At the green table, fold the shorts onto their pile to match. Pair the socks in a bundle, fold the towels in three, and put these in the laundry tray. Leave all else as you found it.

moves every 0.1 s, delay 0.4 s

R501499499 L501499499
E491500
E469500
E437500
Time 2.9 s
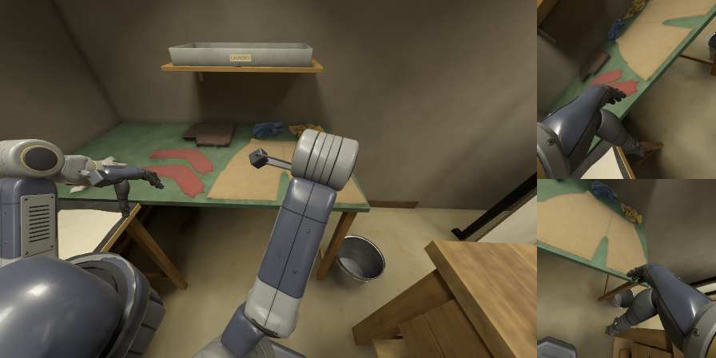C541 R522585325500600500534500594096t515488623i521606624m504606625r487607622l472604602e487586252 L408596340500600500467500406096t515512623i521394624m504394625r487393622l472396602e390603267 E519541

E405500
E378500
E362500
E358500
R501500499 E368500
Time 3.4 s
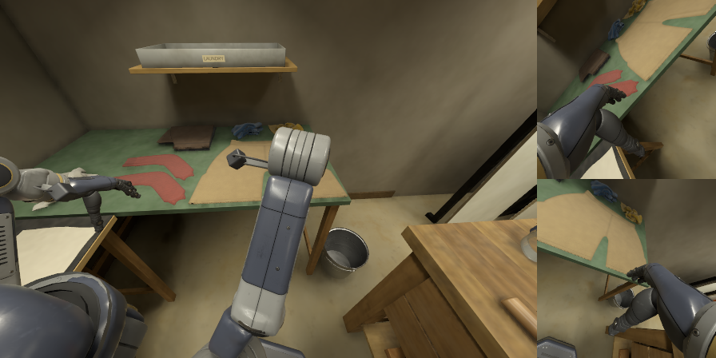C541 R507585328500600500518500598096t515488623i521606624m504606625r487607622l472604602e484586250 L392596324500600500482500402096t515512623i521394624m504394625r487393622l472396602e386603250 E510541

L501499499 E390500
E421500
hold
hold
hold
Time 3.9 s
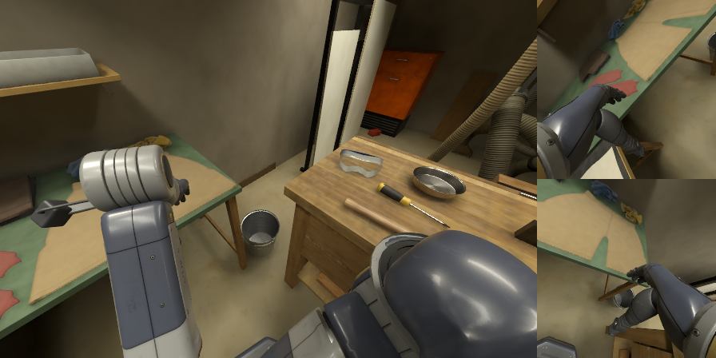C541 R440585309500600500449500586096t515488623i521606624m504606625r487607622l472604602e473586235 L356596231500600500551500414096t515512623i521394624m504394625r487393622l472396602e400603171 E469541

hold
hold
hold
hold
R502498500 L502498500
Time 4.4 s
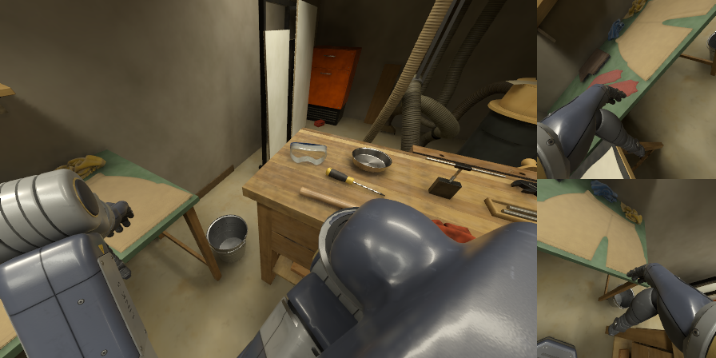C540 R424585295500600500432500574096t515488623i521606624m504606625r487607622l472604602e473586230 L358596201500600500568500427096t515512623i521394624m504394625r487393622l472396602e414603152 E457541

R502494500e500495500 L502494500e500495500
R501487500e500488500 L501487500e500488500
R501481500e500481500 L501480500e500482500
R502476500e499477500 L501475500e498477500
R502474500e499476500 L502474500e498476500
R502475500e499477501 L502475500e499477500
R501478500e500479500 L501478500e500479500
R501480500e500480500 L501479500e500480500
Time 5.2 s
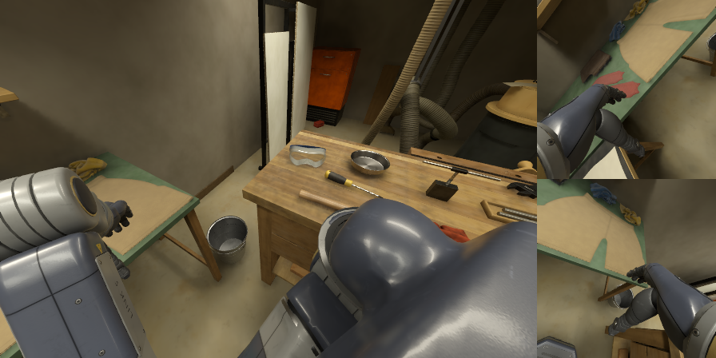C540 R424585295500600500432500574096t515488623i521606624m504606625r487607622l472604602e472586230 L359596201500600500568500427096t515512623i521394624m504394625r487393622l472396602e414603151 E457541

R501480500e500481500 L502480500e500481500
R502480500e500481500 L502480500e500481500
R502481500e501482500 L502481500e501481500
R502480500e501481500 L501479500e501480500
R502479500e501479500 L501478500e500479500
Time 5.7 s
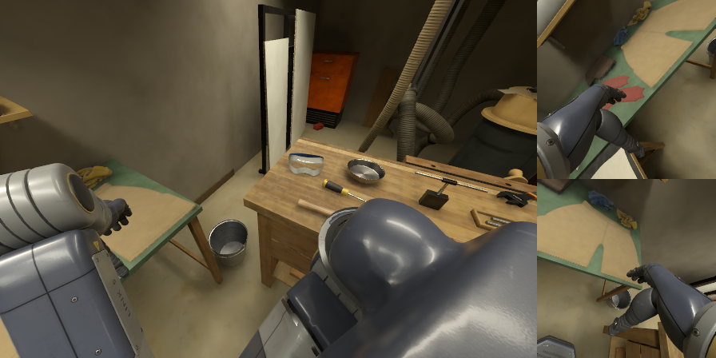C540 R424583295500600500432500574096t515488623i521606624m504606625r487607622l472604602e472585230 L358595201500600500568500427096t515512623i521394624m504394625r487393622l472396602e413602151 E457541

R502480500e501480499 L501480500e501481501
R501486500e503484499 L502486500e503485501
R501493500 L502493500
hold
hold
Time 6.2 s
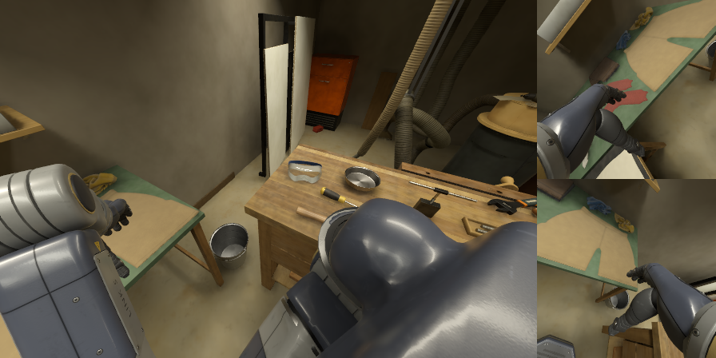C540 R424584295500600500432500574096t515488623i521606624m504606625r487607622l472604602e472585230 L358595201500600500568500427096t515512623i521394624m504394625r487393622l472396602e413602151 E457541

hold
hold
hold
hold
R501497501501499501500
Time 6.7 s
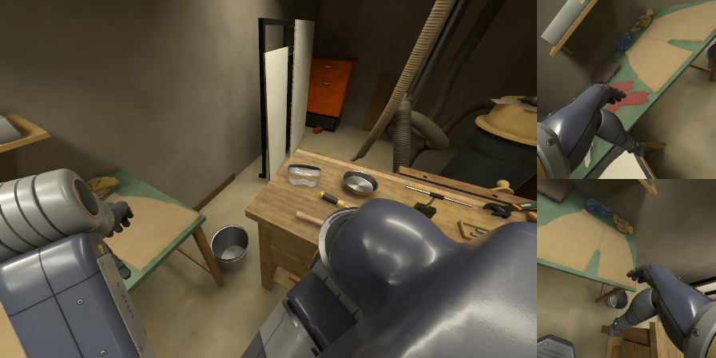C540 R424585295500600500432500574096t515488623i521606624m504606625r487607622l472604602e473586230 L359596201500600500568500427096t515512623i521394624m504394625r487393622l472396602e414603152 E457541

R499494503501499502500e497501505
R497490506502498503500e494502509
R496487508503497504500e493502511
R496484510504496505500e491500514
R495480512505496506500e490502517
R494477513506495507500e489502519
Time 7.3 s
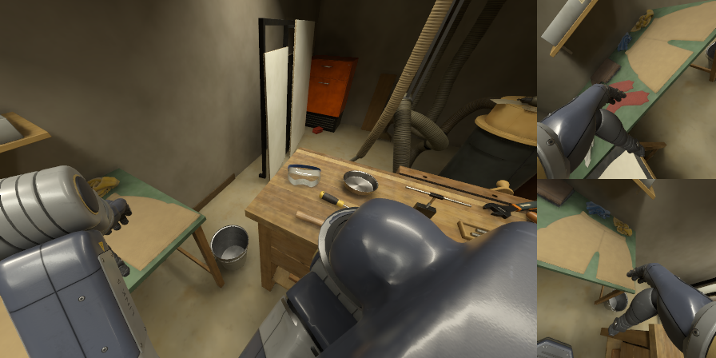C540 R423583296498600501431498573096t515488623i521606624m504606625r487607622l472604602e472586231 L359596201500600500568500427096t515512623i521394624m504394625r487393622l472396602e414603152 E457541

R494475514507493507500e488503523
R495473515509492507500e487502528
R495471516511492506500e488504530
R495469516514491506500e489504533
R496469515516490505500e490504536
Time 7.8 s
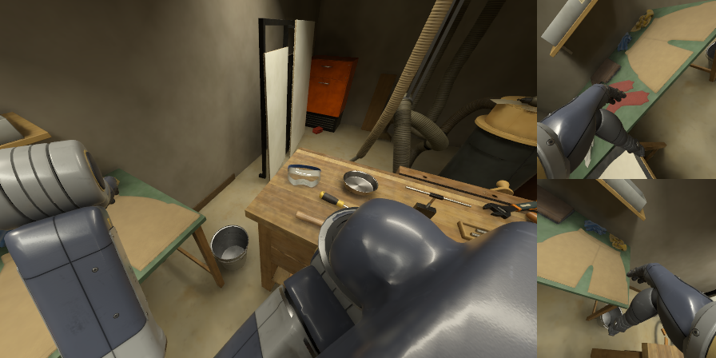C540 R419573302488599510426484566096t515488623i521606624m504606625r487607622l472604602e467587239 L359597201500600500568500427096t515512623i521394624m504394625r487393622l472396602e414603152 E457541

R498470514517489503500e491504540
R498471512518488501500e493503543
R498474511520488499500e496504545
R499479510522488497500e500505547
R499484508523487494500e503505550
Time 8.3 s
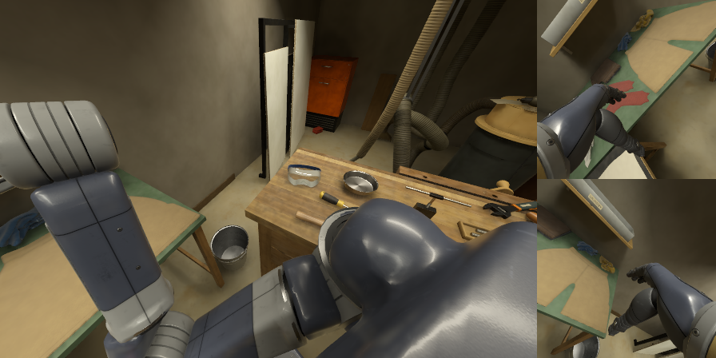C540 R415557312475592531419463545096t515488623i521606624m504606625r487607622l472604602e461589256 L359596201500600500568500427096t515512623i521394624m504394625r487393622l472396602e414603151 E457541

R499490507524486491500e507504551
R499497508524486488500e511503552
R500504509523486486500e516502552
R501510511522486484500e520501551
R503512514520486484500e524498551
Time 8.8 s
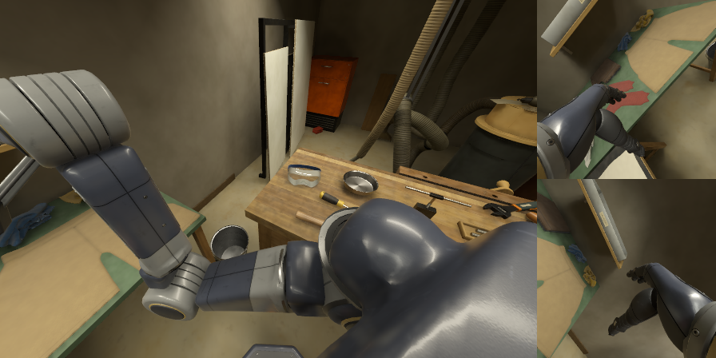C540 R413545318470575559410458508096t515488623i521606624m504606625r487607622l472604602e460590281 L359596201500600500568500427096t515512623i521394624m504394625r487393622l472396602e414603151 E457541

R505512517518486484500e528494551
R508513519515487484500e531492548
R511518520513487484500e535492544
R515523521511487482500e540492542
R519529522508488481500e544491539
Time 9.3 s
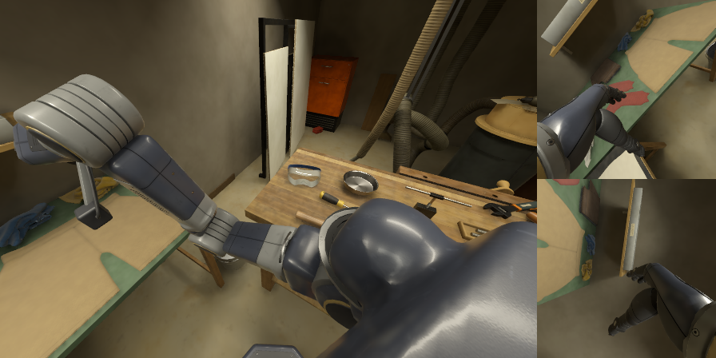C541 R413548325471554579405490471096t515488623i521606624m504606625r487607622l472604602e469591309 L359596201500600500568500427096t515512623i521394624m504394625r487393622l472396602e414603151 E457541

R523534523506489480500e546490534
R528538523503489479500e550492530
R533541522500490478500e551491525
R538543520497491479500e553492520
R542543518494492479500e554491516
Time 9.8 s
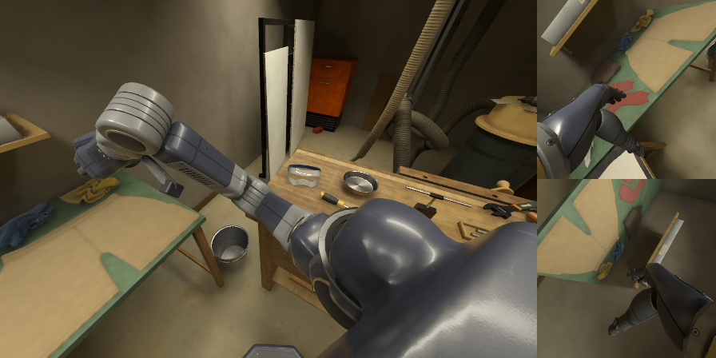C541 R420561336469546583417530452096t515488623i521606624m504606625r487607622l472604602e490587333 L359596201500600500568500427096t515512623i521394624m504394625r487393622l472396602e414603151 E457541

R546542515491493480500e553490511
R549541511488495482500e552491506
R551538507486496484500e549492501
R551535503485497486500e549491498
R550532498484498488500e547490495
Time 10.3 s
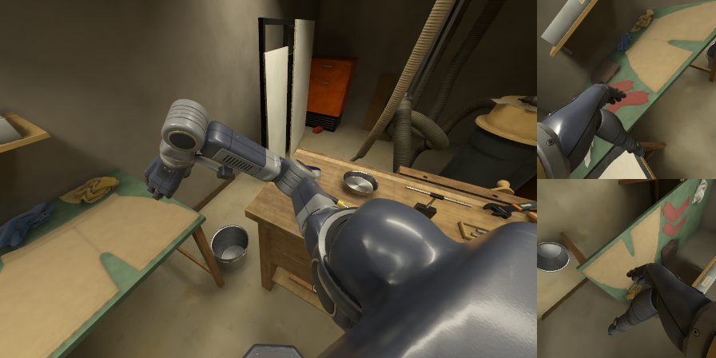C541 R439584347476560576445556438096t515488623i521606624m504606625r487607622l472604602e518582345 L358596200500600500568500427096t515512623i521394624m504394625r487393622l472396602e414603151 E457541

R549528495483499489500e542492492
R546523492482500491500e538492490
R543519490482502494500e536492488
R539516488483503496500e535494486
R535513487484503497500e530494486
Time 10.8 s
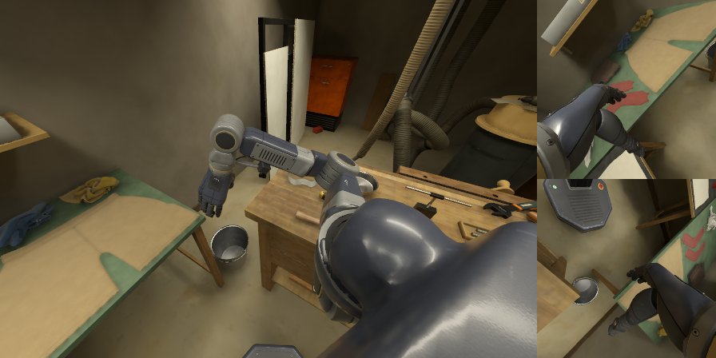C541 R467605348490583555464549421096t515488623i521606624m504606625r487607622l472604602e545577345 L358596200500600500568500427096t515512623i521394624m504394625r487393622l472396602e414603151 E457541

R532510486485503498500e526494486
R528507486486503499500e524495486
R523505487487503499500e519496488
R519504489489504500500e516495489
R516503490490504500500e514496490
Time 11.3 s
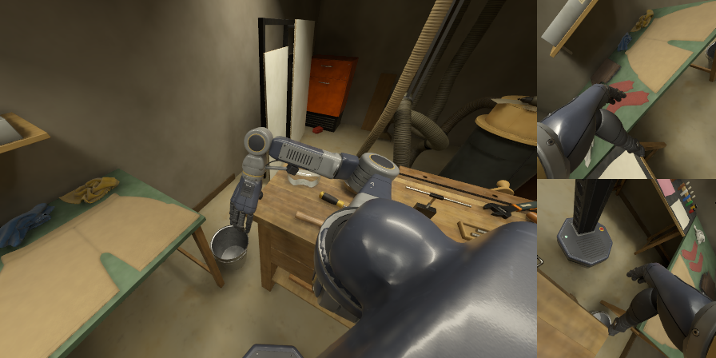C541 R488615341500596527465525410096t515488623i521606624m504606625r487607622l472604602e565574338 L358596201500600500568500427096t515512623i521394624m504394625r487393622l472396602e414603151 E457541

R513501491492503501500e511498491
R510501493494502501500e508499493
R507501495496501501500e506499495
R504500497498501500500e503497498
hold
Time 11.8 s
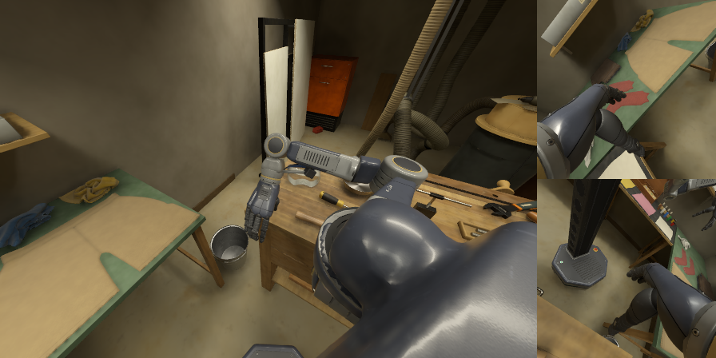C541 R499618334501600505459505409096t515488623i521606624m504606625r487607622l472604602e576571331 L358596201500600500568500427096t515512623i521394624m504394625r487393622l472396602e414603151 E457541

hold
hold
hold
L501499499
R502499499
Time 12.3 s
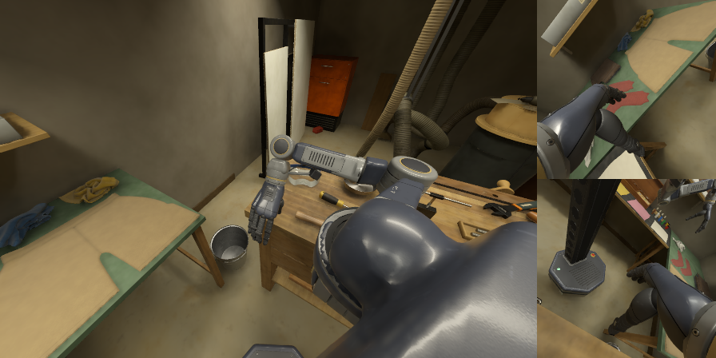C541 R501618332500600500457500410096t515488623i521606624m504606625r487607622l472604602e579570329 L358596201500600500568500427096t515512623i521394624m504394625r487393622l472396602e414603151 E457541

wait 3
L511506516500504502500t500494501i500506501m500507500r500507500l500505503
L521512532500508504500t500489501i500512501m500512500r500512500l500509505
L526514539500510505500t500488501i500513501m500512500r500512500l500509504
L526514538501510505500t500487500i500512500m500512500r500512500l501510504e506517512
R501500499 L525514538501510505500t500488500i500511500m500512500r500512500l501508503e506516512
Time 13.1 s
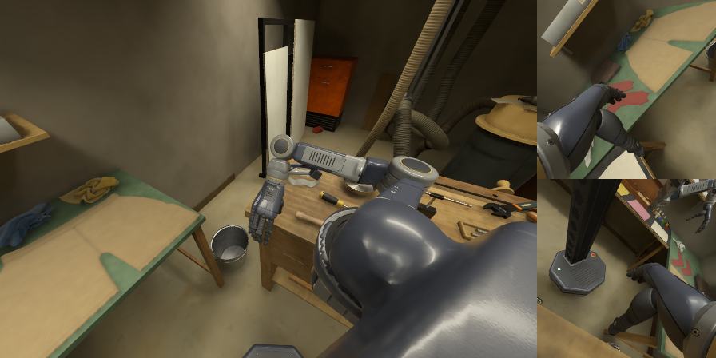C541 R502618332500600500457500410096t515488623i521606624m504606625r487607622l472604602e579570329 L359596201500600500568500426096t515512623i521395624m504394625r487393622l472396602e414603151 E457541

L525514537501510505500t500488500i500511500m500512500r500512500l500511502
L525514537501511504500t500498500i500501500m500503500r500506500l500506501
L525514537500511504500t500491500i500503500m500501500r500505500l500506500
L525514537500510505500t500498500i500503500m500503500r500503500l500501500
L525514537501510505500t500496500m500505500r500504500l500503500e504512515
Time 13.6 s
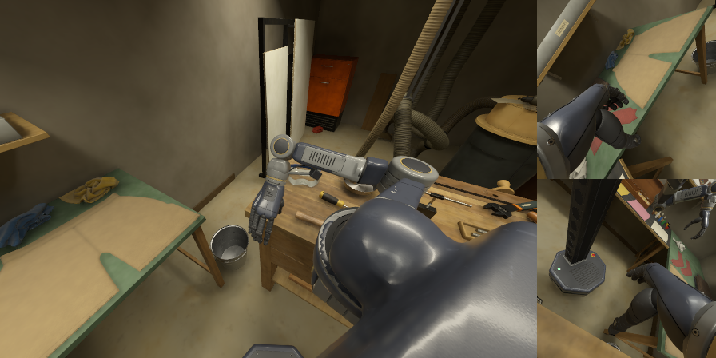C541 R502618332500600500457500410096t515488623i521606624m504606625r487607622l472604602e579570329 L371604222491600501552506415064t515493624i521415626m504414625r488413622l473410609e416612157 E457541

L525514537501510505500t500498500i500504500m500505500l500502500e503511515
L525514537501510505500t500491499i500505499m500502499e501510516
L525514537501510504500t500499500i500502500m500502500e500510517
L525514537501510504500t500501500m500501500
L525514537501510505500
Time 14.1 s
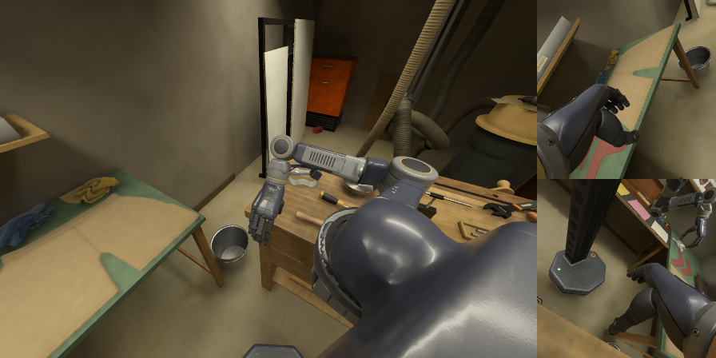C541 R502618331500600500457500410096t515488623i521606624m504606625r487607622l472604602e579570328 L385612243482598504534510407051t515486624i521420626m504420625r488421622l472418610e418620166 E457541

L525514536500510505500
L524514536500510505500
L524514537501510505500
L524514537501510504500
L523513534501509504500e492500519
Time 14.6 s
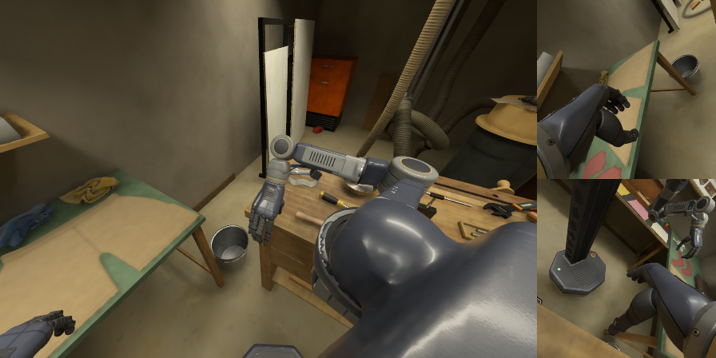C541 R502618331500600500457500410096t515488623i521606624m504606625r487607622l472604602e579570328 L398620264475596509515513402046t515484624i521423626m504422625r488422622l473419610e418625176 E457541

L514508520501506503500e495499511
L505503506e499500503
hold
hold
hold
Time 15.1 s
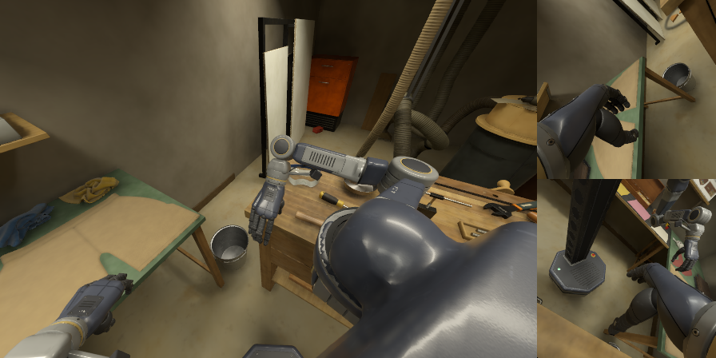C541 R502618331500600500457500410096t515488623i521606624m504606625r487607622l472604602e579570328 L410628283469594514496513401047t515484624i521423626m504422625r488422622l473419610e414627187 E457541

hold
L500499498
hold
L500499498
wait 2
E508501
E529504
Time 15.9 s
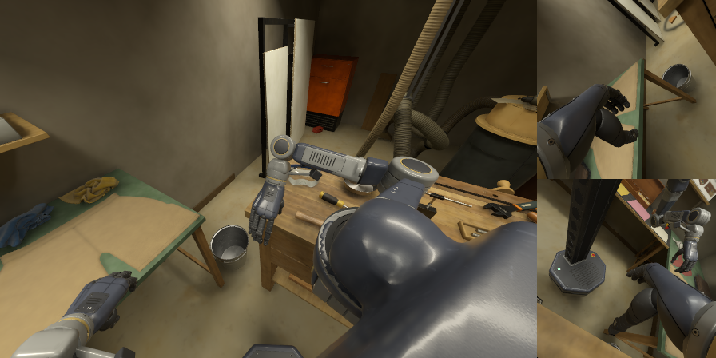C541 R502618331500600500457500410096t515488623i521606624m504606625r487607622l472604602e579570328 L410628284469594514496514401047t515484624i521423626m504422625r488422622l473419610e414627188 E457541

E560508
E594513
E621516
E637518
E640519
E630517
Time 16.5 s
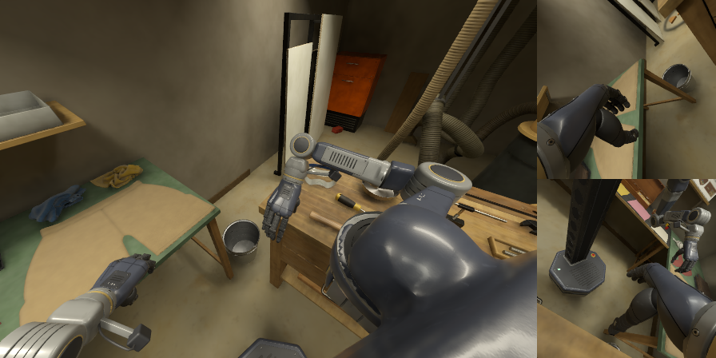C542 R517618330500600500444500417096t515488623i521606624m504606625r487607622l472604602e593570315 L420627297471594519481514403047t515484624i521423626m504422625r488422622l473419610e408626201 E466542

E606514
E573510
hold
hold
hold
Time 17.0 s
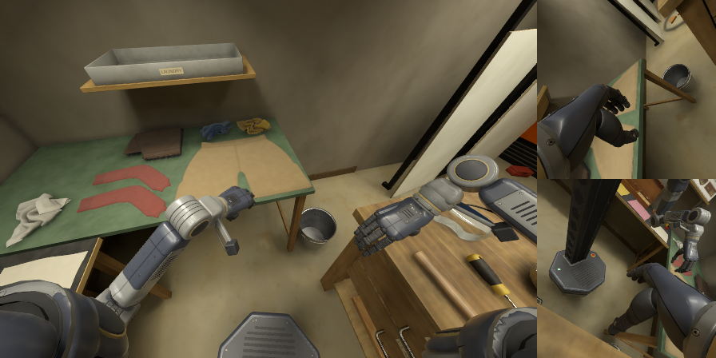C547 R578616294500600500404500473096t515488623i521606624m504606625r487607622l472604602e626568233 L482625333491594533422514439047t515484624i521423626m504422625r488422622l473419610e412624268 E506547

hold
hold
hold
hold
B502501500
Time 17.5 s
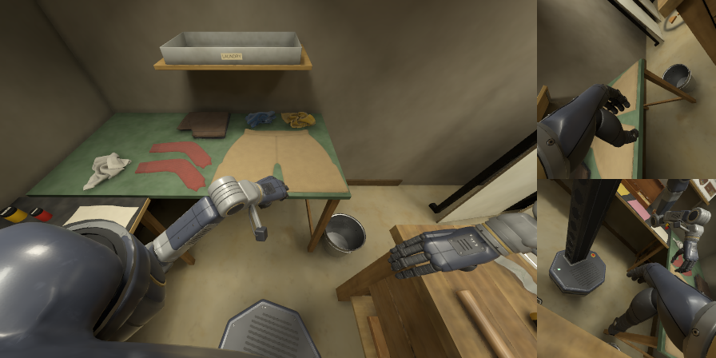C549 R589615278500600500400500492096t515488623i521606624m504606625r487607622l472604602e624567209 L502625334497594534412514455047t515484624i521423626m504422625r488422622l473419610e420624284 E517549

B507504499
L498500500 B515508498
B523512497
L498501503 B531516496
B538519495
B544522494
B549525494
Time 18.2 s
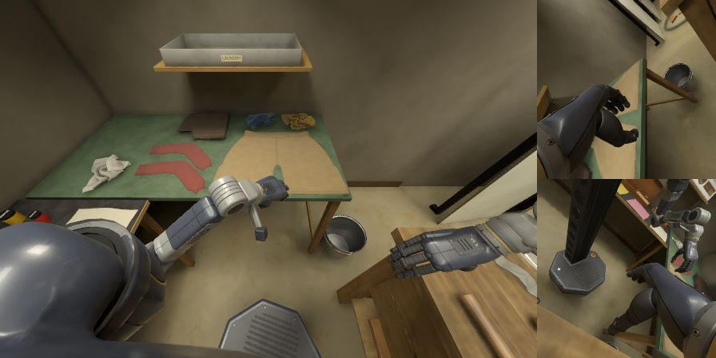C548 R589615279500600500400500492096t515488623i521606624m504606625r487607622l472604602e625567210 L502625335497594535412514455047t515484624i521423626m504422625r488422622l473419610e420624284 E517549

B554527493
B557529493
B559530492
B561531492
B561531492
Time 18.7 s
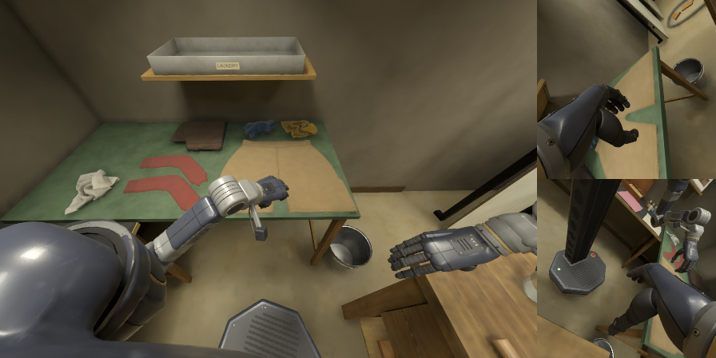C549 R589615279500600500400500492096t515488623i521606624m504606625r487607622l472604602e625567207 L502625334497594534412514455047t515484624i521423626m504422625r488422622l473419610e421624281 E517549

B560530492
B558529493
B556528493
B552526493
B547524494
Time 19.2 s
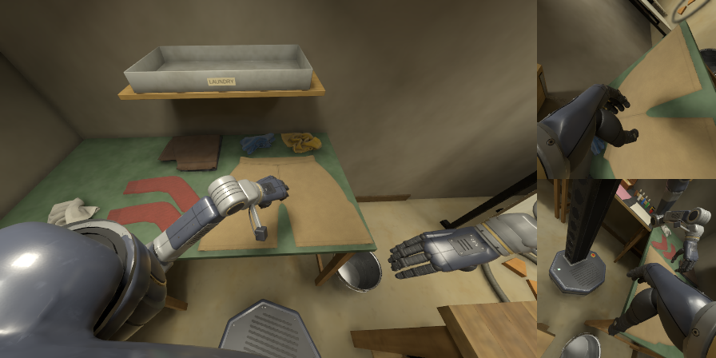C549 R589615278500600500400500492096t515488623i521606624m504606625r487607622l472604602e625567206 L502625334497594534412514455047t515484624i521423626m504422625r488422622l473419610e421624280 E517549

B541521495
B534518495
B527514496
B520510498
B512506499
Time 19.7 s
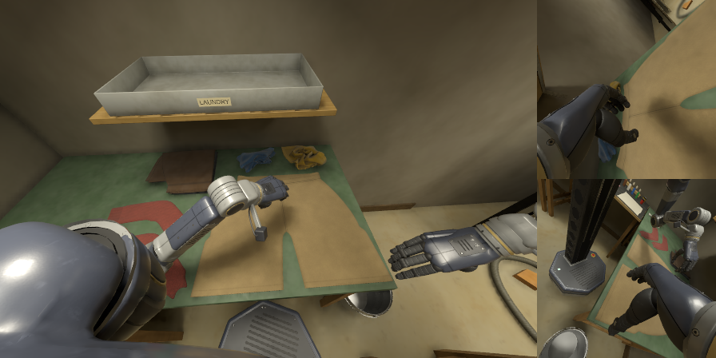C549 R589615278500600500400500492096t515488623i521606624m504606625r487607622l472604602e625567206 L502625334497594534412514455047t515484624i521423626m504422625r488422622l473419610e421624280 E517549

hold
hold
R500501497t500501500i500499500m500499500r500499500 L502500499t500499500i500501500r500501500l500499500 B500500500
R500509499t500509501i500491501m500491500r500491500l500493504 L513506510t500498500i500502500r500505500l500505500
R500518502t500511501i500487501m500488500r500488500l500491505 L526514522499501500500t501488499i500506499m500503500
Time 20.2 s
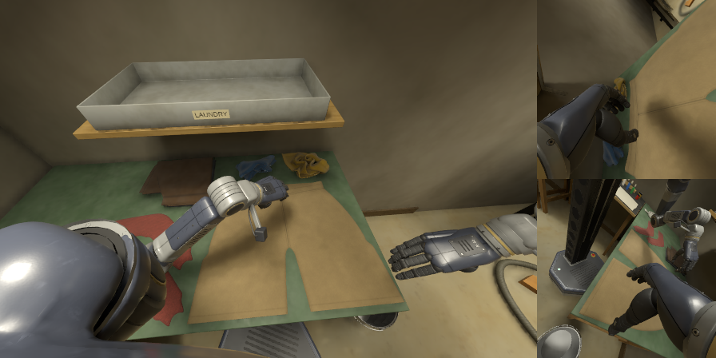C549 R589615278500600500400500492096t515488623i521606624m504606625r487607622l472604602e625567208 L502625333497594534412514455047t515484624i521423626m504422625r488422622l473419610e420624282 E517549

R501521502t500515501i500486501m500488500r500488500l501491504 L532516526498501500500t500498500i500502500m500501500r500503500
R501521499t500513500i500488500m500488500r500488500l501490504e499508499 L533515525498501500500t500489498i500507499m500504499
R500521497t500513500i500489500m500488500r500488500l500492503 L532514523t499502500i500500501m500503500
R500520497t500513500i500489500m500488500r500488500l500487502 L532514523500501500500t500496500i500502500m500501500
R500520498t500512500i500488500m500488500r500488500l500488500 L532515524499501499500t500505501i500498500m500501501e520487523
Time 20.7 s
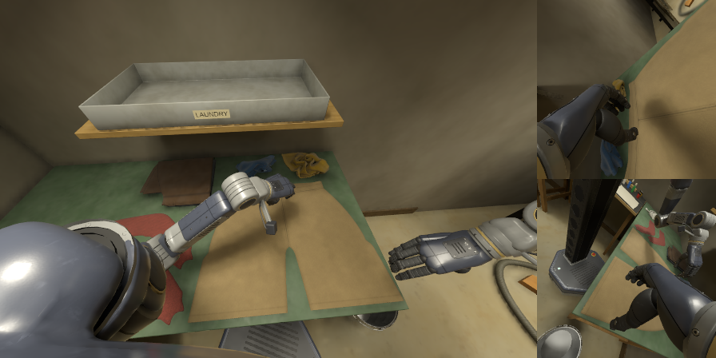C549 R589620278500600500400500492083t515497624i521594625m504597625r488597622l472597606e624570209 L510629340497594533411513455038t516478624i521426625m504424625r488426622l472424610e424623289 E517549

R500521499t499500500i500499500m500499500r500494500l500493499 L532515524499501499500e521486522
R500521499t500507499i500496499m500498499r500494500l500495499 L532515524499501500500m500501500e523487521
R500521499t500501500i500497500m500496500l500497500 L532515525e526488520
R500521499t500503500m500495500r500497500 L532515524499501499500e527487518
R500520499t500502500m500496500 L531515524
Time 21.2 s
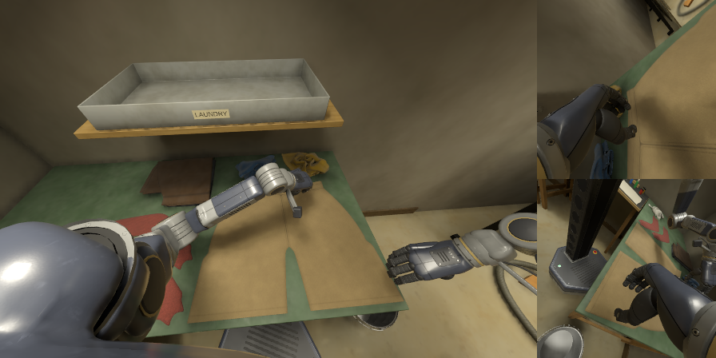C549 R590632278500600500400500492046t515517624i521576626m504578625r488578622l473579609e623575209 L528637353497595530411511456035t515477624i521428625m504426625r488426622l472424610e434618304 E517549

R500520499501499500500t501507499i500496499 L531515525499501499500
R500521498t501517497i500491498m500497499 L532515525499502499500
R500520499t500502500i500498500m500499500 L532514524
R500519499t499495501i500503501e499506504 L529513522500501500500
R499511499m500500501e500502503 L518507514
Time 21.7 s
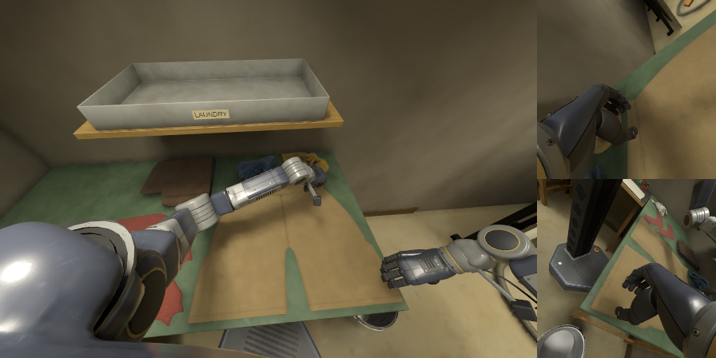C549 R590644278500600500400500492040t515520624i521573626m504575625r488574622l473576609e622581209 L545646366497596527410509457037t515479624i521427625m504427625r488426622l472424610e449610314 E517549

R499503499
L498499501
hold
hold
hold
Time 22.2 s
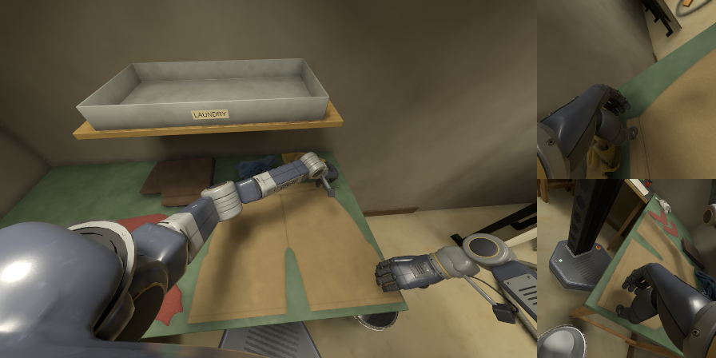C549 R590653277500600500400500491036t514522624i521572626m504573625r488574622l473576609e620585209 L559653376497597526409508459037t515479624i521427625m504427625r488426622l472424610e466602318 E517549

hold
R499508499 L498508500
R500514499499500500500 L497515501499500499500
R500511499 L497512501
hold
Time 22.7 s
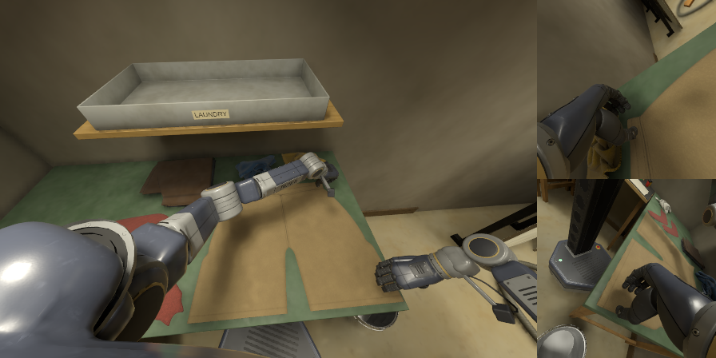C549 R590653277500600500400500491037t514521624i521572626m504573626r488574622l473576609e620585209 L559653376497596526409509459037t515479624i521427625m504427625r488426622l472424610e467602318 E517549

hold
hold
hold
hold
R498499500
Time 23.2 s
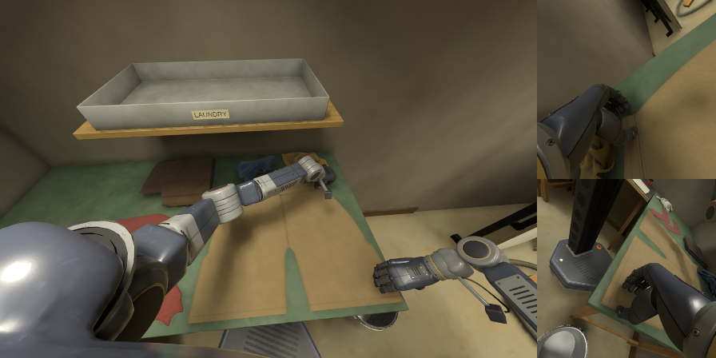C549 R591657277500600500400500491037t514521624i521572626m504573626r488574622l473576609e620587210 L559657377498597525409509459037t515479624i521427625m504427625r488426622l472424610e467603317 E517549

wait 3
L499500499
L499501499
R499501500 L499502500
L498502500
L498501500
R499500499 L498501500
hold
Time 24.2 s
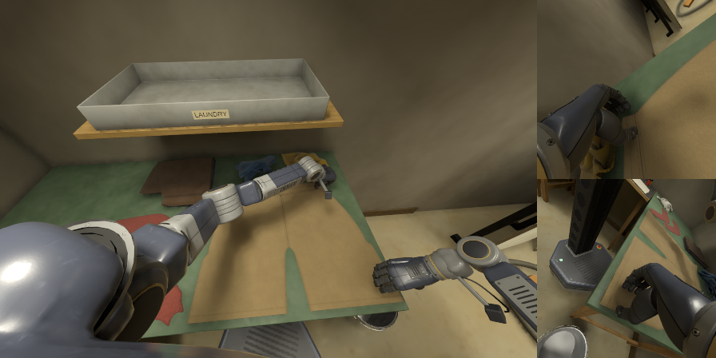C549 R591657277500600500400500491037t514521624i521572626m504573626r488574622l473576609e620587210 L559658377498597525409509459037t515479624i521427625m504427625r488426622l472424610e467603317 E517549

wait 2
Rt501503500i500498500m500499500r500496500l500497500 Lt500498500r500506500l500506500
R499500500t501507499i500496499m500498499 Lt500491499i500504500m500502500
R499501499t501502500i500498500m500499500r500497500 Lt500497500i500501500m500501500
Rt501506499i500496499m500498499r500496500l500495500 Lt501490498i500505499m500503499r500502500l500502500
Rt500499500i500500501m500500501r500496500l500495500 Lt500498500i500501500m500501500r500502500l500502500
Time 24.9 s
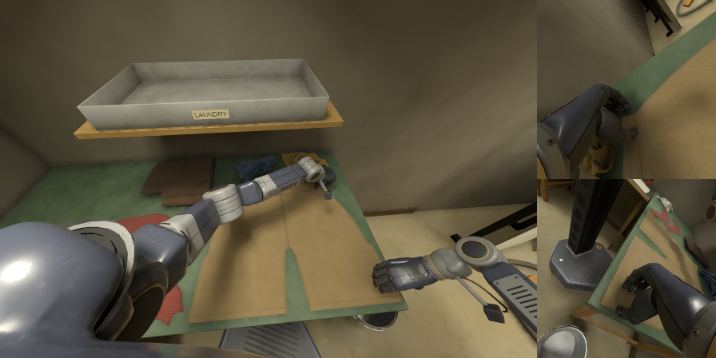C549 R591658277500600500400500491037t514521624i521572626m504573626r488574622l473576609e620588210 L559658377498597525409509459037t515479624i521427625m504427625r488426622l472424610e468603317 E517549

R499500500t500504500i500498500m500499500r500496500 L499501500t500492499i500504500m500502500
Rt500504500i500498500m500498500l500498500 Lt500501501i500499501m500499501
R499501500t500503499r500498500l500498500 L499501500t500504501m500500501r500496500l500496500
Rt500501500m500498500r500498500l500497500 Lt500505501
Rr500498500 Lt500505501i500499500m500501500
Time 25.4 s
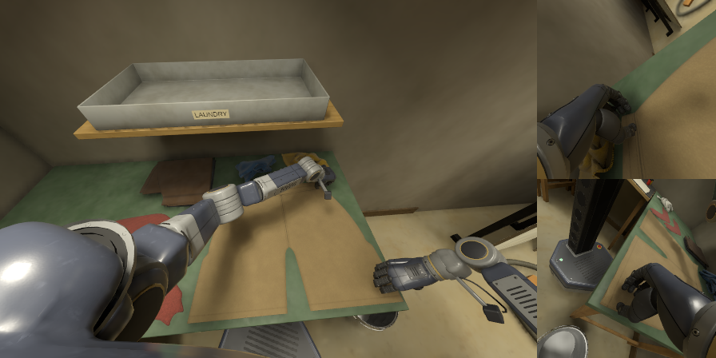C549 R591658277500600500400500491029t516527624i521569625m504571625r488567622l472569609e620588210 L559658377498597525409509459028t515473624i521431625m504430625r488433622l472431610e468603317 E517549

Rt500499501r500498500 L498502499t500505501
R499501499t500499500 Lt500505501
Rm500499500l500499500 Lt500505501
Rr500499500 L498503500t500505500
Rt500499500
Lt501505500
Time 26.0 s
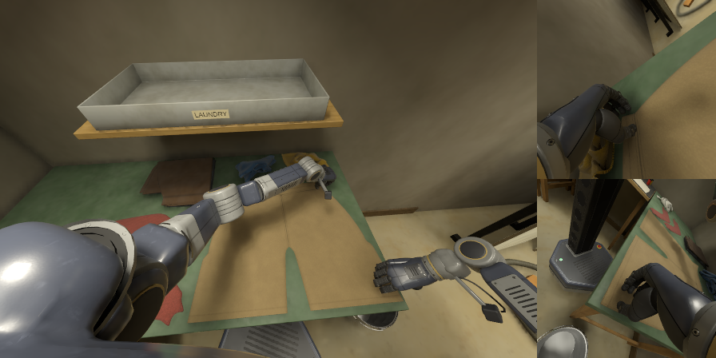C549 R591659277500600500400500491024t516529624i521567625m504569625r488563622l472565609e619588211 L559658378498597525409509459030t515475624i521430626m504430626r488429622l472428610e468603317 E517549

R500501500
hold
Rt500503500i500498500m500498500 Lt500502501i500501500m500501500r500506500l500506500
Rt500506499i500497499 Lt501495499i500504499m500502499r500507500
Rt500506499 Lt500499501i500503500m500503500r500502500l500502500
R499502500t500503500i500498500m500498500l500499500 Lt501496499i500503499m500502499r500503500l500503500
Rt500499501m500499500 L498502499t501489498i500505499m500503499
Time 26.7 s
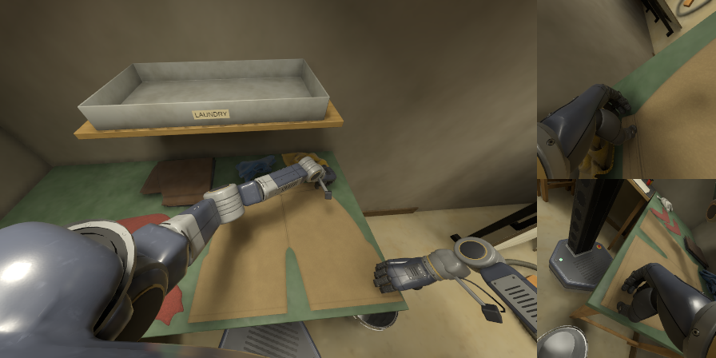C549 R591659278500600500400500491024t515528624i521566625m504569625r488562622l472565609e620588211 L559658378498597525409509459031t515476624i521430626m504430626r488430622l472428610e468603317 E517549

Ri500500501r500499500 Lt500499500i500501500m500501500r500502500l500502500
Rt500503499i500498500m500498500r500498500l500499500 Lt501493499i500503500m500502500r500502500l500502500
R500501499t500507498i500496499m500496500l500498500 Lt500502501i500498501m500499501r500501500
Lt501492498i500504499m500502499r500502500l500502500
Rt500504499r500499500 L499502500t502482495i500509498m500505499r500502500
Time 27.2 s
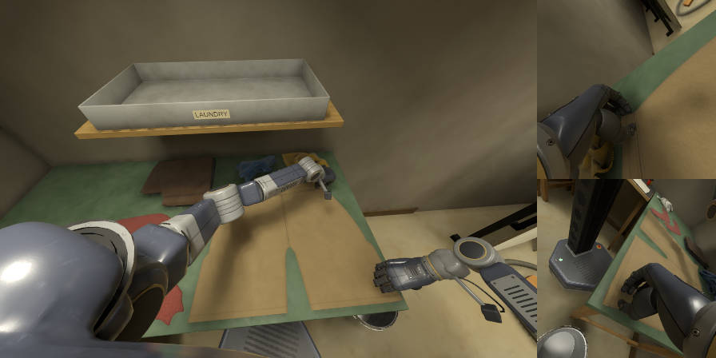C549 R591659278500600500400500491017t516533624i521563625m504567625r488562622l472564609e620588211 L559659378498597525409509459021t515471623i521436624m504434624r488436622l472434610e468603318 E517549

R500502500t501508498i500495499m500496499r500498500l500499500 Lt503474491i499513496m500507498l501502500
Rt502513496i500492498m500495499 Lt502478491i499511496m500507498r500502500
R500501499l500499500 Lt502486494i500508497m500505498r500503500l500503500
R500501499t501509497m500497499r500498500l501498500 L499501500t502492497m500503499r500503500l500503500
Rt500505499i499494499r500498500l501497500 Lt502498500i500505499m500502500r500503500l500503500
Rt500502499i499496499m500499500r500498500 Lt501500501m500501501r500503500l500503500
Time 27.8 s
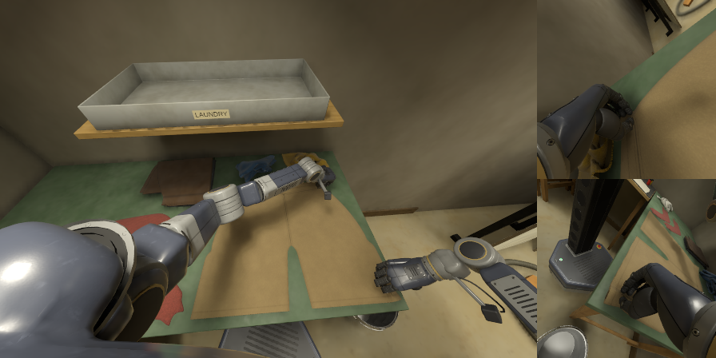C549 R591659277500600500400500491007t516539622i521560624m504563624r488560622l472562609e620588211 L559659378498597525409509459001t516457620i521443623m504439624r488439622l472437610e468603317 E517549

Rt500501500r500498500 L499502500t501503502i499503500m500500501
Rt500498501i500498500l500499500 Lt501504503i500502500m500499501r500502500l500502500
Rt501504499i500495499m500498500 Lt502499500i500504499m500501500r500502500l500502500
Rt501511496i500492498m500497500 Lt502497500i500504499
Rt502519491i500488495m500494498r500498500l500499500 Lt503489495i499508497m500504499
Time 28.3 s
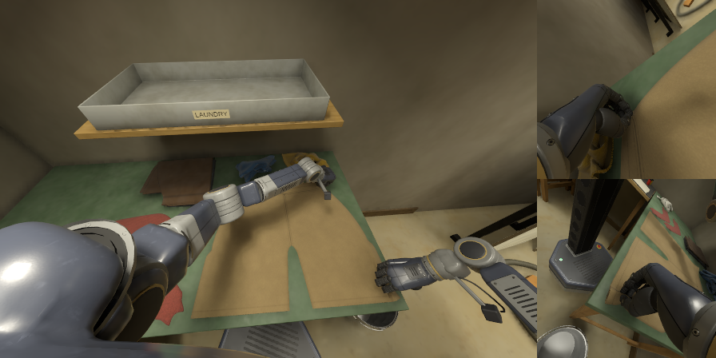C549 R591659278500600500400500491001t516543622i520558624m504560624r488557622l473558609e620588211 L559659378499597525409509459000t515453619i521445624m504443623r488444622l472442610e468603317 E517549

Rt503521490i499486495m500494498 Lt503485493i499511496m500505499
Rl500499500 Lt503485492i499512495r500501500l500501500
Rm501495498l500499500 Lt504485493
Rt503521490i500485494m501494498r500498499l500498500 L498502500i500513495m500504498r500502500l500502500
hold
Lt504486493m500505498
Rm500493497 Lt504486493r500501500l500501500
L499503498
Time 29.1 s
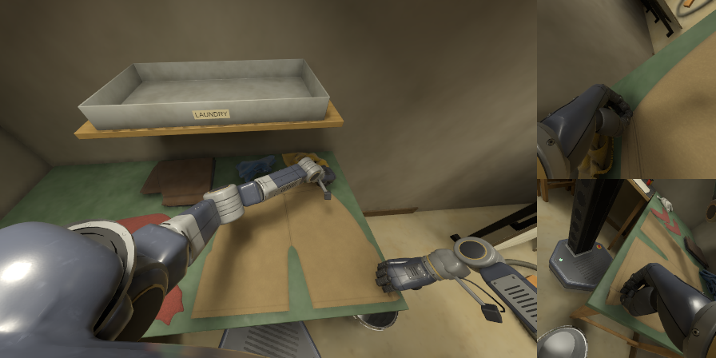C549 R591659278500600500400500491000t515544622i520557625m504557624r488555622l473556609e620588211 L559659378499597526409510459000t514451619i520446624m504446624r488447622l472445610e468603317 E517549

Li497513494r500501500
Ri498484494 Lt503486493
Ll500501500
Lm501504498
Rt503522490r500498500l500499500
R500501499 L498501500
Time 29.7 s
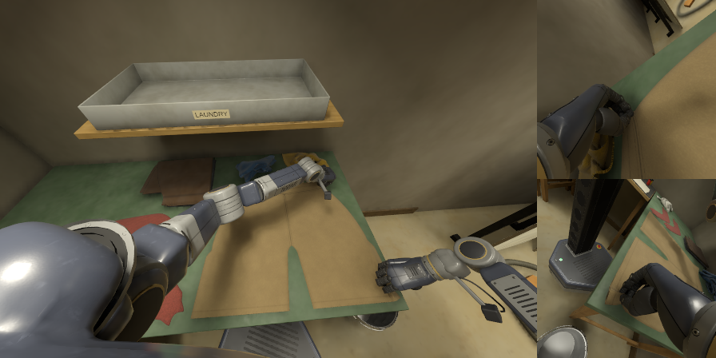C549 R591659278500600500400500491000t516544622i522557625m504557624r488554621l473555609e620588211 L559659378499597526409510459000t514450619i521446624m504447623r488449622l472447610e468603317 E517549

R499495499t503522489 L497496500500500501500
R497489499 L496489500
R494484499t503522489i499483493m501493497 L494485499i500514494
R491481498501501499500 L492485498
R490481498r500499500 L492487498
R492485498500500500500 L494489499t501508505i499502501m500502502r500504500l501504500
R495492499 Li499502501r500502500l500503500
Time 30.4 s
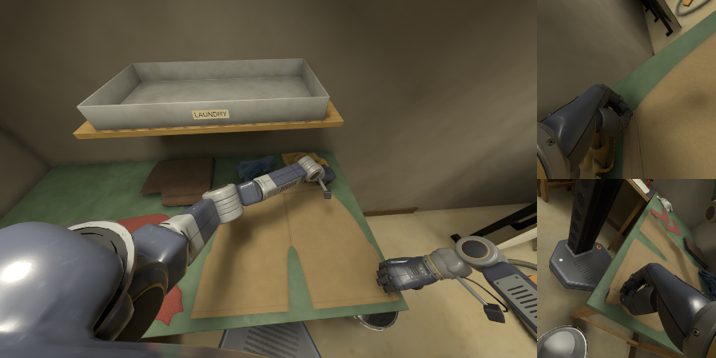C549 R590656277500600499400500491000t516544622i521557625m504557625r487553622l473554609e619587210 L558657378498597525409508459000t514450619i520445624m504447623r488449622l472448610e467603317 E517549

L498498499t501506504i499504500m500503501r500499500l501499499
Lt501497499i499507497m500502498
Rm500493497 Lt501493498i499508497m500503498l500497500
L499499499t501499500i500504499m500501500
L499499498m500501500
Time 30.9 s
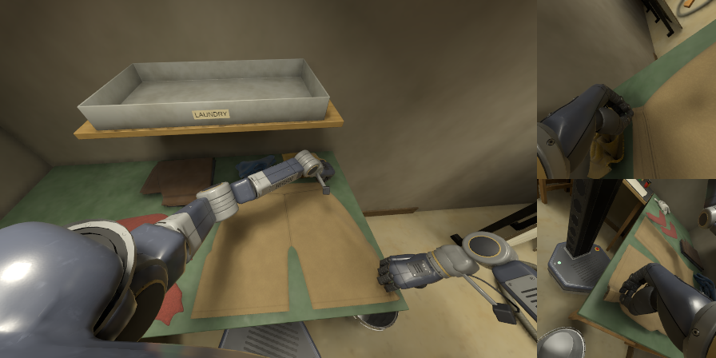C549 R587649277501600500400501492000t516544622i522557625m505557625r487552622l473554609e620585208 L556651378498597526409509459000t514453622i521445626m504448626r488451622l472450610e464603318 E517549

Rl500499500 L499499496t501510502i500495501m500492501r499491501l498492501
L498499494t500523502i501485501m499476503r499477501l498480502
L498499492t501527501i501474499m500476500r500473500l499476501
L498500492t500525500i499481499r501482499l502478499
L498501495497501500500i499486499m501489498r501491499
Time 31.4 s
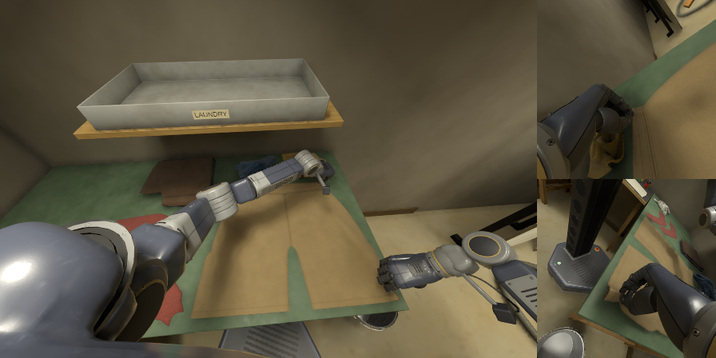C549 R586649277500600500400500492000t516544622i522557625m504556625r487552622l473554609e620585208 L556651377498597525409509459000t514455623i521446626m504448626r488449622l472447609e463603318 E517549

L498502498493501500500t500507499i499494499r500495499l502493498
L498502499492501499500
L499502498493502499500
L499501498493502499500
L499501498493501499500
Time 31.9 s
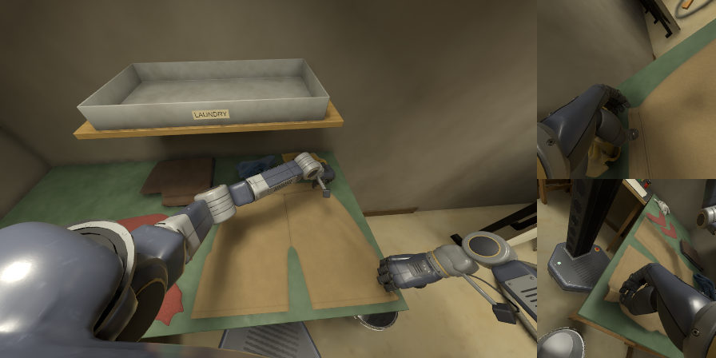C549 R586649277500600500400500492000t516544622i522557625m504556625r487552622l472553609e620585208 L555652374498597524409508460048t515486625i521422626m504423626r488422622l472419610e462604318 E517549

hold
L499500499499500500500
L498500499
hold
hold
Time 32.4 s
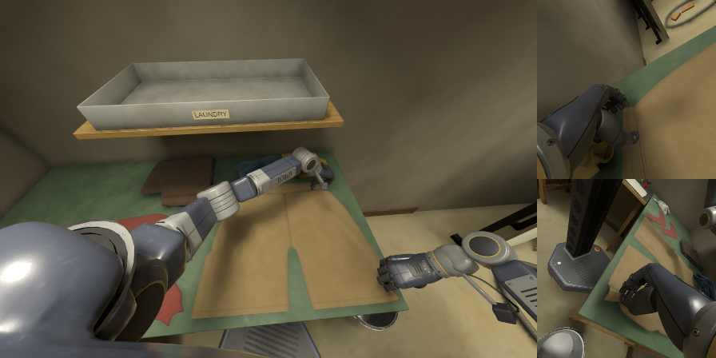C549 R586649277500600500400500492000t516544622i522557625m504556625r487552622l472553609e620585208 L555653373499599510408503461054t515487624i521418625m504418626r487418622l473416609e464602318 E517549

L499500499
L499504499
L499508498
L499509498
L499508498
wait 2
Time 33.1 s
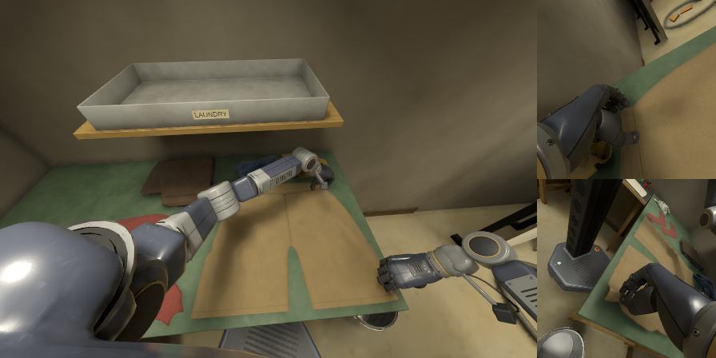C549 R586649277500600500400500492000t516544622i522557625m504556625r487552622l472553609e620585208 L555654373499600509408503461054t515487624i521418625m504418626r487418622l473416609e465603318 E517549

hold
hold
hold
hold
hold
hold
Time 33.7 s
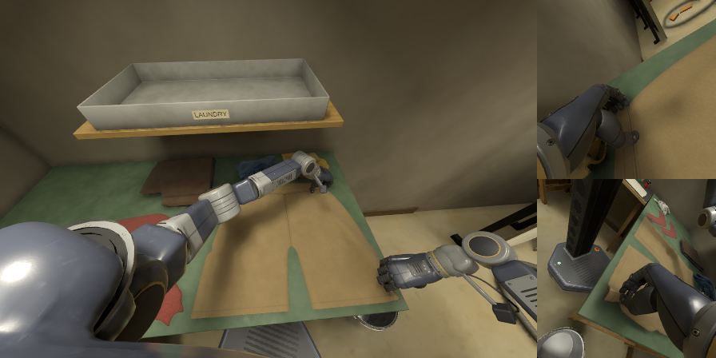C549 R586649277500600500400500492000t516544622i522557625m504556625r487552622l472553609e620585208 L555657372499600509408503461054t515487624i521418625m504418626r487418622l473416609e465604317 E517549

L499500499
L499501499
L499502499
L499502499
L499502499
L499502499
L498502499
hold
L498502500
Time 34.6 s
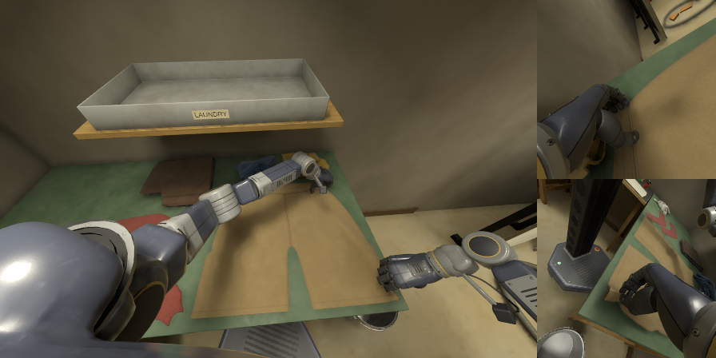C549 R586649277500600500400500492000t516544622i522557625m504556625r487552622l472553609e620585208 L555658372499600509408503461054t515487624i521418625m504418626r487418622l473416609e465604317 E517549

hold
Lm500500499
L498502499t500500501
Lt500496501i500504501m500504500r500504500l500504500
Lt501489499i500505500m500503500r500506500l500506500
L498503500t502479497i500510499m500505500
L498503500t503470494i500513498m500507499r500504500l500504500
Lt502473494i500513498m500508499r500504500l500504500
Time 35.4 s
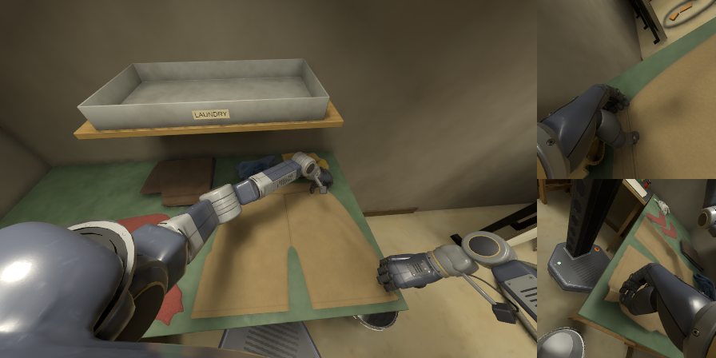C549 R586649277500600500400500492000t516544622i522557625m504556625r487552622l472553609e620585209 L555659373499600509408503461055t515488624i521418625m504418625r487418622l473416609e466604317 E517549

Li500511498m500509499r500507500l500507500
L498502499t500497499i500507499r500508500l500508500
Lt499505502i500502500m500504500r500508500l500508500
L497502499t499509504i500500501m500502501r500506500l500506500
Lt499509504i500498501
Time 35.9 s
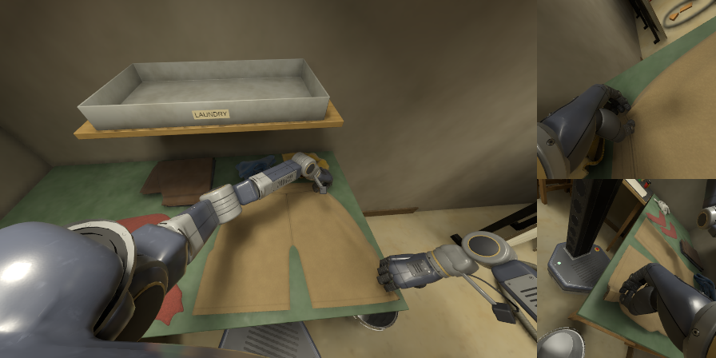C549 R586649277500600500400500492000t516544622i522557625m504556625r487552622l472553609e620585209 L555659373499600509408503461017t517461620i521432624m504427624r487425622l473423609e466604317 E517549

Lt499507503i500498501r500503500l500502500
R499499500 Li500498501l500502500
Lt499505501r500502500
Lt499507502i500498501r500499500l500499500
Lt499509502i500496501m500499501r500495500l500495500
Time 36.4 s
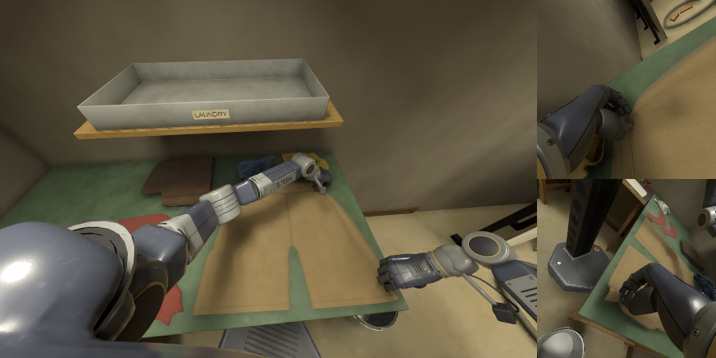C549 R586649277500600500400500492000t516544622i522557625m504556624r487552622l472553609e620585209 L555659373500600509408503461014t516463622i521437624m504433624r487436622l473434609e466604317 E517549

Lt499510502i500495501m500498501r500493500l500493500
Lt500510502
Lt500510501i500496500m500498500
Lt500504501i500502500m500503500r500503500l500504500
Lt500497500m500502500r500506500l500507500
Lt501489498i500506499m500503499r500506500
L497503499t502482494i500509497m500504498
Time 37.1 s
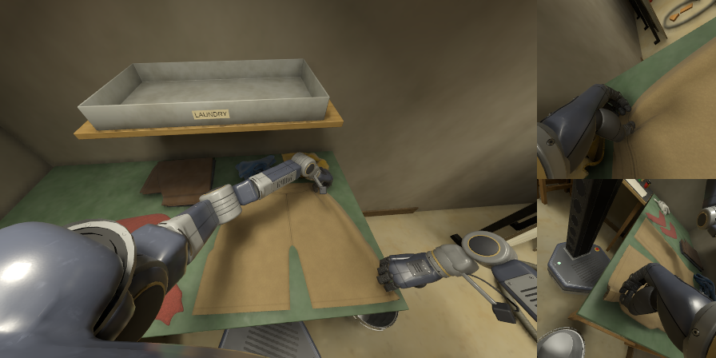C549 R586649277500600500400500492000t516544622i522557625m504556624r487552622l472553609e620585209 L555659373500600509408503461022t515469623i521433625m504432625r487431622l473429609e466604317 E517549

Lt502479493i500511497m500506498r500502500
Lt502483493i500510497m500506498l500501500
Lt502488495i500509498m500505499r500502500l500502500
L498502499m500505499r500502500l500503500
L498503499t501490496r500502500
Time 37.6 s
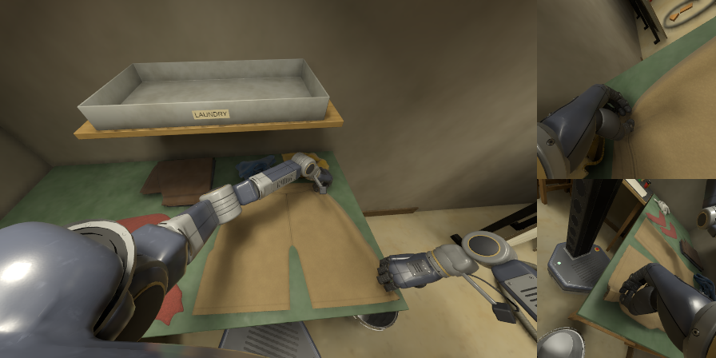C549 R586649277500600500400500492000t516544622i522557625m504556624r487552622l472553609e620585209 L555659373500600509408503461010t516461621i521437624m504435624r487437622l472435609e466604317 E517549

Lt501491497r500503500l500502500
Lt501489495i499510497m500505499l500502500
Lt502486494i499511497m500506499
Lt502485493i499512496m500506498r500501500l500502500
Li499513496m500506498r500502500
Lt502484492i499513495m501507498l500502500
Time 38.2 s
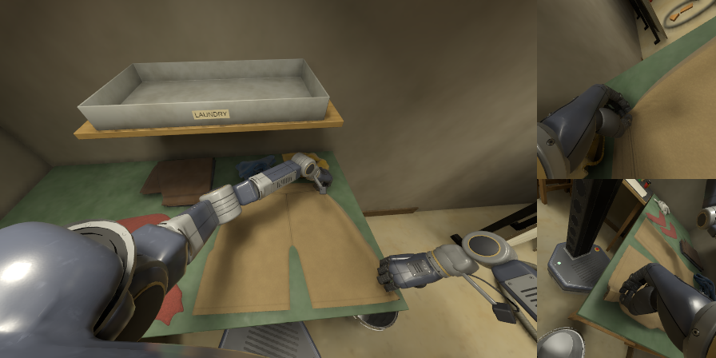C549 R587649277500600500400500492000t516544622i522557625m504556624r487552622l472553609e620585209 L555659373500600509408504461000t516454620i521440624m504439624r487440622l472439609e466604317 E517549

Lr500502500
L497503500t502483492i500514495
hold
Ll500501500
L498503499r500501500
Lm500507497
R499498499 L498502499t502482491
R496494499 L496495499499500501500
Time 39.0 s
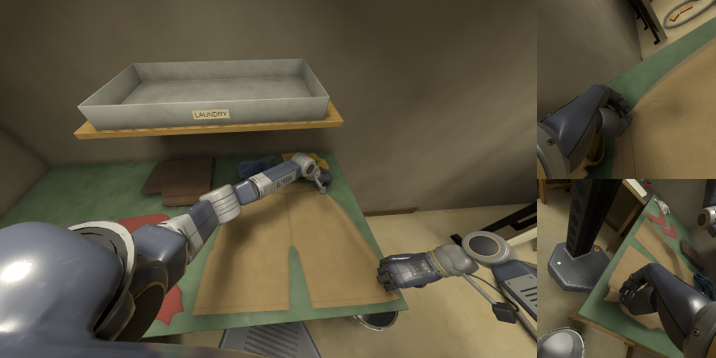C549 R586649277500600500400500492000t516544622i522557625m504556624r487552622l472553609e620585209 L555659373500600509408504461000t516454620i521441625m505441625r487444622l472442609e466604317 E517549

R493489499 L494488499
R489485498 L492483499501500501500i498515494r500501500
R486483498 L490481498503500501500m500507497l500501500
R485482498 L489481497503500500500
R484482498 L489482498503500500500
R482483498e503493503 L487485498504501500500
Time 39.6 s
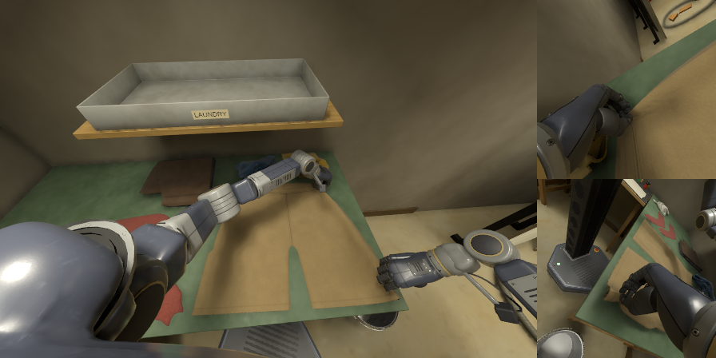C549 R585646277500600500400500492000t516544622i522557625m504556624r487552622l472553609e620584208 L554656372499600509408502461000t517453621i522440625m505441625r487445622l472443609e465604317 E517549

R481483498e503493504 L484487497504502499500
R480482497e503494505 L483488497504502498500
R479482497e503495506 L483488498505502498500
R480483498e503495507 L483489497505502499500
R482484498 L485489498504502499500
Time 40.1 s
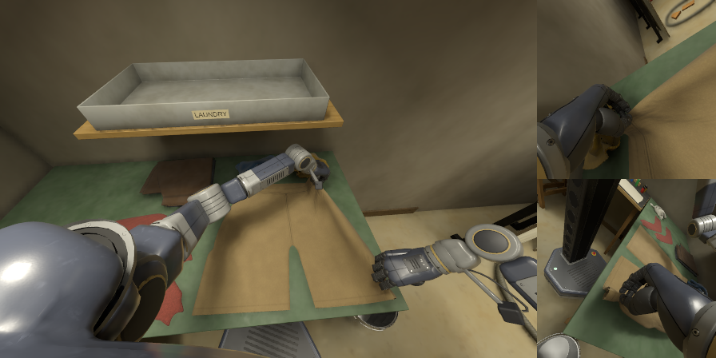C549 R576636276501600500400501492000t516544622i522557625m504556624r487552622l472553609e621582208 L548647372499599516407505462000t516453620i520440625m504442624r487446622l472444609e458605318 E517549

R488490498 L491493498502501499500
L497498499
hold
hold
hold
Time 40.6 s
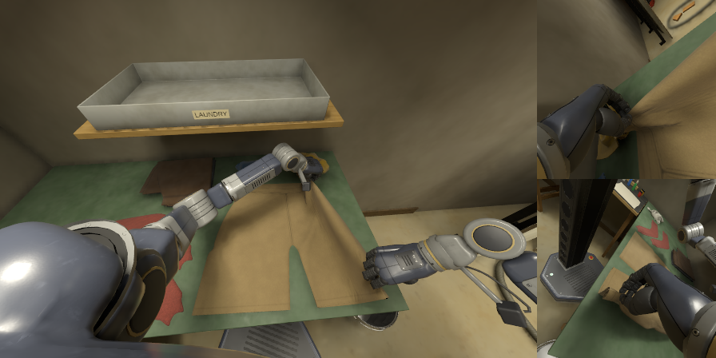C549 R567627275501600500400501492000t516544622i522557625m504556624r487552622l472553609e623578211 L540641371502597523406510466000t516453620i520440625m504442624r487446622l472444609e448608315 E517549

hold
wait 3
R486494499 L490498499502501499500
R472488498 L481496498503503497500
R466485498 L477495498503503496500
R466485498e504494523 L477495498503503497500e480506491
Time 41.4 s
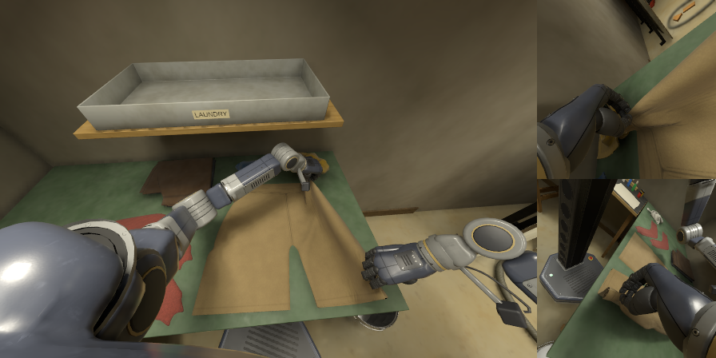C549 R567627275500600500400500492000t516544622i522557625m504556624r487552622l472553609e623578211 L540641371502597523406510466000t516453620i520440625m504442624r487446622l472444609e448609315 E517549

R467485497e503493526 L478495498503503497500
R467486498501499501500e502494528 L479496498503503497500
R466490498501499500500 L480497498502503497500
R465494497500500498500 L480498499501504497500
R464496497500500497500 L479498499501504497500
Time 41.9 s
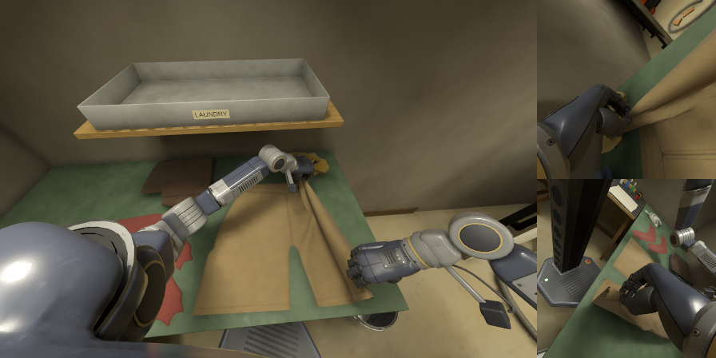C549 R554622275501600500400501492000t516544622i522557625m504556624r487551622l472553609e625577219 L532639371508596528406516471000t516453620i520440625m504442624r487446622l472444609e440612311 E517549

R464496498501500497500 L479498499501503497500
R465496498501501497500e487488550 L479497499501503497500
R464496497501501497500e483486552 L480498499501503497500
R463500497501500497500e476487554 L480500498501503497500
R462505497500500497500e468490554 L480501499500504497500
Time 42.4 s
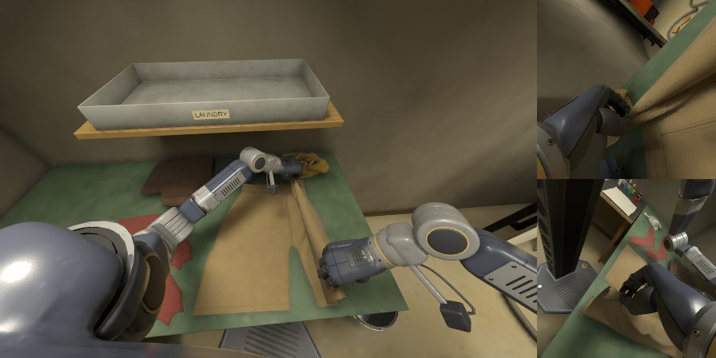C549 R536617274503600500400503491000t516544622i522557625m504556624r487551622l472553609e624573239 L522638371515594530405523478000t516453620i520440625m504442624r487446622l472444609e431616304 E517549

R461507497500500496500e461491554 L480502499500504496500
R460507496501500496500 L479503500500504496500
R461507496501500496500 L479502499500504497500
R462508496501500496500 L480502499500504497500
R465512497501501496500 L483504499500504496500
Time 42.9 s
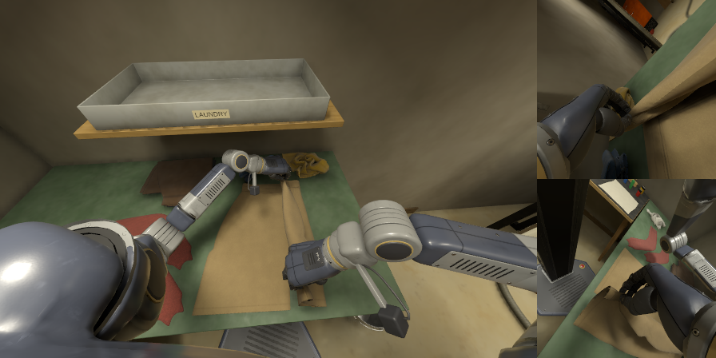C549 R516617273510600501401510491000t516544622i522557625m504556624r487551622l472553609e613567269 L511638370523592531405528484000t516453620i520440625m504442624r487446622l472444609e425618298 E517549

R467515497501501496500 L484506499499504496500
R469516497500501496500e456500519 L484506500499504497500
R470516497500501496500e456501515 L485506500499504497500e496497498
R470516497501501496500 L484506500499504496500
R470517497501500496500 L484507499499504496500
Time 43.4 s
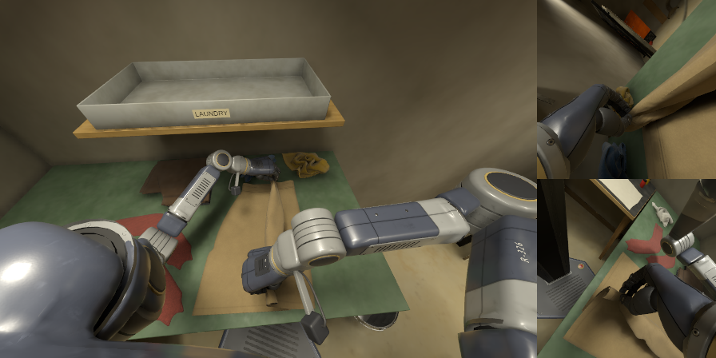C549 R496622272519598502402519491000t516544622i522557625m504556624r487551622l472553609e588564292 L501639370532590529407535491000t516453620i520440625m504442624r487446622l472444609e423620292 E517549

R473519498501500496500 L487508499499504496500
R477520498501501497500 L490508499499503497500
R480520498500501498500 L491508499499502497500
R480520498500501498500e474508499 L491507499499502497500
R479520497501501498500 L491508499499502497500
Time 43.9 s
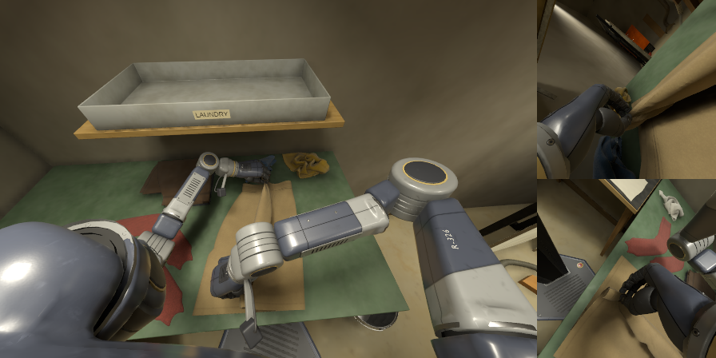C549 R480632271527596502404527493000t516544622i522557625m504556624r487551622l472553609e563566300 L493643370540588524409542497000t516453620i520440625m504442624r487446622l472444609e421621290 E517549

R480519498501501498500 L491507499499502497500
R488511498 L494504499499501498500
R497503498
R501500498500500500500
hold
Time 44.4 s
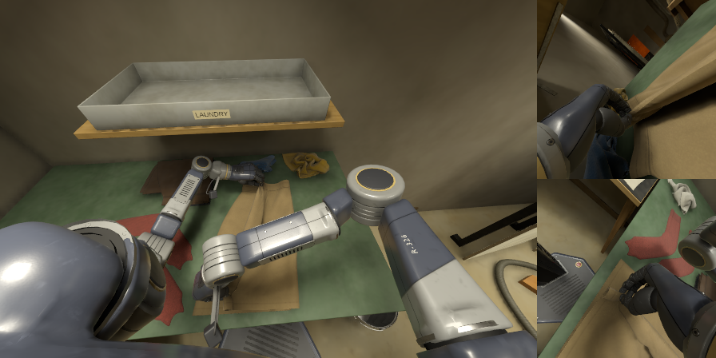C549 R467643271533594502406533495000t516544622i522557625m504556624r487551622l472553609e547571300 L487648370547586521412548501000t516453620i520440625m504442624r487446622l472444609e422621290 E517549

hold
R500499499
hold
L501499499
L502499499
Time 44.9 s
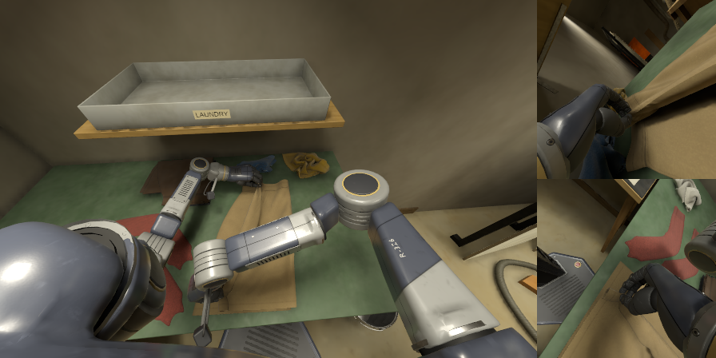C549 R464646271534594502406534495000t516544622i522557625m504556624r487551622l472553609e543573299 L486649370549585519413549501000t516453620i520440625m504442624r487446622l472444609e422621290 E517549

hold
hold
hold
hold
R496505498 L497503498500500499500
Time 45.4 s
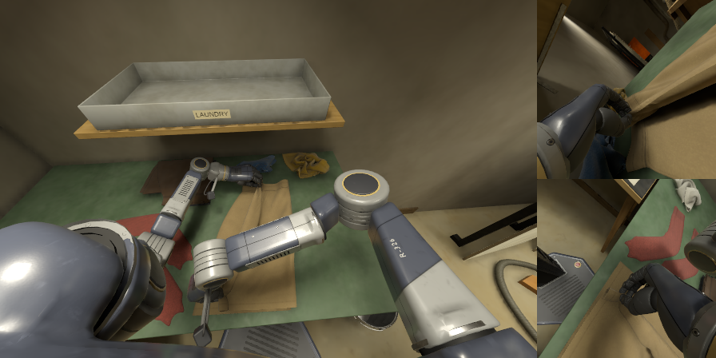C549 R464646271534594502406534495000t516544622i522557625m504556624r487551622l472553609e543573299 L486649370548585519413549501000t516453620i520440625m504442624r487446622l472444609e422621290 E517549

R491511498 L494507497
R489514497 L492508497500501498500
R489514498 L492507497
R489514498 L493507497501500499500
R490512498e490504497 L494508497501500499500
R494507498 L496504498
R498502498
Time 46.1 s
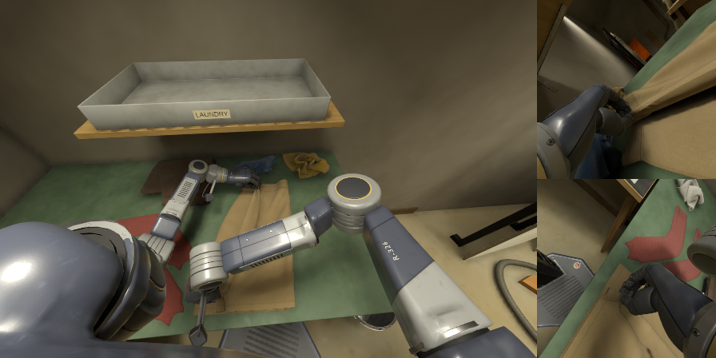C549 R461650270534594502406534495000t516544622i522557625m504555624r487551622l472553609e540576298 L484652370550584519414551502000t516453620i520440625m504442624r487446622l472444609e422621289 E517549

L500499499500500500500
hold
hold
hold
R501500498
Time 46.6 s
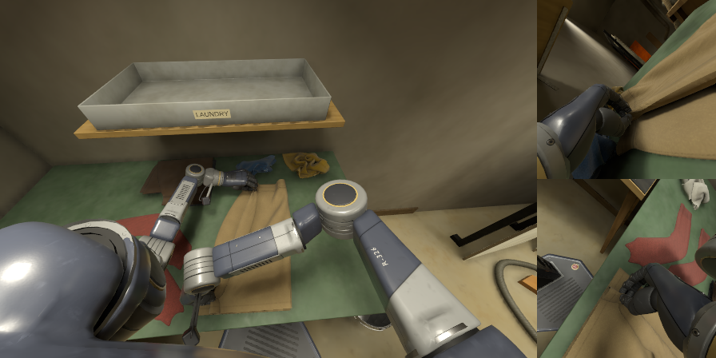C549 R457655270534594502406534495000t516544622i522557625m504555624r487551622l472553609e535578297 L481655369552583519415552502000t516453620i520440625m504442624r487446622l472444609e422622288 E517549

R502500498
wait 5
Rt501515493i498488496m500498499r500503500l499504501 Lt501490495i500511496m500503498r500497500l500497501
Rt500496500i498502499m500507501r500511501l499509501 Lt500507501i501499499m500494500r500489500l498489501
Rt499480502i499513500m500512501r500515500l499516501 Lt499523504i501489500m500487501r500485500l500483500
Rt499476502i499515499m500513500r500518500l501518499 Lt499526504i501487500m500486501r501489500
Rt499479502i500514500m500512500r500511499 Lt499521503i500489501r500490500l502491499
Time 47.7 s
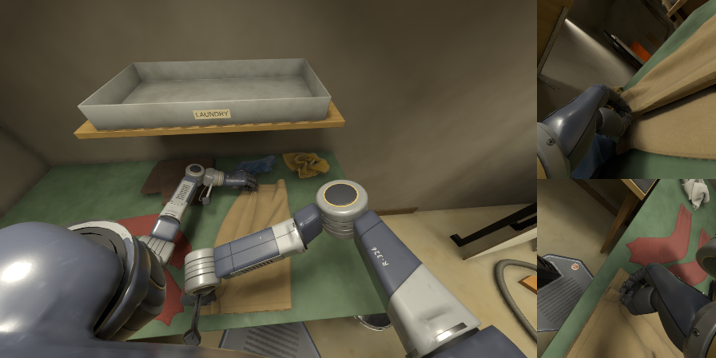C549 R458655270534594502406534495000t516544622i522557625m504555624r487551622l472553609e536578297 L481655369552583519415552502000t516453620i520440625m504442624r487446622l472444609e422622288 E517549

Rt500491500i500505500m500507500r500507500l501507499 Lt500509500m500496500
Rt500498500 Lt500502500
Lr500499500
hold
hold
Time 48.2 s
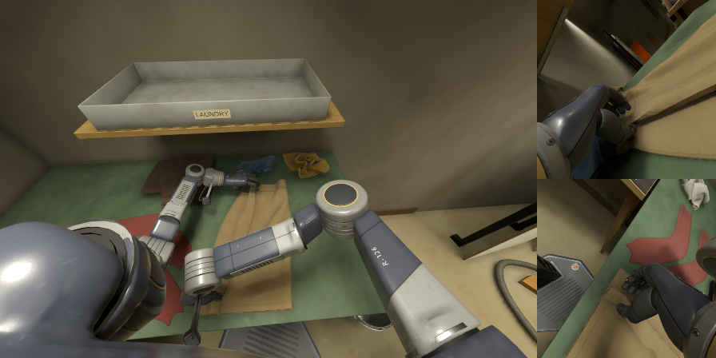C549 R457655270534594502406534495032t515523624i521571625m504569625r487571622l472573609e536578297 L481655369552583519415552502034t515477624i521428625m504428625r488431622l472427609e422622288 E517549

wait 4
L501499499e491494503
Le483488505
Le481486505
Le482486506
Le483485507
Le484483508
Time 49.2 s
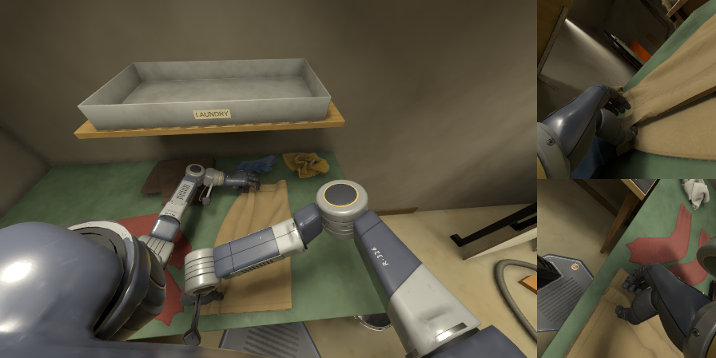C549 R457655270534594502406534495037t515521624i521572625m504573625r487573622l472575609e536578297 L481655369552583519415552502037t515479624i521427625m504427625r488427622l473425609e421621289 E517549

Le485482508
Le486482509
Le487481510
Le489481511
Le490480511
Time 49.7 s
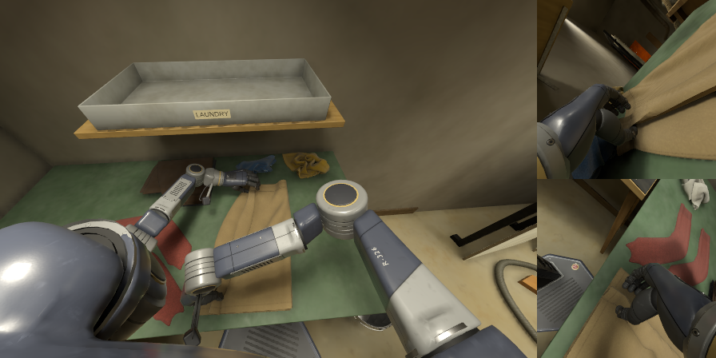C549 R458655270534594502406534495037t515521624i521572625m504573625r487573622l472575609e536578297 L481655369552583519415552502037t515479624i521427625m504427625r488427622l473425609e411613291 E517549

Le492480512
R497499498 L498499498e494484508
R491498498 L493498498e495492502
R486498498 L489497498e496497498
R485498498 L487496497e496498497
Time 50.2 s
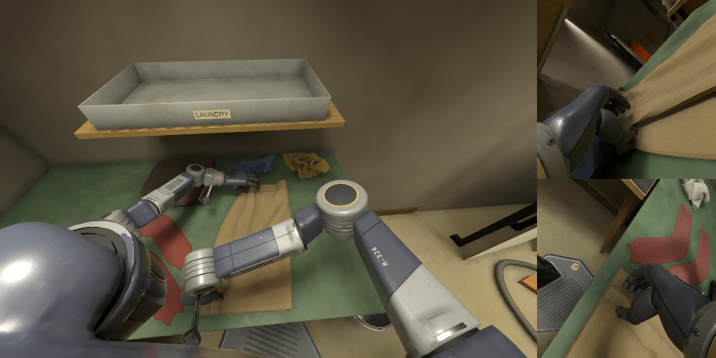C549 R458655270534594502406534495037t515521624i521572625m504573625r487573622l472575609e536578297 L481655369552583519415552502037t515479624i521427625m504427625r488427622l473425609e404603296 E517549

R485498498 L488496497
R486498497 L489497497
R486493497 L487493497
R485485498 L485486496
R485479498 L484481494
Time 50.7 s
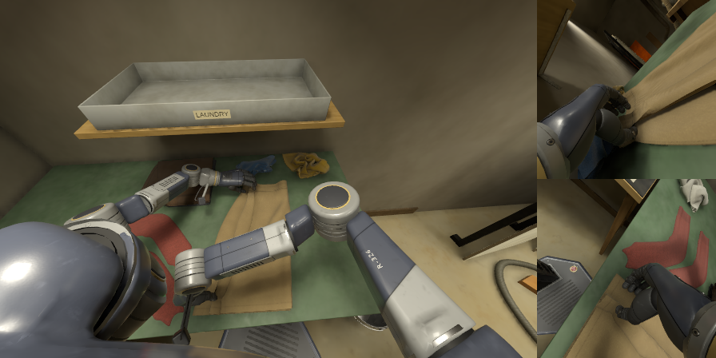C549 R452655270534594502406534495037t515521624i521572625m504573625r487573622l472575609e531578295 L477654369552583519415552502037t515479624i521427625m504427625r488427622l473425609e401598297 E517549

R485478497 L484479494e487485495
R489483497 L488484495e489484498
R496491498 L495492497
hold
hold
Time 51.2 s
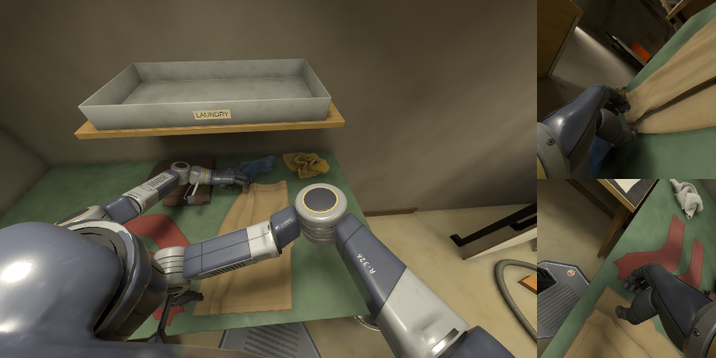C549 R444649269534594502406534495037t515521624i521572625m504573625r487573622l472575609e524576293 L469649367552583519415552502037t515479624i521427625m504427625r488427622l473425609e396595293 E517549

hold
hold
R514498514502500501500t500496500i500505500m500504500r500505500l500505500e516495508 L492497495499495501500e495503488
R529496531504500503500t500487500i500513500m500513500r500512500l500513500e535493515 L484495492498490503500e490505474
R536495538505500504500t500479500i500520500m500517501r500515501l501515499e544494516 L481494492499488504500e489506469
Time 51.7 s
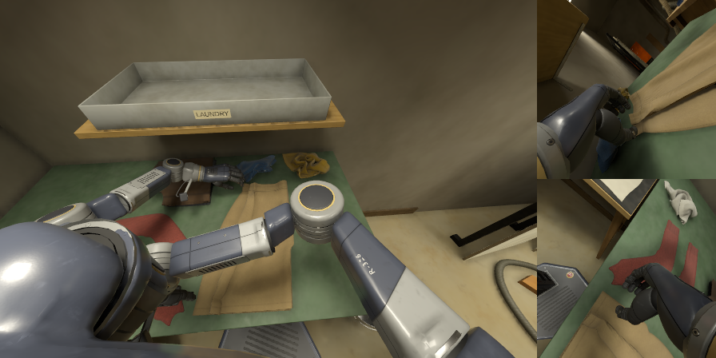C549 R441644269534594502406534495037t515521624i521572625m504573625r487573622l472575609e522574293 L466645366552583519415552502037t515479624i521427625m504427625r488427622l473425609e393591292 E517549

R536495536505500503500t500477500i500524500m500521501r500525500l500517496e544496512 L482494492499488503500e490505470
R535495536505500503500t501481500i500521499m500521500r500523499l500514495e544495509 L481494492499487503500
R535495536504499503500t500486498m500516499l500511495e544495506 L481494492498487503500
R535495536504499502500l500507496 L481494492498488503500
R535495536504500502500t500497499l500504498 L482495491499488504500
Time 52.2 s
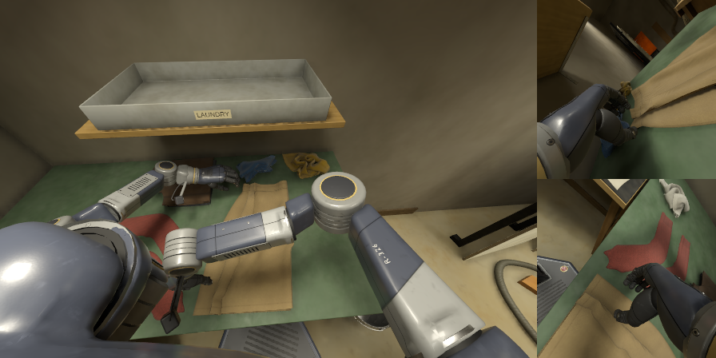C549 R451643279531595506405531497060t515510624i521585625m504584625r487584622l472587609e534572298 L460644365546585524413549491037t515479624i521427625m504427625r488427622l473425609e390593283 E517549

R534495536505500503500l499504498e541499497 L482495492499488504500
R534496536505500503500e538498495 L482495492498489503500
R530500536504500502500e529499495 L484495493497490503500
R525503536503501501500e522502495 L487496494496491503500
R523504537503501501500e517504495 L488497495495492502500
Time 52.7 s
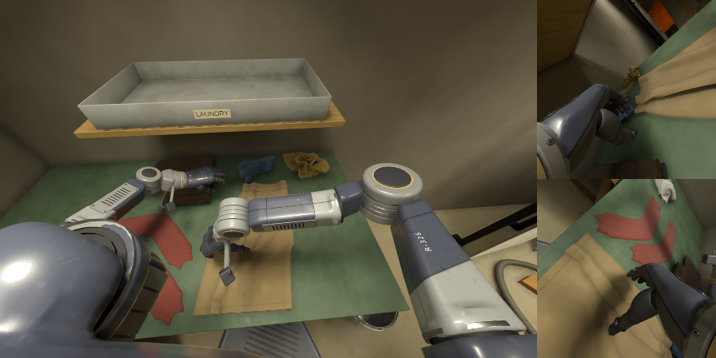C549 R469640300525596514403526498096t515488623i521606624m504606625r487607621l473601604e558570300 L449641361534589531415544469037t515479624i521427625m504427625r488427622l473425609e384589269 E517549

R523504536503501501500e515504495 L488497495495492502500
R523505536503501501500e514505495 L488497494496492503500
R523504535503501502500e512506495 L489497494496492503500
R523504535504501502500 L489497494495492502500
R523504536504501501500 L488497494495492502500
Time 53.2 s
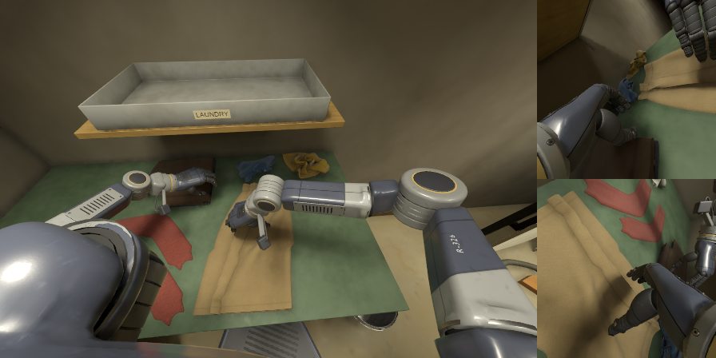C549 R484641321522595521402522501096t515488623i521606624m504606625r487607621l472605602e573571297 L440639358524592530421537451037t515479624i521427625m504427625r488427622l473425609e380581262 E517549

R523505536503501501500 L488497494495492503500
R523504536503501501500e502507498 L488497495496492503500
R523504536503501501500e499507499 L489497495496492502500
R521504535503501501500e497507499 L489497495495492502500
R513509530e489509501 L491498496496494502500
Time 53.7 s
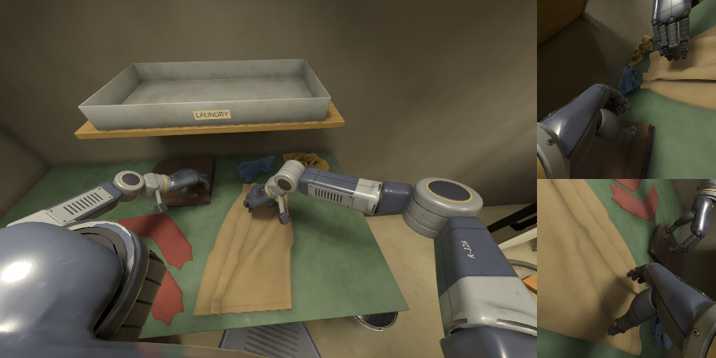C549 R497644341520595526402519504096t515488623i521606624m504606625r487607621l472605602e579574294 L433638355515596525428528437037t515479624i521427625m504427625r488427622l473425609e378570261 E517549

R505513526502500501500e482510504 L494498498498496502500
R500515525 L495499499499497501500
R500513523 L496499498498497501500
R500508513 L497499498
hold
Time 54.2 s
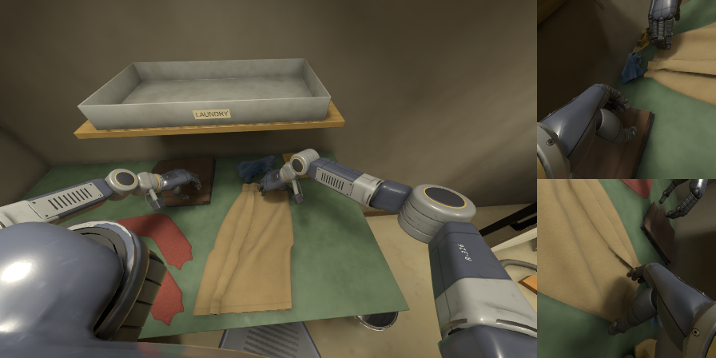C549 R507647361518594530402517506096t515488623i521606624m504606625r487607621l472605602e578579294 L426637353508598518437519425037t515479624i521427625m504427625r488427622l473425609e377557262 E517549

R501499499 L501499499
hold
hold
hold
hold
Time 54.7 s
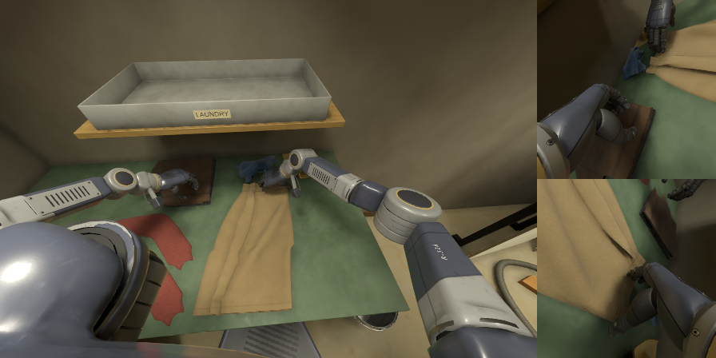C549 R507653370518594530402517506096t515488623i521606624m504606625r487607621l472605602e569583295 L424637353506598516440517422037t515479624i521427625m504427625r488427622l473425609e378553262 E517549

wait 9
R492499496
R484500494
R480500494
R481500494
R481499494
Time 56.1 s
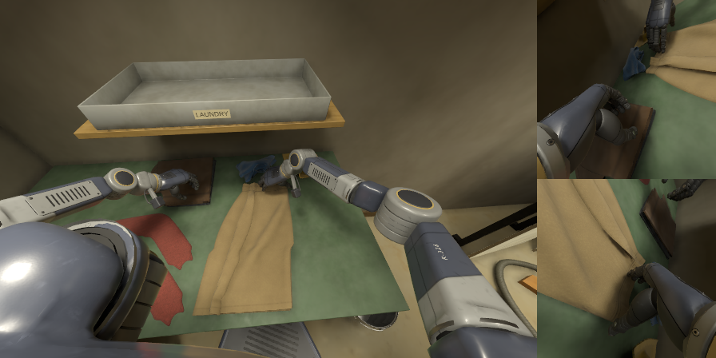C549 R507653370518593531402517506096t515488623i521606624m504606625r487607621l472605602e569583296 L424637353506598516440517422037t515479624i521427625m504427625r488427622l473425609e378553263 E517549

R481500494499500499500
R481500494
R482499493
R485498488500497500500e492496503
R488498483499493498500
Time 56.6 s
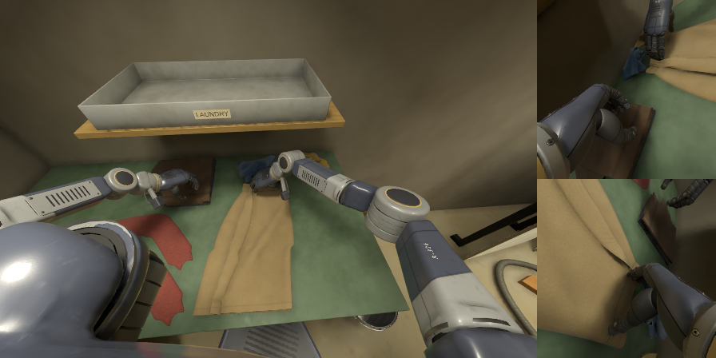C549 R498653368518594531402517506096t515488623i521606624m504606625r487607621l472605602e563583297 L424637353506598516440517422037t515479624i521427625m504427625r488427622l473425609e378553263 E517549

R491498481498492498500
R491499480498491498500
R490499480498491497500
R490498480498492497500
R490498481498492498500
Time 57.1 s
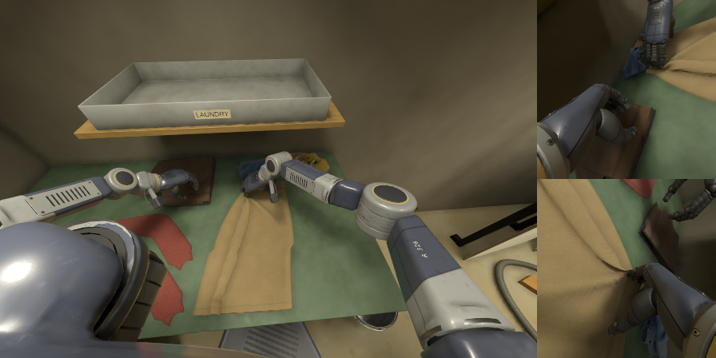C549 R488653363519594530402519501096t515488623i521606624m504606625r487607621l472605602e558581298 L424637353506598516440517422037t515479624i521427625m504427625r488427622l473425609e378553263 E517549

R491498482498492498500
R494498488
hold
R501499499499500500500
hold
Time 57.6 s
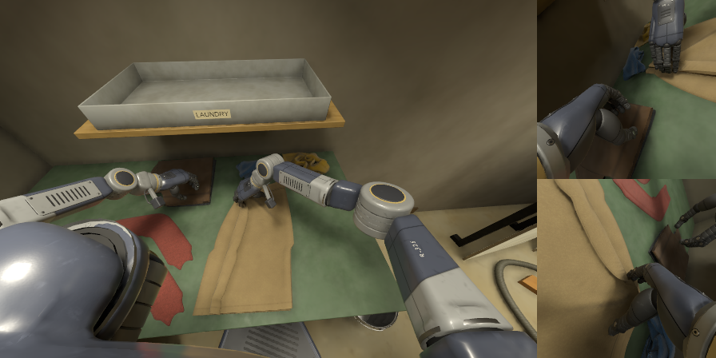C549 R483653353518594529404523485096t515488623i521606624m504606625r487607621l472605602e557581298 L424637353506598516440517422037t515479624i521427625m504427625r488427622l473425609e378553263 E517549

R501500499500500500500
hold
hold
hold
hold
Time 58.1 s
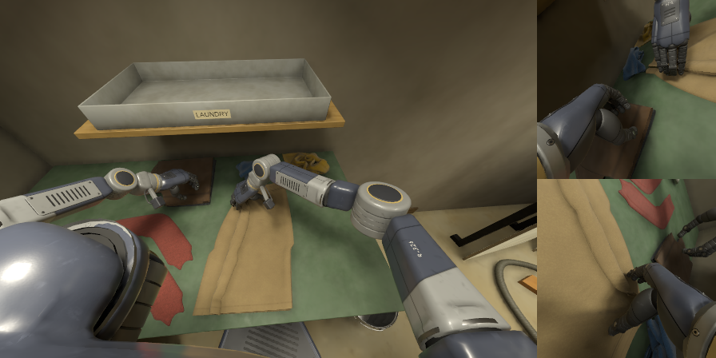C549 R481652350518594528405524480096t515488623i521606624m504606625r487607621l472605602e555581298 L424637353506598516440517422037t515479624i521427625m504427625r488427622l473425609e378553263 E517549

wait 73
R501493501501499501500
R502487504501497502500
R503485506501497502500e501492502
R505487507501497501500
R515493515
R526499523
R533502527
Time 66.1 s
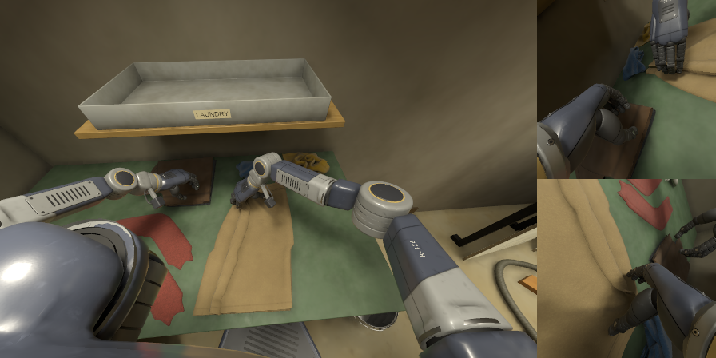C549 R481650351516594529405523479096t515488623i521606624m504606625r487607621l472605602e556580298 L424637353506598516440517422037t515479624i521427625m504427625r488427622l473425609e378553263 E517549

R531503525
R520507517
R508511507
R503512503
R501511502
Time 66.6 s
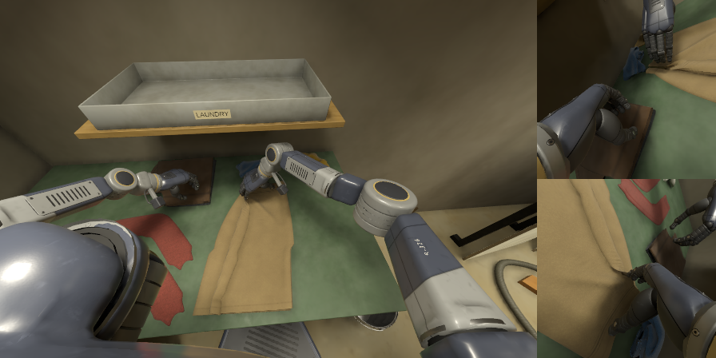C549 R491647362515594530405523476096t515488623i521606624m504606625r487607621l472605602e557579298 L424637353506598516440517422037t515479624i521427625m504427625r488427622l473425609e378553263 E517549

R498507496
R494502490
R492499487e507499500
R490499486e505498500
R491499487e504499500
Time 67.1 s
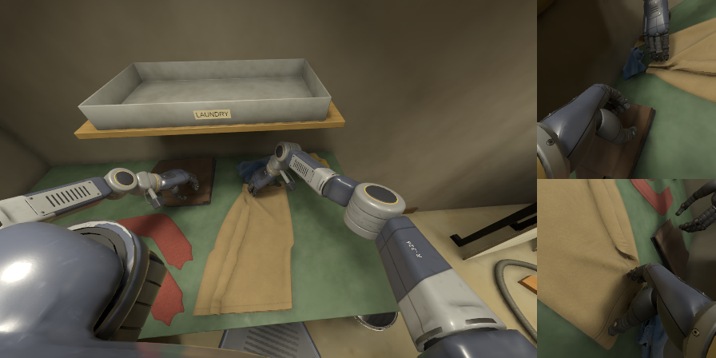C549 R497653368515594530405523476096t515488623i521606624m504606625r487607621l472605602e552582298 L424637353506598516440517422037t515479624i521427625m504427625r488427622l473425609e378553263 E517549

R491499487
R492499485500500501500
R494499483
R496499483
R496499483
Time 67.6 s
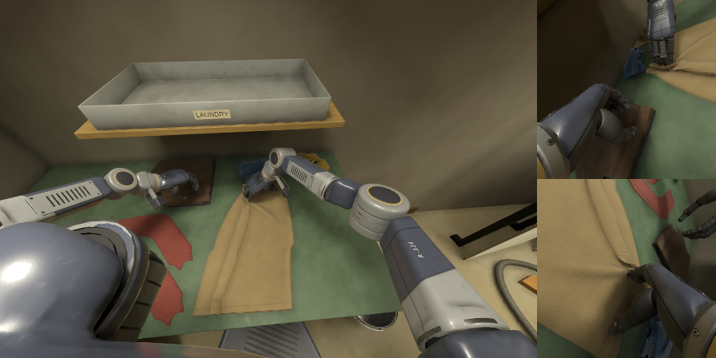C549 R492654362515594531406523477096t515488623i521605624m504606625r487607621l472605602e555582298 L424637353506598516440517422037t515479624i521427625m504427625r488427622l473425609e378553263 E517549

R495499482
R495500482
R495500483e505497500
R495499483
R496499483499498499500
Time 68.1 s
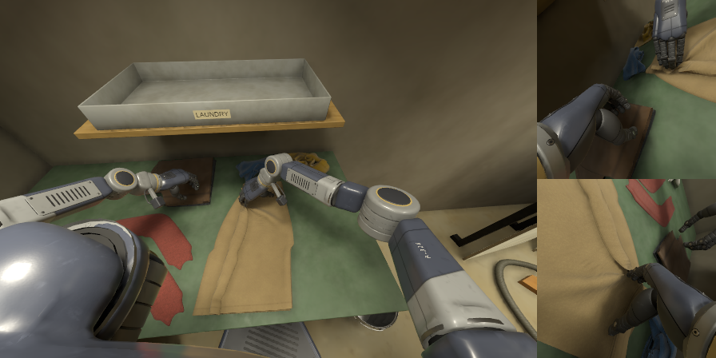C549 R488654354514594531405522477096t515488623i521605624m504606625r487607621l472605602e560583297 L424637353506598516440517422037t515479624i521427625m504427625r488427622l473425609e378553263 E517549

R496499484498496499500
R495499484497495499500
R495499483497495499500
R495499483497496499500
R496499484497496498500
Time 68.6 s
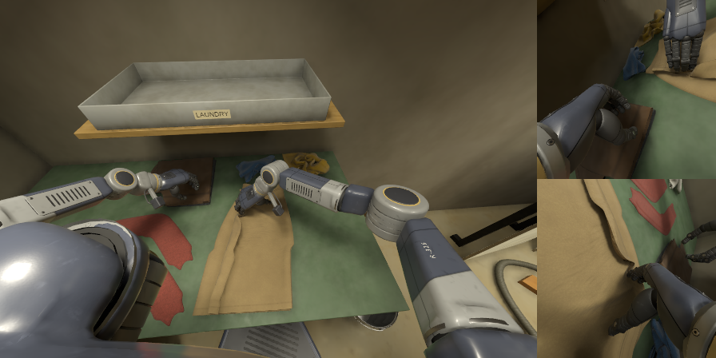C549 R485654345515594530406522476096t515488623i521605624m504606625r487607621l472605602e564582297 L424637353506598516440517422037t515479624i521427625m504427625r488427622l473425609e378553263 E517549

R495500484497495498500e493497502
R496500485497495499500
R497499490
Ri501501500
hold
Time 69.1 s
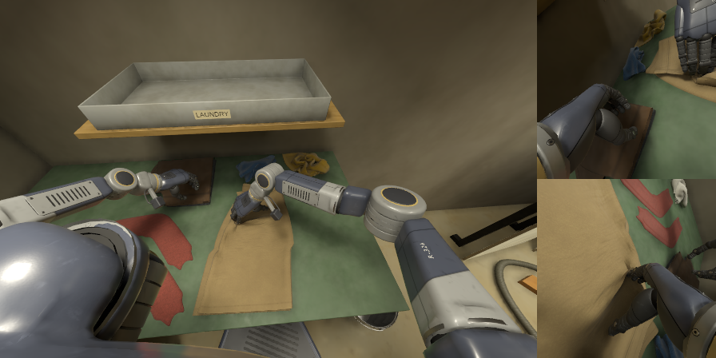C549 R482654337514595527409523467096t515488623i521605624m504606625r487607621l472605602e563582297 L424637353506598516440517422037t515479624i521427625m504427625r488427622l473425609e378553263 E517549

hold
Rm500502500
hold
hold
hold
R501493502
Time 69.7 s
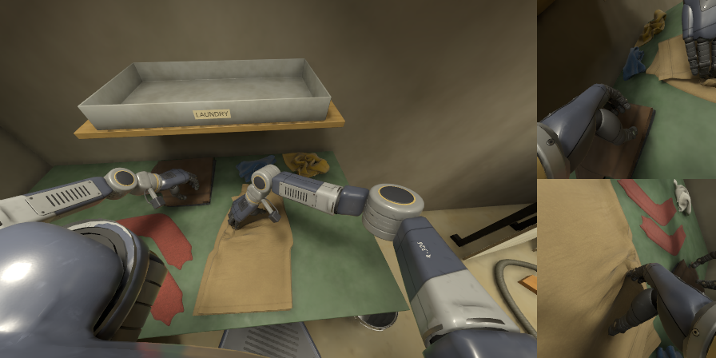C549 R481654333514596524410523462096t515488623i521605624m504606625r487607621l472605602e562581297 L424637353506598516440517422037t515479624i521427625m504427625r488427622l473425609e378553263 E517549

R501486506
R501482508
R501484509500501500500m500499500
R502491514503505502500m500499500
R503498519505509504500
R505502522506510505500e505501499
R504503523507511505500
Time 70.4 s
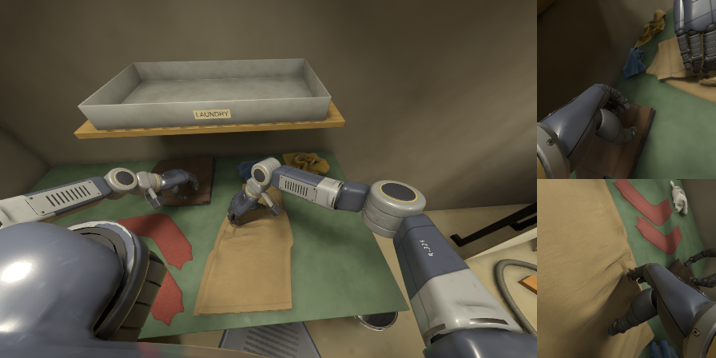C549 R481648336514596525410523462096t515488623i521605624m504607625r487607621l472605602e561580298 L424637353506598516440517422037t515479624i521427625m504427625r488427622l473425609e378553263 E517549

R503502523507511505500
R503502522506511505500
R503502522506511505500
R503503521507510504500
R502505513
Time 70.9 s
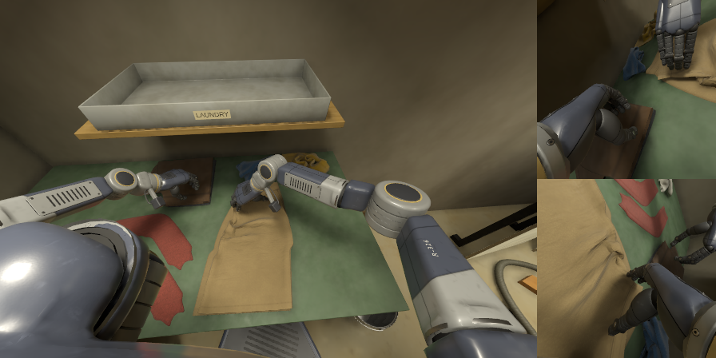C549 R482648348512594531404519480096t515488623i521605624m504607625r487607621l472605602e563579298 L424637353506598516440517422037t515479624i521427625m504427625r488427622l473425609e378553263 E517549

R501508505502502501500
R500509502
R500509501
R501509501e495503500
R501508501e494502501
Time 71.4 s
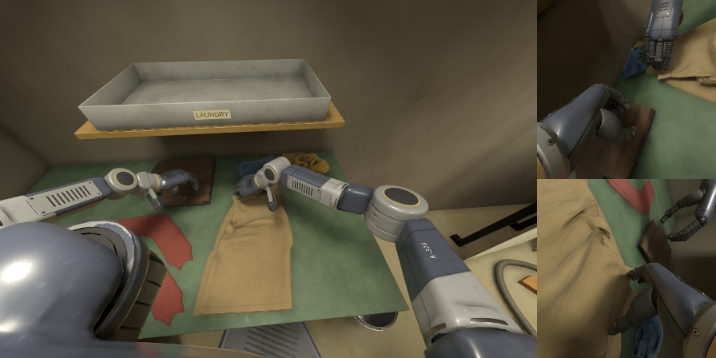C549 R483651358511592538401514497096t515488623i521605624m504607625r487607621l472605602e563582297 L424637353506598516440517422037t515479624i521427625m504427625r488427622l473425609e378553263 E517549

R501504501
R500501499
hold
Ri499501500
R501499500
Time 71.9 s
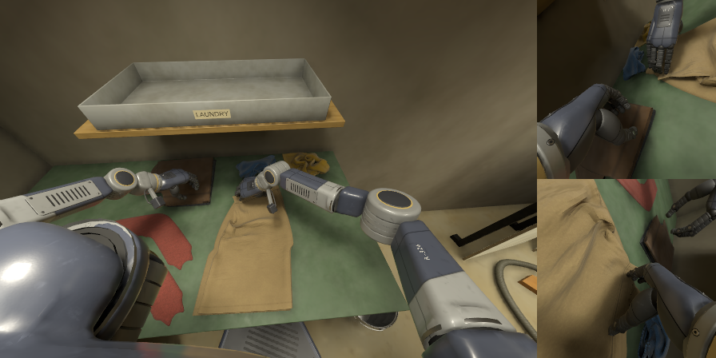C549 R483655360511592538401513497096t515488623i521605624m504607625r487607621l472605602e561584296 L424637353506598516440517422037t515479624i521427625m504427625r488427622l473425609e378553263 E517549

R503499504
R505499508
R506499510
R505499510
R505499510500499500500
R506499509
R506500510500500500500
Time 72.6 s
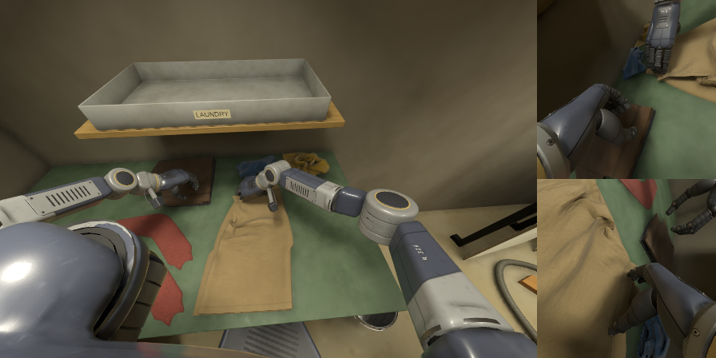C549 R484656362511592538401513497096t515488623i521606624m504607625r487607621l472605602e560585296 L424637353506598516440517422037t515479624i521427625m504427625r488427622l473425609e378553263 E517549

R505500509
R504499505
Ri501499500
R501499499
hold
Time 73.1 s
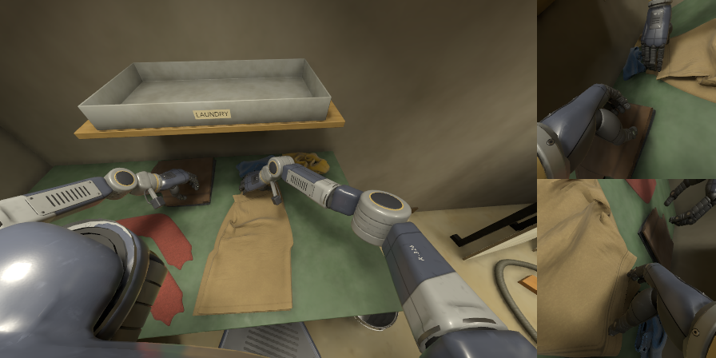C549 R487656368511592538401513496096t515488623i521606624m504607625r487607621l472605602e557586296 L424637353506598516440517422037t515479624i521427625m504427625r488427622l473425609e378553263 E517549

hold
hold
hold
hold
hold
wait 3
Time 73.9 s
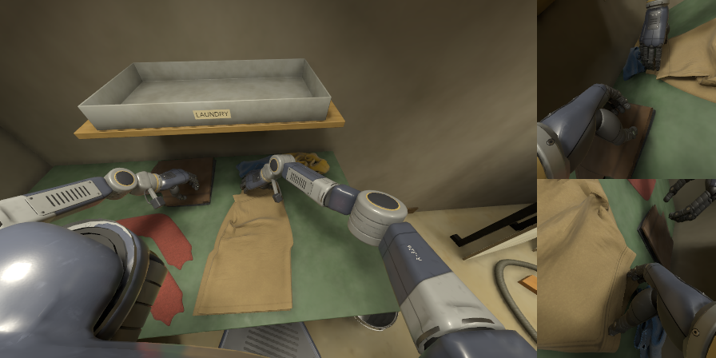C549 R488656370511592538401513497096t515488623i521606624m504607625r487607621l472605602e556586296 L424637353506598516440517422037t515479624i521427625m504427625r488427622l473425609e378553263 E517549

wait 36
R500493497
R498488495
R495491489
R492497483e507496501
R490500480e506498500
R490501482e503498500
R494503488
R499505495
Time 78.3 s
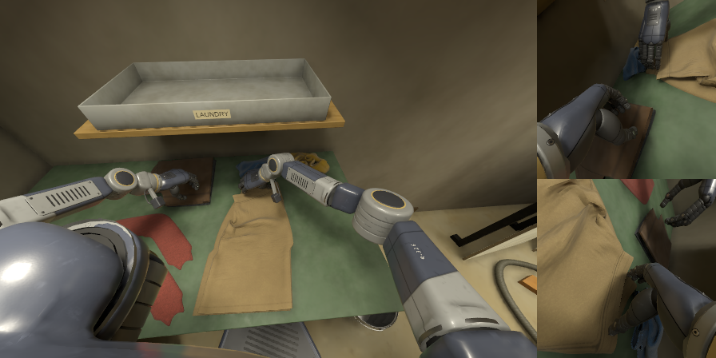C549 R486653367511592538401513496096t515488623i522605624m504607625r487607621l472605602e558584297 L424637353506598516440517422037t515479624i521427625m504427625r488427622l473425609e378553263 E517549

R501506498
R500505499
R500503499
hold
Ri499500500
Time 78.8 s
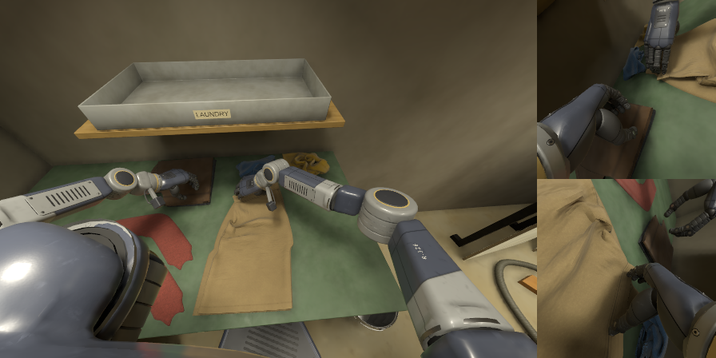C549 R483655361511592538401513497096t515488623i522605624m504606625r487607621l472605602e560584297 L424637353506598516440517422037t515479624i521427625m504427625r488427622l473425609e378553263 E517549

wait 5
Ri500499500
R501500499i500497501
Ri501496501
Ri501495502
R501500499i500494502
R501501498i500494502
Ri500494501
hold
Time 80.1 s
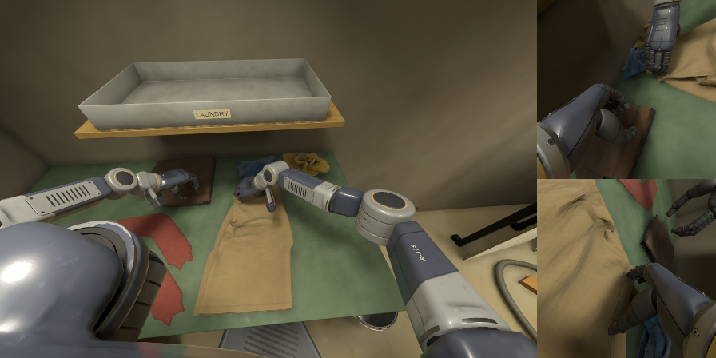C549 R482656361511592538401513496096t515488623i521603624m504606625r487607621l472605602e559585296 L424637353506598516440517422037t515479624i521427625m504427625r488427622l473425609e378553263 E517549

Ri501496501
Ri501496501
Ri501495501
Ri501496501
Ri501496501
R502500501i501496501
R505500505
R507501508i500497501
R508501509
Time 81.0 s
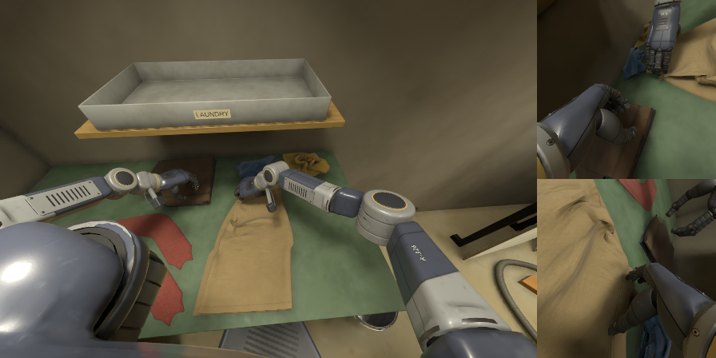C549 R482656361510592538401512497096t515488623i521597626m504606625r487607621l472605602e559585296 L424637353506598516440517422037t515479624i521427625m504427625r488427622l473425609e378553263 E517549

R507501509
R507501510i500498500
R508501510i500499500
R508500510
R506500507500501499500i499500500
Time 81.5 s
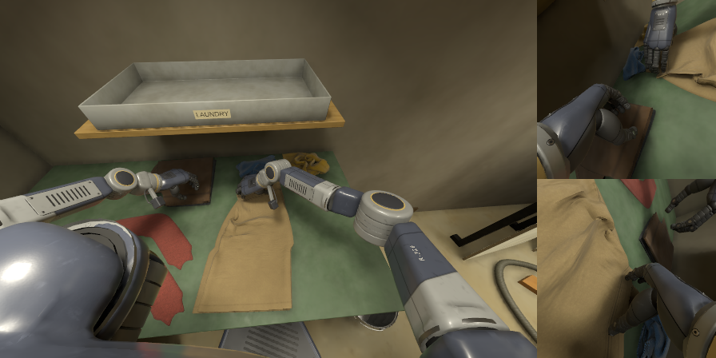C549 R484656364510592538401512496096t515488623i521597627m504606625r487607621l472605602e558586296 L424637353506598517440517422037t515479624i521427625m504427625r488427622l473425609e378553263 E517549

R504500504
hold
hold
hold
Ri500499500
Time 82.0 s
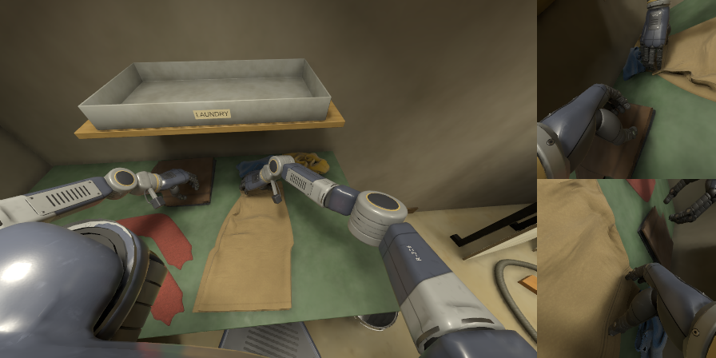C549 R487656369510592538401513497096t515488623i521597626m504606625r487607621l472605602e556586296 L424637353506598516440517422037t515479624i521427625m504427625r488427622l473425609e378553263 E517549

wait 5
Ri499498500
Ri499498501
Ri499497501
hold
Ri500498500
R501501499
Ri501499500
hold
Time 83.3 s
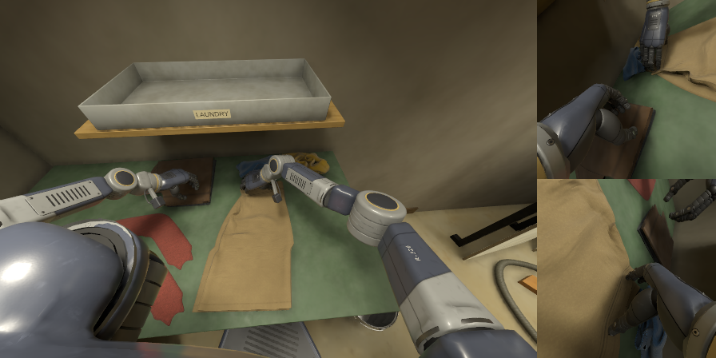C549 R487656370511592538401513497096t515487623i520598626m504606625r487607621l472605602e555586296 L424637353506598516440517422037t515479624i521427625m504427625r488427622l473425609e378553263 E517549

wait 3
Ri500498501
hold
hold
R502501501501503501500
R502502503502506502500i501499500
R503503504502507503500i500500499
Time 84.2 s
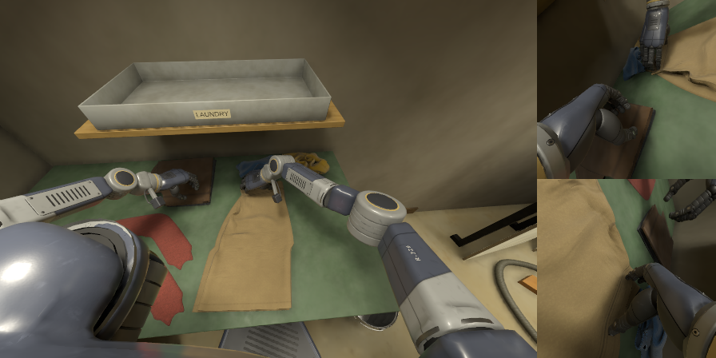C549 R488656370511592538401513497096t515487623i521598626m504606625r487607621l472605602e555586296 L424637353506598516440517422037t515479624i521427625m504427625r488427622l473425609e378553263 E517549

R503503505502507503500i500501499
R503503505502508502500i500501499
R503501505501507502500
R503496502501504501500i499499501
R503490500i499498501e505491503
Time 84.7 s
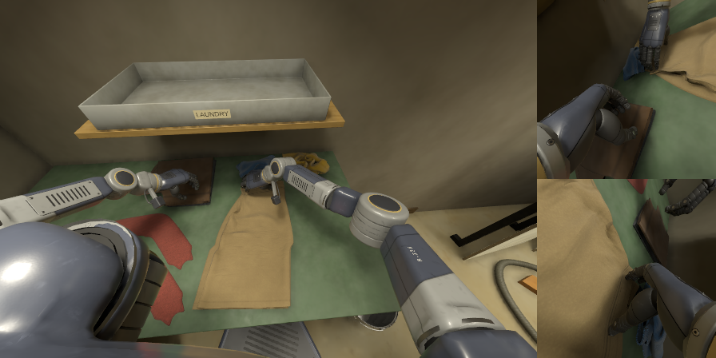C549 R488657372510592539400509505096t515487623i521598626m504606625r487607621l472605602e557587296 L424637353506598517440517422037t515479624i521427625m504427625r488427622l473425609e378553263 E517549

R502486498i499496501
R502485496500502500500t500504501i500494501m500496500r500495500l500497502
R506487490498505503500t500512502i500497500m500488500r500487500l500491505
R511488485496508505500t500512501i500499499m500488500r500487500
R513490481495509506500t500506500m500489500r500495500l501492504
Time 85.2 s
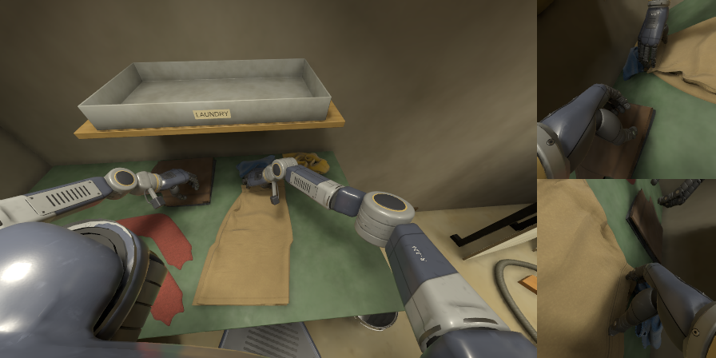C549 R489654373511591540401506513096t515487623i521598626m504606625r487607621l472605602e559586296 L424637353506598516440517422037t515479624i521427625m504427625r488427622l473425609e378553263 E517549

R513490481495510506500t500503500i500499499m500495500r500496500
R512490481495510506500t500503500i500497500m500497500
R512490481496510506500t500507501i500498500
R512490482496510506500t500503500i500498500e522493494
R512491483495509506500t500504500i500498500m500498500e520492494
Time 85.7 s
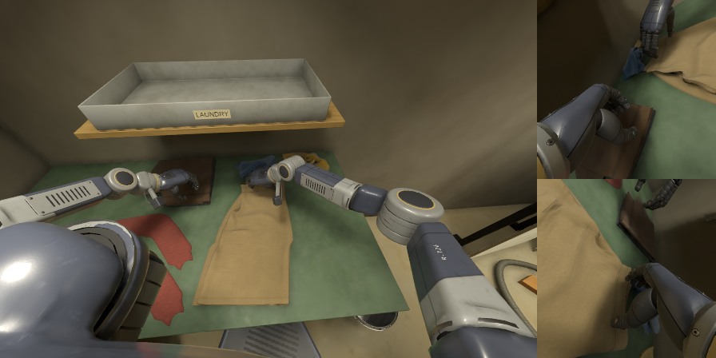C549 R493649366508594533403500524079t515499624i521594626m504593625r487594621l472594607e570583295 L424637353506598516440517422037t515479624i521427625m504427625r488427622l473425609e378553263 E517549

R507494489497506504500t500499500i500499500m500499500e511497496
R503498495m500501500e503499499
Rt500498500m500501500e500499500
hold
R500499500499501500500t500502500i501497500m500496500r500495500l500496501
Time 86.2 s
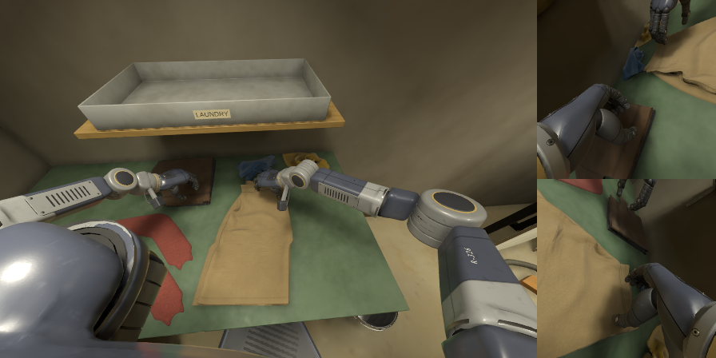C549 R499644357503597525409492541070t515505625i520590626m504590625r487592621l473592608e583579292 L424637353506598516440517422037t515479624i521427625m504427625r488427622l473425609e378553263 E517549

R500499503498507502500i501496500m500495500
R499499506498513504500t500503500i500496500
R498500507497516504500r500498500
R497500508497517504500t500502500m500499500l499503499
R498499508497517504500t500499500
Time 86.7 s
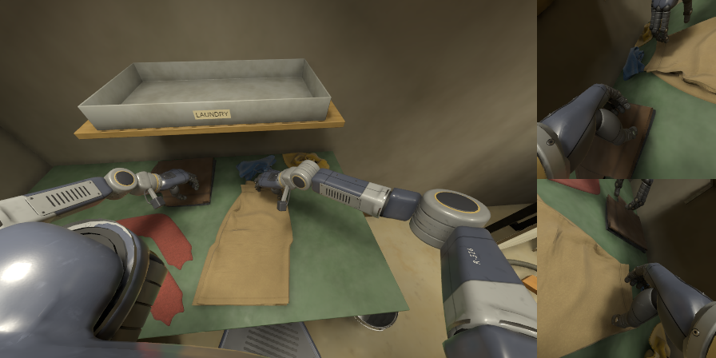C549 R499644357503597523411492544070t515504625i521589626m504589625r487589621l473589609e584579291 L424637353506598516440517422037t515479624i521427625m504427625r488427622l473425609e378554263 E517549

R499499508497517505500t500504500i500497500m500498500
R499499508497517505500t500501500i500499500m500499500
R499500508497516504500t500503500i500499500m500499500e490503503
R497502508497516503500t500500499i500501500m500501500l500500499e486501505
R497503508497516501500
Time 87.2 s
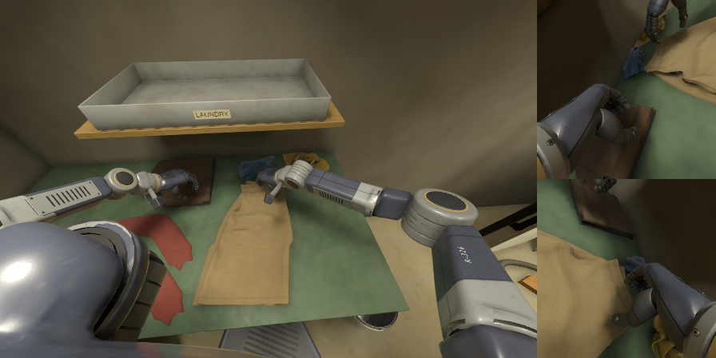C549 R498644362501599517429489569065t515506625i521586626m504586625r488586621l474584610e581580292 L424637353506598516440517422037t515479624i521427625m504427625r488427622l473425609e378553263 E517549

R497504507497515500500l500500499
R497504508497515501500l498506498
R498504508497515501500
R498504508497515500500
R497504508497515500500
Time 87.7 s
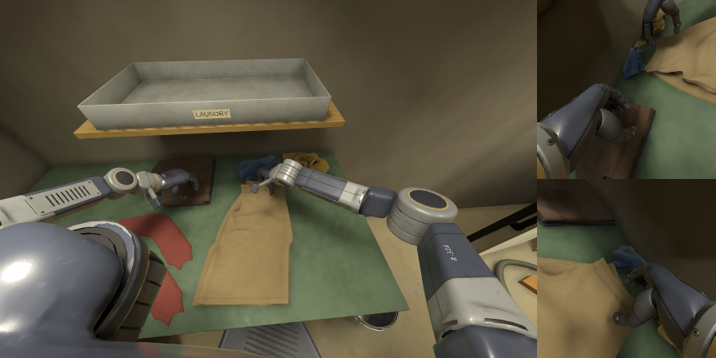C549 R497645366500599510454491588062t515508624i521585626m504585625r488586621l474581611e575581294 L424637353506598516440517422037t515479624i521427625m504427625r488427622l473425609e378553263 E517549

R497504508496515501500
R498504508496515501500
R498504507497514501500
R499502504499509500500
hold
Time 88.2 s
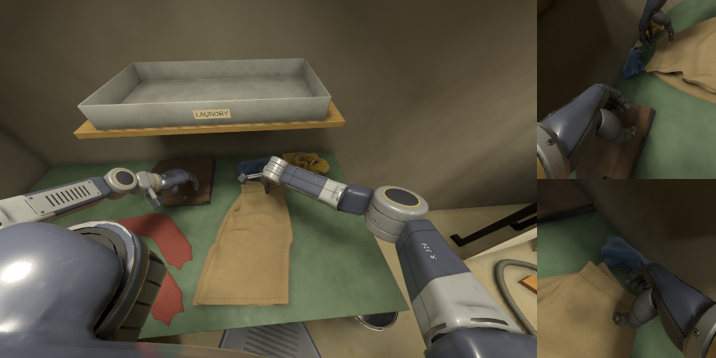C549 R495648371501600504480497598062t515508624i521585626m504586625r488586621l473584611e564583297 L424637353506598516440517422037t515479624i521427625m504427625r488427622l473425609e378553263 E517549

hold
hold
hold
R499506497e496500500
R499514496e496503498
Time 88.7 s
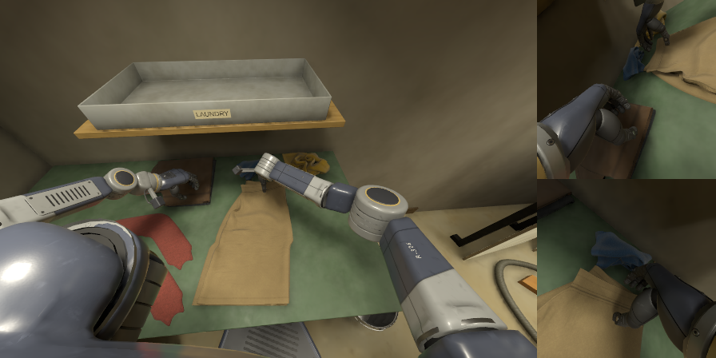C549 R494649374501600499497501600062t515508624i521585626m504586625r488586621l473584611e555583297 L424637353506598516440517422037t515479624i521427625m504427625r488427622l473425609e378553263 E517549

R499517495500500501500
R499516495
R500510496
hold
hold
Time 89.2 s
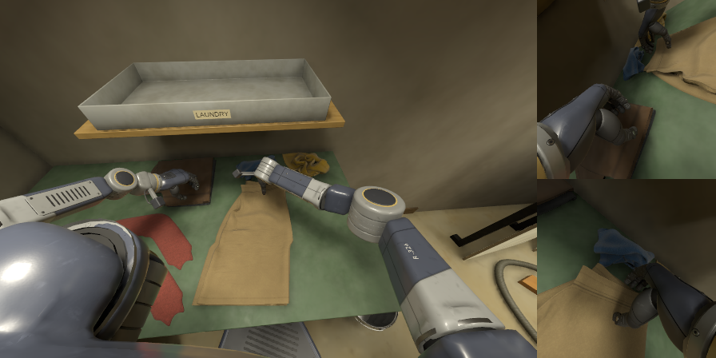C549 R494654373501600500497500600062t515508624i521585626m504586625r488586621l473584611e554583297 L424637353506598516440517422037t515479624i521427625m504427625r488427622l473425609e378553263 E517549

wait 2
R501501499
hold
R500501498
R500501498
hold
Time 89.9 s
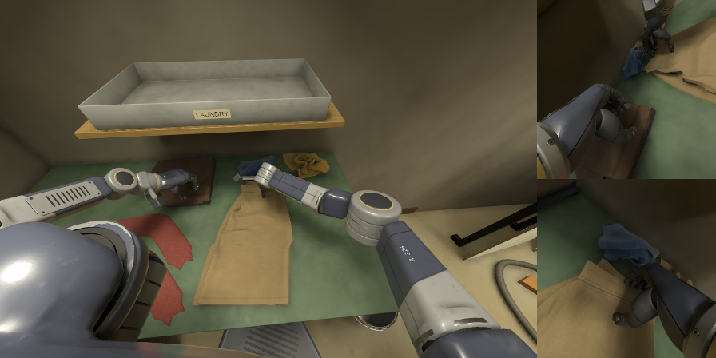C549 R493657373500600500497500600062t515508624i521585626m504586625r488586621l473584611e553586296 L424637353506598516440517422037t515479624i521427625m504427625r488427622l473425609e378553263 E517549

R501501499
hold
Rt499500501i500501500
hold
hold
R501501498t500504500i500499500m500499500r500494500l499499499
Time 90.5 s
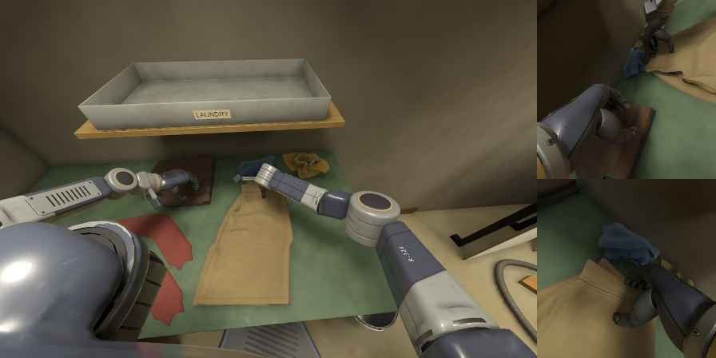C549 R493658373500600500497500600062t515508624i521585626m504586625r488586621l473584611e553586296 L424637353506598516440517422037t515479624i521427625m504427625r488427622l473425609e378553263 E517549

Rt501515499i500493500m500496500l499498499
R501502498t501526496i500487499m500493499
Rt502530494i500484498m500491499r500497500l500499498
R501502499t501520495i500487498m500490499r500493500l500495499
Rt500505499m500492500r500490500l500491499
R501501498500500500500t499495502i500497500m500494500r500490500l500491500
R501502498t499493503i500499501m500496501r500493500l500493500
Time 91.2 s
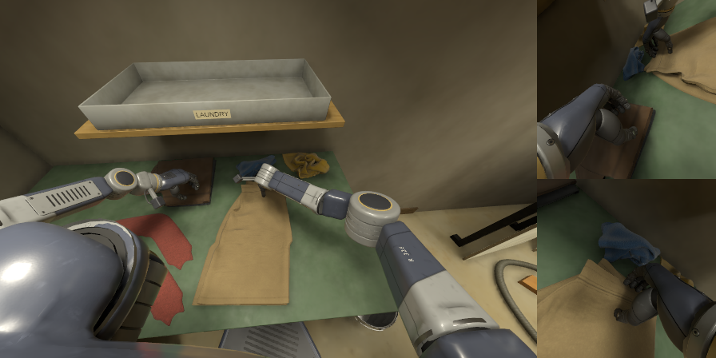C549 R493658373500600500497500600047t515519624i521580625m504582625r488581621l473581610e553586296 L424637353506598516440517422037t515479624i521427625m504427625r488427622l473425609e378553263 E517549

Rt499493502i500501501r500495500
Rt499494502l500497500
R501503497t499494502r500499500l500499500
Rt500491502i500504501m500502501r500504500l500504500
Rt500488502i500508501m500505501r500509500l500509500
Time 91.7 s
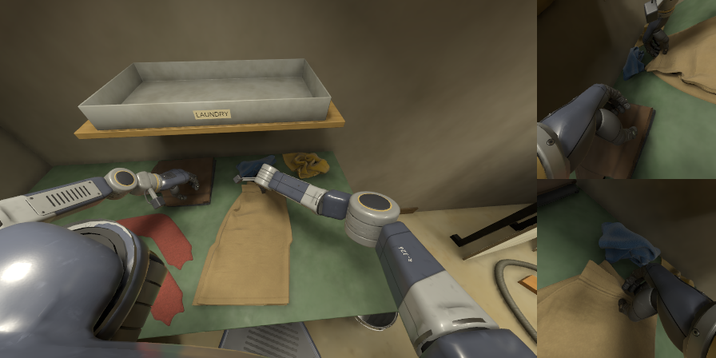C549 R493659373500600500497500600021t516534622i521568624m504572624r488569622l473571609e553587296 L424637353506598516440517422037t515479624i521427625m504427625r488427622l473425609e378553263 E517549

Rt500486502i500508501m500506501r500510500l500510500
R501503498t499486501i500508500m500506501
Rt499486501m500505500
Rt499485501i501504500
Rt500486501
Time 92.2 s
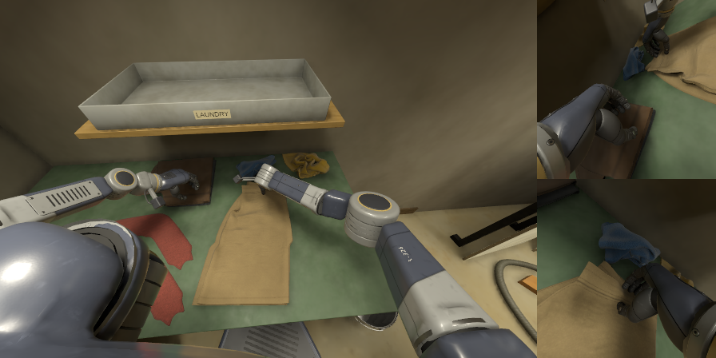C549 R493658373500600500497500600031t515527624i521573625m504573625r488573622l472575609e553587296 L424637353506598517440517422037t515479624i521427625m504427625r488427622l473425609e378553263 E517549

Ri500501500
Rt500490500i500498500m500499500
Rt500503500i500495500m500495500r500496500l500496500
R501503497t500505500
Ri500496500m500496500
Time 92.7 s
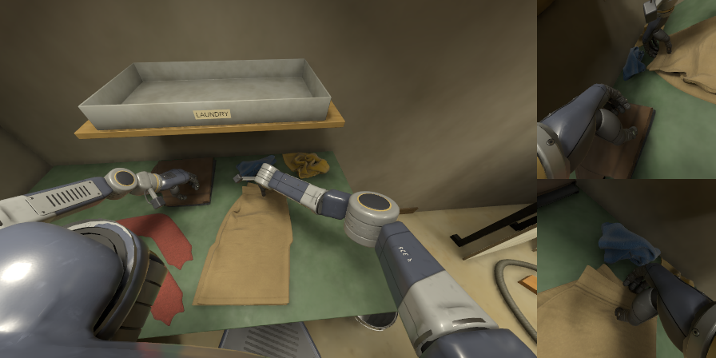C549 R493658373500600500497500600048t515516624i521579625m504579625r487578622l472579609e553586296 L424637353506598516440517422037t515479624i521427625m504427625r488427622l473425609e378553263 E517549

Rt501505500
Rt501506500i500497500r500495500l500495500
Rt502516497i499491498m500496499r500494500
Rt503527494i499486497m500493499l500495500
Rt503529491i499485496m500491498r500496500l500497500
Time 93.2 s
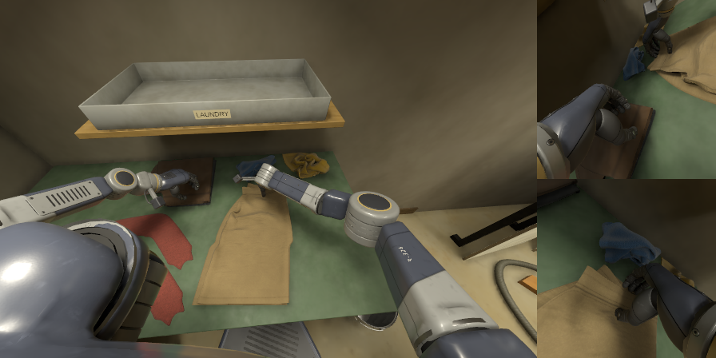C549 R493658373500600499497501600042t514517624i521574625m504574625r487574622l472576609e553587297 L424637353506598517440517422037t515479624i521427625m504427625r488427622l473425609e378553263 E517549

Rt503522493i500488497m500492498r500496500l500496500
R501502499t502514495i500490497m500492498r500494500l500495500
Ri500490498r500495500l500495500
Rt501511497m500494500r500495500l500495500
Rt502514495i500488497m500494499r500496500l500496500
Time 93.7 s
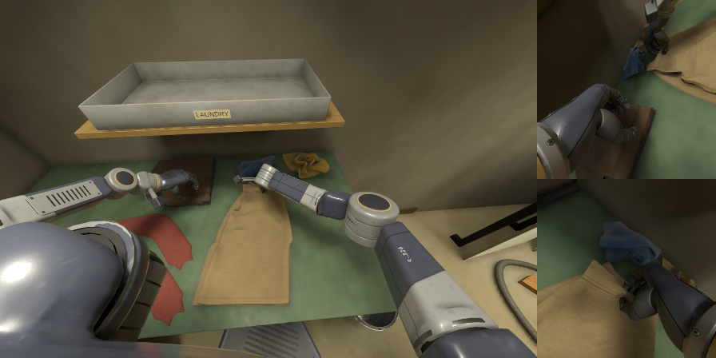C549 R493659373500600499497501600010t516539620i520562623m504567624r488568622l472569609e553587296 L424637353506598516440517422037t515479624i521427625m504427625r488427622l473425609e378553263 E517549

R501503499t502515494i500487496m500494499r500496500l500496500
Rt502516493i499486495m500493498r500496500
Rt502517493l500498500
Ri499486495l500498500
R502502498t502518493m501493498r500498499
Ri500485495r500497499
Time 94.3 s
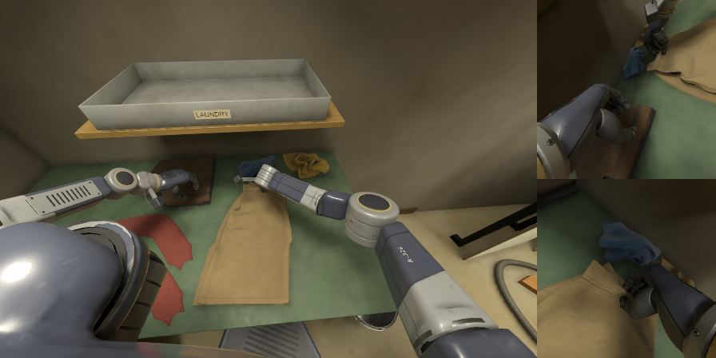C549 R493659373500600500497500600006t516540621i521561624m504561624r487560622l472561609e553587296 L424637353506598517440517422037t515479624i521427625m504427625r488427622l473425609e378553263 E517549

R502503499l501499500
Rt502519492i500484495m500492497l501499500
Ri500484495r500498500l500498500
Rr500498500
Rt502520491i499483494m501492497r500497500
Rl500499500
R501498498t502521491m501492497
R501495497
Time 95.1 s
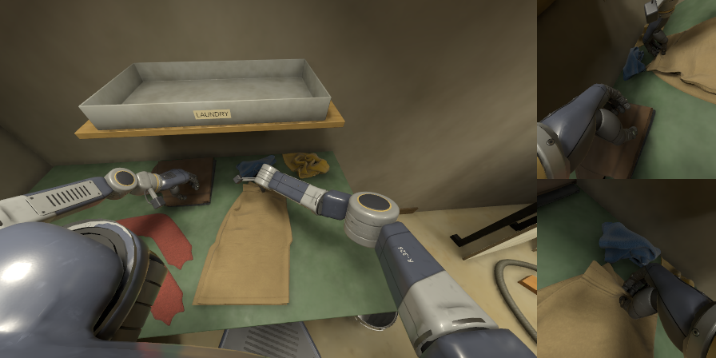C549 R493659373500600500496500600005t516540621i521560625m504560624r487556622l472557609e553587296 L424637353506598517440517422037t515479624i521427625m504427625r488427622l473425609e378553263 E517549

R501492497m500492497l500499500
R501488497i499483494r500498500
R502485495501500500500m500491497
R502484492504500500500t502522490i499482493l500499500
R501484490506500500500
R501484490506500500500t502523490i499482493r500498499l500499500
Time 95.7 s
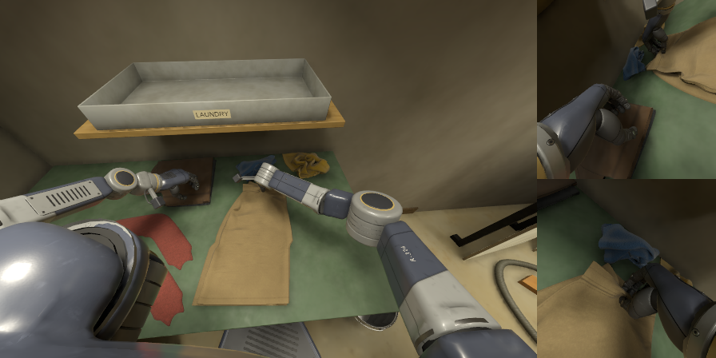C549 R493656372500600500497500600005t516540622i521560626m504559625r487554622l472556609e554586296 L424637353506598516440517422037t515479624i521427625m504427625r488427622l473425609e378553263 E517549

R501484490506500500500
R501484489506500500500m501491496e510494501
R501488491505500500500i499481493l500499500e508494501
R501494495
hold
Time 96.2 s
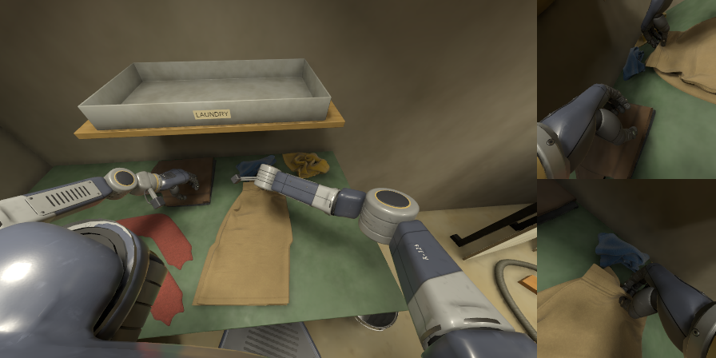C549 R493648368500600508497492600004t516540622i521560626m504558625r487553622l472554610e561584297 L424637353506598516440517422037t515479624i521427625m504427625r488427622l473425609e378553263 E517549

Rt502523489
hold
hold
R501492494502500501500
R501485489505500501500
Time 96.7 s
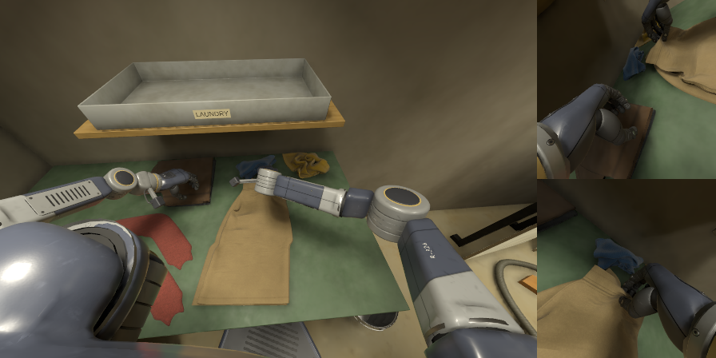C549 R494644366500599514497486599004t516540622i521560626m505558625r487552622l472553610e564582297 L424637353506598516440517422037t515479624i521427625m504427625r488427622l473425609e378553263 E517549

R501482487506500500500
R501482487505500500500m500490496
R501483487505500500500
R501483487506500501500
R501483486506500501500t502524490r501498500l500499500e506494500
R502483485505500500500i499480492
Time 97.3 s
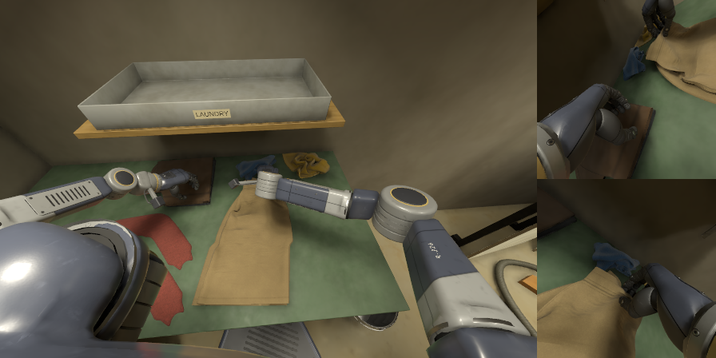C549 R494639363499598519497481598004t516540622i521560626m505558625r487552622l472553609e567581296 L424637353506598516440517422037t515479624i521427625m504427625r488427622l473425609e378553263 E517549

R502482484506500500500t502524489
R501483484505500500500
R501489490503500500500t502524489i499479492m500489496
hold
R501500499m501489495r500498500l500499500
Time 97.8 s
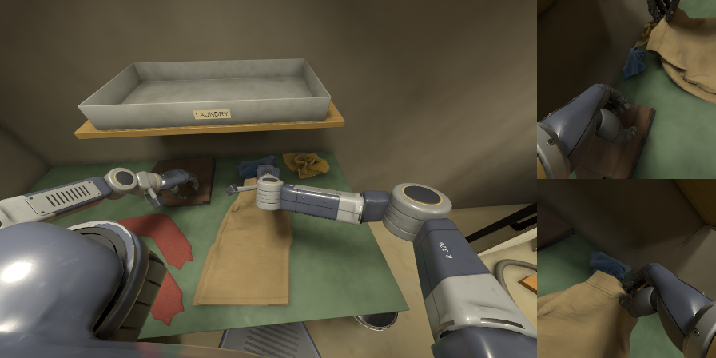C549 R494630356499596529497471596004t516540623i521560626m504558626r488552622l472553610e572579296 L424637353506598516440517422037t515479624i521427625m504427625r488427622l473425609e378553263 E517549

Rt503525489
Ri500479492m501489495
hold
Rt503526488
Ri499478491r500498499l500499500
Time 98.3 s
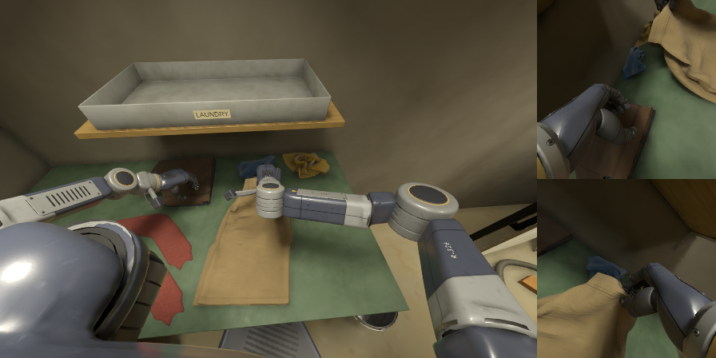C549 R494626353498594534497466594004t516540623i520560627m503557626r488551622l472552610e574579295 L424637353506598516440517422037t515479624i521427625m504427625r488427622l473425609e378553263 E517549

hold
hold
hold
hold
hold
hold
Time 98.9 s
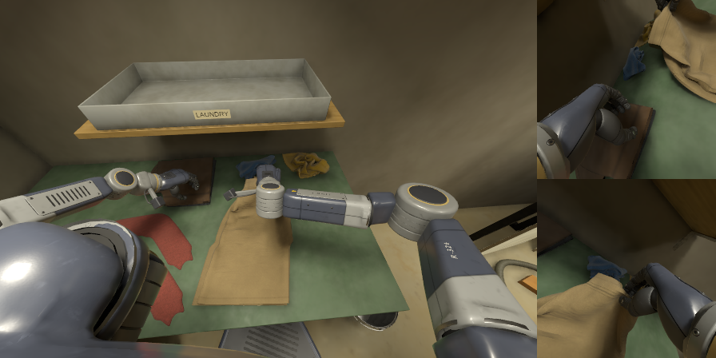C549 R494626353498594534497466594002t517540623i516560626m503556626r487549622l472551610e574579295 L424637353506598516440517422037t515479624i521427625m504427625r488427622l473425609e378553263 E517549

hold
B499500500
B492497500
B480493500
B467488501
B456484501
B448482501
B443480501
B442480502
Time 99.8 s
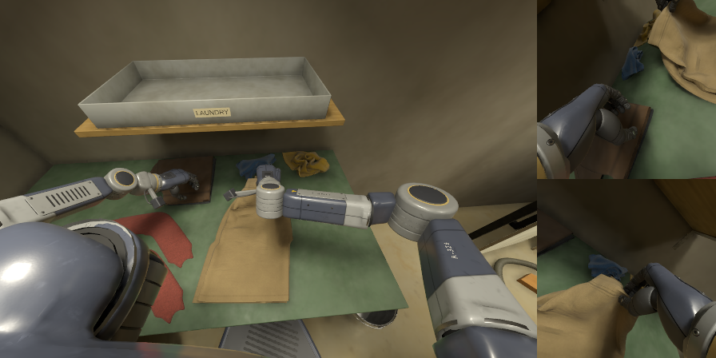C549 R494627352499594533497467594002t518541623i516560626m503555626r487549622l472551609e574578293 L424638352506599516440516422037t515479624i521427625m504427625r488427622l473425609e378553260 E517549

B445480501
B451483501
B459485501
B470489501
B482494500
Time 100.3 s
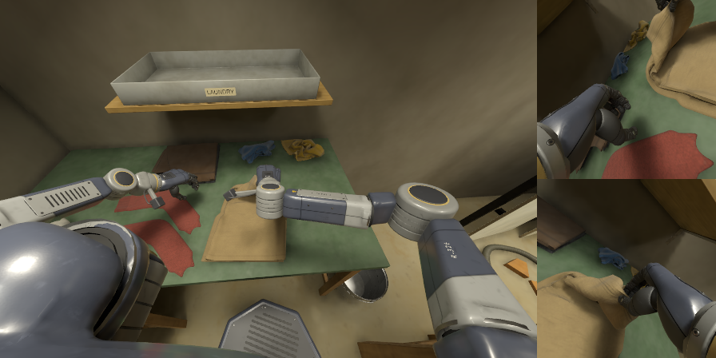C549 R494626353498594534497466594001t518541623i516560626m503555626r487549622l472551609e574579296 L424637353506598517440517422037t515479624i521427625m504427625r488427622l473425609e378553263 E517549

hold
hold
hold
R501499499
hold
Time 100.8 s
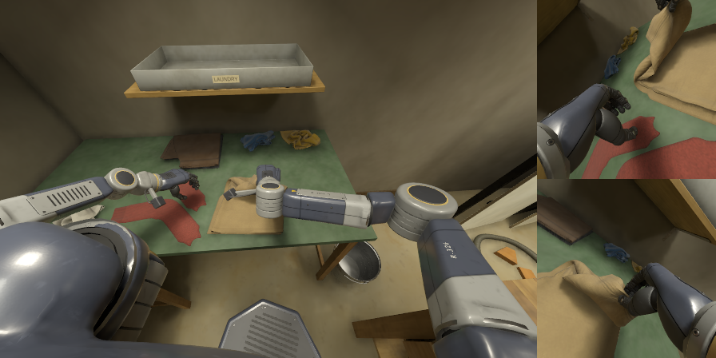C548 R494626354498594534497466594001t518541623i516560626m503555626r487549622l472551609e573579297 L424637354506598517440517422037t515479624i521427625m504427625r488427622l473425609e377554265 E517549

hold
hold
hold
hold
hold
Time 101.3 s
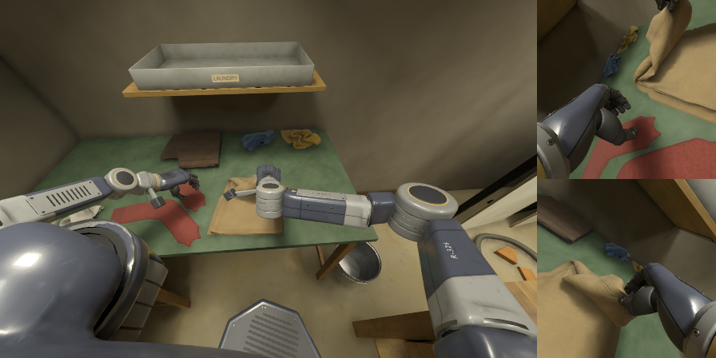C549 R494626352498594534497466594001t518541623i516560626m503555626r487549622l472551609e574579295 L424637353506598516440516422037t515479624i521427625m504427625r488427622l473425609e378553263 E517549

hold
R502501490504496501500
R502504483507491501500
R502506480508489501500
R502506480508489501500
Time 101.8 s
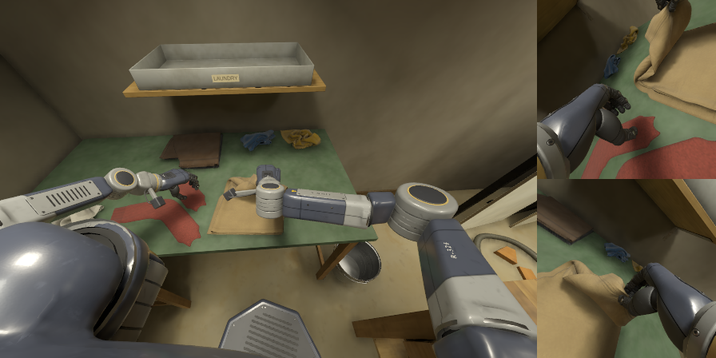C549 R494626353498594534497466594001t518541623i516560626m503555626r487549622l472551609e574579295 L424637353506598516440517422037t515479624i521427625m504427625r488427622l473425609e378553263 E517549

R502506479508489501500e519506490
R502506479508489501500e518505490
R502510480508488502500e519509487
R503513480508488504500e521513483
R503515479508488504500
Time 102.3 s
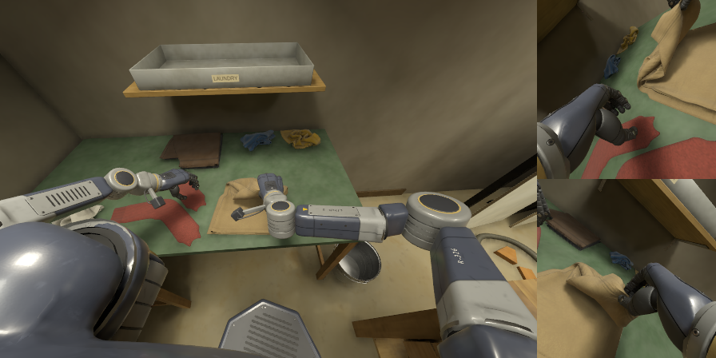C549 R494628346491590543484456588001t519542623i516560626m503555626r488549621l472551609e581582292 L424637353506598516440517422037t515479624i521427625m504427625r488427622l473425609e378553263 E517549

R503515479508488504500
R503516479508488504500
R502515481508488504500
R502509487505492502500m501491496
R501502495502497501500
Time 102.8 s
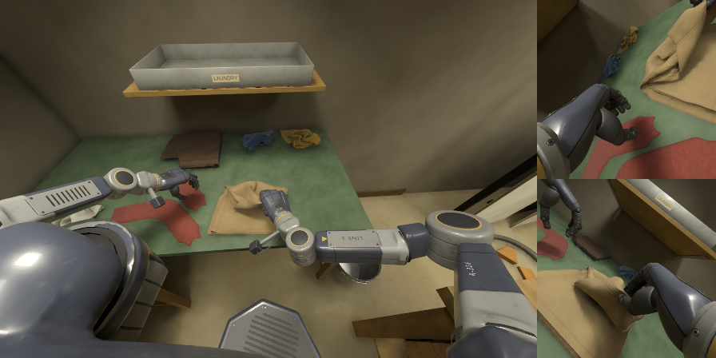C549 R495634335477582553468442575000t520542623i516560626m503555626r488548621l472551609e592588284 L424637353506598516440517422037t515479624i521427625m504427625r488427622l473425609e378553263 E517549

hold
hold
hold
hold
hold
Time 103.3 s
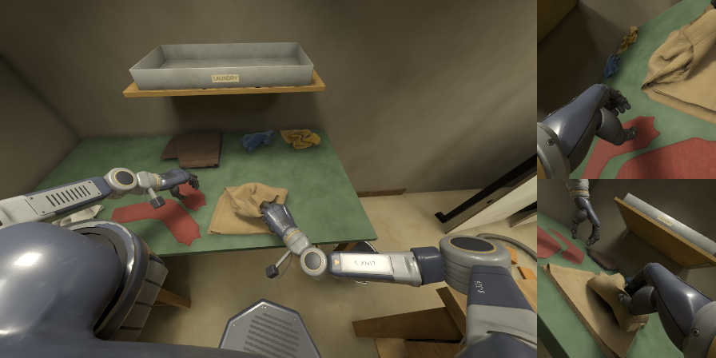C549 R495640328464574556460433563000t520542623i515560626m503554626r488548621l472551609e598594275 L424637353506598516440517422037t515479624i521427625m504427625r488427622l473425609e377553263 E517549

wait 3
Le499506497
Le499517494
Le498522490
Le500524491
Le501526491
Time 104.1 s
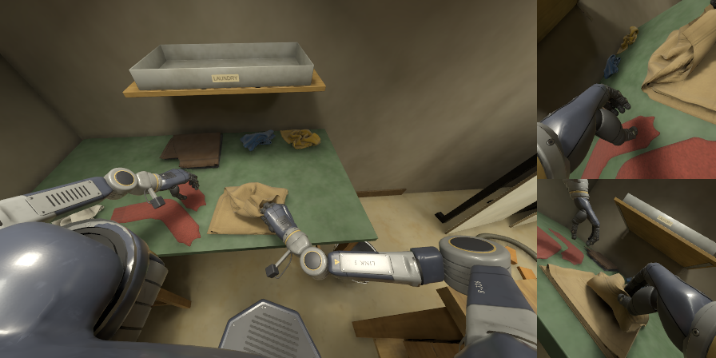C549 R495640328464574556460433563000t520542623i515560626m503554626r488548621l472551609e598594275 L424637353506598516440517422037t515479624i521427625m504427625r488427622l473425609e378553263 E517549

L508496498499501501500t500508500i500492500m500492500r500492500l500494500e500515496
L523489496496503502500t500513500i500487500m500487500r500488500l500487500e499487513
L535483494494504503500r500489500e501464529
L539481494493504503500e504459534
R501500498 L539482493493505503500e508465534
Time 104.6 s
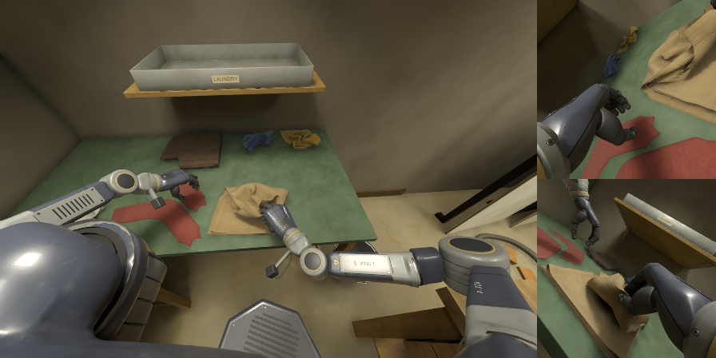C549 R495640328464574556460433563000t520542623i515560626m503554626r488548621l472551609e598594275 L424637353506599516440516422037t515479624i521427625m504427625r488427622l473425609e377565258 E517549

L538482493493505503500r500499500e510469532
L540485492493504502500e514473535
L543492491495503502500e515479535
L544498490497502502500e514493534
L545500490498501502500e512508533
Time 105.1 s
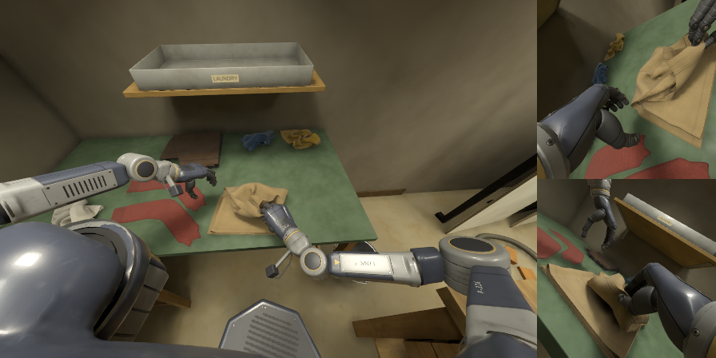C549 R495640328464574556460433563000t520542623i515560626m503554626r488548621l472551609e598594275 L442629350501600504433504426063t515492624i521415625m504414625r487415622l473412609e379550271 E517549

L545500490497501503500e514509536
L544500490497501503500
L536500492498501502500
L519500495
L505499498
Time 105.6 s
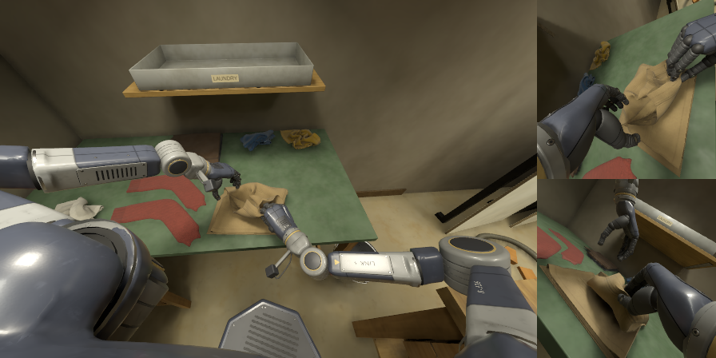C549 R495640328464574556460433563000t520542623i515560626m503554626r488548621l472551609e598594275 L465626345496600497429495429063t515492624i521414625m504414625r487414622l473412609e386542289 E517549

hold
hold
hold
hold
hold
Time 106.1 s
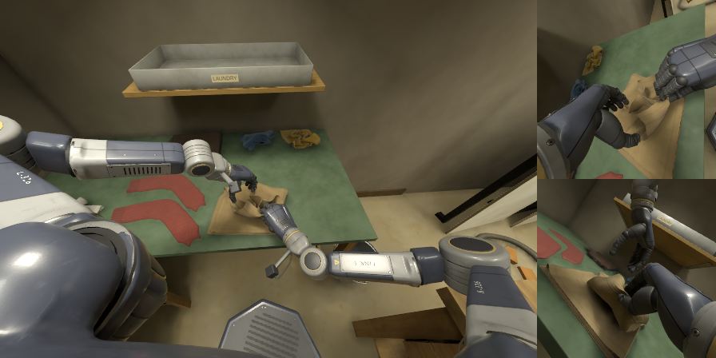C549 R495640328464574556460433563000t520542623i515560626m503554626r488548621l472551609e598594274 L477626343493600494429491430063t515492624i521414625m504414625r487414622l473412609e393544301 E517549

hold
hold
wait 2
L502507498t500494500i500505500m500505500r500505500l500506500
L504515497
L504518496i500505500m500505500r500505500l500505500
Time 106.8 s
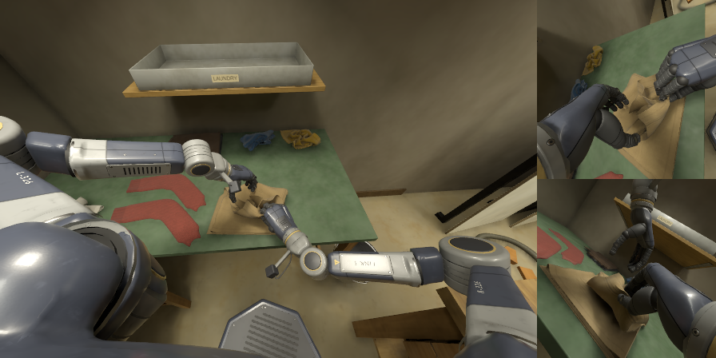C549 R495640328464574556460433563000t520542623i515560626m503554626r488548621l472551609e598594275 L477626343494600494429491430063t515492624i521414625m504414625r487414622l473412609e393544301 E517549

L504518496t500501500i500501500m500501500r500504500l500503500e502512507
L503517497t500494500i500504500m500502500
L503516497t500498500i500503500m500503500l500501500
L502510497t500494500i500503500m500502500
Lt501487498i500507499m500505499
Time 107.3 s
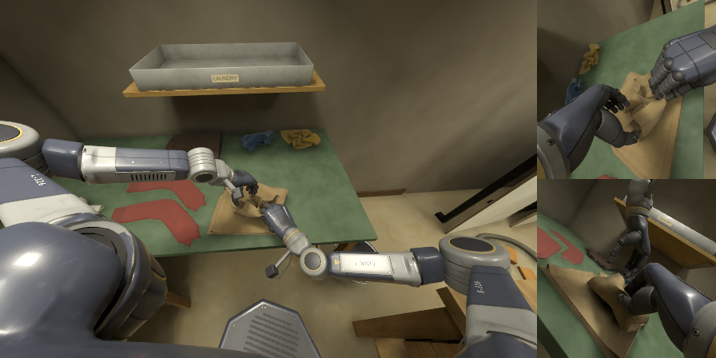C549 R495640328464574556460433563000t520542623i515560626m503554626r488548621l472551609e598594274 L478633342494600494429491430053t515487624i521420625m504419625r487419622l473418609e393549303 E517549

Lt500501500i501500500m500501500
Lt500499500i500503500m500503500r500504500l500505500
L501499499t499499501i500504501m500504501r500505500
Lt500497500i500504500r500505500l500505500
Lt500496500i500505500m500505500r500505500l500505500
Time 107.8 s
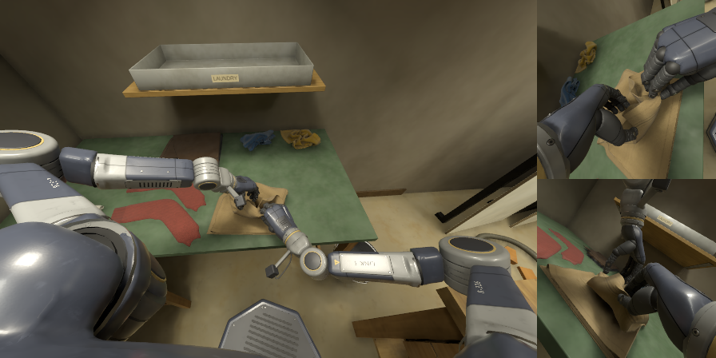C549 R495640328464574556460433563000t520542623i515560626m503554626r488548621l472551609e598594274 L479638341494600494429491430038t516477624i521426625m504424625r487421622l473420609e394554305 E517549

Lt500496500i500506500m500505500r500505500l500505500
Lm500505500r500506500l500505500
Lt500496500i500505500m500505500r500506500l500505500
Lt500496500i500506500m500505500r500506500l500505500
Lt500496500i500506500m500505500r500506500l500505500
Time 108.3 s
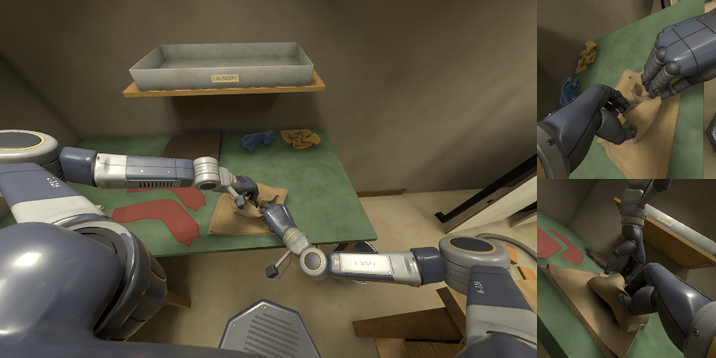C549 R495640328464574556460433563000t520542623i515560626m503554626r488548621l472551609e598594274 L479638341494600494429491430032t515477624i521430625m504429625r488428622l473427609e394554305 E517549

Lt500496500i500506500m500505500r500506500l500505500
Lt500496500i500506500m500505500r500506500l500505500
Lt500496500i500506500m500505500r500506500l500505500
Lt500495500i500506500m500505500r500506500l500505500
Lt500495500i500507500m500506500r500506500l500505500
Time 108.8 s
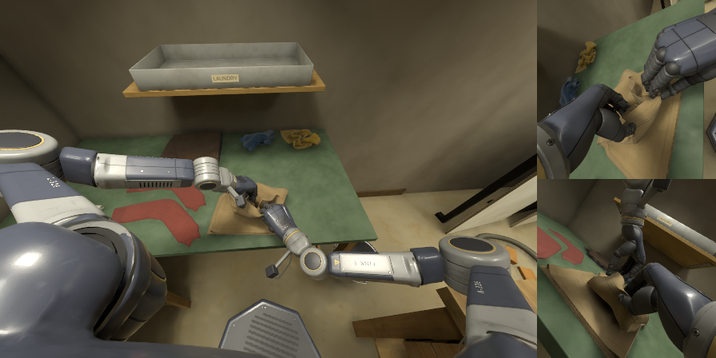C549 R495640328464574556460433563000t520542623i515560626m503554626r488548621l472551609e598594275 L479638341494600494429491430018t515471624i521439626m504437626r488437622l472435609e394554305 E517549

Lt500495500i500507499m500506500r500506500l500505500
Lt500495500i500507499m500506500r500506500l500505500
Lt500494500m500506500r500506499l500505500
Lt500493499m500506499l500505500
Lt500491497i499505498m500503498l500504500
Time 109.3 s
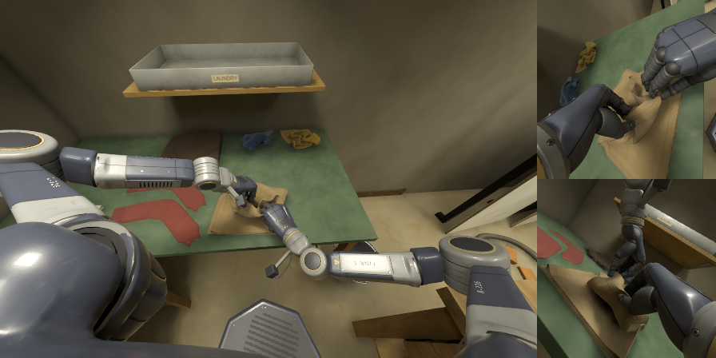C549 R495640328464574556460433563000t520542623i515560626m503554626r488548621l472551609e598594275 L479638341494600494429491430004t515465625i521448626m504445626r487447622l472443609e394554305 E517549

Lt502479492i498512496m500505497
Lt503469486i497517492m501508495
Lt504466484i497519491m501509495
Lt504467485
Li496518492
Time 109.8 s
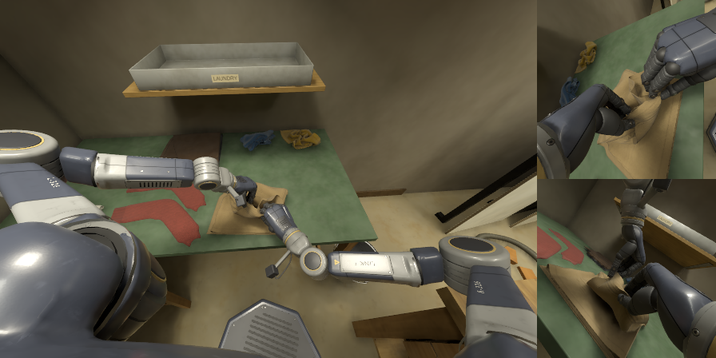C549 R495640328464574556460433563000t520542623i515560626m503554626r488548621l472551609e598594275 L479638341494600494429491430000t515463625i522449626m504450626r487453621l472450609e394554305 E517549

hold
Li497519491
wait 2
Li498520491
Le497508498
Le492526493
Le490539488
Le492544486
Le498545487
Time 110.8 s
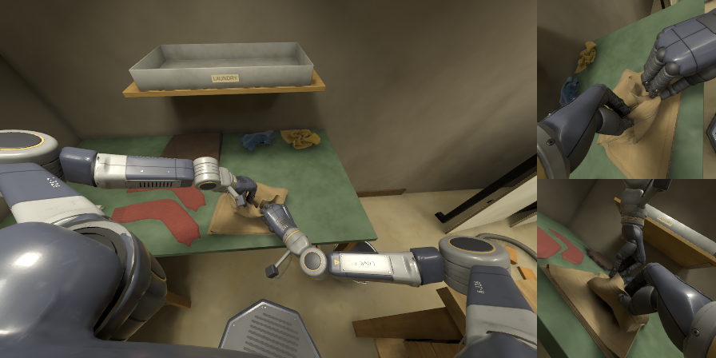C549 R495640328464574556460433563000t521542623i515560626m503554626r488548621l472551609e598594275 L479638341494600494429491430000t514461625i521448626m505450625r487453621l472451609e394554305 E517549

Le500545486
Le504545485
Le508544485
Le511543485
Le515543485
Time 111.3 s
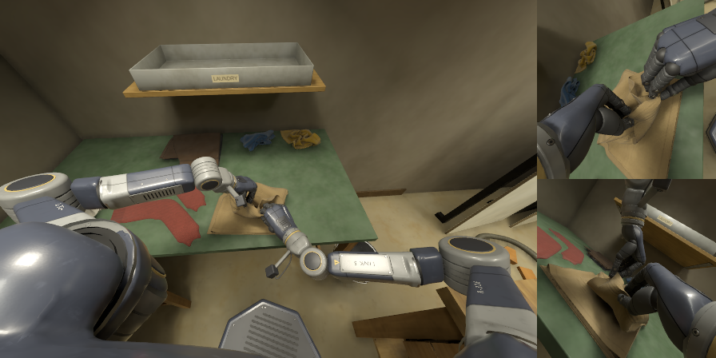C549 R495640328464574556460433563000t521542623i515560626m503554626r488548621l472551609e598594275 L479638341494600494429491430000t514461625i521449626m505450625r487453621l472451609e391573299 E517549

Le518540486
Le521538486
Le524536486
Le527534487
Le529531488
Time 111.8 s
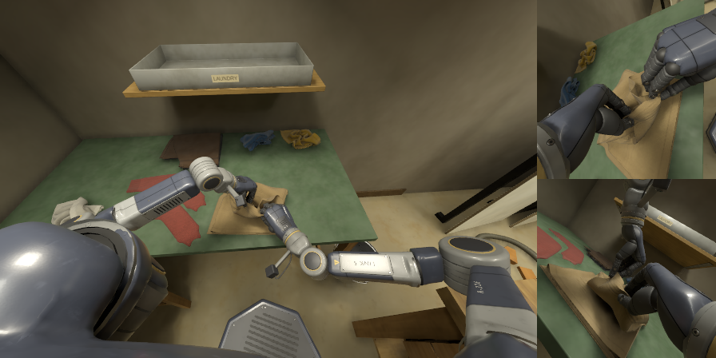C549 R495640328464574556460433563000t521542623i515560626m503554626r488548621l472551609e598594275 L479638341494600494429491430000t514461625i521449626m505450625r487453621l472451609e395597290 E517549

Le530528489
Le531525489
Le531522490
Le531519492
Le530516493
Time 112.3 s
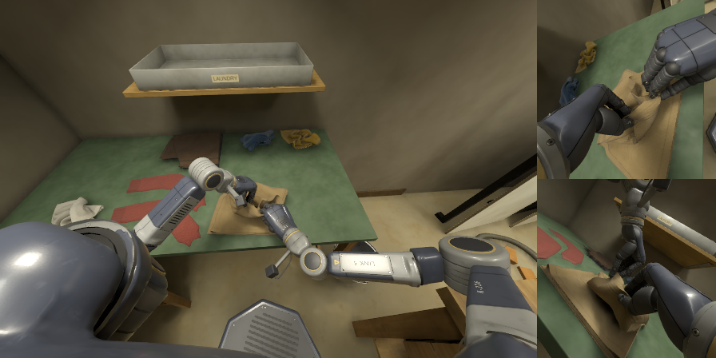C549 R495640328464574556460433563000t521542623i515560626m503554626r488548621l472551609e598594275 L479638341494600494429491430000t514461625i521449626m505450625r487453621l472451609e408617282 E517549

Le528513494
Le526510495
R500500498 L499500496502499498500e526511485
R500501496501501500500 L496502490507496494500
R500501494501502501500 L493502485510495492500
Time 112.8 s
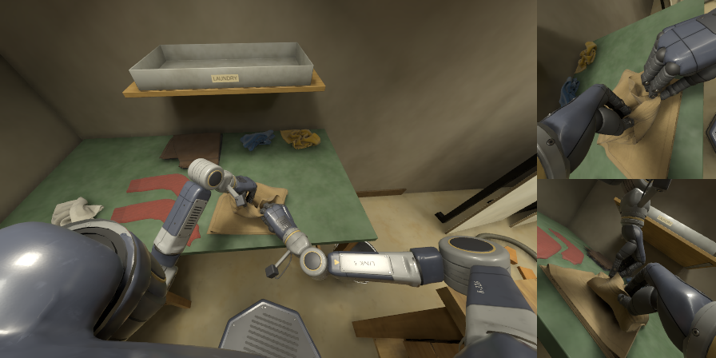C549 R495640328464574556460433563000t521542623i515560626m503554626r488548621l472551609e598594275 L479638341494600494429491430000t514461625i521448626m505450625r487453621l472451609e425628276 E517549

R500501493501503501500 L492501483511494491500
R501502494501503501500 L493502484511494491500
R501503495501502500500 L494503485511494491500
R501503495502502500500 L493503485511495491500
R500502494502503501500e497505499 L492503484511495491500
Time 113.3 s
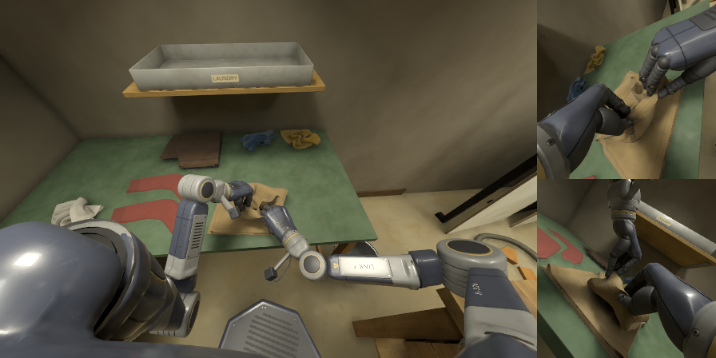C549 R495640327465574558462432563000t520542623i515560626m503554626r488548621l472551609e598596274 L477639337503600504433505426000t514461625i521448626m505450625r487453621l472451609e443635261 E517549

R500503494501503501500e497506498 L492505483512494492500
R500505492501503501500e497509495 L493507483512493493500
R501507491502503501500 L493509483512493493500
R501508491503503501500 L493510484512493493500
R501508491502504501500 L493510484512492494500e526475492
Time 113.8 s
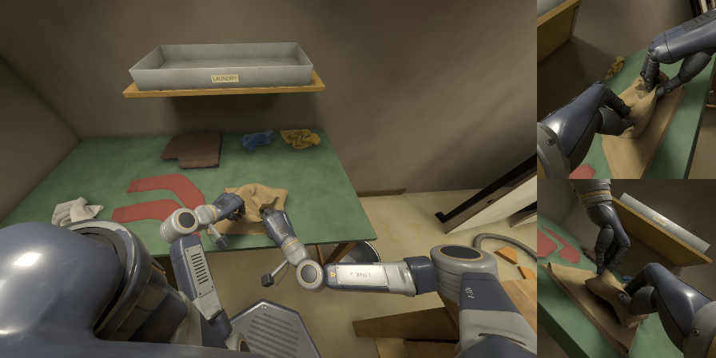C549 R495642325467572561466430563000t521542623i515560626m503554626r488548621l472551609e596600272 L474641330519595526444532423000t515461625i521448626m505450625r487453621l472451609e477628237 E517549

R501508490502504501500 L492510484512492494500e522479497
R502506493502503500500 L493508487509494495500
R503502497501502500500 L495504493505497498500
hold
hold
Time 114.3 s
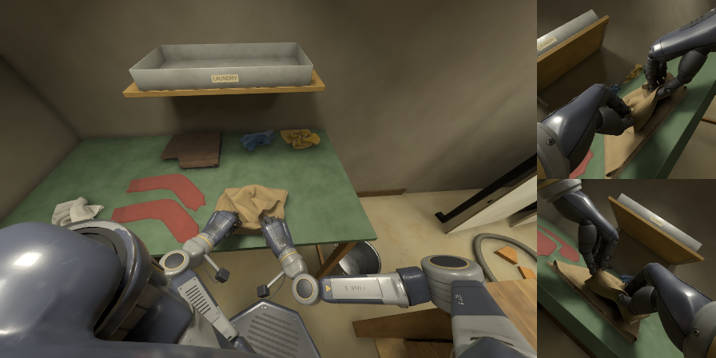C549 R494646320468569565470428562000t521543623i516560626m503554626r488548621l472551609e593605269 L471645322526583549461556426000t515460625i521448626m505450625r487453621l472451609e497612227 E517549

L497499501500500500500
hold
hold
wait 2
R503506495503502501500 L498506493506498498500
R502512490505504501500 L499513486511496496500
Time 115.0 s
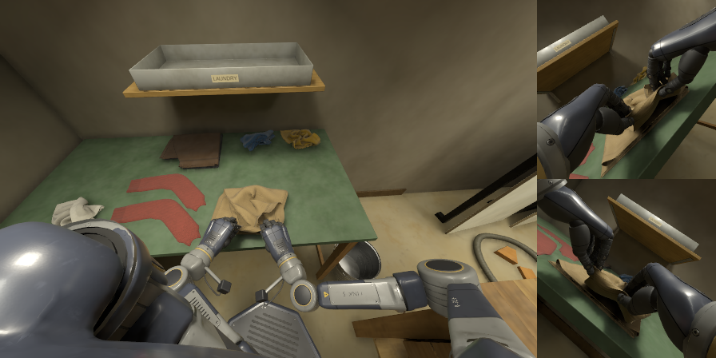C549 R494647319469568566471427562000t521543623i516560626m503554626r488548621l472551609e592608268 L471647320527579555467562428000t516459625i522446627m505450625r487453621l472451609e501608227 E517549

R502514487505504502500 L500516483513495495500
R501513487505503502500 L500515484513495496500
R501509492 L499509491508497497500
L499503497
R502500500500501500500
hold
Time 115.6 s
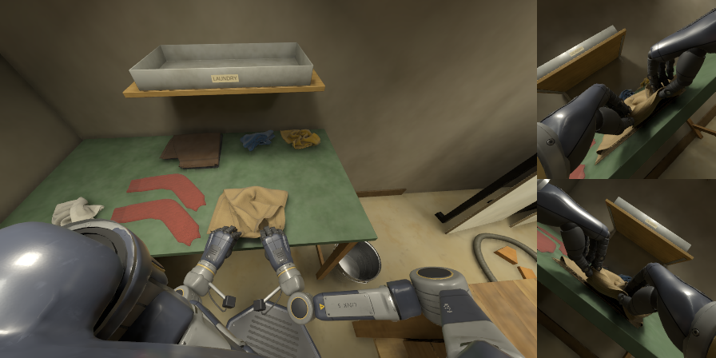C549 R494652314470563571475423558000t521543623i516560626m503554626r488548621l472551609e590612266 L471652315527568568475573437000t516459625i522447627m505450625r487453621l472451609e504605227 E517549

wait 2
R500499499500500500500 L500500499500500500500
hold
L499499500
R500500500
Ri504478492
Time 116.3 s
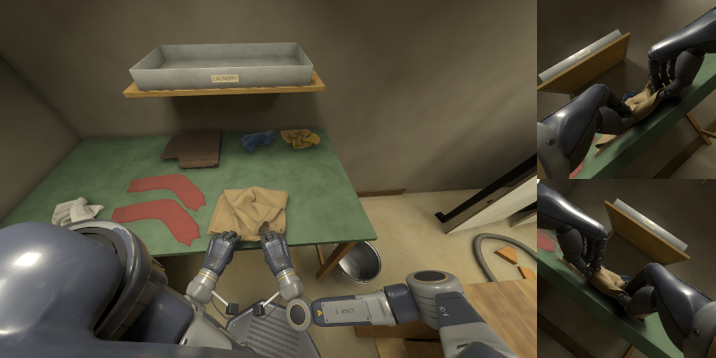C549 R494653313470562573476421557000t521543623i516560626m503554626r488548621l472551609e588614264 L471653313527565571478576439000t516459625i522447627m505450625r487453621l472451609e504605228 E517549

Rt497520491i504481493m501494496r500502500l500501500 Lt503475488i498518492m500506496r500497501l500498500
Rt495505497i504491496m501501498r500508501l500505500 Lt501491495i499503498m499497499r499490501l499492501
Rt493490501i503502498m501509499r500515501l500515500 Lt500508499i501492499m500490500r499485501l499486501
Rt493486502i502506499m501511500r500511500l500513500 Lt500513500i502494498m500485500r500485500l500485500
Rt493486501i501506499m501510500r500507499l500511500 Lt499515501i501488499m500486501
Rt496490501i501505500m500505501r500505500l500506500 Lt500509501i500492500m500492501r501494499l501494499
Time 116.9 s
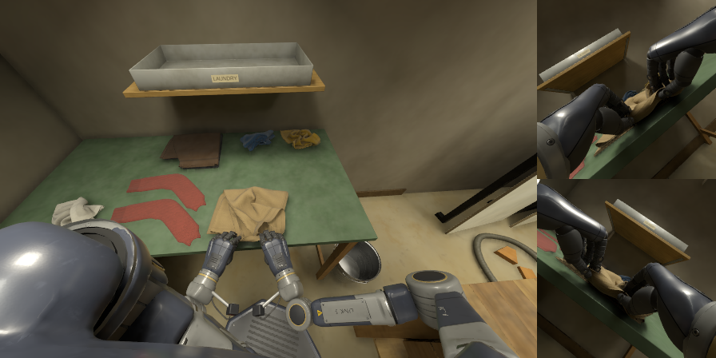C549 R494653313470562573476421557000t522543623i518560627m503554626r488549621l472551609e588614264 L471654313526565571478576439000t515459624i521446627m505450625r487453621l472450609e505604228 E517549

Rt499497500i500501500m500501500 Lt500503500i500496500
Rt500501500r500503500
Rm500499500 Lt500499500m500501500
Rt501502500
hold
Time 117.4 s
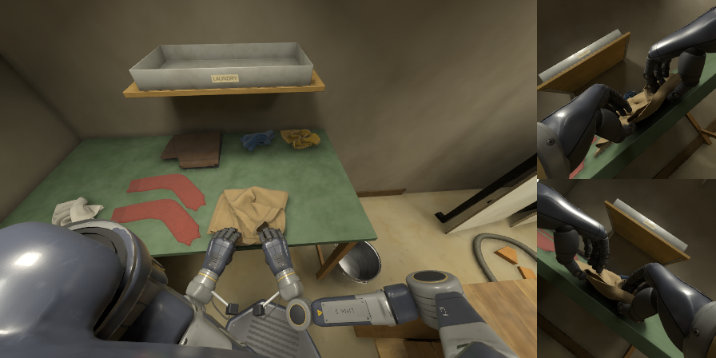C549 R494653313470562573476421557025t514526624i521566625m504567625r488563621l472567610e588614264 L471653313526565571478576439024t515473624i521434625m504434625r487435622l472433609e504605228 E517549

Rt501500500i500501500m500501500r500501500l500501500 Lt500501500i500499500m500498499r500498500l500498500
R501497496499500499500t500496500i500504500m500504500r500504500l500504500 L499497496500501500500t500504500i500496500m500496499r500496500l500496500
R504494492496501498500r500504500 L497494491499502501500m500496500
R505491489494501498500 L496492488497503501500
R504490488493500497500 L497492486497503501500
R504490487493500497500 L497492486497503502500
R503490487493500497500 L497492486497502502500t500501500i500499500m500499500r500499500l500498500
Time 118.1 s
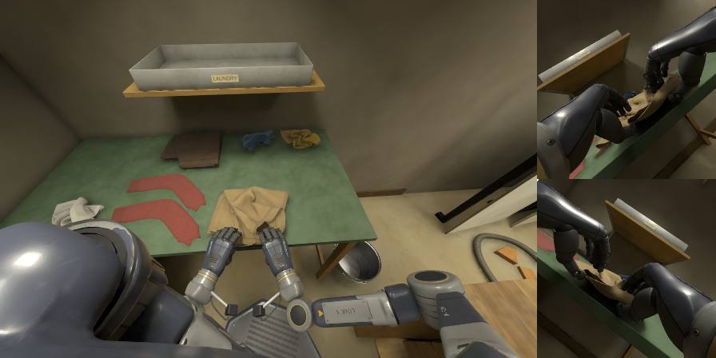C549 R494653312471563572476422558028t515526625i521568625m504568625r487568621l472571610e589614264 L471653312527565571477576439028t515474624i521432625m504432625r488431621l472429609e504605227 E517549

R508488494491499496500t500492500i500508500m500508500r500508500l500508500 L494489491494503502500t500508500i500492500m500492500r500492500l501492500
R516485504489499495500 L490486499491504504500
R521483509488498495500 L488483505489504506500l500494500
R521482510488498495500 L488483506488504506500
R521482510487498494500e521460511 L487483506488504506500
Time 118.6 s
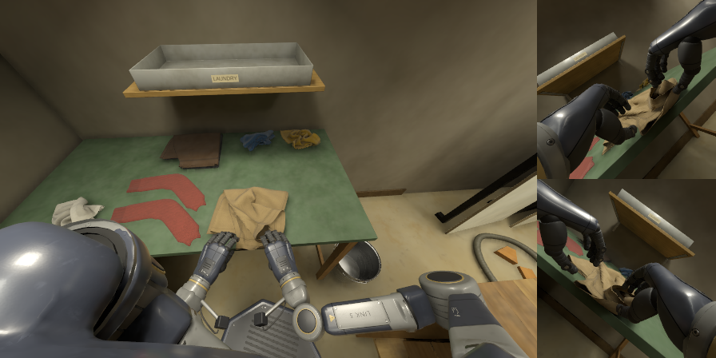C549 R497648306475574563472432568032t515523624i521570625m504570625r487570621l472572610e593611263 L469649305528570565472571436032t515477624i521430625m504430625r488429621l472427609e504602224 E517549

R521482510487498494500e519454513 L487482506489504506500
R521482510488498494500 L487482506489504506500
R521483510488498494500 L488483506489503506500
R515487506490498496500 L491487504492502504500
R506494502 L495494501496501502500
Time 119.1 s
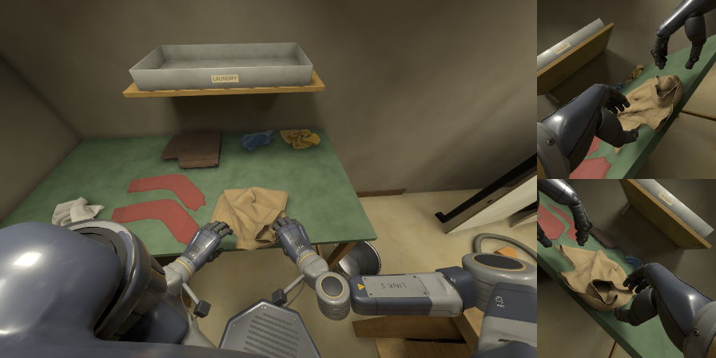C549 R509639310481588543464453580047t515516624i521578625m504578625r487578622l472580610e605595267 L463640307524585546459552425047t515484624i521422625m504423625r488422621l472420609e498607222 E517549

hold
hold
hold
hold
hold
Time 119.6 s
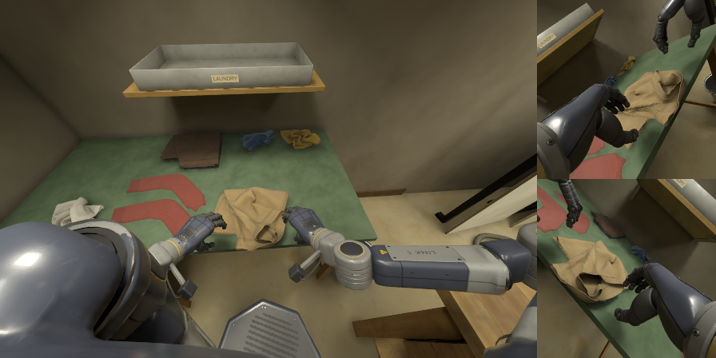C549 R517633313486595528458469585047t515516624i521578625m504578625r487578622l472580610e611573270 L458634309519593533452538421047t515484624i521422625m504422625r488422621l472420609e487618225 E517549

R498500500 L499501499
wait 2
R499500499t500502500i500499500m500499500r500499500 L498500501
R493501501503495502500t500506500i500495500m500495500r500495500l500496500 L489499506499500500500
R487502504505490504500 L478498512498500501500
R485503506506488505500t500505500i500495500m500495500r500495500 L473497516497500501500
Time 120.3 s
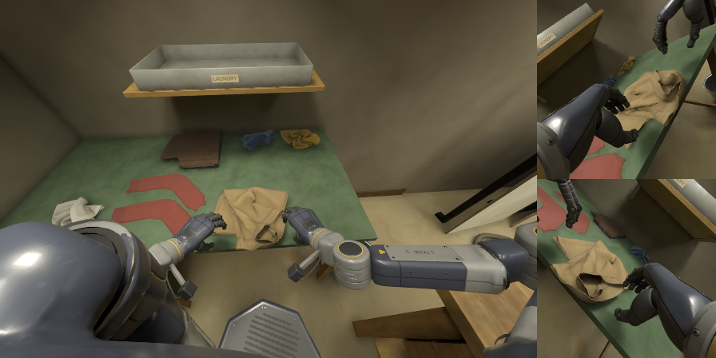C549 R516634313486595528458469585047t515516624i521578625m504578625r487578622l472580610e611574271 L458635309519593533452538421047t515484624i521422625m504422625r488422621l472420609e487618225 E517549

R484503506506488505500t500505500i500495500m500495500r500495500l500496500 L473497517497500501500
R484503505506488505500t501507499m500498500l500495500e501511495 L473497516497499502500
R485503505506488505500t500502500m500497500l500498500 L474497515497499502500
R485503505506488505500t500506498i500496499m500497499l500498500 L474497515497500502500
R485503505506488505500t500499500i501500500m500499500 L474497515497500502500
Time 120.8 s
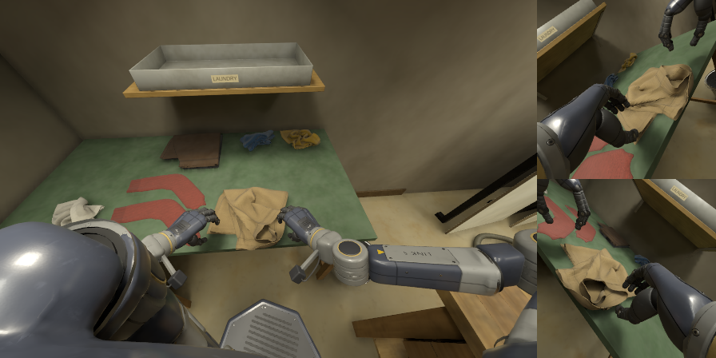C549 R512634315478592532450461578037t515521625i521573625m504573625r487573622l472576610e612577269 L451634314518594530452535420047t515484624i521422625m504422625r488422621l472420609e477627233 E517549

R485503505506488505500i500501500 L473497515
R485503505506489505500 L475497514498500501500
R488507505504493503500 L485498508498500501500
R492512505 L495499502
R493513504
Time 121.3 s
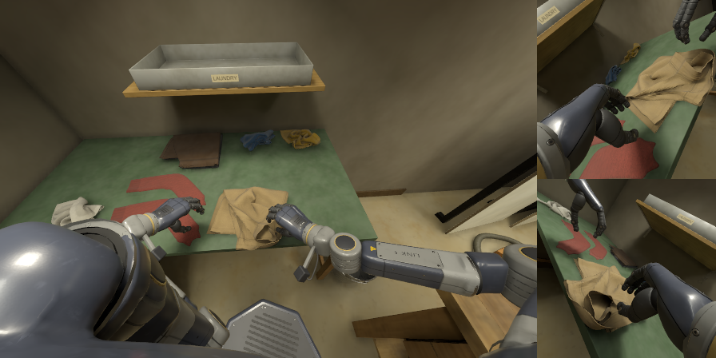C549 R503636318462586535438449560025t515528623i521567625m504568625r487569622l472572610e611585265 L436633322515596524451529418047t515484624i521422625m504422625r488422621l472420609e460635250 E517549

R493513504
R493513504
R493514504
R493514504
R494512504
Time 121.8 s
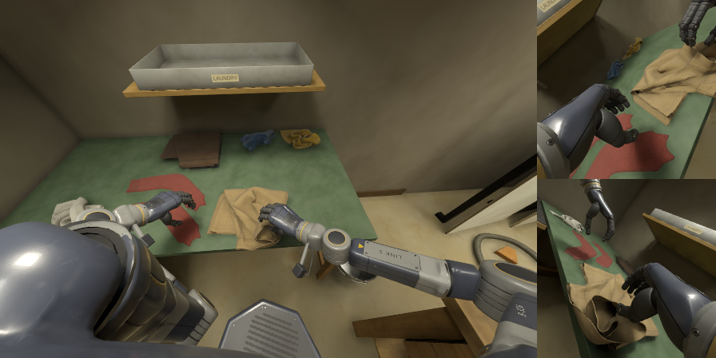C549 R497641322455582535435443550029t515526624i521569625m504569625r487569622l472572610e607596263 L429632326514597522451526417047t515484624i521422625m504422625r488422621l472420609e453636258 E517549

R496507502
hold
hold
hold
hold
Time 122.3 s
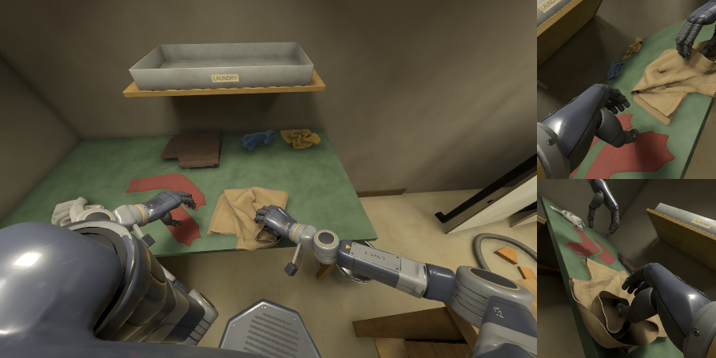C549 R493648324455582535435443550029t515526624i521569625m504569625r487569622l472572610e602603262 L430632326514597522451526417047t515484624i521422625m504422625r488422621l472420609e453636258 E517549

hold
R501499500
hold
R501499499
hold
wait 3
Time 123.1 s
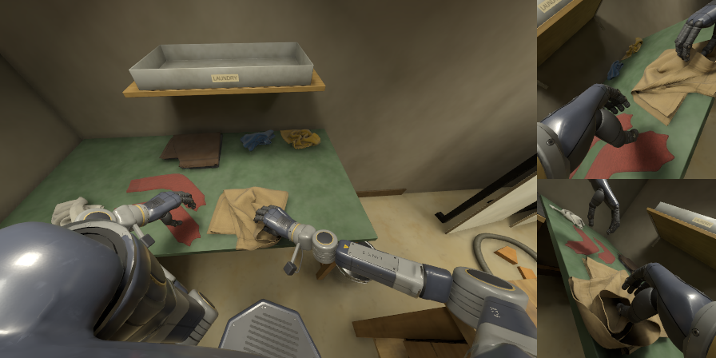C549 R493649325455582535435443550029t515526624i521569625m504569625r487569622l472572610e602604262 L430632326514597522451526417047t515484624i521422625m504422625r488422621l472420609e453636258 E517549

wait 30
Rt500504500i500496500m500495500r500495500l501495500
hold
Ri500496500m500495500r500495500l500494500
Rt500503500i500496500m500495500r500495500l500494500
Rt500503500i500496500m500495500r500495500l500494500
Ri500495500m500495500r500495500l500494500
Rt500503500i500495500m500495500r500495500l500494500
Rt500503500i500495500m500495500r500495500l500494500
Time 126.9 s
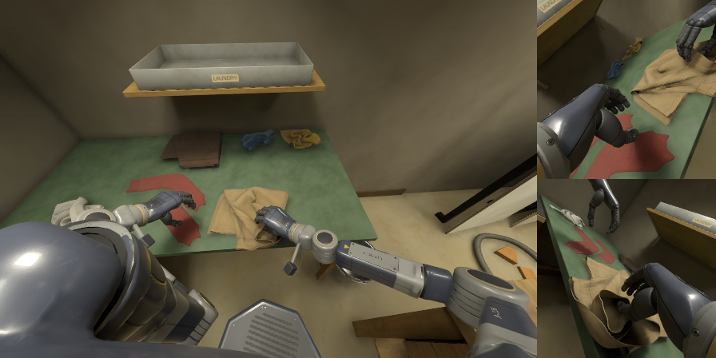C549 R493649325455582535435443550020t515529624i521565625m504564625r487564622l472566610e602604262 L430632326514597522451526417047t515484624i521422625m504422625r488422621l472420609e453636258 E517549

Rt500504500i500495500m500494500r500495500l500494499
Rt499504500i500495500m500494500r500495500
Rt499504500i500495500r500495500
Rt500504501i500495500m500494500r500495500l500495500
Rt500504500i500495499r500495500
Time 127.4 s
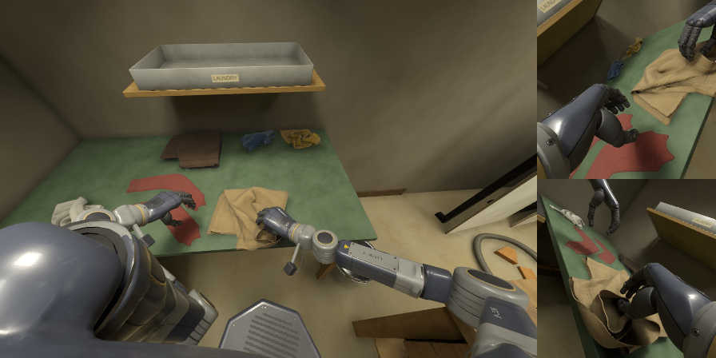C549 R493649325455582535435443550008t516534624i521558625m504556626r487556622l472556610e602604262 L430632326514597522451526417047t515484624i521422625m504422625r488422621l472420609e453636258 E517549

Rt500505500i500494499r500496500
Rt500508500
Rt500508499i500497499m500497498
Rt502518493i499491496m500494496
Rt503531487i498482493m501491495
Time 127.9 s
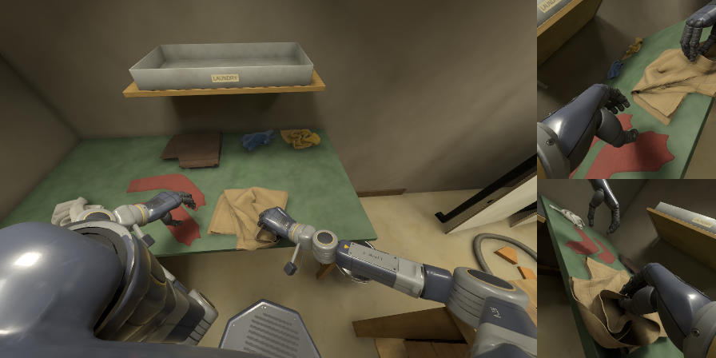C549 R493649325455582535435443550000t515537625i521552626m504549627r487549622l472549609e602604262 L430632326514597522451526417047t515484624i521422625m504422625r488422621l472420609e453636258 E517549

Rt504536483i497479490m501489494
Rt504535484i498480491
hold
R498500498500501501500
R493500494501503502500
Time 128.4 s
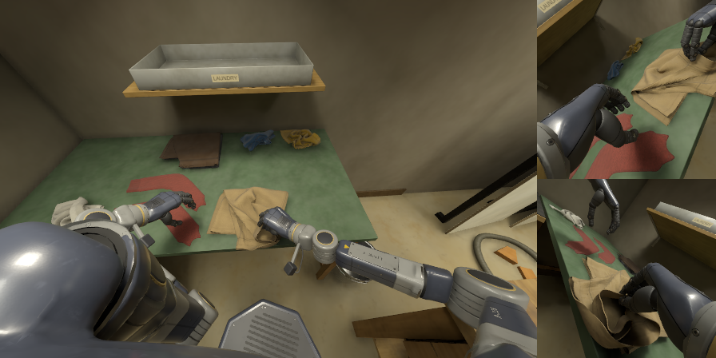C549 R493649325455582535435443550000t515540625i520551626m504549626r487547622l472549609e602604262 L430632326514597522451526417047t515484624i521422625m504422625r488422621l472420609e453636258 E517549

R489501491502505502500
R488501490502505502500
R488501491502505502500
R488501491502506502500e487518486
R488501491502506502500e485518484
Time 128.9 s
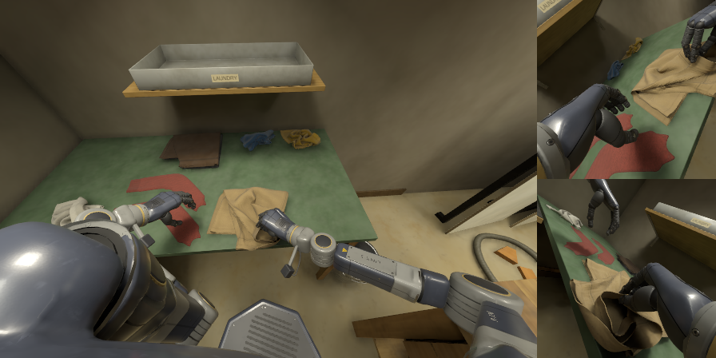C549 R491649323455581537438441551000t515541625i521552626m502548626r487547622l472549609e601606260 L430632326514597522451526417047t515484624i521422625m504422625r488422621l472420609e453636258 E517549

R488500491502506502500
R488502491502506502500
R487504490502506503500
R487506490503507503500
R487507490503508502500
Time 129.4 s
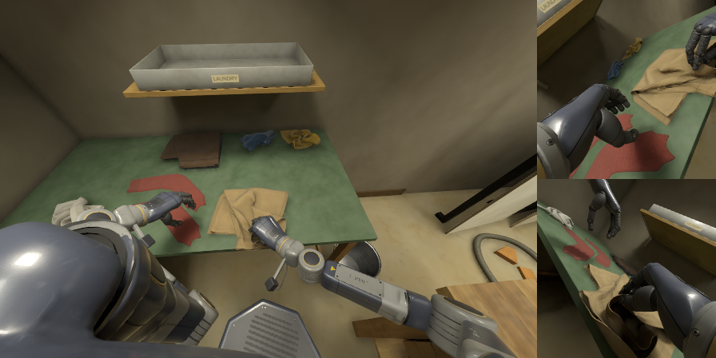C549 R484650319456578545445437555000t515541625i521552626m502548626r487547622l472549609e594618252 L430632326514597522451526417047t515484624i521422625m504422625r488422621l472420609e453636258 E517549

R486507490503508502500
R486507490503508502500m503491495
R488505491503506502500
R494502495502503501500
hold
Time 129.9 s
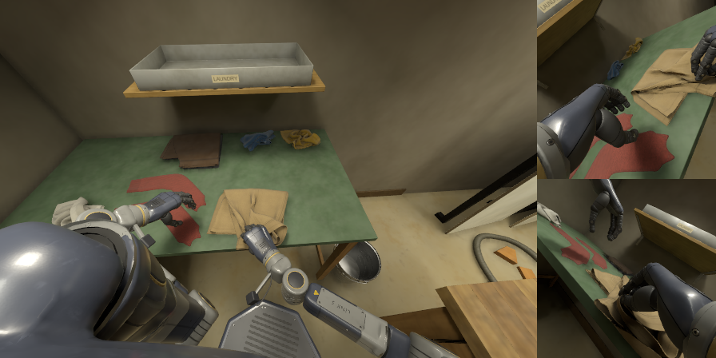C549 R477653315459574554456432559000t515541625i521552626m502548626r487547622l472549609e580629236 L430632326514597522451526417047t515484624i521422625m504422625r488422621l472420609e453636258 E517549

R500500499
hold
hold
hold
hold
hold
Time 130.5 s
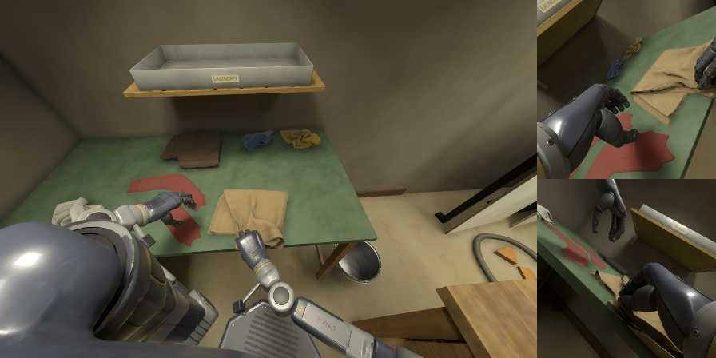C549 R473654313462571559462429560000t515542625i522552626m505548626r487547622l472549609e573632231 L430633327514597522451526417047t515484624i521422625m504422625r488422621l472420609e453636258 E517549

R499500496
R498501493
R498502491
R498502492
R499501495
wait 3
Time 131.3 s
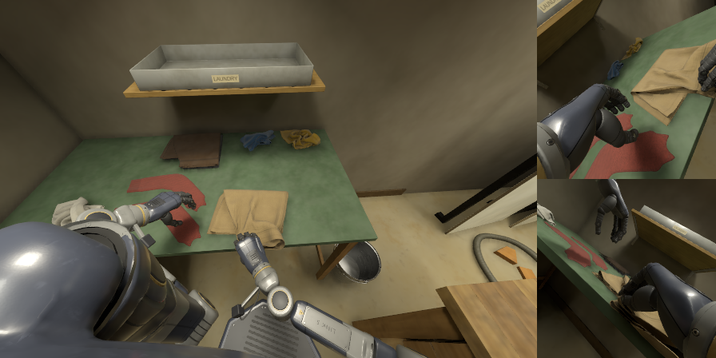C549 R473655310462571559462429560000t515542625i522552626m505548626r487547622l472549609e574632232 L430633327514597522451526417047t515484624i521422625m504422625r488422621l472420609e453636258 E517549

hold
Rt503529486i498482492m500492495r500502500l500502500
Rt501514494i499494497m500501498r500507500l499506501
Rt500495498i500508500m500510500r500514500l499512501
Rt500488499i501511500m501514500r500511500l500513500
Rt500486499i500514500m500512499r501507499
Rt500489500i500507499r500506500l501506499
Rt500496501i500502499m500503500l500504500
Ri500498500
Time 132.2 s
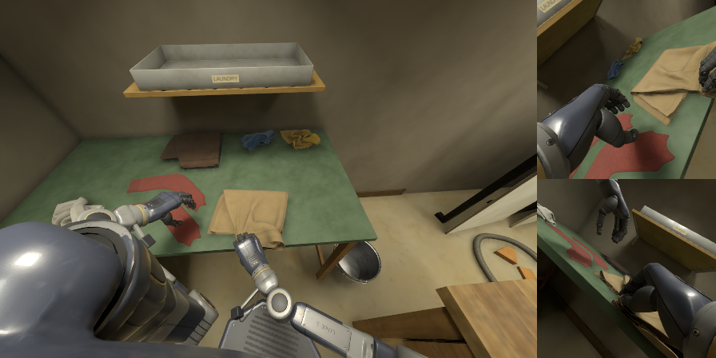C549 R472655310462571559462429560000t515542624i521554626m504552625r487553622l472555610e574632232 L430633327514597522451526417047t515484624i521422625m504422625r488422621l472420609e453636258 E517549

Rt501500501l500501500
Ri500499500
R502499496t501497500i500502500m500501500r500502500l500502500
R505497490t500496500
R507496486l500502500e516494512
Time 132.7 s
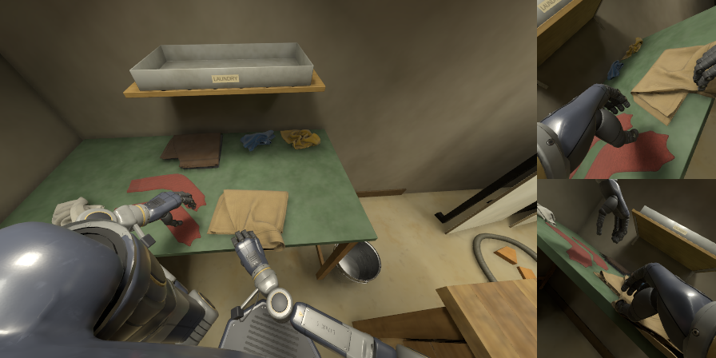C549 R472655310462571559462429560019t515530624i521564625m504564625r487564622l472566609e574632232 L430633327514597522451526417047t515484624i521422625m504422625r488422621l472420609e453636258 E517549

R507495485t500499500m500501500e516493514
R507495485e514493513
R507495486t500501500e513492515
R509490489497502498500t500492500i500508500m500509500r500509500l500509500e512492513
R514480495491503495500t500491500i500509500r500510500
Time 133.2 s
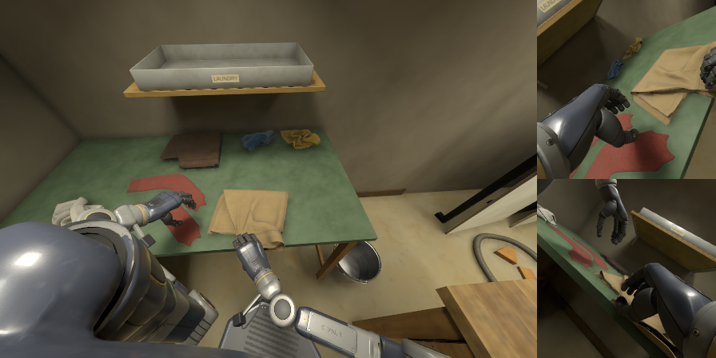C549 R474654306462571559462429560024t515527624i521566626m504565625r487566622l472568609e578630234 L430632327514597522451526417047t515484624i521422625m504422625r488422621l472420609e453635258 E517549

R517474499487503492500r500508500
R517472500485503491500m500503500
R519477505486503491500t500495500i500505500m500506500r500505500l500506500
R524484515488503493500t500489500i500511500m500511500r500510500l501509500
R528488523489503494500
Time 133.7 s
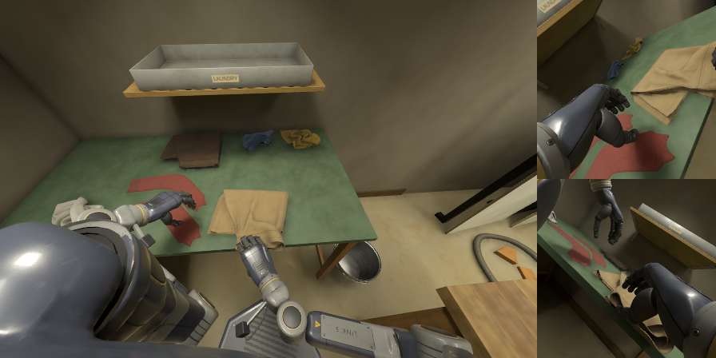C549 R480648301467578554461437567038t515520624i521573626m504573625r487574622l472576609e585626241 L430632327514597522451526417047t515484624i521422625m504422625r488422621l472420609e453636258 E517549

R529489525490502495500r500506500
R529489525490502495500l500501500
R529489525490503495500l499501500
R528489525490503495500l499501500
R528489526490503495500l500502500
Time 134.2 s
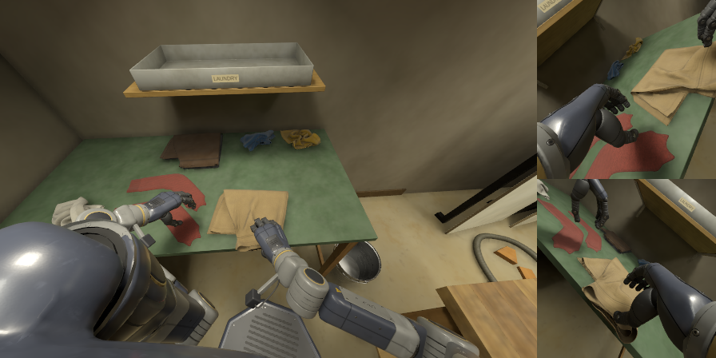C549 R493638308481592535458460581060t515509624i521585626m504585625r487585622l473586609e585626243 L430632327514597522451526417047t515484624i521422625m504422625r488422621l472420609e453636258 E517549

R522491520492502496500
R511495509496501498500
hold
hold
hold
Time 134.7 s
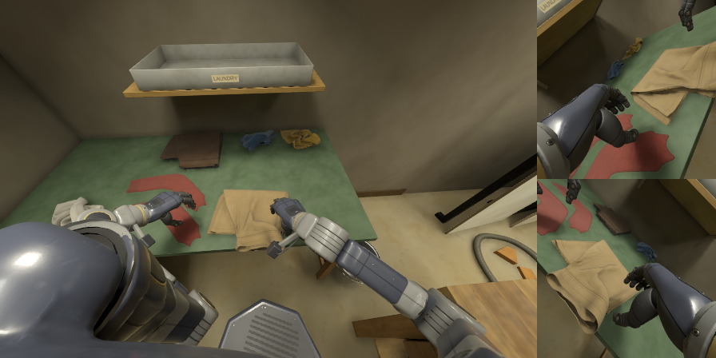C549 R509633321491598518459480589063t515508624i521586626m504585625r487586622l472588609e589619255 L430632326514597522451526417047t515484624i521422625m504422625r488422621l472420609e453636258 E517549

hold
R499505518496503499500t500499500i500501500m500501500r500501500l500501500e496491519 L513504517496497502500t500504500i500496500m500496500r500496500l500496500
R498508536493506497500e491483535 L526507534491494504500t500509500i500491500m500491500r500491500l500491500
R498508544492506497500e486480538 L531509542489493506500
R498509544492506497500e484481535 L531509542489492506500
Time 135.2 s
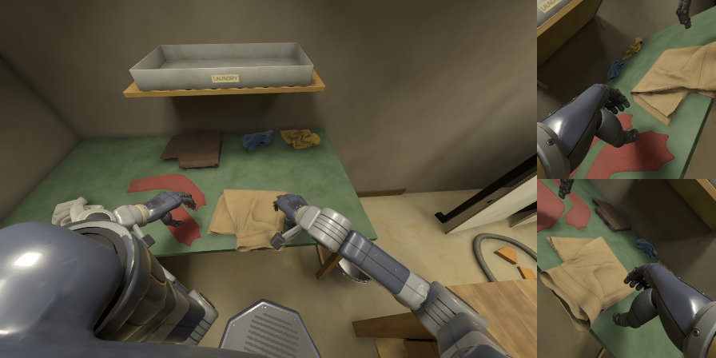C549 R511632322493598516459483590063t515508624i521586626m504585625r487586622l473588609e590617258 L430632326514597522451526417047t515484624i521422625m504422625r488422621l472420609e453636258 E517549

R498509542492506497500e481481533 L531508540489492505500
R498508541492506497500e479480531 L531508540490492505500
R499508542492506497500e476478529 L531508541490493505500
R499509540493506498500e474479525 L530509539490493505500e489489539
R499514529496504499500 L523514528e494493524
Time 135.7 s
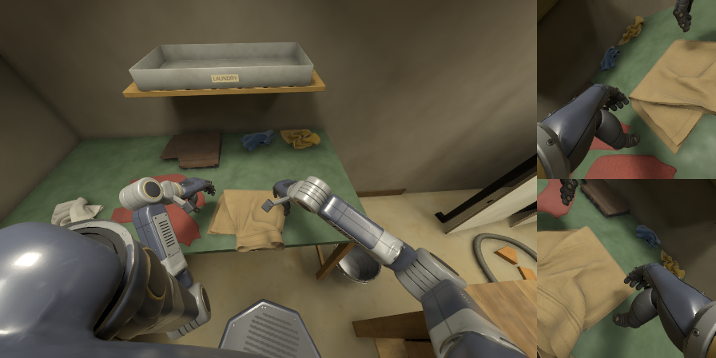C549 R510637342499600502468498595064t515507624i521586626m504586625r487587622l473589609e585609273 L443637344504600506459507409064t515492624i521414625m504414625r487413621l472411609e449635262 E517549

R500520516 L514520517499499501500
R501522509 L511522510
R501520508 L511520509
R501513505 L507513505
hold
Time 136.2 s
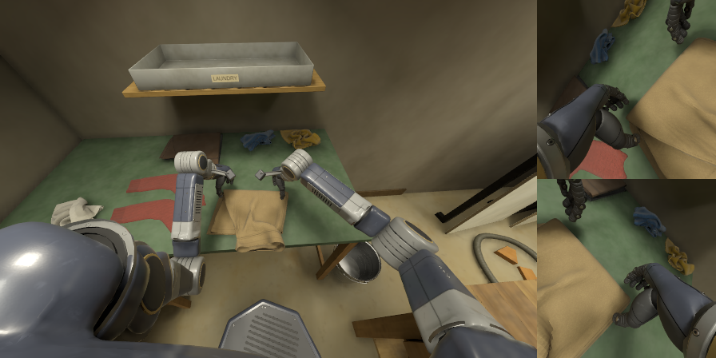C549 R509644360502599489476511596064t515507624i521586626m504586625r487587622l473589609e572599286 L457644362497599490469489405064t515493624i521413625m504414625r488413621l472411609e444631279 E517549

hold
L500498499
hold
hold
L501499499
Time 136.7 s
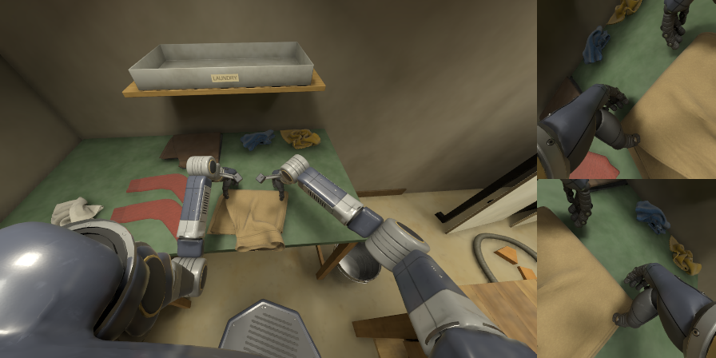C549 R509651364502599490476511597064t515507624i521586626m504586625r487587622l473589609e569600287 L460651366497599490469490405064t515493624i521413625m504414625r488413621l472411609e445632279 E517549

L501498499
L501498499
R500499499
L501499499
hold
R500502499 L502502499
R500508499 L504508499
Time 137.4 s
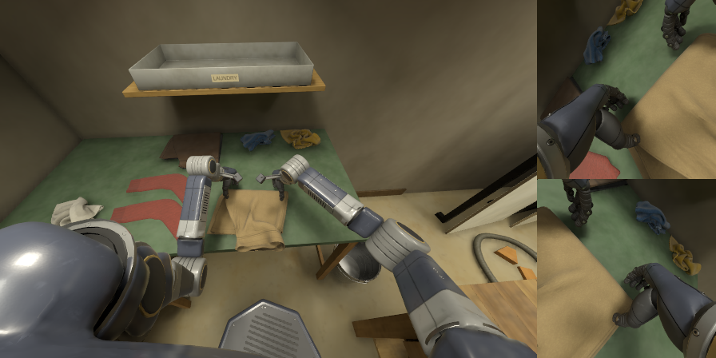C549 R509651364502599490476510597064t515507624i521586626m504586625r487587622l473589609e569601287 L460650366497599490469490405064t515493624i521413625m504414625r488413621l472411609e445632279 E517549

R500512499 L506513500500499500500
R500513500500500499500 L506514500
R499509500 L505510499
R499504499 L502504499
L501500499
hold
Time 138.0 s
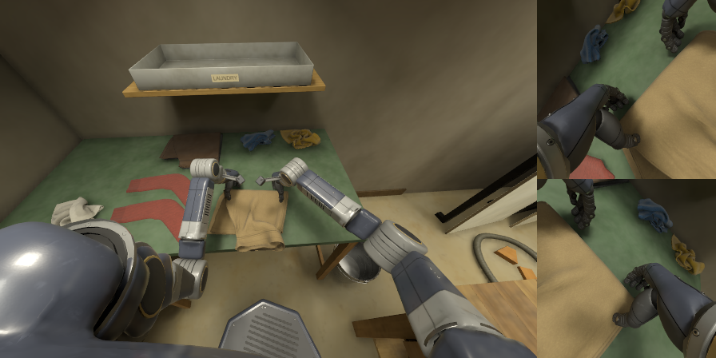C549 R509654364502599490476511597064t515507624i521586626m504586625r487587622l473589609e568601286 L462654367497599490470490405064t515493624i521413625m504414625r488413621l472411609e445632278 E517549

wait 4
R501500499 L500501499
R501501499 L500502499
R501502498 L500503498
L500503498
R500501499 L500503499
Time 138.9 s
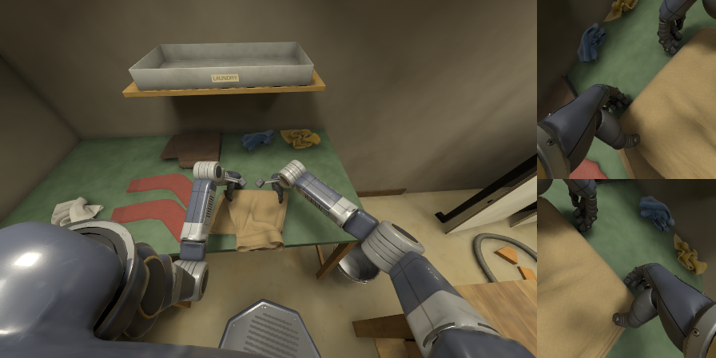C549 R508656364503599490476511597065t515507624i521586626m504586625r487587622l473589609e567602286 L462656366497599490470490405064t515493624i521413625m504414625r488413621l472411609e446633277 E517549

R500501499 L500503499
hold
R501501499t500501500
hold
Lt501500501
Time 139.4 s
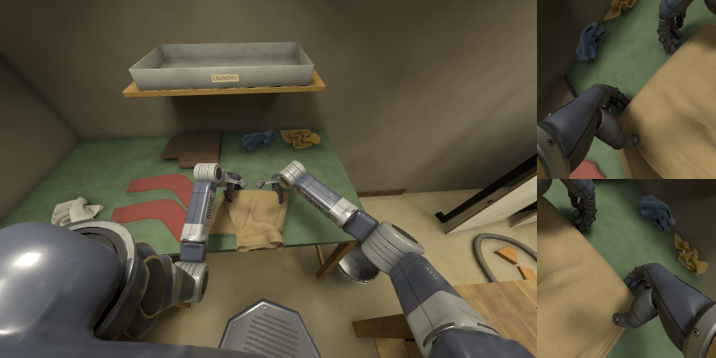C549 R509657364503599490476511597065t515507624i521586626m504586625r487587622l473589609e567602286 L462658366497599490470490405065t515493624i521413625m504414625r488413621l472411609e446633276 E517549

hold
Rt500505500i500497500m500496500r500496500l500496500 Lt500495500i500504500m500503500r500504500l500503500
Rt500504500i500496500 Lt500493500m500501500r500506500l500507500
Rt500503500i500500499m500499500r500495500l500495500 Lt501483499i500509500m500504500
Rt500511500i500497500m500498500r500496500l500496500 Lt502473496i500513499m500507499r500504500l500504500
R500501499t501518499i500493500m500496500r500496500l500496500 L501502499t501478496r500504500l500503500
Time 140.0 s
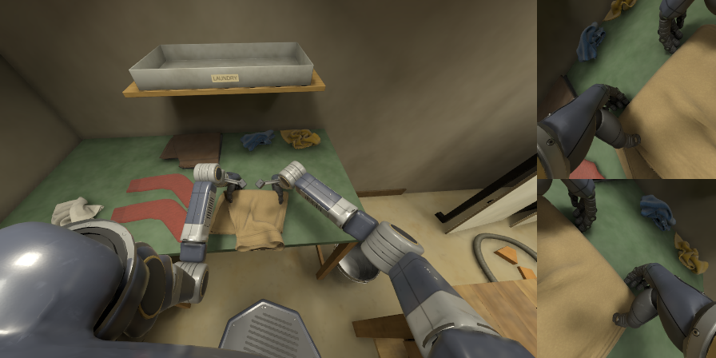C549 R509658364503599490476511597064t515507624i521586626m504586625r487587622l473589609e567602286 L462658367497600491470490405065t515493625i521413625m504414625r488413621l472411609e446633276 E517549

Rt500503500i500496500m500497500 L501502499t501483496i500509499m500508499r500507500l500506500
Rt500504500i500497500m500498500r500496500l499496500 L501502499t500498500i500503500m500506500r500509500l500508500
R501502500t501513498i500492499m500495499r500495500l499495500 L501502499t500503502m500504501r500508500l500507500
Rt501519497i500490499m500493499 L501503499t500504502i500500501m500502501r500506500l500506500
R501503499t501515497i500493499m500495499r500496500l500497500 Lt500504502
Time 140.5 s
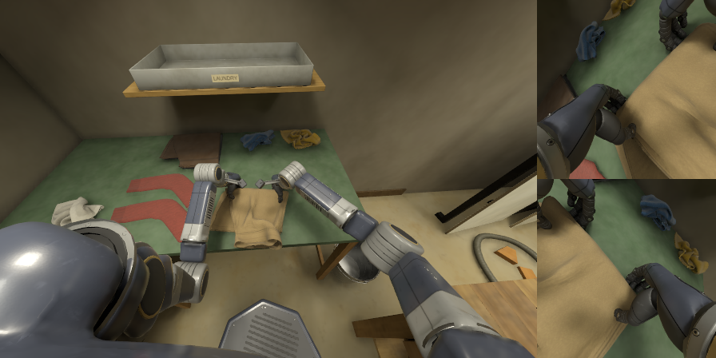C549 R509658364503599489476511597048t515517624i521580626m504581625r487580622l473581609e567602286 L462658367497599490470490405032t516472622i521427624m504421624r488421621l472419609e446633276 E517549

Rt500508499i500496500m500496500r500495500l500495500 L500504498t500504501m500502500r500503500l500503500
R500503499t500502500i500498500r500495500l500495500 Li500501500l500503500
Rt500500501i500499500r500496500 L500504498499500500500t500504501r500502500
Rr500497500l500497500 Lr500502500
R501504499t500500501 Lt500505501
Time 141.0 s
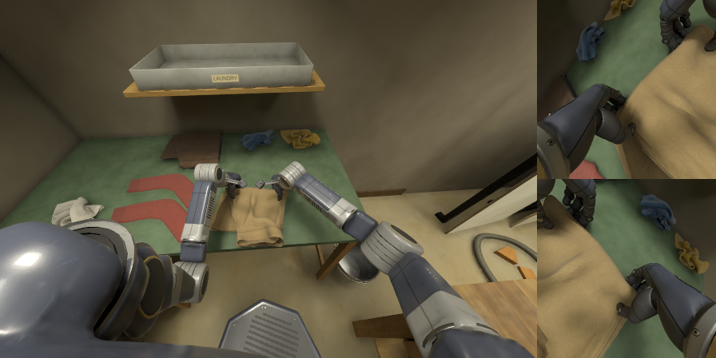C549 R509658365503599490476511597032t516527623i521572625m504574624r487574622l472576609e567603287 L462658367497600491470490405029t515472623i521428625m504427625r488431621l472429609e446633277 E517549

Rt500499500i500500501r500500499l500501500 Lt500505501r500499500l500498500
Rt499496500i500501500m500501500r500503500l500504500 Lt500507501i500498500m500499500r500495500l500495500
R501504498t499495500i500502500r500505500l500506500 Lt500508501i500497500m500498500r500492500l501492500
Rt499495501m500502501r500505500
Rt499495501 Lt500508501
Rt500500501i500497500m500497500r500497500l500497500 Lt500503501i500502500m500503500r500503500l500503500
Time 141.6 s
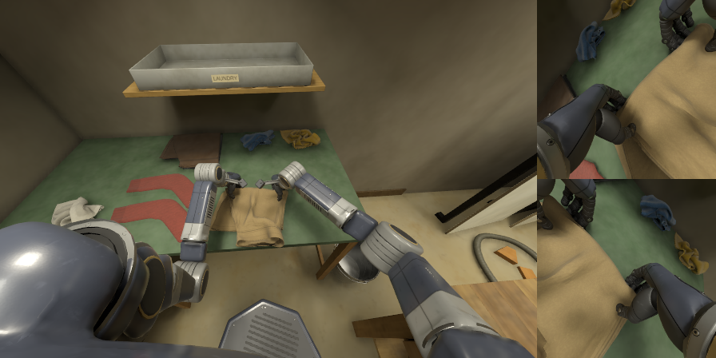C549 R509658365503599490476511597033t516525624i521572625m504572625r487569621l472571609e567603287 L462658367497599490470490405029t515473623i521429625m504428625r488433621l472431609e446633277 E517549

Rt500504500i500498500m500499500r500495500l500495500 Lt501496500m500501500r500506500l500506500
Rt501513498i500493499m500496499r500495500 Lt501487498i500507499m500503499
R501504498t502522494i499489498m500494498r500496500l500497500 Lt502480495i500510498m500504499
Rt502525492i499487497m500493498 Lt502479494i499511498m500505499r500502500l500502500
R501505499t502525491i499488497m500493498r500497500l500497500 Lt503479493i499512497m500506499r500502500l500502500
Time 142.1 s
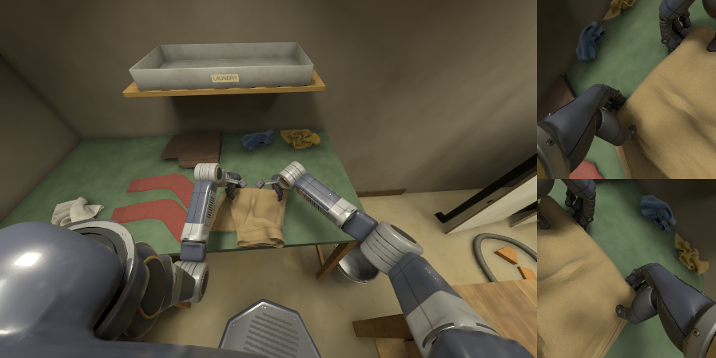C549 R509658365503599490476511597035t515523624i521573625m504573625r487573622l472574609e567603286 L462658367497599490470490405033t515476623i521428625m504428625r488427621l473425609e446633277 E517549

Rt502519493i500489497m500494499r500496500l501496500 Lt502483494i499510497m500506499r500504500l500504500
L500503499t502485495i500511497m500506499r500504500l500504500
Rt502517494i500490498m500495500r500496500l500497500 Lm500505499r500504500l500504500
Ri500489497m500495499r500497500l500497500 L500504499t502485494i500512497m500505499r500503500l500503500
Rt502518493m500495499r500496500l500497500 Lt502484494i500513497m500505499r500503500l500503500
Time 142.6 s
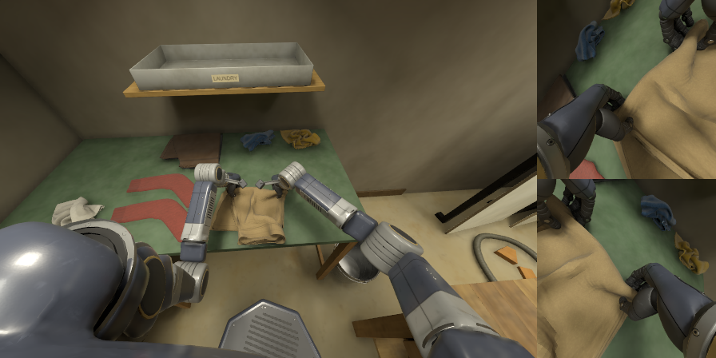C549 R508658365503599490476510597012t516538620i520564623m504566623r487568622l472569609e567603287 L462659367497599490470489405010t516460620i520436624m504434624r488433621l473431609e446633277 E517549

Ri500488497m500494499l500497500 Lt502484493i499513496m500506499
R501505499t502519492 L500504499t502483493i499514496r500503500l500502500
Rt502520492i499488497r500497499 Lt502482492m500506498l500502500
R501505499i499487496m500494498l500498500
Rt502521491r501497499 Lt502481492i500515495m501507498r500502500
Rm501493498r501496500 Ll500501500
Rt502522491l500499500 Lr500502500
Lm500507498l500501500
Ri499486496l500499500
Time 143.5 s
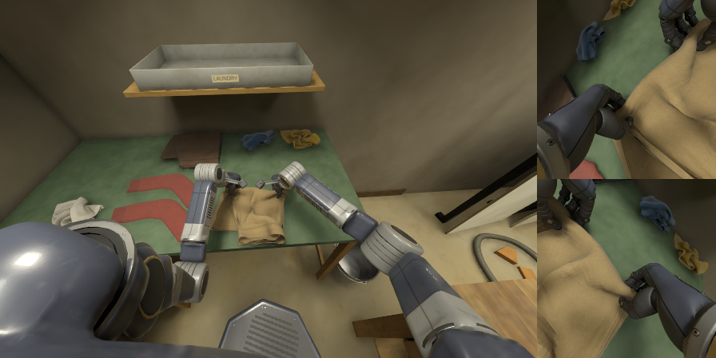C549 R508658365502599490476510597009t516539622i521562624m504562624r487562622l472562609e567603287 L462658367497599490470490405007t516459621i520437625m504437624r487440622l473439609e446633277 E517549

Rr500497499 Lr500502499l500501500
Rt502523490m500493497l500499500 Lt502480491
Ri500486495l500499500 Li499516495
Rr500497499
hold
Lm500507497r500502500
Lt502479491l500501500
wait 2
Li499516494m501508497
R501504498 L500503499
R502494498501501500500 L500493498501501500500
R502484498503501501500 L500481498503502499500i499517494
R501477496505501501500i499485495m500493498 L499474497504502499500r500502499
R501474493506502501500r500497499l500499500 L499473495505502499500t502479490
R501475491506502501500t502523490m500493498 L500475494506502498500l500501500
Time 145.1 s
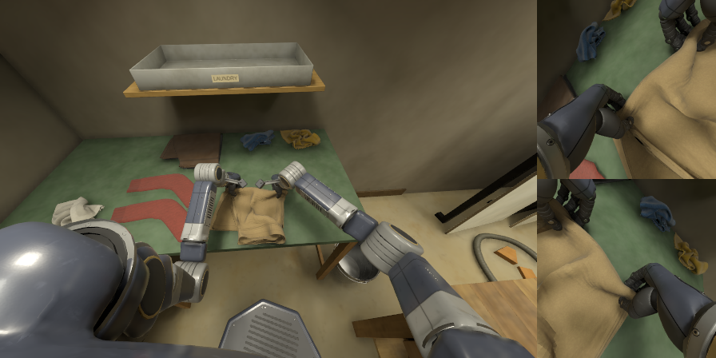C549 R508658365502599490476510597008t516539622i521561625m504562625r487560622l472559609e567603287 L462658367497599490470490405006t517459622i521438625m504438625r487441622l472441609e446633277 E517549

R501476492505502501500m500492497 L500477494505501498500
R500477493505501501500i500484494r501497500l500499500e508497499 L499477495505501498500
R500477493505502501500t502524489 L499476495505502498500r501502500
R499475489505502501500 L499474492505502498500
R499472485506502501500 L498472490506502498500
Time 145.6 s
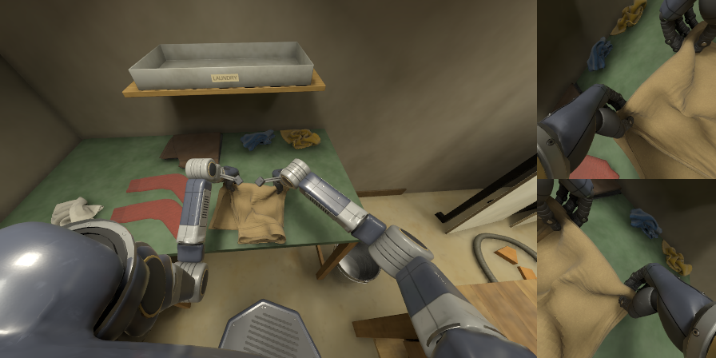C549 R509646362500600499478501598007t517540622i520562625m504561625r487558622l472559609e572604284 L462646365499600498466498406005t517458622i520438625m505439624r487442622l472442609e446633276 E517549

R499470483507503501500i499483494r500498499 L498471488506503498500
R498471483506503501500 L498471488506503498500
R498471484506503501500l500499500e504496501 L498471489506503497500
R498471484506503501500 L498471489505503497500
R498471483506503501500m501492497 L499471489505503497500
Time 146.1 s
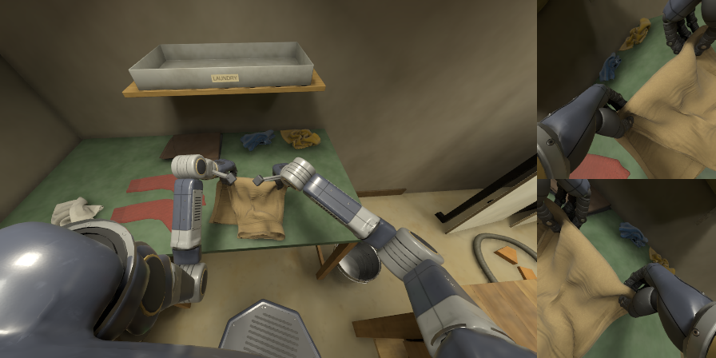C549 R508633358499600509482491598006t517540623i521562625m504560625r488557622l472558609e576604282 L462633362503600508463509407005t517458622i520438625m505439624r488443622l472442609e445633275 E517549

R498472483506503501500 L498471488506503498500i500517494
R497473481506503501500r500498500 L497473485506503498500
R496475478506503500500m500492497 L497474483505503497500
R495475476506503500500e496494506 L496475482505503496500
R495475476506504500500e495492508 L496475482505504497500
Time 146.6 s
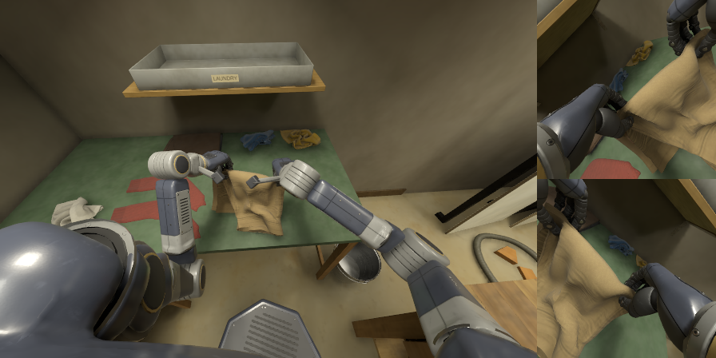C549 R507618350498598521488479597006t517540623i520561625m504560625r488557622l472557609e578603282 L461618357509598518459520411005t517458622i520438625m505439624r488443622l472442609e444632278 E517549

R495475477506504500500t502525489r500498499e492492509 L496475483505504497500
R495475477507503500500e490492509 L496475483506504497500
R495475477507503500500i500483494e488490510 L496476482506503497500m500508498
R496477477506504501500t502525488r500497499l500499500 L497477483505503497500
R498486485m500491497 L498486489m500508497
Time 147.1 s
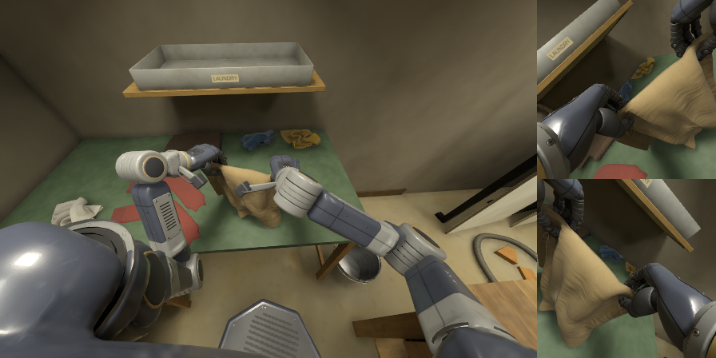C549 R505604339498595532494468594006t517540623i520561625m504560625r487557623l472557609e576600285 L459604349515595528455532417005t517458622i522438626m505439624r488443622l472442609e442631280 E517549

L500495496t501478490i499517494l500501500
Ri499482493 Lr500502499
Rt502526488m501491496l500499500 L501499499500501500500
Li498518493
R500499498 Lr500502500
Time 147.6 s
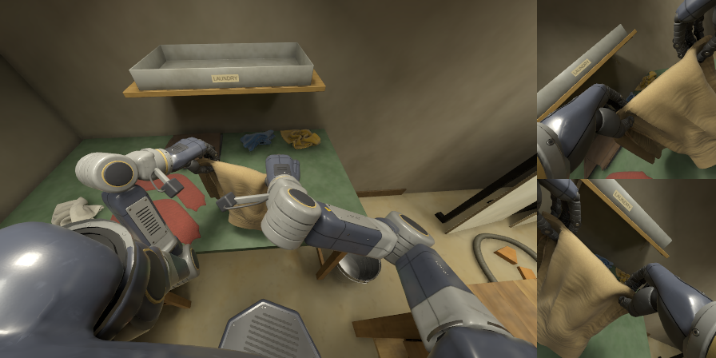C549 R502592329500591542500458591005t517540623i521561626m504560625r487556622l472556609e570596290 L457592342522591536452542423004t517458622i522438626m504440625r488443622l472442609e439629285 E517549

Lt501477489
hold
hold
hold
L501500498
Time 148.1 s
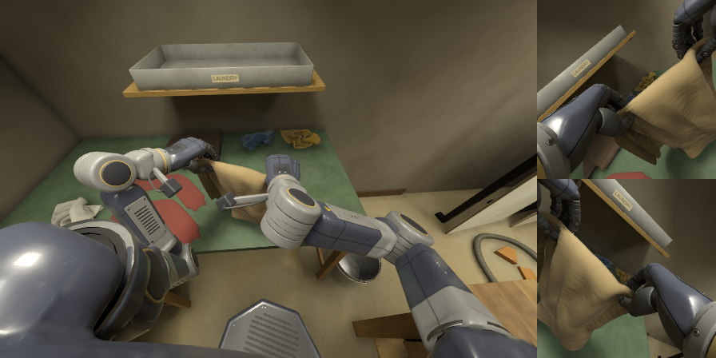C549 R502592329500591542500458591005t516540623i520561626m504559626r487556622l472555609e570596289 L457592342522591535452541423004t517458622i521438626m504440625r487444622l472443609e438629285 E517549

hold
hold
hold
hold
hold
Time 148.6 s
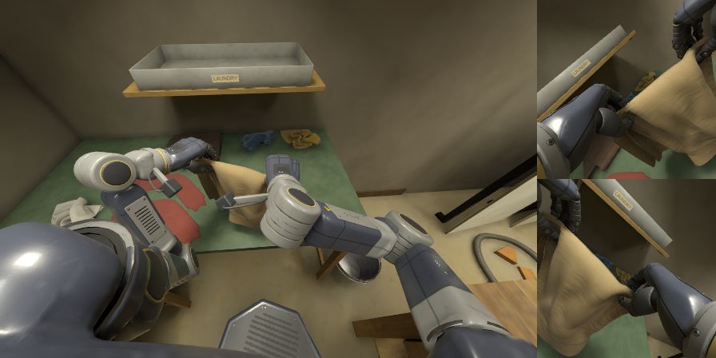C549 R502592329500591542500458591005t516540623i520561626m504559626r487556622l472555609e570596289 L457592342522591535452541423004t517458622i521438626m504440625r487444622l472443609e438629285 E517549

hold
hold
hold
hold
hold
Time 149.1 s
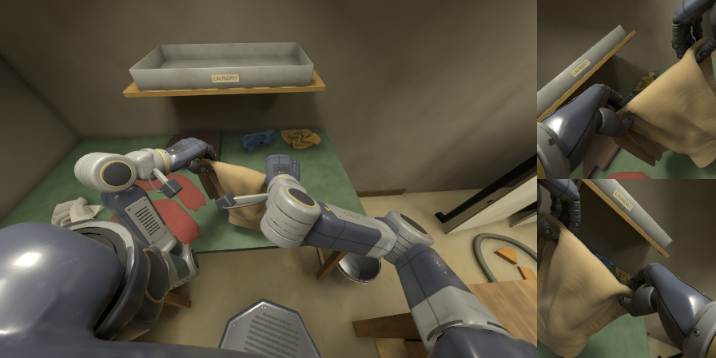C549 R502592329500591542500458591005t516540623i520561626m504559626r487555622l472555609e570596289 L457592341522591535452541423004t517458622i521438626m504440625r487444622l472443609e438629285 E517549

hold
hold
hold
hold
hold
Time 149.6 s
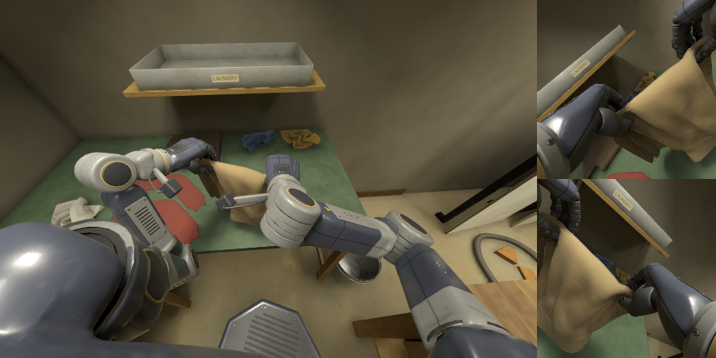C549 R502592329500591542500458591005t516540623i520561626m504559625r487555622l472555609e570596289 L457592342522591535452541423004t517458622i521438626m504440625r487444622l472443609e438629285 E517549

hold
hold
hold
B503503503
B511509511
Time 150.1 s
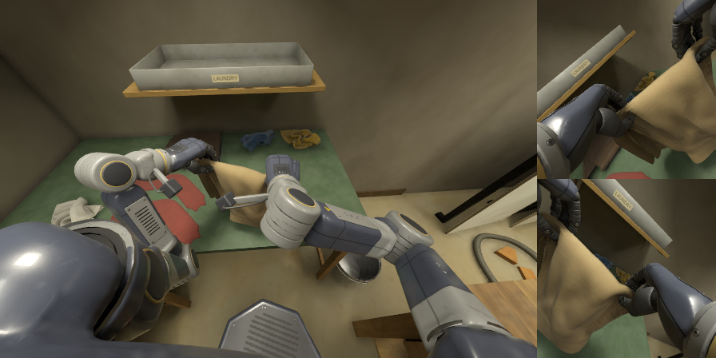C549 R502592329500591542500458591005t516540623i520561626m504559625r487555622l472555609e570596289 L457592341522591535452541423004t517458622i521438626m504440625r487444622l472443609e438629285 E517549

B520517521
B529524531
B537531539
B543536545
B546540549
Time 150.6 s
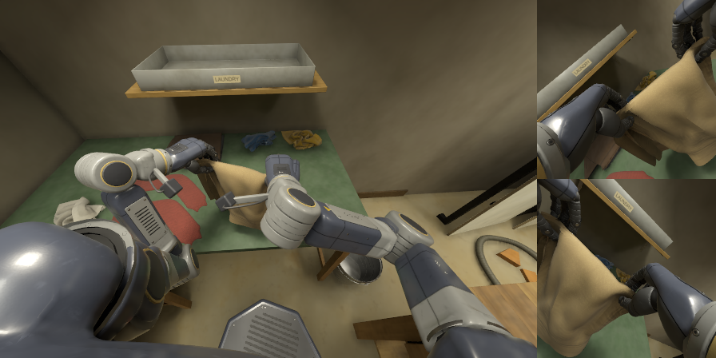C548 R502592329500591542500458591005t516540623i520561626m504559626r487555622l472555609e569596291 L457592342522591536452542423004t517458622i521438626m504440625r487444622l472443609e438629286 E517549

B547542551
B547542551
B546540549
B542537546
Lm500508496 B537532540
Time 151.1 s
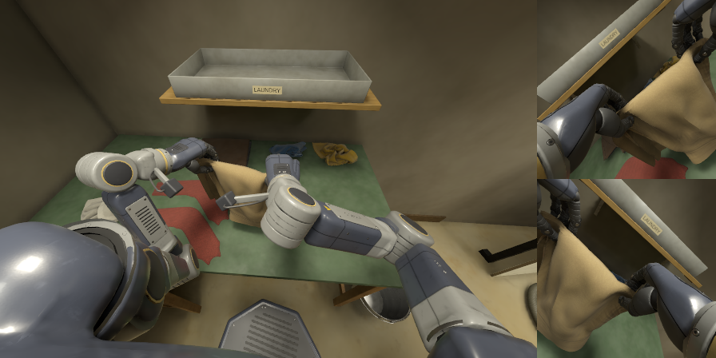C549 R502592329500591542500458591005t517540623i519561626m504559625r487555622l472555609e569596289 L457592342522591535452541423004t517458622i521438626m504440625r487444622l472443609e438629284 E517549

R502498496501500500500 B530526532
R502498496 L502497496 B522518523
B512510513
Lm500508497
hold
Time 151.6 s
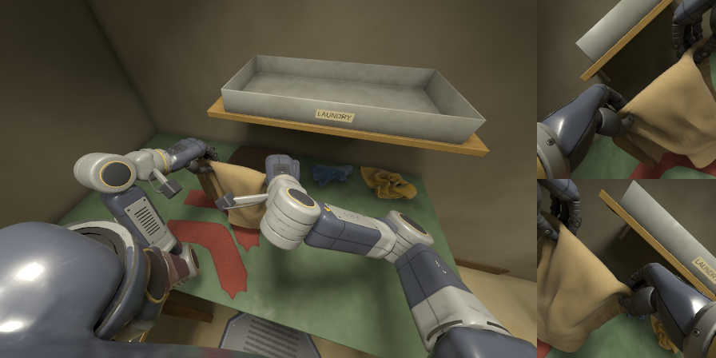C549 R502593328500591541500459591005t518540623i519561626m504559625r487555622l472555609e570596288 L457593341522591535452541423004t517458622i521438626m504440625r487444622l472443609e439629283 E517549

hold
hold
hold
hold
hold
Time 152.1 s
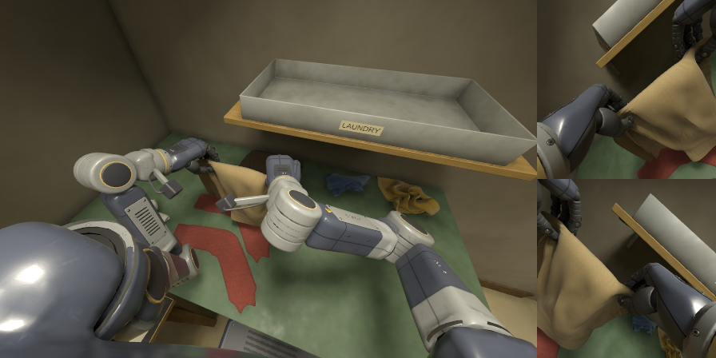C549 R502592328500591542500458591005t518540623i519561626m504559625r487555622l472555609e570596289 L458592341522591535452542423004t517458622i521438626m504440625r487444622l472443609e438629284 E517549

hold
hold
hold
hold
hold
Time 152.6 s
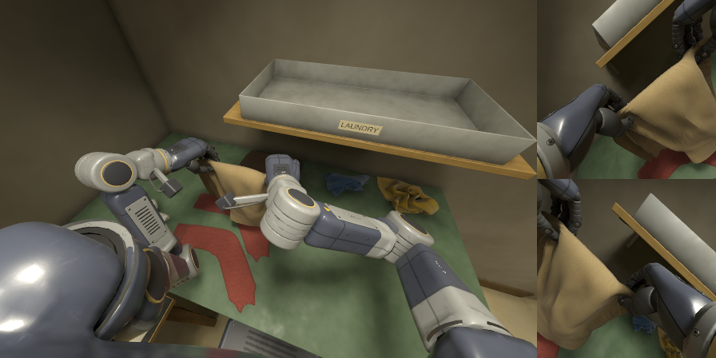C549 R502592329500591542499458591005t518540623i519561626m504559625r487555622l472555609e570596289 L458592342522591535452541423004t517458622i521438626m503440625r487444622l472443609e439629284 E517549

hold
hold
hold
hold
hold
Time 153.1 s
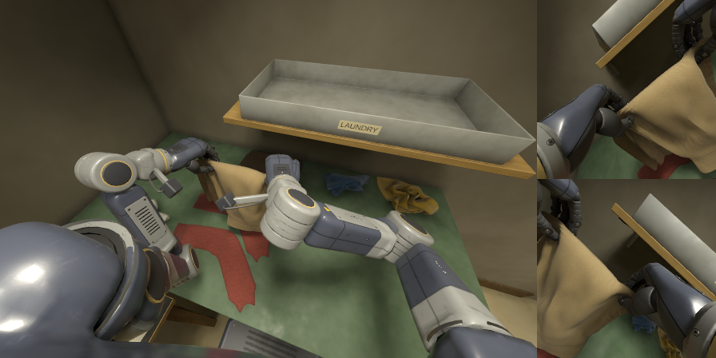C549 R502592329500591542499458591005t518540623i519561626m504559625r487555622l472555609e570596289 L457592342522591535452541423004t517458622i521438626m503440625r487444622l472443609e438629285 E517549

hold
hold
hold
hold
hold
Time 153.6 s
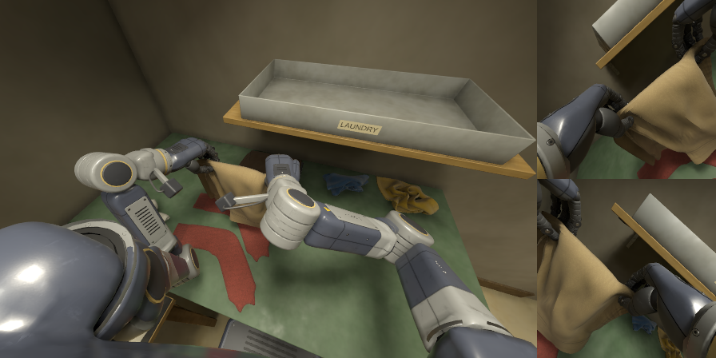C549 R502592329500591542499458591005t518540623i519561626m504559625r487555622l472555609e570596289 L457592342522591535452541423004t517458622i521438626m503440625r487444622l472443609e438629285 E517549

hold
hold
hold
hold
hold
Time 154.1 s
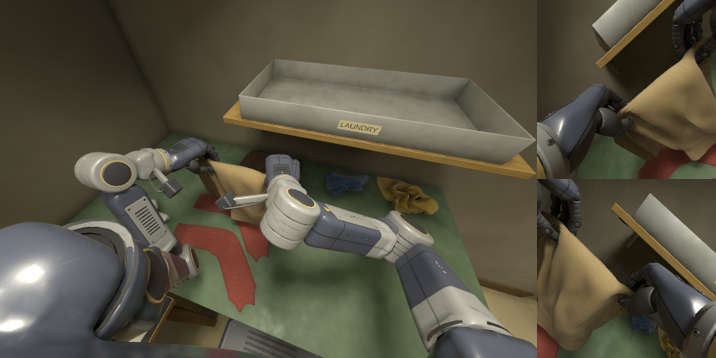C549 R502592329500591542499458591005t518540623i519561626m504559625r487555622l472555609e570596289 L457592342522591535452541423004t517458622i521438626m503440625r487444622l472443609e438629285 E517549

hold
hold
hold
hold
hold
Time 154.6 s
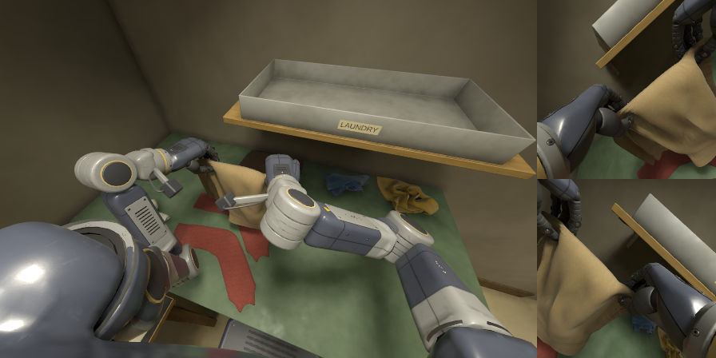C549 R502592329500591542499458591005t518540623i519561626m504559625r487555622l472555609e570596289 L457592342522591535452541423004t517458622i521438626m503440625r487444622l472443609e438629285 E517549

hold
hold
R504503509506500500500 L503502508506500496500
R507506518513500501500 L506506518511500493500
R508508521516500501500 L507508522513500492500
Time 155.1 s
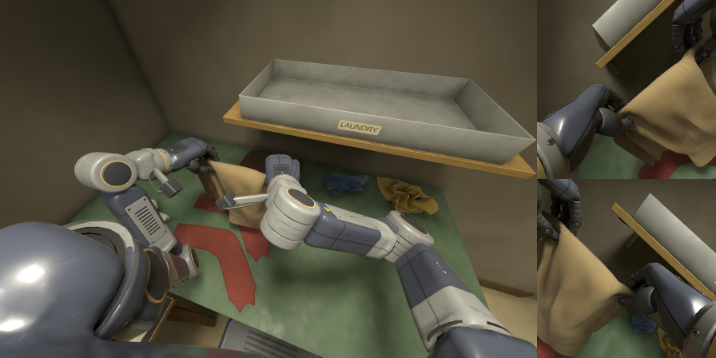C549 R502592329500591542499458591005t518540623i519561626m504559625r487555622l472555609e570596289 L457592342522591535452541423004t517458622i521438626m503440625r487444622l472443609e438629285 E517549

R508508521515500500500 L506507521514499492500r500502499
R507508519511500500500e516505489 L505508519511499494500
R505507516508500500500e513503492 L504508517507499496500
R505508516507500500500e511504492 L504507517506500497500
R506508516507500501500e509504492 L505508516506500497500
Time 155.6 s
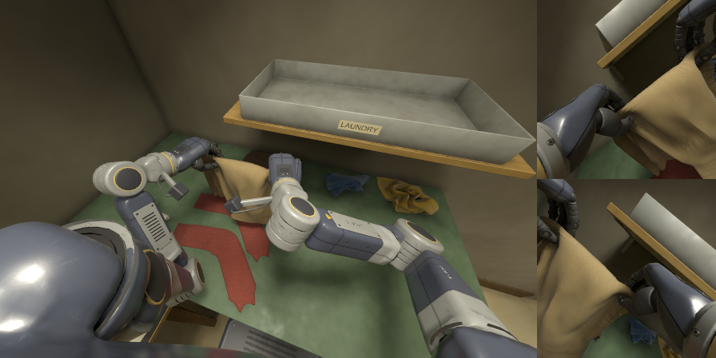C549 R504594336500583555500445583005t518540623i519561626m504559625r487555622l472555609e576600285 L460594349529584546455555429004t517458622i521438626m503440625r487444622l472443609e444633275 E517549

R506507516507500501500 L505508516506500496500
R506508517506500500500 L505508516505500496500l500501500
R507510519 L506509519
R508511521 L507510521
R508511522e504498500 L507511522
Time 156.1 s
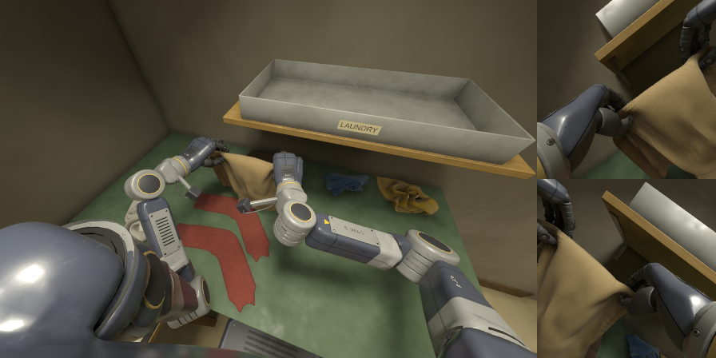C549 R507599347500573568500432573005t518540623i519561626m504559625r487555622l472555609e582602280 L462599360535574558461568438004t517458622i521438626m503440625r487444622l472443609e449635266 E517549

R508512522500500501500e503497501 L508512522500499501500
R508512522e502497501 L508512522
R509512522499500500500 L508512522
R508513521498500500500 L507513521498500501500
R507513521497500500500 L507513521497500502500
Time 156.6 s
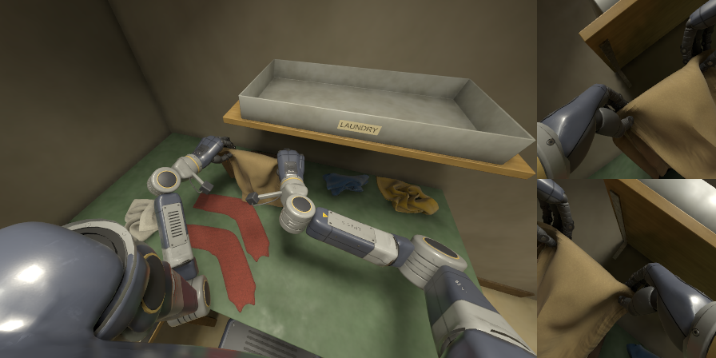C549 R510605359500570571499429570004t518540623i519561626m504559625r487555622l472555609e585603278 L466605371538570561463572441004t517458622i521438626m503440625r487444622l472444609e449635267 E517549

R507514521496500500500 L507514521497500502500
R508514520496500500500 L507515520497500502500
R508514520497500501500e497494506 L507514520497500502500
R507513519497500501500 L506512519498500502500
R504507511 L504507511499499501500
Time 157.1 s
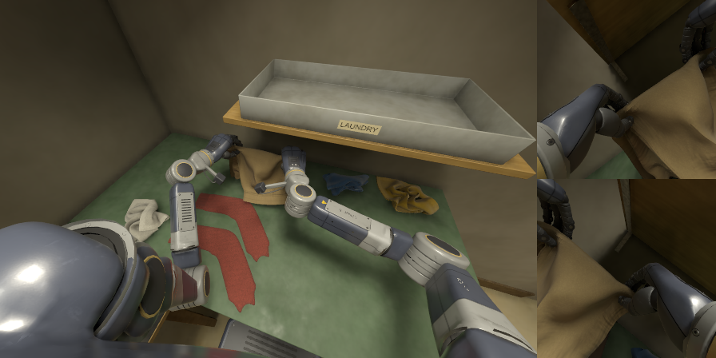C549 R514613371500572569499431572004t518540623i519561626m504559625r487555622l472555609e585602279 L470612384536573559462569438004t517458622i521438626m503440625r487444622l472444609e447633274 E517549

R502501502 L502502503
R501499498
hold
L500499498
hold
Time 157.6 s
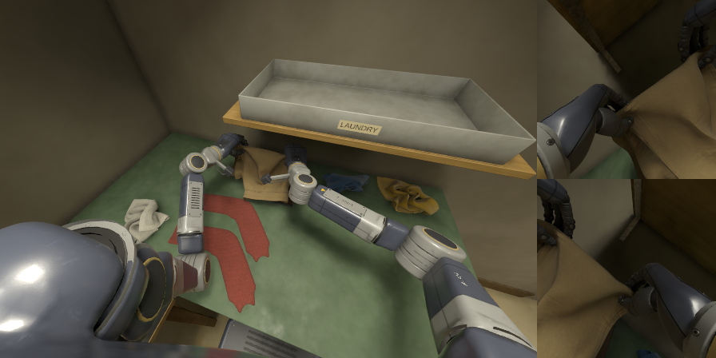C549 R518620381499577564500436577005t518540623i519561626m504559625r487555622l472555609e583599282 L473620394534577555459564435004t517458622i521438626m503440625r487444622l472444609e447631281 E517549

hold
hold
hold
R503504505499501500500 L502504505499500500500
R506509511498501500500 L505510512498501501500
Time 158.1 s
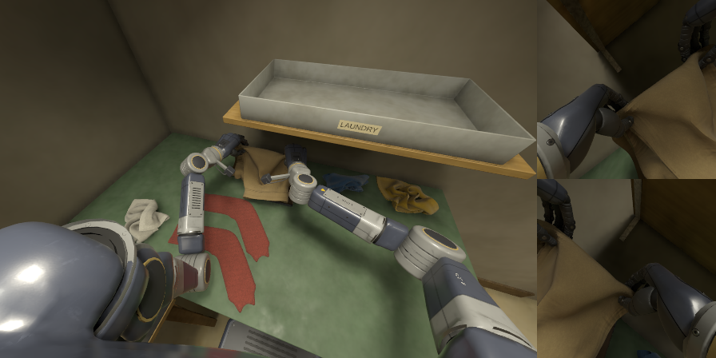C549 R518620381499577564500436577005t518540623i519561626m504559625r487555622l472555609e583599282 L473620394533576555460564435004t517458622i521438626m503440625r487444622l472444609e447631281 E517549

R507512514497500500500 L506512515497501502500
R507512515497500500500 L506512514
R507511514498500500500 L506511513498499501500
R507510513498500500500 L507511513498500501500
R507510513498500500500 L507511514498500501500
R507511514497500500500e493493508 L506511514498500501500
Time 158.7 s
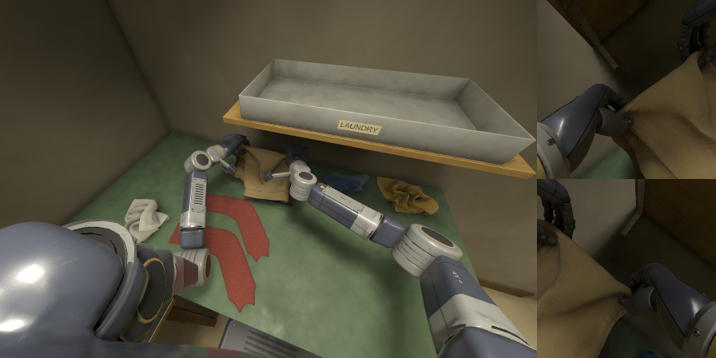C549 R520624386500578562500438578005t518540623i519561626m504559625r487555622l472555609e582599283 L475624398533579552458562434004t517458622i521438626m503440625r487444622l472444609e447630285 E517549

R507512514497500500500e492492508 L506512514498500502500
R507511514498500500500 L506511514498500502500
R508512514498501500500 L506512514497500502500
R507513514497501500500 L506513514497500501500
R507514515496500500500 L506513514497500501500
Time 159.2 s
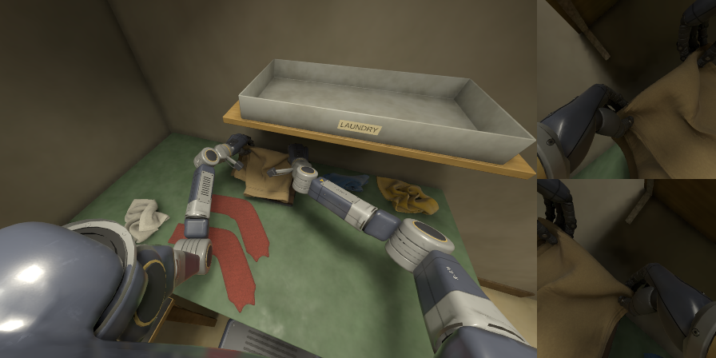C549 R523631394500582558500442582005t518540623i519561626m504559625r487555622l472555609e578597286 L478631406531581549457558431004t517458622i521438626m503440625r487444622l472444609e447627291 E517549

R507514515497500500500 L506513515498499502500
R507514515497500500500 L506514515498499502500
R507514515497500500500 L506514514497500502500
R506514515497500500500 L505513514497500502500
R506513513497501500500 L505512514498500502500
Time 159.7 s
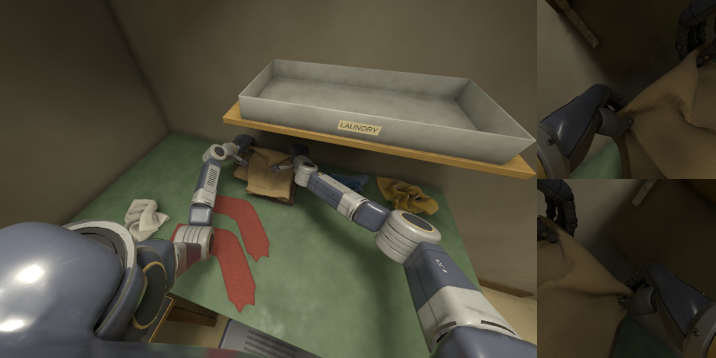C549 R526639402500585553500447585005t518540623i520561626m504559625r487555622l472555609e572595289 L481639415529585544455553428004t517458622i521438626m503440625r487444622l472444609e448623299 E517549

R504506507 L503507508
hold
L501499498
hold
hold
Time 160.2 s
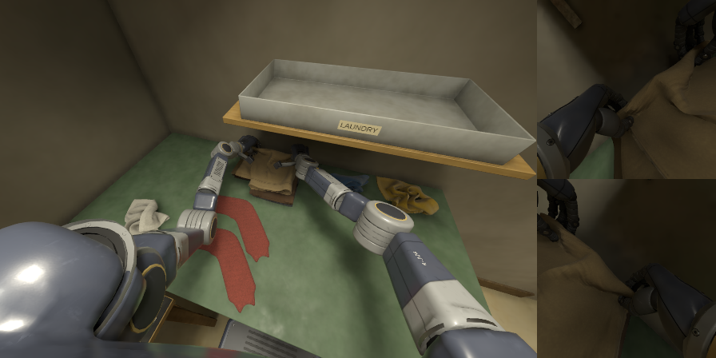C549 R529647411500588547500453588005t518540623i520561626m504559625r487555622l472555609e558591294 L484647423526588540453547425004t517458622i521438626m503440625r487444622l472444609e450616308 E517549

R502500498500500499500
R502499498t500516493i501488496m500496498r500502500l500504500 Lt501487494i499512496m501504498r500498500l500496500
R502499498500500500500t498498499i501500499m500505499r501508500l500508500 L501498499t499504500i500501498m501496499r500492500l500491500
R502498498t497485501i501508500m500510500r501510499l499513500 L501497499t498517502i500493500m500491500r501491499l500487500
R502498498t497483501i500509500m500511500r501508499l500513500 Lt498519502i500492500m500491500r501492499l500491500
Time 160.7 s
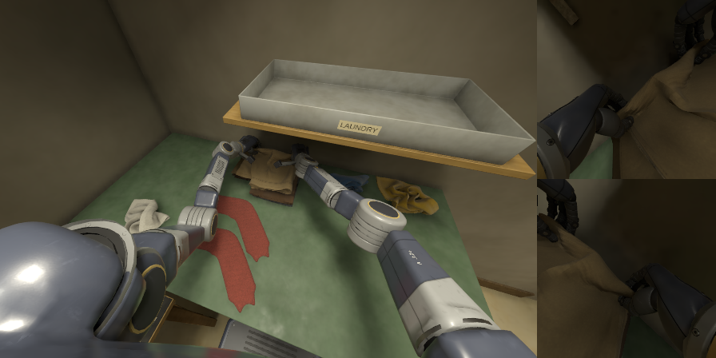C549 R529647412500588547500453588005t518540623i520561626m504559625r487555622l472555609e556591294 L484648424525588540453547425004t517458622i521438626m503440625r487444622l472444609e450615308 E517549

R501498497t497483501i500508500r500509500 L501497498t498518502i500492500r500492500l500492500
R500498497t497488500m500503500l501505500 L501497498499499501500t499513501i500497500
R500498497t498489500m500501500r500505500l500503500 L500497498t500511501i500499500m500498500r500495500l500495500
R500494496501500500500t498490500m500501500r500503500l500503500 L500494497501500500500t500509500i500499500r500497500
R500490495502500500500 L500490495502500499500
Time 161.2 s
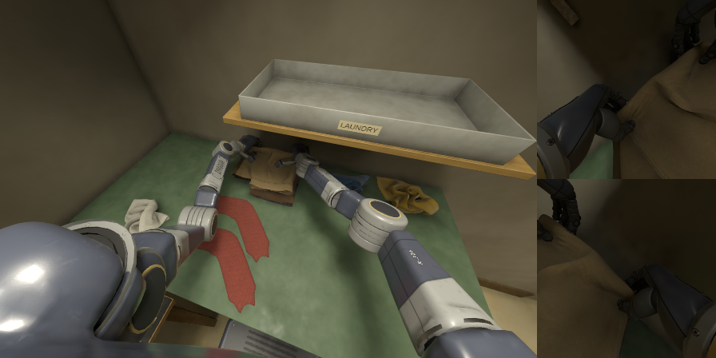C549 R530647412500588547500453588023t516530624i521568626m504568625r488565621l472567609e557591294 L484647424525588540453547425023t515470624i521432626m504432625r488435621l472432609e450615308 E517549

R500488494502499500500 L500487495502500498500r500499500
R499486493502499500500t501495501i500503500m500504500r500503500l500504500e514497500 L499485495502500498500t501505500i500497500m500496500r500496500l500496500
R497483490503500500500t501501501r500503500 L497483490502500499500t501498500
R496480486t502504501 L497481486502500499500t501496500
R496479483502500500500t501505500 L497479484503500499500t500495500
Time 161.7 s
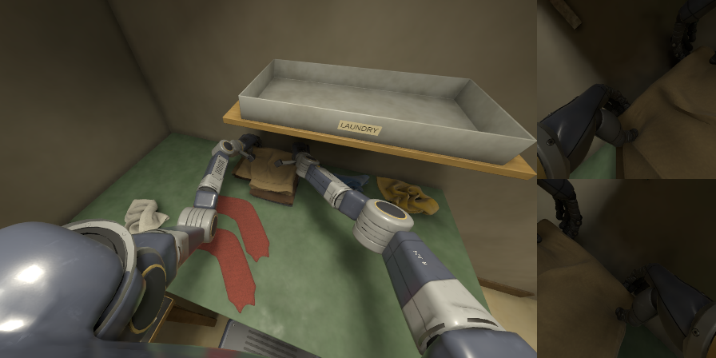C549 R530645411501588548500452588040t514517624i521572625m504572625r488572622l472574609e560591293 L484645423525588541454548425041t514484624i521428625m504428625r488428622l472426609e450616307 E517549

R496480481502500500500t501498500i500505500m500505500r500505500l500505500 L495480482t500502500i500494500m500495500r500495500l501495500
R496485474i500506500r500506500 L489483476
R497489465499500500500e525504489 L484488469499500500500
R497490460498500500500i500502500r500502500e525503488 L481490465498500501500
R497490460497500500500 L481490464497501501500
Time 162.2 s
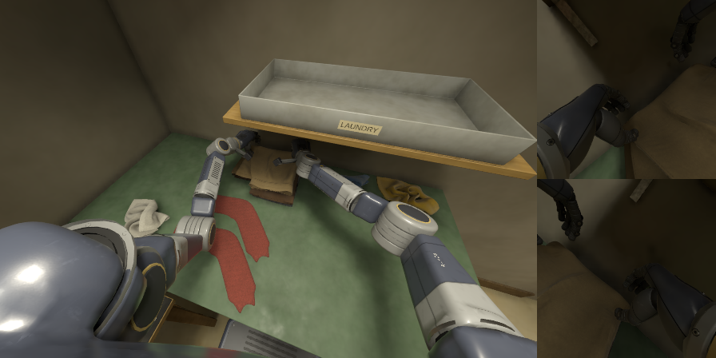C549 R528635405500586552499448586043t515517625i521575625m504575625r488575622l472578609e571591291 L483635418527586544455552427043t515483624i521425625m504425625r488424622l472423609e448620302 E517549

R497492460497500500500 L481490465497501501500
R497492461497500500500 L481491465498500501500
R497491461497500500500e515502489 L481491465498500501500
R497492463497499500500e514500491 L482492467498501501500
R498495477 L489494479498501501500
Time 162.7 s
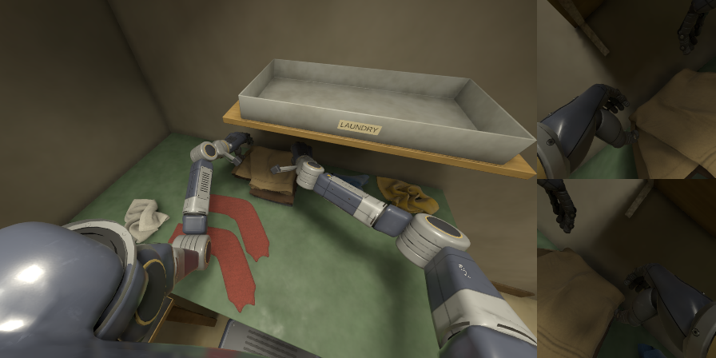C549 R526629388501586551500449586052t515514625i521580625m504580625r488581622l472582609e584594285 L474629403526587543455550426052t515486624i521420625m504420625r488420622l473418610e446627292 E517549

R499499491 L497498493499500501500
L500500500
hold
hold
hold
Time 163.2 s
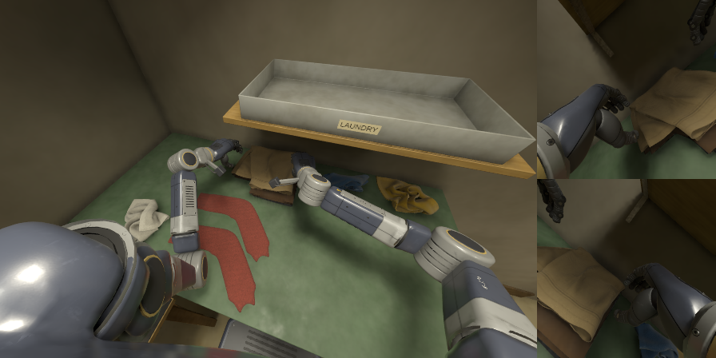C549 R524625370500588547499453588052t515513625i521580625m504580625r488581622l472582609e591596279 L465625387525588540454547425052t515486624i521420625m504420625r488420622l473418610e445631283 E517549

L500498498
R500499499 L500497499
R500499499
L501499499
hold
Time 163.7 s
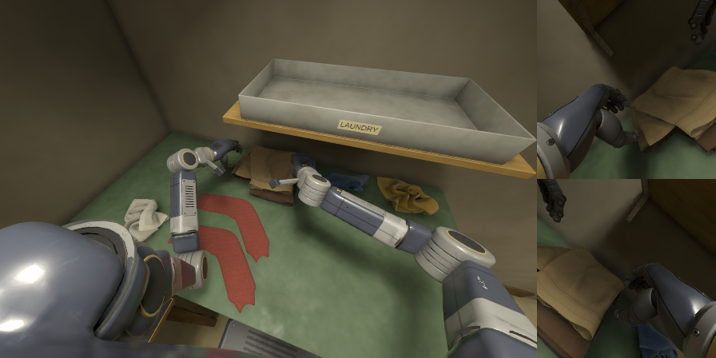C549 R524625369500588547499453588052t515513625i521580625m504580625r488581622l472582609e591596279 L465625386524589540453547425052t515486624i521420625m504420625r488420622l473418610e445631282 E517549

hold
B496500502
B485501509
B469503519
B455503527
B447503531
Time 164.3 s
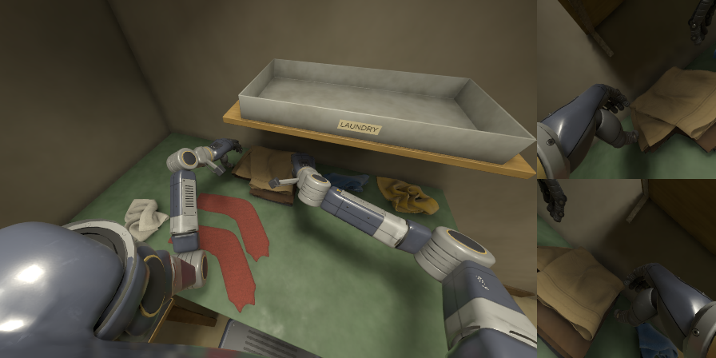C549 R524625369500588547499453588052t515513625i521580625m504580625r488581622l472582609e591596279 L465624386524589540453547425052t515486624i521420625m504420625r488420622l473418610e445631282 E517549

B446504532
B451504530
B461502524
B476501515
hold
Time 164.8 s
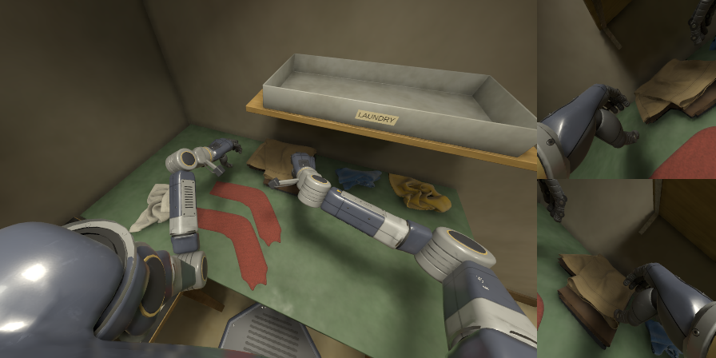C549 R523624368500588547499453588052t515513625i521580625m504580625r488581622l472582609e591596278 L464624385524588540454547425052t515486624i521420625m504420625r488420622l473418610e445631281 E517549

hold
hold
hold
hold
hold
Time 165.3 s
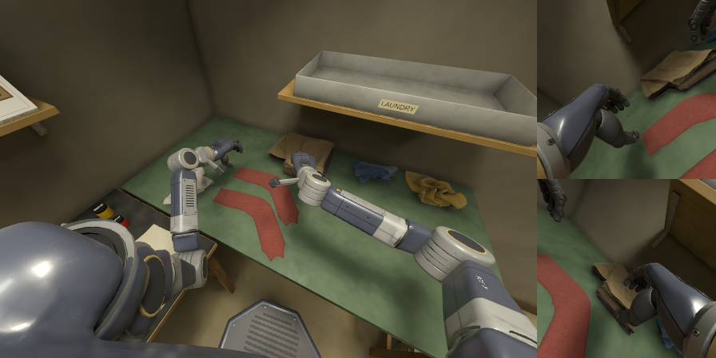C548 R524624370500588547499453588052t515513625i521580625m504580625r488581622l472582609e592596281 L465624387525588540454547425052t515486624i521420625m504420625r488420622l473418610e445631285 E517549

hold
hold
hold
hold
R498507491496506501500t500501500i500499500m500499500r500496500l500496500 L501507502496499502500t500498500i500501500m500501500r500504500l500503500
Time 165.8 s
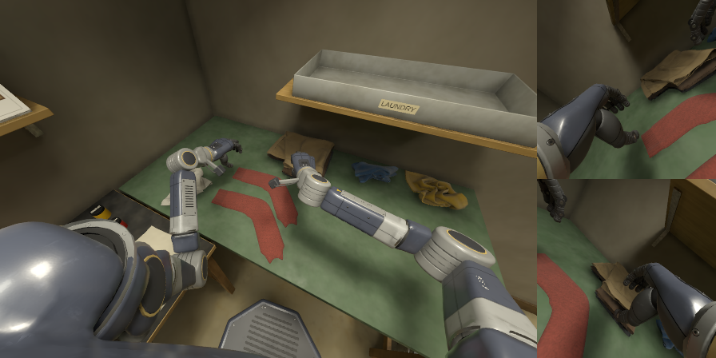C549 R524624369500588547499453588052t515513625i521580625m504580625r488581622l472582609e591596279 L465624386524588540454547425052t515486624i521420625m504420625r488420622l473418610e445631283 E517549

R496515483492512503500t500507499i500497499m500498499 L502515507492498504500t500493500i500503500m500502500
R495518481490514504500t500504500i500497500m500496500r500497500l500498500 L503518510491498505500t500497500m500503500r500503500l500501500
R496518482489514503500t500507499i500497500m500498500r500499500l500499500 L503518509491498505500t500494500i500503500l500501500
R496519481489514503500t501513498i500493500m500496500 L504518509491498505500t501488498i500507499m500504499
R496519480490514503500t500502500i500499500m500499500e484506505 L504518509491498506500t500498500i500502500m500501500
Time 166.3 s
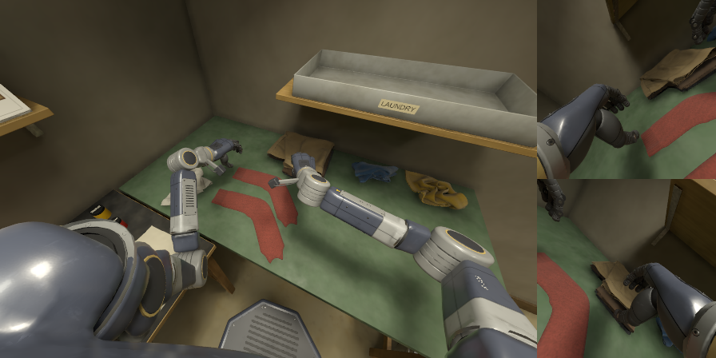C549 R524626368501590545503455589052t515514625i521580625m504580625r488580622l472582609e590596280 L465626387523590538453544423051t515486624i521420625m504420625r488420622l473418610e444631283 E517549

R496518481490513503500t499495501 L503518509491498506500t500504500
R496518482490513503500 L503518509491498505500t499508501
R497518481489514503500 L503518509491498505500i500499500
R497518481489514503500 L504518509491498505500i500499500
R497519481490514504500 L504518509491498505500
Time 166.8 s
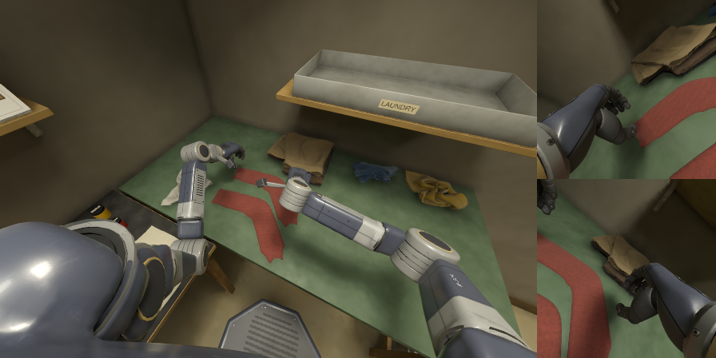C549 R521637358504597526529474592034t516526623i521574625m504575625r488577622l472579609e581601282 L466636392513597522453525415034t516475623i521426625m504424625r488423622l473421609e444627291 E517549

R497519483491513503500 L503518508492498505500
R498518489494508502500 L502518505495499503500
R500516496e497502498 L501517501
R501516499e500502498 L501515499
R501515499 L501514498
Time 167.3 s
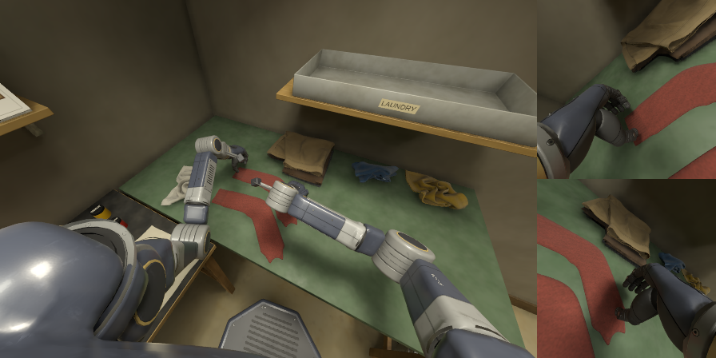C549 R519647347501600506553495584043t515518625i521576625m504576625r488577622l472578609e572606282 L467647397503600504455505411044t515482624i521424625m504424625r488423622l473421609e445622300 E517549

R500509499 L501509498
R500502499
L500499499
hold
hold
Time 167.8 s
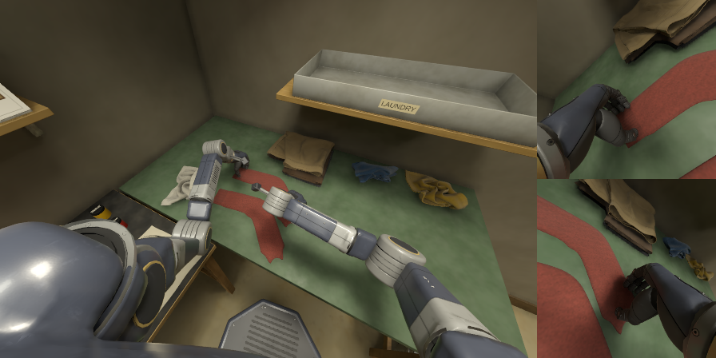C549 R519657344500600500559500580043t515518625i521576625m504576625r488577622l472578609e570608281 L468657398500600500456500410044t515482624i521424625m504424625r488423622l473421610e446621301 E517549

hold
hold
R501500500
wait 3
L501500499
R501501499
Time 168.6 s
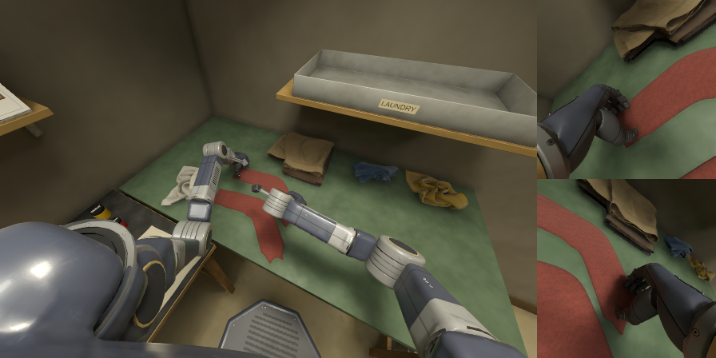C549 R519658345500600500559500581043t515518625i521576625m504576625r488577622l472578609e569609280 L468658398500600500455500410044t515482624i521424625m504424625r488423622l473421610e446622301 E517549

R501503499 L501501499
R501503498 L500501499
R501503498 L500501498
L500501499
Rt501500500
L501500499
hold
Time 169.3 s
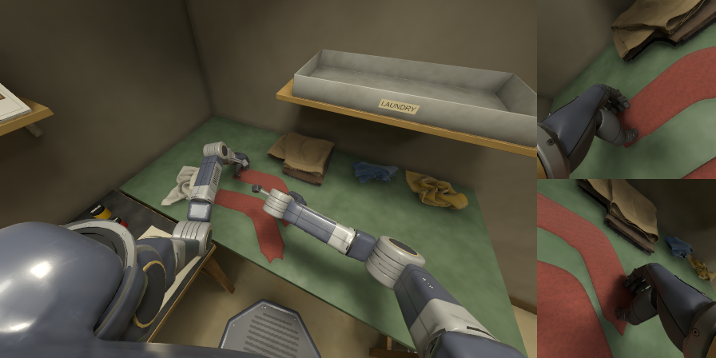C549 R519658345500600500559500581044t515517625i521576625m504576625r488577622l472578609e569609280 L468658398500600500455500410044t515482624i521424625m504424625r488423622l473421610e446622301 E517549

hold
Rt500504500i500496500m500496500r500496500l500496500 Lt500496500i500504500m500504500r500504500l500503500
Rt501506499i500497500m500499500r500494500l500494500 L501501499t501491499m500503500r500506500l500506500
Rt501517497i500492499m500496499r500494500 Lt502481496i500510498m500505499r500506500l500506500
Rt502526494i500488498m500494499r500495500l500496500 L500502499t502476494i500512497m500506498r500505500l500506500
Rt501520495m500494499l500497500 L500502499t501485496i500509498r500504500l500505500
Rt501508498m500495500r500496500l500496500 L500502499t500498500i500503500m500503500r500504500l500504500
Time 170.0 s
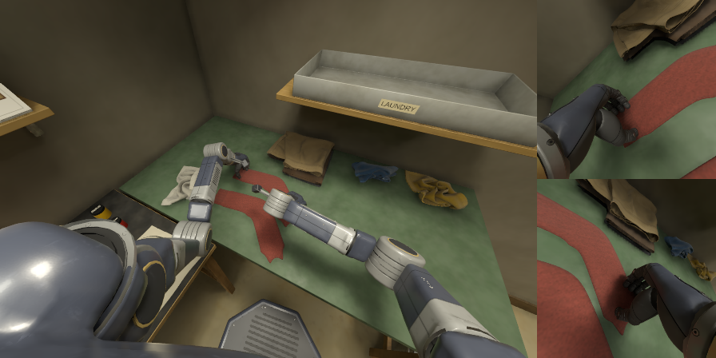C549 R519658345500600500559500581042t515518625i521575625m504574625r488575622l472576609e570609280 L468659398500600500456500410041t515481624i521426625m504425625r488425622l473423610e446622301 E517549

R500502498t499497502i500498500r500495500l500495500 Lt499506503i500499501m500502501r500504500l500504500
Rt499493503i500500501r500495500l500495500 Lt499508503m500501501r500504500l500503500
Rt499493503i500501501m500499501r500496500l500496500 L500502498t499506502i500498501m500501501r500503500l500503500
R500503498t500494502r500497500l500497500 L500503499t499505501i500498501r500503500l500503500
Rl500498500
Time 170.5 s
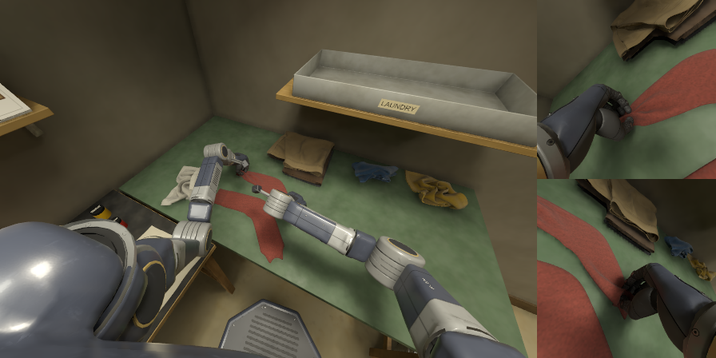C549 R519659345500600501559500581009t517541620i521563624m504567624r488568622l472570609e569609280 L468659399500600500455500410012t517461620i521437623m504432623r488433622l473431610e446622300 E517549

Rt500495501i500502501m500500501r499500500l500501500 Lt500505501i500498501r500499500l500500499
Rt499496502i500500501m500498501r500502500 Lt500503502i500500501m500502501l500498500
Rt500500501i500501500m500500501r500499500l500499500 Lt500500501i500498501m500499501r500499500l500499500
Rt500507498i500498499m500498499 Lt501489497i500503499m500502499r500502500l500501500
R499503498t501510497i500496499m500497499r500496500l500497500 Lt502480493i500509497m500505498r500503500l500503500
R500503499t501510497i500495499 Lt502480493i500510497m500506498
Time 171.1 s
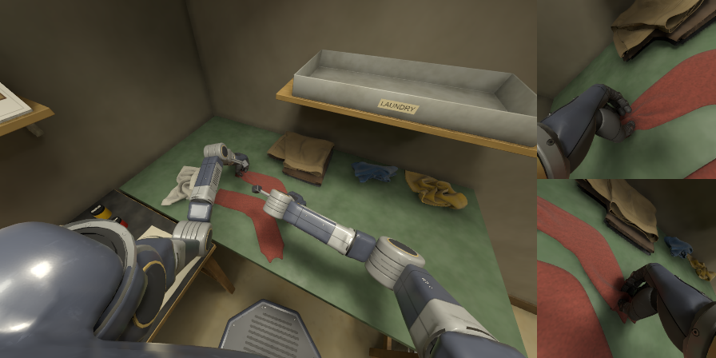C549 R519659345500600501559499581016t516533623i521563625m504565625r487563622l472565609e569609281 L468659399501600501455501410019t515468623i521436624m504434624r488437622l473435609e446622301 E517549

Rt502515495i500491498m500496499 Lt501484493i500509497m500505499
Rt502518492i500489497m500495499l500499500 Lt501486494i499509498m500504500r500501500l500502500
Rt502517493m500495499r500499500l500498500 Lt501485493i499510497m500504499r500502500
R499503498t502516492i499489496r500498500 L500503498i499511497m500504499l500502500
Rt502516492i499488496m500495499l500498500 Lt502484493i500512496m500505499r500503500l500502500
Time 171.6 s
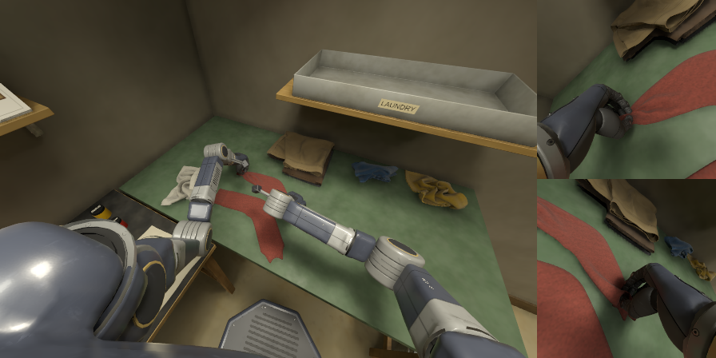C549 R519659345500600501559499581004t516542621i521560624m504562624r487560622l472562609e569609280 L468659399501600500455501410002t517456620i521440623m504438623r488439622l472437609e446622301 E517549

Rt502517492i499487496r500498500l500498500
Rm500495498l500498500 Li500513496l500502500
Ri499486495m500495498r500498500l500498500 Lt502483492m501505498r500501500
Rt502518491l500498500 Lr500501500
Rm501495498 Li499514495l500501500
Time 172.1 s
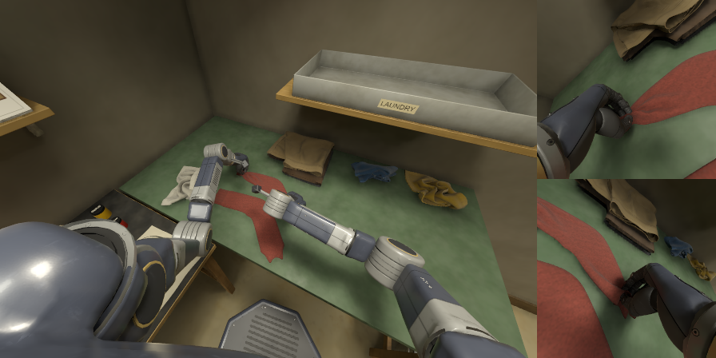C549 R519659345500600501559499581000t516545621i521560624m504559624r487558622l472560609e569609281 L468659399501600501455501410000t516456620i521440624m504441624r488441622l472439609e446622301 E517549

Rr500499500 Lt502482491m500505498r500501500
Ll500501500
hold
R500502498 L500502498m500505498
R499495497 L500495496499500501500
R497487496 L500487495
R497481496499500500500 L500479495r500501500
R496479494 L500477494500500501500
R494480489 L497478488t502481491
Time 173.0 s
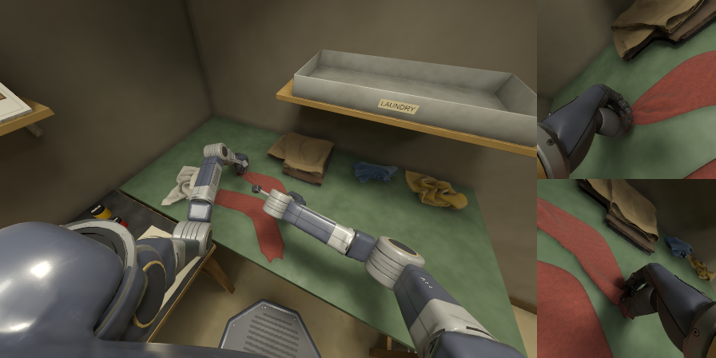C549 R519659345500600501559499581000t516545621i521560625m505558624r487555622l472557609e569609280 L468659399501600500455500410000t516456621i521440624m504441624r488444622l472442609e446622301 E517549

R492481483m500494498 L493481481
R491482480e498496503 L490482478m500505498
R490484479t502519491i500485495 L489484477i500515495m500506498l500501500
R490492477 L488491476
R489500475r500499500l500499500 L487499474m501506498
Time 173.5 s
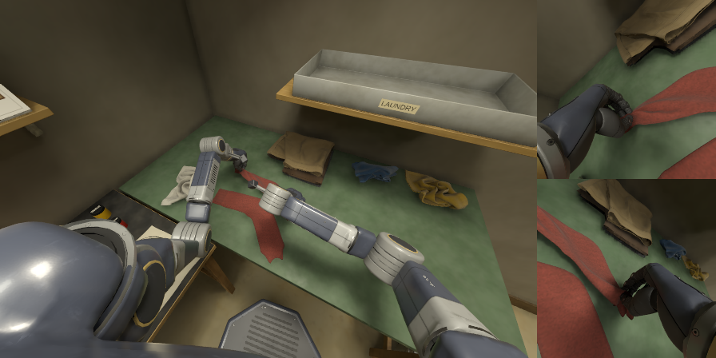C549 R516649341500600500559500581000t516545621i521560625m505558624r487555622l472557609e569607282 L467649394499600500456499410000t516456621i521440625m504442624r488445622l472442609e446622300 E517549

R489503474i498485494m500494497 L487503473t502481491i498516494m501506498r500501500l500501500
R489503474t502519490 L487503473
R489503474r500499500e494505497 L487503473
R489504474e494505498 L487503474t503480491m500507497r500501500
R492508477e495507495 L488507477l500501500
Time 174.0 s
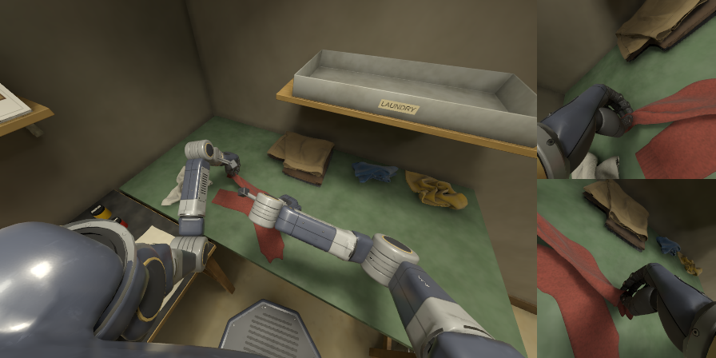C549 R510645329500600500559500581000t516546621i522559625m504558624r487555622l472557609e567608282 L460645381499600500456500410000t516455621i522441625m504442624r488445622l472443609e444627292 E517549

R494512481 L490512482i500517494
R495514484 L491514484t503480490r500501500
R495513485 L492513485m501508497
R497508490 L495507491i498518493l501501500
Lr500501500
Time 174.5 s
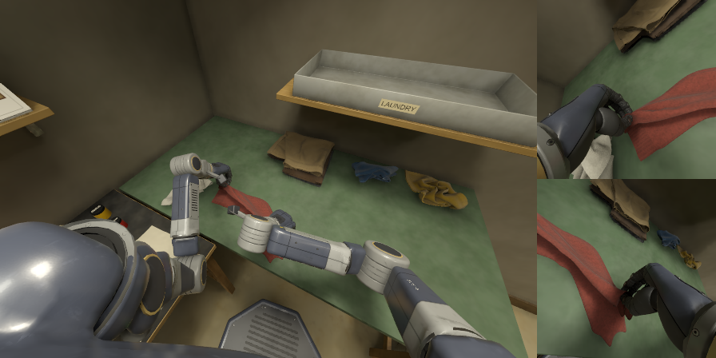C549 R505648317500600500559500581000t515546621i520559625m504558624r487554622l472556609e563612279 L453648368499600500456500410000t516454622i520440625m504442625r488446622l472444609e445632280 E517549

R501500499 L500499499
hold
hold
hold
L501499499
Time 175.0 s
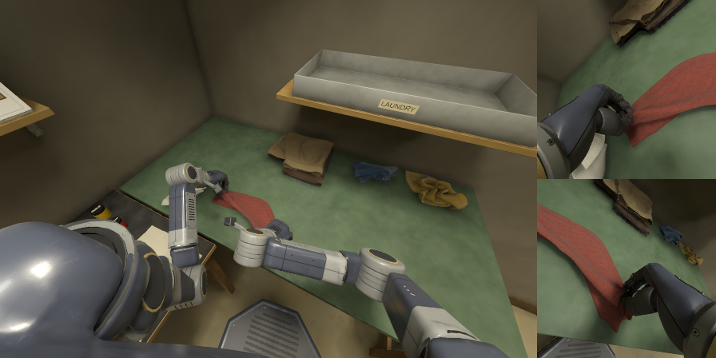C549 R503652312500600500559500581000t515546621i520559625m504558624r487554622l472556609e562615276 L450652364499600500456499410000t516454622i522440626m504442625r488447622l473445609e446634274 E517549

hold
R501504500 L501504500
R501509500 L501509500
R501512500 L502512500500499499500
R501512500 L502513501
R501508500 L501509500
L500503499501500500500
R501500499
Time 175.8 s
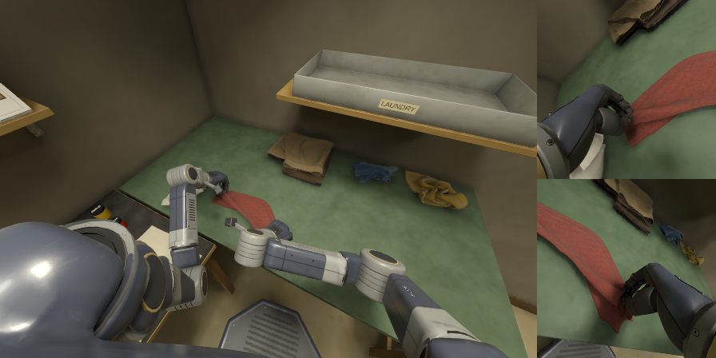C549 R503654312500600499559501581000t515546621i520559625m504558624r487554622l472556609e562616276 L450654364499600499455499410000t516454622i521440626m504442625r488448622l473446609e446634273 E517549

hold
hold
Rt503519491m501494498
Rt502514494i500488496m501495499r500501500l500501500 Lt502485493i499514495m500506497r500498500l499498500
Rt501500500i500495499m501500500r500505500l500505500 Lt500499499i499506498m500501499r500494500l499494500
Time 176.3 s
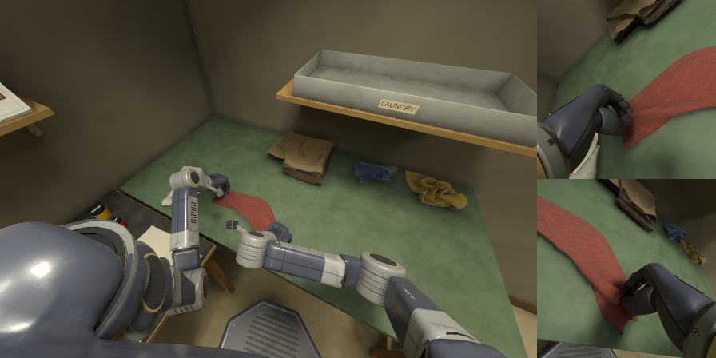C549 R503658313500600499559501581000t515546621i520559625m504558624r487554622l472556609e562617274 L450658365500600500456500410000t516454622i521440626m504442625r488448622l473446609e447634272 E517549

Rt500488503i500502500m500504501r500508500l500506500 Lt499511502i499499499m500496500r500493500l500494500
Rt499486503i500503500r500507500l500507500 Lt499514503i499497500r500492500l500493500
Rt499486502i500504500m499504500 Lt500514503m500496501l500495500
Rt500492501r500502500 Ll500496500
Rt500498500i500501500m500501500 Lt500503500m500499500
Rt500498500i500503500m500503500r500503500l500503500 L501499499t500502500i501498500m500499500r500498500l500498500
Rt500492500i500508500m500507500r500508500l500508500 Lt500509500i501491500m500492500r500492500l500492500
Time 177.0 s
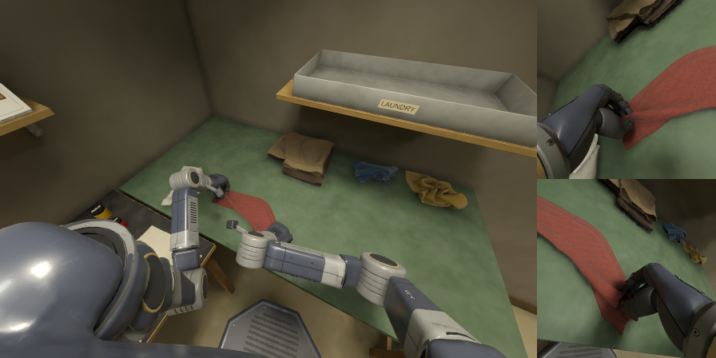C549 R503658313500600499559501581011t515535624i521561625m504561625r487561622l472563609e563617274 L450658365500600500456500410011t515465624i521439625m504439625r488439622l472438609e447634272 E517549

Rt500493500m500507500 Lt500510500
Lt500510500i500494500
Lt500502500
Lt500498500
Rt500497500i500503500m500503500r500503500l500503500 Lt500499500i500498500m500498500r500497500l500497500
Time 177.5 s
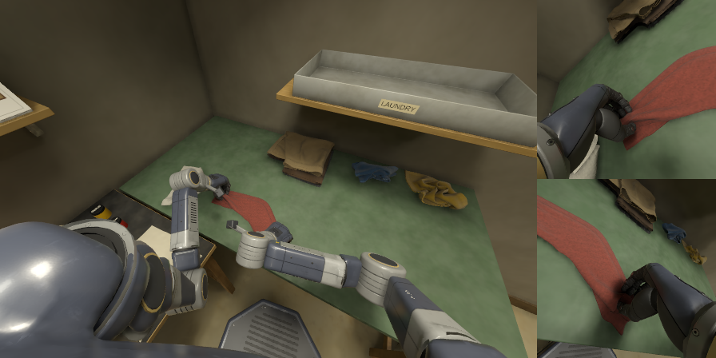C549 R503658313500600499559501581025t515526624i521567625m504567625r487567622l472570609e563617274 L450658365500600500456500410026t515474625i521433626m504433626r488433622l472431609e447634272 E517549

Rt500492500i500510500m500508500r500508500l500508500 Lt500506500i500493500m500492500r500492500l500492500
Ri500508500 Lt500506500
hold
hold
hold
Rt500497500i500502500m500502500r500502500l500502500 Lt500502500i500499500r500499500l500499500
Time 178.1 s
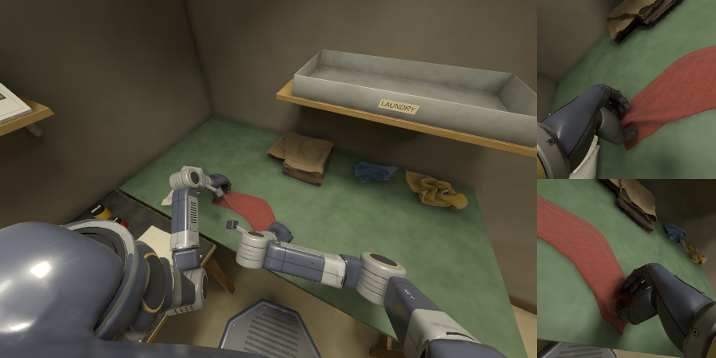C549 R503658313500600499559501581040t515520624i521575625m504575625r487576622l472578610e563617274 L450658365500600500456500410041t515481625i521425626m504425626r488425622l472422609e447634272 E517549

Ri500503500m500503500r500503500l500503500 Lt500503500i500497500m500498500r500497500l500497500
Rr500502500
Rm500501500
hold
hold
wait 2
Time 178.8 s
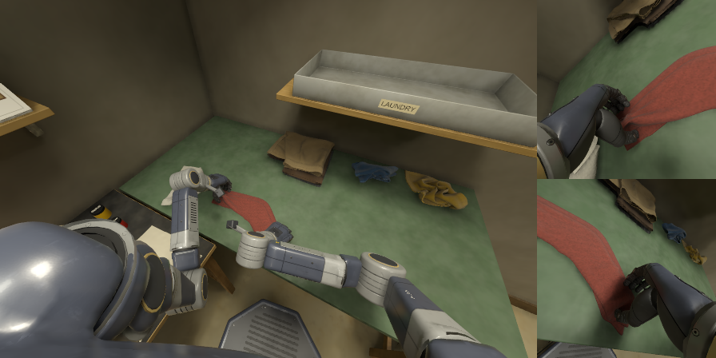C549 R503658313500600499559501581051t515514624i521580625m504580625r487581622l472583609e563617274 L450658365500600500456500410051t515486625i521420626m504420626r488419622l472417609e447634272 E517549

hold
hold
L501499500
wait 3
R501488499501500500500t500498500i500501500m500501500r500501500l500501500e500495506 L500487499500501500500t500501500i500499500m500499500r500499500l500499500
R501477499501499500500t500495500i500504500m500504500r500504500l500504500e500492509 L500477498500502500500t500504500i500497500m500496500r500497500l500497500
R500482498501495500500e503494506 L499481498500508500500i500496500r500496500
R500493496501491500500 L499492499500514500500l501497500
R501497496501489500500 L499497499500517500500t500502500
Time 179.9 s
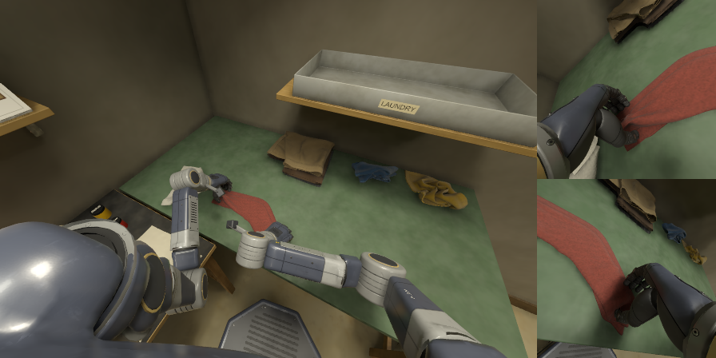C549 R503657312500600499559501581051t515514624i521580625m504580625r487581622l472583609e563617274 L450658365500600500456500410052t515486625i521420626m504420626r488419622l472417609e447634272 E517549

R501497496500489500500 L499497499500518499500
R501498496500489500500 L499497499500518499500
R501498496501490500500 L499497499500517499500
R501498496501490500500 L499497499500517499500
R501497495501489500500 L499497499501517499500
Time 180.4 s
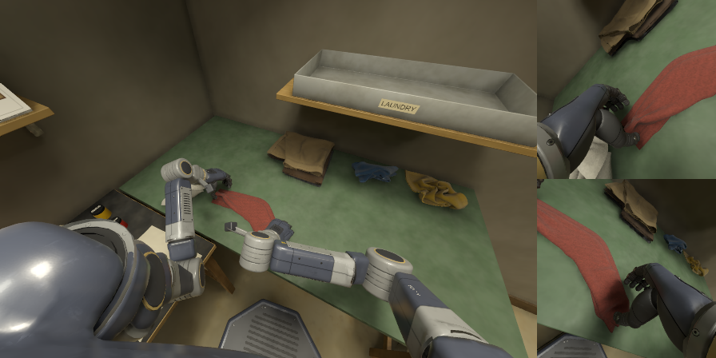C549 R503651312500600501548499588060t514509624i521584625m504584625r487584622l472587609e566614276 L450651365500600500438500422059t515490625i521416626m504416626r488415622l473413609e444632278 E517549

R501497495501489500500e513494500 L499497498501518500500
R501498496501489500500 L499497498500518500500
R501498496500489500500 L499497499500517499500
R501498496500489500500 L500498499500517499500
R501498496501489500500 L500497499500517500500
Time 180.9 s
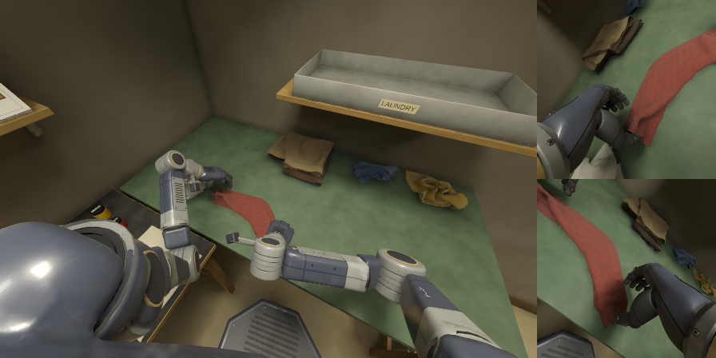C549 R503650310500600503529498596060t514509624i521584625m504584625r487584622l472587609e572614275 L449650365502600500416502446060t515491625i521416626m504416626r488415622l473413609e440629285 E517549

R501497496501490500500 L499497499500517500500
R501497496501490500500 L499497499500517499500
R501498495500489500500 L499497499501518499500
R501498495500489500500e514491501 L499497499501518499500
R501497496501489500500 L500497499500517500500
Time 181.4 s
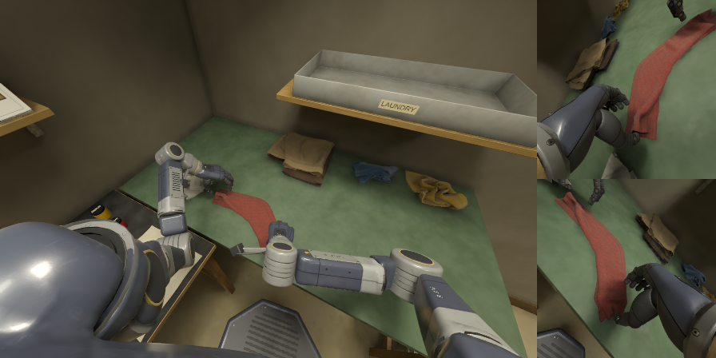C549 R504649308500600504509496600060t514509624i521584625m504584625r487584622l472587609e578611274 L448649365503600500403503477060t515491625i521416626m504416626r488415622l473413609e435625292 E517549

R501497496501489500500 L500497499500517500500
R501498496501489500500 L499497499500517499500
R501498496501489500500 L499497499500517499500
R501497496500490500500 L499497499500516500500
R501498497500494500500 L500498499500510500500e495491508
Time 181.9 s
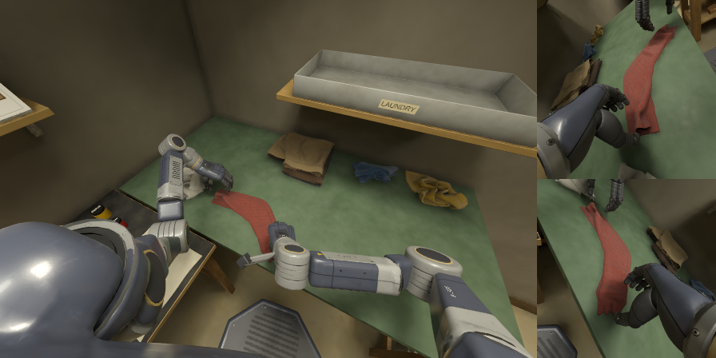C549 R504648306499600505488495599060t514509624i521584625m504584625r487584622l472587609e585608274 L448648365504600499401504510060t515491625i521416626m504416626r488415622l473413609e432619300 E517549

hold
hold
hold
L500499499501500500500e495498500
Le487495498
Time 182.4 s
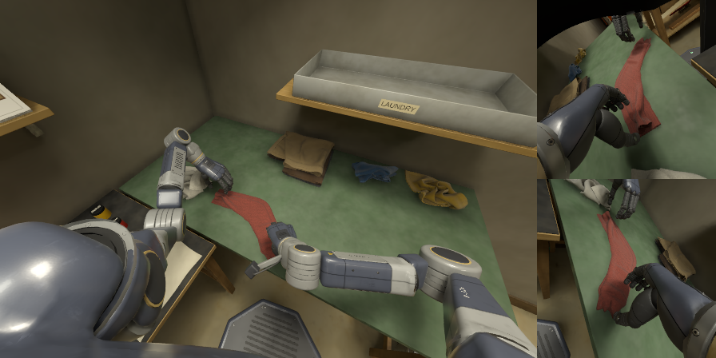C549 R504647305499600505473495596060t514509624i521584625m504584625r487584622l472587609e590604273 L447647365505600497406505535060t515491625i521416626m504416626r488415622l473413609e429613306 E517549

Le482493498
Le480491499
Le480489499
L501499499e481488499
Le481487500
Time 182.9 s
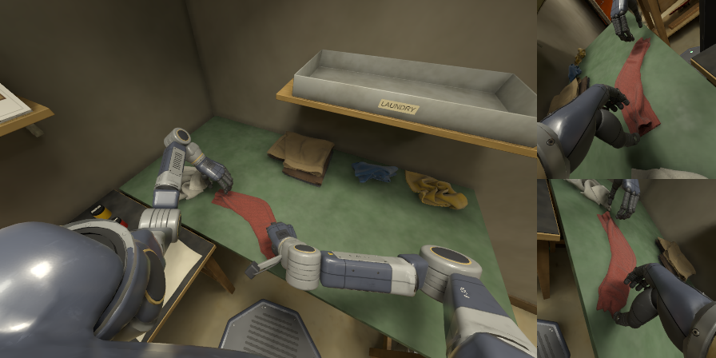C549 R504647305499600505473495596060t514509624i521584625m504584625r487584622l472587609e591604273 L447647365505600498406505535060t515491625i521416626m504416626r488415622l473413609e426612305 E517549

Le481485500
Le482484501
Le483482502
Le484481502
Le486480503
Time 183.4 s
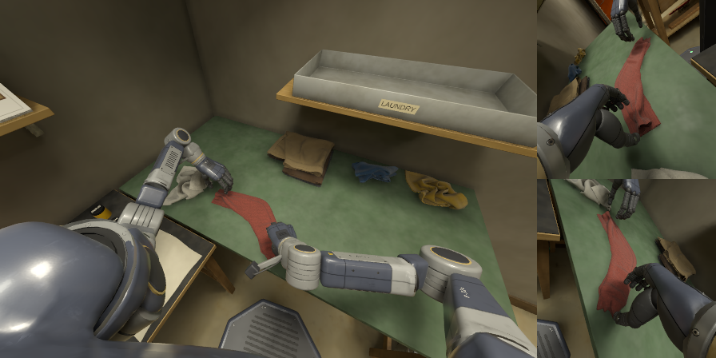C549 R504647305499600505473495596060t514509624i521584625m504584625r487584622l472587609e591604273 L447647365505600498406505535060t515491625i521416626m504416626r488415622l473413609e416607304 E517549

Le487479504
Le488478504
Le490477505
Le492478505
hold
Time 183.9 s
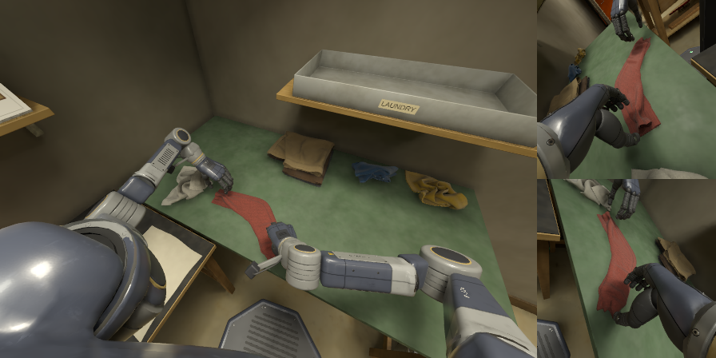C549 R504647305499600505473494596060t514509624i521584625m504584625r487584622l472587609e591604273 L447647365505600498406505535060t515491625i521416626m504416626r488415622l473413609e406597305 E517549

hold
R500510501 L502509497
R499520504 L503519496e505507501
R499524506 L503523496e506508501
R499522505 L503521496500500500500e506509501
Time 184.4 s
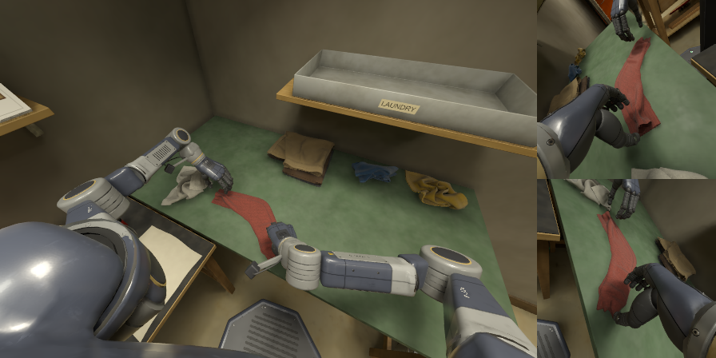C549 R504647305499600505473495596060t514509624i521584625m504584625r487584622l472587609e591604273 L447647365505600498406505535060t515491625i521416626m504416626r488415622l473413609e401586306 E517549

R500513503 L502513496
R500504500 L501504498
hold
hold
hold
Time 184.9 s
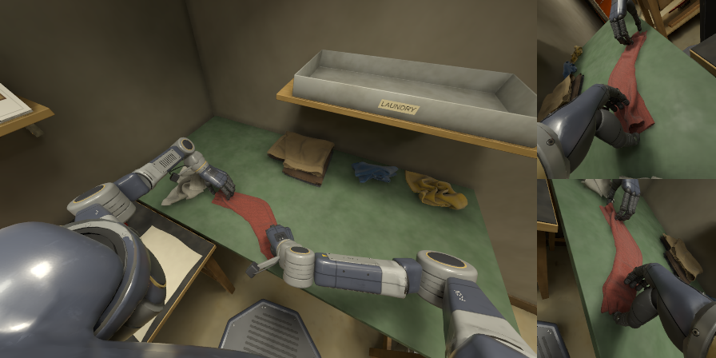C549 R503657308499600505473495596060t514509624i521584625m504584625r487584622l472587609e590606271 L448657364505600498406505535060t515491625i521416626m504416626r488415622l473413609e403590306 E517549

hold
R501501499 L500500499
R501502499 L500501499
R501503499 L501502498
R500503499 L501502499
R500504499 L501502499
L501502499m500499500
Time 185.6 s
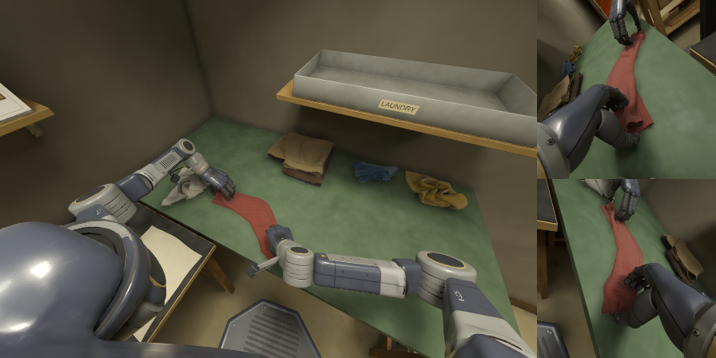C549 R503658308499600505473495596060t514509624i521584625m504584625r487584622l472587609e590607271 L448658364505600498406505535060t515491625i521416626m504416626r488415622l473413609e403591306 E517549

Rt501500501
Rt502500501 Li499500500
Ri500501501
Lm501499500
hold
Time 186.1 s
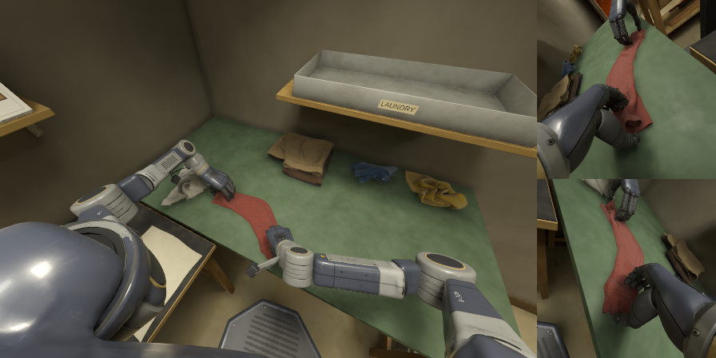C549 R503659308498600505473495596060t514509624i521584625m504584625r487584622l472587609e590607271 L448659364505600498406505535060t515491625i521416626m504416625r488415622l473413609e404592306 E517549

Rt503500500
Rt502504500i500497499m500496500r500496500l500496500 Lt500499500m499500500r500506500l500506500
R501503499t501504500 Lt500492500i500503500m500502500
Rt501501500i500501500m500500501l500496500 Lt501482498i500509499m500505499
Rt501511499i500496500m500498500r500496500l500496500 Lt502472496i500514499m500508499
Rt502522497i500491499m500495499 Lt502475495i500514498m500509499r500504500l500504500
R501502499t502526496i500488499m500494499 L500501499t500491498i500509499m500508500r500508500l500508500
R501502499t501516497m500493499r500496500l500496500 L499502499t499506502i500503500r500510500l500510500
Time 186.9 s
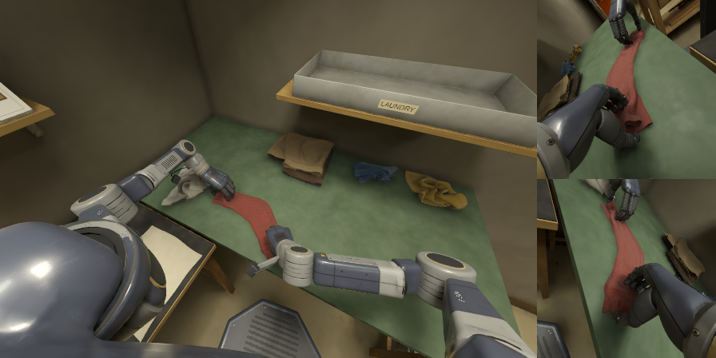C549 R503658308499600505473495596057t514510624i521582625m504582625r487581622l472583609e590607271 L448659364505600498406505535058t515490625i521417626m504417625r488420622l473418609e404592307 E517549

Rt500503500i500494500m500494500r500494500l500494500 L499502499t499510503i500501501m500504501r500508500l500508500
R501503498t500496502m500494500r500493500l500493500 Lt499509503r500505500l500505500
Rt500494502i500498500r500494500l500495500 Lr500503500
Rr500495500l500496500 L499503499m500503500r500502500l500502500
R501504498t499496501l500497500 Lr500502500l500502500
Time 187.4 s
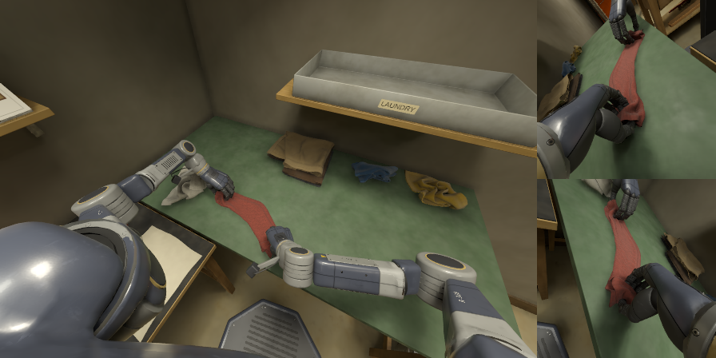C549 R503659308498600506473494596027t516533621i521574625m504577624r487576622l472578610e590607271 L448659364505600498406506535027t516469622i521428625m504427624r488430622l473428609e404592306 E517549

Rt499497501m500498500r500499500l500499500 Lt500502500r500501500l500501500
Rt499494501i500501500m500500501r500503500l500503500 Lt500504500i500499500m500499500r500496500l500496500
R501503498t499491502i500502501m500502501r500507500l500507500 Lt500507500i500496500m500497500r500491500l500491500
Rt499490501i500503500r500508500l500508500 L499503499t500508500i500495500m500496500r500490500l500490500
Rt500490501i500503500m500502500 Lt500508500m500496500
Rt500490501i500503500m500502500 Lt500507501i500496501
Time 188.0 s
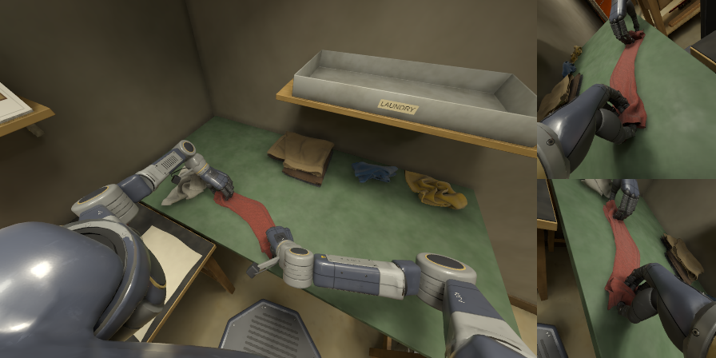C549 R503659309498600506473493596031t516528623i521573625m504574625r487568622l472570610e590608271 L448659364506600498406506535031t515474624i521429625m504428625r488434622l473432609e404592306 E517549

Rt500490501 Lt500506501m500498501
Rt500490501 Lt500506501m500498501
Rt500497500r500495500l500495500 Lt500501501i500501500r500505500l500505500
R501503498t500508499i500496500m500498500 L500503499t500491499i500505499m500502500l500506500
Rt501518497i500491499m500496499 L500502499t501481496i500510498m500505499r500505500
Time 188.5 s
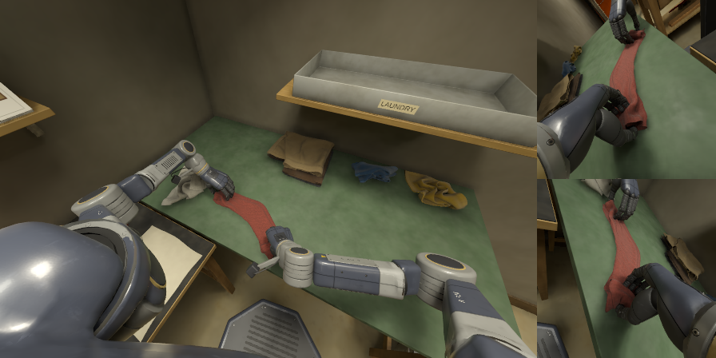C549 R503659309498600506473494596040t515521624i521576625m504576625r487577622l472579610e590607271 L448659364505600498406506535042t515481624i521424626m504424625r488424622l473422609e404592307 E517549

R501503499t502526493i500486497m500493498 Lt502475493i500514497m500507498
Rt502520495i500488498m500493499r500498500l500498500 L500502499t501483496m500506499r500503500l500502500
Rt501507498i500492499r500496500l500496500 Lt500495499i500507499m500505500r500504500l500504500
R501503498t499495503i500497500m500497501r500495500l500495500 L499502499t499505503i500502501r500504500l500505500
Rt499492504i500498500r500495500l500495500 Lt499508503r500504500l500504500
Rt499491504i500500501 Lt499507503i500501501r500503500l500503500
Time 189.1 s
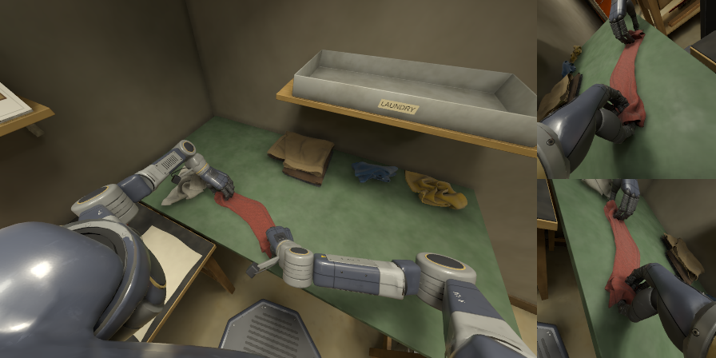C549 R503659308498600506473494596022t516536621i521571625m504574624r487572622l472574610e590607271 L448659364505600498406506535022t516465621i521431624m504427624r488429622l473427609e404592306 E517549

R501504498t499494502r500497500l500497500 L499503499t500505502r500503500l500503500
Rt499495501r500499500 Lt500503501m500502500l500502500
Rt500495501m500498501r500501500l500501500 Lt500504501i500499500m500501501r500499500l500499500
Rt500496501i500497501m500497501r500500499l500500499 Lt500502501i500502500m500503501r500499500l500499500
Rm500496501r500499500 Lm500504501
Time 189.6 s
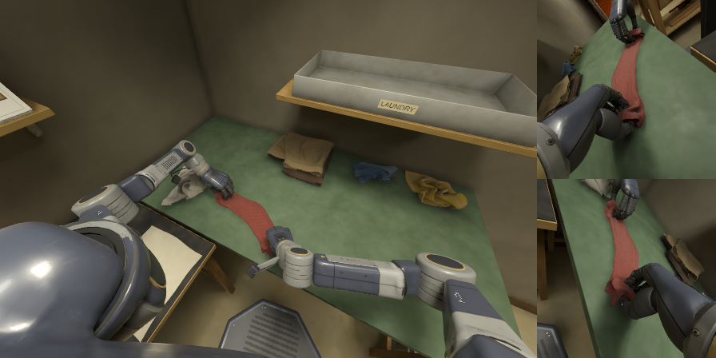C549 R503659309498600506473493596016t516537622i521567624m504570624r487566622l472568610e590608271 L449659364506600498406506535018t515466622i521435625m504430624r488435622l472433609e404592306 E517549

Rm500495500l500499500 Lm500505500
Rt500501500i500497499m500499500r500497500l500497500 Lt500497500i500501500m500501500r500503500l500503500
R501504497t501509498i500494498m500497499r500496500l500496500 Lt501489497i500505499m500503499r500504500
Rt501515496i500491497m500496498 L498503499t501484495i500507498m500504498l500503500
Rt502519493i500487496m500494498 Lt502480493i500511497m500507498
R501504498t502521491i499485495m500493498 Lt502481492i499514496m500508498l500501500
Ri499486496r500499500l500499500 Lt502485493i499514495r500501500l500501500
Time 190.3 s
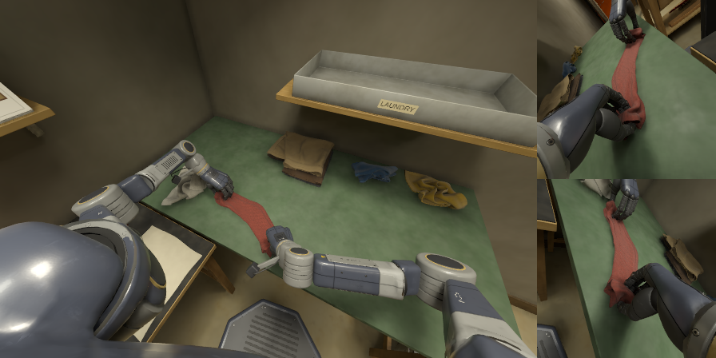C549 R503659309498600507473493596021t515530624i521565626m504568626r487564622l472566609e590608271 L449659364506600498406506535020t515470624i521436625m504433625r488436622l472434610e404592307 E517549

Rm500495499 Lt502486493i499515495m500506498r500502500l500502500
Rt502514493i499485495m500494498r500498500l500498500 Lt502485493i499516495l500502500
Rt502515493i499484495r500497500l500498500 Lr500502500
Rl500498500 L498503500m500506498l500501500
Rt502516493m500494499 Lt502484492l500502500
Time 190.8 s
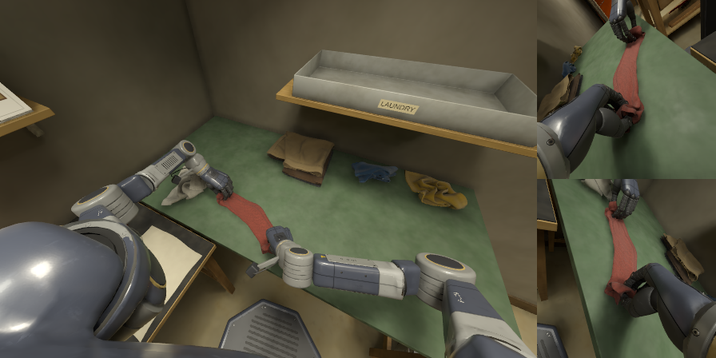C549 R503659309498600506473493596002t516545620i521561625m504563624r487560622l472562609e590608271 L449659364506600498406506535002t516454620i521437625m504437624r488440622l472438609e404592306 E517549

Rt502517492r500498499l500498500 Li500517494m501507498r500501500
Ri499483494m500493498
R502505498t502518492r500497500l500498500 Lr500501500
hold
Ri500482493
Rt503519491m501493498l500499500
hold
Rm501492497
Rm500492497
Rr500499499
R502503498i499481493 L498503500500500500500
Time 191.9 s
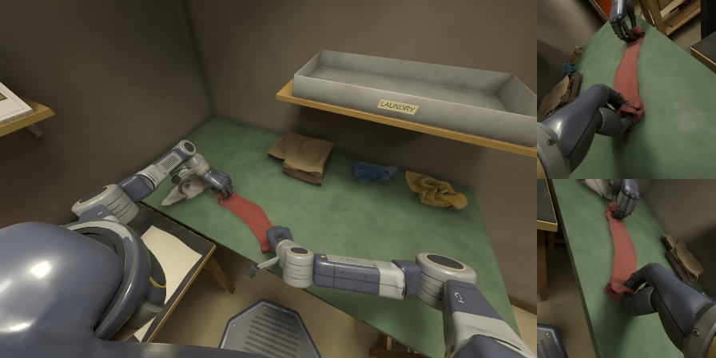C549 R503658309498600507473493596001t516545621i521561626m504562625r487556622l472557609e590608271 L449659364506600498406506535001t516454620i521438625m505438624r488443622l472441609e404592307 E517549

R502497499498501499500 L498502500498500496500
R501491500l500499500 L497500500497500491500
R500485500498500499500t502520490r500499500 L497498500496500489500
R500482501498500499500 L498497499497500490500r500501500
R499482504498500499500
R498482508498499499500m500492497e496489513
R496482510498498499500e495488514 L501499499500500500500
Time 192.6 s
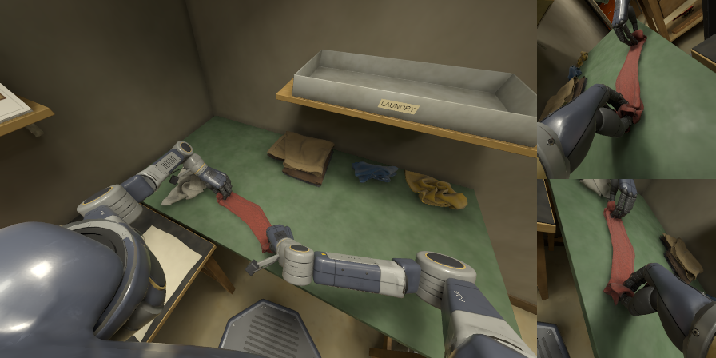C549 R503656309499600505473495596001t517545622i522560626m504561625r487555621l472556609e590607271 L448658364515599494408516534001t516454620i521438625m505439624r488443622l472441609e406593307 E517549

R496482511498498499500i498481493r500499500e495489513
R496482511498499500500m501492497e495489512 Li499517494
R495483511498499500500l500499500
R493488514497498499500t502521490 Lt502483492m500506498
R491492518497497499500 Ll500501500
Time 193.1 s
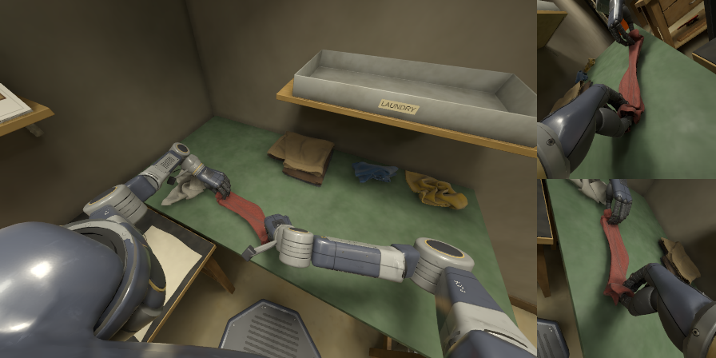C549 R501646313500600501471500596001t517545622i522560626m503561625r487554621l472556609e588603277 L448658364522597492409523534000t516454620i521438625m505439624r488444622l472441609e408594308 E517549

R489494520497497499500
R489494520497497499500i499480492m500492497r500499500 Lm500507497
R489494520497497499500t502522489 Lr500501500
R490495518497497499500
R494497510
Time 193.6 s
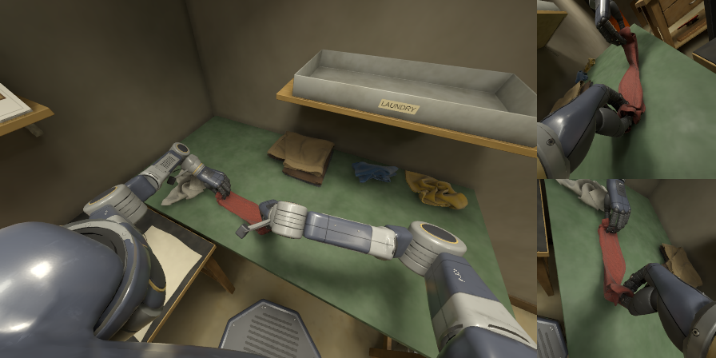C549 R498639321502600495468505595001t516544622i521560626m504560625r487553621l472555609e583597283 L448658364522597492409523534000t516454620i522438625m504439625r488444622l472442609e408594308 E517549

hold
hold
hold
hold
hold
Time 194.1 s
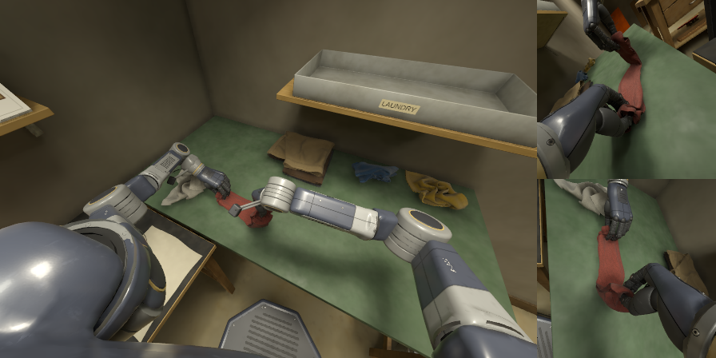C549 R493637329505599490464511593001t516544622i521560626m504560625r487553621l472555609e576593289 L449658363522597492409523534000t516454621i522438625m504439625r488445622l472442609e408594307 E517549

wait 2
R496503506499498500500
R491506514497497500500e488494507
R488507518497497499500
R488507518498497499500
R489507517498496499500
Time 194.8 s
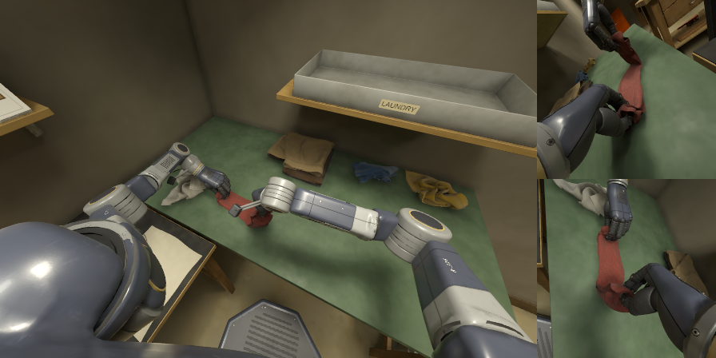C549 R493637329504599491464510593001t516544622i521560626m504560625r487553621l472555609e576593289 L449658363522597492409523534000t516454621i522438625m504439625r488445622l472442609e408594308 E517549

R490507516498496499500
R491511513498497499500l500499500
R491514511498497500500
R492516510499497500500
R493516509499497500500
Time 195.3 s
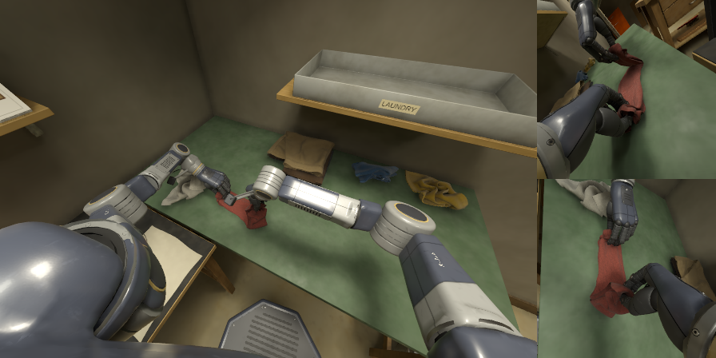C549 R487642339507599486458516590001t517544622i521560626m504560625r487553621l472555609e568590292 L449658363522597492409523534000t516454621i522438625m504439625r488445622l472442609e408594307 E517549

R493516508499497499500
R493515508
R495509504500499500500
R499502501
hold
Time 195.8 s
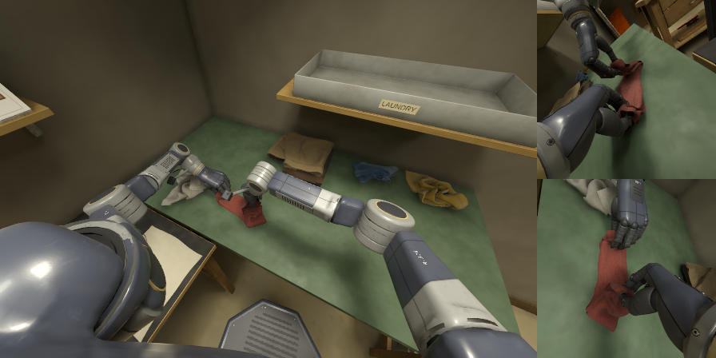C549 R482649345509598482453520586001t517544622i521560626m504559625r487553621l472554609e560591294 L449658363522597492409523534000t516454621i522438625m504439625r488445622l472442609e408594307 E517549

hold
hold
hold
Rt501519491i499483493m501494497r500501500l500502501
Rt500504498i500494497m501501499r500508501l499508501
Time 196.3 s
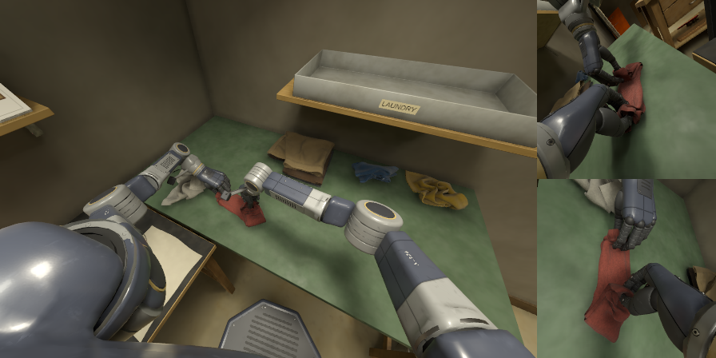C549 R480654348510598482452521585001t517544622i521560626m504559625r487553621l472554609e555592294 L449658363522597492409523534000t516454621i522438625m504439625r488445622l472442609e408594307 E517549

Rt499486502i500506499m500508500r501510500l500515501
Rt498480502i500510499m500510500r501514500l500512500
Rt498478502i500512500m500509501r501508499
Rt499489501i500507500m500504500r500508500l501506499
Rt500497500i500502500m500501500
Ri500499500
Rl500501500
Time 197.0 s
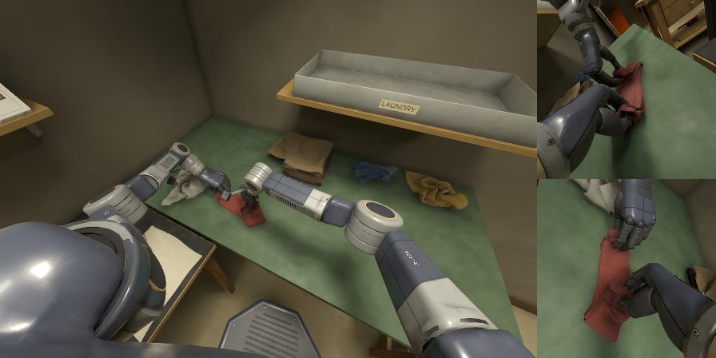C549 R480654348510598482452521585016t516534624i521564625m504566625r488563622l472567610e555592294 L449658363522597492409523534000t516454621i522438625m504439625r488445622l472442609e408594307 E517549

hold
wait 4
R500494499t500498500i500503500m500502500r500503500l500502500
R499485500500499500500e499490504
R498477501t500498500m500502500l500502500
R498475501
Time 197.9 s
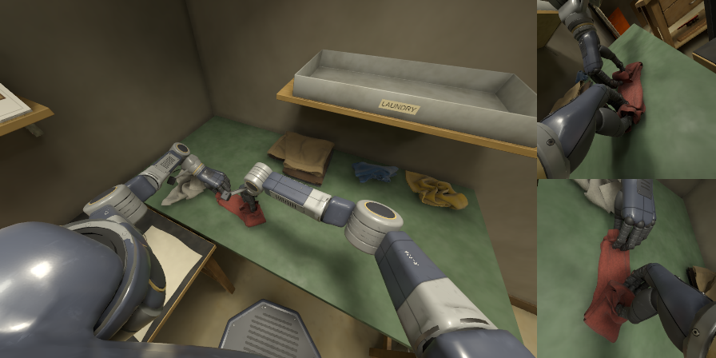C549 R480654348510598482452521585031t515524624i521570625m504570625r488570622l473573609e555592294 L449658363522597492409523534000t516454621i522438625m504439625r488445622l472442609e408594307 E517549

R505477495502502500500t500491500i500508500m500508500r500508500l500508500
R518480484504506501500m500508500l500507500
R528483476506508502500l500506500
R530484474506509503500e540505491
R529484474506509503500e536503490
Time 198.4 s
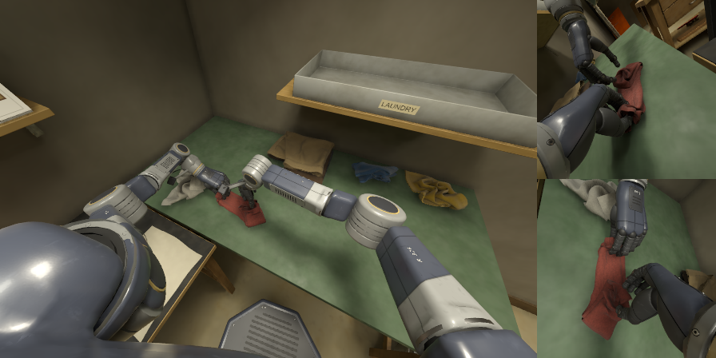C549 R479646349510598482451521585036t515522624i521573625m504572625r488573622l473575609e555587295 L449658363522597492409523534000t516454621i522438625m504439625r488445622l472442609e408594308 E517549

R528485474506509503500e533505487
R528485474506509502500e530505486
R529484474506509502500
R530487474506509502500
R532495475505509501500
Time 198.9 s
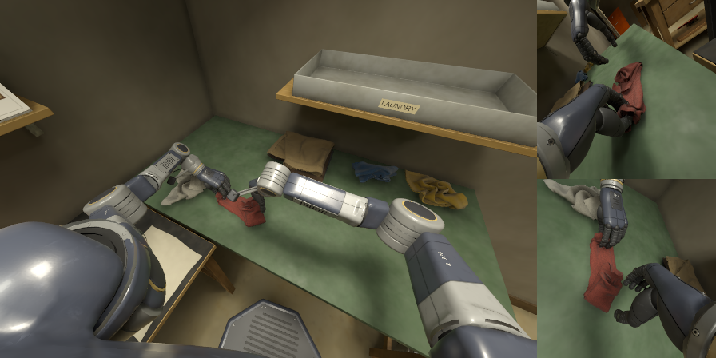C549 R491636338504600491463510592052t515513624i521580625m504580625r488581622l473583609e574589292 L449658363522597492409523534000t516454621i522438625m504439625r488445622l472442609e407594308 E517549

R534499476504509500500e526507479
R534500475504509500500e526505477
R534500475504509500500e524506475
R534501476504508500500e525507471
R535500476504508500500e525506468
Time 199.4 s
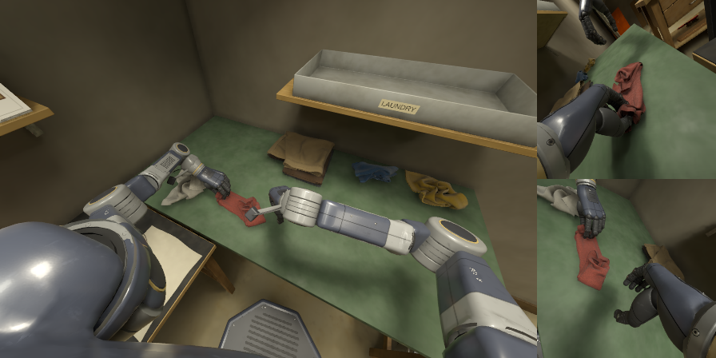C549 R507629325499600503479497598052t515513624i521580625m504580625r488581622l473583609e589593282 L449658363522597492409523534000t516454621i522438625m504439625r488445622l472442609e408594308 E517549

R534500476504508500500e524504467
R526500481503507500500e518501474
R512500490
R503500497
hold
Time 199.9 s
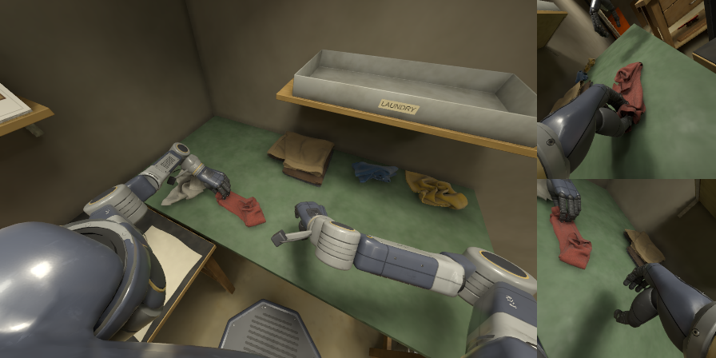C549 R526629313500599511496489599052t515513624i521580625m504580625r488581622l473583609e603597267 L448658363522597492409523534000t516454621i522438625m504439625r488445622l472442609e408594308 E517549

hold
hold
L503492497501501502500
L506485497502501505500
L507481497502502506500
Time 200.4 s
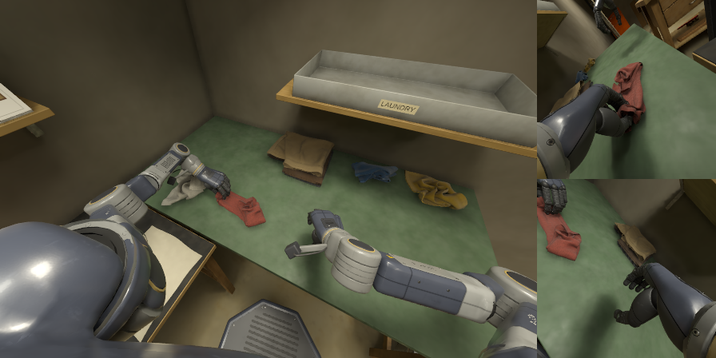C549 R532630308500599514502486599052t515513624i521580625m504580625r488581622l473583609e608597260 L448658364522597492409523534000t516454621i522438625m504439625r488445622l472442609e408594308 E517549

L507481496502502506500
L510482494502502507500e492489499
L513481493503502508500e491486500
L515481492504502508500i499517494
L515481492504501508500
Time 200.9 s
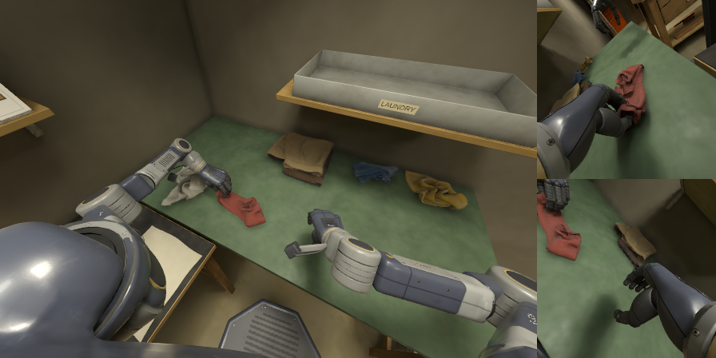C549 R532630308500599514502486599052t515513624i521580625m504580625r488581622l473583609e608597260 L450653363516598494408517536000t516454621i522438625m504439625r488445622l472442609e405592307 E517549

L515481493503501508500t502482491
L515482492503502508500i498517494
L516487491504502508500l500501500
L518493490504503508500e502487507
L519495490504503508500t502481491e505489509
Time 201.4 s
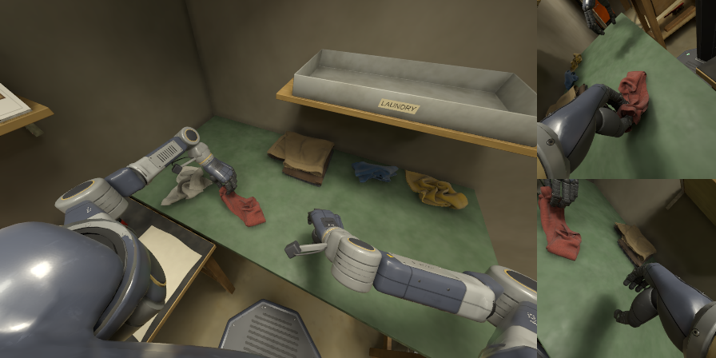C549 R532629308500599514502486599052t515513624i521580625m504580625r488581622l473583609e608597260 L456643360501600499408501540000t517454621i522439625m504440625r488445622l472442609e400586306 E517549

L518495489504503507500e506491509
L518495489504503507500m500507498
L518496489503503507500i499518493r500501500
L517501489503503507500
L516505489504503507500t502480490m501507497l501501500
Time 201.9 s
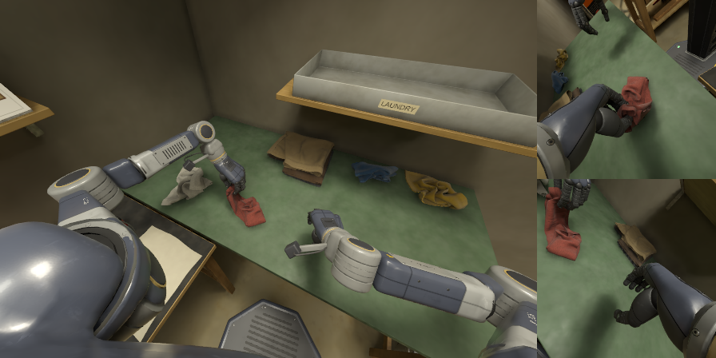C549 R532629308500599514502486599052t515513624i521580625m504580625r488581622l473583609e608597260 L464638356486599507411484543000t516455621i521439626m504440624r488445622l472443609e401579309 E517549

L516507489504503507500
L516508489504503507500
L516508489504503506500e514495512
L515508489504503506500
L512510490504504505500
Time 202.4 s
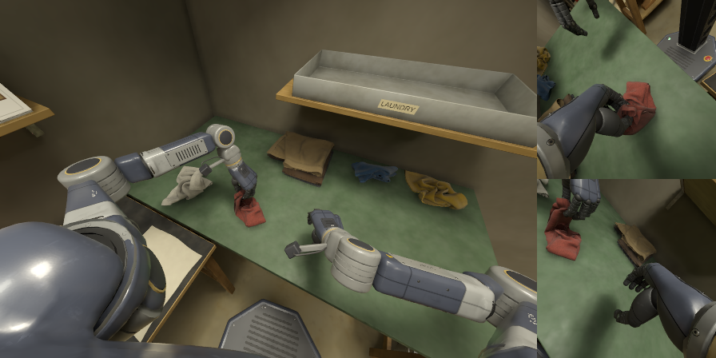C549 R532630308500599514502486599052t515513624i521580625m504580625r488581622l473583609e608597260 L473638351473595515417470546000t516455621i521439626m504440625r488445622l472443609e405576314 E517549

L510512491503504505500
L509513491503503505500
L509513492503503504500
L509514491503503504500m500507497
L509513491503503504500
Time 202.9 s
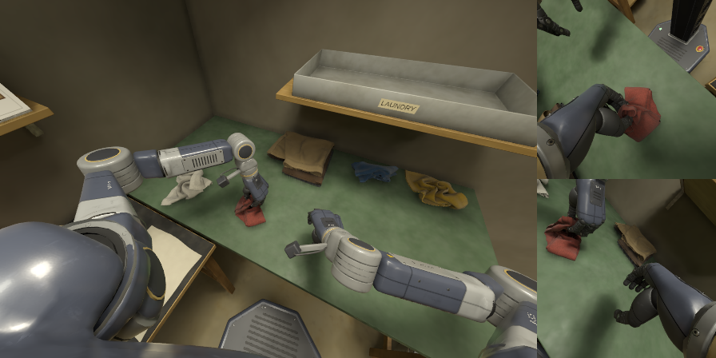C549 R532629308500599514502486599052t515513624i521580625m504580625r488581622l473583609e608597260 L481642346464590523424457549000t516455621i521439626m504440625r488446622l473444609e412574320 E517549

L505507494
hold
hold
hold
L500500499
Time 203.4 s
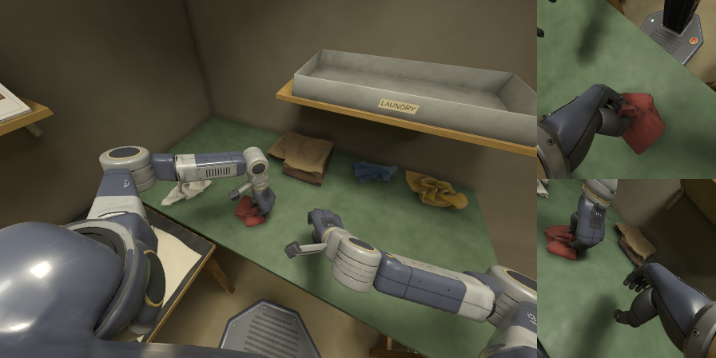C549 R532629308500599514502486599052t515513624i521580625m504580625r488581622l473583609e608597260 L485650342458585530431448550000t516455622i521439626m504440625r488446622l473444609e419576323 E517549

hold
L500501499
hold
hold
hold
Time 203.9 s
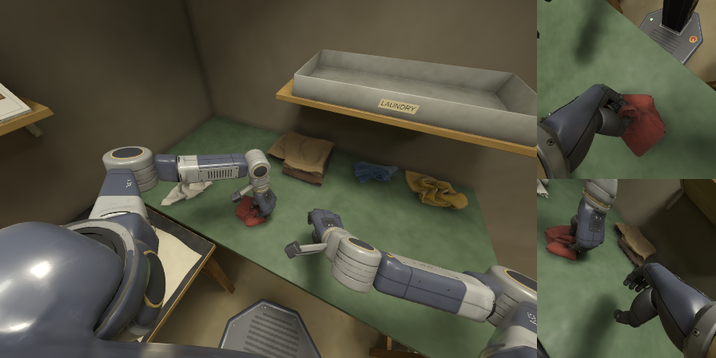C549 R532629308500599514502486599052t515513624i521580625m504580625r488581622l473583609e608597260 L486650342457585531431447550000t516455622i521439626m504441625r488446622l473444609e419576323 E517549

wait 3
Lt501487494i499513495m500504498r500497500l499497500
Lt500505500i499501498m500495499r500489500l499490500
Lt499520503i500490500m500488501r500484500l500487500
Lt499524503i500488500m500488501r500489500l500486500
Lt499521502i500488501m500491501r500491500l501491500
Lt499509500i500495500m500497500l500494500
Lt500502500i500499500
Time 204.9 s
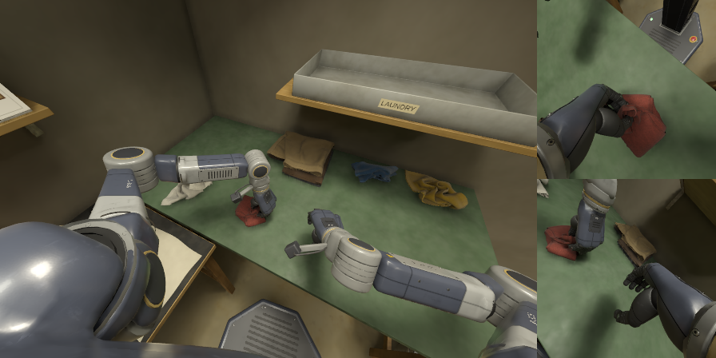C549 R532629308500599514502486599052t515513624i521580625m504580625r488581622l473583609e608597260 L486650342457585531431447550004t516458622i521439625m504438624r488439622l472438610e419577323 E517549

hold
hold
hold
hold
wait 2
L500499499t500502500i500498500m500498500r500498500l500497500
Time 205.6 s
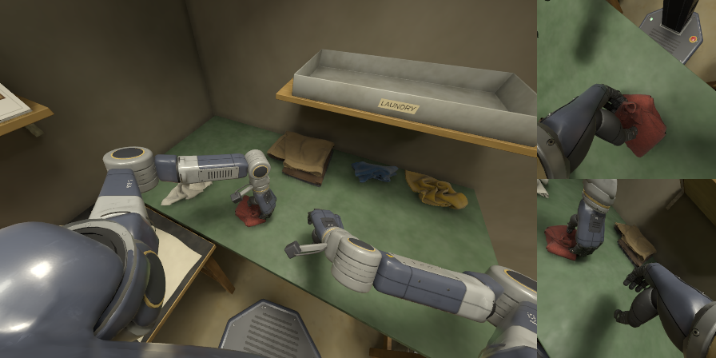C549 R532629308500599514502486599052t515513624i521580625m504580625r488581622l473583609e608597260 L486650342457585531431447550037t515479624i521427625m504427625r488427622l472425610e419577323 E517549

L504497496m500497500r500497500
L509494492i500498500e508494505
L512492490501500501500e510494506
L512492490t500502500i500498500m500498500r500498500l500498500e509497505
L507490494499496497500t500511500i500490500m500490500r500490500l500490500e500499500
L500486500498490494500t500516500i500484500m500485500r500486500l500485498
L495484503498487493500i500487500r500487500
L494485503497486493500
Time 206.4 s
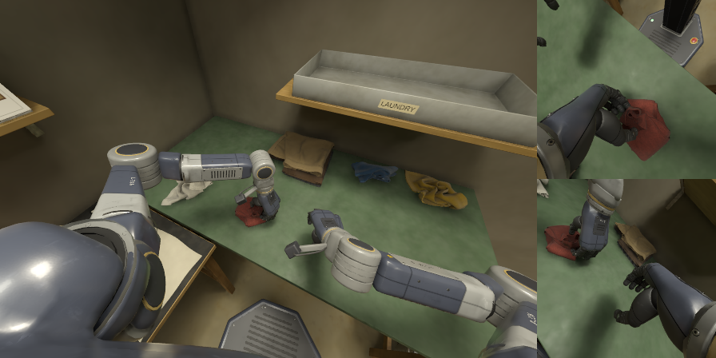C549 R532629308500599514502486599052t515513624i521580625m504580625r488581622l473583609e608597260 L489648339457584531432446550041t515481624i521425625m504425626r488424622l472422610e421575325 E517549

L495485502497486492500
L496485503497486492500
L496485503497486493500
L495485502497487493500
L495485502497487493500
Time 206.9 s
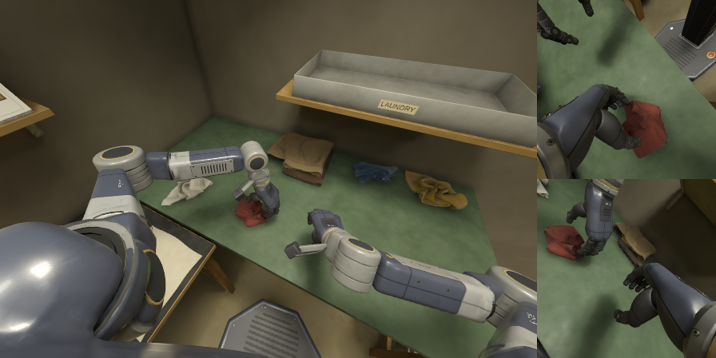C549 R532630308500599514502486599052t515513624i521580625m504580625r488581622l473583609e608597260 L489641339461590519418457537072t515497624i521410625m504410626r487409622l472407608e416575322 E517549

L495486502498487493500e487500490
L497490501499491495500
hold
hold
hold
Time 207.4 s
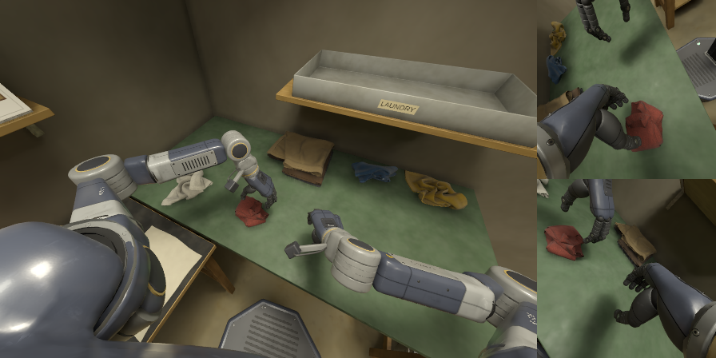C549 R532630308500599514502486599052t515513624i521580625m504580625r488581622l473583609e608597260 L487634340471596505406471516073t515497624i521409625m504409626r487408622l472407608e407577316 E517549

L499502500500493498500t500502500i500497500m500497500r500498500l500498500
L498503501501486497500t500510500i500489500m500489500r500490500l500492496
L498503501502484496500t500514499i500488500m500485500r500489500l500489495
L498503501502484496500r500491500
L498504501502484496500t500506499i500495499r500493499l500496498e491505489
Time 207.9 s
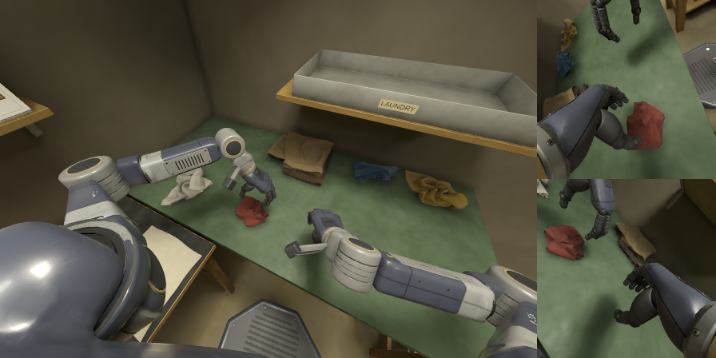C549 R532629308500599514502486599052t515513624i521580625m504580625r488581622l473583609e608597260 L487632341474597503404474510073t515497624i521409625m504409626r487408622l472407608e405576314 E517549

L498504501502485496500l500499499e491505489
L498504501502485496500e491507488
L498504501502484496500r500499500e493509488
L498504501502484496500e493509488
L498504501502485496500e494509489
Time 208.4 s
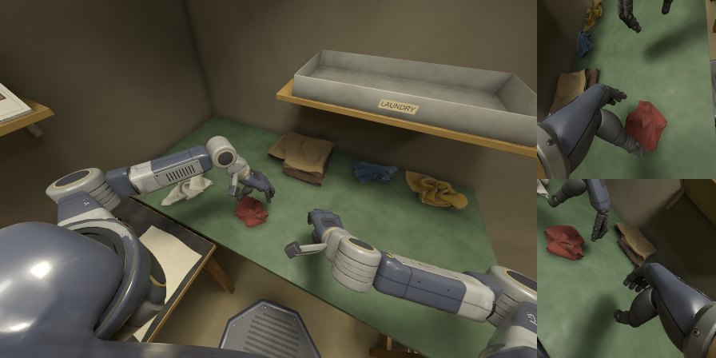C549 R532629308500599514502486599052t515513624i521580625m504580625r488581622l473583609e608597260 L486634342481598499404482480096t515512623i521396625m504394626r487395622l472396602e400580308 E517549

L498504500501485495500
L498504500501484496500
L498503501502484496500
L498503501502485496500
L498504500502484496500
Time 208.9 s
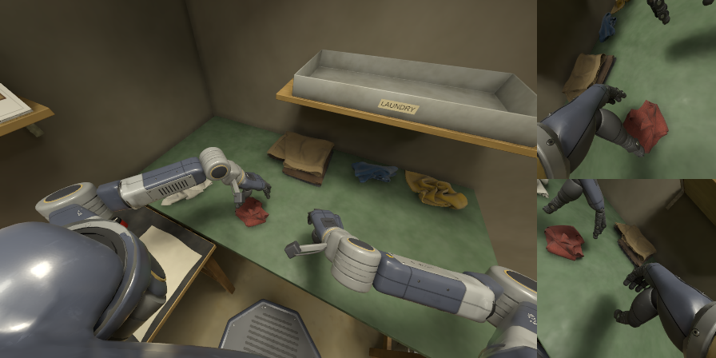C549 R532629309500599514502486599052t515513624i521580625m504580625r488581622l473583609e608597260 L485637343490599498413490452096t515512623i521394624m504394626r487393621l472396602e396584302 E517549

L498505500502484496500
L497511501501484498500
L495517501500483500500e507518492
L495519501500483500500e508518492
L496519501500484500500
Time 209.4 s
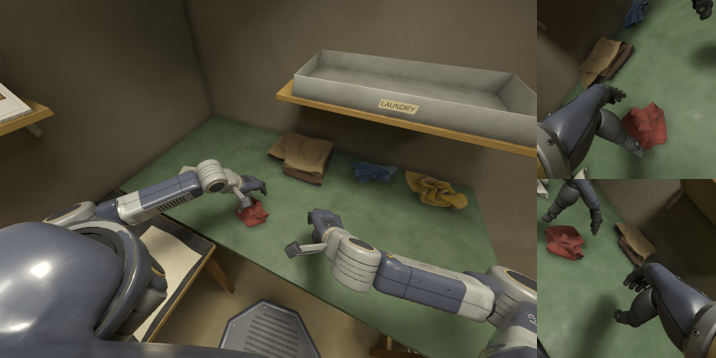C549 R532629309500599514502486599052t515513624i521580625m504580625r488581622l473583609e608597260 L484639344499600499431498428096t515512623i521394624m504394626r487393621l472396602e395592294 E517549

L497521500500490500500
L499522499
L500522499
L500521499
L499513499
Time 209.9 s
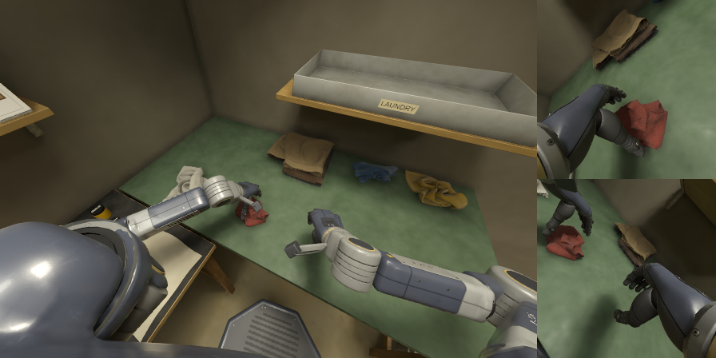C549 R532629309500599514502486599052t515513624i521580625m504580625r488581622l473583609e608597260 L482649345500600499455499410096t515512623i521394624m504394626r487393621l472396602e398603289 E517549

L500504499
hold
hold
hold
hold
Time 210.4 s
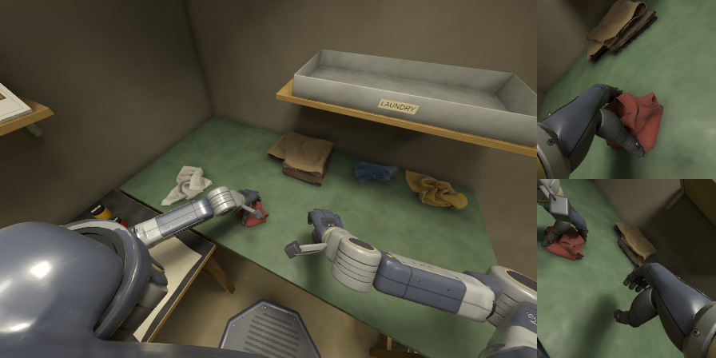C549 R532629309500599514502486599052t515513624i521580625m504580625r488581622l473583609e608597260 L482658345500600499456499410096t515512623i521394624m504394626r487393621l472396602e400608285 E517549

L500498500
hold
hold
hold
hold
L500500499
hold
L500501499
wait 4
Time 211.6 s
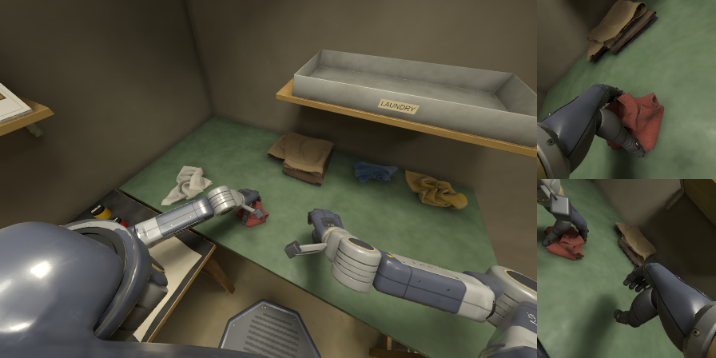C549 R532629309500599514502486599052t515513624i521580625m504580625r488581622l473583609e608597260 L482658345500600499456499410096t515512623i521394624m504394626r487393621l472396602e400608285 E517549

Lt500495502i500505502m500502500r500503500l500502501
Lt500494502m500505500r500505500l500503502
L500500499i500505501r500505500
Lm500499500r500505500l500503502
L500501499t500489502i500504501m500501500r500505500l500504502
Lt501481503i499508502m500504500
hold
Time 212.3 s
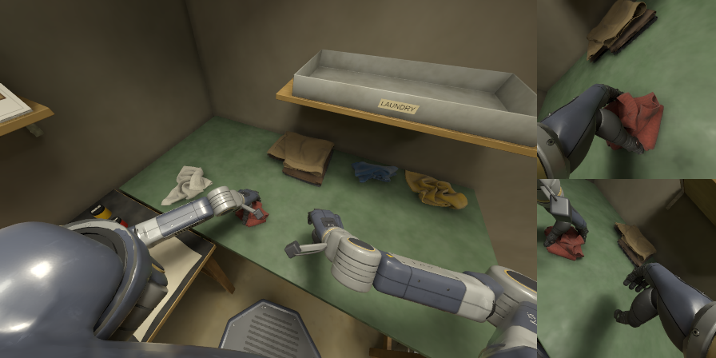C549 R532629309500599514502486599052t515513624i521580625m504580625r488581622l473583609e608597260 L482658345500600499456499410095t515508624i521398626m504397626r487397621l472398603e400608285 E517549

Lt500490501r500502500l500501501
L500501499t500494500i500502500l500501501
Lt501485499i500507500m500504500
Lt501479498i500510500m500506500r500502500l501502501
Lt501480498i500510500m500506500
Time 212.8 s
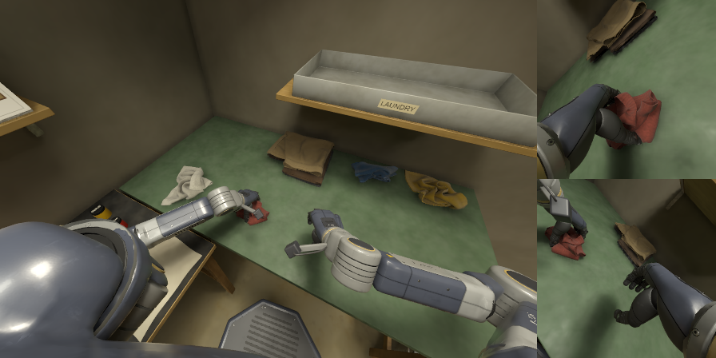C549 R532629309500599514502486599052t515513624i521580625m504580625r488581622l473583609e608597260 L482659345500600499456499410074t515493627i520407628m504401626r487402621l472402605e400608285 E517549

Lt501484497i500509499m500507500r500505500l500504502
Lt501485493i500518496m500517498r500512500l500510503
L499500499500500501500t500492496i500516497m500516499r500519500l500518502
L500500498t501487494i500518496m500517498r500519500l500519501
L500500499t500498500i500508499m500509500r500515500l500514500
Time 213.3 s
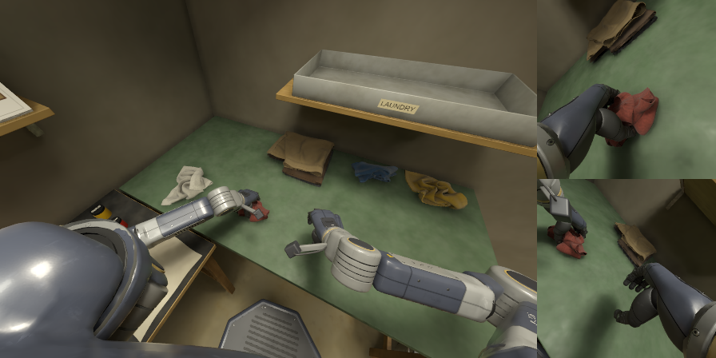C549 R532629309500599514502486599052t515513624i521580625m504580625r488581622l473583609e608597260 L482659345500600499456500410047t516473625i520415627m504407626r488405621l472404607e400608285 E517549

Lt499502501i500503500r500510500l500508500
L500500499t499506503r500507500l500506500
L500501499t499505502m500501501r500505500l500505500
Lt499504501i501500500r500504500
Lt499503501r500504500l500503500
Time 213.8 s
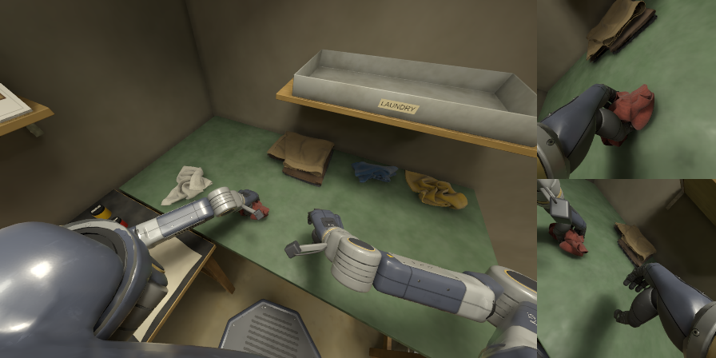C549 R532629309500599514502486599052t515513624i521580625m504580625r488581622l473583609e608597260 L482659345500600499456499410016t517462621i520434624m504429624r487428622l472427609e400608285 E517549

Lm500501500
Lt500502500r500501500l501500500
Lt499500501i500499501m500502501r500501500
Li500502501m500504501
hold
Lt500498500i500501500m500501500r500502500l499502500
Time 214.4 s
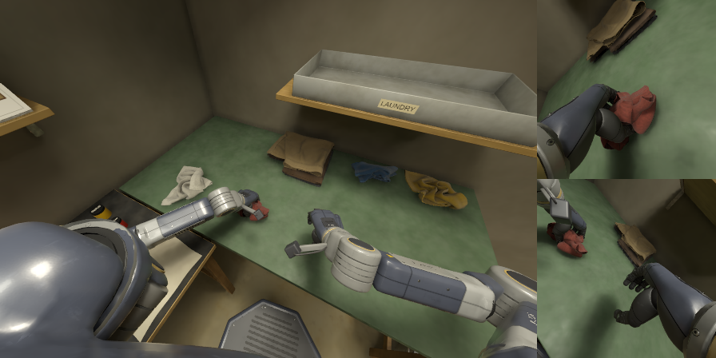C549 R532629309500599514502486599052t515513624i521580625m504580625r488581622l473583609e608597260 L482659345500600500456500410024t516471624i521433624m504430625r487435622l473434609e400608285 E517549

Lt501487496i500506498m500504498r500504500l499504500
Lt502480494i499510497m500506498
L500500499t501485495i499508498m500505498
Lt500493498i500504499m500502500
Lt499498499i500503499
Lt499500500i500502500m500500501r500502499
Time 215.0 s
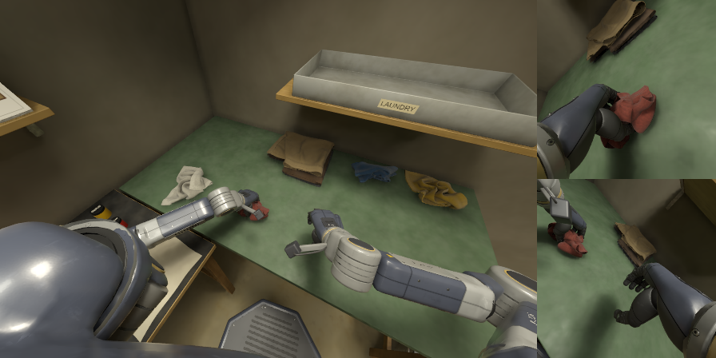C549 R532629309500599514502486599052t515513624i521580625m504580625r488581622l473583609e608597260 L482659345500600500456499410015t516466623i521436625m504434625r487437622l472436609e400608285 E517549

Lt499501500i500501500l500501500
Lt499501501i500500501m500499500
L500500499t499501501
Lt499501501
Lr500502500l501501500
Lm500501500
Lt499500500l500501500
Ll500501500
Lr501502500
hold
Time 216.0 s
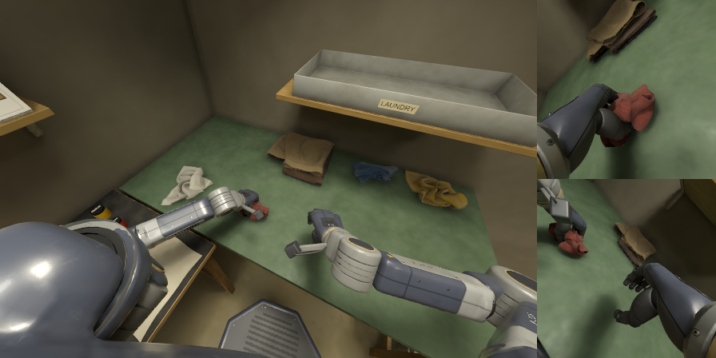C549 R532629309500599514502486599052t515513624i521580625m504580625r488581622l473583609e608597260 L482659345500600499456499410015t516466624i521438625m504435625r487440622l473438609e400608285 E517549

hold
Li500499500
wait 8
Lt500493498i500503499m500502499
Lt501484495i500508498m500504499
Lt502474490i500513496m500507498
Lt502475489i500514495
Lm500506498l500501500
Lt502480491r500502499
L500496499t501482492i499512496
L500488499l500501500
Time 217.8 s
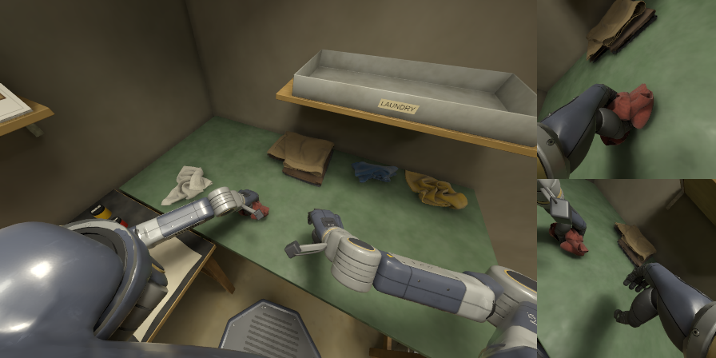C549 R532629309500599514502486599052t515513624i521580625m504580625r488581622l473583609e608597260 L482659345500600499456499410006t516460623i521439625m504438624r488441622l472439609e400608285 E517549

L500481499t501483493r500502500
L500479499501500499500t501484493i499511496m501505498l500501500
L503475499t501485494
L507467500502500499500t501486494
L511461500503500499500i499510497r500502499e503490519
L512460501504500498500t501486495e503489520
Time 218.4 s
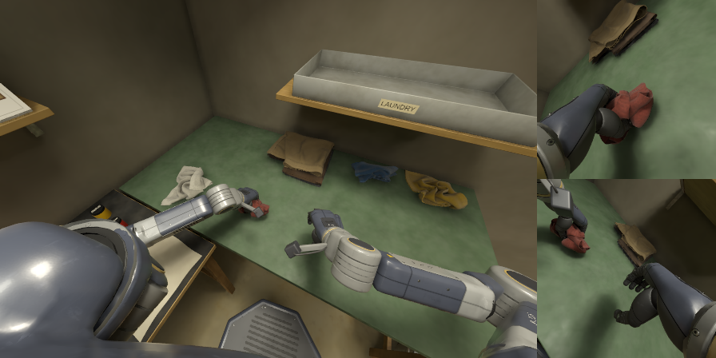C549 R532629309500599514502486599052t515513624i521580625m504580625r488581622l473583609e608597260 L482655345500600499456499410005t516459622i521439625m503439625r488441622l472440609e400607286 E517549

L511460501504500498500
L511459500504500499500
L509468500503500499500t501487495
L505485499m500504499r500502500l500501500
Lt500488495
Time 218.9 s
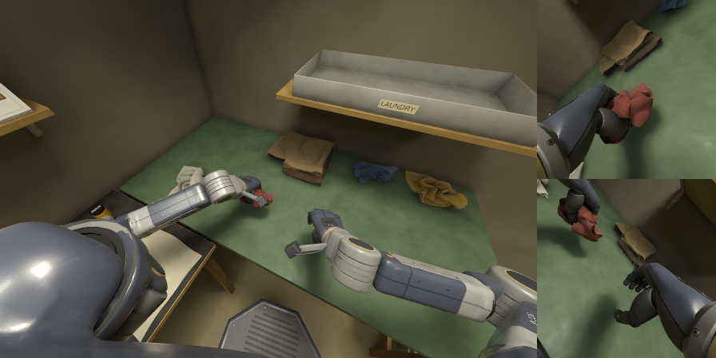C549 R532629309500599514502486599052t515513624i521580625m504580625r488581622l473583609e608597260 L486637346503600504456505410005t516459622i521439625m504439625r487442622l472441610e400602292 E517549

Li500510497
L499500499
Lt500489496
hold
Li499509497
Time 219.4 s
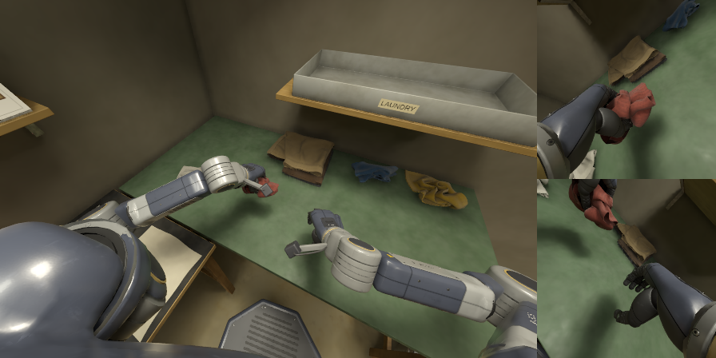C549 R532629309500599514502486599052t515513624i521580625m504580625r488581622l473583609e608597260 L489624346504600508456509411005t516459623i521438625m504438625r487442622l472441610e403599299 E517549

Lt500489496
hold
Lt500490496
R500499499 L500498499
R500495499e500494500 L500494499e499493501
R500488499e500488500 L500488499e499486501
R500482499e500482500 L500482499e500482500
R500477499e500480501 L500477499e501479501
R500474499e499478502 L501474499e501477503
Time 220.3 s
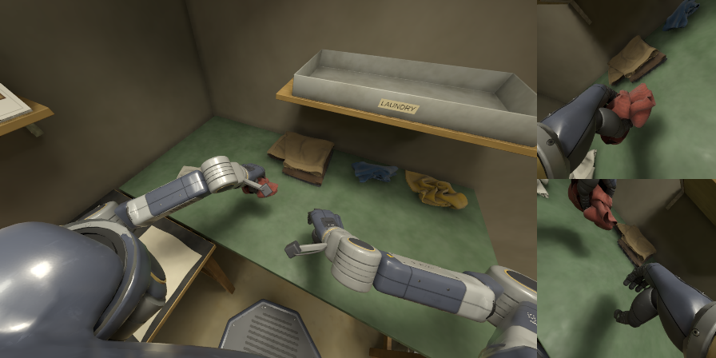C549 R532629309500599514502486599052t515513624i521580625m504580625r488581622l473583609e608597260 L489624346504600508456509410006t516459623i521439625m504439625r487442622l472442610e402599299 E517549

R500476499e500479501 L500476499e501478502
R500479499e500480500 L500479499e500480500
R500480499e500480499 L500480499e500480500
R500480499e500479499 L500479499e500479500
R500478499e500478500 L500477499e500478500
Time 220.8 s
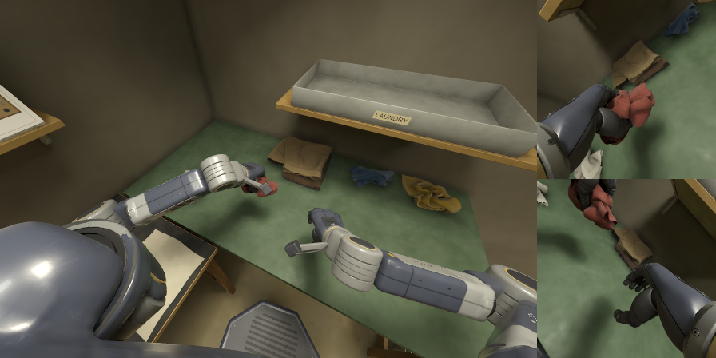C549 R532628309500599514502486599052t515513624i521580625m504580625r488581622l473583609e608597261 L489623346504600508456509411006t516459623i521439625m504439625r487442622l472442610e402598300 E517549

R500477498e500478500 L500477499e500478501
R500478498e501479500 L500478499e500479500
R500479499e501479500 L500479499e500480500
R500479499e501479500 L500479498e500480500
R500479499e500479500 L500479498e500479500
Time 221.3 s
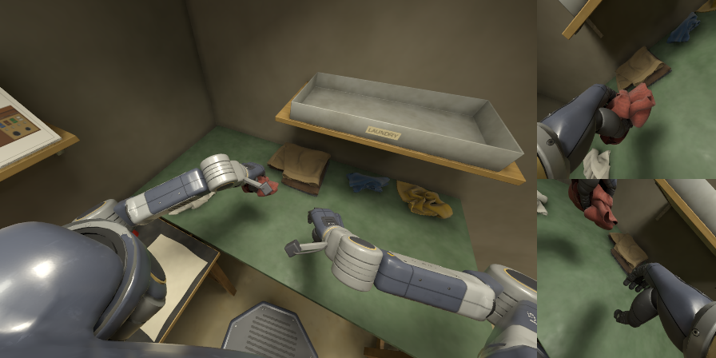C549 R532628309500599514502486599052t515513624i521580625m504580625r488581622l473583609e608597261 L489623346504600508456509410006t516459623i521439625m504439625r487442622l472442610e402598300 E517549

R500481499e501479498 L500481499e500480499
R500486499e501480497 L500485499e500482497
R500492499e501488498 L500492499e500489498
hold
hold
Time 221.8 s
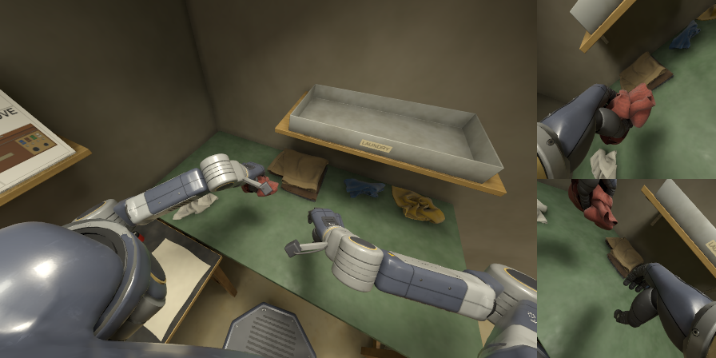C549 R532628308500599514502486599052t515513624i521580625m504580625r488581622l473583609e608597261 L489623346504600508456509411006t516459623i521439625m504439625r487442622l472442610e402598300 E517549

hold
hold
R500499498
hold
L504489500501500499500
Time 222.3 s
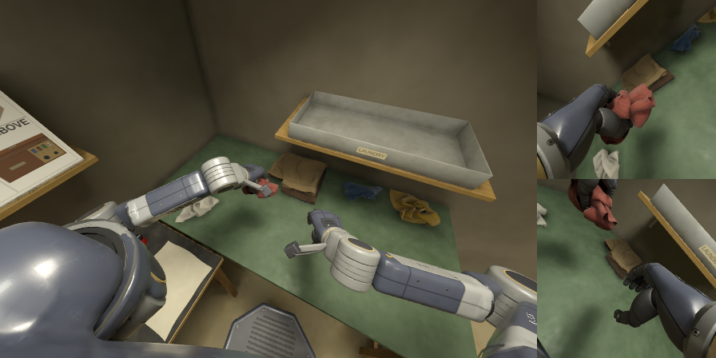C549 R532630309500599514502486599052t515513624i521580625m504580625r488581622l473583609e608597260 L489625346504600508456509410006t516459623i521439625m504439625r487442622l472442610e402599299 E517549

L511473505503500499500
L517462508504500498500
L519459509505501498500e515479529
L518459508505501498500t500489496e516476528
L518459508505500498500e516478526
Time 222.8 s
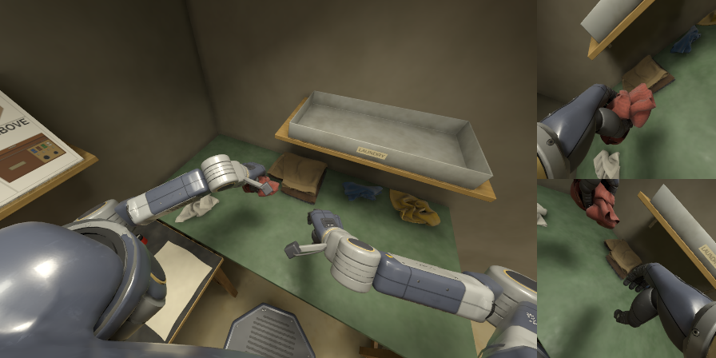C549 R532630309500599514502486599052t515513624i521580625m504580625r488581622l473583609e608597260 L490622347505599509456510411006t516459623i521439625m504439625r487442622l472442610e403599300 E517549

L517459507505500497500e518477523
L517459508505500498500e518476522
L520462511505500498500e521476521
L524467515504500498500e523477519
L526470518503500498500
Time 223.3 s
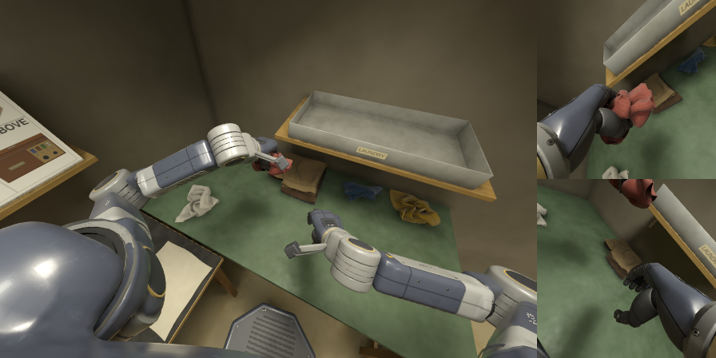C549 R532630308500599514502486599052t515513624i521580625m504580625r488581622l473583609e608597260 L500600352509598517456520412005t516459623i521439625m504439625r487442622l472442610e411588314 E517549

L527471519503500499500
L527471518503500499500
L527470518503500498500
L526477521503500498500
L525489525e524488507
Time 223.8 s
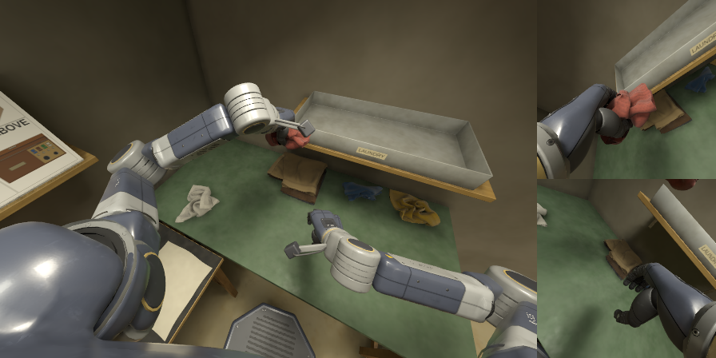C549 R532630308500599514502486599052t515513624i521580625m504580625r488581622l473583609e608597260 L513581361512596524457527414005t516459623i521439625m504439625r487442622l472442610e423575325 E517549

Re501500500 L524497528e523492505
L524499529e524494504
L525500529e525495503
L525501528e526496502
L523503529
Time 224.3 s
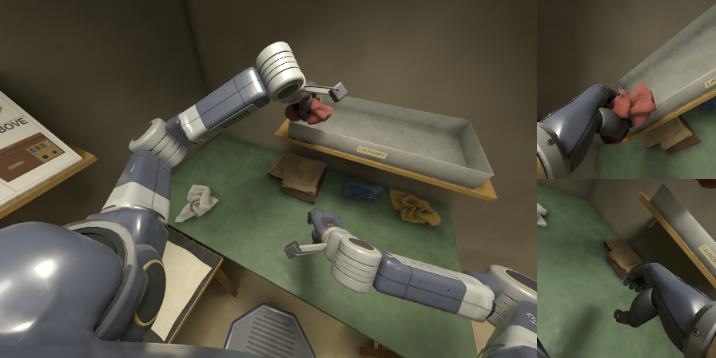C549 R532629308500599514502486599052t515513624i521580625m504580625r488581622l473583609e607597260 L527569373514595527457530415005t516459623i521439625m504439625r487442622l472442610e437564331 E517549

L522510530500500500500
L521516530499500501500
L520517530498500501500
L515513523
L507507510
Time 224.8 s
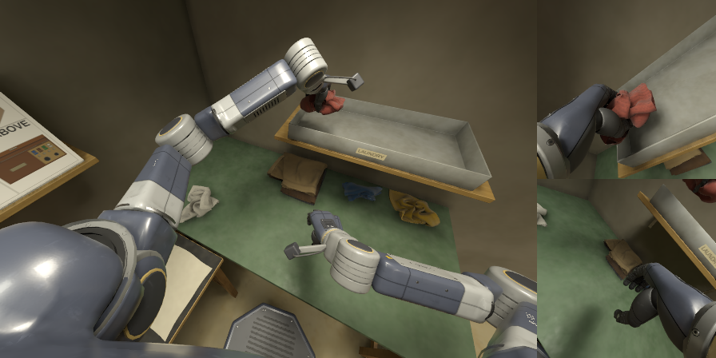C549 R532630308500599514502486599052t515513624i521580625m504580625r488581622l473583609e607597260 L541572390514595527457530415005t516459623i521439625m504439625r487442622l472442610e451563332 E517549

hold
hold
hold
hold
hold
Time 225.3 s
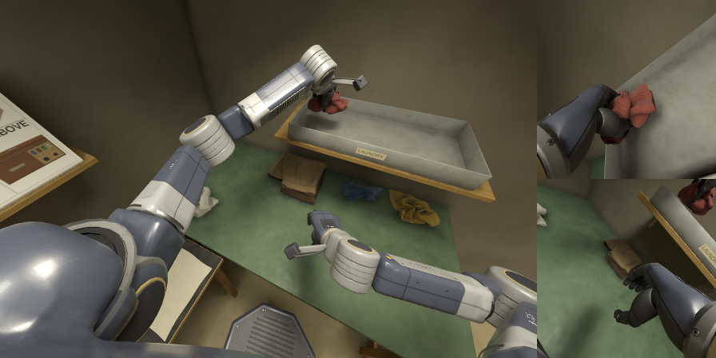C549 R532630308500599514502486599052t515513624i521580625m504580625r488581622l473583609e607597259 L549579401512596524457527414005t516459623i521439625m504439625r487442622l472442610e464563331 E517549

hold
hold
hold
L496508498495499502500
L494518497490499505500
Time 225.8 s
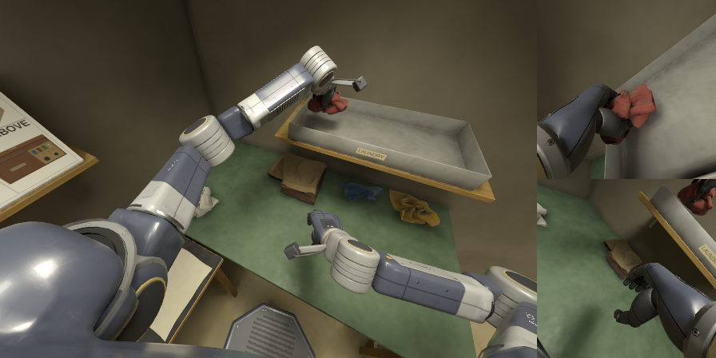C549 R532630308500599514502486599052t515513624i521580625m504580625r488581622l473583609e607597259 L549579401513596525457528414005t516459623i521439625m504439625r487442622l472442610e464563331 E517549

L494522497489500506500
L495521497490500505500
L496513497493500503500
hold
hold
hold
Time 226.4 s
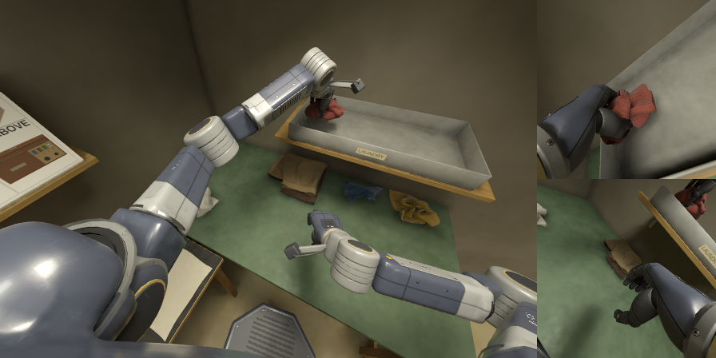C549 R532630308500599514502486599052t515513624i521580625m504580625r488581622l473583609e607597260 L547586400507599514456515411005t516459623i521439625m504439625r487442622l472442610e467563331 E517549

hold
hold
L500500499
L500503499
L499505499
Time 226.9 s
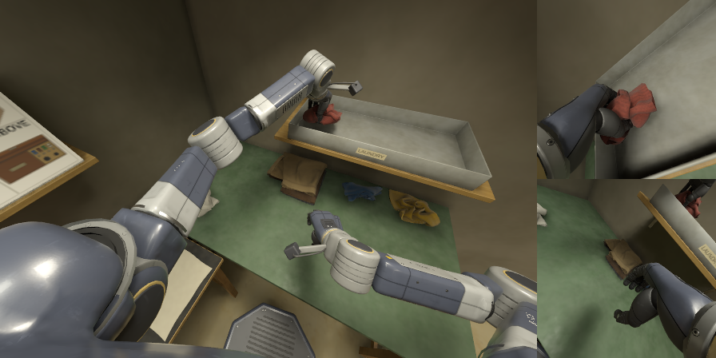C549 R532630308500599514502486599052t515513624i521580625m504580625r488581622l473583609e607597260 L546589400504600507456508411005t516459623i521439625m504439625r487442622l472442610e469563330 E517549

L499505499
L499504499
L499505499
L499505499
L499505499501499501500
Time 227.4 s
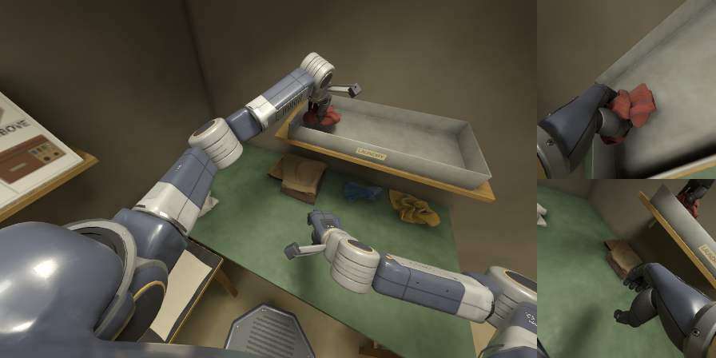C549 R532630308500599514502486599052t515513624i521580625m504580625r488581622l473583609e607597259 L546591400504600507456508411005t516459623i521439625m504439625r487442622l472442610e469564330 E517549

L499505499e501500500
L500504498500500500500e501499500
L499501499
hold
hold
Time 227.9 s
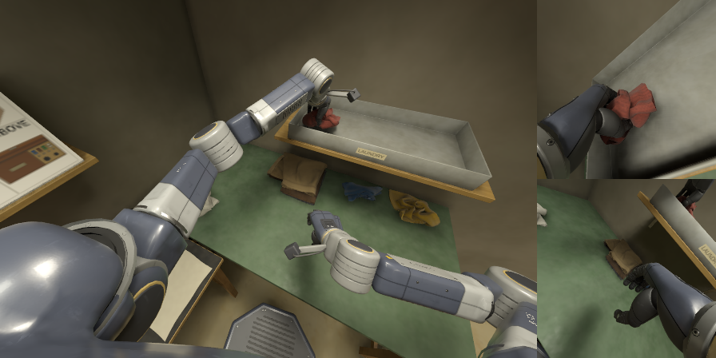C549 R532630308500599514502486599052t515513624i521580625m504580625r488581622l473583609e607597259 L546594400503600508457509410005t516459623i521439625m504439625r487442622l472442610e469565330 E517549

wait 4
L498499498
hold
hold
hold
L499498499t500492497i500507498m500502499r500500499l500499500
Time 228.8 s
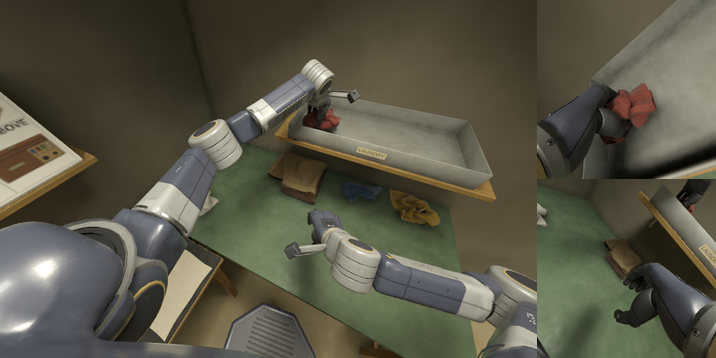C549 R532630308500599514502486599052t515513624i521580625m504580625r488581622l473583609e607597260 L546594400503600508456509410005t516459623i521439625m504439625r487442622l472442610e469565330 E517549

Lt499506500i500496500m500492500r500490501l499491502
Lt499525502i500481501m500480501r500482501l499477502
L499498498500501499500t499534501i500474500m500475500r501478500l499474500
Lt499532500i500477499m500482500r501479498l501484498
L499498499t500516499i500489499m500491499r500486498l502489497
Lt500505500
Lt500499500
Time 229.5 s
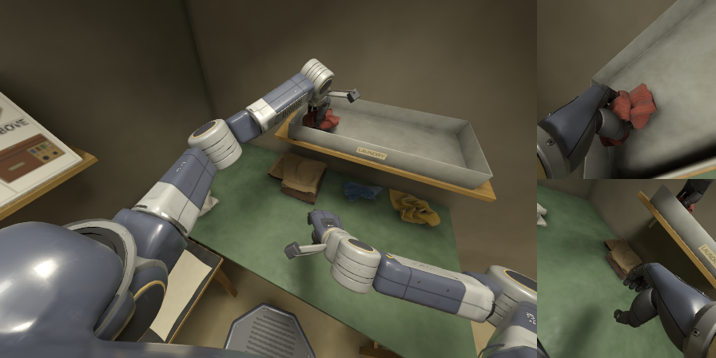C549 R532630308500599514502486599052t515513624i521580625m504580625r488581622l473583609e607597260 L546594400503600508456509410020t516467624i521433626m504431626r487433623l471431612e469565330 E517549

hold
Lt500499500
hold
L498497498
L498486498
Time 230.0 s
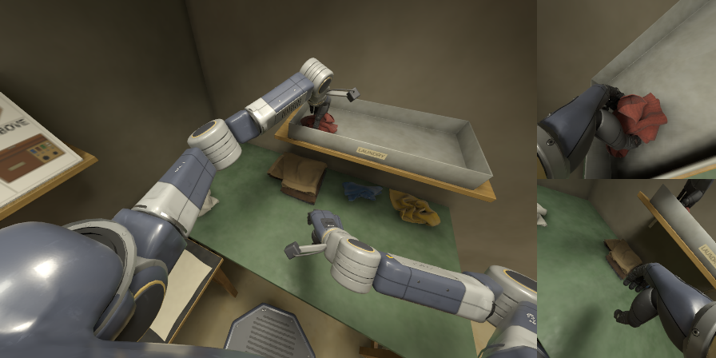C549 R532630308500599514502486599052t515513624i521580625m504580625r488581622l473583609e607597260 L546593400504600508456509411069t515496624i521411625m504412625r487412621l473410609e468565330 E517549

L499474499
L499468498
L499468498
L500468498
L497470497
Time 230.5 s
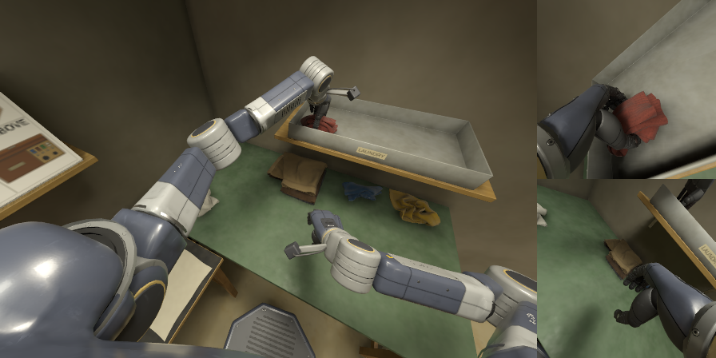C549 R532630308500599514502486599052t515513624i521580625m504580625r488581622l473583609e607597260 L546591400504600508456509411068t515495624i521411625m504412625r487411621l473409609e468564330 E517549

L485479489501500499500e482492504
L471489480502500499500e460506509
L462495476502500499500
L461495475502500499500
L463495475502500499500
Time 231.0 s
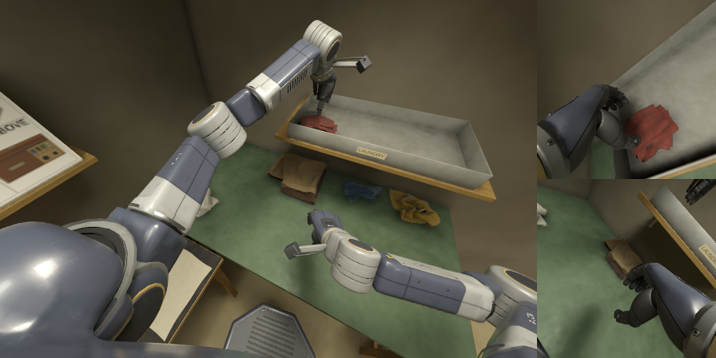C549 R532630308500599514502486599052t515513624i521580625m504580625r488581622l473583609e607597260 L546574400504600508456509411068t515495624i521411625m504412625r487411621l473409609e472554329 E517549

L465495475501500499500
L466496475501500499500e462507496
L466496475501500499500
L465495475501500499500
L467495477501500499500
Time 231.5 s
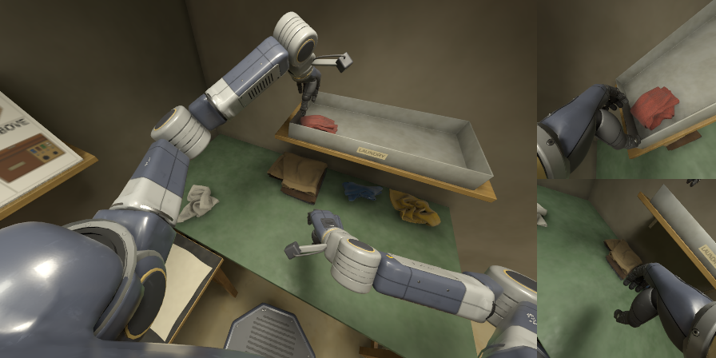C549 R532630308500599514502486599052t515513624i521580625m504580625r488581622l473583609e608597260 L529570388506599513456514411068t515495624i521411625m504412625r487411621l473409609e449559332 E517549

L479497485501500500500
L492499493
hold
hold
hold
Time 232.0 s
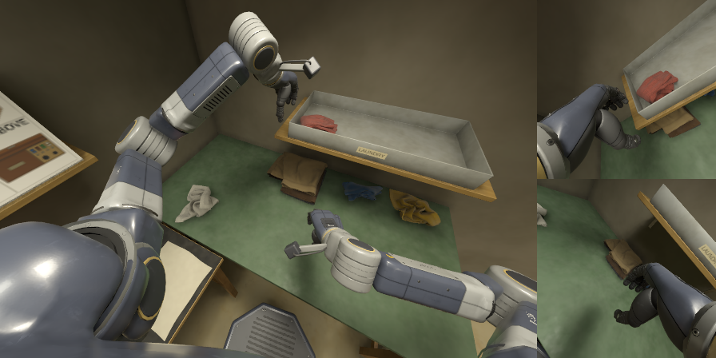C549 R532629308500599514502486599052t515513624i521580625m504580625r488581622l473583609e608597260 L511567376508598516456518412068t515495624i521411625m504412625r487411621l473409609e430564329 E517549

hold
L487514497501498499500t500490500i500509500m500508500r500509500l500508500
L475528496502496499500t500487500i500513500m500512500r500512500l500512500
L470534496503495499500t500488500i500512500m500512500r500512500l500511500e472529484
L470534496503495499500t500489500i500511500m500511500r500511500l499510500e472528481
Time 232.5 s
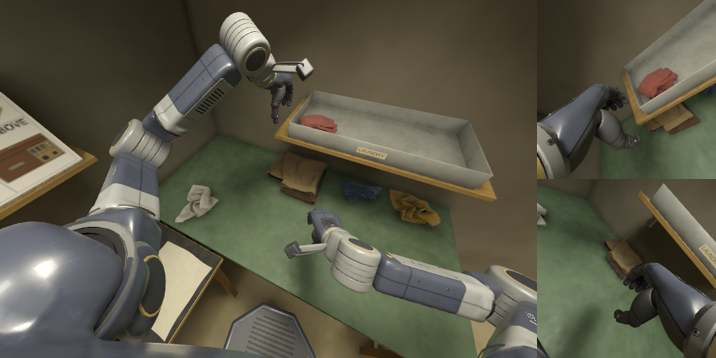C549 R532629308500599514502486599052t515513624i521580625m504580625r488581622l473583609e607597260 L509567375508598516456518412068t515495624i521411625m504412625r487411621l473409609e428564329 E517549

L471534495503496499500t500498500i500502500m500501500r500505500l500505500e474530478
L472534495503496499500t501488498i500506499m500502499r500504500l500504500e475531475
L472534495503495499500t500498500i500503500m500503500
L471534495502495500500t500498500i500502500m500502500
L471533495502495500500t500490498i500507499m500505500
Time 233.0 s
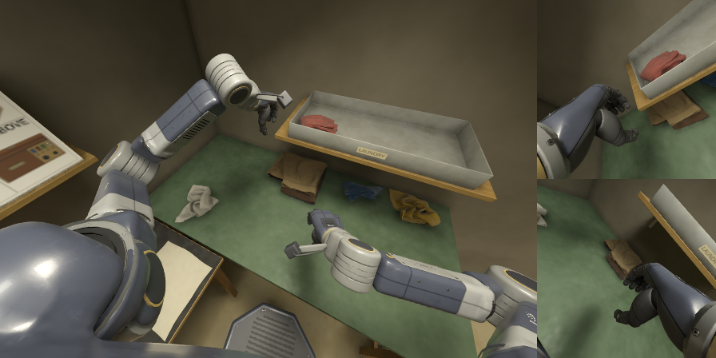C549 R532629308500599514502486599052t515513624i521580625m504580625r488581622l473583609e608597260 L497581374508598520463522410041t515481624i521426625m504426625r487425621l473423609e417576322 E517549

L472533496503495499500t500499500i500501500m500501500
L472534496503496499500t500492499i500504500m500502500e486528462
L471534495503496499500t499504502i500499501m500502501r500504500l500504500e488526459
L469535493504495499500t500500501m500501500e492529453
L468537491505495499500t500504501m500502500r500503500l500503500e498531446
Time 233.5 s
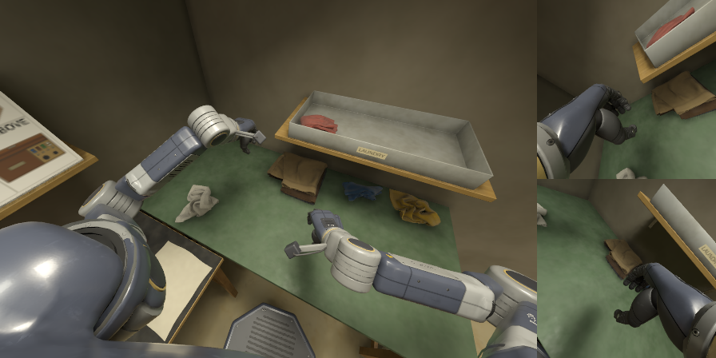C549 R532629308500599514502486599052t515513624i521580625m504580625r488581622l473583609e608597260 L481599373508596526471527408029t515474624i521431625m504429625r487429621l473427609e405593307 E517549

L467538490506495500500e502529442
L467538491506495500500e506524442
L467537491506495499500e509518445
L468536491506495499500e508510450
L471533492506495500500e487488468
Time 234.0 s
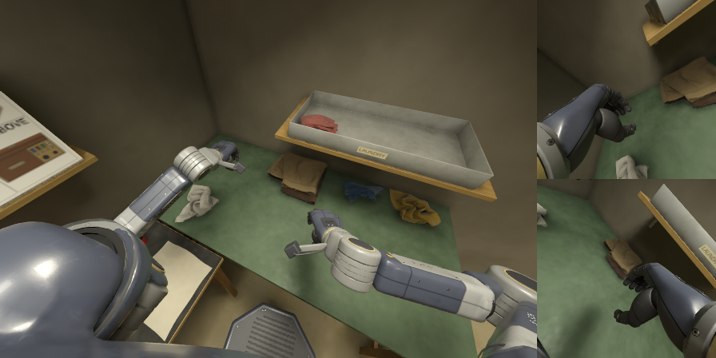C549 R532629308500599514502486599052t515513624i521580625m504580625r488581622l473583609e608597260 L465619370508594533480534408024t515472624i521433625m504432625r487433621l473431609e400609281 E517549

L474530493505495500500e466465489
L474530493504496499500e462458500
L473531492504496499500e472464503
L472531492505496499500e481473504
L471532492506496499500e488482504
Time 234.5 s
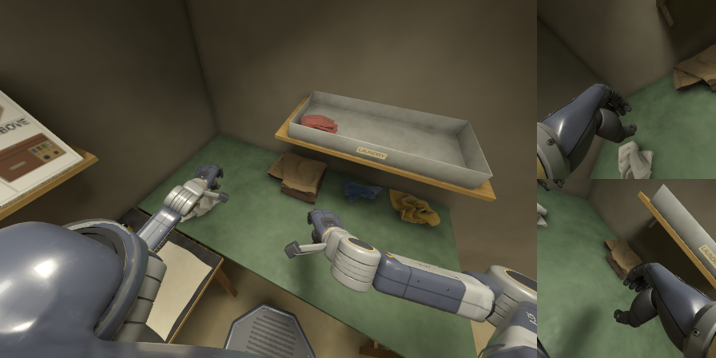C549 R532630309500599514502486599052t515513624i521580625m504580625r488581622l473583609e608597260 L448639367505589545489545412025t515473624i521433625m504433625r487433621l473431609e401615254 E517549

L471534492506495499500t500499500i500501500m500501500r500501500l500501500e494491504
L472535494506496499500t500496499i500502499e500500504
L474537497507499499500t500499500i500501500e501502512
L475538498507500500500e502504519
L476537499507500500500
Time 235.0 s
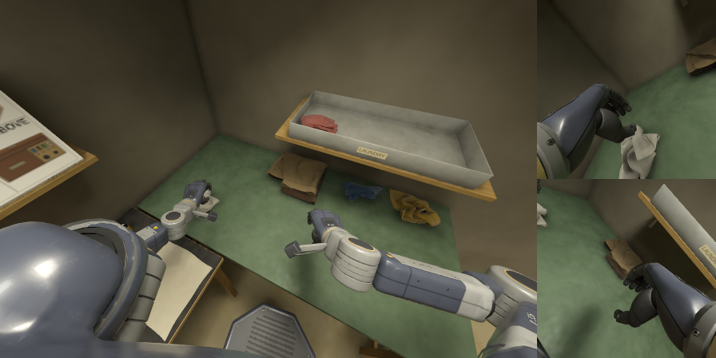C549 R532629309500599514502486599052t515513624i521580625m504580625r488581622l473583609e608597260 L433656363502585553495553415025t515473624i521433625m504433625r487433621l473431609e387599254 E517549

L484524499505500499500
L495508499
hold
hold
L500499499
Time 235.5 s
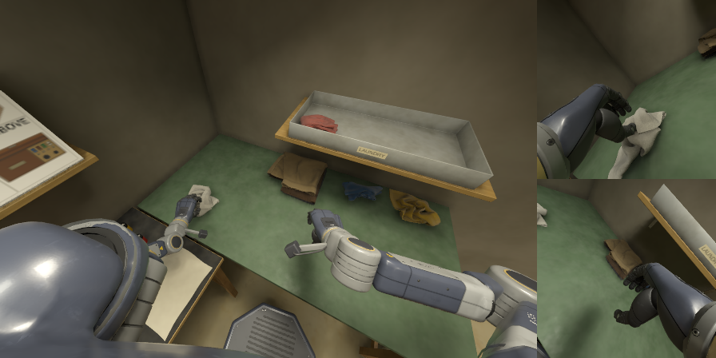C549 R532629309500599514502486599052t515513624i521580625m504580625r488581622l473583609e608597260 L418677362501578563498563422023t515472624i521434625m504434625r487434621l473432609e388600261 E517549

hold
L500501500
L499504501
L499507502
L499508503
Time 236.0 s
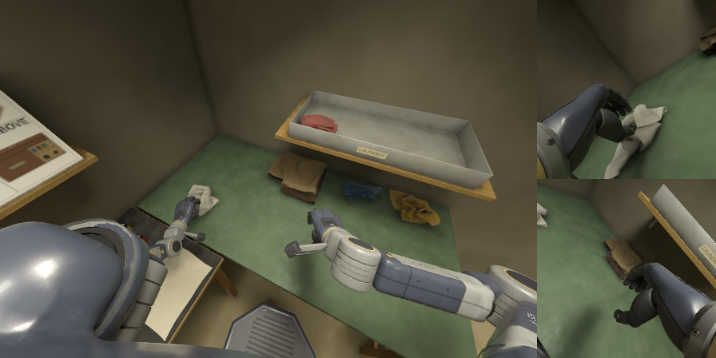C549 R532629309500599514502486599052t515513624i521580625m504580625r488581622l473583609e608597260 L416679363501577564499564423023t515472624i521434625m504434625r487434621l473432609e389601263 E517549

L498508504
L498508504
L498509503
L498509503
L499507504
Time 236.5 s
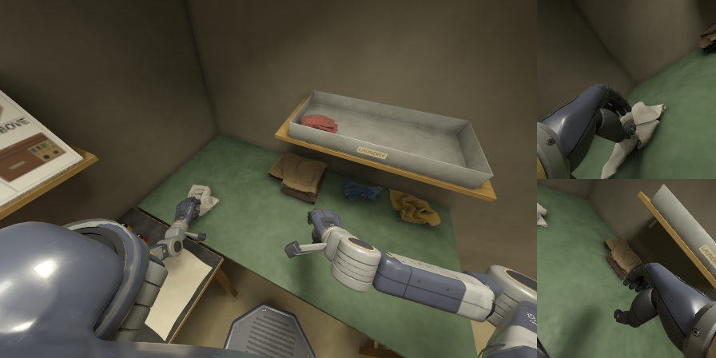C549 R532629309500599514502486599052t515513624i521580625m504580625r488581622l473583609e608597260 L416682364502577564499564423023t515472624i521434625m504434625r487434621l473432609e390603265 E517549

L501503506
L503500507
L503500508
L503500508
L504499508
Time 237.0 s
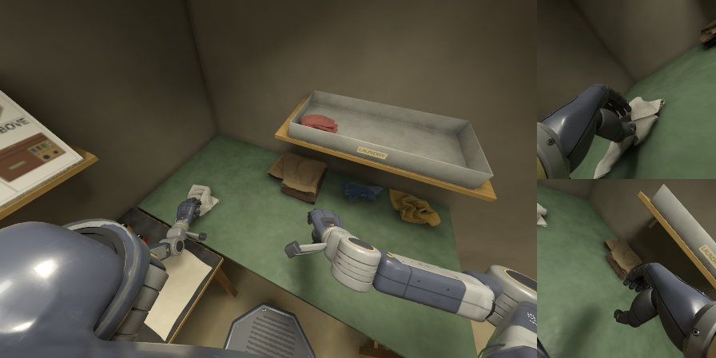C549 R532629309500599514502486599052t515513624i521580625m504580625r488581622l473583609e608597260 L415687366502577564499564423023t515472624i521434625m504434625r487434621l473432609e393605269 E517549

L503499507
hold
L501499500
hold
hold
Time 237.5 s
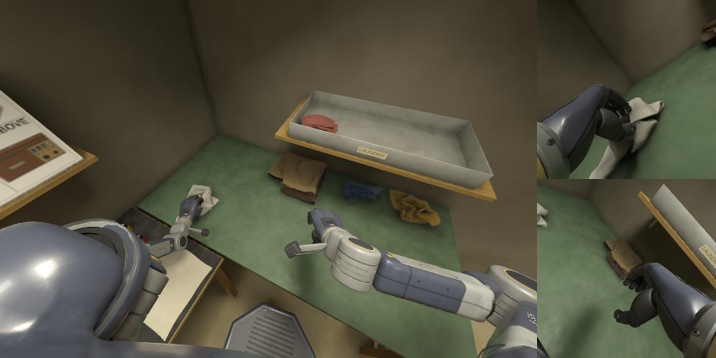C549 R532629309500599514502486599052t515513624i521580625m504580625r488581622l473583609e608597260 L416687371502577564499564423023t515472624i521434625m504434625r487434621l473432609e395606273 E517549

hold
hold
L501499499
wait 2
L502498502t500503500i500497500m500497500r500497500l500497500
L503497504t500504500r500496500
L503496504t500503500m500497500l500497500
L503496504
L504497503
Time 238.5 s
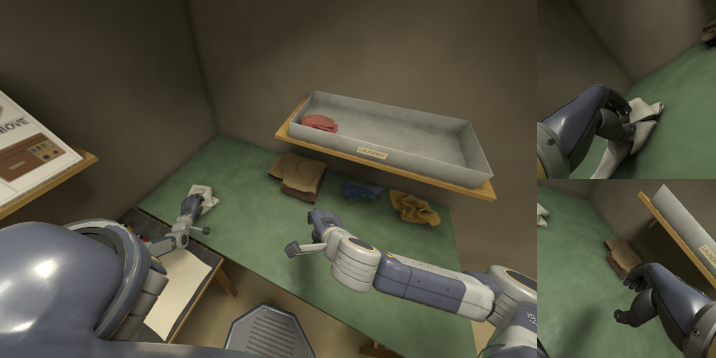C549 R532629309500599514502486599052t515513624i521580625m504580625r488581622l473583609e608597260 L417687372501577564499564423023t515472624i521434625m504434625r487434621l473432609e395607274 E517549

L505499503500501501500
L505499503
L505498502
hold
hold
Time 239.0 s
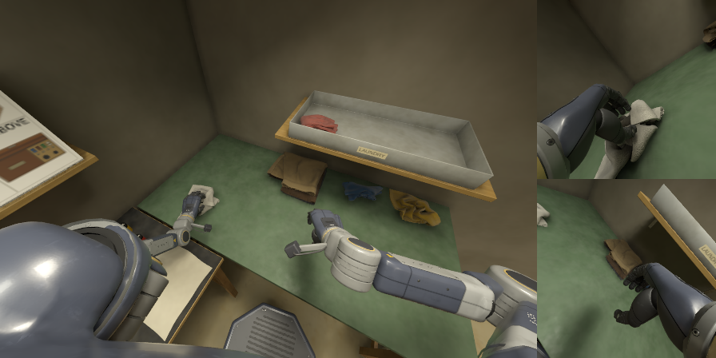C549 R532629309500599514502486599052t515513624i521580625m504580625r488581622l473583609e608597260 L418686375501577564499564423030t515476624i521431625m504431625r487430621l473428609e395607275 E517549

hold
hold
L501500499501502500500t500501500i500499500l500499500
L501500499500505500500
L502499499500506500500e497490514
L501499499500505500500e498488518
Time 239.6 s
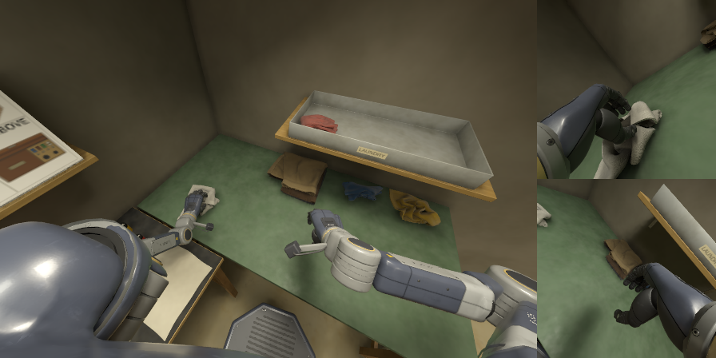C549 R532629309500599514502486599052t515513624i521580625m504580625r488581622l473583609e608597260 L420686376501577564498564423030t515476624i521431625m504431625r487430621l473428609e396607276 E517549

Le499492513
hold
hold
Lt500497500i500503500m500503500r500503500l500503500
Lt501495499m500501500r500506500l500506500
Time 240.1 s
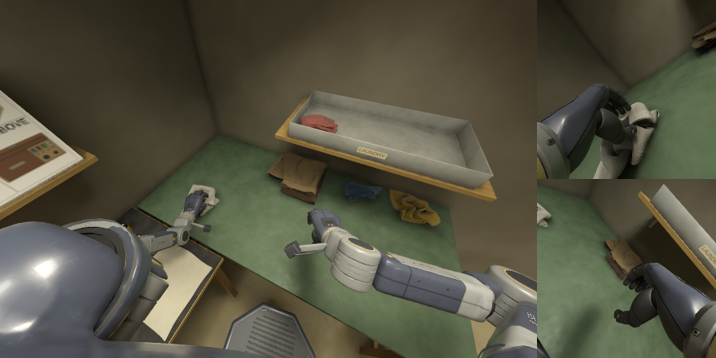C549 R532629309500599514502486599052t515513624i521580625m504580625r488581622l473583609e608597260 L421686376506577564492564424031t515476624i521430625m504431625r487430621l473428609e395603281 E517549

L501500498t500497500i500503500m500503500r500503500l500503500
L501501497t500499500m500501500r500505500l500505500
L500501497t501492499i500505499m500502500l500504500
L500501497t500498500i500504500m500503500l500503500e502499505
L501501497t500497500i500505500m500505500r500505500l500505500e502497509
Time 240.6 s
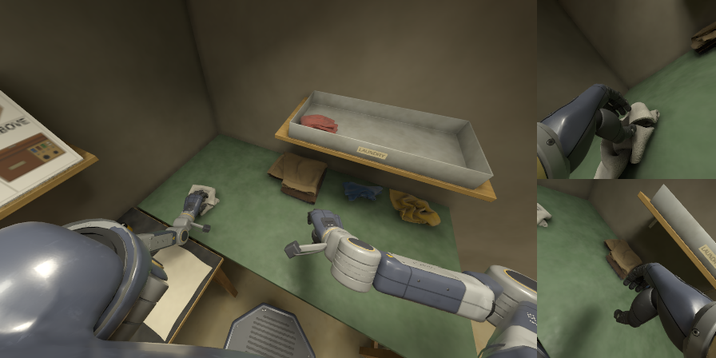C549 R532629309500599514502486599052t515513624i521580625m504580625r488581622l473583609e608597260 L420686376507577564492564424026t515473624i521433625m504432625r487434621l473431609e395603282 E517549

Lt499498501i500504500m500505500r500505500l500505500e501498507
L500500499i500505500m500505500
Lt500496500m500505500
Lt501494498i500502499m500502499r500503500l500503500
Lt502483494i500508497m500504498r500504500l500504500
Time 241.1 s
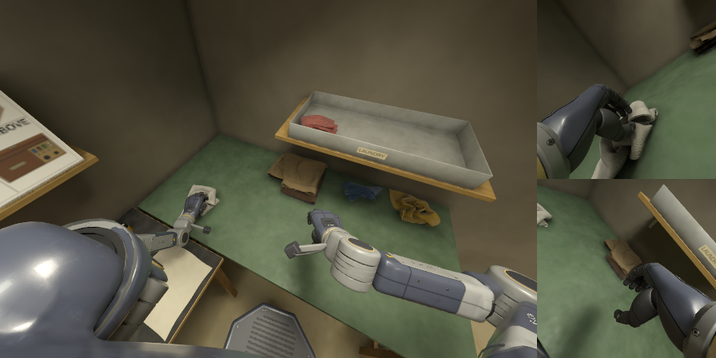C549 R532630309500599514502486599052t515513624i521580625m504580625r488581622l473583609e608597260 L421688375507577564492564424017t515469624i521438625m504437625r487439622l472437609e395602284 E517549

Lt503474489i500513495m500506497r500504500l500504500e501503496
Lt503476489i499513495m500507497
L500499498i499513495
L500500498t503486493r500501500l500501500
Li500512495m501503499r500501500
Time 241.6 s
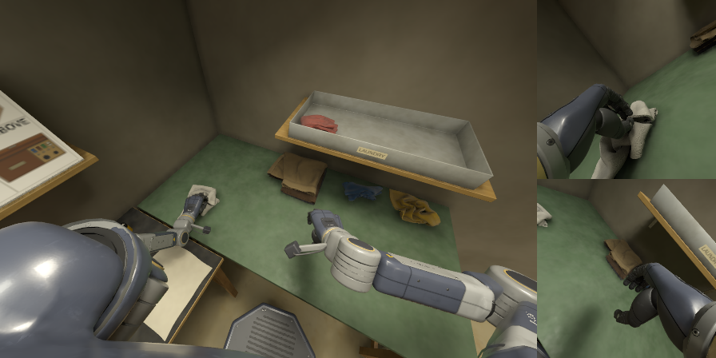C549 R532629309500599514502486599052t515513624i521580625m504580625r488581622l473583609e608597260 L421688375507577564492564424000t516459622i521444624m504443624r487445622l472443609e395602284 E517549

Lt503488495i499513495l500501500
Lr500501500l500501500
L501499498t503488494m500504499r500502500l500501500
Lt503488494i499515494l500502500
Lt504487494
Li498515494m500505498
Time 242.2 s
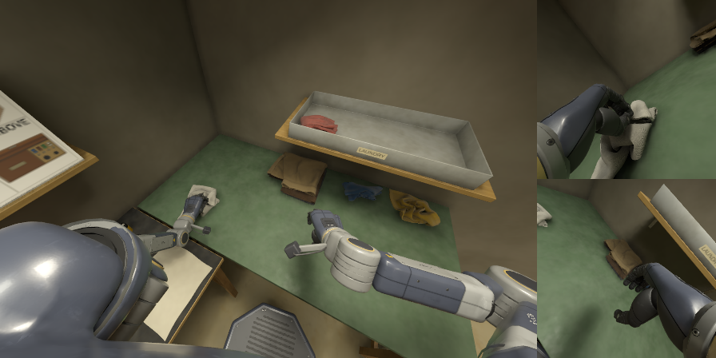C549 R532630309500599514502486599052t515513624i521580625m504580625r488581622l473583609e608597260 L420688375507577564492564424000t515449619i522445625m504447623r487447622l472445609e395603283 E517549

Lt503487493r500501500
Lt503486493i497515494m501505498l500501500
Lr500501500
Lr500501500
Li499517493m500506498r500501500l500501500
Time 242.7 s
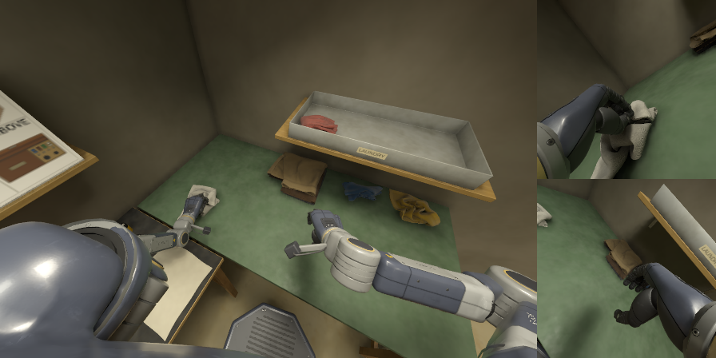C549 R532630309500599514502486599052t515513624i521580625m504580625r488581622l473583609e608597260 L420688375507577564492564424000t515448619i522445625m504447623r487449622l472447609e395603283 E517549

Lt504485492
Lr500501500
Ll500501500
Lt504484492r500501500
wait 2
L501495499500501500500m501506497
L502490499500502500500e495496496
L503487499500503500500e493496493
L503487499500503500500e494496494
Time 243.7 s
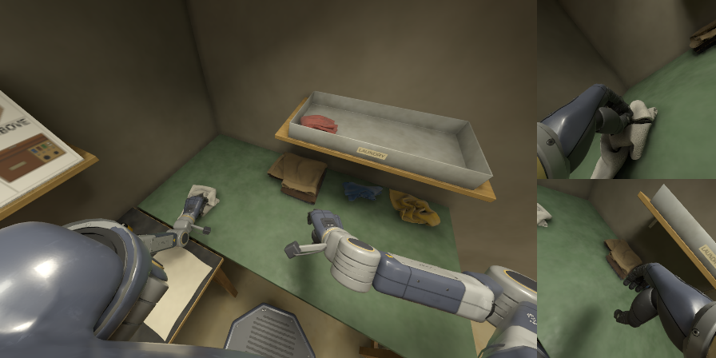C549 R532630309500599514502486599052t515513624i521580625m504580625r488581622l473583609e608597260 L420688375507577564492564424000t514449620i520445626m504448624r487451622l472450609e395603283 E517549

L503487500500503500500e494494495
L503487499e495496494
L503489499501501500500e496499492
Lr500498500l500497500
hold
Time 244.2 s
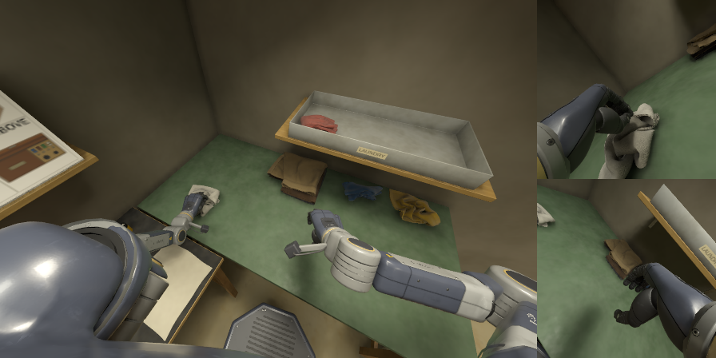C549 R532630309500599514502486599052t515513624i521580625m504580625r488581622l473583609e608597260 L422683375509577563489564424000t514449620i520445626m504448624r487451622l472450609e393601280 E517549

hold
Lt503489495i499515494m500504498
Lt502498498i500509497m500502499
Lt501506501i501505499m500500501
L503499500498496500500t501508501i501502499m500497501r500497500l500498500
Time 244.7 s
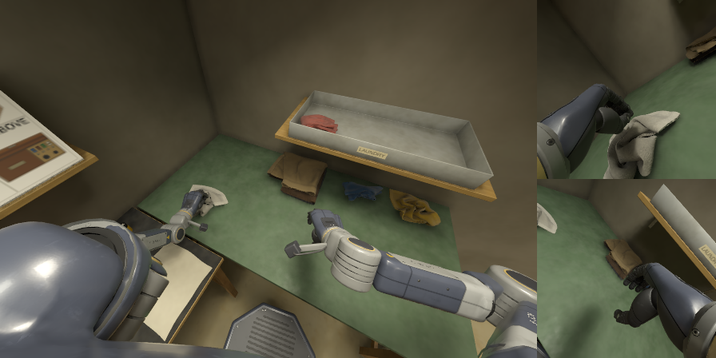C549 R532629309500599514502486599052t515513624i521580625m504580625r488581622l473583609e608597260 L422679375510576564487564425000t514449620i520445626m504448624r487450622l472447609e391599277 E517549

L507498502494490499500t500516503i501492501m500492501r500490500l499491501
L510497503492486499500t500523503i501486501m499488501r500486500l499485500
L511496504492486499500t500521502i500485501m500486500r500484500l499485500
L512496504492486498500t500513501i499490499m500488500l501490499
L511496504492486498500r500494500l501494499
L511498504492486499500m500497500
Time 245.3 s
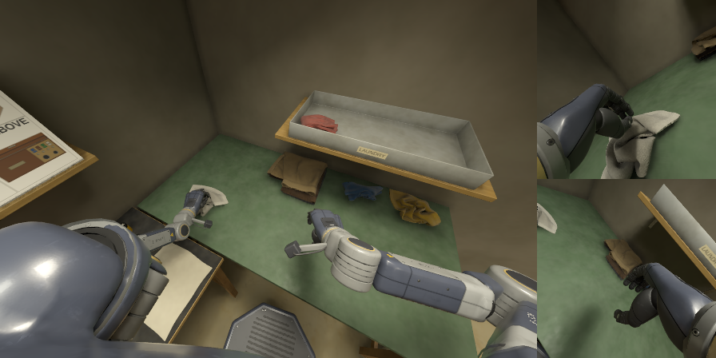C549 R532629309500599514502486599052t515513624i521580625m504580625r488581622l473583609e608597260 L424679376505580560496560420003t514461622i522442626m504443625r487444622l472441610e392602274 E517549

L510499504491486499500
L510499504491485499500t500499500i500501500
L510498504491485499500t501498501m501500500
L510498504491486499500
L510497504492486499500t500501501i500499500m500498500r500498500l500498500
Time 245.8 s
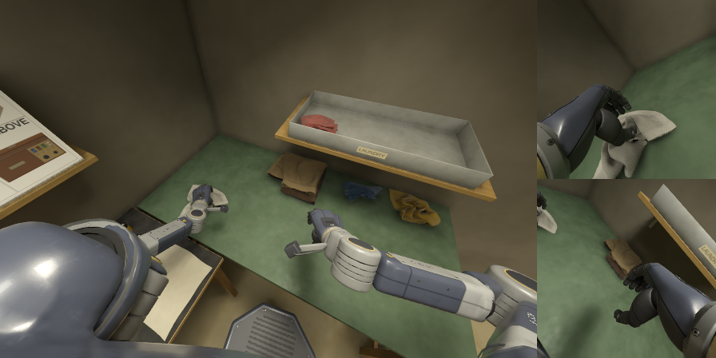C549 R532629309500599514502486599052t515513624i521580625m504580625r488581622l473583609e608597260 L430678378493588547520547414034t514478624i521429626m503430625r487430622l472428609e397610272 E517549

L510500504492485498500t500505500i500495500m500495500r500494500l500495500e518504524
L509504504493485496500e519503523
L508507505494486494500
L508508504494486494500
L507507504493486494500
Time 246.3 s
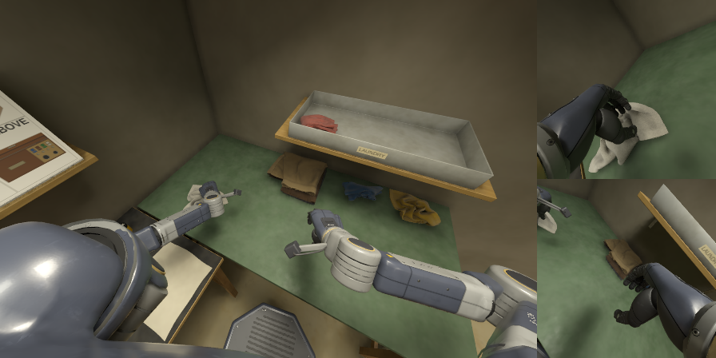C549 R532629309500599514502486599052t515513624i521580625m504580625r488581622l473583609e608597260 L434678380486595529544532416033t515477625i521429626m504429625r487429622l472426609e404612284 E517549

L507507504494486495500
L508507505494486495500
L508507504494486494500
L506509503495489496500
L503513500
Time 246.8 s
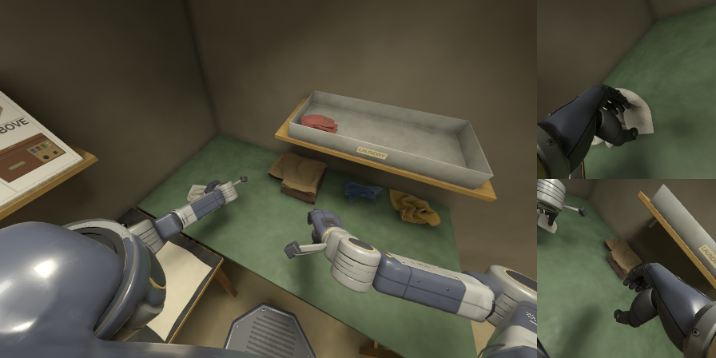C549 R532629308500599514502486599052t515513624i521580625m504580625r488581622l473583609e608597260 L439682382490599512568515428042t515481624i521425626m504425625r487424622l472423609e415614295 E517549

L500515499
L499516499
L500512499
hold
hold
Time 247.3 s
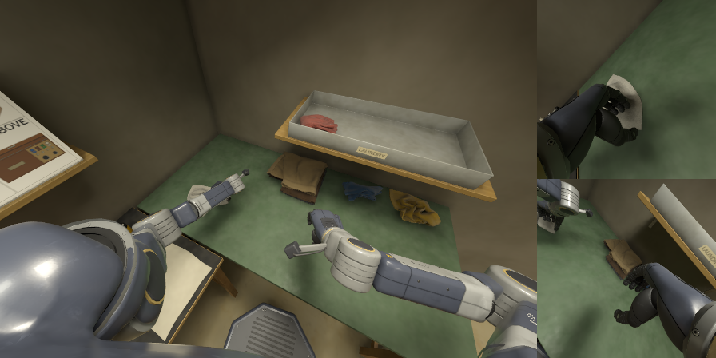C549 R532629308500599514502486599052t515513624i521580625m504580625r488581622l473583609e608597260 L442689383495600503581505441042t515481624i521425626m504425625r487424622l472423609e424614303 E517549

hold
L499499499
L499502499501500499500
L499505499e501499503
L500504499
hold
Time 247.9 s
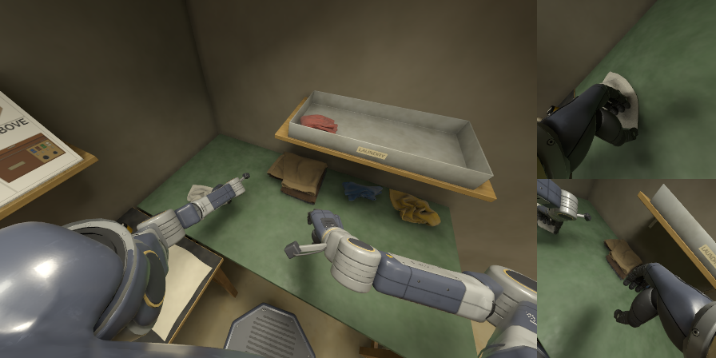C549 R532629308500599514502486599052t515513624i521580625m504580625r488581622l473583609e608597260 L442693384495600503580505441042t515481624i521425626m504425625r487424622l472423609e427615303 E517549

hold
hold
Lr501500500
L500500498
L500501499
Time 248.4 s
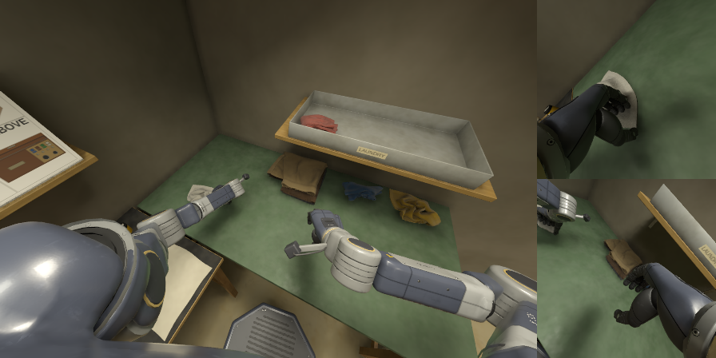C549 R532629308500599514502486599052t515513624i521580625m504580625r488581622l473583609e608597260 L442694384496600504581505441042t515481624i521425626m504425625r487424622l472423609e427614303 E517549

L500502499
L500502499r500501500
L500502499
L500502499
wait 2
Lt500498500i500503500m500502500r500503500l500504500
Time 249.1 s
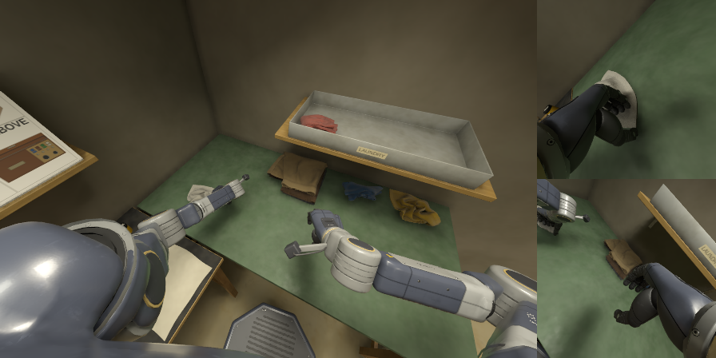C549 R532629308500599514502486599052t515513624i521580625m504580625r488581622l473583609e608597260 L441695384496600504581505441042t515481624i521425626m504425625r488424622l472423609e427614304 E517549

L500502499t500496500m500501500r500506500l500506500
Lt501486498i500508499m500503500
Lt502478495i499512498m500506499r500506500l500504500
Lt502477494i499513497m500507499r500505500l500503500
L501502498t502480493i499512496m500508498r500506500l500505500
Lt500491497i500508498m500507499r500506500l500506500
L501502498t500498500i500505500m500504500r500506500
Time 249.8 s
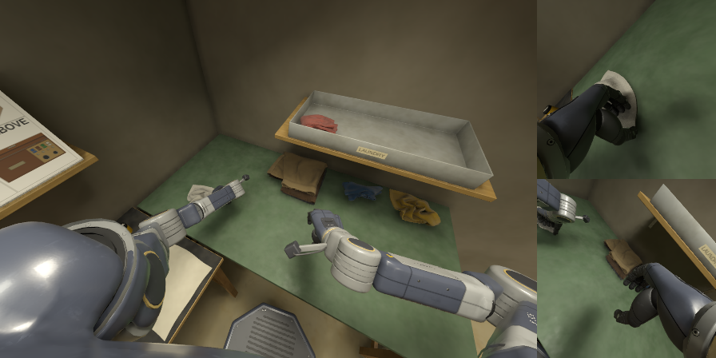C549 R532629308500599514502486599052t515513624i521580625m504580625r488581622l473583609e608597260 L441696384495600504580506441034t515477624i521428625m504427625r488428622l472428609e428614304 E517549

Lr500505500l500504500
Lt500493498i500508498m500503500r500505500l500503500
L501503498t500491497i500509498m500504500r500505500l500503500
Lt501485494i500512496m500505499l500503500
L501502498t501484493i500513496m500505499r500505499l500503500
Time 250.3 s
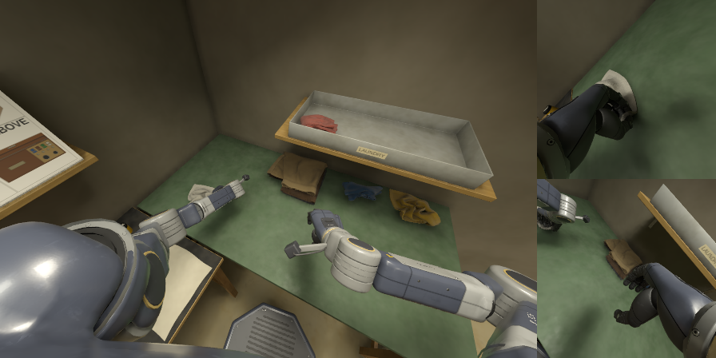C549 R532629308500599514502486599052t515513624i521580625m504580625r488581622l473583609e608597260 L441696384495600504580506441005t517458620i520439624m504437623r488435621l472435609e428614304 E517549

Lt501483492i499514495m500505499l500503500
Lt501482492
Li499515495m500504499l500502500
Lm500504499
Lt502481491i500516494m500505498l500502500
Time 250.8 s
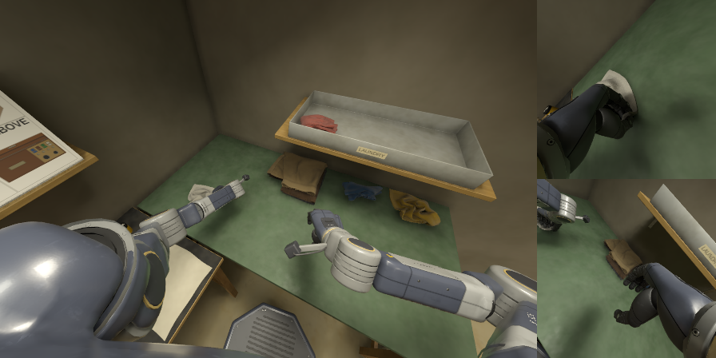C549 R532629309500599514502486599052t515513624i521580625m504580625r488581622l473583609e608597260 L441696384495600504580506441002t517457621i521440625m504441623r487440621l472439609e428614304 E517549

Li500516494
Lt501480491i499517494m500505498r501502500l501502500
Lt501480491
hold
Lt502479490i500518493m501506498l500501500
L500498499
L499494499r500501500
L498490499l500501500
L498486499r500501500
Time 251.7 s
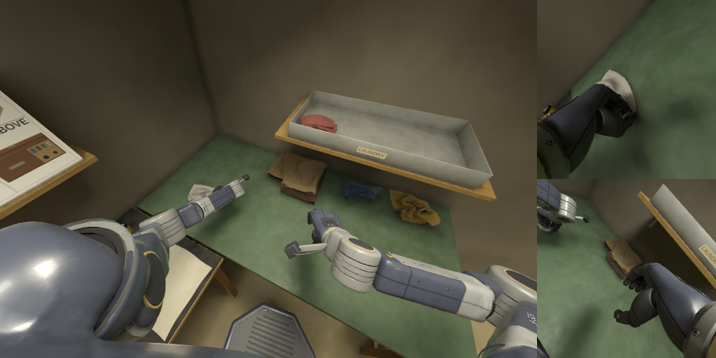C549 R532629309500599514502486599052t515513624i521580625m504580625r488581622l473583609e608597260 L441696384496600504580506441000t517457622i520440626m504443624r488444621l473444609e428614304 E517549

L498484499
L498483499499500500500t501478490r500501500
L499482499499501500500r500501500
L502477498501506501500
L504472497502510502500i498519493m500506497r500501500l500501500e483496493
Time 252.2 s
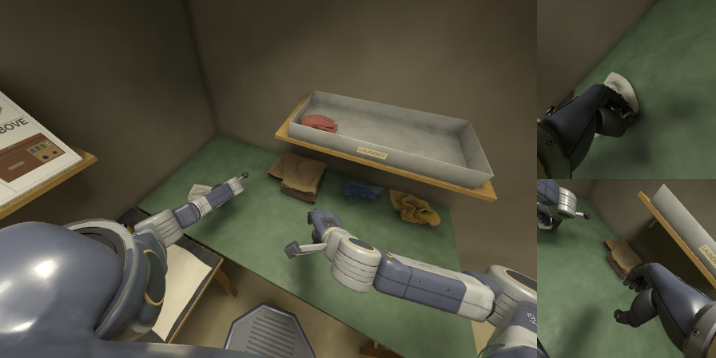C549 R532629308500599514502486599052t515513624i521580625m504580625r488581622l473583609e608597260 L441691384496600504580505441000t518457622i522441626m504444624r488445621l473446609e426614303 E517549

L505471496503511502500m500507497e482494493
L505471496503511502500r500501500
L505471495502512502500t501478489
L505470496502512502500i499520492r500501500
L505470496502511502500
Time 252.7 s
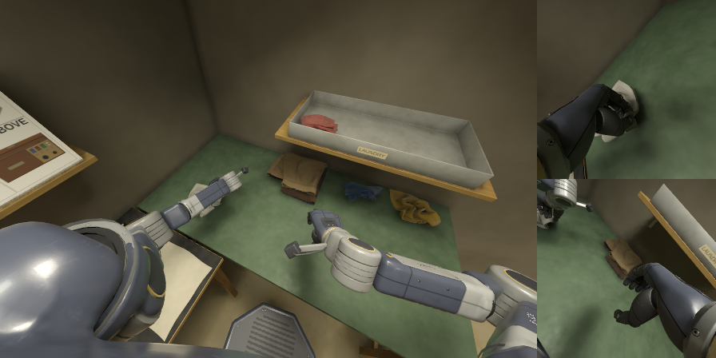C549 R532629308500599514502486599052t515513624i521580625m504580625r488581622l473583609e608597260 L442679384495600505574508433000t518456622i522440626m504444624r488446621l473446609e419613300 E517549

L505471496503511502500r500501500e485491496
L505471496503512502500l500501500e484489497
L506470495502512502500t499477489r500501500e486489497
L511468494501512501500e488488499
L516466493501513500500r500501500e489487501
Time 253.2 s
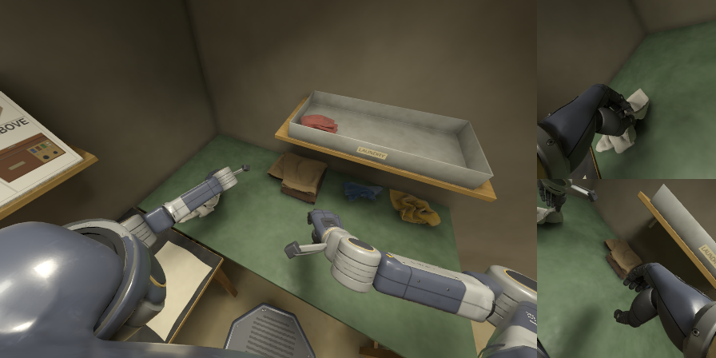C549 R532629308500599514502486599052t515513624i521580625m504580625r488581622l473583609e608597260 L444663382493599511558514420000t520456622i523441626m504446624r488447621l473447609e411610296 E517549

L517465493501514500500m501505498e489487502
L517464493501514500500r500501500e490486503
L517464493501514500500i496521492e491484504
L517465493501514500500m500505498r500501500e492483505
L517465493501514500500e493483506
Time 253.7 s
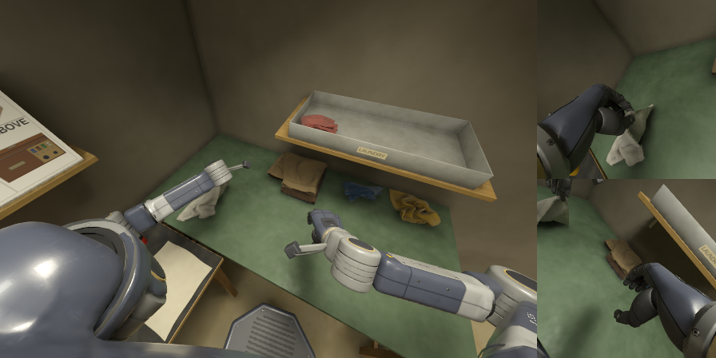C549 R532629308500599514502486599052t515513624i521580625m504580625r488581622l473583609e608597260 L450646380494598517537518409000t520456623i524440626m504447623r488449621l473448609e403604295 E517549

L518465493501514500500t499477488r500501499l500501500e494483507
L518465493501514500500e494482507
L517467493501513500500e495482507
L517471492500512500500e497484508
L517475492500512500500e499486508
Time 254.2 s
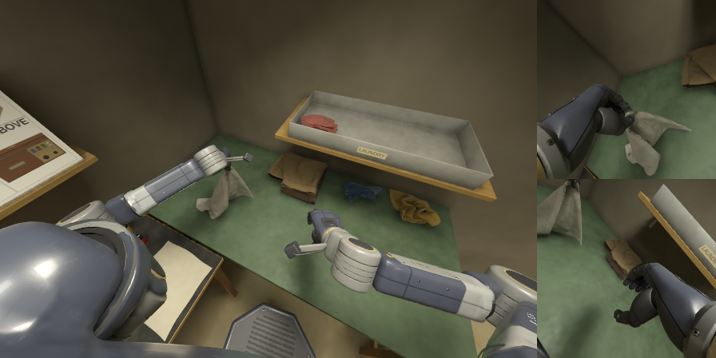C549 R532629308500599514502486599052t515513624i521580625m504580625r488581622l473583609e608597260 L459627377498598519512520403000t519456623i520440627m504448623r488450621l473448609e398595297 E517549

L517476493500512499500e499487507
L517476494500511499500e500486508
L517476493500511500500
L518476493500512500500
L518476493500512500500
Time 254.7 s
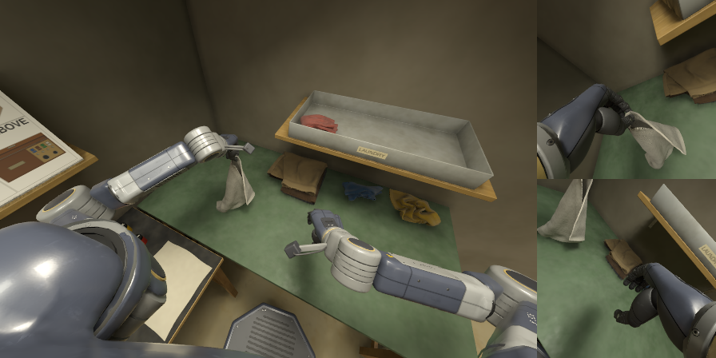C549 R532629308500599514502486599052t515513624i521580625m504580625r488581622l473583609e608597260 L469612373503598520488520403000t519456623i520440627m504448623r488451620l473449609e396586300 E517549

L517477493500511500500
L517477493500511500500
L514479494500510499500e503487507
L508488496501506499500
L502496497
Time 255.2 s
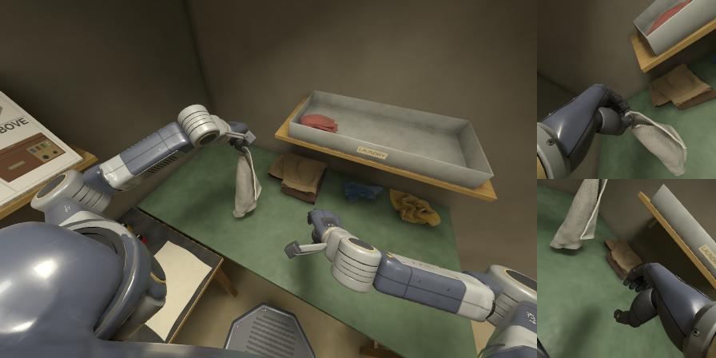C549 R532629308500599514502486599052t515513624i521580625m504580625r488581622l473583609e608597260 L478599370507598519467520408000t520456622i520440627m504448623r488451620l473449609e397579305 E517549

L500499498
hold
hold
hold
hold
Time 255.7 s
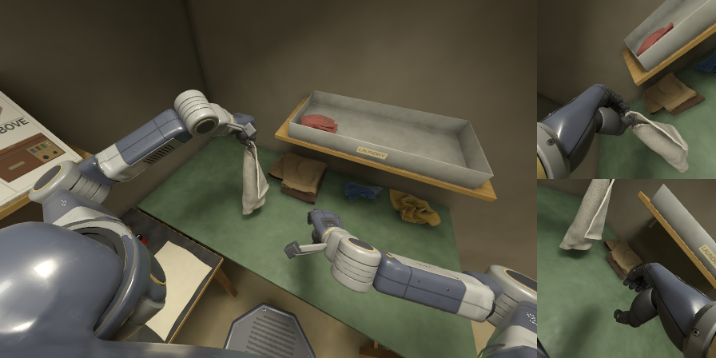C549 R532629308500599514502486599052t515513624i521580625m504580625r488581622l473583609e608597260 L483592368510598519457521412000t520456622i520440627m504448623r488451620l473449609e397574307 E517549

hold
hold
hold
hold
hold
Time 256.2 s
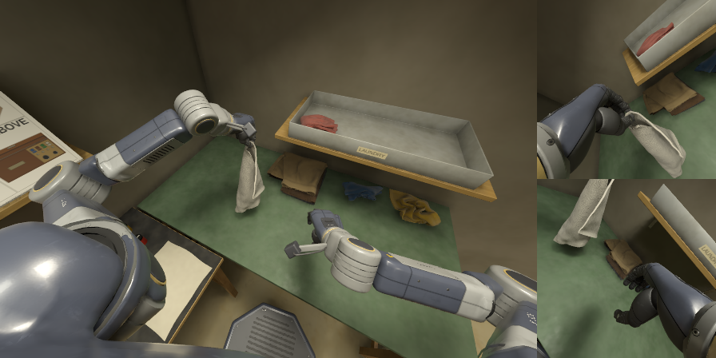C549 R532629308500599514502486599052t515513624i521580625m504580625r488581622l473583609e608597260 L483592368510598519457521412000t520456622i520440627m504448623r488451620l473449609e397574307 E517549

hold
hold
hold
hold
hold
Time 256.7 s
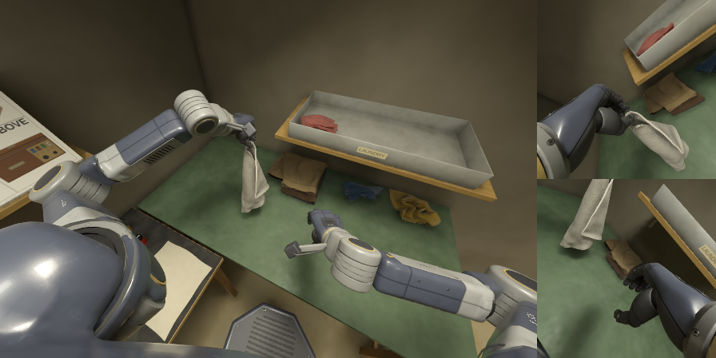C549 R532629308500599514502486599052t515513624i521580625m504580625r488581622l473583609e608597260 L483592368510598519457521412000t520456622i520440627m504448623r488451620l473449609e397574307 E517549

hold
hold
hold
hold
hold
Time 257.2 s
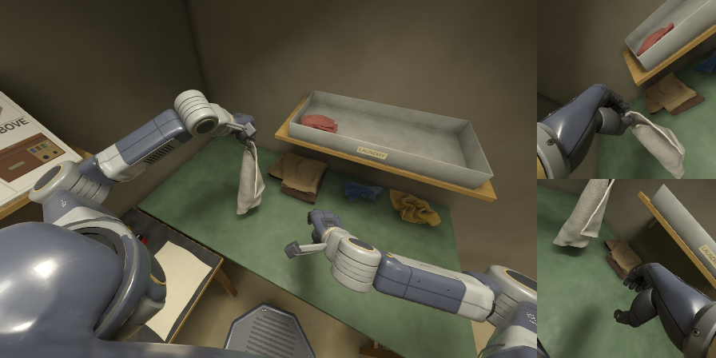C549 R532629308500599514502486599052t515513624i521580625m504580625r488581622l473583609e608597260 L483592368510598519457521412000t520456622i520440627m504448623r488451620l473449609e397574307 E517549

hold
hold
hold
hold
hold
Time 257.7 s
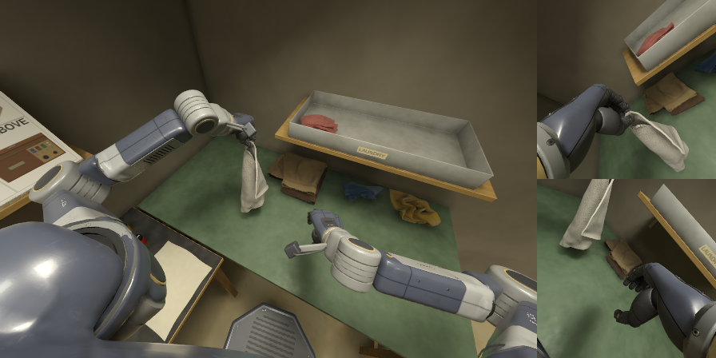C549 R532629308500599514502486599052t515513624i521580625m504580625r488581622l473583609e608597260 L483592368510598519457521412000t520456622i520440627m504448623r488451620l473449609e397574307 E517549

hold
hold
hold
hold
hold
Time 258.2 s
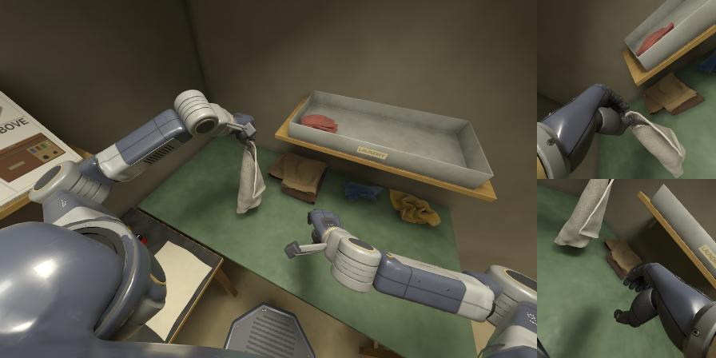C549 R532629308500599514502486599052t515513624i521580625m504580625r488581622l473583609e608597260 L483592368510598519457521412000t520455622i520440627m504448623r488451620l473449609e397574307 E517549

hold
hold
hold
hold
hold
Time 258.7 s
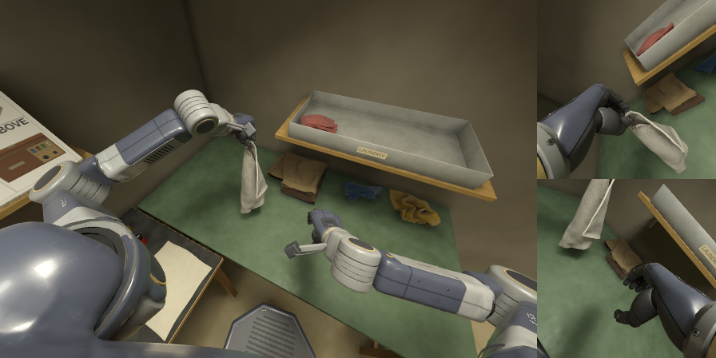C549 R532629308500599514502486599052t515513624i521580625m504580625r488581622l473583609e608597260 L483592368510598519457521412000t520455622i520440627m504448623r488451620l473449609e397574307 E517549

hold
hold
hold
hold
hold
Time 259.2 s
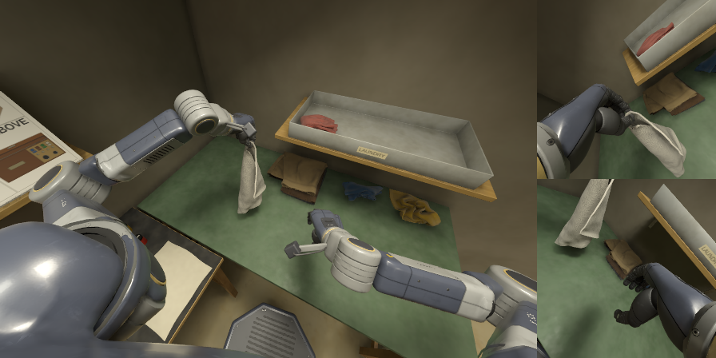C549 R532629308500599514502486599052t515513624i521580625m504580625r488581622l473583609e608597260 L483592368510598519457521412000t520455622i520440627m504448623r488451620l473449609e397574307 E517549

hold
hold
hold
hold
hold
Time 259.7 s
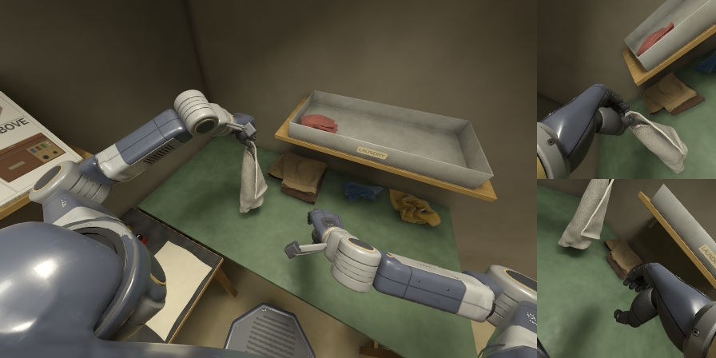C549 R532629308500599514502486599052t515513624i521580625m504580625r488581622l473583609e608597260 L483592368510598519457521412000t520455622i520440627m504448623r488451620l473449609e397574307 E517549

hold
hold
hold
hold
hold
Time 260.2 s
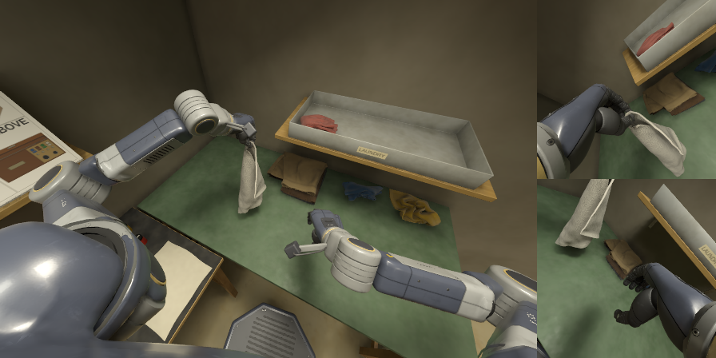C549 R532629308500599514502486599052t515513624i521580625m504580625r488581622l473583609e608597260 L483592368510598519457521412000t520455622i520440627m504448623r488451620l473449609e397574307 E517549

hold
hold
hold
hold
hold
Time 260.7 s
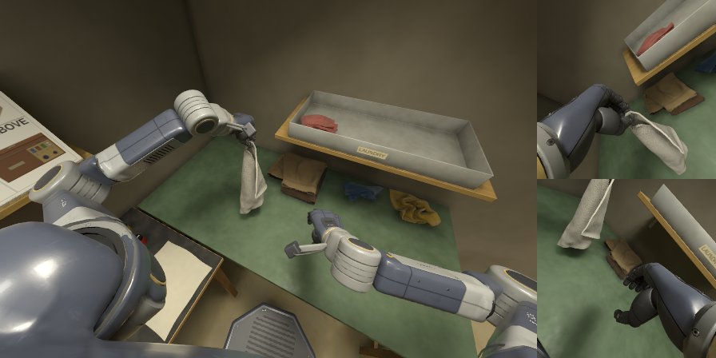C549 R532629308500599514502486599052t515513624i521580625m504580625r488581622l473583609e608597260 L483592368510598519457521412000t520455622i520440627m504448623r488451620l473449609e397574307 E517549

hold
hold
hold
hold
hold
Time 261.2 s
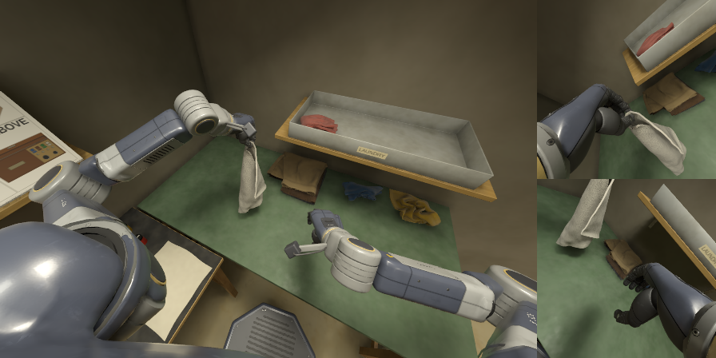C549 R532629308500599514502486599052t515513624i521580625m504580625r488581622l473583609e608597260 L483592368510598519457521412000t520455622i520440627m504448623r488451620l473449609e397574307 E517549

hold
hold
hold
hold
hold
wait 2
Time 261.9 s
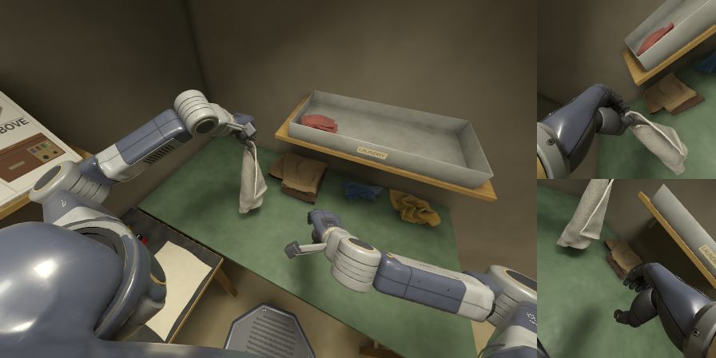C549 R532629308500599514502486599052t515513624i521580625m504580625r488581622l473583609e608597260 L483592368510598519457521412000t520455622i520440627m504448623r488451620l473449609e397574307 E517549

hold
hold
hold
R499501503501502505500t500506500i500495500m500495500r500495500l500496500 L503498497499496500500
R498502507503503510500 L505497496499493500500
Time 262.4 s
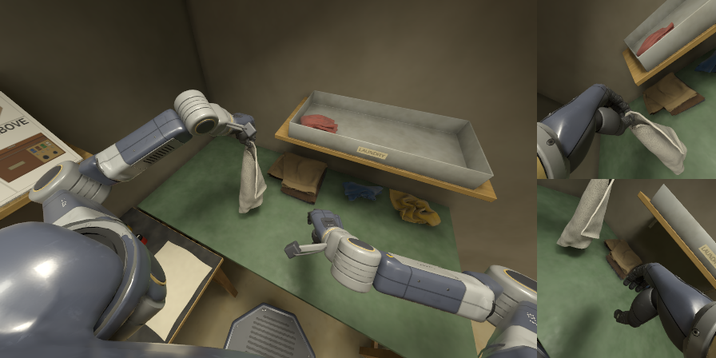C549 R532629308500599514502486599052t515513624i521580625m504580625r488581622l473583609e608597260 L483592368510598519457521412000t520455622i520440627m504448623r488451620l473449609e397574307 E517549

R498503509503504512500i500495500m500495500r500495500l500496500 L506497495500491501500
R498503509503504513500t500504500i500496500m500496500r500496500l500496500 L506497495500491501500
R497503509503504513500t501505500m500499500l500496500 L506496495500491500500
R497503509503504512500t500502500m500498500l500498500 L506496495501491500500
R496503509503505512500t500505500i500497500m500498500l500499500e500509484 L505497495500491501500
R496503509503505512500t501511498i500493499m500495499 L505497496500491501500
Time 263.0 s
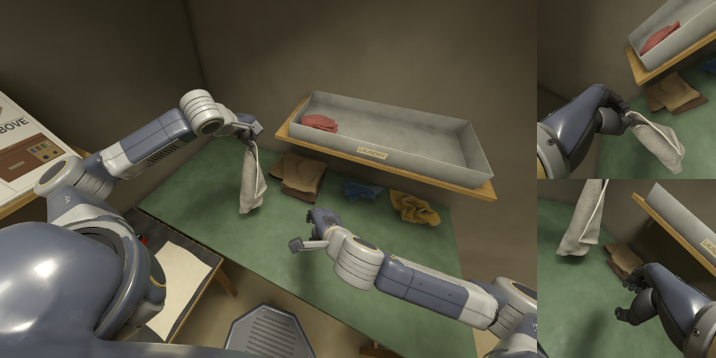C549 R531630311489598517507484598042t515518624i521576625m504575625r488576622l473579609e609600254 L484592367508598519465520409000t520456622i520440627m504448623r488451620l473449609e400573310 E517549

R497503509503504512500t500499500i501500500m499500500 L505497496500491500500
R497504508503504512500i500502500m500501500 L506497495500491500500
R497504508503504512500 L506496495500491500500e513491511
R497503509504504512500 L505496495500491500500e513489510
R496503509504504512500 L505497496500491500500
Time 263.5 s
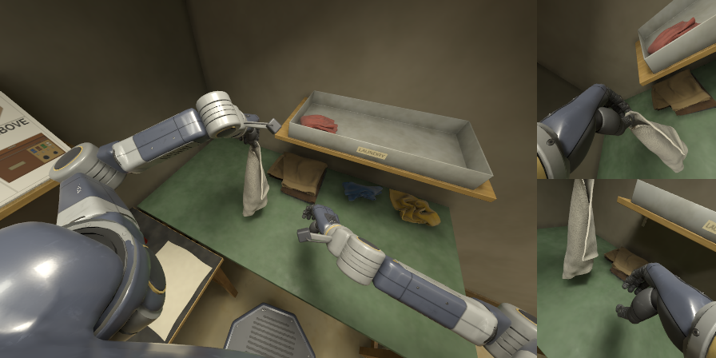C549 R528632317469592524519482596030t515525624i521570625m504571625r488574622l473575609e608606245 L487590366504598520481520404000t520456622i520440627m504448624r488451620l473449609e406569316 E517549

R496504508503504513500 L505497496500491500500
R496504508503504513500 L505497495500491501500i500521492
R496503509503504512500 L505496495500491501500
R496504509503504512500 L506496495500491500500e516490508
R496504509503504512500 L505497496500491500500e514486507
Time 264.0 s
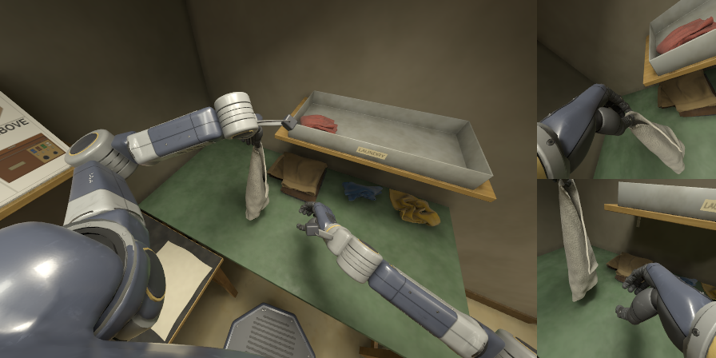C549 R525634323451581532531482593036t515521624i521572625m504572625r488574622l473575609e605613236 L490589364501598520498520402000t519456622i520440627m504448624r488451620l473449609e413565322 E517549

R496504508503504512500e485512490 L505497496500491500500e515485506
R496504508503505512500e483511489 L505496495500491500500e516486506
R496504509503505512500e479512489 L505496495500491500500e516487506
R495504509503504512500 L505497495500491501500e515487505
R495504509503504512500 L505497496500491500500e516486504
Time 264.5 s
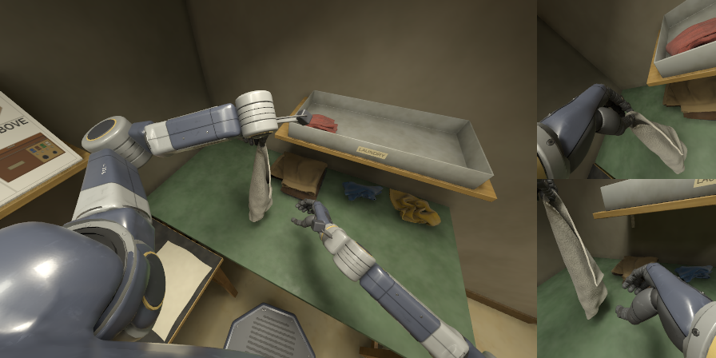C549 R523635329436566540541485590036t515521624i521572625m504572625r488574622l473575609e598620228 L493587362497598520515520403000t521456623i523441627m504448624r488451620l473449609e421559326 E517549

R496504509503504512500 L505497496500491500500e516490504
R496504509503504512500 L505496496500491500500e516492504
R495505508503504512500 L505497495500492500500e516489502
R495505508503504512500 L505497495500492501500e515484501
R496504508502504511500 L505496496500492500500e515479499
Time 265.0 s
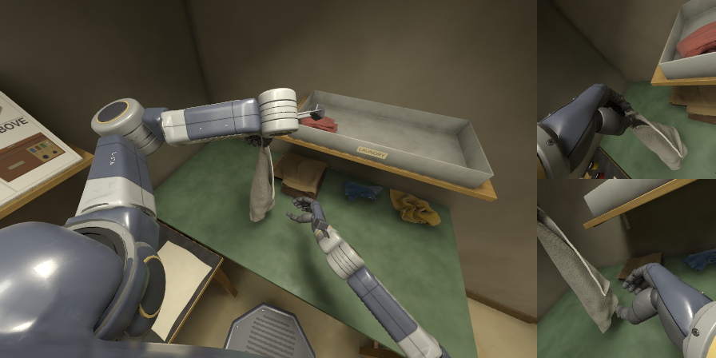C549 R520637335427548549551491586036t515521624i521572625m504572625r488574622l473575609e587627223 L495586360494598519531520407000t521456623i523441627m504448624r488451620l473449609e430552329 E517549

R497501504502503507500 L503497497500494500500e509485499
hold
hold
L500499499
R500500499
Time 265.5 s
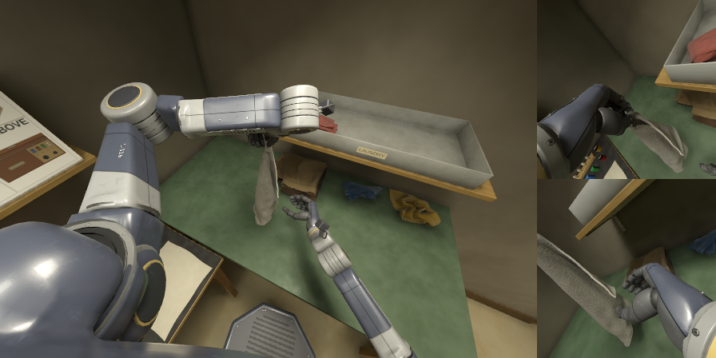C549 R518639341422528556558499581036t515521624i521572625m504572625r488574622l473575609e572632219 L498585359490598518545521413000t520456623i523441627m504448624r488451620l473449609e438545330 E517549

hold
hold
hold
hold
hold
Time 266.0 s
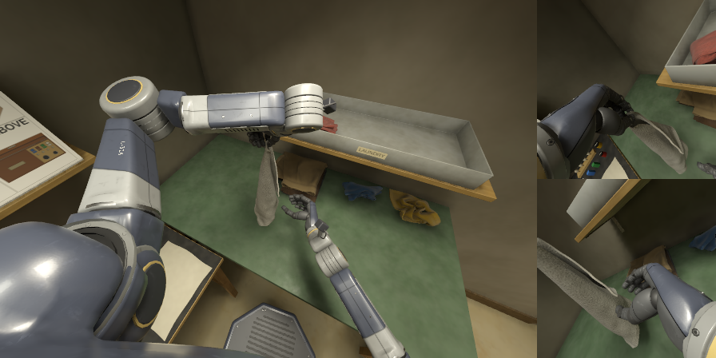C549 R517639341422526557559500581036t515521624i521572625m504572625r488574622l473575609e570633218 L498584359490598518547521414000t520456623i523441627m504447624r488451620l473449609e439543330 E517549

hold
hold
hold
hold
hold
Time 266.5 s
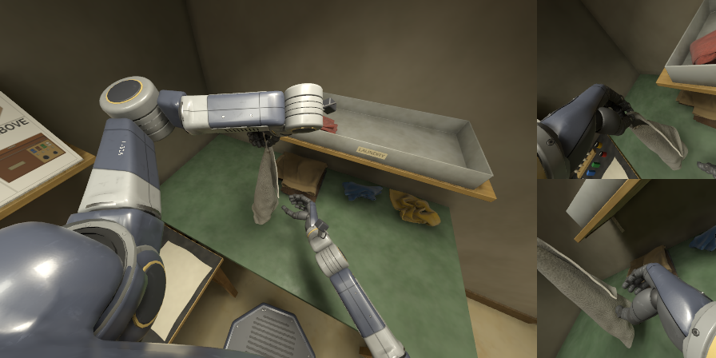C549 R517639341422526557559500581036t515521624i521572625m504572625r488574622l473575609e570633218 L498584359490598518547521414000t520456623i523441627m504447624r488451620l473449609e439543330 E517549

hold
hold
hold
hold
hold
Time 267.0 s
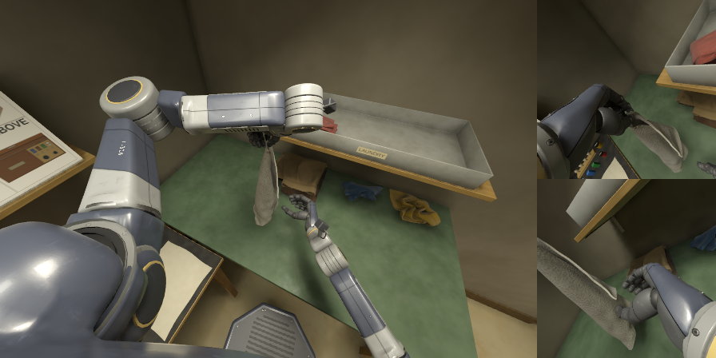C549 R517639341422526557559500581036t515521624i521572625m504572625r488574622l473575609e570633218 L498584359490598518547521414000t520456623i523441627m504447624r488451620l473449609e439543330 E517549

hold
hold
hold
hold
hold
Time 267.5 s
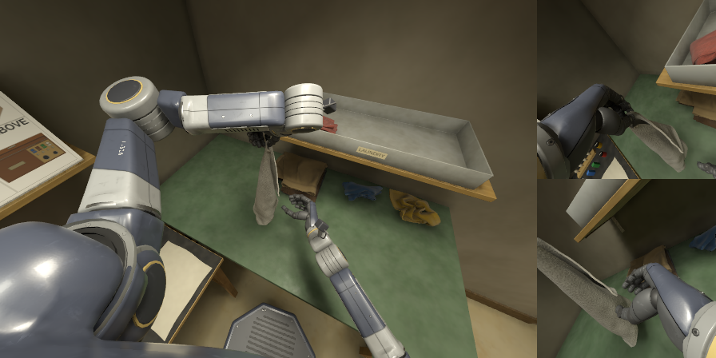C549 R517639341422526557559500581036t515521624i521572625m504572625r488574622l473575609e570633218 L498584359490598518547521414000t520456623i523441627m504447624r488451620l473449609e439543330 E517549

hold
hold
hold
hold
hold
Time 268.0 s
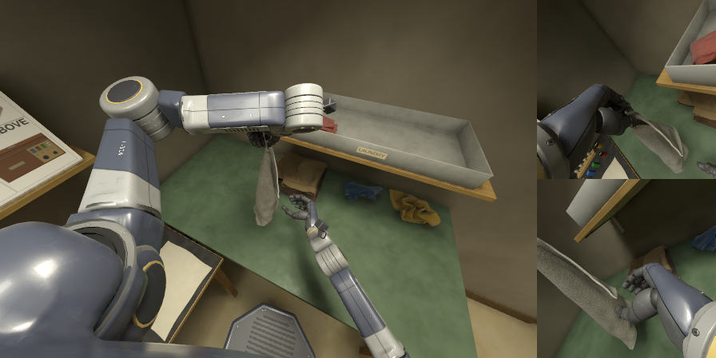C549 R517639341422526557559500581036t515521624i521572625m504572625r488574622l473575609e570633218 L498584359490598518547521414000t520456623i523441627m504447624r488450620l473449609e439543330 E517549

hold
hold
hold
hold
hold
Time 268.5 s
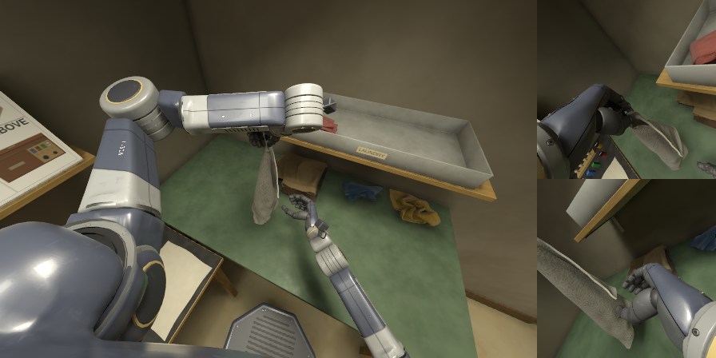C549 R517639341422526557559500581036t515521624i521572625m504572625r488574622l473575609e570633218 L498584359490598518547521414000t520456623i523441627m504447624r488451620l473449609e439543330 E517549

hold
hold
hold
hold
hold
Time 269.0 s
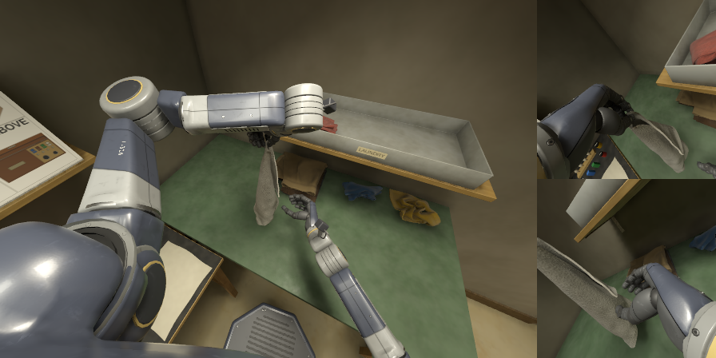C549 R517639341422526557559500581036t515521624i521572625m504572625r488574622l473575609e570633218 L498584359490598518547521414000t520456623i523441627m504447624r488451620l473449609e439543330 E517549

hold
hold
hold
hold
hold
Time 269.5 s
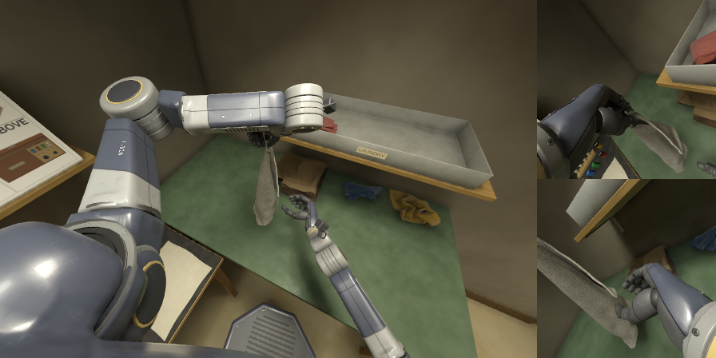C549 R517639341422526557559500581036t515521624i521572625m504572625r488574622l473575609e570633218 L498584359490598518547521414000t520456623i523441627m504447624r488451620l473449609e439543330 E517549

hold
hold
hold
hold
hold
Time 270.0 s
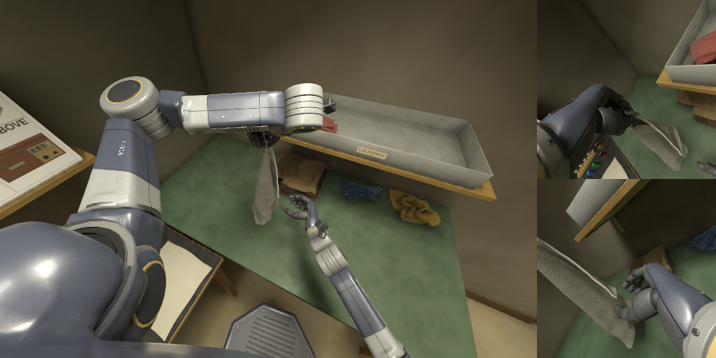C549 R517639341422526557559500581036t515521624i521572625m504572625r488574622l473575609e570633218 L498584359490598518547521414000t520456623i523441627m504447624r488451620l473449609e439543330 E517549

R496495501500502501500
R493491503501505501500
R491489504501506501500
R491489505501506501500
R491489505501505501500
R492490505501506502500
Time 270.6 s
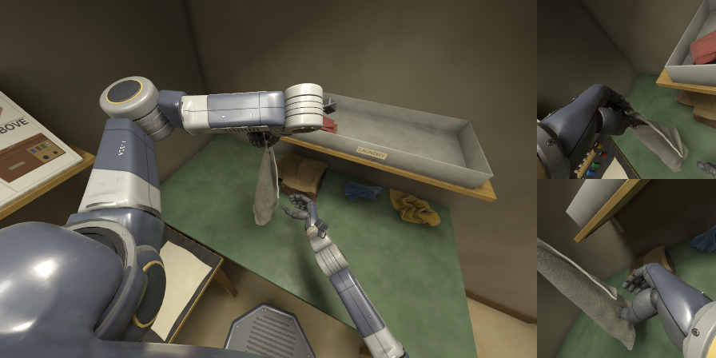C549 R517638342423525558560500580036t515521624i521572625m504572625r488574622l473575609e568633218 L498584359490598518547521414000t520456623i523441627m504447624r488450620l473449609e439543330 E517549

R492490505501506502500
R493490505501505501500
R495493508501503501500
R497498511e472500505
R498500513
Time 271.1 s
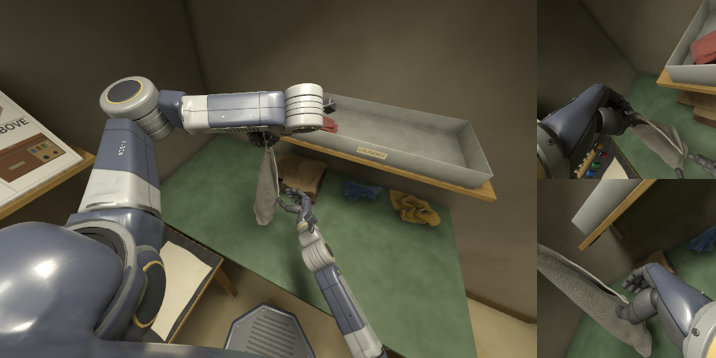C549 R513632346429523567569500573036t515521624i521572625m504572625r488574622l473575609e557635220 L498584359490598518547521414000t520456623i523441627m504447624r488451620l473449609e439543330 E517549

R497501512
R500499513
R499499513e479497511
R499499513e479496511
R499499512e483496511
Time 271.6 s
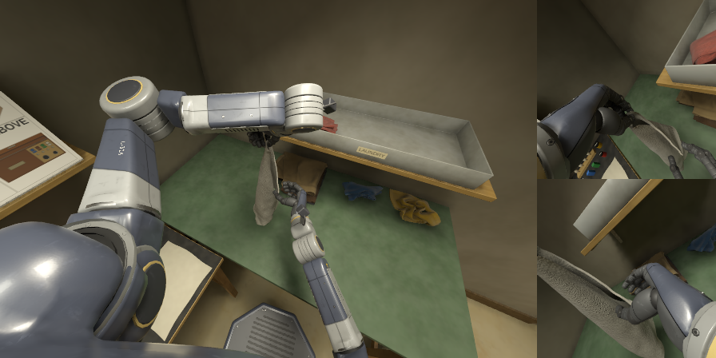C549 R510630351432521570572501570036t515521624i521572625m504572625r488573622l473575609e545635223 L498584359490598518547521414000t520456623i523441627m504447624r488451620l473449609e439543330 E517549

R499499507
hold
hold
hold
hold
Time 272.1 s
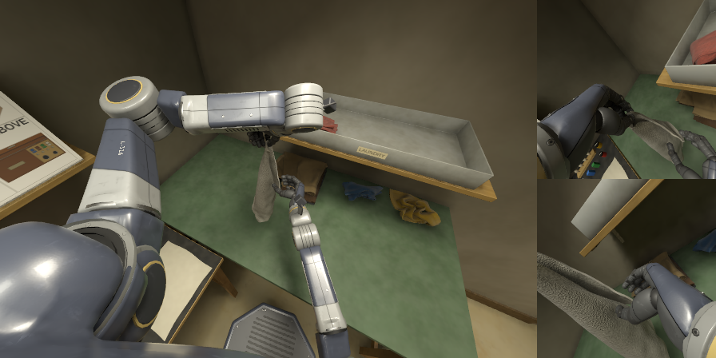C549 R510630359432521570572501569036t515521624i521572625m504572625r488574622l473575609e535633228 L498584359490598518547521414000t520456623i523441627m504447624r488451620l473449609e439543329 E517549

hold
hold
hold
hold
hold
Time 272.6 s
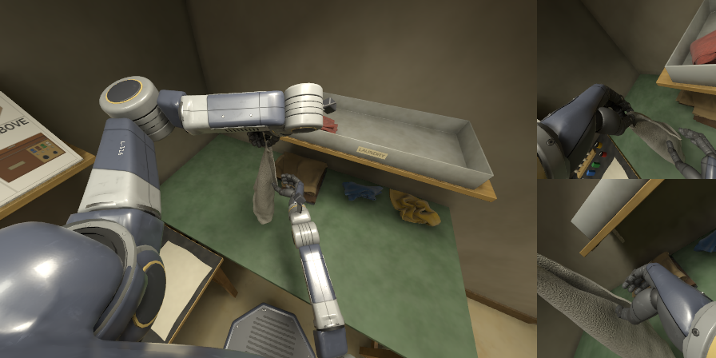C549 R509630360432521571572500569036t515521624i521572625m504572625r488574622l473575609e534633229 L498584359490598518547521414000t520456623i523441627m504447624r488451620l473449609e439543329 E517549

hold
hold
hold
hold
hold
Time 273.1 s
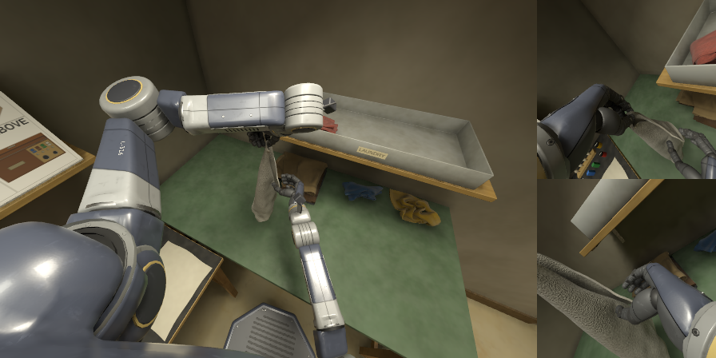C549 R509630360432521571572501569036t515521624i521572625m504572625r488574622l473575609e534633229 L498584359490598518547521414000t520456623i523441627m504447624r488450620l473449609e439543329 E517549

hold
hold
hold
hold
hold
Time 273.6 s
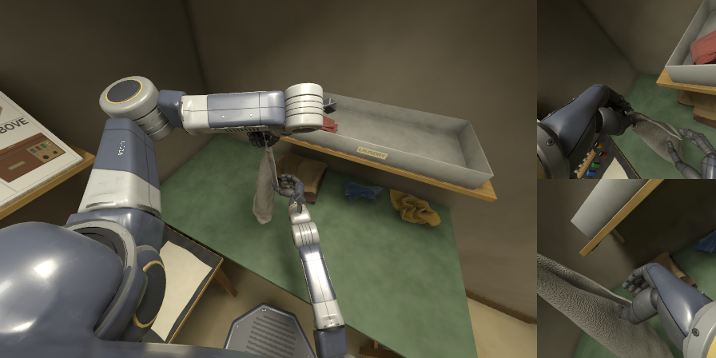C549 R509630360432521571572501569036t515521624i521572625m504572625r488574622l473575609e534633229 L498584359490598518547521414000t520456623i523441627m504447624r488451620l473449609e439543329 E517549

hold
hold
hold
hold
hold
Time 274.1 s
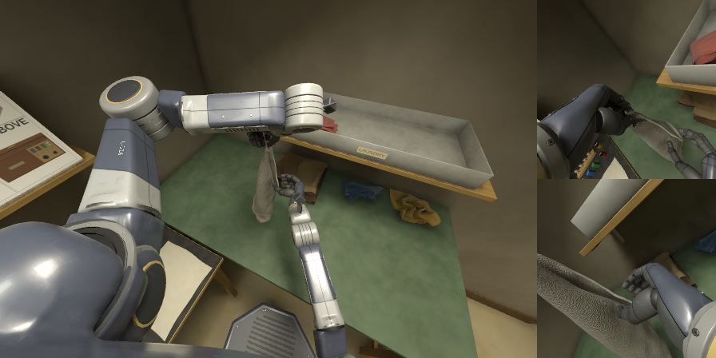C549 R509630360432521571572501569036t515521624i521572625m504572625r488574622l473575609e534633229 L498584359490598518547521414000t520456623i523441627m504447624r488450620l473449609e439543329 E517549

hold
hold
hold
hold
hold
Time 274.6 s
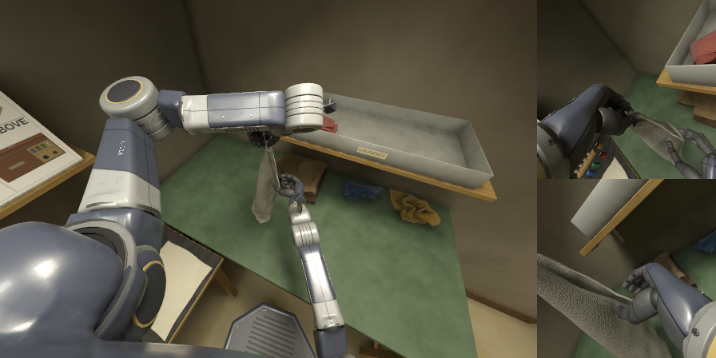C549 R509630360432521571572501569036t515521624i521572625m504572625r488574622l473575609e534633229 L498584359490598518547521414000t520456623i523441627m504447624r488451620l473449609e439543329 E517549

hold
hold
hold
hold
hold
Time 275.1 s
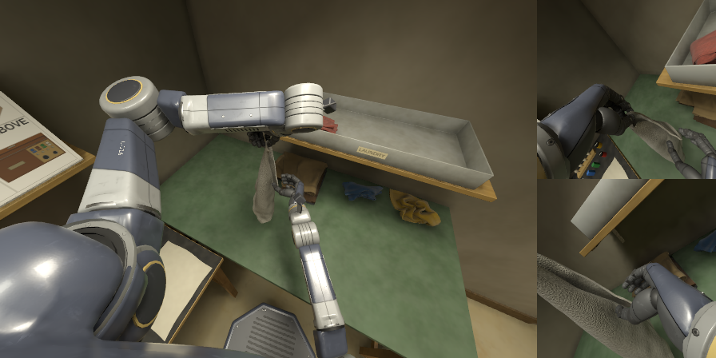C549 R509630360432521571572501569036t515521624i521572625m504572625r488574622l473575609e534633229 L498584359490598518547521414000t520456623i523441627m504447624r488451620l473449609e439543329 E517549

hold
hold
hold
hold
hold
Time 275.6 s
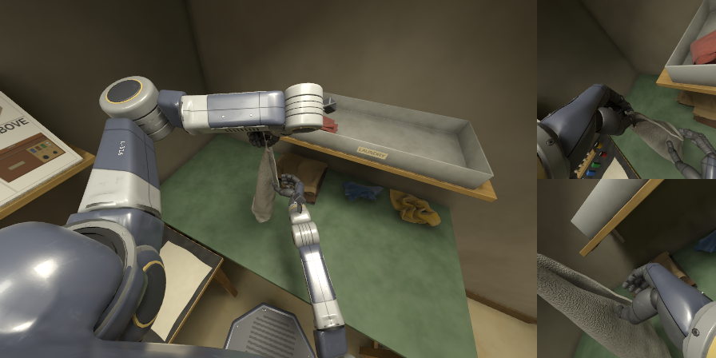C549 R509630360432521571572501569036t515521624i521572625m504572625r488574622l473575609e534633229 L498584359490598518547521414000t520456623i523441627m504447624r488451620l473449609e439543329 E517549

R501501500500497500500t500495500i500505500m500505500r500504500l500505500
R501503501500494500500e514503507
R502507501500493500500
R501505501501492500500l500501500
R501504501500492500500
R500502501501492501500t500499500i500501500m500501500r500502500l500501500e484495507
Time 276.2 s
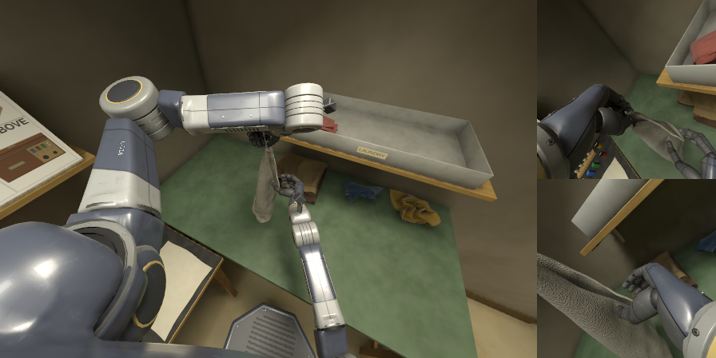C549 R509630360431521569571500571038t515520624i521573625m504573625r488574622l473576609e536634230 L498584359490598518547521414000t520456623i523441627m504447624r488451620l473449609e439543330 E517549

R500503501501493501500e484495507
R499504501501494500500r500501500e487496508
R501506501501494500500e488496509
R501505500501494501500e486494510
R501505500501494500500e482492511
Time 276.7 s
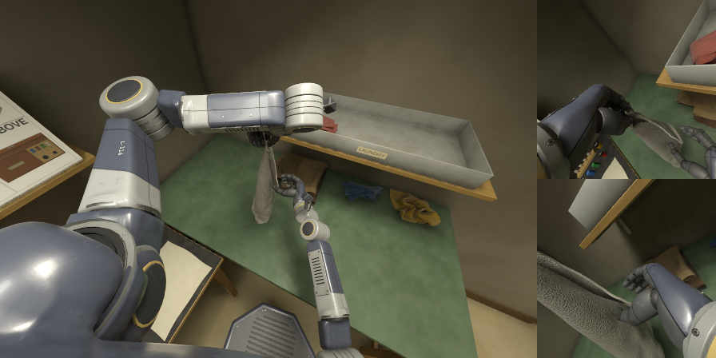C549 R510633361422520559560501580046t515516624i521577625m504577625r488578622l472580609e534633232 L498584358490598518547521414000t520456623i523441627m504447624r488451620l473449609e439543329 E517549

R500506501501494500500e478489514
R503505503501495500500e465480523
R501505501500495500500e452467532
R496504498500496500500e463471525
R496502497500498500500e486487511
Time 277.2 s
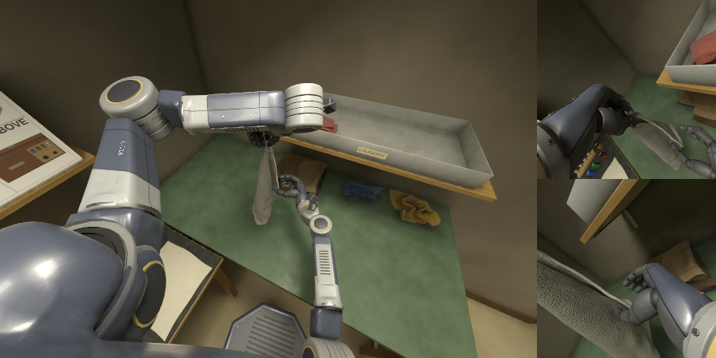C549 R510636362415519550551500586047t515516624i521578625m504578625r488579622l473581609e527630237 L498584358490598518547521414000t520456623i523441627m504447624r488451620l473449609e439543329 E517549

Re498498504
hold
hold
hold
hold
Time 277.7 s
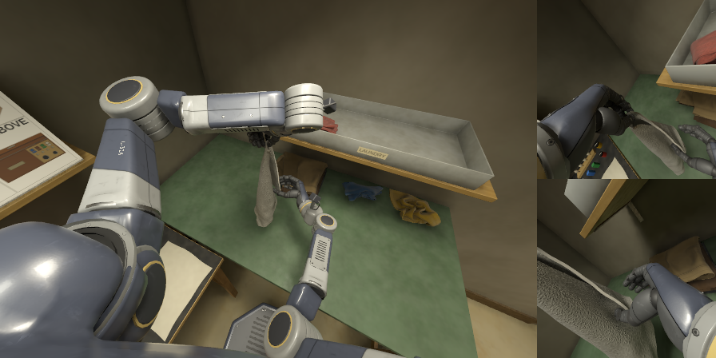C549 R509639363412518544544500590047t515516624i521578625m504578625r488579622l473581609e511619247 L498584358490598518547521414000t520456623i523441627m504447624r488450620l473449609e439543329 E517549

hold
hold
hold
hold
hold
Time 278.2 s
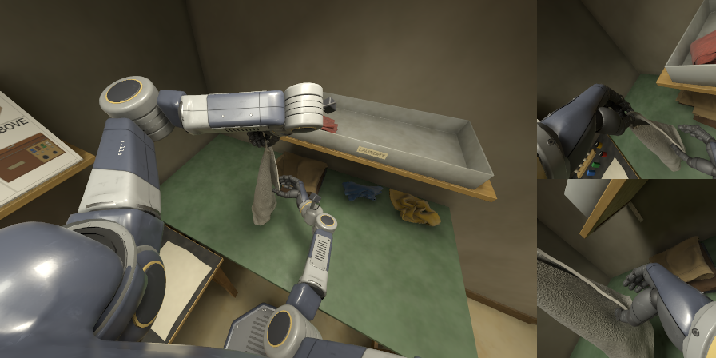C549 R509639363412518544544500590047t515516624i521578625m504578625r488579622l473581609e510619247 L498584358490598518547521414000t520456623i523441627m504447624r488451620l473449609e439543329 E517549

hold
hold
hold
hold
hold
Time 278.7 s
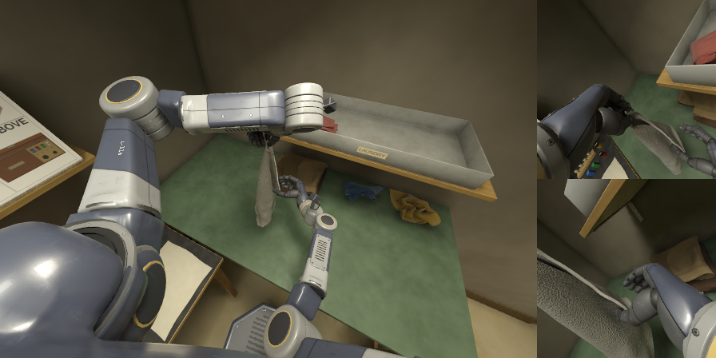C549 R509639363412518544544500590047t515516624i521578625m504578625r488579622l473581609e510619247 L498584358490598518547521414000t520456623i523441627m504447624r488450620l473449609e439543329 E517549

hold
hold
hold
hold
hold
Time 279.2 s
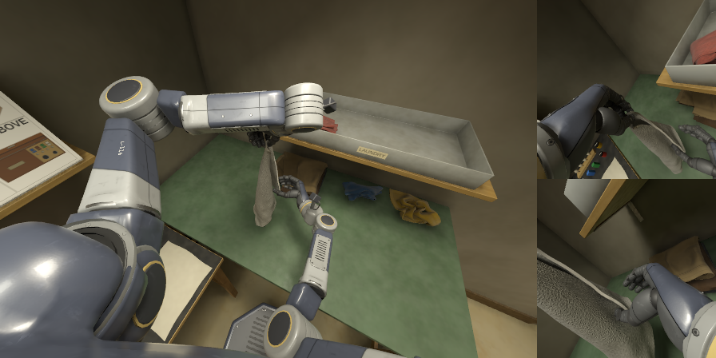C549 R509639363412518544544500590047t515516624i521578625m504578625r488579622l473581609e510619247 L498584358490598518547521414000t520456623i523441627m504447624r488451620l473449609e439543329 E517549

hold
R500499498500500501500t500502500i500499500m500499500r500498500l500499500
Rt500504500r500494500l500494500
R501500497t501513498i500494499m500497499
R501500497t500504500i500496500m500495500r500495500
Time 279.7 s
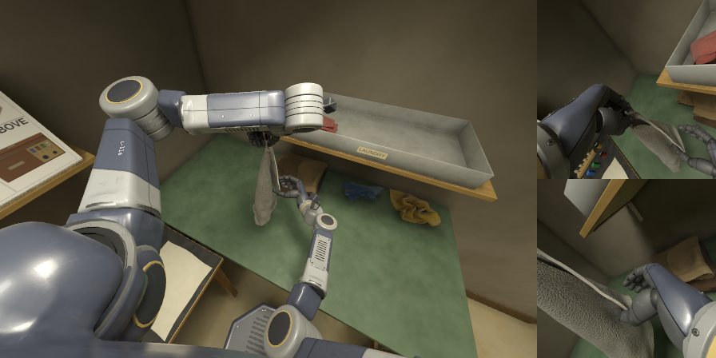C549 R509639363412518544544500590047t515516624i521578625m504578625r488579622l473581609e510619247 L498584358490598518547521414000t520456623i523441627m504447624r488451620l473449609e439543329 E517549

R500499497t500503500i500496500r500495500l500496500
Rt500500501i500497501m500493501r500495500l500496500
R500499497i500496500m500496500r500495500l500496500
R500500497t500503500i500493500m500495500r500495500l500495500
R500500497t500503500i500495500m500495500r500495500l500495500
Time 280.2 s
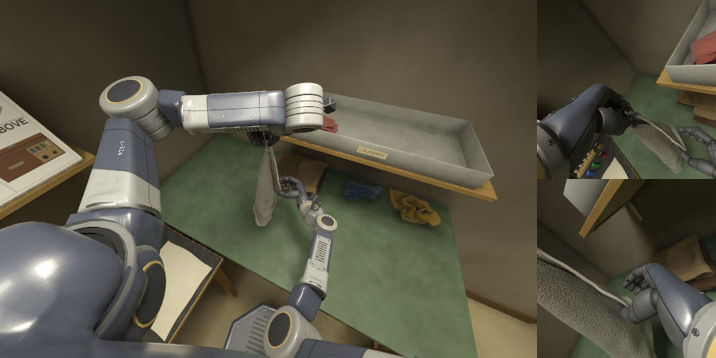C549 R509639362412517544544500590035t515524624i521573625m504574625r488572622l473575609e510619247 L498584358490598518547521414000t520456623i523441627m504447624r488451620l473449609e439543329 E517549

Rt500508500i500493500m500495500r500495500l500495500
R500499497t500506500i500496500m500495500r500495500l500495500
Rt500507500i500495500m500495500r500495500l500494500
R500499497t500503500i500496500m500495500r500495500l500494500
Rt500503500i500496500m500495500
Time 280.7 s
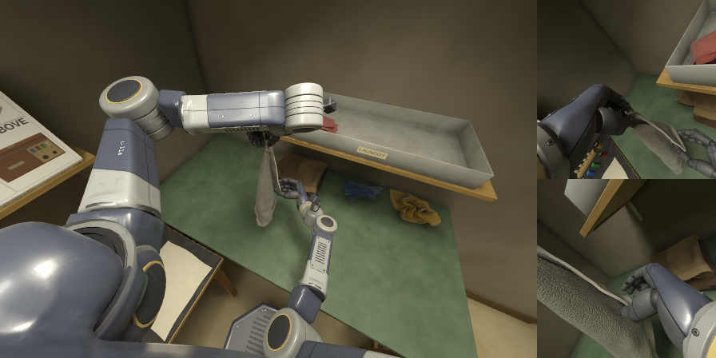C549 R509639361412517544544500590025t515526624i521566625m504566625r488564622l472568609e510619246 L498584358490598518547521414000t520456623i523441627m504447624r488451620l473449609e439543329 E517549

Rt500502500m500498500l500497500
Rt501511496i500494498m500497498r500497500l500496500
Rt502521492i500489496m500495497r500496500l500496500
Rt502524489i499487495m500493497
R500499498t502522490
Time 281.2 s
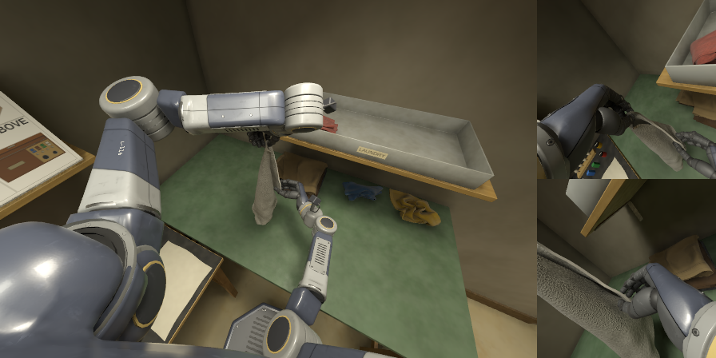C549 R509639361412517544544500590010t516534624i521559625m504559625r488557622l472560609e510620245 L498584358490598518547521414000t520456623i523441627m504447624r488451620l473449609e439543329 E517549

R499499497i499488495
Rt503522490i500487495m500496499r500499500l500499500
R500500497i500486495
Rt503522489r500499500l500498500
Rt502522489i498485494m501495498r500498500
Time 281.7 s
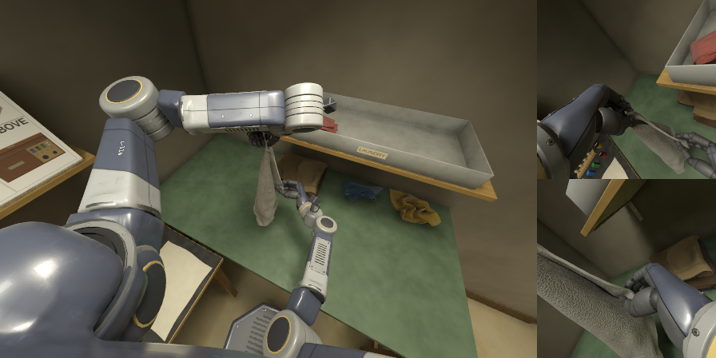C549 R509639361412517544544500590000t516542622i520557624m504554623r488553622l472556609e510620245 L498584358490598518547521414000t520456623i523441627m504447624r488450620l473449609e439543329 E517549

Ri498485494
Rl500499500
Rm500495498
Rt503523489
hold
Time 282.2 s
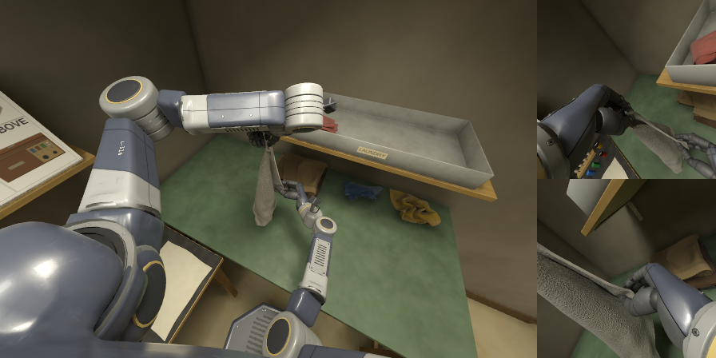C549 R508639360412517544545500590000t516543622i521556625m504554624r488552622l472554609e510620244 L498584358490598518547521414000t520456623i523441627m504447624r488451620l473449609e439543329 E517549

hold
Ri498484494m501494498
hold
Rr500499500l500499500
Rt503524488
Ri499484493m500494497
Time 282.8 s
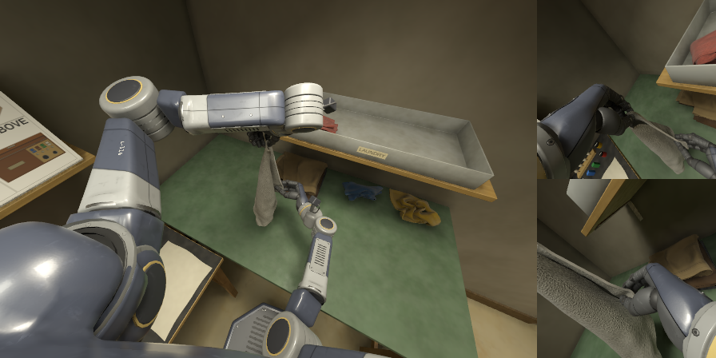C549 R508639360412517544544500590000t516543622i522556625m504554624r488551622l472553609e510620244 L498584358490598518547521414000t520456623i523441627m504447624r488450620l473449609e439543329 E517549

hold
hold
hold
hold
hold
hold
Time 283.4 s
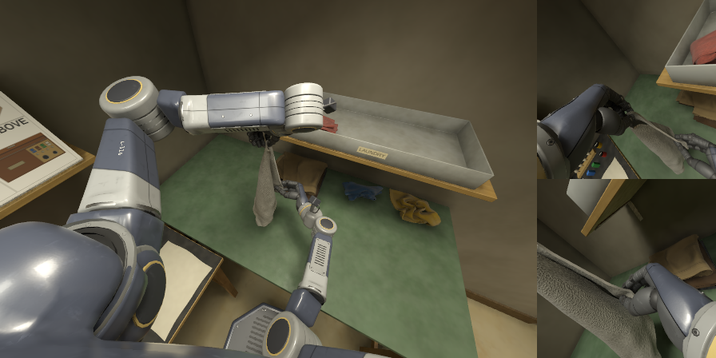C549 R508639360412517544544500590000t516542622i523555625m504553624r488550622l472552609e510620244 L498584358490598518547521414000t520456623i523441627m504447624r488451620l473449609e439543329 E517549

hold
R501499499
Re509507497
Re517513492
Re520514491
Re520513493
R503499495e518512491 L501500497500502499500e497498499
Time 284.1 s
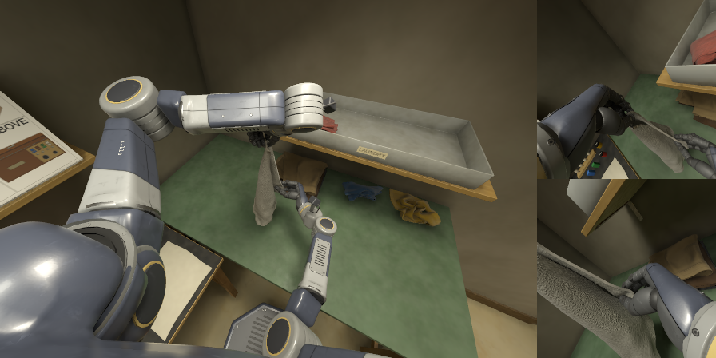C549 R509639360412517544544500590000t516543622i523555625m504553624r488550622l472552609e510620245 L498584358490598518547521414000t520456623i523441627m504447624r488450620l473449609e439543329 E517549

R508498488499502499500e514510485 L501502496500506498500e490493496
R512496482498503497500 L500504494500509497500e485489494
R514496479498503497500 L500506492499509496500e482490493
R514496479499503498500 L500506492499509496500e482498495
R514496479499503497500 L501506493499510496500e482505496
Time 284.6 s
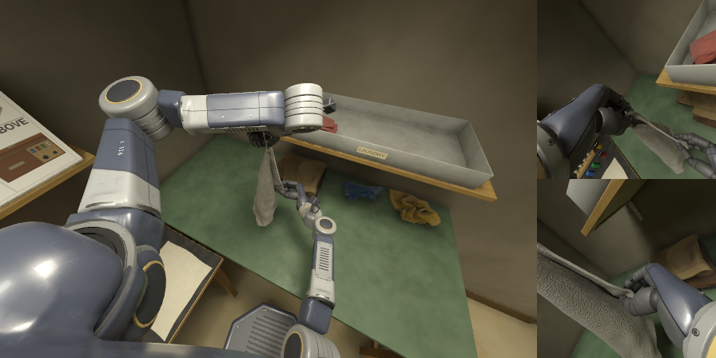C549 R509639360412517544544500590000t516543622i523555625m504553624r488550622l472552609e520627239 L498584358491598518546520414000t520456623i523441627m504447624r488451620l473449609e438543329 E517549

R515496480499503497500 L501506494499510496500
R515496481498503497500 L501506494499510496500
R514495480498503498500 L501505494499510496500
R513496480499503498500e496497484 L500505494500510495500m500505498
R513496480499503497500e491495486 L500505493500510495500
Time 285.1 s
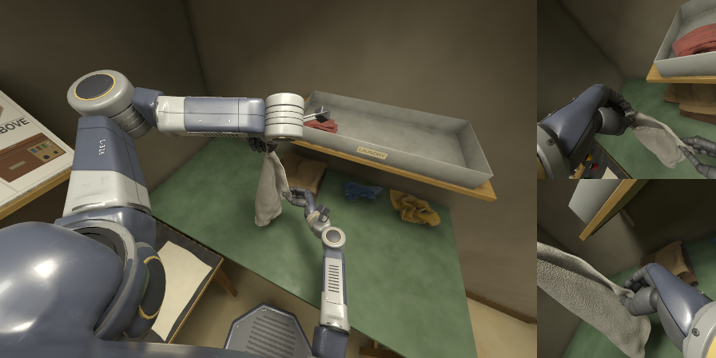C549 R516637350416523548550501587000t516543622i523555625m504553624r488550622l472552609e527631227 L499588356500598518532517407000t521456623i523441627m504448624r488450620l473449609e430540327 E517549

R514496480498503497500e485493489 L500506493499510496500t498476488
R514497479498503497500e483492490 L501506494499510496500i497521491
R514497480499503497500e484491491 L501506494499510496500l500501500
R514495483499502496500 L501506494500509496500
R513492488498501494500 L503505496501507496500
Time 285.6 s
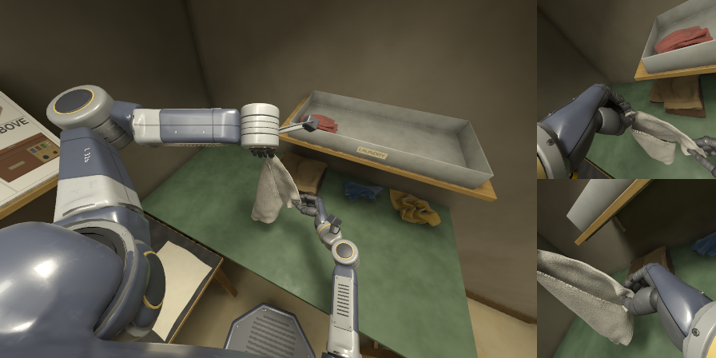C549 R524636340420529553555500583000t516543622i523555625m504553624r488550622l472552609e526630217 L499591353512598515515513402000t521456623i523441627m504449624r488451620l473449609e419546324 E517549

R512489493497500492500 L504504497501505496500
R513488496497500492500 L505504497500505496500
R513488496498500492500 L505505497500505496500
R512488495498500492500 L505505497501504496500
R511487495498499491500 L505504496501505496500
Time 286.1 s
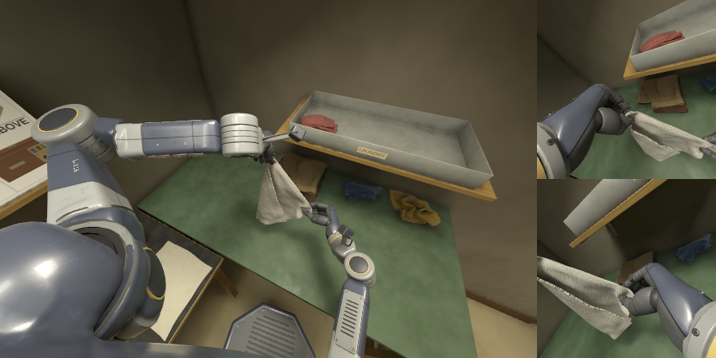C549 R532633331425537555559499581000t516543622i523555625m504553624r488550622l472552609e519626213 L501595351521597512499512401000t520456623i521441627m504449623r488450620l473449609e411552320 E517549

R511487495498499491500 L504504496501505496500e494508495
R512488495498500492500 L504504497501504496500e494506494
R512489495498500492500 L505504497501505496500
R512488495498500492500 L505504497501505496500
R512488495498500492500 L505504497501505496500
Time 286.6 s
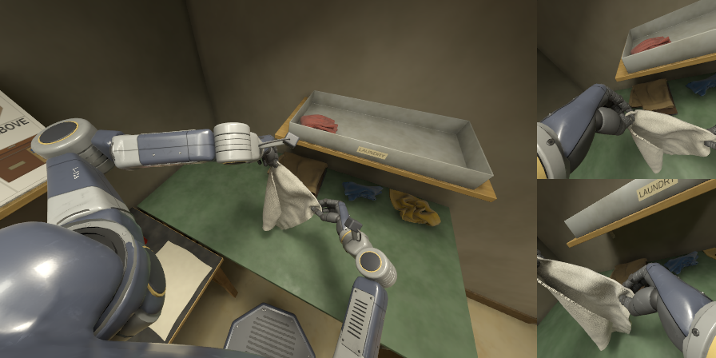C549 R538628329432551553558493581000t516543622i523555625m504553624r488550622l472552609e522629215 L503597349529595510491513401000t520456623i521441627m504449623r488450620l473450609e407558318 E517549

R512489495498500491500 L504504496501505496500
R511488495498500491500 L504504496501505496500
R511488495498500492500 L505504497501504496500
R512488496498500492500 L505504497501504496500
R512488496498500491500e554506507 L505504497501505496500
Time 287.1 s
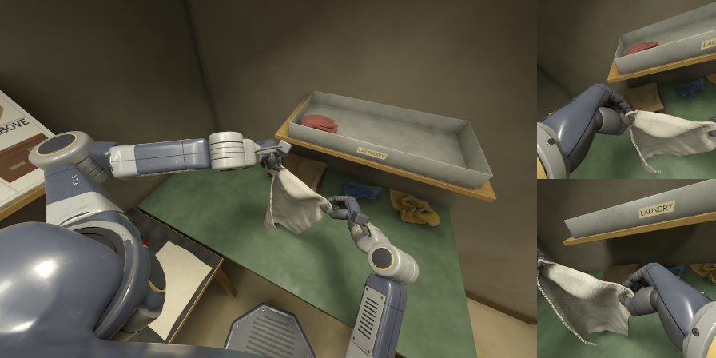C549 R545622327441563551557488581000t516543622i523555625m504553624r488550622l472552609e531632218 L506600349537592509483516403000t520455623i521441627m504449623r488450620l473450609e403563315 E517549

R512489495498500491500e559501507 L505504497501505495500
R511489495498499492500e556496508 L504504498501505496500
R511488495498499492500t503524489e548492510 L504505497501505496500
R510488495498500492500 L504505497501505496500
R511488495498500492500 L504504497501505496500
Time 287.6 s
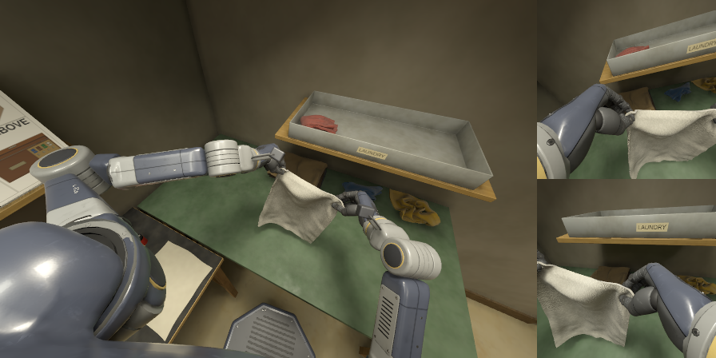C549 R551616325453574548554482582000t516543622i523555625m504553624r488550622l472552609e551635221 L508603347545589507476519405000t520455623i521441627m504449623r488450620l473450609e401569312 E517549

R511488496498500492500m501493497r500499500l500499500 L504504497501505496500
R511488496498500491500i497483493 L504505497501504496500
R509490496498500493500 L503504498500504496500
R505494497499500496500m500492496
Rt502524488
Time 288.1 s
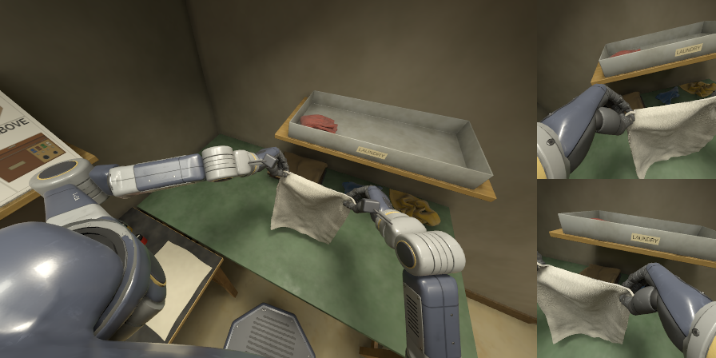C549 R557610323465583544551477583000t516544623i523556625m504554625r488550622l472552609e575632226 L511605346552585503469523408000t520455623i521441627m504450623r488450620l473450609e398574308 E517549

L500499498
R500500498
hold
hold
hold
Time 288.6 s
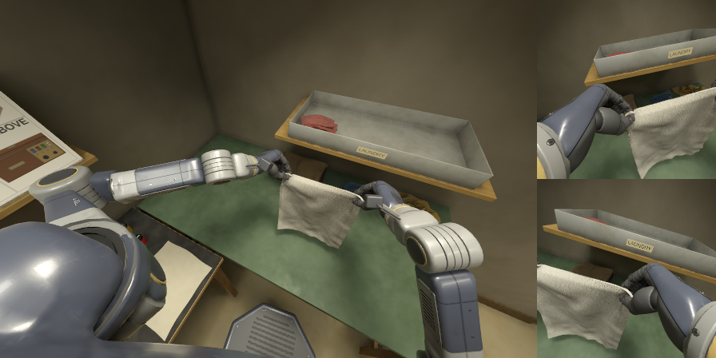C549 R561607322474587542548474584000t516544623i524555626m503554625r488549622l472551609e584628231 L512607346556583501465525410000t520455623i521441627m504450623r488450620l473450609e397576306 E517549

hold
hold
hold
hold
hold
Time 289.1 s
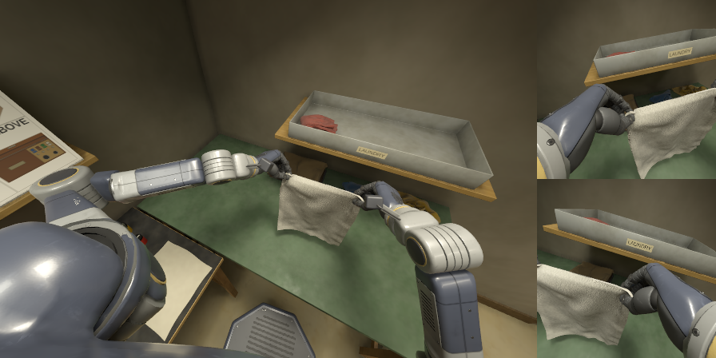C549 R561607322474587542548474584000t516544623i524555626m503554625r488549622l472551609e584628231 L512607346556583501465525410000t520455623i521441627m504450623r488450620l473450609e397576306 E517549

hold
hold
hold
hold
hold
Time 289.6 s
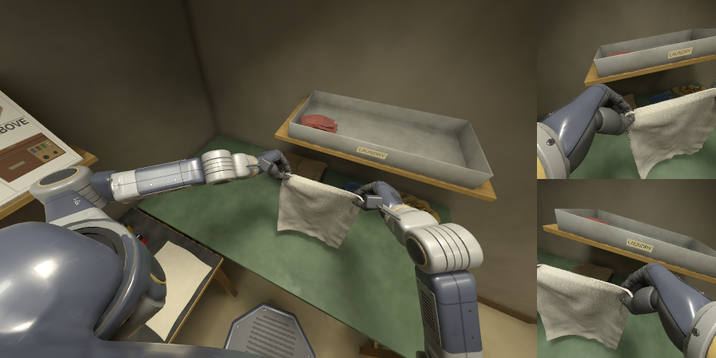C549 R561607322473587542548474584000t516544623i524555626m503554625r488549622l472551609e584628231 L512607346556583501465525410000t520455623i521441627m504450623r488450620l473450609e397576306 E517549

hold
hold
hold
hold
hold
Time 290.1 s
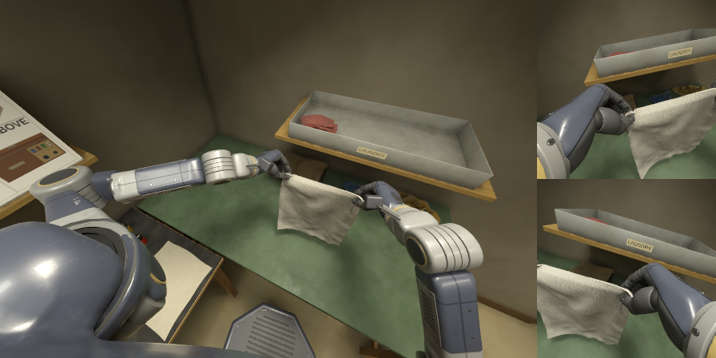C549 R561607322473587542548474584000t516544623i524555626m503554625r488549622l472551609e584628231 L512607346556583501465525410000t520455623i521441627m504450623r488450620l473450609e397576306 E517549

hold
hold
R500497499 L500497499
R500490499e503489501 L500490499e500489501
R500482499e501481500 L500482499e500480501
R501476498e502476502 L500476498e500476501
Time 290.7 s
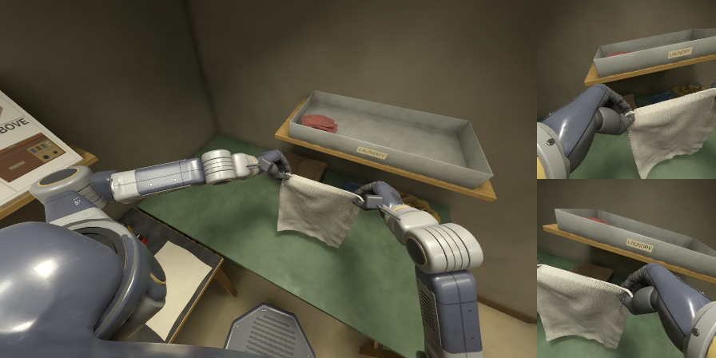C549 R561607322473587542548474584000t516544623i524555626m503554625r488549622l472551609e584628231 L512607346556583501465525410000t520455623i521441627m504450623r488450620l473450609e397576306 E517549

R500474498e506476505 L499474498e500476501
R500475498e506476505 L499475498e500477501
R501479499e501479502 L500479499e500479501
R500480499e500480501 L500481499e501480501
R500480499e500480500 L500481499e501480501
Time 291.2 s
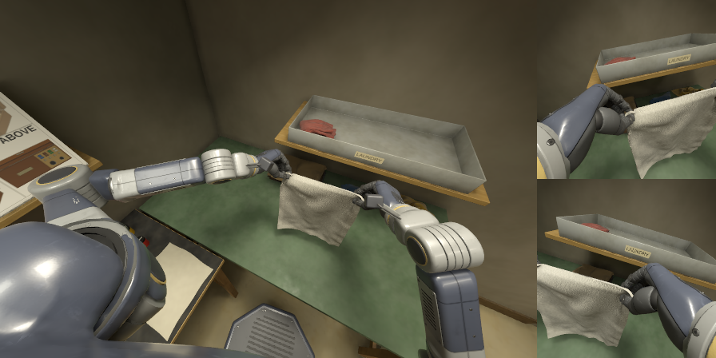C549 R561606322473587542548474584000t516544623i524555626m503554625r488549622l472551609e585627231 L512606346556583501465525410000t520455623i521441627m504450623r488450620l473450609e397575306 E517549

R500481498e499480499 L500481499e501481500
R500482498e497482498 L500482499e501482500
R500486498e492484494 L500486498e501485499
Re494492495
L499498499
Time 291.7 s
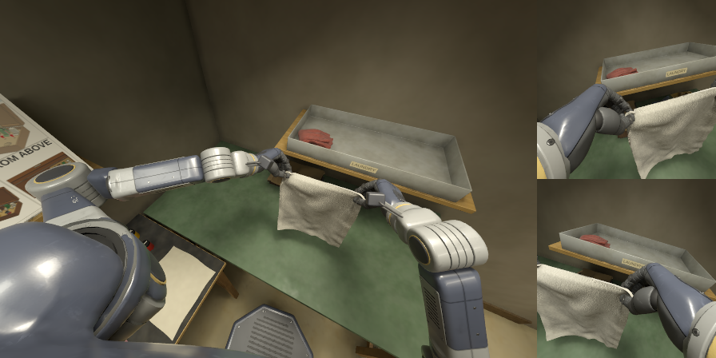C549 R561605322474587542548474584000t516544623i524555626m503554625r488549622l472551609e587627232 L512605346556583501465525410000t520455623i521441627m504450623r488450620l473450609e397574307 E517549

R500500499
hold
hold
hold
L500499498
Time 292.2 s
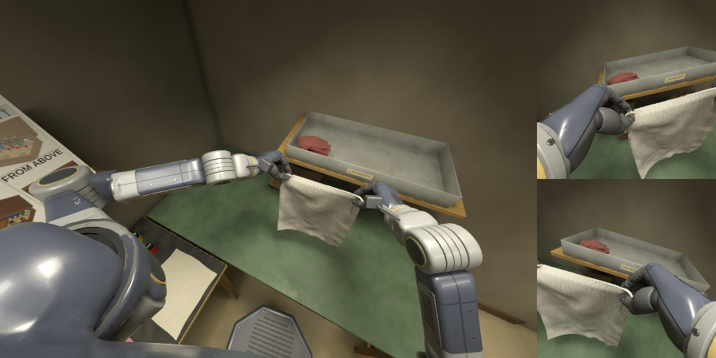C549 R561607322474587542548474584000t516544623i524555626m503554625r488549622l472551609e584628231 L512607346556583501465525410000t520455623i521441627m504450623r488450620l473450609e397576307 E517549

hold
hold
hold
hold
hold
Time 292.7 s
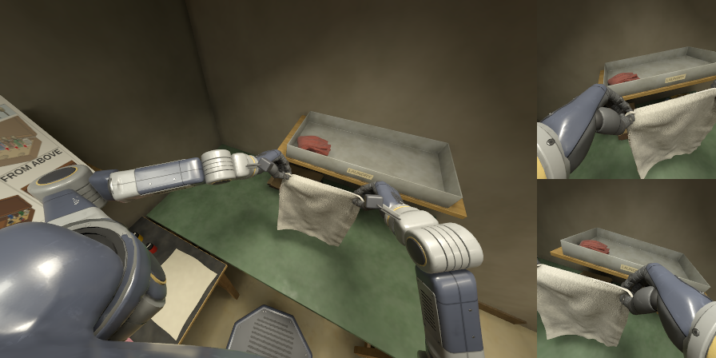C549 R561607322473587542548474584000t516544623i524555626m503554625r488549622l472551609e585628231 L512606346556583501465525410000t520455623i521441627m504450623r488450620l473450609e397576306 E517549

hold
hold
hold
hold
hold
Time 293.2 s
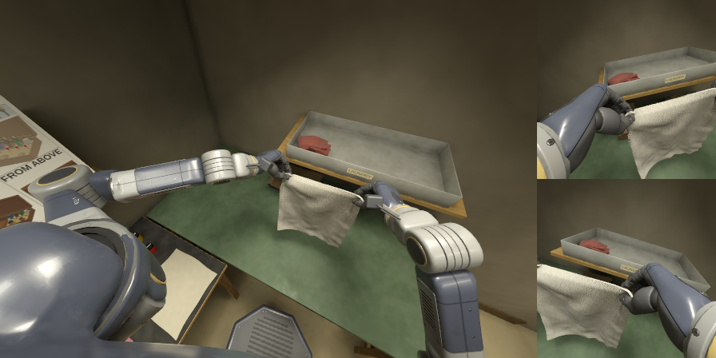C549 R561607322473587542548474584000t516544623i524555626m503554625r488549622l472551609e585628231 L512607346556583501465525410000t520455623i521441627m504450623r488450620l473450609e397576306 E517549

R501483502 L499483500502499500500
R501467505502500499500 L499467502503497500500
R500460507502499498500 L499461503502497500500e502474507
R500461507502499499500 L500461503502497500500e502472507
R500460506502499499500 L499460503503497500500e503472506
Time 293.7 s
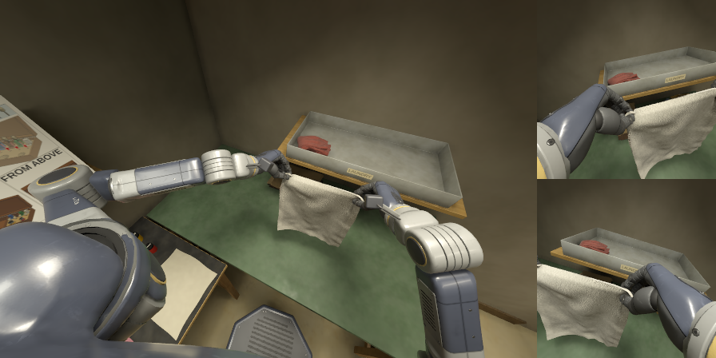C549 R561606322473587542548475584000t516544623i524555626m503554625r488549622l472551609e585628231 L512606346556583501465525410000t520455623i521441627m504450623r488450620l473450609e397576306 E517549

R500460505503499499500 L498460503503497499500e502474504
R500460506 L498460503503497499500
R499461506502500499500 L499461502503497500500
R499461506503500499500e511465528 L499462502502497500500e505475502
R500460506503499499500 L499461504502497499500
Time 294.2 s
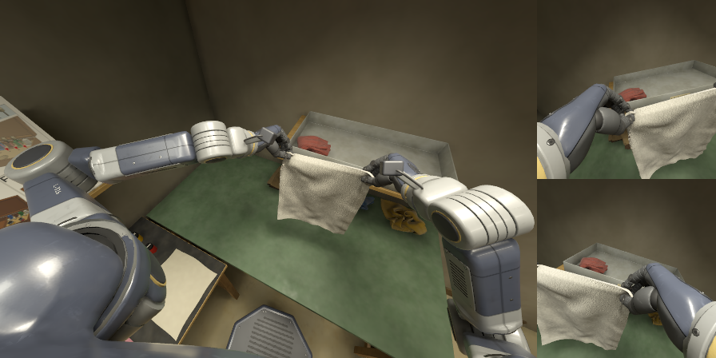C549 R561585326475586544546470584000t516544623i524555626m503554625r488549622l472551609e600612250 L512585348556582509470529409000t520455623i521441627m504449623r488451620l473450609e397563309 E517549

R501461506502499499500 L499460503503497499500e507490505
R501462507502499499500 L499461504503497500500e512502512
R502465514502499499500 L501465510502497500500e516505516
R504468521502499499500 L503468517501497499500e520503517
R506470524 L504470521501497499500e520501516
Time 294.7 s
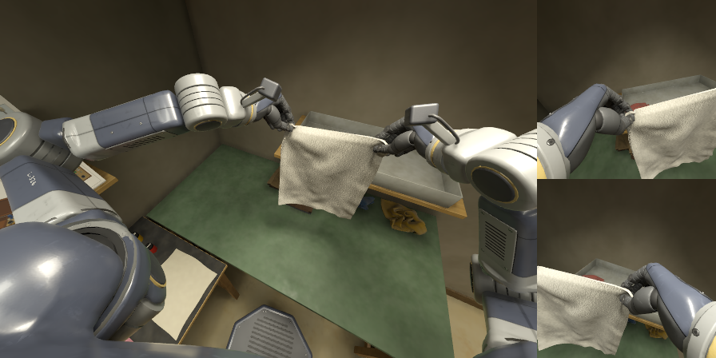C549 R561563331476585548545466583000t516544623i524555626m503554625r488549622l472551609e606593266 L511564351556581516476534409000t520455623i521441627m504449623r488450620l473450609e399550310 E517549

R507471524502499500500 L505471522502498500500e518496513
R506470524502498500500 L505470521502498500500e522496514
R506469523502499500500 L504469519502497499500e522496513
R506469523502499499500 L504469519502497499500e521493511
R506470523502499499500 L504469519502497499500e525494512
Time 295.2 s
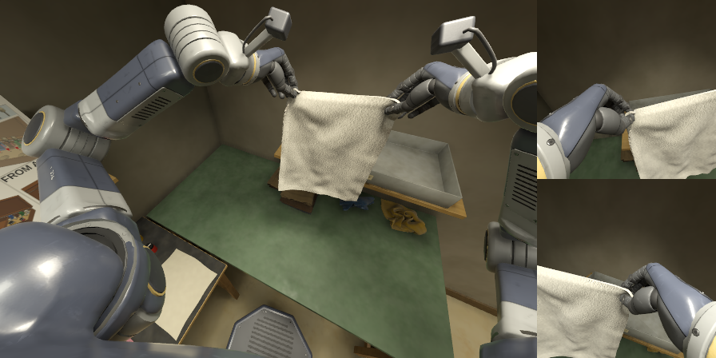C549 R563546341477584549543463583000t516544623i524555626m503554625r488549622l472551609e606578274 L513546360556580521481536409000t520455623i521441627m504449623r488450620l473450609e408551317 E517549

R505470523502499500500 L504470520501497499500e524491510
R505472522502499500500 L504473519501497500500e522491508
R503482513 L502482511e516496506
hold
L499499498501500499500
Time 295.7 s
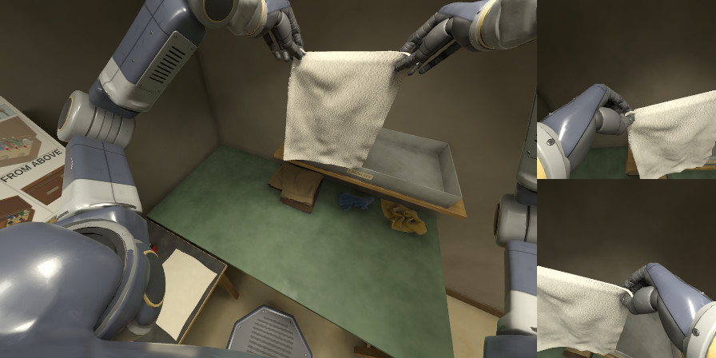C549 R567530355476583550540461583000t516544623i524555626m503554625r488549622l472551609e603564280 L515529371555579525486539409000t520455623i521441627m504449623r488450620l473450609e419547324 E517549

hold
hold
hold
hold
hold
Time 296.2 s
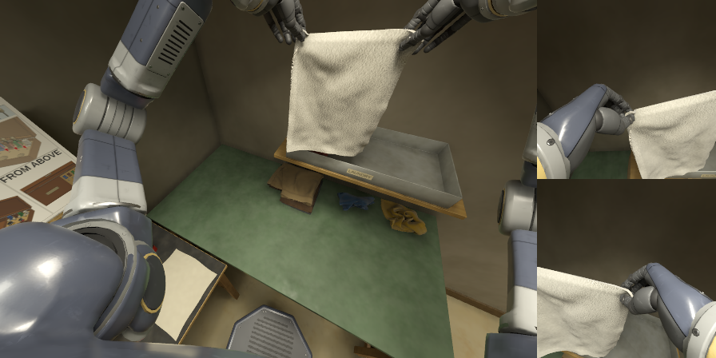C549 R568524360476582551539460583000t516544623i524555626m503554625r488549622l472551609e601558282 L516524376555579527487540409000t520455623i521441627m504449624r488450620l473450609e425545326 E517549

L500500499
hold
hold
R500499498
hold
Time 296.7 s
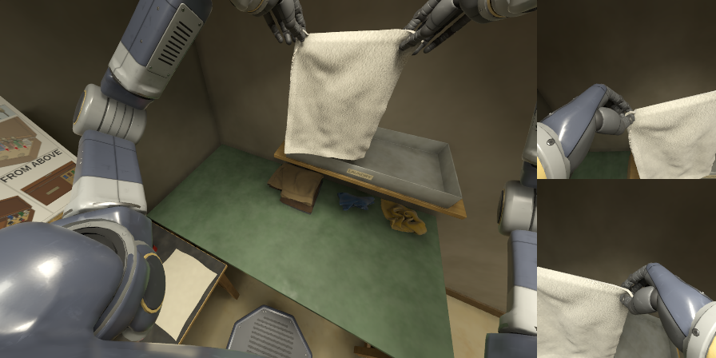C549 R568524360476582551540460583000t516544623i524555626m503554625r488549622l472551609e601558282 L516524376555579527488540409000t520455623i521441627m504449624r488450620l473450609e425545326 E517549

hold
hold
Le505506503
Le512514507
Le515515508
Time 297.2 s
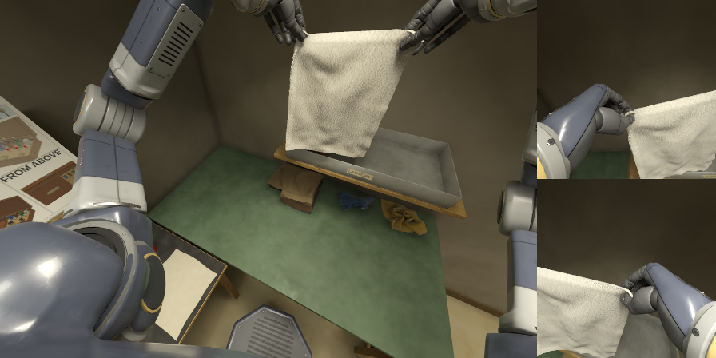C549 R568524360476582552540460583000t516544623i524555626m503554625r488549622l472551609e601558282 L516524376555579527488540409000t520455623i521441627m504449624r488450620l473450609e425545326 E517549

hold
hold
hold
hold
B501498499
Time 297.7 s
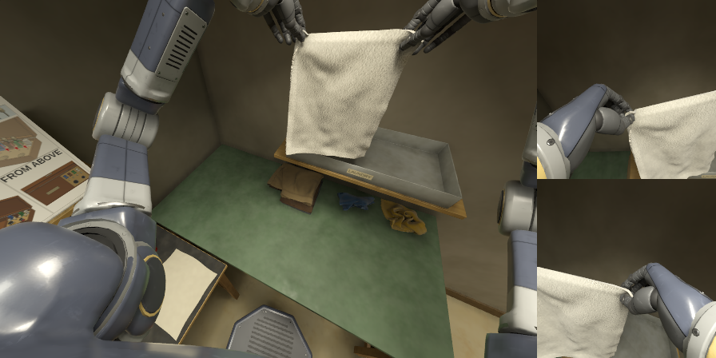C549 R568524360476582552540460583000t516544623i524555626m503554625r488549622l472551609e601558282 L516524376555579527488540409000t520455623i521441627m504449624r488450620l473450609e429550328 E517549

B507492495
B516482490
L505501500500500501500 B525471484
L511502502 B532462479
B537456476
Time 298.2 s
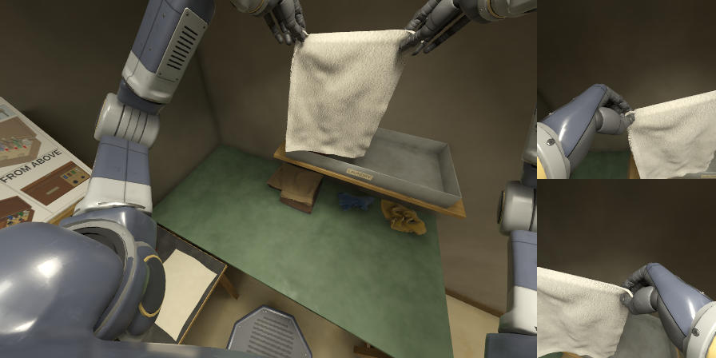C549 R568524360476582552540460583000t516544623i524555626m503554625r488549622l472551609e601558282 L516524376555579527488540409000t520455623i521441627m504449624r488450620l473450609e429550328 E517549

B539453474
B537454475
B534459477
B529466481
B522474485
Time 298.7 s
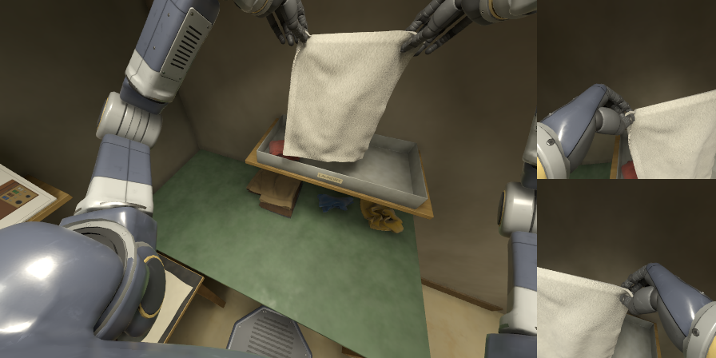C549 R569524361476582551540460583000t516544623i524555626m503554625r488549622l472551609e598559281 L517524376555579527487540409000t520455623i521441627m504449623r488450620l473450609e426550326 E517549

B513484491
hold
hold
hold
hold
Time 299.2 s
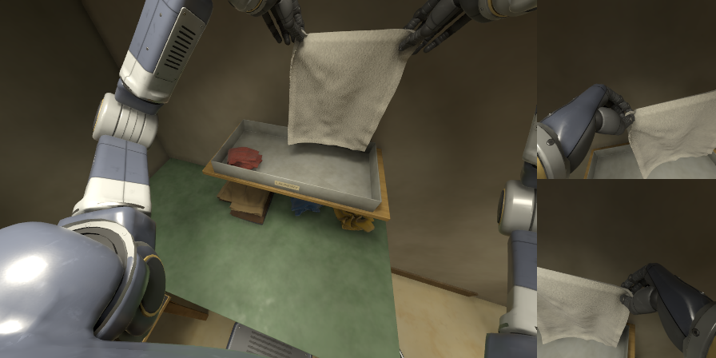C549 R567524359475582552540460583000t516544623i524555626m503554625r488549622l472551609e598558281 L515524375555579527487540409000t520455623i521441627m504449623r488450620l473450609e425550327 E517549

hold
hold
hold
hold
hold
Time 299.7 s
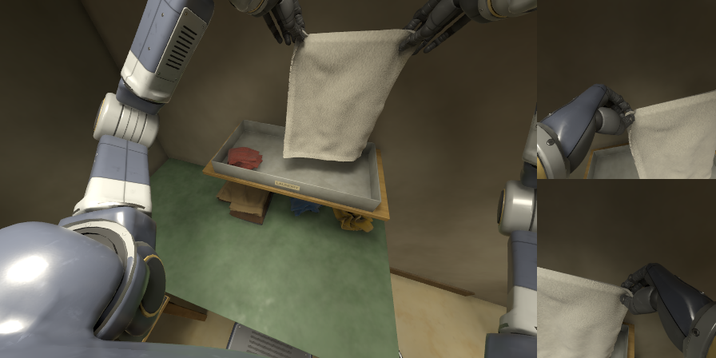C549 R568523360476582552539460583000t516544623i524555626m503554625r488549622l472551609e603558283 L516524376555579527488540409000t520455623i521441627m504449623r488450620l473450609e430550329 E517549

hold
R497499498 L497499498
hold
hold
hold
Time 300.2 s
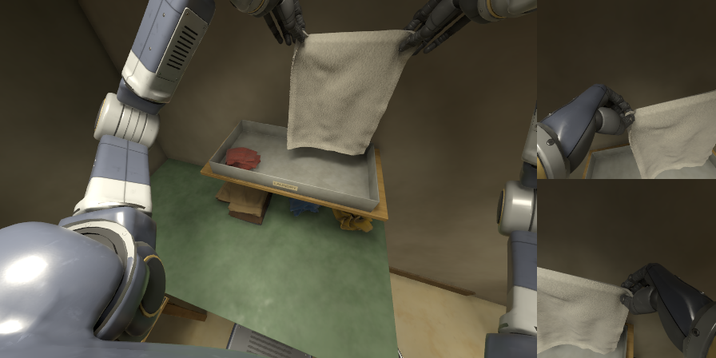C549 R568524360475582551540460583000t516544623i524555626m503554625r488549622l472551609e601558282 L516524376555579527487540409000t520455623i521441627m504449623r488450620l473450609e429550328 E517549

R501499498
hold
L499499497
hold
L499499498
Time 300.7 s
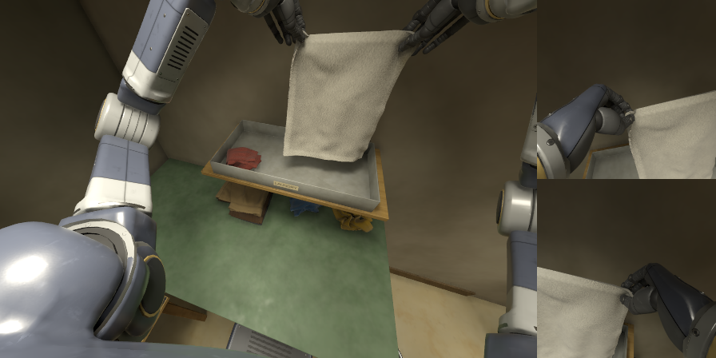C549 R568524360476582551540460583000t516544623i524555626m503554625r488549622l472551609e601559282 L516524376555579527487540409000t520455623i521441627m504449623r488450620l473450609e429550328 E517549

hold
hold
hold
hold
hold
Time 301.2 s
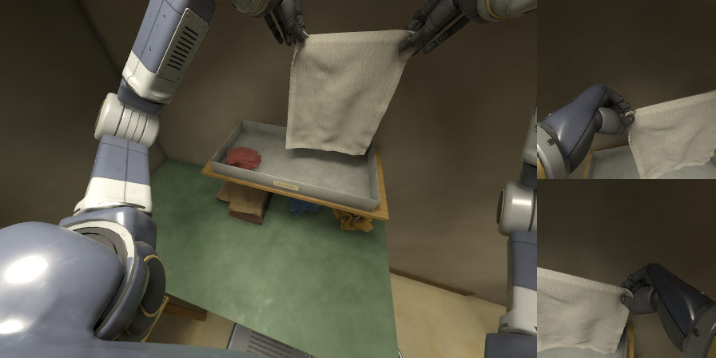C549 R568524360476582552540460583000t516544623i524555626m503554625r488549622l472551609e601558282 L516524376555579527487540409000t520455623i521441627m504449623r488450620l473450609e429550328 E517549

hold
hold
hold
hold
hold
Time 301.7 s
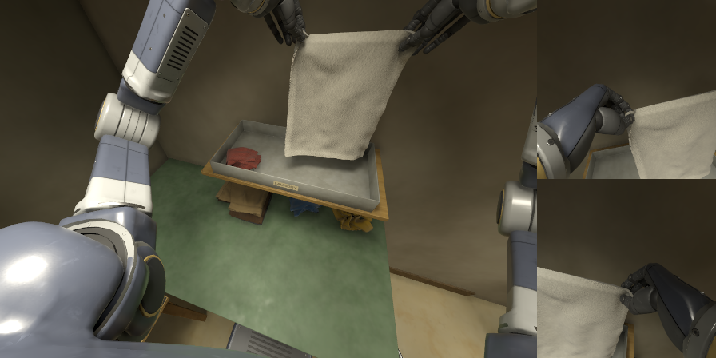C549 R568524360476582552540460583000t516544623i524555626m503554625r488549622l472551609e601558282 L516524376555579527487540409000t520455623i521441627m504449623r488450620l473450609e429550328 E517549

hold
hold
hold
hold
hold
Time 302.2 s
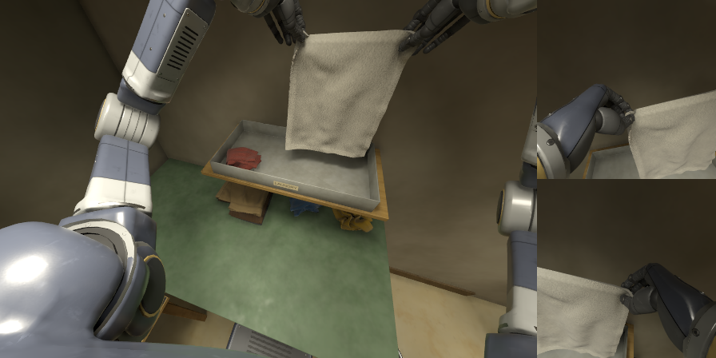C549 R568524360476582552540460583000t516544623i524555626m503554625r488549622l472551609e601558282 L516524376555579527487540409000t520455623i521441627m504449623r488450620l473450609e429550328 E517549

hold
hold
hold
hold
hold
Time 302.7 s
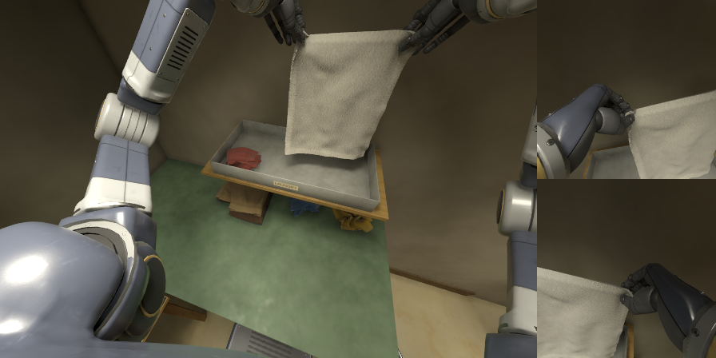C549 R568524360476582552540460583000t516544623i524555626m503554625r488549622l472551609e601558282 L516524376555579527487540409000t520455623i521441627m504449623r488450620l473450609e429550328 E517549

hold
hold
hold
hold
hold
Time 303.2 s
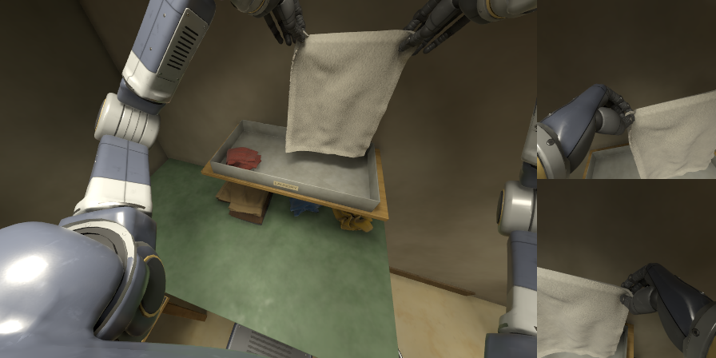C549 R568524360476582552540460583000t516544623i524555626m503554625r488549622l472551609e601558282 L516524376555579527487540409000t520455623i521441627m504449623r488450620l473450609e429550328 E517549

hold
hold
hold
hold
hold
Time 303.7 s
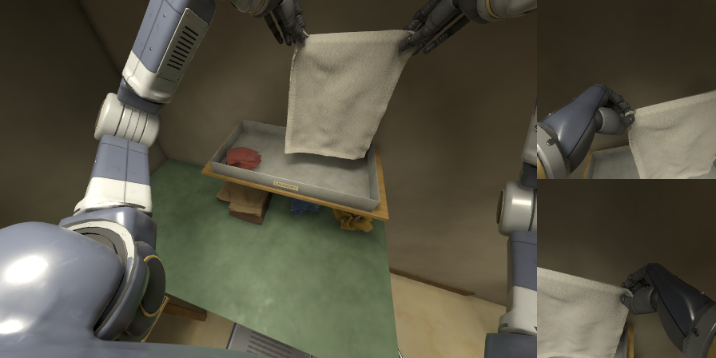C549 R568524360476582552540460583000t516544623i524555626m503554625r488549622l472551609e601558282 L516524376555579527487540409000t520455623i521441627m504449623r488450620l473450609e429550328 E517549

hold
hold
hold
hold
hold
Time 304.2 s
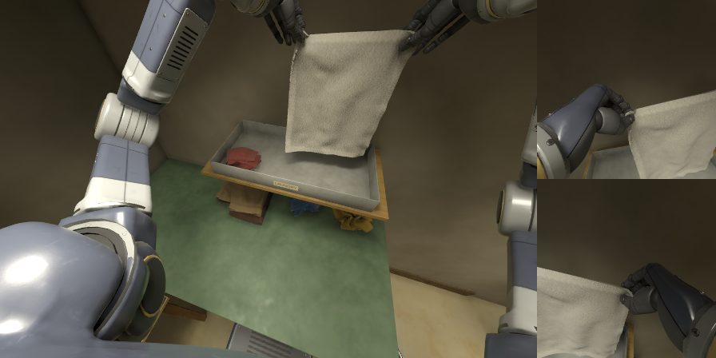C549 R568524360476582552540460583000t516544623i524555626m503554625r488549622l472551609e601558282 L516524376555579527487540409000t520455623i521441627m504449623r488450620l473450609e429550328 E517549

hold
hold
hold
hold
hold
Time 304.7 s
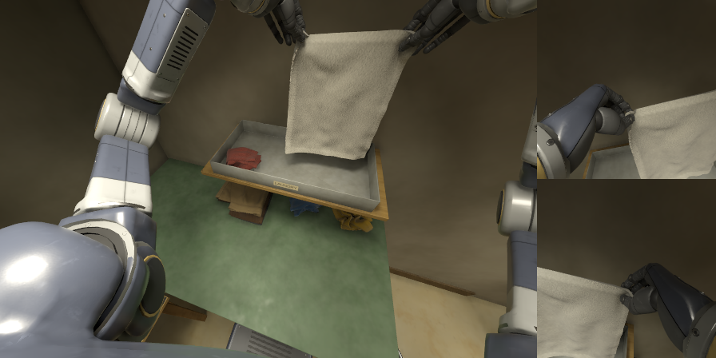C549 R568524360476582552540460583000t516544623i524555626m503554625r488549622l472551609e601558282 L516524376555579527487540409000t520455623i521441627m504449623r488450620l473450609e429550328 E517549

hold
hold
hold
hold
hold
hold
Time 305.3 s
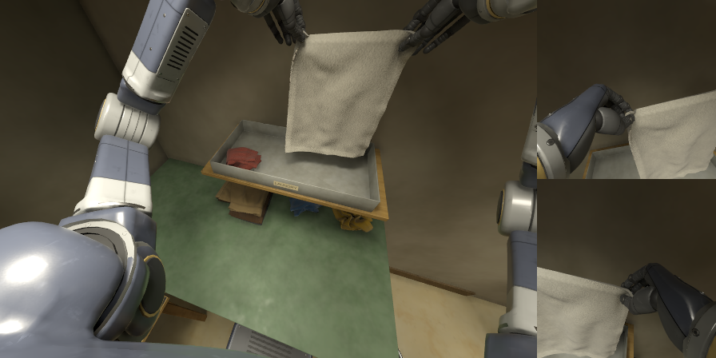C549 R568524360476582552540460583000t516544623i524555626m503554625r488549622l472551609e601558282 L516524376555579527487540409000t520455623i521441627m504449623r488450620l473450609e429550328 E517549

hold
hold
R496508495499500500500 L496507495499501500500
R492516491498499501500 L492516492498501501500
R490519490498499501500 L490519490498501501500
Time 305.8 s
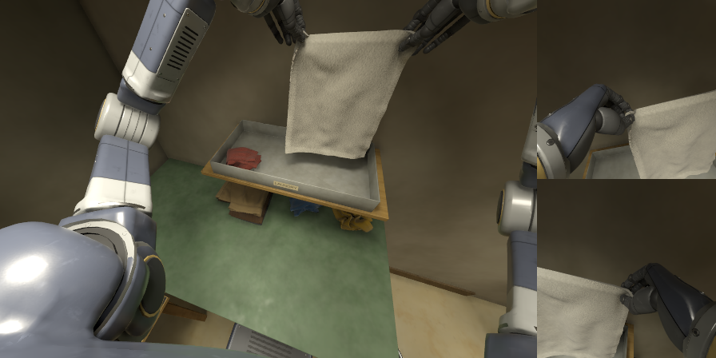C549 R568524360476582552540460583000t516544623i524555626m503554625r488549622l472551609e601558282 L516524376555579527487540409000t520455623i521441627m504449623r488450620l473450609e429550328 E517549

R490518490498499500500 L489519490498501501500
R491518489498499500500 L490519491497502501500
R491518489497499501500 L490519491497502501500
R491519490497498501500 L491518491498501501500e488513496
R492519492497498501500 L492518492498501501500
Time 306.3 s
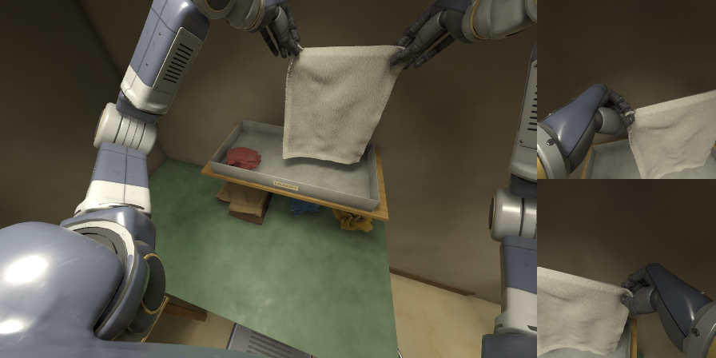C549 R564531357474583549539462584000t516544623i524555626m503554625r488549622l472551609e601563282 L513531373555580524486537408000t520455623i521441627m504449623r488450620l473450609e426554327 E517549

R496518497497499501500e501511497 L496518498497502501500
R500518504497499501500e502510496 L500518504497502501500
R503518507497498500500 L502518507497502501500
R504518508497498500500 L504518509497501501500
R505512512 L505512512498501501500
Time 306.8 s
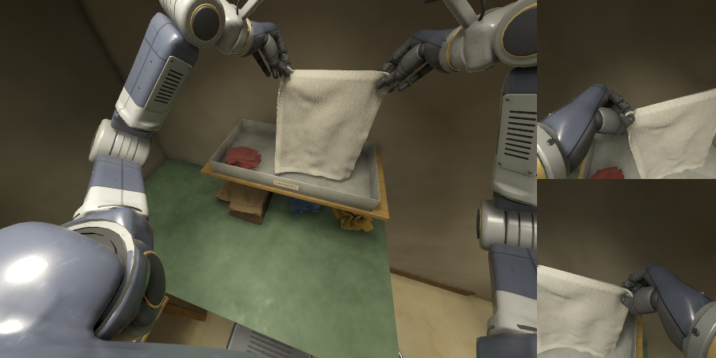C549 R560541353472585544537467587000t516544623i524555626m503554625r488549622l472551609e601570281 L508541369554582519483533407000t520455623i521441627m504449623r488450620l473450609e420562325 E517549

R506507515499500501500 L505507515
R506504516 L505505516
R505504516 L505504516500500500500
R505505517499499500500 L505504517499500500500
R506505517 L506505517499501500500
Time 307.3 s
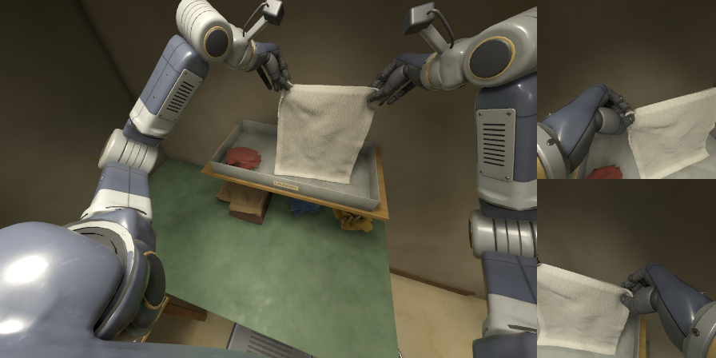C549 R561550359471587540536471589000t516544623i524555626m503554625r488549622l472551609e601575280 L510550375553584513480528406000t520455623i521441627m504449623r488450620l473450609e421567325 E517549

R507504517 L506505517e507497503
R506504517500500500500 L506504517e507495503
R505504516 L505504516500500501500e511498504
R506505516500500500500 L505505516e512500504
R505507514 L505507514500500500500
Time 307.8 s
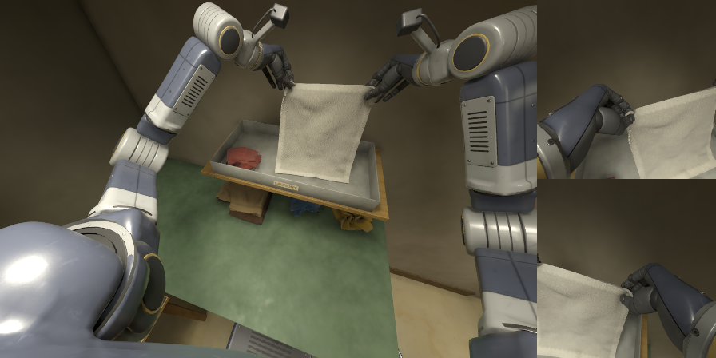C549 R565553369470588538535473590000t516544623i524555626m503554625r488549622l472551609e599575282 L513553385553584511479526406000t520455623i521441627m504449623r488450620l473450609e426568327 E517549

R504510511 L504509512
R504512510 L503511511
R504511510 L503512510
R504511510 L503512510500500500500
R504512510 L503511510
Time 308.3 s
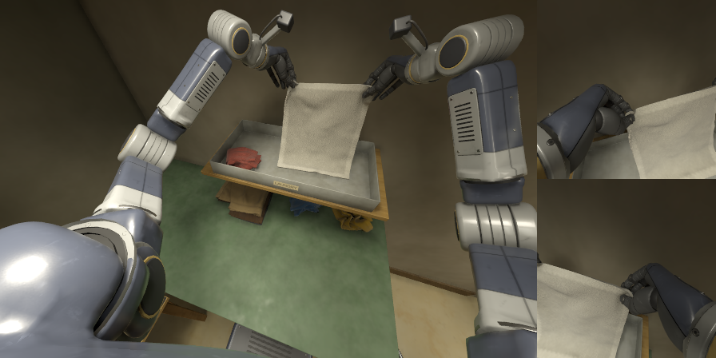C549 R568556378470588537535474590000t516544623i524555626m503554625r488549622l472551609e597574284 L516557394552585511478526406000t520455623i521441627m504449623r488450620l473450609e430567329 E517549

R504512511 L504511510
R503510510 L504511510
R502506505 L502507506
hold
hold
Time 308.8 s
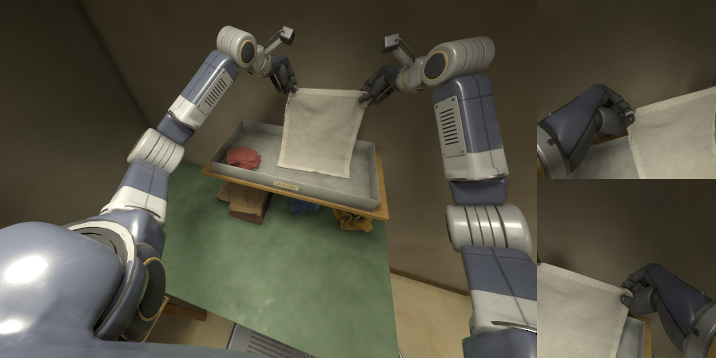C549 R570563385470588537535474590000t516544623i524555626m503554625r488549622l472551609e595577284 L518563401552585511478525406000t520455623i521441627m504449623r488450620l473450609e433570329 E517549

hold
hold
hold
R500499498 L500498498
hold
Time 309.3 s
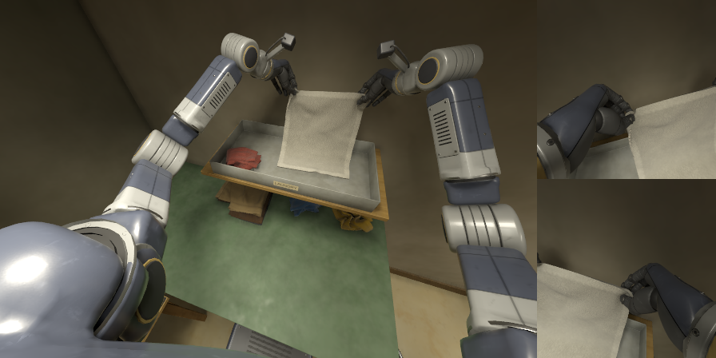C549 R571566387470588537535474590000t516544623i524555626m503554625r488549622l472551609e594578285 L519566403552585511478525406000t520455623i521441627m504449623r488450620l473450609e435571329 E517549

hold
hold
hold
hold
hold
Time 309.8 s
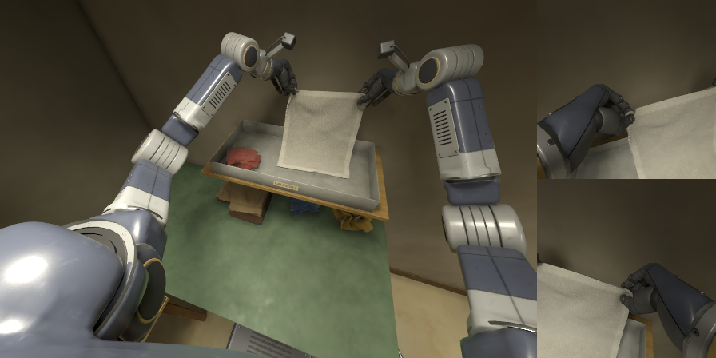C549 R571566387470588537535474590000t516544623i524555626m503554625r488549622l472551609e594578285 L519566403552585511478525406000t520455623i521441627m504449623r488450620l473450609e435571329 E517549

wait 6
R502499504e499494502 L502498504
R504500510e498490504 L503497510
R505500512500500501500e495491506 L504497512
R505501512 L504498513
R505500512500500500500 L504497512
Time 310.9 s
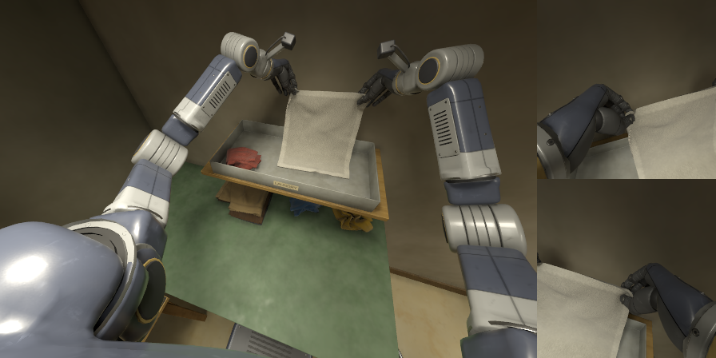C549 R571566387470588537535474590000t516544623i524555626m503554625r488549622l472551609e594578285 L519566403552585511478525406000t520455623i521441627m504449623r488450620l473450609e435571329 E517549

R504501509 L503498509
R500506498500500500500 L500504498500500500500
R496510486499500500500 L496510487499500500500
R495513480 L494513481e487513496
R495513480499500501500 L494513480499501500500e486510496
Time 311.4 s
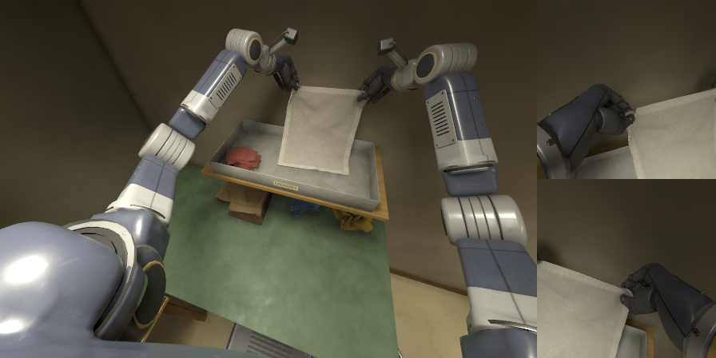C549 R573566394469588537535475590000t516544623i524555626m503554625r488549622l472551609e592573287 L521565410552585511478525406000t520455623i521441627m504449623r488450620l473450609e440568331 E517549

R495514481499499501500 L494514480499501501500e488513495
R495514482499499500500 L495515481499501501500e490514495
R495514481498499500500 L495515482
R495514481 L495514482498501500500
R495514481499499501500 L495513481
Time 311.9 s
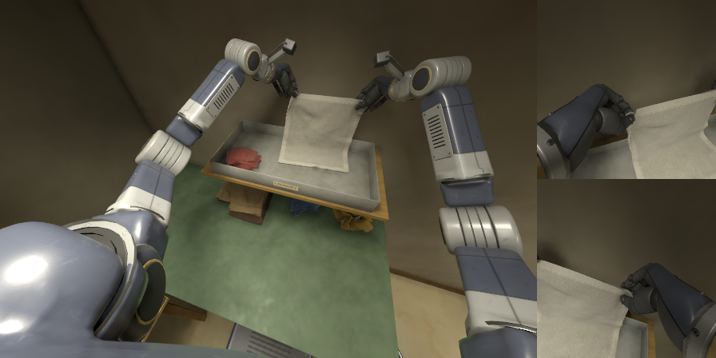C549 R572572389469588535535476591000t516544623i524555626m503554625r488549622l472551609e594580284 L520570405552585509478524406000t520455623i521441627m504449623r488450620l473450609e436572329 E517549

R495514481 L495514480499501501500
R495513481499500500500 L494514481499501501500
R495513481498500500500 L495514481
R495513481498499501500e503511489 L495514481499501501500
R494514481e503512488 L495514481498501501500
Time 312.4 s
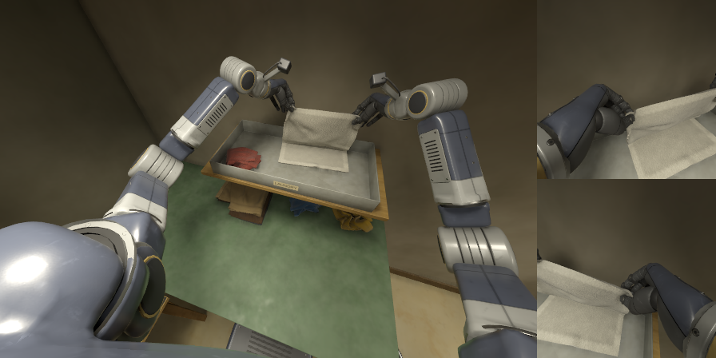C549 R569580379468589533534478592000t516544623i524555626m503554625r488549622l472551609e596589278 L517578396552585507476522405000t520455623i521441627m504449623r488450620l473450609e429580326 E517549

R495514481499499500500 L494514482
R495514481498499500500 L495514481499501500500e491511491
R495513481 L495514481499501500500
R495512483 L495513483
R497508489499500500500 L497508489499501501500
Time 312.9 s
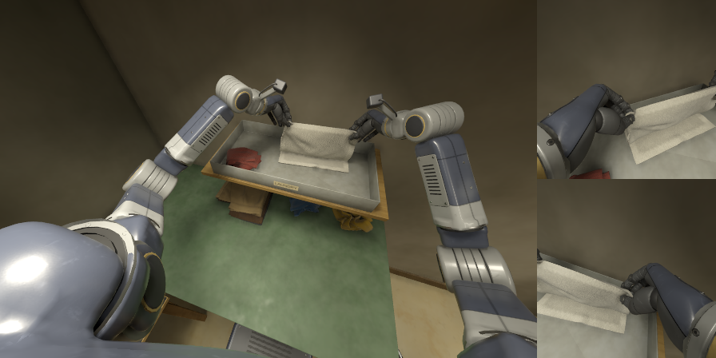C549 R566588370467589531533480592000t516544623i524555626m503554625r488549622l472551609e598597272 L514586386551586504475520405000t520455623i521441627m504449623r488450620l473450609e424588321 E517549

hold
L500499499
hold
hold
hold
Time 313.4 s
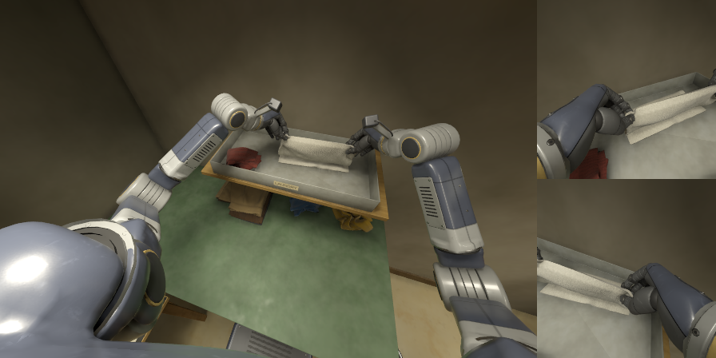C549 R564595362466590529533482593000t516544623i524555626m503554625r488549622l472551609e597604266 L512593378550586503474518405000t520455623i521441627m504449623r488450620l473450609e420594317 E517549

R500499496500497500500 L498500492500498500500
R500499495501495500500 L497501486500495500500
R501499494501495500500 L497501484500494500500
R501500495500495500500 L497502487500495500500
R502504503499496501500 L499505497499498500500
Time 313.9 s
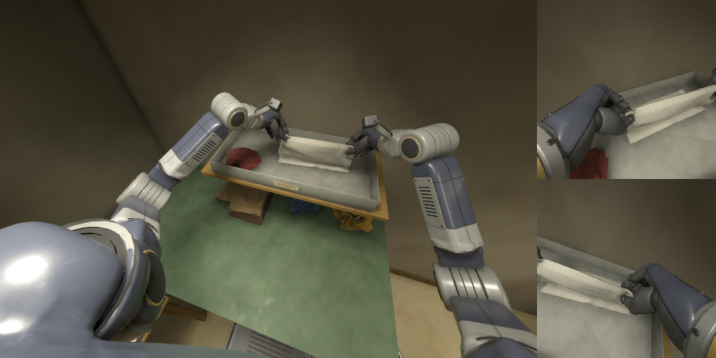C549 R564595361466590529532483593000t516544623i524555626m503554625r488549622l472551609e597604266 L512593378550587502473518405000t520455623i521441627m504449623r488450620l473450609e420594317 E517549

R503509512498498501500 L502509508498500500500
R503511516498498500500 L503512515497501501500e505497505
R503511515498498500500 L503512516497501501500e504496505
R503510514498499501500 L503511514498501501500e506497505
R503510513497499501500 L503510513498501501500e507498505
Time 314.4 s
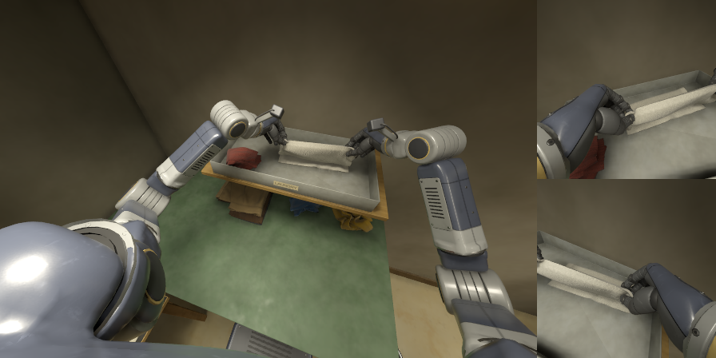C549 R564596361464590525524483595000t516544623i524555626m503554625r488549622l472551609e598604265 L511595373550587506481517403000t520455623i521441627m504449623r488450620l473450609e419597315 E517549

R503510513498499500500 L502510513498501501500e507498505
R503510514498499500500 L503510513498501500500e508498505
R503509513497499500500 L503510512498501501500e508497505
R503508511497499500500 L502509511498501501500e508496505
R503508509498499501500 L502508510497501501500
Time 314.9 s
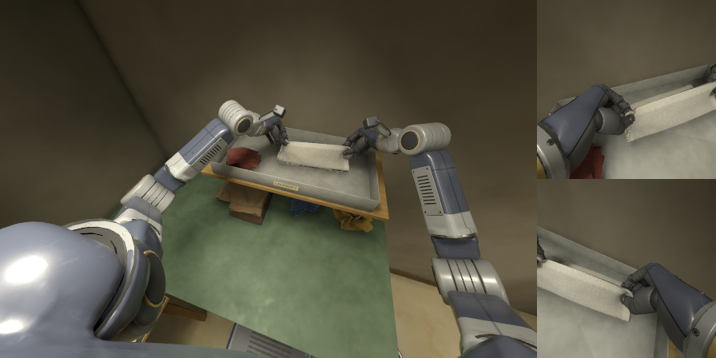C549 R566602369462590520521488597000t516544623i524555626m503554625r488549622l472551609e597602269 L513602381548588500479512403000t520455623i521441627m504449623r488450620l473450609e422595317 E517549

R502507509498498501500 L502508510497501501500
R503507509498499500500 L503508509498502500500
R503507510497499500500 L503508510498502500500
R503507510497499500500 L503507510497501501500
R503507510498499501500 L502507510497501501500
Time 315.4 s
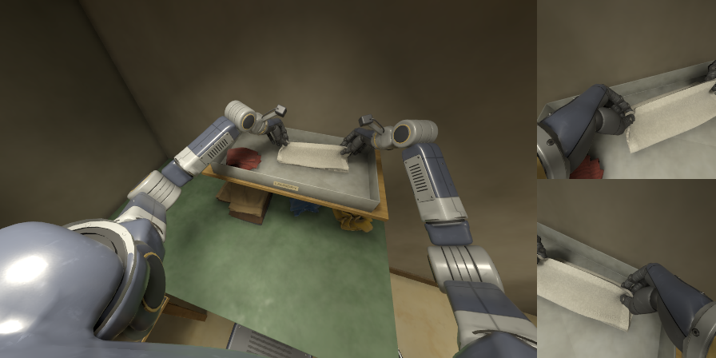C549 R567608376461591514519493598000t516544623i524555626m503554625r488549622l472551609e595599273 L514607388547588495477507403000t520455623i521441627m504449623r488450620l473450609e426594319 E517549

R502508510498499501500 L502508510498501501500
R503507509497499500500 L502508509498501501500
R501504504 L501504504
L500500500
hold
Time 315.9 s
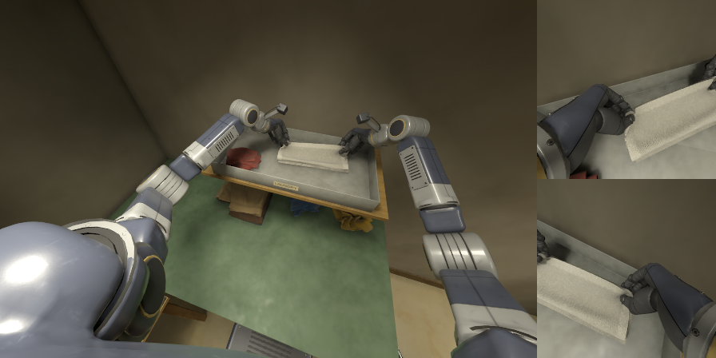C549 R569612382460591508517498599000t516544623i524555625m503554625r488549622l472551609e592594279 L516612394546588489474501404000t520455623i521441627m504449623r488450620l473450609e431592322 E517549

hold
hold
hold
R501500499t503522489i496485494 L501500499t499478489i499521492m501503498r500499501l500499500
R502499499t501512494i497491496m501497498r499504500l500504500 Lt497488495i499514495m501499500r500496501l499496501
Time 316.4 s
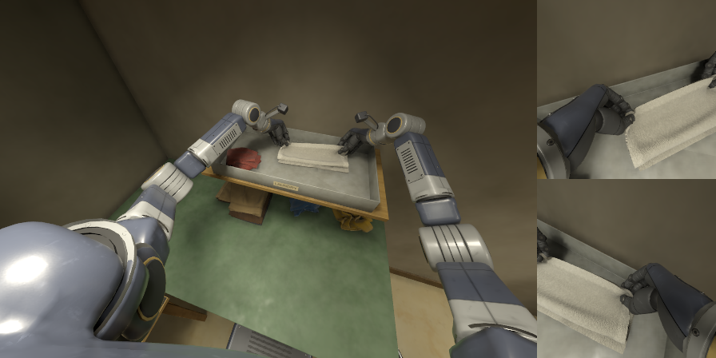C549 R569614385460591505516501599000t516544623i524555625m503554625r488549622l472551609e590592281 L516614397545588487473499404000t520455623i521441627m504449623r488450620l473450609e433591323 E517549

R502499498t500497500i497500499m501503500r500507500l500508500 L501499498t495503500i499505497m500494501r499492502l499493500
R502499497t500491502i498503500m501505501r500510500l500506500 L502499497t494509502i498501499m500493502r499492501l500492500
Rt500481502i498512500m501513501r500514500l499513500 L501499498t494519502i499492499m500484502r500486501l500485500
R500498498t500480501i498513499m500513500l500507500 L500498499t495520501i499491499m500484501r500489500l500488500
R499498499t500489501i499509500m500508500r500508500l500510500 Lt498512500i500493499m500490500
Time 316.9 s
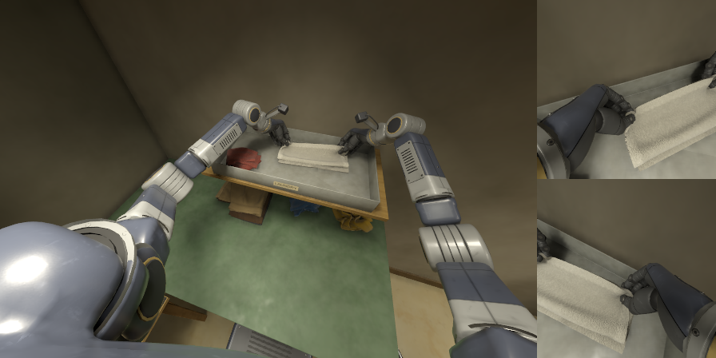C549 R570614385460591505516501599000t515544623i524555626m503554625r488550622l472552609e591592281 L517615397545588487473499404000t521456623i523441627m504449623r488449620l472448609e434591323 E517549

R499498500t500498500i500502500m500502500 Lt500502500m500498500
R500498500 L500499499i500501500m500502500l500499500
Rt500501500i500501500m500502500r500502500l500503500 L500498500t501499500i500499500m500501500r500498500l500497500
R502494499t500499500i500501500r500502500 L498494500m500499500
R504489499m500503500 L495490501
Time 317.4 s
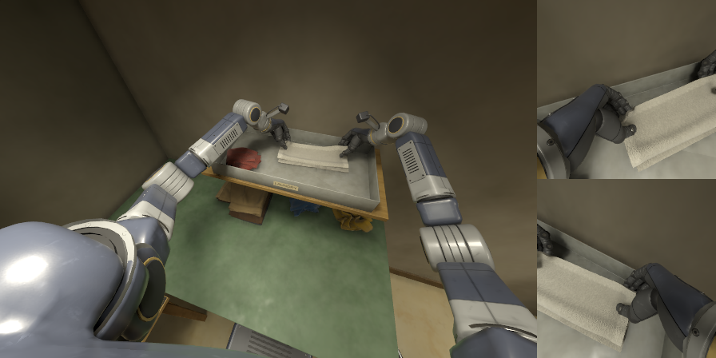C549 R570614385460591505516501599029t515524624i521568625m504567625r487566622l472565609e591592281 L517614397545588487473499404029t514476624i521433625m504431625r488433621l472432609e434591323 E517549

R504487498m500501500 L492488501
R504488498 L492488501
R504488498m500499500 L493488501
R504487497t500496500i500504500m500503500r500504500l500504500 L492487500t500504500i500496500m500497500r500496500l500496500e496491503
R503482488503502499500e511499493 L490482493503500501500
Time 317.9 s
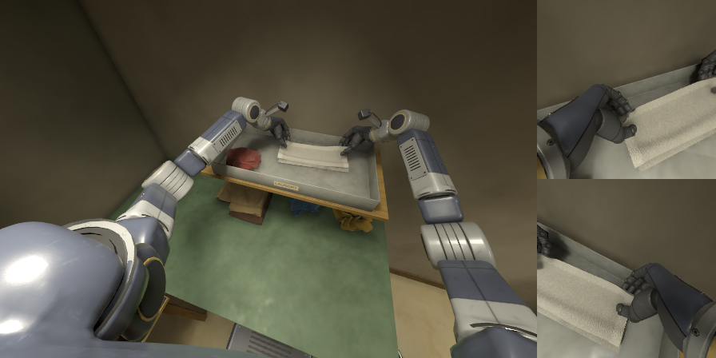C549 R571612385460591505516501599029t515525624i521569625m504569625r487569622l472571610e591590282 L516612398545588487473499404028t515475624i521432625m504431625r487431621l472429609e434590324 E517549

R501476478505504497500e516506485 L487476485506500502500m500497500
R501473472506505496500 L486473480507501502500
R500473471506506497500 L486472479507501502500
R500474472505506497500 L486472481507500502500
R501475474505505496500 L486474482507500503500
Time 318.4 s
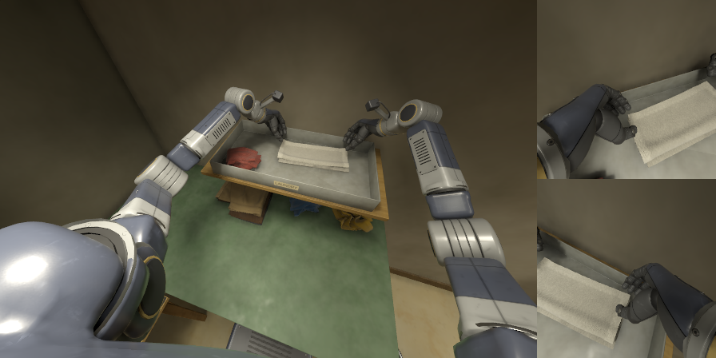C549 R573604384460591507517499599034t515522624i521572625m504572625r487572622l472574610e594588281 L512605398544589488473501404034t515477624i521429625m504429625r487428621l472426609e430586324 E517549

R501475475505505496500 L486475483507501503500
R501476476505505497500 L487476484507501502500
R500485484 L492484489504500501500e491492498
R500494493 L497494495e497495500
R500499499500500500500
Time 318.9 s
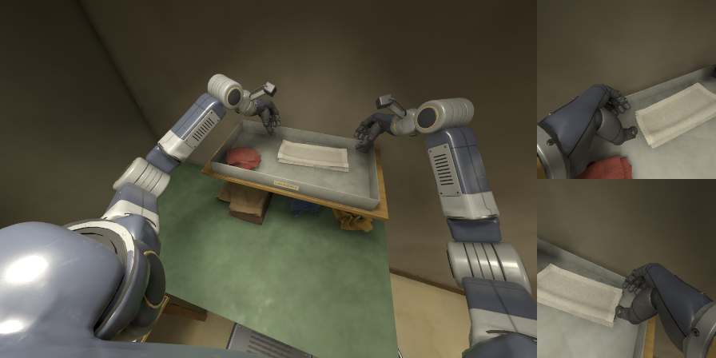C549 R574590371468592521527487595037t515521624i521573625m504573625r487573622l472575610e601593273 L504590389540591500472513405036t515479624i521428625m504427625r487427621l472425609e420585321 E517549

hold
hold
hold
hold
R505498481500499499500 L490498486500501501500
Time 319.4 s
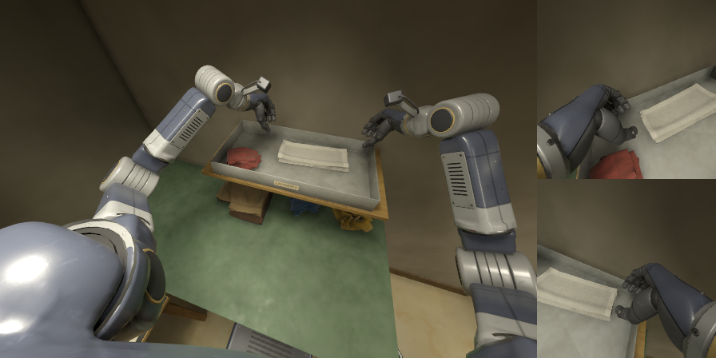C549 R574584364472592527531482593037t515521624i521573625m504573625r487573622l472575610e603593270 L500584385539592506471518406036t515479624i521428625m504427625r487427621l472425609e416583320 E517549

R510499465500498499500e511509479 L480499476500502501500
R511499457500497499500e512511475 L476499471501503501500
R511499457499497499500e510510476 L476499471501503501500
R511499459499497499500e508510477 L476499472500503501500
R511499460499497499500e506510476 L477499474499502502500
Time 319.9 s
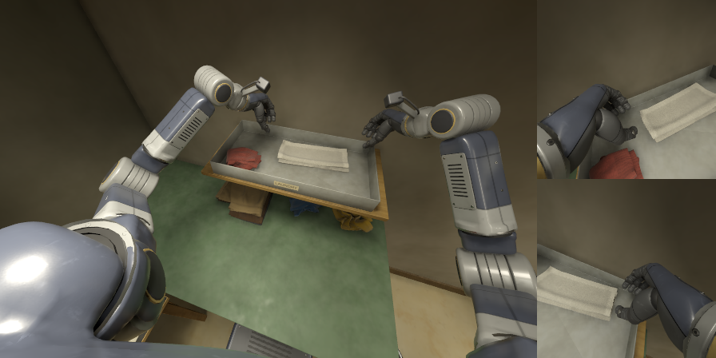C549 R575584361473592527530482594037t515521624i521573625m504573625r487573622l472575610e603594268 L498584383538592506471518406036t515479624i521428625m504427625r487427621l472425609e415583318 E517549

R511500461e505510476 L477499474500502502500
R511500461499497500500e505509476 L477500473500503501500
R511499459499497499500 L476500473500503501500
R511500459499497499500t500498500i500502500m500503500r500502500l500503500 L476500473500503501500t500503500i500497500m500497500r500497500l500498500
R512506461500497499500 L476506474500503501500e487511473
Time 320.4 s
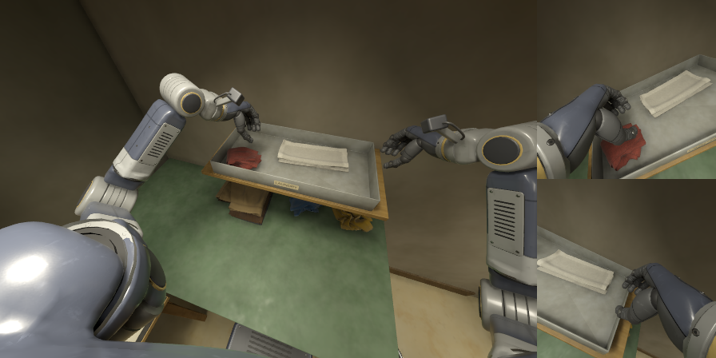C549 R581584340473593525525481595037t515521624i521573625m504573625r487573622l472575610e609600254 L485584369537593505466518408036t515479624i521428625m504427625r487427621l472425609e404588309 E517549

R513513464500496498500t500498500i500502500m500502500r500502500 L476513476501504502500m500498500r500498500
R513516465500496498500 L475516477501504502500
R513517466500496498500 L475517477501504501500
R513517466500496498500 L475517477501504501500
R513517465500496498500 L475517477501504502500
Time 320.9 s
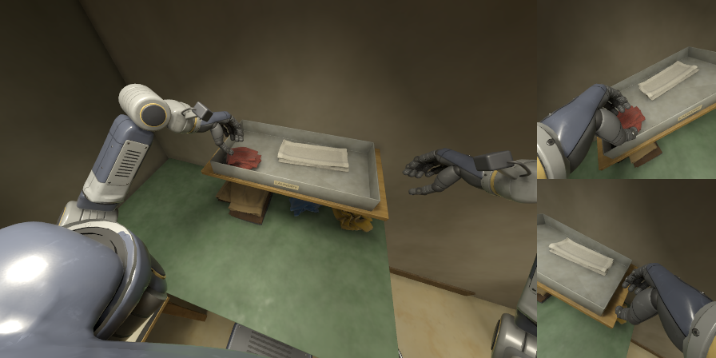C549 R587585319474593524521481596040t515520624i521574625m504575625r487575622l472577610e609607240 L472585355535594504461518410040t515481624i521426625m504425625r487425621l472423609e396594295 E517549

R513517464500496498500 L475516477501504502500
R512515467500496498500 L477515478502504502500e506516467
R507509480 L486509486
R503503493
hold
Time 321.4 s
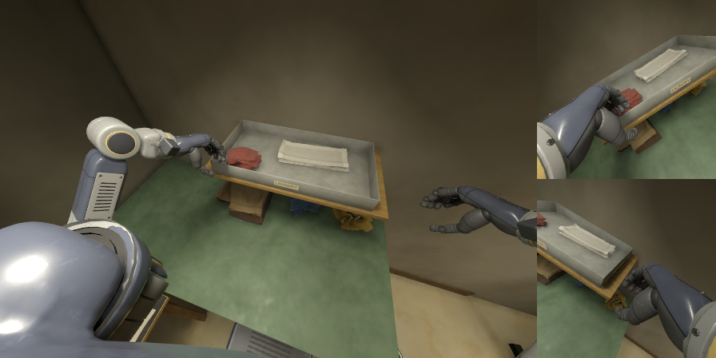C549 R595594300476594523513480597041t515519624i521575625m504575625r487575622l472578610e600618225 L459594344533594504454520413042t515481624i521425625m504425626r487424621l472423609e395606276 E517549

hold
hold
L499500498
R499500497 L499501497
R499504498e501504497 L500504498e500504500
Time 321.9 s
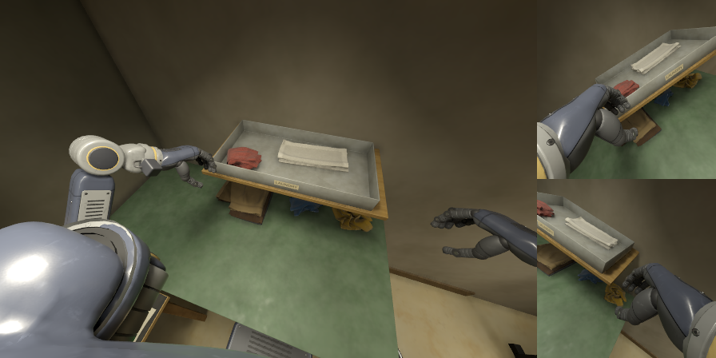C549 R598599292477595522509480597041t515519624i521575625m504575625r487575622l472578610e595622221 L453598338532595505451521415042t515481624i521425625m504425626r487424621l472423609e397611267 E517549

R500509499e502509498 L500509499e499509501
R500514499e502514500 L500514499e499514502
R500518500e501519500 L500518499e499518501
R500522499e498522500 L500522499e501522500
R500526498e494525499 L499526499e504525497
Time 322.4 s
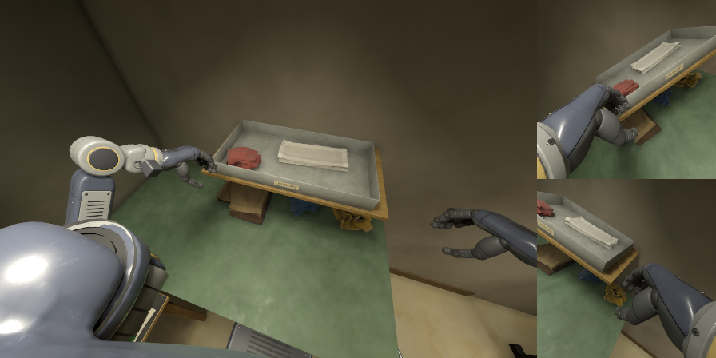C549 R598599292477595522509480598041t515519624i521575625m504575625r487575622l472578610e594622220 L452599338531595505451520415042t515481624i521425625m504425626r487424621l472423609e397611267 E517549

R499524498e496523499 L499523498e502523498
R499522499e499521500 L500521498e501522500
R500520499e500521500 L500521499e500521501
R500519499e502520501 L500520499e499520501
R500519499e502520501 L500519499e499519501
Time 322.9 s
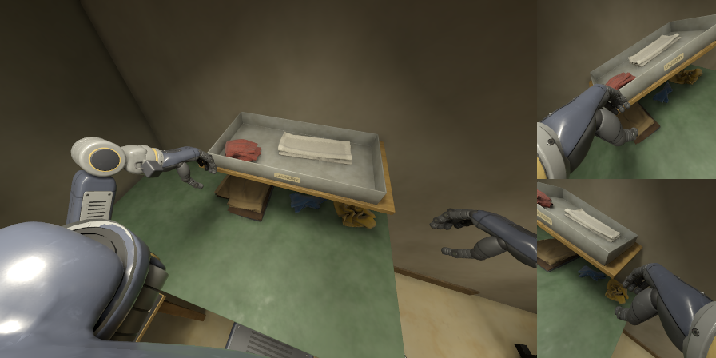C549 R598600292476595522509480598041t515519624i521575625m504575625r487575622l472578610e593623219 L452600338531595504451520415042t515481624i521425625m504425626r487424621l472423609e398612266 E517549

R500520499e500521500 L500520499e500520501
R500520498e500520500 L500519499e500520501
R500520498e500520500 L499520499e500520500
R500519499e501520500 L499519498e499520500
R500520499e501520500 L500520498e500520501
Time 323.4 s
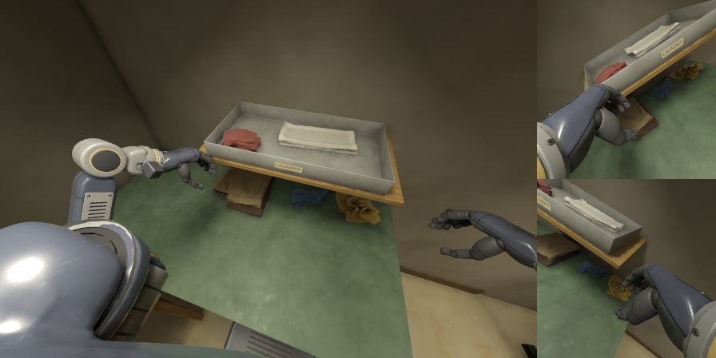C549 R598600292477595522509480598041t515519624i521575625m504575625r487575622l472578610e593623219 L452600338531595504451520415042t515481624i521425625m504425626r487424621l472423609e398612266 E517549

R499521499e500521500 L500520499e500521501
R499521499e500521500 L500521499e500521501
R500519499e501520501 L500520499e499520501
R500520499e500520500 L500520499e500520500
R500519499e500520500 L500519499e500520501
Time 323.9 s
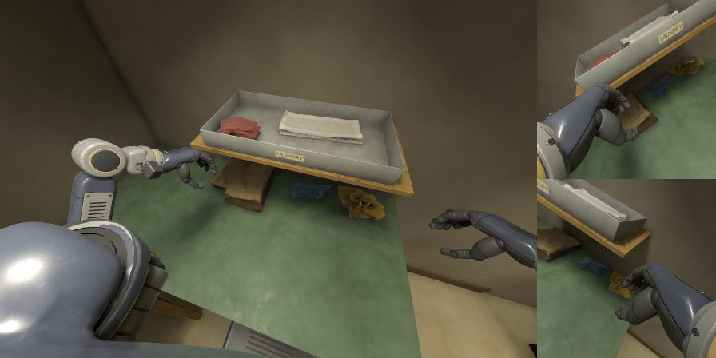C549 R598600292477595522509480598041t515519624i521575625m504575625r487575622l472578610e593623219 L452600338531595504451520415042t515481624i521425625m504425626r487424621l472423609e398612266 E517549

R500519499e501520500 L499519499e499519501
R500520499e501520500 L499520499e499520500
R500521499e500521500 L500520499e500521500
R500518499e502519501 L500518499e499519502
R499514499e506516501 L500514499e496516504
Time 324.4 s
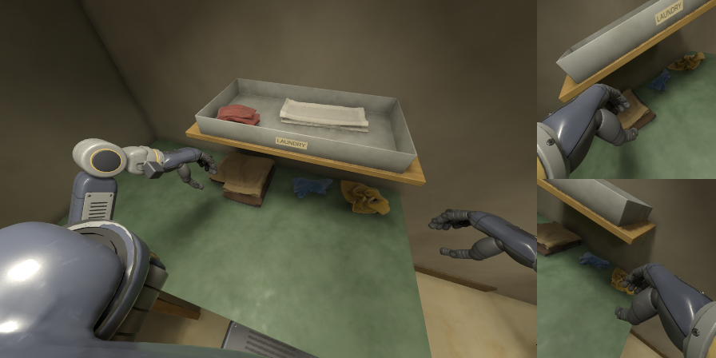C549 R598600292477595522509480598041t515519624i521575625m504575625r487575622l472578610e593623219 L453600338531595504451520415042t515481624i521425625m504425626r487424621l472423609e398612266 E517549

R499509499e505511501 L500509499e497511503
Re502505500 L500504498e499505501
hold
R500500498
hold
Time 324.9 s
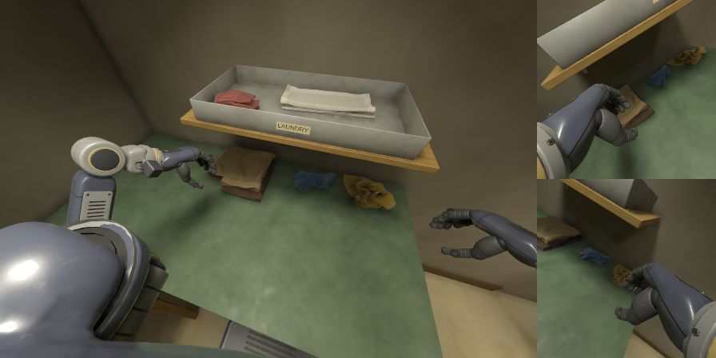C549 R598599292477595522509480598041t515519624i521575625m504575625r487575622l472578610e594622219 L452599338531595504451520415042t515481624i521425625m504425626r487424621l472423609e397611267 E517549

hold
L513512504500498501500t500501500i500499500m500499500r500499500l500498500
L527524508501495501500
L533529509501494502500
L532528509501494502500
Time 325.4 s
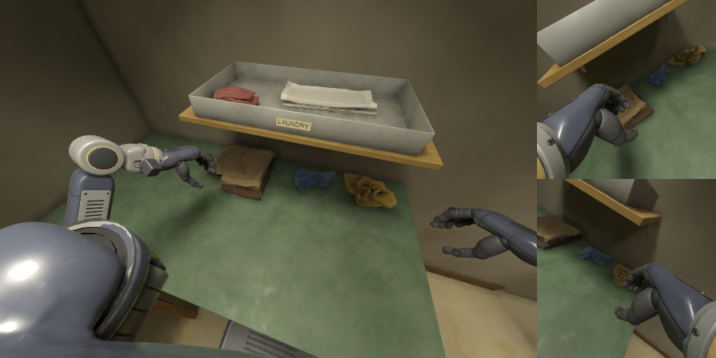C549 R598598292477595522509480598041t515519624i521575625m504575625r487575622l472578610e595622220 L452598338531595504451520415042t515481624i521425625m504425626r487424621l472423609e397611267 E517549

L531528509502494502500
L531528508502494502500e520515503
L532528508501494502500e519513504
L531528509501494502500
L531528510502494503500
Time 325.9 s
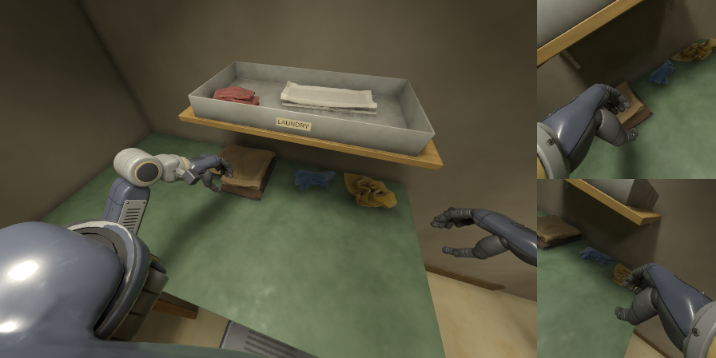C549 R598598292477595522509480598041t515519624i521575625m504575625r487575622l472578610e595622219 L465610342528596507457519412043t515482624i521424625m504424626r487423621l472421609e405618269 E517549

L531528510502494503500
L531529509501494502500
L530527510501494502500
L529519518501494503500
L529511527501495503500e510491542
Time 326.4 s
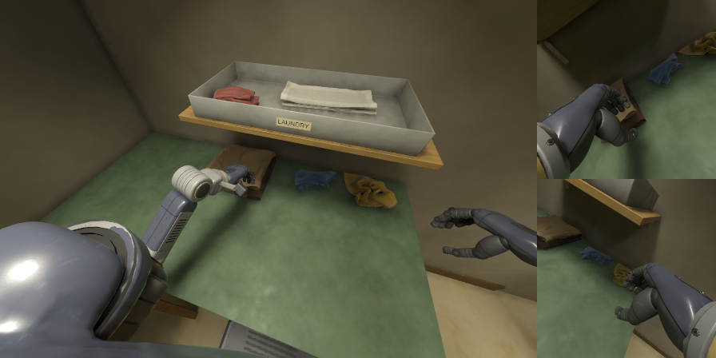C549 R598598292477595522509480598041t515519624i521575625m504575625r487575622l472578610e595622219 L482626348523596512466520408044t515482624i521424625m504424626r487423621l472421609e416626271 E517549

L529507532501495503500e510486549
L529505534502494502500e516484548
L531504534502494502500e521483545
L531504534501494503500e525481542
L530504533501494503500e529480537
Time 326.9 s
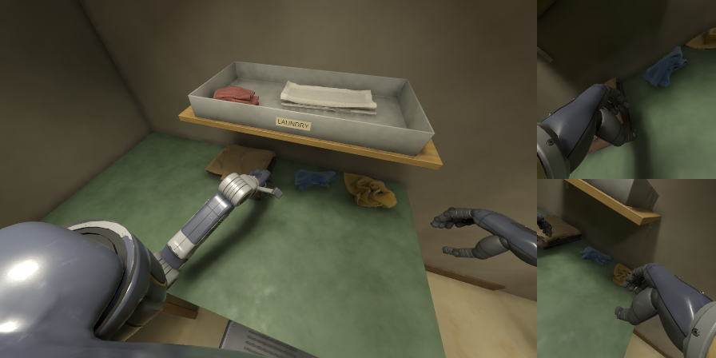C549 R598598292477595522509480598041t515519624i521575625m504575625r487575622l472578610e595622220 L499638357517597515475519405044t515482624i521424625m504424626r487423621l472421609e426627282 E517549

L530505533501495502500e531479533
R499500499 L530505534501495502500e534478530
L530505534501494503500e539476526
L530505534502494503500e543475522
L528504532502495502500e543475517
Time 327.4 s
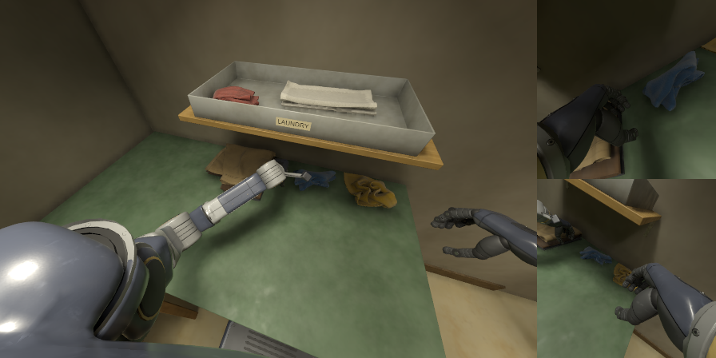C549 R598598292477595522509480598041t515519624i521575625m504575625r487575622l472578610e595622219 L516641375509598518484519403044t515482624i521424625m504424626r487423621l472421609e439617305 E517549

L517502521501497501500
L505499508
hold
hold
hold
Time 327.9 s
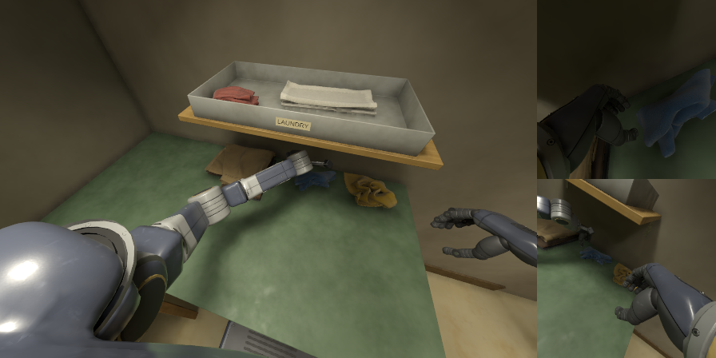C549 R598599291477595522509480598041t515519624i521575625m504575625r487575622l472578610e594622219 L533645393502598520492520402044t515482624i521424625m504424626r487423621l472421609e460605318 E517549

hold
L498500501
hold
hold
hold
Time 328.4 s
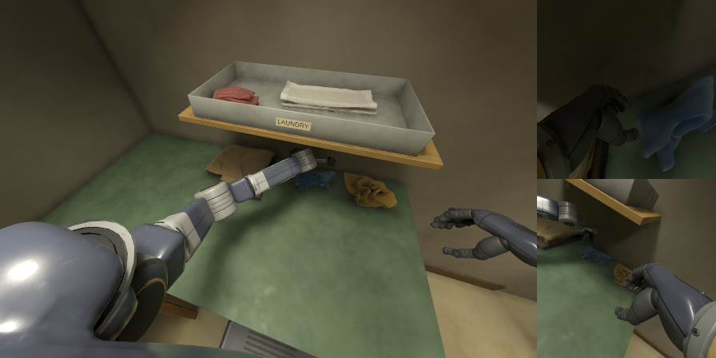C549 R598599291477595522509480598041t515519624i521575625m504575625r487575622l472578610e595622219 L534645395502598521493521402044t515482624i521424625m504424626r487423621l472421609e463603319 E517549

L499503499499497500500t500502500i500498500m500498500r500498500l500498500
L500507499498494500500
L501509498498493500500
L501509498498494500500
L500510499
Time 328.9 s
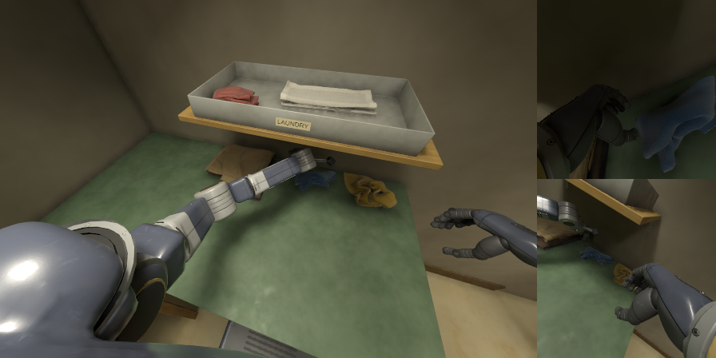C549 R598599291476595522509480598041t515519624i521575625m504575625r487575622l472578610e594622219 L534645395502598521493521402044t515482624i521424625m504424626r487423621l472421609e462603319 E517549

L498511499
L498513499500500500500
L499513499
L499513499
L499511499
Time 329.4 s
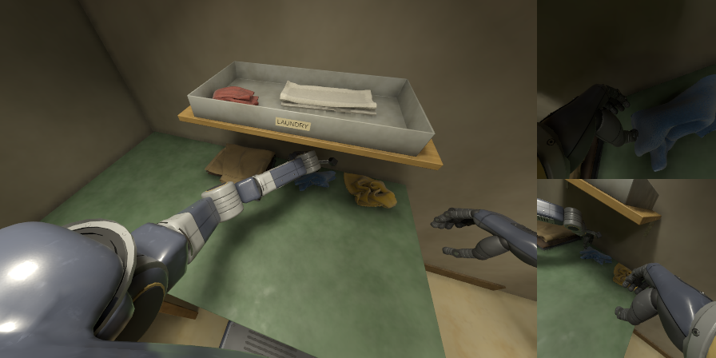C549 R598599291476595522509480598041t515519624i521575625m504575625r487575622l472578610e594622219 L534650395500598517503517402047t515484624i521422625m504422626r487422621l472419609e467602318 E517549

L499507499
Lt501501500
hold
hold
Lt500497500i500501501m500501500r500506500l500506500
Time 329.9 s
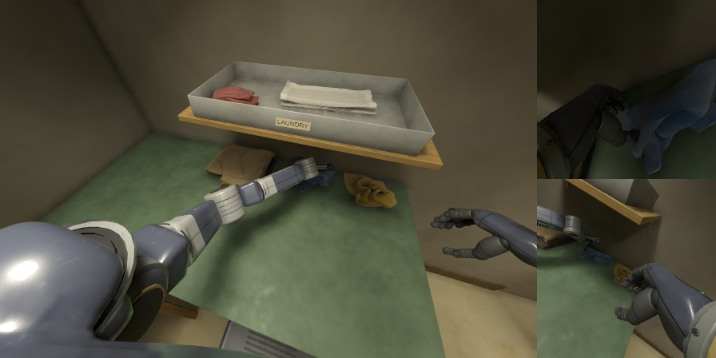C549 R598599291476595522509480598041t515519624i521575625m504575625r487575622l472578610e594622219 L534658395499599517503517402047t515484624i521422625m504422626r487422621l472419609e469604316 E517549

L499500498t501489499i500505500m500503499
L499501496t501479496i500510499m500506499
L499501496t502470492i500516497m500510498r500503500l500503500
L499501497t502475492i500515497m500510498r500504500l500504500
L499501497t502484494i500512497m500509498r500506500l500506500
L499501496t501490497i499511498m500507499r500507500l501507500
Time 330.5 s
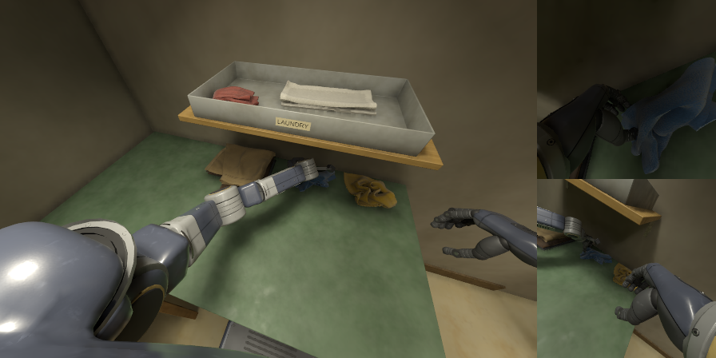C549 R598599291476595522509480598041t515519624i521575625m504575625r487575622l472578610e594622219 L535658395500599517503517402039t515478624i521425625m504424625r487427622l472425609e469604316 E517549

L498501496i499512497m500506499r500506500l501506500
L498500497t501489496i499513496m500505499r500505500l500505500
L499500497t502487495i500514496m500506499r500504500l500504500
L499500496l500503500
L499500495t502487495i499515496r500502500l500502500
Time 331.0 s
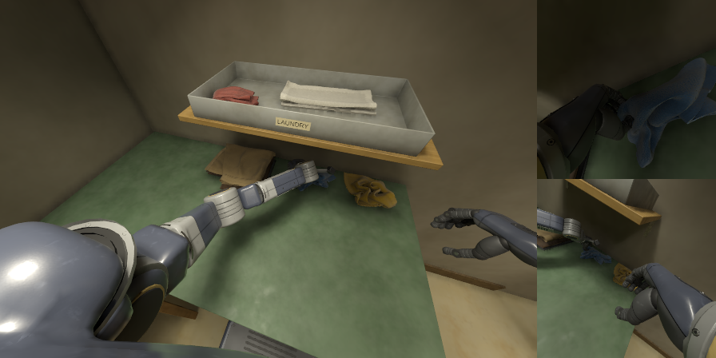C549 R598599291476595522509480598041t515519624i521575625m504575625r487575622l472578610e594622219 L535659393500599517503517402006t516457619i521435625m504436623r487434622l472432609e468605316 E517549

L499500496t502487494i499516495m501505499r500503500l500503500
L499500496t502486494m501505499
L499500496i499517494r500503500l500503500
L499500497t502485494m500504499
L499500498t502485493
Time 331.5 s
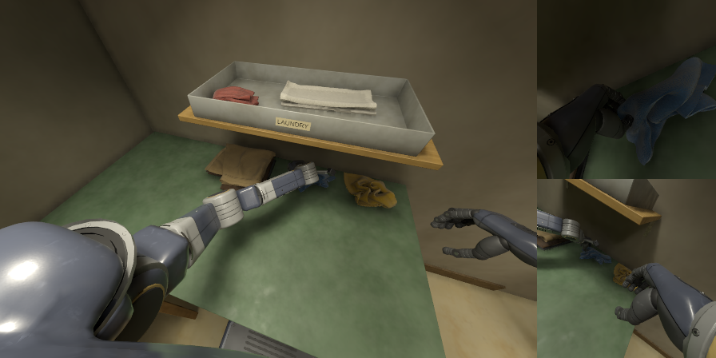C549 R598599291476595522509480598041t515519624i521575625m504575625r487575622l472578610e594622219 L535660391500598517503517402002t516455620i521436625m504441623r487439622l473438609e467606315 E517549

Li500518494m500505498r500501500l500501500
hold
Lr500501500
Lt502485493l500501500
hold
Lt502484493
Li499519494
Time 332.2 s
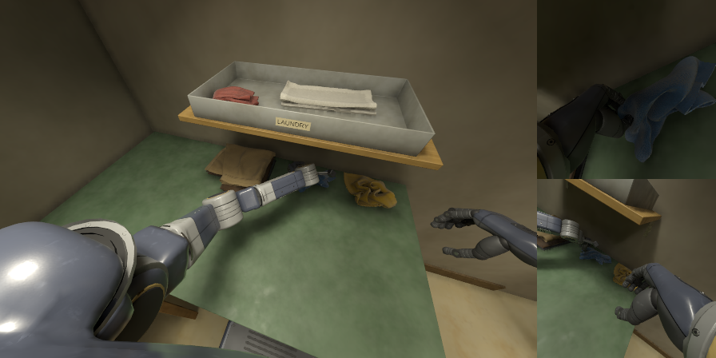C549 R598599291476595522509480598041t515519624i521575625m504575625r487575622l472578610e594622219 L535660390500599517503517402001t516454620i521436626m504442623r487444622l472442609e467607315 E517549

Lm500506499r500501500
Lm500506498l500501500
Lt502483492i498520493m500506498
Lm500506498r500501500
Ll500501500
Lr500501500
Lt502482491i499520493r500501500l500501500
L498499499m501506497
L498495498
L497491498
L497488498
L497487498500501500500e495496504
L497487498
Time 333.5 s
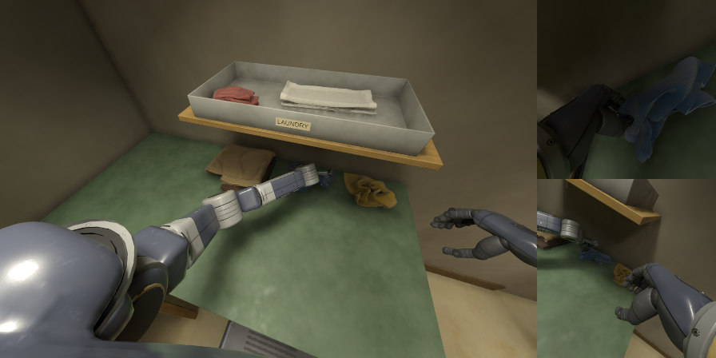C549 R598599291476595522509480598041t515519624i521575625m504575625r487575622l472578610e594622219 L535660390500599517503517402000t516455621i521436626m504443624r487446622l472444609e467607315 E517549

L497487497
L495486492502502500500
L491484488503503500500
L489484485503504500500
L489484485503504500500
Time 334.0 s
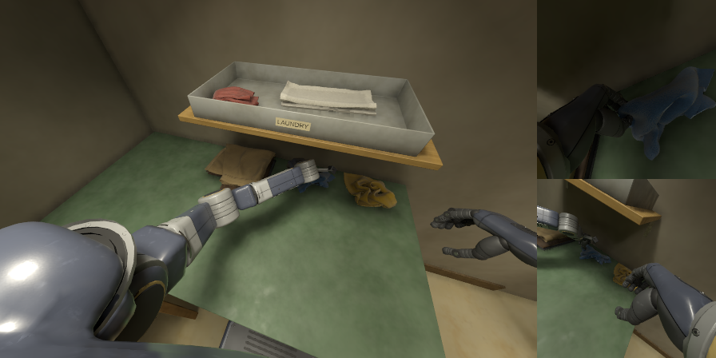C549 R598599291476595522509480598041t515519624i521575625m504575625r487575622l472578610e594622219 L534654389500599517502517402000t516455621i521436626m504443624r487446622l472444609e464606316 E517549

L489484485502504500500
L489484485502504500500
L490484486503504500500
L490486487503504500500e485504497
L494491491
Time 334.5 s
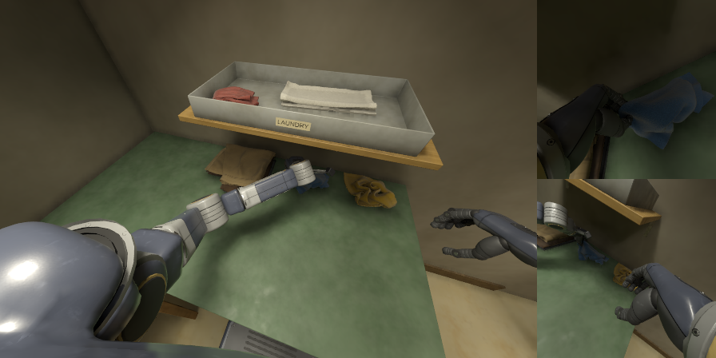C549 R598599291476595522509480598041t515519624i521575625m504575625r487575622l472578610e594622219 L529645383501597522496522403000t516455621i521436626m504443624r487446622l472444609e456610314 E517549

L497496496
hold
hold
hold
hold
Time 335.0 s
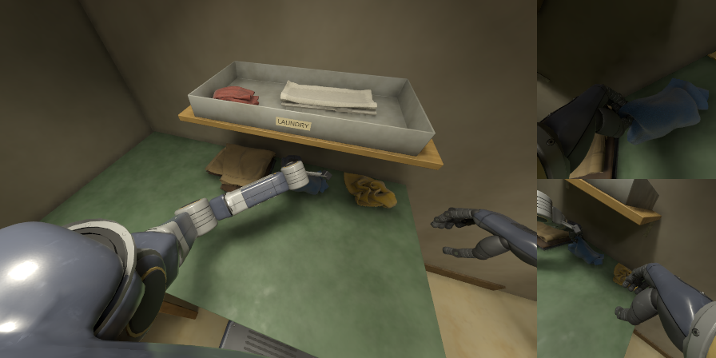C549 R598598292476595522509480598041t515519624i521575625m504575625r487575622l472578610e595622219 L525639377502596526490526404000t516455621i521436626m504443624r487446622l472444609e448613312 E517549

hold
hold
hold
hold
L493497489500502500500
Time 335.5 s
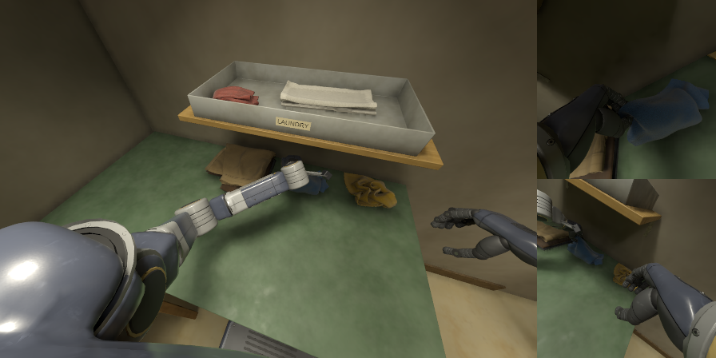C549 R598598292476595522509480598041t515519624i521575625m504575625r487575622l472578610e595622219 L525638377502597526490526404000t516455621i521436626m504443624r487446622l472444609e448613312 E517549

L487495479500504500500
L485494474500504499500
L485494474500504500500
L485494475500504500500e483508486
L485494475500504500500
L485495475500504500500
L483495476499504500500
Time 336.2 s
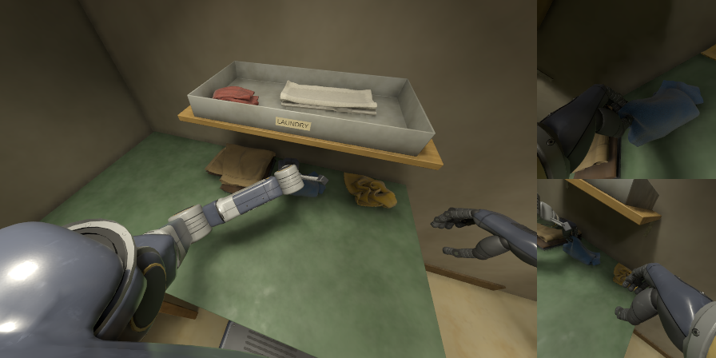C549 R598598291476595522509480598041t515519624i521575625m504575625r487575622l472578610e595622219 L521637370504597526486526404000t517455621i521436626m504443624r487446622l472444609e443616307 E517549

L474493482499505500500
L465491488498506501500e474505477
L461491491498506501500e472502477
L460491491498506500500e473501475
L460491491498506500500e474500474
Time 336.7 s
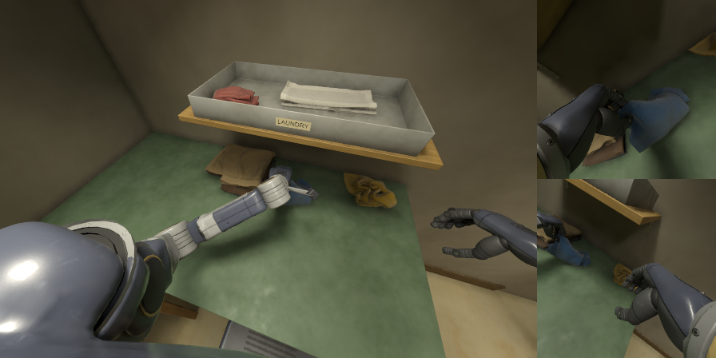C549 R598599292476595522509480598041t515519624i521575625m504575625r487575622l472578610e595622219 L513634357506597525479526406000t517455621i521436626m504443624r487446622l472444609e435622297 E517549

L460491491498506501500e475498475
L460491491498505501500e475495475
L463492491498505501500
L476495494
hold
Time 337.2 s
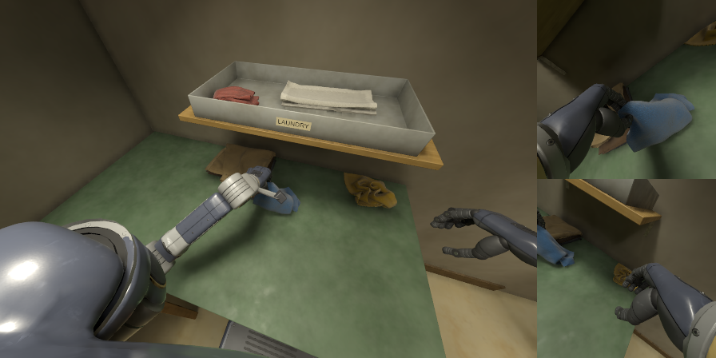C549 R598599292476595522509480598041t515519624i521575625m504575625r487575622l472578610e595622219 L494629352508597522469523408000t517455621i521436626m504444624r487446622l472444609e420624283 E517549

hold
hold
hold
hold
hold
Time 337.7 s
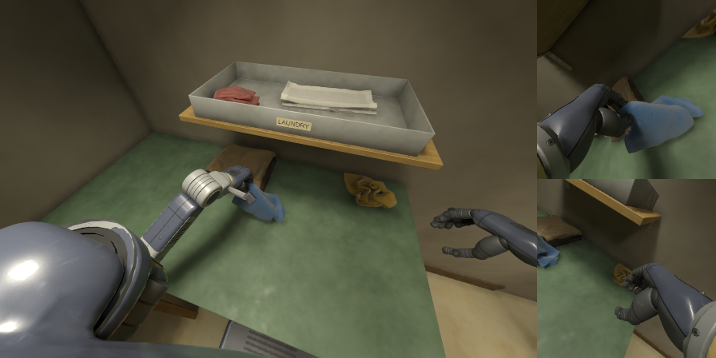C549 R598599292477595522509480598041t515519624i521575625m504575625r487575622l472578610e595622220 L479626348508598519462521410000t517455621i521436626m504444624r487446622l472444609e412622274 E517549

hold
B493502500
B479506500
B464510500
Lr500501500 B453514501
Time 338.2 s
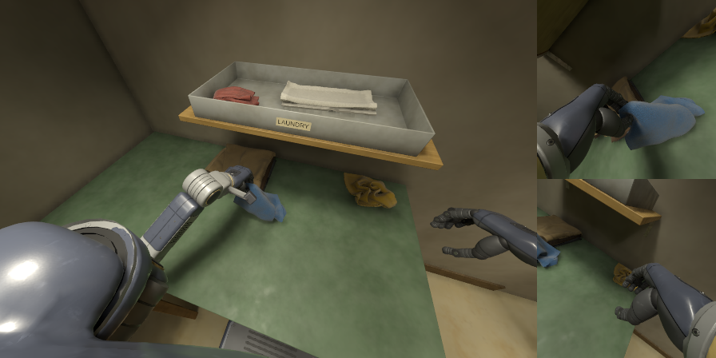C549 R598599292477595522509480598041t515519624i521575625m504575625r487575622l472578610e595622219 L479627348508598519462521410000t517455621i521436626m504444624r487446622l472444609e412622274 E517549

B447516501
B447516501
B453514500
B464510500
B478506500
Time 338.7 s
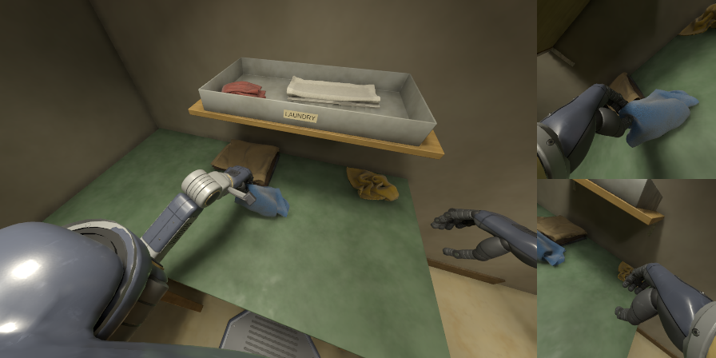C549 R597599291476595522509480598041t515519624i521575625m504575625r487575622l472578610e594622218 L479626347508598519462520410000t517455621i521436626m504444624r487446622l472444609e410622272 E517549

hold
hold
hold
hold
hold
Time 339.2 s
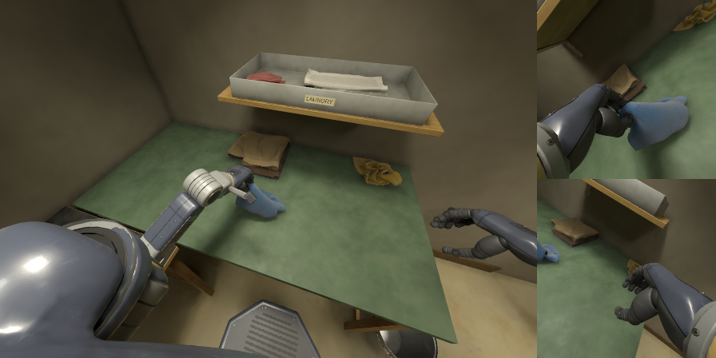C548 R598598292477595522509480597041t515519624i521575625m504575625r487575622l472578610e596622221 L480626349508598519462521410000t517455621i521436626m504444624r487447622l472444609e413622276 E517549

hold
hold
hold
hold
hold
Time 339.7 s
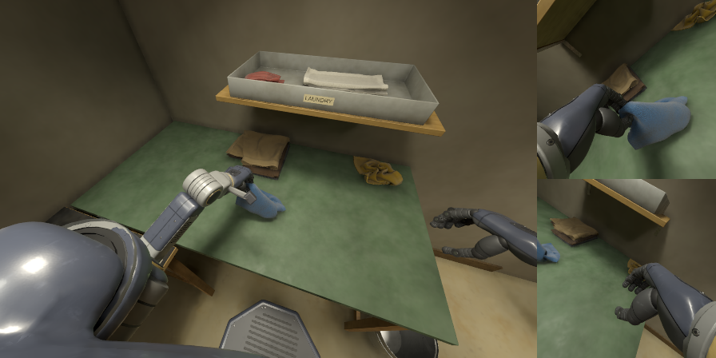C549 R598599292476595522509480598041t515519624i521575625m504575625r487575622l472578610e594622219 L479627348508598519462520410000t517455621i521436626m504444624r487447622l472444609e411622273 E517549

hold
L507483500500499500500
L515467502500497500500
L519461503500496500500
L519461503500496500500e509474556
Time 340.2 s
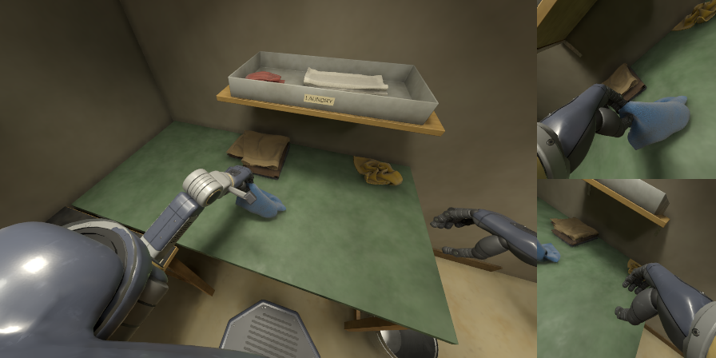C549 R598599292476595522509480598041t515519624i521575625m504575625r487575622l472578610e595622219 L479627348508598519462521410000t517455621i521436626m504444624r487447622l472444609e412622274 E517549

L518461503500496500500e512470554
L518461502501497500500e517468550
L520461501501497500500e522469545
L521461501501497499500e525468539
L521462501502497499500e526467534
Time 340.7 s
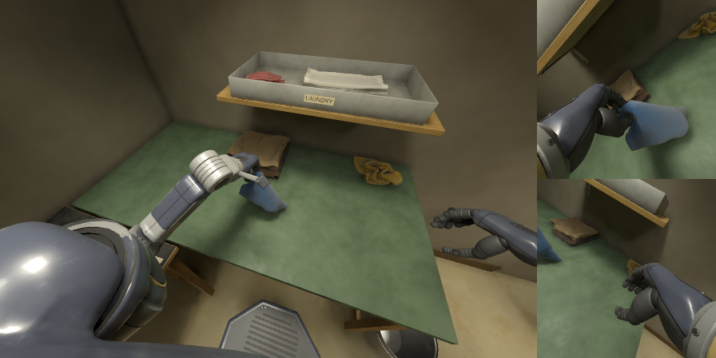C549 R598599292477595522509480598041t515519624i521575625m504575625r487575622l472578610e595622219 L486611350507598519467520408000t517455621i521436626m504444624r487447622l472444609e415614295 E517549

L521463501502497500500
L521463501502497500500e524460528
L521463501502498499500e514449524
L520462501502498499500e508441519
L519465500502497499500e508442513
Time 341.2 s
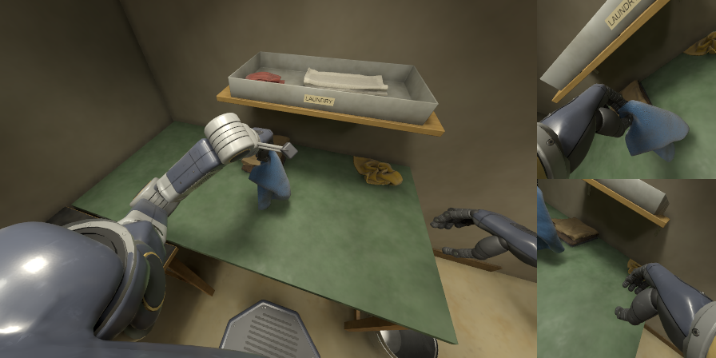C549 R598599292477595522509480598041t515519624i521575625m504575625r487575622l472578610e594622219 L498591351506597521473522406000t517455621i521436626m504444624r487447622l472444609e427597319 E517549

L511478500e504464506
L503492499e502487501
hold
hold
hold
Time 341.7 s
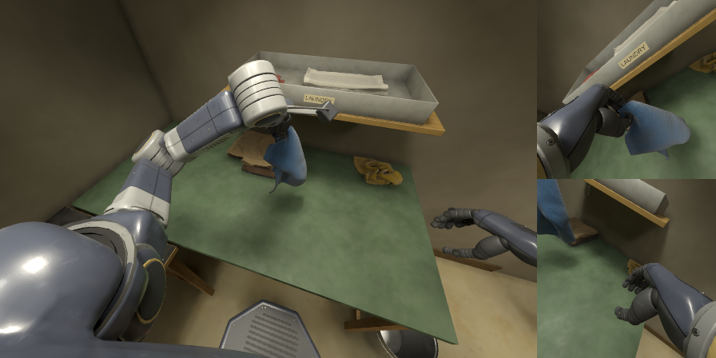C549 R598599292477595522509480598041t515519624i521575625m504575625r487575622l472578610e595622219 L509571352506597525478526406000t517455621i521436626m504444624r487447622l472444609e436569331 E517549

hold
hold
hold
hold
hold
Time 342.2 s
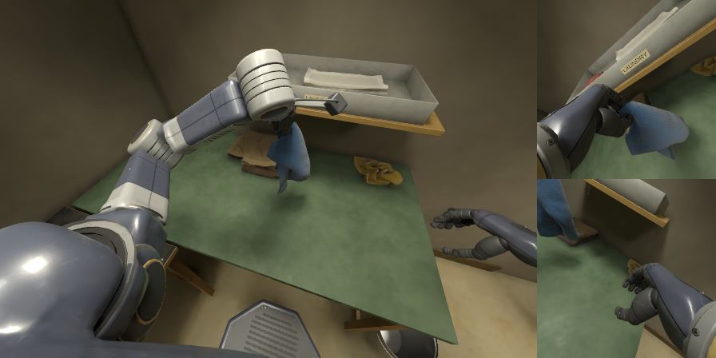C549 R598599292477595522509480598041t515519624i521575625m504575625r487575622l472578610e594622219 L510569352506597525479526406000t517455621i521436626m504444624r487447622l472444609e436565331 E517549

hold
hold
hold
hold
hold
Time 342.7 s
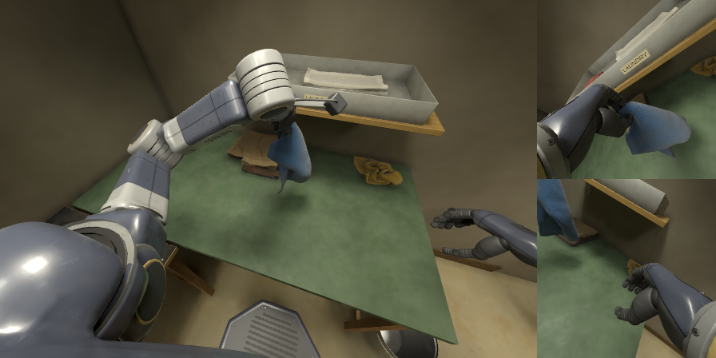C549 R598599292476595522509480598041t515519624i521575625m504575625r487575622l472578610e594622219 L510569352506597525479526406000t517455621i521436626m504444624r487447622l472444609e436566331 E517549

hold
hold
hold
hold
hold
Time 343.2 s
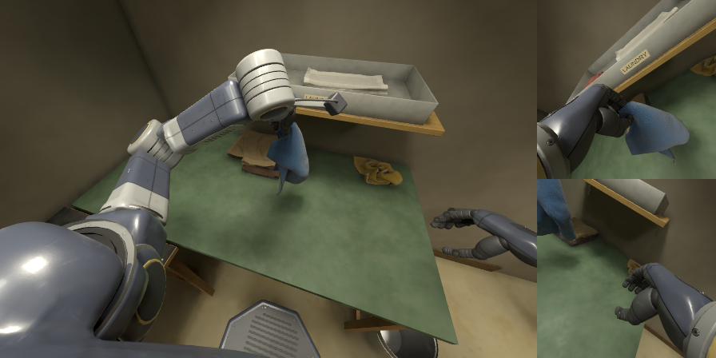C549 R598599292477595522509480598041t515519624i521575625m504575625r487575622l472578610e594622219 L510569352506597525479526406000t517455621i521436626m504444624r487447622l472444609e436566331 E517549

hold
hold
hold
hold
hold
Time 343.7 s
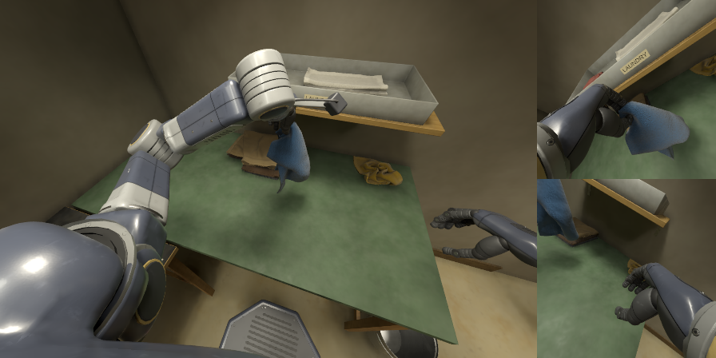C549 R598599292476595522509480598041t515519624i521575625m504575625r487575622l472578610e594622219 L510569352506597525479526406000t517455621i521436626m504444624r487447622l472444609e436566331 E517549

hold
hold
hold
hold
hold
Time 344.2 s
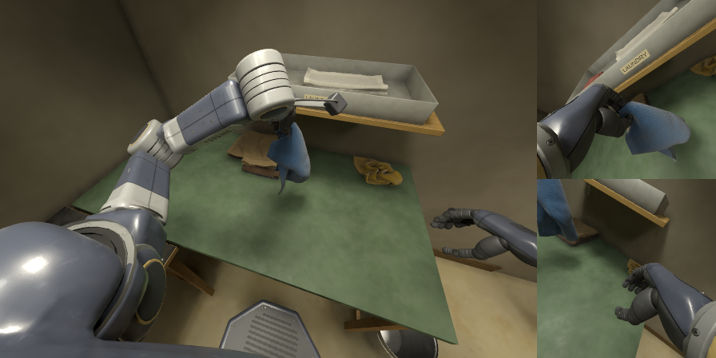C549 R598599292476595522509480598041t515519624i521575625m504575625r487575622l472578610e594622219 L510569352506597525479526406000t517455621i521436626m504444624r487447622l472444609e436566331 E517549

hold
hold
hold
hold
hold
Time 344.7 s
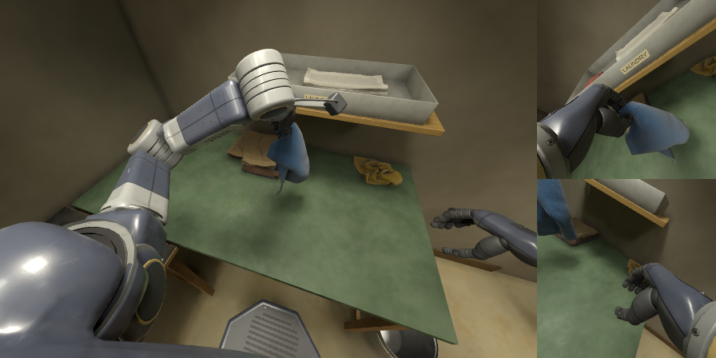C549 R598599292476595522509480598041t515519624i521575625m504575625r487575622l472578610e594622219 L510569352506597525479526406000t517455621i521436626m504444624r487447622l472444609e436566331 E517549

hold
hold
hold
hold
hold
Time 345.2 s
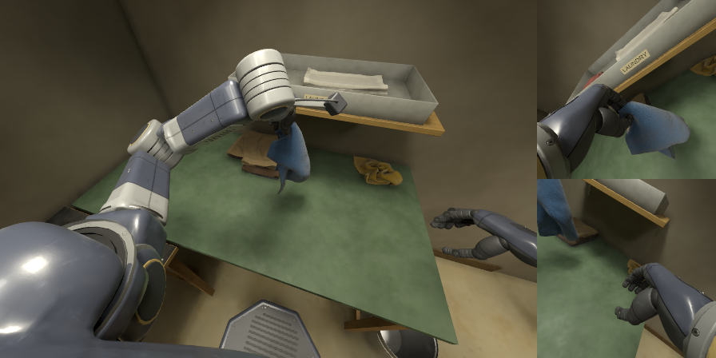C549 R598599292476595522509480598041t515519624i521575625m504575625r487575622l472578610e594622219 L510569352506597525479526406000t517455621i521436626m504444624r487447622l472444609e436566331 E517549

hold
hold
hold
hold
hold
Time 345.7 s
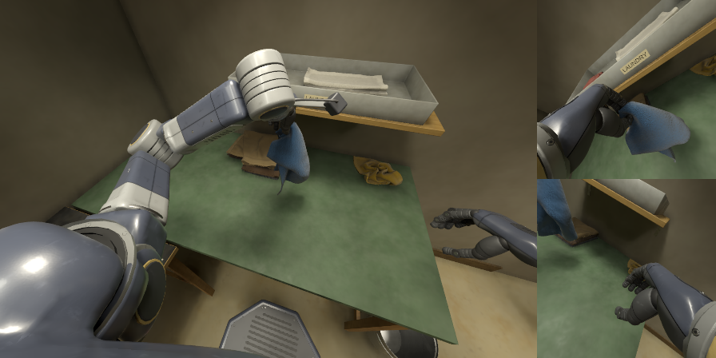C549 R598599292476595522509480598041t515519624i521575625m504575625r487575622l472578610e594622219 L510569352506597525479526406000t517455621i521436626m504444624r487447622l472444609e436566331 E517549

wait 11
R497500500500500501500
R488504505501502505500 L498500500500497500500e501495500
R478508511502503508500 L497501501500494500500e501490500
R473510514503503510500e478515506 L496502501500493500500e500490500
R473510514503503511500e477516506 L496503501500492500500e500490500
R473510514502504511500e474515505 L496502501500492500500e501490500
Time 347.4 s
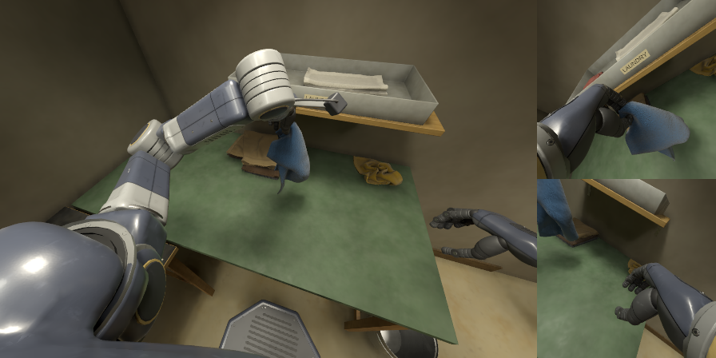C549 R597599292475594522510480597041t515519624i521575625m504575625r487575622l472578610e594622219 L510569352506597525479526406000t517455621i521436626m504444624r487447622l472444609e436566331 E517549

R473510514502504511500e470512504 L497500501501493500500e501489500
R473510514503504511500 L497502500500493500500e500489500
R473510514503504511500 L497502500500493499500
R473511514503503510500 L497502500500493500500e502490500
R473511514503503510500 L497501501500492500500
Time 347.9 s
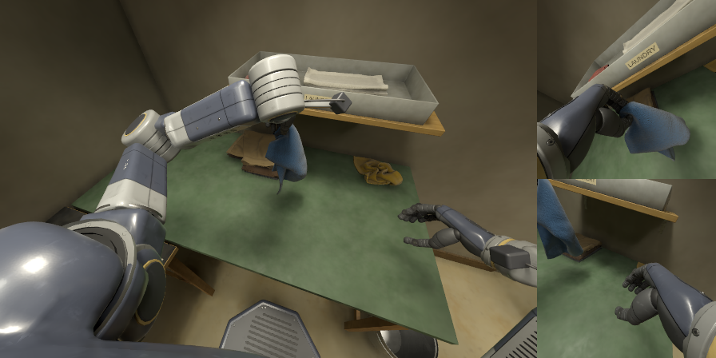C549 R583604300459587528520479596041t515519624i521575625m504575625r487575622l472578610e582629222 L509570353502597526493526404000t516455621i521436626m504443624r487447622l472444609e436560331 E517549

R473510514502504511500 L496501501500492500500e501490500
R473510513502504511500 L497502501500493500500e502488499
R473511513503504511500 L496502501500493500500
R473511514503503511500 L497502500500492500500e502491500
R473511514503503511500 L497502501500492500500e501487499
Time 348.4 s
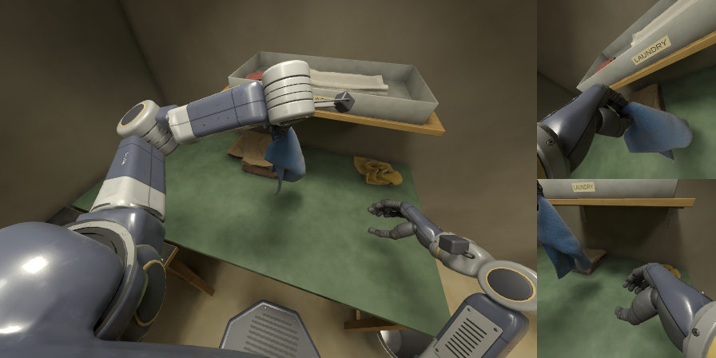C549 R568610309444575535531479593041t515519624i521575625m504575625r487575622l472578610e562635223 L507572354498597526506526404000t516455621i521437626m504443624r487447622l472444609e437555331 E517549

R474511514502504510500 L498501501500493500500e502485498
R473511513502504510500 L498502500500493500500e502486498
R473511513503504511500 L497502500500493500500e503485497
R473511514503504511500 L497501501500493500500l500501500e503486497
R473511514503504511500e474489494 L497501501500493500500e504487497
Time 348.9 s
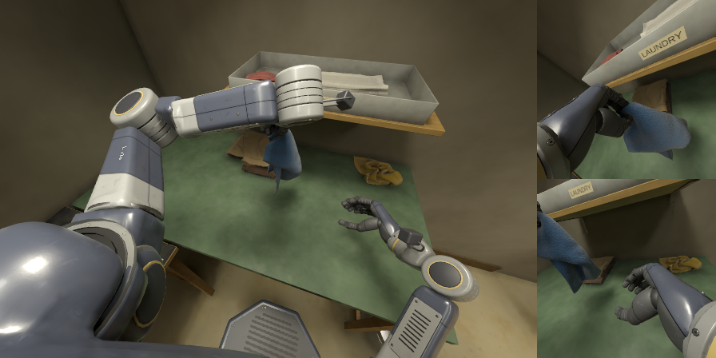C549 R553615317432560543541482589041t515519624i521575625m504575625r487575622l472578610e541635221 L505573355495597525520526405000t516455621i521437626m504443624r487447622l472444609e439549331 E517549

R473511514503504511500e475488494 L498502500500492500500e505487498
R473511513502504511500e479489495 L498502500501492500500e505488497
R473511513502503511500e483491495 L497501501500493500500e505489497
R473511513503503511500 L497501501500493500500e504489497
R473511514503504511500 L498502501500493500500e506489497
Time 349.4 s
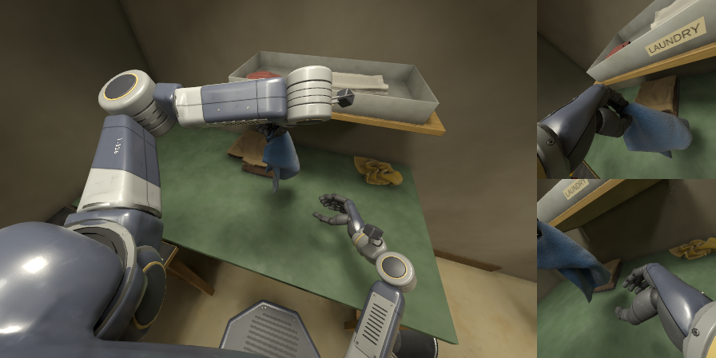C549 R538621326425543550550488585041t515519624i521575625m504575625r487576622l472578610e524630217 L504574356491597524532526409000t515455621i522437626m504443624r487447622l472445609e440541329 E517549

R473511514502504511500 L498502500500493500500t503481491e506490497
R473511513502504510500 L498501500500495500500
R475510512502504510500 L499499499500497500500m500507497
R484506507 Li498520492
R495502502501501502500 Li498520493
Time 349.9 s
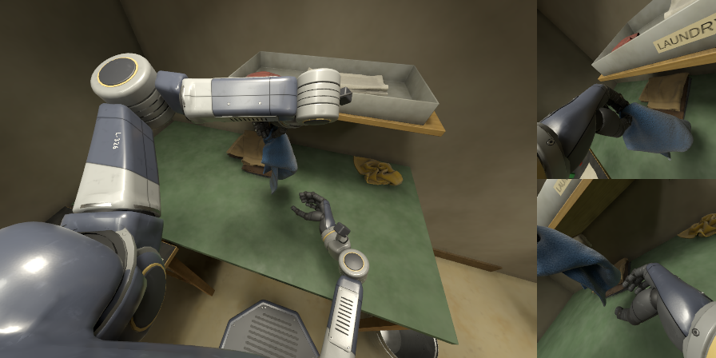C549 R523627334422525557558495582041t515519624i521575625m504575625r487576622l472578610e515625214 L503576357488597523544526414000t515455621i522437626m504443624r487447622l472445609e443535328 E517549

R501500499
hold
hold
L500500499
R500499499
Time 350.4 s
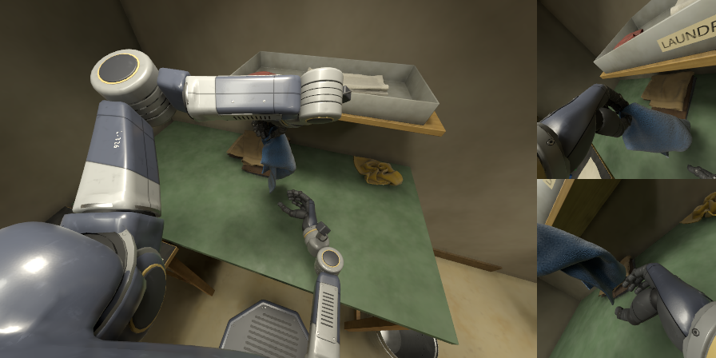C549 R514630339422514561561500579041t515519624i521575625m504575625r487575622l472578610e513624214 L502576357487597522548526416000t514454621i521437626m503443624r487447622l472445609e444533327 E517549

R500499500 L501500498
hold
hold
hold
hold
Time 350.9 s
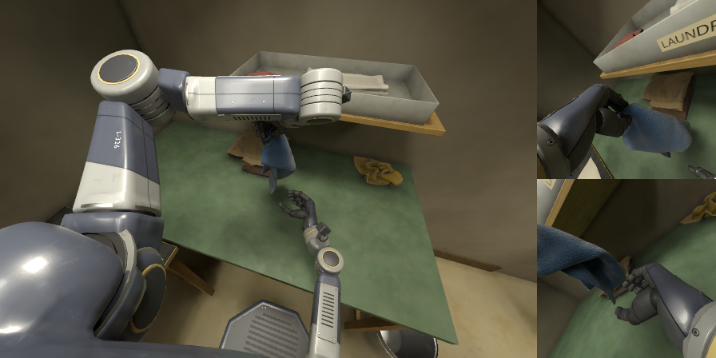C549 R515630339422514561561500579041t515519624i521575625m504575625r487576622l472578610e513624214 L502576358487597522548526416000t514454621i520437626m503443624r487447622l472445609e444533327 E517549

hold
hold
hold
hold
hold
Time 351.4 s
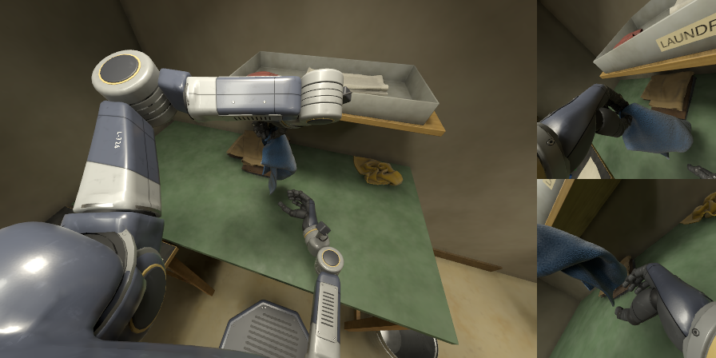C549 R515630340422514561561500579041t515519624i521575625m504575625r487576622l472578610e513624214 L502576357487597522548526416000t514454621i520437626m503443624r487447622l472445609e444534327 E517549

hold
hold
hold
hold
R495499502501502500500t500502500i500498500m500498500r500498500l500498500
R490500505501504501500t500505500m500499500
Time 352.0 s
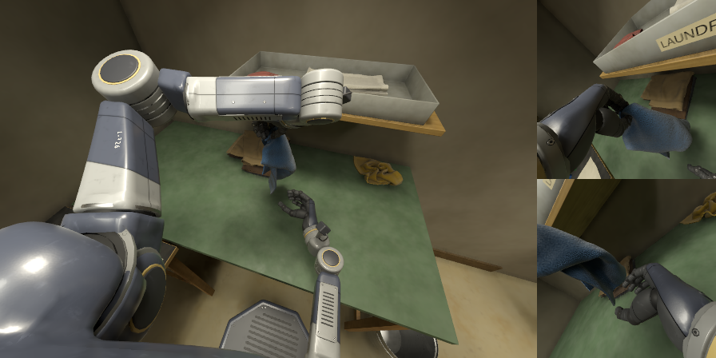C549 R515630340422514561561500579041t515519624i521575625m504575625r487576622l472578610e513624214 L502576357487597522548526416000t514454621i520437626m503443624r487447622l472445609e444534327 E517549

R487500507501505501500t500501500m500498500
R488501507501505501500 L500499499
R488501507501505501500e488493504
R489500507501505501500
R488500507501506501500e491494504
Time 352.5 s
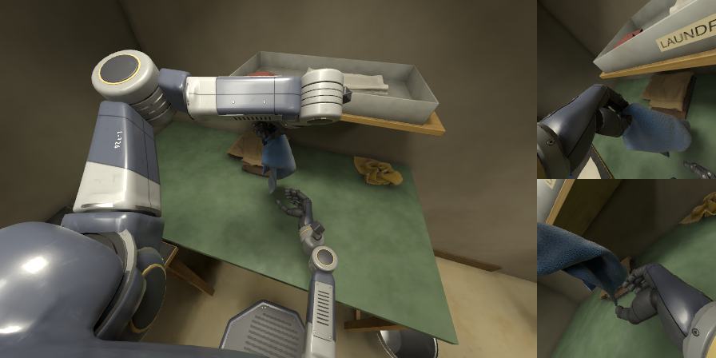C549 R512630341424513564564500577037t515522624i521573625m504574625r487574622l472576610e512623214 L502576357487597522548526416000t514454621i520437627m503443624r487447622l472445609e444534327 E517549

R489500507501506501500t500501500r500499500l500499500e496498504
R493499508501505501500t500505500i500497500m500499500e499500505
R498500508500505500500t501500500i500499500m500499500e498499507
R500500508500505500500t501500500e493496508
R499499508501505501500t500499500e488492510
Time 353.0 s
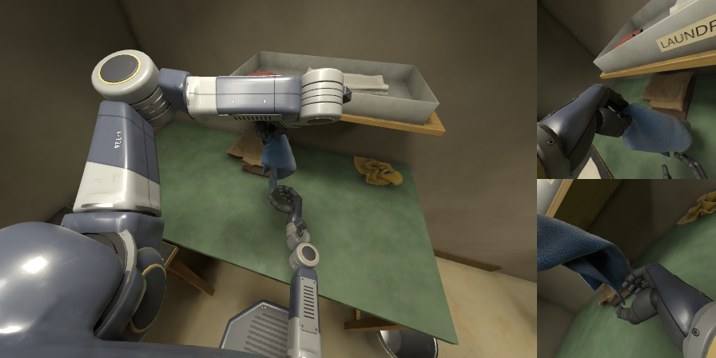C549 R505630346431510571572500570038t515520624i521573625m504573625r487574622l472576610e508620215 L502576357487597522548526416000t514454621i520437626m503443624r487447622l472445609e445534327 E517549

R499500508501505501500e481485513
R500499508500505500500
R500500508500505500500
R499499508501505500500
R500498505
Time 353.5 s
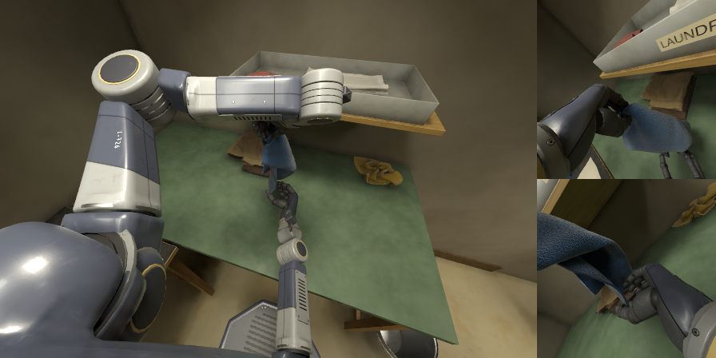C549 R504630352438509578578500563035t515522624i521572625m504572625r487573622l472575610e505619219 L502576357487597522548526416000t514454621i520437626m503443624r487447622l472445609e444534327 E517549

R500499501500501500500
hold
R501499498
hold
hold
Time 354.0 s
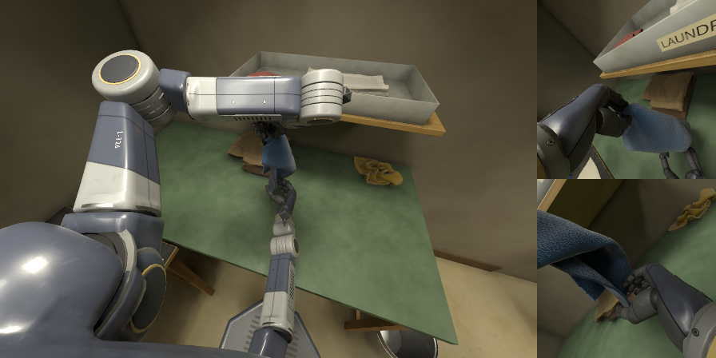C549 R504630356443509582582500557035t515522624i521572625m504572625r487573622l472575610e494608227 L502576357487597522548526416000t514454621i520437626m503443624r487447622l472445609e445534327 E517549

hold
hold
R500500498500501500500t500503500i500497500m500498500r500497500l500498500
Rt500505500i500498500m500499500r500494500l500494500
R500499498t501514497i500493499m500496499r500494500l500494500
Rt500502500i500498500m500498500
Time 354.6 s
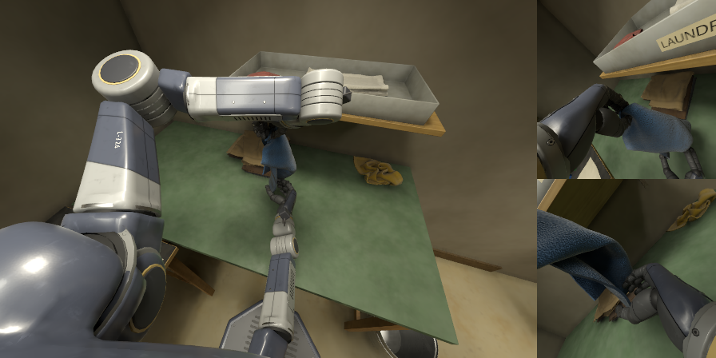C549 R504630356443509582582500557035t515522624i521572625m504572625r487573622l472575610e494608227 L502576357487597522548526416000t514454621i520437626m503443624r487447622l472445609e445534327 E517549

R500499498t500509498i500494499m500497499
Rt499497501i500499500m500498500
Rt500502500i500498500m500499500r500497500l500496500
Rt501509498i500495499m500497500r500496500
Rt500500501i500498501m500496501r500498500
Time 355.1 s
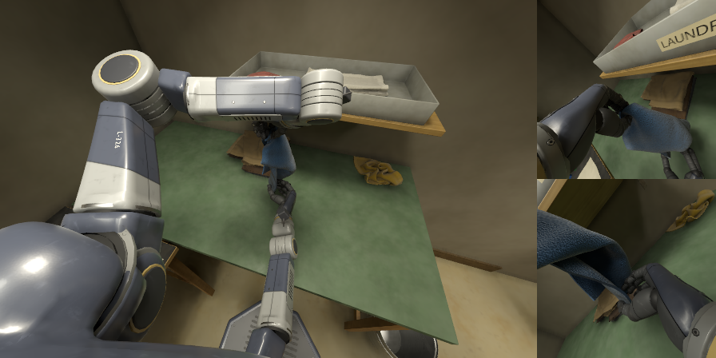C549 R504630356444509583583500556023t516530623i521567625m504569625r487566622l472569610e493606227 L502576357487597522548526416000t514454621i520437626m503443624r487447622l472445609e445534327 E517549

R500499498r500499500
Rt499500500i499500500m500499500r500497500l500497500
Rt500498501i500499500m500499500r500500499l501500500
Rt500501500i500497500m500496500r500498500l500498500
R501500498t500502500i500498500m500498500r500496500l500496500
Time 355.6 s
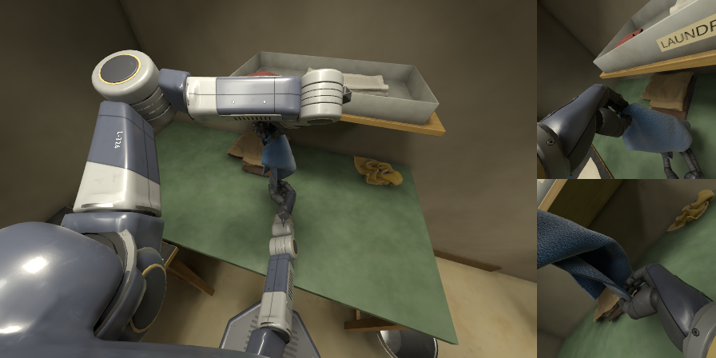C549 R504630356444509583583500556014t516535623i521562625m504565625r487563622l472565610e493606227 L502576357487597522548526416000t514454621i520437626m503443624r487447622l472445609e445534327 E517549

Rt500501500i500498500m500497500r500498500l500498500
R500499498t500505499i500497499m500499499
Rt500502500i500497500m500497500r500498500l500499500
Rt500503499i500498499m500499499
Rt501510497i500495498m500497499r500495500l500495500
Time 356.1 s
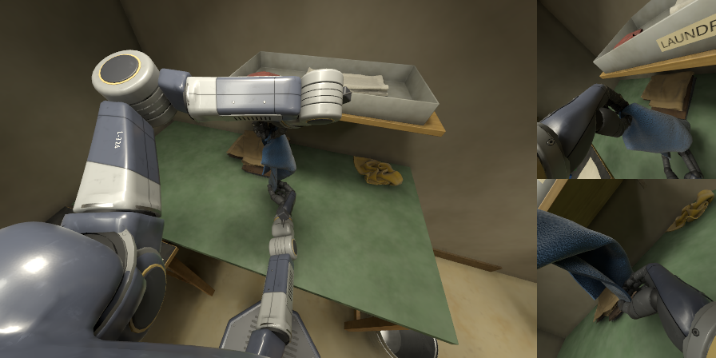C549 R504630355444509583583500556012t515534624i521560625m504561625r487559622l472561610e492606226 L502576357487597522548526416000t514454621i520437626m503443624r487447622l472445609e445534327 E517549

Rt500501500i500499500m499500500
Rt500505499i500498500m500499500r500497500
Rt501510496i500494498m500497499
Rt502517493i499490496m501495498r500499500l500498500
Rt503522490i499487495m500494498r500499500
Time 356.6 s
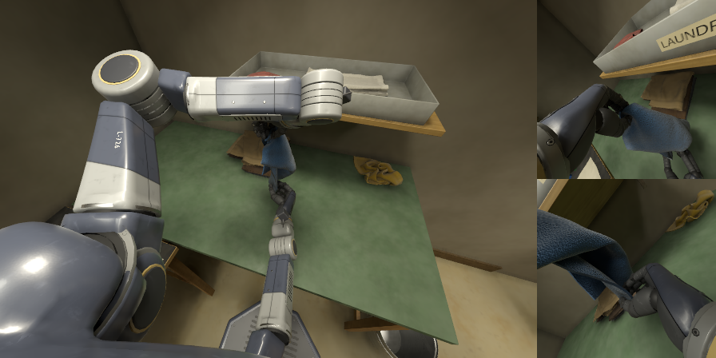C549 R504630355444509583583500556002t516540623i521556624m504558624r487556621l472558610e492606226 L502576357487597522548526416000t514454621i520437626m503443624r487447622l472445609e445534327 E517549

Rt503522489m500494498
Rt503522489i499486495r500499500
Rt503523489m501494497r500499500l500499500
Ri499485494r500499500
Rm501493498r500499500
Rr500499500
Rm500493497l500499500
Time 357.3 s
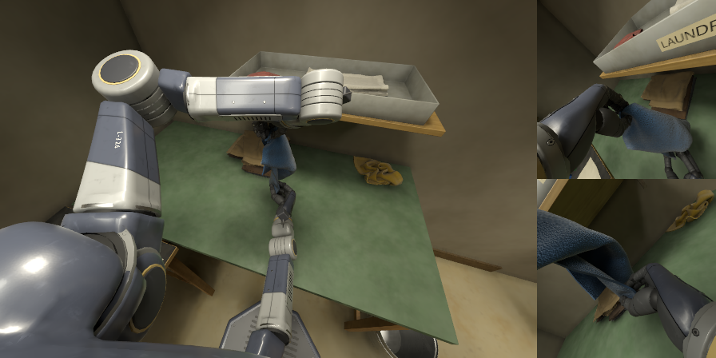C549 R504630355444509583583500556000t515542622i521556625m504556624r487553621l472555610e492606226 L502576357487597522548526416000t514454621i520437626m503443624r487447622l472445609e445534327 E517549

Rt503524489i500485494r500499500
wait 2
Rt503524488m500493497
Ri499484494r500499500
Rl500499500
hold
Rt503525488i497484493m501492497
hold
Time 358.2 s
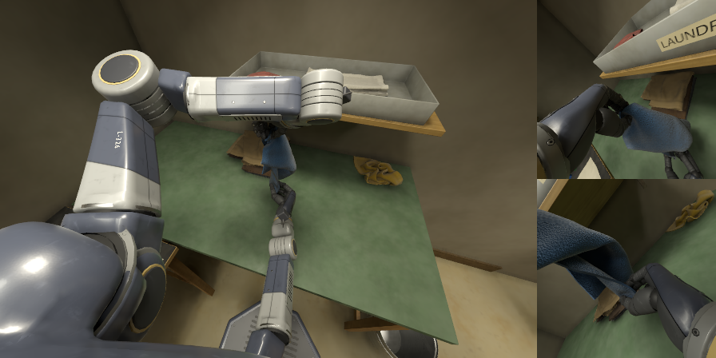C549 R504630355444509583583500556000t516542623i521556625m504556625r487551621l472553610e492606226 L502576357487597522548526416000t514454621i520437626m503443624r487447622l472445609e445534327 E517549

hold
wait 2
Rr500499500
hold
Re494493506
Re489484511 Le500497499
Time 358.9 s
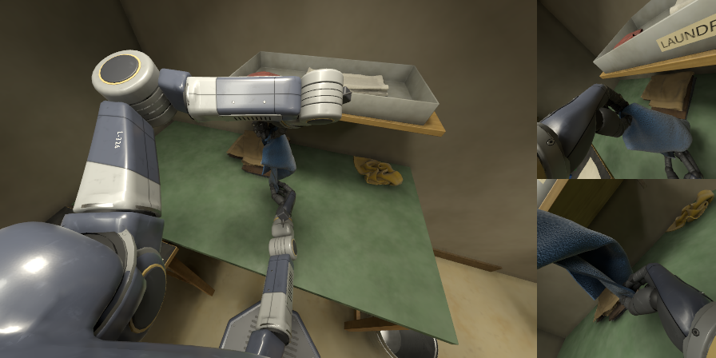C549 R504630355444509583583500556000t516543623i523555626m505556625r487550621l472552610e492606226 L502576357487597522548526416000t514454621i520437626m503443624r487447622l472445609e445534327 E517549

R501499499e487480514
R501500498e489482513 L500500498
R506500491500496500500e504506495 L497503496500503498500e490508502
R511498484500492499500e518528479 L493506494500507496500
R514497480499490499500e521530477 L490509492499509495500
R514497480499489499500 L490509492499509495500
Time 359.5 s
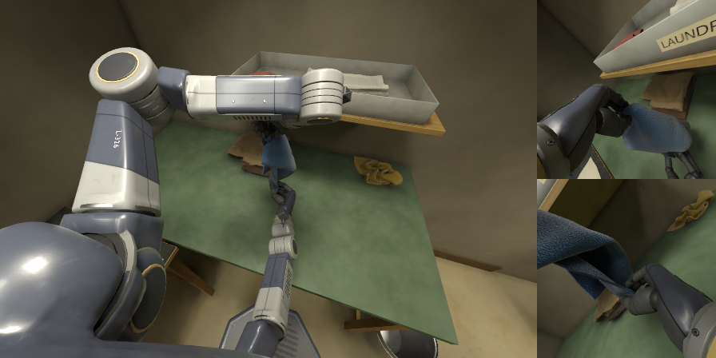C549 R504630355444509583583500556000t516543623i523555626m505556625r487549621l472552610e488600230 L502576357487597522548526416000t514454621i520437627m503443624r487447622l472445609e445533327 E517549

R514498480499489499500l500499500 L490509493499509495500m501507497e472517498
R514499481499489499500e506506498 L490510494499509495500i500521492r500501500
R514499481499490499500e505505501 L490510494499508495500
R515498480498490499500e504505502 L491510493499508496500
R519494481498492495500e505506502 L498509491499509496500l500501500e480507492
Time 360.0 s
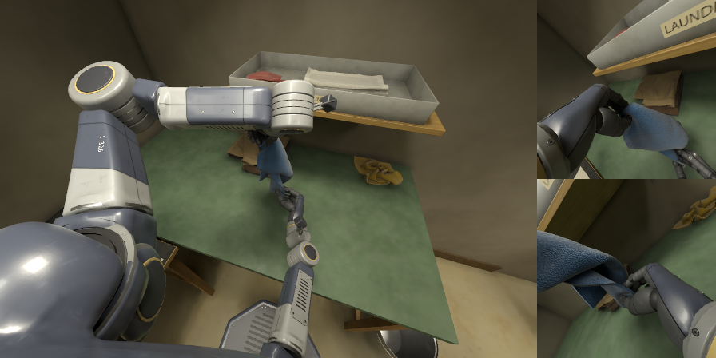C549 R509630346432511573573499568000t516543623i523555626m505556625r487549621l472552610e494609223 L498580355498597522538521410000t514455621i520437627m503443624r487447622l472445609e434537327 E517549

R526490483498495491500e511511499 L507509489500509495500m501507497e488504495
R528487484497497489500e514514497 L512510489500508495500t502480490
R529486485497497488500e513513500 L513510489500508495500
R529486485497497488500 L512510489500508495500
R528486485498497488500 L511510489500508495500
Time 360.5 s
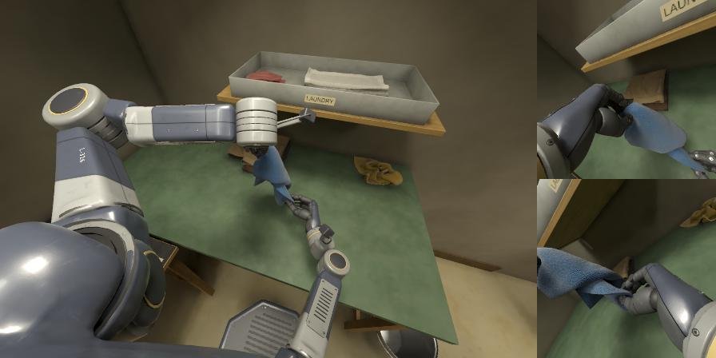C549 R518628336422518560561498580000t516543623i523555626m505555625r487549621l472551610e498612222 L495586351510598520524517404000t516455621i523438627m504444624r487448622l472446609e420544323 E517549

R527486485498497488500 L512510489499508495500
R527486485497497488500 L512510489500508495500e497518500
R528487485497497489500 L512510489500507495500e497519500
R528487485498497489500e528518509 L512510489500508495500e496518499
R528487484498497488500 L512510490500508495500e495516498
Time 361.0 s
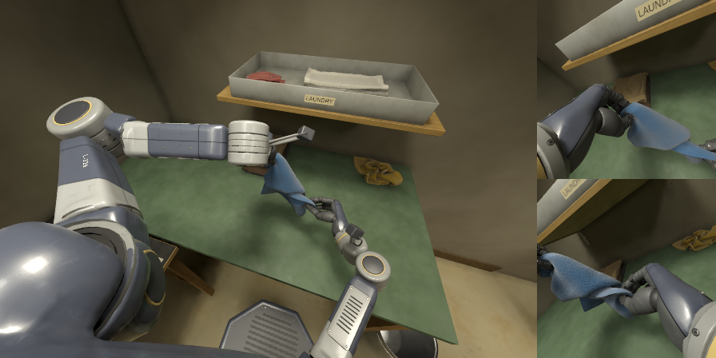C549 R533622328425539554555489583000t516543623i523555626m505555625r487549621l472551610e505619222 L502592346522596517511515402000t517455621i523438627m504444624r487448622l472446609e417550323 E517549

R528486485497497488500 L511510490500508495500e495514498
R527487485497498489500 L511511489500508495500e496514497
R526487485498498489500 L511510489500507495500
R517492489499498493500 L508506493500505496500
L503501497
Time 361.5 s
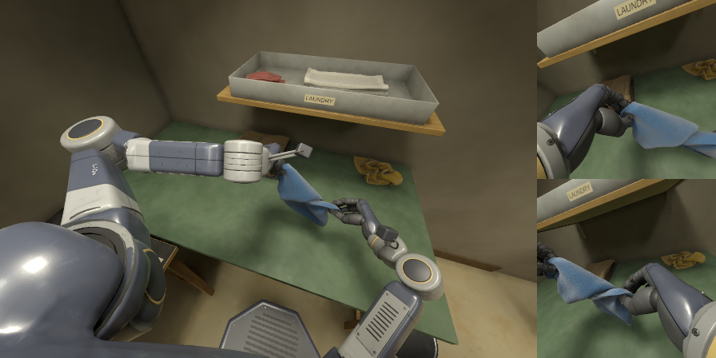C549 R548615320434558548547482586000t516543623i523555626m505555625r487549621l472551610e519628225 L508598341533594513498514401000t517455621i523437627m504444624r487448622l472446609e415559323 E517549

hold
R499499500500500500500 L499499499
hold
hold
hold
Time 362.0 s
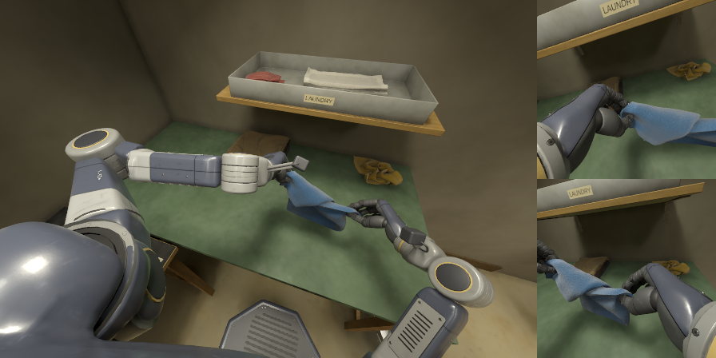C549 R557612315440567544542480588000t516543623i523555626m505555625r487549621l472551610e540635224 L512601338539592510490515402000t518455621i523437627m504445624r487448622l472446609e412564322 E517549

hold
hold
R499501498
hold
hold
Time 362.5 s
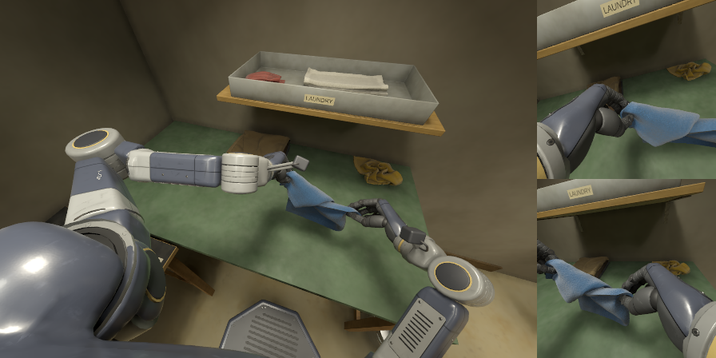C549 R557612315440567544542480588000t516543623i523555626m505555625r487549621l472551610e541635224 L512601337539592509490514402000t517455621i523437627m504445624r487448622l472446609e413564322 E517549

hold
R501499499
hold
hold
hold
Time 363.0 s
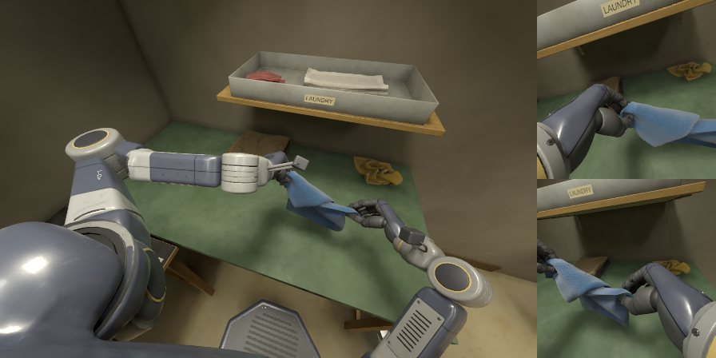C549 R557612315440567544542480588000t516543623i523555626m505555625r487549621l472551610e539634224 L512601337539592509490514402000t517455621i523437627m504445624r487448622l472446609e413564322 E517549

hold
hold
hold
hold
hold
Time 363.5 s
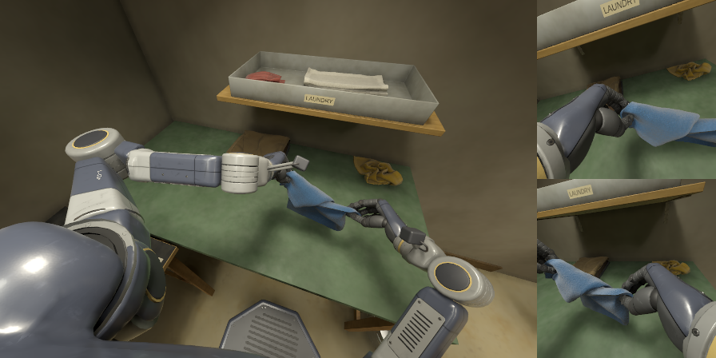C549 R557612315440567544542480588000t516543623i523555626m505555625r487549621l472551610e540635224 L512601337539592509490514402000t517455621i523437627m504445624r487448622l472446609e413564322 E517549

hold
hold
hold
hold
hold
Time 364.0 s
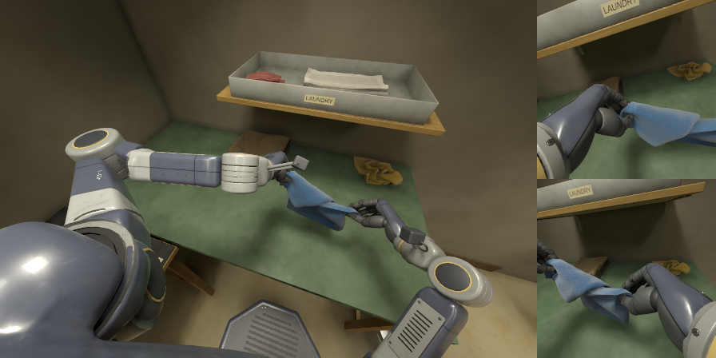C549 R557612315440567544542480588000t516543623i523555626m505555625r487549621l472551610e540635224 L512601337539592509490514402000t517455621i523437627m504445624r487448622l472446609e413564322 E517549

hold
hold
hold
hold
hold
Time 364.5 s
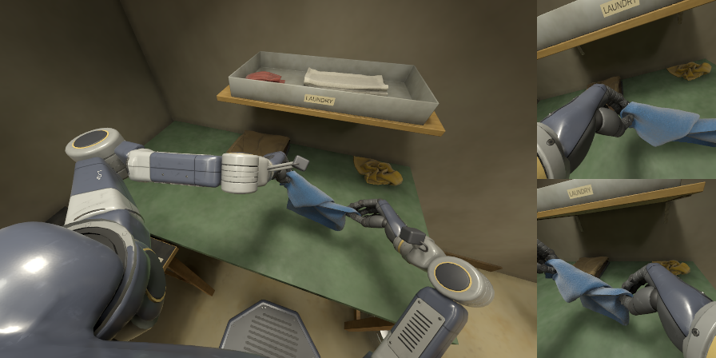C549 R557612315440567544542480588000t516543623i523555626m505555625r487549621l472551610e540635224 L512601337539592509490514402000t517455621i523437627m504445624r487448622l472446609e413564322 E517549

hold
Lt501482492i497519493m500505498r500499500l500499500
Lt499495498i498510496m500499500r500494500l500494501
Lt498510502i498501498m500493501r500489500l500490500
Lt498516503i499498499m500491501r500490500l500492500
Lt498516503i499499499m500491501r500492500l501494499
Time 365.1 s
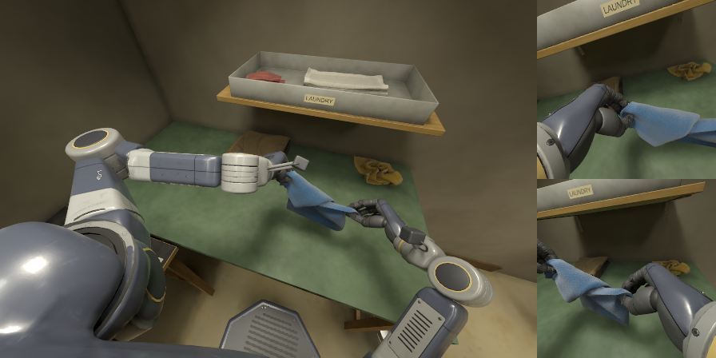C549 R557612315440567544542480588000t516543623i523555626m505555625r487549621l472551610e540635224 L512601337539592509490514402000t517455621i523437627m504445624r487448622l472446609e413564322 E517549

Lt499511501i500498500m500496500l500495500
Lt500503500m500499500
hold
Lt500498500
hold
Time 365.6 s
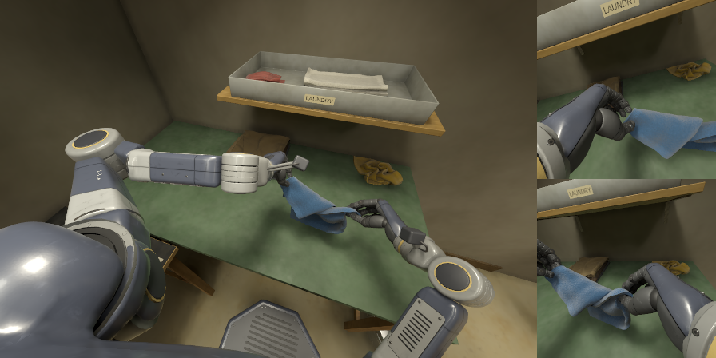C549 R557612315440567544542480588000t516543623i523555626m505555625r487549621l472551610e540635224 L512601337539592509490514402018t515469624i521436625m504436625r487437621l473436609e413564322 E517549

Lt500499500
hold
L498499499t500508500i500492500m500492500r500492500l500491500
L495497499t500510500i500490500m500490500r500490500l500489500
L493496499m500491500
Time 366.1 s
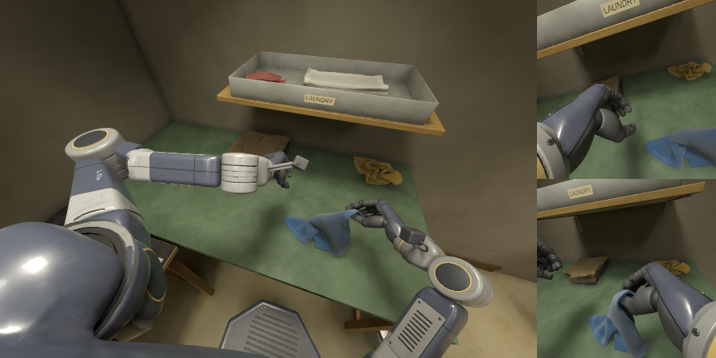C549 R557612315440567544542480588000t516543623i523555626m505555625r487549621l472551610e540635224 L512601337539591509490514402022t515472624i521435625m504435625r487435621l472433609e413564322 E517549

L492496499r500496500
L492496499
L492495499
R503497499500499498500 L493497500
R506492500499499494500 L493500500500501498500
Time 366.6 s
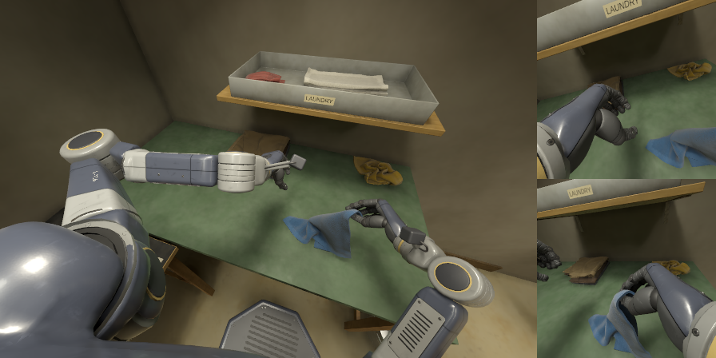C549 R557612315440567544542480588000t516543623i523555626m505555625r487549621l472551610e540635224 L511601338539591509490514402039t515480624i521426625m504426625r487426622l472423609e411564320 E517549

R508491499498499492500 L494502499500502497500
R508490499498498492500e576491486 L495502499500502496500e485506487
R508489500498498492500e573485492 L495503499500502496500
R509488500498498491500e558482501 L494503499500502496500
R508487501498498492500e544483507 L493503499500502496500
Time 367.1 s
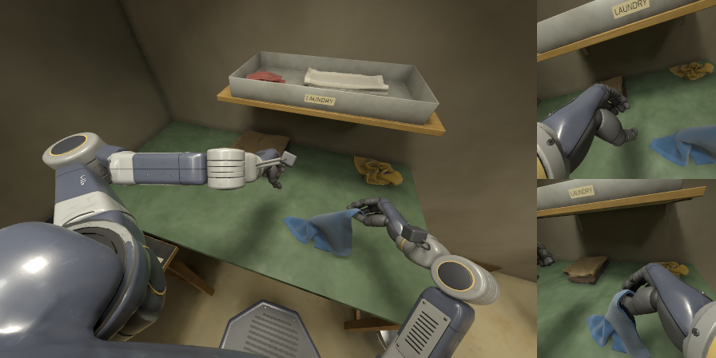C549 R558610315443570543541479589000t516543623i523555626m505555625r487549621l472551610e550635222 L507599338540591509489514402041t515481624i521425625m504425625r487425622l472422609e405565316 E517549

R508488501498498492500e538483510 L493503499500502496500
R508489501499498491500e534483510 L493503499500502497500
R509489500499498491500e530481511 L494502499500502496500
R509488500498498492500 L495502499500502496500
R508488500498498492500 L494503499500502496500
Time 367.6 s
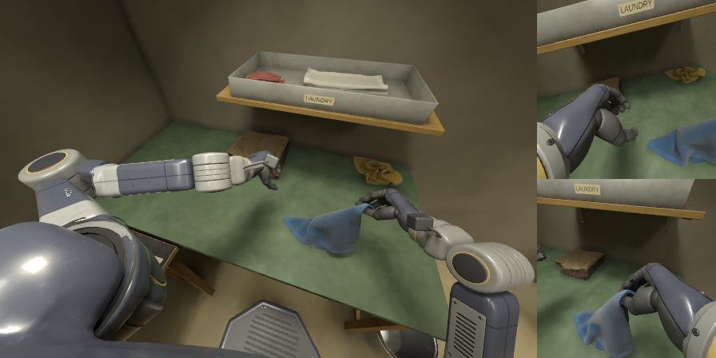C549 R563605316453580537534477591000t516543623i523555626m505555625r487549621l472551610e583628219 L503601338547588507487515402041t515481624i521425625m504425625r487425622l472422609e397569309 E517549

R508489500498498491500 L494503499500502496500
R508489500498498491500 L494502499500502496500
R508488500498498491500 L494502499500502496500
R508488500498498492500 L493503499500502497500
R503486505498500493500 L494504500500502496500
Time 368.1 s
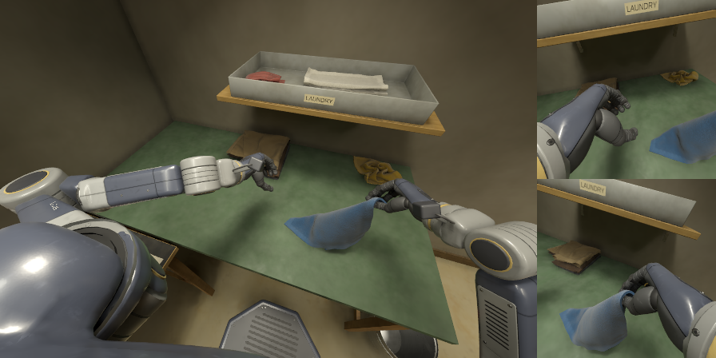C549 R568599316465588533526475593000t516543623i523555626m505555625r487549621l472551610e600618225 L500602338554584505484516403041t515481624i521425625m504425625r487425622l472422609e391573300 E517549

R494483513498502494500 L496505500500503494500
R488480519498504495500 L496507500499504493500
R485479521498505496500 L496508501499503493500
R486478520498505496500 L496507500500503493500
R486478519498504496500e502463540 L497507500500503493500
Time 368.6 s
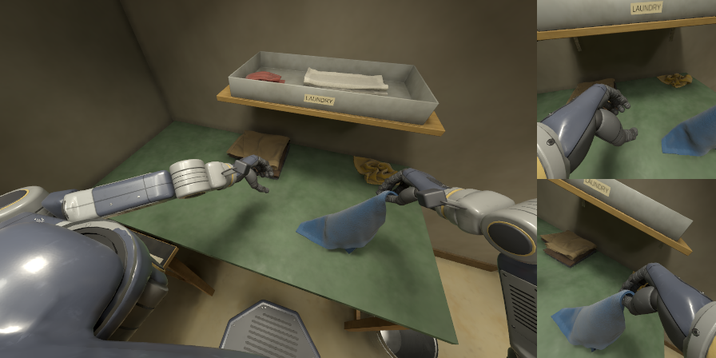C549 R572593317479594528520476595000t516544623i523555626m505555625r487549621l472551610e610607232 L498604338560580503482517403041t515481624i521425625m504425625r487425622l472422609e386576291 E517549

R486478519499504496500 L497507499500504493500
R486479520499505496500 L497507500500504493500
R486479520498505496500 L497507500500503493500
R486479520498504495500 L497507500500503493500
R490483515499503496500 L497505500500502495500
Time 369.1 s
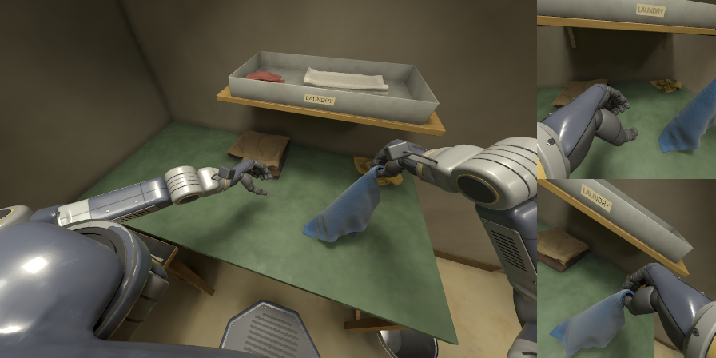C549 R566582328489596525525478594000t516544623i523555626m505555625r487549621l472551610e615588255 L496608338570572498478519404041t515481624i521425625m504425625r487425622l472422609e383578282 E517549

R495491506 L498502500500501497500
R500497499500501500500
hold
R501500498
hold
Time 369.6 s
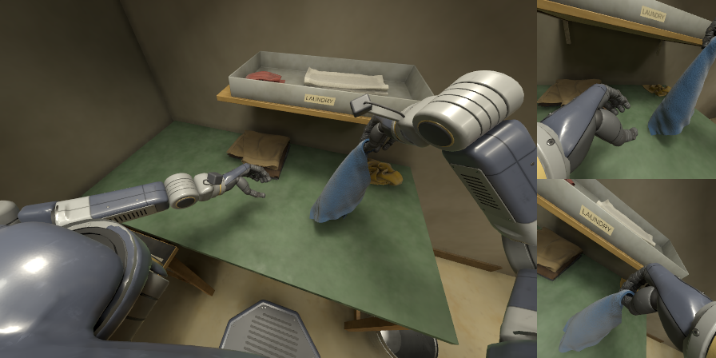C549 R559572339498597523531479593000t516544623i523555626m505555625r487549621l472551610e610572273 L495611339578563494475522406041t515481624i521425625m504425625r487425622l472422609e381571281 E517549

hold
R500500499
hold
hold
R500500499
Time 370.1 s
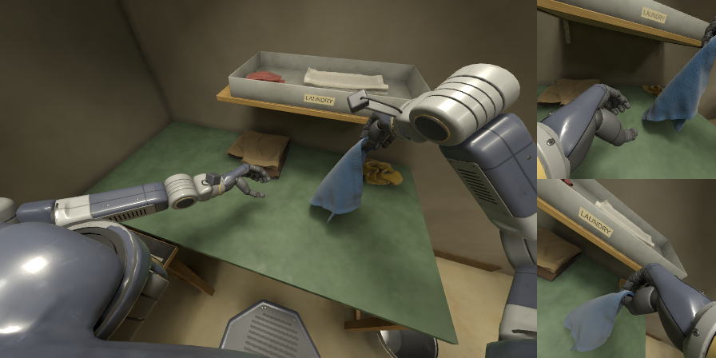C549 R559571339499597523532479593000t516544623i523555626m505555625r487549621l472551610e609571274 L495612339578562493475522406041t515481624i521425625m504425625r487425622l472422609e381570282 E517549

R500500499
hold
hold
hold
hold
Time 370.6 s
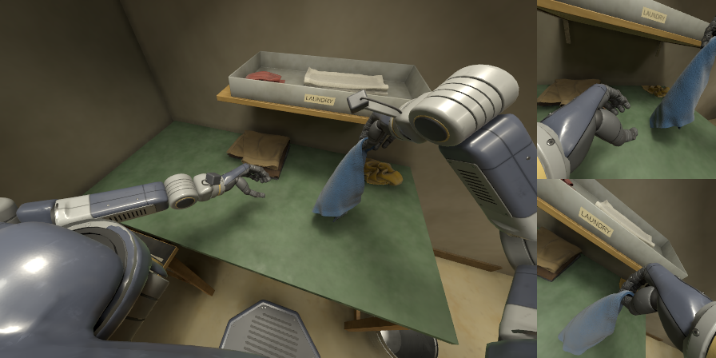C549 R559571339499597523532479593000t516544623i523555626m505555625r487549621l472551610e609571274 L495612339578562493475522406041t515481624i521425625m504425625r487425622l472422609e381570281 E517549

hold
hold
hold
hold
hold
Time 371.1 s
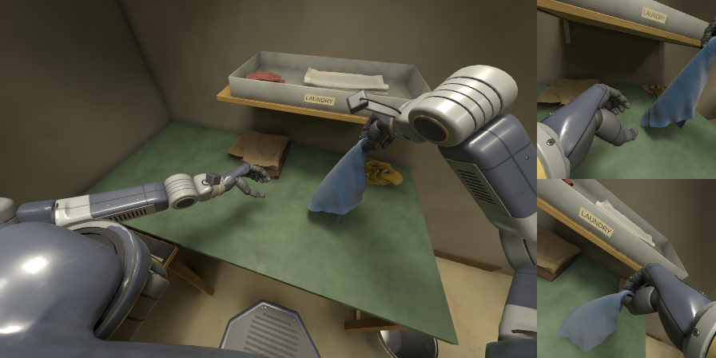C549 R559571340499597523532479593000t516544623i523555626m505555625r487549621l472551610e609571274 L495612339578562493475522406041t515481624i521425625m504425625r487425622l472422609e381570281 E517549

hold
hold
hold
hold
hold
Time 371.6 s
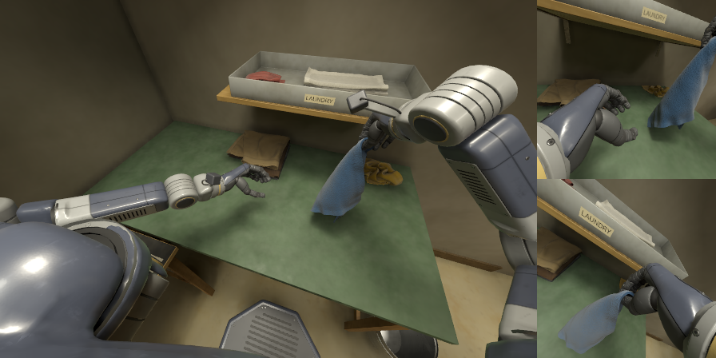C549 R559571340499597523532479593000t516544623i523555626m505555625r487549621l472551610e609571274 L495612339578562493475522406041t515481624i521425625m504425625r487425622l472422609e381570281 E517549

hold
hold
hold
hold
hold
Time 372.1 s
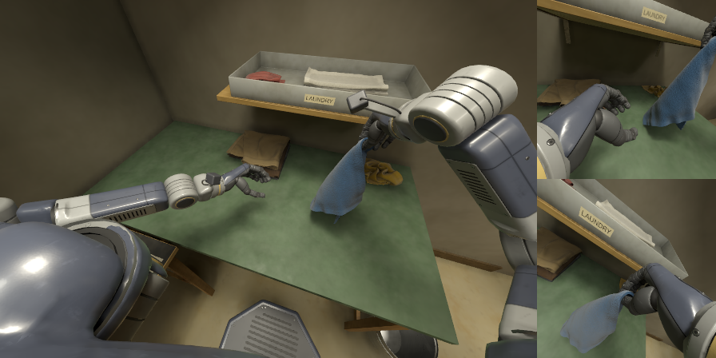C549 R559571340499597523532479593000t516544623i523555626m505555625r487549621l472551610e609571274 L495612339578562493475522406041t515481624i521425625m504425625r487425622l472422609e381570281 E517549

hold
hold
hold
hold
hold
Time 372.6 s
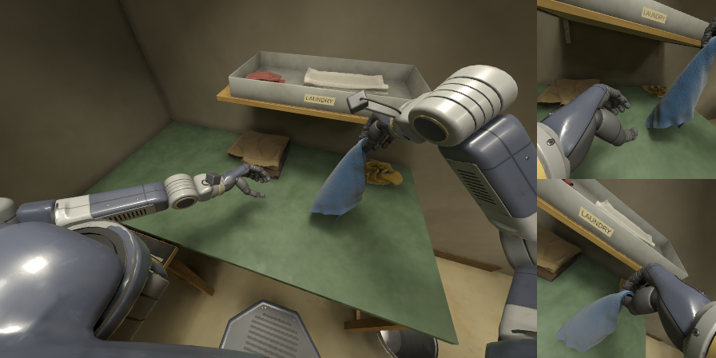C549 R559571340499597523532479593000t516544623i523555626m505555625r487549621l472551610e609571274 L495612339578562493475522406041t515481624i521425625m504425625r487425622l472422609e381570281 E517549

hold
hold
hold
hold
hold
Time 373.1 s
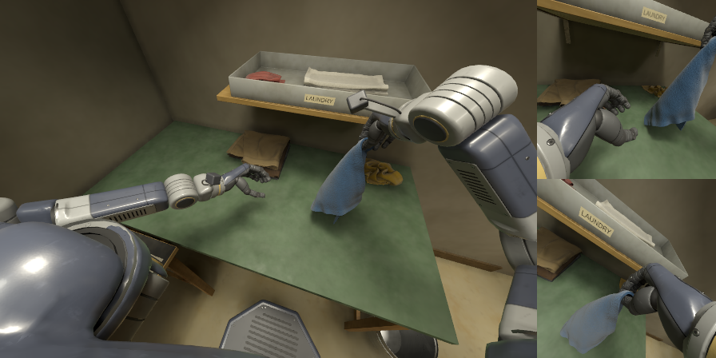C549 R559571340499597523532479593000t516544623i523555626m505555625r487549621l472551610e609571274 L495612339578562493475522406041t515481624i521425625m504425625r487425622l472422609e381570281 E517549

hold
hold
hold
hold
hold
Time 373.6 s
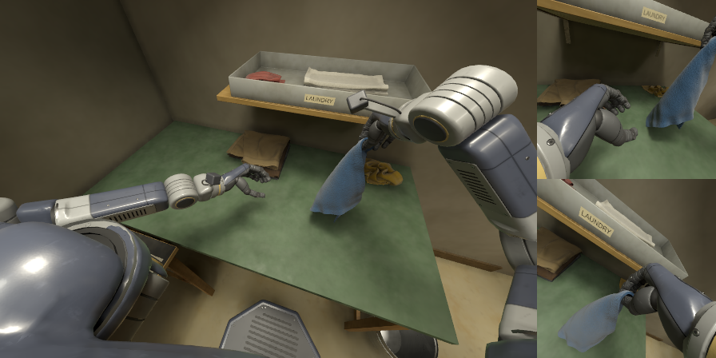C549 R559571340499597523532479593000t516544623i523555626m505555625r487549621l472551610e609571274 L495612339578562493475522406041t515481624i521425625m504425625r487425622l472422609e381570281 E517549

hold
hold
hold
hold
hold
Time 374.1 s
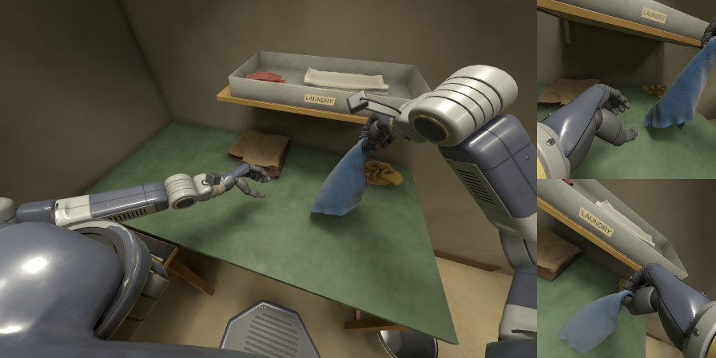C549 R559571340499597523532479593000t516544623i523555626m505555625r487549621l472551610e609571274 L495612339578562493475522406041t515481624i521425625m504425625r487425622l472422609e381570281 E517549

hold
hold
hold
hold
hold
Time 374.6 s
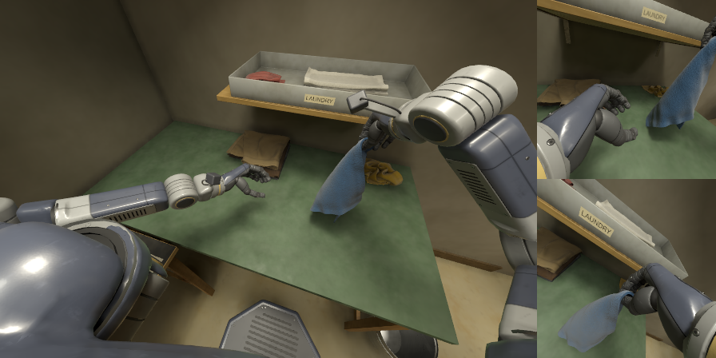C549 R559571340499597523532479593000t516544623i523555626m505555625r487549621l472551610e609571274 L495612339578562493475522406041t515481624i521425625m504425625r487425622l472422609e381570281 E517549

hold
hold
hold
hold
hold
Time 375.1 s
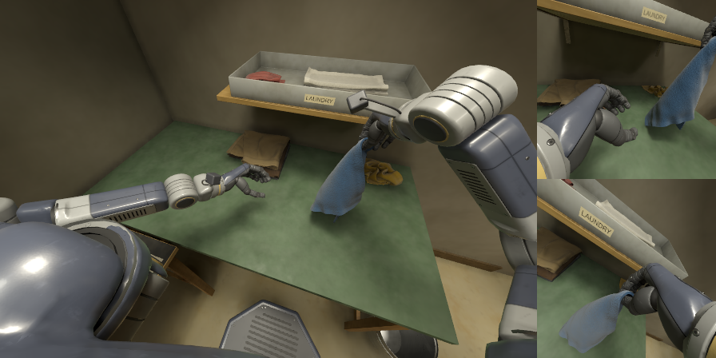C549 R559571340499597523532479593000t516544623i523555626m505555625r487549621l472551610e609571274 L495612339578562493475522406041t515481624i521425625m504425625r487425622l472422609e381570281 E517549

hold
hold
hold
hold
hold
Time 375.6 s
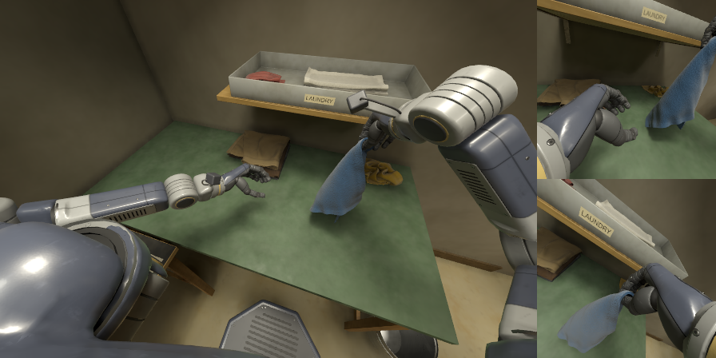C549 R559571340499597523532479593000t516544623i523555626m505555625r487549621l472551610e609571274 L495612339578562493475522406041t515481624i521425625m504425625r487425622l472422609e381570281 E517549

hold
hold
hold
hold
hold
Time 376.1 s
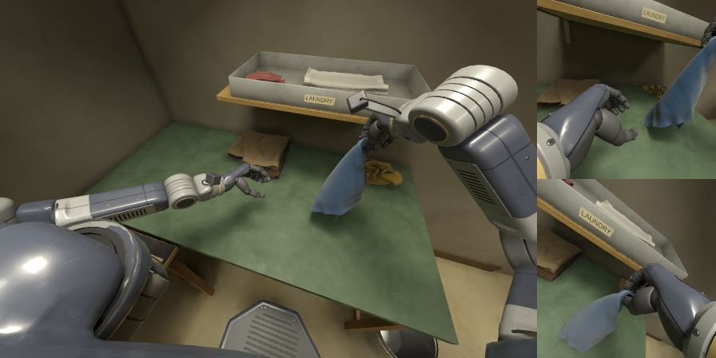C549 R559571340499597523532479593000t516544623i523555626m505555625r487549621l472551610e609571274 L495612339578562493475522406041t515481624i521425625m504425625r487425622l472422609e381570281 E517549

hold
hold
hold
hold
hold
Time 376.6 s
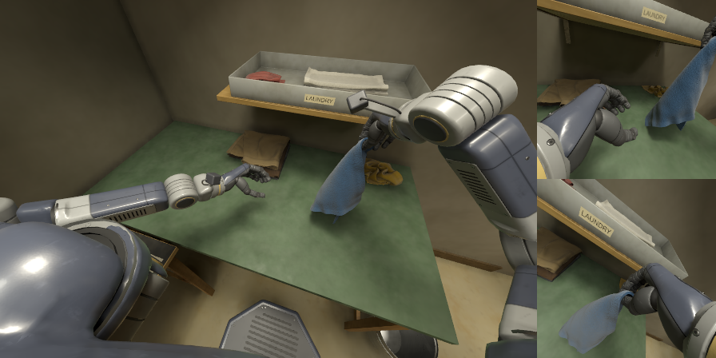C549 R559571340499597523532479593000t516544623i523555626m505555625r487549621l472551610e609571274 L495612339578562493475522406041t515481624i521425625m504425625r487425622l472422609e381570281 E517549

hold
hold
hold
hold
hold
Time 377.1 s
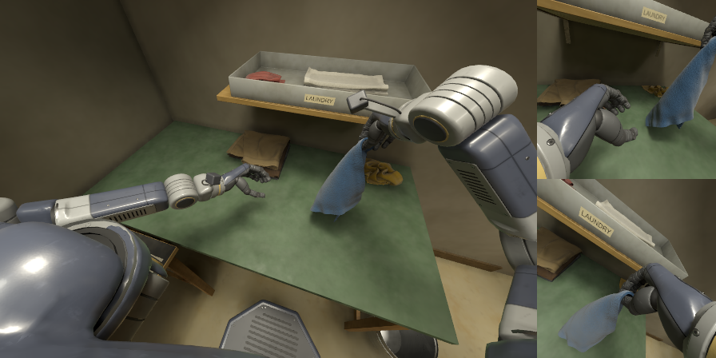C549 R559571340499597523532479593000t516544623i523555626m505555625r487549621l472551610e609571274 L495612339578562493475522406041t515481624i521425625m504425625r487425622l472422609e381570281 E517549

hold
hold
R501500498499498494500
R501500498498496488500
R501500498497495485500
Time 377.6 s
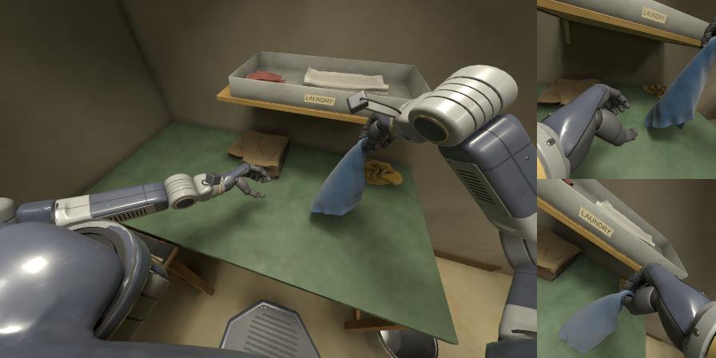C549 R559571340499597523532479593000t516544623i523555626m505555625r487549621l472551610e609571274 L495612339578562493475522406041t515481624i521425625m504425625r487425622l472422609e381570281 E517549

R501500498497495485500i497483493e499482503
R501501498497496486500m500492496
R501501498498496486500
R502501498498496485500
R501501497497495485500
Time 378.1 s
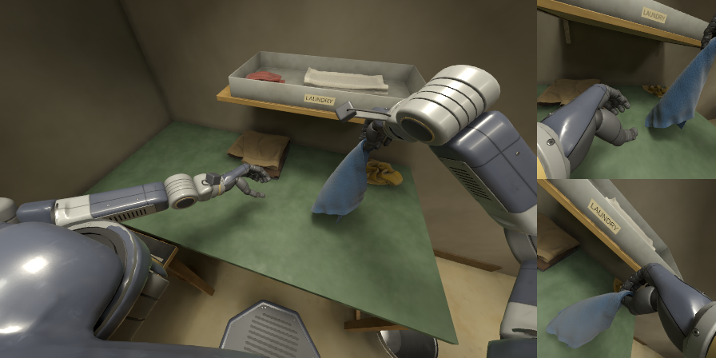C549 R560572339514597519522478595000t516544623i523556626m505555625r487549621l472551610e609567275 L495612339578562493475522406041t515481624i521425625m504425625r487425622l472422609e381570281 E517549

R501501497497495486500e499480500
R501501498497495486500e501473497
R502501498498496486500
R502501497498496486500
R501502497497495486500
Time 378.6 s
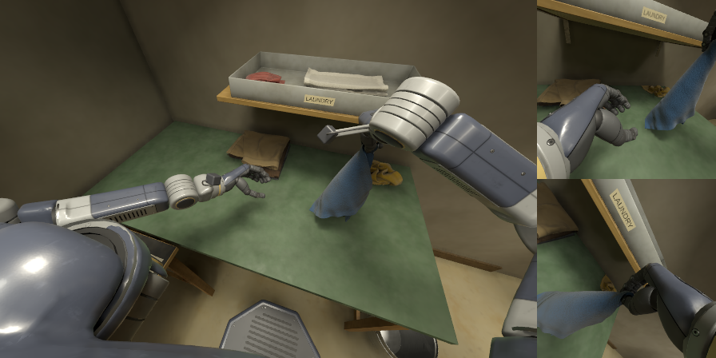C549 R561573339539591517508479597000t515544623i520556626m504555625r487549621l472551610e607560276 L495612339578562493475522406041t515481624i521425625m504425625r487425622l472422609e381570281 E517549

R502502498497495486500e495488502
R502502498497496485500
R502501497498496485500
R501502497498495486500
R502502497497495486500
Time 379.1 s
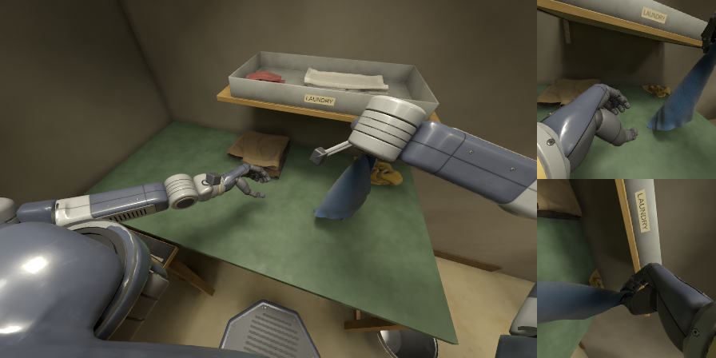C549 R563573338560578517494483598000t515544623i520556626m504555625r487549621l472551610e606550277 L495612339578562493475522406041t515481624i521425625m504425625r487425622l472422609e381570281 E517549

R502502497497496486500
R502502498497496486500e494489502
R502502498497495486500
R502502497498495486500
R502501497499497492500
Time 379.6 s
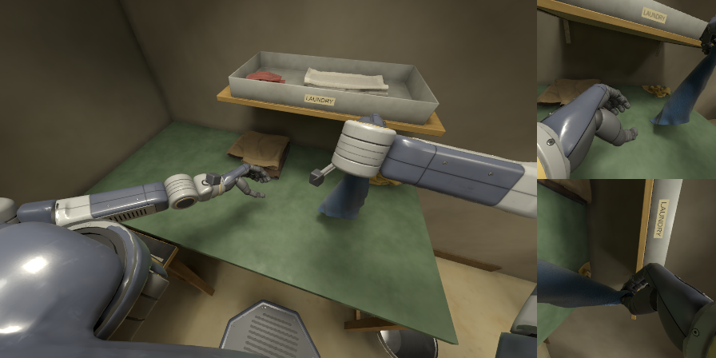C549 R564574337578559519483492598000t515544623i520556626m504555625r487549621l472551610e604544278 L495612339578562493475522406041t515481624i521425625m504425625r487425622l472422609e381570281 E517549

hold
R501500499500500500500
hold
hold
hold
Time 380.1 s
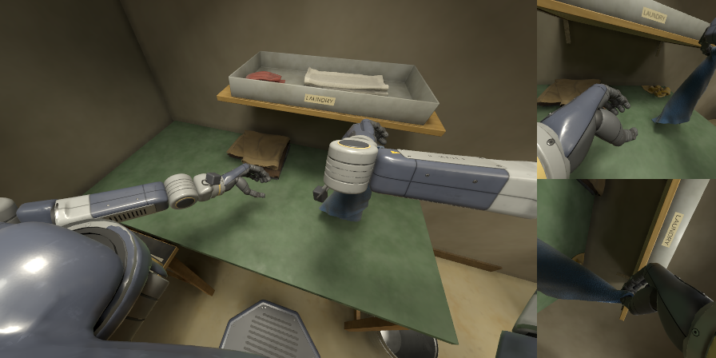C549 R566574337588543523475500597000t515544623i520556626m504555625r487549621l472551610e601540279 L495612339579562493475522406041t515481624i521425625m504425625r487425622l472422609e381570281 E517549

hold
hold
hold
hold
hold
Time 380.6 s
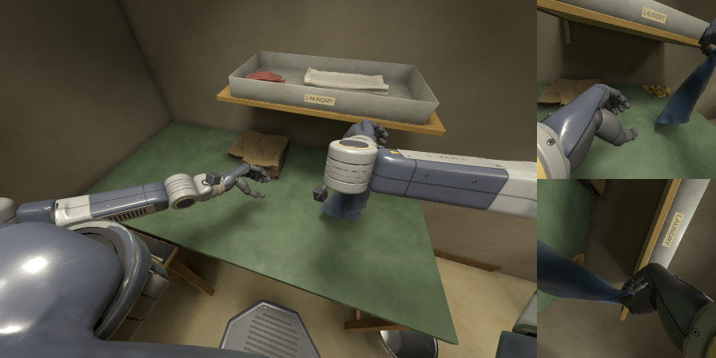C549 R565574337588543523475500597000t515544623i520556626m504555625r487549621l472551610e601540279 L495612339578562493475522406041t515481624i521425625m504425625r487425622l472422609e381570281 E517549

hold
hold
hold
hold
hold
hold
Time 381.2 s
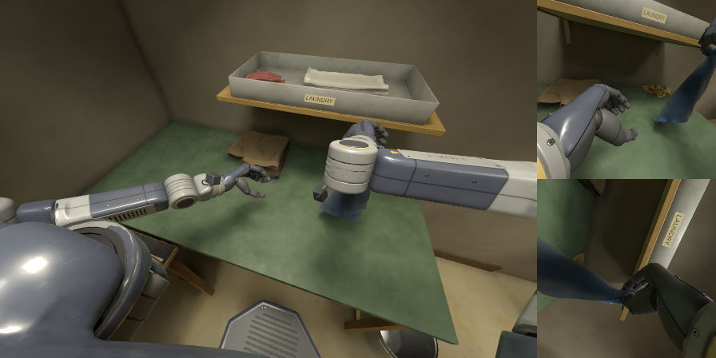C549 R565574337588543523475500597000t515544623i520556626m504555625r487549621l472551610e601540279 L495612339578562493475522406041t515481624i521425625m504425625r487425622l472422609e381570281 E517549

hold
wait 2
Le500504499
Le501512496
Le501516494
Le502520492
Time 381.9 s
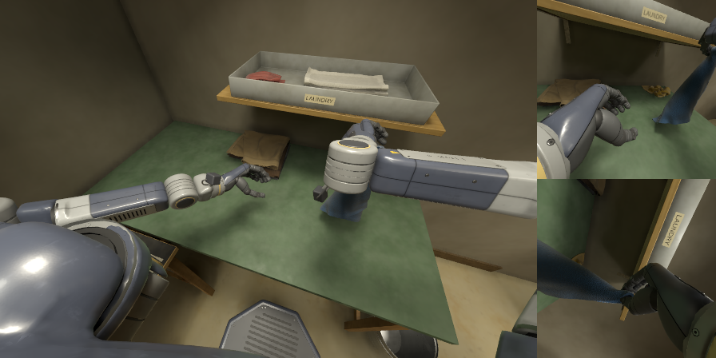C549 R565574337588543523475500597000t515544623i520556626m504555625r487549621l472551610e601540279 L495612339578562493475522406041t515481624i521425625m504425625r487425622l472422609e381570281 E517549

Le503526489
Le506532487
Le509536485
Le512539484
Le516540485
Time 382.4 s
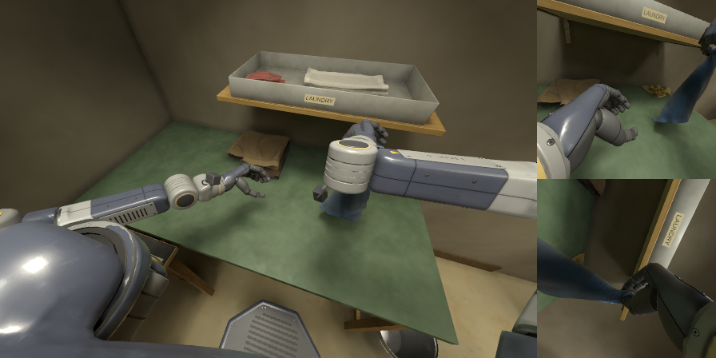C549 R565574337588543523475500597000t515544623i520556626m504555625r487549621l472551610e601540279 L495612339579562493475522406041t515481624i521425625m504425625r487425622l472422609e381576278 E517549

Le519540485
Le523538486
Le526537487
Le529535488
Le532534489
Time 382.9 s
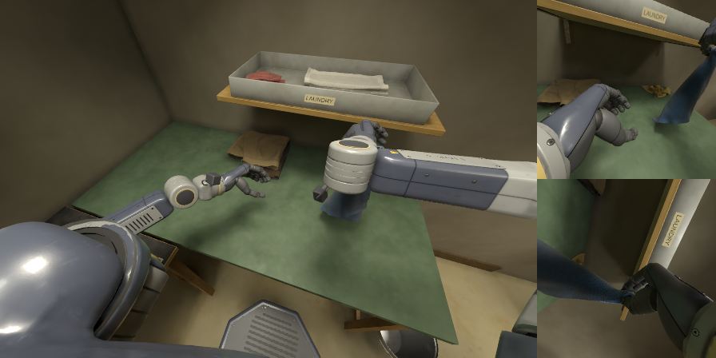C549 R565574337588543523475500597000t515544623i520556626m504555625r487549621l472551610e601540279 L495612339579561493475522406041t515481624i521425625m504425625r487425622l472422609e387596270 E517549

Le534531491
Le536528493
Le538526494
Le539523495
L500499499e540520497
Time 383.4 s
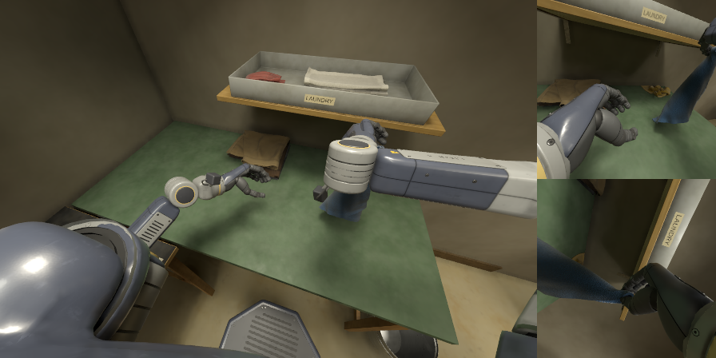C549 R566574337588543523475500597000t515544623i520556626m504555625r487549621l472551610e601540279 L495612339579561493475522406041t515481624i521425625m504425625r487425622l472422609e401616262 E517549

Le539516499
Le537513500
Le533509501
Le528506501
R499499498500501500500 Le522504502
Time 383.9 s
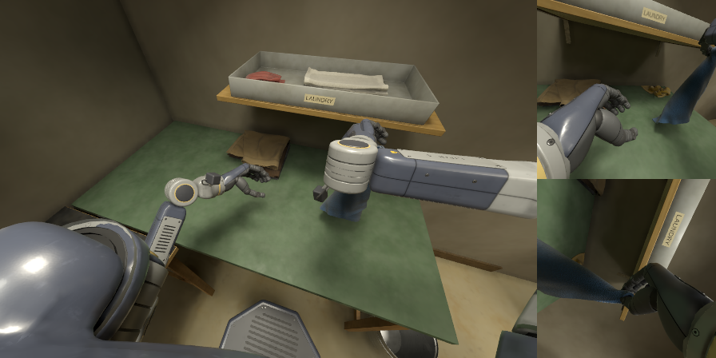C549 R565574337588543523475500597000t515544623i520556626m504555625r487549621l472551610e601540279 L495611339579561493475522406041t515481624i521425625m504425625r487425622l472422609e422629258 E517549

R493501497500503504500 L495499499500499502500
R485503495501505509500 L489499500500499505500
R480505494501507512500e487503512 L485499501500499506500
R479505494501507513500e485495510 L484498501500499505500
R480504494501507513500e486493508 L485498501500499505500
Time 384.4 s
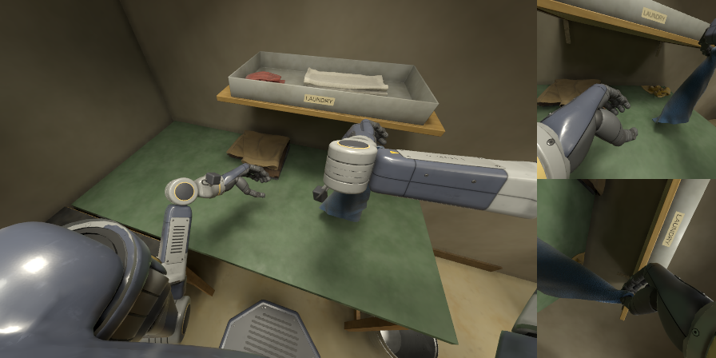C549 R565574337588543522476500597000t515544623i520556626m504555625r487549621l472551610e601540279 L495612339579562493475522406041t515481624i521425625m504425625r487425622l472422609e439635257 E517549

R481504494501507513500e486493507 L486499500500499505500
R481505494501508513500e487498508 L486499500500499505500
R481505494501508513500e488498507 L485499501500499506500
R481505494501507513500e490497505 L485499501500499506500
R481504494501507513500e490494504 L486499501500499505500
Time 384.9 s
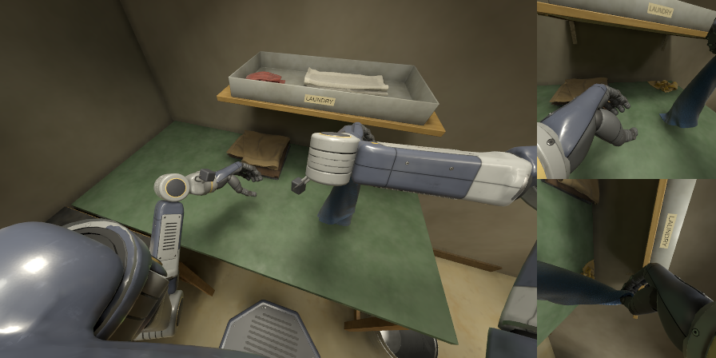C549 R556578334579560513488494599000t515544623i520556626m504555625r487549621l472551610e594540284 L488612340572569495475519405041t515481624i521425625m504425625r487425622l472422609e433633260 E517549

R482504494501507513500e491494503 L486498501500498505500
R482505494501507513500e492499504 L486499501500498506500
R482506494501507513500e492500504 L486499501500499506500
R482506494501507513500e493496502 L486499501500499505500
R482505493501507513500e494500503 L486499501500499505500
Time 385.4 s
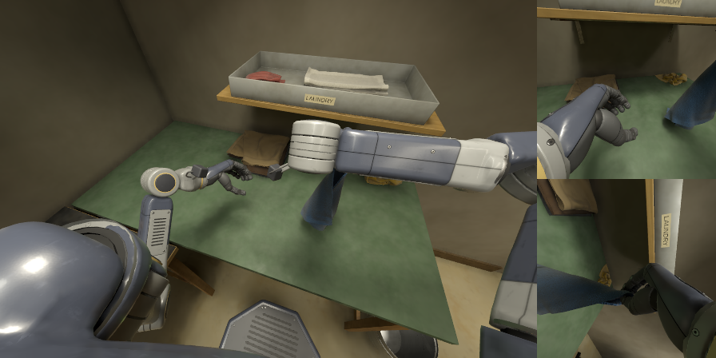C549 R545581331563577504504492600000t515544623i520556626m504555625r487549621l472551610e588537288 L479611341565576496475517405041t515481624i521425625m504425625r487425622l472422609e426631263 E517549

R482505493501507513500e494506505 L486498500500499505500
R482505493501507513500e495505504 L486498500500499506500
R483506494501507513500e495499501 L487499501500499506500
R490511502501504510500e500501500 L493500499500498505500e495497505
R500517511500500506500e507508500 L501501497499498505500e501499504
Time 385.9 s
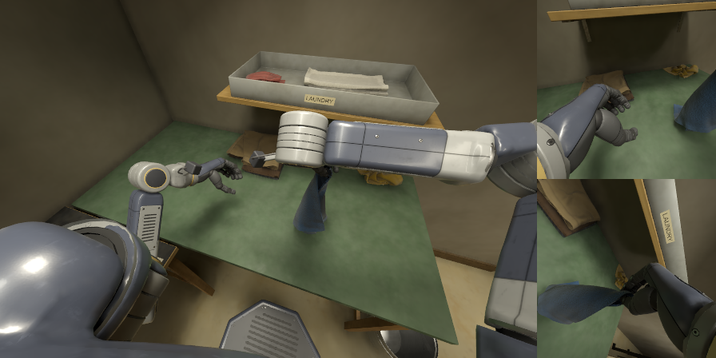C549 R534585329543590499519492598000t515544623i520556626m504555625r487549621l472551610e584536289 L471611342557582497476514404041t515481624i521425625m504425625r487425622l472422609e420628265 E517549

R506520516500497504500 L506502496499497506500
R507521517500497504500 L507503496500497506500
R506521517500497504500 L506503495500498505500
R505520517500497503500 L505502495499498505500
R505520517500497503500 L505502495499497505500
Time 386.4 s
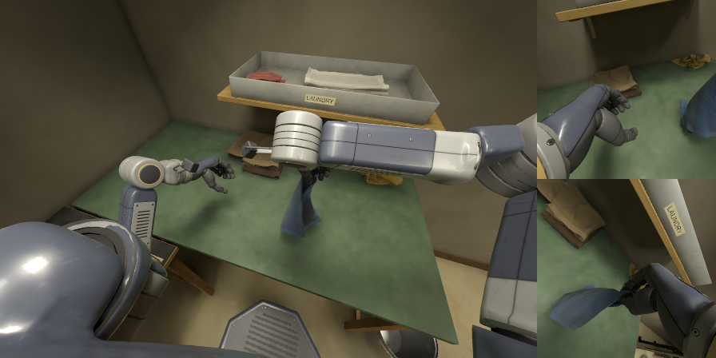C549 R526591330525597497528496596000t515544623i520556626m504555625r487549621l472551610e584538291 L466612343549587498477511403041t515481624i521425625m504425625r487425622l472422609e416626267 E517549

R505520517500497504500 L505502495500497505500
R506520517500497504500 L506502495500498506500e493496507
R506520517500497504500 L506502496499498506500e489493509
R505520517500496504500 L506502496499497505500e491493509
R505521517500496503500 L505502496500497505500
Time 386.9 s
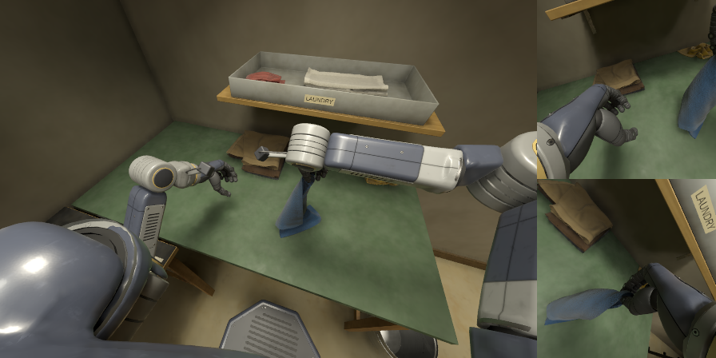C549 R529603340518598497523498597000t515544623i520556626m504555625r487549621l472551610e588547290 L468614341540592499482507402041t515481624i521425625m504425625r487425622l472422609e416625269 E517549

R506521516500497503500 L505503495500498505500
R506519516500498504500 L505502495499498505500
R504513511500498503500 L504501497499498503500
L502500498500499502500
hold
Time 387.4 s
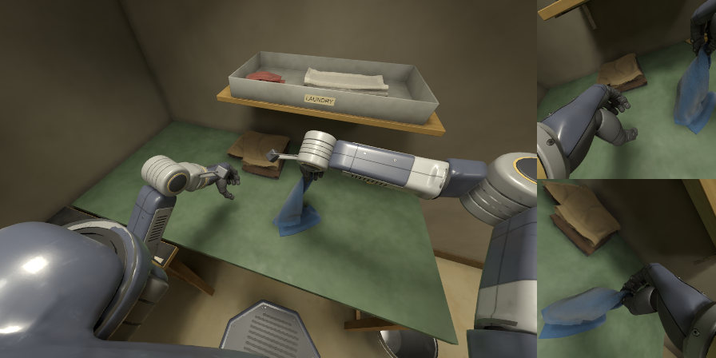C549 R531615350512599497517501599000t515544623i520556626m504555625r487549621l472551610e591556290 L471615339530595501486505401041t515481624i521425625m504425625r487425622l472422609e413623272 E517549

hold
hold
hold
hold
R500498499 L501499499
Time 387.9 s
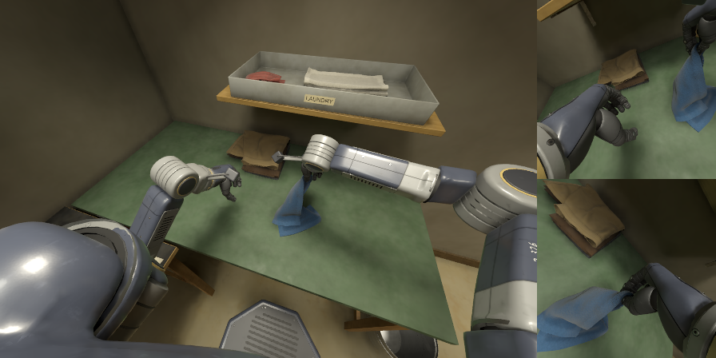C549 R532620355508600497514502599000t515544623i520556626m504555625r487549621l472551610e592560289 L472616338525597500488504401041t515481624i521425625m504425625r487425622l472422609e412622275 E517549

hold
hold
hold
R496510506501498501500 L501505496501502501500t500497500i500501500m500501500r500502500l500502500
R491520513501495502500 L501512493501505502500t501493499i500503499m500502499
R488525516500494503500 L501515491501506502500t500497500i500501500m500501500l500502500
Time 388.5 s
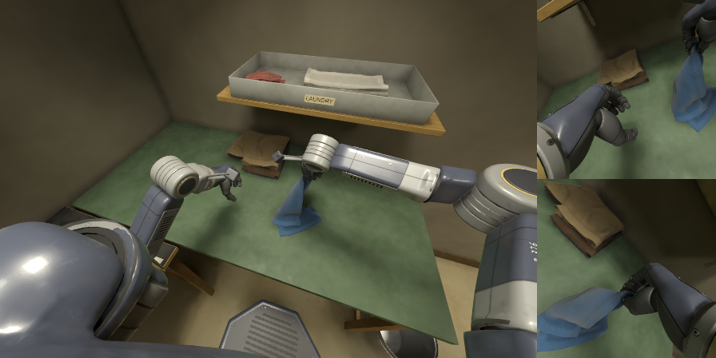C549 R532620355508600497514502599000t515544623i520556626m504555625r487549621l472551610e592560289 L472616338525597500488504401041t515481624i521425625m504425625r487425622l472422609e413622275 E517549

R488524516501494503500 L501514491501506502500t500501500i500501500m500501500
R488524516501494503500 L501514491501506502500
R489523516501494503500e488513504 L501514491501506503500m500501500e506505481
R489523516501494503500e487513504 L501514491501506503500e505504482
R489522514501495503500m500492497e488514504 L502513492501506502500r500501500l500501500e505503482
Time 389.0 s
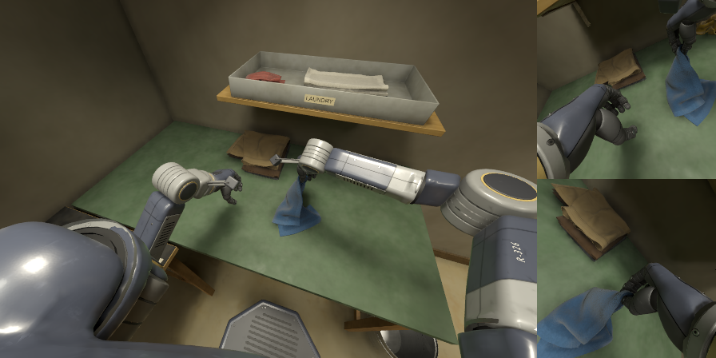C549 R529627360506600498508502600000t515544623i520556626m504555625r487549621l472551610e590565291 L472620336523597500482504402035t515476624i521427625m504426625r487426621l472424609e415625269 E517549

R493514508501497502500t503514493i500490495m500497498r500505501l499505500 L506511493501505501500t500495500i500502500m500501500e504503487
Rt501496500i501503499m500507500r500514501l499512501 L509509494501505501500t501500500i500499500m500499500
Rt500483502i501513500m500512500r500517500l499518500 L511508495501505501500t500496500i500502500m500501500
Rt500480502i500513500m500513501r500512500l501515499 L512508495501504501500t500502500i501500500e492496499
Rt500483502r500508499 L512508495502504501500i500501500e484492502
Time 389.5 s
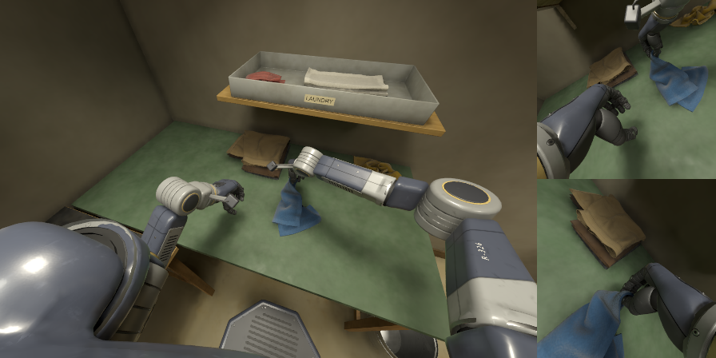C549 R522640369501600499497501600000t515544623i520556626m504555625r487549621l472551610e583573293 L473628332519598500471505404037t515479624i521427625m504427625r487427621l472424609e419628258 E517549

Rt500493501i500503500 L511508495502504501500t500502500e481490505
Rt500499500m500501500r500503500 L511508496501505501500e485491506
R502497499t500498500i500502500m500502500r500504500l500503500 L512509496501505501500t500499500r500501500l500502500e488492506
R507487496t500497500i500503500m500503500r500504500l500504500 L516512495501506501500t500495499i500502500m500501500e486490512
R513476492t500497500 L521514494502507502500t500500501i500499500m500499500l500501500e484488521
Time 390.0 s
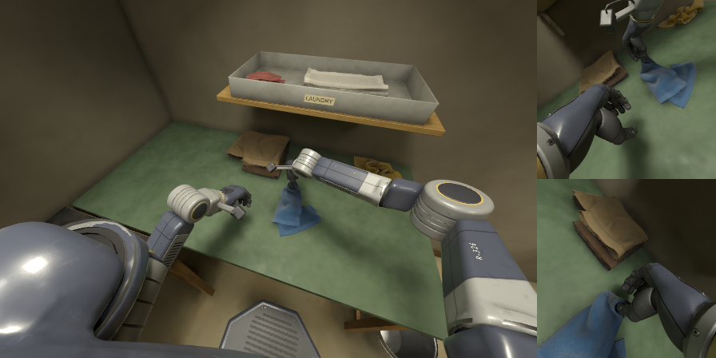C549 R522641370501600500496500600028t515526624i521569625m504569625r487567622l472570609e582574293 L478633330517599500463507407035t515478624i521428625m504428625r487427621l472425609e416626256 E517549

R516471491 L524516494502508503500t500496500i500502500m500501500e489490524
R518472489 L524516494502508503500t500501500i501500500m500500501r500501500e500498519
R526480484501498501500 L521513495502506502500i500501500m500502500
R534489478502497501500e537495475 L518509496501505502500m500501500
R539493475502496500500e537496471 L516507497501505502500
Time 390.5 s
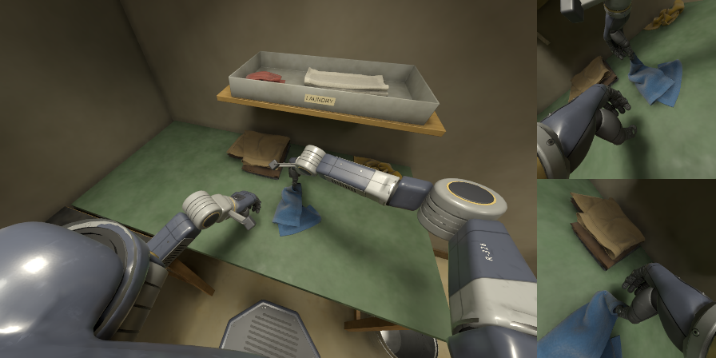C549 R524636368500600500496500600035t515522625i521572625m504572625r487572621l473574609e586571292 L486639328514599501453507412032t515476624i521429625m504428625r487428621l472427609e407621262 E517549

R540494475501496500500e535497468 L516507497501505502500
R539495476501496500500e533496466 L516508497501504502500
R538495476501496500500e531497463 L516508497501504502500
R538494475502496500500e527497462 L515508497500504502500
R538493475502496501500e524495460 L515508497500505502500
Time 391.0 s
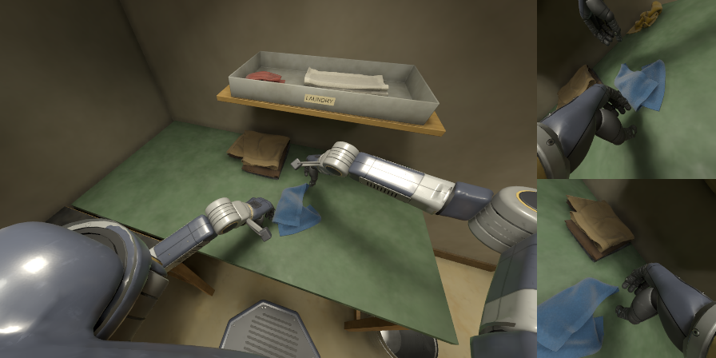C549 R539627359500600503492497600036t515521625i521572626m504572625r487573621l473575609e602567281 L496646326510600502442507419032t515477624i521430625m504429625r487429621l472427609e410622269 E517549

R539494475501496501500e522496457 L515508497501505502500
R539494476501496500500e518495458 L516507497501505501500
R538495476502496500500e515494457 L516508497501504501500
R535494477502497500500 L514508497501504502500
R522495486 L508504497
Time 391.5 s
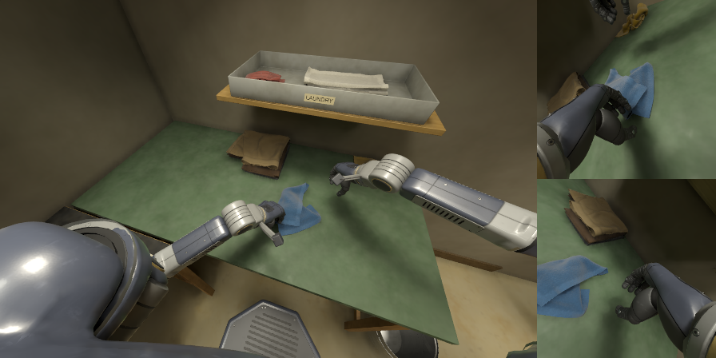C549 R560624347499600506485494599036t515521625i521572626m504572625r487573621l473575609e619564260 L505651325505600502435505424032t515477624i521430625m504429625r487429621l472427609e417625273 E517549

R506498495500499500500 L502501499
L499500500
hold
hold
hold
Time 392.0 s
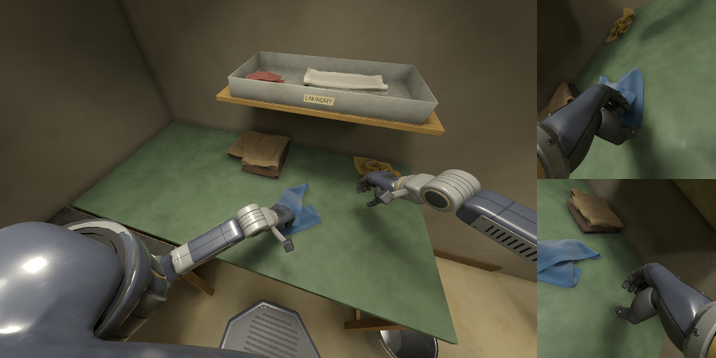C549 R579621336498600509479491597036t515521625i521572626m504572625r487573621l473575609e625562239 L512655324503600503430504429032t515477624i521430625m504429625r487429621l472427609e422627276 E517549

L499499499
L498499499
hold
hold
hold
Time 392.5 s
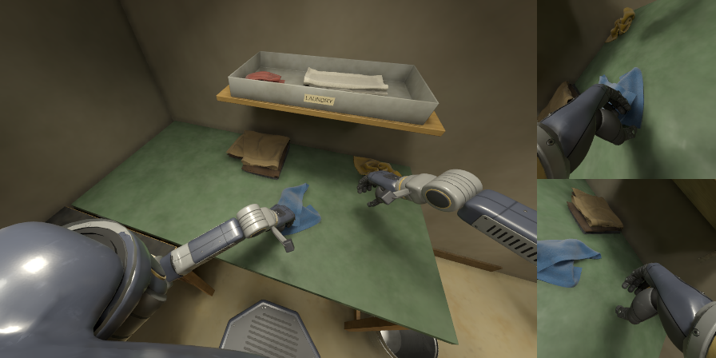C549 R579621336498600509479491597036t515521625i521572626m504572625r487573621l473575609e626562239 L512655324503600503430504429032t515477624i521430625m504429625r487429621l472427609e422627276 E517549

L499506500
L499513500
L499515499
L499514499499501500500
L498509499
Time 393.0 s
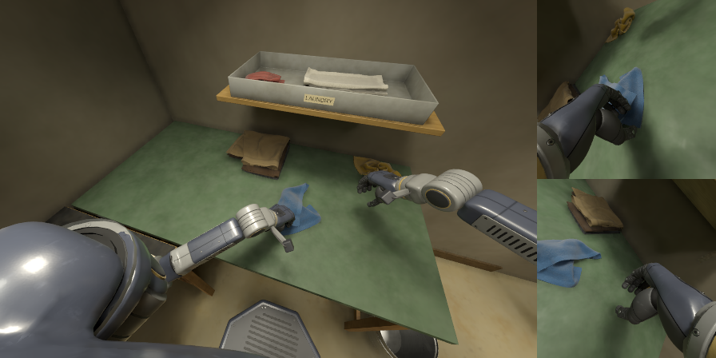C549 R579621336498600509479491597036t515521625i521572626m504572625r487573621l473575609e626562239 L512655324503600503430504429032t515477624i521430625m504429625r487429621l472427609e422627276 E517549

L499503499500500500500
hold
hold
hold
hold
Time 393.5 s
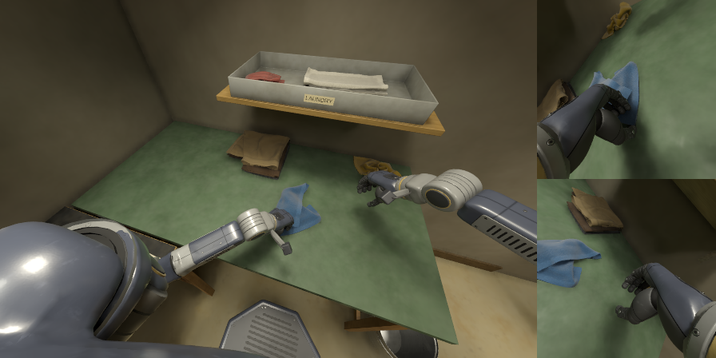C549 R579621336498600509479491597036t515521625i521572626m504572625r487573621l473575609e626562239 L512662324503600502429503429032t515477624i521430625m504429625r487429621l472427609e420627275 E517549

L499501500
L499502499
L499501499
hold
L500501499
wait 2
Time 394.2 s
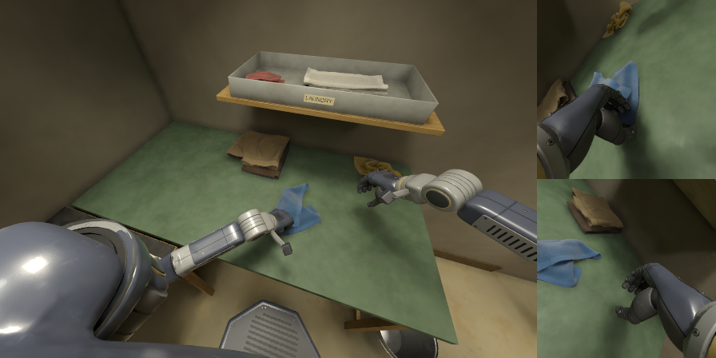C549 R579621336498600509479491597036t515521625i521572626m504572625r487573621l473575609e626562239 L512662324503600502429503429032t515477624i521430625m504429625r487429621l472427609e420627275 E517549

hold
Lr500505500l500506500
Lt501492499i500504500m500502500
Lt500498500i500503500m500503500r500503500l500502500
Lt500494499i500503499r500503500l500502500
Lt501485496i500508498m500505499r500504500l500503500
L499501500t500499500i500501500m500501500r500503500
Lt500497499i500503500m500502499r500503500l500503500
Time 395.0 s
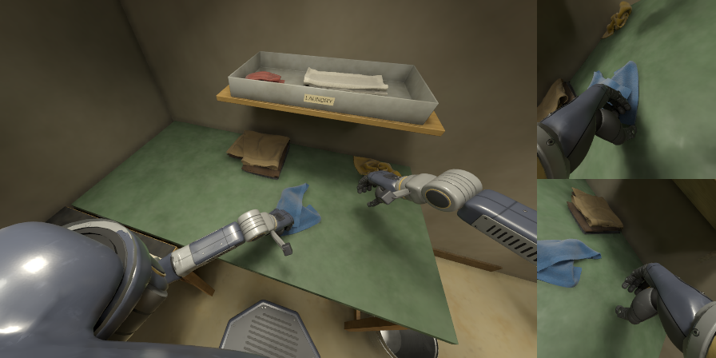C549 R579621336498600509479491597036t515521625i521572626m504572625r487573621l473575609e626562239 L512662324503600502429503429030t515475624i521430625m504430625r487432622l472431609e421627275 E517549

L499501499t500496499i500504499m500503499r500503500l500503500
Lt500495499i500504499
L499501499t500499500i500501500m500501500l500502500
Lt500503502m500500501r500502500l500502500
L499501499t500505502i500498501r500502500
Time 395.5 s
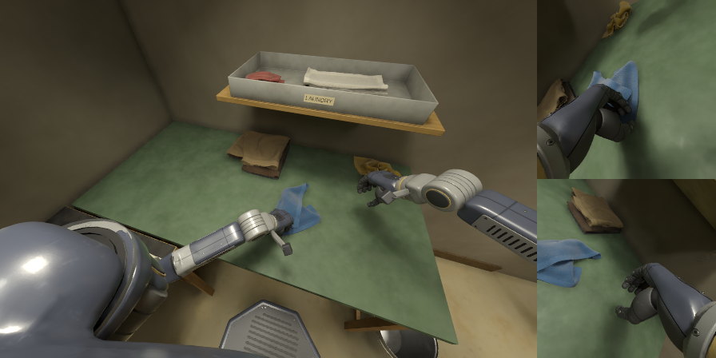C549 R579621336498600509479491597036t515521625i521572626m504572625r487573621l473575609e626562239 L512663324503600502429503429017t516467623i521436624m504434625r487436622l472434609e421627275 E517549

Lr500503500
L499502500t500503501l500502500
Lt500503501i500499501
hold
Lt500499500i500501500m500501500r500501500
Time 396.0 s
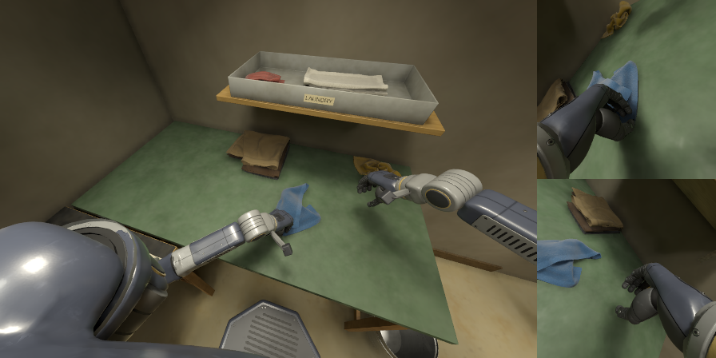C549 R579621336498600509479491597036t515521625i521572626m504572625r487573621l473575609e626562239 L512663324503600502429503429013t516465623i521439624m504436625r487439622l472438609e420627275 E517549

Lt500494498i500503499m500502499
L498501499t501486496i500507498m500505499
Lt502478491i499512496m500507498
L499501499t502480491i499511496m500507498r500501500l500501500
Li500510497m500506499r500502500l500502500
L499501499m500504499l500503500
L499500499t500512506i501497502m500498503r500503500l500504500
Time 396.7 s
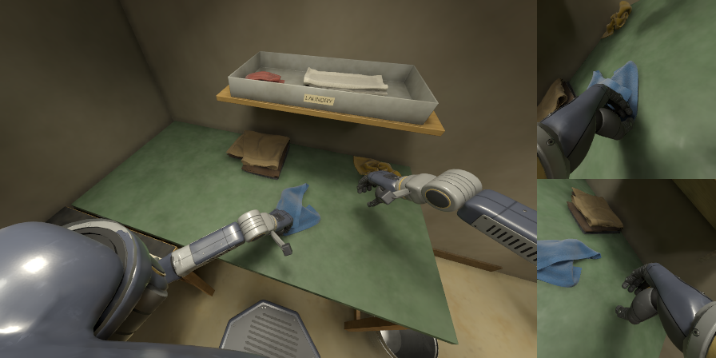C549 R579621336498600509479491597036t515521625i521572626m504572625r487573621l473575609e626562239 L512663324503600502429503429001t516458621i521443623m504440624r487442621l472440609e420627275 E517549

Lt500509506i500500502m500501503r500505500l500505500
Lt500506505i500501501m500501502l500506500
Lt500499502i500503501m500504501r500505500l500506500
Lt500497501i500504500m500505500r500505500
Lt500496500i500505500m500505500
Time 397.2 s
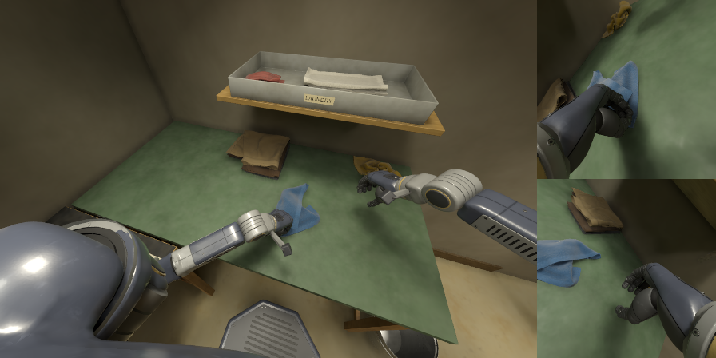C549 R579621336498600509479491597036t515521625i521572626m504572625r487573621l473575609e626562239 L512663324503600502429503429000t515456621i521444624m504445624r487445621l472444609e420627275 E517549

Lt500495500i500506499m500506500
Li500506498
Lt501487495i499508497m500504498
L499501499t502478492i498513495m501506497
L499495499t501486495i498508497m500502498r500498500l500498500
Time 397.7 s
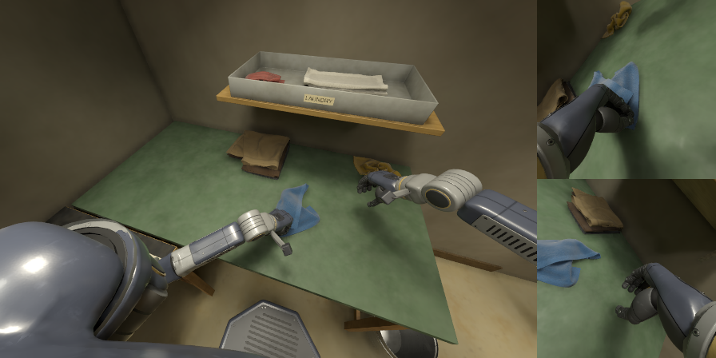C549 R579621336498600509479491597036t515521625i521572626m504572625r487573621l473575609e626562239 L512663324503600502429504429000t515458625i522447626m504450626r487452622l472450609e420627275 E517549

L499488499t501494498i499505498m500501499
L499489499501501499500t501510500i499494500m500491499r500490500l500491500
L499494498502501498500t500522500i500486499m500483500r499478502l500481500
L498498497502501498500t501522500i501482500m500477501r500477500l500479500
L498498497502502498500t500517500i500485500m500484501
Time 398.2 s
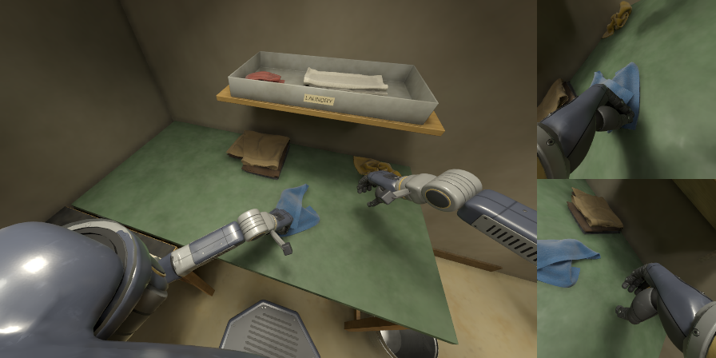C549 R579621336498600509479491597036t515521625i521572626m504572625r487573621l473575609e626562239 L512661324502600502429503429000t514454625i522448626m504452626r487452621l472450609e421627275 E517549

L498498498502502498500m500491500l501492500
L498499498502502498500
L498499498
L498499497501501499500
L498502498501501499500
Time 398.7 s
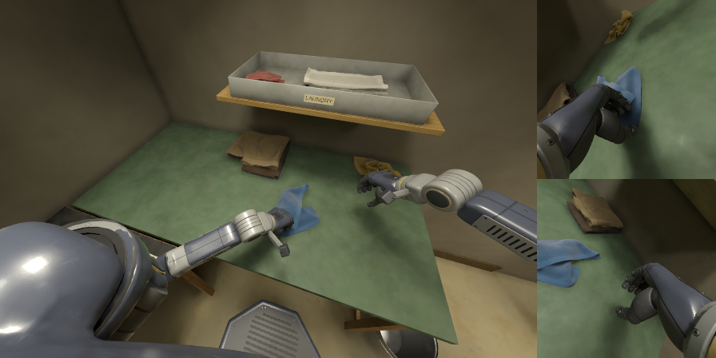C549 R579621336498600509479491597036t515521625i521572626m504572625r487573621l473575609e626562239 L512659323506600505428508431033t515477625i522429626m504429626r487428622l472427609e418625275 E517549

L499506499501501499500
L499508499
L499507499
L500504499
hold
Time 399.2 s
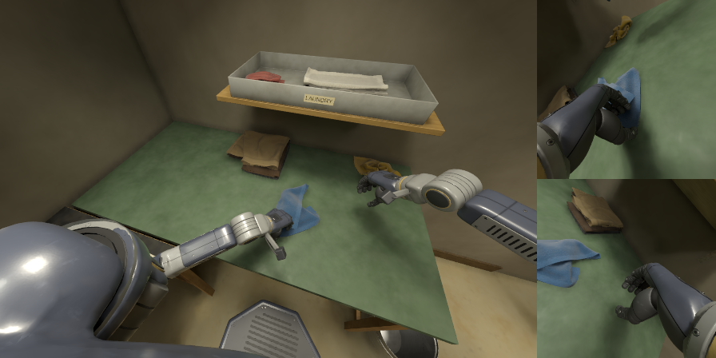C549 R579621336498600509479491597036t515521625i521572626m504572625r487573621l473575609e626562239 L511659323508599507426511433037t515479625i521428626m504428625r487427621l473425610e415624275 E517549

hold
hold
L499500499500504501500t500498500i500502500m500502500r500503500l500502500
L499500498499508501500
L499501497499510501500r500503500
L500501497499510501500r500501500
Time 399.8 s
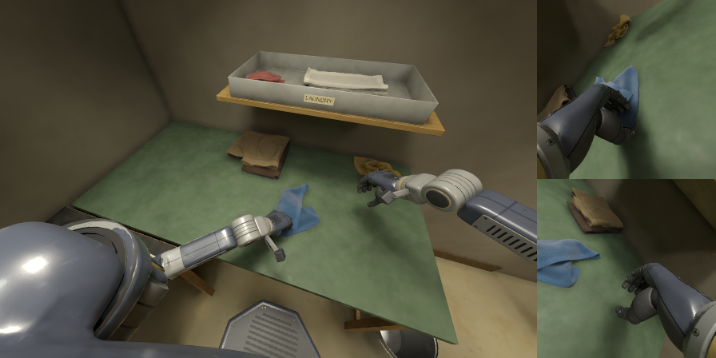C549 R579621336498600509479491597036t515521625i521572626m504572625r487573621l473575609e626562239 L511662323508599507426511433037t515479625i521428626m504428625r487427621l473425610e414623274 E517549

L499500499500506501500
L499499499500502500500r500499500
hold
hold
hold
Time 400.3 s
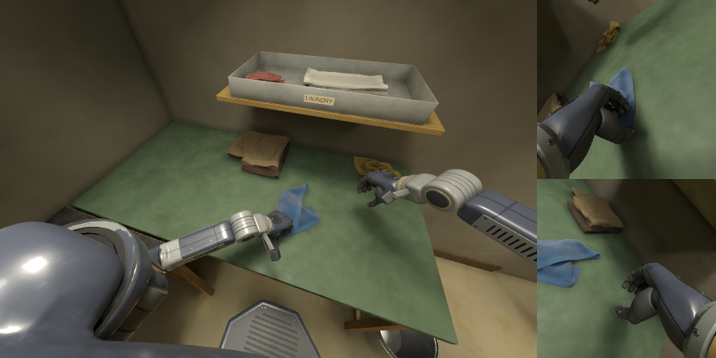C549 R579621336498600509479491597036t515521625i521572626m504572625r487573621l473575609e626562239 L511662322507600505418509444033t515478625i521430626m504429625r487430621l473427610e411620280 E517549

L500501499
L500502499
L500502499
L499502499
hold
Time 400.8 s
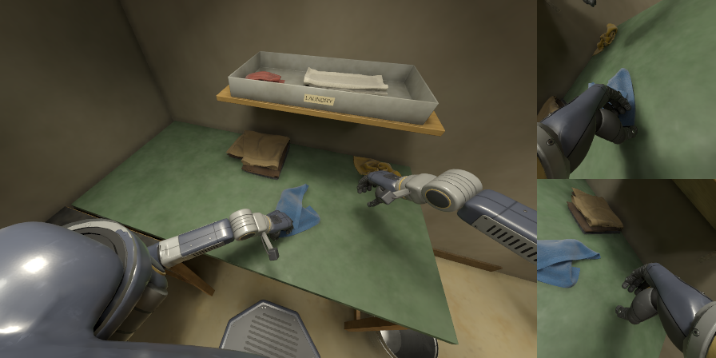C549 R579621336498600509479491597036t515521625i521572626m504572625r487573621l473575609e626562239 L511662322507600505417509445033t515478625i521430626m504429625r487429621l473427610e411619281 E517549

L499502500
Lt500499499
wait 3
Lt500497500i500502500m500502500r500502500l500502500
L499502499501500499500i500504499r500507500l500507500
Lt501491498i500507498m500503499l500507500
L499503499501500498500t501482495i499511497m500505498r500506500l500506500
Lt503474492i499514496m501507498
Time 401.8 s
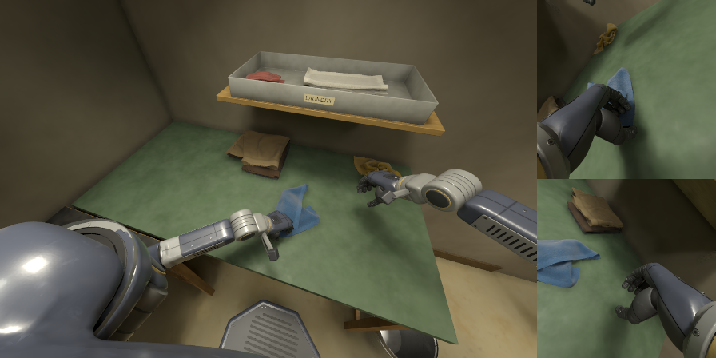C549 R579621336498600509479491597036t515521625i521572626m504572625r487573621l473575609e626562239 L511663322507600505417509445032t515477624i521430626m504430625r487429621l473427610e411619281 E517549

L499501499502500498500t502478492i499512496m501507498r500502500l500502500
L499500499502500498500i500509497m500506499r500503500l500503500
L498501499501500498500t501492497i500507498m500506499r500504500l500504500
L499501499501500498500i500509498
L499501499t501492497i500510497m500505499r500504500l500504499
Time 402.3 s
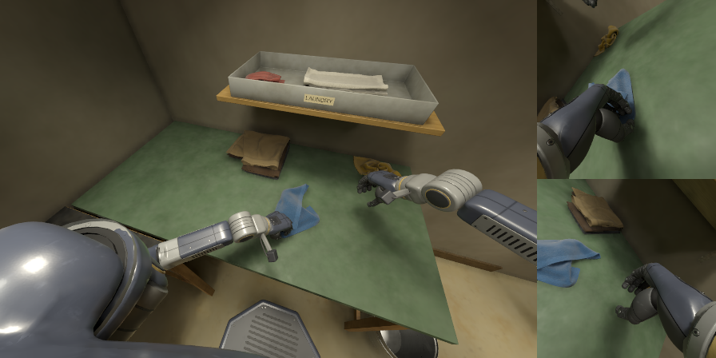C549 R579621336498600509479491597036t515521625i521572626m504572625r487573621l473575609e626562239 L511663322510599506417512445007t516460620i520441623m504435624r487437621l473435610e410619279 E517549

L499502499t501490496i500511496m500505499r500504500l500504500
Li499512496m500505499
Lt502489496m500505499r500503500l500503500
L499502499i499512496
L499503500t502487494i499513495m500506498r500503500l500502500
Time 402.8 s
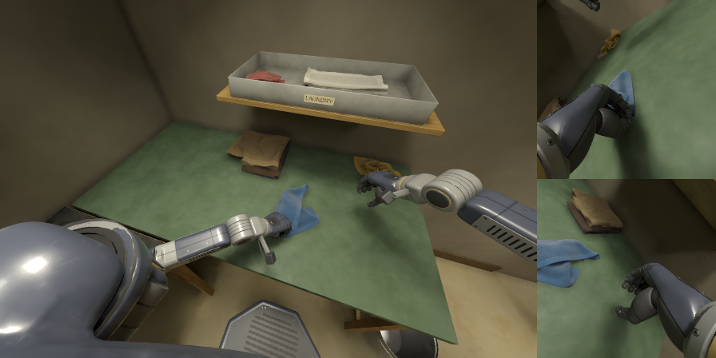C549 R579621336498600509479491597036t515521625i521572626m504572625r487573621l473575609e626562239 L511664322513599509418516446000t516452618i521444623m504441623r487441621l473440609e409619278 E517549

Li499514495l500502500
Lt502486494m501506498r500502500l500502500
Lr500502500
Li500514494m501507498l500501500
L499503500t502485493i500515494r500502500l500502500
hold
L499503499t502484492m500507497
Li499515494m500507497r500501500
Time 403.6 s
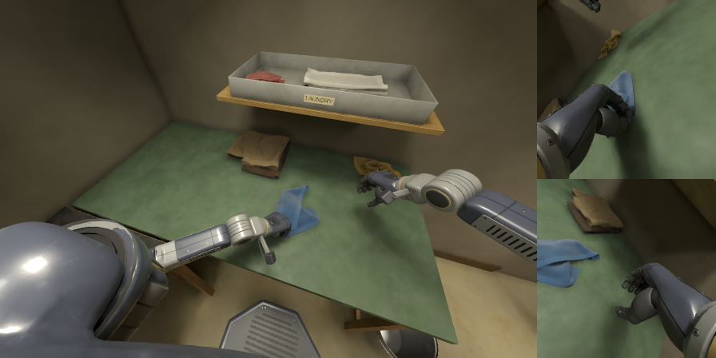C549 R579621336498600509479491597036t515521625i521572626m504572625r487573621l473575609e626562239 L511663322514599509418516446000t516452620i520445625m504444624r487448622l473446609e409619278 E517549

hold
Li498516493r500501500l500501500
Lt502484492m501508497r500501500
L499499499500500500500
L498496499
L497494498t502483492r500501500
L496491498
L497489498i498516493
L497488498l500501500
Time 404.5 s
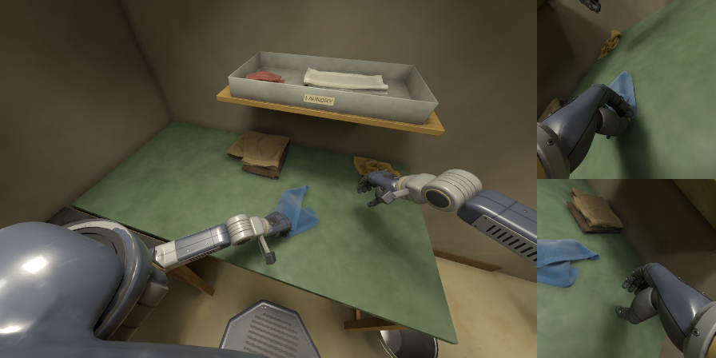C549 R579621336498600509479491597036t515521625i521572626m504572625r487573621l473575609e626562239 L511663322514599509418517446000t516452620i522446625m504445625r487450622l473449609e408619278 E517549

L496487498r500501500
L492485499498499500500m500508496
L487482499497499499500
L485480499497499498500t502483491
L484481499496498498500
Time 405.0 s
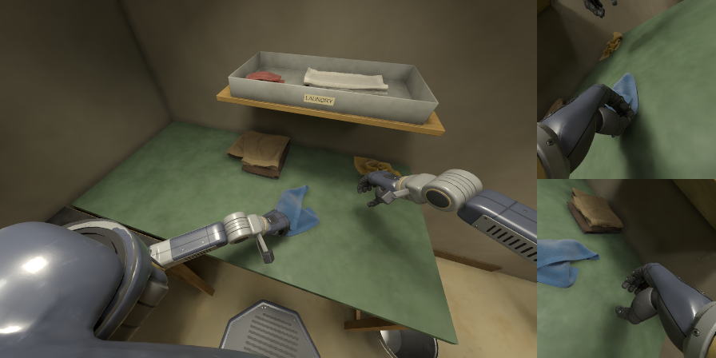C549 R579621336498600509479491597036t515521625i521572626m504572625r487573621l473575609e626562239 L510658321514599509418516446000t516451620i523446625m505445625r487451622l473449609e407617278 E517549

L484481500496498498500i497517493
L484481500497499498500
L485481499497499498500
L485480500497498498500t503487493i494509495r500501500l500501500
L485480500497498498500i495507497
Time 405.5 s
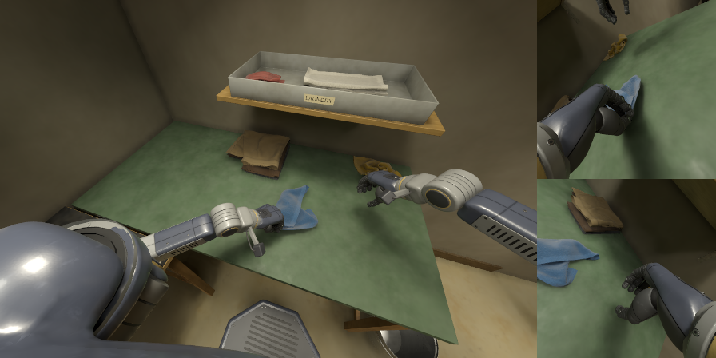C549 R579621336498600509479491597036t515521625i521572626m504572625r487573621l473575609e626562239 L504649321516599504419515443000t516451620i523446625m504447625r487452622l473450609e401612279 E517549

L484483499497498498500t503489494
L489491499498499499500i497510495r500497500l500497500
Li497511495
hold
L500500499i499511495m501507497
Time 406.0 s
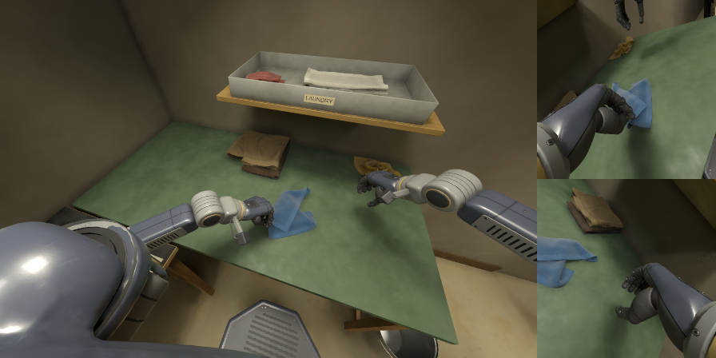C549 R579621336498600509479491597036t515521625i521572626m504572625r487573621l473575609e626562239 L496638321519598499422515440000t514445618i522453623m504448624r487452622l473450609e393603277 E517549

L502504499501500501500t504496497i501506498m501503499r500496500l499496500
L505509499502499503500t502514502i502490503m500493500r500490500l498489501
L507513499502498504500t501527505i503482504m500483502r500477501l500485501
L507514499502498503500t499533505i503476504m500483502r501483500l501482500
L507514499502499503500t499529504i503478504m500489501r501491499
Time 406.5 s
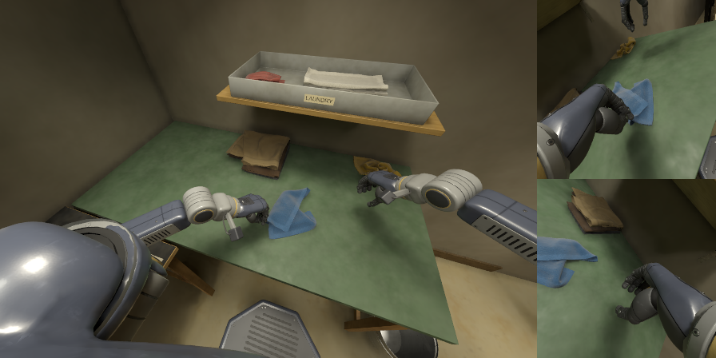C549 R579621336498600509479491597036t515521625i521572626m504572625r487573621l473575609e626562239 L493636321520598498422515439000t512445617i519452624m503447624r487449622l473447609e391600276 E517549

L507514499502499504500t500515501i501486501m501493500r500496499
L507514499502498504500t501506501i499493500m501495500l500497499
L507514499502499504500t502503502
L507514499502499504500i499499499
L507514499502499503500t501498501i499503498m500501500r500501500l500501500
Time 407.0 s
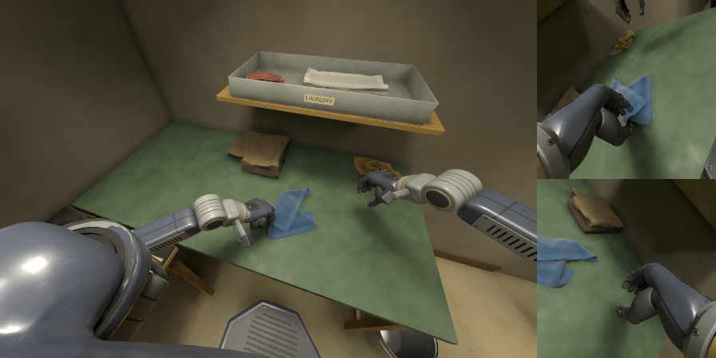C549 R579621336498600509479491597036t515521625i521572626m504572625r487573621l473575609e626562239 L496643321515599501423512438028t512474621i523431628m503432626r488429622l472427610e395607277 E517549

L506514499501499502500t501501501i499500498m500499500r500498500l500498500
L504514500i499500499
L503514500t501501501i499499499l500498500
L502515500
L503515499
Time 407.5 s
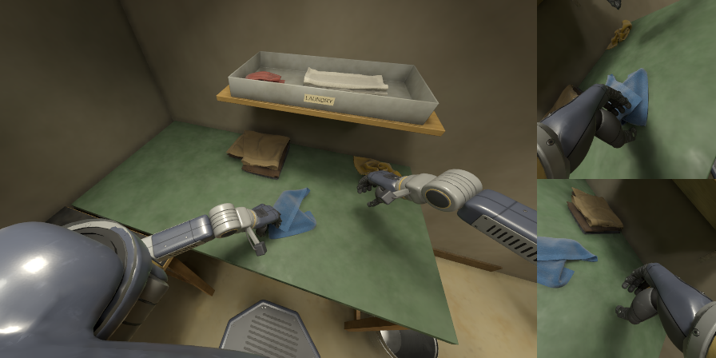C549 R579621336498600509479491597036t515521625i521572626m504572625r487573621l473575609e626562239 L500651321507600505424509436039t514480623i522425627m504427626r487427622l472425609e402613278 E517549

L503514499
L501510500
hold
L500500499
hold
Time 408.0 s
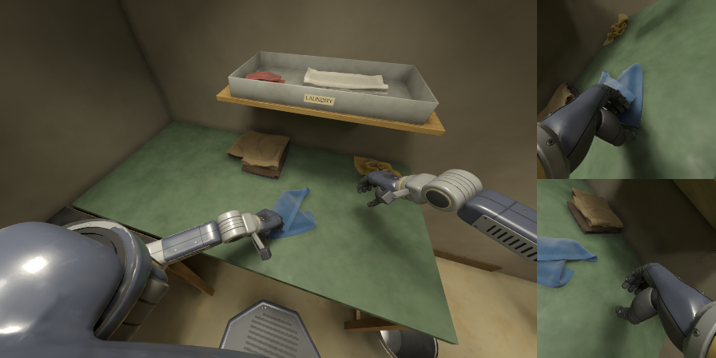C549 R579621336498600509479491597036t515521625i521572626m504572625r487573621l473575609e626562239 L502659321507600505424508436040t515481624i521426625m504426626r487425622l472423609e404616277 E517549

hold
L500500499
L500501500
L499502500
L499501499
L499501499
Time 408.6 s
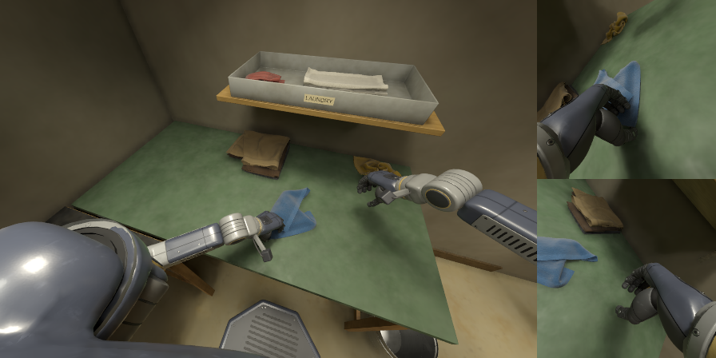C549 R579621336498600509479491597036t515521625i521572626m504572625r487573621l473575609e626562239 L503662322507600505424508436040t515481624i521426625m504426626r487425622l472423609e405616276 E517549

hold
L500501499
Lm501499499
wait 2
Lt500498500i500502500m500501500r500502500l500502500
L499501499501500500500t501496499m499500500r500506500l500506500
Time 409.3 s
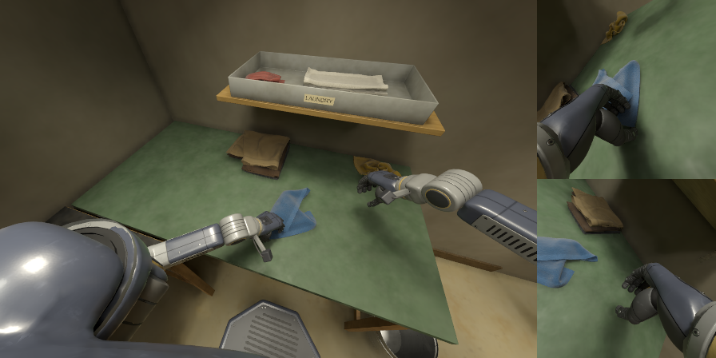C549 R579621336498600509479491597036t515521625i521572626m504572625r487573621l473575609e626562239 L503663322507600505424508436040t515481624i521426625m504426626r487425622l472423609e405616276 E517549

L499501499501500499500t501491499i500505499m500502500
L499502499501500499500t501482496i500509498m500504499r500505500l500504500
L499502499501500499500t502475493i500514497m500507499r500503500l500502500
L499501499501500499500t502476492i500513497m500508498r500504500l500503500
L499501499501500498500t502484494i500511497m500508498r500505500l500504500
L499502499t501491497i500508498m500507499r500507500l500506500
L499502499501500499500m500505500l500505500
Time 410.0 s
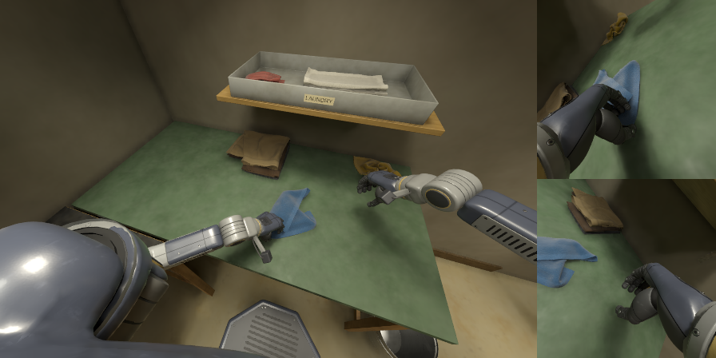C549 R579621336498600509479491597036t515521625i521572626m504572625r487573621l473575609e626562239 L503663322508599507424510436028t516472623i521431625m504427625r487430622l472428609e405616276 E517549

Lt501491497i499509498m500504500r500506500l500504500
L499502499t501490496i499510497m500504500r500506499l500504500
L499503499r500506499l500504500
Lt501492497i499510497m500503500r501506499l500504500
Lt501495499i499509498r501505499
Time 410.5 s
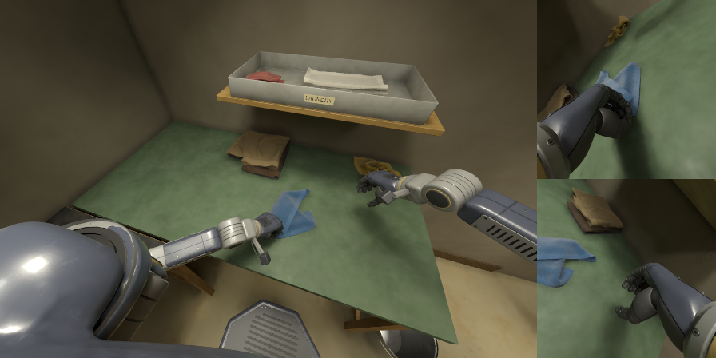C549 R579621336498600509479491597036t515521625i521572626m504572625r487573621l473575609e626562239 L503663322510599509424513436000t517453618i521441623m504439623r487435622l472435609e404616274 E517549

Li500508498r501503499l500502500
Lt502490496i500511496m500504499r500503499l500502500
Lt502489495i500512496l500502500
Lt502486493i499513495m500505498l500502500
L499503500m501506498r500502500
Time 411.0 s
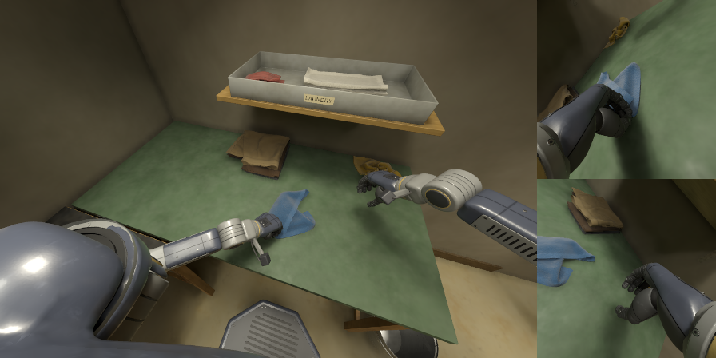C549 R579621336498600509479491597036t515521625i521572626m504572625r487573621l473575609e626562239 L503663322511599509424514437000t516452619i520442624m504442623r488440621l472441609e404616274 E517549

Ll500501500
Li499512495
Lt502487494r500501500l500501500
Lm500506498r500502500
L499502499
Lt502486493i498513495l500501500
Lm501507497r500502500
hold
L499500499500500500500t503486493i499514495
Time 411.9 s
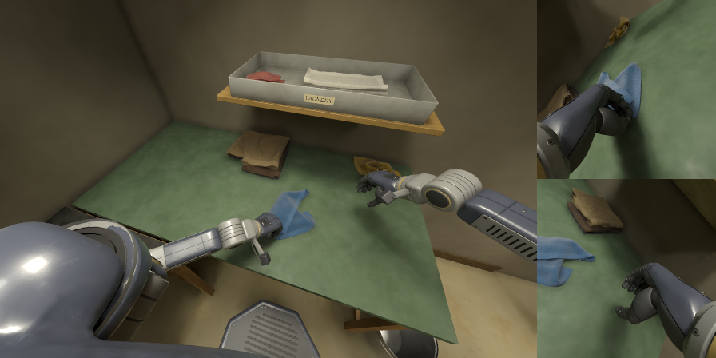C549 R579621336498600509479491597036t515521625i521572626m504572625r487573621l473575609e626562239 L503663322511599509424514436000t516450619i522445624m504442624r488445621l472444609e404616274 E517549

L499497500r500502499
L499495500l500501500
L499492499t503485493i499514494
L499488499m500508497
L500487499
L500488499t503485492i499515494l500501500
L497486500499500499500m501508497
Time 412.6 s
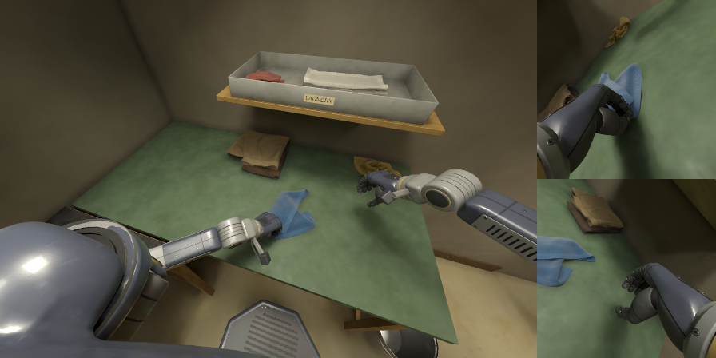C549 R579621336498600509479491597036t515521625i521572626m504572625r487573621l473575609e626562239 L503662322511599509424514436000t516450619i521445625m504442624r488449620l472445609e404616274 E517549

L492483499498500498500
L490481499498500497500t503484492
L490480499498499496500l500501500
L490481499498499496500
L490481499498500496500i498515494m501508496
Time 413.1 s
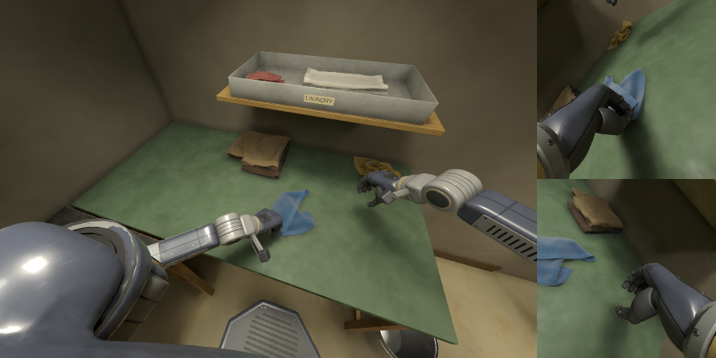C549 R579621336498600509479491597036t515521625i521572626m504572625r487573621l473575609e626562239 L503656322511599508424514436000t515450620i522446625m504443625r488449620l472447609e402615276 E517549

L491481499498501496500
L490481499498500496500i497515493m500509496
L490481499498500496500t503484491m500509496
L490481499498500496500i497515493
L494486498
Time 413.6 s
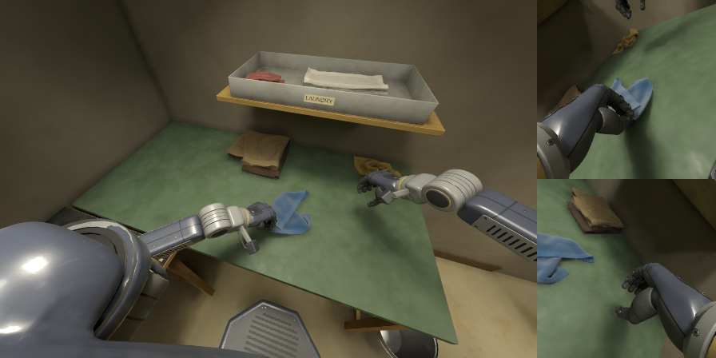C549 R579621336498600509479491597036t515521625i521572626m504572625r487573621l473575609e626562239 L498645321518598505426516435000t515449620i523446625m504443625r488449620l472448609e396607275 E517549

L497494499
hold
hold
hold
hold
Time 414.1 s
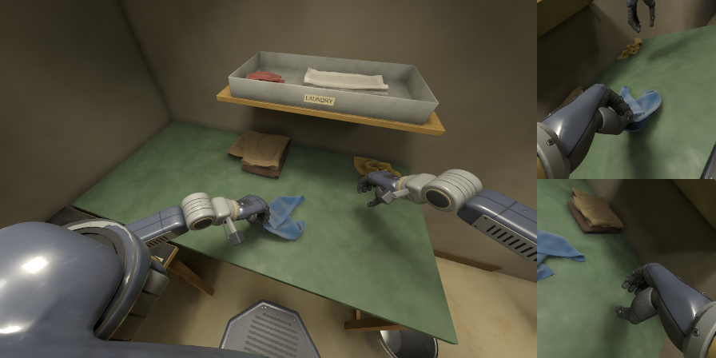C549 R579621336498600509479491597036t515521625i521572626m504572625r487573621l473575609e626562239 L493636321524597501427519435000t514449620i521445625m503444625r488449620l472448609e389599274 E517549

hold
L500500499
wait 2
L491499501500501499500
L482498503500502498500
L478498504500502497500
L478498504500502497500
L478497504500502498500
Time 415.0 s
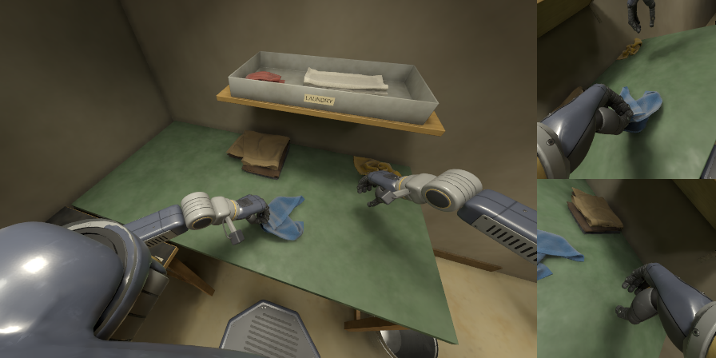C549 R579621336498600509479491597036t515521625i521572626m504572625r487573621l473575609e626562239 L493636321524597501426519435000t514449620i521445625m503444625r488449620l472448609e389599274 E517549

L479497504500502498500t504484492
L479498504500502497500
L478498505500502497500
L479500505500502498500l500501500
L480501506500502499500
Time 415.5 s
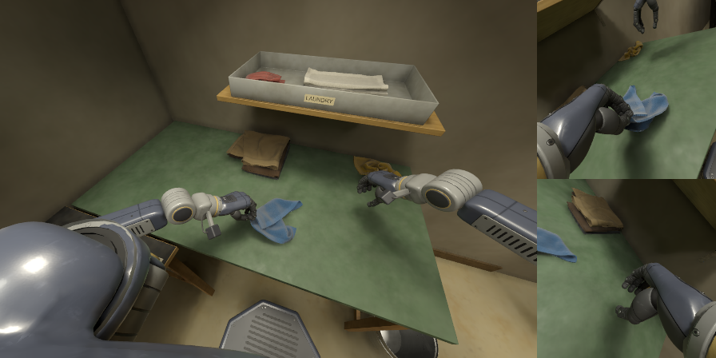C549 R579621336498600509479491597036t515521625i521572626m504572625r487573621l473575609e626562239 L482635324528596500425522438000t514449620i521445625m503444625r488449620l472448609e381582270 E517549

L481503506500502499500
L481503506500502499500
L481503506500502499500
L481503506500502499500
L480503506500502499500e503508495
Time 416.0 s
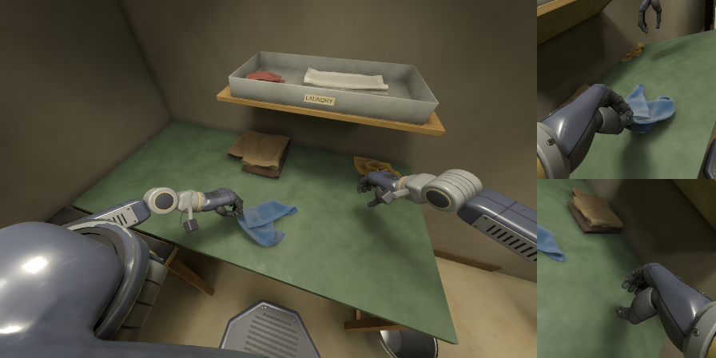C549 R579621336498600509479491597036t515521625i521572626m504572625r487573621l473575609e626562239 L471635328532595499424525441000t514449620i521445625m503444626r488449620l472449609e379577262 E517549

L480503506501502499500e502505496
L480503507501502499500e502506497
L482503506
L489501503500501500500
hold
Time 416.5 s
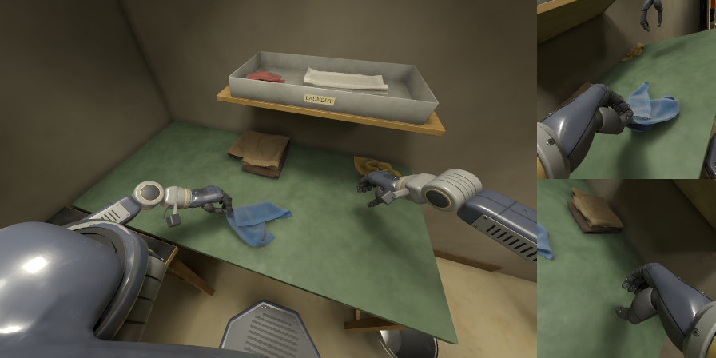C549 R579621336498600509479491597036t515521625i521572626m504572625r487573621l473575609e626562239 L460637331534594498422527443000t514449620i521445625m503444626r488449620l472449609e380583256 E517549

hold
hold
hold
hold
hold
R483503495500494500500t500503500i500499500m500499500r500498500l500498500
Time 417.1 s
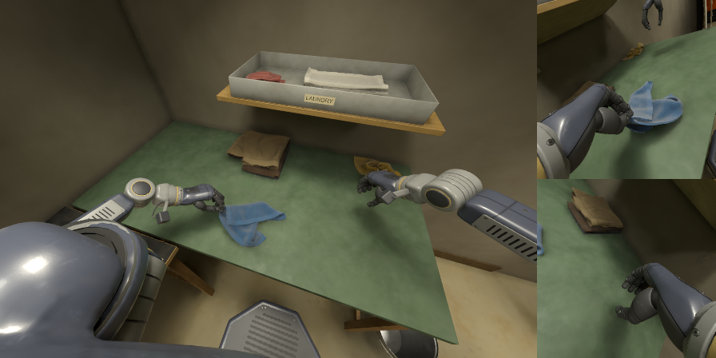C549 R579621336498600509479491597036t515521625i521572626m504572625r487573621l473575609e626562239 L454638334535594498421528445000t514449620i521445625m503444626r488449620l472449609e381585255 E517549

R467508491500487500500t501508499i500496499m500498499
R460510489500484500500t500503500i500498500m500499500e498506511
R460509489500484500500t500499500m500498500e496505515
R461509489500485500500t500497500e495505517
R461509490500485501500m500499500e495506517
R461509490500485501500
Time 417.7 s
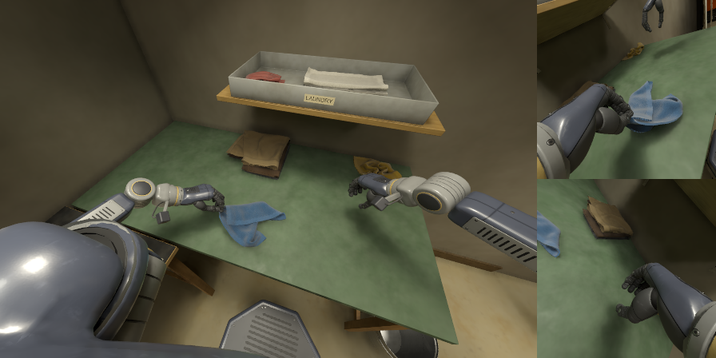C549 R570623334497600508467491594030t515526624i521570625m504571625r487571621l472573609e625564241 L454638334535594498421528445000t514449620i521445625m503444626r488449620l472449609e381585255 E517549

R462509489500485500500
R461509489500484500500
R461509490500484500500e489507524
R461509490500485500500e488505525
R463509490500486500500e487506524
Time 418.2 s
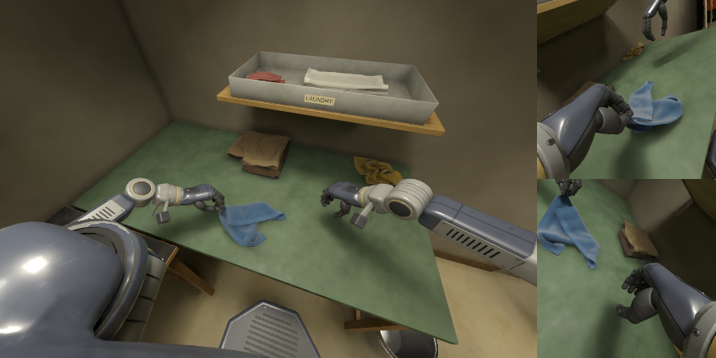C549 R548629328495600507442491581032t515523624i521570625m504570625r487571621l472573609e623567250 L454638334535594498421528445000t514449620i521445625m503444626r488449620l472449609e381585255 E517549

R467512492500487501500e485511522
R472515495500489501500e486511519
R475516496500491500500
R475515496500491500500
R474515496500490500500
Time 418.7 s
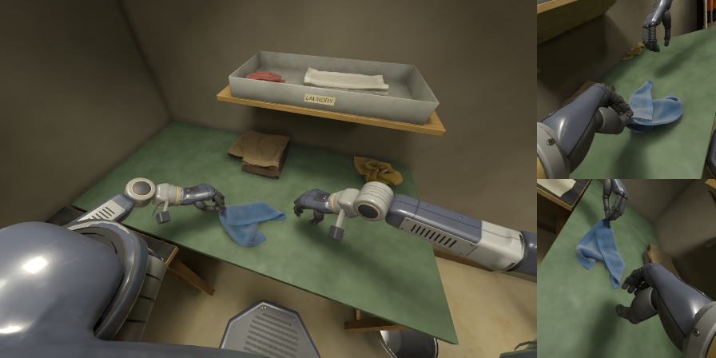C549 R527634323493600505421492561032t515523624i521570625m504570625r487571621l472573609e617571262 L454638333535594498421528445000t514449620i521445625m503444626r488449620l472449609e381585254 E517549

R474516496501490500500
R475516497501491500500
R475515496500491501500
R475515496500491501500e480510515
R475516496500491500500
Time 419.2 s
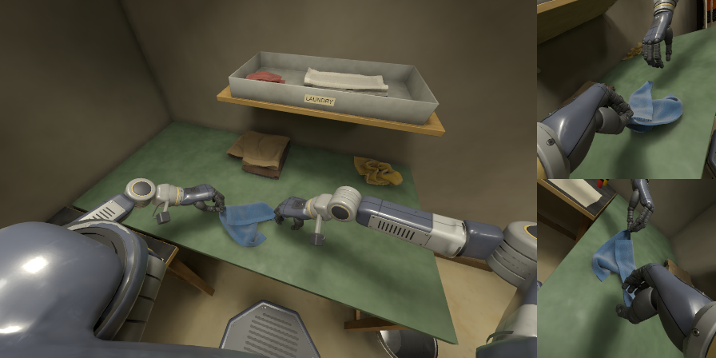C549 R513643322493600504411492545032t515523624i521570625m504570625r487571621l472573609e608577273 L454638333535594498421528445000t514449620i521445625m503444626r488449620l472449609e381585254 E517549

R475516496500490500500
R477514497501491500500
R486508497501495501500
R495502498
L501499499
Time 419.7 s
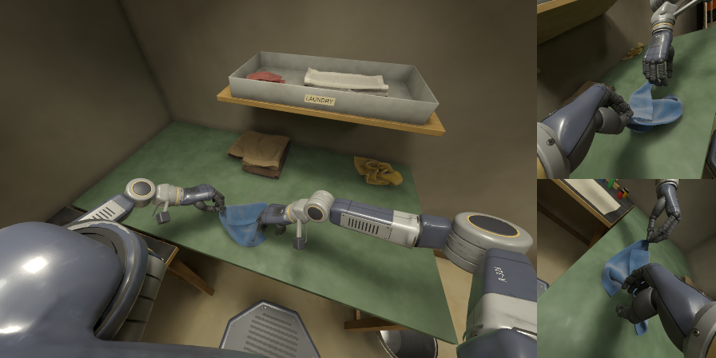C549 R499652320492600502405492529032t515523624i521570625m504570625r487571621l472573609e598583281 L454638333535594498421528445000t514449620i521445625m503444626r488449620l472449609e381585254 E517549

R501499499500500500500
hold
hold
R500504499
R500508498
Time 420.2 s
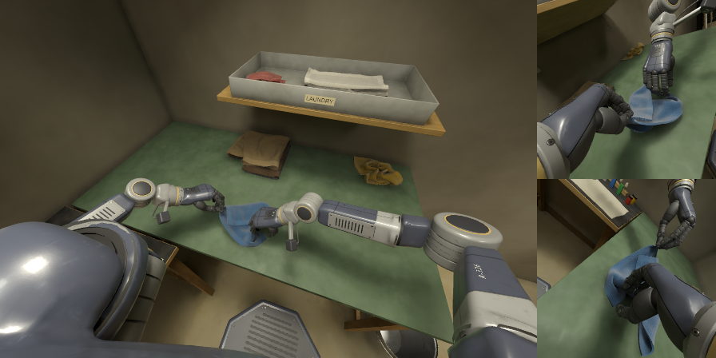C549 R494655320491600502403491522032t515523624i521570625m504570625r487571621l472573609e592588284 L454638334535594498421528445000t514449620i521445625m503444626r488449620l472449609e381585255 E517549

R500510498
R500510498
R499510498e496503501
R499509498
R500506499
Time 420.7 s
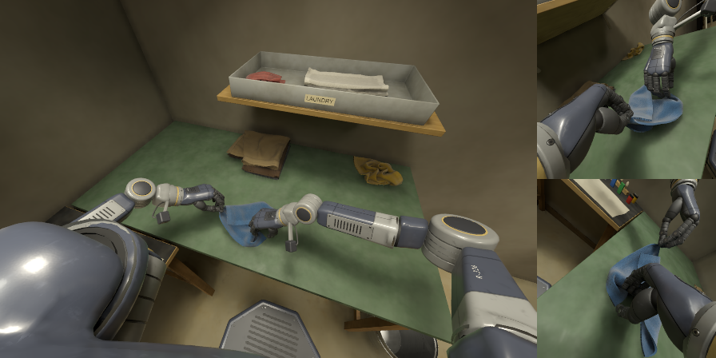C549 R493658320491600502403491522032t515523624i521570625m504570625r487571621l472573609e592589283 L454638334535594498421528445000t514449620i521445625m503444626r488449620l472449609e381585255 E517549

hold
hold
hold
hold
R501501499
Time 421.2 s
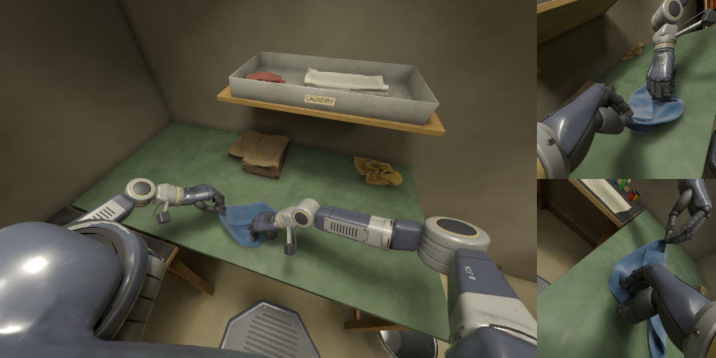C549 R493662320491600502403491522032t515523624i521570625m504570625r487571621l472573609e590591283 L454638334535594498421528445000t514449620i521445625m503444626r488449620l472449609e381585255 E517549

R500502499i499500500
R500502499
R500502499
hold
Rt500501500
Ri500499500
hold
Rt500502501
Ri501500500
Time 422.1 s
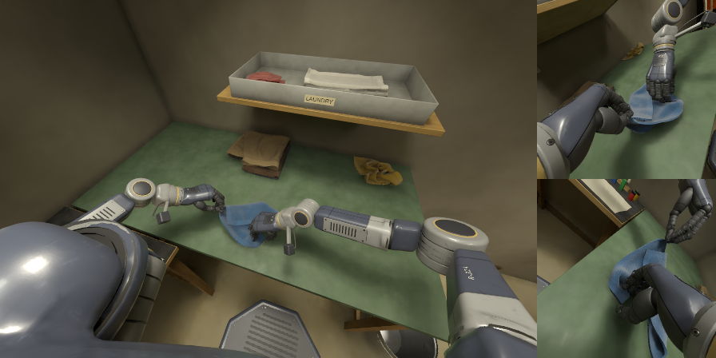C549 R493663320491600502403491522032t515523624i520570625m504570625r487571621l472573609e590591283 L454638334535594498421528445000t514449620i521445625m503444626r488449620l472449609e381585255 E517549

Rt500503500i501498500m500499500r500494500l500494500
R499503499t500511497i500493498m500496499r500492500l500492500
R498503499t501520494i499488497m500493498
R497502499501499502500t502526492i499486496m500492498
R497500499t502521492i500489497m500494498r500498500l500498500
R498501499500500501500t501514495i500491498m500494499r500497500l500497500
R498501499500500501500i500490497m500495499r500497500l500496500
R498501499t501511496i499489497r500497500
R498501500500500501500t501512495i499488496m500496500r500496500l500496500
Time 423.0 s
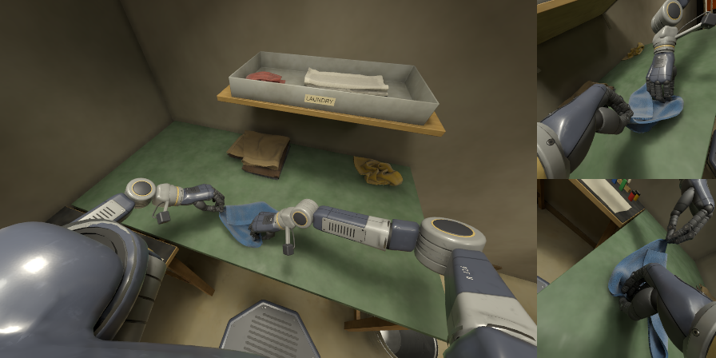C549 R492663320491600502403490522006t516541620i520559623m504564624r487563621l472565609e589592283 L454638334535594497421528445000t514449620i521445625m503444626r488449620l472449609e381585255 E517549

R497501500t501513495i499487496m500496500
R497502499t502514494i500486496m500496500r500497500l500497500
R497502499i500486495m501496499r500497500l500497500
R498502499t502516493i500485495m501496499r500497500l500497500
Rm500496499r500497500l500497500
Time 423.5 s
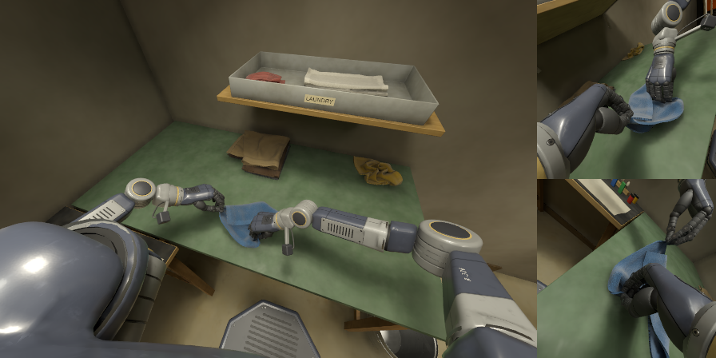C549 R490664320488599502403488522000t516545619i520559624m504558623r487559621l472561609e588594283 L454638334535594498421528445000t514449620i521445625m503444626r488449620l472449609e381585255 E517549

Rt501517492i499484494m500496499
Rm500495499r500498500l500498500
Rt501518492i499484494
hold
Ri499483493r500499500l500499500
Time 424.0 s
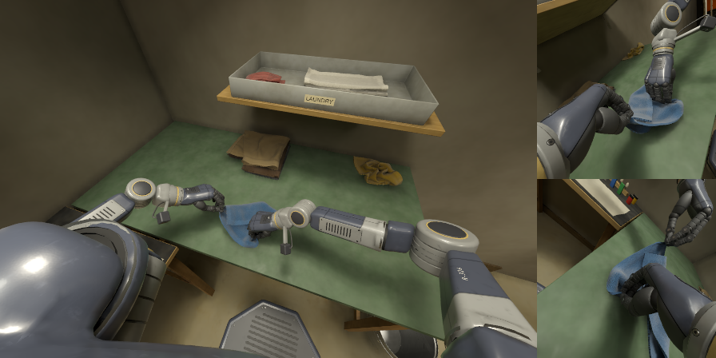C549 R489663321488599502403488522000t517545621i521558625m504554623r487553621l472555609e587594283 L454638334535594498421528445000t514449620i521445625m503444626r488449620l472449609e381585255 E517549

Rt501519491i498482493m500495498r500498500l500498500
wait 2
Rt502519491r500499500
Rm501495498l500499500
Ri499482493
R502498498r500499500
R502492497t502519490i498481492
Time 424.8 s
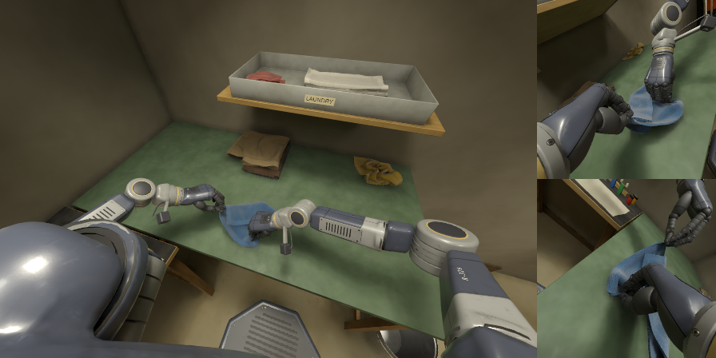C549 R489663321488599503403488522000t516547621i521557626m504552624r487550621l472552609e588594283 L454638334535594498421528445000t514449620i521445625m503444626r488449620l472449609e381585255 E517549

R503488498m500495498l500499500
R503485498501501500500r500499500
R506485498501506501500 L501498498500499499500
R509486496500512503500 L502498498499497499500
R511487496500515504500e518493491 L502498498498497499500
R511487495500516505500e517499487 L502497499498497499500e497495501
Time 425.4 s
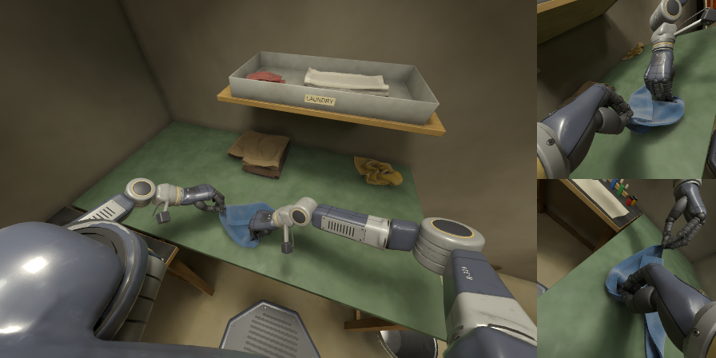C549 R490660320488599502403488522000t516551620i524553625m504550623r487549622l472551609e589592283 L454638334535594497421528445000t514449620i521445625m503444626r488449620l472449609e381585254 E517549

R511487495499516505500 L502497499498496499500e497492501
R511487495499516504500t503515492 L502497498498496499500e497491501
R511486496500517504500 L501497498499497498500e497491500
R511486496500517504500 L501497499499497498500
R511487496500516504500 L502497499499496499500
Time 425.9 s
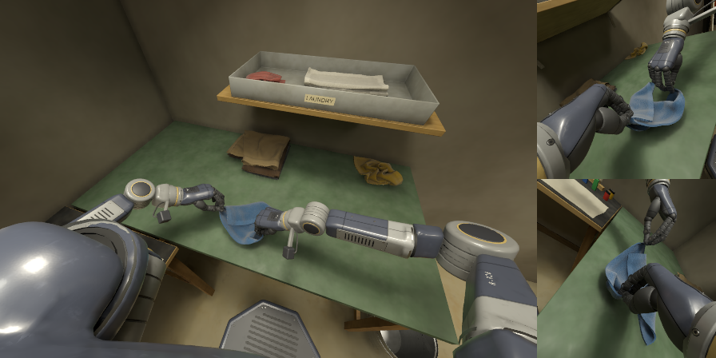C549 R494652319483598506412482544000t516551620i524553625m504550623r487548622l472550609e597589279 L455637334537593497425528440000t514449620i521445625m503444626r488449620l472449609e381584254 E517549

R511487496500516504500 L502496499498496499500e498492502
R510485497499516504500 L502494498498496499500e497488502
R510483497498516505500 L503491498498496499500e497487502
R510482497498515505500 L503489498497495499500
R510481497497515505500 L504487498497495499500
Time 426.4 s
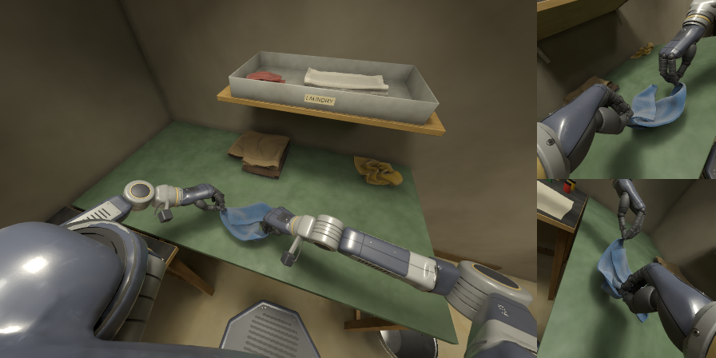C549 R500645317478597511431476568000t516551619i524553625m504550623r487548622l472550609e602602264 L456635333539592497430528435000t514449620i521445625m503444626r488449620l472449609e380580254 E517549

R509482497497515505500 L503488498497495499500
R509482497497516505500i496485494 L503488498498495499500
R510482497497516505500 L503488498498495499500
R511481497497515505500 L503488498497495499500
R510482497497515505500m500495498l500499500 L504488498497495499500
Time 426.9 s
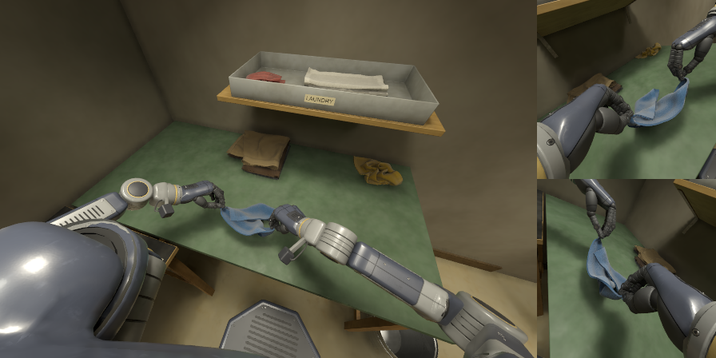C549 R505635317473595515457474586000t515552619i524553625m504550623r487548622l472550609e599613252 L457630333542591495436526427000t514449620i521445625m503444626r488449620l472449609e378573254 E517549

R509483497497515505500r500499500 L504488498497496499500
R506488497498510503500 L503492498498497500500
R502495498500504501500t503514493
R501499499 L500499499
Rt503514493
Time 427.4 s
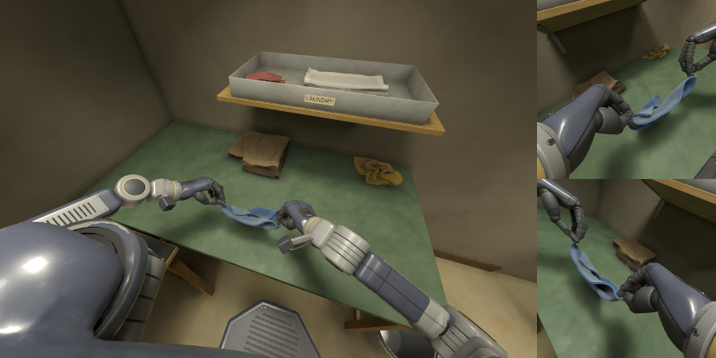C549 R510626316468593518486477596000t515552619i525549624m504550623r487548622l472550609e593620247 L459624333544590495444523420000t514449620i521445625m503444626r488449620l472449609e377566254 E517549

hold
hold
Rm501494497
L501499499
hold
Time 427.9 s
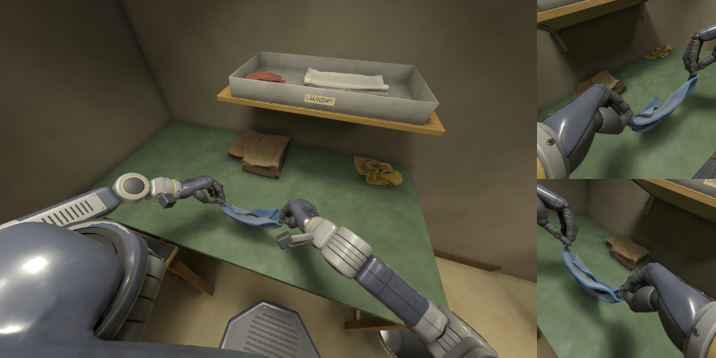C549 R511623315467592519493477597000t515555619i524547624m503550624r487547622l472549609e590622247 L459623332544590494445521419000t514449620i521445625m503444626r488449620l472449609e377563255 E517549

Rr500504500l500504500
hold
hold
Rt501505497i497494498m501496499
Rt500497501i497498500m501499500
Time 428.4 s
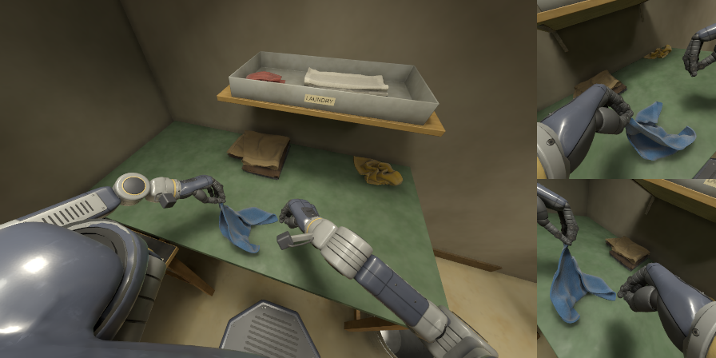C549 R511623315467592519493477597000t515555619i524547624m504550624r487547622l472549609e590622247 L459623332544590494445521419000t514449620i521445625m503444626r488449620l472449609e377563255 E517549

Rt499489504i498502502m500501501
Rt499489503
Ri500501500
Rt499491502
Rt498491502i501501501
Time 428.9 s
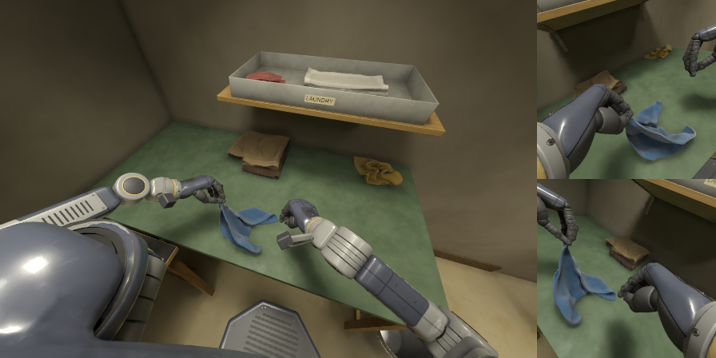C549 R511623315467593519493477597000t515554619i523549625m504551625r487551622l472553609e590622247 L459623332544590494445521419000t514449620i521445625m503444626r488449620l472449609e377563255 E517549

Rt498491502i501502501
hold
Rt497491502i502503501
R496503497499500499500t497486503i502507502m499507502r500505501l499504501
R491508495498499497500t496475503i502519503m499518503r500511501l499515502
R489511494498498495500t496468503i502526504m500527502r500521501l500524500
R489511494498498495500t499475501i499523501m501519500r500523500
R488511494498499496500t501485501i498513499m501512499r500516499l502510499
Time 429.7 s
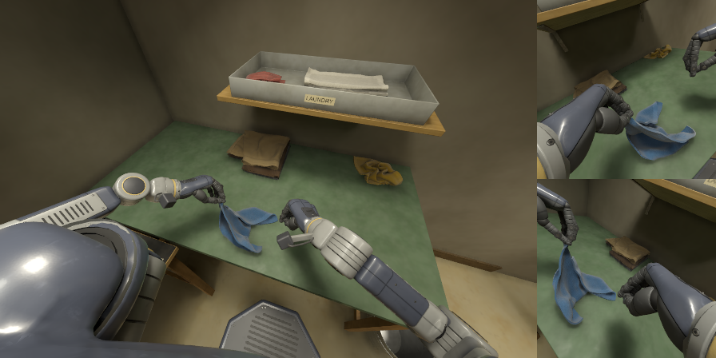C549 R511623315467592519493477597000t514550618i524549625m504549624r487551622l472553609e590622247 L459623332544590494445521419000t514449620i521445625m503444626r488449620l472449609e377563255 E517549

R488511494498499496500t502494501i498502498m500505499l501506499
R488511494498498495500t502499502i498502498
R488511494498498495500i498502498m500501500
R488511494498499496500t501501501
R489511494498499496500i499500499
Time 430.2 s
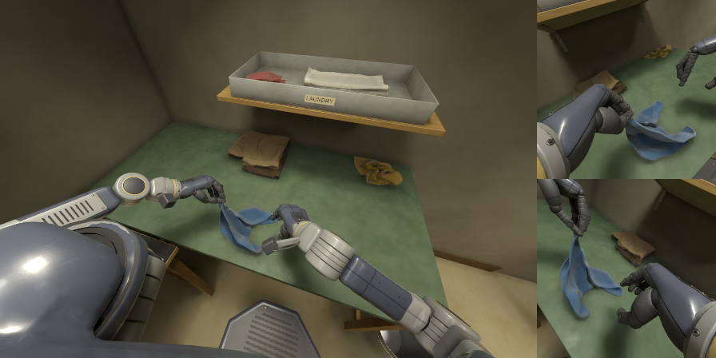C549 R505629313474595515489482598045t511516621i525577630m504575626r487576622l472577609e586622252 L459623332544590494445521419000t514449620i521445625m503444626r488449620l472449609e377563255 E517549

R489511494498498496500
R489511494498498495500t501499501i499501500m500502500r500502500l500502500
R489514495498499496500t502498501i499502499r500503500e491498510
R489517496499500497500m500502500
R490519496500500497500
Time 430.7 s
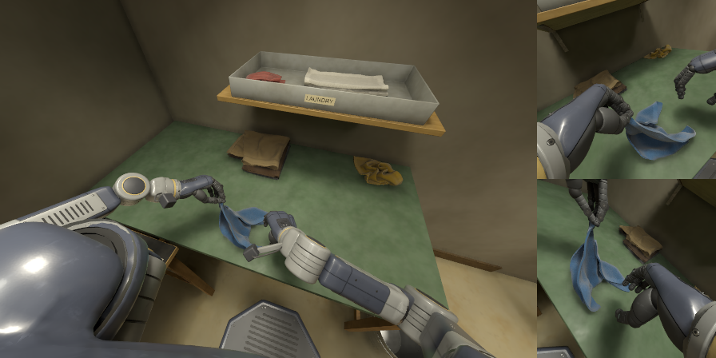C549 R499636310482598510485487598048t513515623i522579627m504578626r487578622l473581609e581622257 L459623332544590494445521419000t514449620i521445625m503444626r488449620l472449609e377563255 E517549

R490519495499500497500
R491519495499500498500
R491519496499500498500
R493518497500500498500
R495516499e497501501
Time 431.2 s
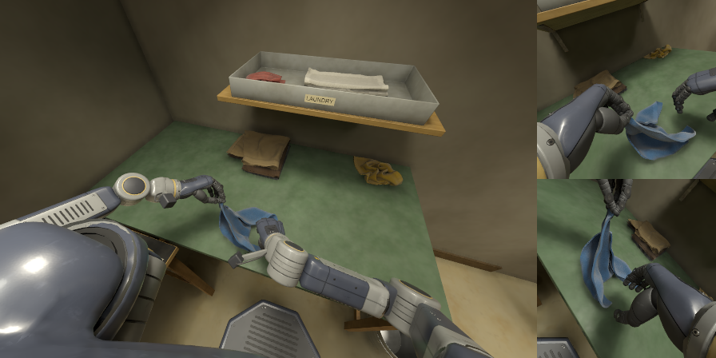C549 R493644308489599507483491598052t515513624i521580626m504580626r487581622l473582609e576623261 L459623332544590494445521419000t514449620i521445625m503444626r488449620l472449609e377563255 E517549

R497515500
R497514500
R497514500
R497514500
R498509499
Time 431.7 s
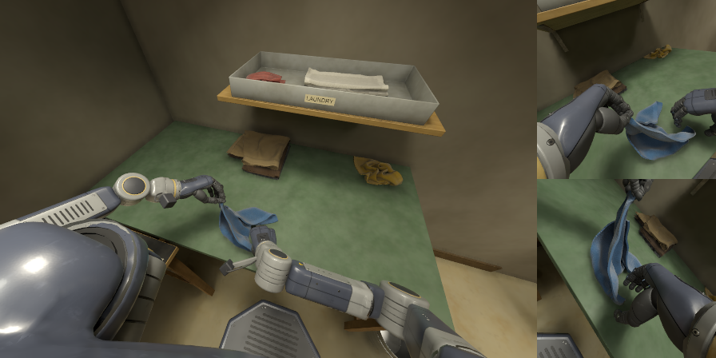C549 R489654307493600506483493598052t515513624i521580625m504580626r487581622l473582609e572624261 L459623332544590494445522419000t514449620i521445625m503444626r488449620l472449609e377563255 E517549

hold
R500500499
R501500499
Rt500503500i500497500m500497500r500497500l500496500
Rt500506500i500495500m500495500r500495500l500494500
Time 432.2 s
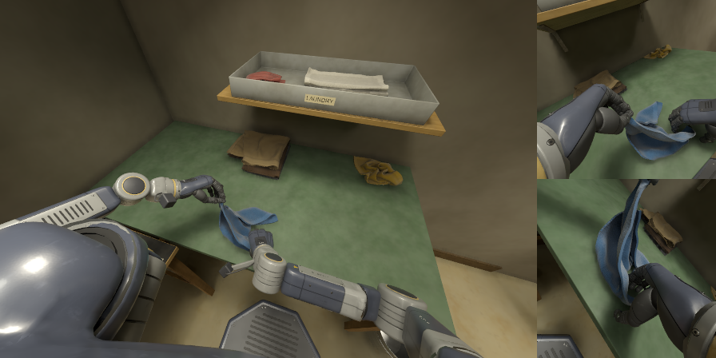C549 R487662307493600506483493598052t515513624i521580625m504580626r487581622l473582609e571625259 L459623332544590494445521419000t514449620i521445625m503444626r488449620l472449609e377563255 E517549

Ri500495500m500495500r500495500l500494500
Rt500505500i500495500m500495500r500495500l500494500
Rt500504500i500495500m500494500r500495500l500494500
Rt500504500i500495500m500494500r500495500l500494500
Rt500504500i500495500m500494500r500495500l500495500
Rt500504500i500495500m500494500r500495500l500495500
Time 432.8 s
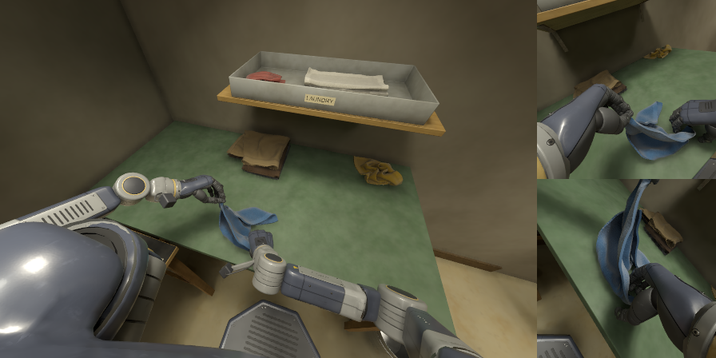C549 R487662307493600506483493598042t515518624i521576625m504575626r487576622l473576609e571625259 L459623332544590494445522419000t514449620i521445625m503444626r488449620l472449609e377563255 E517549

Rt500504500i500495500m500494500r500495500l500495500
Rt499504500i500494500m500494500r500495500l500495500
Rt499504500i500494500m500494500r500495500l500495500
Rt500505500i500494500m500494500r500495500l500495500
Rt500505500i500494500m500494500r500495500l500496500
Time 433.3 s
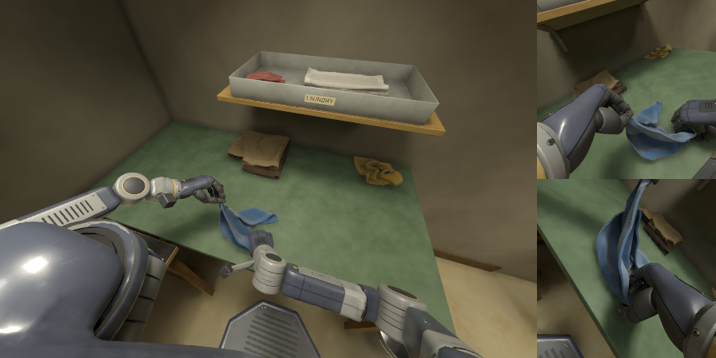C549 R487662307493600506483493598028t516524624i521568626m504566626r487568622l473568609e571625259 L459623332544590494445522419000t514449620i521445625m503444626r488449620l472449609e377563255 E517549

Rt500505500i500494500m500494500r500495500l500496500
Rt500505500i500494500m500494500r500495500l500495500
Rt500505500i500494500m500494500r500495500
Rt500505500i500494499m500494499r500494500l500495500
Rt500505500i500493499m500494499r500494500l500495500
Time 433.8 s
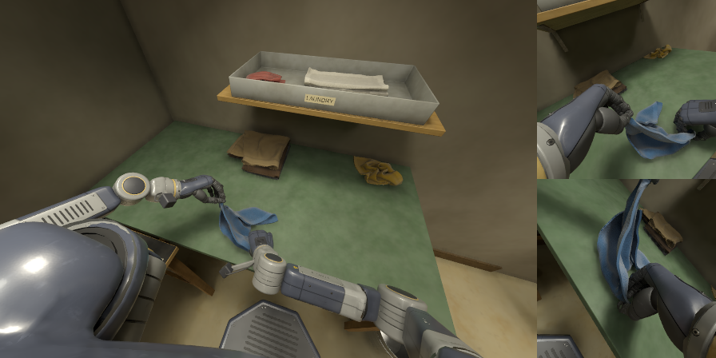C549 R487662307493600506483493598012t515531624i521559626m504557626r487560622l472560609e571625259 L459623332544590494445522419000t514449620i521445625m503444626r488449620l472449609e377563255 E517549

Rt500506500i500494499r500494500l500495500
Rt500507500r500494500l500495500
Rt500506498i499496499
Rt501519493i498490496m501494497
Rt503530487i498484493m501491495
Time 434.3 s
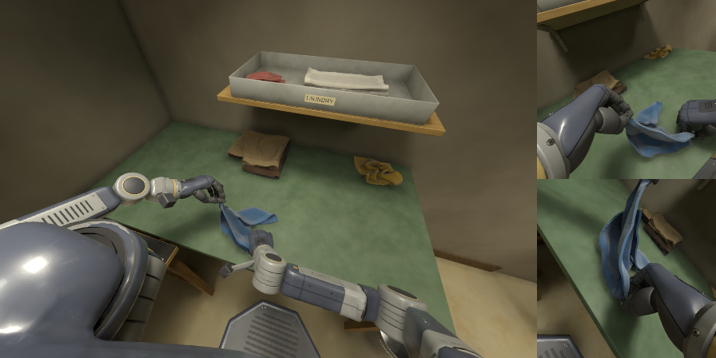C549 R487662307493600506483493598000t515535625i522552626m503549626r487552622l472553609e571625259 L459623332544590494445521419000t514449620i521445625m503444626r488449620l472449609e377563255 E517549

Rt504535484i498481491m502490495
hold
hold
hold
hold
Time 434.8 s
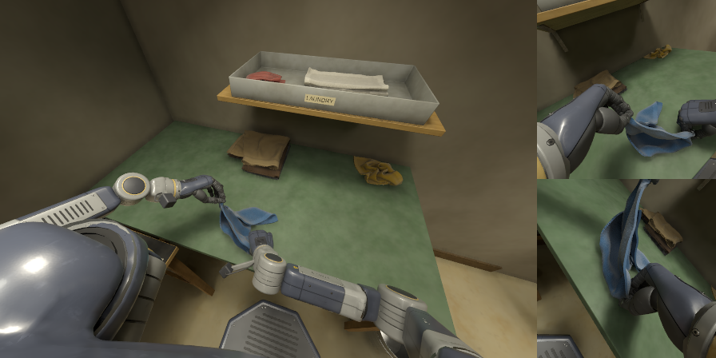C549 R487662307493600506483493598000t514537625i518551626m502548626r487547622l472549609e571625259 L459623332544590494445521419000t514449620i521445625m503444626r488449620l472449609e377563255 E517549

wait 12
R500501499
hold
hold
hold
hold
hold
hold
hold
hold
R502493500
R504486500
R504482500e502495507
R505482501500501501500e503495507
R509481502501502503500 L501499499500499500500
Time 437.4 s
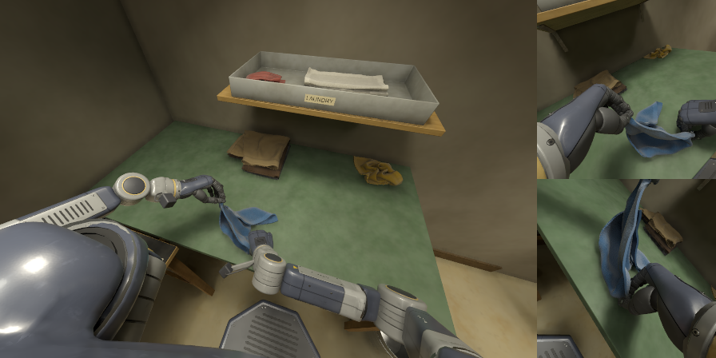C549 R487662307493600506483493598000t516537625i521550626m508549627r487547622l472549609e571625259 L459623333544590494445522419000t514449620i521445625m503444626r488449620l472449609e377563255 E517549

R513480502501504505500 L501499499499498499500
R515480501502505506500 L501499498499498499500
R516481502502505506500 L500500498499498499500
R516481503502504506500 L500500499499498500500
R515481502502504505500 L500499499499498500500
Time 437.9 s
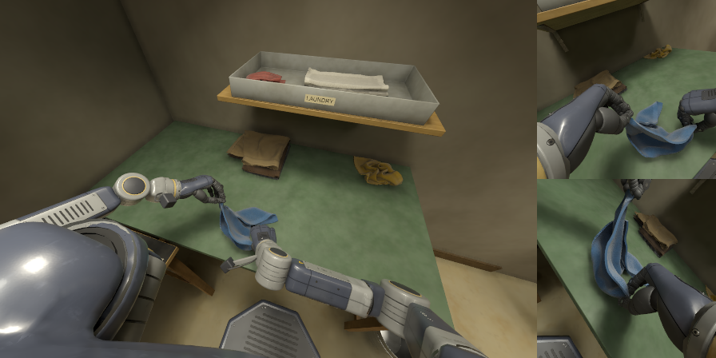C549 R489653308491599506484492598000t516537625i521550626m508549627r487547622l472549609e573624260 L459623333544590494446521419000t514449620i521445625m503444626r488449620l472449609e377563255 E517549

R515481502502505505500e510499493 L501499499499498499500
R515481503502505506500e509499493 L500499499499498499500
R514482504502505506500e507500493 L500500499499497499500
R512482504501506506500e504501495 L501499498498497500500
R512482504500506506500 L501499499498497500500
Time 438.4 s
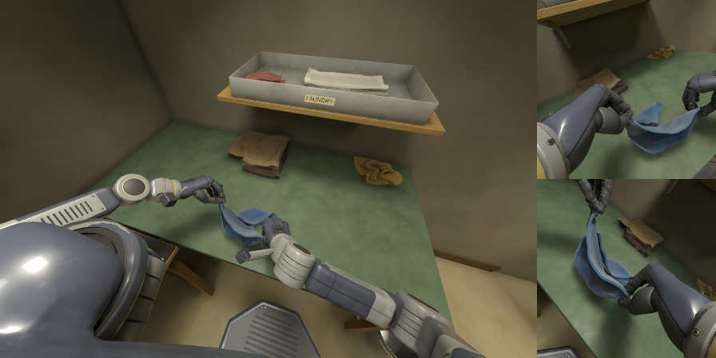C549 R497643310481598511494488599000t516537625i521550626m508549627r487547622l472549609e578625254 L459623333545589494449520416000t514449620i521445625m503444626r488449620l472449609e377562255 E517549

R511483504500505506500 L500499499498497499500
R511483505501506506500 L500500499499497499500
R511483504501506506500 L500500499499497500500
R512483504501506506500 L501499498498497500500
R511484504501505506500 L501499499498497499500
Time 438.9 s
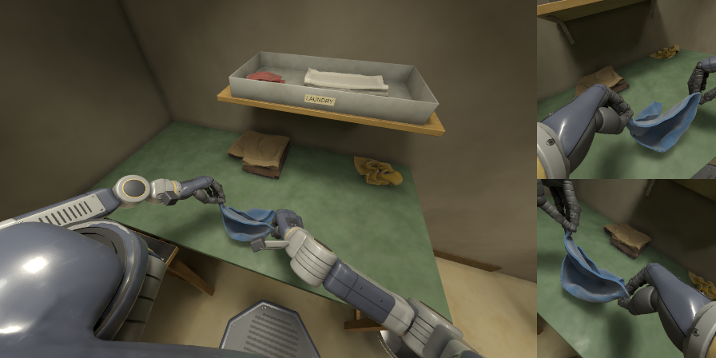C549 R504633313471595516505485599000t516537625i521550626m508549627r487547622l472549609e582625251 L459623332547588494454518413000t514449620i521445625m503444626r488449620l472449609e377559255 E517549

R507490502
R503497500500501501500 L500499499
R501499499
hold
hold
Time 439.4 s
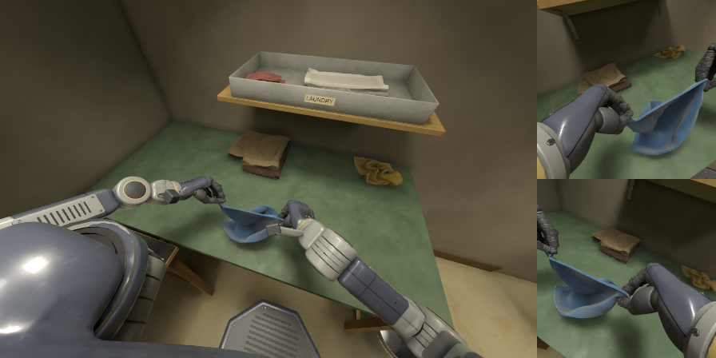C549 R509624316463591520517485597000t516537625i521550626m508549627r487547622l472549609e582626249 L459623332548587493459516410000t514449620i521445625m503444626r488449620l472449609e377557256 E517549

hold
hold
hold
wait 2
R501497499 L501498499
R501493499e502492502 L501493499e500491502
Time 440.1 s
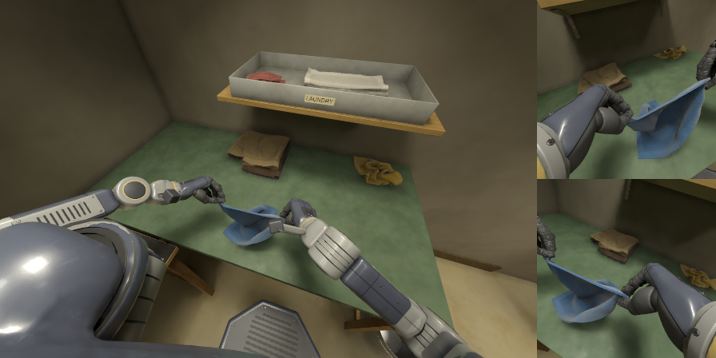C549 R510623316462590521518485597000t516537625i521550626m508549627r487547622l472549609e582625249 L459623333549587493459516410000t514449620i521445625m503444626r488449620l472449609e377557256 E517549

R500489498e502486501 L501488499e500485502
R500484498e501483499 L500484498e500483501
R501479499e500481500 L500479498e500481500
R501475499e500478503 L501475499e500477500
R501473499e500477505 L501473499e500476500
R501476499e500478503 L501476499e500478500
R501479498e500479500 L500479499e500480500
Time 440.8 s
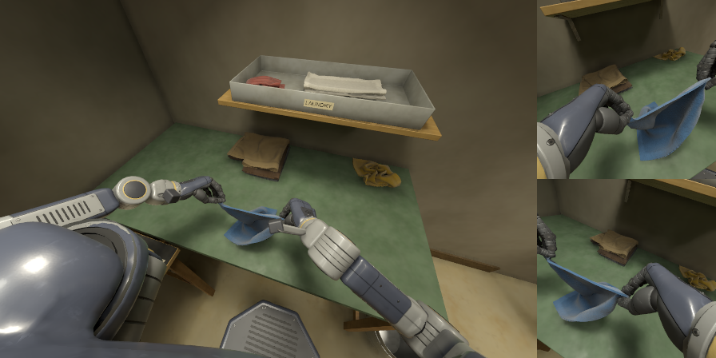C549 R509623316462590521518485597000t516537625i521550626m508549627r487547622l472549609e582625250 L459623332549587493459516410000t514449620i521445625m503444626r488449620l472449609e377556256 E517549

R500480498e500480499 L500480498e500480500
R500479499e500479500 L500478498e500479500
R501478499e500479501 L501478498e500479501
R501479499e500480500 L501479499e500480501
R501479498e500480500 L501479499e500480501
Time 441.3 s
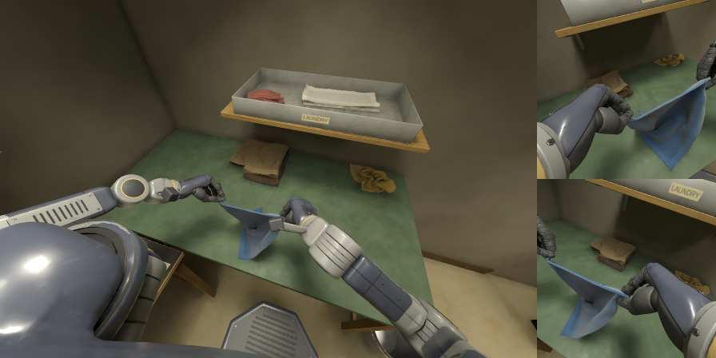C549 R510621316462590521518486597000t516537625i521550626m508549627r487547622l472549609e582624251 L459621333549587493459516410000t514449620i521445625m503444626r488449620l472449609e377555256 E517549

R501480498e500480499 L500480499e500480501
R501481499e500480499 L500481499e500481501
R500480499e500480500 L500480499e500481500
R500478498e500480501 L501478498e500480500
R501479498e500480499 L501479498e500480501
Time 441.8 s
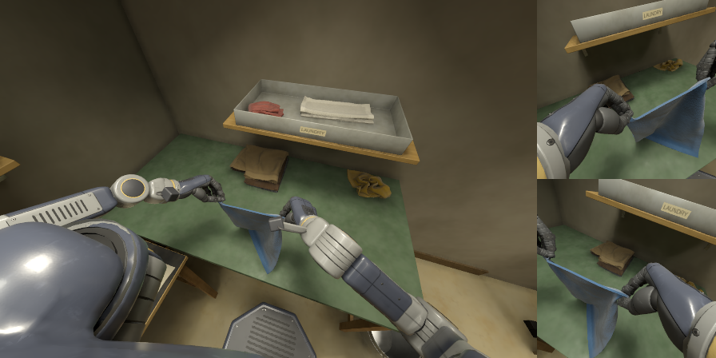C549 R510621316462590521518486597000t516537625i521550626m508549627r487547622l472549609e582624251 L459621332549587494459516410000t514449620i521445625m503444626r488449620l472449609e377555256 E517549

R501479499e500480499 L501479498e500479501
R501480499e500479499 L501479499e500480501
R501478498e500479500 L501478499e500479501
R501479498e500479500 L500479499e500480501
R501479499e500479500 L500479498e500480500
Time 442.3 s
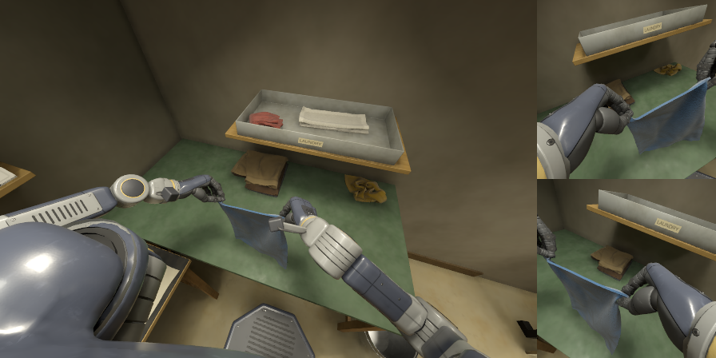C549 R510621316462590521518485597000t516537625i521550626m508549627r487547622l472549609e582624251 L459621332549587493459516410000t514449620i521445625m503444626r488449620l472449609e377555255 E517549

R501480499e500479499 L501479498e500480501
R501482498e500480497 L501482498e500481502
R501486498e500483494 L501486499e500484502
R501491499e500489496 L501491499e500491502
Re500496499 Le500497501
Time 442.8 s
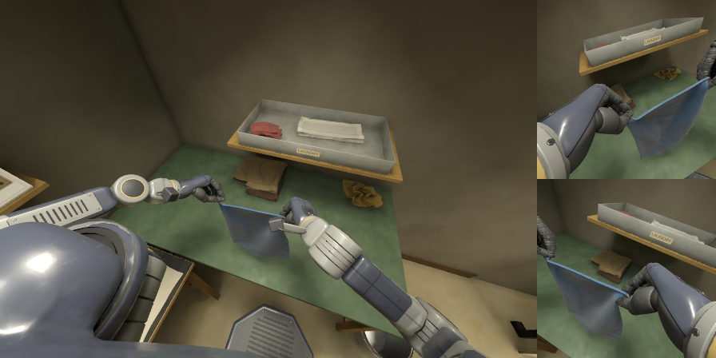C549 R510621316462590521518486597000t516537625i521550626m508550627r487547622l472549609e582625251 L459621332549587493459516410000t514449620i521445625m503444626r488449620l472449609e377555255 E517549

hold
hold
hold
hold
hold
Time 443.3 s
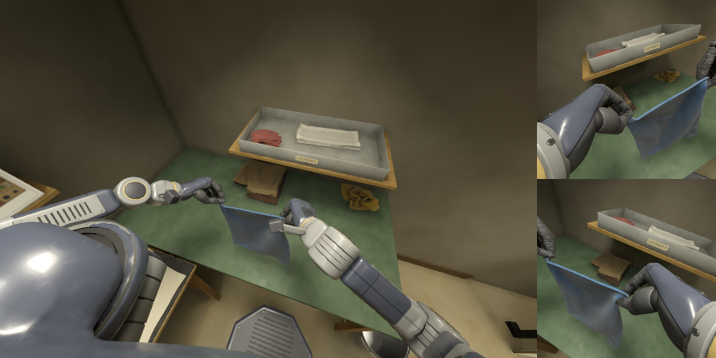C549 R510623317462590521518486597000t516537625i521550626m508549627r487547622l472549609e582625249 L459623333549587494459516410000t514449620i521445625m503444626r488449620l472449609e377557256 E517549

hold
hold
hold
hold
R501499498
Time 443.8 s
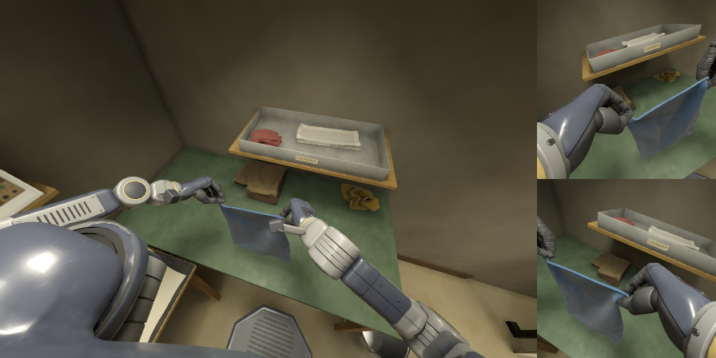C549 R510623316462590521518485597000t516537625i521550626m508549627r487547622l472549609e582625249 L459623332549587493459516410000t514449620i521445625m503444626r488449620l472449609e377556256 E517549

hold
hold
hold
hold
hold
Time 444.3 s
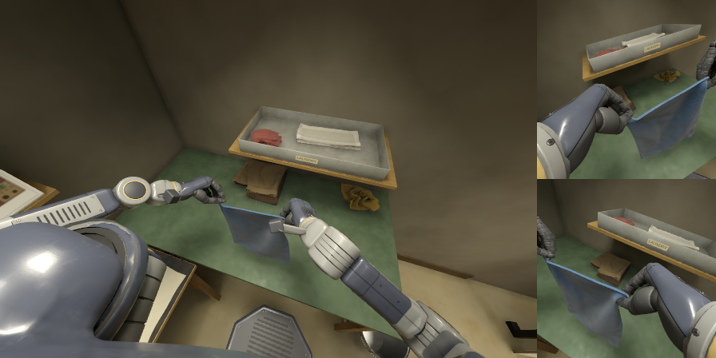C549 R510623316462590521518485597000t516537625i521550626m508549627r487547622l472549609e582625249 L459623332549587493459516410000t514449620i521445625m503444626r488449620l472449609e377556256 E517549

hold
hold
hold
hold
hold
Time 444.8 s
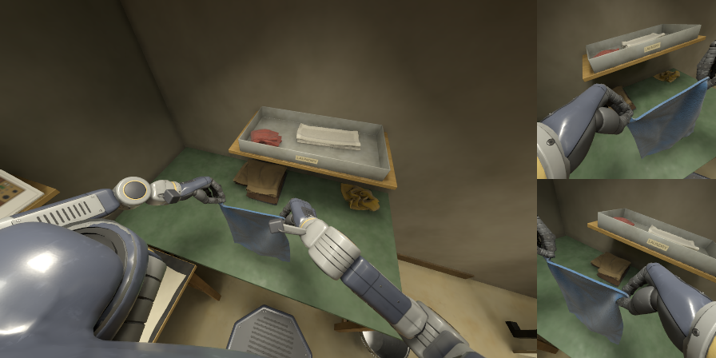C549 R510623316462590521518485597000t516537625i521550626m508549627r487547622l472549609e582625249 L459623332549587493459516410000t514449620i521445625m503444626r488449620l472449609e377556256 E517549

hold
hold
hold
hold
hold
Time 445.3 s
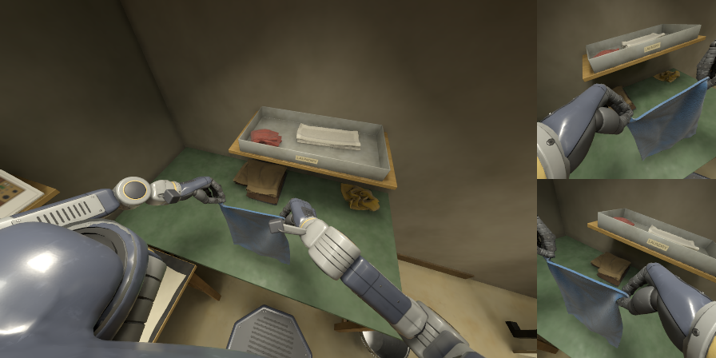C549 R510623316462590521518485597000t516537625i521550626m508550627r487547622l472549609e582625249 L459623332549587493459516410000t514449620i521445625m503444626r488449620l472449609e377556256 E517549

hold
hold
hold
hold
hold
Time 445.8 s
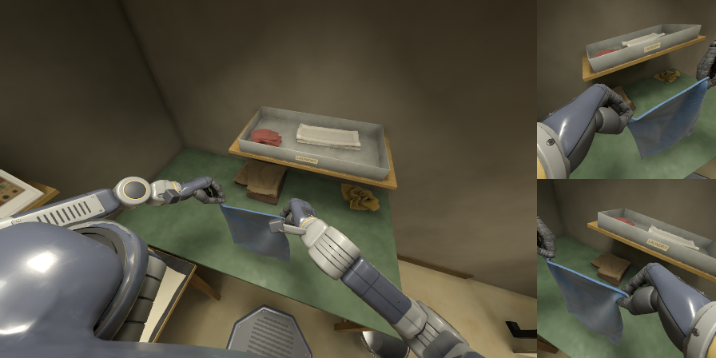C549 R510623316462590521518485597000t516537625i521550626m508549627r487547622l472549609e582625249 L459623332549587493459516410000t514449620i521445625m503444626r488449620l472449609e377556256 E517549

hold
hold
hold
hold
hold
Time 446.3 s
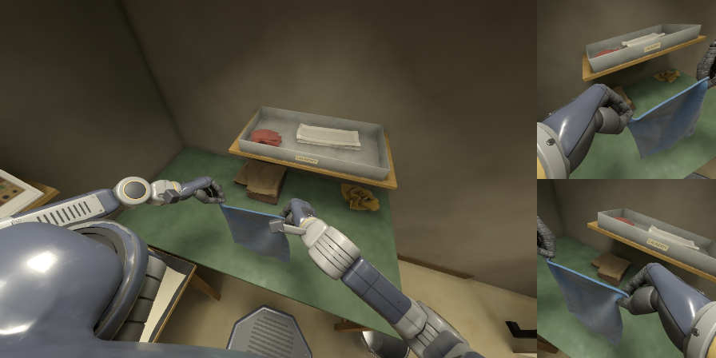C549 R510623316462590521518485597000t516537625i521550626m508549627r487547622l472549609e582625249 L459623332549587493459516410000t514449620i521445625m503444626r488449620l472449609e377556256 E517549

hold
hold
hold
hold
hold
R503493507 L503491507
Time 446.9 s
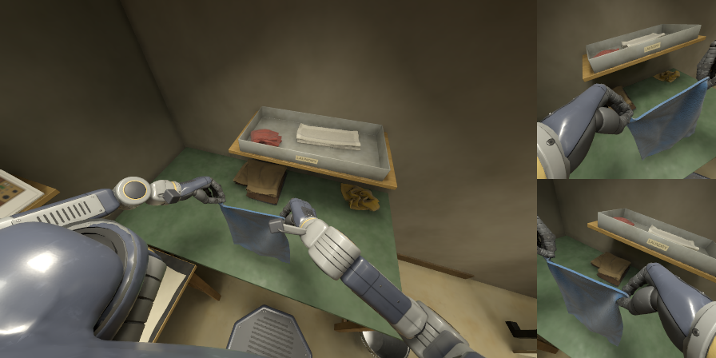C549 R510623316462590521518485597000t516537625i521550626m508549627r487547622l472549609e582625249 L459623332549587493459516410000t514449620i521445625m503444626r488449620l472449609e377556256 E517549

R506486515 L506483515
R508483519 L508480519
R508484520 L508480520
R507483519 L508479519
R507483517e506485520 L508479517
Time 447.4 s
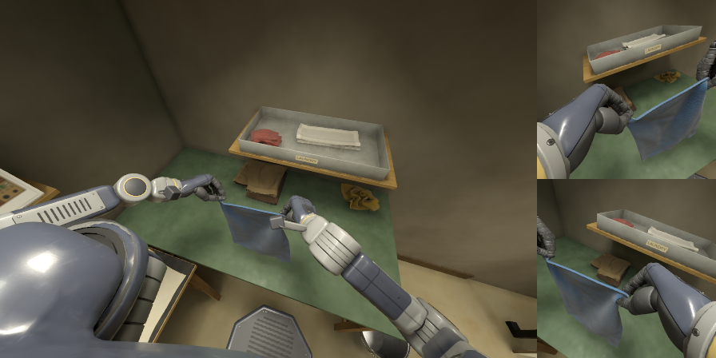C549 R510621319462590521518485597000t516537625i521550626m508549627r487547622l472549609e583625251 L460620335549587494459516410000t514449620i521445625m503444626r488449620l472449609e377555258 E517549

R507483517e506484519 L507479517
R507483517e504485517 L507480518
R507483518e503485516 L508480518
R508483519 L508480519
R508483519 L508480519
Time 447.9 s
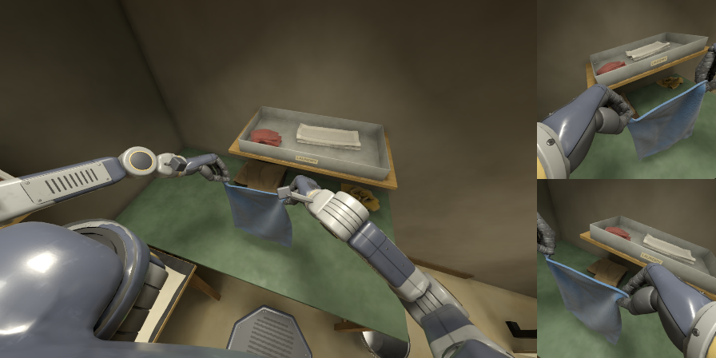C549 R514612329462590520518486597000t516537625i521550626m508550627r487547622l472549609e585617262 L464610346548587493459516410000t514449620i521445625m503444626r488449620l472449609e379548268 E517549

R507483518 L508480518e506497517
R507483517 L507480517e506499517
R506484516 L507481516e505501516
R504490510 L505487510e503502511
R502496502
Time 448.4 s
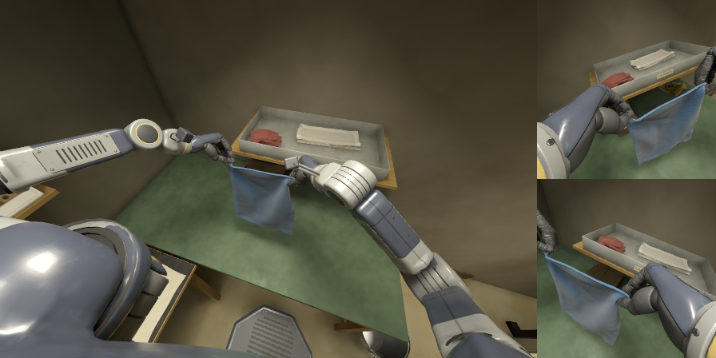C549 R517603340462590520518486597000t516537625i521550626m508550627r487547622l472549609e587609271 L468599357548587493459516410000t514449620i521445625m503444626r488449620l472449609e382543278 E517549

hold
R501499497
hold
hold
R502500499
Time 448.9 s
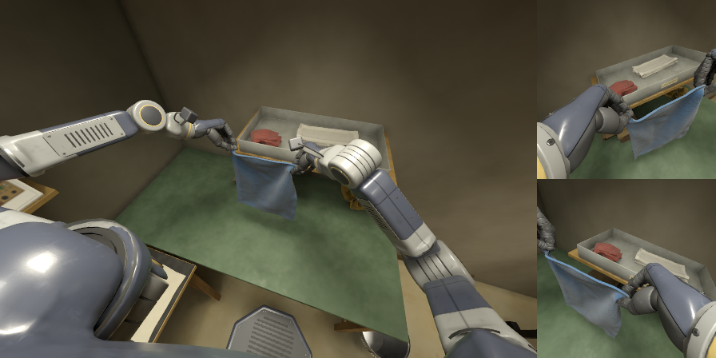C549 R519598346462590520518486597000t516537625i521550626m508550627r487547622l472549609e587604276 L470593363549587493459516410000t514449620i521445625m503444626r488449620l472449609e384543283 E517549

R502501499 L501500498
R502500498
hold
hold
hold
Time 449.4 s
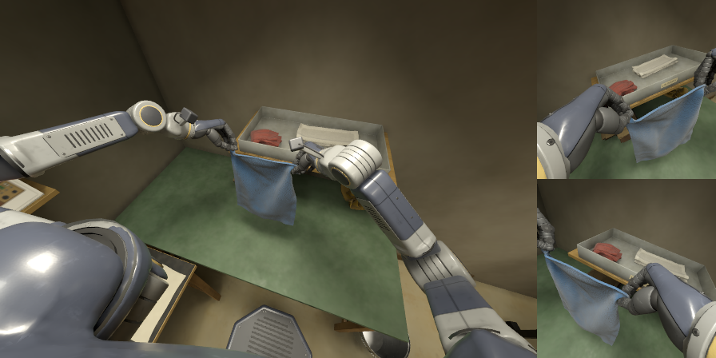C549 R519598346462590521518485597000t516537625i521550626m508550627r487547622l472549609e587604276 L470593363549587493459516410000t514449620i521445625m503444626r488449620l472449609e384543283 E517549

hold
L501499499
Le498512502
Le495528502
Le496536504
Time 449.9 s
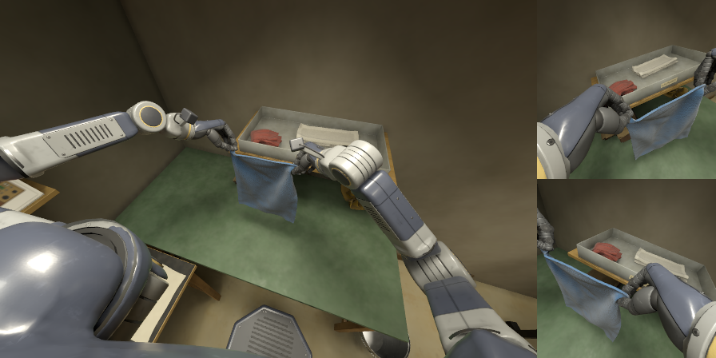C549 R520599346462590521518485597000t516537625i521550626m508550627r487547622l472549609e587604276 L470593362549587493459516410000t514449620i521445625m503444626r488449620l472449609e384543283 E517549

Le498540505
Re500499500 Le500541505
Le503542505
Le506542506
Le510542508
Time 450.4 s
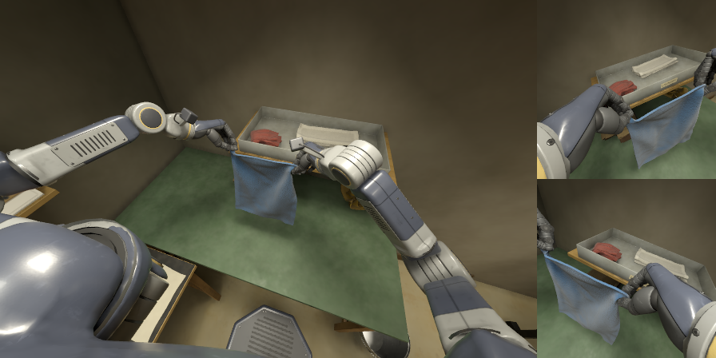C549 R520599346462590521518485597000t516537625i521550626m508550627r487547622l472549609e587604276 L470593363549587493459516410000t514449620i521445625m503444626r488449620l472449609e382553283 E517549

Le513542508
Le516539509
Le512525507
hold
hold
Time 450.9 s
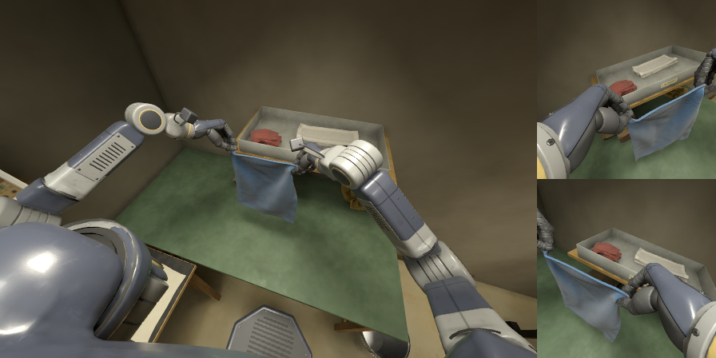C549 R520598346462590521518485597000t516537625i521550626m508550627r487547622l472549609e587604276 L470593363549587494459516410000t514449620i521445625m503444626r488449620l472449609e384575286 E517549

hold
hold
hold
hold
hold
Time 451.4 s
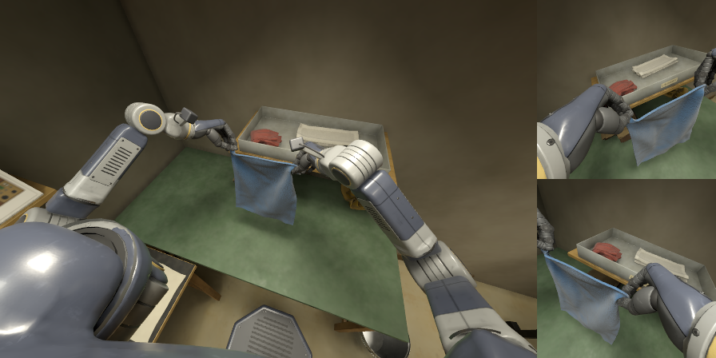C549 R520598346462590521518485597000t516537625i521550626m508550627r487547622l472549609e587604276 L470593363549587493459516410000t514449620i521445625m503444626r488449620l472449609e388586288 E517549

hold
hold
hold
hold
hold
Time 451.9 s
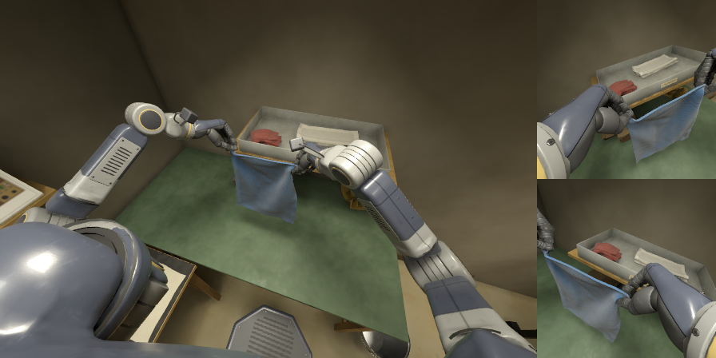C549 R520598346462590521518485597000t516537625i521550626m508550627r487547622l472549609e587604276 L470593363549587493459516410000t514449620i521445625m503444626r488449620l472449609e388586288 E517549

hold
hold
hold
hold
hold
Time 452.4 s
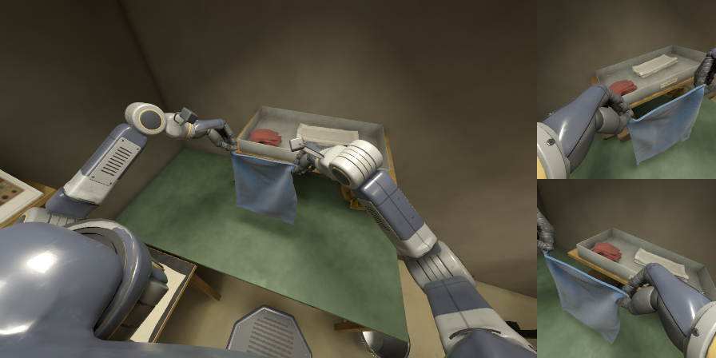C549 R520598346462590521518485597000t516537625i521550626m508550627r487547622l472549609e587604276 L470593363549587493459516410000t514449620i521445625m503444626r488449620l472449609e388586288 E517549

hold
hold
hold
hold
hold
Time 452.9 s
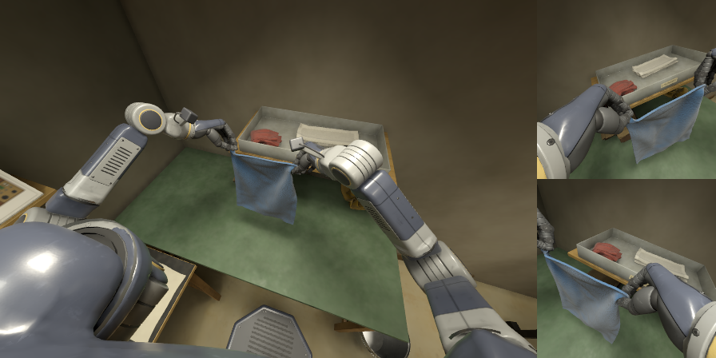C549 R520598346462590521518485597000t516537625i521550626m508550627r487547622l472549609e587604276 L470593363549587493459516410000t514449620i521445625m503444626r488449620l472449609e388586288 E517549

Le506509504
Le510516505
R502498499 L502498498e512517507
R507488499500501500500 L507487499500499501500e511507514
R513476500499502500500 L513475500499498501500
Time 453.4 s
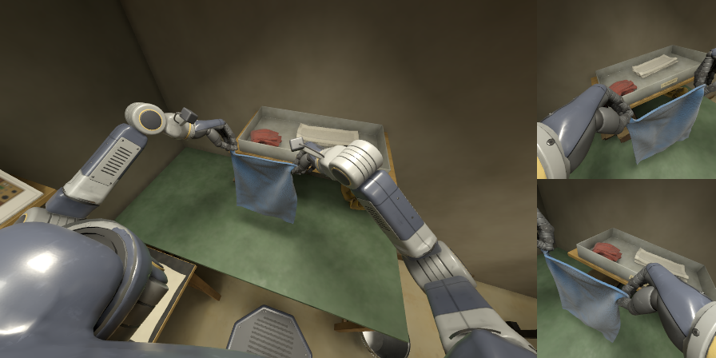C549 R520598346462590521518485597000t516537625i521550626m508550627r487547622l472549609e587604276 L470593363549587494459516410000t514449620i521445625m503444626r488449620l472449609e388586288 E517549

R516469500499503501500 L517469500499498501500
R516469500499503501500 L518469500499498500500
R516469500 L517468500499497500500
R516468500499502500500e508477509 L516468500
R516469500499503500500 L516468500499498501500
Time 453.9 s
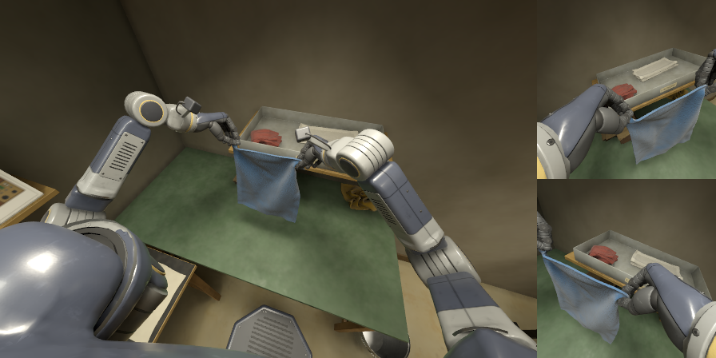C549 R523592347463591521520486597000t516537625i521550626m508550627r487547622l472549609e588601277 L473586363548587494461515409000t514449620i521445625m503444626r488449620l472449609e393590293 E517549

R516469500499503500500 L517469500499497500500e508469519
R516469501499502500500 L517469500499497500500e510469518
R516468501500502501500 L517468500499498500500e510470516
R516469500500503501500 L517468499499498500500e514471517
R517470500499503500500e501488505 L516469500499498501500e515472515
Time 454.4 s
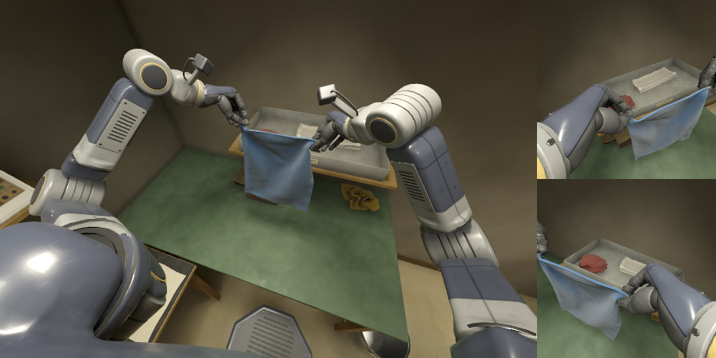C549 R531575348463591521525488596000t516537625i521550626m508550627r487547622l472549609e591589283 L482569364547588494465512407000t514449620i521445625m503444626r488449620l472449609e396576305 E517549

R518470500e504477503 L517469500e516473514
R518470501 L519470500500499500500e517475513
R519471500 L520471500e519479513
R519471500 L520471501e526486517
R520471501 L519471501e528489517
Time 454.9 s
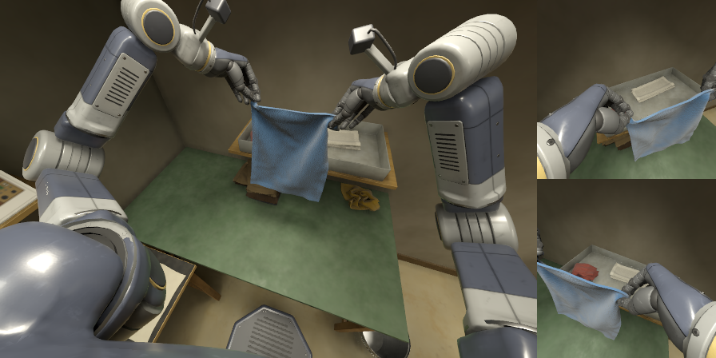C549 R540559349463591521529490595000t516537625i521550626m508550627r487547622l472549609e592578286 L490553365547588494469510406000t514449620i521445625m503444626r488449620l472449609e401560313 E517549

R520471501 L519471501e532489517
R519471500 L519471501e535492517
R518471500 L519471500e535488514
R519471500 L519471500e534485510
R519472501 L519472501e536487509
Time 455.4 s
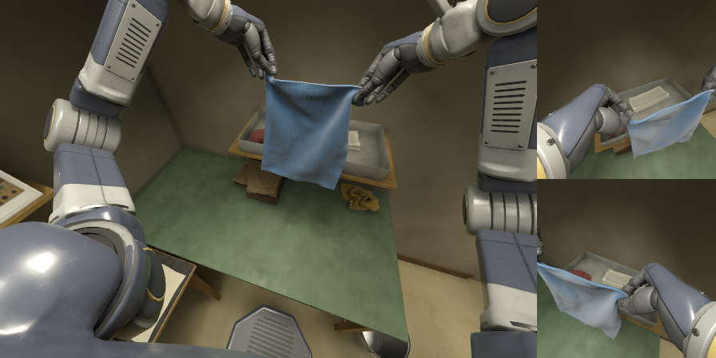C549 R550543350464591521529490595000t516537625i521550626m508550627r487547622l472549609e595565286 L501537366547588494469510405000t514449620i521445625m503444626r488449620l472449609e413549321 E517549

R518481508 L518481508e535493508
R518491516 L518492516e527496505
R517498522 L517498521
R516498523 L516498523
R516498521 L516498522
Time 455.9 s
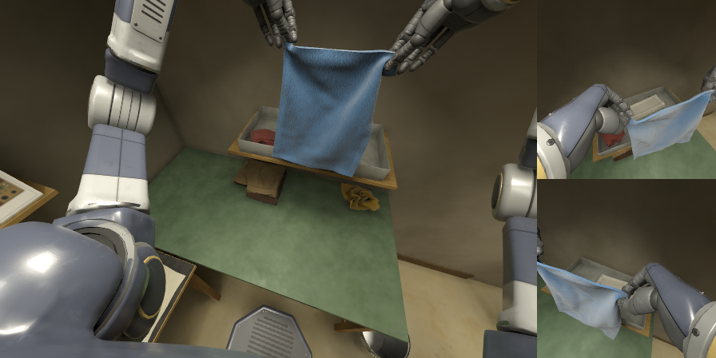C549 R560528352464591521529490595000t516537625i521550626m508550627r487547622l472549609e596553285 L511522368547588494469510405000t514449620i521445625m503444626r488449620l472449609e432542327 E517549

R515498519 L516498520
R512503518 L512503518
R508509517501501500500 L508509517
R506514517 L505513517
R504515517 L504515517
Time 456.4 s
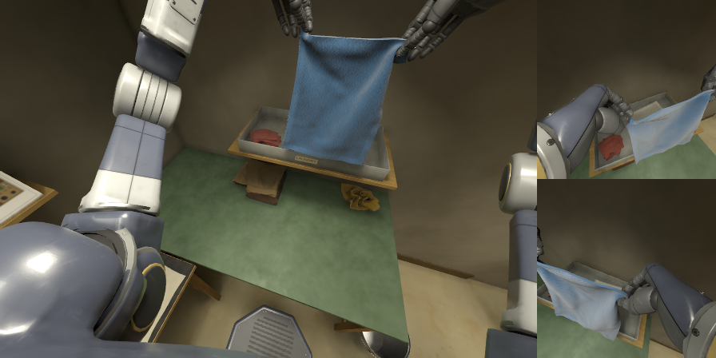C549 R570527364464591520529490595000t516537625i521550626m508550627r487547622l472549609e595548285 L520521380547588493469510405000t514449620i521445625m503444626r488449620l472449609e445538328 E517549

R502516511 L502516511
R500517503 L500517503
R500517498 L499517498
R500516496 L499516496
R499510497 L499510496
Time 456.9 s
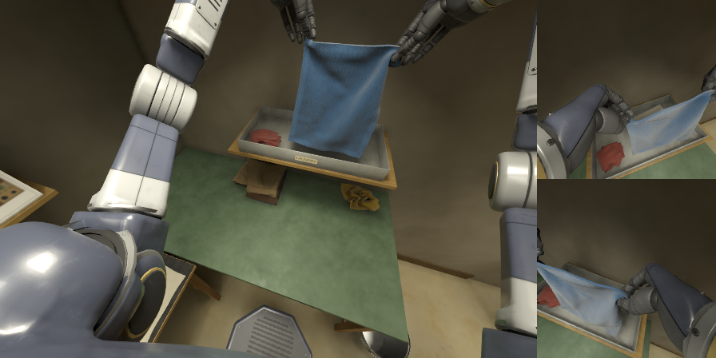C549 R574533374464591521530490595000t516537625i521550626m508550627r487547622l472549609e592548287 L525527390547588494469510405000t514449620i521445625m503444626r488449620l472449609e451539329 E517549

hold
hold
hold
hold
hold
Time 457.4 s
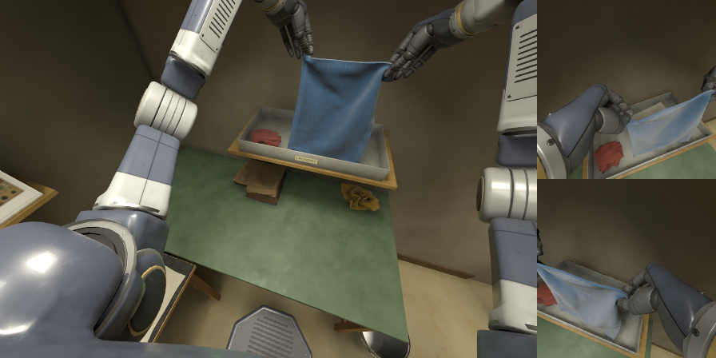C549 R574540374464591522530489595000t516537625i521550626m508550627r487547622l472549609e594556287 L525535390547588494469510405000t514449620i521445625m503444626r488449620l472449609e448546331 E517549

R498498497 L499499498
hold
hold
L499499498
hold
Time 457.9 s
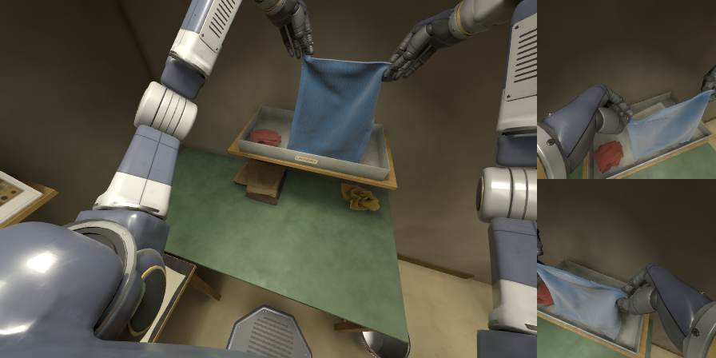C549 R574540374464591521530490595000t516537625i521550626m508550627r487547622l472549609e594556287 L525535390547588494469510405000t514449620i521445625m503444626r488449620l472449609e448546331 E517549

hold
hold
hold
hold
hold
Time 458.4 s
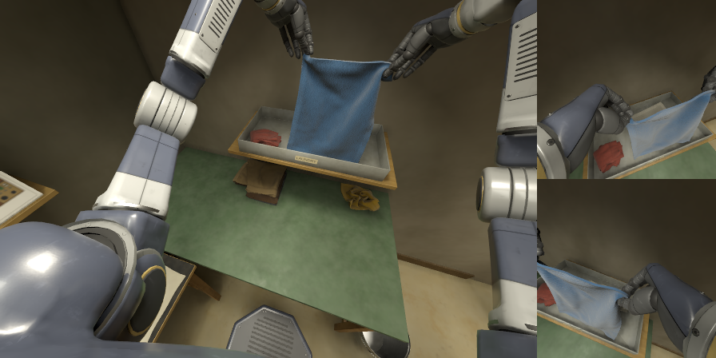C549 R574540374464591521530490595000t516537625i521550626m508550627r487547622l472549609e594556287 L524534390547588494469510405000t514449620i521445625m503444626r488449620l472449609e448546331 E517549

hold
hold
hold
hold
hold
R500501499 L499501499
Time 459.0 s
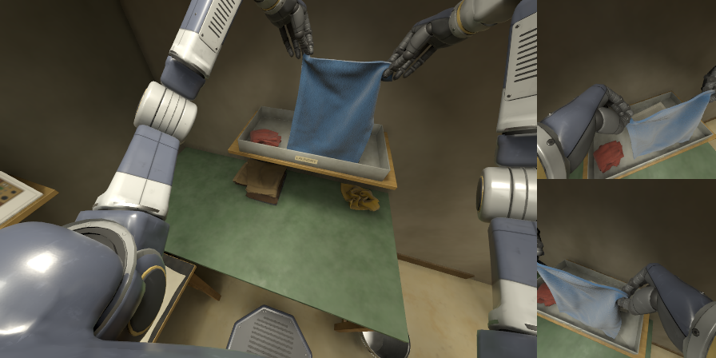C549 R574540374464591521530490595000t516537625i521550626m508550627r487547622l472549609e594556287 L524534390547588494469510405000t514449620i521445625m503444626r488449620l472449609e448546331 E517549

R500508502 L500507501e498503500
R501515505500499500500 L500515504
R501518507e501508500 L500519507
R502519508 L501519508500500499500
R504516510 L503515510
R504512512 L504512513
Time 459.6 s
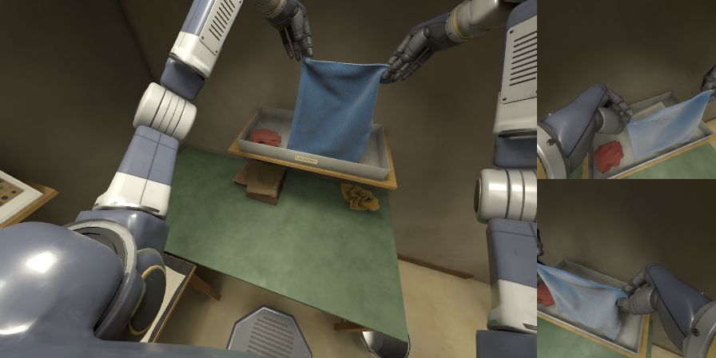C549 R574543375464591521530490595000t516537625i521550626m508550627r487547622l472549609e594557287 L525537391547588494469510405000t514449620i521445625m503444626r488449620l472449609e448547331 E517549

R504511513 L505511514
R504511514500500500500 L505511514
R504510514 L505511514
R504510514 L504511515
R505513514 L505512515
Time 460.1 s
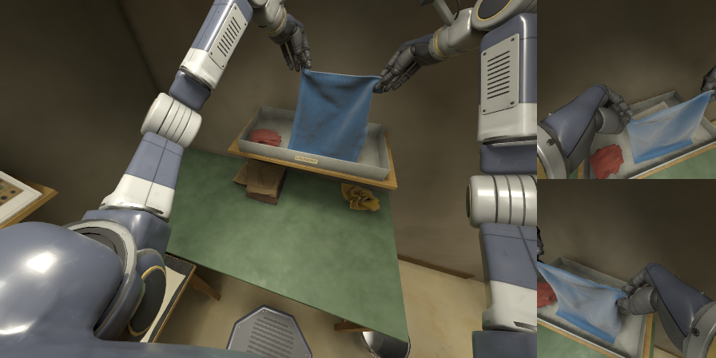C549 R576551381464591521529490595000t516537625i521550626m508550627r487547622l472549609e594561287 L526545398548588494469510405000t514449620i521445625m503444626r488449620l472449609e449552331 E517549

R505514515 L505513516
R504514515 L505514516
R505514514 L505515516
R505514514 L505515515
R504513513 L505513514
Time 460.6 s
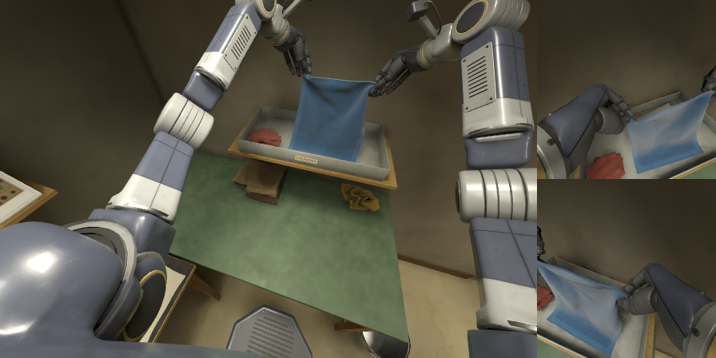C549 R579558390463591520529490595000t516537625i521550626m508550627r487547622l472549609e590560290 L529552407548588494469510405000t514449620i521445625m503444626r488449620l472449609e455552331 E517549

R502508507 L502508507
hold
hold
L498499496
hold
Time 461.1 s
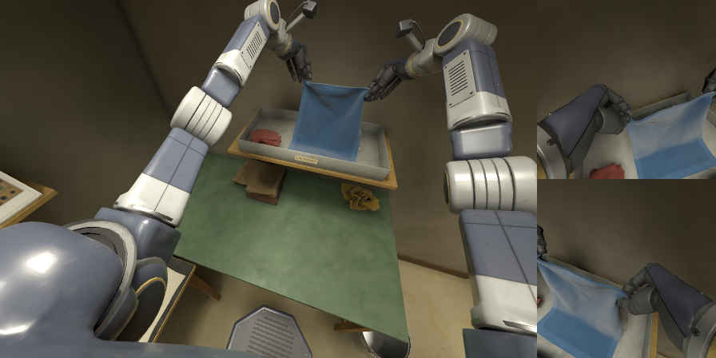C549 R581566399463591520529490595000t516537625i521550626m508550627r487547622l472549609e584557292 L532560416548588494469510405000t514449620i521445625m503444626r488449620l472449609e465548329 E517549

hold
hold
hold
L498500495
R498499496 L498500494
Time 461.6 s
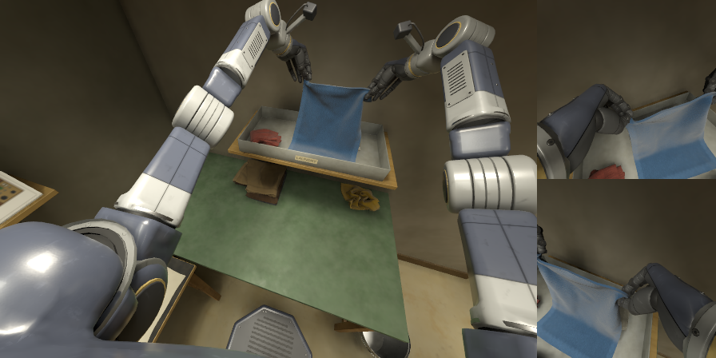C549 R582566399464591521529490595000t516537625i521550626m508550627r487547622l472549609e584556293 L532560417548588494469510405000t514449620i521445625m503444626r488449620l472449609e467548329 E517549

hold
hold
hold
hold
hold
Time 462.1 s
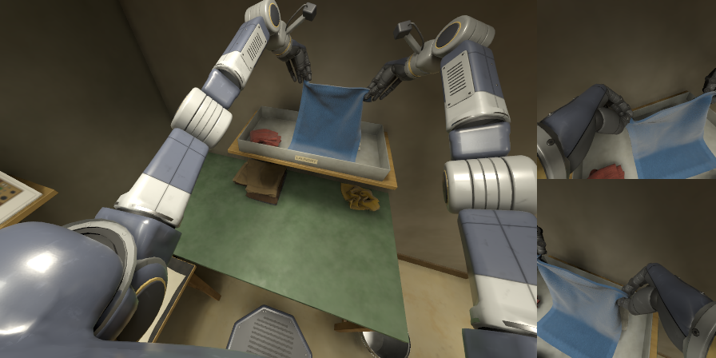C549 R581566399464591521529490595000t516537625i521550626m508550627r487547622l472549609e584556293 L532560416548588494469510405000t514449620i521445625m503444626r488449620l472449609e465549330 E517549

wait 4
R496504490500501500500 L495505491500501500500
R493509483500502500500 L492510484500502500500
R492512480500502500500 L490513482500502500500e474524505
R491511481500502500500 L491511482500502500500
R491511480499502500500 L491511482500503500500
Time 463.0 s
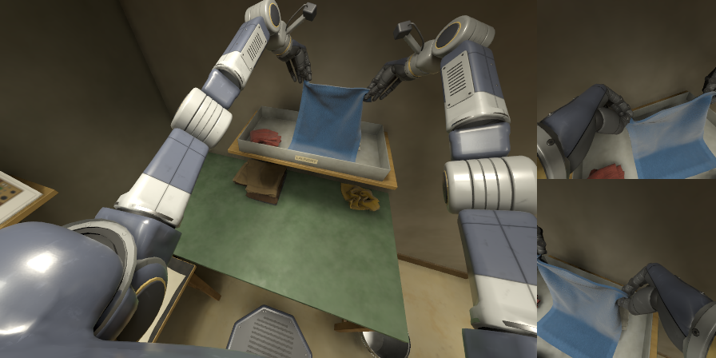C549 R581566399464591521529490595000t516537625i521550626m508550627r487547622l472549609e584557293 L532560416548588494469510405000t514449620i521445625m503444626r488449620l472449609e465549330 E517549

R491511480499502501500e509518491 L491512482
R493511481500502501500 L491511483499502500500
R493511482500502500500 L492511483499503500500
R492510482500502500500 L492511483
R492510482500502500500 L492512484500502500500
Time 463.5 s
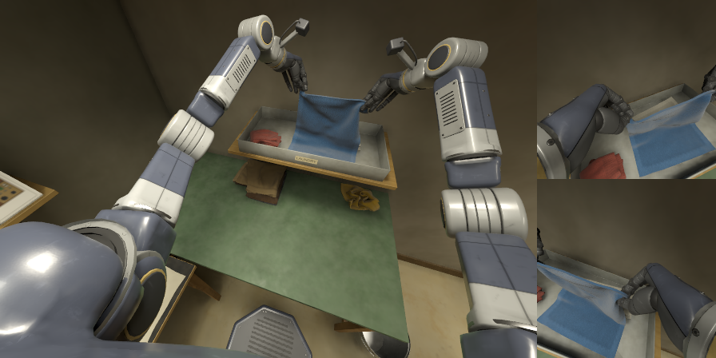C549 R577572390465591522533490594000t516537625i521550626m508550627r487547622l472549609e591572288 L528567408547588493466511407000t514449620i521445625m503444626r488449620l472449609e452562332 E517549

R493512483 L492512485
R494513485 L494513486
R494514486 L495514486
R494514486 L495514486
R495514486499500500500 L495514486
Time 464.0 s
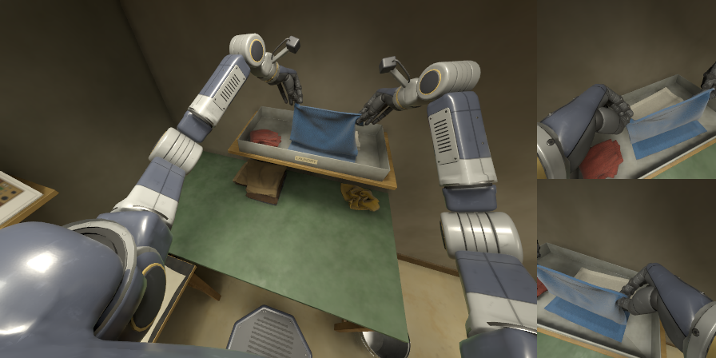C549 R573578381465591524536490593000t516537625i521550626m508550627r487547622l472549609e595582282 L524574400547588490462510408000t514449620i521445625m503444626r488449620l472449609e443572331 E517549

R495514486 L495514487
R494514486 L495514487e491511495
R495514485 L494514487
R495514485e502512489 L495513486
R495514488 L496514488
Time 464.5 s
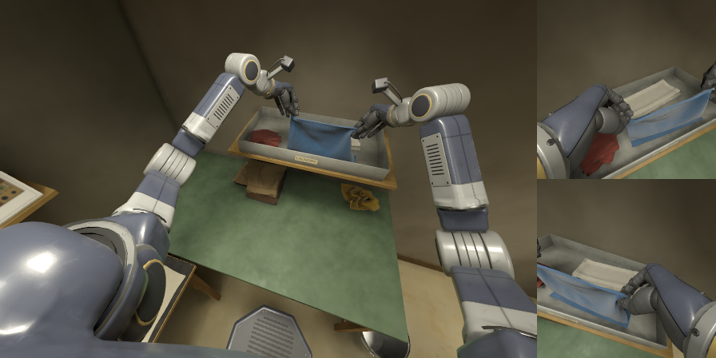C549 R570586374465591523537490592000t516537625i521550626m508550627r487547622l472549609e596591277 L521581393547588490462510408000t514449620i521445625m503444626r488449620l472449609e437581328 E517549

R500513498499499501500 L500514499499501501500
R504512508498499501500 L505515512498502501500
R506512513498499501500 L508515518498501501500
R506513514498499500500 L508515519498501501500
R506512514498499500500 L507514517
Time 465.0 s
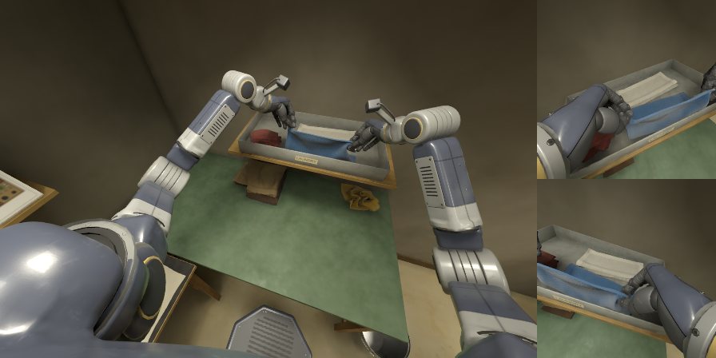C549 R567594367465591523537490592000t516537625i521550626m508550627r487547622l472549609e596599272 L518589387547588490462510408000t514449620i521445625m503444626r488449620l472449609e432588324 E517549

R505511512499499501500 L507513516499501501500
R505510510499500501500 L506513514499501501500
R504511509498500501500 L506514513498501501500
R504511509498499500500 L506515513
R504512510499499500500 L506515513499501501500
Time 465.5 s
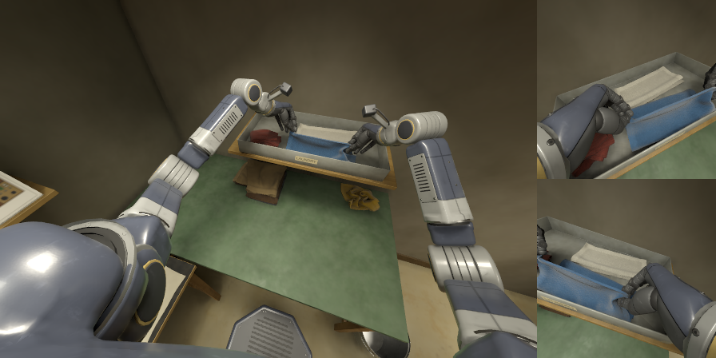C549 R570602374464591519535495594000t516537625i521550626m508550627r487547622l472549609e595598273 L522598395545588486459506409000t514449620i521445625m503444626r488449620l472449609e438587326 E517549

R505512510499499501500 L505514513499501501500
R504511510498499501500 L505514513498501501500
R504511509 L505514513
R504510508498500500500 L505513512499500500500
R502506504 L503508506
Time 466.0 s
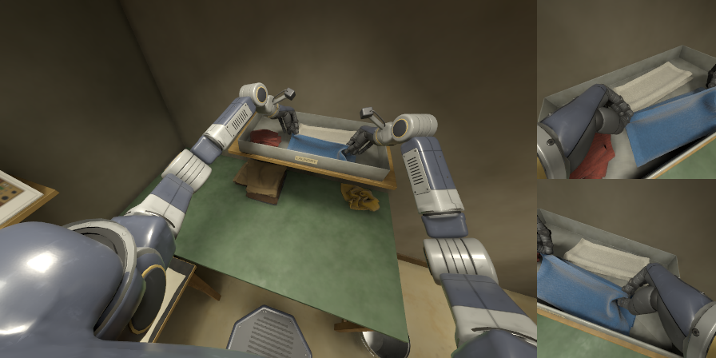C549 R573608380462591515533498594000t516537625i521550626m508550627r487547622l472549609e593597277 L525606404543588482457502410000t514449620i521445625m503444626r488449620l472449609e447584328 E517549

L501502500500500501500
R499499498501500500500
R499499498
hold
hold
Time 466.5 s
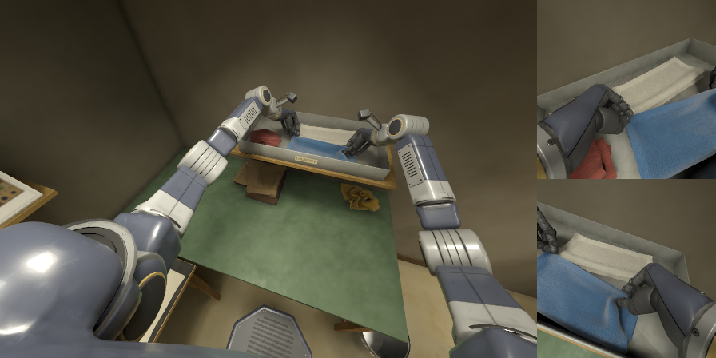C549 R575614385461591511532502595000t516537625i521550626m508550627r487547622l472549609e590594280 L528614411542588478456499410000t514449620i521445625m503444626r488449620l472449609e458579329 E517549

hold
R500499499
R500499500 L500498499
R500499499
L499499497
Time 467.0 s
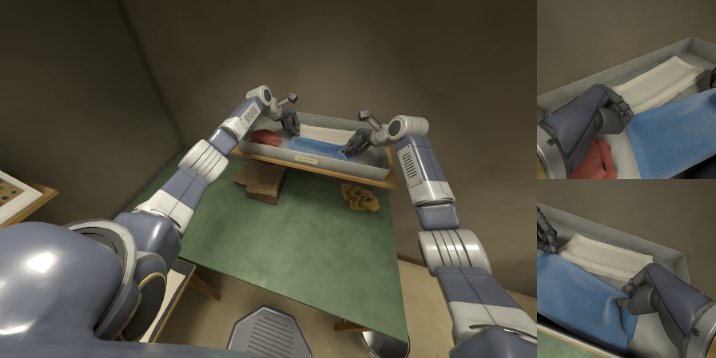C549 R575614385461591512532501595000t516537625i521550626m508550627r487547622l472549609e590594280 L528614411541589479456499410000t514449620i521445625m503444626r488449620l472449609e458578330 E517549

hold
hold
hold
Rt502531486i498484493m497490494r500501500l500501500 Lt504486493i499514494m501507496r500499501l500499500
Rt501518493i499494497m497497496r500506500l499505500 Lt502498499i500507497m501503498r500496501l500495500
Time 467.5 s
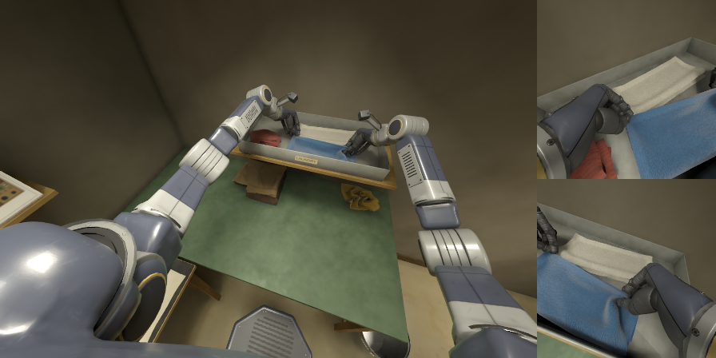C549 R575614386461591512532501595000t516537625i521550626m508550627r487547622l472549609e590594280 L528613411541589479456499410000t514449620i521445625m503444626r488449620l472449609e459578330 E517549

Rt499503498i500507501m497507499r499513501l499509501 Lt501512503i500499499m501498499r500492502l501494500
Rt499497499i500506499m498509499r500509500l500511500 Lt500517504i500496500m500496500r500492501l500493500
Ri500509499m499510499r501507500l501507500 Lt500517504l500493500
Rt500494500r501503499l501505500 Lt500509503
Rt500498500i500503500m500502500 Lt500503501
Lt500499500
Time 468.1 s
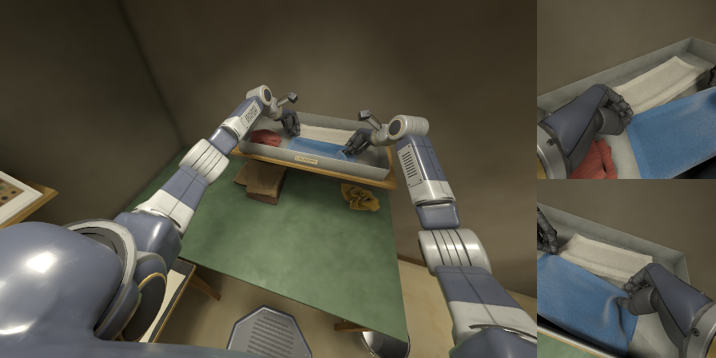C549 R575614385461591512532501595000t515538624i521555626m505553625r487555622l471555610e590594280 L528613411541589479456499410000t514454621i521444625m504444625r487443621l473444609e459578329 E517549

Rt500504499m500500501r500497500l500497500
Rt501509498i500498499m500499499
Rt501509498i500497499
Ri500498499
R500498499t500501500l500501500 L498498498t500505500i500495500m500495500r500495500l500495500
R502496498t500495501i500502501m500503501r500504500l500504500 L497496499
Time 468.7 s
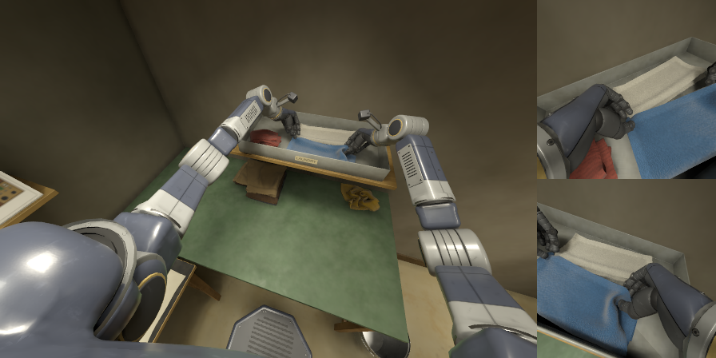C549 R575614385461591512532501595011t515534624i521560625m504560625r488559621l472561610e590594280 L528613411541589479456499410011t515466625i521441625m504440625r487440621l472438609e459578329 E517549

R503495498t499490501i500505501m500505501r500507500l500506500 L496495499
R504495498t499489502i500506501m500505501r500508500l500507500 L496495498i500498500
R504495498t500492501 L496495498
R504495498 L496494499
R505493498t500496500i500502500m500502500r500503500l500503500 L495493499t501503500i500498500m500498500r500498500l500498500
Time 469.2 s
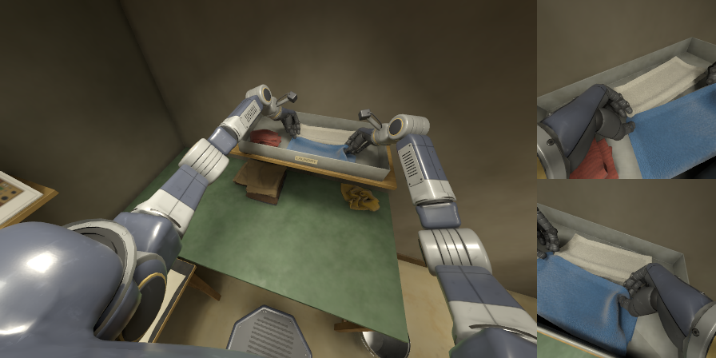C549 R575613385461591512532501595004t516540623i521559624m504560624r488557621l473560610e591594280 L528613411541588479456499410017t515469625i521437625m504437625r487436621l472434609e459577330 E517549

R507489497i500502500 L493489498
R508486497t500498500 L492487498
R508486496 L491486498
R508486496 L491487498
R508486497e505488503 L492486498
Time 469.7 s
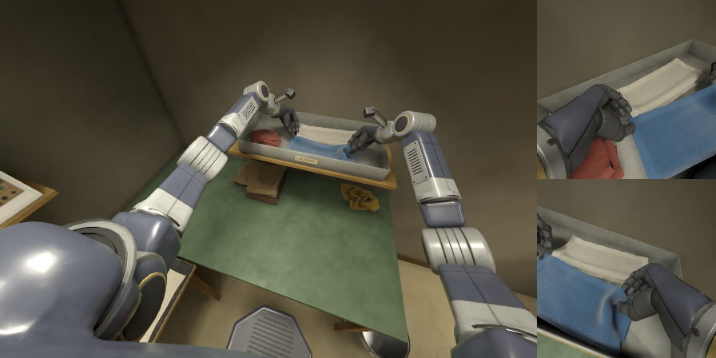C549 R578611385461591512532501595021t515529624i521565625m504565625r488566621l473567610e591592280 L526610412541588479456499410021t515471625i521435625m504435625r487434621l472432609e458576330 E517549

R508484495 L491484497
R509481492 L487482494
R509479490 L484480491e483496500
R508478489 L484479489
R508477489 L484479490
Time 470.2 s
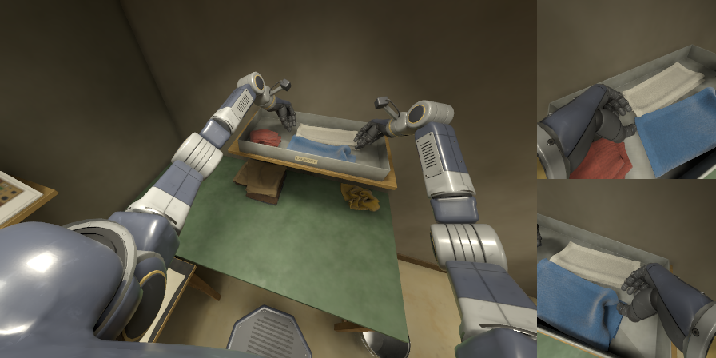C549 R583604384461591512532501595025t515527624i521567625m504566625r488568621l473569610e594588280 L522604413541589479456499410025t515474625i521434625m504433625r487433622l472431609e455574331 E517549

R509478490 L485479491
R507483492 L489484493
L494492495
hold
L500500499
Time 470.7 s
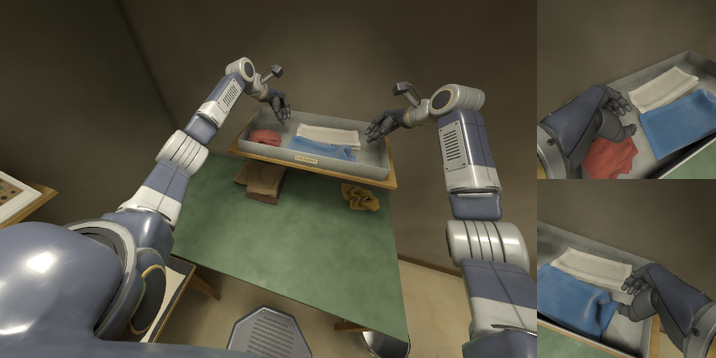C549 R588593380461591512532501595025t515527624i521567625m504566625r488568621l473569610e598584280 L514593409541589479456499410025t515474625i521434625m504433625r487433622l472431609e446572331 E517549

hold
hold
hold
hold
R500499497
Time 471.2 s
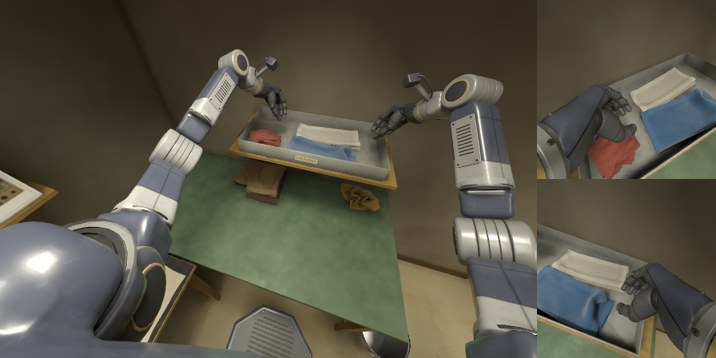C549 R590589378461591512532501595025t515527624i521567625m504566625r488568621l473569610e599582279 L511589408541589479456499410025t515474625i521434625m504433625r487433622l472431609e444572331 E517549

hold
hold
R499499498
hold
Ri500501500
Rt515505500i500513501m500505502r500501500
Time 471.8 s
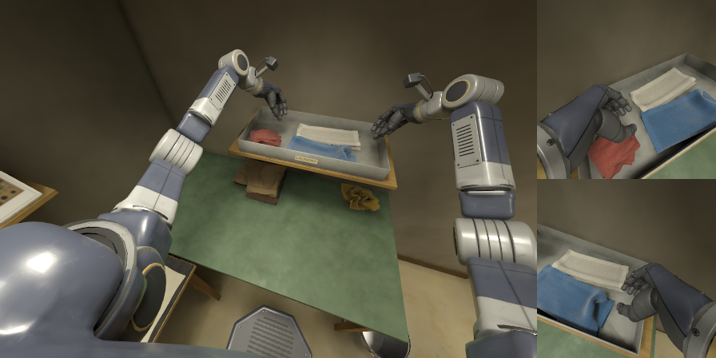C549 R590588378461591512532501595025t515527624i521567625m504566625r488568621l473569610e599582279 L511589408541589479456499410025t515474625i521434625m504433625r487433622l472431609e444572331 E517549

Rt539523492i502539497m500528505r499513503l498505500
Rt549542477i504562483m500560496r497538500l495516499
Rt536556462i505558474m500573479r496564485l490537489
Rt504558455i503536477m501551478r496559476l490544480
Rt489539469i502516486r498533481
Rt492515487i500503497m500510491r499513489l498515488
Rt497502499i499493505m500502498r500504496l499507493
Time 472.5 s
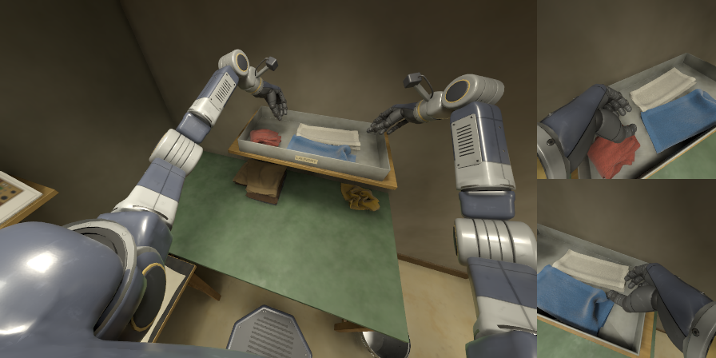C549 R590588378461591512532501595039t552546618i523605623m504596630r486583624l470575610e599582279 L511589408541589479456499410025t515474625i521434625m504433625r487433622l472431609e444572331 E517549

Rt503498502i498469514m500483509r501493505l500500499
Rt503496504i497451509m500455514r503468514l502484509
Rt502496504i498455499m500446504r504447509l506462511
Ri499470491m500457494r503452497l506458501
Rt501499501m500478492r501471493l505468493
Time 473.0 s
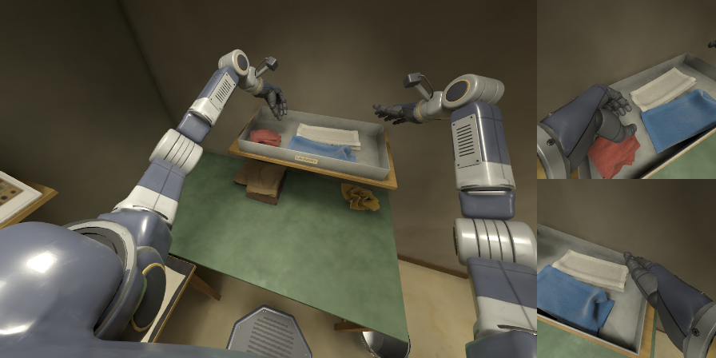C549 R590588378461591512532501595028t561601575i526639602m504650606r482642601l461620589e599582279 L511589408541589479456499410025t515474625i521434625m504433625r487433622l472431609e444572331 E517549

Rt502499500m500491496l502484493
Rt502498500i500499500r500495498
R498500500t501498501
R491505506499503502500t500499501
R483510512499507504500
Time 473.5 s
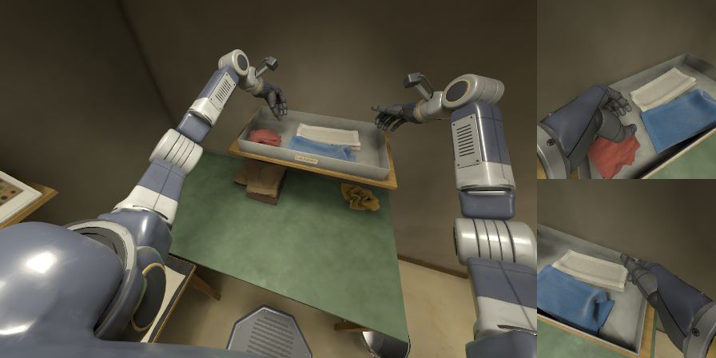C549 R590588378461591512532501595000t563597579i523582605m505587612r487583608l468575594e599582279 L511589408541589479456499410025t515474625i521434625m504433625r487433622l472431609e444572331 E517549

R478513515498508504500
R477514515498508504500
R478513515499508504500
R479513515499508503500
R479512515499508503500e485495511
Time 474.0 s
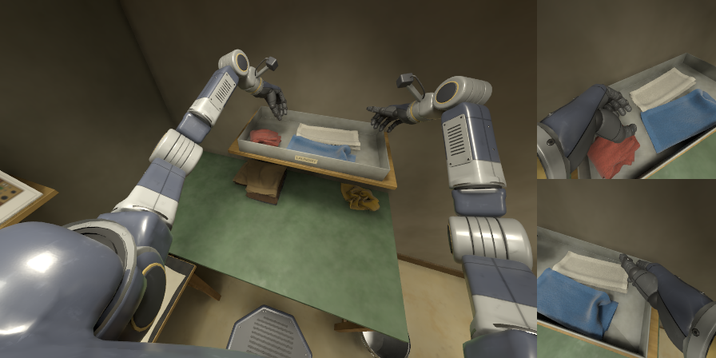C549 R586591381459590513537503593000t565595580i523581605m505584611r487578606l468569591e596582281 L511589408541589479456499410025t515474625i521434625m504433625r487433622l472431609e443572331 E517549

R479512514498509504500
R480513514498509504500
R480513513499507504500
R486514507500504502500
R493516500500502501500
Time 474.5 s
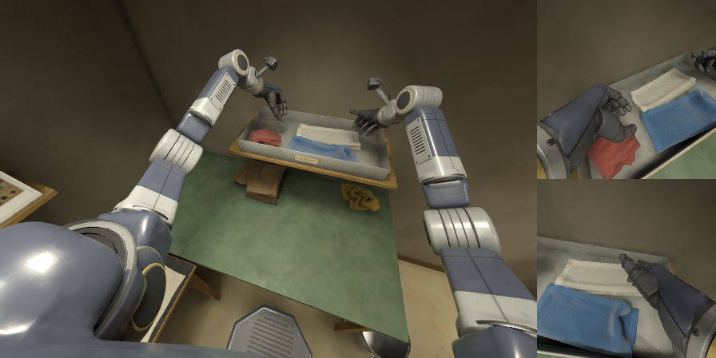C549 R574598391455588516550509586000t565596580i523581605m505584611r487578606l468569591e589583286 L511589408541588479456499410025t515474625i521434625m504433625r487433622l472431609e444572331 E517549

R496517495
R497516494
R497512493
R496507493
R495506493
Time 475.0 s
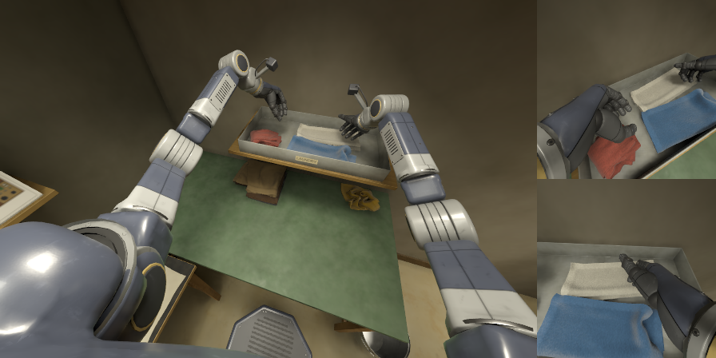C549 R566606396452586519558514580000t565596580i523581605m505584611r487578606l468569591e583584289 L511589408541588479456499410025t515474625i521434625m504433625r487433622l472431609e444572330 E517549

R495505492
R496504491
R497502491
R496502491
R496502491
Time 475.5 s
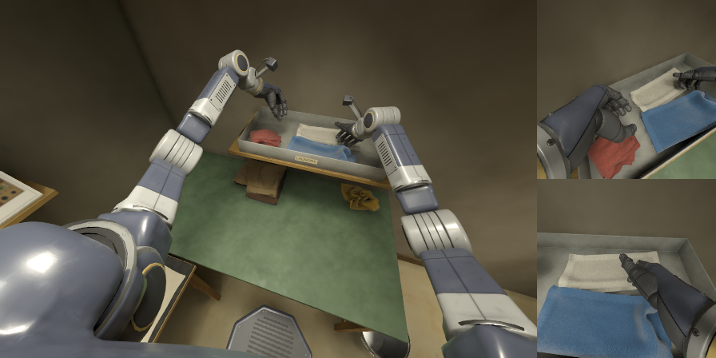C549 R563613394452585520558514580000t565596580i523581605m505584611r487578606l468569591e583589287 L511589408541588479456499410025t515474625i521434625m504433625r487433622l472431609e444572331 E517549

R496502492
R496502492
R497501494
hold
hold
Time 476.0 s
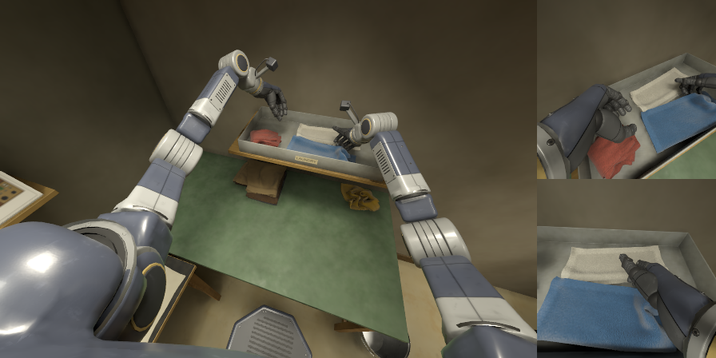C549 R561615390452586520558514580000t565596580i523581605m505584611r487578606l468569591e584594284 L511589408541588479456499410025t515474625i521434625m504433625r487433622l472431609e444572331 E517549

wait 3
R501499499
hold
hold
R500499498
hold
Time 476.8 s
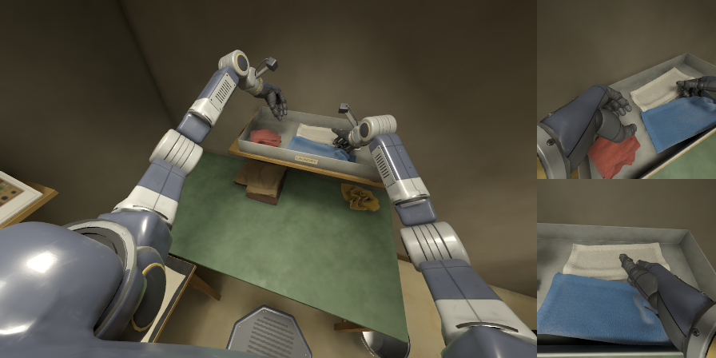C549 R560615389452586519558514580000t565596580i523581605m505584611r487578606l468569591e584595283 L511589408541588479456499410025t515474625i521434625m504433625r487433622l472431609e444572331 E517549

R501498499
R504497501
R505496502
R506496503
R506496503500500499500
R506496503
R506492503
R508487502501500500500e503488505
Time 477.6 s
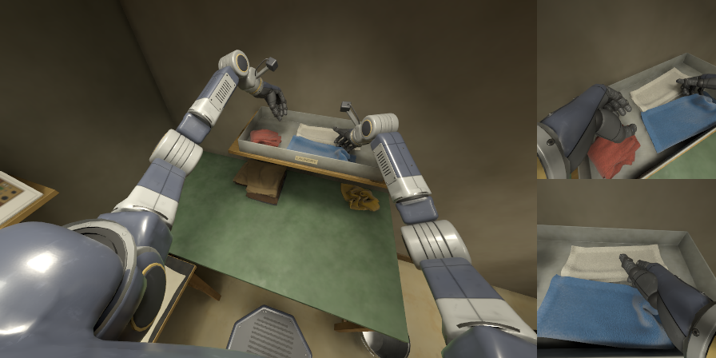C549 R562615390452586519558514580000t565596580i523581605m505584611r487578606l468569591e584594284 L511589408541588479456499410025t515474625i521434625m504433625r487433622l472431609e444572331 E517549

R509484502e504486505
R510483502
R509485499500497498500
R509488494501491494500
R508489491502487492500
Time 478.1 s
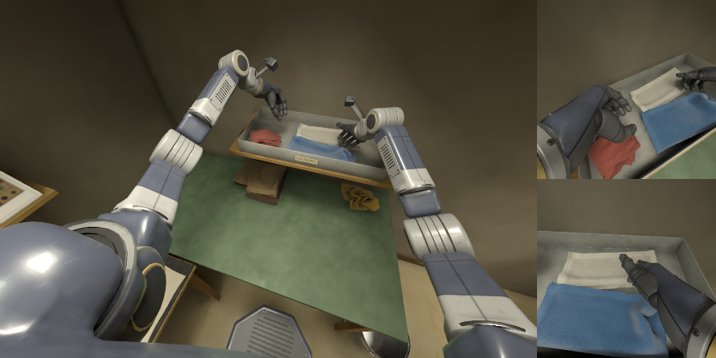C549 R565611392453586519558514580000t565596580i523581605m505584611r487578606l468569591e585590286 L511589408541588479456499410025t515474625i521434625m504433625r487433622l472431609e444572331 E517549

R507490490502485491500
R508490490502485491500
R508490490502485491500
R507490490502486491500
R507490490502486491500
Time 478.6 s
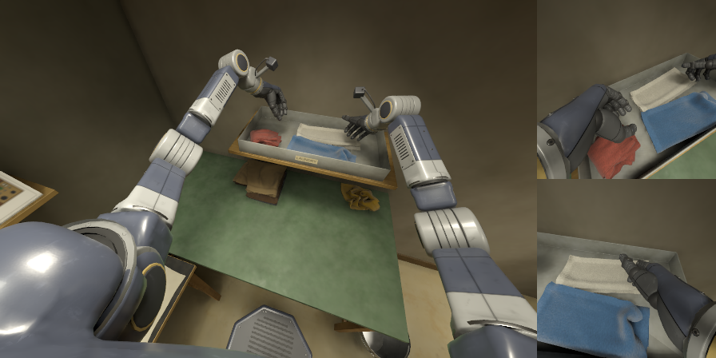C549 R570604391457589516549509587000t565596580i523581605m505584611r487578606l468569591e587585286 L511589408541588479456499410025t515474625i521434625m504433625r487433622l472431609e444572331 E517549

R507490489502485492500
R507490489502485492500
R507491490502486491500
R507491490502486491500
R505493491501489493500
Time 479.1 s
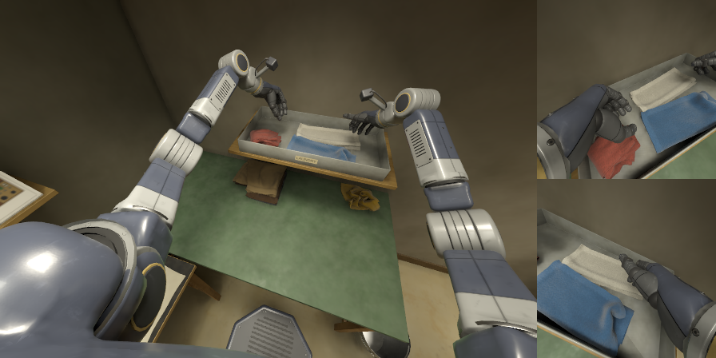C549 R575599387470595509524499597000t565596580i523581605m505584611r487578606l468569591e591583285 L511589408541588479456499410025t515474625i521434625m504433625r487433622l472431609e444572331 E517549

R502496495501494497500
hold
hold
hold
hold
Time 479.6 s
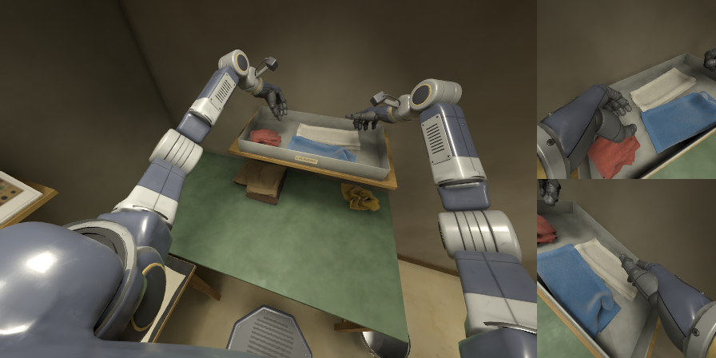C549 R579595382483598506498494600000t565596580i523581605m505584611r487578606l468569591e594581283 L511589408541588479456499410025t515474625i521434625m504433625r487433622l472431609e444572331 E517549

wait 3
Rt502498501i500501502
Rt511478514i499506511m500503503r500501502
Rt506447533i499515518m500510509r500508508l501505506
Rt478420542i498523515m500517512r501518513l502517513
Rt443414529i499518507m500517510r501521512l503529512
Rt450443513i499507501m500509505r501517507l503529503
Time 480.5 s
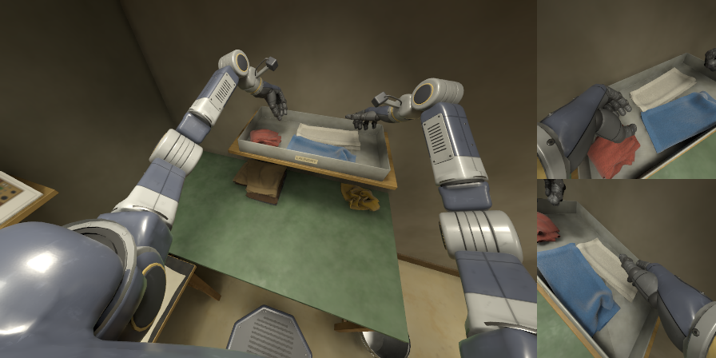C549 R579595382483598506496493600000t566594581i523582607m505584611r487578606l468569591e595581283 L511589408541588479456499410025t515474625i521434625m504433625r487433622l472431609e444572331 E517549

Rt467471499m500505502l502516497
Rt488488497i500499500r500504501
Rt493494498r500503500l501502499
Ri500501500l501499501
Rt498506501i500496501m500498500r500498500l500499501
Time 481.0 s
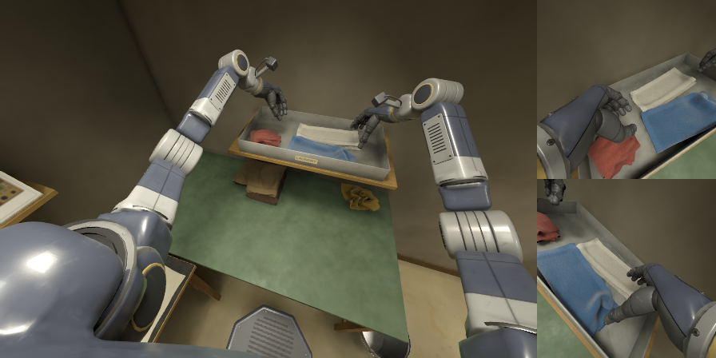C549 R579595382483598506496493600095t524495625i521606624m504604625r488603621l471602603e595581283 L511589408541588479456499410025t515474625i521434625m504433625r487433622l472431609e444572331 E517549

R499500497499500498500t499512501i500484501m500489500r500489500l500492504
R499502497498499496500t500512501m500488500r500488500l500493504
R498502498498499495500t500512500i500488500m500488500r500489500l500493503
R498502498498499495500t500512500i500488500m500488500r500488500l501494503
R499502498498499496500t500512500i500487500m500488500r500488500l501493503
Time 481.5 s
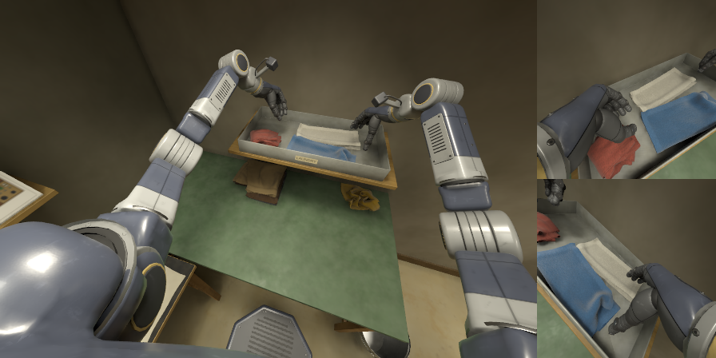C549 R579595382484599506496494600096t515491624i521603625m504605625r488605622l472603603e595581283 L511589408541588479456499410025t515474625i521434625m504433625r487433622l472431609e444572331 E517549

R499503497498499496500t500513500i500488500m500488500r500488500l500486502
R499503497498499495500t500511500i500489500m500488500r500488500l500485501e499493503
R499502498498498495500t500510500i500495500m500488500r500488500l500489500
R499502498498499495500t500507500i500496500m500495500r500495500l500491500
R498503497498499495500t500502500i500498500m499495500r500495500l500495500
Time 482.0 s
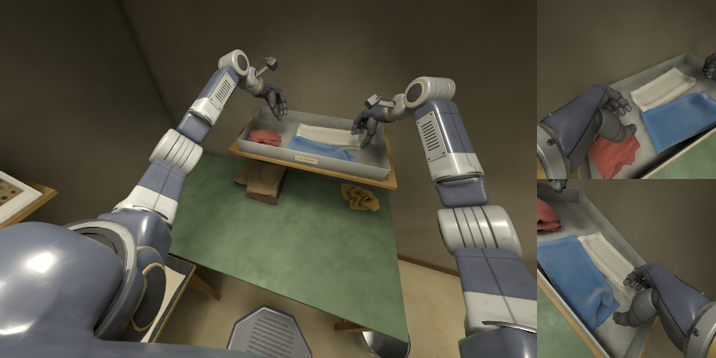C549 R579596381492600501494498600056t515511624i521579625m504584625r488584622l473591609e594579284 L511589408541588479456499410025t515474625i521434625m504433625r487433622l472431609e444572331 E517549

R498502497498499496500t500499500i500499500m499499500l500496500
R499502498498498496500t500505499i500496499m500497499
R499503498498498495500t500501500i500499500m500499500
R499503497499499495500t500506499i500497500m500498500
R499502497499499495500t500499500i500502500m500499500
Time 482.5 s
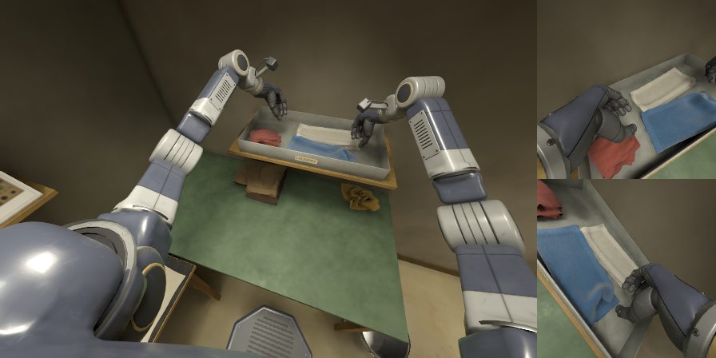C549 R579598381501600497492503600034t515522625i521570625m504572626r488572622l472573609e593577285 L511589408541588479456499410025t515474625i521434625m504433625r487433622l472431609e444572331 E517549

R499502497498499496500
R499503498498499496500i500502500
R499503498498499495500m500501500
R499503497498499495500
R499502497498499495500
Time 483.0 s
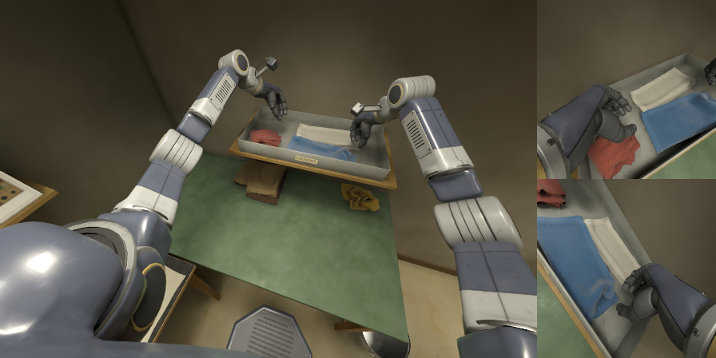C549 R579600380510599494490507599029t515525624i521569625m504569625r488570622l472572609e592576286 L511589408541588479456499410025t515474625i521434625m504433625r487433622l472431609e444572331 E517549

R499503497498498495500
R499503497498498496500
R499505498499499497500
R499507498
R500509498
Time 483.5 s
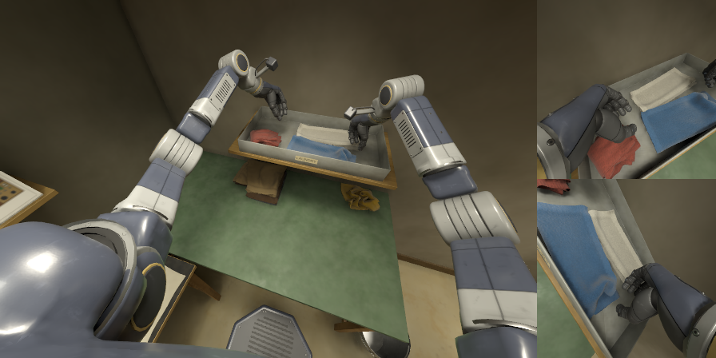C549 R578602380519598490489512599032t515524624i521570625m504570625r488570622l472572609e590575288 L511589408541588479456499410025t515474625i521434625m504433625r487433622l472431609e444572331 E517549

R501509498
R500509498
R500509498
R500508498
R500506499
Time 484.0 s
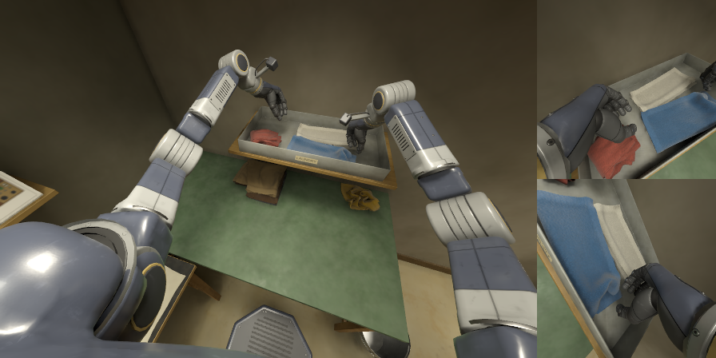C549 R578606379523597489488514598032t515524624i521570625m504570625r488570622l472572609e590576288 L511589408541588479456499410025t515474625i521434625m504433625r487433622l472431609e444572331 E517549

R500506499
R500506499
R500506499
R499506499
R499507498
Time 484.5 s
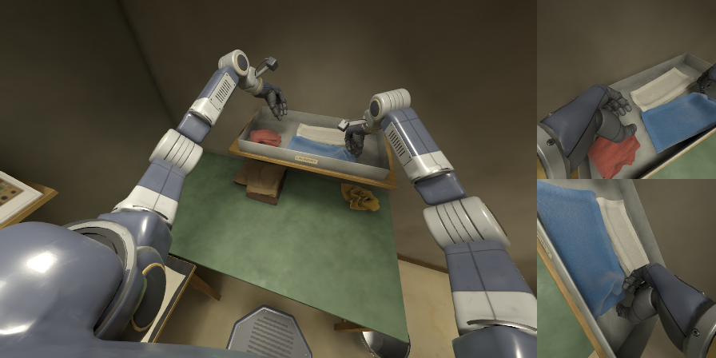C549 R578610380523597489488514598032t515524624i521570625m504570625r488570622l472572609e589579287 L511589408541588479456499410025t515474625i521434625m504433625r487433622l472431609e444572331 E517549

R500506498
R501503499
hold
hold
hold
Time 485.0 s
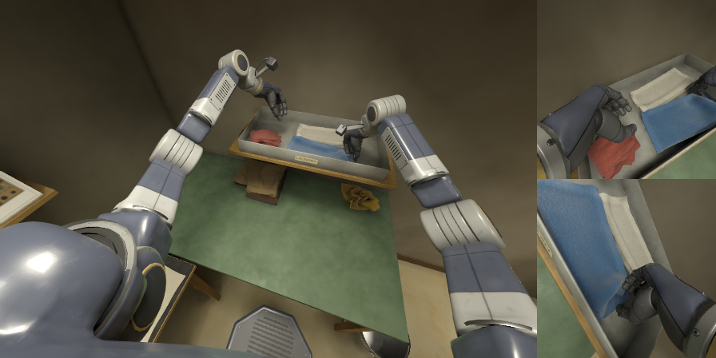C549 R578614380523597489488514598032t515524624i521570625m504570625r488570622l472572609e589581287 L511589408541588479456499410025t515474625i521434625m504433625r487433622l472431609e444572331 E517549

hold
R500500497
R499502497
hold
R500502497500500501500
R502501497
R504500498
R504500499
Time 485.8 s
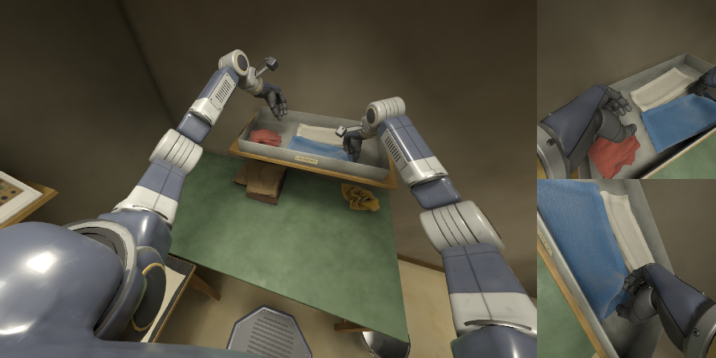C549 R578615380523597489488514598032t515524624i521570625m504570625r488570622l472572609e589582287 L511589408541588479456499410025t515474625i521434625m504433625r487433622l472431609e444572331 E517549

R505500499
R505500499
R505500499
R505500499
R505499499
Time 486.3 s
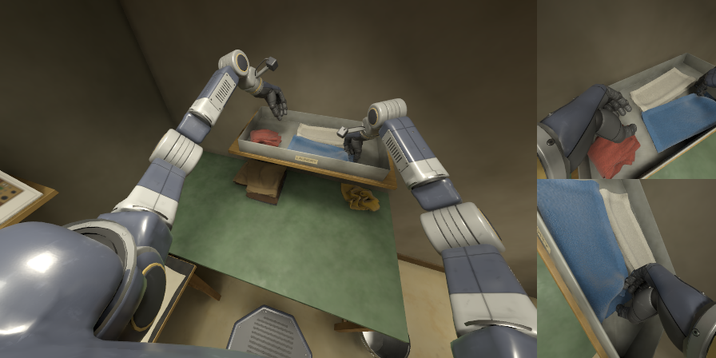C549 R579616380522597489488514598032t515524624i521570625m504570625r488570622l472572609e590582286 L511589408541588479456499410025t515474625i521434625m504433625r487433622l472431609e444572331 E517549

R505499499
R504500498i500500501
R502500498
hold
Ri499500500
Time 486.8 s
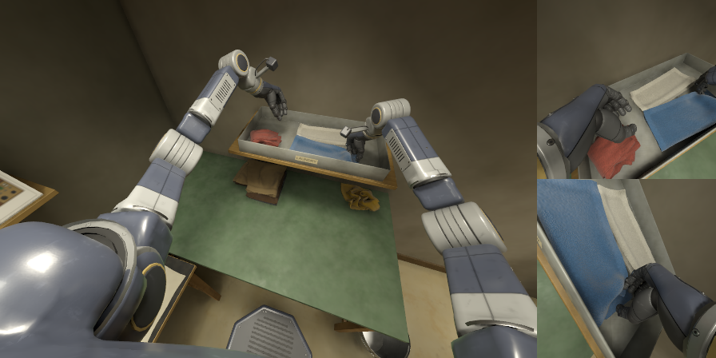C549 R582616380522597489488514598031t515524624i521570625m504570625r488570622l472572609e590582286 L511589408541588479456499410025t515474625i521434625m504433625r487433622l472431609e444572331 E517549

hold
hold
hold
R501500498
hold
R501500498i501501499
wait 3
L511504493502499501500
L522510488505497503500
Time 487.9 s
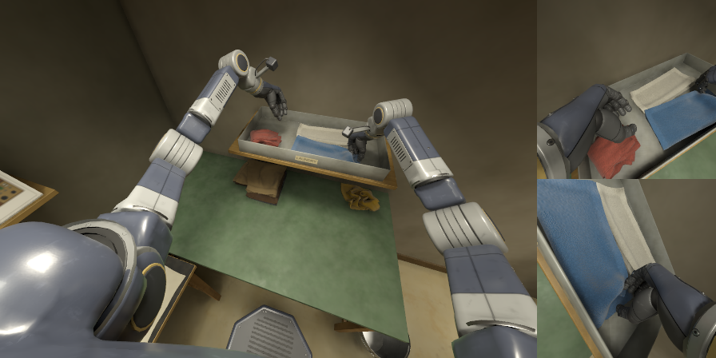C549 R583616380522597489488514598031t515524624i521570625m504570625r488570622l472572609e590582286 L511589408541588479456499410025t515474625i521434625m504433625r487433622l472431609e444572331 E517549

Ri500500501 L527513486505497504500
L527512486505497504500
L527512486505497504500
L526512486505497504500e508504500
L525512487505497504500
L525512487505497505500
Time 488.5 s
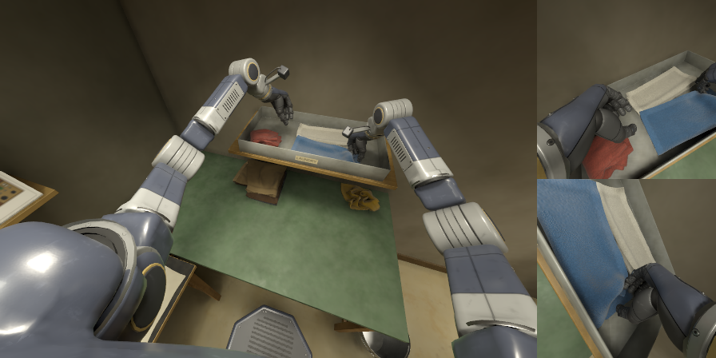C549 R583616380522597489488514598032t515524624i521570625m504570625r488570622l472572609e590582286 L519593405539591484459502409025t515474625i521434625m504433625r487433622l472431609e444576330 E517549

L526513487505497505500
L525513487505498504500
L519512490503499502500
L512512493
L507513495
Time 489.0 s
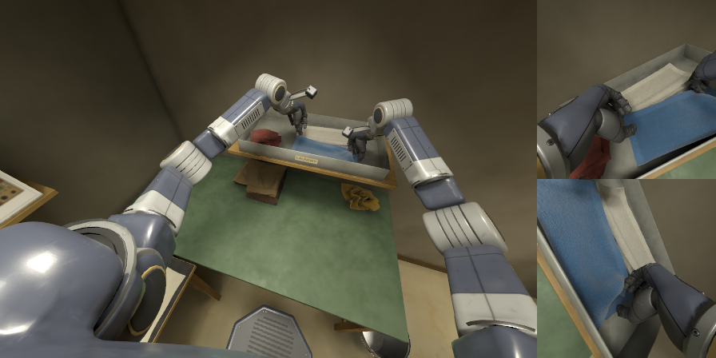C549 R583616380522597489488514598032t515524624i521570626m504570625r488570622l472572609e590582286 L532600399532595495464507407025t515474625i521434625m504433625r487433622l472431609e448579330 E517549

L507513494
L508512494
L508512494
L508513495e506502499
L508512495
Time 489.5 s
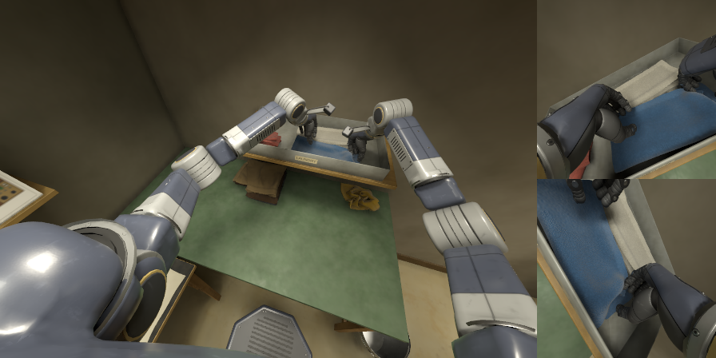C549 R583616380522597489488514598032t515524624i521570626m504570625r488570622l472572609e590582286 L541607395528596500465510407025t515474625i521434625m504433625r487433622l472431609e453582329 E517549

L504507496
hold
Ri499501499
hold
hold
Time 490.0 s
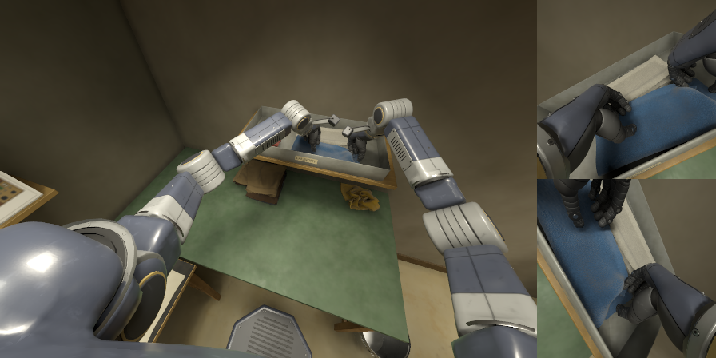C549 R583616380522597489488514598031t515524624i521570626m504570625r488570622l472572609e590582286 L546614393528596500465510407025t515474625i521434625m504433625r487433622l472431609e456585328 E517549

hold
Ri500500501
L499499499
Ri501500501
hold
L500499499
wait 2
L500500499
L500501499
hold
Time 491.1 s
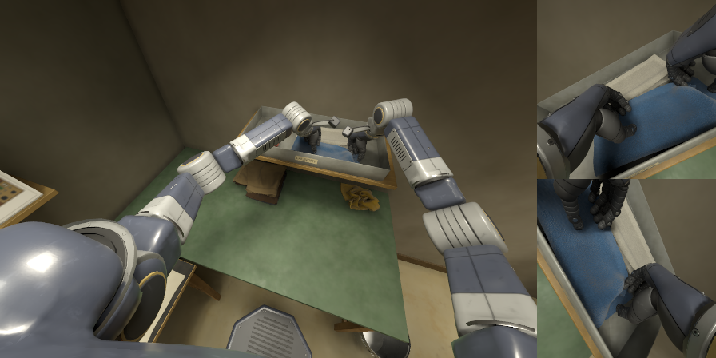C549 R583616380522597489488514598032t515524624i521570626m504570625r488570622l472572609e590582286 L546615393528596500465510407025t515474625i521434625m504433625r487433622l472431609e456585328 E517549

L499500498
L499500498
L499501498
hold
hold
hold
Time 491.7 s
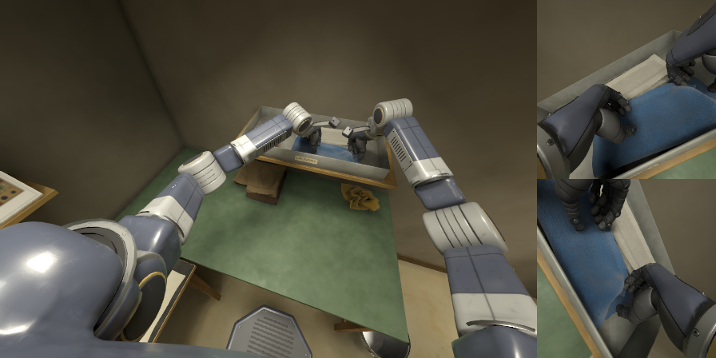C549 R583616380522597489488514598032t515524624i521570626m504570625r488570622l472572609e590582286 L547615393528596500465510407025t515474625i521434625m504433625r487433622l472431609e456585328 E517549

hold
L500500499
Ri500501499 L500501499
hold
L500500498
L500501498
Lt499499500
Ri500500501
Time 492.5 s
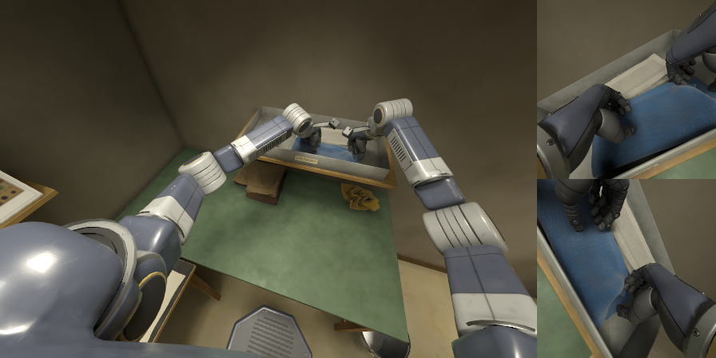C549 R583616380522597489488514598032t515524624i521570625m504570625r488570622l472572609e590582286 L547616393528596500465510407025t515474625i521434625m504433625r487433621l472431609e456586328 E517549

hold
L500501499
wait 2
Lr500499500
Lm501499500
hold
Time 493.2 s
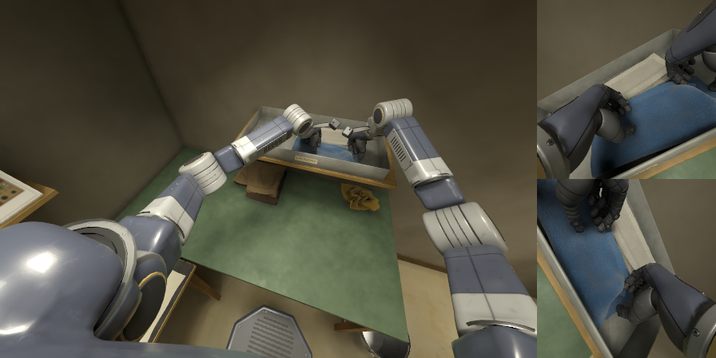C549 R583616380522597489488514598032t515524624i521570625m504570625r488570622l472572609e590582286 L547617393528596500465510407025t515473625i521434625m504433625r487433621l472431609e456586328 E517549

R501500499 Lt500500499
R502500499
R503499500 L500501499
R504499500i499500500
R504500500500500499500 Lm499500500r500500501
R504500500 Lt500499500i500502500r500506500l500505500
R503500500 Lt501495499i500504499m500502499
R503499500 L500501499
R504499500i501500500 Lm500501500r500503500l500502500
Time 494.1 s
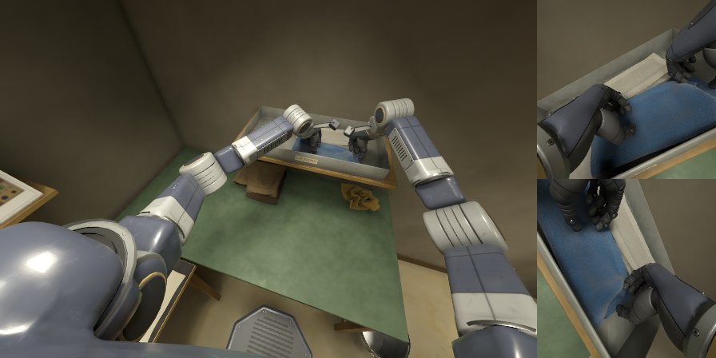C549 R584616381522597489488514598032t515524624i521570625m504570625r488570622l472572609e590581286 L547617393528596500465510407025t515473624i521434625m505433625r488433621l472431609e457586328 E517549

R504500499 Lt500499500
R502500499 L499501498
Li500499500l500501500
Lt500501501r500502500
Lt500502501i500499501
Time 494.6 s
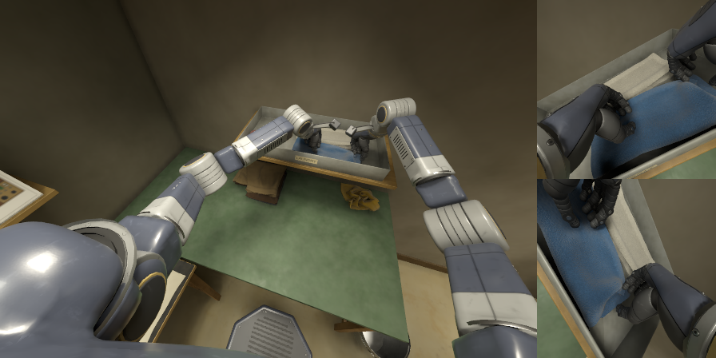C549 R587616382523597489488514598031t515524624i520570625m504570625r488570622l472572609e590580287 L547617393528596500465510407018t516469623i521437624m504435624r488438622l472436609e457586327 E517549

Ll500501500
hold
Lm500501501r500503499l500501500
Ri499501500 Ll500501500
hold
Li500501500l500501500
Lr500502500
Ri500501501
R500499499 Ll500501500
R500496498
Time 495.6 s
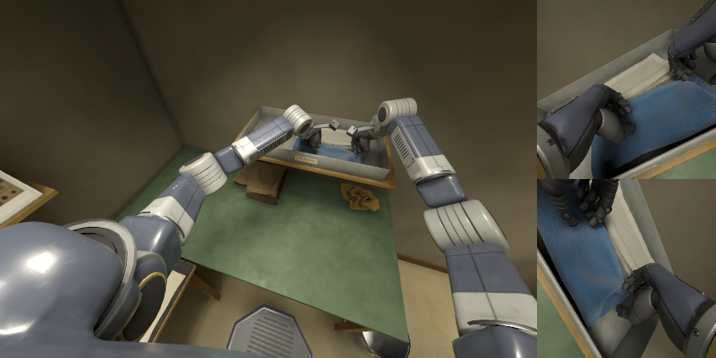C549 R587616382523597489488514598032t515524624i521570625m504570625r488570622l472572609e590580287 L547617393528596500465511407019t516470624i521437625m504436625r487440622l472439609e457586327 E517549

R501494497
R502495495i500499499e504495499
R502498494
R501499493
R500500493 Lr500502500
R500501495
R500503497
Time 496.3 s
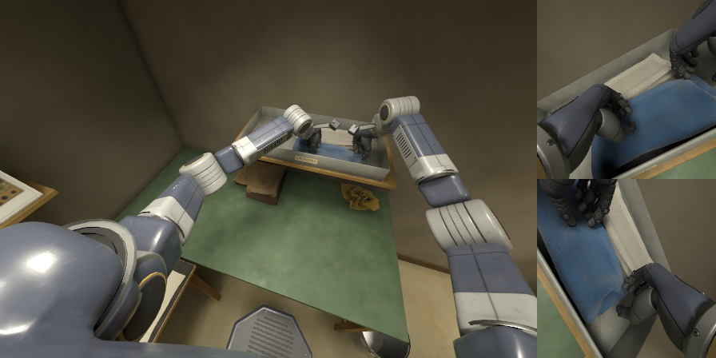C549 R588614381523597489488514598032t515524624i521571626m504570625r488570622l472572609e591579286 L547617393528596500465511407019t516470624i521437625m504436625r487440622l472440609e457586327 E517549

R499503498
R499503499
R500501500
R501500501
R501500502
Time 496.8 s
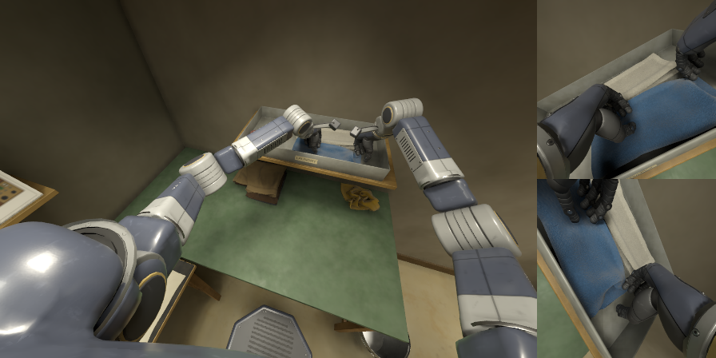C549 R588615379523597489488514598032t515524624i521570625m504570625r488570622l472572609e593581284 L547617393528596500465511407019t516470624i521437625m504436625r487441622l472440609e456586327 E517549

R502500502
R502500502
R503500502i501501501
R502500502
R502500502
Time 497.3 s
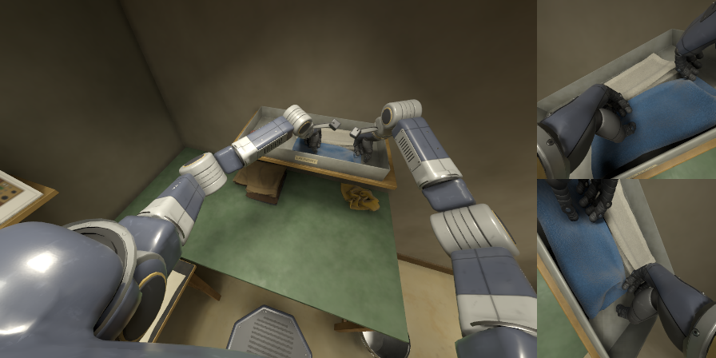C549 R589616380523597489488514598031t515524624i521569625m504570625r488570622l472572609e592581285 L547617393528596500465511407019t516470624i521437625m504436625r487441622l472440609e457586328 E517549

R502500502
R502501502i500502500
R503501502i499502500
R503501502
R503501502
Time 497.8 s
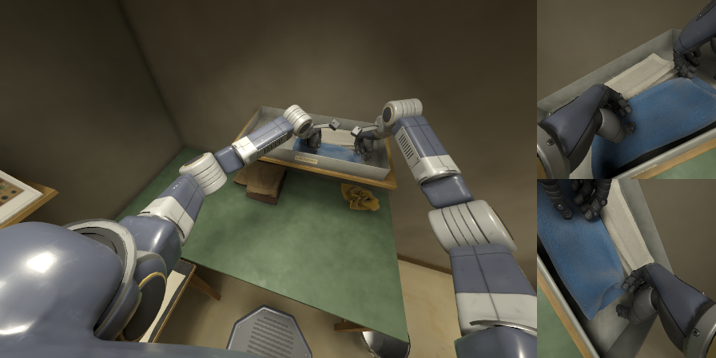C549 R590616382522597489488514598031t515524624i522569626m504570625r488570622l472572609e591579286 L547617393528596500465511407019t516470624i521437625m504436625r487441622l472440609e457586328 E517549

R502501502
hold
R501501499
Ri500502500
hold
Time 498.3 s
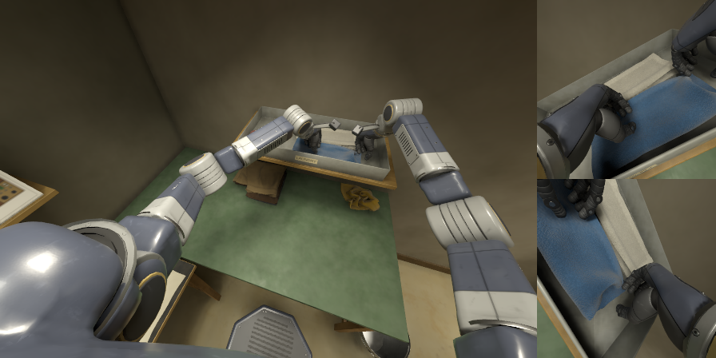C549 R592616384522597489488514598031t515524624i521569625m504570625r488570622l472572609e590578288 L547617393528596500465511407019t516470624i521437625m504436625r487441622l472440609e457586328 E517549

R500500498 L499500499
R500496498 L499496499
R500491498 L499492499
R499488499 L499489498
R499486498501501501500 L498486498
R500480493503504504500i500499500 L489479498t499503501i500496500m500497500r500492499l500491500
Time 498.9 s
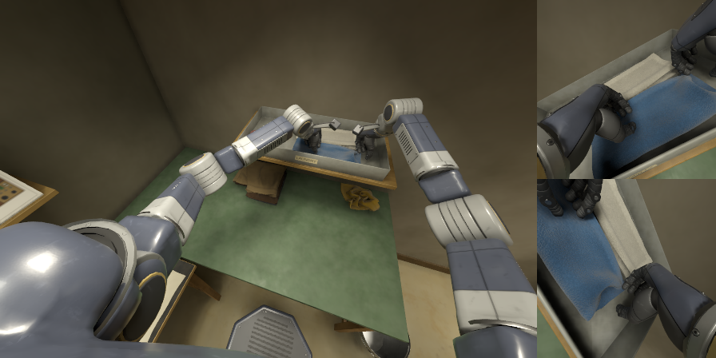C549 R592616384523597489488514598032t515524624i521570625m504570625r488570622l472572609e590578288 L547617393528596500465511407019t516470624i521437625m504436625r487441622l472440609e457586328 E517549

R503474489505507507500 L479473497l500492500
R504472487505508509500 L474471497t499502500r500492500l500492500
R503471487505508510500 L474471497e483489503
R503471487506508510500 L474471498e484488503
R504473486506508509500 L473472498e484489502
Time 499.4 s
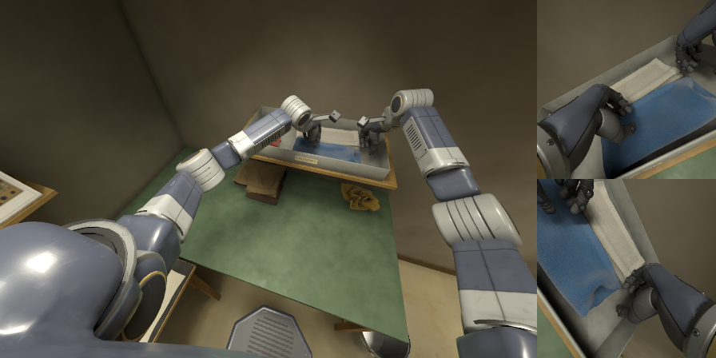C549 R593608382518598491491511599032t515524624i521571625m504570625r488570622l472572609e591576287 L544609393528596500465510407022t516472624i521435625m504434626r487438621l472436609e455584328 E517549

R507478479505507508500 L469477494501500502500e480493500
R509482471505506507500 L464482489501500503500e475495498
R510485466505506506500 L461484486501500504500
R510484466505506505500e517511476 L460483486501500504500
R510484466505505505500 L460484486501500504500
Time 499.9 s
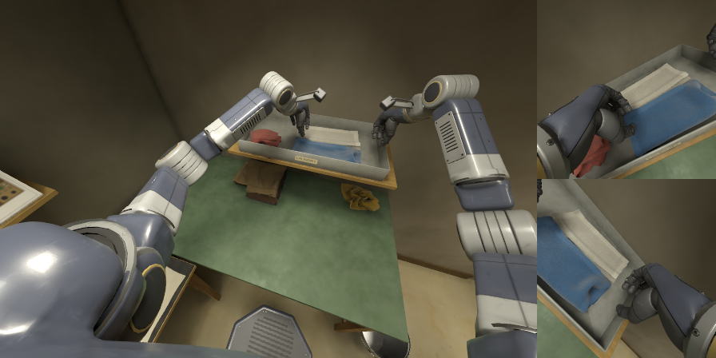C549 R595594376500600501505499600032t515524624i521570625m504570625r488570622l472572609e599577281 L530594392528596501465511407025t515473624i521433625m504433626r487433622l472431609e445579329 E517549

R510486469505505505500 L463486488500500504500
R506492481 L478491493500500503500
L493497498
R500500500499500501500
hold
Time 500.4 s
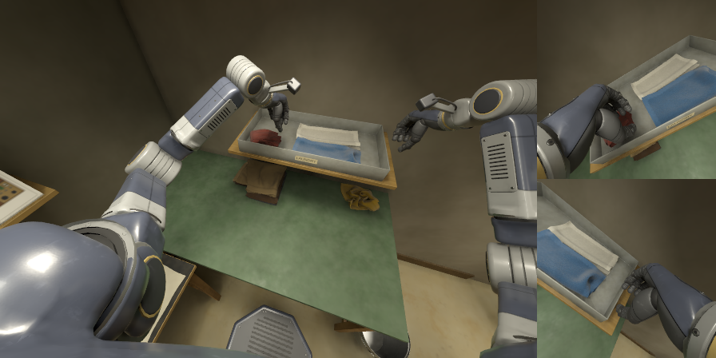C549 R600585359490599511517490598032t515524624i521570625m504570625r488570622l472572609e609584268 L509585386521598503465511407025t515473624i521433625m504433626r487433622l472431609e429578327 E517549

hold
L499499497
R498498497
R498498497
hold
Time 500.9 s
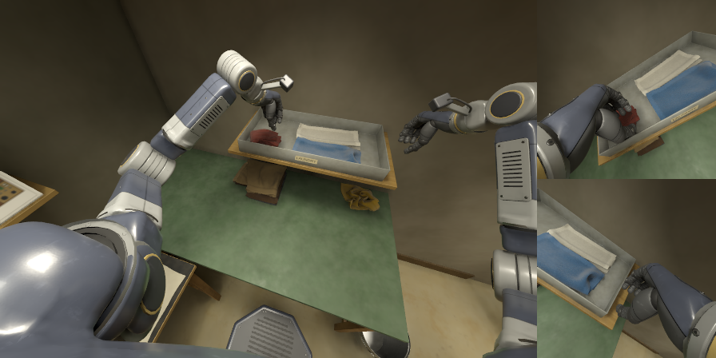C549 R601584357488598512519490598032t515524624i521570625m504570625r488570622l472572609e610586264 L505584385519598503465510407025t515473624i521433625m504433626r487433622l472431609e426577326 E517549

hold
hold
hold
R502507482498505498500t500504500i500496500m500496500r500496500l500496500 L489502486500503500500t500506500i500494500m500494500r500494500l500494500
R505515465496511496500 L478505474501505500500
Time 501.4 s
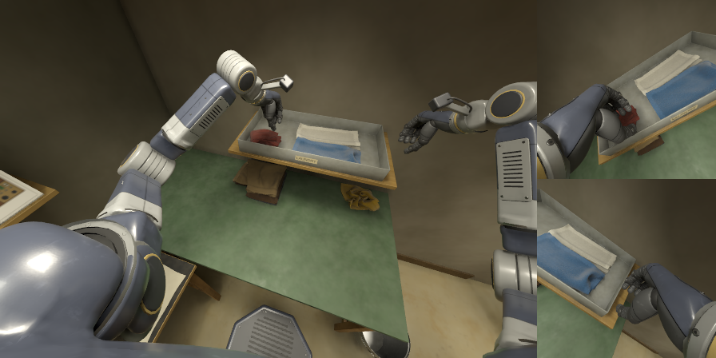C549 R601584356488599513519490598032t515524624i521570625m504570625r488570622l472572609e610586265 L505584385519598503465510407025t515473624i521433625m504433626r487433622l472431609e426577326 E517549

R506518458496513495500t500502500i500499500m500499500 L473505470502506501500e473515483
R505517458496513495500t501509498i500495499m500498499 L473505469501506501500e474513482
R506518459495514495500t500501500i500499500m500499500 L474506470501506501500e477514481
R506520463494513495500t500507499i500495499m500497500r500496500l500496500 L476508473501507501500t500503500i500498500m500498500r500497500l500498500e479515480
R505528475494512496500t499500501i500497500m500496500 L480513477501507501500
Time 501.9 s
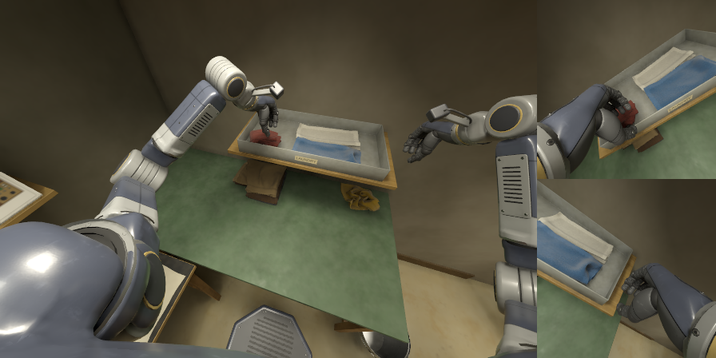C549 R603588347493599510529492595025t515527624i521567625m504567625r488567622l472569609e611590260 L499586378519598503460511409035t515478624i521428625m504428626r487428622l472425609e421580322 E517549

R504536487495512496500t500502500i500498500m500499500 L484518479500507502500i500498500r500498500l500498500
R502540492495512496500t501511497i500494499m500497499e492516491 L485519480501508502500
R502540492495511496500t500501500i500501500m500500501e492514491 L485520480501508501500
R502539491495511496500t501507498i500497499m500498499e490515493 L485519479501507501500
R502539491496512496500t500496502i500501501m500501501e489516495 L485519479501507502500
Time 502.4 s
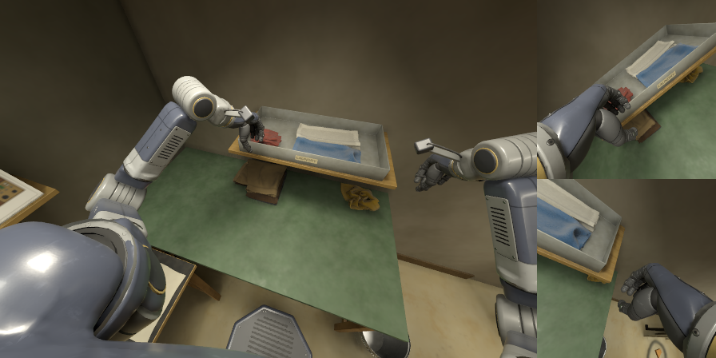C549 R606601330503600502551497586016t515532624i521562625m504564625r488563622l472565609e612599250 L487591365518598504449512415041t515481624i521426625m504426626r487424622l472423609e408589312 E517549

R502539492496512496500t500503499i500497499m500499499e489515495 L484519479501508502500
R502537493496510496500t499496502i500502501m500500501e489512496 L486518481501507501500
R501523495497506497500t499495501 L492511488501504501500
hold
R500500499 L500500499
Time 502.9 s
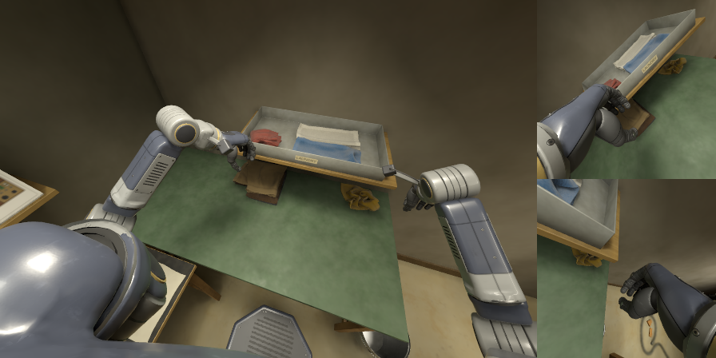C549 R608623325510599492568499573010t516537623i521560625m504563625r488562622l472565609e606608244 L479602354515599504437513423042t515481624i521425625m504425626r487424622l472423609e403600299 E517549

hold
hold
hold
R500499499
hold
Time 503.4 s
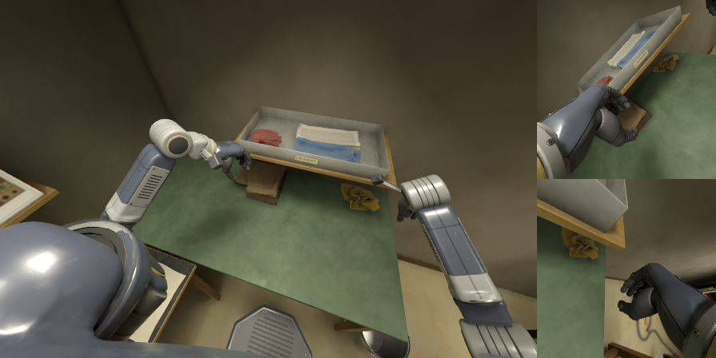C549 R608631324512598487574500568015t515532624i521562625m504562625r488562622l472565609e603612243 L476606350514599504433513427042t515482624i521425625m504425626r487424622l472423609e401605291 E517549

R501500500
hold
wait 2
R499500498 L499500499
R499503498e500504501 L499503499e500503501
R500507498e500508502 L500508498e500508502
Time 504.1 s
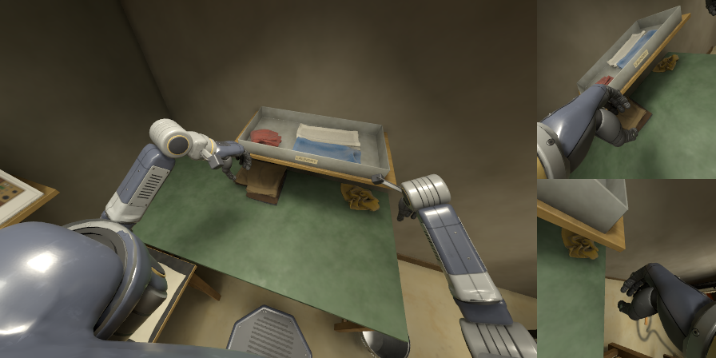C549 R609631324512598487574500568016t514532624i521562625m504562625r488562622l472565609e603612243 L476606350514599504433513426042t515482624i521425625m504425626r487424622l472423609e401605291 E517549

R500512499e501512502 L500512498e500512502
R500515499e501515502 L500515499e500515502
R500519499e500519501 L500518499e500519501
R500522499e499521500 L500522499e501522500
R500526499e498523499 L500526499e502524498
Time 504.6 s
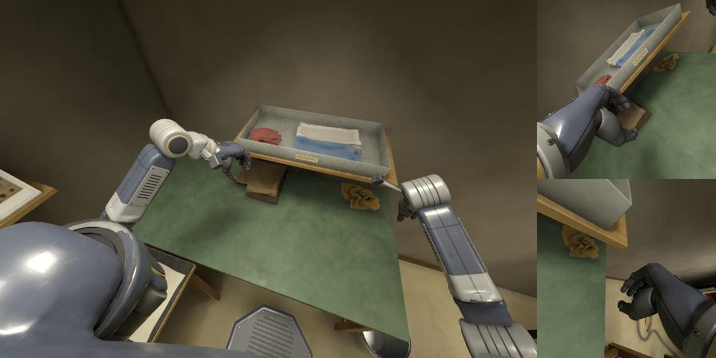C549 R609631324512598487574500568016t514532624i521562625m504562625r488562622l472565609e603612243 L476606350514599504433513426042t515482624i521425625m504425626r487424622l472423609e401604291 E517549

R500524498e498522499 L500524499e501523498
R500521498e499520500 L500521498e501521500
R500519499e500519501 L500519498e501520501
R500518499e501519502 L500518498e500519502
R499518499e501520502 L500519499e500519502
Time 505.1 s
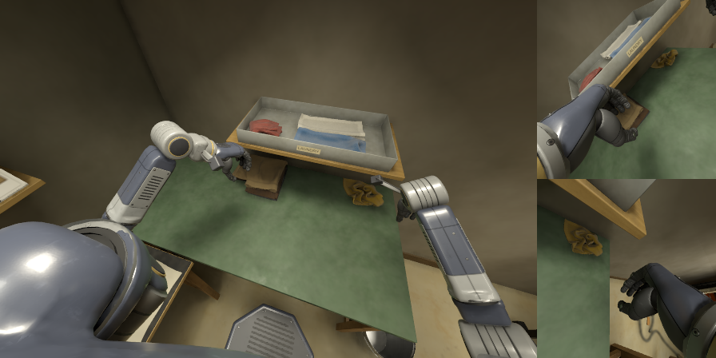C549 R609633324512598487574500568016t514532624i521562625m504562625r488562622l472565609e603612243 L476608350514599504433512426042t515482624i521425625m504425626r487424622l472423609e401604290 E517549

R499520499e500521502 L500520499e500520501
R500521499e500521501 L500521499e501521501
R500520499e500520501 L500520499e500520501
R500519499e500519501 L500519499e500519502
R500520499e500520501 L500520498e501520501
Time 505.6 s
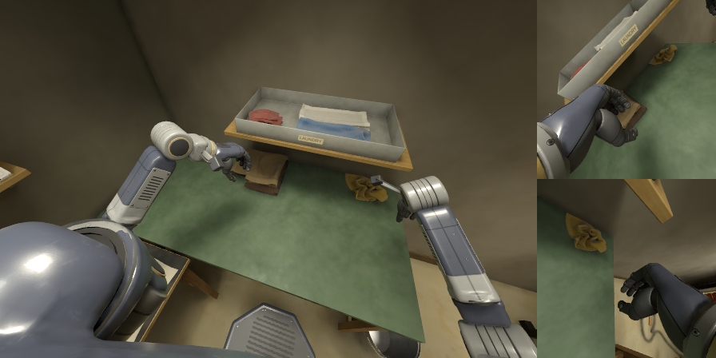C549 R609633324512598488574500568016t515532624i521562625m504562625r488562622l472565609e603612243 L476608350514599504433513426042t515482624i521425625m504425626r487424622l472423609e401605290 E517549

R500520499e500520501 L499520498e501521501
R500521499e500521501 L499520499e500521501
R500520499e500520501 L500519499e500520502
R500520499e500520501 L500520499e500520501
R500519499e500520501 L500519499e500520501
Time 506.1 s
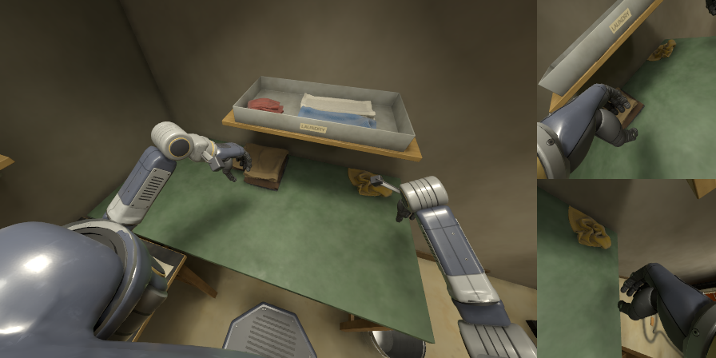C549 R609633324512598487574500568016t515532624i521562625m504562625r488562622l472565609e603612243 L476608350514599504433512426042t515482624i521425625m504425626r487424622l472423609e401605290 E517549

R500520498e500520501 L500520499e500520501
R499520498e500520501 L500520499e500520501
R499520499e500520501 L500520499e501521501
R500520499e500520501 L500520499e501520501
R500519499e500520501 L500519499e500519501
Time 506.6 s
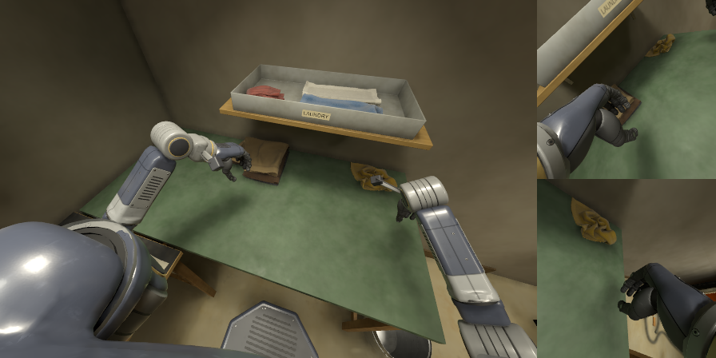C549 R609633324512598488574500568016t515532624i521562625m504562625r488562622l472565609e603612243 L476608350514599504433513426042t515482624i521425625m504425626r487424622l472423609e401605290 E517549

R500519499e500520501 L499519499e500519501
R500519499e500519502 L500519498e500520501
R500519499e501520501 L500519498e500520501
R500520499e500520501 L500520499e500521501
R500520499e500520501 L500520499e500520501
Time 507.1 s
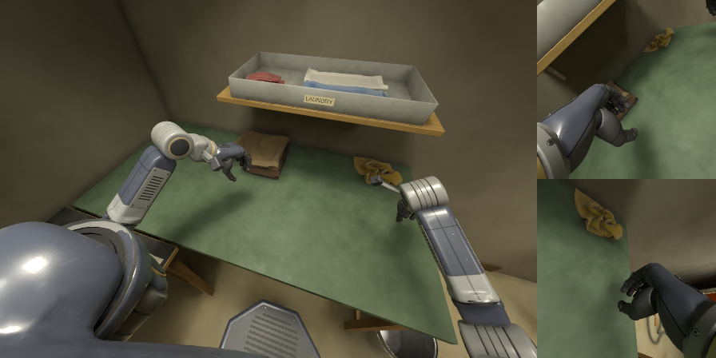C549 R609633324512598488574500568016t515532624i521562625m504562625r488562622l472565609e603612243 L476608350514599504433513426042t515482624i521425625m504425626r487424622l472423609e401605290 E517549

R500517499e501519502 L500517499e500518503
R500513499e502516503 L500513499e499515505
R500508499e502511503 L500508499e500510504
R500504499 L499504499
hold
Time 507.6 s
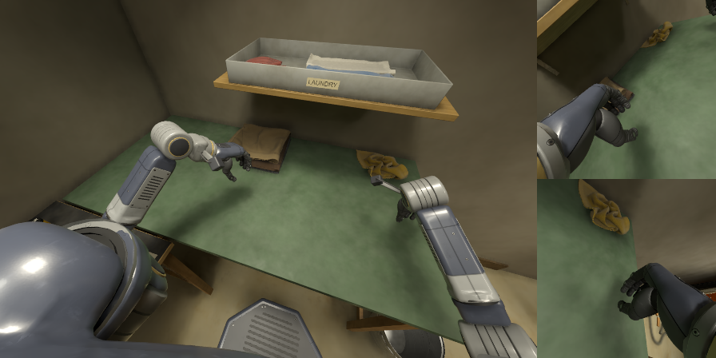C549 R609633324512598487574500568016t515532624i521562625m504562625r488562622l472565609e603612243 L476607350514599504433513426042t515482624i521425625m504425626r487424622l472423609e401605290 E517549

hold
hold
hold
B503500503
B512499511
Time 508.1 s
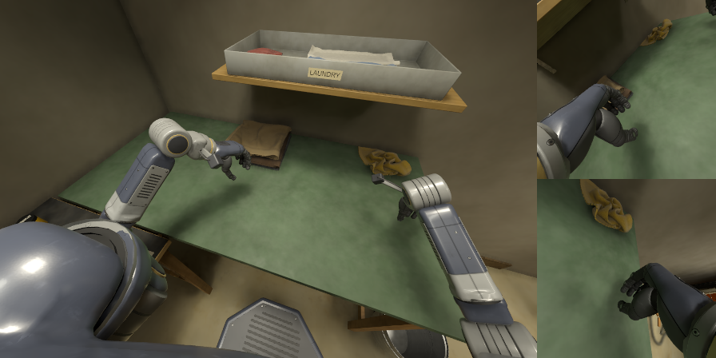C549 R609631324512598488574499568016t515532624i521562625m504562625r488562622l472565609e604612243 L476606350514599504433513427042t515482624i521425625m504425626r487424622l472423609e401605291 E517549

B525497522
B537496532
B545496539
B550497544
B551497545
B548497542
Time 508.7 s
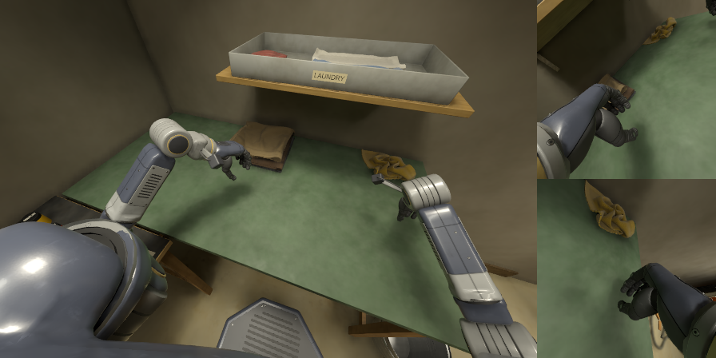C548 R609631325512599488574499568016t514532624i521562625m504562625r488562622l472565609e604612245 L476606351515599504433513427042t515482624i521425625m504425626r487424622l472423609e402605293 E517549

B540497536
B530497528
B518498517
hold
hold
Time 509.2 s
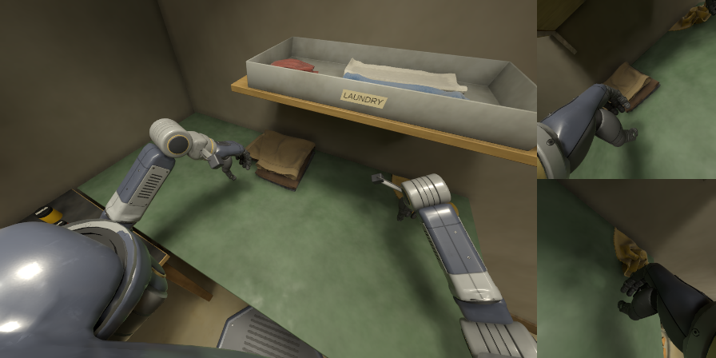C549 R609632324512598487574500568016t515532624i521562625m504562625r488562622l472565609e603612243 L475606350514599504433512426042t515482624i521425625m504425626r487424622l472423609e401605290 E517549

hold
hold
hold
hold
hold
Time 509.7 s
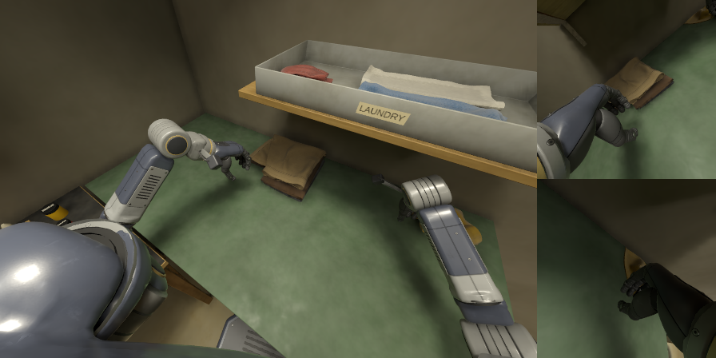C549 R609631324512598487574500568016t515532624i521562625m504562625r488562622l472565609e603612243 L475606350514599504433513426042t515482624i521425625m504425626r487424622l472423609e401605290 E517549

hold
hold
hold
R508500507498500500500
R516501515497500499500
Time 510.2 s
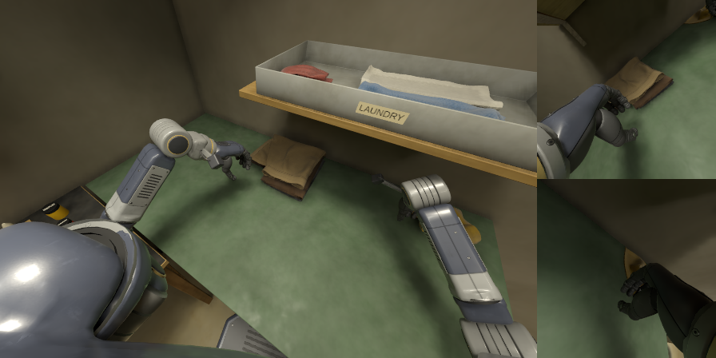C549 R609631324512598487574500568016t515532624i521562625m504562625r488562622l472565609e603612243 L476606350514599504433512427042t515482624i521425625m504425626r487424622l472423609e401605291 E517549

R520501518497500499500
R520501517497499499500
R519501516497499499500
R519501517496500499500
R519501517496500499500
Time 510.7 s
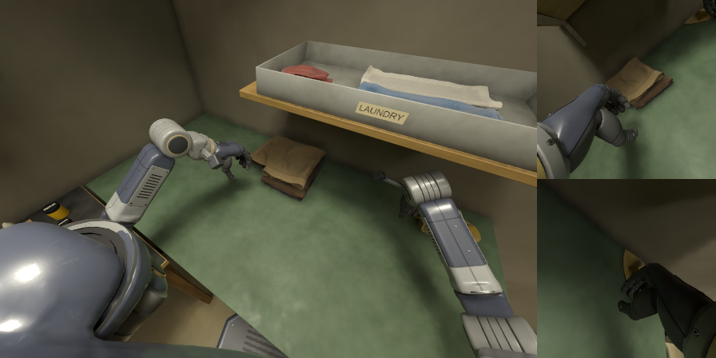C549 R612632328513598485574501568016t515532624i521562625m504562625r488562622l472565609e605610246 L476606350514599504433513426042t515482624i521425625m504425626r487424622l472423609e401605291 E517549

R518501516497499499500
R517502513498500499500e503487513
R516503510498500499500
R515504509498500499500
R514505509
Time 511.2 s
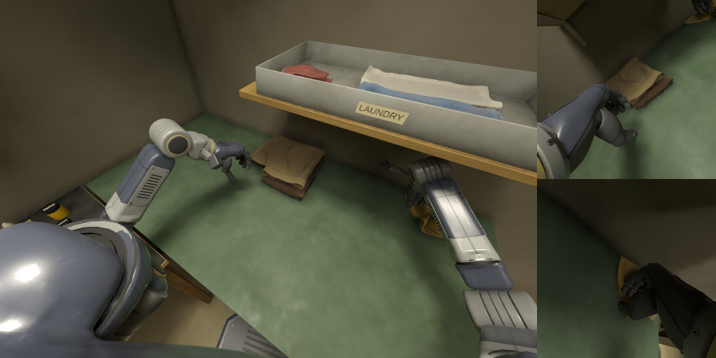C549 R623633337514596477573505568016t515532624i521562625m504562625r488562622l472565609e606603255 L476606350514599504433513426042t515482624i521425625m504425626r487424622l472423609e401605291 E517549

R514505508499500500500
R514504508498499500500
R514504508498499499500
R514504509498500499500
R515504508498500499500
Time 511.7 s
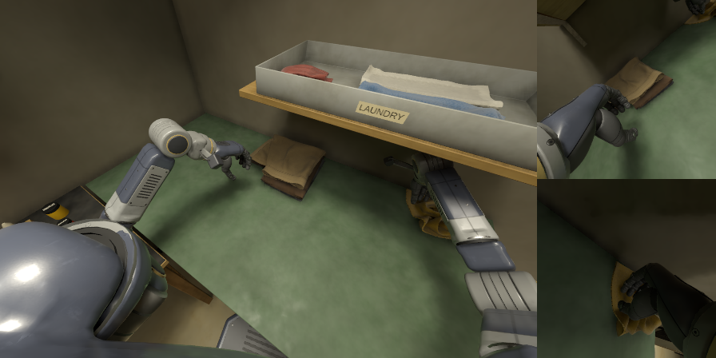C549 R632635343515595473573507568016t515532624i521562625m504562625r488562622l472565609e607597261 L476606350514599504433513426042t515482624i521425625m504425626r487424622l472423609e401605291 E517549

R513504508498500499500
R508502504
hold
hold
hold
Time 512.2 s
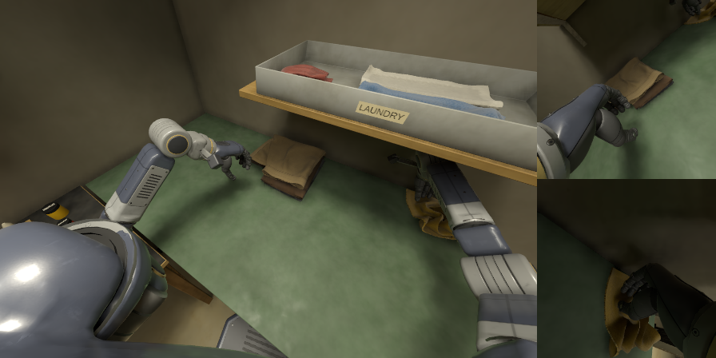C549 R640637348516594469573510568016t515532624i521562625m504562625r488562622l472565609e605593267 L475606350514599504433513426042t515482624i521425625m504425626r487424622l472423609e401605291 E517549

R501504499
R502508500
R502509500
R501508500
R501508499
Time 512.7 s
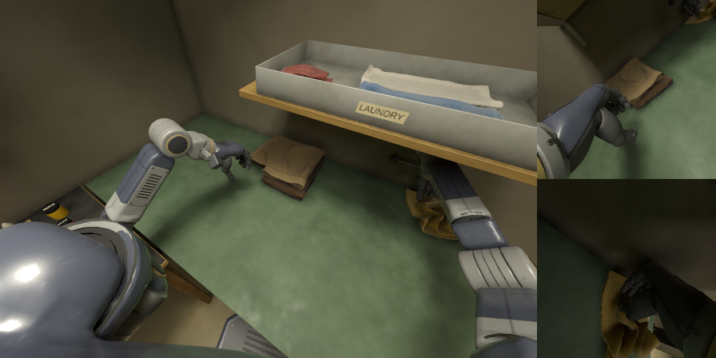C549 R642638349516593468573510568016t515532624i521562625m504562625r488562622l472565609e605591269 L475606350514599504433513426042t515482624i521425625m504425626r487424622l472423609e401605291 E517549

R502508499
R501505499501500501500
hold
R500499498
hold
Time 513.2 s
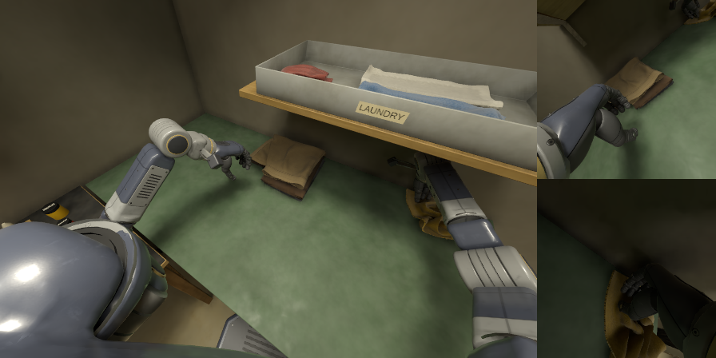C549 R643643350516593468573510568016t515532624i521562625m504562625r488562622l472565609e603592270 L475606350514599504433513426042t515482624i521425625m504425626r487424622l472423609e401605291 E517549

hold
R500500499
R500501499
R499501499
R499501499
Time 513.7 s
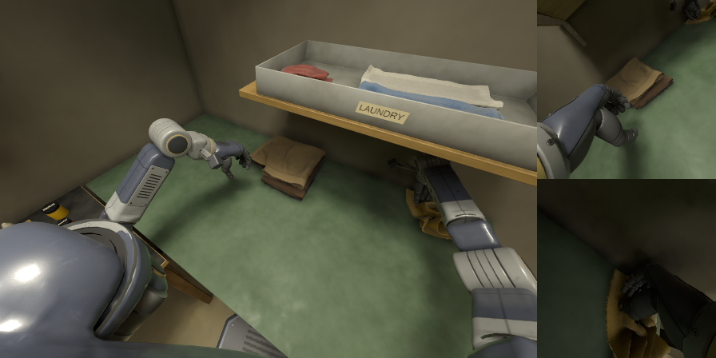C549 R643644350516594469573511568016t515532624i521562625m504562625r488562622l472565609e603593270 L475606350514599504433513426042t515482624i521425625m504425626r487424622l472423609e401605291 E517549

hold
R500500499
R500501499
hold
Ri500501500
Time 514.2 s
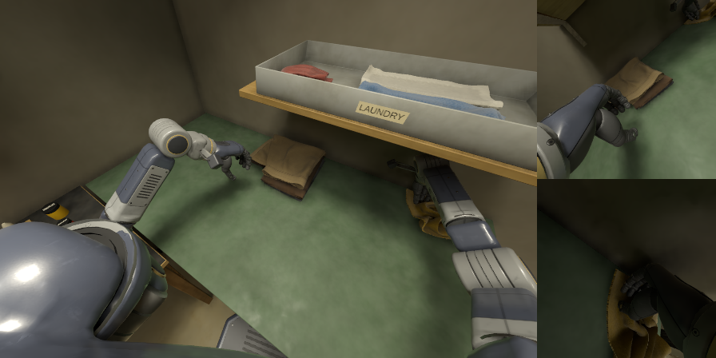C549 R643645350516594469573511568016t515532624i521562625m504562625r488562622l472565609e603593270 L475606350514599504433513426042t515482624i521425625m504425626r487424622l472423609e401605291 E517549

R500501499
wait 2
R498500499i501502501
R492500499499498500500
R485501500499497500500i501502501
R481502500499497501500
R480502500499497501500
R480502500499496501500i500501500
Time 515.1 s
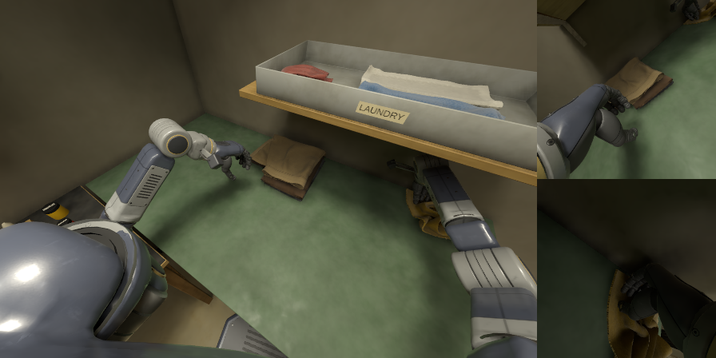C549 R643645350516594469573510568015t515532624i521561625m504562625r488562622l472565609e603593270 L476606350514599504433513426042t515482624i521425625m504425626r487424622l472423609e401605291 E517549

R481502500499496501500
R481502500498497501500
R480502500498497501500
R480502499499497501500
R480502499499497501500
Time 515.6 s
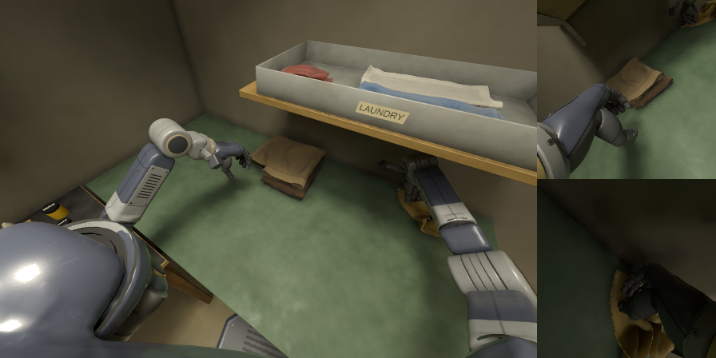C549 R635645351518593469568511572016t515532624i521562626m504562625r488562622l472565609e602596269 L476606350514599504433513426042t515482624i521425625m504425626r487424622l472423609e401605291 E517549

R480502499499497502500
R479502499499496502500
R479502498499496502500i500500501
R479502498499497501500
R480502498499497501500
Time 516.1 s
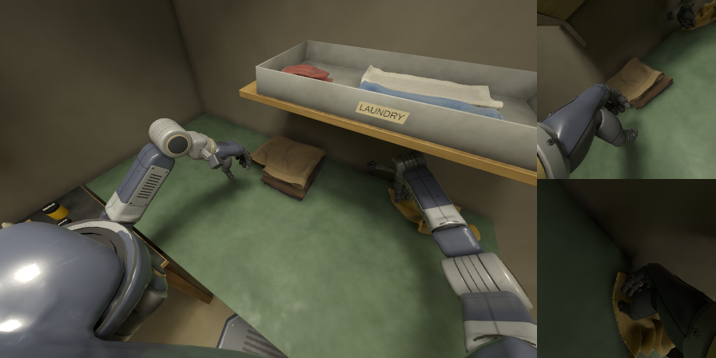C549 R625645351519593468564513575016t515532624i521562625m504562625r488562622l472565609e601598269 L476606350514599504433513426042t515482624i521425625m504425626r487424622l472423609e401605291 E517549

R480502498499497502500i501501500
R480502497499497502500
R479502498499497502500
R479501498499497502500
R479501498500497502500
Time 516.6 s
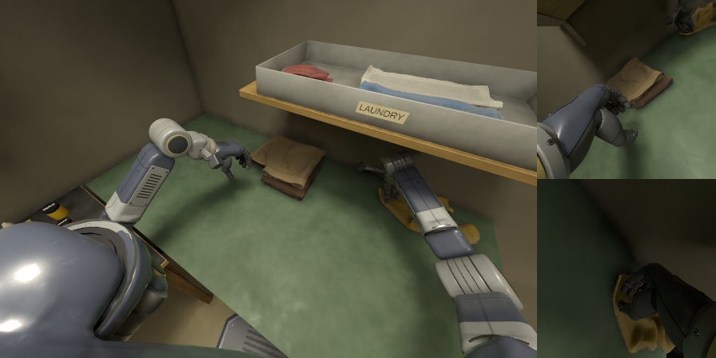C549 R615645352519593469559515579015t515532624i521561626m504562625r488562622l472565609e599601268 L476606350514599504433513426042t515482624i521425625m504425626r487424622l472423609e401605291 E517549

R480501498500497501500i500502501
R481501498499497501500i500502500
R488501498
R495502498i501502500
hold
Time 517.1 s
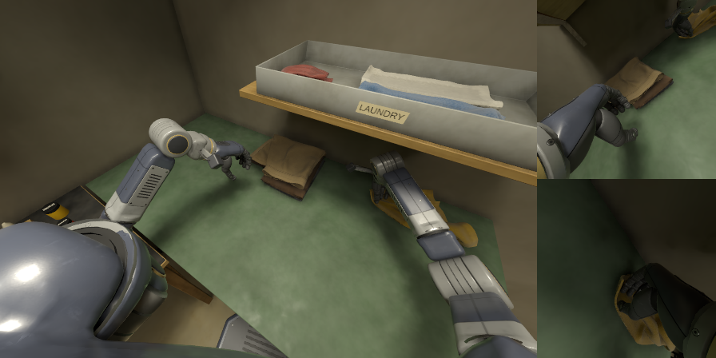C549 R604645351518594469555516582015t515532624i521561625m504562625r488562622l472565609e597603268 L476606350514599504433513426042t515482624i521425625m504425626r487424622l472423609e401605291 E517549

hold
hold
R494501498
R489500497500499501500
R487500497
R487500497i500501501
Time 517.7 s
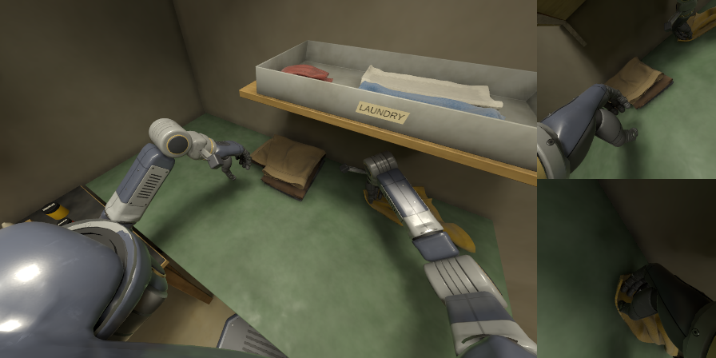C549 R599645351518594469553517583016t515532624i521562625m504562625r488562622l472565609e596604269 L476606350514599504433513426042t515482624i521425625m504425626r487424622l472423609e401605291 E517549

R487500497
R487499496
R485500496499496501500
R483500495499492501500
R482500495499491501500i499500500
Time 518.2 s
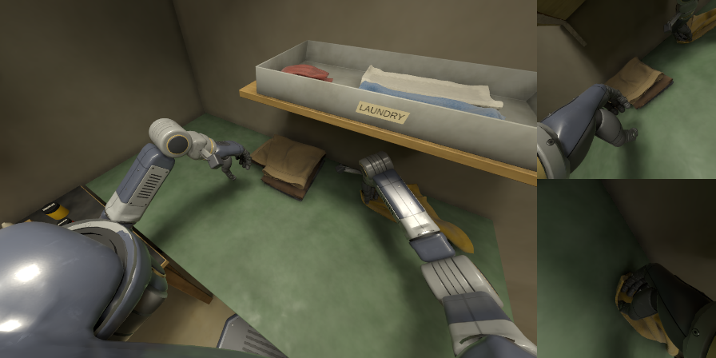C549 R594645350518594470552517584016t515532624i521563625m504562625r488562622l472565609e594605269 L476606350514599504433513426042t515482624i521425625m504425626r487424622l472423609e401605291 E517549

R482500495498491501500
R482500495498490501500e500499500
R482499494499490501500i501499499
R484499492499491501500
R485500491500490501500
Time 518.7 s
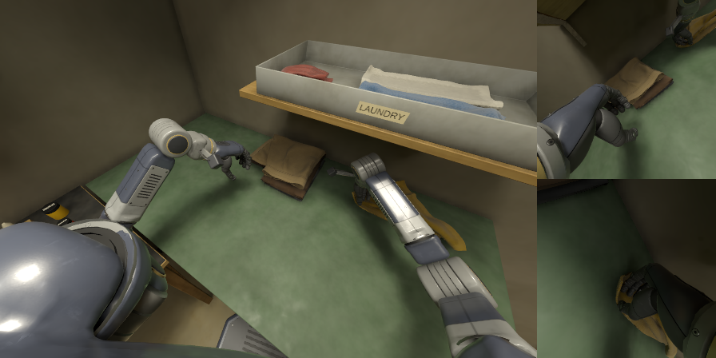C549 R586645348519594470544519588016t515532624i521563626m504562625r488562622l472565609e593607268 L476606350514599504433513426042t515482624i521425625m504425626r487424622l472423609e401605291 E517549

R486500490500490501500
R486499490500490501500
R485499490500490502500
R485500490500490502500
R486500490500490501500
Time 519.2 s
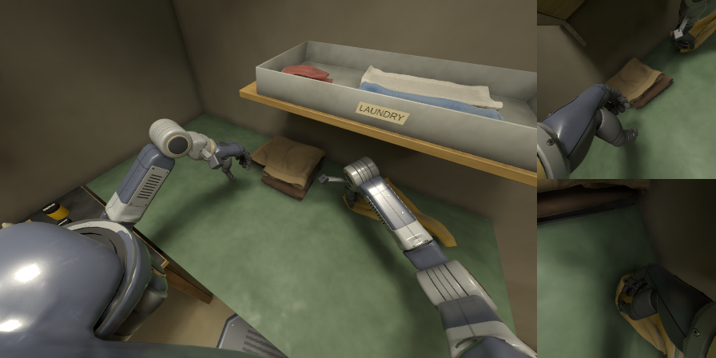C549 R577645345524593472527521594016t515532624i521562625m504562625r488562622l472565609e593608266 L476606350514599504433513426042t515482624i521425625m504425626r487424622l472423609e401605291 E517549

R487499490501491501500
R492500493500494501500i500500501
hold
R501499500500500500500
hold
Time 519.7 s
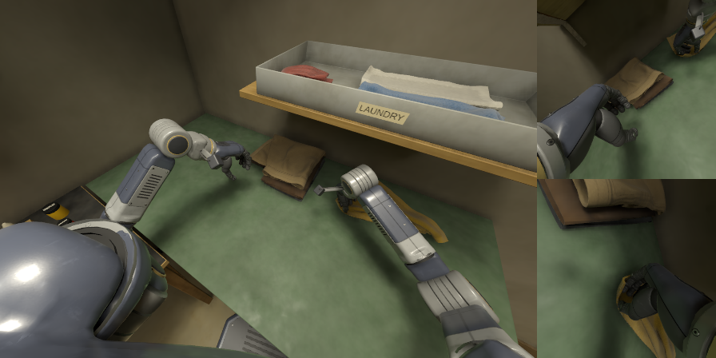C549 R569645341526594477508521597016t515532624i521562625m504562625r488562622l472565609e593611262 L476606350514599504433513426042t515482624i521425625m504425626r487424622l472423609e401605291 E517549

R500500499i499501500
hold
hold
R501501499
Ri501501500
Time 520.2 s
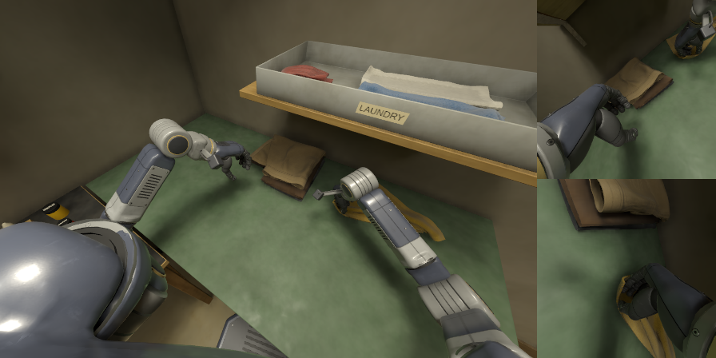C549 R567645339527594479503521598015t515532624i521561626m504562625r488562622l472565609e593612261 L476606350514599504433513426042t515482624i521425625m504425626r487424622l472423609e401605291 E517549

Ri501502500
hold
R500500499
R499500497500497500500
R497500493500491501500e506500493
R496500490500487501500
R496500489500486501500
R496500489500485501500
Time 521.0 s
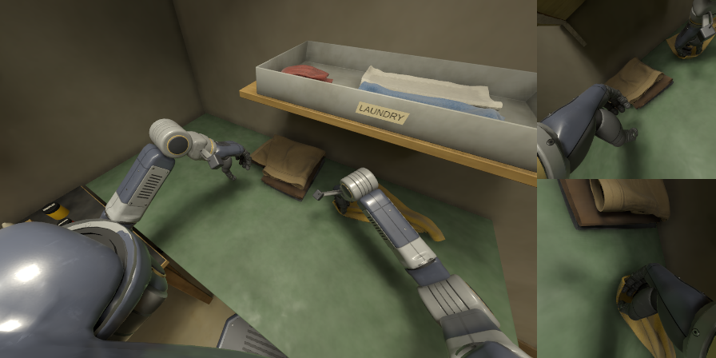C549 R567645339527594479502521598016t515532624i521562625m504562625r488562622l472565609e593612261 L476606350514599504433513426042t515482624i521425625m504425626r487424622l472423609e401605291 E517549

R496501490499485501500
R496500490499486501500
R496500490500486501500
R497501489500486501500
R497501489500486501500
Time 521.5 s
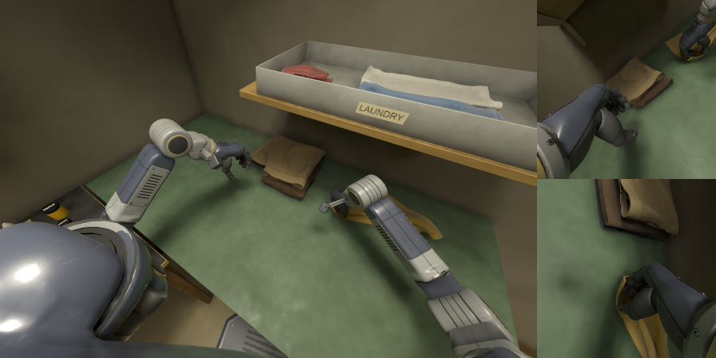C549 R565645335530594486478521595016t515532624i521563625m504562625r488562622l472565609e596613255 L476606350514599504433513426042t515482624i521425625m504425626r487424622l472423609e401605291 E517549

R497500492499489501500i500500501
R498500496
R500500498500499500500
hold
R501501499500500500500i500501500
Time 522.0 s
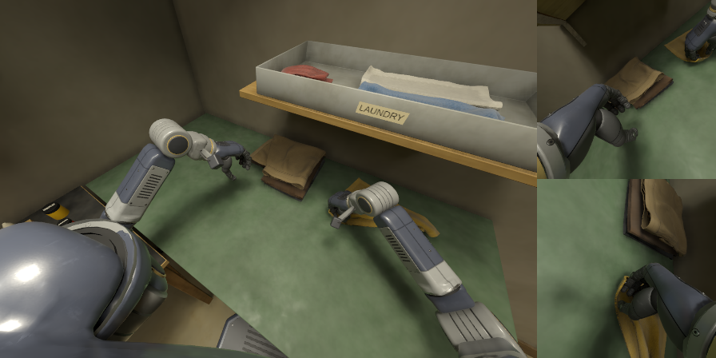C549 R563645330531595494454520586016t515532624i521563625m504562625r488562622l472565609e598615249 L476606350514599504433513426042t515482624i521425625m504425626r487424622l472423609e401605291 E517549

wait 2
Ri501501500
B499500500
B497499500
Ri500501500 B495499500
R500500498 B494499500
B494499500
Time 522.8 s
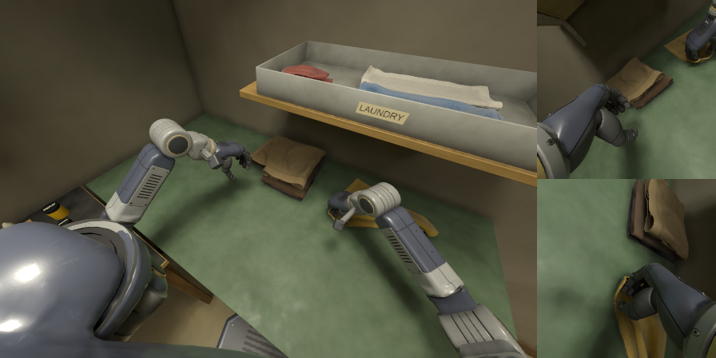C549 R563645330531595495451520585016t515532624i521562626m504562625r488562622l472565609e599615249 L476606350514599504433513426042t515482624i521425625m504425626r487424622l472423609e401605291 E517549

B493498500
B491498500
B490498500
B490498499
B490498499
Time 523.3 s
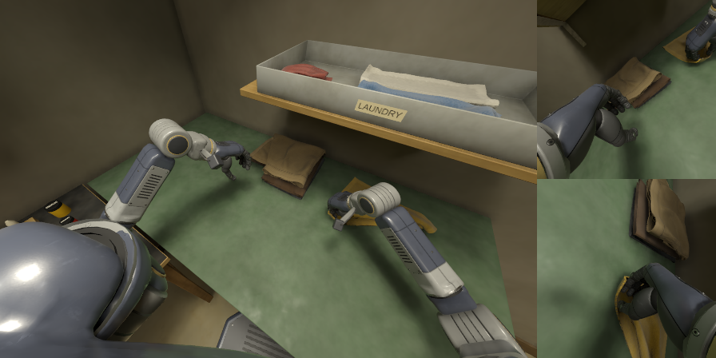C549 R563645330531595495451521585016t515532624i521562625m504562625r488562622l472565609e599615249 L476606350514599504433513426042t515482624i521425625m504425626r487424622l472423609e401605291 E517549

B490498500
B491498500
B491497500
B491498500
B491498500
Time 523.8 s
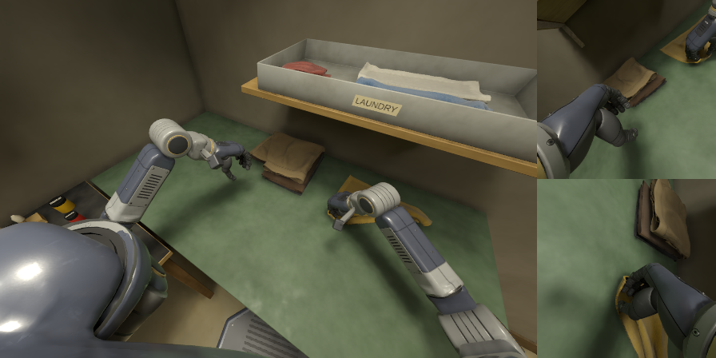C549 R563645330531595495451521585016t515532624i521562625m504562625r488562622l472565609e599615249 L476606350514599504433513426042t515482624i521425625m504425626r487424622l472423609e401605291 E517549

B492498500
B493498500
B495499500
B496499500
B497500500
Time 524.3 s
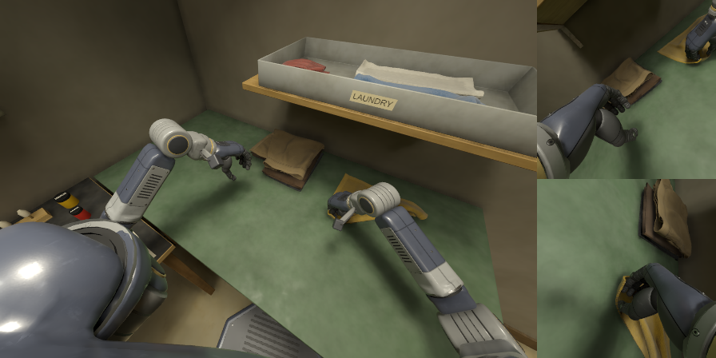C549 R563645330531595495451521585016t515532624i521562625m504562625r488562622l472565609e598615249 L476606350514599504433513426042t515482624i521425625m504425626r487424622l472423609e401605291 E517549

hold
hold
B499499500
Ri501501501 B497499500
B495499500
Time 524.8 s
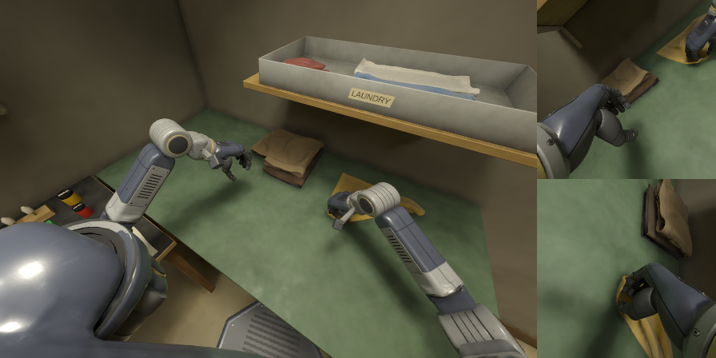C549 R563645330531595495451521585016t515532624i521562625m504562625r488562622l472565609e598615249 L476606350514599504433513426042t515482624i521425625m504425626r487424622l472423609e401605291 E517549

B494499500
Ri500502500 B493498500
B492498499
B491498499
Ri500501500 B491498500
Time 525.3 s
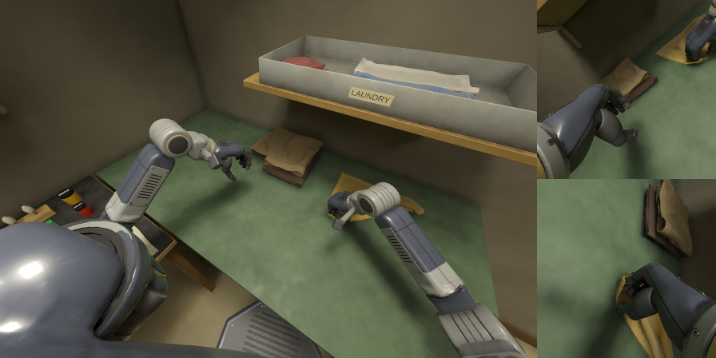C549 R563645330531595495451520585016t515532624i521562626m504562625r488562622l472565609e598615248 L476606350514599504433512426042t515482624i521425625m504425626r487424622l472423609e401605291 E517549

B491498500
B490498500
B490498500
Ri500500501 B490498500
B490498500
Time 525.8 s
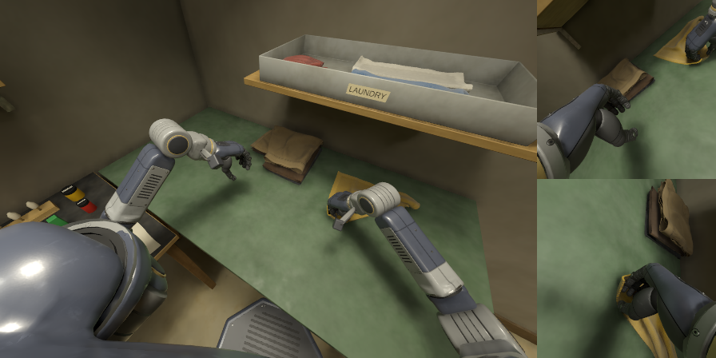C549 R563645330531595495451520585016t515532624i521563625m504562625r488562622l472565609e599615249 L476606350514599504433513426042t515482624i521425625m504425626r487424622l472423609e401605291 E517549

B491498500
B492498500
B493498499
Ri500500499 B494498500
B495499500
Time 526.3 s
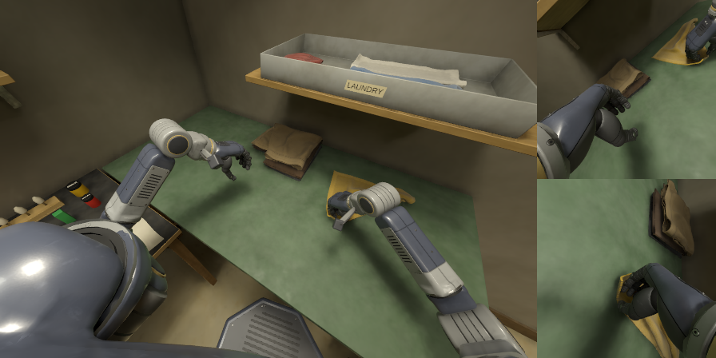C549 R563645330531595495451520585016t515532624i521562626m504562625r488562622l472565609e599615249 L476606350514599504433513426042t515482624i521425625m504425626r487424622l472423609e401605291 E517549

B496499500
hold
B498500500
B489498500
B476495499
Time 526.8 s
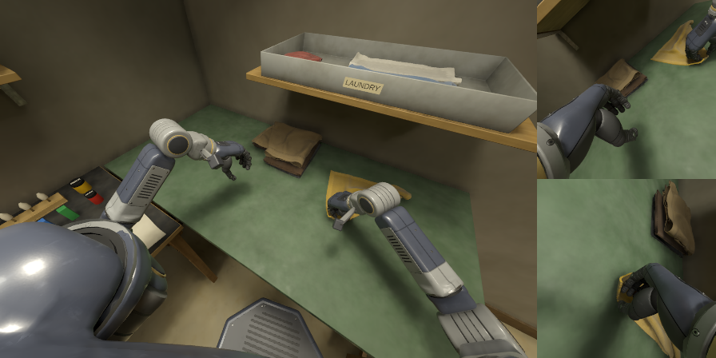C549 R563645330531595495451521585016t515532624i521562625m504562625r488562622l472565609e598615249 L476606350514599504433513426042t515482624i521425625m504425626r487424622l472423609e401605291 E517549

Ri501501501 B468493499
Ri501502501 B472494500
B485496500
hold
hold
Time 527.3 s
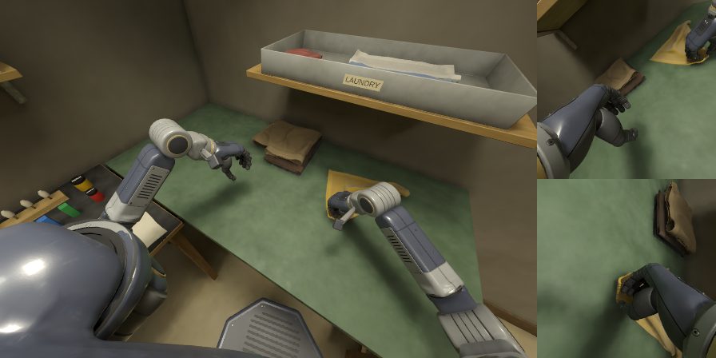C549 R563645329531595494451521585015t515532624i521561624m504562625r488562622l472565609e599614246 L475607349514599503433512426042t515482624i521425625m504425626r487424622l472423609e401605288 E517549

Ri500499500
hold
Ri500504501
hold
Ri499503501
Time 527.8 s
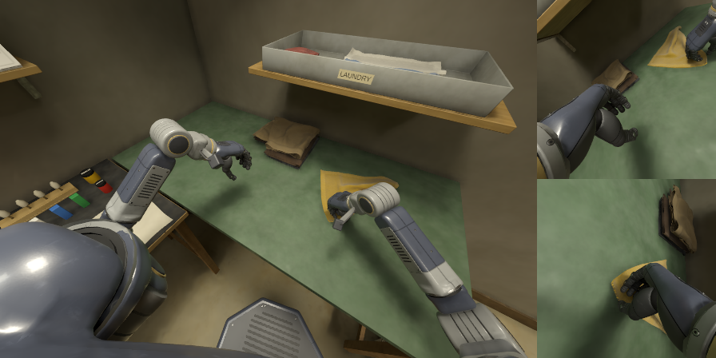C549 R563645330531595495451521585015t515532624i521560625m504562625r488562622l472565609e598615249 L476606351514599504433512426042t515482624i521425625m504425626r487424622l472423609e401605291 E517549

hold
hold
Ri500503501
B500500499
Ri501503501 B495499491
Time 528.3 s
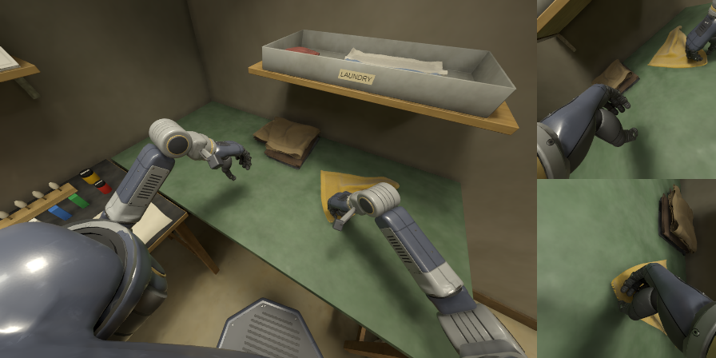C549 R563645330531595495451521585015t515532624i521562625m504562625r488562622l472565609e599615249 L476606350514599504433513426042t515482624i521425625m504425626r487424622l472423609e401605291 E517549

R500500499 B485498474
Ri501502500 B475497457
B469496446
B467495443
Ri500499500 B470496449
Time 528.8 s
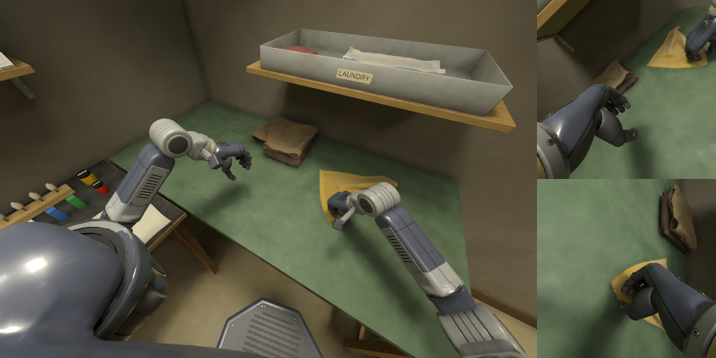C549 R563645330531595495451521585016t515532624i521563626m504562625r488562622l472565609e599615249 L476607350514599504433512426042t515482624i521425625m504425626r487424622l472423609e401605290 E517549

B478497462
Ri500498500 B490499480
hold
hold
hold
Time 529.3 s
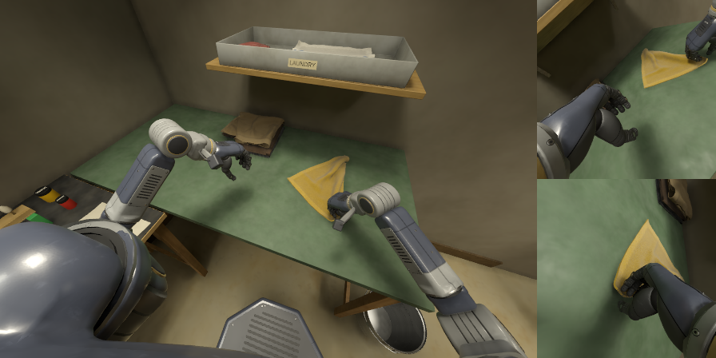C549 R562645330531595495451520585017t515532624i521564626m504562625r488562622l472565609e598615253 L475606351514599504433513427042t515482624i521425625m504425626r487424622l472423609e400605292 E517549

Ri500502500
hold
Ri500502500
Ri500502500
hold
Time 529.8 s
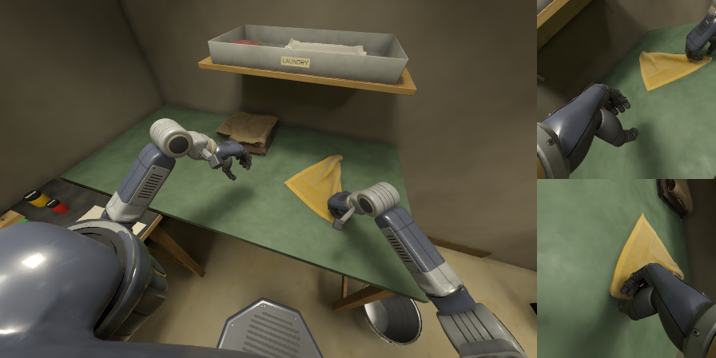C549 R563645330531595494451521585015t515532624i521560625m504562625r488562622l472565609e599615248 L476606350514599504433512426042t515482624i521425625m504425626r487424622l472423609e401605291 E517549

hold
Ri500502501 L509506504500507501500t500498500i500502500m500502500r500502500l500502500
L518514510501513503500t501496500
L523517512501515503500t501492499i500504499m500503499
L523517512501516503500t500499500i500501500m500500499
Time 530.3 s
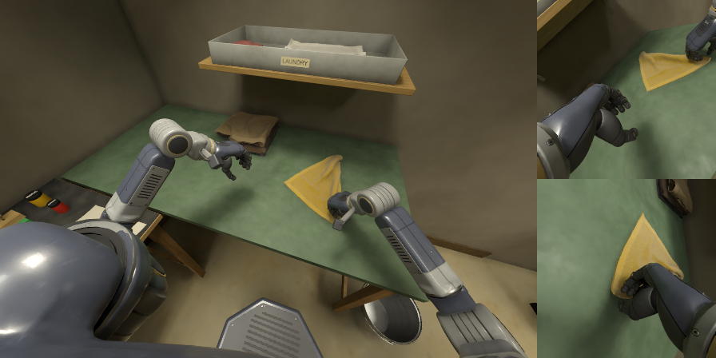C549 R563645330531595495451521585016t515532624i521562625m504562625r488562622l472565609e599615249 L476606350514599504433513426042t515482624i521425625m504425626r487424622l472423609e401605291 E517549

R500499499i500501501 L522516512501516503500
L521516511501515503500
L521516511501515503500
L522516512501515503500t500501500
L522516512501515503500
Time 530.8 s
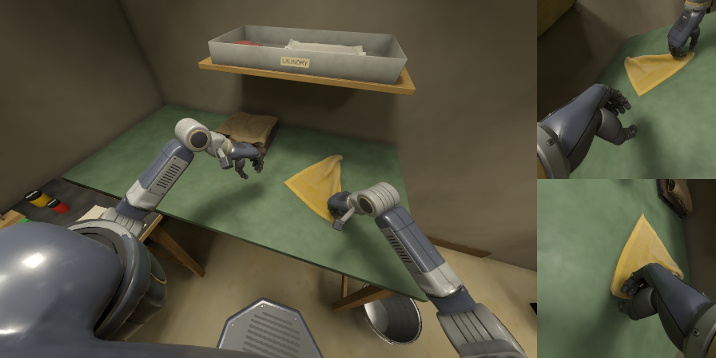C549 R562645330531595495451521585016t515532624i521562625m504562625r488562622l472565609e598615249 L485614356510599502417509445034t515477624i521428625m504428625r487426622l472424609e406604298 E517549

Rt500496500i500506500m500504500r500504500l500504500 L521516511501515503500m500500501
R500499498500501501500t500490501i500513500m500510500r500509500l500509500 L520514510501513502500
R500498498500503502500t500491500i501514499m500509500r500509500l500509500 L519512508501510501500e516494514
R500497497500504502500i501512499 L518511508500508500500e516494513
R500497497500503502500i501508499 L518512508500508500500
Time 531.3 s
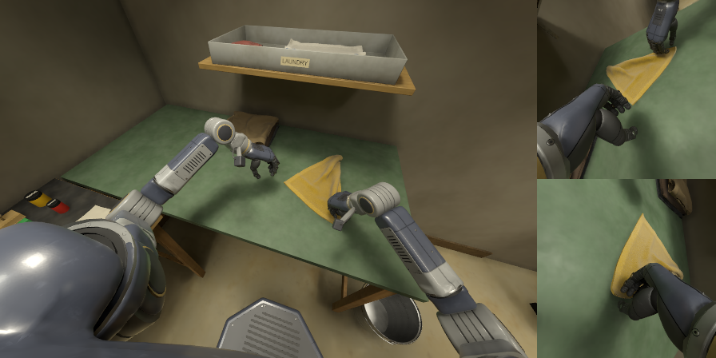C549 R562645330531595495451521585016t515532624i521562626m504563625r488562622l472565609e598615249 L497623363504600501404504471037t515479624i521427625m504427625r487426622l472424609e414601309 E517549

R501497498500503502500i500503500r500501500 L518512508500509500500
R501497498500503502500i499496501 L518512508501509500500
R500497497500503502500i499494501 L518512508501508500500
R500497497500503502500 L518512508500508500500
R500497497500504502500 L518511508500509500500
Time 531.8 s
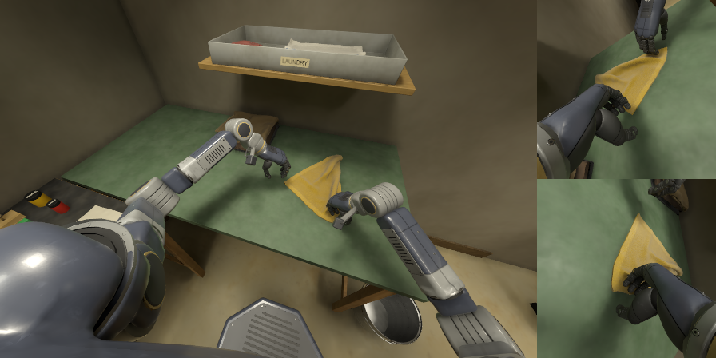C549 R562644329527596493455519587038t514522624i522578625m504572626r488572622l472574609e598615248 L507631368503600500401503490037t515479624i521427625m504427626r487426622l472424609e424598316 E517549

R500498498500504502500t501498500i500501500m500502500r500502500l500502500 L517511507501508501500
R499500498502507504500 L511509504501505501500
R497501497504510506500 L503507501
R496501497505512507500t500499500 L499506499
R496502497505512507500 L499507498
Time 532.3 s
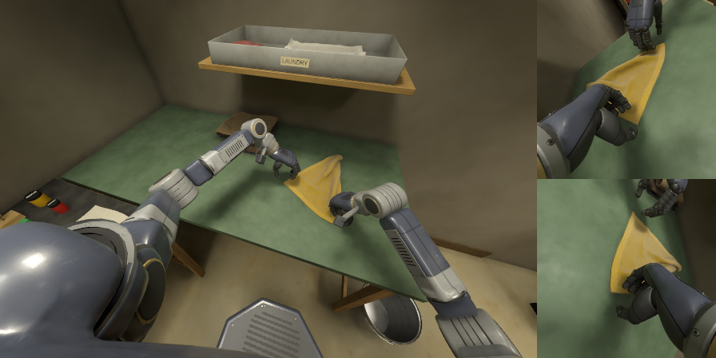C549 R562643328523597491460518590035t514522624i521572626m504572626r488572622l472574609e597616247 L517637373502600500400502507037t515479624i521427625m504427626r487426622l472424609e436595322 E517549

R497503497505512507500 L499507499
R497503497505512507500 L500507499
R497503497505512507500 L500506499
R497502497505511506500 L499506499
L499503499
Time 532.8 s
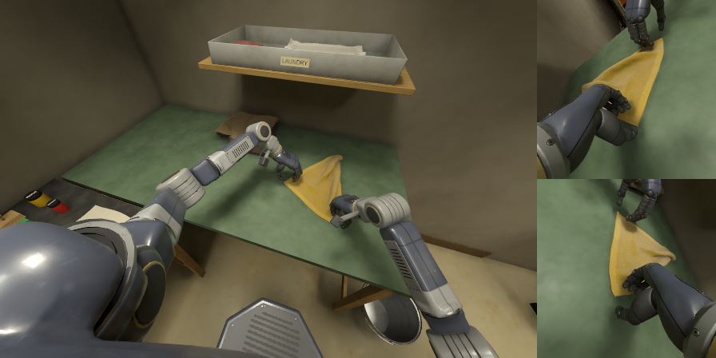C549 R561644327510599496477507597039t515520624i521574626m504574626r488574622l472576609e592622241 L519642374501600500400501510037t515479624i521427625m504427626r487426622l472424609e441596323 E517549

R499500499501502501500
hold
hold
hold
L500500499
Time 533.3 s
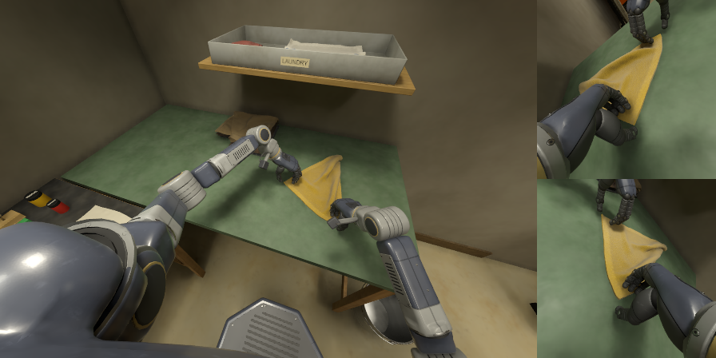C549 R559645327500600502493498600039t515520624i521574626m504574626r488574622l472576609e584628233 L519645374501600500400501510037t515479624i521427625m504427626r487426622l472424609e441597322 E517549

R500500499
R500501499 L500501499
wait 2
R500500499 L499500498
R500501499
L500501499
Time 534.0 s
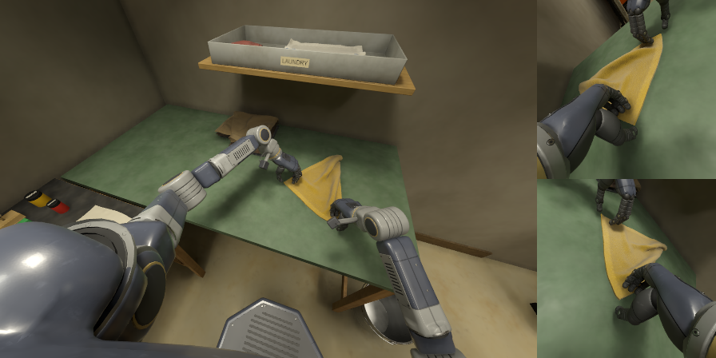C549 R559645327500600502494498600039t515520624i521574626m504574626r488574622l472576609e583628233 L519645374501600500400501509037t515479624i521427625m504427626r487426622l472424609e441597322 E517549

hold
hold
hold
R499500499 L499500499
R499501499
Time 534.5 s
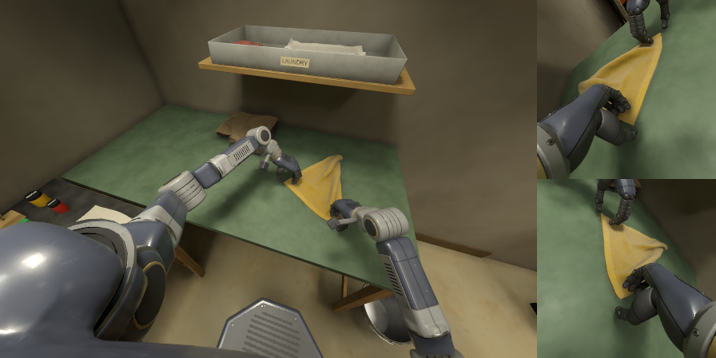C549 R559646327500600502494498600039t515520624i521574626m504574626r488574622l472576609e583628232 L519646374501600500400501509037t515479624i521427625m504427626r487426622l472424609e441597322 E517549

L500501499
R500501499 L500501499
R500502499 L500501499
hold
L500502499i500499500
Lm500500499
R500502499
hold
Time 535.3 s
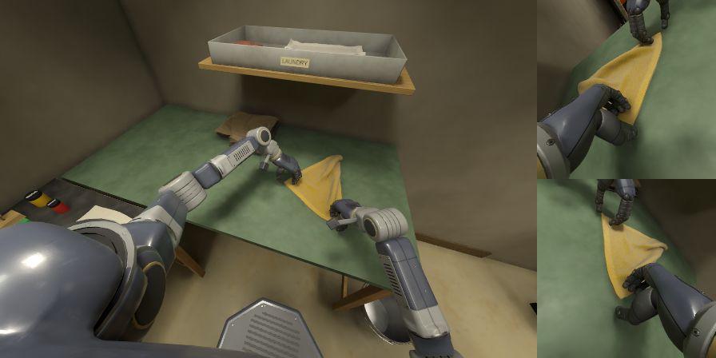C549 R559646327500600502494498600039t515520624i521574625m504574625r488574622l472576609e583629232 L519646374502600500400502509037t515479624i521428625m504427626r487426622l472424609e442598322 E517549

Ri501501499
Lm500500501
Rm500501500
R499502500t500502500i500501501m500499500r500495500l500495500 L500501499500500500500t500499500i499500500m500499501r500506500l500505500
R499502501500500500500t500508499i499497500m500498499 L501501499t500493499i500504500m500501500l500506500
R500502501t500504500i500497501m500496500l500497500 L502501499t500496500m500504500r500504500l500504500
R500502502501500500500i500497501 L502501499500500499500t500496500i500502500m500501500r500502500l500503500
R500501502501500500500t500502501i500497501m500497501r500498500l500498500 L502501499t501487497i500507498m500504499r500503500l500503500
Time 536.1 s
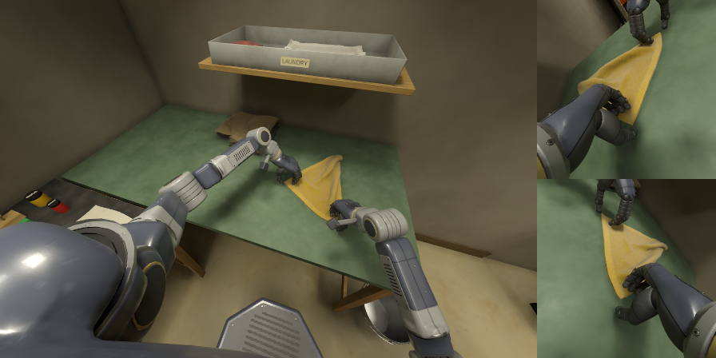C549 R559646327500600503494497600039t515520624i522574624m504574625r488574622l472576609e583629232 L519646374502600500400502510037t515479624i521428625m504427625r487426622l472425609e442598322 E517549

R500502501501500500500t500500501m500499500r500497500l500497500 L502502499t502475492i499513496m500507498l500503500
R500502502t500507499i500497499m500499500r500495500l501495500 L503502499t503474491i499514496m500507498r500503500l500503500
R500502502500500500500t501519495i499491498m500495499r500495500l501495500 L503501499i500511498m500506499r500503500l500503500
R500502502t503529490i499486496m500492498 L502501499i500508499m500505500r500504500l500504500
R500502502t503524490i499486496m500493498r500497500l500497500 L502501499t501490496i500509498m500505500r500504500l500504500
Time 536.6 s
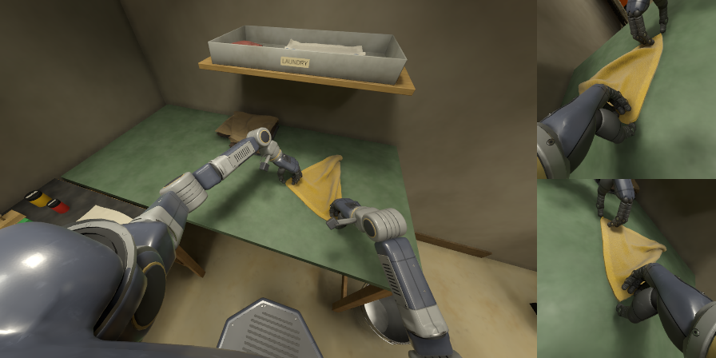C549 R559646328500600505494495600028t515525624i521568625m504569625r488569622l472571609e582629232 L520647374503600500401503510021t516468623i521434624m504432624r487433622l472432609e442598322 E517549

R499502502t502515494i500490497m500494499r500497500l500497500 L502501499t501488495i500510497m500504500r500504500l500504500
R499501502r500497500l500497500 L502502499t501487495i500511497m500504500r500504500l500504500
R500501503t501512495i500490497m500496500r500497500l500497500 L503502499m500504499
R500502503t501513494i500489496m500496499r500497500l500496500 L503502499t501486494i499512496m500504499r500503500l501503500
R500503503i499488496m500496499r500497500 L503502499t502485493i499513495m500504499r500503500l501503500
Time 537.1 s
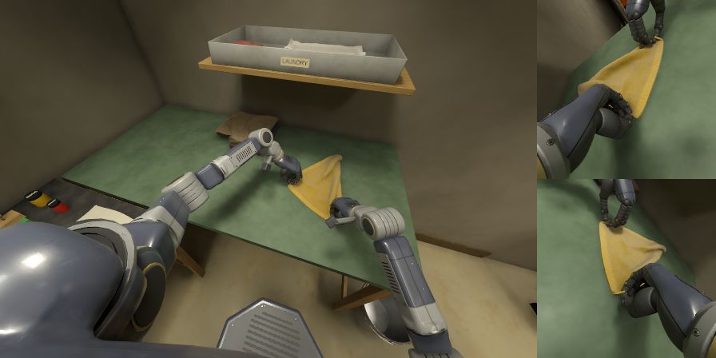C549 R559647330500600505494495600000t517545619i520559623m504561623r488562622l473565609e583629233 L522647374503600500401503510000t517455619i521441623m504441623r487439622l472437609e443598322 E517549

R499502502t501514493i499488496l500497500 L503502498
R499502502t501514494r500498500
R500503501i500487496m500498500 Lt502485493m501504499r500501500
Rt501515493m501497500l500499500 L501502499
Ri500486495r500498500l500498500 L501503499i498513495l500501500
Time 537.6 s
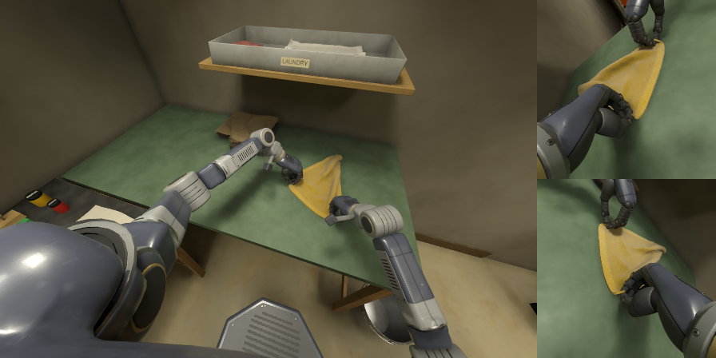C549 R559647332500600506494494600000t517546620i521559624m504556622r488557622l473559610e584628235 L523647374503600500400503509000t517454620i522442624m504444623r487444622l473442609e445598323 E517549

R500502499t501516492i499486495m500496499 Lt501484493
Ri499486495
R499503499t501517492r500499500 L500502499500500500500i499514495m500504499r500501500
Ri499485495r500499500l500499500 Li499515495l500501500
Rm501497499 Lt502484492m500505498
Rt501518492r500499500l500498500 Lt502483492r500501500
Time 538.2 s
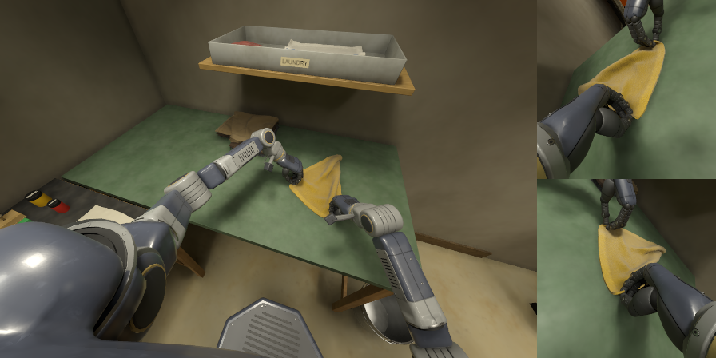C549 R559646332500600506494494600000t517546620i521558624m504555623r488555622l472556610e584628235 L524647374503600500401503509000t516454620i521442624m505444623r487445622l473444609e445598323 E517549

Rt501518491i499484494m500497499r500499500 Li499515494m500505498r500501500l500501500
Rt502518491r500498500
L499503499t502486493i499513495m500503498r500499500l499499500
Rt502518491m500498500l500499500 L498503498502500501500t500501500i499501499m500495501r500491501l499492501
L497502498503500502500t499519503i499489500m500487501r500484500l499485501
R499503499i498484494 L496502498503500502500t499526504i500485500m500487501r500482500l500483500
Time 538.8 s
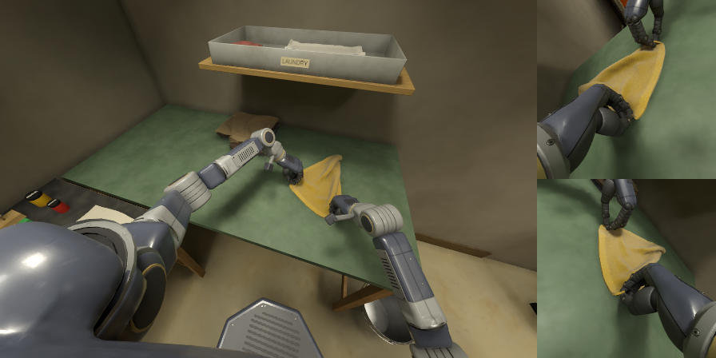C549 R559646332500600506494494600000t517547621i521558625m504551622r488553622l472554610e584628235 L524647374504600500401504509000t516454621i521442625m504445624r487447622l473445609e445598323 E517549

Rt502519490i498483493 L496502499503500502500t500525503i500484501m500484501
Rr500499500 L497501499504500502500t500512501i500486501m500487501l501493499
L498501499504500502500i500489501m500489501
L497501498503500502500
L497501498503500502500t500499500
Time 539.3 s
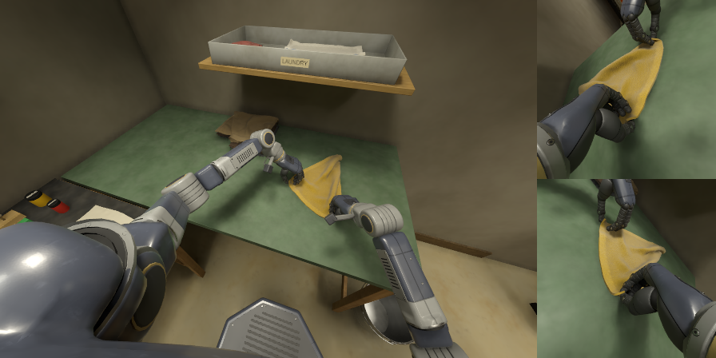C549 R559646332499600506494494600000t516547621i520558625m504550623r488552622l472553610e584628235 L522647374502600504400502509024t515473624i521434624m504434624r487430622l472429610e443598322 E517549

L497501499503501502500m500499501
L497501499503501502500i501499501m500502501
L497501499504500502500m500503500
L497501499504500502500i501502500m500504500
L496502499503500502500i500504500m500504500
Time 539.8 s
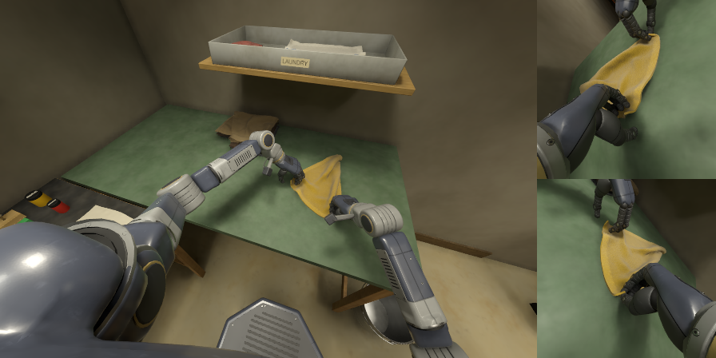C549 R558646332499600506494494600000t516547621i519558625m504550622r488551622l472553610e584628235 L521646374499599511400498509043t515480624i521422625m504421625r487427622l473424609e440599321 E517549

L497502499502500502500i500506500m500503500
Li500506500
L498502499i500506499
hold
Li500504500
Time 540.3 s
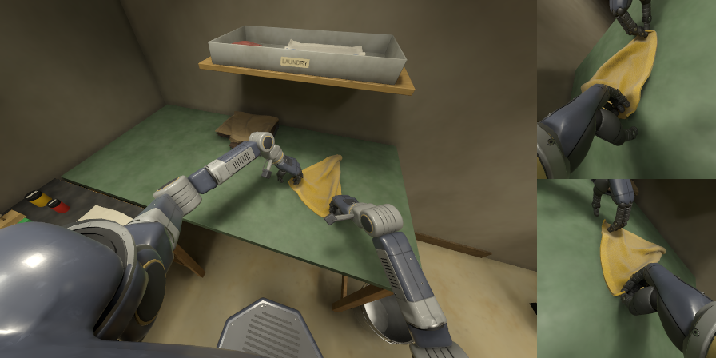C549 R558646332499600506494494600000t516547621i519558625m504550622r488551622l472553610e584628235 L519646374497599517401496509041t515479624i521422626m504425626r487427622l473424609e438600321 E517549

hold
Lt500498500i500503500m500504499r500503500l500503500
L499502500500500499500t500496500i500502500m500502500r500506500l500506500
L499502500499500498500t500498500m500503500r500502500l500502500
L499502500498500497500t500496500i500502500m500501500r500505500l500505500
L499502501497500497500t500490498i500506499m500503499l500504500
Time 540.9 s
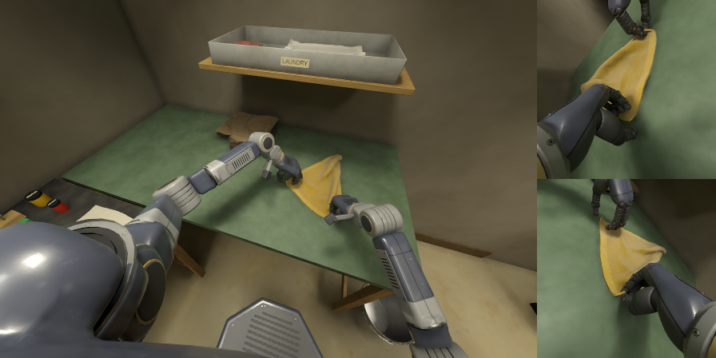C549 R558646332499600506494494600000t516547621i519558625m504550622r488551622l472553610e584628235 L519646374497598517401495509037t515479624i521428625m504427626r487427622l473425609e438600320 E517549

L499502501497500497500t499500500i500501500m500501500r500498500l500499500
L500502500498500497500t500499500i500502500m500503500r500504500l500503500
L501501499498500498500t500499501i500503500m500504500l500504500
L502501499498500499500m500505500
L503501500t500497500i500503500m500505500
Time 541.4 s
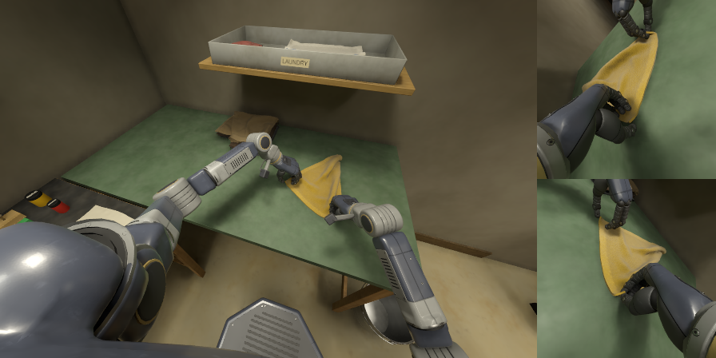C549 R558646332499600506494494600000t516547621i519558625m504550622r488551622l472553610e584628235 L519646374502599514400501510025t515471623i521432625m504431625r487434622l473432609e438601320 E517549

L503501499499500499500t500497500i500503500
L503501499498500499500t500491498r500502500l500503500
L503501499t502481494i500507498m500503498r500503500
L503501499499500500500t503472489i500512496m500507497r500504500l500504500
L503501499499500499500i500511496
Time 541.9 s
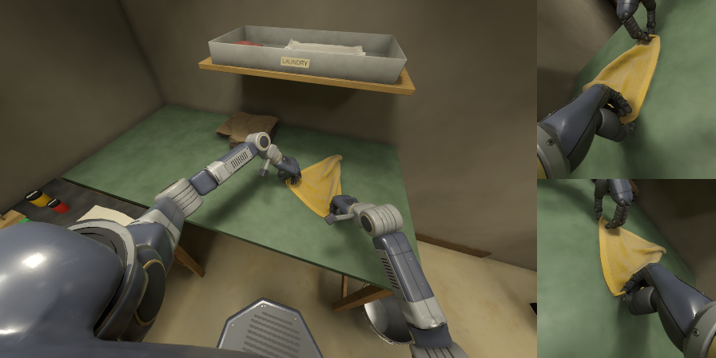C549 R558646332499600506494494600000t516547621i519558625m504550622r488551622l472553610e584628235 L520647374505599511401504510019t515470624i521437625m504437625r487437622l473435609e439601320 E517549

L503500499
L503500499499500500500t502483492i499511497m500503500r500502500l500502500
L504500500i499512496m500503499
L504500500499501500500t502482491m500504499r500502500l500502500
Lt502481491i499513496r500502500l500502500
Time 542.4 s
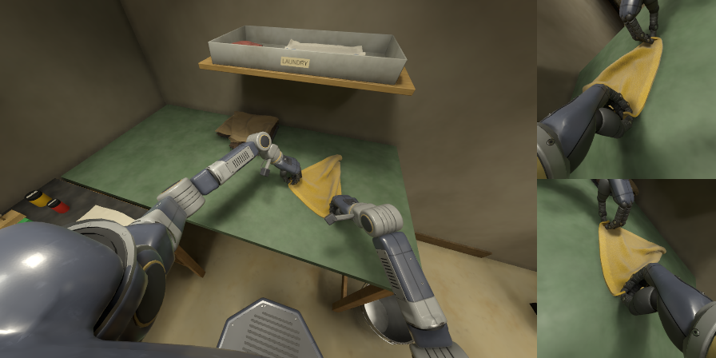C549 R558646332499600506494494600000t516547621i519558625m504550622r488551622l472553610e584628235 L522647374507599508401506509000t516457621i521441624m504443623r487441622l473439609e440601320 E517549

Lm501504499
hold
Lt502480491i500514495m500504499r500502500l500501500
Lt502479490m500504499l500502500
Lm500505499
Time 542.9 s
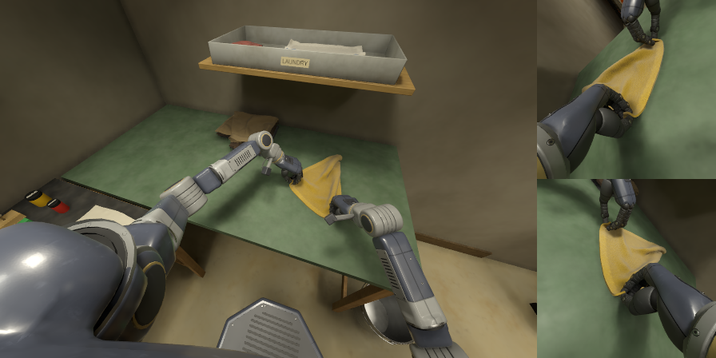C549 R558646332499600506494494600000t516547621i519558625m504550622r488551622l472553610e584628235 L523647374507600506401506510000t516457621i521441624m504444623r487444622l473442609e442601321 E517549

Lt502479490i498515494r500501500
Lm500505498l500501500
Lr500501500
L500501499t503479490
L500500499
R501498499 L500495499
R501492499 L500490499i500516494m501505498
R501487500 L500486499t502485494i500513496m501504499
R500484499 L499484499500499500500t501493498i500508498m500501500
R500483499502502501500 L498482498498495498500t501493498r500501500l500501500e494494503
R502482500503505503500 L497481498495492496500i499509497m500502499
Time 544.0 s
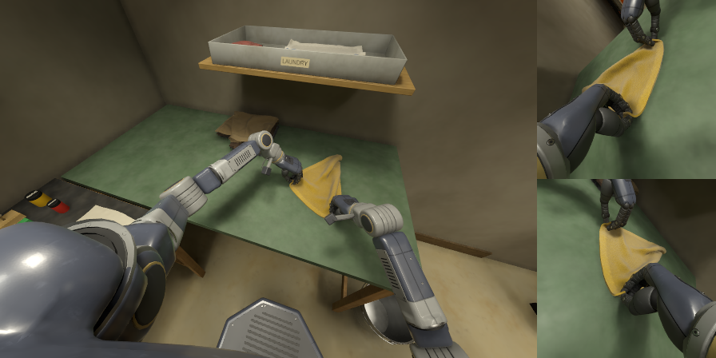C549 R559646332499600505494495600000t515547621i519558625m504550623r488551622l472553610e584628235 L523646373507600506401506510000t515456622i520441625m504445624r487447622l473445609e442600321 E517549

R503481501503507504500 L496481497494490496500
R502481501503507504500 L496481497494489496500l500501500
R502481501503507503500 L496481497494489496500m500503499
R503481501504507503500 L496481497494489495500
R503481500504507504500 L495481497494489495500
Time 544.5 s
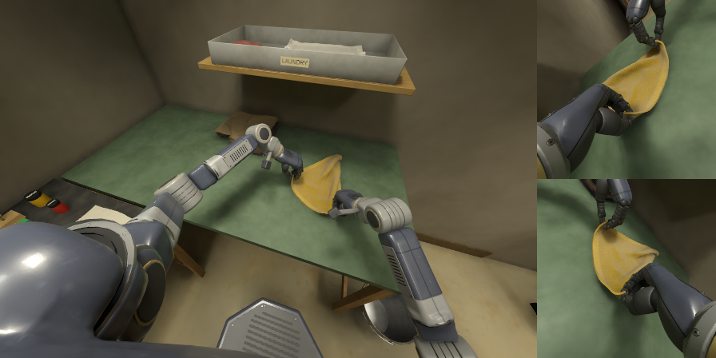C549 R559638332498600507498492600000t515547621i519558625m504550622r488551622l472553610e586626238 L523637373509600503400509503000t516456623i521441626m504444625r487448622l472446609e438598321 E517549

R503482500503507504500l500499500 L495481497493489496500t501492497r500501500
R503482501503507503500e506495507 L496481498493489496500
R503481501503507503500 L496480498494489496500
R503478502503505504500t503519491 L495478497495489496500e490497498
R503476504502502505500 L495476496495488496500e489496498
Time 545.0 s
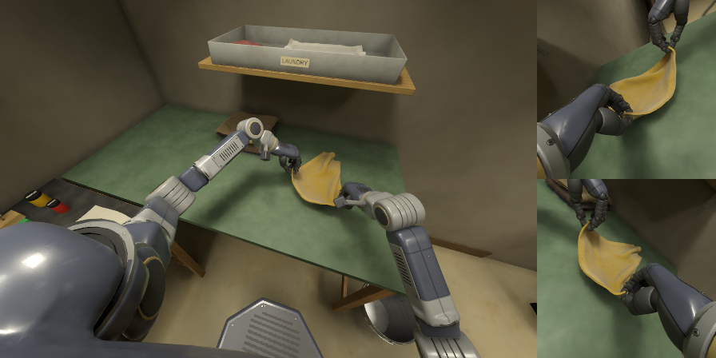C549 R560628333492599515512486598000t515547621i519558625m504550623r488551622l472553610e587625240 L521627371517598495403516481000t515456623i521441626m504444625r487448622l472447609e433600319 E517549

R504475505501501505500 L495475496495487497500
R504475506501501505500i501481493m500498499 L495475496495487497500
R503475506501501505500t503519490r500499500 L495475496495487497500
R503475505501501505500 L495475496495487497500
R504474505501502505500m501497499l500499500 L495474496495487496500
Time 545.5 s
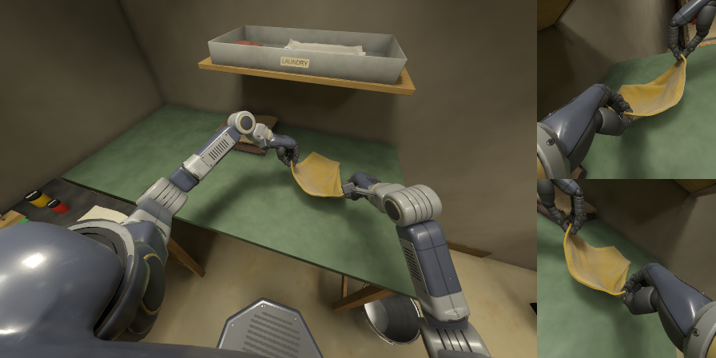C549 R562616335486597520522483596000t515548621i519558625m504550623r488551622l472552610e590622245 L519616370527596488411520459000t515456623i521441626m504444625r487449622l472447609e428599318 E517549

R504474505501502505500 L495474496495487496500e493492502
R503475505502501504500 L495475497495487497500
R503475505502501504500 L495475497495488497500
R504474507500500504500e509481515 L496474497496489498500
R503473508499500503500e510477517 L497473498497491498500
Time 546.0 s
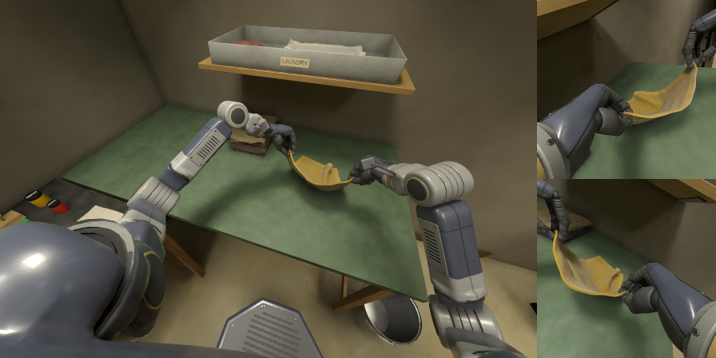C549 R564603338478595522526484595000t516550620i524556625m504550623r488550622l472552610e595615254 L516602369536593487426520436000t515456623i521441626m504444625r487449622l472447609e424597317 E517549

R503472508500500502500e508477517 L499472499497492499500
R503472507500499502500 L499472499497492499500
R503472507500499503500 L499471499498492499500
R503472508500499503500 L498472499498492499500
R503472508499500502500 L498472499498492499500
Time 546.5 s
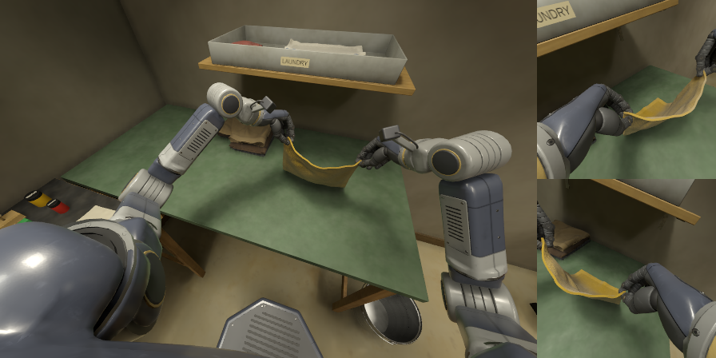C549 R565589343471593523528485595000t516549621i524555625m505550623r488550622l472551609e600605262 L514588368543590489442517420000t514456623i521442625m504444625r487449622l472447609e421591319 E517549

R502472508499500502500 L498472499498492499500e500478507
R503472508500499502500 L499472499498492499500
R503473507500499502500 L498474499497492499500
R502483504 L499483498498495499500
R501493500 L500493498500498500500
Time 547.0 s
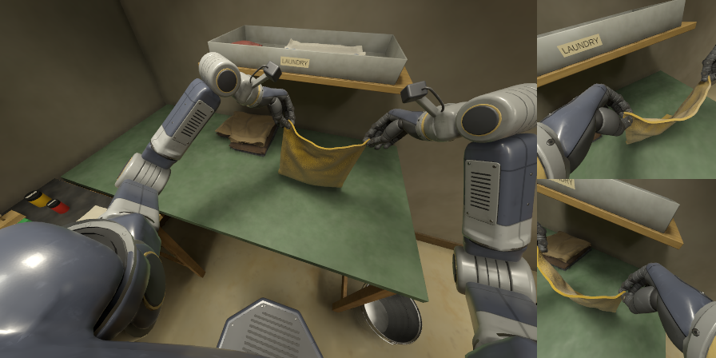C549 R567574347467592522528487595000t516549621i524555625m505550623r488550622l472551609e602593271 L514573368546588491455514412000t514456623i521442625m504444625r487449622l472447609e423582323 E517549

hold
hold
R499500499
hold
hold
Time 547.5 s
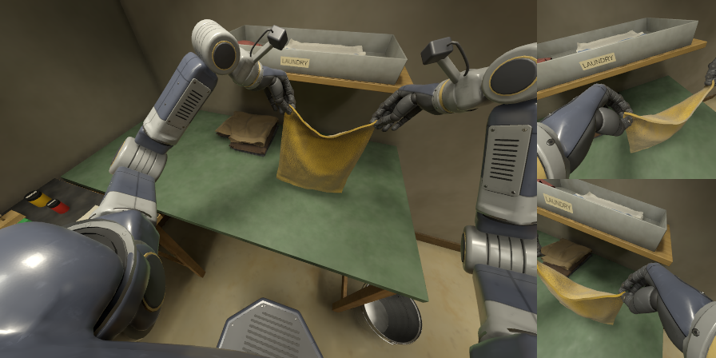C549 R568563350464591521527489596000t516549621i524555625m505550623r488550622l472551609e602584276 L513563368548587493466512407000t514456623i521442625m504444625r487449622l472447609e423573326 E517549

hold
hold
hold
hold
hold
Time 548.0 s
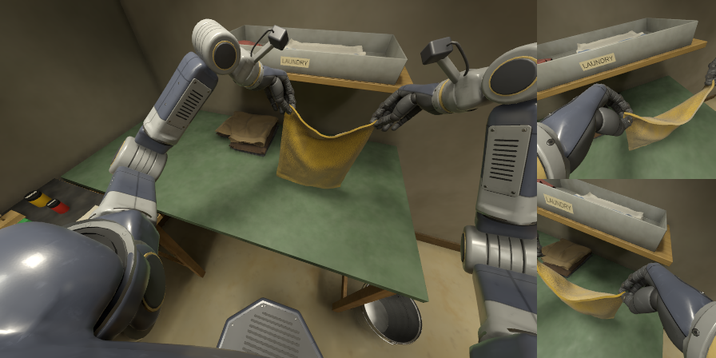C549 R568563350464591521527489596000t516549621i524555625m505550623r488550622l472551609e602584276 L513563368548588494465512407000t514456623i521442625m504444625r487449622l472447609e423573326 E517549

hold
hold
hold
hold
hold
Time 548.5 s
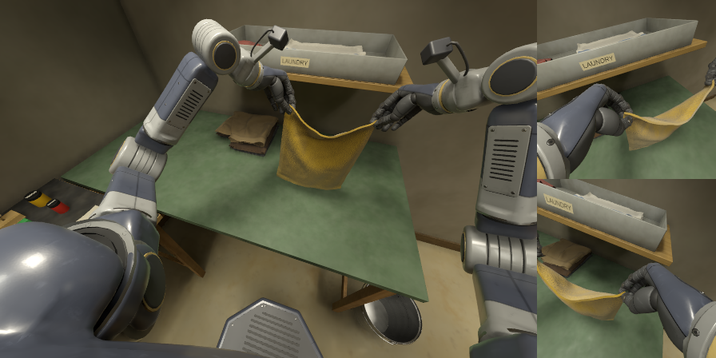C549 R568563350464591521527489596000t516549621i524555625m505550623r488550622l472551609e602584276 L513563368548588494465512407000t514456623i521442625m504444625r487449622l472447609e423573326 E517549

hold
hold
hold
hold
hold
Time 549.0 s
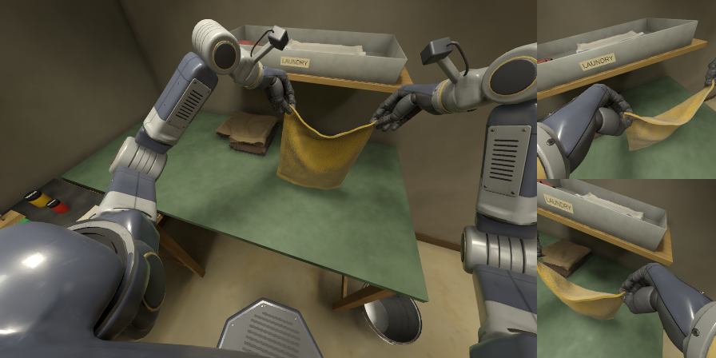C549 R568563350464591521527489596000t516549621i524555625m505550623r488550622l472551609e602584276 L513563368548588494465512407000t514456623i521442625m504444625r487449622l472447609e423573326 E517549

hold
hold
hold
hold
hold
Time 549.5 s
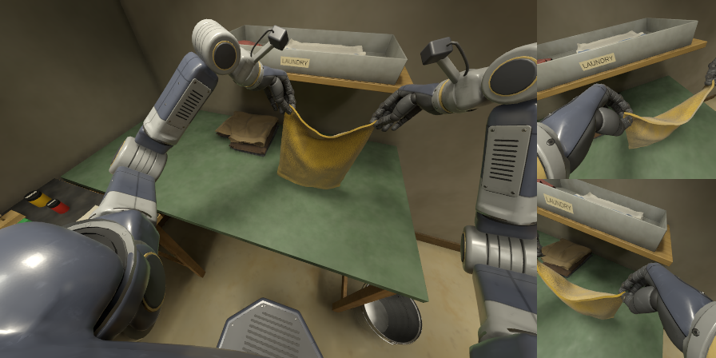C549 R568563350464591521527489596000t516549621i524555625m505550623r488550622l472551609e602584276 L513563368548588494465512407000t514456623i521442625m504444625r487449622l472447609e423573326 E517549

hold
R501488501500500502500 L499489501499500499500
R502477502501500504500 L499479503499499498500
R503473502501501504500 L500475504499499498500
R503473502501501504500e502480505 L500474503499499498500
R503472502501501504500 L500474503499500498500
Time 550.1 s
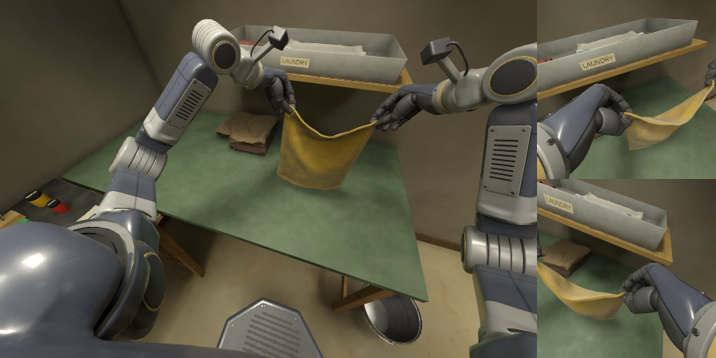C549 R568563350464591521527489596000t516549621i524555625m505550623r488550622l472551609e602584276 L513563368548588494465512407000t514456623i521442625m504444625r487449622l472447609e423573326 E517549

R503472502501501503500 L499475504499500498500
R502473502501500503500 L500475504499499498500e506483503
R502473502502500504500e498490503 L499475504499499498500e505482502
R503473502502501504500e498482504 L499475503499499498500e507482502
R503473502501501504500 L500475503500499498500e506483501
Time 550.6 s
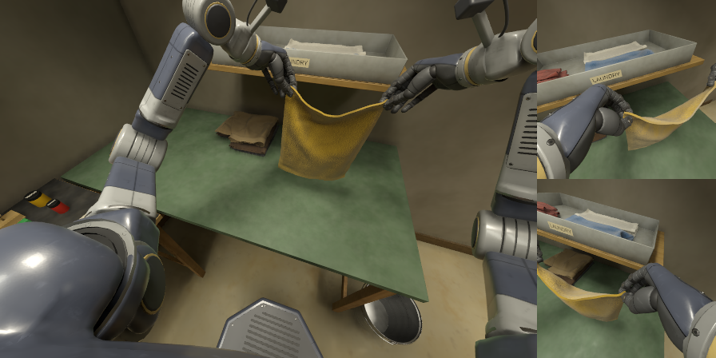C549 R569550352458588523529490595000t516549621i524555625m505550623r488550622l472551609e602574279 L513550370551586492467511406000t514456623i521442625m504444625r487449622l472447609e426565328 E517549

R503473502501501503500 L500474503500500497500
R503473502501501503500 L499474503499500497500
R503473502501501504500 L499475504499499498500
R502475501501500504500t503518491 L500477503499499498500
R502485500501500502500 L500485501
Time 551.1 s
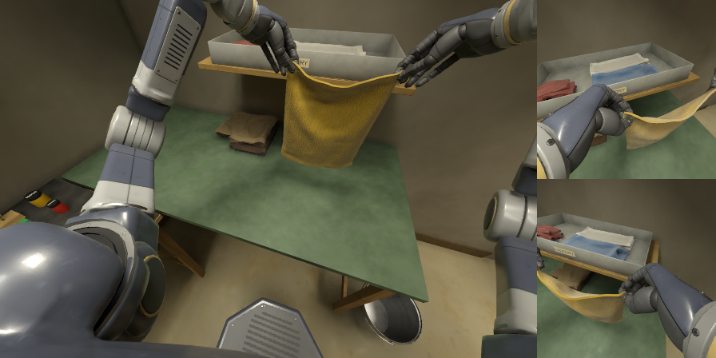C549 R570535354452584525531490595000t516549621i524555625m505550623r488550622l472551609e601563282 L513537373554584491469510406000t514456622i521442625m504444625r487449622l472447609e429555329 E517549

R501495499
R500499499
hold
hold
Rr500499500
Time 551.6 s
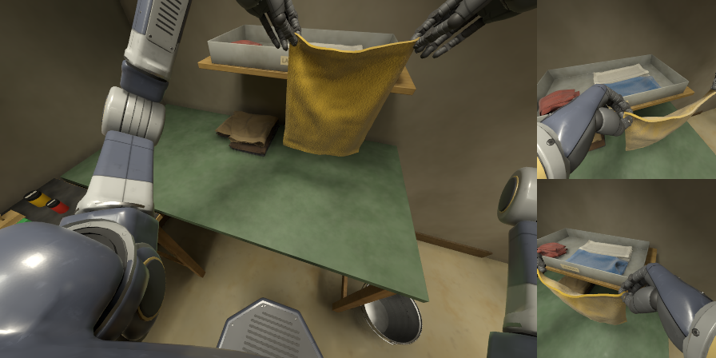C549 R572522356448581526532490594000t516550621i524555625m505550623r488550622l472551609e599553283 L513525375558581490470510405000t514456622i521442625m504444625r487449622l472447609e433547329 E517549

hold
hold
R500499498
hold
hold
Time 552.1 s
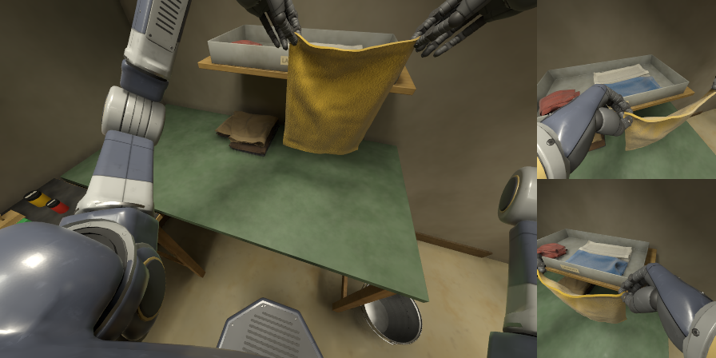C549 R572522356448581526532490594000t516550621i524555625m505550623r488549622l472551609e599553283 L513525375558581490470510405000t514456622i521442625m504444625r487449622l472447609e433547329 E517549

hold
hold
R500498499 L500498498
R500495499e501495500 L500494498e500494500
R500490498e501490500 L500490499e500489500
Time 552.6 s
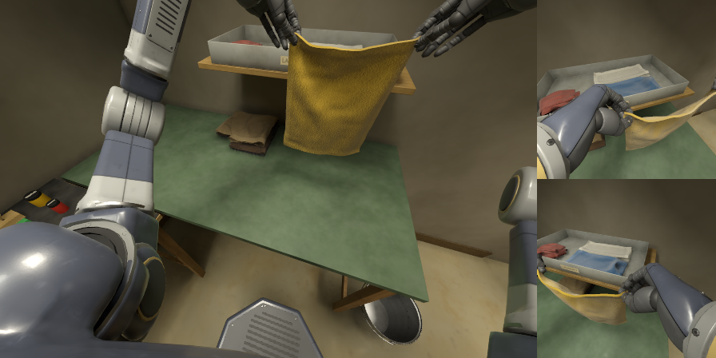C549 R572522356448581526532490594000t516550621i524555625m505550623r488549622l472551609e599553283 L513525375558581490470510405000t514456622i521442625m504444625r487449622l472447609e433547329 E517549

R500486498e500487500 L499486499e501486500
R500483498e499484501 L499483498e502484500
R499478499e499479501 L500478498e503480500
R499476499e499477501 L500476499e503478501
R499476498e499477501 L499476499e503478501
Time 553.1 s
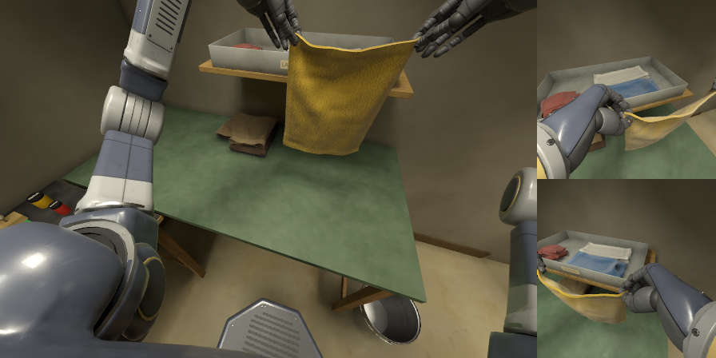C549 R572522356448581526532490594000t516550621i524555625m505550623r488549622l472551609e600554283 L513525375558581490470510405000t514456622i521442625m504444625r487449622l472447609e433548329 E517549

R500477498e499478501 L499477498e502478500
R500481498e499481500 L500481498e501481500
R500484499e500485500 L500485499e501485500
R500484499e500485501 L500484499e502485501
R500481499e500482501 L500481499e501482501
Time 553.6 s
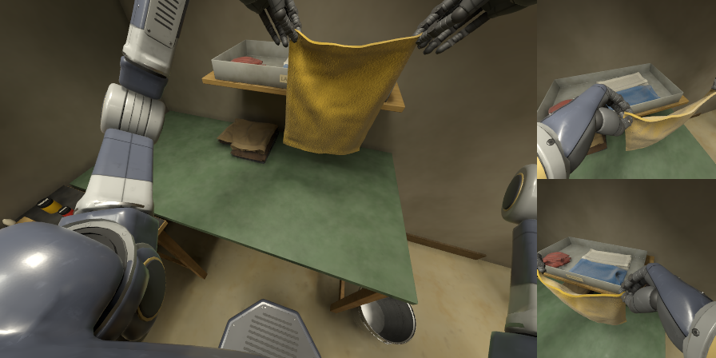C549 R572521356448581526532490594000t516550621i524555625m505550623r488549622l472551609e599553283 L513523375558581490470510405000t514456622i521442625m504444625r487449622l472447609e434547329 E517549

R499477498e499478501 L500477498e501478500
R499478498e499479500 L499478498e501479500
R499482498e500482500 L499481498e501482501
R500481498e500481500 L499481499e501481501
R500478499e499479501 L500478499e502479500
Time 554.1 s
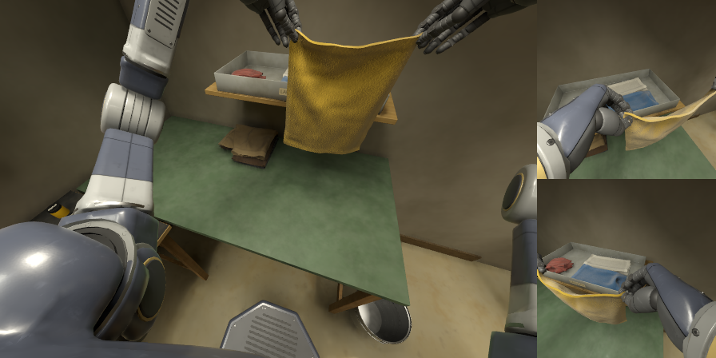C549 R572521356448581526532490594000t516550621i524555625m505550623r488549622l472551609e599553283 L513523375558581490470510405000t514456622i521442625m504444625r487449622l472447609e434547329 E517549

R500480499e499480501 L500480498e502481500
R499483498e499484501 L500483498e501484501
R500481498e500482501 L499481498e501482501
R500478498e500478500 L499478498e501478500
R500480498e500480500 L499480498e502481500
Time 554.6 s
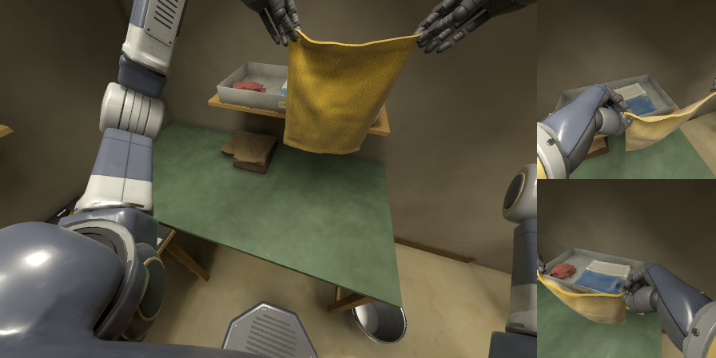C549 R572520356448581526532490594000t516550621i524555625m505550623r488549622l472551609e599553283 L513523375558581490470510405000t514456622i521442625m504444625r487449622l472447609e434546329 E517549

R499481498e499482501 L500482499e502483501
R499480499e499481501 L500480499e502480501
R500479499e499479501 L500479498e502478501
R500479498e499479501 L500479498e502479500
R499482498e499482500 L500482498e501482501
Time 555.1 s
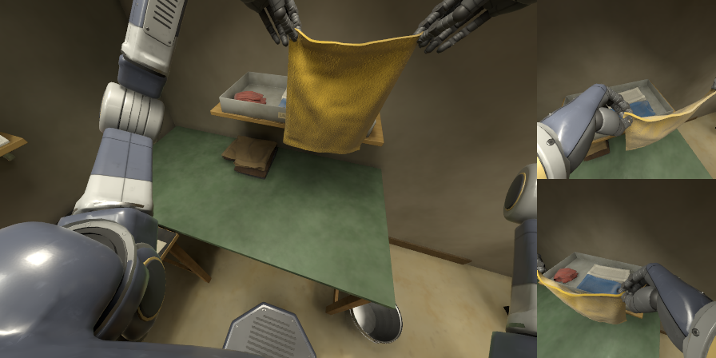C549 R572520356448581526532490594000t516550621i524555625m505550623r488549622l472551609e599552283 L513523375558581490470510405000t514456622i521442625m504444625r487449622l472447609e434546329 E517549

R499481498e499481501 L499481498e502481501
R500480498e499481501 L499480499e502481501
R500479498e500480500 L499479499e502480501
R500478498e500478500 L500478498e502479500
R500481498e499481501 L500481498e501481500
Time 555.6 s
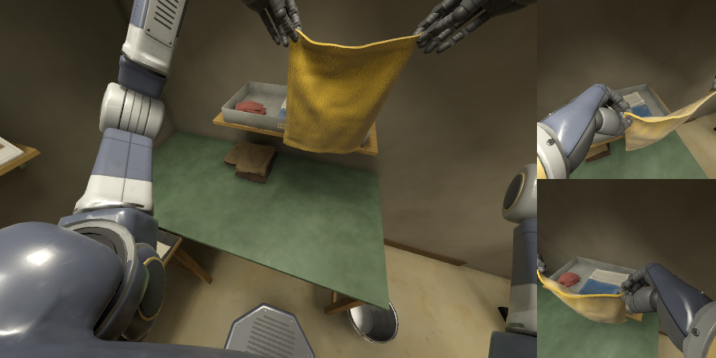C549 R572521356448581526532490594000t516550621i524555625m505550623r488549622l472551609e599553283 L513523375557581490470510405000t514456622i521442625m504444625r487449622l472447609e434547329 E517549

R499482498e499483501 L500482498e502482501
R499482499e500482501 L499482498e501482501
R499483499e501483500 L499483498e500483501
R500487498e501488500 L499487499e500486501
R500492498 L500492498e502491501
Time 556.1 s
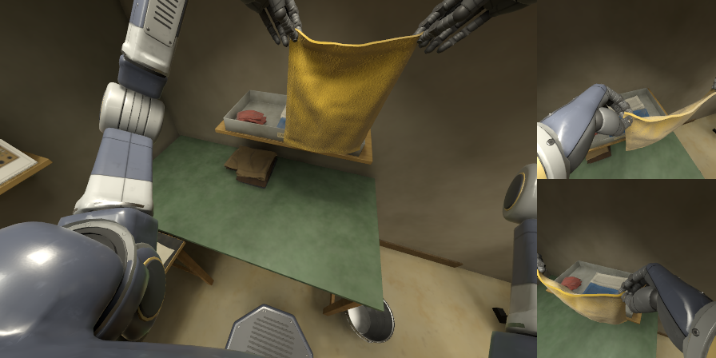C549 R572521356448581526532490594000t516550621i524555625m505550623r488549622l472551609e599553283 L513523375558581490470510405000t514456622i521442625m504444625r487449622l472447609e434547329 E517549

R500496498 L500496498e501496500
Le501498500
hold
hold
hold
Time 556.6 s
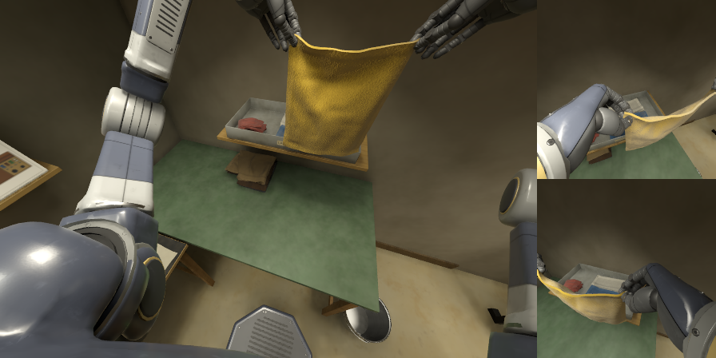C549 R572523356448581526532490594000t516550621i524555625m505550623r488549622l472551609e600554283 L513525375557581490470510405000t514456622i521442625m504444625r487449622l472447609e433547329 E517549

hold
hold
B502501500
B509508499
B519518498
B530527497
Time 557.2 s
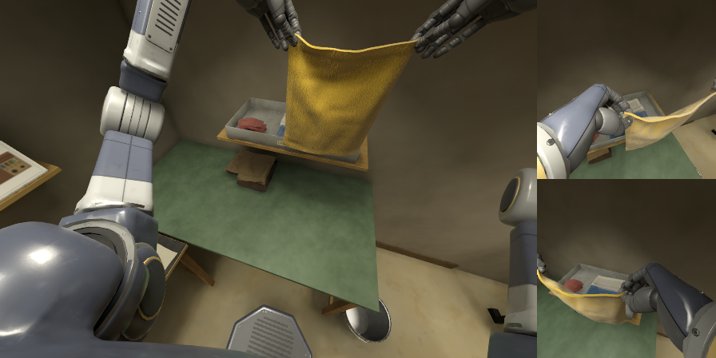C549 R572523355448581526532490594000t516550621i524555625m505550623r488549622l472551609e600554283 L513525375558581490470510405000t514456622i521442625m504444625r487449622l472447609e433547329 E517549

B536531496
B537532496
B532528497
B522520498
B509508499
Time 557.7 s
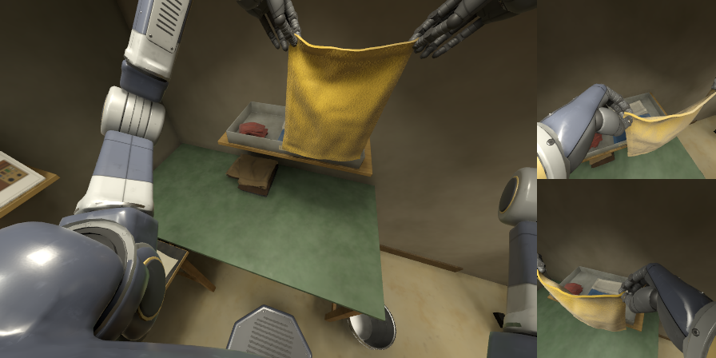C548 R572522357448581527532489594000t516550621i524555625m505550623r488549622l472551609e599554284 L513524376557581491470510405000t514456622i521442625m504444625r487449622l472447609e433547329 E517549

hold
hold
hold
hold
hold
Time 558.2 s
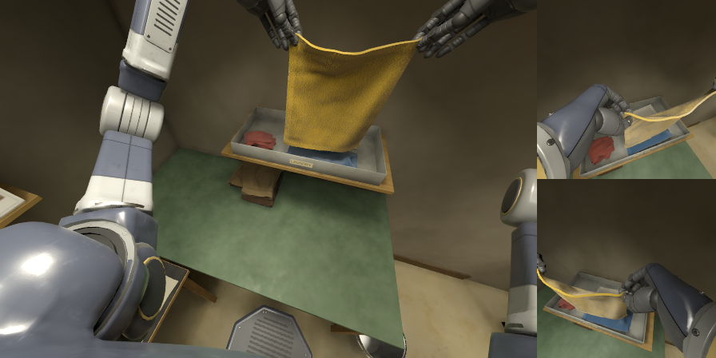C549 R572523354448582526532490594000t516550621i524555625m505550623r488549622l472551609e602553278 L514526373558581489470509405000t514456623i521442625m504444625r487449622l472447609e434547324 E517549

hold
hold
hold
hold
R502498493 L502498494
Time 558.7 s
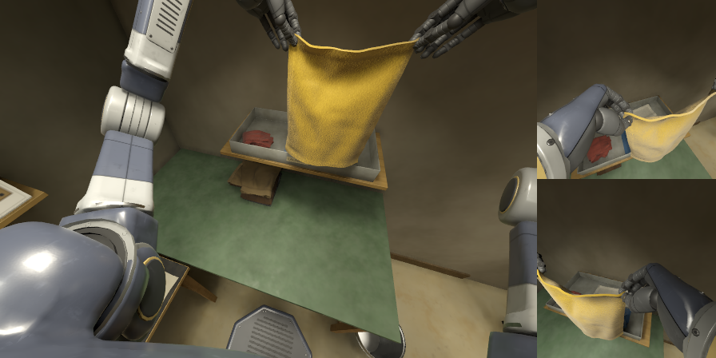C549 R572523356448581526532490594000t516550621i524555625m505550623r488549622l472551609e599554283 L513525376557581490470510405000t514456623i521442625m504444625r487449622l472447609e433547329 E517549

L501500499
hold
hold
hold
R499499498
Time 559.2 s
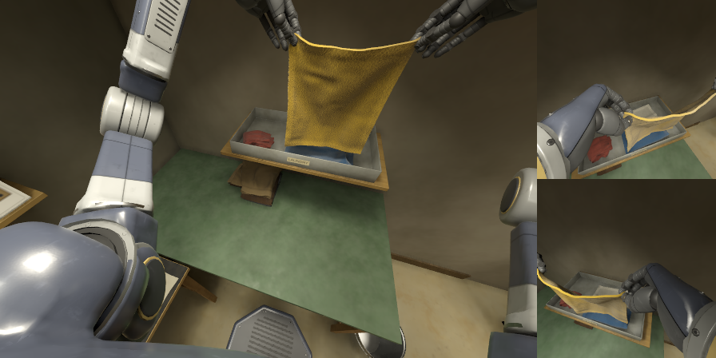C549 R572522355448581527532490594000t516550621i524555625m505550623r488549622l472551609e599554284 L513525375558581490470510405000t514456622i521442625m504444625r487449622l472447609e432547330 E517549

hold
hold
hold
hold
hold
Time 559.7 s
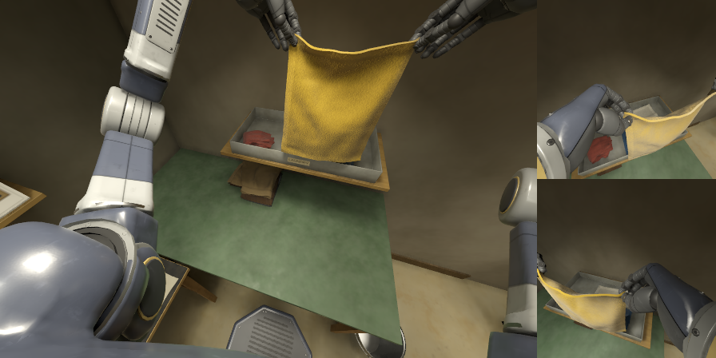C549 R572523356448581526532490594000t516550621i524555625m505550623r488549622l472551609e600554282 L513525375558581490470510405000t514456623i521442625m504444625r487449622l472447609e433547328 E517549

hold
hold
hold
hold
hold
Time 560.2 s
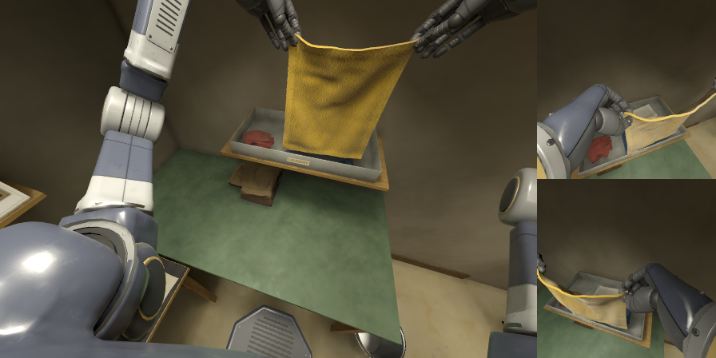C549 R572523356448581526532490594000t516550621i524555625m505550623r488549622l472551609e600554283 L513525375558581490470510405000t514456622i521442625m504444625r487449622l472447609e433547329 E517549

hold
hold
hold
hold
hold
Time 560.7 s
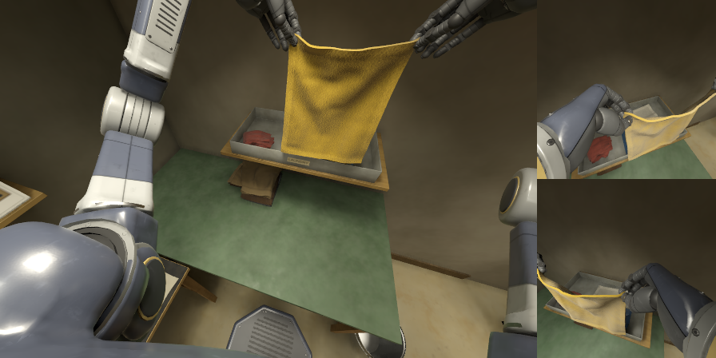C549 R572523356448581526532490594000t516550621i524555625m505550623r488549622l472551609e600554283 L513525375558581490470510405000t514456623i521442625m504444625r487449622l472447609e433547329 E517549

hold
hold
hold
hold
hold
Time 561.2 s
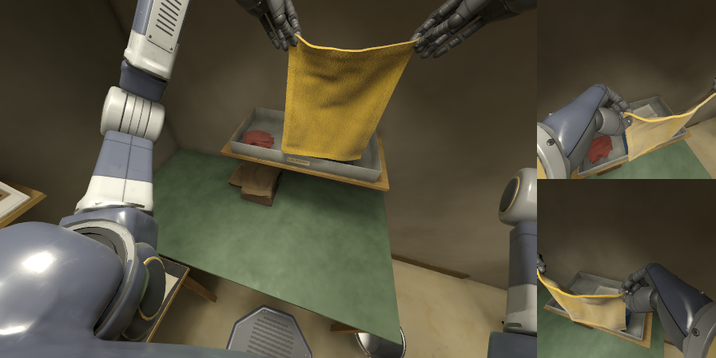C549 R572523356448581526532490594000t516550621i524555625m505550623r488549622l472551609e600554283 L513525375558581490470510405000t514456623i521442625m504444625r487449622l472447609e433547329 E517549

hold
hold
hold
hold
hold
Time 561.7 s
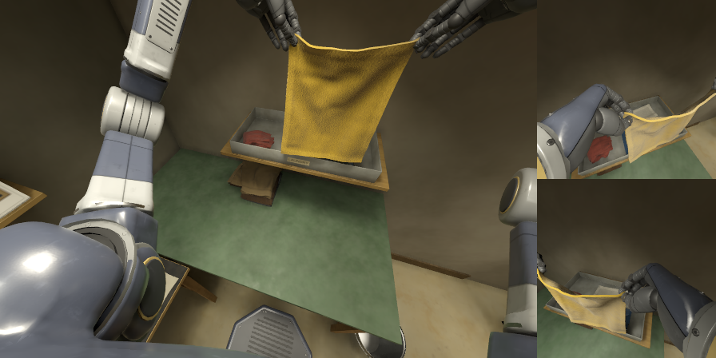C549 R572523356448581526532490594000t516550621i524555625m505550623r488549622l472551609e600554283 L513525375558581490470510405000t514456622i521442625m504444625r487449622l472447609e433547329 E517549

hold
hold
hold
hold
hold
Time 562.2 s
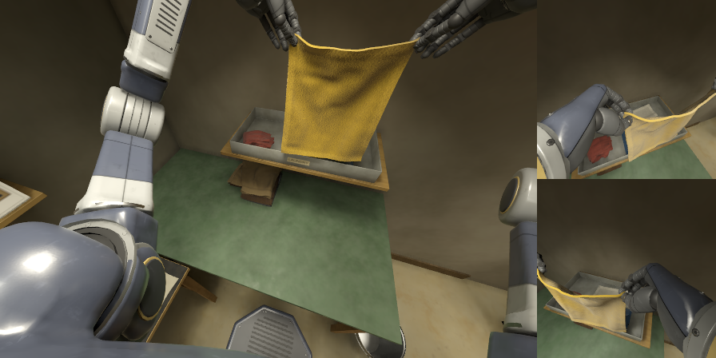C549 R572523356448581526532490594000t516550621i524555625m505550623r488549622l472551609e600554283 L513525375558581490470510405000t514456622i521442625m504444625r487449622l472447609e433547329 E517549

hold
hold
hold
hold
hold
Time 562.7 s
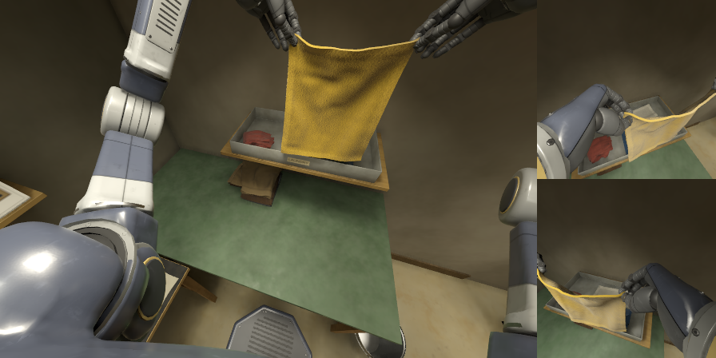C549 R572523356448581526532490594000t516550621i524555625m505550623r488549622l472551609e600554283 L513525375558581490470510405000t514456623i521442625m504444625r487449622l472447609e433547329 E517549

R501500503 L501499503
R503500508 L503499507
R504500511 L504500510501499500500
R504500511501500500500 L504500510
R504500511 L503499510
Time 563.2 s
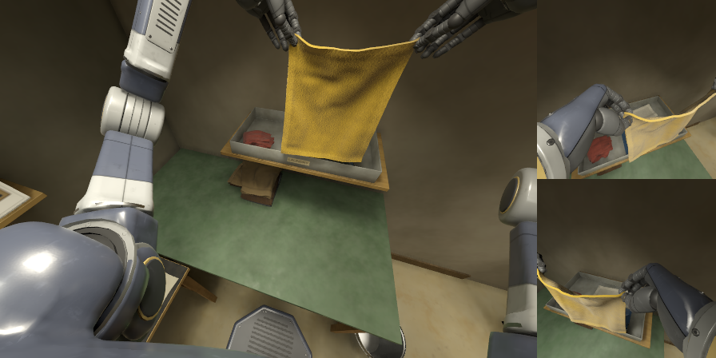C549 R572523356448581526532490594000t516550621i524555625m505550623r488549622l472551609e600554283 L513525376558581490470510405000t514456623i521442625m504444625r487449622l472447609e433547329 E517549

R504500510 L503499509501499500500
R504499510 L503499509
R503499510501500499500 L503499509501499500500
R503500510 L503500509
R503501509501500500500 L503501508
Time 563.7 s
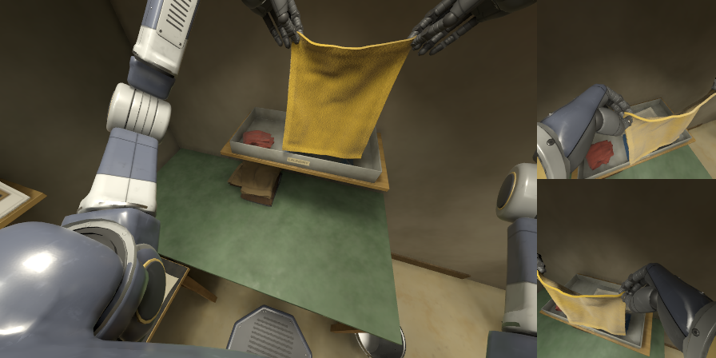C549 R574523363448581527532490594000t516550621i524555625m505550623r488549622l472551609e598552284 L515525382558581491471511405000t514456622i521442625m504444625r487449622l472447609e436546329 E517549

R502504505 L502504505
R501507501 L501507501
R500510499 L500509499
R500510498 L499509499
R500510498 L499510498
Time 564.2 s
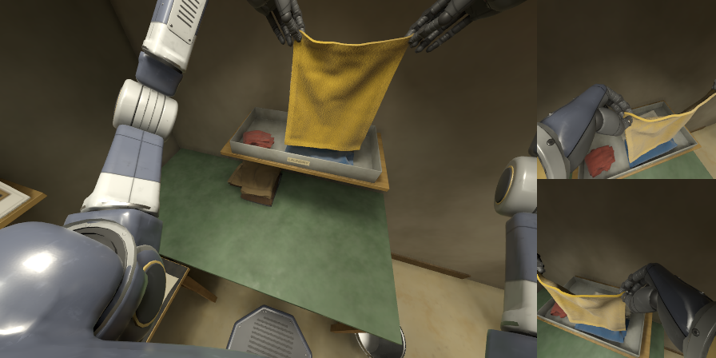C549 R576524369448581527531488594000t516550621i524555625m505550623r488549622l472551609e596550285 L517526387558581493472511405000t514456622i521442625m504444625r487449622l472447609e440545330 E517549

R500510499 L499510498
R499510499 L499510499
R499509499 L500509499e497506500
L500505499
hold
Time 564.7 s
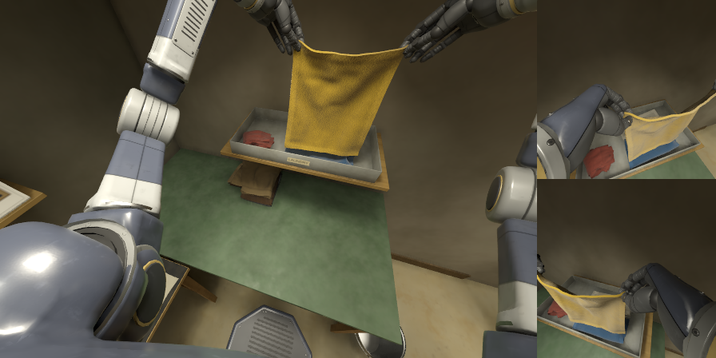C549 R577529369448581528532488594000t516550621i524555625m505550623r488549622l472551609e597555285 L518531388558581493472512405000t514456622i521442625m504444625r487449622l472447609e439549330 E517549

hold
hold
R500500498
hold
hold
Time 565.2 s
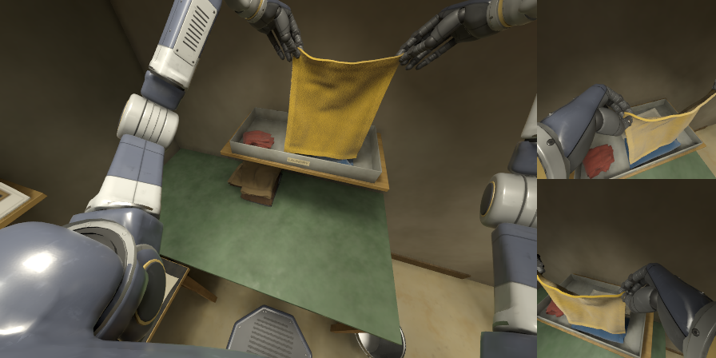C549 R577532369448581528532488594000t516550621i524555625m505550623r488549622l472551609e597558285 L518535388558581493472512405000t514456622i521442625m504444625r487449622l472447609e437552330 E517549

hold
R499499498
hold
hold
hold
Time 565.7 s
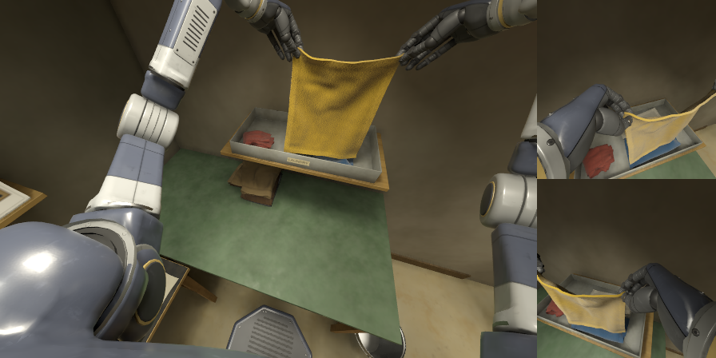C549 R577533369448581527531488594000t516550621i524555625m505550623r488549622l472551609e597558285 L518535388558581493472512405000t514456622i521442625m504444625r487449622l472447609e437552330 E517549

hold
hold
hold
hold
hold
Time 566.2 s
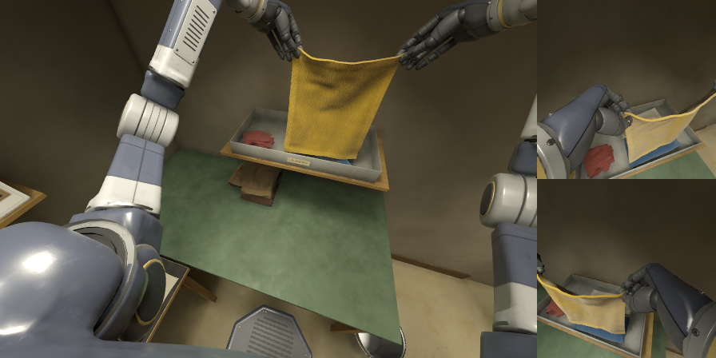C549 R577532369448581527531488594000t516550621i524555625m505550623r488549622l472551609e597558285 L518534388558581493472512405000t514456622i521442625m504444625r487449622l472447609e437552330 E517549

hold
hold
hold
hold
hold
R499502497500502500500 L500502499500501500500
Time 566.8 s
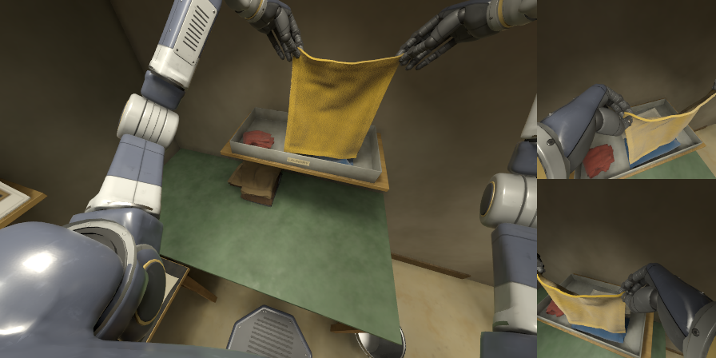C549 R577532369448581527531488594000t516550621i524555625m505550623r488549622l472551609e597558285 L518534388558581493472512405000t514456622i521442625m504444625r487449622l472447609e437552330 E517549

R498505495500503500500 L500505501500502500500
R498507494500503500500 L500506501500503500500
R498507494500503500500 L500506501501503499500
R498507495500503500500 L500506501501503499500
R499507496500503500500 L500506502500503500500
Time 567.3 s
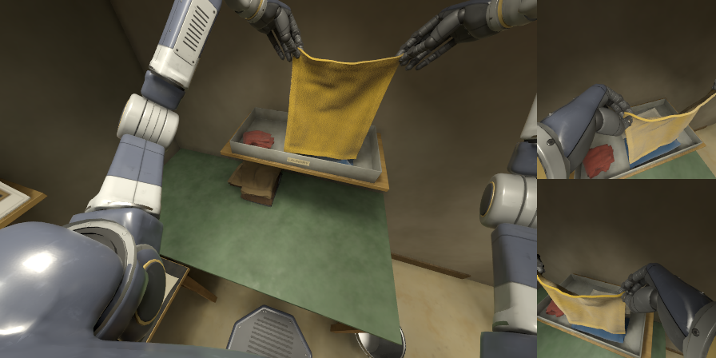C549 R577533369448581528532488594000t516550621i524555625m505550623r488549622l472551609e597559285 L518535388558581492471512405000t514456622i521442625m504444625r487449622l472447609e437552330 E517549

R501509502 L502508505
R503511509500499500500 L503510508500499500500
R504513514 L504512511
R505513515500499500500e499501501 L503512512500498500500
R505512516500498500500 L503511512
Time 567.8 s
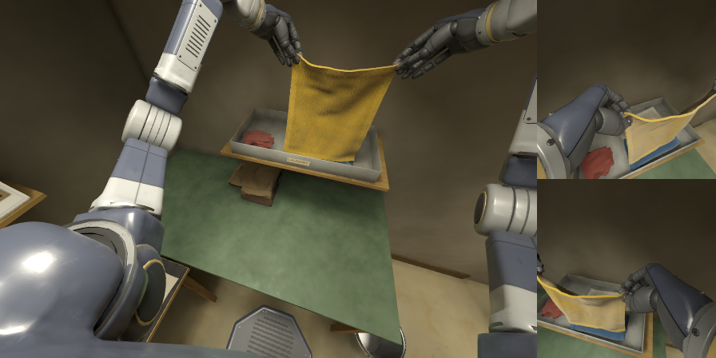C549 R576537368450581531538488592000t516550621i524555625m505550623r488549622l472551609e598564284 L518539390558581489466512407000t514456623i521442625m504444625r487449622l472447609e438555331 E517549

R506510516500498500500 L504510511500498500500
R505509516500498500500 L504509511500497500500
R505509516500498500500 L504510512
R505510517501498500500 L504510513501498500500
R505510518 L504510513501497500500
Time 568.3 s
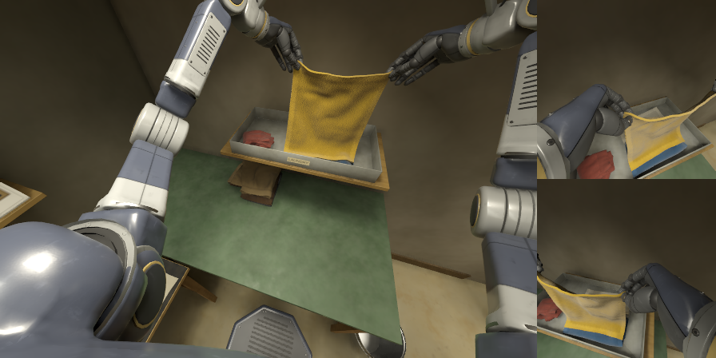C549 R578543375449581529536489593000t516550621i524555625m505550623r488549622l472551609e597565284 L520544396558581490467512406000t514456623i521442625m504444625r487449622l472447609e441557331 E517549

R506511517500499500500 L504511513e510499501
R506512516500499500500 L504512513500499500500e510498500
R505513516501499500500 L504512513500498500500
R505512516501499500500 L504512513
R504511516500499500500 L504512513501499500500
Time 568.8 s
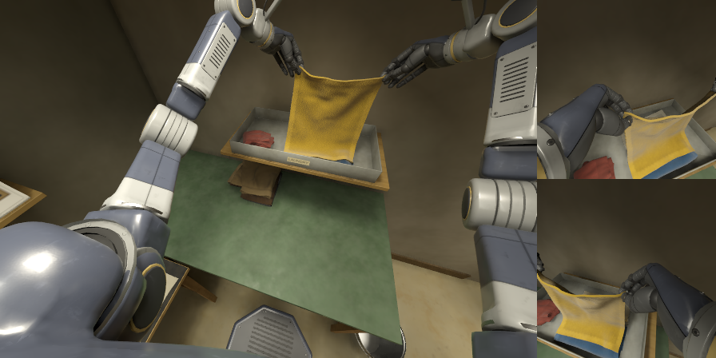C549 R581549385448581527532489594000t516550621i524555625m505550623r488549622l472551609e594563287 L522550404558581493472512405000t514456622i521442625m504444625r487449622l472447609e445558332 E517549

R504511514500499499500 L504511512501499500500
R502507507 L502507506
R500502500 L500501500500499500500
hold
hold
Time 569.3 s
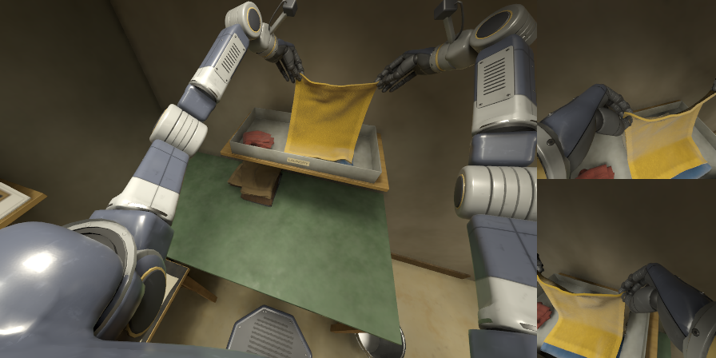C549 R585557395447581526529489595000t516550621i524555625m505550623r488549622l472551609e588557290 L525558413558581494474512404000t514456622i521442625m504444625r487449622l472447609e451558332 E517549

hold
hold
hold
R498500497
hold
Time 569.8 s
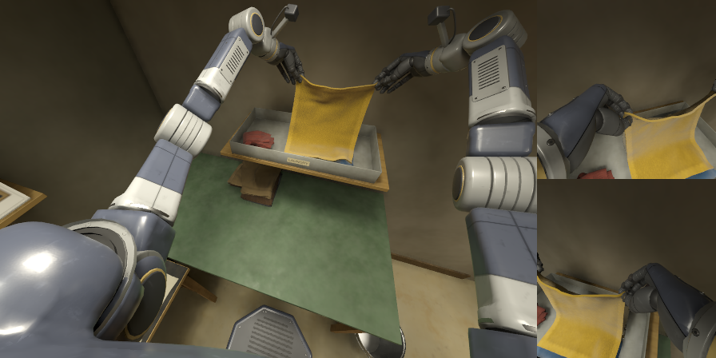C549 R585559398448581526529489595000t516550621i524555625m505550623r488549622l472551609e586555291 L526560415558581495475512404000t514456622i521442625m504444625r487449622l472447609e452558332 E517549

hold
hold
hold
hold
hold
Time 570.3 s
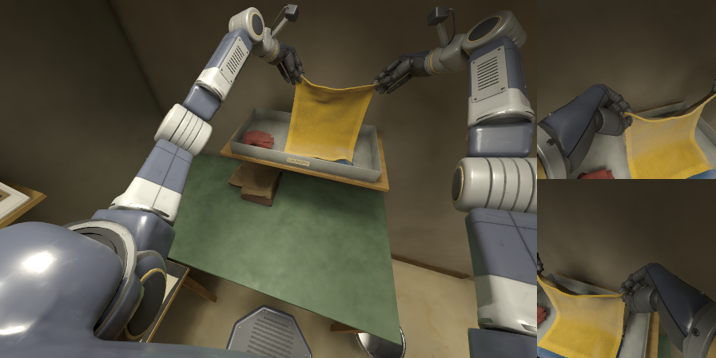C549 R585559398448581526529489595000t516550621i524555625m505550623r488549622l472551609e587555291 L526560415558581495475512404000t514456622i521442625m504444625r487449622l472447609e452558332 E517549

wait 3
R497505490 L497505491
R495510484500499501500 L495510485499501500500
R495513482499499501500 L494513482
R494511482499499501500 L495512482499501500500
R494512482499499500500 L494513482499501500500
R494512483499498500500 L494512482499501500500
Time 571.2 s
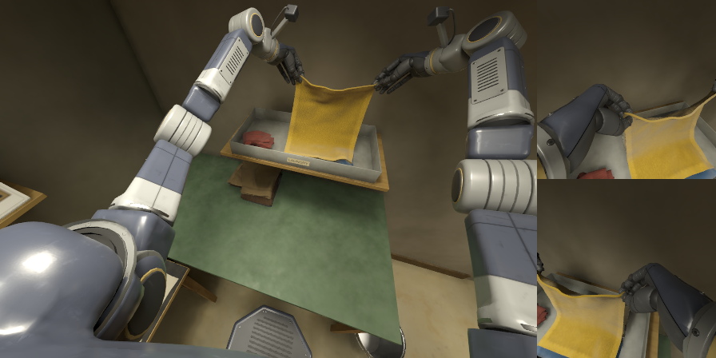C549 R585560397448581526529489595000t516550621i524555625m505550623r488549622l472551609e588558291 L525561414558581495475512404000t514456622i521442625m504444625r487449622l472447609e451559332 E517549

R495512483 L495512483498501500500e488512497
R495512483499499501500 L495512483e488511497
R495512483498499501500 L495512483499501500500e489513496
R495512483 L495512483499501501500
R494513483499499500500 L495513483
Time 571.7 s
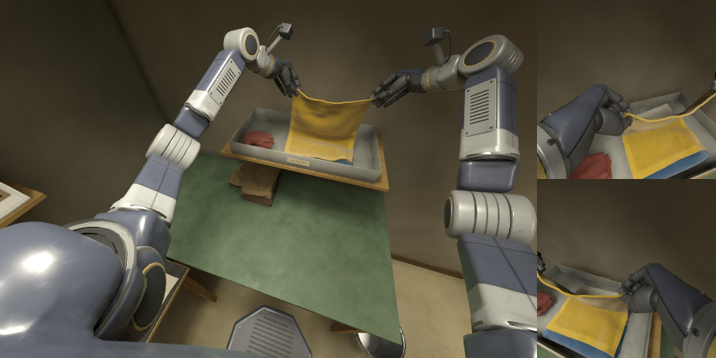C549 R582567388447581523527490596000t516550621i524555625m505550623r488549622l472551609e593572287 L522568405558581492473510404000t514456622i521442625m504444625r487449622l472447609e442570331 E517549

R495513484499499500500e504514492 L495512484499501500500
R495512484499499500500e505512491 L495513484498501500500
R495513484499498500500e502513492 L495513484498501501500
R495513484 L495513484
R495513484499499501500 L495513484499501500500
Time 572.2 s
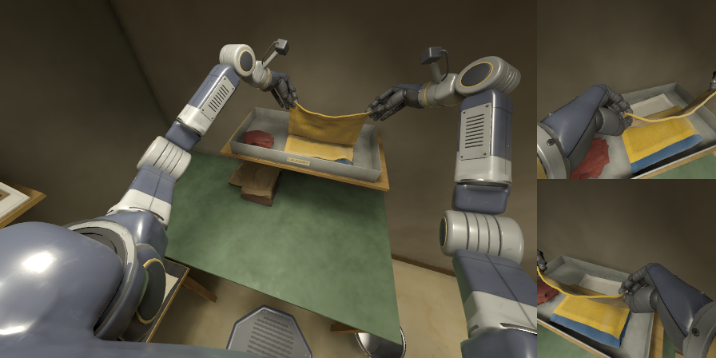C549 R579573380446581521526492596000t516550621i524555625m505550623r488549622l472551609e595583282 L520575397557582490472508404000t514456623i521442625m504444625r487449622l472447609e435576328 E517549

R496512483498499501500 L495513484499502500500
R496512484498499500500 L495512484
R495513484 L495512484499501501500
R495513485499499500500 L496512485498501501500
R497507490 L497507490
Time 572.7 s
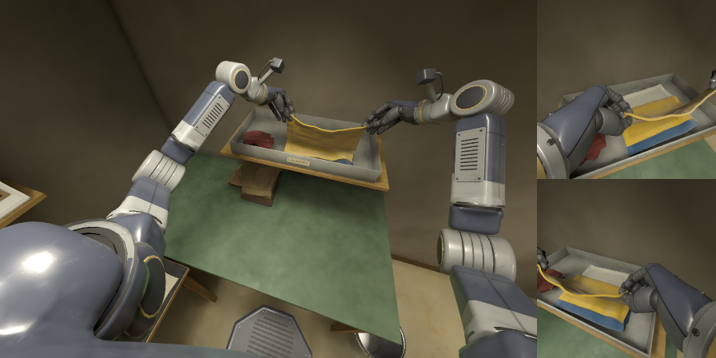C549 R577581372445581518524494597000t516550621i524555625m505550623r488549622l472551609e596592277 L517582389557582487471505405000t514456623i521442625m504444625r487449622l472447609e430584325 E517549

hold
hold
hold
hold
L500499498
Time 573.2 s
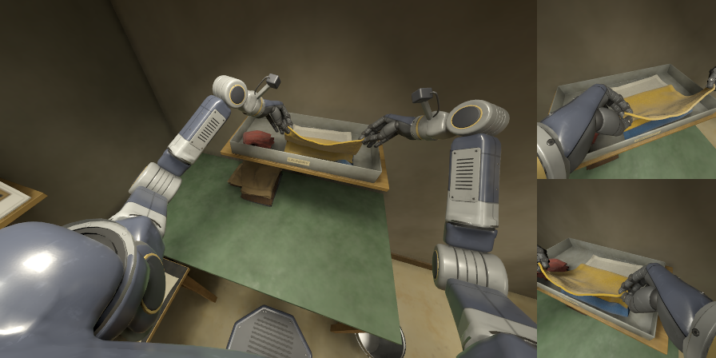C549 R575587365445582516522496597000t516550621i524555625m505550623r488549622l472551609e596599272 L515589382555582484469503405000t514456623i521442625m504444625r487449622l472447609e427590322 E517549

R500499499
R500499500
hold
hold
hold
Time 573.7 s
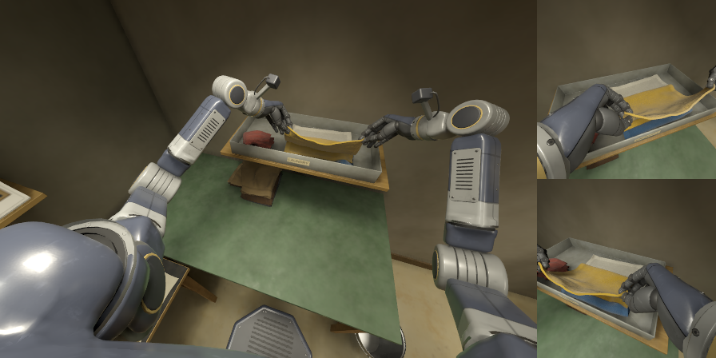C549 R575587365445582516522497597000t516550621i524555625m505550623r488549622l472551609e596599272 L515589382555582484469503405000t514456623i521442625m504444625r487449622l472447609e427590322 E517549

R498501494 L498501495
R497502489 L497502490e494502497
R496502487499501500500 L496503488500499500500
R496502487 L496502488
L497502492
hold
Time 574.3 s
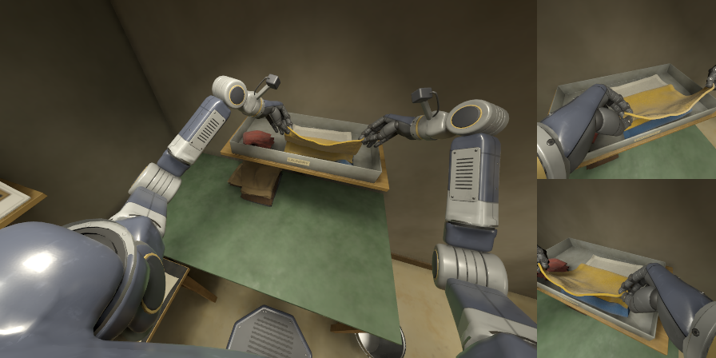C549 R575588365445582516522496597000t516550621i524555625m505550623r488549622l472551609e596599272 L515589381555582484469503405000t514456623i521442625m504444625r487449622l472447609e426590321 E517549

hold
R500500499
hold
hold
hold
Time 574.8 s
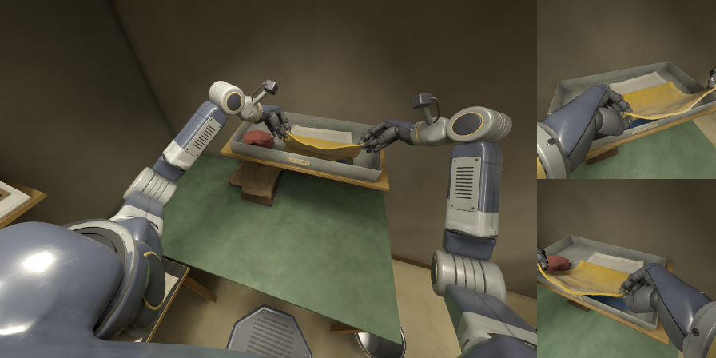C549 R573589361445582515523497597000t516550621i524555625m505550623r488549622l472551609e596602270 L514590377556582485470503405000t514456623i521442625m504444625r487449622l472447609e424592320 E517549

R500499497
hold
L500499499
hold
hold
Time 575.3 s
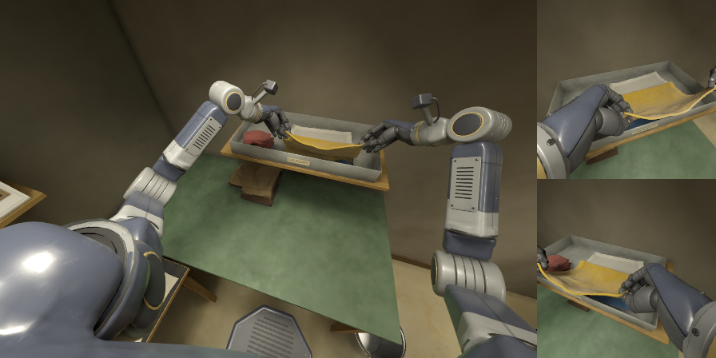C549 R573589361445582515523497597000t516550621i524555625m505550623r488549622l472551609e596602270 L514590377556582485469503405000t514456623i521442625m504444625r487449622l472447609e424592319 E517549

R501502503 L501502503
R502506508 L502506507501500500500
R502507511 L503508509
R503507511 L503507510
R503507510501500500500 L503507510
R503507510 L504506510
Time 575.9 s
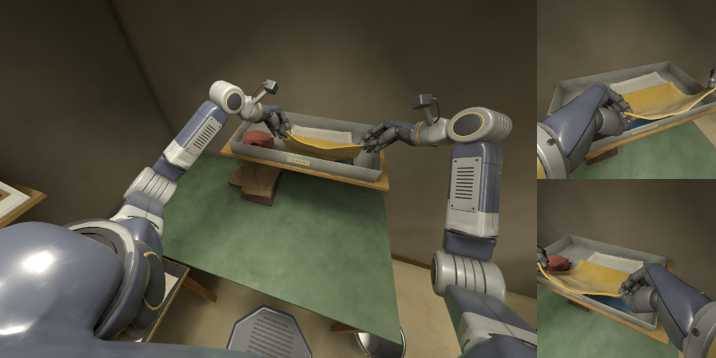C549 R574589361445582515523497597000t516550621i524555625m505550623r488549622l472551609e596602270 L514590378555582485469503405000t514456623i521442625m504444625r487449622l472447609e424592320 E517549

R504508511500499500500 L504507511500501500500
R505508513499499500500 L504508513499501501500
R505509514498499500500 L505509514498501501500
R505509515498499500500 L505509515498501501500
R506509514498499500500 L504509515498501501500
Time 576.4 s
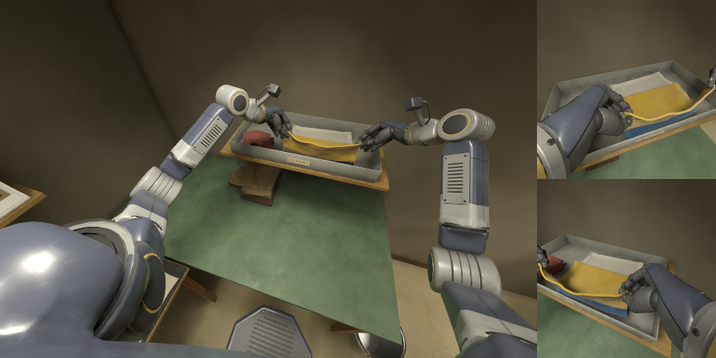C549 R575593368444582515523497597000t516550621i524555625m505550623r488549622l472551609e595601272 L516595384555582485469503405000t514456623i521442625m504444625r487449622l472447609e427592321 E517549

R506509514498499500500 L504508514498501500500
R505509513498498501500 L504507514498501500500
R505507513498498501500 L504507513498502501500
R505507512498498500500 L504507513498502501500
R505508512497498500500 L504507513498502501500
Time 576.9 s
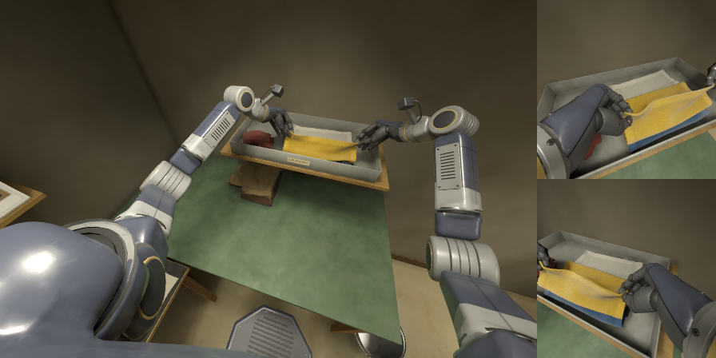C549 R579599376444582511520501598000t516550621i524555625m505550623r488549622l472551609e593596276 L518600392554582481467499406000t514456623i521442625m504444625r487449622l472447609e433590324 E517549

R505508513497498500500 L504508513498502501500
R505507512498499500500 L504507512498502501500
R502504506 L502504507
R500501500500500500500
hold
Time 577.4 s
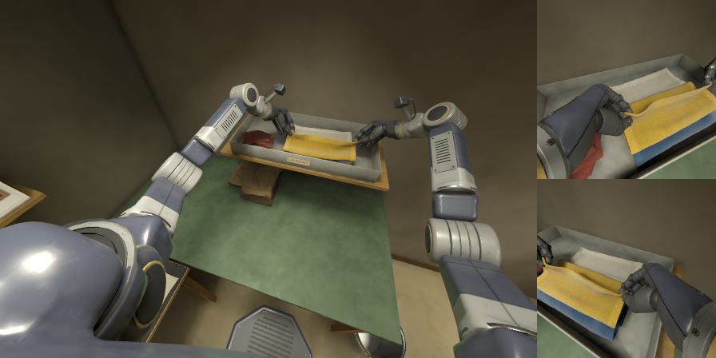C549 R581604383443582504516506599000t516550621i524555625m505550623r488549622l472551609e591587283 L521604400552582475463495407000t514456623i521442625m504444625r487449622l472447609e441585327 E517549

hold
hold
hold
L500500499499500500500
hold
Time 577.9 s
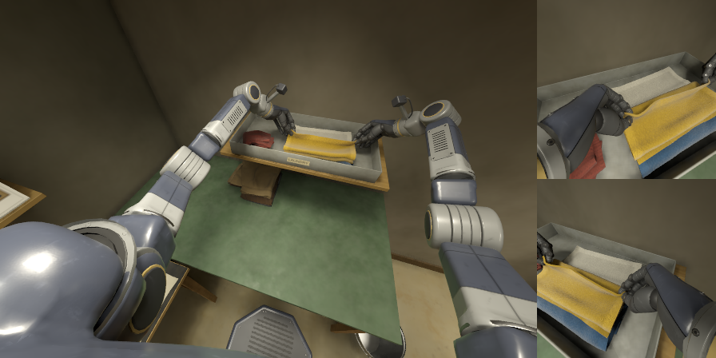C549 R583606387442582502514508599000t516550621i524555625m505550623r488549622l472551609e589581287 L522607404550582472462493408000t514456623i521442625m504444625r487449622l472447609e446582328 E517549

hold
hold
R500498498t503516492i496485494r500501500 L499498498t502493498i500508498r500499500
R500498499t501504497i497493497m500503500r499506500l500505500 L499498500t502500499i500503498m501499499r500495500l500495500
R500498500t500488502i498503499m499510501r500509500l500508500 L500498501t501509501i500497500m500495500r500490500l498491500
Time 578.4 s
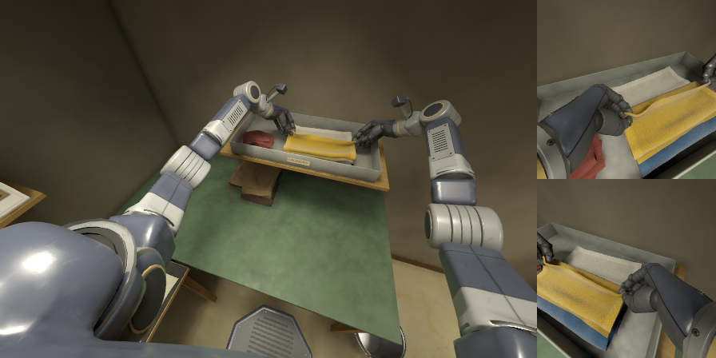C549 R583606387442582502515508599000t516550621i524555625m505550623r488549622l472551609e589581287 L522607404550582472462492408000t514456623i521442625m504444625r487449622l472447609e446582328 E517549

R501498500t500480504i498508500m500511502r500512500l500511500 L500498501t501513502i499494500m500493500r500492500l500492500
R501498500t501478504i498509500m500511502r500510500l500506500 L500498501t500513502m500493501r500492500l500493500
R500499499t502482503i498506500m500508502r500507500l500507500 L500498501t500507501m500496500r500495500l501495500
R500498499t501493501m500505501 L500498500i500499500m500499500
R500497499t500497501i499504500m500507501r500505500l501507500 L499497500t500503500i500497500m500498500r500496500l500495500
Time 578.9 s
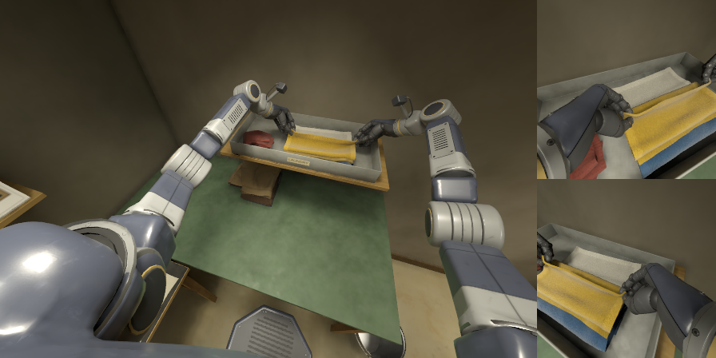C549 R583606388442582502515508599000t514547620i523558625m504555623r487555622l472557609e589580287 L522606405550582472462492408005t515461623i521441625m504441625r487442622l472441609e447581329 E517549

R502496499501501500500t499498500i499506499m500509500r500506500l501507500 L497496501502499500500t500505500i500495500m500495500r500494500l500494500
R505495497503502500500m500509500l500505500 L495494501503498499500
R506494496504503499500r500502500 L493494501503497499500e493499500
R506492496503503499500t500499500m500505501r500501500l500502500 L492493501502497499500t500502500i500498500m500498500r500498500l500498500
R509487493r500501500 L489487500
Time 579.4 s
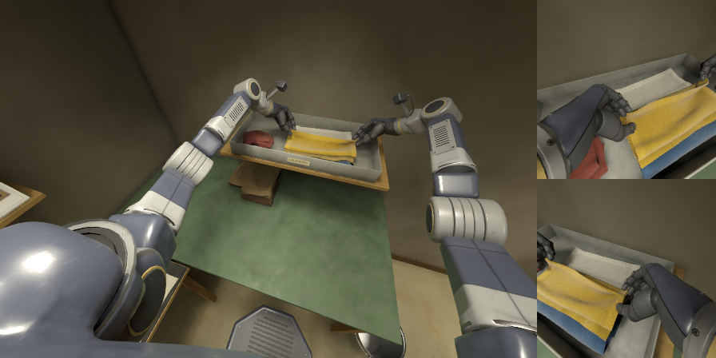C549 R584605389442582502515508599027t515526625i520569626m504566625r487566622l472567610e588577288 L522605406550582472462492408021t515471624i521435626m504435625r487435622l472433609e448580329 E517549

R511481489501500500500i500497500 L485481499
R513477488m500501500 L483478498
R512479489i501496500 L483480497
R507487492m500499500 L490487497
Ri500497500m500498500
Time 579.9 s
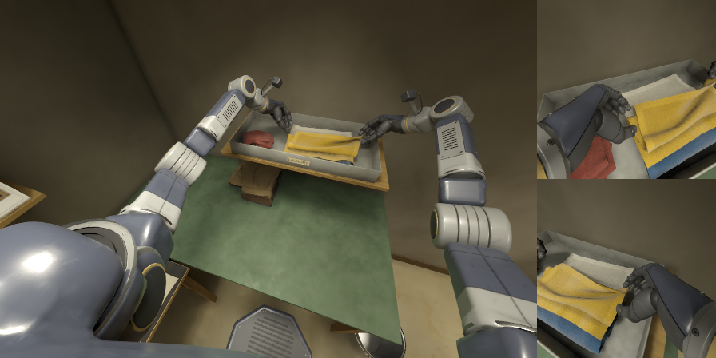C549 R589600388443582508519503598035t515524625i520574625m504573626r487570622l473572610e591580286 L517601408553582477465496406030t515476624i521430626m504430625r487429622l472428609e444580329 E517549

R499499498
Rm500497500
L500499498501500500500
Ri500500501 L499499498
hold
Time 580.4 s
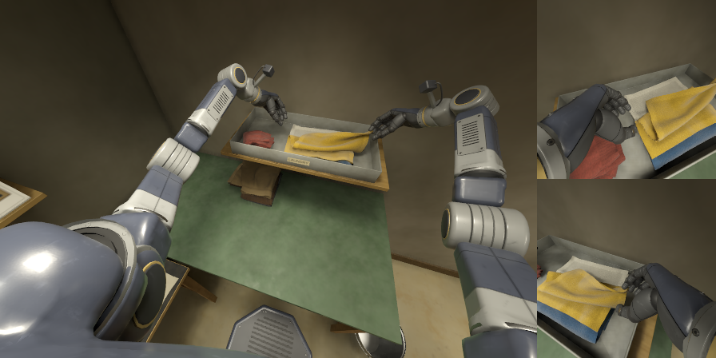C549 R593593385443582508518503598032t515524625i521569625m504572625r487570622l473572610e594578285 L512594408553582477465496406031t515476624i521430626m504430625r487429622l472428609e441577329 E517549

R498499497
Ri501501500
hold
hold
hold
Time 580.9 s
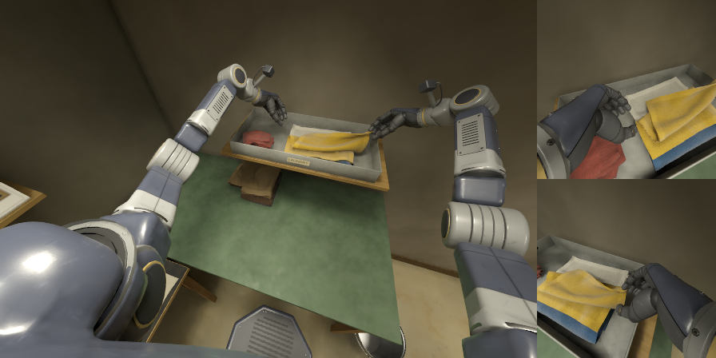C549 R593593384443582508518503598031t515524625i521569626m504570626r487570622l473572610e594578285 L512594408553582478465497406031t515476624i521430626m504430625r487429622l472428609e440577329 E517549

Ri499500500
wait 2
R499499497 L499499497 B501500500
R498499495e502500498 L499499495 B503500500
R498500493e504503496 L498500493 B506500500
R498500491 L497500491 B508500500
R497500490i500500499 L497500490 B510501500
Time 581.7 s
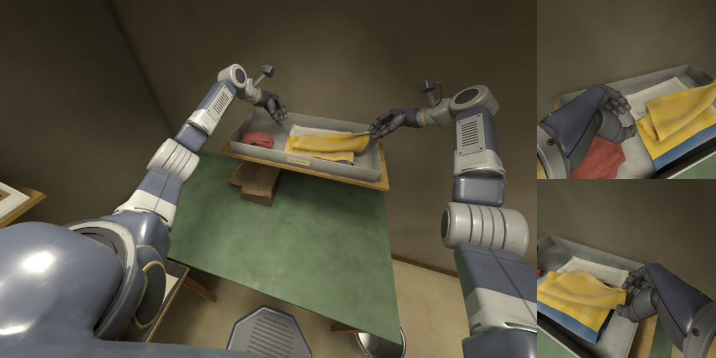C549 R592593384443582508518503598031t515524625i521570626m504570626r487570622l473572610e594578285 L512594408553582478465497406031t515476624i521430626m504430625r487429622l472428609e440577329 E517549

R496500488 L496500488 B512501499
R495500486 L495499486 B513500499
R495499485 L494499485e489505496 B514500500
R495499484 L496499483e489505495 B515500500
R495499483 L495499483e490506495 B516500499
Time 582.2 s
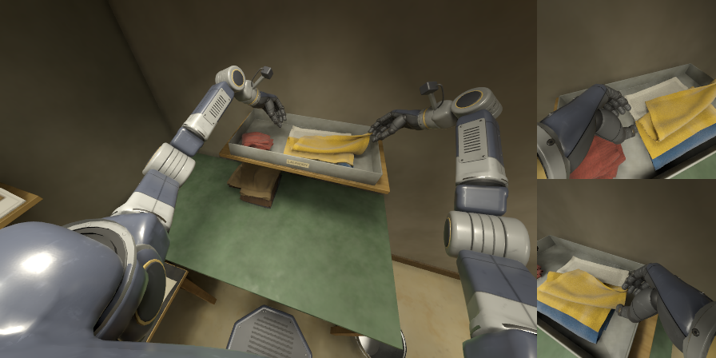C549 R591593381443582508518503598031t515524625i521570625m504570626r487570622l473572610e596581282 L511594404553582478465497406031t515476624i521430626m504430625r487429622l472428609e437580328 E517549

R495500484 L495499484 B515500499
R495500485i501501501 L495500485 B515500499
R495499485 L495500485 B514500500
R495498486 L495499486 B513500500
R496499487i500499500 L496499487 B512501500
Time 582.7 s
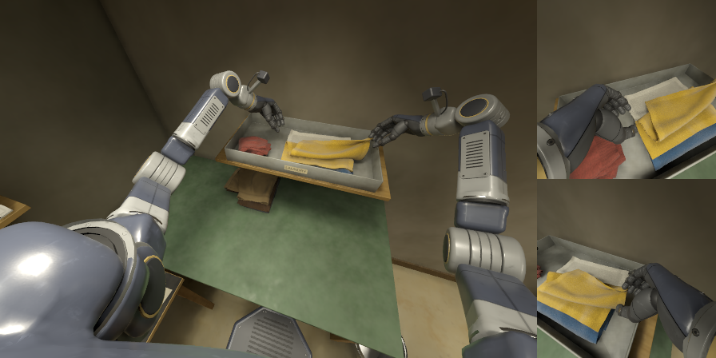C549 R589593373443582508518503598031t515524625i521570625m504570626r487570622l473572610e598589276 L508594397553582478466497406031t515476624i521430626m504430625r487429622l472428609e430584324 E517549

R497499489i499499500 L497499488 B510501499
R497500491 L497499491 B508500499
R497499493 L498499493 B506500500
R499499494 L499499494 B504500500
hold
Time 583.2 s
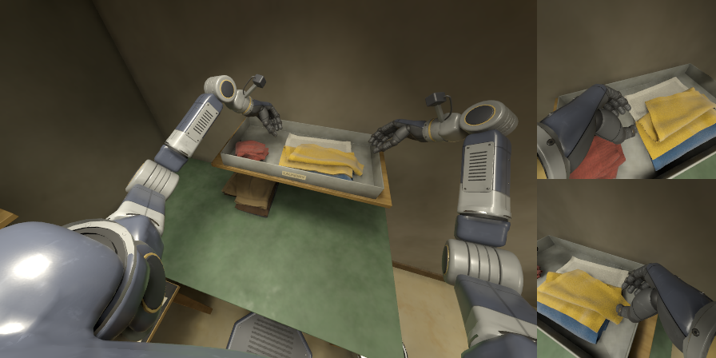C549 R586593366443582508518503598031t515524625i522570626m504570626r487570622l473572610e598594272 L506594390553582478466497406031t515476624i521430626m504430625r487429622l472428609e425588321 E517549

hold
hold
hold
hold
hold
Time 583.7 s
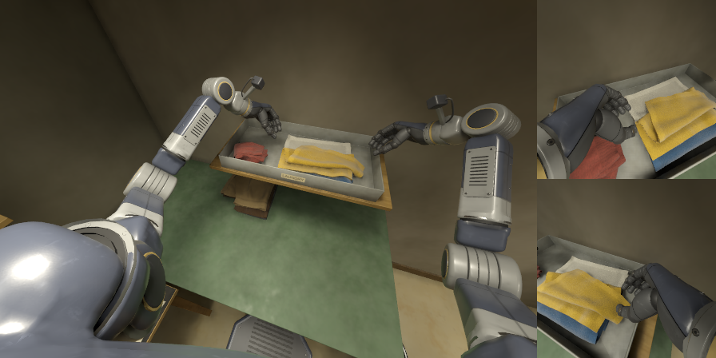C549 R586593364443582508518503598031t515524625i521570626m504570626r487570622l473572610e599596271 L505594388553582478465497406031t515476624i521430626m504430625r487429622l472428609e424589321 E517549

Rt500498500i500502500m500499499
Rt500490501i499512502m501489492r500494497l500498499
Rt500478501i497522501m501476475r501480484l503484494
Rt500471499i495530498m502477461r502470464l506469478
Rt501475498m501488462r502478456l506470461
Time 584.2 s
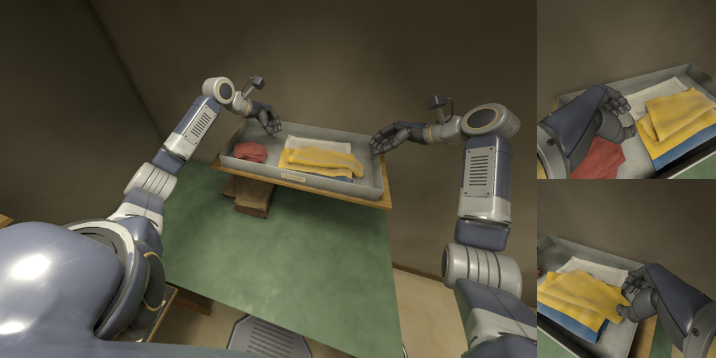C549 R586593365443582508518503598031t515524625i521570626m504570625r487570622l473572610e599596271 L505594388553582478465497406031t515476624i521430626m504430625r487429622l472428609e424589321 E517549

Rt501484497i498514497m501497479r501490465l502484459
Ri499505498m501498492r501499480l501496476
Rt500497499m500499494l500501489
Rm500500495r500501496l500501497
Rl500501497
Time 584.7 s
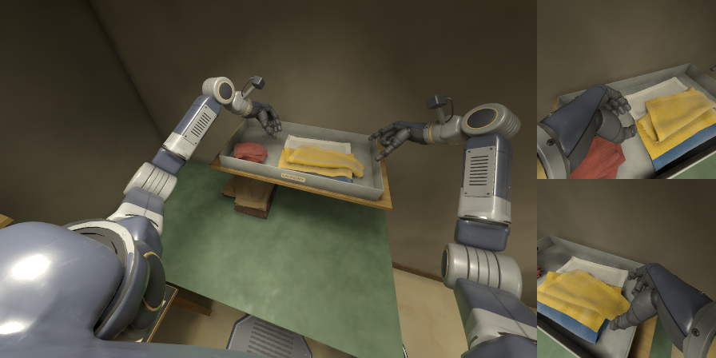C549 R586593365443582508518503598066t515492624i516602625m506544582r489540580l479538578e599596272 L505594388553582478465497406031t515476624i521430626m504430625r487429622l472428609e424589321 E517549

hold
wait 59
R499501500497501497500t500512501i500493500 L502500499505505499500t500505500i500496500m500496500r500496500l500496500
R498502502495501495500t500517501i500489500 L505501500509510498500
R498502503494501493500t500515501 L506502501511511498500t500504500
R498503503494501493500t500513500i500489500 L506502501511511498500
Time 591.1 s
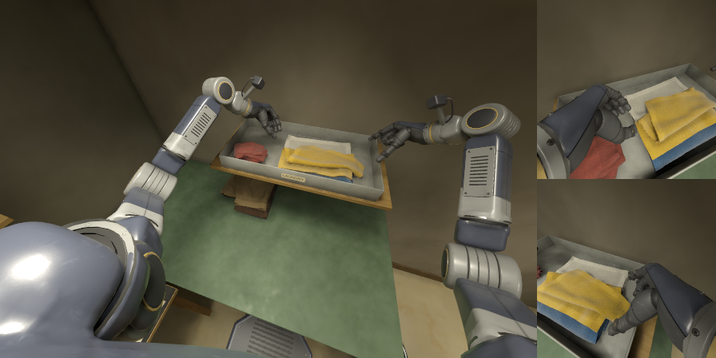C549 R586593365443582508518503598070t515488623i516601625m506544574r490540566l478539560e599596271 L505594388553582478465497406031t515476624i521430626m504430625r487429622l472428609e424589321 E517549

R498503503494502493500t499514500i499487500 L506502501511511498500l500499500
R498503502494502494500t500513500i500488500 L507501501511511498500
R499502502494501494500t500503500i500498500 L507501500511512498500
R499502502493501493500t501511499i501490499m500500498r500500498l501500499 L506502500511512498500
R498502503494502493500t500502500i500496500m500499500r501500500l501500500 L506502500511511498500
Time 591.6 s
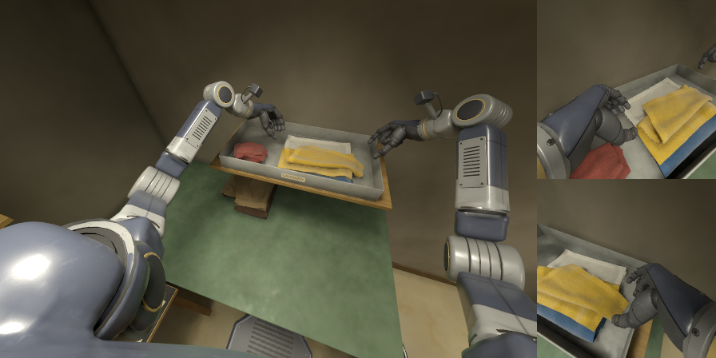C549 R586595366451587502520510597046t515505624i516589625m506544574r490540566l478539560e599592275 L508595389552584482451511413039t515480624i521426626m504426625r487425622l472424609e426592320 E517549

R498503503494502493500t500499500i500499500m500500501r500500501 L506501501511511498500
R498503503494502493500t499498500i499501500m500500501r500500501 L506502501511511498500
R498503503494501493500t500499500 L506502500511511498500
R499503502494501494500t500501500i500499500 L506502500511512498500
R499502502494502494500 L506502500511512498500
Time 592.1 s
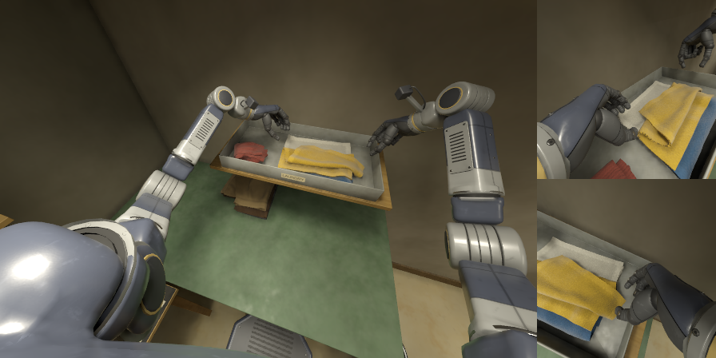C549 R585597368462592492525519595023t515521624i516574625m506544573r490540565l479539559e597585279 L511596390552585488435530430039t515481624i521426626m504426625r487425622l472423609e429595320 E517549

R498503503494502493500 L507501500511511498500
R498503503494501493500 L506501501511511498500
R498503502494501494500 L506502501511512498500
R499503502494502493500 L506502501511511498500
R498503503494502493500 L506502500511511498500
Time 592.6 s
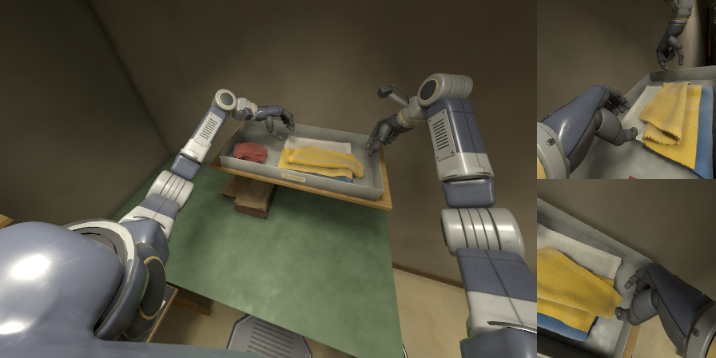C549 R585599370472594482531526591026t515518624i515575625m506544574r490540566l479539560e594579284 L515598391553585494423545454039t515481624i521426626m504426625r487425622l472423609e434596321 E517549

R498503503494501494500 L506501500511511498500
R498503502494501494500 L506501500511512498500
R499504502494502493500 L506502500511512498500
R498503502494502493500 L506502501511511498500
R499503501494501494500t500504500i500496500 L506503500510510498500
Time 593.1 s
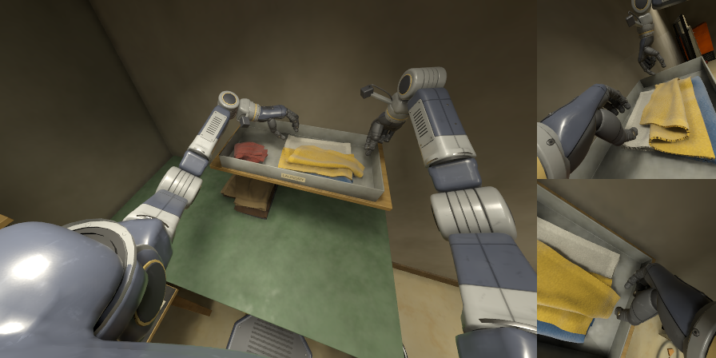C549 R585601372484594471537533587026t515518624i515575625m506544574r490540566l479539560e588572290 L519599393556583500418555481039t515481624i521426626m504426625r487425622l472423609e440594323 E517549

R499507499497500496500t500505500i500495500 L506505498507507499500
R499511497 L507507496
R500513495t500506499i500494499 L508509495
R501513495t500501500i500499500 L508509495
R501513495t500504499i500495499r500500499 L508509495
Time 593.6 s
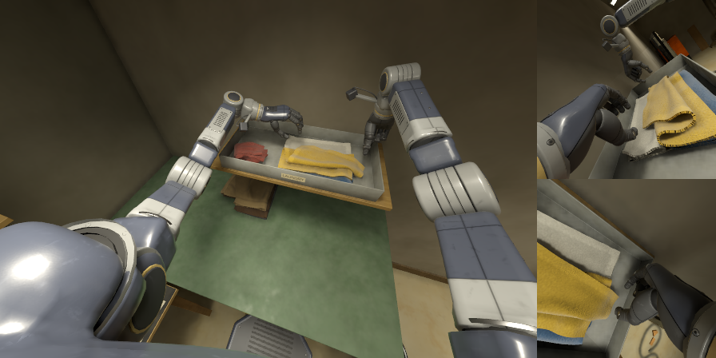C549 R584603374494591460543539581025t515519624i515574625m506544574r490540566l479539560e577563295 L522600394560580504420559510039t515481624i521426626m504426625r487425622l472423609e448588326 E517549

R499513496t500498500i500501500r499500500 L508509495
R499513496t500499500r500500501 L507509495e503500500
R499512496t500498501r500500501 L506509496
R500507497 L503505497
hold
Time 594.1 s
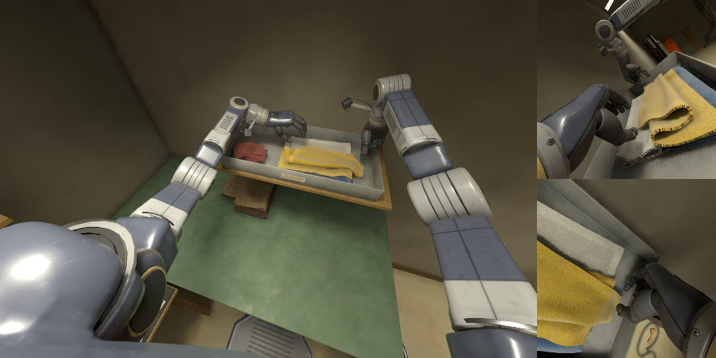C549 R584610373495591460544538581016t515525624i516569625m506544574r490540566l479539560e578568295 L526605393560580504420559513039t515481624i521426626m504426625r487425622l472423609e450589326 E517549

hold
hold
hold
hold
R500499497
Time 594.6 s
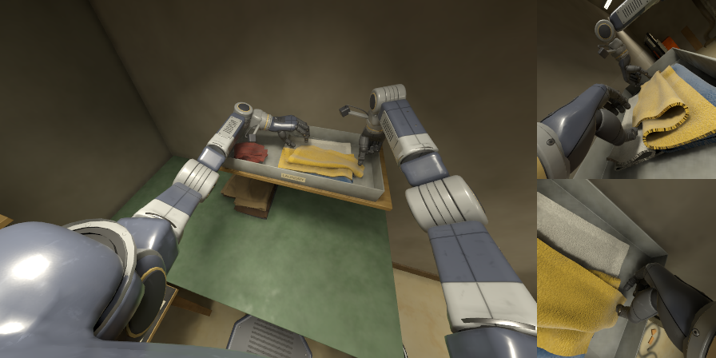C549 R584615373495591460544538581018t515524625i516569625m506544574r490540566l479539560e579572294 L529609392560580504420559513039t515481624i521426626m504426625r487425622l472423609e451591326 E517549

R501499497 L500499497
hold
L500499497
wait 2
R499501496 L501501496
R498503495499500500500 L502503494
R498504495 L503504493
R497503495t500505500i499498501 L503504494
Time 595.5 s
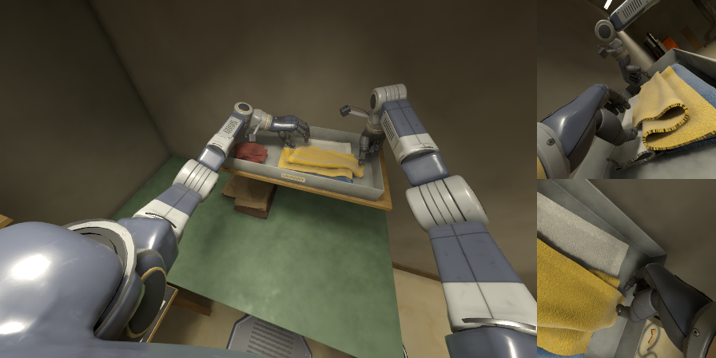C549 R585615373495591460544538581018t515524625i516569625m506544574r490540566l479539560e579572294 L529609392560580504420559513039t515481624i521426626m504426625r487425622l472423609e451591325 E517549

R498502495t500506500i499497501 L504502495
R499501495i500496500 L504500496
R499500495t500503499i500496499r500500499 L504499496
R499500495t500507498i501492498m500500498r500500498l500500498 L505499496
R499500495t501508498i501491498m500500497r500500497l500500497 L505500495
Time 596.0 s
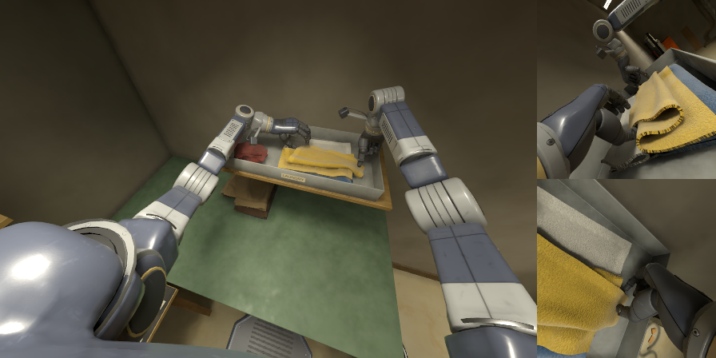C549 R584616372495591459544539581017t515525625i515569625m506544574r490540566l479539560e580573293 L530611391560580504420559513039t515481624i521426626m504426625r487425622l472423609e451593324 E517549

R499500495500501500500t501509498i501491498m500500497r500500497l501500497 L504500495
R499500496m500500497r500500497l501501497 L504499496
R499500496t500502500i500499500m500500497r500500497 L504499496
Rt499499501i499502501m500500497r500500497l500500498
Rt499498501i499503501m500500497l500500498
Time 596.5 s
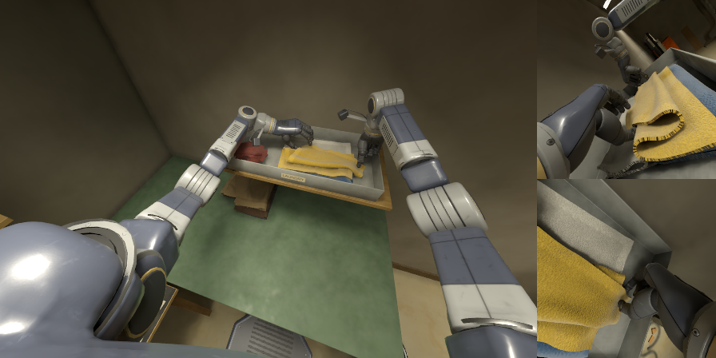C549 R583617370495591459544539581003t515534623i516560624m506544572r490540565l479539558e581575292 L533611389560580504420559513039t515481624i521426626m504426625r487425622l472423609e451594324 E517549

Rr500501499l500501499
Rt500498501m500500501r500501500l500501501
Ri500501501m500500502r500501502l500500502
Rt500500501i500499500m500500503r500500503l500499503
R500499497t501507498i501493498r500500502l500499501 L498499498
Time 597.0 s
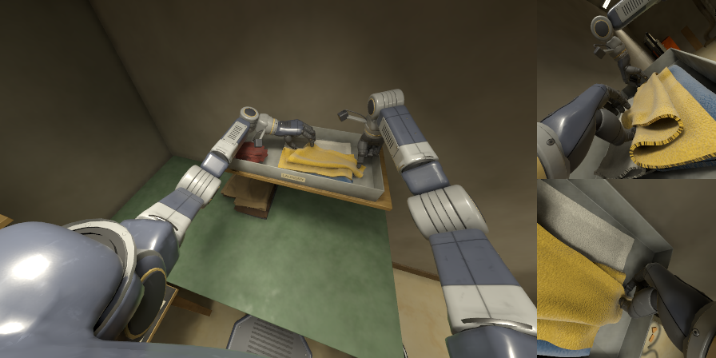C549 R583617369495591459545539581000t515537623i516558624m506544568r490540560l479540554e582576292 L534611389560580504420559513039t515481624i521426626m504426625r487425622l472423609e452594324 E517549

Rt501514495i502487495m500500499r500501498l500500499 L496499498
R500499497501499500500i502489496m500500497r500500497l501501498 L495499499
R499498497t501513495i502488496r500500497l501501498 L495499499
Rt502521490i504480491m500500497r499500497l500501498 L496499496
Rt502524489i504478490m500500497l500500498 L498499494
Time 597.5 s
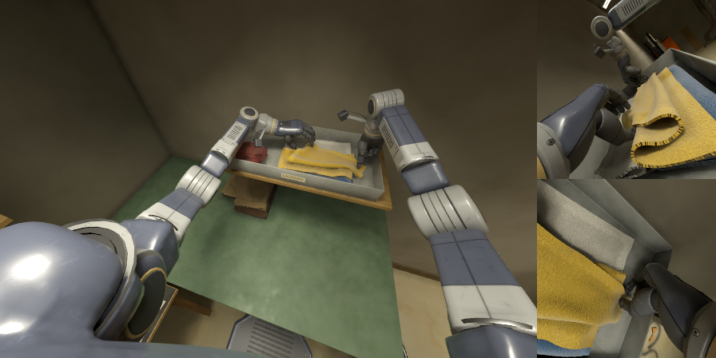C549 R583617369495591459545539581000t516538623i516556624m506544570r490541563l478540556e582576292 L534611389560580504420559513039t515481624i521426626m504426625r487425622l472423609e452594324 E517549

R500499498t502525488i504478489r500501498l500501498 L498499494
Ri504477489m500501498r500501498l500501498 L498499494
Rt502526488m500501498 L499500495
Ri504477488r500501499
Ri504476488 L500499498
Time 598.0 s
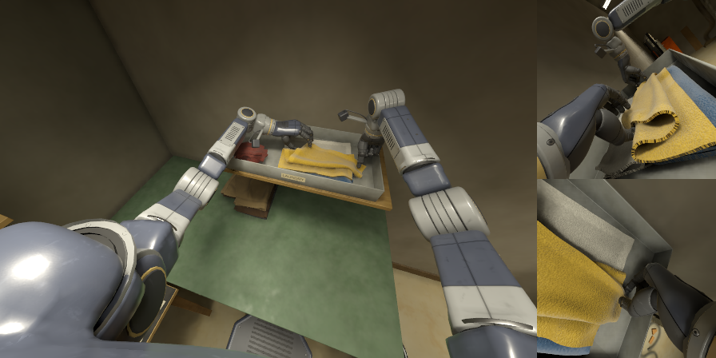C549 R583617369495591460544538581000t516539623i517554624m507544565r490541558l478541553e583577291 L532611388560580504420559513039t515481624i521426626m504426625r487425622l472423609e450596323 E517549

R500499498t502527488
hold
L497498498
Rt503527487 L494497499
L492497500
L493497500
L495498499
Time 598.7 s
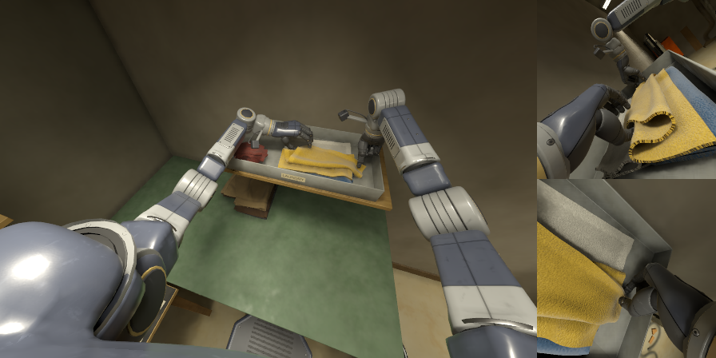C549 R583617369495591460544538581000t516539624i516554624m507545563r490543556l478542551e583577292 L532611387560580504420559513039t515481624i521426626m504426625r487425622l472423609e449597322 E517549

hold
hold
hold
hold
L501500496
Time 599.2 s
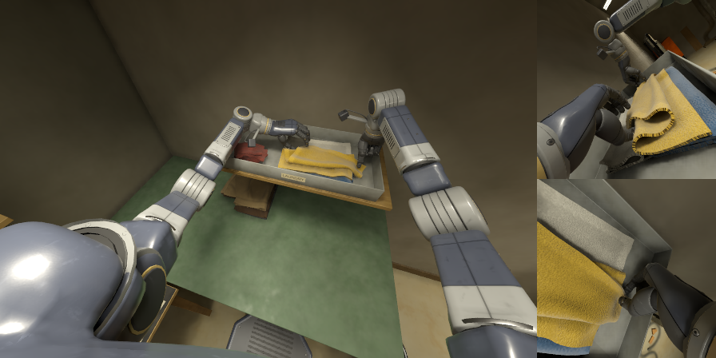C549 R583617369495591460544538581000t516539624i516554624m507545563r490543556l478542551e583577292 L529610388560580504420559513039t515481624i521426626m504426625r487425622l472423609e448597323 E517549

L501501495
L501502495
L502501494
L504500494
L506500496
L507499496
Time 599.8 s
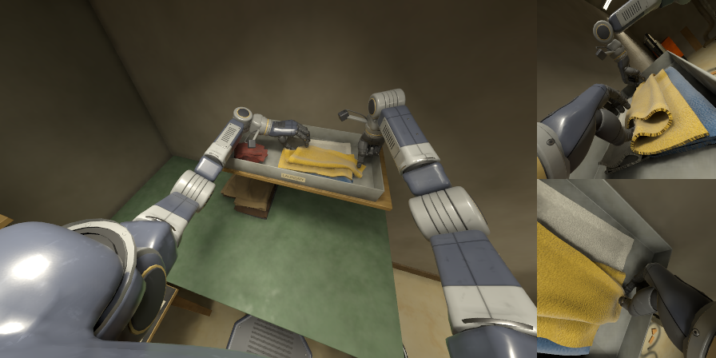C549 R583617369495591460544538581000t516539624i516554624m507545563r490543556l478542551e583577292 L529611387560580504420559513039t515481624i521426626m504426625r487425622l472423609e448597322 E517549

L507499496
L507499496
L506499496
hold
L501499497
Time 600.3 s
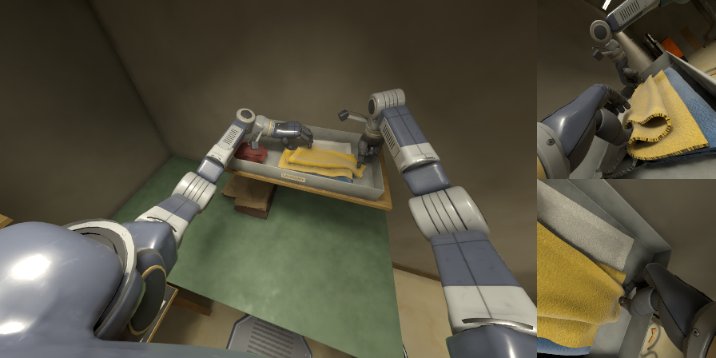C549 R583617369495591460544538581000t516539624i516554624m507545563r490543556l478542551e583577292 L532611385560580504420559513039t515481624i521426626m504426625r487425622l472423609e448598322 E517549

hold
hold
L501498501
L501497503
L502496504
L502497504500499500500t500497500i500503500m500503500r500503500l500503500
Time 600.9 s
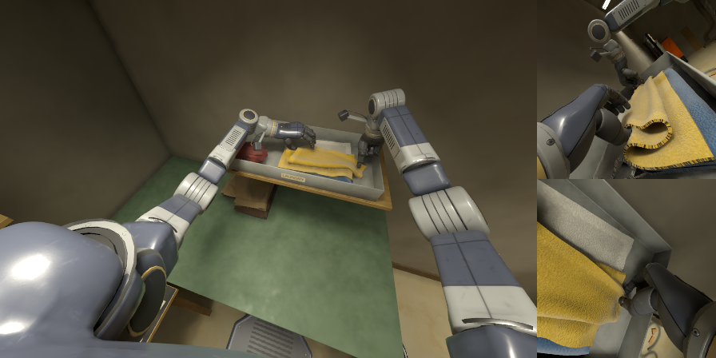C549 R583617369495591460544538581000t516539624i516554624m507545563r490543556l478542551e583577292 L534611385560580504420559513039t515481624i521426626m504426625r487425622l472423609e449599321 E517549

L501495504t501495500m500501500r500507500l500507500
L500494503t500497500m500502500r500503500l500502500
L501493503t500495499i500503499m500501500r500506500l500506500
L501493503t500501500i501500500r500498500l500498500
Lt500501500i500499500
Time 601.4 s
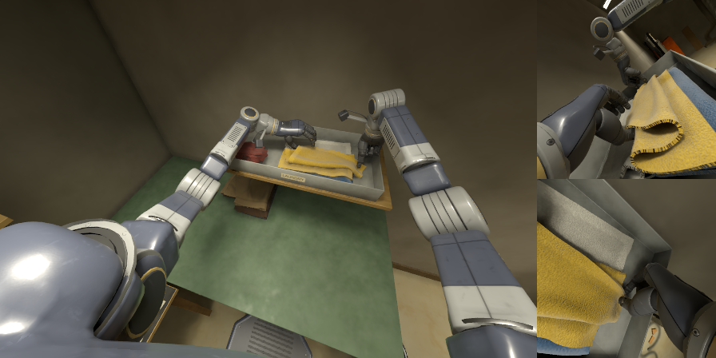C549 R583617369495591460544538581000t516539624i516554624m507545563r490543556l478542551e582577292 L535610387560580505420559512037t515479624i521428626m504428625r487427622l472425609e451596323 E517549

L500498499
hold
hold
L498500498t500496500i500504500m500504500r500505500l500504500
Lt500488500i500512500m500512500r500513500l500512500
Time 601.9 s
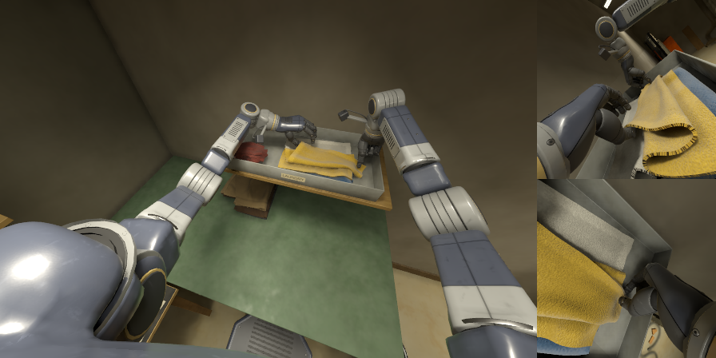C549 R583617369495591460544538581000t516539624i516554624m507545563r490543556l478542551e583577292 L535608389560580505420559512033t515477624i521429625m504429625r487429622l472427609e453593324 E517549

L498501498i500512500m500512500
L498501498t500498500i500502500m500501500r500505499l500506500
L498501499t501489497i500506498m500503499r500505499l500506500
L498500499501501500500t500499500i500502500m500501500
L498500498t501489497i500508498m500505499r500505500l500505500
L498500498t502484494i500510497m500506498
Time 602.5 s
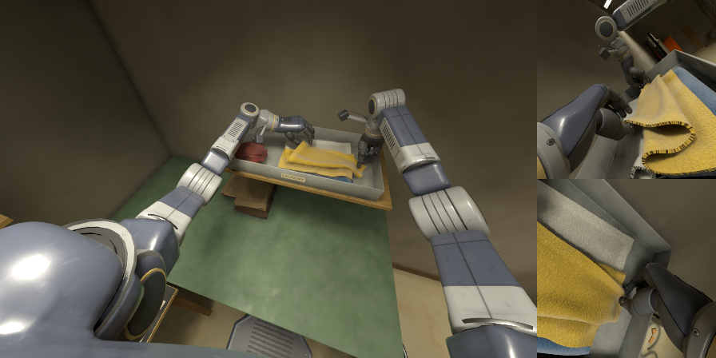C549 R583617369495591460544538581000t516539624i516554624m507545563r490543556l478542551e583577292 L535608390560580505420559512013t515467624i521440626m504440625r487440622l472437609e453593324 E517549

L498500498t500501500i500499500m501500500
L498500498t500497499i500502499m500501500r500501500l500501500
Lt501489496i499507498m500502500r500501500
Lt502479491i499512496m500505498
Lt502478490i499513495m500505498l500501500
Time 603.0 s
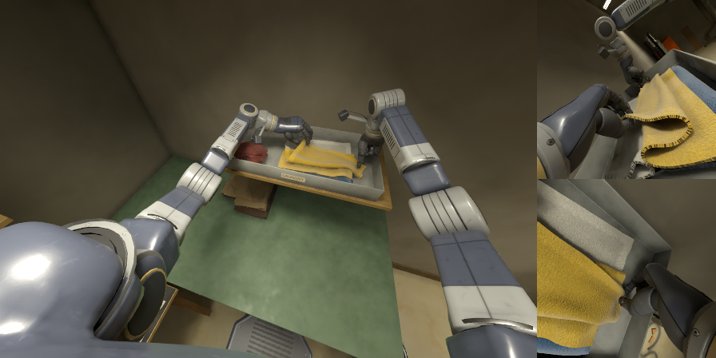C549 R583617369495591460544538581000t516539624i516554624m507545563r490543556l478542551e583577292 L534609390560580505420559513000t516459622i521444624m504444624r487445621l472443610e453593324 E517549

Lt503478490i499514495m500505498r500502500l500502500
Li500515494
Lt503478490m501506498l501502500
Li500516494r500502500
hold
Lt501478489m500506497l500501500
Li497517493
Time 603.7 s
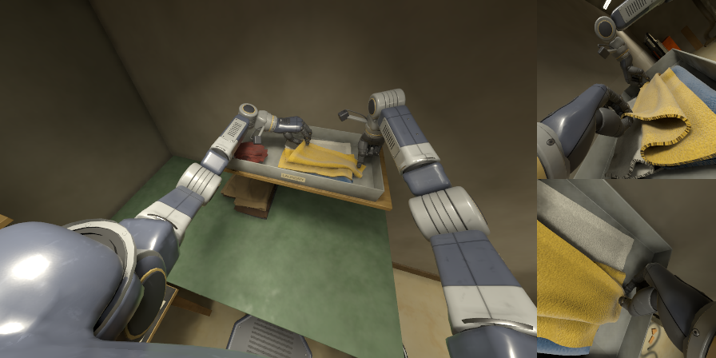C549 R583617369495591460544538581000t516539624i516554624m507545563r490543556l478542551e583577292 L533609390560580505420559513000t516457622i520443625m504445624r487447621l472445610e452593324 E517549

Ll500501500
R499498498 L499498497
R497491498501499499500e501493500 L497494497501500499500
R495483499503498498500 L495489497503500499500
R495480499503498498500 L494486497503500499500e493497501
R494481499503498498500 L494486497503500499500e494496502
R494480500503498497500 L494486497503500499500e495497501
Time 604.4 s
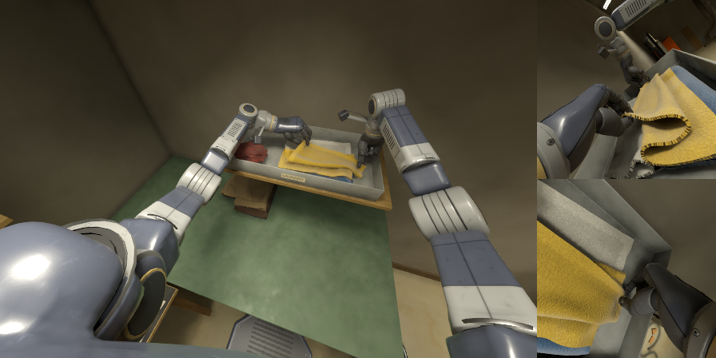C549 R583617369495591460544538581000t516539624i516554624m507545563r490543556l478542551e582577292 L533609390560580505420559514000t516456622i521443625m504446624r487449621l473447610e452593324 E517549

R495480500503498497500i505475487 L495487497504500499500
R494481500503498498500 L494487498504500499500
R495481500504498498500 L495486497503500499500
R494480500504498498500 L495486497503500498500
R495481499503499498500 L495488497503500499500
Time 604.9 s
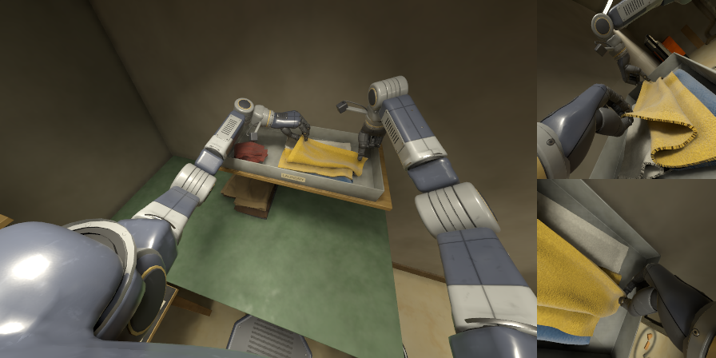C549 R581607370501594465542532585000t516539624i516554624m507545563r490543556l478542551e584573292 L531602390561578509421559517000t516456622i521443625m504446624r487449621l473447610e448593324 E517549

R497488499 L497492497502500499500
hold
R500500498 L500499498500500500500
hold
hold
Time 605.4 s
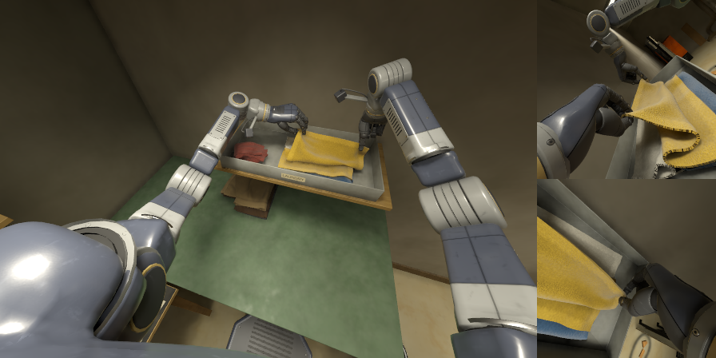C549 R578597371506595471541525588000t516539624i516555624m507545563r490543556l478542551e584570292 L528596389563576514423560520000t516456622i521443625m504446624r487449621l473447610e445594324 E517549

hold
R500499498
hold
R499494499501499499500 L498496499501500500500
R496486501503498498500 L496489500503500499500
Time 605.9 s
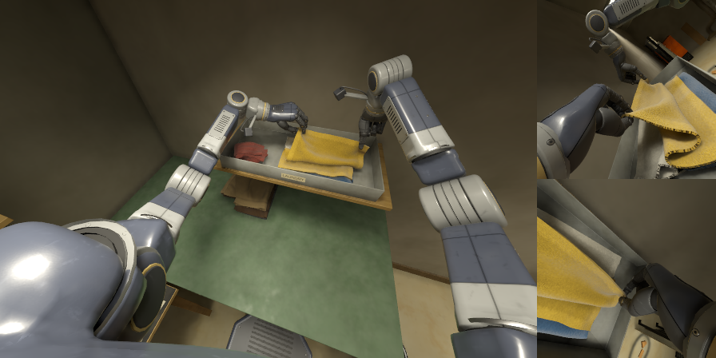C549 R578596371506595471541525588000t516539624i516555624m507545563r490543556l478542551e584569292 L528595389563576515423560521000t516456622i521443625m504446624r487449621l473447610e445594324 E517549

R494480503504497498500 L494483500505500499500
R494479503504496498500 L493482500505500499500
R494479502504496497500 L493482500505500499500
R494479502504497497500 L494482500505500498500
R494479503503497498500 L495482501504500498500
R495479503503497498500 L495483501504500499500
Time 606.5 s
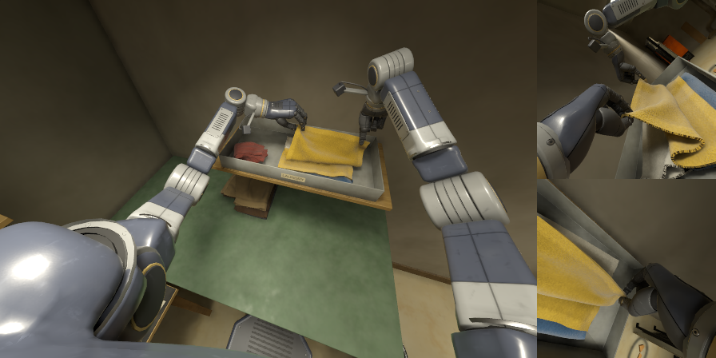C549 R576591373509596474539521590000t516539624i516555624m507545563r490543556l478542551e583567293 L526591390564575517423560523000t516456622i521443625m504446624r487449621l473447610e444593324 E517549

R495479502504497498500 L494483500505500499500e496491503
R495479502504497498500 L494482500505500499500
R495480502504497498500 L495482500504500499500
R498481501503498498500 L498483500503500499500
R500482501503499499500 L500484500502500499500
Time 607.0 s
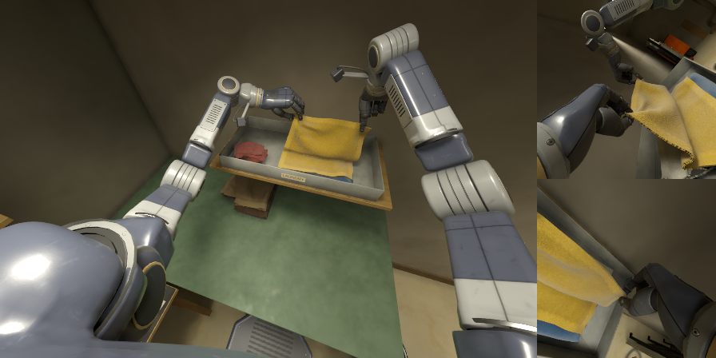C549 R574580375515597481534513593000t516540624i516555624m507545563r490543556l478542551e581562294 L523582392566572524425560528000t516456622i521443625m504446624r487449621l473447610e443590325 E517549

R501482501503500499500 L501484500502500499500
R501482501503500499500 L501484500503500499500
R501482501503499499500e497486500 L501484500
R500482501503499500500 L500483500502500500500
R501481500503499499500 L500483500503500499500
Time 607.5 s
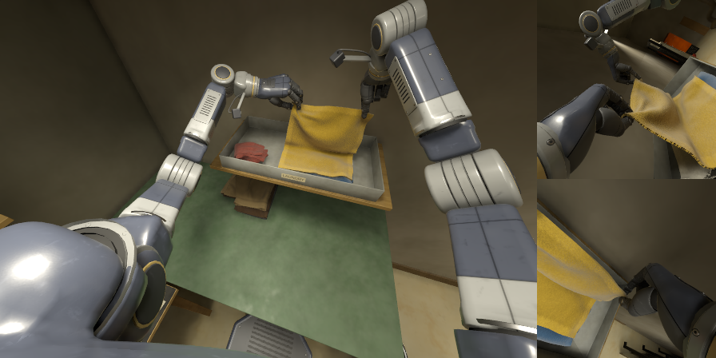C549 R572570378518598488530506595000t516540623i516555624m507545563r490543556l478542551e580556295 L521573393567569528426559532000t516456622i521443625m504446624r487449621l473447610e442586327 E517549

R500486500 L500487500
R500493499501500500500
hold
L501500498
hold
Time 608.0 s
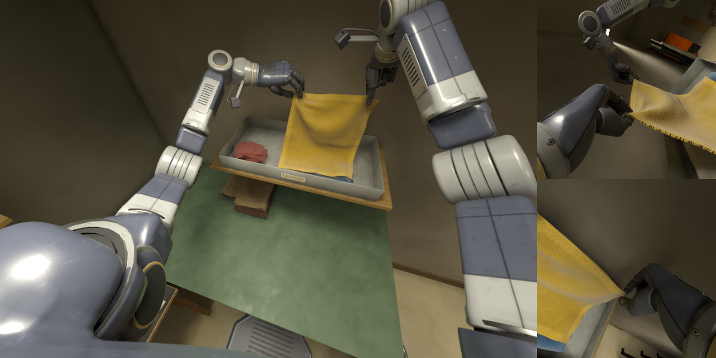C549 R572560379520598493529501596000t516540623i516555624m507545563r490543556l478542551e578550295 L521564394568566531427559535000t516456622i521443625m504446624r487449621l473447610e443581328 E517549

hold
hold
R501500497
hold
hold
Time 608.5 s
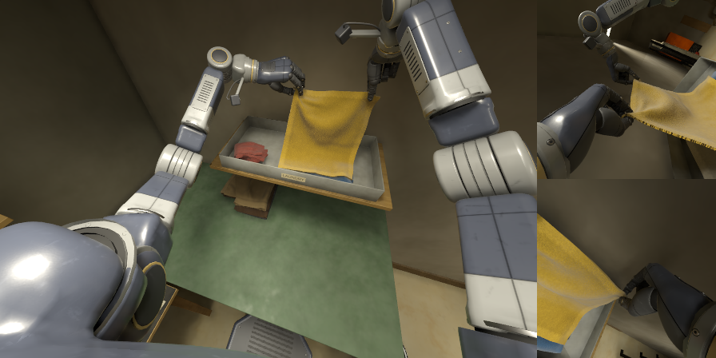C549 R572558380520598494529500596000t516540623i516555624m507545563r490543556l478542551e578549295 L522563394568566532427559535000t516456622i521443625m504446624r487449621l473447610e443580329 E517549

hold
R498506492 L499507493502500500500
R497512486 L498514488503500499500
R497515483 L497517486503499499500e490521491
R496514483 L497515486504500499500
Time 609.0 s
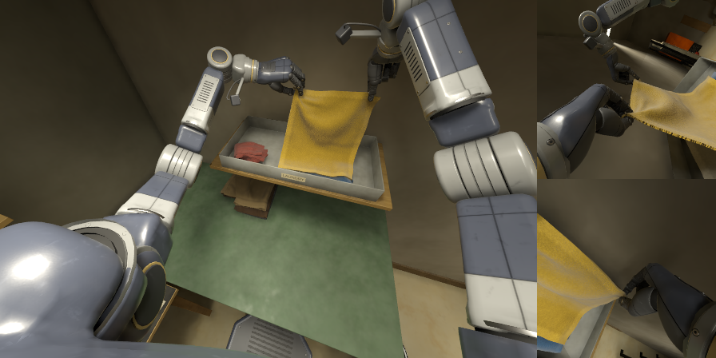C549 R573558380520598494529500596000t516540623i516555624m507545563r490543556l478542551e578549295 L522563394568566532427559535000t516456622i521443625m504446624r487449621l473447610e443580329 E517549

R496514483 L496516486504500499500
R496514484 L497516486503500499500
R496514484 L497516487503500499500
R496515484 L497516487504501499500
R497515484 L497517487504501499500
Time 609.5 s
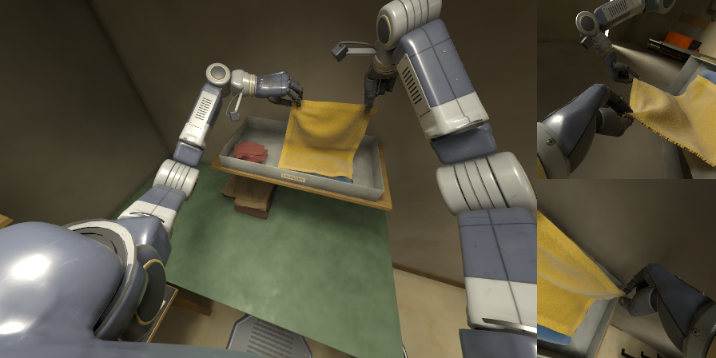C549 R570565373520598494529499596000t516540623i516555624m507545563r490543556l478542551e583557293 L520570389569563536428558538000t516456622i521443625m504446624r487449621l473447610e439589325 E517549

R496514484 L497516486503500499500
R496513483 L496514485503500499500
R495512483e507512494 L495513483
R496512483e507511494 L495513483502500500500
R495512483e505511495 L496512483503500499500
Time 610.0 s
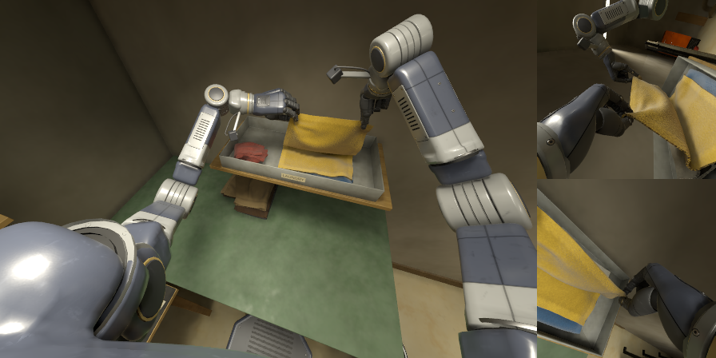C549 R568574365520598494529499596000t516540623i516555624m507545563r490543556l478542551e588566290 L518580383570559539429557542000t516456622i521443625m504446624r487449621l473447610e436601318 E517549

R496513483 L496512483503500499500
R496513484 L496513483502500500500
R495513484 L496513483502500500500
R495512483 L495513483503501499500e496513484
R496512483 L495513483503501499500
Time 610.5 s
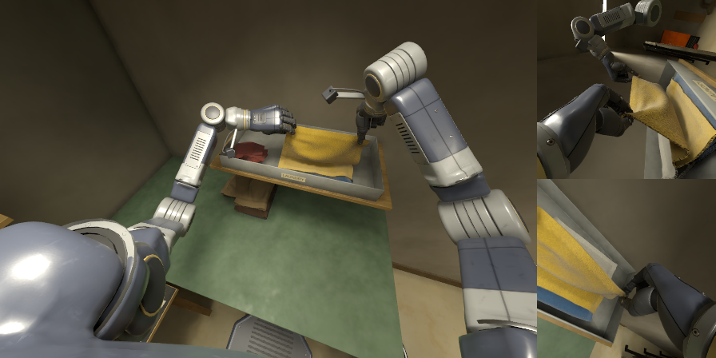C549 R566581357520598494529499596000t516540623i516555624m507545563r490543556l478542551e592573287 L516587375571556543430556544000t516456622i521443625m504446624r487449621l473447610e434610310 E517549

R496511484 L496511484502500499500
R497507490 L498506489501500500500
hold
L500500499
hold
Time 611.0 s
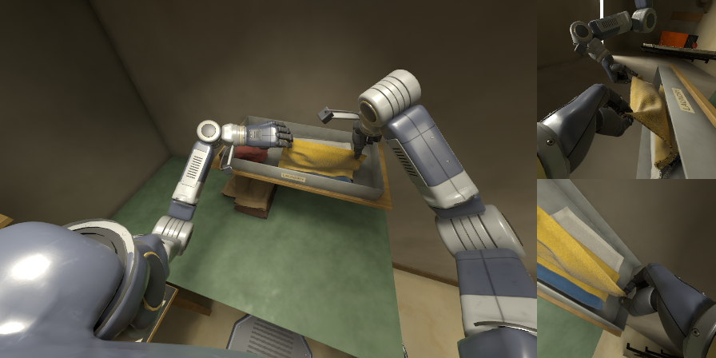C549 R563588349520598494529500596000t516540623i516555624m507545563r490543556l478542551e594580284 L513594367572553545431554547000t516456622i521443625m504446624r487449621l473447610e433618301 E517549

hold
hold
hold
L499499499
R500499499
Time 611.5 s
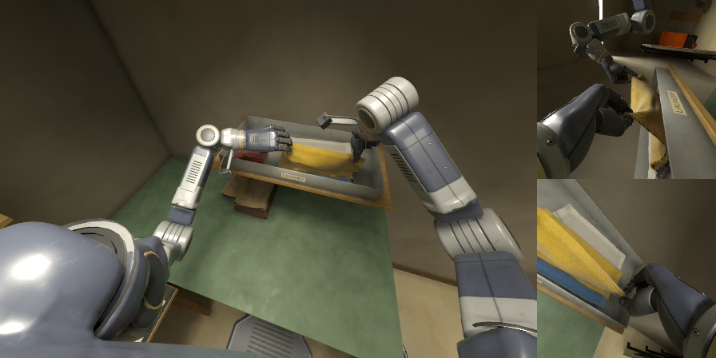C549 R563589348520598494529500596000t516540623i516555624m507545563r490543556l478542551e594582283 L513595365572552545431554548000t516456622i521443625m504446624r487449621l473447610e433620298 E517549

hold
hold
hold
R501504501499501501500 L501503499499500500500
R502509503497501501500 L501506500497500501500
R503512504497501501500 L501508501496500501500
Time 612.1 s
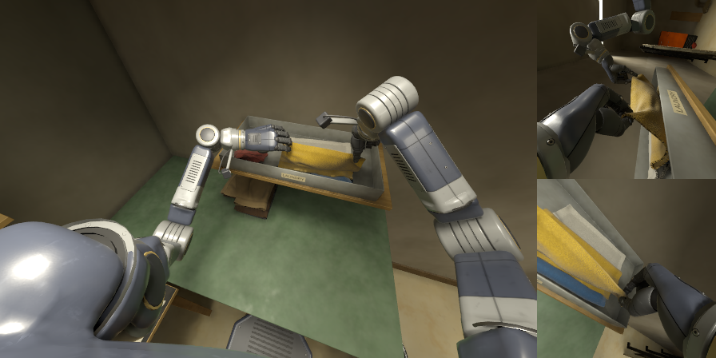C549 R563589348520598494529500596000t516540623i516555624m507545563r490543556l478542551e594582283 L513595366572552545431554548000t516456622i521443625m504446624r487449621l473447610e433620298 E517549

R503512505497501501500 L501508502496500501500
R503510508496501501500 L502506504495500502500
R503507510496501502500 L502504506494500502500
R504506511496501502500 L502503508494500502500
R504506511496501501500 L502504508494500502500
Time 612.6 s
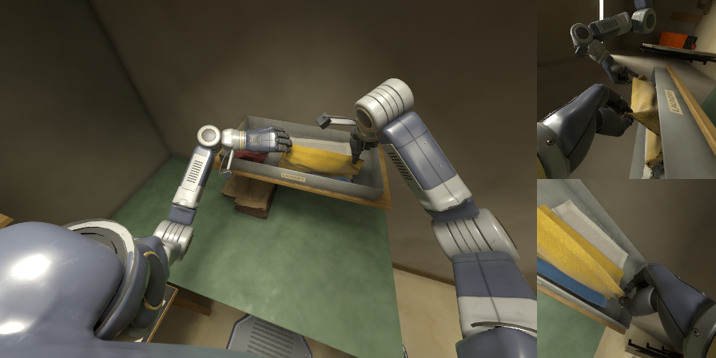C549 R563592349519598491530503595000t516540623i516555624m507545563r490543556l478542551e594583284 L513597366572555543430555546000t516456622i521443625m504446624r487449621l473447610e433620299 E517549

R504506511495501501500e495491506 L503504508493500502500
R503506511495501502500 L503504508493500502500
R504506511496501502500 L503503508494500502500
R504507511496501501500 L503503507494499502500
R504507510495501501500 L503504508493499502500
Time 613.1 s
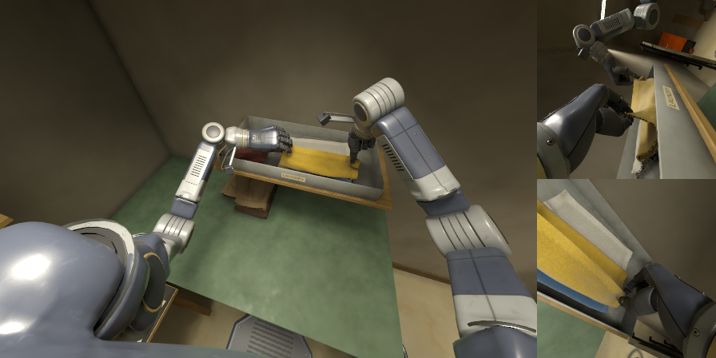C549 R565597355516597482532512594000t516540623i516555624m507545563r490543556l478542551e591582285 L514601370570562537428557540000t516456622i521443625m504446624r487449621l473447610e433617302 E517549

R504506510495501502500 L503505509492500502500
R504505511496501502500 L503505509492500503500
R504506510495501501500 L503505508492500503500
R504507510495501501500 L503505508492500502500
R503506510495501502500 L503504508492500502500t502477489
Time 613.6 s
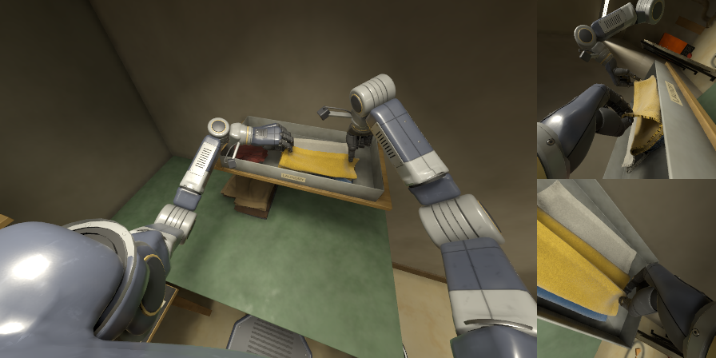C549 R567601361513595472534522592000t516540623i516555624m507545563r490543556l478542551e587578289 L516604375567569529426559531000t516456622i521443625m504446624r487449621l473447610e435613307 E517549

R504506510495501502500 L503504509492500503500
R504506509496501501500 L503504508493500503500r500501500
R502504504 L502502504496500502500m501506498l500501500
R501500500500500500500 L501500500
hold
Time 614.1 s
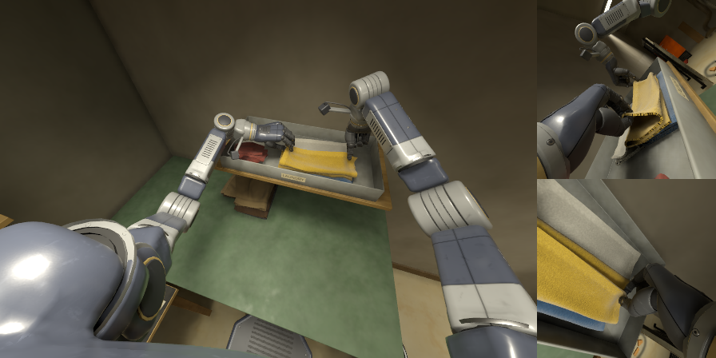C549 R569605367509592462534533588000t516540623i516555624m507545563r490543556l478542551e581574293 L517607380564575517423560522000t516456622i521444625m504446624r487449621l473447610e437608313 E517549

Lm500507497
hold
R500500498
hold
R500501498
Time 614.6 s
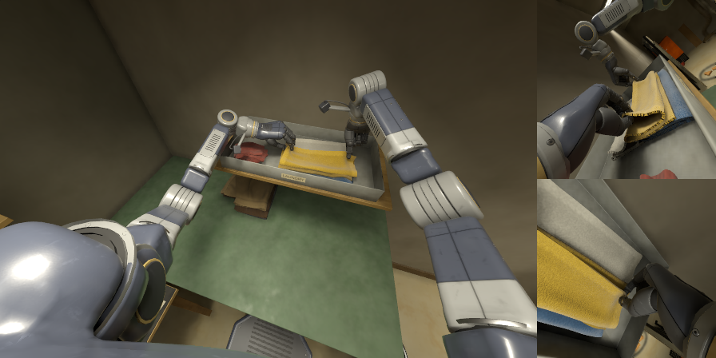C549 R570606370507591459535536586000t516540623i516554624m507545563r490543556l478542551e577570295 L518609382562578511422559518000t517456623i521443626m505446624r487450621l473448610e439604316 E517549

hold
hold
hold
Rt502523489i504478489m500500501 Lt502480490i499515494m500505497r500499500l499499500
Rt501509496i502491496m500498503r500499502l501499503 Lt500494496i499505497m500498499r500492501l500495500
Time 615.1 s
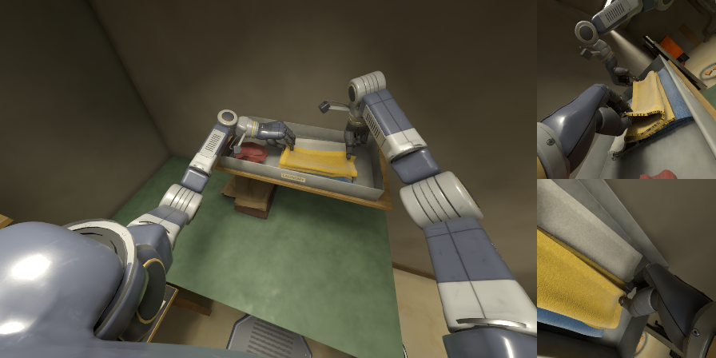C549 R570607370507591459535536586000t516540623i516554624m507545563r490543556l478542551e577571295 L518609383562578512422559518000t516456622i521443626m504446624r487450621l473448610e439604316 E517549

R501498499t499492500i499507500m500500506r500498507l501497505 Lt499511501i499494499m500490500r500487500l499489500
Rt499486501i498513501m500499506r500498509l500498504 L500499498499500499500t498517502i499490500m500488501r500483501l500488500
R500498499t499485501i498515501m500500505 Lt499519503i500490501m500488502r500490500l500492500
R500499499t499491501i498509501l500500502 Lt499510502i500494501m500495501r500495500l501493500
Rt500497500i500502500m500500502 L500498498t500503500i500499500l500494500
Ri500499500m500500502r500500501
R500498499t500501500l500500502
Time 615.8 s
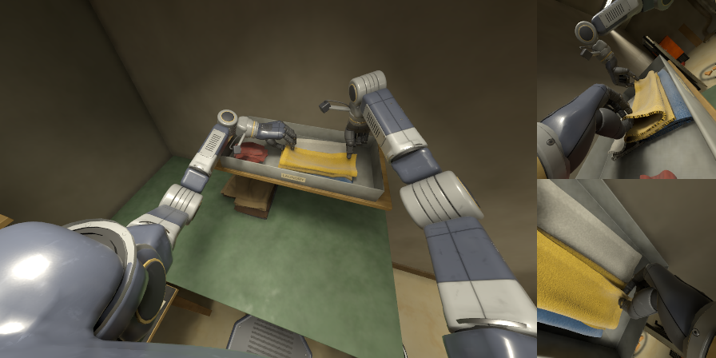C549 R570606371507591459535536586003t516534623i516560624m507544568r490540562l479539555e577570295 L518609383562578511422560518011t515464623i521438625m504438624r487438622l472439610e439604316 E517549

Rt500498500i500502500m499500502 L499499499t500502500i500498500m500498500r500498500l500498500
R501497499m499500502 L496498500
R502496500l501500501 L493497500e496495503
R502496501501500500500 L492498500
R501496500502500500500 L492498501
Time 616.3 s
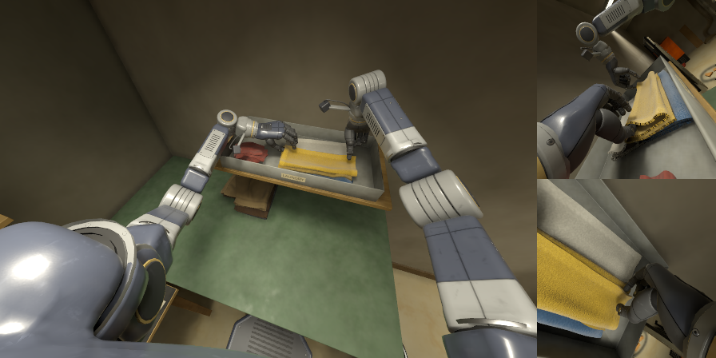C549 R570606371507591459535536586016t515525624i515568625m507543572r490540566l478539558e576570295 L518608382562578511422560518026t515474624i521433625m504433625r487433622l472430610e439604316 E517549

R502496500502500499500 L492498501
R502496500 L493498500
R501497499501500500500 L496498499
hold
hold
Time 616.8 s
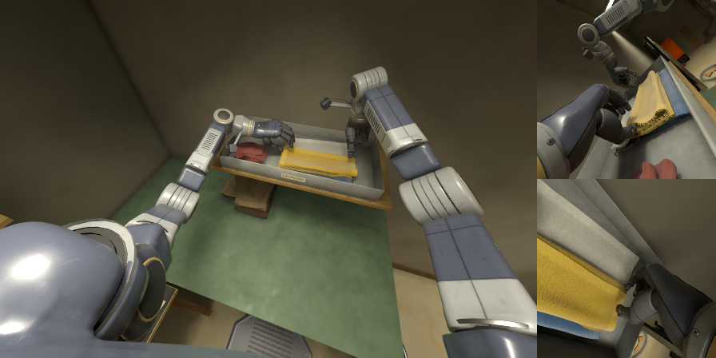C549 R571604372507591460535535587019t515523624i515570625m506543574r490540566l479539559e576568296 L514608384562577511422560518030t515475624i521431626m504431625r487431622l472429610e437603317 E517549

hold
hold
hold
hold
hold
R501491495503499501500t500493500i500507500 L498490497t500506500i500494500m500494500r500493500l500493500
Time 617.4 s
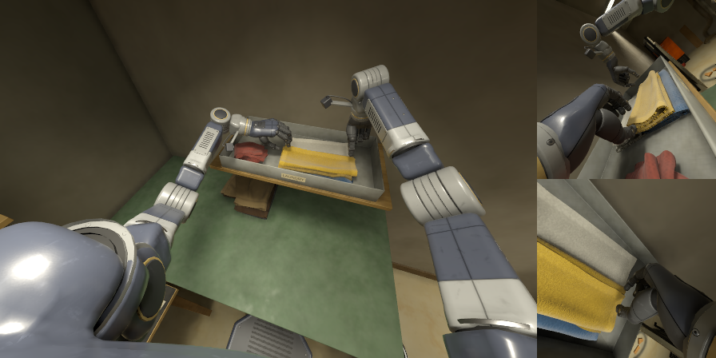C549 R571604373508592461535534587019t515523624i515570625m506543574r490540566l479539559e576568296 L512607384562578511422560518030t515475624i521431626m504431625r487431622l472429610e436603317 E517549

R502482491505499503500 L496480496
R503478489506499504500 L495476496
R503478489506499504500 L495477495500500501500
R503478490506499504500 L494477495
R502479490506499504500t500496500i500504500e514499493 L494478496499499500500t500503500i500497500m500497500r500497500l500497500
R502485489506500505500t500488500i500512500e515504491 L494483494495494500500t500512500i500488500m500489500r500489500l500489500
R504491486506500506500t500480500i500520500e517510489 L494489491491489500500t500520500i500481500m500483500r501484500l500483497e488506492
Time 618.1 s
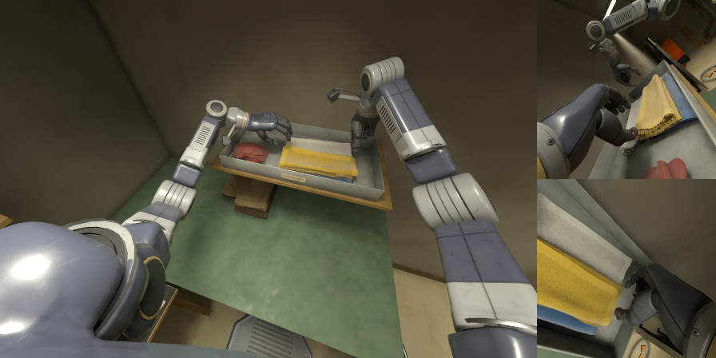C549 R572597370505595468532529590029t515517624i515577625m506543574r490540566l479539559e582570293 L510600383562578511422560518041t515481624i521425626m504425626r487424622l472422610e435601318 E517549

R505494483507501507500t501480500i500519500 L494492489489487499500t500525500i500476500m500479501r501481500l500481494e487509489
R505493482507501507500t500484499i500513499 L494492489488487499500t501520498i500483499m500479499r500482499l501488495
R504494482506501507500t500490498i500509498 L494493489488487500500t501512498m500486499
R504494483506500507500t500495499 L494493490489487500500i500496499r500492499l499494497
R504494484507500507500 L494493490489487499500t500502500r500495500l499496498
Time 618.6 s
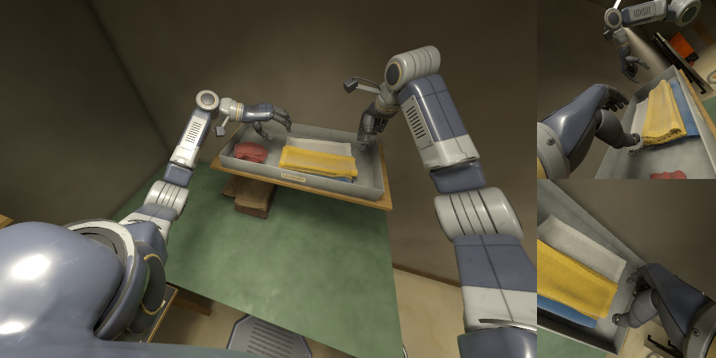C549 R573589365496598480530520593052t515501625i515593626m506543574r490540566l479539559e590572288 L507591381560579510420560503070t515496625i521410626m504411626r488411622l472408608e431601317 E517549

R504494485507501507500 L494493490488487499500
R504494484507501507500 L494493490488488500500
R504494483506500506500 L494492490488488500500
R504494483506500506500 L493492490488487499500
R504494484507501507500 L494493489488487499500e490499496
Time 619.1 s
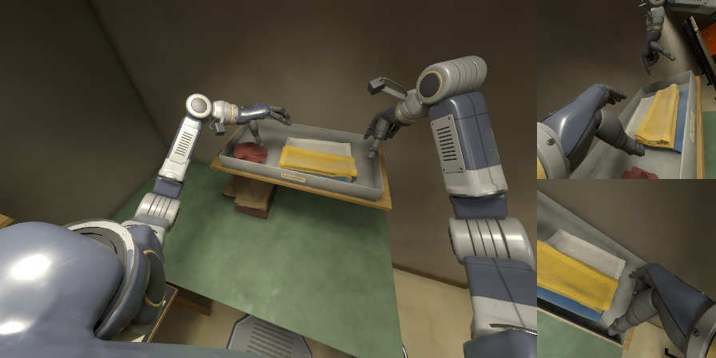C549 R575586357483598493529511595072t515488623i515606624m506543574r490540566l479539559e598582281 L503587376559580508424558471096t515512623i521396625m504394625r488393621l472396602e425606311 E517549

R504494484507501507500 L494493490489487500500
R503494484506500507500 L493492490489487500500
R503495484506500507500 L494492490488487500500
R504495484507501507500 L494493490488487500500
R504494484507501507500 L494492490488487499500
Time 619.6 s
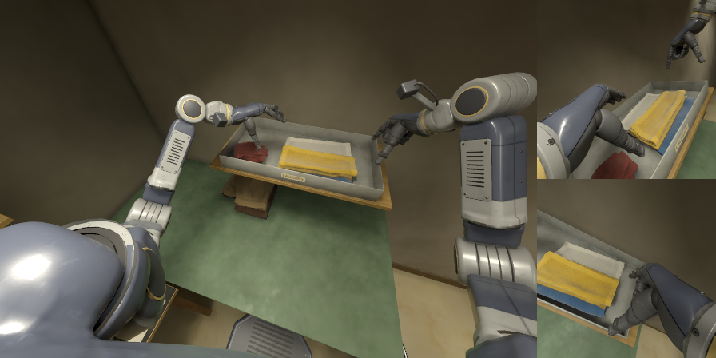C549 R576582350471595507529502596072t515488623i515606624m506543574r490540566l479539559e602590273 L500584371558581504435549441096t515512623i521396625m504394625r488393622l472396602e420606307 E517549

R504494484507500506500 L493492490488487499500
R504495484507500506500e501513485 L493492490488487500500
R503495484507501507500 L493493490488487500500
R503494484507501507500 L493493490489487500500
R503495485506500506500 L494493491489488499500
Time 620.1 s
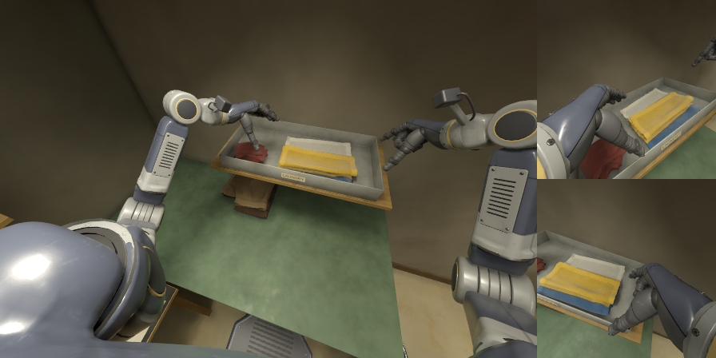C549 R578579342459589519530494595072t515488623i515606624m506543574r490540566l479539559e602599266 L497580366558581500453533418096t515512623i521396625m504394625r488393622l472396602e416604307 E517549

R502497490504500504500 L496495494493493499500
L499498497
hold
hold
hold
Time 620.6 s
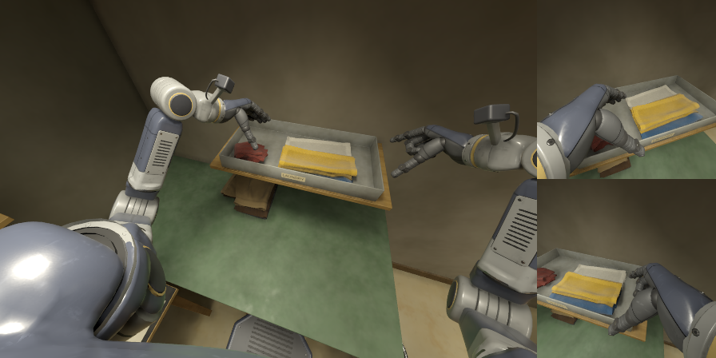C549 R579576335450581530533486593072t515488623i515606624m506543574r490540566l479539559e601607258 L493576362559581497475515404096t515512623i521396625m504394625r488393622l472396602e414600309 E517549

hold
hold
L499500497
L499500498
hold
hold
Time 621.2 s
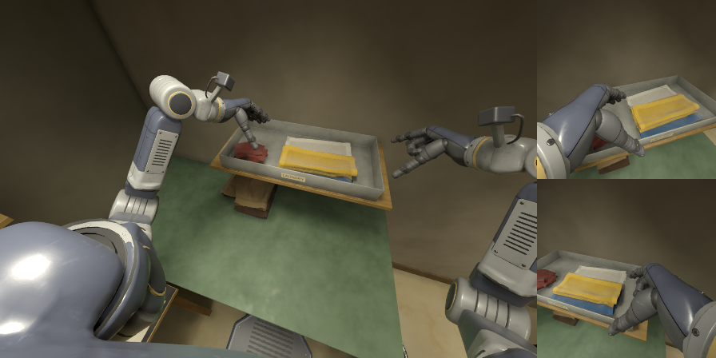C549 R579576335449581530533485593072t515488623i515606624m506543574r490540566l479539559e601608257 L493576362559581497475514404096t515512623i521396625m504394625r488393622l472396602e414599309 E517549

hold
B496500500
B486500500
B471500500
B457500501
L497496489501500500500 B447500501
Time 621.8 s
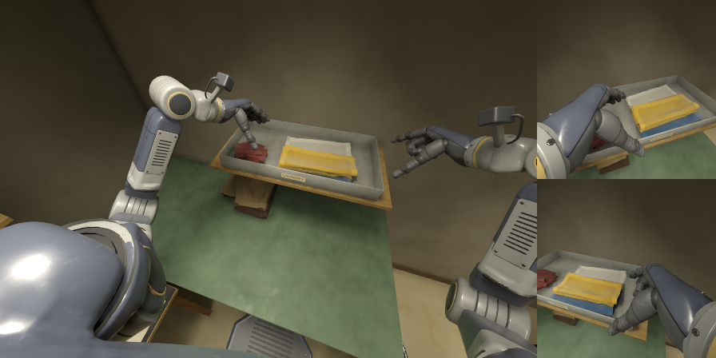C549 R579576335449581530533485593072t515488623i515606624m506543574r490540566l479539559e601608257 L493576362559581497475514404096t515512623i521396625m504394625r488393622l472396602e414599309 E517549

L497496491 B443500501
R499498496500500500500 B444500500
B451500501
B462500501
B477500500
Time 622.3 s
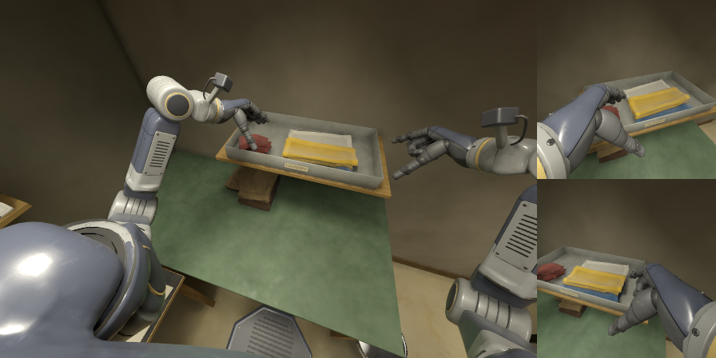C549 R579576333449581530533486593072t515488623i515606624m506543574r490540566l479539559e600608255 L492576360559581496475514404096t515512623i521396625m504394625r488393622l472396602e413599307 E517549

B491500500
hold
R502502504
hold
hold
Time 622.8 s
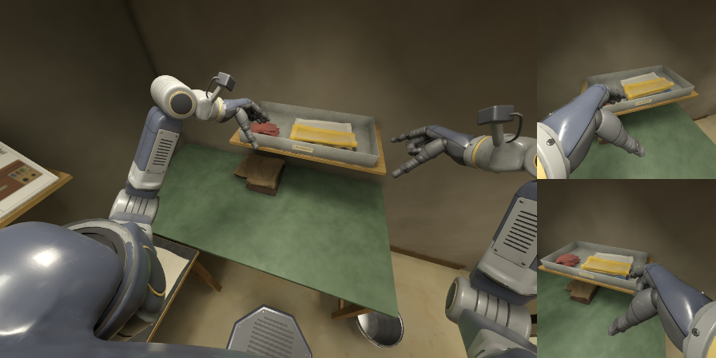C548 R580576336449581530533485593072t515488623i515606624m506543574r490540566l479539559e602608260 L493576363559581497475515404096t515512623i521396625m504394625r488393622l472396602e415599312 E517549

hold
hold
hold
hold
hold
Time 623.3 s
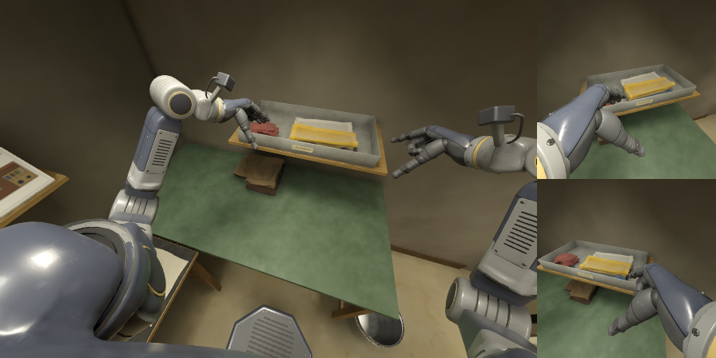C549 R579576335449581530533486594072t515488623i515606624m506543574r490540566l479539559e601607256 L493576362559581496475514404096t515512623i521396625m504394625r488393622l472396602e413599308 E517549

hold
hold
hold
hold
hold
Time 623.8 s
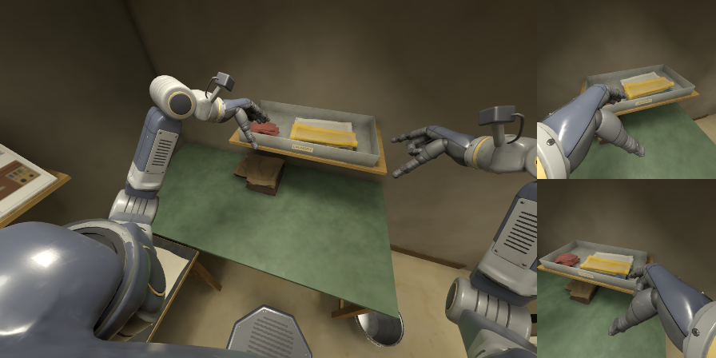C549 R580576335449581530533486593072t515488623i515606624m506543574r490540566l479539559e601607257 L493576362559581497475514404096t515512623i521396625m504394625r488393622l472396602e414599309 E517549

hold
hold
hold
hold
hold
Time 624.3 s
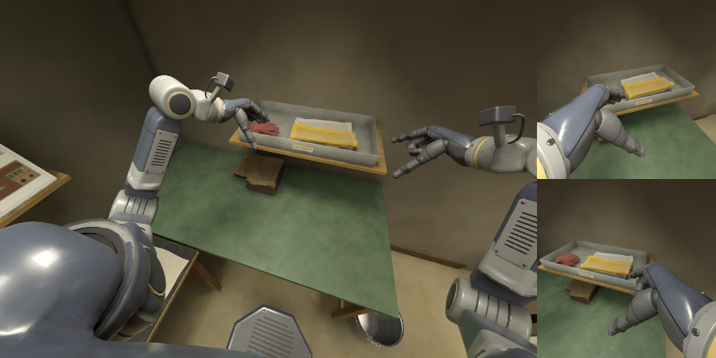C549 R580576335449581530533486593072t515488623i515606624m506543574r490540566l479539559e601607258 L493576362559581497475515404096t515512623i521396625m504394625r488393622l472396602e414599310 E517549

hold
hold
hold
hold
hold
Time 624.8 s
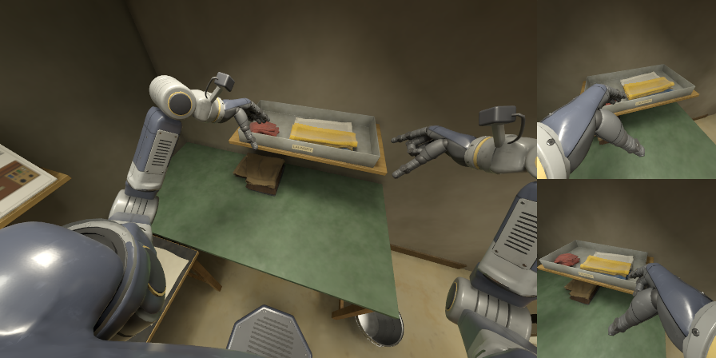C549 R580576335449581530533486593072t515488623i515606624m506543574r490540566l479539559e601607257 L493576362559581497475514404096t515512623i521396625m504394625r488393622l472396602e414599309 E517549

done
